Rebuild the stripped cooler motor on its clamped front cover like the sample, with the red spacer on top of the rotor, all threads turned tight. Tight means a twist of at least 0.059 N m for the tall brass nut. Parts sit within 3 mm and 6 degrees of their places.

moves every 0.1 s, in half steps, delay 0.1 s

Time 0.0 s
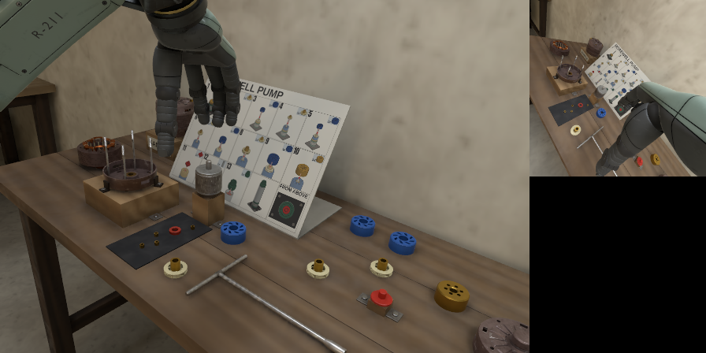C525 R474544382500600500526500596115t519487648i527625649m505626650r484626645e399533343

hold
R500494500
R500480500e500482500
R500464500e500464500
R500452500e500454500
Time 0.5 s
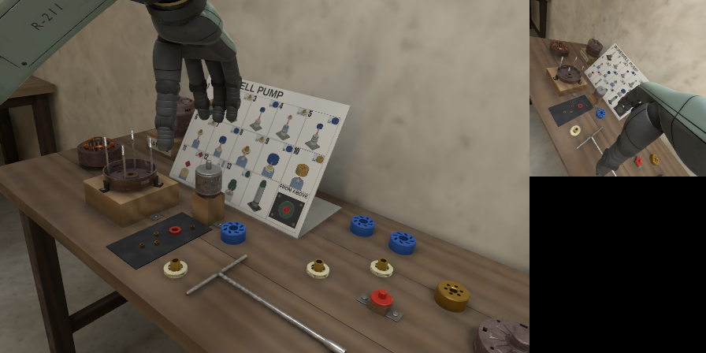C525 R474540382500600500526500596115t519487648i527625649m505626650r484626645e399529344

R498448500e502454500
R498454500e502458500
R500462500e500462500
R500468500e498464500
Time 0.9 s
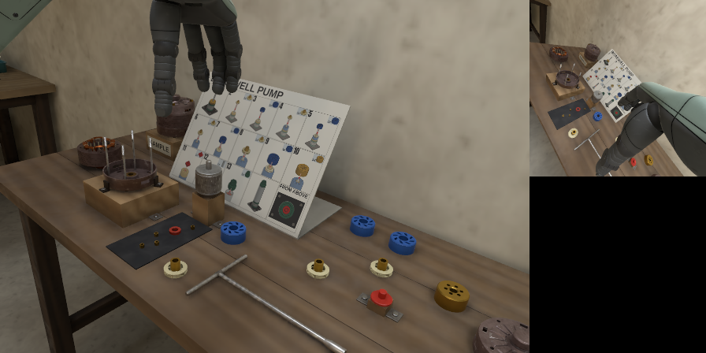C525 R474530382500600500526500596115t519487648i527625649m505626650r484626645e400519344

R500478500e496470500
hold
hold
hold
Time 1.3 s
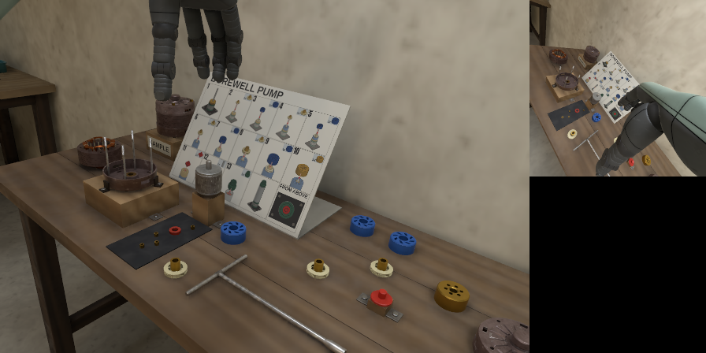C525 R474527382500600500526500596115t519487648i527625649m505626650r484626645e399515343

hold
hold
B502500499
B509500494
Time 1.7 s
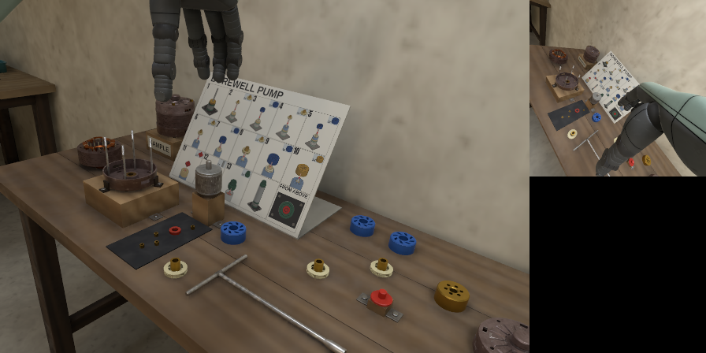C525 R474527382500600500526500596115t519487648i527625649m505626650r484626645e399516344

B521500487
B534499480
B544499474
R504502506 B550499471
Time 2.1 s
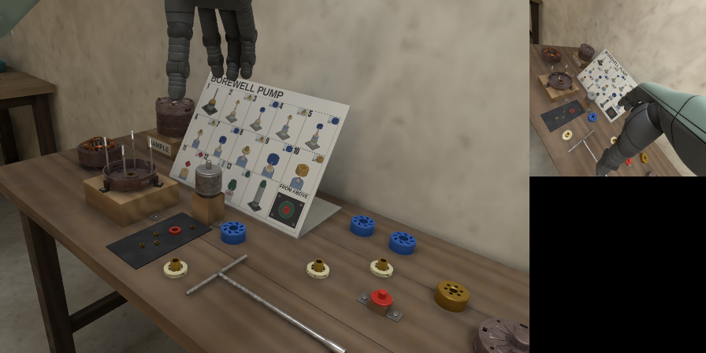C525 R481527385500600500532500595115t519487648i527625649m505626650r484626645e404516351

B553499469
B554498467
B551498469
R500500498 B545499474
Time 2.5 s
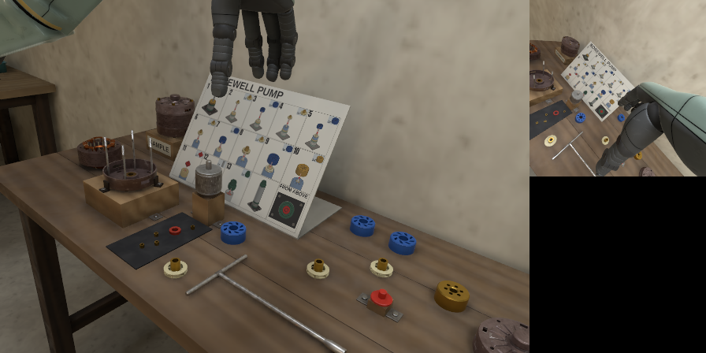C525 R495527390500600500541500591115t519487648i527625649m505626650r484626645e415515364

B536499481
B525500485
R496498496 B513500493
hold
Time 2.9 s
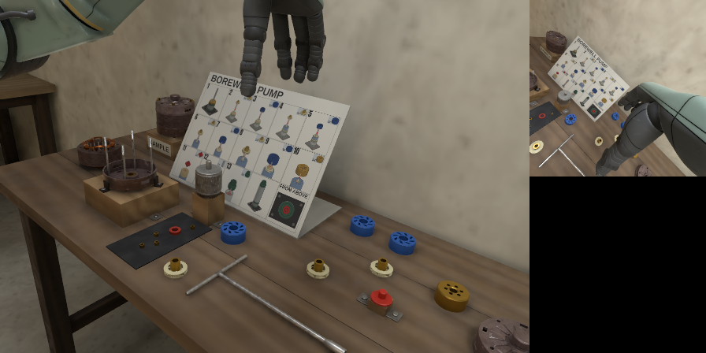C525 R502527394500600500545501589115t519487648i527625649m505626650r484626645e420515370

hold
hold
hold
hold
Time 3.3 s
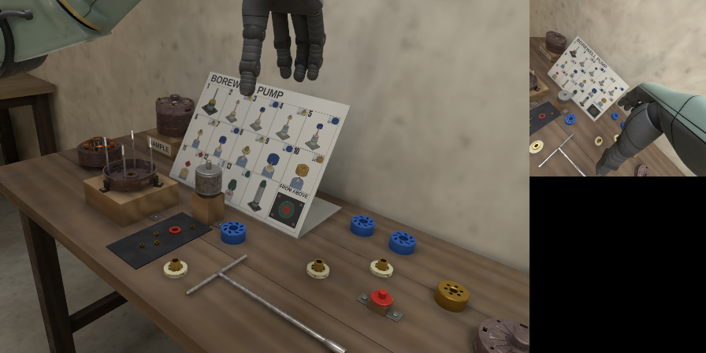C525 R501527393500600500545500589115t519487648i527625649m505626650r484626645e420516370

hold
hold
hold
R500500502
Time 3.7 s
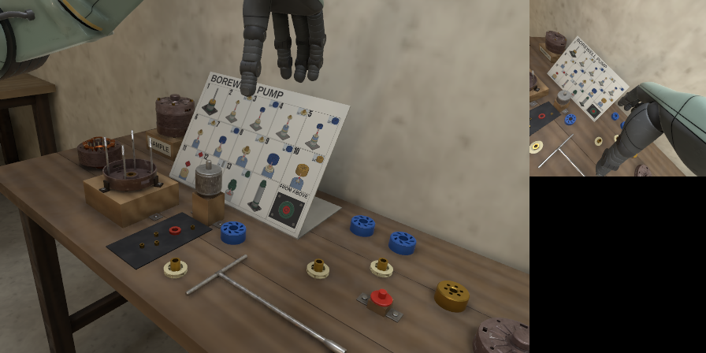C525 R501527393500600500545500589115t519487648i527625649m505626650r484626645e420516370

R500500504
R500500504 B500500499
B500500498
R498500500 B500500497
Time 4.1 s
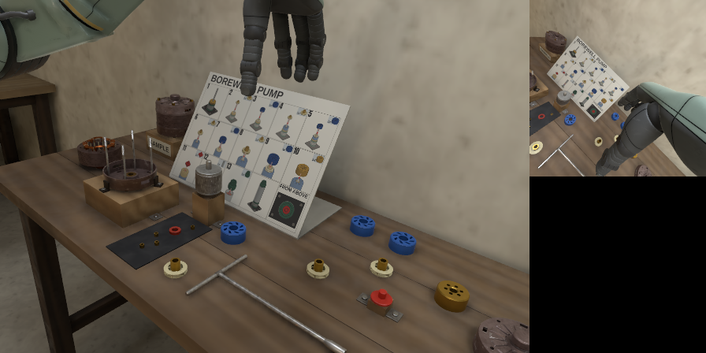C525 R501527393500600500545500589115t519487648i527625649m505626650r484626645e420516370

R498500502 B500500497
R498500506500498500500 B500500496
R500500508 B500500496
R500500508 B500500495
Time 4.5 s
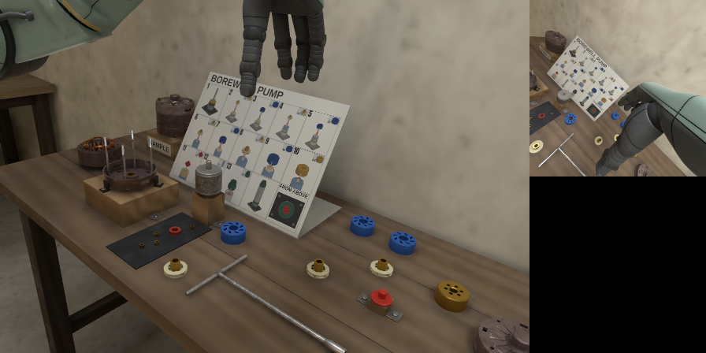C525 R501527392500600500545500589115t519487648i527625649m505626650r484626645e420516370

R498500510500498500500 B500500495
R496498510 B500500494
R498498512500498500500 B500500494
R498500514500498500500 B500500493
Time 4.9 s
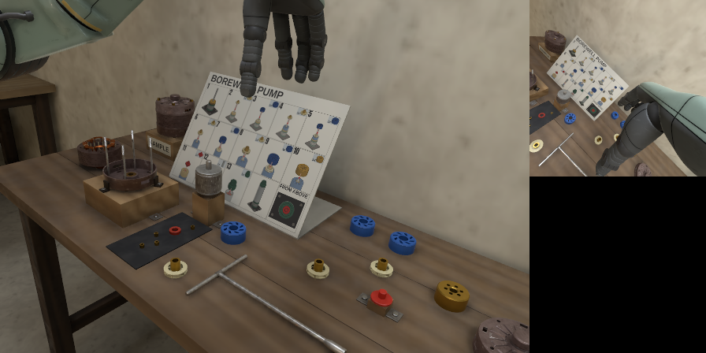C525 R501527392500600500546500589115t519487648i527625649m505626650r484626645e420516370

R498500514500498500500 B500500493
R496500516500498500500 B500500492
R496500520500496500500 B500500492
R496500520 B500500491
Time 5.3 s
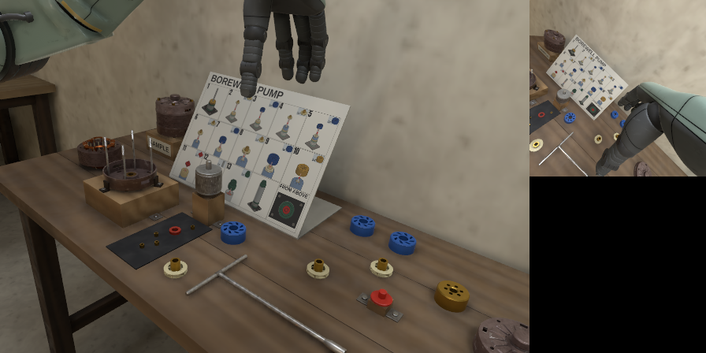C525 R502527391500600500546500589115t519487648i527625649m505626650r484626645e421516369

R498500520500498500500 B500500491
R496500520500496500500 B500500490
R496500522 B500500490
R496500524500496500500 B500500489
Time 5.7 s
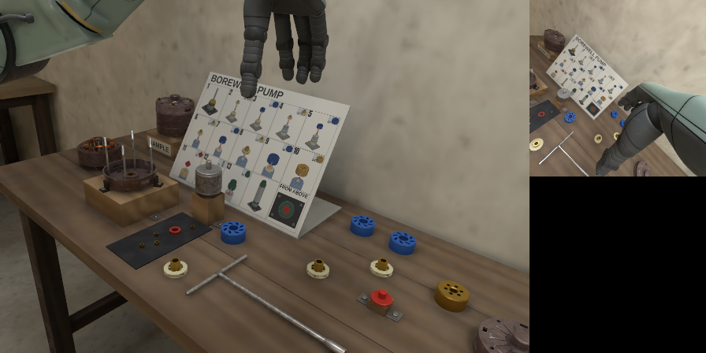C525 R502527390500600499547501589115t519487648i527625649m505626650r484626645e421517369

R496500526500496500500 B500500489
R496500526502496500500 B500500488
R494500526502496500500 B500500487
R493500528500494500500 B500500487
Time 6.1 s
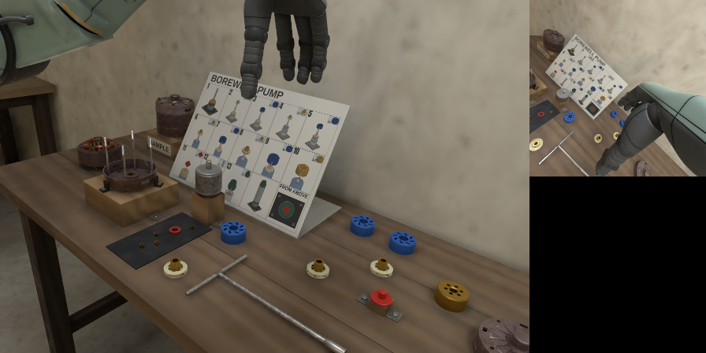C525 R502527390500600500547500588115t519487648i527625649m505626650r484626645e421517368

R493500530500494500500 B500500487
R493500532500496500500 B500500486
R493500532500496500500 B500500486
R493500534500494500500 B500500486
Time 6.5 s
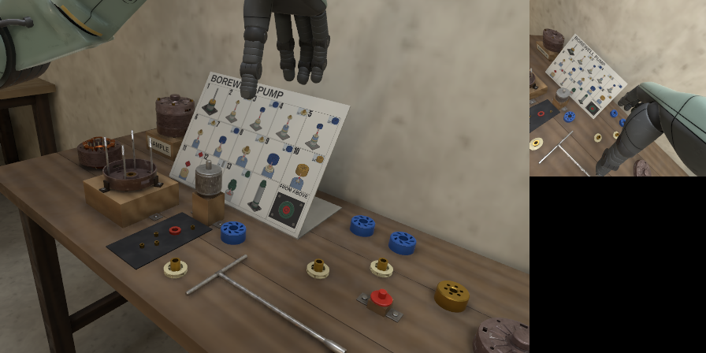C525 R502527389500600500547500588115t519487648i527625649m505626650r484626645e421517368

R493500536500494500500 B500500485
R493500536500494500500 B500500484
R493500534500494500500 B500500484
R493500536500494500500 B500500483
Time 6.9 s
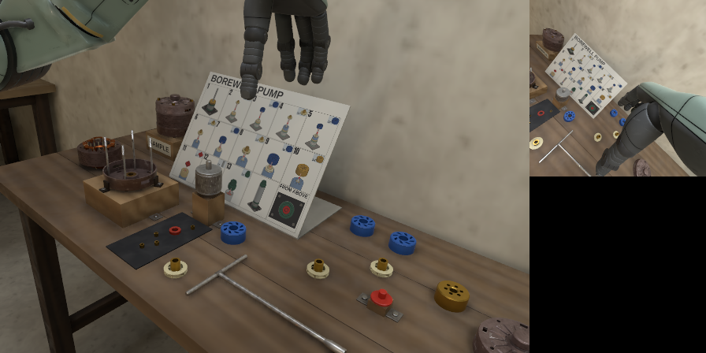C525 R502527389500600500547500588115t519487648i527625649m505626650r484626645e422518367

R493500540500494500500 B500500483
R491500542500494500500 B500500483
R491500544502492500500 B500500482
R491500542502492500500 B500500482
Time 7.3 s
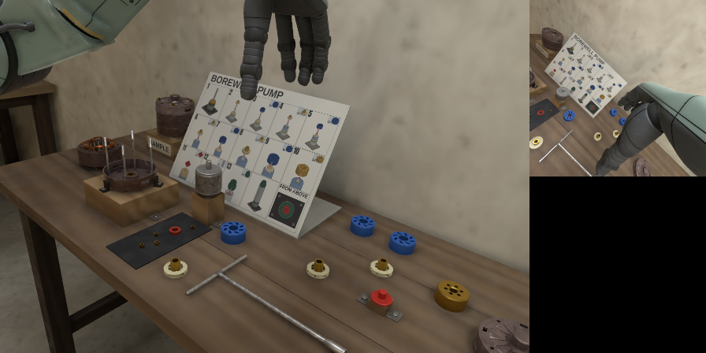C525 R502527388500600499548500588115t519487648i527625649m505626650r484626645e422519367

R493498542500492500500 B500500481
R493500544500494500500 B500500481
R491500546500494500500 B500500481
R491500546500492502500 B500500481
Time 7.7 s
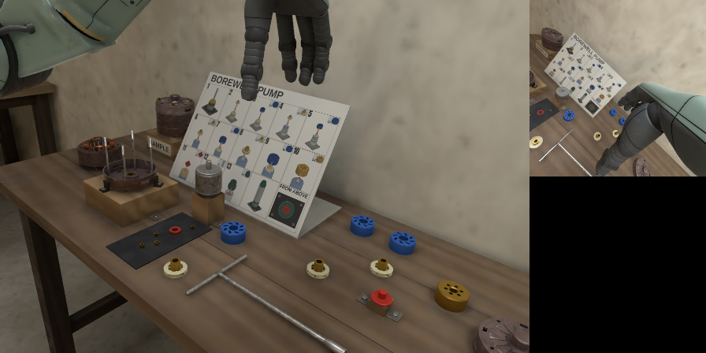C525 R502527388500600500548500588115t519487648i527625649m505626650r484626645e423519366

R491500546500492500500 B500500480
R491500548500492500500 B500500479
R491500548500492500500 B500500479
R491500550502492500500 B500500479
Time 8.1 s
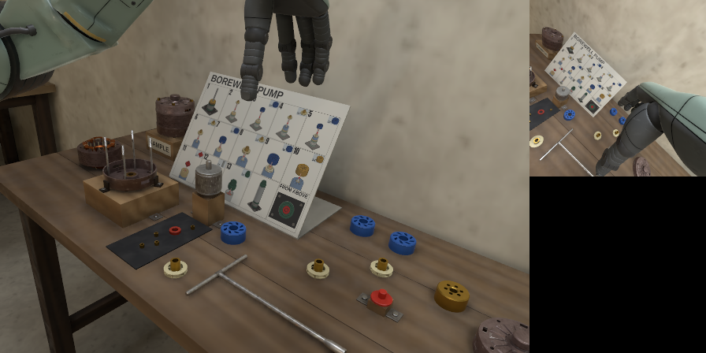C525 R502527387500600499548501588115t519487648i527625649m505626650r484626645e423520365

R489500552502492500500 B500500479
R489500552500492500500 B500500479
R491500552500492500500 B500500478
R491500552500492500500 B500500478
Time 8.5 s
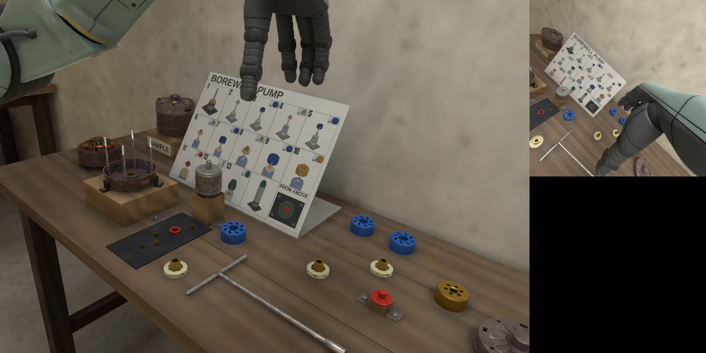C525 R502527387500600500548500588115t519487648i527625649m505626650r484626645e423521365

R491500552500490500500 B500500477
R491500554500490500500 B500500477
R491498554502492500500 B500500477
R489500556502492500500 B500500477
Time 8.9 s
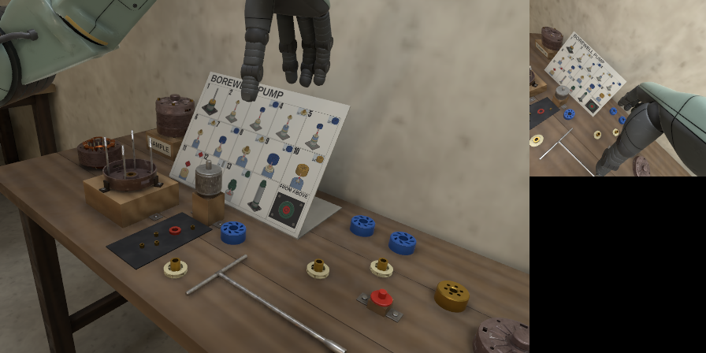C525 R503527386500600500548500588115t519487648i527625649m505626650r484626645e424521364

R489500558500490500500 B500500477
R489500558500490500500 B500500476
R489498556500490500500 B500500476
R489500556500490500500 B500500476
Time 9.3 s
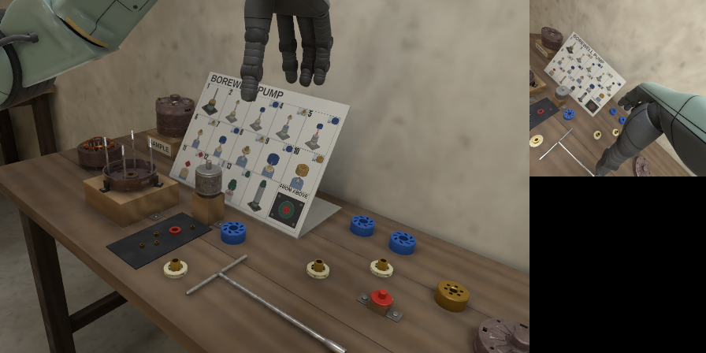C525 R502527386500600499548500588115t519487648i527625649m505626650r484626645e424522363

R491500558500492500500 B500500476
R489500560502492500500 B500500476
R489500560502490500500 B500500476
R489500560500490500500 B500500475
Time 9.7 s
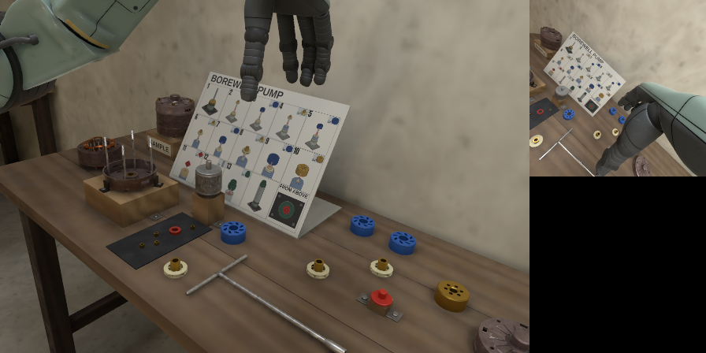C525 R502527386500600500549500587115t519487648i527625649m505626650r484626645e425522363

R489500558500490502500 B500500475
R489500560500490502500 B500500475
R489500560500490500500 B500500475
R489500560502490500500 B500500475
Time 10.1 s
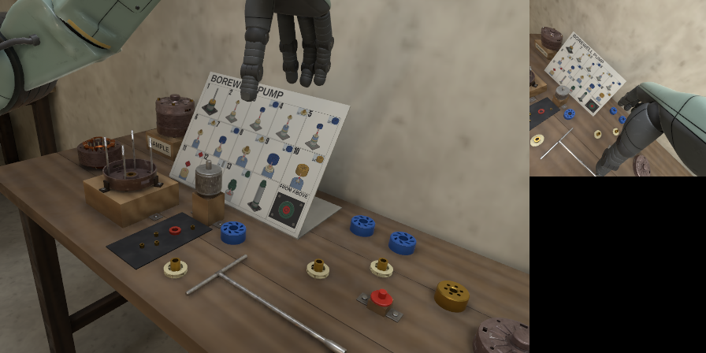C525 R503527386500600499549501587115t519487648i527625649m505626650r484626645e425522362

R489500562502490500500 B500500475
R489500562500490500500 B500500475
R489500562500490500500 B500500474
R489500562500490500500 B500500474
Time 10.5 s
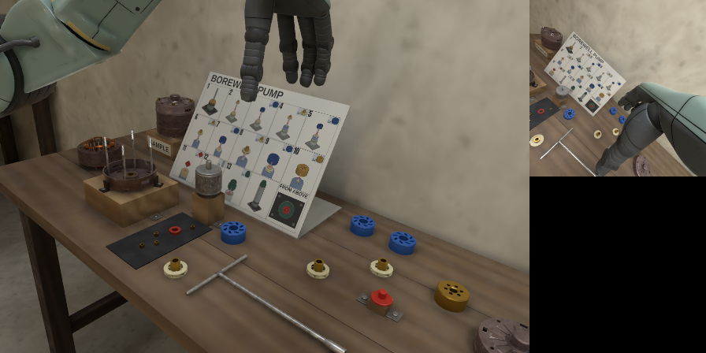C525 R502527386500600500549501587115t519487648i527625649m505626650r484626645e425523361

R489500562500490500500 B500500475
R489500562502490500500 B500500475
R489500562502490500500 B500500475
R489500562500490500500 B500500474
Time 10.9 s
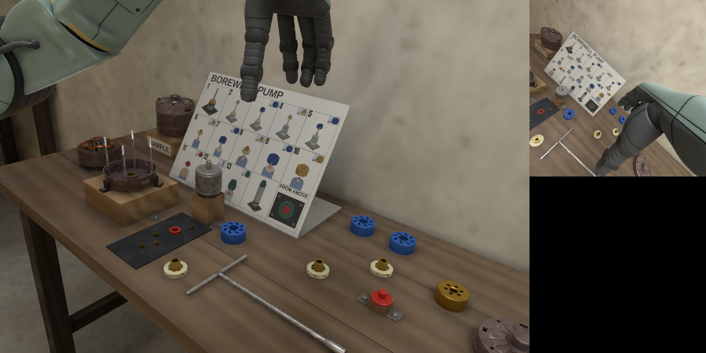C525 R502527386500600500549500587115t519487648i527625649m505626650r484626645e425523360

R489500562500490500500 B500500474
R489500562500490500500 B500500475
R489500562500490500500 B500500475
R489500562500490500500 B500500475
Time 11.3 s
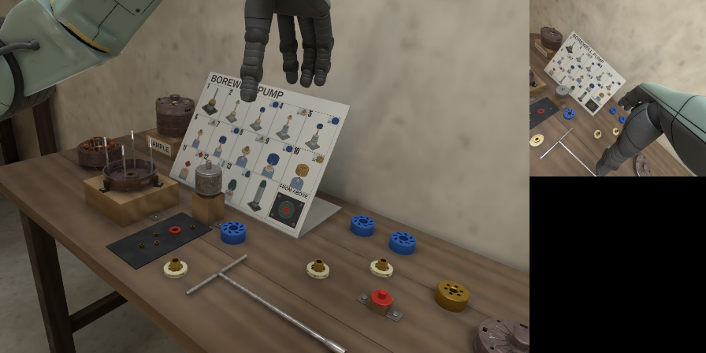C525 R502527386500600499549501587115t519487648i527625649m505626650r484626645e426523360

R489500562502490500500 B500500475
R489500562502490500500 B500500475
R489500560500490500500 B500500475
R489498560500490500500 B500500475
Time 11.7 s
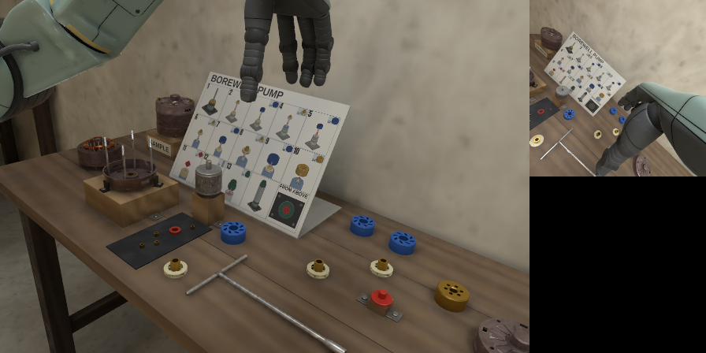C525 R502527386500600500549501587115t519487648i527625649m505626650r484626645e426524359

R489498562500490500500 B500500475
R489500562500490500500 B500500475
R491500560502490500500 B500500475
R489500560502490500500 B500500475
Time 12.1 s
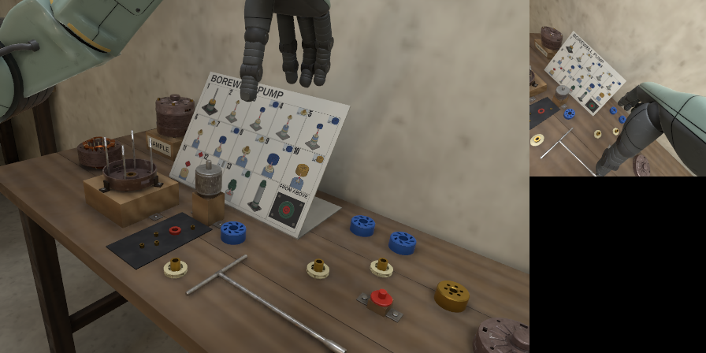C525 R503527386500600500549501587115t519487648i527625649m505626650r484626645e426524358

R489500560500490500500 B500500476
R489500560500490500500 B500500476
R491500560500490500500 B500500476
R491500560502490500500 B500500476
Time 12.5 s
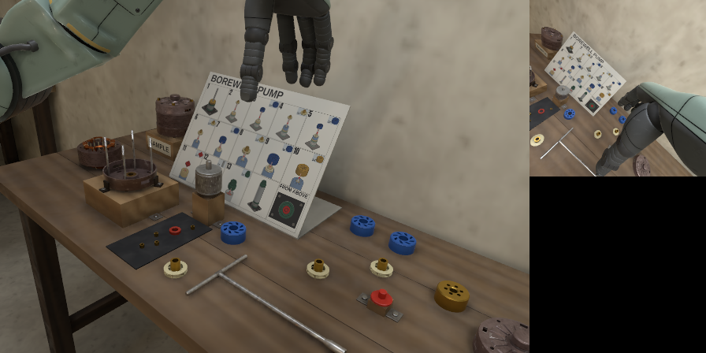C525 R502527386500600499549501587115t519487648i527625649m505626650r484626645e426523358

R489500560502490500500 B500500477
R489500558500490500500 B500500477
R489500558500490500500 B500500477
R489500556500492500500 B500500477
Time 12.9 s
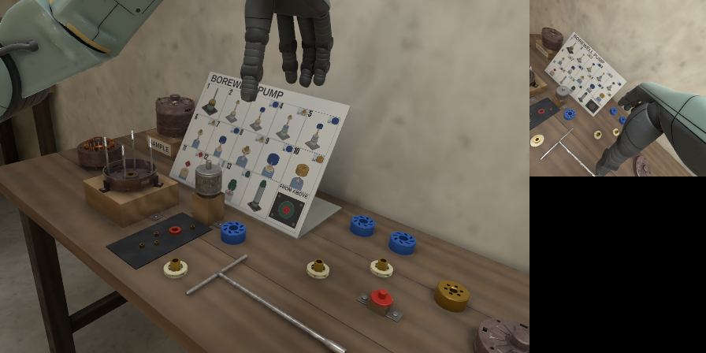C525 R502527386500600500548501588115t519487648i527625649m505626650r484626645e426523357

R489500556500492500500 B500500478
R491500556502490500500 B500500478
R491500554502490500500 B500500478
R491500552500492500500 B500500478
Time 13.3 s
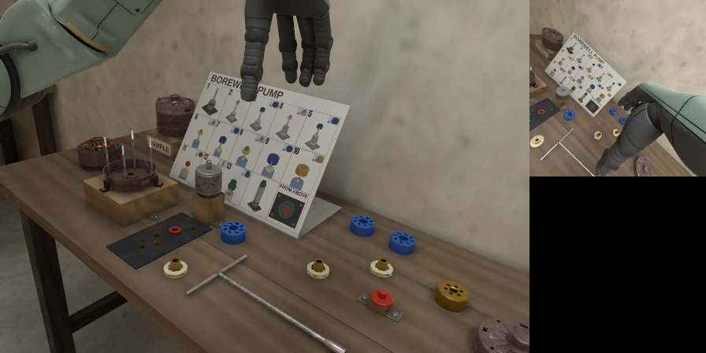C525 R502527386499600500548500588115t519487648i527625649m505626650r484626645e425523357

R489498554500492500500 B500500478
R489498554500492500500 B500500479
R489500554500492500500 B500500479
R491500552500492500500 B500500479
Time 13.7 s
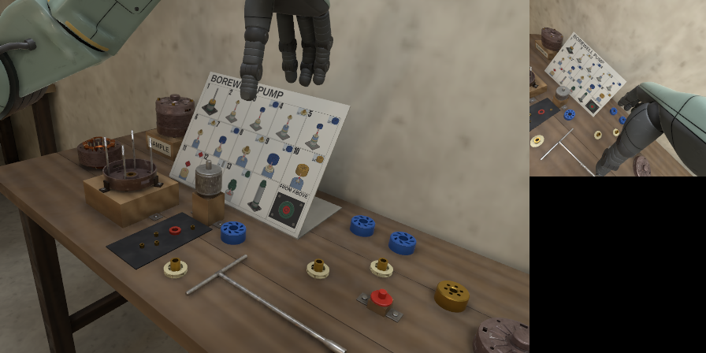C525 R502527387500600499548501588115t519487648i527625649m505626650r484626645e425523356

R491500550502492500500 B500500480
R491500550502490500500 B500500481
R491502550500490500500 B500500481
R491500550500492500500 B500500481
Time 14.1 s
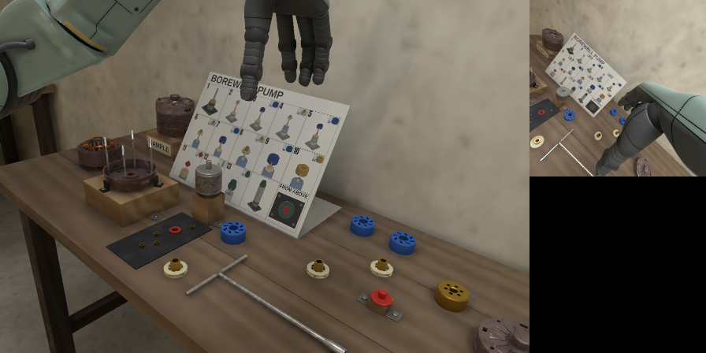C525 R502527387499600500547501588115t519487648i527625649m505626650r484626645e425523356

R491500546500494500500 B500500481
R491500544500494498500 B500500481
R491500544500492498500 B500500482
R491500546502492500500 B500500483
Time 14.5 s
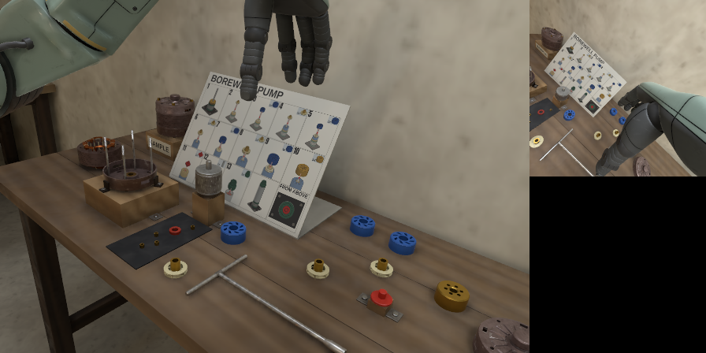C525 R502527387500600499548500588115t519487648i527625649m505626650r484626645e425523356

R493500546502492500500 B500500483
R493500542500494500500 B500500483
R493500540500494500500 B500500483
R491500542500494500500 B500500484
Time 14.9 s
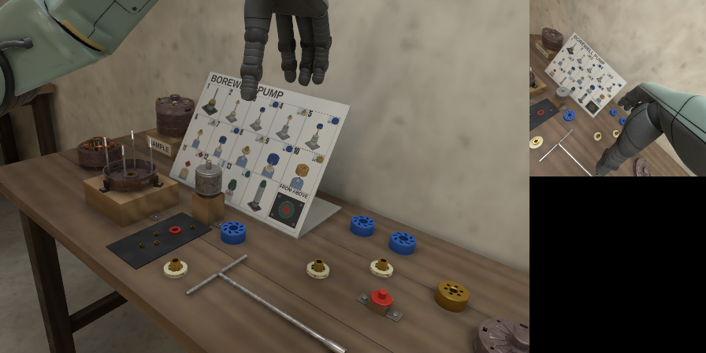C525 R502527388500600500548500588115t519487648i527625649m505626650r484626645e424522355

R491500542500492500500 B500500485
R493498540500492500500 B500500485
R493498538500494500500 B500500485
R493500536500494500500 B500500486
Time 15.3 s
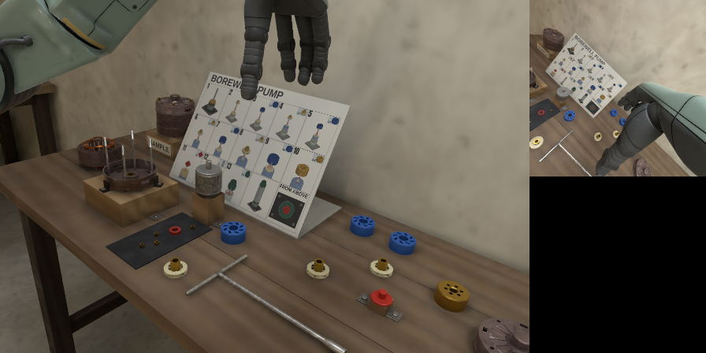C525 R502527388500600499547501588115t519487648i527625649m505626650r484626645e424522355

R493500536502494500500 B500500487
R493500536502494500500 B500500487
R493500532500496500500 B500500487
R493500530500496500500 B500500488
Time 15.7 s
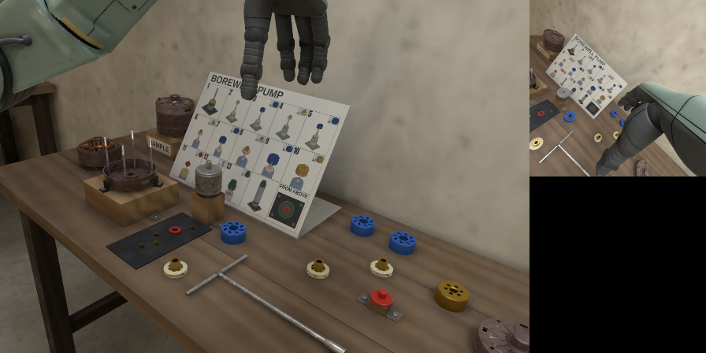C525 R502527389500600500547500588115t519487648i527625649m505626650r484626645e424522355

R493498530500494500500 B500500488
R493498530500494500500 B500500489
R495500530500496500500 B500500489
R495500528500496500500 B500500490
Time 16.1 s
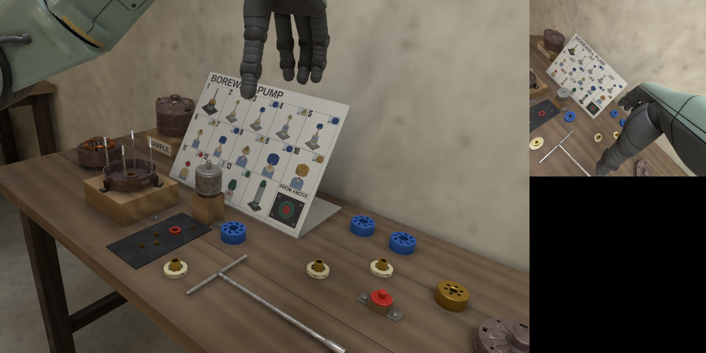C525 R502527389500600500547500588115t519487648i527625649m505626650r484626645e424521355

R496500526500496500500 B500500490
R496500526500496500500 B500500491
R496500524502496500500 B500500492
R496500522502496500500 B500500492
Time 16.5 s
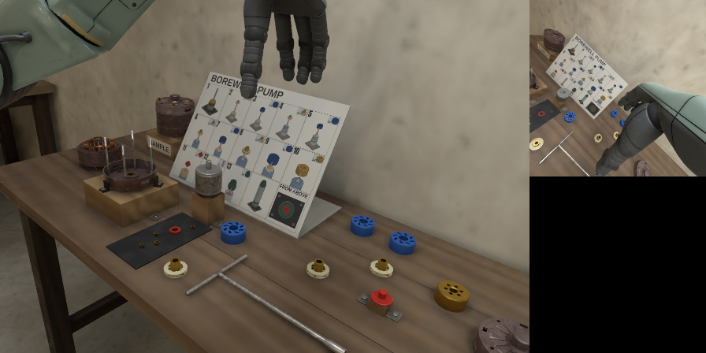C525 R502527390500600500546500589115t519487648i527625649m505626650r484626645e424521355

R496500520500496500500 B500500492
R496500518 B500500493
R496500520500498500500 B500500494
R496500518500496500500 B500500494
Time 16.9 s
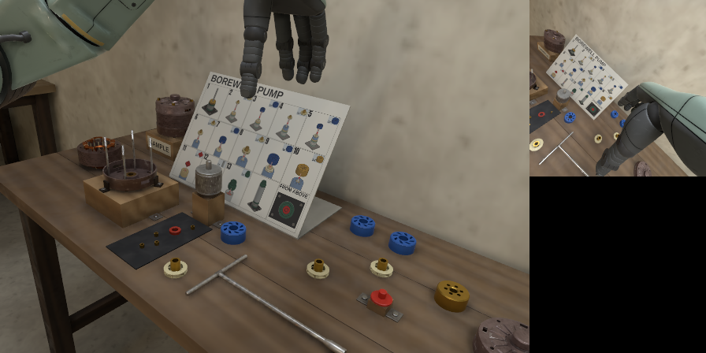C525 R502527391500600500546500589115t519487648i527625649m505626650r484626645e424521356

R498500516 B500500495
R498500512500498500500 B500500495
R498500512 B500500496
R498500512500498500500 B500500496
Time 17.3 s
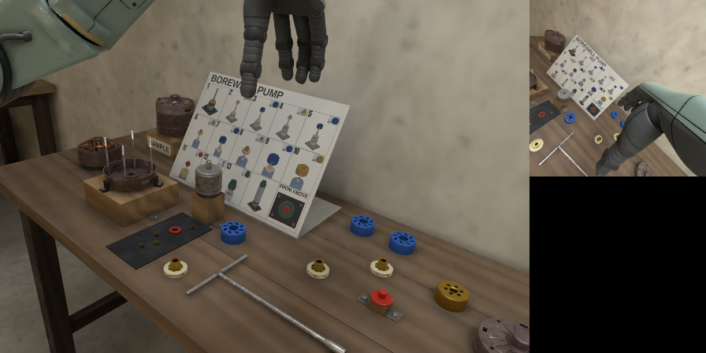C525 R502527391500600500546500589115t519487648i527625649m505626650r484626645e424520356

R498500512 B500500497
R498500510500498500500 B500500497
R498500506
R498500504 B500500499
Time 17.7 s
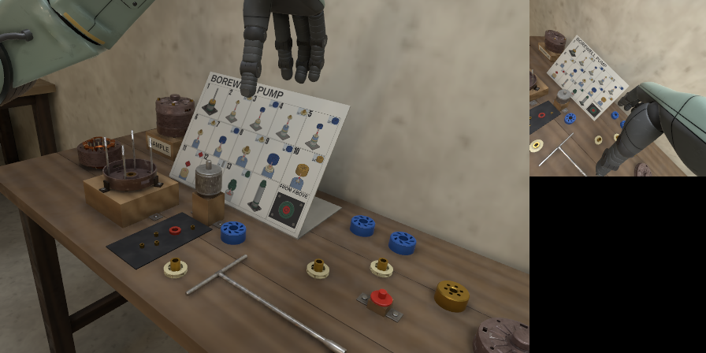C525 R501527392500600500545501589115t519487648i527625649m505626650r484626645e423520356

R498500506
R500500506
R500500504500498500500
R500500504
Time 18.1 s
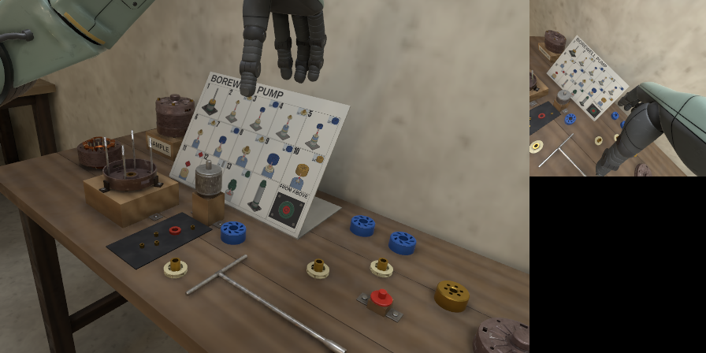C525 R501527393500600500545500589115t519487648i527625649m505626650r484626645e423520356

hold
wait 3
Ri501500500r500490501
Ri502500500m502500500r500456495
Ri503500500r502426464
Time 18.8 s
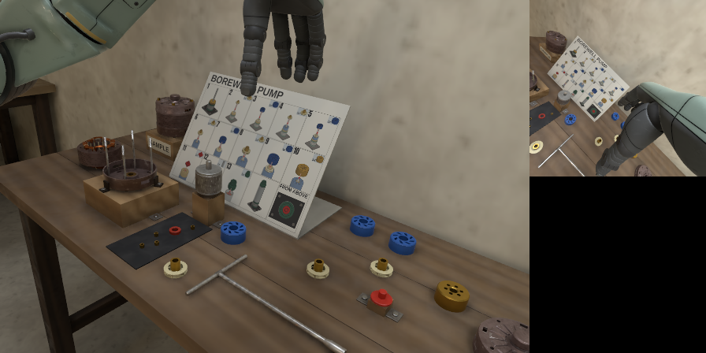C525 R501527393500600500545500589115t519487648i528625649m505626650r484620646e424520357

Rm503500500r503436441
Rr503467445
Rm501500500r501495468
Rr500500489
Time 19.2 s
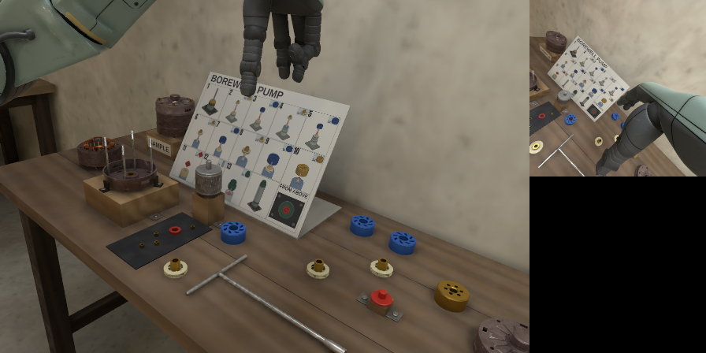C525 R501527393500600500545500589115t519487647i530625649m508626650r487548588e424520357

Rr500500494
R494504508t500503501i500494501m500497500
R486510524t500507501i500491501m500493500r500500498
R473520544500498500500t500510501i500488500m500490500
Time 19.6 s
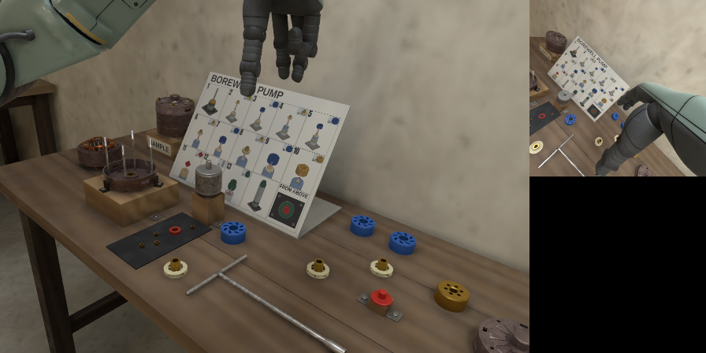C525 R500528395500600500545500589115t520488648i530621650m508624650r486548580e422522358

R463528561t500511500i500489500m500489500
R453536575500498500500t500510500i500491500m500489500
R449538583500498500500t500505500i501496500m500495500
R448540585500498500500t500505500i501497500m500495500
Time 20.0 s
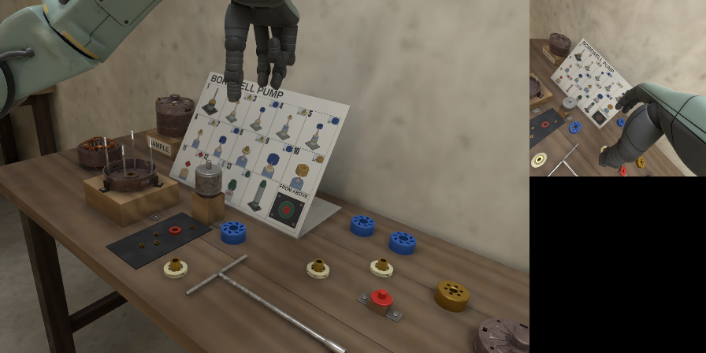C525 R492534409500600500543500590089t520501649i530608650m508611650r486548580e415529366

R446540585t500505500i500499500m500498500
R449544583500498500500t500519500i499492500m500491499r500500498
R449548581t500502500i500499500m500498500r500500501
R453558577502498500500i500501500r500500501
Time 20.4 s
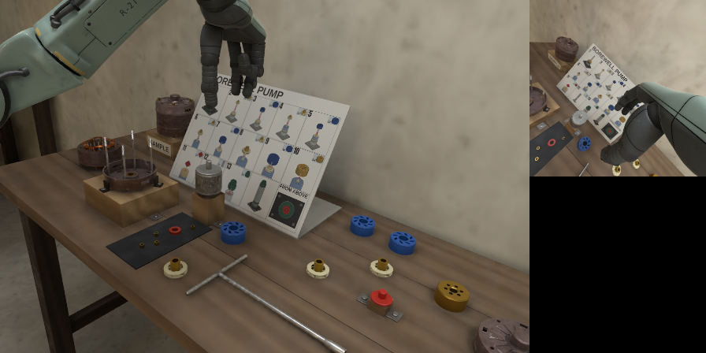C525 R482542425500600499543501591079t520508649i531605650m508607650r486549579e408534372

R459570569r500500501
R467578553502498500500t500496500
R477578534
R488568516
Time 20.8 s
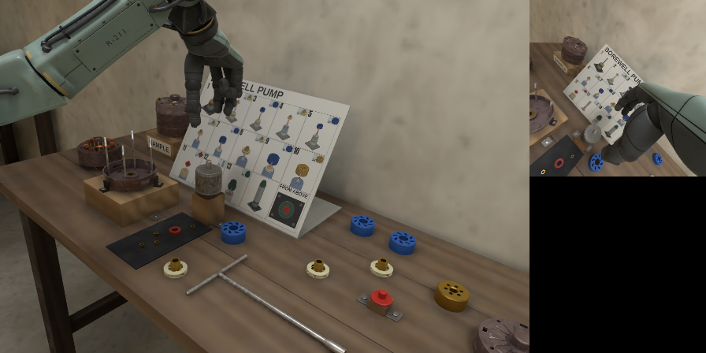C525 R472559441500600499541501591080t519507649i531606650m508606650r486549580e396541377

R496550506
R500528502
hold
hold
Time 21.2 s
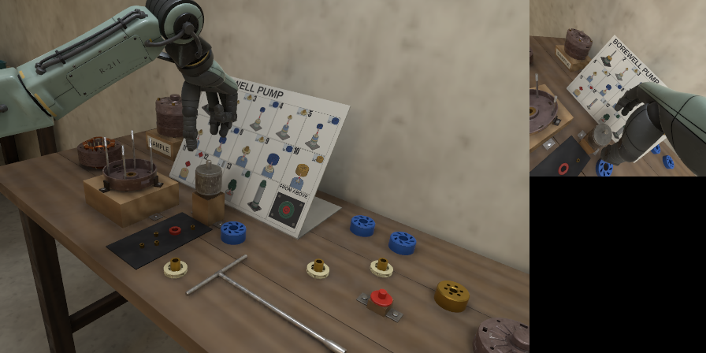C525 R472569443500600500541500591081t519506649i531606650m508606650r486549580e394543376

hold
hold
hold
R500518502t500503500i500497500m500496500
R500536506t500505500i500496500m500495500
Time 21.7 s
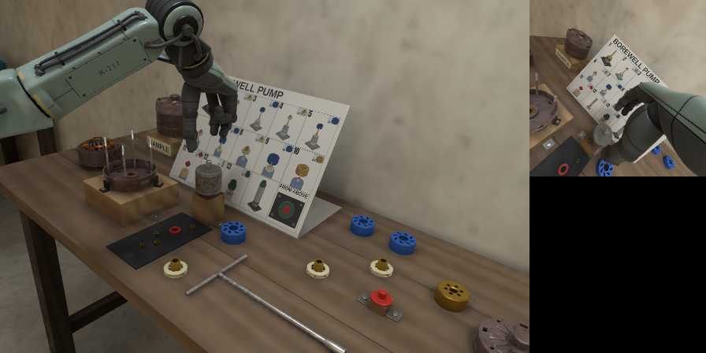C525 R472570443500600500541500591080t519506649i531606650m508606650r486549580e393544376

R500550506i500496500m500495500
R500556506t500504500i500496500m500496500
R498554502t500504500i500498500
R500546500t501520498i499490499m500490498r500500497
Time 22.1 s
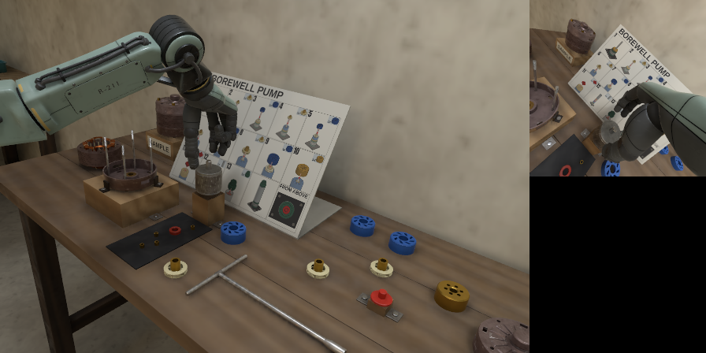C525 R471582444499600500541500591069t520512649i531601650m508600650r486549580e391545375

R500534500t500501500i500498500m500499500r501500500
R500526500r500500501
R500514500i501504500
hold
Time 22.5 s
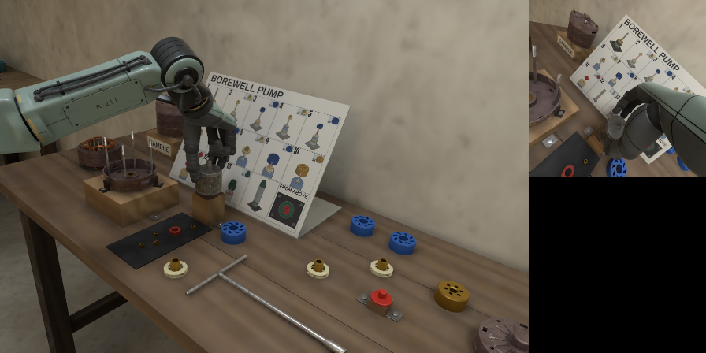C525 R472588444500600500541500591065t520514649i530598650m508599650r487548580e390546374

hold
Rt500503500i500498500m500498500
Rt500506500i500495500m500495500
Ri500495500
Rt500505500i500495500m500495500
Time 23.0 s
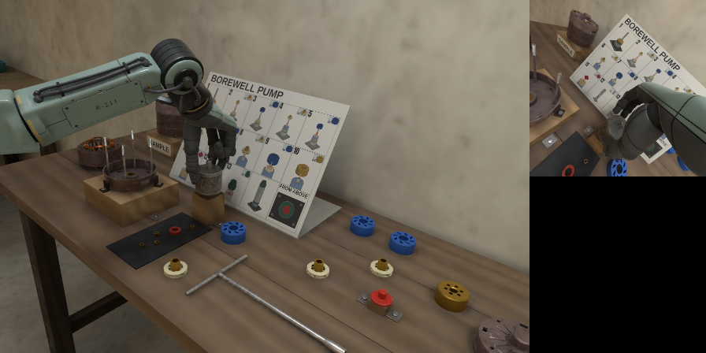C525 R472588444500600500541500591058t520518649i531595650m508595650r486549580e390546374

Rt500504500i500495500m500495500
Rt500504500i500495500m500495500
Rt500504500i500495500m500500499
Rt500499500i500496500m500501500
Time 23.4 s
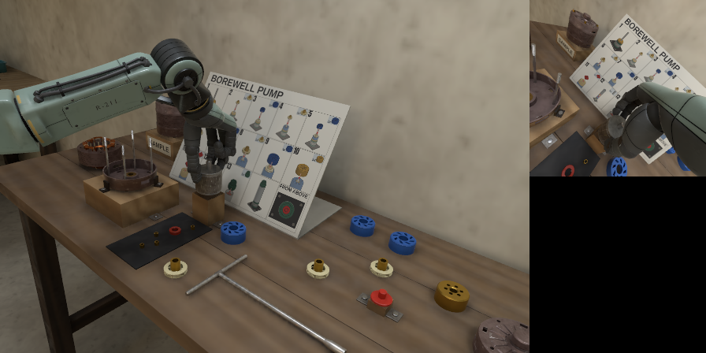C525 R472587444500600500541500591052t520520649i531590650m508592650r486549580e390546374

Ri500499501
Rt501521496i499491499m500488498r500500498
Rt504543487i498480495m499478493r500500496
Rt506557476i497472491m499471489
R500500500t506555477r500500496
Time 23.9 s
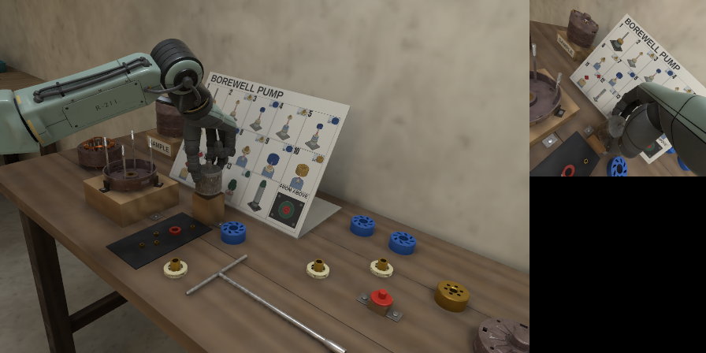C525 R472588444500600500541500591046t520524648i532587650m507591650r486549577e390546374

Rt506555476i496472491m500469489r500500497
Rr500500497
Rr500501497
hold
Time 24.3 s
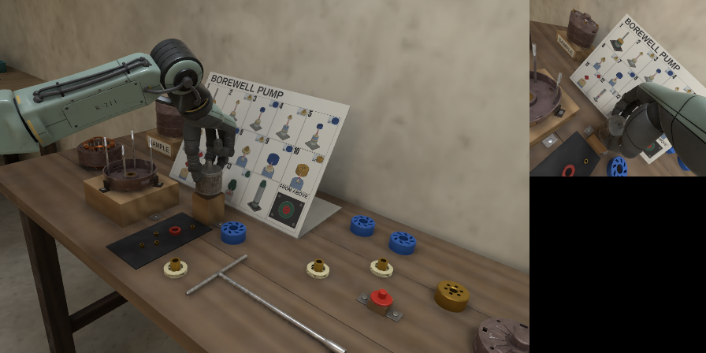C525 R472588444500600500541500591045t520525648i532587650m508592650r486549573e390546374

R500498500r500501497
R500484500t504549480i496475492m499472490r500501497
R500464500t503543485i497478494m500475492r500501497
R502434500500500498500t503545483i497477493m500474491r500501497
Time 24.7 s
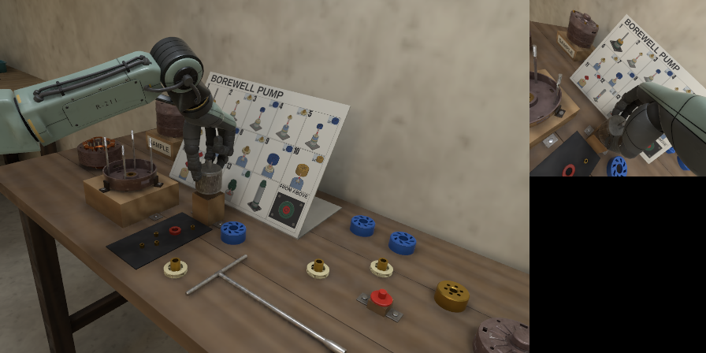C525 R472585444500600500541500591045t520525648i531587650m507592650r486550569e390546374

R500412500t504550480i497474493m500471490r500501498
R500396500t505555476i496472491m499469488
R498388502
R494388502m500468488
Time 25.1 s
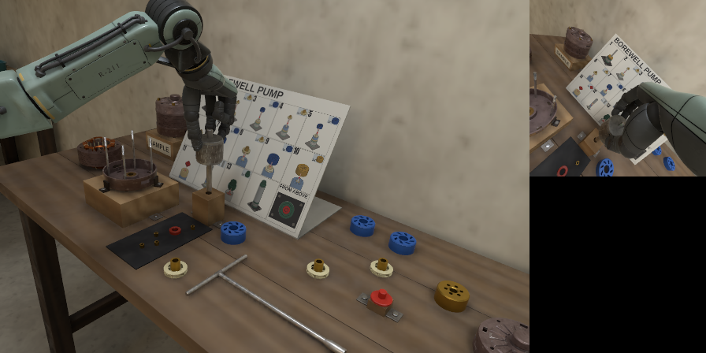C525 R472564444501600500541500591045t520525648i532586650m506592650r486551568e395542377

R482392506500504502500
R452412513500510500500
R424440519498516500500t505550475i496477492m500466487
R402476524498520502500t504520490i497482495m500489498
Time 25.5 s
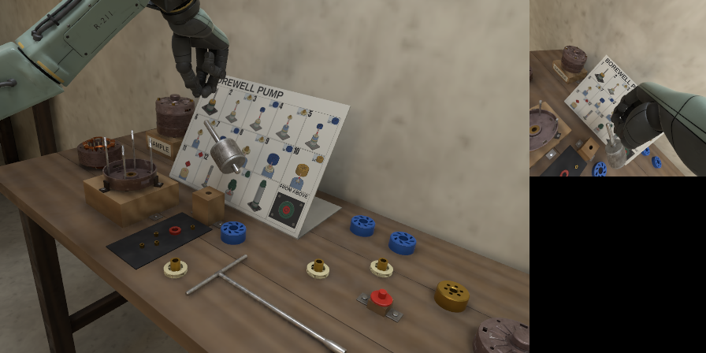C525 R464546446501600500546499589000t521562637i530569645m507565641r486551568e396540380

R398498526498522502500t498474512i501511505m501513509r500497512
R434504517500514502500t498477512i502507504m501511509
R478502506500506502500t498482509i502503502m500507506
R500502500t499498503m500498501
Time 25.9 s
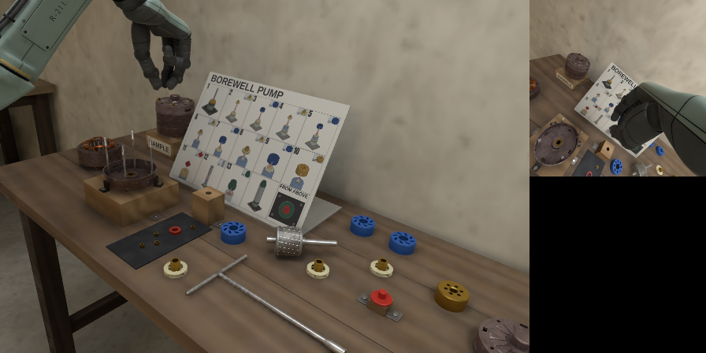C525 R448545451501600500557500582014t520542648i531576650m508574650r486548579e385545383

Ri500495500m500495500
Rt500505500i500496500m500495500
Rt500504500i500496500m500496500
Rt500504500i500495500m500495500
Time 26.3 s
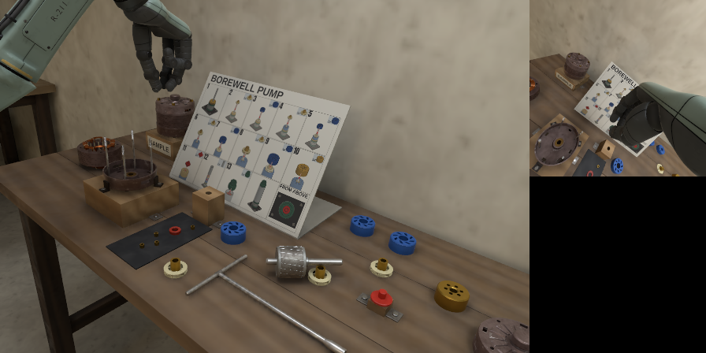C525 R448545451500600500557500582004t520546648i531571650m508568650r486548579e385545383

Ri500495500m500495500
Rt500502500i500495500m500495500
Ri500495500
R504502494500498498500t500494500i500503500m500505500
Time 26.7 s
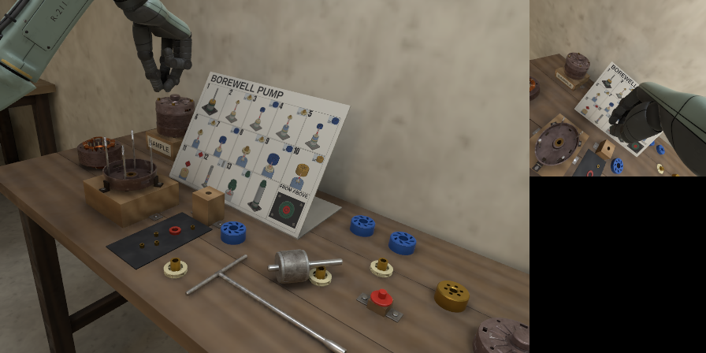C525 R448545451500600500557500582000t520549649i531565650m508563650r486548579e385545383

R516506482498494494500t500491500i500508500m500510500
R531512467496488488500t500488500i500511500m500513500
R545518451496482484500t500488500i500512500m500512500
R555524441494478480500t500488500i500511500m500511500
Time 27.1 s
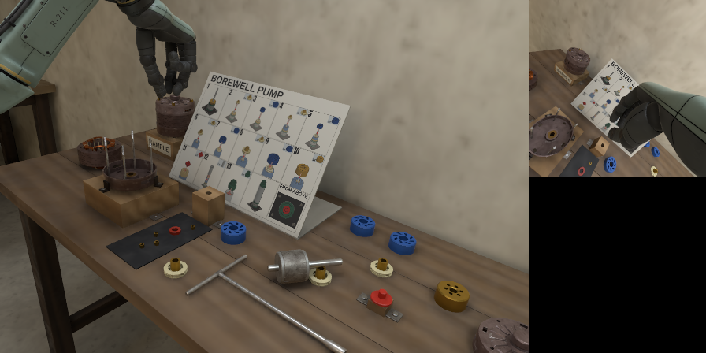C525 R453547446506600498551498586014t520540649i531573650m508573650r486548579e386546381

R561528435494476478500t500488500i500512500m500511500
R563528431494476476500t500488500i500511500m500511500
R563526429492476476500t500488500i500511500m500511500
R563528431492476476500t500488500i500511500m500511500
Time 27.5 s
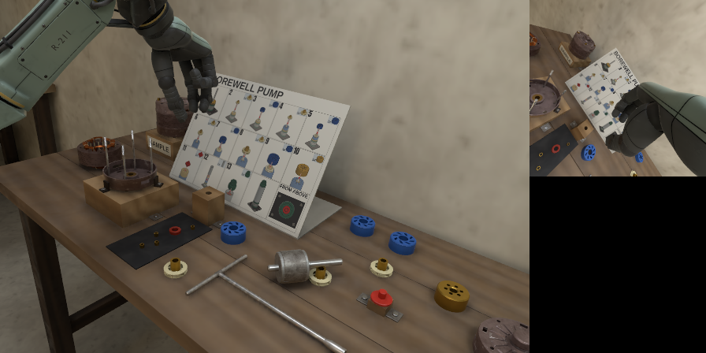C525 R467553431524597496534495594042t520526649i531587650m508587650r486548579e387548372

R565530431492476476500t500488500i500511500m500512500
R565534433492476476500t500488500i500512500m500512500
R565538435494476476500t500488500i500512500m500511500
R565546439494476474500m500508500
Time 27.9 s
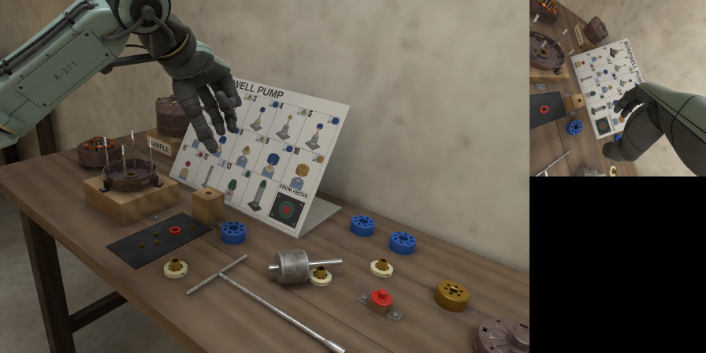C525 R484560414543590498513496599075t520509649i531603650m508603650r486548579e388550362

R565552445494478474500
R563558451496480476500
R563566457498482476500
R561572463498484474500
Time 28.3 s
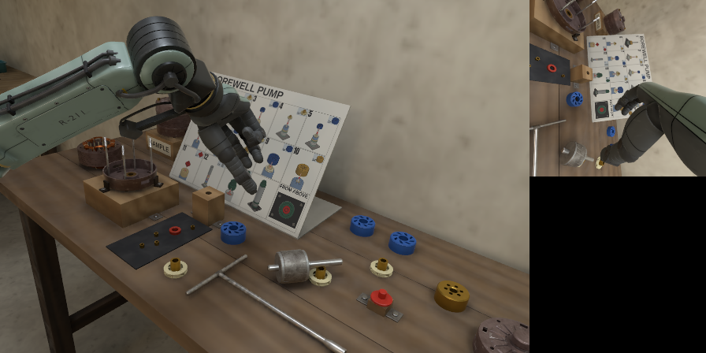C525 R499573403559581504496498600084t520505649i531607650m508608650r486548579e390550356

R559576469498486476500
R552574477500488478500
R544568485500490482500
R532554491500492486500
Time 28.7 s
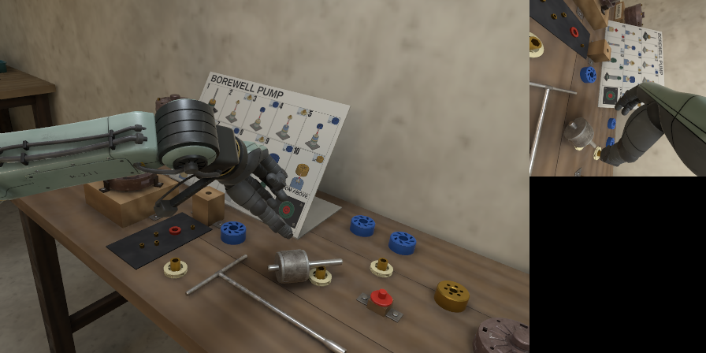C525 R510587398569572509488499599084t520505649i531607650m508608650r486548579e392549354

R522536496500494490500
R512520498500496494500
hold
R500502500
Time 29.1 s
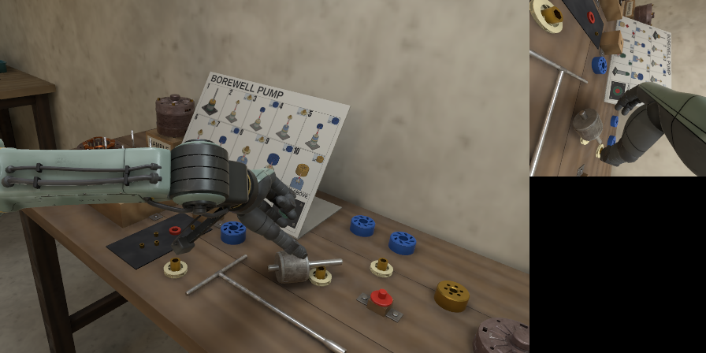C525 R514594397573567512483500599084t520505649i531607650m508608650r486548579e396546353

hold
hold
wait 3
R500514498500498500500
R500530494500496500500
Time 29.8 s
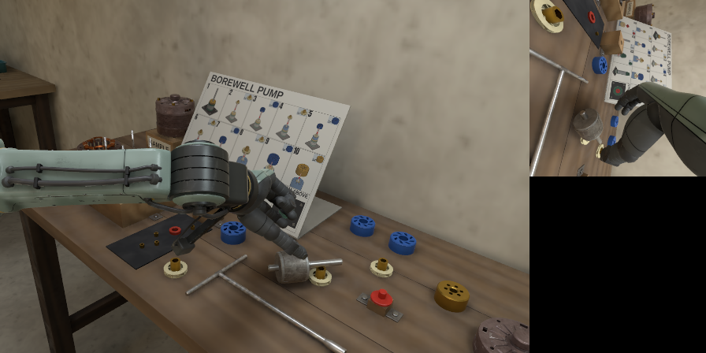C525 R514594397573567512483500599084t520505649i531607650m508608650r486548579e396546353

R500540492
R500544496500498500500
R500544498
R500538500
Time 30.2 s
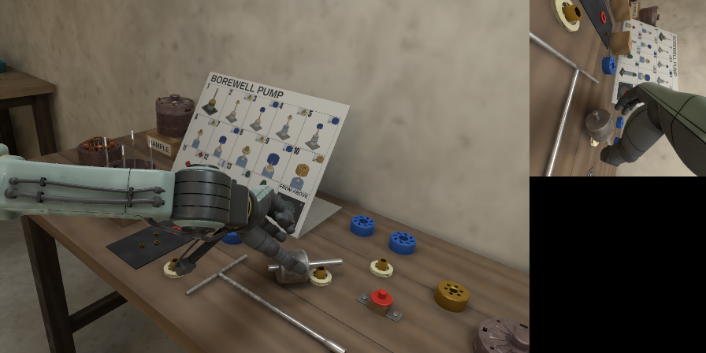C525 R514602396573567514481500598084t520505649i531607650m508608650r486548579e397545352

R500530500
R498524500
hold
hold
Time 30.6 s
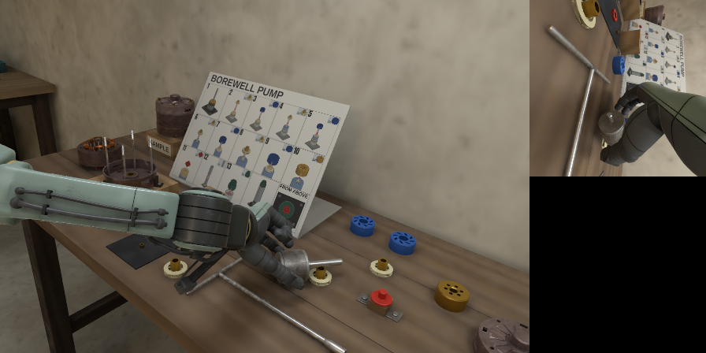C525 R514610396573567514481500598084t520505649i531607650m508608650r486548579e399544352

R500500500
hold
hold
hold
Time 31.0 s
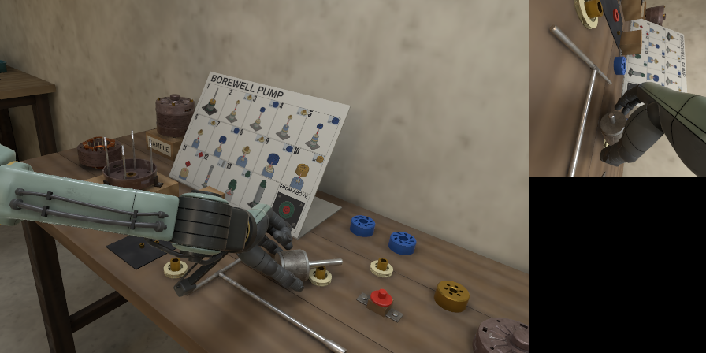C525 R514610396573567514481500598084t520505649i531607650m508608650r486548579e399544352

hold
Rt500504500i500496500m500497500
Rt500506500i500495500m500495500
Ri500495500m500495500
Rt500505500i500495500m500495500
Rt500504500i500495500m500495500
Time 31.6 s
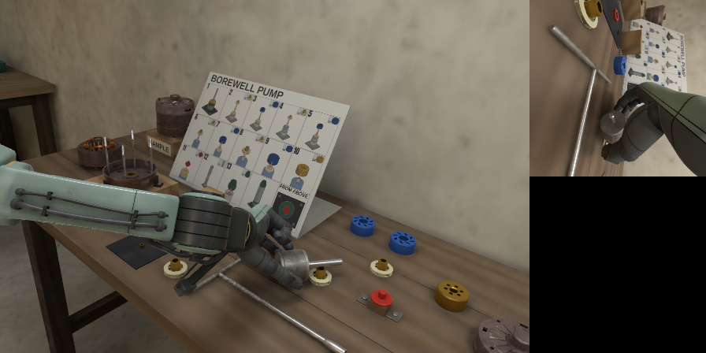C525 R514610396573567514481500598074t520510649i531602650m508603650r486548579e399544352

Rt500504500i500495500m500495500
Rt500504500i500495500m500495500
Rt500504500i500495500m500495500
Rt500504500i500495500m500495500
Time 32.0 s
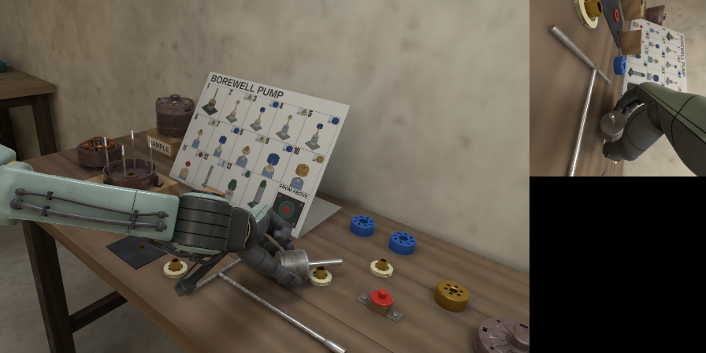C525 R514610396573567514481500598063t520515649i531596650m508597650r486548579e399544352

Rt500504500i500495500m500495500
Rt500504500i500495500m500495500
Rt500504500i500499500m500495500
Rt500504500i500501500m500495500
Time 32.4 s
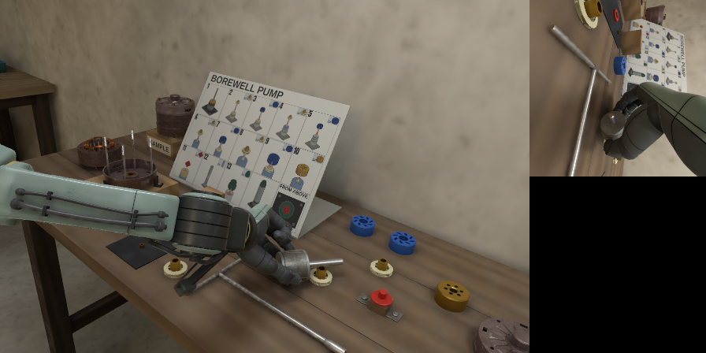C525 R514610396573567514481500598053t520519649i531591650m508591650r486548579e400544352

Rt501515498i499492499m500493498r500500499
Rt502531493i498484497m499486495r500500496
Rt504544487i498477495m499479493
Ri498479495m499480493r500500496
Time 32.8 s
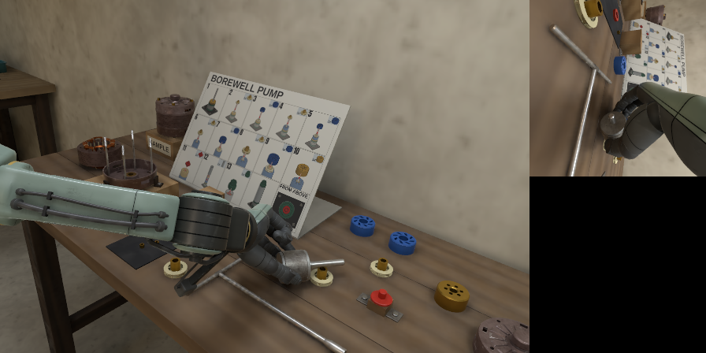C525 R514610396573567514481500598049t519521648i531590650m508589650r486548576e400544352

Rt504544486i498476495m500478493r500500497
Rr500500497
Rr500501497
Ri497476494r500501497
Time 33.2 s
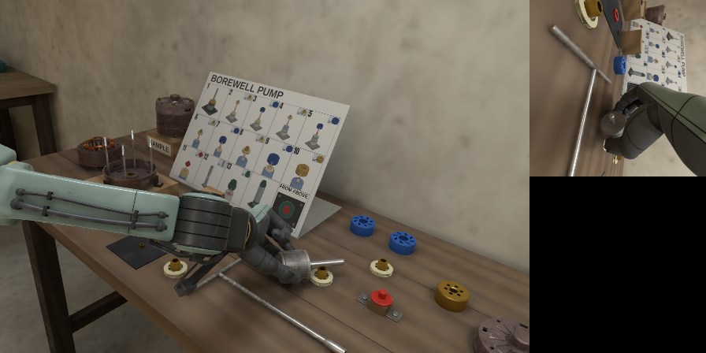C525 R514610396573567514481500598048t519522649i531589650m508589650r486549573e400544352

R500494500
R500484500t505544486r500501497
R500472500
R500464500
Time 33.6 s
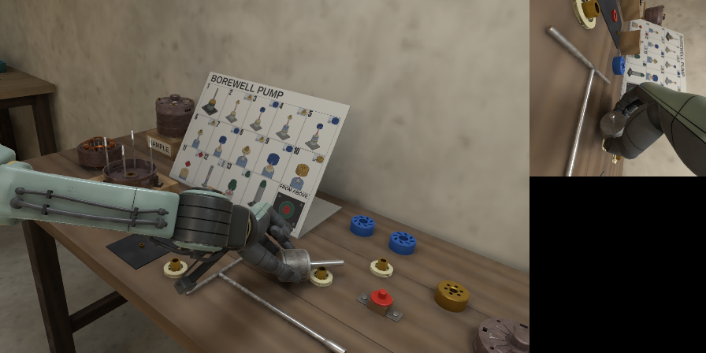C525 R514607396573567514481500598048t521521649i531590650m508588650r486550569e399545352

R500470500r500501498
R498482500
hold
hold
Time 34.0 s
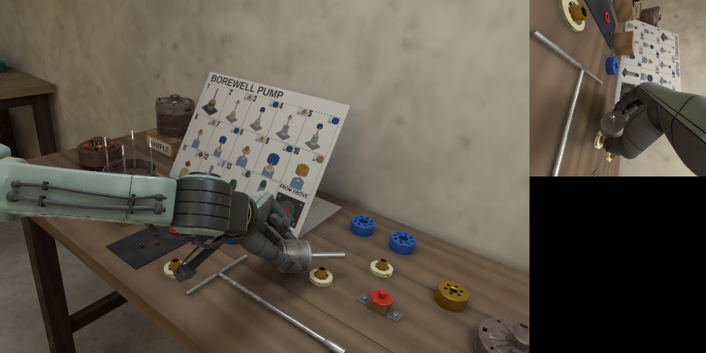C525 R514604396573567514481500598048t521521649i531590650m508588650r486551567e398545352

hold
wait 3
R500494498
hold
hold
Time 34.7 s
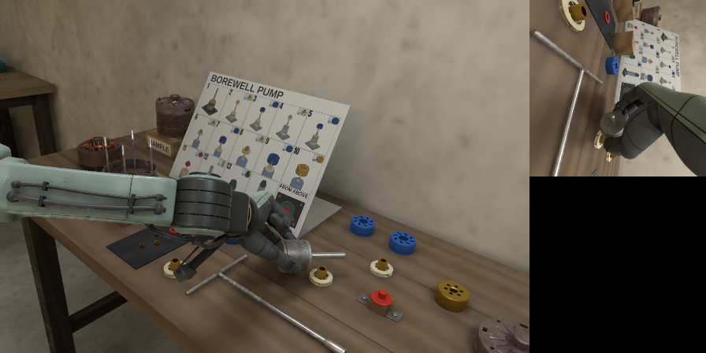C525 R514603396573567514481500598048t521521649i531590650m508588650r486551567e398545352

Rt502544486m499480493r500501500
hold
R498494500
R498478500
R498458502
R494440504500500502500
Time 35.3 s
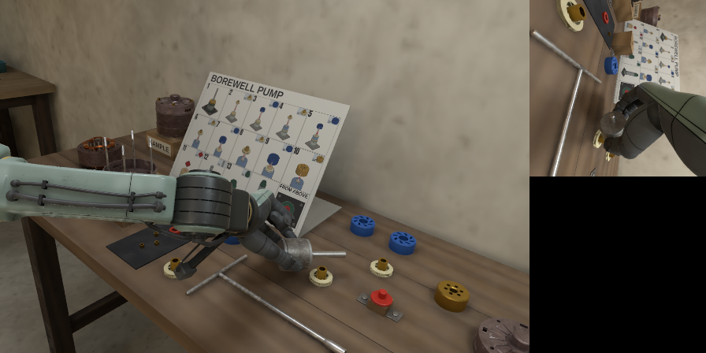C525 R514600396573567514481500598048t521521649i531590650m508588650r486552567e397546352

R490432508500504506500
R482434518500510512500
R472442525500512520500
R469450529498514524500t501544485
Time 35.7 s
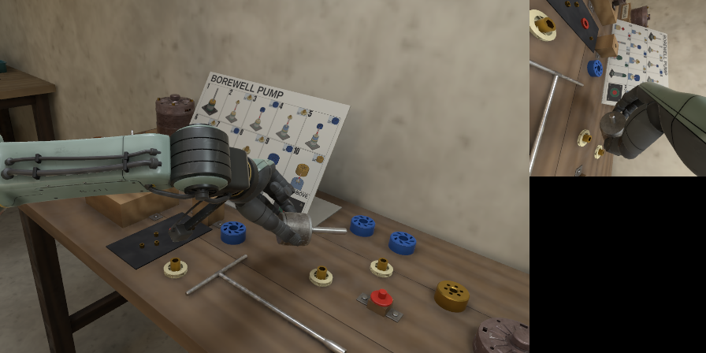C525 R511587398568572510486499599048t521521649i531590650m508588650r486552567e395547354

R469452529498514524500
R472456527500516522500
R472462527502516522500
R473466530502514524500
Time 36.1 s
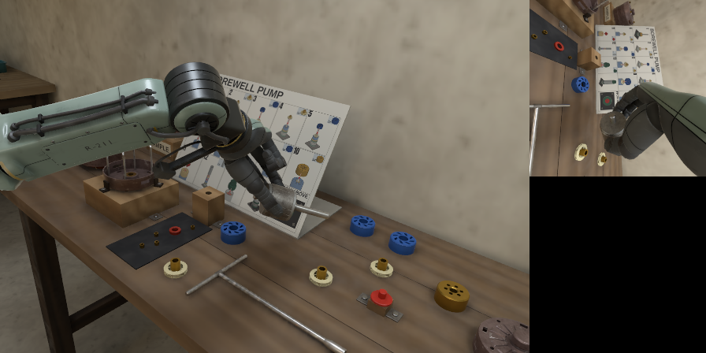C525 R504578404555584502498499600048t520522649i531590650m508588650r486552567e395546358

R475470530504514524500
R478474528506514524500
R478480526508512524500
R480482526508512524500
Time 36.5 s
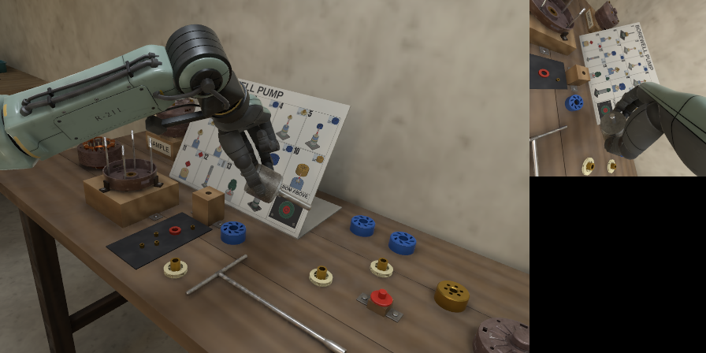C525 R498573411538592500509496600048t520522649i531590650m508588650r486552567e398544361

R480486526508514522500
R482488526510514522500
R484494524512514522500
R486494522510514522500
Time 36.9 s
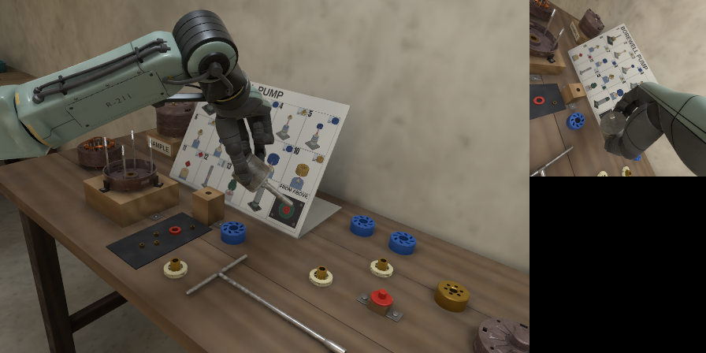C525 R494572416523597503519492598048t519522649i531589650m507588650r486552567e400542363

R484494522510512522500
R484492524512512522500
R484494524512514522500
R482494524510514522500
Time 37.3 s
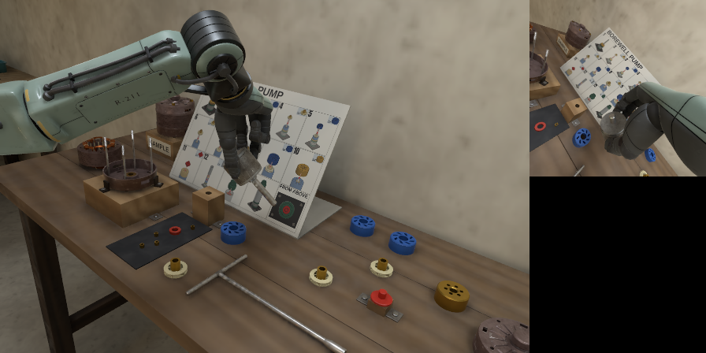C525 R490571422505599511532488594048t519522649i531589650m507588650r486552567e402541364

R482494524510512522500
R484494524510512522500
R484494522510514522500
R484494522510514522500
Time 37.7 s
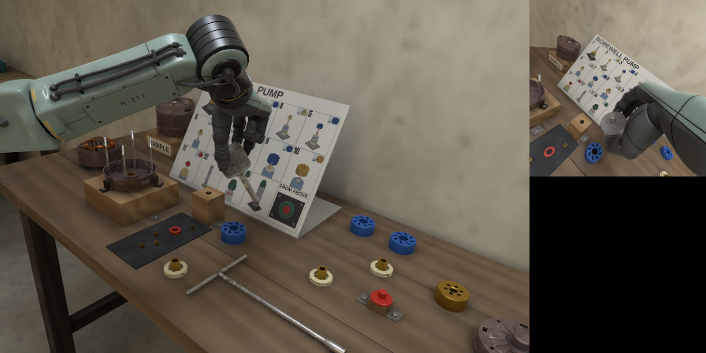C525 R486571427491598517542488590048t519522649i531589650m507588650r486552567e403540365

R484494522510514522500
R484496522510514522500
R484496524512514522500
R484496524510512522500
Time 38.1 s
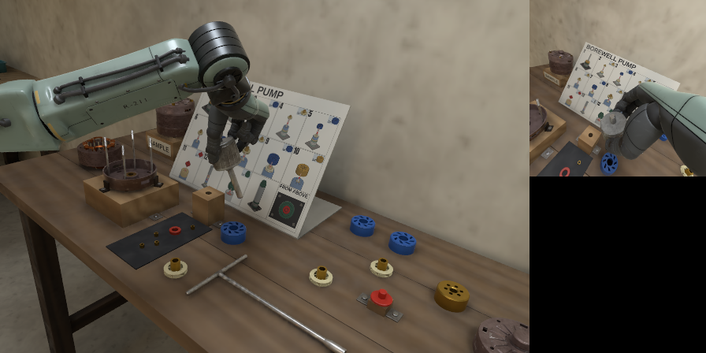C525 R481571433475593527554490583048t518522648i531589650m507588650r486552567e402540366

R484496522510512522500
R484496522510514522500t505544486
R482496522510514522500
R482498522510514522500
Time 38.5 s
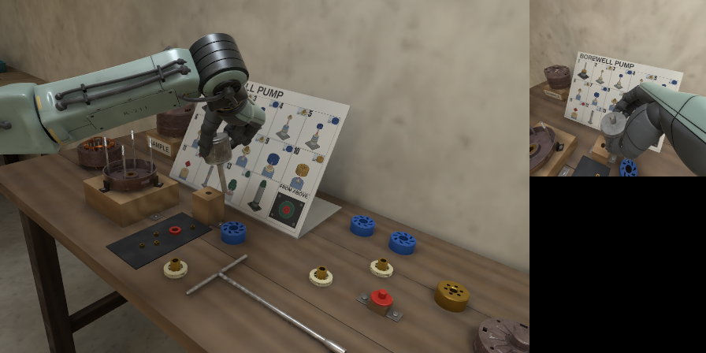C525 R478570438464586536563494578048t517522648i531589650m507588650r486552567e402540367

R484500520510512520500
R490510514506508514500
R494516506504504508500
R496512502502502504500t507544485
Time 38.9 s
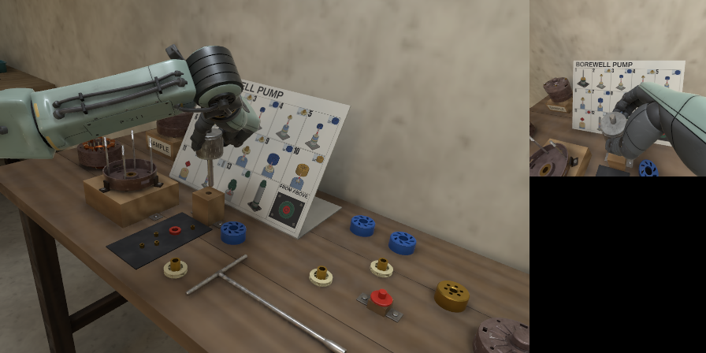C525 R474571443456578544570499572048t517522649i531589650m507588650r486552567e400541367

hold
hold
hold
hold
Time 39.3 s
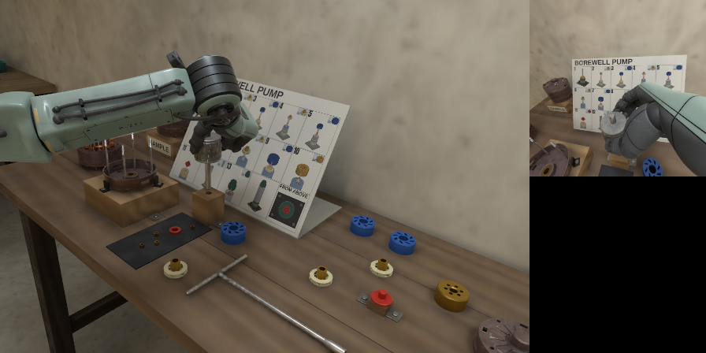C525 R474573444455577545570500571048t519522648i531589650m507588650r486552567e400542367

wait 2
R502498496
R504500494
R504502496
R502504498
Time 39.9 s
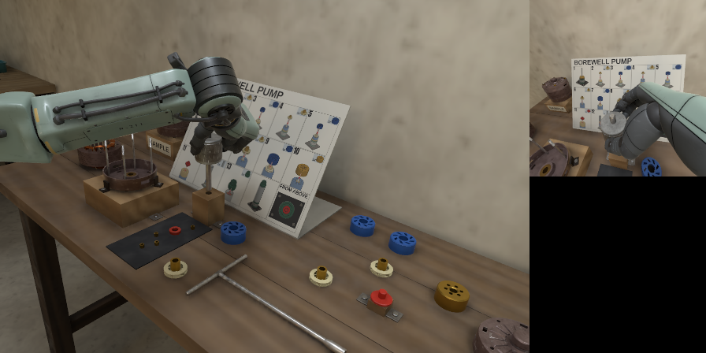C525 R474574443455577545570500571048t519522648i531589650m507588650r486552567e400542367

R500506498
R498506498
R498504498
R500504500
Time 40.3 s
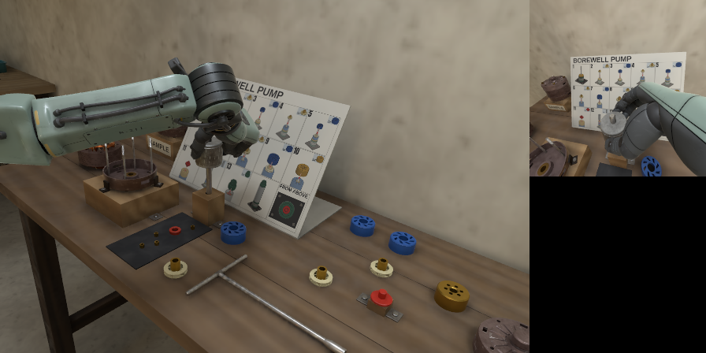C525 R474576443455577545570500571048t519522648i531589650m507588650r486552567e400542367

hold
hold
hold
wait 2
R500500498
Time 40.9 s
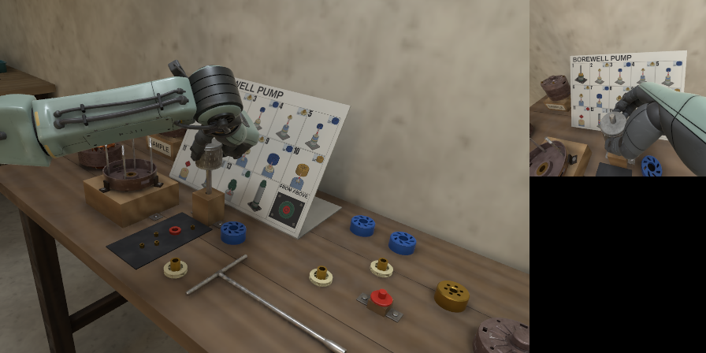C525 R474576443455577545570500571048t519522648i531589650m507588650r486552567e400542367

R500504498t506544486i497475493
R500508498
R500508500
R498508500
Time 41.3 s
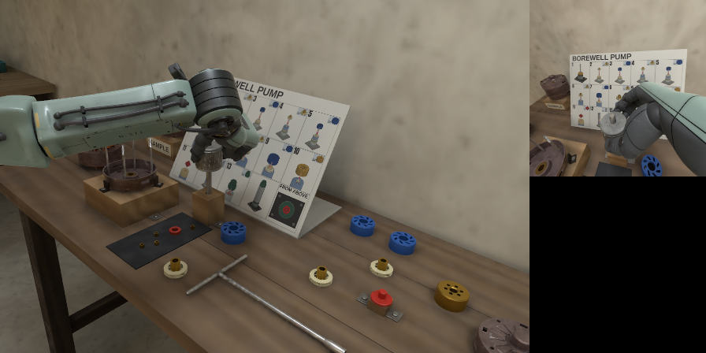C525 R474578443455577545570500571048t519522649i531589650m507588650r486552567e400542367

R498506500
R500508498
R500508498
R500508498
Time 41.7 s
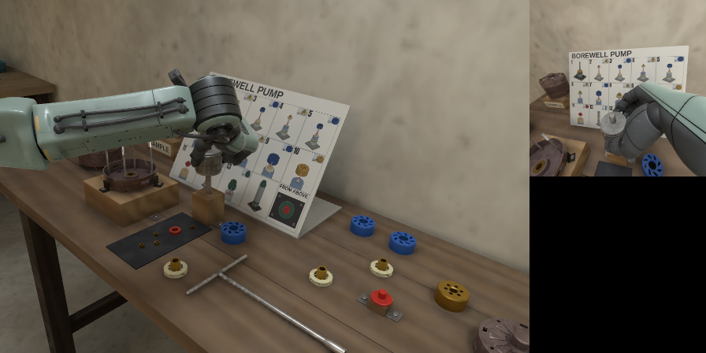C525 R474581443455577545570500571048t519522649i531589650m507588650r486552567e400542366

R500506500
R500508500
R500508498
R500508498
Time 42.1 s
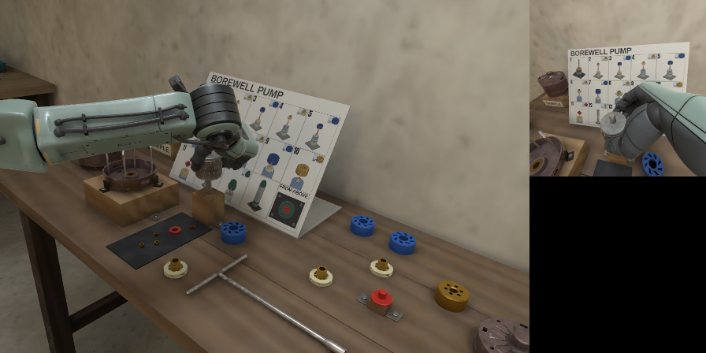C525 R474583443455577545570500571048t519522649i531589650m507588650r486552567e400542367

R500506498
R500508500
R500508500
R500508500
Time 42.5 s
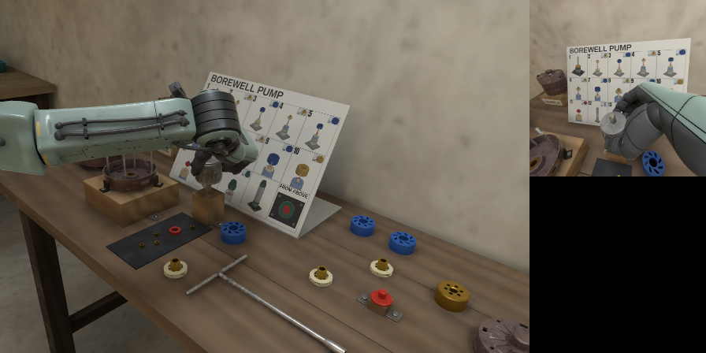C525 R474586443455577545570500571048t519522649i531589650m507588650r486552567e400542367

R500506498
R500508498
R500508498
R500508498
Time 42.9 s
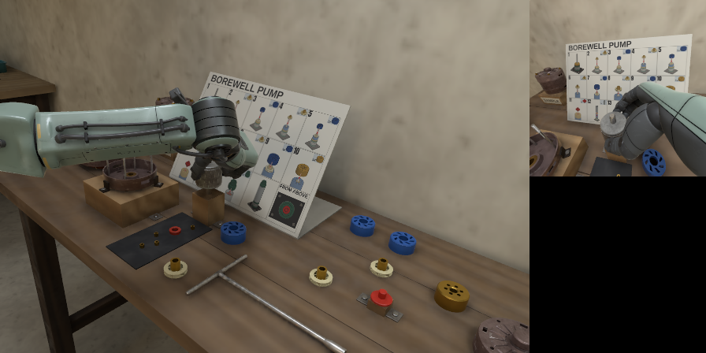C525 R474588443455577545570500571048t519522649i531589650m507588650r486552567e400542367

R500506500
R500506500
R500508500
R500506498
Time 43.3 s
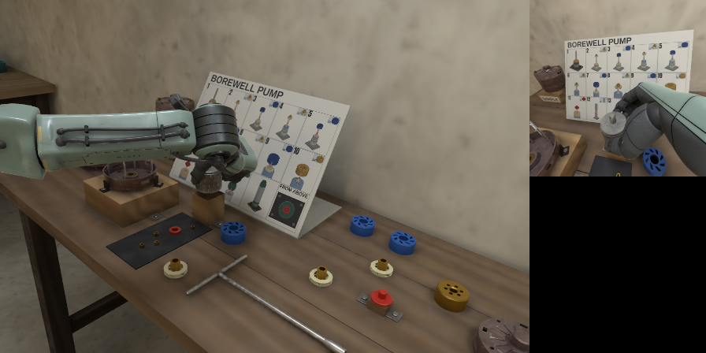C525 R474590443455577545570500571048t519522649i531589650m507588650r486552567e400541367

hold
hold
Rm501480494
hold
hold
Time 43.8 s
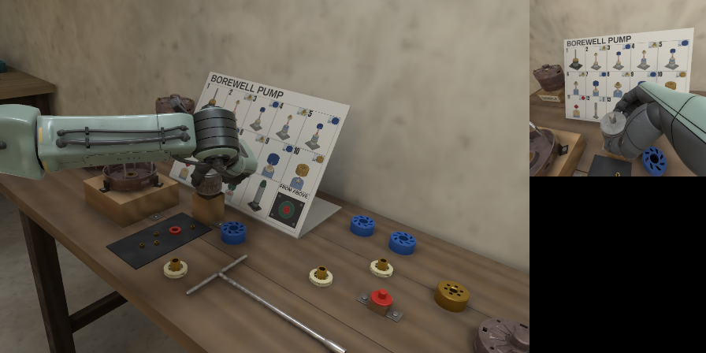C525 R474591443455577545570499571048t520522649i531589650m508588650r486552567e400541367

R498502500t502523495i498487497m500490497
Rt500499500i499500500m499500500
R498500500i500501500
Rm499500500
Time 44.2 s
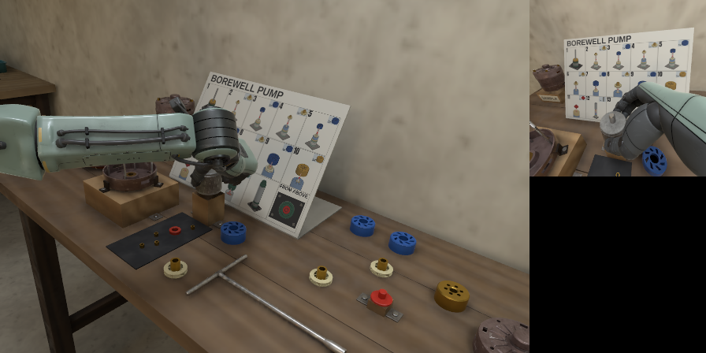C525 R474591443455577545570499571050t520521649i531590650m508589650r486552567e400541367

Rt500500499i500501500m500501500
Rt500500499
R498500500496500496500t500496500i500504500m500505500r500500501
R498498502490500492500t500493500i500508499m500509499r500498505
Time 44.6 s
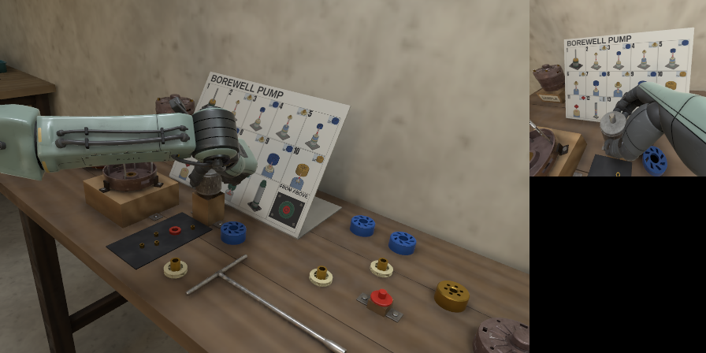C525 R474591443456578545570499571055t520518648i531593650m508592650r486552567e400542367

R496496504486500486500t500492500i500510499m500512499r500499506
R494494504482498480500t500495501i500506500m500507500r500499506
R494494506478498478500t500499500i500501500m500501500r500499506
R494492506476500476500r500499505
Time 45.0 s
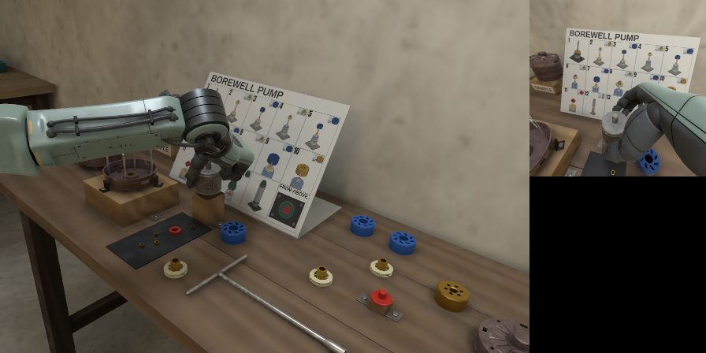C525 R474591443465587535570499572072t519511649i531602650m508602650r486551574e396544368

R492494506474500476500t500501500r500498505
R494494506474498476500i500499500
R494494508476498476500
R494496508476500476500
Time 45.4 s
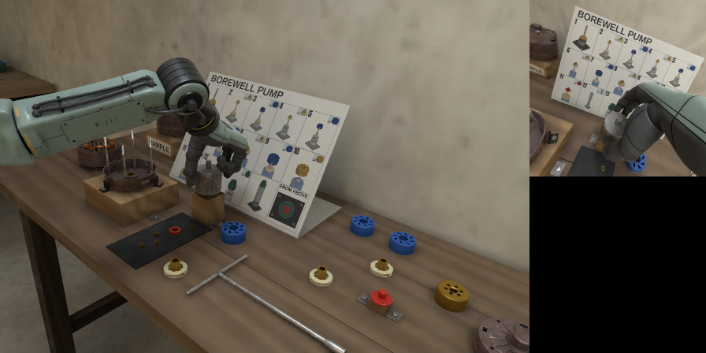C525 R473590444482597518570500572069t519512649i531600650m508600650r486548579e390547371

R494496506478500478500
R494496504482498482500
R496498504488498486500
R498498502492500492500
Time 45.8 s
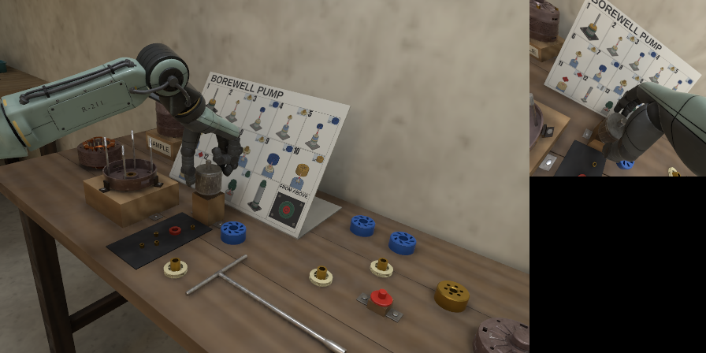C525 R473589444497600503569500572069t519512649i531600650m508600650r486548580e385549374

R500500500496500496500
hold
hold
hold
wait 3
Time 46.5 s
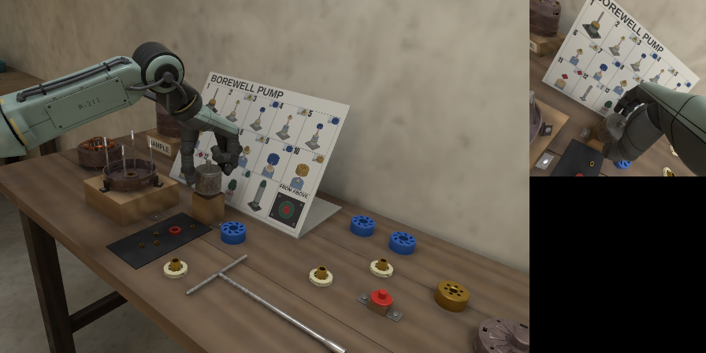C525 R473589444500600500569500572069t519512649i531600650m508600650r486548580e384549374

hold
hold
R498502500
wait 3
Rt500503500i500496500m500497500
Rt500505500i500495500m500495500
Ri500495500
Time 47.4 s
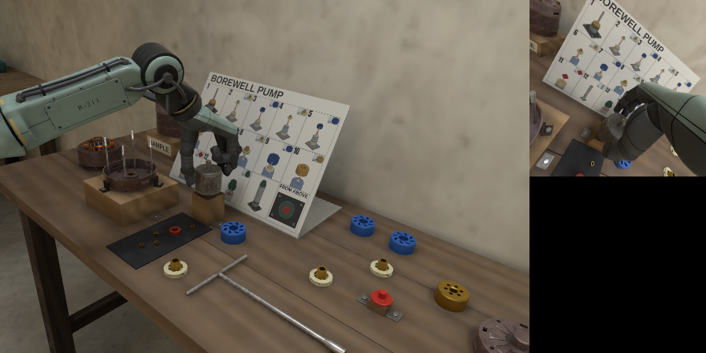C525 R472589444500600500569500572064t520514649i531597650m508598650r486548580e384549374

Rt500504500i500495500m500495500
Rt500504500i500495500m500495500
Rt500504500i500495500
Rt500504500i500495500m501496500
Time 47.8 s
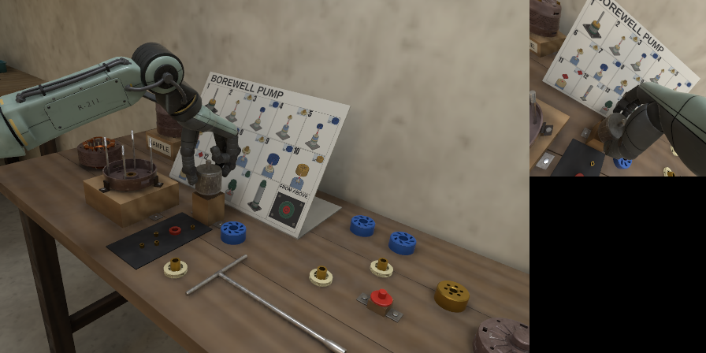C525 R472589444500600500569500572055t520518649i531592650m508592650r486548580e384549374

Rt500504500i500501500m501500500
R500500500t500501500i500499500
Rt501516497i499492499m500493498r500500498
Rt503533492i498483497m499483496r500500496
Rt504544486i498477495m499478493
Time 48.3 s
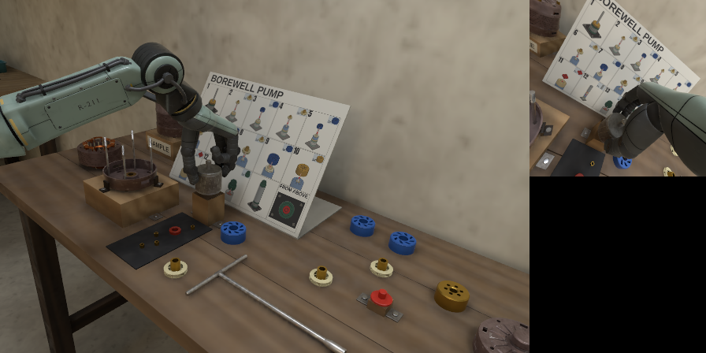C525 R473589444500600500569500572051t520521649i531591650m509592650r486548579e384549374

Rr500500496
Rt504545485i498476494m499477493r500500497
Rr500500497
Rr500501497
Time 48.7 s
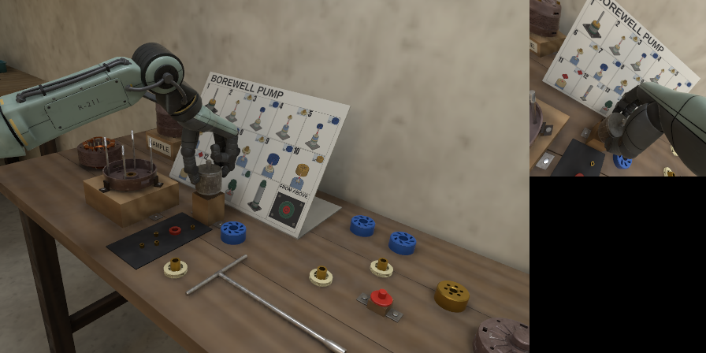C525 R473589444500600500569500572047t520523648i531589650m508590649r486548574e384549374

Rr500501497
R500492500
R500476500498500500500r500501497
R502454500
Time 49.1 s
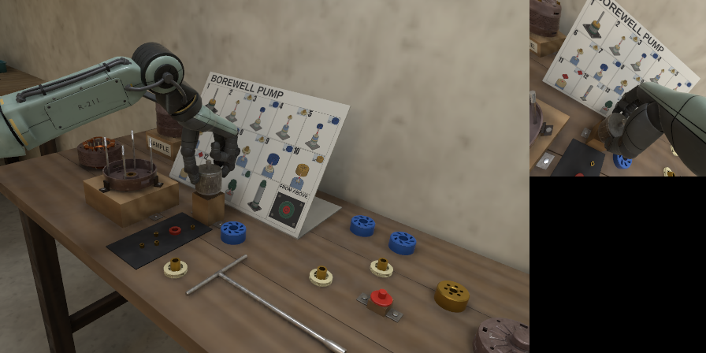C525 R472589444500600500569500572047t520523649i531588650m507589650r486549571e384549374

R500434500
R500416500r500502498
R500402500
R500396500
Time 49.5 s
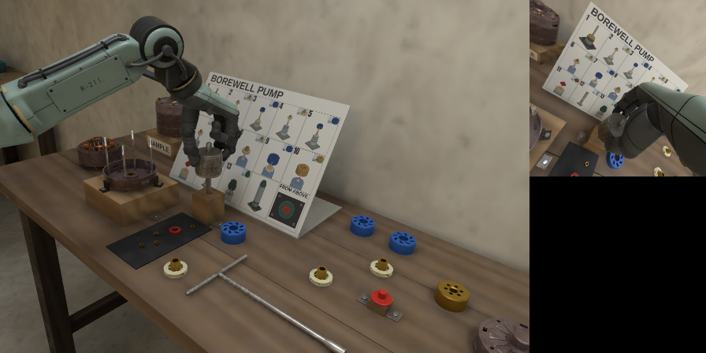C525 R473574444500600500569500572047t520523649i531588650m507589650r486551568e388546377

R498394500
R488398504
R468406507
R442426513
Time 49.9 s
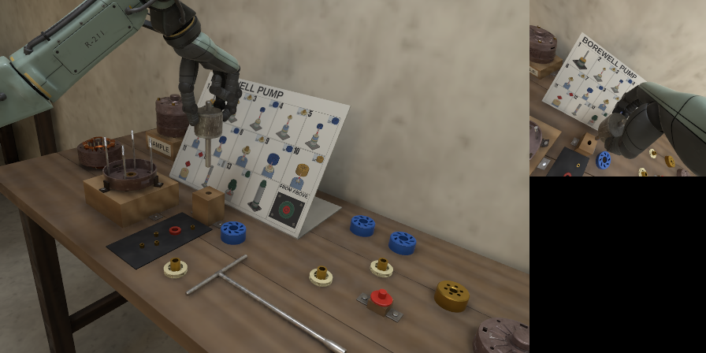C525 R471553445500600500569500572047t520523649i531588650m507589650r486552567e393542381

R418456521
R404480524
R402494524
R402498524
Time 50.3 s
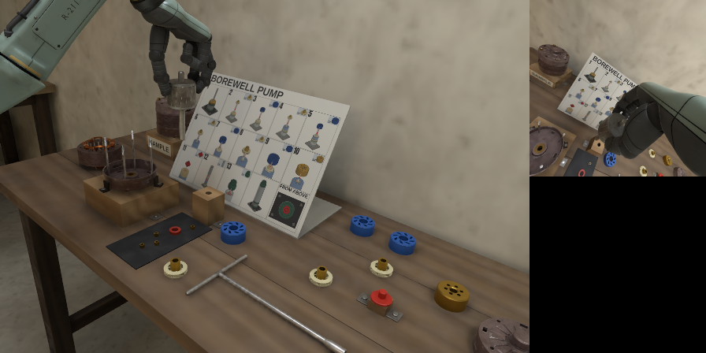C525 R453545449501600500569500572047t520523649i531588650m507589650r486552567e384545384

R400502524
R410518522
R424544519
R446562513
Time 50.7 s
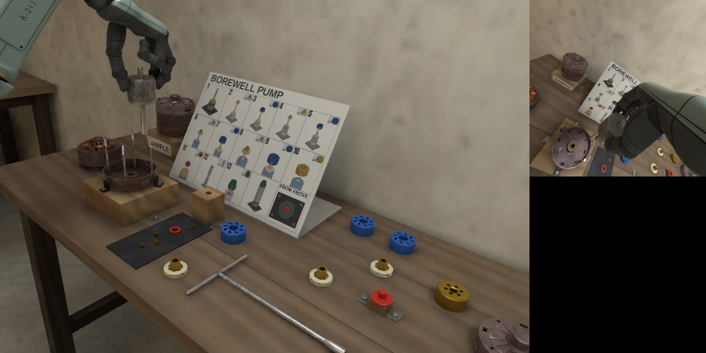C525 R435547454501600500569500572047t520523649i531588650m507589650r486552567e375549384

R472568505
R492558502
R500540500
R500522500
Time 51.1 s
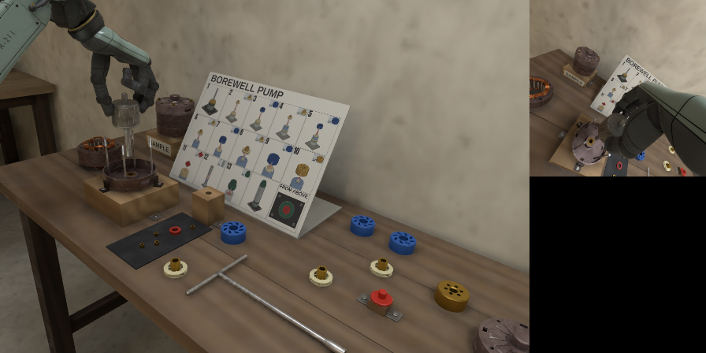C525 R427562456500600499569501572047t520523649i531588650m507589650r486552567e365555377

hold
hold
hold
hold
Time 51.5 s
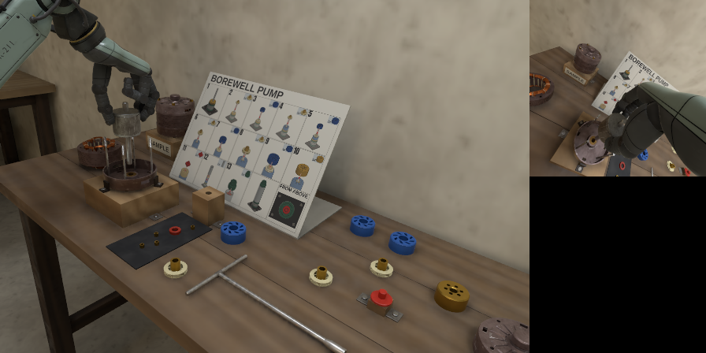C525 R427564456500600499569501572047t520523649i531588650m507589650r486552567e365555376

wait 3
R500510498
R500522500
R500522500
R500516500
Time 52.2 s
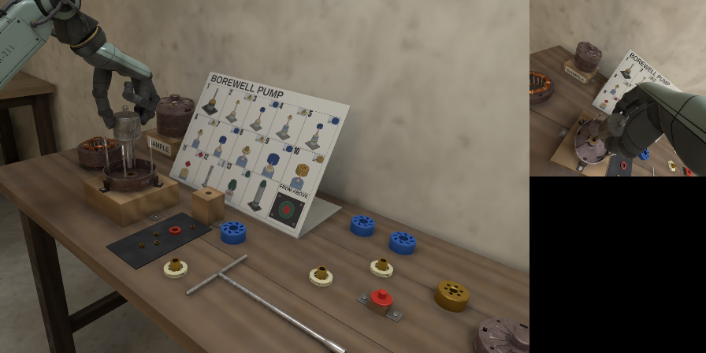C525 R427567456500600499569501572047t520523649i531588650m507589650r486552567e364556375

R500512500
R498508498
R498506498
R500506500
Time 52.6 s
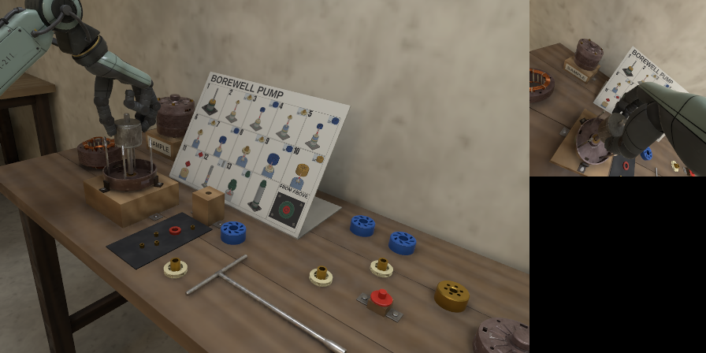C525 R427571456500600499569501572047t520523649i531588650m507589650r486552567e363556374

hold
hold
hold
hold
hold
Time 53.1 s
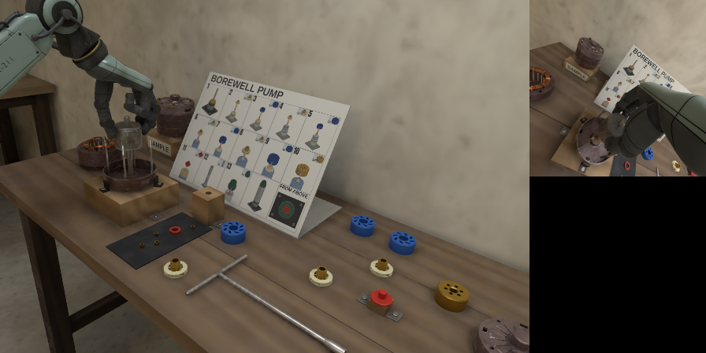C525 R427572456500600499569501572047t520523649i531588650m507589650r486552567e362557374

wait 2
R498516500
R498534500
R500548498
R500550498
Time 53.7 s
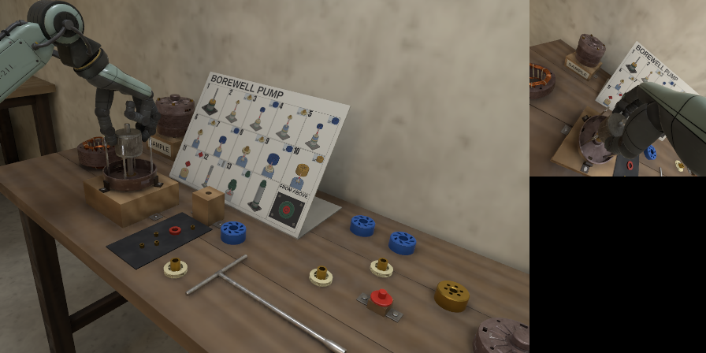C525 R427579456500600499569501572047t520523649i531588650m507589650r486552567e361558371

R500540498
R498526500
R498514500
R500508500
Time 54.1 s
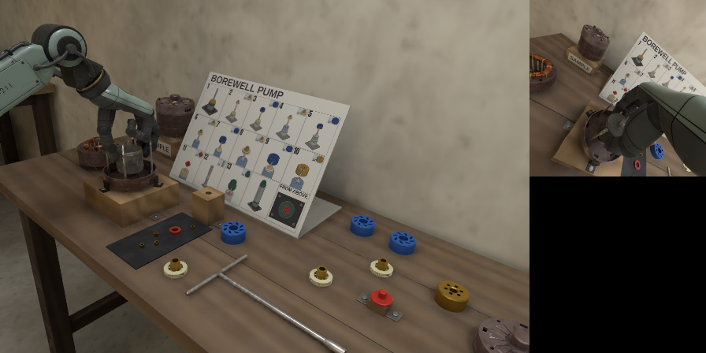C525 R427586456500600499569501572047t520523649i531588650m507589650r486552567e359558369

hold
hold
R500500500
hold
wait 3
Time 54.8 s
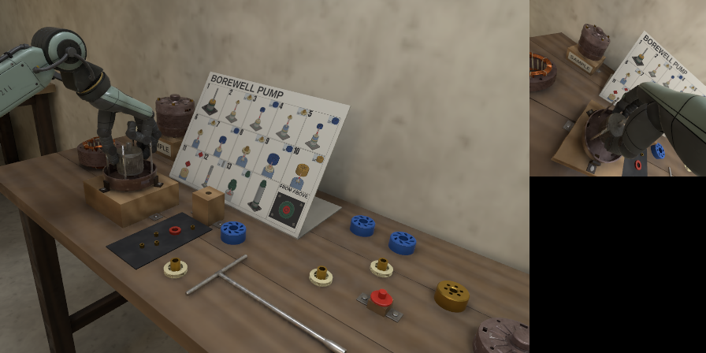C525 R427586456500600499569500572047t520523649i531588650m507589650r486552567e359558369

R500496500
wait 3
R500502500t502528493i498485497m501486496
Rt500505500i500497500m500497500
Rt500499500i500501500m500501500
hold
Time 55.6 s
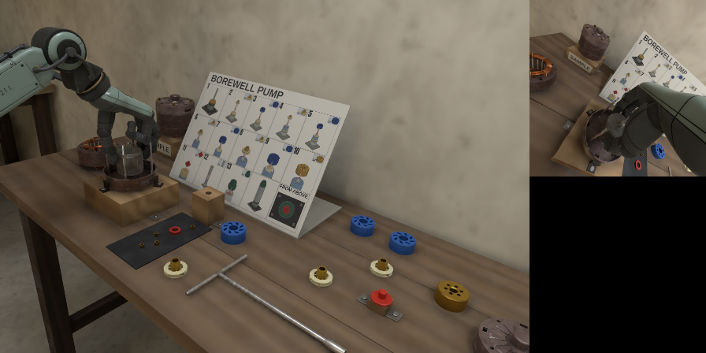C525 R427586456500600500569500572050t520520649i532589650m507590650r486552567e359558369

Rt500501500i500501500m500501500
R500500500t500501500i500501500m500501500
R500484500t500498500i500505500m500504500
R500464500t500494500i499509500m500509500r500498505
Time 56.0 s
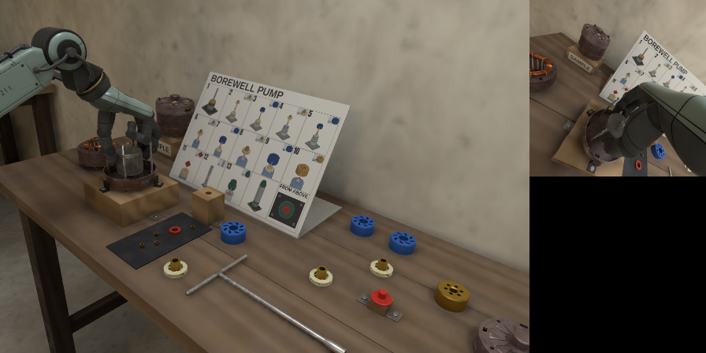C525 R427585456500600500569500572053t519519649i532591650m507592650r486552567e359558369

R500440500t500490499i499511499m501511499r500499506
R498424502t500490500i499511500m501511500r500499506
R484424522500496500500t500491500i500510500m501510500r500499507
R467438545500490500500t500491500i500510500m500510500
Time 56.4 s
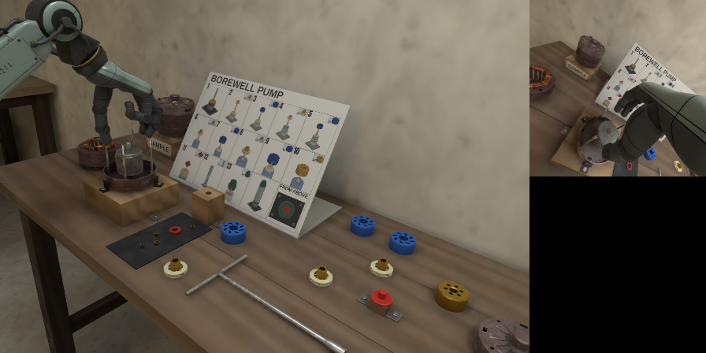C525 R426571458500600500568500573078t519508649i530605650m508605650r486550574e362556374

R451464567500484500500t500491500i500510500m500510500r500498505
R439488581500482502500t500490500i500511500m500511500r500499503
R434500585500480502500t500489500i500511500m500511500
R434500587500480500500t500489500i500510500m500511500
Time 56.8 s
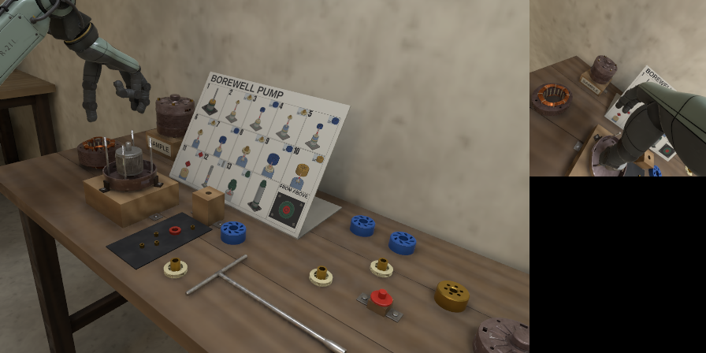C525 R416566472500600500560500580100t519498649i531617650m508617650r486548579e363554382

R434500587500480500500t500491499
R434500587502480500500i500503500
R434502587502480500500i500501500
R436508585502480502500
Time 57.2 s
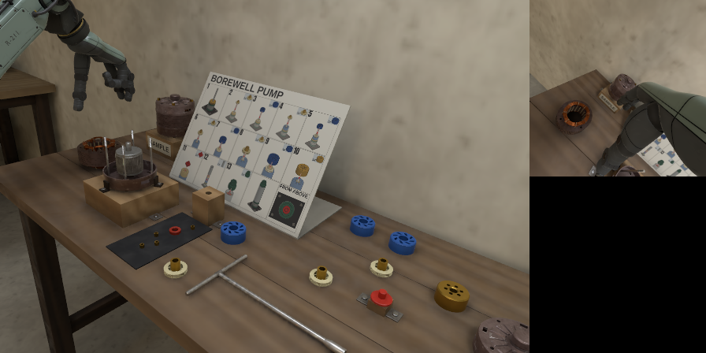C525 R400566494501600499545501589115t519488648i531625649m508626650r486548580e361549395

R443530577502482502500
R451554565502486500500
R467570543502490500500
R484574522
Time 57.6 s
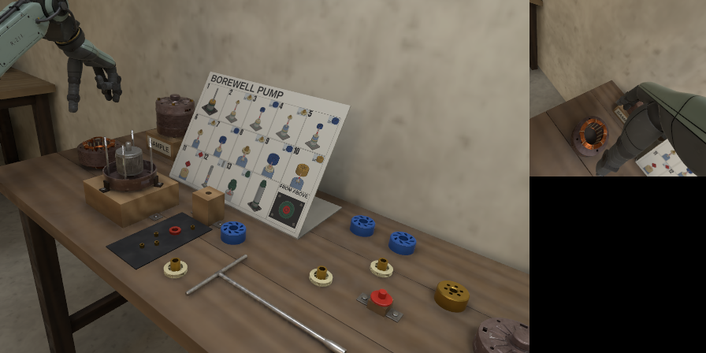C525 R390574507500600499536501593115t519487647i531625649m508626650r486548580e359546401

R496562506
R500542500
R500522498502500500500
hold
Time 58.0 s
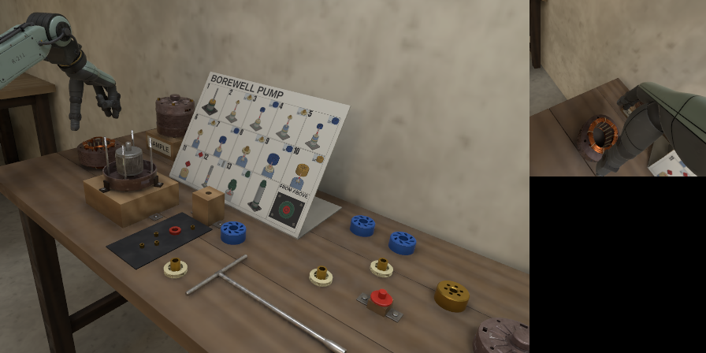C525 R388586509500600499534501594115t519487647i531625649m508626650r486548580e357547399

hold
hold
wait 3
R502508500500506500500
R502518502500512500500
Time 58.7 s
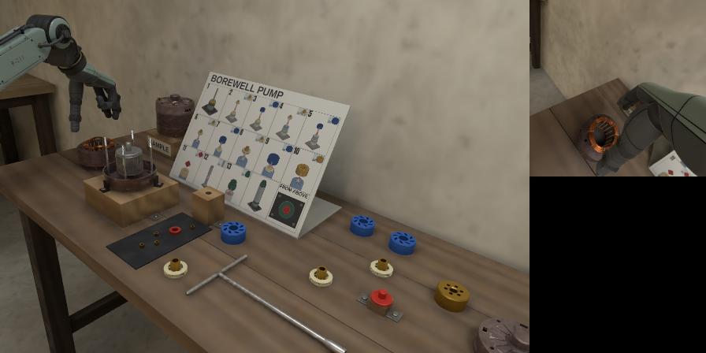C525 R388586509500600500535500594115t519487647i531625649m508626650r486548580e357547399

R502528502500520500500
R502534502502524500500
R502540502502522500500
R502546502500516500500
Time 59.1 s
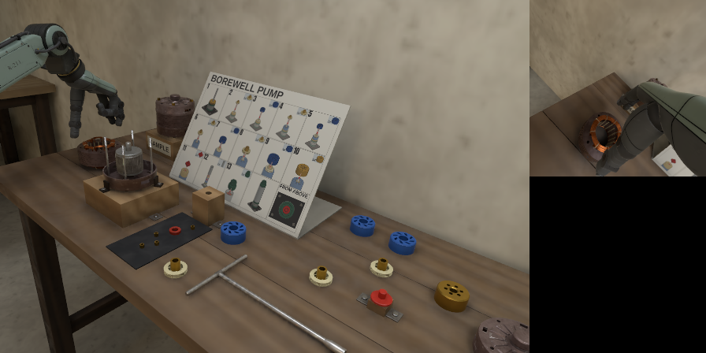C525 R389593510500600500549500587115t519487647i531625649m508626650r486548580e355548399

R500548502500508500500
R500546500
R500538498
R500526498
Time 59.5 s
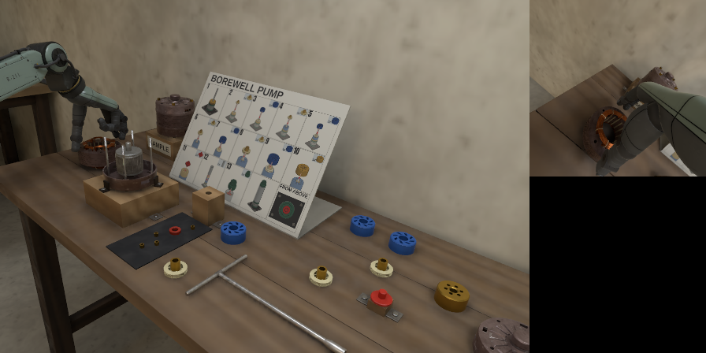C525 R389603510499600500553500585115t519487647i531625649m508626650r486548580e355548399

R500514500
hold
R500500500
hold
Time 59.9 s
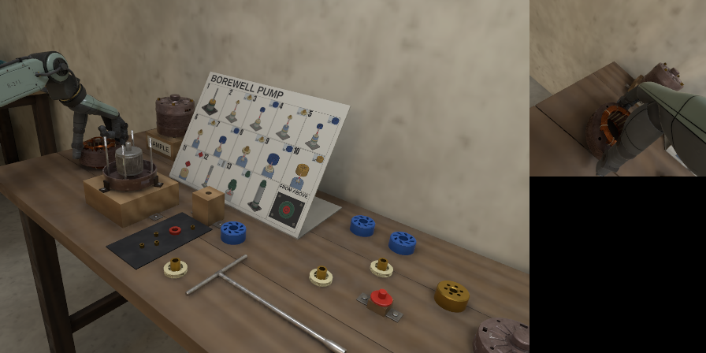C525 R389606510500600500553500585115t519487647i531625649m508626650r486548580e355548399

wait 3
Rt500508502i500497501m500497500
Rt500509502i500495501m500495500
Rt500508501
Rt500501500i500496500m500496500
Ri500502500m500496500
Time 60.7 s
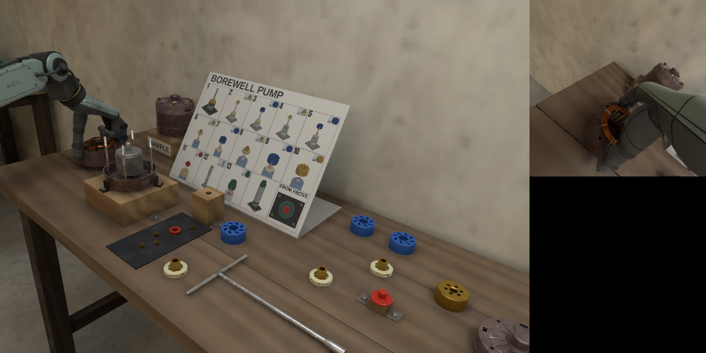C525 R389606510500600500553500585110t519492648i531621650m508621650r486548580e355548398

Rm500495500
Rm500500499
Rt500525503i499488502m500491500r500500498
Rt502549501i499477503m500479500r500500496
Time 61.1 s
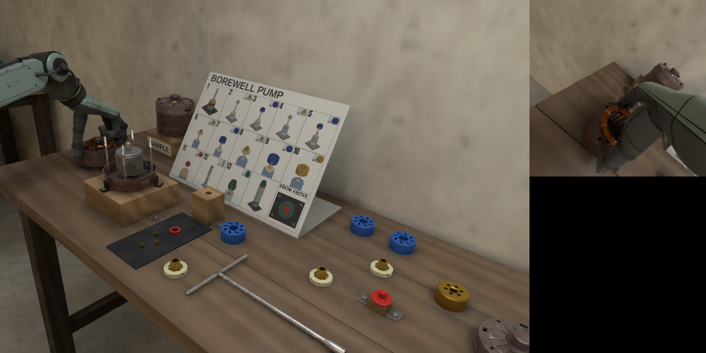C525 R389606510500600500553500585111t519490648i531622650m508619650r486548580e355548398

Rt503568494i498467502m500469498
Rr500500496
Rr500500497
Rm500469497r500500497
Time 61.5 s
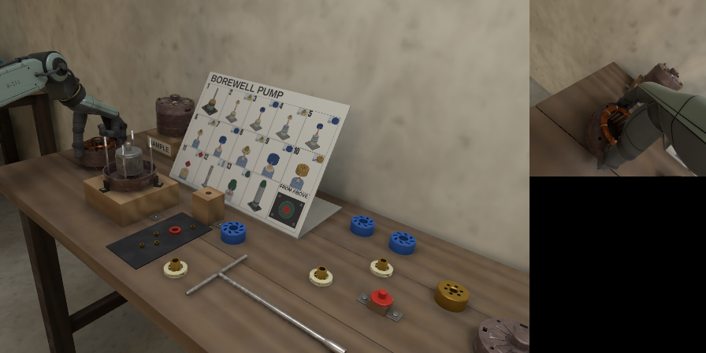C525 R389605510500600500554500584104t520494649i531617651m508618650r486549575e355548399

Rr500501497
hold
R502492500r500501497
R502480502
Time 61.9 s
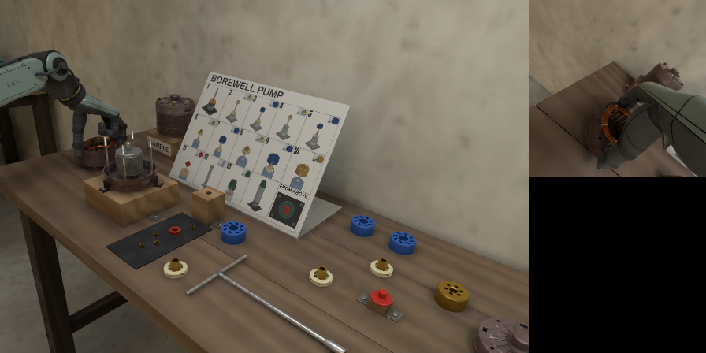C525 R389605510500600500554500584104t520494649i531617651m508618650r486549572e355548399

R500456502502500498500r500501497
R500428502
R500406500
R500384500r500501499
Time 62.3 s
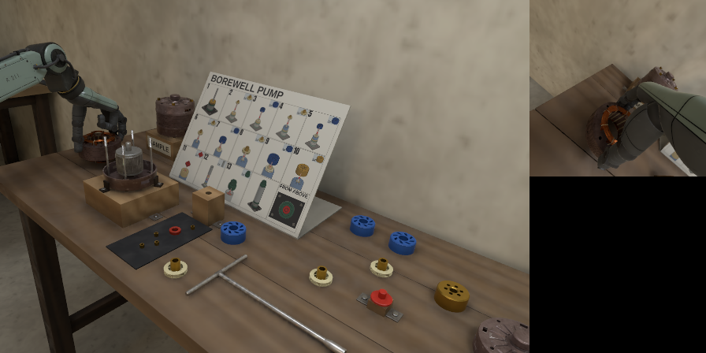C525 R389596510501600500554500584104t519495649i531618651m508618650r486550568e355548399

R502378498
R506380494500502500500
R516390476498506500500
R531400457498508500500
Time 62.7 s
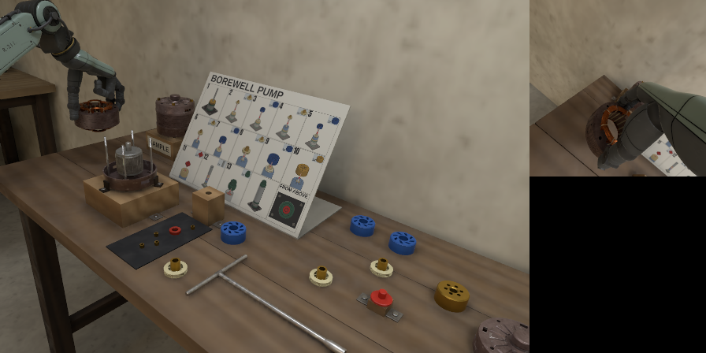C525 R390576509501600501554499584104t519495649i531618651m508618650r486551568e356546402

R545422437500512500500
R555444423500514502500
R560464415498516502500
R562480413498516500500
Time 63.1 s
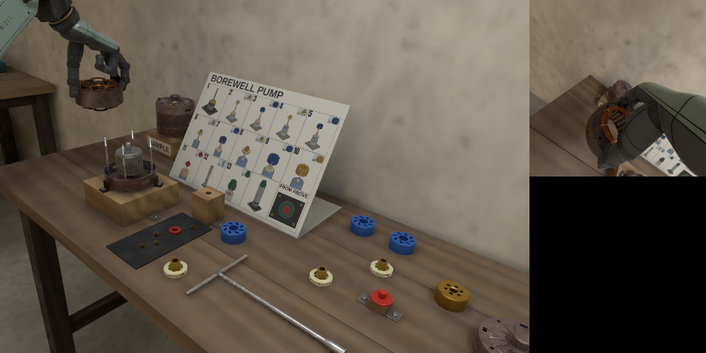C525 R399560497500600501561499579104t520495649i531618651m508618650r486551568e359547399

R564490413500516498500
R564492411500518500500
R564492411498518500500
R564492411498518500500
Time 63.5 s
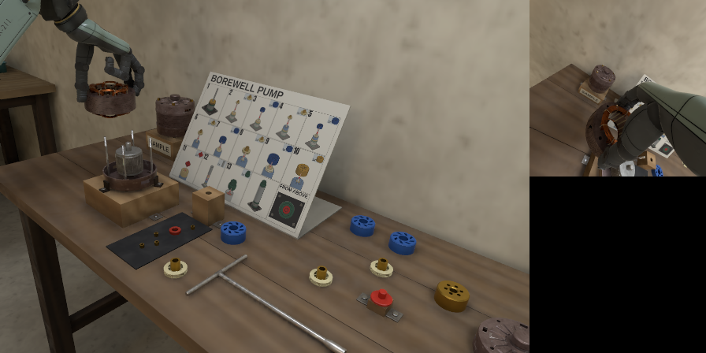C525 R412559477500600501571499571104t519495649i531617651m508618650r486551568e362551389

R559496417498516500500
R551500429498514498500
R537508449498510498500
R518518472
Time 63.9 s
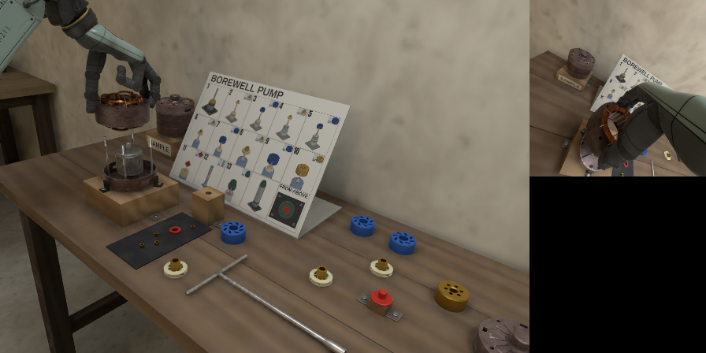C525 R426560458500600500579500561104t519495649i531618651m508618650r486551568e365554379

R504516492
R498504498
hold
hold
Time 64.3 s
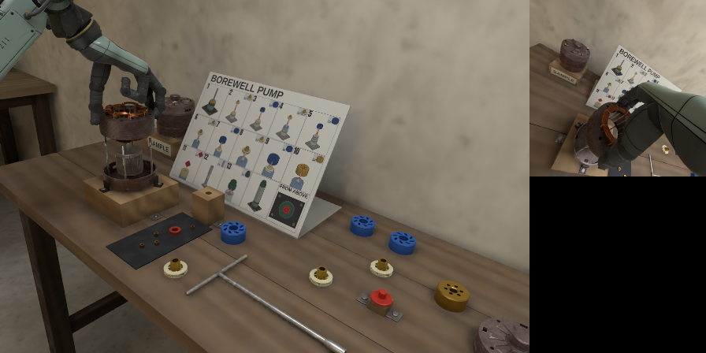C525 R427564456500600499580500560104t519495649i531617651m508618650r486551568e364555378

R500490500
hold
hold
hold
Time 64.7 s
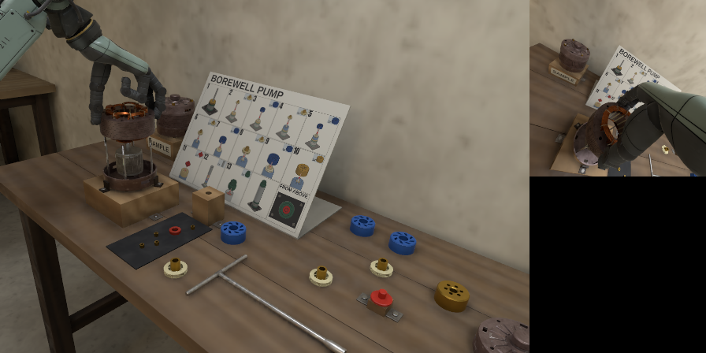C525 R428564456500600499580500560104t519495649i531617651m508618650r486551568e364555378

hold
hold
R498490498
hold
R498490498
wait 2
R496504498t504563493i497471502m500468497
R494514498502500500500
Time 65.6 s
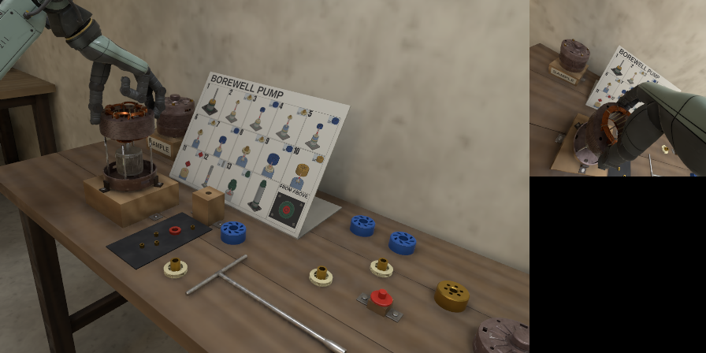C525 R427564456500600500580500560104t519495649i531617651m508618650r486551568e363555377

R496514498
R498506498
R500502500
R498502500
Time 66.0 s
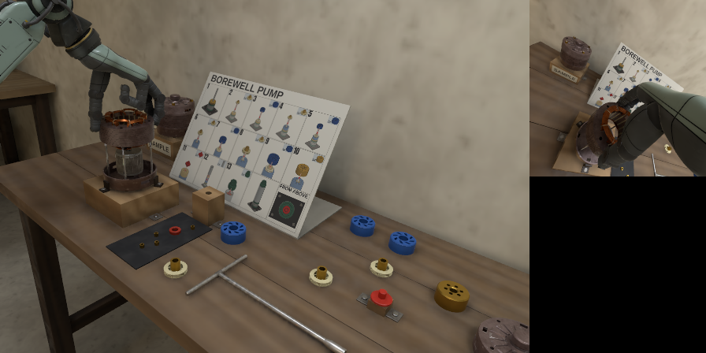C525 R427568456500600500580500560103t519495649i531618651m508618650r486551568e362556375

R498498500
hold
hold
hold
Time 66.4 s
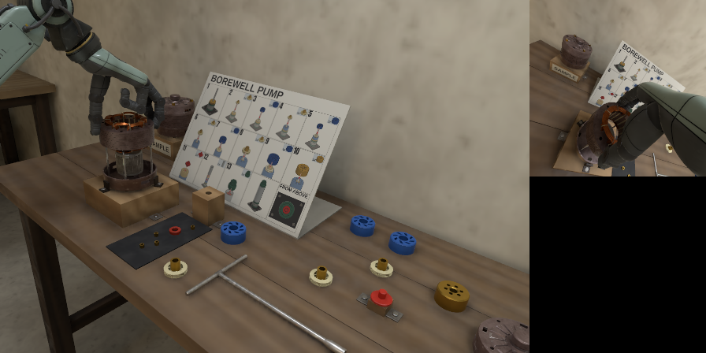C525 R427569456500600500580500560103t519495649i531618651m508618650r486551568e361556375

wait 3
R500508500
R500524500
R498536498
R498538500
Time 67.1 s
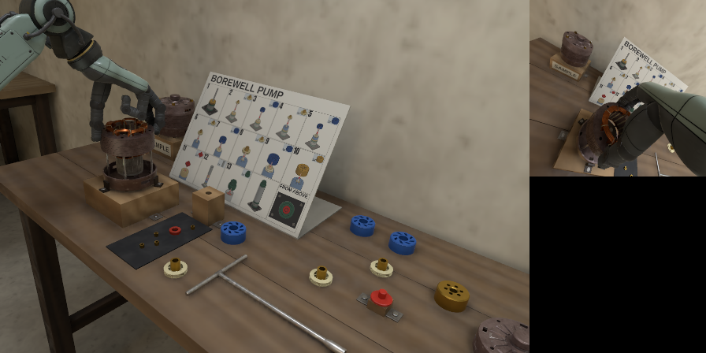C525 R427574456500600500580500560103t520495649i531618651m508618650r486551568e361557374

R498540500
R500536500
R498526498
R498516498
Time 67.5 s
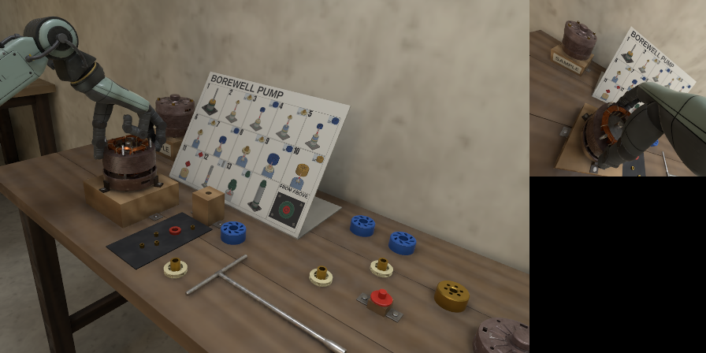C525 R427585456500600500580500560103t520496649i531618651m508618650r486551568e358559370

R500506500
R500500500
hold
hold
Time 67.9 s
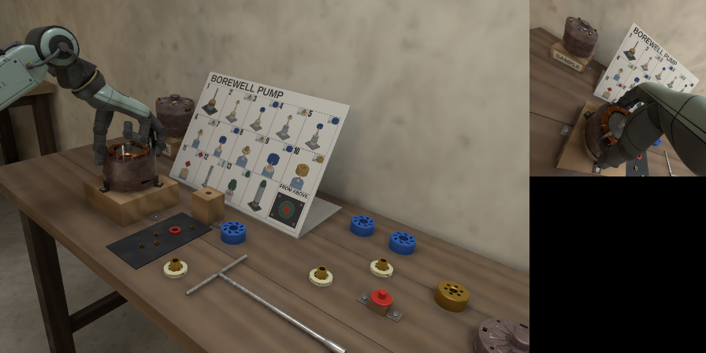C525 R427586456500600500580500560103t520496649i531618651m508618650r486551568e357559369

R498496498
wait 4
R500492500
hold
hold
hold
R498492498500500500500
hold
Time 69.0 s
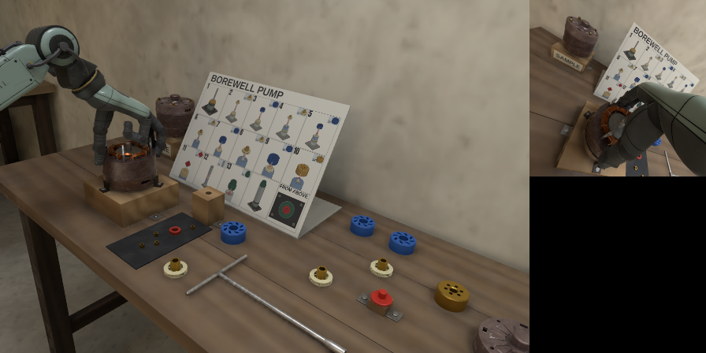C525 R427586456500600500580500560103t520496649i531618651m508619650r486551568e357559369

R500492500
Rt502562494i496470502m501467497
R498492498
R498492498
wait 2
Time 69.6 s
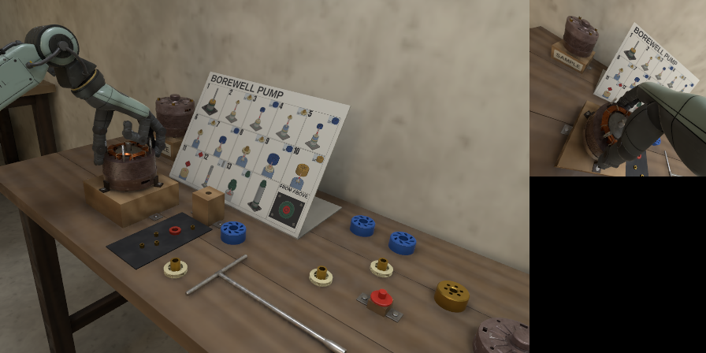C525 R427586456500600499580501560103t519496649i531618651m508618650r486551568e357559369

R500496500t501550498i497476502m501473498
R500504500502500500500t500519502i499491501m501490500
R500504498t500499500i500501500m500500501
Rm500501500
hold
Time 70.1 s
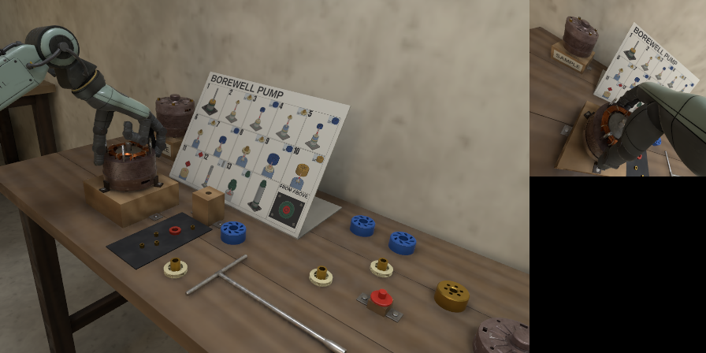C525 R427586456500600500580500560106t519494649i531619650m508619650r486551568e357559369

R500500498t500501501i500500501m500501500
R500490498t500499500i500501500m500502500
R498478500t500496499i499503499m500505500r500499503
R498462500t500495499i499504499m500505500r500499506
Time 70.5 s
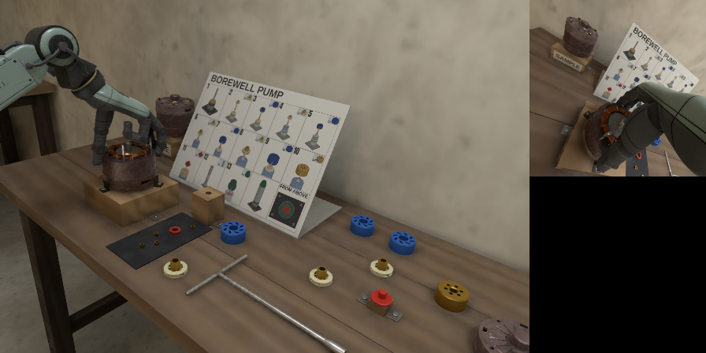C525 R427585456500600500580500560111t519492649i531621650m508622650r486551568e358558370

R500450500m500503500r500499506
R500446500r500499507
R500450500500500500500r500499506
R500462500r500499505
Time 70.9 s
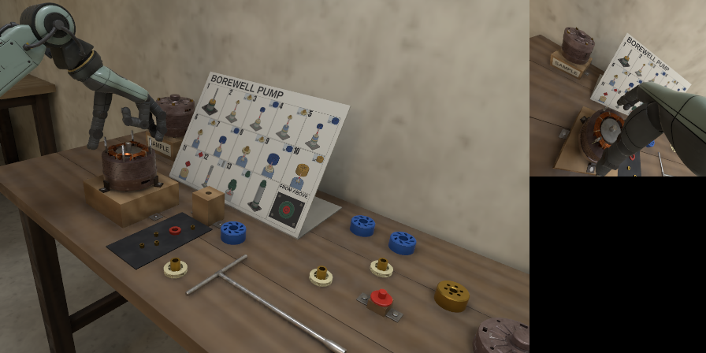C525 R427574456500600500580500560115t520487647i530625649m508626650r486550576e360557373

R500474500r500499503
R500486500
hold
hold
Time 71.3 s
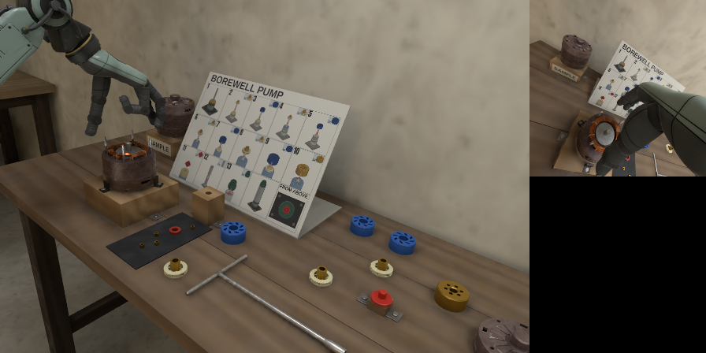C525 R427570456500600500580500560115t519487647i530625649m508626650r487548580e361557375

hold
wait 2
R502502502
hold
hold
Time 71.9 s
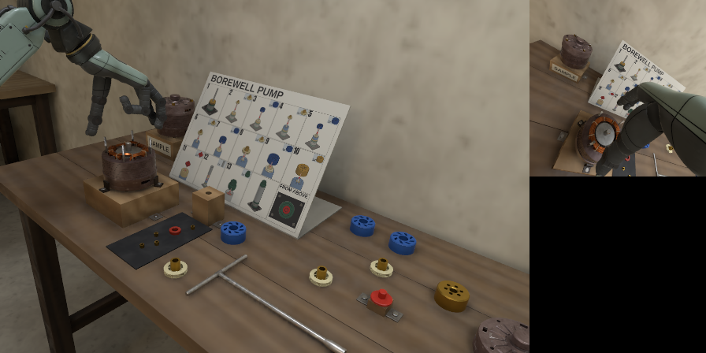C525 R427570456500600500580500560115t519487647i530625649m508626650r487548580e361557375

hold
Rm500499500
Ri497500500m499479498
Ri493500499m498447482
Ri491500499m500433454
Ri492500499m501451445
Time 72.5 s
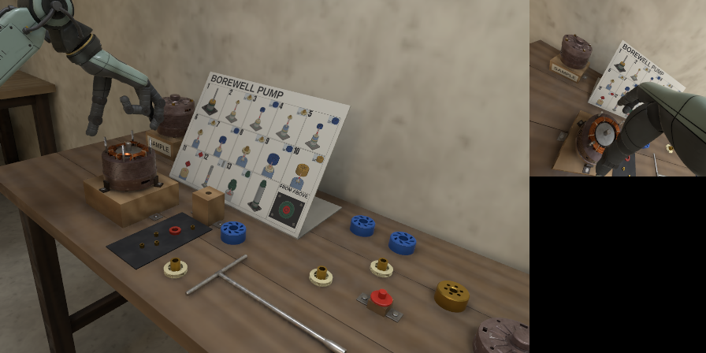C525 R427570456500600500580500560108t519487647i527625649m506602647r487548580e361557375

Rm502478458
Rm501495481
Rm500499494
Rm500500498
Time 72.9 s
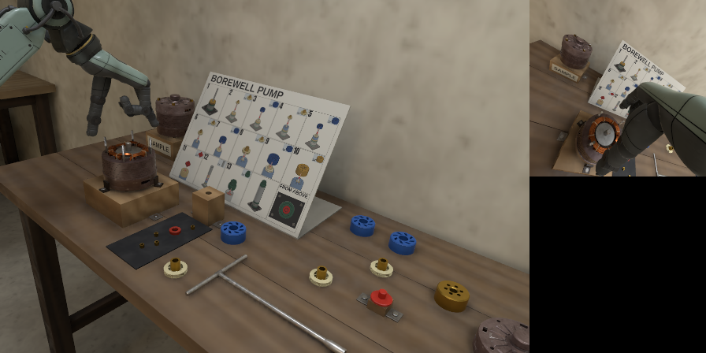C525 R427570456500600500580500560080t520487647i520621650m508552591r487548580e361557375

hold
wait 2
R504500494500494500500t500508501i500497500
R510498490500486500500t500511501i500494500
R518498484500478500500t500514501i500492500
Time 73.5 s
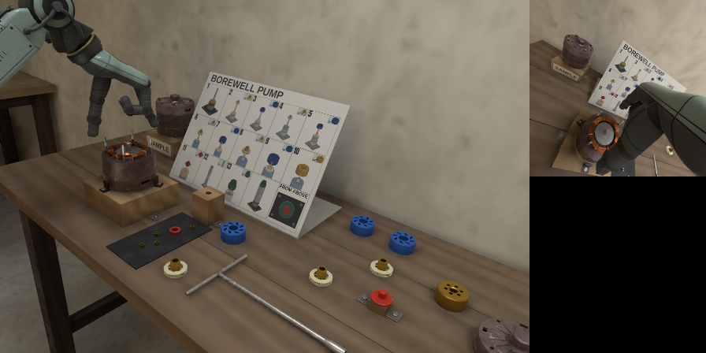C525 R428570455500600500577500564072t520494648i520616651m508553590r487548580e362557374

R524500478500472500500t500512500i500493499
R528500475500468500500t500511500i500493499
R528500475500464500500t500510499i500491500
R528500475502464500500t500510493i500490496
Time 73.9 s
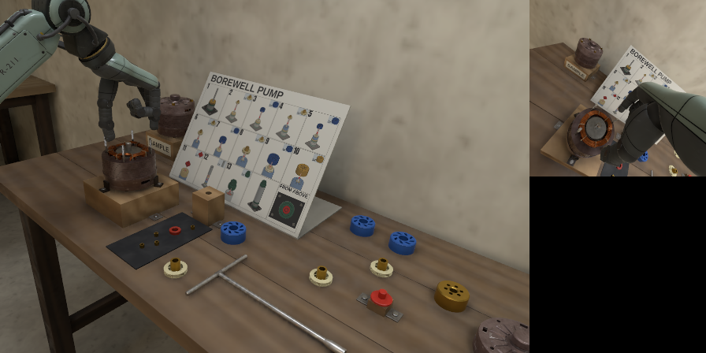C525 R434570450500600500559500581053t520508648i520607650m508553590r487548580e366556372

R528500475500464500500t501512485i500489490
R530500473500464500500t502510483i501490485
R530500473500464500500i502491484
R528500475500464500500t501506493i502491490
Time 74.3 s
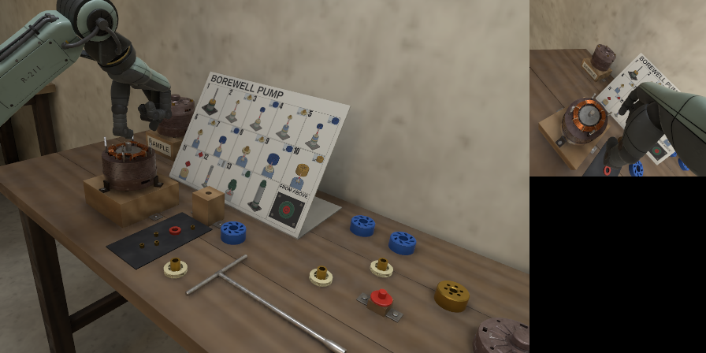C525 R440570444501600501534499594032t522521632i521592635m508553590r487548580e373555370

R528500475500464500500t500508497i501496495
R530500475500464500500t500505498i500497499
R530500473500464500500t500501500i500496500
R528500473498464502500
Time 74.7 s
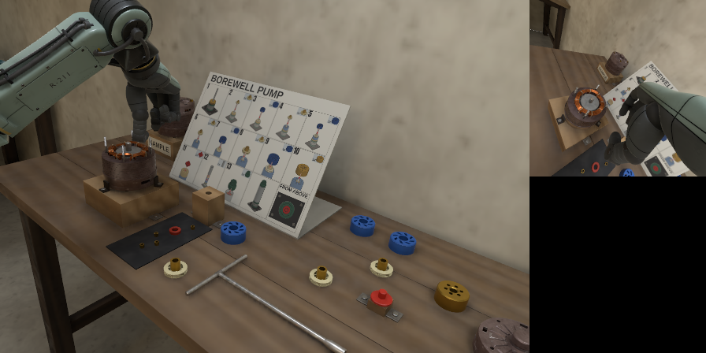C525 R446570438501600501507499600023t522527629i522586630m508553590r487548580e382551370

R528500475498464502500t500501500
R528504477500464500500i500498499
R526510476500464500500t501508498i501494498m500500497r500500497
R522520478500464500500t500502500i500501500m501500500r500500501
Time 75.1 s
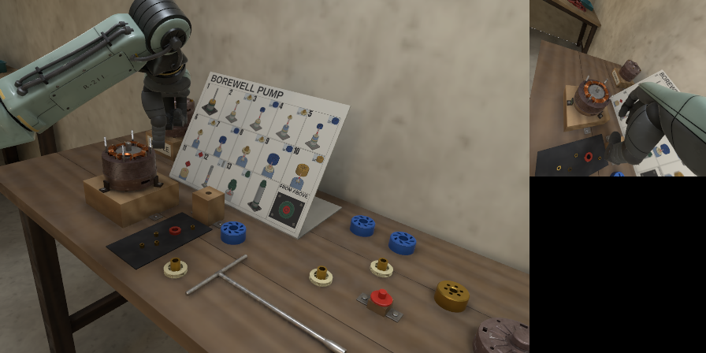C525 R452571433500600501479499598019t522529628i523582630m508553589r487548579e392546371

R522530480500464500500i500502501m500500501r500500501
R520546482498464500500m500500502
R514558486498464500500i500501500
R510572490500466498500t500499500
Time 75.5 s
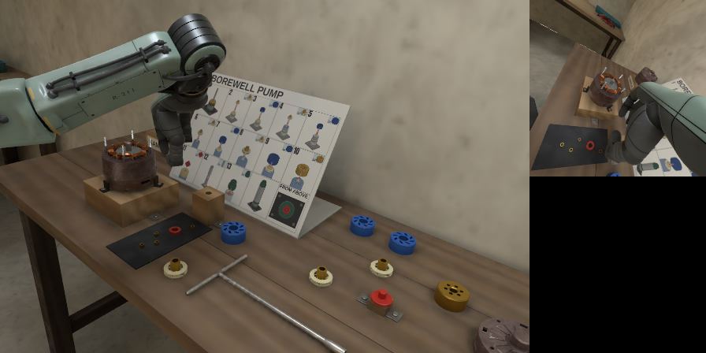C525 R456581429499600500452499588019t522530629i523584631m508553590r487548580e398541372

R508582494500466498500
R504584496500470500500
R502576498500474498500
R500558498500482498500
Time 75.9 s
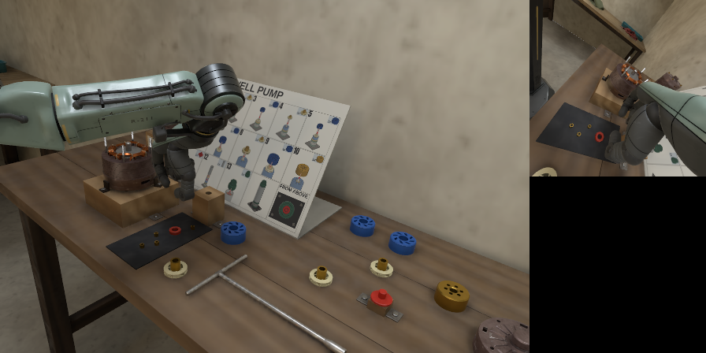C525 R458597428499600500435499576020t522529629i523584630m508553590r487548580e402538374

R500536500500490498500
R500516500500494498500
R500504500500498500500
hold
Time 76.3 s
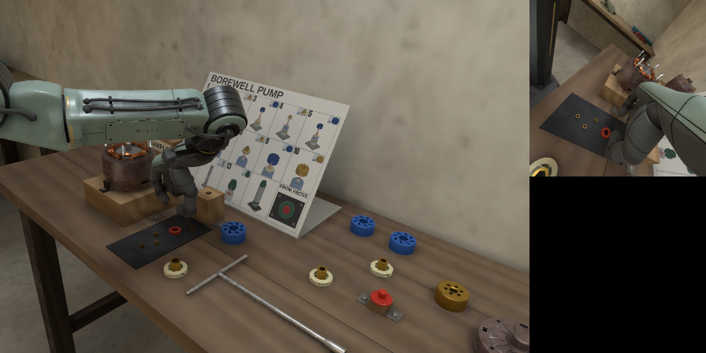C525 R458604428500600500429500571020t522529629i523584630m508553590r487548580e405535376

hold
hold
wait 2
R500520500
R498540498
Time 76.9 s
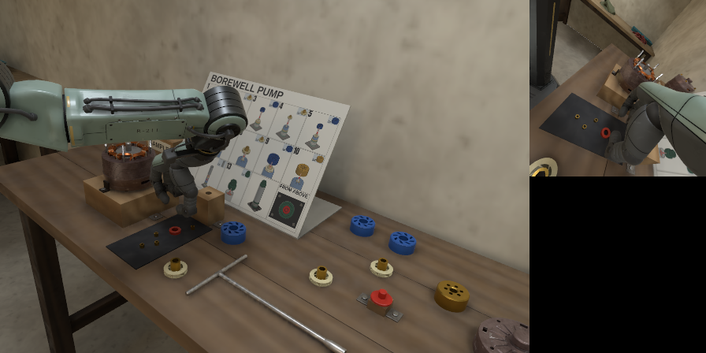C525 R458604428500600500430499571020t522529629i523584630m508553590r487548580e405535376

R498552498
R500554500500500498500
R500544500
R500530500
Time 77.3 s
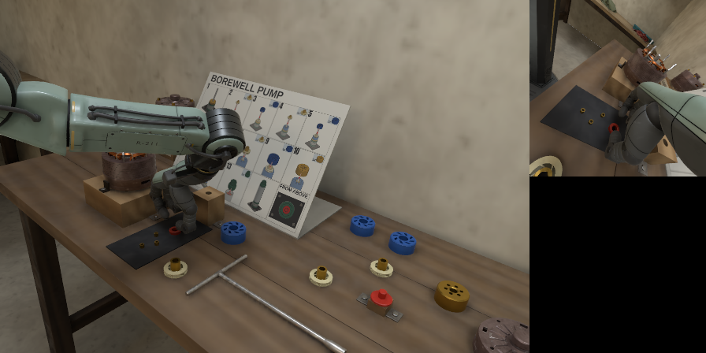C525 R457614427500600500429500571020t522529629i523584630m508553590r487548580e407533377

R500516500
hold
hold
hold
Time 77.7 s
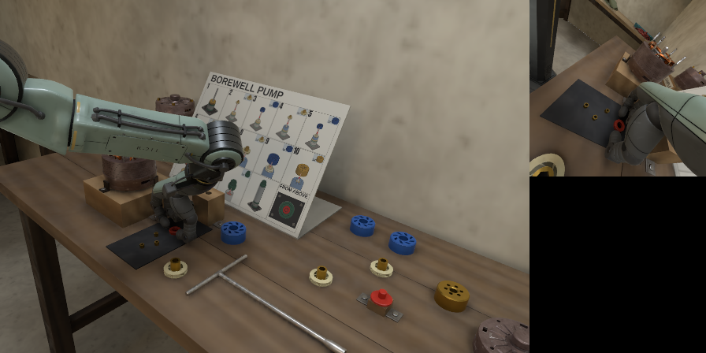C525 R457618428500600500429500571020t522529629i523583630m508553590r487548580e409531377

hold
Ri499500501
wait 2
R500498500t500503500i500497501
R500494500t500505500i500495500
hold
Ri501494500
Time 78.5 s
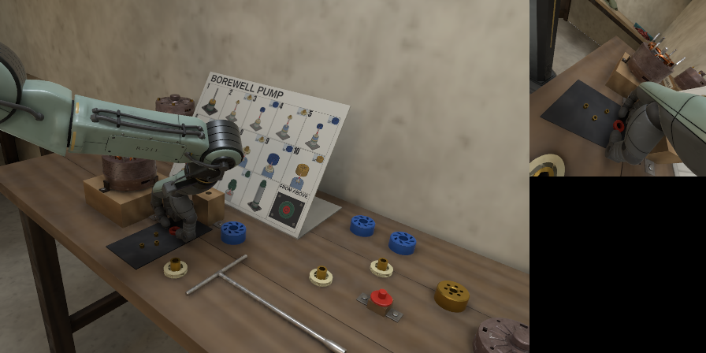C525 R457617428500600500429500571015t522532629i523580631m508553590r487548580e408532377

Rt500502500i500495500
Ri500495500
Rt500502500i501495500
Rt500503500i501495500
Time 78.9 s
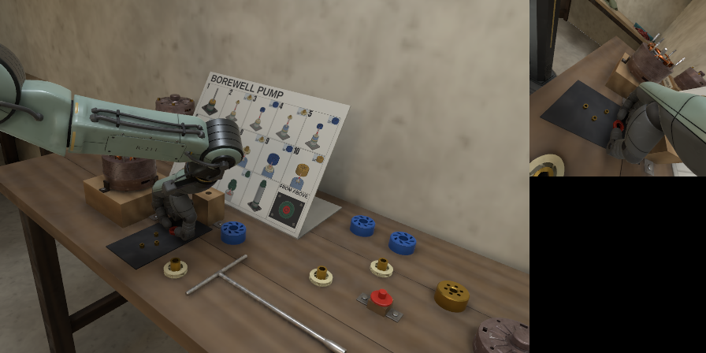C525 R457617428500600500429500571009t522535629i524574631m508553590r487548580e408532377

Rt500504500i501495500
Rt500501499i500498499m500500499r500500499
Rt501503497i501496497m500500496r500500497
Rr500500496
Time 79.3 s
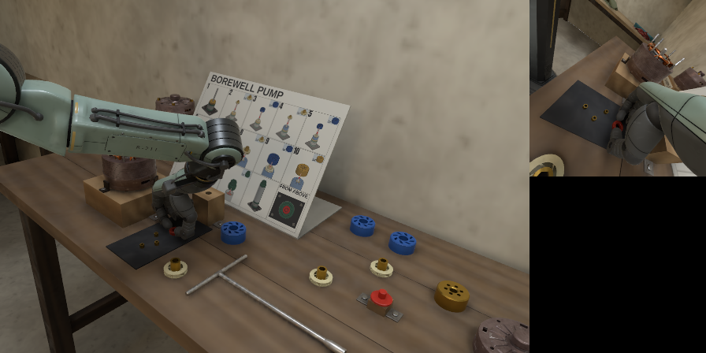C525 R457617428500600500429500571008t522535629i524572631m508553589r487548579e408532377

Rt501505498i501495498m500500496
Rm500500496r500500496
hold
Rm500500496r500500497
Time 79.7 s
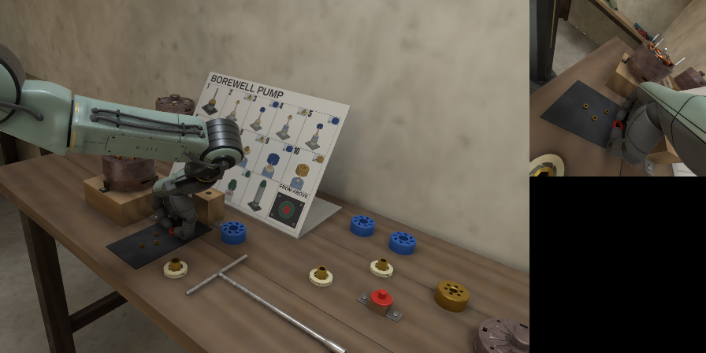C525 R457617428500600500429500571008t523536629i524573632m508553583r487548574e408532377

Rm500500496r500501497
hold
R500498500m500501497r500501497
R500486500500502500500
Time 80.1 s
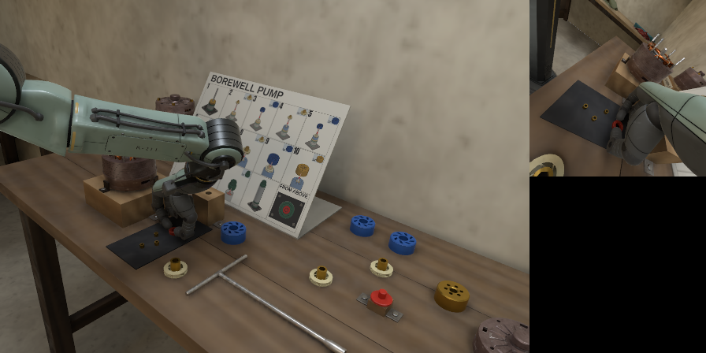C525 R457617428500600500429500571008t523536629i524573632m508553580r487549571e408532377

R500468500498504500500
R500450500498508500500r500501499
R500434500500514500500
R498420498500518502500
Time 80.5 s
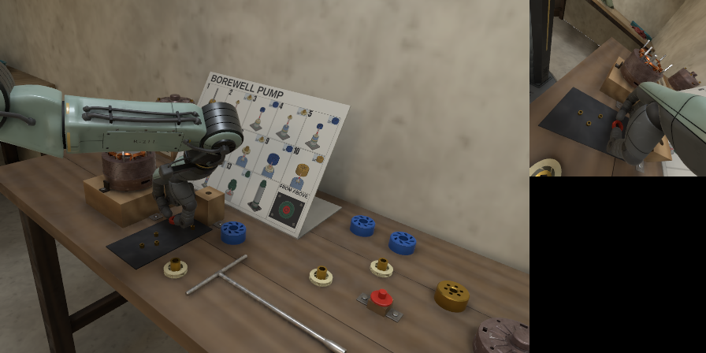C525 R457607428501600500434501575008t523536629i524573632m508554578r486550569e403537374

R498408500500520502500
R498400504500522500500
R492396508500522502500
R478400520500516502500
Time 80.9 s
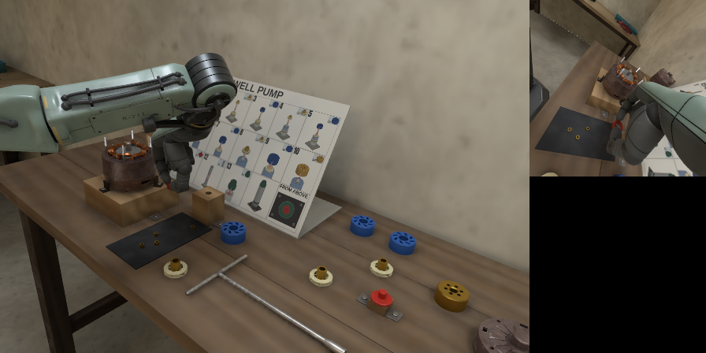C525 R457585428501600500447500585008t523536629i524573632m508554578r486551569e399541372

R461412535500510502500
R445434551
R431458565500494502500
R423480573500488502500
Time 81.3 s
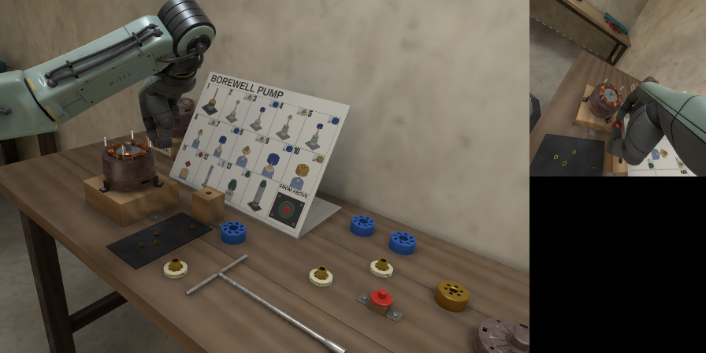C525 R445570439500600500449500586008t523536629i524573632m508554578r486551569e394543377

R421494575500484502500
R427504569500482500500
R437512557500482500500
R457520537502484502500
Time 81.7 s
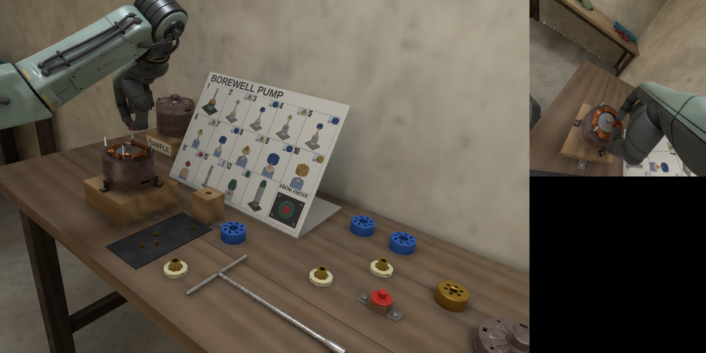C525 R431570452501600499440501580008t523536629i524573632m508554578r486551569e390543383

R482524516502486502500
R496518504502490502500
R500508500
R500502500500500500500
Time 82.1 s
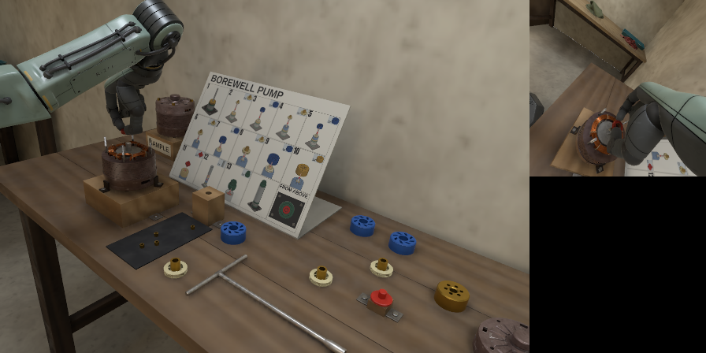C525 R427574456500600500433500574008t523536629i524573632m508554578r486551569e388543385

hold
hold
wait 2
R502510500
R500522500
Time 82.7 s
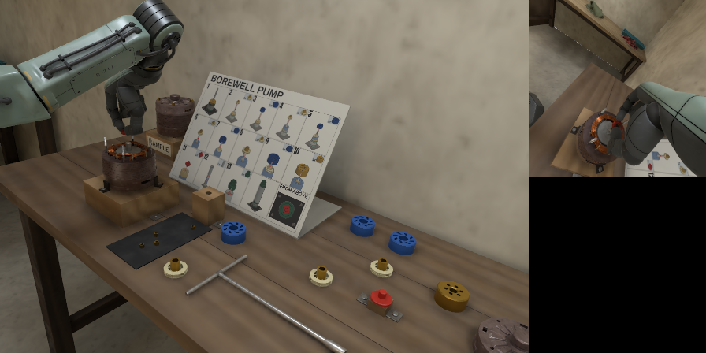C525 R427575456500600500433500575008t523536629i524573632m508554578r486551569e388543385

R500524500
R500518502
R500510500
R500506500
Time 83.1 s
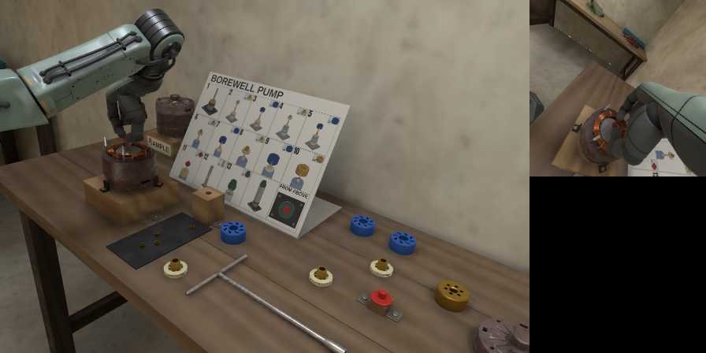C525 R427579456500600500433500575008t523536629i524573632m508554578r486551569e387544385

R500506500
R500506500
hold
hold
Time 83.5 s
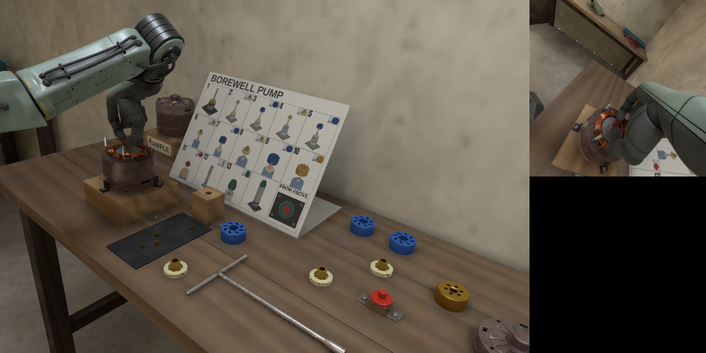C525 R427581456500600500433500575008t523536629i524573632m508554578r486551569e387544385

hold
hold
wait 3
R500510500
R500518500
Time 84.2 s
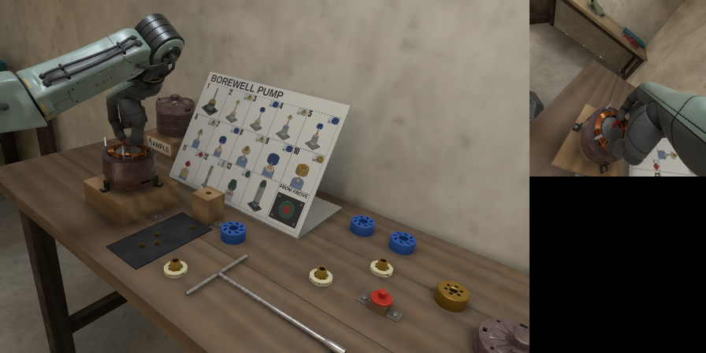C525 R427581456500600500433500575008t523536629i524573632m508554578r486551569e387544384

R500518500
R500512498
R500506498
R500502500
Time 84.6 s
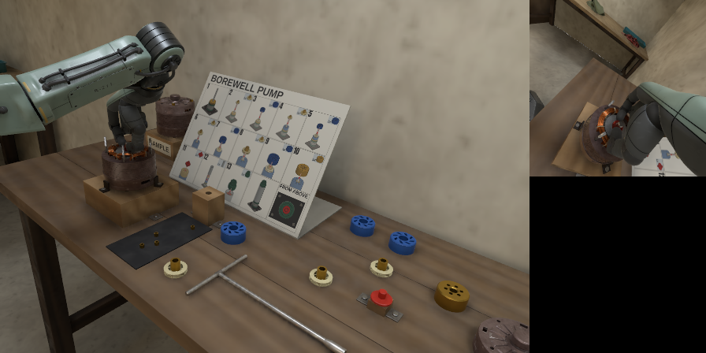C525 R427584456500600500433500575008t523536629i524573632m508554578r486551569e386544384

hold
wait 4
Rt500502499i500497498
Rt500499500i500499500
Ri500501500
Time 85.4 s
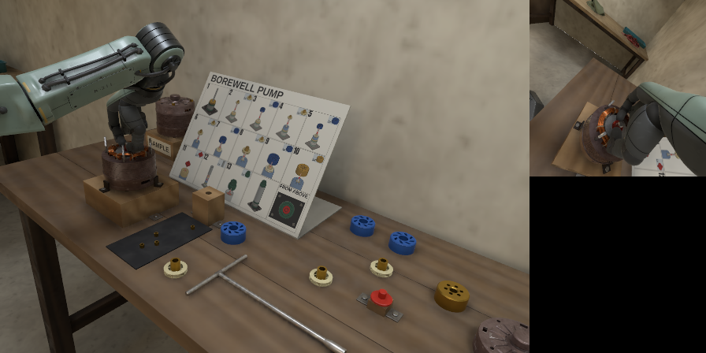C525 R427584456500600500433500575008t523536629i524573632m508554578r486551569e386544384

Rt500499500
Rt500499500i500502500
R500498500t500498500i500503500
R500488500t500494501i499507500m500500501r500500501
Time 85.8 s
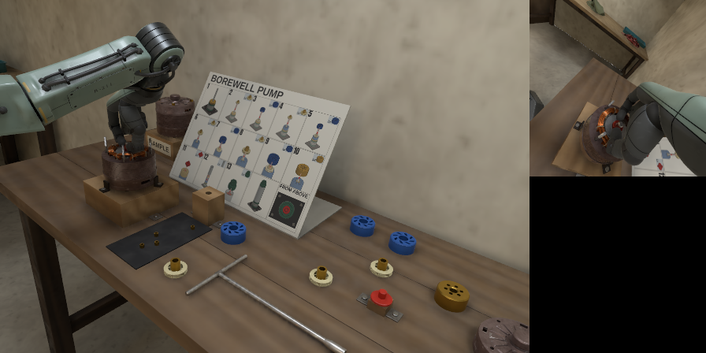C525 R427584456500600500433500575010t522535629i524573631m508554578r486551569e386544384

R500474500t500494500i499509500m500499505r500499505
R500458500t500497499i499506499m500500507r500499507
R500452500t500501499m500500507r500499507
R500458500i500499500m500500506r500499505
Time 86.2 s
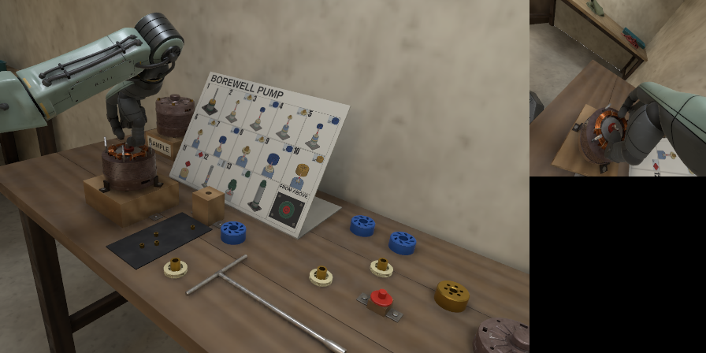C525 R427577456500600500433500575019t523529629i523582631m508553584r487550575e388543385

R500470500i500499500m500499504r500499504
R500486500t500501500m500499503
hold
hold
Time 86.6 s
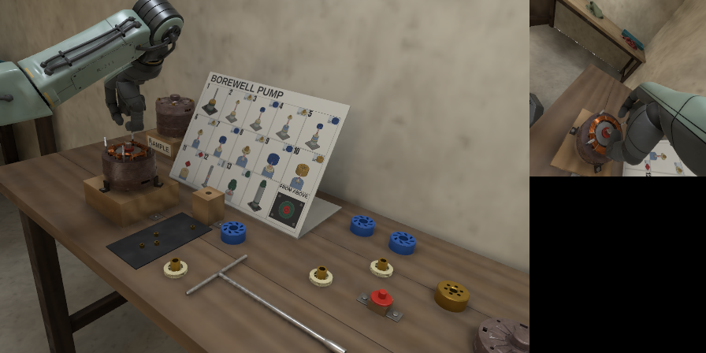C525 R427572456500600500433500575016t522531629i523581631m508552589r487548580e388542386

hold
Rt500494506i499510504m500502506r500500501
Rt500474516i499534507m498516527r499503517
Rt499448513i501553503m497556545r497531548
Rt497436495i504556496m497586535r495582550
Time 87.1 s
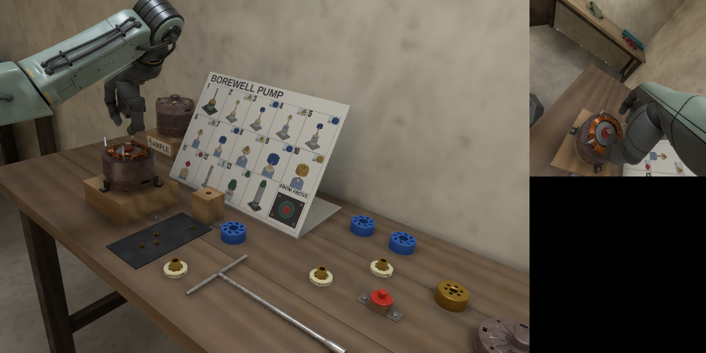C525 R427572456500600500433500575044t523517640i522602637m507559606r486549589e388542386

Rt496451484i505542488m499587510r496601525
Rt496473482i504523490r501572500
Rt499491490m501523491r502536487
Rr502513493
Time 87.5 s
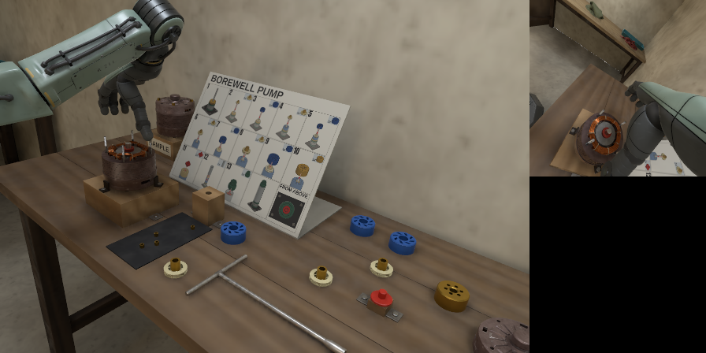C525 R427572456500600500433500575115t518457627i527654627m505653628r484648627e388542386

hold
R500496500t501502501i500498501m500499501r500500501
R500482498t501506504i500495505m500496505r500494506
R504470498500504498500t500508508i500492508m500492508r500491509
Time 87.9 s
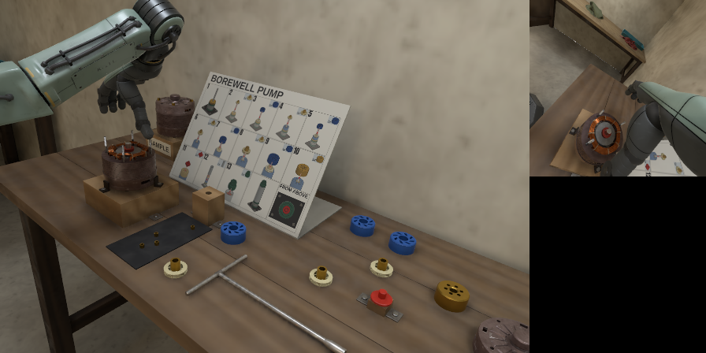C525 R427571456500600500433500575115t519458627i527654627m505655627r484655624e388542386

R514476492500516498500t500510510i500490510m500490510r500489510
R524488486500526500500t500511510i500489510m500489510r500489509
R528496485500534502500t500510507i500488509m500489509r500489508
R530498483500536500500t500508504i500494504m500494504r500494504
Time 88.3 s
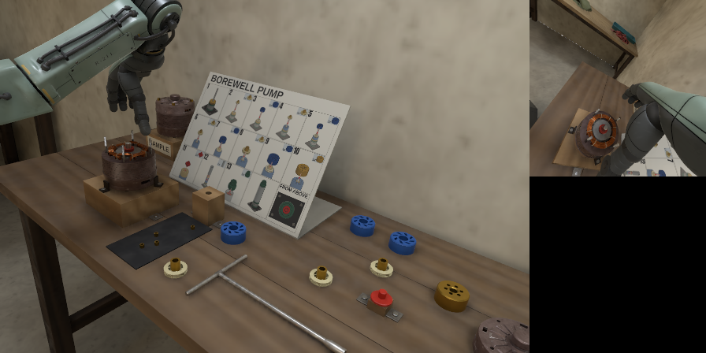C525 R432567454500600500448500585115t519471639i527641640m505641640r484640637e389543383

R530498483500536500500t500505502i500494503m500494503r500496503
R532496485500536500500m500497502
R532496485500536500500t500496499i500499501m500499501
R532498483500538498500t500496497i500496502m500497501
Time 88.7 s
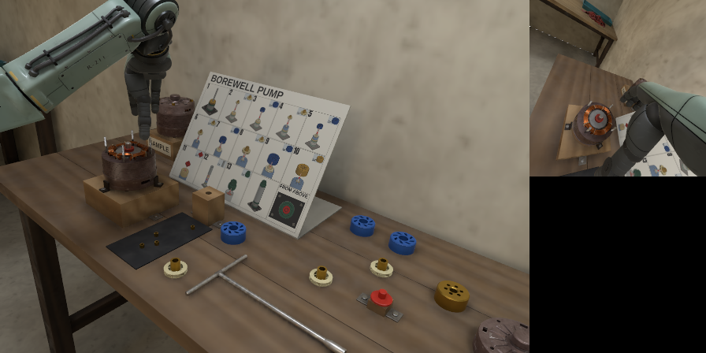C525 R439566450500600500474500596115t519476641i527635643m505636644r484636640e388546379

R532498483500538498500t500497498i500500501m500499500
R530496483500536500500t500503501
R530496483500536500500i500501500
R532496483500536498500t500501500
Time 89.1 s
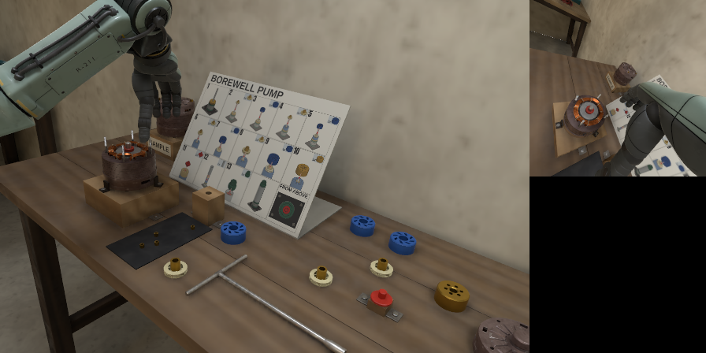C525 R446566446500600500502500600115t519476641i527635644m506635644r484636640e386548375

R532498485500536498500t500501501m500501500
R530498485500536500500t500501501
R530498483500536500500t503501501
R532496483500536498500t500501500
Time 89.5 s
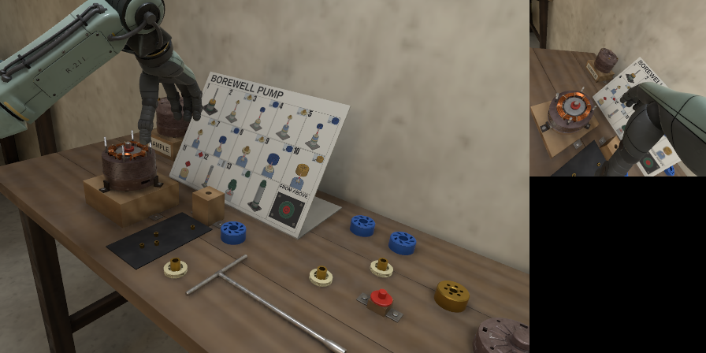C525 R453565442499600500530500595115t520477642i527635644m506636644r484636640e384549373

R532496483500536498500
R530496483500538500500
R530496485500538500500
R530498485498536498500
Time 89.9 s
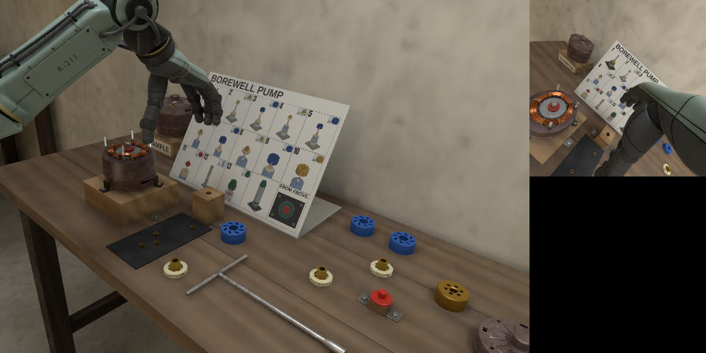C525 R460564438499600500556500583115t519477642i527635644m506636644r484636640e383550373

R528498485498532498500
R524498488500526500500
R518498492500520500500
R512498494500514498500
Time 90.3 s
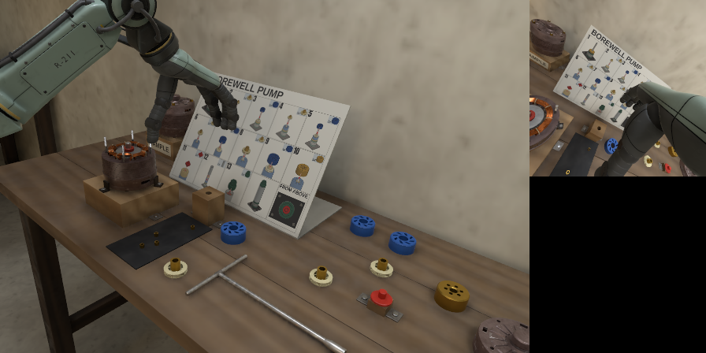C525 R465564436499600500572500569115t519477642i527635644m506636644r484636640e383550373

hold
hold
hold
hold
hold
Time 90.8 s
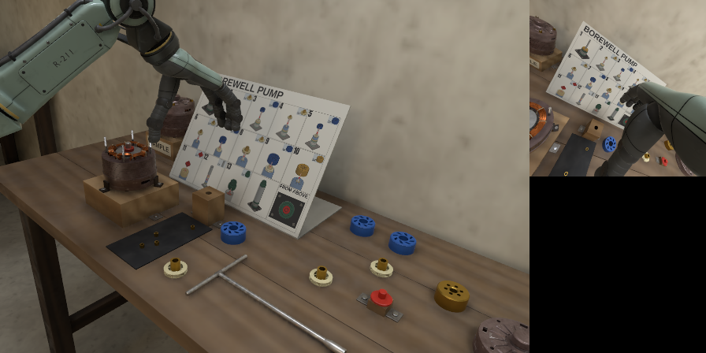C525 R466564435500600500574500568115t519477642i527635644m506636644r484636640e383550373

hold
R500500498
hold
R500500500
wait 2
B503500500
B509500500
B516500500
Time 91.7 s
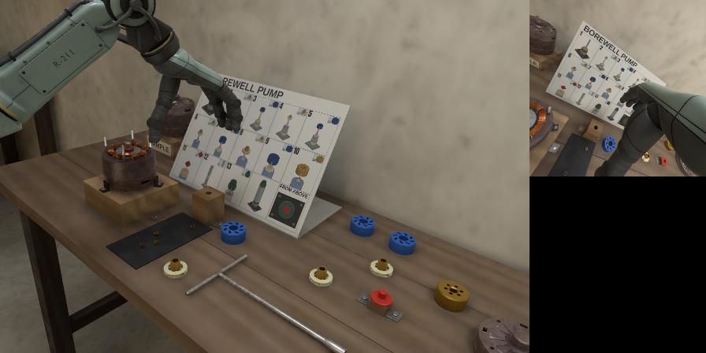C525 R467563435501600500574500568115t519477642i527635644m506636644r484636640e384550372

B522500500
B527500500
B533500500
B539500500
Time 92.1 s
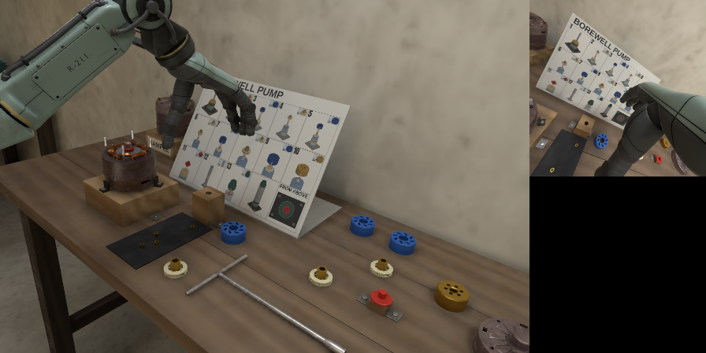C525 R475564428501600500574500567115t519477642i527635644m506636644r484636640e390550367

B544500500
B548500500
B552500500
B555500500
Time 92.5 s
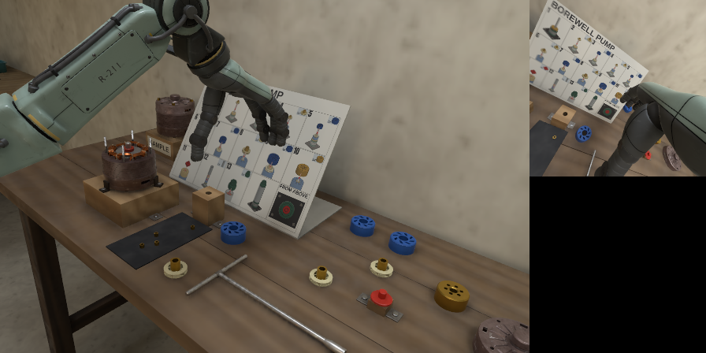C525 R492564414500600500574500567115t519477642i527635644m506636644r484636640e410550352

B558500500
B561500500
B563500500
B564500500
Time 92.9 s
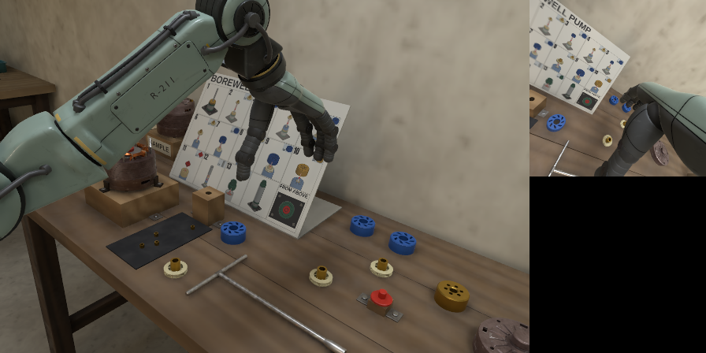C525 R510564400500600500574500568115t519477642i527635644m506636644r484636640e425550339

B565500499
B564500499
B563500500
B562500500
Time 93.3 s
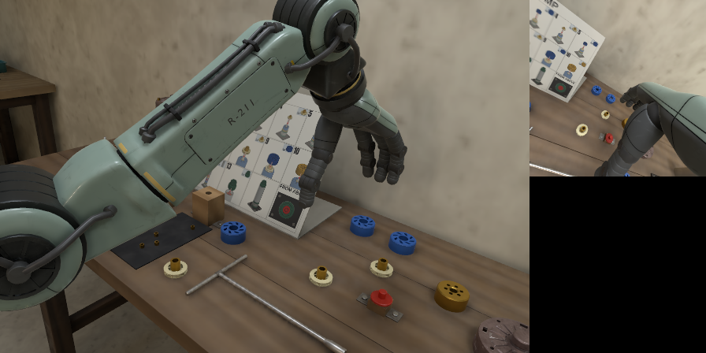C525 R533564382500600500574500567115t519477642i527635644m506636644r484636640e447550322

B560500500
B557500500
B554500500
B551500500
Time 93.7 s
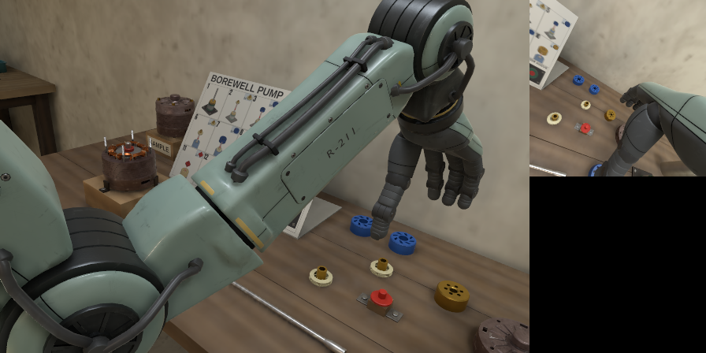C525 R556564364500600500574500567115t519477642i527635644m506636644r484636640e473550302

B546500500
B541500500
B536500500
B531500500
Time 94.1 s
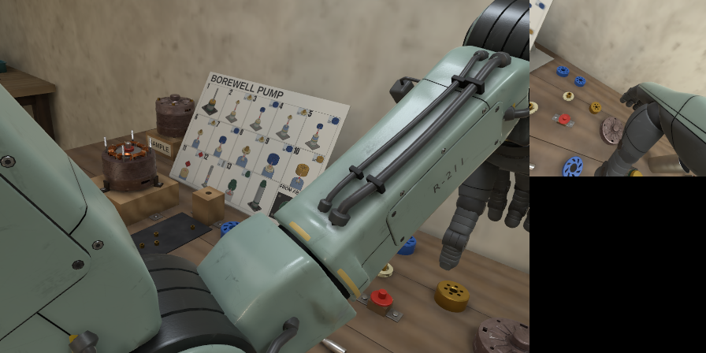C525 R570564352500600500574500567115t519477642i527635644m506636644r484636640e487550290

B525500500
B519500500
B513500500
B506500500
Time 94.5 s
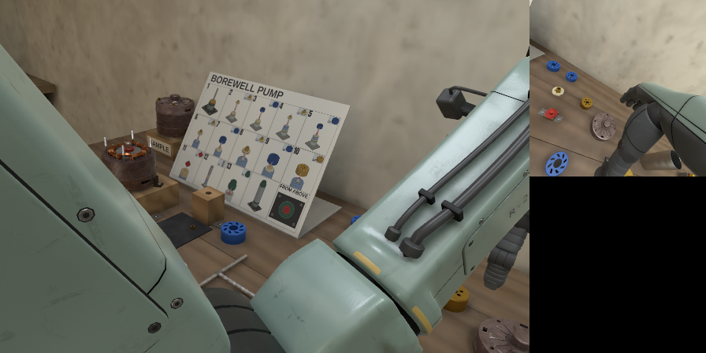C525 R577564346500600500574500567115t519477642i527635644m506636644r484636640e494550284

hold
hold
hold
hold
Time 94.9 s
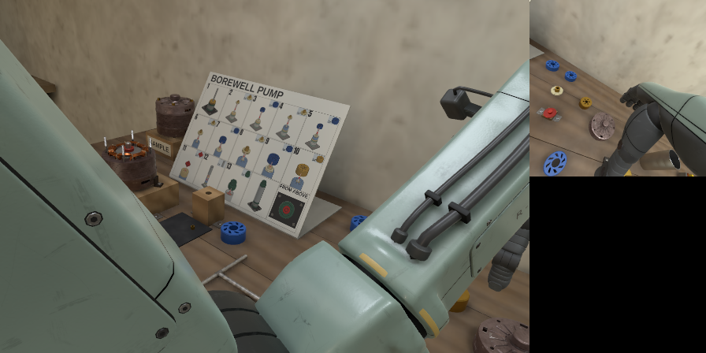C525 R577564346500600500574500567115t519477642i527635644m506636644r484636640e494550284

R502502500
R508516504500506500500
R518532510500512500500
R528550516500518500500
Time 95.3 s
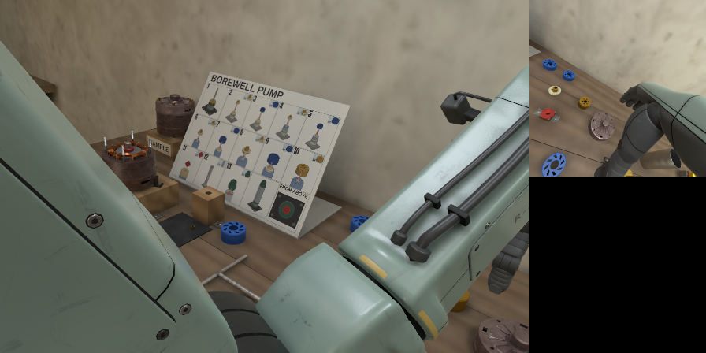C525 R579567347500600500577500564115t519477642i527635644m506636644r484636640e494550285

R536562523500522500500
R538568523500524500500
R538570523500524498500
R538570523500524498500
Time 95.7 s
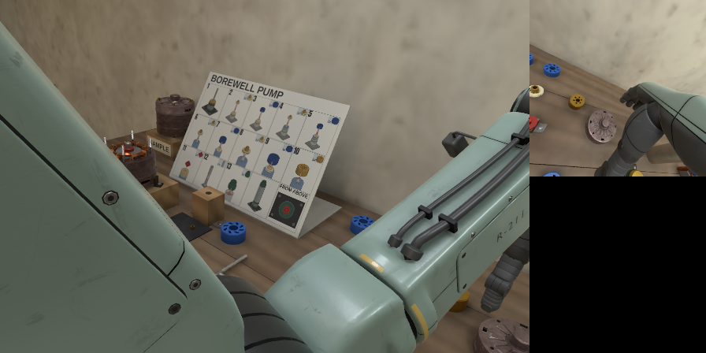C525 R587582352499600499587501550115t519477642i527635644m506636644r484636640e495549288

R538568523502526498500
R540568523502526498500
R538568523500524498500
R528564518500518498500
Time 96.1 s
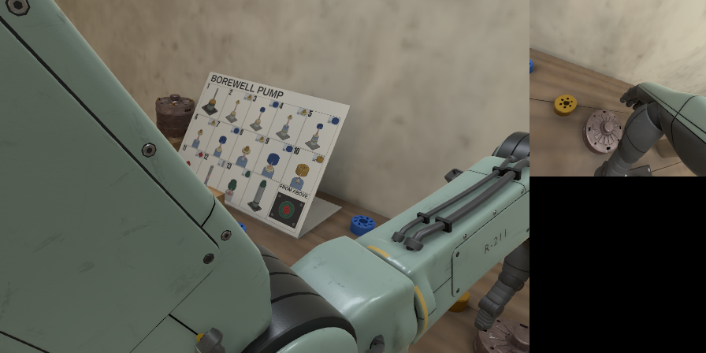C525 R595595356499600500594501535115t519477642i527635644m506636644r484636640e498546291

R516558510500510498500
R508552502
R502546500502502498500
R500538498
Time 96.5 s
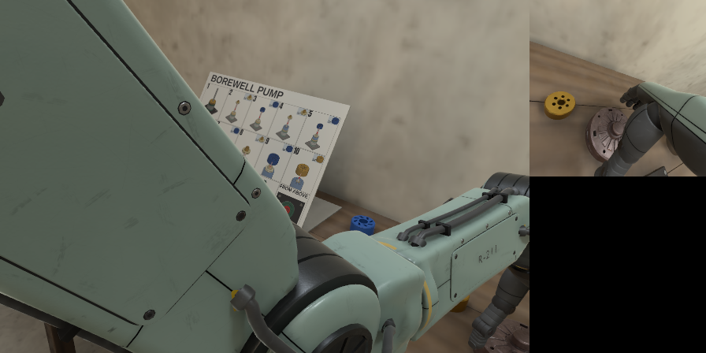C525 R598609358499600500596501528115t519477642i527635644m506636644r484636640e501542295

R498530500
R500516500
R500504500
hold
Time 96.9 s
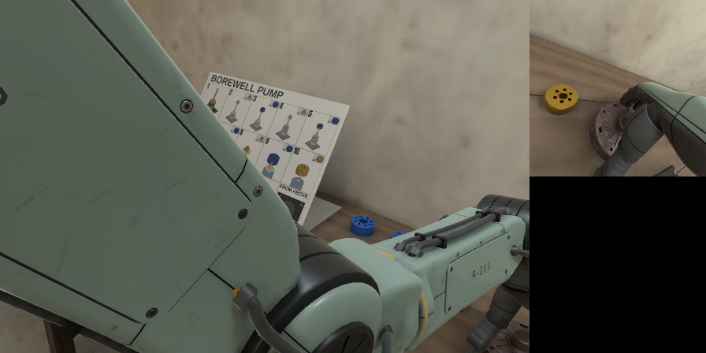C525 R598613358500600500596500528115t519477642i527635644m506636644r484636640e501542295

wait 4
Rt500503502i500496502m500497502r500496502
Rt500504503i500494503m500495503r500494503
hold
Rt500504502i500496503m500495503r500496503
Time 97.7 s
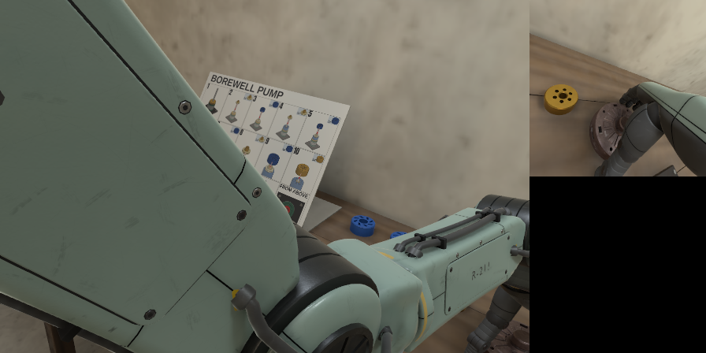C525 R598613358500600500596500528115t519480644i527630646m506632646r484632642e501542295

Rt500505503i500496503m500496503r500496503
Ri500495502m500496502r500496502
Rt500504502i500493502m500495502r500494501
Rt500506502i500496501m500495501r500494500
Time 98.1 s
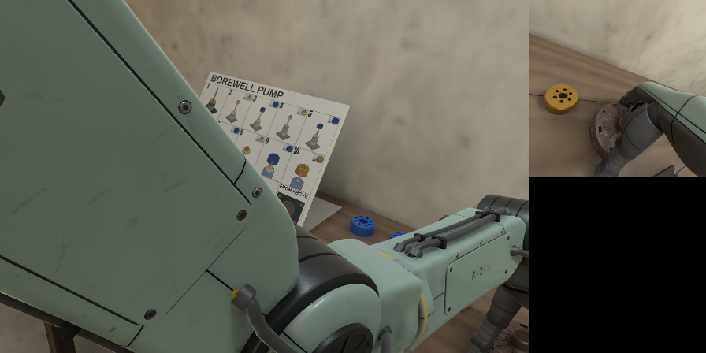C525 R598613358500600500596500528115t519484647i527625649m506627649r484627645e501542295

Rt500506502i500503499m500496501
Rm500495500r500494500
Rt500499500m500495500r500494500
Rt500509502i500496501m500497500r500498501
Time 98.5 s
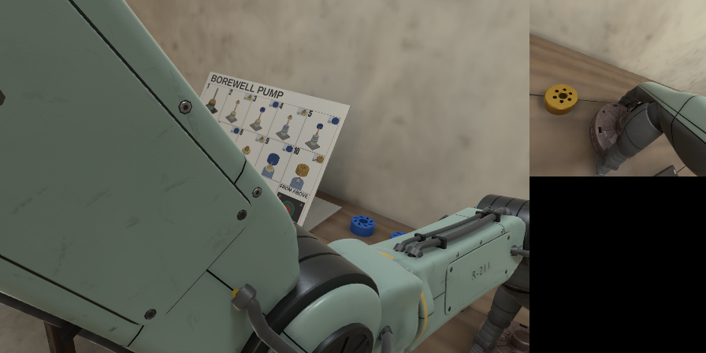C525 R598613358500600500596500528115t519489648i527627648m506623650r484620645e501542295

Rt501533505i500482505m500490501
Rt502558502i499469506m500484501
Rt502564499i499466504m500479500
Rt502562499i499463505m500476500
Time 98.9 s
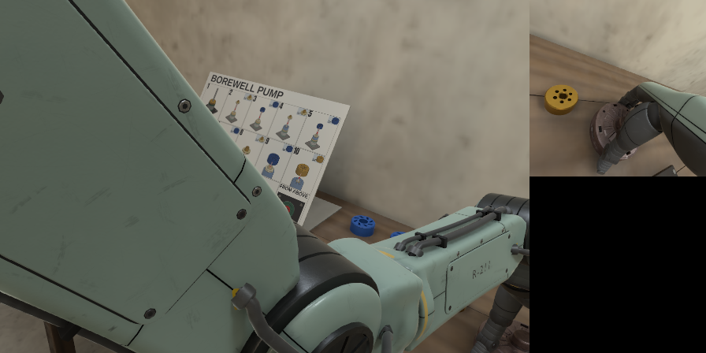C525 R597612358499600500596501528111t520494649i527625649m505624650r484620646e502542295

Rt501560497i499461505m501474500r500491501
hold
hold
R498488500498500498500
R498472500
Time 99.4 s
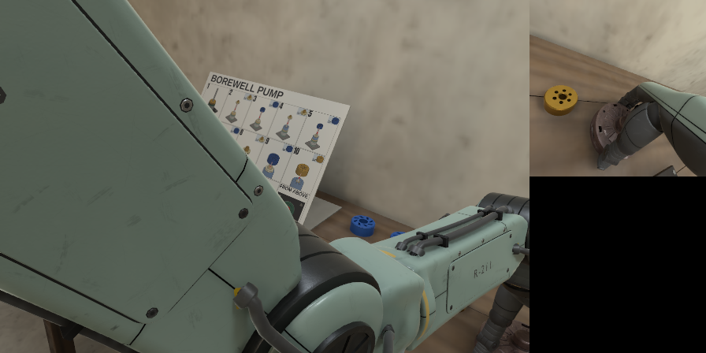C525 R598612358499600500596500528110t520495650i528624650m505623650r484618646e501542295

R502448502
R498432500
R484422498
R466426497500502500500
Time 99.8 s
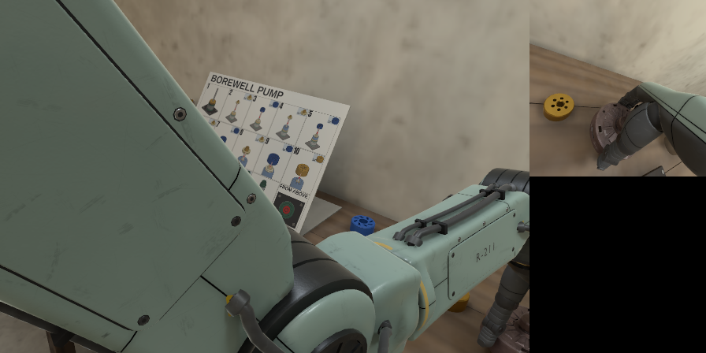C525 R597600358500600500596500528110t520495650i528624650m505623650r484617646e499544294

R444440497500504500500
R424456495500504500500
R410468490498506500500t499560497r501492501
R406474490498506502500
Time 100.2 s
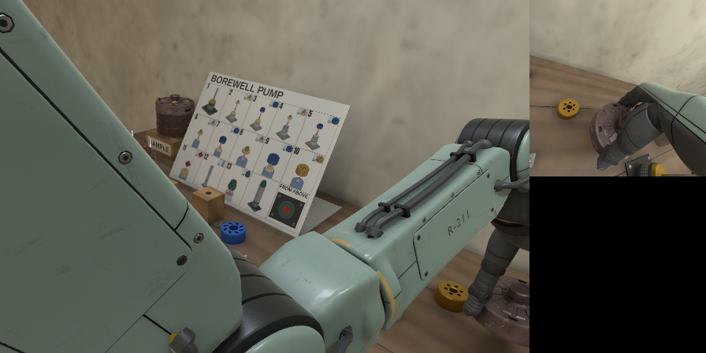C525 R584588357501600500597499525110t520495650i528624650m505623650r484617646e489550290

R414480492500504502500
R430484495500504502500
R450490495498504502500
R468492497
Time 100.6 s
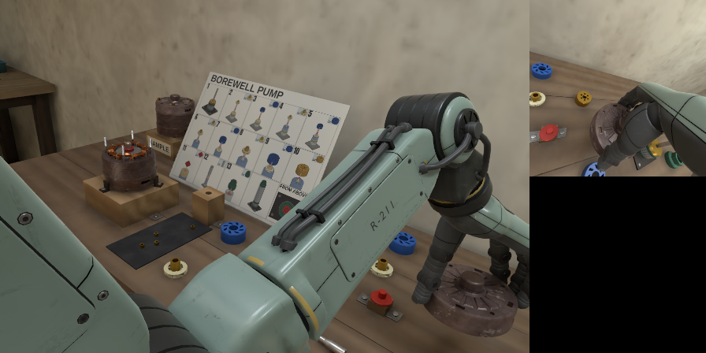C525 R567584356501600500598499521110t519494649i528623650m505623650r484617646e479555287

R484496500
hold
hold
hold
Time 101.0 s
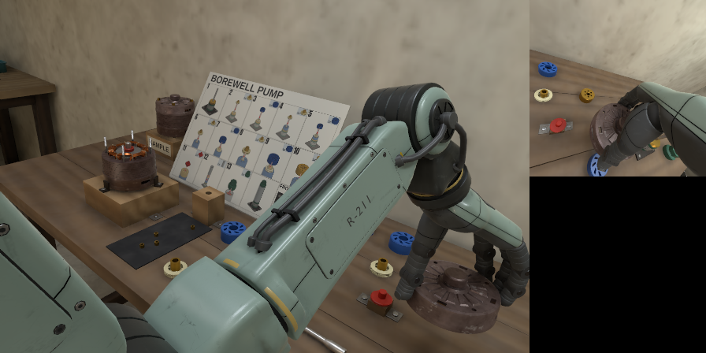C525 R564584356501600499598499521110t519494649i528623650m505623650r484617646e478555286

hold
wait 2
R498494500
R498482500e500484500
R500466500e500466500
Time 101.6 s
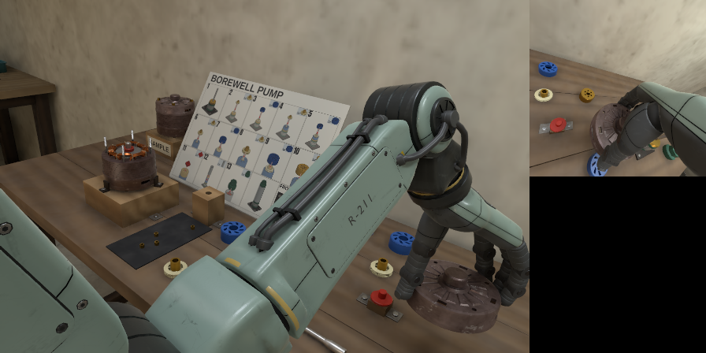C525 R563582355501600499598500521110t519494649i528623650m505623650r484617646e478554286

R500452500i498464504e502456500
R500446500e502456502
R500450500e502458502
R500460500e500460500
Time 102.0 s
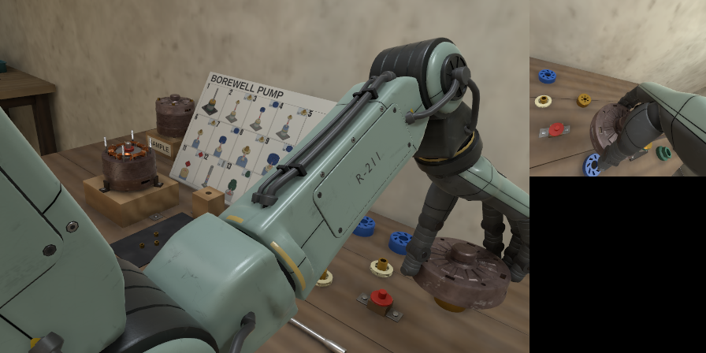C525 R563571356501600499598499521110t519494649i527623650m505623650r484617646e479544287

R500462500e500460500
R500464500e498460498
R500474500e498466496
hold
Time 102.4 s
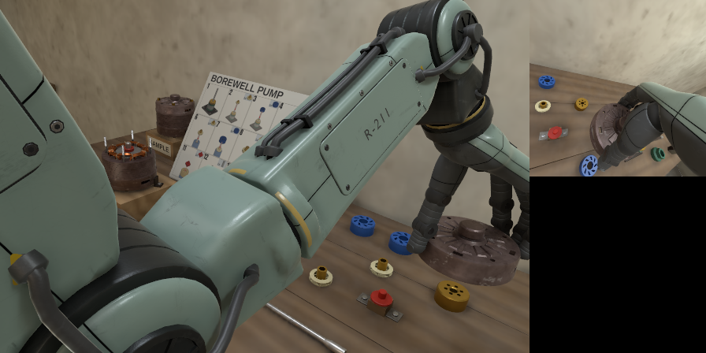C525 R564564356501600499598499521110t519494649i527623650m505623650r484617646e479536287

hold
hold
hold
hold
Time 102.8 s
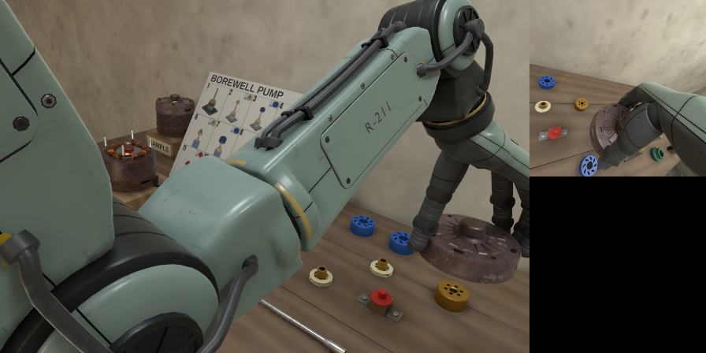C525 R564564356501600499598500521110t519494649i527623650m505623650r484617646e478536286

B498500500
B492500500
B486500500
B479500500
B473500501
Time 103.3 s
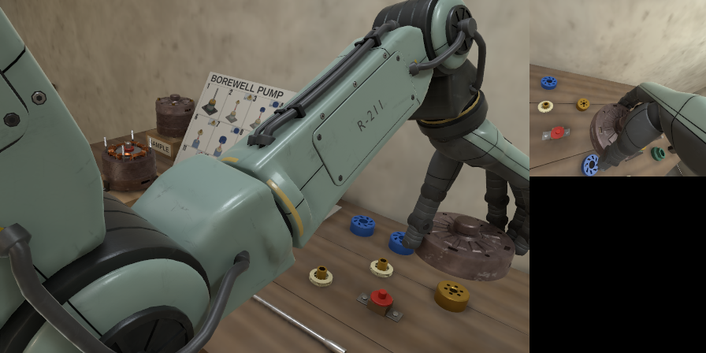C525 R561564358500600500598500521110t519494649i527623650m505623650r484617646e474536290

B468500501
B463500501
B457500500
R498498500 B452500500
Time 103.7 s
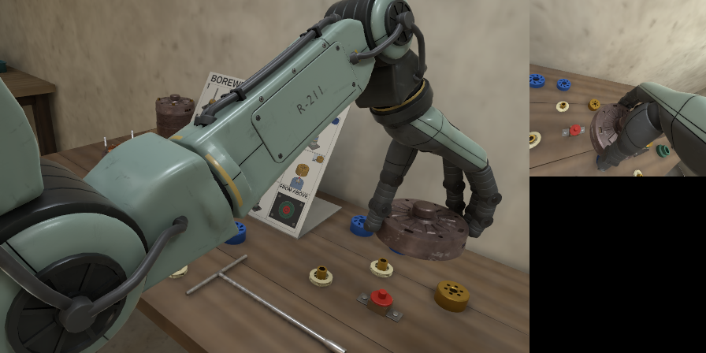C525 R550564366501600499598500521110t519494649i527623650m505623650r484617646e465536297

B448500500
B445500501
B442500501
B440500501
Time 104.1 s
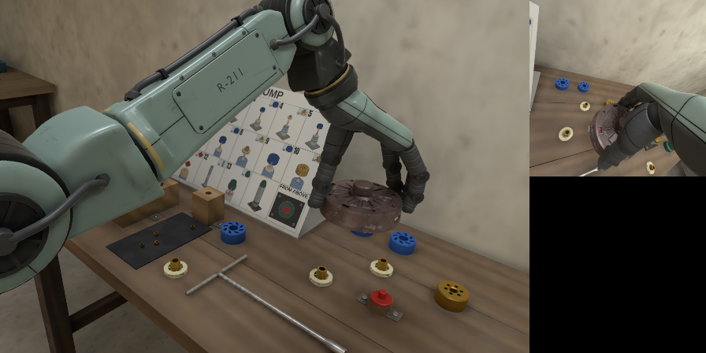C525 R532564380501600499598500521110t519494649i527623650m505623650r484617646e448536311

B438500501
B436500501
B435500501
Rt500560497i497464504m502475499r502492501 B435500501
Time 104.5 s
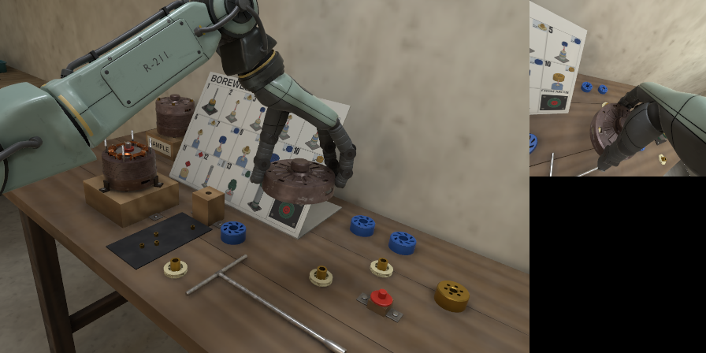C525 R508564400501600499598500521110t519494649i527623650m505623650r484617646e421536333

B436500501
B438500501
B440500501
B442500501
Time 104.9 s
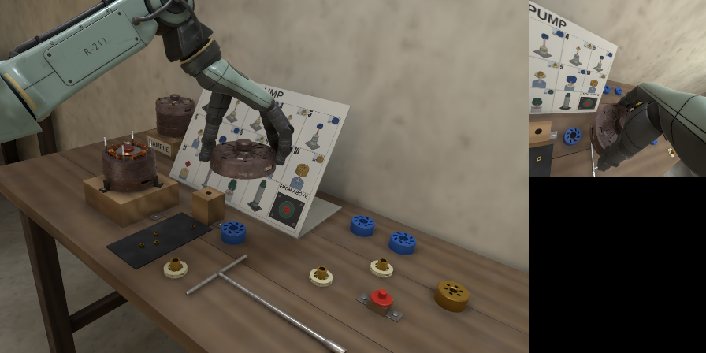C525 R486564418501600499598499522110t519494649i527622650m505622650r484617646e399536350

B446500501
B449500500
B453500500
B458500500
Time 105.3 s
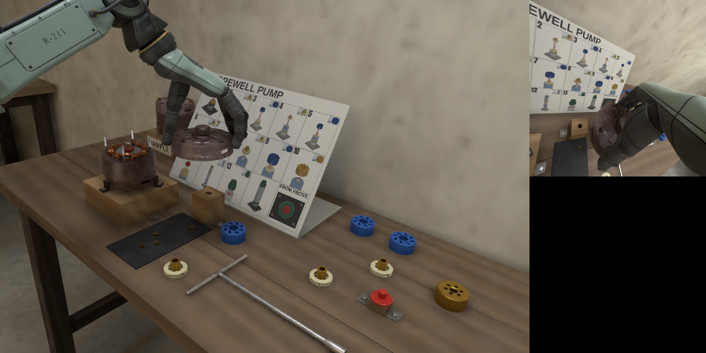C525 R469564431501600499598499522110t519494649i527622650m505622650r484617646e385536361

B463500501
B468500501
B475500500
B481500500
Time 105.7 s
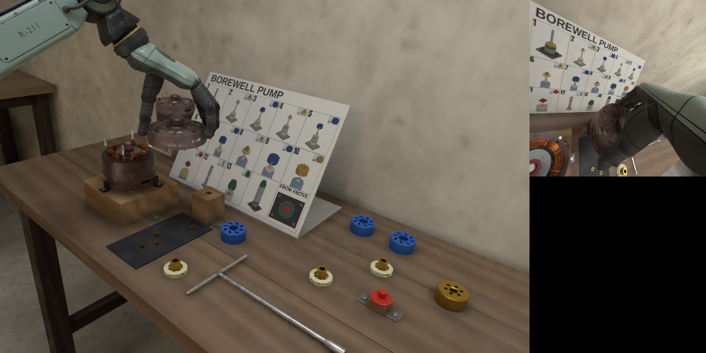C525 R456564441501600499598499522110t519494649i527622650m505622650r484617646e372536371

B487500500
B493500500
hold
hold
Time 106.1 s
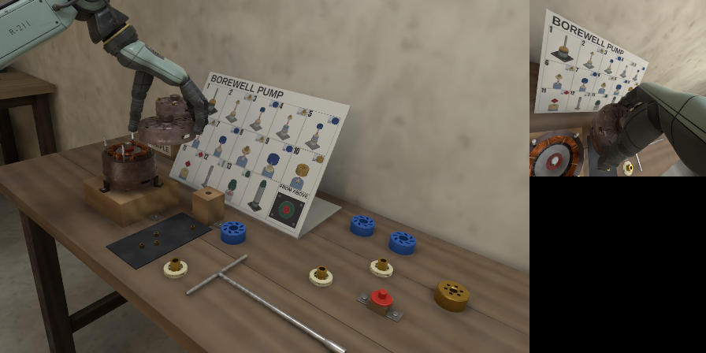C525 R451564445501600499598499522110t519494649i527622650m505622650r484617646e367536375

hold
hold
hold
R486498506
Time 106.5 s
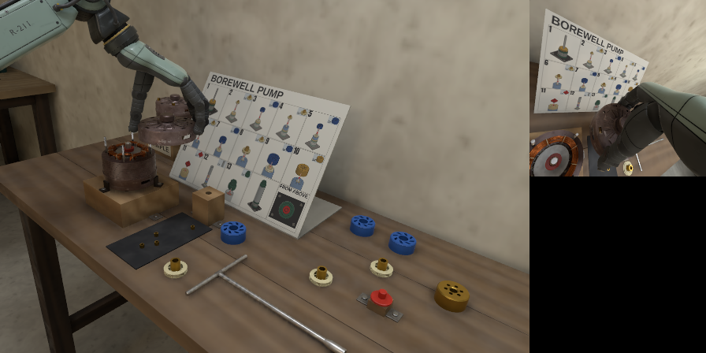C525 R451564445501600499598500522110t519494649i527622650m505622650r484617646e367536375

R470500513
R454500521500502500500t501559498i497465504
R441500529
R431500533
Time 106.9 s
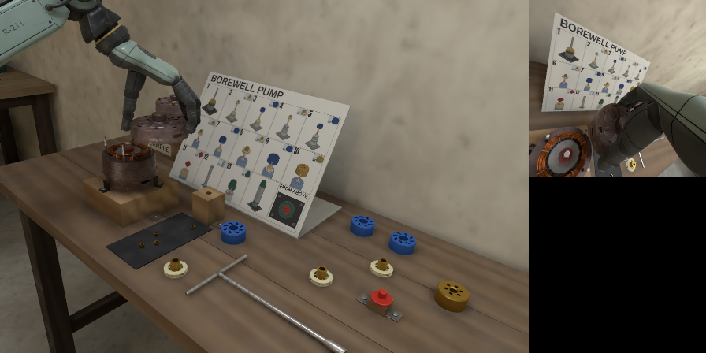C525 R444564449501600500598499521110t519494649i527622650m505622650r484617646e363537375

R425502535
R435508531500502502500
R450514523
R472518513
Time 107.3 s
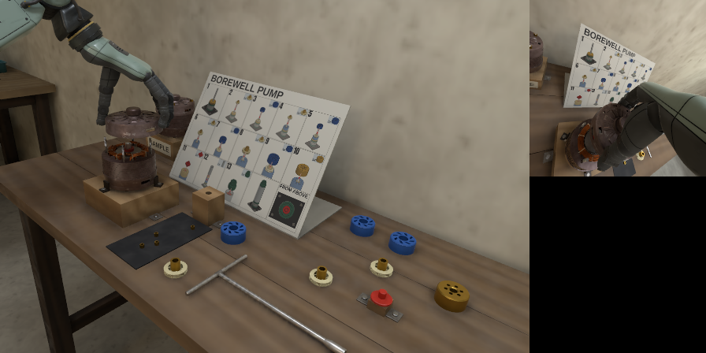C525 R429566456501600499598499520110t519494649i527622650m505622650r484616646e358537376

R490520506
R498514500
hold
hold
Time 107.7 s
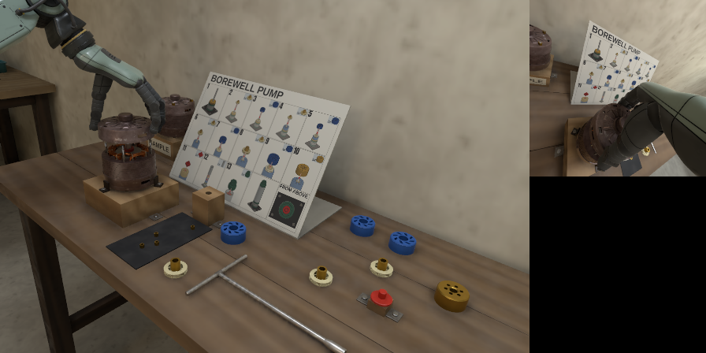C525 R427570457500600499598500520110t519494649i527622650m505622650r484616646e357538375

hold
R500498500
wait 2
R502512500
R502524502500502500500
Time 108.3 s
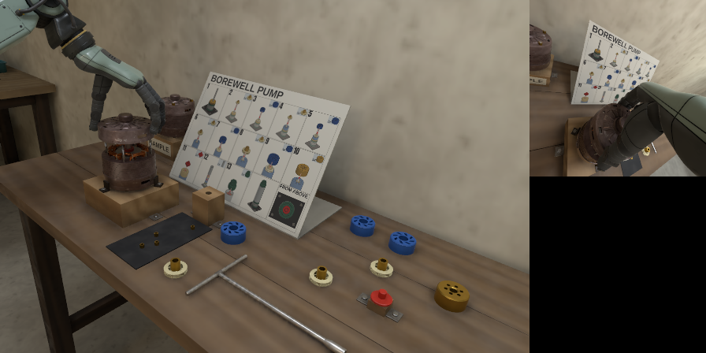C525 R427570457500600500598500520110t519494649i527622650m505622650r484616646e357538375

R500530502
R500526502
R500520498
R500512498
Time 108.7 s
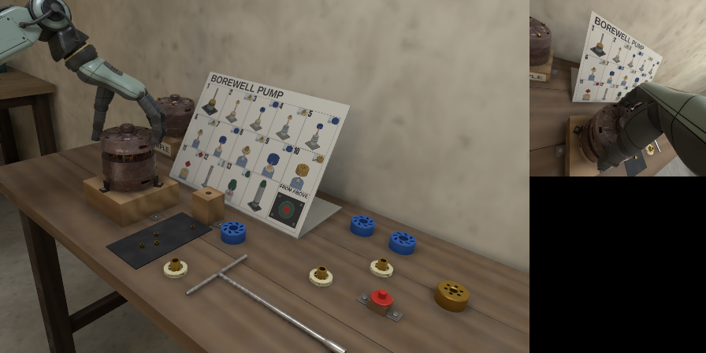C525 R427577457500600499598500519110t519494649i527622650m505622650r484616646e356538374

R500508500
R500508500
hold
hold
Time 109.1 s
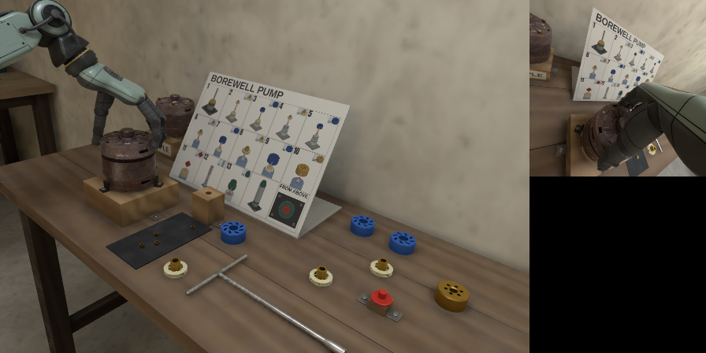C525 R427578457500600500598500519110t519493649i527622650m505622650r484616646e356538374

hold
hold
R500498500
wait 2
R500502500
R500506500
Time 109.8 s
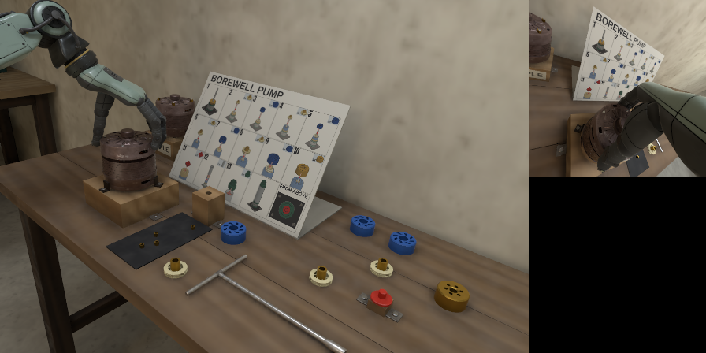C525 R427578457500600500598500519110t519493649i527622650m505622650r484616646e356538374

R500508500
R500508500
hold
R500502498
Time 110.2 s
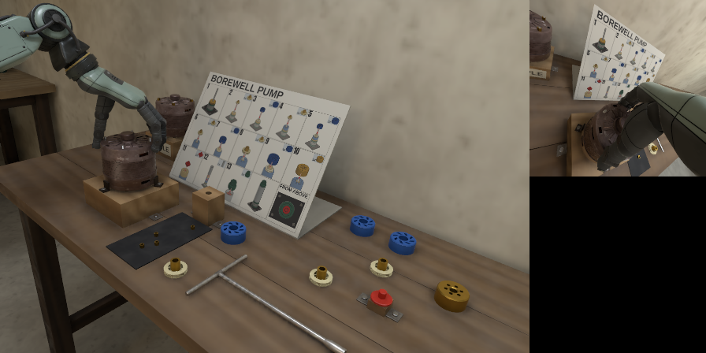C525 R427580457500600500598500519110t519493649i527622650m505622650r484616646e356538374

hold
hold
Rt500558498i498466504m501475500
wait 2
Rt499529503i498483504m501487501r501496500
R500502500t500501500i500501500m500501500r500501500
R500502500500500500500t500499500
Rm500501500r500501500
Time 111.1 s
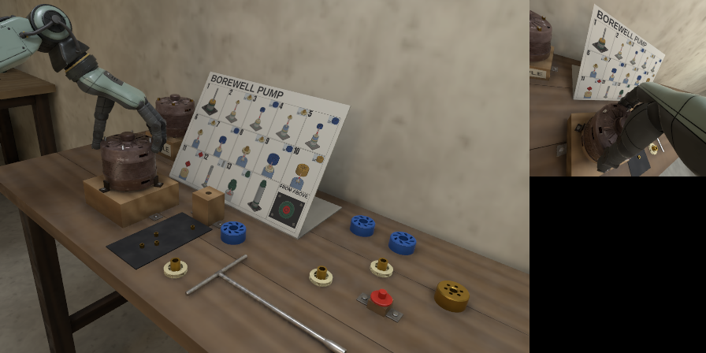C525 R427580457500600500598500519113t519492649i527624650m505623650r484617646e356538374

Ri499500500m500501500r500501500
R500498500t500501500m500501500r500502500
R500488500t500497499i500504498m500505498r500505500
R500476500t500490495i500508494m500508495r500513496
R500464500t500488494i501512493m500508495r500513495
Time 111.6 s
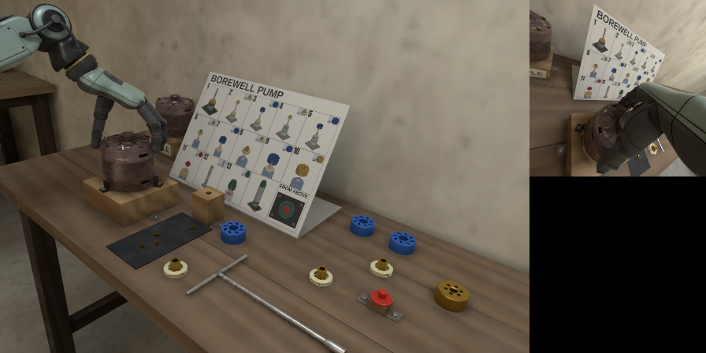C525 R427579457500600500598500519115t519489648i526625649m505627649r484621646e356538374

R500458500t500492496i501506496m500505497r500510496
R500464500
R500476500r500502499
R500488500i500499501
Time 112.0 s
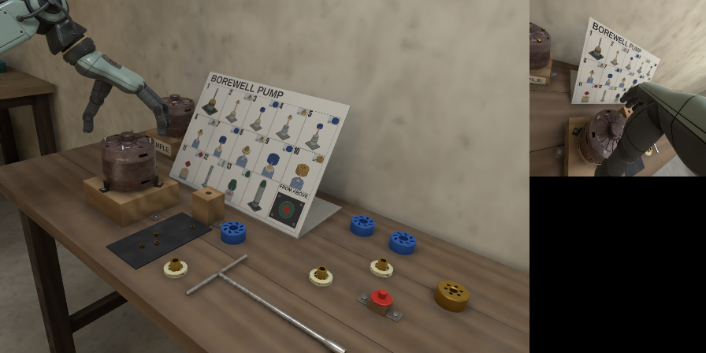C525 R427571457500600500598500519115t519479643i527634644m505633645r484633642e357538375

R500496500
hold
hold
Rm500499500
Rt500502501i497498501m500480501r500490502
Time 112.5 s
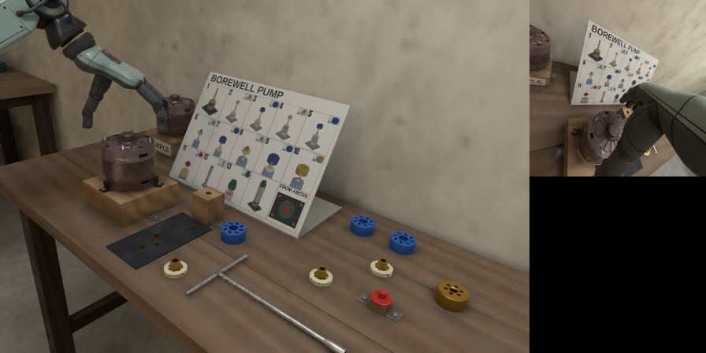C525 R427570457500600500598500519115t519479643i527633645m505633645r484634641e357538376

Rt500504503i495495503m500445488r500453498
Rt500507504i493493503m502428462r501421468
Rm503442447r502430445
Rm503472458r502462443
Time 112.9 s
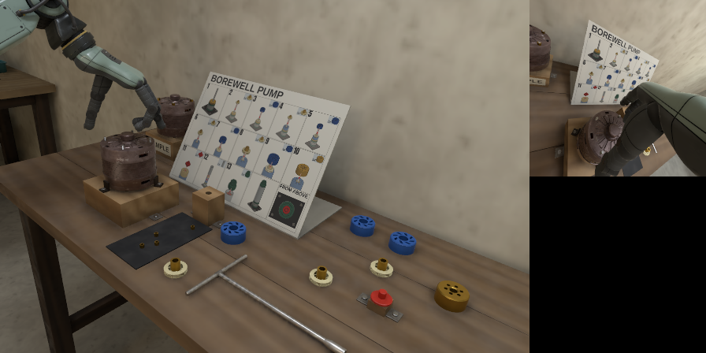C525 R427570457500600500598500519089t519485647i521625649m507560612r485557614e357538376

Ri499500500
Rm500499493
Rm500500497r500500496
R502500496500496500500t500504501i499495501
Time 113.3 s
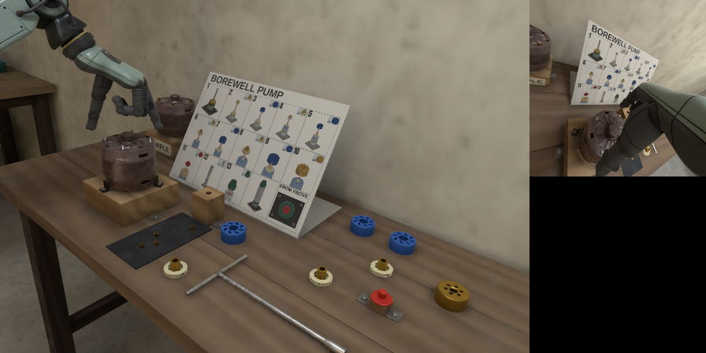C525 R427570457500600500598500519083t519486647i520625649m508553590r486548581e357538376

R506500488500490500500t500507501i500491501r500500499
R508500478500482500500t500510501i500490501
R513500468500474500500t500511500i500491500
R517500462500468500500t500511500i500491500
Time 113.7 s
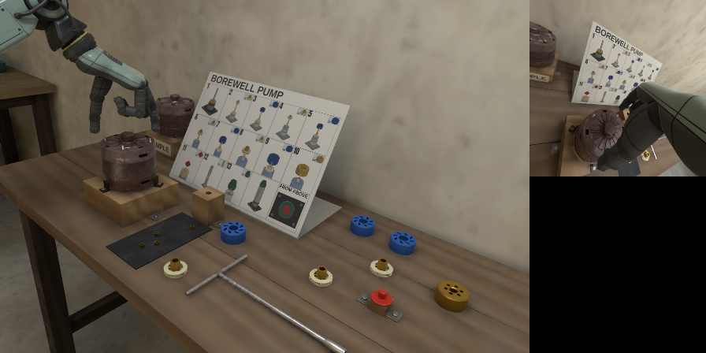C525 R429570453500600500595500532067t520497649i520613650m508553590r486548580e356539371

R519502458500464500500t500511500i500490500
R517502458502464500500t500510500i500489496
R517502458502464500500t500510496i500489490
R519502458500464500500t500511489i501489485
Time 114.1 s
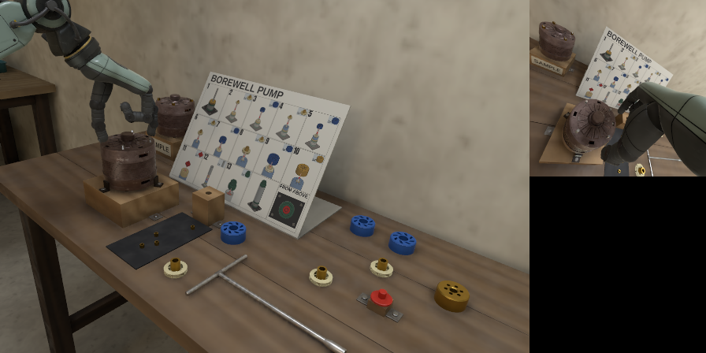C525 R432570444500600500582500557046t520510648i520598646m508553590r486548580e355541363

R519500458500462500500t501511484i502491484
R517502456500462500500i502491490
R517502456500464500500t502506490i502491496
R519502456500464500500t502507494i502490499
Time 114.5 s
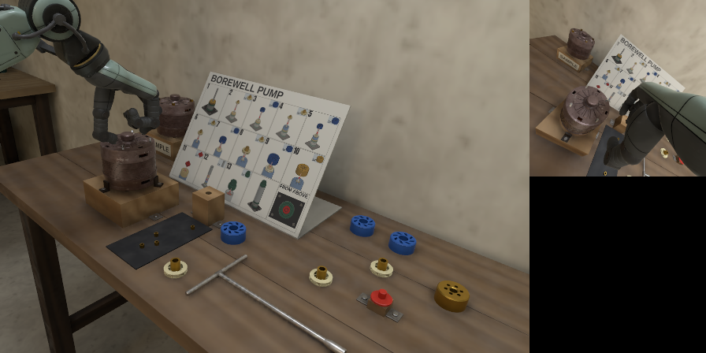C525 R436570434500600501563500578029t521521632i522586631m508553590r486548580e356541358

R519502458498464500500t501509497i501489500
R519502458498464500500t500509499i500495500
R519502458500462500500t500507500i500495500
R519506458500462500500t500506500i500498500
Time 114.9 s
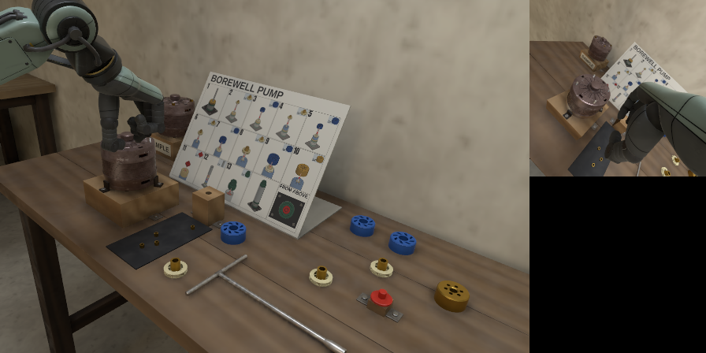C525 R439571426500600500542500591015t522531629i523577631m508553590r486548580e359541358

R519514456500464500500t501502499i501497499
R517536458498464500500t501509496i502487494m500500497r500500497
R517564462498466500500t500499500i500499500m499500500r501500500
R515586470500474500500t500501501m500500501
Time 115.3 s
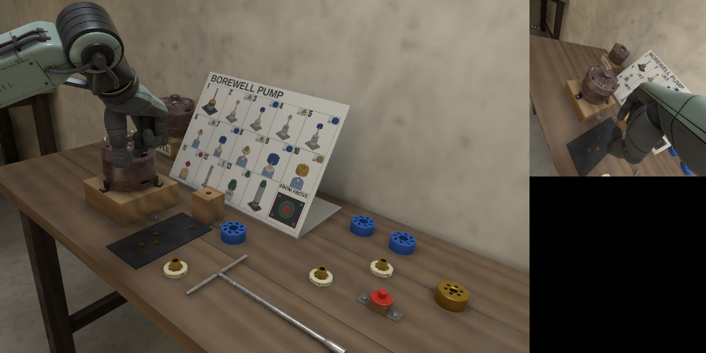C525 R444579416501600500512500599003t523538627i525568627m508553588r486548578e366539356

R508600480500484500500t500499502i499507503m500500502r500500502
R504598488498490500500t500501501
R502588494
R500570500
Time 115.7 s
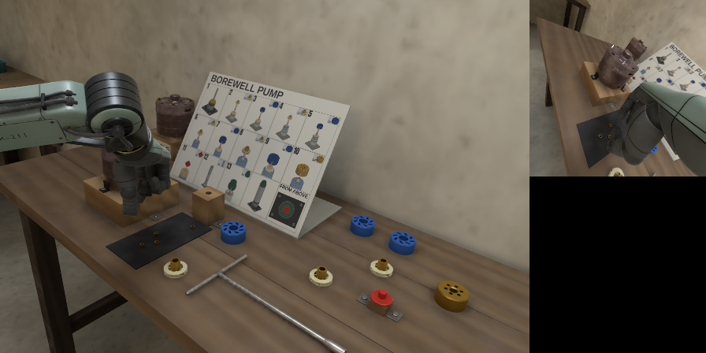C525 R445600413500600500503500600007t522537629i524575630m508553590r487548580e368539356

R498548500
R498528500
hold
hold
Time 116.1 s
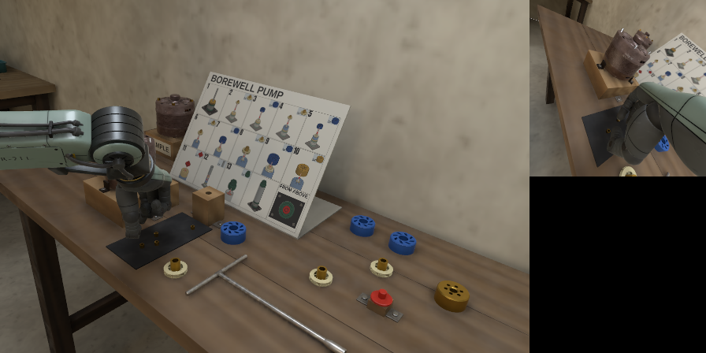C525 R445607413500600500503500600007t522537629i524575630m508553590r487548580e368539356

hold
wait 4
R500506500500494500500
R500514500500486500500
R502522502500480500500
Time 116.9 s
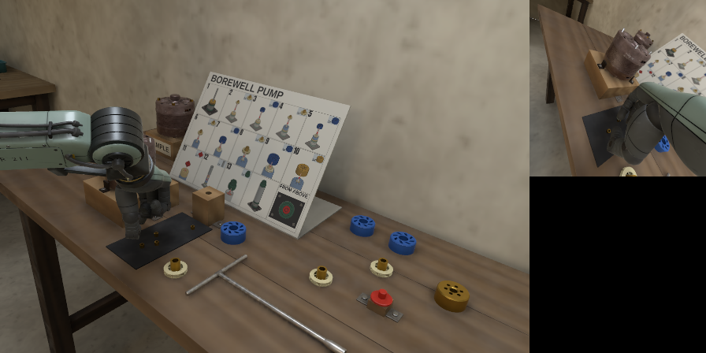C525 R445608413500600500500500600007t522537629i524575630m508553590r487548580e369538357

R500526502502476500500
R500526502500480500500
R500526500500486500500
R500524500
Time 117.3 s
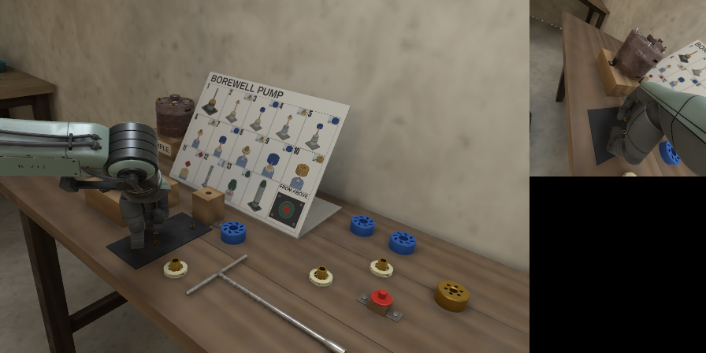C525 R445614413500600500485500599007t522537629i524575630m508553590r487548580e376536358

R500522500500498500500
R500512500
hold
hold
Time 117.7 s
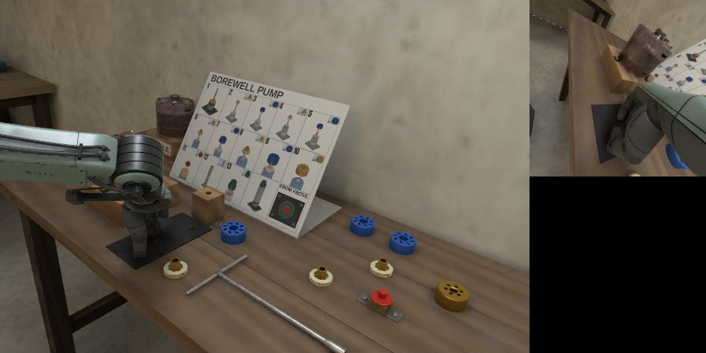C525 R445617413500600500483500598007t522537629i524575630m508553590r487548580e377536359

Rt500502500i500498500
Rt500506500i500495500
hold
Ri501495500
Rt500502500i501495500
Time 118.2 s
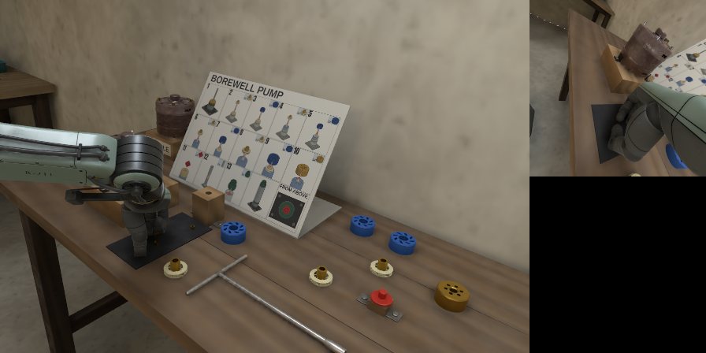C525 R445617413500600500483500598000t522543629i524570631m508553590r487548580e377536359

Rt500502500i501495500
Rt500503500i500495500
Rt500504500i500495500
Rt500500499i500499499m500500499
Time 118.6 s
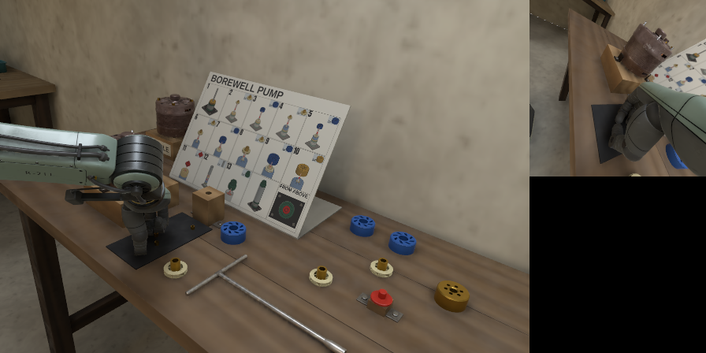C525 R445617413500600500483500599000t522544630i525566632m508552590r487548580e377536359

Rt501502497i501497497m500500497r500500497
Rm500499496r500500496
Rt500505498i500496498m500500496
Rm500500496r500500496
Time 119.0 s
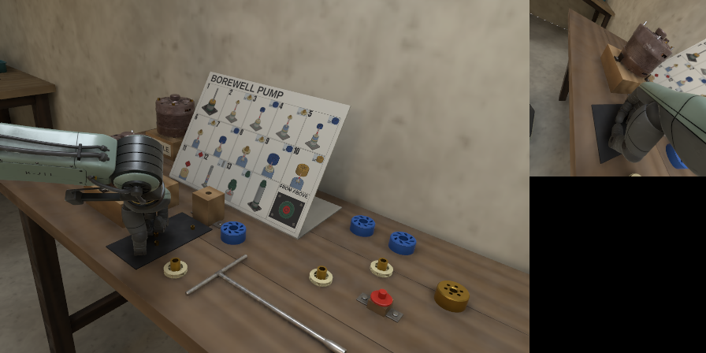C525 R445617413500600500483500599000t523543628i525566630m508552586r487548577e377536359

Rm500500496
Ri501496498m500500496r500500497
R500498500m500500496r500501497
R500486500
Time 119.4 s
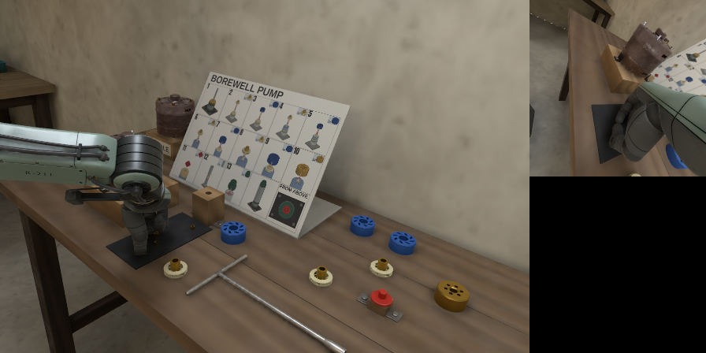C525 R445617413500600500483500599000t522544629i525566631m508552581r487549573e377536359

R500472500i501495498m500501497r500501497
R500452500
R500432500
R500414500
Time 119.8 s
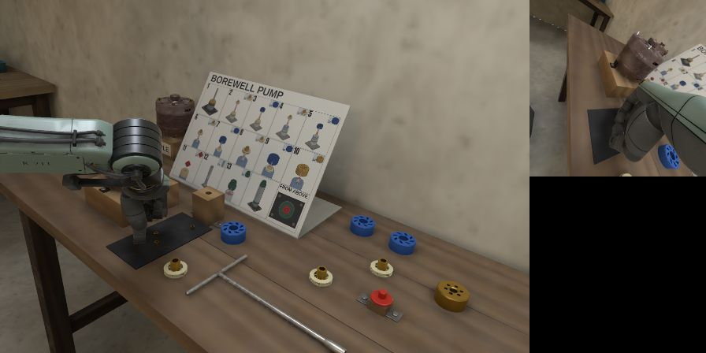C525 R445607413501600500483500599000t522544629i525566631m508553578r486550570e374537358

R500402500r500501499
R500398502
R498398504
R488400516
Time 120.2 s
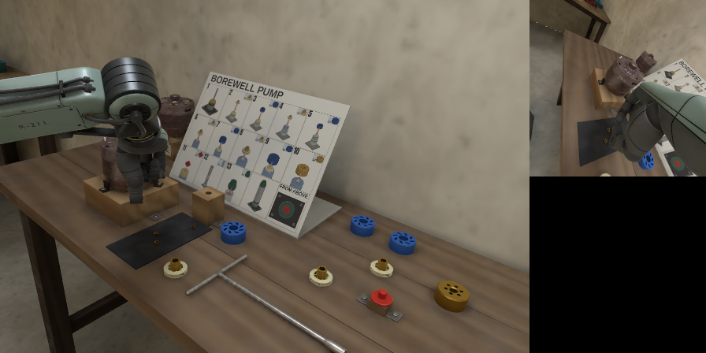C525 R444585414501600500483500599000t522544629i525566631m508553578r486551569e373537358

R477408534500502502500
R463434555500506502500
R449460573500506502500
R441482583500506502500
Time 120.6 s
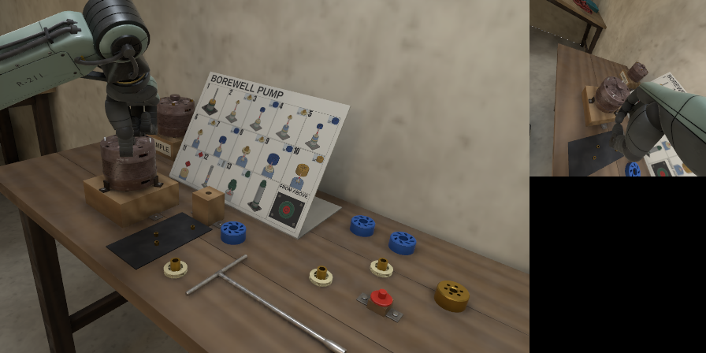C525 R437570425500600500486500599000t522544629i525566631m508553578r486551569e371537361

R440494587500508500500
R440500587500508500500
R441500583502506502500
R447500575502506502500
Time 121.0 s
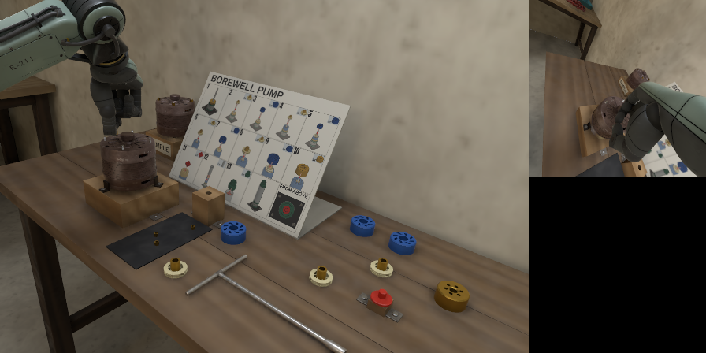C525 R424569444500600499491501600000t522544629i525566631m508553578r486551569e366538366

R455500565502506500500
R469500547
R479500530502502500500
R490500514
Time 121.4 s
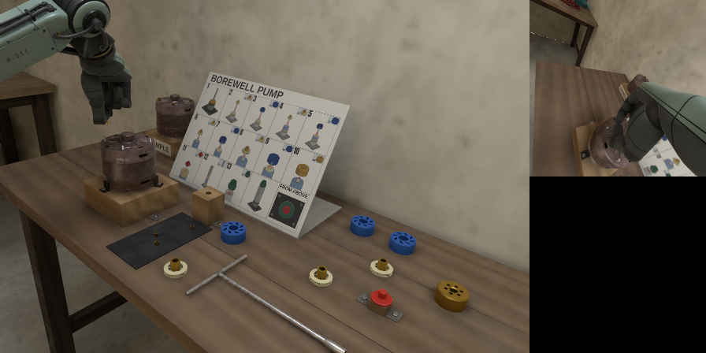C525 R417569455500600500495500600000t522544629i525566631m508553578r486551569e364538369

hold
hold
hold
hold
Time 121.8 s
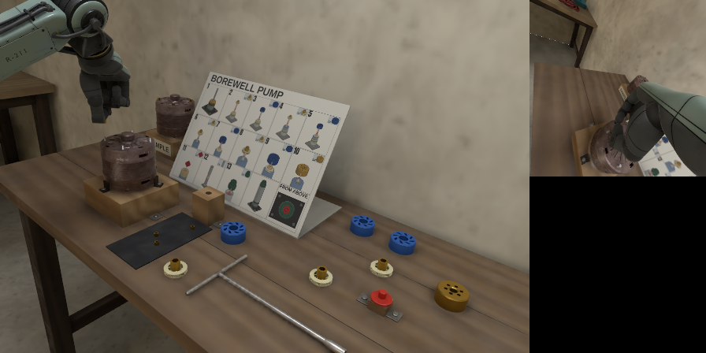C525 R416569455500600500495500600000t522544629i525566631m508553578r486551569e364538369

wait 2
R500512498
R500522498
R500524498
R502522500
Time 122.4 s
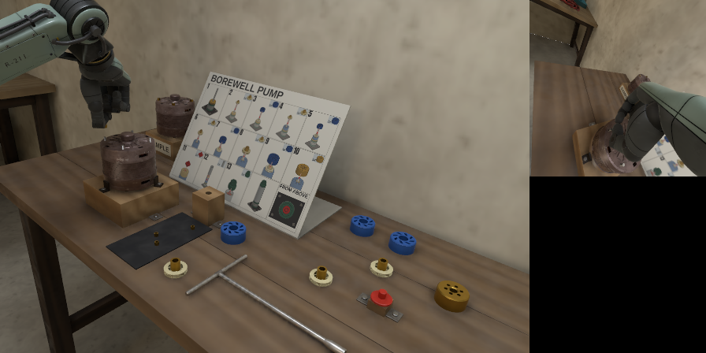C525 R416573455500600500495500600000t522544629i525566631m508553578r486551569e363538368

R502520500
R500516500
hold
hold
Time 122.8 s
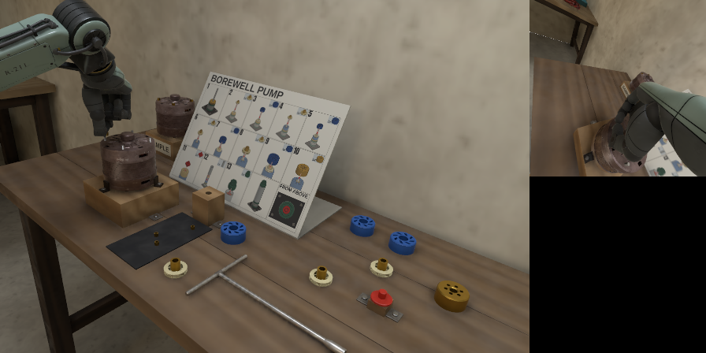C525 R416576455500600500495500600000t522544629i525566631m508553578r486551569e362539368

hold
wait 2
Rt501504499i501495497
hold
hold
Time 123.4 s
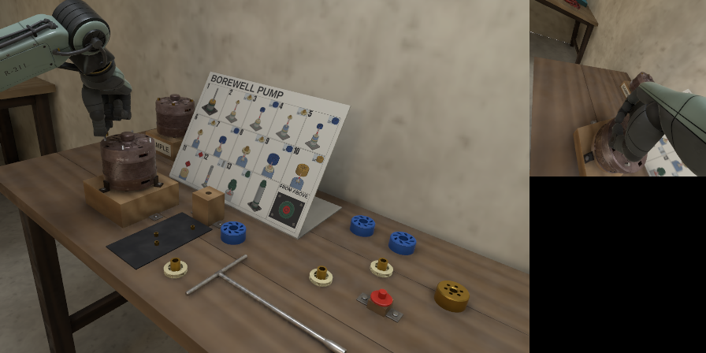C525 R416576455500600500495500600000t523544630i525565631m508553578r486551569e362539367

R500502500
R498504500
R498504500
R498502500
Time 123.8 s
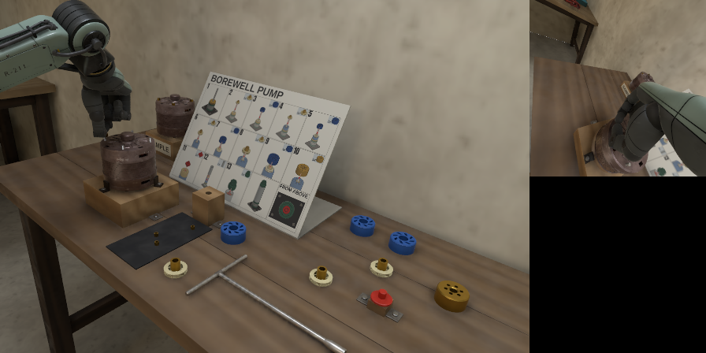C525 R416577455500600500495500600000t523544630i525565631m508553578r486551569e362539367

R498502500
R500502500
R504502500
hold
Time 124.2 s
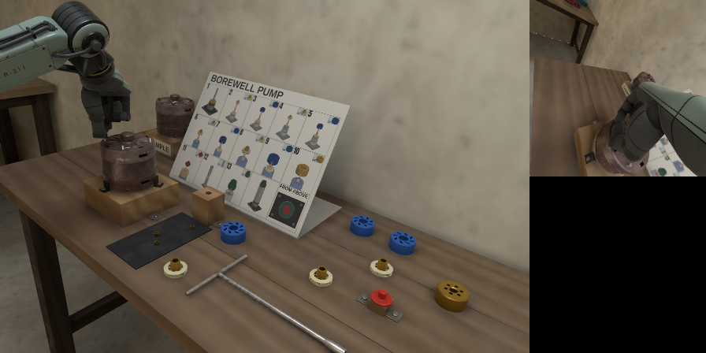C525 R416577455500600500495500600000t523544630i525565631m508553578r486551569e362539367

hold
R498500498
hold
R498502500
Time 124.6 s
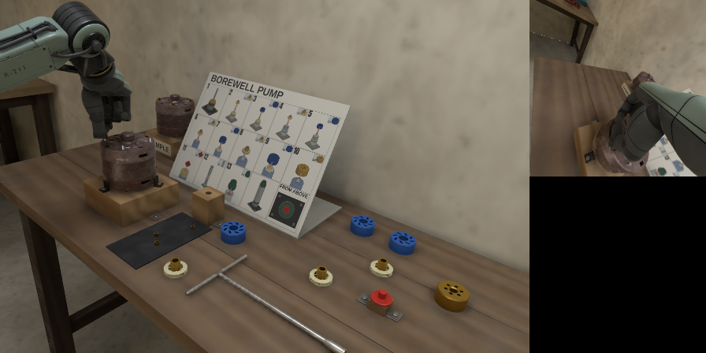C525 R416577455500600500495500600000t523544630i525565631m508553578r486551569e362539367

hold
R500502502
R502502500i500496498
R504500500t500503498i500498499m500500501r500500501
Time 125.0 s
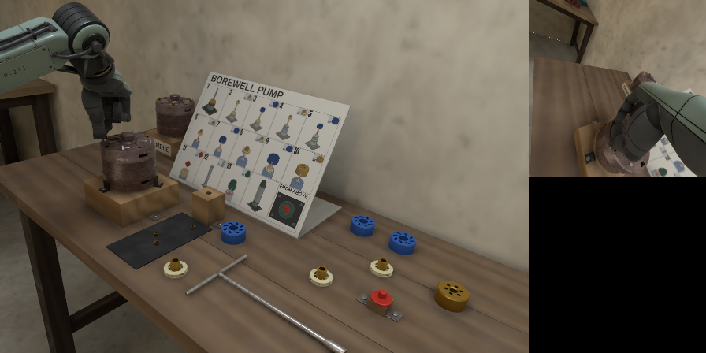C525 R416578455500600500495500600000t523544630i525565631m508553578r486551569e362539367

R502500500m500500502r500499502
Rm500499503r500499503
R500502498i500497498
R500502500
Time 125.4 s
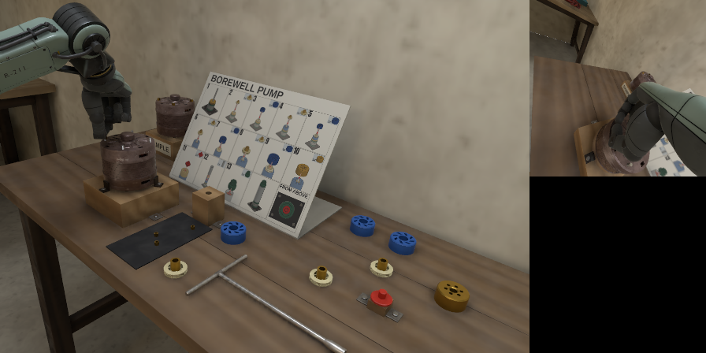C525 R416578455500600500495500600000t523544630i525565631m508553581r487550571e362539367

R500502500
hold
R500504500
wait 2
Rt500503499i500498499m500500501r500500501
Rt500501500i500499500m500500501r500500501
Rt500499500i500501500m500500499r500500499
R500502500m500500499r500500499
Rt500498500i500501500
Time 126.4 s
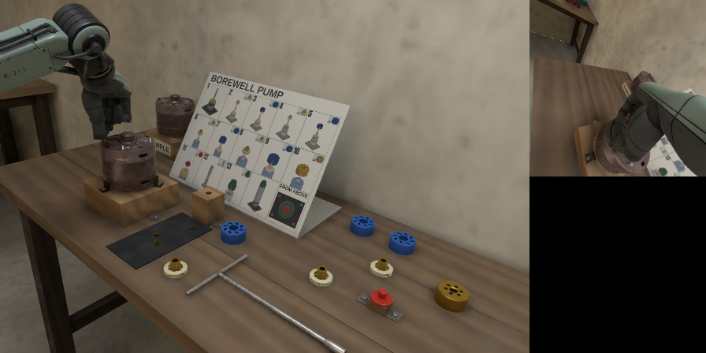C525 R416578455500600500495500600000t522543629i525566631m508552581r486550572e362539367

Rt500498500i500502500
Rt500496500i499504500
Rt500496500i499507500m500500503r500499503
Rt500498500m500500506r500499505
Rm500500506r500499506
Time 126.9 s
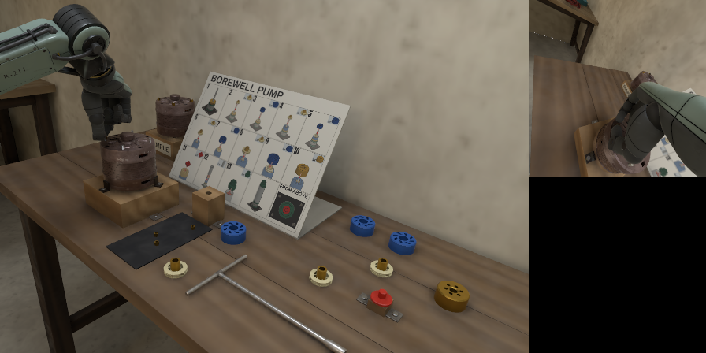C525 R416578455500600500495500600003t522539629i524570631m508552581r487549572e362539367

Rt500501499i500501500m500500505r500500505
Rr500500503
Rm500500502
R502500498
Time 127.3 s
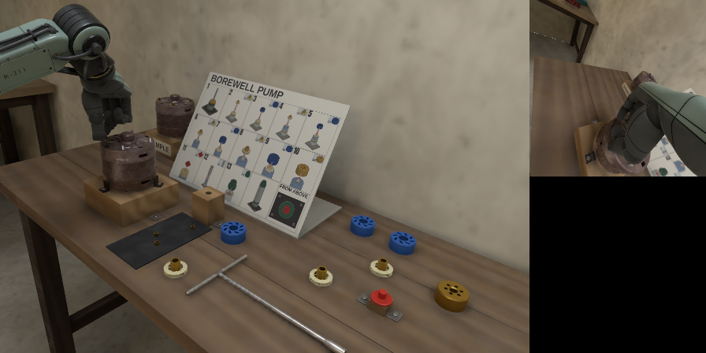C525 R416578455500600500495500600004t522540628i524574631m508552588r487549579e362539367

R504502498
hold
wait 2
Rt500503500i500496500
Rt500504500i501495500
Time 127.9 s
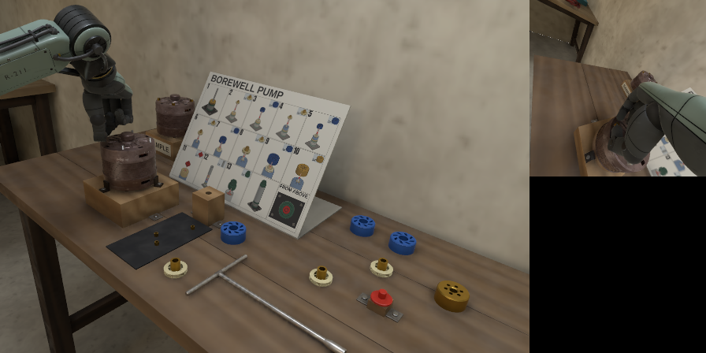C525 R417578455500600500495500600003t522540628i524573631m508552589r487549579e362539367

Ri501495500
Rt500503500i501495500
Rt500503500i500495500
Rt500503500i500495500m500500501
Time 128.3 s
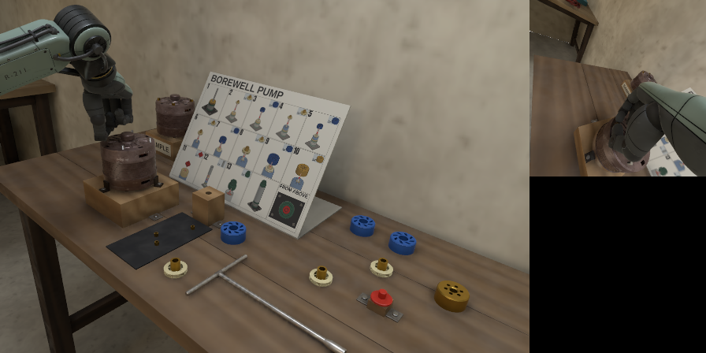C525 R417578455500600500495500600000t522544629i525567631m508552589r487549579e362539367

Rt500499500i500499499
Rt501502498i501497497m500500498r500500498
Rm500499496r500500496
Rt501504498i501496498
Rt500503499m500500496r500500496
Rm500500496r500500497
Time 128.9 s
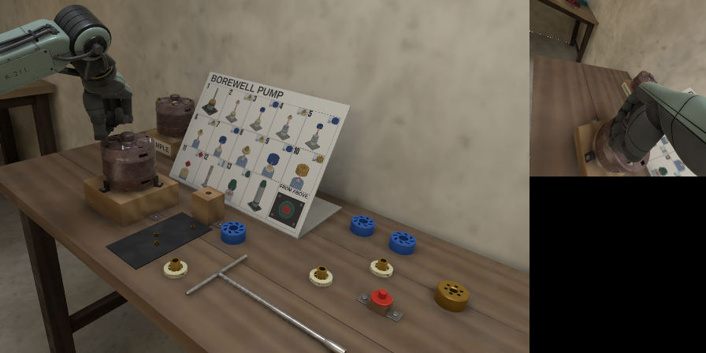C525 R417578455500600500495500600000t523544628i525566630m508551586r487549576e362539367

Rm500500496r500500497
Rt500503499m500500496r500501497
hold
hold
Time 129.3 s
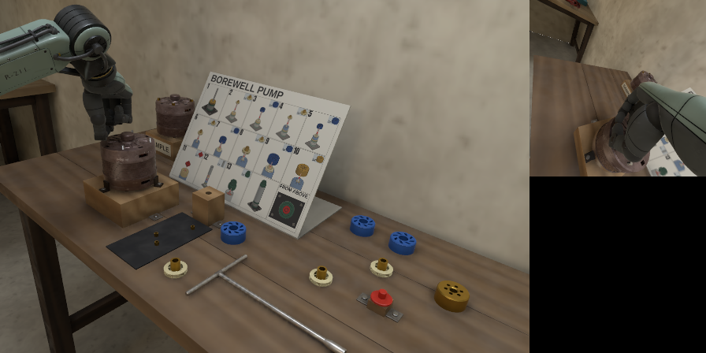C525 R417578455500600500495500600000t523544628i525566631m508551581r487549572e362539367

Rm500501498r500501498
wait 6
Rt500501499i500499499m500500502r500500501
Rt500496500i501504500m500500503r500499503
Rt498495500m500500504
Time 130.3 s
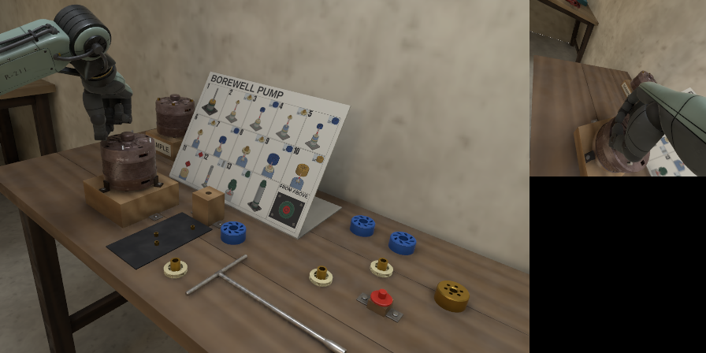C525 R417578455500600500495500600000t523544628i525566631m508552579r487550570e362539367

Rt495497500i505503500m500500503r500499503
Rt492501500i508499500m500500503r500500503
Rt491505500i508496500
Rt494506500i505495500m500500502r500500502
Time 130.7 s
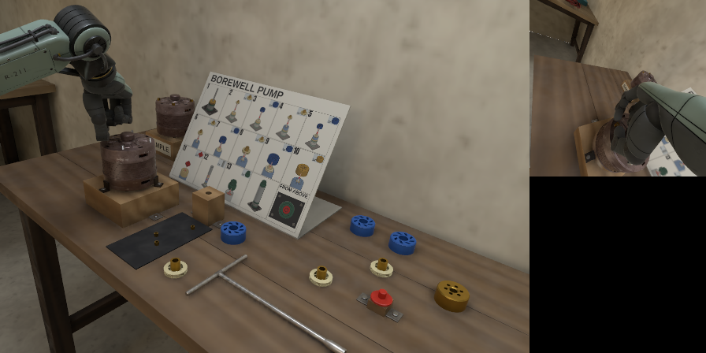C525 R417578455500600500495500600000t515542628i533568631m508552584r487549574e362539367

Rt498506500i500495500m500500502
Rt503506499i497494499r500500501
Rt505506499i495494498r500500501
Rt506503499m500500501
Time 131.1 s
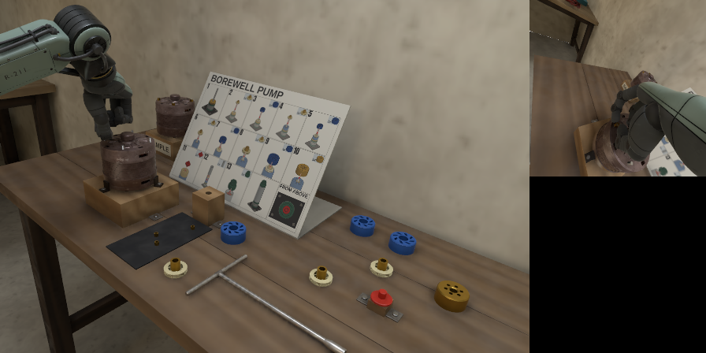C525 R417578455500600500495500600000t513548628i532562631m508552586r487549576e362539367

Rr500500501
Rt506502499i497497498
Rt507503498
Ri496497497
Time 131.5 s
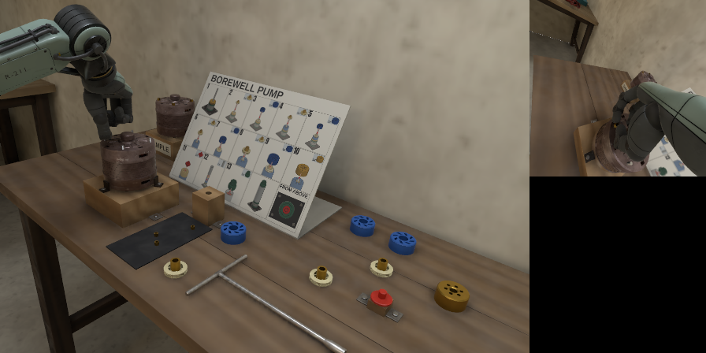C525 R417578455500600500495500600000t516546629i531564632m508552586r487549576e362539367

Rt507503497i496497497
Rt507504497m500500501
Rr500500501
Rt505505498
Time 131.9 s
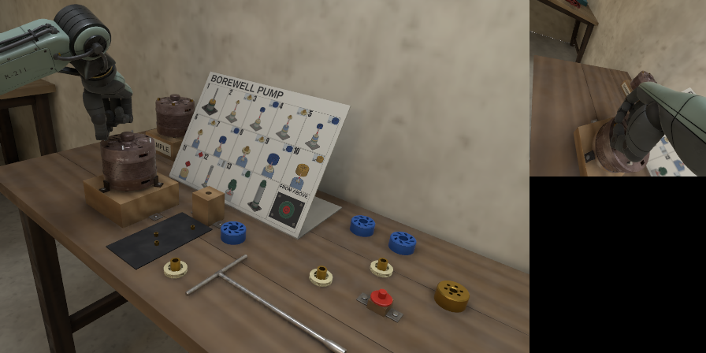C525 R417578455500600500495500600000t522545629i526566631m508552587r487549577e362539367

Rt503499500i499501500
Rt502496500i499504500
Rt501495500i499505500
Rt497496500i502504500
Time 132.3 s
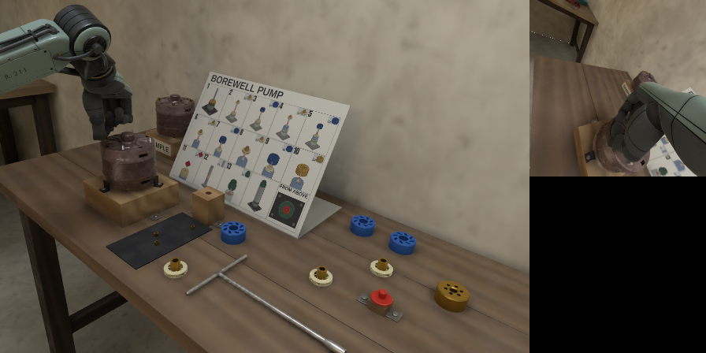C525 R416578455500600500495500600000t524541629i525569631m508552587r487549577e362539367

Rt492500500i506500500
R500498500t489504500i510496500
Rt490506500i508495500
Rt495506499i503495499
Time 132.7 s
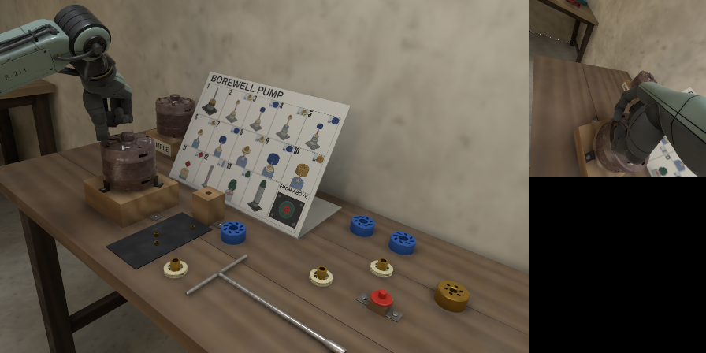C525 R416578455500600500495500600000t514543629i534567631m508552587r487549577e362539367

Rt501506499i498494499
Rt505506499i496493498
Rt506504499i496495498
R500500500
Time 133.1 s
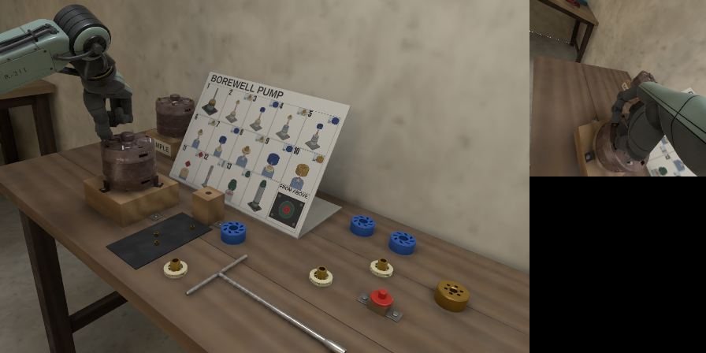C525 R417578455500600500495500600000t514548628i532562631m508552587r487549577e362539367

Rt506503499
Rt506503498i497497498
Rt506503498i496497498
Rt507503497i496497497
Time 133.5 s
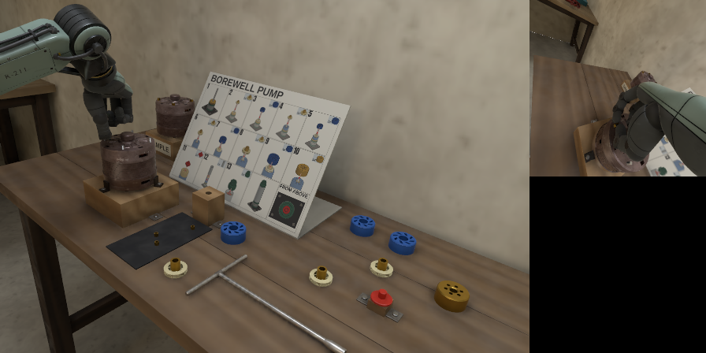C525 R417578455500600500495500600000t517546629i530564632m508552587r487549577e362539367

Rt507503497i496497497
Rt507504497
hold
Rt502500500i499500500
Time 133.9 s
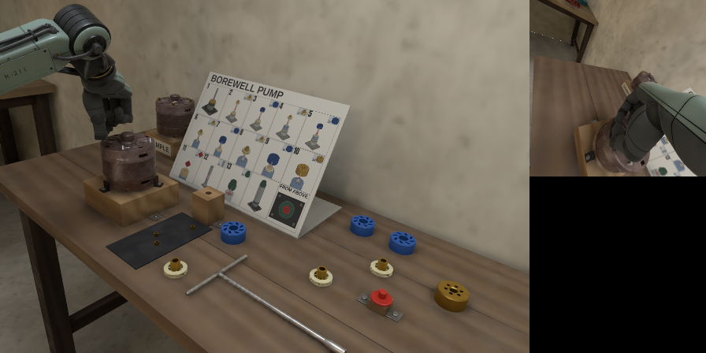C525 R417578455500600500495500600000t523544629i525566631m508552587r487549577e362539367

Rt502497500i499503500
Rt501495500i499505500
Rt499496500i501505500
Rt494498500i505502500
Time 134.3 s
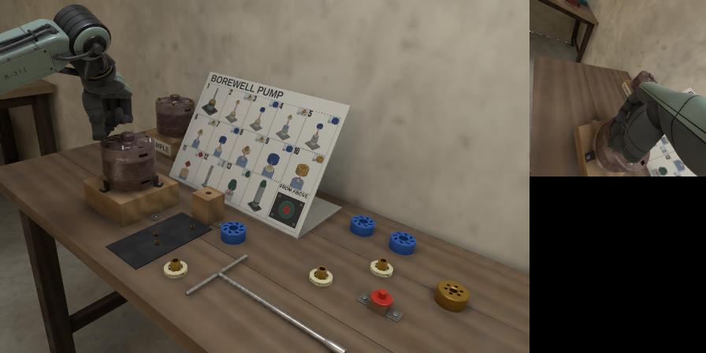C525 R416578455500600500495500600002t524540629i524570631m508552587r487549577e362539367

R500498500t490503500i509498500
Rt489505500i509495500
Rt493506500i505494500
Rt499506499i500494499
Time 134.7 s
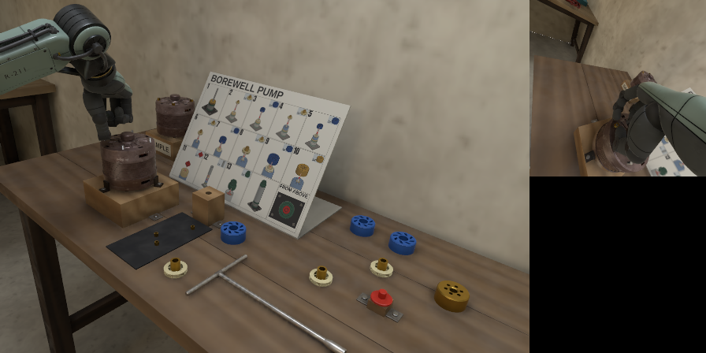C525 R417578455500600500495500600000t513543629i534567631m508552587r487549577e362539367

Rt504507498i497494498
Rt506506498i496494498
Rt505503499i497496499
Rt505503499i497497499
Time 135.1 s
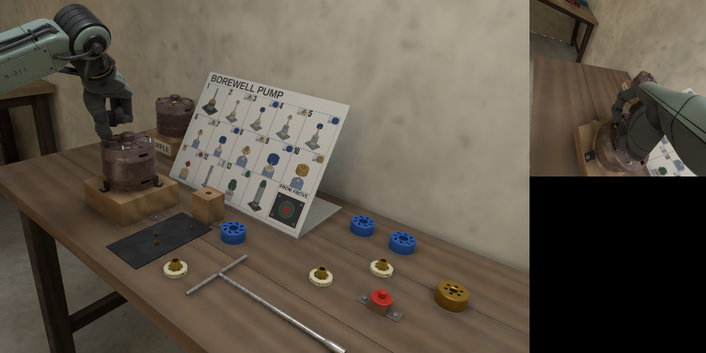C525 R417578455500600500495500600000t514548628i532562630m508552587r487549577e362539367

Rt506503498i497497498
Rt506503498i496498498
Rt507503497i496497497
Rt507503497i496497497
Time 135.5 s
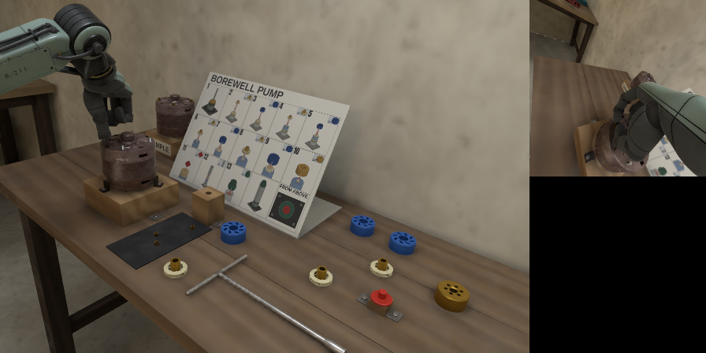C525 R417578455500600500495500600000t518546629i529565632m508552587r487549577e362539367

Rt506504497i497496497
Rt505504498
Rt504505498i499496498
Rt502499500i499502500
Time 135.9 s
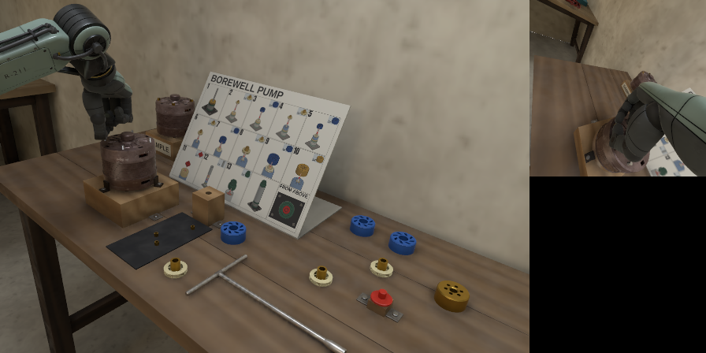C525 R416578455500600500495500600000t522544629i525566631m508552587r487549577e362539367

Rt502496499i499505500
Rt501495499
Rt496496500i503503500
Rt491500500i508499500
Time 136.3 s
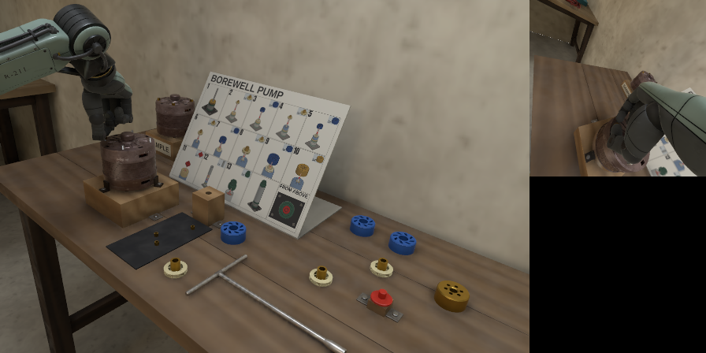C525 R416578455500600500495500600002t524540628i525570631m508552587r487549577e362539367

R500498500t488505500i510496500
Rt491506500i507495500
Rt497506500i502495499
Rt503506499i498494498
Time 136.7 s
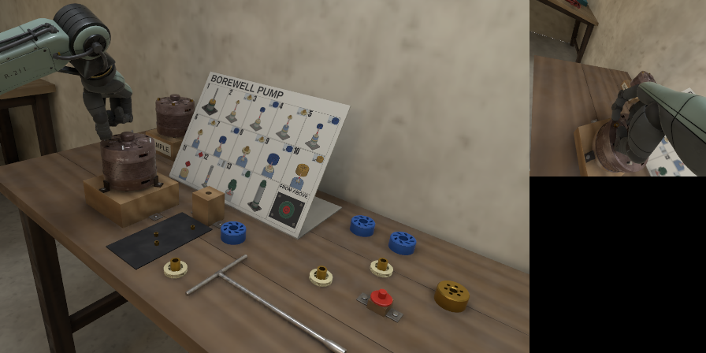C525 R416578455500600500495500600000t512545628i534566631m508552587r487549577e362539367

Rt506507499i496493498
Rt505504499i496495499
Rt505503499
Ri497497498
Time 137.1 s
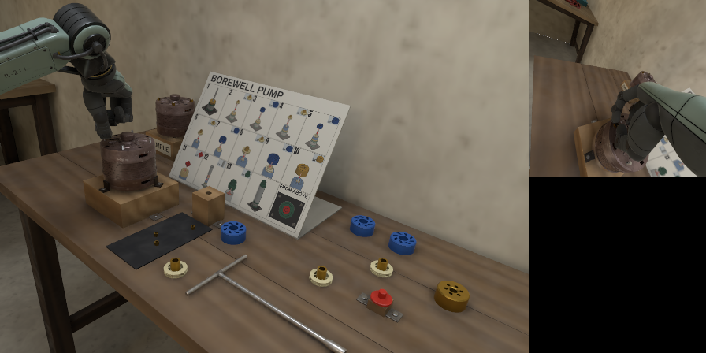C525 R416578455500600500495500600000t514547629i532563631m508552587r487549577e362539367

Rt506503498i497497497
Rt507503497i497497497
Rt507503497i496497497
Rt506503497i496497497
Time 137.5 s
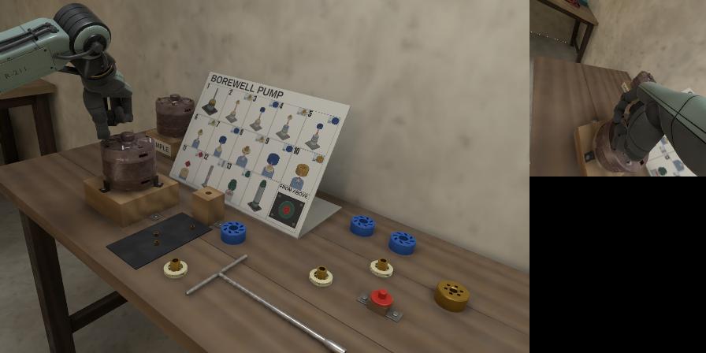C525 R416578455500600500495500600000t520545629i529565631m508552587r487549577e362539367

Rt506504497
hold
Rt502499500i499501500
R500500500t501496500i499503500
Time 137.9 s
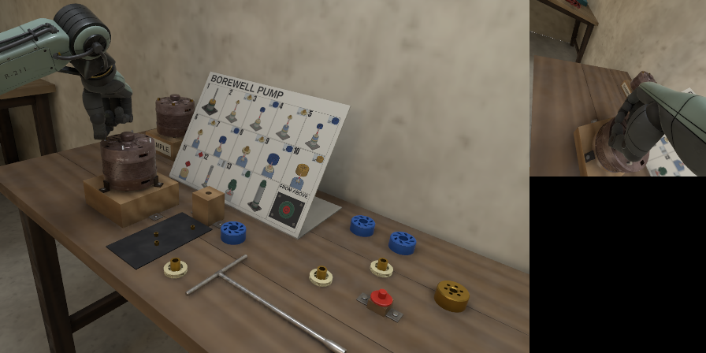C525 R417578455500600500495500600000t524544628i525566631m508552587r487549577e362539367

Rt501495500i499505500
Rt498496500i501504500
Rt493499500i506501500
Rt489503500i510497500
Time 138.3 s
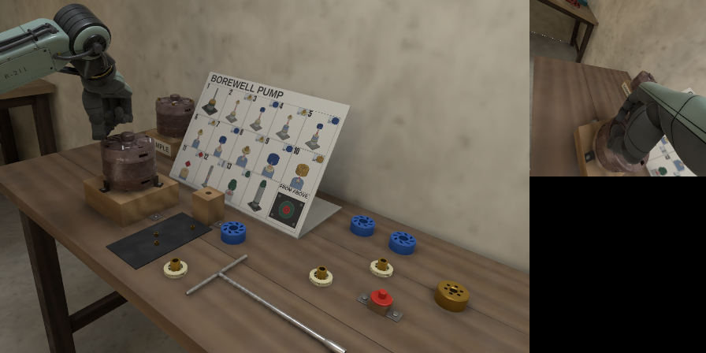C525 R417578455500600500495500600002t522540628i526570631m508552587r487549577e362539367

Rt489506500i509495500
Rt494506499i504495499
Rt500506499i499494499
Rt505506499i496493498
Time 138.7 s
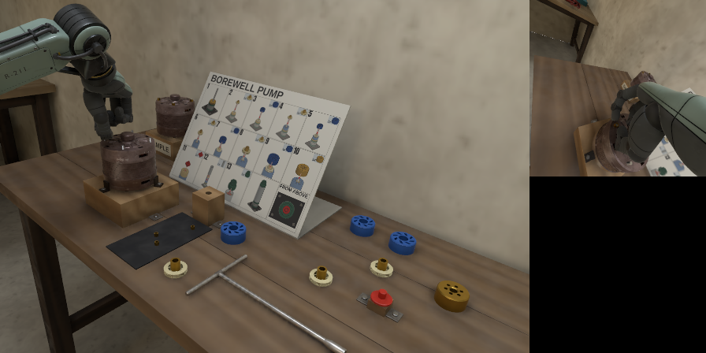C525 R417578455500600500495500600000t512546628i534565630m508552587r487549577e362539367

Rt506506499i496494498
Rt505503500i497497499
Rt505503499
Rt506502498i497497498
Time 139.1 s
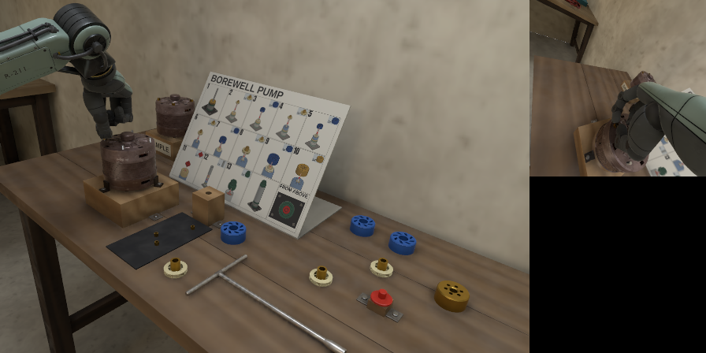C525 R417578455500600500495500600000t514547629i532563631m508552587r487549577e362539367

Rt507502498i496497497
Rt507503497i496497497
Rt507503497i496497497
Rt506504497
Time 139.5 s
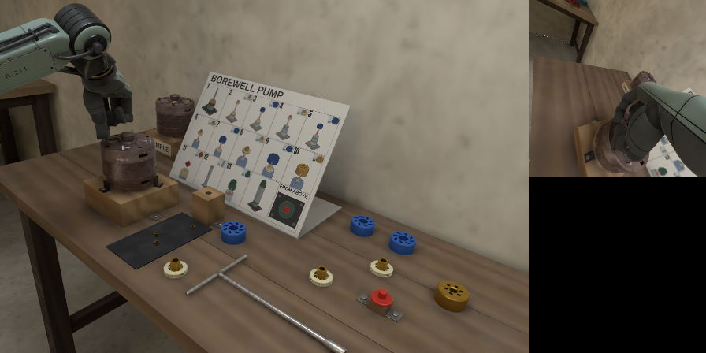C525 R416578455500600500495500600000t520545629i527565631m508552587r487549577e362539367

Ri498496498
Rt504505498
Rt502502498i500498498
Rt502498499i500503499
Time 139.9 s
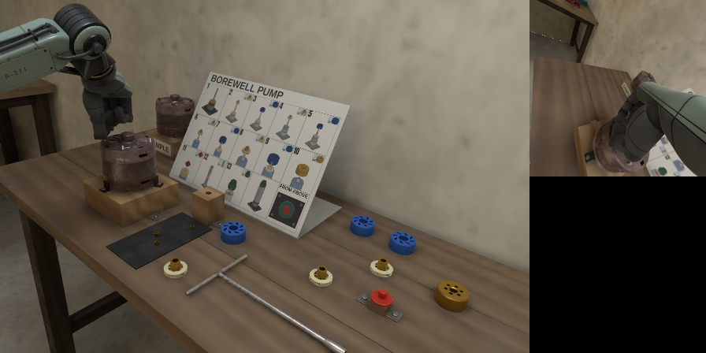C525 R417578455500600500495500600000t523544629i525566631m508552587r487549577e362539367

Rt501495499i499505499
Ri499505500
Rt499497500
Rt498499500i501501500
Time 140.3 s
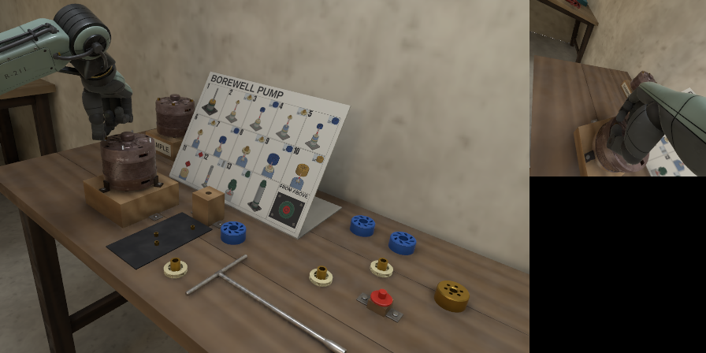C525 R417578455500600500495500600003t524540628i524571630m508552587r487549577e362539367

hold
Rt501500500i499500500
Rt500501500i499501500m500500501r500500501
Rt499501501i499502500m500500502r500499502
Rr500499502
R500502500
R500504500
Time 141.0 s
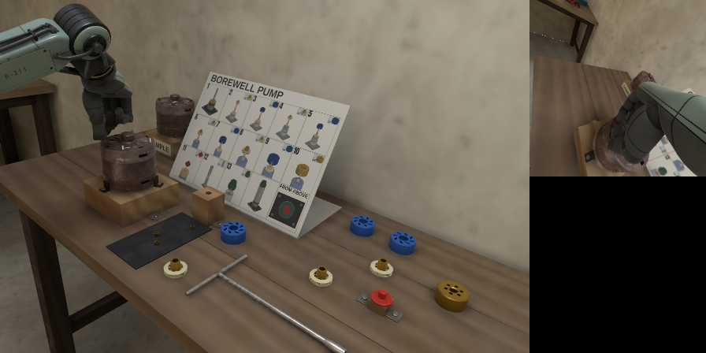C525 R417578455500600500495500600003t522540629i524572630m508552589r487548579e362539367

hold
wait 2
Rt500504500i500497500
Rt500505500i500495500
hold
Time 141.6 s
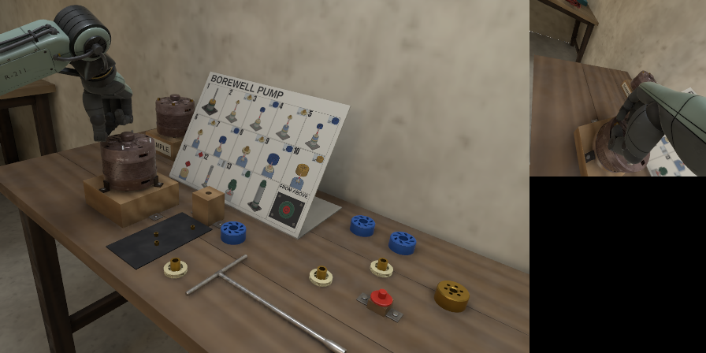C525 R417578455500600500495500600001t522542629i524571630m508552589r487548579e362539367

Rt500504500i500495500
Rt500498500i500495500
hold
Rt500501499i500499499
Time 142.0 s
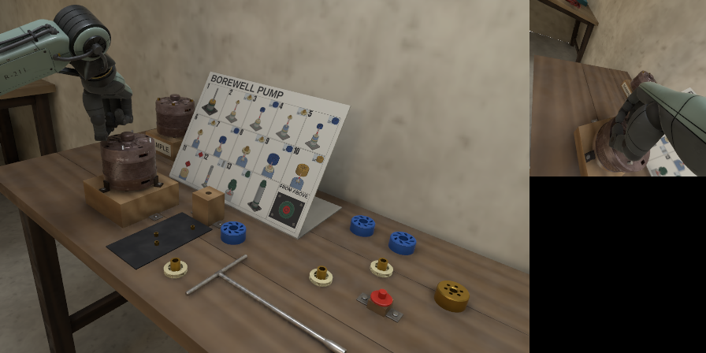C525 R417578455500600500495500600000t522544629i525567631m508552589r487548579e362539367

Rt501504498i501498498m500500497r500500497
Rm500500496r500500496
Rt501504499i501497499
Rm500500496r500500497
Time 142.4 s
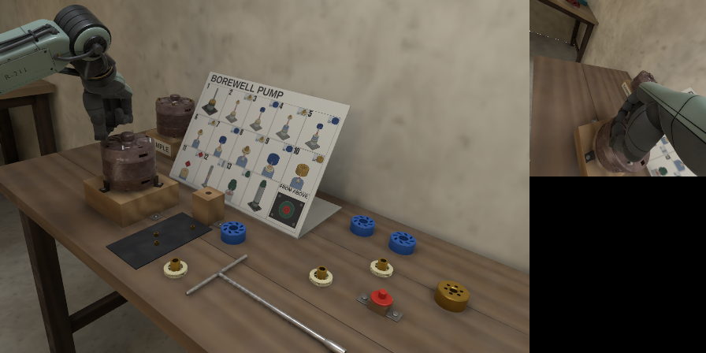C525 R417578455500600500495500600000t522544628i525566630m508552587r487548577e362539367

Rm500500496r500500497
Ri500497498m500500496r500500497
Rm500500496r500501497
hold
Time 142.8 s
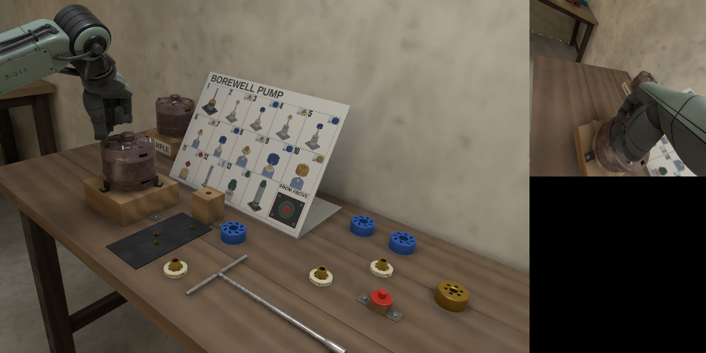C525 R417578455500600500495500600000t522545629i525566631m508553581r487548573e362539367

Rm500501497r500501498
hold
Rr500501498
hold
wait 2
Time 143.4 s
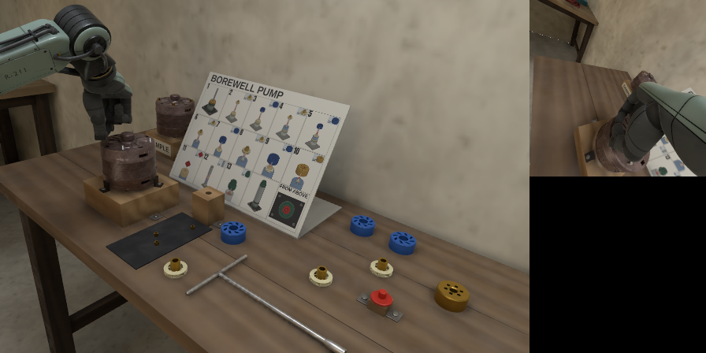C525 R417578455500600500495500600000t522545629i525566630m508554578r487550569e362539367

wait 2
Rt500501499i500499499m500500502r500500501
Rt500496500i501504500m500500503r500499503
Rt498495500m500500504
Rt495497500i504503500m500500503r500499503
Rt492501500i508499500m500500503r500500503
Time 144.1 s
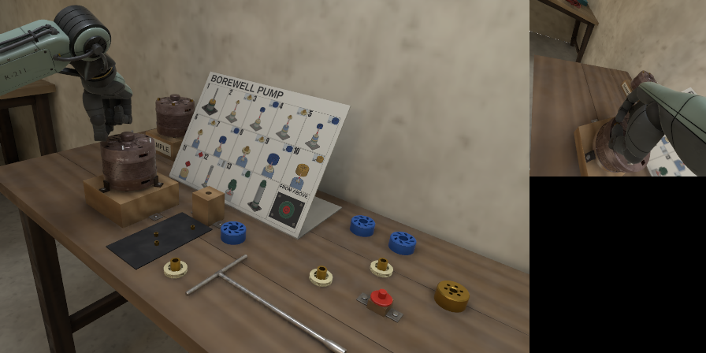C525 R417579455500600500495500600002t520541629i526570630m508553582r487549572e362539367

Rt491505500i509496500
Rt494505500i506495500m500500502r500500502
Rt499506500i501495500
Rt503506500i496494499m500500501r500500501
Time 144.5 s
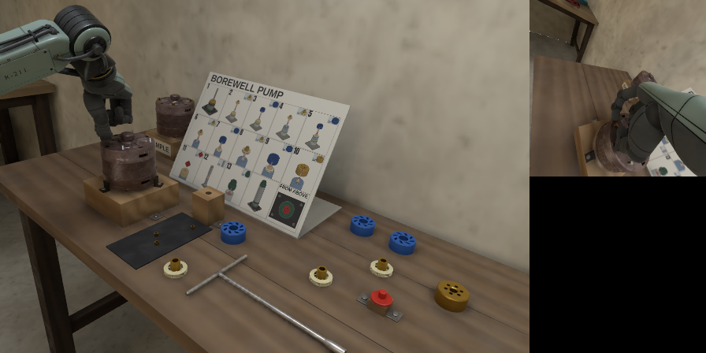C525 R417578455500600500495500600000t512546628i535565630m508553584r487549575e362539367

Rt505506499i495494498m500500501r500500501
Rt505504499
Rt505503499i497497498m500500501r500500501
Rt506503498
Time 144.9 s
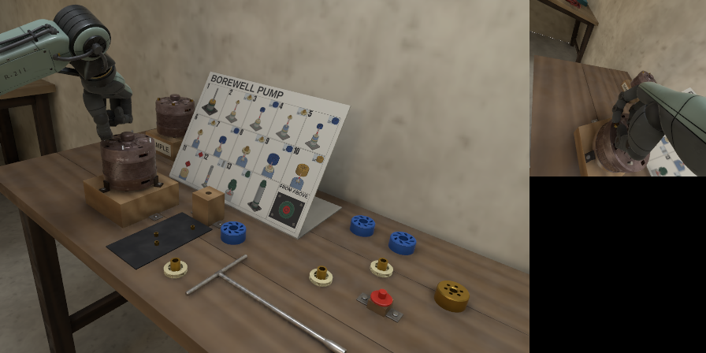C525 R416578455500600500495500600000t514548629i531563631m508553585r487549576e362539367

Rt507502498i497497498m500500501
Ri497497497
Rt506503497i496497497
Rt506504497
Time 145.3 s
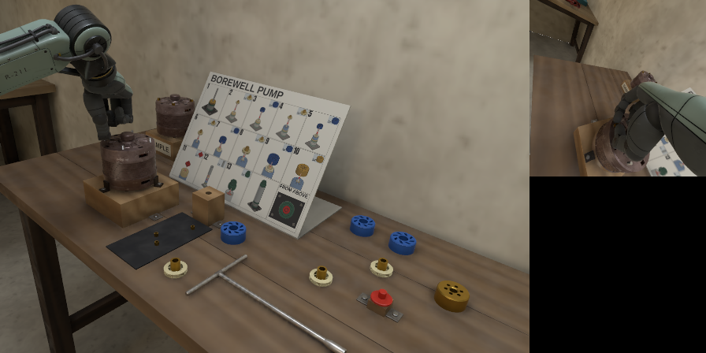C525 R417578455500600500495500600000t518546629i528565631m508553586r487549576e362539367

Rt506504498i498496498r500500501
Ri499496498
Rt503499500i499501500
Rt502496500i499504500
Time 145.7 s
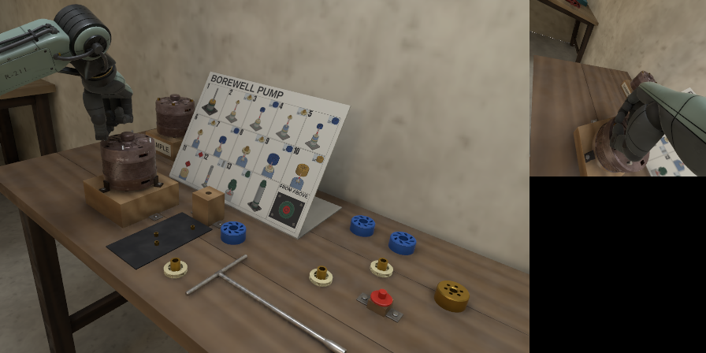C525 R417578455500600500495500600000t522545629i525566631m508553586r487549577e362539367

Rt501495500i500505500
Rt497496500i503504500
R500500500t492500500i506500500
Rt489504500i509496500
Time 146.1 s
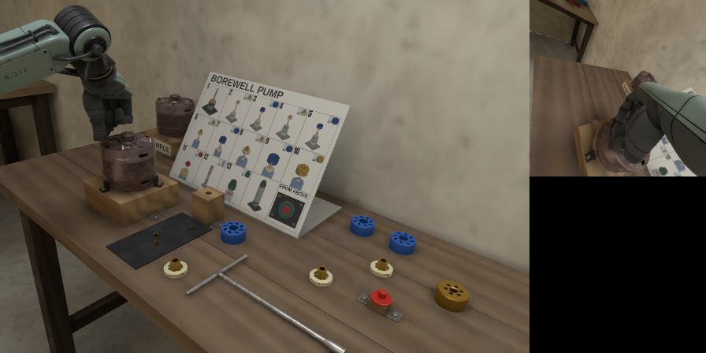C525 R417579455500600500495500600003t522540629i526570631m508553586r487549577e362539367

Rt491506500i508495500
Rt496506499i503495499
Rt502506499i498494499
Rt505506499i495493498
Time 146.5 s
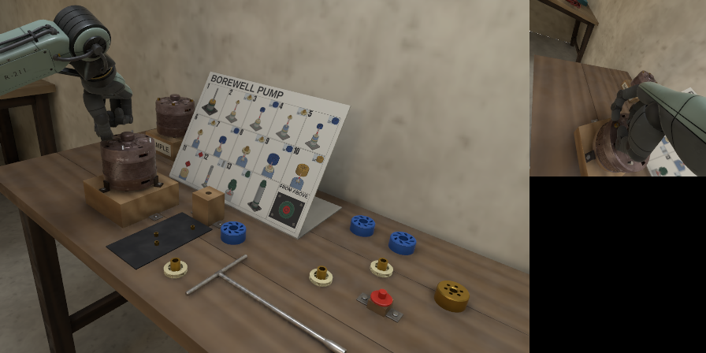C525 R416579455500600500495500600000t512546629i534565630m508553586r487549577e362539367

Rt506504499
Ri497497498
Rt506503499
Rt506503498i497497497
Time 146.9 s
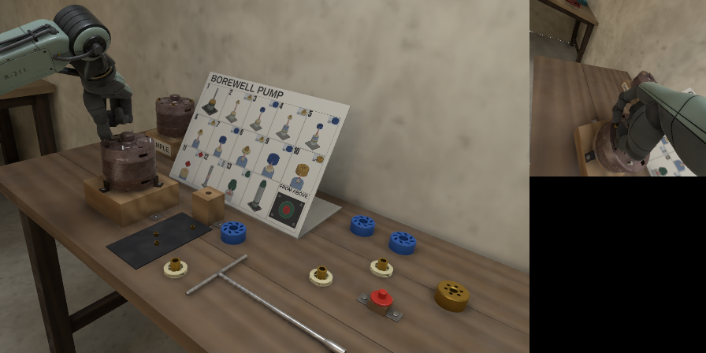C525 R417578455500600500495500600000t514547629i531564631m508553586r487549577e362539367

Rt507503498i497497497
Ri496497497
Rt506503497
Rt506504497i497496497
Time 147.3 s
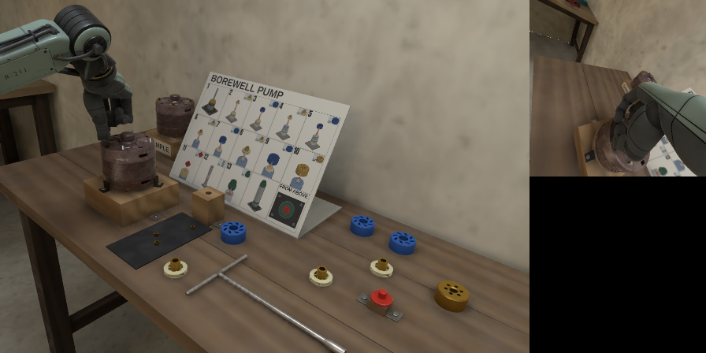C525 R417578455500600500495500600000t519545629i527566631m508553586r487549577e362539367

Rt506504498i499496498
Rt503500500i499500500
Rt502497500i500503500
Rt501495500i499505500
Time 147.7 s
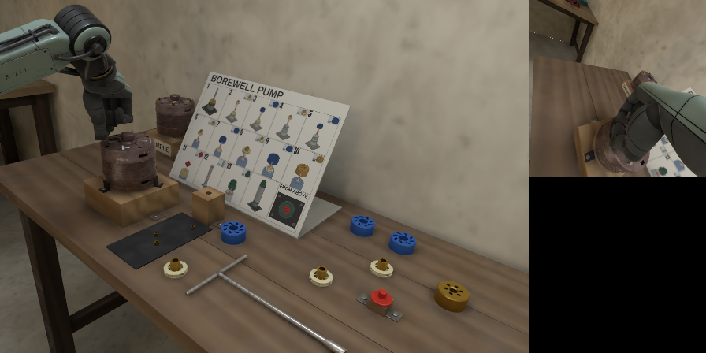C525 R417578455500600500495500600000t523544629i525566631m508553586r487549577e362539367

Rt498496500i501504500
Rt494499500i505502500
Rt491503500i509498500
Rt490505500i509495500
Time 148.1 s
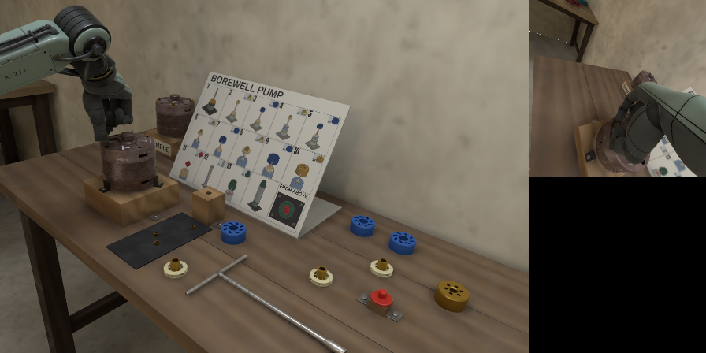C525 R416579455500600500495500600001t518541629i529570631m508553586r487549577e362539367

Rt494505500i505495500
Rt499506499i500494499
Rt504506499i496494498
Rt506506499i496494498
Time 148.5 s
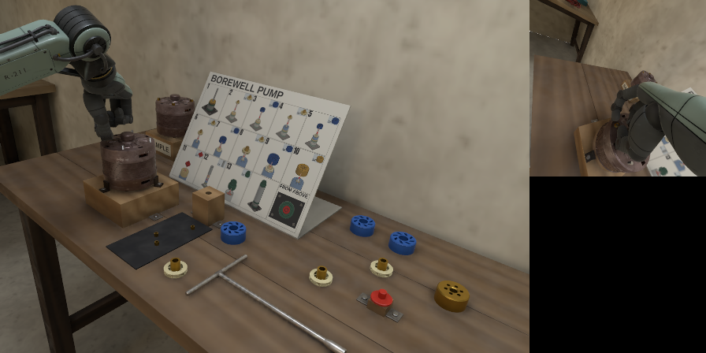C525 R417579455500600500495500600000t513548628i533563630m508553586r487549577e362539367

Ri497496499
Rt505503499i497497499
Rt506502498i497497498
Rt507502498i497497497
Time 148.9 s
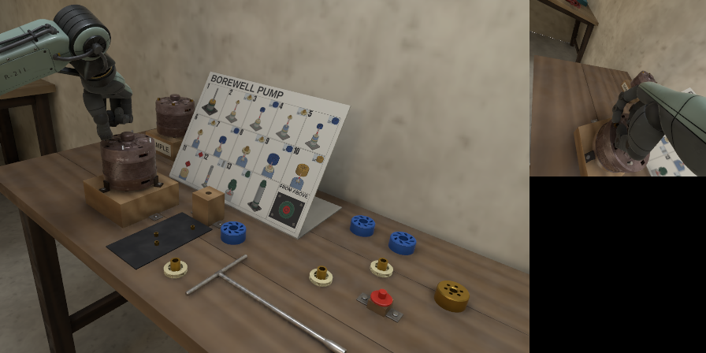C525 R416578455500600500495500600000t514547630i531564632m508553586r487549577e362539367

Rt507503497i496497497
Rt506503497
Rt506504497i496497497
Rt506504498
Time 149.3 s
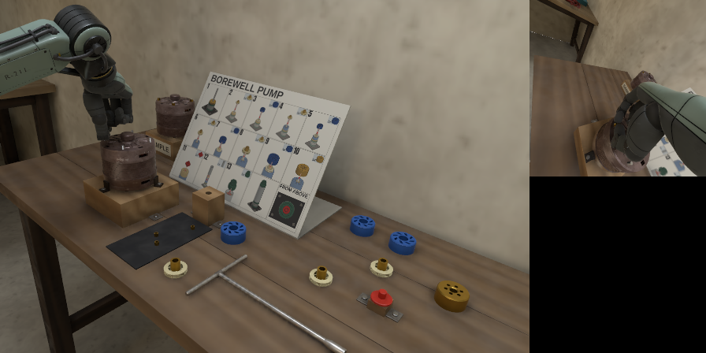C525 R416578455500600500495500600000t519545629i526566631m508553586r487549577e362539367

hold
Rt503498500i500502500
Rt501495500i499505500
Rt500495500i500505500
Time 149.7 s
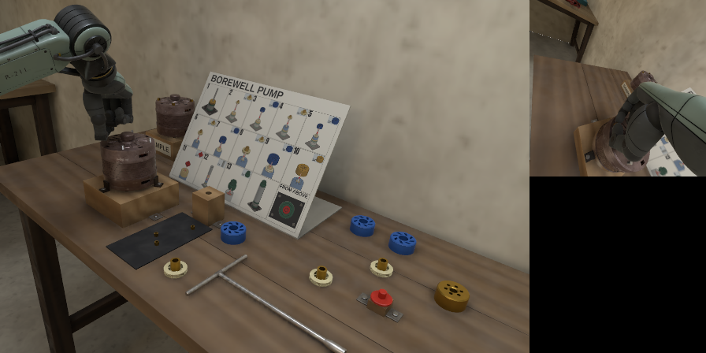C525 R417578455500600500495500600000t523543629i525567630m508553586r487549577e362539367

Rt496497500i504503500
Rt492501500i508499500
Rt489505500i509495500
Rt492506500i506494500
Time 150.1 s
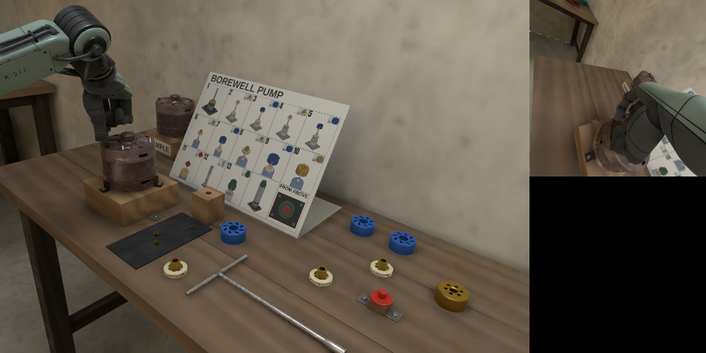C525 R417579455500600500495500600000t515542629i532569631m508553586r487549577e362539367

R500500500t497506499i502494499
Rt503506499i498494499
Rt506506498i496494498
Rt506504500i496496499
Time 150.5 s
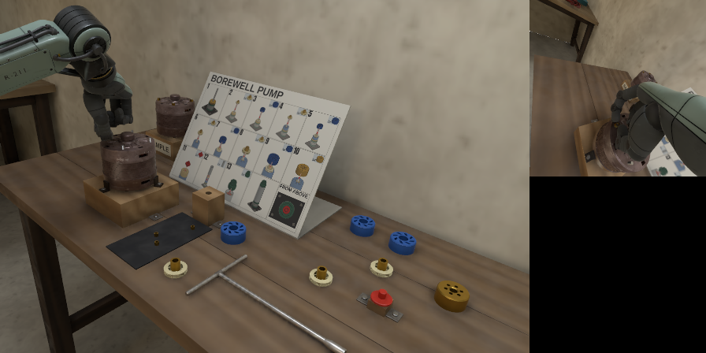C525 R417579455500600500495500600000t514548628i533562630m508553586r487549577e362539367

hold
Ri497497498
Rt506503498i497497497
Rt506503497i496497497
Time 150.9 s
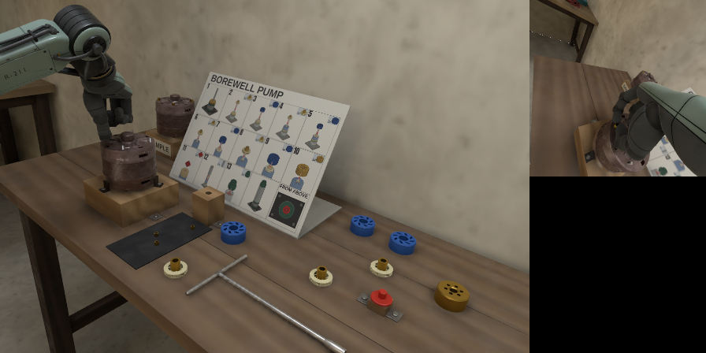C525 R416578455500600500495500600000t515547630i531564631m508553586r487549577e362539367

Rt507503497i496497497
Rt507503497
Ri498496498
Rt505504498
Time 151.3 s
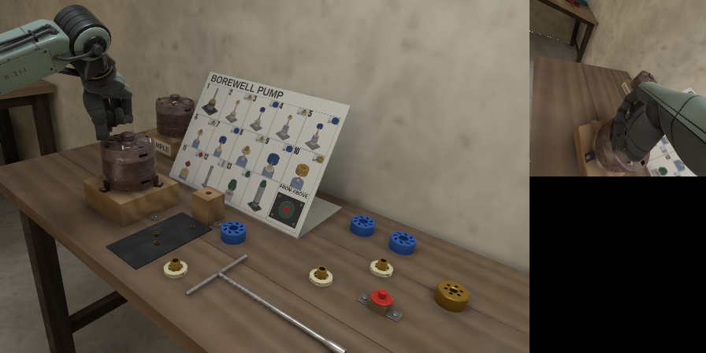C525 R417578455500600500495500600000t521545629i526566631m508553586r487549577e362539367

Rt502499500i498501499
Rt501497500i499504499
Rt501495500i499505500
Rt498496500i502504500
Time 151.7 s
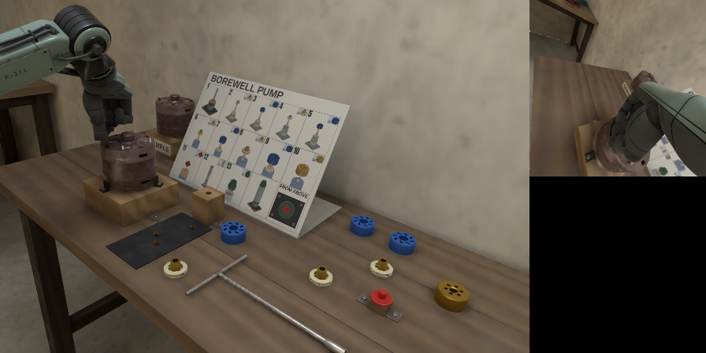C525 R416579455500600500495500600000t523542629i524569630m508553586r487549577e362539367

Rt494499500i506500500
Rt490503500i509497500
Rt490506500i508495500
Rt495506500i504495500
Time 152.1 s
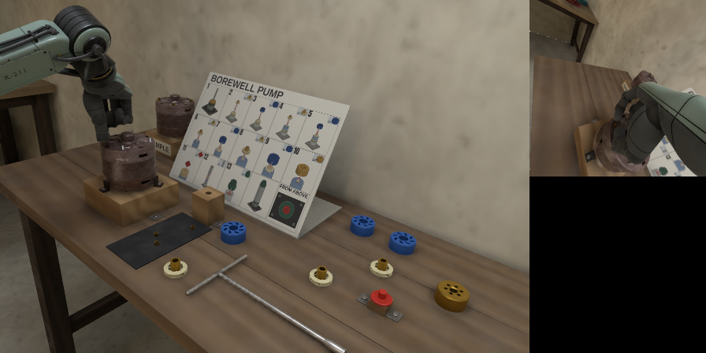C525 R416579455500600500495500600000t513543629i533568631m508553586r487549577e362539367

Rt501506499i500494499
Rt505506499i496494498
Rt505506499i495494498
Rt505503499i497497499
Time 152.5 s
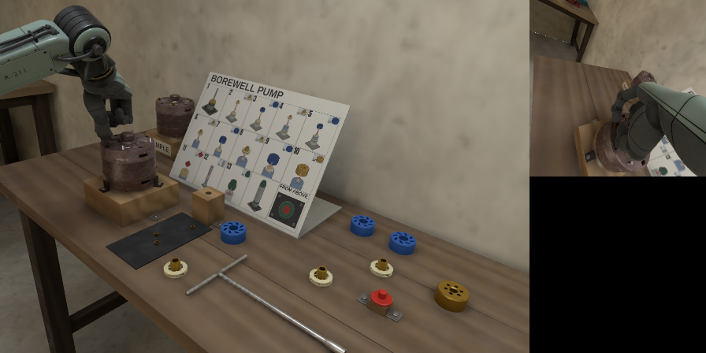C525 R416578455500600500495500600000t514548629i532563630m508553586r487549577e362539367

Ri497497498
Rt506503498
Rt507503498i497497498
Ri497497497
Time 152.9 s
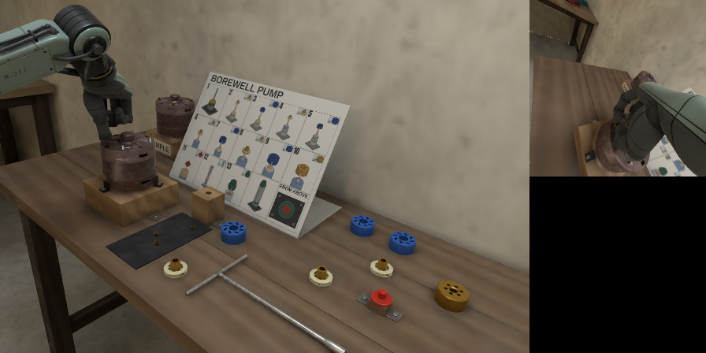C525 R417578455500600500495500600000t517546630i530565631m508553586r487549577e362539367

Rt506503497i496497497
Rt506504497
Rt506504498
hold
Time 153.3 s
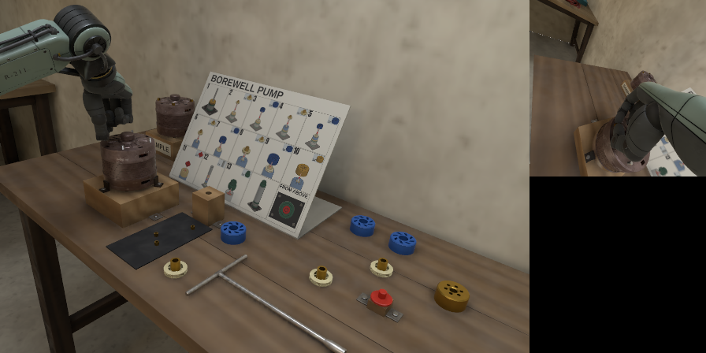C525 R417578455500600500495500600000t520545629i525566631m508553586r487549577e362539367

Rt502498500i499502500
Rt501495500i499505500
Rt499495500i500505500
Rt495497500i504503500
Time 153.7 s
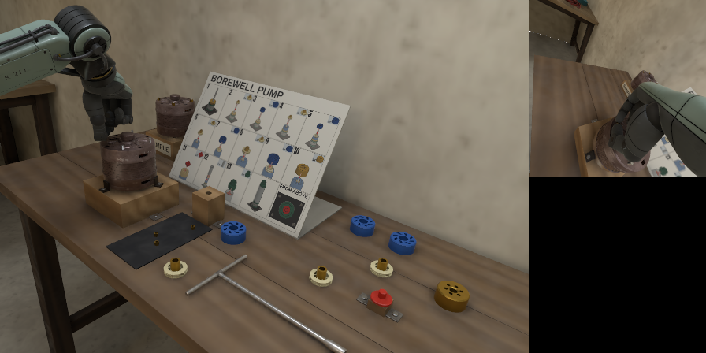C525 R416579455500600500495500600001t522541629i525570631m508553586r487549577e362539367

Rt491502500i508498500
Rt490505500i509495500
Rt493506500i506495500
Rt498506499i501495499
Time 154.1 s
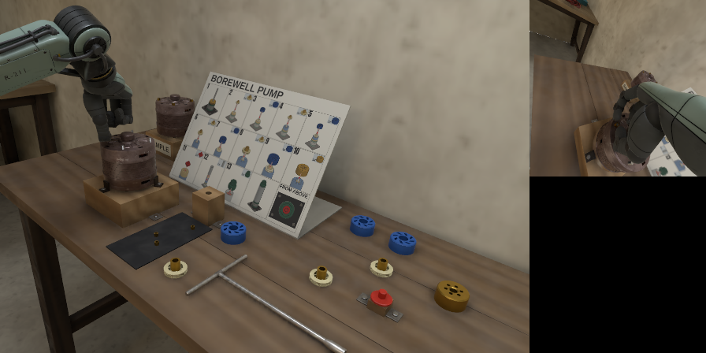C525 R416579455500600500495500600000t512544629i534566631m508553586r487549577e362539367

Rt504506499i497494499
Rt506506498i496493498
Rt506504500i497496499
Rt505503499i497497498
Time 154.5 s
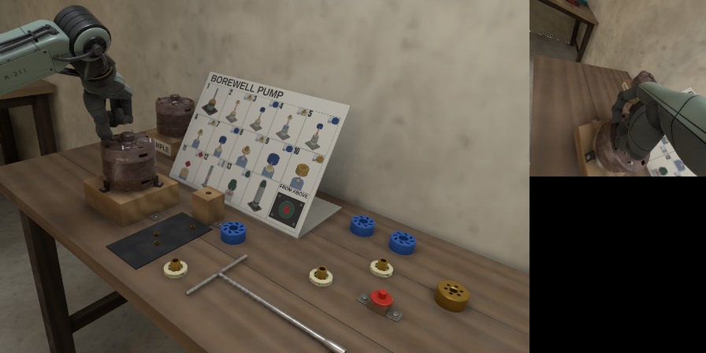C525 R417578455500600500495500600000t514548629i532562631m508553586r487549577e362539367

Rt506502499
Rt506502498i496497497
Rt507503497
Rt506503497i496497497
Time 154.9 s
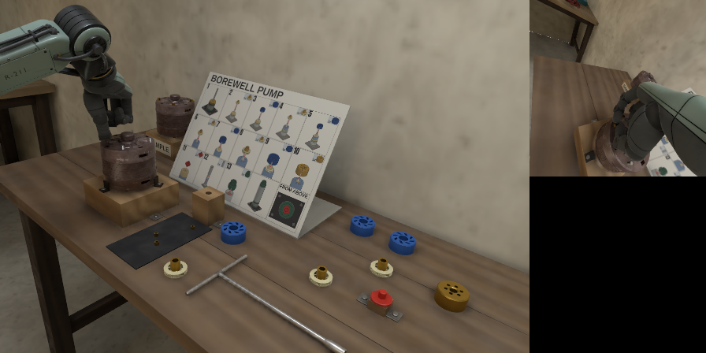C525 R417578455500600500495500600000t517546630i529565631m508553586r487549577e362539367

Rt506504497i497497497
Rt506504498
Ri499496498
R500502500t503499500i500501500
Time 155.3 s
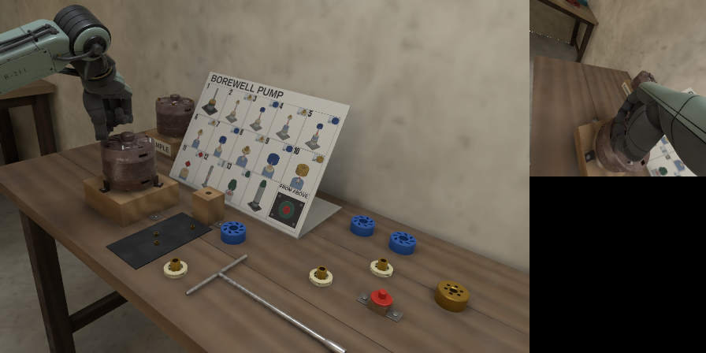C525 R417578455500600500495500600000t521545629i525566631m508553586r487549577e362539367

Rt501496500i499504500
Rt501495500i500505500
Rt497496500i502504500
Rt493500500i507500500
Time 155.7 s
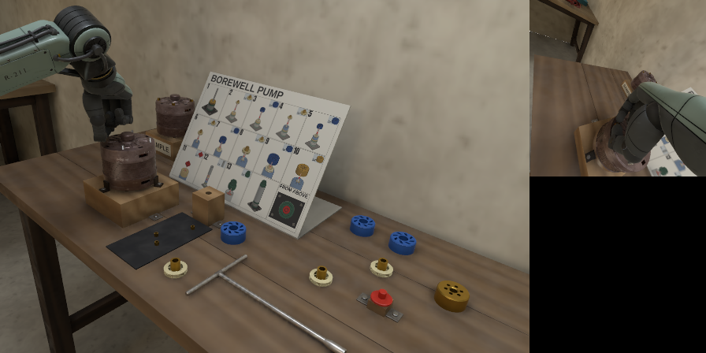C525 R416579455500600500495500600002t522540629i525570631m508553586r487549577e362539367

Rt489504500i509496500
Rt491506500i508495500
Rt496506499i503494499
Rt502506499i498494499
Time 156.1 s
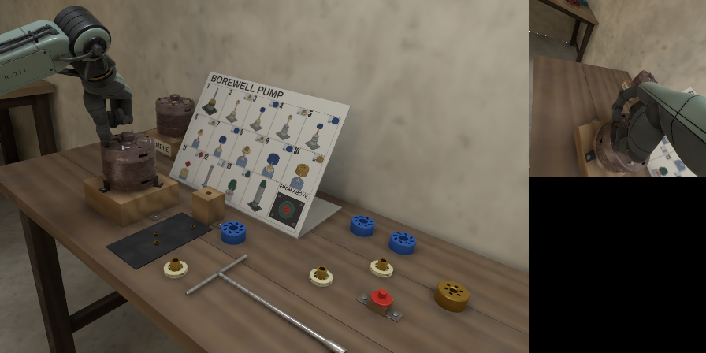C525 R417579455500600500495500600000t512545629i534567631m508553586r487549577e362539367

Rt505506499i495493498
Rt506504500
Ri497497499
Rt505503499
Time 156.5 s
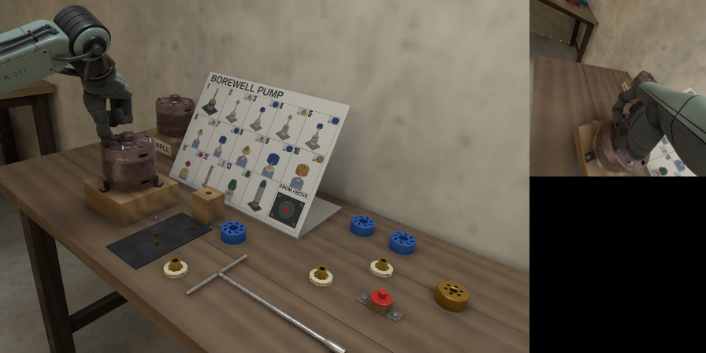C525 R417578455500600500495500600000t514548629i531563631m508553586r487549577e362539367

Rt506503498i497497497
Rt507503497i497497497
Rt507503497i497497497
Rt506503497i496497497
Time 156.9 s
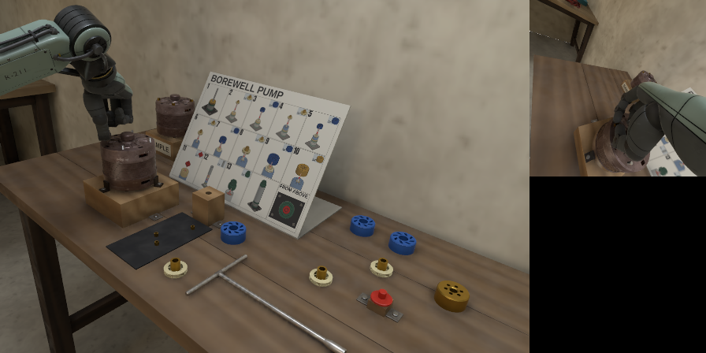C525 R417578455500600500495500600000t518546629i528565631m508553586r487549577e362539367

Rt506504498
hold
Rt503500500i499500500
Rt502497500i500503500
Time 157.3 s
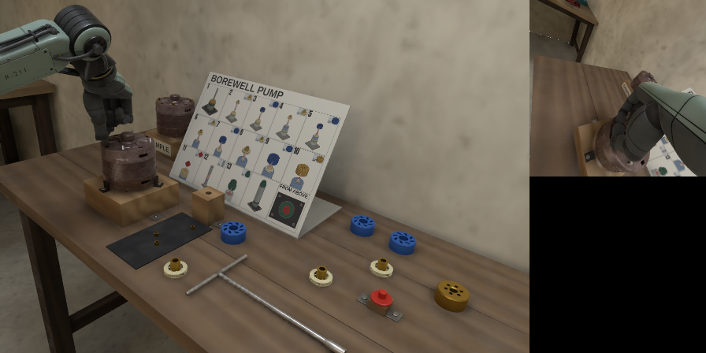C525 R417578455500600500495500600000t521545629i525566630m508553586r487549577e362539367

Rt501495500i499505500
Rt498496500i501504500
Rt494498500i505501500
Rt491503500i509498500
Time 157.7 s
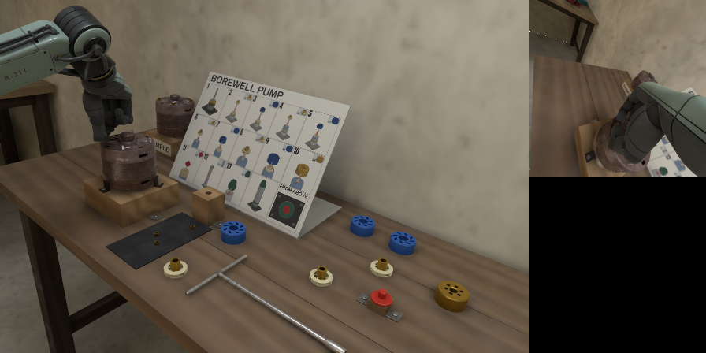C525 R416579455500600500495500600002t522541629i525570630m508553586r487549577e362539367

R500500500t490505500i509495500
Rt494506500i505495500
Rt499506499i500494499
Rt504506499i496494499
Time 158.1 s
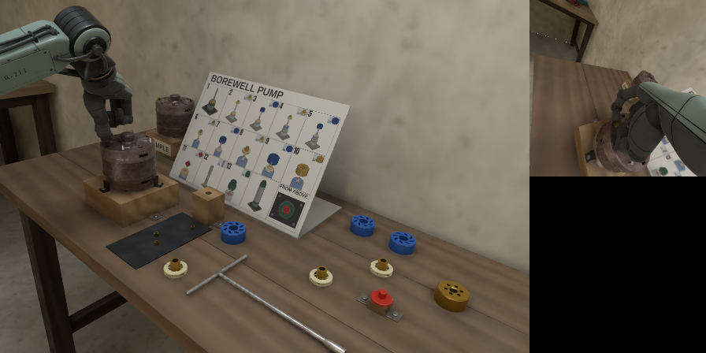C525 R416579455500600500495500600000t512546629i534565630m508553586r487549577e362539367

Rt506506498i496494498
Rt505503500
Rt505503499i497497498
Rt506502499
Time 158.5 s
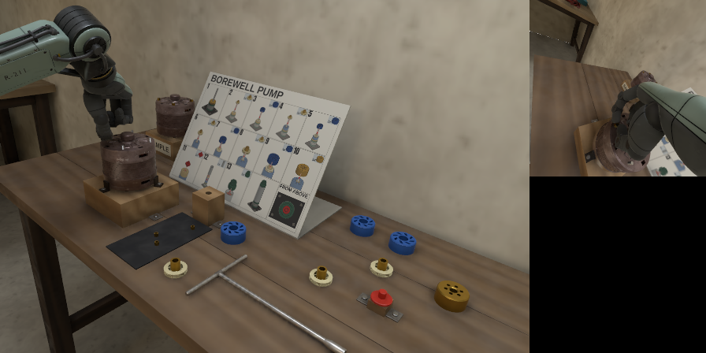C525 R417579455500600500495500600000t514548629i532563631m508553586r487549577e362539367

Rt507502498i496498497
Rt507503498i496497497
Rt507503497i496497497
Rt506504498
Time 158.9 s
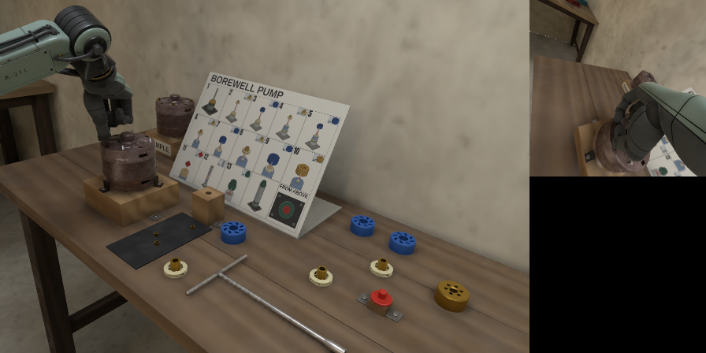C525 R417579455500600500495500600000t518545629i527566631m508553586r487549577e362539367

Rt506504498
Ri500496498
Rt503498500i499502500
Rt502495499i499505499
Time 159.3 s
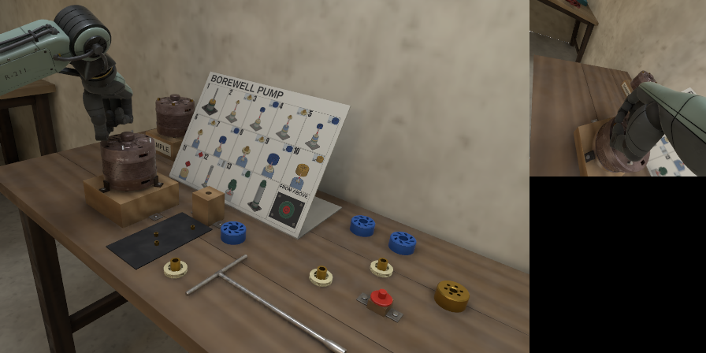C525 R417578455500600500495500600000t522545629i525566631m508553586r487549577e362539367

Rt500495500
Rt496497500i503503500
Rt491501500i507499500
Rt490504500i510496500
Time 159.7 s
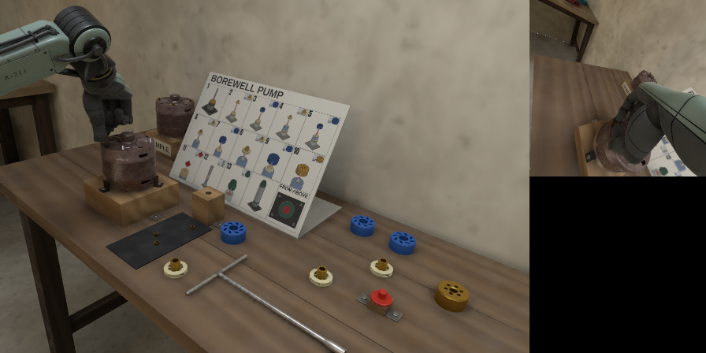C525 R416579455500600500495500600002t519541629i528570630m508553586r487549577e362539367

Rt492506500i507495500
Rt497506500i502494500
Rt502506499i497494499
Rt505506498i495493498
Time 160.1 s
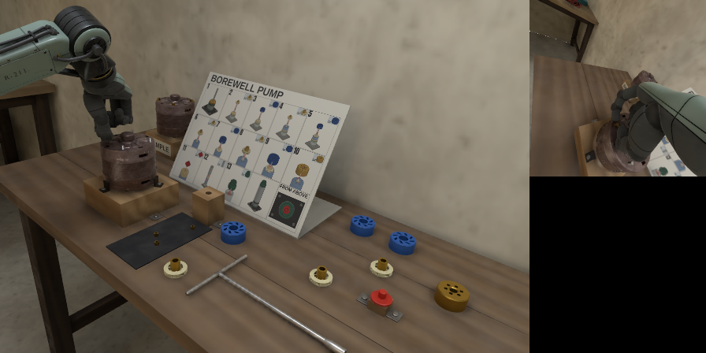C525 R416579455500600500495500600000t512547629i533564630m508553586r487549577e362539367

Rt506504499i496496499
hold
Rt506503499
Rt506503498i497497497
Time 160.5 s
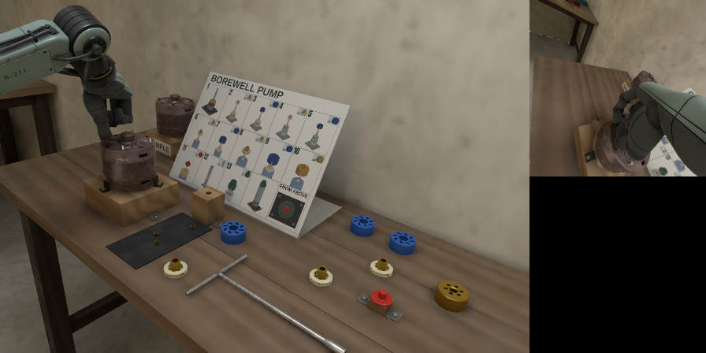C525 R417578455500600500495500600000t515547630i531564631m508553586r487549577e362539367

Rt507503497
Rt507503497i497497497
Rt506504497i497497497
Rt506504498
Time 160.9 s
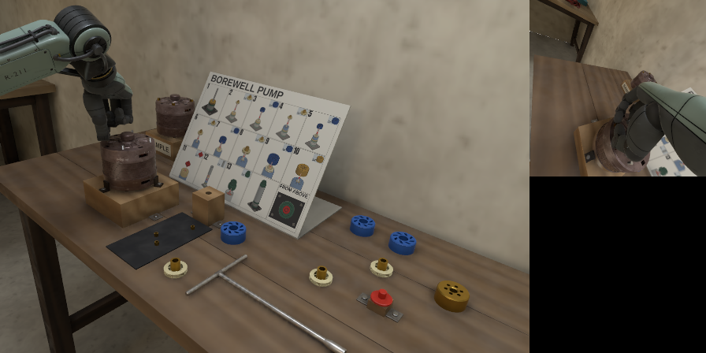C525 R417579455500600500495500600000t520545629i527566631m508553586r487549577e362539367

R500502500
Rt503499500i499500500
Rt501496500i499503500
Rt501495500i499505500
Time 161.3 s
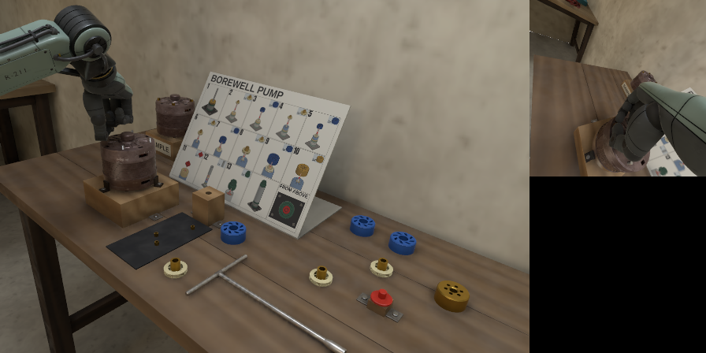C525 R417579455500600500495500600000t523544629i525567630m508553586r487549577e362539367

Rt498496500i502504500
Rt494499500i506501500
Rt490503500i509497500
Rt490505500i508495500
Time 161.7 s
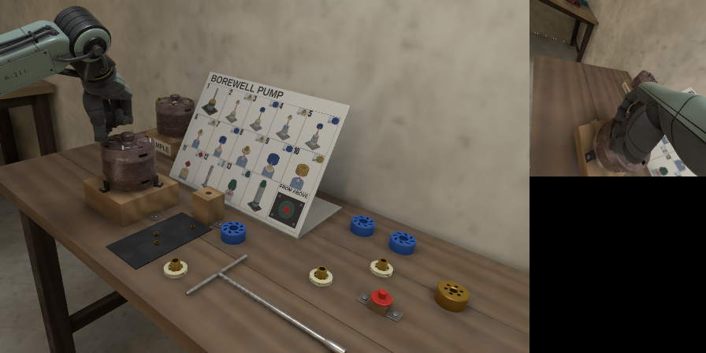C525 R417579455500600500495500600001t517541629i530570631m508553586r487549577e362539367

Rt494506500i504495500
Rt500506499i499494499
Rt505507499i496494498
Rt506506499i496494498
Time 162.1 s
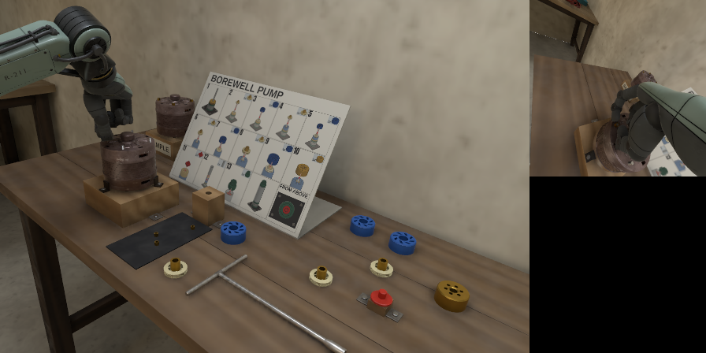C525 R417579455500600500495500600000t513548628i532562630m508553586r487549577e362539367

Rt505503499i497497499
hold
Rt506502498i497497498
Rt507503498i497497498
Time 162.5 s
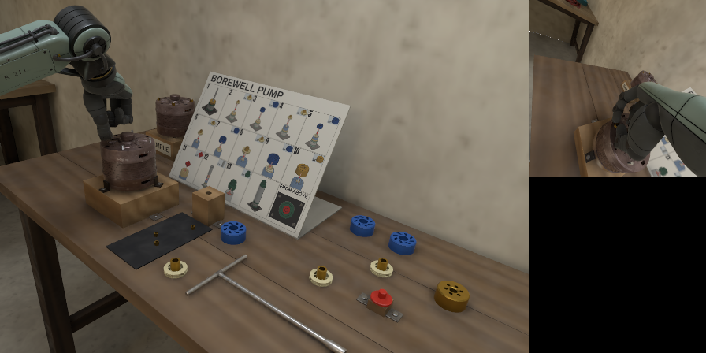C525 R417579455500600500495500600000t515547629i531564631m508553586r487549577e362539367

Ri496497497
Rt506504497i496497497
Rt507504497
hold
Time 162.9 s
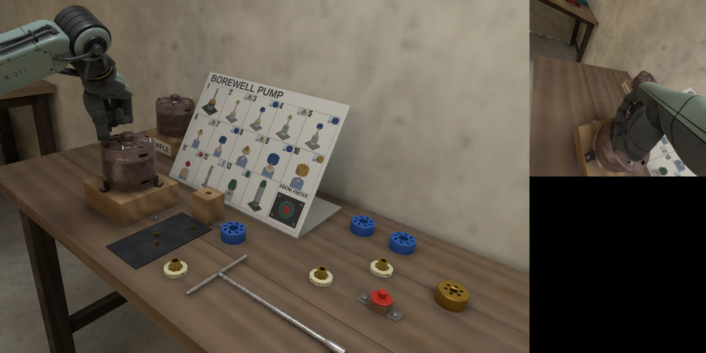C525 R417579455500600500495500600000t519545629i526566631m508553586r487549577e362539367

Ri500496498
Rt502498500i499502500
Rt501495500i499505500
Rt499495500i500505500
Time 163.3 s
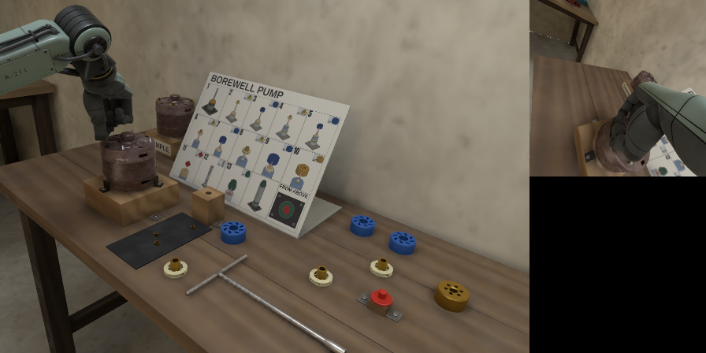C525 R417579455500600500495500600000t523543629i525567630m508553586r487549577e362539367

Rt495497500i504503500
Rt491502500i508498500
Rt490505500i509495500
R500500500t493506500i506495500
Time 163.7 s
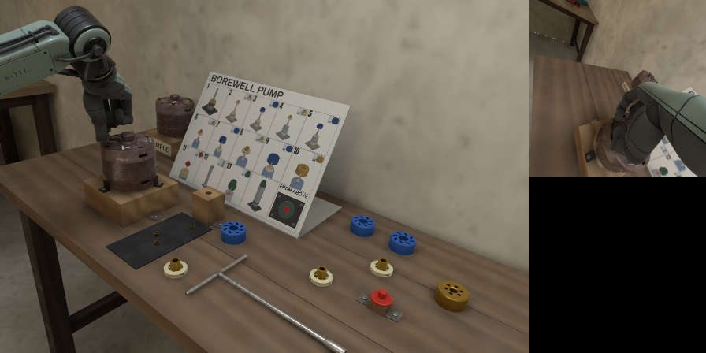C525 R417579455500600500495500600001t516541629i530569631m508553586r487549577e362539367

Rt499506499i502495499
Rt503506499i497494499
Rt506506499i496493498
Ri496496499
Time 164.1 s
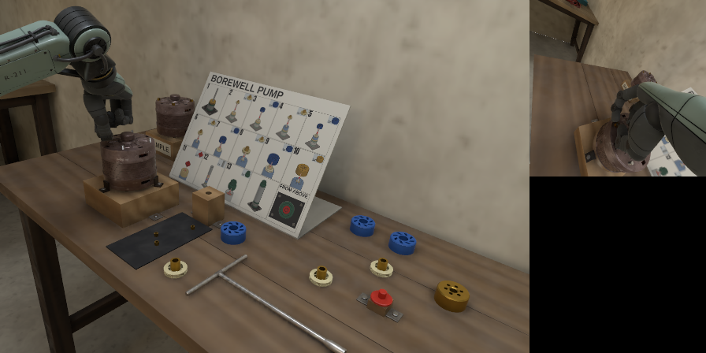C525 R417579455500600500495500600000t513548629i532562630m508553586r487549577e362539367

Rt505503499
Rt506502499i497498498
Rt507502498i497497497
Rt507503498i496497497
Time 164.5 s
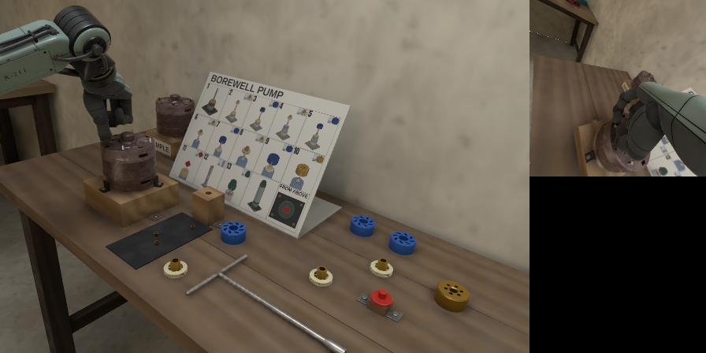C525 R417579455500600500495500600000t515547630i531564631m508553586r487549577e362539367

Rt506503497i496497497
Rt506504497
Rt506504497i498496497
Ri499496498
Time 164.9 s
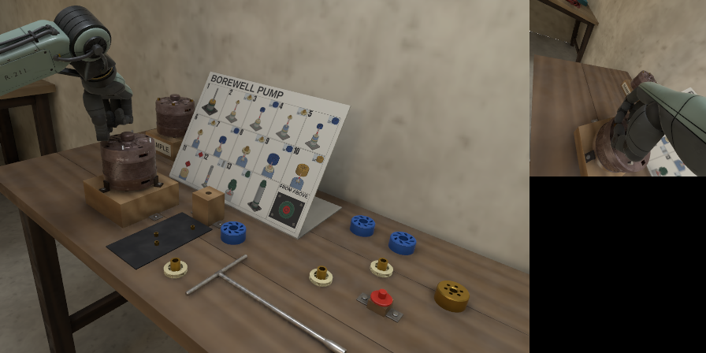C525 R417579455500600500495500600000t520545629i526566631m508553586r487549577e362539367

Rt503499500i499501500
Rt502496500i500504500
Rt501495500i500505500
Rt497496500i502504500
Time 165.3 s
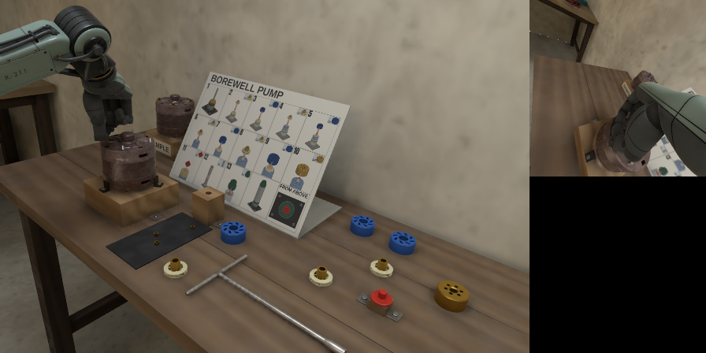C525 R416579455500600500495500600000t523542629i525569631m508553586r487549577e362539367

Rt492500500i506500500
Rt490504500i509496500
Rt491506500i508495500
Rt496506499i503495499
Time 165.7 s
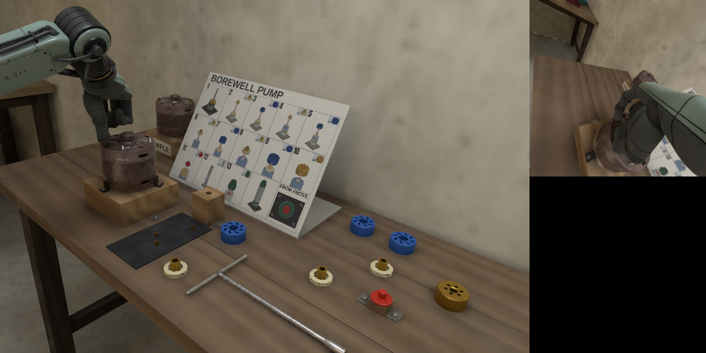C525 R417579455500600500495500600000t513544629i533567631m508553586r487549577e362539367

Rt502506499i499494498
Rt505506499i496493498
Rt506504500i496495499
hold
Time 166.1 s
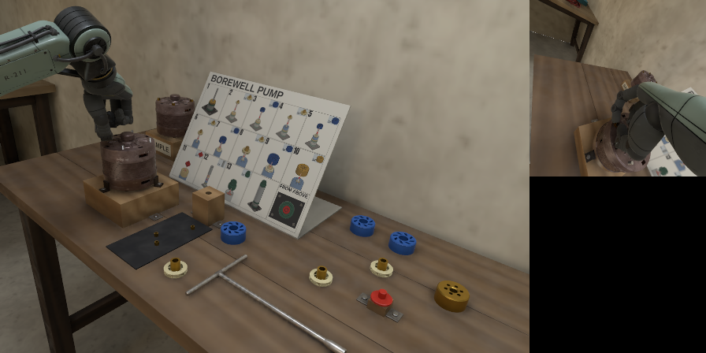C525 R417579455500600500495500600000t514548629i532563630m508553586r487549577e362539367

Rt505503499i497497498
Rt506503498i497497497
Rt507503497i497497497
Rt507503497i496497497
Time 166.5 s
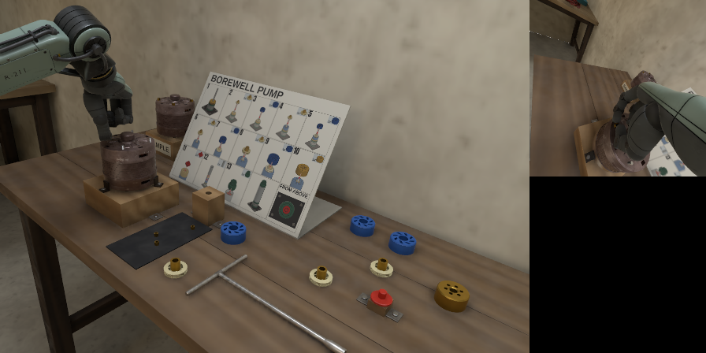C525 R417579455500600500495500600000t517546629i530565631m508553586r487549577e362539367

Rt506503497
Rt506504498i497497498
hold
Rt503500500i499500500
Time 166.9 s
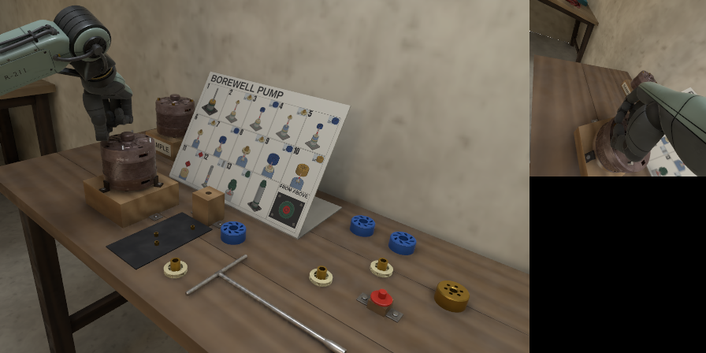C525 R417579455500600500495500600000t521545629i525566631m508553586r487549577e362539367

Rt502497500i499503500
Rt501495500i499505500
Rt499496500i501505500
Rt494498500i505502500
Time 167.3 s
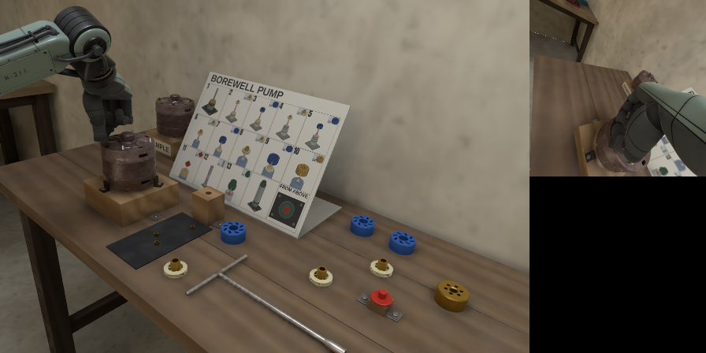C525 R416579455500600500495500600001t523542629i524569631m508553586r487549577e362539367

Rt491503500i509497500
Rt490505500i509495500
Rt494506499i505494499
Rt499506499i500494499
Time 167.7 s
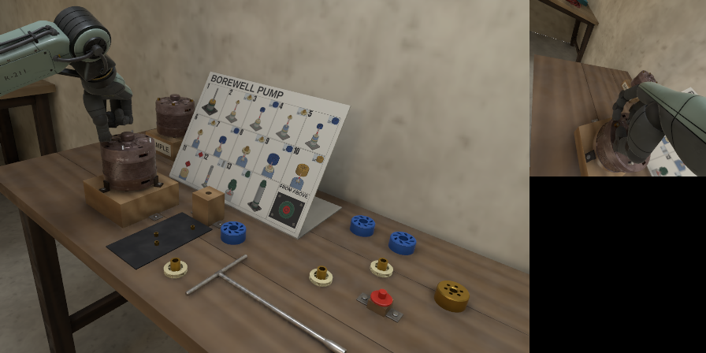C525 R417579455500600500495500600000t513544629i534567631m508553586r487549577e362539367

Rt504506499i496494498
Rt505506499i495494498
Rt505503500i497497499
Ri497497498
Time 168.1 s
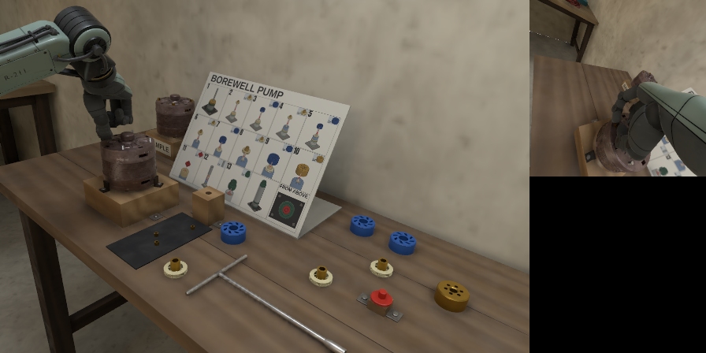C525 R416579455500600500495500600000t513548629i532563631m508553586r487549577e362539367

Rt506502499i497497498
Rt507502498
Ri497497497
Rt507503497i497497497
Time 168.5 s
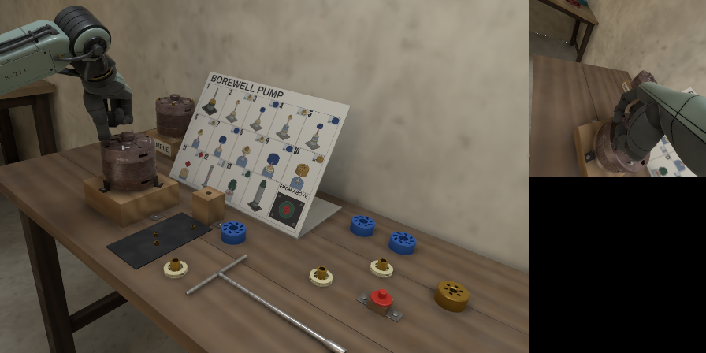C525 R417579455500600500495500600000t517546629i529565631m508553586r487549577e362539367

Ri496497497
Rt506504498
Ri499496498
Rt502498500i500502500
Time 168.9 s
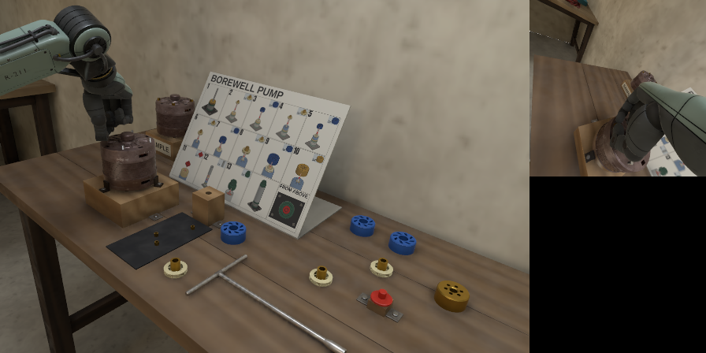C525 R417579455500600500495500600000t522545629i525566631m508553586r487549577e362539367

Rt501495500i499505500
Ri500505500
Rt496497500i503503500
Rt492501500i507499500
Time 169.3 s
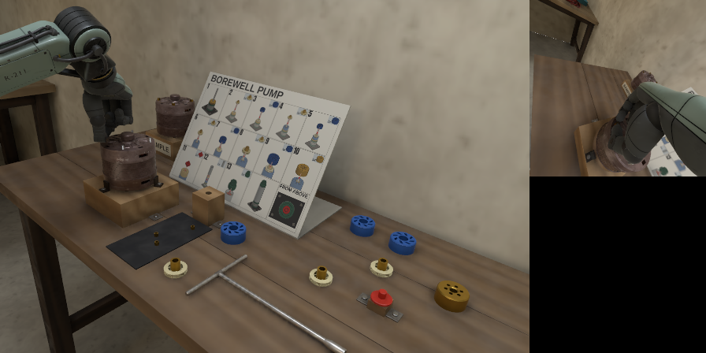C525 R416579455500600500495500600003t522540629i525571630m508553586r487549577e362539367

Rt490505500i510496500
Rt492506500i507494500
Rt497506499i502494499
Rt502506499i497494499
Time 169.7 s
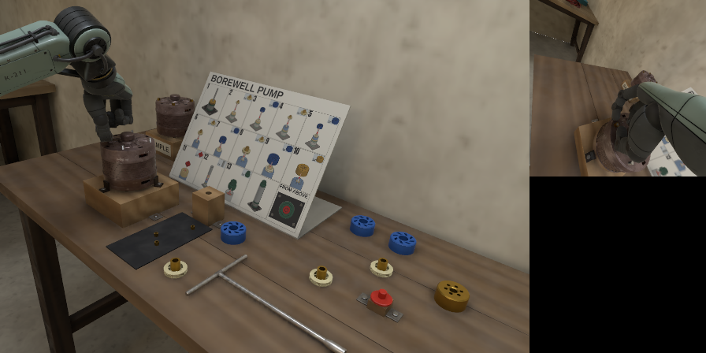C525 R417579455500600500495500600000t512546629i534565630m508553586r487549577e362539367

Rt505506498i495494498
Rt506504500
Rt505503499
Rt506503499i498497498
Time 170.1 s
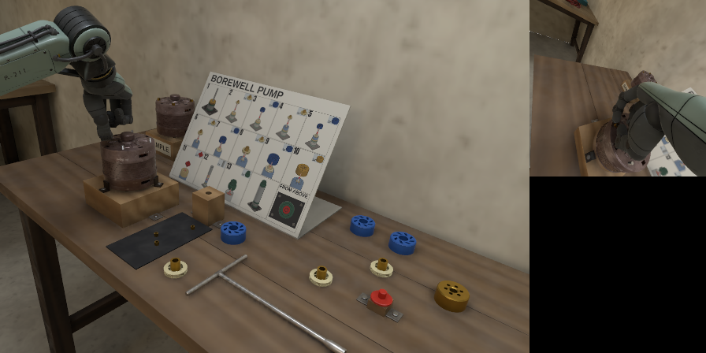C525 R417579455500600500495500600000t514548629i531564631m508553586r487549577e362539367

Rt506503498i497497497
Rt507503498
Ri496497497
Rt507503497
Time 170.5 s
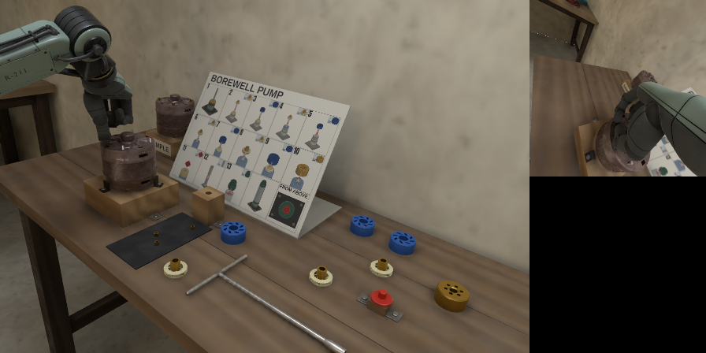C525 R417579455500600500495500600000t517546629i529565631m508553586r487549577e362539367

Ri497496497
Ri499496498
Rt502499500i499501500
Rt502497500i500504500
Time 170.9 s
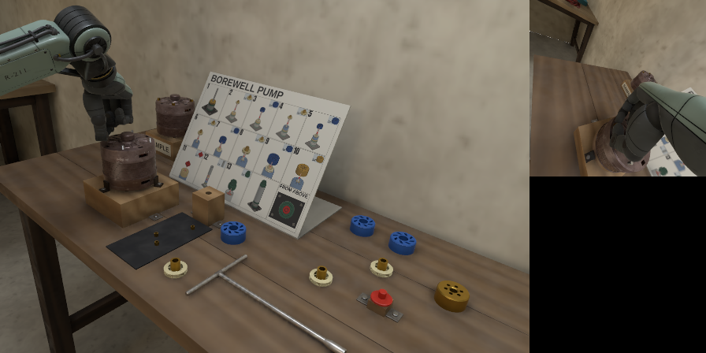C525 R417579455500600500495500600000t522545629i525566631m508553586r487549577e362539367

Rt501495500i499505500
R500502500t498496500i502504500
Rt493499500i505500500
Rt490503500i509497500
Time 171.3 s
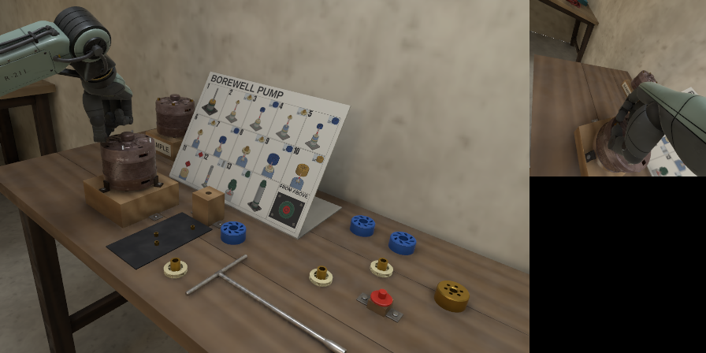C525 R417579455500600500495500600002t522540629i526571631m508553586r487549577e362539367

Rt490505500i508495500
Rt495506500i504495500
Rt501506499i500494499
Rt505507499i496494498
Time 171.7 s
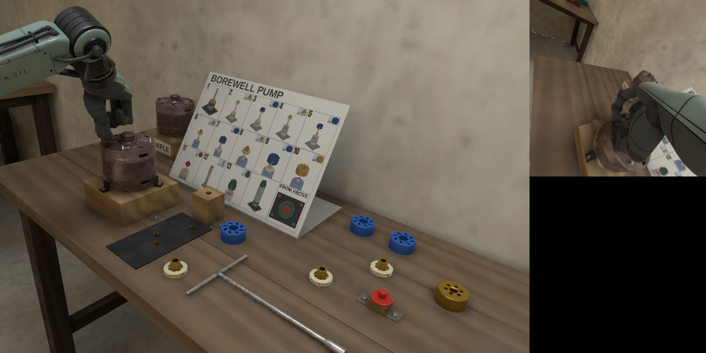C525 R417579455500600500495500600000t511546629i534565631m508553586r487549577e362539367

Rt506506499i496494498
Rt505503499i497497499
Ri497497498
Rt506502498
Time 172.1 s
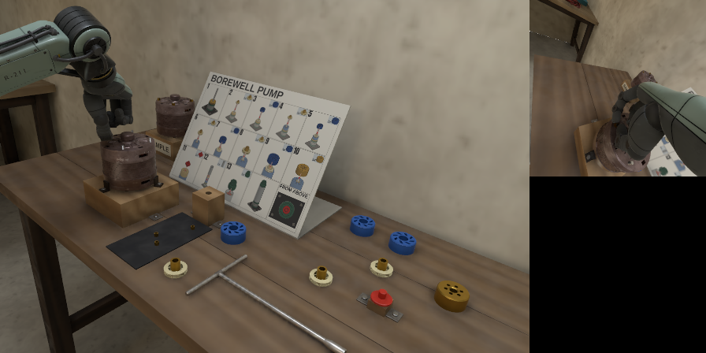C525 R417579455500600500495500600000t514548629i532563631m508553586r487549577e362539367

Rt506503498i496497498
Rt507503497
Rt506504497i496497497
Rt506504497
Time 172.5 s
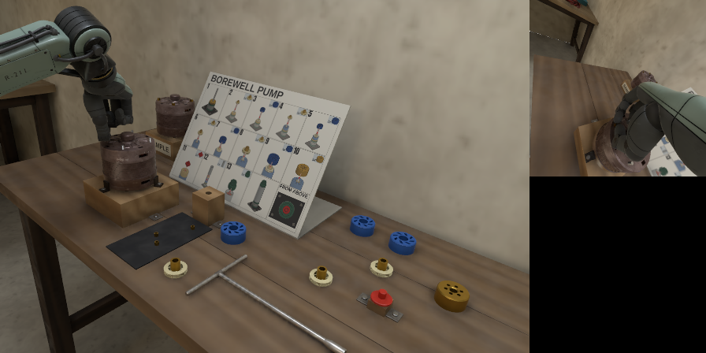C525 R417579455500600500495500600000t519545629i527565631m508553586r487549577e362539367

Rt506504498
Ri500496498
Rt502498500i499502500
Rt501495500i499505500
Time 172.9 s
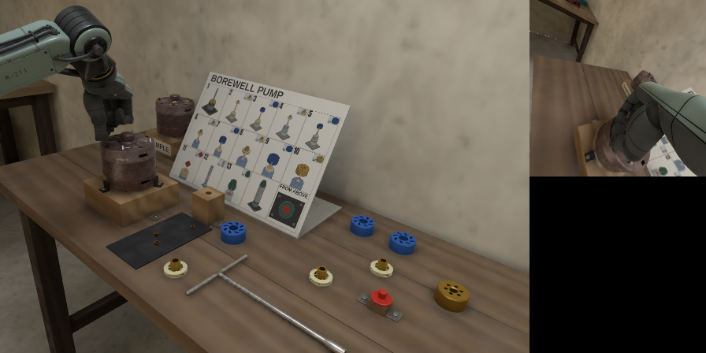C525 R417579455500600500495500600000t523544629i525566631m508553586r487549577e362539367

Rt499495500i500505500
Rt495497500i504503500
Rt491502500i508498500
Rt490505500i510495500
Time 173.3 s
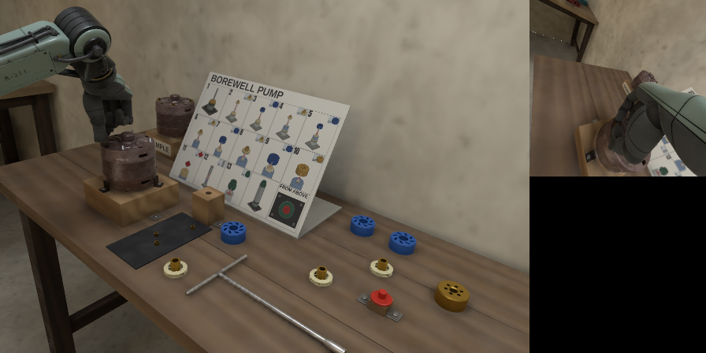C525 R417579455500600500495500600002t518541629i528570631m508553586r487549577e362539367

Rt493506500i506495500
Rt498506499i501495499
Rt504506499i497494499
Rt506507499i496493498
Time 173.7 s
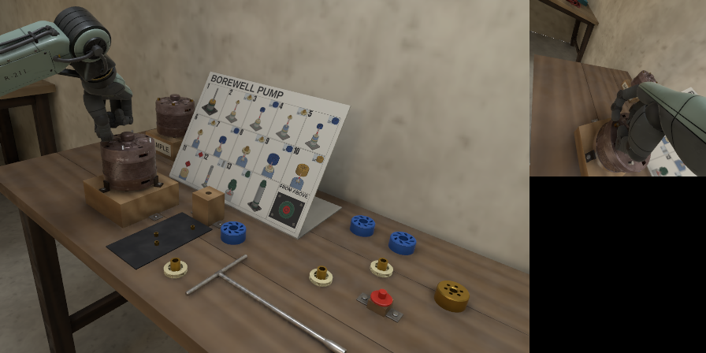C525 R417579455500600500495500600000t513548628i533563630m508553586r487549577e362539367

Rt505504500i496496499
Rt505503499
hold
Rt506502498i497497497
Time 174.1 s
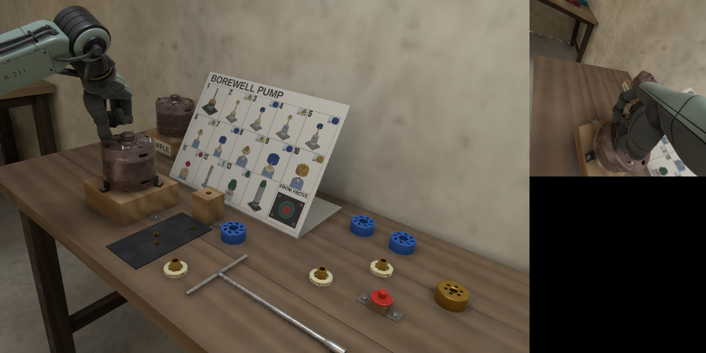C525 R417579455500600500495500600000t514547630i531564632m508553586r487549577e362539367

Rt507503498i497497497
Rt507503497i496497497
Rt507504497
Ri497496497
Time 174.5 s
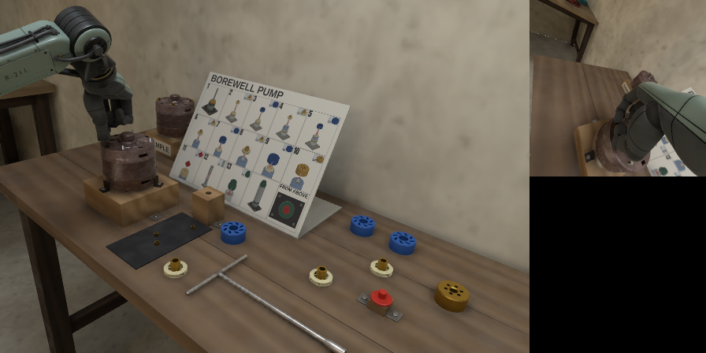C525 R417579455500600500495500600000t519545629i526566631m508553586r487549577e362539367

Rt505504498
Rt502499500i499501500
Rt502496500i500504500
Rt501495500i500505500
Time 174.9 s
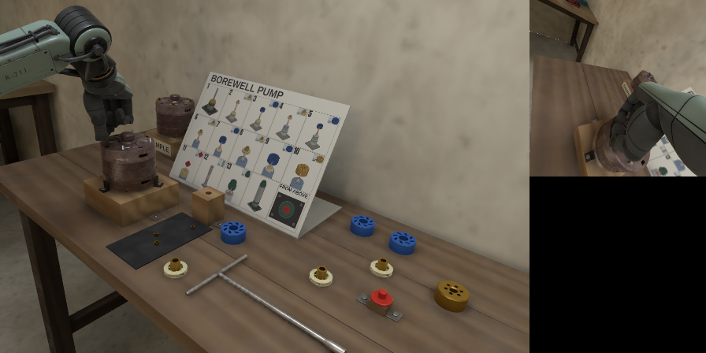C525 R417579455500600500495500600000t522544629i525567631m508553586r487549577e362539367

Rt497496500i502504500
Rt492500500i506500500
Rt490504500i509496500
Rt491506500i508495500
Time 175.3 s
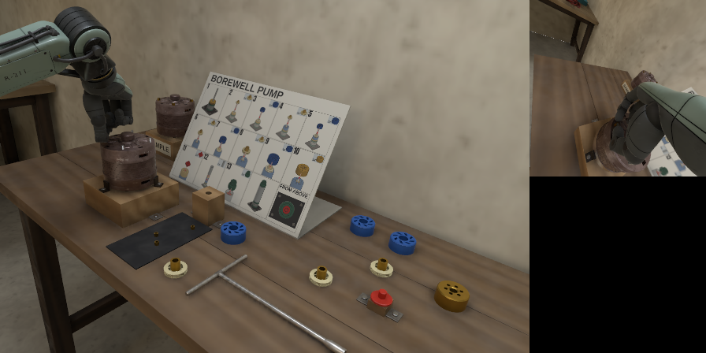C525 R417579455500600500495500600001t516542629i530569631m508553586r487549577e362539367

R500500500t496506499i503495499
Rt502506499i499494499
Rt506506499i496493498
Ri496495498
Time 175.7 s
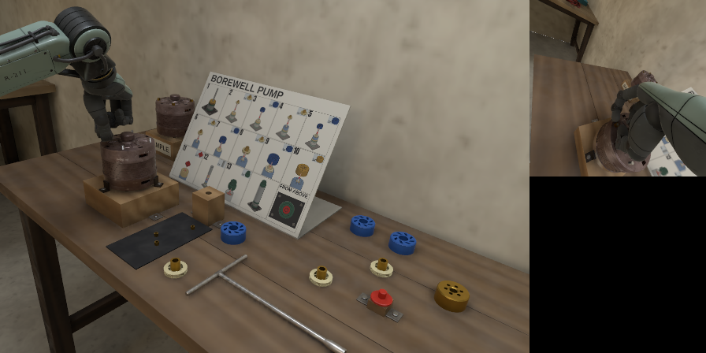C525 R417579455500600500495500600000t514548628i533562630m508553586r487549577e362539367

Rt505503499
Ri497497498
Rt506502499i497497498
Rt506503498i496497498
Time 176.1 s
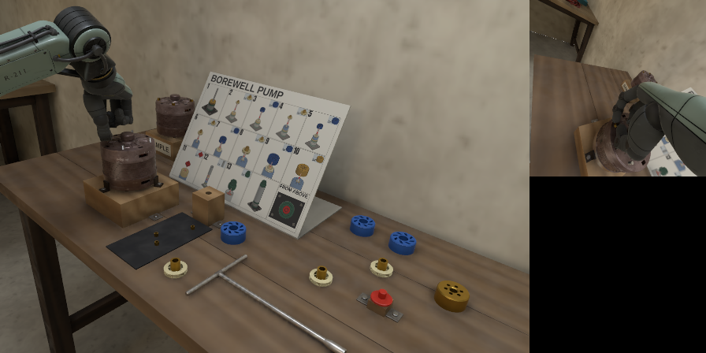C525 R417579455500600500495500600000t515547629i531564631m508553586r487549577e362539367

Rt507503497i496497497
Rt507503497
Ri498496497
Rt506504498
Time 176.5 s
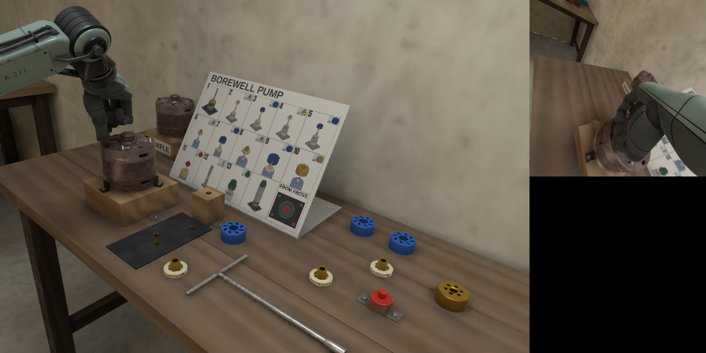C525 R417579455500600500495500600000t520545629i526566631m508553586r487549577e362539367

Rt503500500i499500499
Rt502497500i499503500
Rt501495500i499505500
Rt498496500i501504500
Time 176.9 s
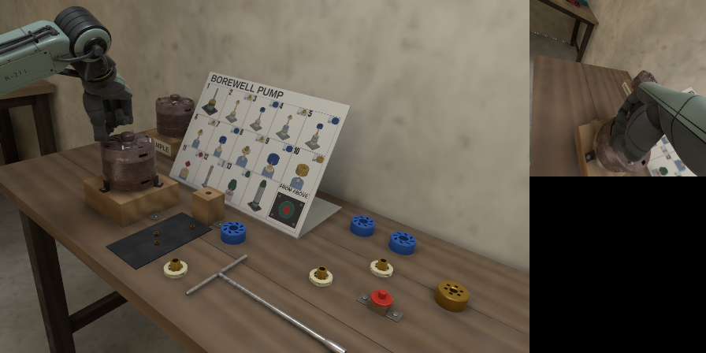C525 R417579455500600500495500600000t523543629i525567631m508553586r487549577e362539367

Rt494499500i505502500
Rt490503500i508498500
Rt490505500i509495500
Rt494506500i505495500
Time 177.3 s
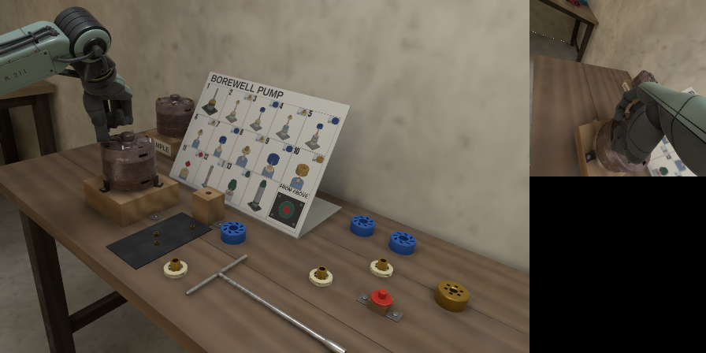C525 R417579455500600500495500600000t514543629i533568631m508553586r487549577e362539367

Rt499506499i500494499
Rt504506499i496494498
Rt506506499i496494498
Rt505503500
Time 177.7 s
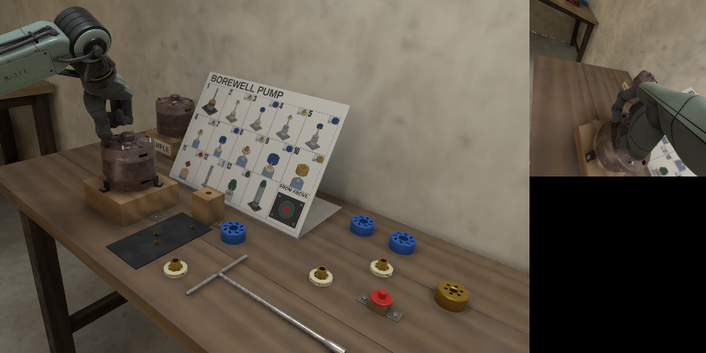C525 R417579455500600500495500600000t513549628i532563630m508553586r487549577e362539367

Rt505502499i497497498
Rt506502499
Rt507502498i496497497
Rt507503498i496497498
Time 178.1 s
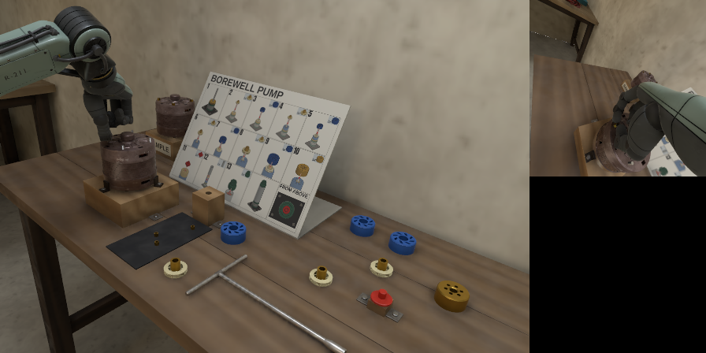C525 R417579455500600500495500600000t515547630i530564631m508553586r487549577e362539367

Rt507503497i496497497
Rt506504497
Rt506504497
Ri500496498
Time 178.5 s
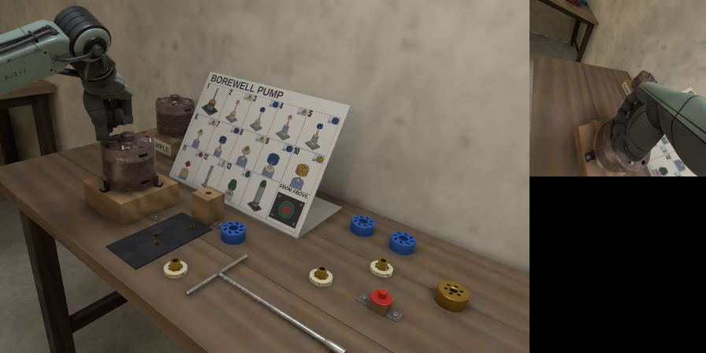C525 R417579455500600500495500600000t521545629i525566631m508553586r487549577e362539367

Rt502498500i499502500
Rt501495500i499505500
hold
Rt496497500i503503500
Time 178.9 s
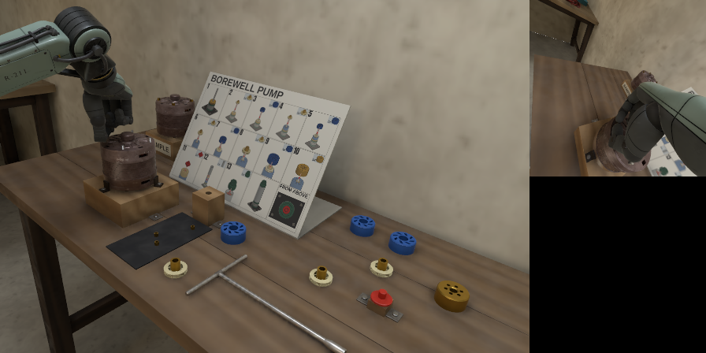C525 R416579455500600500495500600001t523541629i524570631m508553586r487549577e362539367

Rt492501500i507499500
Rt490505500i510496500
Rt492506500i507495500
R500500500t497506499i502494499
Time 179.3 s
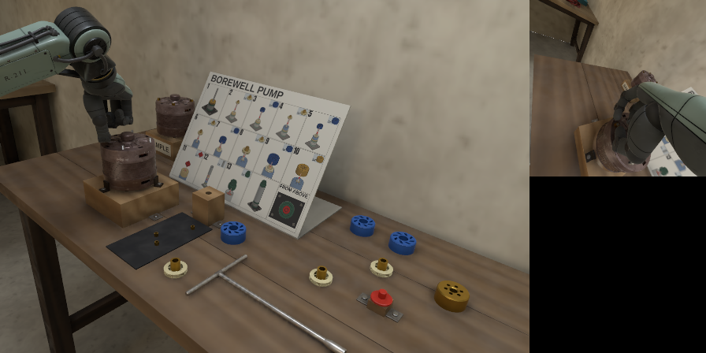C525 R417579455500600500495500600000t513544629i534567631m508553586r487549577e362539367

Rt502506499i497494498
Rt505506499i495493498
Rt506504500
Ri497497499
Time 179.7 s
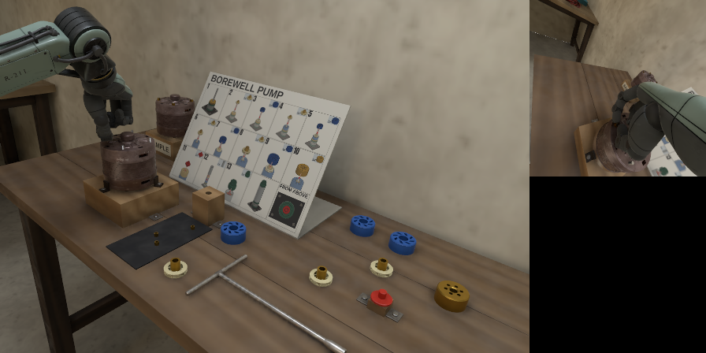C525 R416579455500600500495500600000t513548629i532563630m508553586r487549577e362539367

Rt506503499
Rt506503498i497497498
Rt507503497i497497497
Rt507503497i497497497
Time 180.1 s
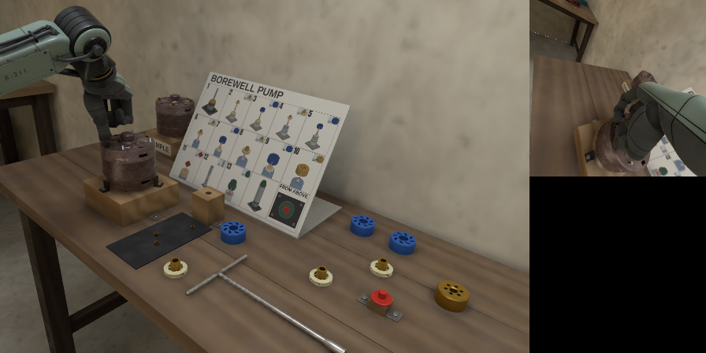C525 R417579455500600500495500600000t517546630i529565631m508553586r487549577e362539367

Ri497497497
Rt506504498
hold
Rt503499500i499500500
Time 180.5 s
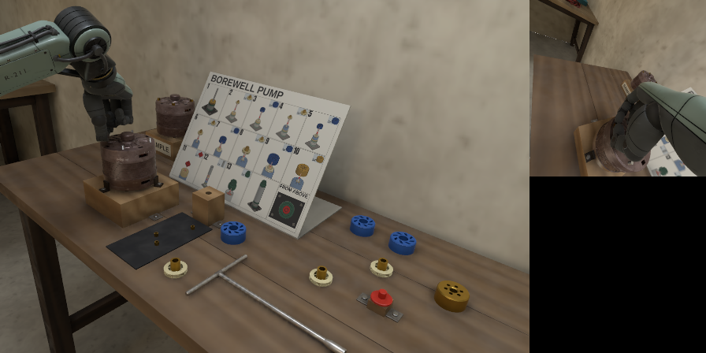C525 R417579455500600500495500600000t521545629i525566631m508553586r487549577e362539367

Rt502496500i499503500
Rt501495500i499505500
Rt498496500i502504500
Rt493499500i506501500
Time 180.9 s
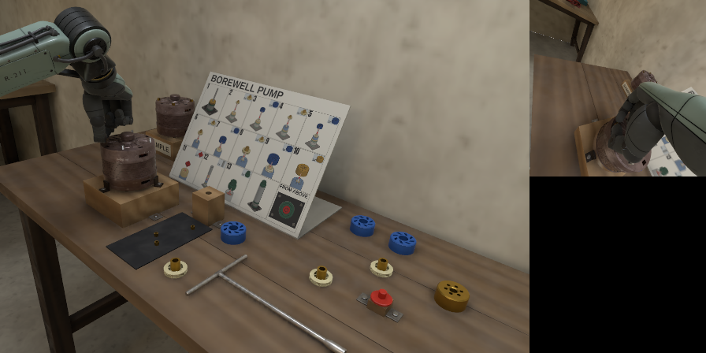C525 R417579455500600500495500600002t523541629i525570631m508553586r487549577e362539367

Rt490503500i509497500
Rt490505500i508495500
Rt495506499i504495499
Rt501506499i499494499
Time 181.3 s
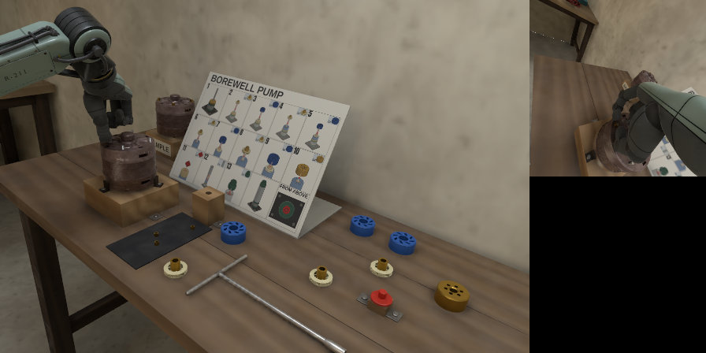C525 R417579455500600500495500600000t512544629i534567631m508553586r487549577e362539367

Rt505507498i496494498
Rt506506499i496494498
Rt505503500i497497499
Rt505503499
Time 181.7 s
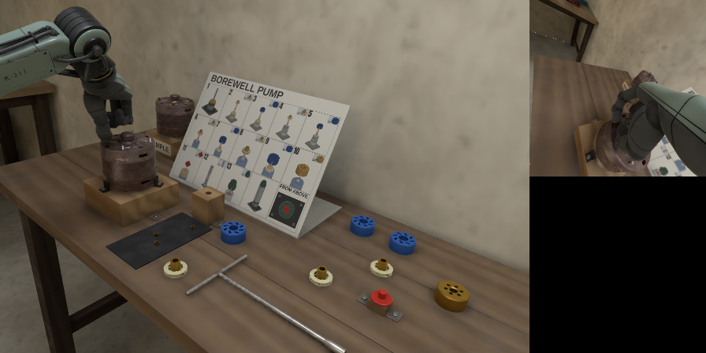C525 R417579455500600500495500600000t514548629i532563631m508553586r487549577e362539367

Rt506502499i497497498
Rt506503498i496497498
Rt507503497i496497497
Rt506503497i496497497
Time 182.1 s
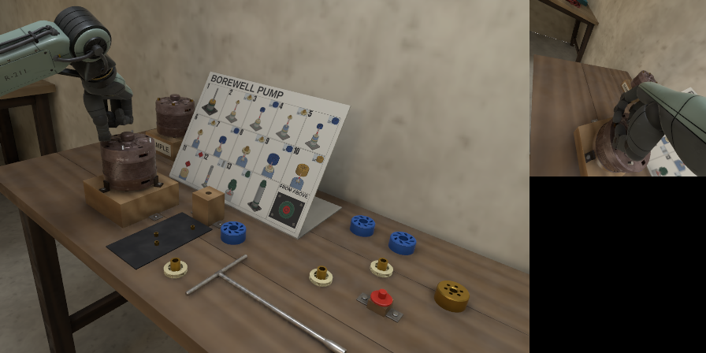C525 R417579455500600500495500600000t517546629i528565631m508553586r487549577e362539367

Rt506504497
Rt506504498
Ri500496498
Rt502498500i499502500
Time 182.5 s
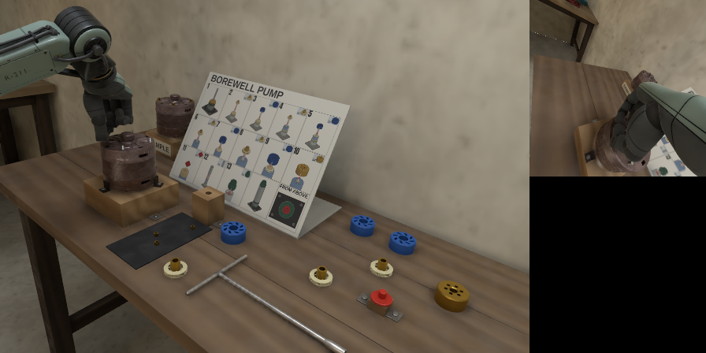C525 R417579455500600500495500600000t521545629i525566631m508553586r487549577e362539367

Rt501495500i499505500
Rt499495500i500505500
Rt495497500i504503500
Rt491502500i508498500
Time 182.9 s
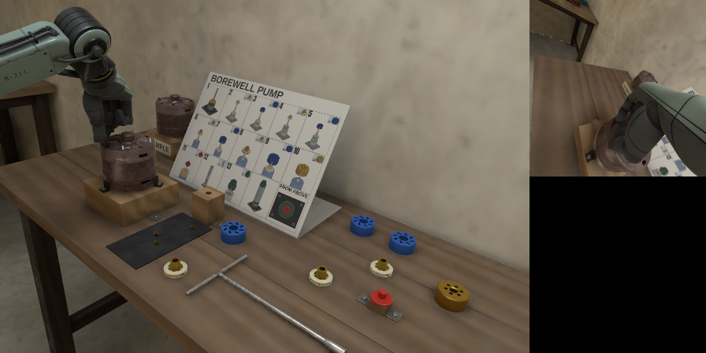C525 R417579455500600500495500600003t522540629i526571631m508553586r487549577e362539367

Rt489505500i509495500
Rt493506500i506495500
Rt498506499i501495499
Rt504506499i497494498
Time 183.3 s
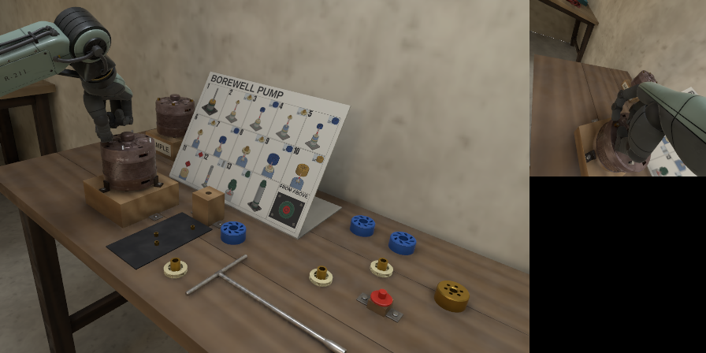C525 R417579455500600500495500600000t511545629i534566631m508553586r487549577e362539367

Rt506506499i495493498
Ri496496499
Rt505503499
hold
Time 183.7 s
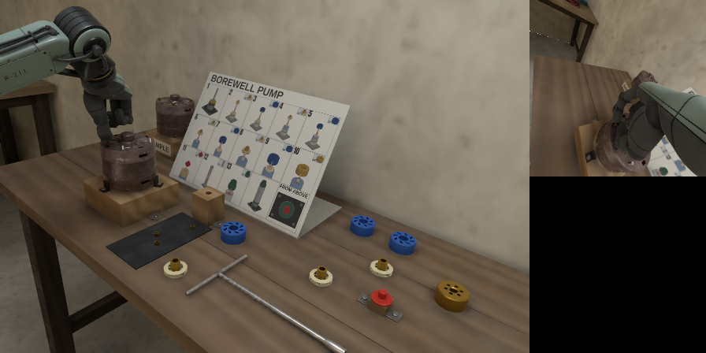C525 R416579455500600500495500600000t514548629i531564631m508553586r487549577e362539367

Rt506503498i497497497
Rt507503497
Rt507503497i496497497
Rt507503497
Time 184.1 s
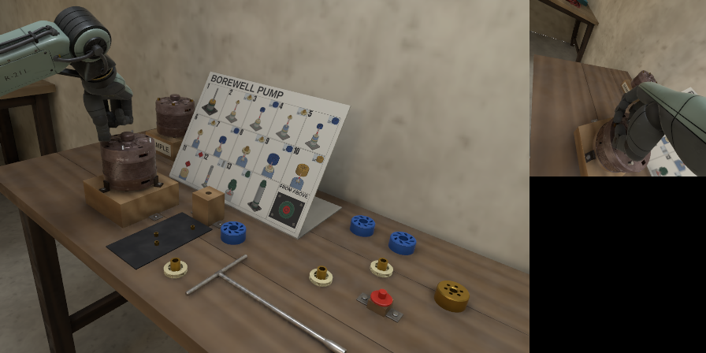C525 R417579455500600500495500600000t518546629i528565631m508553586r487549577e362539367

Rt506504498
Ri499496498
Rt502499500i499501500
Rt502496500i499504500
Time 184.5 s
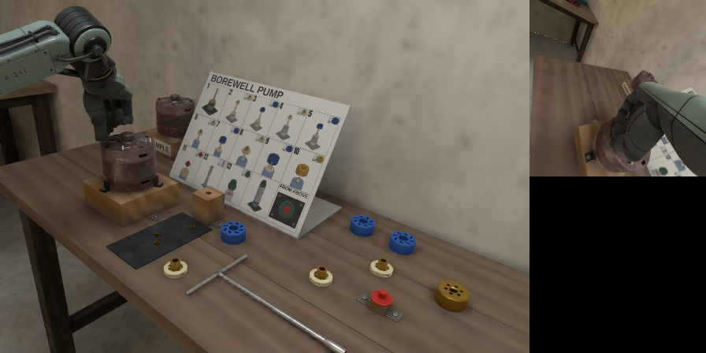C525 R417579455500600500495500600000t522545629i525566631m508553586r487549577e362539367

Rt501495500i500505500
R500502500t497496500i502504500
Rt492500500i506500500
Rt489504500i509496500
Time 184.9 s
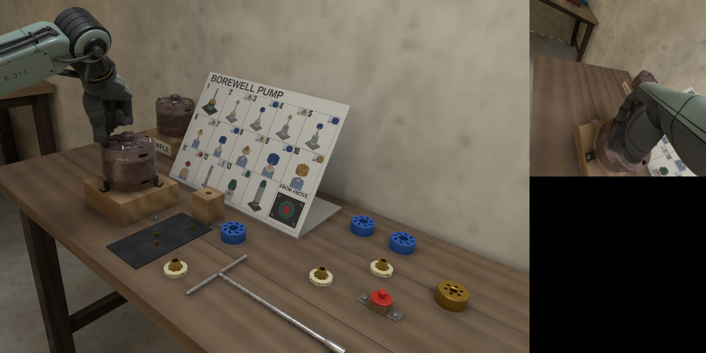C525 R417579455500600500495500600002t520540629i527570631m508553586r487549577e362539367

Rt491506500i508495500
Rt496506499i503495499
Rt502506499i499494499
Rt505506499i495494498
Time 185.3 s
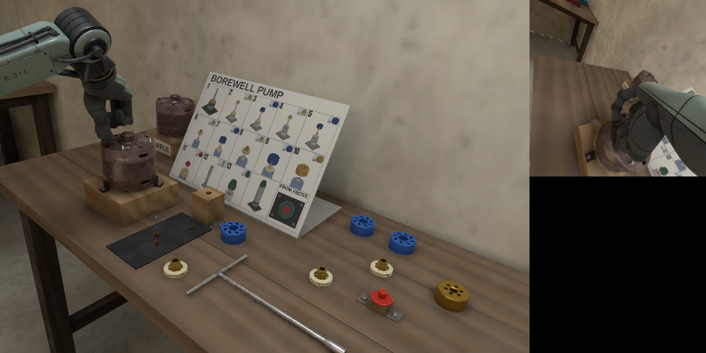C525 R417579455500600500495500600000t512547628i534564630m508553586r487549577e362539367

Rt506504499
hold
hold
Rt506503498i498497497
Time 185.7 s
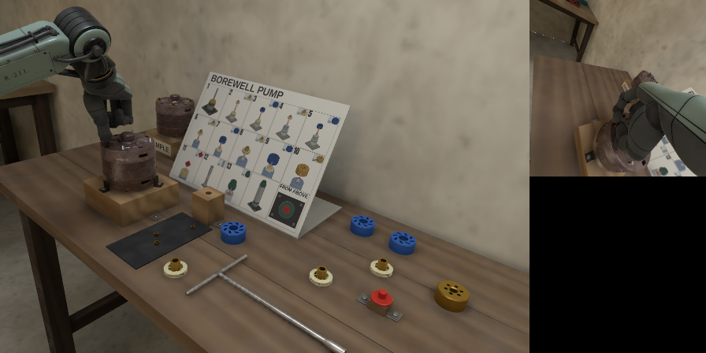C525 R417579455500600500495500600000t515547629i531564631m508553586r487549577e362539367

Rt506503498i497497497
Rt507503498i496497497
Rt506503498
Rt506504498i497496498
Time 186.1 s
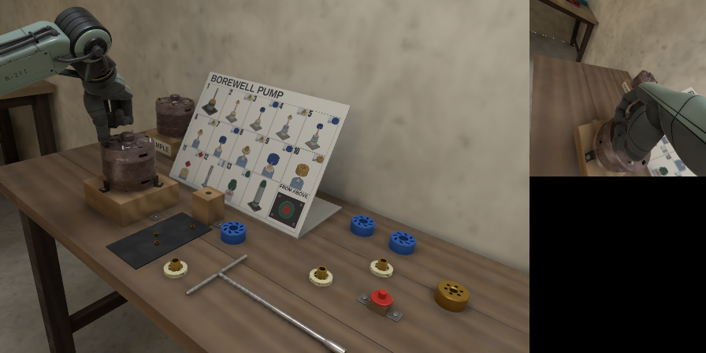C525 R417579455500600500495500600000t519545629i527566631m508553586r487549577e362539367

Rt506504498
Rt503500500i498501500
Rt502497499i499503499
Rt501495499i499505499
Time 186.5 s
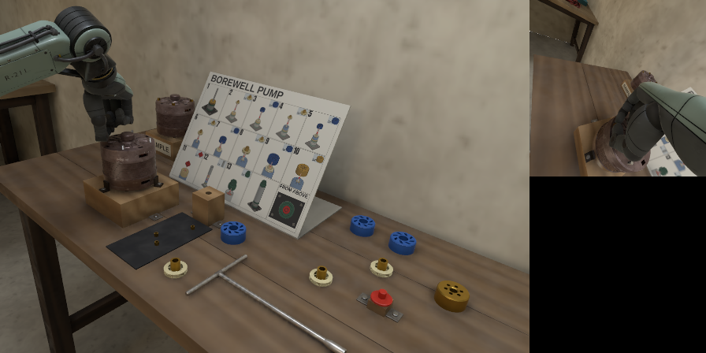C525 R417579455500600500495500600000t522544629i525567631m508553586r487549577e362539367

Rt499495500i501504500
Rt494498500i505502500
Rt491503500i509498500
Rt490506500i509495500
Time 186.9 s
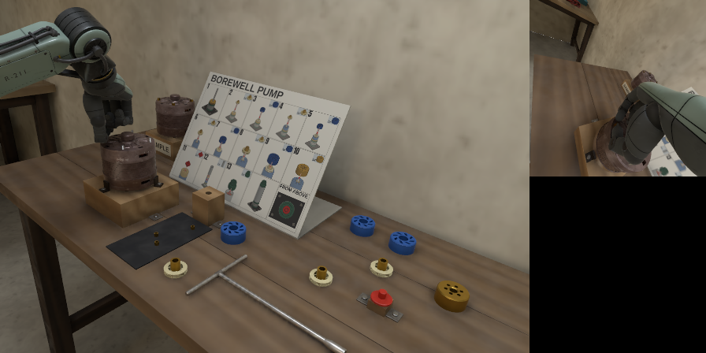C525 R417579455500600500495500600002t518541629i529570630m508553586r487549577e362539367

Rt494506500i505495500
Rt499506500i500494500
Rt504506499i496494498
Rt506506499i496494498
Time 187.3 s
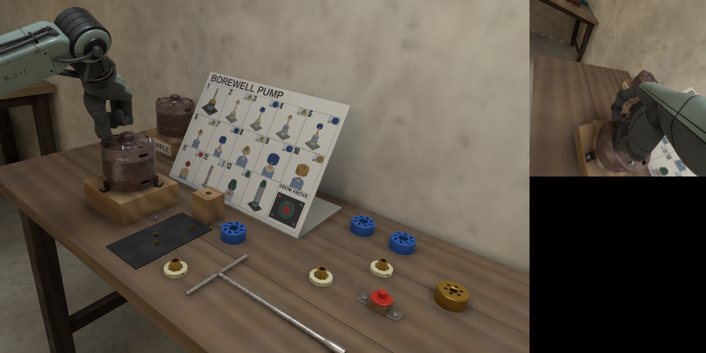C525 R417579455500600500495500600000t513548629i533563630m508553586r487549577e362539367

Rt505503499
Rt505503499i497497499
Rt506502498i497497498
Rt506502498i496497498
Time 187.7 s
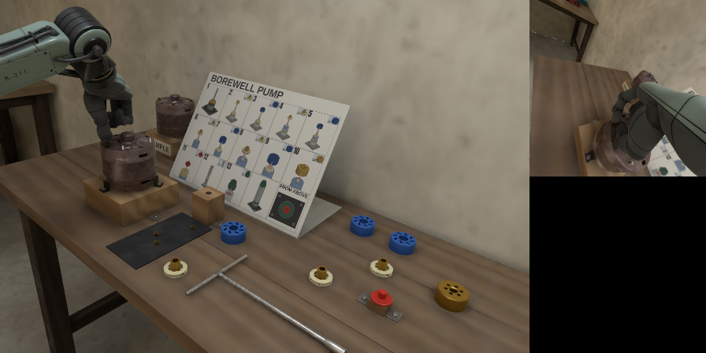C525 R417579455500600500495500600000t515547630i531564631m508553586r487549577e362539367

Rt507503497i496497497
Rt507504497
Ri497497497
Rt506504498
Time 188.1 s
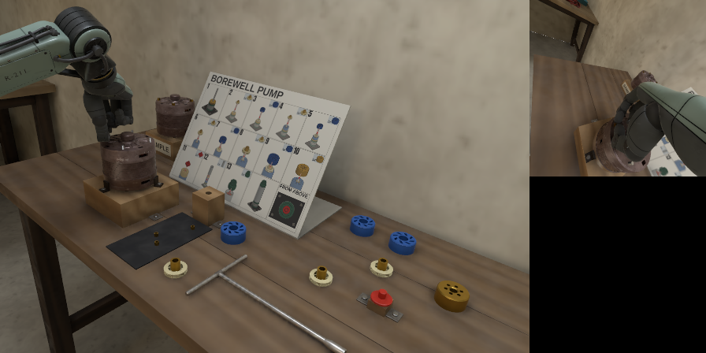C525 R417579455500600500495500600000t520545629i526566631m508553586r487549577e362539367

hold
Rt503498500i500502500
Rt501495500i499505500
Ri500505500
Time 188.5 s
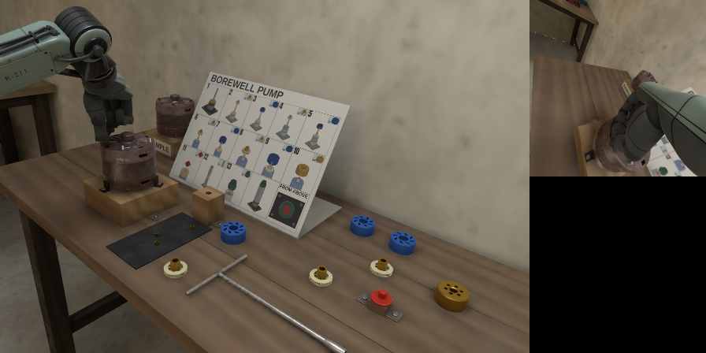C525 R417579455500600500495500600000t523543629i525567630m508553586r487549577e362539367

Rt496497500i503503500
R500500500t492501500i508499500
Rt489505500i509496500
Rt492506500i507494500
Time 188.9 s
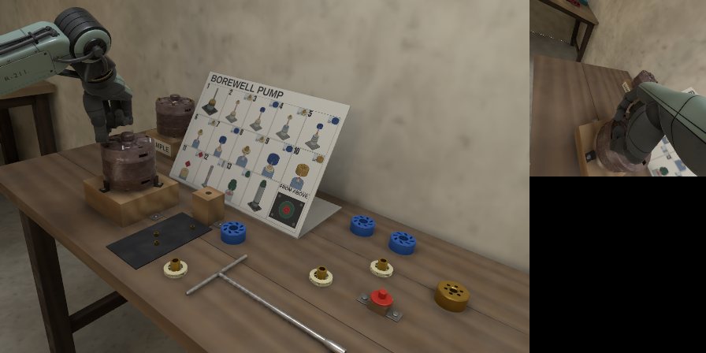C525 R417579455500600500495500600000t515542629i532569631m508553586r487549577e362539367

Rt497506499i502494499
Rt503506499i498494499
Rt505506498i495494498
Rt506504500
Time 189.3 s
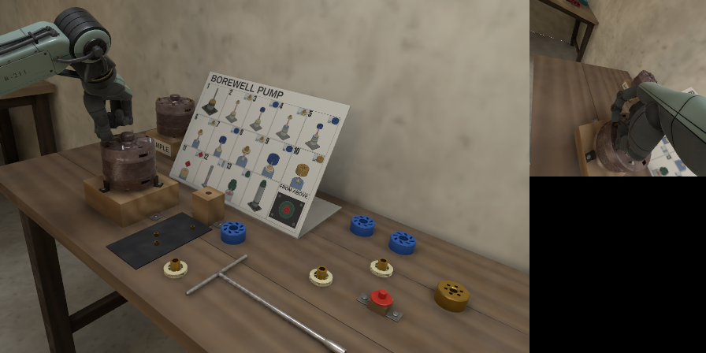C525 R417579455500600500495500600000t513548628i532562630m508553586r487549577e362539367

Rt505503499
Rt506503499i498497498
Rt506503498i497497497
Rt507503497
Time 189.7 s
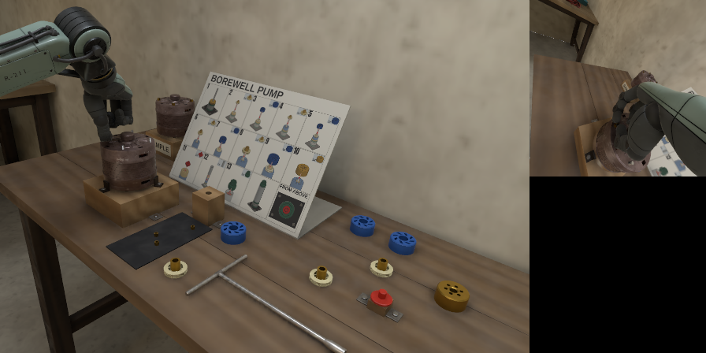C525 R417579455500600500495500600000t515547630i531564631m508553586r487549577e362539367

Rt507503497i496497497
Rt506503497i496497497
Rt506504498
Rt505504498i499496498
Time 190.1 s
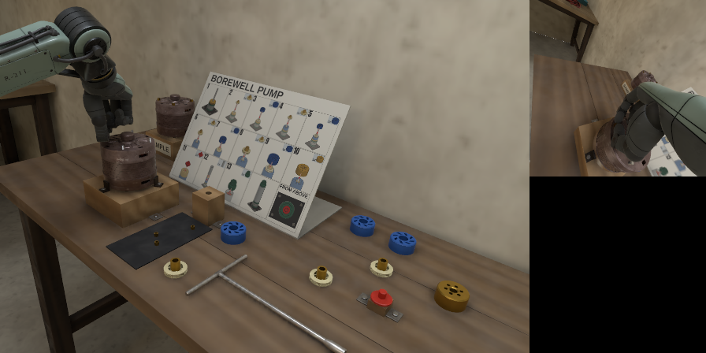C525 R417579455500600500495500600000t520545629i526566631m508553586r487549577e362539367

Rt503499500i499500500
Rt502496500i500503500
Rt501495500i499505500
Rt498496500i502504500
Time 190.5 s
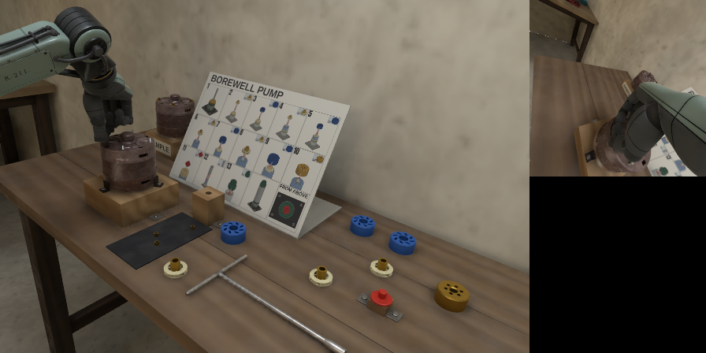C525 R416579455500600500495500600000t523542629i525568630m508553586r487549577e362539367

Rt493500500i506501500
Rt490503500i509497500
Rt490506500i508495500
Rt495506500i504495500
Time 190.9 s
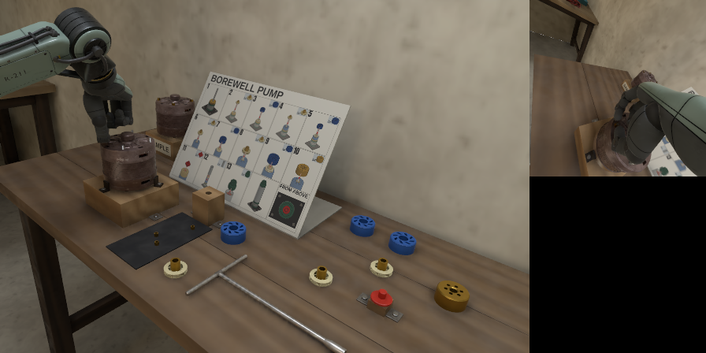C525 R417579455500600500495500600000t515542629i532569631m508553586r487549577e362539367

Rt500506499i499494499
Rt505506499i496494498
Rt506506499i496494498
Rt505503499i497497499
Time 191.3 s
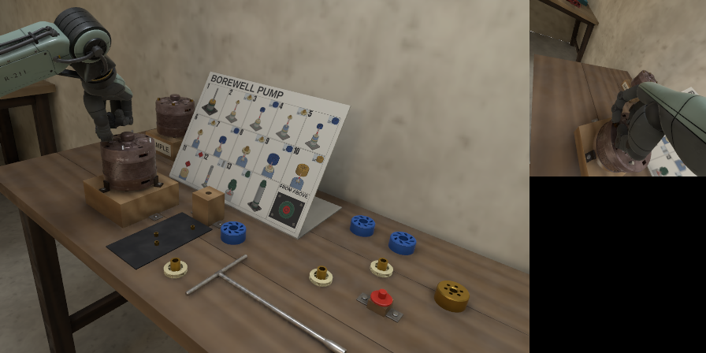C525 R417579455500600500495500600000t513548629i532563630m508553586r487549577e362539367

hold
Rt506502498i497497498
Rt507503498i497497498
Rt507503497i496497497
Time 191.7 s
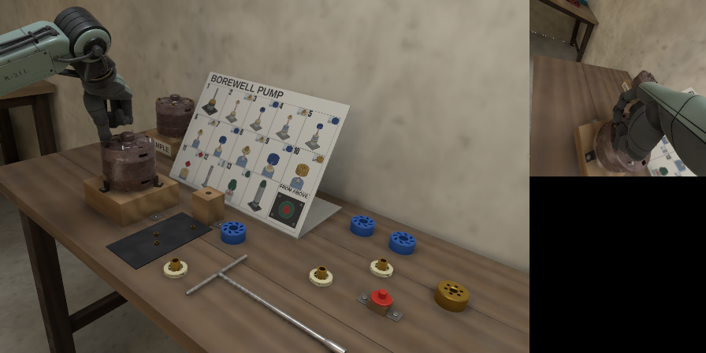C525 R417579455500600500495500600000t516546630i530564631m508553586r487549577e362539367

Rt507503497i496497497
Rt506504497
Rt506504498
Ri500496498
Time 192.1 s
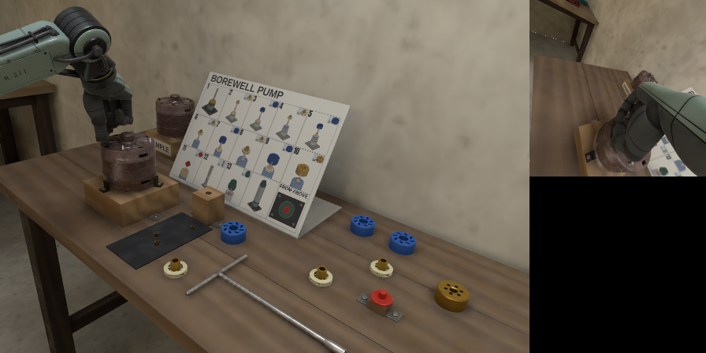C525 R417579455500600500495500600000t521545629i525566631m508553586r487549577e362539367

Rt502498500i499502500
Rt501495500i499505500
Rt499495500i500505500
Rt495497500i504503500
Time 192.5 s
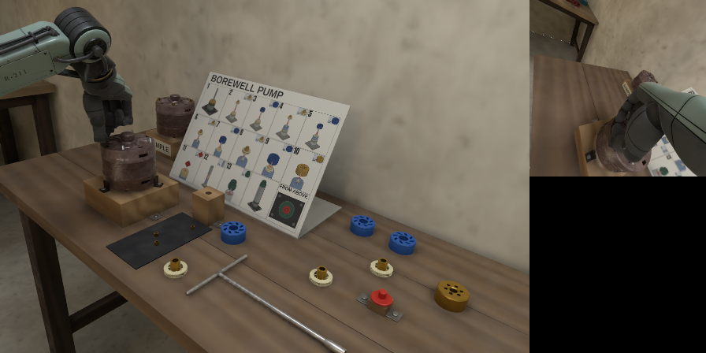C525 R416579455500600500495500600000t523542629i524569631m508553586r487549577e362539367

Rt491502500i508498500
Rt489505500i509495500
R500500500t493506500i506495500
Rt498506500i501495499
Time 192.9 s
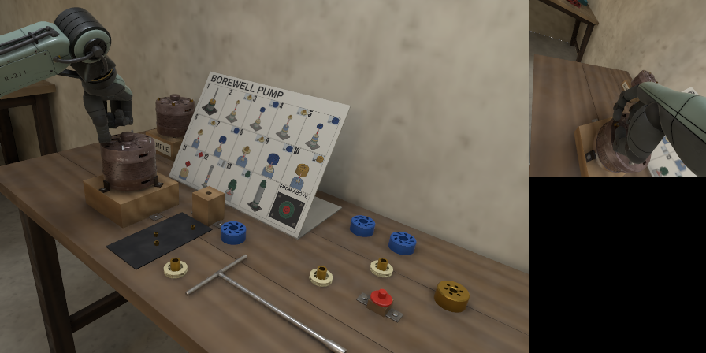C525 R417579455500600500495500600000t512544629i534566631m508553586r487549577e362539367

Rt504506499i497494498
Rt506506499i496493498
Ri496496499
Rt505503499
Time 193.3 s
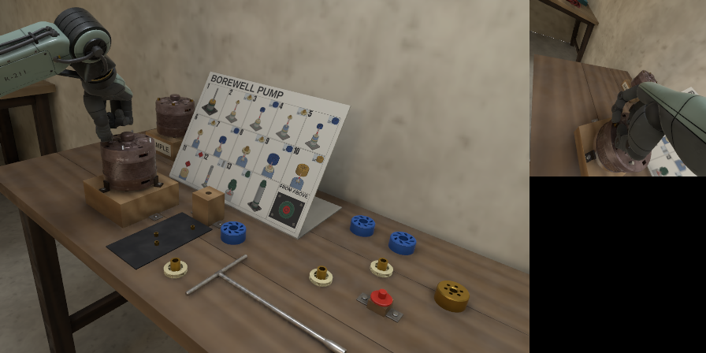C525 R416579455500600500495500600000t513548629i532563631m508553586r487549577e362539367

Rt506502498
Rt507502498i497497497
Rt507503498i497497497
Rt507503497i496497497
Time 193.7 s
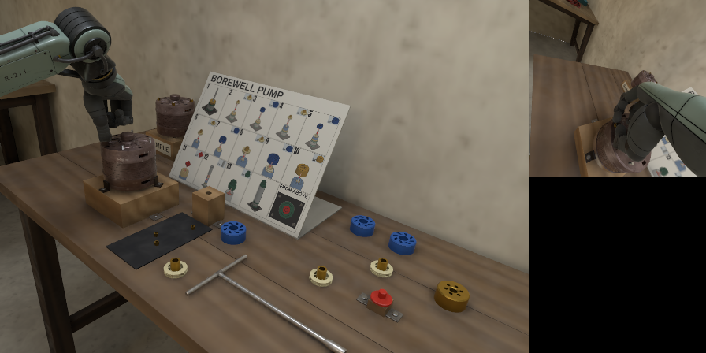C525 R417579455500600500495500600000t517546629i529565631m508553586r487549577e362539367

Rt507504497
Ri498496497
Rt505504498
Rt502499500i499501499
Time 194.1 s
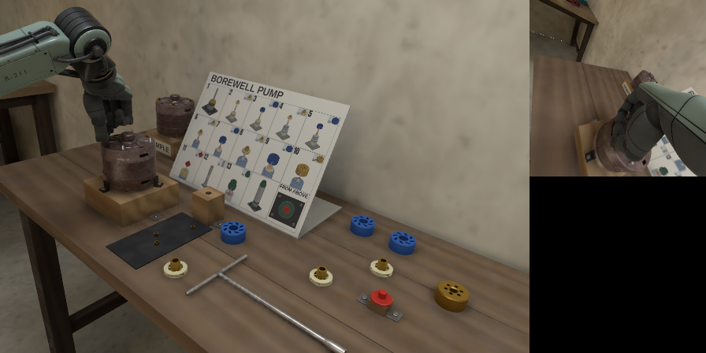C525 R417579455500600500495500600000t521545629i525566631m508553586r487549577e362539367

Rt502495500i500504499
Rt501495500i500505499
Rt497496500i503503500
R500498500t492500500i506500500
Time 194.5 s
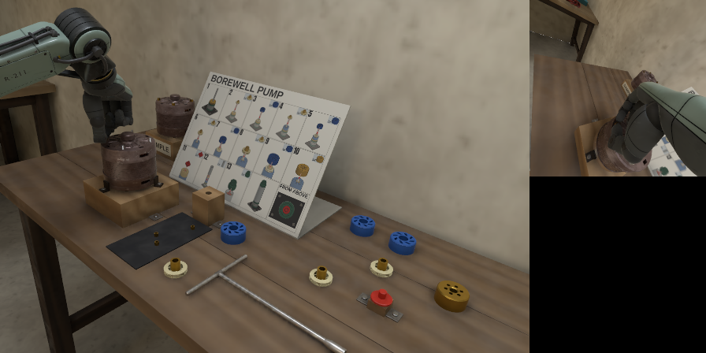C525 R416579455500600500495500600002t523541629i525570630m508553586r487549577e362539367

Rt489504500i509496500
Rt491505500i508495500
Rt496506500i503494500
Rt502506499i498494499
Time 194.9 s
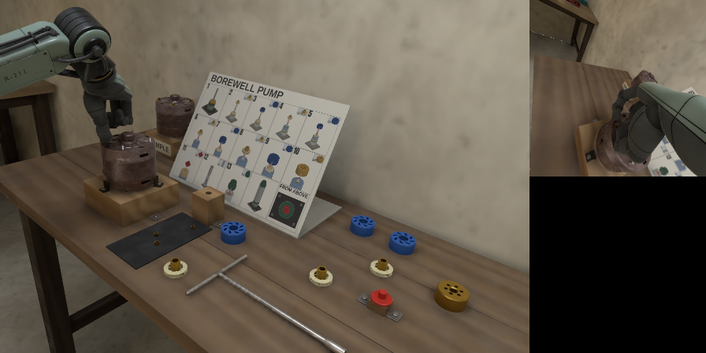C525 R416579455500600500495500600000t512545629i535566630m508553586r487549577e362539367

Rt505507499i495493498
Rt506505499
Ri497497499
Rt506503499
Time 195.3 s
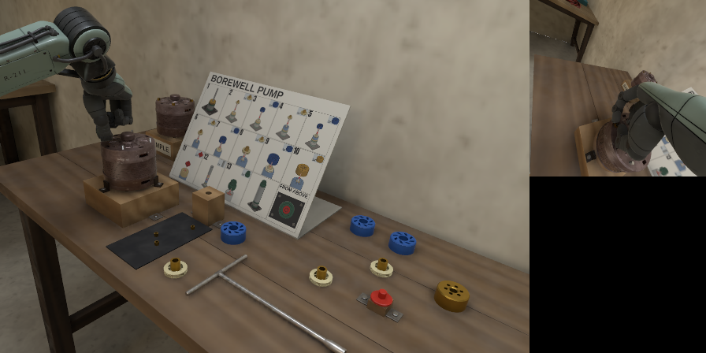C525 R416579455500600500495500600000t513548629i532563631m508553586r487549577e362539367

Rt507502499i497497498
Rt508502498i497497497
Rt509502498i496497497
Rt510502498i496497497
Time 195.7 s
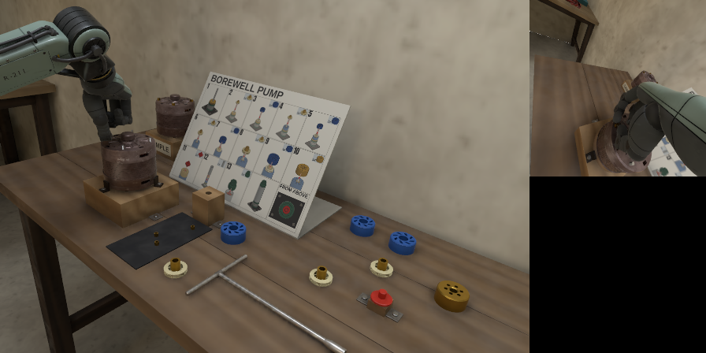C525 R416579455500600500494500600000t515546629i529565631m508553586r487549577e362539367

Rt509504497
Rt507505497
Rt503500499i499500499
Rt502497499i499503499
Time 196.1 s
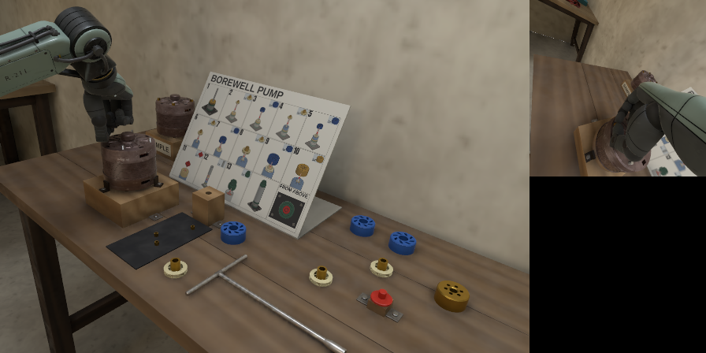C525 R417579455500600500495500600000t522545629i525566631m508553586r487549577e362539367

Rt501495499i499505499
R500500500t498496500i501504500
Rt494498500i505501500
Rt491503500i509497500
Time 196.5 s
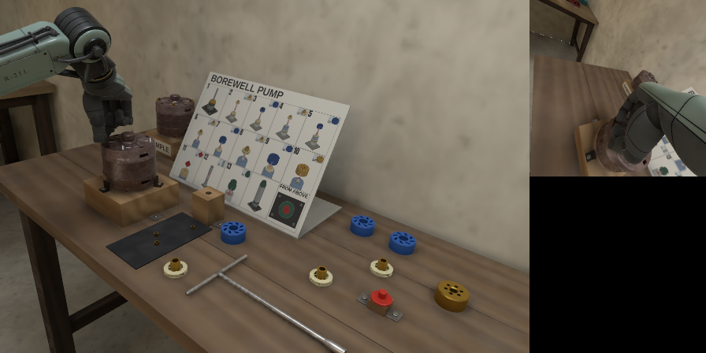C525 R417579455500600500495500600002t521541628i526571630m508553586r487549577e362539367

Rt490505500i509495500
Rt494506500i505495500
Rt499506500i500494499
Rt504506499i496494498
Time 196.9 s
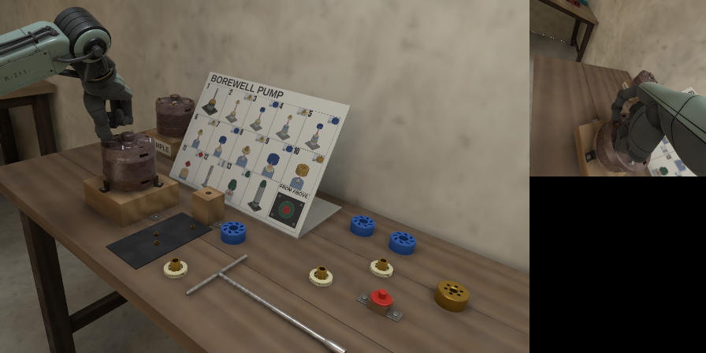C525 R417579455500600500495500600000t512546628i534565630m508553586r487549577e362539367

Rt506506499i496494498
Rt505503499
Rt505503499i497497499
R500500500t506503498
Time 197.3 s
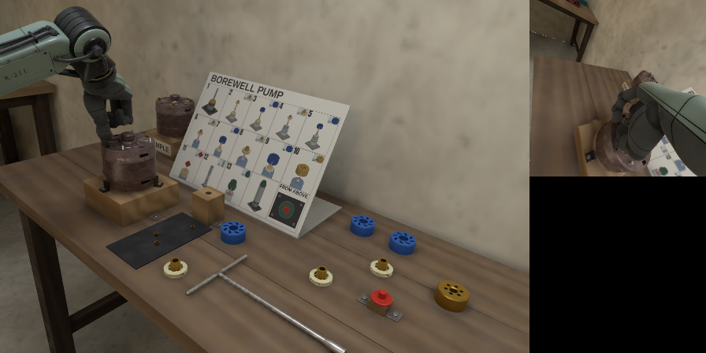C525 R417579455500600500495500600000t514548629i532563631m508553586r487549577e362539367

Rt506502498i496497498
Rt507503498i496497497
Rt507503498i496497497
Rt508504498i497496497
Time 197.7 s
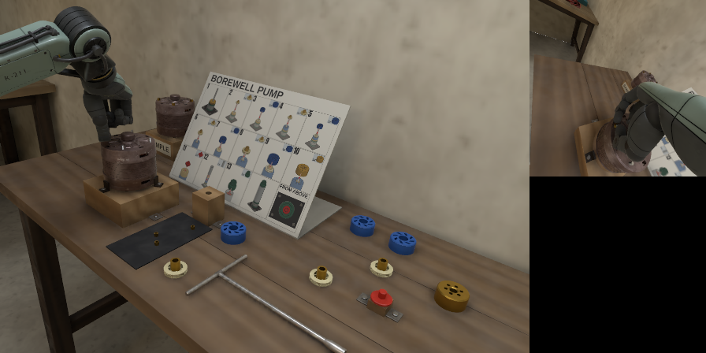C525 R417579455500600500495500600000t517545630i527566631m508553586r487549577e362539367

Rt507504497
hold
Rt502498499i499502499
Rt501495499i499505499
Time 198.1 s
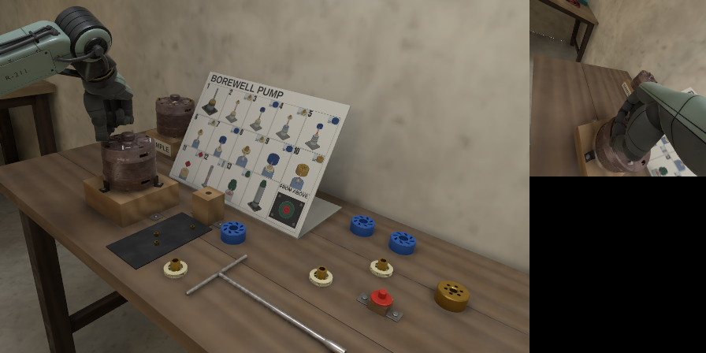C525 R417579455500600500495500600000t522545629i525566631m508553586r487549577e362539367

Ri500505499
Rt496497500i503503500
Rt492501500i508499500
Rt489505500i509495500
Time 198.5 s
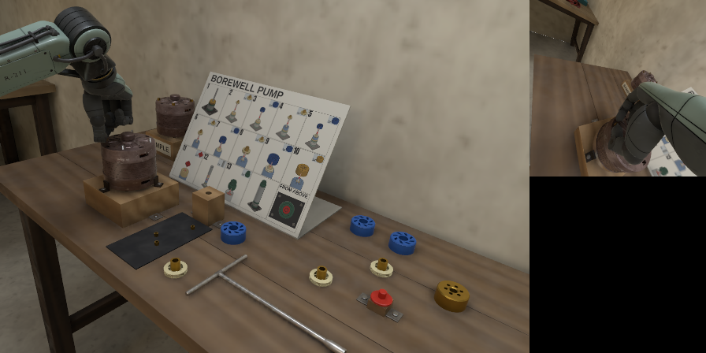C525 R417579455500600500495500600002t519541628i528571630m508553586r487549577e362539367

Rt492506500i507494500
Rt497506500i502494500
Rt503506499i498494499
Rt505506499i495494498
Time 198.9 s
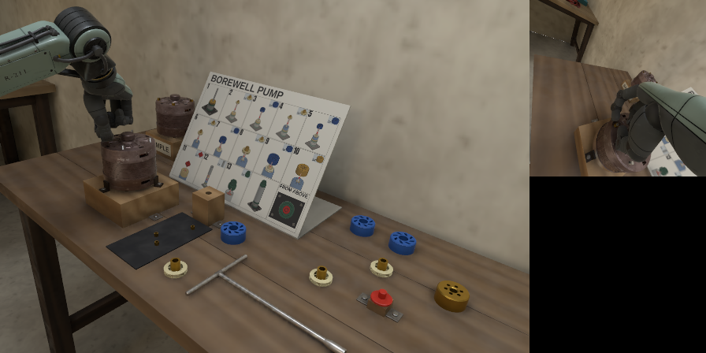C525 R417579455500600500495500600000t512547629i534564630m508553586r487549577e362539367

Rt506504499
hold
Ri497497498
Rt506502499
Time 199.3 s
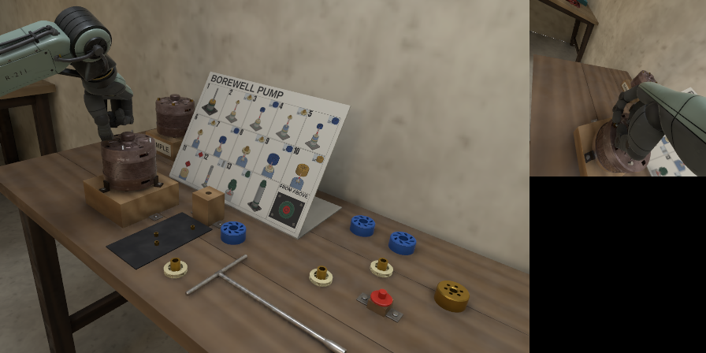C525 R417579455500600500495500600000t514548629i531564631m508553586r487549577e362539367

Rt507502498i497497497
Rt508501498i497497497
Rt508502498i496497497
Rt508502498
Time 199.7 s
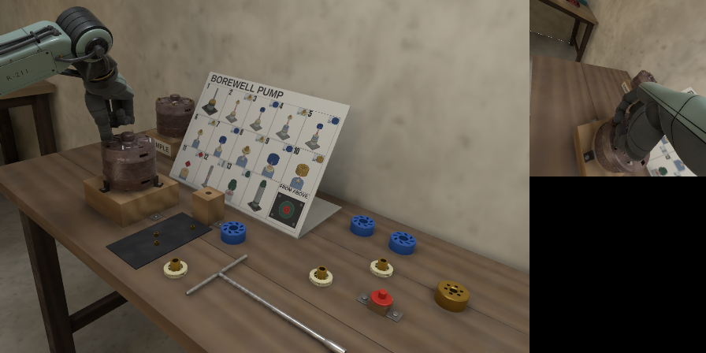C525 R417579455500600500495500600000t516547628i527565631m508553586r487549577e362539367

Rt508502498
Rt506497500i500502500
Rt506494500i500505500
Rt505493500i499506500
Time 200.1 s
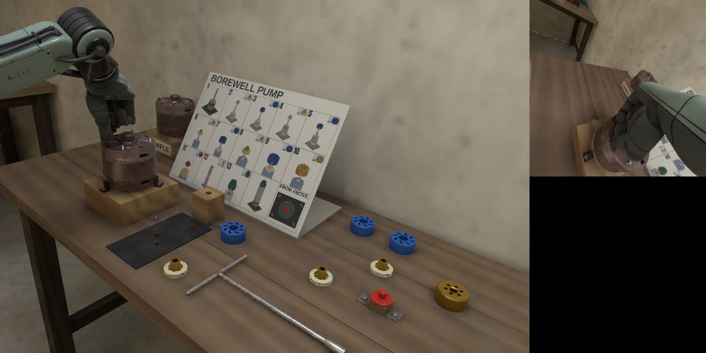C525 R418579455500600500495500600000t519545628i525566630m508553586r487549577e362539367

Rt501495500i501505500
Rt494499500i506501500
Rt490503500i509497500
Rt490505500i508495500
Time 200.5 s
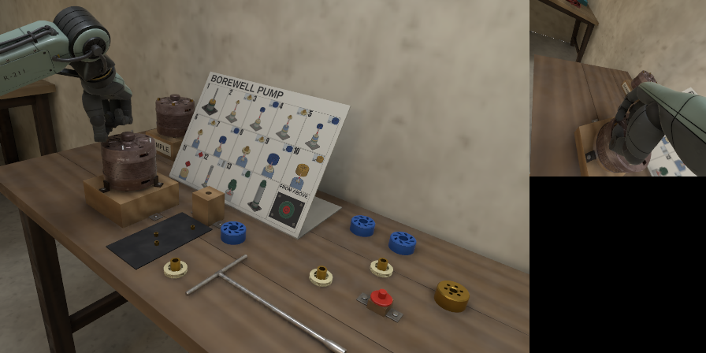C525 R417579455500600500495500600001t517541628i530570630m508553586r487549577e362539367

Rt495506500i504494500
Rt501506500i500494499
Rt505507500i496493499
Rt505506499i495494498
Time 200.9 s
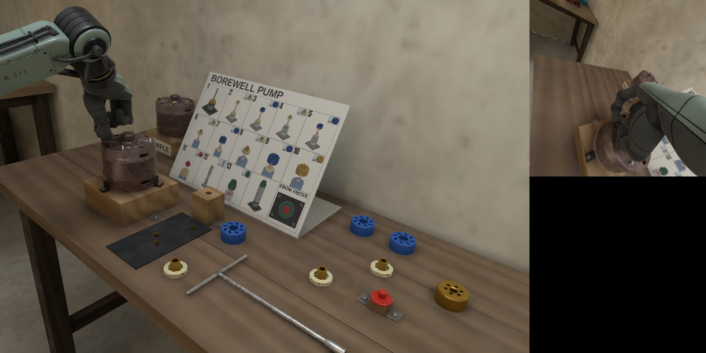C525 R416579455500600500495500600000t513548629i533562630m508553586r487549577e362539367

Rt505504499i497497499
Rt505503498i497497498
Rt506503498
Rt506503498i497498498
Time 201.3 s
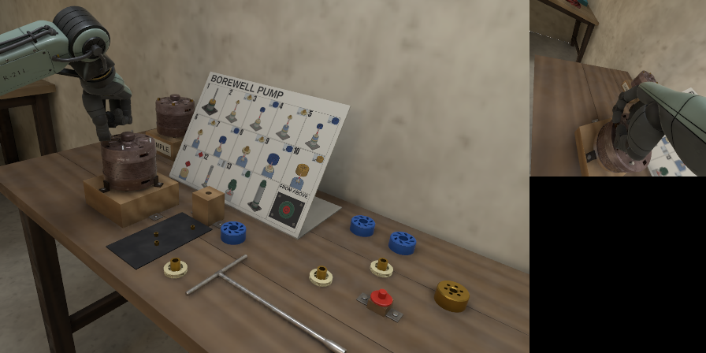C525 R416579455500600500494500600000t515547630i530563631m508553586r487549577e362539367

Rt506503498i497498498
Rt506504497i497498498
Ri497497497
Rt505504498
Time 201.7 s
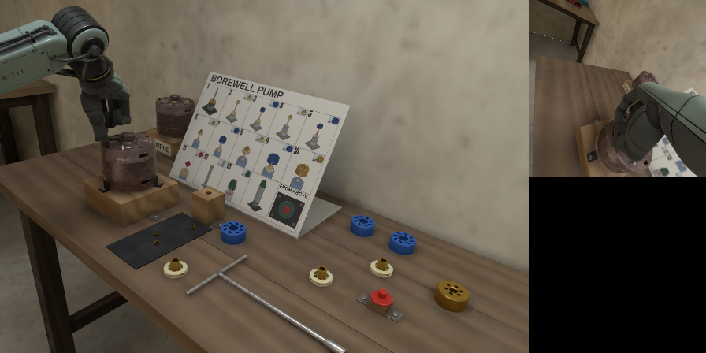C525 R415579455500600500494500600000t520545629i527565631m508553586r487549577e362539367

Ri498497498
Rt502502498i499499499
Rt501498499i500503500
Rt500496499i500506500
hold
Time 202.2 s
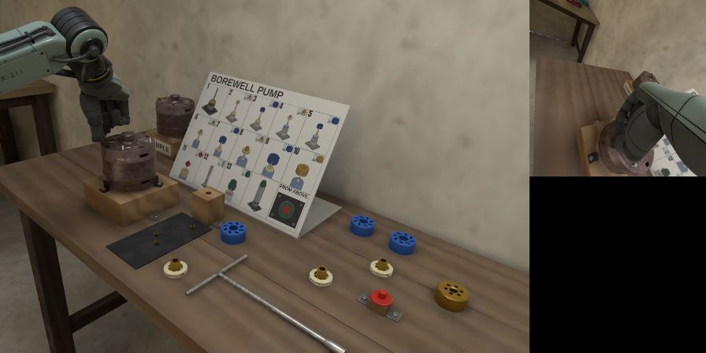C525 R415579455500600500494500600000t522544629i526565630m508553586r487549577e361539367

hold
hold
hold
hold
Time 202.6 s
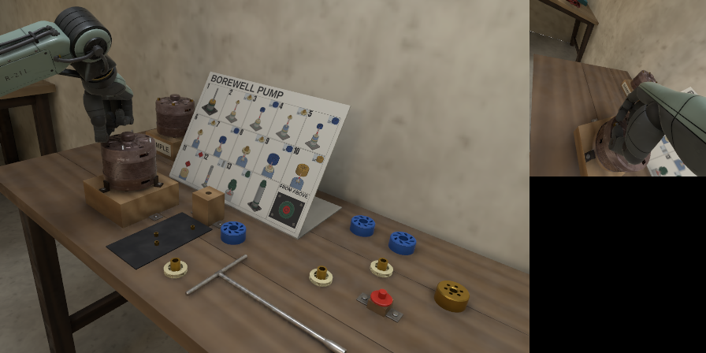C525 R417579455500600500495500600002t521540629i525571630m508553586r487549577e362539367

Rt501500500i499501500m500499502r500500501
Rm499499504r500499503
Ri499501500
Rt500505500i500497500
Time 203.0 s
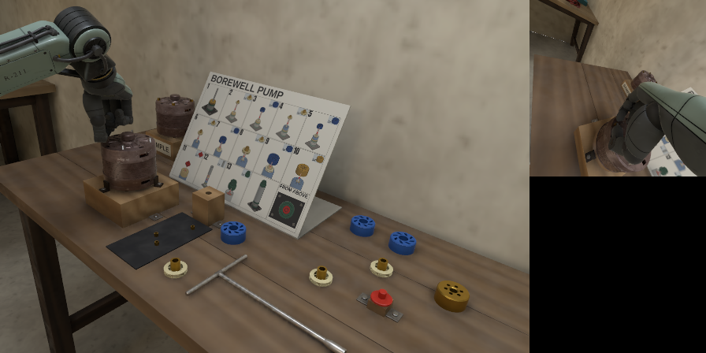C525 R417579455500600500495500600003t522540629i524572630m508552589r487549579e362539367

Ri500496500
Rt500505500i500495500
Rt500504500i500495500
Rt501499500i501495500
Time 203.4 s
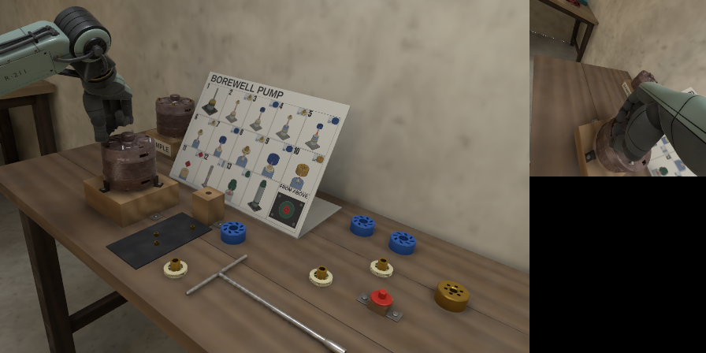C525 R417579455500600500495500600000t522545629i524568631m507552590r487548580e362539367

Ri501495500
Rt501501499i501498499m500500499r500500499
Rt500504498i500497498m501500496r500500496
hold
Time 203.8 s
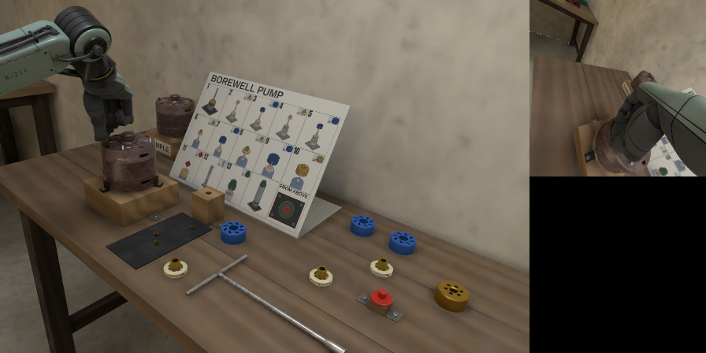C525 R417579455500600500495500600000t522544629i525565631m507552590r487548580e362539367

Rt500505498i500496498m500500496r500500496
Rm500500496r500500497
Rm500500496r500500497
Rm500500496r500500497
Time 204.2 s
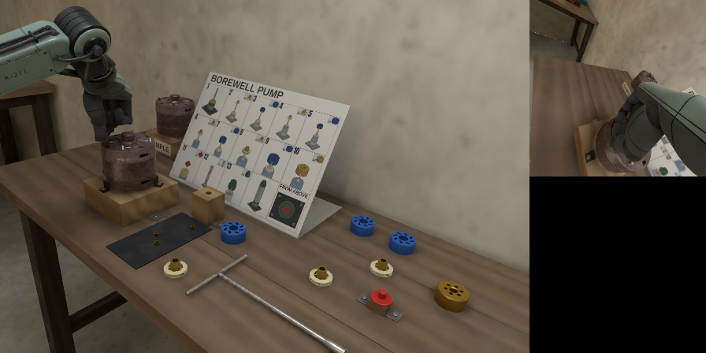C525 R417579455500600500495500600000t522544629i525566631m508552585r487549575e362539367

Rt501505498m500500496r500501497
hold
Rm500501497r500501498
hold
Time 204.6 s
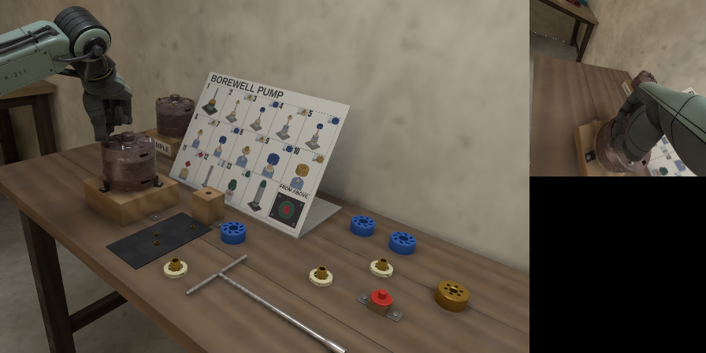C525 R416579455500600500495500600000t522544629i525566631m508552580r487549572e362539367

Rr500501498
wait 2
Rt500501499i500499499m500500502r500499502
Rt500496500i501504500m500500503r500499503
Rt498495500m500500504r500499504
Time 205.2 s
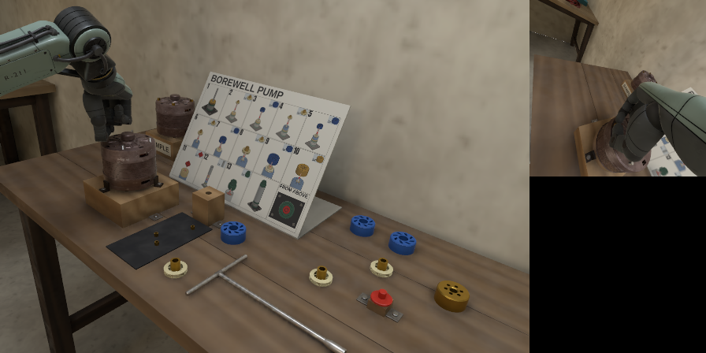C525 R417579455500600500495500600000t522544629i525566631m508553579r487550570e362539367

Rt495497500i505503500m500500503r500500503
Rt492501500i508499500m500500503r500500503
Rt491505500i509496500
Rt493506500i505495500m500500502r500500502
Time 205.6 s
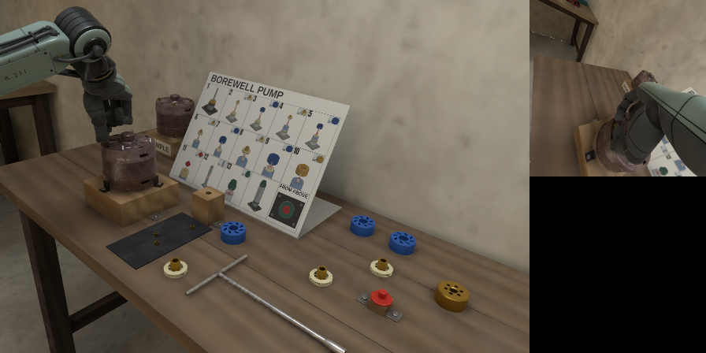C525 R417579455500600500495500600000t515542629i531569631m508553583r487549574e362539367

Rt498506500i500495500r500500502
Rt503506499i496494498m500500502
Rt506506499i495494498
Rt506503500r500500501
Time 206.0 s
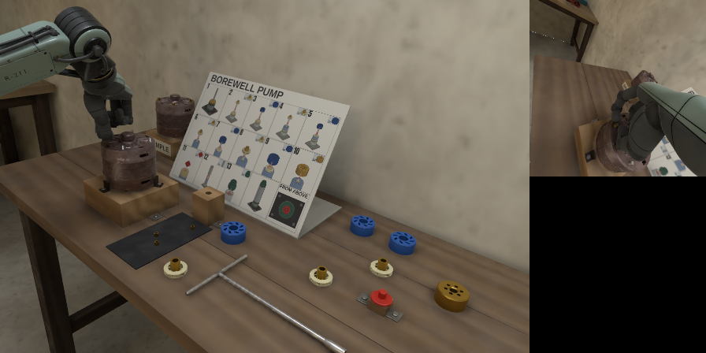C525 R417579455500600500495500600000t513549628i532563631m508553585r487549577e362539367

Rt505502500i498497499
Ri498497498
Rt506501499i497497498
Rt507501498m500500501
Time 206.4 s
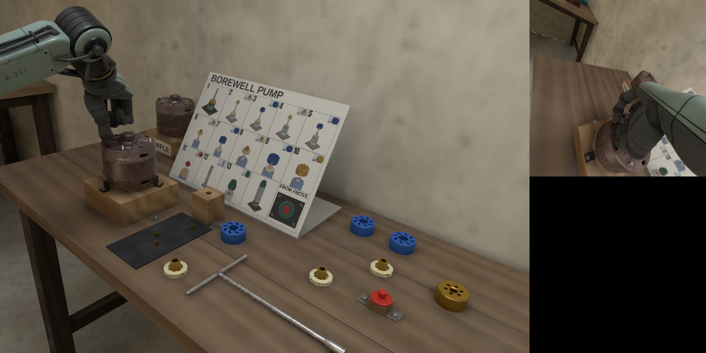C525 R417579455500600500495500600000t514550629i530564632m508553586r486549577e362539367

Rt508500498i497497497
Rt508500498i497497497r500500501
Rt508501498i497498498
Rt508501499
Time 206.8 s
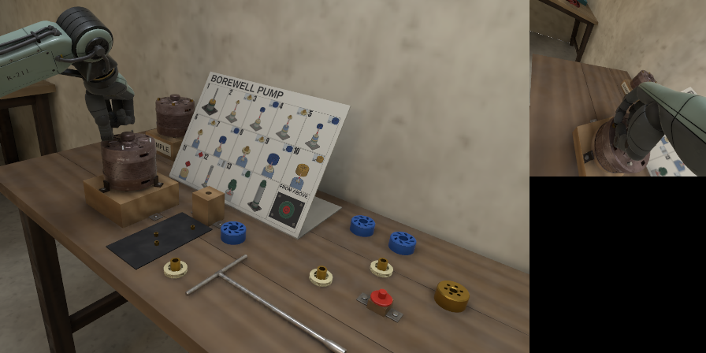C525 R418579456500600500495500600000t517548628i526564631m508553586r486549578e362539367

Rt506495501i499503501
Rt505492501i499506501
Rt504491501i499507501
Rt501493501i502505500
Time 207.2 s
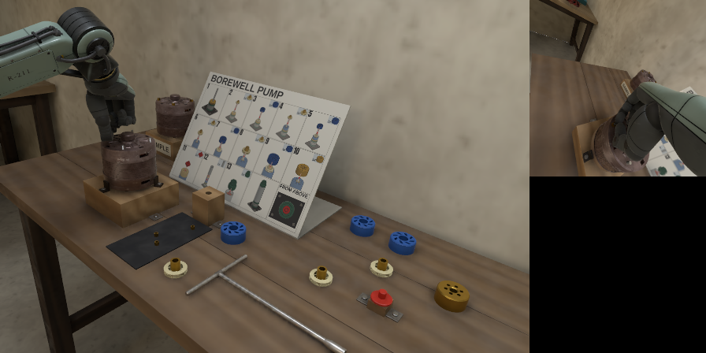C525 R417579455500600500495500600000t519544628i524568631m508553586r486549578e362539367

Rt494500500i507500500
Rt490504500i509496500
Rt491506500i508495500
Rt496506500i503494500
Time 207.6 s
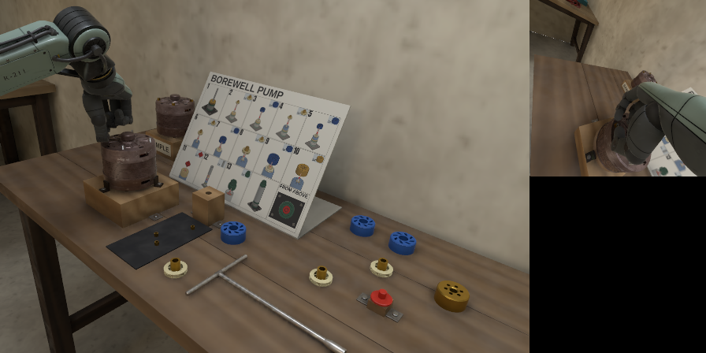C525 R417579455500600500495500600000t514543629i532568631m508553586r486549578e362539367

Rt502506500i499494499
Rt506506499i496493498
Rt506504499i496495498
Rt505503499i497497499
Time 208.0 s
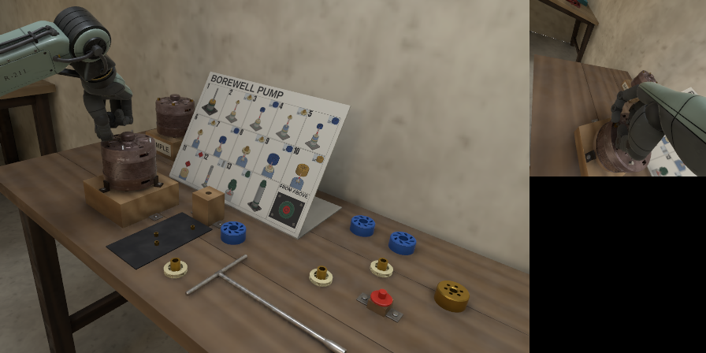C525 R416579455500600500495500600000t513548629i532562631m508553586r486549578e362539367

Ri497497498
Rt506502499i497498498
Rt507502498i497498497
Rt507502498i496497497
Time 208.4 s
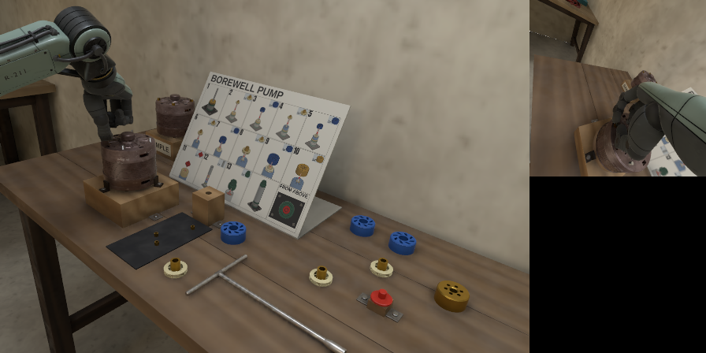C525 R416579455500600500495500600000t514547630i530564632m508553586r486549578e362539367

Rt507503497i496497497
Rt507504497
Rt507504497
Rt505504497
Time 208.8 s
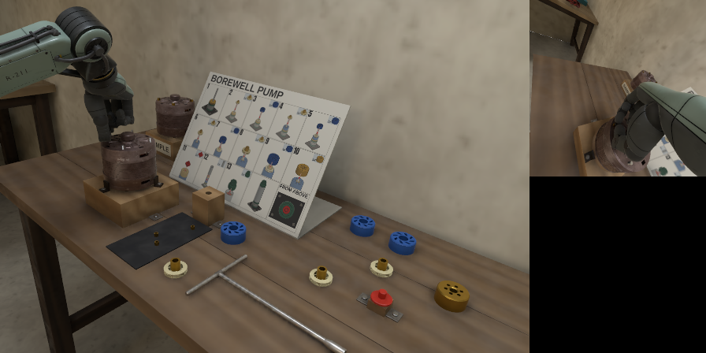C525 R417579455500600500495500600000t518545630i525565631m508553586r486549578e362539367

Rt503501498i500499499
Rt501497500i499503500
Rt501495500i499505500
hold
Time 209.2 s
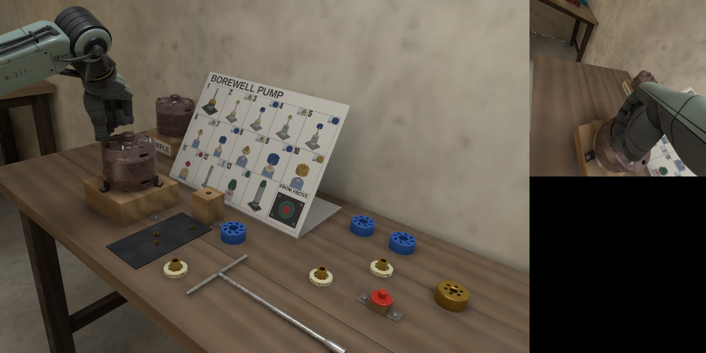C525 R417579455500600500495500600000t522544629i525566631m508553586r486549578e362539367

Rt499497500i500503500
R500500500i501501500
hold
Ri499500500
Ri499501500m500499502r500499501
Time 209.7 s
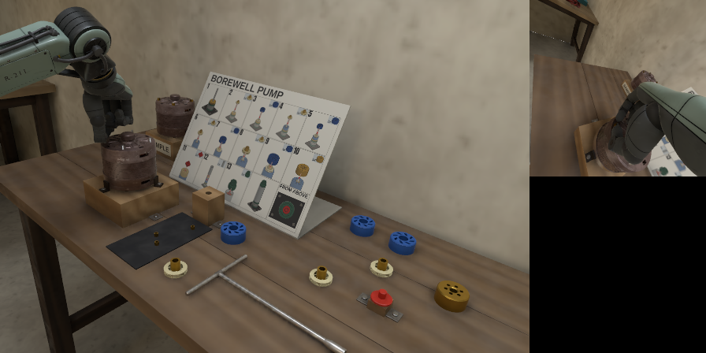C525 R417579455500600500495500600003t522540629i524571631m508553587r487549579e362539367

Rm500499503r500499502
Rt501501500m500500502
R500488500t501498500i500503500m500500502
R500470500
R514462486500506500500
R533466469500514500500
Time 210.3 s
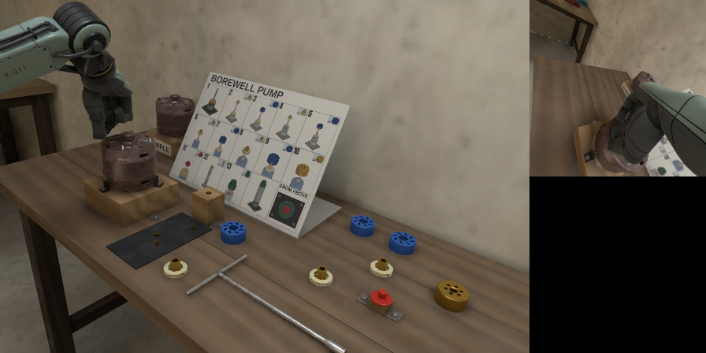C525 R417576455500600500495500600005t523539629i524574631m508552590r487548580e362539367

R551478451500520500500
R565490439498524500500
R571500433498528500500
R573504431500530500500
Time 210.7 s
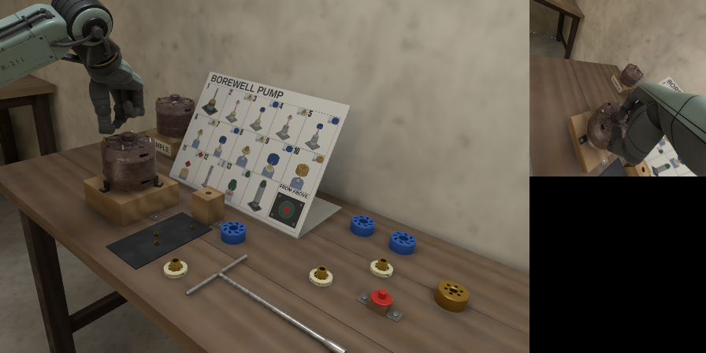C525 R429571443500600500512500599006t523538629i524575631m508552590r487548580e364539363

R569518433500528500500
R565534437498526498500
R557554447498522498500
R545572459500518500500
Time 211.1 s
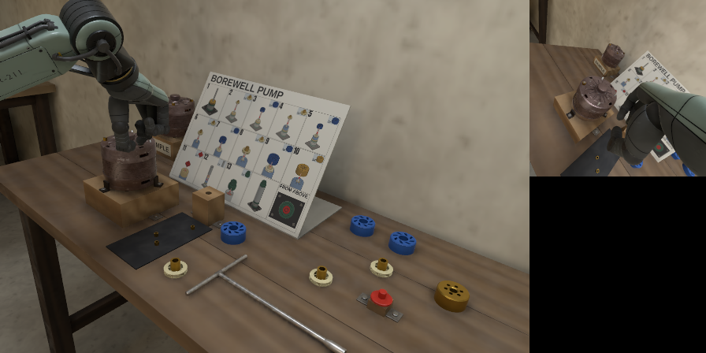C525 R443576429500600500532500595007t523538629i524575631m508552590r487548580e365539359

R530588473500512498500
R516594484498506498500
R506590494498502498500
R502578498
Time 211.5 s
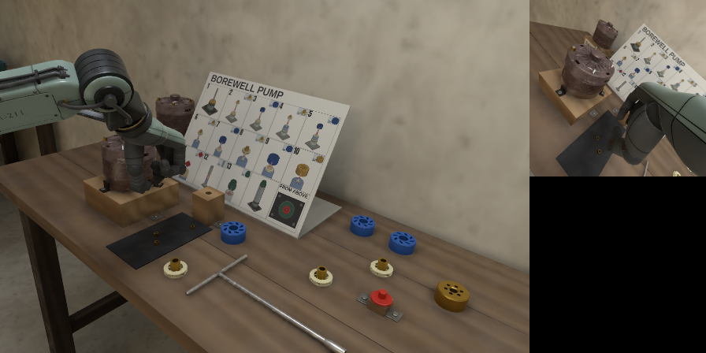C525 R449593423499600500539500592007t523538629i524575631m508552590r487548580e364540358

R500560500
R498540500
R498520502
hold
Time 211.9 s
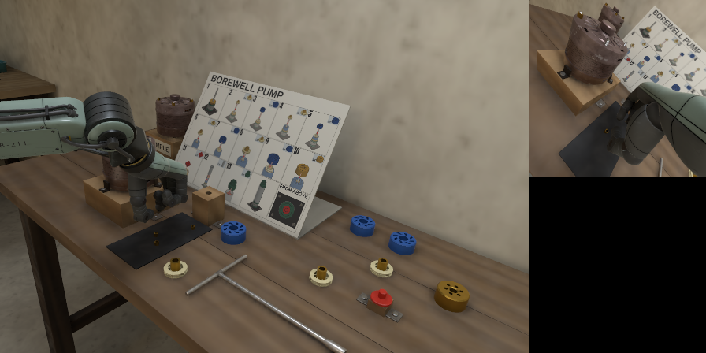C525 R450606423500600500539500592007t523538629i524575631m508552590r487548580e365539358

hold
R500500500
hold
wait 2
R500516500
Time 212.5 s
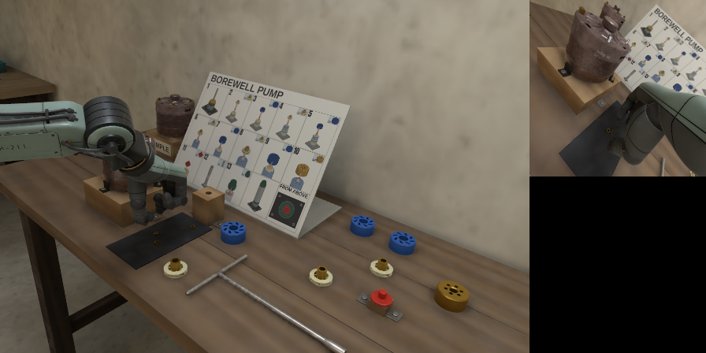C525 R449607423500600500539500592007t523538629i524575631m508552590r487548580e364540358

R500534502
R498540502
R500534502
R500526500
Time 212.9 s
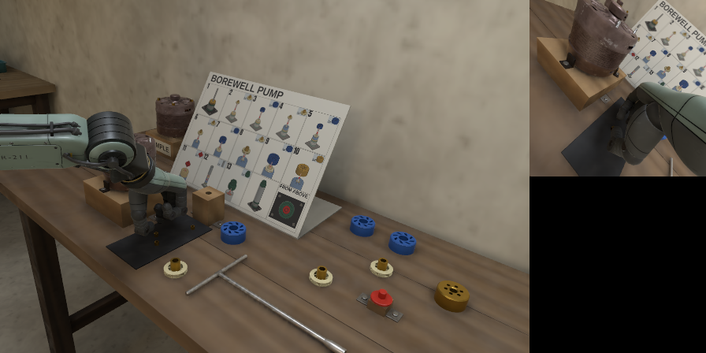C525 R449614423500600500539500592007t523538629i524575631m508552590r487548580e365539359

R500520500
hold
R500502500
hold
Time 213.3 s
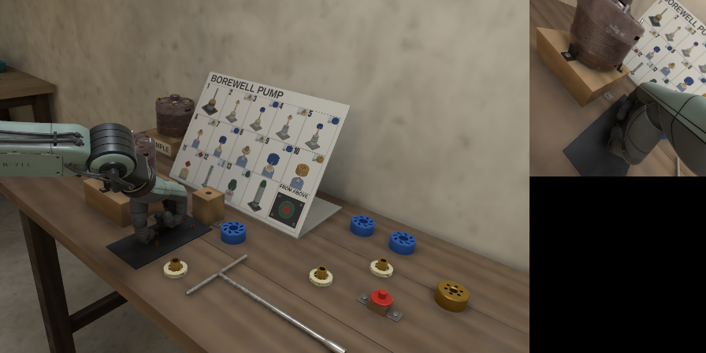C525 R449617423500600500539500592007t523538629i524575631m508552590r487548580e366539359

hold
Rt499505500i500496500
Rt500506500i501494500
hold
Rt500504500i500494500
Ri500494500
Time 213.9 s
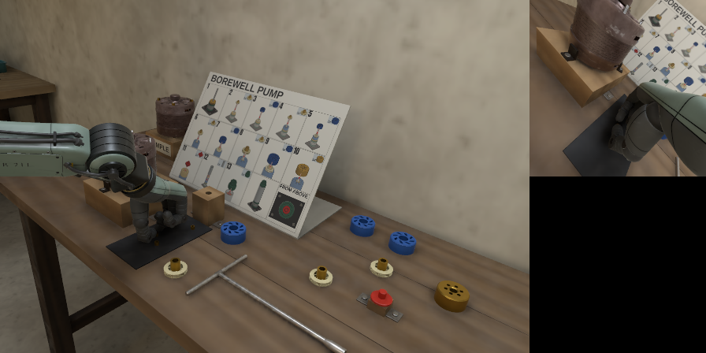C525 R449617423500600500539500592000t522543629i525569631m508552590r487548580e366539359

Rt500503500i501494500
Rt500499499i500499499
Rt500502498i500497497m500500498r500500499
Rt500503497i500496496m500499496r500500496
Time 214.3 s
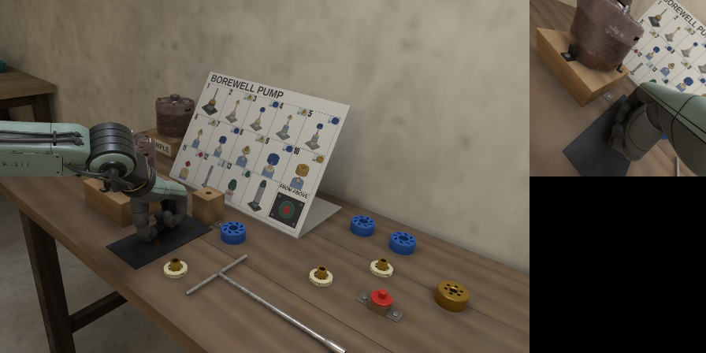C525 R449617423500600500539500592000t522544629i525566632m508552590r487548580e366539359

Ri501496498
Rt501504498m500500496r500500496
Rm500500496r500500497
Rm500500496r500500497
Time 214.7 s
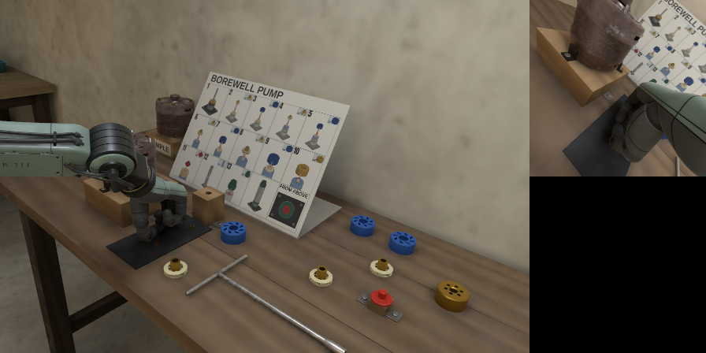C525 R449617423500600500539500592000t522544629i525565631m508552585r487548576e366539359

Rm500500496r500500497
Rm500500496r500501497
R500494500
R500480500m500501497r500501498
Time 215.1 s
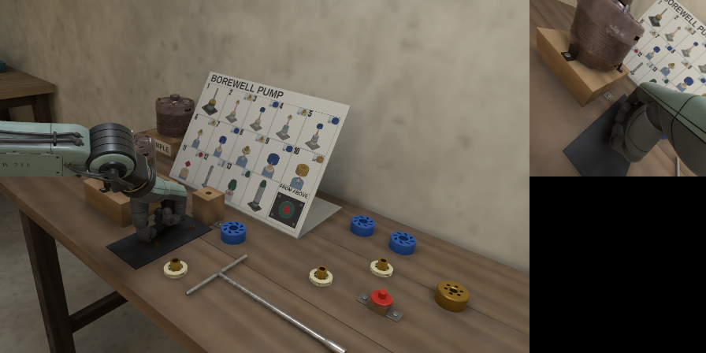C525 R449617423500600500539500592000t522544629i525565631m508552580r487549572e366539359

R500460500
R500438500r500501498
R500418500
R500404500
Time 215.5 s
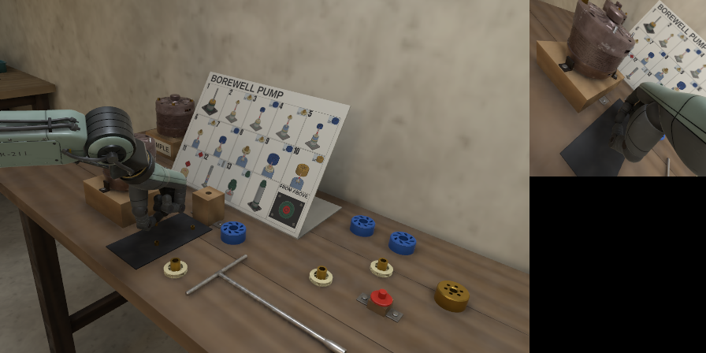C525 R449606424501600500539500592000t522544629i525565631m508553578r486550570e364540358

R498396500500500502500
R498394502
R496396514500494502500
R491402532500486502500
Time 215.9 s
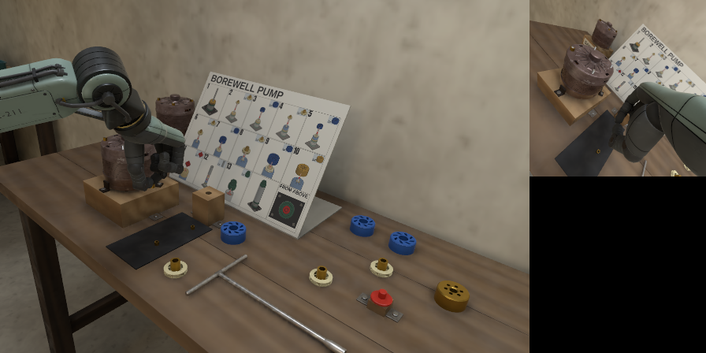C525 R449584424501600500539500592000t522544629i525565631m508553578r486550569e365539359

R485424554500476502500
R481454574500468500500
R476480584500464500500
R476492584500462502500
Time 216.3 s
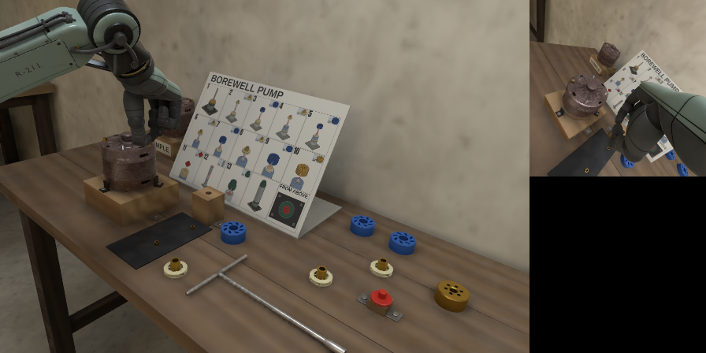C525 R446570437501600500520500598000t522544629i525565631m508553578r486550569e373536366

R477498580500464502500
R479500570500468500500
R483500554502476500500
R489498538502484500500
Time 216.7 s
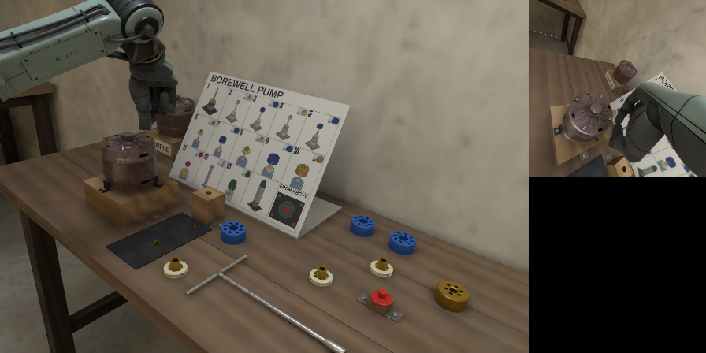C525 R441569453500600499494501600000t522544629i525565631m508553578r486550569e380531375

R494498522502490500500
R498500508
hold
hold
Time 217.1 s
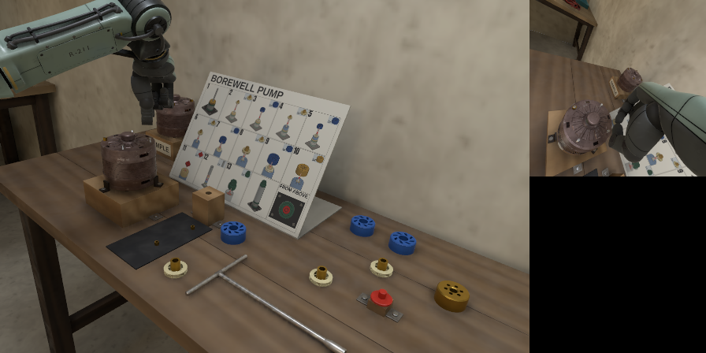C525 R440569457500600500488500599000t522544629i525565631m508553578r486550569e381530377

hold
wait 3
R500514500
R500530500
R500534500
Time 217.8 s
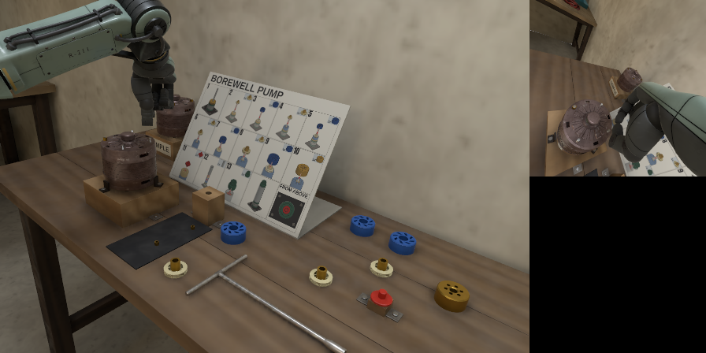C525 R440571457500600500489500599000t522544629i525565631m508553578r486550569e381530377

R500526500
R500514500
R500504500500500500500
hold
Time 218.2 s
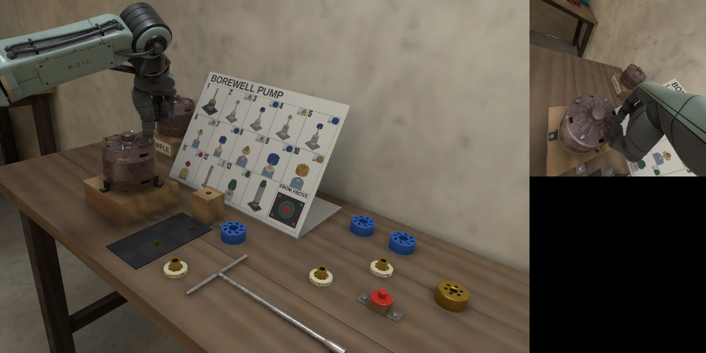C525 R440576457500600500489500599000t522544629i525565631m508553578r486550569e380530377

hold
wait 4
R500502498
R498502498
R498502500
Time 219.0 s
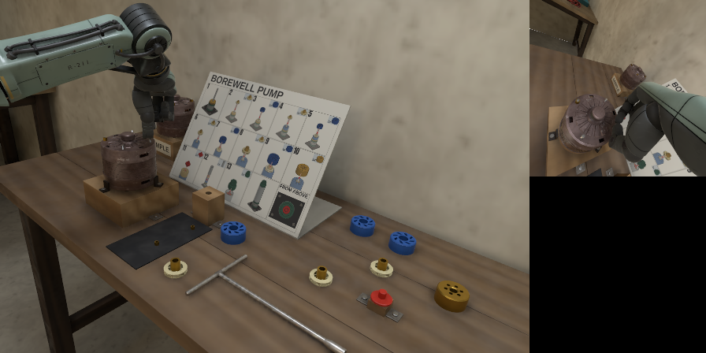C525 R440576457500600500489500599000t522544629i525565631m508553578r486550569e380531376

hold
R502502502
hold
R502500500
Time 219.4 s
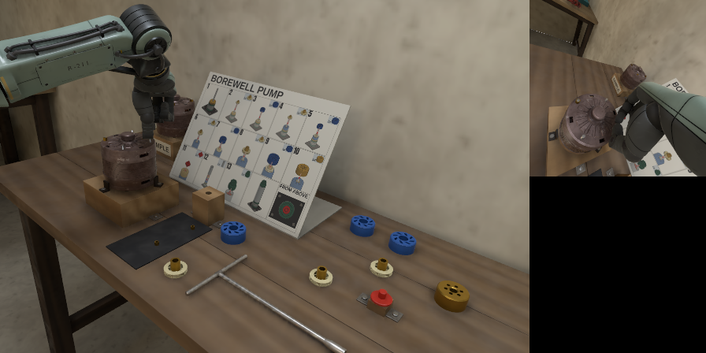C525 R440577458500600500488500599000t522544629i525565631m508553578r486550569e380530377

R500500498
hold
R498502498
R496502500
hold
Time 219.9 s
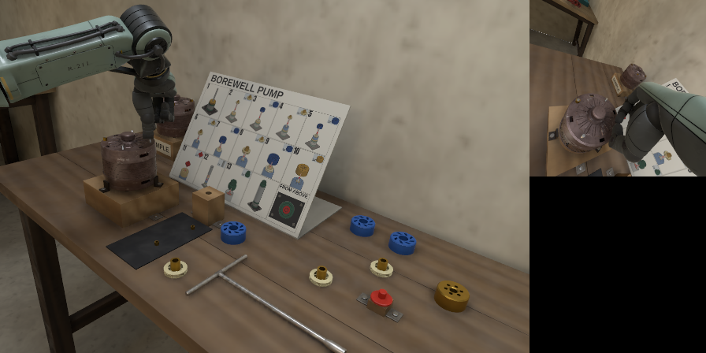C525 R440577457500600500488500599000t522544629i525565631m508553578r486550569e380531376

R502500502
R504500500
R504500500
R500502498
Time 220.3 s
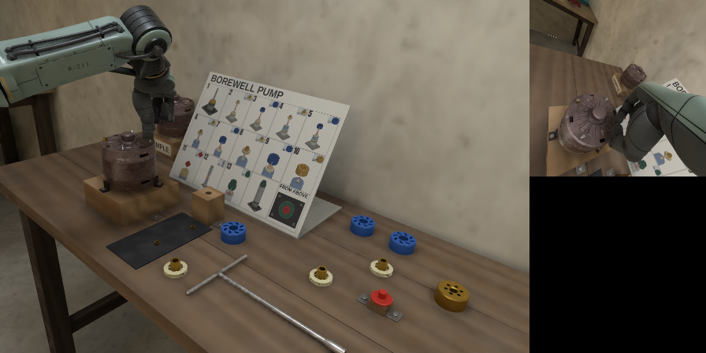C525 R440577457500600500488500599000t522544629i525565631m508553578r486550569e380530377

hold
hold
hold
R500502500
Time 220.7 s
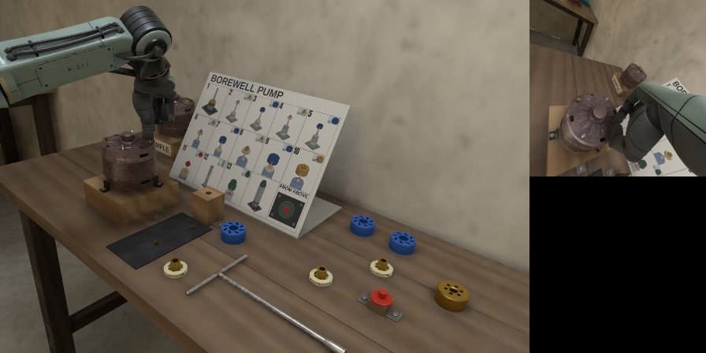C525 R440577457500600500488500599000t523544629i525565631m508553578r486550569e380531376

hold
R500502500
hold
hold
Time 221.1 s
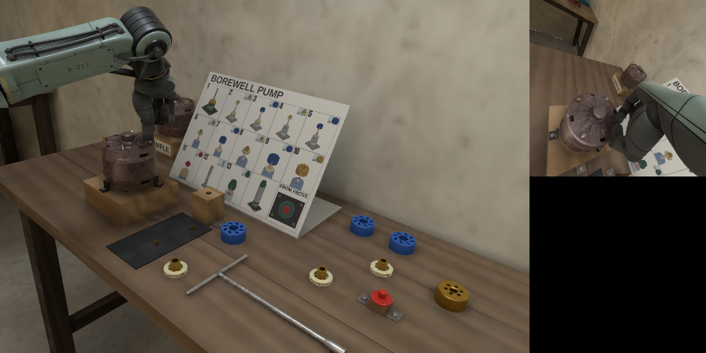C525 R440578457500600500488500599000t523544628i525565631m508553578r486550569e380531376

R500500500
hold
hold
hold
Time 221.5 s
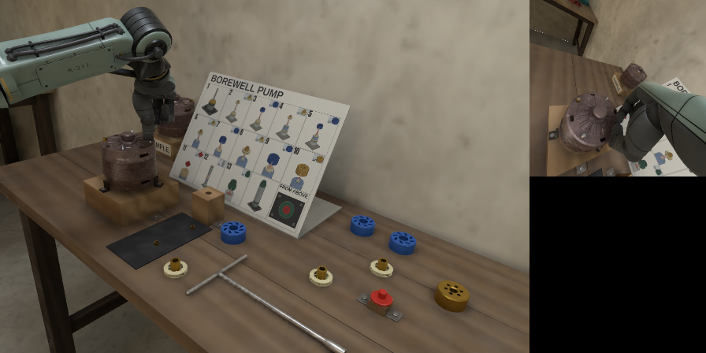C525 R440578457500600500488500599000t523544628i525565631m508553578r486550569e380531377

R500502500
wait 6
R500502500
hold
hold
hold
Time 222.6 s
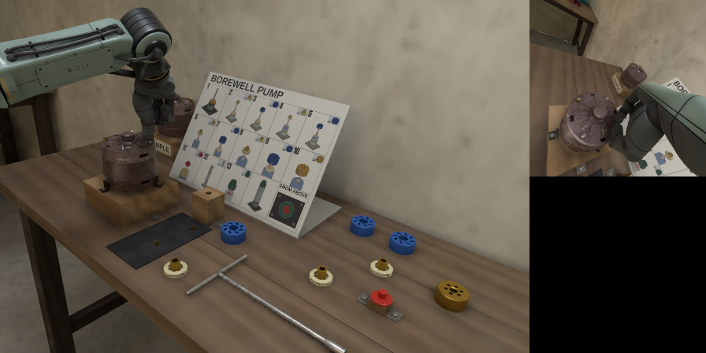C525 R440578457500600500488500599000t523544629i525565631m508553578r486550569e380531377

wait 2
Rt500502500i500498499
Rt501500500i500499500
Rt500499500i500501500
hold
Rt500498500i500502500
Rt500498500i500502500
Rt500495500i499505500m500500501r500500501
Ri499506500m500499506r500499505
Rt500498500m500500507r500499507
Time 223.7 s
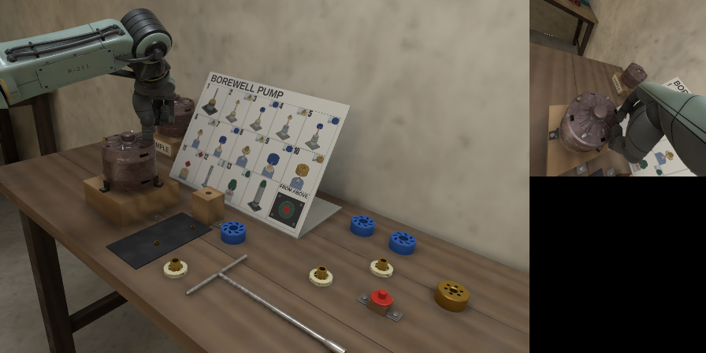C525 R440578457500600500488500599002t523540629i525570631m508553578r486550570e380531376

Rm500500507r500498508
Ri500501499m500500506
Rr500499503
Rm499500503r500500502
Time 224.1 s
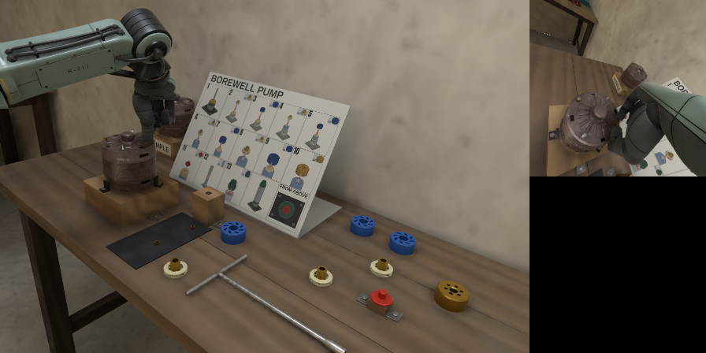C525 R440578457500600500488500599005t523539629i524573631m508552586r487548578e380531376

R502500498
hold
Rm500500501
hold
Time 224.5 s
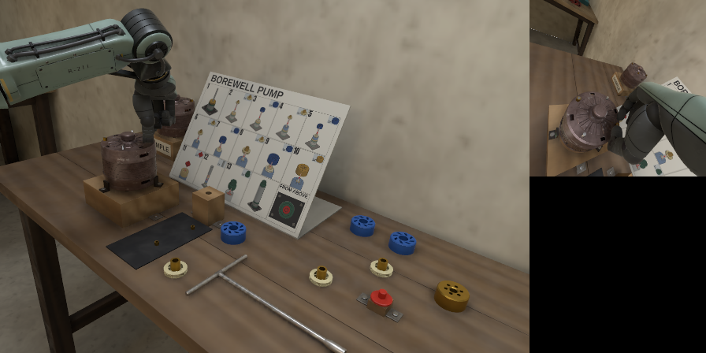C525 R440578457500600500488500599005t523539629i524574630m508552589r487548580e380531376

hold
Rt500503500i500497500
Rt499505500i500495500
hold
Rt500503500i501495500
Rt500503500i500495500
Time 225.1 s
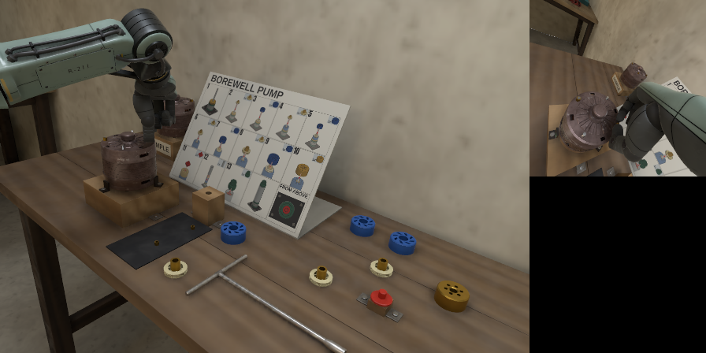C525 R440578457500600500488500599000t522543629i524569630m508552590r487548580e380531376

hold
Rt500503500i500495500
Rt500500499i500499499
R500502500t501502498i501497498m500500497r500500497
Rt501503498i501497497m500500496r500500496
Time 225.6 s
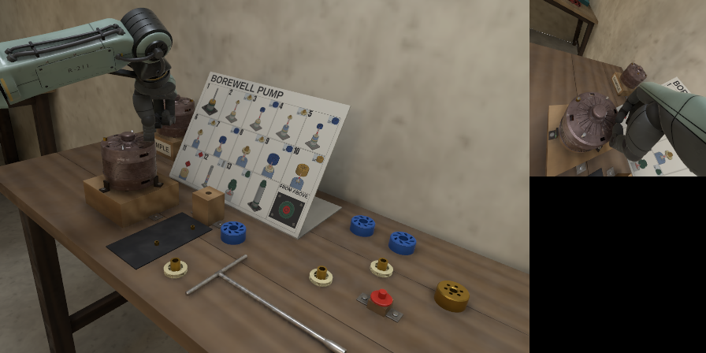C525 R440578457500600500488500599000t522544628i525566631m508552589r487548579e380530376

Ri501496498
Rm500500496r500500496
Rm500500496
Rm500500496r500500497
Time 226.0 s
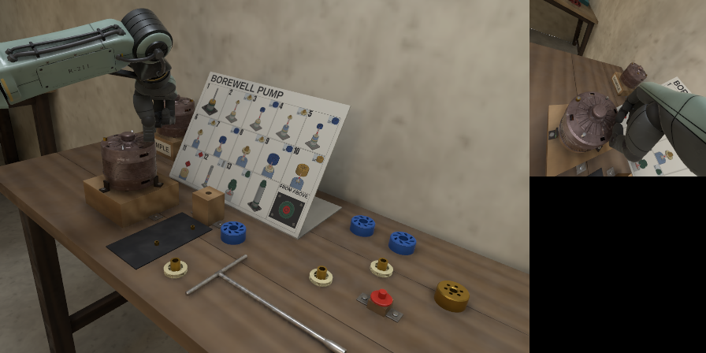C525 R440578457500600500488500599000t522544628i525566631m508552585r487548575e380530377

Rm500500496r500501497
hold
Rm500500497r500501497
hold
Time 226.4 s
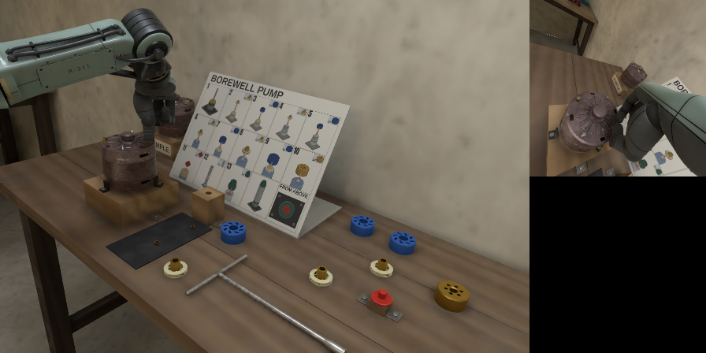C525 R440578457500600500488500599000t522544628i525566631m508552580r487549571e380530377

Rm500501498r500501498
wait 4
Rt500501499i500499499m500500502r500500501
Rt500496500i501504500m500500503r500499503
Rt498495500m500500504
Rt495497500i505503500m500500503r500499503
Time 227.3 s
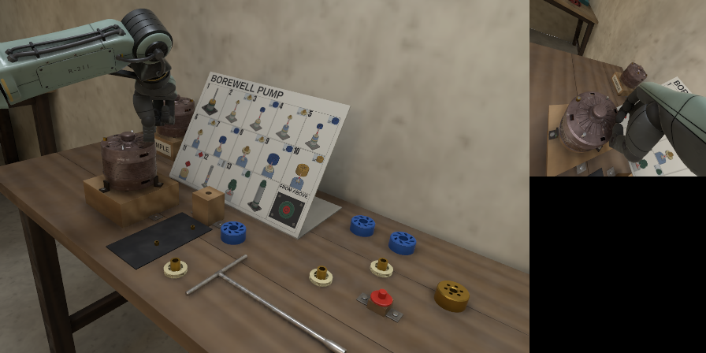C525 R440578457500600500488500599000t522542628i526569631m508553581r487550571e380531376

Rt492501500i508499500m500500503r500500503
Rt491505500i509496500
Rt494506500i505495500m500500502r500500502
Rt498506500i500495500
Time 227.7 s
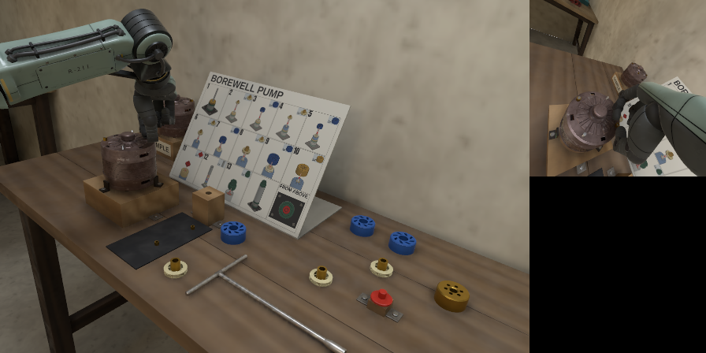C525 R440578457500600500488500599000t512545628i535566631m508553584r487549574e380531376

Rt503506499i496494498m500500502r500500501
Rt505506499i495494498r500500501
Rt506503500
Rt506503499r500500501
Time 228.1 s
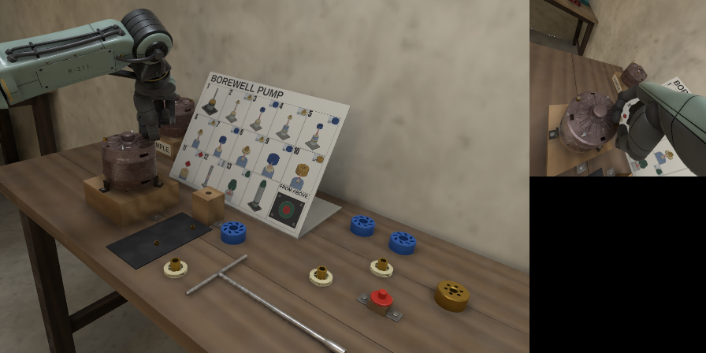C525 R440578457500600500488500599000t513548629i532563631m508553585r487549575e380531376

Rt506503498i497497498
R500502500t507503498i497497498
Rt507503497i496498497m500500501
Rt507503497i496497497
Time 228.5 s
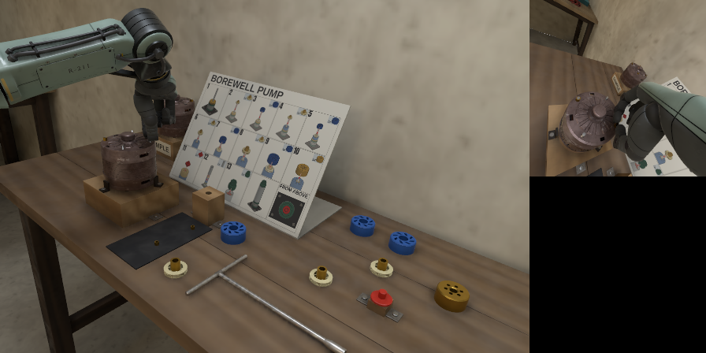C525 R440578457500600500488500599000t517546629i529565631m508553586r487549576e380530377

Rt507504497
Rt506504498i498496498r500500501
Rt505505498
Rt502499500i499501500
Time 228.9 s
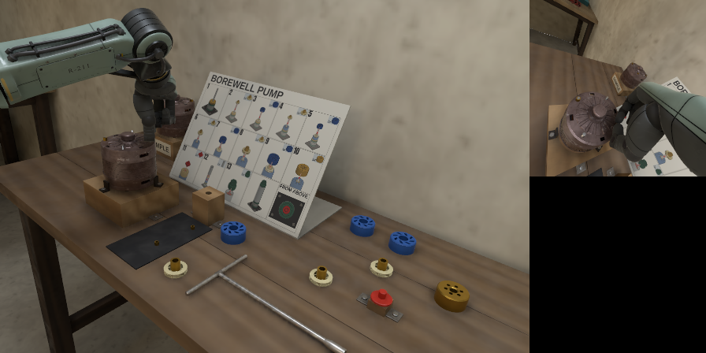C525 R440578457500600500488500599000t522544629i525566631m508553586r486549577e380530377

Rt502496500i500504500
Rt501495500i499505500
Rt497496500i502504500
Rt492500500i506500500
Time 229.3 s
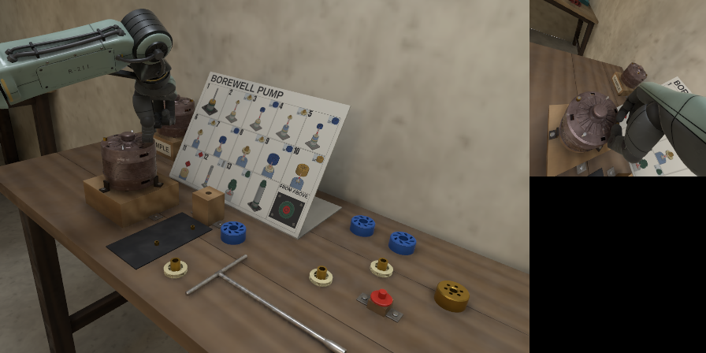C525 R440578457500600500488500599002t524541629i524570631m508553586r486549577e380531376

Rt489504500i510496500
Rt490506500i508495500
Rt496506499i504495499
Rt501506499i498494499
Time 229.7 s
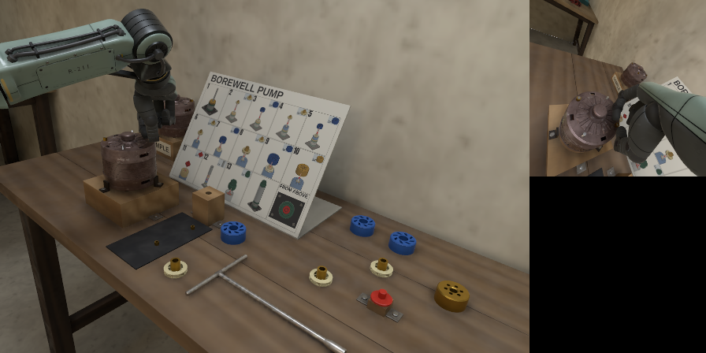C525 R440578457500600500488500599000t512545629i535566631m508553586r486549577e380531376

Rt505507498i496493498
Rt506505499
Rt505503499i497497499
Ri497498498
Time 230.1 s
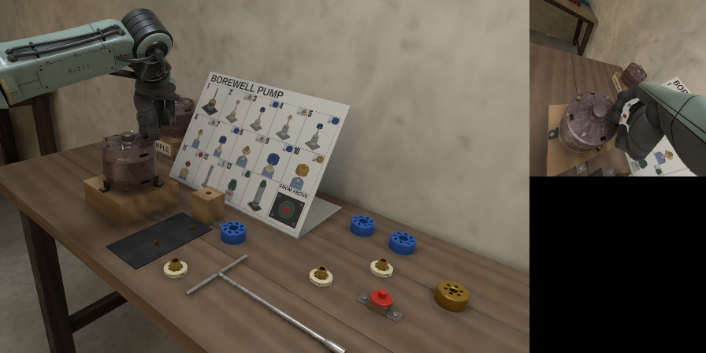C525 R440578457500600500488500599000t514548629i532562631m508553586r486549577e380530376

Rt506502498i496498498
Rt507503498
Rt507503497i496497497
Rt507504497i497497497
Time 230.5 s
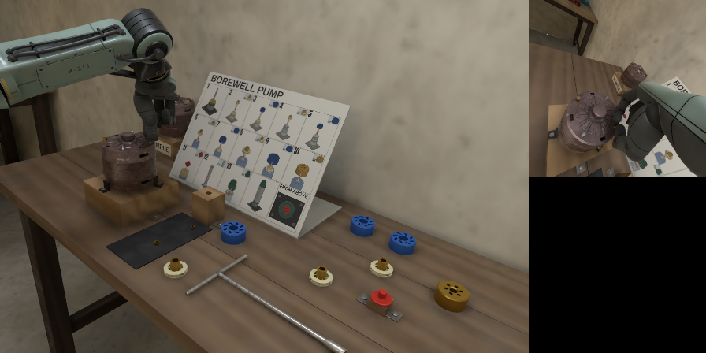C525 R440578457500600500488500599000t518546629i528565632m508553586r486549577e380530377

Ri497497497
Rt506504498i499496498
Rt503500500i499500500
Rt502497500i499503500
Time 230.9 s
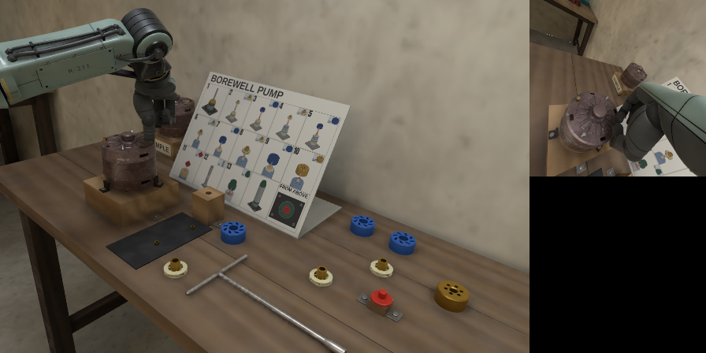C525 R440578457500600500488500599000t523544629i525566631m508553586r486549577e380530377

Rt501495500i499505500
Rt499496500i501505500
Rt494498500i505502500
Rt490503500i509497500
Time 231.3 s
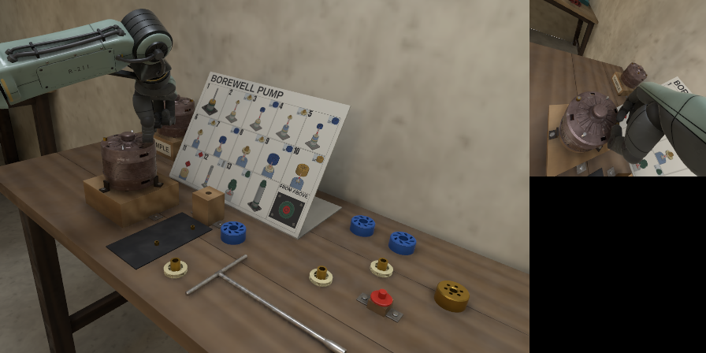C525 R440578457500600500488500599003t522540629i526571631m508553586r486549577e380531376

Rt489505500i509495500
Rt493506500i505494500
Rt499506499i500494499
Rt504507498i497494498
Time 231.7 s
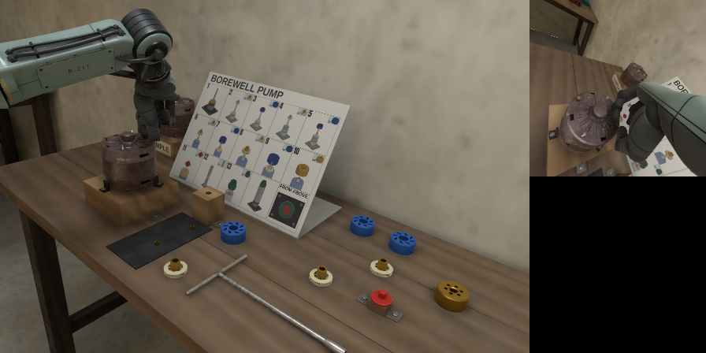C525 R440578457500600500488500599000t512546629i534565631m508553586r486549577e380530376

Rt506506498i496494498
Rt505503499
Rt505503499i497497499
Rt506502498i497498498
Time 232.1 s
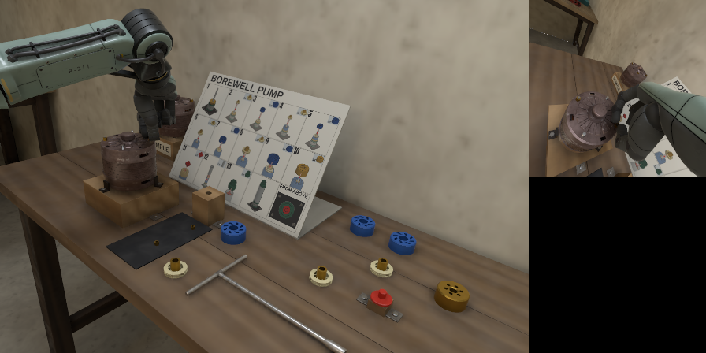C525 R440578457500600500488500599000t514548629i532563631m508553586r486549577e380530376

Rt507502498i496498498
Rt508503498
Rt507503498i496497498
Rt507504497i497497497
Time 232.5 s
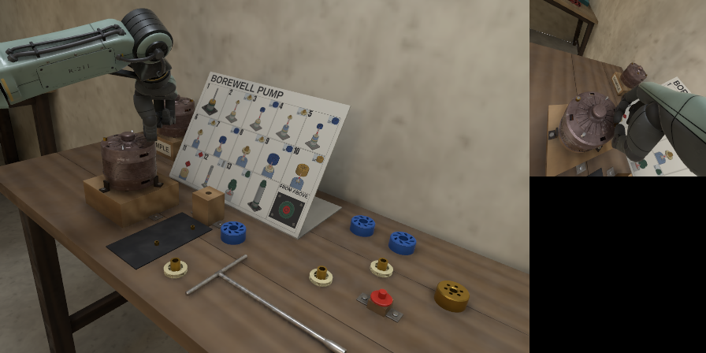C525 R440578457500600500488500599000t519545629i528565632m508553586r486549577e380530377

hold
hold
Rt502498500i499502500
Rt502496500i499505500
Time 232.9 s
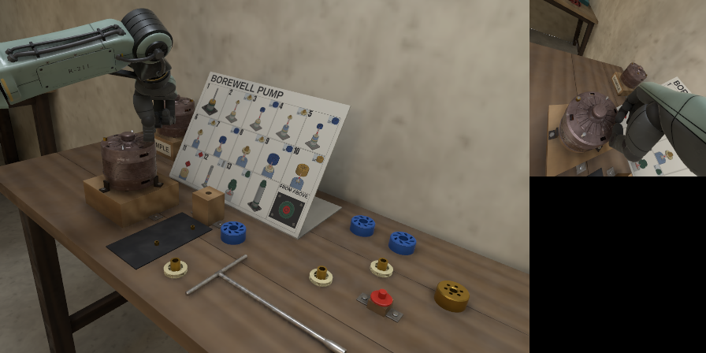C525 R440578457500600500488500599000t523544628i525566631m508553586r486549577e380530376

Rt501495500
Rt496497500i503503500
Rt491501500i507499500
Rt488505500i510496500
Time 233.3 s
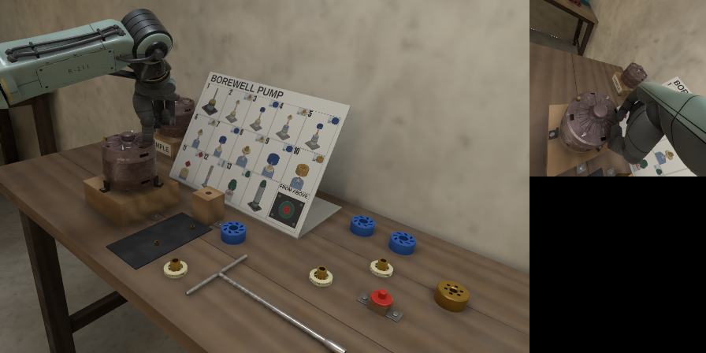C525 R440578457500600500488500599003t522540628i526571631m508553586r486549577e380531376

R500500500t491506500i507494500
Rt497506499i503494499
Rt502506499i497494499
Rt505506499i495494498
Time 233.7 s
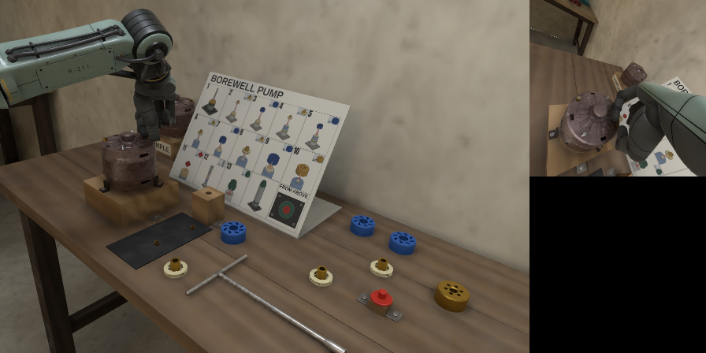C525 R440578457500600500488500599000t512547628i534564631m508553586r486549577e380531376

Rt505504500
Rt505503499
Rt506503499i498497498
Rt507502498i497497498
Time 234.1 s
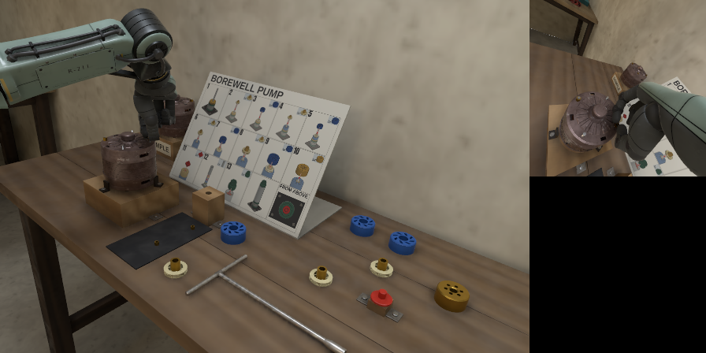C525 R440578457500600500488500599000t514548629i531563631m508553586r486549577e380530376

Rt507502498i496498498
Rt507503497i496497497
Rt506504497i496497497
Rt507504497
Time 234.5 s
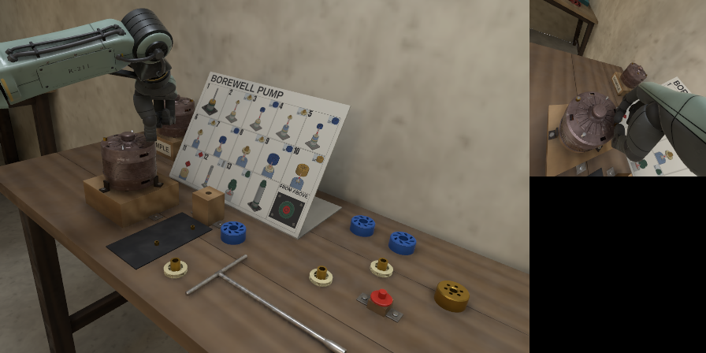C525 R440578457500600500488500599000t519545629i527566632m508553586r486549577e380530377

Rt506504498
Rt503499500i500501500
Rt502497500i500504500
Rt501495500i500505500
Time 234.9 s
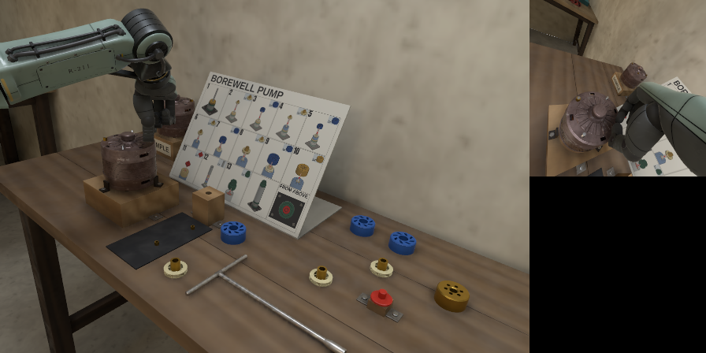C525 R440578457500600500488500599000t524544629i525567631m508553586r486549577e380530376

Rt498496500i501504500
Rt492499500i505501500
Rt489503500i509497500
R500498500t489506500i509495500
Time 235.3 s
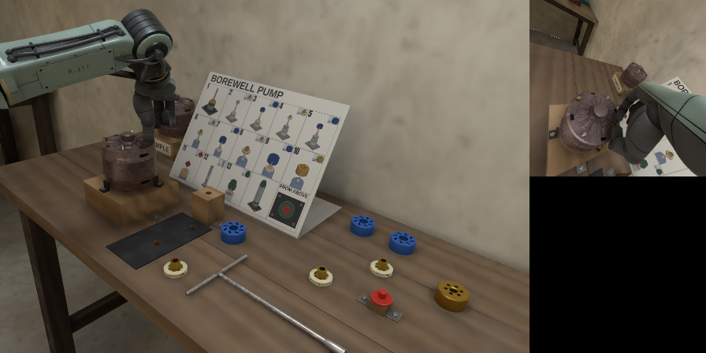C525 R440579457500600500488500599002t517541629i530570631m508553586r486549577e380531376

Rt494506500i504494500
Rt500506499i499494499
Rt505507498i496493498
Rt506506498i496494498
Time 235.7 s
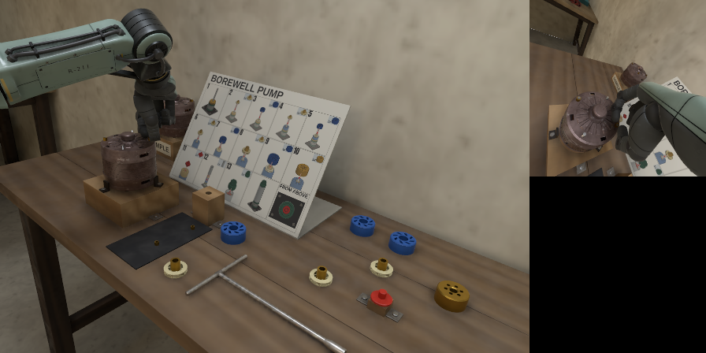C525 R440578457500600500488500599000t513548628i532562630m508553586r486549577e380531376

Rt505503499i497497499
hold
Rt506503498i497498498
Rt507503498i497498498
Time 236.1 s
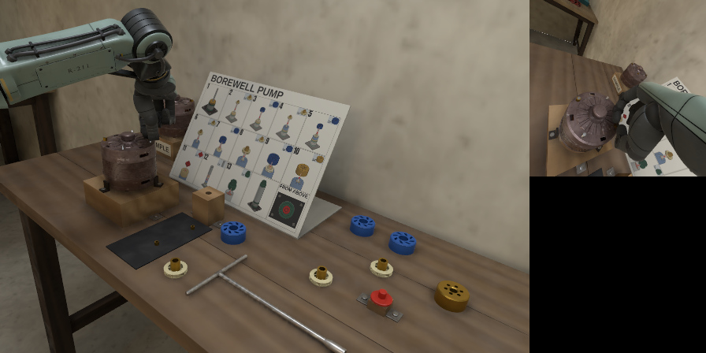C525 R440578457500600500488500599000t514547629i531564631m508553586r486549577e380530376

Rt507503497i496498497
Rt507503497i496497497
Rt507504497
Rt506504498i499496498
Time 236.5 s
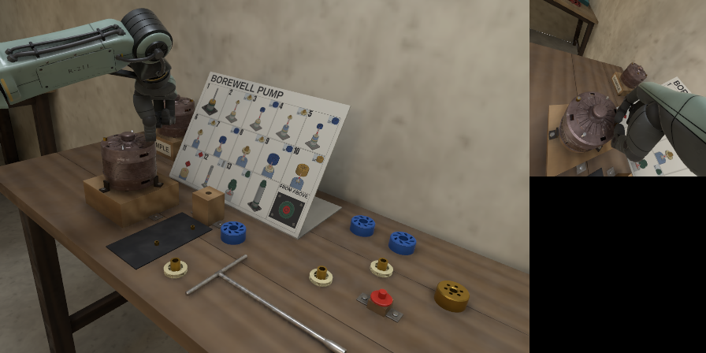C525 R440578457500600500488500599000t520545629i526566631m508553586r486549577e380530376

hold
Rt502498500i499502500
Rt501495500i499505500
Rt500495500
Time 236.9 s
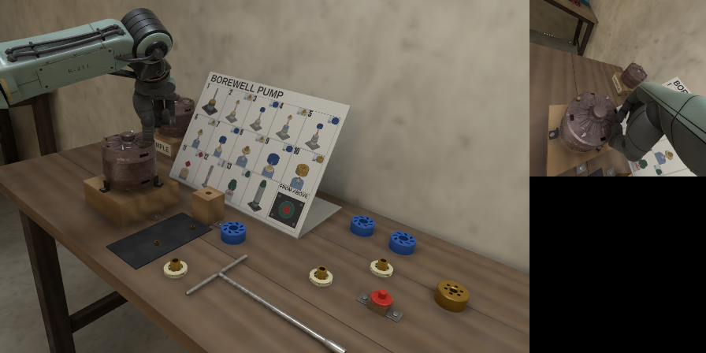C525 R440578457500600500488500599000t524543629i525567631m508553586r486549577e380531376

Rt495497500i504503500
Rt490502500i508499500
Rt488505500i510495500
Rt492506500i506494500
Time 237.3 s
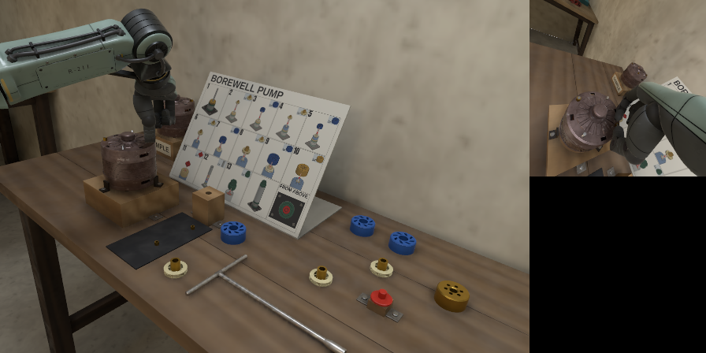C525 R440578457500600500488500599000t515542629i532569631m508553586r486549577e380531376

Rt498506499i501494499
Rt504507498i497494498
Rt506507498i496494498
Rt506504500i497496499
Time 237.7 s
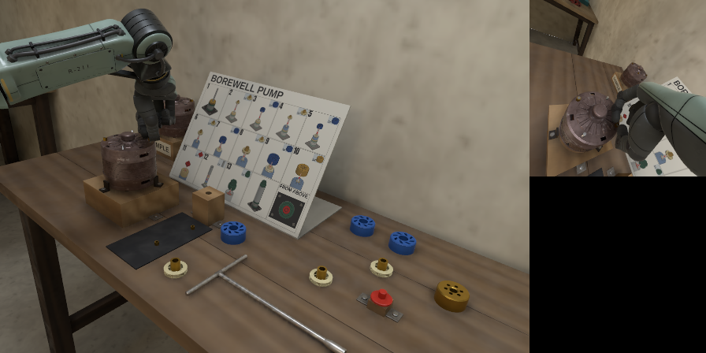C525 R440578457500600500488500599000t513548628i532562630m508553586r486549577e380531376

Rt505503499i497497499
Rt506502498i497497498
Rt507502498i497498498
Ri496497497
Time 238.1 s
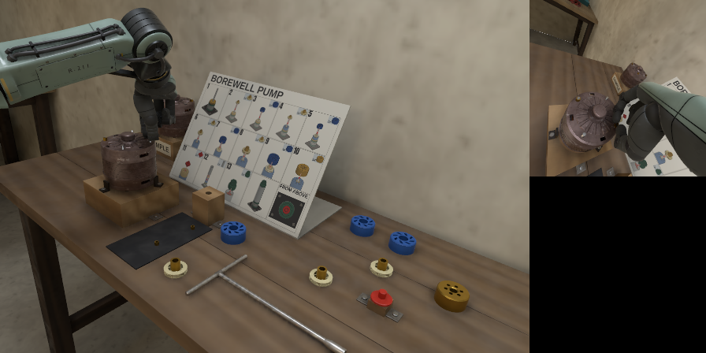C525 R440578457500600500488500599000t516546629i530564632m508553586r486549577e380530377

Rt507504497i496497497
Rt506504497i496497497
Rt506504497
Rt505505498i500496498
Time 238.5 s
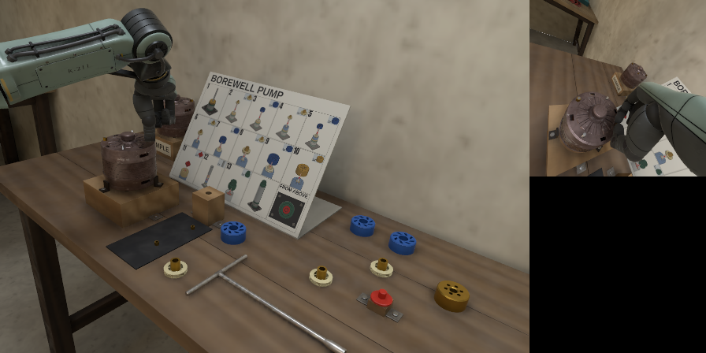C525 R440578457500600500488500599000t521545629i525566631m508553586r486549577e380530376

Rt503499500i500501500
Rt502496500i500504500
Ri499505500
Rt497496500i502504500
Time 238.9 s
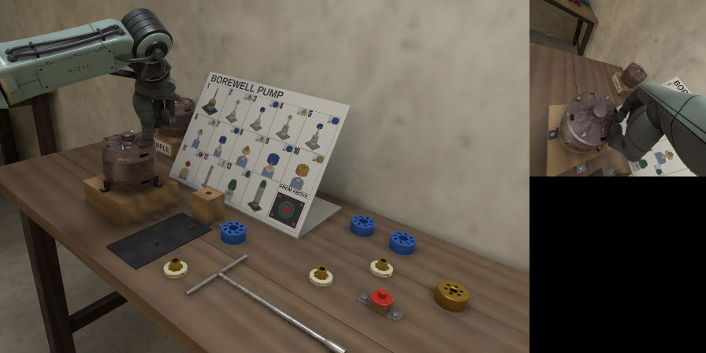C525 R440578457500600500488500599000t524543629i525568631m508553586r486549577e380531376

Rt491500500i506500500
Rt488504500i509496500
Rt489506500i508495500
Rt496506499i504495499
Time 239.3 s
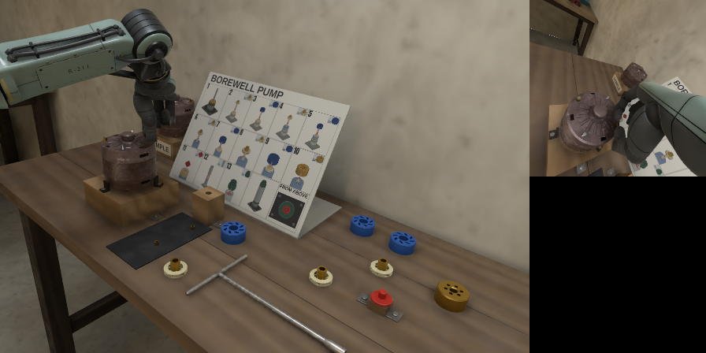C525 R440578457500600500488500599000t513544629i533567631m508553586r486549577e380531376

Rt502506499i499494499
Rt506506498i496493498
Rt506504499
Ri497497499
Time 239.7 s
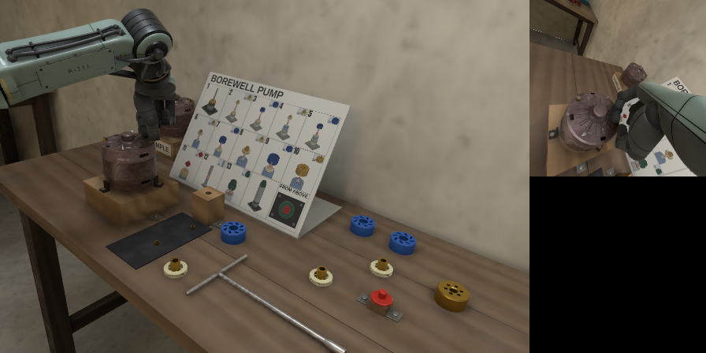C525 R440578457500600500488500599000t514548628i532562630m508553586r486549577e380531376

Rt506503499
R500502500t506503498i496498498
Rt507503498
Rt507503497i496498497
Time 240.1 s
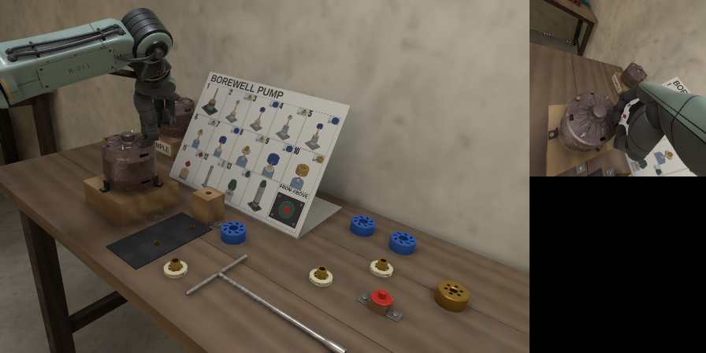C525 R440578457500600500488500599000t517546629i529565632m508553586r486549577e380530377

Rt507503497i497497497
Rt506504497i497496497
Rt505504498
Rt503500500i499500500
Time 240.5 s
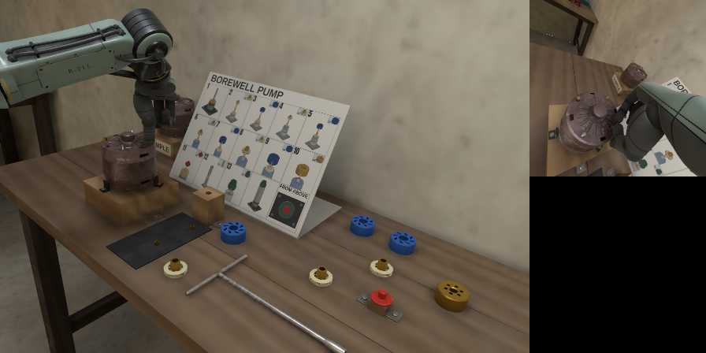C525 R440578457500600500488500599000t522544629i525566631m508553586r486549577e380530377

Rt502497500i499503500
Rt501495500i499505500
Rt498496500i500505500
Rt494498500i505502500
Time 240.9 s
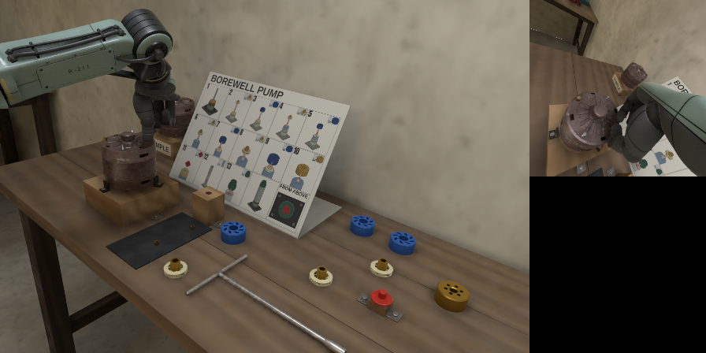C525 R440579457500600500488500599002t524540629i524570631m508553586r486549577e380531376

Rt490503500i509498500
Rt489505500i509495500
Rt493506499i505494499
Rt499506499i500494499
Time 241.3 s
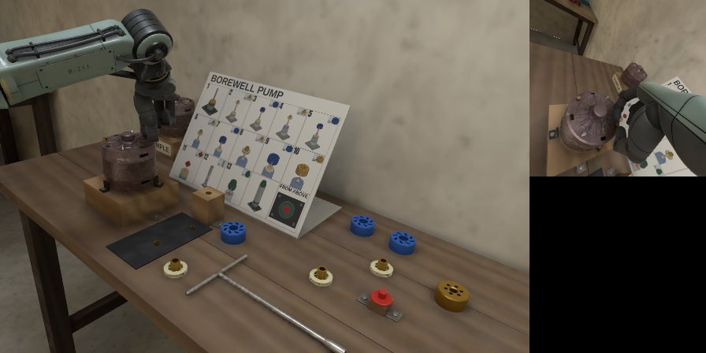C525 R440578457500600500488500599000t512545629i534566631m508553586r486549577e380530376

Rt504507499i497494499
Rt506506499i496494499
Rt505503499i497496499
Rt505503499i497497498
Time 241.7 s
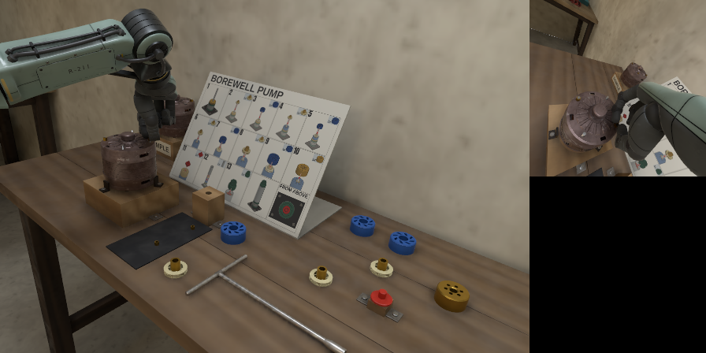C525 R440578457500600500488500599000t514548629i532563631m508553586r486549577e380530376

Rt506502498
Rt507503498i497498497
Rt507503497i496497497
Rt507503497i496497497
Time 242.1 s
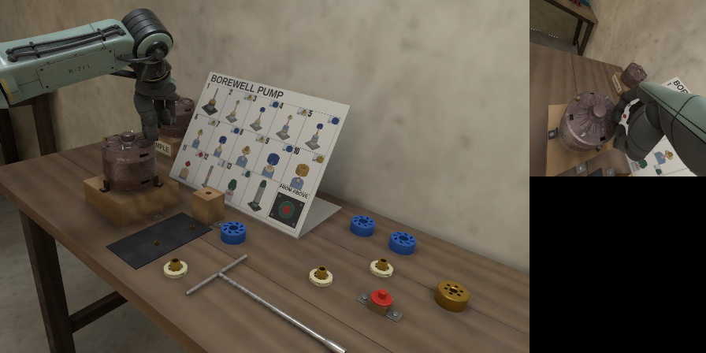C525 R440578457500600500488500599000t517546629i530565631m508553586r486549577e380530377

Rt507503498i497496498
Rt506504498i498496498
hold
Rt502499499i499502499
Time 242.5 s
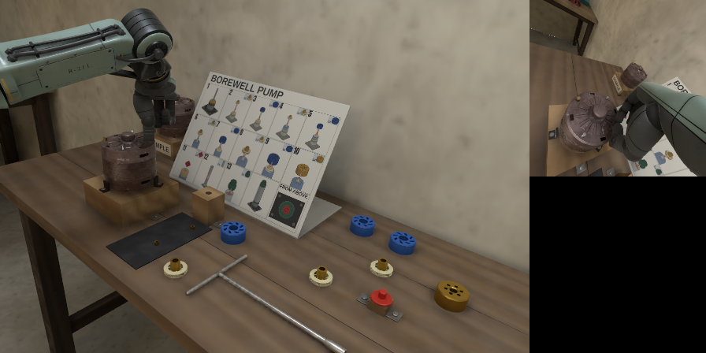C525 R440578457500600500488500599000t523544629i525566631m508553586r486549577e380530377

Rt501496499i499505499
hold
Rt496496500i503503500
Rt491500500i507499500
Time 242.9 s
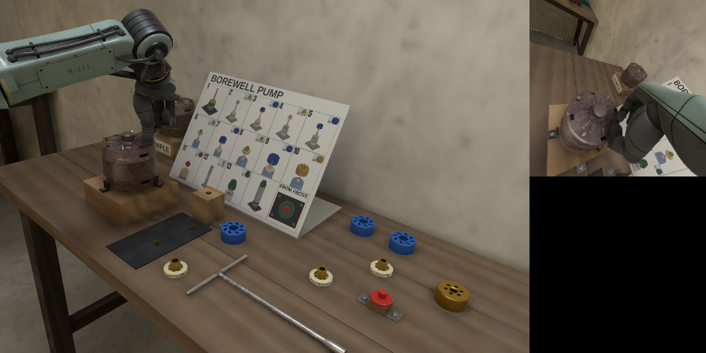C525 R440579457500600500488500599002t523541628i525570630m508553586r486549577e380531376

Rt488504500i510496500
Rt491506500i507495500
Rt497506500i503495500
Rt503507499i498494499
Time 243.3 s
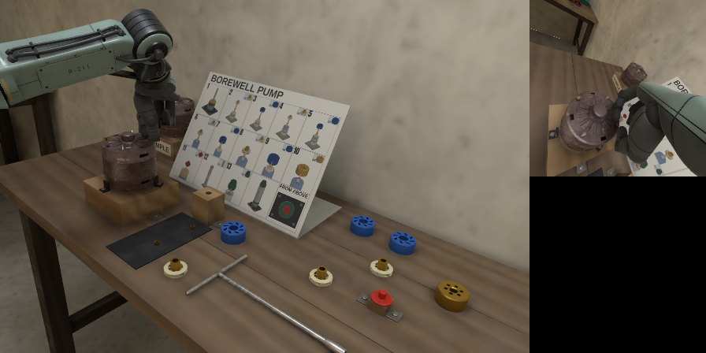C525 R440578457500600500488500599000t512546628i534565630m508553586r486549577e380530376

Rt506507499i496493499
Rt505504500i496495499
Rt505503499i497497499
hold
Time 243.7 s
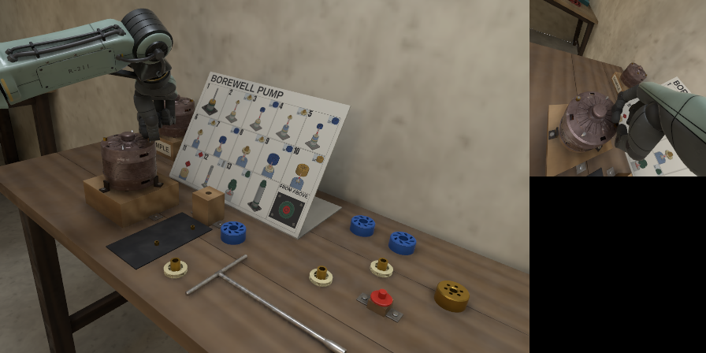C525 R440578457500600500488500599000t514548629i532563632m508553586r486549577e380530376

Rt507502498i497498497
Ri496498497
Rt508503497i496497497
Ri496497497
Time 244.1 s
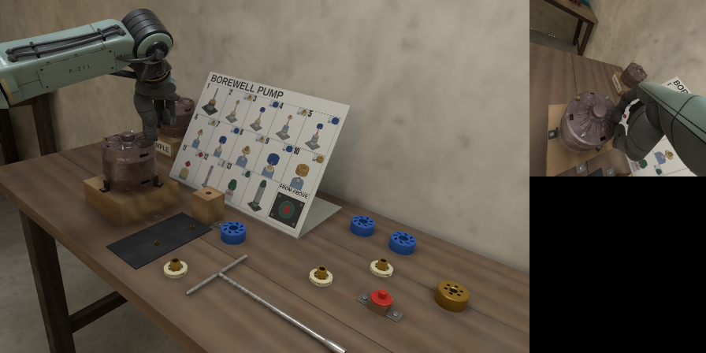C525 R440578457500600500488500599000t518546629i528566631m508553586r486549577e380530377

Rt506504498
Rt505504498i499496498
Rt503499500i499501500
Rt502496499i499504500
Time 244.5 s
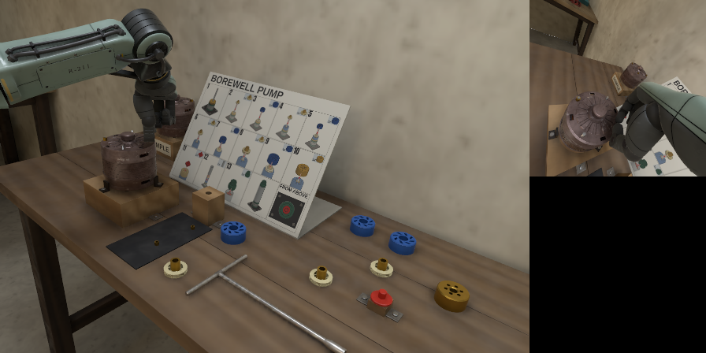C525 R440578457500600500488500599000t523545629i525566631m508553586r486549577e380530377

Rt501495499i499505500
Rt498496500i501504500
Rt493499500i506501500
Rt489503500i509497500
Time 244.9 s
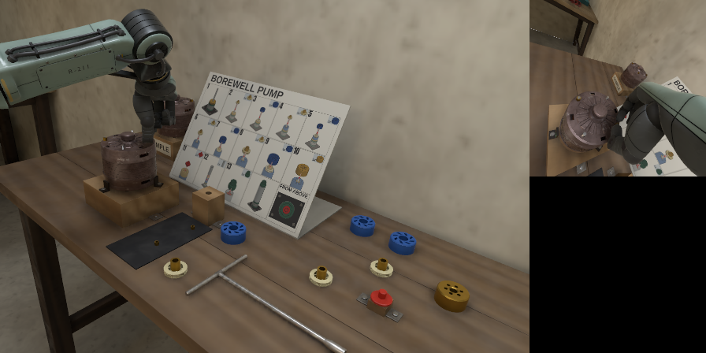C525 R440579457500600500488500599003t522540628i526571631m508553586r486549577e380531376

Rt489506500i509495500
Rt494506500i504494500
Rt501506499i500494499
Rt505507499i496493498
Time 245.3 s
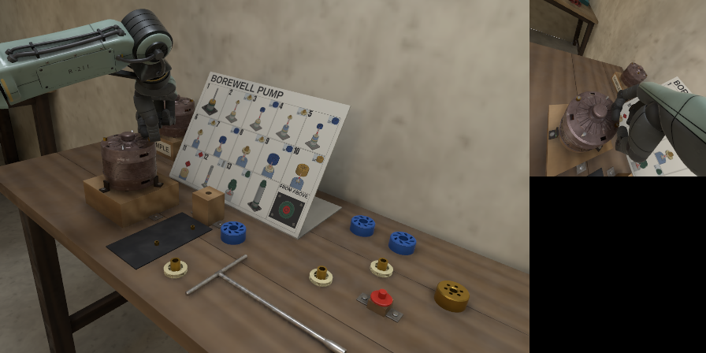C525 R440578457500600500488500599000t512546628i534565631m508553586r486549577e380530376

Rt506506499i496494498
Rt505503500i497497499
Rt505503499i497497498
Rt506502498i497497498
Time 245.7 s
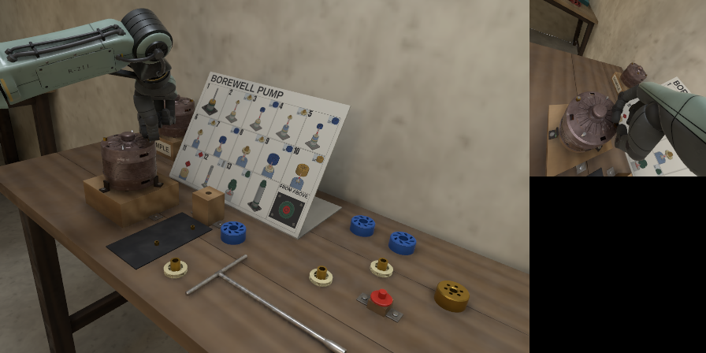C525 R440578457500600500488500599000t514548629i532563631m508553586r486549577e380530376

Rt507502498i497497498
Rt507503497i496497497
Rt507504497i496497497
hold
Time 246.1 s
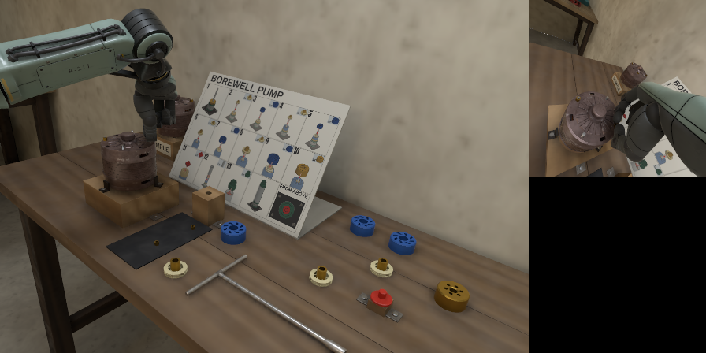C525 R440578457500600500488500599000t520545629i527566632m508553586r486549577e380530377

Rt505504498
Ri499496498
Rt503498499i499502499
Rt502495499i499505499
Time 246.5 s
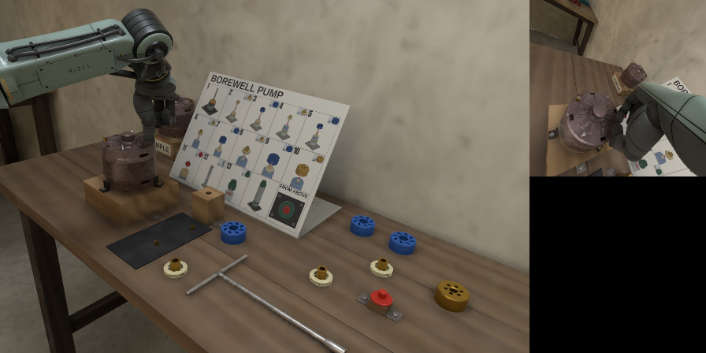C525 R440578457500600500488500599000t523544629i525566631m508553586r486549577e380530377

Rt500495500i500505500
Rt495497500i504503500
R500500500t490502500i508499500
Rt488505500i510495500
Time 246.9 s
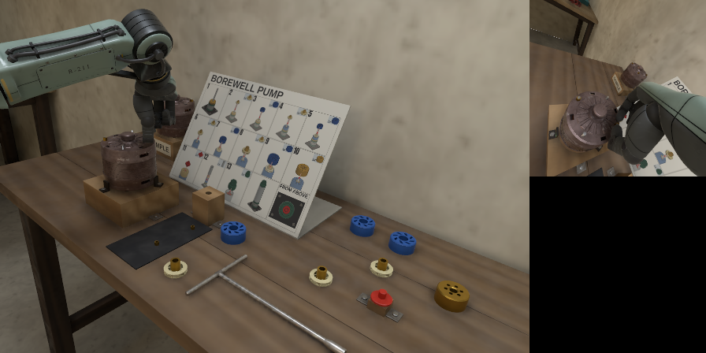C525 R440579457500600500488500599002t520541628i529570631m508553586r486549577e380531376

Rt492506500i506495500
Rt498506500i501494500
Rt504506499i497494499
Rt505506499i495493498
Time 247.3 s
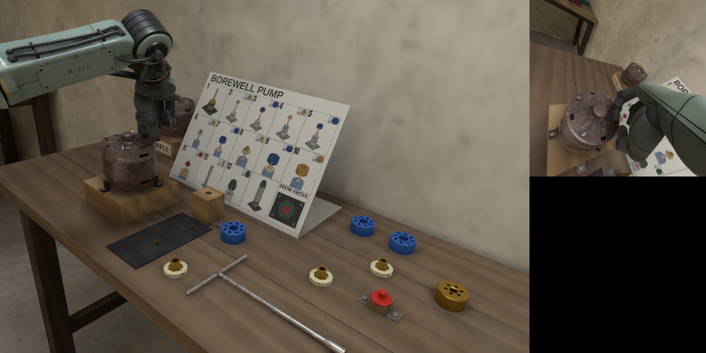C525 R440579457500600500488500599000t513548628i533563630m508553586r486549577e380531376

Rt505504499i496496498
Rt505503499
Rt506503498i498497498
Rt506503498i497497498
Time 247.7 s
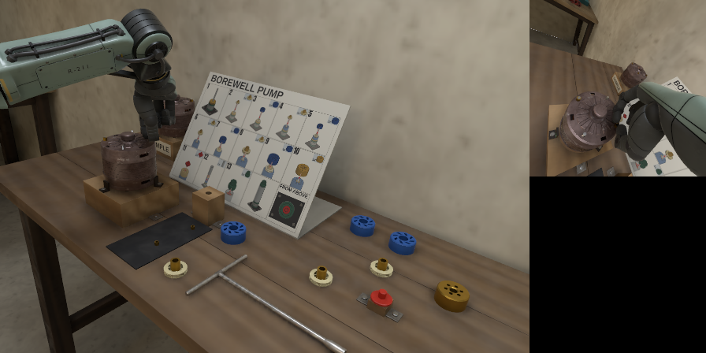C525 R440578457500600500488500599000t515547629i531564631m508553586r486549577e380530376

Rt507503497
Rt507503497i496497497
Ri496497497
Rt506504498
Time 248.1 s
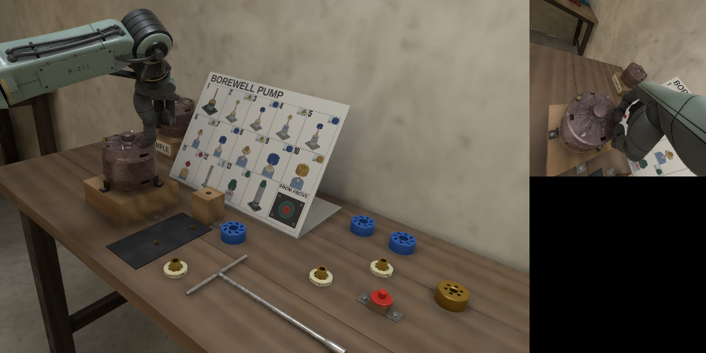C525 R440578457500600500488500599000t521545629i526566632m508553586r486549577e380531376

hold
Rt503499500i500501500
Rt502496499i500504500
Rt501495499i500505500
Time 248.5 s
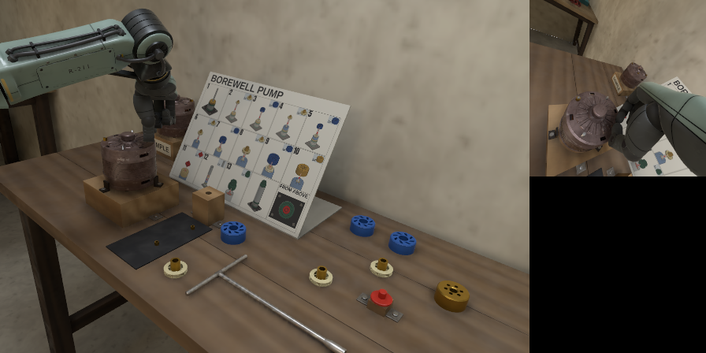C525 R440578457500600500488500599000t524544629i525566631m508553586r486549577e380530376

Rt497496500i502504500
Rt491500500i506500500
Rt488504500i509496500
Rt490506500i508495500
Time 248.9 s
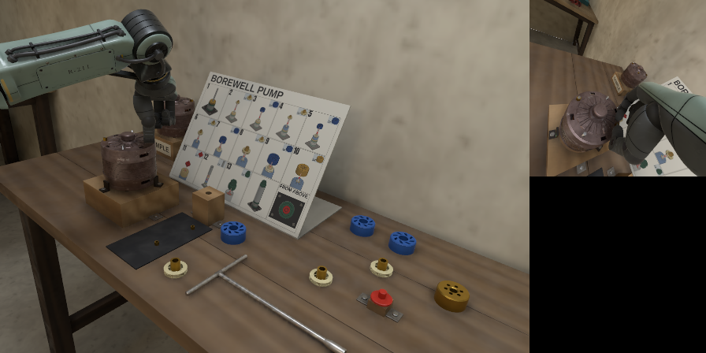C525 R440579457500600500488500599002t519541628i529570631m508553586r486549577e380531376

Rt496506500i504495500
Rt502506500i499494499
Rt505507499i496493498
Rt506505499i496495498
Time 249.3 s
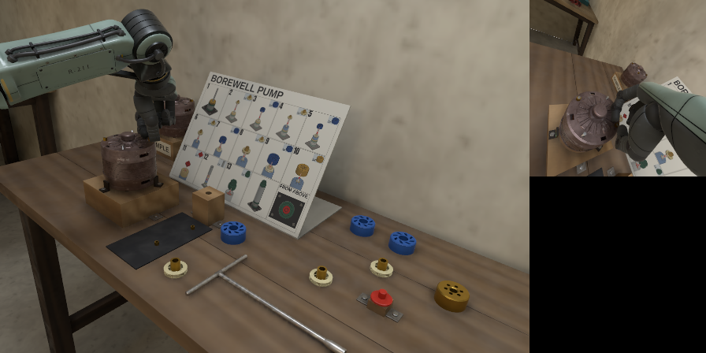C525 R440579457500600500488500599000t513548628i534563630m508553586r486549577e380531376

Rt505503499i497497499
Ri497497498
Rt506502498i496498498
Rt507503497
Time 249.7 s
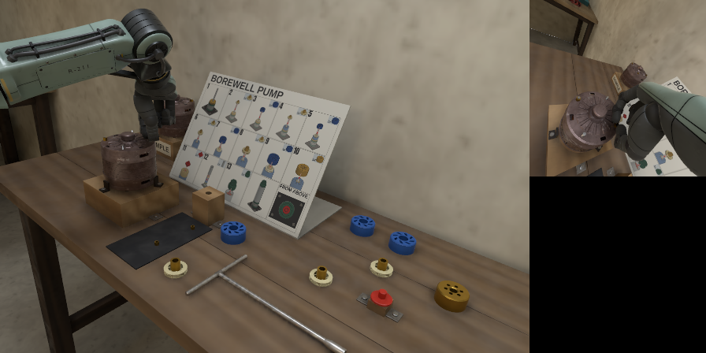C525 R440578457500600500488500599000t515547629i531564631m508553586r486549577e380530376

Rt507503497i496497497
Rt506503497i496497497
Rt506504497
Rt505504498
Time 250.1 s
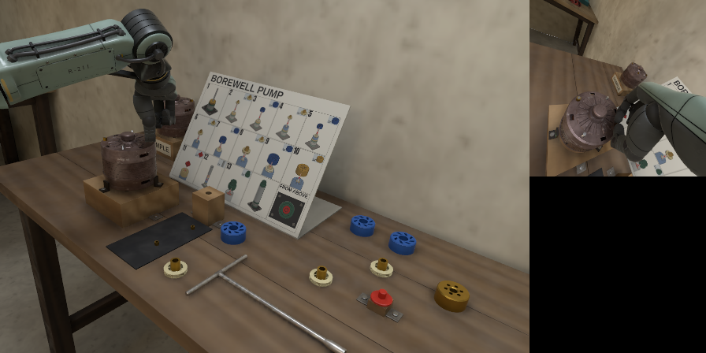C525 R440578457500600500488500599000t521545629i526566631m508553586r486549577e380530376

Rt503500500i499500500
Rt502497500i500503500
Rt501495499i499505500
Rt498496500i500505500
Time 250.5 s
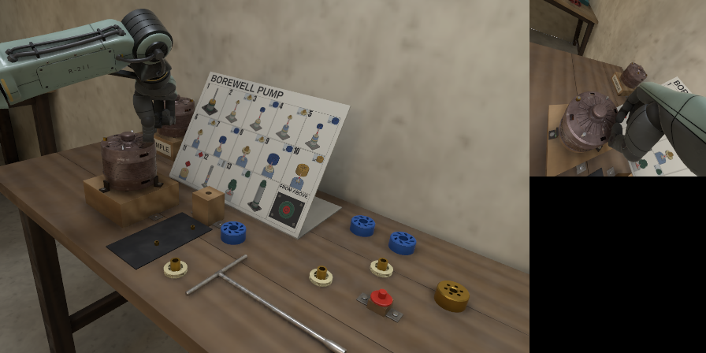C525 R440579457500600500488500599000t524542629i525568631m508553586r486549577e380531376

Rt494498500i505502500
Rt490503500i509498500
Rt489505500i510495500
Rt493506500i505494500
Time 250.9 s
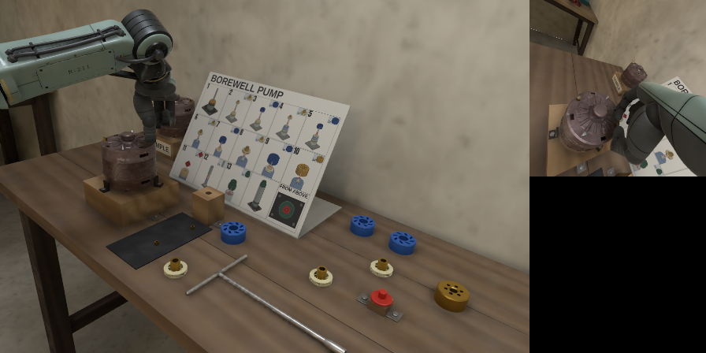C525 R440579457500600500488500599000t515543628i533569631m508553586r486549577e380531376

Rt499506499i500494499
Rt504507499i496493498
Rt506506499i496494498
Rt505503500
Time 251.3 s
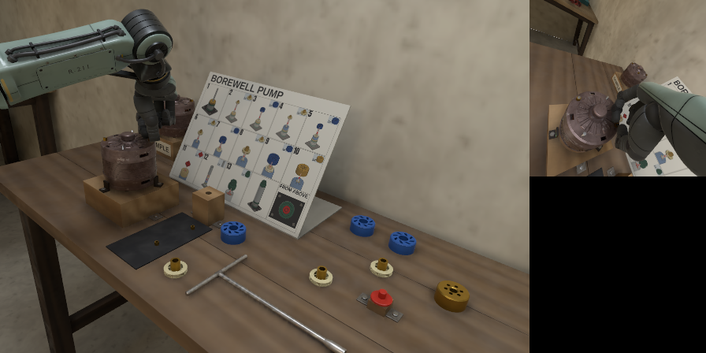C525 R440578457500600500488500599000t513548628i532562630m508553586r486549577e380530376

Ri497497499
Rt506502498
Rt507502498i496498498
Rt507503497i496498497
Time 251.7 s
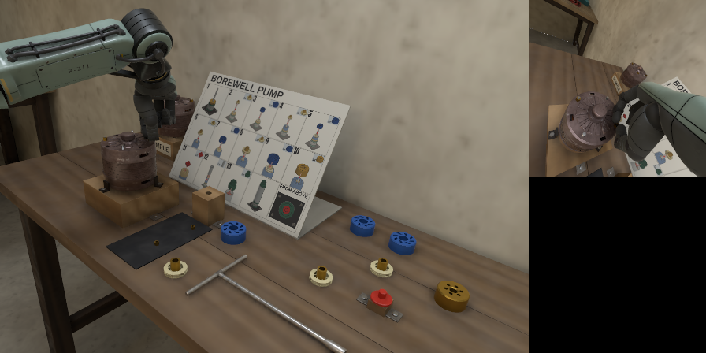C525 R440578457500600500488500599000t515547629i531564632m508553586r486549577e380530376

Rt507503497i496497497
Rt506504497i497497497
Rt506504498
hold
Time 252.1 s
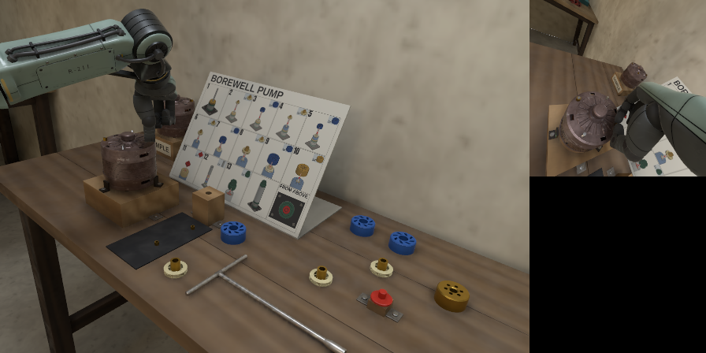C525 R440578457500600500488500599000t522545629i525566631m508553586r486549577e380530376

Rt502498500i499502500
Rt501495500i499505500
hold
Rt496497500i503503500
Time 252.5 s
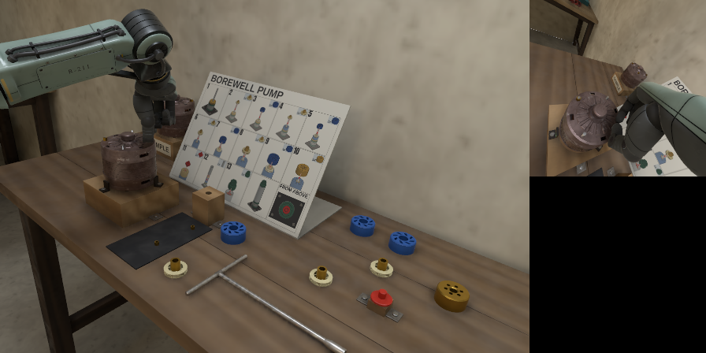C525 R440579457500600500488500599000t524542629i524569631m508553586r486549577e380530376

Rt491501500i507499500
Rt488505500i510496500
Rt491506500i507494500
R500500500t497506499i503494499
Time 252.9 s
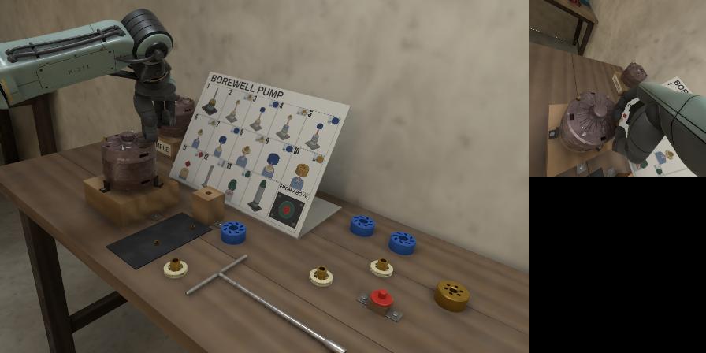C525 R440579457500600500488500599000t512544629i534567631m508553586r486549577e380531376

Rt503506499i498494499
Rt506506498i496494498
Rt506504499
Ri497497499
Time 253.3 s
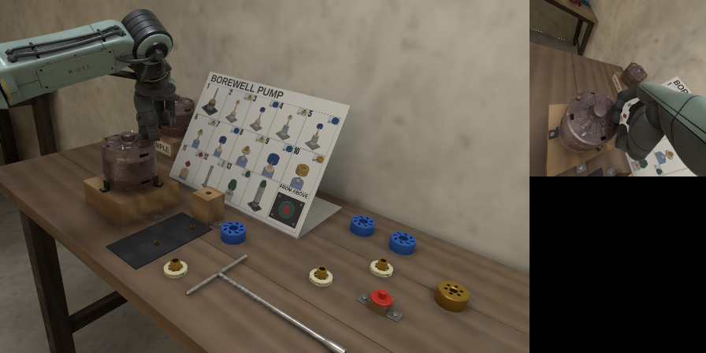C525 R440578457500600500488500599000t514548628i532563631m508553586r486549577e380530376

Ri497497498
Rt506502498i496498498
Rt507503498
Rt507503497i496497497
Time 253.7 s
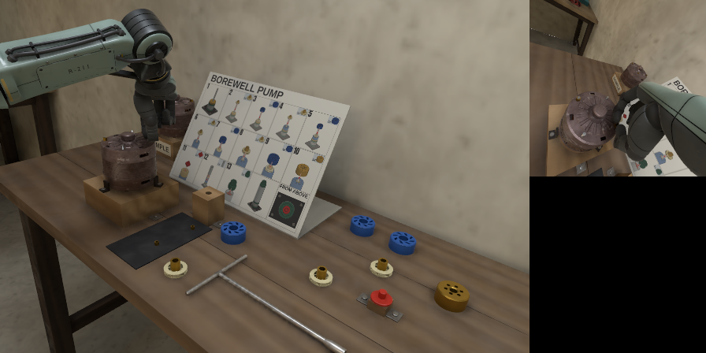C525 R440578457500600500488500599000t516546629i530565632m508553586r486549577e380530376

Rt507503497i497497497
Ri497496497
Rt505504498
Rt502499500i499501500
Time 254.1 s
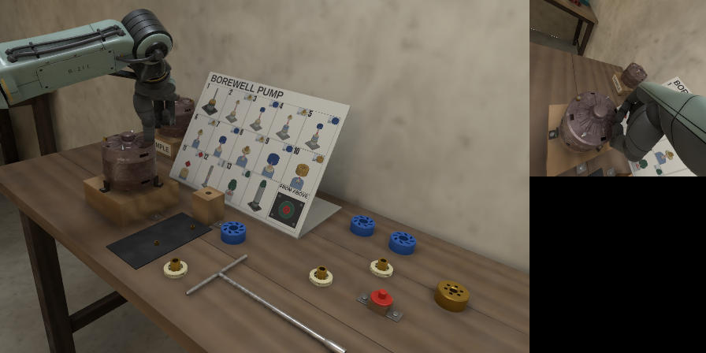C525 R440578457500600500488500599000t522544629i525566631m508553586r486549577e380530376

Rt502497500i500504500
Rt501495500i499505500
Rt498496500i501504500
Rt493499500i506501500
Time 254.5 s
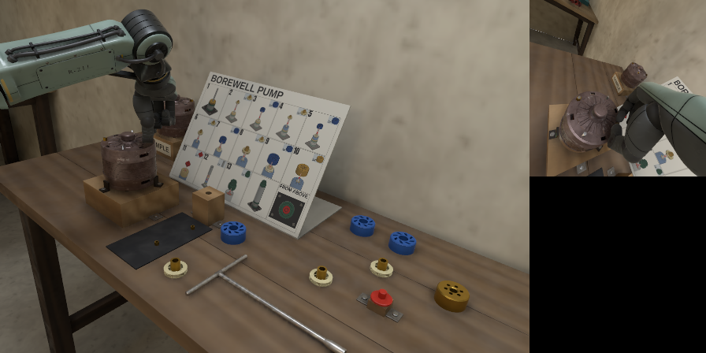C525 R440579457500600500488500599001t524541629i524570631m508553586r486549577e380531376

Rt489503500i509497500
Rt489506500i509495500
Rt494506500i504494500
Rt501506499i500494499
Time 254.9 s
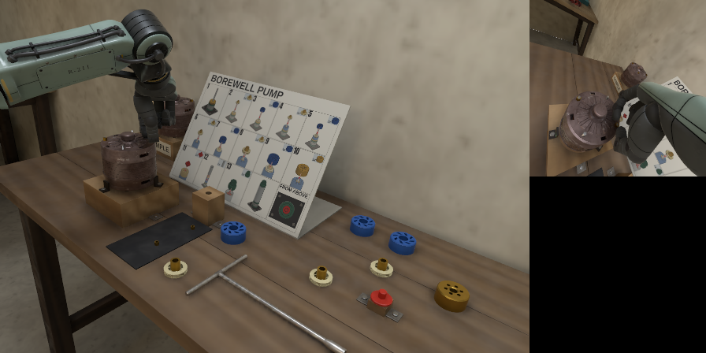C525 R440579457500600500488500599000t512544629i534567631m508553586r486549577e380531376

Rt505507498i496493498
Rt506506498i496494498
Rt505503499i497497499
hold
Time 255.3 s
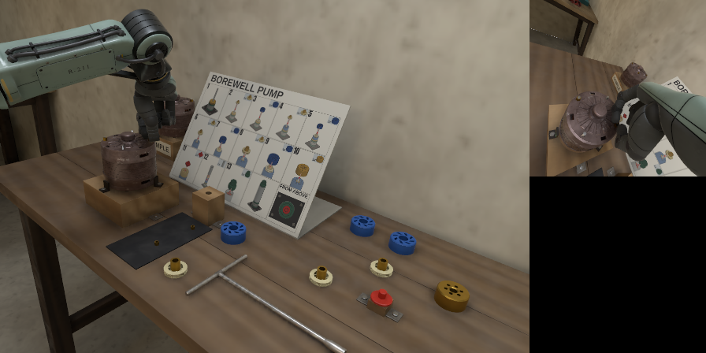C525 R440578457500600500488500599000t514548629i532562631m508553586r486549577e380530376

Rt506503498i497498498
R500502500t506503498i496498498
Rt507503497i496498497
Rt507503497i496497497
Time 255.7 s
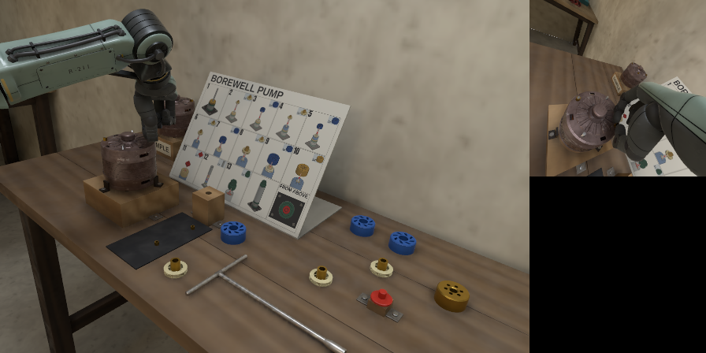C525 R440578457500600500488500599000t517546629i529565632m508553586r486549577e380530376

Rt507504497i497496497
hold
Rt504505498
Rt502498500i499502500
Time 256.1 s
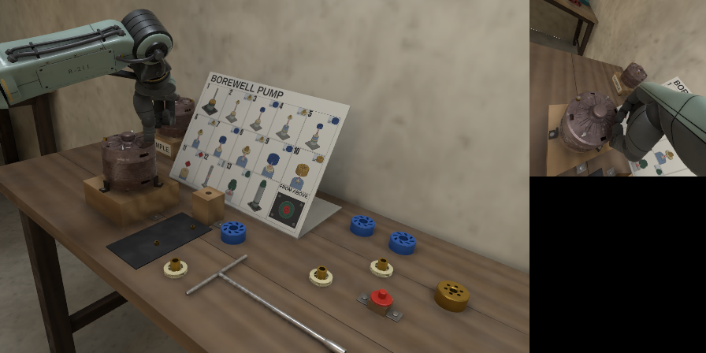C525 R440579457500600500488500599000t523544629i525566631m508553586r486549577e380530376

Rt502495500i499505500
Rt500495500i500505500
Rt495497500i504503500
Rt490502500i508499500
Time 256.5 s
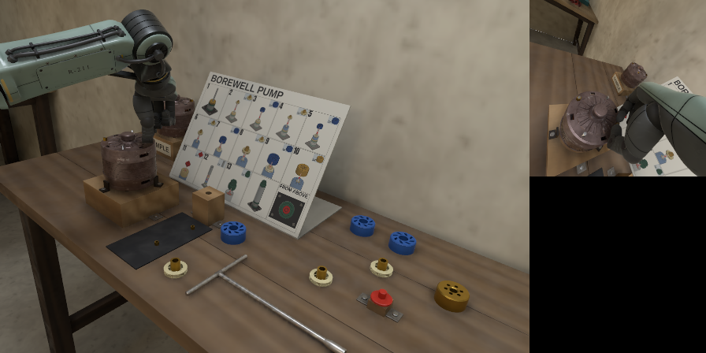C525 R440579457500600500488500599003t523540629i525570631m508553586r486549577e380531376

Rt489505500i510495500
Rt492506500i506495500
Rt498506499i502494499
Rt503507499i497494499
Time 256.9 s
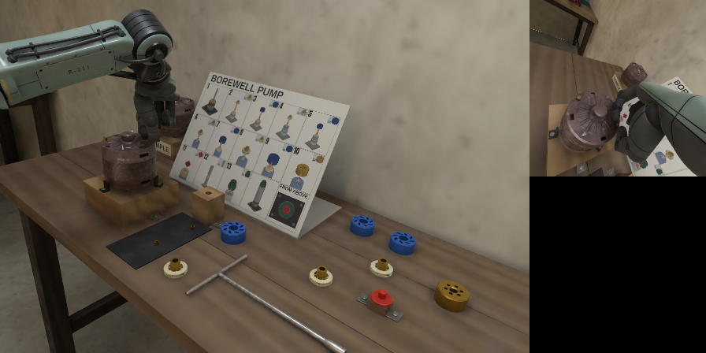C525 R440579457500600500488500599000t512546629i534565631m508553586r486549577e380531376

Rt505507498i495493498
Rt505504499i496496498
Rt505503499i497497498
Rt506502499i497497498
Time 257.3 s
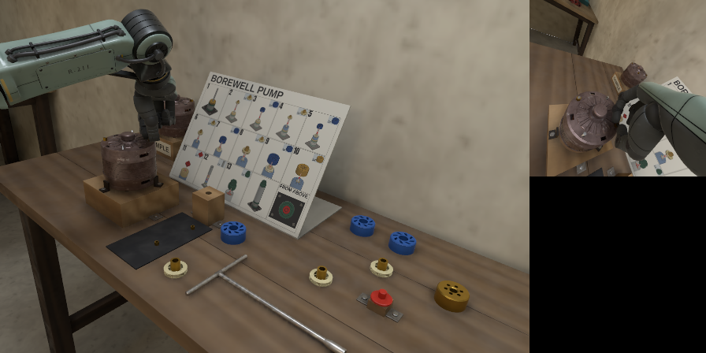C525 R440579457500600500488500599000t514548629i531563631m508553586r486549577e380530376

Rt507502498i497497497
Rt507503497i496497497
Rt507503497
Rt506504497i496497497
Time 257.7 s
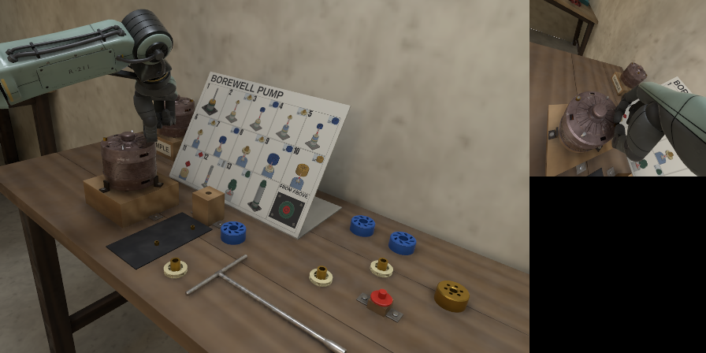C525 R440579457500600500488500599000t518546629i528565631m508553586r486549577e380530377

Rt506504498
Ri499496498
Rt503499500i500501500
Rt502496499i500504500
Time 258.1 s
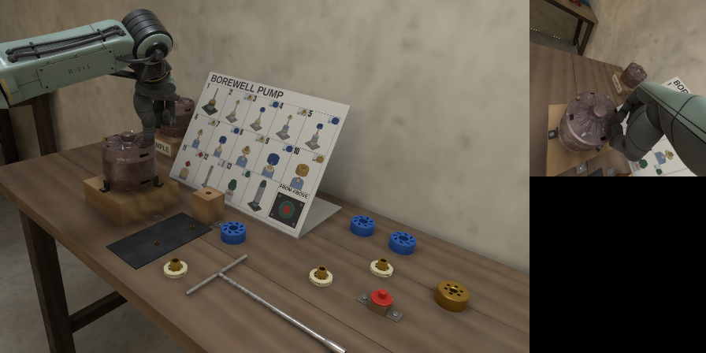C525 R440579457500600500488500599000t523544629i525566631m508553586r486549577e380530377

Rt501495499i500505500
Rt497496500i502504500
Rt491500500i506500500
Rt488504500i509496500
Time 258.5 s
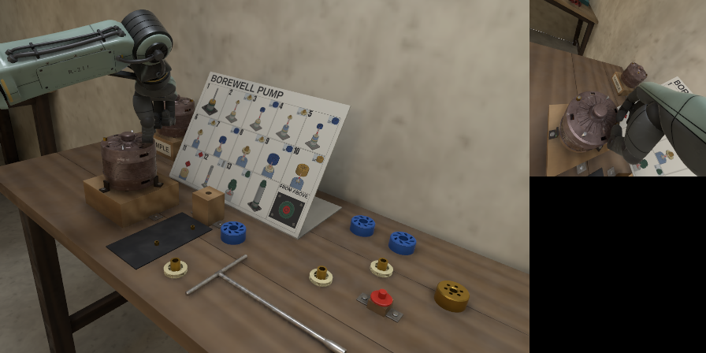C525 R440579457500600500488500599003t521540628i527571631m508553586r486549577e380531376

Rt490506500i508495500
R500500500t496506500i504495500
Rt502506500i499494499
Rt505507499i496493498
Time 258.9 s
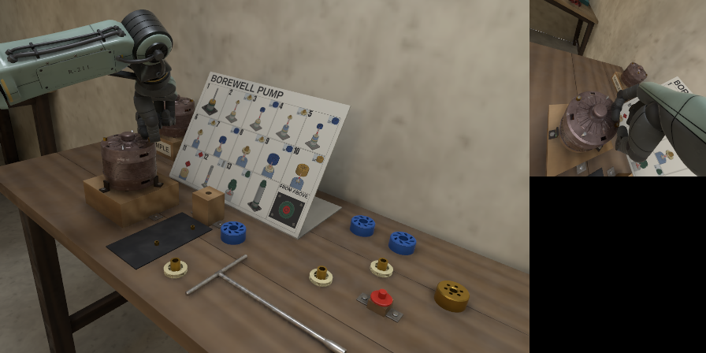C525 R440579457500600500488500599000t513547628i534564631m508553586r486549577e380531376

Rt506505499i496495498
Rt505503499i497497499
Ri497498498
Rt506502498i496498498
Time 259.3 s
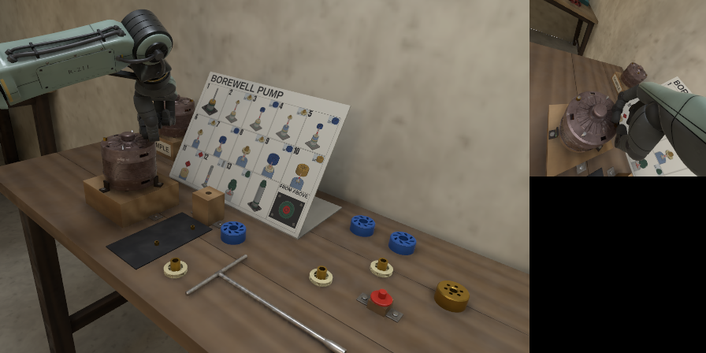C525 R440579457500600500488500599000t514548629i532563631m508553586r486549577e380530376

Rt507503497
Rt507503497i496497497
Rt507503497i497497497
hold
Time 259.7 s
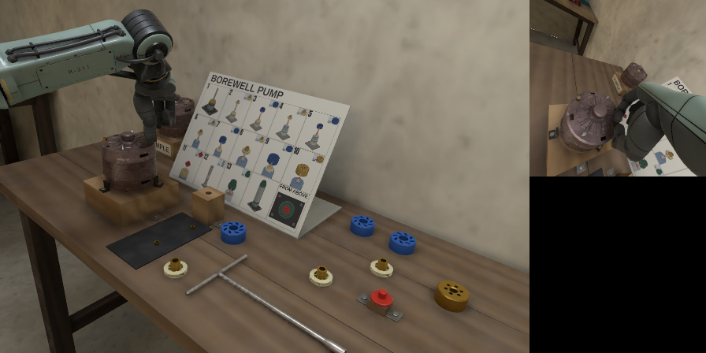C525 R440579457500600500488500599000t520545629i527566631m508553586r486549577e380530376

Rt505504498i499496498
Rt503500500i499500500
Rt502497500i499503500
Rt501495500i499505500
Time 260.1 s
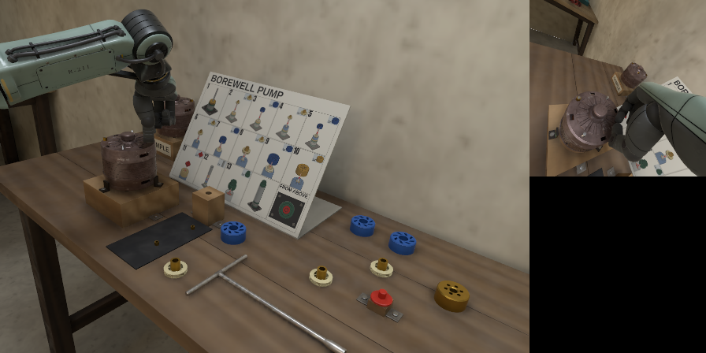C525 R440579457500600500488500599000t524544629i525566631m508553586r486549577e380530376

Rt498496500i500505500
Rt494498500i505502500
Rt490503500i509498500
Rt489505500i509495500
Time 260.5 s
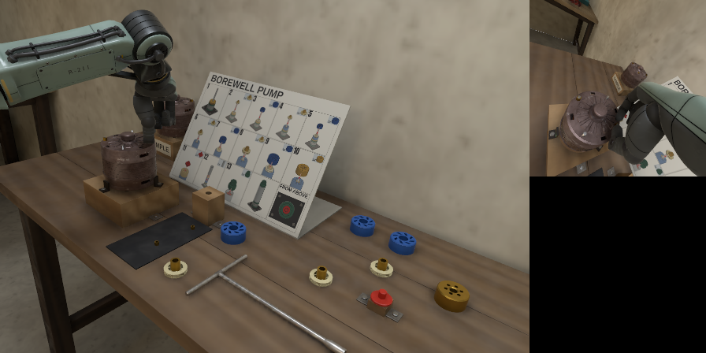C525 R440579457500600500488500599002t519541629i529570631m508553586r486549577e380531376

Rt493506500i505494500
Rt499506499i500494499
Rt504507498i497493498
Rt506506498i496494498
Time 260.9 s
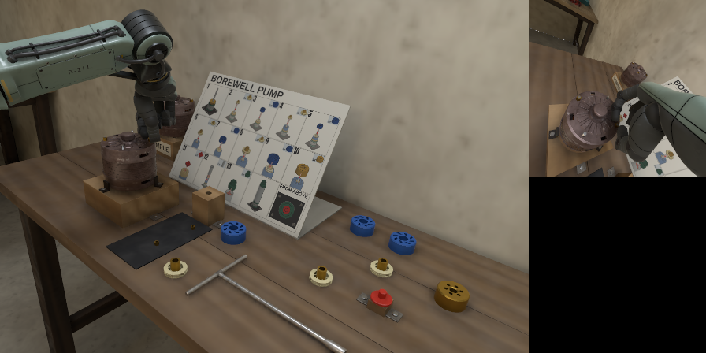C525 R440579457500600500488500599000t513548628i533563630m508553586r486549577e380531376

Rt505503500
Rt505503499i497498499
Rt506502499i497498498
Rt507502498i496498498
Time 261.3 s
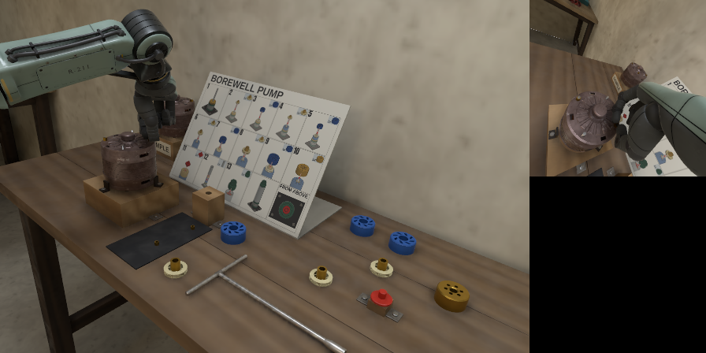C525 R440579457500600500488500599000t515547629i531564631m508553586r486549577e380530376

Rt507503497i496497497
Rt507503497i496497497
Ri497497497
Rt506504498
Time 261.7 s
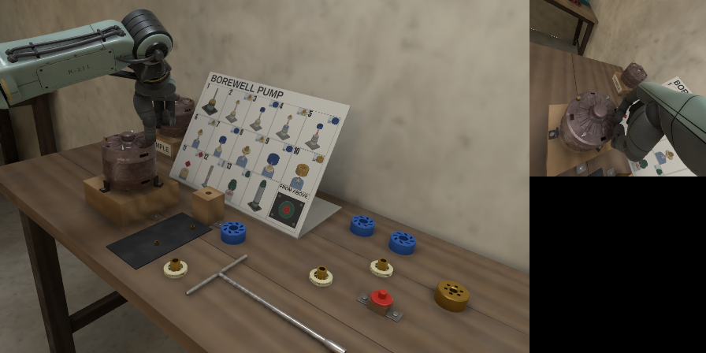C525 R440579457500600500488500599000t520545629i527566631m508553586r486549577e380530376

hold
Rt502498500i499502500
Rt501495499i499505500
hold
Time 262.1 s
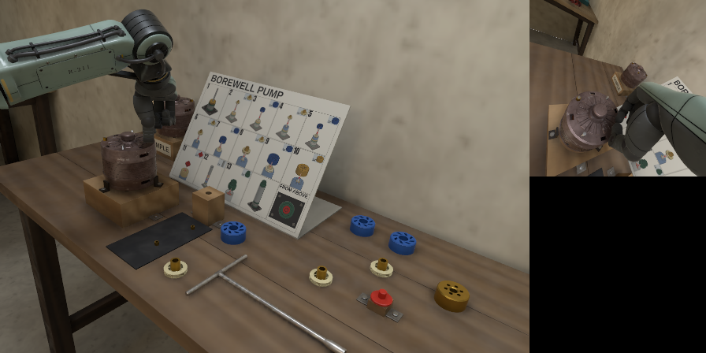C525 R440579457500600500488500599000t524543628i525568631m508553586r486549577e380531376

Rt496497500i503503500
Rt491501500i507499500
Rt488505500i510496500
Rt491506500i507494500
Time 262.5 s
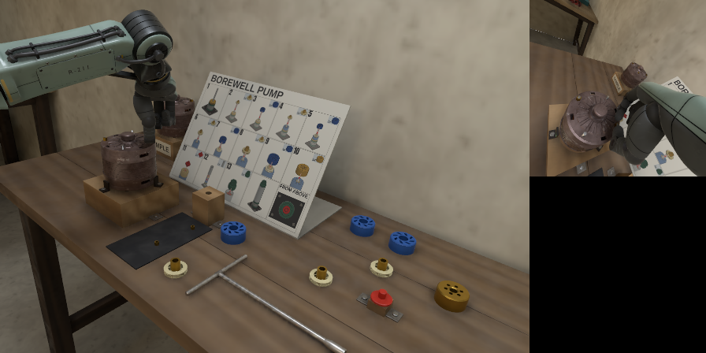C525 R440579457500600500488500599000t516542628i531569631m508553586r486549577e380531376

Rt497506500i503494500
Rt503506500i498494499
Rt506506499i496494498
Ri496496498
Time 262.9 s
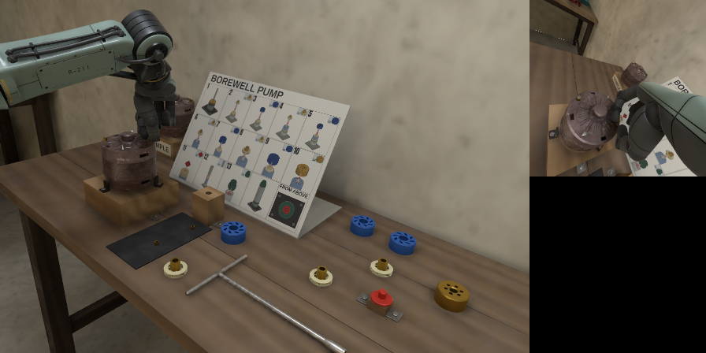C525 R440579457500600500489500599000t514548629i533562630m508553586r486549577e380530376

Rt505503499
Ri497497498
Rt506502498i496497498
Rt507503498i496497498
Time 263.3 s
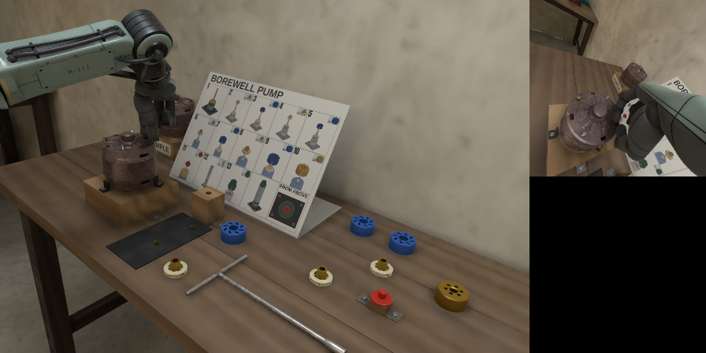C525 R440579457500600500488500599000t515547629i530564632m508553586r486549577e380530376

Rt507503497i496497497
Rt507504497i497497497
hold
Rt505504498
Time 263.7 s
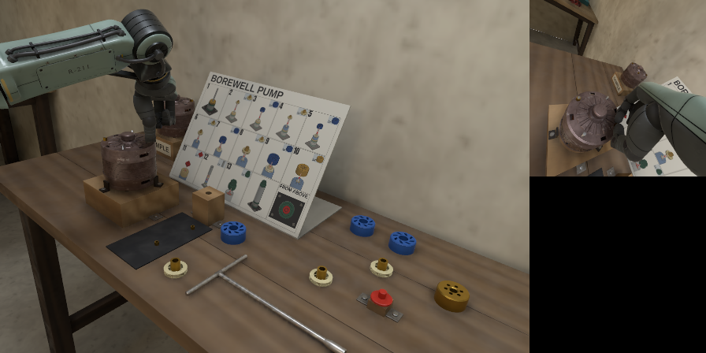C525 R440579457500600500488500599000t521545629i525566631m508553586r486549577e380530376

Rt503499500i499501500
Rt502496499i499504500
Rt501495499i499505500
Rt498496500i501504500
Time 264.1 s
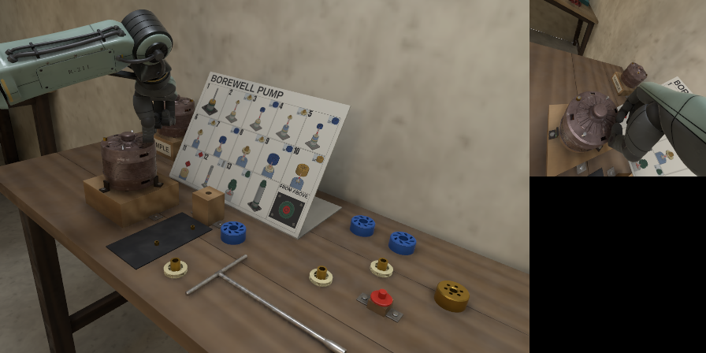C525 R440579457500600500488500599000t524542628i524569631m508553586r486549577e380531376

Rt493499500i506501500
Rt489503500i509497500
R500500500t489506500i509495500
Rt494506500i504494500
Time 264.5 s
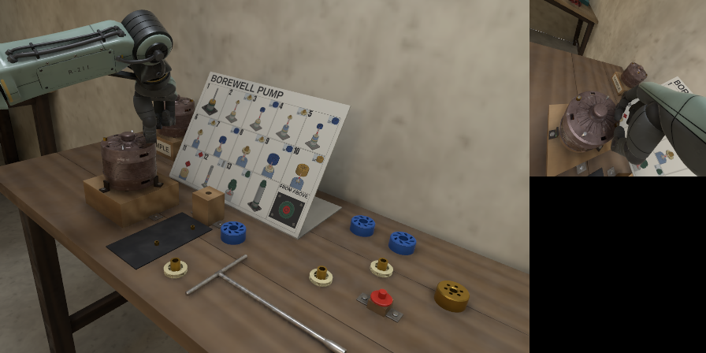C525 R440579457500600500488500599000t514543628i533568631m508553586r486549577e380531376

Rt501506500i500494499
Rt505507499i496493498
Rt506506499i496494498
Rt505503499i497497499
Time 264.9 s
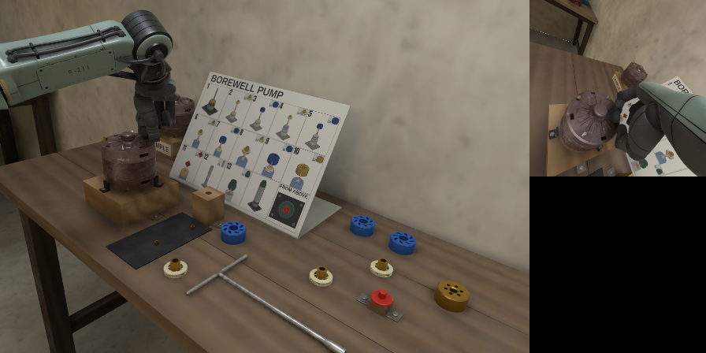C525 R440579457500600500488500599000t514548629i532562631m508553586r486549577e380531376

hold
Rt506502498i497498498
Rt506503498i496498498
Rt507503497i496498497
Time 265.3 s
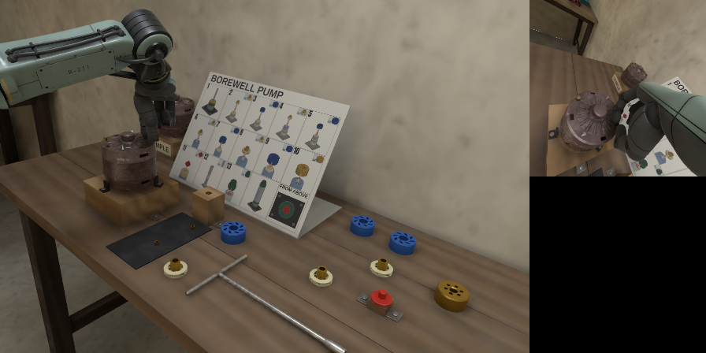C525 R440579457500600500488500599000t517546629i530564631m508553586r486549577e380530376

Rt507503497i496497497
Rt507503497
Rt506504498
hold
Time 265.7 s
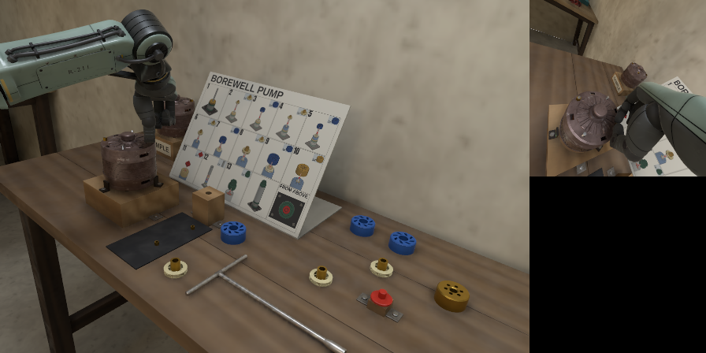C525 R440579457500600500488500599000t522544629i525566631m508553586r486549577e380531376

Rt502498500i499502500
Rt501495500i499505500
Rt499495500
Rt495497500i504503500
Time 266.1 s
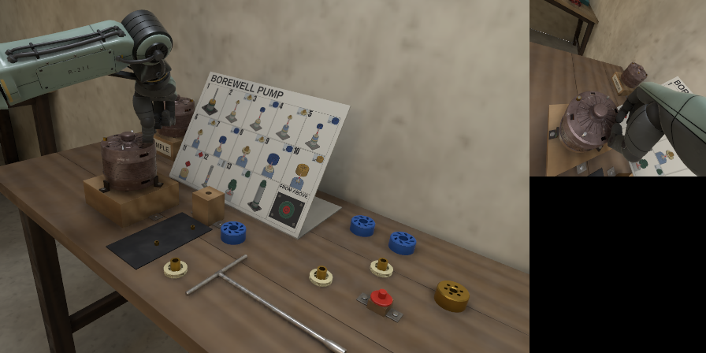C525 R440579457500600500488500599002t524541629i525570631m508553586r486549577e380531376

Rt490502500i508499500
Rt489505500i510495500
Rt492506500
Rt498506499i501494499
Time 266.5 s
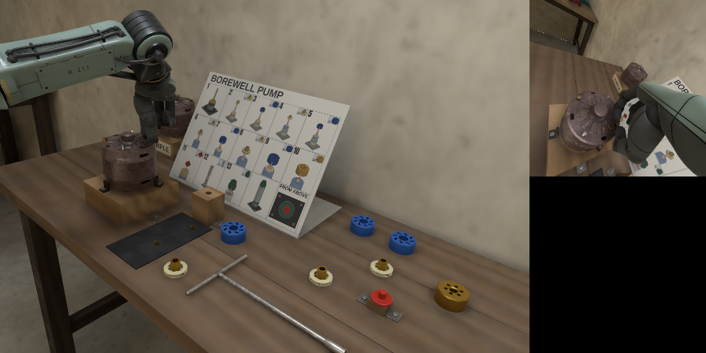C525 R440579457500600500488500599000t512544629i535567631m508553586r486549577e380531376

Rt503507499i497494499
Rt506507498i495493498
Rt505504499
Rt505503499i497497498
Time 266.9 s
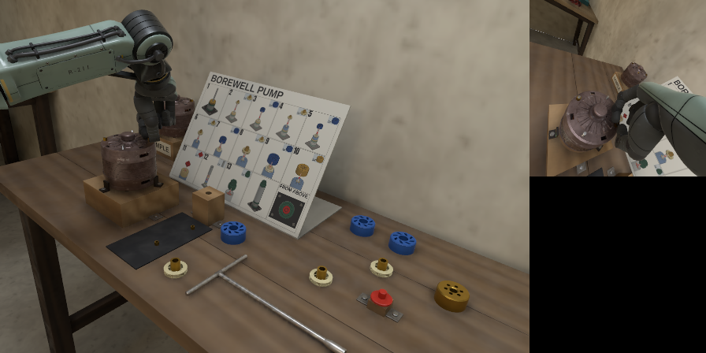C525 R440579457500600500488500599000t513548629i532562631m508553586r486549577e380531376

Rt506502499i497497498
Rt507502498i497498498
Rt507502497i496497497
Rt507503497i496497497
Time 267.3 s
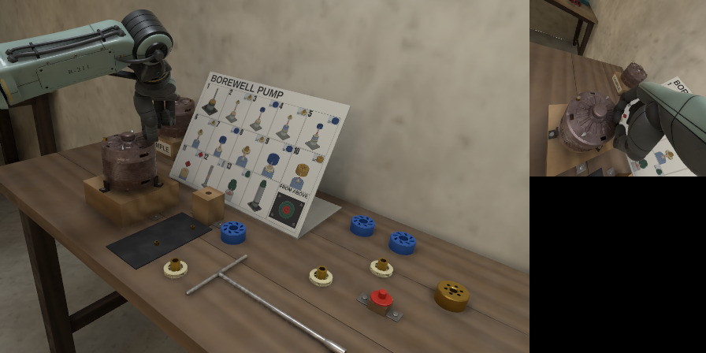C525 R440579457500600500488500599000t518546629i529565632m508553586r486549577e380530376

Rt506504497i496497497
Rt506504498
hold
Rt503499500i500501500
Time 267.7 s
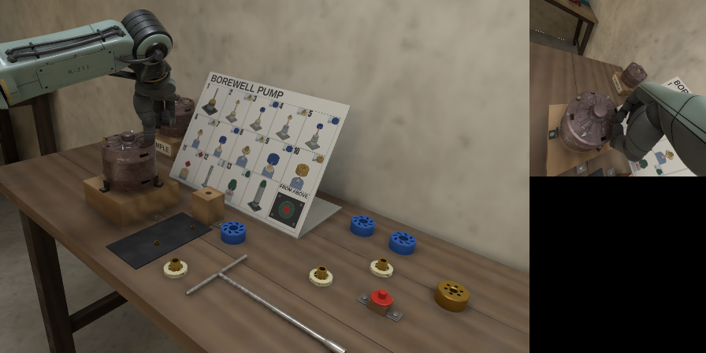C525 R440579457500600500488500599000t523545629i525566631m508553586r486549577e380530376

Rt502496499i500504500
Rt501495499i500505500
Rt497496500i502504500
Rt491500500i506500500
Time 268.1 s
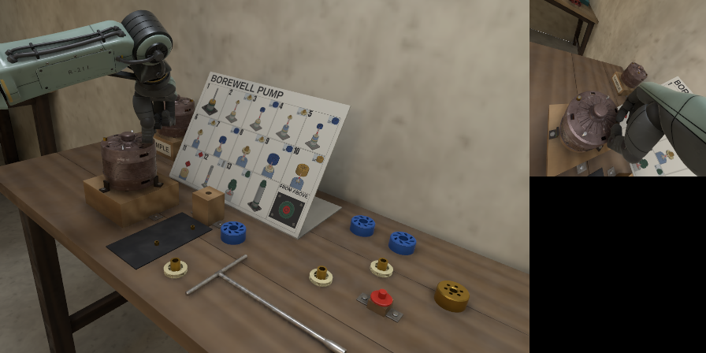C525 R440579457500600500488500599002t524541628i525570631m508553586r486549577e380531376

Rt488504500i509496500
Rt490506500i508495500
Rt496506500i504495500
Rt502506500i499494499
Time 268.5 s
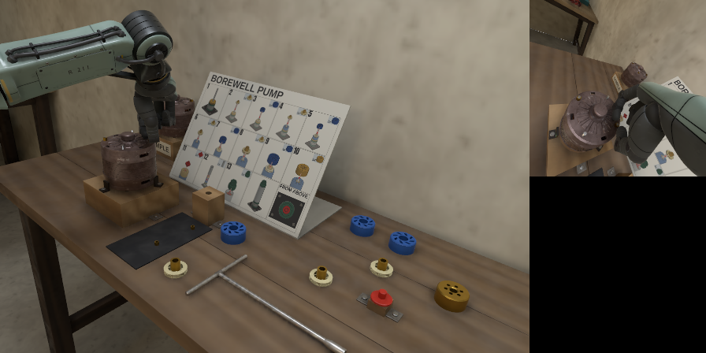C525 R440579457500600500488500599000t512544628i534567631m508553586r486549577e380531376

Rt505506499i496493498
Rt506504499i496495498
Ri497497499
Ri497498498
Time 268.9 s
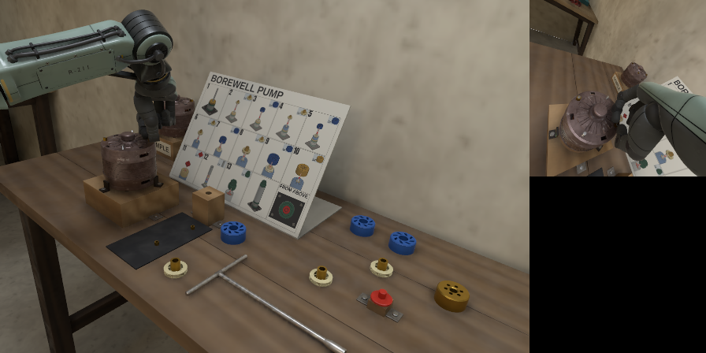C525 R440579457500600500488500599000t514548629i532562631m508553586r486549577e380531376

Rt506503498i497498498
R500502500t506503498i496498498
Rt507503497i496497497
Rt507503497i496497497
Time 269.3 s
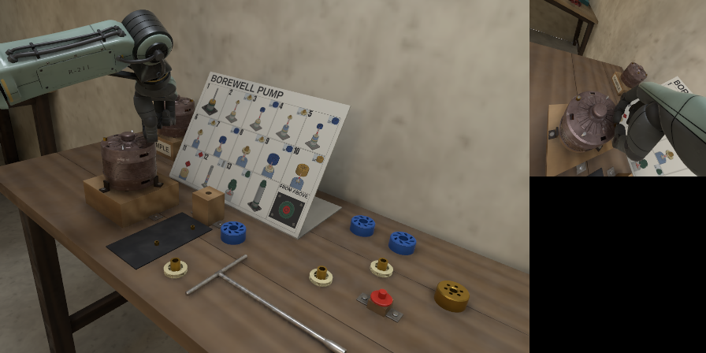C525 R440579457500600500488500599000t518546629i528565632m508553586r486549577e380530376

hold
Rt506504498i499496498
Rt503500500i499500500
Rt502497499i499503500
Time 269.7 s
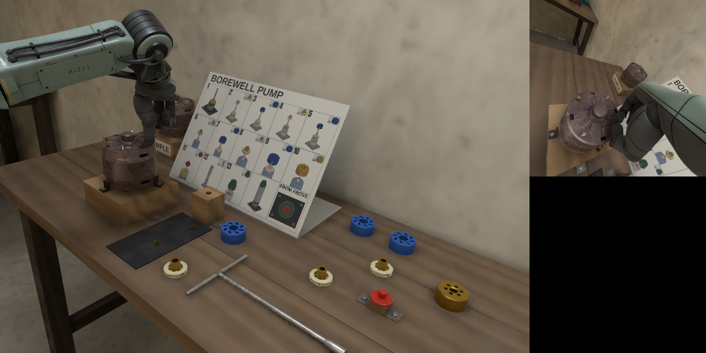C525 R440579457500600500488500599000t523544629i525566631m508553586r486549577e380530376

Rt501495499i499505500
Rt498496500i500505500
Rt494498500i505502500
Rt490503500i509498500
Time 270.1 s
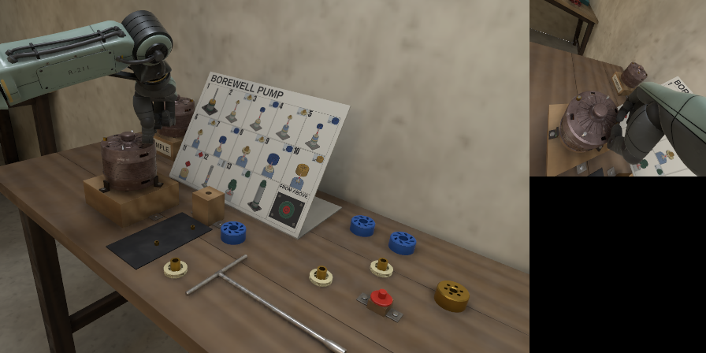C525 R440579457500600500488500599003t522540628i525571631m508553586r486549577e380531376

Rt489505500i510495500
Rt493506500i505494500
Rt499506500i501494499
Rt504507499i496494498
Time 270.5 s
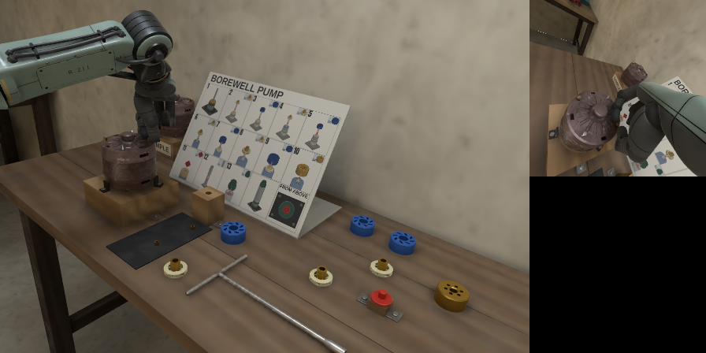C525 R440579457500600500488500599000t512545628i535565631m508553586r486549577e380531376

Rt505506499i495494498
Rt505503499
Rt505503499i497497499
Rt506503498
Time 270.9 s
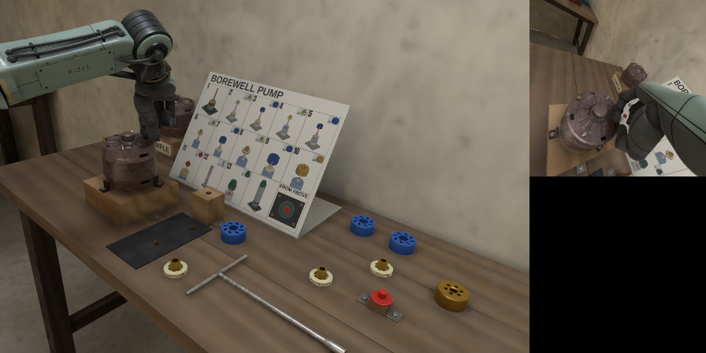C525 R440579457500600500488500599000t514548629i531563631m508553586r486549577e380530376

Rt507503498i497497498
Rt507503497i497497497
Rt507503497i496497497
Rt506504497
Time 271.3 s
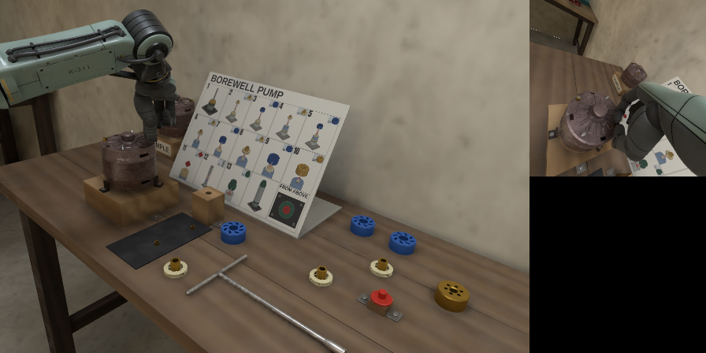C525 R440579457500600500488500599000t519546629i528565632m508553586r486549577e380530377

Rt506504498
hold
Rt502499500i499502500
Rt502496499i499505500
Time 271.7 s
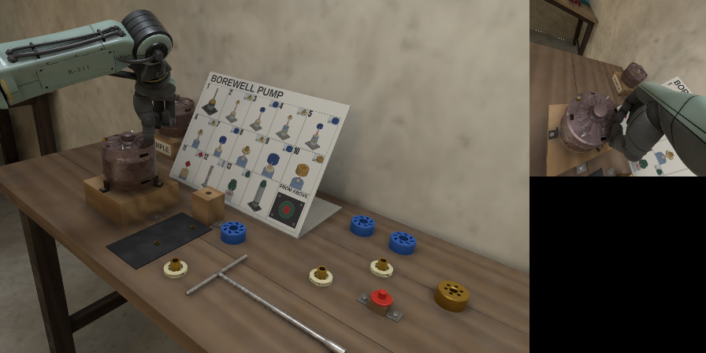C525 R440579457500600500488500599000t523544629i525566631m508553586r486549577e380530376

Rt500495499
Rt496496500i503503500
Rt491501500i507499500
Rt489505500i510496500
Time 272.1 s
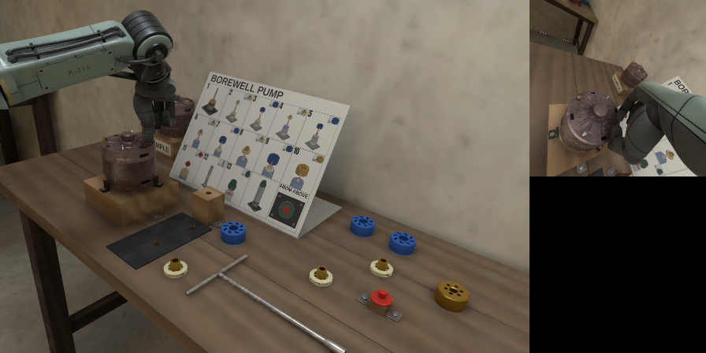C525 R440579457500600500488500599002t520540628i528570631m508553586r486549577e380531376

Rt491506500i507495500
R500500500t496506499i502495499
Rt502506499i498494498
Rt505507499i495493498
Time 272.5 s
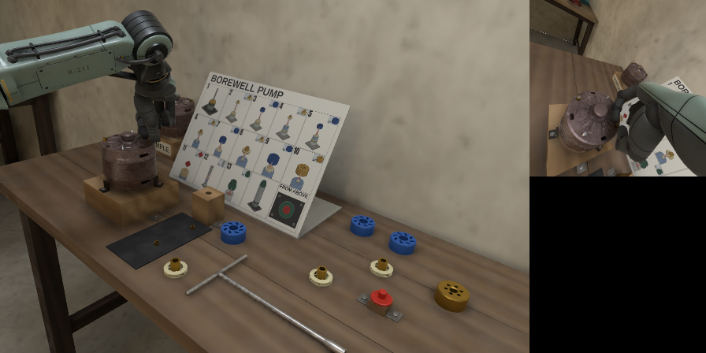C525 R440579457500600500488500599000t512546628i534565631m508553586r486549577e380531376

Rt505504500i496495499
Rt505503499i497497499
Rt506502499i497497498
Rt507502498
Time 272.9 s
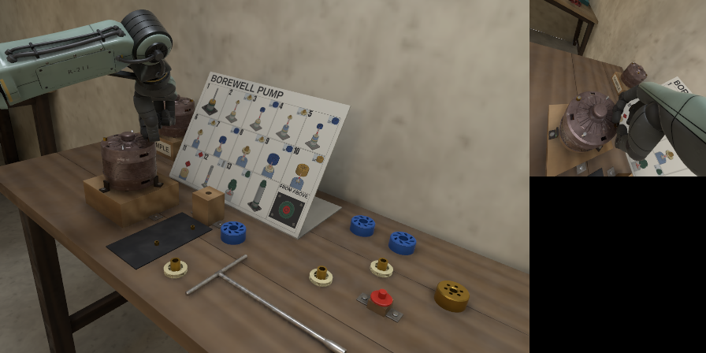C525 R440579457500600500488500599000t514548629i531563631m508553586r486549577e380530376

Rt508503498i497497497
Rt507503497i497497497
Rt506504497i496497497
Rt506504497
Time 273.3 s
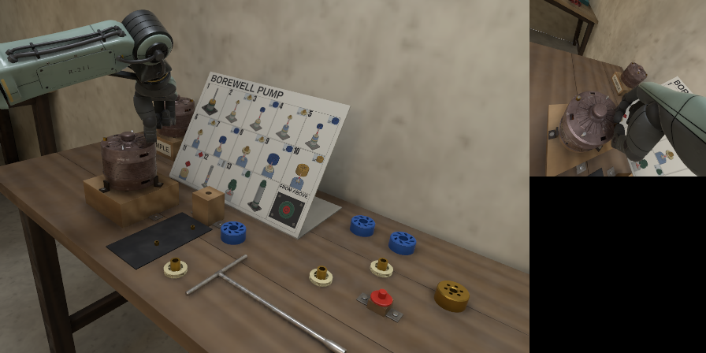C525 R440579457500600500488500599000t520545629i527566631m508553586r486549577e380530376

hold
Rt503499500i500501500
Rt502497500i500504500
Rt501495500i499505500
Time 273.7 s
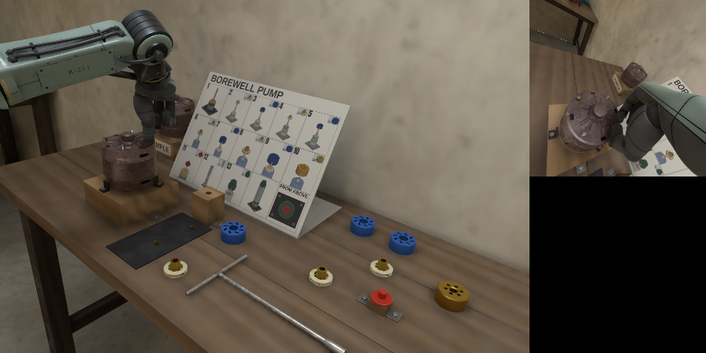C525 R440579457500600500488500599000t523544629i525566631m508553586r486549577e380530376

Rt498496500i501504500
Rt493499500i506501500
Rt489503500i509497500
Rt489506500i509495500
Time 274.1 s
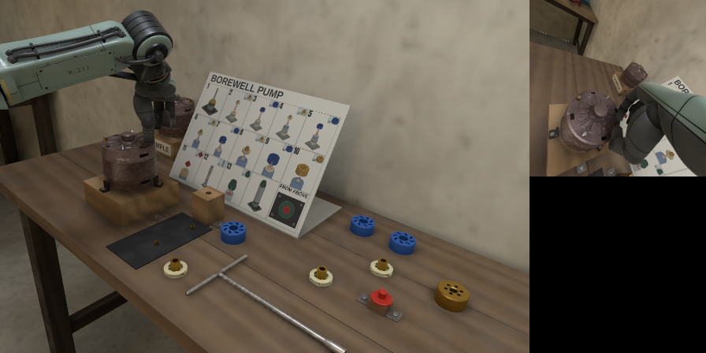C525 R440579457500600500488500599002t518541629i530570631m508553586r486549577e380531376

Rt494506500i504494500
Rt500506499i499494499
Rt505507498i496493498
Rt506506498i496494498
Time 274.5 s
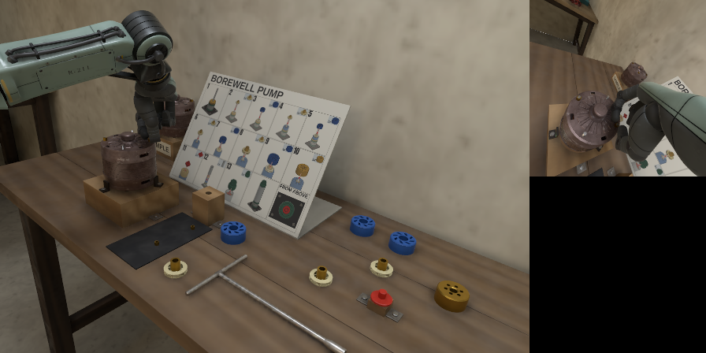C525 R440579457500600500488500599000t513548628i533562630m508553586r486549577e380531376

Rt505503499i497497499
hold
Rt506502498i497498498
Rt507503498i497498498
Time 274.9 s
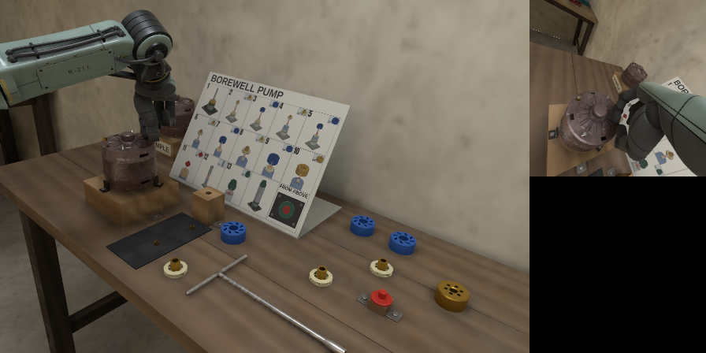C525 R440579457500600500488500599000t514547629i531563631m508553586r486549577e380530376

Rt507503497i496498497
Rt507503497i496497497
Rt507504497
Rt506504498
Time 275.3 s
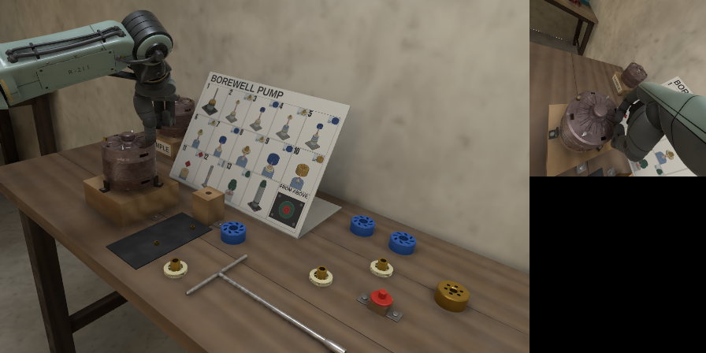C525 R440579457500600500488500599000t520545629i526566631m508553586r486549577e380530376

hold
Rt502498500i499502500
Rt501495500i498505500
Rt499495500i499505500
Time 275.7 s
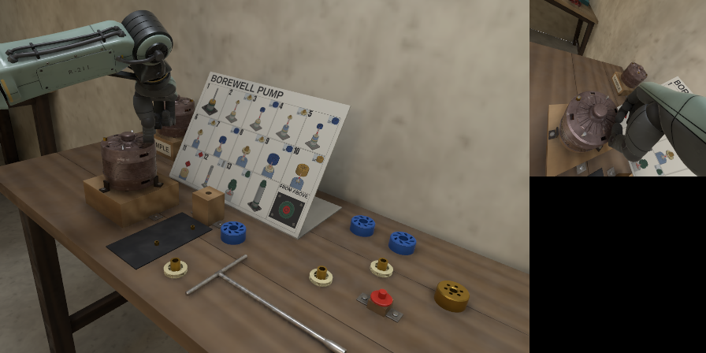C525 R440579457500600500488500599000t524543629i525567631m508553586r486549577e380531376

Rt495497500i504503500
Rt490502500i508499500
R500500500t489505500i510495500
Rt492506500
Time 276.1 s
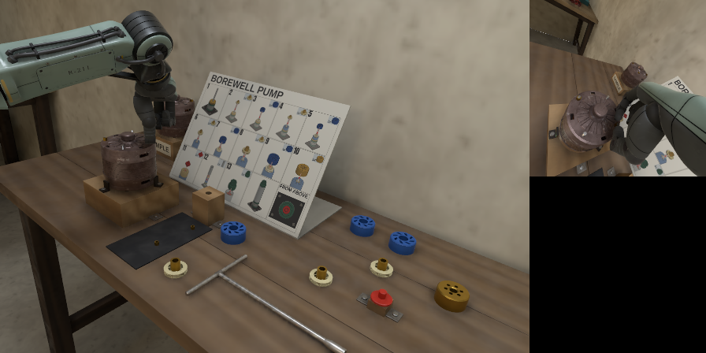C525 R440579457500600500488500599000t515542629i532569631m508553586r486549577e380531376

Rt498506499i502494499
Rt503507499i497494499
Rt506507498i495493498
Rt505504500i496496499
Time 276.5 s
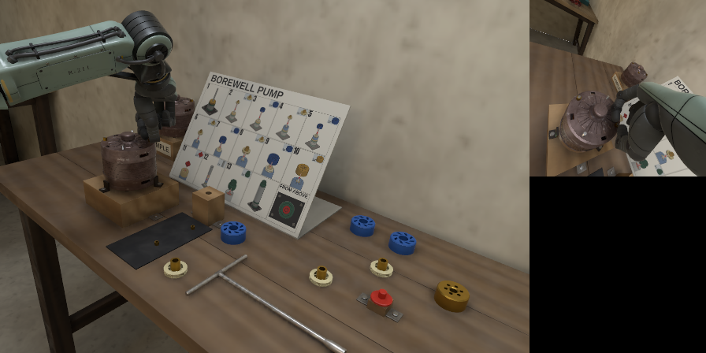C525 R440579457500600500488500599000t513548628i532562631m508553586r486549577e380531376

Rt505503499
Rt506502499i497497498
Rt507502498i497497497
Rt507502497i496497497
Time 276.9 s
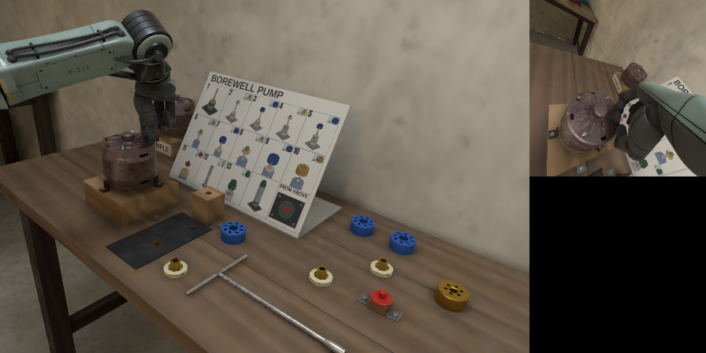C525 R440579457500600500488500599000t516546630i530564632m508553586r486549577e380530376

Rt507503497i496497497
Rt506504497i496497497
Rt506504498
hold
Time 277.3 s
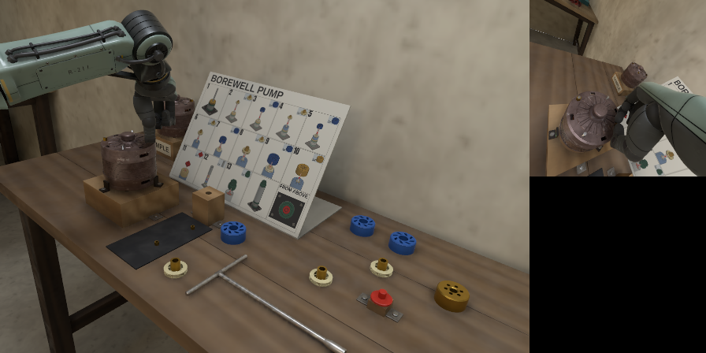C525 R440579457500600500488500599000t521545629i525566631m508553586r486549577e380530376

Rt503499500i500501500
Rt502496499i500504500
Rt501495499i499505500
Rt497496500i502504500
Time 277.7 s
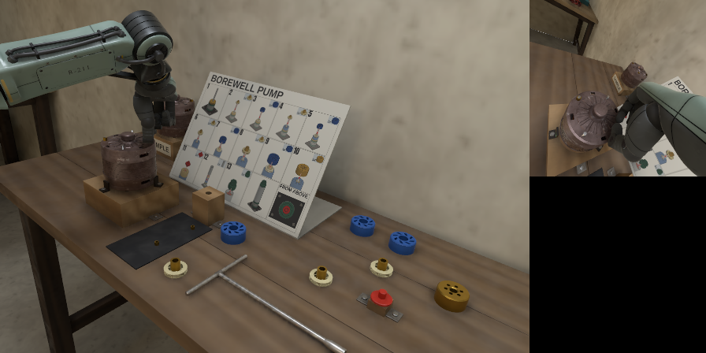C525 R440579457500600500488500599000t524542628i525569631m508553586r486549577e380531376

Rt492500500i507500500
Rt489504500i510496500
Rt490506500i508495500
Rt495506500i503495500
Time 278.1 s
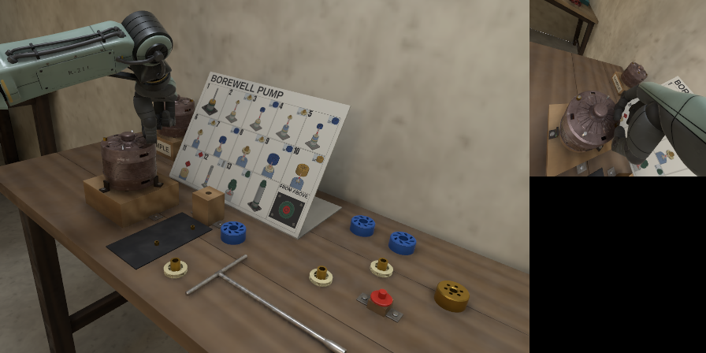C525 R440579457500600500488500599000t514543628i534567631m508553586r486549577e380531376

Rt501506500i498494499
Rt505507499i496493498
Rt506505499i496495498
Rt505503499
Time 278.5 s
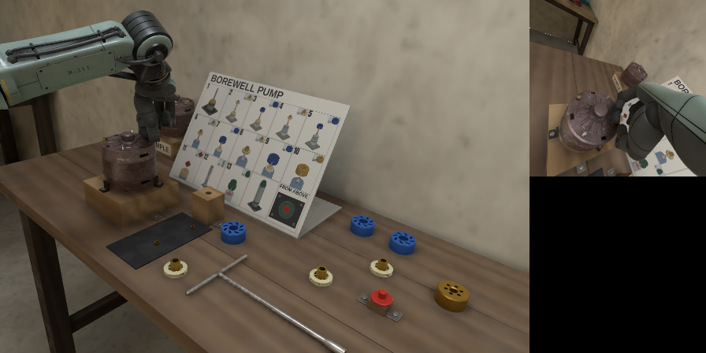C525 R440579457500600500488500599000t514548629i532562631m508553586r486549577e380531376

Ri497497498
Rt506502498i497497498
Rt507503498i496498498
Rt507503497i496497497
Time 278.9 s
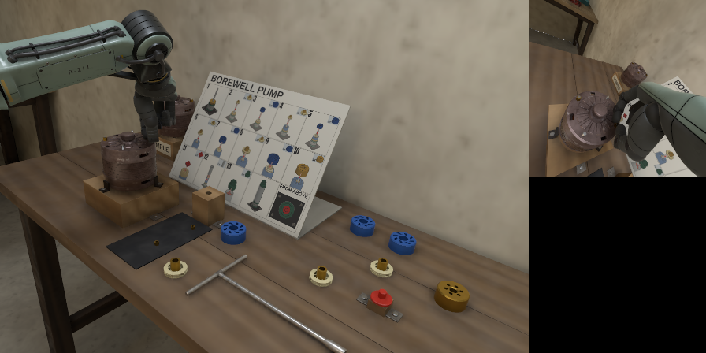C525 R440579457500600500488500599000t516546629i530564631m508553586r486549577e380530376

Rt507504497i496497497
Rt506504497
Rt506504498i499496498
Rt503500500i499500500
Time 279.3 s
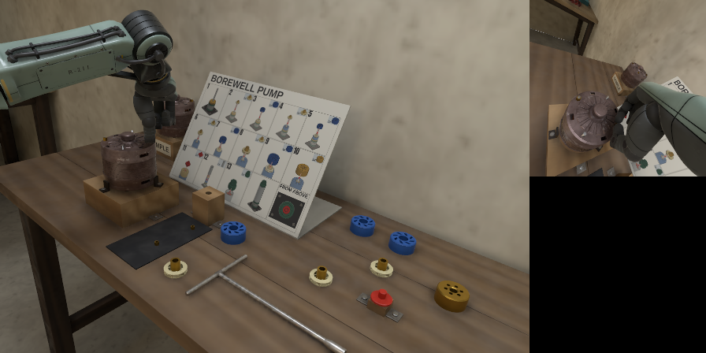C525 R440579457500600500488500599000t522545629i525566631m508553586r486549577e380530376

Rt502497499i499503500
Rt501495499i499505500
Rt499496500i501505500
Rt494498500i505502500
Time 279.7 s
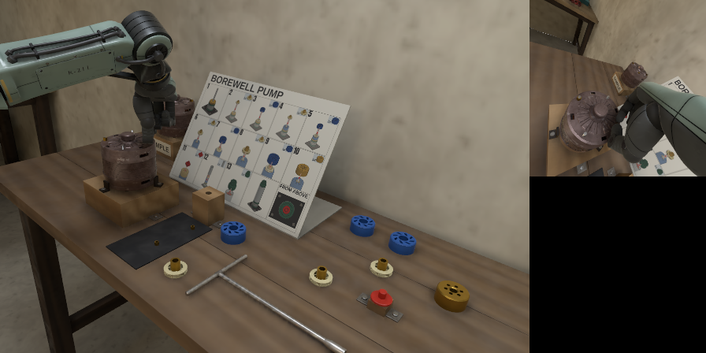C525 R440579457500600500488500599002t524541628i524570631m508553586r486549577e380531376

Rt490503500i509498500
Rt489505500i509495500
Rt493506500i505494500
Rt499506500i500494499
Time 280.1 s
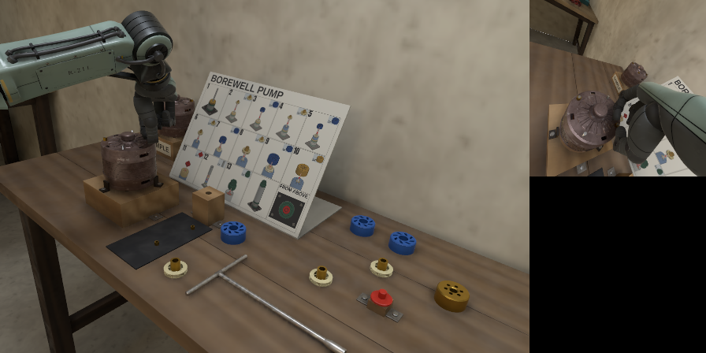C525 R440579457500600500488500599000t512545628i534566631m508553586r486549577e380531376

Rt504507499i497493498
Rt506506499i496494498
Rt505503499
Ri497497499
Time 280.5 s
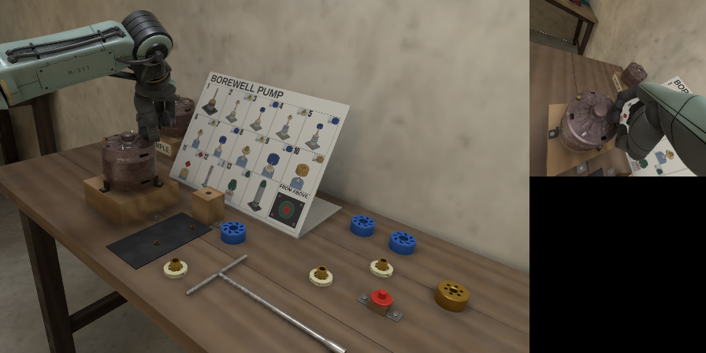C525 R440579457500600500488500599000t514548629i532562631m508553586r486549577e380531376

Rt505503498i497497498
Rt506503498i497497498
Ri497497498
Rt506503497
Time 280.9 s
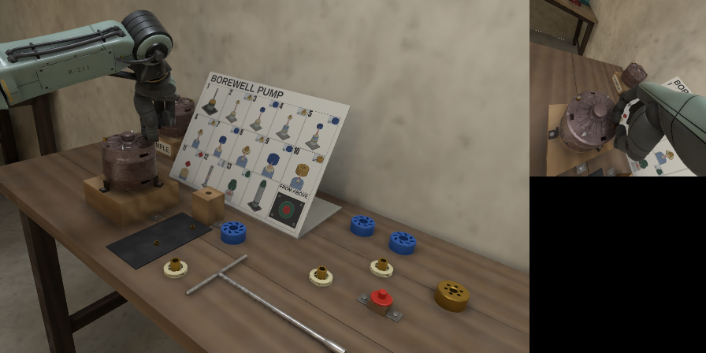C525 R440579457500600500488500599000t516546630i530564632m508553586r486549577e380530376

Ri498497497
Ri498497497
Rt504504498
Rt500499500i500501499
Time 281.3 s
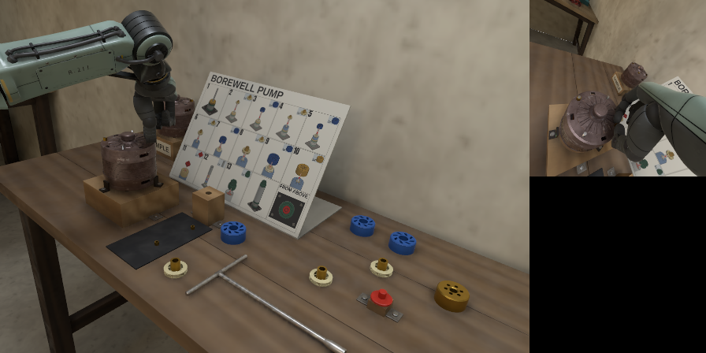C525 R440579457500600500488500599000t519545629i528566631m508553586r486549577e380531376

Rt499496500i502504499
Rt497496500
Rt496497500i503502500
R500500500t495501500i505499501
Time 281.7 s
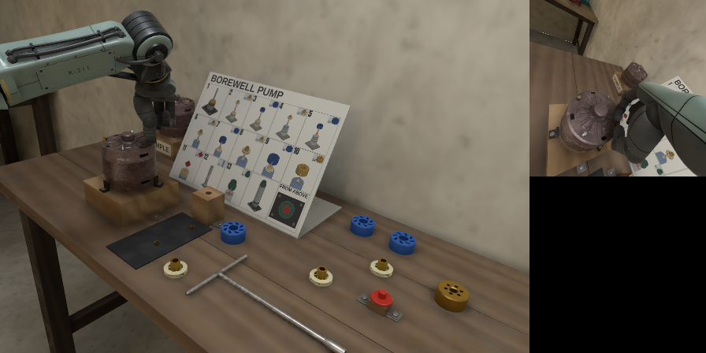C525 R440579457500600500488500599000t518542629i530569630m508553586r486549577e380531376

Rt494504500i505497500
Rt496505500i503496500
Rt499505499i500496499
Rt503505499i497494499
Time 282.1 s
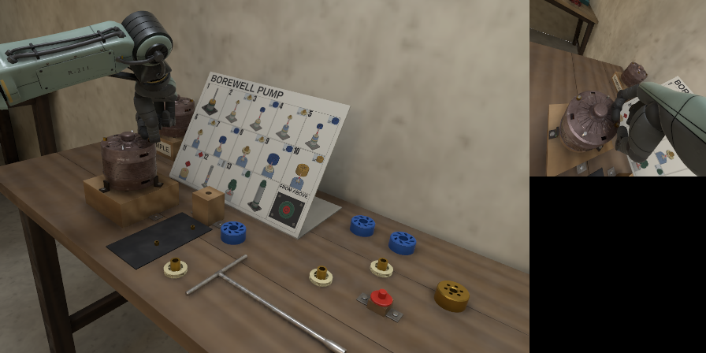C525 R440579457500600500488500599000t512546628i535565631m508553586r486549577e380531376

Rt506506499i496494498
Rt506504500
Ri497497499
hold
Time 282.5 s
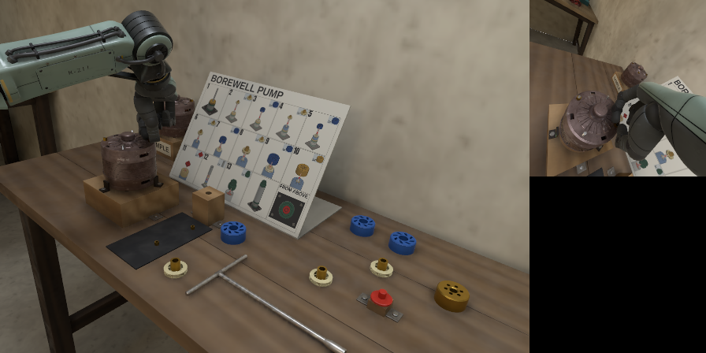C525 R440579457500600500488500599000t514549629i532563631m508553586r486549577e380530376

Rt505503499
hold
Ri498496497
hold
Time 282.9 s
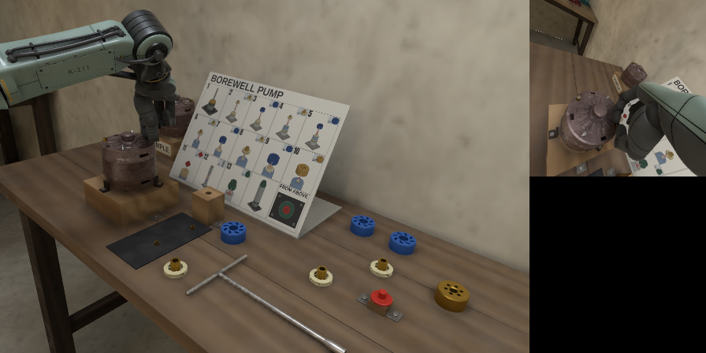C525 R440579457500600500488500599000t515547630i531563632m508553586r486549577e380530376

Rt504504498
hold
hold
Rt500502498i501498498
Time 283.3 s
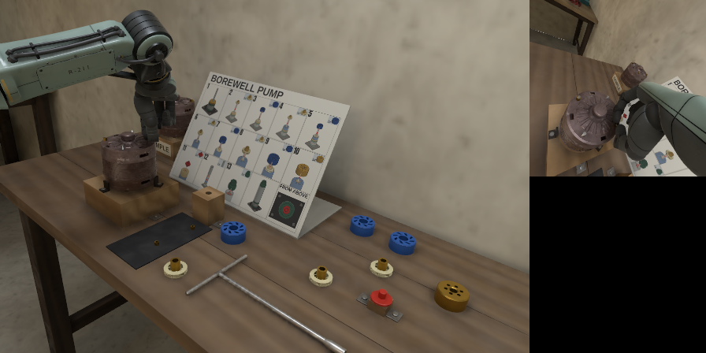C525 R440579457500600500488500599000t515547630i531564632m508553586r486549577e380530376

Rt497499499i503502499
Rt497498499i504503499
Rt499496499i501504500
Rt504495500i497505500
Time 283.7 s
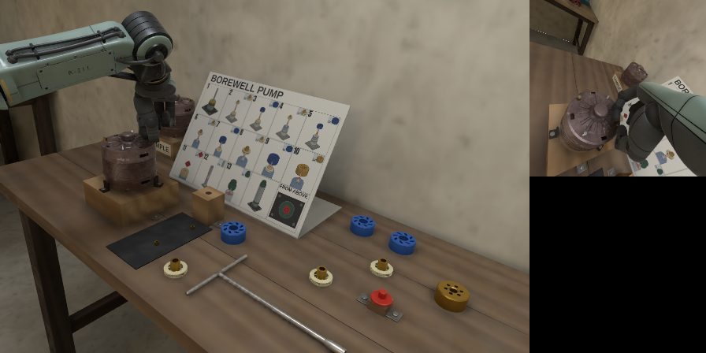C525 R440579457500600500488500599000t513546629i534566631m508553586r486549577e380531376

Rt507495500i493504500
Rt508496500i493503500
Rt499501500i500500501
Rt502500500i497502500m500499503r500499502
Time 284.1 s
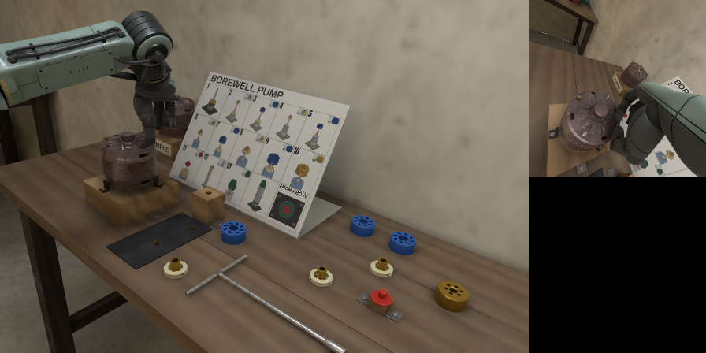C525 R440579457500600500488500599002t520540628i527570631m508553586r486549577e380531376

Rt502500500i497502500r500499503
Rt504502500i496498499
Rt502505500i499495500
Ri500495500
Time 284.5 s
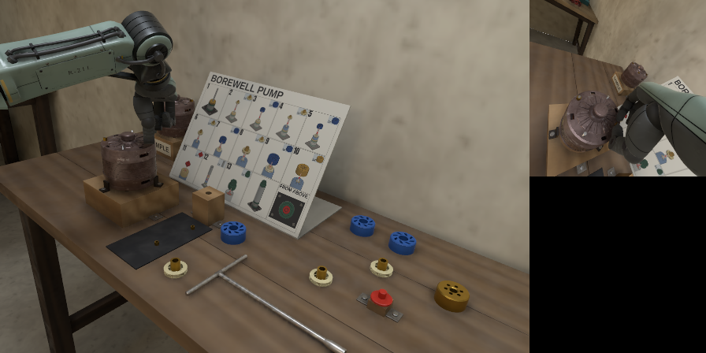C525 R440579457500600500488500599000t522543628i525569631m508552589r487548580e380531376

Rt500504500i500495500
Rt500499500i500495500
Rt500500499i500498499r500500499
Rt501503498i501497497m500500497r500500496
Rm500500496
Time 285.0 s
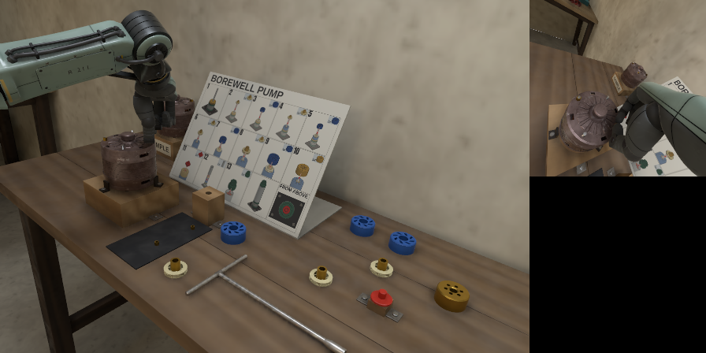C525 R440579457500600500488500599000t522544629i525566632m508552589r487548580e380531376

Rt501505498i501496498r500500496
Rm500500496r500500497
Rt500504499m500500496r500500497
Rm500500496r500500497
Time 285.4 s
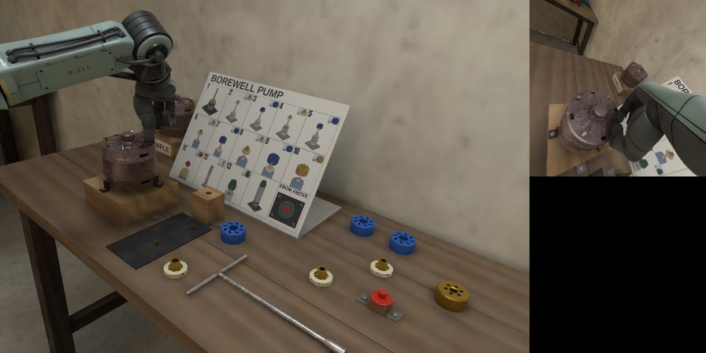C525 R440579457500600500488500599000t522544628i525567631m508552584r487548574e380530376

Rm500500496r500501497
hold
Rm500501497r500501498
hold
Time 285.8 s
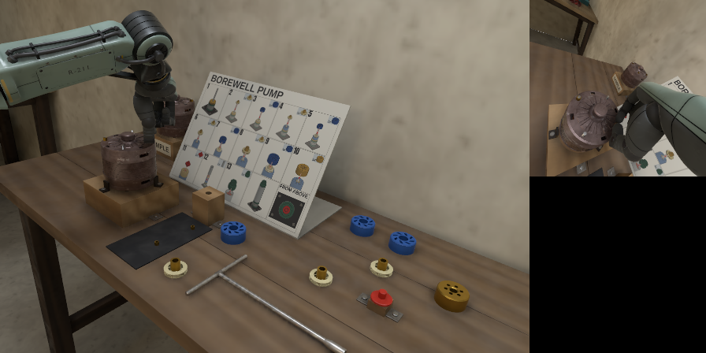C525 R440579457500600500489500599000t522545629i525567631m508553579r487550571e380530376

Rr500501498
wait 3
Rt500502499i500499499m500500501r500500501
Rt500496500i501504500m500500503r500499503
Rt498495500i501505500m500500504
Rt495496500i504503500m500500504r500499503
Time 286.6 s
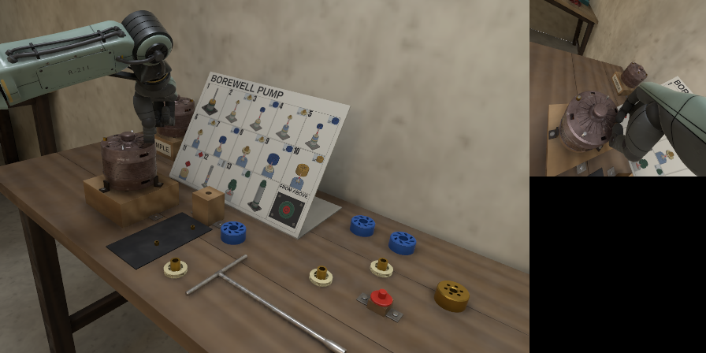C525 R440579457500600500488500599000t522543629i525568631m508553580r487550571e380531376

Rt492501500i507499500r500500503
Rt491505500i509496500m500500502
Rt494506500i506495500m500500502r500500502
Rt498506500i501495500
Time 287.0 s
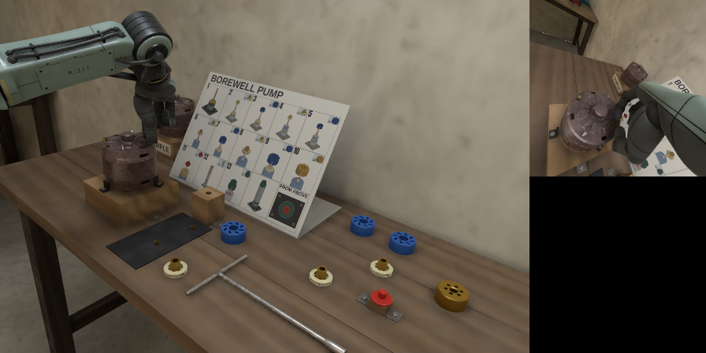C525 R440579457500600500488500599000t515543629i532569631m508553583r487549574e380531376

Rt503506499i497494499m500500502r500500501
Rt505506499i495493498r500500501
Rt505504499i496496498
Rt505503499r500500501
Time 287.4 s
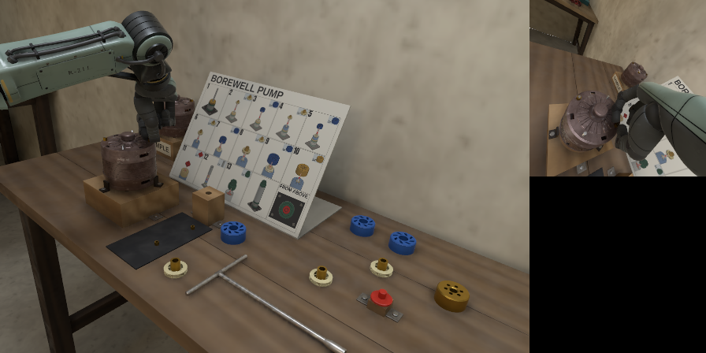C525 R440579457500600500488500599000t513548629i532563631m508553586r487549575e380531376

Rt506503498
Rt506503498i497497498m500500501r500500501
Rt506503498
Rt506503498i496497498
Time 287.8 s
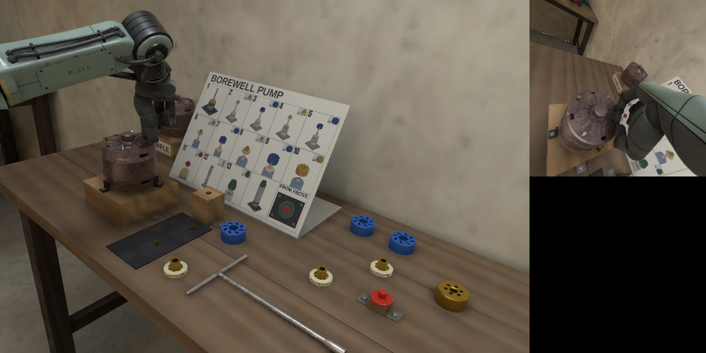C525 R440579457500600500488500599000t517546630i530565632m508553586r487549576e380530376

Rt507503497
Ri497497497
Rt505504497
Rt502499500i499501500
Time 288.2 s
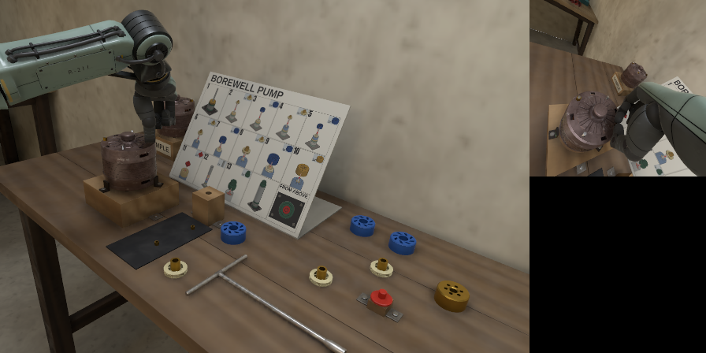C525 R440579457500600500488500599000t522545629i525566631m508553586r487549577e380531376

Rt501496500i499504500
Rt501495500i500505500
Rt497496500i502504500
Rt493500500i507501500
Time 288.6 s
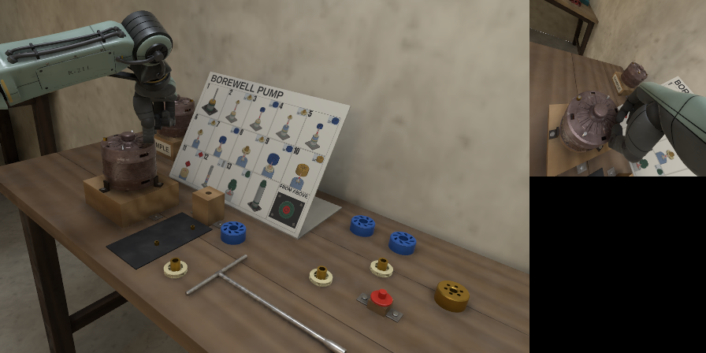C525 R440579457500600500488500599002t523541629i524570631m508553587r487549577e380531376

Rt489504500i509497500
Rt490506500i508495500
Rt496506500i504495500
Rt501506499i499494499
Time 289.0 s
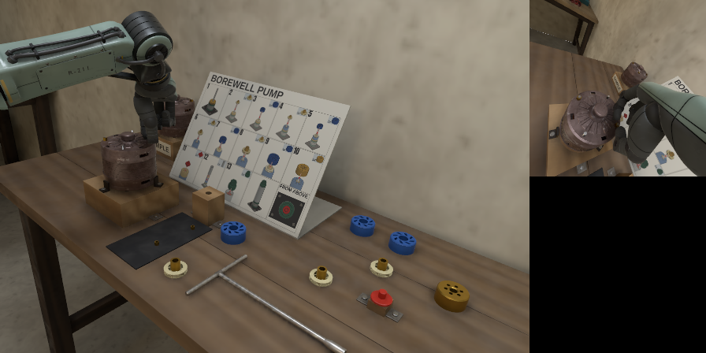C525 R440579457500600500488500599000t512545629i534567631m508553587r487549577e380531376

Rt505506499i496493498
Rt506505499i496495498
Rt505503499i497497499
Ri497498499
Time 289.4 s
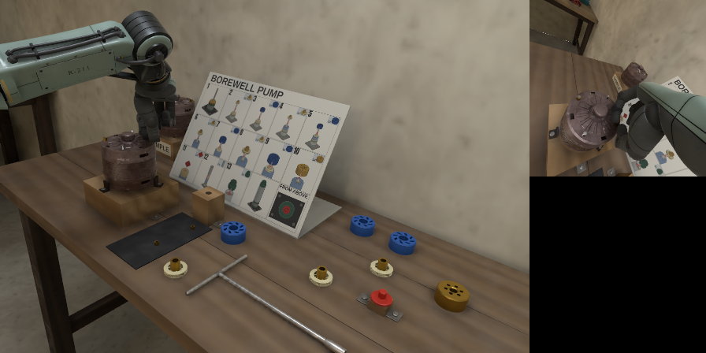C525 R440579457500600500488500599000t514548629i532563631m508553587r487549577e380531376

Rt506502498i497498498
Rt507503498i497498498
Rt507503498i497498498
Rt506503498i496497498
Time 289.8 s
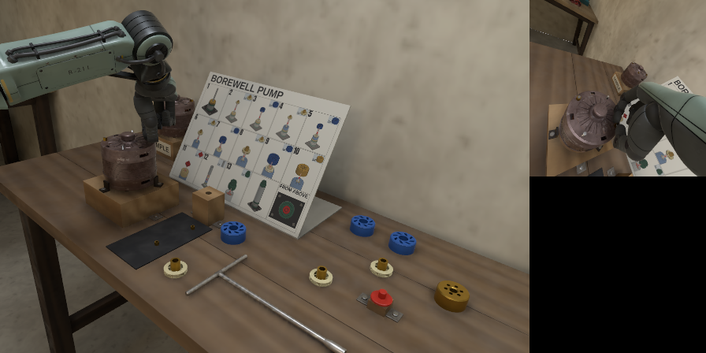C525 R440579457500600500488500599000t517546629i529565632m508553587r487549577e380530376

Rt506503497
Rt506504498
Rt503504498
Rt502502498i500499498
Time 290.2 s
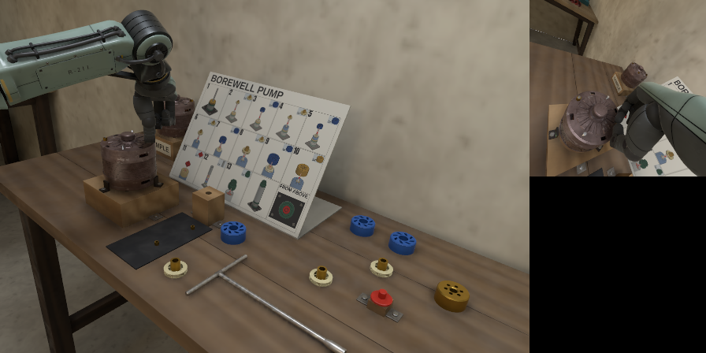C525 R440579457500600500488500599000t522545629i525566632m508553587r487549577e380530376

Rt501497499i499503499
Rt501495500i499505500
hold
Rt499497500i500503500
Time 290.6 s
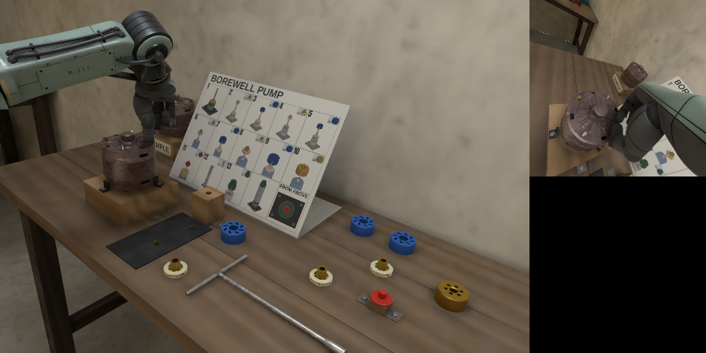C525 R440579457500600500488500599000t523542629i524569631m508553587r487549577e380531376

Rt499499500i501501500
hold
Ri499500500
Ri499501500m500499502r500499502
Rm500499503r500499503
Rt500501500i500499500
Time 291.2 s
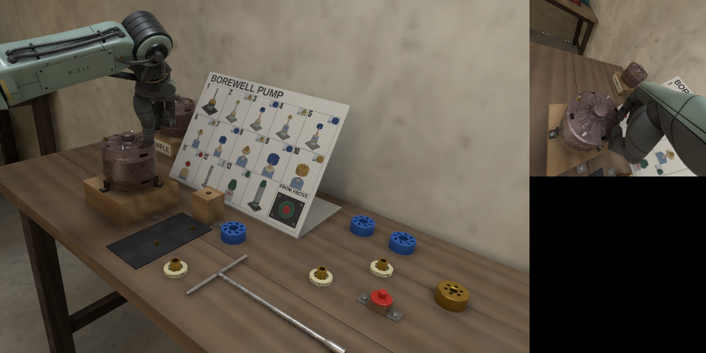C525 R440579457500600500488500599003t522540629i524571631m508553588r487549578e380531376

Rt500505500i501495500
Ri501494500
Rt500505500i501494500
Rt500504500i500495500
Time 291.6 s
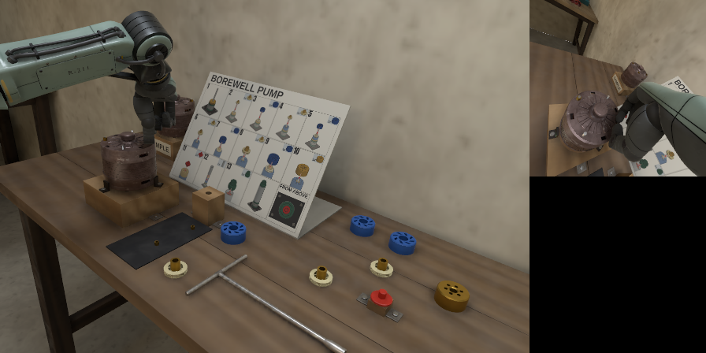C525 R440579457500600500488500599000t522544629i525567631m508552589r487548579e380531376

Rt500499500i500499499
Rt500501498i500497497m500500499r500500499
Rt501502498i501496497m500500496r500500496
hold
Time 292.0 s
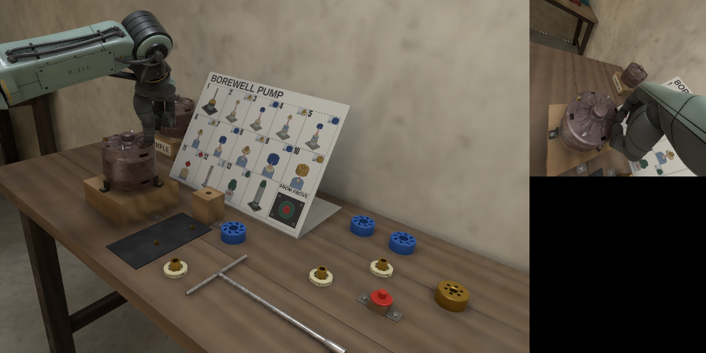C525 R440579457500600500488500599000t522544628i525566631m508552588r487548578e380531376

Rt501503499m500500496r500500496
Rt500503499m500500496r500500497
Rm500500496r500500497
Rm500500496r500501497
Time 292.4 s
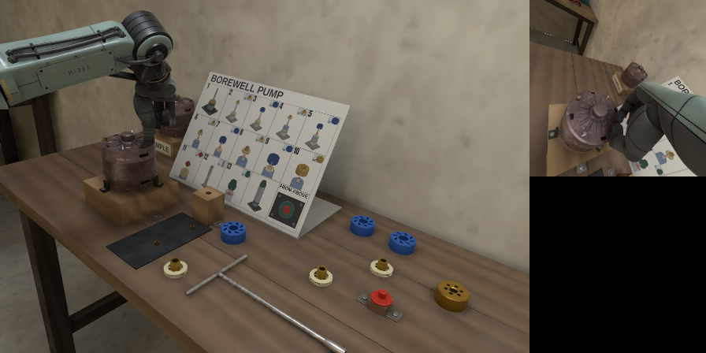C525 R440579457500600500488500599000t522544628i525566631m508552583r487548574e380530376

hold
Rm500500497r500501497
hold
Rm500501498r500501498
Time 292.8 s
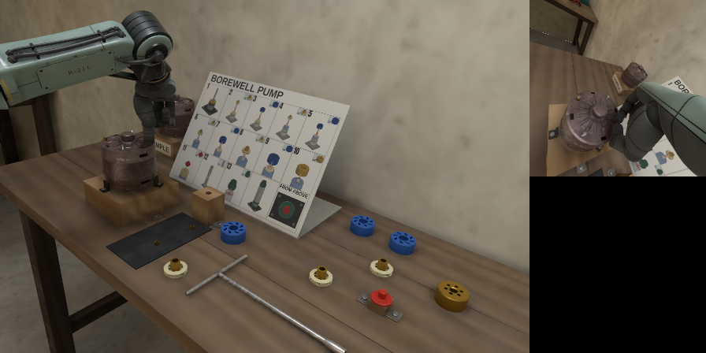C525 R440579457500600500488500599000t522544628i525566631m508552579r487550570e380531376

hold
hold
hold
hold
hold
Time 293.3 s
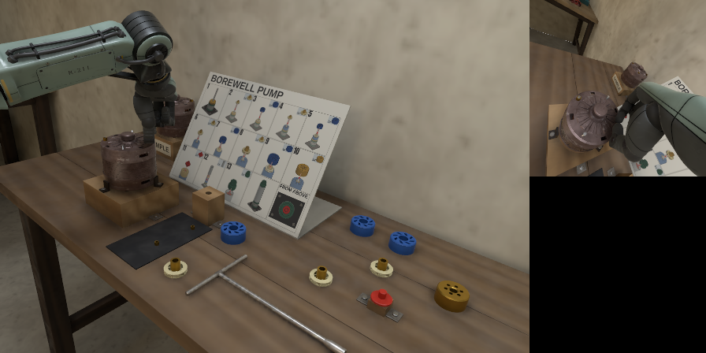C525 R440579457500600500488500599000t522544628i525566631m508553578r486550569e380531376

hold
Ri501497499m500500501r500500501
Rt500497500i501503500m500500502r500500502
Rt499495500i501505500m500500503r500499503
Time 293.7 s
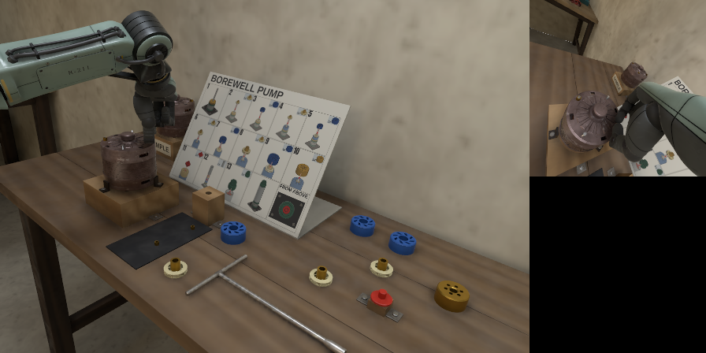C525 R440579457500600500488500599000t522544628i525566631m508553578r486550569e380531376

Rt497496500i503504500m500500504r500499503
Rt493500500i506500500r500499503
Rt491504500i508496500m500500503
Rt491505500i506495500r500500502
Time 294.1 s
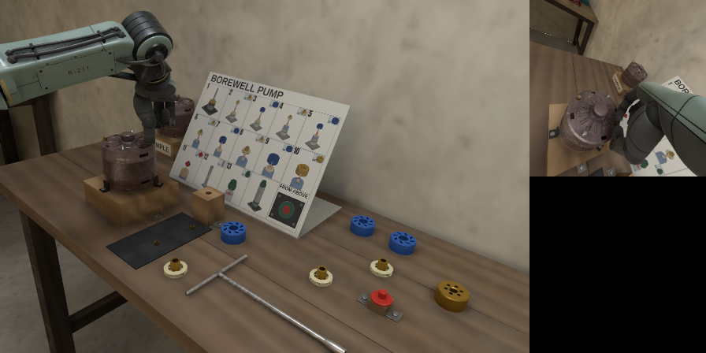C525 R440579457500600500489500599001t517541628i530569631m508553583r487549573e380531376

Rt496505500i502495500m500500502
Rt502506499i498495499r500500502
Rt506507499i496494498
Rt506505499i496495498m500500501
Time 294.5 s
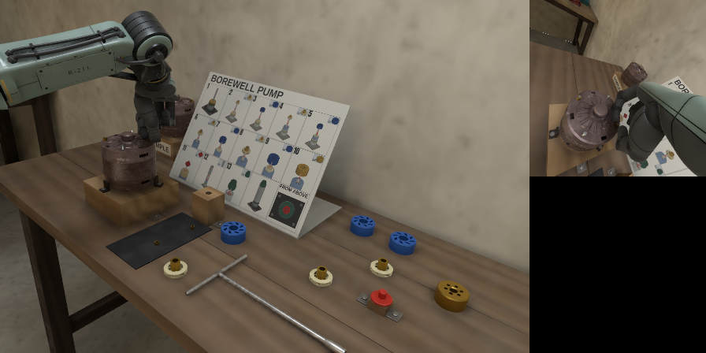C525 R440579457500600500488500599000t513548628i533563631m508553585r487549575e380531376

hold
Rt505502499i497497498m500500501
Rt506502499i497497498r500500501
Rt508502498
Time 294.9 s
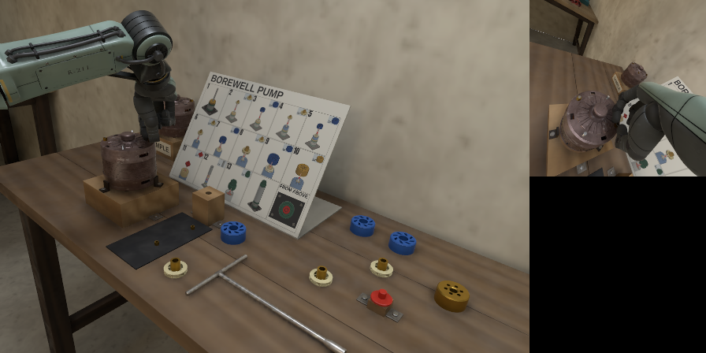C525 R440579457500600500488500599000t514547629i531564632m508553586r487549576e380531376

Ri497497497
Rt507503497i496497497m500500501
Rt506504497
Rt506504498
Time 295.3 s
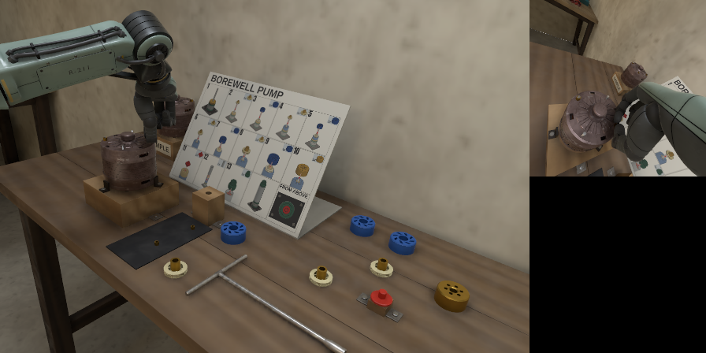C525 R440579457500600500488500599000t519545629i528565632m508553586r486549577e380530376

Rt503499500i499500500
Rt501497500i499503500
Rt500495499i499505499
Rt498496500i501504500
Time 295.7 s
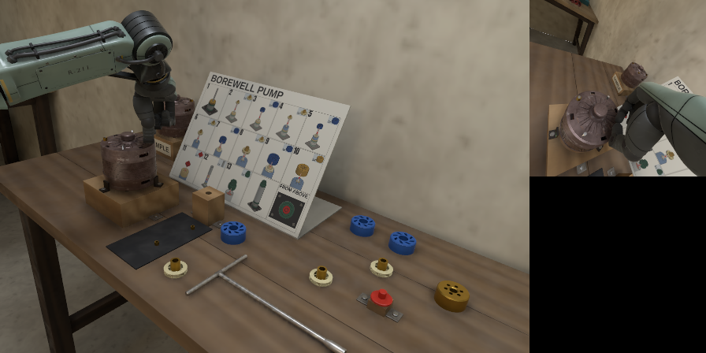C525 R440579457500600500488500599000t523543629i525567632m508553587r486549577e380531376

Rt494498500i505501500
Rt491503500i509497500
Rt490505500i509495500
Rt494506500i505495500
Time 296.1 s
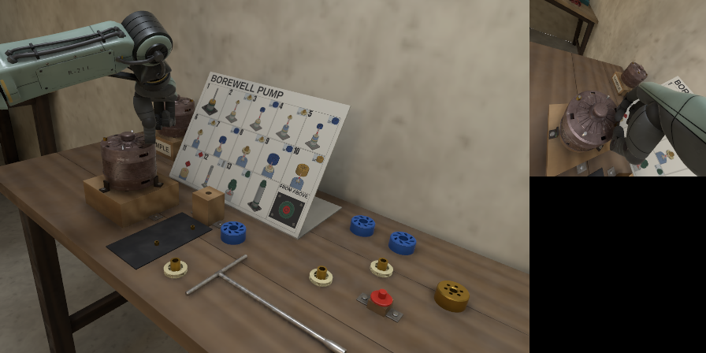C525 R440579457500600500488500599000t516542628i531569631m508553587r486549577e380531376

Rt499506500i500494499
Rt504506499i496494498
Rt506506499i496494498
Rt505503499
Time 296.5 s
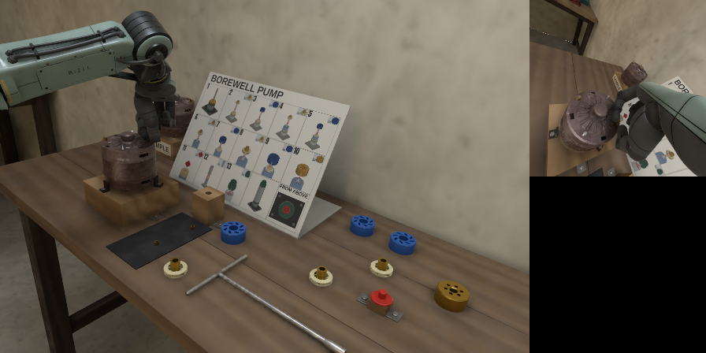C525 R440579457500600500488500599000t513548628i533562630m508553587r486549577e380531376

Ri497497499
Rt506502498
Rt507502498i496498498
Rt508502498
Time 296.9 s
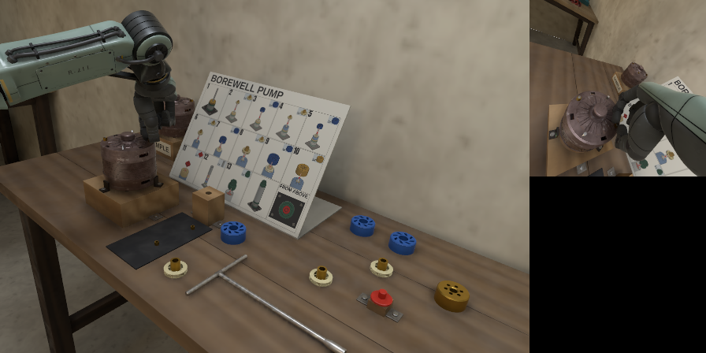C525 R440579457500600500488500599000t514547629i530563632m508553587r486549577e380531376

Rt509503498i497497497
Rt508504497i497496497
Rt506504497
hold
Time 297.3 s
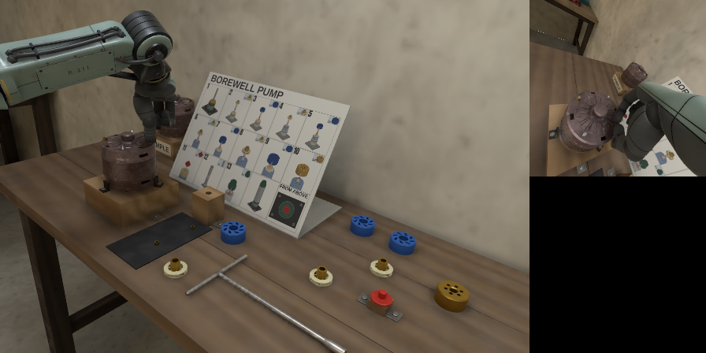C525 R440579457500600500488500599000t520545629i527566632m508553587r486549577e380531376

Rt503503498i500497497
Rt501499499i499501498
Rt501495500i499504499
hold
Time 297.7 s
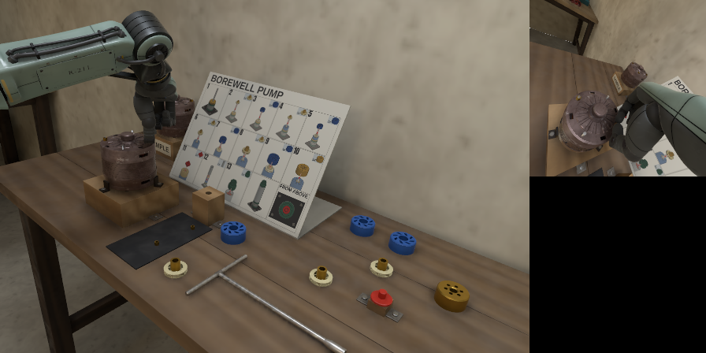C525 R440579457500600500488500599000t523544628i525567631m508553587r486549577e380531376

Ri500504500
Rt499499500i501502500
hold
Rt501500500i499500500
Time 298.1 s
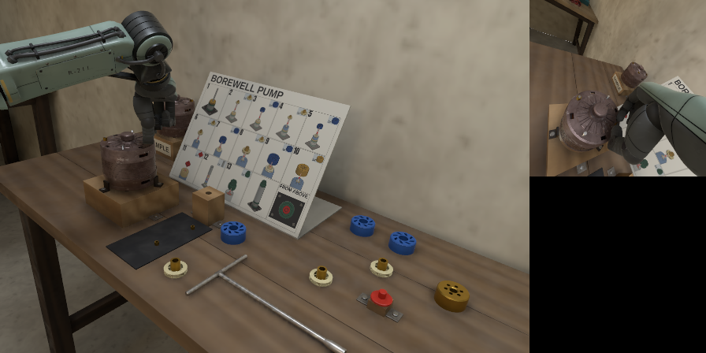C525 R440579457500600500488500599003t522540629i525571631m508553587r486549577e380531376

Rt501500500i499501500m500500501r500500501
Rt500501500m500499503r500499503
Rm500500502
R500492500t499498500i499503500m500500502
R500474500
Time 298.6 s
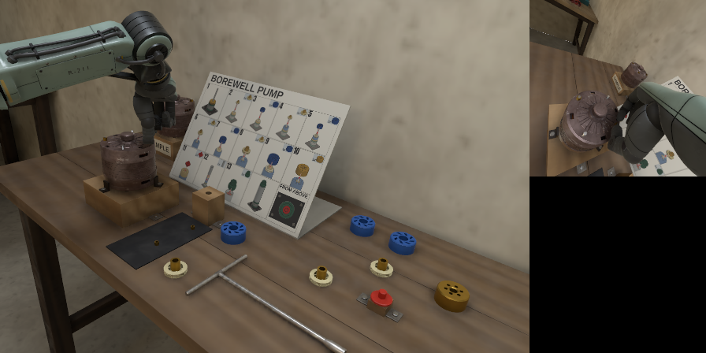C525 R440579457500600500488500599003t522541629i524572631m508553589r487548580e380531376

R504462488i500503500
R511464456
R519476426
R526488406
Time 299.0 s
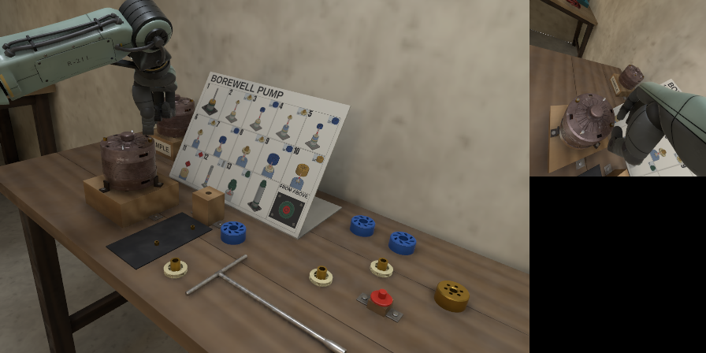C525 R442572451500600500489500599007t522538629i524575631m508553590r487548580e380532373

R530502399
R530514397
R528532402
R524558416
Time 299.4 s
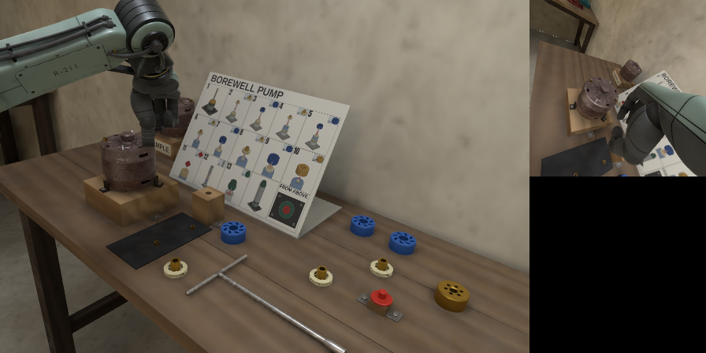C525 R447572432500600501489499599007t522538629i524575631m508553590r487548580e380533366

R517580436
R511596458498498500500
R506600476
R504592490
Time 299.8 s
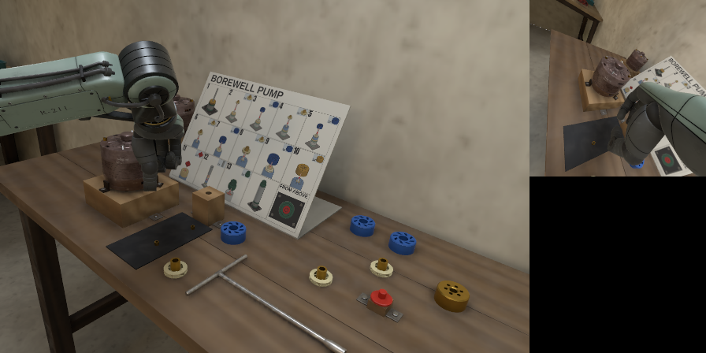C525 R451591417499600501488499599007t522538629i524575631m508553590r487548580e379535360

R502576498
R500554500
R498532500
hold
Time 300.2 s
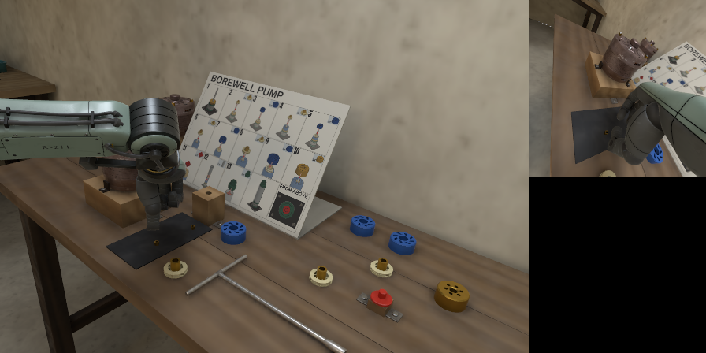C525 R451606416499600500488500599007t522538629i524575631m508553590r487548580e380534360

R500502500
R500500500
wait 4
R500502500500506500500
R500504500500514500500
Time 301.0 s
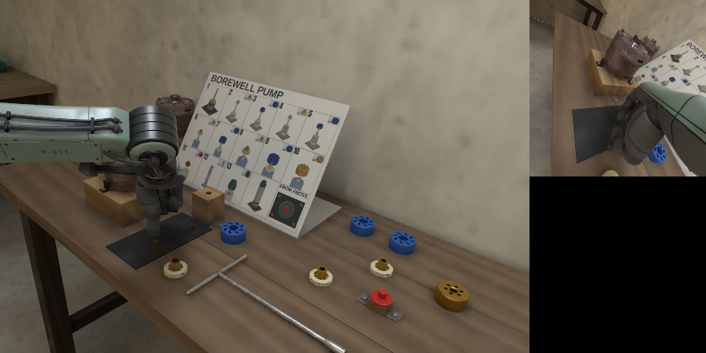C525 R451607416500600500488500599007t522538629i524575631m508553590r487548580e380534360

R500508500500520500500
R500508500500522500500
R500508500500524500500
R500510500500526500500
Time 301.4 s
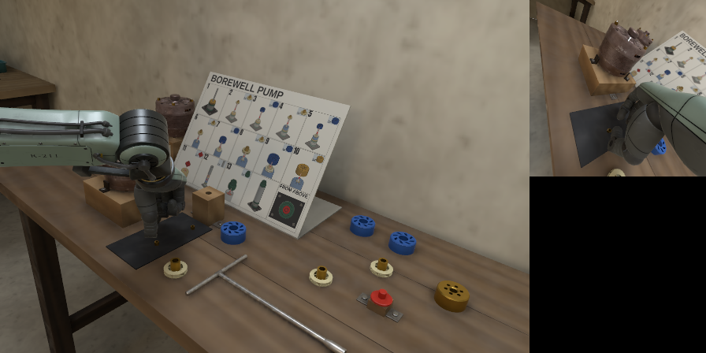C525 R451609416499600500503500600007t522538629i524575631m508553590r487548580e375536359

R500510500500528498500
R500510500500528498500
R500510500500526500500
R500510500500526500500
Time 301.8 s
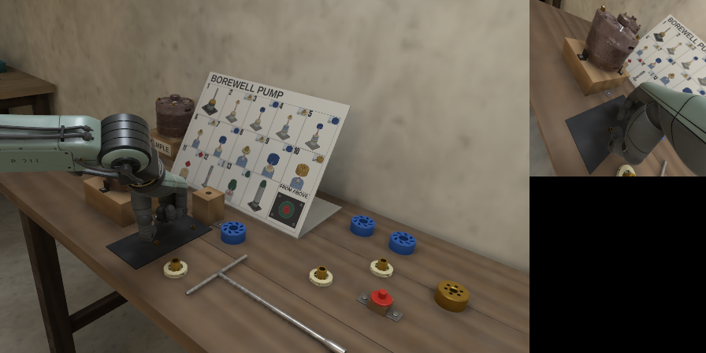C525 R451611416500600500524500597007t522538629i524575631m508553590r487548580e369538357

R500510500500524500500
R500510500500522498500
R502512500500518498500
R500520498500510500500
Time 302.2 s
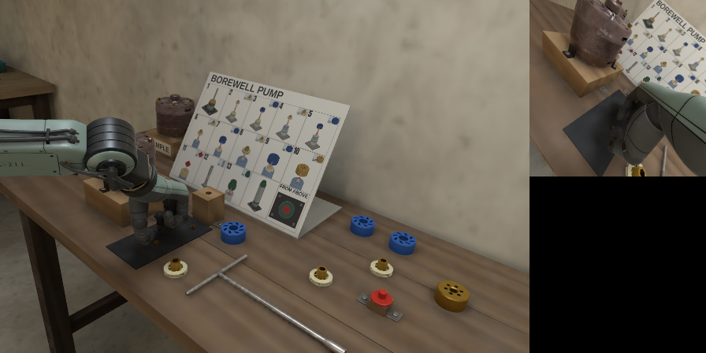C525 R452613416500600500541500591007t522538629i524575631m508553590r487548580e365540356

R498522500500504500500
R500518500
R500510500
R500502500
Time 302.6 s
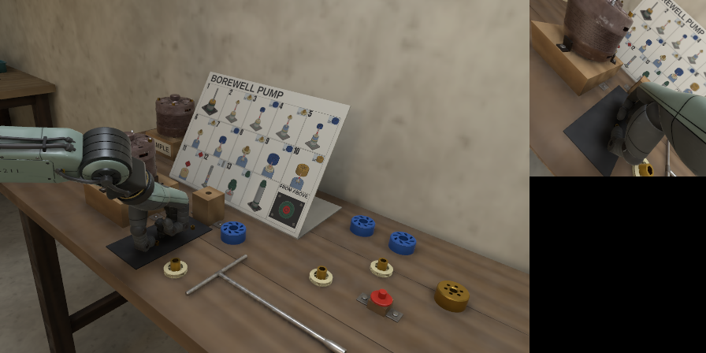C525 R451617416500600500544500590007t522538629i524575631m508553590r487548580e365540357

hold
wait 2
Rt500505500i500496500
Rt500506500i500495500
Ri500495500
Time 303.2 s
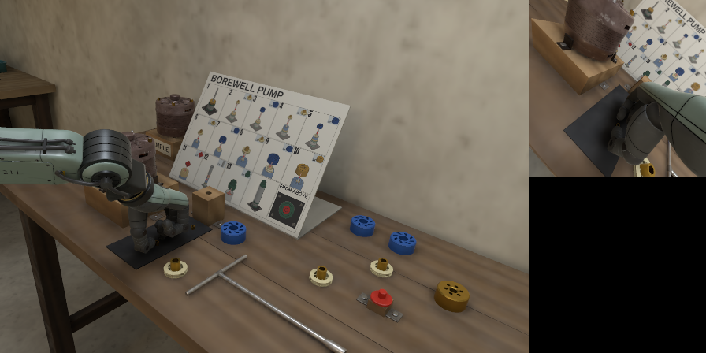C525 R452617416500600500544500590006t522539629i524575631m508553590r487548580e365540357

Rt500503500i500495500
Rt500502500i501495500
Rt500502500i501495500
Rt500503500i501495500
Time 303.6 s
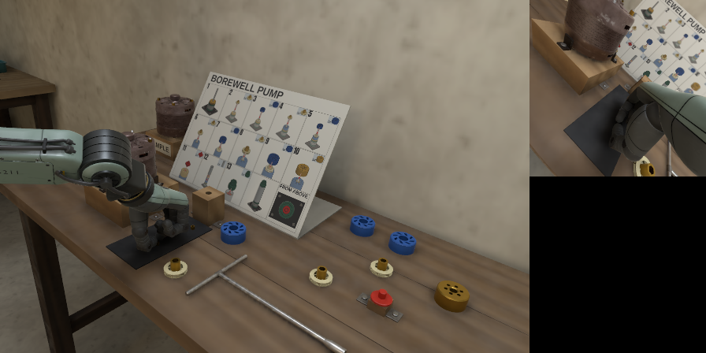C525 R451617416500600500544500590000t522544629i525567631m508553590r487548580e365540357

Rt500499500i500499500
Rt500502498i500498498m500500499r500500499
Rt501503497i501497497m500499496r500500496
hold
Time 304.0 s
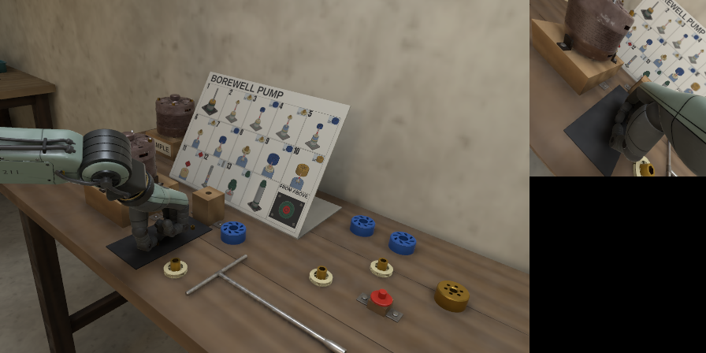C525 R451617416500600500544500590000t522544629i525566631m508553589r487548579e365540357

Rt501504498i501496498m500500496r500500496
Rm500500496r500500497
Rm500500496r500500497
Rm500500496r500500497
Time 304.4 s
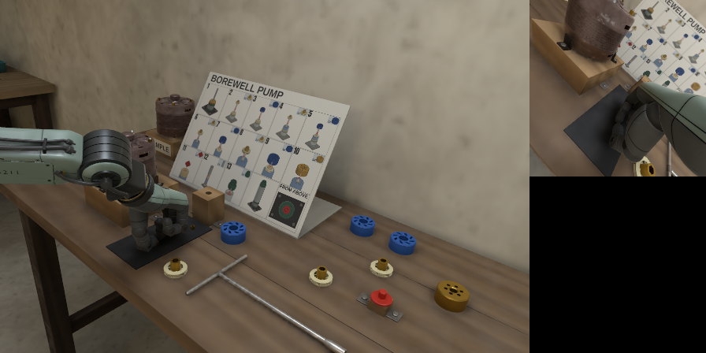C525 R451617416500600500544500590000t522544628i525566631m508553585r487548575e365540357

R500492500m500500496r500501497
R500478500
R500458500m500501497r500501498
R500436500
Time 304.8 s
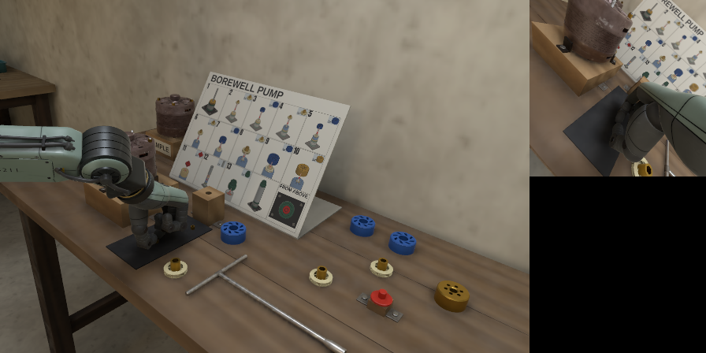C525 R451614416500600500544500590000t522544628i525566631m508552579r487549571e364540356

R500416500r500501498
R500402500
R500394500
R500392502500502502500
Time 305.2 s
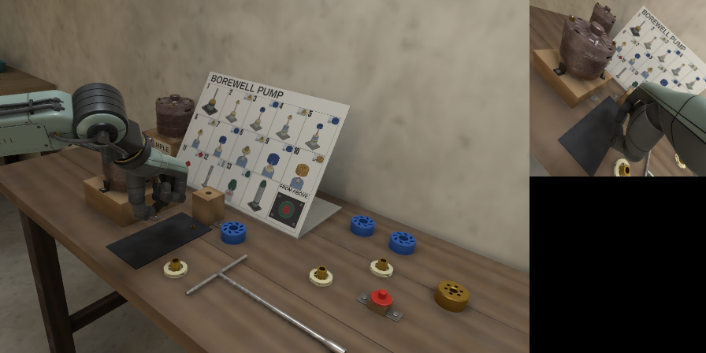C525 R451595416501600500544500590000t522544628i525566631m508554578r486550569e362540356

R494394508500508502500
R486402518500518502500
R478426528500526502500
R473460534500534500500
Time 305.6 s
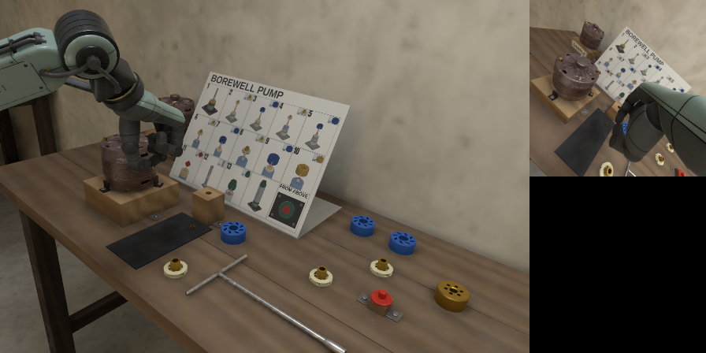C525 R449572418500600500553500585000t522544628i525566631m508554578r486550569e362540357

R469486537500538500500
R469496537500538500500
R471498537500536500500
R469502537500536500500
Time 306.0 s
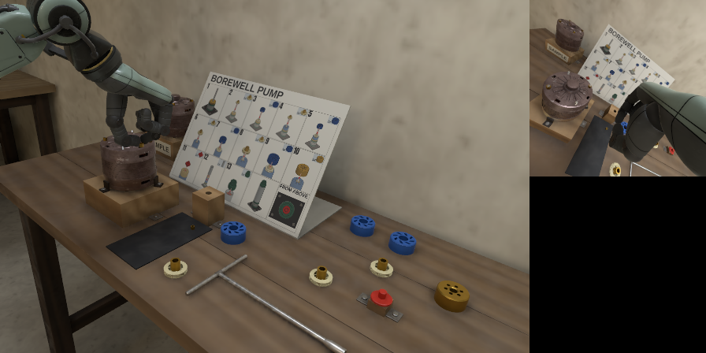C525 R443569426500600500574500567000t522544628i525566631m508554578r486550569e356541358

R469500537500538500500
R469500535500538500500
R471500535500538500500
R469500537500538500500
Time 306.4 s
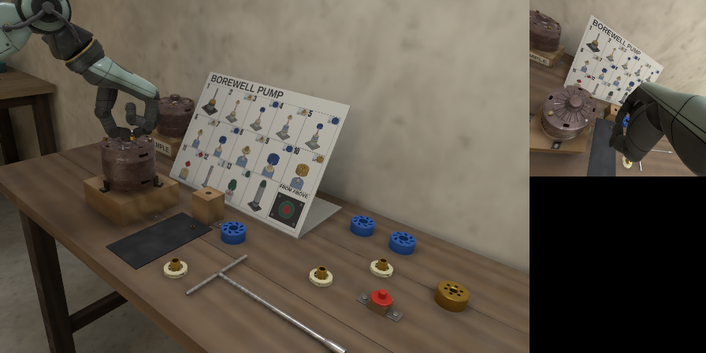C525 R436569434500600500590500543000t522544628i525566631m508554578r486550569e354541361

R471500535500534500500
R475500532500530502500
R482500526500526502500
R486500518500518500500
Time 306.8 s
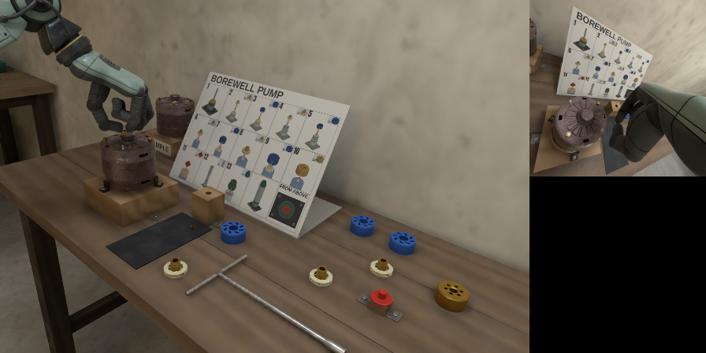C525 R431569442500600500598500519000t522544628i525566631m508554578r486550569e355540367

R492500508500510500500
hold
R500500500
R500500500500500500500
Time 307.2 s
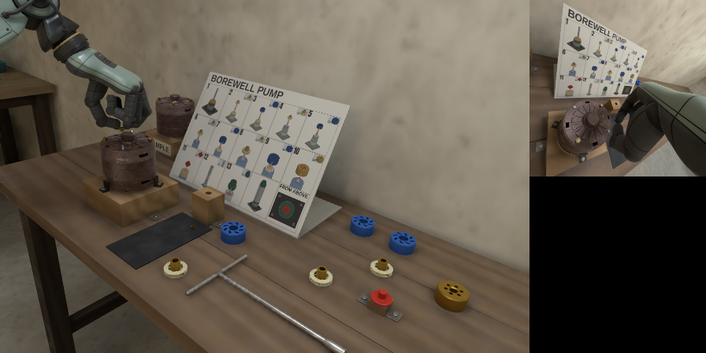C525 R429569443500600500599500512000t522544628i525566631m508554578r486550569e355540368

hold
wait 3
R498512500
R496522500
R496524500
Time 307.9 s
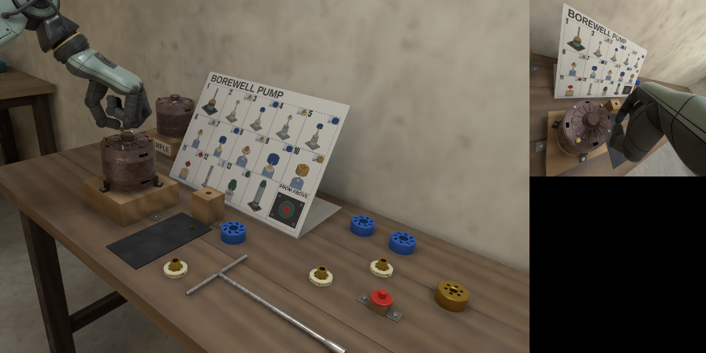C525 R429571443500600500599500512000t522544628i525566631m508554578r486550569e354540367

R498522500
R500520500
R500516500
R500508500
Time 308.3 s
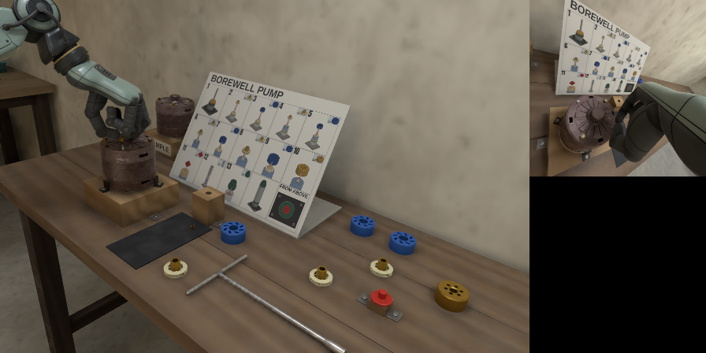C525 R429575444500600500599500512000t522544628i525566631m508554578r486550569e353540366

hold
hold
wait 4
R500502500
R502504500
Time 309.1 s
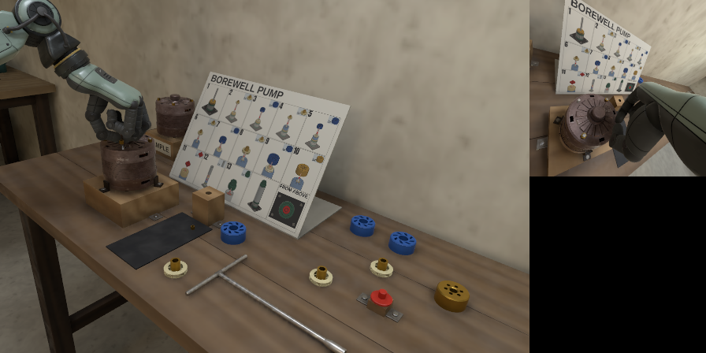C525 R429576444500600500599500512000t522544628i525566631m508554578r486550569e353540366

hold
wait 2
R500502498
hold
R500502498
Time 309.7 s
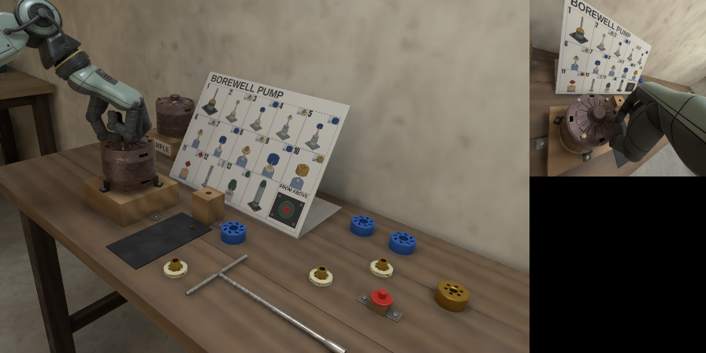C525 R429577443500600500599500512000t522544628i525566631m508554578r486550569e353540366

hold
R500500502
hold
R500500502
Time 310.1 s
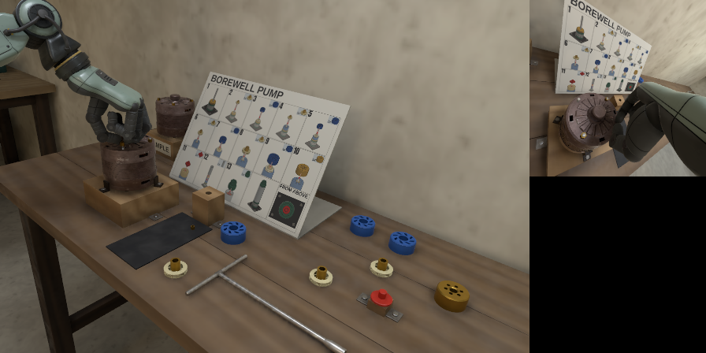C525 R429577444500600500599500512000t522544628i525566631m508554578r486550569e353540366

hold
R500502498
hold
R500500498
hold
R498502500
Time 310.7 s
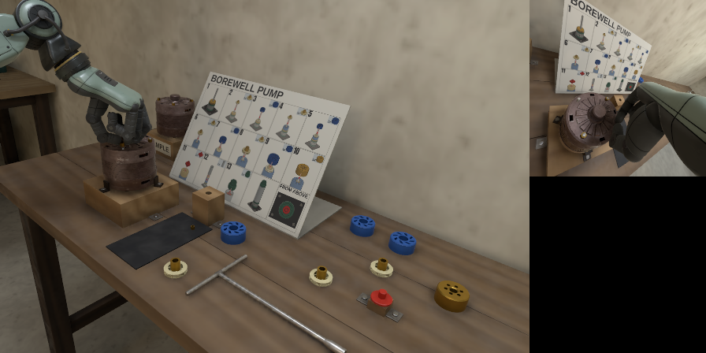C525 R429577443500600500599500512000t522544628i525566631m508554578r486550569e353540366

R500502502
hold
R500502500
hold
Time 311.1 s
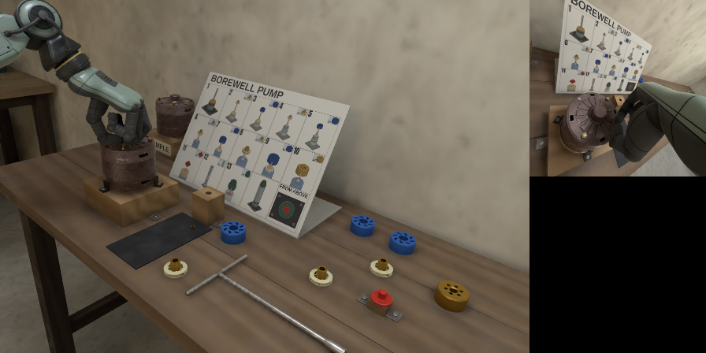C525 R429578444500600500599500512000t522544628i525566631m508554578r486550569e353540366

R500502500
R500502500
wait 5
Rt501502499i500498499
Rt500499500i500499500
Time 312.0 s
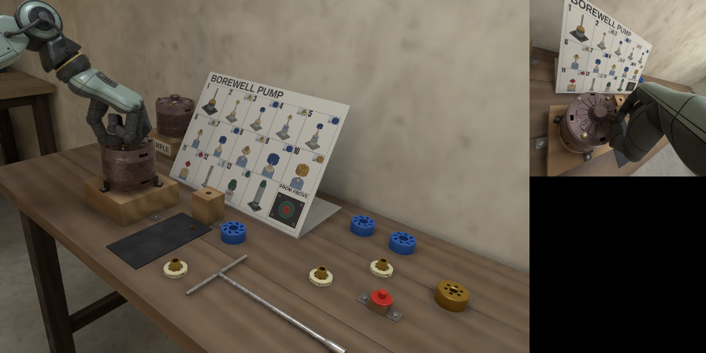C525 R429578443500600500599500512000t522544628i525566631m508554578r486550569e353540366

Ri500501500
hold
Rt500498500i500502500
Rt500498500i500502500
Rt500495500i499506500m500499502r500499502
Rt500497500m500499506r500499506
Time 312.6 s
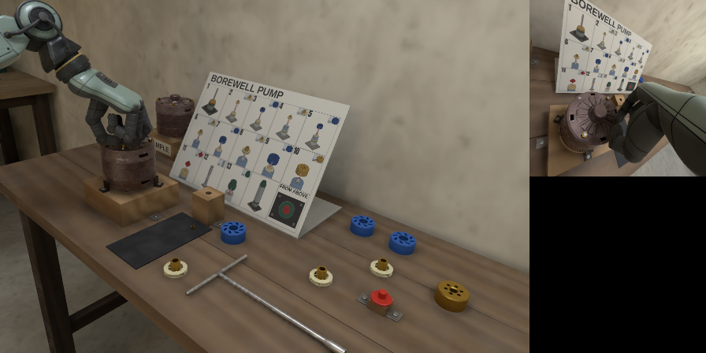C525 R429578443500600500599500512001t522541628i525569631m508553578r487550569e353540366

Rm500499508r500499507
Rm500500507r500499507
Rm500500506r500499505
hold
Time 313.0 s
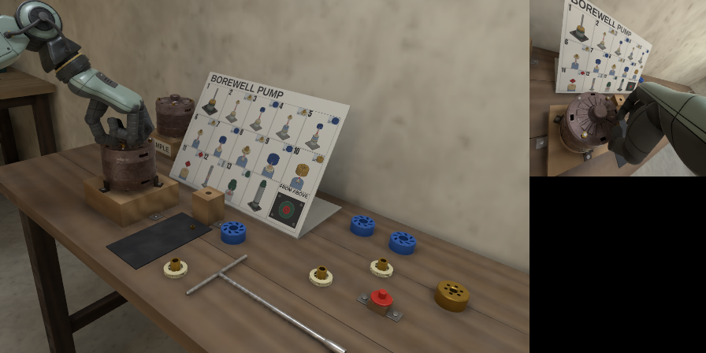C525 R429578443500600500599500512004t522539628i524573631m508552587r487548578e353540366

Rr500500502
R500502498
R500502498500500502500
Rm500500501
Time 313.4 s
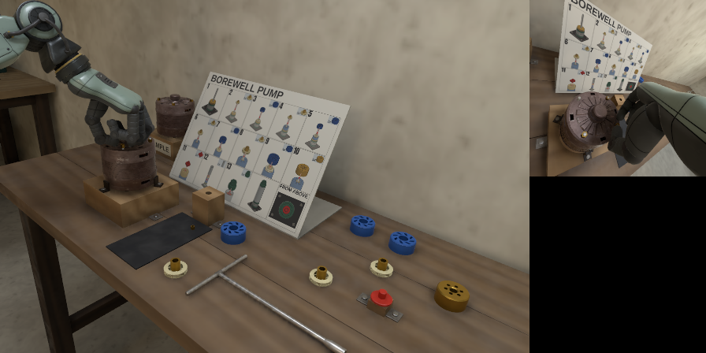C525 R429578443500600500599500512004t522539628i524573631m508552589r487548579e353540365

R500500500
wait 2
Rt500503501i500496500
Rt500505501i500495500
Rt500505500i500495500
Rt500504500i501494500
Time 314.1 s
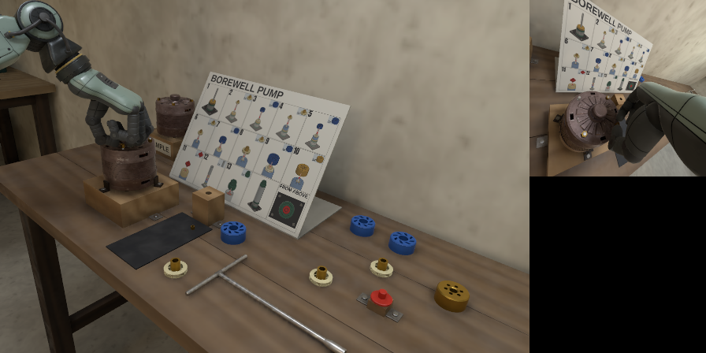C525 R429578443499600500599501512001t522542629i524570631m508552590r487548580e353540365

Rt500503500i501495500
Rt500499499i500499499
Rt500501498i500498498m500500499r500500499
Rt501502497i501497497m500499496r500500496
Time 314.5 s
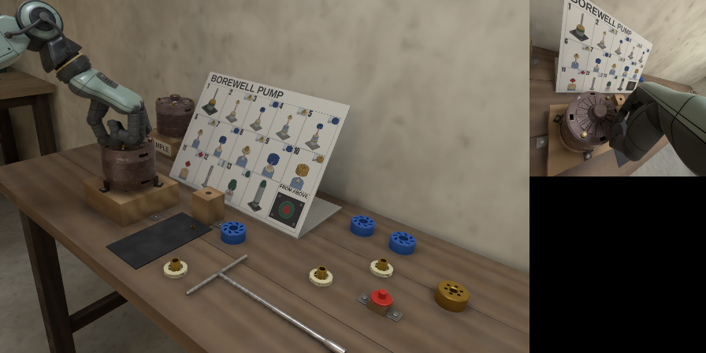C525 R429578443499600500599501512000t522544628i525567631m508552590r487548579e353540366

Ri501497498
Rt501503499i501496498m500500496r500500496
Rm500500496r500500497
Rm500500496r500500497
Rt500501500i500497499m500500496r500501497
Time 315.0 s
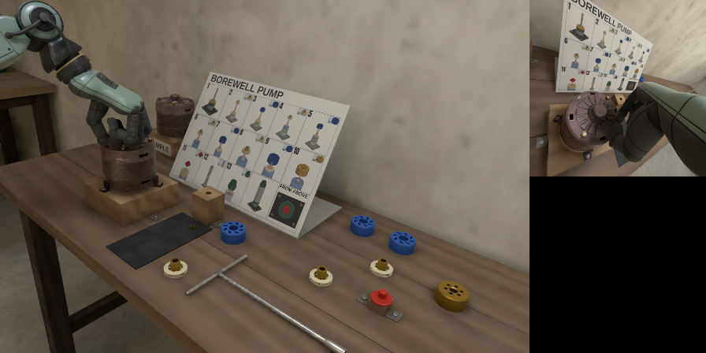C525 R429578443499600500599501512000t522545628i525566631m508552584r487549574e353540365

Rm500501498
hold
Rr500500501
Rm500500501
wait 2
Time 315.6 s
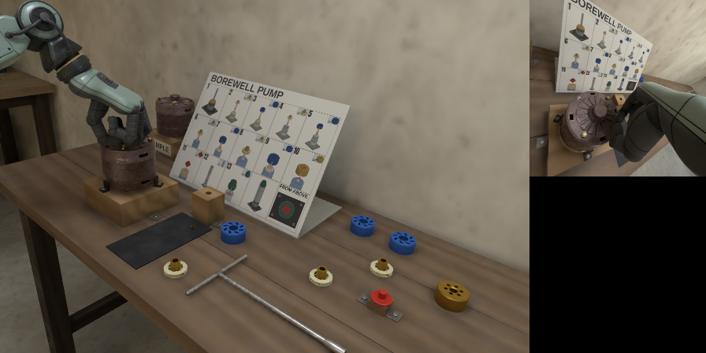C525 R429578443499600500599501512000t522544628i525566631m508553581r487550572e353540366

hold
Rt500502499m500501499r500501499
Ri501496498m500501498r500501498
Rt501503499m500501497
Rr500501498
Rm500500498
hold
Rt500501499i500499499m500500502r500499502
Rt500496500i501504500m500500504r500499503
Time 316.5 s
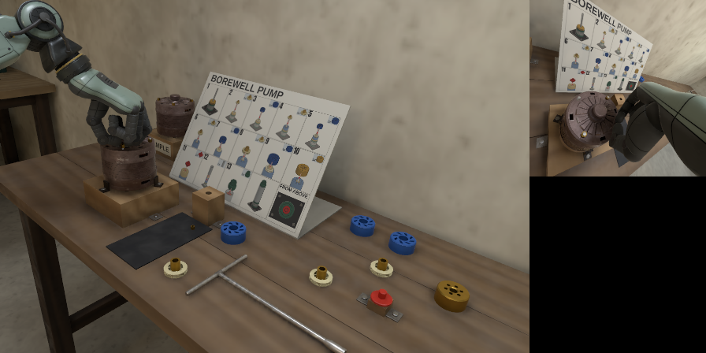C525 R429578443499600500599501512000t522545628i525566631m508553578r487551570e353540366

Rt498495500m500500504r500499504
Rt495497500i505503500m500500504r500500503
Rt492501500i508499500r500500503
Rt491505500i509496500m500500503
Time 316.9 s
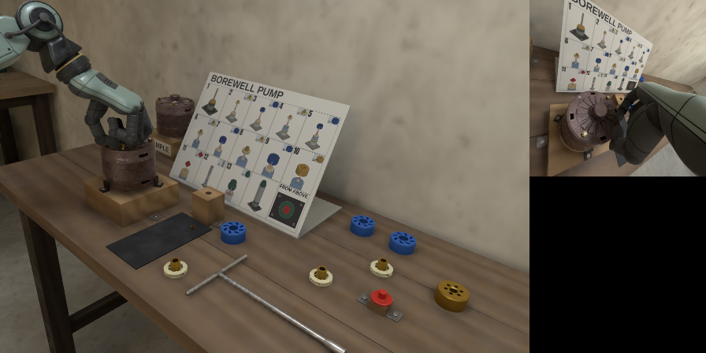C525 R429579443499600500599501512001t518541628i530570631m508553584r487550575e353540365

Rt494505500i505495500r500500502
Rt498506500i500495500
Rt503506499i496494498m500500501r500500502
Rt505506499i495494498
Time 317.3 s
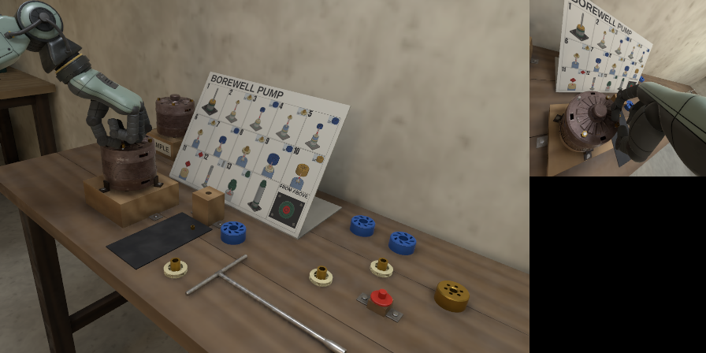C525 R429578443499600500599501512000t512547628i534565631m508553585r487550576e353540365

Rt506504500m500500501
Rt506503499i498497499
Ri498497498m500500501
Rt506503498i497497498
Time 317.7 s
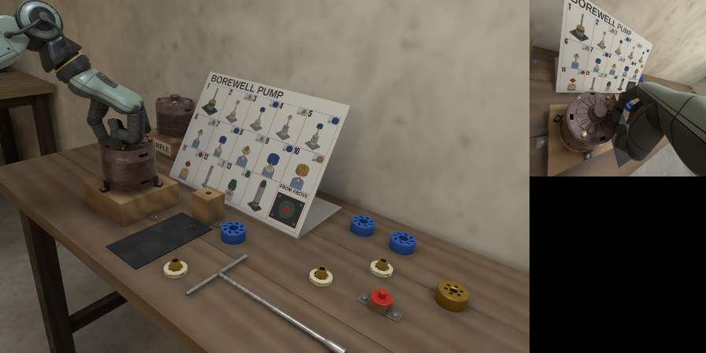C525 R429578443499600500599501512000t514547629i531564631m508553586r487550578e353540365

Rt506503497i496497497
Rt507503497i496497497r500500501
Rt507503497i497497497
Rt506504498i497496498
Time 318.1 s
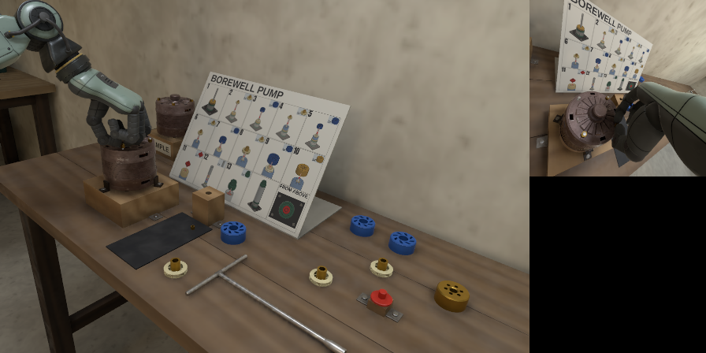C525 R429578443499600500599501512000t520545628i527566631m508553587r486550578e353540365

Rt505504498i499496498
Rt502499500i499501500
Rt501496500i500504500m500501501
Rt500495500i500505500
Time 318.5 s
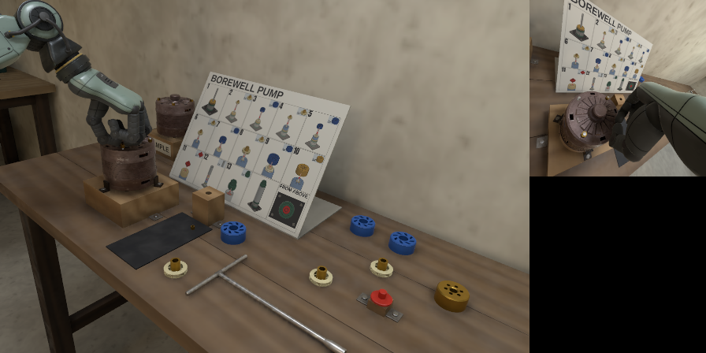C525 R429578443499600500599501512000t523544628i525567631m508553587r486550579e353540366

Rt497496500i503503500
Rt493500500i507500500
Rt490504500i509496500
Rt490506500i507495500
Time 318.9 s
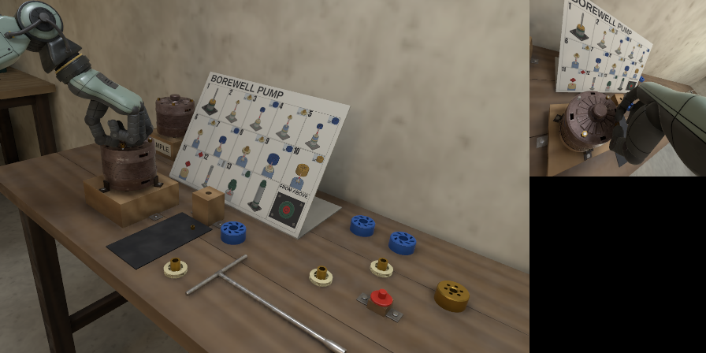C525 R429579443499600500599501512002t518541628i530570631m508554588r486550579e353540365

Rt496506499i503495499
Rt501506499i498494498
Rt506506499i496493498
Rt506504499
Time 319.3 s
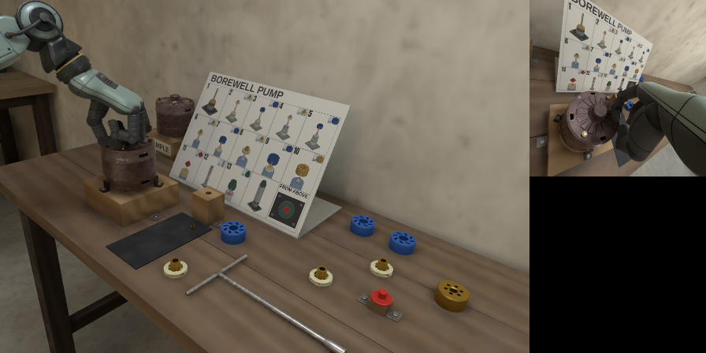C525 R429578443499600500599501512000t513548628i532562630m508554588r486550579e353540365

Ri497497499
Ri497498498
Rt506503498i497498498
Rt507503498i497498498
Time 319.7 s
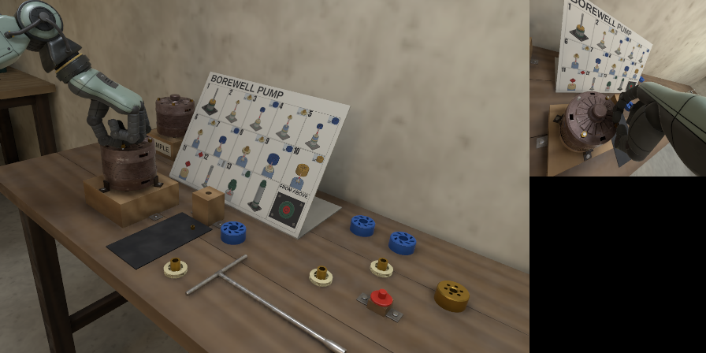C525 R429578443499600500599501512000t514547629i531564631m508554588r486550579e353540365

Rt507503498i496497498
Rt506503497
Rt506503497i497496497
Rt506504498
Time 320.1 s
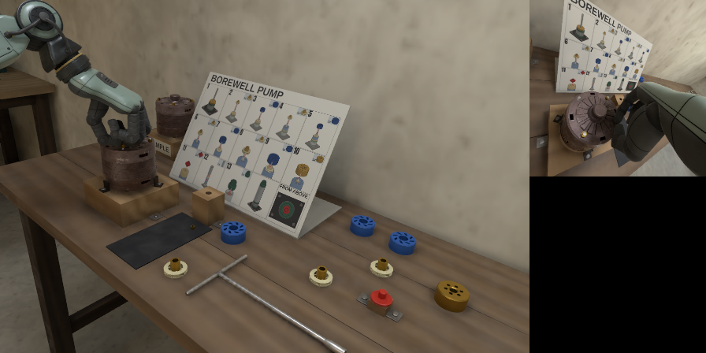C525 R429578443499600500599501512000t520545628i526566632m508554588r486550579e353540366

Rt503500500i499500499
Rt501497500i499503500
Rt500495500i499505500
Rt498496500i501504500
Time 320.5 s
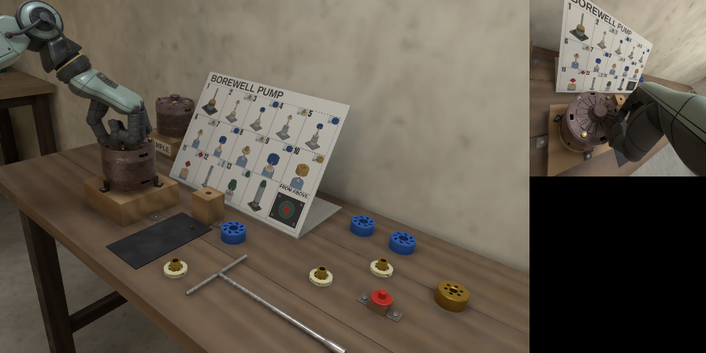C525 R429578443499600500599501512000t523542628i524569631m508554588r486550579e353540366

Rt494499500i505501500
Rt491503500i509497500
Rt490505500i509495500
Rt494506500i505495500
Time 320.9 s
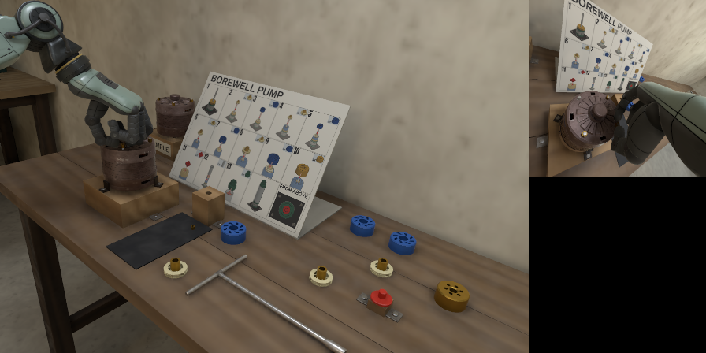C525 R429579443499600500599501512000t514543628i533568631m508554588r486550579e353540365

Rt499506499i500495499
Rt504506499i496494498
Rt506506499i496494498
Rt505503500i497496499
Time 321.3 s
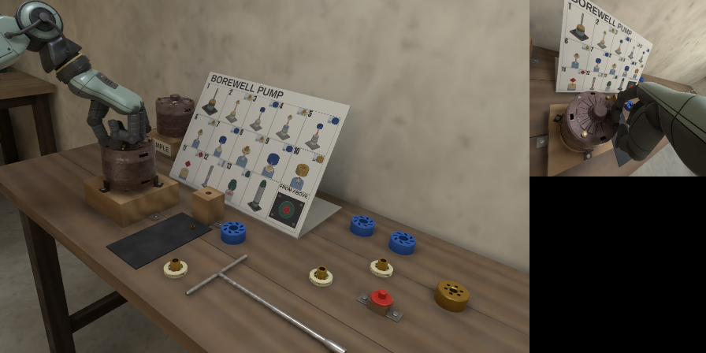C525 R429578443499600500599501512000t513548628i532563630m508554588r486550579e353540365

Rt506503499
Rt506502498i497498498
Rt507502498
Rt507503497i496498497
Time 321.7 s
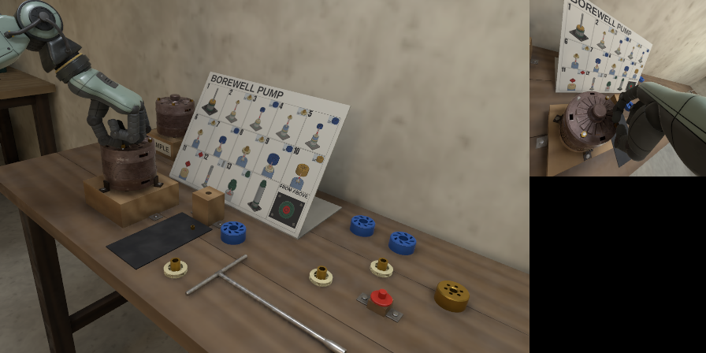C525 R429578443499600500599501512000t516546629i530564632m508554588r486550579e353540365

Rt507503497i496497497
hold
Rt506504498i498496498
R500502500
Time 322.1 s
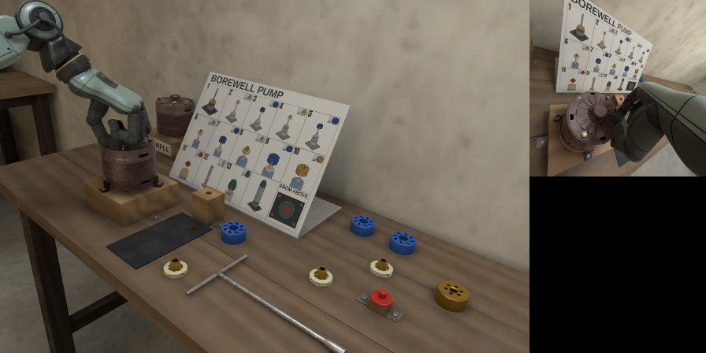C525 R429578443499600500599501512000t521545628i526566631m508554588r486550579e353540366

Rt502498500i499502500
Rt501495500i499505500
Rt500495500i500505500
Rt496497500i503503500
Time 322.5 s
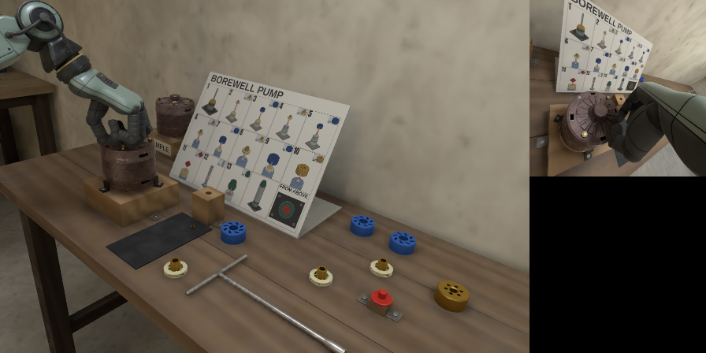C525 R429579443499600500599501512002t523541628i525570631m508554588r486550579e353540366

Rt492501500i508499500
Rt489505500i509495500
Rt492506500i507494500
Rt497506499i502494499
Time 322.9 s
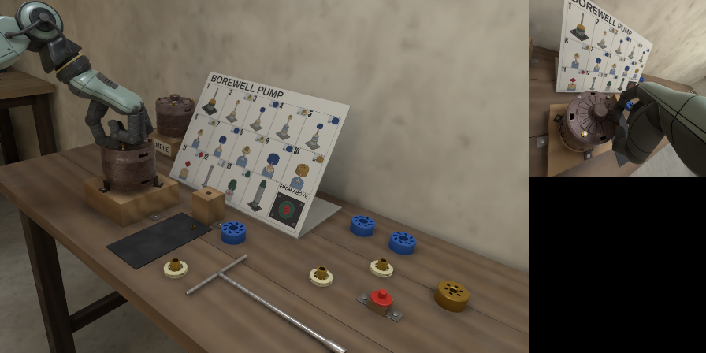C525 R429579443499600500599501512000t514543628i533568631m508554588r486550579e353540365

Rt503506499i498494498
Rt505506499i495494498
Rt505504499
Rt505503499
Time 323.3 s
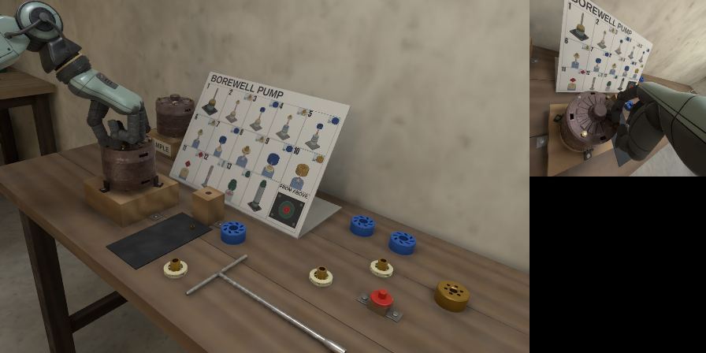C525 R429578443499600500599501512000t513548629i532563631m508554588r486550579e353540365

Rt506503498i498497498
Rt506503498i497498498
Rt507503498
Rt507503497i496497497
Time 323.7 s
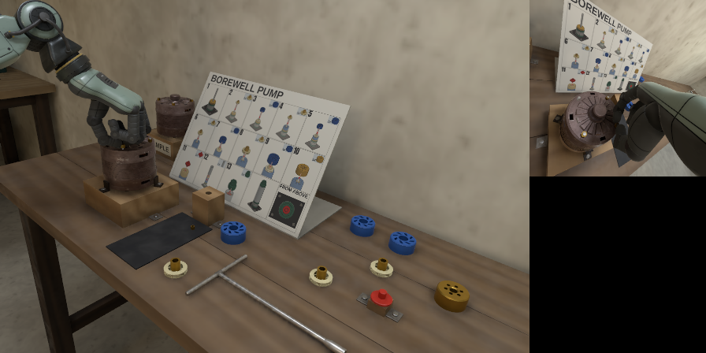C525 R429578443499600500599501512000t517546629i529565632m508554588r486550579e353540366

Rt507503497i497497497
Ri497496497
Rt505504498
Rt502499500i499500500
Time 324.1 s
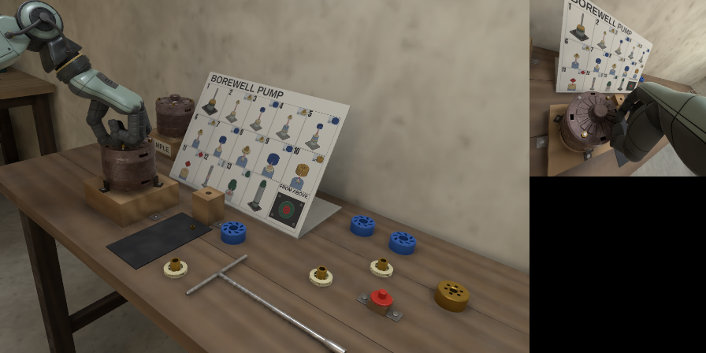C525 R429578443499600500599501512000t522545628i525566631m508554588r486550579e353540366

Rt501497500i499503500
Rt500495500i499505500
Rt498496500i502504500
Rt493499500i506501500
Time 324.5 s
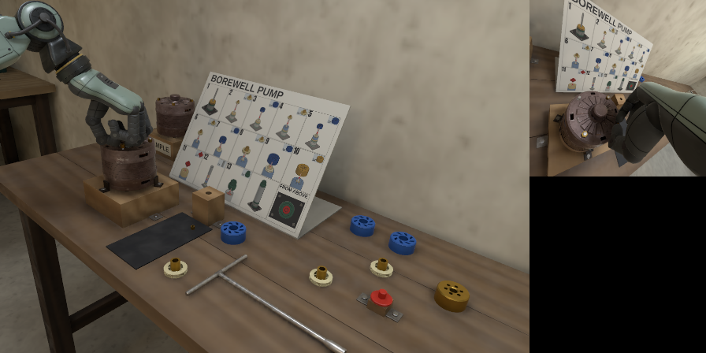C525 R429579443499600500599501512003t522541628i525570631m508554588r486550579e353540365

Rt490503500i509497500
Rt490506500i508495500
R500500500t495506499i504495499
Rt501506499i500494498
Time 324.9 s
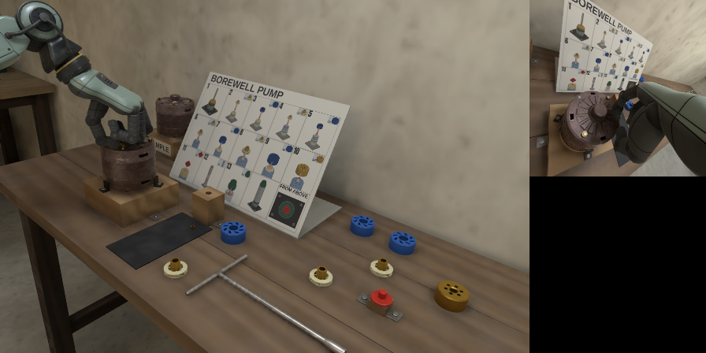C525 R429579443499600500599501512000t512545628i534566631m508554588r486550579e353540365

Rt505506499i496494498
Rt506506499i496494498
Rt505503499i497497499
Rt505503499
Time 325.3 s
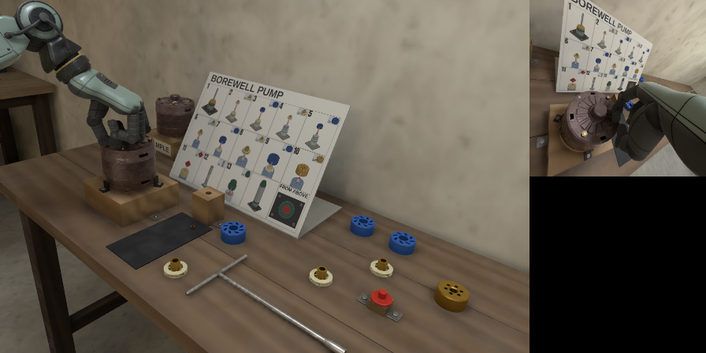C525 R429578443499600500599501512000t514548628i532563631m508554588r486550579e353540365

Rt506502498i497497498
Rt507503498i497498498
Rt507503498i496498498
Rt507503498i496497498
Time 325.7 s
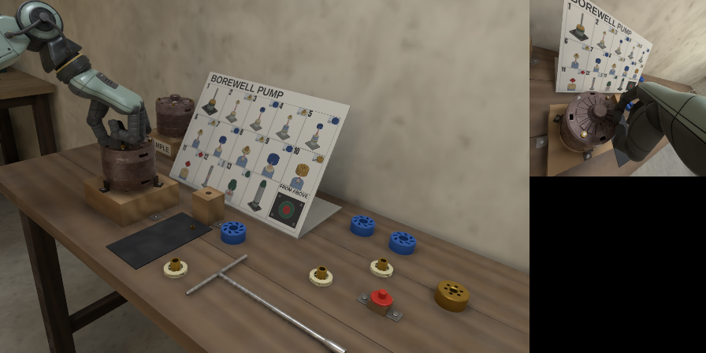C525 R429578443499600500599501512000t517546629i530565631m508554588r486550579e353540365

Ri496496498
Rt506504498
hold
Rt502498499i500502499
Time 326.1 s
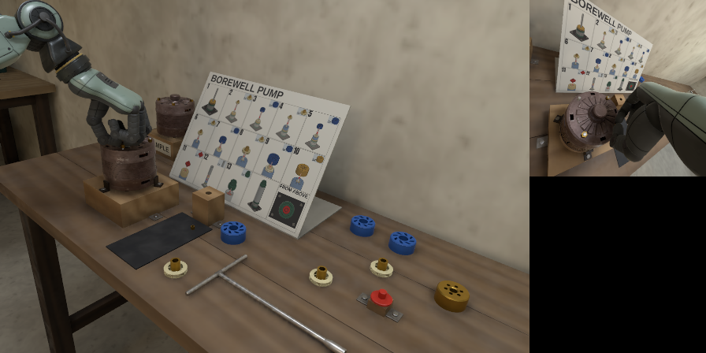C525 R429578443499600500599501512000t522545629i525566632m508554588r486550579e353540366

Rt501495499i500505499
Rt499495499i501505499
Rt495497500i504503500
Rt491502500i508498500
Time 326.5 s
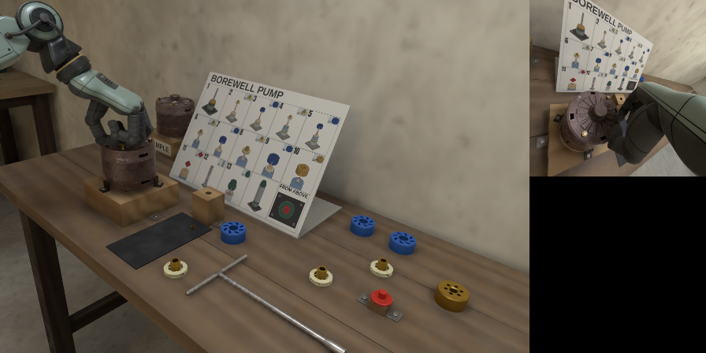C525 R429579443499600500599501512003t522540628i526571630m508554588r486550579e353540365

Rt489505500i509495500
Rt493506500i506494500
Rt498506500i501495500
Rt503506499i497494499
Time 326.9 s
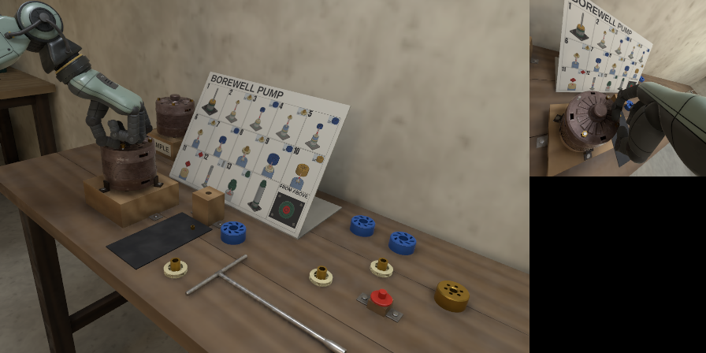C525 R429579443499600500599501512000t512546628i535565631m508554588r486550579e353540365

Rt505506499i495494498
Rt505504500
Rt505503499i497497499
Rt506503499i498497498
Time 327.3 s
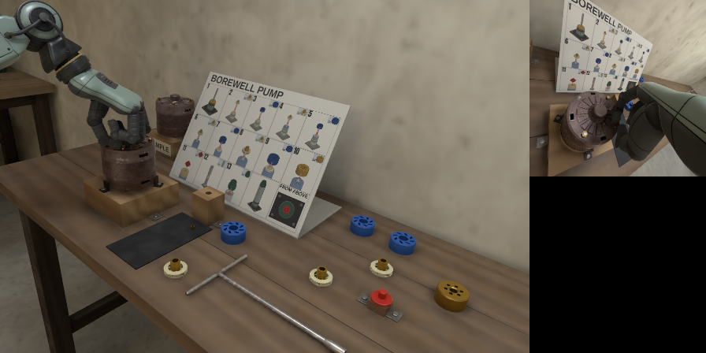C525 R429578443499600500599501512000t514548629i531563631m508554588r486550579e353540366

Rt507503498i498497498
Rt507503497i497497497
Rt507503497i496497497
Rt506503497i496497497
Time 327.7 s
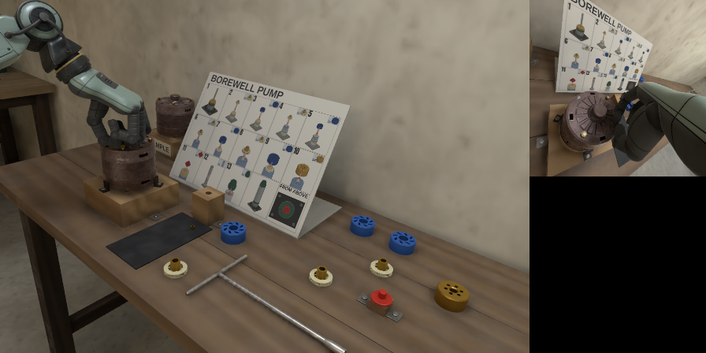C525 R429578443499600500599501512000t518546629i529565632m508554588r486550579e353540365

Rt506504498i497496497
hold
Rt502499500i499501500
Rt501496500i500504500
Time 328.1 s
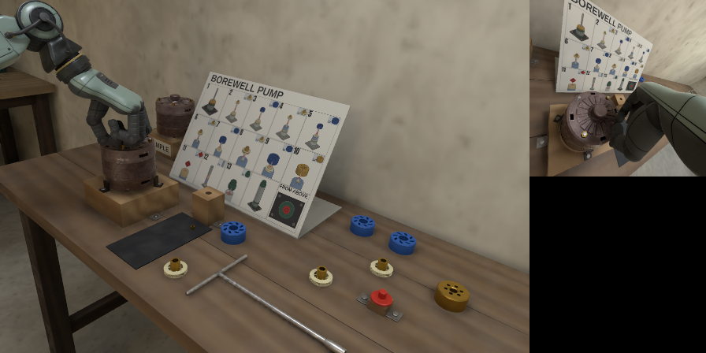C525 R429578443499600500599501512000t522545628i525566631m508554588r486550579e353540366

Rt500495500i500505500
Rt497496500i503503500
Rt493500500i507500500
Rt490504500i509496500
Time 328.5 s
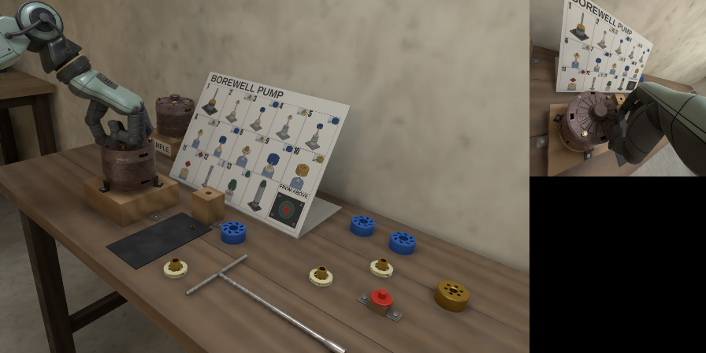C525 R429579443499600500599501512003t521540628i526571631m508554588r486550579e353540365

Rt491506500i508495500
Rt496506499i503495499
Rt501506499i498494499
Rt505506499i495493498
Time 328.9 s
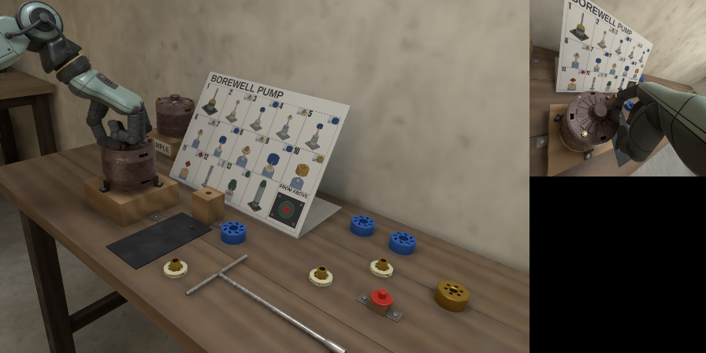C525 R429579443499600500599501512000t512547628i534565631m508554588r486550579e353540365

Rt506504499
hold
Ri498497498
Rt506503498i497498497
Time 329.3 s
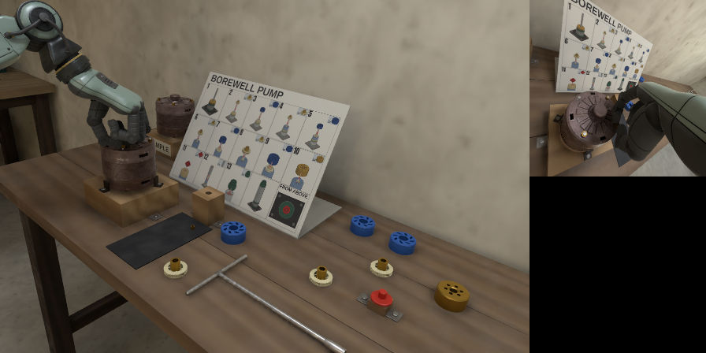C525 R429578443499600500599501512000t514547629i532563631m508554588r486550579e353540365

Rt507503498
Rt507503498i496497498
Rt506503498i496497498
Rt506503498
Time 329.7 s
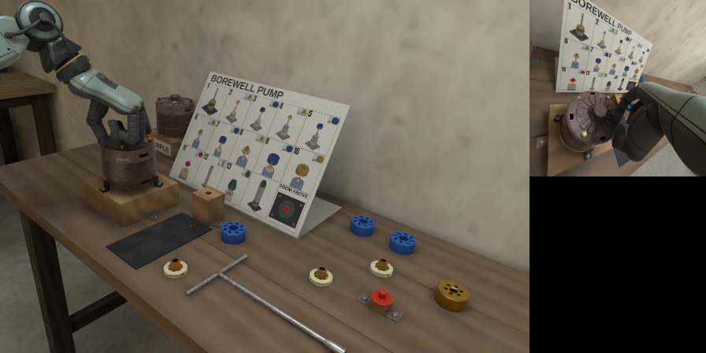C525 R429578443499600500599501512000t519546628i528566632m508554588r486550579e353540365

Rt505504498i498496497
Rt503499499i499500499
Rt502497499i499503499
Rt501495499i499505499
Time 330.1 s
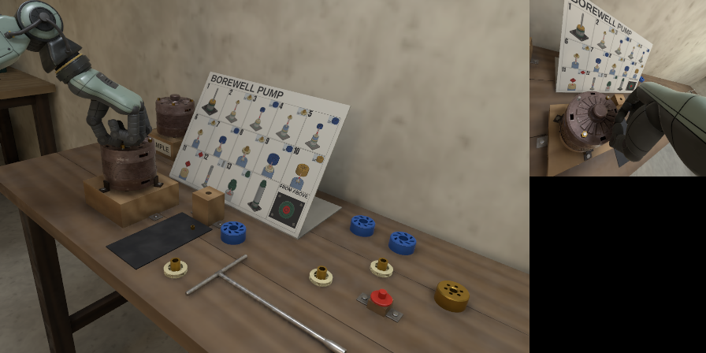C525 R429578443499600500599501512000t523545628i525567631m508554588r486550579e353540366

Rt498496500i501504500
R500500500t494498500i505501500
Rt490502500i509497500
Rt490505500i509495500
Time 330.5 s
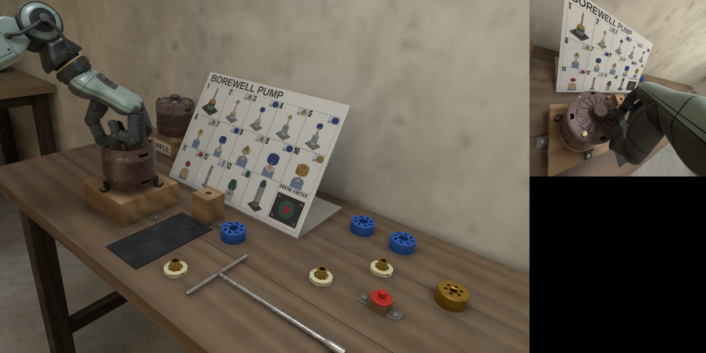C525 R429579443499600500599501512002t518541628i530570631m508554588r486550579e353540365

Rt494506500i505495500
Rt499506500i500495500
Rt504507499i496494498
Rt506506499i496494498
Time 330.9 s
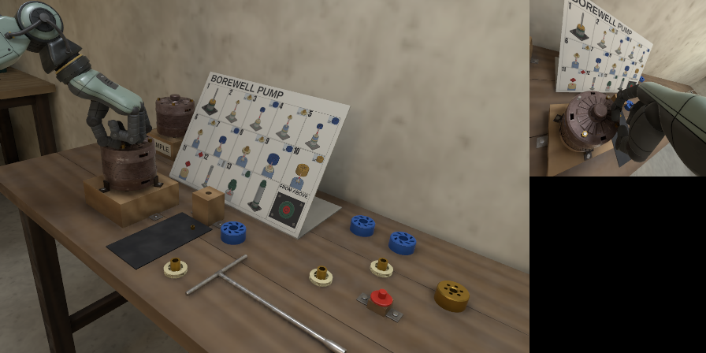C525 R429579443499600500599501512000t512547628i534564631m508554588r486550579e353540365

Rt505503500i497496499
Rt505503499
Rt506502498i497498498
Rt507502498i497498498
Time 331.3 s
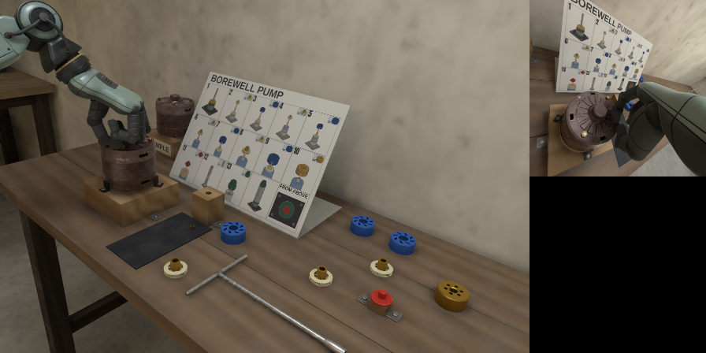C525 R429578443499600500599501512000t514547629i531563631m508554588r486550579e353540365

Rt507503498i496498498
Rt507503498i496497498
Rt506504497
Rt506504497i498496497
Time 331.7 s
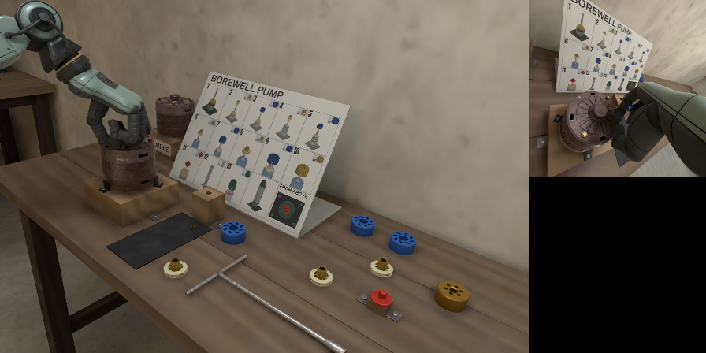C525 R429578443499600500599501512000t520545629i526566632m508554588r486550579e353540366

hold
Rt502498500i499502499
Rt501495500i499505500
Rt500495500i500505500
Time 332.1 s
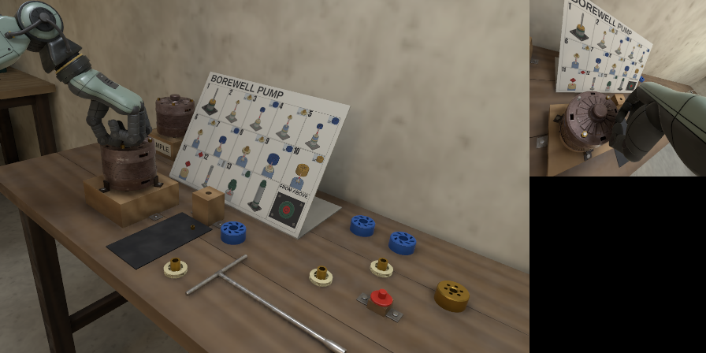C525 R429579443499600500599501512000t523544628i525567631m508554588r486550579e353540366

Rt496497500i503503500
Rt492501500i508499500
Rt489505500i509495500
Rt492506500i507494500
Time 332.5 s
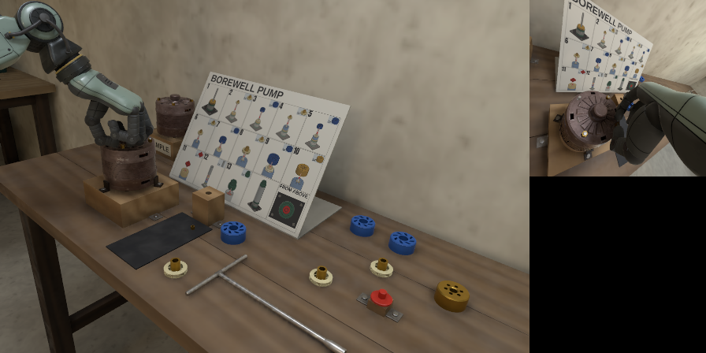C525 R429579443499600500599501512001t516542628i532569631m508554588r486550579e353540365

R500500500t497506499i502494499
Rt503506499i498494499
Rt505506499i495494498
Rt505504500
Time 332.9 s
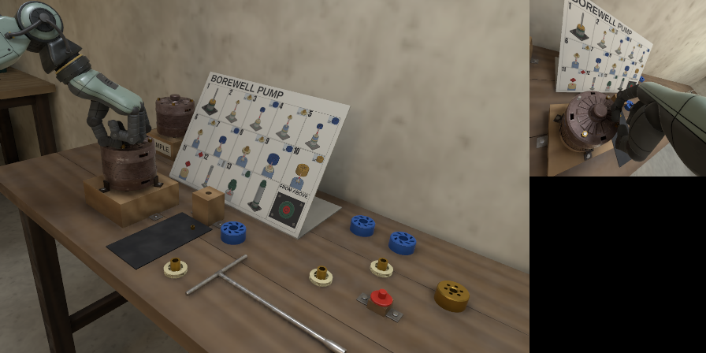C525 R429579443499600500599501512000t513548628i533563630m508554588r486550579e353540365

Rt505503499
Rt506503499i498497498
Rt506503498i497497498
Rt507503498
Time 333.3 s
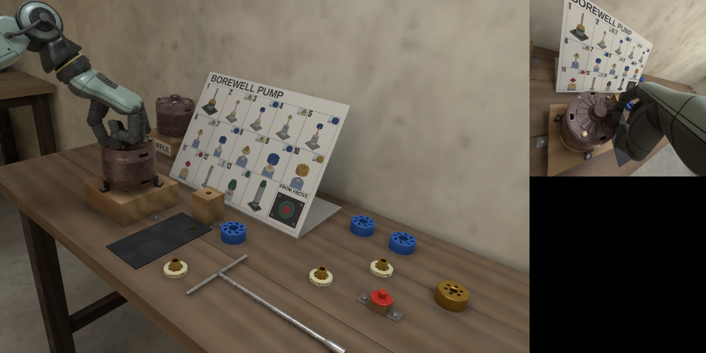C525 R429579443499600500599501512000t515547629i531564632m508554588r486550579e353540365

Rt507503497i496497497
Rt507503497
Ri497496497
Rt505504498i498496497
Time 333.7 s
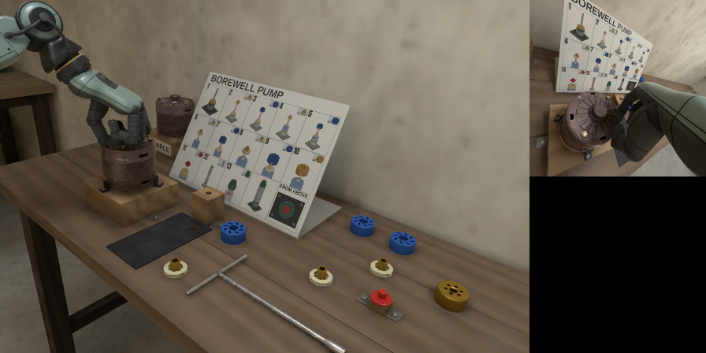C525 R429579443499600500599501512000t521545628i527566632m508554588r486550579e353540365

Rt502499500i498501499
Rt502496500i499504499
Rt501495500i500505500
Rt497496500i502504500
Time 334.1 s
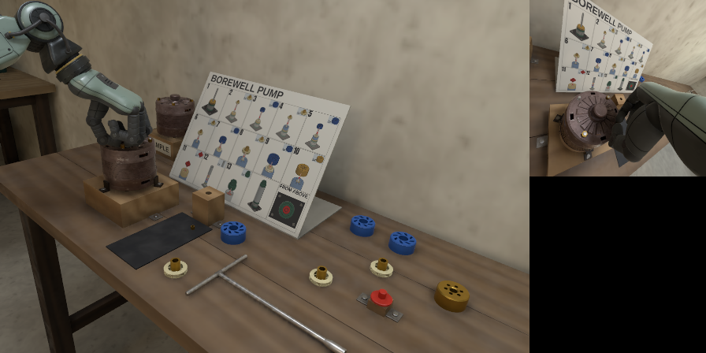C525 R429579443499600500599501512001t523542628i524569631m508554588r486550579e353540365

Rt493499500i506500500
Rt490503500i509496500
Rt490506500i508495500
Rt495506500i504495500
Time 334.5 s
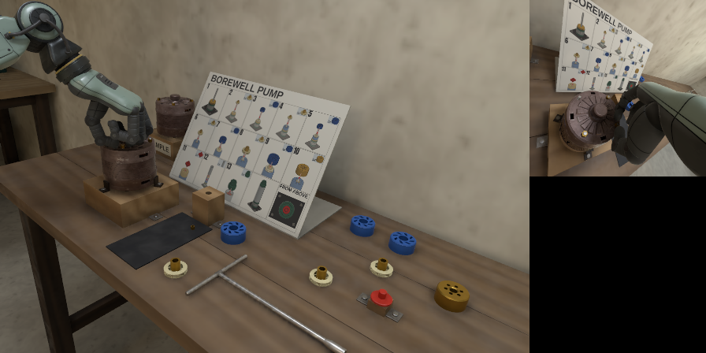C525 R429579443499600500599501512000t515542628i532569631m508554588r486550579e353540365

Rt500506499i499495499
Rt505506498i496493498
Rt506506498i496494498
Rt505503499i497497499
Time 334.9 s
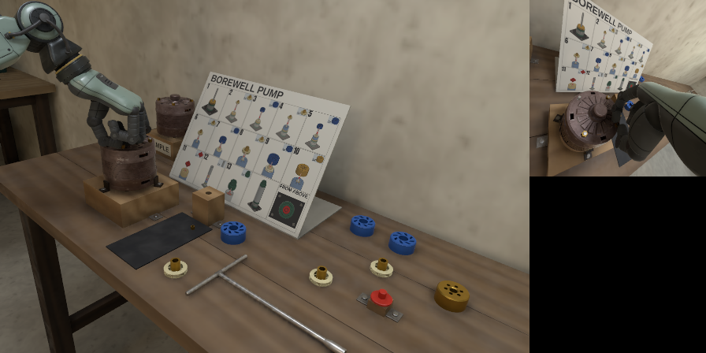C525 R429579443499600500599501512000t513548628i532562630m508554588r486550579e353540365

Rt506503499
Ri497498498
Rt507503498i497497498
Rt507503498i497497498
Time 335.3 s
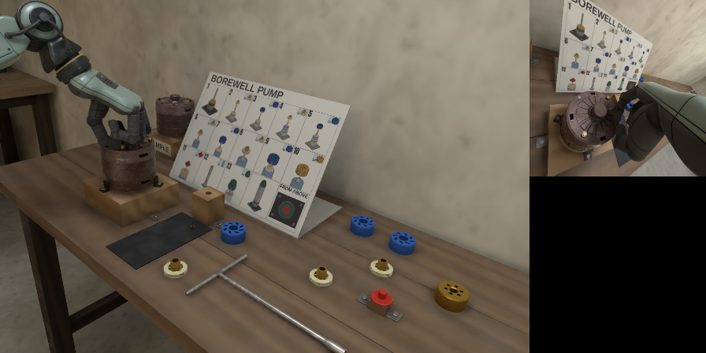C525 R429579443499600500599501512000t516547629i530565632m508554588r486550579e353540365

Rt507503497i497497497
Ri497496497
Rt505504498
hold
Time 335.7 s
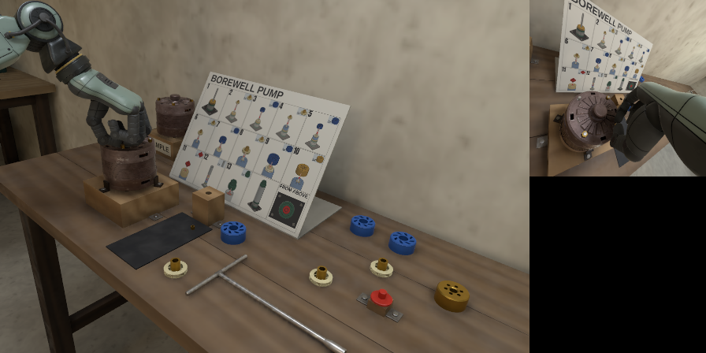C525 R429579443499600500599501512000t521545628i525566631m508554588r486550579e353540365

Rt502498500i499502500
Rt501495500i499505500
Rt499495500i500505500
Rt495497500i504502500
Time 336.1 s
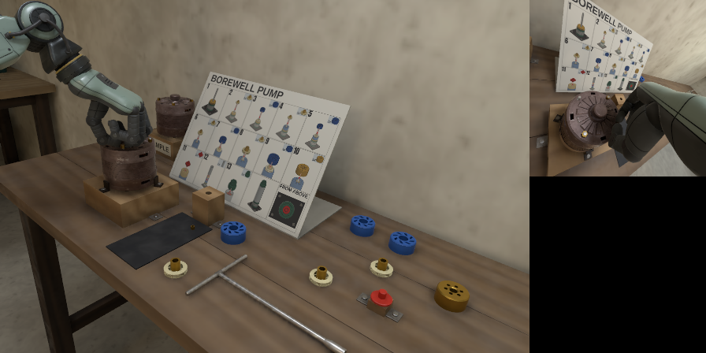C525 R429579443499600500599501512000t523542628i525569631m508554588r486550579e353540365

Rt491502500i508498500
Rt490505500i510495500
Rt493506500i506495500
Rt498506499i501495499
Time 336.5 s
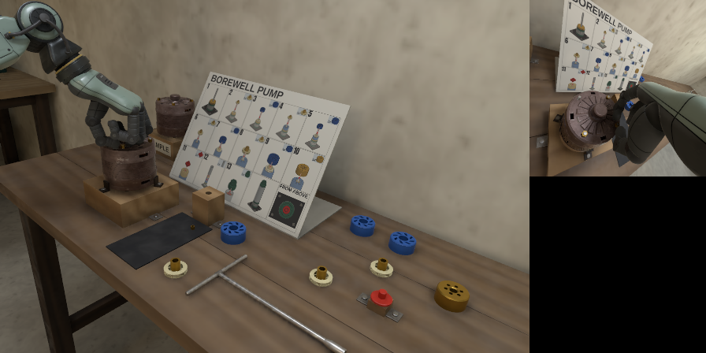C525 R429579443499600500599501512000t512545628i535567631m508554588r486550579e353540365

Rt503506499i497494498
Rt505506499i495493498
Rt505504499i496496498
Rt505503499
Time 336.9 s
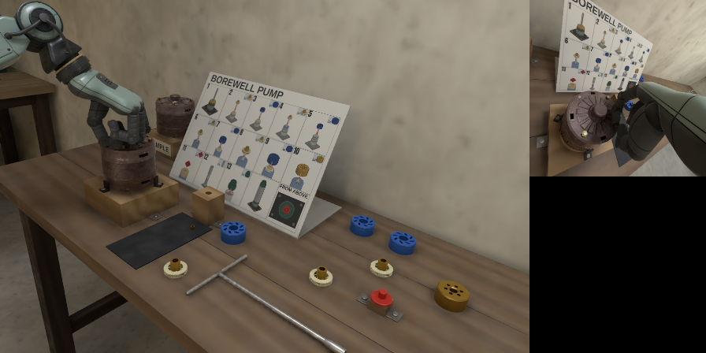C525 R429579443499600500599501512000t513548629i531563631m508554588r486550579e353540365

Rt506503498
Rt507503498i498497498
R500502500t507503498i497497498
Rt507503497i496497497
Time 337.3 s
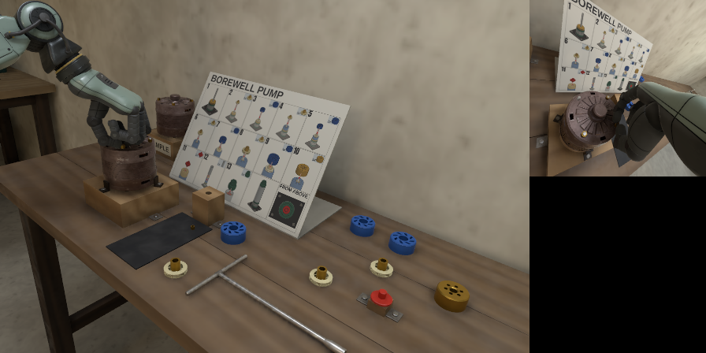C525 R429579443499600500599501512000t516546629i530565632m508554588r486550579e353540365

Rt506503497i496497497
Rt506504497
Rt505504498
Rt502499500i499501500
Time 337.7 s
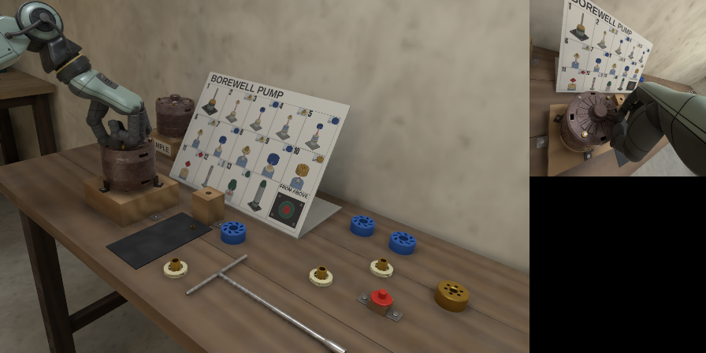C525 R429579443499600500599501512000t522545628i525566631m508554588r486550579e353540365

Rt501496500i499504500
Rt500495500i499505500
Rt497496500i503503500
Rt493500500i507500500
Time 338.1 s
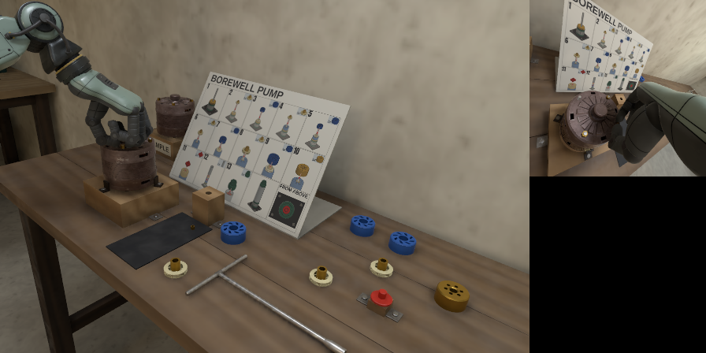C525 R429579443499600500599501512003t522540628i525571631m508554588r486550579e353540365

Rt490504500i510496500
Rt491506500i508495500
Rt496506499i503495499
Rt501506499i498494498
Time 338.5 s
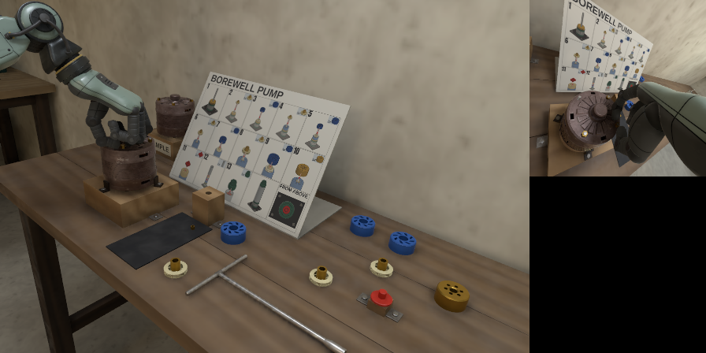C525 R429579443499600500599501512000t512545628i535567631m508554588r486550579e353540365

Rt505506499i495493498
Rt506504500
hold
Rt506503499i498498499
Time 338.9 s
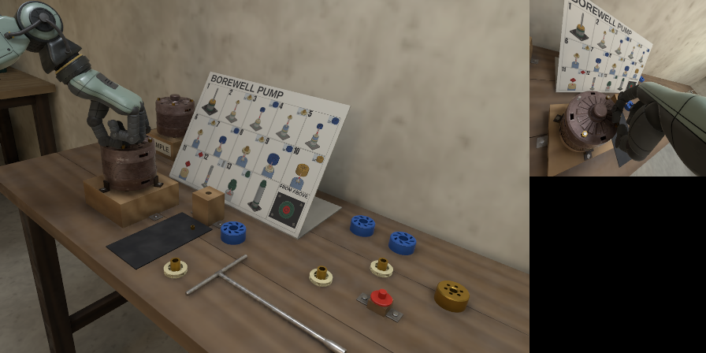C525 R429579443499600500599501512000t514548629i532563631m508554588r486550579e353540365

Rt506503498i497498498
Rt507503498i496498498
Rt507503497i496497497
Rt506503497i496497497
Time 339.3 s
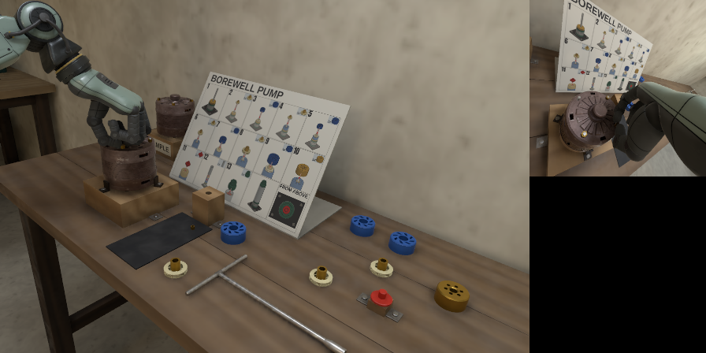C525 R429579443499600500599501512000t518546629i528566632m508554588r486550579e353540365

Rt506503497
Rt505504498
Rt503500500i499500500
Rt501497500i499503500
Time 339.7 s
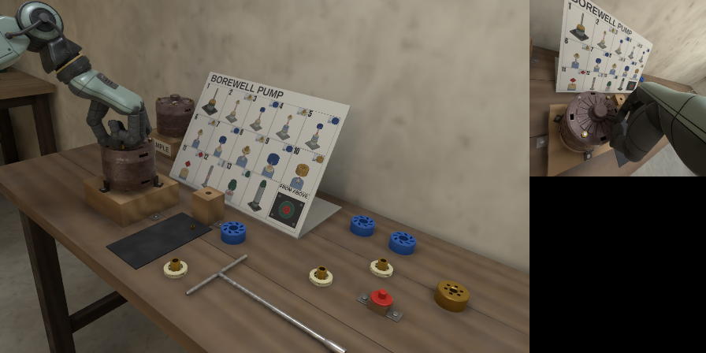C525 R429579443499600500599501512000t522545628i525566631m508554588r486550579e353540365

Rt501495500i499505500
Rt498496500i501504500
Rt494499500i505501500
Rt491503500i509497500
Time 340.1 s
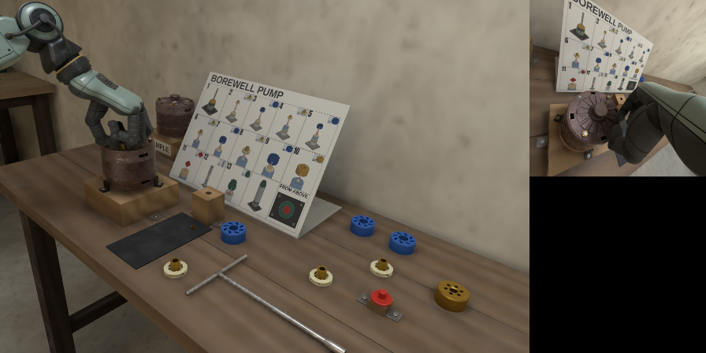C525 R429579443499600500599501512003t522541628i525571631m508554588r486550579e353540365

Rt490505500i509495500
Rt494506500i505495500
Rt499506499i500495499
Rt504506499i496494498
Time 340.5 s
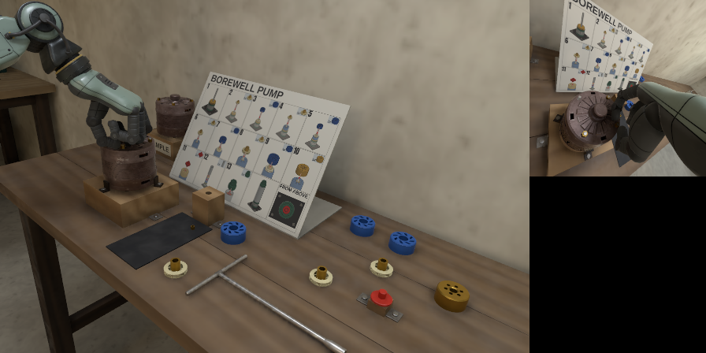C525 R429579443499600500599501512000t512547628i534565631m508554588r486550579e353540365

Rt506506499i496494498
Rt505503499i497496499
Rt506503499i498497499
Rt506502498i497497498
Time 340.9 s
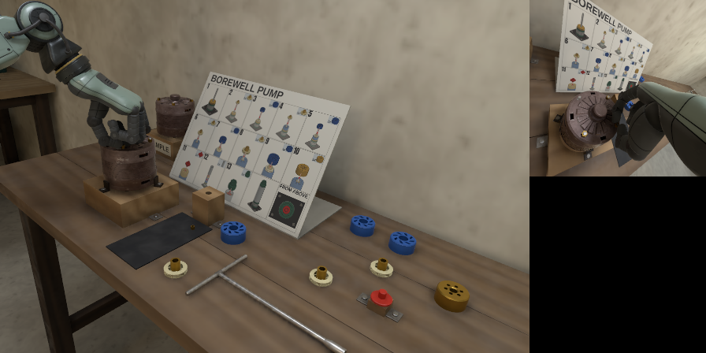C525 R429579443499600500599501512000t513548629i532563631m508554588r486550579e353540365

Rt507502498i497498498
Rt507503497i496498497
Rt507503497
Rt506504498i497497498
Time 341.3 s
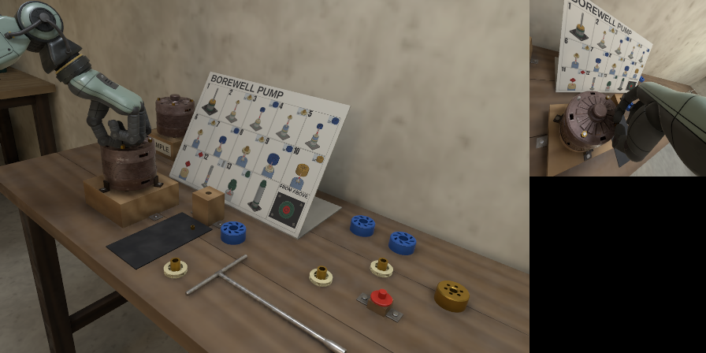C525 R429579443499600500599501512000t519546628i528566631m508554588r486550579e353540365

R500502500t506504498
hold
Rt502498500i499501499
Rt501495499i499504499
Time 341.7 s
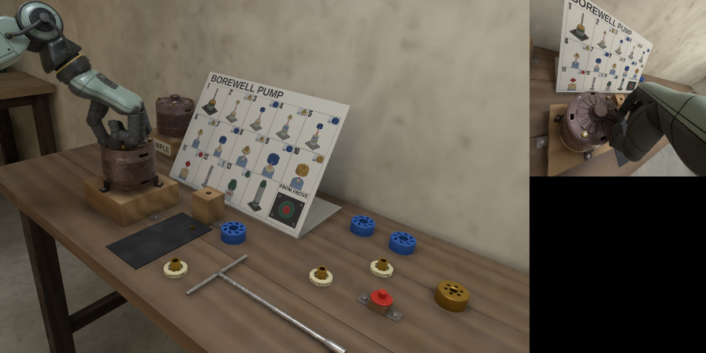C525 R429579443499600500599501512000t523545628i526566632m508554588r486550579e353540365

Rt499495500
Rt496497500i503503500
Rt491501500i507499500
Rt490504500i510496500
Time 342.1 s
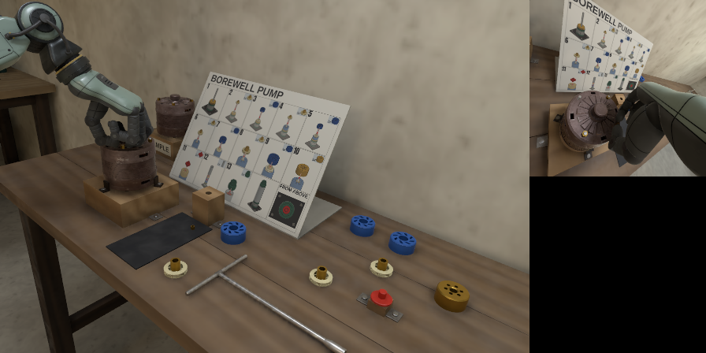C525 R429579443499600500599501512003t521541628i527570631m508554588r486550579e353540365

Rt492506500i507495500
Rt497506500i502495500
Rt502506499i497494499
Rt505506499i495493498
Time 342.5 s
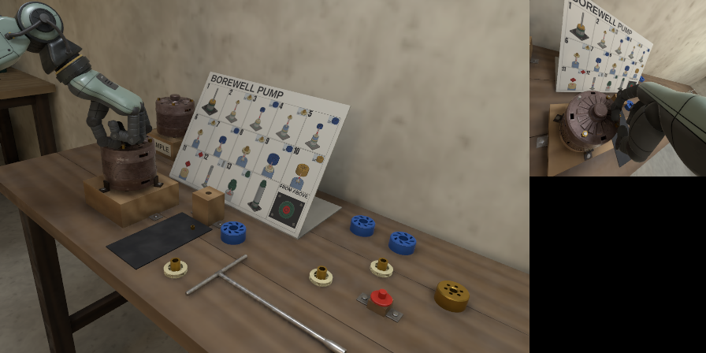C525 R429579443499600500599501512000t513547628i534564631m508554588r486550579e353540365

Rt505504499i496495498
Rt505503499i497497499
Rt506503498i498498498
Rt507503498i497498498
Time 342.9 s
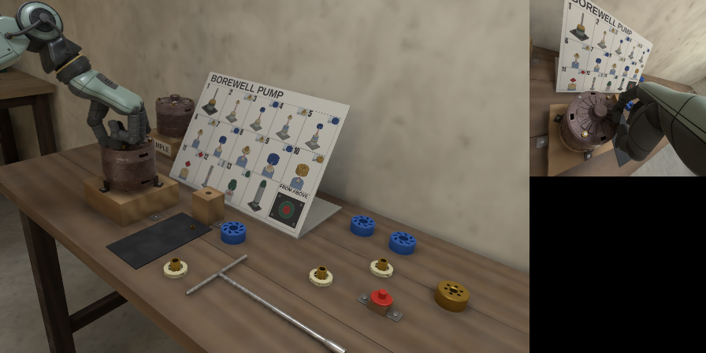C525 R429579443499600500599501512000t514547629i531564631m508554588r486550579e353540365

Rt507503498
Rt507503498i496497498
Rt506503497
Rt506503498i497496497
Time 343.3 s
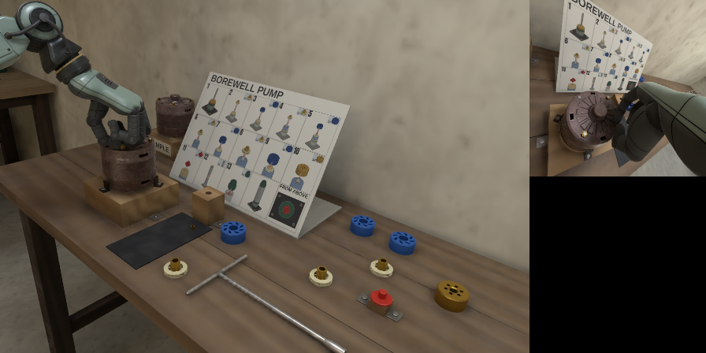C525 R429579443499600500599501512000t519546628i528566632m508554588r486550579e353540365

Rt505504498
Rt502499500i498501499
Rt501496499i499504499
Rt501495500i500505500
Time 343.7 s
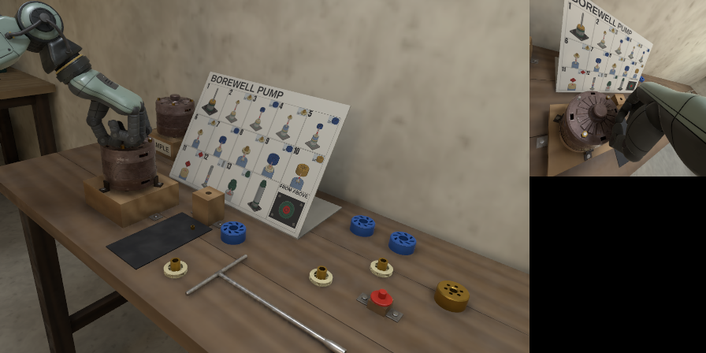C525 R429579443499600500599501512000t523544628i525567631m508554588r486550579e353540365

Rt498496500i502504500
Rt493500500i506500500
Rt490503500i509497500
Rt490506500i508495500
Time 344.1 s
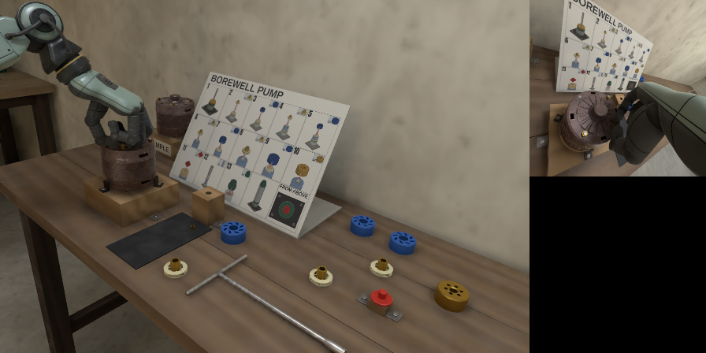C525 R429579443499600500599501512001t517541628i530570631m508554588r486550579e353540365

Rt495506500i504495500
Rt500506499i499494499
Rt505506499i496493498
Rt506506499i496494498
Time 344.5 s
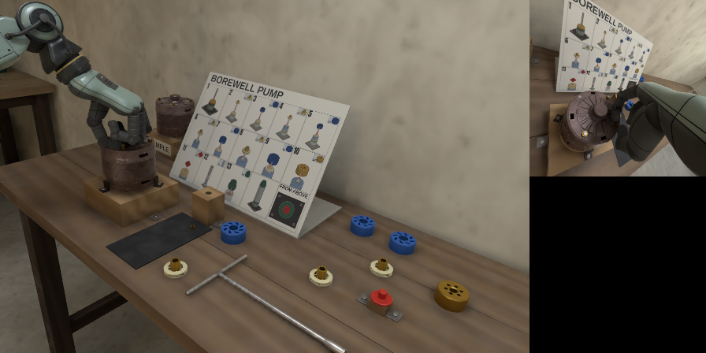C525 R429579443499600500599501512000t513548628i533564631m508554588r486550579e353540365

Rt505503499i497497499
Rt506503499
Rt506502498i497497498
Rt507503498i497497498
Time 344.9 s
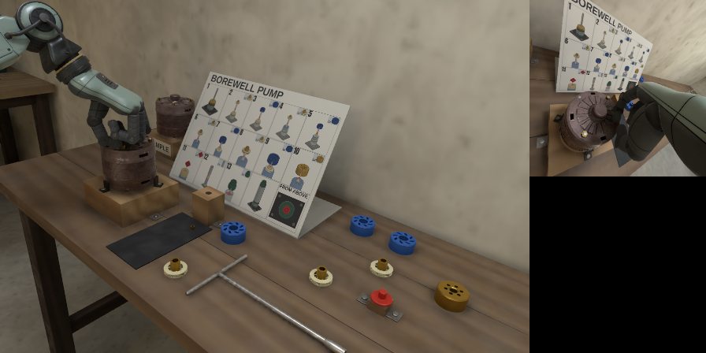C525 R429579443499600500599501512000t515547629i531564632m508554588r486550579e353540365

Rt507503497i497497497
Rt507503497i497497497
Ri497497497
Rt505504498
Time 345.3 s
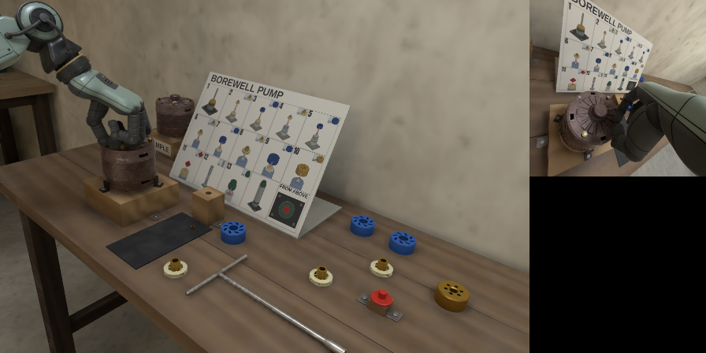C525 R429579443499600500599501512000t521545628i527566631m508554588r486550579e353540365

hold
Rt502498500i499502500
Rt501495500i499505500
Rt499495500i500505500
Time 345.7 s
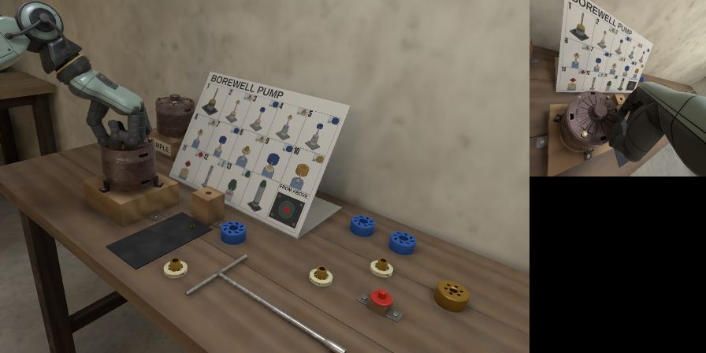C525 R429579443499600500599501512000t523543628i525568631m508554588r486550579e353540365

Rt495497500i504502500
R500500500t491502500i508498500
Rt490505500i510495500
Rt493506500i506495500
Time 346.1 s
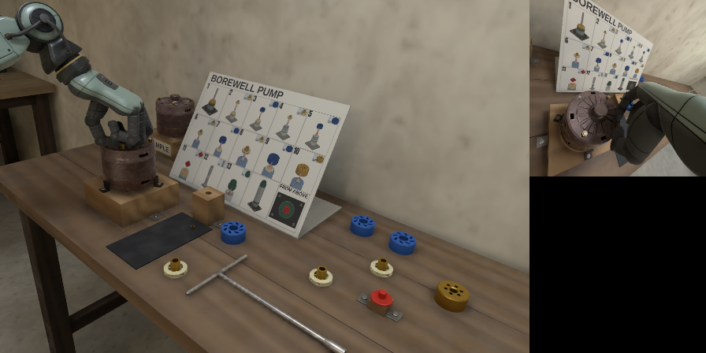C525 R429579443499600500599501512001t517542628i531570631m508554588r486550579e353540365

Rt498506499i501494499
Rt503506499i497494498
Rt505506499i495493498
Rt505504500i496496499
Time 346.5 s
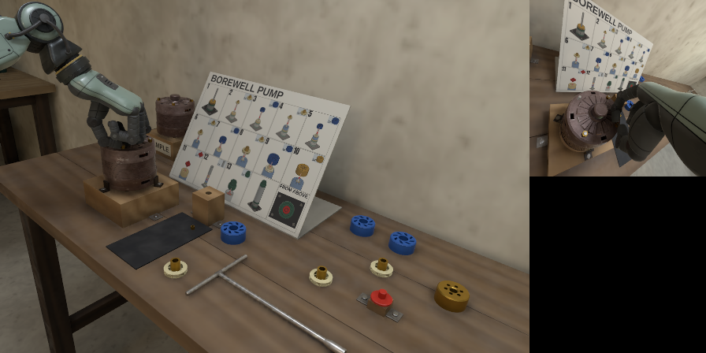C525 R429579443499600500599501512000t513548628i533562630m508554588r486550579e353540365

Rt505503499
Rt506503498i497498498
Rt507503498
Rt507503497i497498497
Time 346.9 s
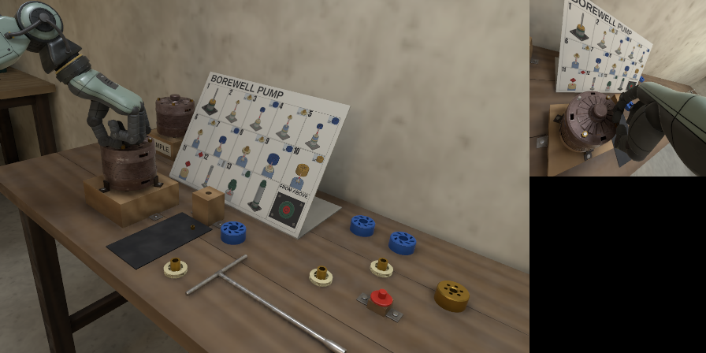C525 R429579443499600500599501512000t515547629i530564632m508554588r486550579e353540365

Rt507503497i497497497
Ri496497497
Rt506504498
hold
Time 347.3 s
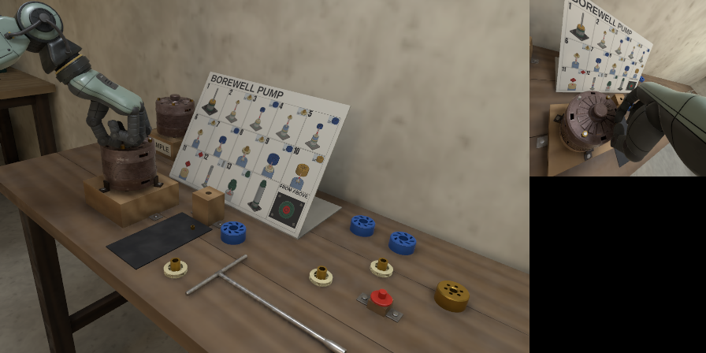C525 R429579443499600500599501512000t521545628i525567631m508554588r486550579e353540365

Rt502499500i499501500
Rt501496500i499504500
Rt500495500i500505500
Rt497496500i503503500
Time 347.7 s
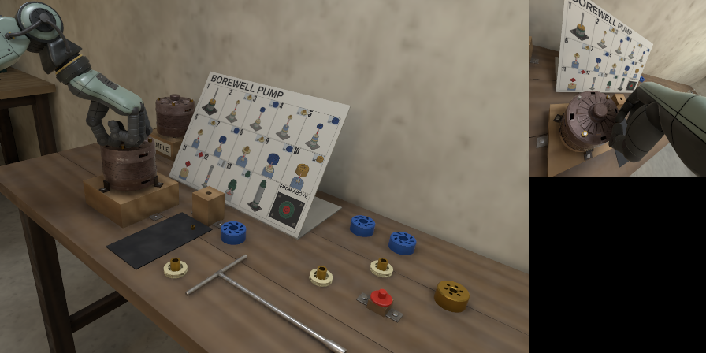C525 R429579443499600500599501512001t523542628i524570631m508554588r486550579e353540365

Rt493500500i507499500
Rt490504500i510496500
Rt491505500i508495500
Rt496506499i503495499
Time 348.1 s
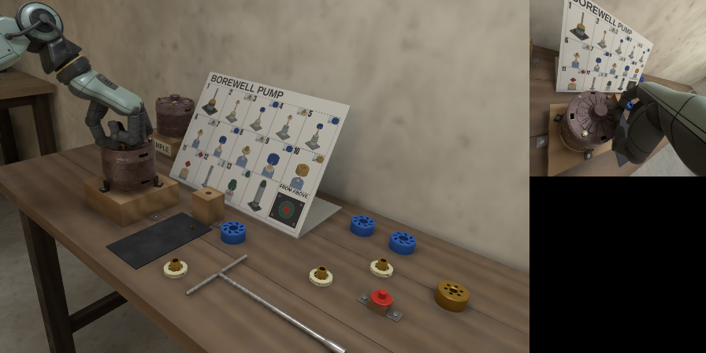C525 R429579443499600500599501512000t515543628i533568631m508554588r486550579e353540365

Rt501506499i498494499
Rt505507499i495493498
Rt506504500
hold
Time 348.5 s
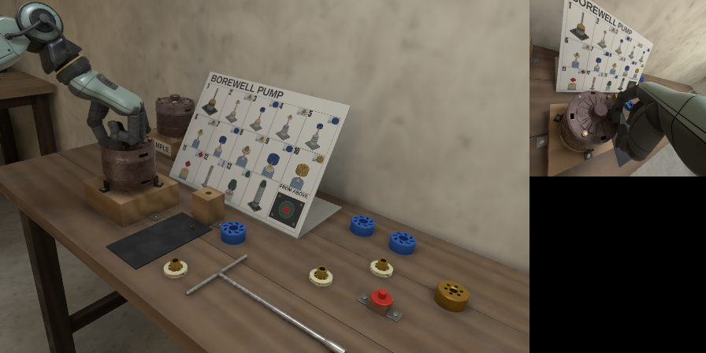C525 R429579443499600500599501512000t513548628i532563631m508554588r486550579e353540365

Rt506503499i498497498
Rt506502498i497498498
Rt507502498i496498498
Rt507503497i496498497
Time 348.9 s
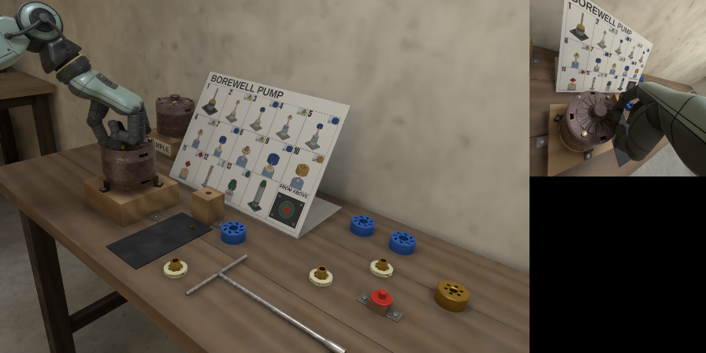C525 R429579443499600500599501512000t516547629i531564632m508554588r486550579e353540365

Rt506503497i496497497
Rt506504498i497496497
hold
Rt503499500i499500500
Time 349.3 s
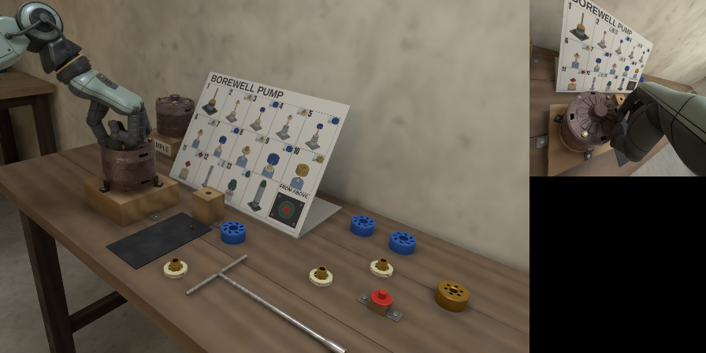C525 R429579443499600500599501512000t522545628i525566631m508554588r486550579e353540365

Rt501497500i499503500
Rt501495500i500505500
Rt498496500i501504500
Rt494499500i505501500
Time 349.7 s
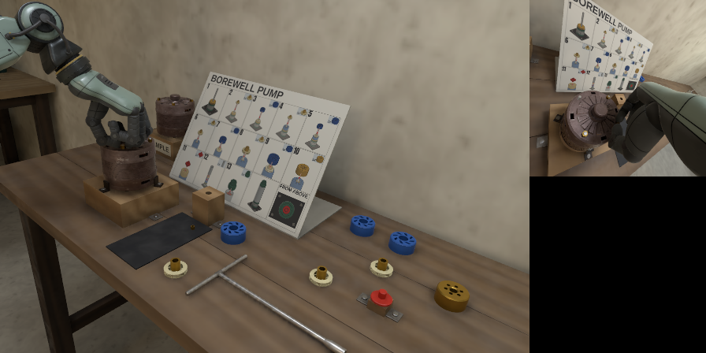C525 R429579443499600500599501512001t523542628i524570631m508554588r486550579e353540365

Rt491503500i509497500
Rt490505500i509495500
Rt494506499i505495499
Rt499506499i500495499
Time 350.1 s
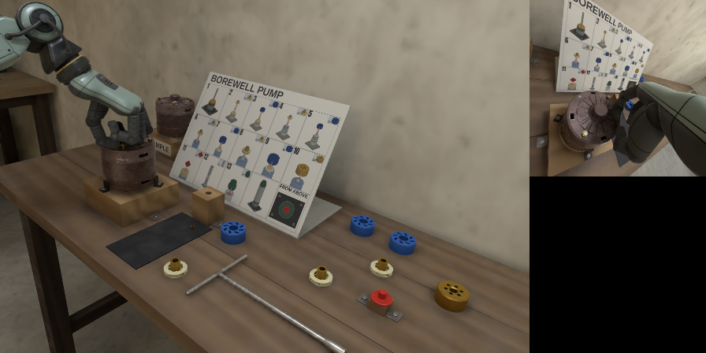C525 R429579443499600500599501512000t512545628i535566631m508554588r486550579e353540365

Rt504506499i496494498
Rt506506499i496494498
Rt505503500i497496499
Rt505503499
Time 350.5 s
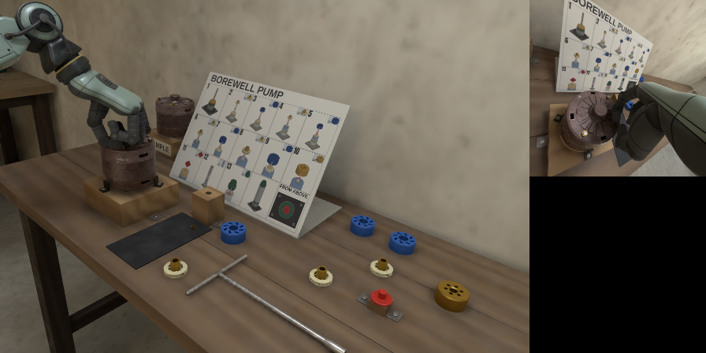C525 R429579443499600500599501512000t513548628i532563631m508554588r486550579e353540365

Rt506502498i497497498
Rt507502498i497498498
Rt507502498i496498498
Rt507503497i496497497
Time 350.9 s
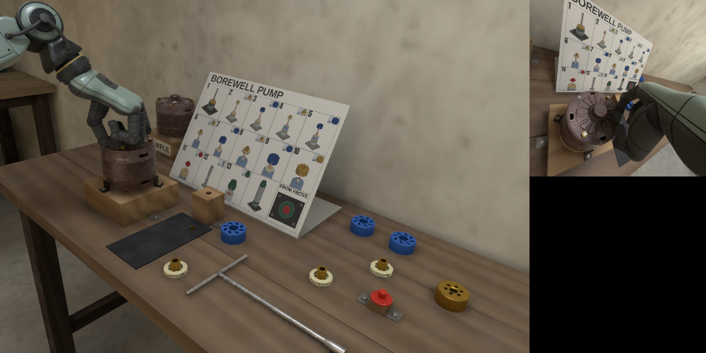C525 R429579443499600500599501512000t518546629i529565632m508554588r486550579e353540365

Rt506504497
Rt506504498i498496497
hold
Rt502498500i499502500
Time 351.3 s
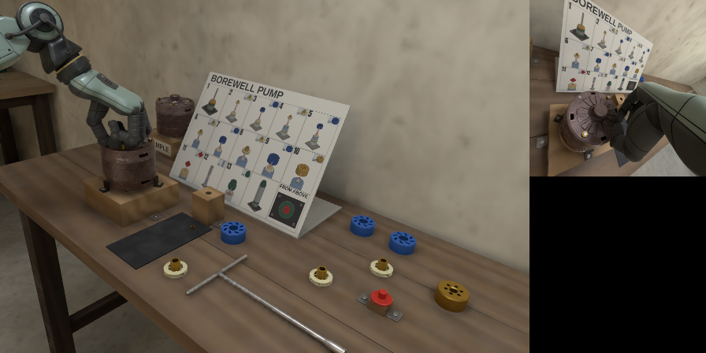C525 R429579443499600500599501512000t522545628i525566631m508554588r486550579e353540365

Rt501495500i499504500
Rt499495500i500505500
Rt495497500i503503500
R500500500t492501500i508499500
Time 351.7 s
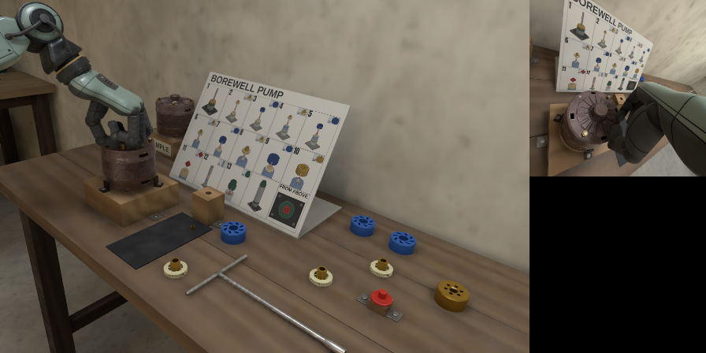C525 R429579443499600500599501512003t522540628i525571631m508554588r486550579e353540365

Rt490505500i510496500
Rt492506500i507494500
Rt497506499i502494499
Rt502506499i497494499
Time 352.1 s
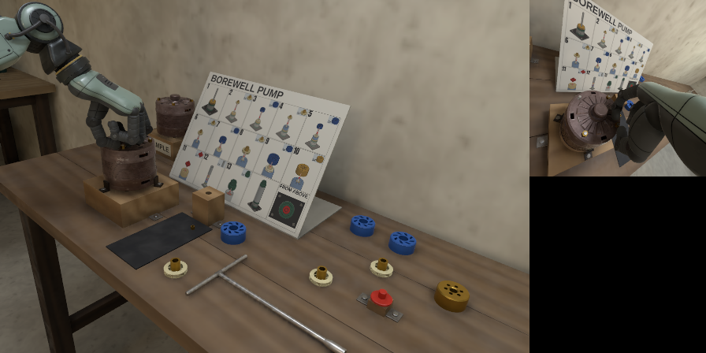C525 R429579443499600500599501512000t512545628i535566631m508554588r486550579e353540365

Rt505506499i495494498
Rt506504499
hold
Rt506503499i498497498
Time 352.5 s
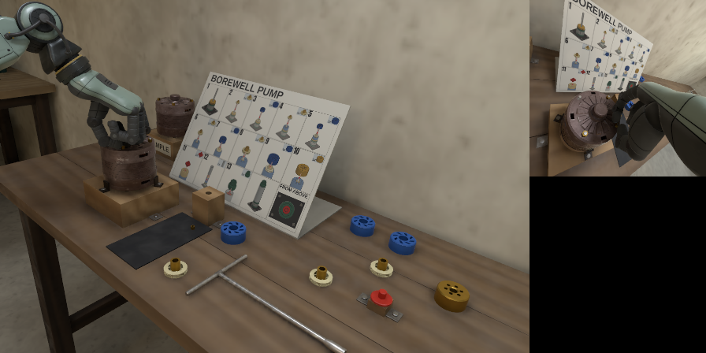C525 R429579443499600500599501512000t514548629i532563631m508554588r486550579e353540365

Rt506503498i497497498
Rt507503498i496498498
Rt507503497i496497497
Rt507503497i497497497
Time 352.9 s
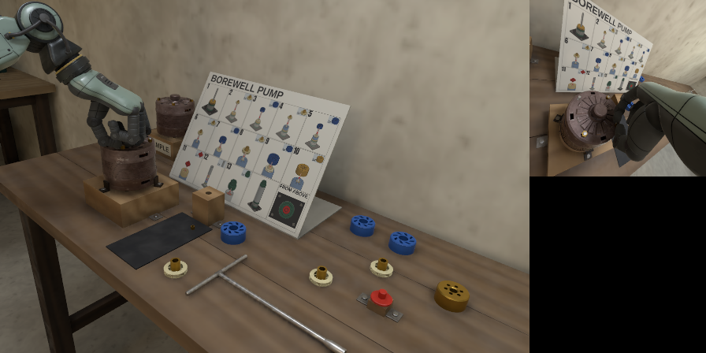C525 R429579443499600500599501512000t518546629i528566632m508554588r486550579e353540365

Ri497496497
Rt505504498
Rt502499500i498500499
Rt502496500i500503499
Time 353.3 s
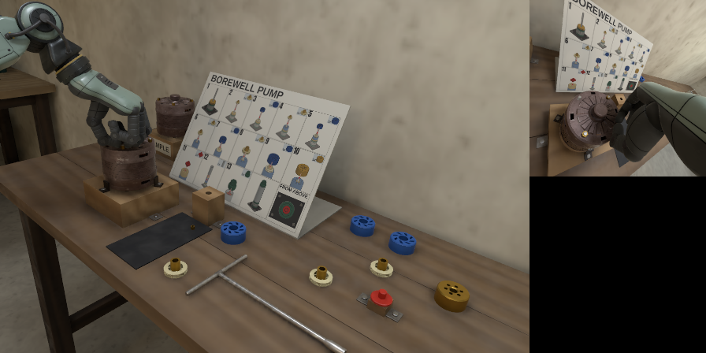C525 R429579443499600500599501512000t522545628i525567631m508554588r486550579e353540365

Rt501495500i500505500
Rt497496500i502504500
Rt493499500i506501500
Rt490503500i509497500
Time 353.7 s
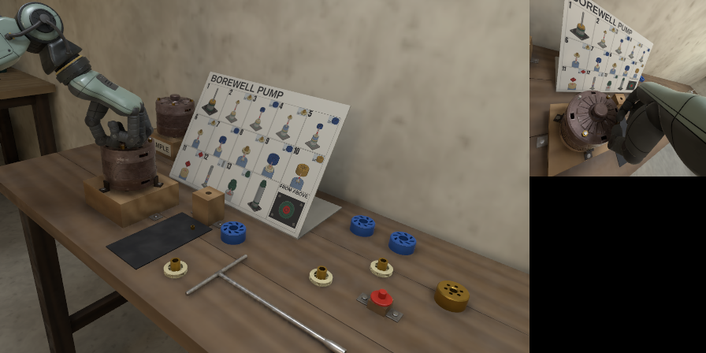C525 R429579443499600500599501512003t520541628i527571631m508554588r486550579e353541365

Rt490505500i508495500
Rt495506500i504494500
Rt500506499i499494499
Rt505507499i496493498
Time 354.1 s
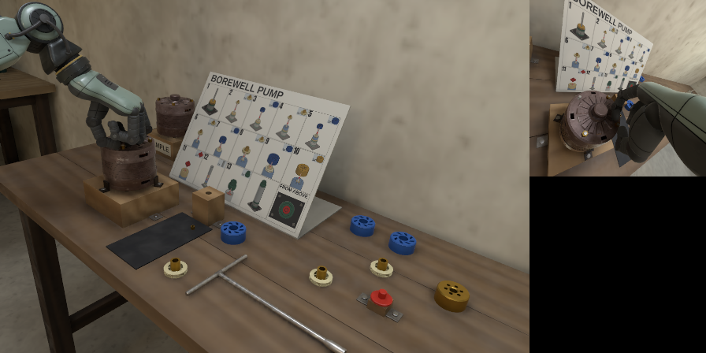C525 R429579443499600500599501512000t512546628i535565631m508554588r486550579e353540365

Rt506506499i496494498
Rt505503499i497497499
hold
Rt506502498i497498498
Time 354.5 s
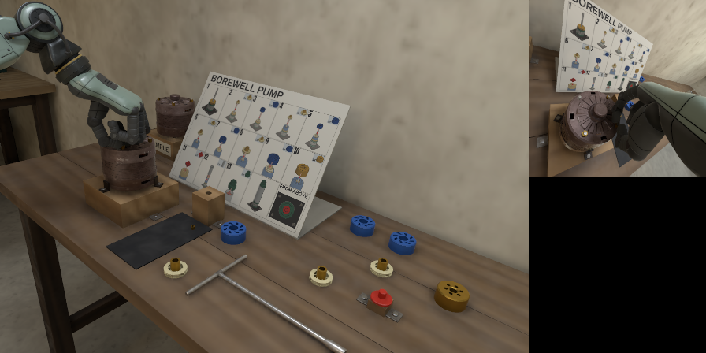C525 R429579443499600500599501512000t514548629i531563631m508554588r486550579e353540365

Rt507503498i497498498
Rt507503498i496497498
Rt507503497
Ri497496497
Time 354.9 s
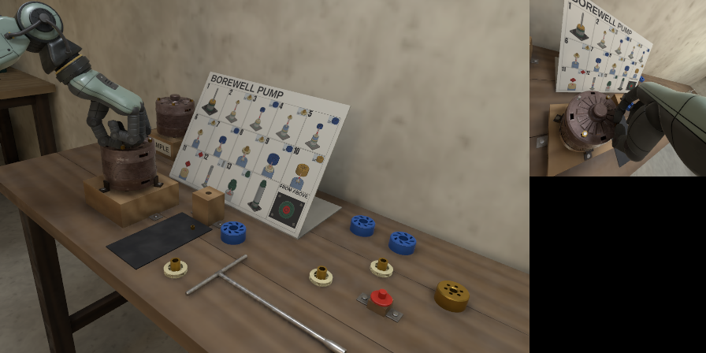C525 R429579443499600500599501512000t518546629i528566632m508554588r486550579e353540365

Rt505504498
Rt504504498i499496497
Rt502498500i499502499
Rt501495500i499505500
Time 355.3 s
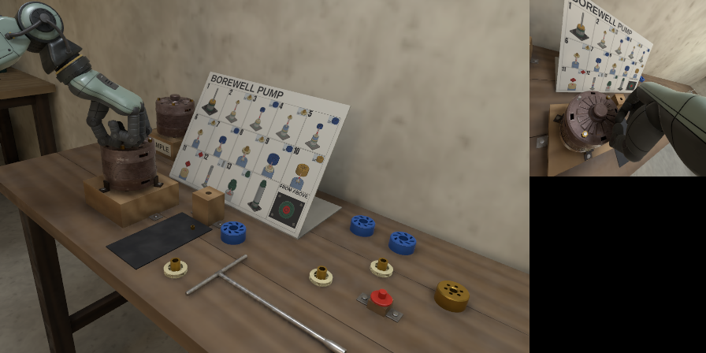C525 R429579443499600500599501512000t523545628i525567631m508554588r486550579e353540365

Rt499495500i501505500
Rt495497500i504502500
Rt491502500i508498500
Rt489505500i509495500
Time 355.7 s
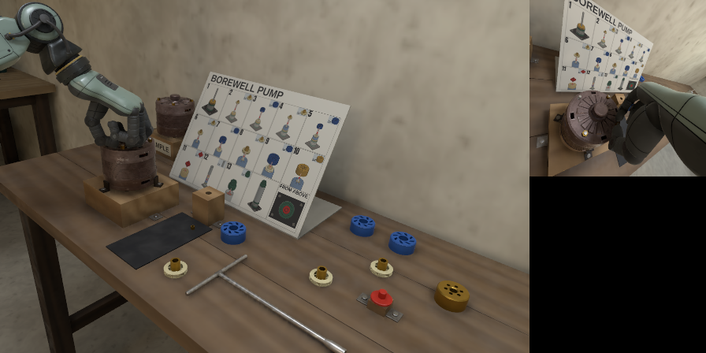C525 R429579443499600500599501512003t520540628i527571631m508554588r486550579e353541365

Rt493506500i506495500
Rt498506499i501495499
Rt504506499i497494498
Rt506506499i496493498
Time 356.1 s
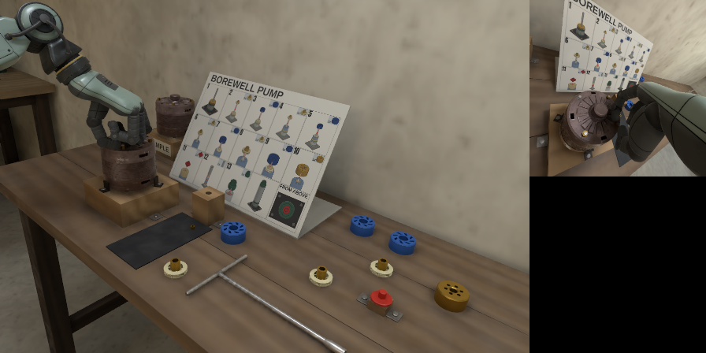C525 R429579443499600500599501512000t513548628i533564630m508554588r486550579e353540365

Ri497496499
Rt505503499i497497499
Rt506503498i497498498
Rt507502498i497498498
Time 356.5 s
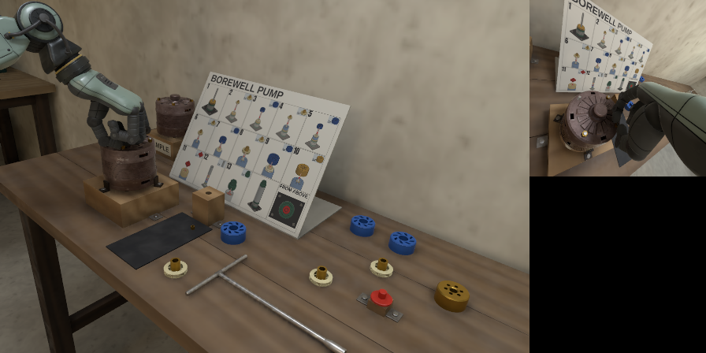C525 R429579443499600500599501512000t514548629i531563631m508554588r486550579e353540365

Rt507503498i496497498
Rt506503497i496497497
Rt506503497
Rt506504498i498496497
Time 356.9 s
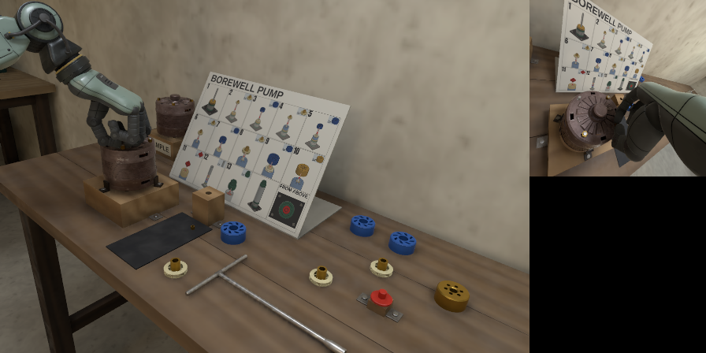C525 R429579443499600500599501512000t519546628i527566632m508554588r486550579e353540365

Rt505504498
Rt502499500i499501500
Rt501496500i499504500
Rt500495500i500505500
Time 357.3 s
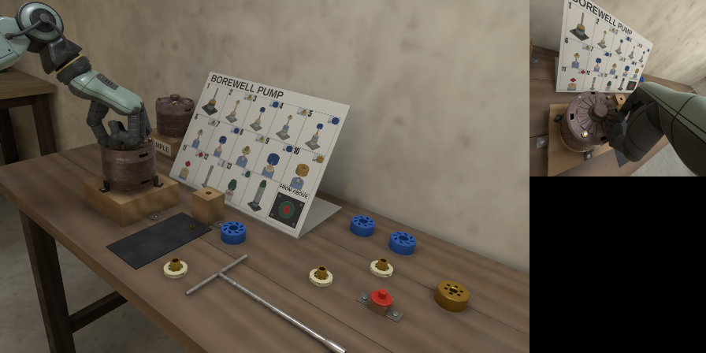C525 R429579443499600500599501512000t523545628i525567631m508554588r486550579e353540365

Rt497496500i503503500
Rt493500500i507500500
Rt490504500i510496500
Rt490506500i507495500
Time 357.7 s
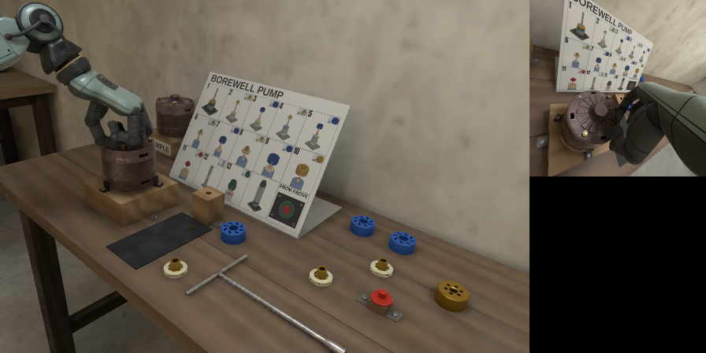C525 R429579443499600500599501512001t517542628i531570631m508554588r486550579e353541365

Rt496506499i503495499
Rt501506499i498494499
Rt506506499i496493498
Rt506504499
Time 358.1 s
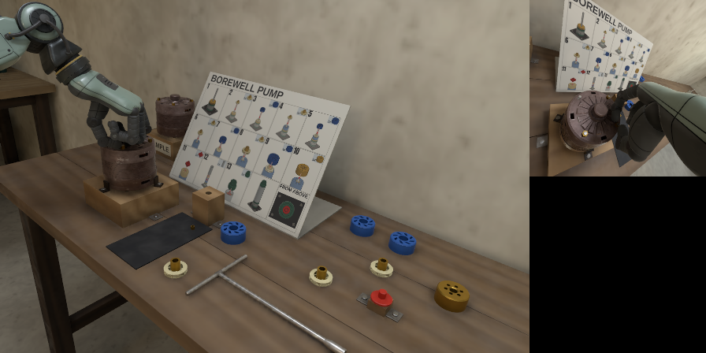C525 R429579443499600500599501512000t513548628i533563630m508554588r486550579e353540365

Ri497497499
Rt505503499i497498498
R500502500t506503498i497498498
Rt507503498i497498498
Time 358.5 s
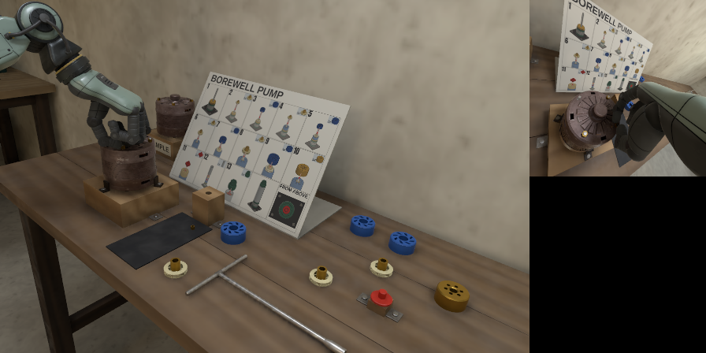C525 R429579443499600500599501512000t515547629i531564632m508554588r486550579e353540365

Rt507503497i496497497
Rt506503497i496497497
Rt506503498i497496497
Rt505504498
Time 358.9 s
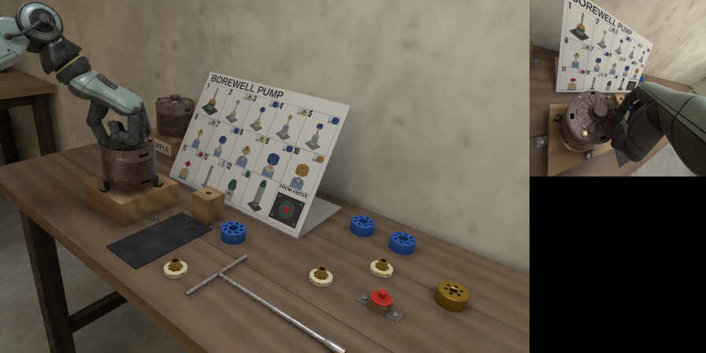C525 R429579443499600500599501512000t520545628i526566631m508554588r486550579e353540365

Rt503499500i499500500
Rt501497500i499503500
Rt500495500i499505500
Rt498496500i501504500
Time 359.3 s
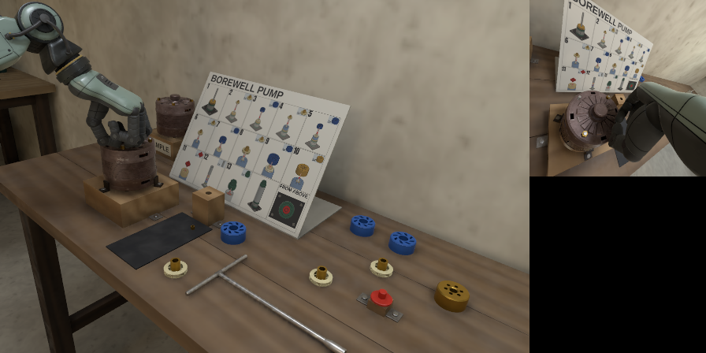C525 R429579443499600500599501512000t523544628i525568631m508554588r486550579e353540365

Rt494498500i505501500
Rt491503500i509497500
Rt490505500i509495500
Rt494506499i505495499
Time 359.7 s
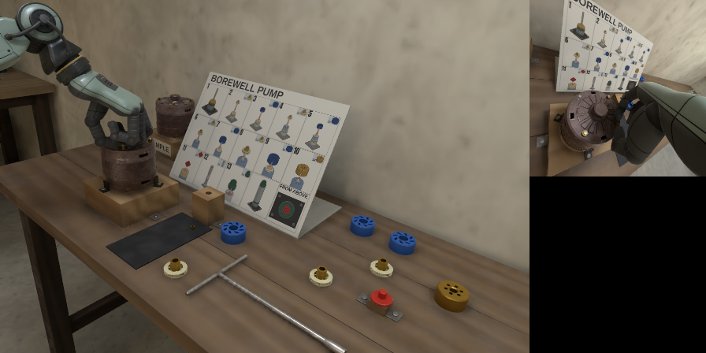C525 R429579443499600500599501512000t514543628i533568631m508554588r486550579e353541365

Rt499506499i500494499
Rt504506499i496494498
Rt506506499i496494498
Rt505503500
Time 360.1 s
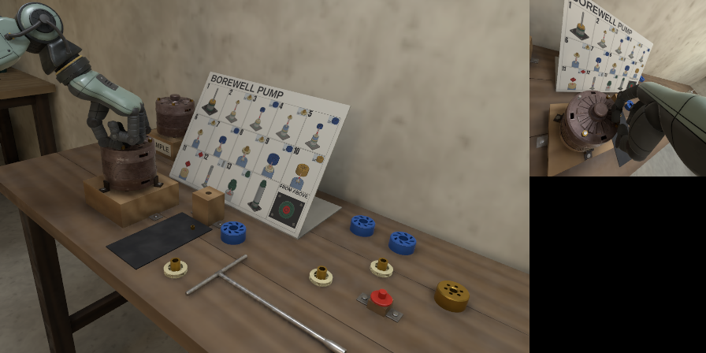C525 R429579443499600500599501512000t513548628i532563631m508554588r486550579e353541365

Rt505503499i497497498
Rt506502499
Rt507502498i496498498
Rt507502498
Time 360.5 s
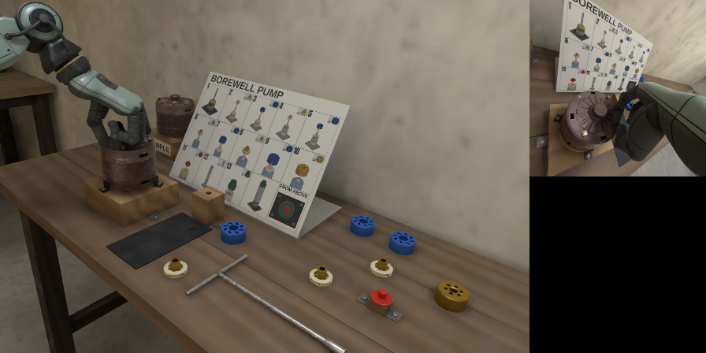C525 R429579443499600500599501512000t516547629i530565632m508554588r486550579e353540365

Rt507503497i497497497
Rt506503498i497496497
Rt505504498
Rt504504498
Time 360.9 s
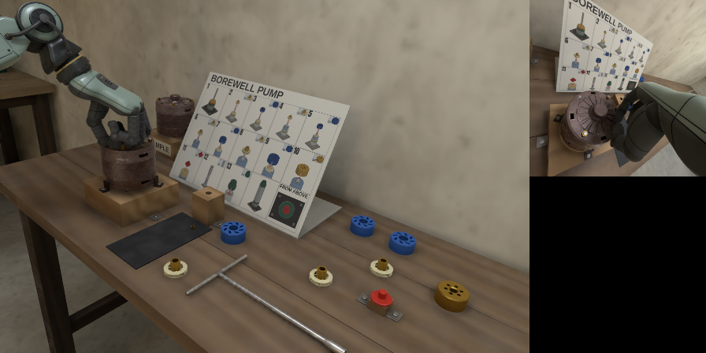C525 R429579443499600500599501512000t521545628i526566631m508554588r486550579e353540365

Rt502498500i499501500
R500502500t501495500i499504500
Rt500495500i500505500
Rt496497500i503503500
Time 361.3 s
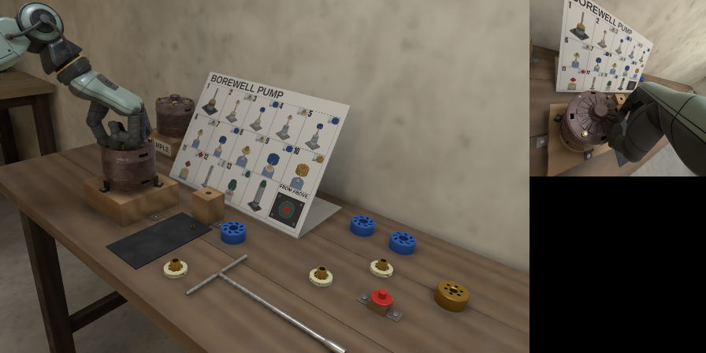C525 R429579443499600500599501512001t523541628i525570631m508554588r486550579e353540365

Rt492501500i508499500
Rt489505500i509496500
Rt492506500i507495500
Rt497506499i502495499
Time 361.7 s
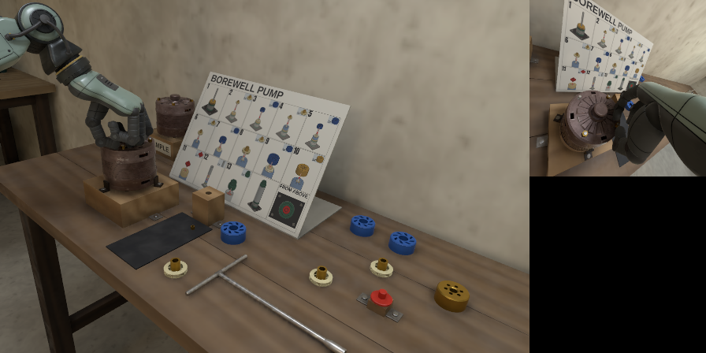C525 R429579443499600500599501512000t512544628i534567631m508554588r486550579e353540365

Rt503506499i498494498
Rt505506499i495493498
Rt505504500
Rt505503499i497497499
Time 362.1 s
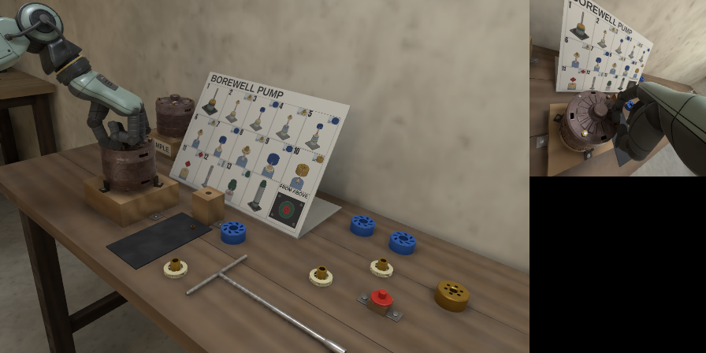C525 R429579443499600500599501512000t513548629i532563631m508554588r486550579e353540365

Rt506503498i498497498
Ri497498498
Rt507503498
Rt507503497i496497497
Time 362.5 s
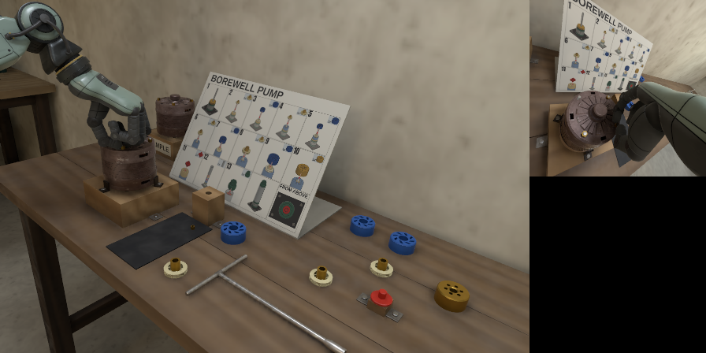C525 R429579443499600500599501512000t516546629i530565632m508554588r486550579e353540365

Rt507503497i496497497
Rt507503498
hold
Rt502499500i499500500
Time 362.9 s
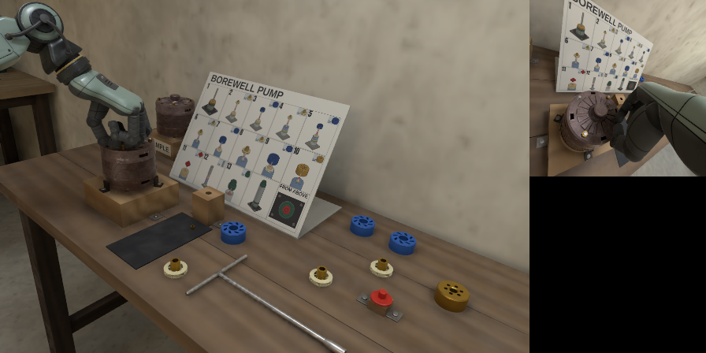C525 R429579443499600500599501512000t522545628i525566631m508554588r486550579e353540365

Rt501497500i500503500
Rt500495500i499505500
Rt497496500i502504500
Rt493499500i506501500
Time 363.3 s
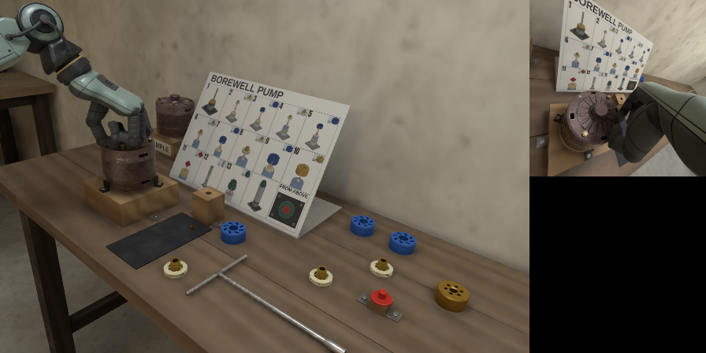C525 R429579443499600500599501512003t522541628i525570631m508554588r486550579e353541365

Rt490503500i509497500
Rt490506500i508495500
Rt495506499i504495499
Rt501506499i500494499
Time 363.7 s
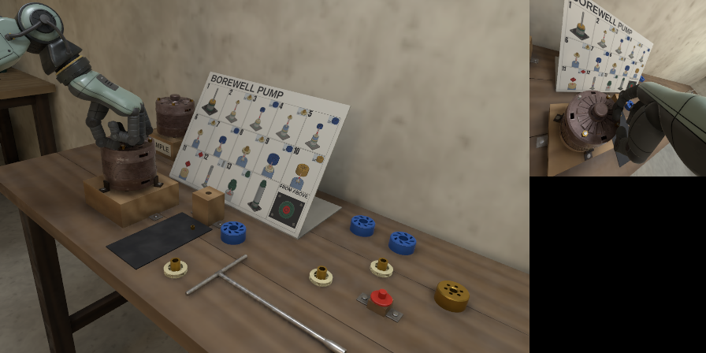C525 R429579443499600500599501512000t512544628i534567631m508554588r486550579e353540365

Rt505506499i496494498
Rt506506499i496494498
Rt505503499i497497499
hold
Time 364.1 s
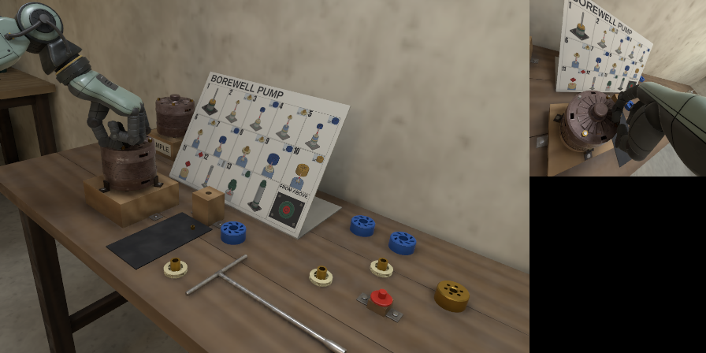C525 R429579443499600500599501512000t513548628i532563631m508554588r486550579e353540365

Rt506502498i497498498
Rt507503498i497498498
Rt507503498i496498498
Rt507503498i496497498
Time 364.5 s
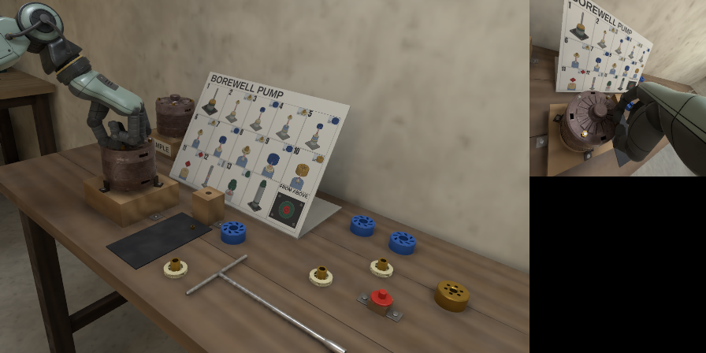C525 R429579443499600500599501512000t518546629i529565631m508554588r486550579e353540365

Rt506503498
Rt506504498
hold
Rt502498499i499502499
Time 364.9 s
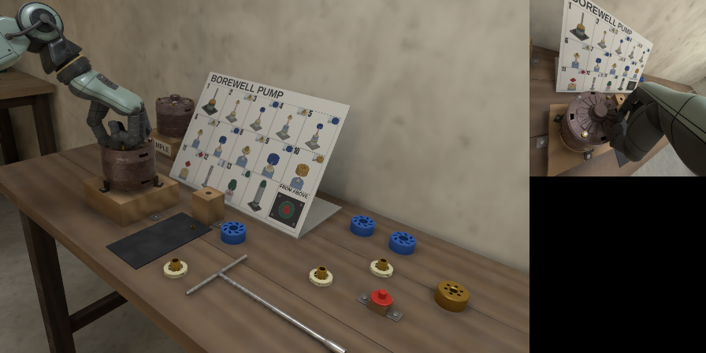C525 R429579443499600500599501512000t522545629i526566632m508554588r486550579e353540365

Rt501495499i499505499
Rt499495499i500505499
Rt495497500i504503500
Rt491502500i508498500
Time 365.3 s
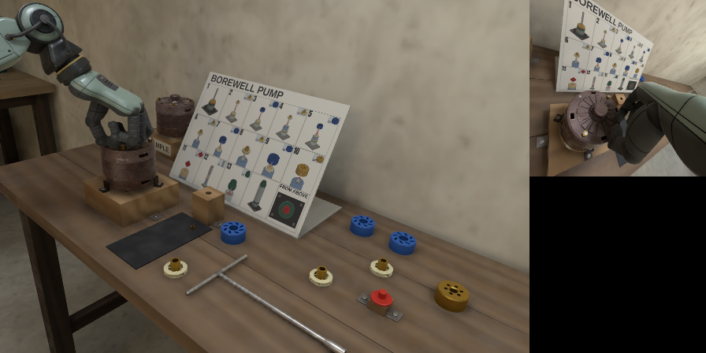C525 R429579443499600500599501512003t523540628i525571630m508554588r486550579e353541365

R500500500t489505500i509495500
Rt493506500i506494500
Rt498506500i501495500
Rt504506499i497494499
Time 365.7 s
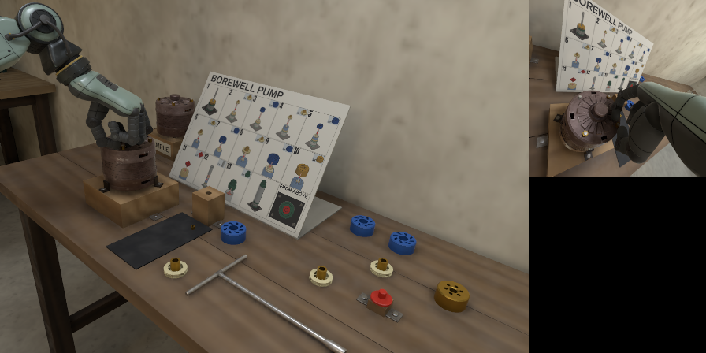C525 R429579443499600500599501512000t512545628i535566631m508554588r486550579e353541365

Rt505506499i495494498
Rt505504500
Rt505503499i497497499
Rt506503498i498497498
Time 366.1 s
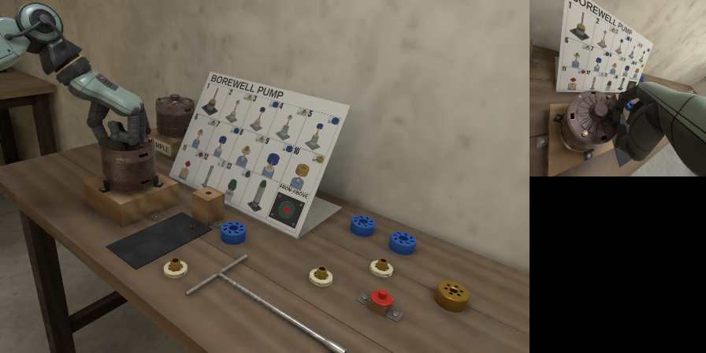C525 R429579443499600500599501512000t514548629i531563631m508554588r486550579e353540365

Rt507503498i497497498
Ri497497497
Rt507503497i496497497
Rt507503497i497497497
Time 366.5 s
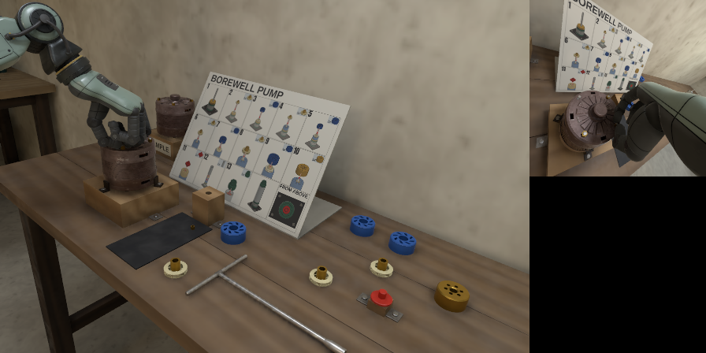C525 R429579443499600500599501512000t518546629i528566632m508554588r486550579e353540365

Ri497496497
Rt505504498
Rt502499500i499501499
Rt501496500i500504500
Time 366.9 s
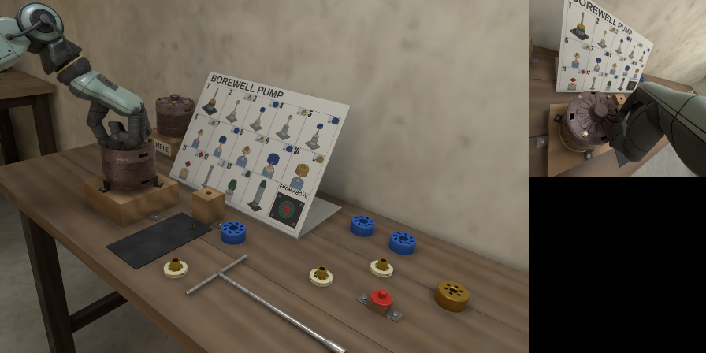C525 R429579443499600500599501512000t523545628i525566631m508554588r486550579e353540365

Rt500495500i500505500
Rt497496500i503503500
Rt493500500i507500500
Rt489504500i509496500
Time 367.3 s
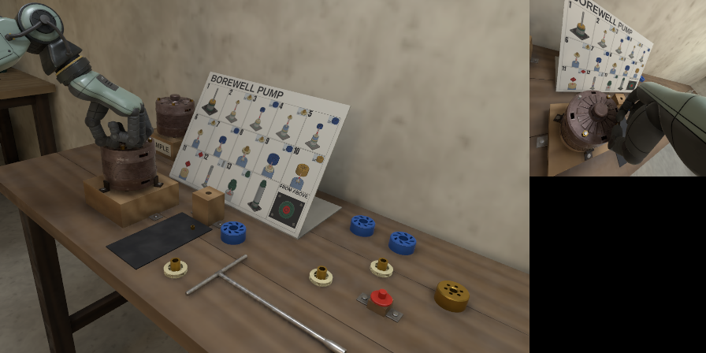C525 R429579443499600500599501512003t520540628i528571631m508554588r486550579e353541365

Rt490506500i507495500
Rt496506500i503495500
Rt502506499i499494499
Rt506506499i496493498
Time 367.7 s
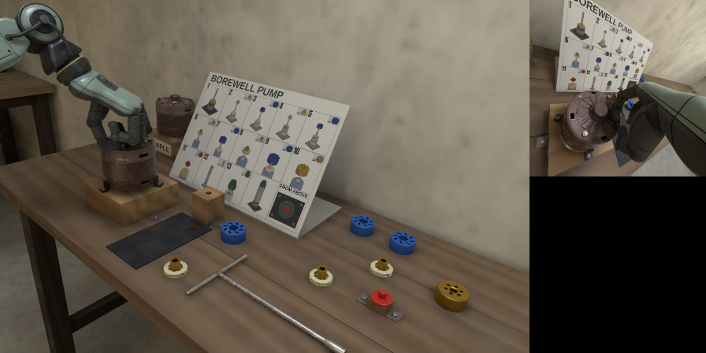C525 R429579443499600500599501512000t512547628i534564631m508554588r486550579e353541365

Rt506505499i496495498
Rt505503499
Ri497498498
Rt506503498
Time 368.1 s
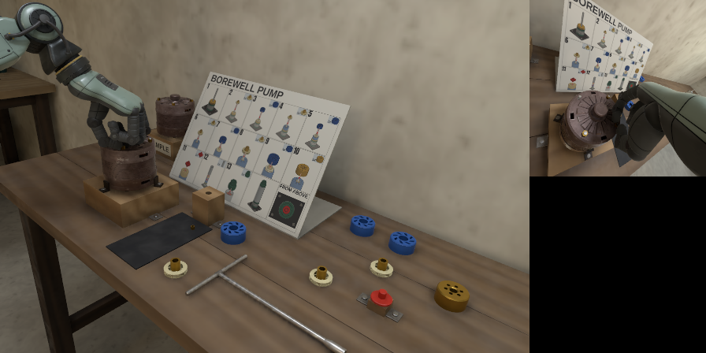C525 R429579443499600500599501512000t514547629i531563631m508554588r486550579e353540365

Rt506503498i496498498
Rt507503498
Rt506503497i496497497
Rt506503497i497496497
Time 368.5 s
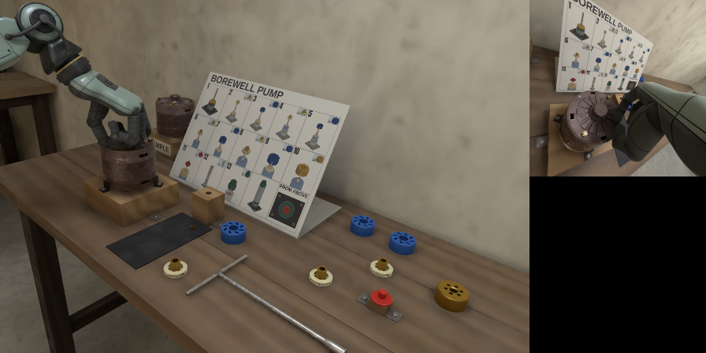C525 R429579443499600500599501512000t519546628i527566632m508554588r486550579e353540365

Rt505504498
Rt503499500i499500499
Rt502497500i500503500
Rt501495500i500505500
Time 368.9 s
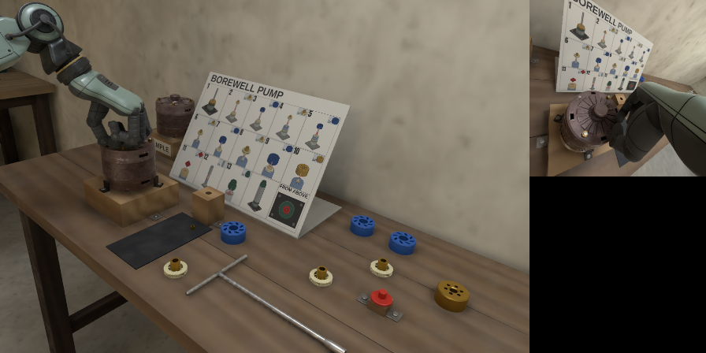C525 R429579443499600500599501512000t523544628i525567631m508554588r486550579e353540365

Rt498496500i501504500
Rt494499500i505501500
Rt490503500i508497500
Rt490505500i509495500
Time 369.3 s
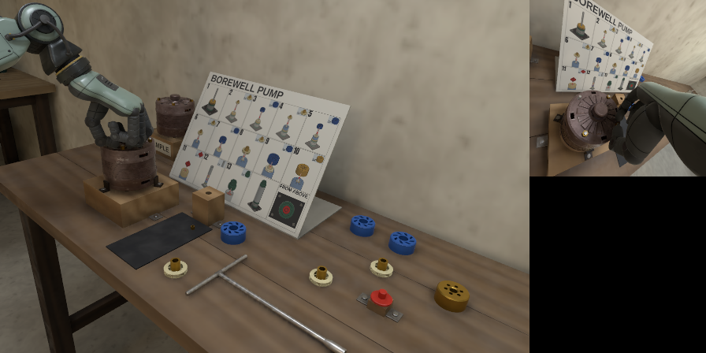C525 R429579443499600500599501512002t518541628i530570631m508554588r486550579e353541365

Rt494506500i505495500
Rt500506499i501495499
Rt504506499i496494498
Rt505506499i495494498
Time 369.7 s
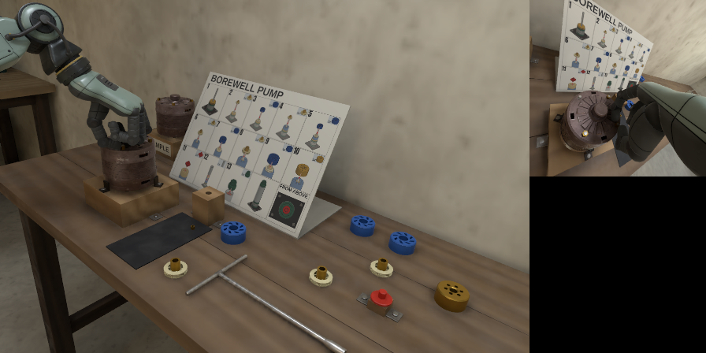C525 R429579443499600500599501512000t513547628i534564631m508554588r486550579e353541365

Rt505504500
Rt505503499i497497499
Rt506503498i498497498
Rt507503498i497497498
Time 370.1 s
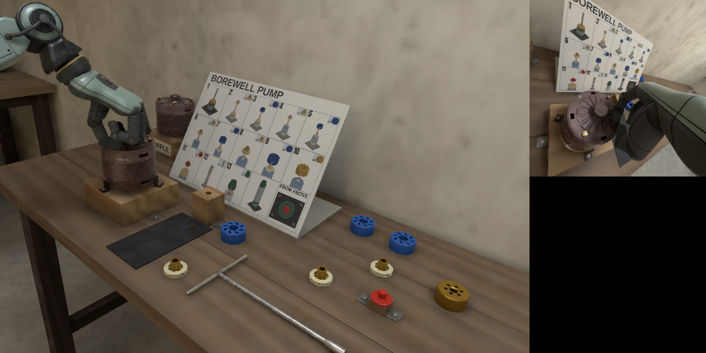C525 R429579443499600500599501512000t514547629i531564632m508554588r486550579e353540365

Rt507503497i497497497
Rt507503497i496497497
Rt507503497
Ri498496497
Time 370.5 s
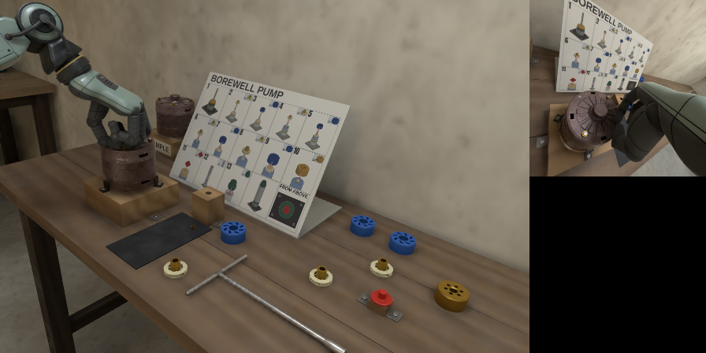C525 R429579443499600500599501512000t520545628i527566632m508554588r486550579e353540365

hold
Rt501499500i499502500
Rt501496500i499505500
Rt500495500i500505500
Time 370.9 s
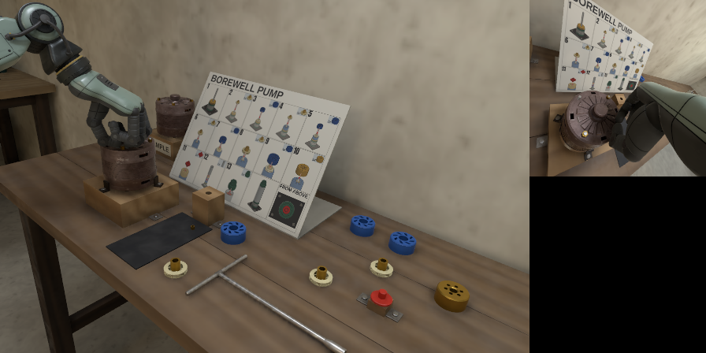C525 R429579443499600500599501512000t523544628i525567631m508554588r486550579e353540365

Rt496497500i503503500
R500500500t492501500i508499500
Rt490505500i510495500
Rt492506500i507494500
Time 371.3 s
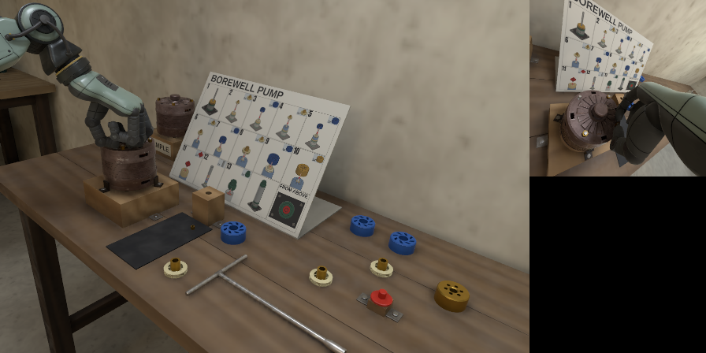C525 R429579443499600500599501512000t516542628i532569631m508554588r486550579e353541365

Rt497506499i502494499
Rt502506499i497494499
Rt505506499i495494498
Rt505504500
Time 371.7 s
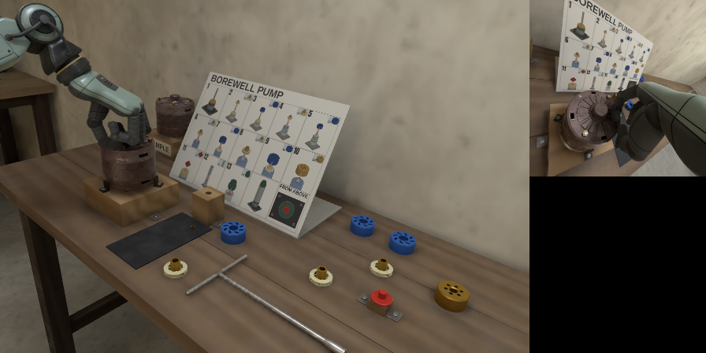C525 R429579443499600500599501512000t513548628i532562631m508554588r486550579e353541365

Rt505503499
Rt506503499i498497498
Rt507502498i497497497
Rt507502498
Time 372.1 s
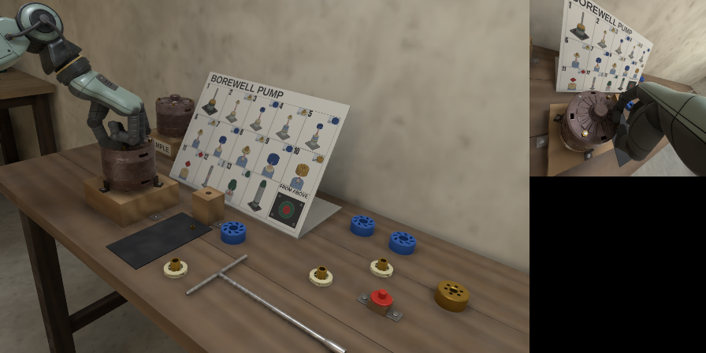C525 R429579443499600500599501512000t515547629i531564632m508554588r486550579e353540365

Rt507503497i496497497
Rt506503497i496497497
Rt506504498
Rt505504498
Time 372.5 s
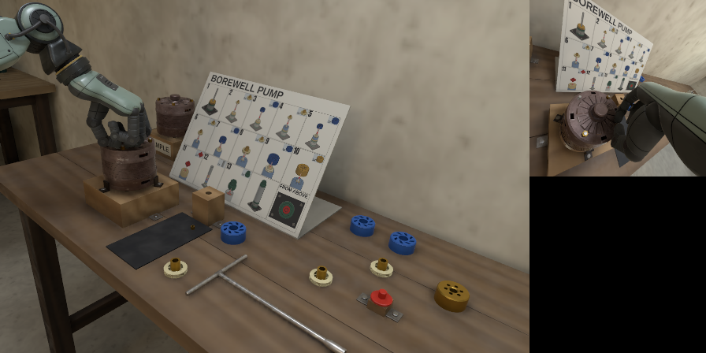C525 R429579443499600500599501512000t521545628i526567631m508554588r486550579e353540365

Rt502499500i499500499
Rt501496500i499503500
Rt501495500i500505500
Rt498496500i502504500
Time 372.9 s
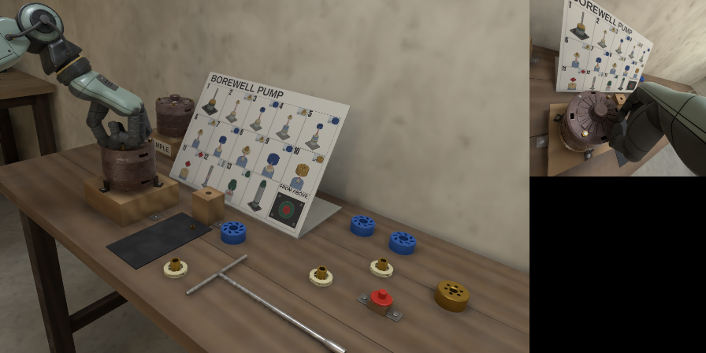C525 R429579443499600500599501512000t523542628i524569631m508554588r486550579e353541365

Rt494499500i506501500
Rt490503500i509497500
Rt490505500i508495500
Rt494506500i504494500
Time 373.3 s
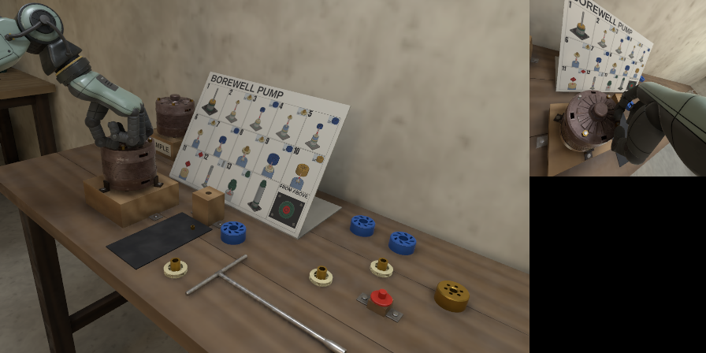C525 R429579443499600500599501512000t514543628i533568631m508554588r486550579e353541365

Rt500506499i499494499
Rt505507499i496493498
Rt506506499i496494498
Rt505503499i497497499
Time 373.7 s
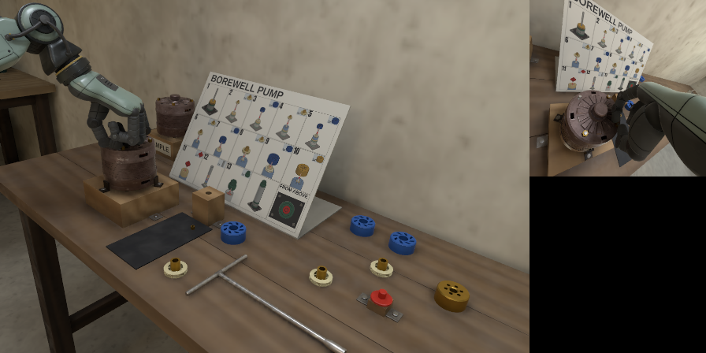C525 R429579443499600500599501512000t513548628i532562631m508554588r486550579e353541365

hold
Rt506503498
Rt506503498i497497498
Rt506503498i497497498
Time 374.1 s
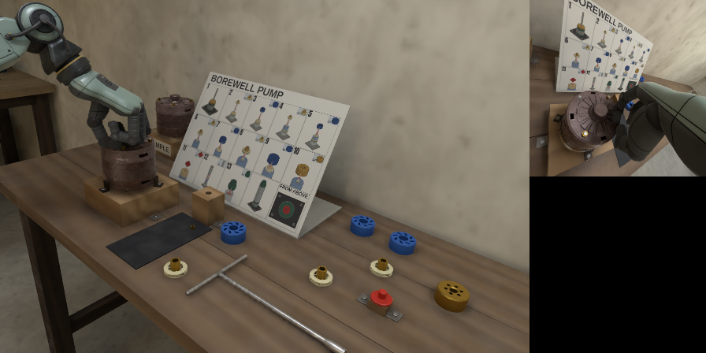C525 R429579443499600500599501512000t515547629i531564631m508554588r486550579e353540365

Rt506503497i497497497
Ri498497497
Rt505504498
Ri499496497
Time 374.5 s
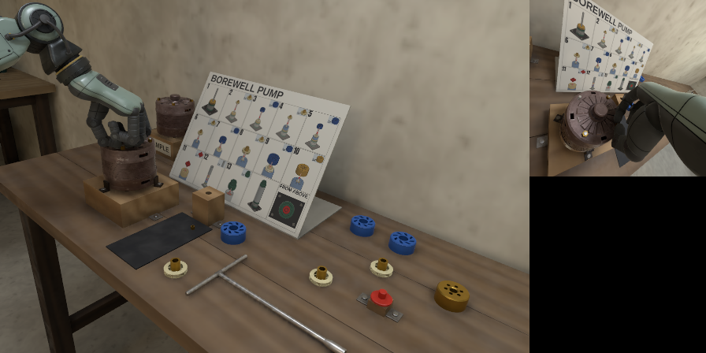C525 R429579443499600500599501512000t519546628i528566632m508554588r486550579e353540365

Rt501502499i499498498
Rt499498500i500502499
Rt498495500i501504499
Rt499495500
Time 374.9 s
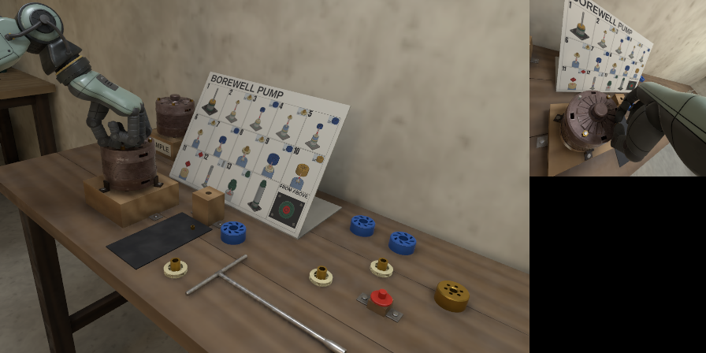C525 R429579443499600500599501512000t519544628i527568630m508554588r486550579e353541365

Rt501496500i500503500
Rt502498500i498502500
Rt503499500
Rt499500500i501500500
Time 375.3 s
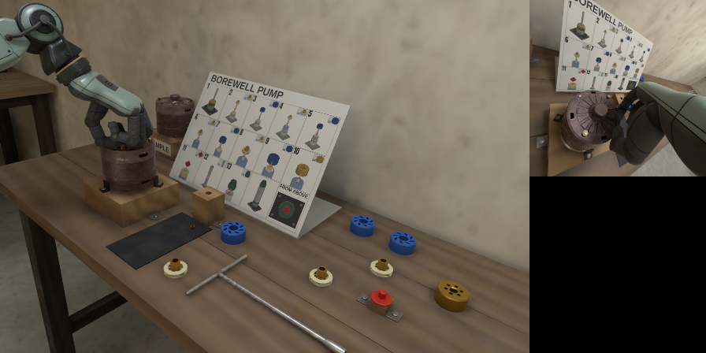C525 R429579443499600500599501512003t521540628i526571630m508554588r486550579e353541365

Rt501500500i499501500m500499501r500499500
Rt501500501i498501500m499498502r500498501
hold
Rt501504500i498496500
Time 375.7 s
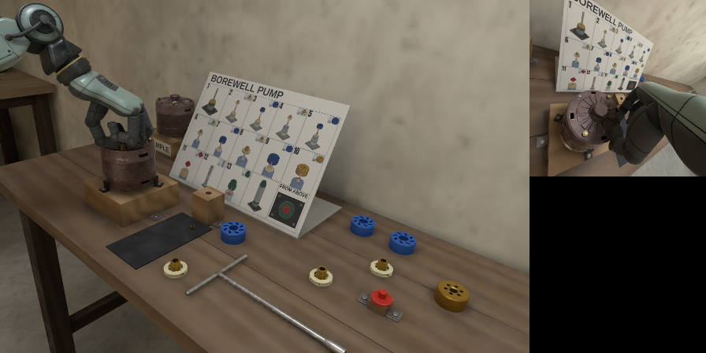C525 R429579443499600500599501512003t522540629i525572630m508552590r487548579e353541365

Rt501505500i500495500
Rt500505500
Rt500504500i501495500
Rt500503500i500495500
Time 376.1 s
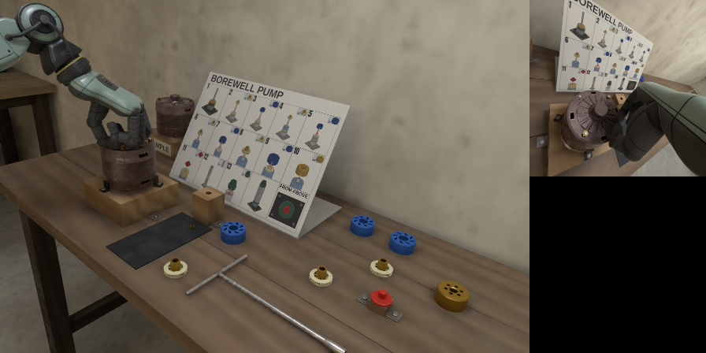C525 R429579443499600500599501512000t522545629i525567631m507552590r487548580e353541365

Rt500499500i500499500
Rt500501499i500498498m500500498r500500499
Rt501502498i501497497m501500496r500500496
Rt501504498i501496498
Rm500500496r500500496
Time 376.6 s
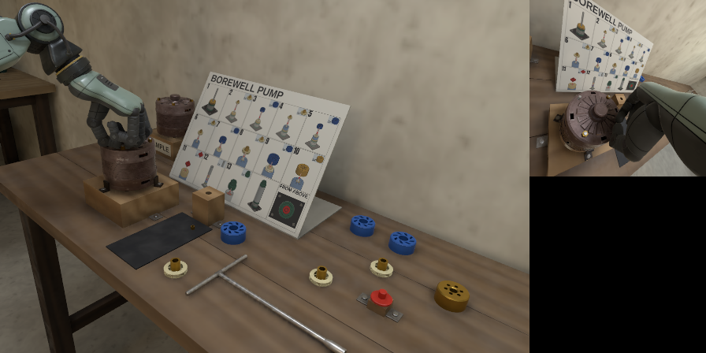C525 R429579443499600500599501512000t522545628i525567631m508552586r487548577e353541365

Rm500500496r500500497
Rm500500496r500500497
Rm500500496r500501497
hold
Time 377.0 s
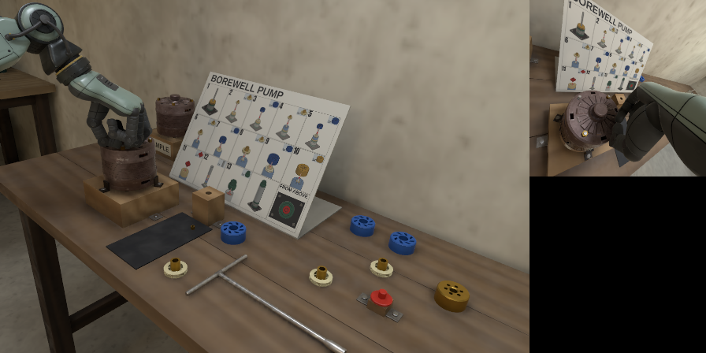C525 R429579443499600500599501512000t522545628i525567631m508552582r487548573e353540365

Rm500500497r500501497
hold
Rm500501498r500501498
hold
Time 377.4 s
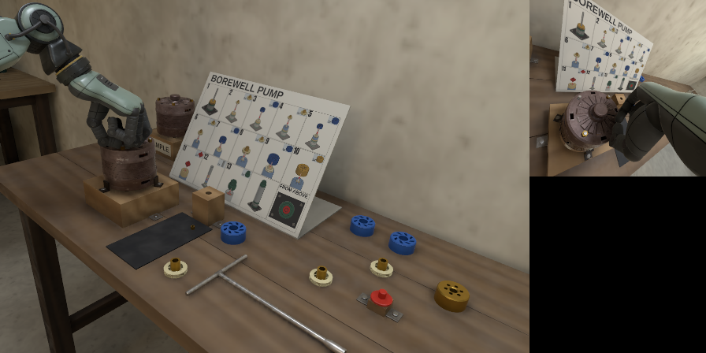C525 R429579443499600500599501512000t522545628i525567631m508553578r486550570e353541365

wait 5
Rt500501499i500499499m500500502r500500501
Rt500496500i501504500m500500503r500499503
Rt498495500m500500504
Rt495497500i505503500m500500503r500499503
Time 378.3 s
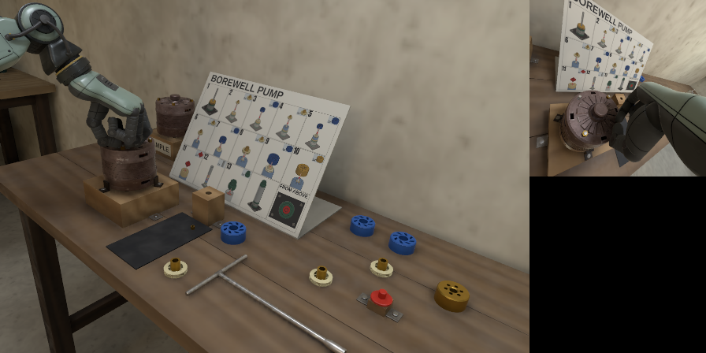C525 R429579443499600500599501512000t522542628i526569631m508553581r487549572e353541365

Rt492501500i508499500m500500503r500500503
Rt491505500i509496500
Rt494506500i505495500m500500502r500500502
Rt498506500i500495500
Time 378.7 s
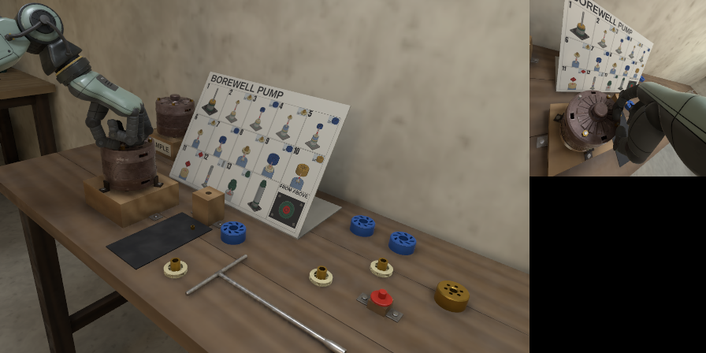C525 R429579443499600500599501512000t513544628i534568631m508553584r486549575e353541365

Rt503506499i496494499m500500502r500500501
Rt505506499i495494498r500500501
Rt506503499
Ri498497499r500500501
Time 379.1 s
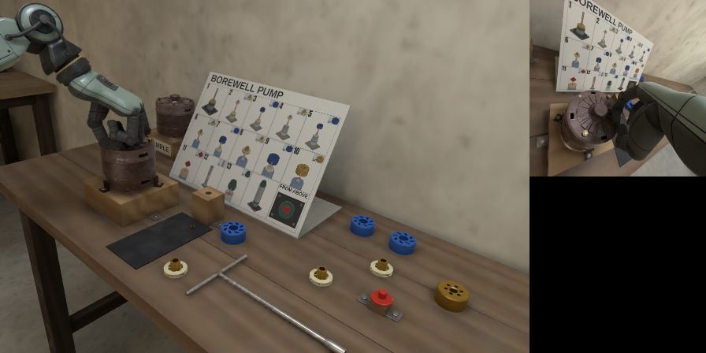C525 R429579443499600500599501512000t513549629i532563631m508553586r486549576e353541365

Rt507503498i498497498
Rt507503498i497498498
Rt508503498i496498498m500500501
Rt509503497i496498497r500500501
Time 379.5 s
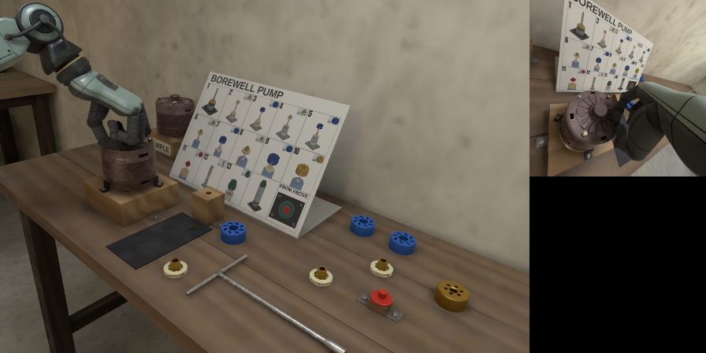C525 R429579443499600500599501512000t515547629i529566632m508553586r486549577e353541365

Ri496497497
Rt507504497
hold
Rt503499500i499500500
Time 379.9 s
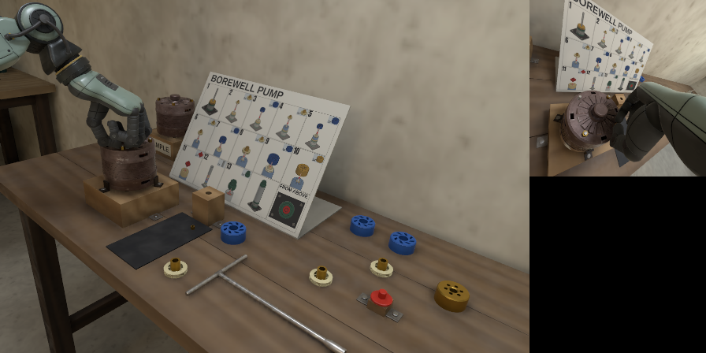C525 R429579443499600500599501512000t522545628i525567631m508553587r486549577e353541365

Rt502496500i500504500
Rt501495500
Rt497496500i502504500
Rt492500500i507500500
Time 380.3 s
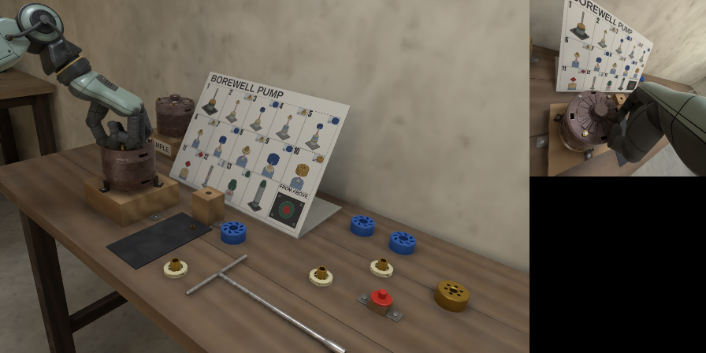C525 R429579443499600500599501512002t524541628i525571631m508553587r486549577e353541365

Rt489504500i510496500
Rt490506500i509495500
Rt495506500i503493499
Rt501506499i498492498
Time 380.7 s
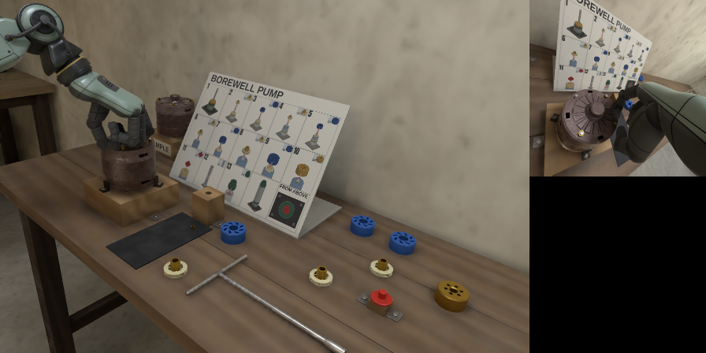C525 R429579442499600500599501511000t512546628i535567632m508553587r486549577e353541365

Rt505507499i495493498
Rt506505499
hold
Rt505503498i498499499
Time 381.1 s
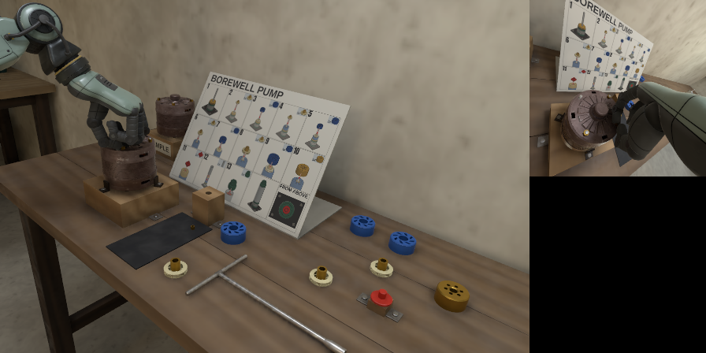C525 R428579443499600500599501512000t515549629i531562631m508553587r486549577e353541365

Rt505502498i497499499
Rt507502498
Rt507502498i497499499
Rt507503498i497499498
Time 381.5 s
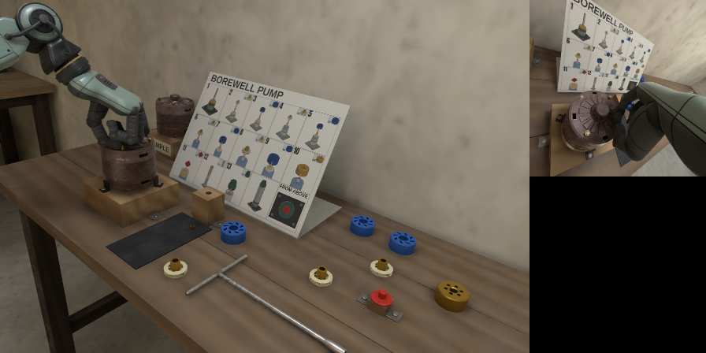C525 R428579444499600500599501512000t519547629i528563631m508553587r486549577e353540366

Rt505503498i497499498
Rt504504497
Rt502504498
Rt500500499i499502500
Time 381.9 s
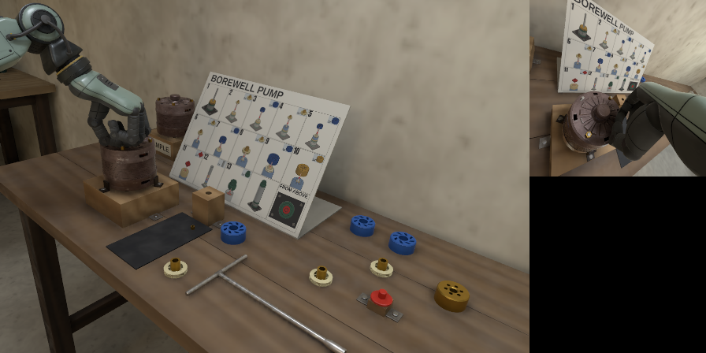C525 R428580445499600500599501512000t524547628i525564630m508553587r486549577e353540366

Rt500495500i499506501
Rt500493500i498508501
Ri499507501
Rt499497500
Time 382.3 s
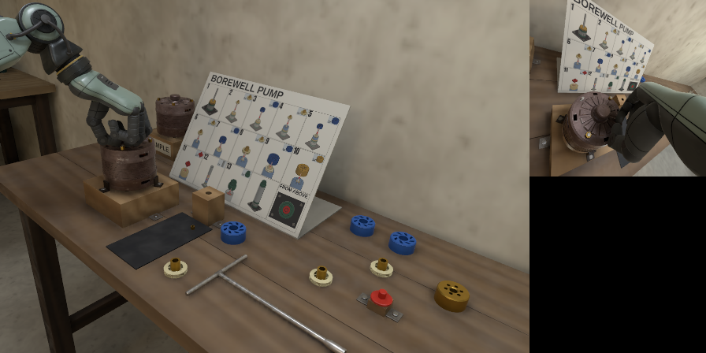C525 R429579444499600500599501512001t524541628i524570631m508553587r486549577e353540366

Rt498499500i501502500
hold
Rt501500500i499500500
Rt500500501i499500500m500500502r500500501
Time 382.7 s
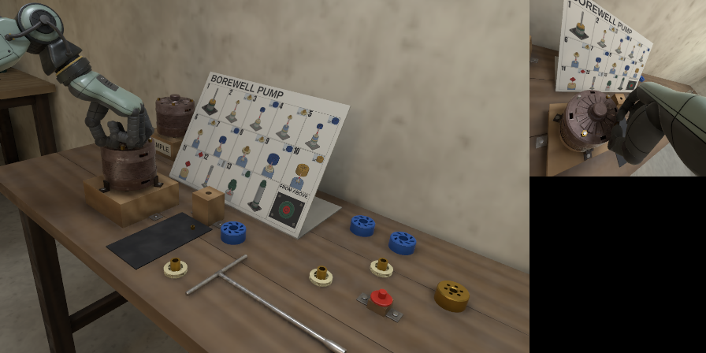C525 R429579443499600500599501512003t523540628i525572631m508553587r486549577e353541365

R500500500i499501500m500499503r500499502
Rm500500502
R500488500t499498500i499503500m500500501
R500470500i500503500
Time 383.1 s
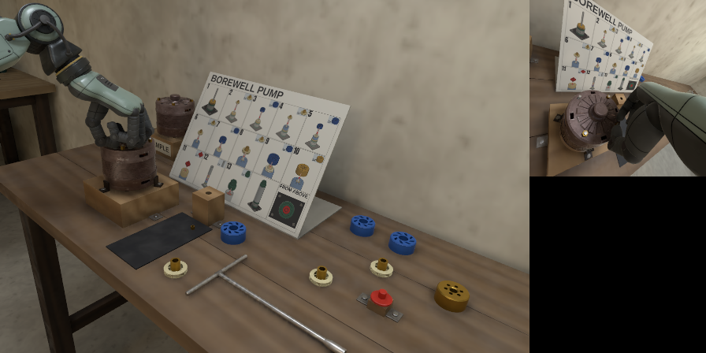C525 R429579443499600500599501512004t523540629i524573631m508553589r487548579e353540365

R512460496500506500500i500502500
R528464491500516500500t500499500
R546476485500526500500
R558490483500532500500
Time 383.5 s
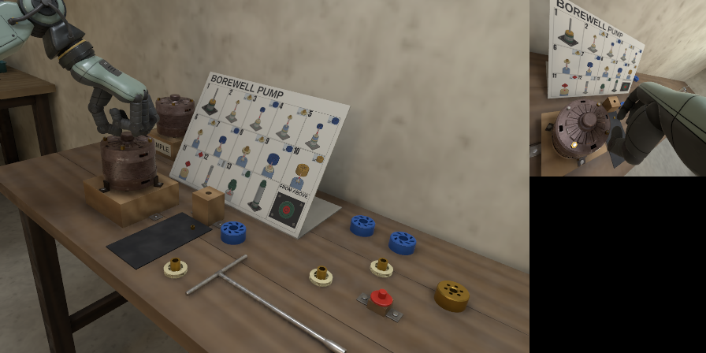C525 R433572442500600501600500504007t522538629i524575631m508553589r486548579e355540368

R562498481500534500500
R560500479498534500500
R560500479498534500500
R560502481500534498500
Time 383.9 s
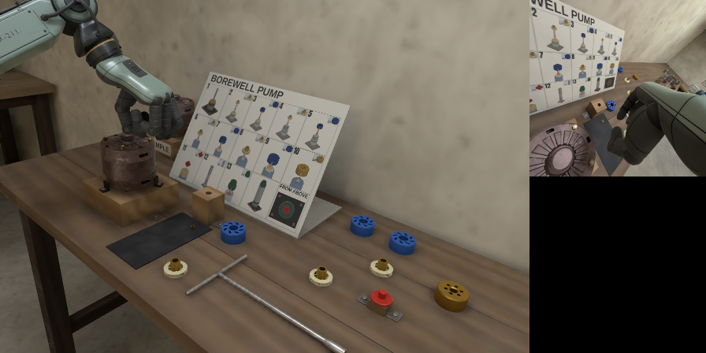C525 R448571437499600500597501475007t522538629i524575631m508553589r486548579e365536376

R562514481500534498500
R562528479498534498500
R556550481498532500500
R546574485500526500500
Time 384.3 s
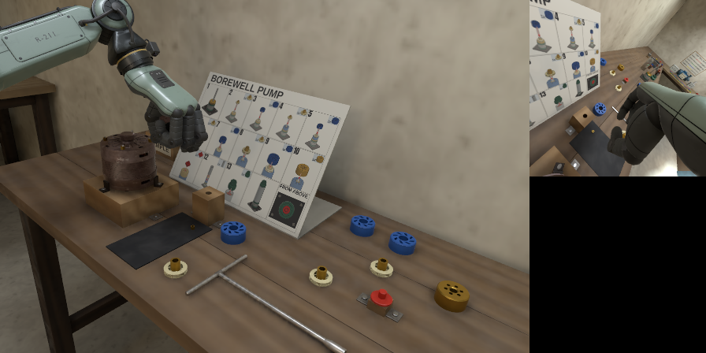C525 R461578432499600500587501451007t522538629i524575631m508553589r486548579e374531382

R532588489500518498500
R518594494500512498500
R508588498
R500578500
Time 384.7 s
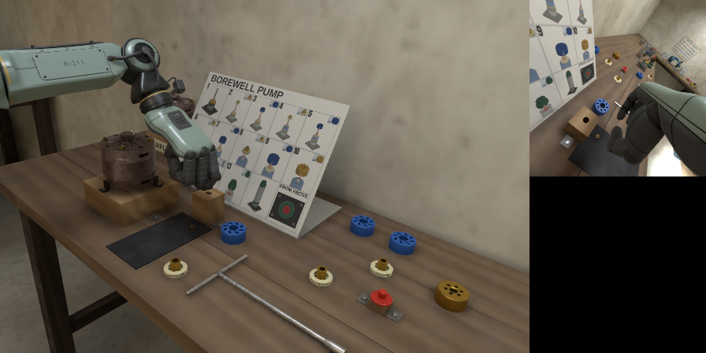C525 R466597430499600500582501442007t522538629i524575631m508553589r486548579e379528385

R498560500
R498540502
R498520500
R498508500
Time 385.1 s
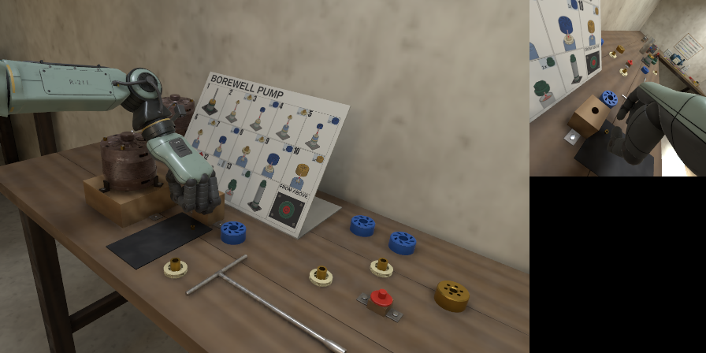C525 R466607431499600500582500443007t522538629i524575631m508553589r486548579e380527386

hold
hold
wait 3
R500514500500508500500
R502528502500514500500
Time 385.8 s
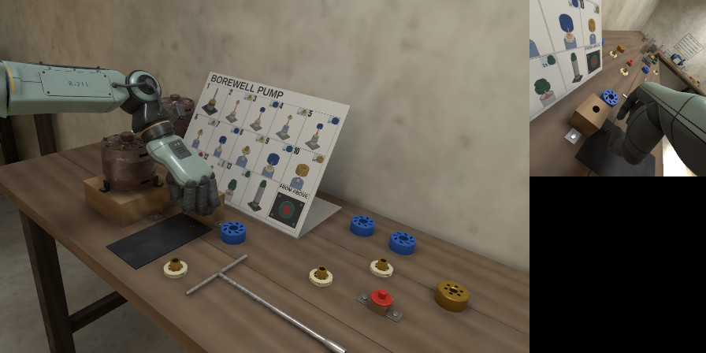C525 R466607431500600500581500442007t522538629i524575631m508553589r486548579e381526387

R502536504500514500500
R502536502500512500500
R500530500
R500522500
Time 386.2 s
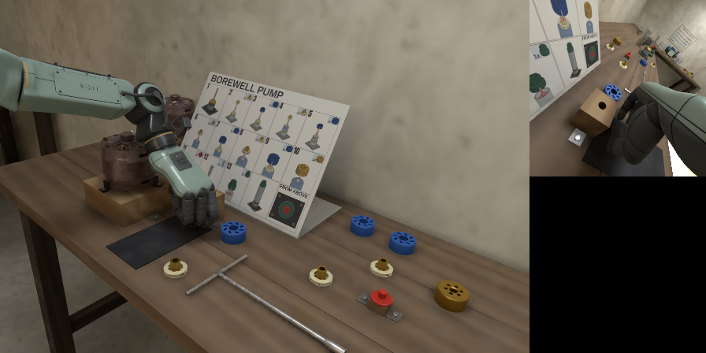C525 R467615431500600500575500434007t522538629i524575631m508553589r486548579e386520393

R500512500
hold
hold
hold
hold
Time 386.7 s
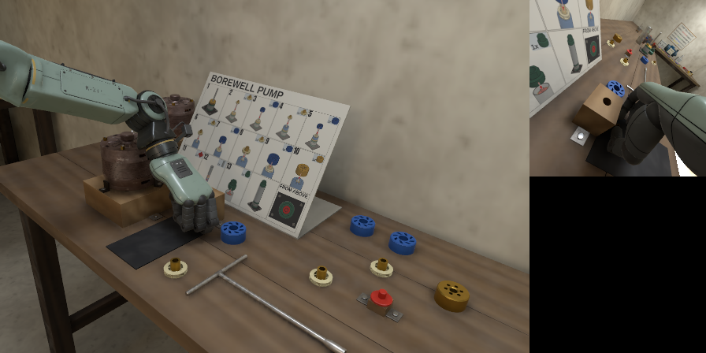C525 R466617431500600500575500434007t522538629i524575631m508553589r486548579e388519394

Rt500504500i500496500
Rt500505500i500495500
Ri501495500
Rt500503500i501495500
Rt500502500i501495500
Rt500502500i500495500
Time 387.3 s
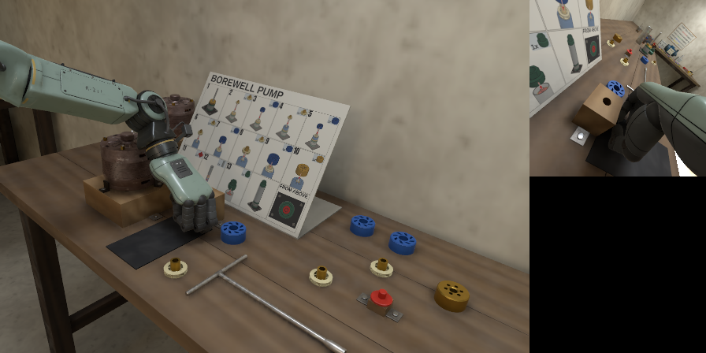C525 R466617431500600500575500434000t522543629i525569631m508553589r486548579e387519394

Rt500503500i500495500
Rt500501500i500499500
Rt500502498i500498498
Rt501503497i501496497m500500496r500500497
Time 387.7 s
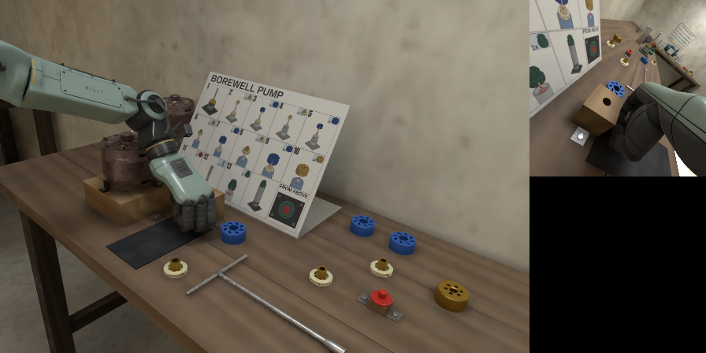C525 R467617431500600500575500434000t522543629i525566632m508553589r486548579e387519394

Rr500500496
Rt501504498
Rm500500496r500500496
R500492500m500500496
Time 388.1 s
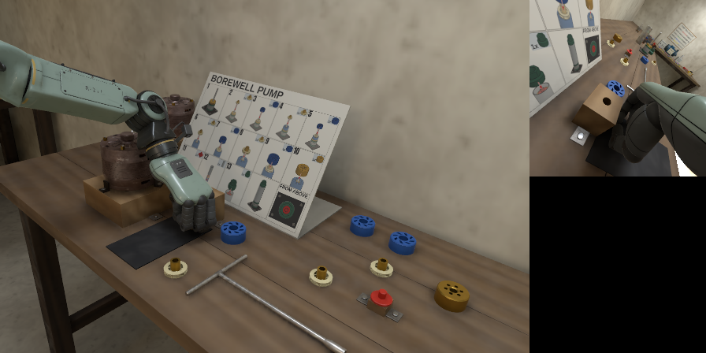C525 R466617431500600500575500434000t522543628i525565631m508553585r487548576e387519394

R500480500r500500497
R500462500m500500496r500501497
R500442500
R500424498
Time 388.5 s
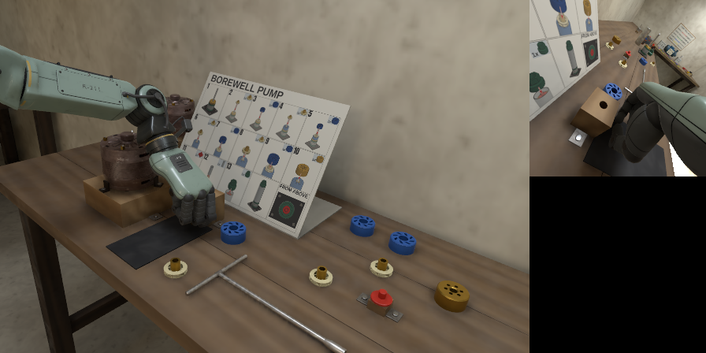C525 R467613431500600500575500434000t522543628i525565631m508553581r487548572e385522392

R498410498m500501498r500501498
R500400500
R500398502
R494398508500496500500
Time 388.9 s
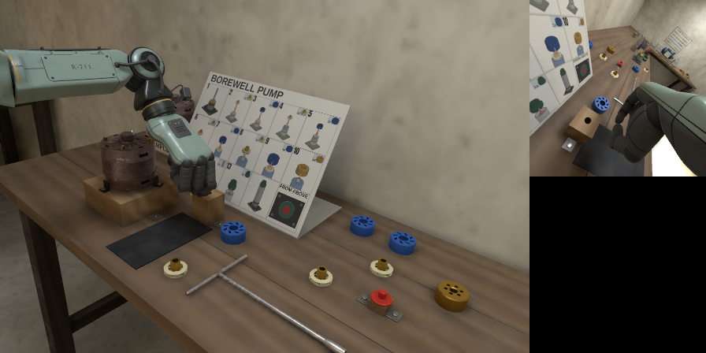C525 R466591431500600501575500434000t522543628i525565631m508554578r486550569e380527387

R480402518498490500500
R465418531498482500500
R449444547498472500500
R437470557500466500500
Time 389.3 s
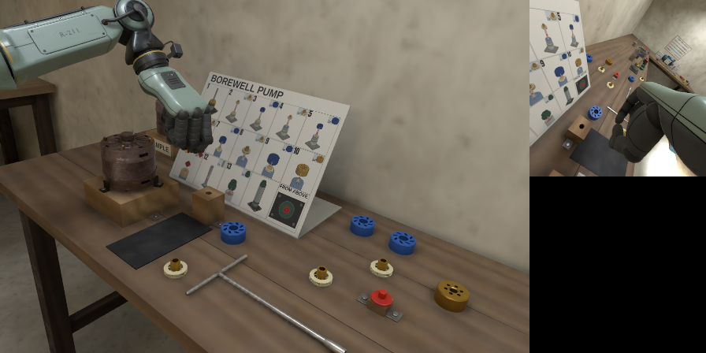C525 R461572436501600500582500443000t522543628i525565631m508554578r486550569e375529387

R433490559500464500500
R435498559500462502500
R435500559500462502500
R435500561500464500500
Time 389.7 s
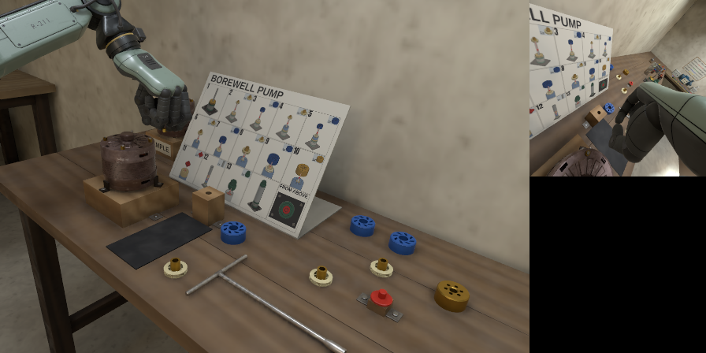C525 R448569447500600500593500464000t522543628i525565631m508554578r486550569e369531386

R435502559500464500500
R437500555502466502500
R445500549502470502500
R455500539500476500500
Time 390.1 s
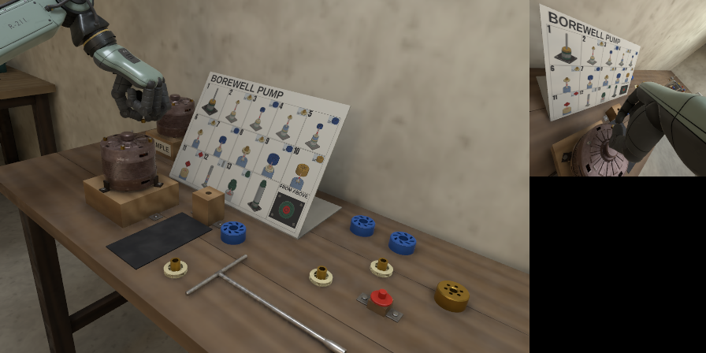C525 R433569462500600500600500493000t522543628i525565631m508554578r486550569e362533386

R470500527500482500500
R482500516502490502500
R494500506502496502500
hold
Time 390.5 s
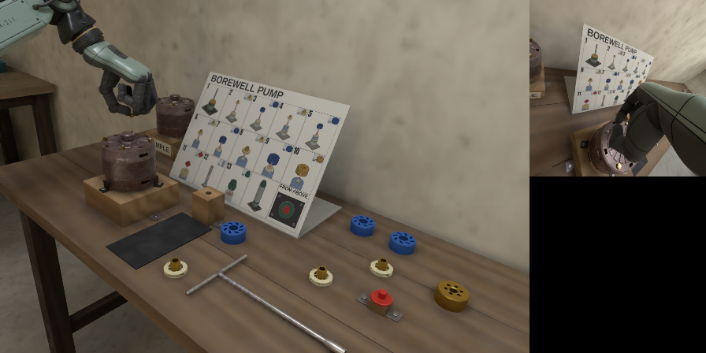C525 R427569467500600500600500505000t522543628i525565631m508554578r486550569e360533386

hold
R500500500
hold
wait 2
R500512498
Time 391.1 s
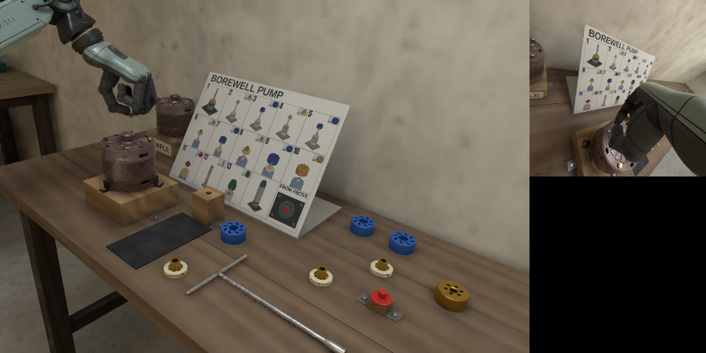C525 R427569467500600500600500505000t522543628i525565631m508554578r486550569e360533386

R500522498
R498524498
R498522500
R500520500
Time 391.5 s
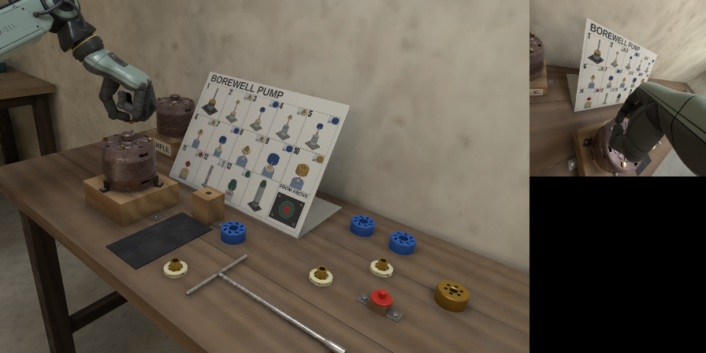C525 R427573467500600500600500505000t522543628i525565631m508554578r486550569e360534385

R500514500
R500508500
hold
hold
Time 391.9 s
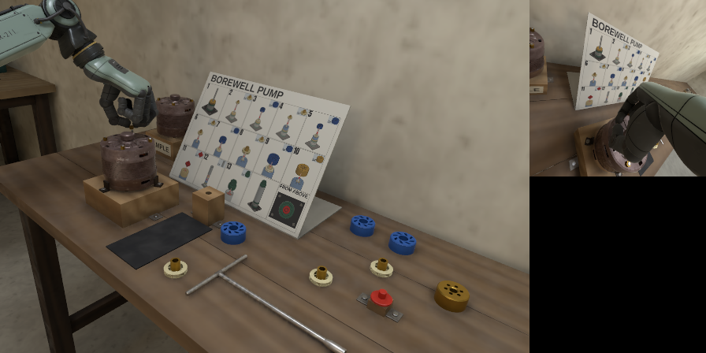C525 R427576467500600500600500505000t522543628i525565631m508554578r486550569e359534385

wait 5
R502502502
hold
R500502502
hold
R500500498
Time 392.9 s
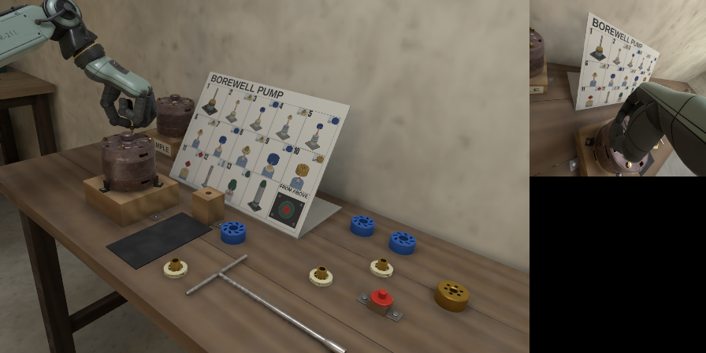C525 R427577467500600500600500505000t522543628i525565631m508554578r486550569e360534385

R500500496
hold
hold
R500502502
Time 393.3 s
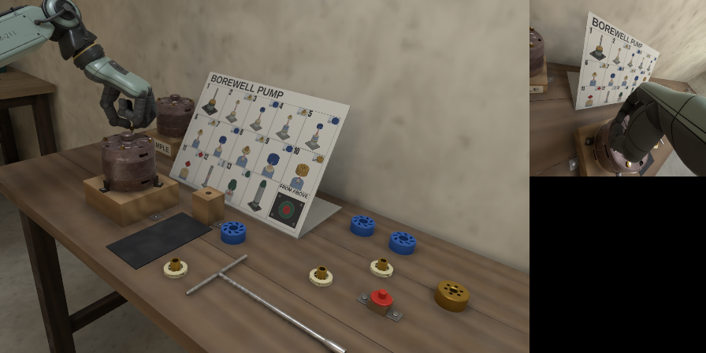C525 R427577467500600500600500505000t522543628i525565631m508554578r486550569e359534385

hold
R500500502
hold
R500500498
hold
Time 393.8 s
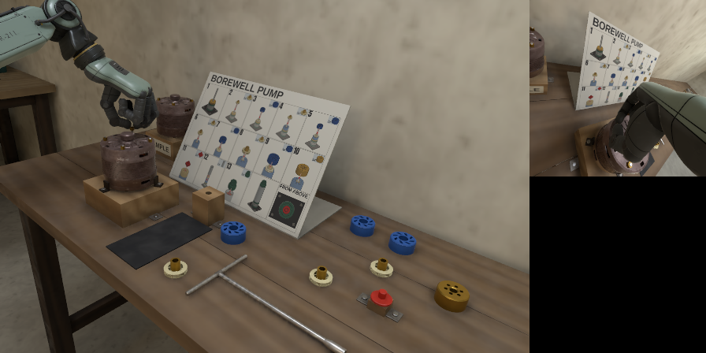C525 R427577467500600500600500505000t522543628i525565631m508554578r486550569e360534385

R500502498
hold
R498502500
hold
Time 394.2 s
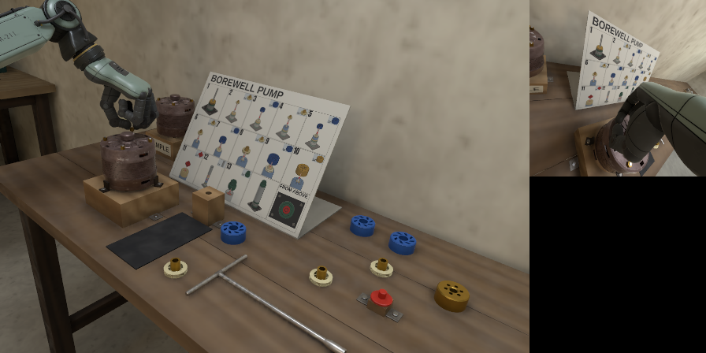C525 R427577467500600500600500505000t522543628i525565631m508554578r486550569e359534385

R500502500
hold
R500502500
R500502500
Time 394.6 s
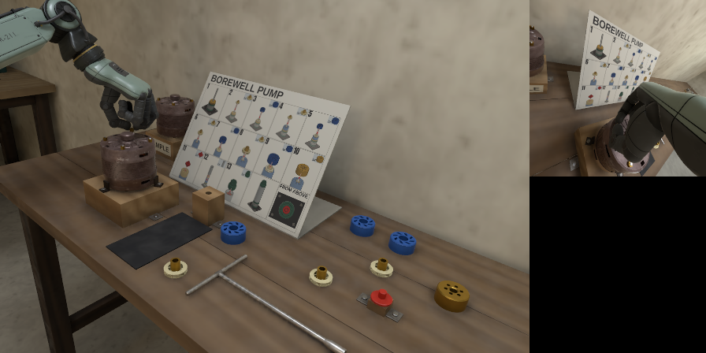C525 R427578467500600500600500505000t522543628i525565631m508554578r486550569e359534385

R500502500
hold
hold
R500500500
hold
hold
R500502500
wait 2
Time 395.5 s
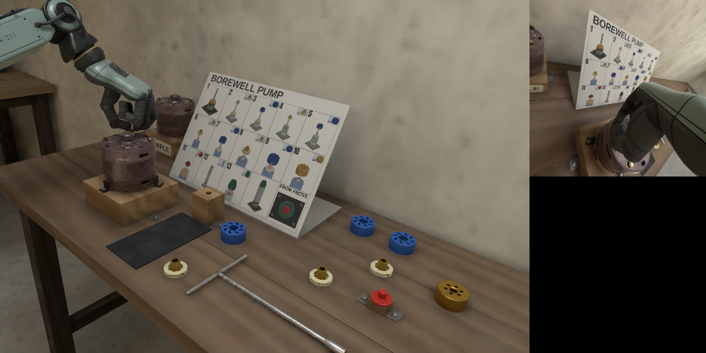C525 R427578467500600500600500505000t522543628i525565631m508554578r486550569e359534385

R500502500498500500500
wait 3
Rt500502499i500498499
Rt499500500i500499500
Rt500499500i500501500
hold
Rt501498500i500502500
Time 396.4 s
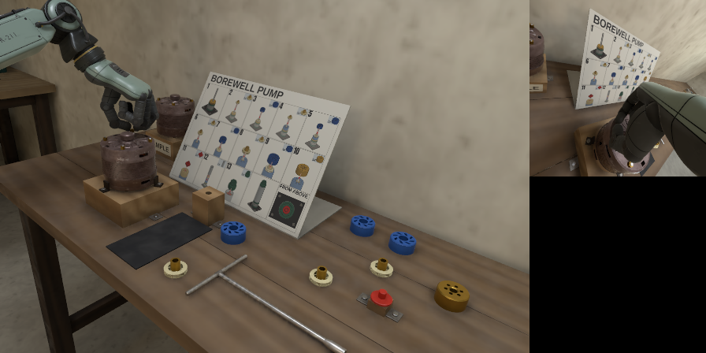C525 R427578467500600500600500505000t522543628i525565630m508554578r486550569e360534385

Rt500498500i500502500
Rt500495500i499505500m500500501r500500501
Rt500497500i499506500m500499506r500499505
Rt500499500m500500507r500499507
Rm500500507r500499507
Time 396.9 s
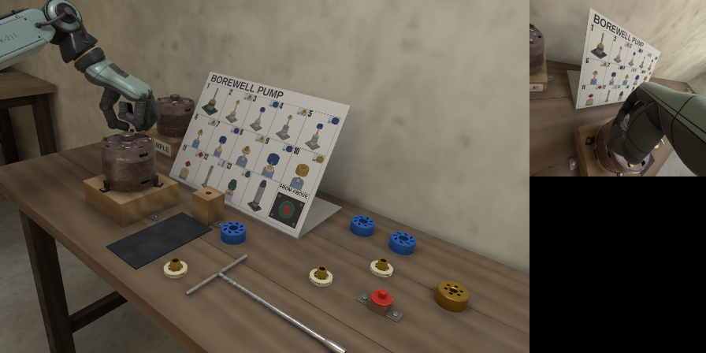C525 R427578467500600500600500505005t522539628i524572631m508553581r487549572e359534385

Ri500501500m500499506r500499505
Rr500500504
Rm500500502
R498500498m500500502
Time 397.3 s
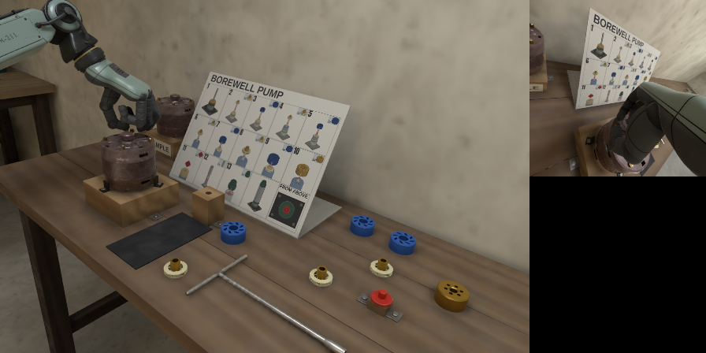C525 R427578467500600500600500505004t522539628i524573631m508552588r487548579e359534385

hold
hold
hold
Rt500503500i500496500
Rt500505500i500495500
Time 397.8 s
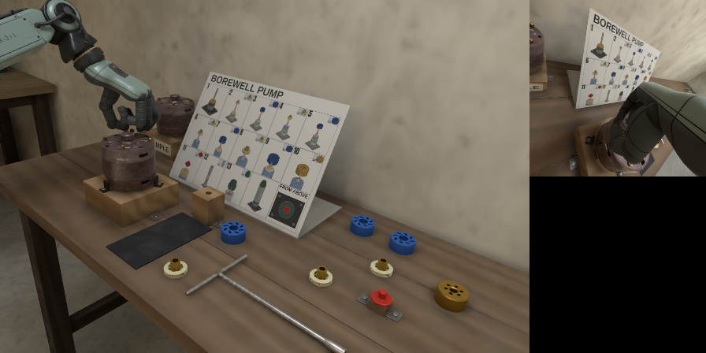C525 R427578467500600500600500505003t522540628i524573631m508552590r486549580e359534385

hold
Rt500503500i501495500
Rt500503500i501495500
Rt500498500i501495500
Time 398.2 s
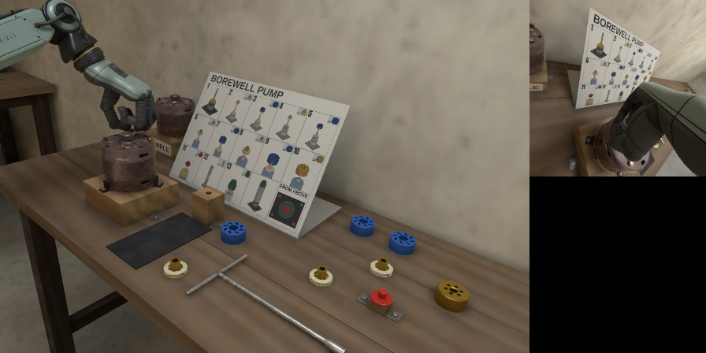C525 R427578467500600500600500505000t522544629i525567631m508552590r486549580e359534385

Rt500499500i500499499
Rt500502499i500498498m500500498r500500498
Rt500503498i500497497m500499496r500500496
Rt501504498
Rm500500496r500500496
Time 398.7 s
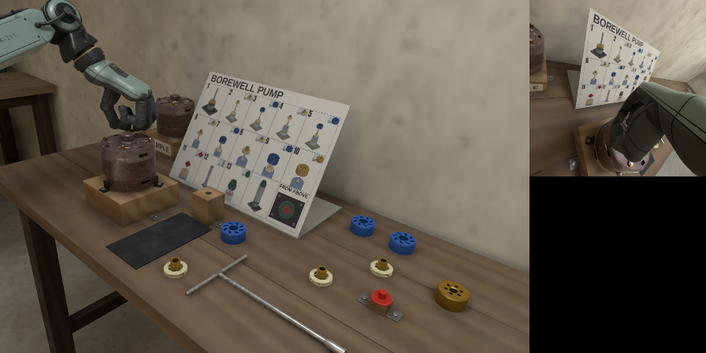C525 R427578467500600500600500505000t522544628i525566630m508552586r487549576e359534385

Rt500502499i500497499m500500496r500500497
Rt500501500m500500496r500500497
Rm500501497r500501498
Ri500498499
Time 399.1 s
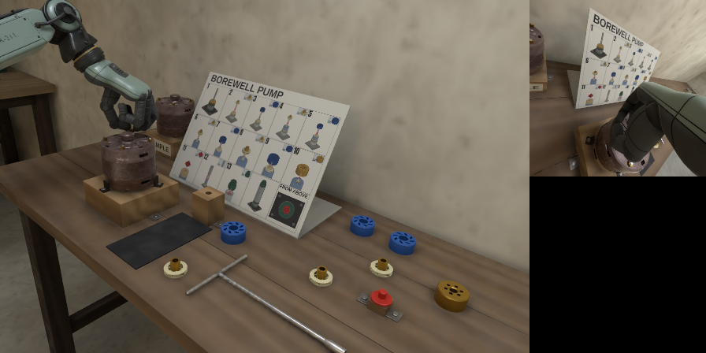C525 R427578467500600500600500505000t522544628i525566631m508552582r487549573e359534385

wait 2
Rt500502499i500497499
Rt500503499
Rm500500499r500500499
Ri501496498m500500498r500501498
Rm500501497
Rr500501498
hold
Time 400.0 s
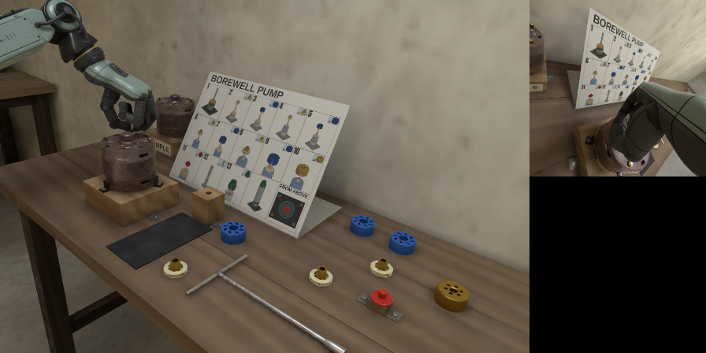C525 R427578467500600500600500505000t522544628i525566631m508553579r486551570e359534385

hold
Rt500501499i500499499m500500502r500500502
Rt500496500i501504500m500500503r500499503
Rt498495500m500500504r500499504
Rt495497500i505503500m500500503r500499503
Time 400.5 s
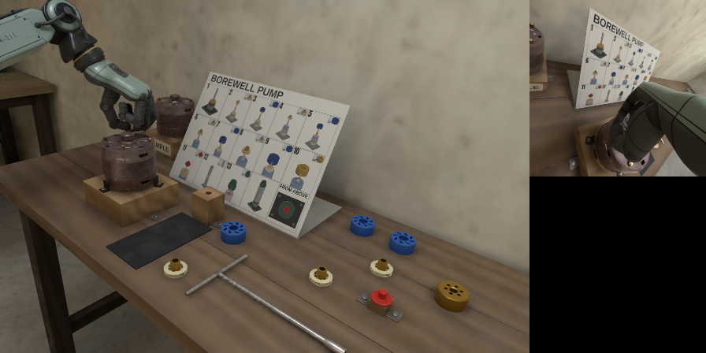C525 R427578467500600500600500505000t522542628i526569630m508554581r487550572e359534385

Rt492501500i508499500m500500503r500500503
Rt491505500i508496500
Rt494506500i505495500m500500502r500500502
Rt498506500i500495500m500500502
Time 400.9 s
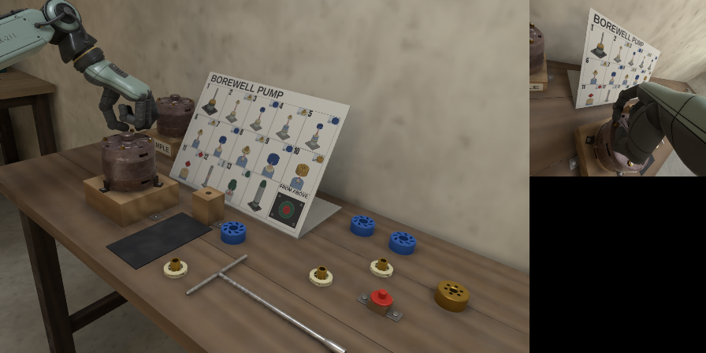C525 R427578467500600500600500505000t512544628i534566631m508554584r486550575e359534385

Rt504506500i497494499r500500501
Rt505506499i495494498r500500501
Rt505503499m500500501
Rt505503499r500500501
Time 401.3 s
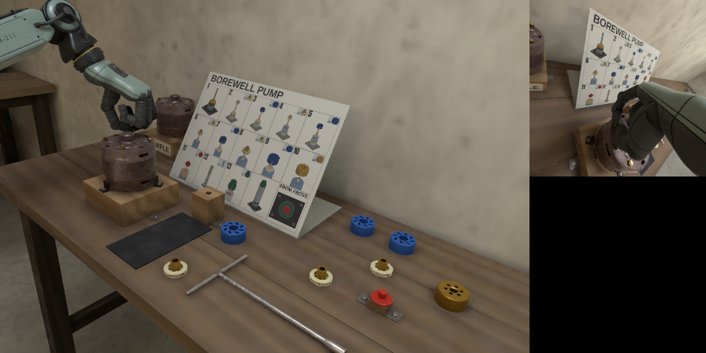C525 R427578467500600500600500505000t513548629i532563631m508554586r486550577e359534385

Rt506502498i498497498
Rt507502498i497497498
Rt507503498i496498498
Rt507503497i496497497m500500501r500500501
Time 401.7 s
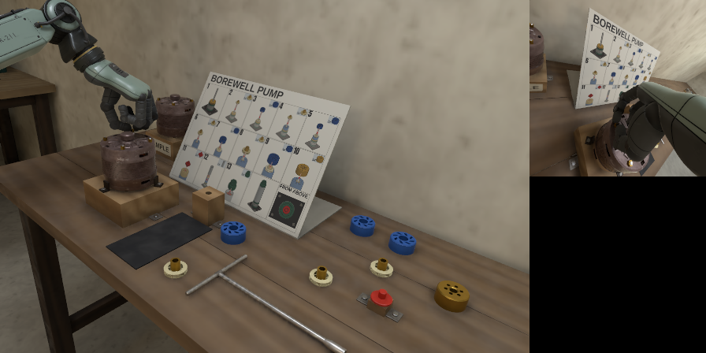C525 R427578467500600500600500505000t517546629i529564632m508554586r486550577e359534385

Ri497497497
Rt506504498i498496497
hold
Rt502499500i499501500
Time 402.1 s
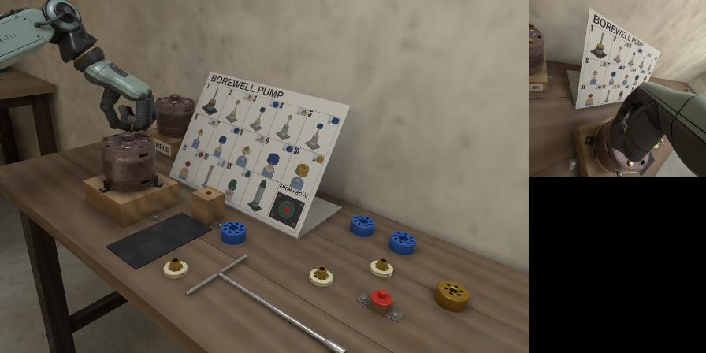C525 R427578467500600500600500505000t521545629i525566631m508554587r486550578e359534385

Rt501496500i499504500
Rt500495500i500505500
R500500500t497496500i503504500
Rt493500500i507500500
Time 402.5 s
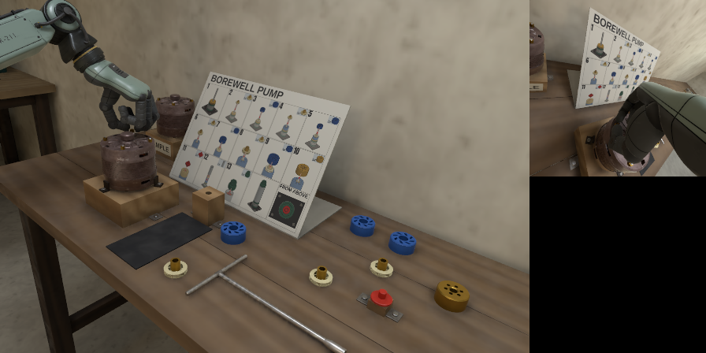C525 R427578467500600500600500505002t522541629i525570631m508554587r486550578e359534385

Rt490504500i509496500
Rt491506500i507495500
Rt496506499i503494499
Rt502506499i499494498
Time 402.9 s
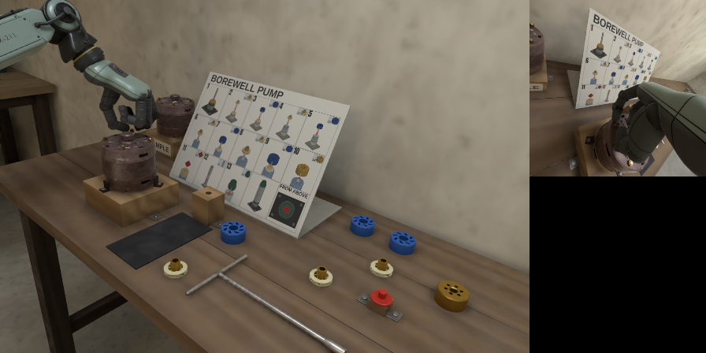C525 R427578467500600500600500505000t511545629i534566631m508554587r486550578e359534385

Rt505506499i496493498
Rt506504500i496495499
hold
Ri497498498
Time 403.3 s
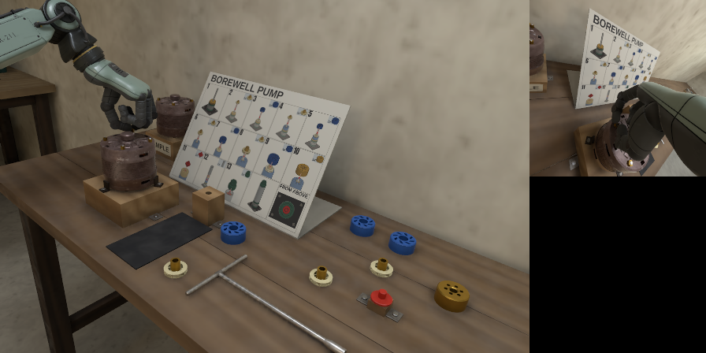C525 R427578467500600500600500505000t514548629i532562631m508554587r486550578e359534385

Rt506502498
Rt507502497i497498497
Rt507503497i496497497
Rt506503497
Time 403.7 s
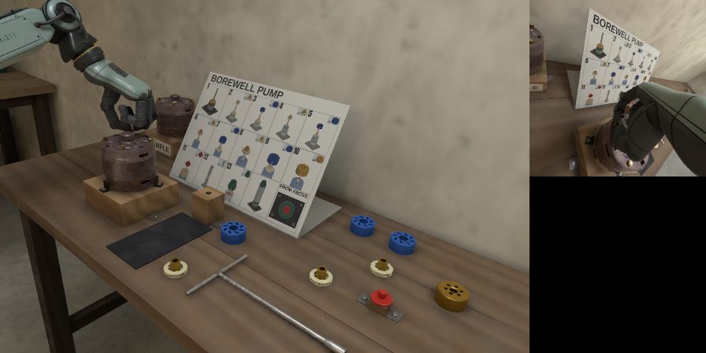C525 R427578467500600500600500505000t518545629i529565631m508554587r486550578e359534385

Rt506504498i497496498
Ri498496498
Rt503499500i498500500
Rt502497499i499503499
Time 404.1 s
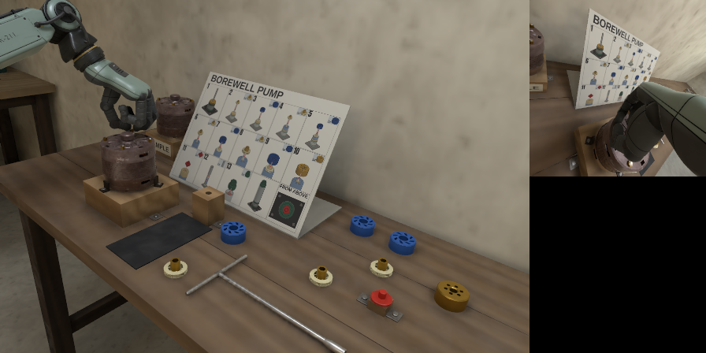C525 R427578467500600500600500505000t522544629i525566631m508554587r486550578e359534385

Rt501495499i500505499
Rt498496500i501504500
R500498500t494499500i505502500
Rt490503500i508497500
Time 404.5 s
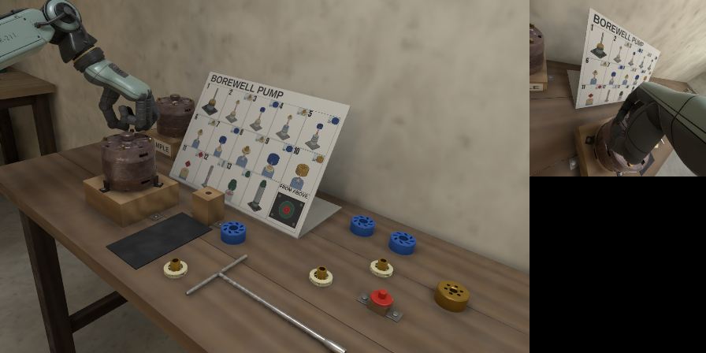C525 R427578467500600500600500505003t521540628i526570631m508554587r486550578e359534385

Rt490505500i509495500
Rt494506500i505495500
Rt500506500i501495500
Rt504506499i496494498
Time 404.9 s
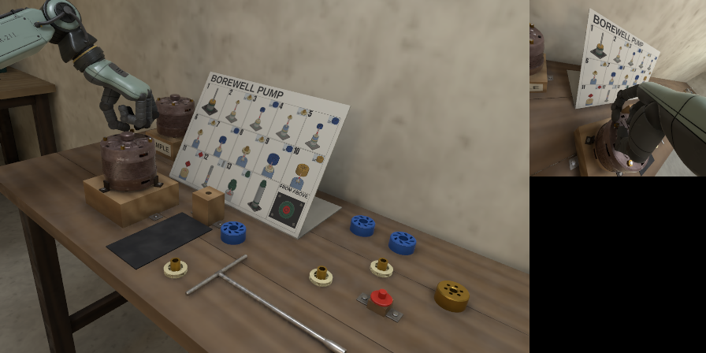C525 R427578467500600500600500505000t512546628i534565631m508554587r486550578e359534385

Rt505506499i495493498
Rt505503499i497496498
Ri497497498
Rt506502499
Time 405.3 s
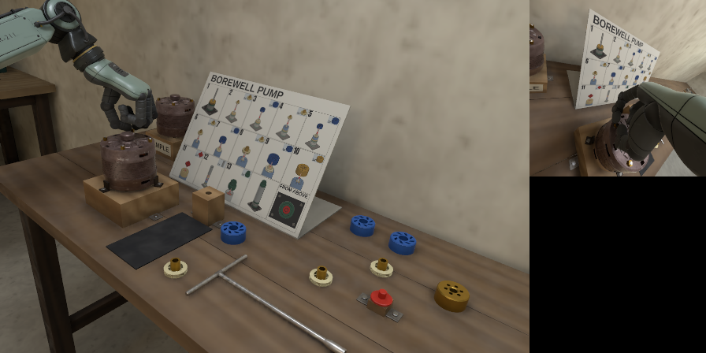C525 R427578467500600500600500505000t513548629i532562631m508554587r486550578e359534385

Rt507502498i497498498
Rt507503498i497497498
Rt506503497i496497497
Rt505504497i496497497
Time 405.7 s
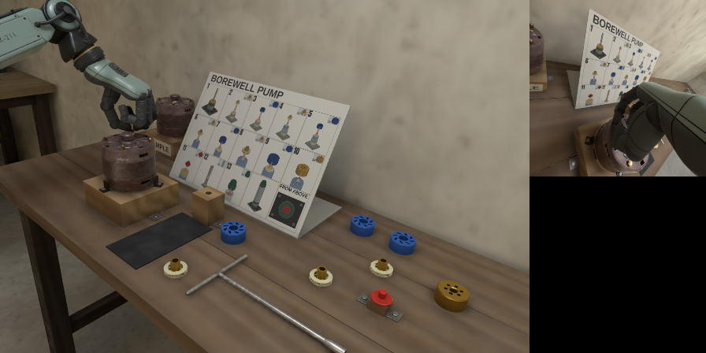C525 R427578467500600500600500505000t518545629i529565632m508554587r486550578e359534385

Rt505504497
Ri499496498
Rt502498500i499502500
Rt501495500i500505500
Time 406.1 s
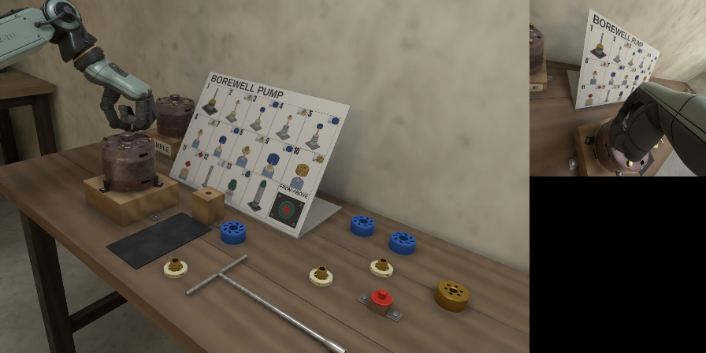C525 R427578467500600500600500505000t522544629i525566631m508554587r486550578e359534385

hold
Rt496497500i504503500
R500498500t492501500i508499500
Rt489505500i509495500
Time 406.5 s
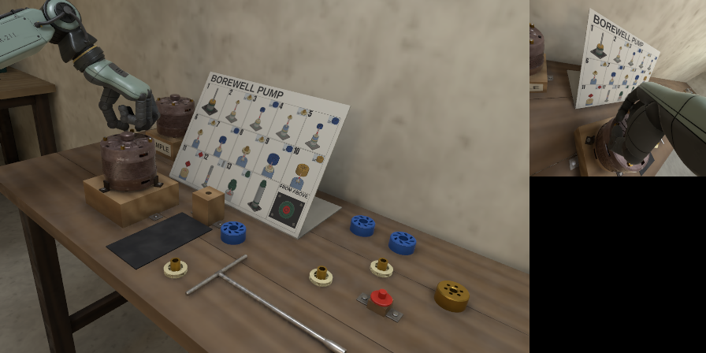C525 R427578467500600500600500505003t521540629i527570631m508554587r486550578e359534385

Rt492506500
Rt497506499i501494499
Rt503506499i498494499
Rt506506498i496493498
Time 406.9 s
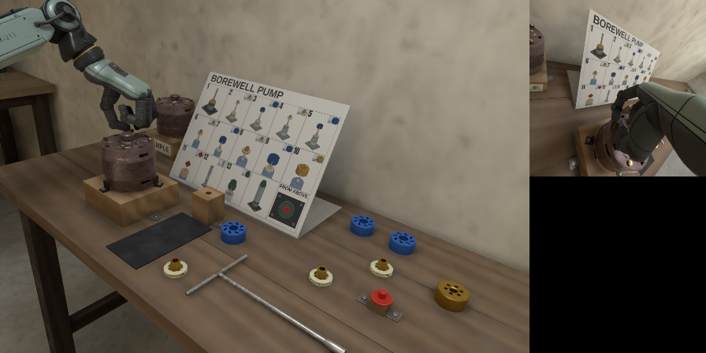C525 R427578467500600500600500505000t512547628i533563630m508554587r486550578e359534385

hold
Rt505503499i497497499
Ri497498498
Rt506502499i496498498
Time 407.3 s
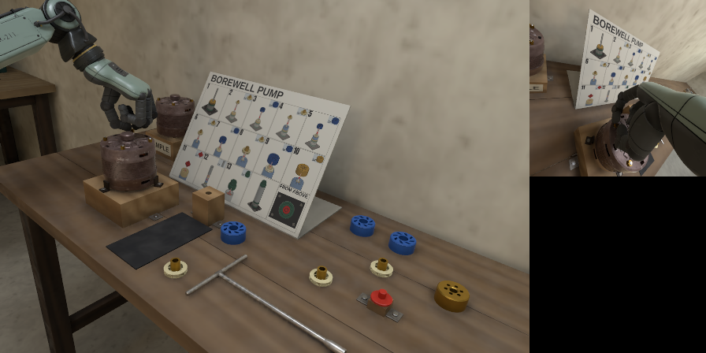C525 R427578467500600500600500505000t514548629i532562631m508554587r486550578e359534385

Rt507502498
Rt507503498i496497497
Rt506503497
Rt505504497i497497497
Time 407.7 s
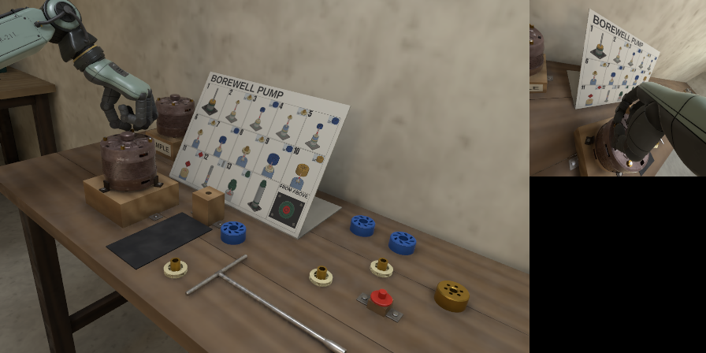C525 R427578467500600500600500505000t520545629i527565632m508554587r486550578e359534385

Rt505504497
Rt502499499i499501499
Rt501496500i499503500
Rt500495500i500505500
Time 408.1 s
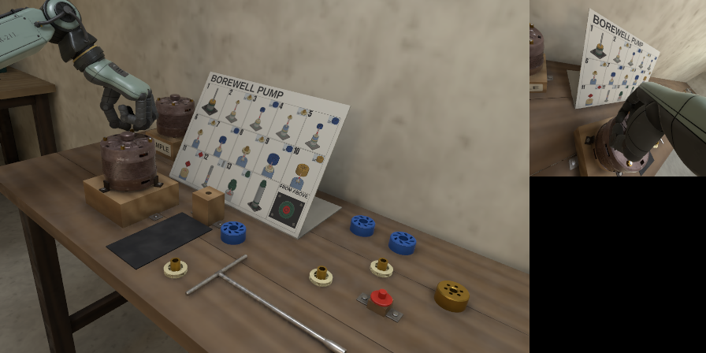C525 R427578467500600500600500505000t523544629i525566631m508554587r486550578e359534385

Rt497496500i502504500
Rt493499500i506501500
Rt490503500i509497500
Rt491506500i508495500
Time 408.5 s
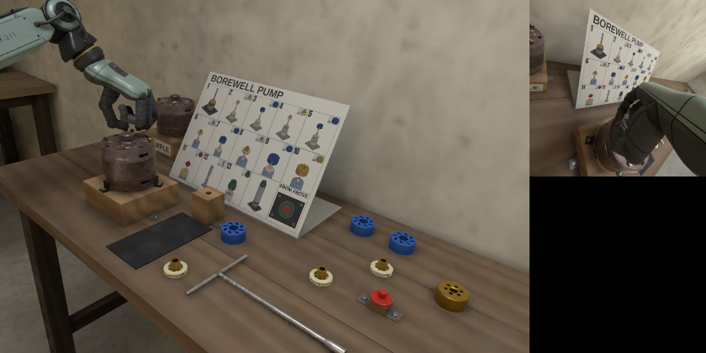C525 R427578467500600500600500505002t518540629i528570631m508554587r486550578e359534385

Rt495506500i504495500
Rt501506499i499494499
Rt505506499i496493498
Rt506506499i496494498
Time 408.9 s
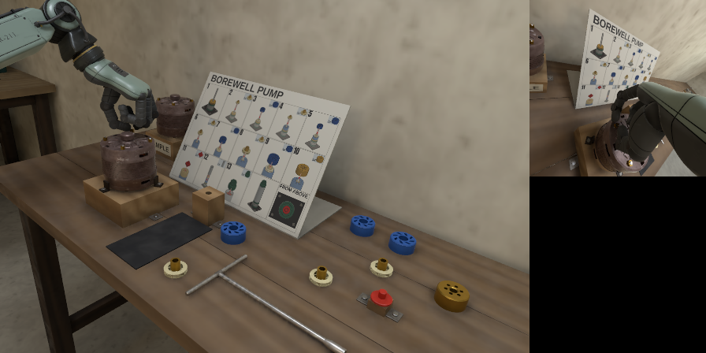C525 R427578467500600500600500505000t513548628i533562630m508554587r486550578e359534385

Rt505503499i497497499
hold
Rt506502498i497497498
Rt507503498i497497498
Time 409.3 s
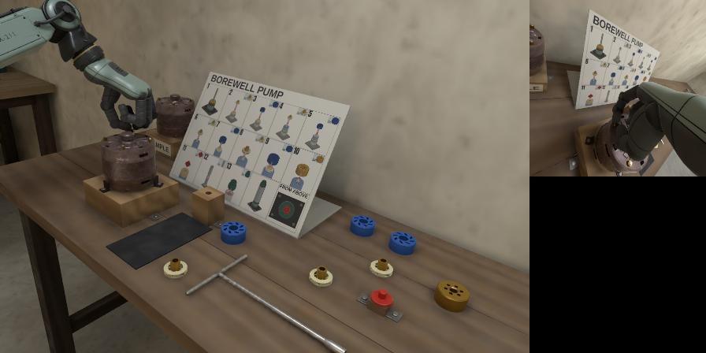C525 R427578467500600500600500505000t515547629i531563631m508554587r486550578e359534385

Ri496497497
Rt506503497i496497497
Rt506504497
Ri498496497
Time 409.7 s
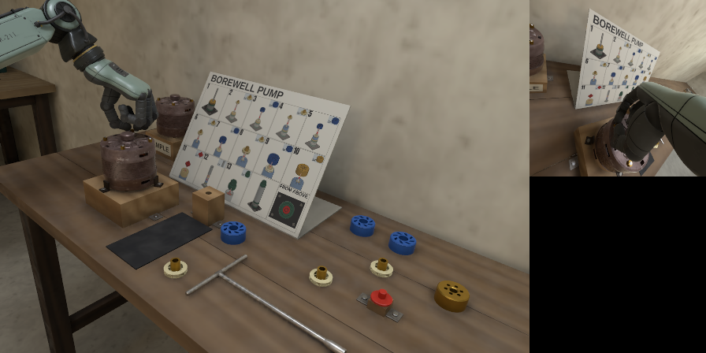C525 R427578467500600500600500505000t520545629i526566632m508554587r486550578e359534385

hold
Rt502502498i500498498
Rt501498499i500502499
Rt501495500i500505500
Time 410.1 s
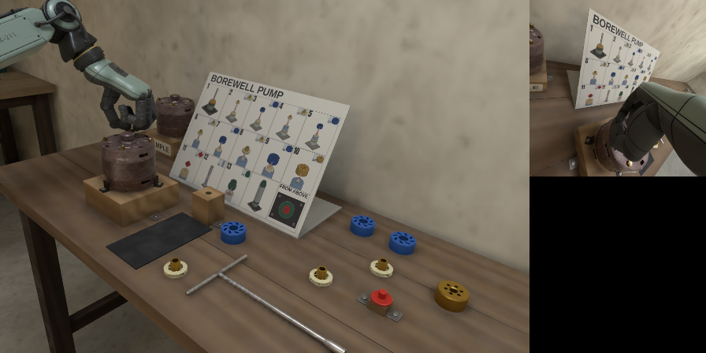C525 R427578467500600500600500505000t523544628i525566631m508554587r486550578e359534385

Rt500495500
hold
Rt499499500i501501500
hold
Ri499500500
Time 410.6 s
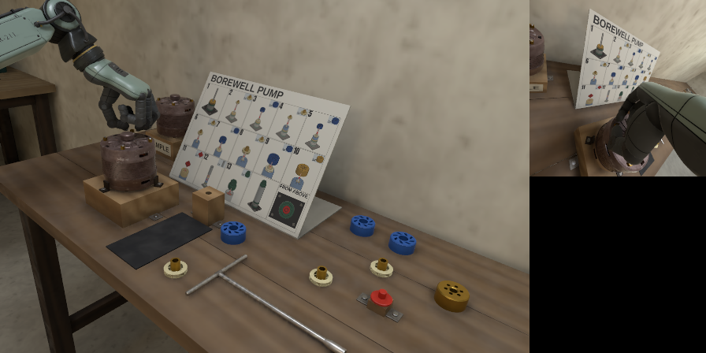C525 R427578467500600500600500505003t522540629i525571631m508554587r486550578e359534385

Ri499501500m500499502r500499501
Ri498502500m499499503r500498502
hold
R500502500i500501500
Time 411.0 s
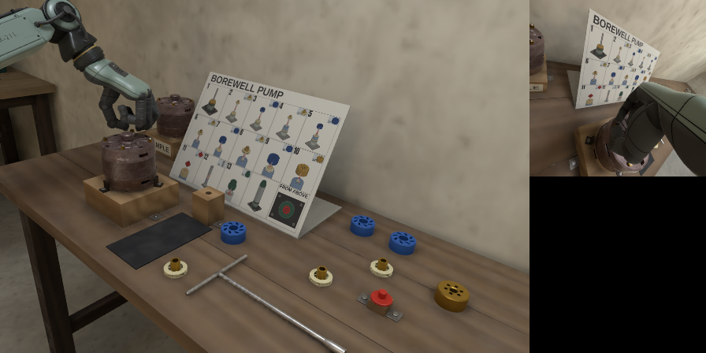C525 R427578467500600500600500505004t522540629i524572631m508553590r486548580e359534385

R500504500
R500504500
hold
hold
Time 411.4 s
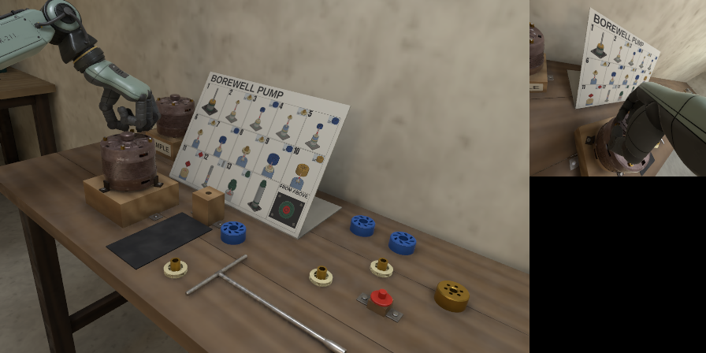C525 R427579467500600500600500505004t522540629i524572631m508553590r486548580e359534385

hold
Rt500504500i500496500
Rt500505500i500495500
Rt500505500i500495500
Rt500504500i500494500
Rt500498500i501494500
Rt500500499i500499499
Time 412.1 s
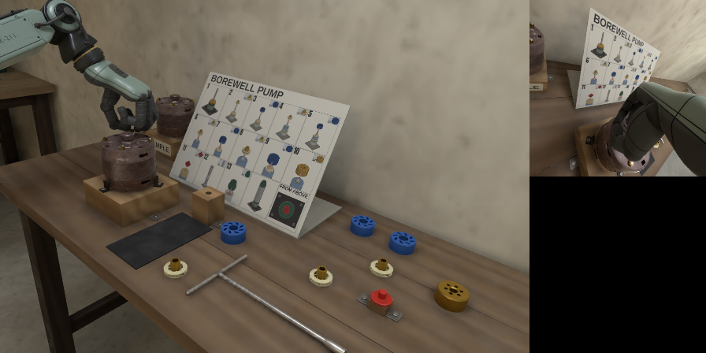C525 R427578467500600500600500505000t522544629i524566632m508552590r486548580e359534385

Rt501502498i501498497m500500497r500501497
Ri501498497m500500496r500500496
Rt501504499i501496499
Rm500500496r500500496
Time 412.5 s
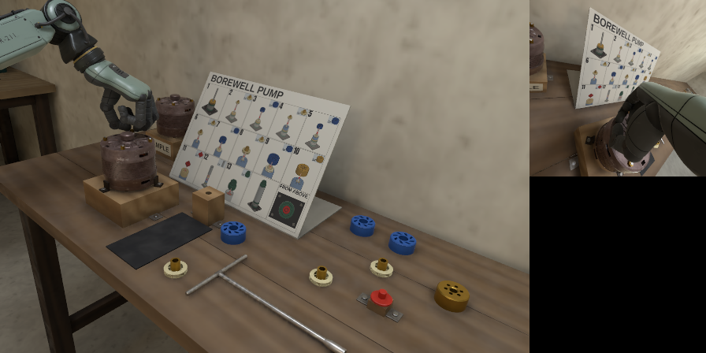C525 R427578467500600500600500505000t522544628i525566630m508553586r486548577e359534385

Ri500496499m500500496
Ri500497498r500500497
Rm501500496r500501497
Rr500501497
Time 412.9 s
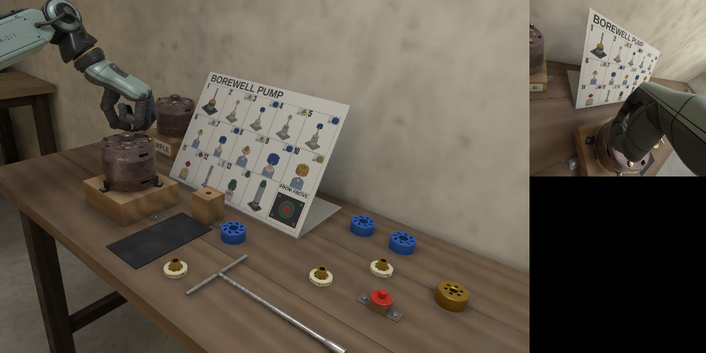C525 R427578467500600500600500505000t522544629i525566631m508553582r486549573e359534385

Rm500500496r500501497
hold
Rm500501498r500501498
hold
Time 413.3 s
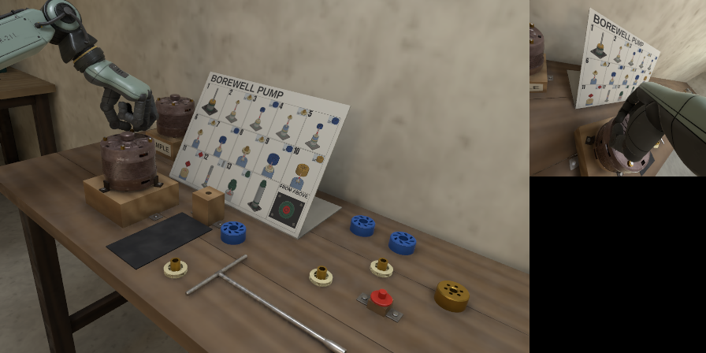C525 R427578467500600500600500505000t522544629i525566631m508554578r486551569e359534385

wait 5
Rt500501499i500499499m500500502r500500501
Rt500496500i501504500m500500503r500499502
Rt498495500m500500504r500499503
Rt495497500i505503500r500499503
Rt492501500i508499500m500500503r500500503
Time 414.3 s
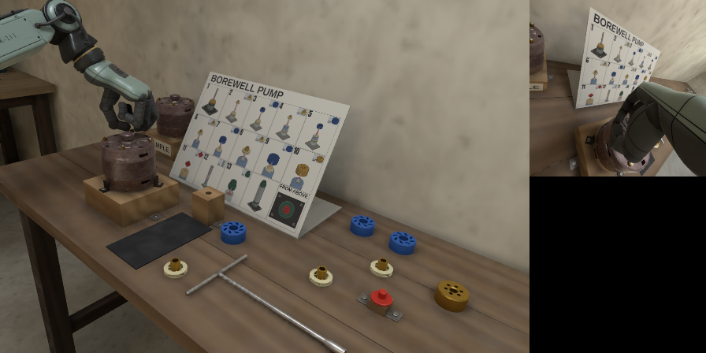C525 R427579467500600500600500505002t521541628i526569631m508554581r486550571e359534385

Rt491505500i509496500
Rt494505500i505495500m500500502r500500502
Rt498506500i500495500r500500502
Rt503506500i496494499m500500501
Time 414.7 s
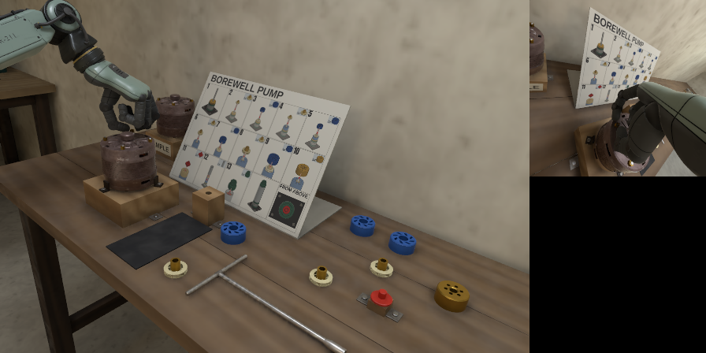C525 R427579467500600500600500505000t512545628i535565631m508554584r486550574e359534385

Rt505506499i495494498m500500501
Rt506504499r500500501
Rt505503499m500500501
Rt506503498i498497498
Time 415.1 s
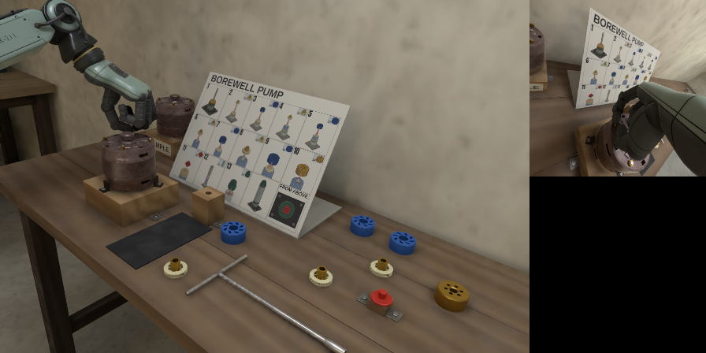C525 R427578467500600500600500505000t513548629i531563631m508554585r486550575e359534385

Rt506503498i497497498m500500501
Rt507503498i496498498
Rt507503497i496497497
Rt507503497i497497497
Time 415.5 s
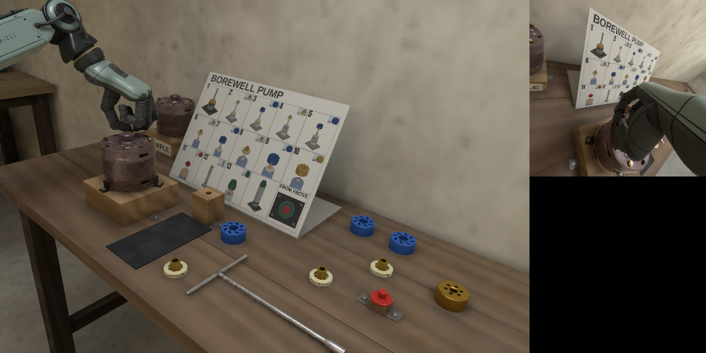C525 R427578467500600500600500505000t517546629i528565632m508553586r486550576e359534385

Rt506504497r500500501
Rt505504498
Rt502499500i499501500
Rt502496500i499504500
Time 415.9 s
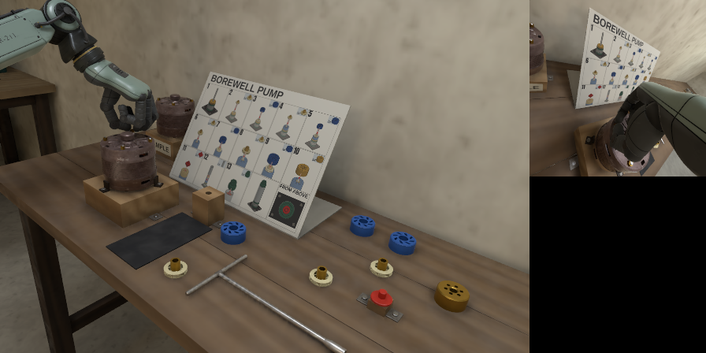C525 R427578467500600500600500505000t522545629i525566631m508554586r486550577e359534385

Rt500495500i499505500
Rt497496500i502504500
Rt492500500i506500500
Rt490504500i510496500
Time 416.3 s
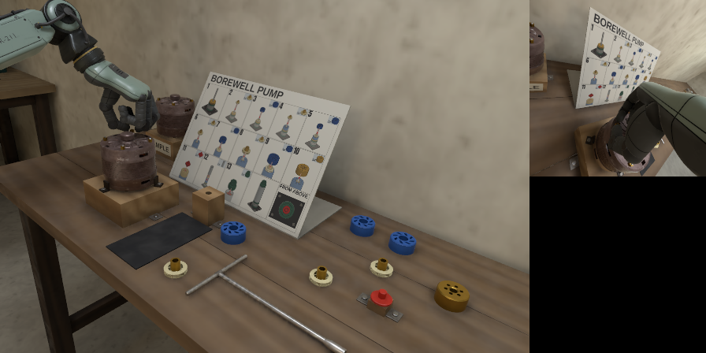C525 R427579467500600500600500505003t521540629i526571631m508554586r486550577e359534385

Rt491506500i508495500
Rt496506500i503494499
Rt501506499i498494498m500500501
Rt505506499i496493498
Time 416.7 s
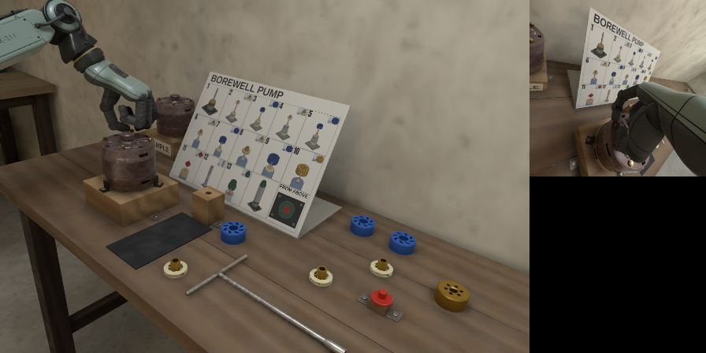C525 R427579467500600500600500505000t512545629i534566631m508554586r486550577e359534385

Rt506504499i496495499
hold
Rt506503499i497498499
Rt506503498
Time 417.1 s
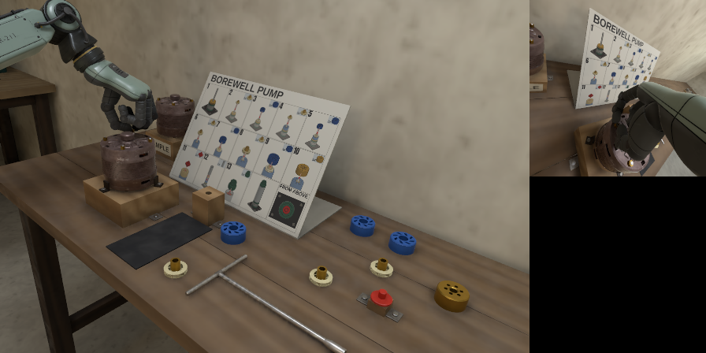C525 R427578467500600500600500505000t514547629i531563631m508554587r486550577e359534385

Rt507503498i497498497
Rt507503497i497497497
Rt506503497i496497497
Rt506503498
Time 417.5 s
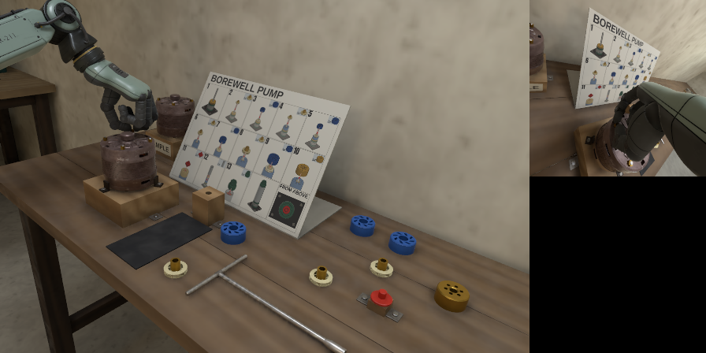C525 R427578467500600500600500505000t518546629i529565631m508554587r486550577e359534385

Rt505504498
Rt503499500i499500500
Rt502497500i499503500
Rt501495500i499505500
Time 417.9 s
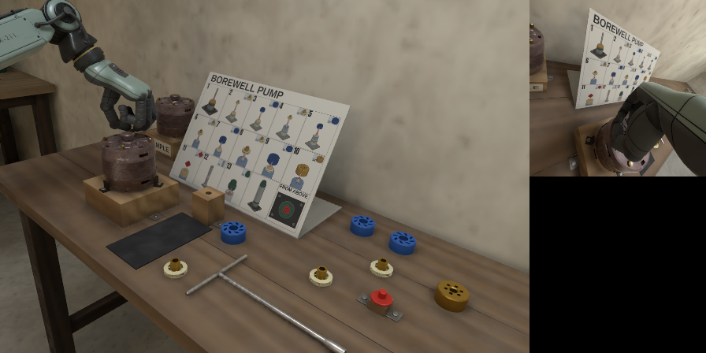C525 R427578467500600500600500505000t522544629i525566631m508554587r486550577e359534385

Rt498496500i501505500
Rt494499500i505502500
Rt491503500i509497500
Rt490505500i509495500
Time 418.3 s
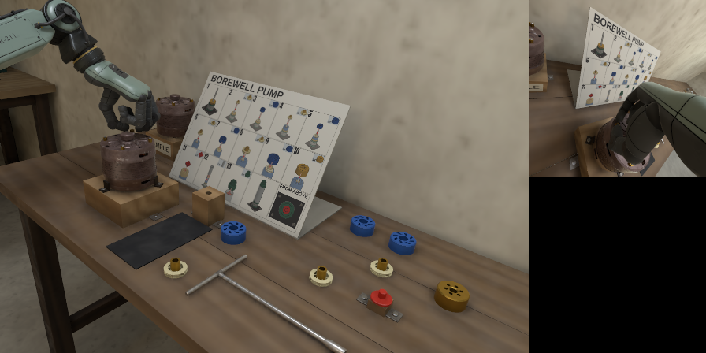C525 R427579467500600500600500505003t521540629i526571631m508554587r486550577e359534385

R500500500t494506500i505494500
Rt499506499i500494499
Rt504506499i496494498
Rt506506499i496494498
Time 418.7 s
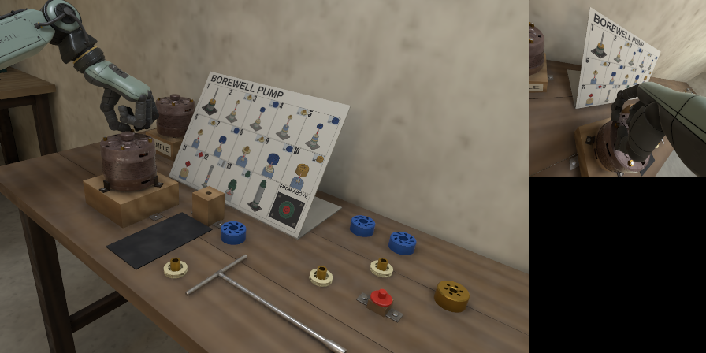C525 R427579467500600500600500505000t512547628i534563631m508554587r486550577e359534385

Rt505503500i497497499
hold
Rt506502499i497497498
Rt507502498i497497497
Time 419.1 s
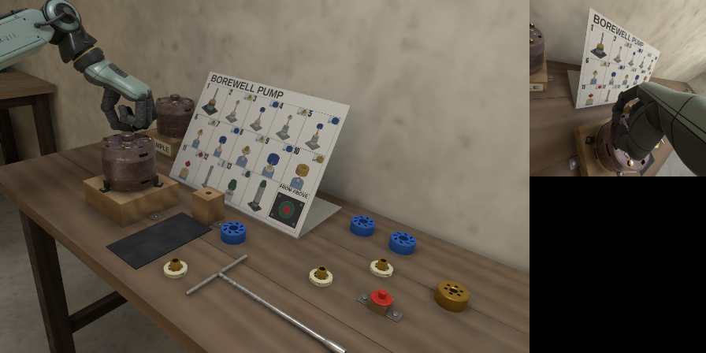C525 R427578467500600500600500505000t514548629i531563631m508554587r486550577e359534385

Rt507502497i496497497
Rt507503497i496497497
Rt506504497i496497497
Rt506504498
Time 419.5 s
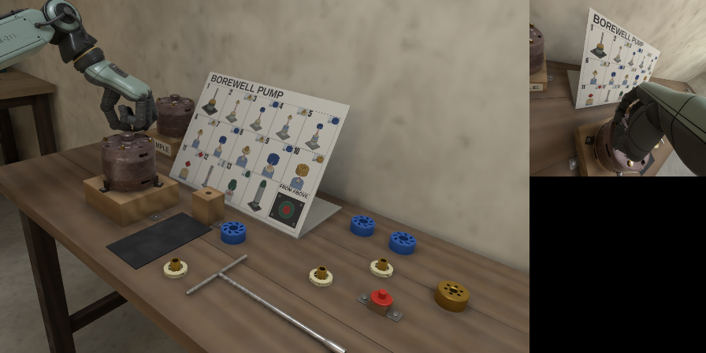C525 R427578467500600500600500505000t519545629i527566632m508554587r486550577e359534385

hold
Rt503498500i500501500
Rt501495500i499504500
Rt500495500i500505500
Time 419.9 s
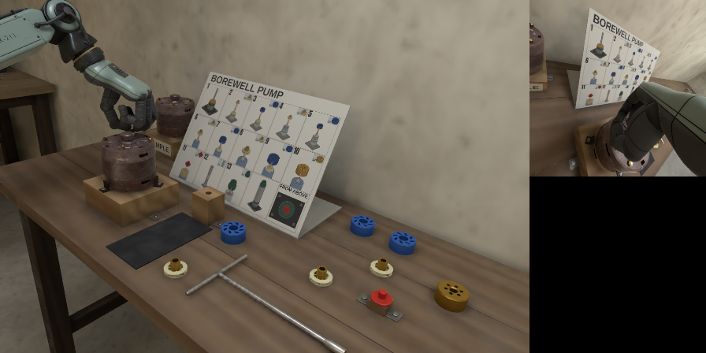C525 R427578467500600500600500505000t523544629i525566631m508554587r486550577e359534385

Rt495497500i503503500
Rt492501500i508499500
Rt490505500i510496500
Rt492506500i507495500
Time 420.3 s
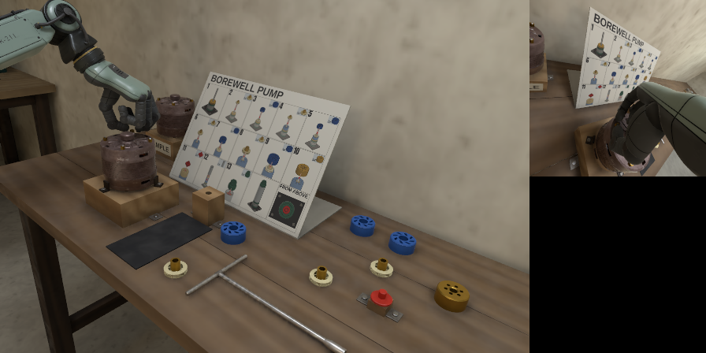C525 R427579467500600500600500505001t517541629i530569631m508554587r486550577e359534385

R500500500t497506499i502495499
Rt502506499i497494499
Rt505506499i495493498
Rt506504500i496495499
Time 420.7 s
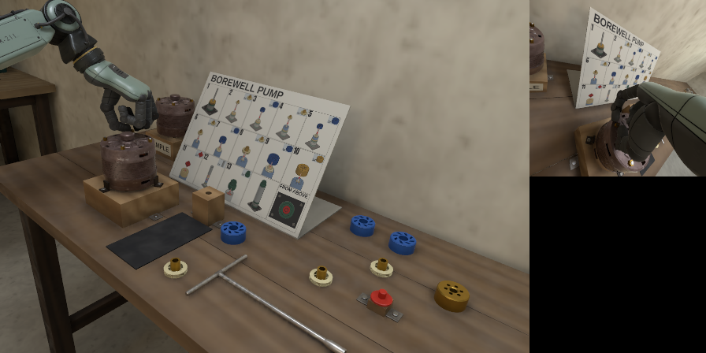C525 R427579467500600500600500505000t513548628i533563630m508554587r486550577e359534385

hold
Rt506502499i498497498
Rt506502498i497497497
Rt507502498i496498497
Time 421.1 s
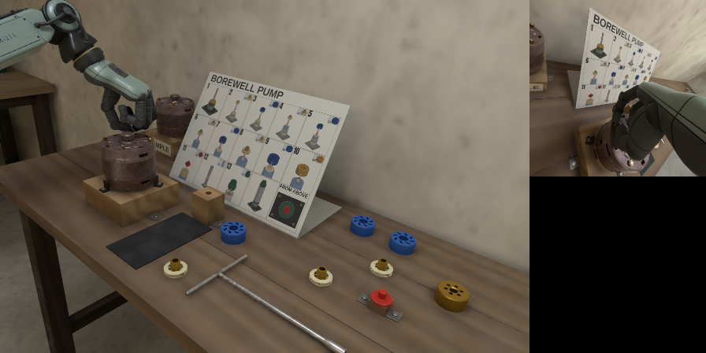C525 R427578467500600500600500505000t515547630i531563632m508554587r486550577e359534385

Rt507503497i496497497
Rt506503497i496497497
Rt506504498
Rt505504498
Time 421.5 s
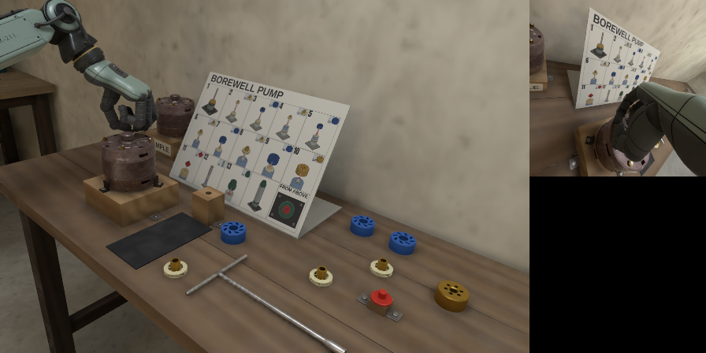C525 R427578467500600500600500505000t520545629i526566631m508554587r486550577e359534385

Rt503499500i500501500
Rt502496500i500503500
Rt500495500i499505500
Rt497496500i501504500
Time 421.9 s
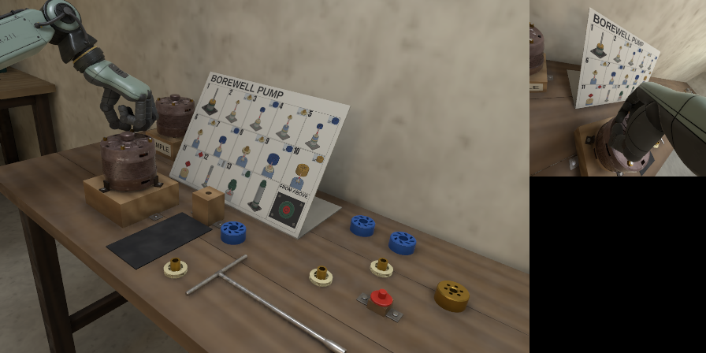C525 R427579467500600500600500505000t523543629i525568631m508554587r486550577e359534385

Rt493499500i506501500
Rt490503500i509497500
Rt490505500i508495500
Rt495506500i504494500
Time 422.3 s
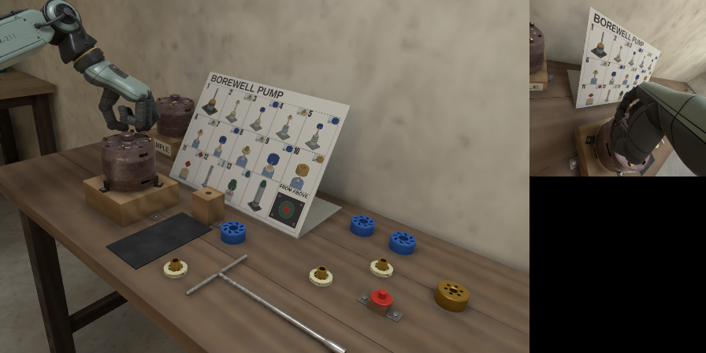C525 R427579467500600500600500505002t517541629i530570631m508554587r486550577e359534385

Rt501506499i500494499
Rt505507499i496493498
Rt506506499i496494498
Rt505503500i497497499
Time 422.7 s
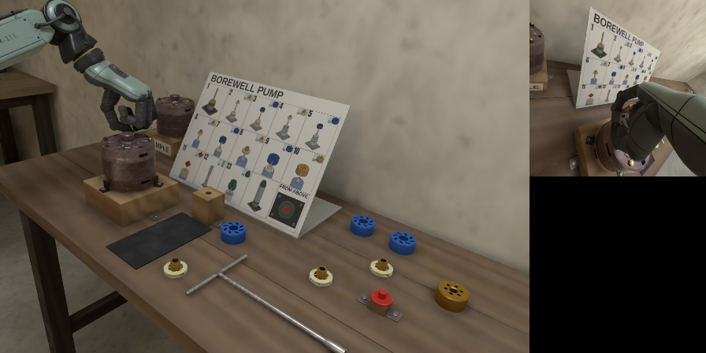C525 R427579467500600500600500505000t513548628i532562630m508554587r486550577e359534385

Rt505503499
Rt506502498i497498497
Rt506502498i496497497
Rt507503497i496497497
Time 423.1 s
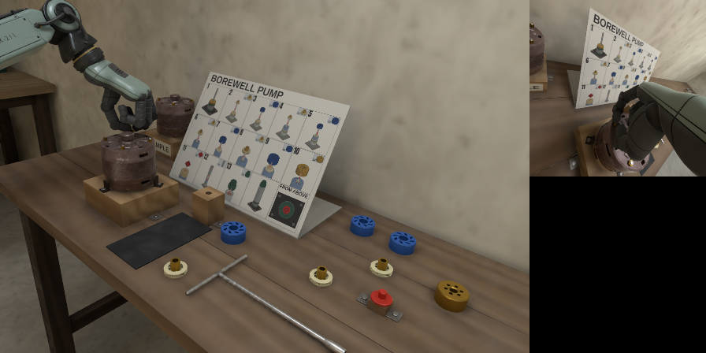C525 R427578467500600500600500505000t516547629i531564631m508554587r486550577e359534385

Rt506503498i496497498
Rt506504498
Rt506504498
hold
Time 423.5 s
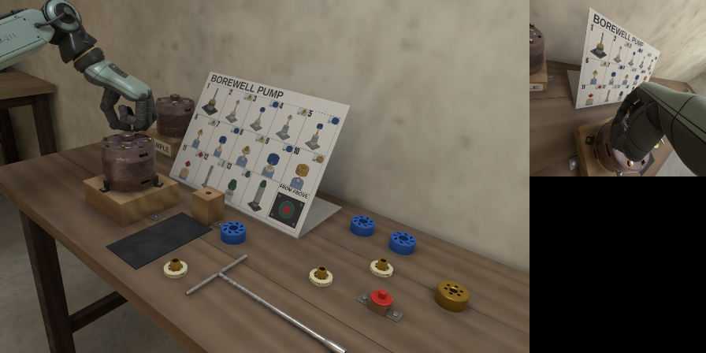C525 R427578467500600500600500505000t520545629i526566632m508554587r486550577e359534385

Rt502497500i499502499
Rt501495499i499505499
Rt499495500i500505500
Rt495497500i504503500
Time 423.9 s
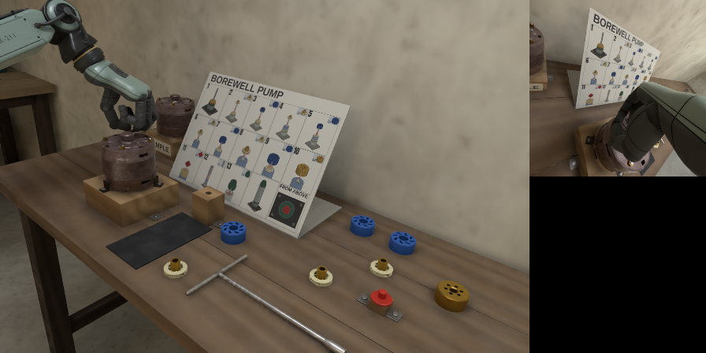C525 R427579467500600500600500505000t523543629i525567630m508554587r486550577e359534385

Rt491502500i508498500
Rt489505500i509495500
Rt493506500i506494500
R500500500t498506499i501495499
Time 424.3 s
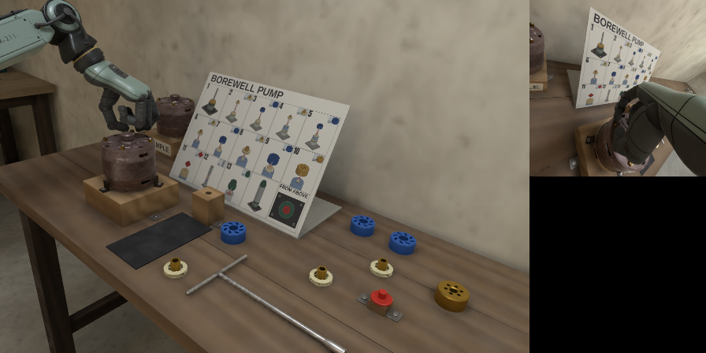C525 R427579467500600500600500505000t515542629i532568631m508554587r486550577e359534385

Rt504506499i497494498
Rt505506499i495494498
Rt505504500
Ri497497499
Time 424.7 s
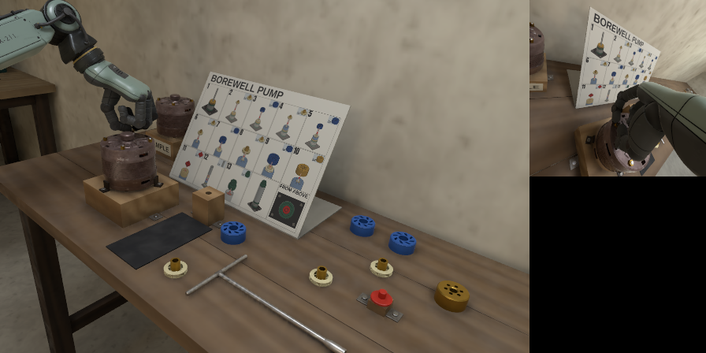C525 R427579467500600500600500505000t513548628i532562630m508554587r486550577e359534385

Rt506503499
Rt506502498i497497497
Rt507502498i497497497
Rt507503497i496497497
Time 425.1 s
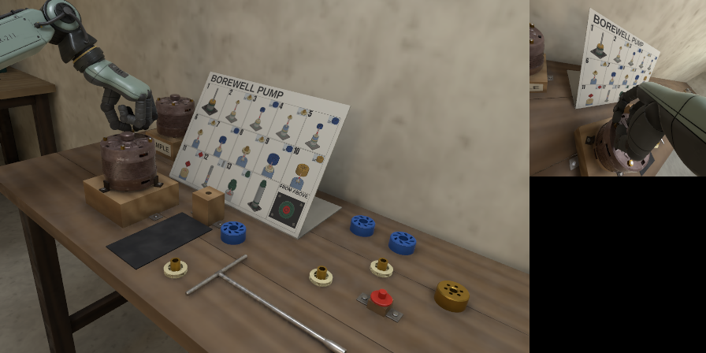C525 R427578467500600500600500505000t516546629i530565632m508554587r486550577e359534385

Rt507503497
Rt506504498i498496498
Rt505504498
Rt502499500i499501499
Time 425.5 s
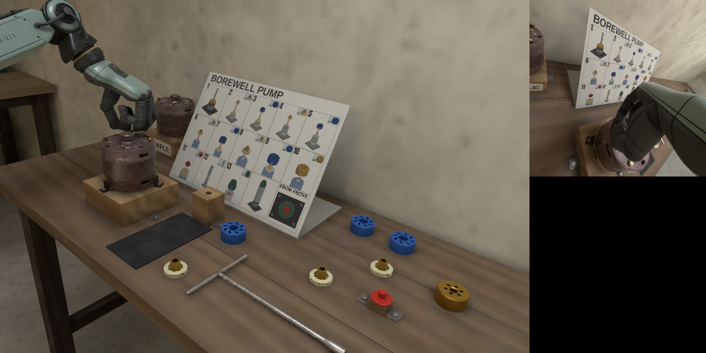C525 R427578467500600500600500505000t522545629i525566631m508554587r486550577e359534385

Rt501496500i499504499
Rt500495500i499505500
Rt496496500i502504500
Rt493500500i507500500
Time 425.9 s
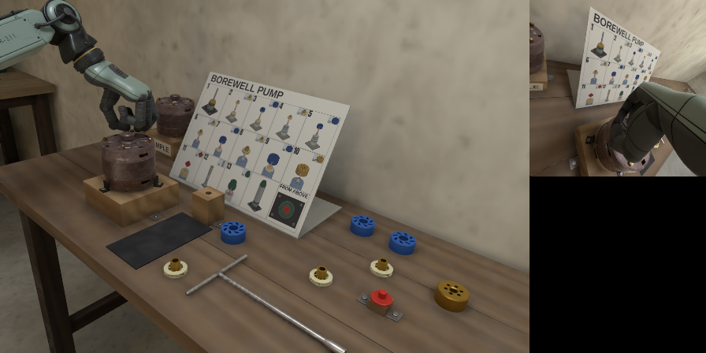C525 R427579467500600500600500505002t523541629i524570631m508554587r486550577e359534385

Rt490504500i510496500
Rt491506500i508495500
Rt496506500i503494500
Rt502506499i498494499
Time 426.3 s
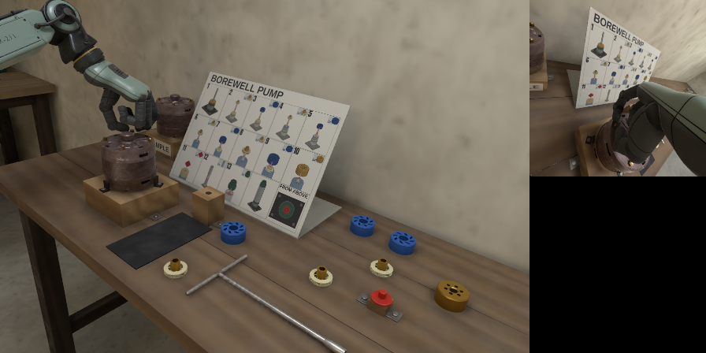C525 R427579467500600500600500505000t513543629i534567631m508554587r486550577e359534385

Rt505506499i495493498
Rt506504499
Ri497497499
Ri497497498
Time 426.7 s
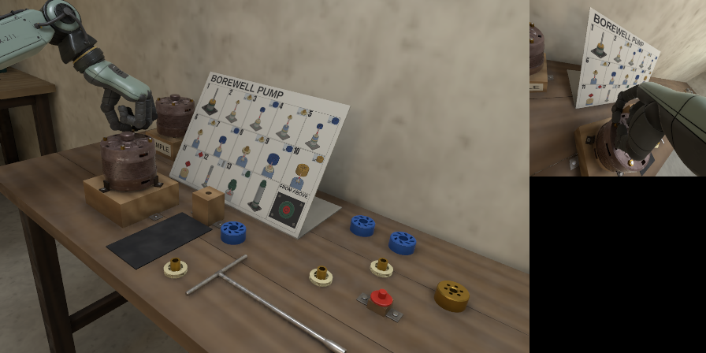C525 R427579467500600500600500505000t514548629i532563631m508554587r486550577e359534385

Rt506503498
Rt507503498i497497497
Ri497497497
Rt506503497i496497497
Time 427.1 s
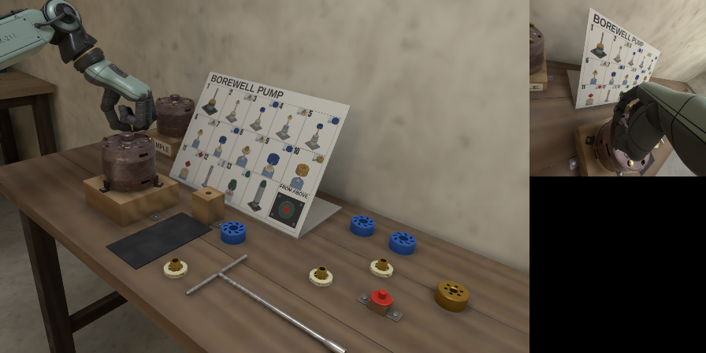C525 R427578467500600500600500505000t517546629i529565632m508554587r486550577e359534385

Rt506503497
hold
Rt503499500i499500499
Rt501497500i499503499
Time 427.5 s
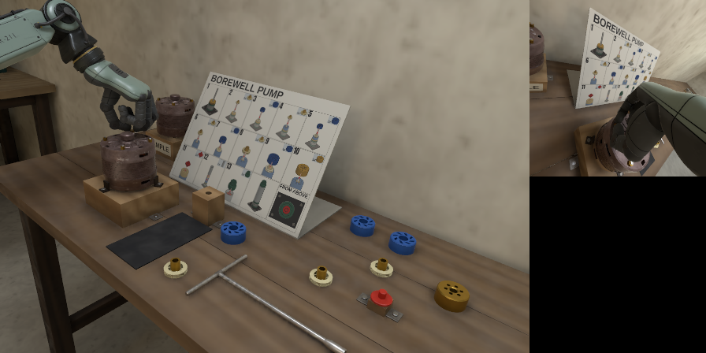C525 R427579467500600500600500505000t522544628i525566631m508554587r486550577e359534385

Rt501495500i499505500
Rt498496500i501504500
R500500500t494498500i505501500
Rt491503500i509497500
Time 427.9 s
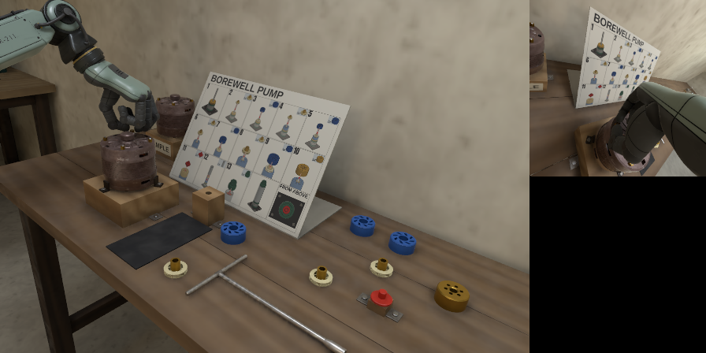C525 R427579467500600500600500505003t522540629i525570631m508554587r486550577e359534385

Rt490505500i509495500
Rt494506500i505495500
Rt499506499i500495499
Rt504506499i496494498
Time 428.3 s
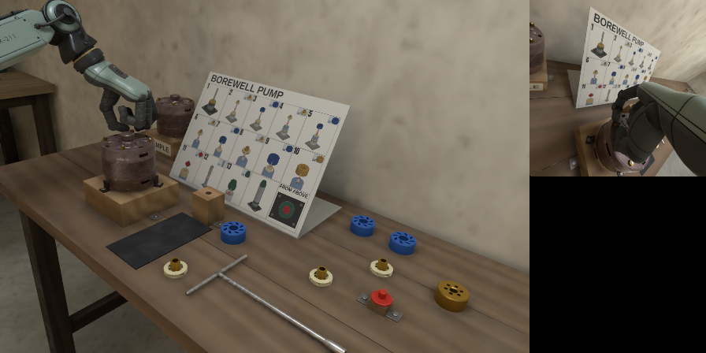C525 R427579467500600500600500505000t512545629i535565631m508554587r486550577e359534385

Rt506506499i496494498
Rt505503500i497496499
Ri497497499
Rt506502499
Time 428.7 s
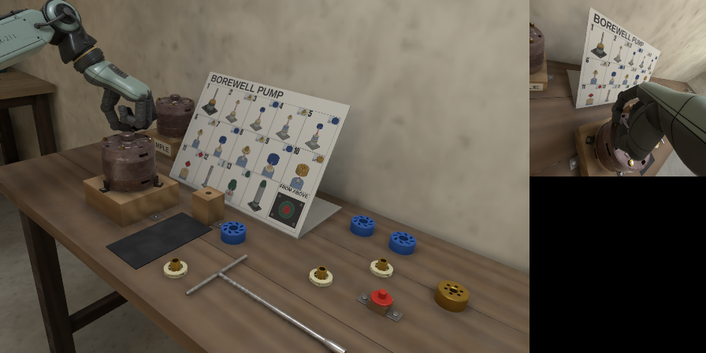C525 R427579467500600500600500505000t514548629i532563631m508554587r486550577e359534385

Rt506502498i496497498
Rt507502497i496497497
Rt507503497i496497497
Rt506504498
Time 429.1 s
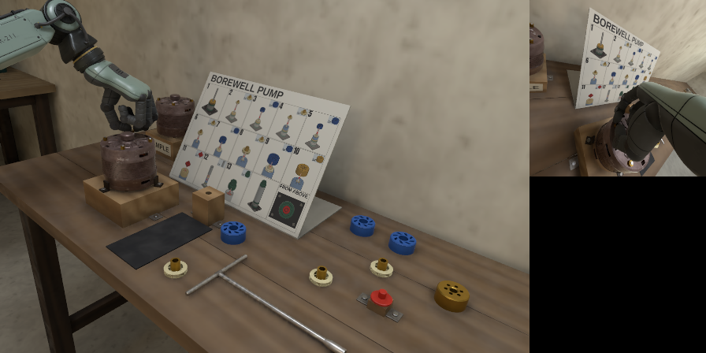C525 R427579467500600500600500505000t518545629i528565632m508554587r486550577e359534385

Rt506504498
Ri500496498
Rt502498500i499502500
Rt501495500i499505500
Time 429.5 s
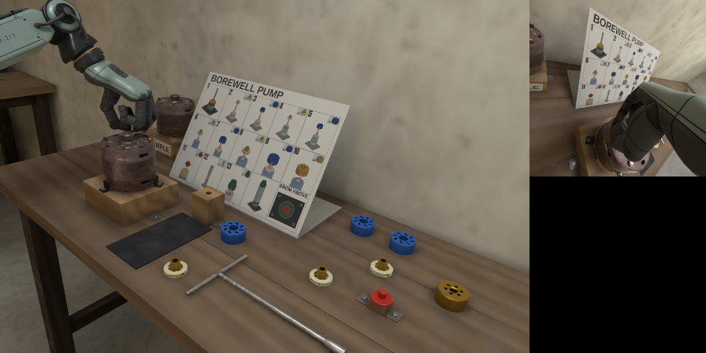C525 R427578467500600500600500505000t522545629i525566631m508554587r486550577e359534385

Rt500495500
Rt496497500i503503500
Rt491501500i507499500
Rt489505500i509496500
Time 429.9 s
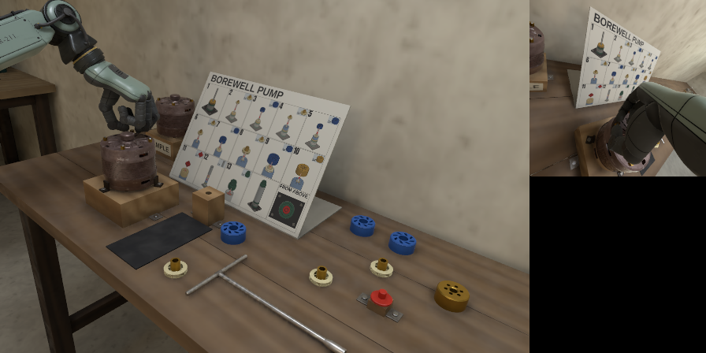C525 R427579467500600500600500505003t522540629i525571631m508554587r486550577e359534385

Rt492506500i507494500
Rt498506500i503494499
Rt503506499i498494498
Rt505506499i495494498
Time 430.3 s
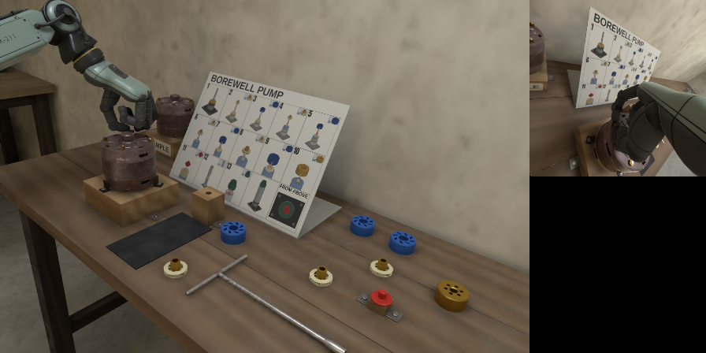C525 R427579467500600500600500505000t512547629i534564631m508554587r486550577e359534385

Rt505504499
Rt505503499
Ri498497498
Rt506503498i497497498
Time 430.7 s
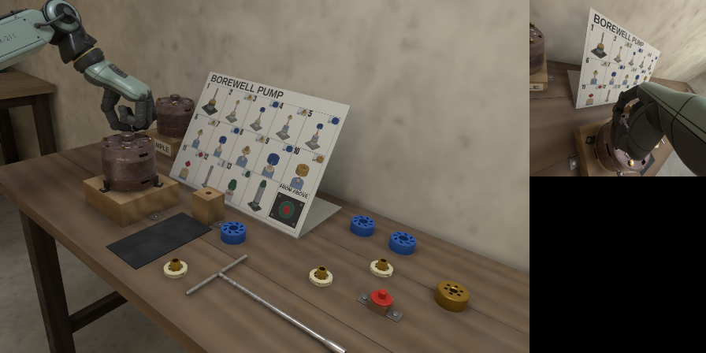C525 R427579467500600500600500505000t514547629i531563631m508554587r486550577e359534385

Rt507503497
Rt507503497i496497497
Rt506503497i496496497
Rt506503498i497496497
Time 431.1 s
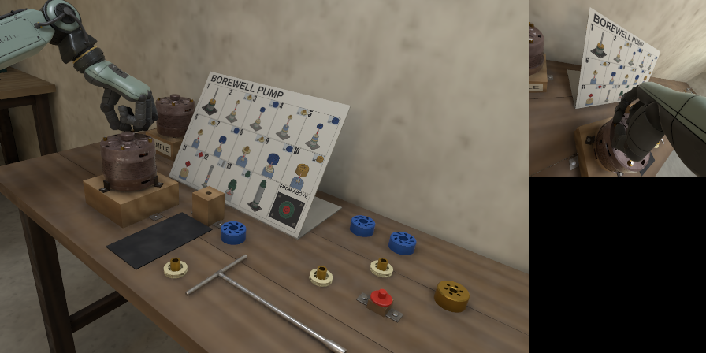C525 R427579467500600500600500505000t519546629i528566632m508554587r486550577e359534385

Rt505504498
Rt503499500i500501499
Rt501496500i499504500
Rt500495500i499505500
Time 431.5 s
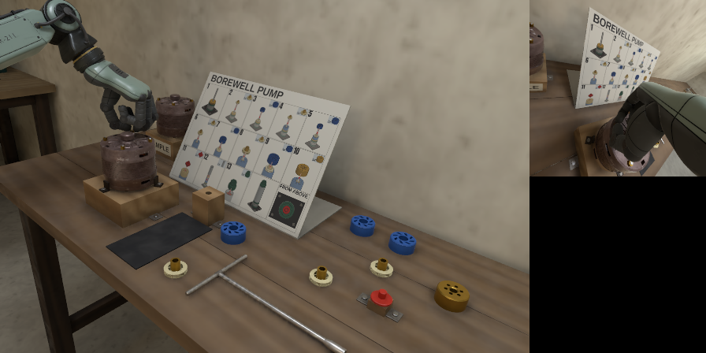C525 R427579467500600500600500505000t522544629i525566631m508554587r486550577e359534385

Rt497496500i501504500
Rt493499500i506500500
Rt490503500i509497500
Rt491505500i509495500
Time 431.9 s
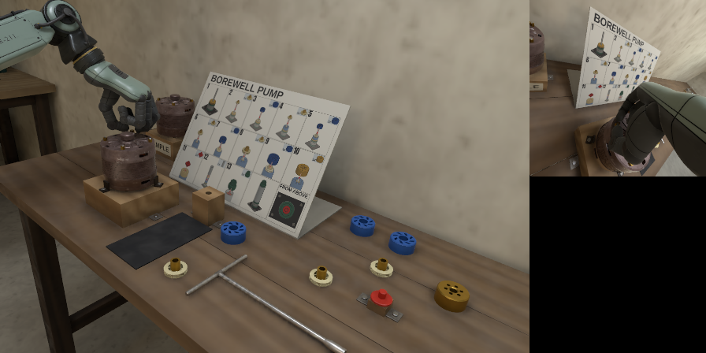C525 R427579467500600500600500505003t520540629i526571631m508554587r486550577e359534385

Rt495506500i504495500
Rt501506499i500494499
Rt505507499i496493498
Rt506506499i496494498
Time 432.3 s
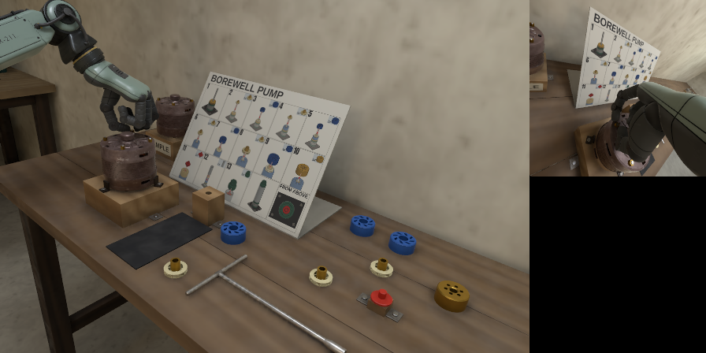C525 R427579467500600500600500505000t513547628i534563631m508554587r486550577e359534385

Rt505503500i497497499
Rt505503499i497497498
Rt506502498
Rt506502498i496497497
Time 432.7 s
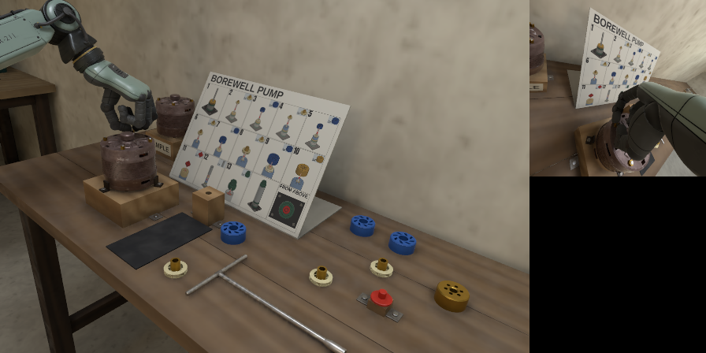C525 R427579467500600500600500505000t515547629i531564632m508554587r486550577e359534385

Rt506503497i496497497
Rt506503497i496497497
Rt506504498i497496497
Rt506504498
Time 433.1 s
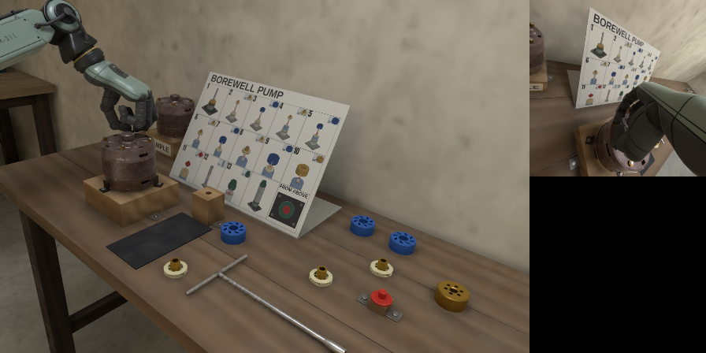C525 R427579467500600500600500505000t519545629i527566632m508554587r486550577e359534385

Ri500496498
Rt502497500i500502500
Rt501495500i500505500
Rt499495500
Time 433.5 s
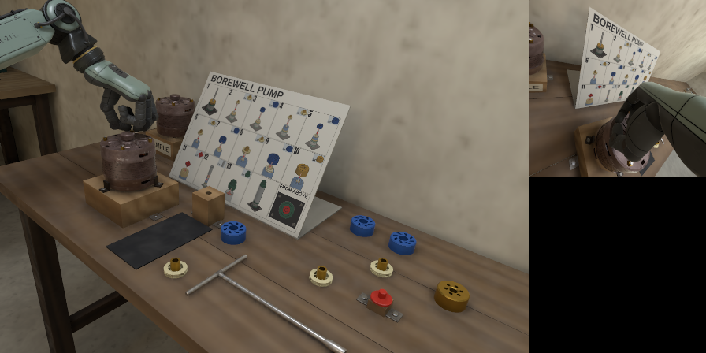C525 R427579467500600500600500505000t523544629i525566631m508554587r486550577e359534385

Rt495497500i504503500
Rt491502500i508498500
Rt489505500i509495500
Rt493506500i506494500
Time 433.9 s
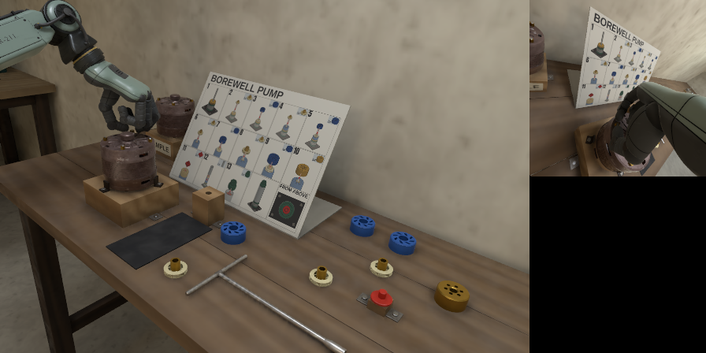C525 R427579467500600500600500505001t517541629i531569631m508554587r486550577e359534385

Rt498506499i501494499
Rt504506499i497494498
Rt505506499i495494498
Rt505504500
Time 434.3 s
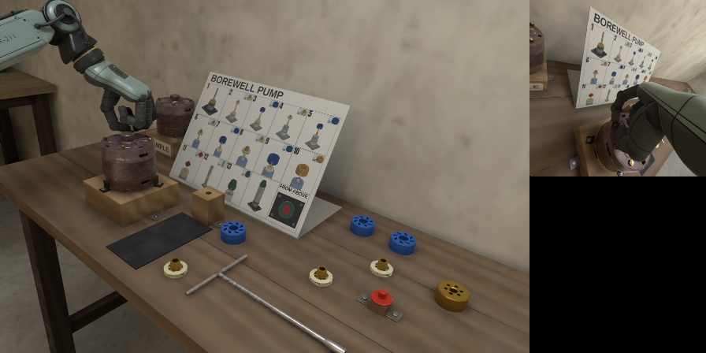C525 R427579467500600500600500505000t513548628i532562630m508554587r486550577e359534385

Rt505503499i497497498
Rt506503498
Rt506502498i497497497
Rt507503498i497497497
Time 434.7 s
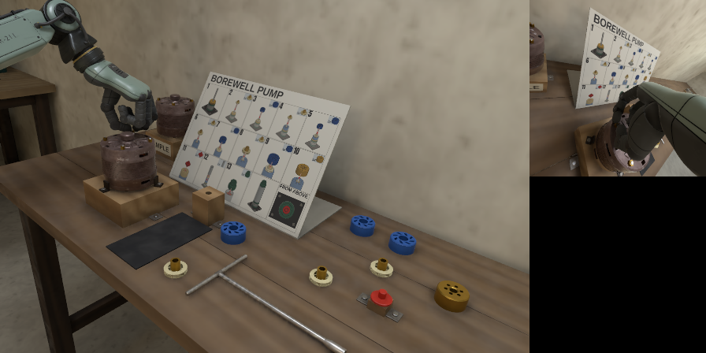C525 R427579467500600500600500505000t515547629i531564632m508554587r486550577e359534385

Ri496497497
Rt506503497
Rt506503497i498496497
hold
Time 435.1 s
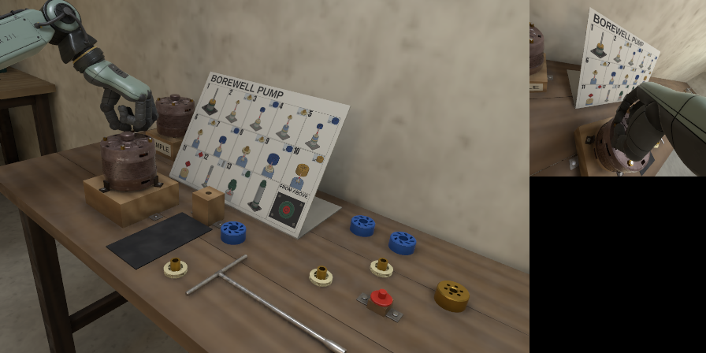C525 R427579467500600500600500505000t519546629i526566631m508554587r486550577e359534385

Rt502499500i499501500
Rt501496500i499504500
Rt500495500i499505500
R500502500t497496500i502504500
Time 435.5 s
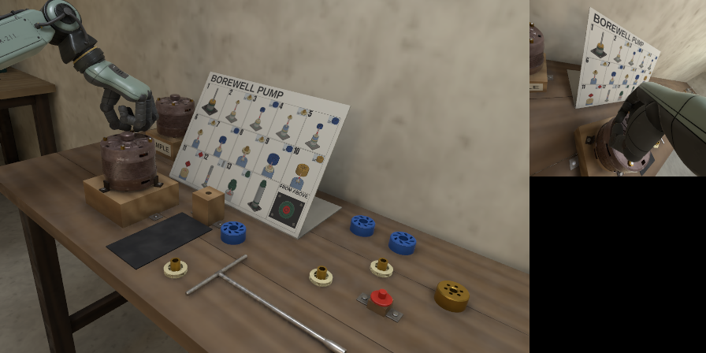C525 R427579467500600500600500505000t523544628i525567631m508554587r486550577e359534385

Rt492500500i506500500
Rt490504500i510496500
Rt491506500i508495500
Rt496506500i503494500
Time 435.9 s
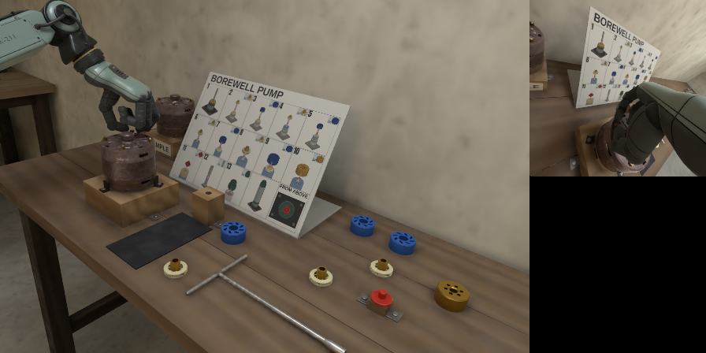C525 R427579467500600500600500505000t514542629i533568631m508554587r486550577e359534385

Rt502506500i498494499
Rt505506499i495493498
Rt506504499
hold
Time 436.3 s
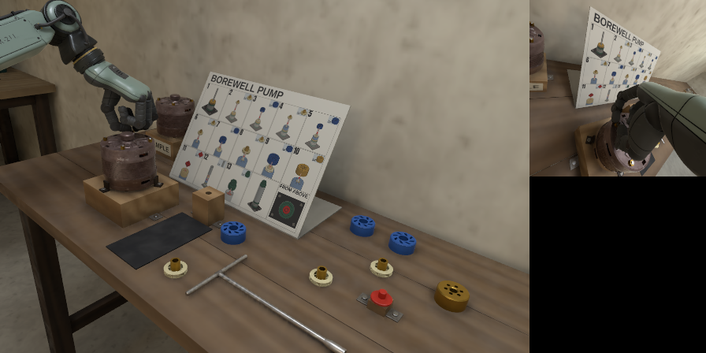C525 R427579467500600500600500505000t513548629i532562631m508554587r486550577e359534385

Rt506503498i498497498
Rt506503498i497497498
Rt506503498
Rt507503497i496497497
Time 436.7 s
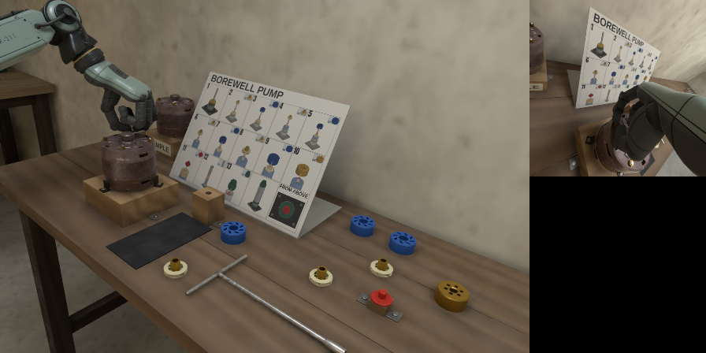C525 R427579467500600500600500505000t516546629i530564632m508554587r486550577e359534385

Rt506503497i496497497
Rt507504498
Rt505504498
Rt503499500i499500499
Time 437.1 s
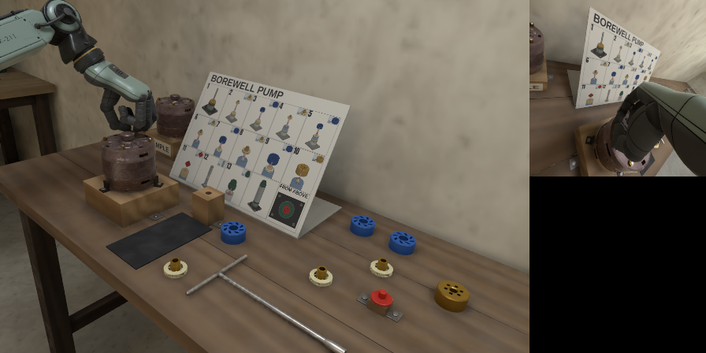C525 R427579467500600500600500505000t521545629i525566631m508554587r486550577e359534385

Rt501497500i499503500
Rt500495500i499505500
Rt498496500i501504500
Rt494498500i505501500
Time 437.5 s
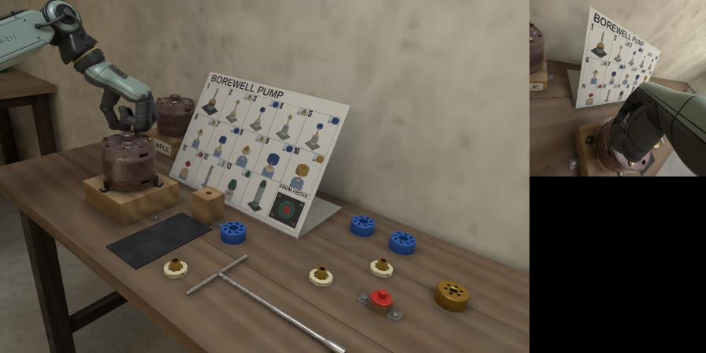C525 R427579467500600500600500505001t522541629i524569631m508554587r486550577e359534385

Rt491502500i509497500
Rt490505500i509495500
Rt494506500i505495500
Rt499506500i500495499
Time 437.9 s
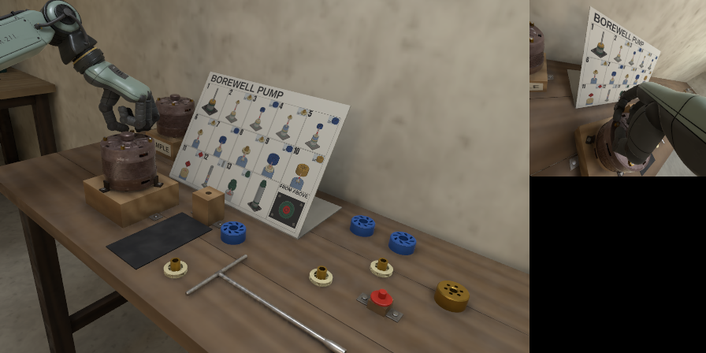C525 R427579467500600500600500505000t513543629i534567631m508554587r486550577e359534385

Rt504507499i496494498
Rt506506499i496494498
Rt505503499i497496499
Rt505502499
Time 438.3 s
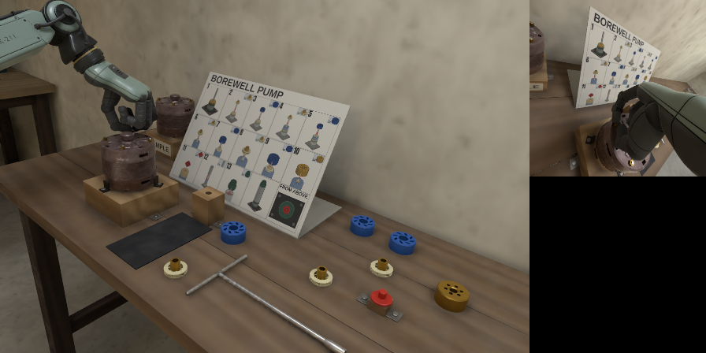C525 R427579467500600500600500505000t513548629i532562630m508554587r486550577e359534385

Rt506502498i497497498
Rt507502498i497498498
Ri496498497
Rt506503497i496497497
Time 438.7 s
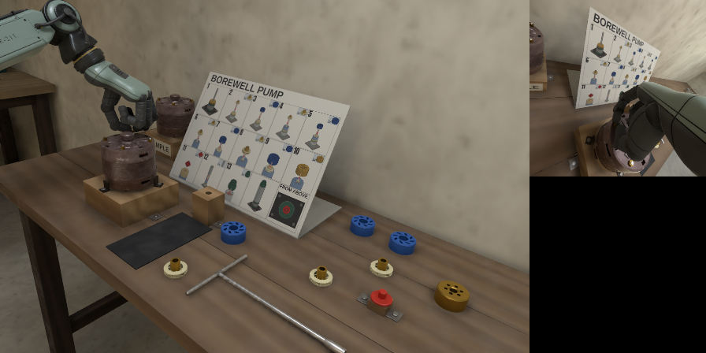C525 R427579467500600500600500505000t517546629i530564632m508554587r486550577e359534385

Rt506504497
Rt506504498i498496498
hold
Rt502498500i499502499
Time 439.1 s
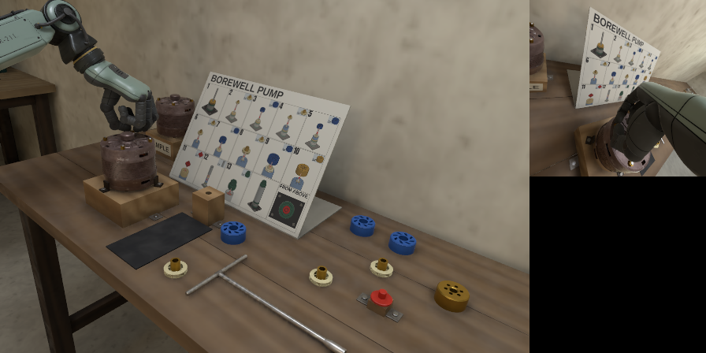C525 R427579467500600500600500505000t521545629i525566631m508554587r486550577e359534385

Rt501495500i499505499
Rt500495500i500505500
Rt496497500i503503500
Rt492501500i508499500
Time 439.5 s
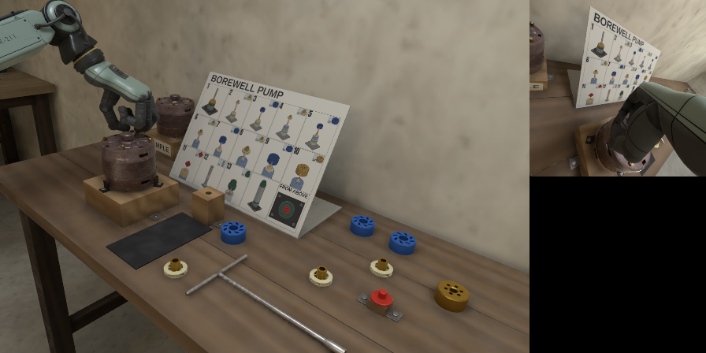C525 R427579467500600500600500505002t522540629i524570631m508554587r486550577e359534385

Rt490504500i510495500
Rt492506500i507494500
Rt497506500i502494500
Rt502506499i497494499
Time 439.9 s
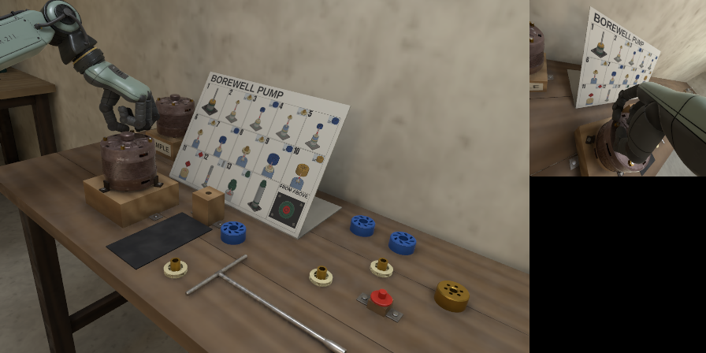C525 R427579467500600500600500505000t512545629i535566631m508554587r486550577e359534385

Rt505506499i495494498
Rt506504499
hold
Ri498497498
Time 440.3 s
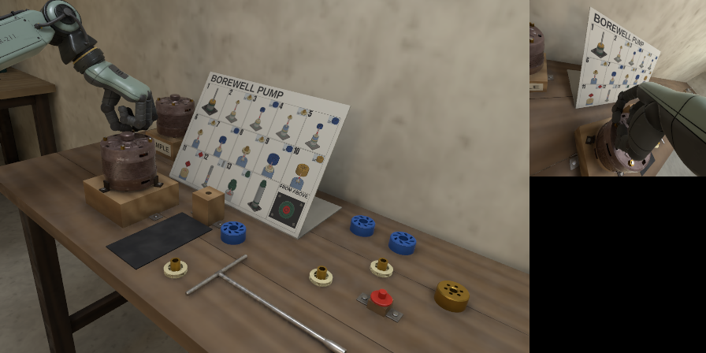C525 R427579467500600500600500505000t514548629i531563631m508554587r486550577e359534385

Rt506503498i497497497
Rt507503498i496497497
Rt507503497i496497497
Rt507503497i497497497
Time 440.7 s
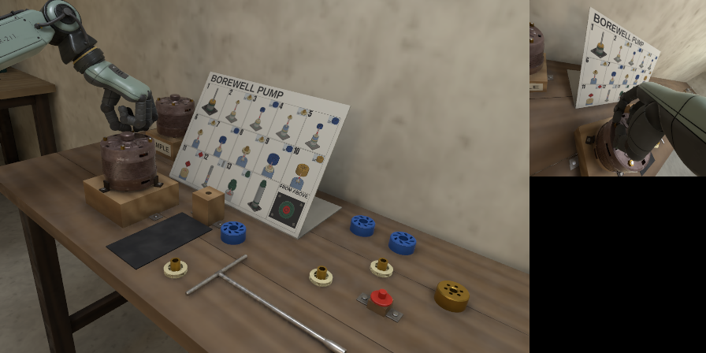C525 R427579467500600500600500505000t517546629i528565631m508554587r486550577e359534385

Ri498496497
Rt505504498
Rt502499500i498500500
Rt502496500i499503500
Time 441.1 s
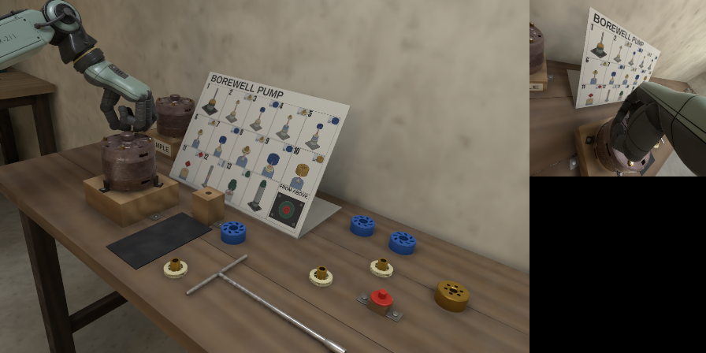C525 R427579467500600500600500505000t522545629i525566631m508554587r486550577e359534385

Rt501495500i499505500
Rt498496500i502504500
Rt493499500i506501500
Rt490503500i509497500
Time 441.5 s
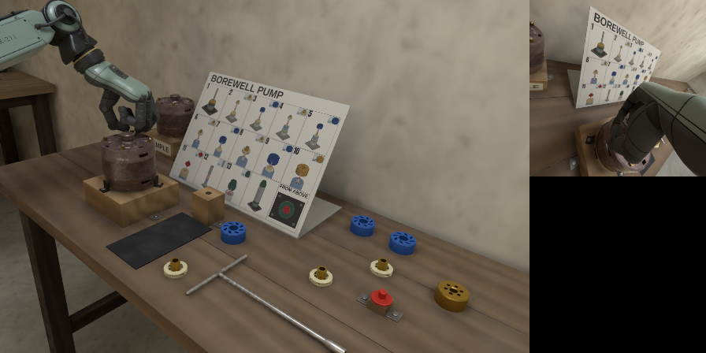C525 R427579467500600500600500505003t522540629i525570631m508554587r486550577e359534385

Rt490505500i508495500
R500500500t495506500i504495499
Rt500506500i499494499
Rt505507499i496494498
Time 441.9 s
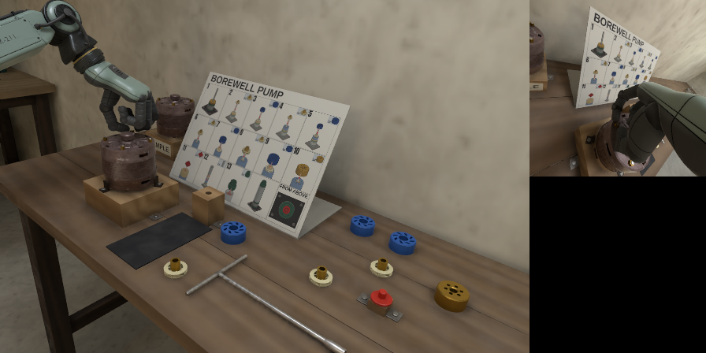C525 R427579467500600500600500505000t512545629i534565631m508554587r486550577e359534385

Rt506506498i496494498
Rt505503499i497497499
hold
Rt506502498i497497498
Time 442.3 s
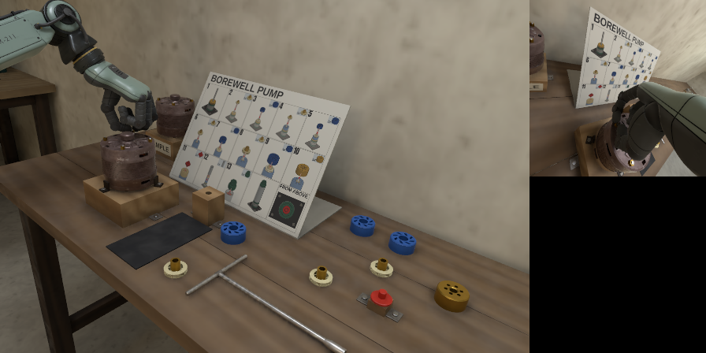C525 R427579467500600500600500505000t514548629i531563631m508554587r486550577e359534385

Rt507503498i497497498
Rt507503497i497497497
Rt506503497i496497497
Rt506503498
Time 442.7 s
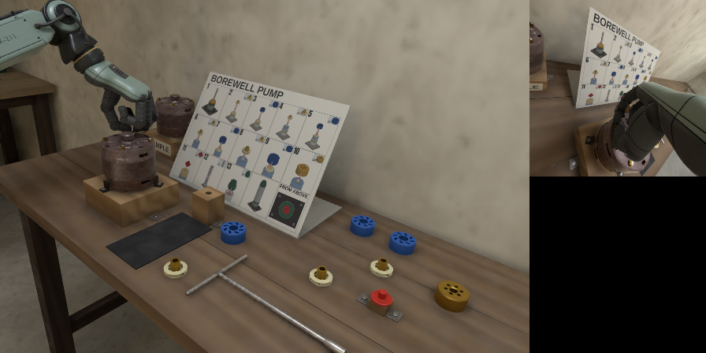C525 R427579467500600500600500505000t518546629i529565632m508554587r486550577e359534385

Rt505504498
hold
Rt502497500i500502500
Rt501495500i499505500
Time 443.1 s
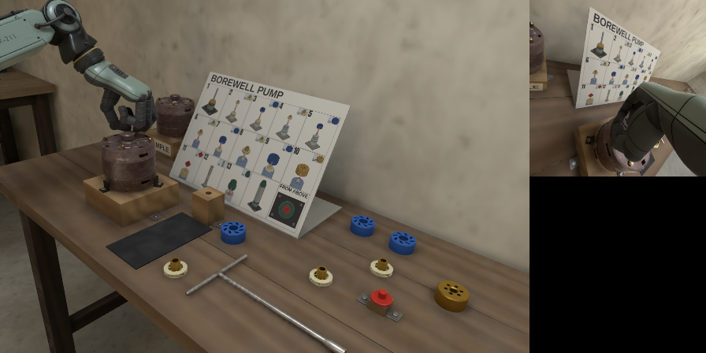C525 R427579467500600500600500505000t522545629i525566631m508554587r486550577e359534385

Rt499495500i500505500
Rt495497500i504502500
Rt491502500i508498500
Rt490505500i510495500
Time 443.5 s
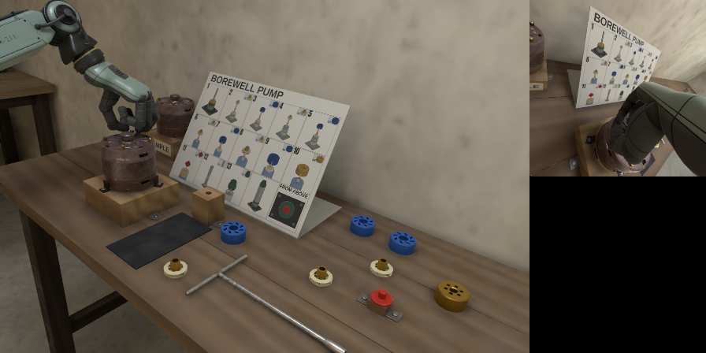C525 R427579467500600500600500505003t521540629i526571631m508554587r486550577e359534385

Rt493506500i506495500
Rt498506500i501495499
Rt503506499i496494498
Rt505506499i495493498
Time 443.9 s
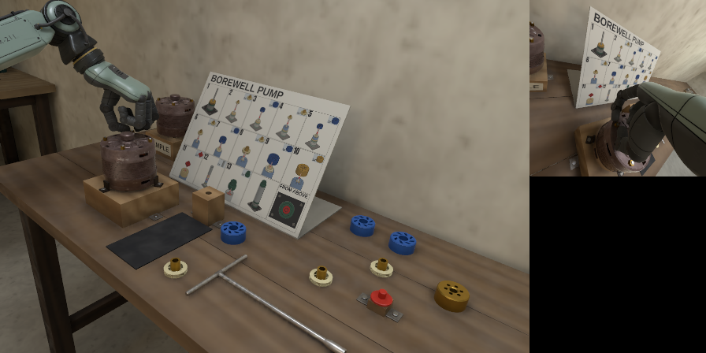C525 R427579467500600500600500505000t512546629i535565631m508554587r486550577e359534385

Rt505504499i496496499
Rt505503499
Rt506503498
Rt507503498i498497498
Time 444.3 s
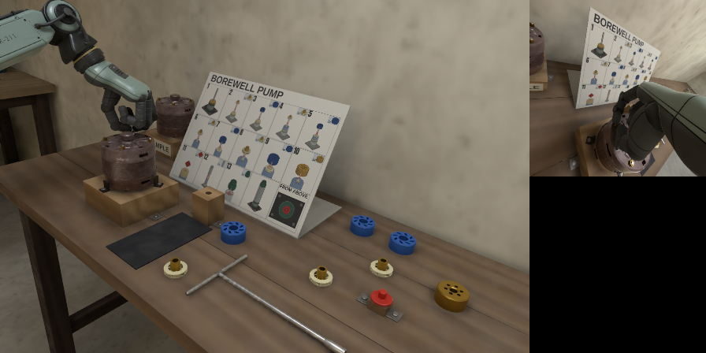C525 R427579467500600500600500505000t514547629i531563631m508554587r486550577e359534385

Rt507503497i497497497
Rt507503497i496497497
Rt506503497i496497497
Rt506504498
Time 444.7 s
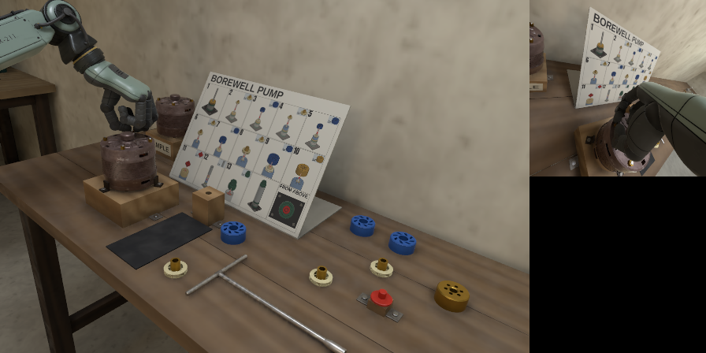C525 R427579467500600500600500505000t519545629i527566632m508554587r486550577e359534385

hold
Rt502499500i500501500
Rt501496500i500504500
Rt500495500i500505500
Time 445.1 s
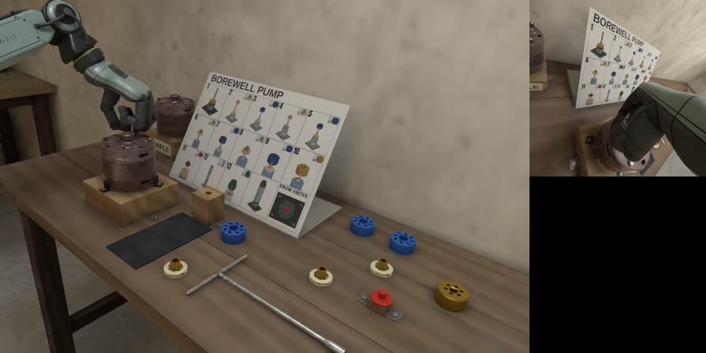C525 R427579467500600500600500505000t523544629i525566631m508554587r486550577e359534385

Rt497496500i502503500
Rt492500500i506500500
Rt490504500i509496500
Rt491505500i508495500
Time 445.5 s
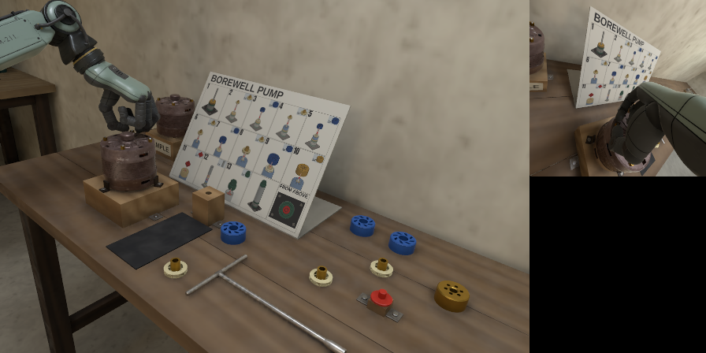C525 R427579467500600500600500505002t520540629i527570631m508554587r486550577e359534385

Rt496506499i503495499
Rt501506499i498494498
Rt505507499i495493498
Rt506504500
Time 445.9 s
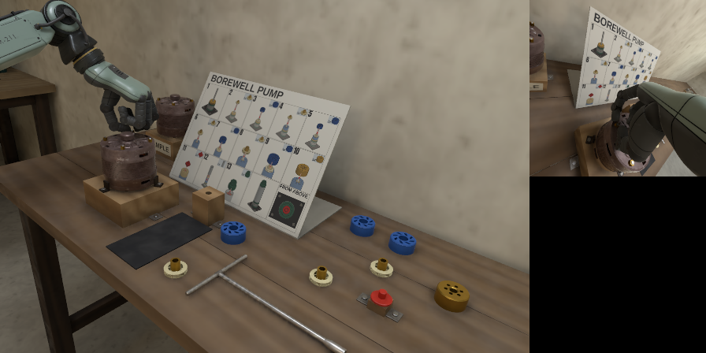C525 R427579467500600500600500505000t513548628i533563630m508554587r486550577e359534385

Ri497497499
Rt506502499
Ri497497497
Rt506503497i497497497
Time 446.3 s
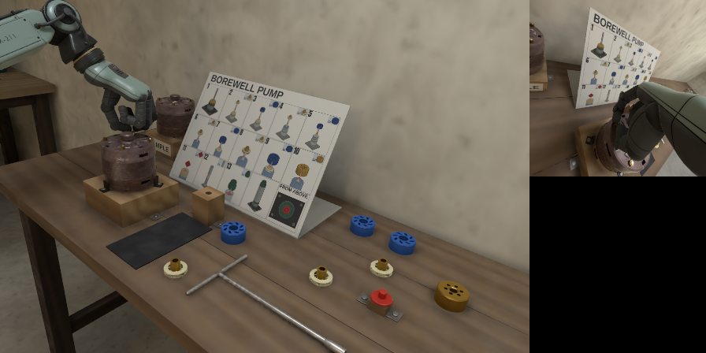C525 R427579467500600500600500505000t515547630i531564632m508554587r486550577e359534385

Rt507503497i497497497
Ri497497497
Rt506504498
Rt505504498i498496498
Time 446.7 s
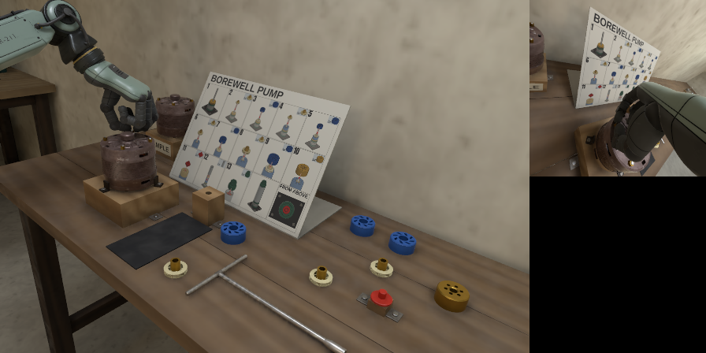C525 R427579467500600500600500505000t520545629i526566631m508554587r486550577e359534385

Rt503499500i499500500
Rt502497500i499503500
Rt501495500i499505500
Rt498495500i501504500
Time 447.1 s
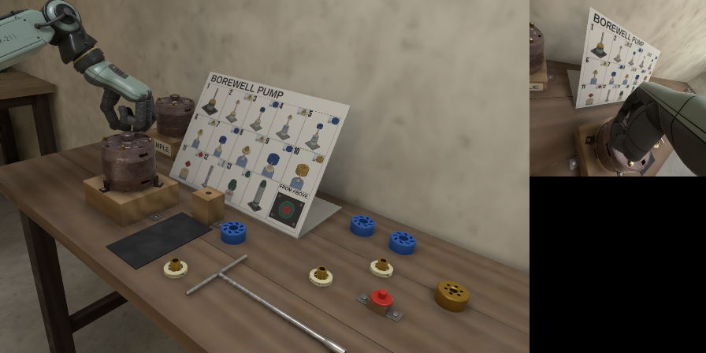C525 R427579467500600500600500505000t523544629i525567631m508554587r486550577e359534385

R500500500t494498500i505501500
Rt491502500i509497500
Rt490505500i509495500
Rt494506500i505495500
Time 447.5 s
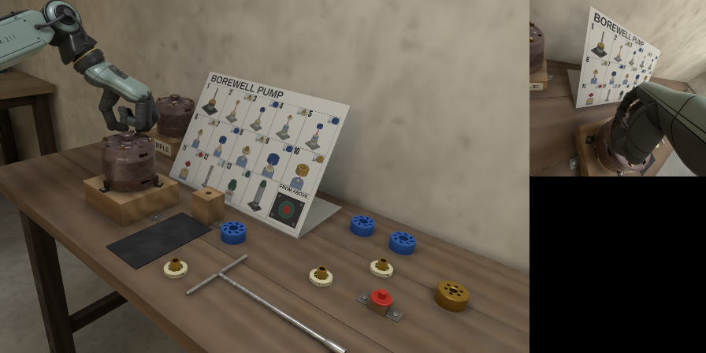C525 R427579467500600500600500505001t516541629i531569631m508554587r486550577e359534385

Rt499506499i500495499
Rt504507499i496494498
Rt505506499i495494498
Rt505503500
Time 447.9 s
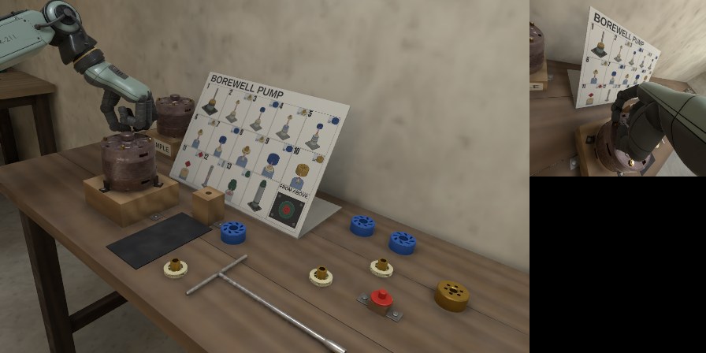C525 R427579467500600500600500505000t513548628i532563630m508554587r486550577e359534385

Ri497497498
Rt506502499
Rt506503498i497497497
Rt507503497i497497497
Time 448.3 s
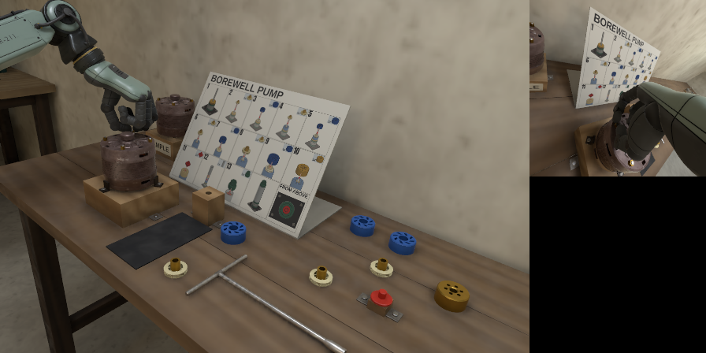C525 R427579467500600500600500505000t516547630i530564631m508554587r486550577e359534385

Rt506503497i496497497
Rt506503497
Rt505504498
Rt505504498i500496498
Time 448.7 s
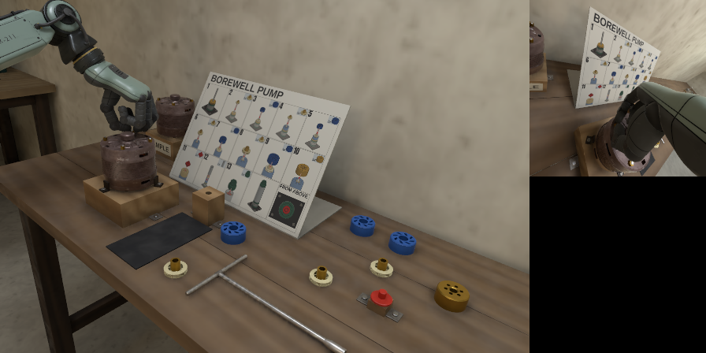C525 R427579467500600500600500505000t520545629i525566631m508554587r486550577e359534385

Rt502498500i499501500
Rt501495500i499504500
Ri500505500
Rt496497500i503503500
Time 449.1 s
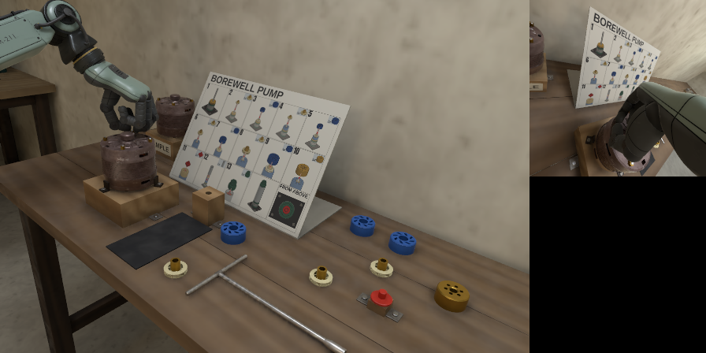C525 R427579467500600500600500505000t523543628i525567631m508554587r486550577e359534385

Rt492501500i507499500
Rt489504500i509496500
Rt492506500i507495500
Rt497506500i502495500
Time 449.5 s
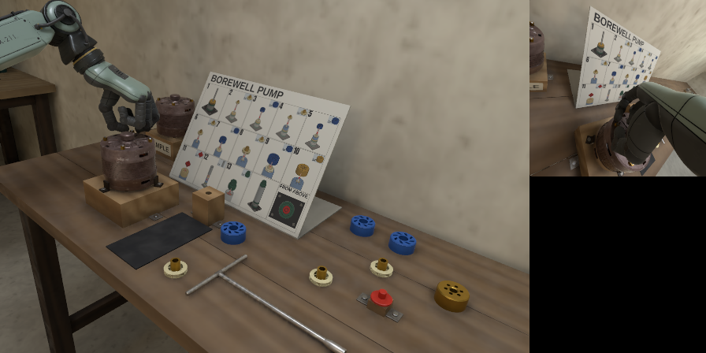C525 R427579467500600500600500505000t513543629i533568631m508554587r486550577e359534385

Rt503506499i498494498
Rt506506499i496493498
Rt506504499
Ri497497499
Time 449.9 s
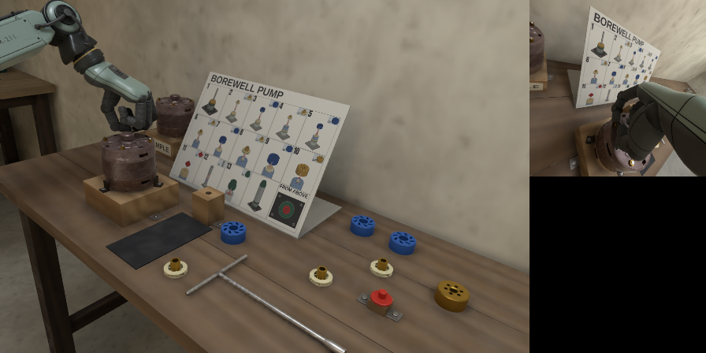C525 R427579467500600500600500505000t514548628i532562630m508554587r486550577e359534385

hold
Rt506502498i496498498
Rt507502498
Rt507503497i496497497
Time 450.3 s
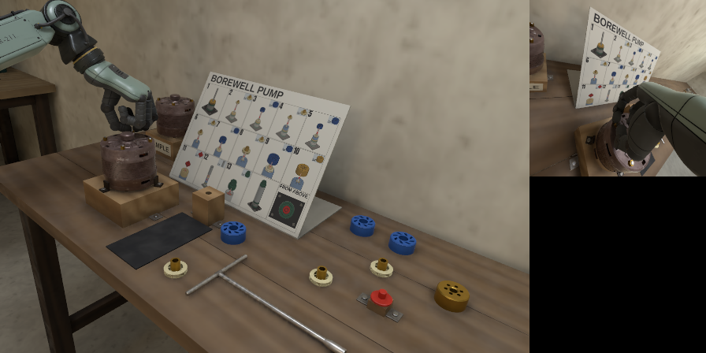C525 R427579467500600500600500505000t516546629i530564632m508554587r486550577e359534385

Rt507503498i497497497
hold
Rt505504498
Rt502499500i499500500
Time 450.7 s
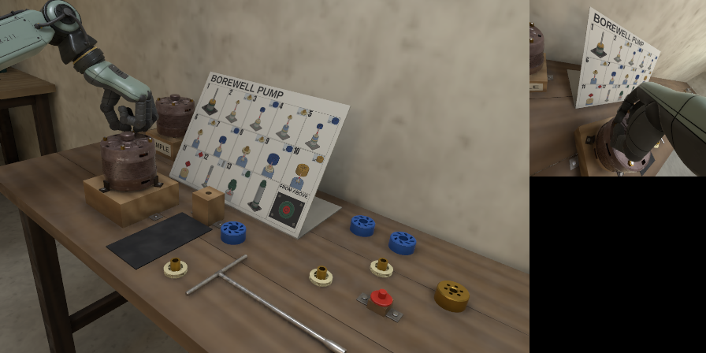C525 R427579467500600500600500505000t521545629i526566631m508554587r486550577e359534385

Rt501496500i499503500
Rt501495500i499505500
Rt497496500i501504500
R500500500t493499500i505501500
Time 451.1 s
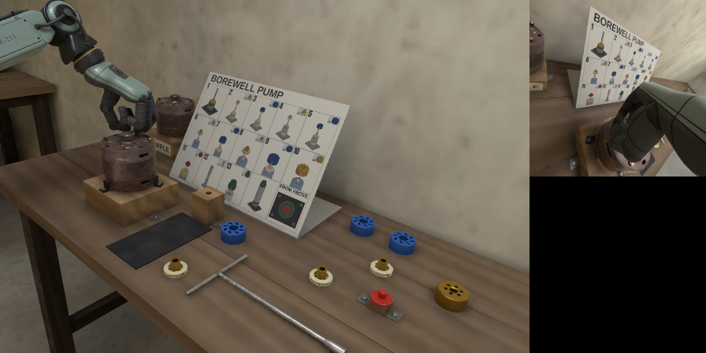C525 R427579467500600500600500505000t523542629i525568631m508554587r486550577e359534385

Rt490503500i509497500
Rt490505500i508495500
Rt495506499i504495499
Rt501506499i500494498
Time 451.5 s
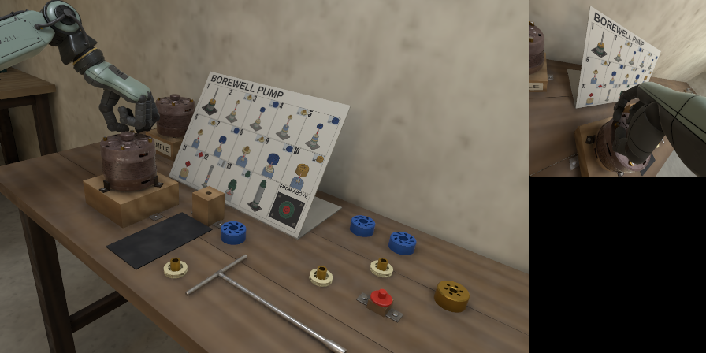C525 R427579467500600500600500505000t512544629i534567631m508554587r486550577e359534385

Rt505507499i496493498
Rt506506499i496494498
Rt505503499i497497499
hold
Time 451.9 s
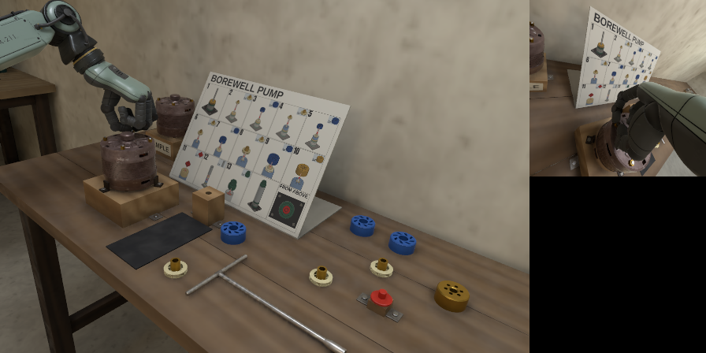C525 R427579467500600500600500505000t513548629i532563631m508554587r486550577e359534385

Rt506502498i497497498
Rt506503498i496497498
Rt507503498i496497498
Rt506503498i496497498
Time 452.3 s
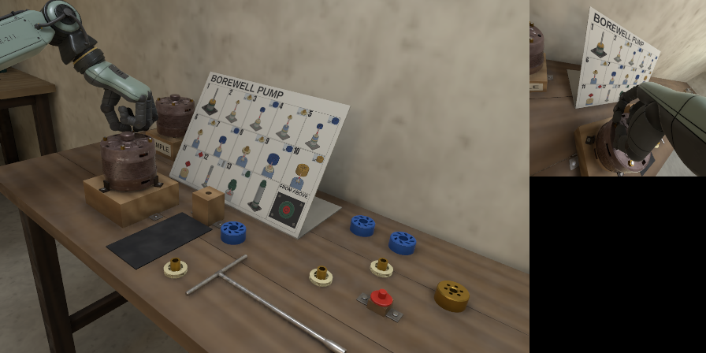C525 R427579467500600500600500505000t517546629i529565631m508554587r486550577e359534385

Rt506504497
Rt506504498
hold
Rt502498500i499502499
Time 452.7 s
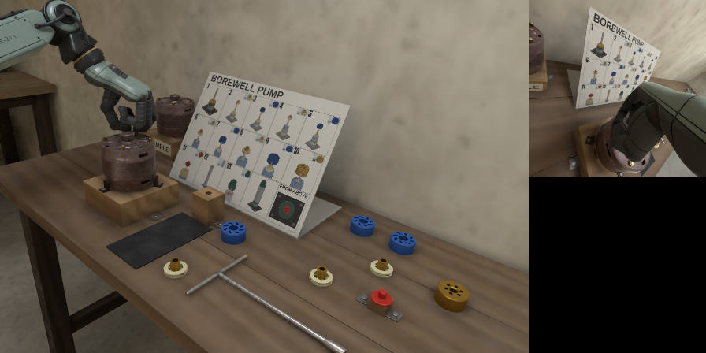C525 R427579467500600500600500505000t521545629i525566631m508554587r486550577e359534385

Rt501495499i499505499
Rt499495500i500505500
Rt495497500i504503500
Rt491502500i508498500
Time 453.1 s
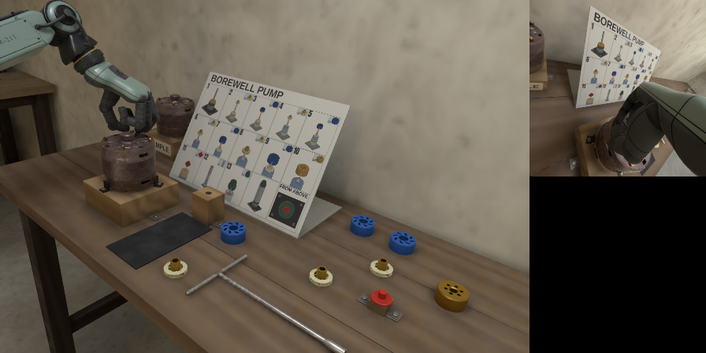C525 R427579467500600500600500505003t521540629i525570631m508554587r486550577e359534385

Rt490505500i510495500
Rt493506500i506495500
Rt498506500i501495500
Rt503506499i496494498
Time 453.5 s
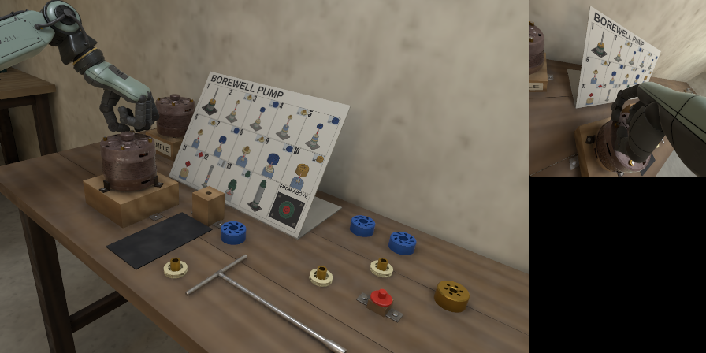C525 R427579467500600500600500505000t512546629i534565631m508554587r486550577e359534385

Rt506506499i496493498
Rt506503499i497496498
hold
Rt506502499i497498498
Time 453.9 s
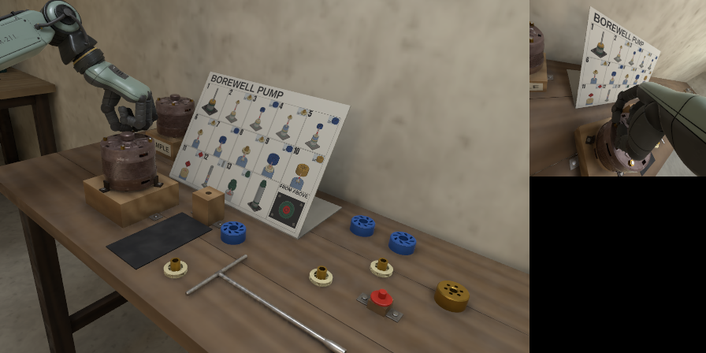C525 R427579467500600500600500505000t514548629i532563631m508554587r486550577e359534385

Rt506502498i496497498
Rt507503498i496497498
Rt506503497i496497497
Rt506504498i497497497
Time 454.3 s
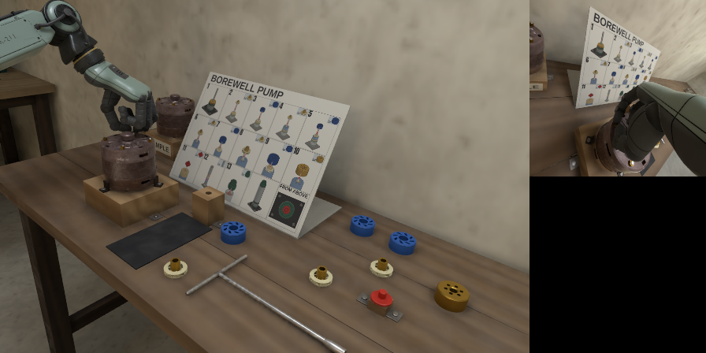C525 R427579467500600500600500505000t518545629i528565632m508554587r486550577e359534385

Rt506504498
hold
Rt502498500i499501500
Rt501495500i499504500
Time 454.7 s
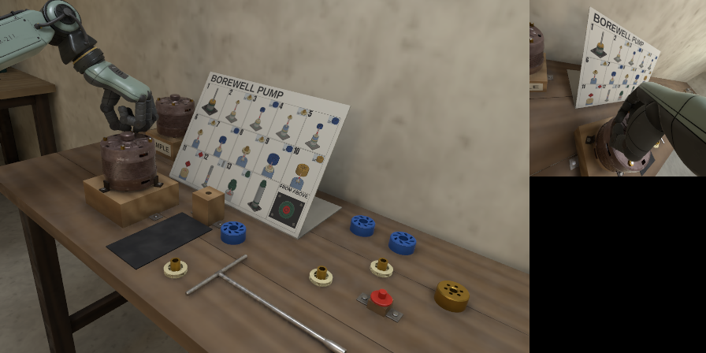C525 R427579467500600500600500505000t522545629i525566631m508554587r486550577e359534385

Ri499505500
Rt497496500i502503500
Rt493500500i507500500
Rt490504500i510496500
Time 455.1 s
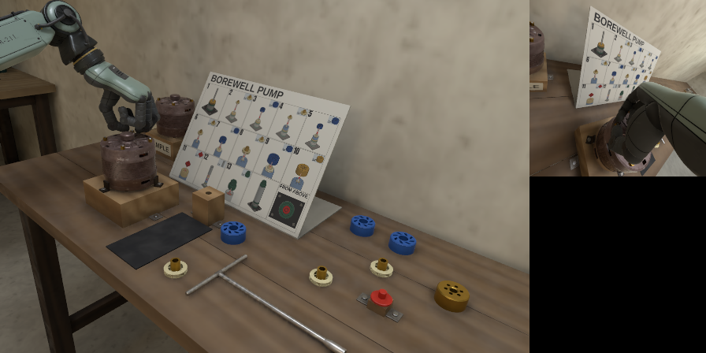C525 R427579467500600500600500505003t520540629i527570631m508554587r486550577e359534385

R500500500t491506500i508495500
Rt496506499i503494499
Rt501506499i498494499
Rt505506499i495493498
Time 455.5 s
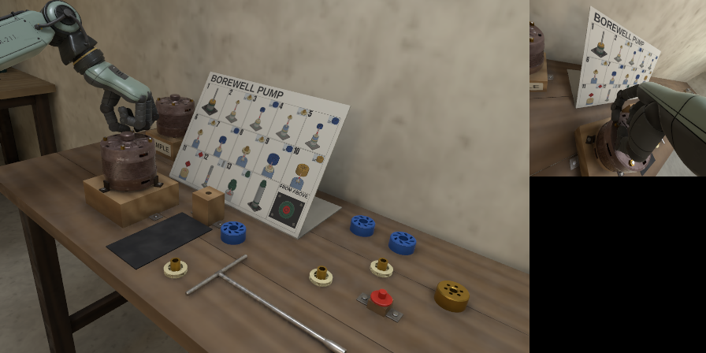C525 R427579467500600500600500505000t512546628i534565631m508554587r486550577e359534385

Rt506504499
hold
Ri497497498
Rt506503498
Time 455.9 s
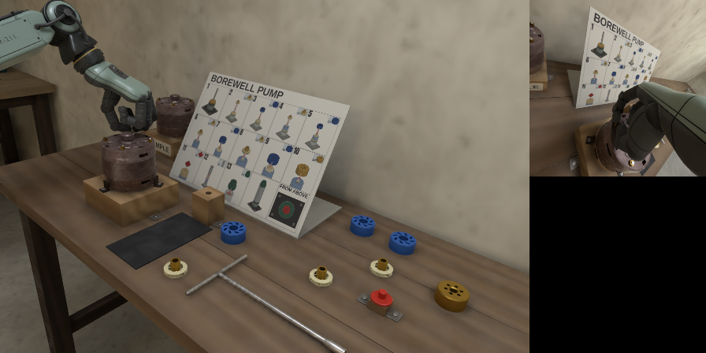C525 R427579467500600500600500505000t514547629i531563631m508554587r486550577e359534385

Rt506503498i496497497
Rt507503498i497497497
Rt506503498i496497497
Rt506504498
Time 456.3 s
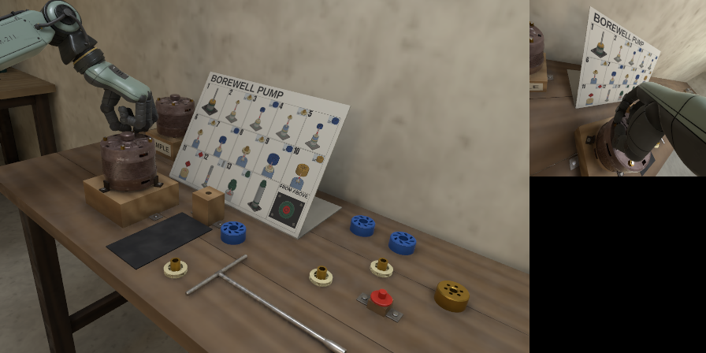C525 R427579467500600500600500505000t518546629i528566632m508554587r486550577e359534385

Rt506504498
Rt503499500i499500500
Rt502497500i500503500
Rt501495500i500505500
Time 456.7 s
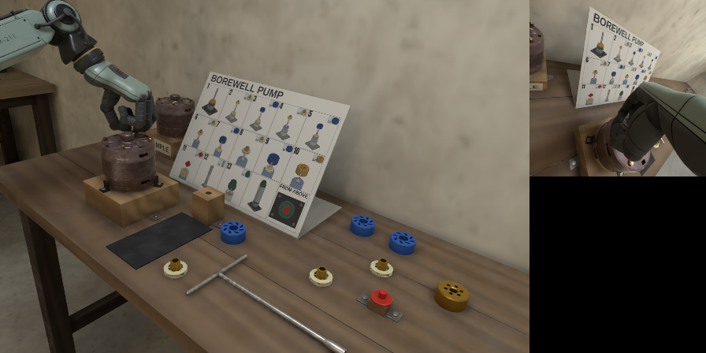C525 R427579467500600500600500505000t523544629i525566631m508554587r486550577e359534385

Rt498495500i501504500
Rt494498500i505501500
Rt490502500i508497500
Rt490505500i509495500
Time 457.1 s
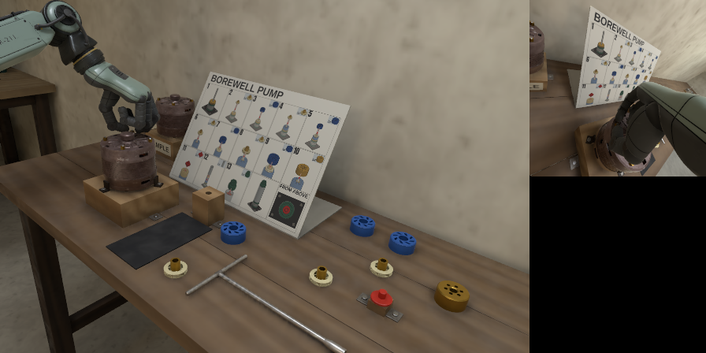C525 R427579467500600500600500505002t517540629i529570631m508554587r486550577e359534385

Rt494506499i505495499
Rt500506499i501495499
Rt504507499i496494498
Rt506506499i495494498
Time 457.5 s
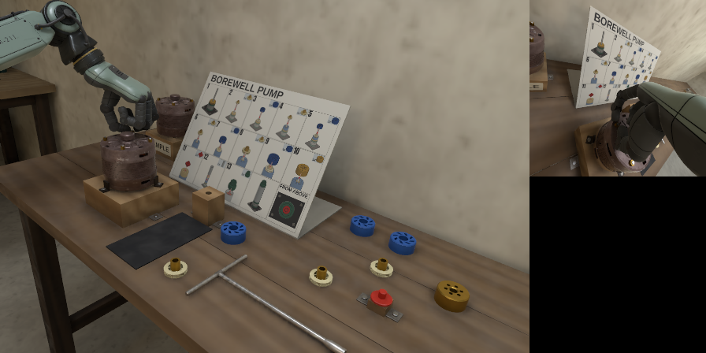C525 R427579467500600500600500505000t513548628i533563630m508554587r486550577e359534385

Rt505503500
Rt505503499i497497499
Rt506503498
Rt506503498i497497498
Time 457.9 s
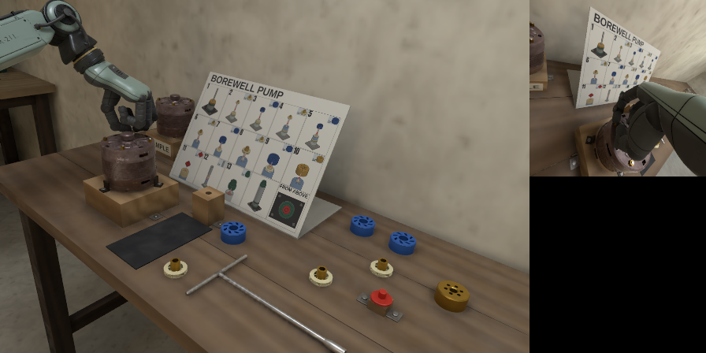C525 R427579467500600500600500505000t515547630i531564632m508554587r486550577e359534385

Rt507503497i497497497
Rt506503497i496497497
Rt506503498
Rt505504498
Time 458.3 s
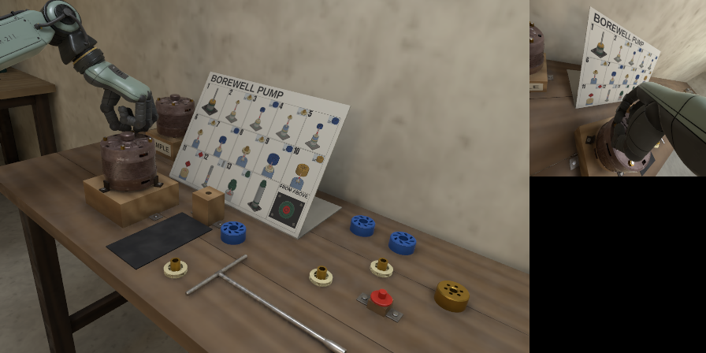C525 R427579467500600500600500505000t520545629i527566632m508554587r486550577e359534385

Rt505504498
Rt502498500i499502500
Rt501495500i499505500
hold
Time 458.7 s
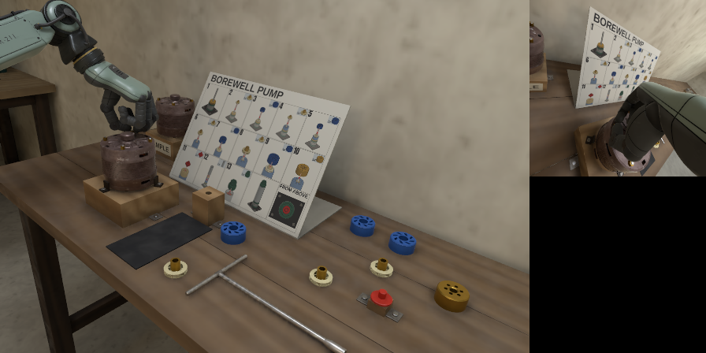C525 R427579467500600500600500505000t523543629i525567631m508554587r486550577e359534385

Rt496497500i503503500
Rt492501500i508499500
Rt490504500i510496500
Rt492506500i507494500
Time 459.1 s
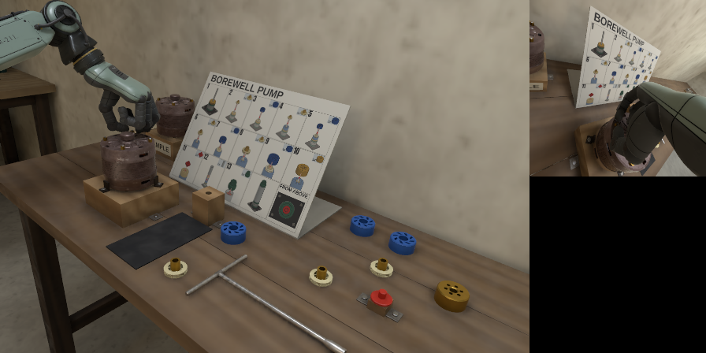C525 R427579467500600500600500505002t517541629i530570631m508554587r486550577e359534385

Rt497506499i502494499
Rt502506499i497494498
Rt505506499i495494498
Rt505504499
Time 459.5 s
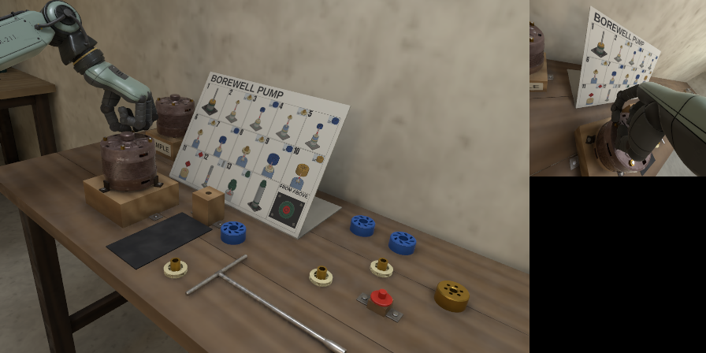C525 R427579467500600500600500505000t513548628i533562630m508554587r486550577e359534385

Rt505503499
Ri498497498
Rt506502498i497497497
Rt507503498
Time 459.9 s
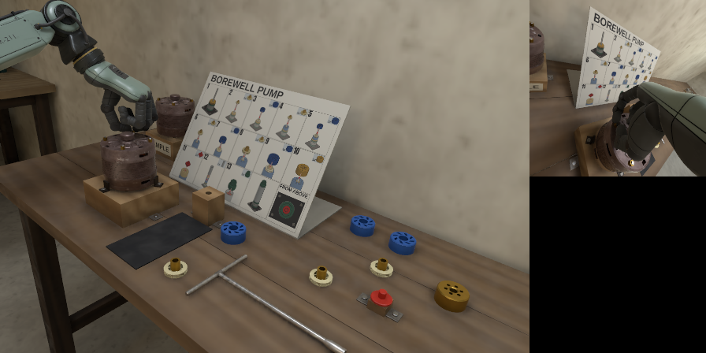C525 R427579467500600500600500505000t515547629i531564631m508554587r486550577e359534385

Rt507503497i496497497
Rt506503498
Rt506503498i497496497
Rt505504498
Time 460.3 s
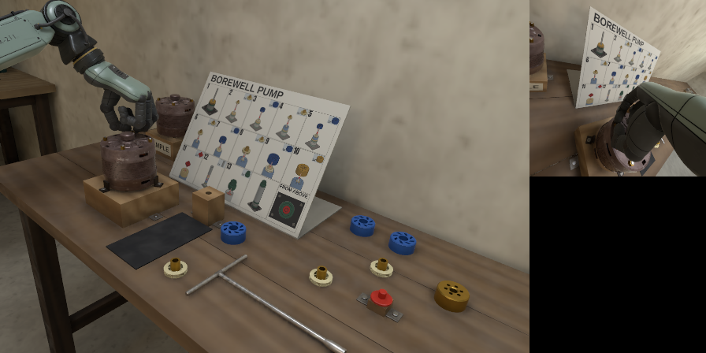C525 R427579467500600500600500505000t520545629i527566631m508554587r486550577e359534385

Rt503499500i499500500
Rt501496500i499503500
Rt500495500i499505500
Rt497496500i501504500
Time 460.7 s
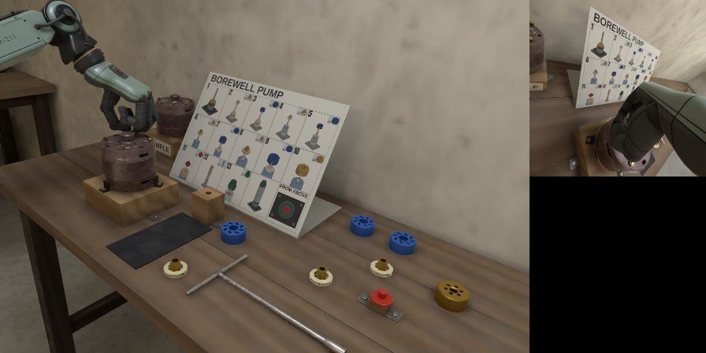C525 R427579467500600500600500505000t523543629i525567631m508554587r486550577e359534385

Rt494499500i506501500
R500500500t490503500i509497500
Rt490505500i508495500
Rt495506499i504495499
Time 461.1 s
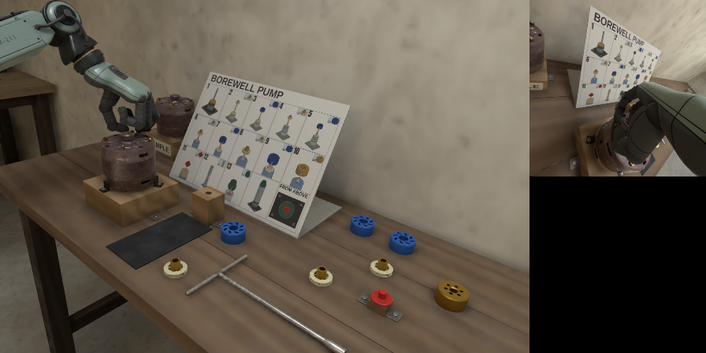C525 R427579467500600500600500505000t515542629i532569631m508554587r486550577e359534385

Rt501506499i500494499
Rt505507499i496494498
Rt506506499i496494498
Rt505503500i497497499
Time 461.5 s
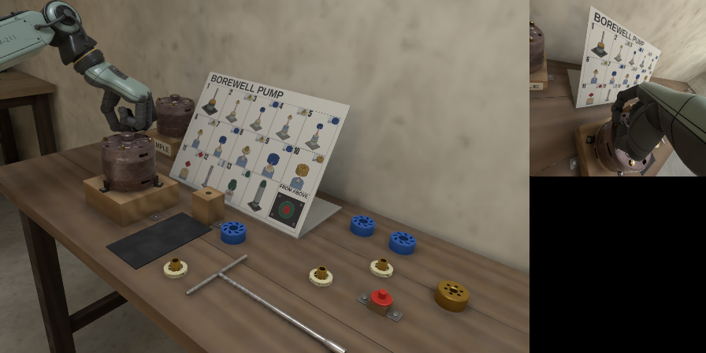C525 R427579467500600500600500505000t514548629i532563631m508554587r486550577e359534385

Ri497497498
Rt506502499
Rt506502498i496497497
Rt506503497
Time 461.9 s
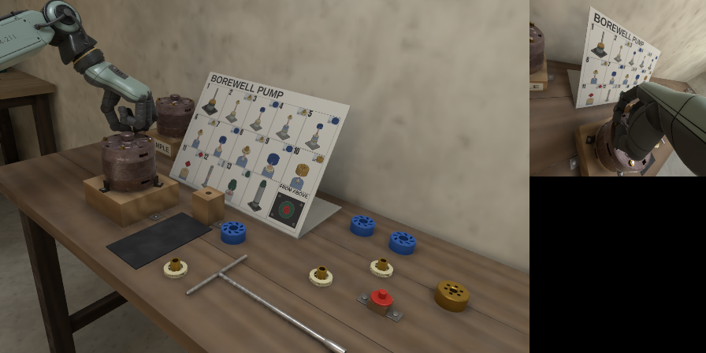C525 R427579467500600500600500505000t517546629i530565632m508554587r486550577e359534385

Rt506503497i496497497
Rt506503497
Rt506504498
hold
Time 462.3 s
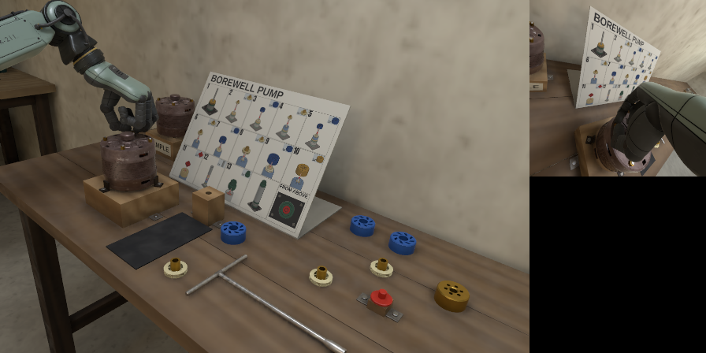C525 R427579467500600500600500505000t521545628i525566631m508554587r486550577e359534385

Rt502497500i499502499
Rt501495500i499505500
Rt499495500i500505500
Rt495497500i504502500
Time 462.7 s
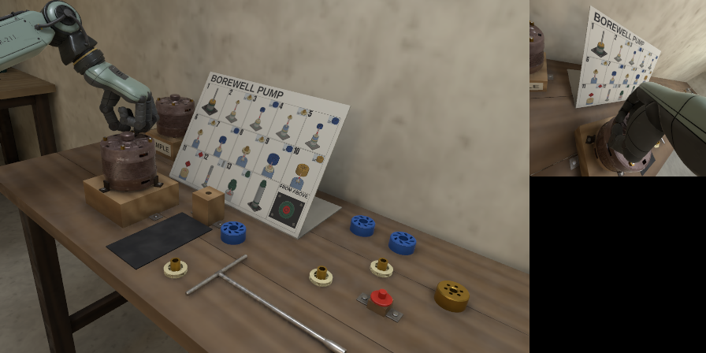C525 R427579467500600500600500505002t523541628i524570631m508554587r486550577e359534385

Rt491502500i508498500
Rt490505500i510495500
Rt493506500i506495500
Rt498506500i501494499
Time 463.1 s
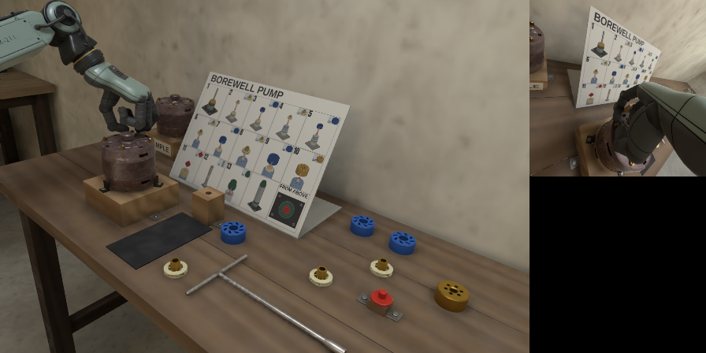C525 R427579467500600500600500505000t512544628i535566631m508554587r486550577e359534385

Rt503506499i497494498
Rt505506499i495493498
Rt505504499i496496499
Rt505503499i497497499
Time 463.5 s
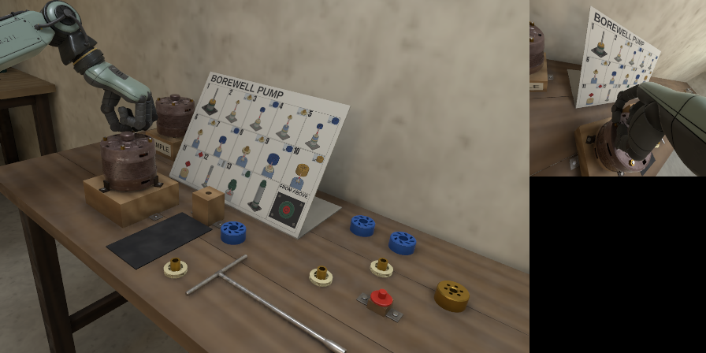C525 R427579467500600500600500505000t513548629i532563631m508554587r486550577e359534385

Rt506503498i497497498
Rt507502498
Rt508502498i497497497
Rt508503498i497497497
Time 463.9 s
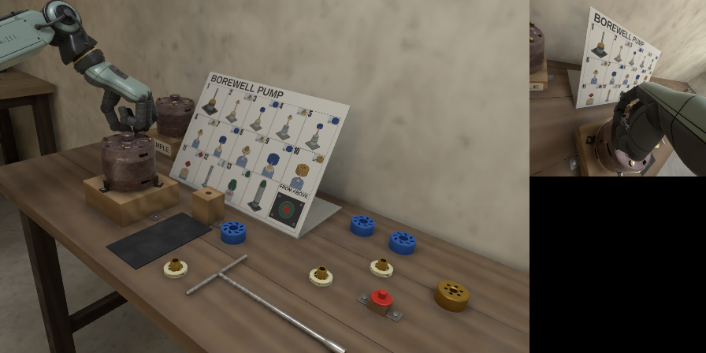C525 R427579467500600500600500505000t516546629i529565632m508554587r486550577e359534385

Rt507504497i496497497
Rt505504498
Rt505504498
Rt502498500i500500499
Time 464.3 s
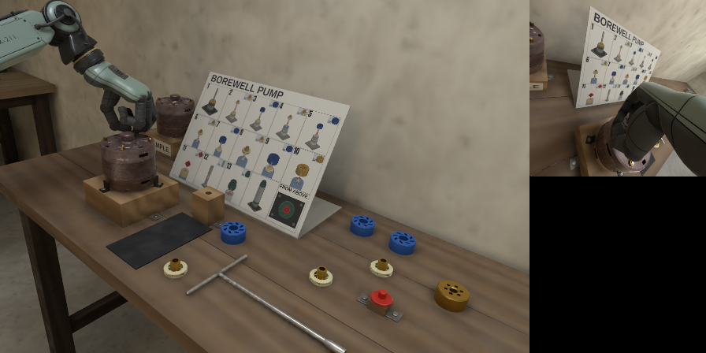C525 R427579467500600500600500505000t521545629i525566631m508554587r486550577e359534385

Rt501495500i499504500
Rt500495500i500505500
Rt497496500i503504500
R500498500t493500500i507500500
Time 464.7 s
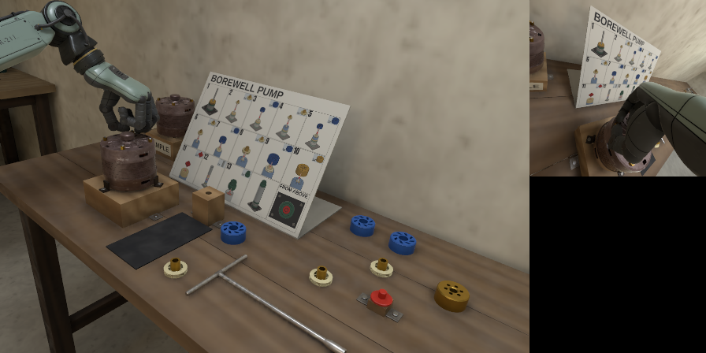C525 R427579467500600500600500505003t522540629i525571631m508554587r486550577e359534385

Rt489504500i509496500
Rt490506500i507495500
Rt496506500i503494500
Rt502506499i498494499
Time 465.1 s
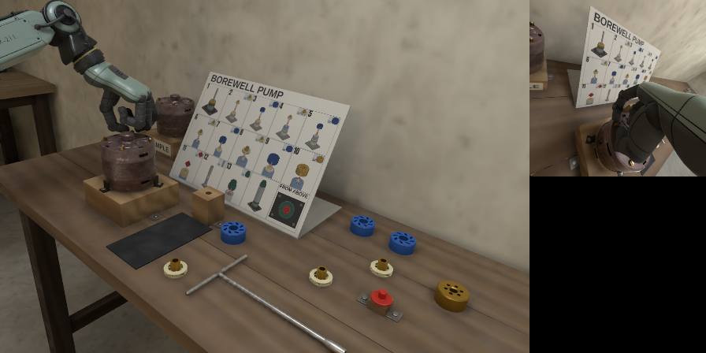C525 R427579467500600500600500505000t511544629i534567631m508554587r486550577e359534385

Rt506506499i496493498
Rt506504499i496495498
hold
Rt505503499i497497498
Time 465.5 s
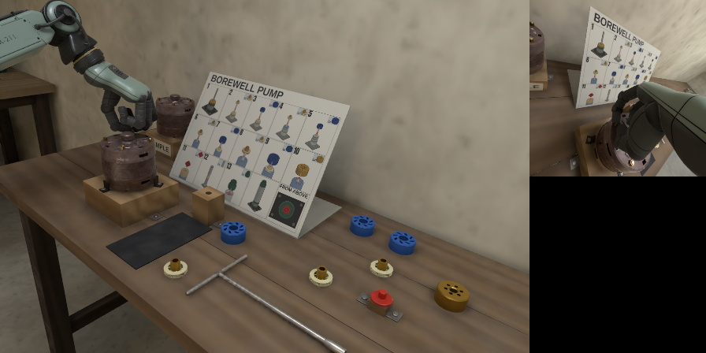C525 R427579467500600500600500505000t514548629i532563631m508554587r486550577e359534385

Rt506502498
Rt507502498i496497497
Rt507502498i496497497
Rt507503497i496497497
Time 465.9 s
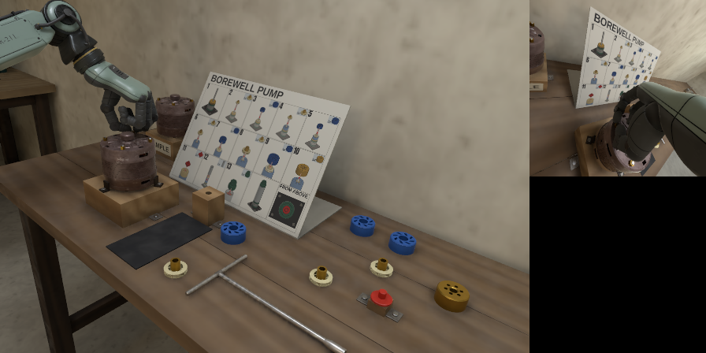C525 R427579467500600500600500505000t518545629i528565632m508554587r486550577e359534385

Rt506504497
Rt506504498
Rt503499500i499500499
Rt502497500i499502499
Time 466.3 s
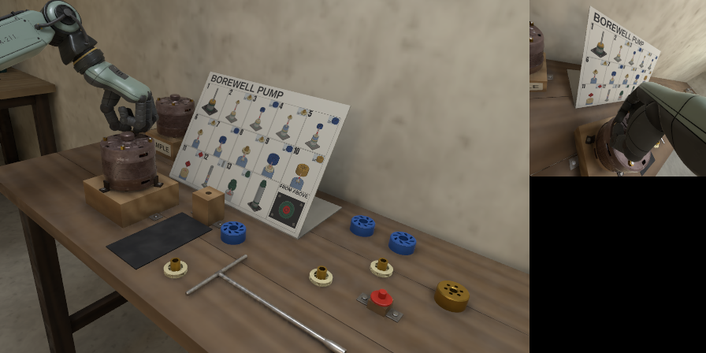C525 R427579467500600500600500505000t522545629i525566631m508554587r486550577e359534385

Rt501495500i499504499
Rt498495500i501504500
R500498500t494498500i505502500
Rt490503500i509498500
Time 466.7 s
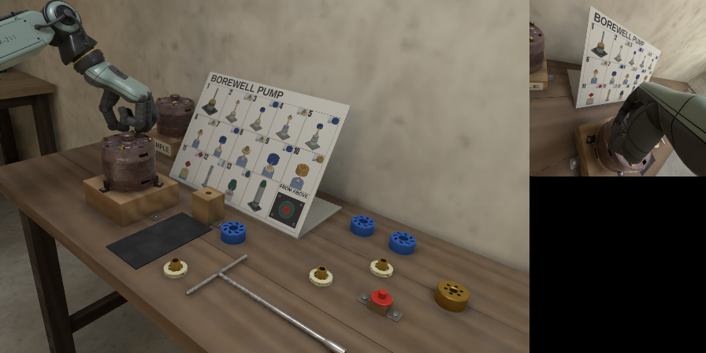C525 R427579467500600500600500505003t522540629i525570631m508554587r486550577e359534385

Rt490506500i509495500
Rt494506500i505495500
Rt499506499i500494499
Rt504506499i496494498
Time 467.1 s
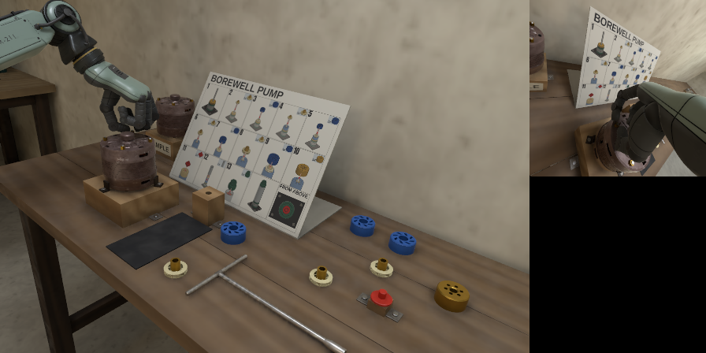C525 R427579467500600500600500505000t512546629i534565631m508554587r486550577e359534385

Rt505506499i495493498
Rt505503499i497496499
Rt505503499i497497499
Rt505503498
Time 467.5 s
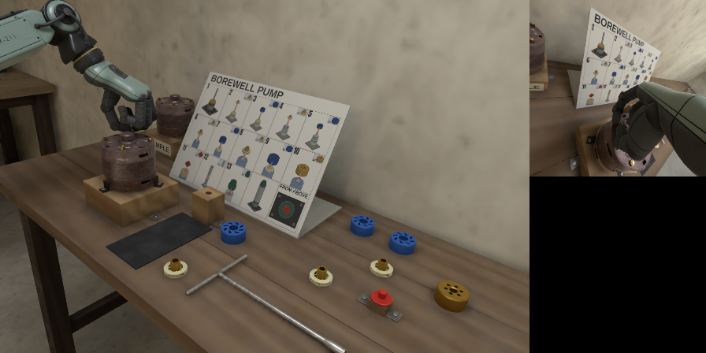C525 R426579467500600500600500505000t514547629i531562631m508554587r486550577e359534385

Rt505503498i497498498
Rt506503497i497498497
Ri497498497
Rt506503498i497498498
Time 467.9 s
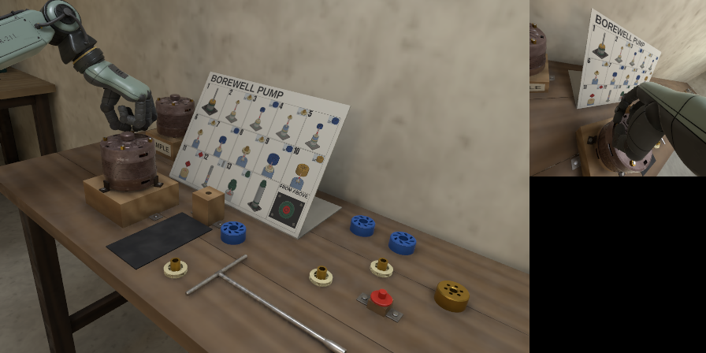C525 R426579468500600500600500505000t520546629i528564631m508554587r486550577e359534385

Rt505503498i498497498
hold
Rt502497500i499503500
Rt499493500i499506500
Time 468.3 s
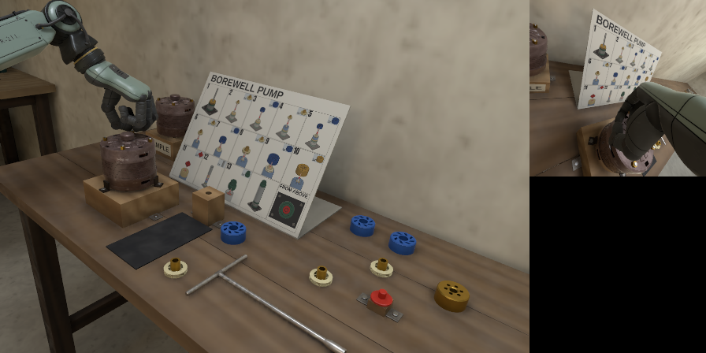C525 R426579468500600500600500505000t524546628i525564631m508554587r486550577e359534385

Ri499507500
Rt495496500i502505500
Rt492501500i507501501
Rt489505500i509496500
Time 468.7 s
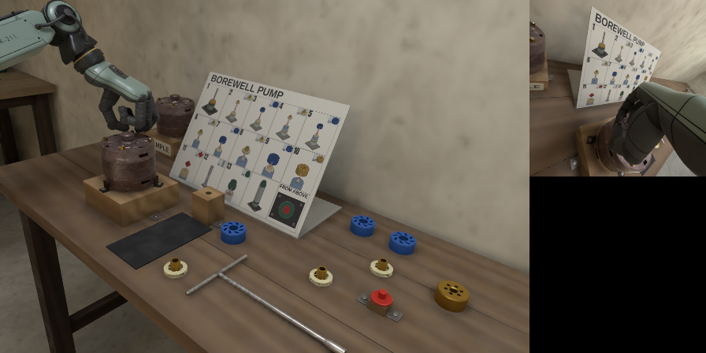C525 R427579467500600499600500505002t519540628i528570630m508554587r486550577e359534385

Rt492506500i507495500
Rt497506500i502495500
Rt503506499i498494499
Rt505506499i495494498
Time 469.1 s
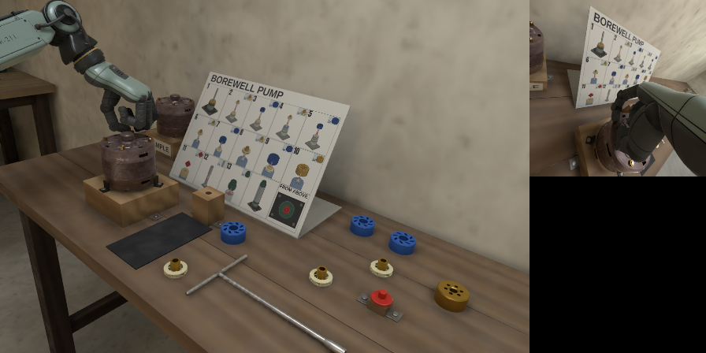C525 R427579467500600500600500505000t513547628i534564630m508554587r486550577e359534385

Rt505504499
Rt505503499
Ri498497498
Rt505503498i497497498
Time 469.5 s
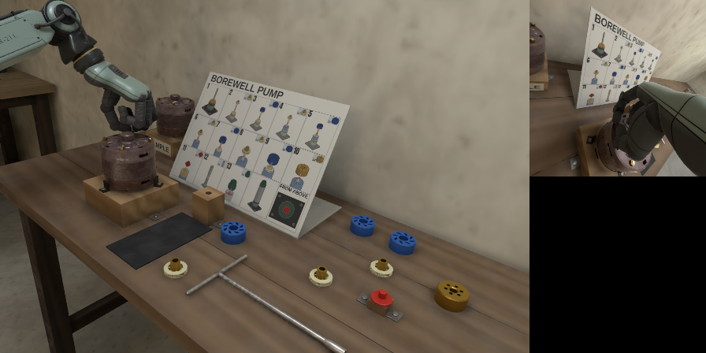C525 R426579467500600500600500505000t516547629i531563631m508554587r486550577e359534385

Rt505503498
Rt506503498i497498498
Ri497497497
Rt505503497
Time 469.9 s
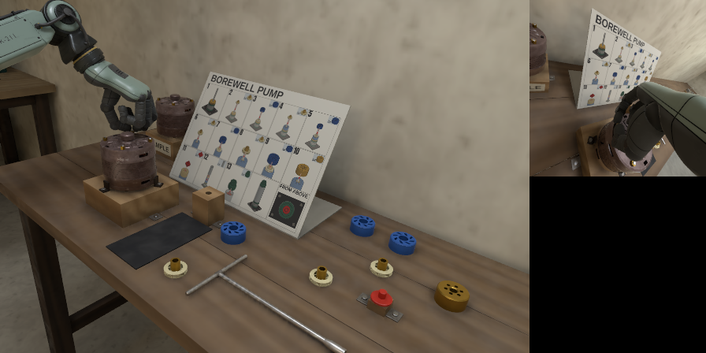C525 R426579468500600500600500505000t520546629i527565631m508554587r486550577e359534385

Rt504503497
Ri500497498
Rt501500499i499501499
Rt499495501i499505500
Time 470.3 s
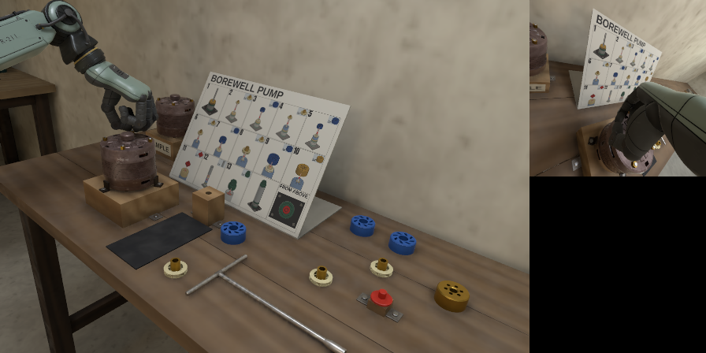C525 R426579468500600500600500505000t524546628i526564631m508554587r486550577e359534385

Rt499493501i499507500
hold
Rt499497500
Ri500501500
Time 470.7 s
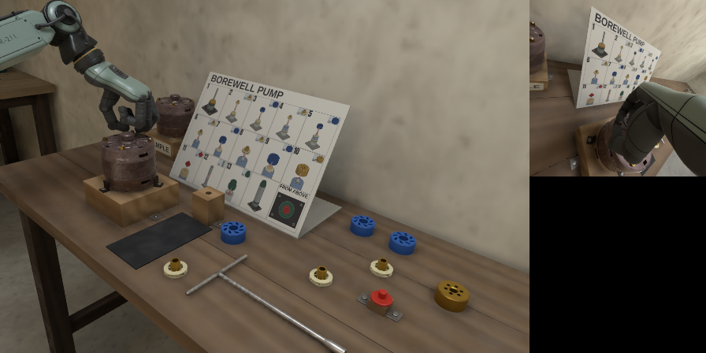C525 R427579466500600500600500505003t523540629i525571631m508554587r486550577e359534385

Rt499500500
Rt501500500
Rt500501500i499501500m499499503r500499502
Rr500499503
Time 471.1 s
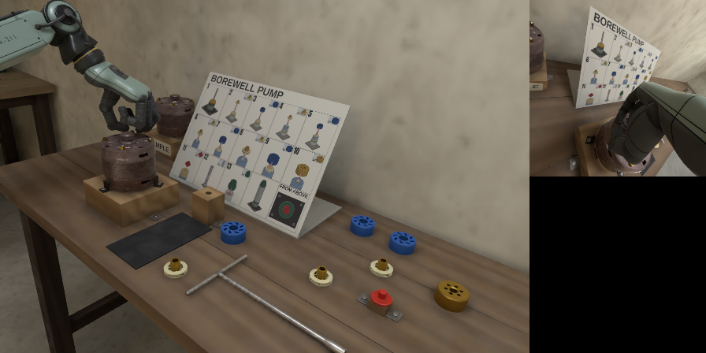C525 R427579467500600500600500505004t522539629i525571630m508554587r486550577e359534385

Rt500502500i500499500
Rt500505500i501495500m500500501
R502500502
Rt499504500i500495500
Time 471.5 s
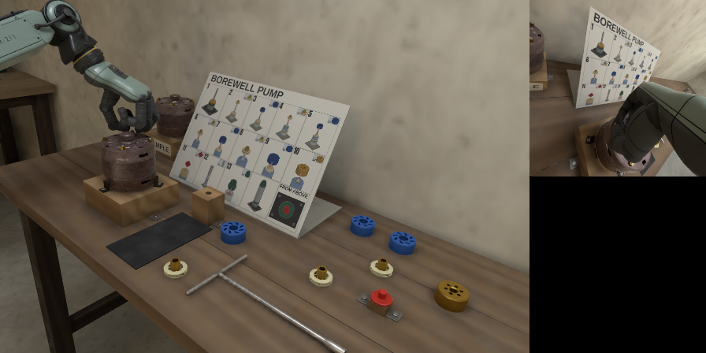C525 R427579467500600500600500505000t522544629i525568631m508553590r486549580e359534385

Rt500503500i500495500
Rt500500499i500499499
R500500500t501506496i501494496m500500498r500500498
Rt502512493i503488492m500500496r500500496
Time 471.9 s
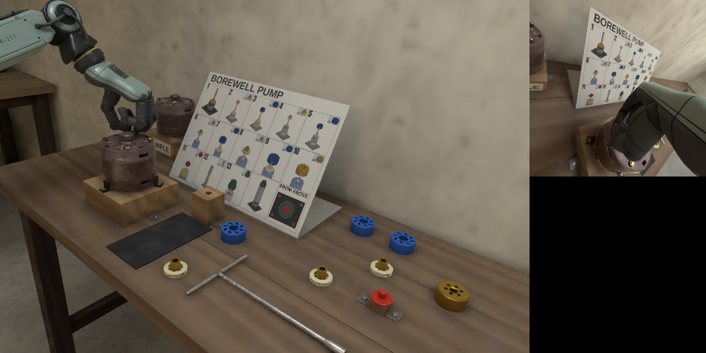C525 R427579467500600500600500505000t522544629i525566631m508553589r486549579e359534385

Rt502517490i503485490
Rm500500496r500500496
Rt502518490i500484490m500500496r500500497
Rm500500496r500500497
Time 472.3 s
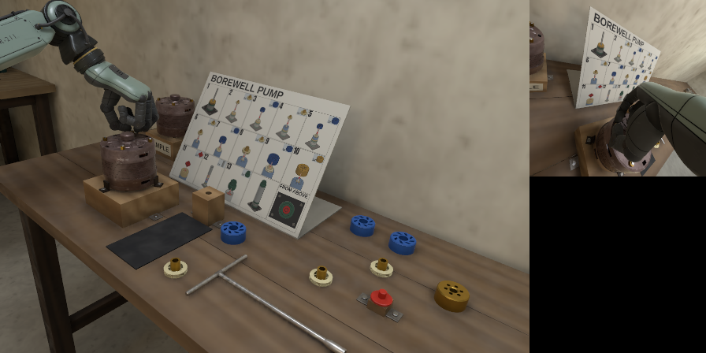C525 R427579467500600500600500505000t522544629i526566631m508553584r486549574e359534385

Rm500500496r500501497
Ri502483489m500500496r500501497
hold
Rm500500497r500501497
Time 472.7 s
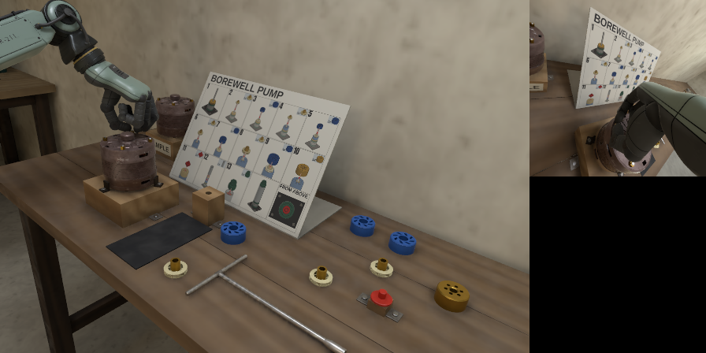C525 R427579467500600500600500505000t521544629i526566631m508553580r486550571e359534385

Rm500501497r500501497
hold
Rm500501498r500501498
hold
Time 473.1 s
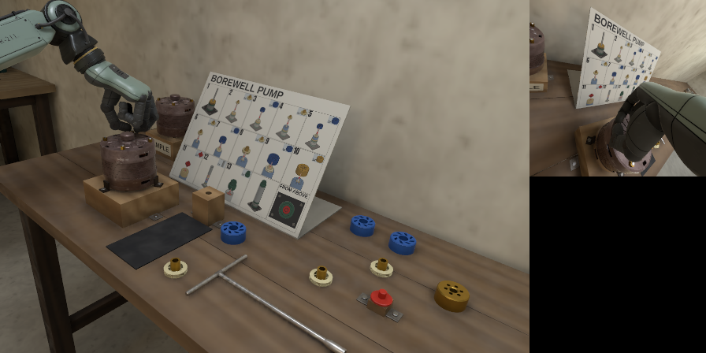C525 R427579467500600500600500505000t522544629i525566631m508554576r486551568e359534385

hold
hold
R500500498500506498500
R500500498500512498500
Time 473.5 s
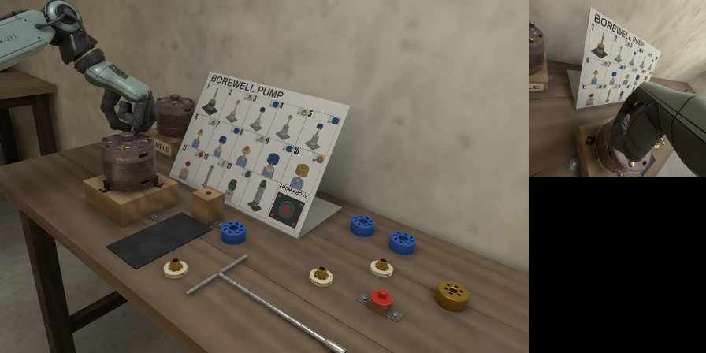C525 R427579467500600500600500503000t522544629i525566631m508554576r486551567e359534385

R500500498500520500500
R500500498500526500500
R498500498500532500500
R498500498500534500500
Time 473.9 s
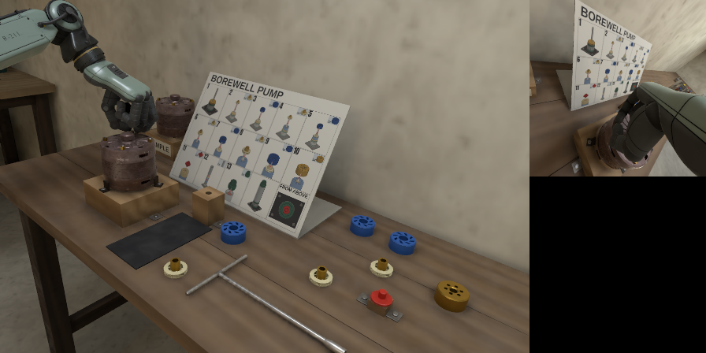C525 R427579467501600500599499485000t521544629i525566631m508554576r486551567e360532390

R498500498500536500500
R498500498500536500500
R498500498500534500500
R500500500500534500500
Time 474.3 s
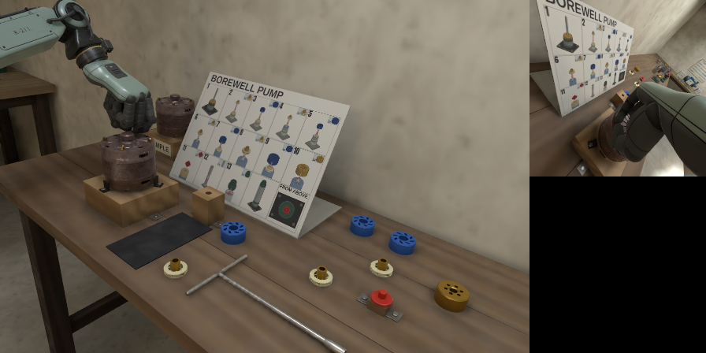C525 R427579467501600500592499462000t521544629i525566631m508554576r486551567e362529395

R500500500500534502500
R500500500500534502500
R498500500500534500500
R498500500500534500500
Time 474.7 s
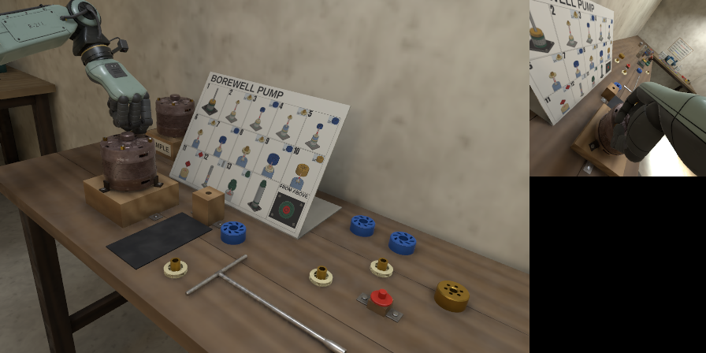C525 R426579467500600500579500439000t520545629i525565631m508554576r486551567e365524402

R498500500498530500500t506516491i503486491
R498500500498524500500t506514492i503487492r500501500
R498500500500518500500t506510495i502491495m500501499r500501499
R498500500500512500500t506509495i502492495r500501500
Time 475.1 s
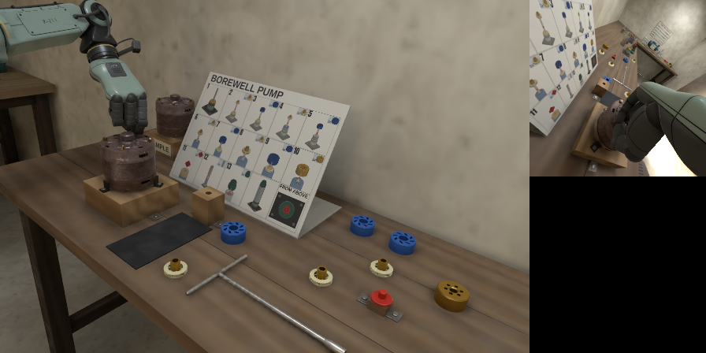C525 R426579467501600499564499423000t520544629i525566631m508554575r486552567e368517409

R500500500500506500500t505511494i502490494
Rt504513493i502489493m500499501
Rt504514492i502487492
Rt504515492r500499500
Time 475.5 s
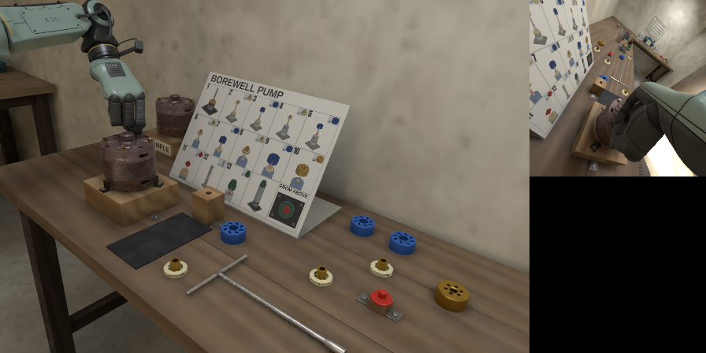C525 R426579467501600499562499421000t522544629i525565631m508554575r486552567e369517410

Rt504517490i502485490
R502500502500500500500t504518490i500484489
hold
R500500500
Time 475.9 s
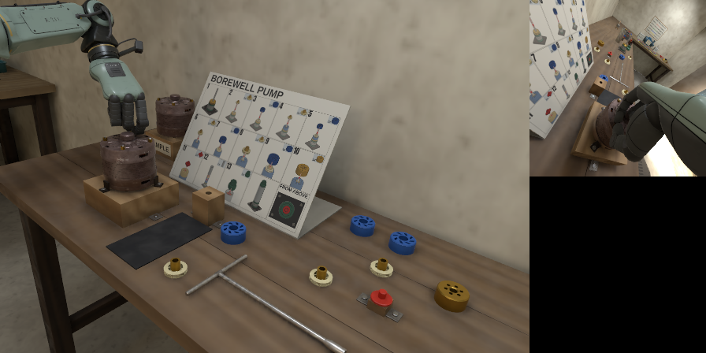C525 R426579467501600499561499421000t521545629i526565631m508554576r486552567e369517410

hold
hold
hold
hold
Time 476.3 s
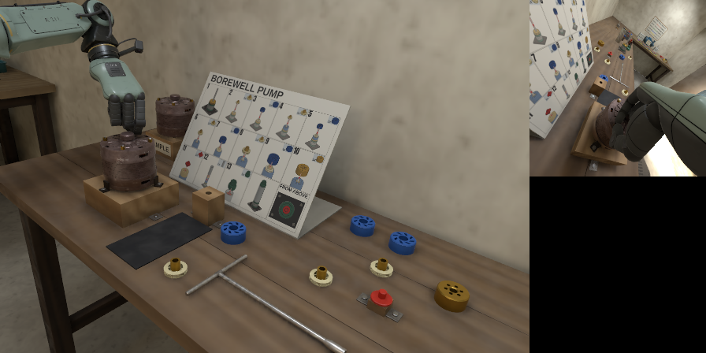C525 R426579466500600499562499421000t522544629i525565631m508554576r486552567e369517410

Rt503511495i502491495
R502502502t500501500i500499500
Rt500499500i500501500
hold
Rt500498500i500502500
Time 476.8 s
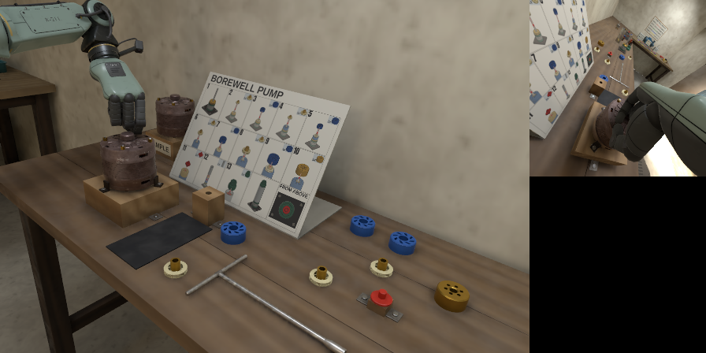C525 R426579467501600499562499421000t522544629i525566631m508554576r486552567e369516410

R502496502t500498500
R500480500t500494500i499505500
R500464498502498500500i499507500m500499506r500498505
R500462494502490500500t501497500m500499507r500499506
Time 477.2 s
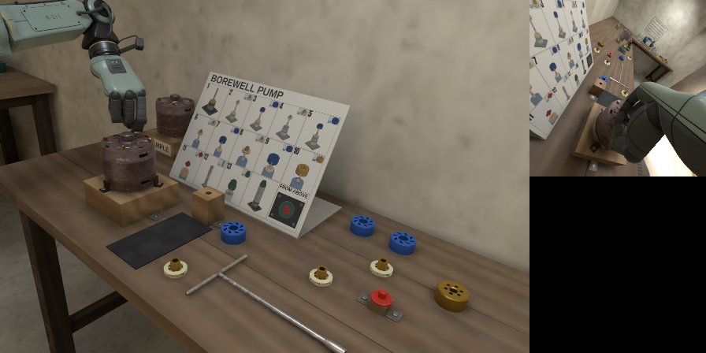C525 R426575467500600500562500422004t522539629i524571631m508553577r486551568e369517410

R500470490500480500500t501500500m500501508r500500508
R502486488498472500500m500500507r500499507
R502496486498466500500m500500506r500499506
R502500484500464500500m500500503r500498504
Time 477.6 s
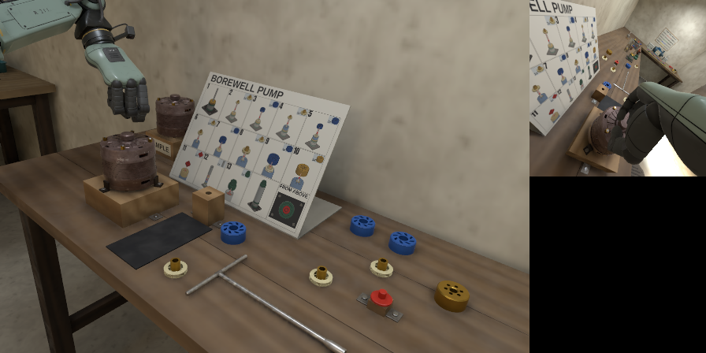C525 R427571465500600499574499433006t522539629i524574631m508553586r486550576e367521405

R502500482500464500500i500499499m500500502
R502500482500464500500m500500502
R502500484500464500500r500500501
R502500484500464498500
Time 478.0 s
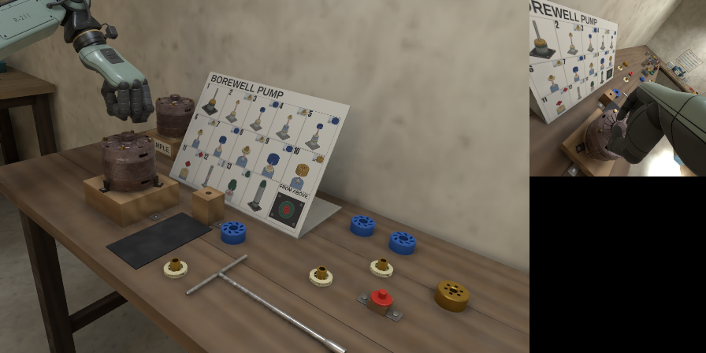C525 R427571461500600499591500459005t523539629i524573630m508553589r486548579e362530393

R502500484502464498500
R502502484502464500500
R502502484500464500500
R502500484500464500500
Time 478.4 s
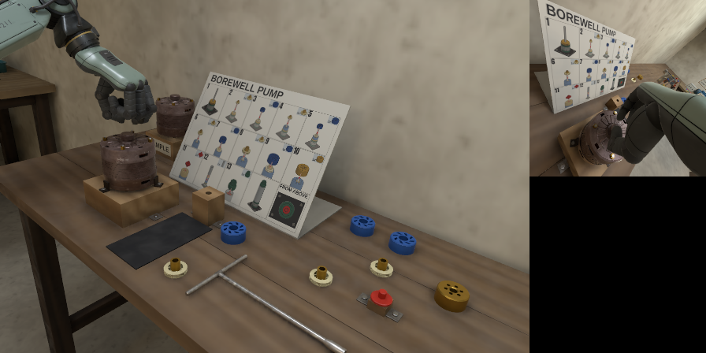C525 R427571457500600500599500486005t523539629i524573630m508553589r486549580e359535383

R502500482500464500500
R500500482500464500500
R502500484500466500500
R502500484502466500500
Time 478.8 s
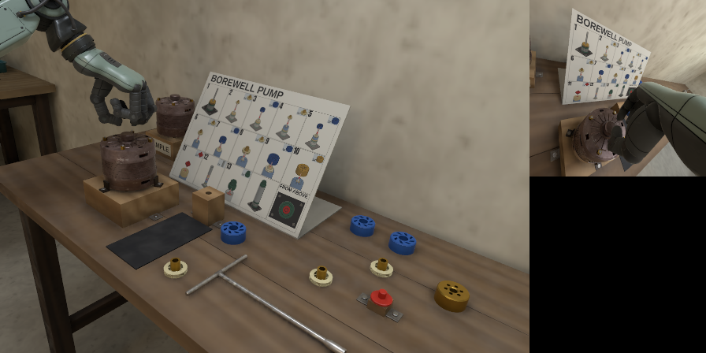C525 R428571454500600499599500510005t523539629i524573630m508553589r486549580e357537376

R502502484502464500500
R502500484500464500500
R502500484500464500500
R502500484500464500500
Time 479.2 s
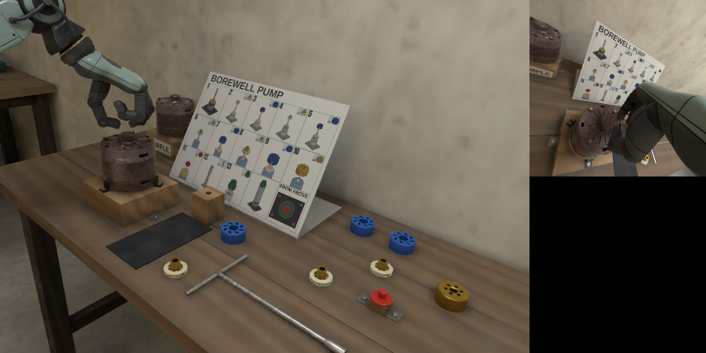C525 R428571450500600500592500540005t523539629i524573630m508553589r486549580e355540367

R502500482500464500500
R502500484502464500500
R502500484502464500500
R504500484500466500500
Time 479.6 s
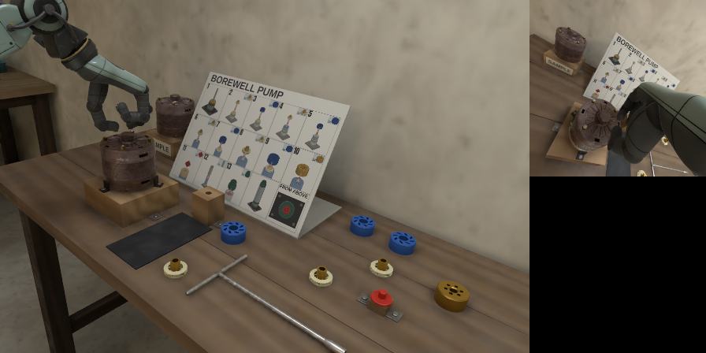C525 R429571447501600501577499564005t523539629i524573630m508553589r486549580e354541362

R502504484500470500500
R502520490500478500500
R500534494500488500500
R500538496500494500500
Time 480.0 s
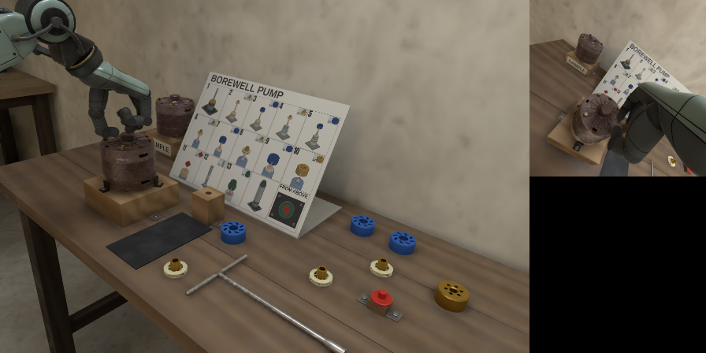C525 R429574444501600500565499576005t523539629i524573630m508553590r486549580e354541360

R500530500500498500500
R500516500
R500506500
hold
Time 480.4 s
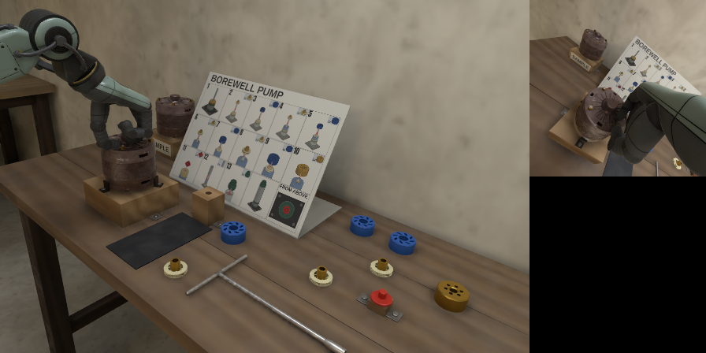C525 R429579444500600500564499577005t523539629i524573630m508553590r486549580e353541359

hold
Rt500502499i500499500
Rt500505499i501495500
hold
Ri500495500
Rt500503500i500495500
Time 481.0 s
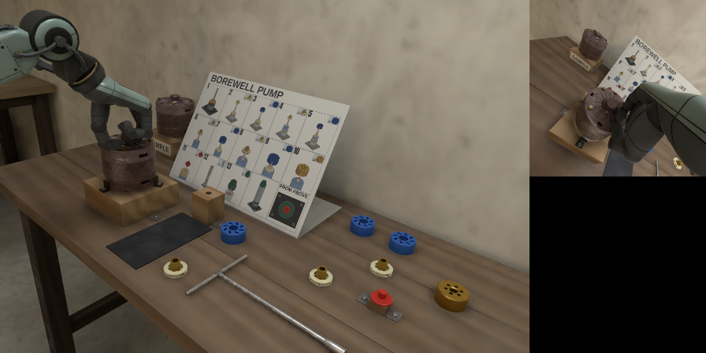C525 R429579444501600500564499577000t523543628i525570630m508553590r486549580e353541359

R500498500t500498500i500495500
Ri501495500
Rt500502498i500497498m500500499r500500499
Rt501510495i502492494m500500497r500500497
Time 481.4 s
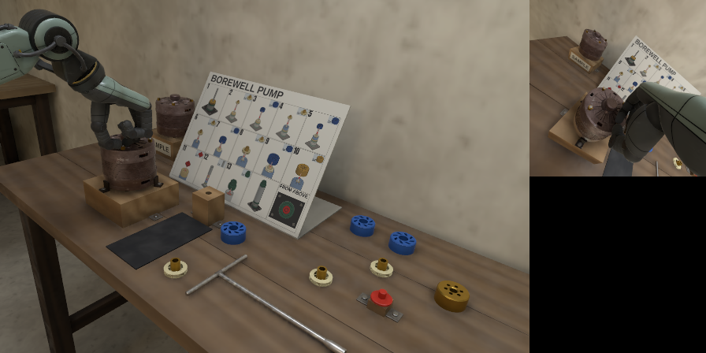C525 R429579444501600500564499577000t522542628i525565631m508553590r486549580e353541359

Rt502516492i503487490m500500496r500500496
Rt502517492i503485490m500500496
Rt502518491i503484489m500500496r500500497
Rm500500496r500500497
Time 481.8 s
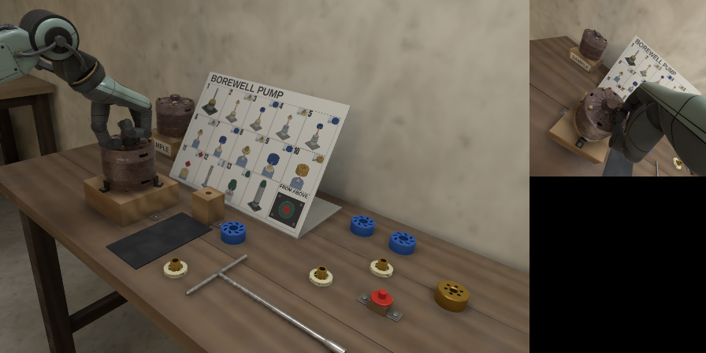C525 R429579444501600500564499577000t522543628i525566631m508553585r486549576e353541359

Rm500500496r500500497
Rm500500496r500501497
Rt504517491m500500496r500501497
hold
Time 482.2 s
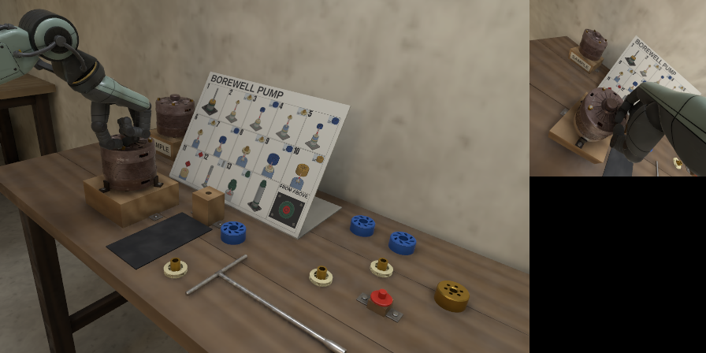C525 R429579444501600500564499577000t520544628i526565631m508553580r486549572e353541359

Rm500500497r500501497
hold
Rm500501498r500501497
hold
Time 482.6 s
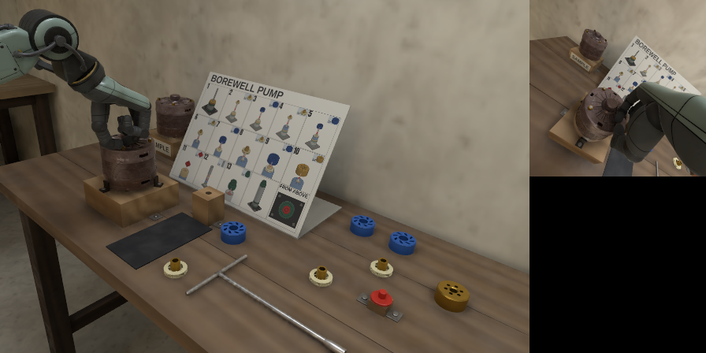C525 R429579444501600500564499577000t520544628i526565631m508553577r486550569e353541359

hold
hold
R500500500500506500500
R500500500500514500500
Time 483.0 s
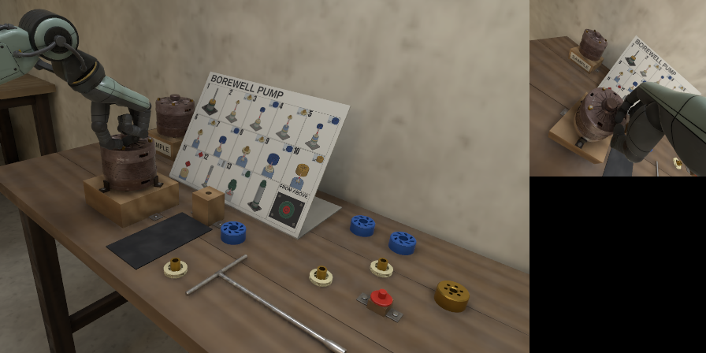C525 R429579444501600500564499577000t520544628i526565631m508554576r486551568e353541359

R500500500500520500500t506517491i502484490r500501500
R500500500500526500500
R500500500500530500500
R500500500500532500500
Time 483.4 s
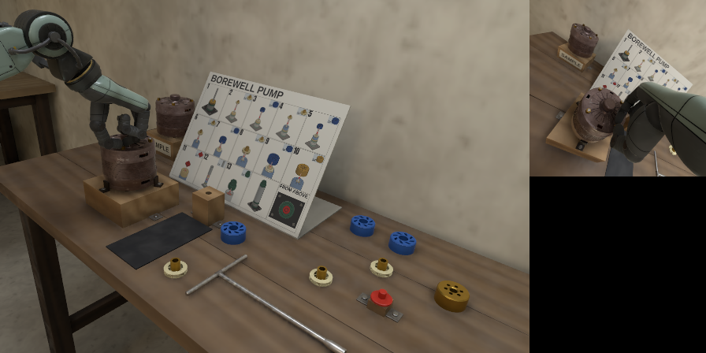C525 R429579444500600500577499564000t521544629i525565631m508554576r486552567e352542359

R498502500500534500500
R498502500500536500500
R498502500500536500500
R498502500498534502500
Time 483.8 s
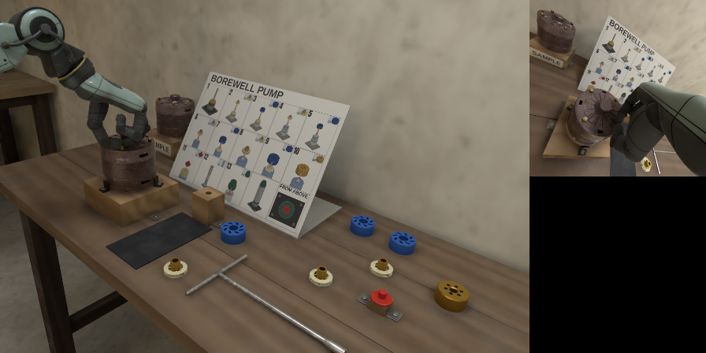C525 R429579444501600501589499545000t521544629i525565631m508554576r486552568e352541360

R498502500498534502500t506518490
R498502500500534500500
R498502500500534500500
R498502500498534500500
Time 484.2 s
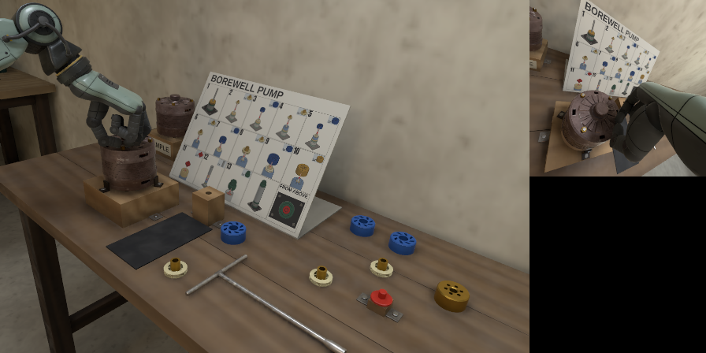C525 R429579443500600501598500520000t521544629i525565631m508554576r486552568e352541364

R498502500498534500500
R498502502500534500500
R498502502500530502500
R498502502500524502500
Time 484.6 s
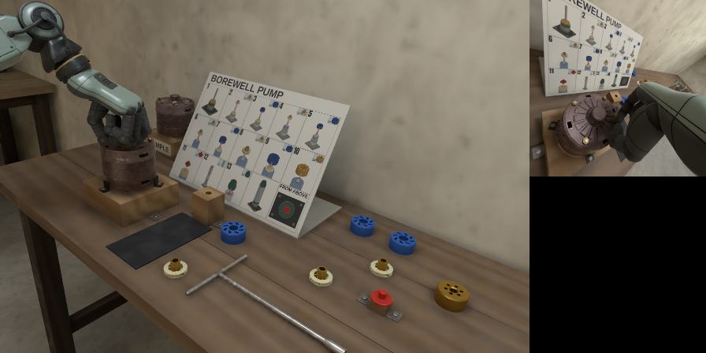C525 R429579443501600500600499491000t521544629i525565631m508554576r486552568e355539370

R498502502498518500500
R498502502498512500500
hold
hold
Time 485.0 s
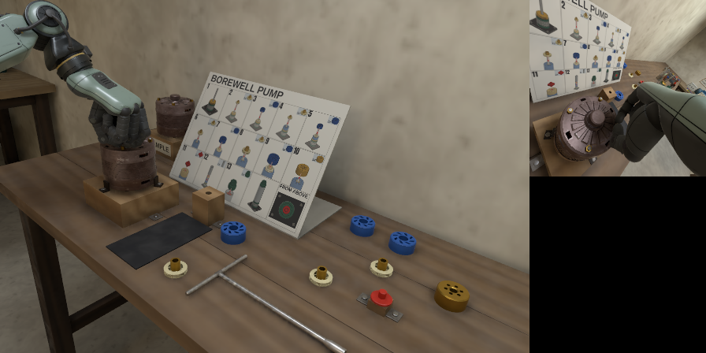C525 R429579443501600500598499480000t521544629i525566631m508554576r486552568e355539372

hold
Rt505515491i503487491
Rt502507497i501494497
Rt500499500i501500500
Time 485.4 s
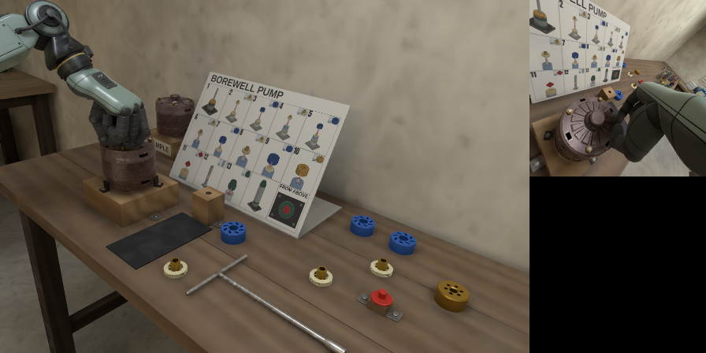C525 R429579443501600500598499479000t521544629i525566631m508554576r486552568e356539372

Ri500501500
Rt500498500
R500498500i500501500
R500482500t500497500i500503500
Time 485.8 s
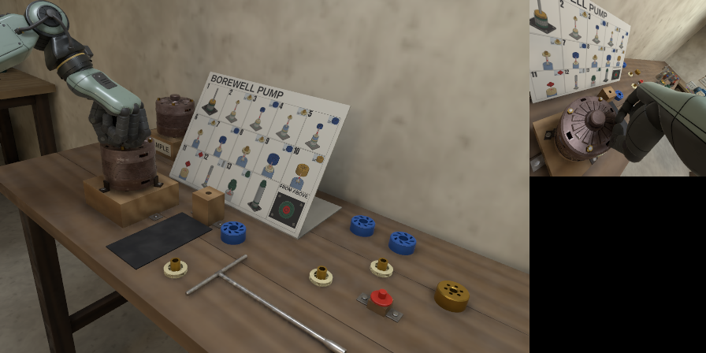C525 R429579443500600500598500479000t521543629i525567631m508554576r486552568e356539373

R500464500t500494500i499507500m500499503r500499502
R502462502500490500500t501496500m500499507r500498506
R504470504500478500500t501498500i499504499r500499506
R504484504500470500500m500500507r500499507
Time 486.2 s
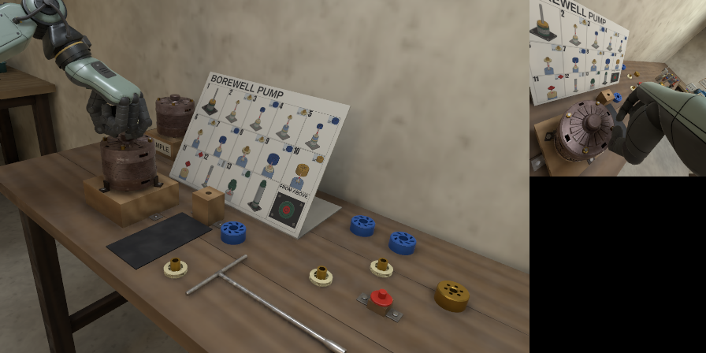C525 R429573444500600500598500483005t522539629i524572631m508553579r486551570e356538373

R504496506500464500500t500501500m500500507r500499506
R506500506500462500500m500500503r500498505
R506500506500464500500m500500503r500499503
R504500506502464500500m500500502
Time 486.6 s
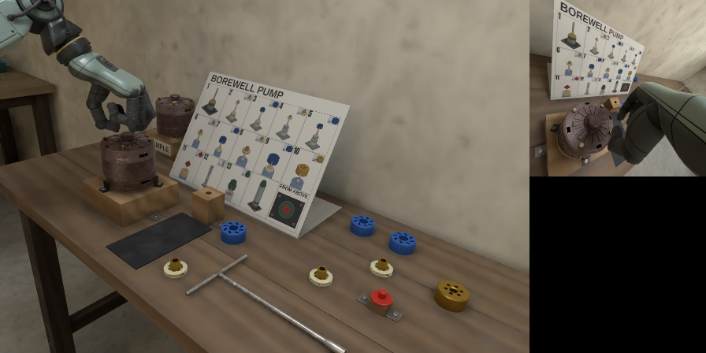C525 R430571445500600499599500512005t522539629i524574630m508553587r486548578e355540369

R504500506502464500500r500500501
R506500506500464500500
R506500506500464500500
R506500508502464500500
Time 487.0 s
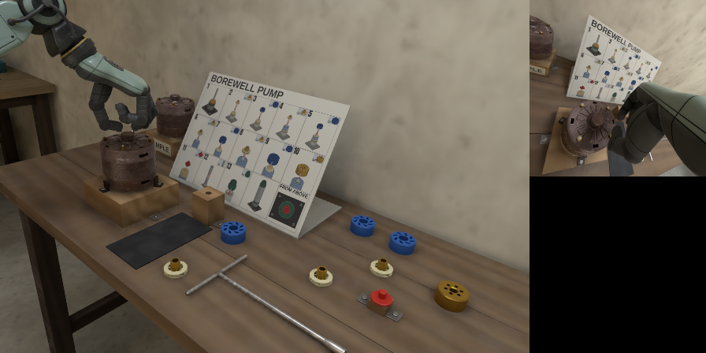C525 R431571446500600499592500539005t522539629i524574630m508553589r486548580e355540366

R506500508502464500500
R504500506500464500500
R504500506500464500500
R506500506500464500500
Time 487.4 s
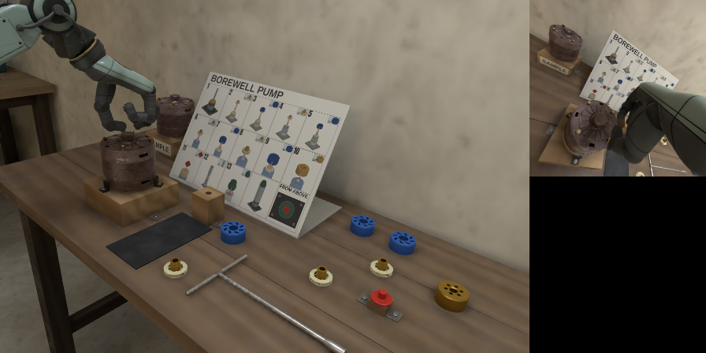C525 R432571448500600500580500560005t522539629i524574630m508553589r486548580e356540365

R506498506502464500500
R506498506502464500500
R506500506500464500500
R504502506500464502500
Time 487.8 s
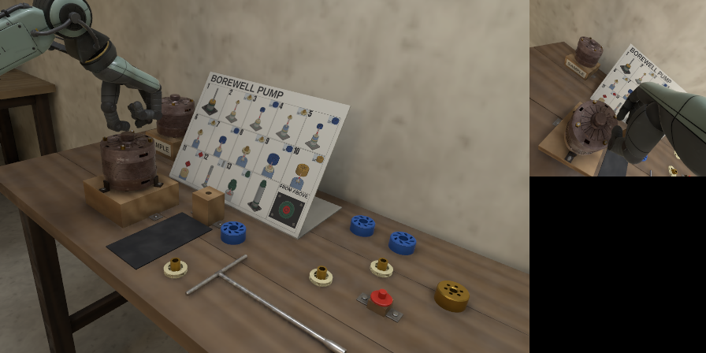C525 R433571450501600500558500582005t522539629i524574630m508553589r486548580e361539366

R506500508500464502500
R506500506500464500500
R504500506500464500500
R504500506500464500500
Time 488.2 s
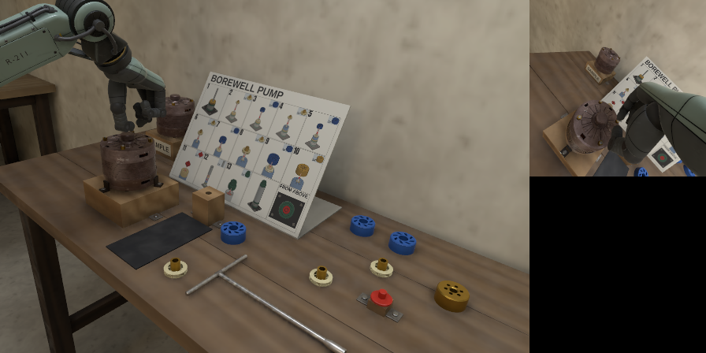C525 R434571451500600500536500593005t522539629i524574630m508553589r486548580e365538368

R506500506500464500500
R506500508500464502500
R506498508500464502500
R504500506500464500500
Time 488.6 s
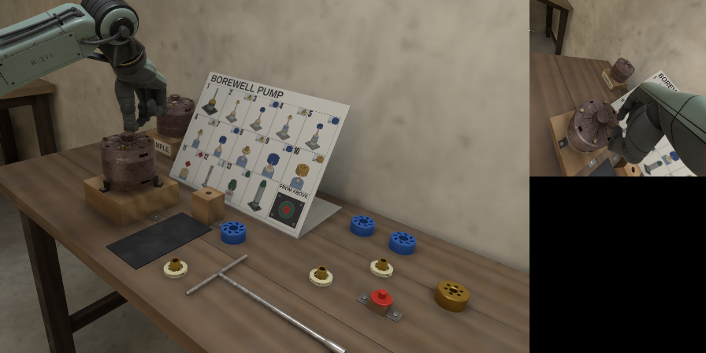C525 R436571453500600500505500600005t522539629i524574630m508553589r486548580e374534372

R504500506500464500500
R506500506500464500500
R506500506500464500500
R506500506500464500500
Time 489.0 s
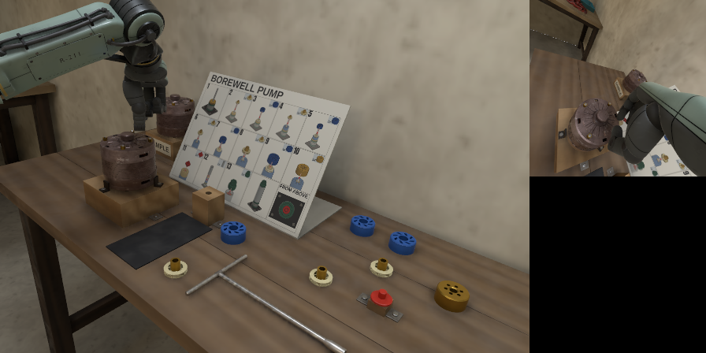C525 R437571454500600500477500597005t522539629i524574630m508553589r486548580e381530377

R506498508500464500500
R504498508500464502500
R504500506500464502500
R506500506500464500500
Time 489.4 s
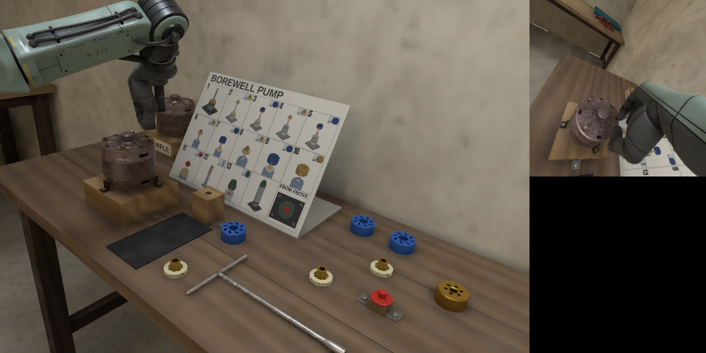C525 R438571456500600500454500589005t522539629i524574630m508553589r486548580e387526381

R504500508500464500500
R504498508500466500500
R504502506500468500500
R504518504500478500500
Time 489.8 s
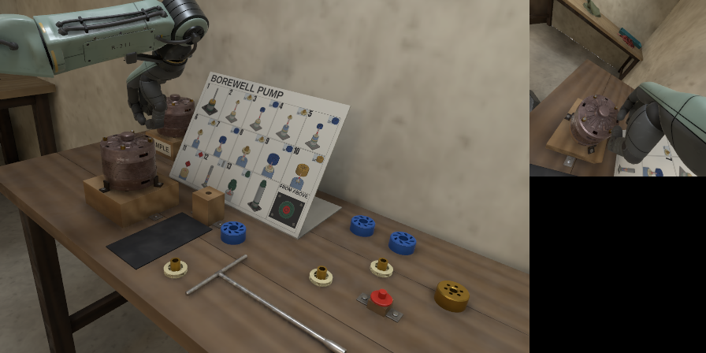C525 R439571457500600501430500571005t522539629i524574630m508553589r486548580e396516388

R502534502500486500500
R500536500
R500530500
R500516500
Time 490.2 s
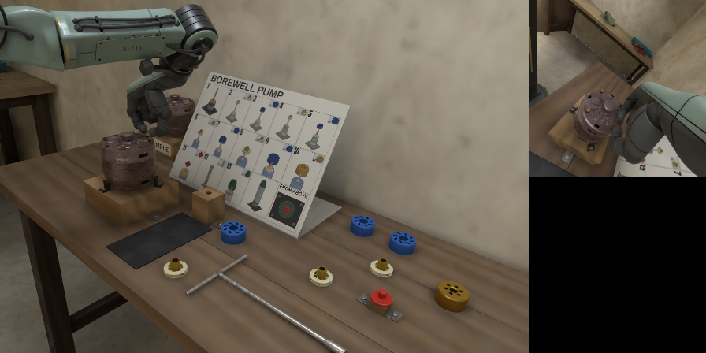C525 R439577458500600500423499564005t522539629i524574630m508553589r486548580e398514390

R500504500
hold
hold
R500500498t500503500i500497500
Rt500505500i501495500
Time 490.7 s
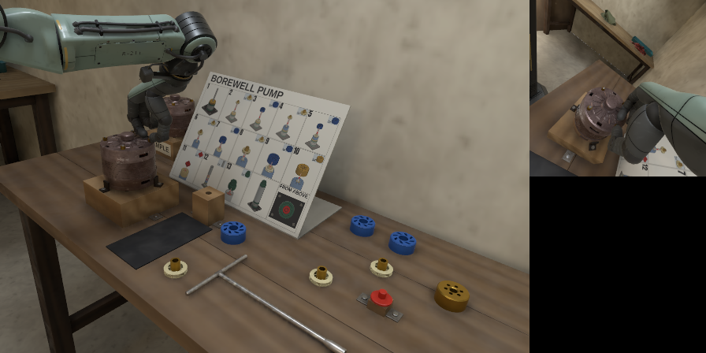C525 R439579458500600501423500564004t522540629i524573631m508553589r486548580e398514390

hold
Rt500503500i501495500
Rt500498500i500495500
Ri500495500
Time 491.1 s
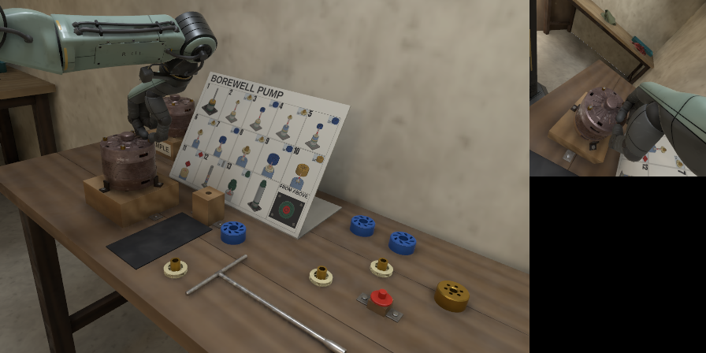C525 R439579457500600501423500564000t522543629i525567631m508553589r486548580e398514390

Rt500499500i500498500
Rt501505498i501497498m500500499r500500499
Rt502512495i502492495m500500496r500500497
Rt502517491i503486490r500500496
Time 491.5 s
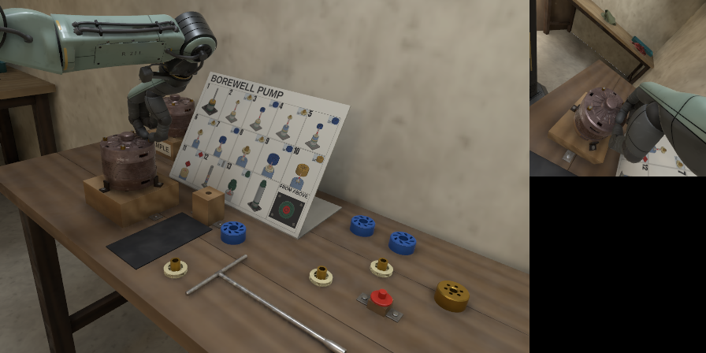C525 R439579458500600501423500564000t522543629i525565631m508553588r486548579e398514390

Rt502518490i503484489m500500496
Rt502518490m500500496r500500497
Rm500500496r500500497
Rm500500496r500500497
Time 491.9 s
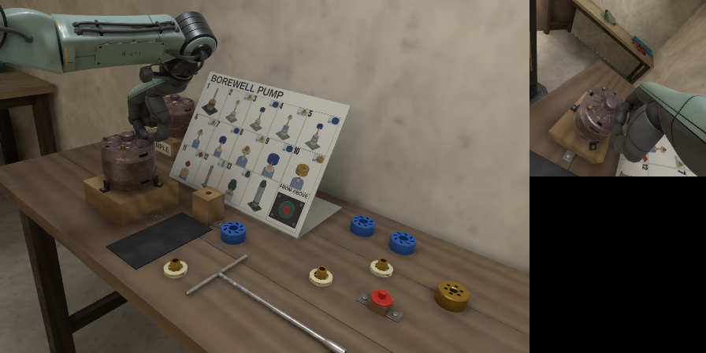C525 R439579458500600501423500564000t522543629i525566631m508553582r486548574e398514390

Rm500500496r500501497
Rr500501497
Rm500500497r500501497
hold
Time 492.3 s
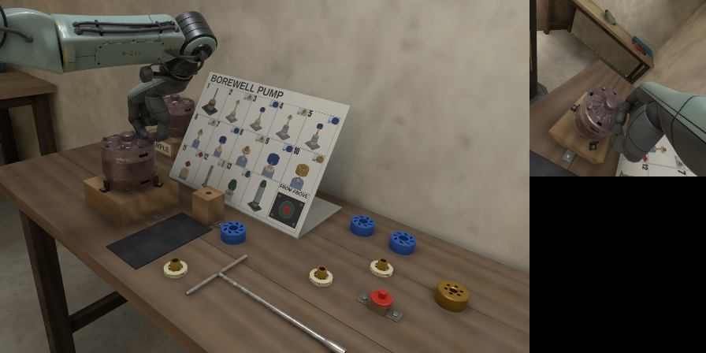C525 R439579458500600500423500564000t522543629i525566631m508553578r486549571e398514390

Rm500501498r500501497
hold
hold
Rm500501499r500502499
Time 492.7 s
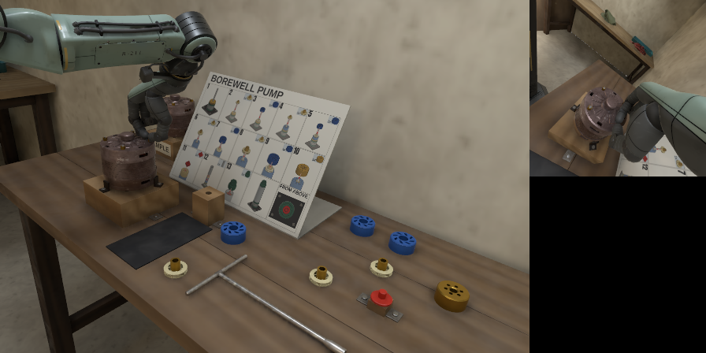C525 R439579458500600501423500564000t522543629i525566631m508554576r486550568e398514390

R500500500500502500500
R500500500500508500500
R500500500500516500500
R500500500500522500500
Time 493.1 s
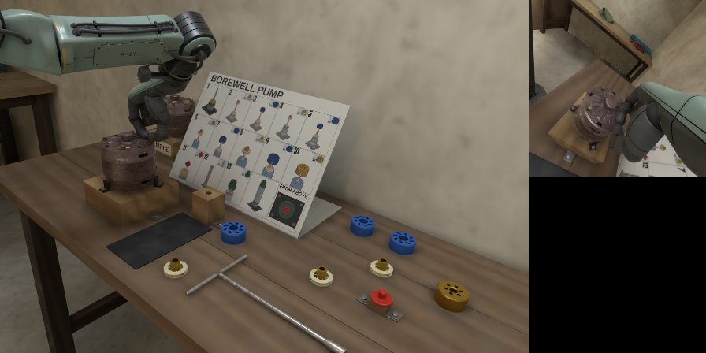C525 R439579458500600500428500569000t522543629i525566631m508555576r486552567e396516389

R502500500500528500500
R502500500500532500500
R502500500500534500500
R502500500500534500500
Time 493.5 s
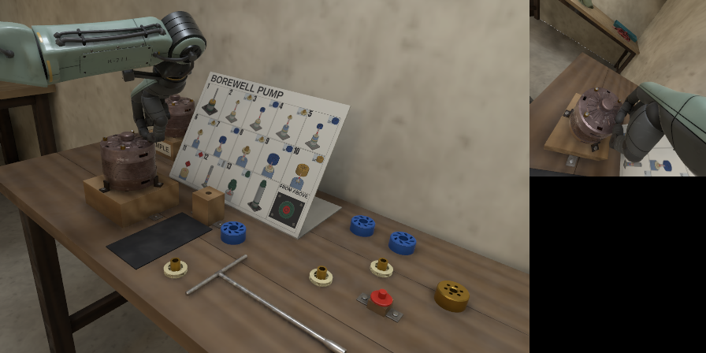C525 R439579457500600500446500584000t522544629i525566631m508555576r486552567e391522384

R502500500500534500500
R502500500500534500500
R502500500500534500500
R502500500500534500500
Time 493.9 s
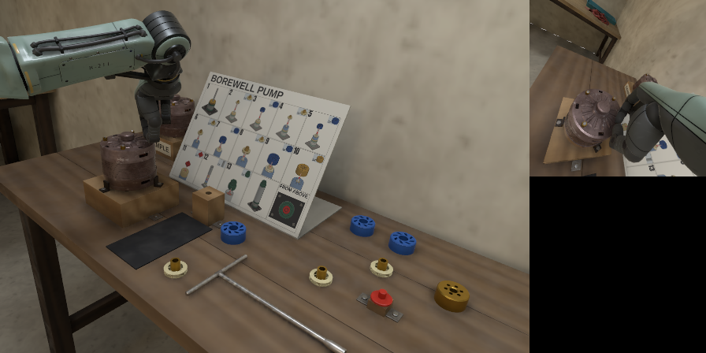C525 R440579457500600500466500594000t522544629i525566631m508555576r486552567e387526381

R502500498500534500500
R500500498500534500500
R500500498500534500500
R502500498500534500500
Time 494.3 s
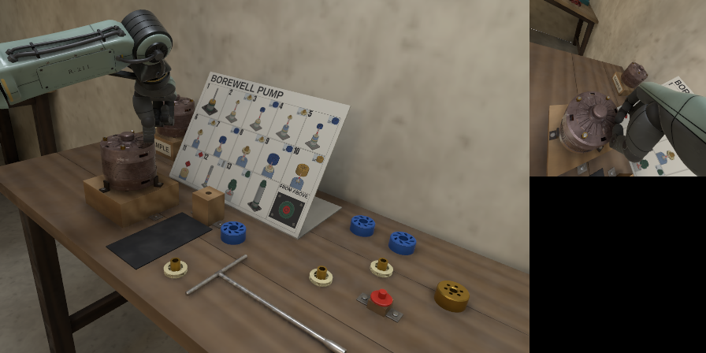C525 R440579457499600500495500600000t521544629i525566631m508555576r486552567e379531376

R502500498500532498500
R500500498500528498500
R500500498500522500500
R500500500500516500500
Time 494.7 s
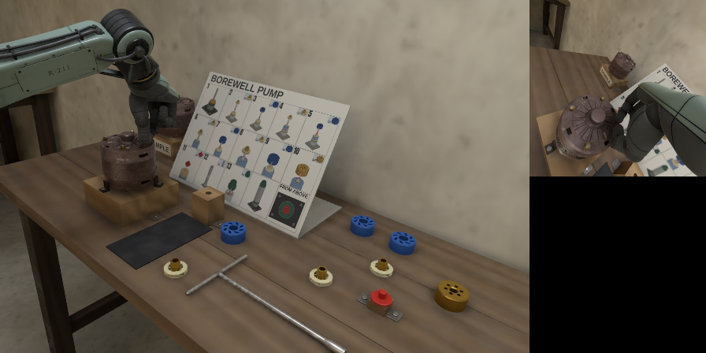C525 R440579457500600500517500599000t520544629i525565631m508555576r486552567e374534373

R500500500500510500500t505518490i503484490
hold
hold
hold
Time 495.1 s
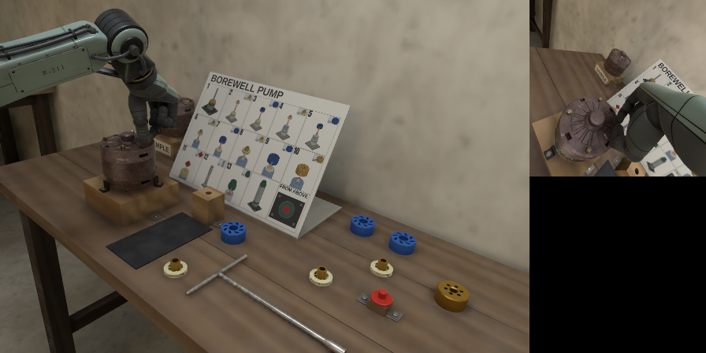C525 R440579457500600500521500598000t521544629i525565631m508555576r486552567e373534373

Rt504516491i503486491
Rt502507497i501494497
Rt500499500i500501500
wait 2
R500498500t500498500i500502500
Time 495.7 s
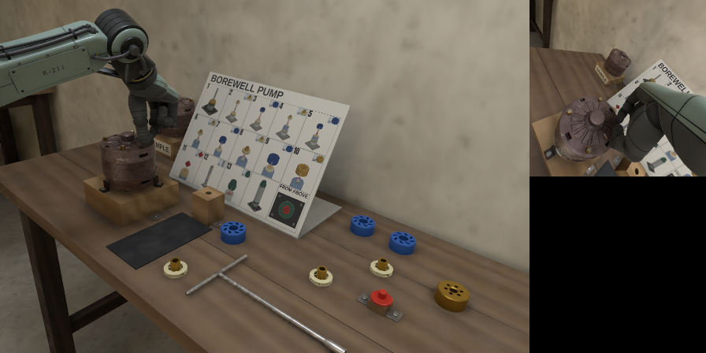C525 R440579457500600500521500598000t521544629i525566631m508555576r486552567e373534373

R500482498t501496500i499506500m500499506r500498505
R498466498500498500500t501495500i499507500m500498509r500496508
R484462498500488500500t501497500m500498509r500497509
R466468497500478500500m500499508r500499507
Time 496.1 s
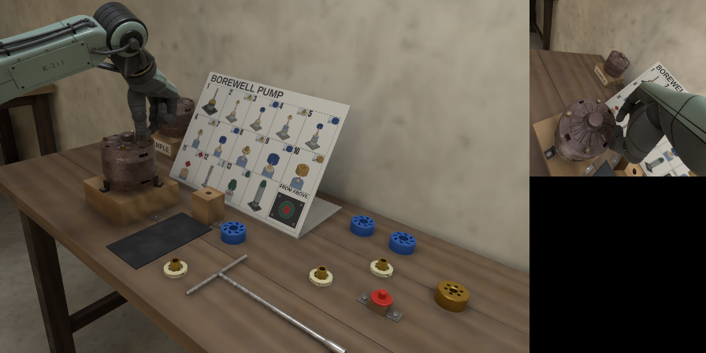C525 R439574457500600500519500598004t521540629i524572631m508553582r486549573e373534373

R452482497500472500500m500500503r500500505
R446496495500466500500m500500503
R444502495500464502500m500500502
R446500497500464502500r500500501
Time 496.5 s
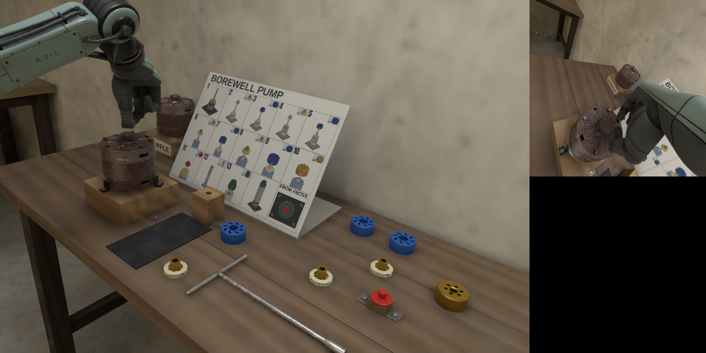C525 R429571456501600500497500600005t522539629i524573631m508552588r486549579e371535372

R448500495500466502500
R450504495500468502500
R464520497500478500500
R480534500500488500500
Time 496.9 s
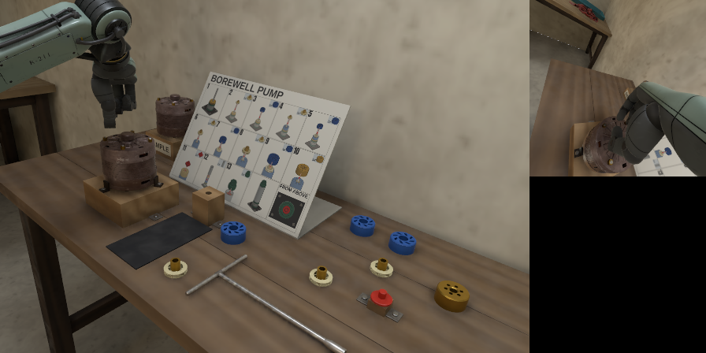C525 R418572455500600500472500596005t522539629i524573631m508552589r486549580e368536372

R494536500
R500530500
hold
R500504498
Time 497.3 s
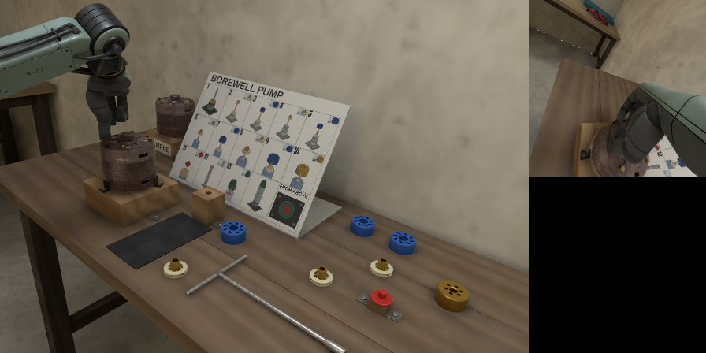C525 R416579455500600500469500595005t522539629i524573631m508552589r486549580e367536371

hold
hold
Rt500502500i500498500
Rt501505500i501494500
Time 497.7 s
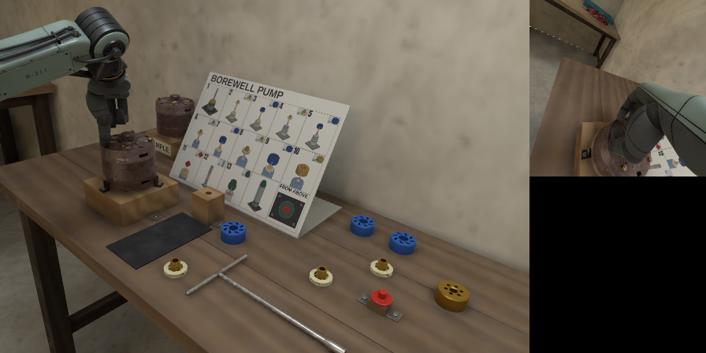C525 R416579455500600500469500595004t522539629i524573631m508552589r486549580e367537371

hold
R500500500t500504500i501494500
Rt500503500i501494500
Rt500498500i500497500
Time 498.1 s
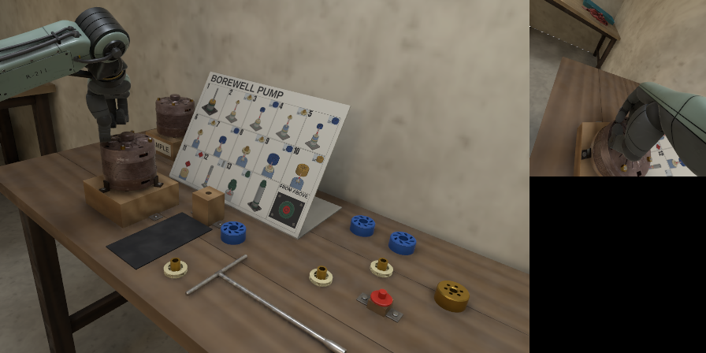C525 R416579455500600500469500595000t522544629i525566631m508552589r486549580e367537371

Rt500502498i500497498m500500499r500500499
Rt500503497i500497496m500500498r500500497
Rt500506498i501494497m500500497r500500496
Rt500507498i501494497m500500497
Ri501493497m500500496r500501497
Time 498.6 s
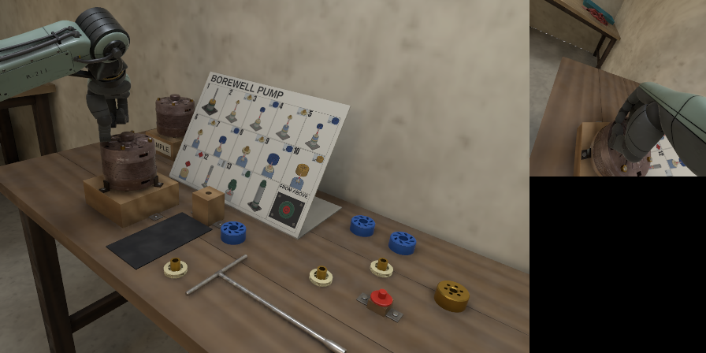C525 R416579455500600500469500595000t522544629i525566631m508552587r486549577e367537371

Rt501507497i502492496m500500496r500500497
Rt501508496m500500496r500500497
Ri502491495m500500496r500501497
Rm500500496r500501497
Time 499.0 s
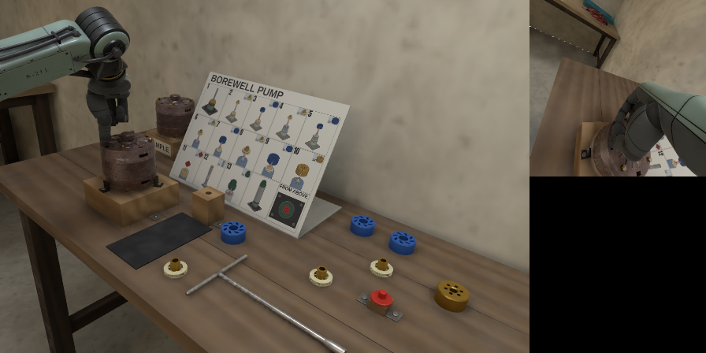C525 R416579455500600500469500595000t523544629i526566631m508552582r486549573e367536371

hold
Rt500510495i501490494m500501497r500501497
Rt501511494
Ri502489494m500501498r500501498
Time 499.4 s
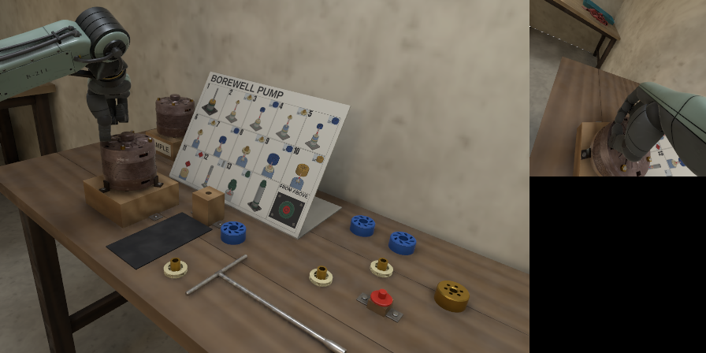C525 R416579455500600500469500595000t523544629i525566631m508553578r486550570e367536371

Rt500509496i502491495m500501498r500501498
hold
Rt500510495i502490494
Rt501511494i502488493
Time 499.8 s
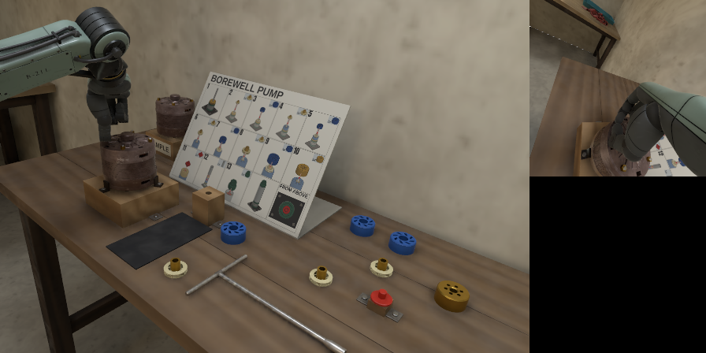C525 R416579455500600500469500595000t523544629i525566632m508554576r486552568e367536371

Rt501514492i503486491
R500502500500504500500t500511494i502489493
R500500500500510500500t500509496i502491495
R500500500500518500500t500510495i502489494
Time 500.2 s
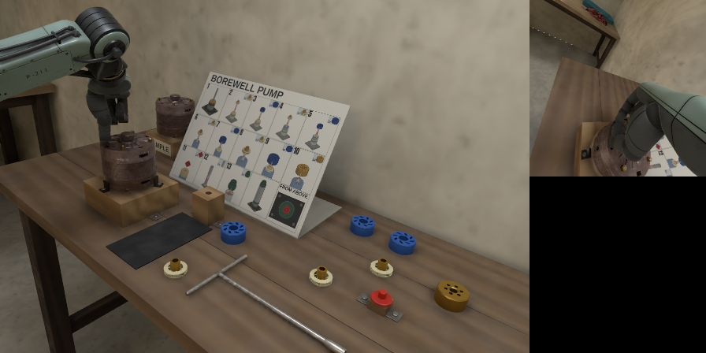C525 R416579455500600500470500596000t523544629i525566631m508554576r486552567e367537371

R500502500500526500500t501509496i502491495
R500502500500530500500t501510494i502490494
R500500500500534500500t501512493i503488492
R500500500500534500500t501514492i503486491
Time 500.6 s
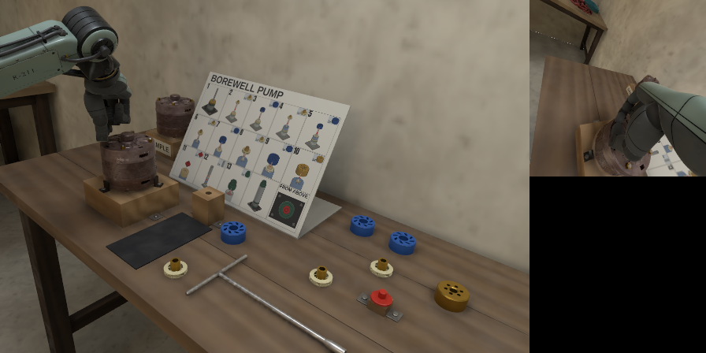C525 R416579455500600500491500600000t523544629i525566632m508554576r486552567e362539367

R500500500500534500500t501516491i502485490
R500500500500536500500t502517490i499485490
R502500500500536500500t503518489i502483489
R504500500500534500500
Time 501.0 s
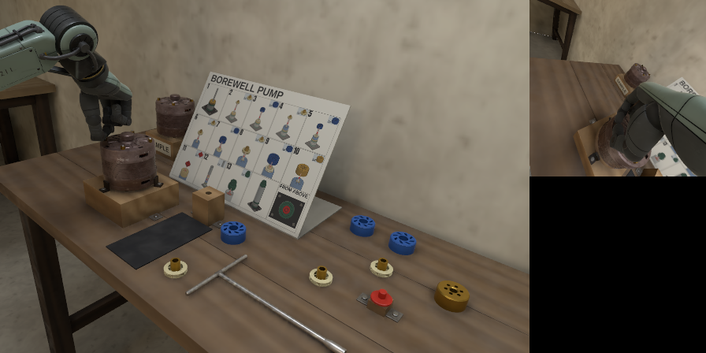C525 R416579455499600500518500598000t521544629i525565632m508554576r486552567e357540364

R504500498500534498500
R504500498500534498500
R504500498500536500500
R504500498500536500500
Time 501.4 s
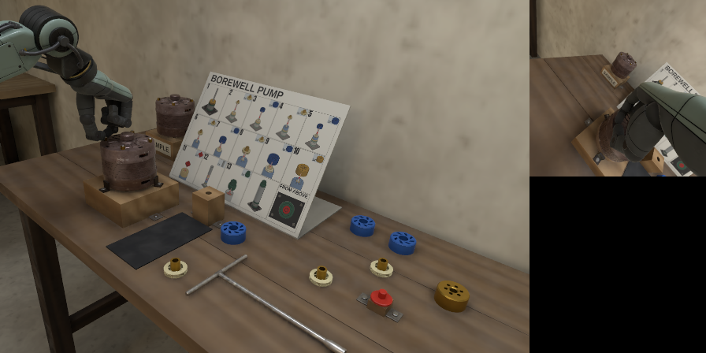C525 R416579455500600500540500592000t521544629i525565632m508554576r486552567e354541362

R502500498500534500500
R502500496500534500500
R502500496500534500500
R502500496500532500500
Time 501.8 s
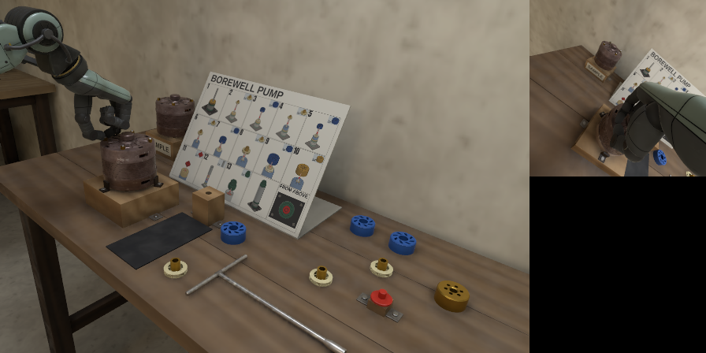C525 R416579455499600500562500578000t521544629i525565632m508554576r486552567e351541361

R502502496500526500500
R502502496500520500500t505519489
R502502496498514500500
hold
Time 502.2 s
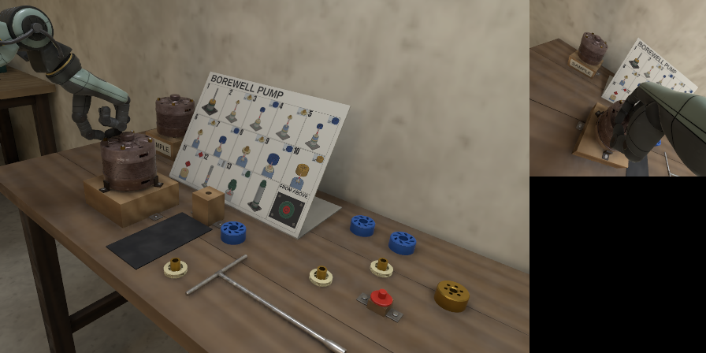C525 R416579455500600501577500564000t520544629i525565632m508554576r486552567e350541361

R502502496500502500500
hold
hold
hold
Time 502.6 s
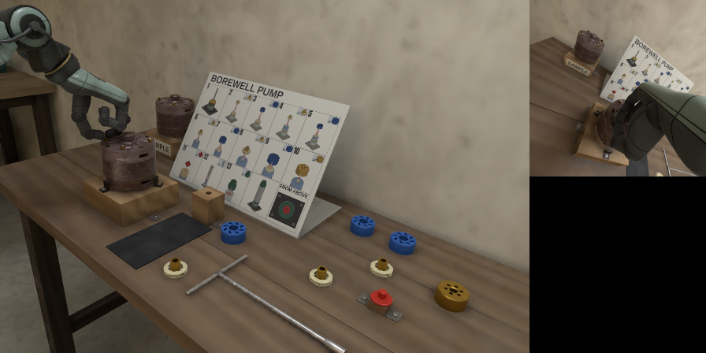C525 R416579455500600501579500561000t521544629i525565632m508554576r486552567e350541362

R500500500500500500500
hold
hold
hold
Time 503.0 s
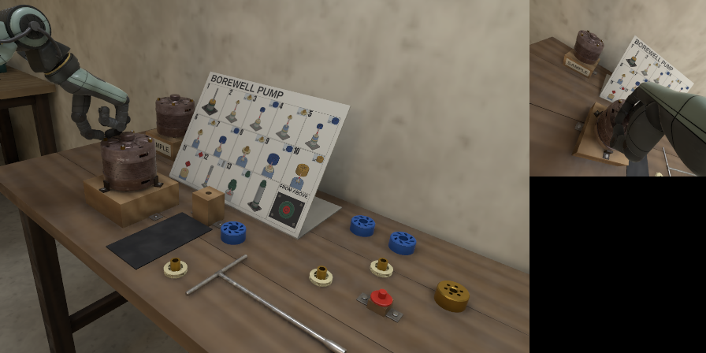C525 R416579455500600501579499561000t521544629i525565632m508554576r486552567e350541362

R502500498t505515491i503486491
R502502496498500500500t502506497i501494497
Rt500499500i501500500
Ri500501500
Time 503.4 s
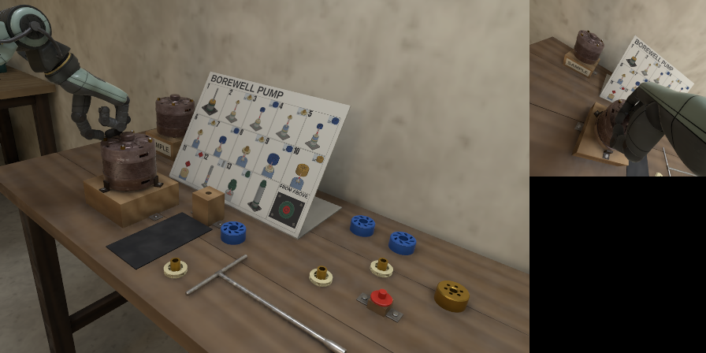C525 R416579455500600500579500561000t521544629i525565632m508554576r486552567e350541362

Rt499499500
R500498500t499498500i499502500
R500488500t500497500i500504500
R500474500t500494500i499508500m500499503r500499503
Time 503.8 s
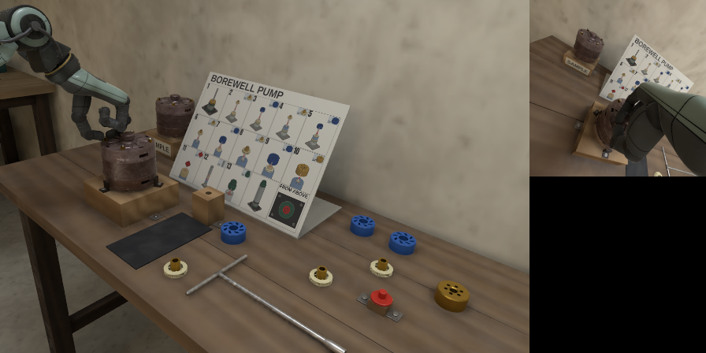C525 R416579454500600500579500561000t520543629i524567632m508554576r486552567e350541362

R500464500t501496500i499507499m500498508r500497507
R500460502t501498500i499504499m500498509r500497508
R500466502m500499509r500498508
R500476500m499500506r500500506
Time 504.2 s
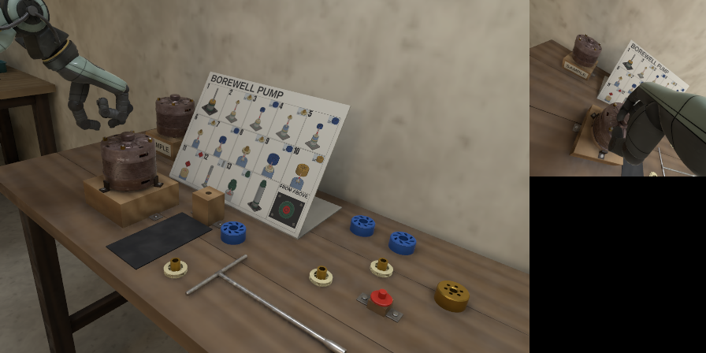C525 R416571455500600500579500561005t521538629i524574631m508552584r486549574e352541364

Rm499501504r500500504
hold
R500500500t501501500
Rm500500501
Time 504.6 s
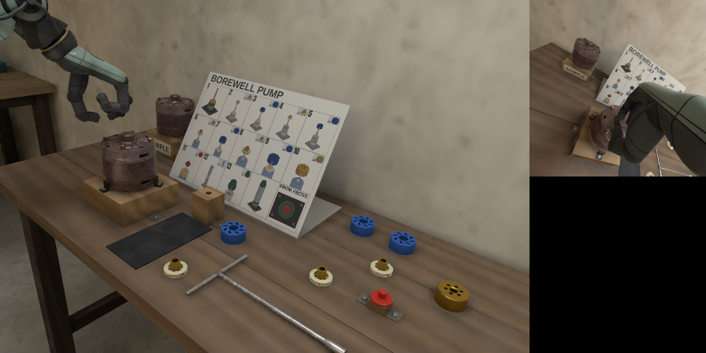C525 R416569454500600500579500561005t522539629i524574631m508552589r486548579e352541364

R500498498t501498500i500501500
R504492488500498500500t500494500i499505500
R508482474500496500500t500491501i499508499
R513470456500494500500t500489501i499510500
R517464444500492502500t500489501i499511500
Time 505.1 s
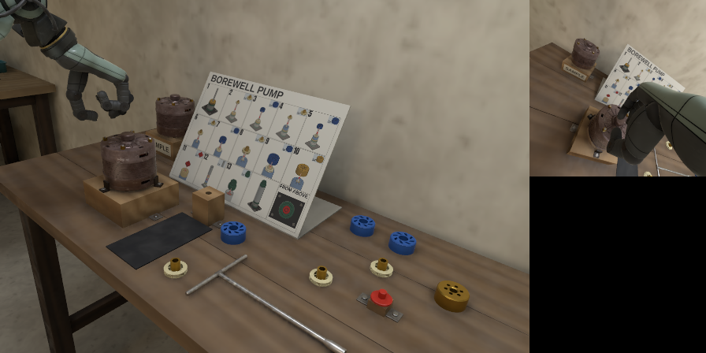C525 R418566451500600500578500563014t522533630i523580630m508552589r486548579e351541362

R521456436500490502500t498489504i498511505
R523452432500490500500t497490507i497511509
R521458436498492500500t497493507
R517466446498494500500
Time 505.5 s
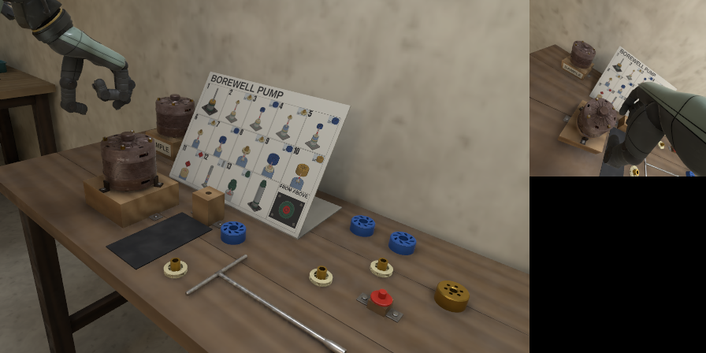C525 R422556436500600501573500568035t520519635i520594638m508552589r486548579e352542358

R513474462498494500500t499498502
R508484476t499499501
R504492490t501500501
hold
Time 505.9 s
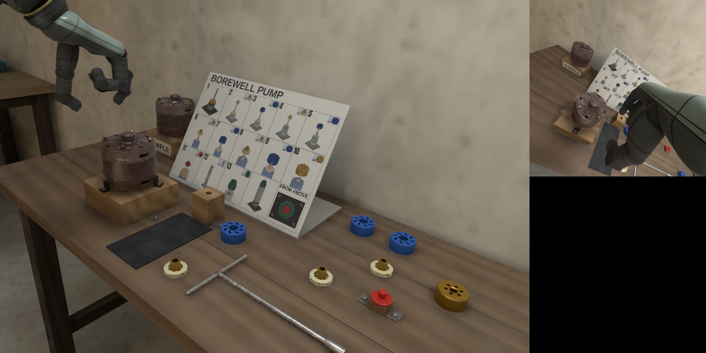C525 R424551429500600500571500571039t519516638i520596640m508552589r486548579e353542357

hold
R502502504500492500500t501502497i501498497
R506506508500484500500t502505491i502494492
R510510514500478500500t502508490i502492491
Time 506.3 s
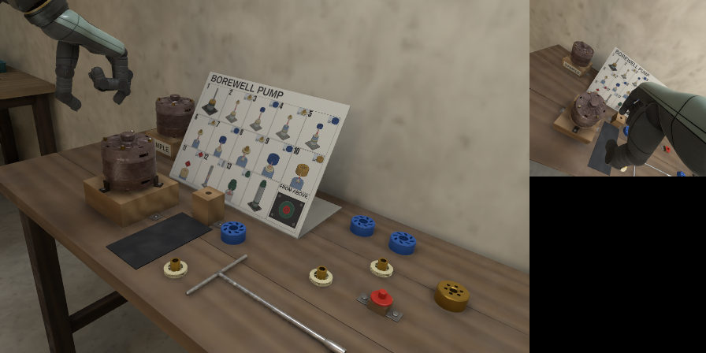C525 R425551430500600500568500574036t520518637i520594638m508552589r486548579e354541358

R510514518500472500500t502510493i502490494
R510514520500466500500t501510497i502490498
R512514522502462500500i501490500
R512516522502462500500t500505500i501490500
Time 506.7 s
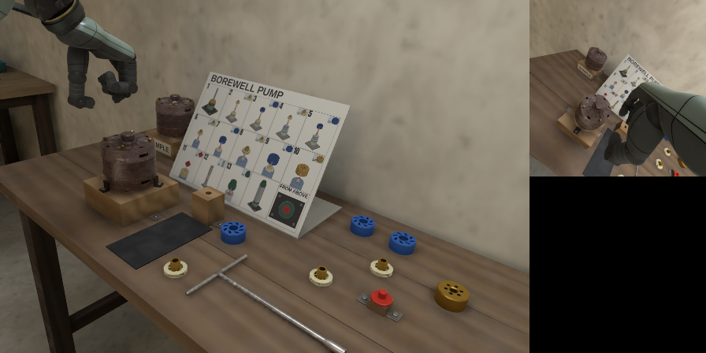C525 R427554434500600500549500587019t522529629i523582631m508552589r486548579e358540360

R512516522500464500500t500504500i500495500
R512514522500464500500t500506500i501495500
R512514524500462500500t500501500i500498499
R512516522500462500500t500502498i501492497m500500498r500500498
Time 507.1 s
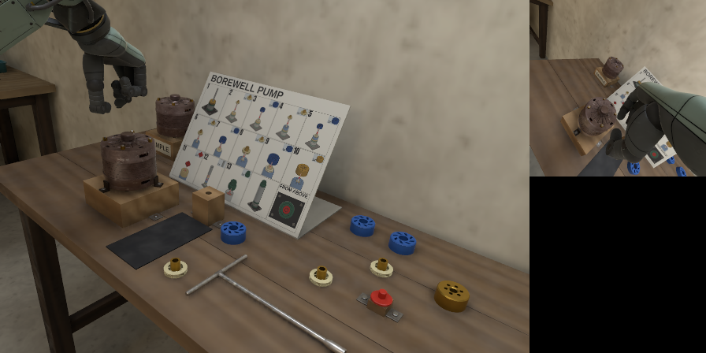C525 R429558439500600500522500598009t522536629i524575631m508552589r486548579e366538365

R512516522502464500500t500498500i500499500m500500501r500500501
R512514522502464500500t500503500m500500501r500500501
R512514522500464500500t500501500i500500501m500500501r500500501
R512514522500464500500t501508497i501493496m500500497r500500497
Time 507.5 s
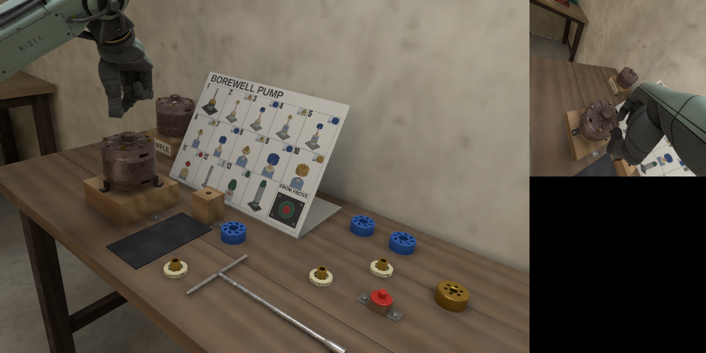C525 R432561443500600500497500600008t522535628i524572630m508552589r486548580e372536368

R512516522500462500500t500501500i500501500m500501500r501500500
R512516522500462500500t500501500i500500499r500500501
R512514522500464500500t499499502i499505502m500500502r500500502
R512514522500464500500t500500501
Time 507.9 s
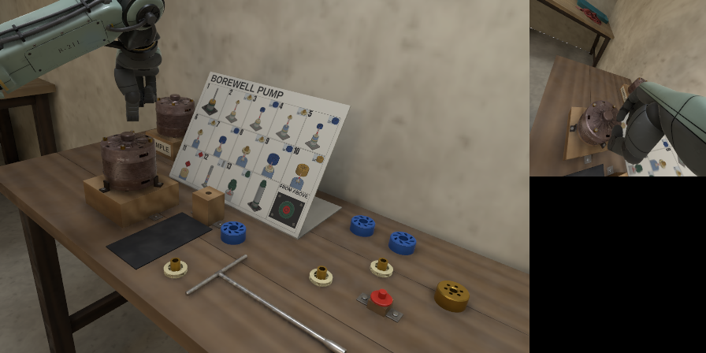C525 R435565448500600500465500594004t522539628i524571629m508553589r487548580e383529376

R512514522500462500500
R512516522500462500500
R512516524500464500500
R510514522500466500500
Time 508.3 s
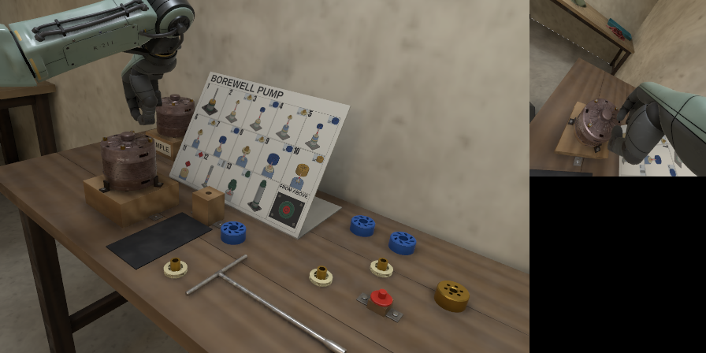C525 R437569453500600500440500580004t522539628i524573630m508552590r487548580e392522384

R510514520500468500500
R508526514500476500500
R504538508502486500500
R502538502
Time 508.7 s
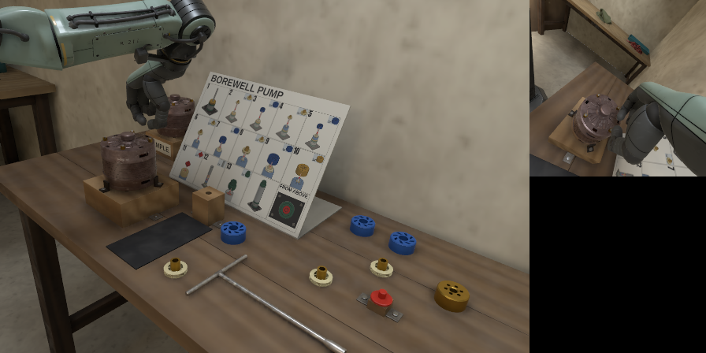C525 R439572457500600499425500566004t522539628i524573630m508552590r487548580e397515389

R502530500500498498500
R500516500
R500506500
hold
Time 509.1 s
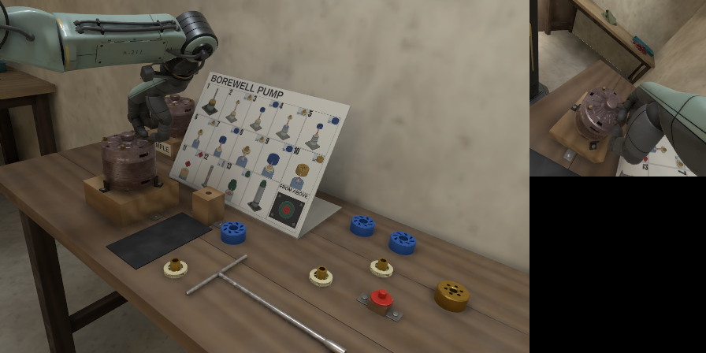C525 R439579458500600500423500564004t522539628i524573630m508552590r487548580e398514390

hold
Rt500502500i500499500
R498498500t500505500i501496500
Rt500505500
Rt500504500i501496500
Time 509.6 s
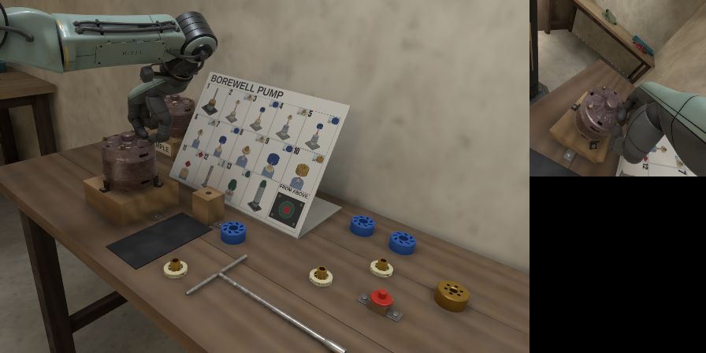C525 R439579457500600500423500564002t522541629i524572630m508552590r487548580e398514390

Rt500503500i500496500
Rt500498500i500496501
Ri500496501
Ri500495500
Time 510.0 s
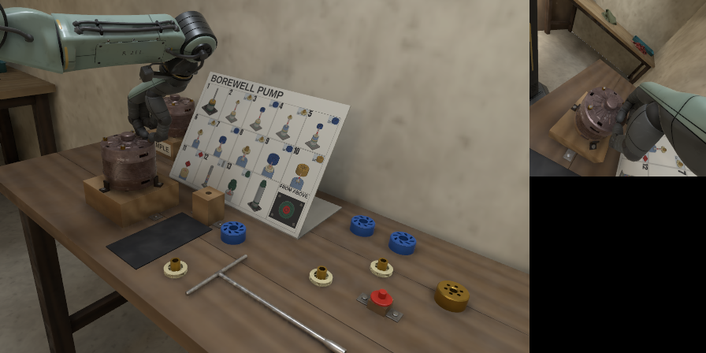C525 R439579457500600500423500564000t522544629i525567631m508552589r487548580e398514390

Rt500503499i500498499r500500499
Rt501510496i501494495m500500497r500500497
Rt502515493i503489492m500500496r500500496
Rt502518490i503485489
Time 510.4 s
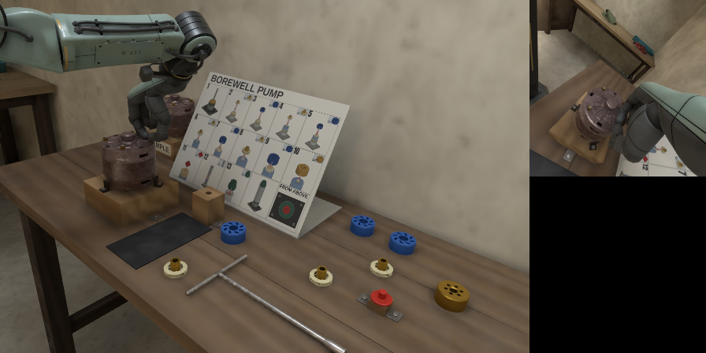C525 R439579458500600500423500564000t522544628i525566631m508552588r487548578e398514390

Rt502517491m500500496r500500496
R498500500t502518490i499485490m500500496
Rr500500497
Rm500500496r500501497
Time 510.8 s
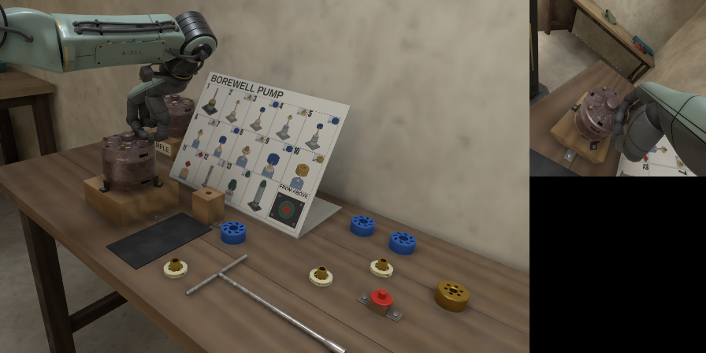C525 R439579457500600500423500564000t521545629i526566631m508552583r487548574e398514390

Rt505518490m500500496r500501497
hold
Rm500500497r500501497
hold
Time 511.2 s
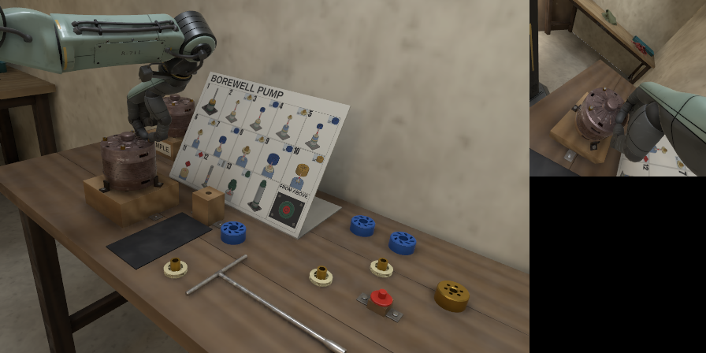C525 R439579457500600500423500564000t521544629i525566631m508552579r487549571e398514390

Rm500501498r500501498
Rr500502498
hold
hold
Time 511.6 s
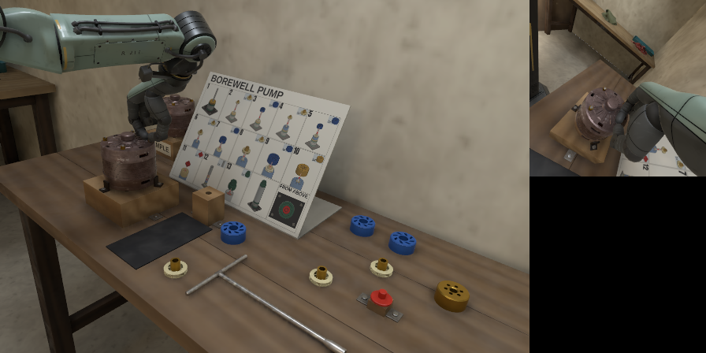C525 R439579457500600500423500564000t521544629i525566631m508553576r487551568e398514390

R502502504500506500500
R502500504500512500500
R502500504500520500500
R504502502502526500500
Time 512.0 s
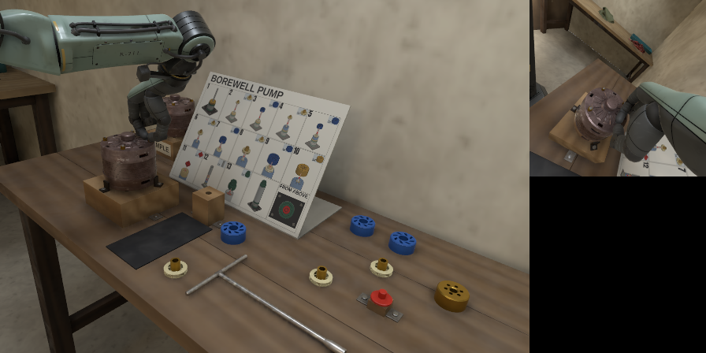C525 R439579457500600500427500569000t521544629i525566631m508553576r487552567e396517388

R504502502502530500500
R504502502500534500500
R504502502500536500500
R504500502500536500500
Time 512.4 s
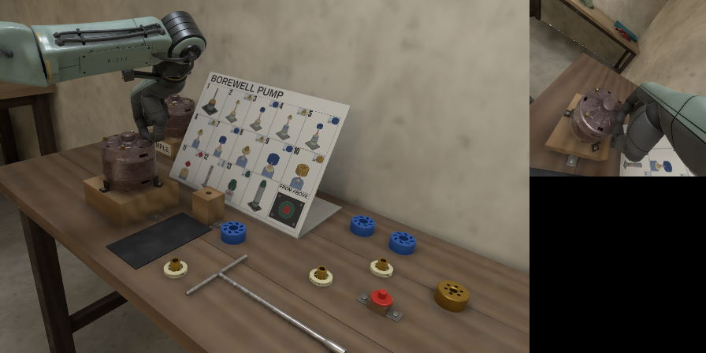C525 R439579457500600500445500584000t521544629i525566631m508553576r487552567e390523383

R504500502500536500500
R504500502500536500500t505519489m500501499
R504500502502536500500
R504500500502534500500
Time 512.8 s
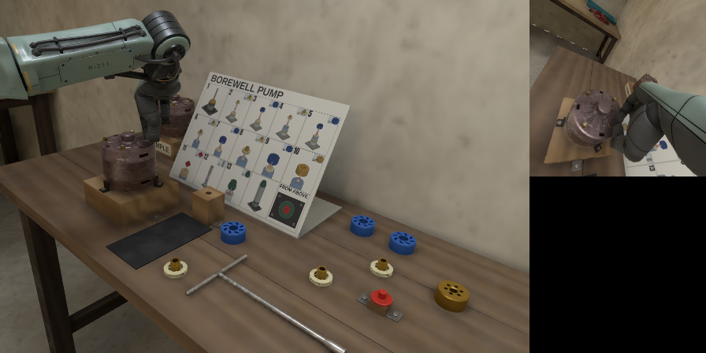C525 R439579457499600500469500595000t521544629i525566631m508554576r487552567e384528379

R504500500500534498500
R504500500500536498500
R504500500500536500500
R504500500500534500500
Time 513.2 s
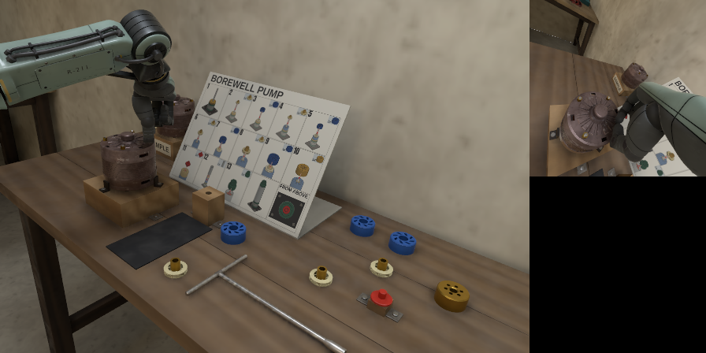C525 R439579457500600500495500600000t521544629i525566631m508554575r487552567e378532375

R504500500500530500500
R504500500500526500500
R504500500500520500500
R504500500500514500500
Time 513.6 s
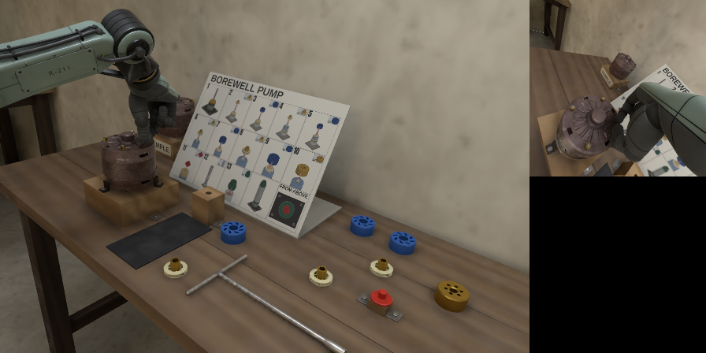C525 R440579457500600500514500599000t521544629i525566631m508554575r487552567e374534374

hold
hold
hold
R502500500
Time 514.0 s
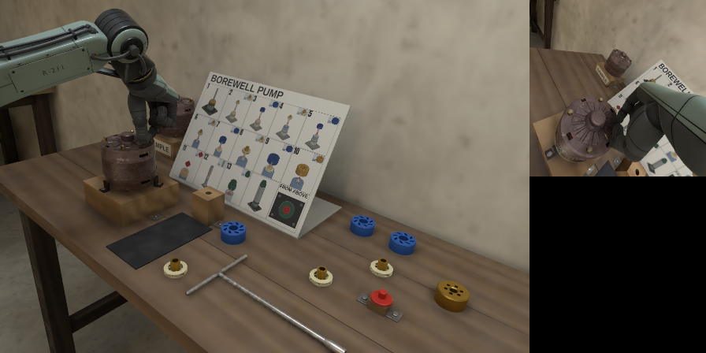C525 R440579457500600500521500598000t521544629i525566631m508554575r487552567e373534373

hold
hold
hold
R500500500
Rt506519488i503485490
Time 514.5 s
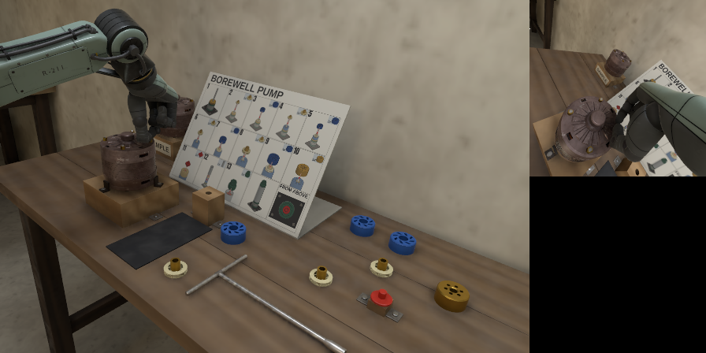C525 R440579457500600500521500598000t521544629i525566631m508554575r487552567e373534373

hold
hold
hold
hold
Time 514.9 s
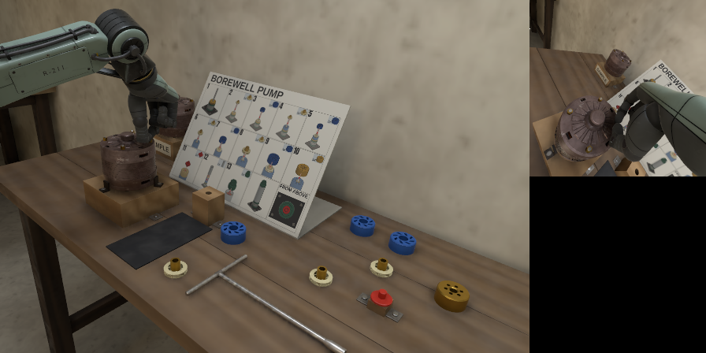C525 R440579457500600500520500598000t522545629i526566631m508554575r487552567e373534373

R500500500
hold
hold
hold
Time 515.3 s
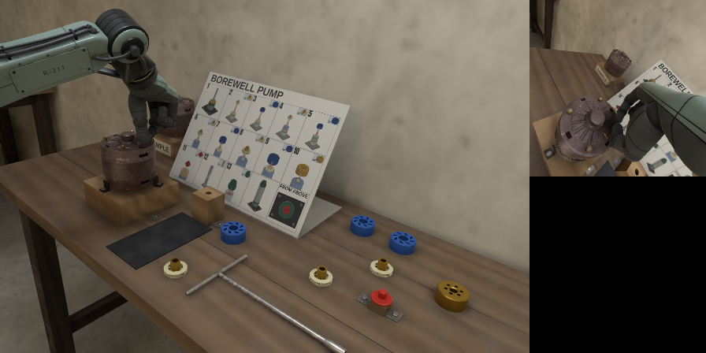C525 R440579457500600500520500598000t522545629i526566631m508554575r487552567e373534373

Rt504514492i501488493
Rt501504498i500497498
Rt500499500i500501500
hold
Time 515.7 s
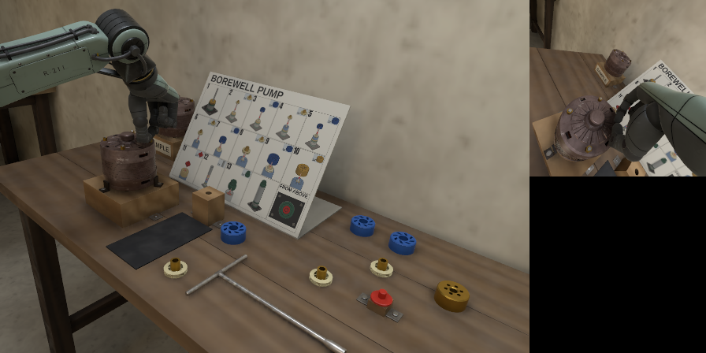C525 R440579457500600500520500598000t522544629i526566631m508554575r487552567e373534373

Rt500498500i500501500
Ri500502500
R500502500500494500500t500496500i499505500m500500501r500499501
R500500500500486500500t500495500i498507500m500499506r500498506
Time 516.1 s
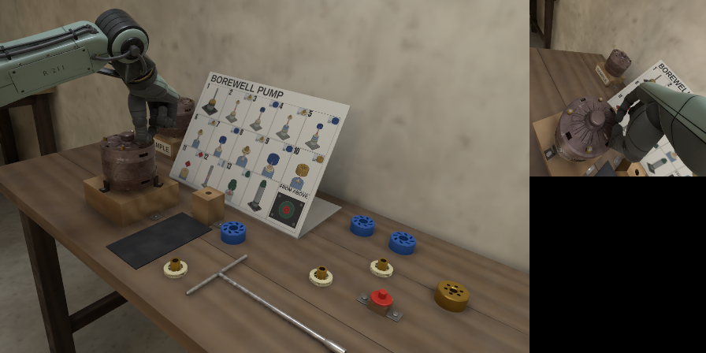C525 R440579457500600500520500598000t522543629i526567631m508554575r487552567e373534373

R500500500500478500500t500497500m500498509r500496508
R502500500500470500500m500498509r500497508
R502500500500466500500m500500507r500499506
R500500500500464500500m500500505r500500505
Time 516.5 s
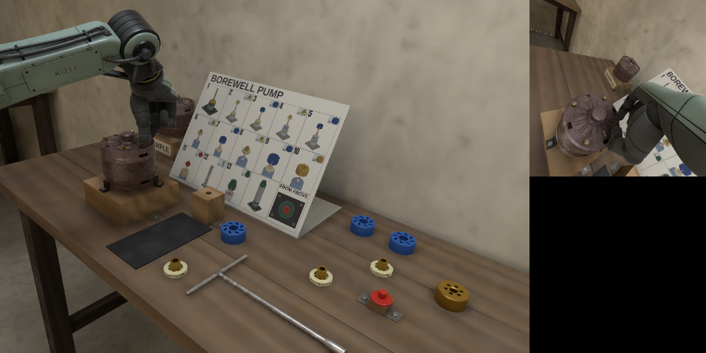C525 R440579457500600500501500600005t522539629i525574631m508552585r487548575e376533375

R498498502500464500500i499500499
R498498502500464500500m500500502
R500500500500462500500
R502500500500462500500
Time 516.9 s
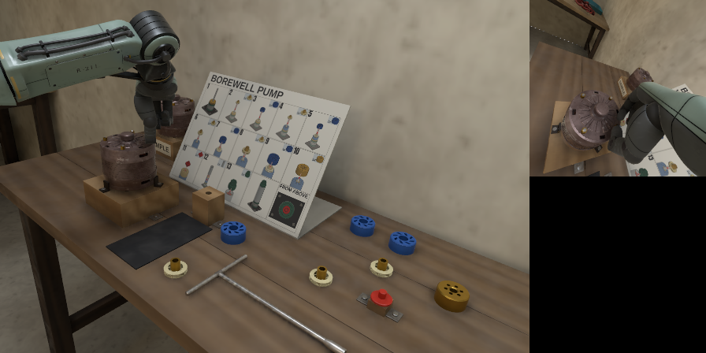C525 R440579458501600500469500595005t522539629i524574630m508552589r487548579e384528379

R500500500500464502500
R498500500500464502500
R498500500500464500500
R500498500500464500500
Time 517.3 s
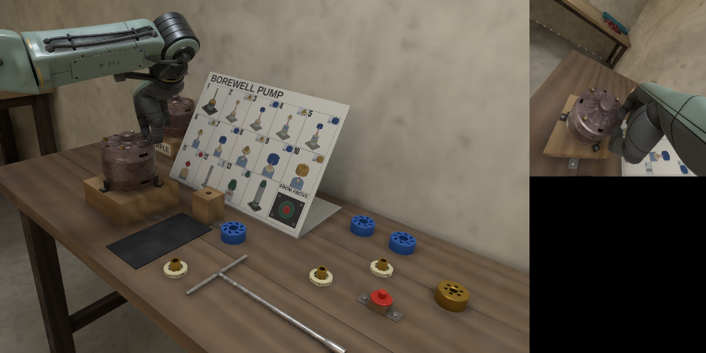C525 R439579458500600501447499585005t522539629i524574630m508552589r487548579e390523383

R500498500498466500500
R500500500498472500500
R500500500500480500500
R500500500500488500500
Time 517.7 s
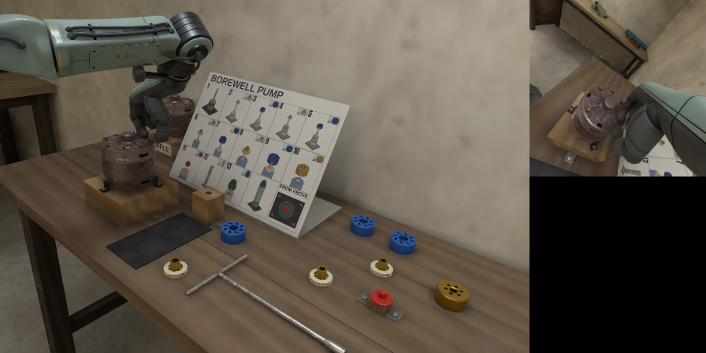C525 R439579458500600500429500570005t522539629i524574630m508552589r487548579e396517388

R500498500500494500500
hold
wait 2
Rt500504499i500497500
R498502500t500505499i500495500
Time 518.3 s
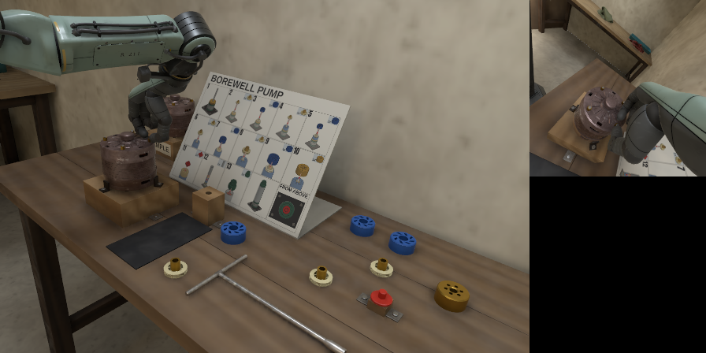C525 R439579458500600500426500567004t522540629i524573630m508552589r487548579e397515389

hold
Rt500503500i501495500
Rt500498500i500495500
hold
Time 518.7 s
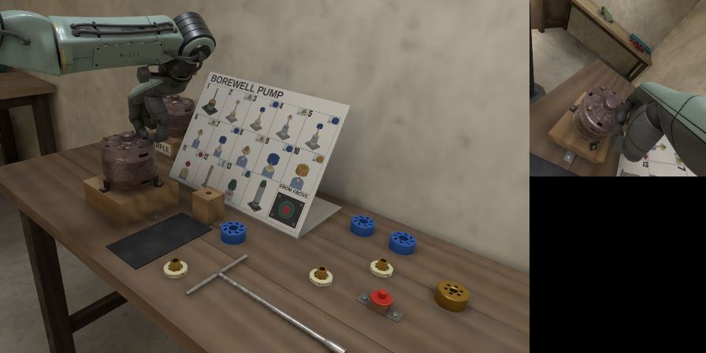C525 R439579458500600500426500567000t522543629i525567631m508552589r487548579e397515389

Ri500495500
Rt501505498i501497498r500500499
Rt502511496i502492495m500500497r500500497
Rt502517492i503487491m500500496r500500496
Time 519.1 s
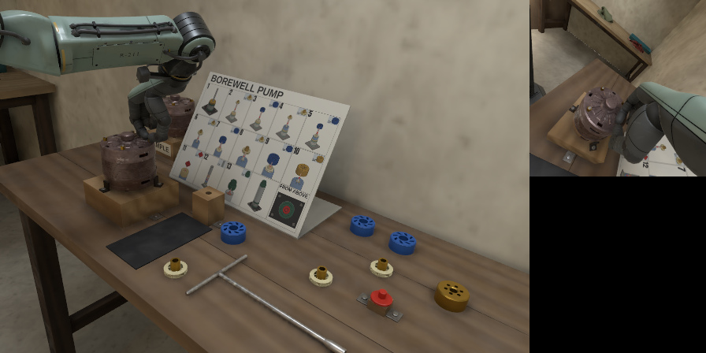C525 R439579458500600500426500567000t522543628i525565631m508552589r487548578e397515389

Rt502518491i503485490
Rt502518491i503484489m500500496r500500497
Rm500500496r500500497
Rr500500497
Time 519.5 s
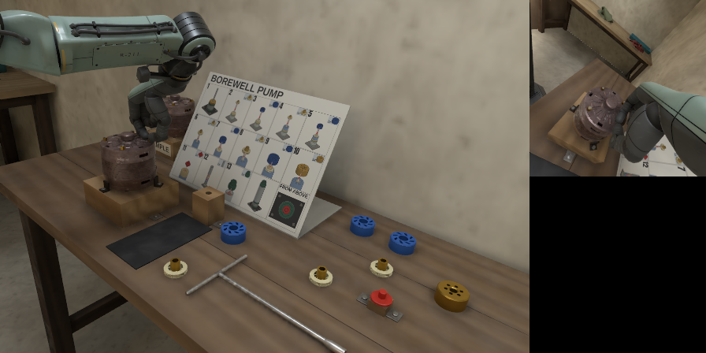C525 R439579458500600500426500567000t522543629i525566631m508552583r487548574e397515389

R500500500m500500496r500501497
Rm500500496r500501497
hold
Ri503483489m500501497r500501497
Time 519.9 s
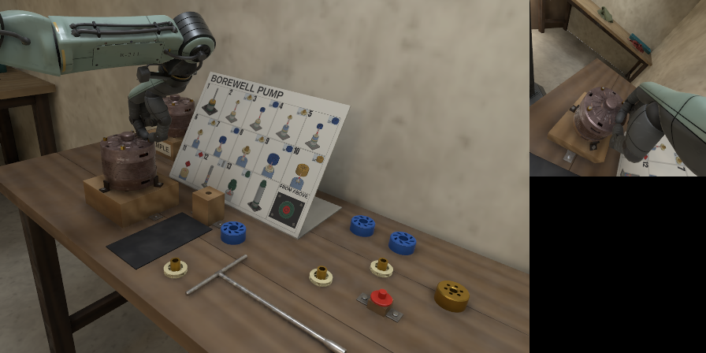C525 R439579457500600500426500567000t521544629i525566631m508552579r487549571e397515389

hold
hold
Rm500501499r500502499
R500500500500502500500
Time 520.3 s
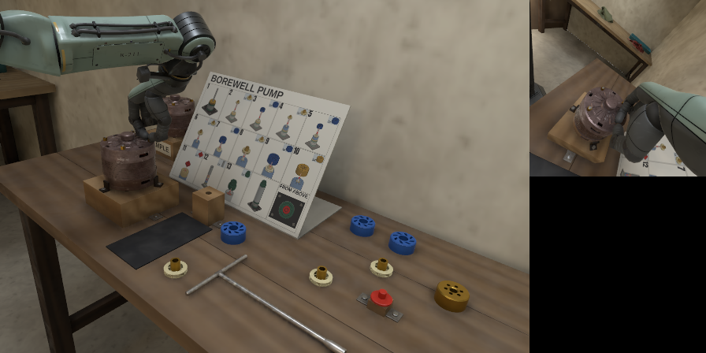C525 R439579457500600500426500567000t521544629i526566631m508553577r487550568e397515389

R500500500500508500500
R500500500500516500500
R502500500500524500500
R502500500500532500500t505518490
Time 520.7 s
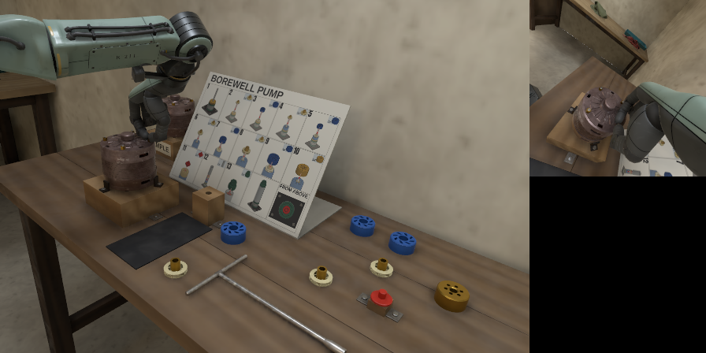C525 R439579457500600500434500575000t520544629i526565631m508554576r487552568e395518387

R502500500500536500500
R502500500500536500500
R500500500500536500500
R500500500500538500500
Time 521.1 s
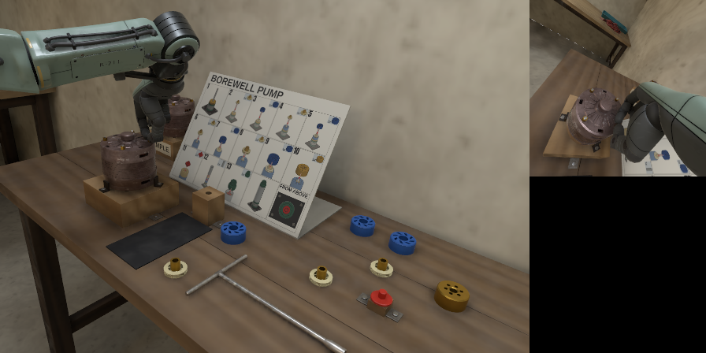C525 R440579458500600500454500589000t520544629i526565631m508554576r487552568e390523383

R500500500500538500500
R500500498500536500500
R500500498500536500500i502485490m500500499r500500499
R500500498500538498500t507517490
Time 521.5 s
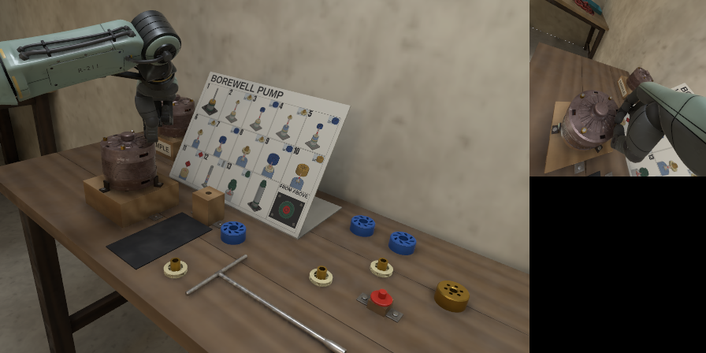C525 R440579457499600500484500599000t519544629i526565631m508554576r487552568e381530377

R500500498500538498500t507518489
R500500498500536500500t507516491i502486491
R500500498500532500500t507518489i502484489
R500500498500526500500
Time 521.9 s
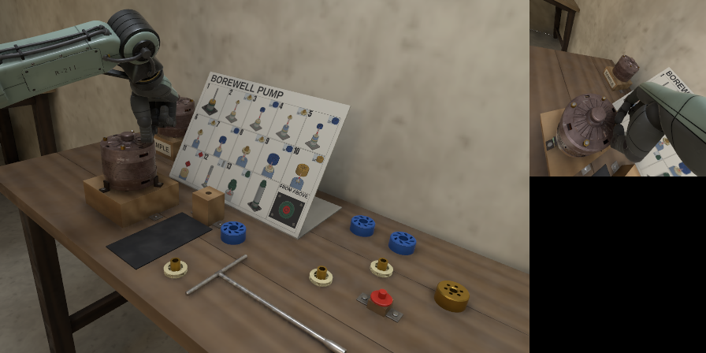C525 R440579457500600500509500600000t520544629i525565631m508554575r487552567e376533375

R500502498500518500500t507516491i503486491
R500502498500512500500t507518489i503484489
Ri503485490
hold
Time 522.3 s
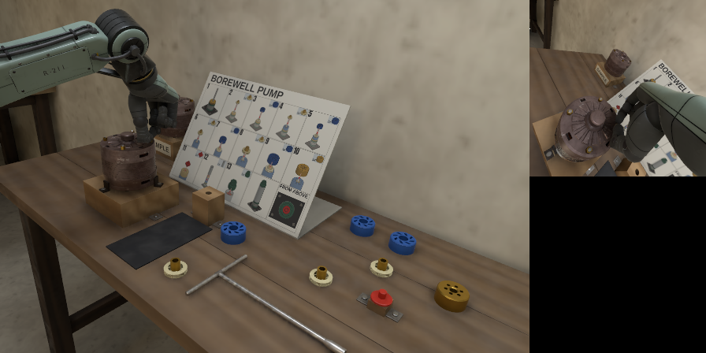C525 R440579457500600500521500598000t521544629i525565631m508554575r487552567e373534373

hold
hold
R500500500
hold
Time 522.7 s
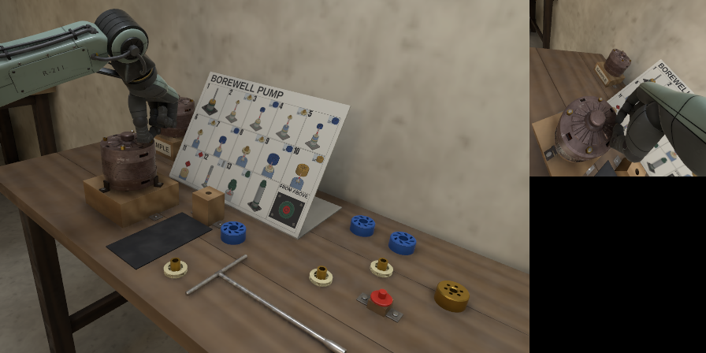C525 R440579457500600500521500598000t521544629i525565631m508554575r487552567e373534373

hold
hold
hold
hold
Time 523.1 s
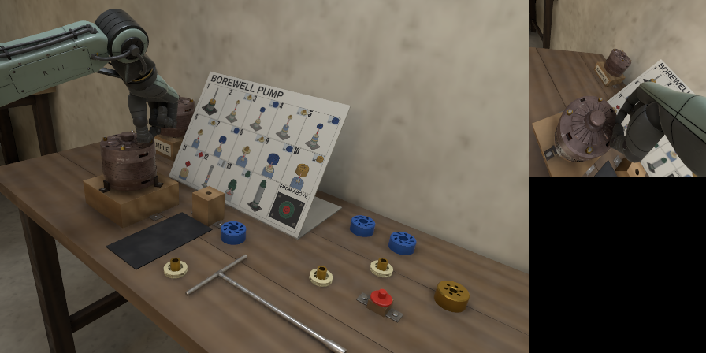C525 R440579457500600500521500598000t521544629i525565631m508554575r487552567e373534373

hold
hold
Rt506516491i503487492
Rt502507497i501494497
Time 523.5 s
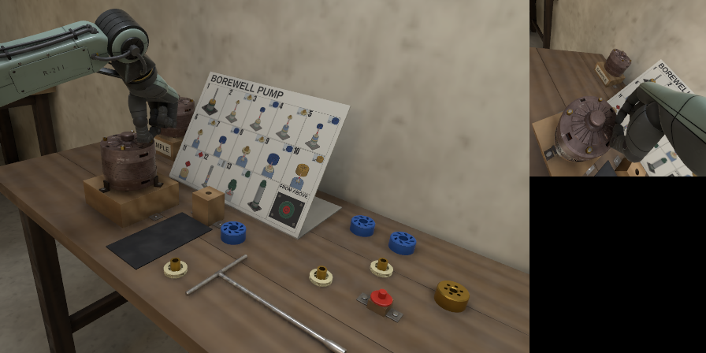C525 R440579457500600500521500598000t521544629i525565631m508554575r487552567e373534373

R500502498t500499500i500501500
hold
hold
R502498500t500498500i500501500
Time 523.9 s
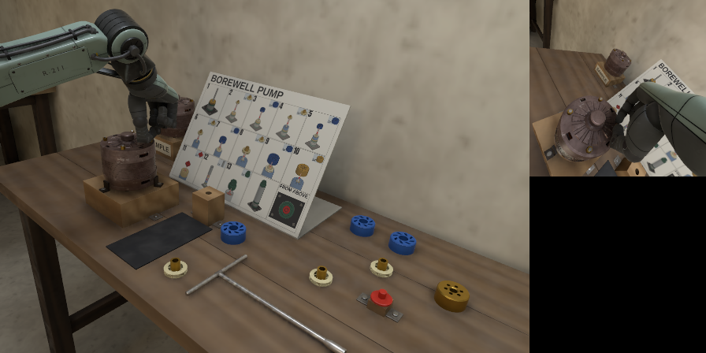C525 R440579457500600500521500598000t521544629i525566631m508554575r487552567e373534373

R500480500t500497500i500503500
R496464500500498500500t500494500i499507500m500499503r500499502
R482462498500488500500t501496500i499507499m500498508r500497507
R468470497500478500500t501498500m500498509r500497509
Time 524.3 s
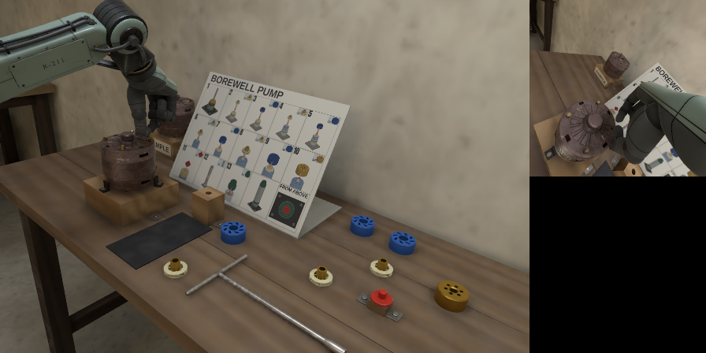C525 R439574457500600500519500598004t521540629i524571631m508554577r487551568e373534373

R454484497500472500500i500501499m500499509r500497508
R446494495500468500500t501501500m500500507r500499506
R444500495500464500500m500500503r500500504
R444500495500464502500m500501503
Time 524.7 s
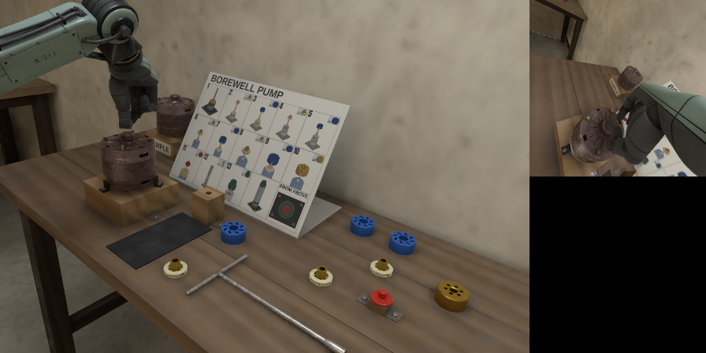C525 R427571456501600500493500600005t522539629i524574630m508552588r487548578e371535372

R446500495500466502500
R452504495500468502500
R466520497500478502500
R482534500500488502500
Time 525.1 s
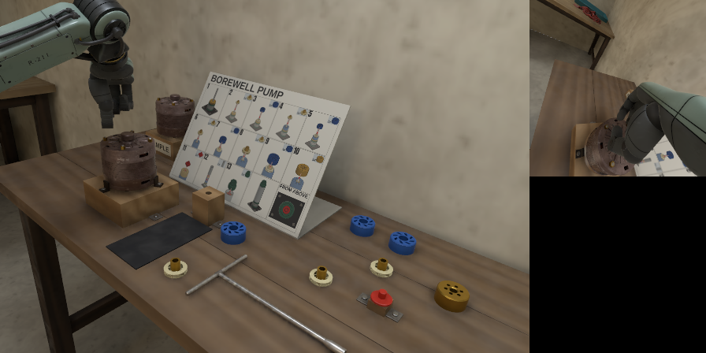C525 R417573455500600500471500596005t522539629i524573630m508553589r487548579e368536372

R494538500
R498530500
R500516500500500500500
R500504500
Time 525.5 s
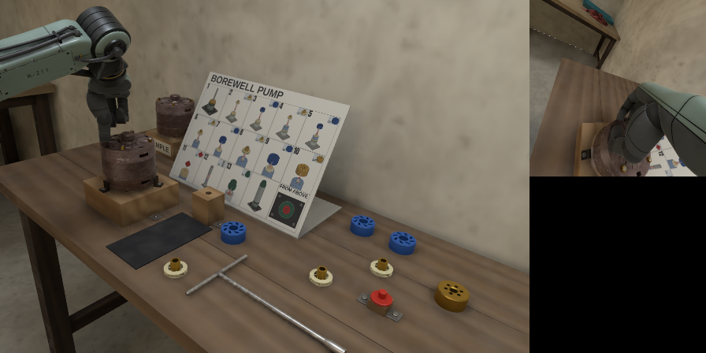C525 R416579455500600500469500595005t522539629i524573630m508553589r487548579e368536371

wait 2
Rt500503500i500497500
R500500498t500505500i501495500
hold
Rt500504500i501495500
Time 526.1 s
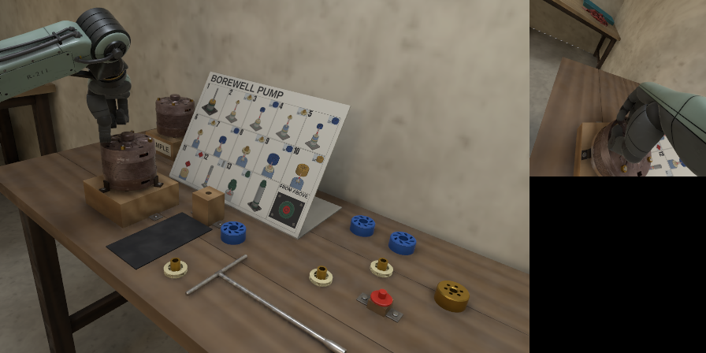C525 R416579455500600500469500595000t522543629i524570630m508553589r487548579e368536371

Rt500503500i500495500
Rt500498499i500495500
Rt500499499i500498500
Rt501506497i501495497m500500498r500500499
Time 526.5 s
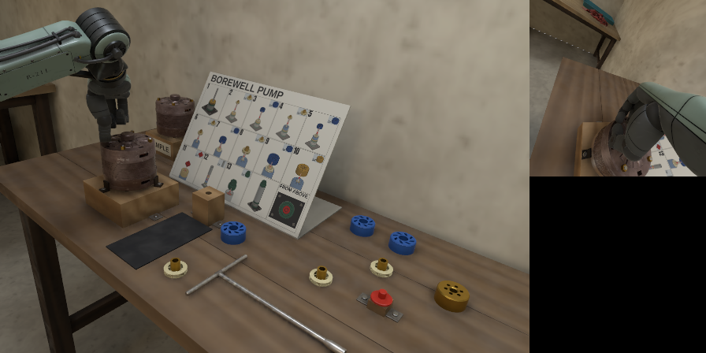C525 R416579455500600500469500595000t522544629i525566631m508553590r487548579e368536371

Rt501513494i502490493m500499496r500500496
Rt502518491i503485490
Rm500500496r500500496
Rt503518490i504484489m500500496r500500497
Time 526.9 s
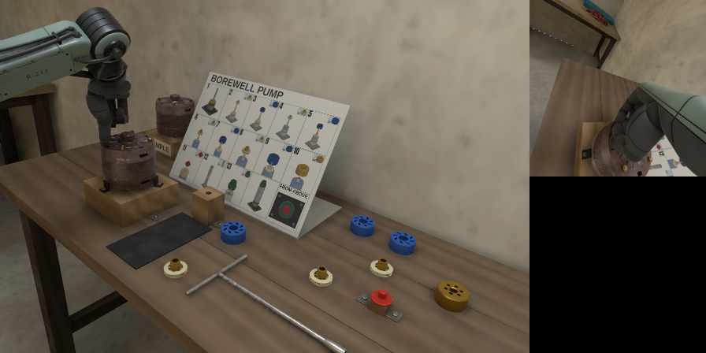C525 R416579455500600500469500595000t522544628i525566631m508552586r487548576e368536371

Rm500500496r500500497
Rm500500496r500500497
Rm500500496r500501497
hold
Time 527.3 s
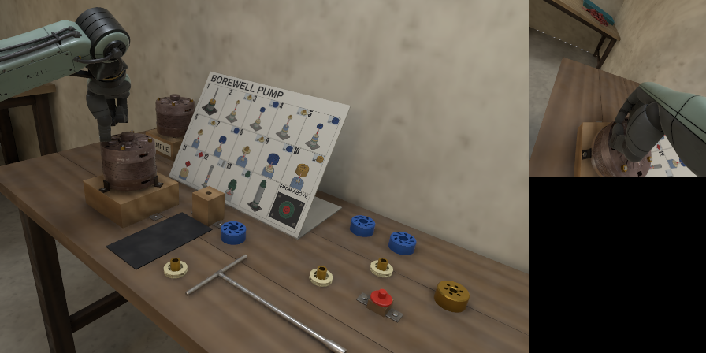C525 R416579455500600500469500595000t522544629i525566631m508552581r487548572e368536371

Rm500500496r500501497
hold
hold
Rm500502499r500502498
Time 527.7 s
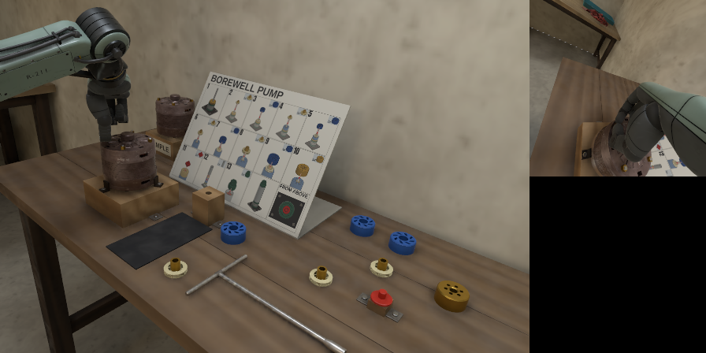C525 R416579455500600500469500595000t522544629i525566631m508552577r487550569e368536371

R502500500500502500500
R502500500500508500500
R502500500500516500500
R502500500500524500500
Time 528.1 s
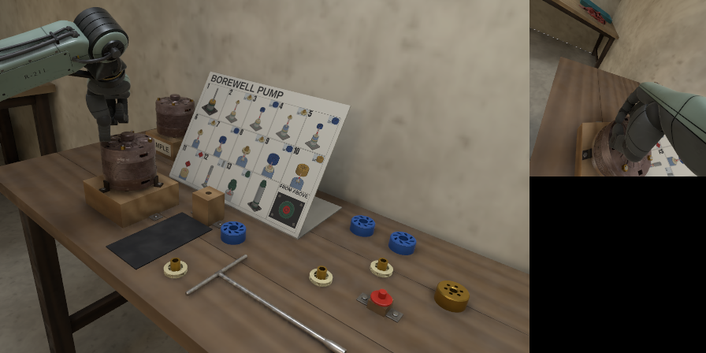C525 R416579455500600500473500596000t522544629i525566631m508554576r487552567e367537371

R502500500500528500500
R502500500500532500500
R502500500500534500500
R502500500500534500500
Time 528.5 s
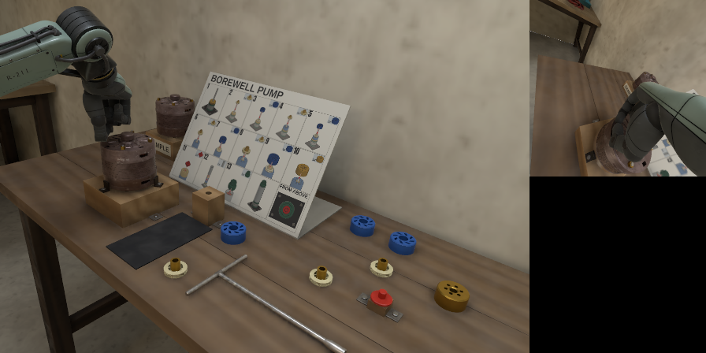C525 R416579455500600500499500600000t522544629i525566631m508554576r487552567e361539367

R502500500500534500500
R502500500500534498500
R500500500500534498500
R502500498500536500500
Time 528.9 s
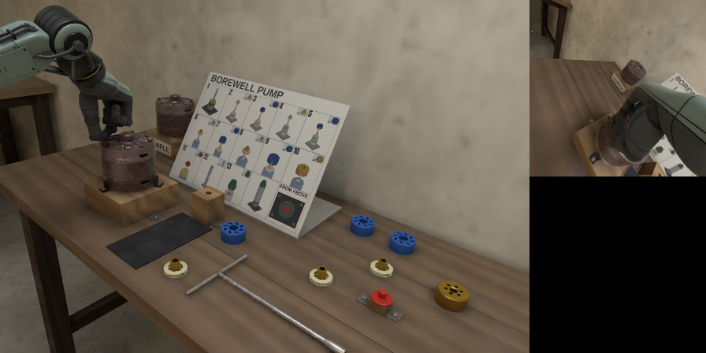C525 R416579455500600500525500597000t521544629i525566631m508554576r487552567e356540363

R502500498500536500500
R502500498500534500500
R502500498502534500500
R502500498500534500500
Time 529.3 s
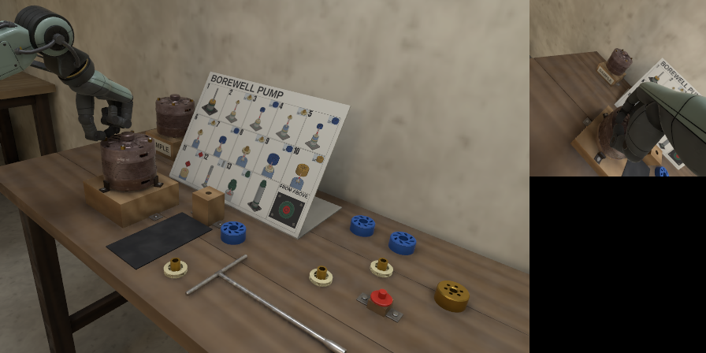C525 R416579455500600500550500587000t521544629i525566631m508554576r487552567e353541361

R502500498500534500500
R502500498500534500500
R502500498500532500500t505518489i504484490
R500500498500528500500
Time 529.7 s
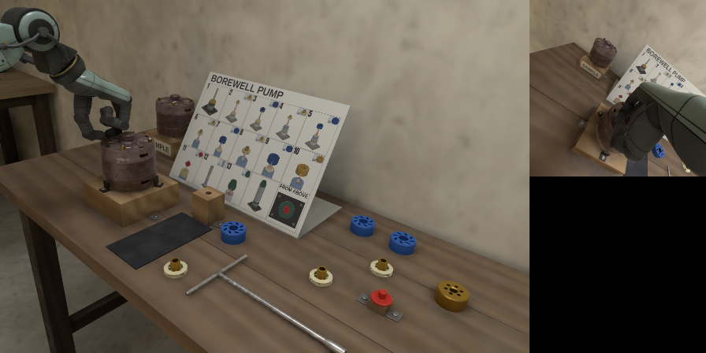C525 R416579455500600500568500573000t521544629i525566631m508554576r487552567e351541361

R500500498500522500500
R502500498500516500500
R502500498500510500500t505515492i503487493m500500499
hold
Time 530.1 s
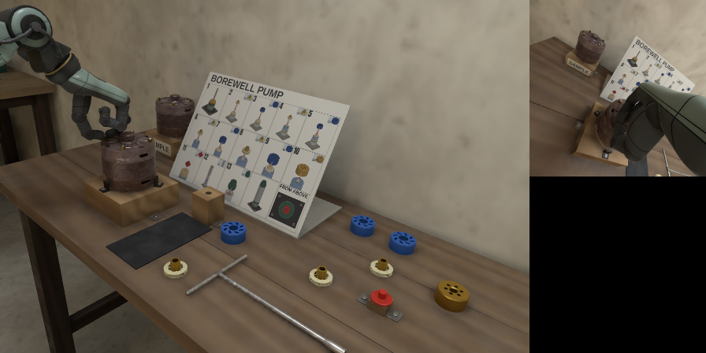C525 R416579455500600500579500562000t521544629i525566631m508554576r487552567e350541361

Rt505517490i503486491
R500502498t505519489i503484490
hold
Rm500500501
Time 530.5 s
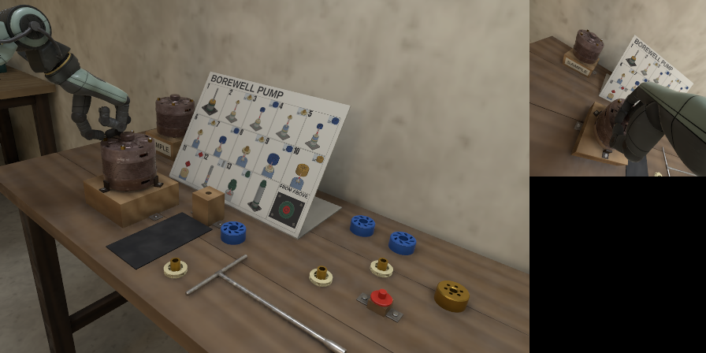C525 R417579454500600500579499561000t522544629i526565631m508554575r487552567e350541361

R500502500t503512494i501490494
Rt500502499i500498499m500500499
Rt500499500i499500500m500500499
Ri500501500
Rt500498500i500502500
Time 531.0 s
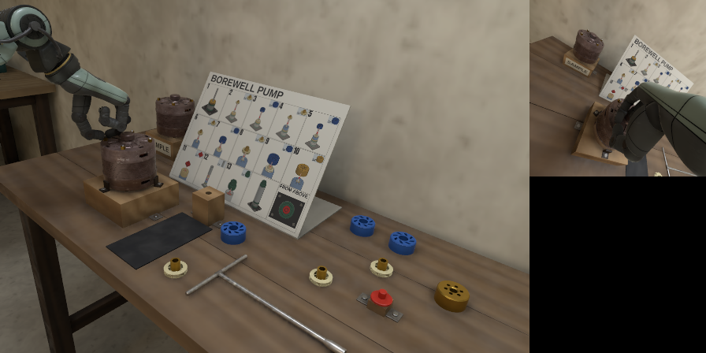C525 R417579454500600500579500562000t522544629i526565631m508554575r487552567e350541361

Rt500498500i500502500
R500500500500498500500t500495500i499505500
R500500500500492500500t500495500i498507500m500499506r500498505
R500500500500482500500t500497500m500497509r500497507
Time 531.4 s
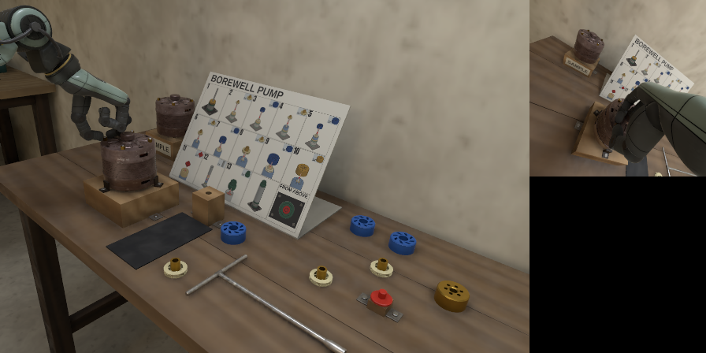C525 R416579454500600500578500563002t522541629i525569631m508554575r487552567e350541361

R500500502500474500500m500498509r500498509
R500498500500470500500m500500508r500499507
R500500500500466500500i500500499m500501506r500500505
R500500500500464500500
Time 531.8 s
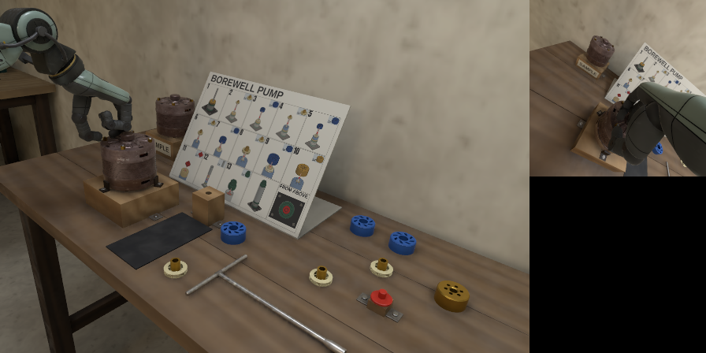C525 R416579455500600500566500575005t522539629i524574631m508552585r487549576e351541361

R500500502500462500500t501501500r500500502
R500500502500462502500m500500501
R502500500500464502500
R500498500500464500500
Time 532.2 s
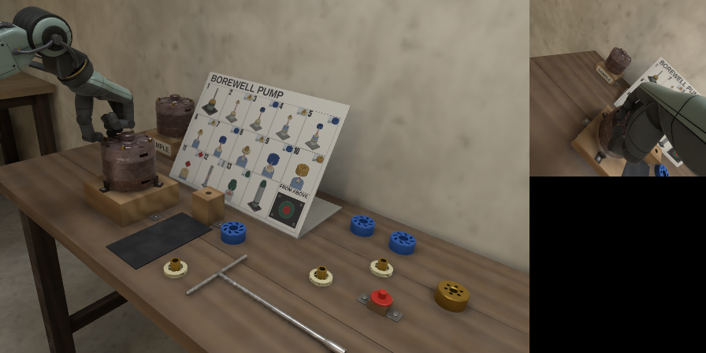C525 R416579455500600500542500591005t522539629i524574630m508553589r487549580e353541362

R500500500500464500500
R500500502500464500500
R500500502500462500500
R500500500500464500500
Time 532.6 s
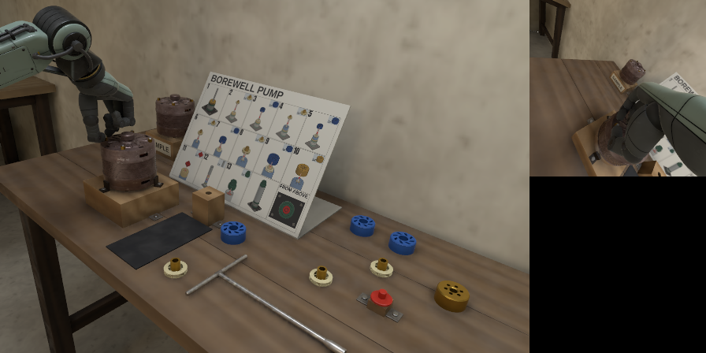C525 R416579455501600500512500599004t522539629i524574630m508552589r487549580e359540365

R500500500500468502500
R500500500500474502500
R500498500500482500500
R500500500500490500500
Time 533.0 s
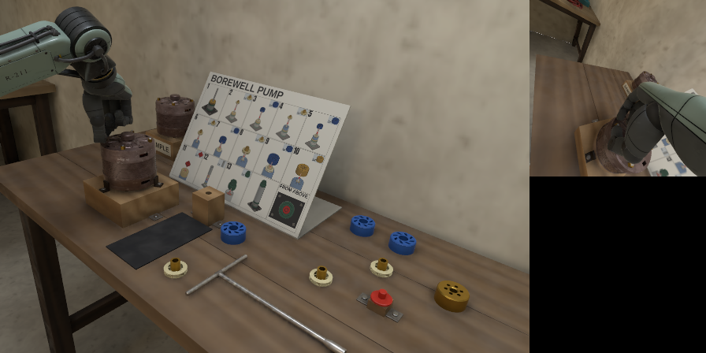C525 R416579455500600500489500599004t522539629i524574630m508552589r487549580e363538368

hold
hold
R498500500500500500500i500499500
Rt500504499i500496500
hold
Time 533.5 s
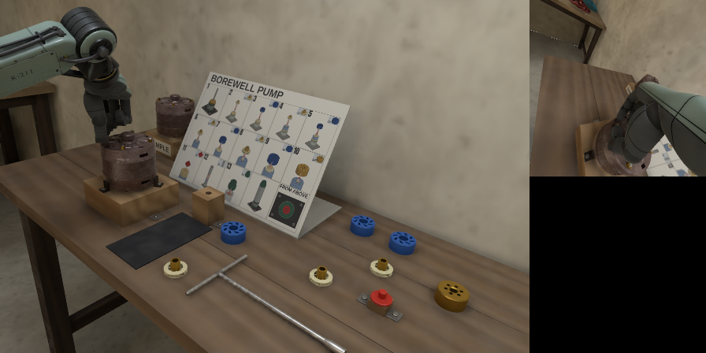C525 R416579455500600500486500599003t522540629i524573630m508552589r487549580e364538368

Rt500504500i500495501
Rt500503500i501495500
Rt500503500i501495500
Rt500498500i501495500
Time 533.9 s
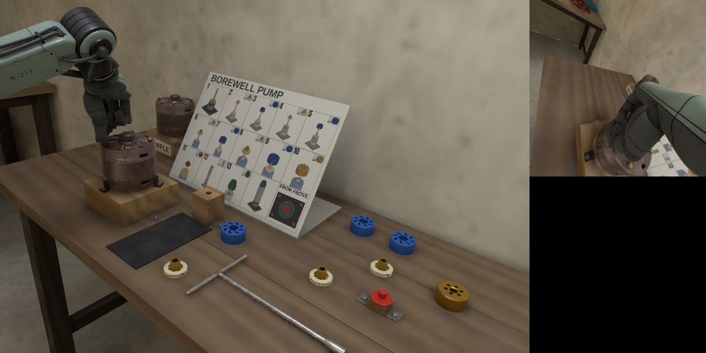C525 R416579455500600500486500599000t522544629i525567631m508552589r487549580e364538368

Rt500501499i500498499
Rt500503498i500497497m500500498r500500498
Rt501506498i501495497m500500497r500500497
Ri501494497m500500496r500500496
Rt500507498i501493497m500500496r500500496
R500500500t500507497m500500496r500500497
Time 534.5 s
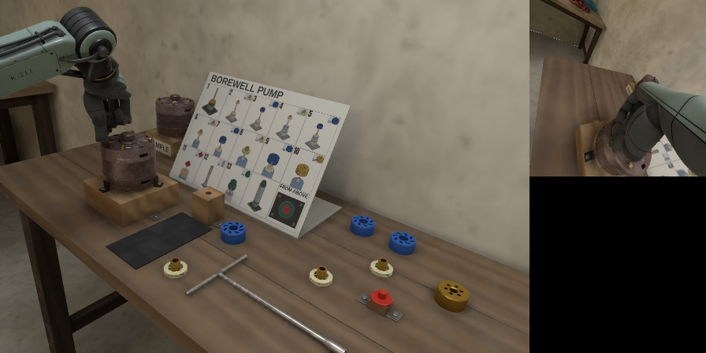C525 R416579455500600500486500599000t522544629i525566631m508553586r487549577e364538368

Rt501508496i502492495m500500496r500500497
Ri502491495m500500496r500500497
Rm500500496r500501497
Rm500500496r500501497
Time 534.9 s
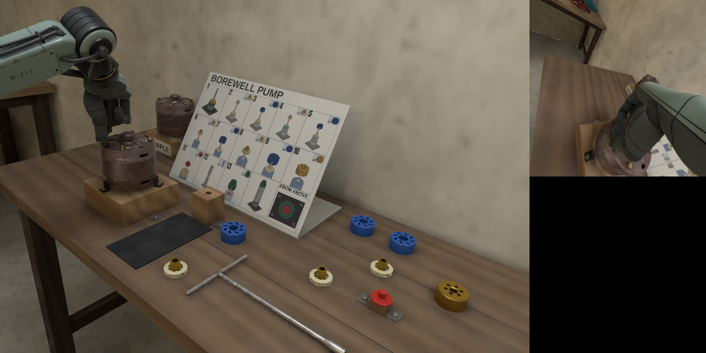C525 R416579455500600500486500599000t523544629i525566631m508553581r487549572e364538368

Rt500509496m500500497r500501497
hold
Rm500501498r500501498
hold
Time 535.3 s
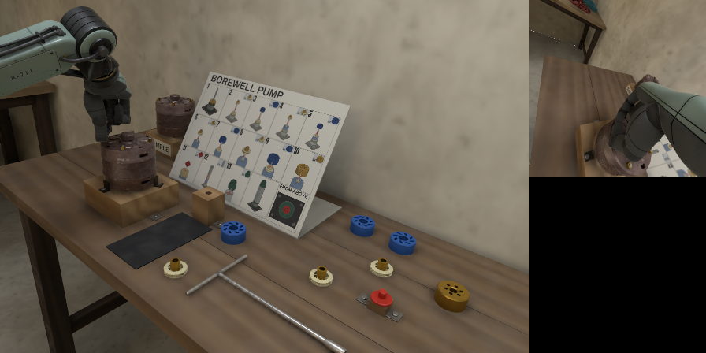C525 R416579455500600500486500599000t523544629i525566631m508553576r487550569e364538368

hold
R500500500500506500500r499501499
R500500500500514500500
R500500500500522500500
R500500500500530500500
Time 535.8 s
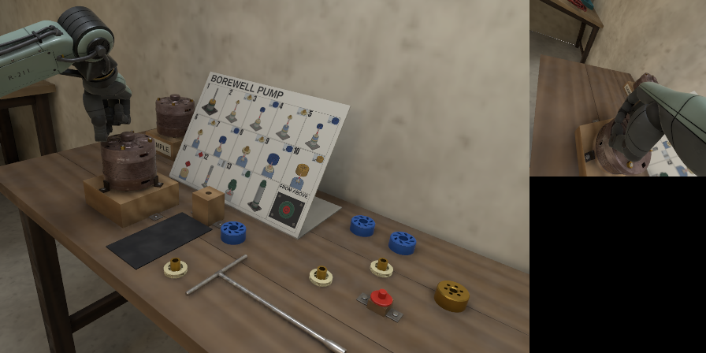C525 R416579455500600500491500600000t523544629i525566631m508554576r486551568e363538368

R500500500500534500500
R500500500500536500500
R502500500500536500500
R502500500500538500500t502510495
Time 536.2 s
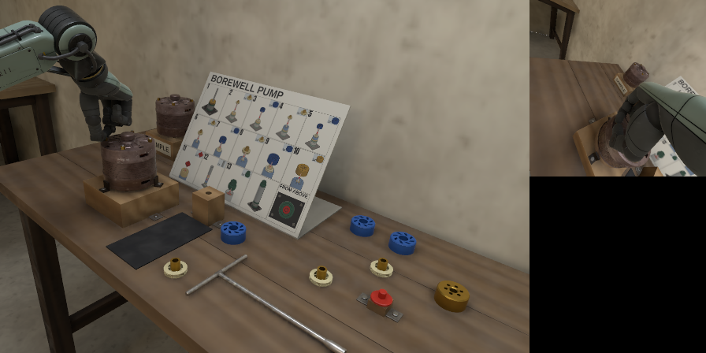C525 R416579455500600500516500599000t521544629i525566632m508554576r486552567e358540364

R500502500500538500500t502509495
R500502500500536500500t502511494i501490494
R500502500500536500500t503513493i502488493
R500500498500538500500t504514492i503487492
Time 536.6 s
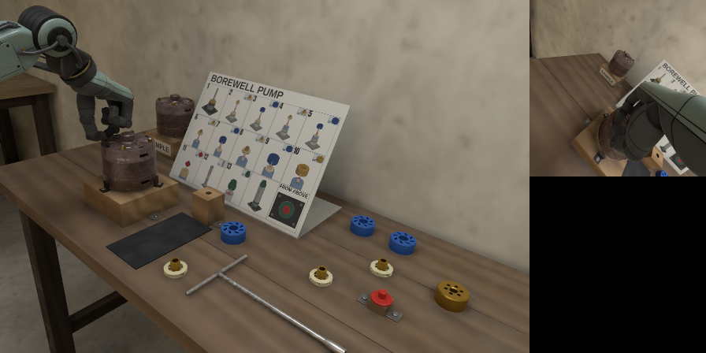C525 R416579455499600500546500589000t521544629i525565631m508554576r486552567e353541362

R498500500500538500500t504516491i503486492
R498502500500536498500t504518489i503485490
R498502500500532498500t505519489i504484490
R498502500498528500500
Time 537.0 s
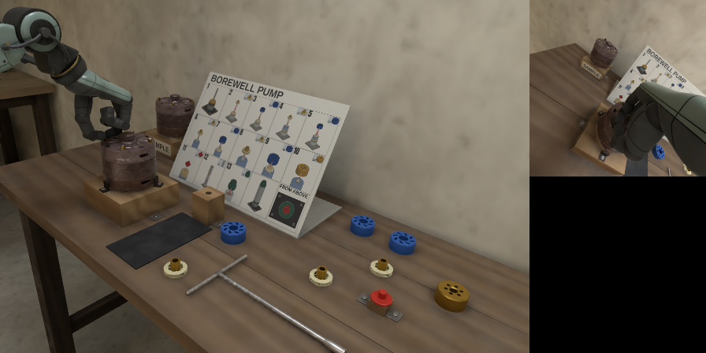C525 R417579455500600500567500574000t520544629i525565631m508554576r486552567e351541361

R498502500498520502500
R498502500500514500500
hold
hold
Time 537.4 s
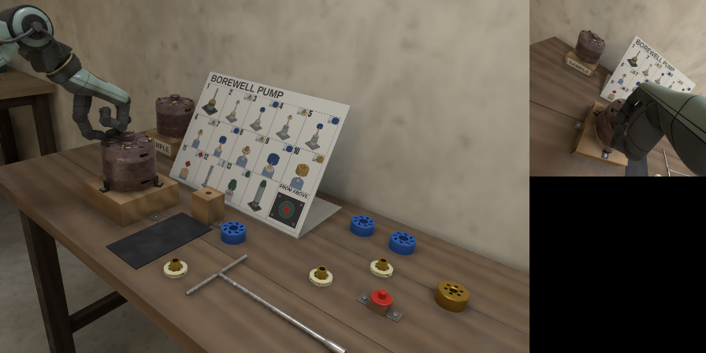C525 R417579454500600500578500562000t520544629i525565631m508554576r486552567e350541361

hold
hold
Rt503510495i502492495
Rt499500500i500499500
Rt500499500i500501500
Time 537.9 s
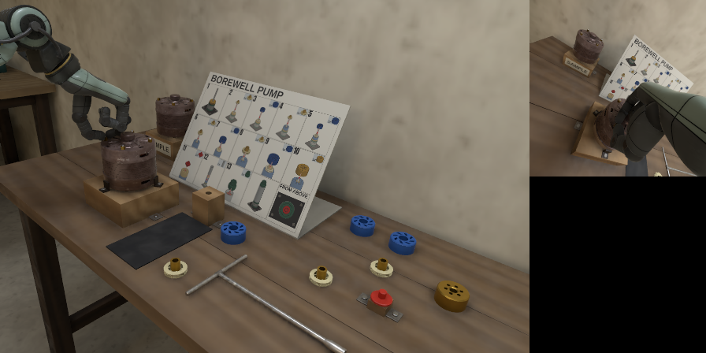C525 R417579454500600500579500561000t520545629i525565631m508554576r486552567e350541361

hold
Rt501498500i500502500
R500498500t500498500
R500482500t500494500i499505500m500500501r500500501
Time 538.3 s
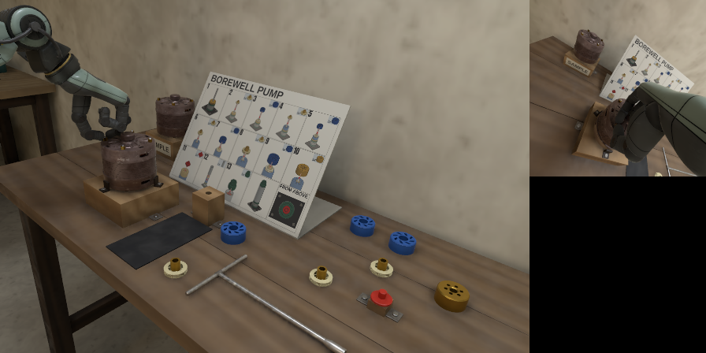C525 R416579455500600500579500562000t520543629i525567631m508554576r486552567e350541362

R504466498500498500500t501495499i499507499m500499506r500498505
R520462484500492500500t501497499m500500507r501497508
R539468471498484500500t502500500m500500507r501497508
R553482459500476500500m499500507r501499507
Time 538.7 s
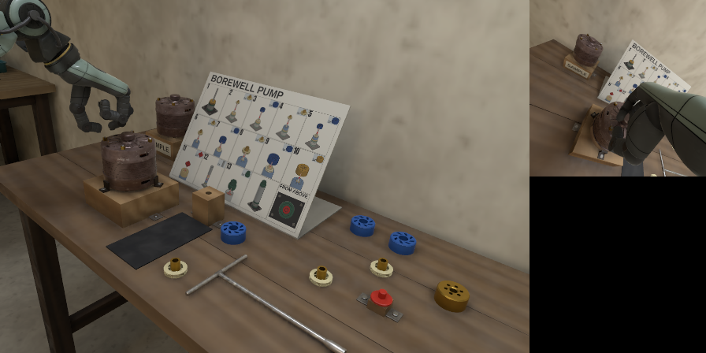C525 R419572452500600500576500565006t521538628i524573631m508553582r486549573e352541362

R557500455500474502500m499499506
R541520467500482502500i500499500r500500503
R520534484500490500500i500499500m500500502
R504538494m500500502
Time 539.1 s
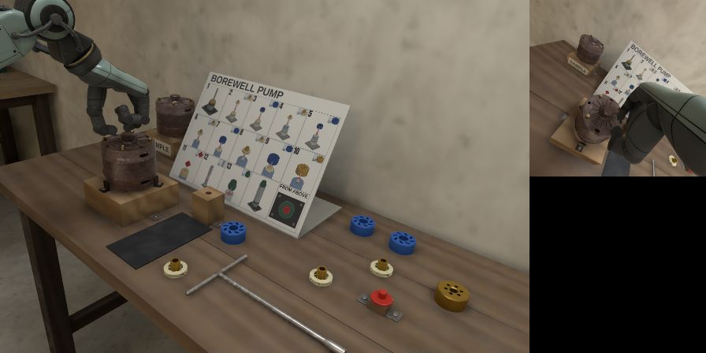C525 R429574444499600500565500576005t522539629i524574631m508552588r487548579e354541360

R500528498
R500516500
hold
hold
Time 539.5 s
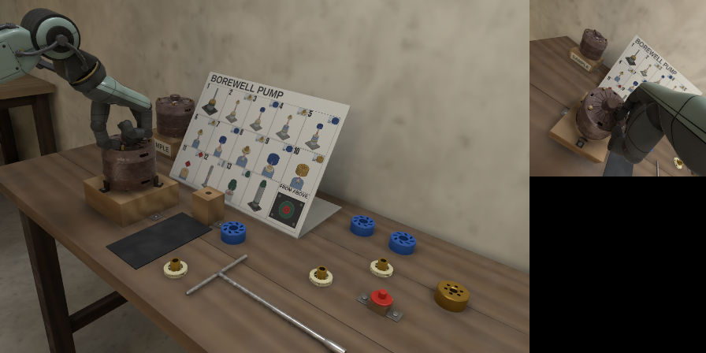C525 R429579444499600500564500577005t522539629i524574631m508552590r487548580e354541360

hold
Rt500502500i500498500
Rt500505500i501495500
hold
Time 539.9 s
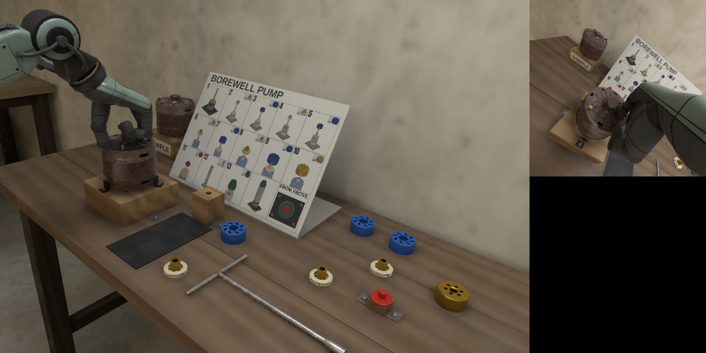C525 R429579444500600500564500577003t522540629i524573631m508552590r487548580e354541360

Rt500504500i501495500
Rt500499500i500495500
Ri500495500
R500500500t500499499i500497499
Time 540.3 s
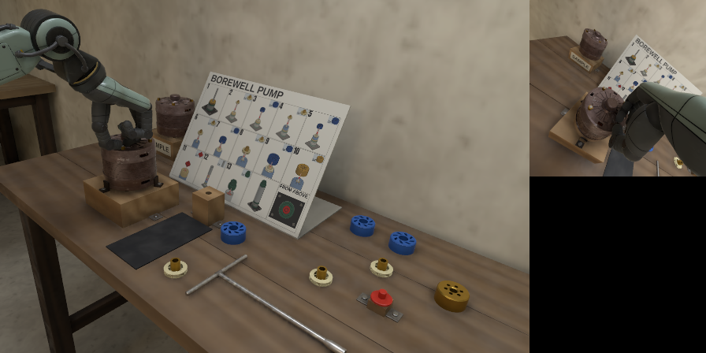C525 R429579444500600500564500577000t522543629i525567631m508552590r487548580e354541360

Rt501505498i501496498m500500499r500500499
Rt501512495i502491494m500500496r500500497
Rt502517492i503486491r500500496
Rt502518490i503484489m500500496
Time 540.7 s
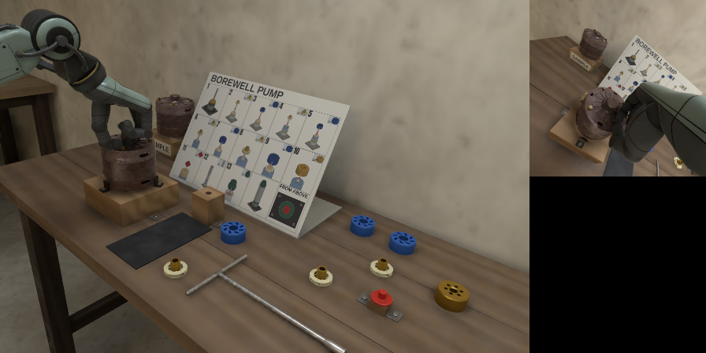C525 R429579444500600500564500577000t522544629i525565631m508552587r487548578e354541360

Rt503518490i503483489m500500496r500500496
Rm500500496
Rm500500496r500500497
Rm500500496r500501497
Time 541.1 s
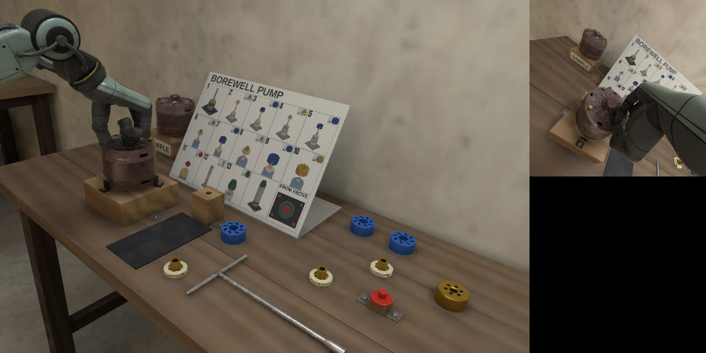C525 R429579444500600500564500577000t521544629i526565631m508552582r487548573e354541360

hold
Rm500500496r500501497
hold
Rm500501497r500501498
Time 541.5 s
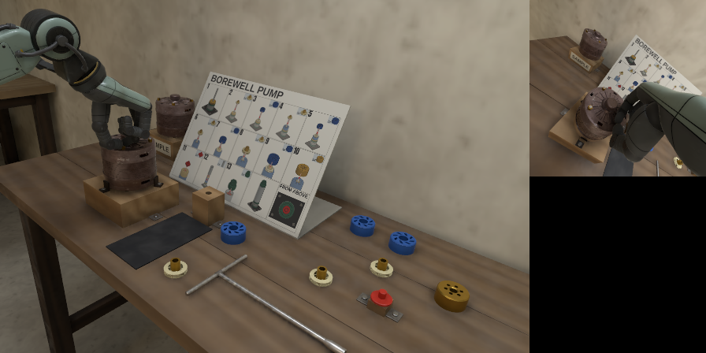C525 R429579444500600500564500577000t521544629i526565631m508552577r487549570e354541360

hold
Rt504518489m500502499r500501498
hold
Rr499502499
R500500500500506500500
R500500500500512500500
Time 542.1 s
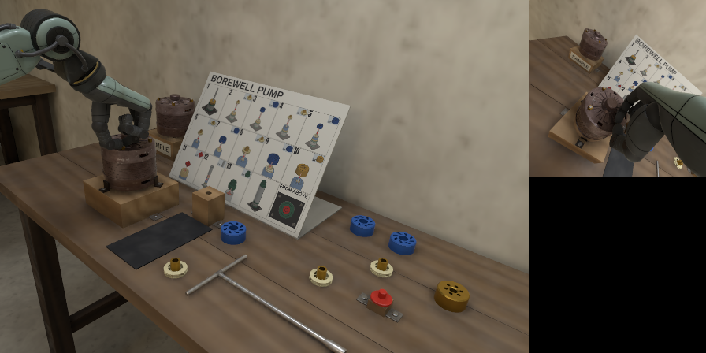C525 R429579444499600500566500576000t521544629i526565631m508554576r486552567e354541360

R500500500500520498500
R498500500500526498500
R498500500500530500500t504517491i502485491
R500500500500534500500t505519489i502484489
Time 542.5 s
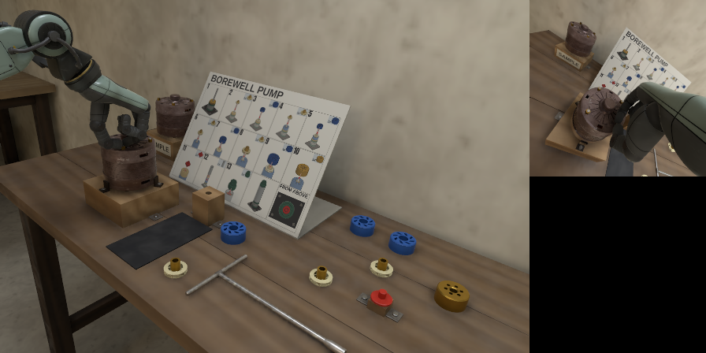C525 R429579444500600500578500562000t521544629i526565631m508554576r486552567e352541359

R500500498500534500500
R500500498500534500500i503484489
R500500500500534500500
R498500500500534500500
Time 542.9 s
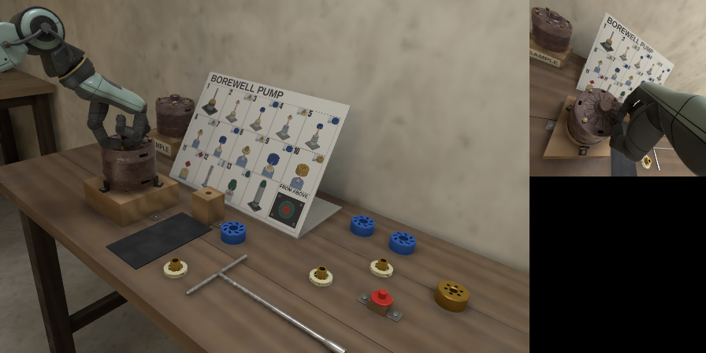C525 R429579444500600500591500542000t522544629i526565631m508554576r486552567e352541361

R498500500500534500500
R498500500498534500500
R498500500498534500500
R498500500500534500500
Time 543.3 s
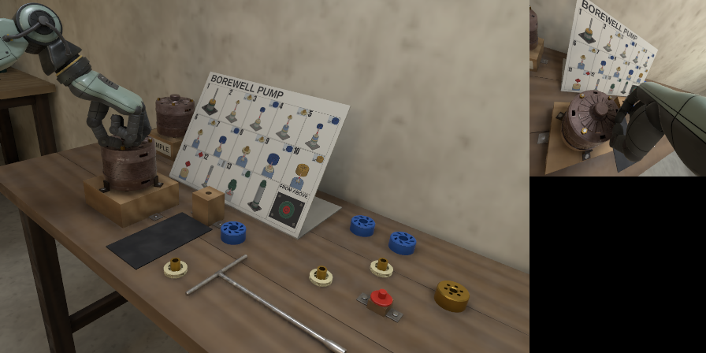C525 R429579443500600500598500517000t522544629i526565631m508554576r486552567e352541364

R498500500500534500500
R498500500500534500500
R498500500500530502500
R498500500500524502500
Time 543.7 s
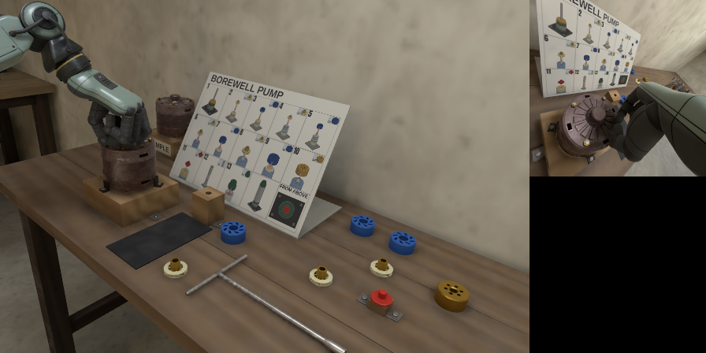C525 R429579443500600500599500489000t522544629i526566631m508554576r486552567e355539370

R498500500500518500500
R498500500500512500500
hold
hold
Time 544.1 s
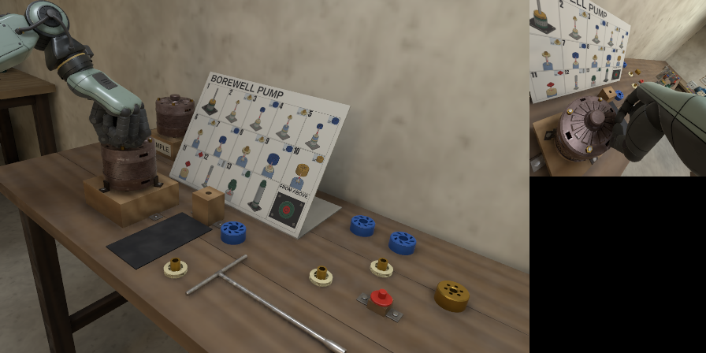C525 R429579443500600500598500479000t522544629i526565631m508554576r486552567e356539372

hold
Rt504515492i502486492
Rt502506497i501495497
Rt500499500i501500500
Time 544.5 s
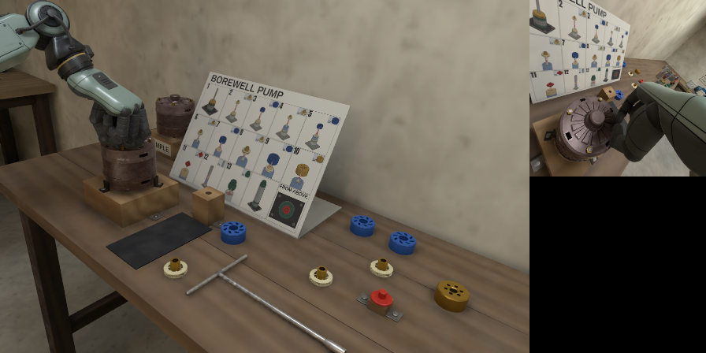C525 R429579443500600500598500479000t522544629i525565631m508554576r486552567e356539372

Ri500501500
Rt500498500
R500502500498498500500i500502500
R500502500498492500500t500497500i500503500
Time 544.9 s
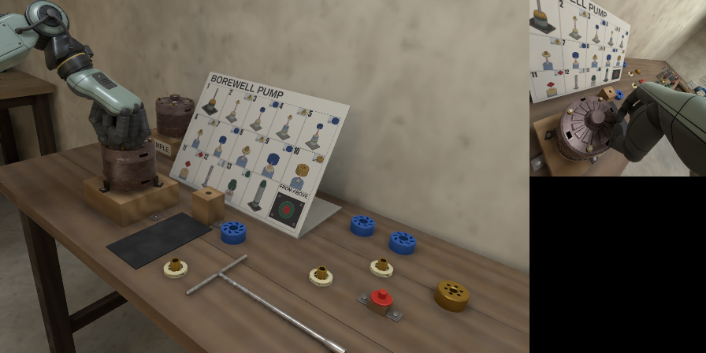C525 R429579443500600500598500479000t522543629i525567631m508554576r486552567e356539372

R500500500500486500500t500494500i499508499m500499503r500499503
R502498498502478500500t500496500i498506499m500499507r500499506
R502500500500470500500t500498500r500499506
R500500500500466500500m500500507r500499506
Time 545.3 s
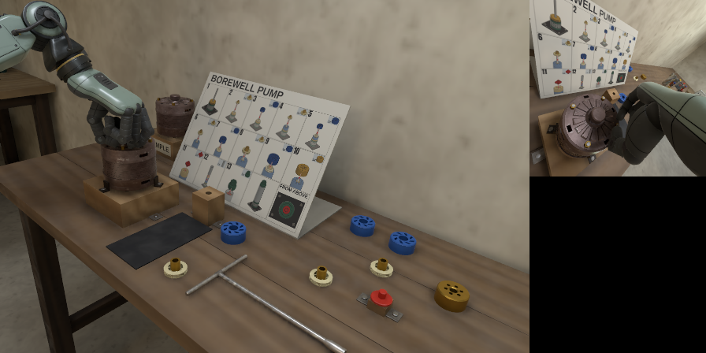C525 R429579443500600500600500496006t522539629i524574631m508553581r486551572e354540369

R500500500500464500500m500500507r501499505
R500500500502464500500m500500503r501498505
R500500500502462500500m500500503r501498504
R502500500500462500500m500500502
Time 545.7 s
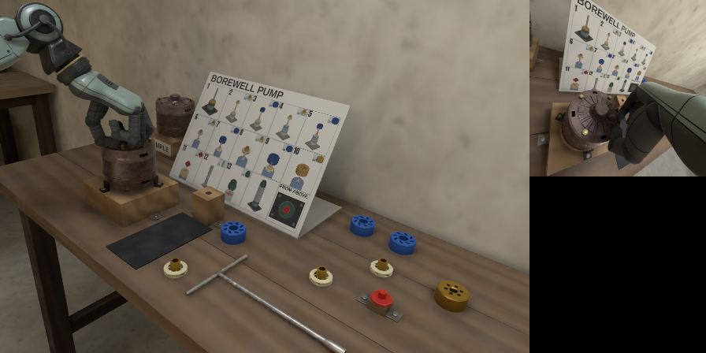C525 R429579443500600500597500524006t522539629i524574631m508553587r487549579e352541363

R500500502500464500500
R500500502502464500500m500500502
R500500500502464500500
R500500500500464500500
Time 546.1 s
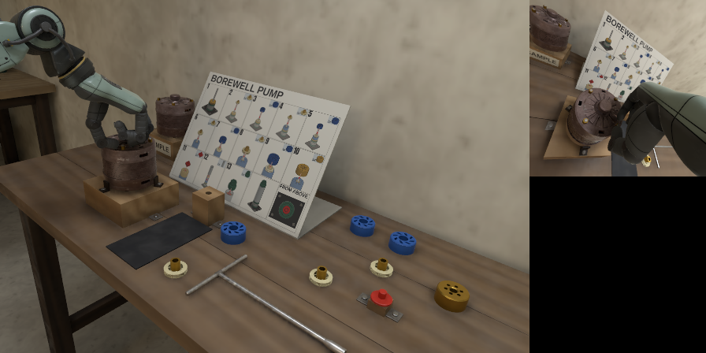C525 R429579444500600500587500550005t522539629i524574631m508553589r487548580e352541360

R502500500500464500500
R502500500500466500500
R500500500502472500500
R500500500502480500500
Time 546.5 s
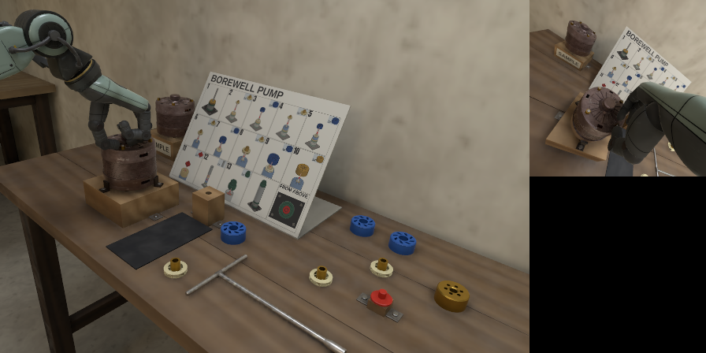C525 R429579444500600500573500568005t522539629i524574631m508553589r487548580e353541360

R500500500500486500500
hold
hold
Rt500502500i500498500
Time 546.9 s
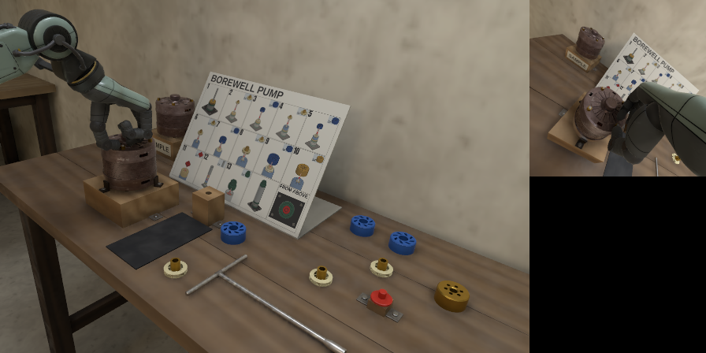C525 R429579444500600500567500574005t522539629i524574631m508553589r487548580e353541359

R498500500t500505500i500495500
hold
Rt501504500i501495500
Rt501503500i501495500
Rt500503500i500495500
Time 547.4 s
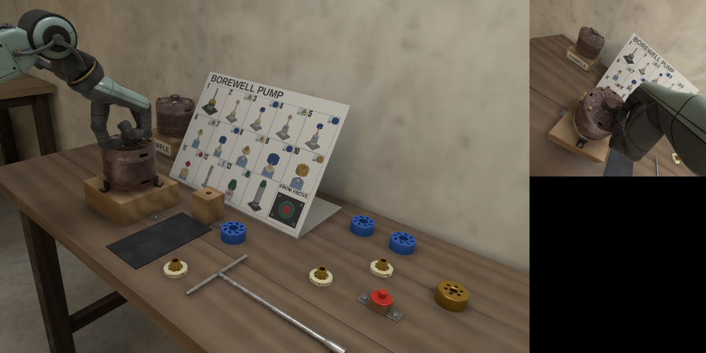C525 R429579444500600500567500574000t522544629i524569631m508553589r487548580e353541359

Rt500498500i500495500
Rt500501498i500499498
Rt501508495i502493495m500500497r500500497
Rt502515492i503488491m500500496r500500496
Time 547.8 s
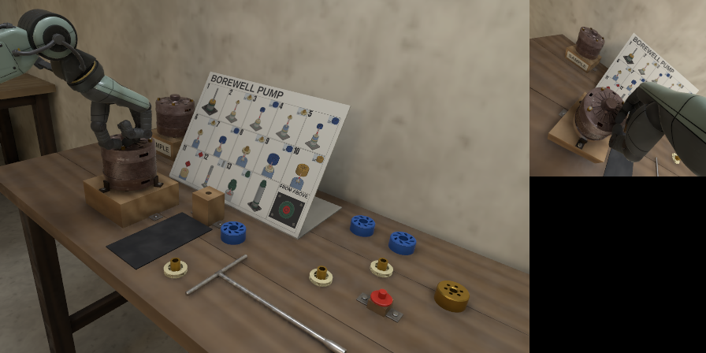C525 R429579444500600500567500574000t522544628i525566630m508553589r487548579e353541359

Rt502517491i503485491
Rt502518490i503484490m500500496r500500496
Rm500500496
Rr500500497
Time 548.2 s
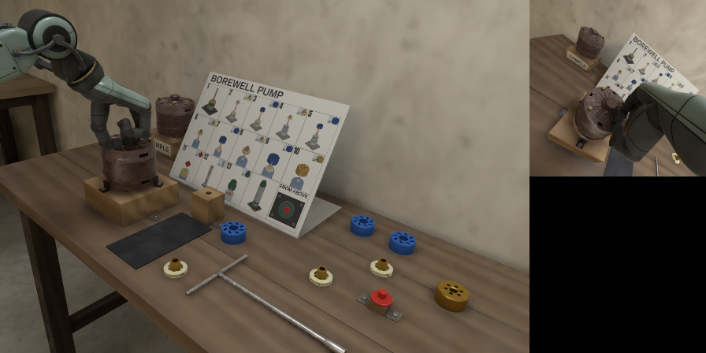C525 R429579444500600500567500574000t522544629i525566631m508553584r487548574e353541359

Rm500500496r500500497
hold
Rm500500496r500501497
hold
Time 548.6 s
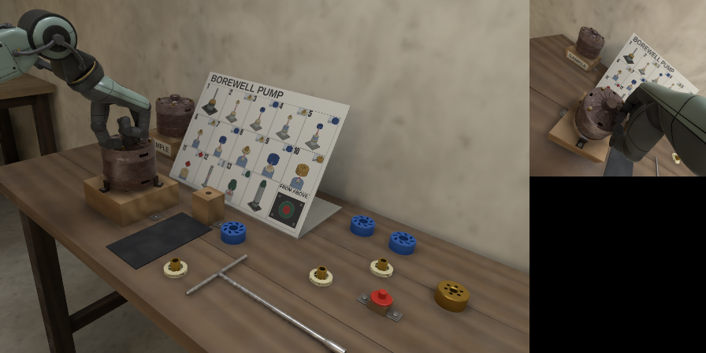C525 R429579444500600500567500574000t522544629i525566631m508553579r487549571e353541359

Rm500500497r499501498
hold
Rm500501498r499501498
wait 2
R500500500500506500500r500502499
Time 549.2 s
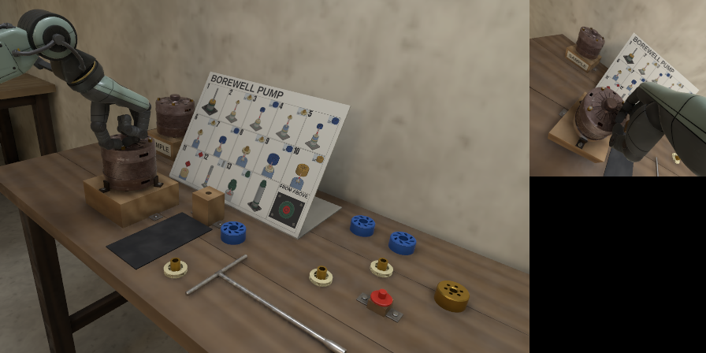C525 R429579444500600500567500574000t522544629i525566631m508554576r486550568e353541359

R500500500500514500500
R500500500500522500500
R500500498500530500500
R500500498500534500500
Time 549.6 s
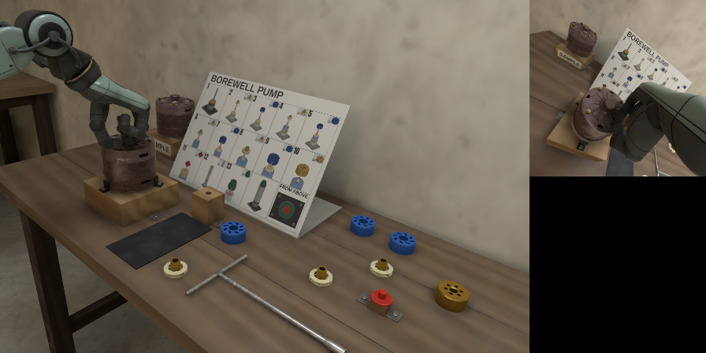C525 R429579444500600500578500562000t521545629i525566631m508554576r486552567e352541359

R500500498500536500500
R500500498500538500500
R500500496500538500500
R500500496500536500500
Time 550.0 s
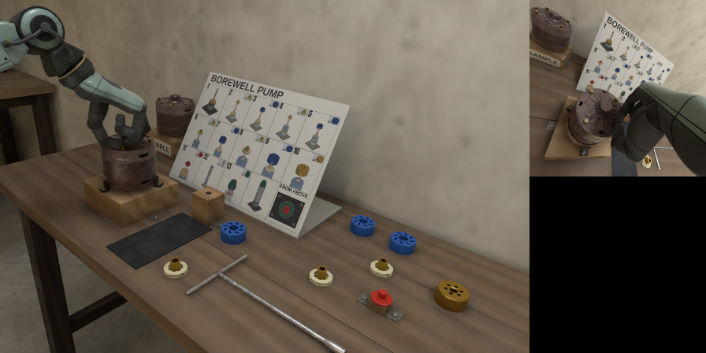C525 R429579444500600500591500541000t519545629i525566631m508554576r486552567e352541361

R500500496500536500500
R500500496500538500500
R500500494498538500500t508518490
R500500494498538502500
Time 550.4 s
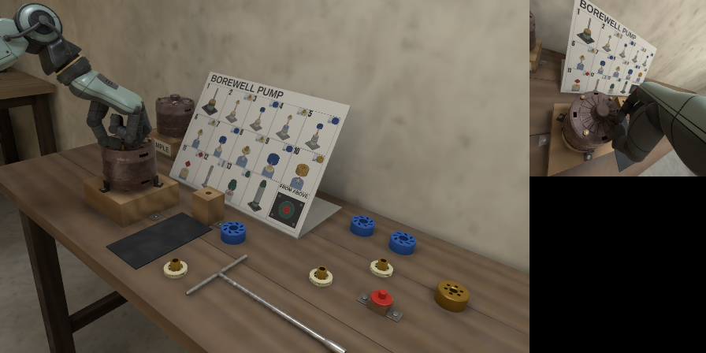C525 R429579444500600500599500511000t517545629i525566631m508554576r486552567e353540366

R500502494500538502500
R498500492500534500500
R498500492500530500500
R498500492498522502500
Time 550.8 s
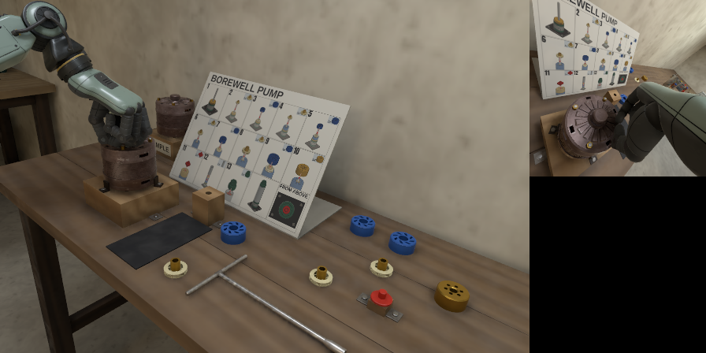C525 R429579444500600501599500485000t518545629i525566631m508554576r486552567e355539371

R498500492498514502500
hold
R498500490500502500500t509518489i503485491
hold
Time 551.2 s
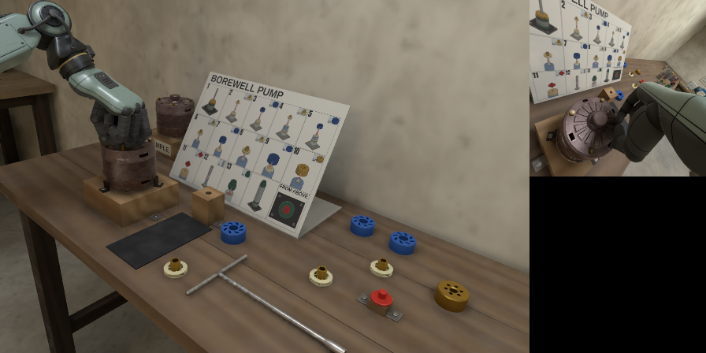C525 R429579444500600500598500479000t519545629i525565631m508554576r486552567e356538373

hold
R498498496500500500500
hold
Rt501517491i503484490
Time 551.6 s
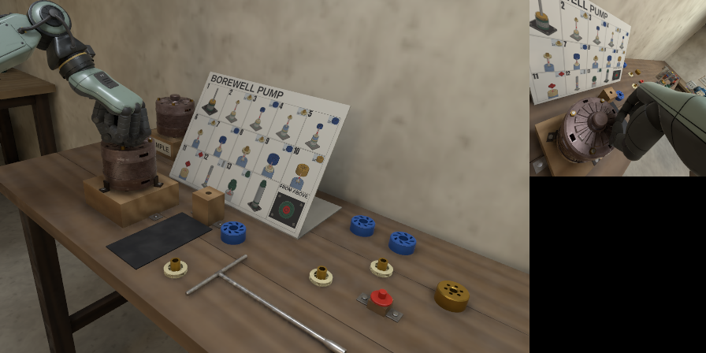C525 R429579444500600500598500478000t525549627i525562629m508554576r486552567e356538373

R500500498
hold
hold
R500504498t501513492i502486491
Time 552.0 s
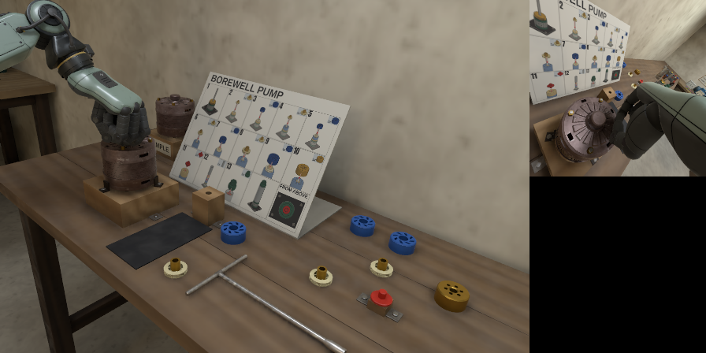C525 R429578444500600500598500479000t524550627i526562630m508554576r486552567e356538373

R498504494500498502500t500508495i501492494m500499503r500499503
Rt499497499i500503499m500498508r501497507
Rt498489501i498512501m500500509r500498507
Rt499487502i499513502m500500510r501497509
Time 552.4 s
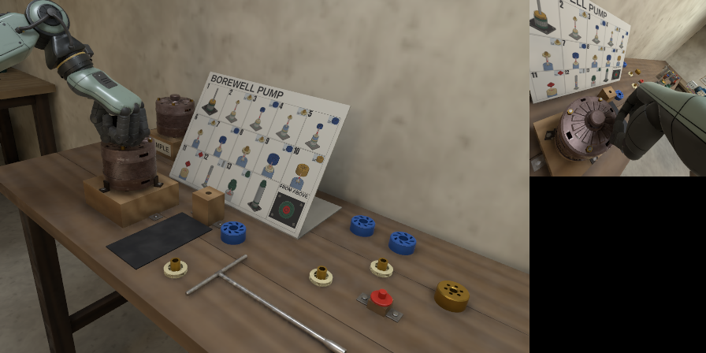C525 R429579443500600500598500479000t523547626i526566629m508552583r487550573e356539372

Rt499490502m500500507r500499507
R500500500500494500500t500496501i500503501
R500500500500484500500t500500501
R500500500500476500500i500499500
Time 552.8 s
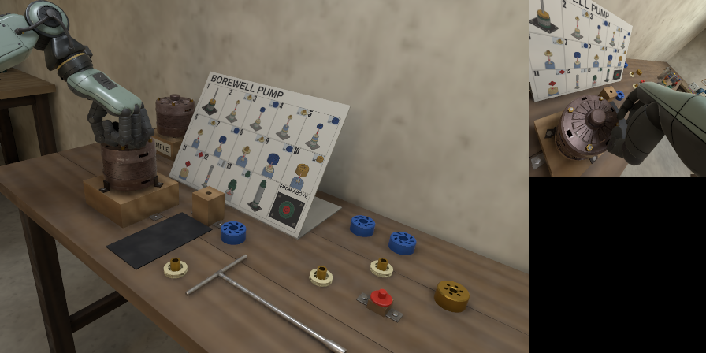C525 R429579443500600500599500485007t522537628i524575631m508552589r487548579e355539371

R500500500500470500500
R502500500500466500500t500501500
R502500500500464500500
R500500502502462498500t500501500i499499500
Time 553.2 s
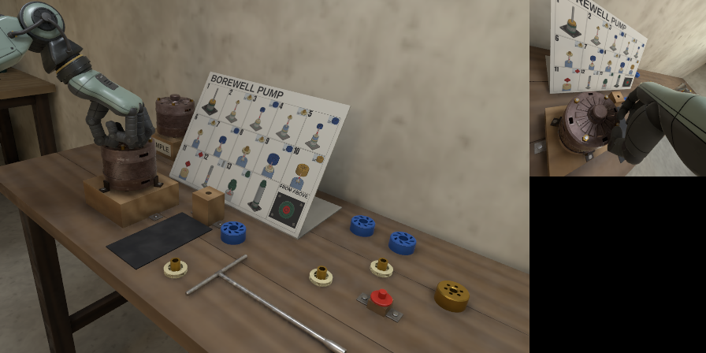C525 R429579443499600499600501506006t522538629i524575631m508552589r487549580e354540367

R500500500502462498500t500501500
R500498500500466500500
R500500500500472500500
R500500500502480500500
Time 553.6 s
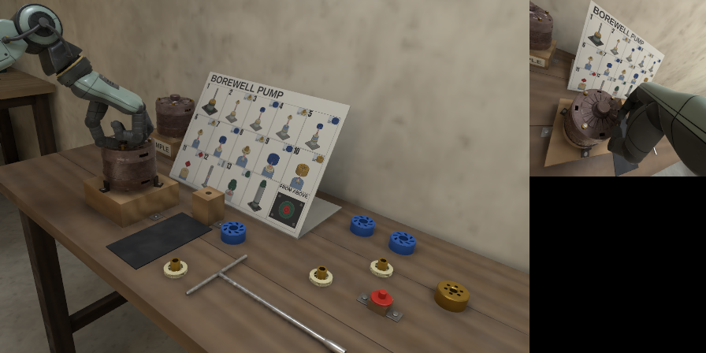C525 R429579444500600499594500535005t522539629i524574631m508552589r487549580e352541362

R500500500502486500500
hold
hold
hold
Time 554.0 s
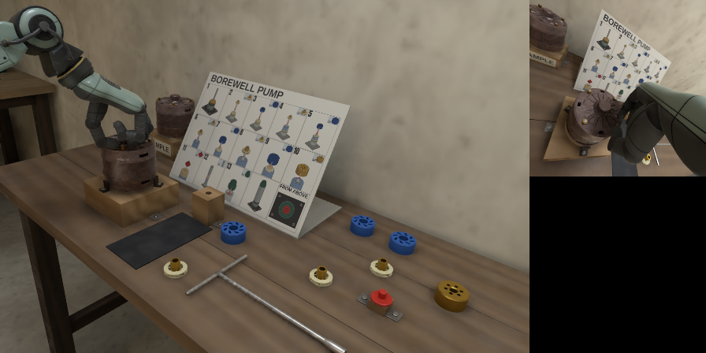C525 R429579444500600500591500541005t522539629i524574631m508552589r487549580e352541361

Rt500502500i501496500
Rt500504500i501495500
Ri501495500
Rt500504500i500494500
Rt500503500i500495500
Rt500503500i501495500
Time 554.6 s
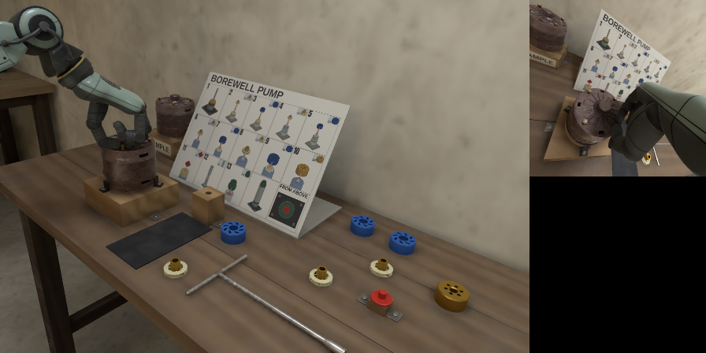C525 R429579444500600500591500541000t522543629i525567631m508552589r487549580e352541361

Rt500504500i500499499
R500502500t501502498i501496497
Rt501509494i502490493m500500497r500500497
Rt502515491i503484490m500500496r500500496
Rt502517490i503483489
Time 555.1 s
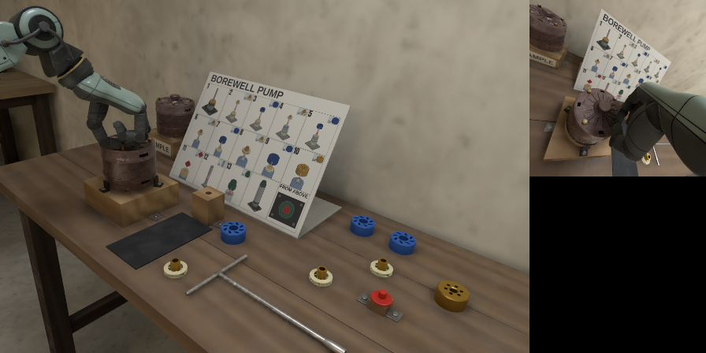C525 R429579444500600500591500541000t522544629i525566631m508552588r487549578e352541361

Ri503482489m500500496r500500497
Rm500500496r500500497
Rm500500496r500500497
Rm500500496r500501497
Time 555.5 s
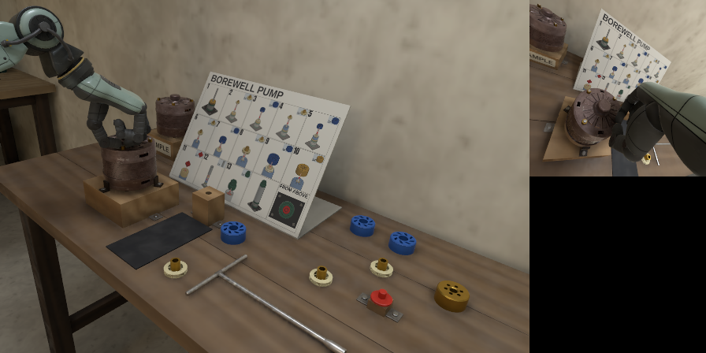C525 R429579444500600500591500541000t522544629i525566631m508552583r487549574e352541361

Rm500500496r500501497
hold
Rm500500497r500501497
hold
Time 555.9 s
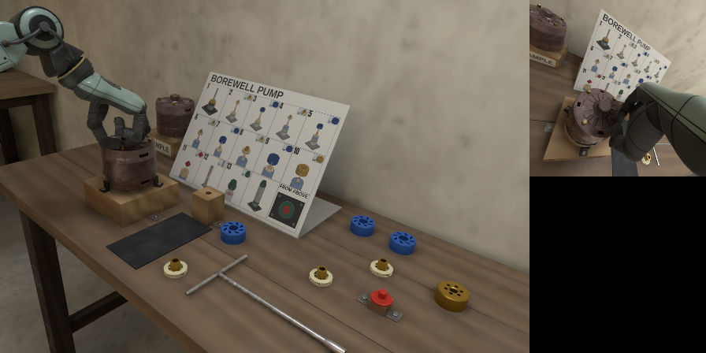C525 R429579444500600500591500541000t522544629i525566631m508552579r487550571e352541361

Rm500501498r500501498
hold
Rm500501499r500501499
hold
R498500502498506500500
R498500500498514500500
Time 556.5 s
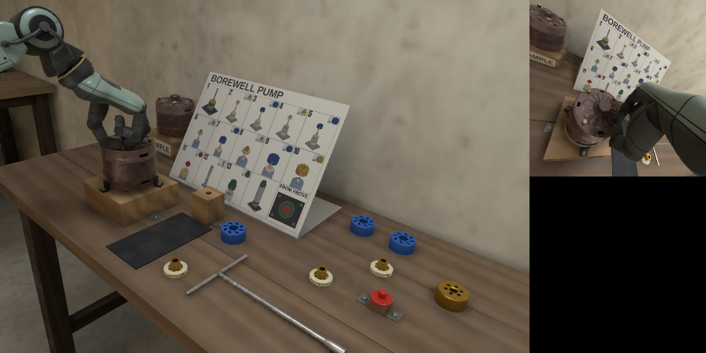C525 R429579444500600500591500540000t522544629i525566631m508554576r486551568e352541361

R498500500500524500500
R498500500500530500500
R498500500500534500500
R498500500500538500500
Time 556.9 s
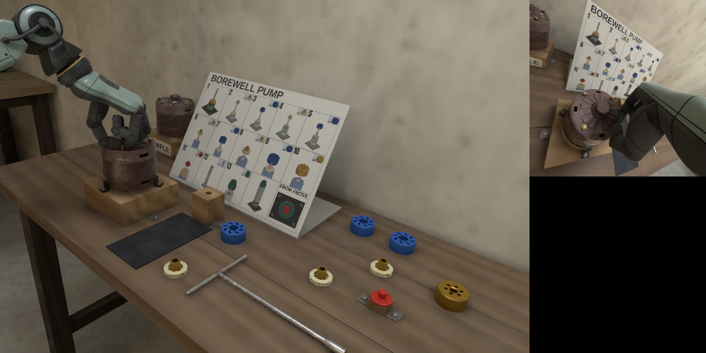C525 R429579443500600500597500523000t522544629i525566632m508554576r486551568e353541364

R498500500500540500500
R498500500500538502500
R498500500500534502500
R498500500500530500500
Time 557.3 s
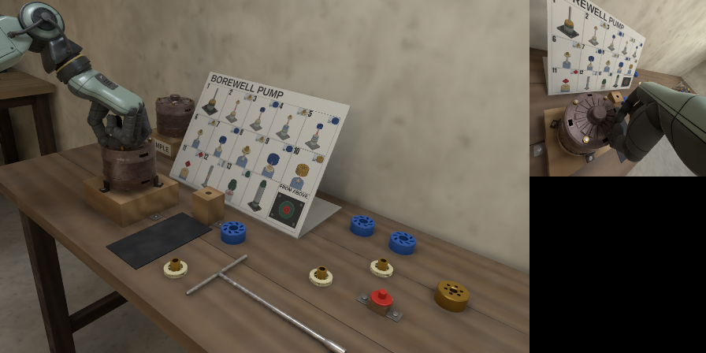C525 R429579443499600500600501494000t521544629i525566632m508554576r486551568e355539370

R498500498498522500500
R498500498498514500500
R498500498500508500500t505518490
hold
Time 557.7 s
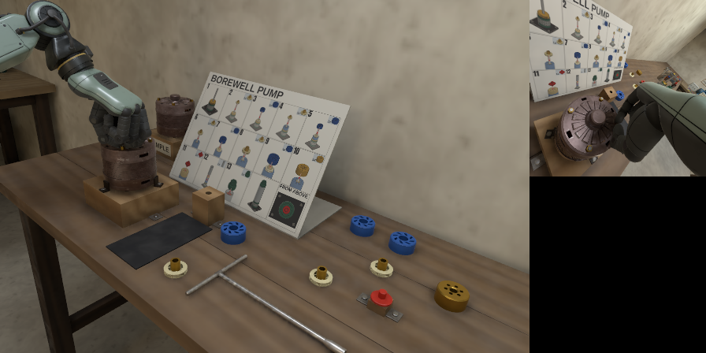C525 R429579443500600500598500479000t520544629i525566632m508554576r486551568e356539373

hold
hold
Rt505517490i503483490
Rt502508496i501492496
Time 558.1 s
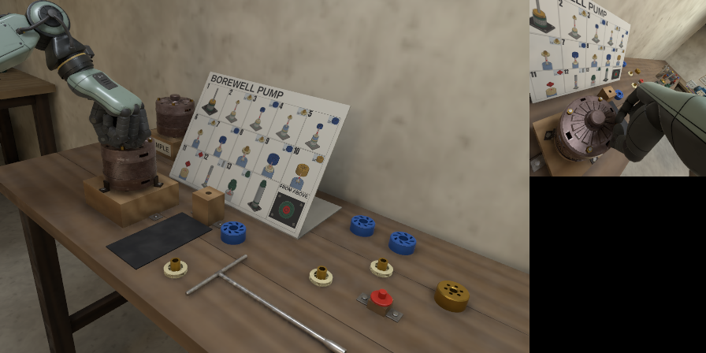C525 R429579443500600500598500479000t521545629i525566632m508554576r486551568e356539373

Rt500499500i500500501
Ri500501500
hold
Rt500498500i500502499
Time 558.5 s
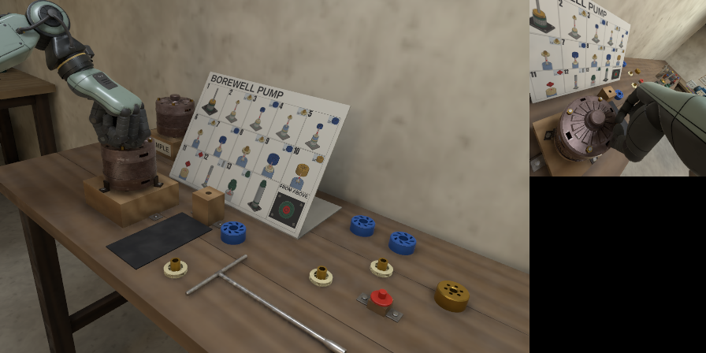C525 R429579443500600500598500479000t521544629i525566632m508554576r486551568e356539373

R500498500t500497500i500502500
R500482500t500494500i499507500m500500501r500499501
R500466502500498500500t501496500m500499506r500498506
R500462516500488500500i499505499m500498509r500497508
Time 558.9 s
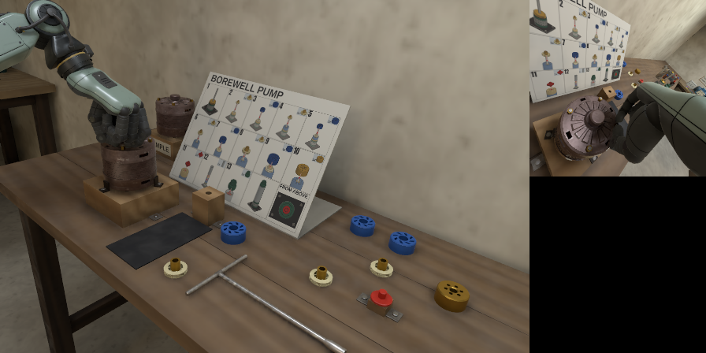C525 R429576443500600500598500479003t521540629i525571631m508554576r487551568e356538373

R497468534500478500500t501500500m500498509r500498508
R497482548500472500500i500500499m500500507r500499506
R495496554500466500500m500501505r500500504
R495500556500464500500t501500500
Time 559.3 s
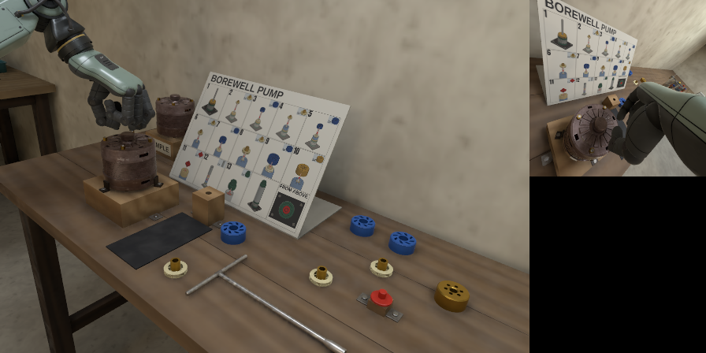C525 R428571450500600500600500493005t521539629i524574630m508551586r487548577e357538376

R495498556500464500500
R495500554502466500500
R495504550502470500500
R497518534502478500500
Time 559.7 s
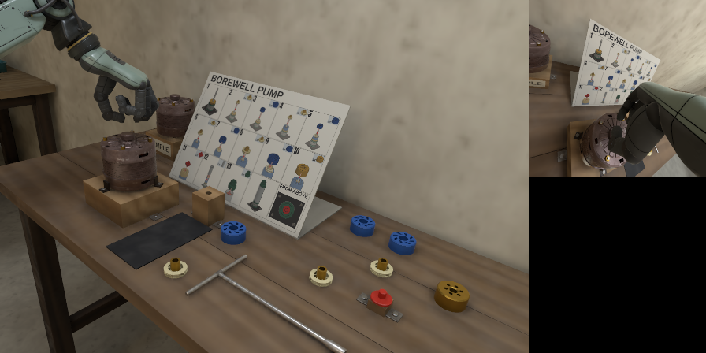C525 R427571462500600499598500520005t522539629i524574630m508553589r487548579e359536379

R498534518502488500500
R498540506502494500500
R500530502
R500516498
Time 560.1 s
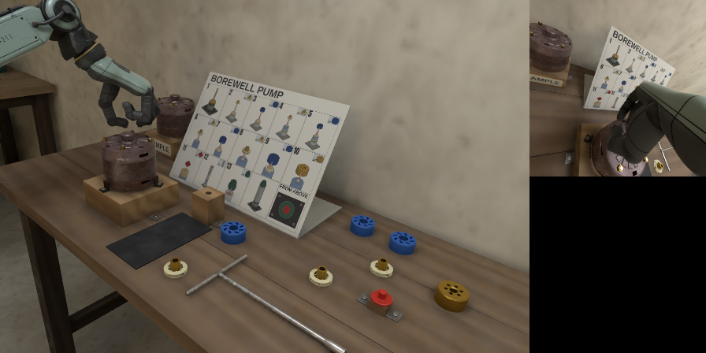C525 R427578467500600500595500531005t522539629i524574630m508553589r487548579e359536379

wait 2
R500500500
Rt500501500i500499500
Rt500505500i500495500
hold
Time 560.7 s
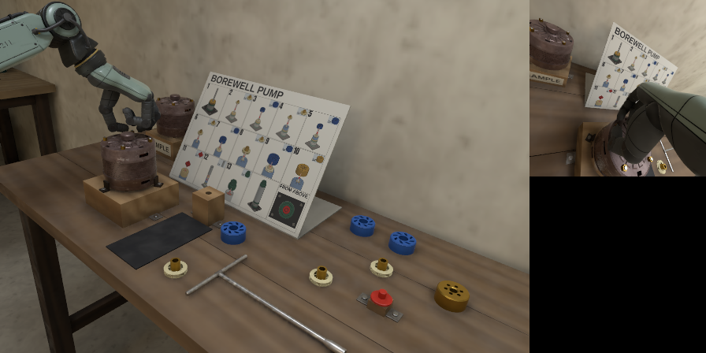C525 R427579467500600500595500531004t522539629i524573630m508553589r487548579e359536379

Ri501495500
Rt500503500i501495500
Rt500503500i501495500
Rt500503500i500495500
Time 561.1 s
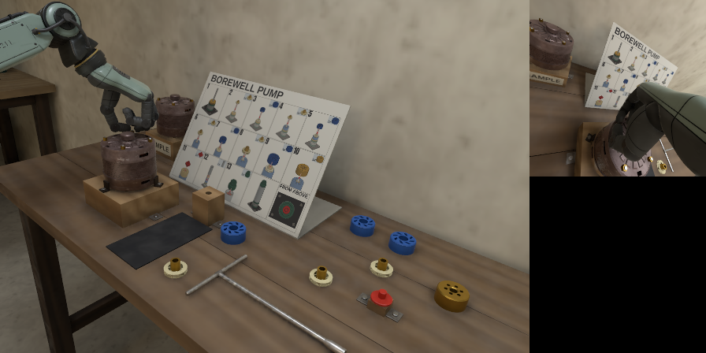C525 R427579467500600500595500531000t522544629i525567631m508553589r487548579e359536379

Rt500502498i500497498
Rt501508494i501492494m500500497r500500498
Rt502515491i503486490m500500496r500500496
R500500500t502517490i503484489
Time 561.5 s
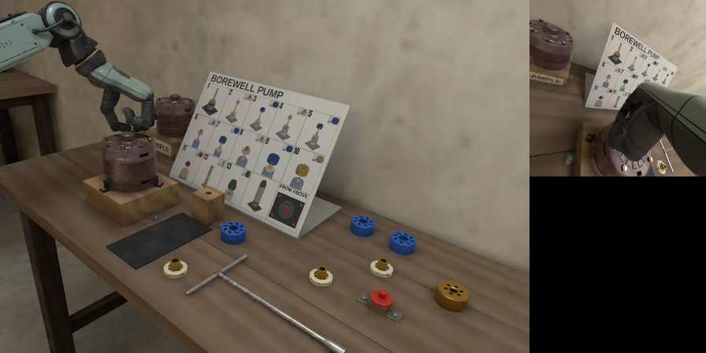C525 R427579467500600500595500531000t522544629i525566631m508553589r487548579e359536379

Rm500500496r500500496
Ri502483490m500500496r500500497
Rr500500497
Rm500500496r500501497
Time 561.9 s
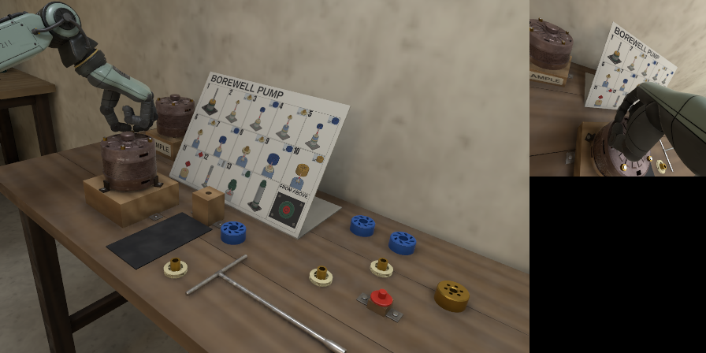C525 R427579467500600500595500531000t523545629i526566631m508553582r487548573e359536379

hold
Rt502517490m500500496r500501497
hold
Ri503483489m500501497r500501497
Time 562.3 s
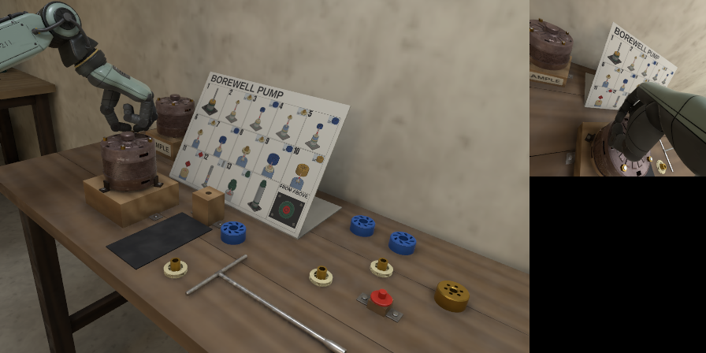C525 R427579467500600500595500531000t523545629i526566631m508553578r487550570e359536379

hold
hold
Rt502515492i503485490m500501499r500502499
R500500500500502500500
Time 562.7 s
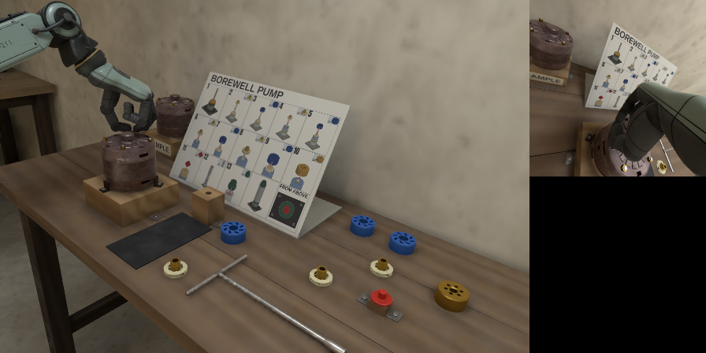C525 R427579467500600500595500531000t522545629i525566631m508554576r487551568e359536379

R500500500500508500500
R500500502500516500500t502517490i503483488
R500500502498524500500
R500500502498528500500
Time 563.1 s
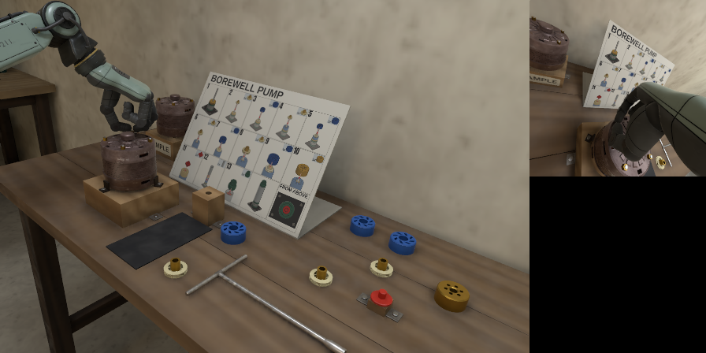C525 R427579467500600500597500525000t523545629i526566631m508555576r487552567e359536380

R500500500500532500500
R500500500500534500500
R498500500500536500500
R498500500500536500500
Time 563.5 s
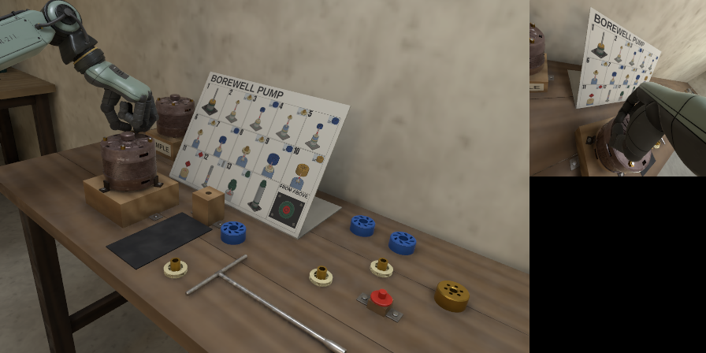C525 R427579467500600500600500499000t522545629i525566631m508555576r487552567e360533387

R500500500500534500500
R500500500498534500500
R498500500498536500500
R498500500500536500500t502516491i503484489
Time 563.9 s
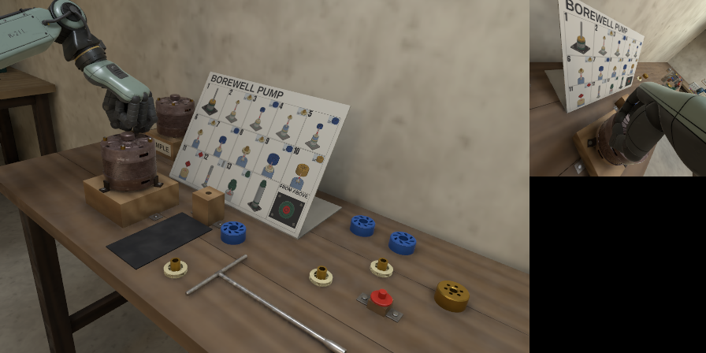C525 R427579467500600500596500472000t522545629i525566631m508555576r486552567e362529394

R500500500500534500500t502514492i503486490
R500500500500534500500i503485490
R500500502500534500500t502516491i502484489
R500500502500534502500t502517491i502483488
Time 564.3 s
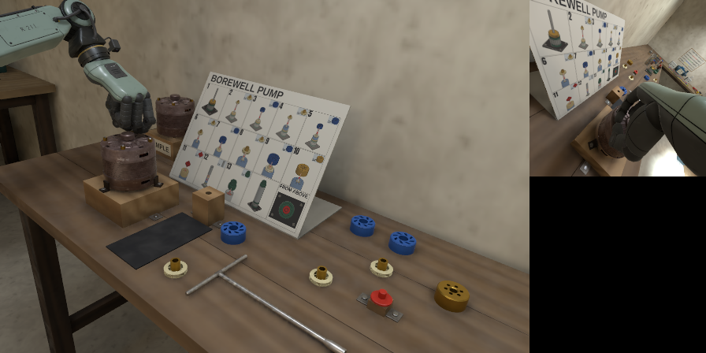C525 R426579467500600500585500448000t523545629i526566631m508555576r487552567e364525401

R500500502500534502500
R500500500500532500500
R500500500500528500500
R500500500498522500500
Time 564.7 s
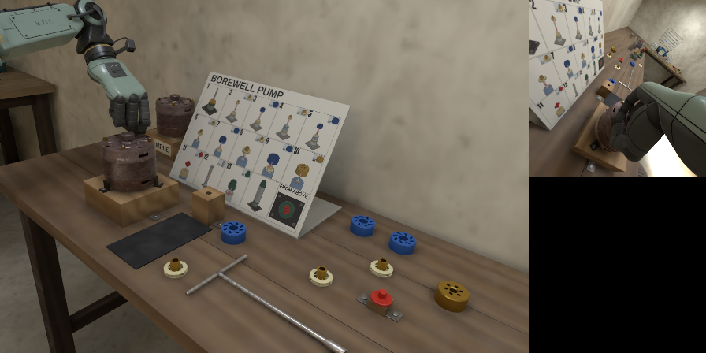C525 R426579467500600500570500428000t522545629i525566631m508555576r487552567e367519407

R500502500498516500500
R500502500500510502500
hold
hold
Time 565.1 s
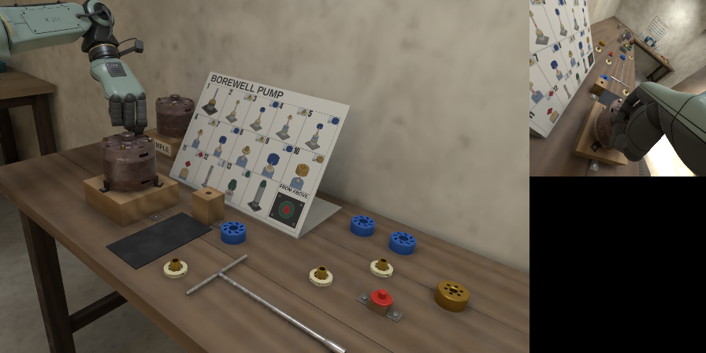C525 R426579467500600500562500421000t522545629i525566631m508555576r487552567e369517410

Rt502514493i502486491
Rt501505498i501494497
Rt500499500i499500500
Ri499501500
Rt500499500i500502500
R500498500t500498500i500502500
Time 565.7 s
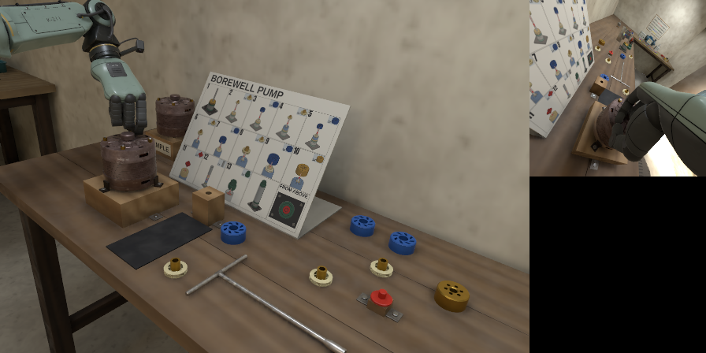C525 R426579467499600500562500421000t523544629i525566631m508555576r487552567e369516410

R500488500t500496500i500503500
R500474500t500494500i499506500m500499503r500499503
R500464500t500496500m500499507r500498506
R500460500t500499500r500499506
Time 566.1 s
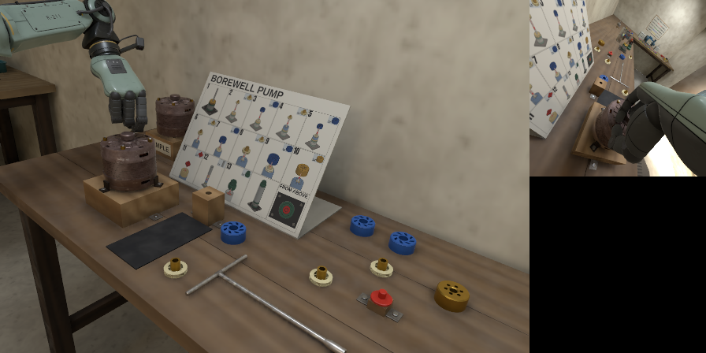C525 R426575467499600500562500421004t523540629i525571631m508554577r487552569e369517410

R500468500i499501499m500500507r500499506
R500478500m500500507r500499506
R500488500m500499506r500498505
Rr500498504
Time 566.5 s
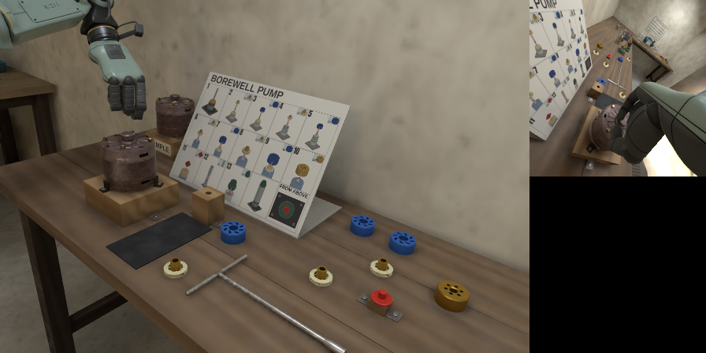C525 R426569467499600500562501421005t523539629i524573631m508553585r487550576e369517410

Rr500499502
Rm500500501
Rt500498500i500502500
R500496492500494500500t500494500i500505500
R502492482500486500500t500491500i499508500
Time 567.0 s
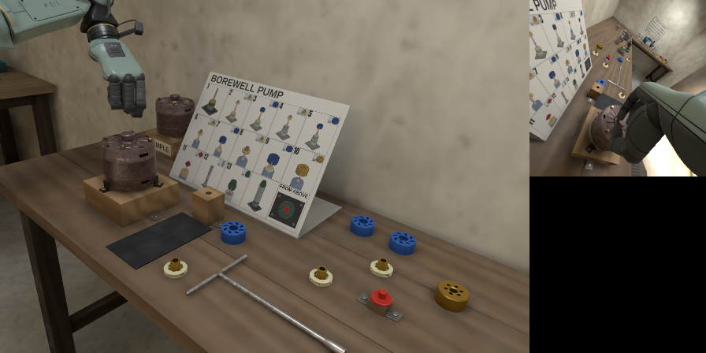C525 R426569467499600500562500422005t523539629i524574630m508552589r487548579e369516410

R503488468500476500500t500489500i499510500
R501482460500470498500t499489500i498511500
R501480454500466498500t499489504i498511504
R501480452500464500500t496490509i497511510
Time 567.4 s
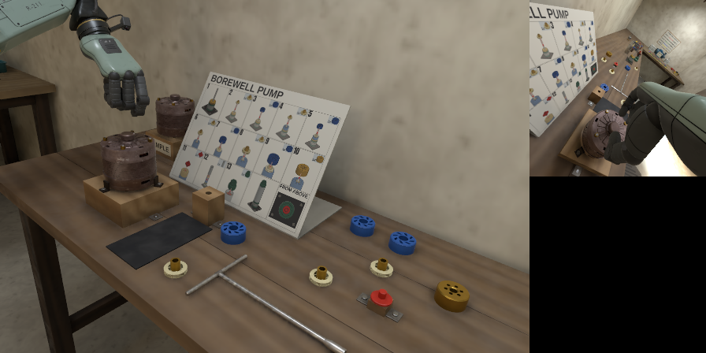C525 R426565458500600500578500438027t522524629i522588631m508552589r487548579e364526398

R501480452500462500500
R501480452500462500500
R501480452500462500500t500498503
R499480452498462500500
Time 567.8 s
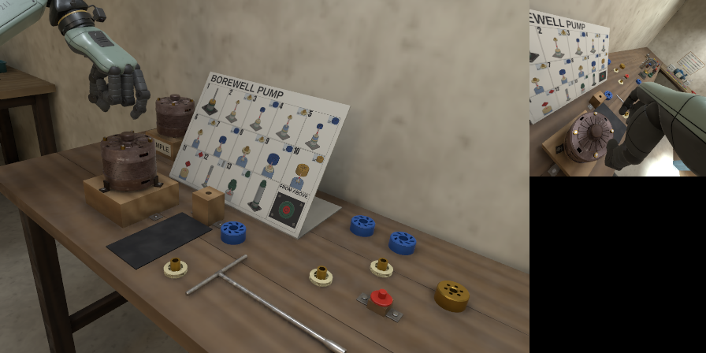C525 R426560448499600500593501463038t519517638i520596640m508552589r487548579e360534384

R497478454498462498500t501499501
R497478454500464498500
R495480454500464500500
R495480456500464500500
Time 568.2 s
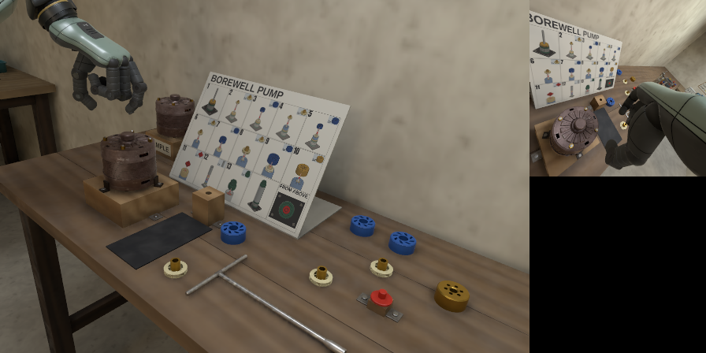C525 R426555437500600500600500491038t520517639i520596640m508552589r487548579e356539371

R495482460500466500500
R497484464500472500500
R496488474500480500500
R498492484500486500500
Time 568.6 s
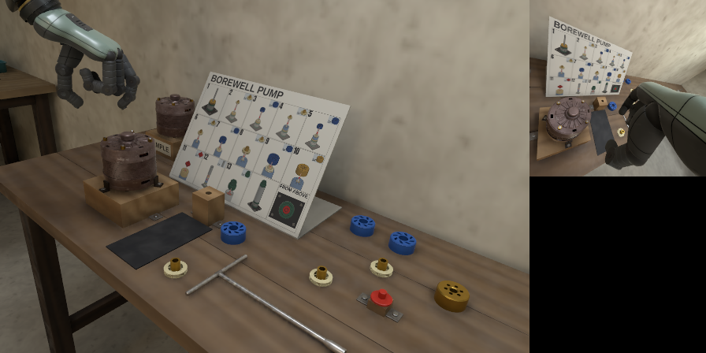C525 R425552430500600500599500511038t520517639i520596640m508552589r487548579e353541364

hold
hold
hold
hold
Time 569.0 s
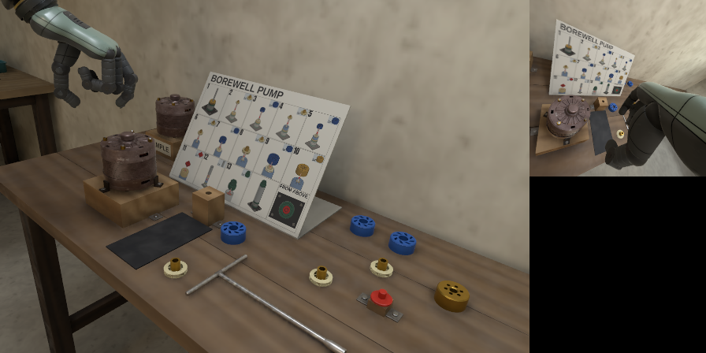C525 R425551429500600500599500516038t520517639i520596640m508552589r487548579e352541362

hold
hold
hold
hold
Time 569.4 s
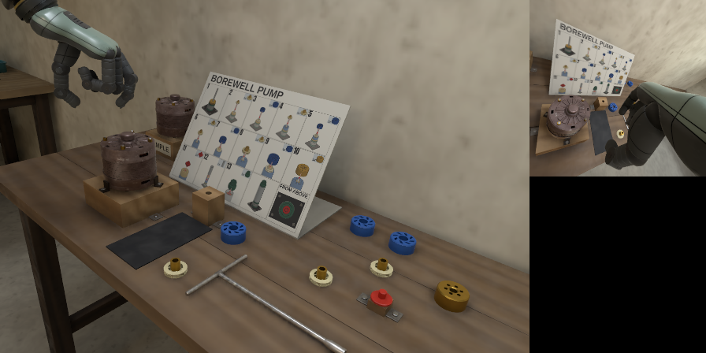C525 R424551429500600500599500515038t520517639i520596640m508552589r487548579e352541362

hold
hold
hold
hold
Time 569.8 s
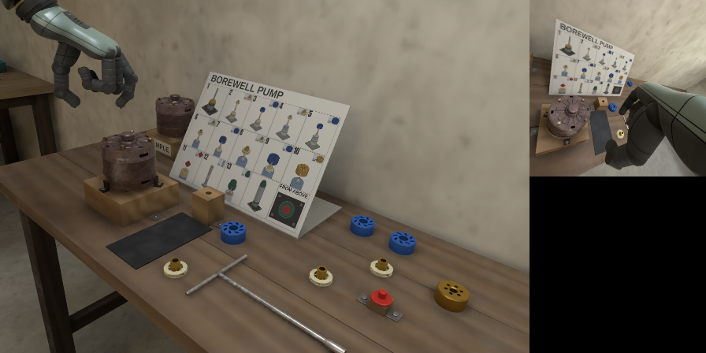C525 R424551429500600500599500515038t520517639i520596640m508552589r487548579e352541362

done
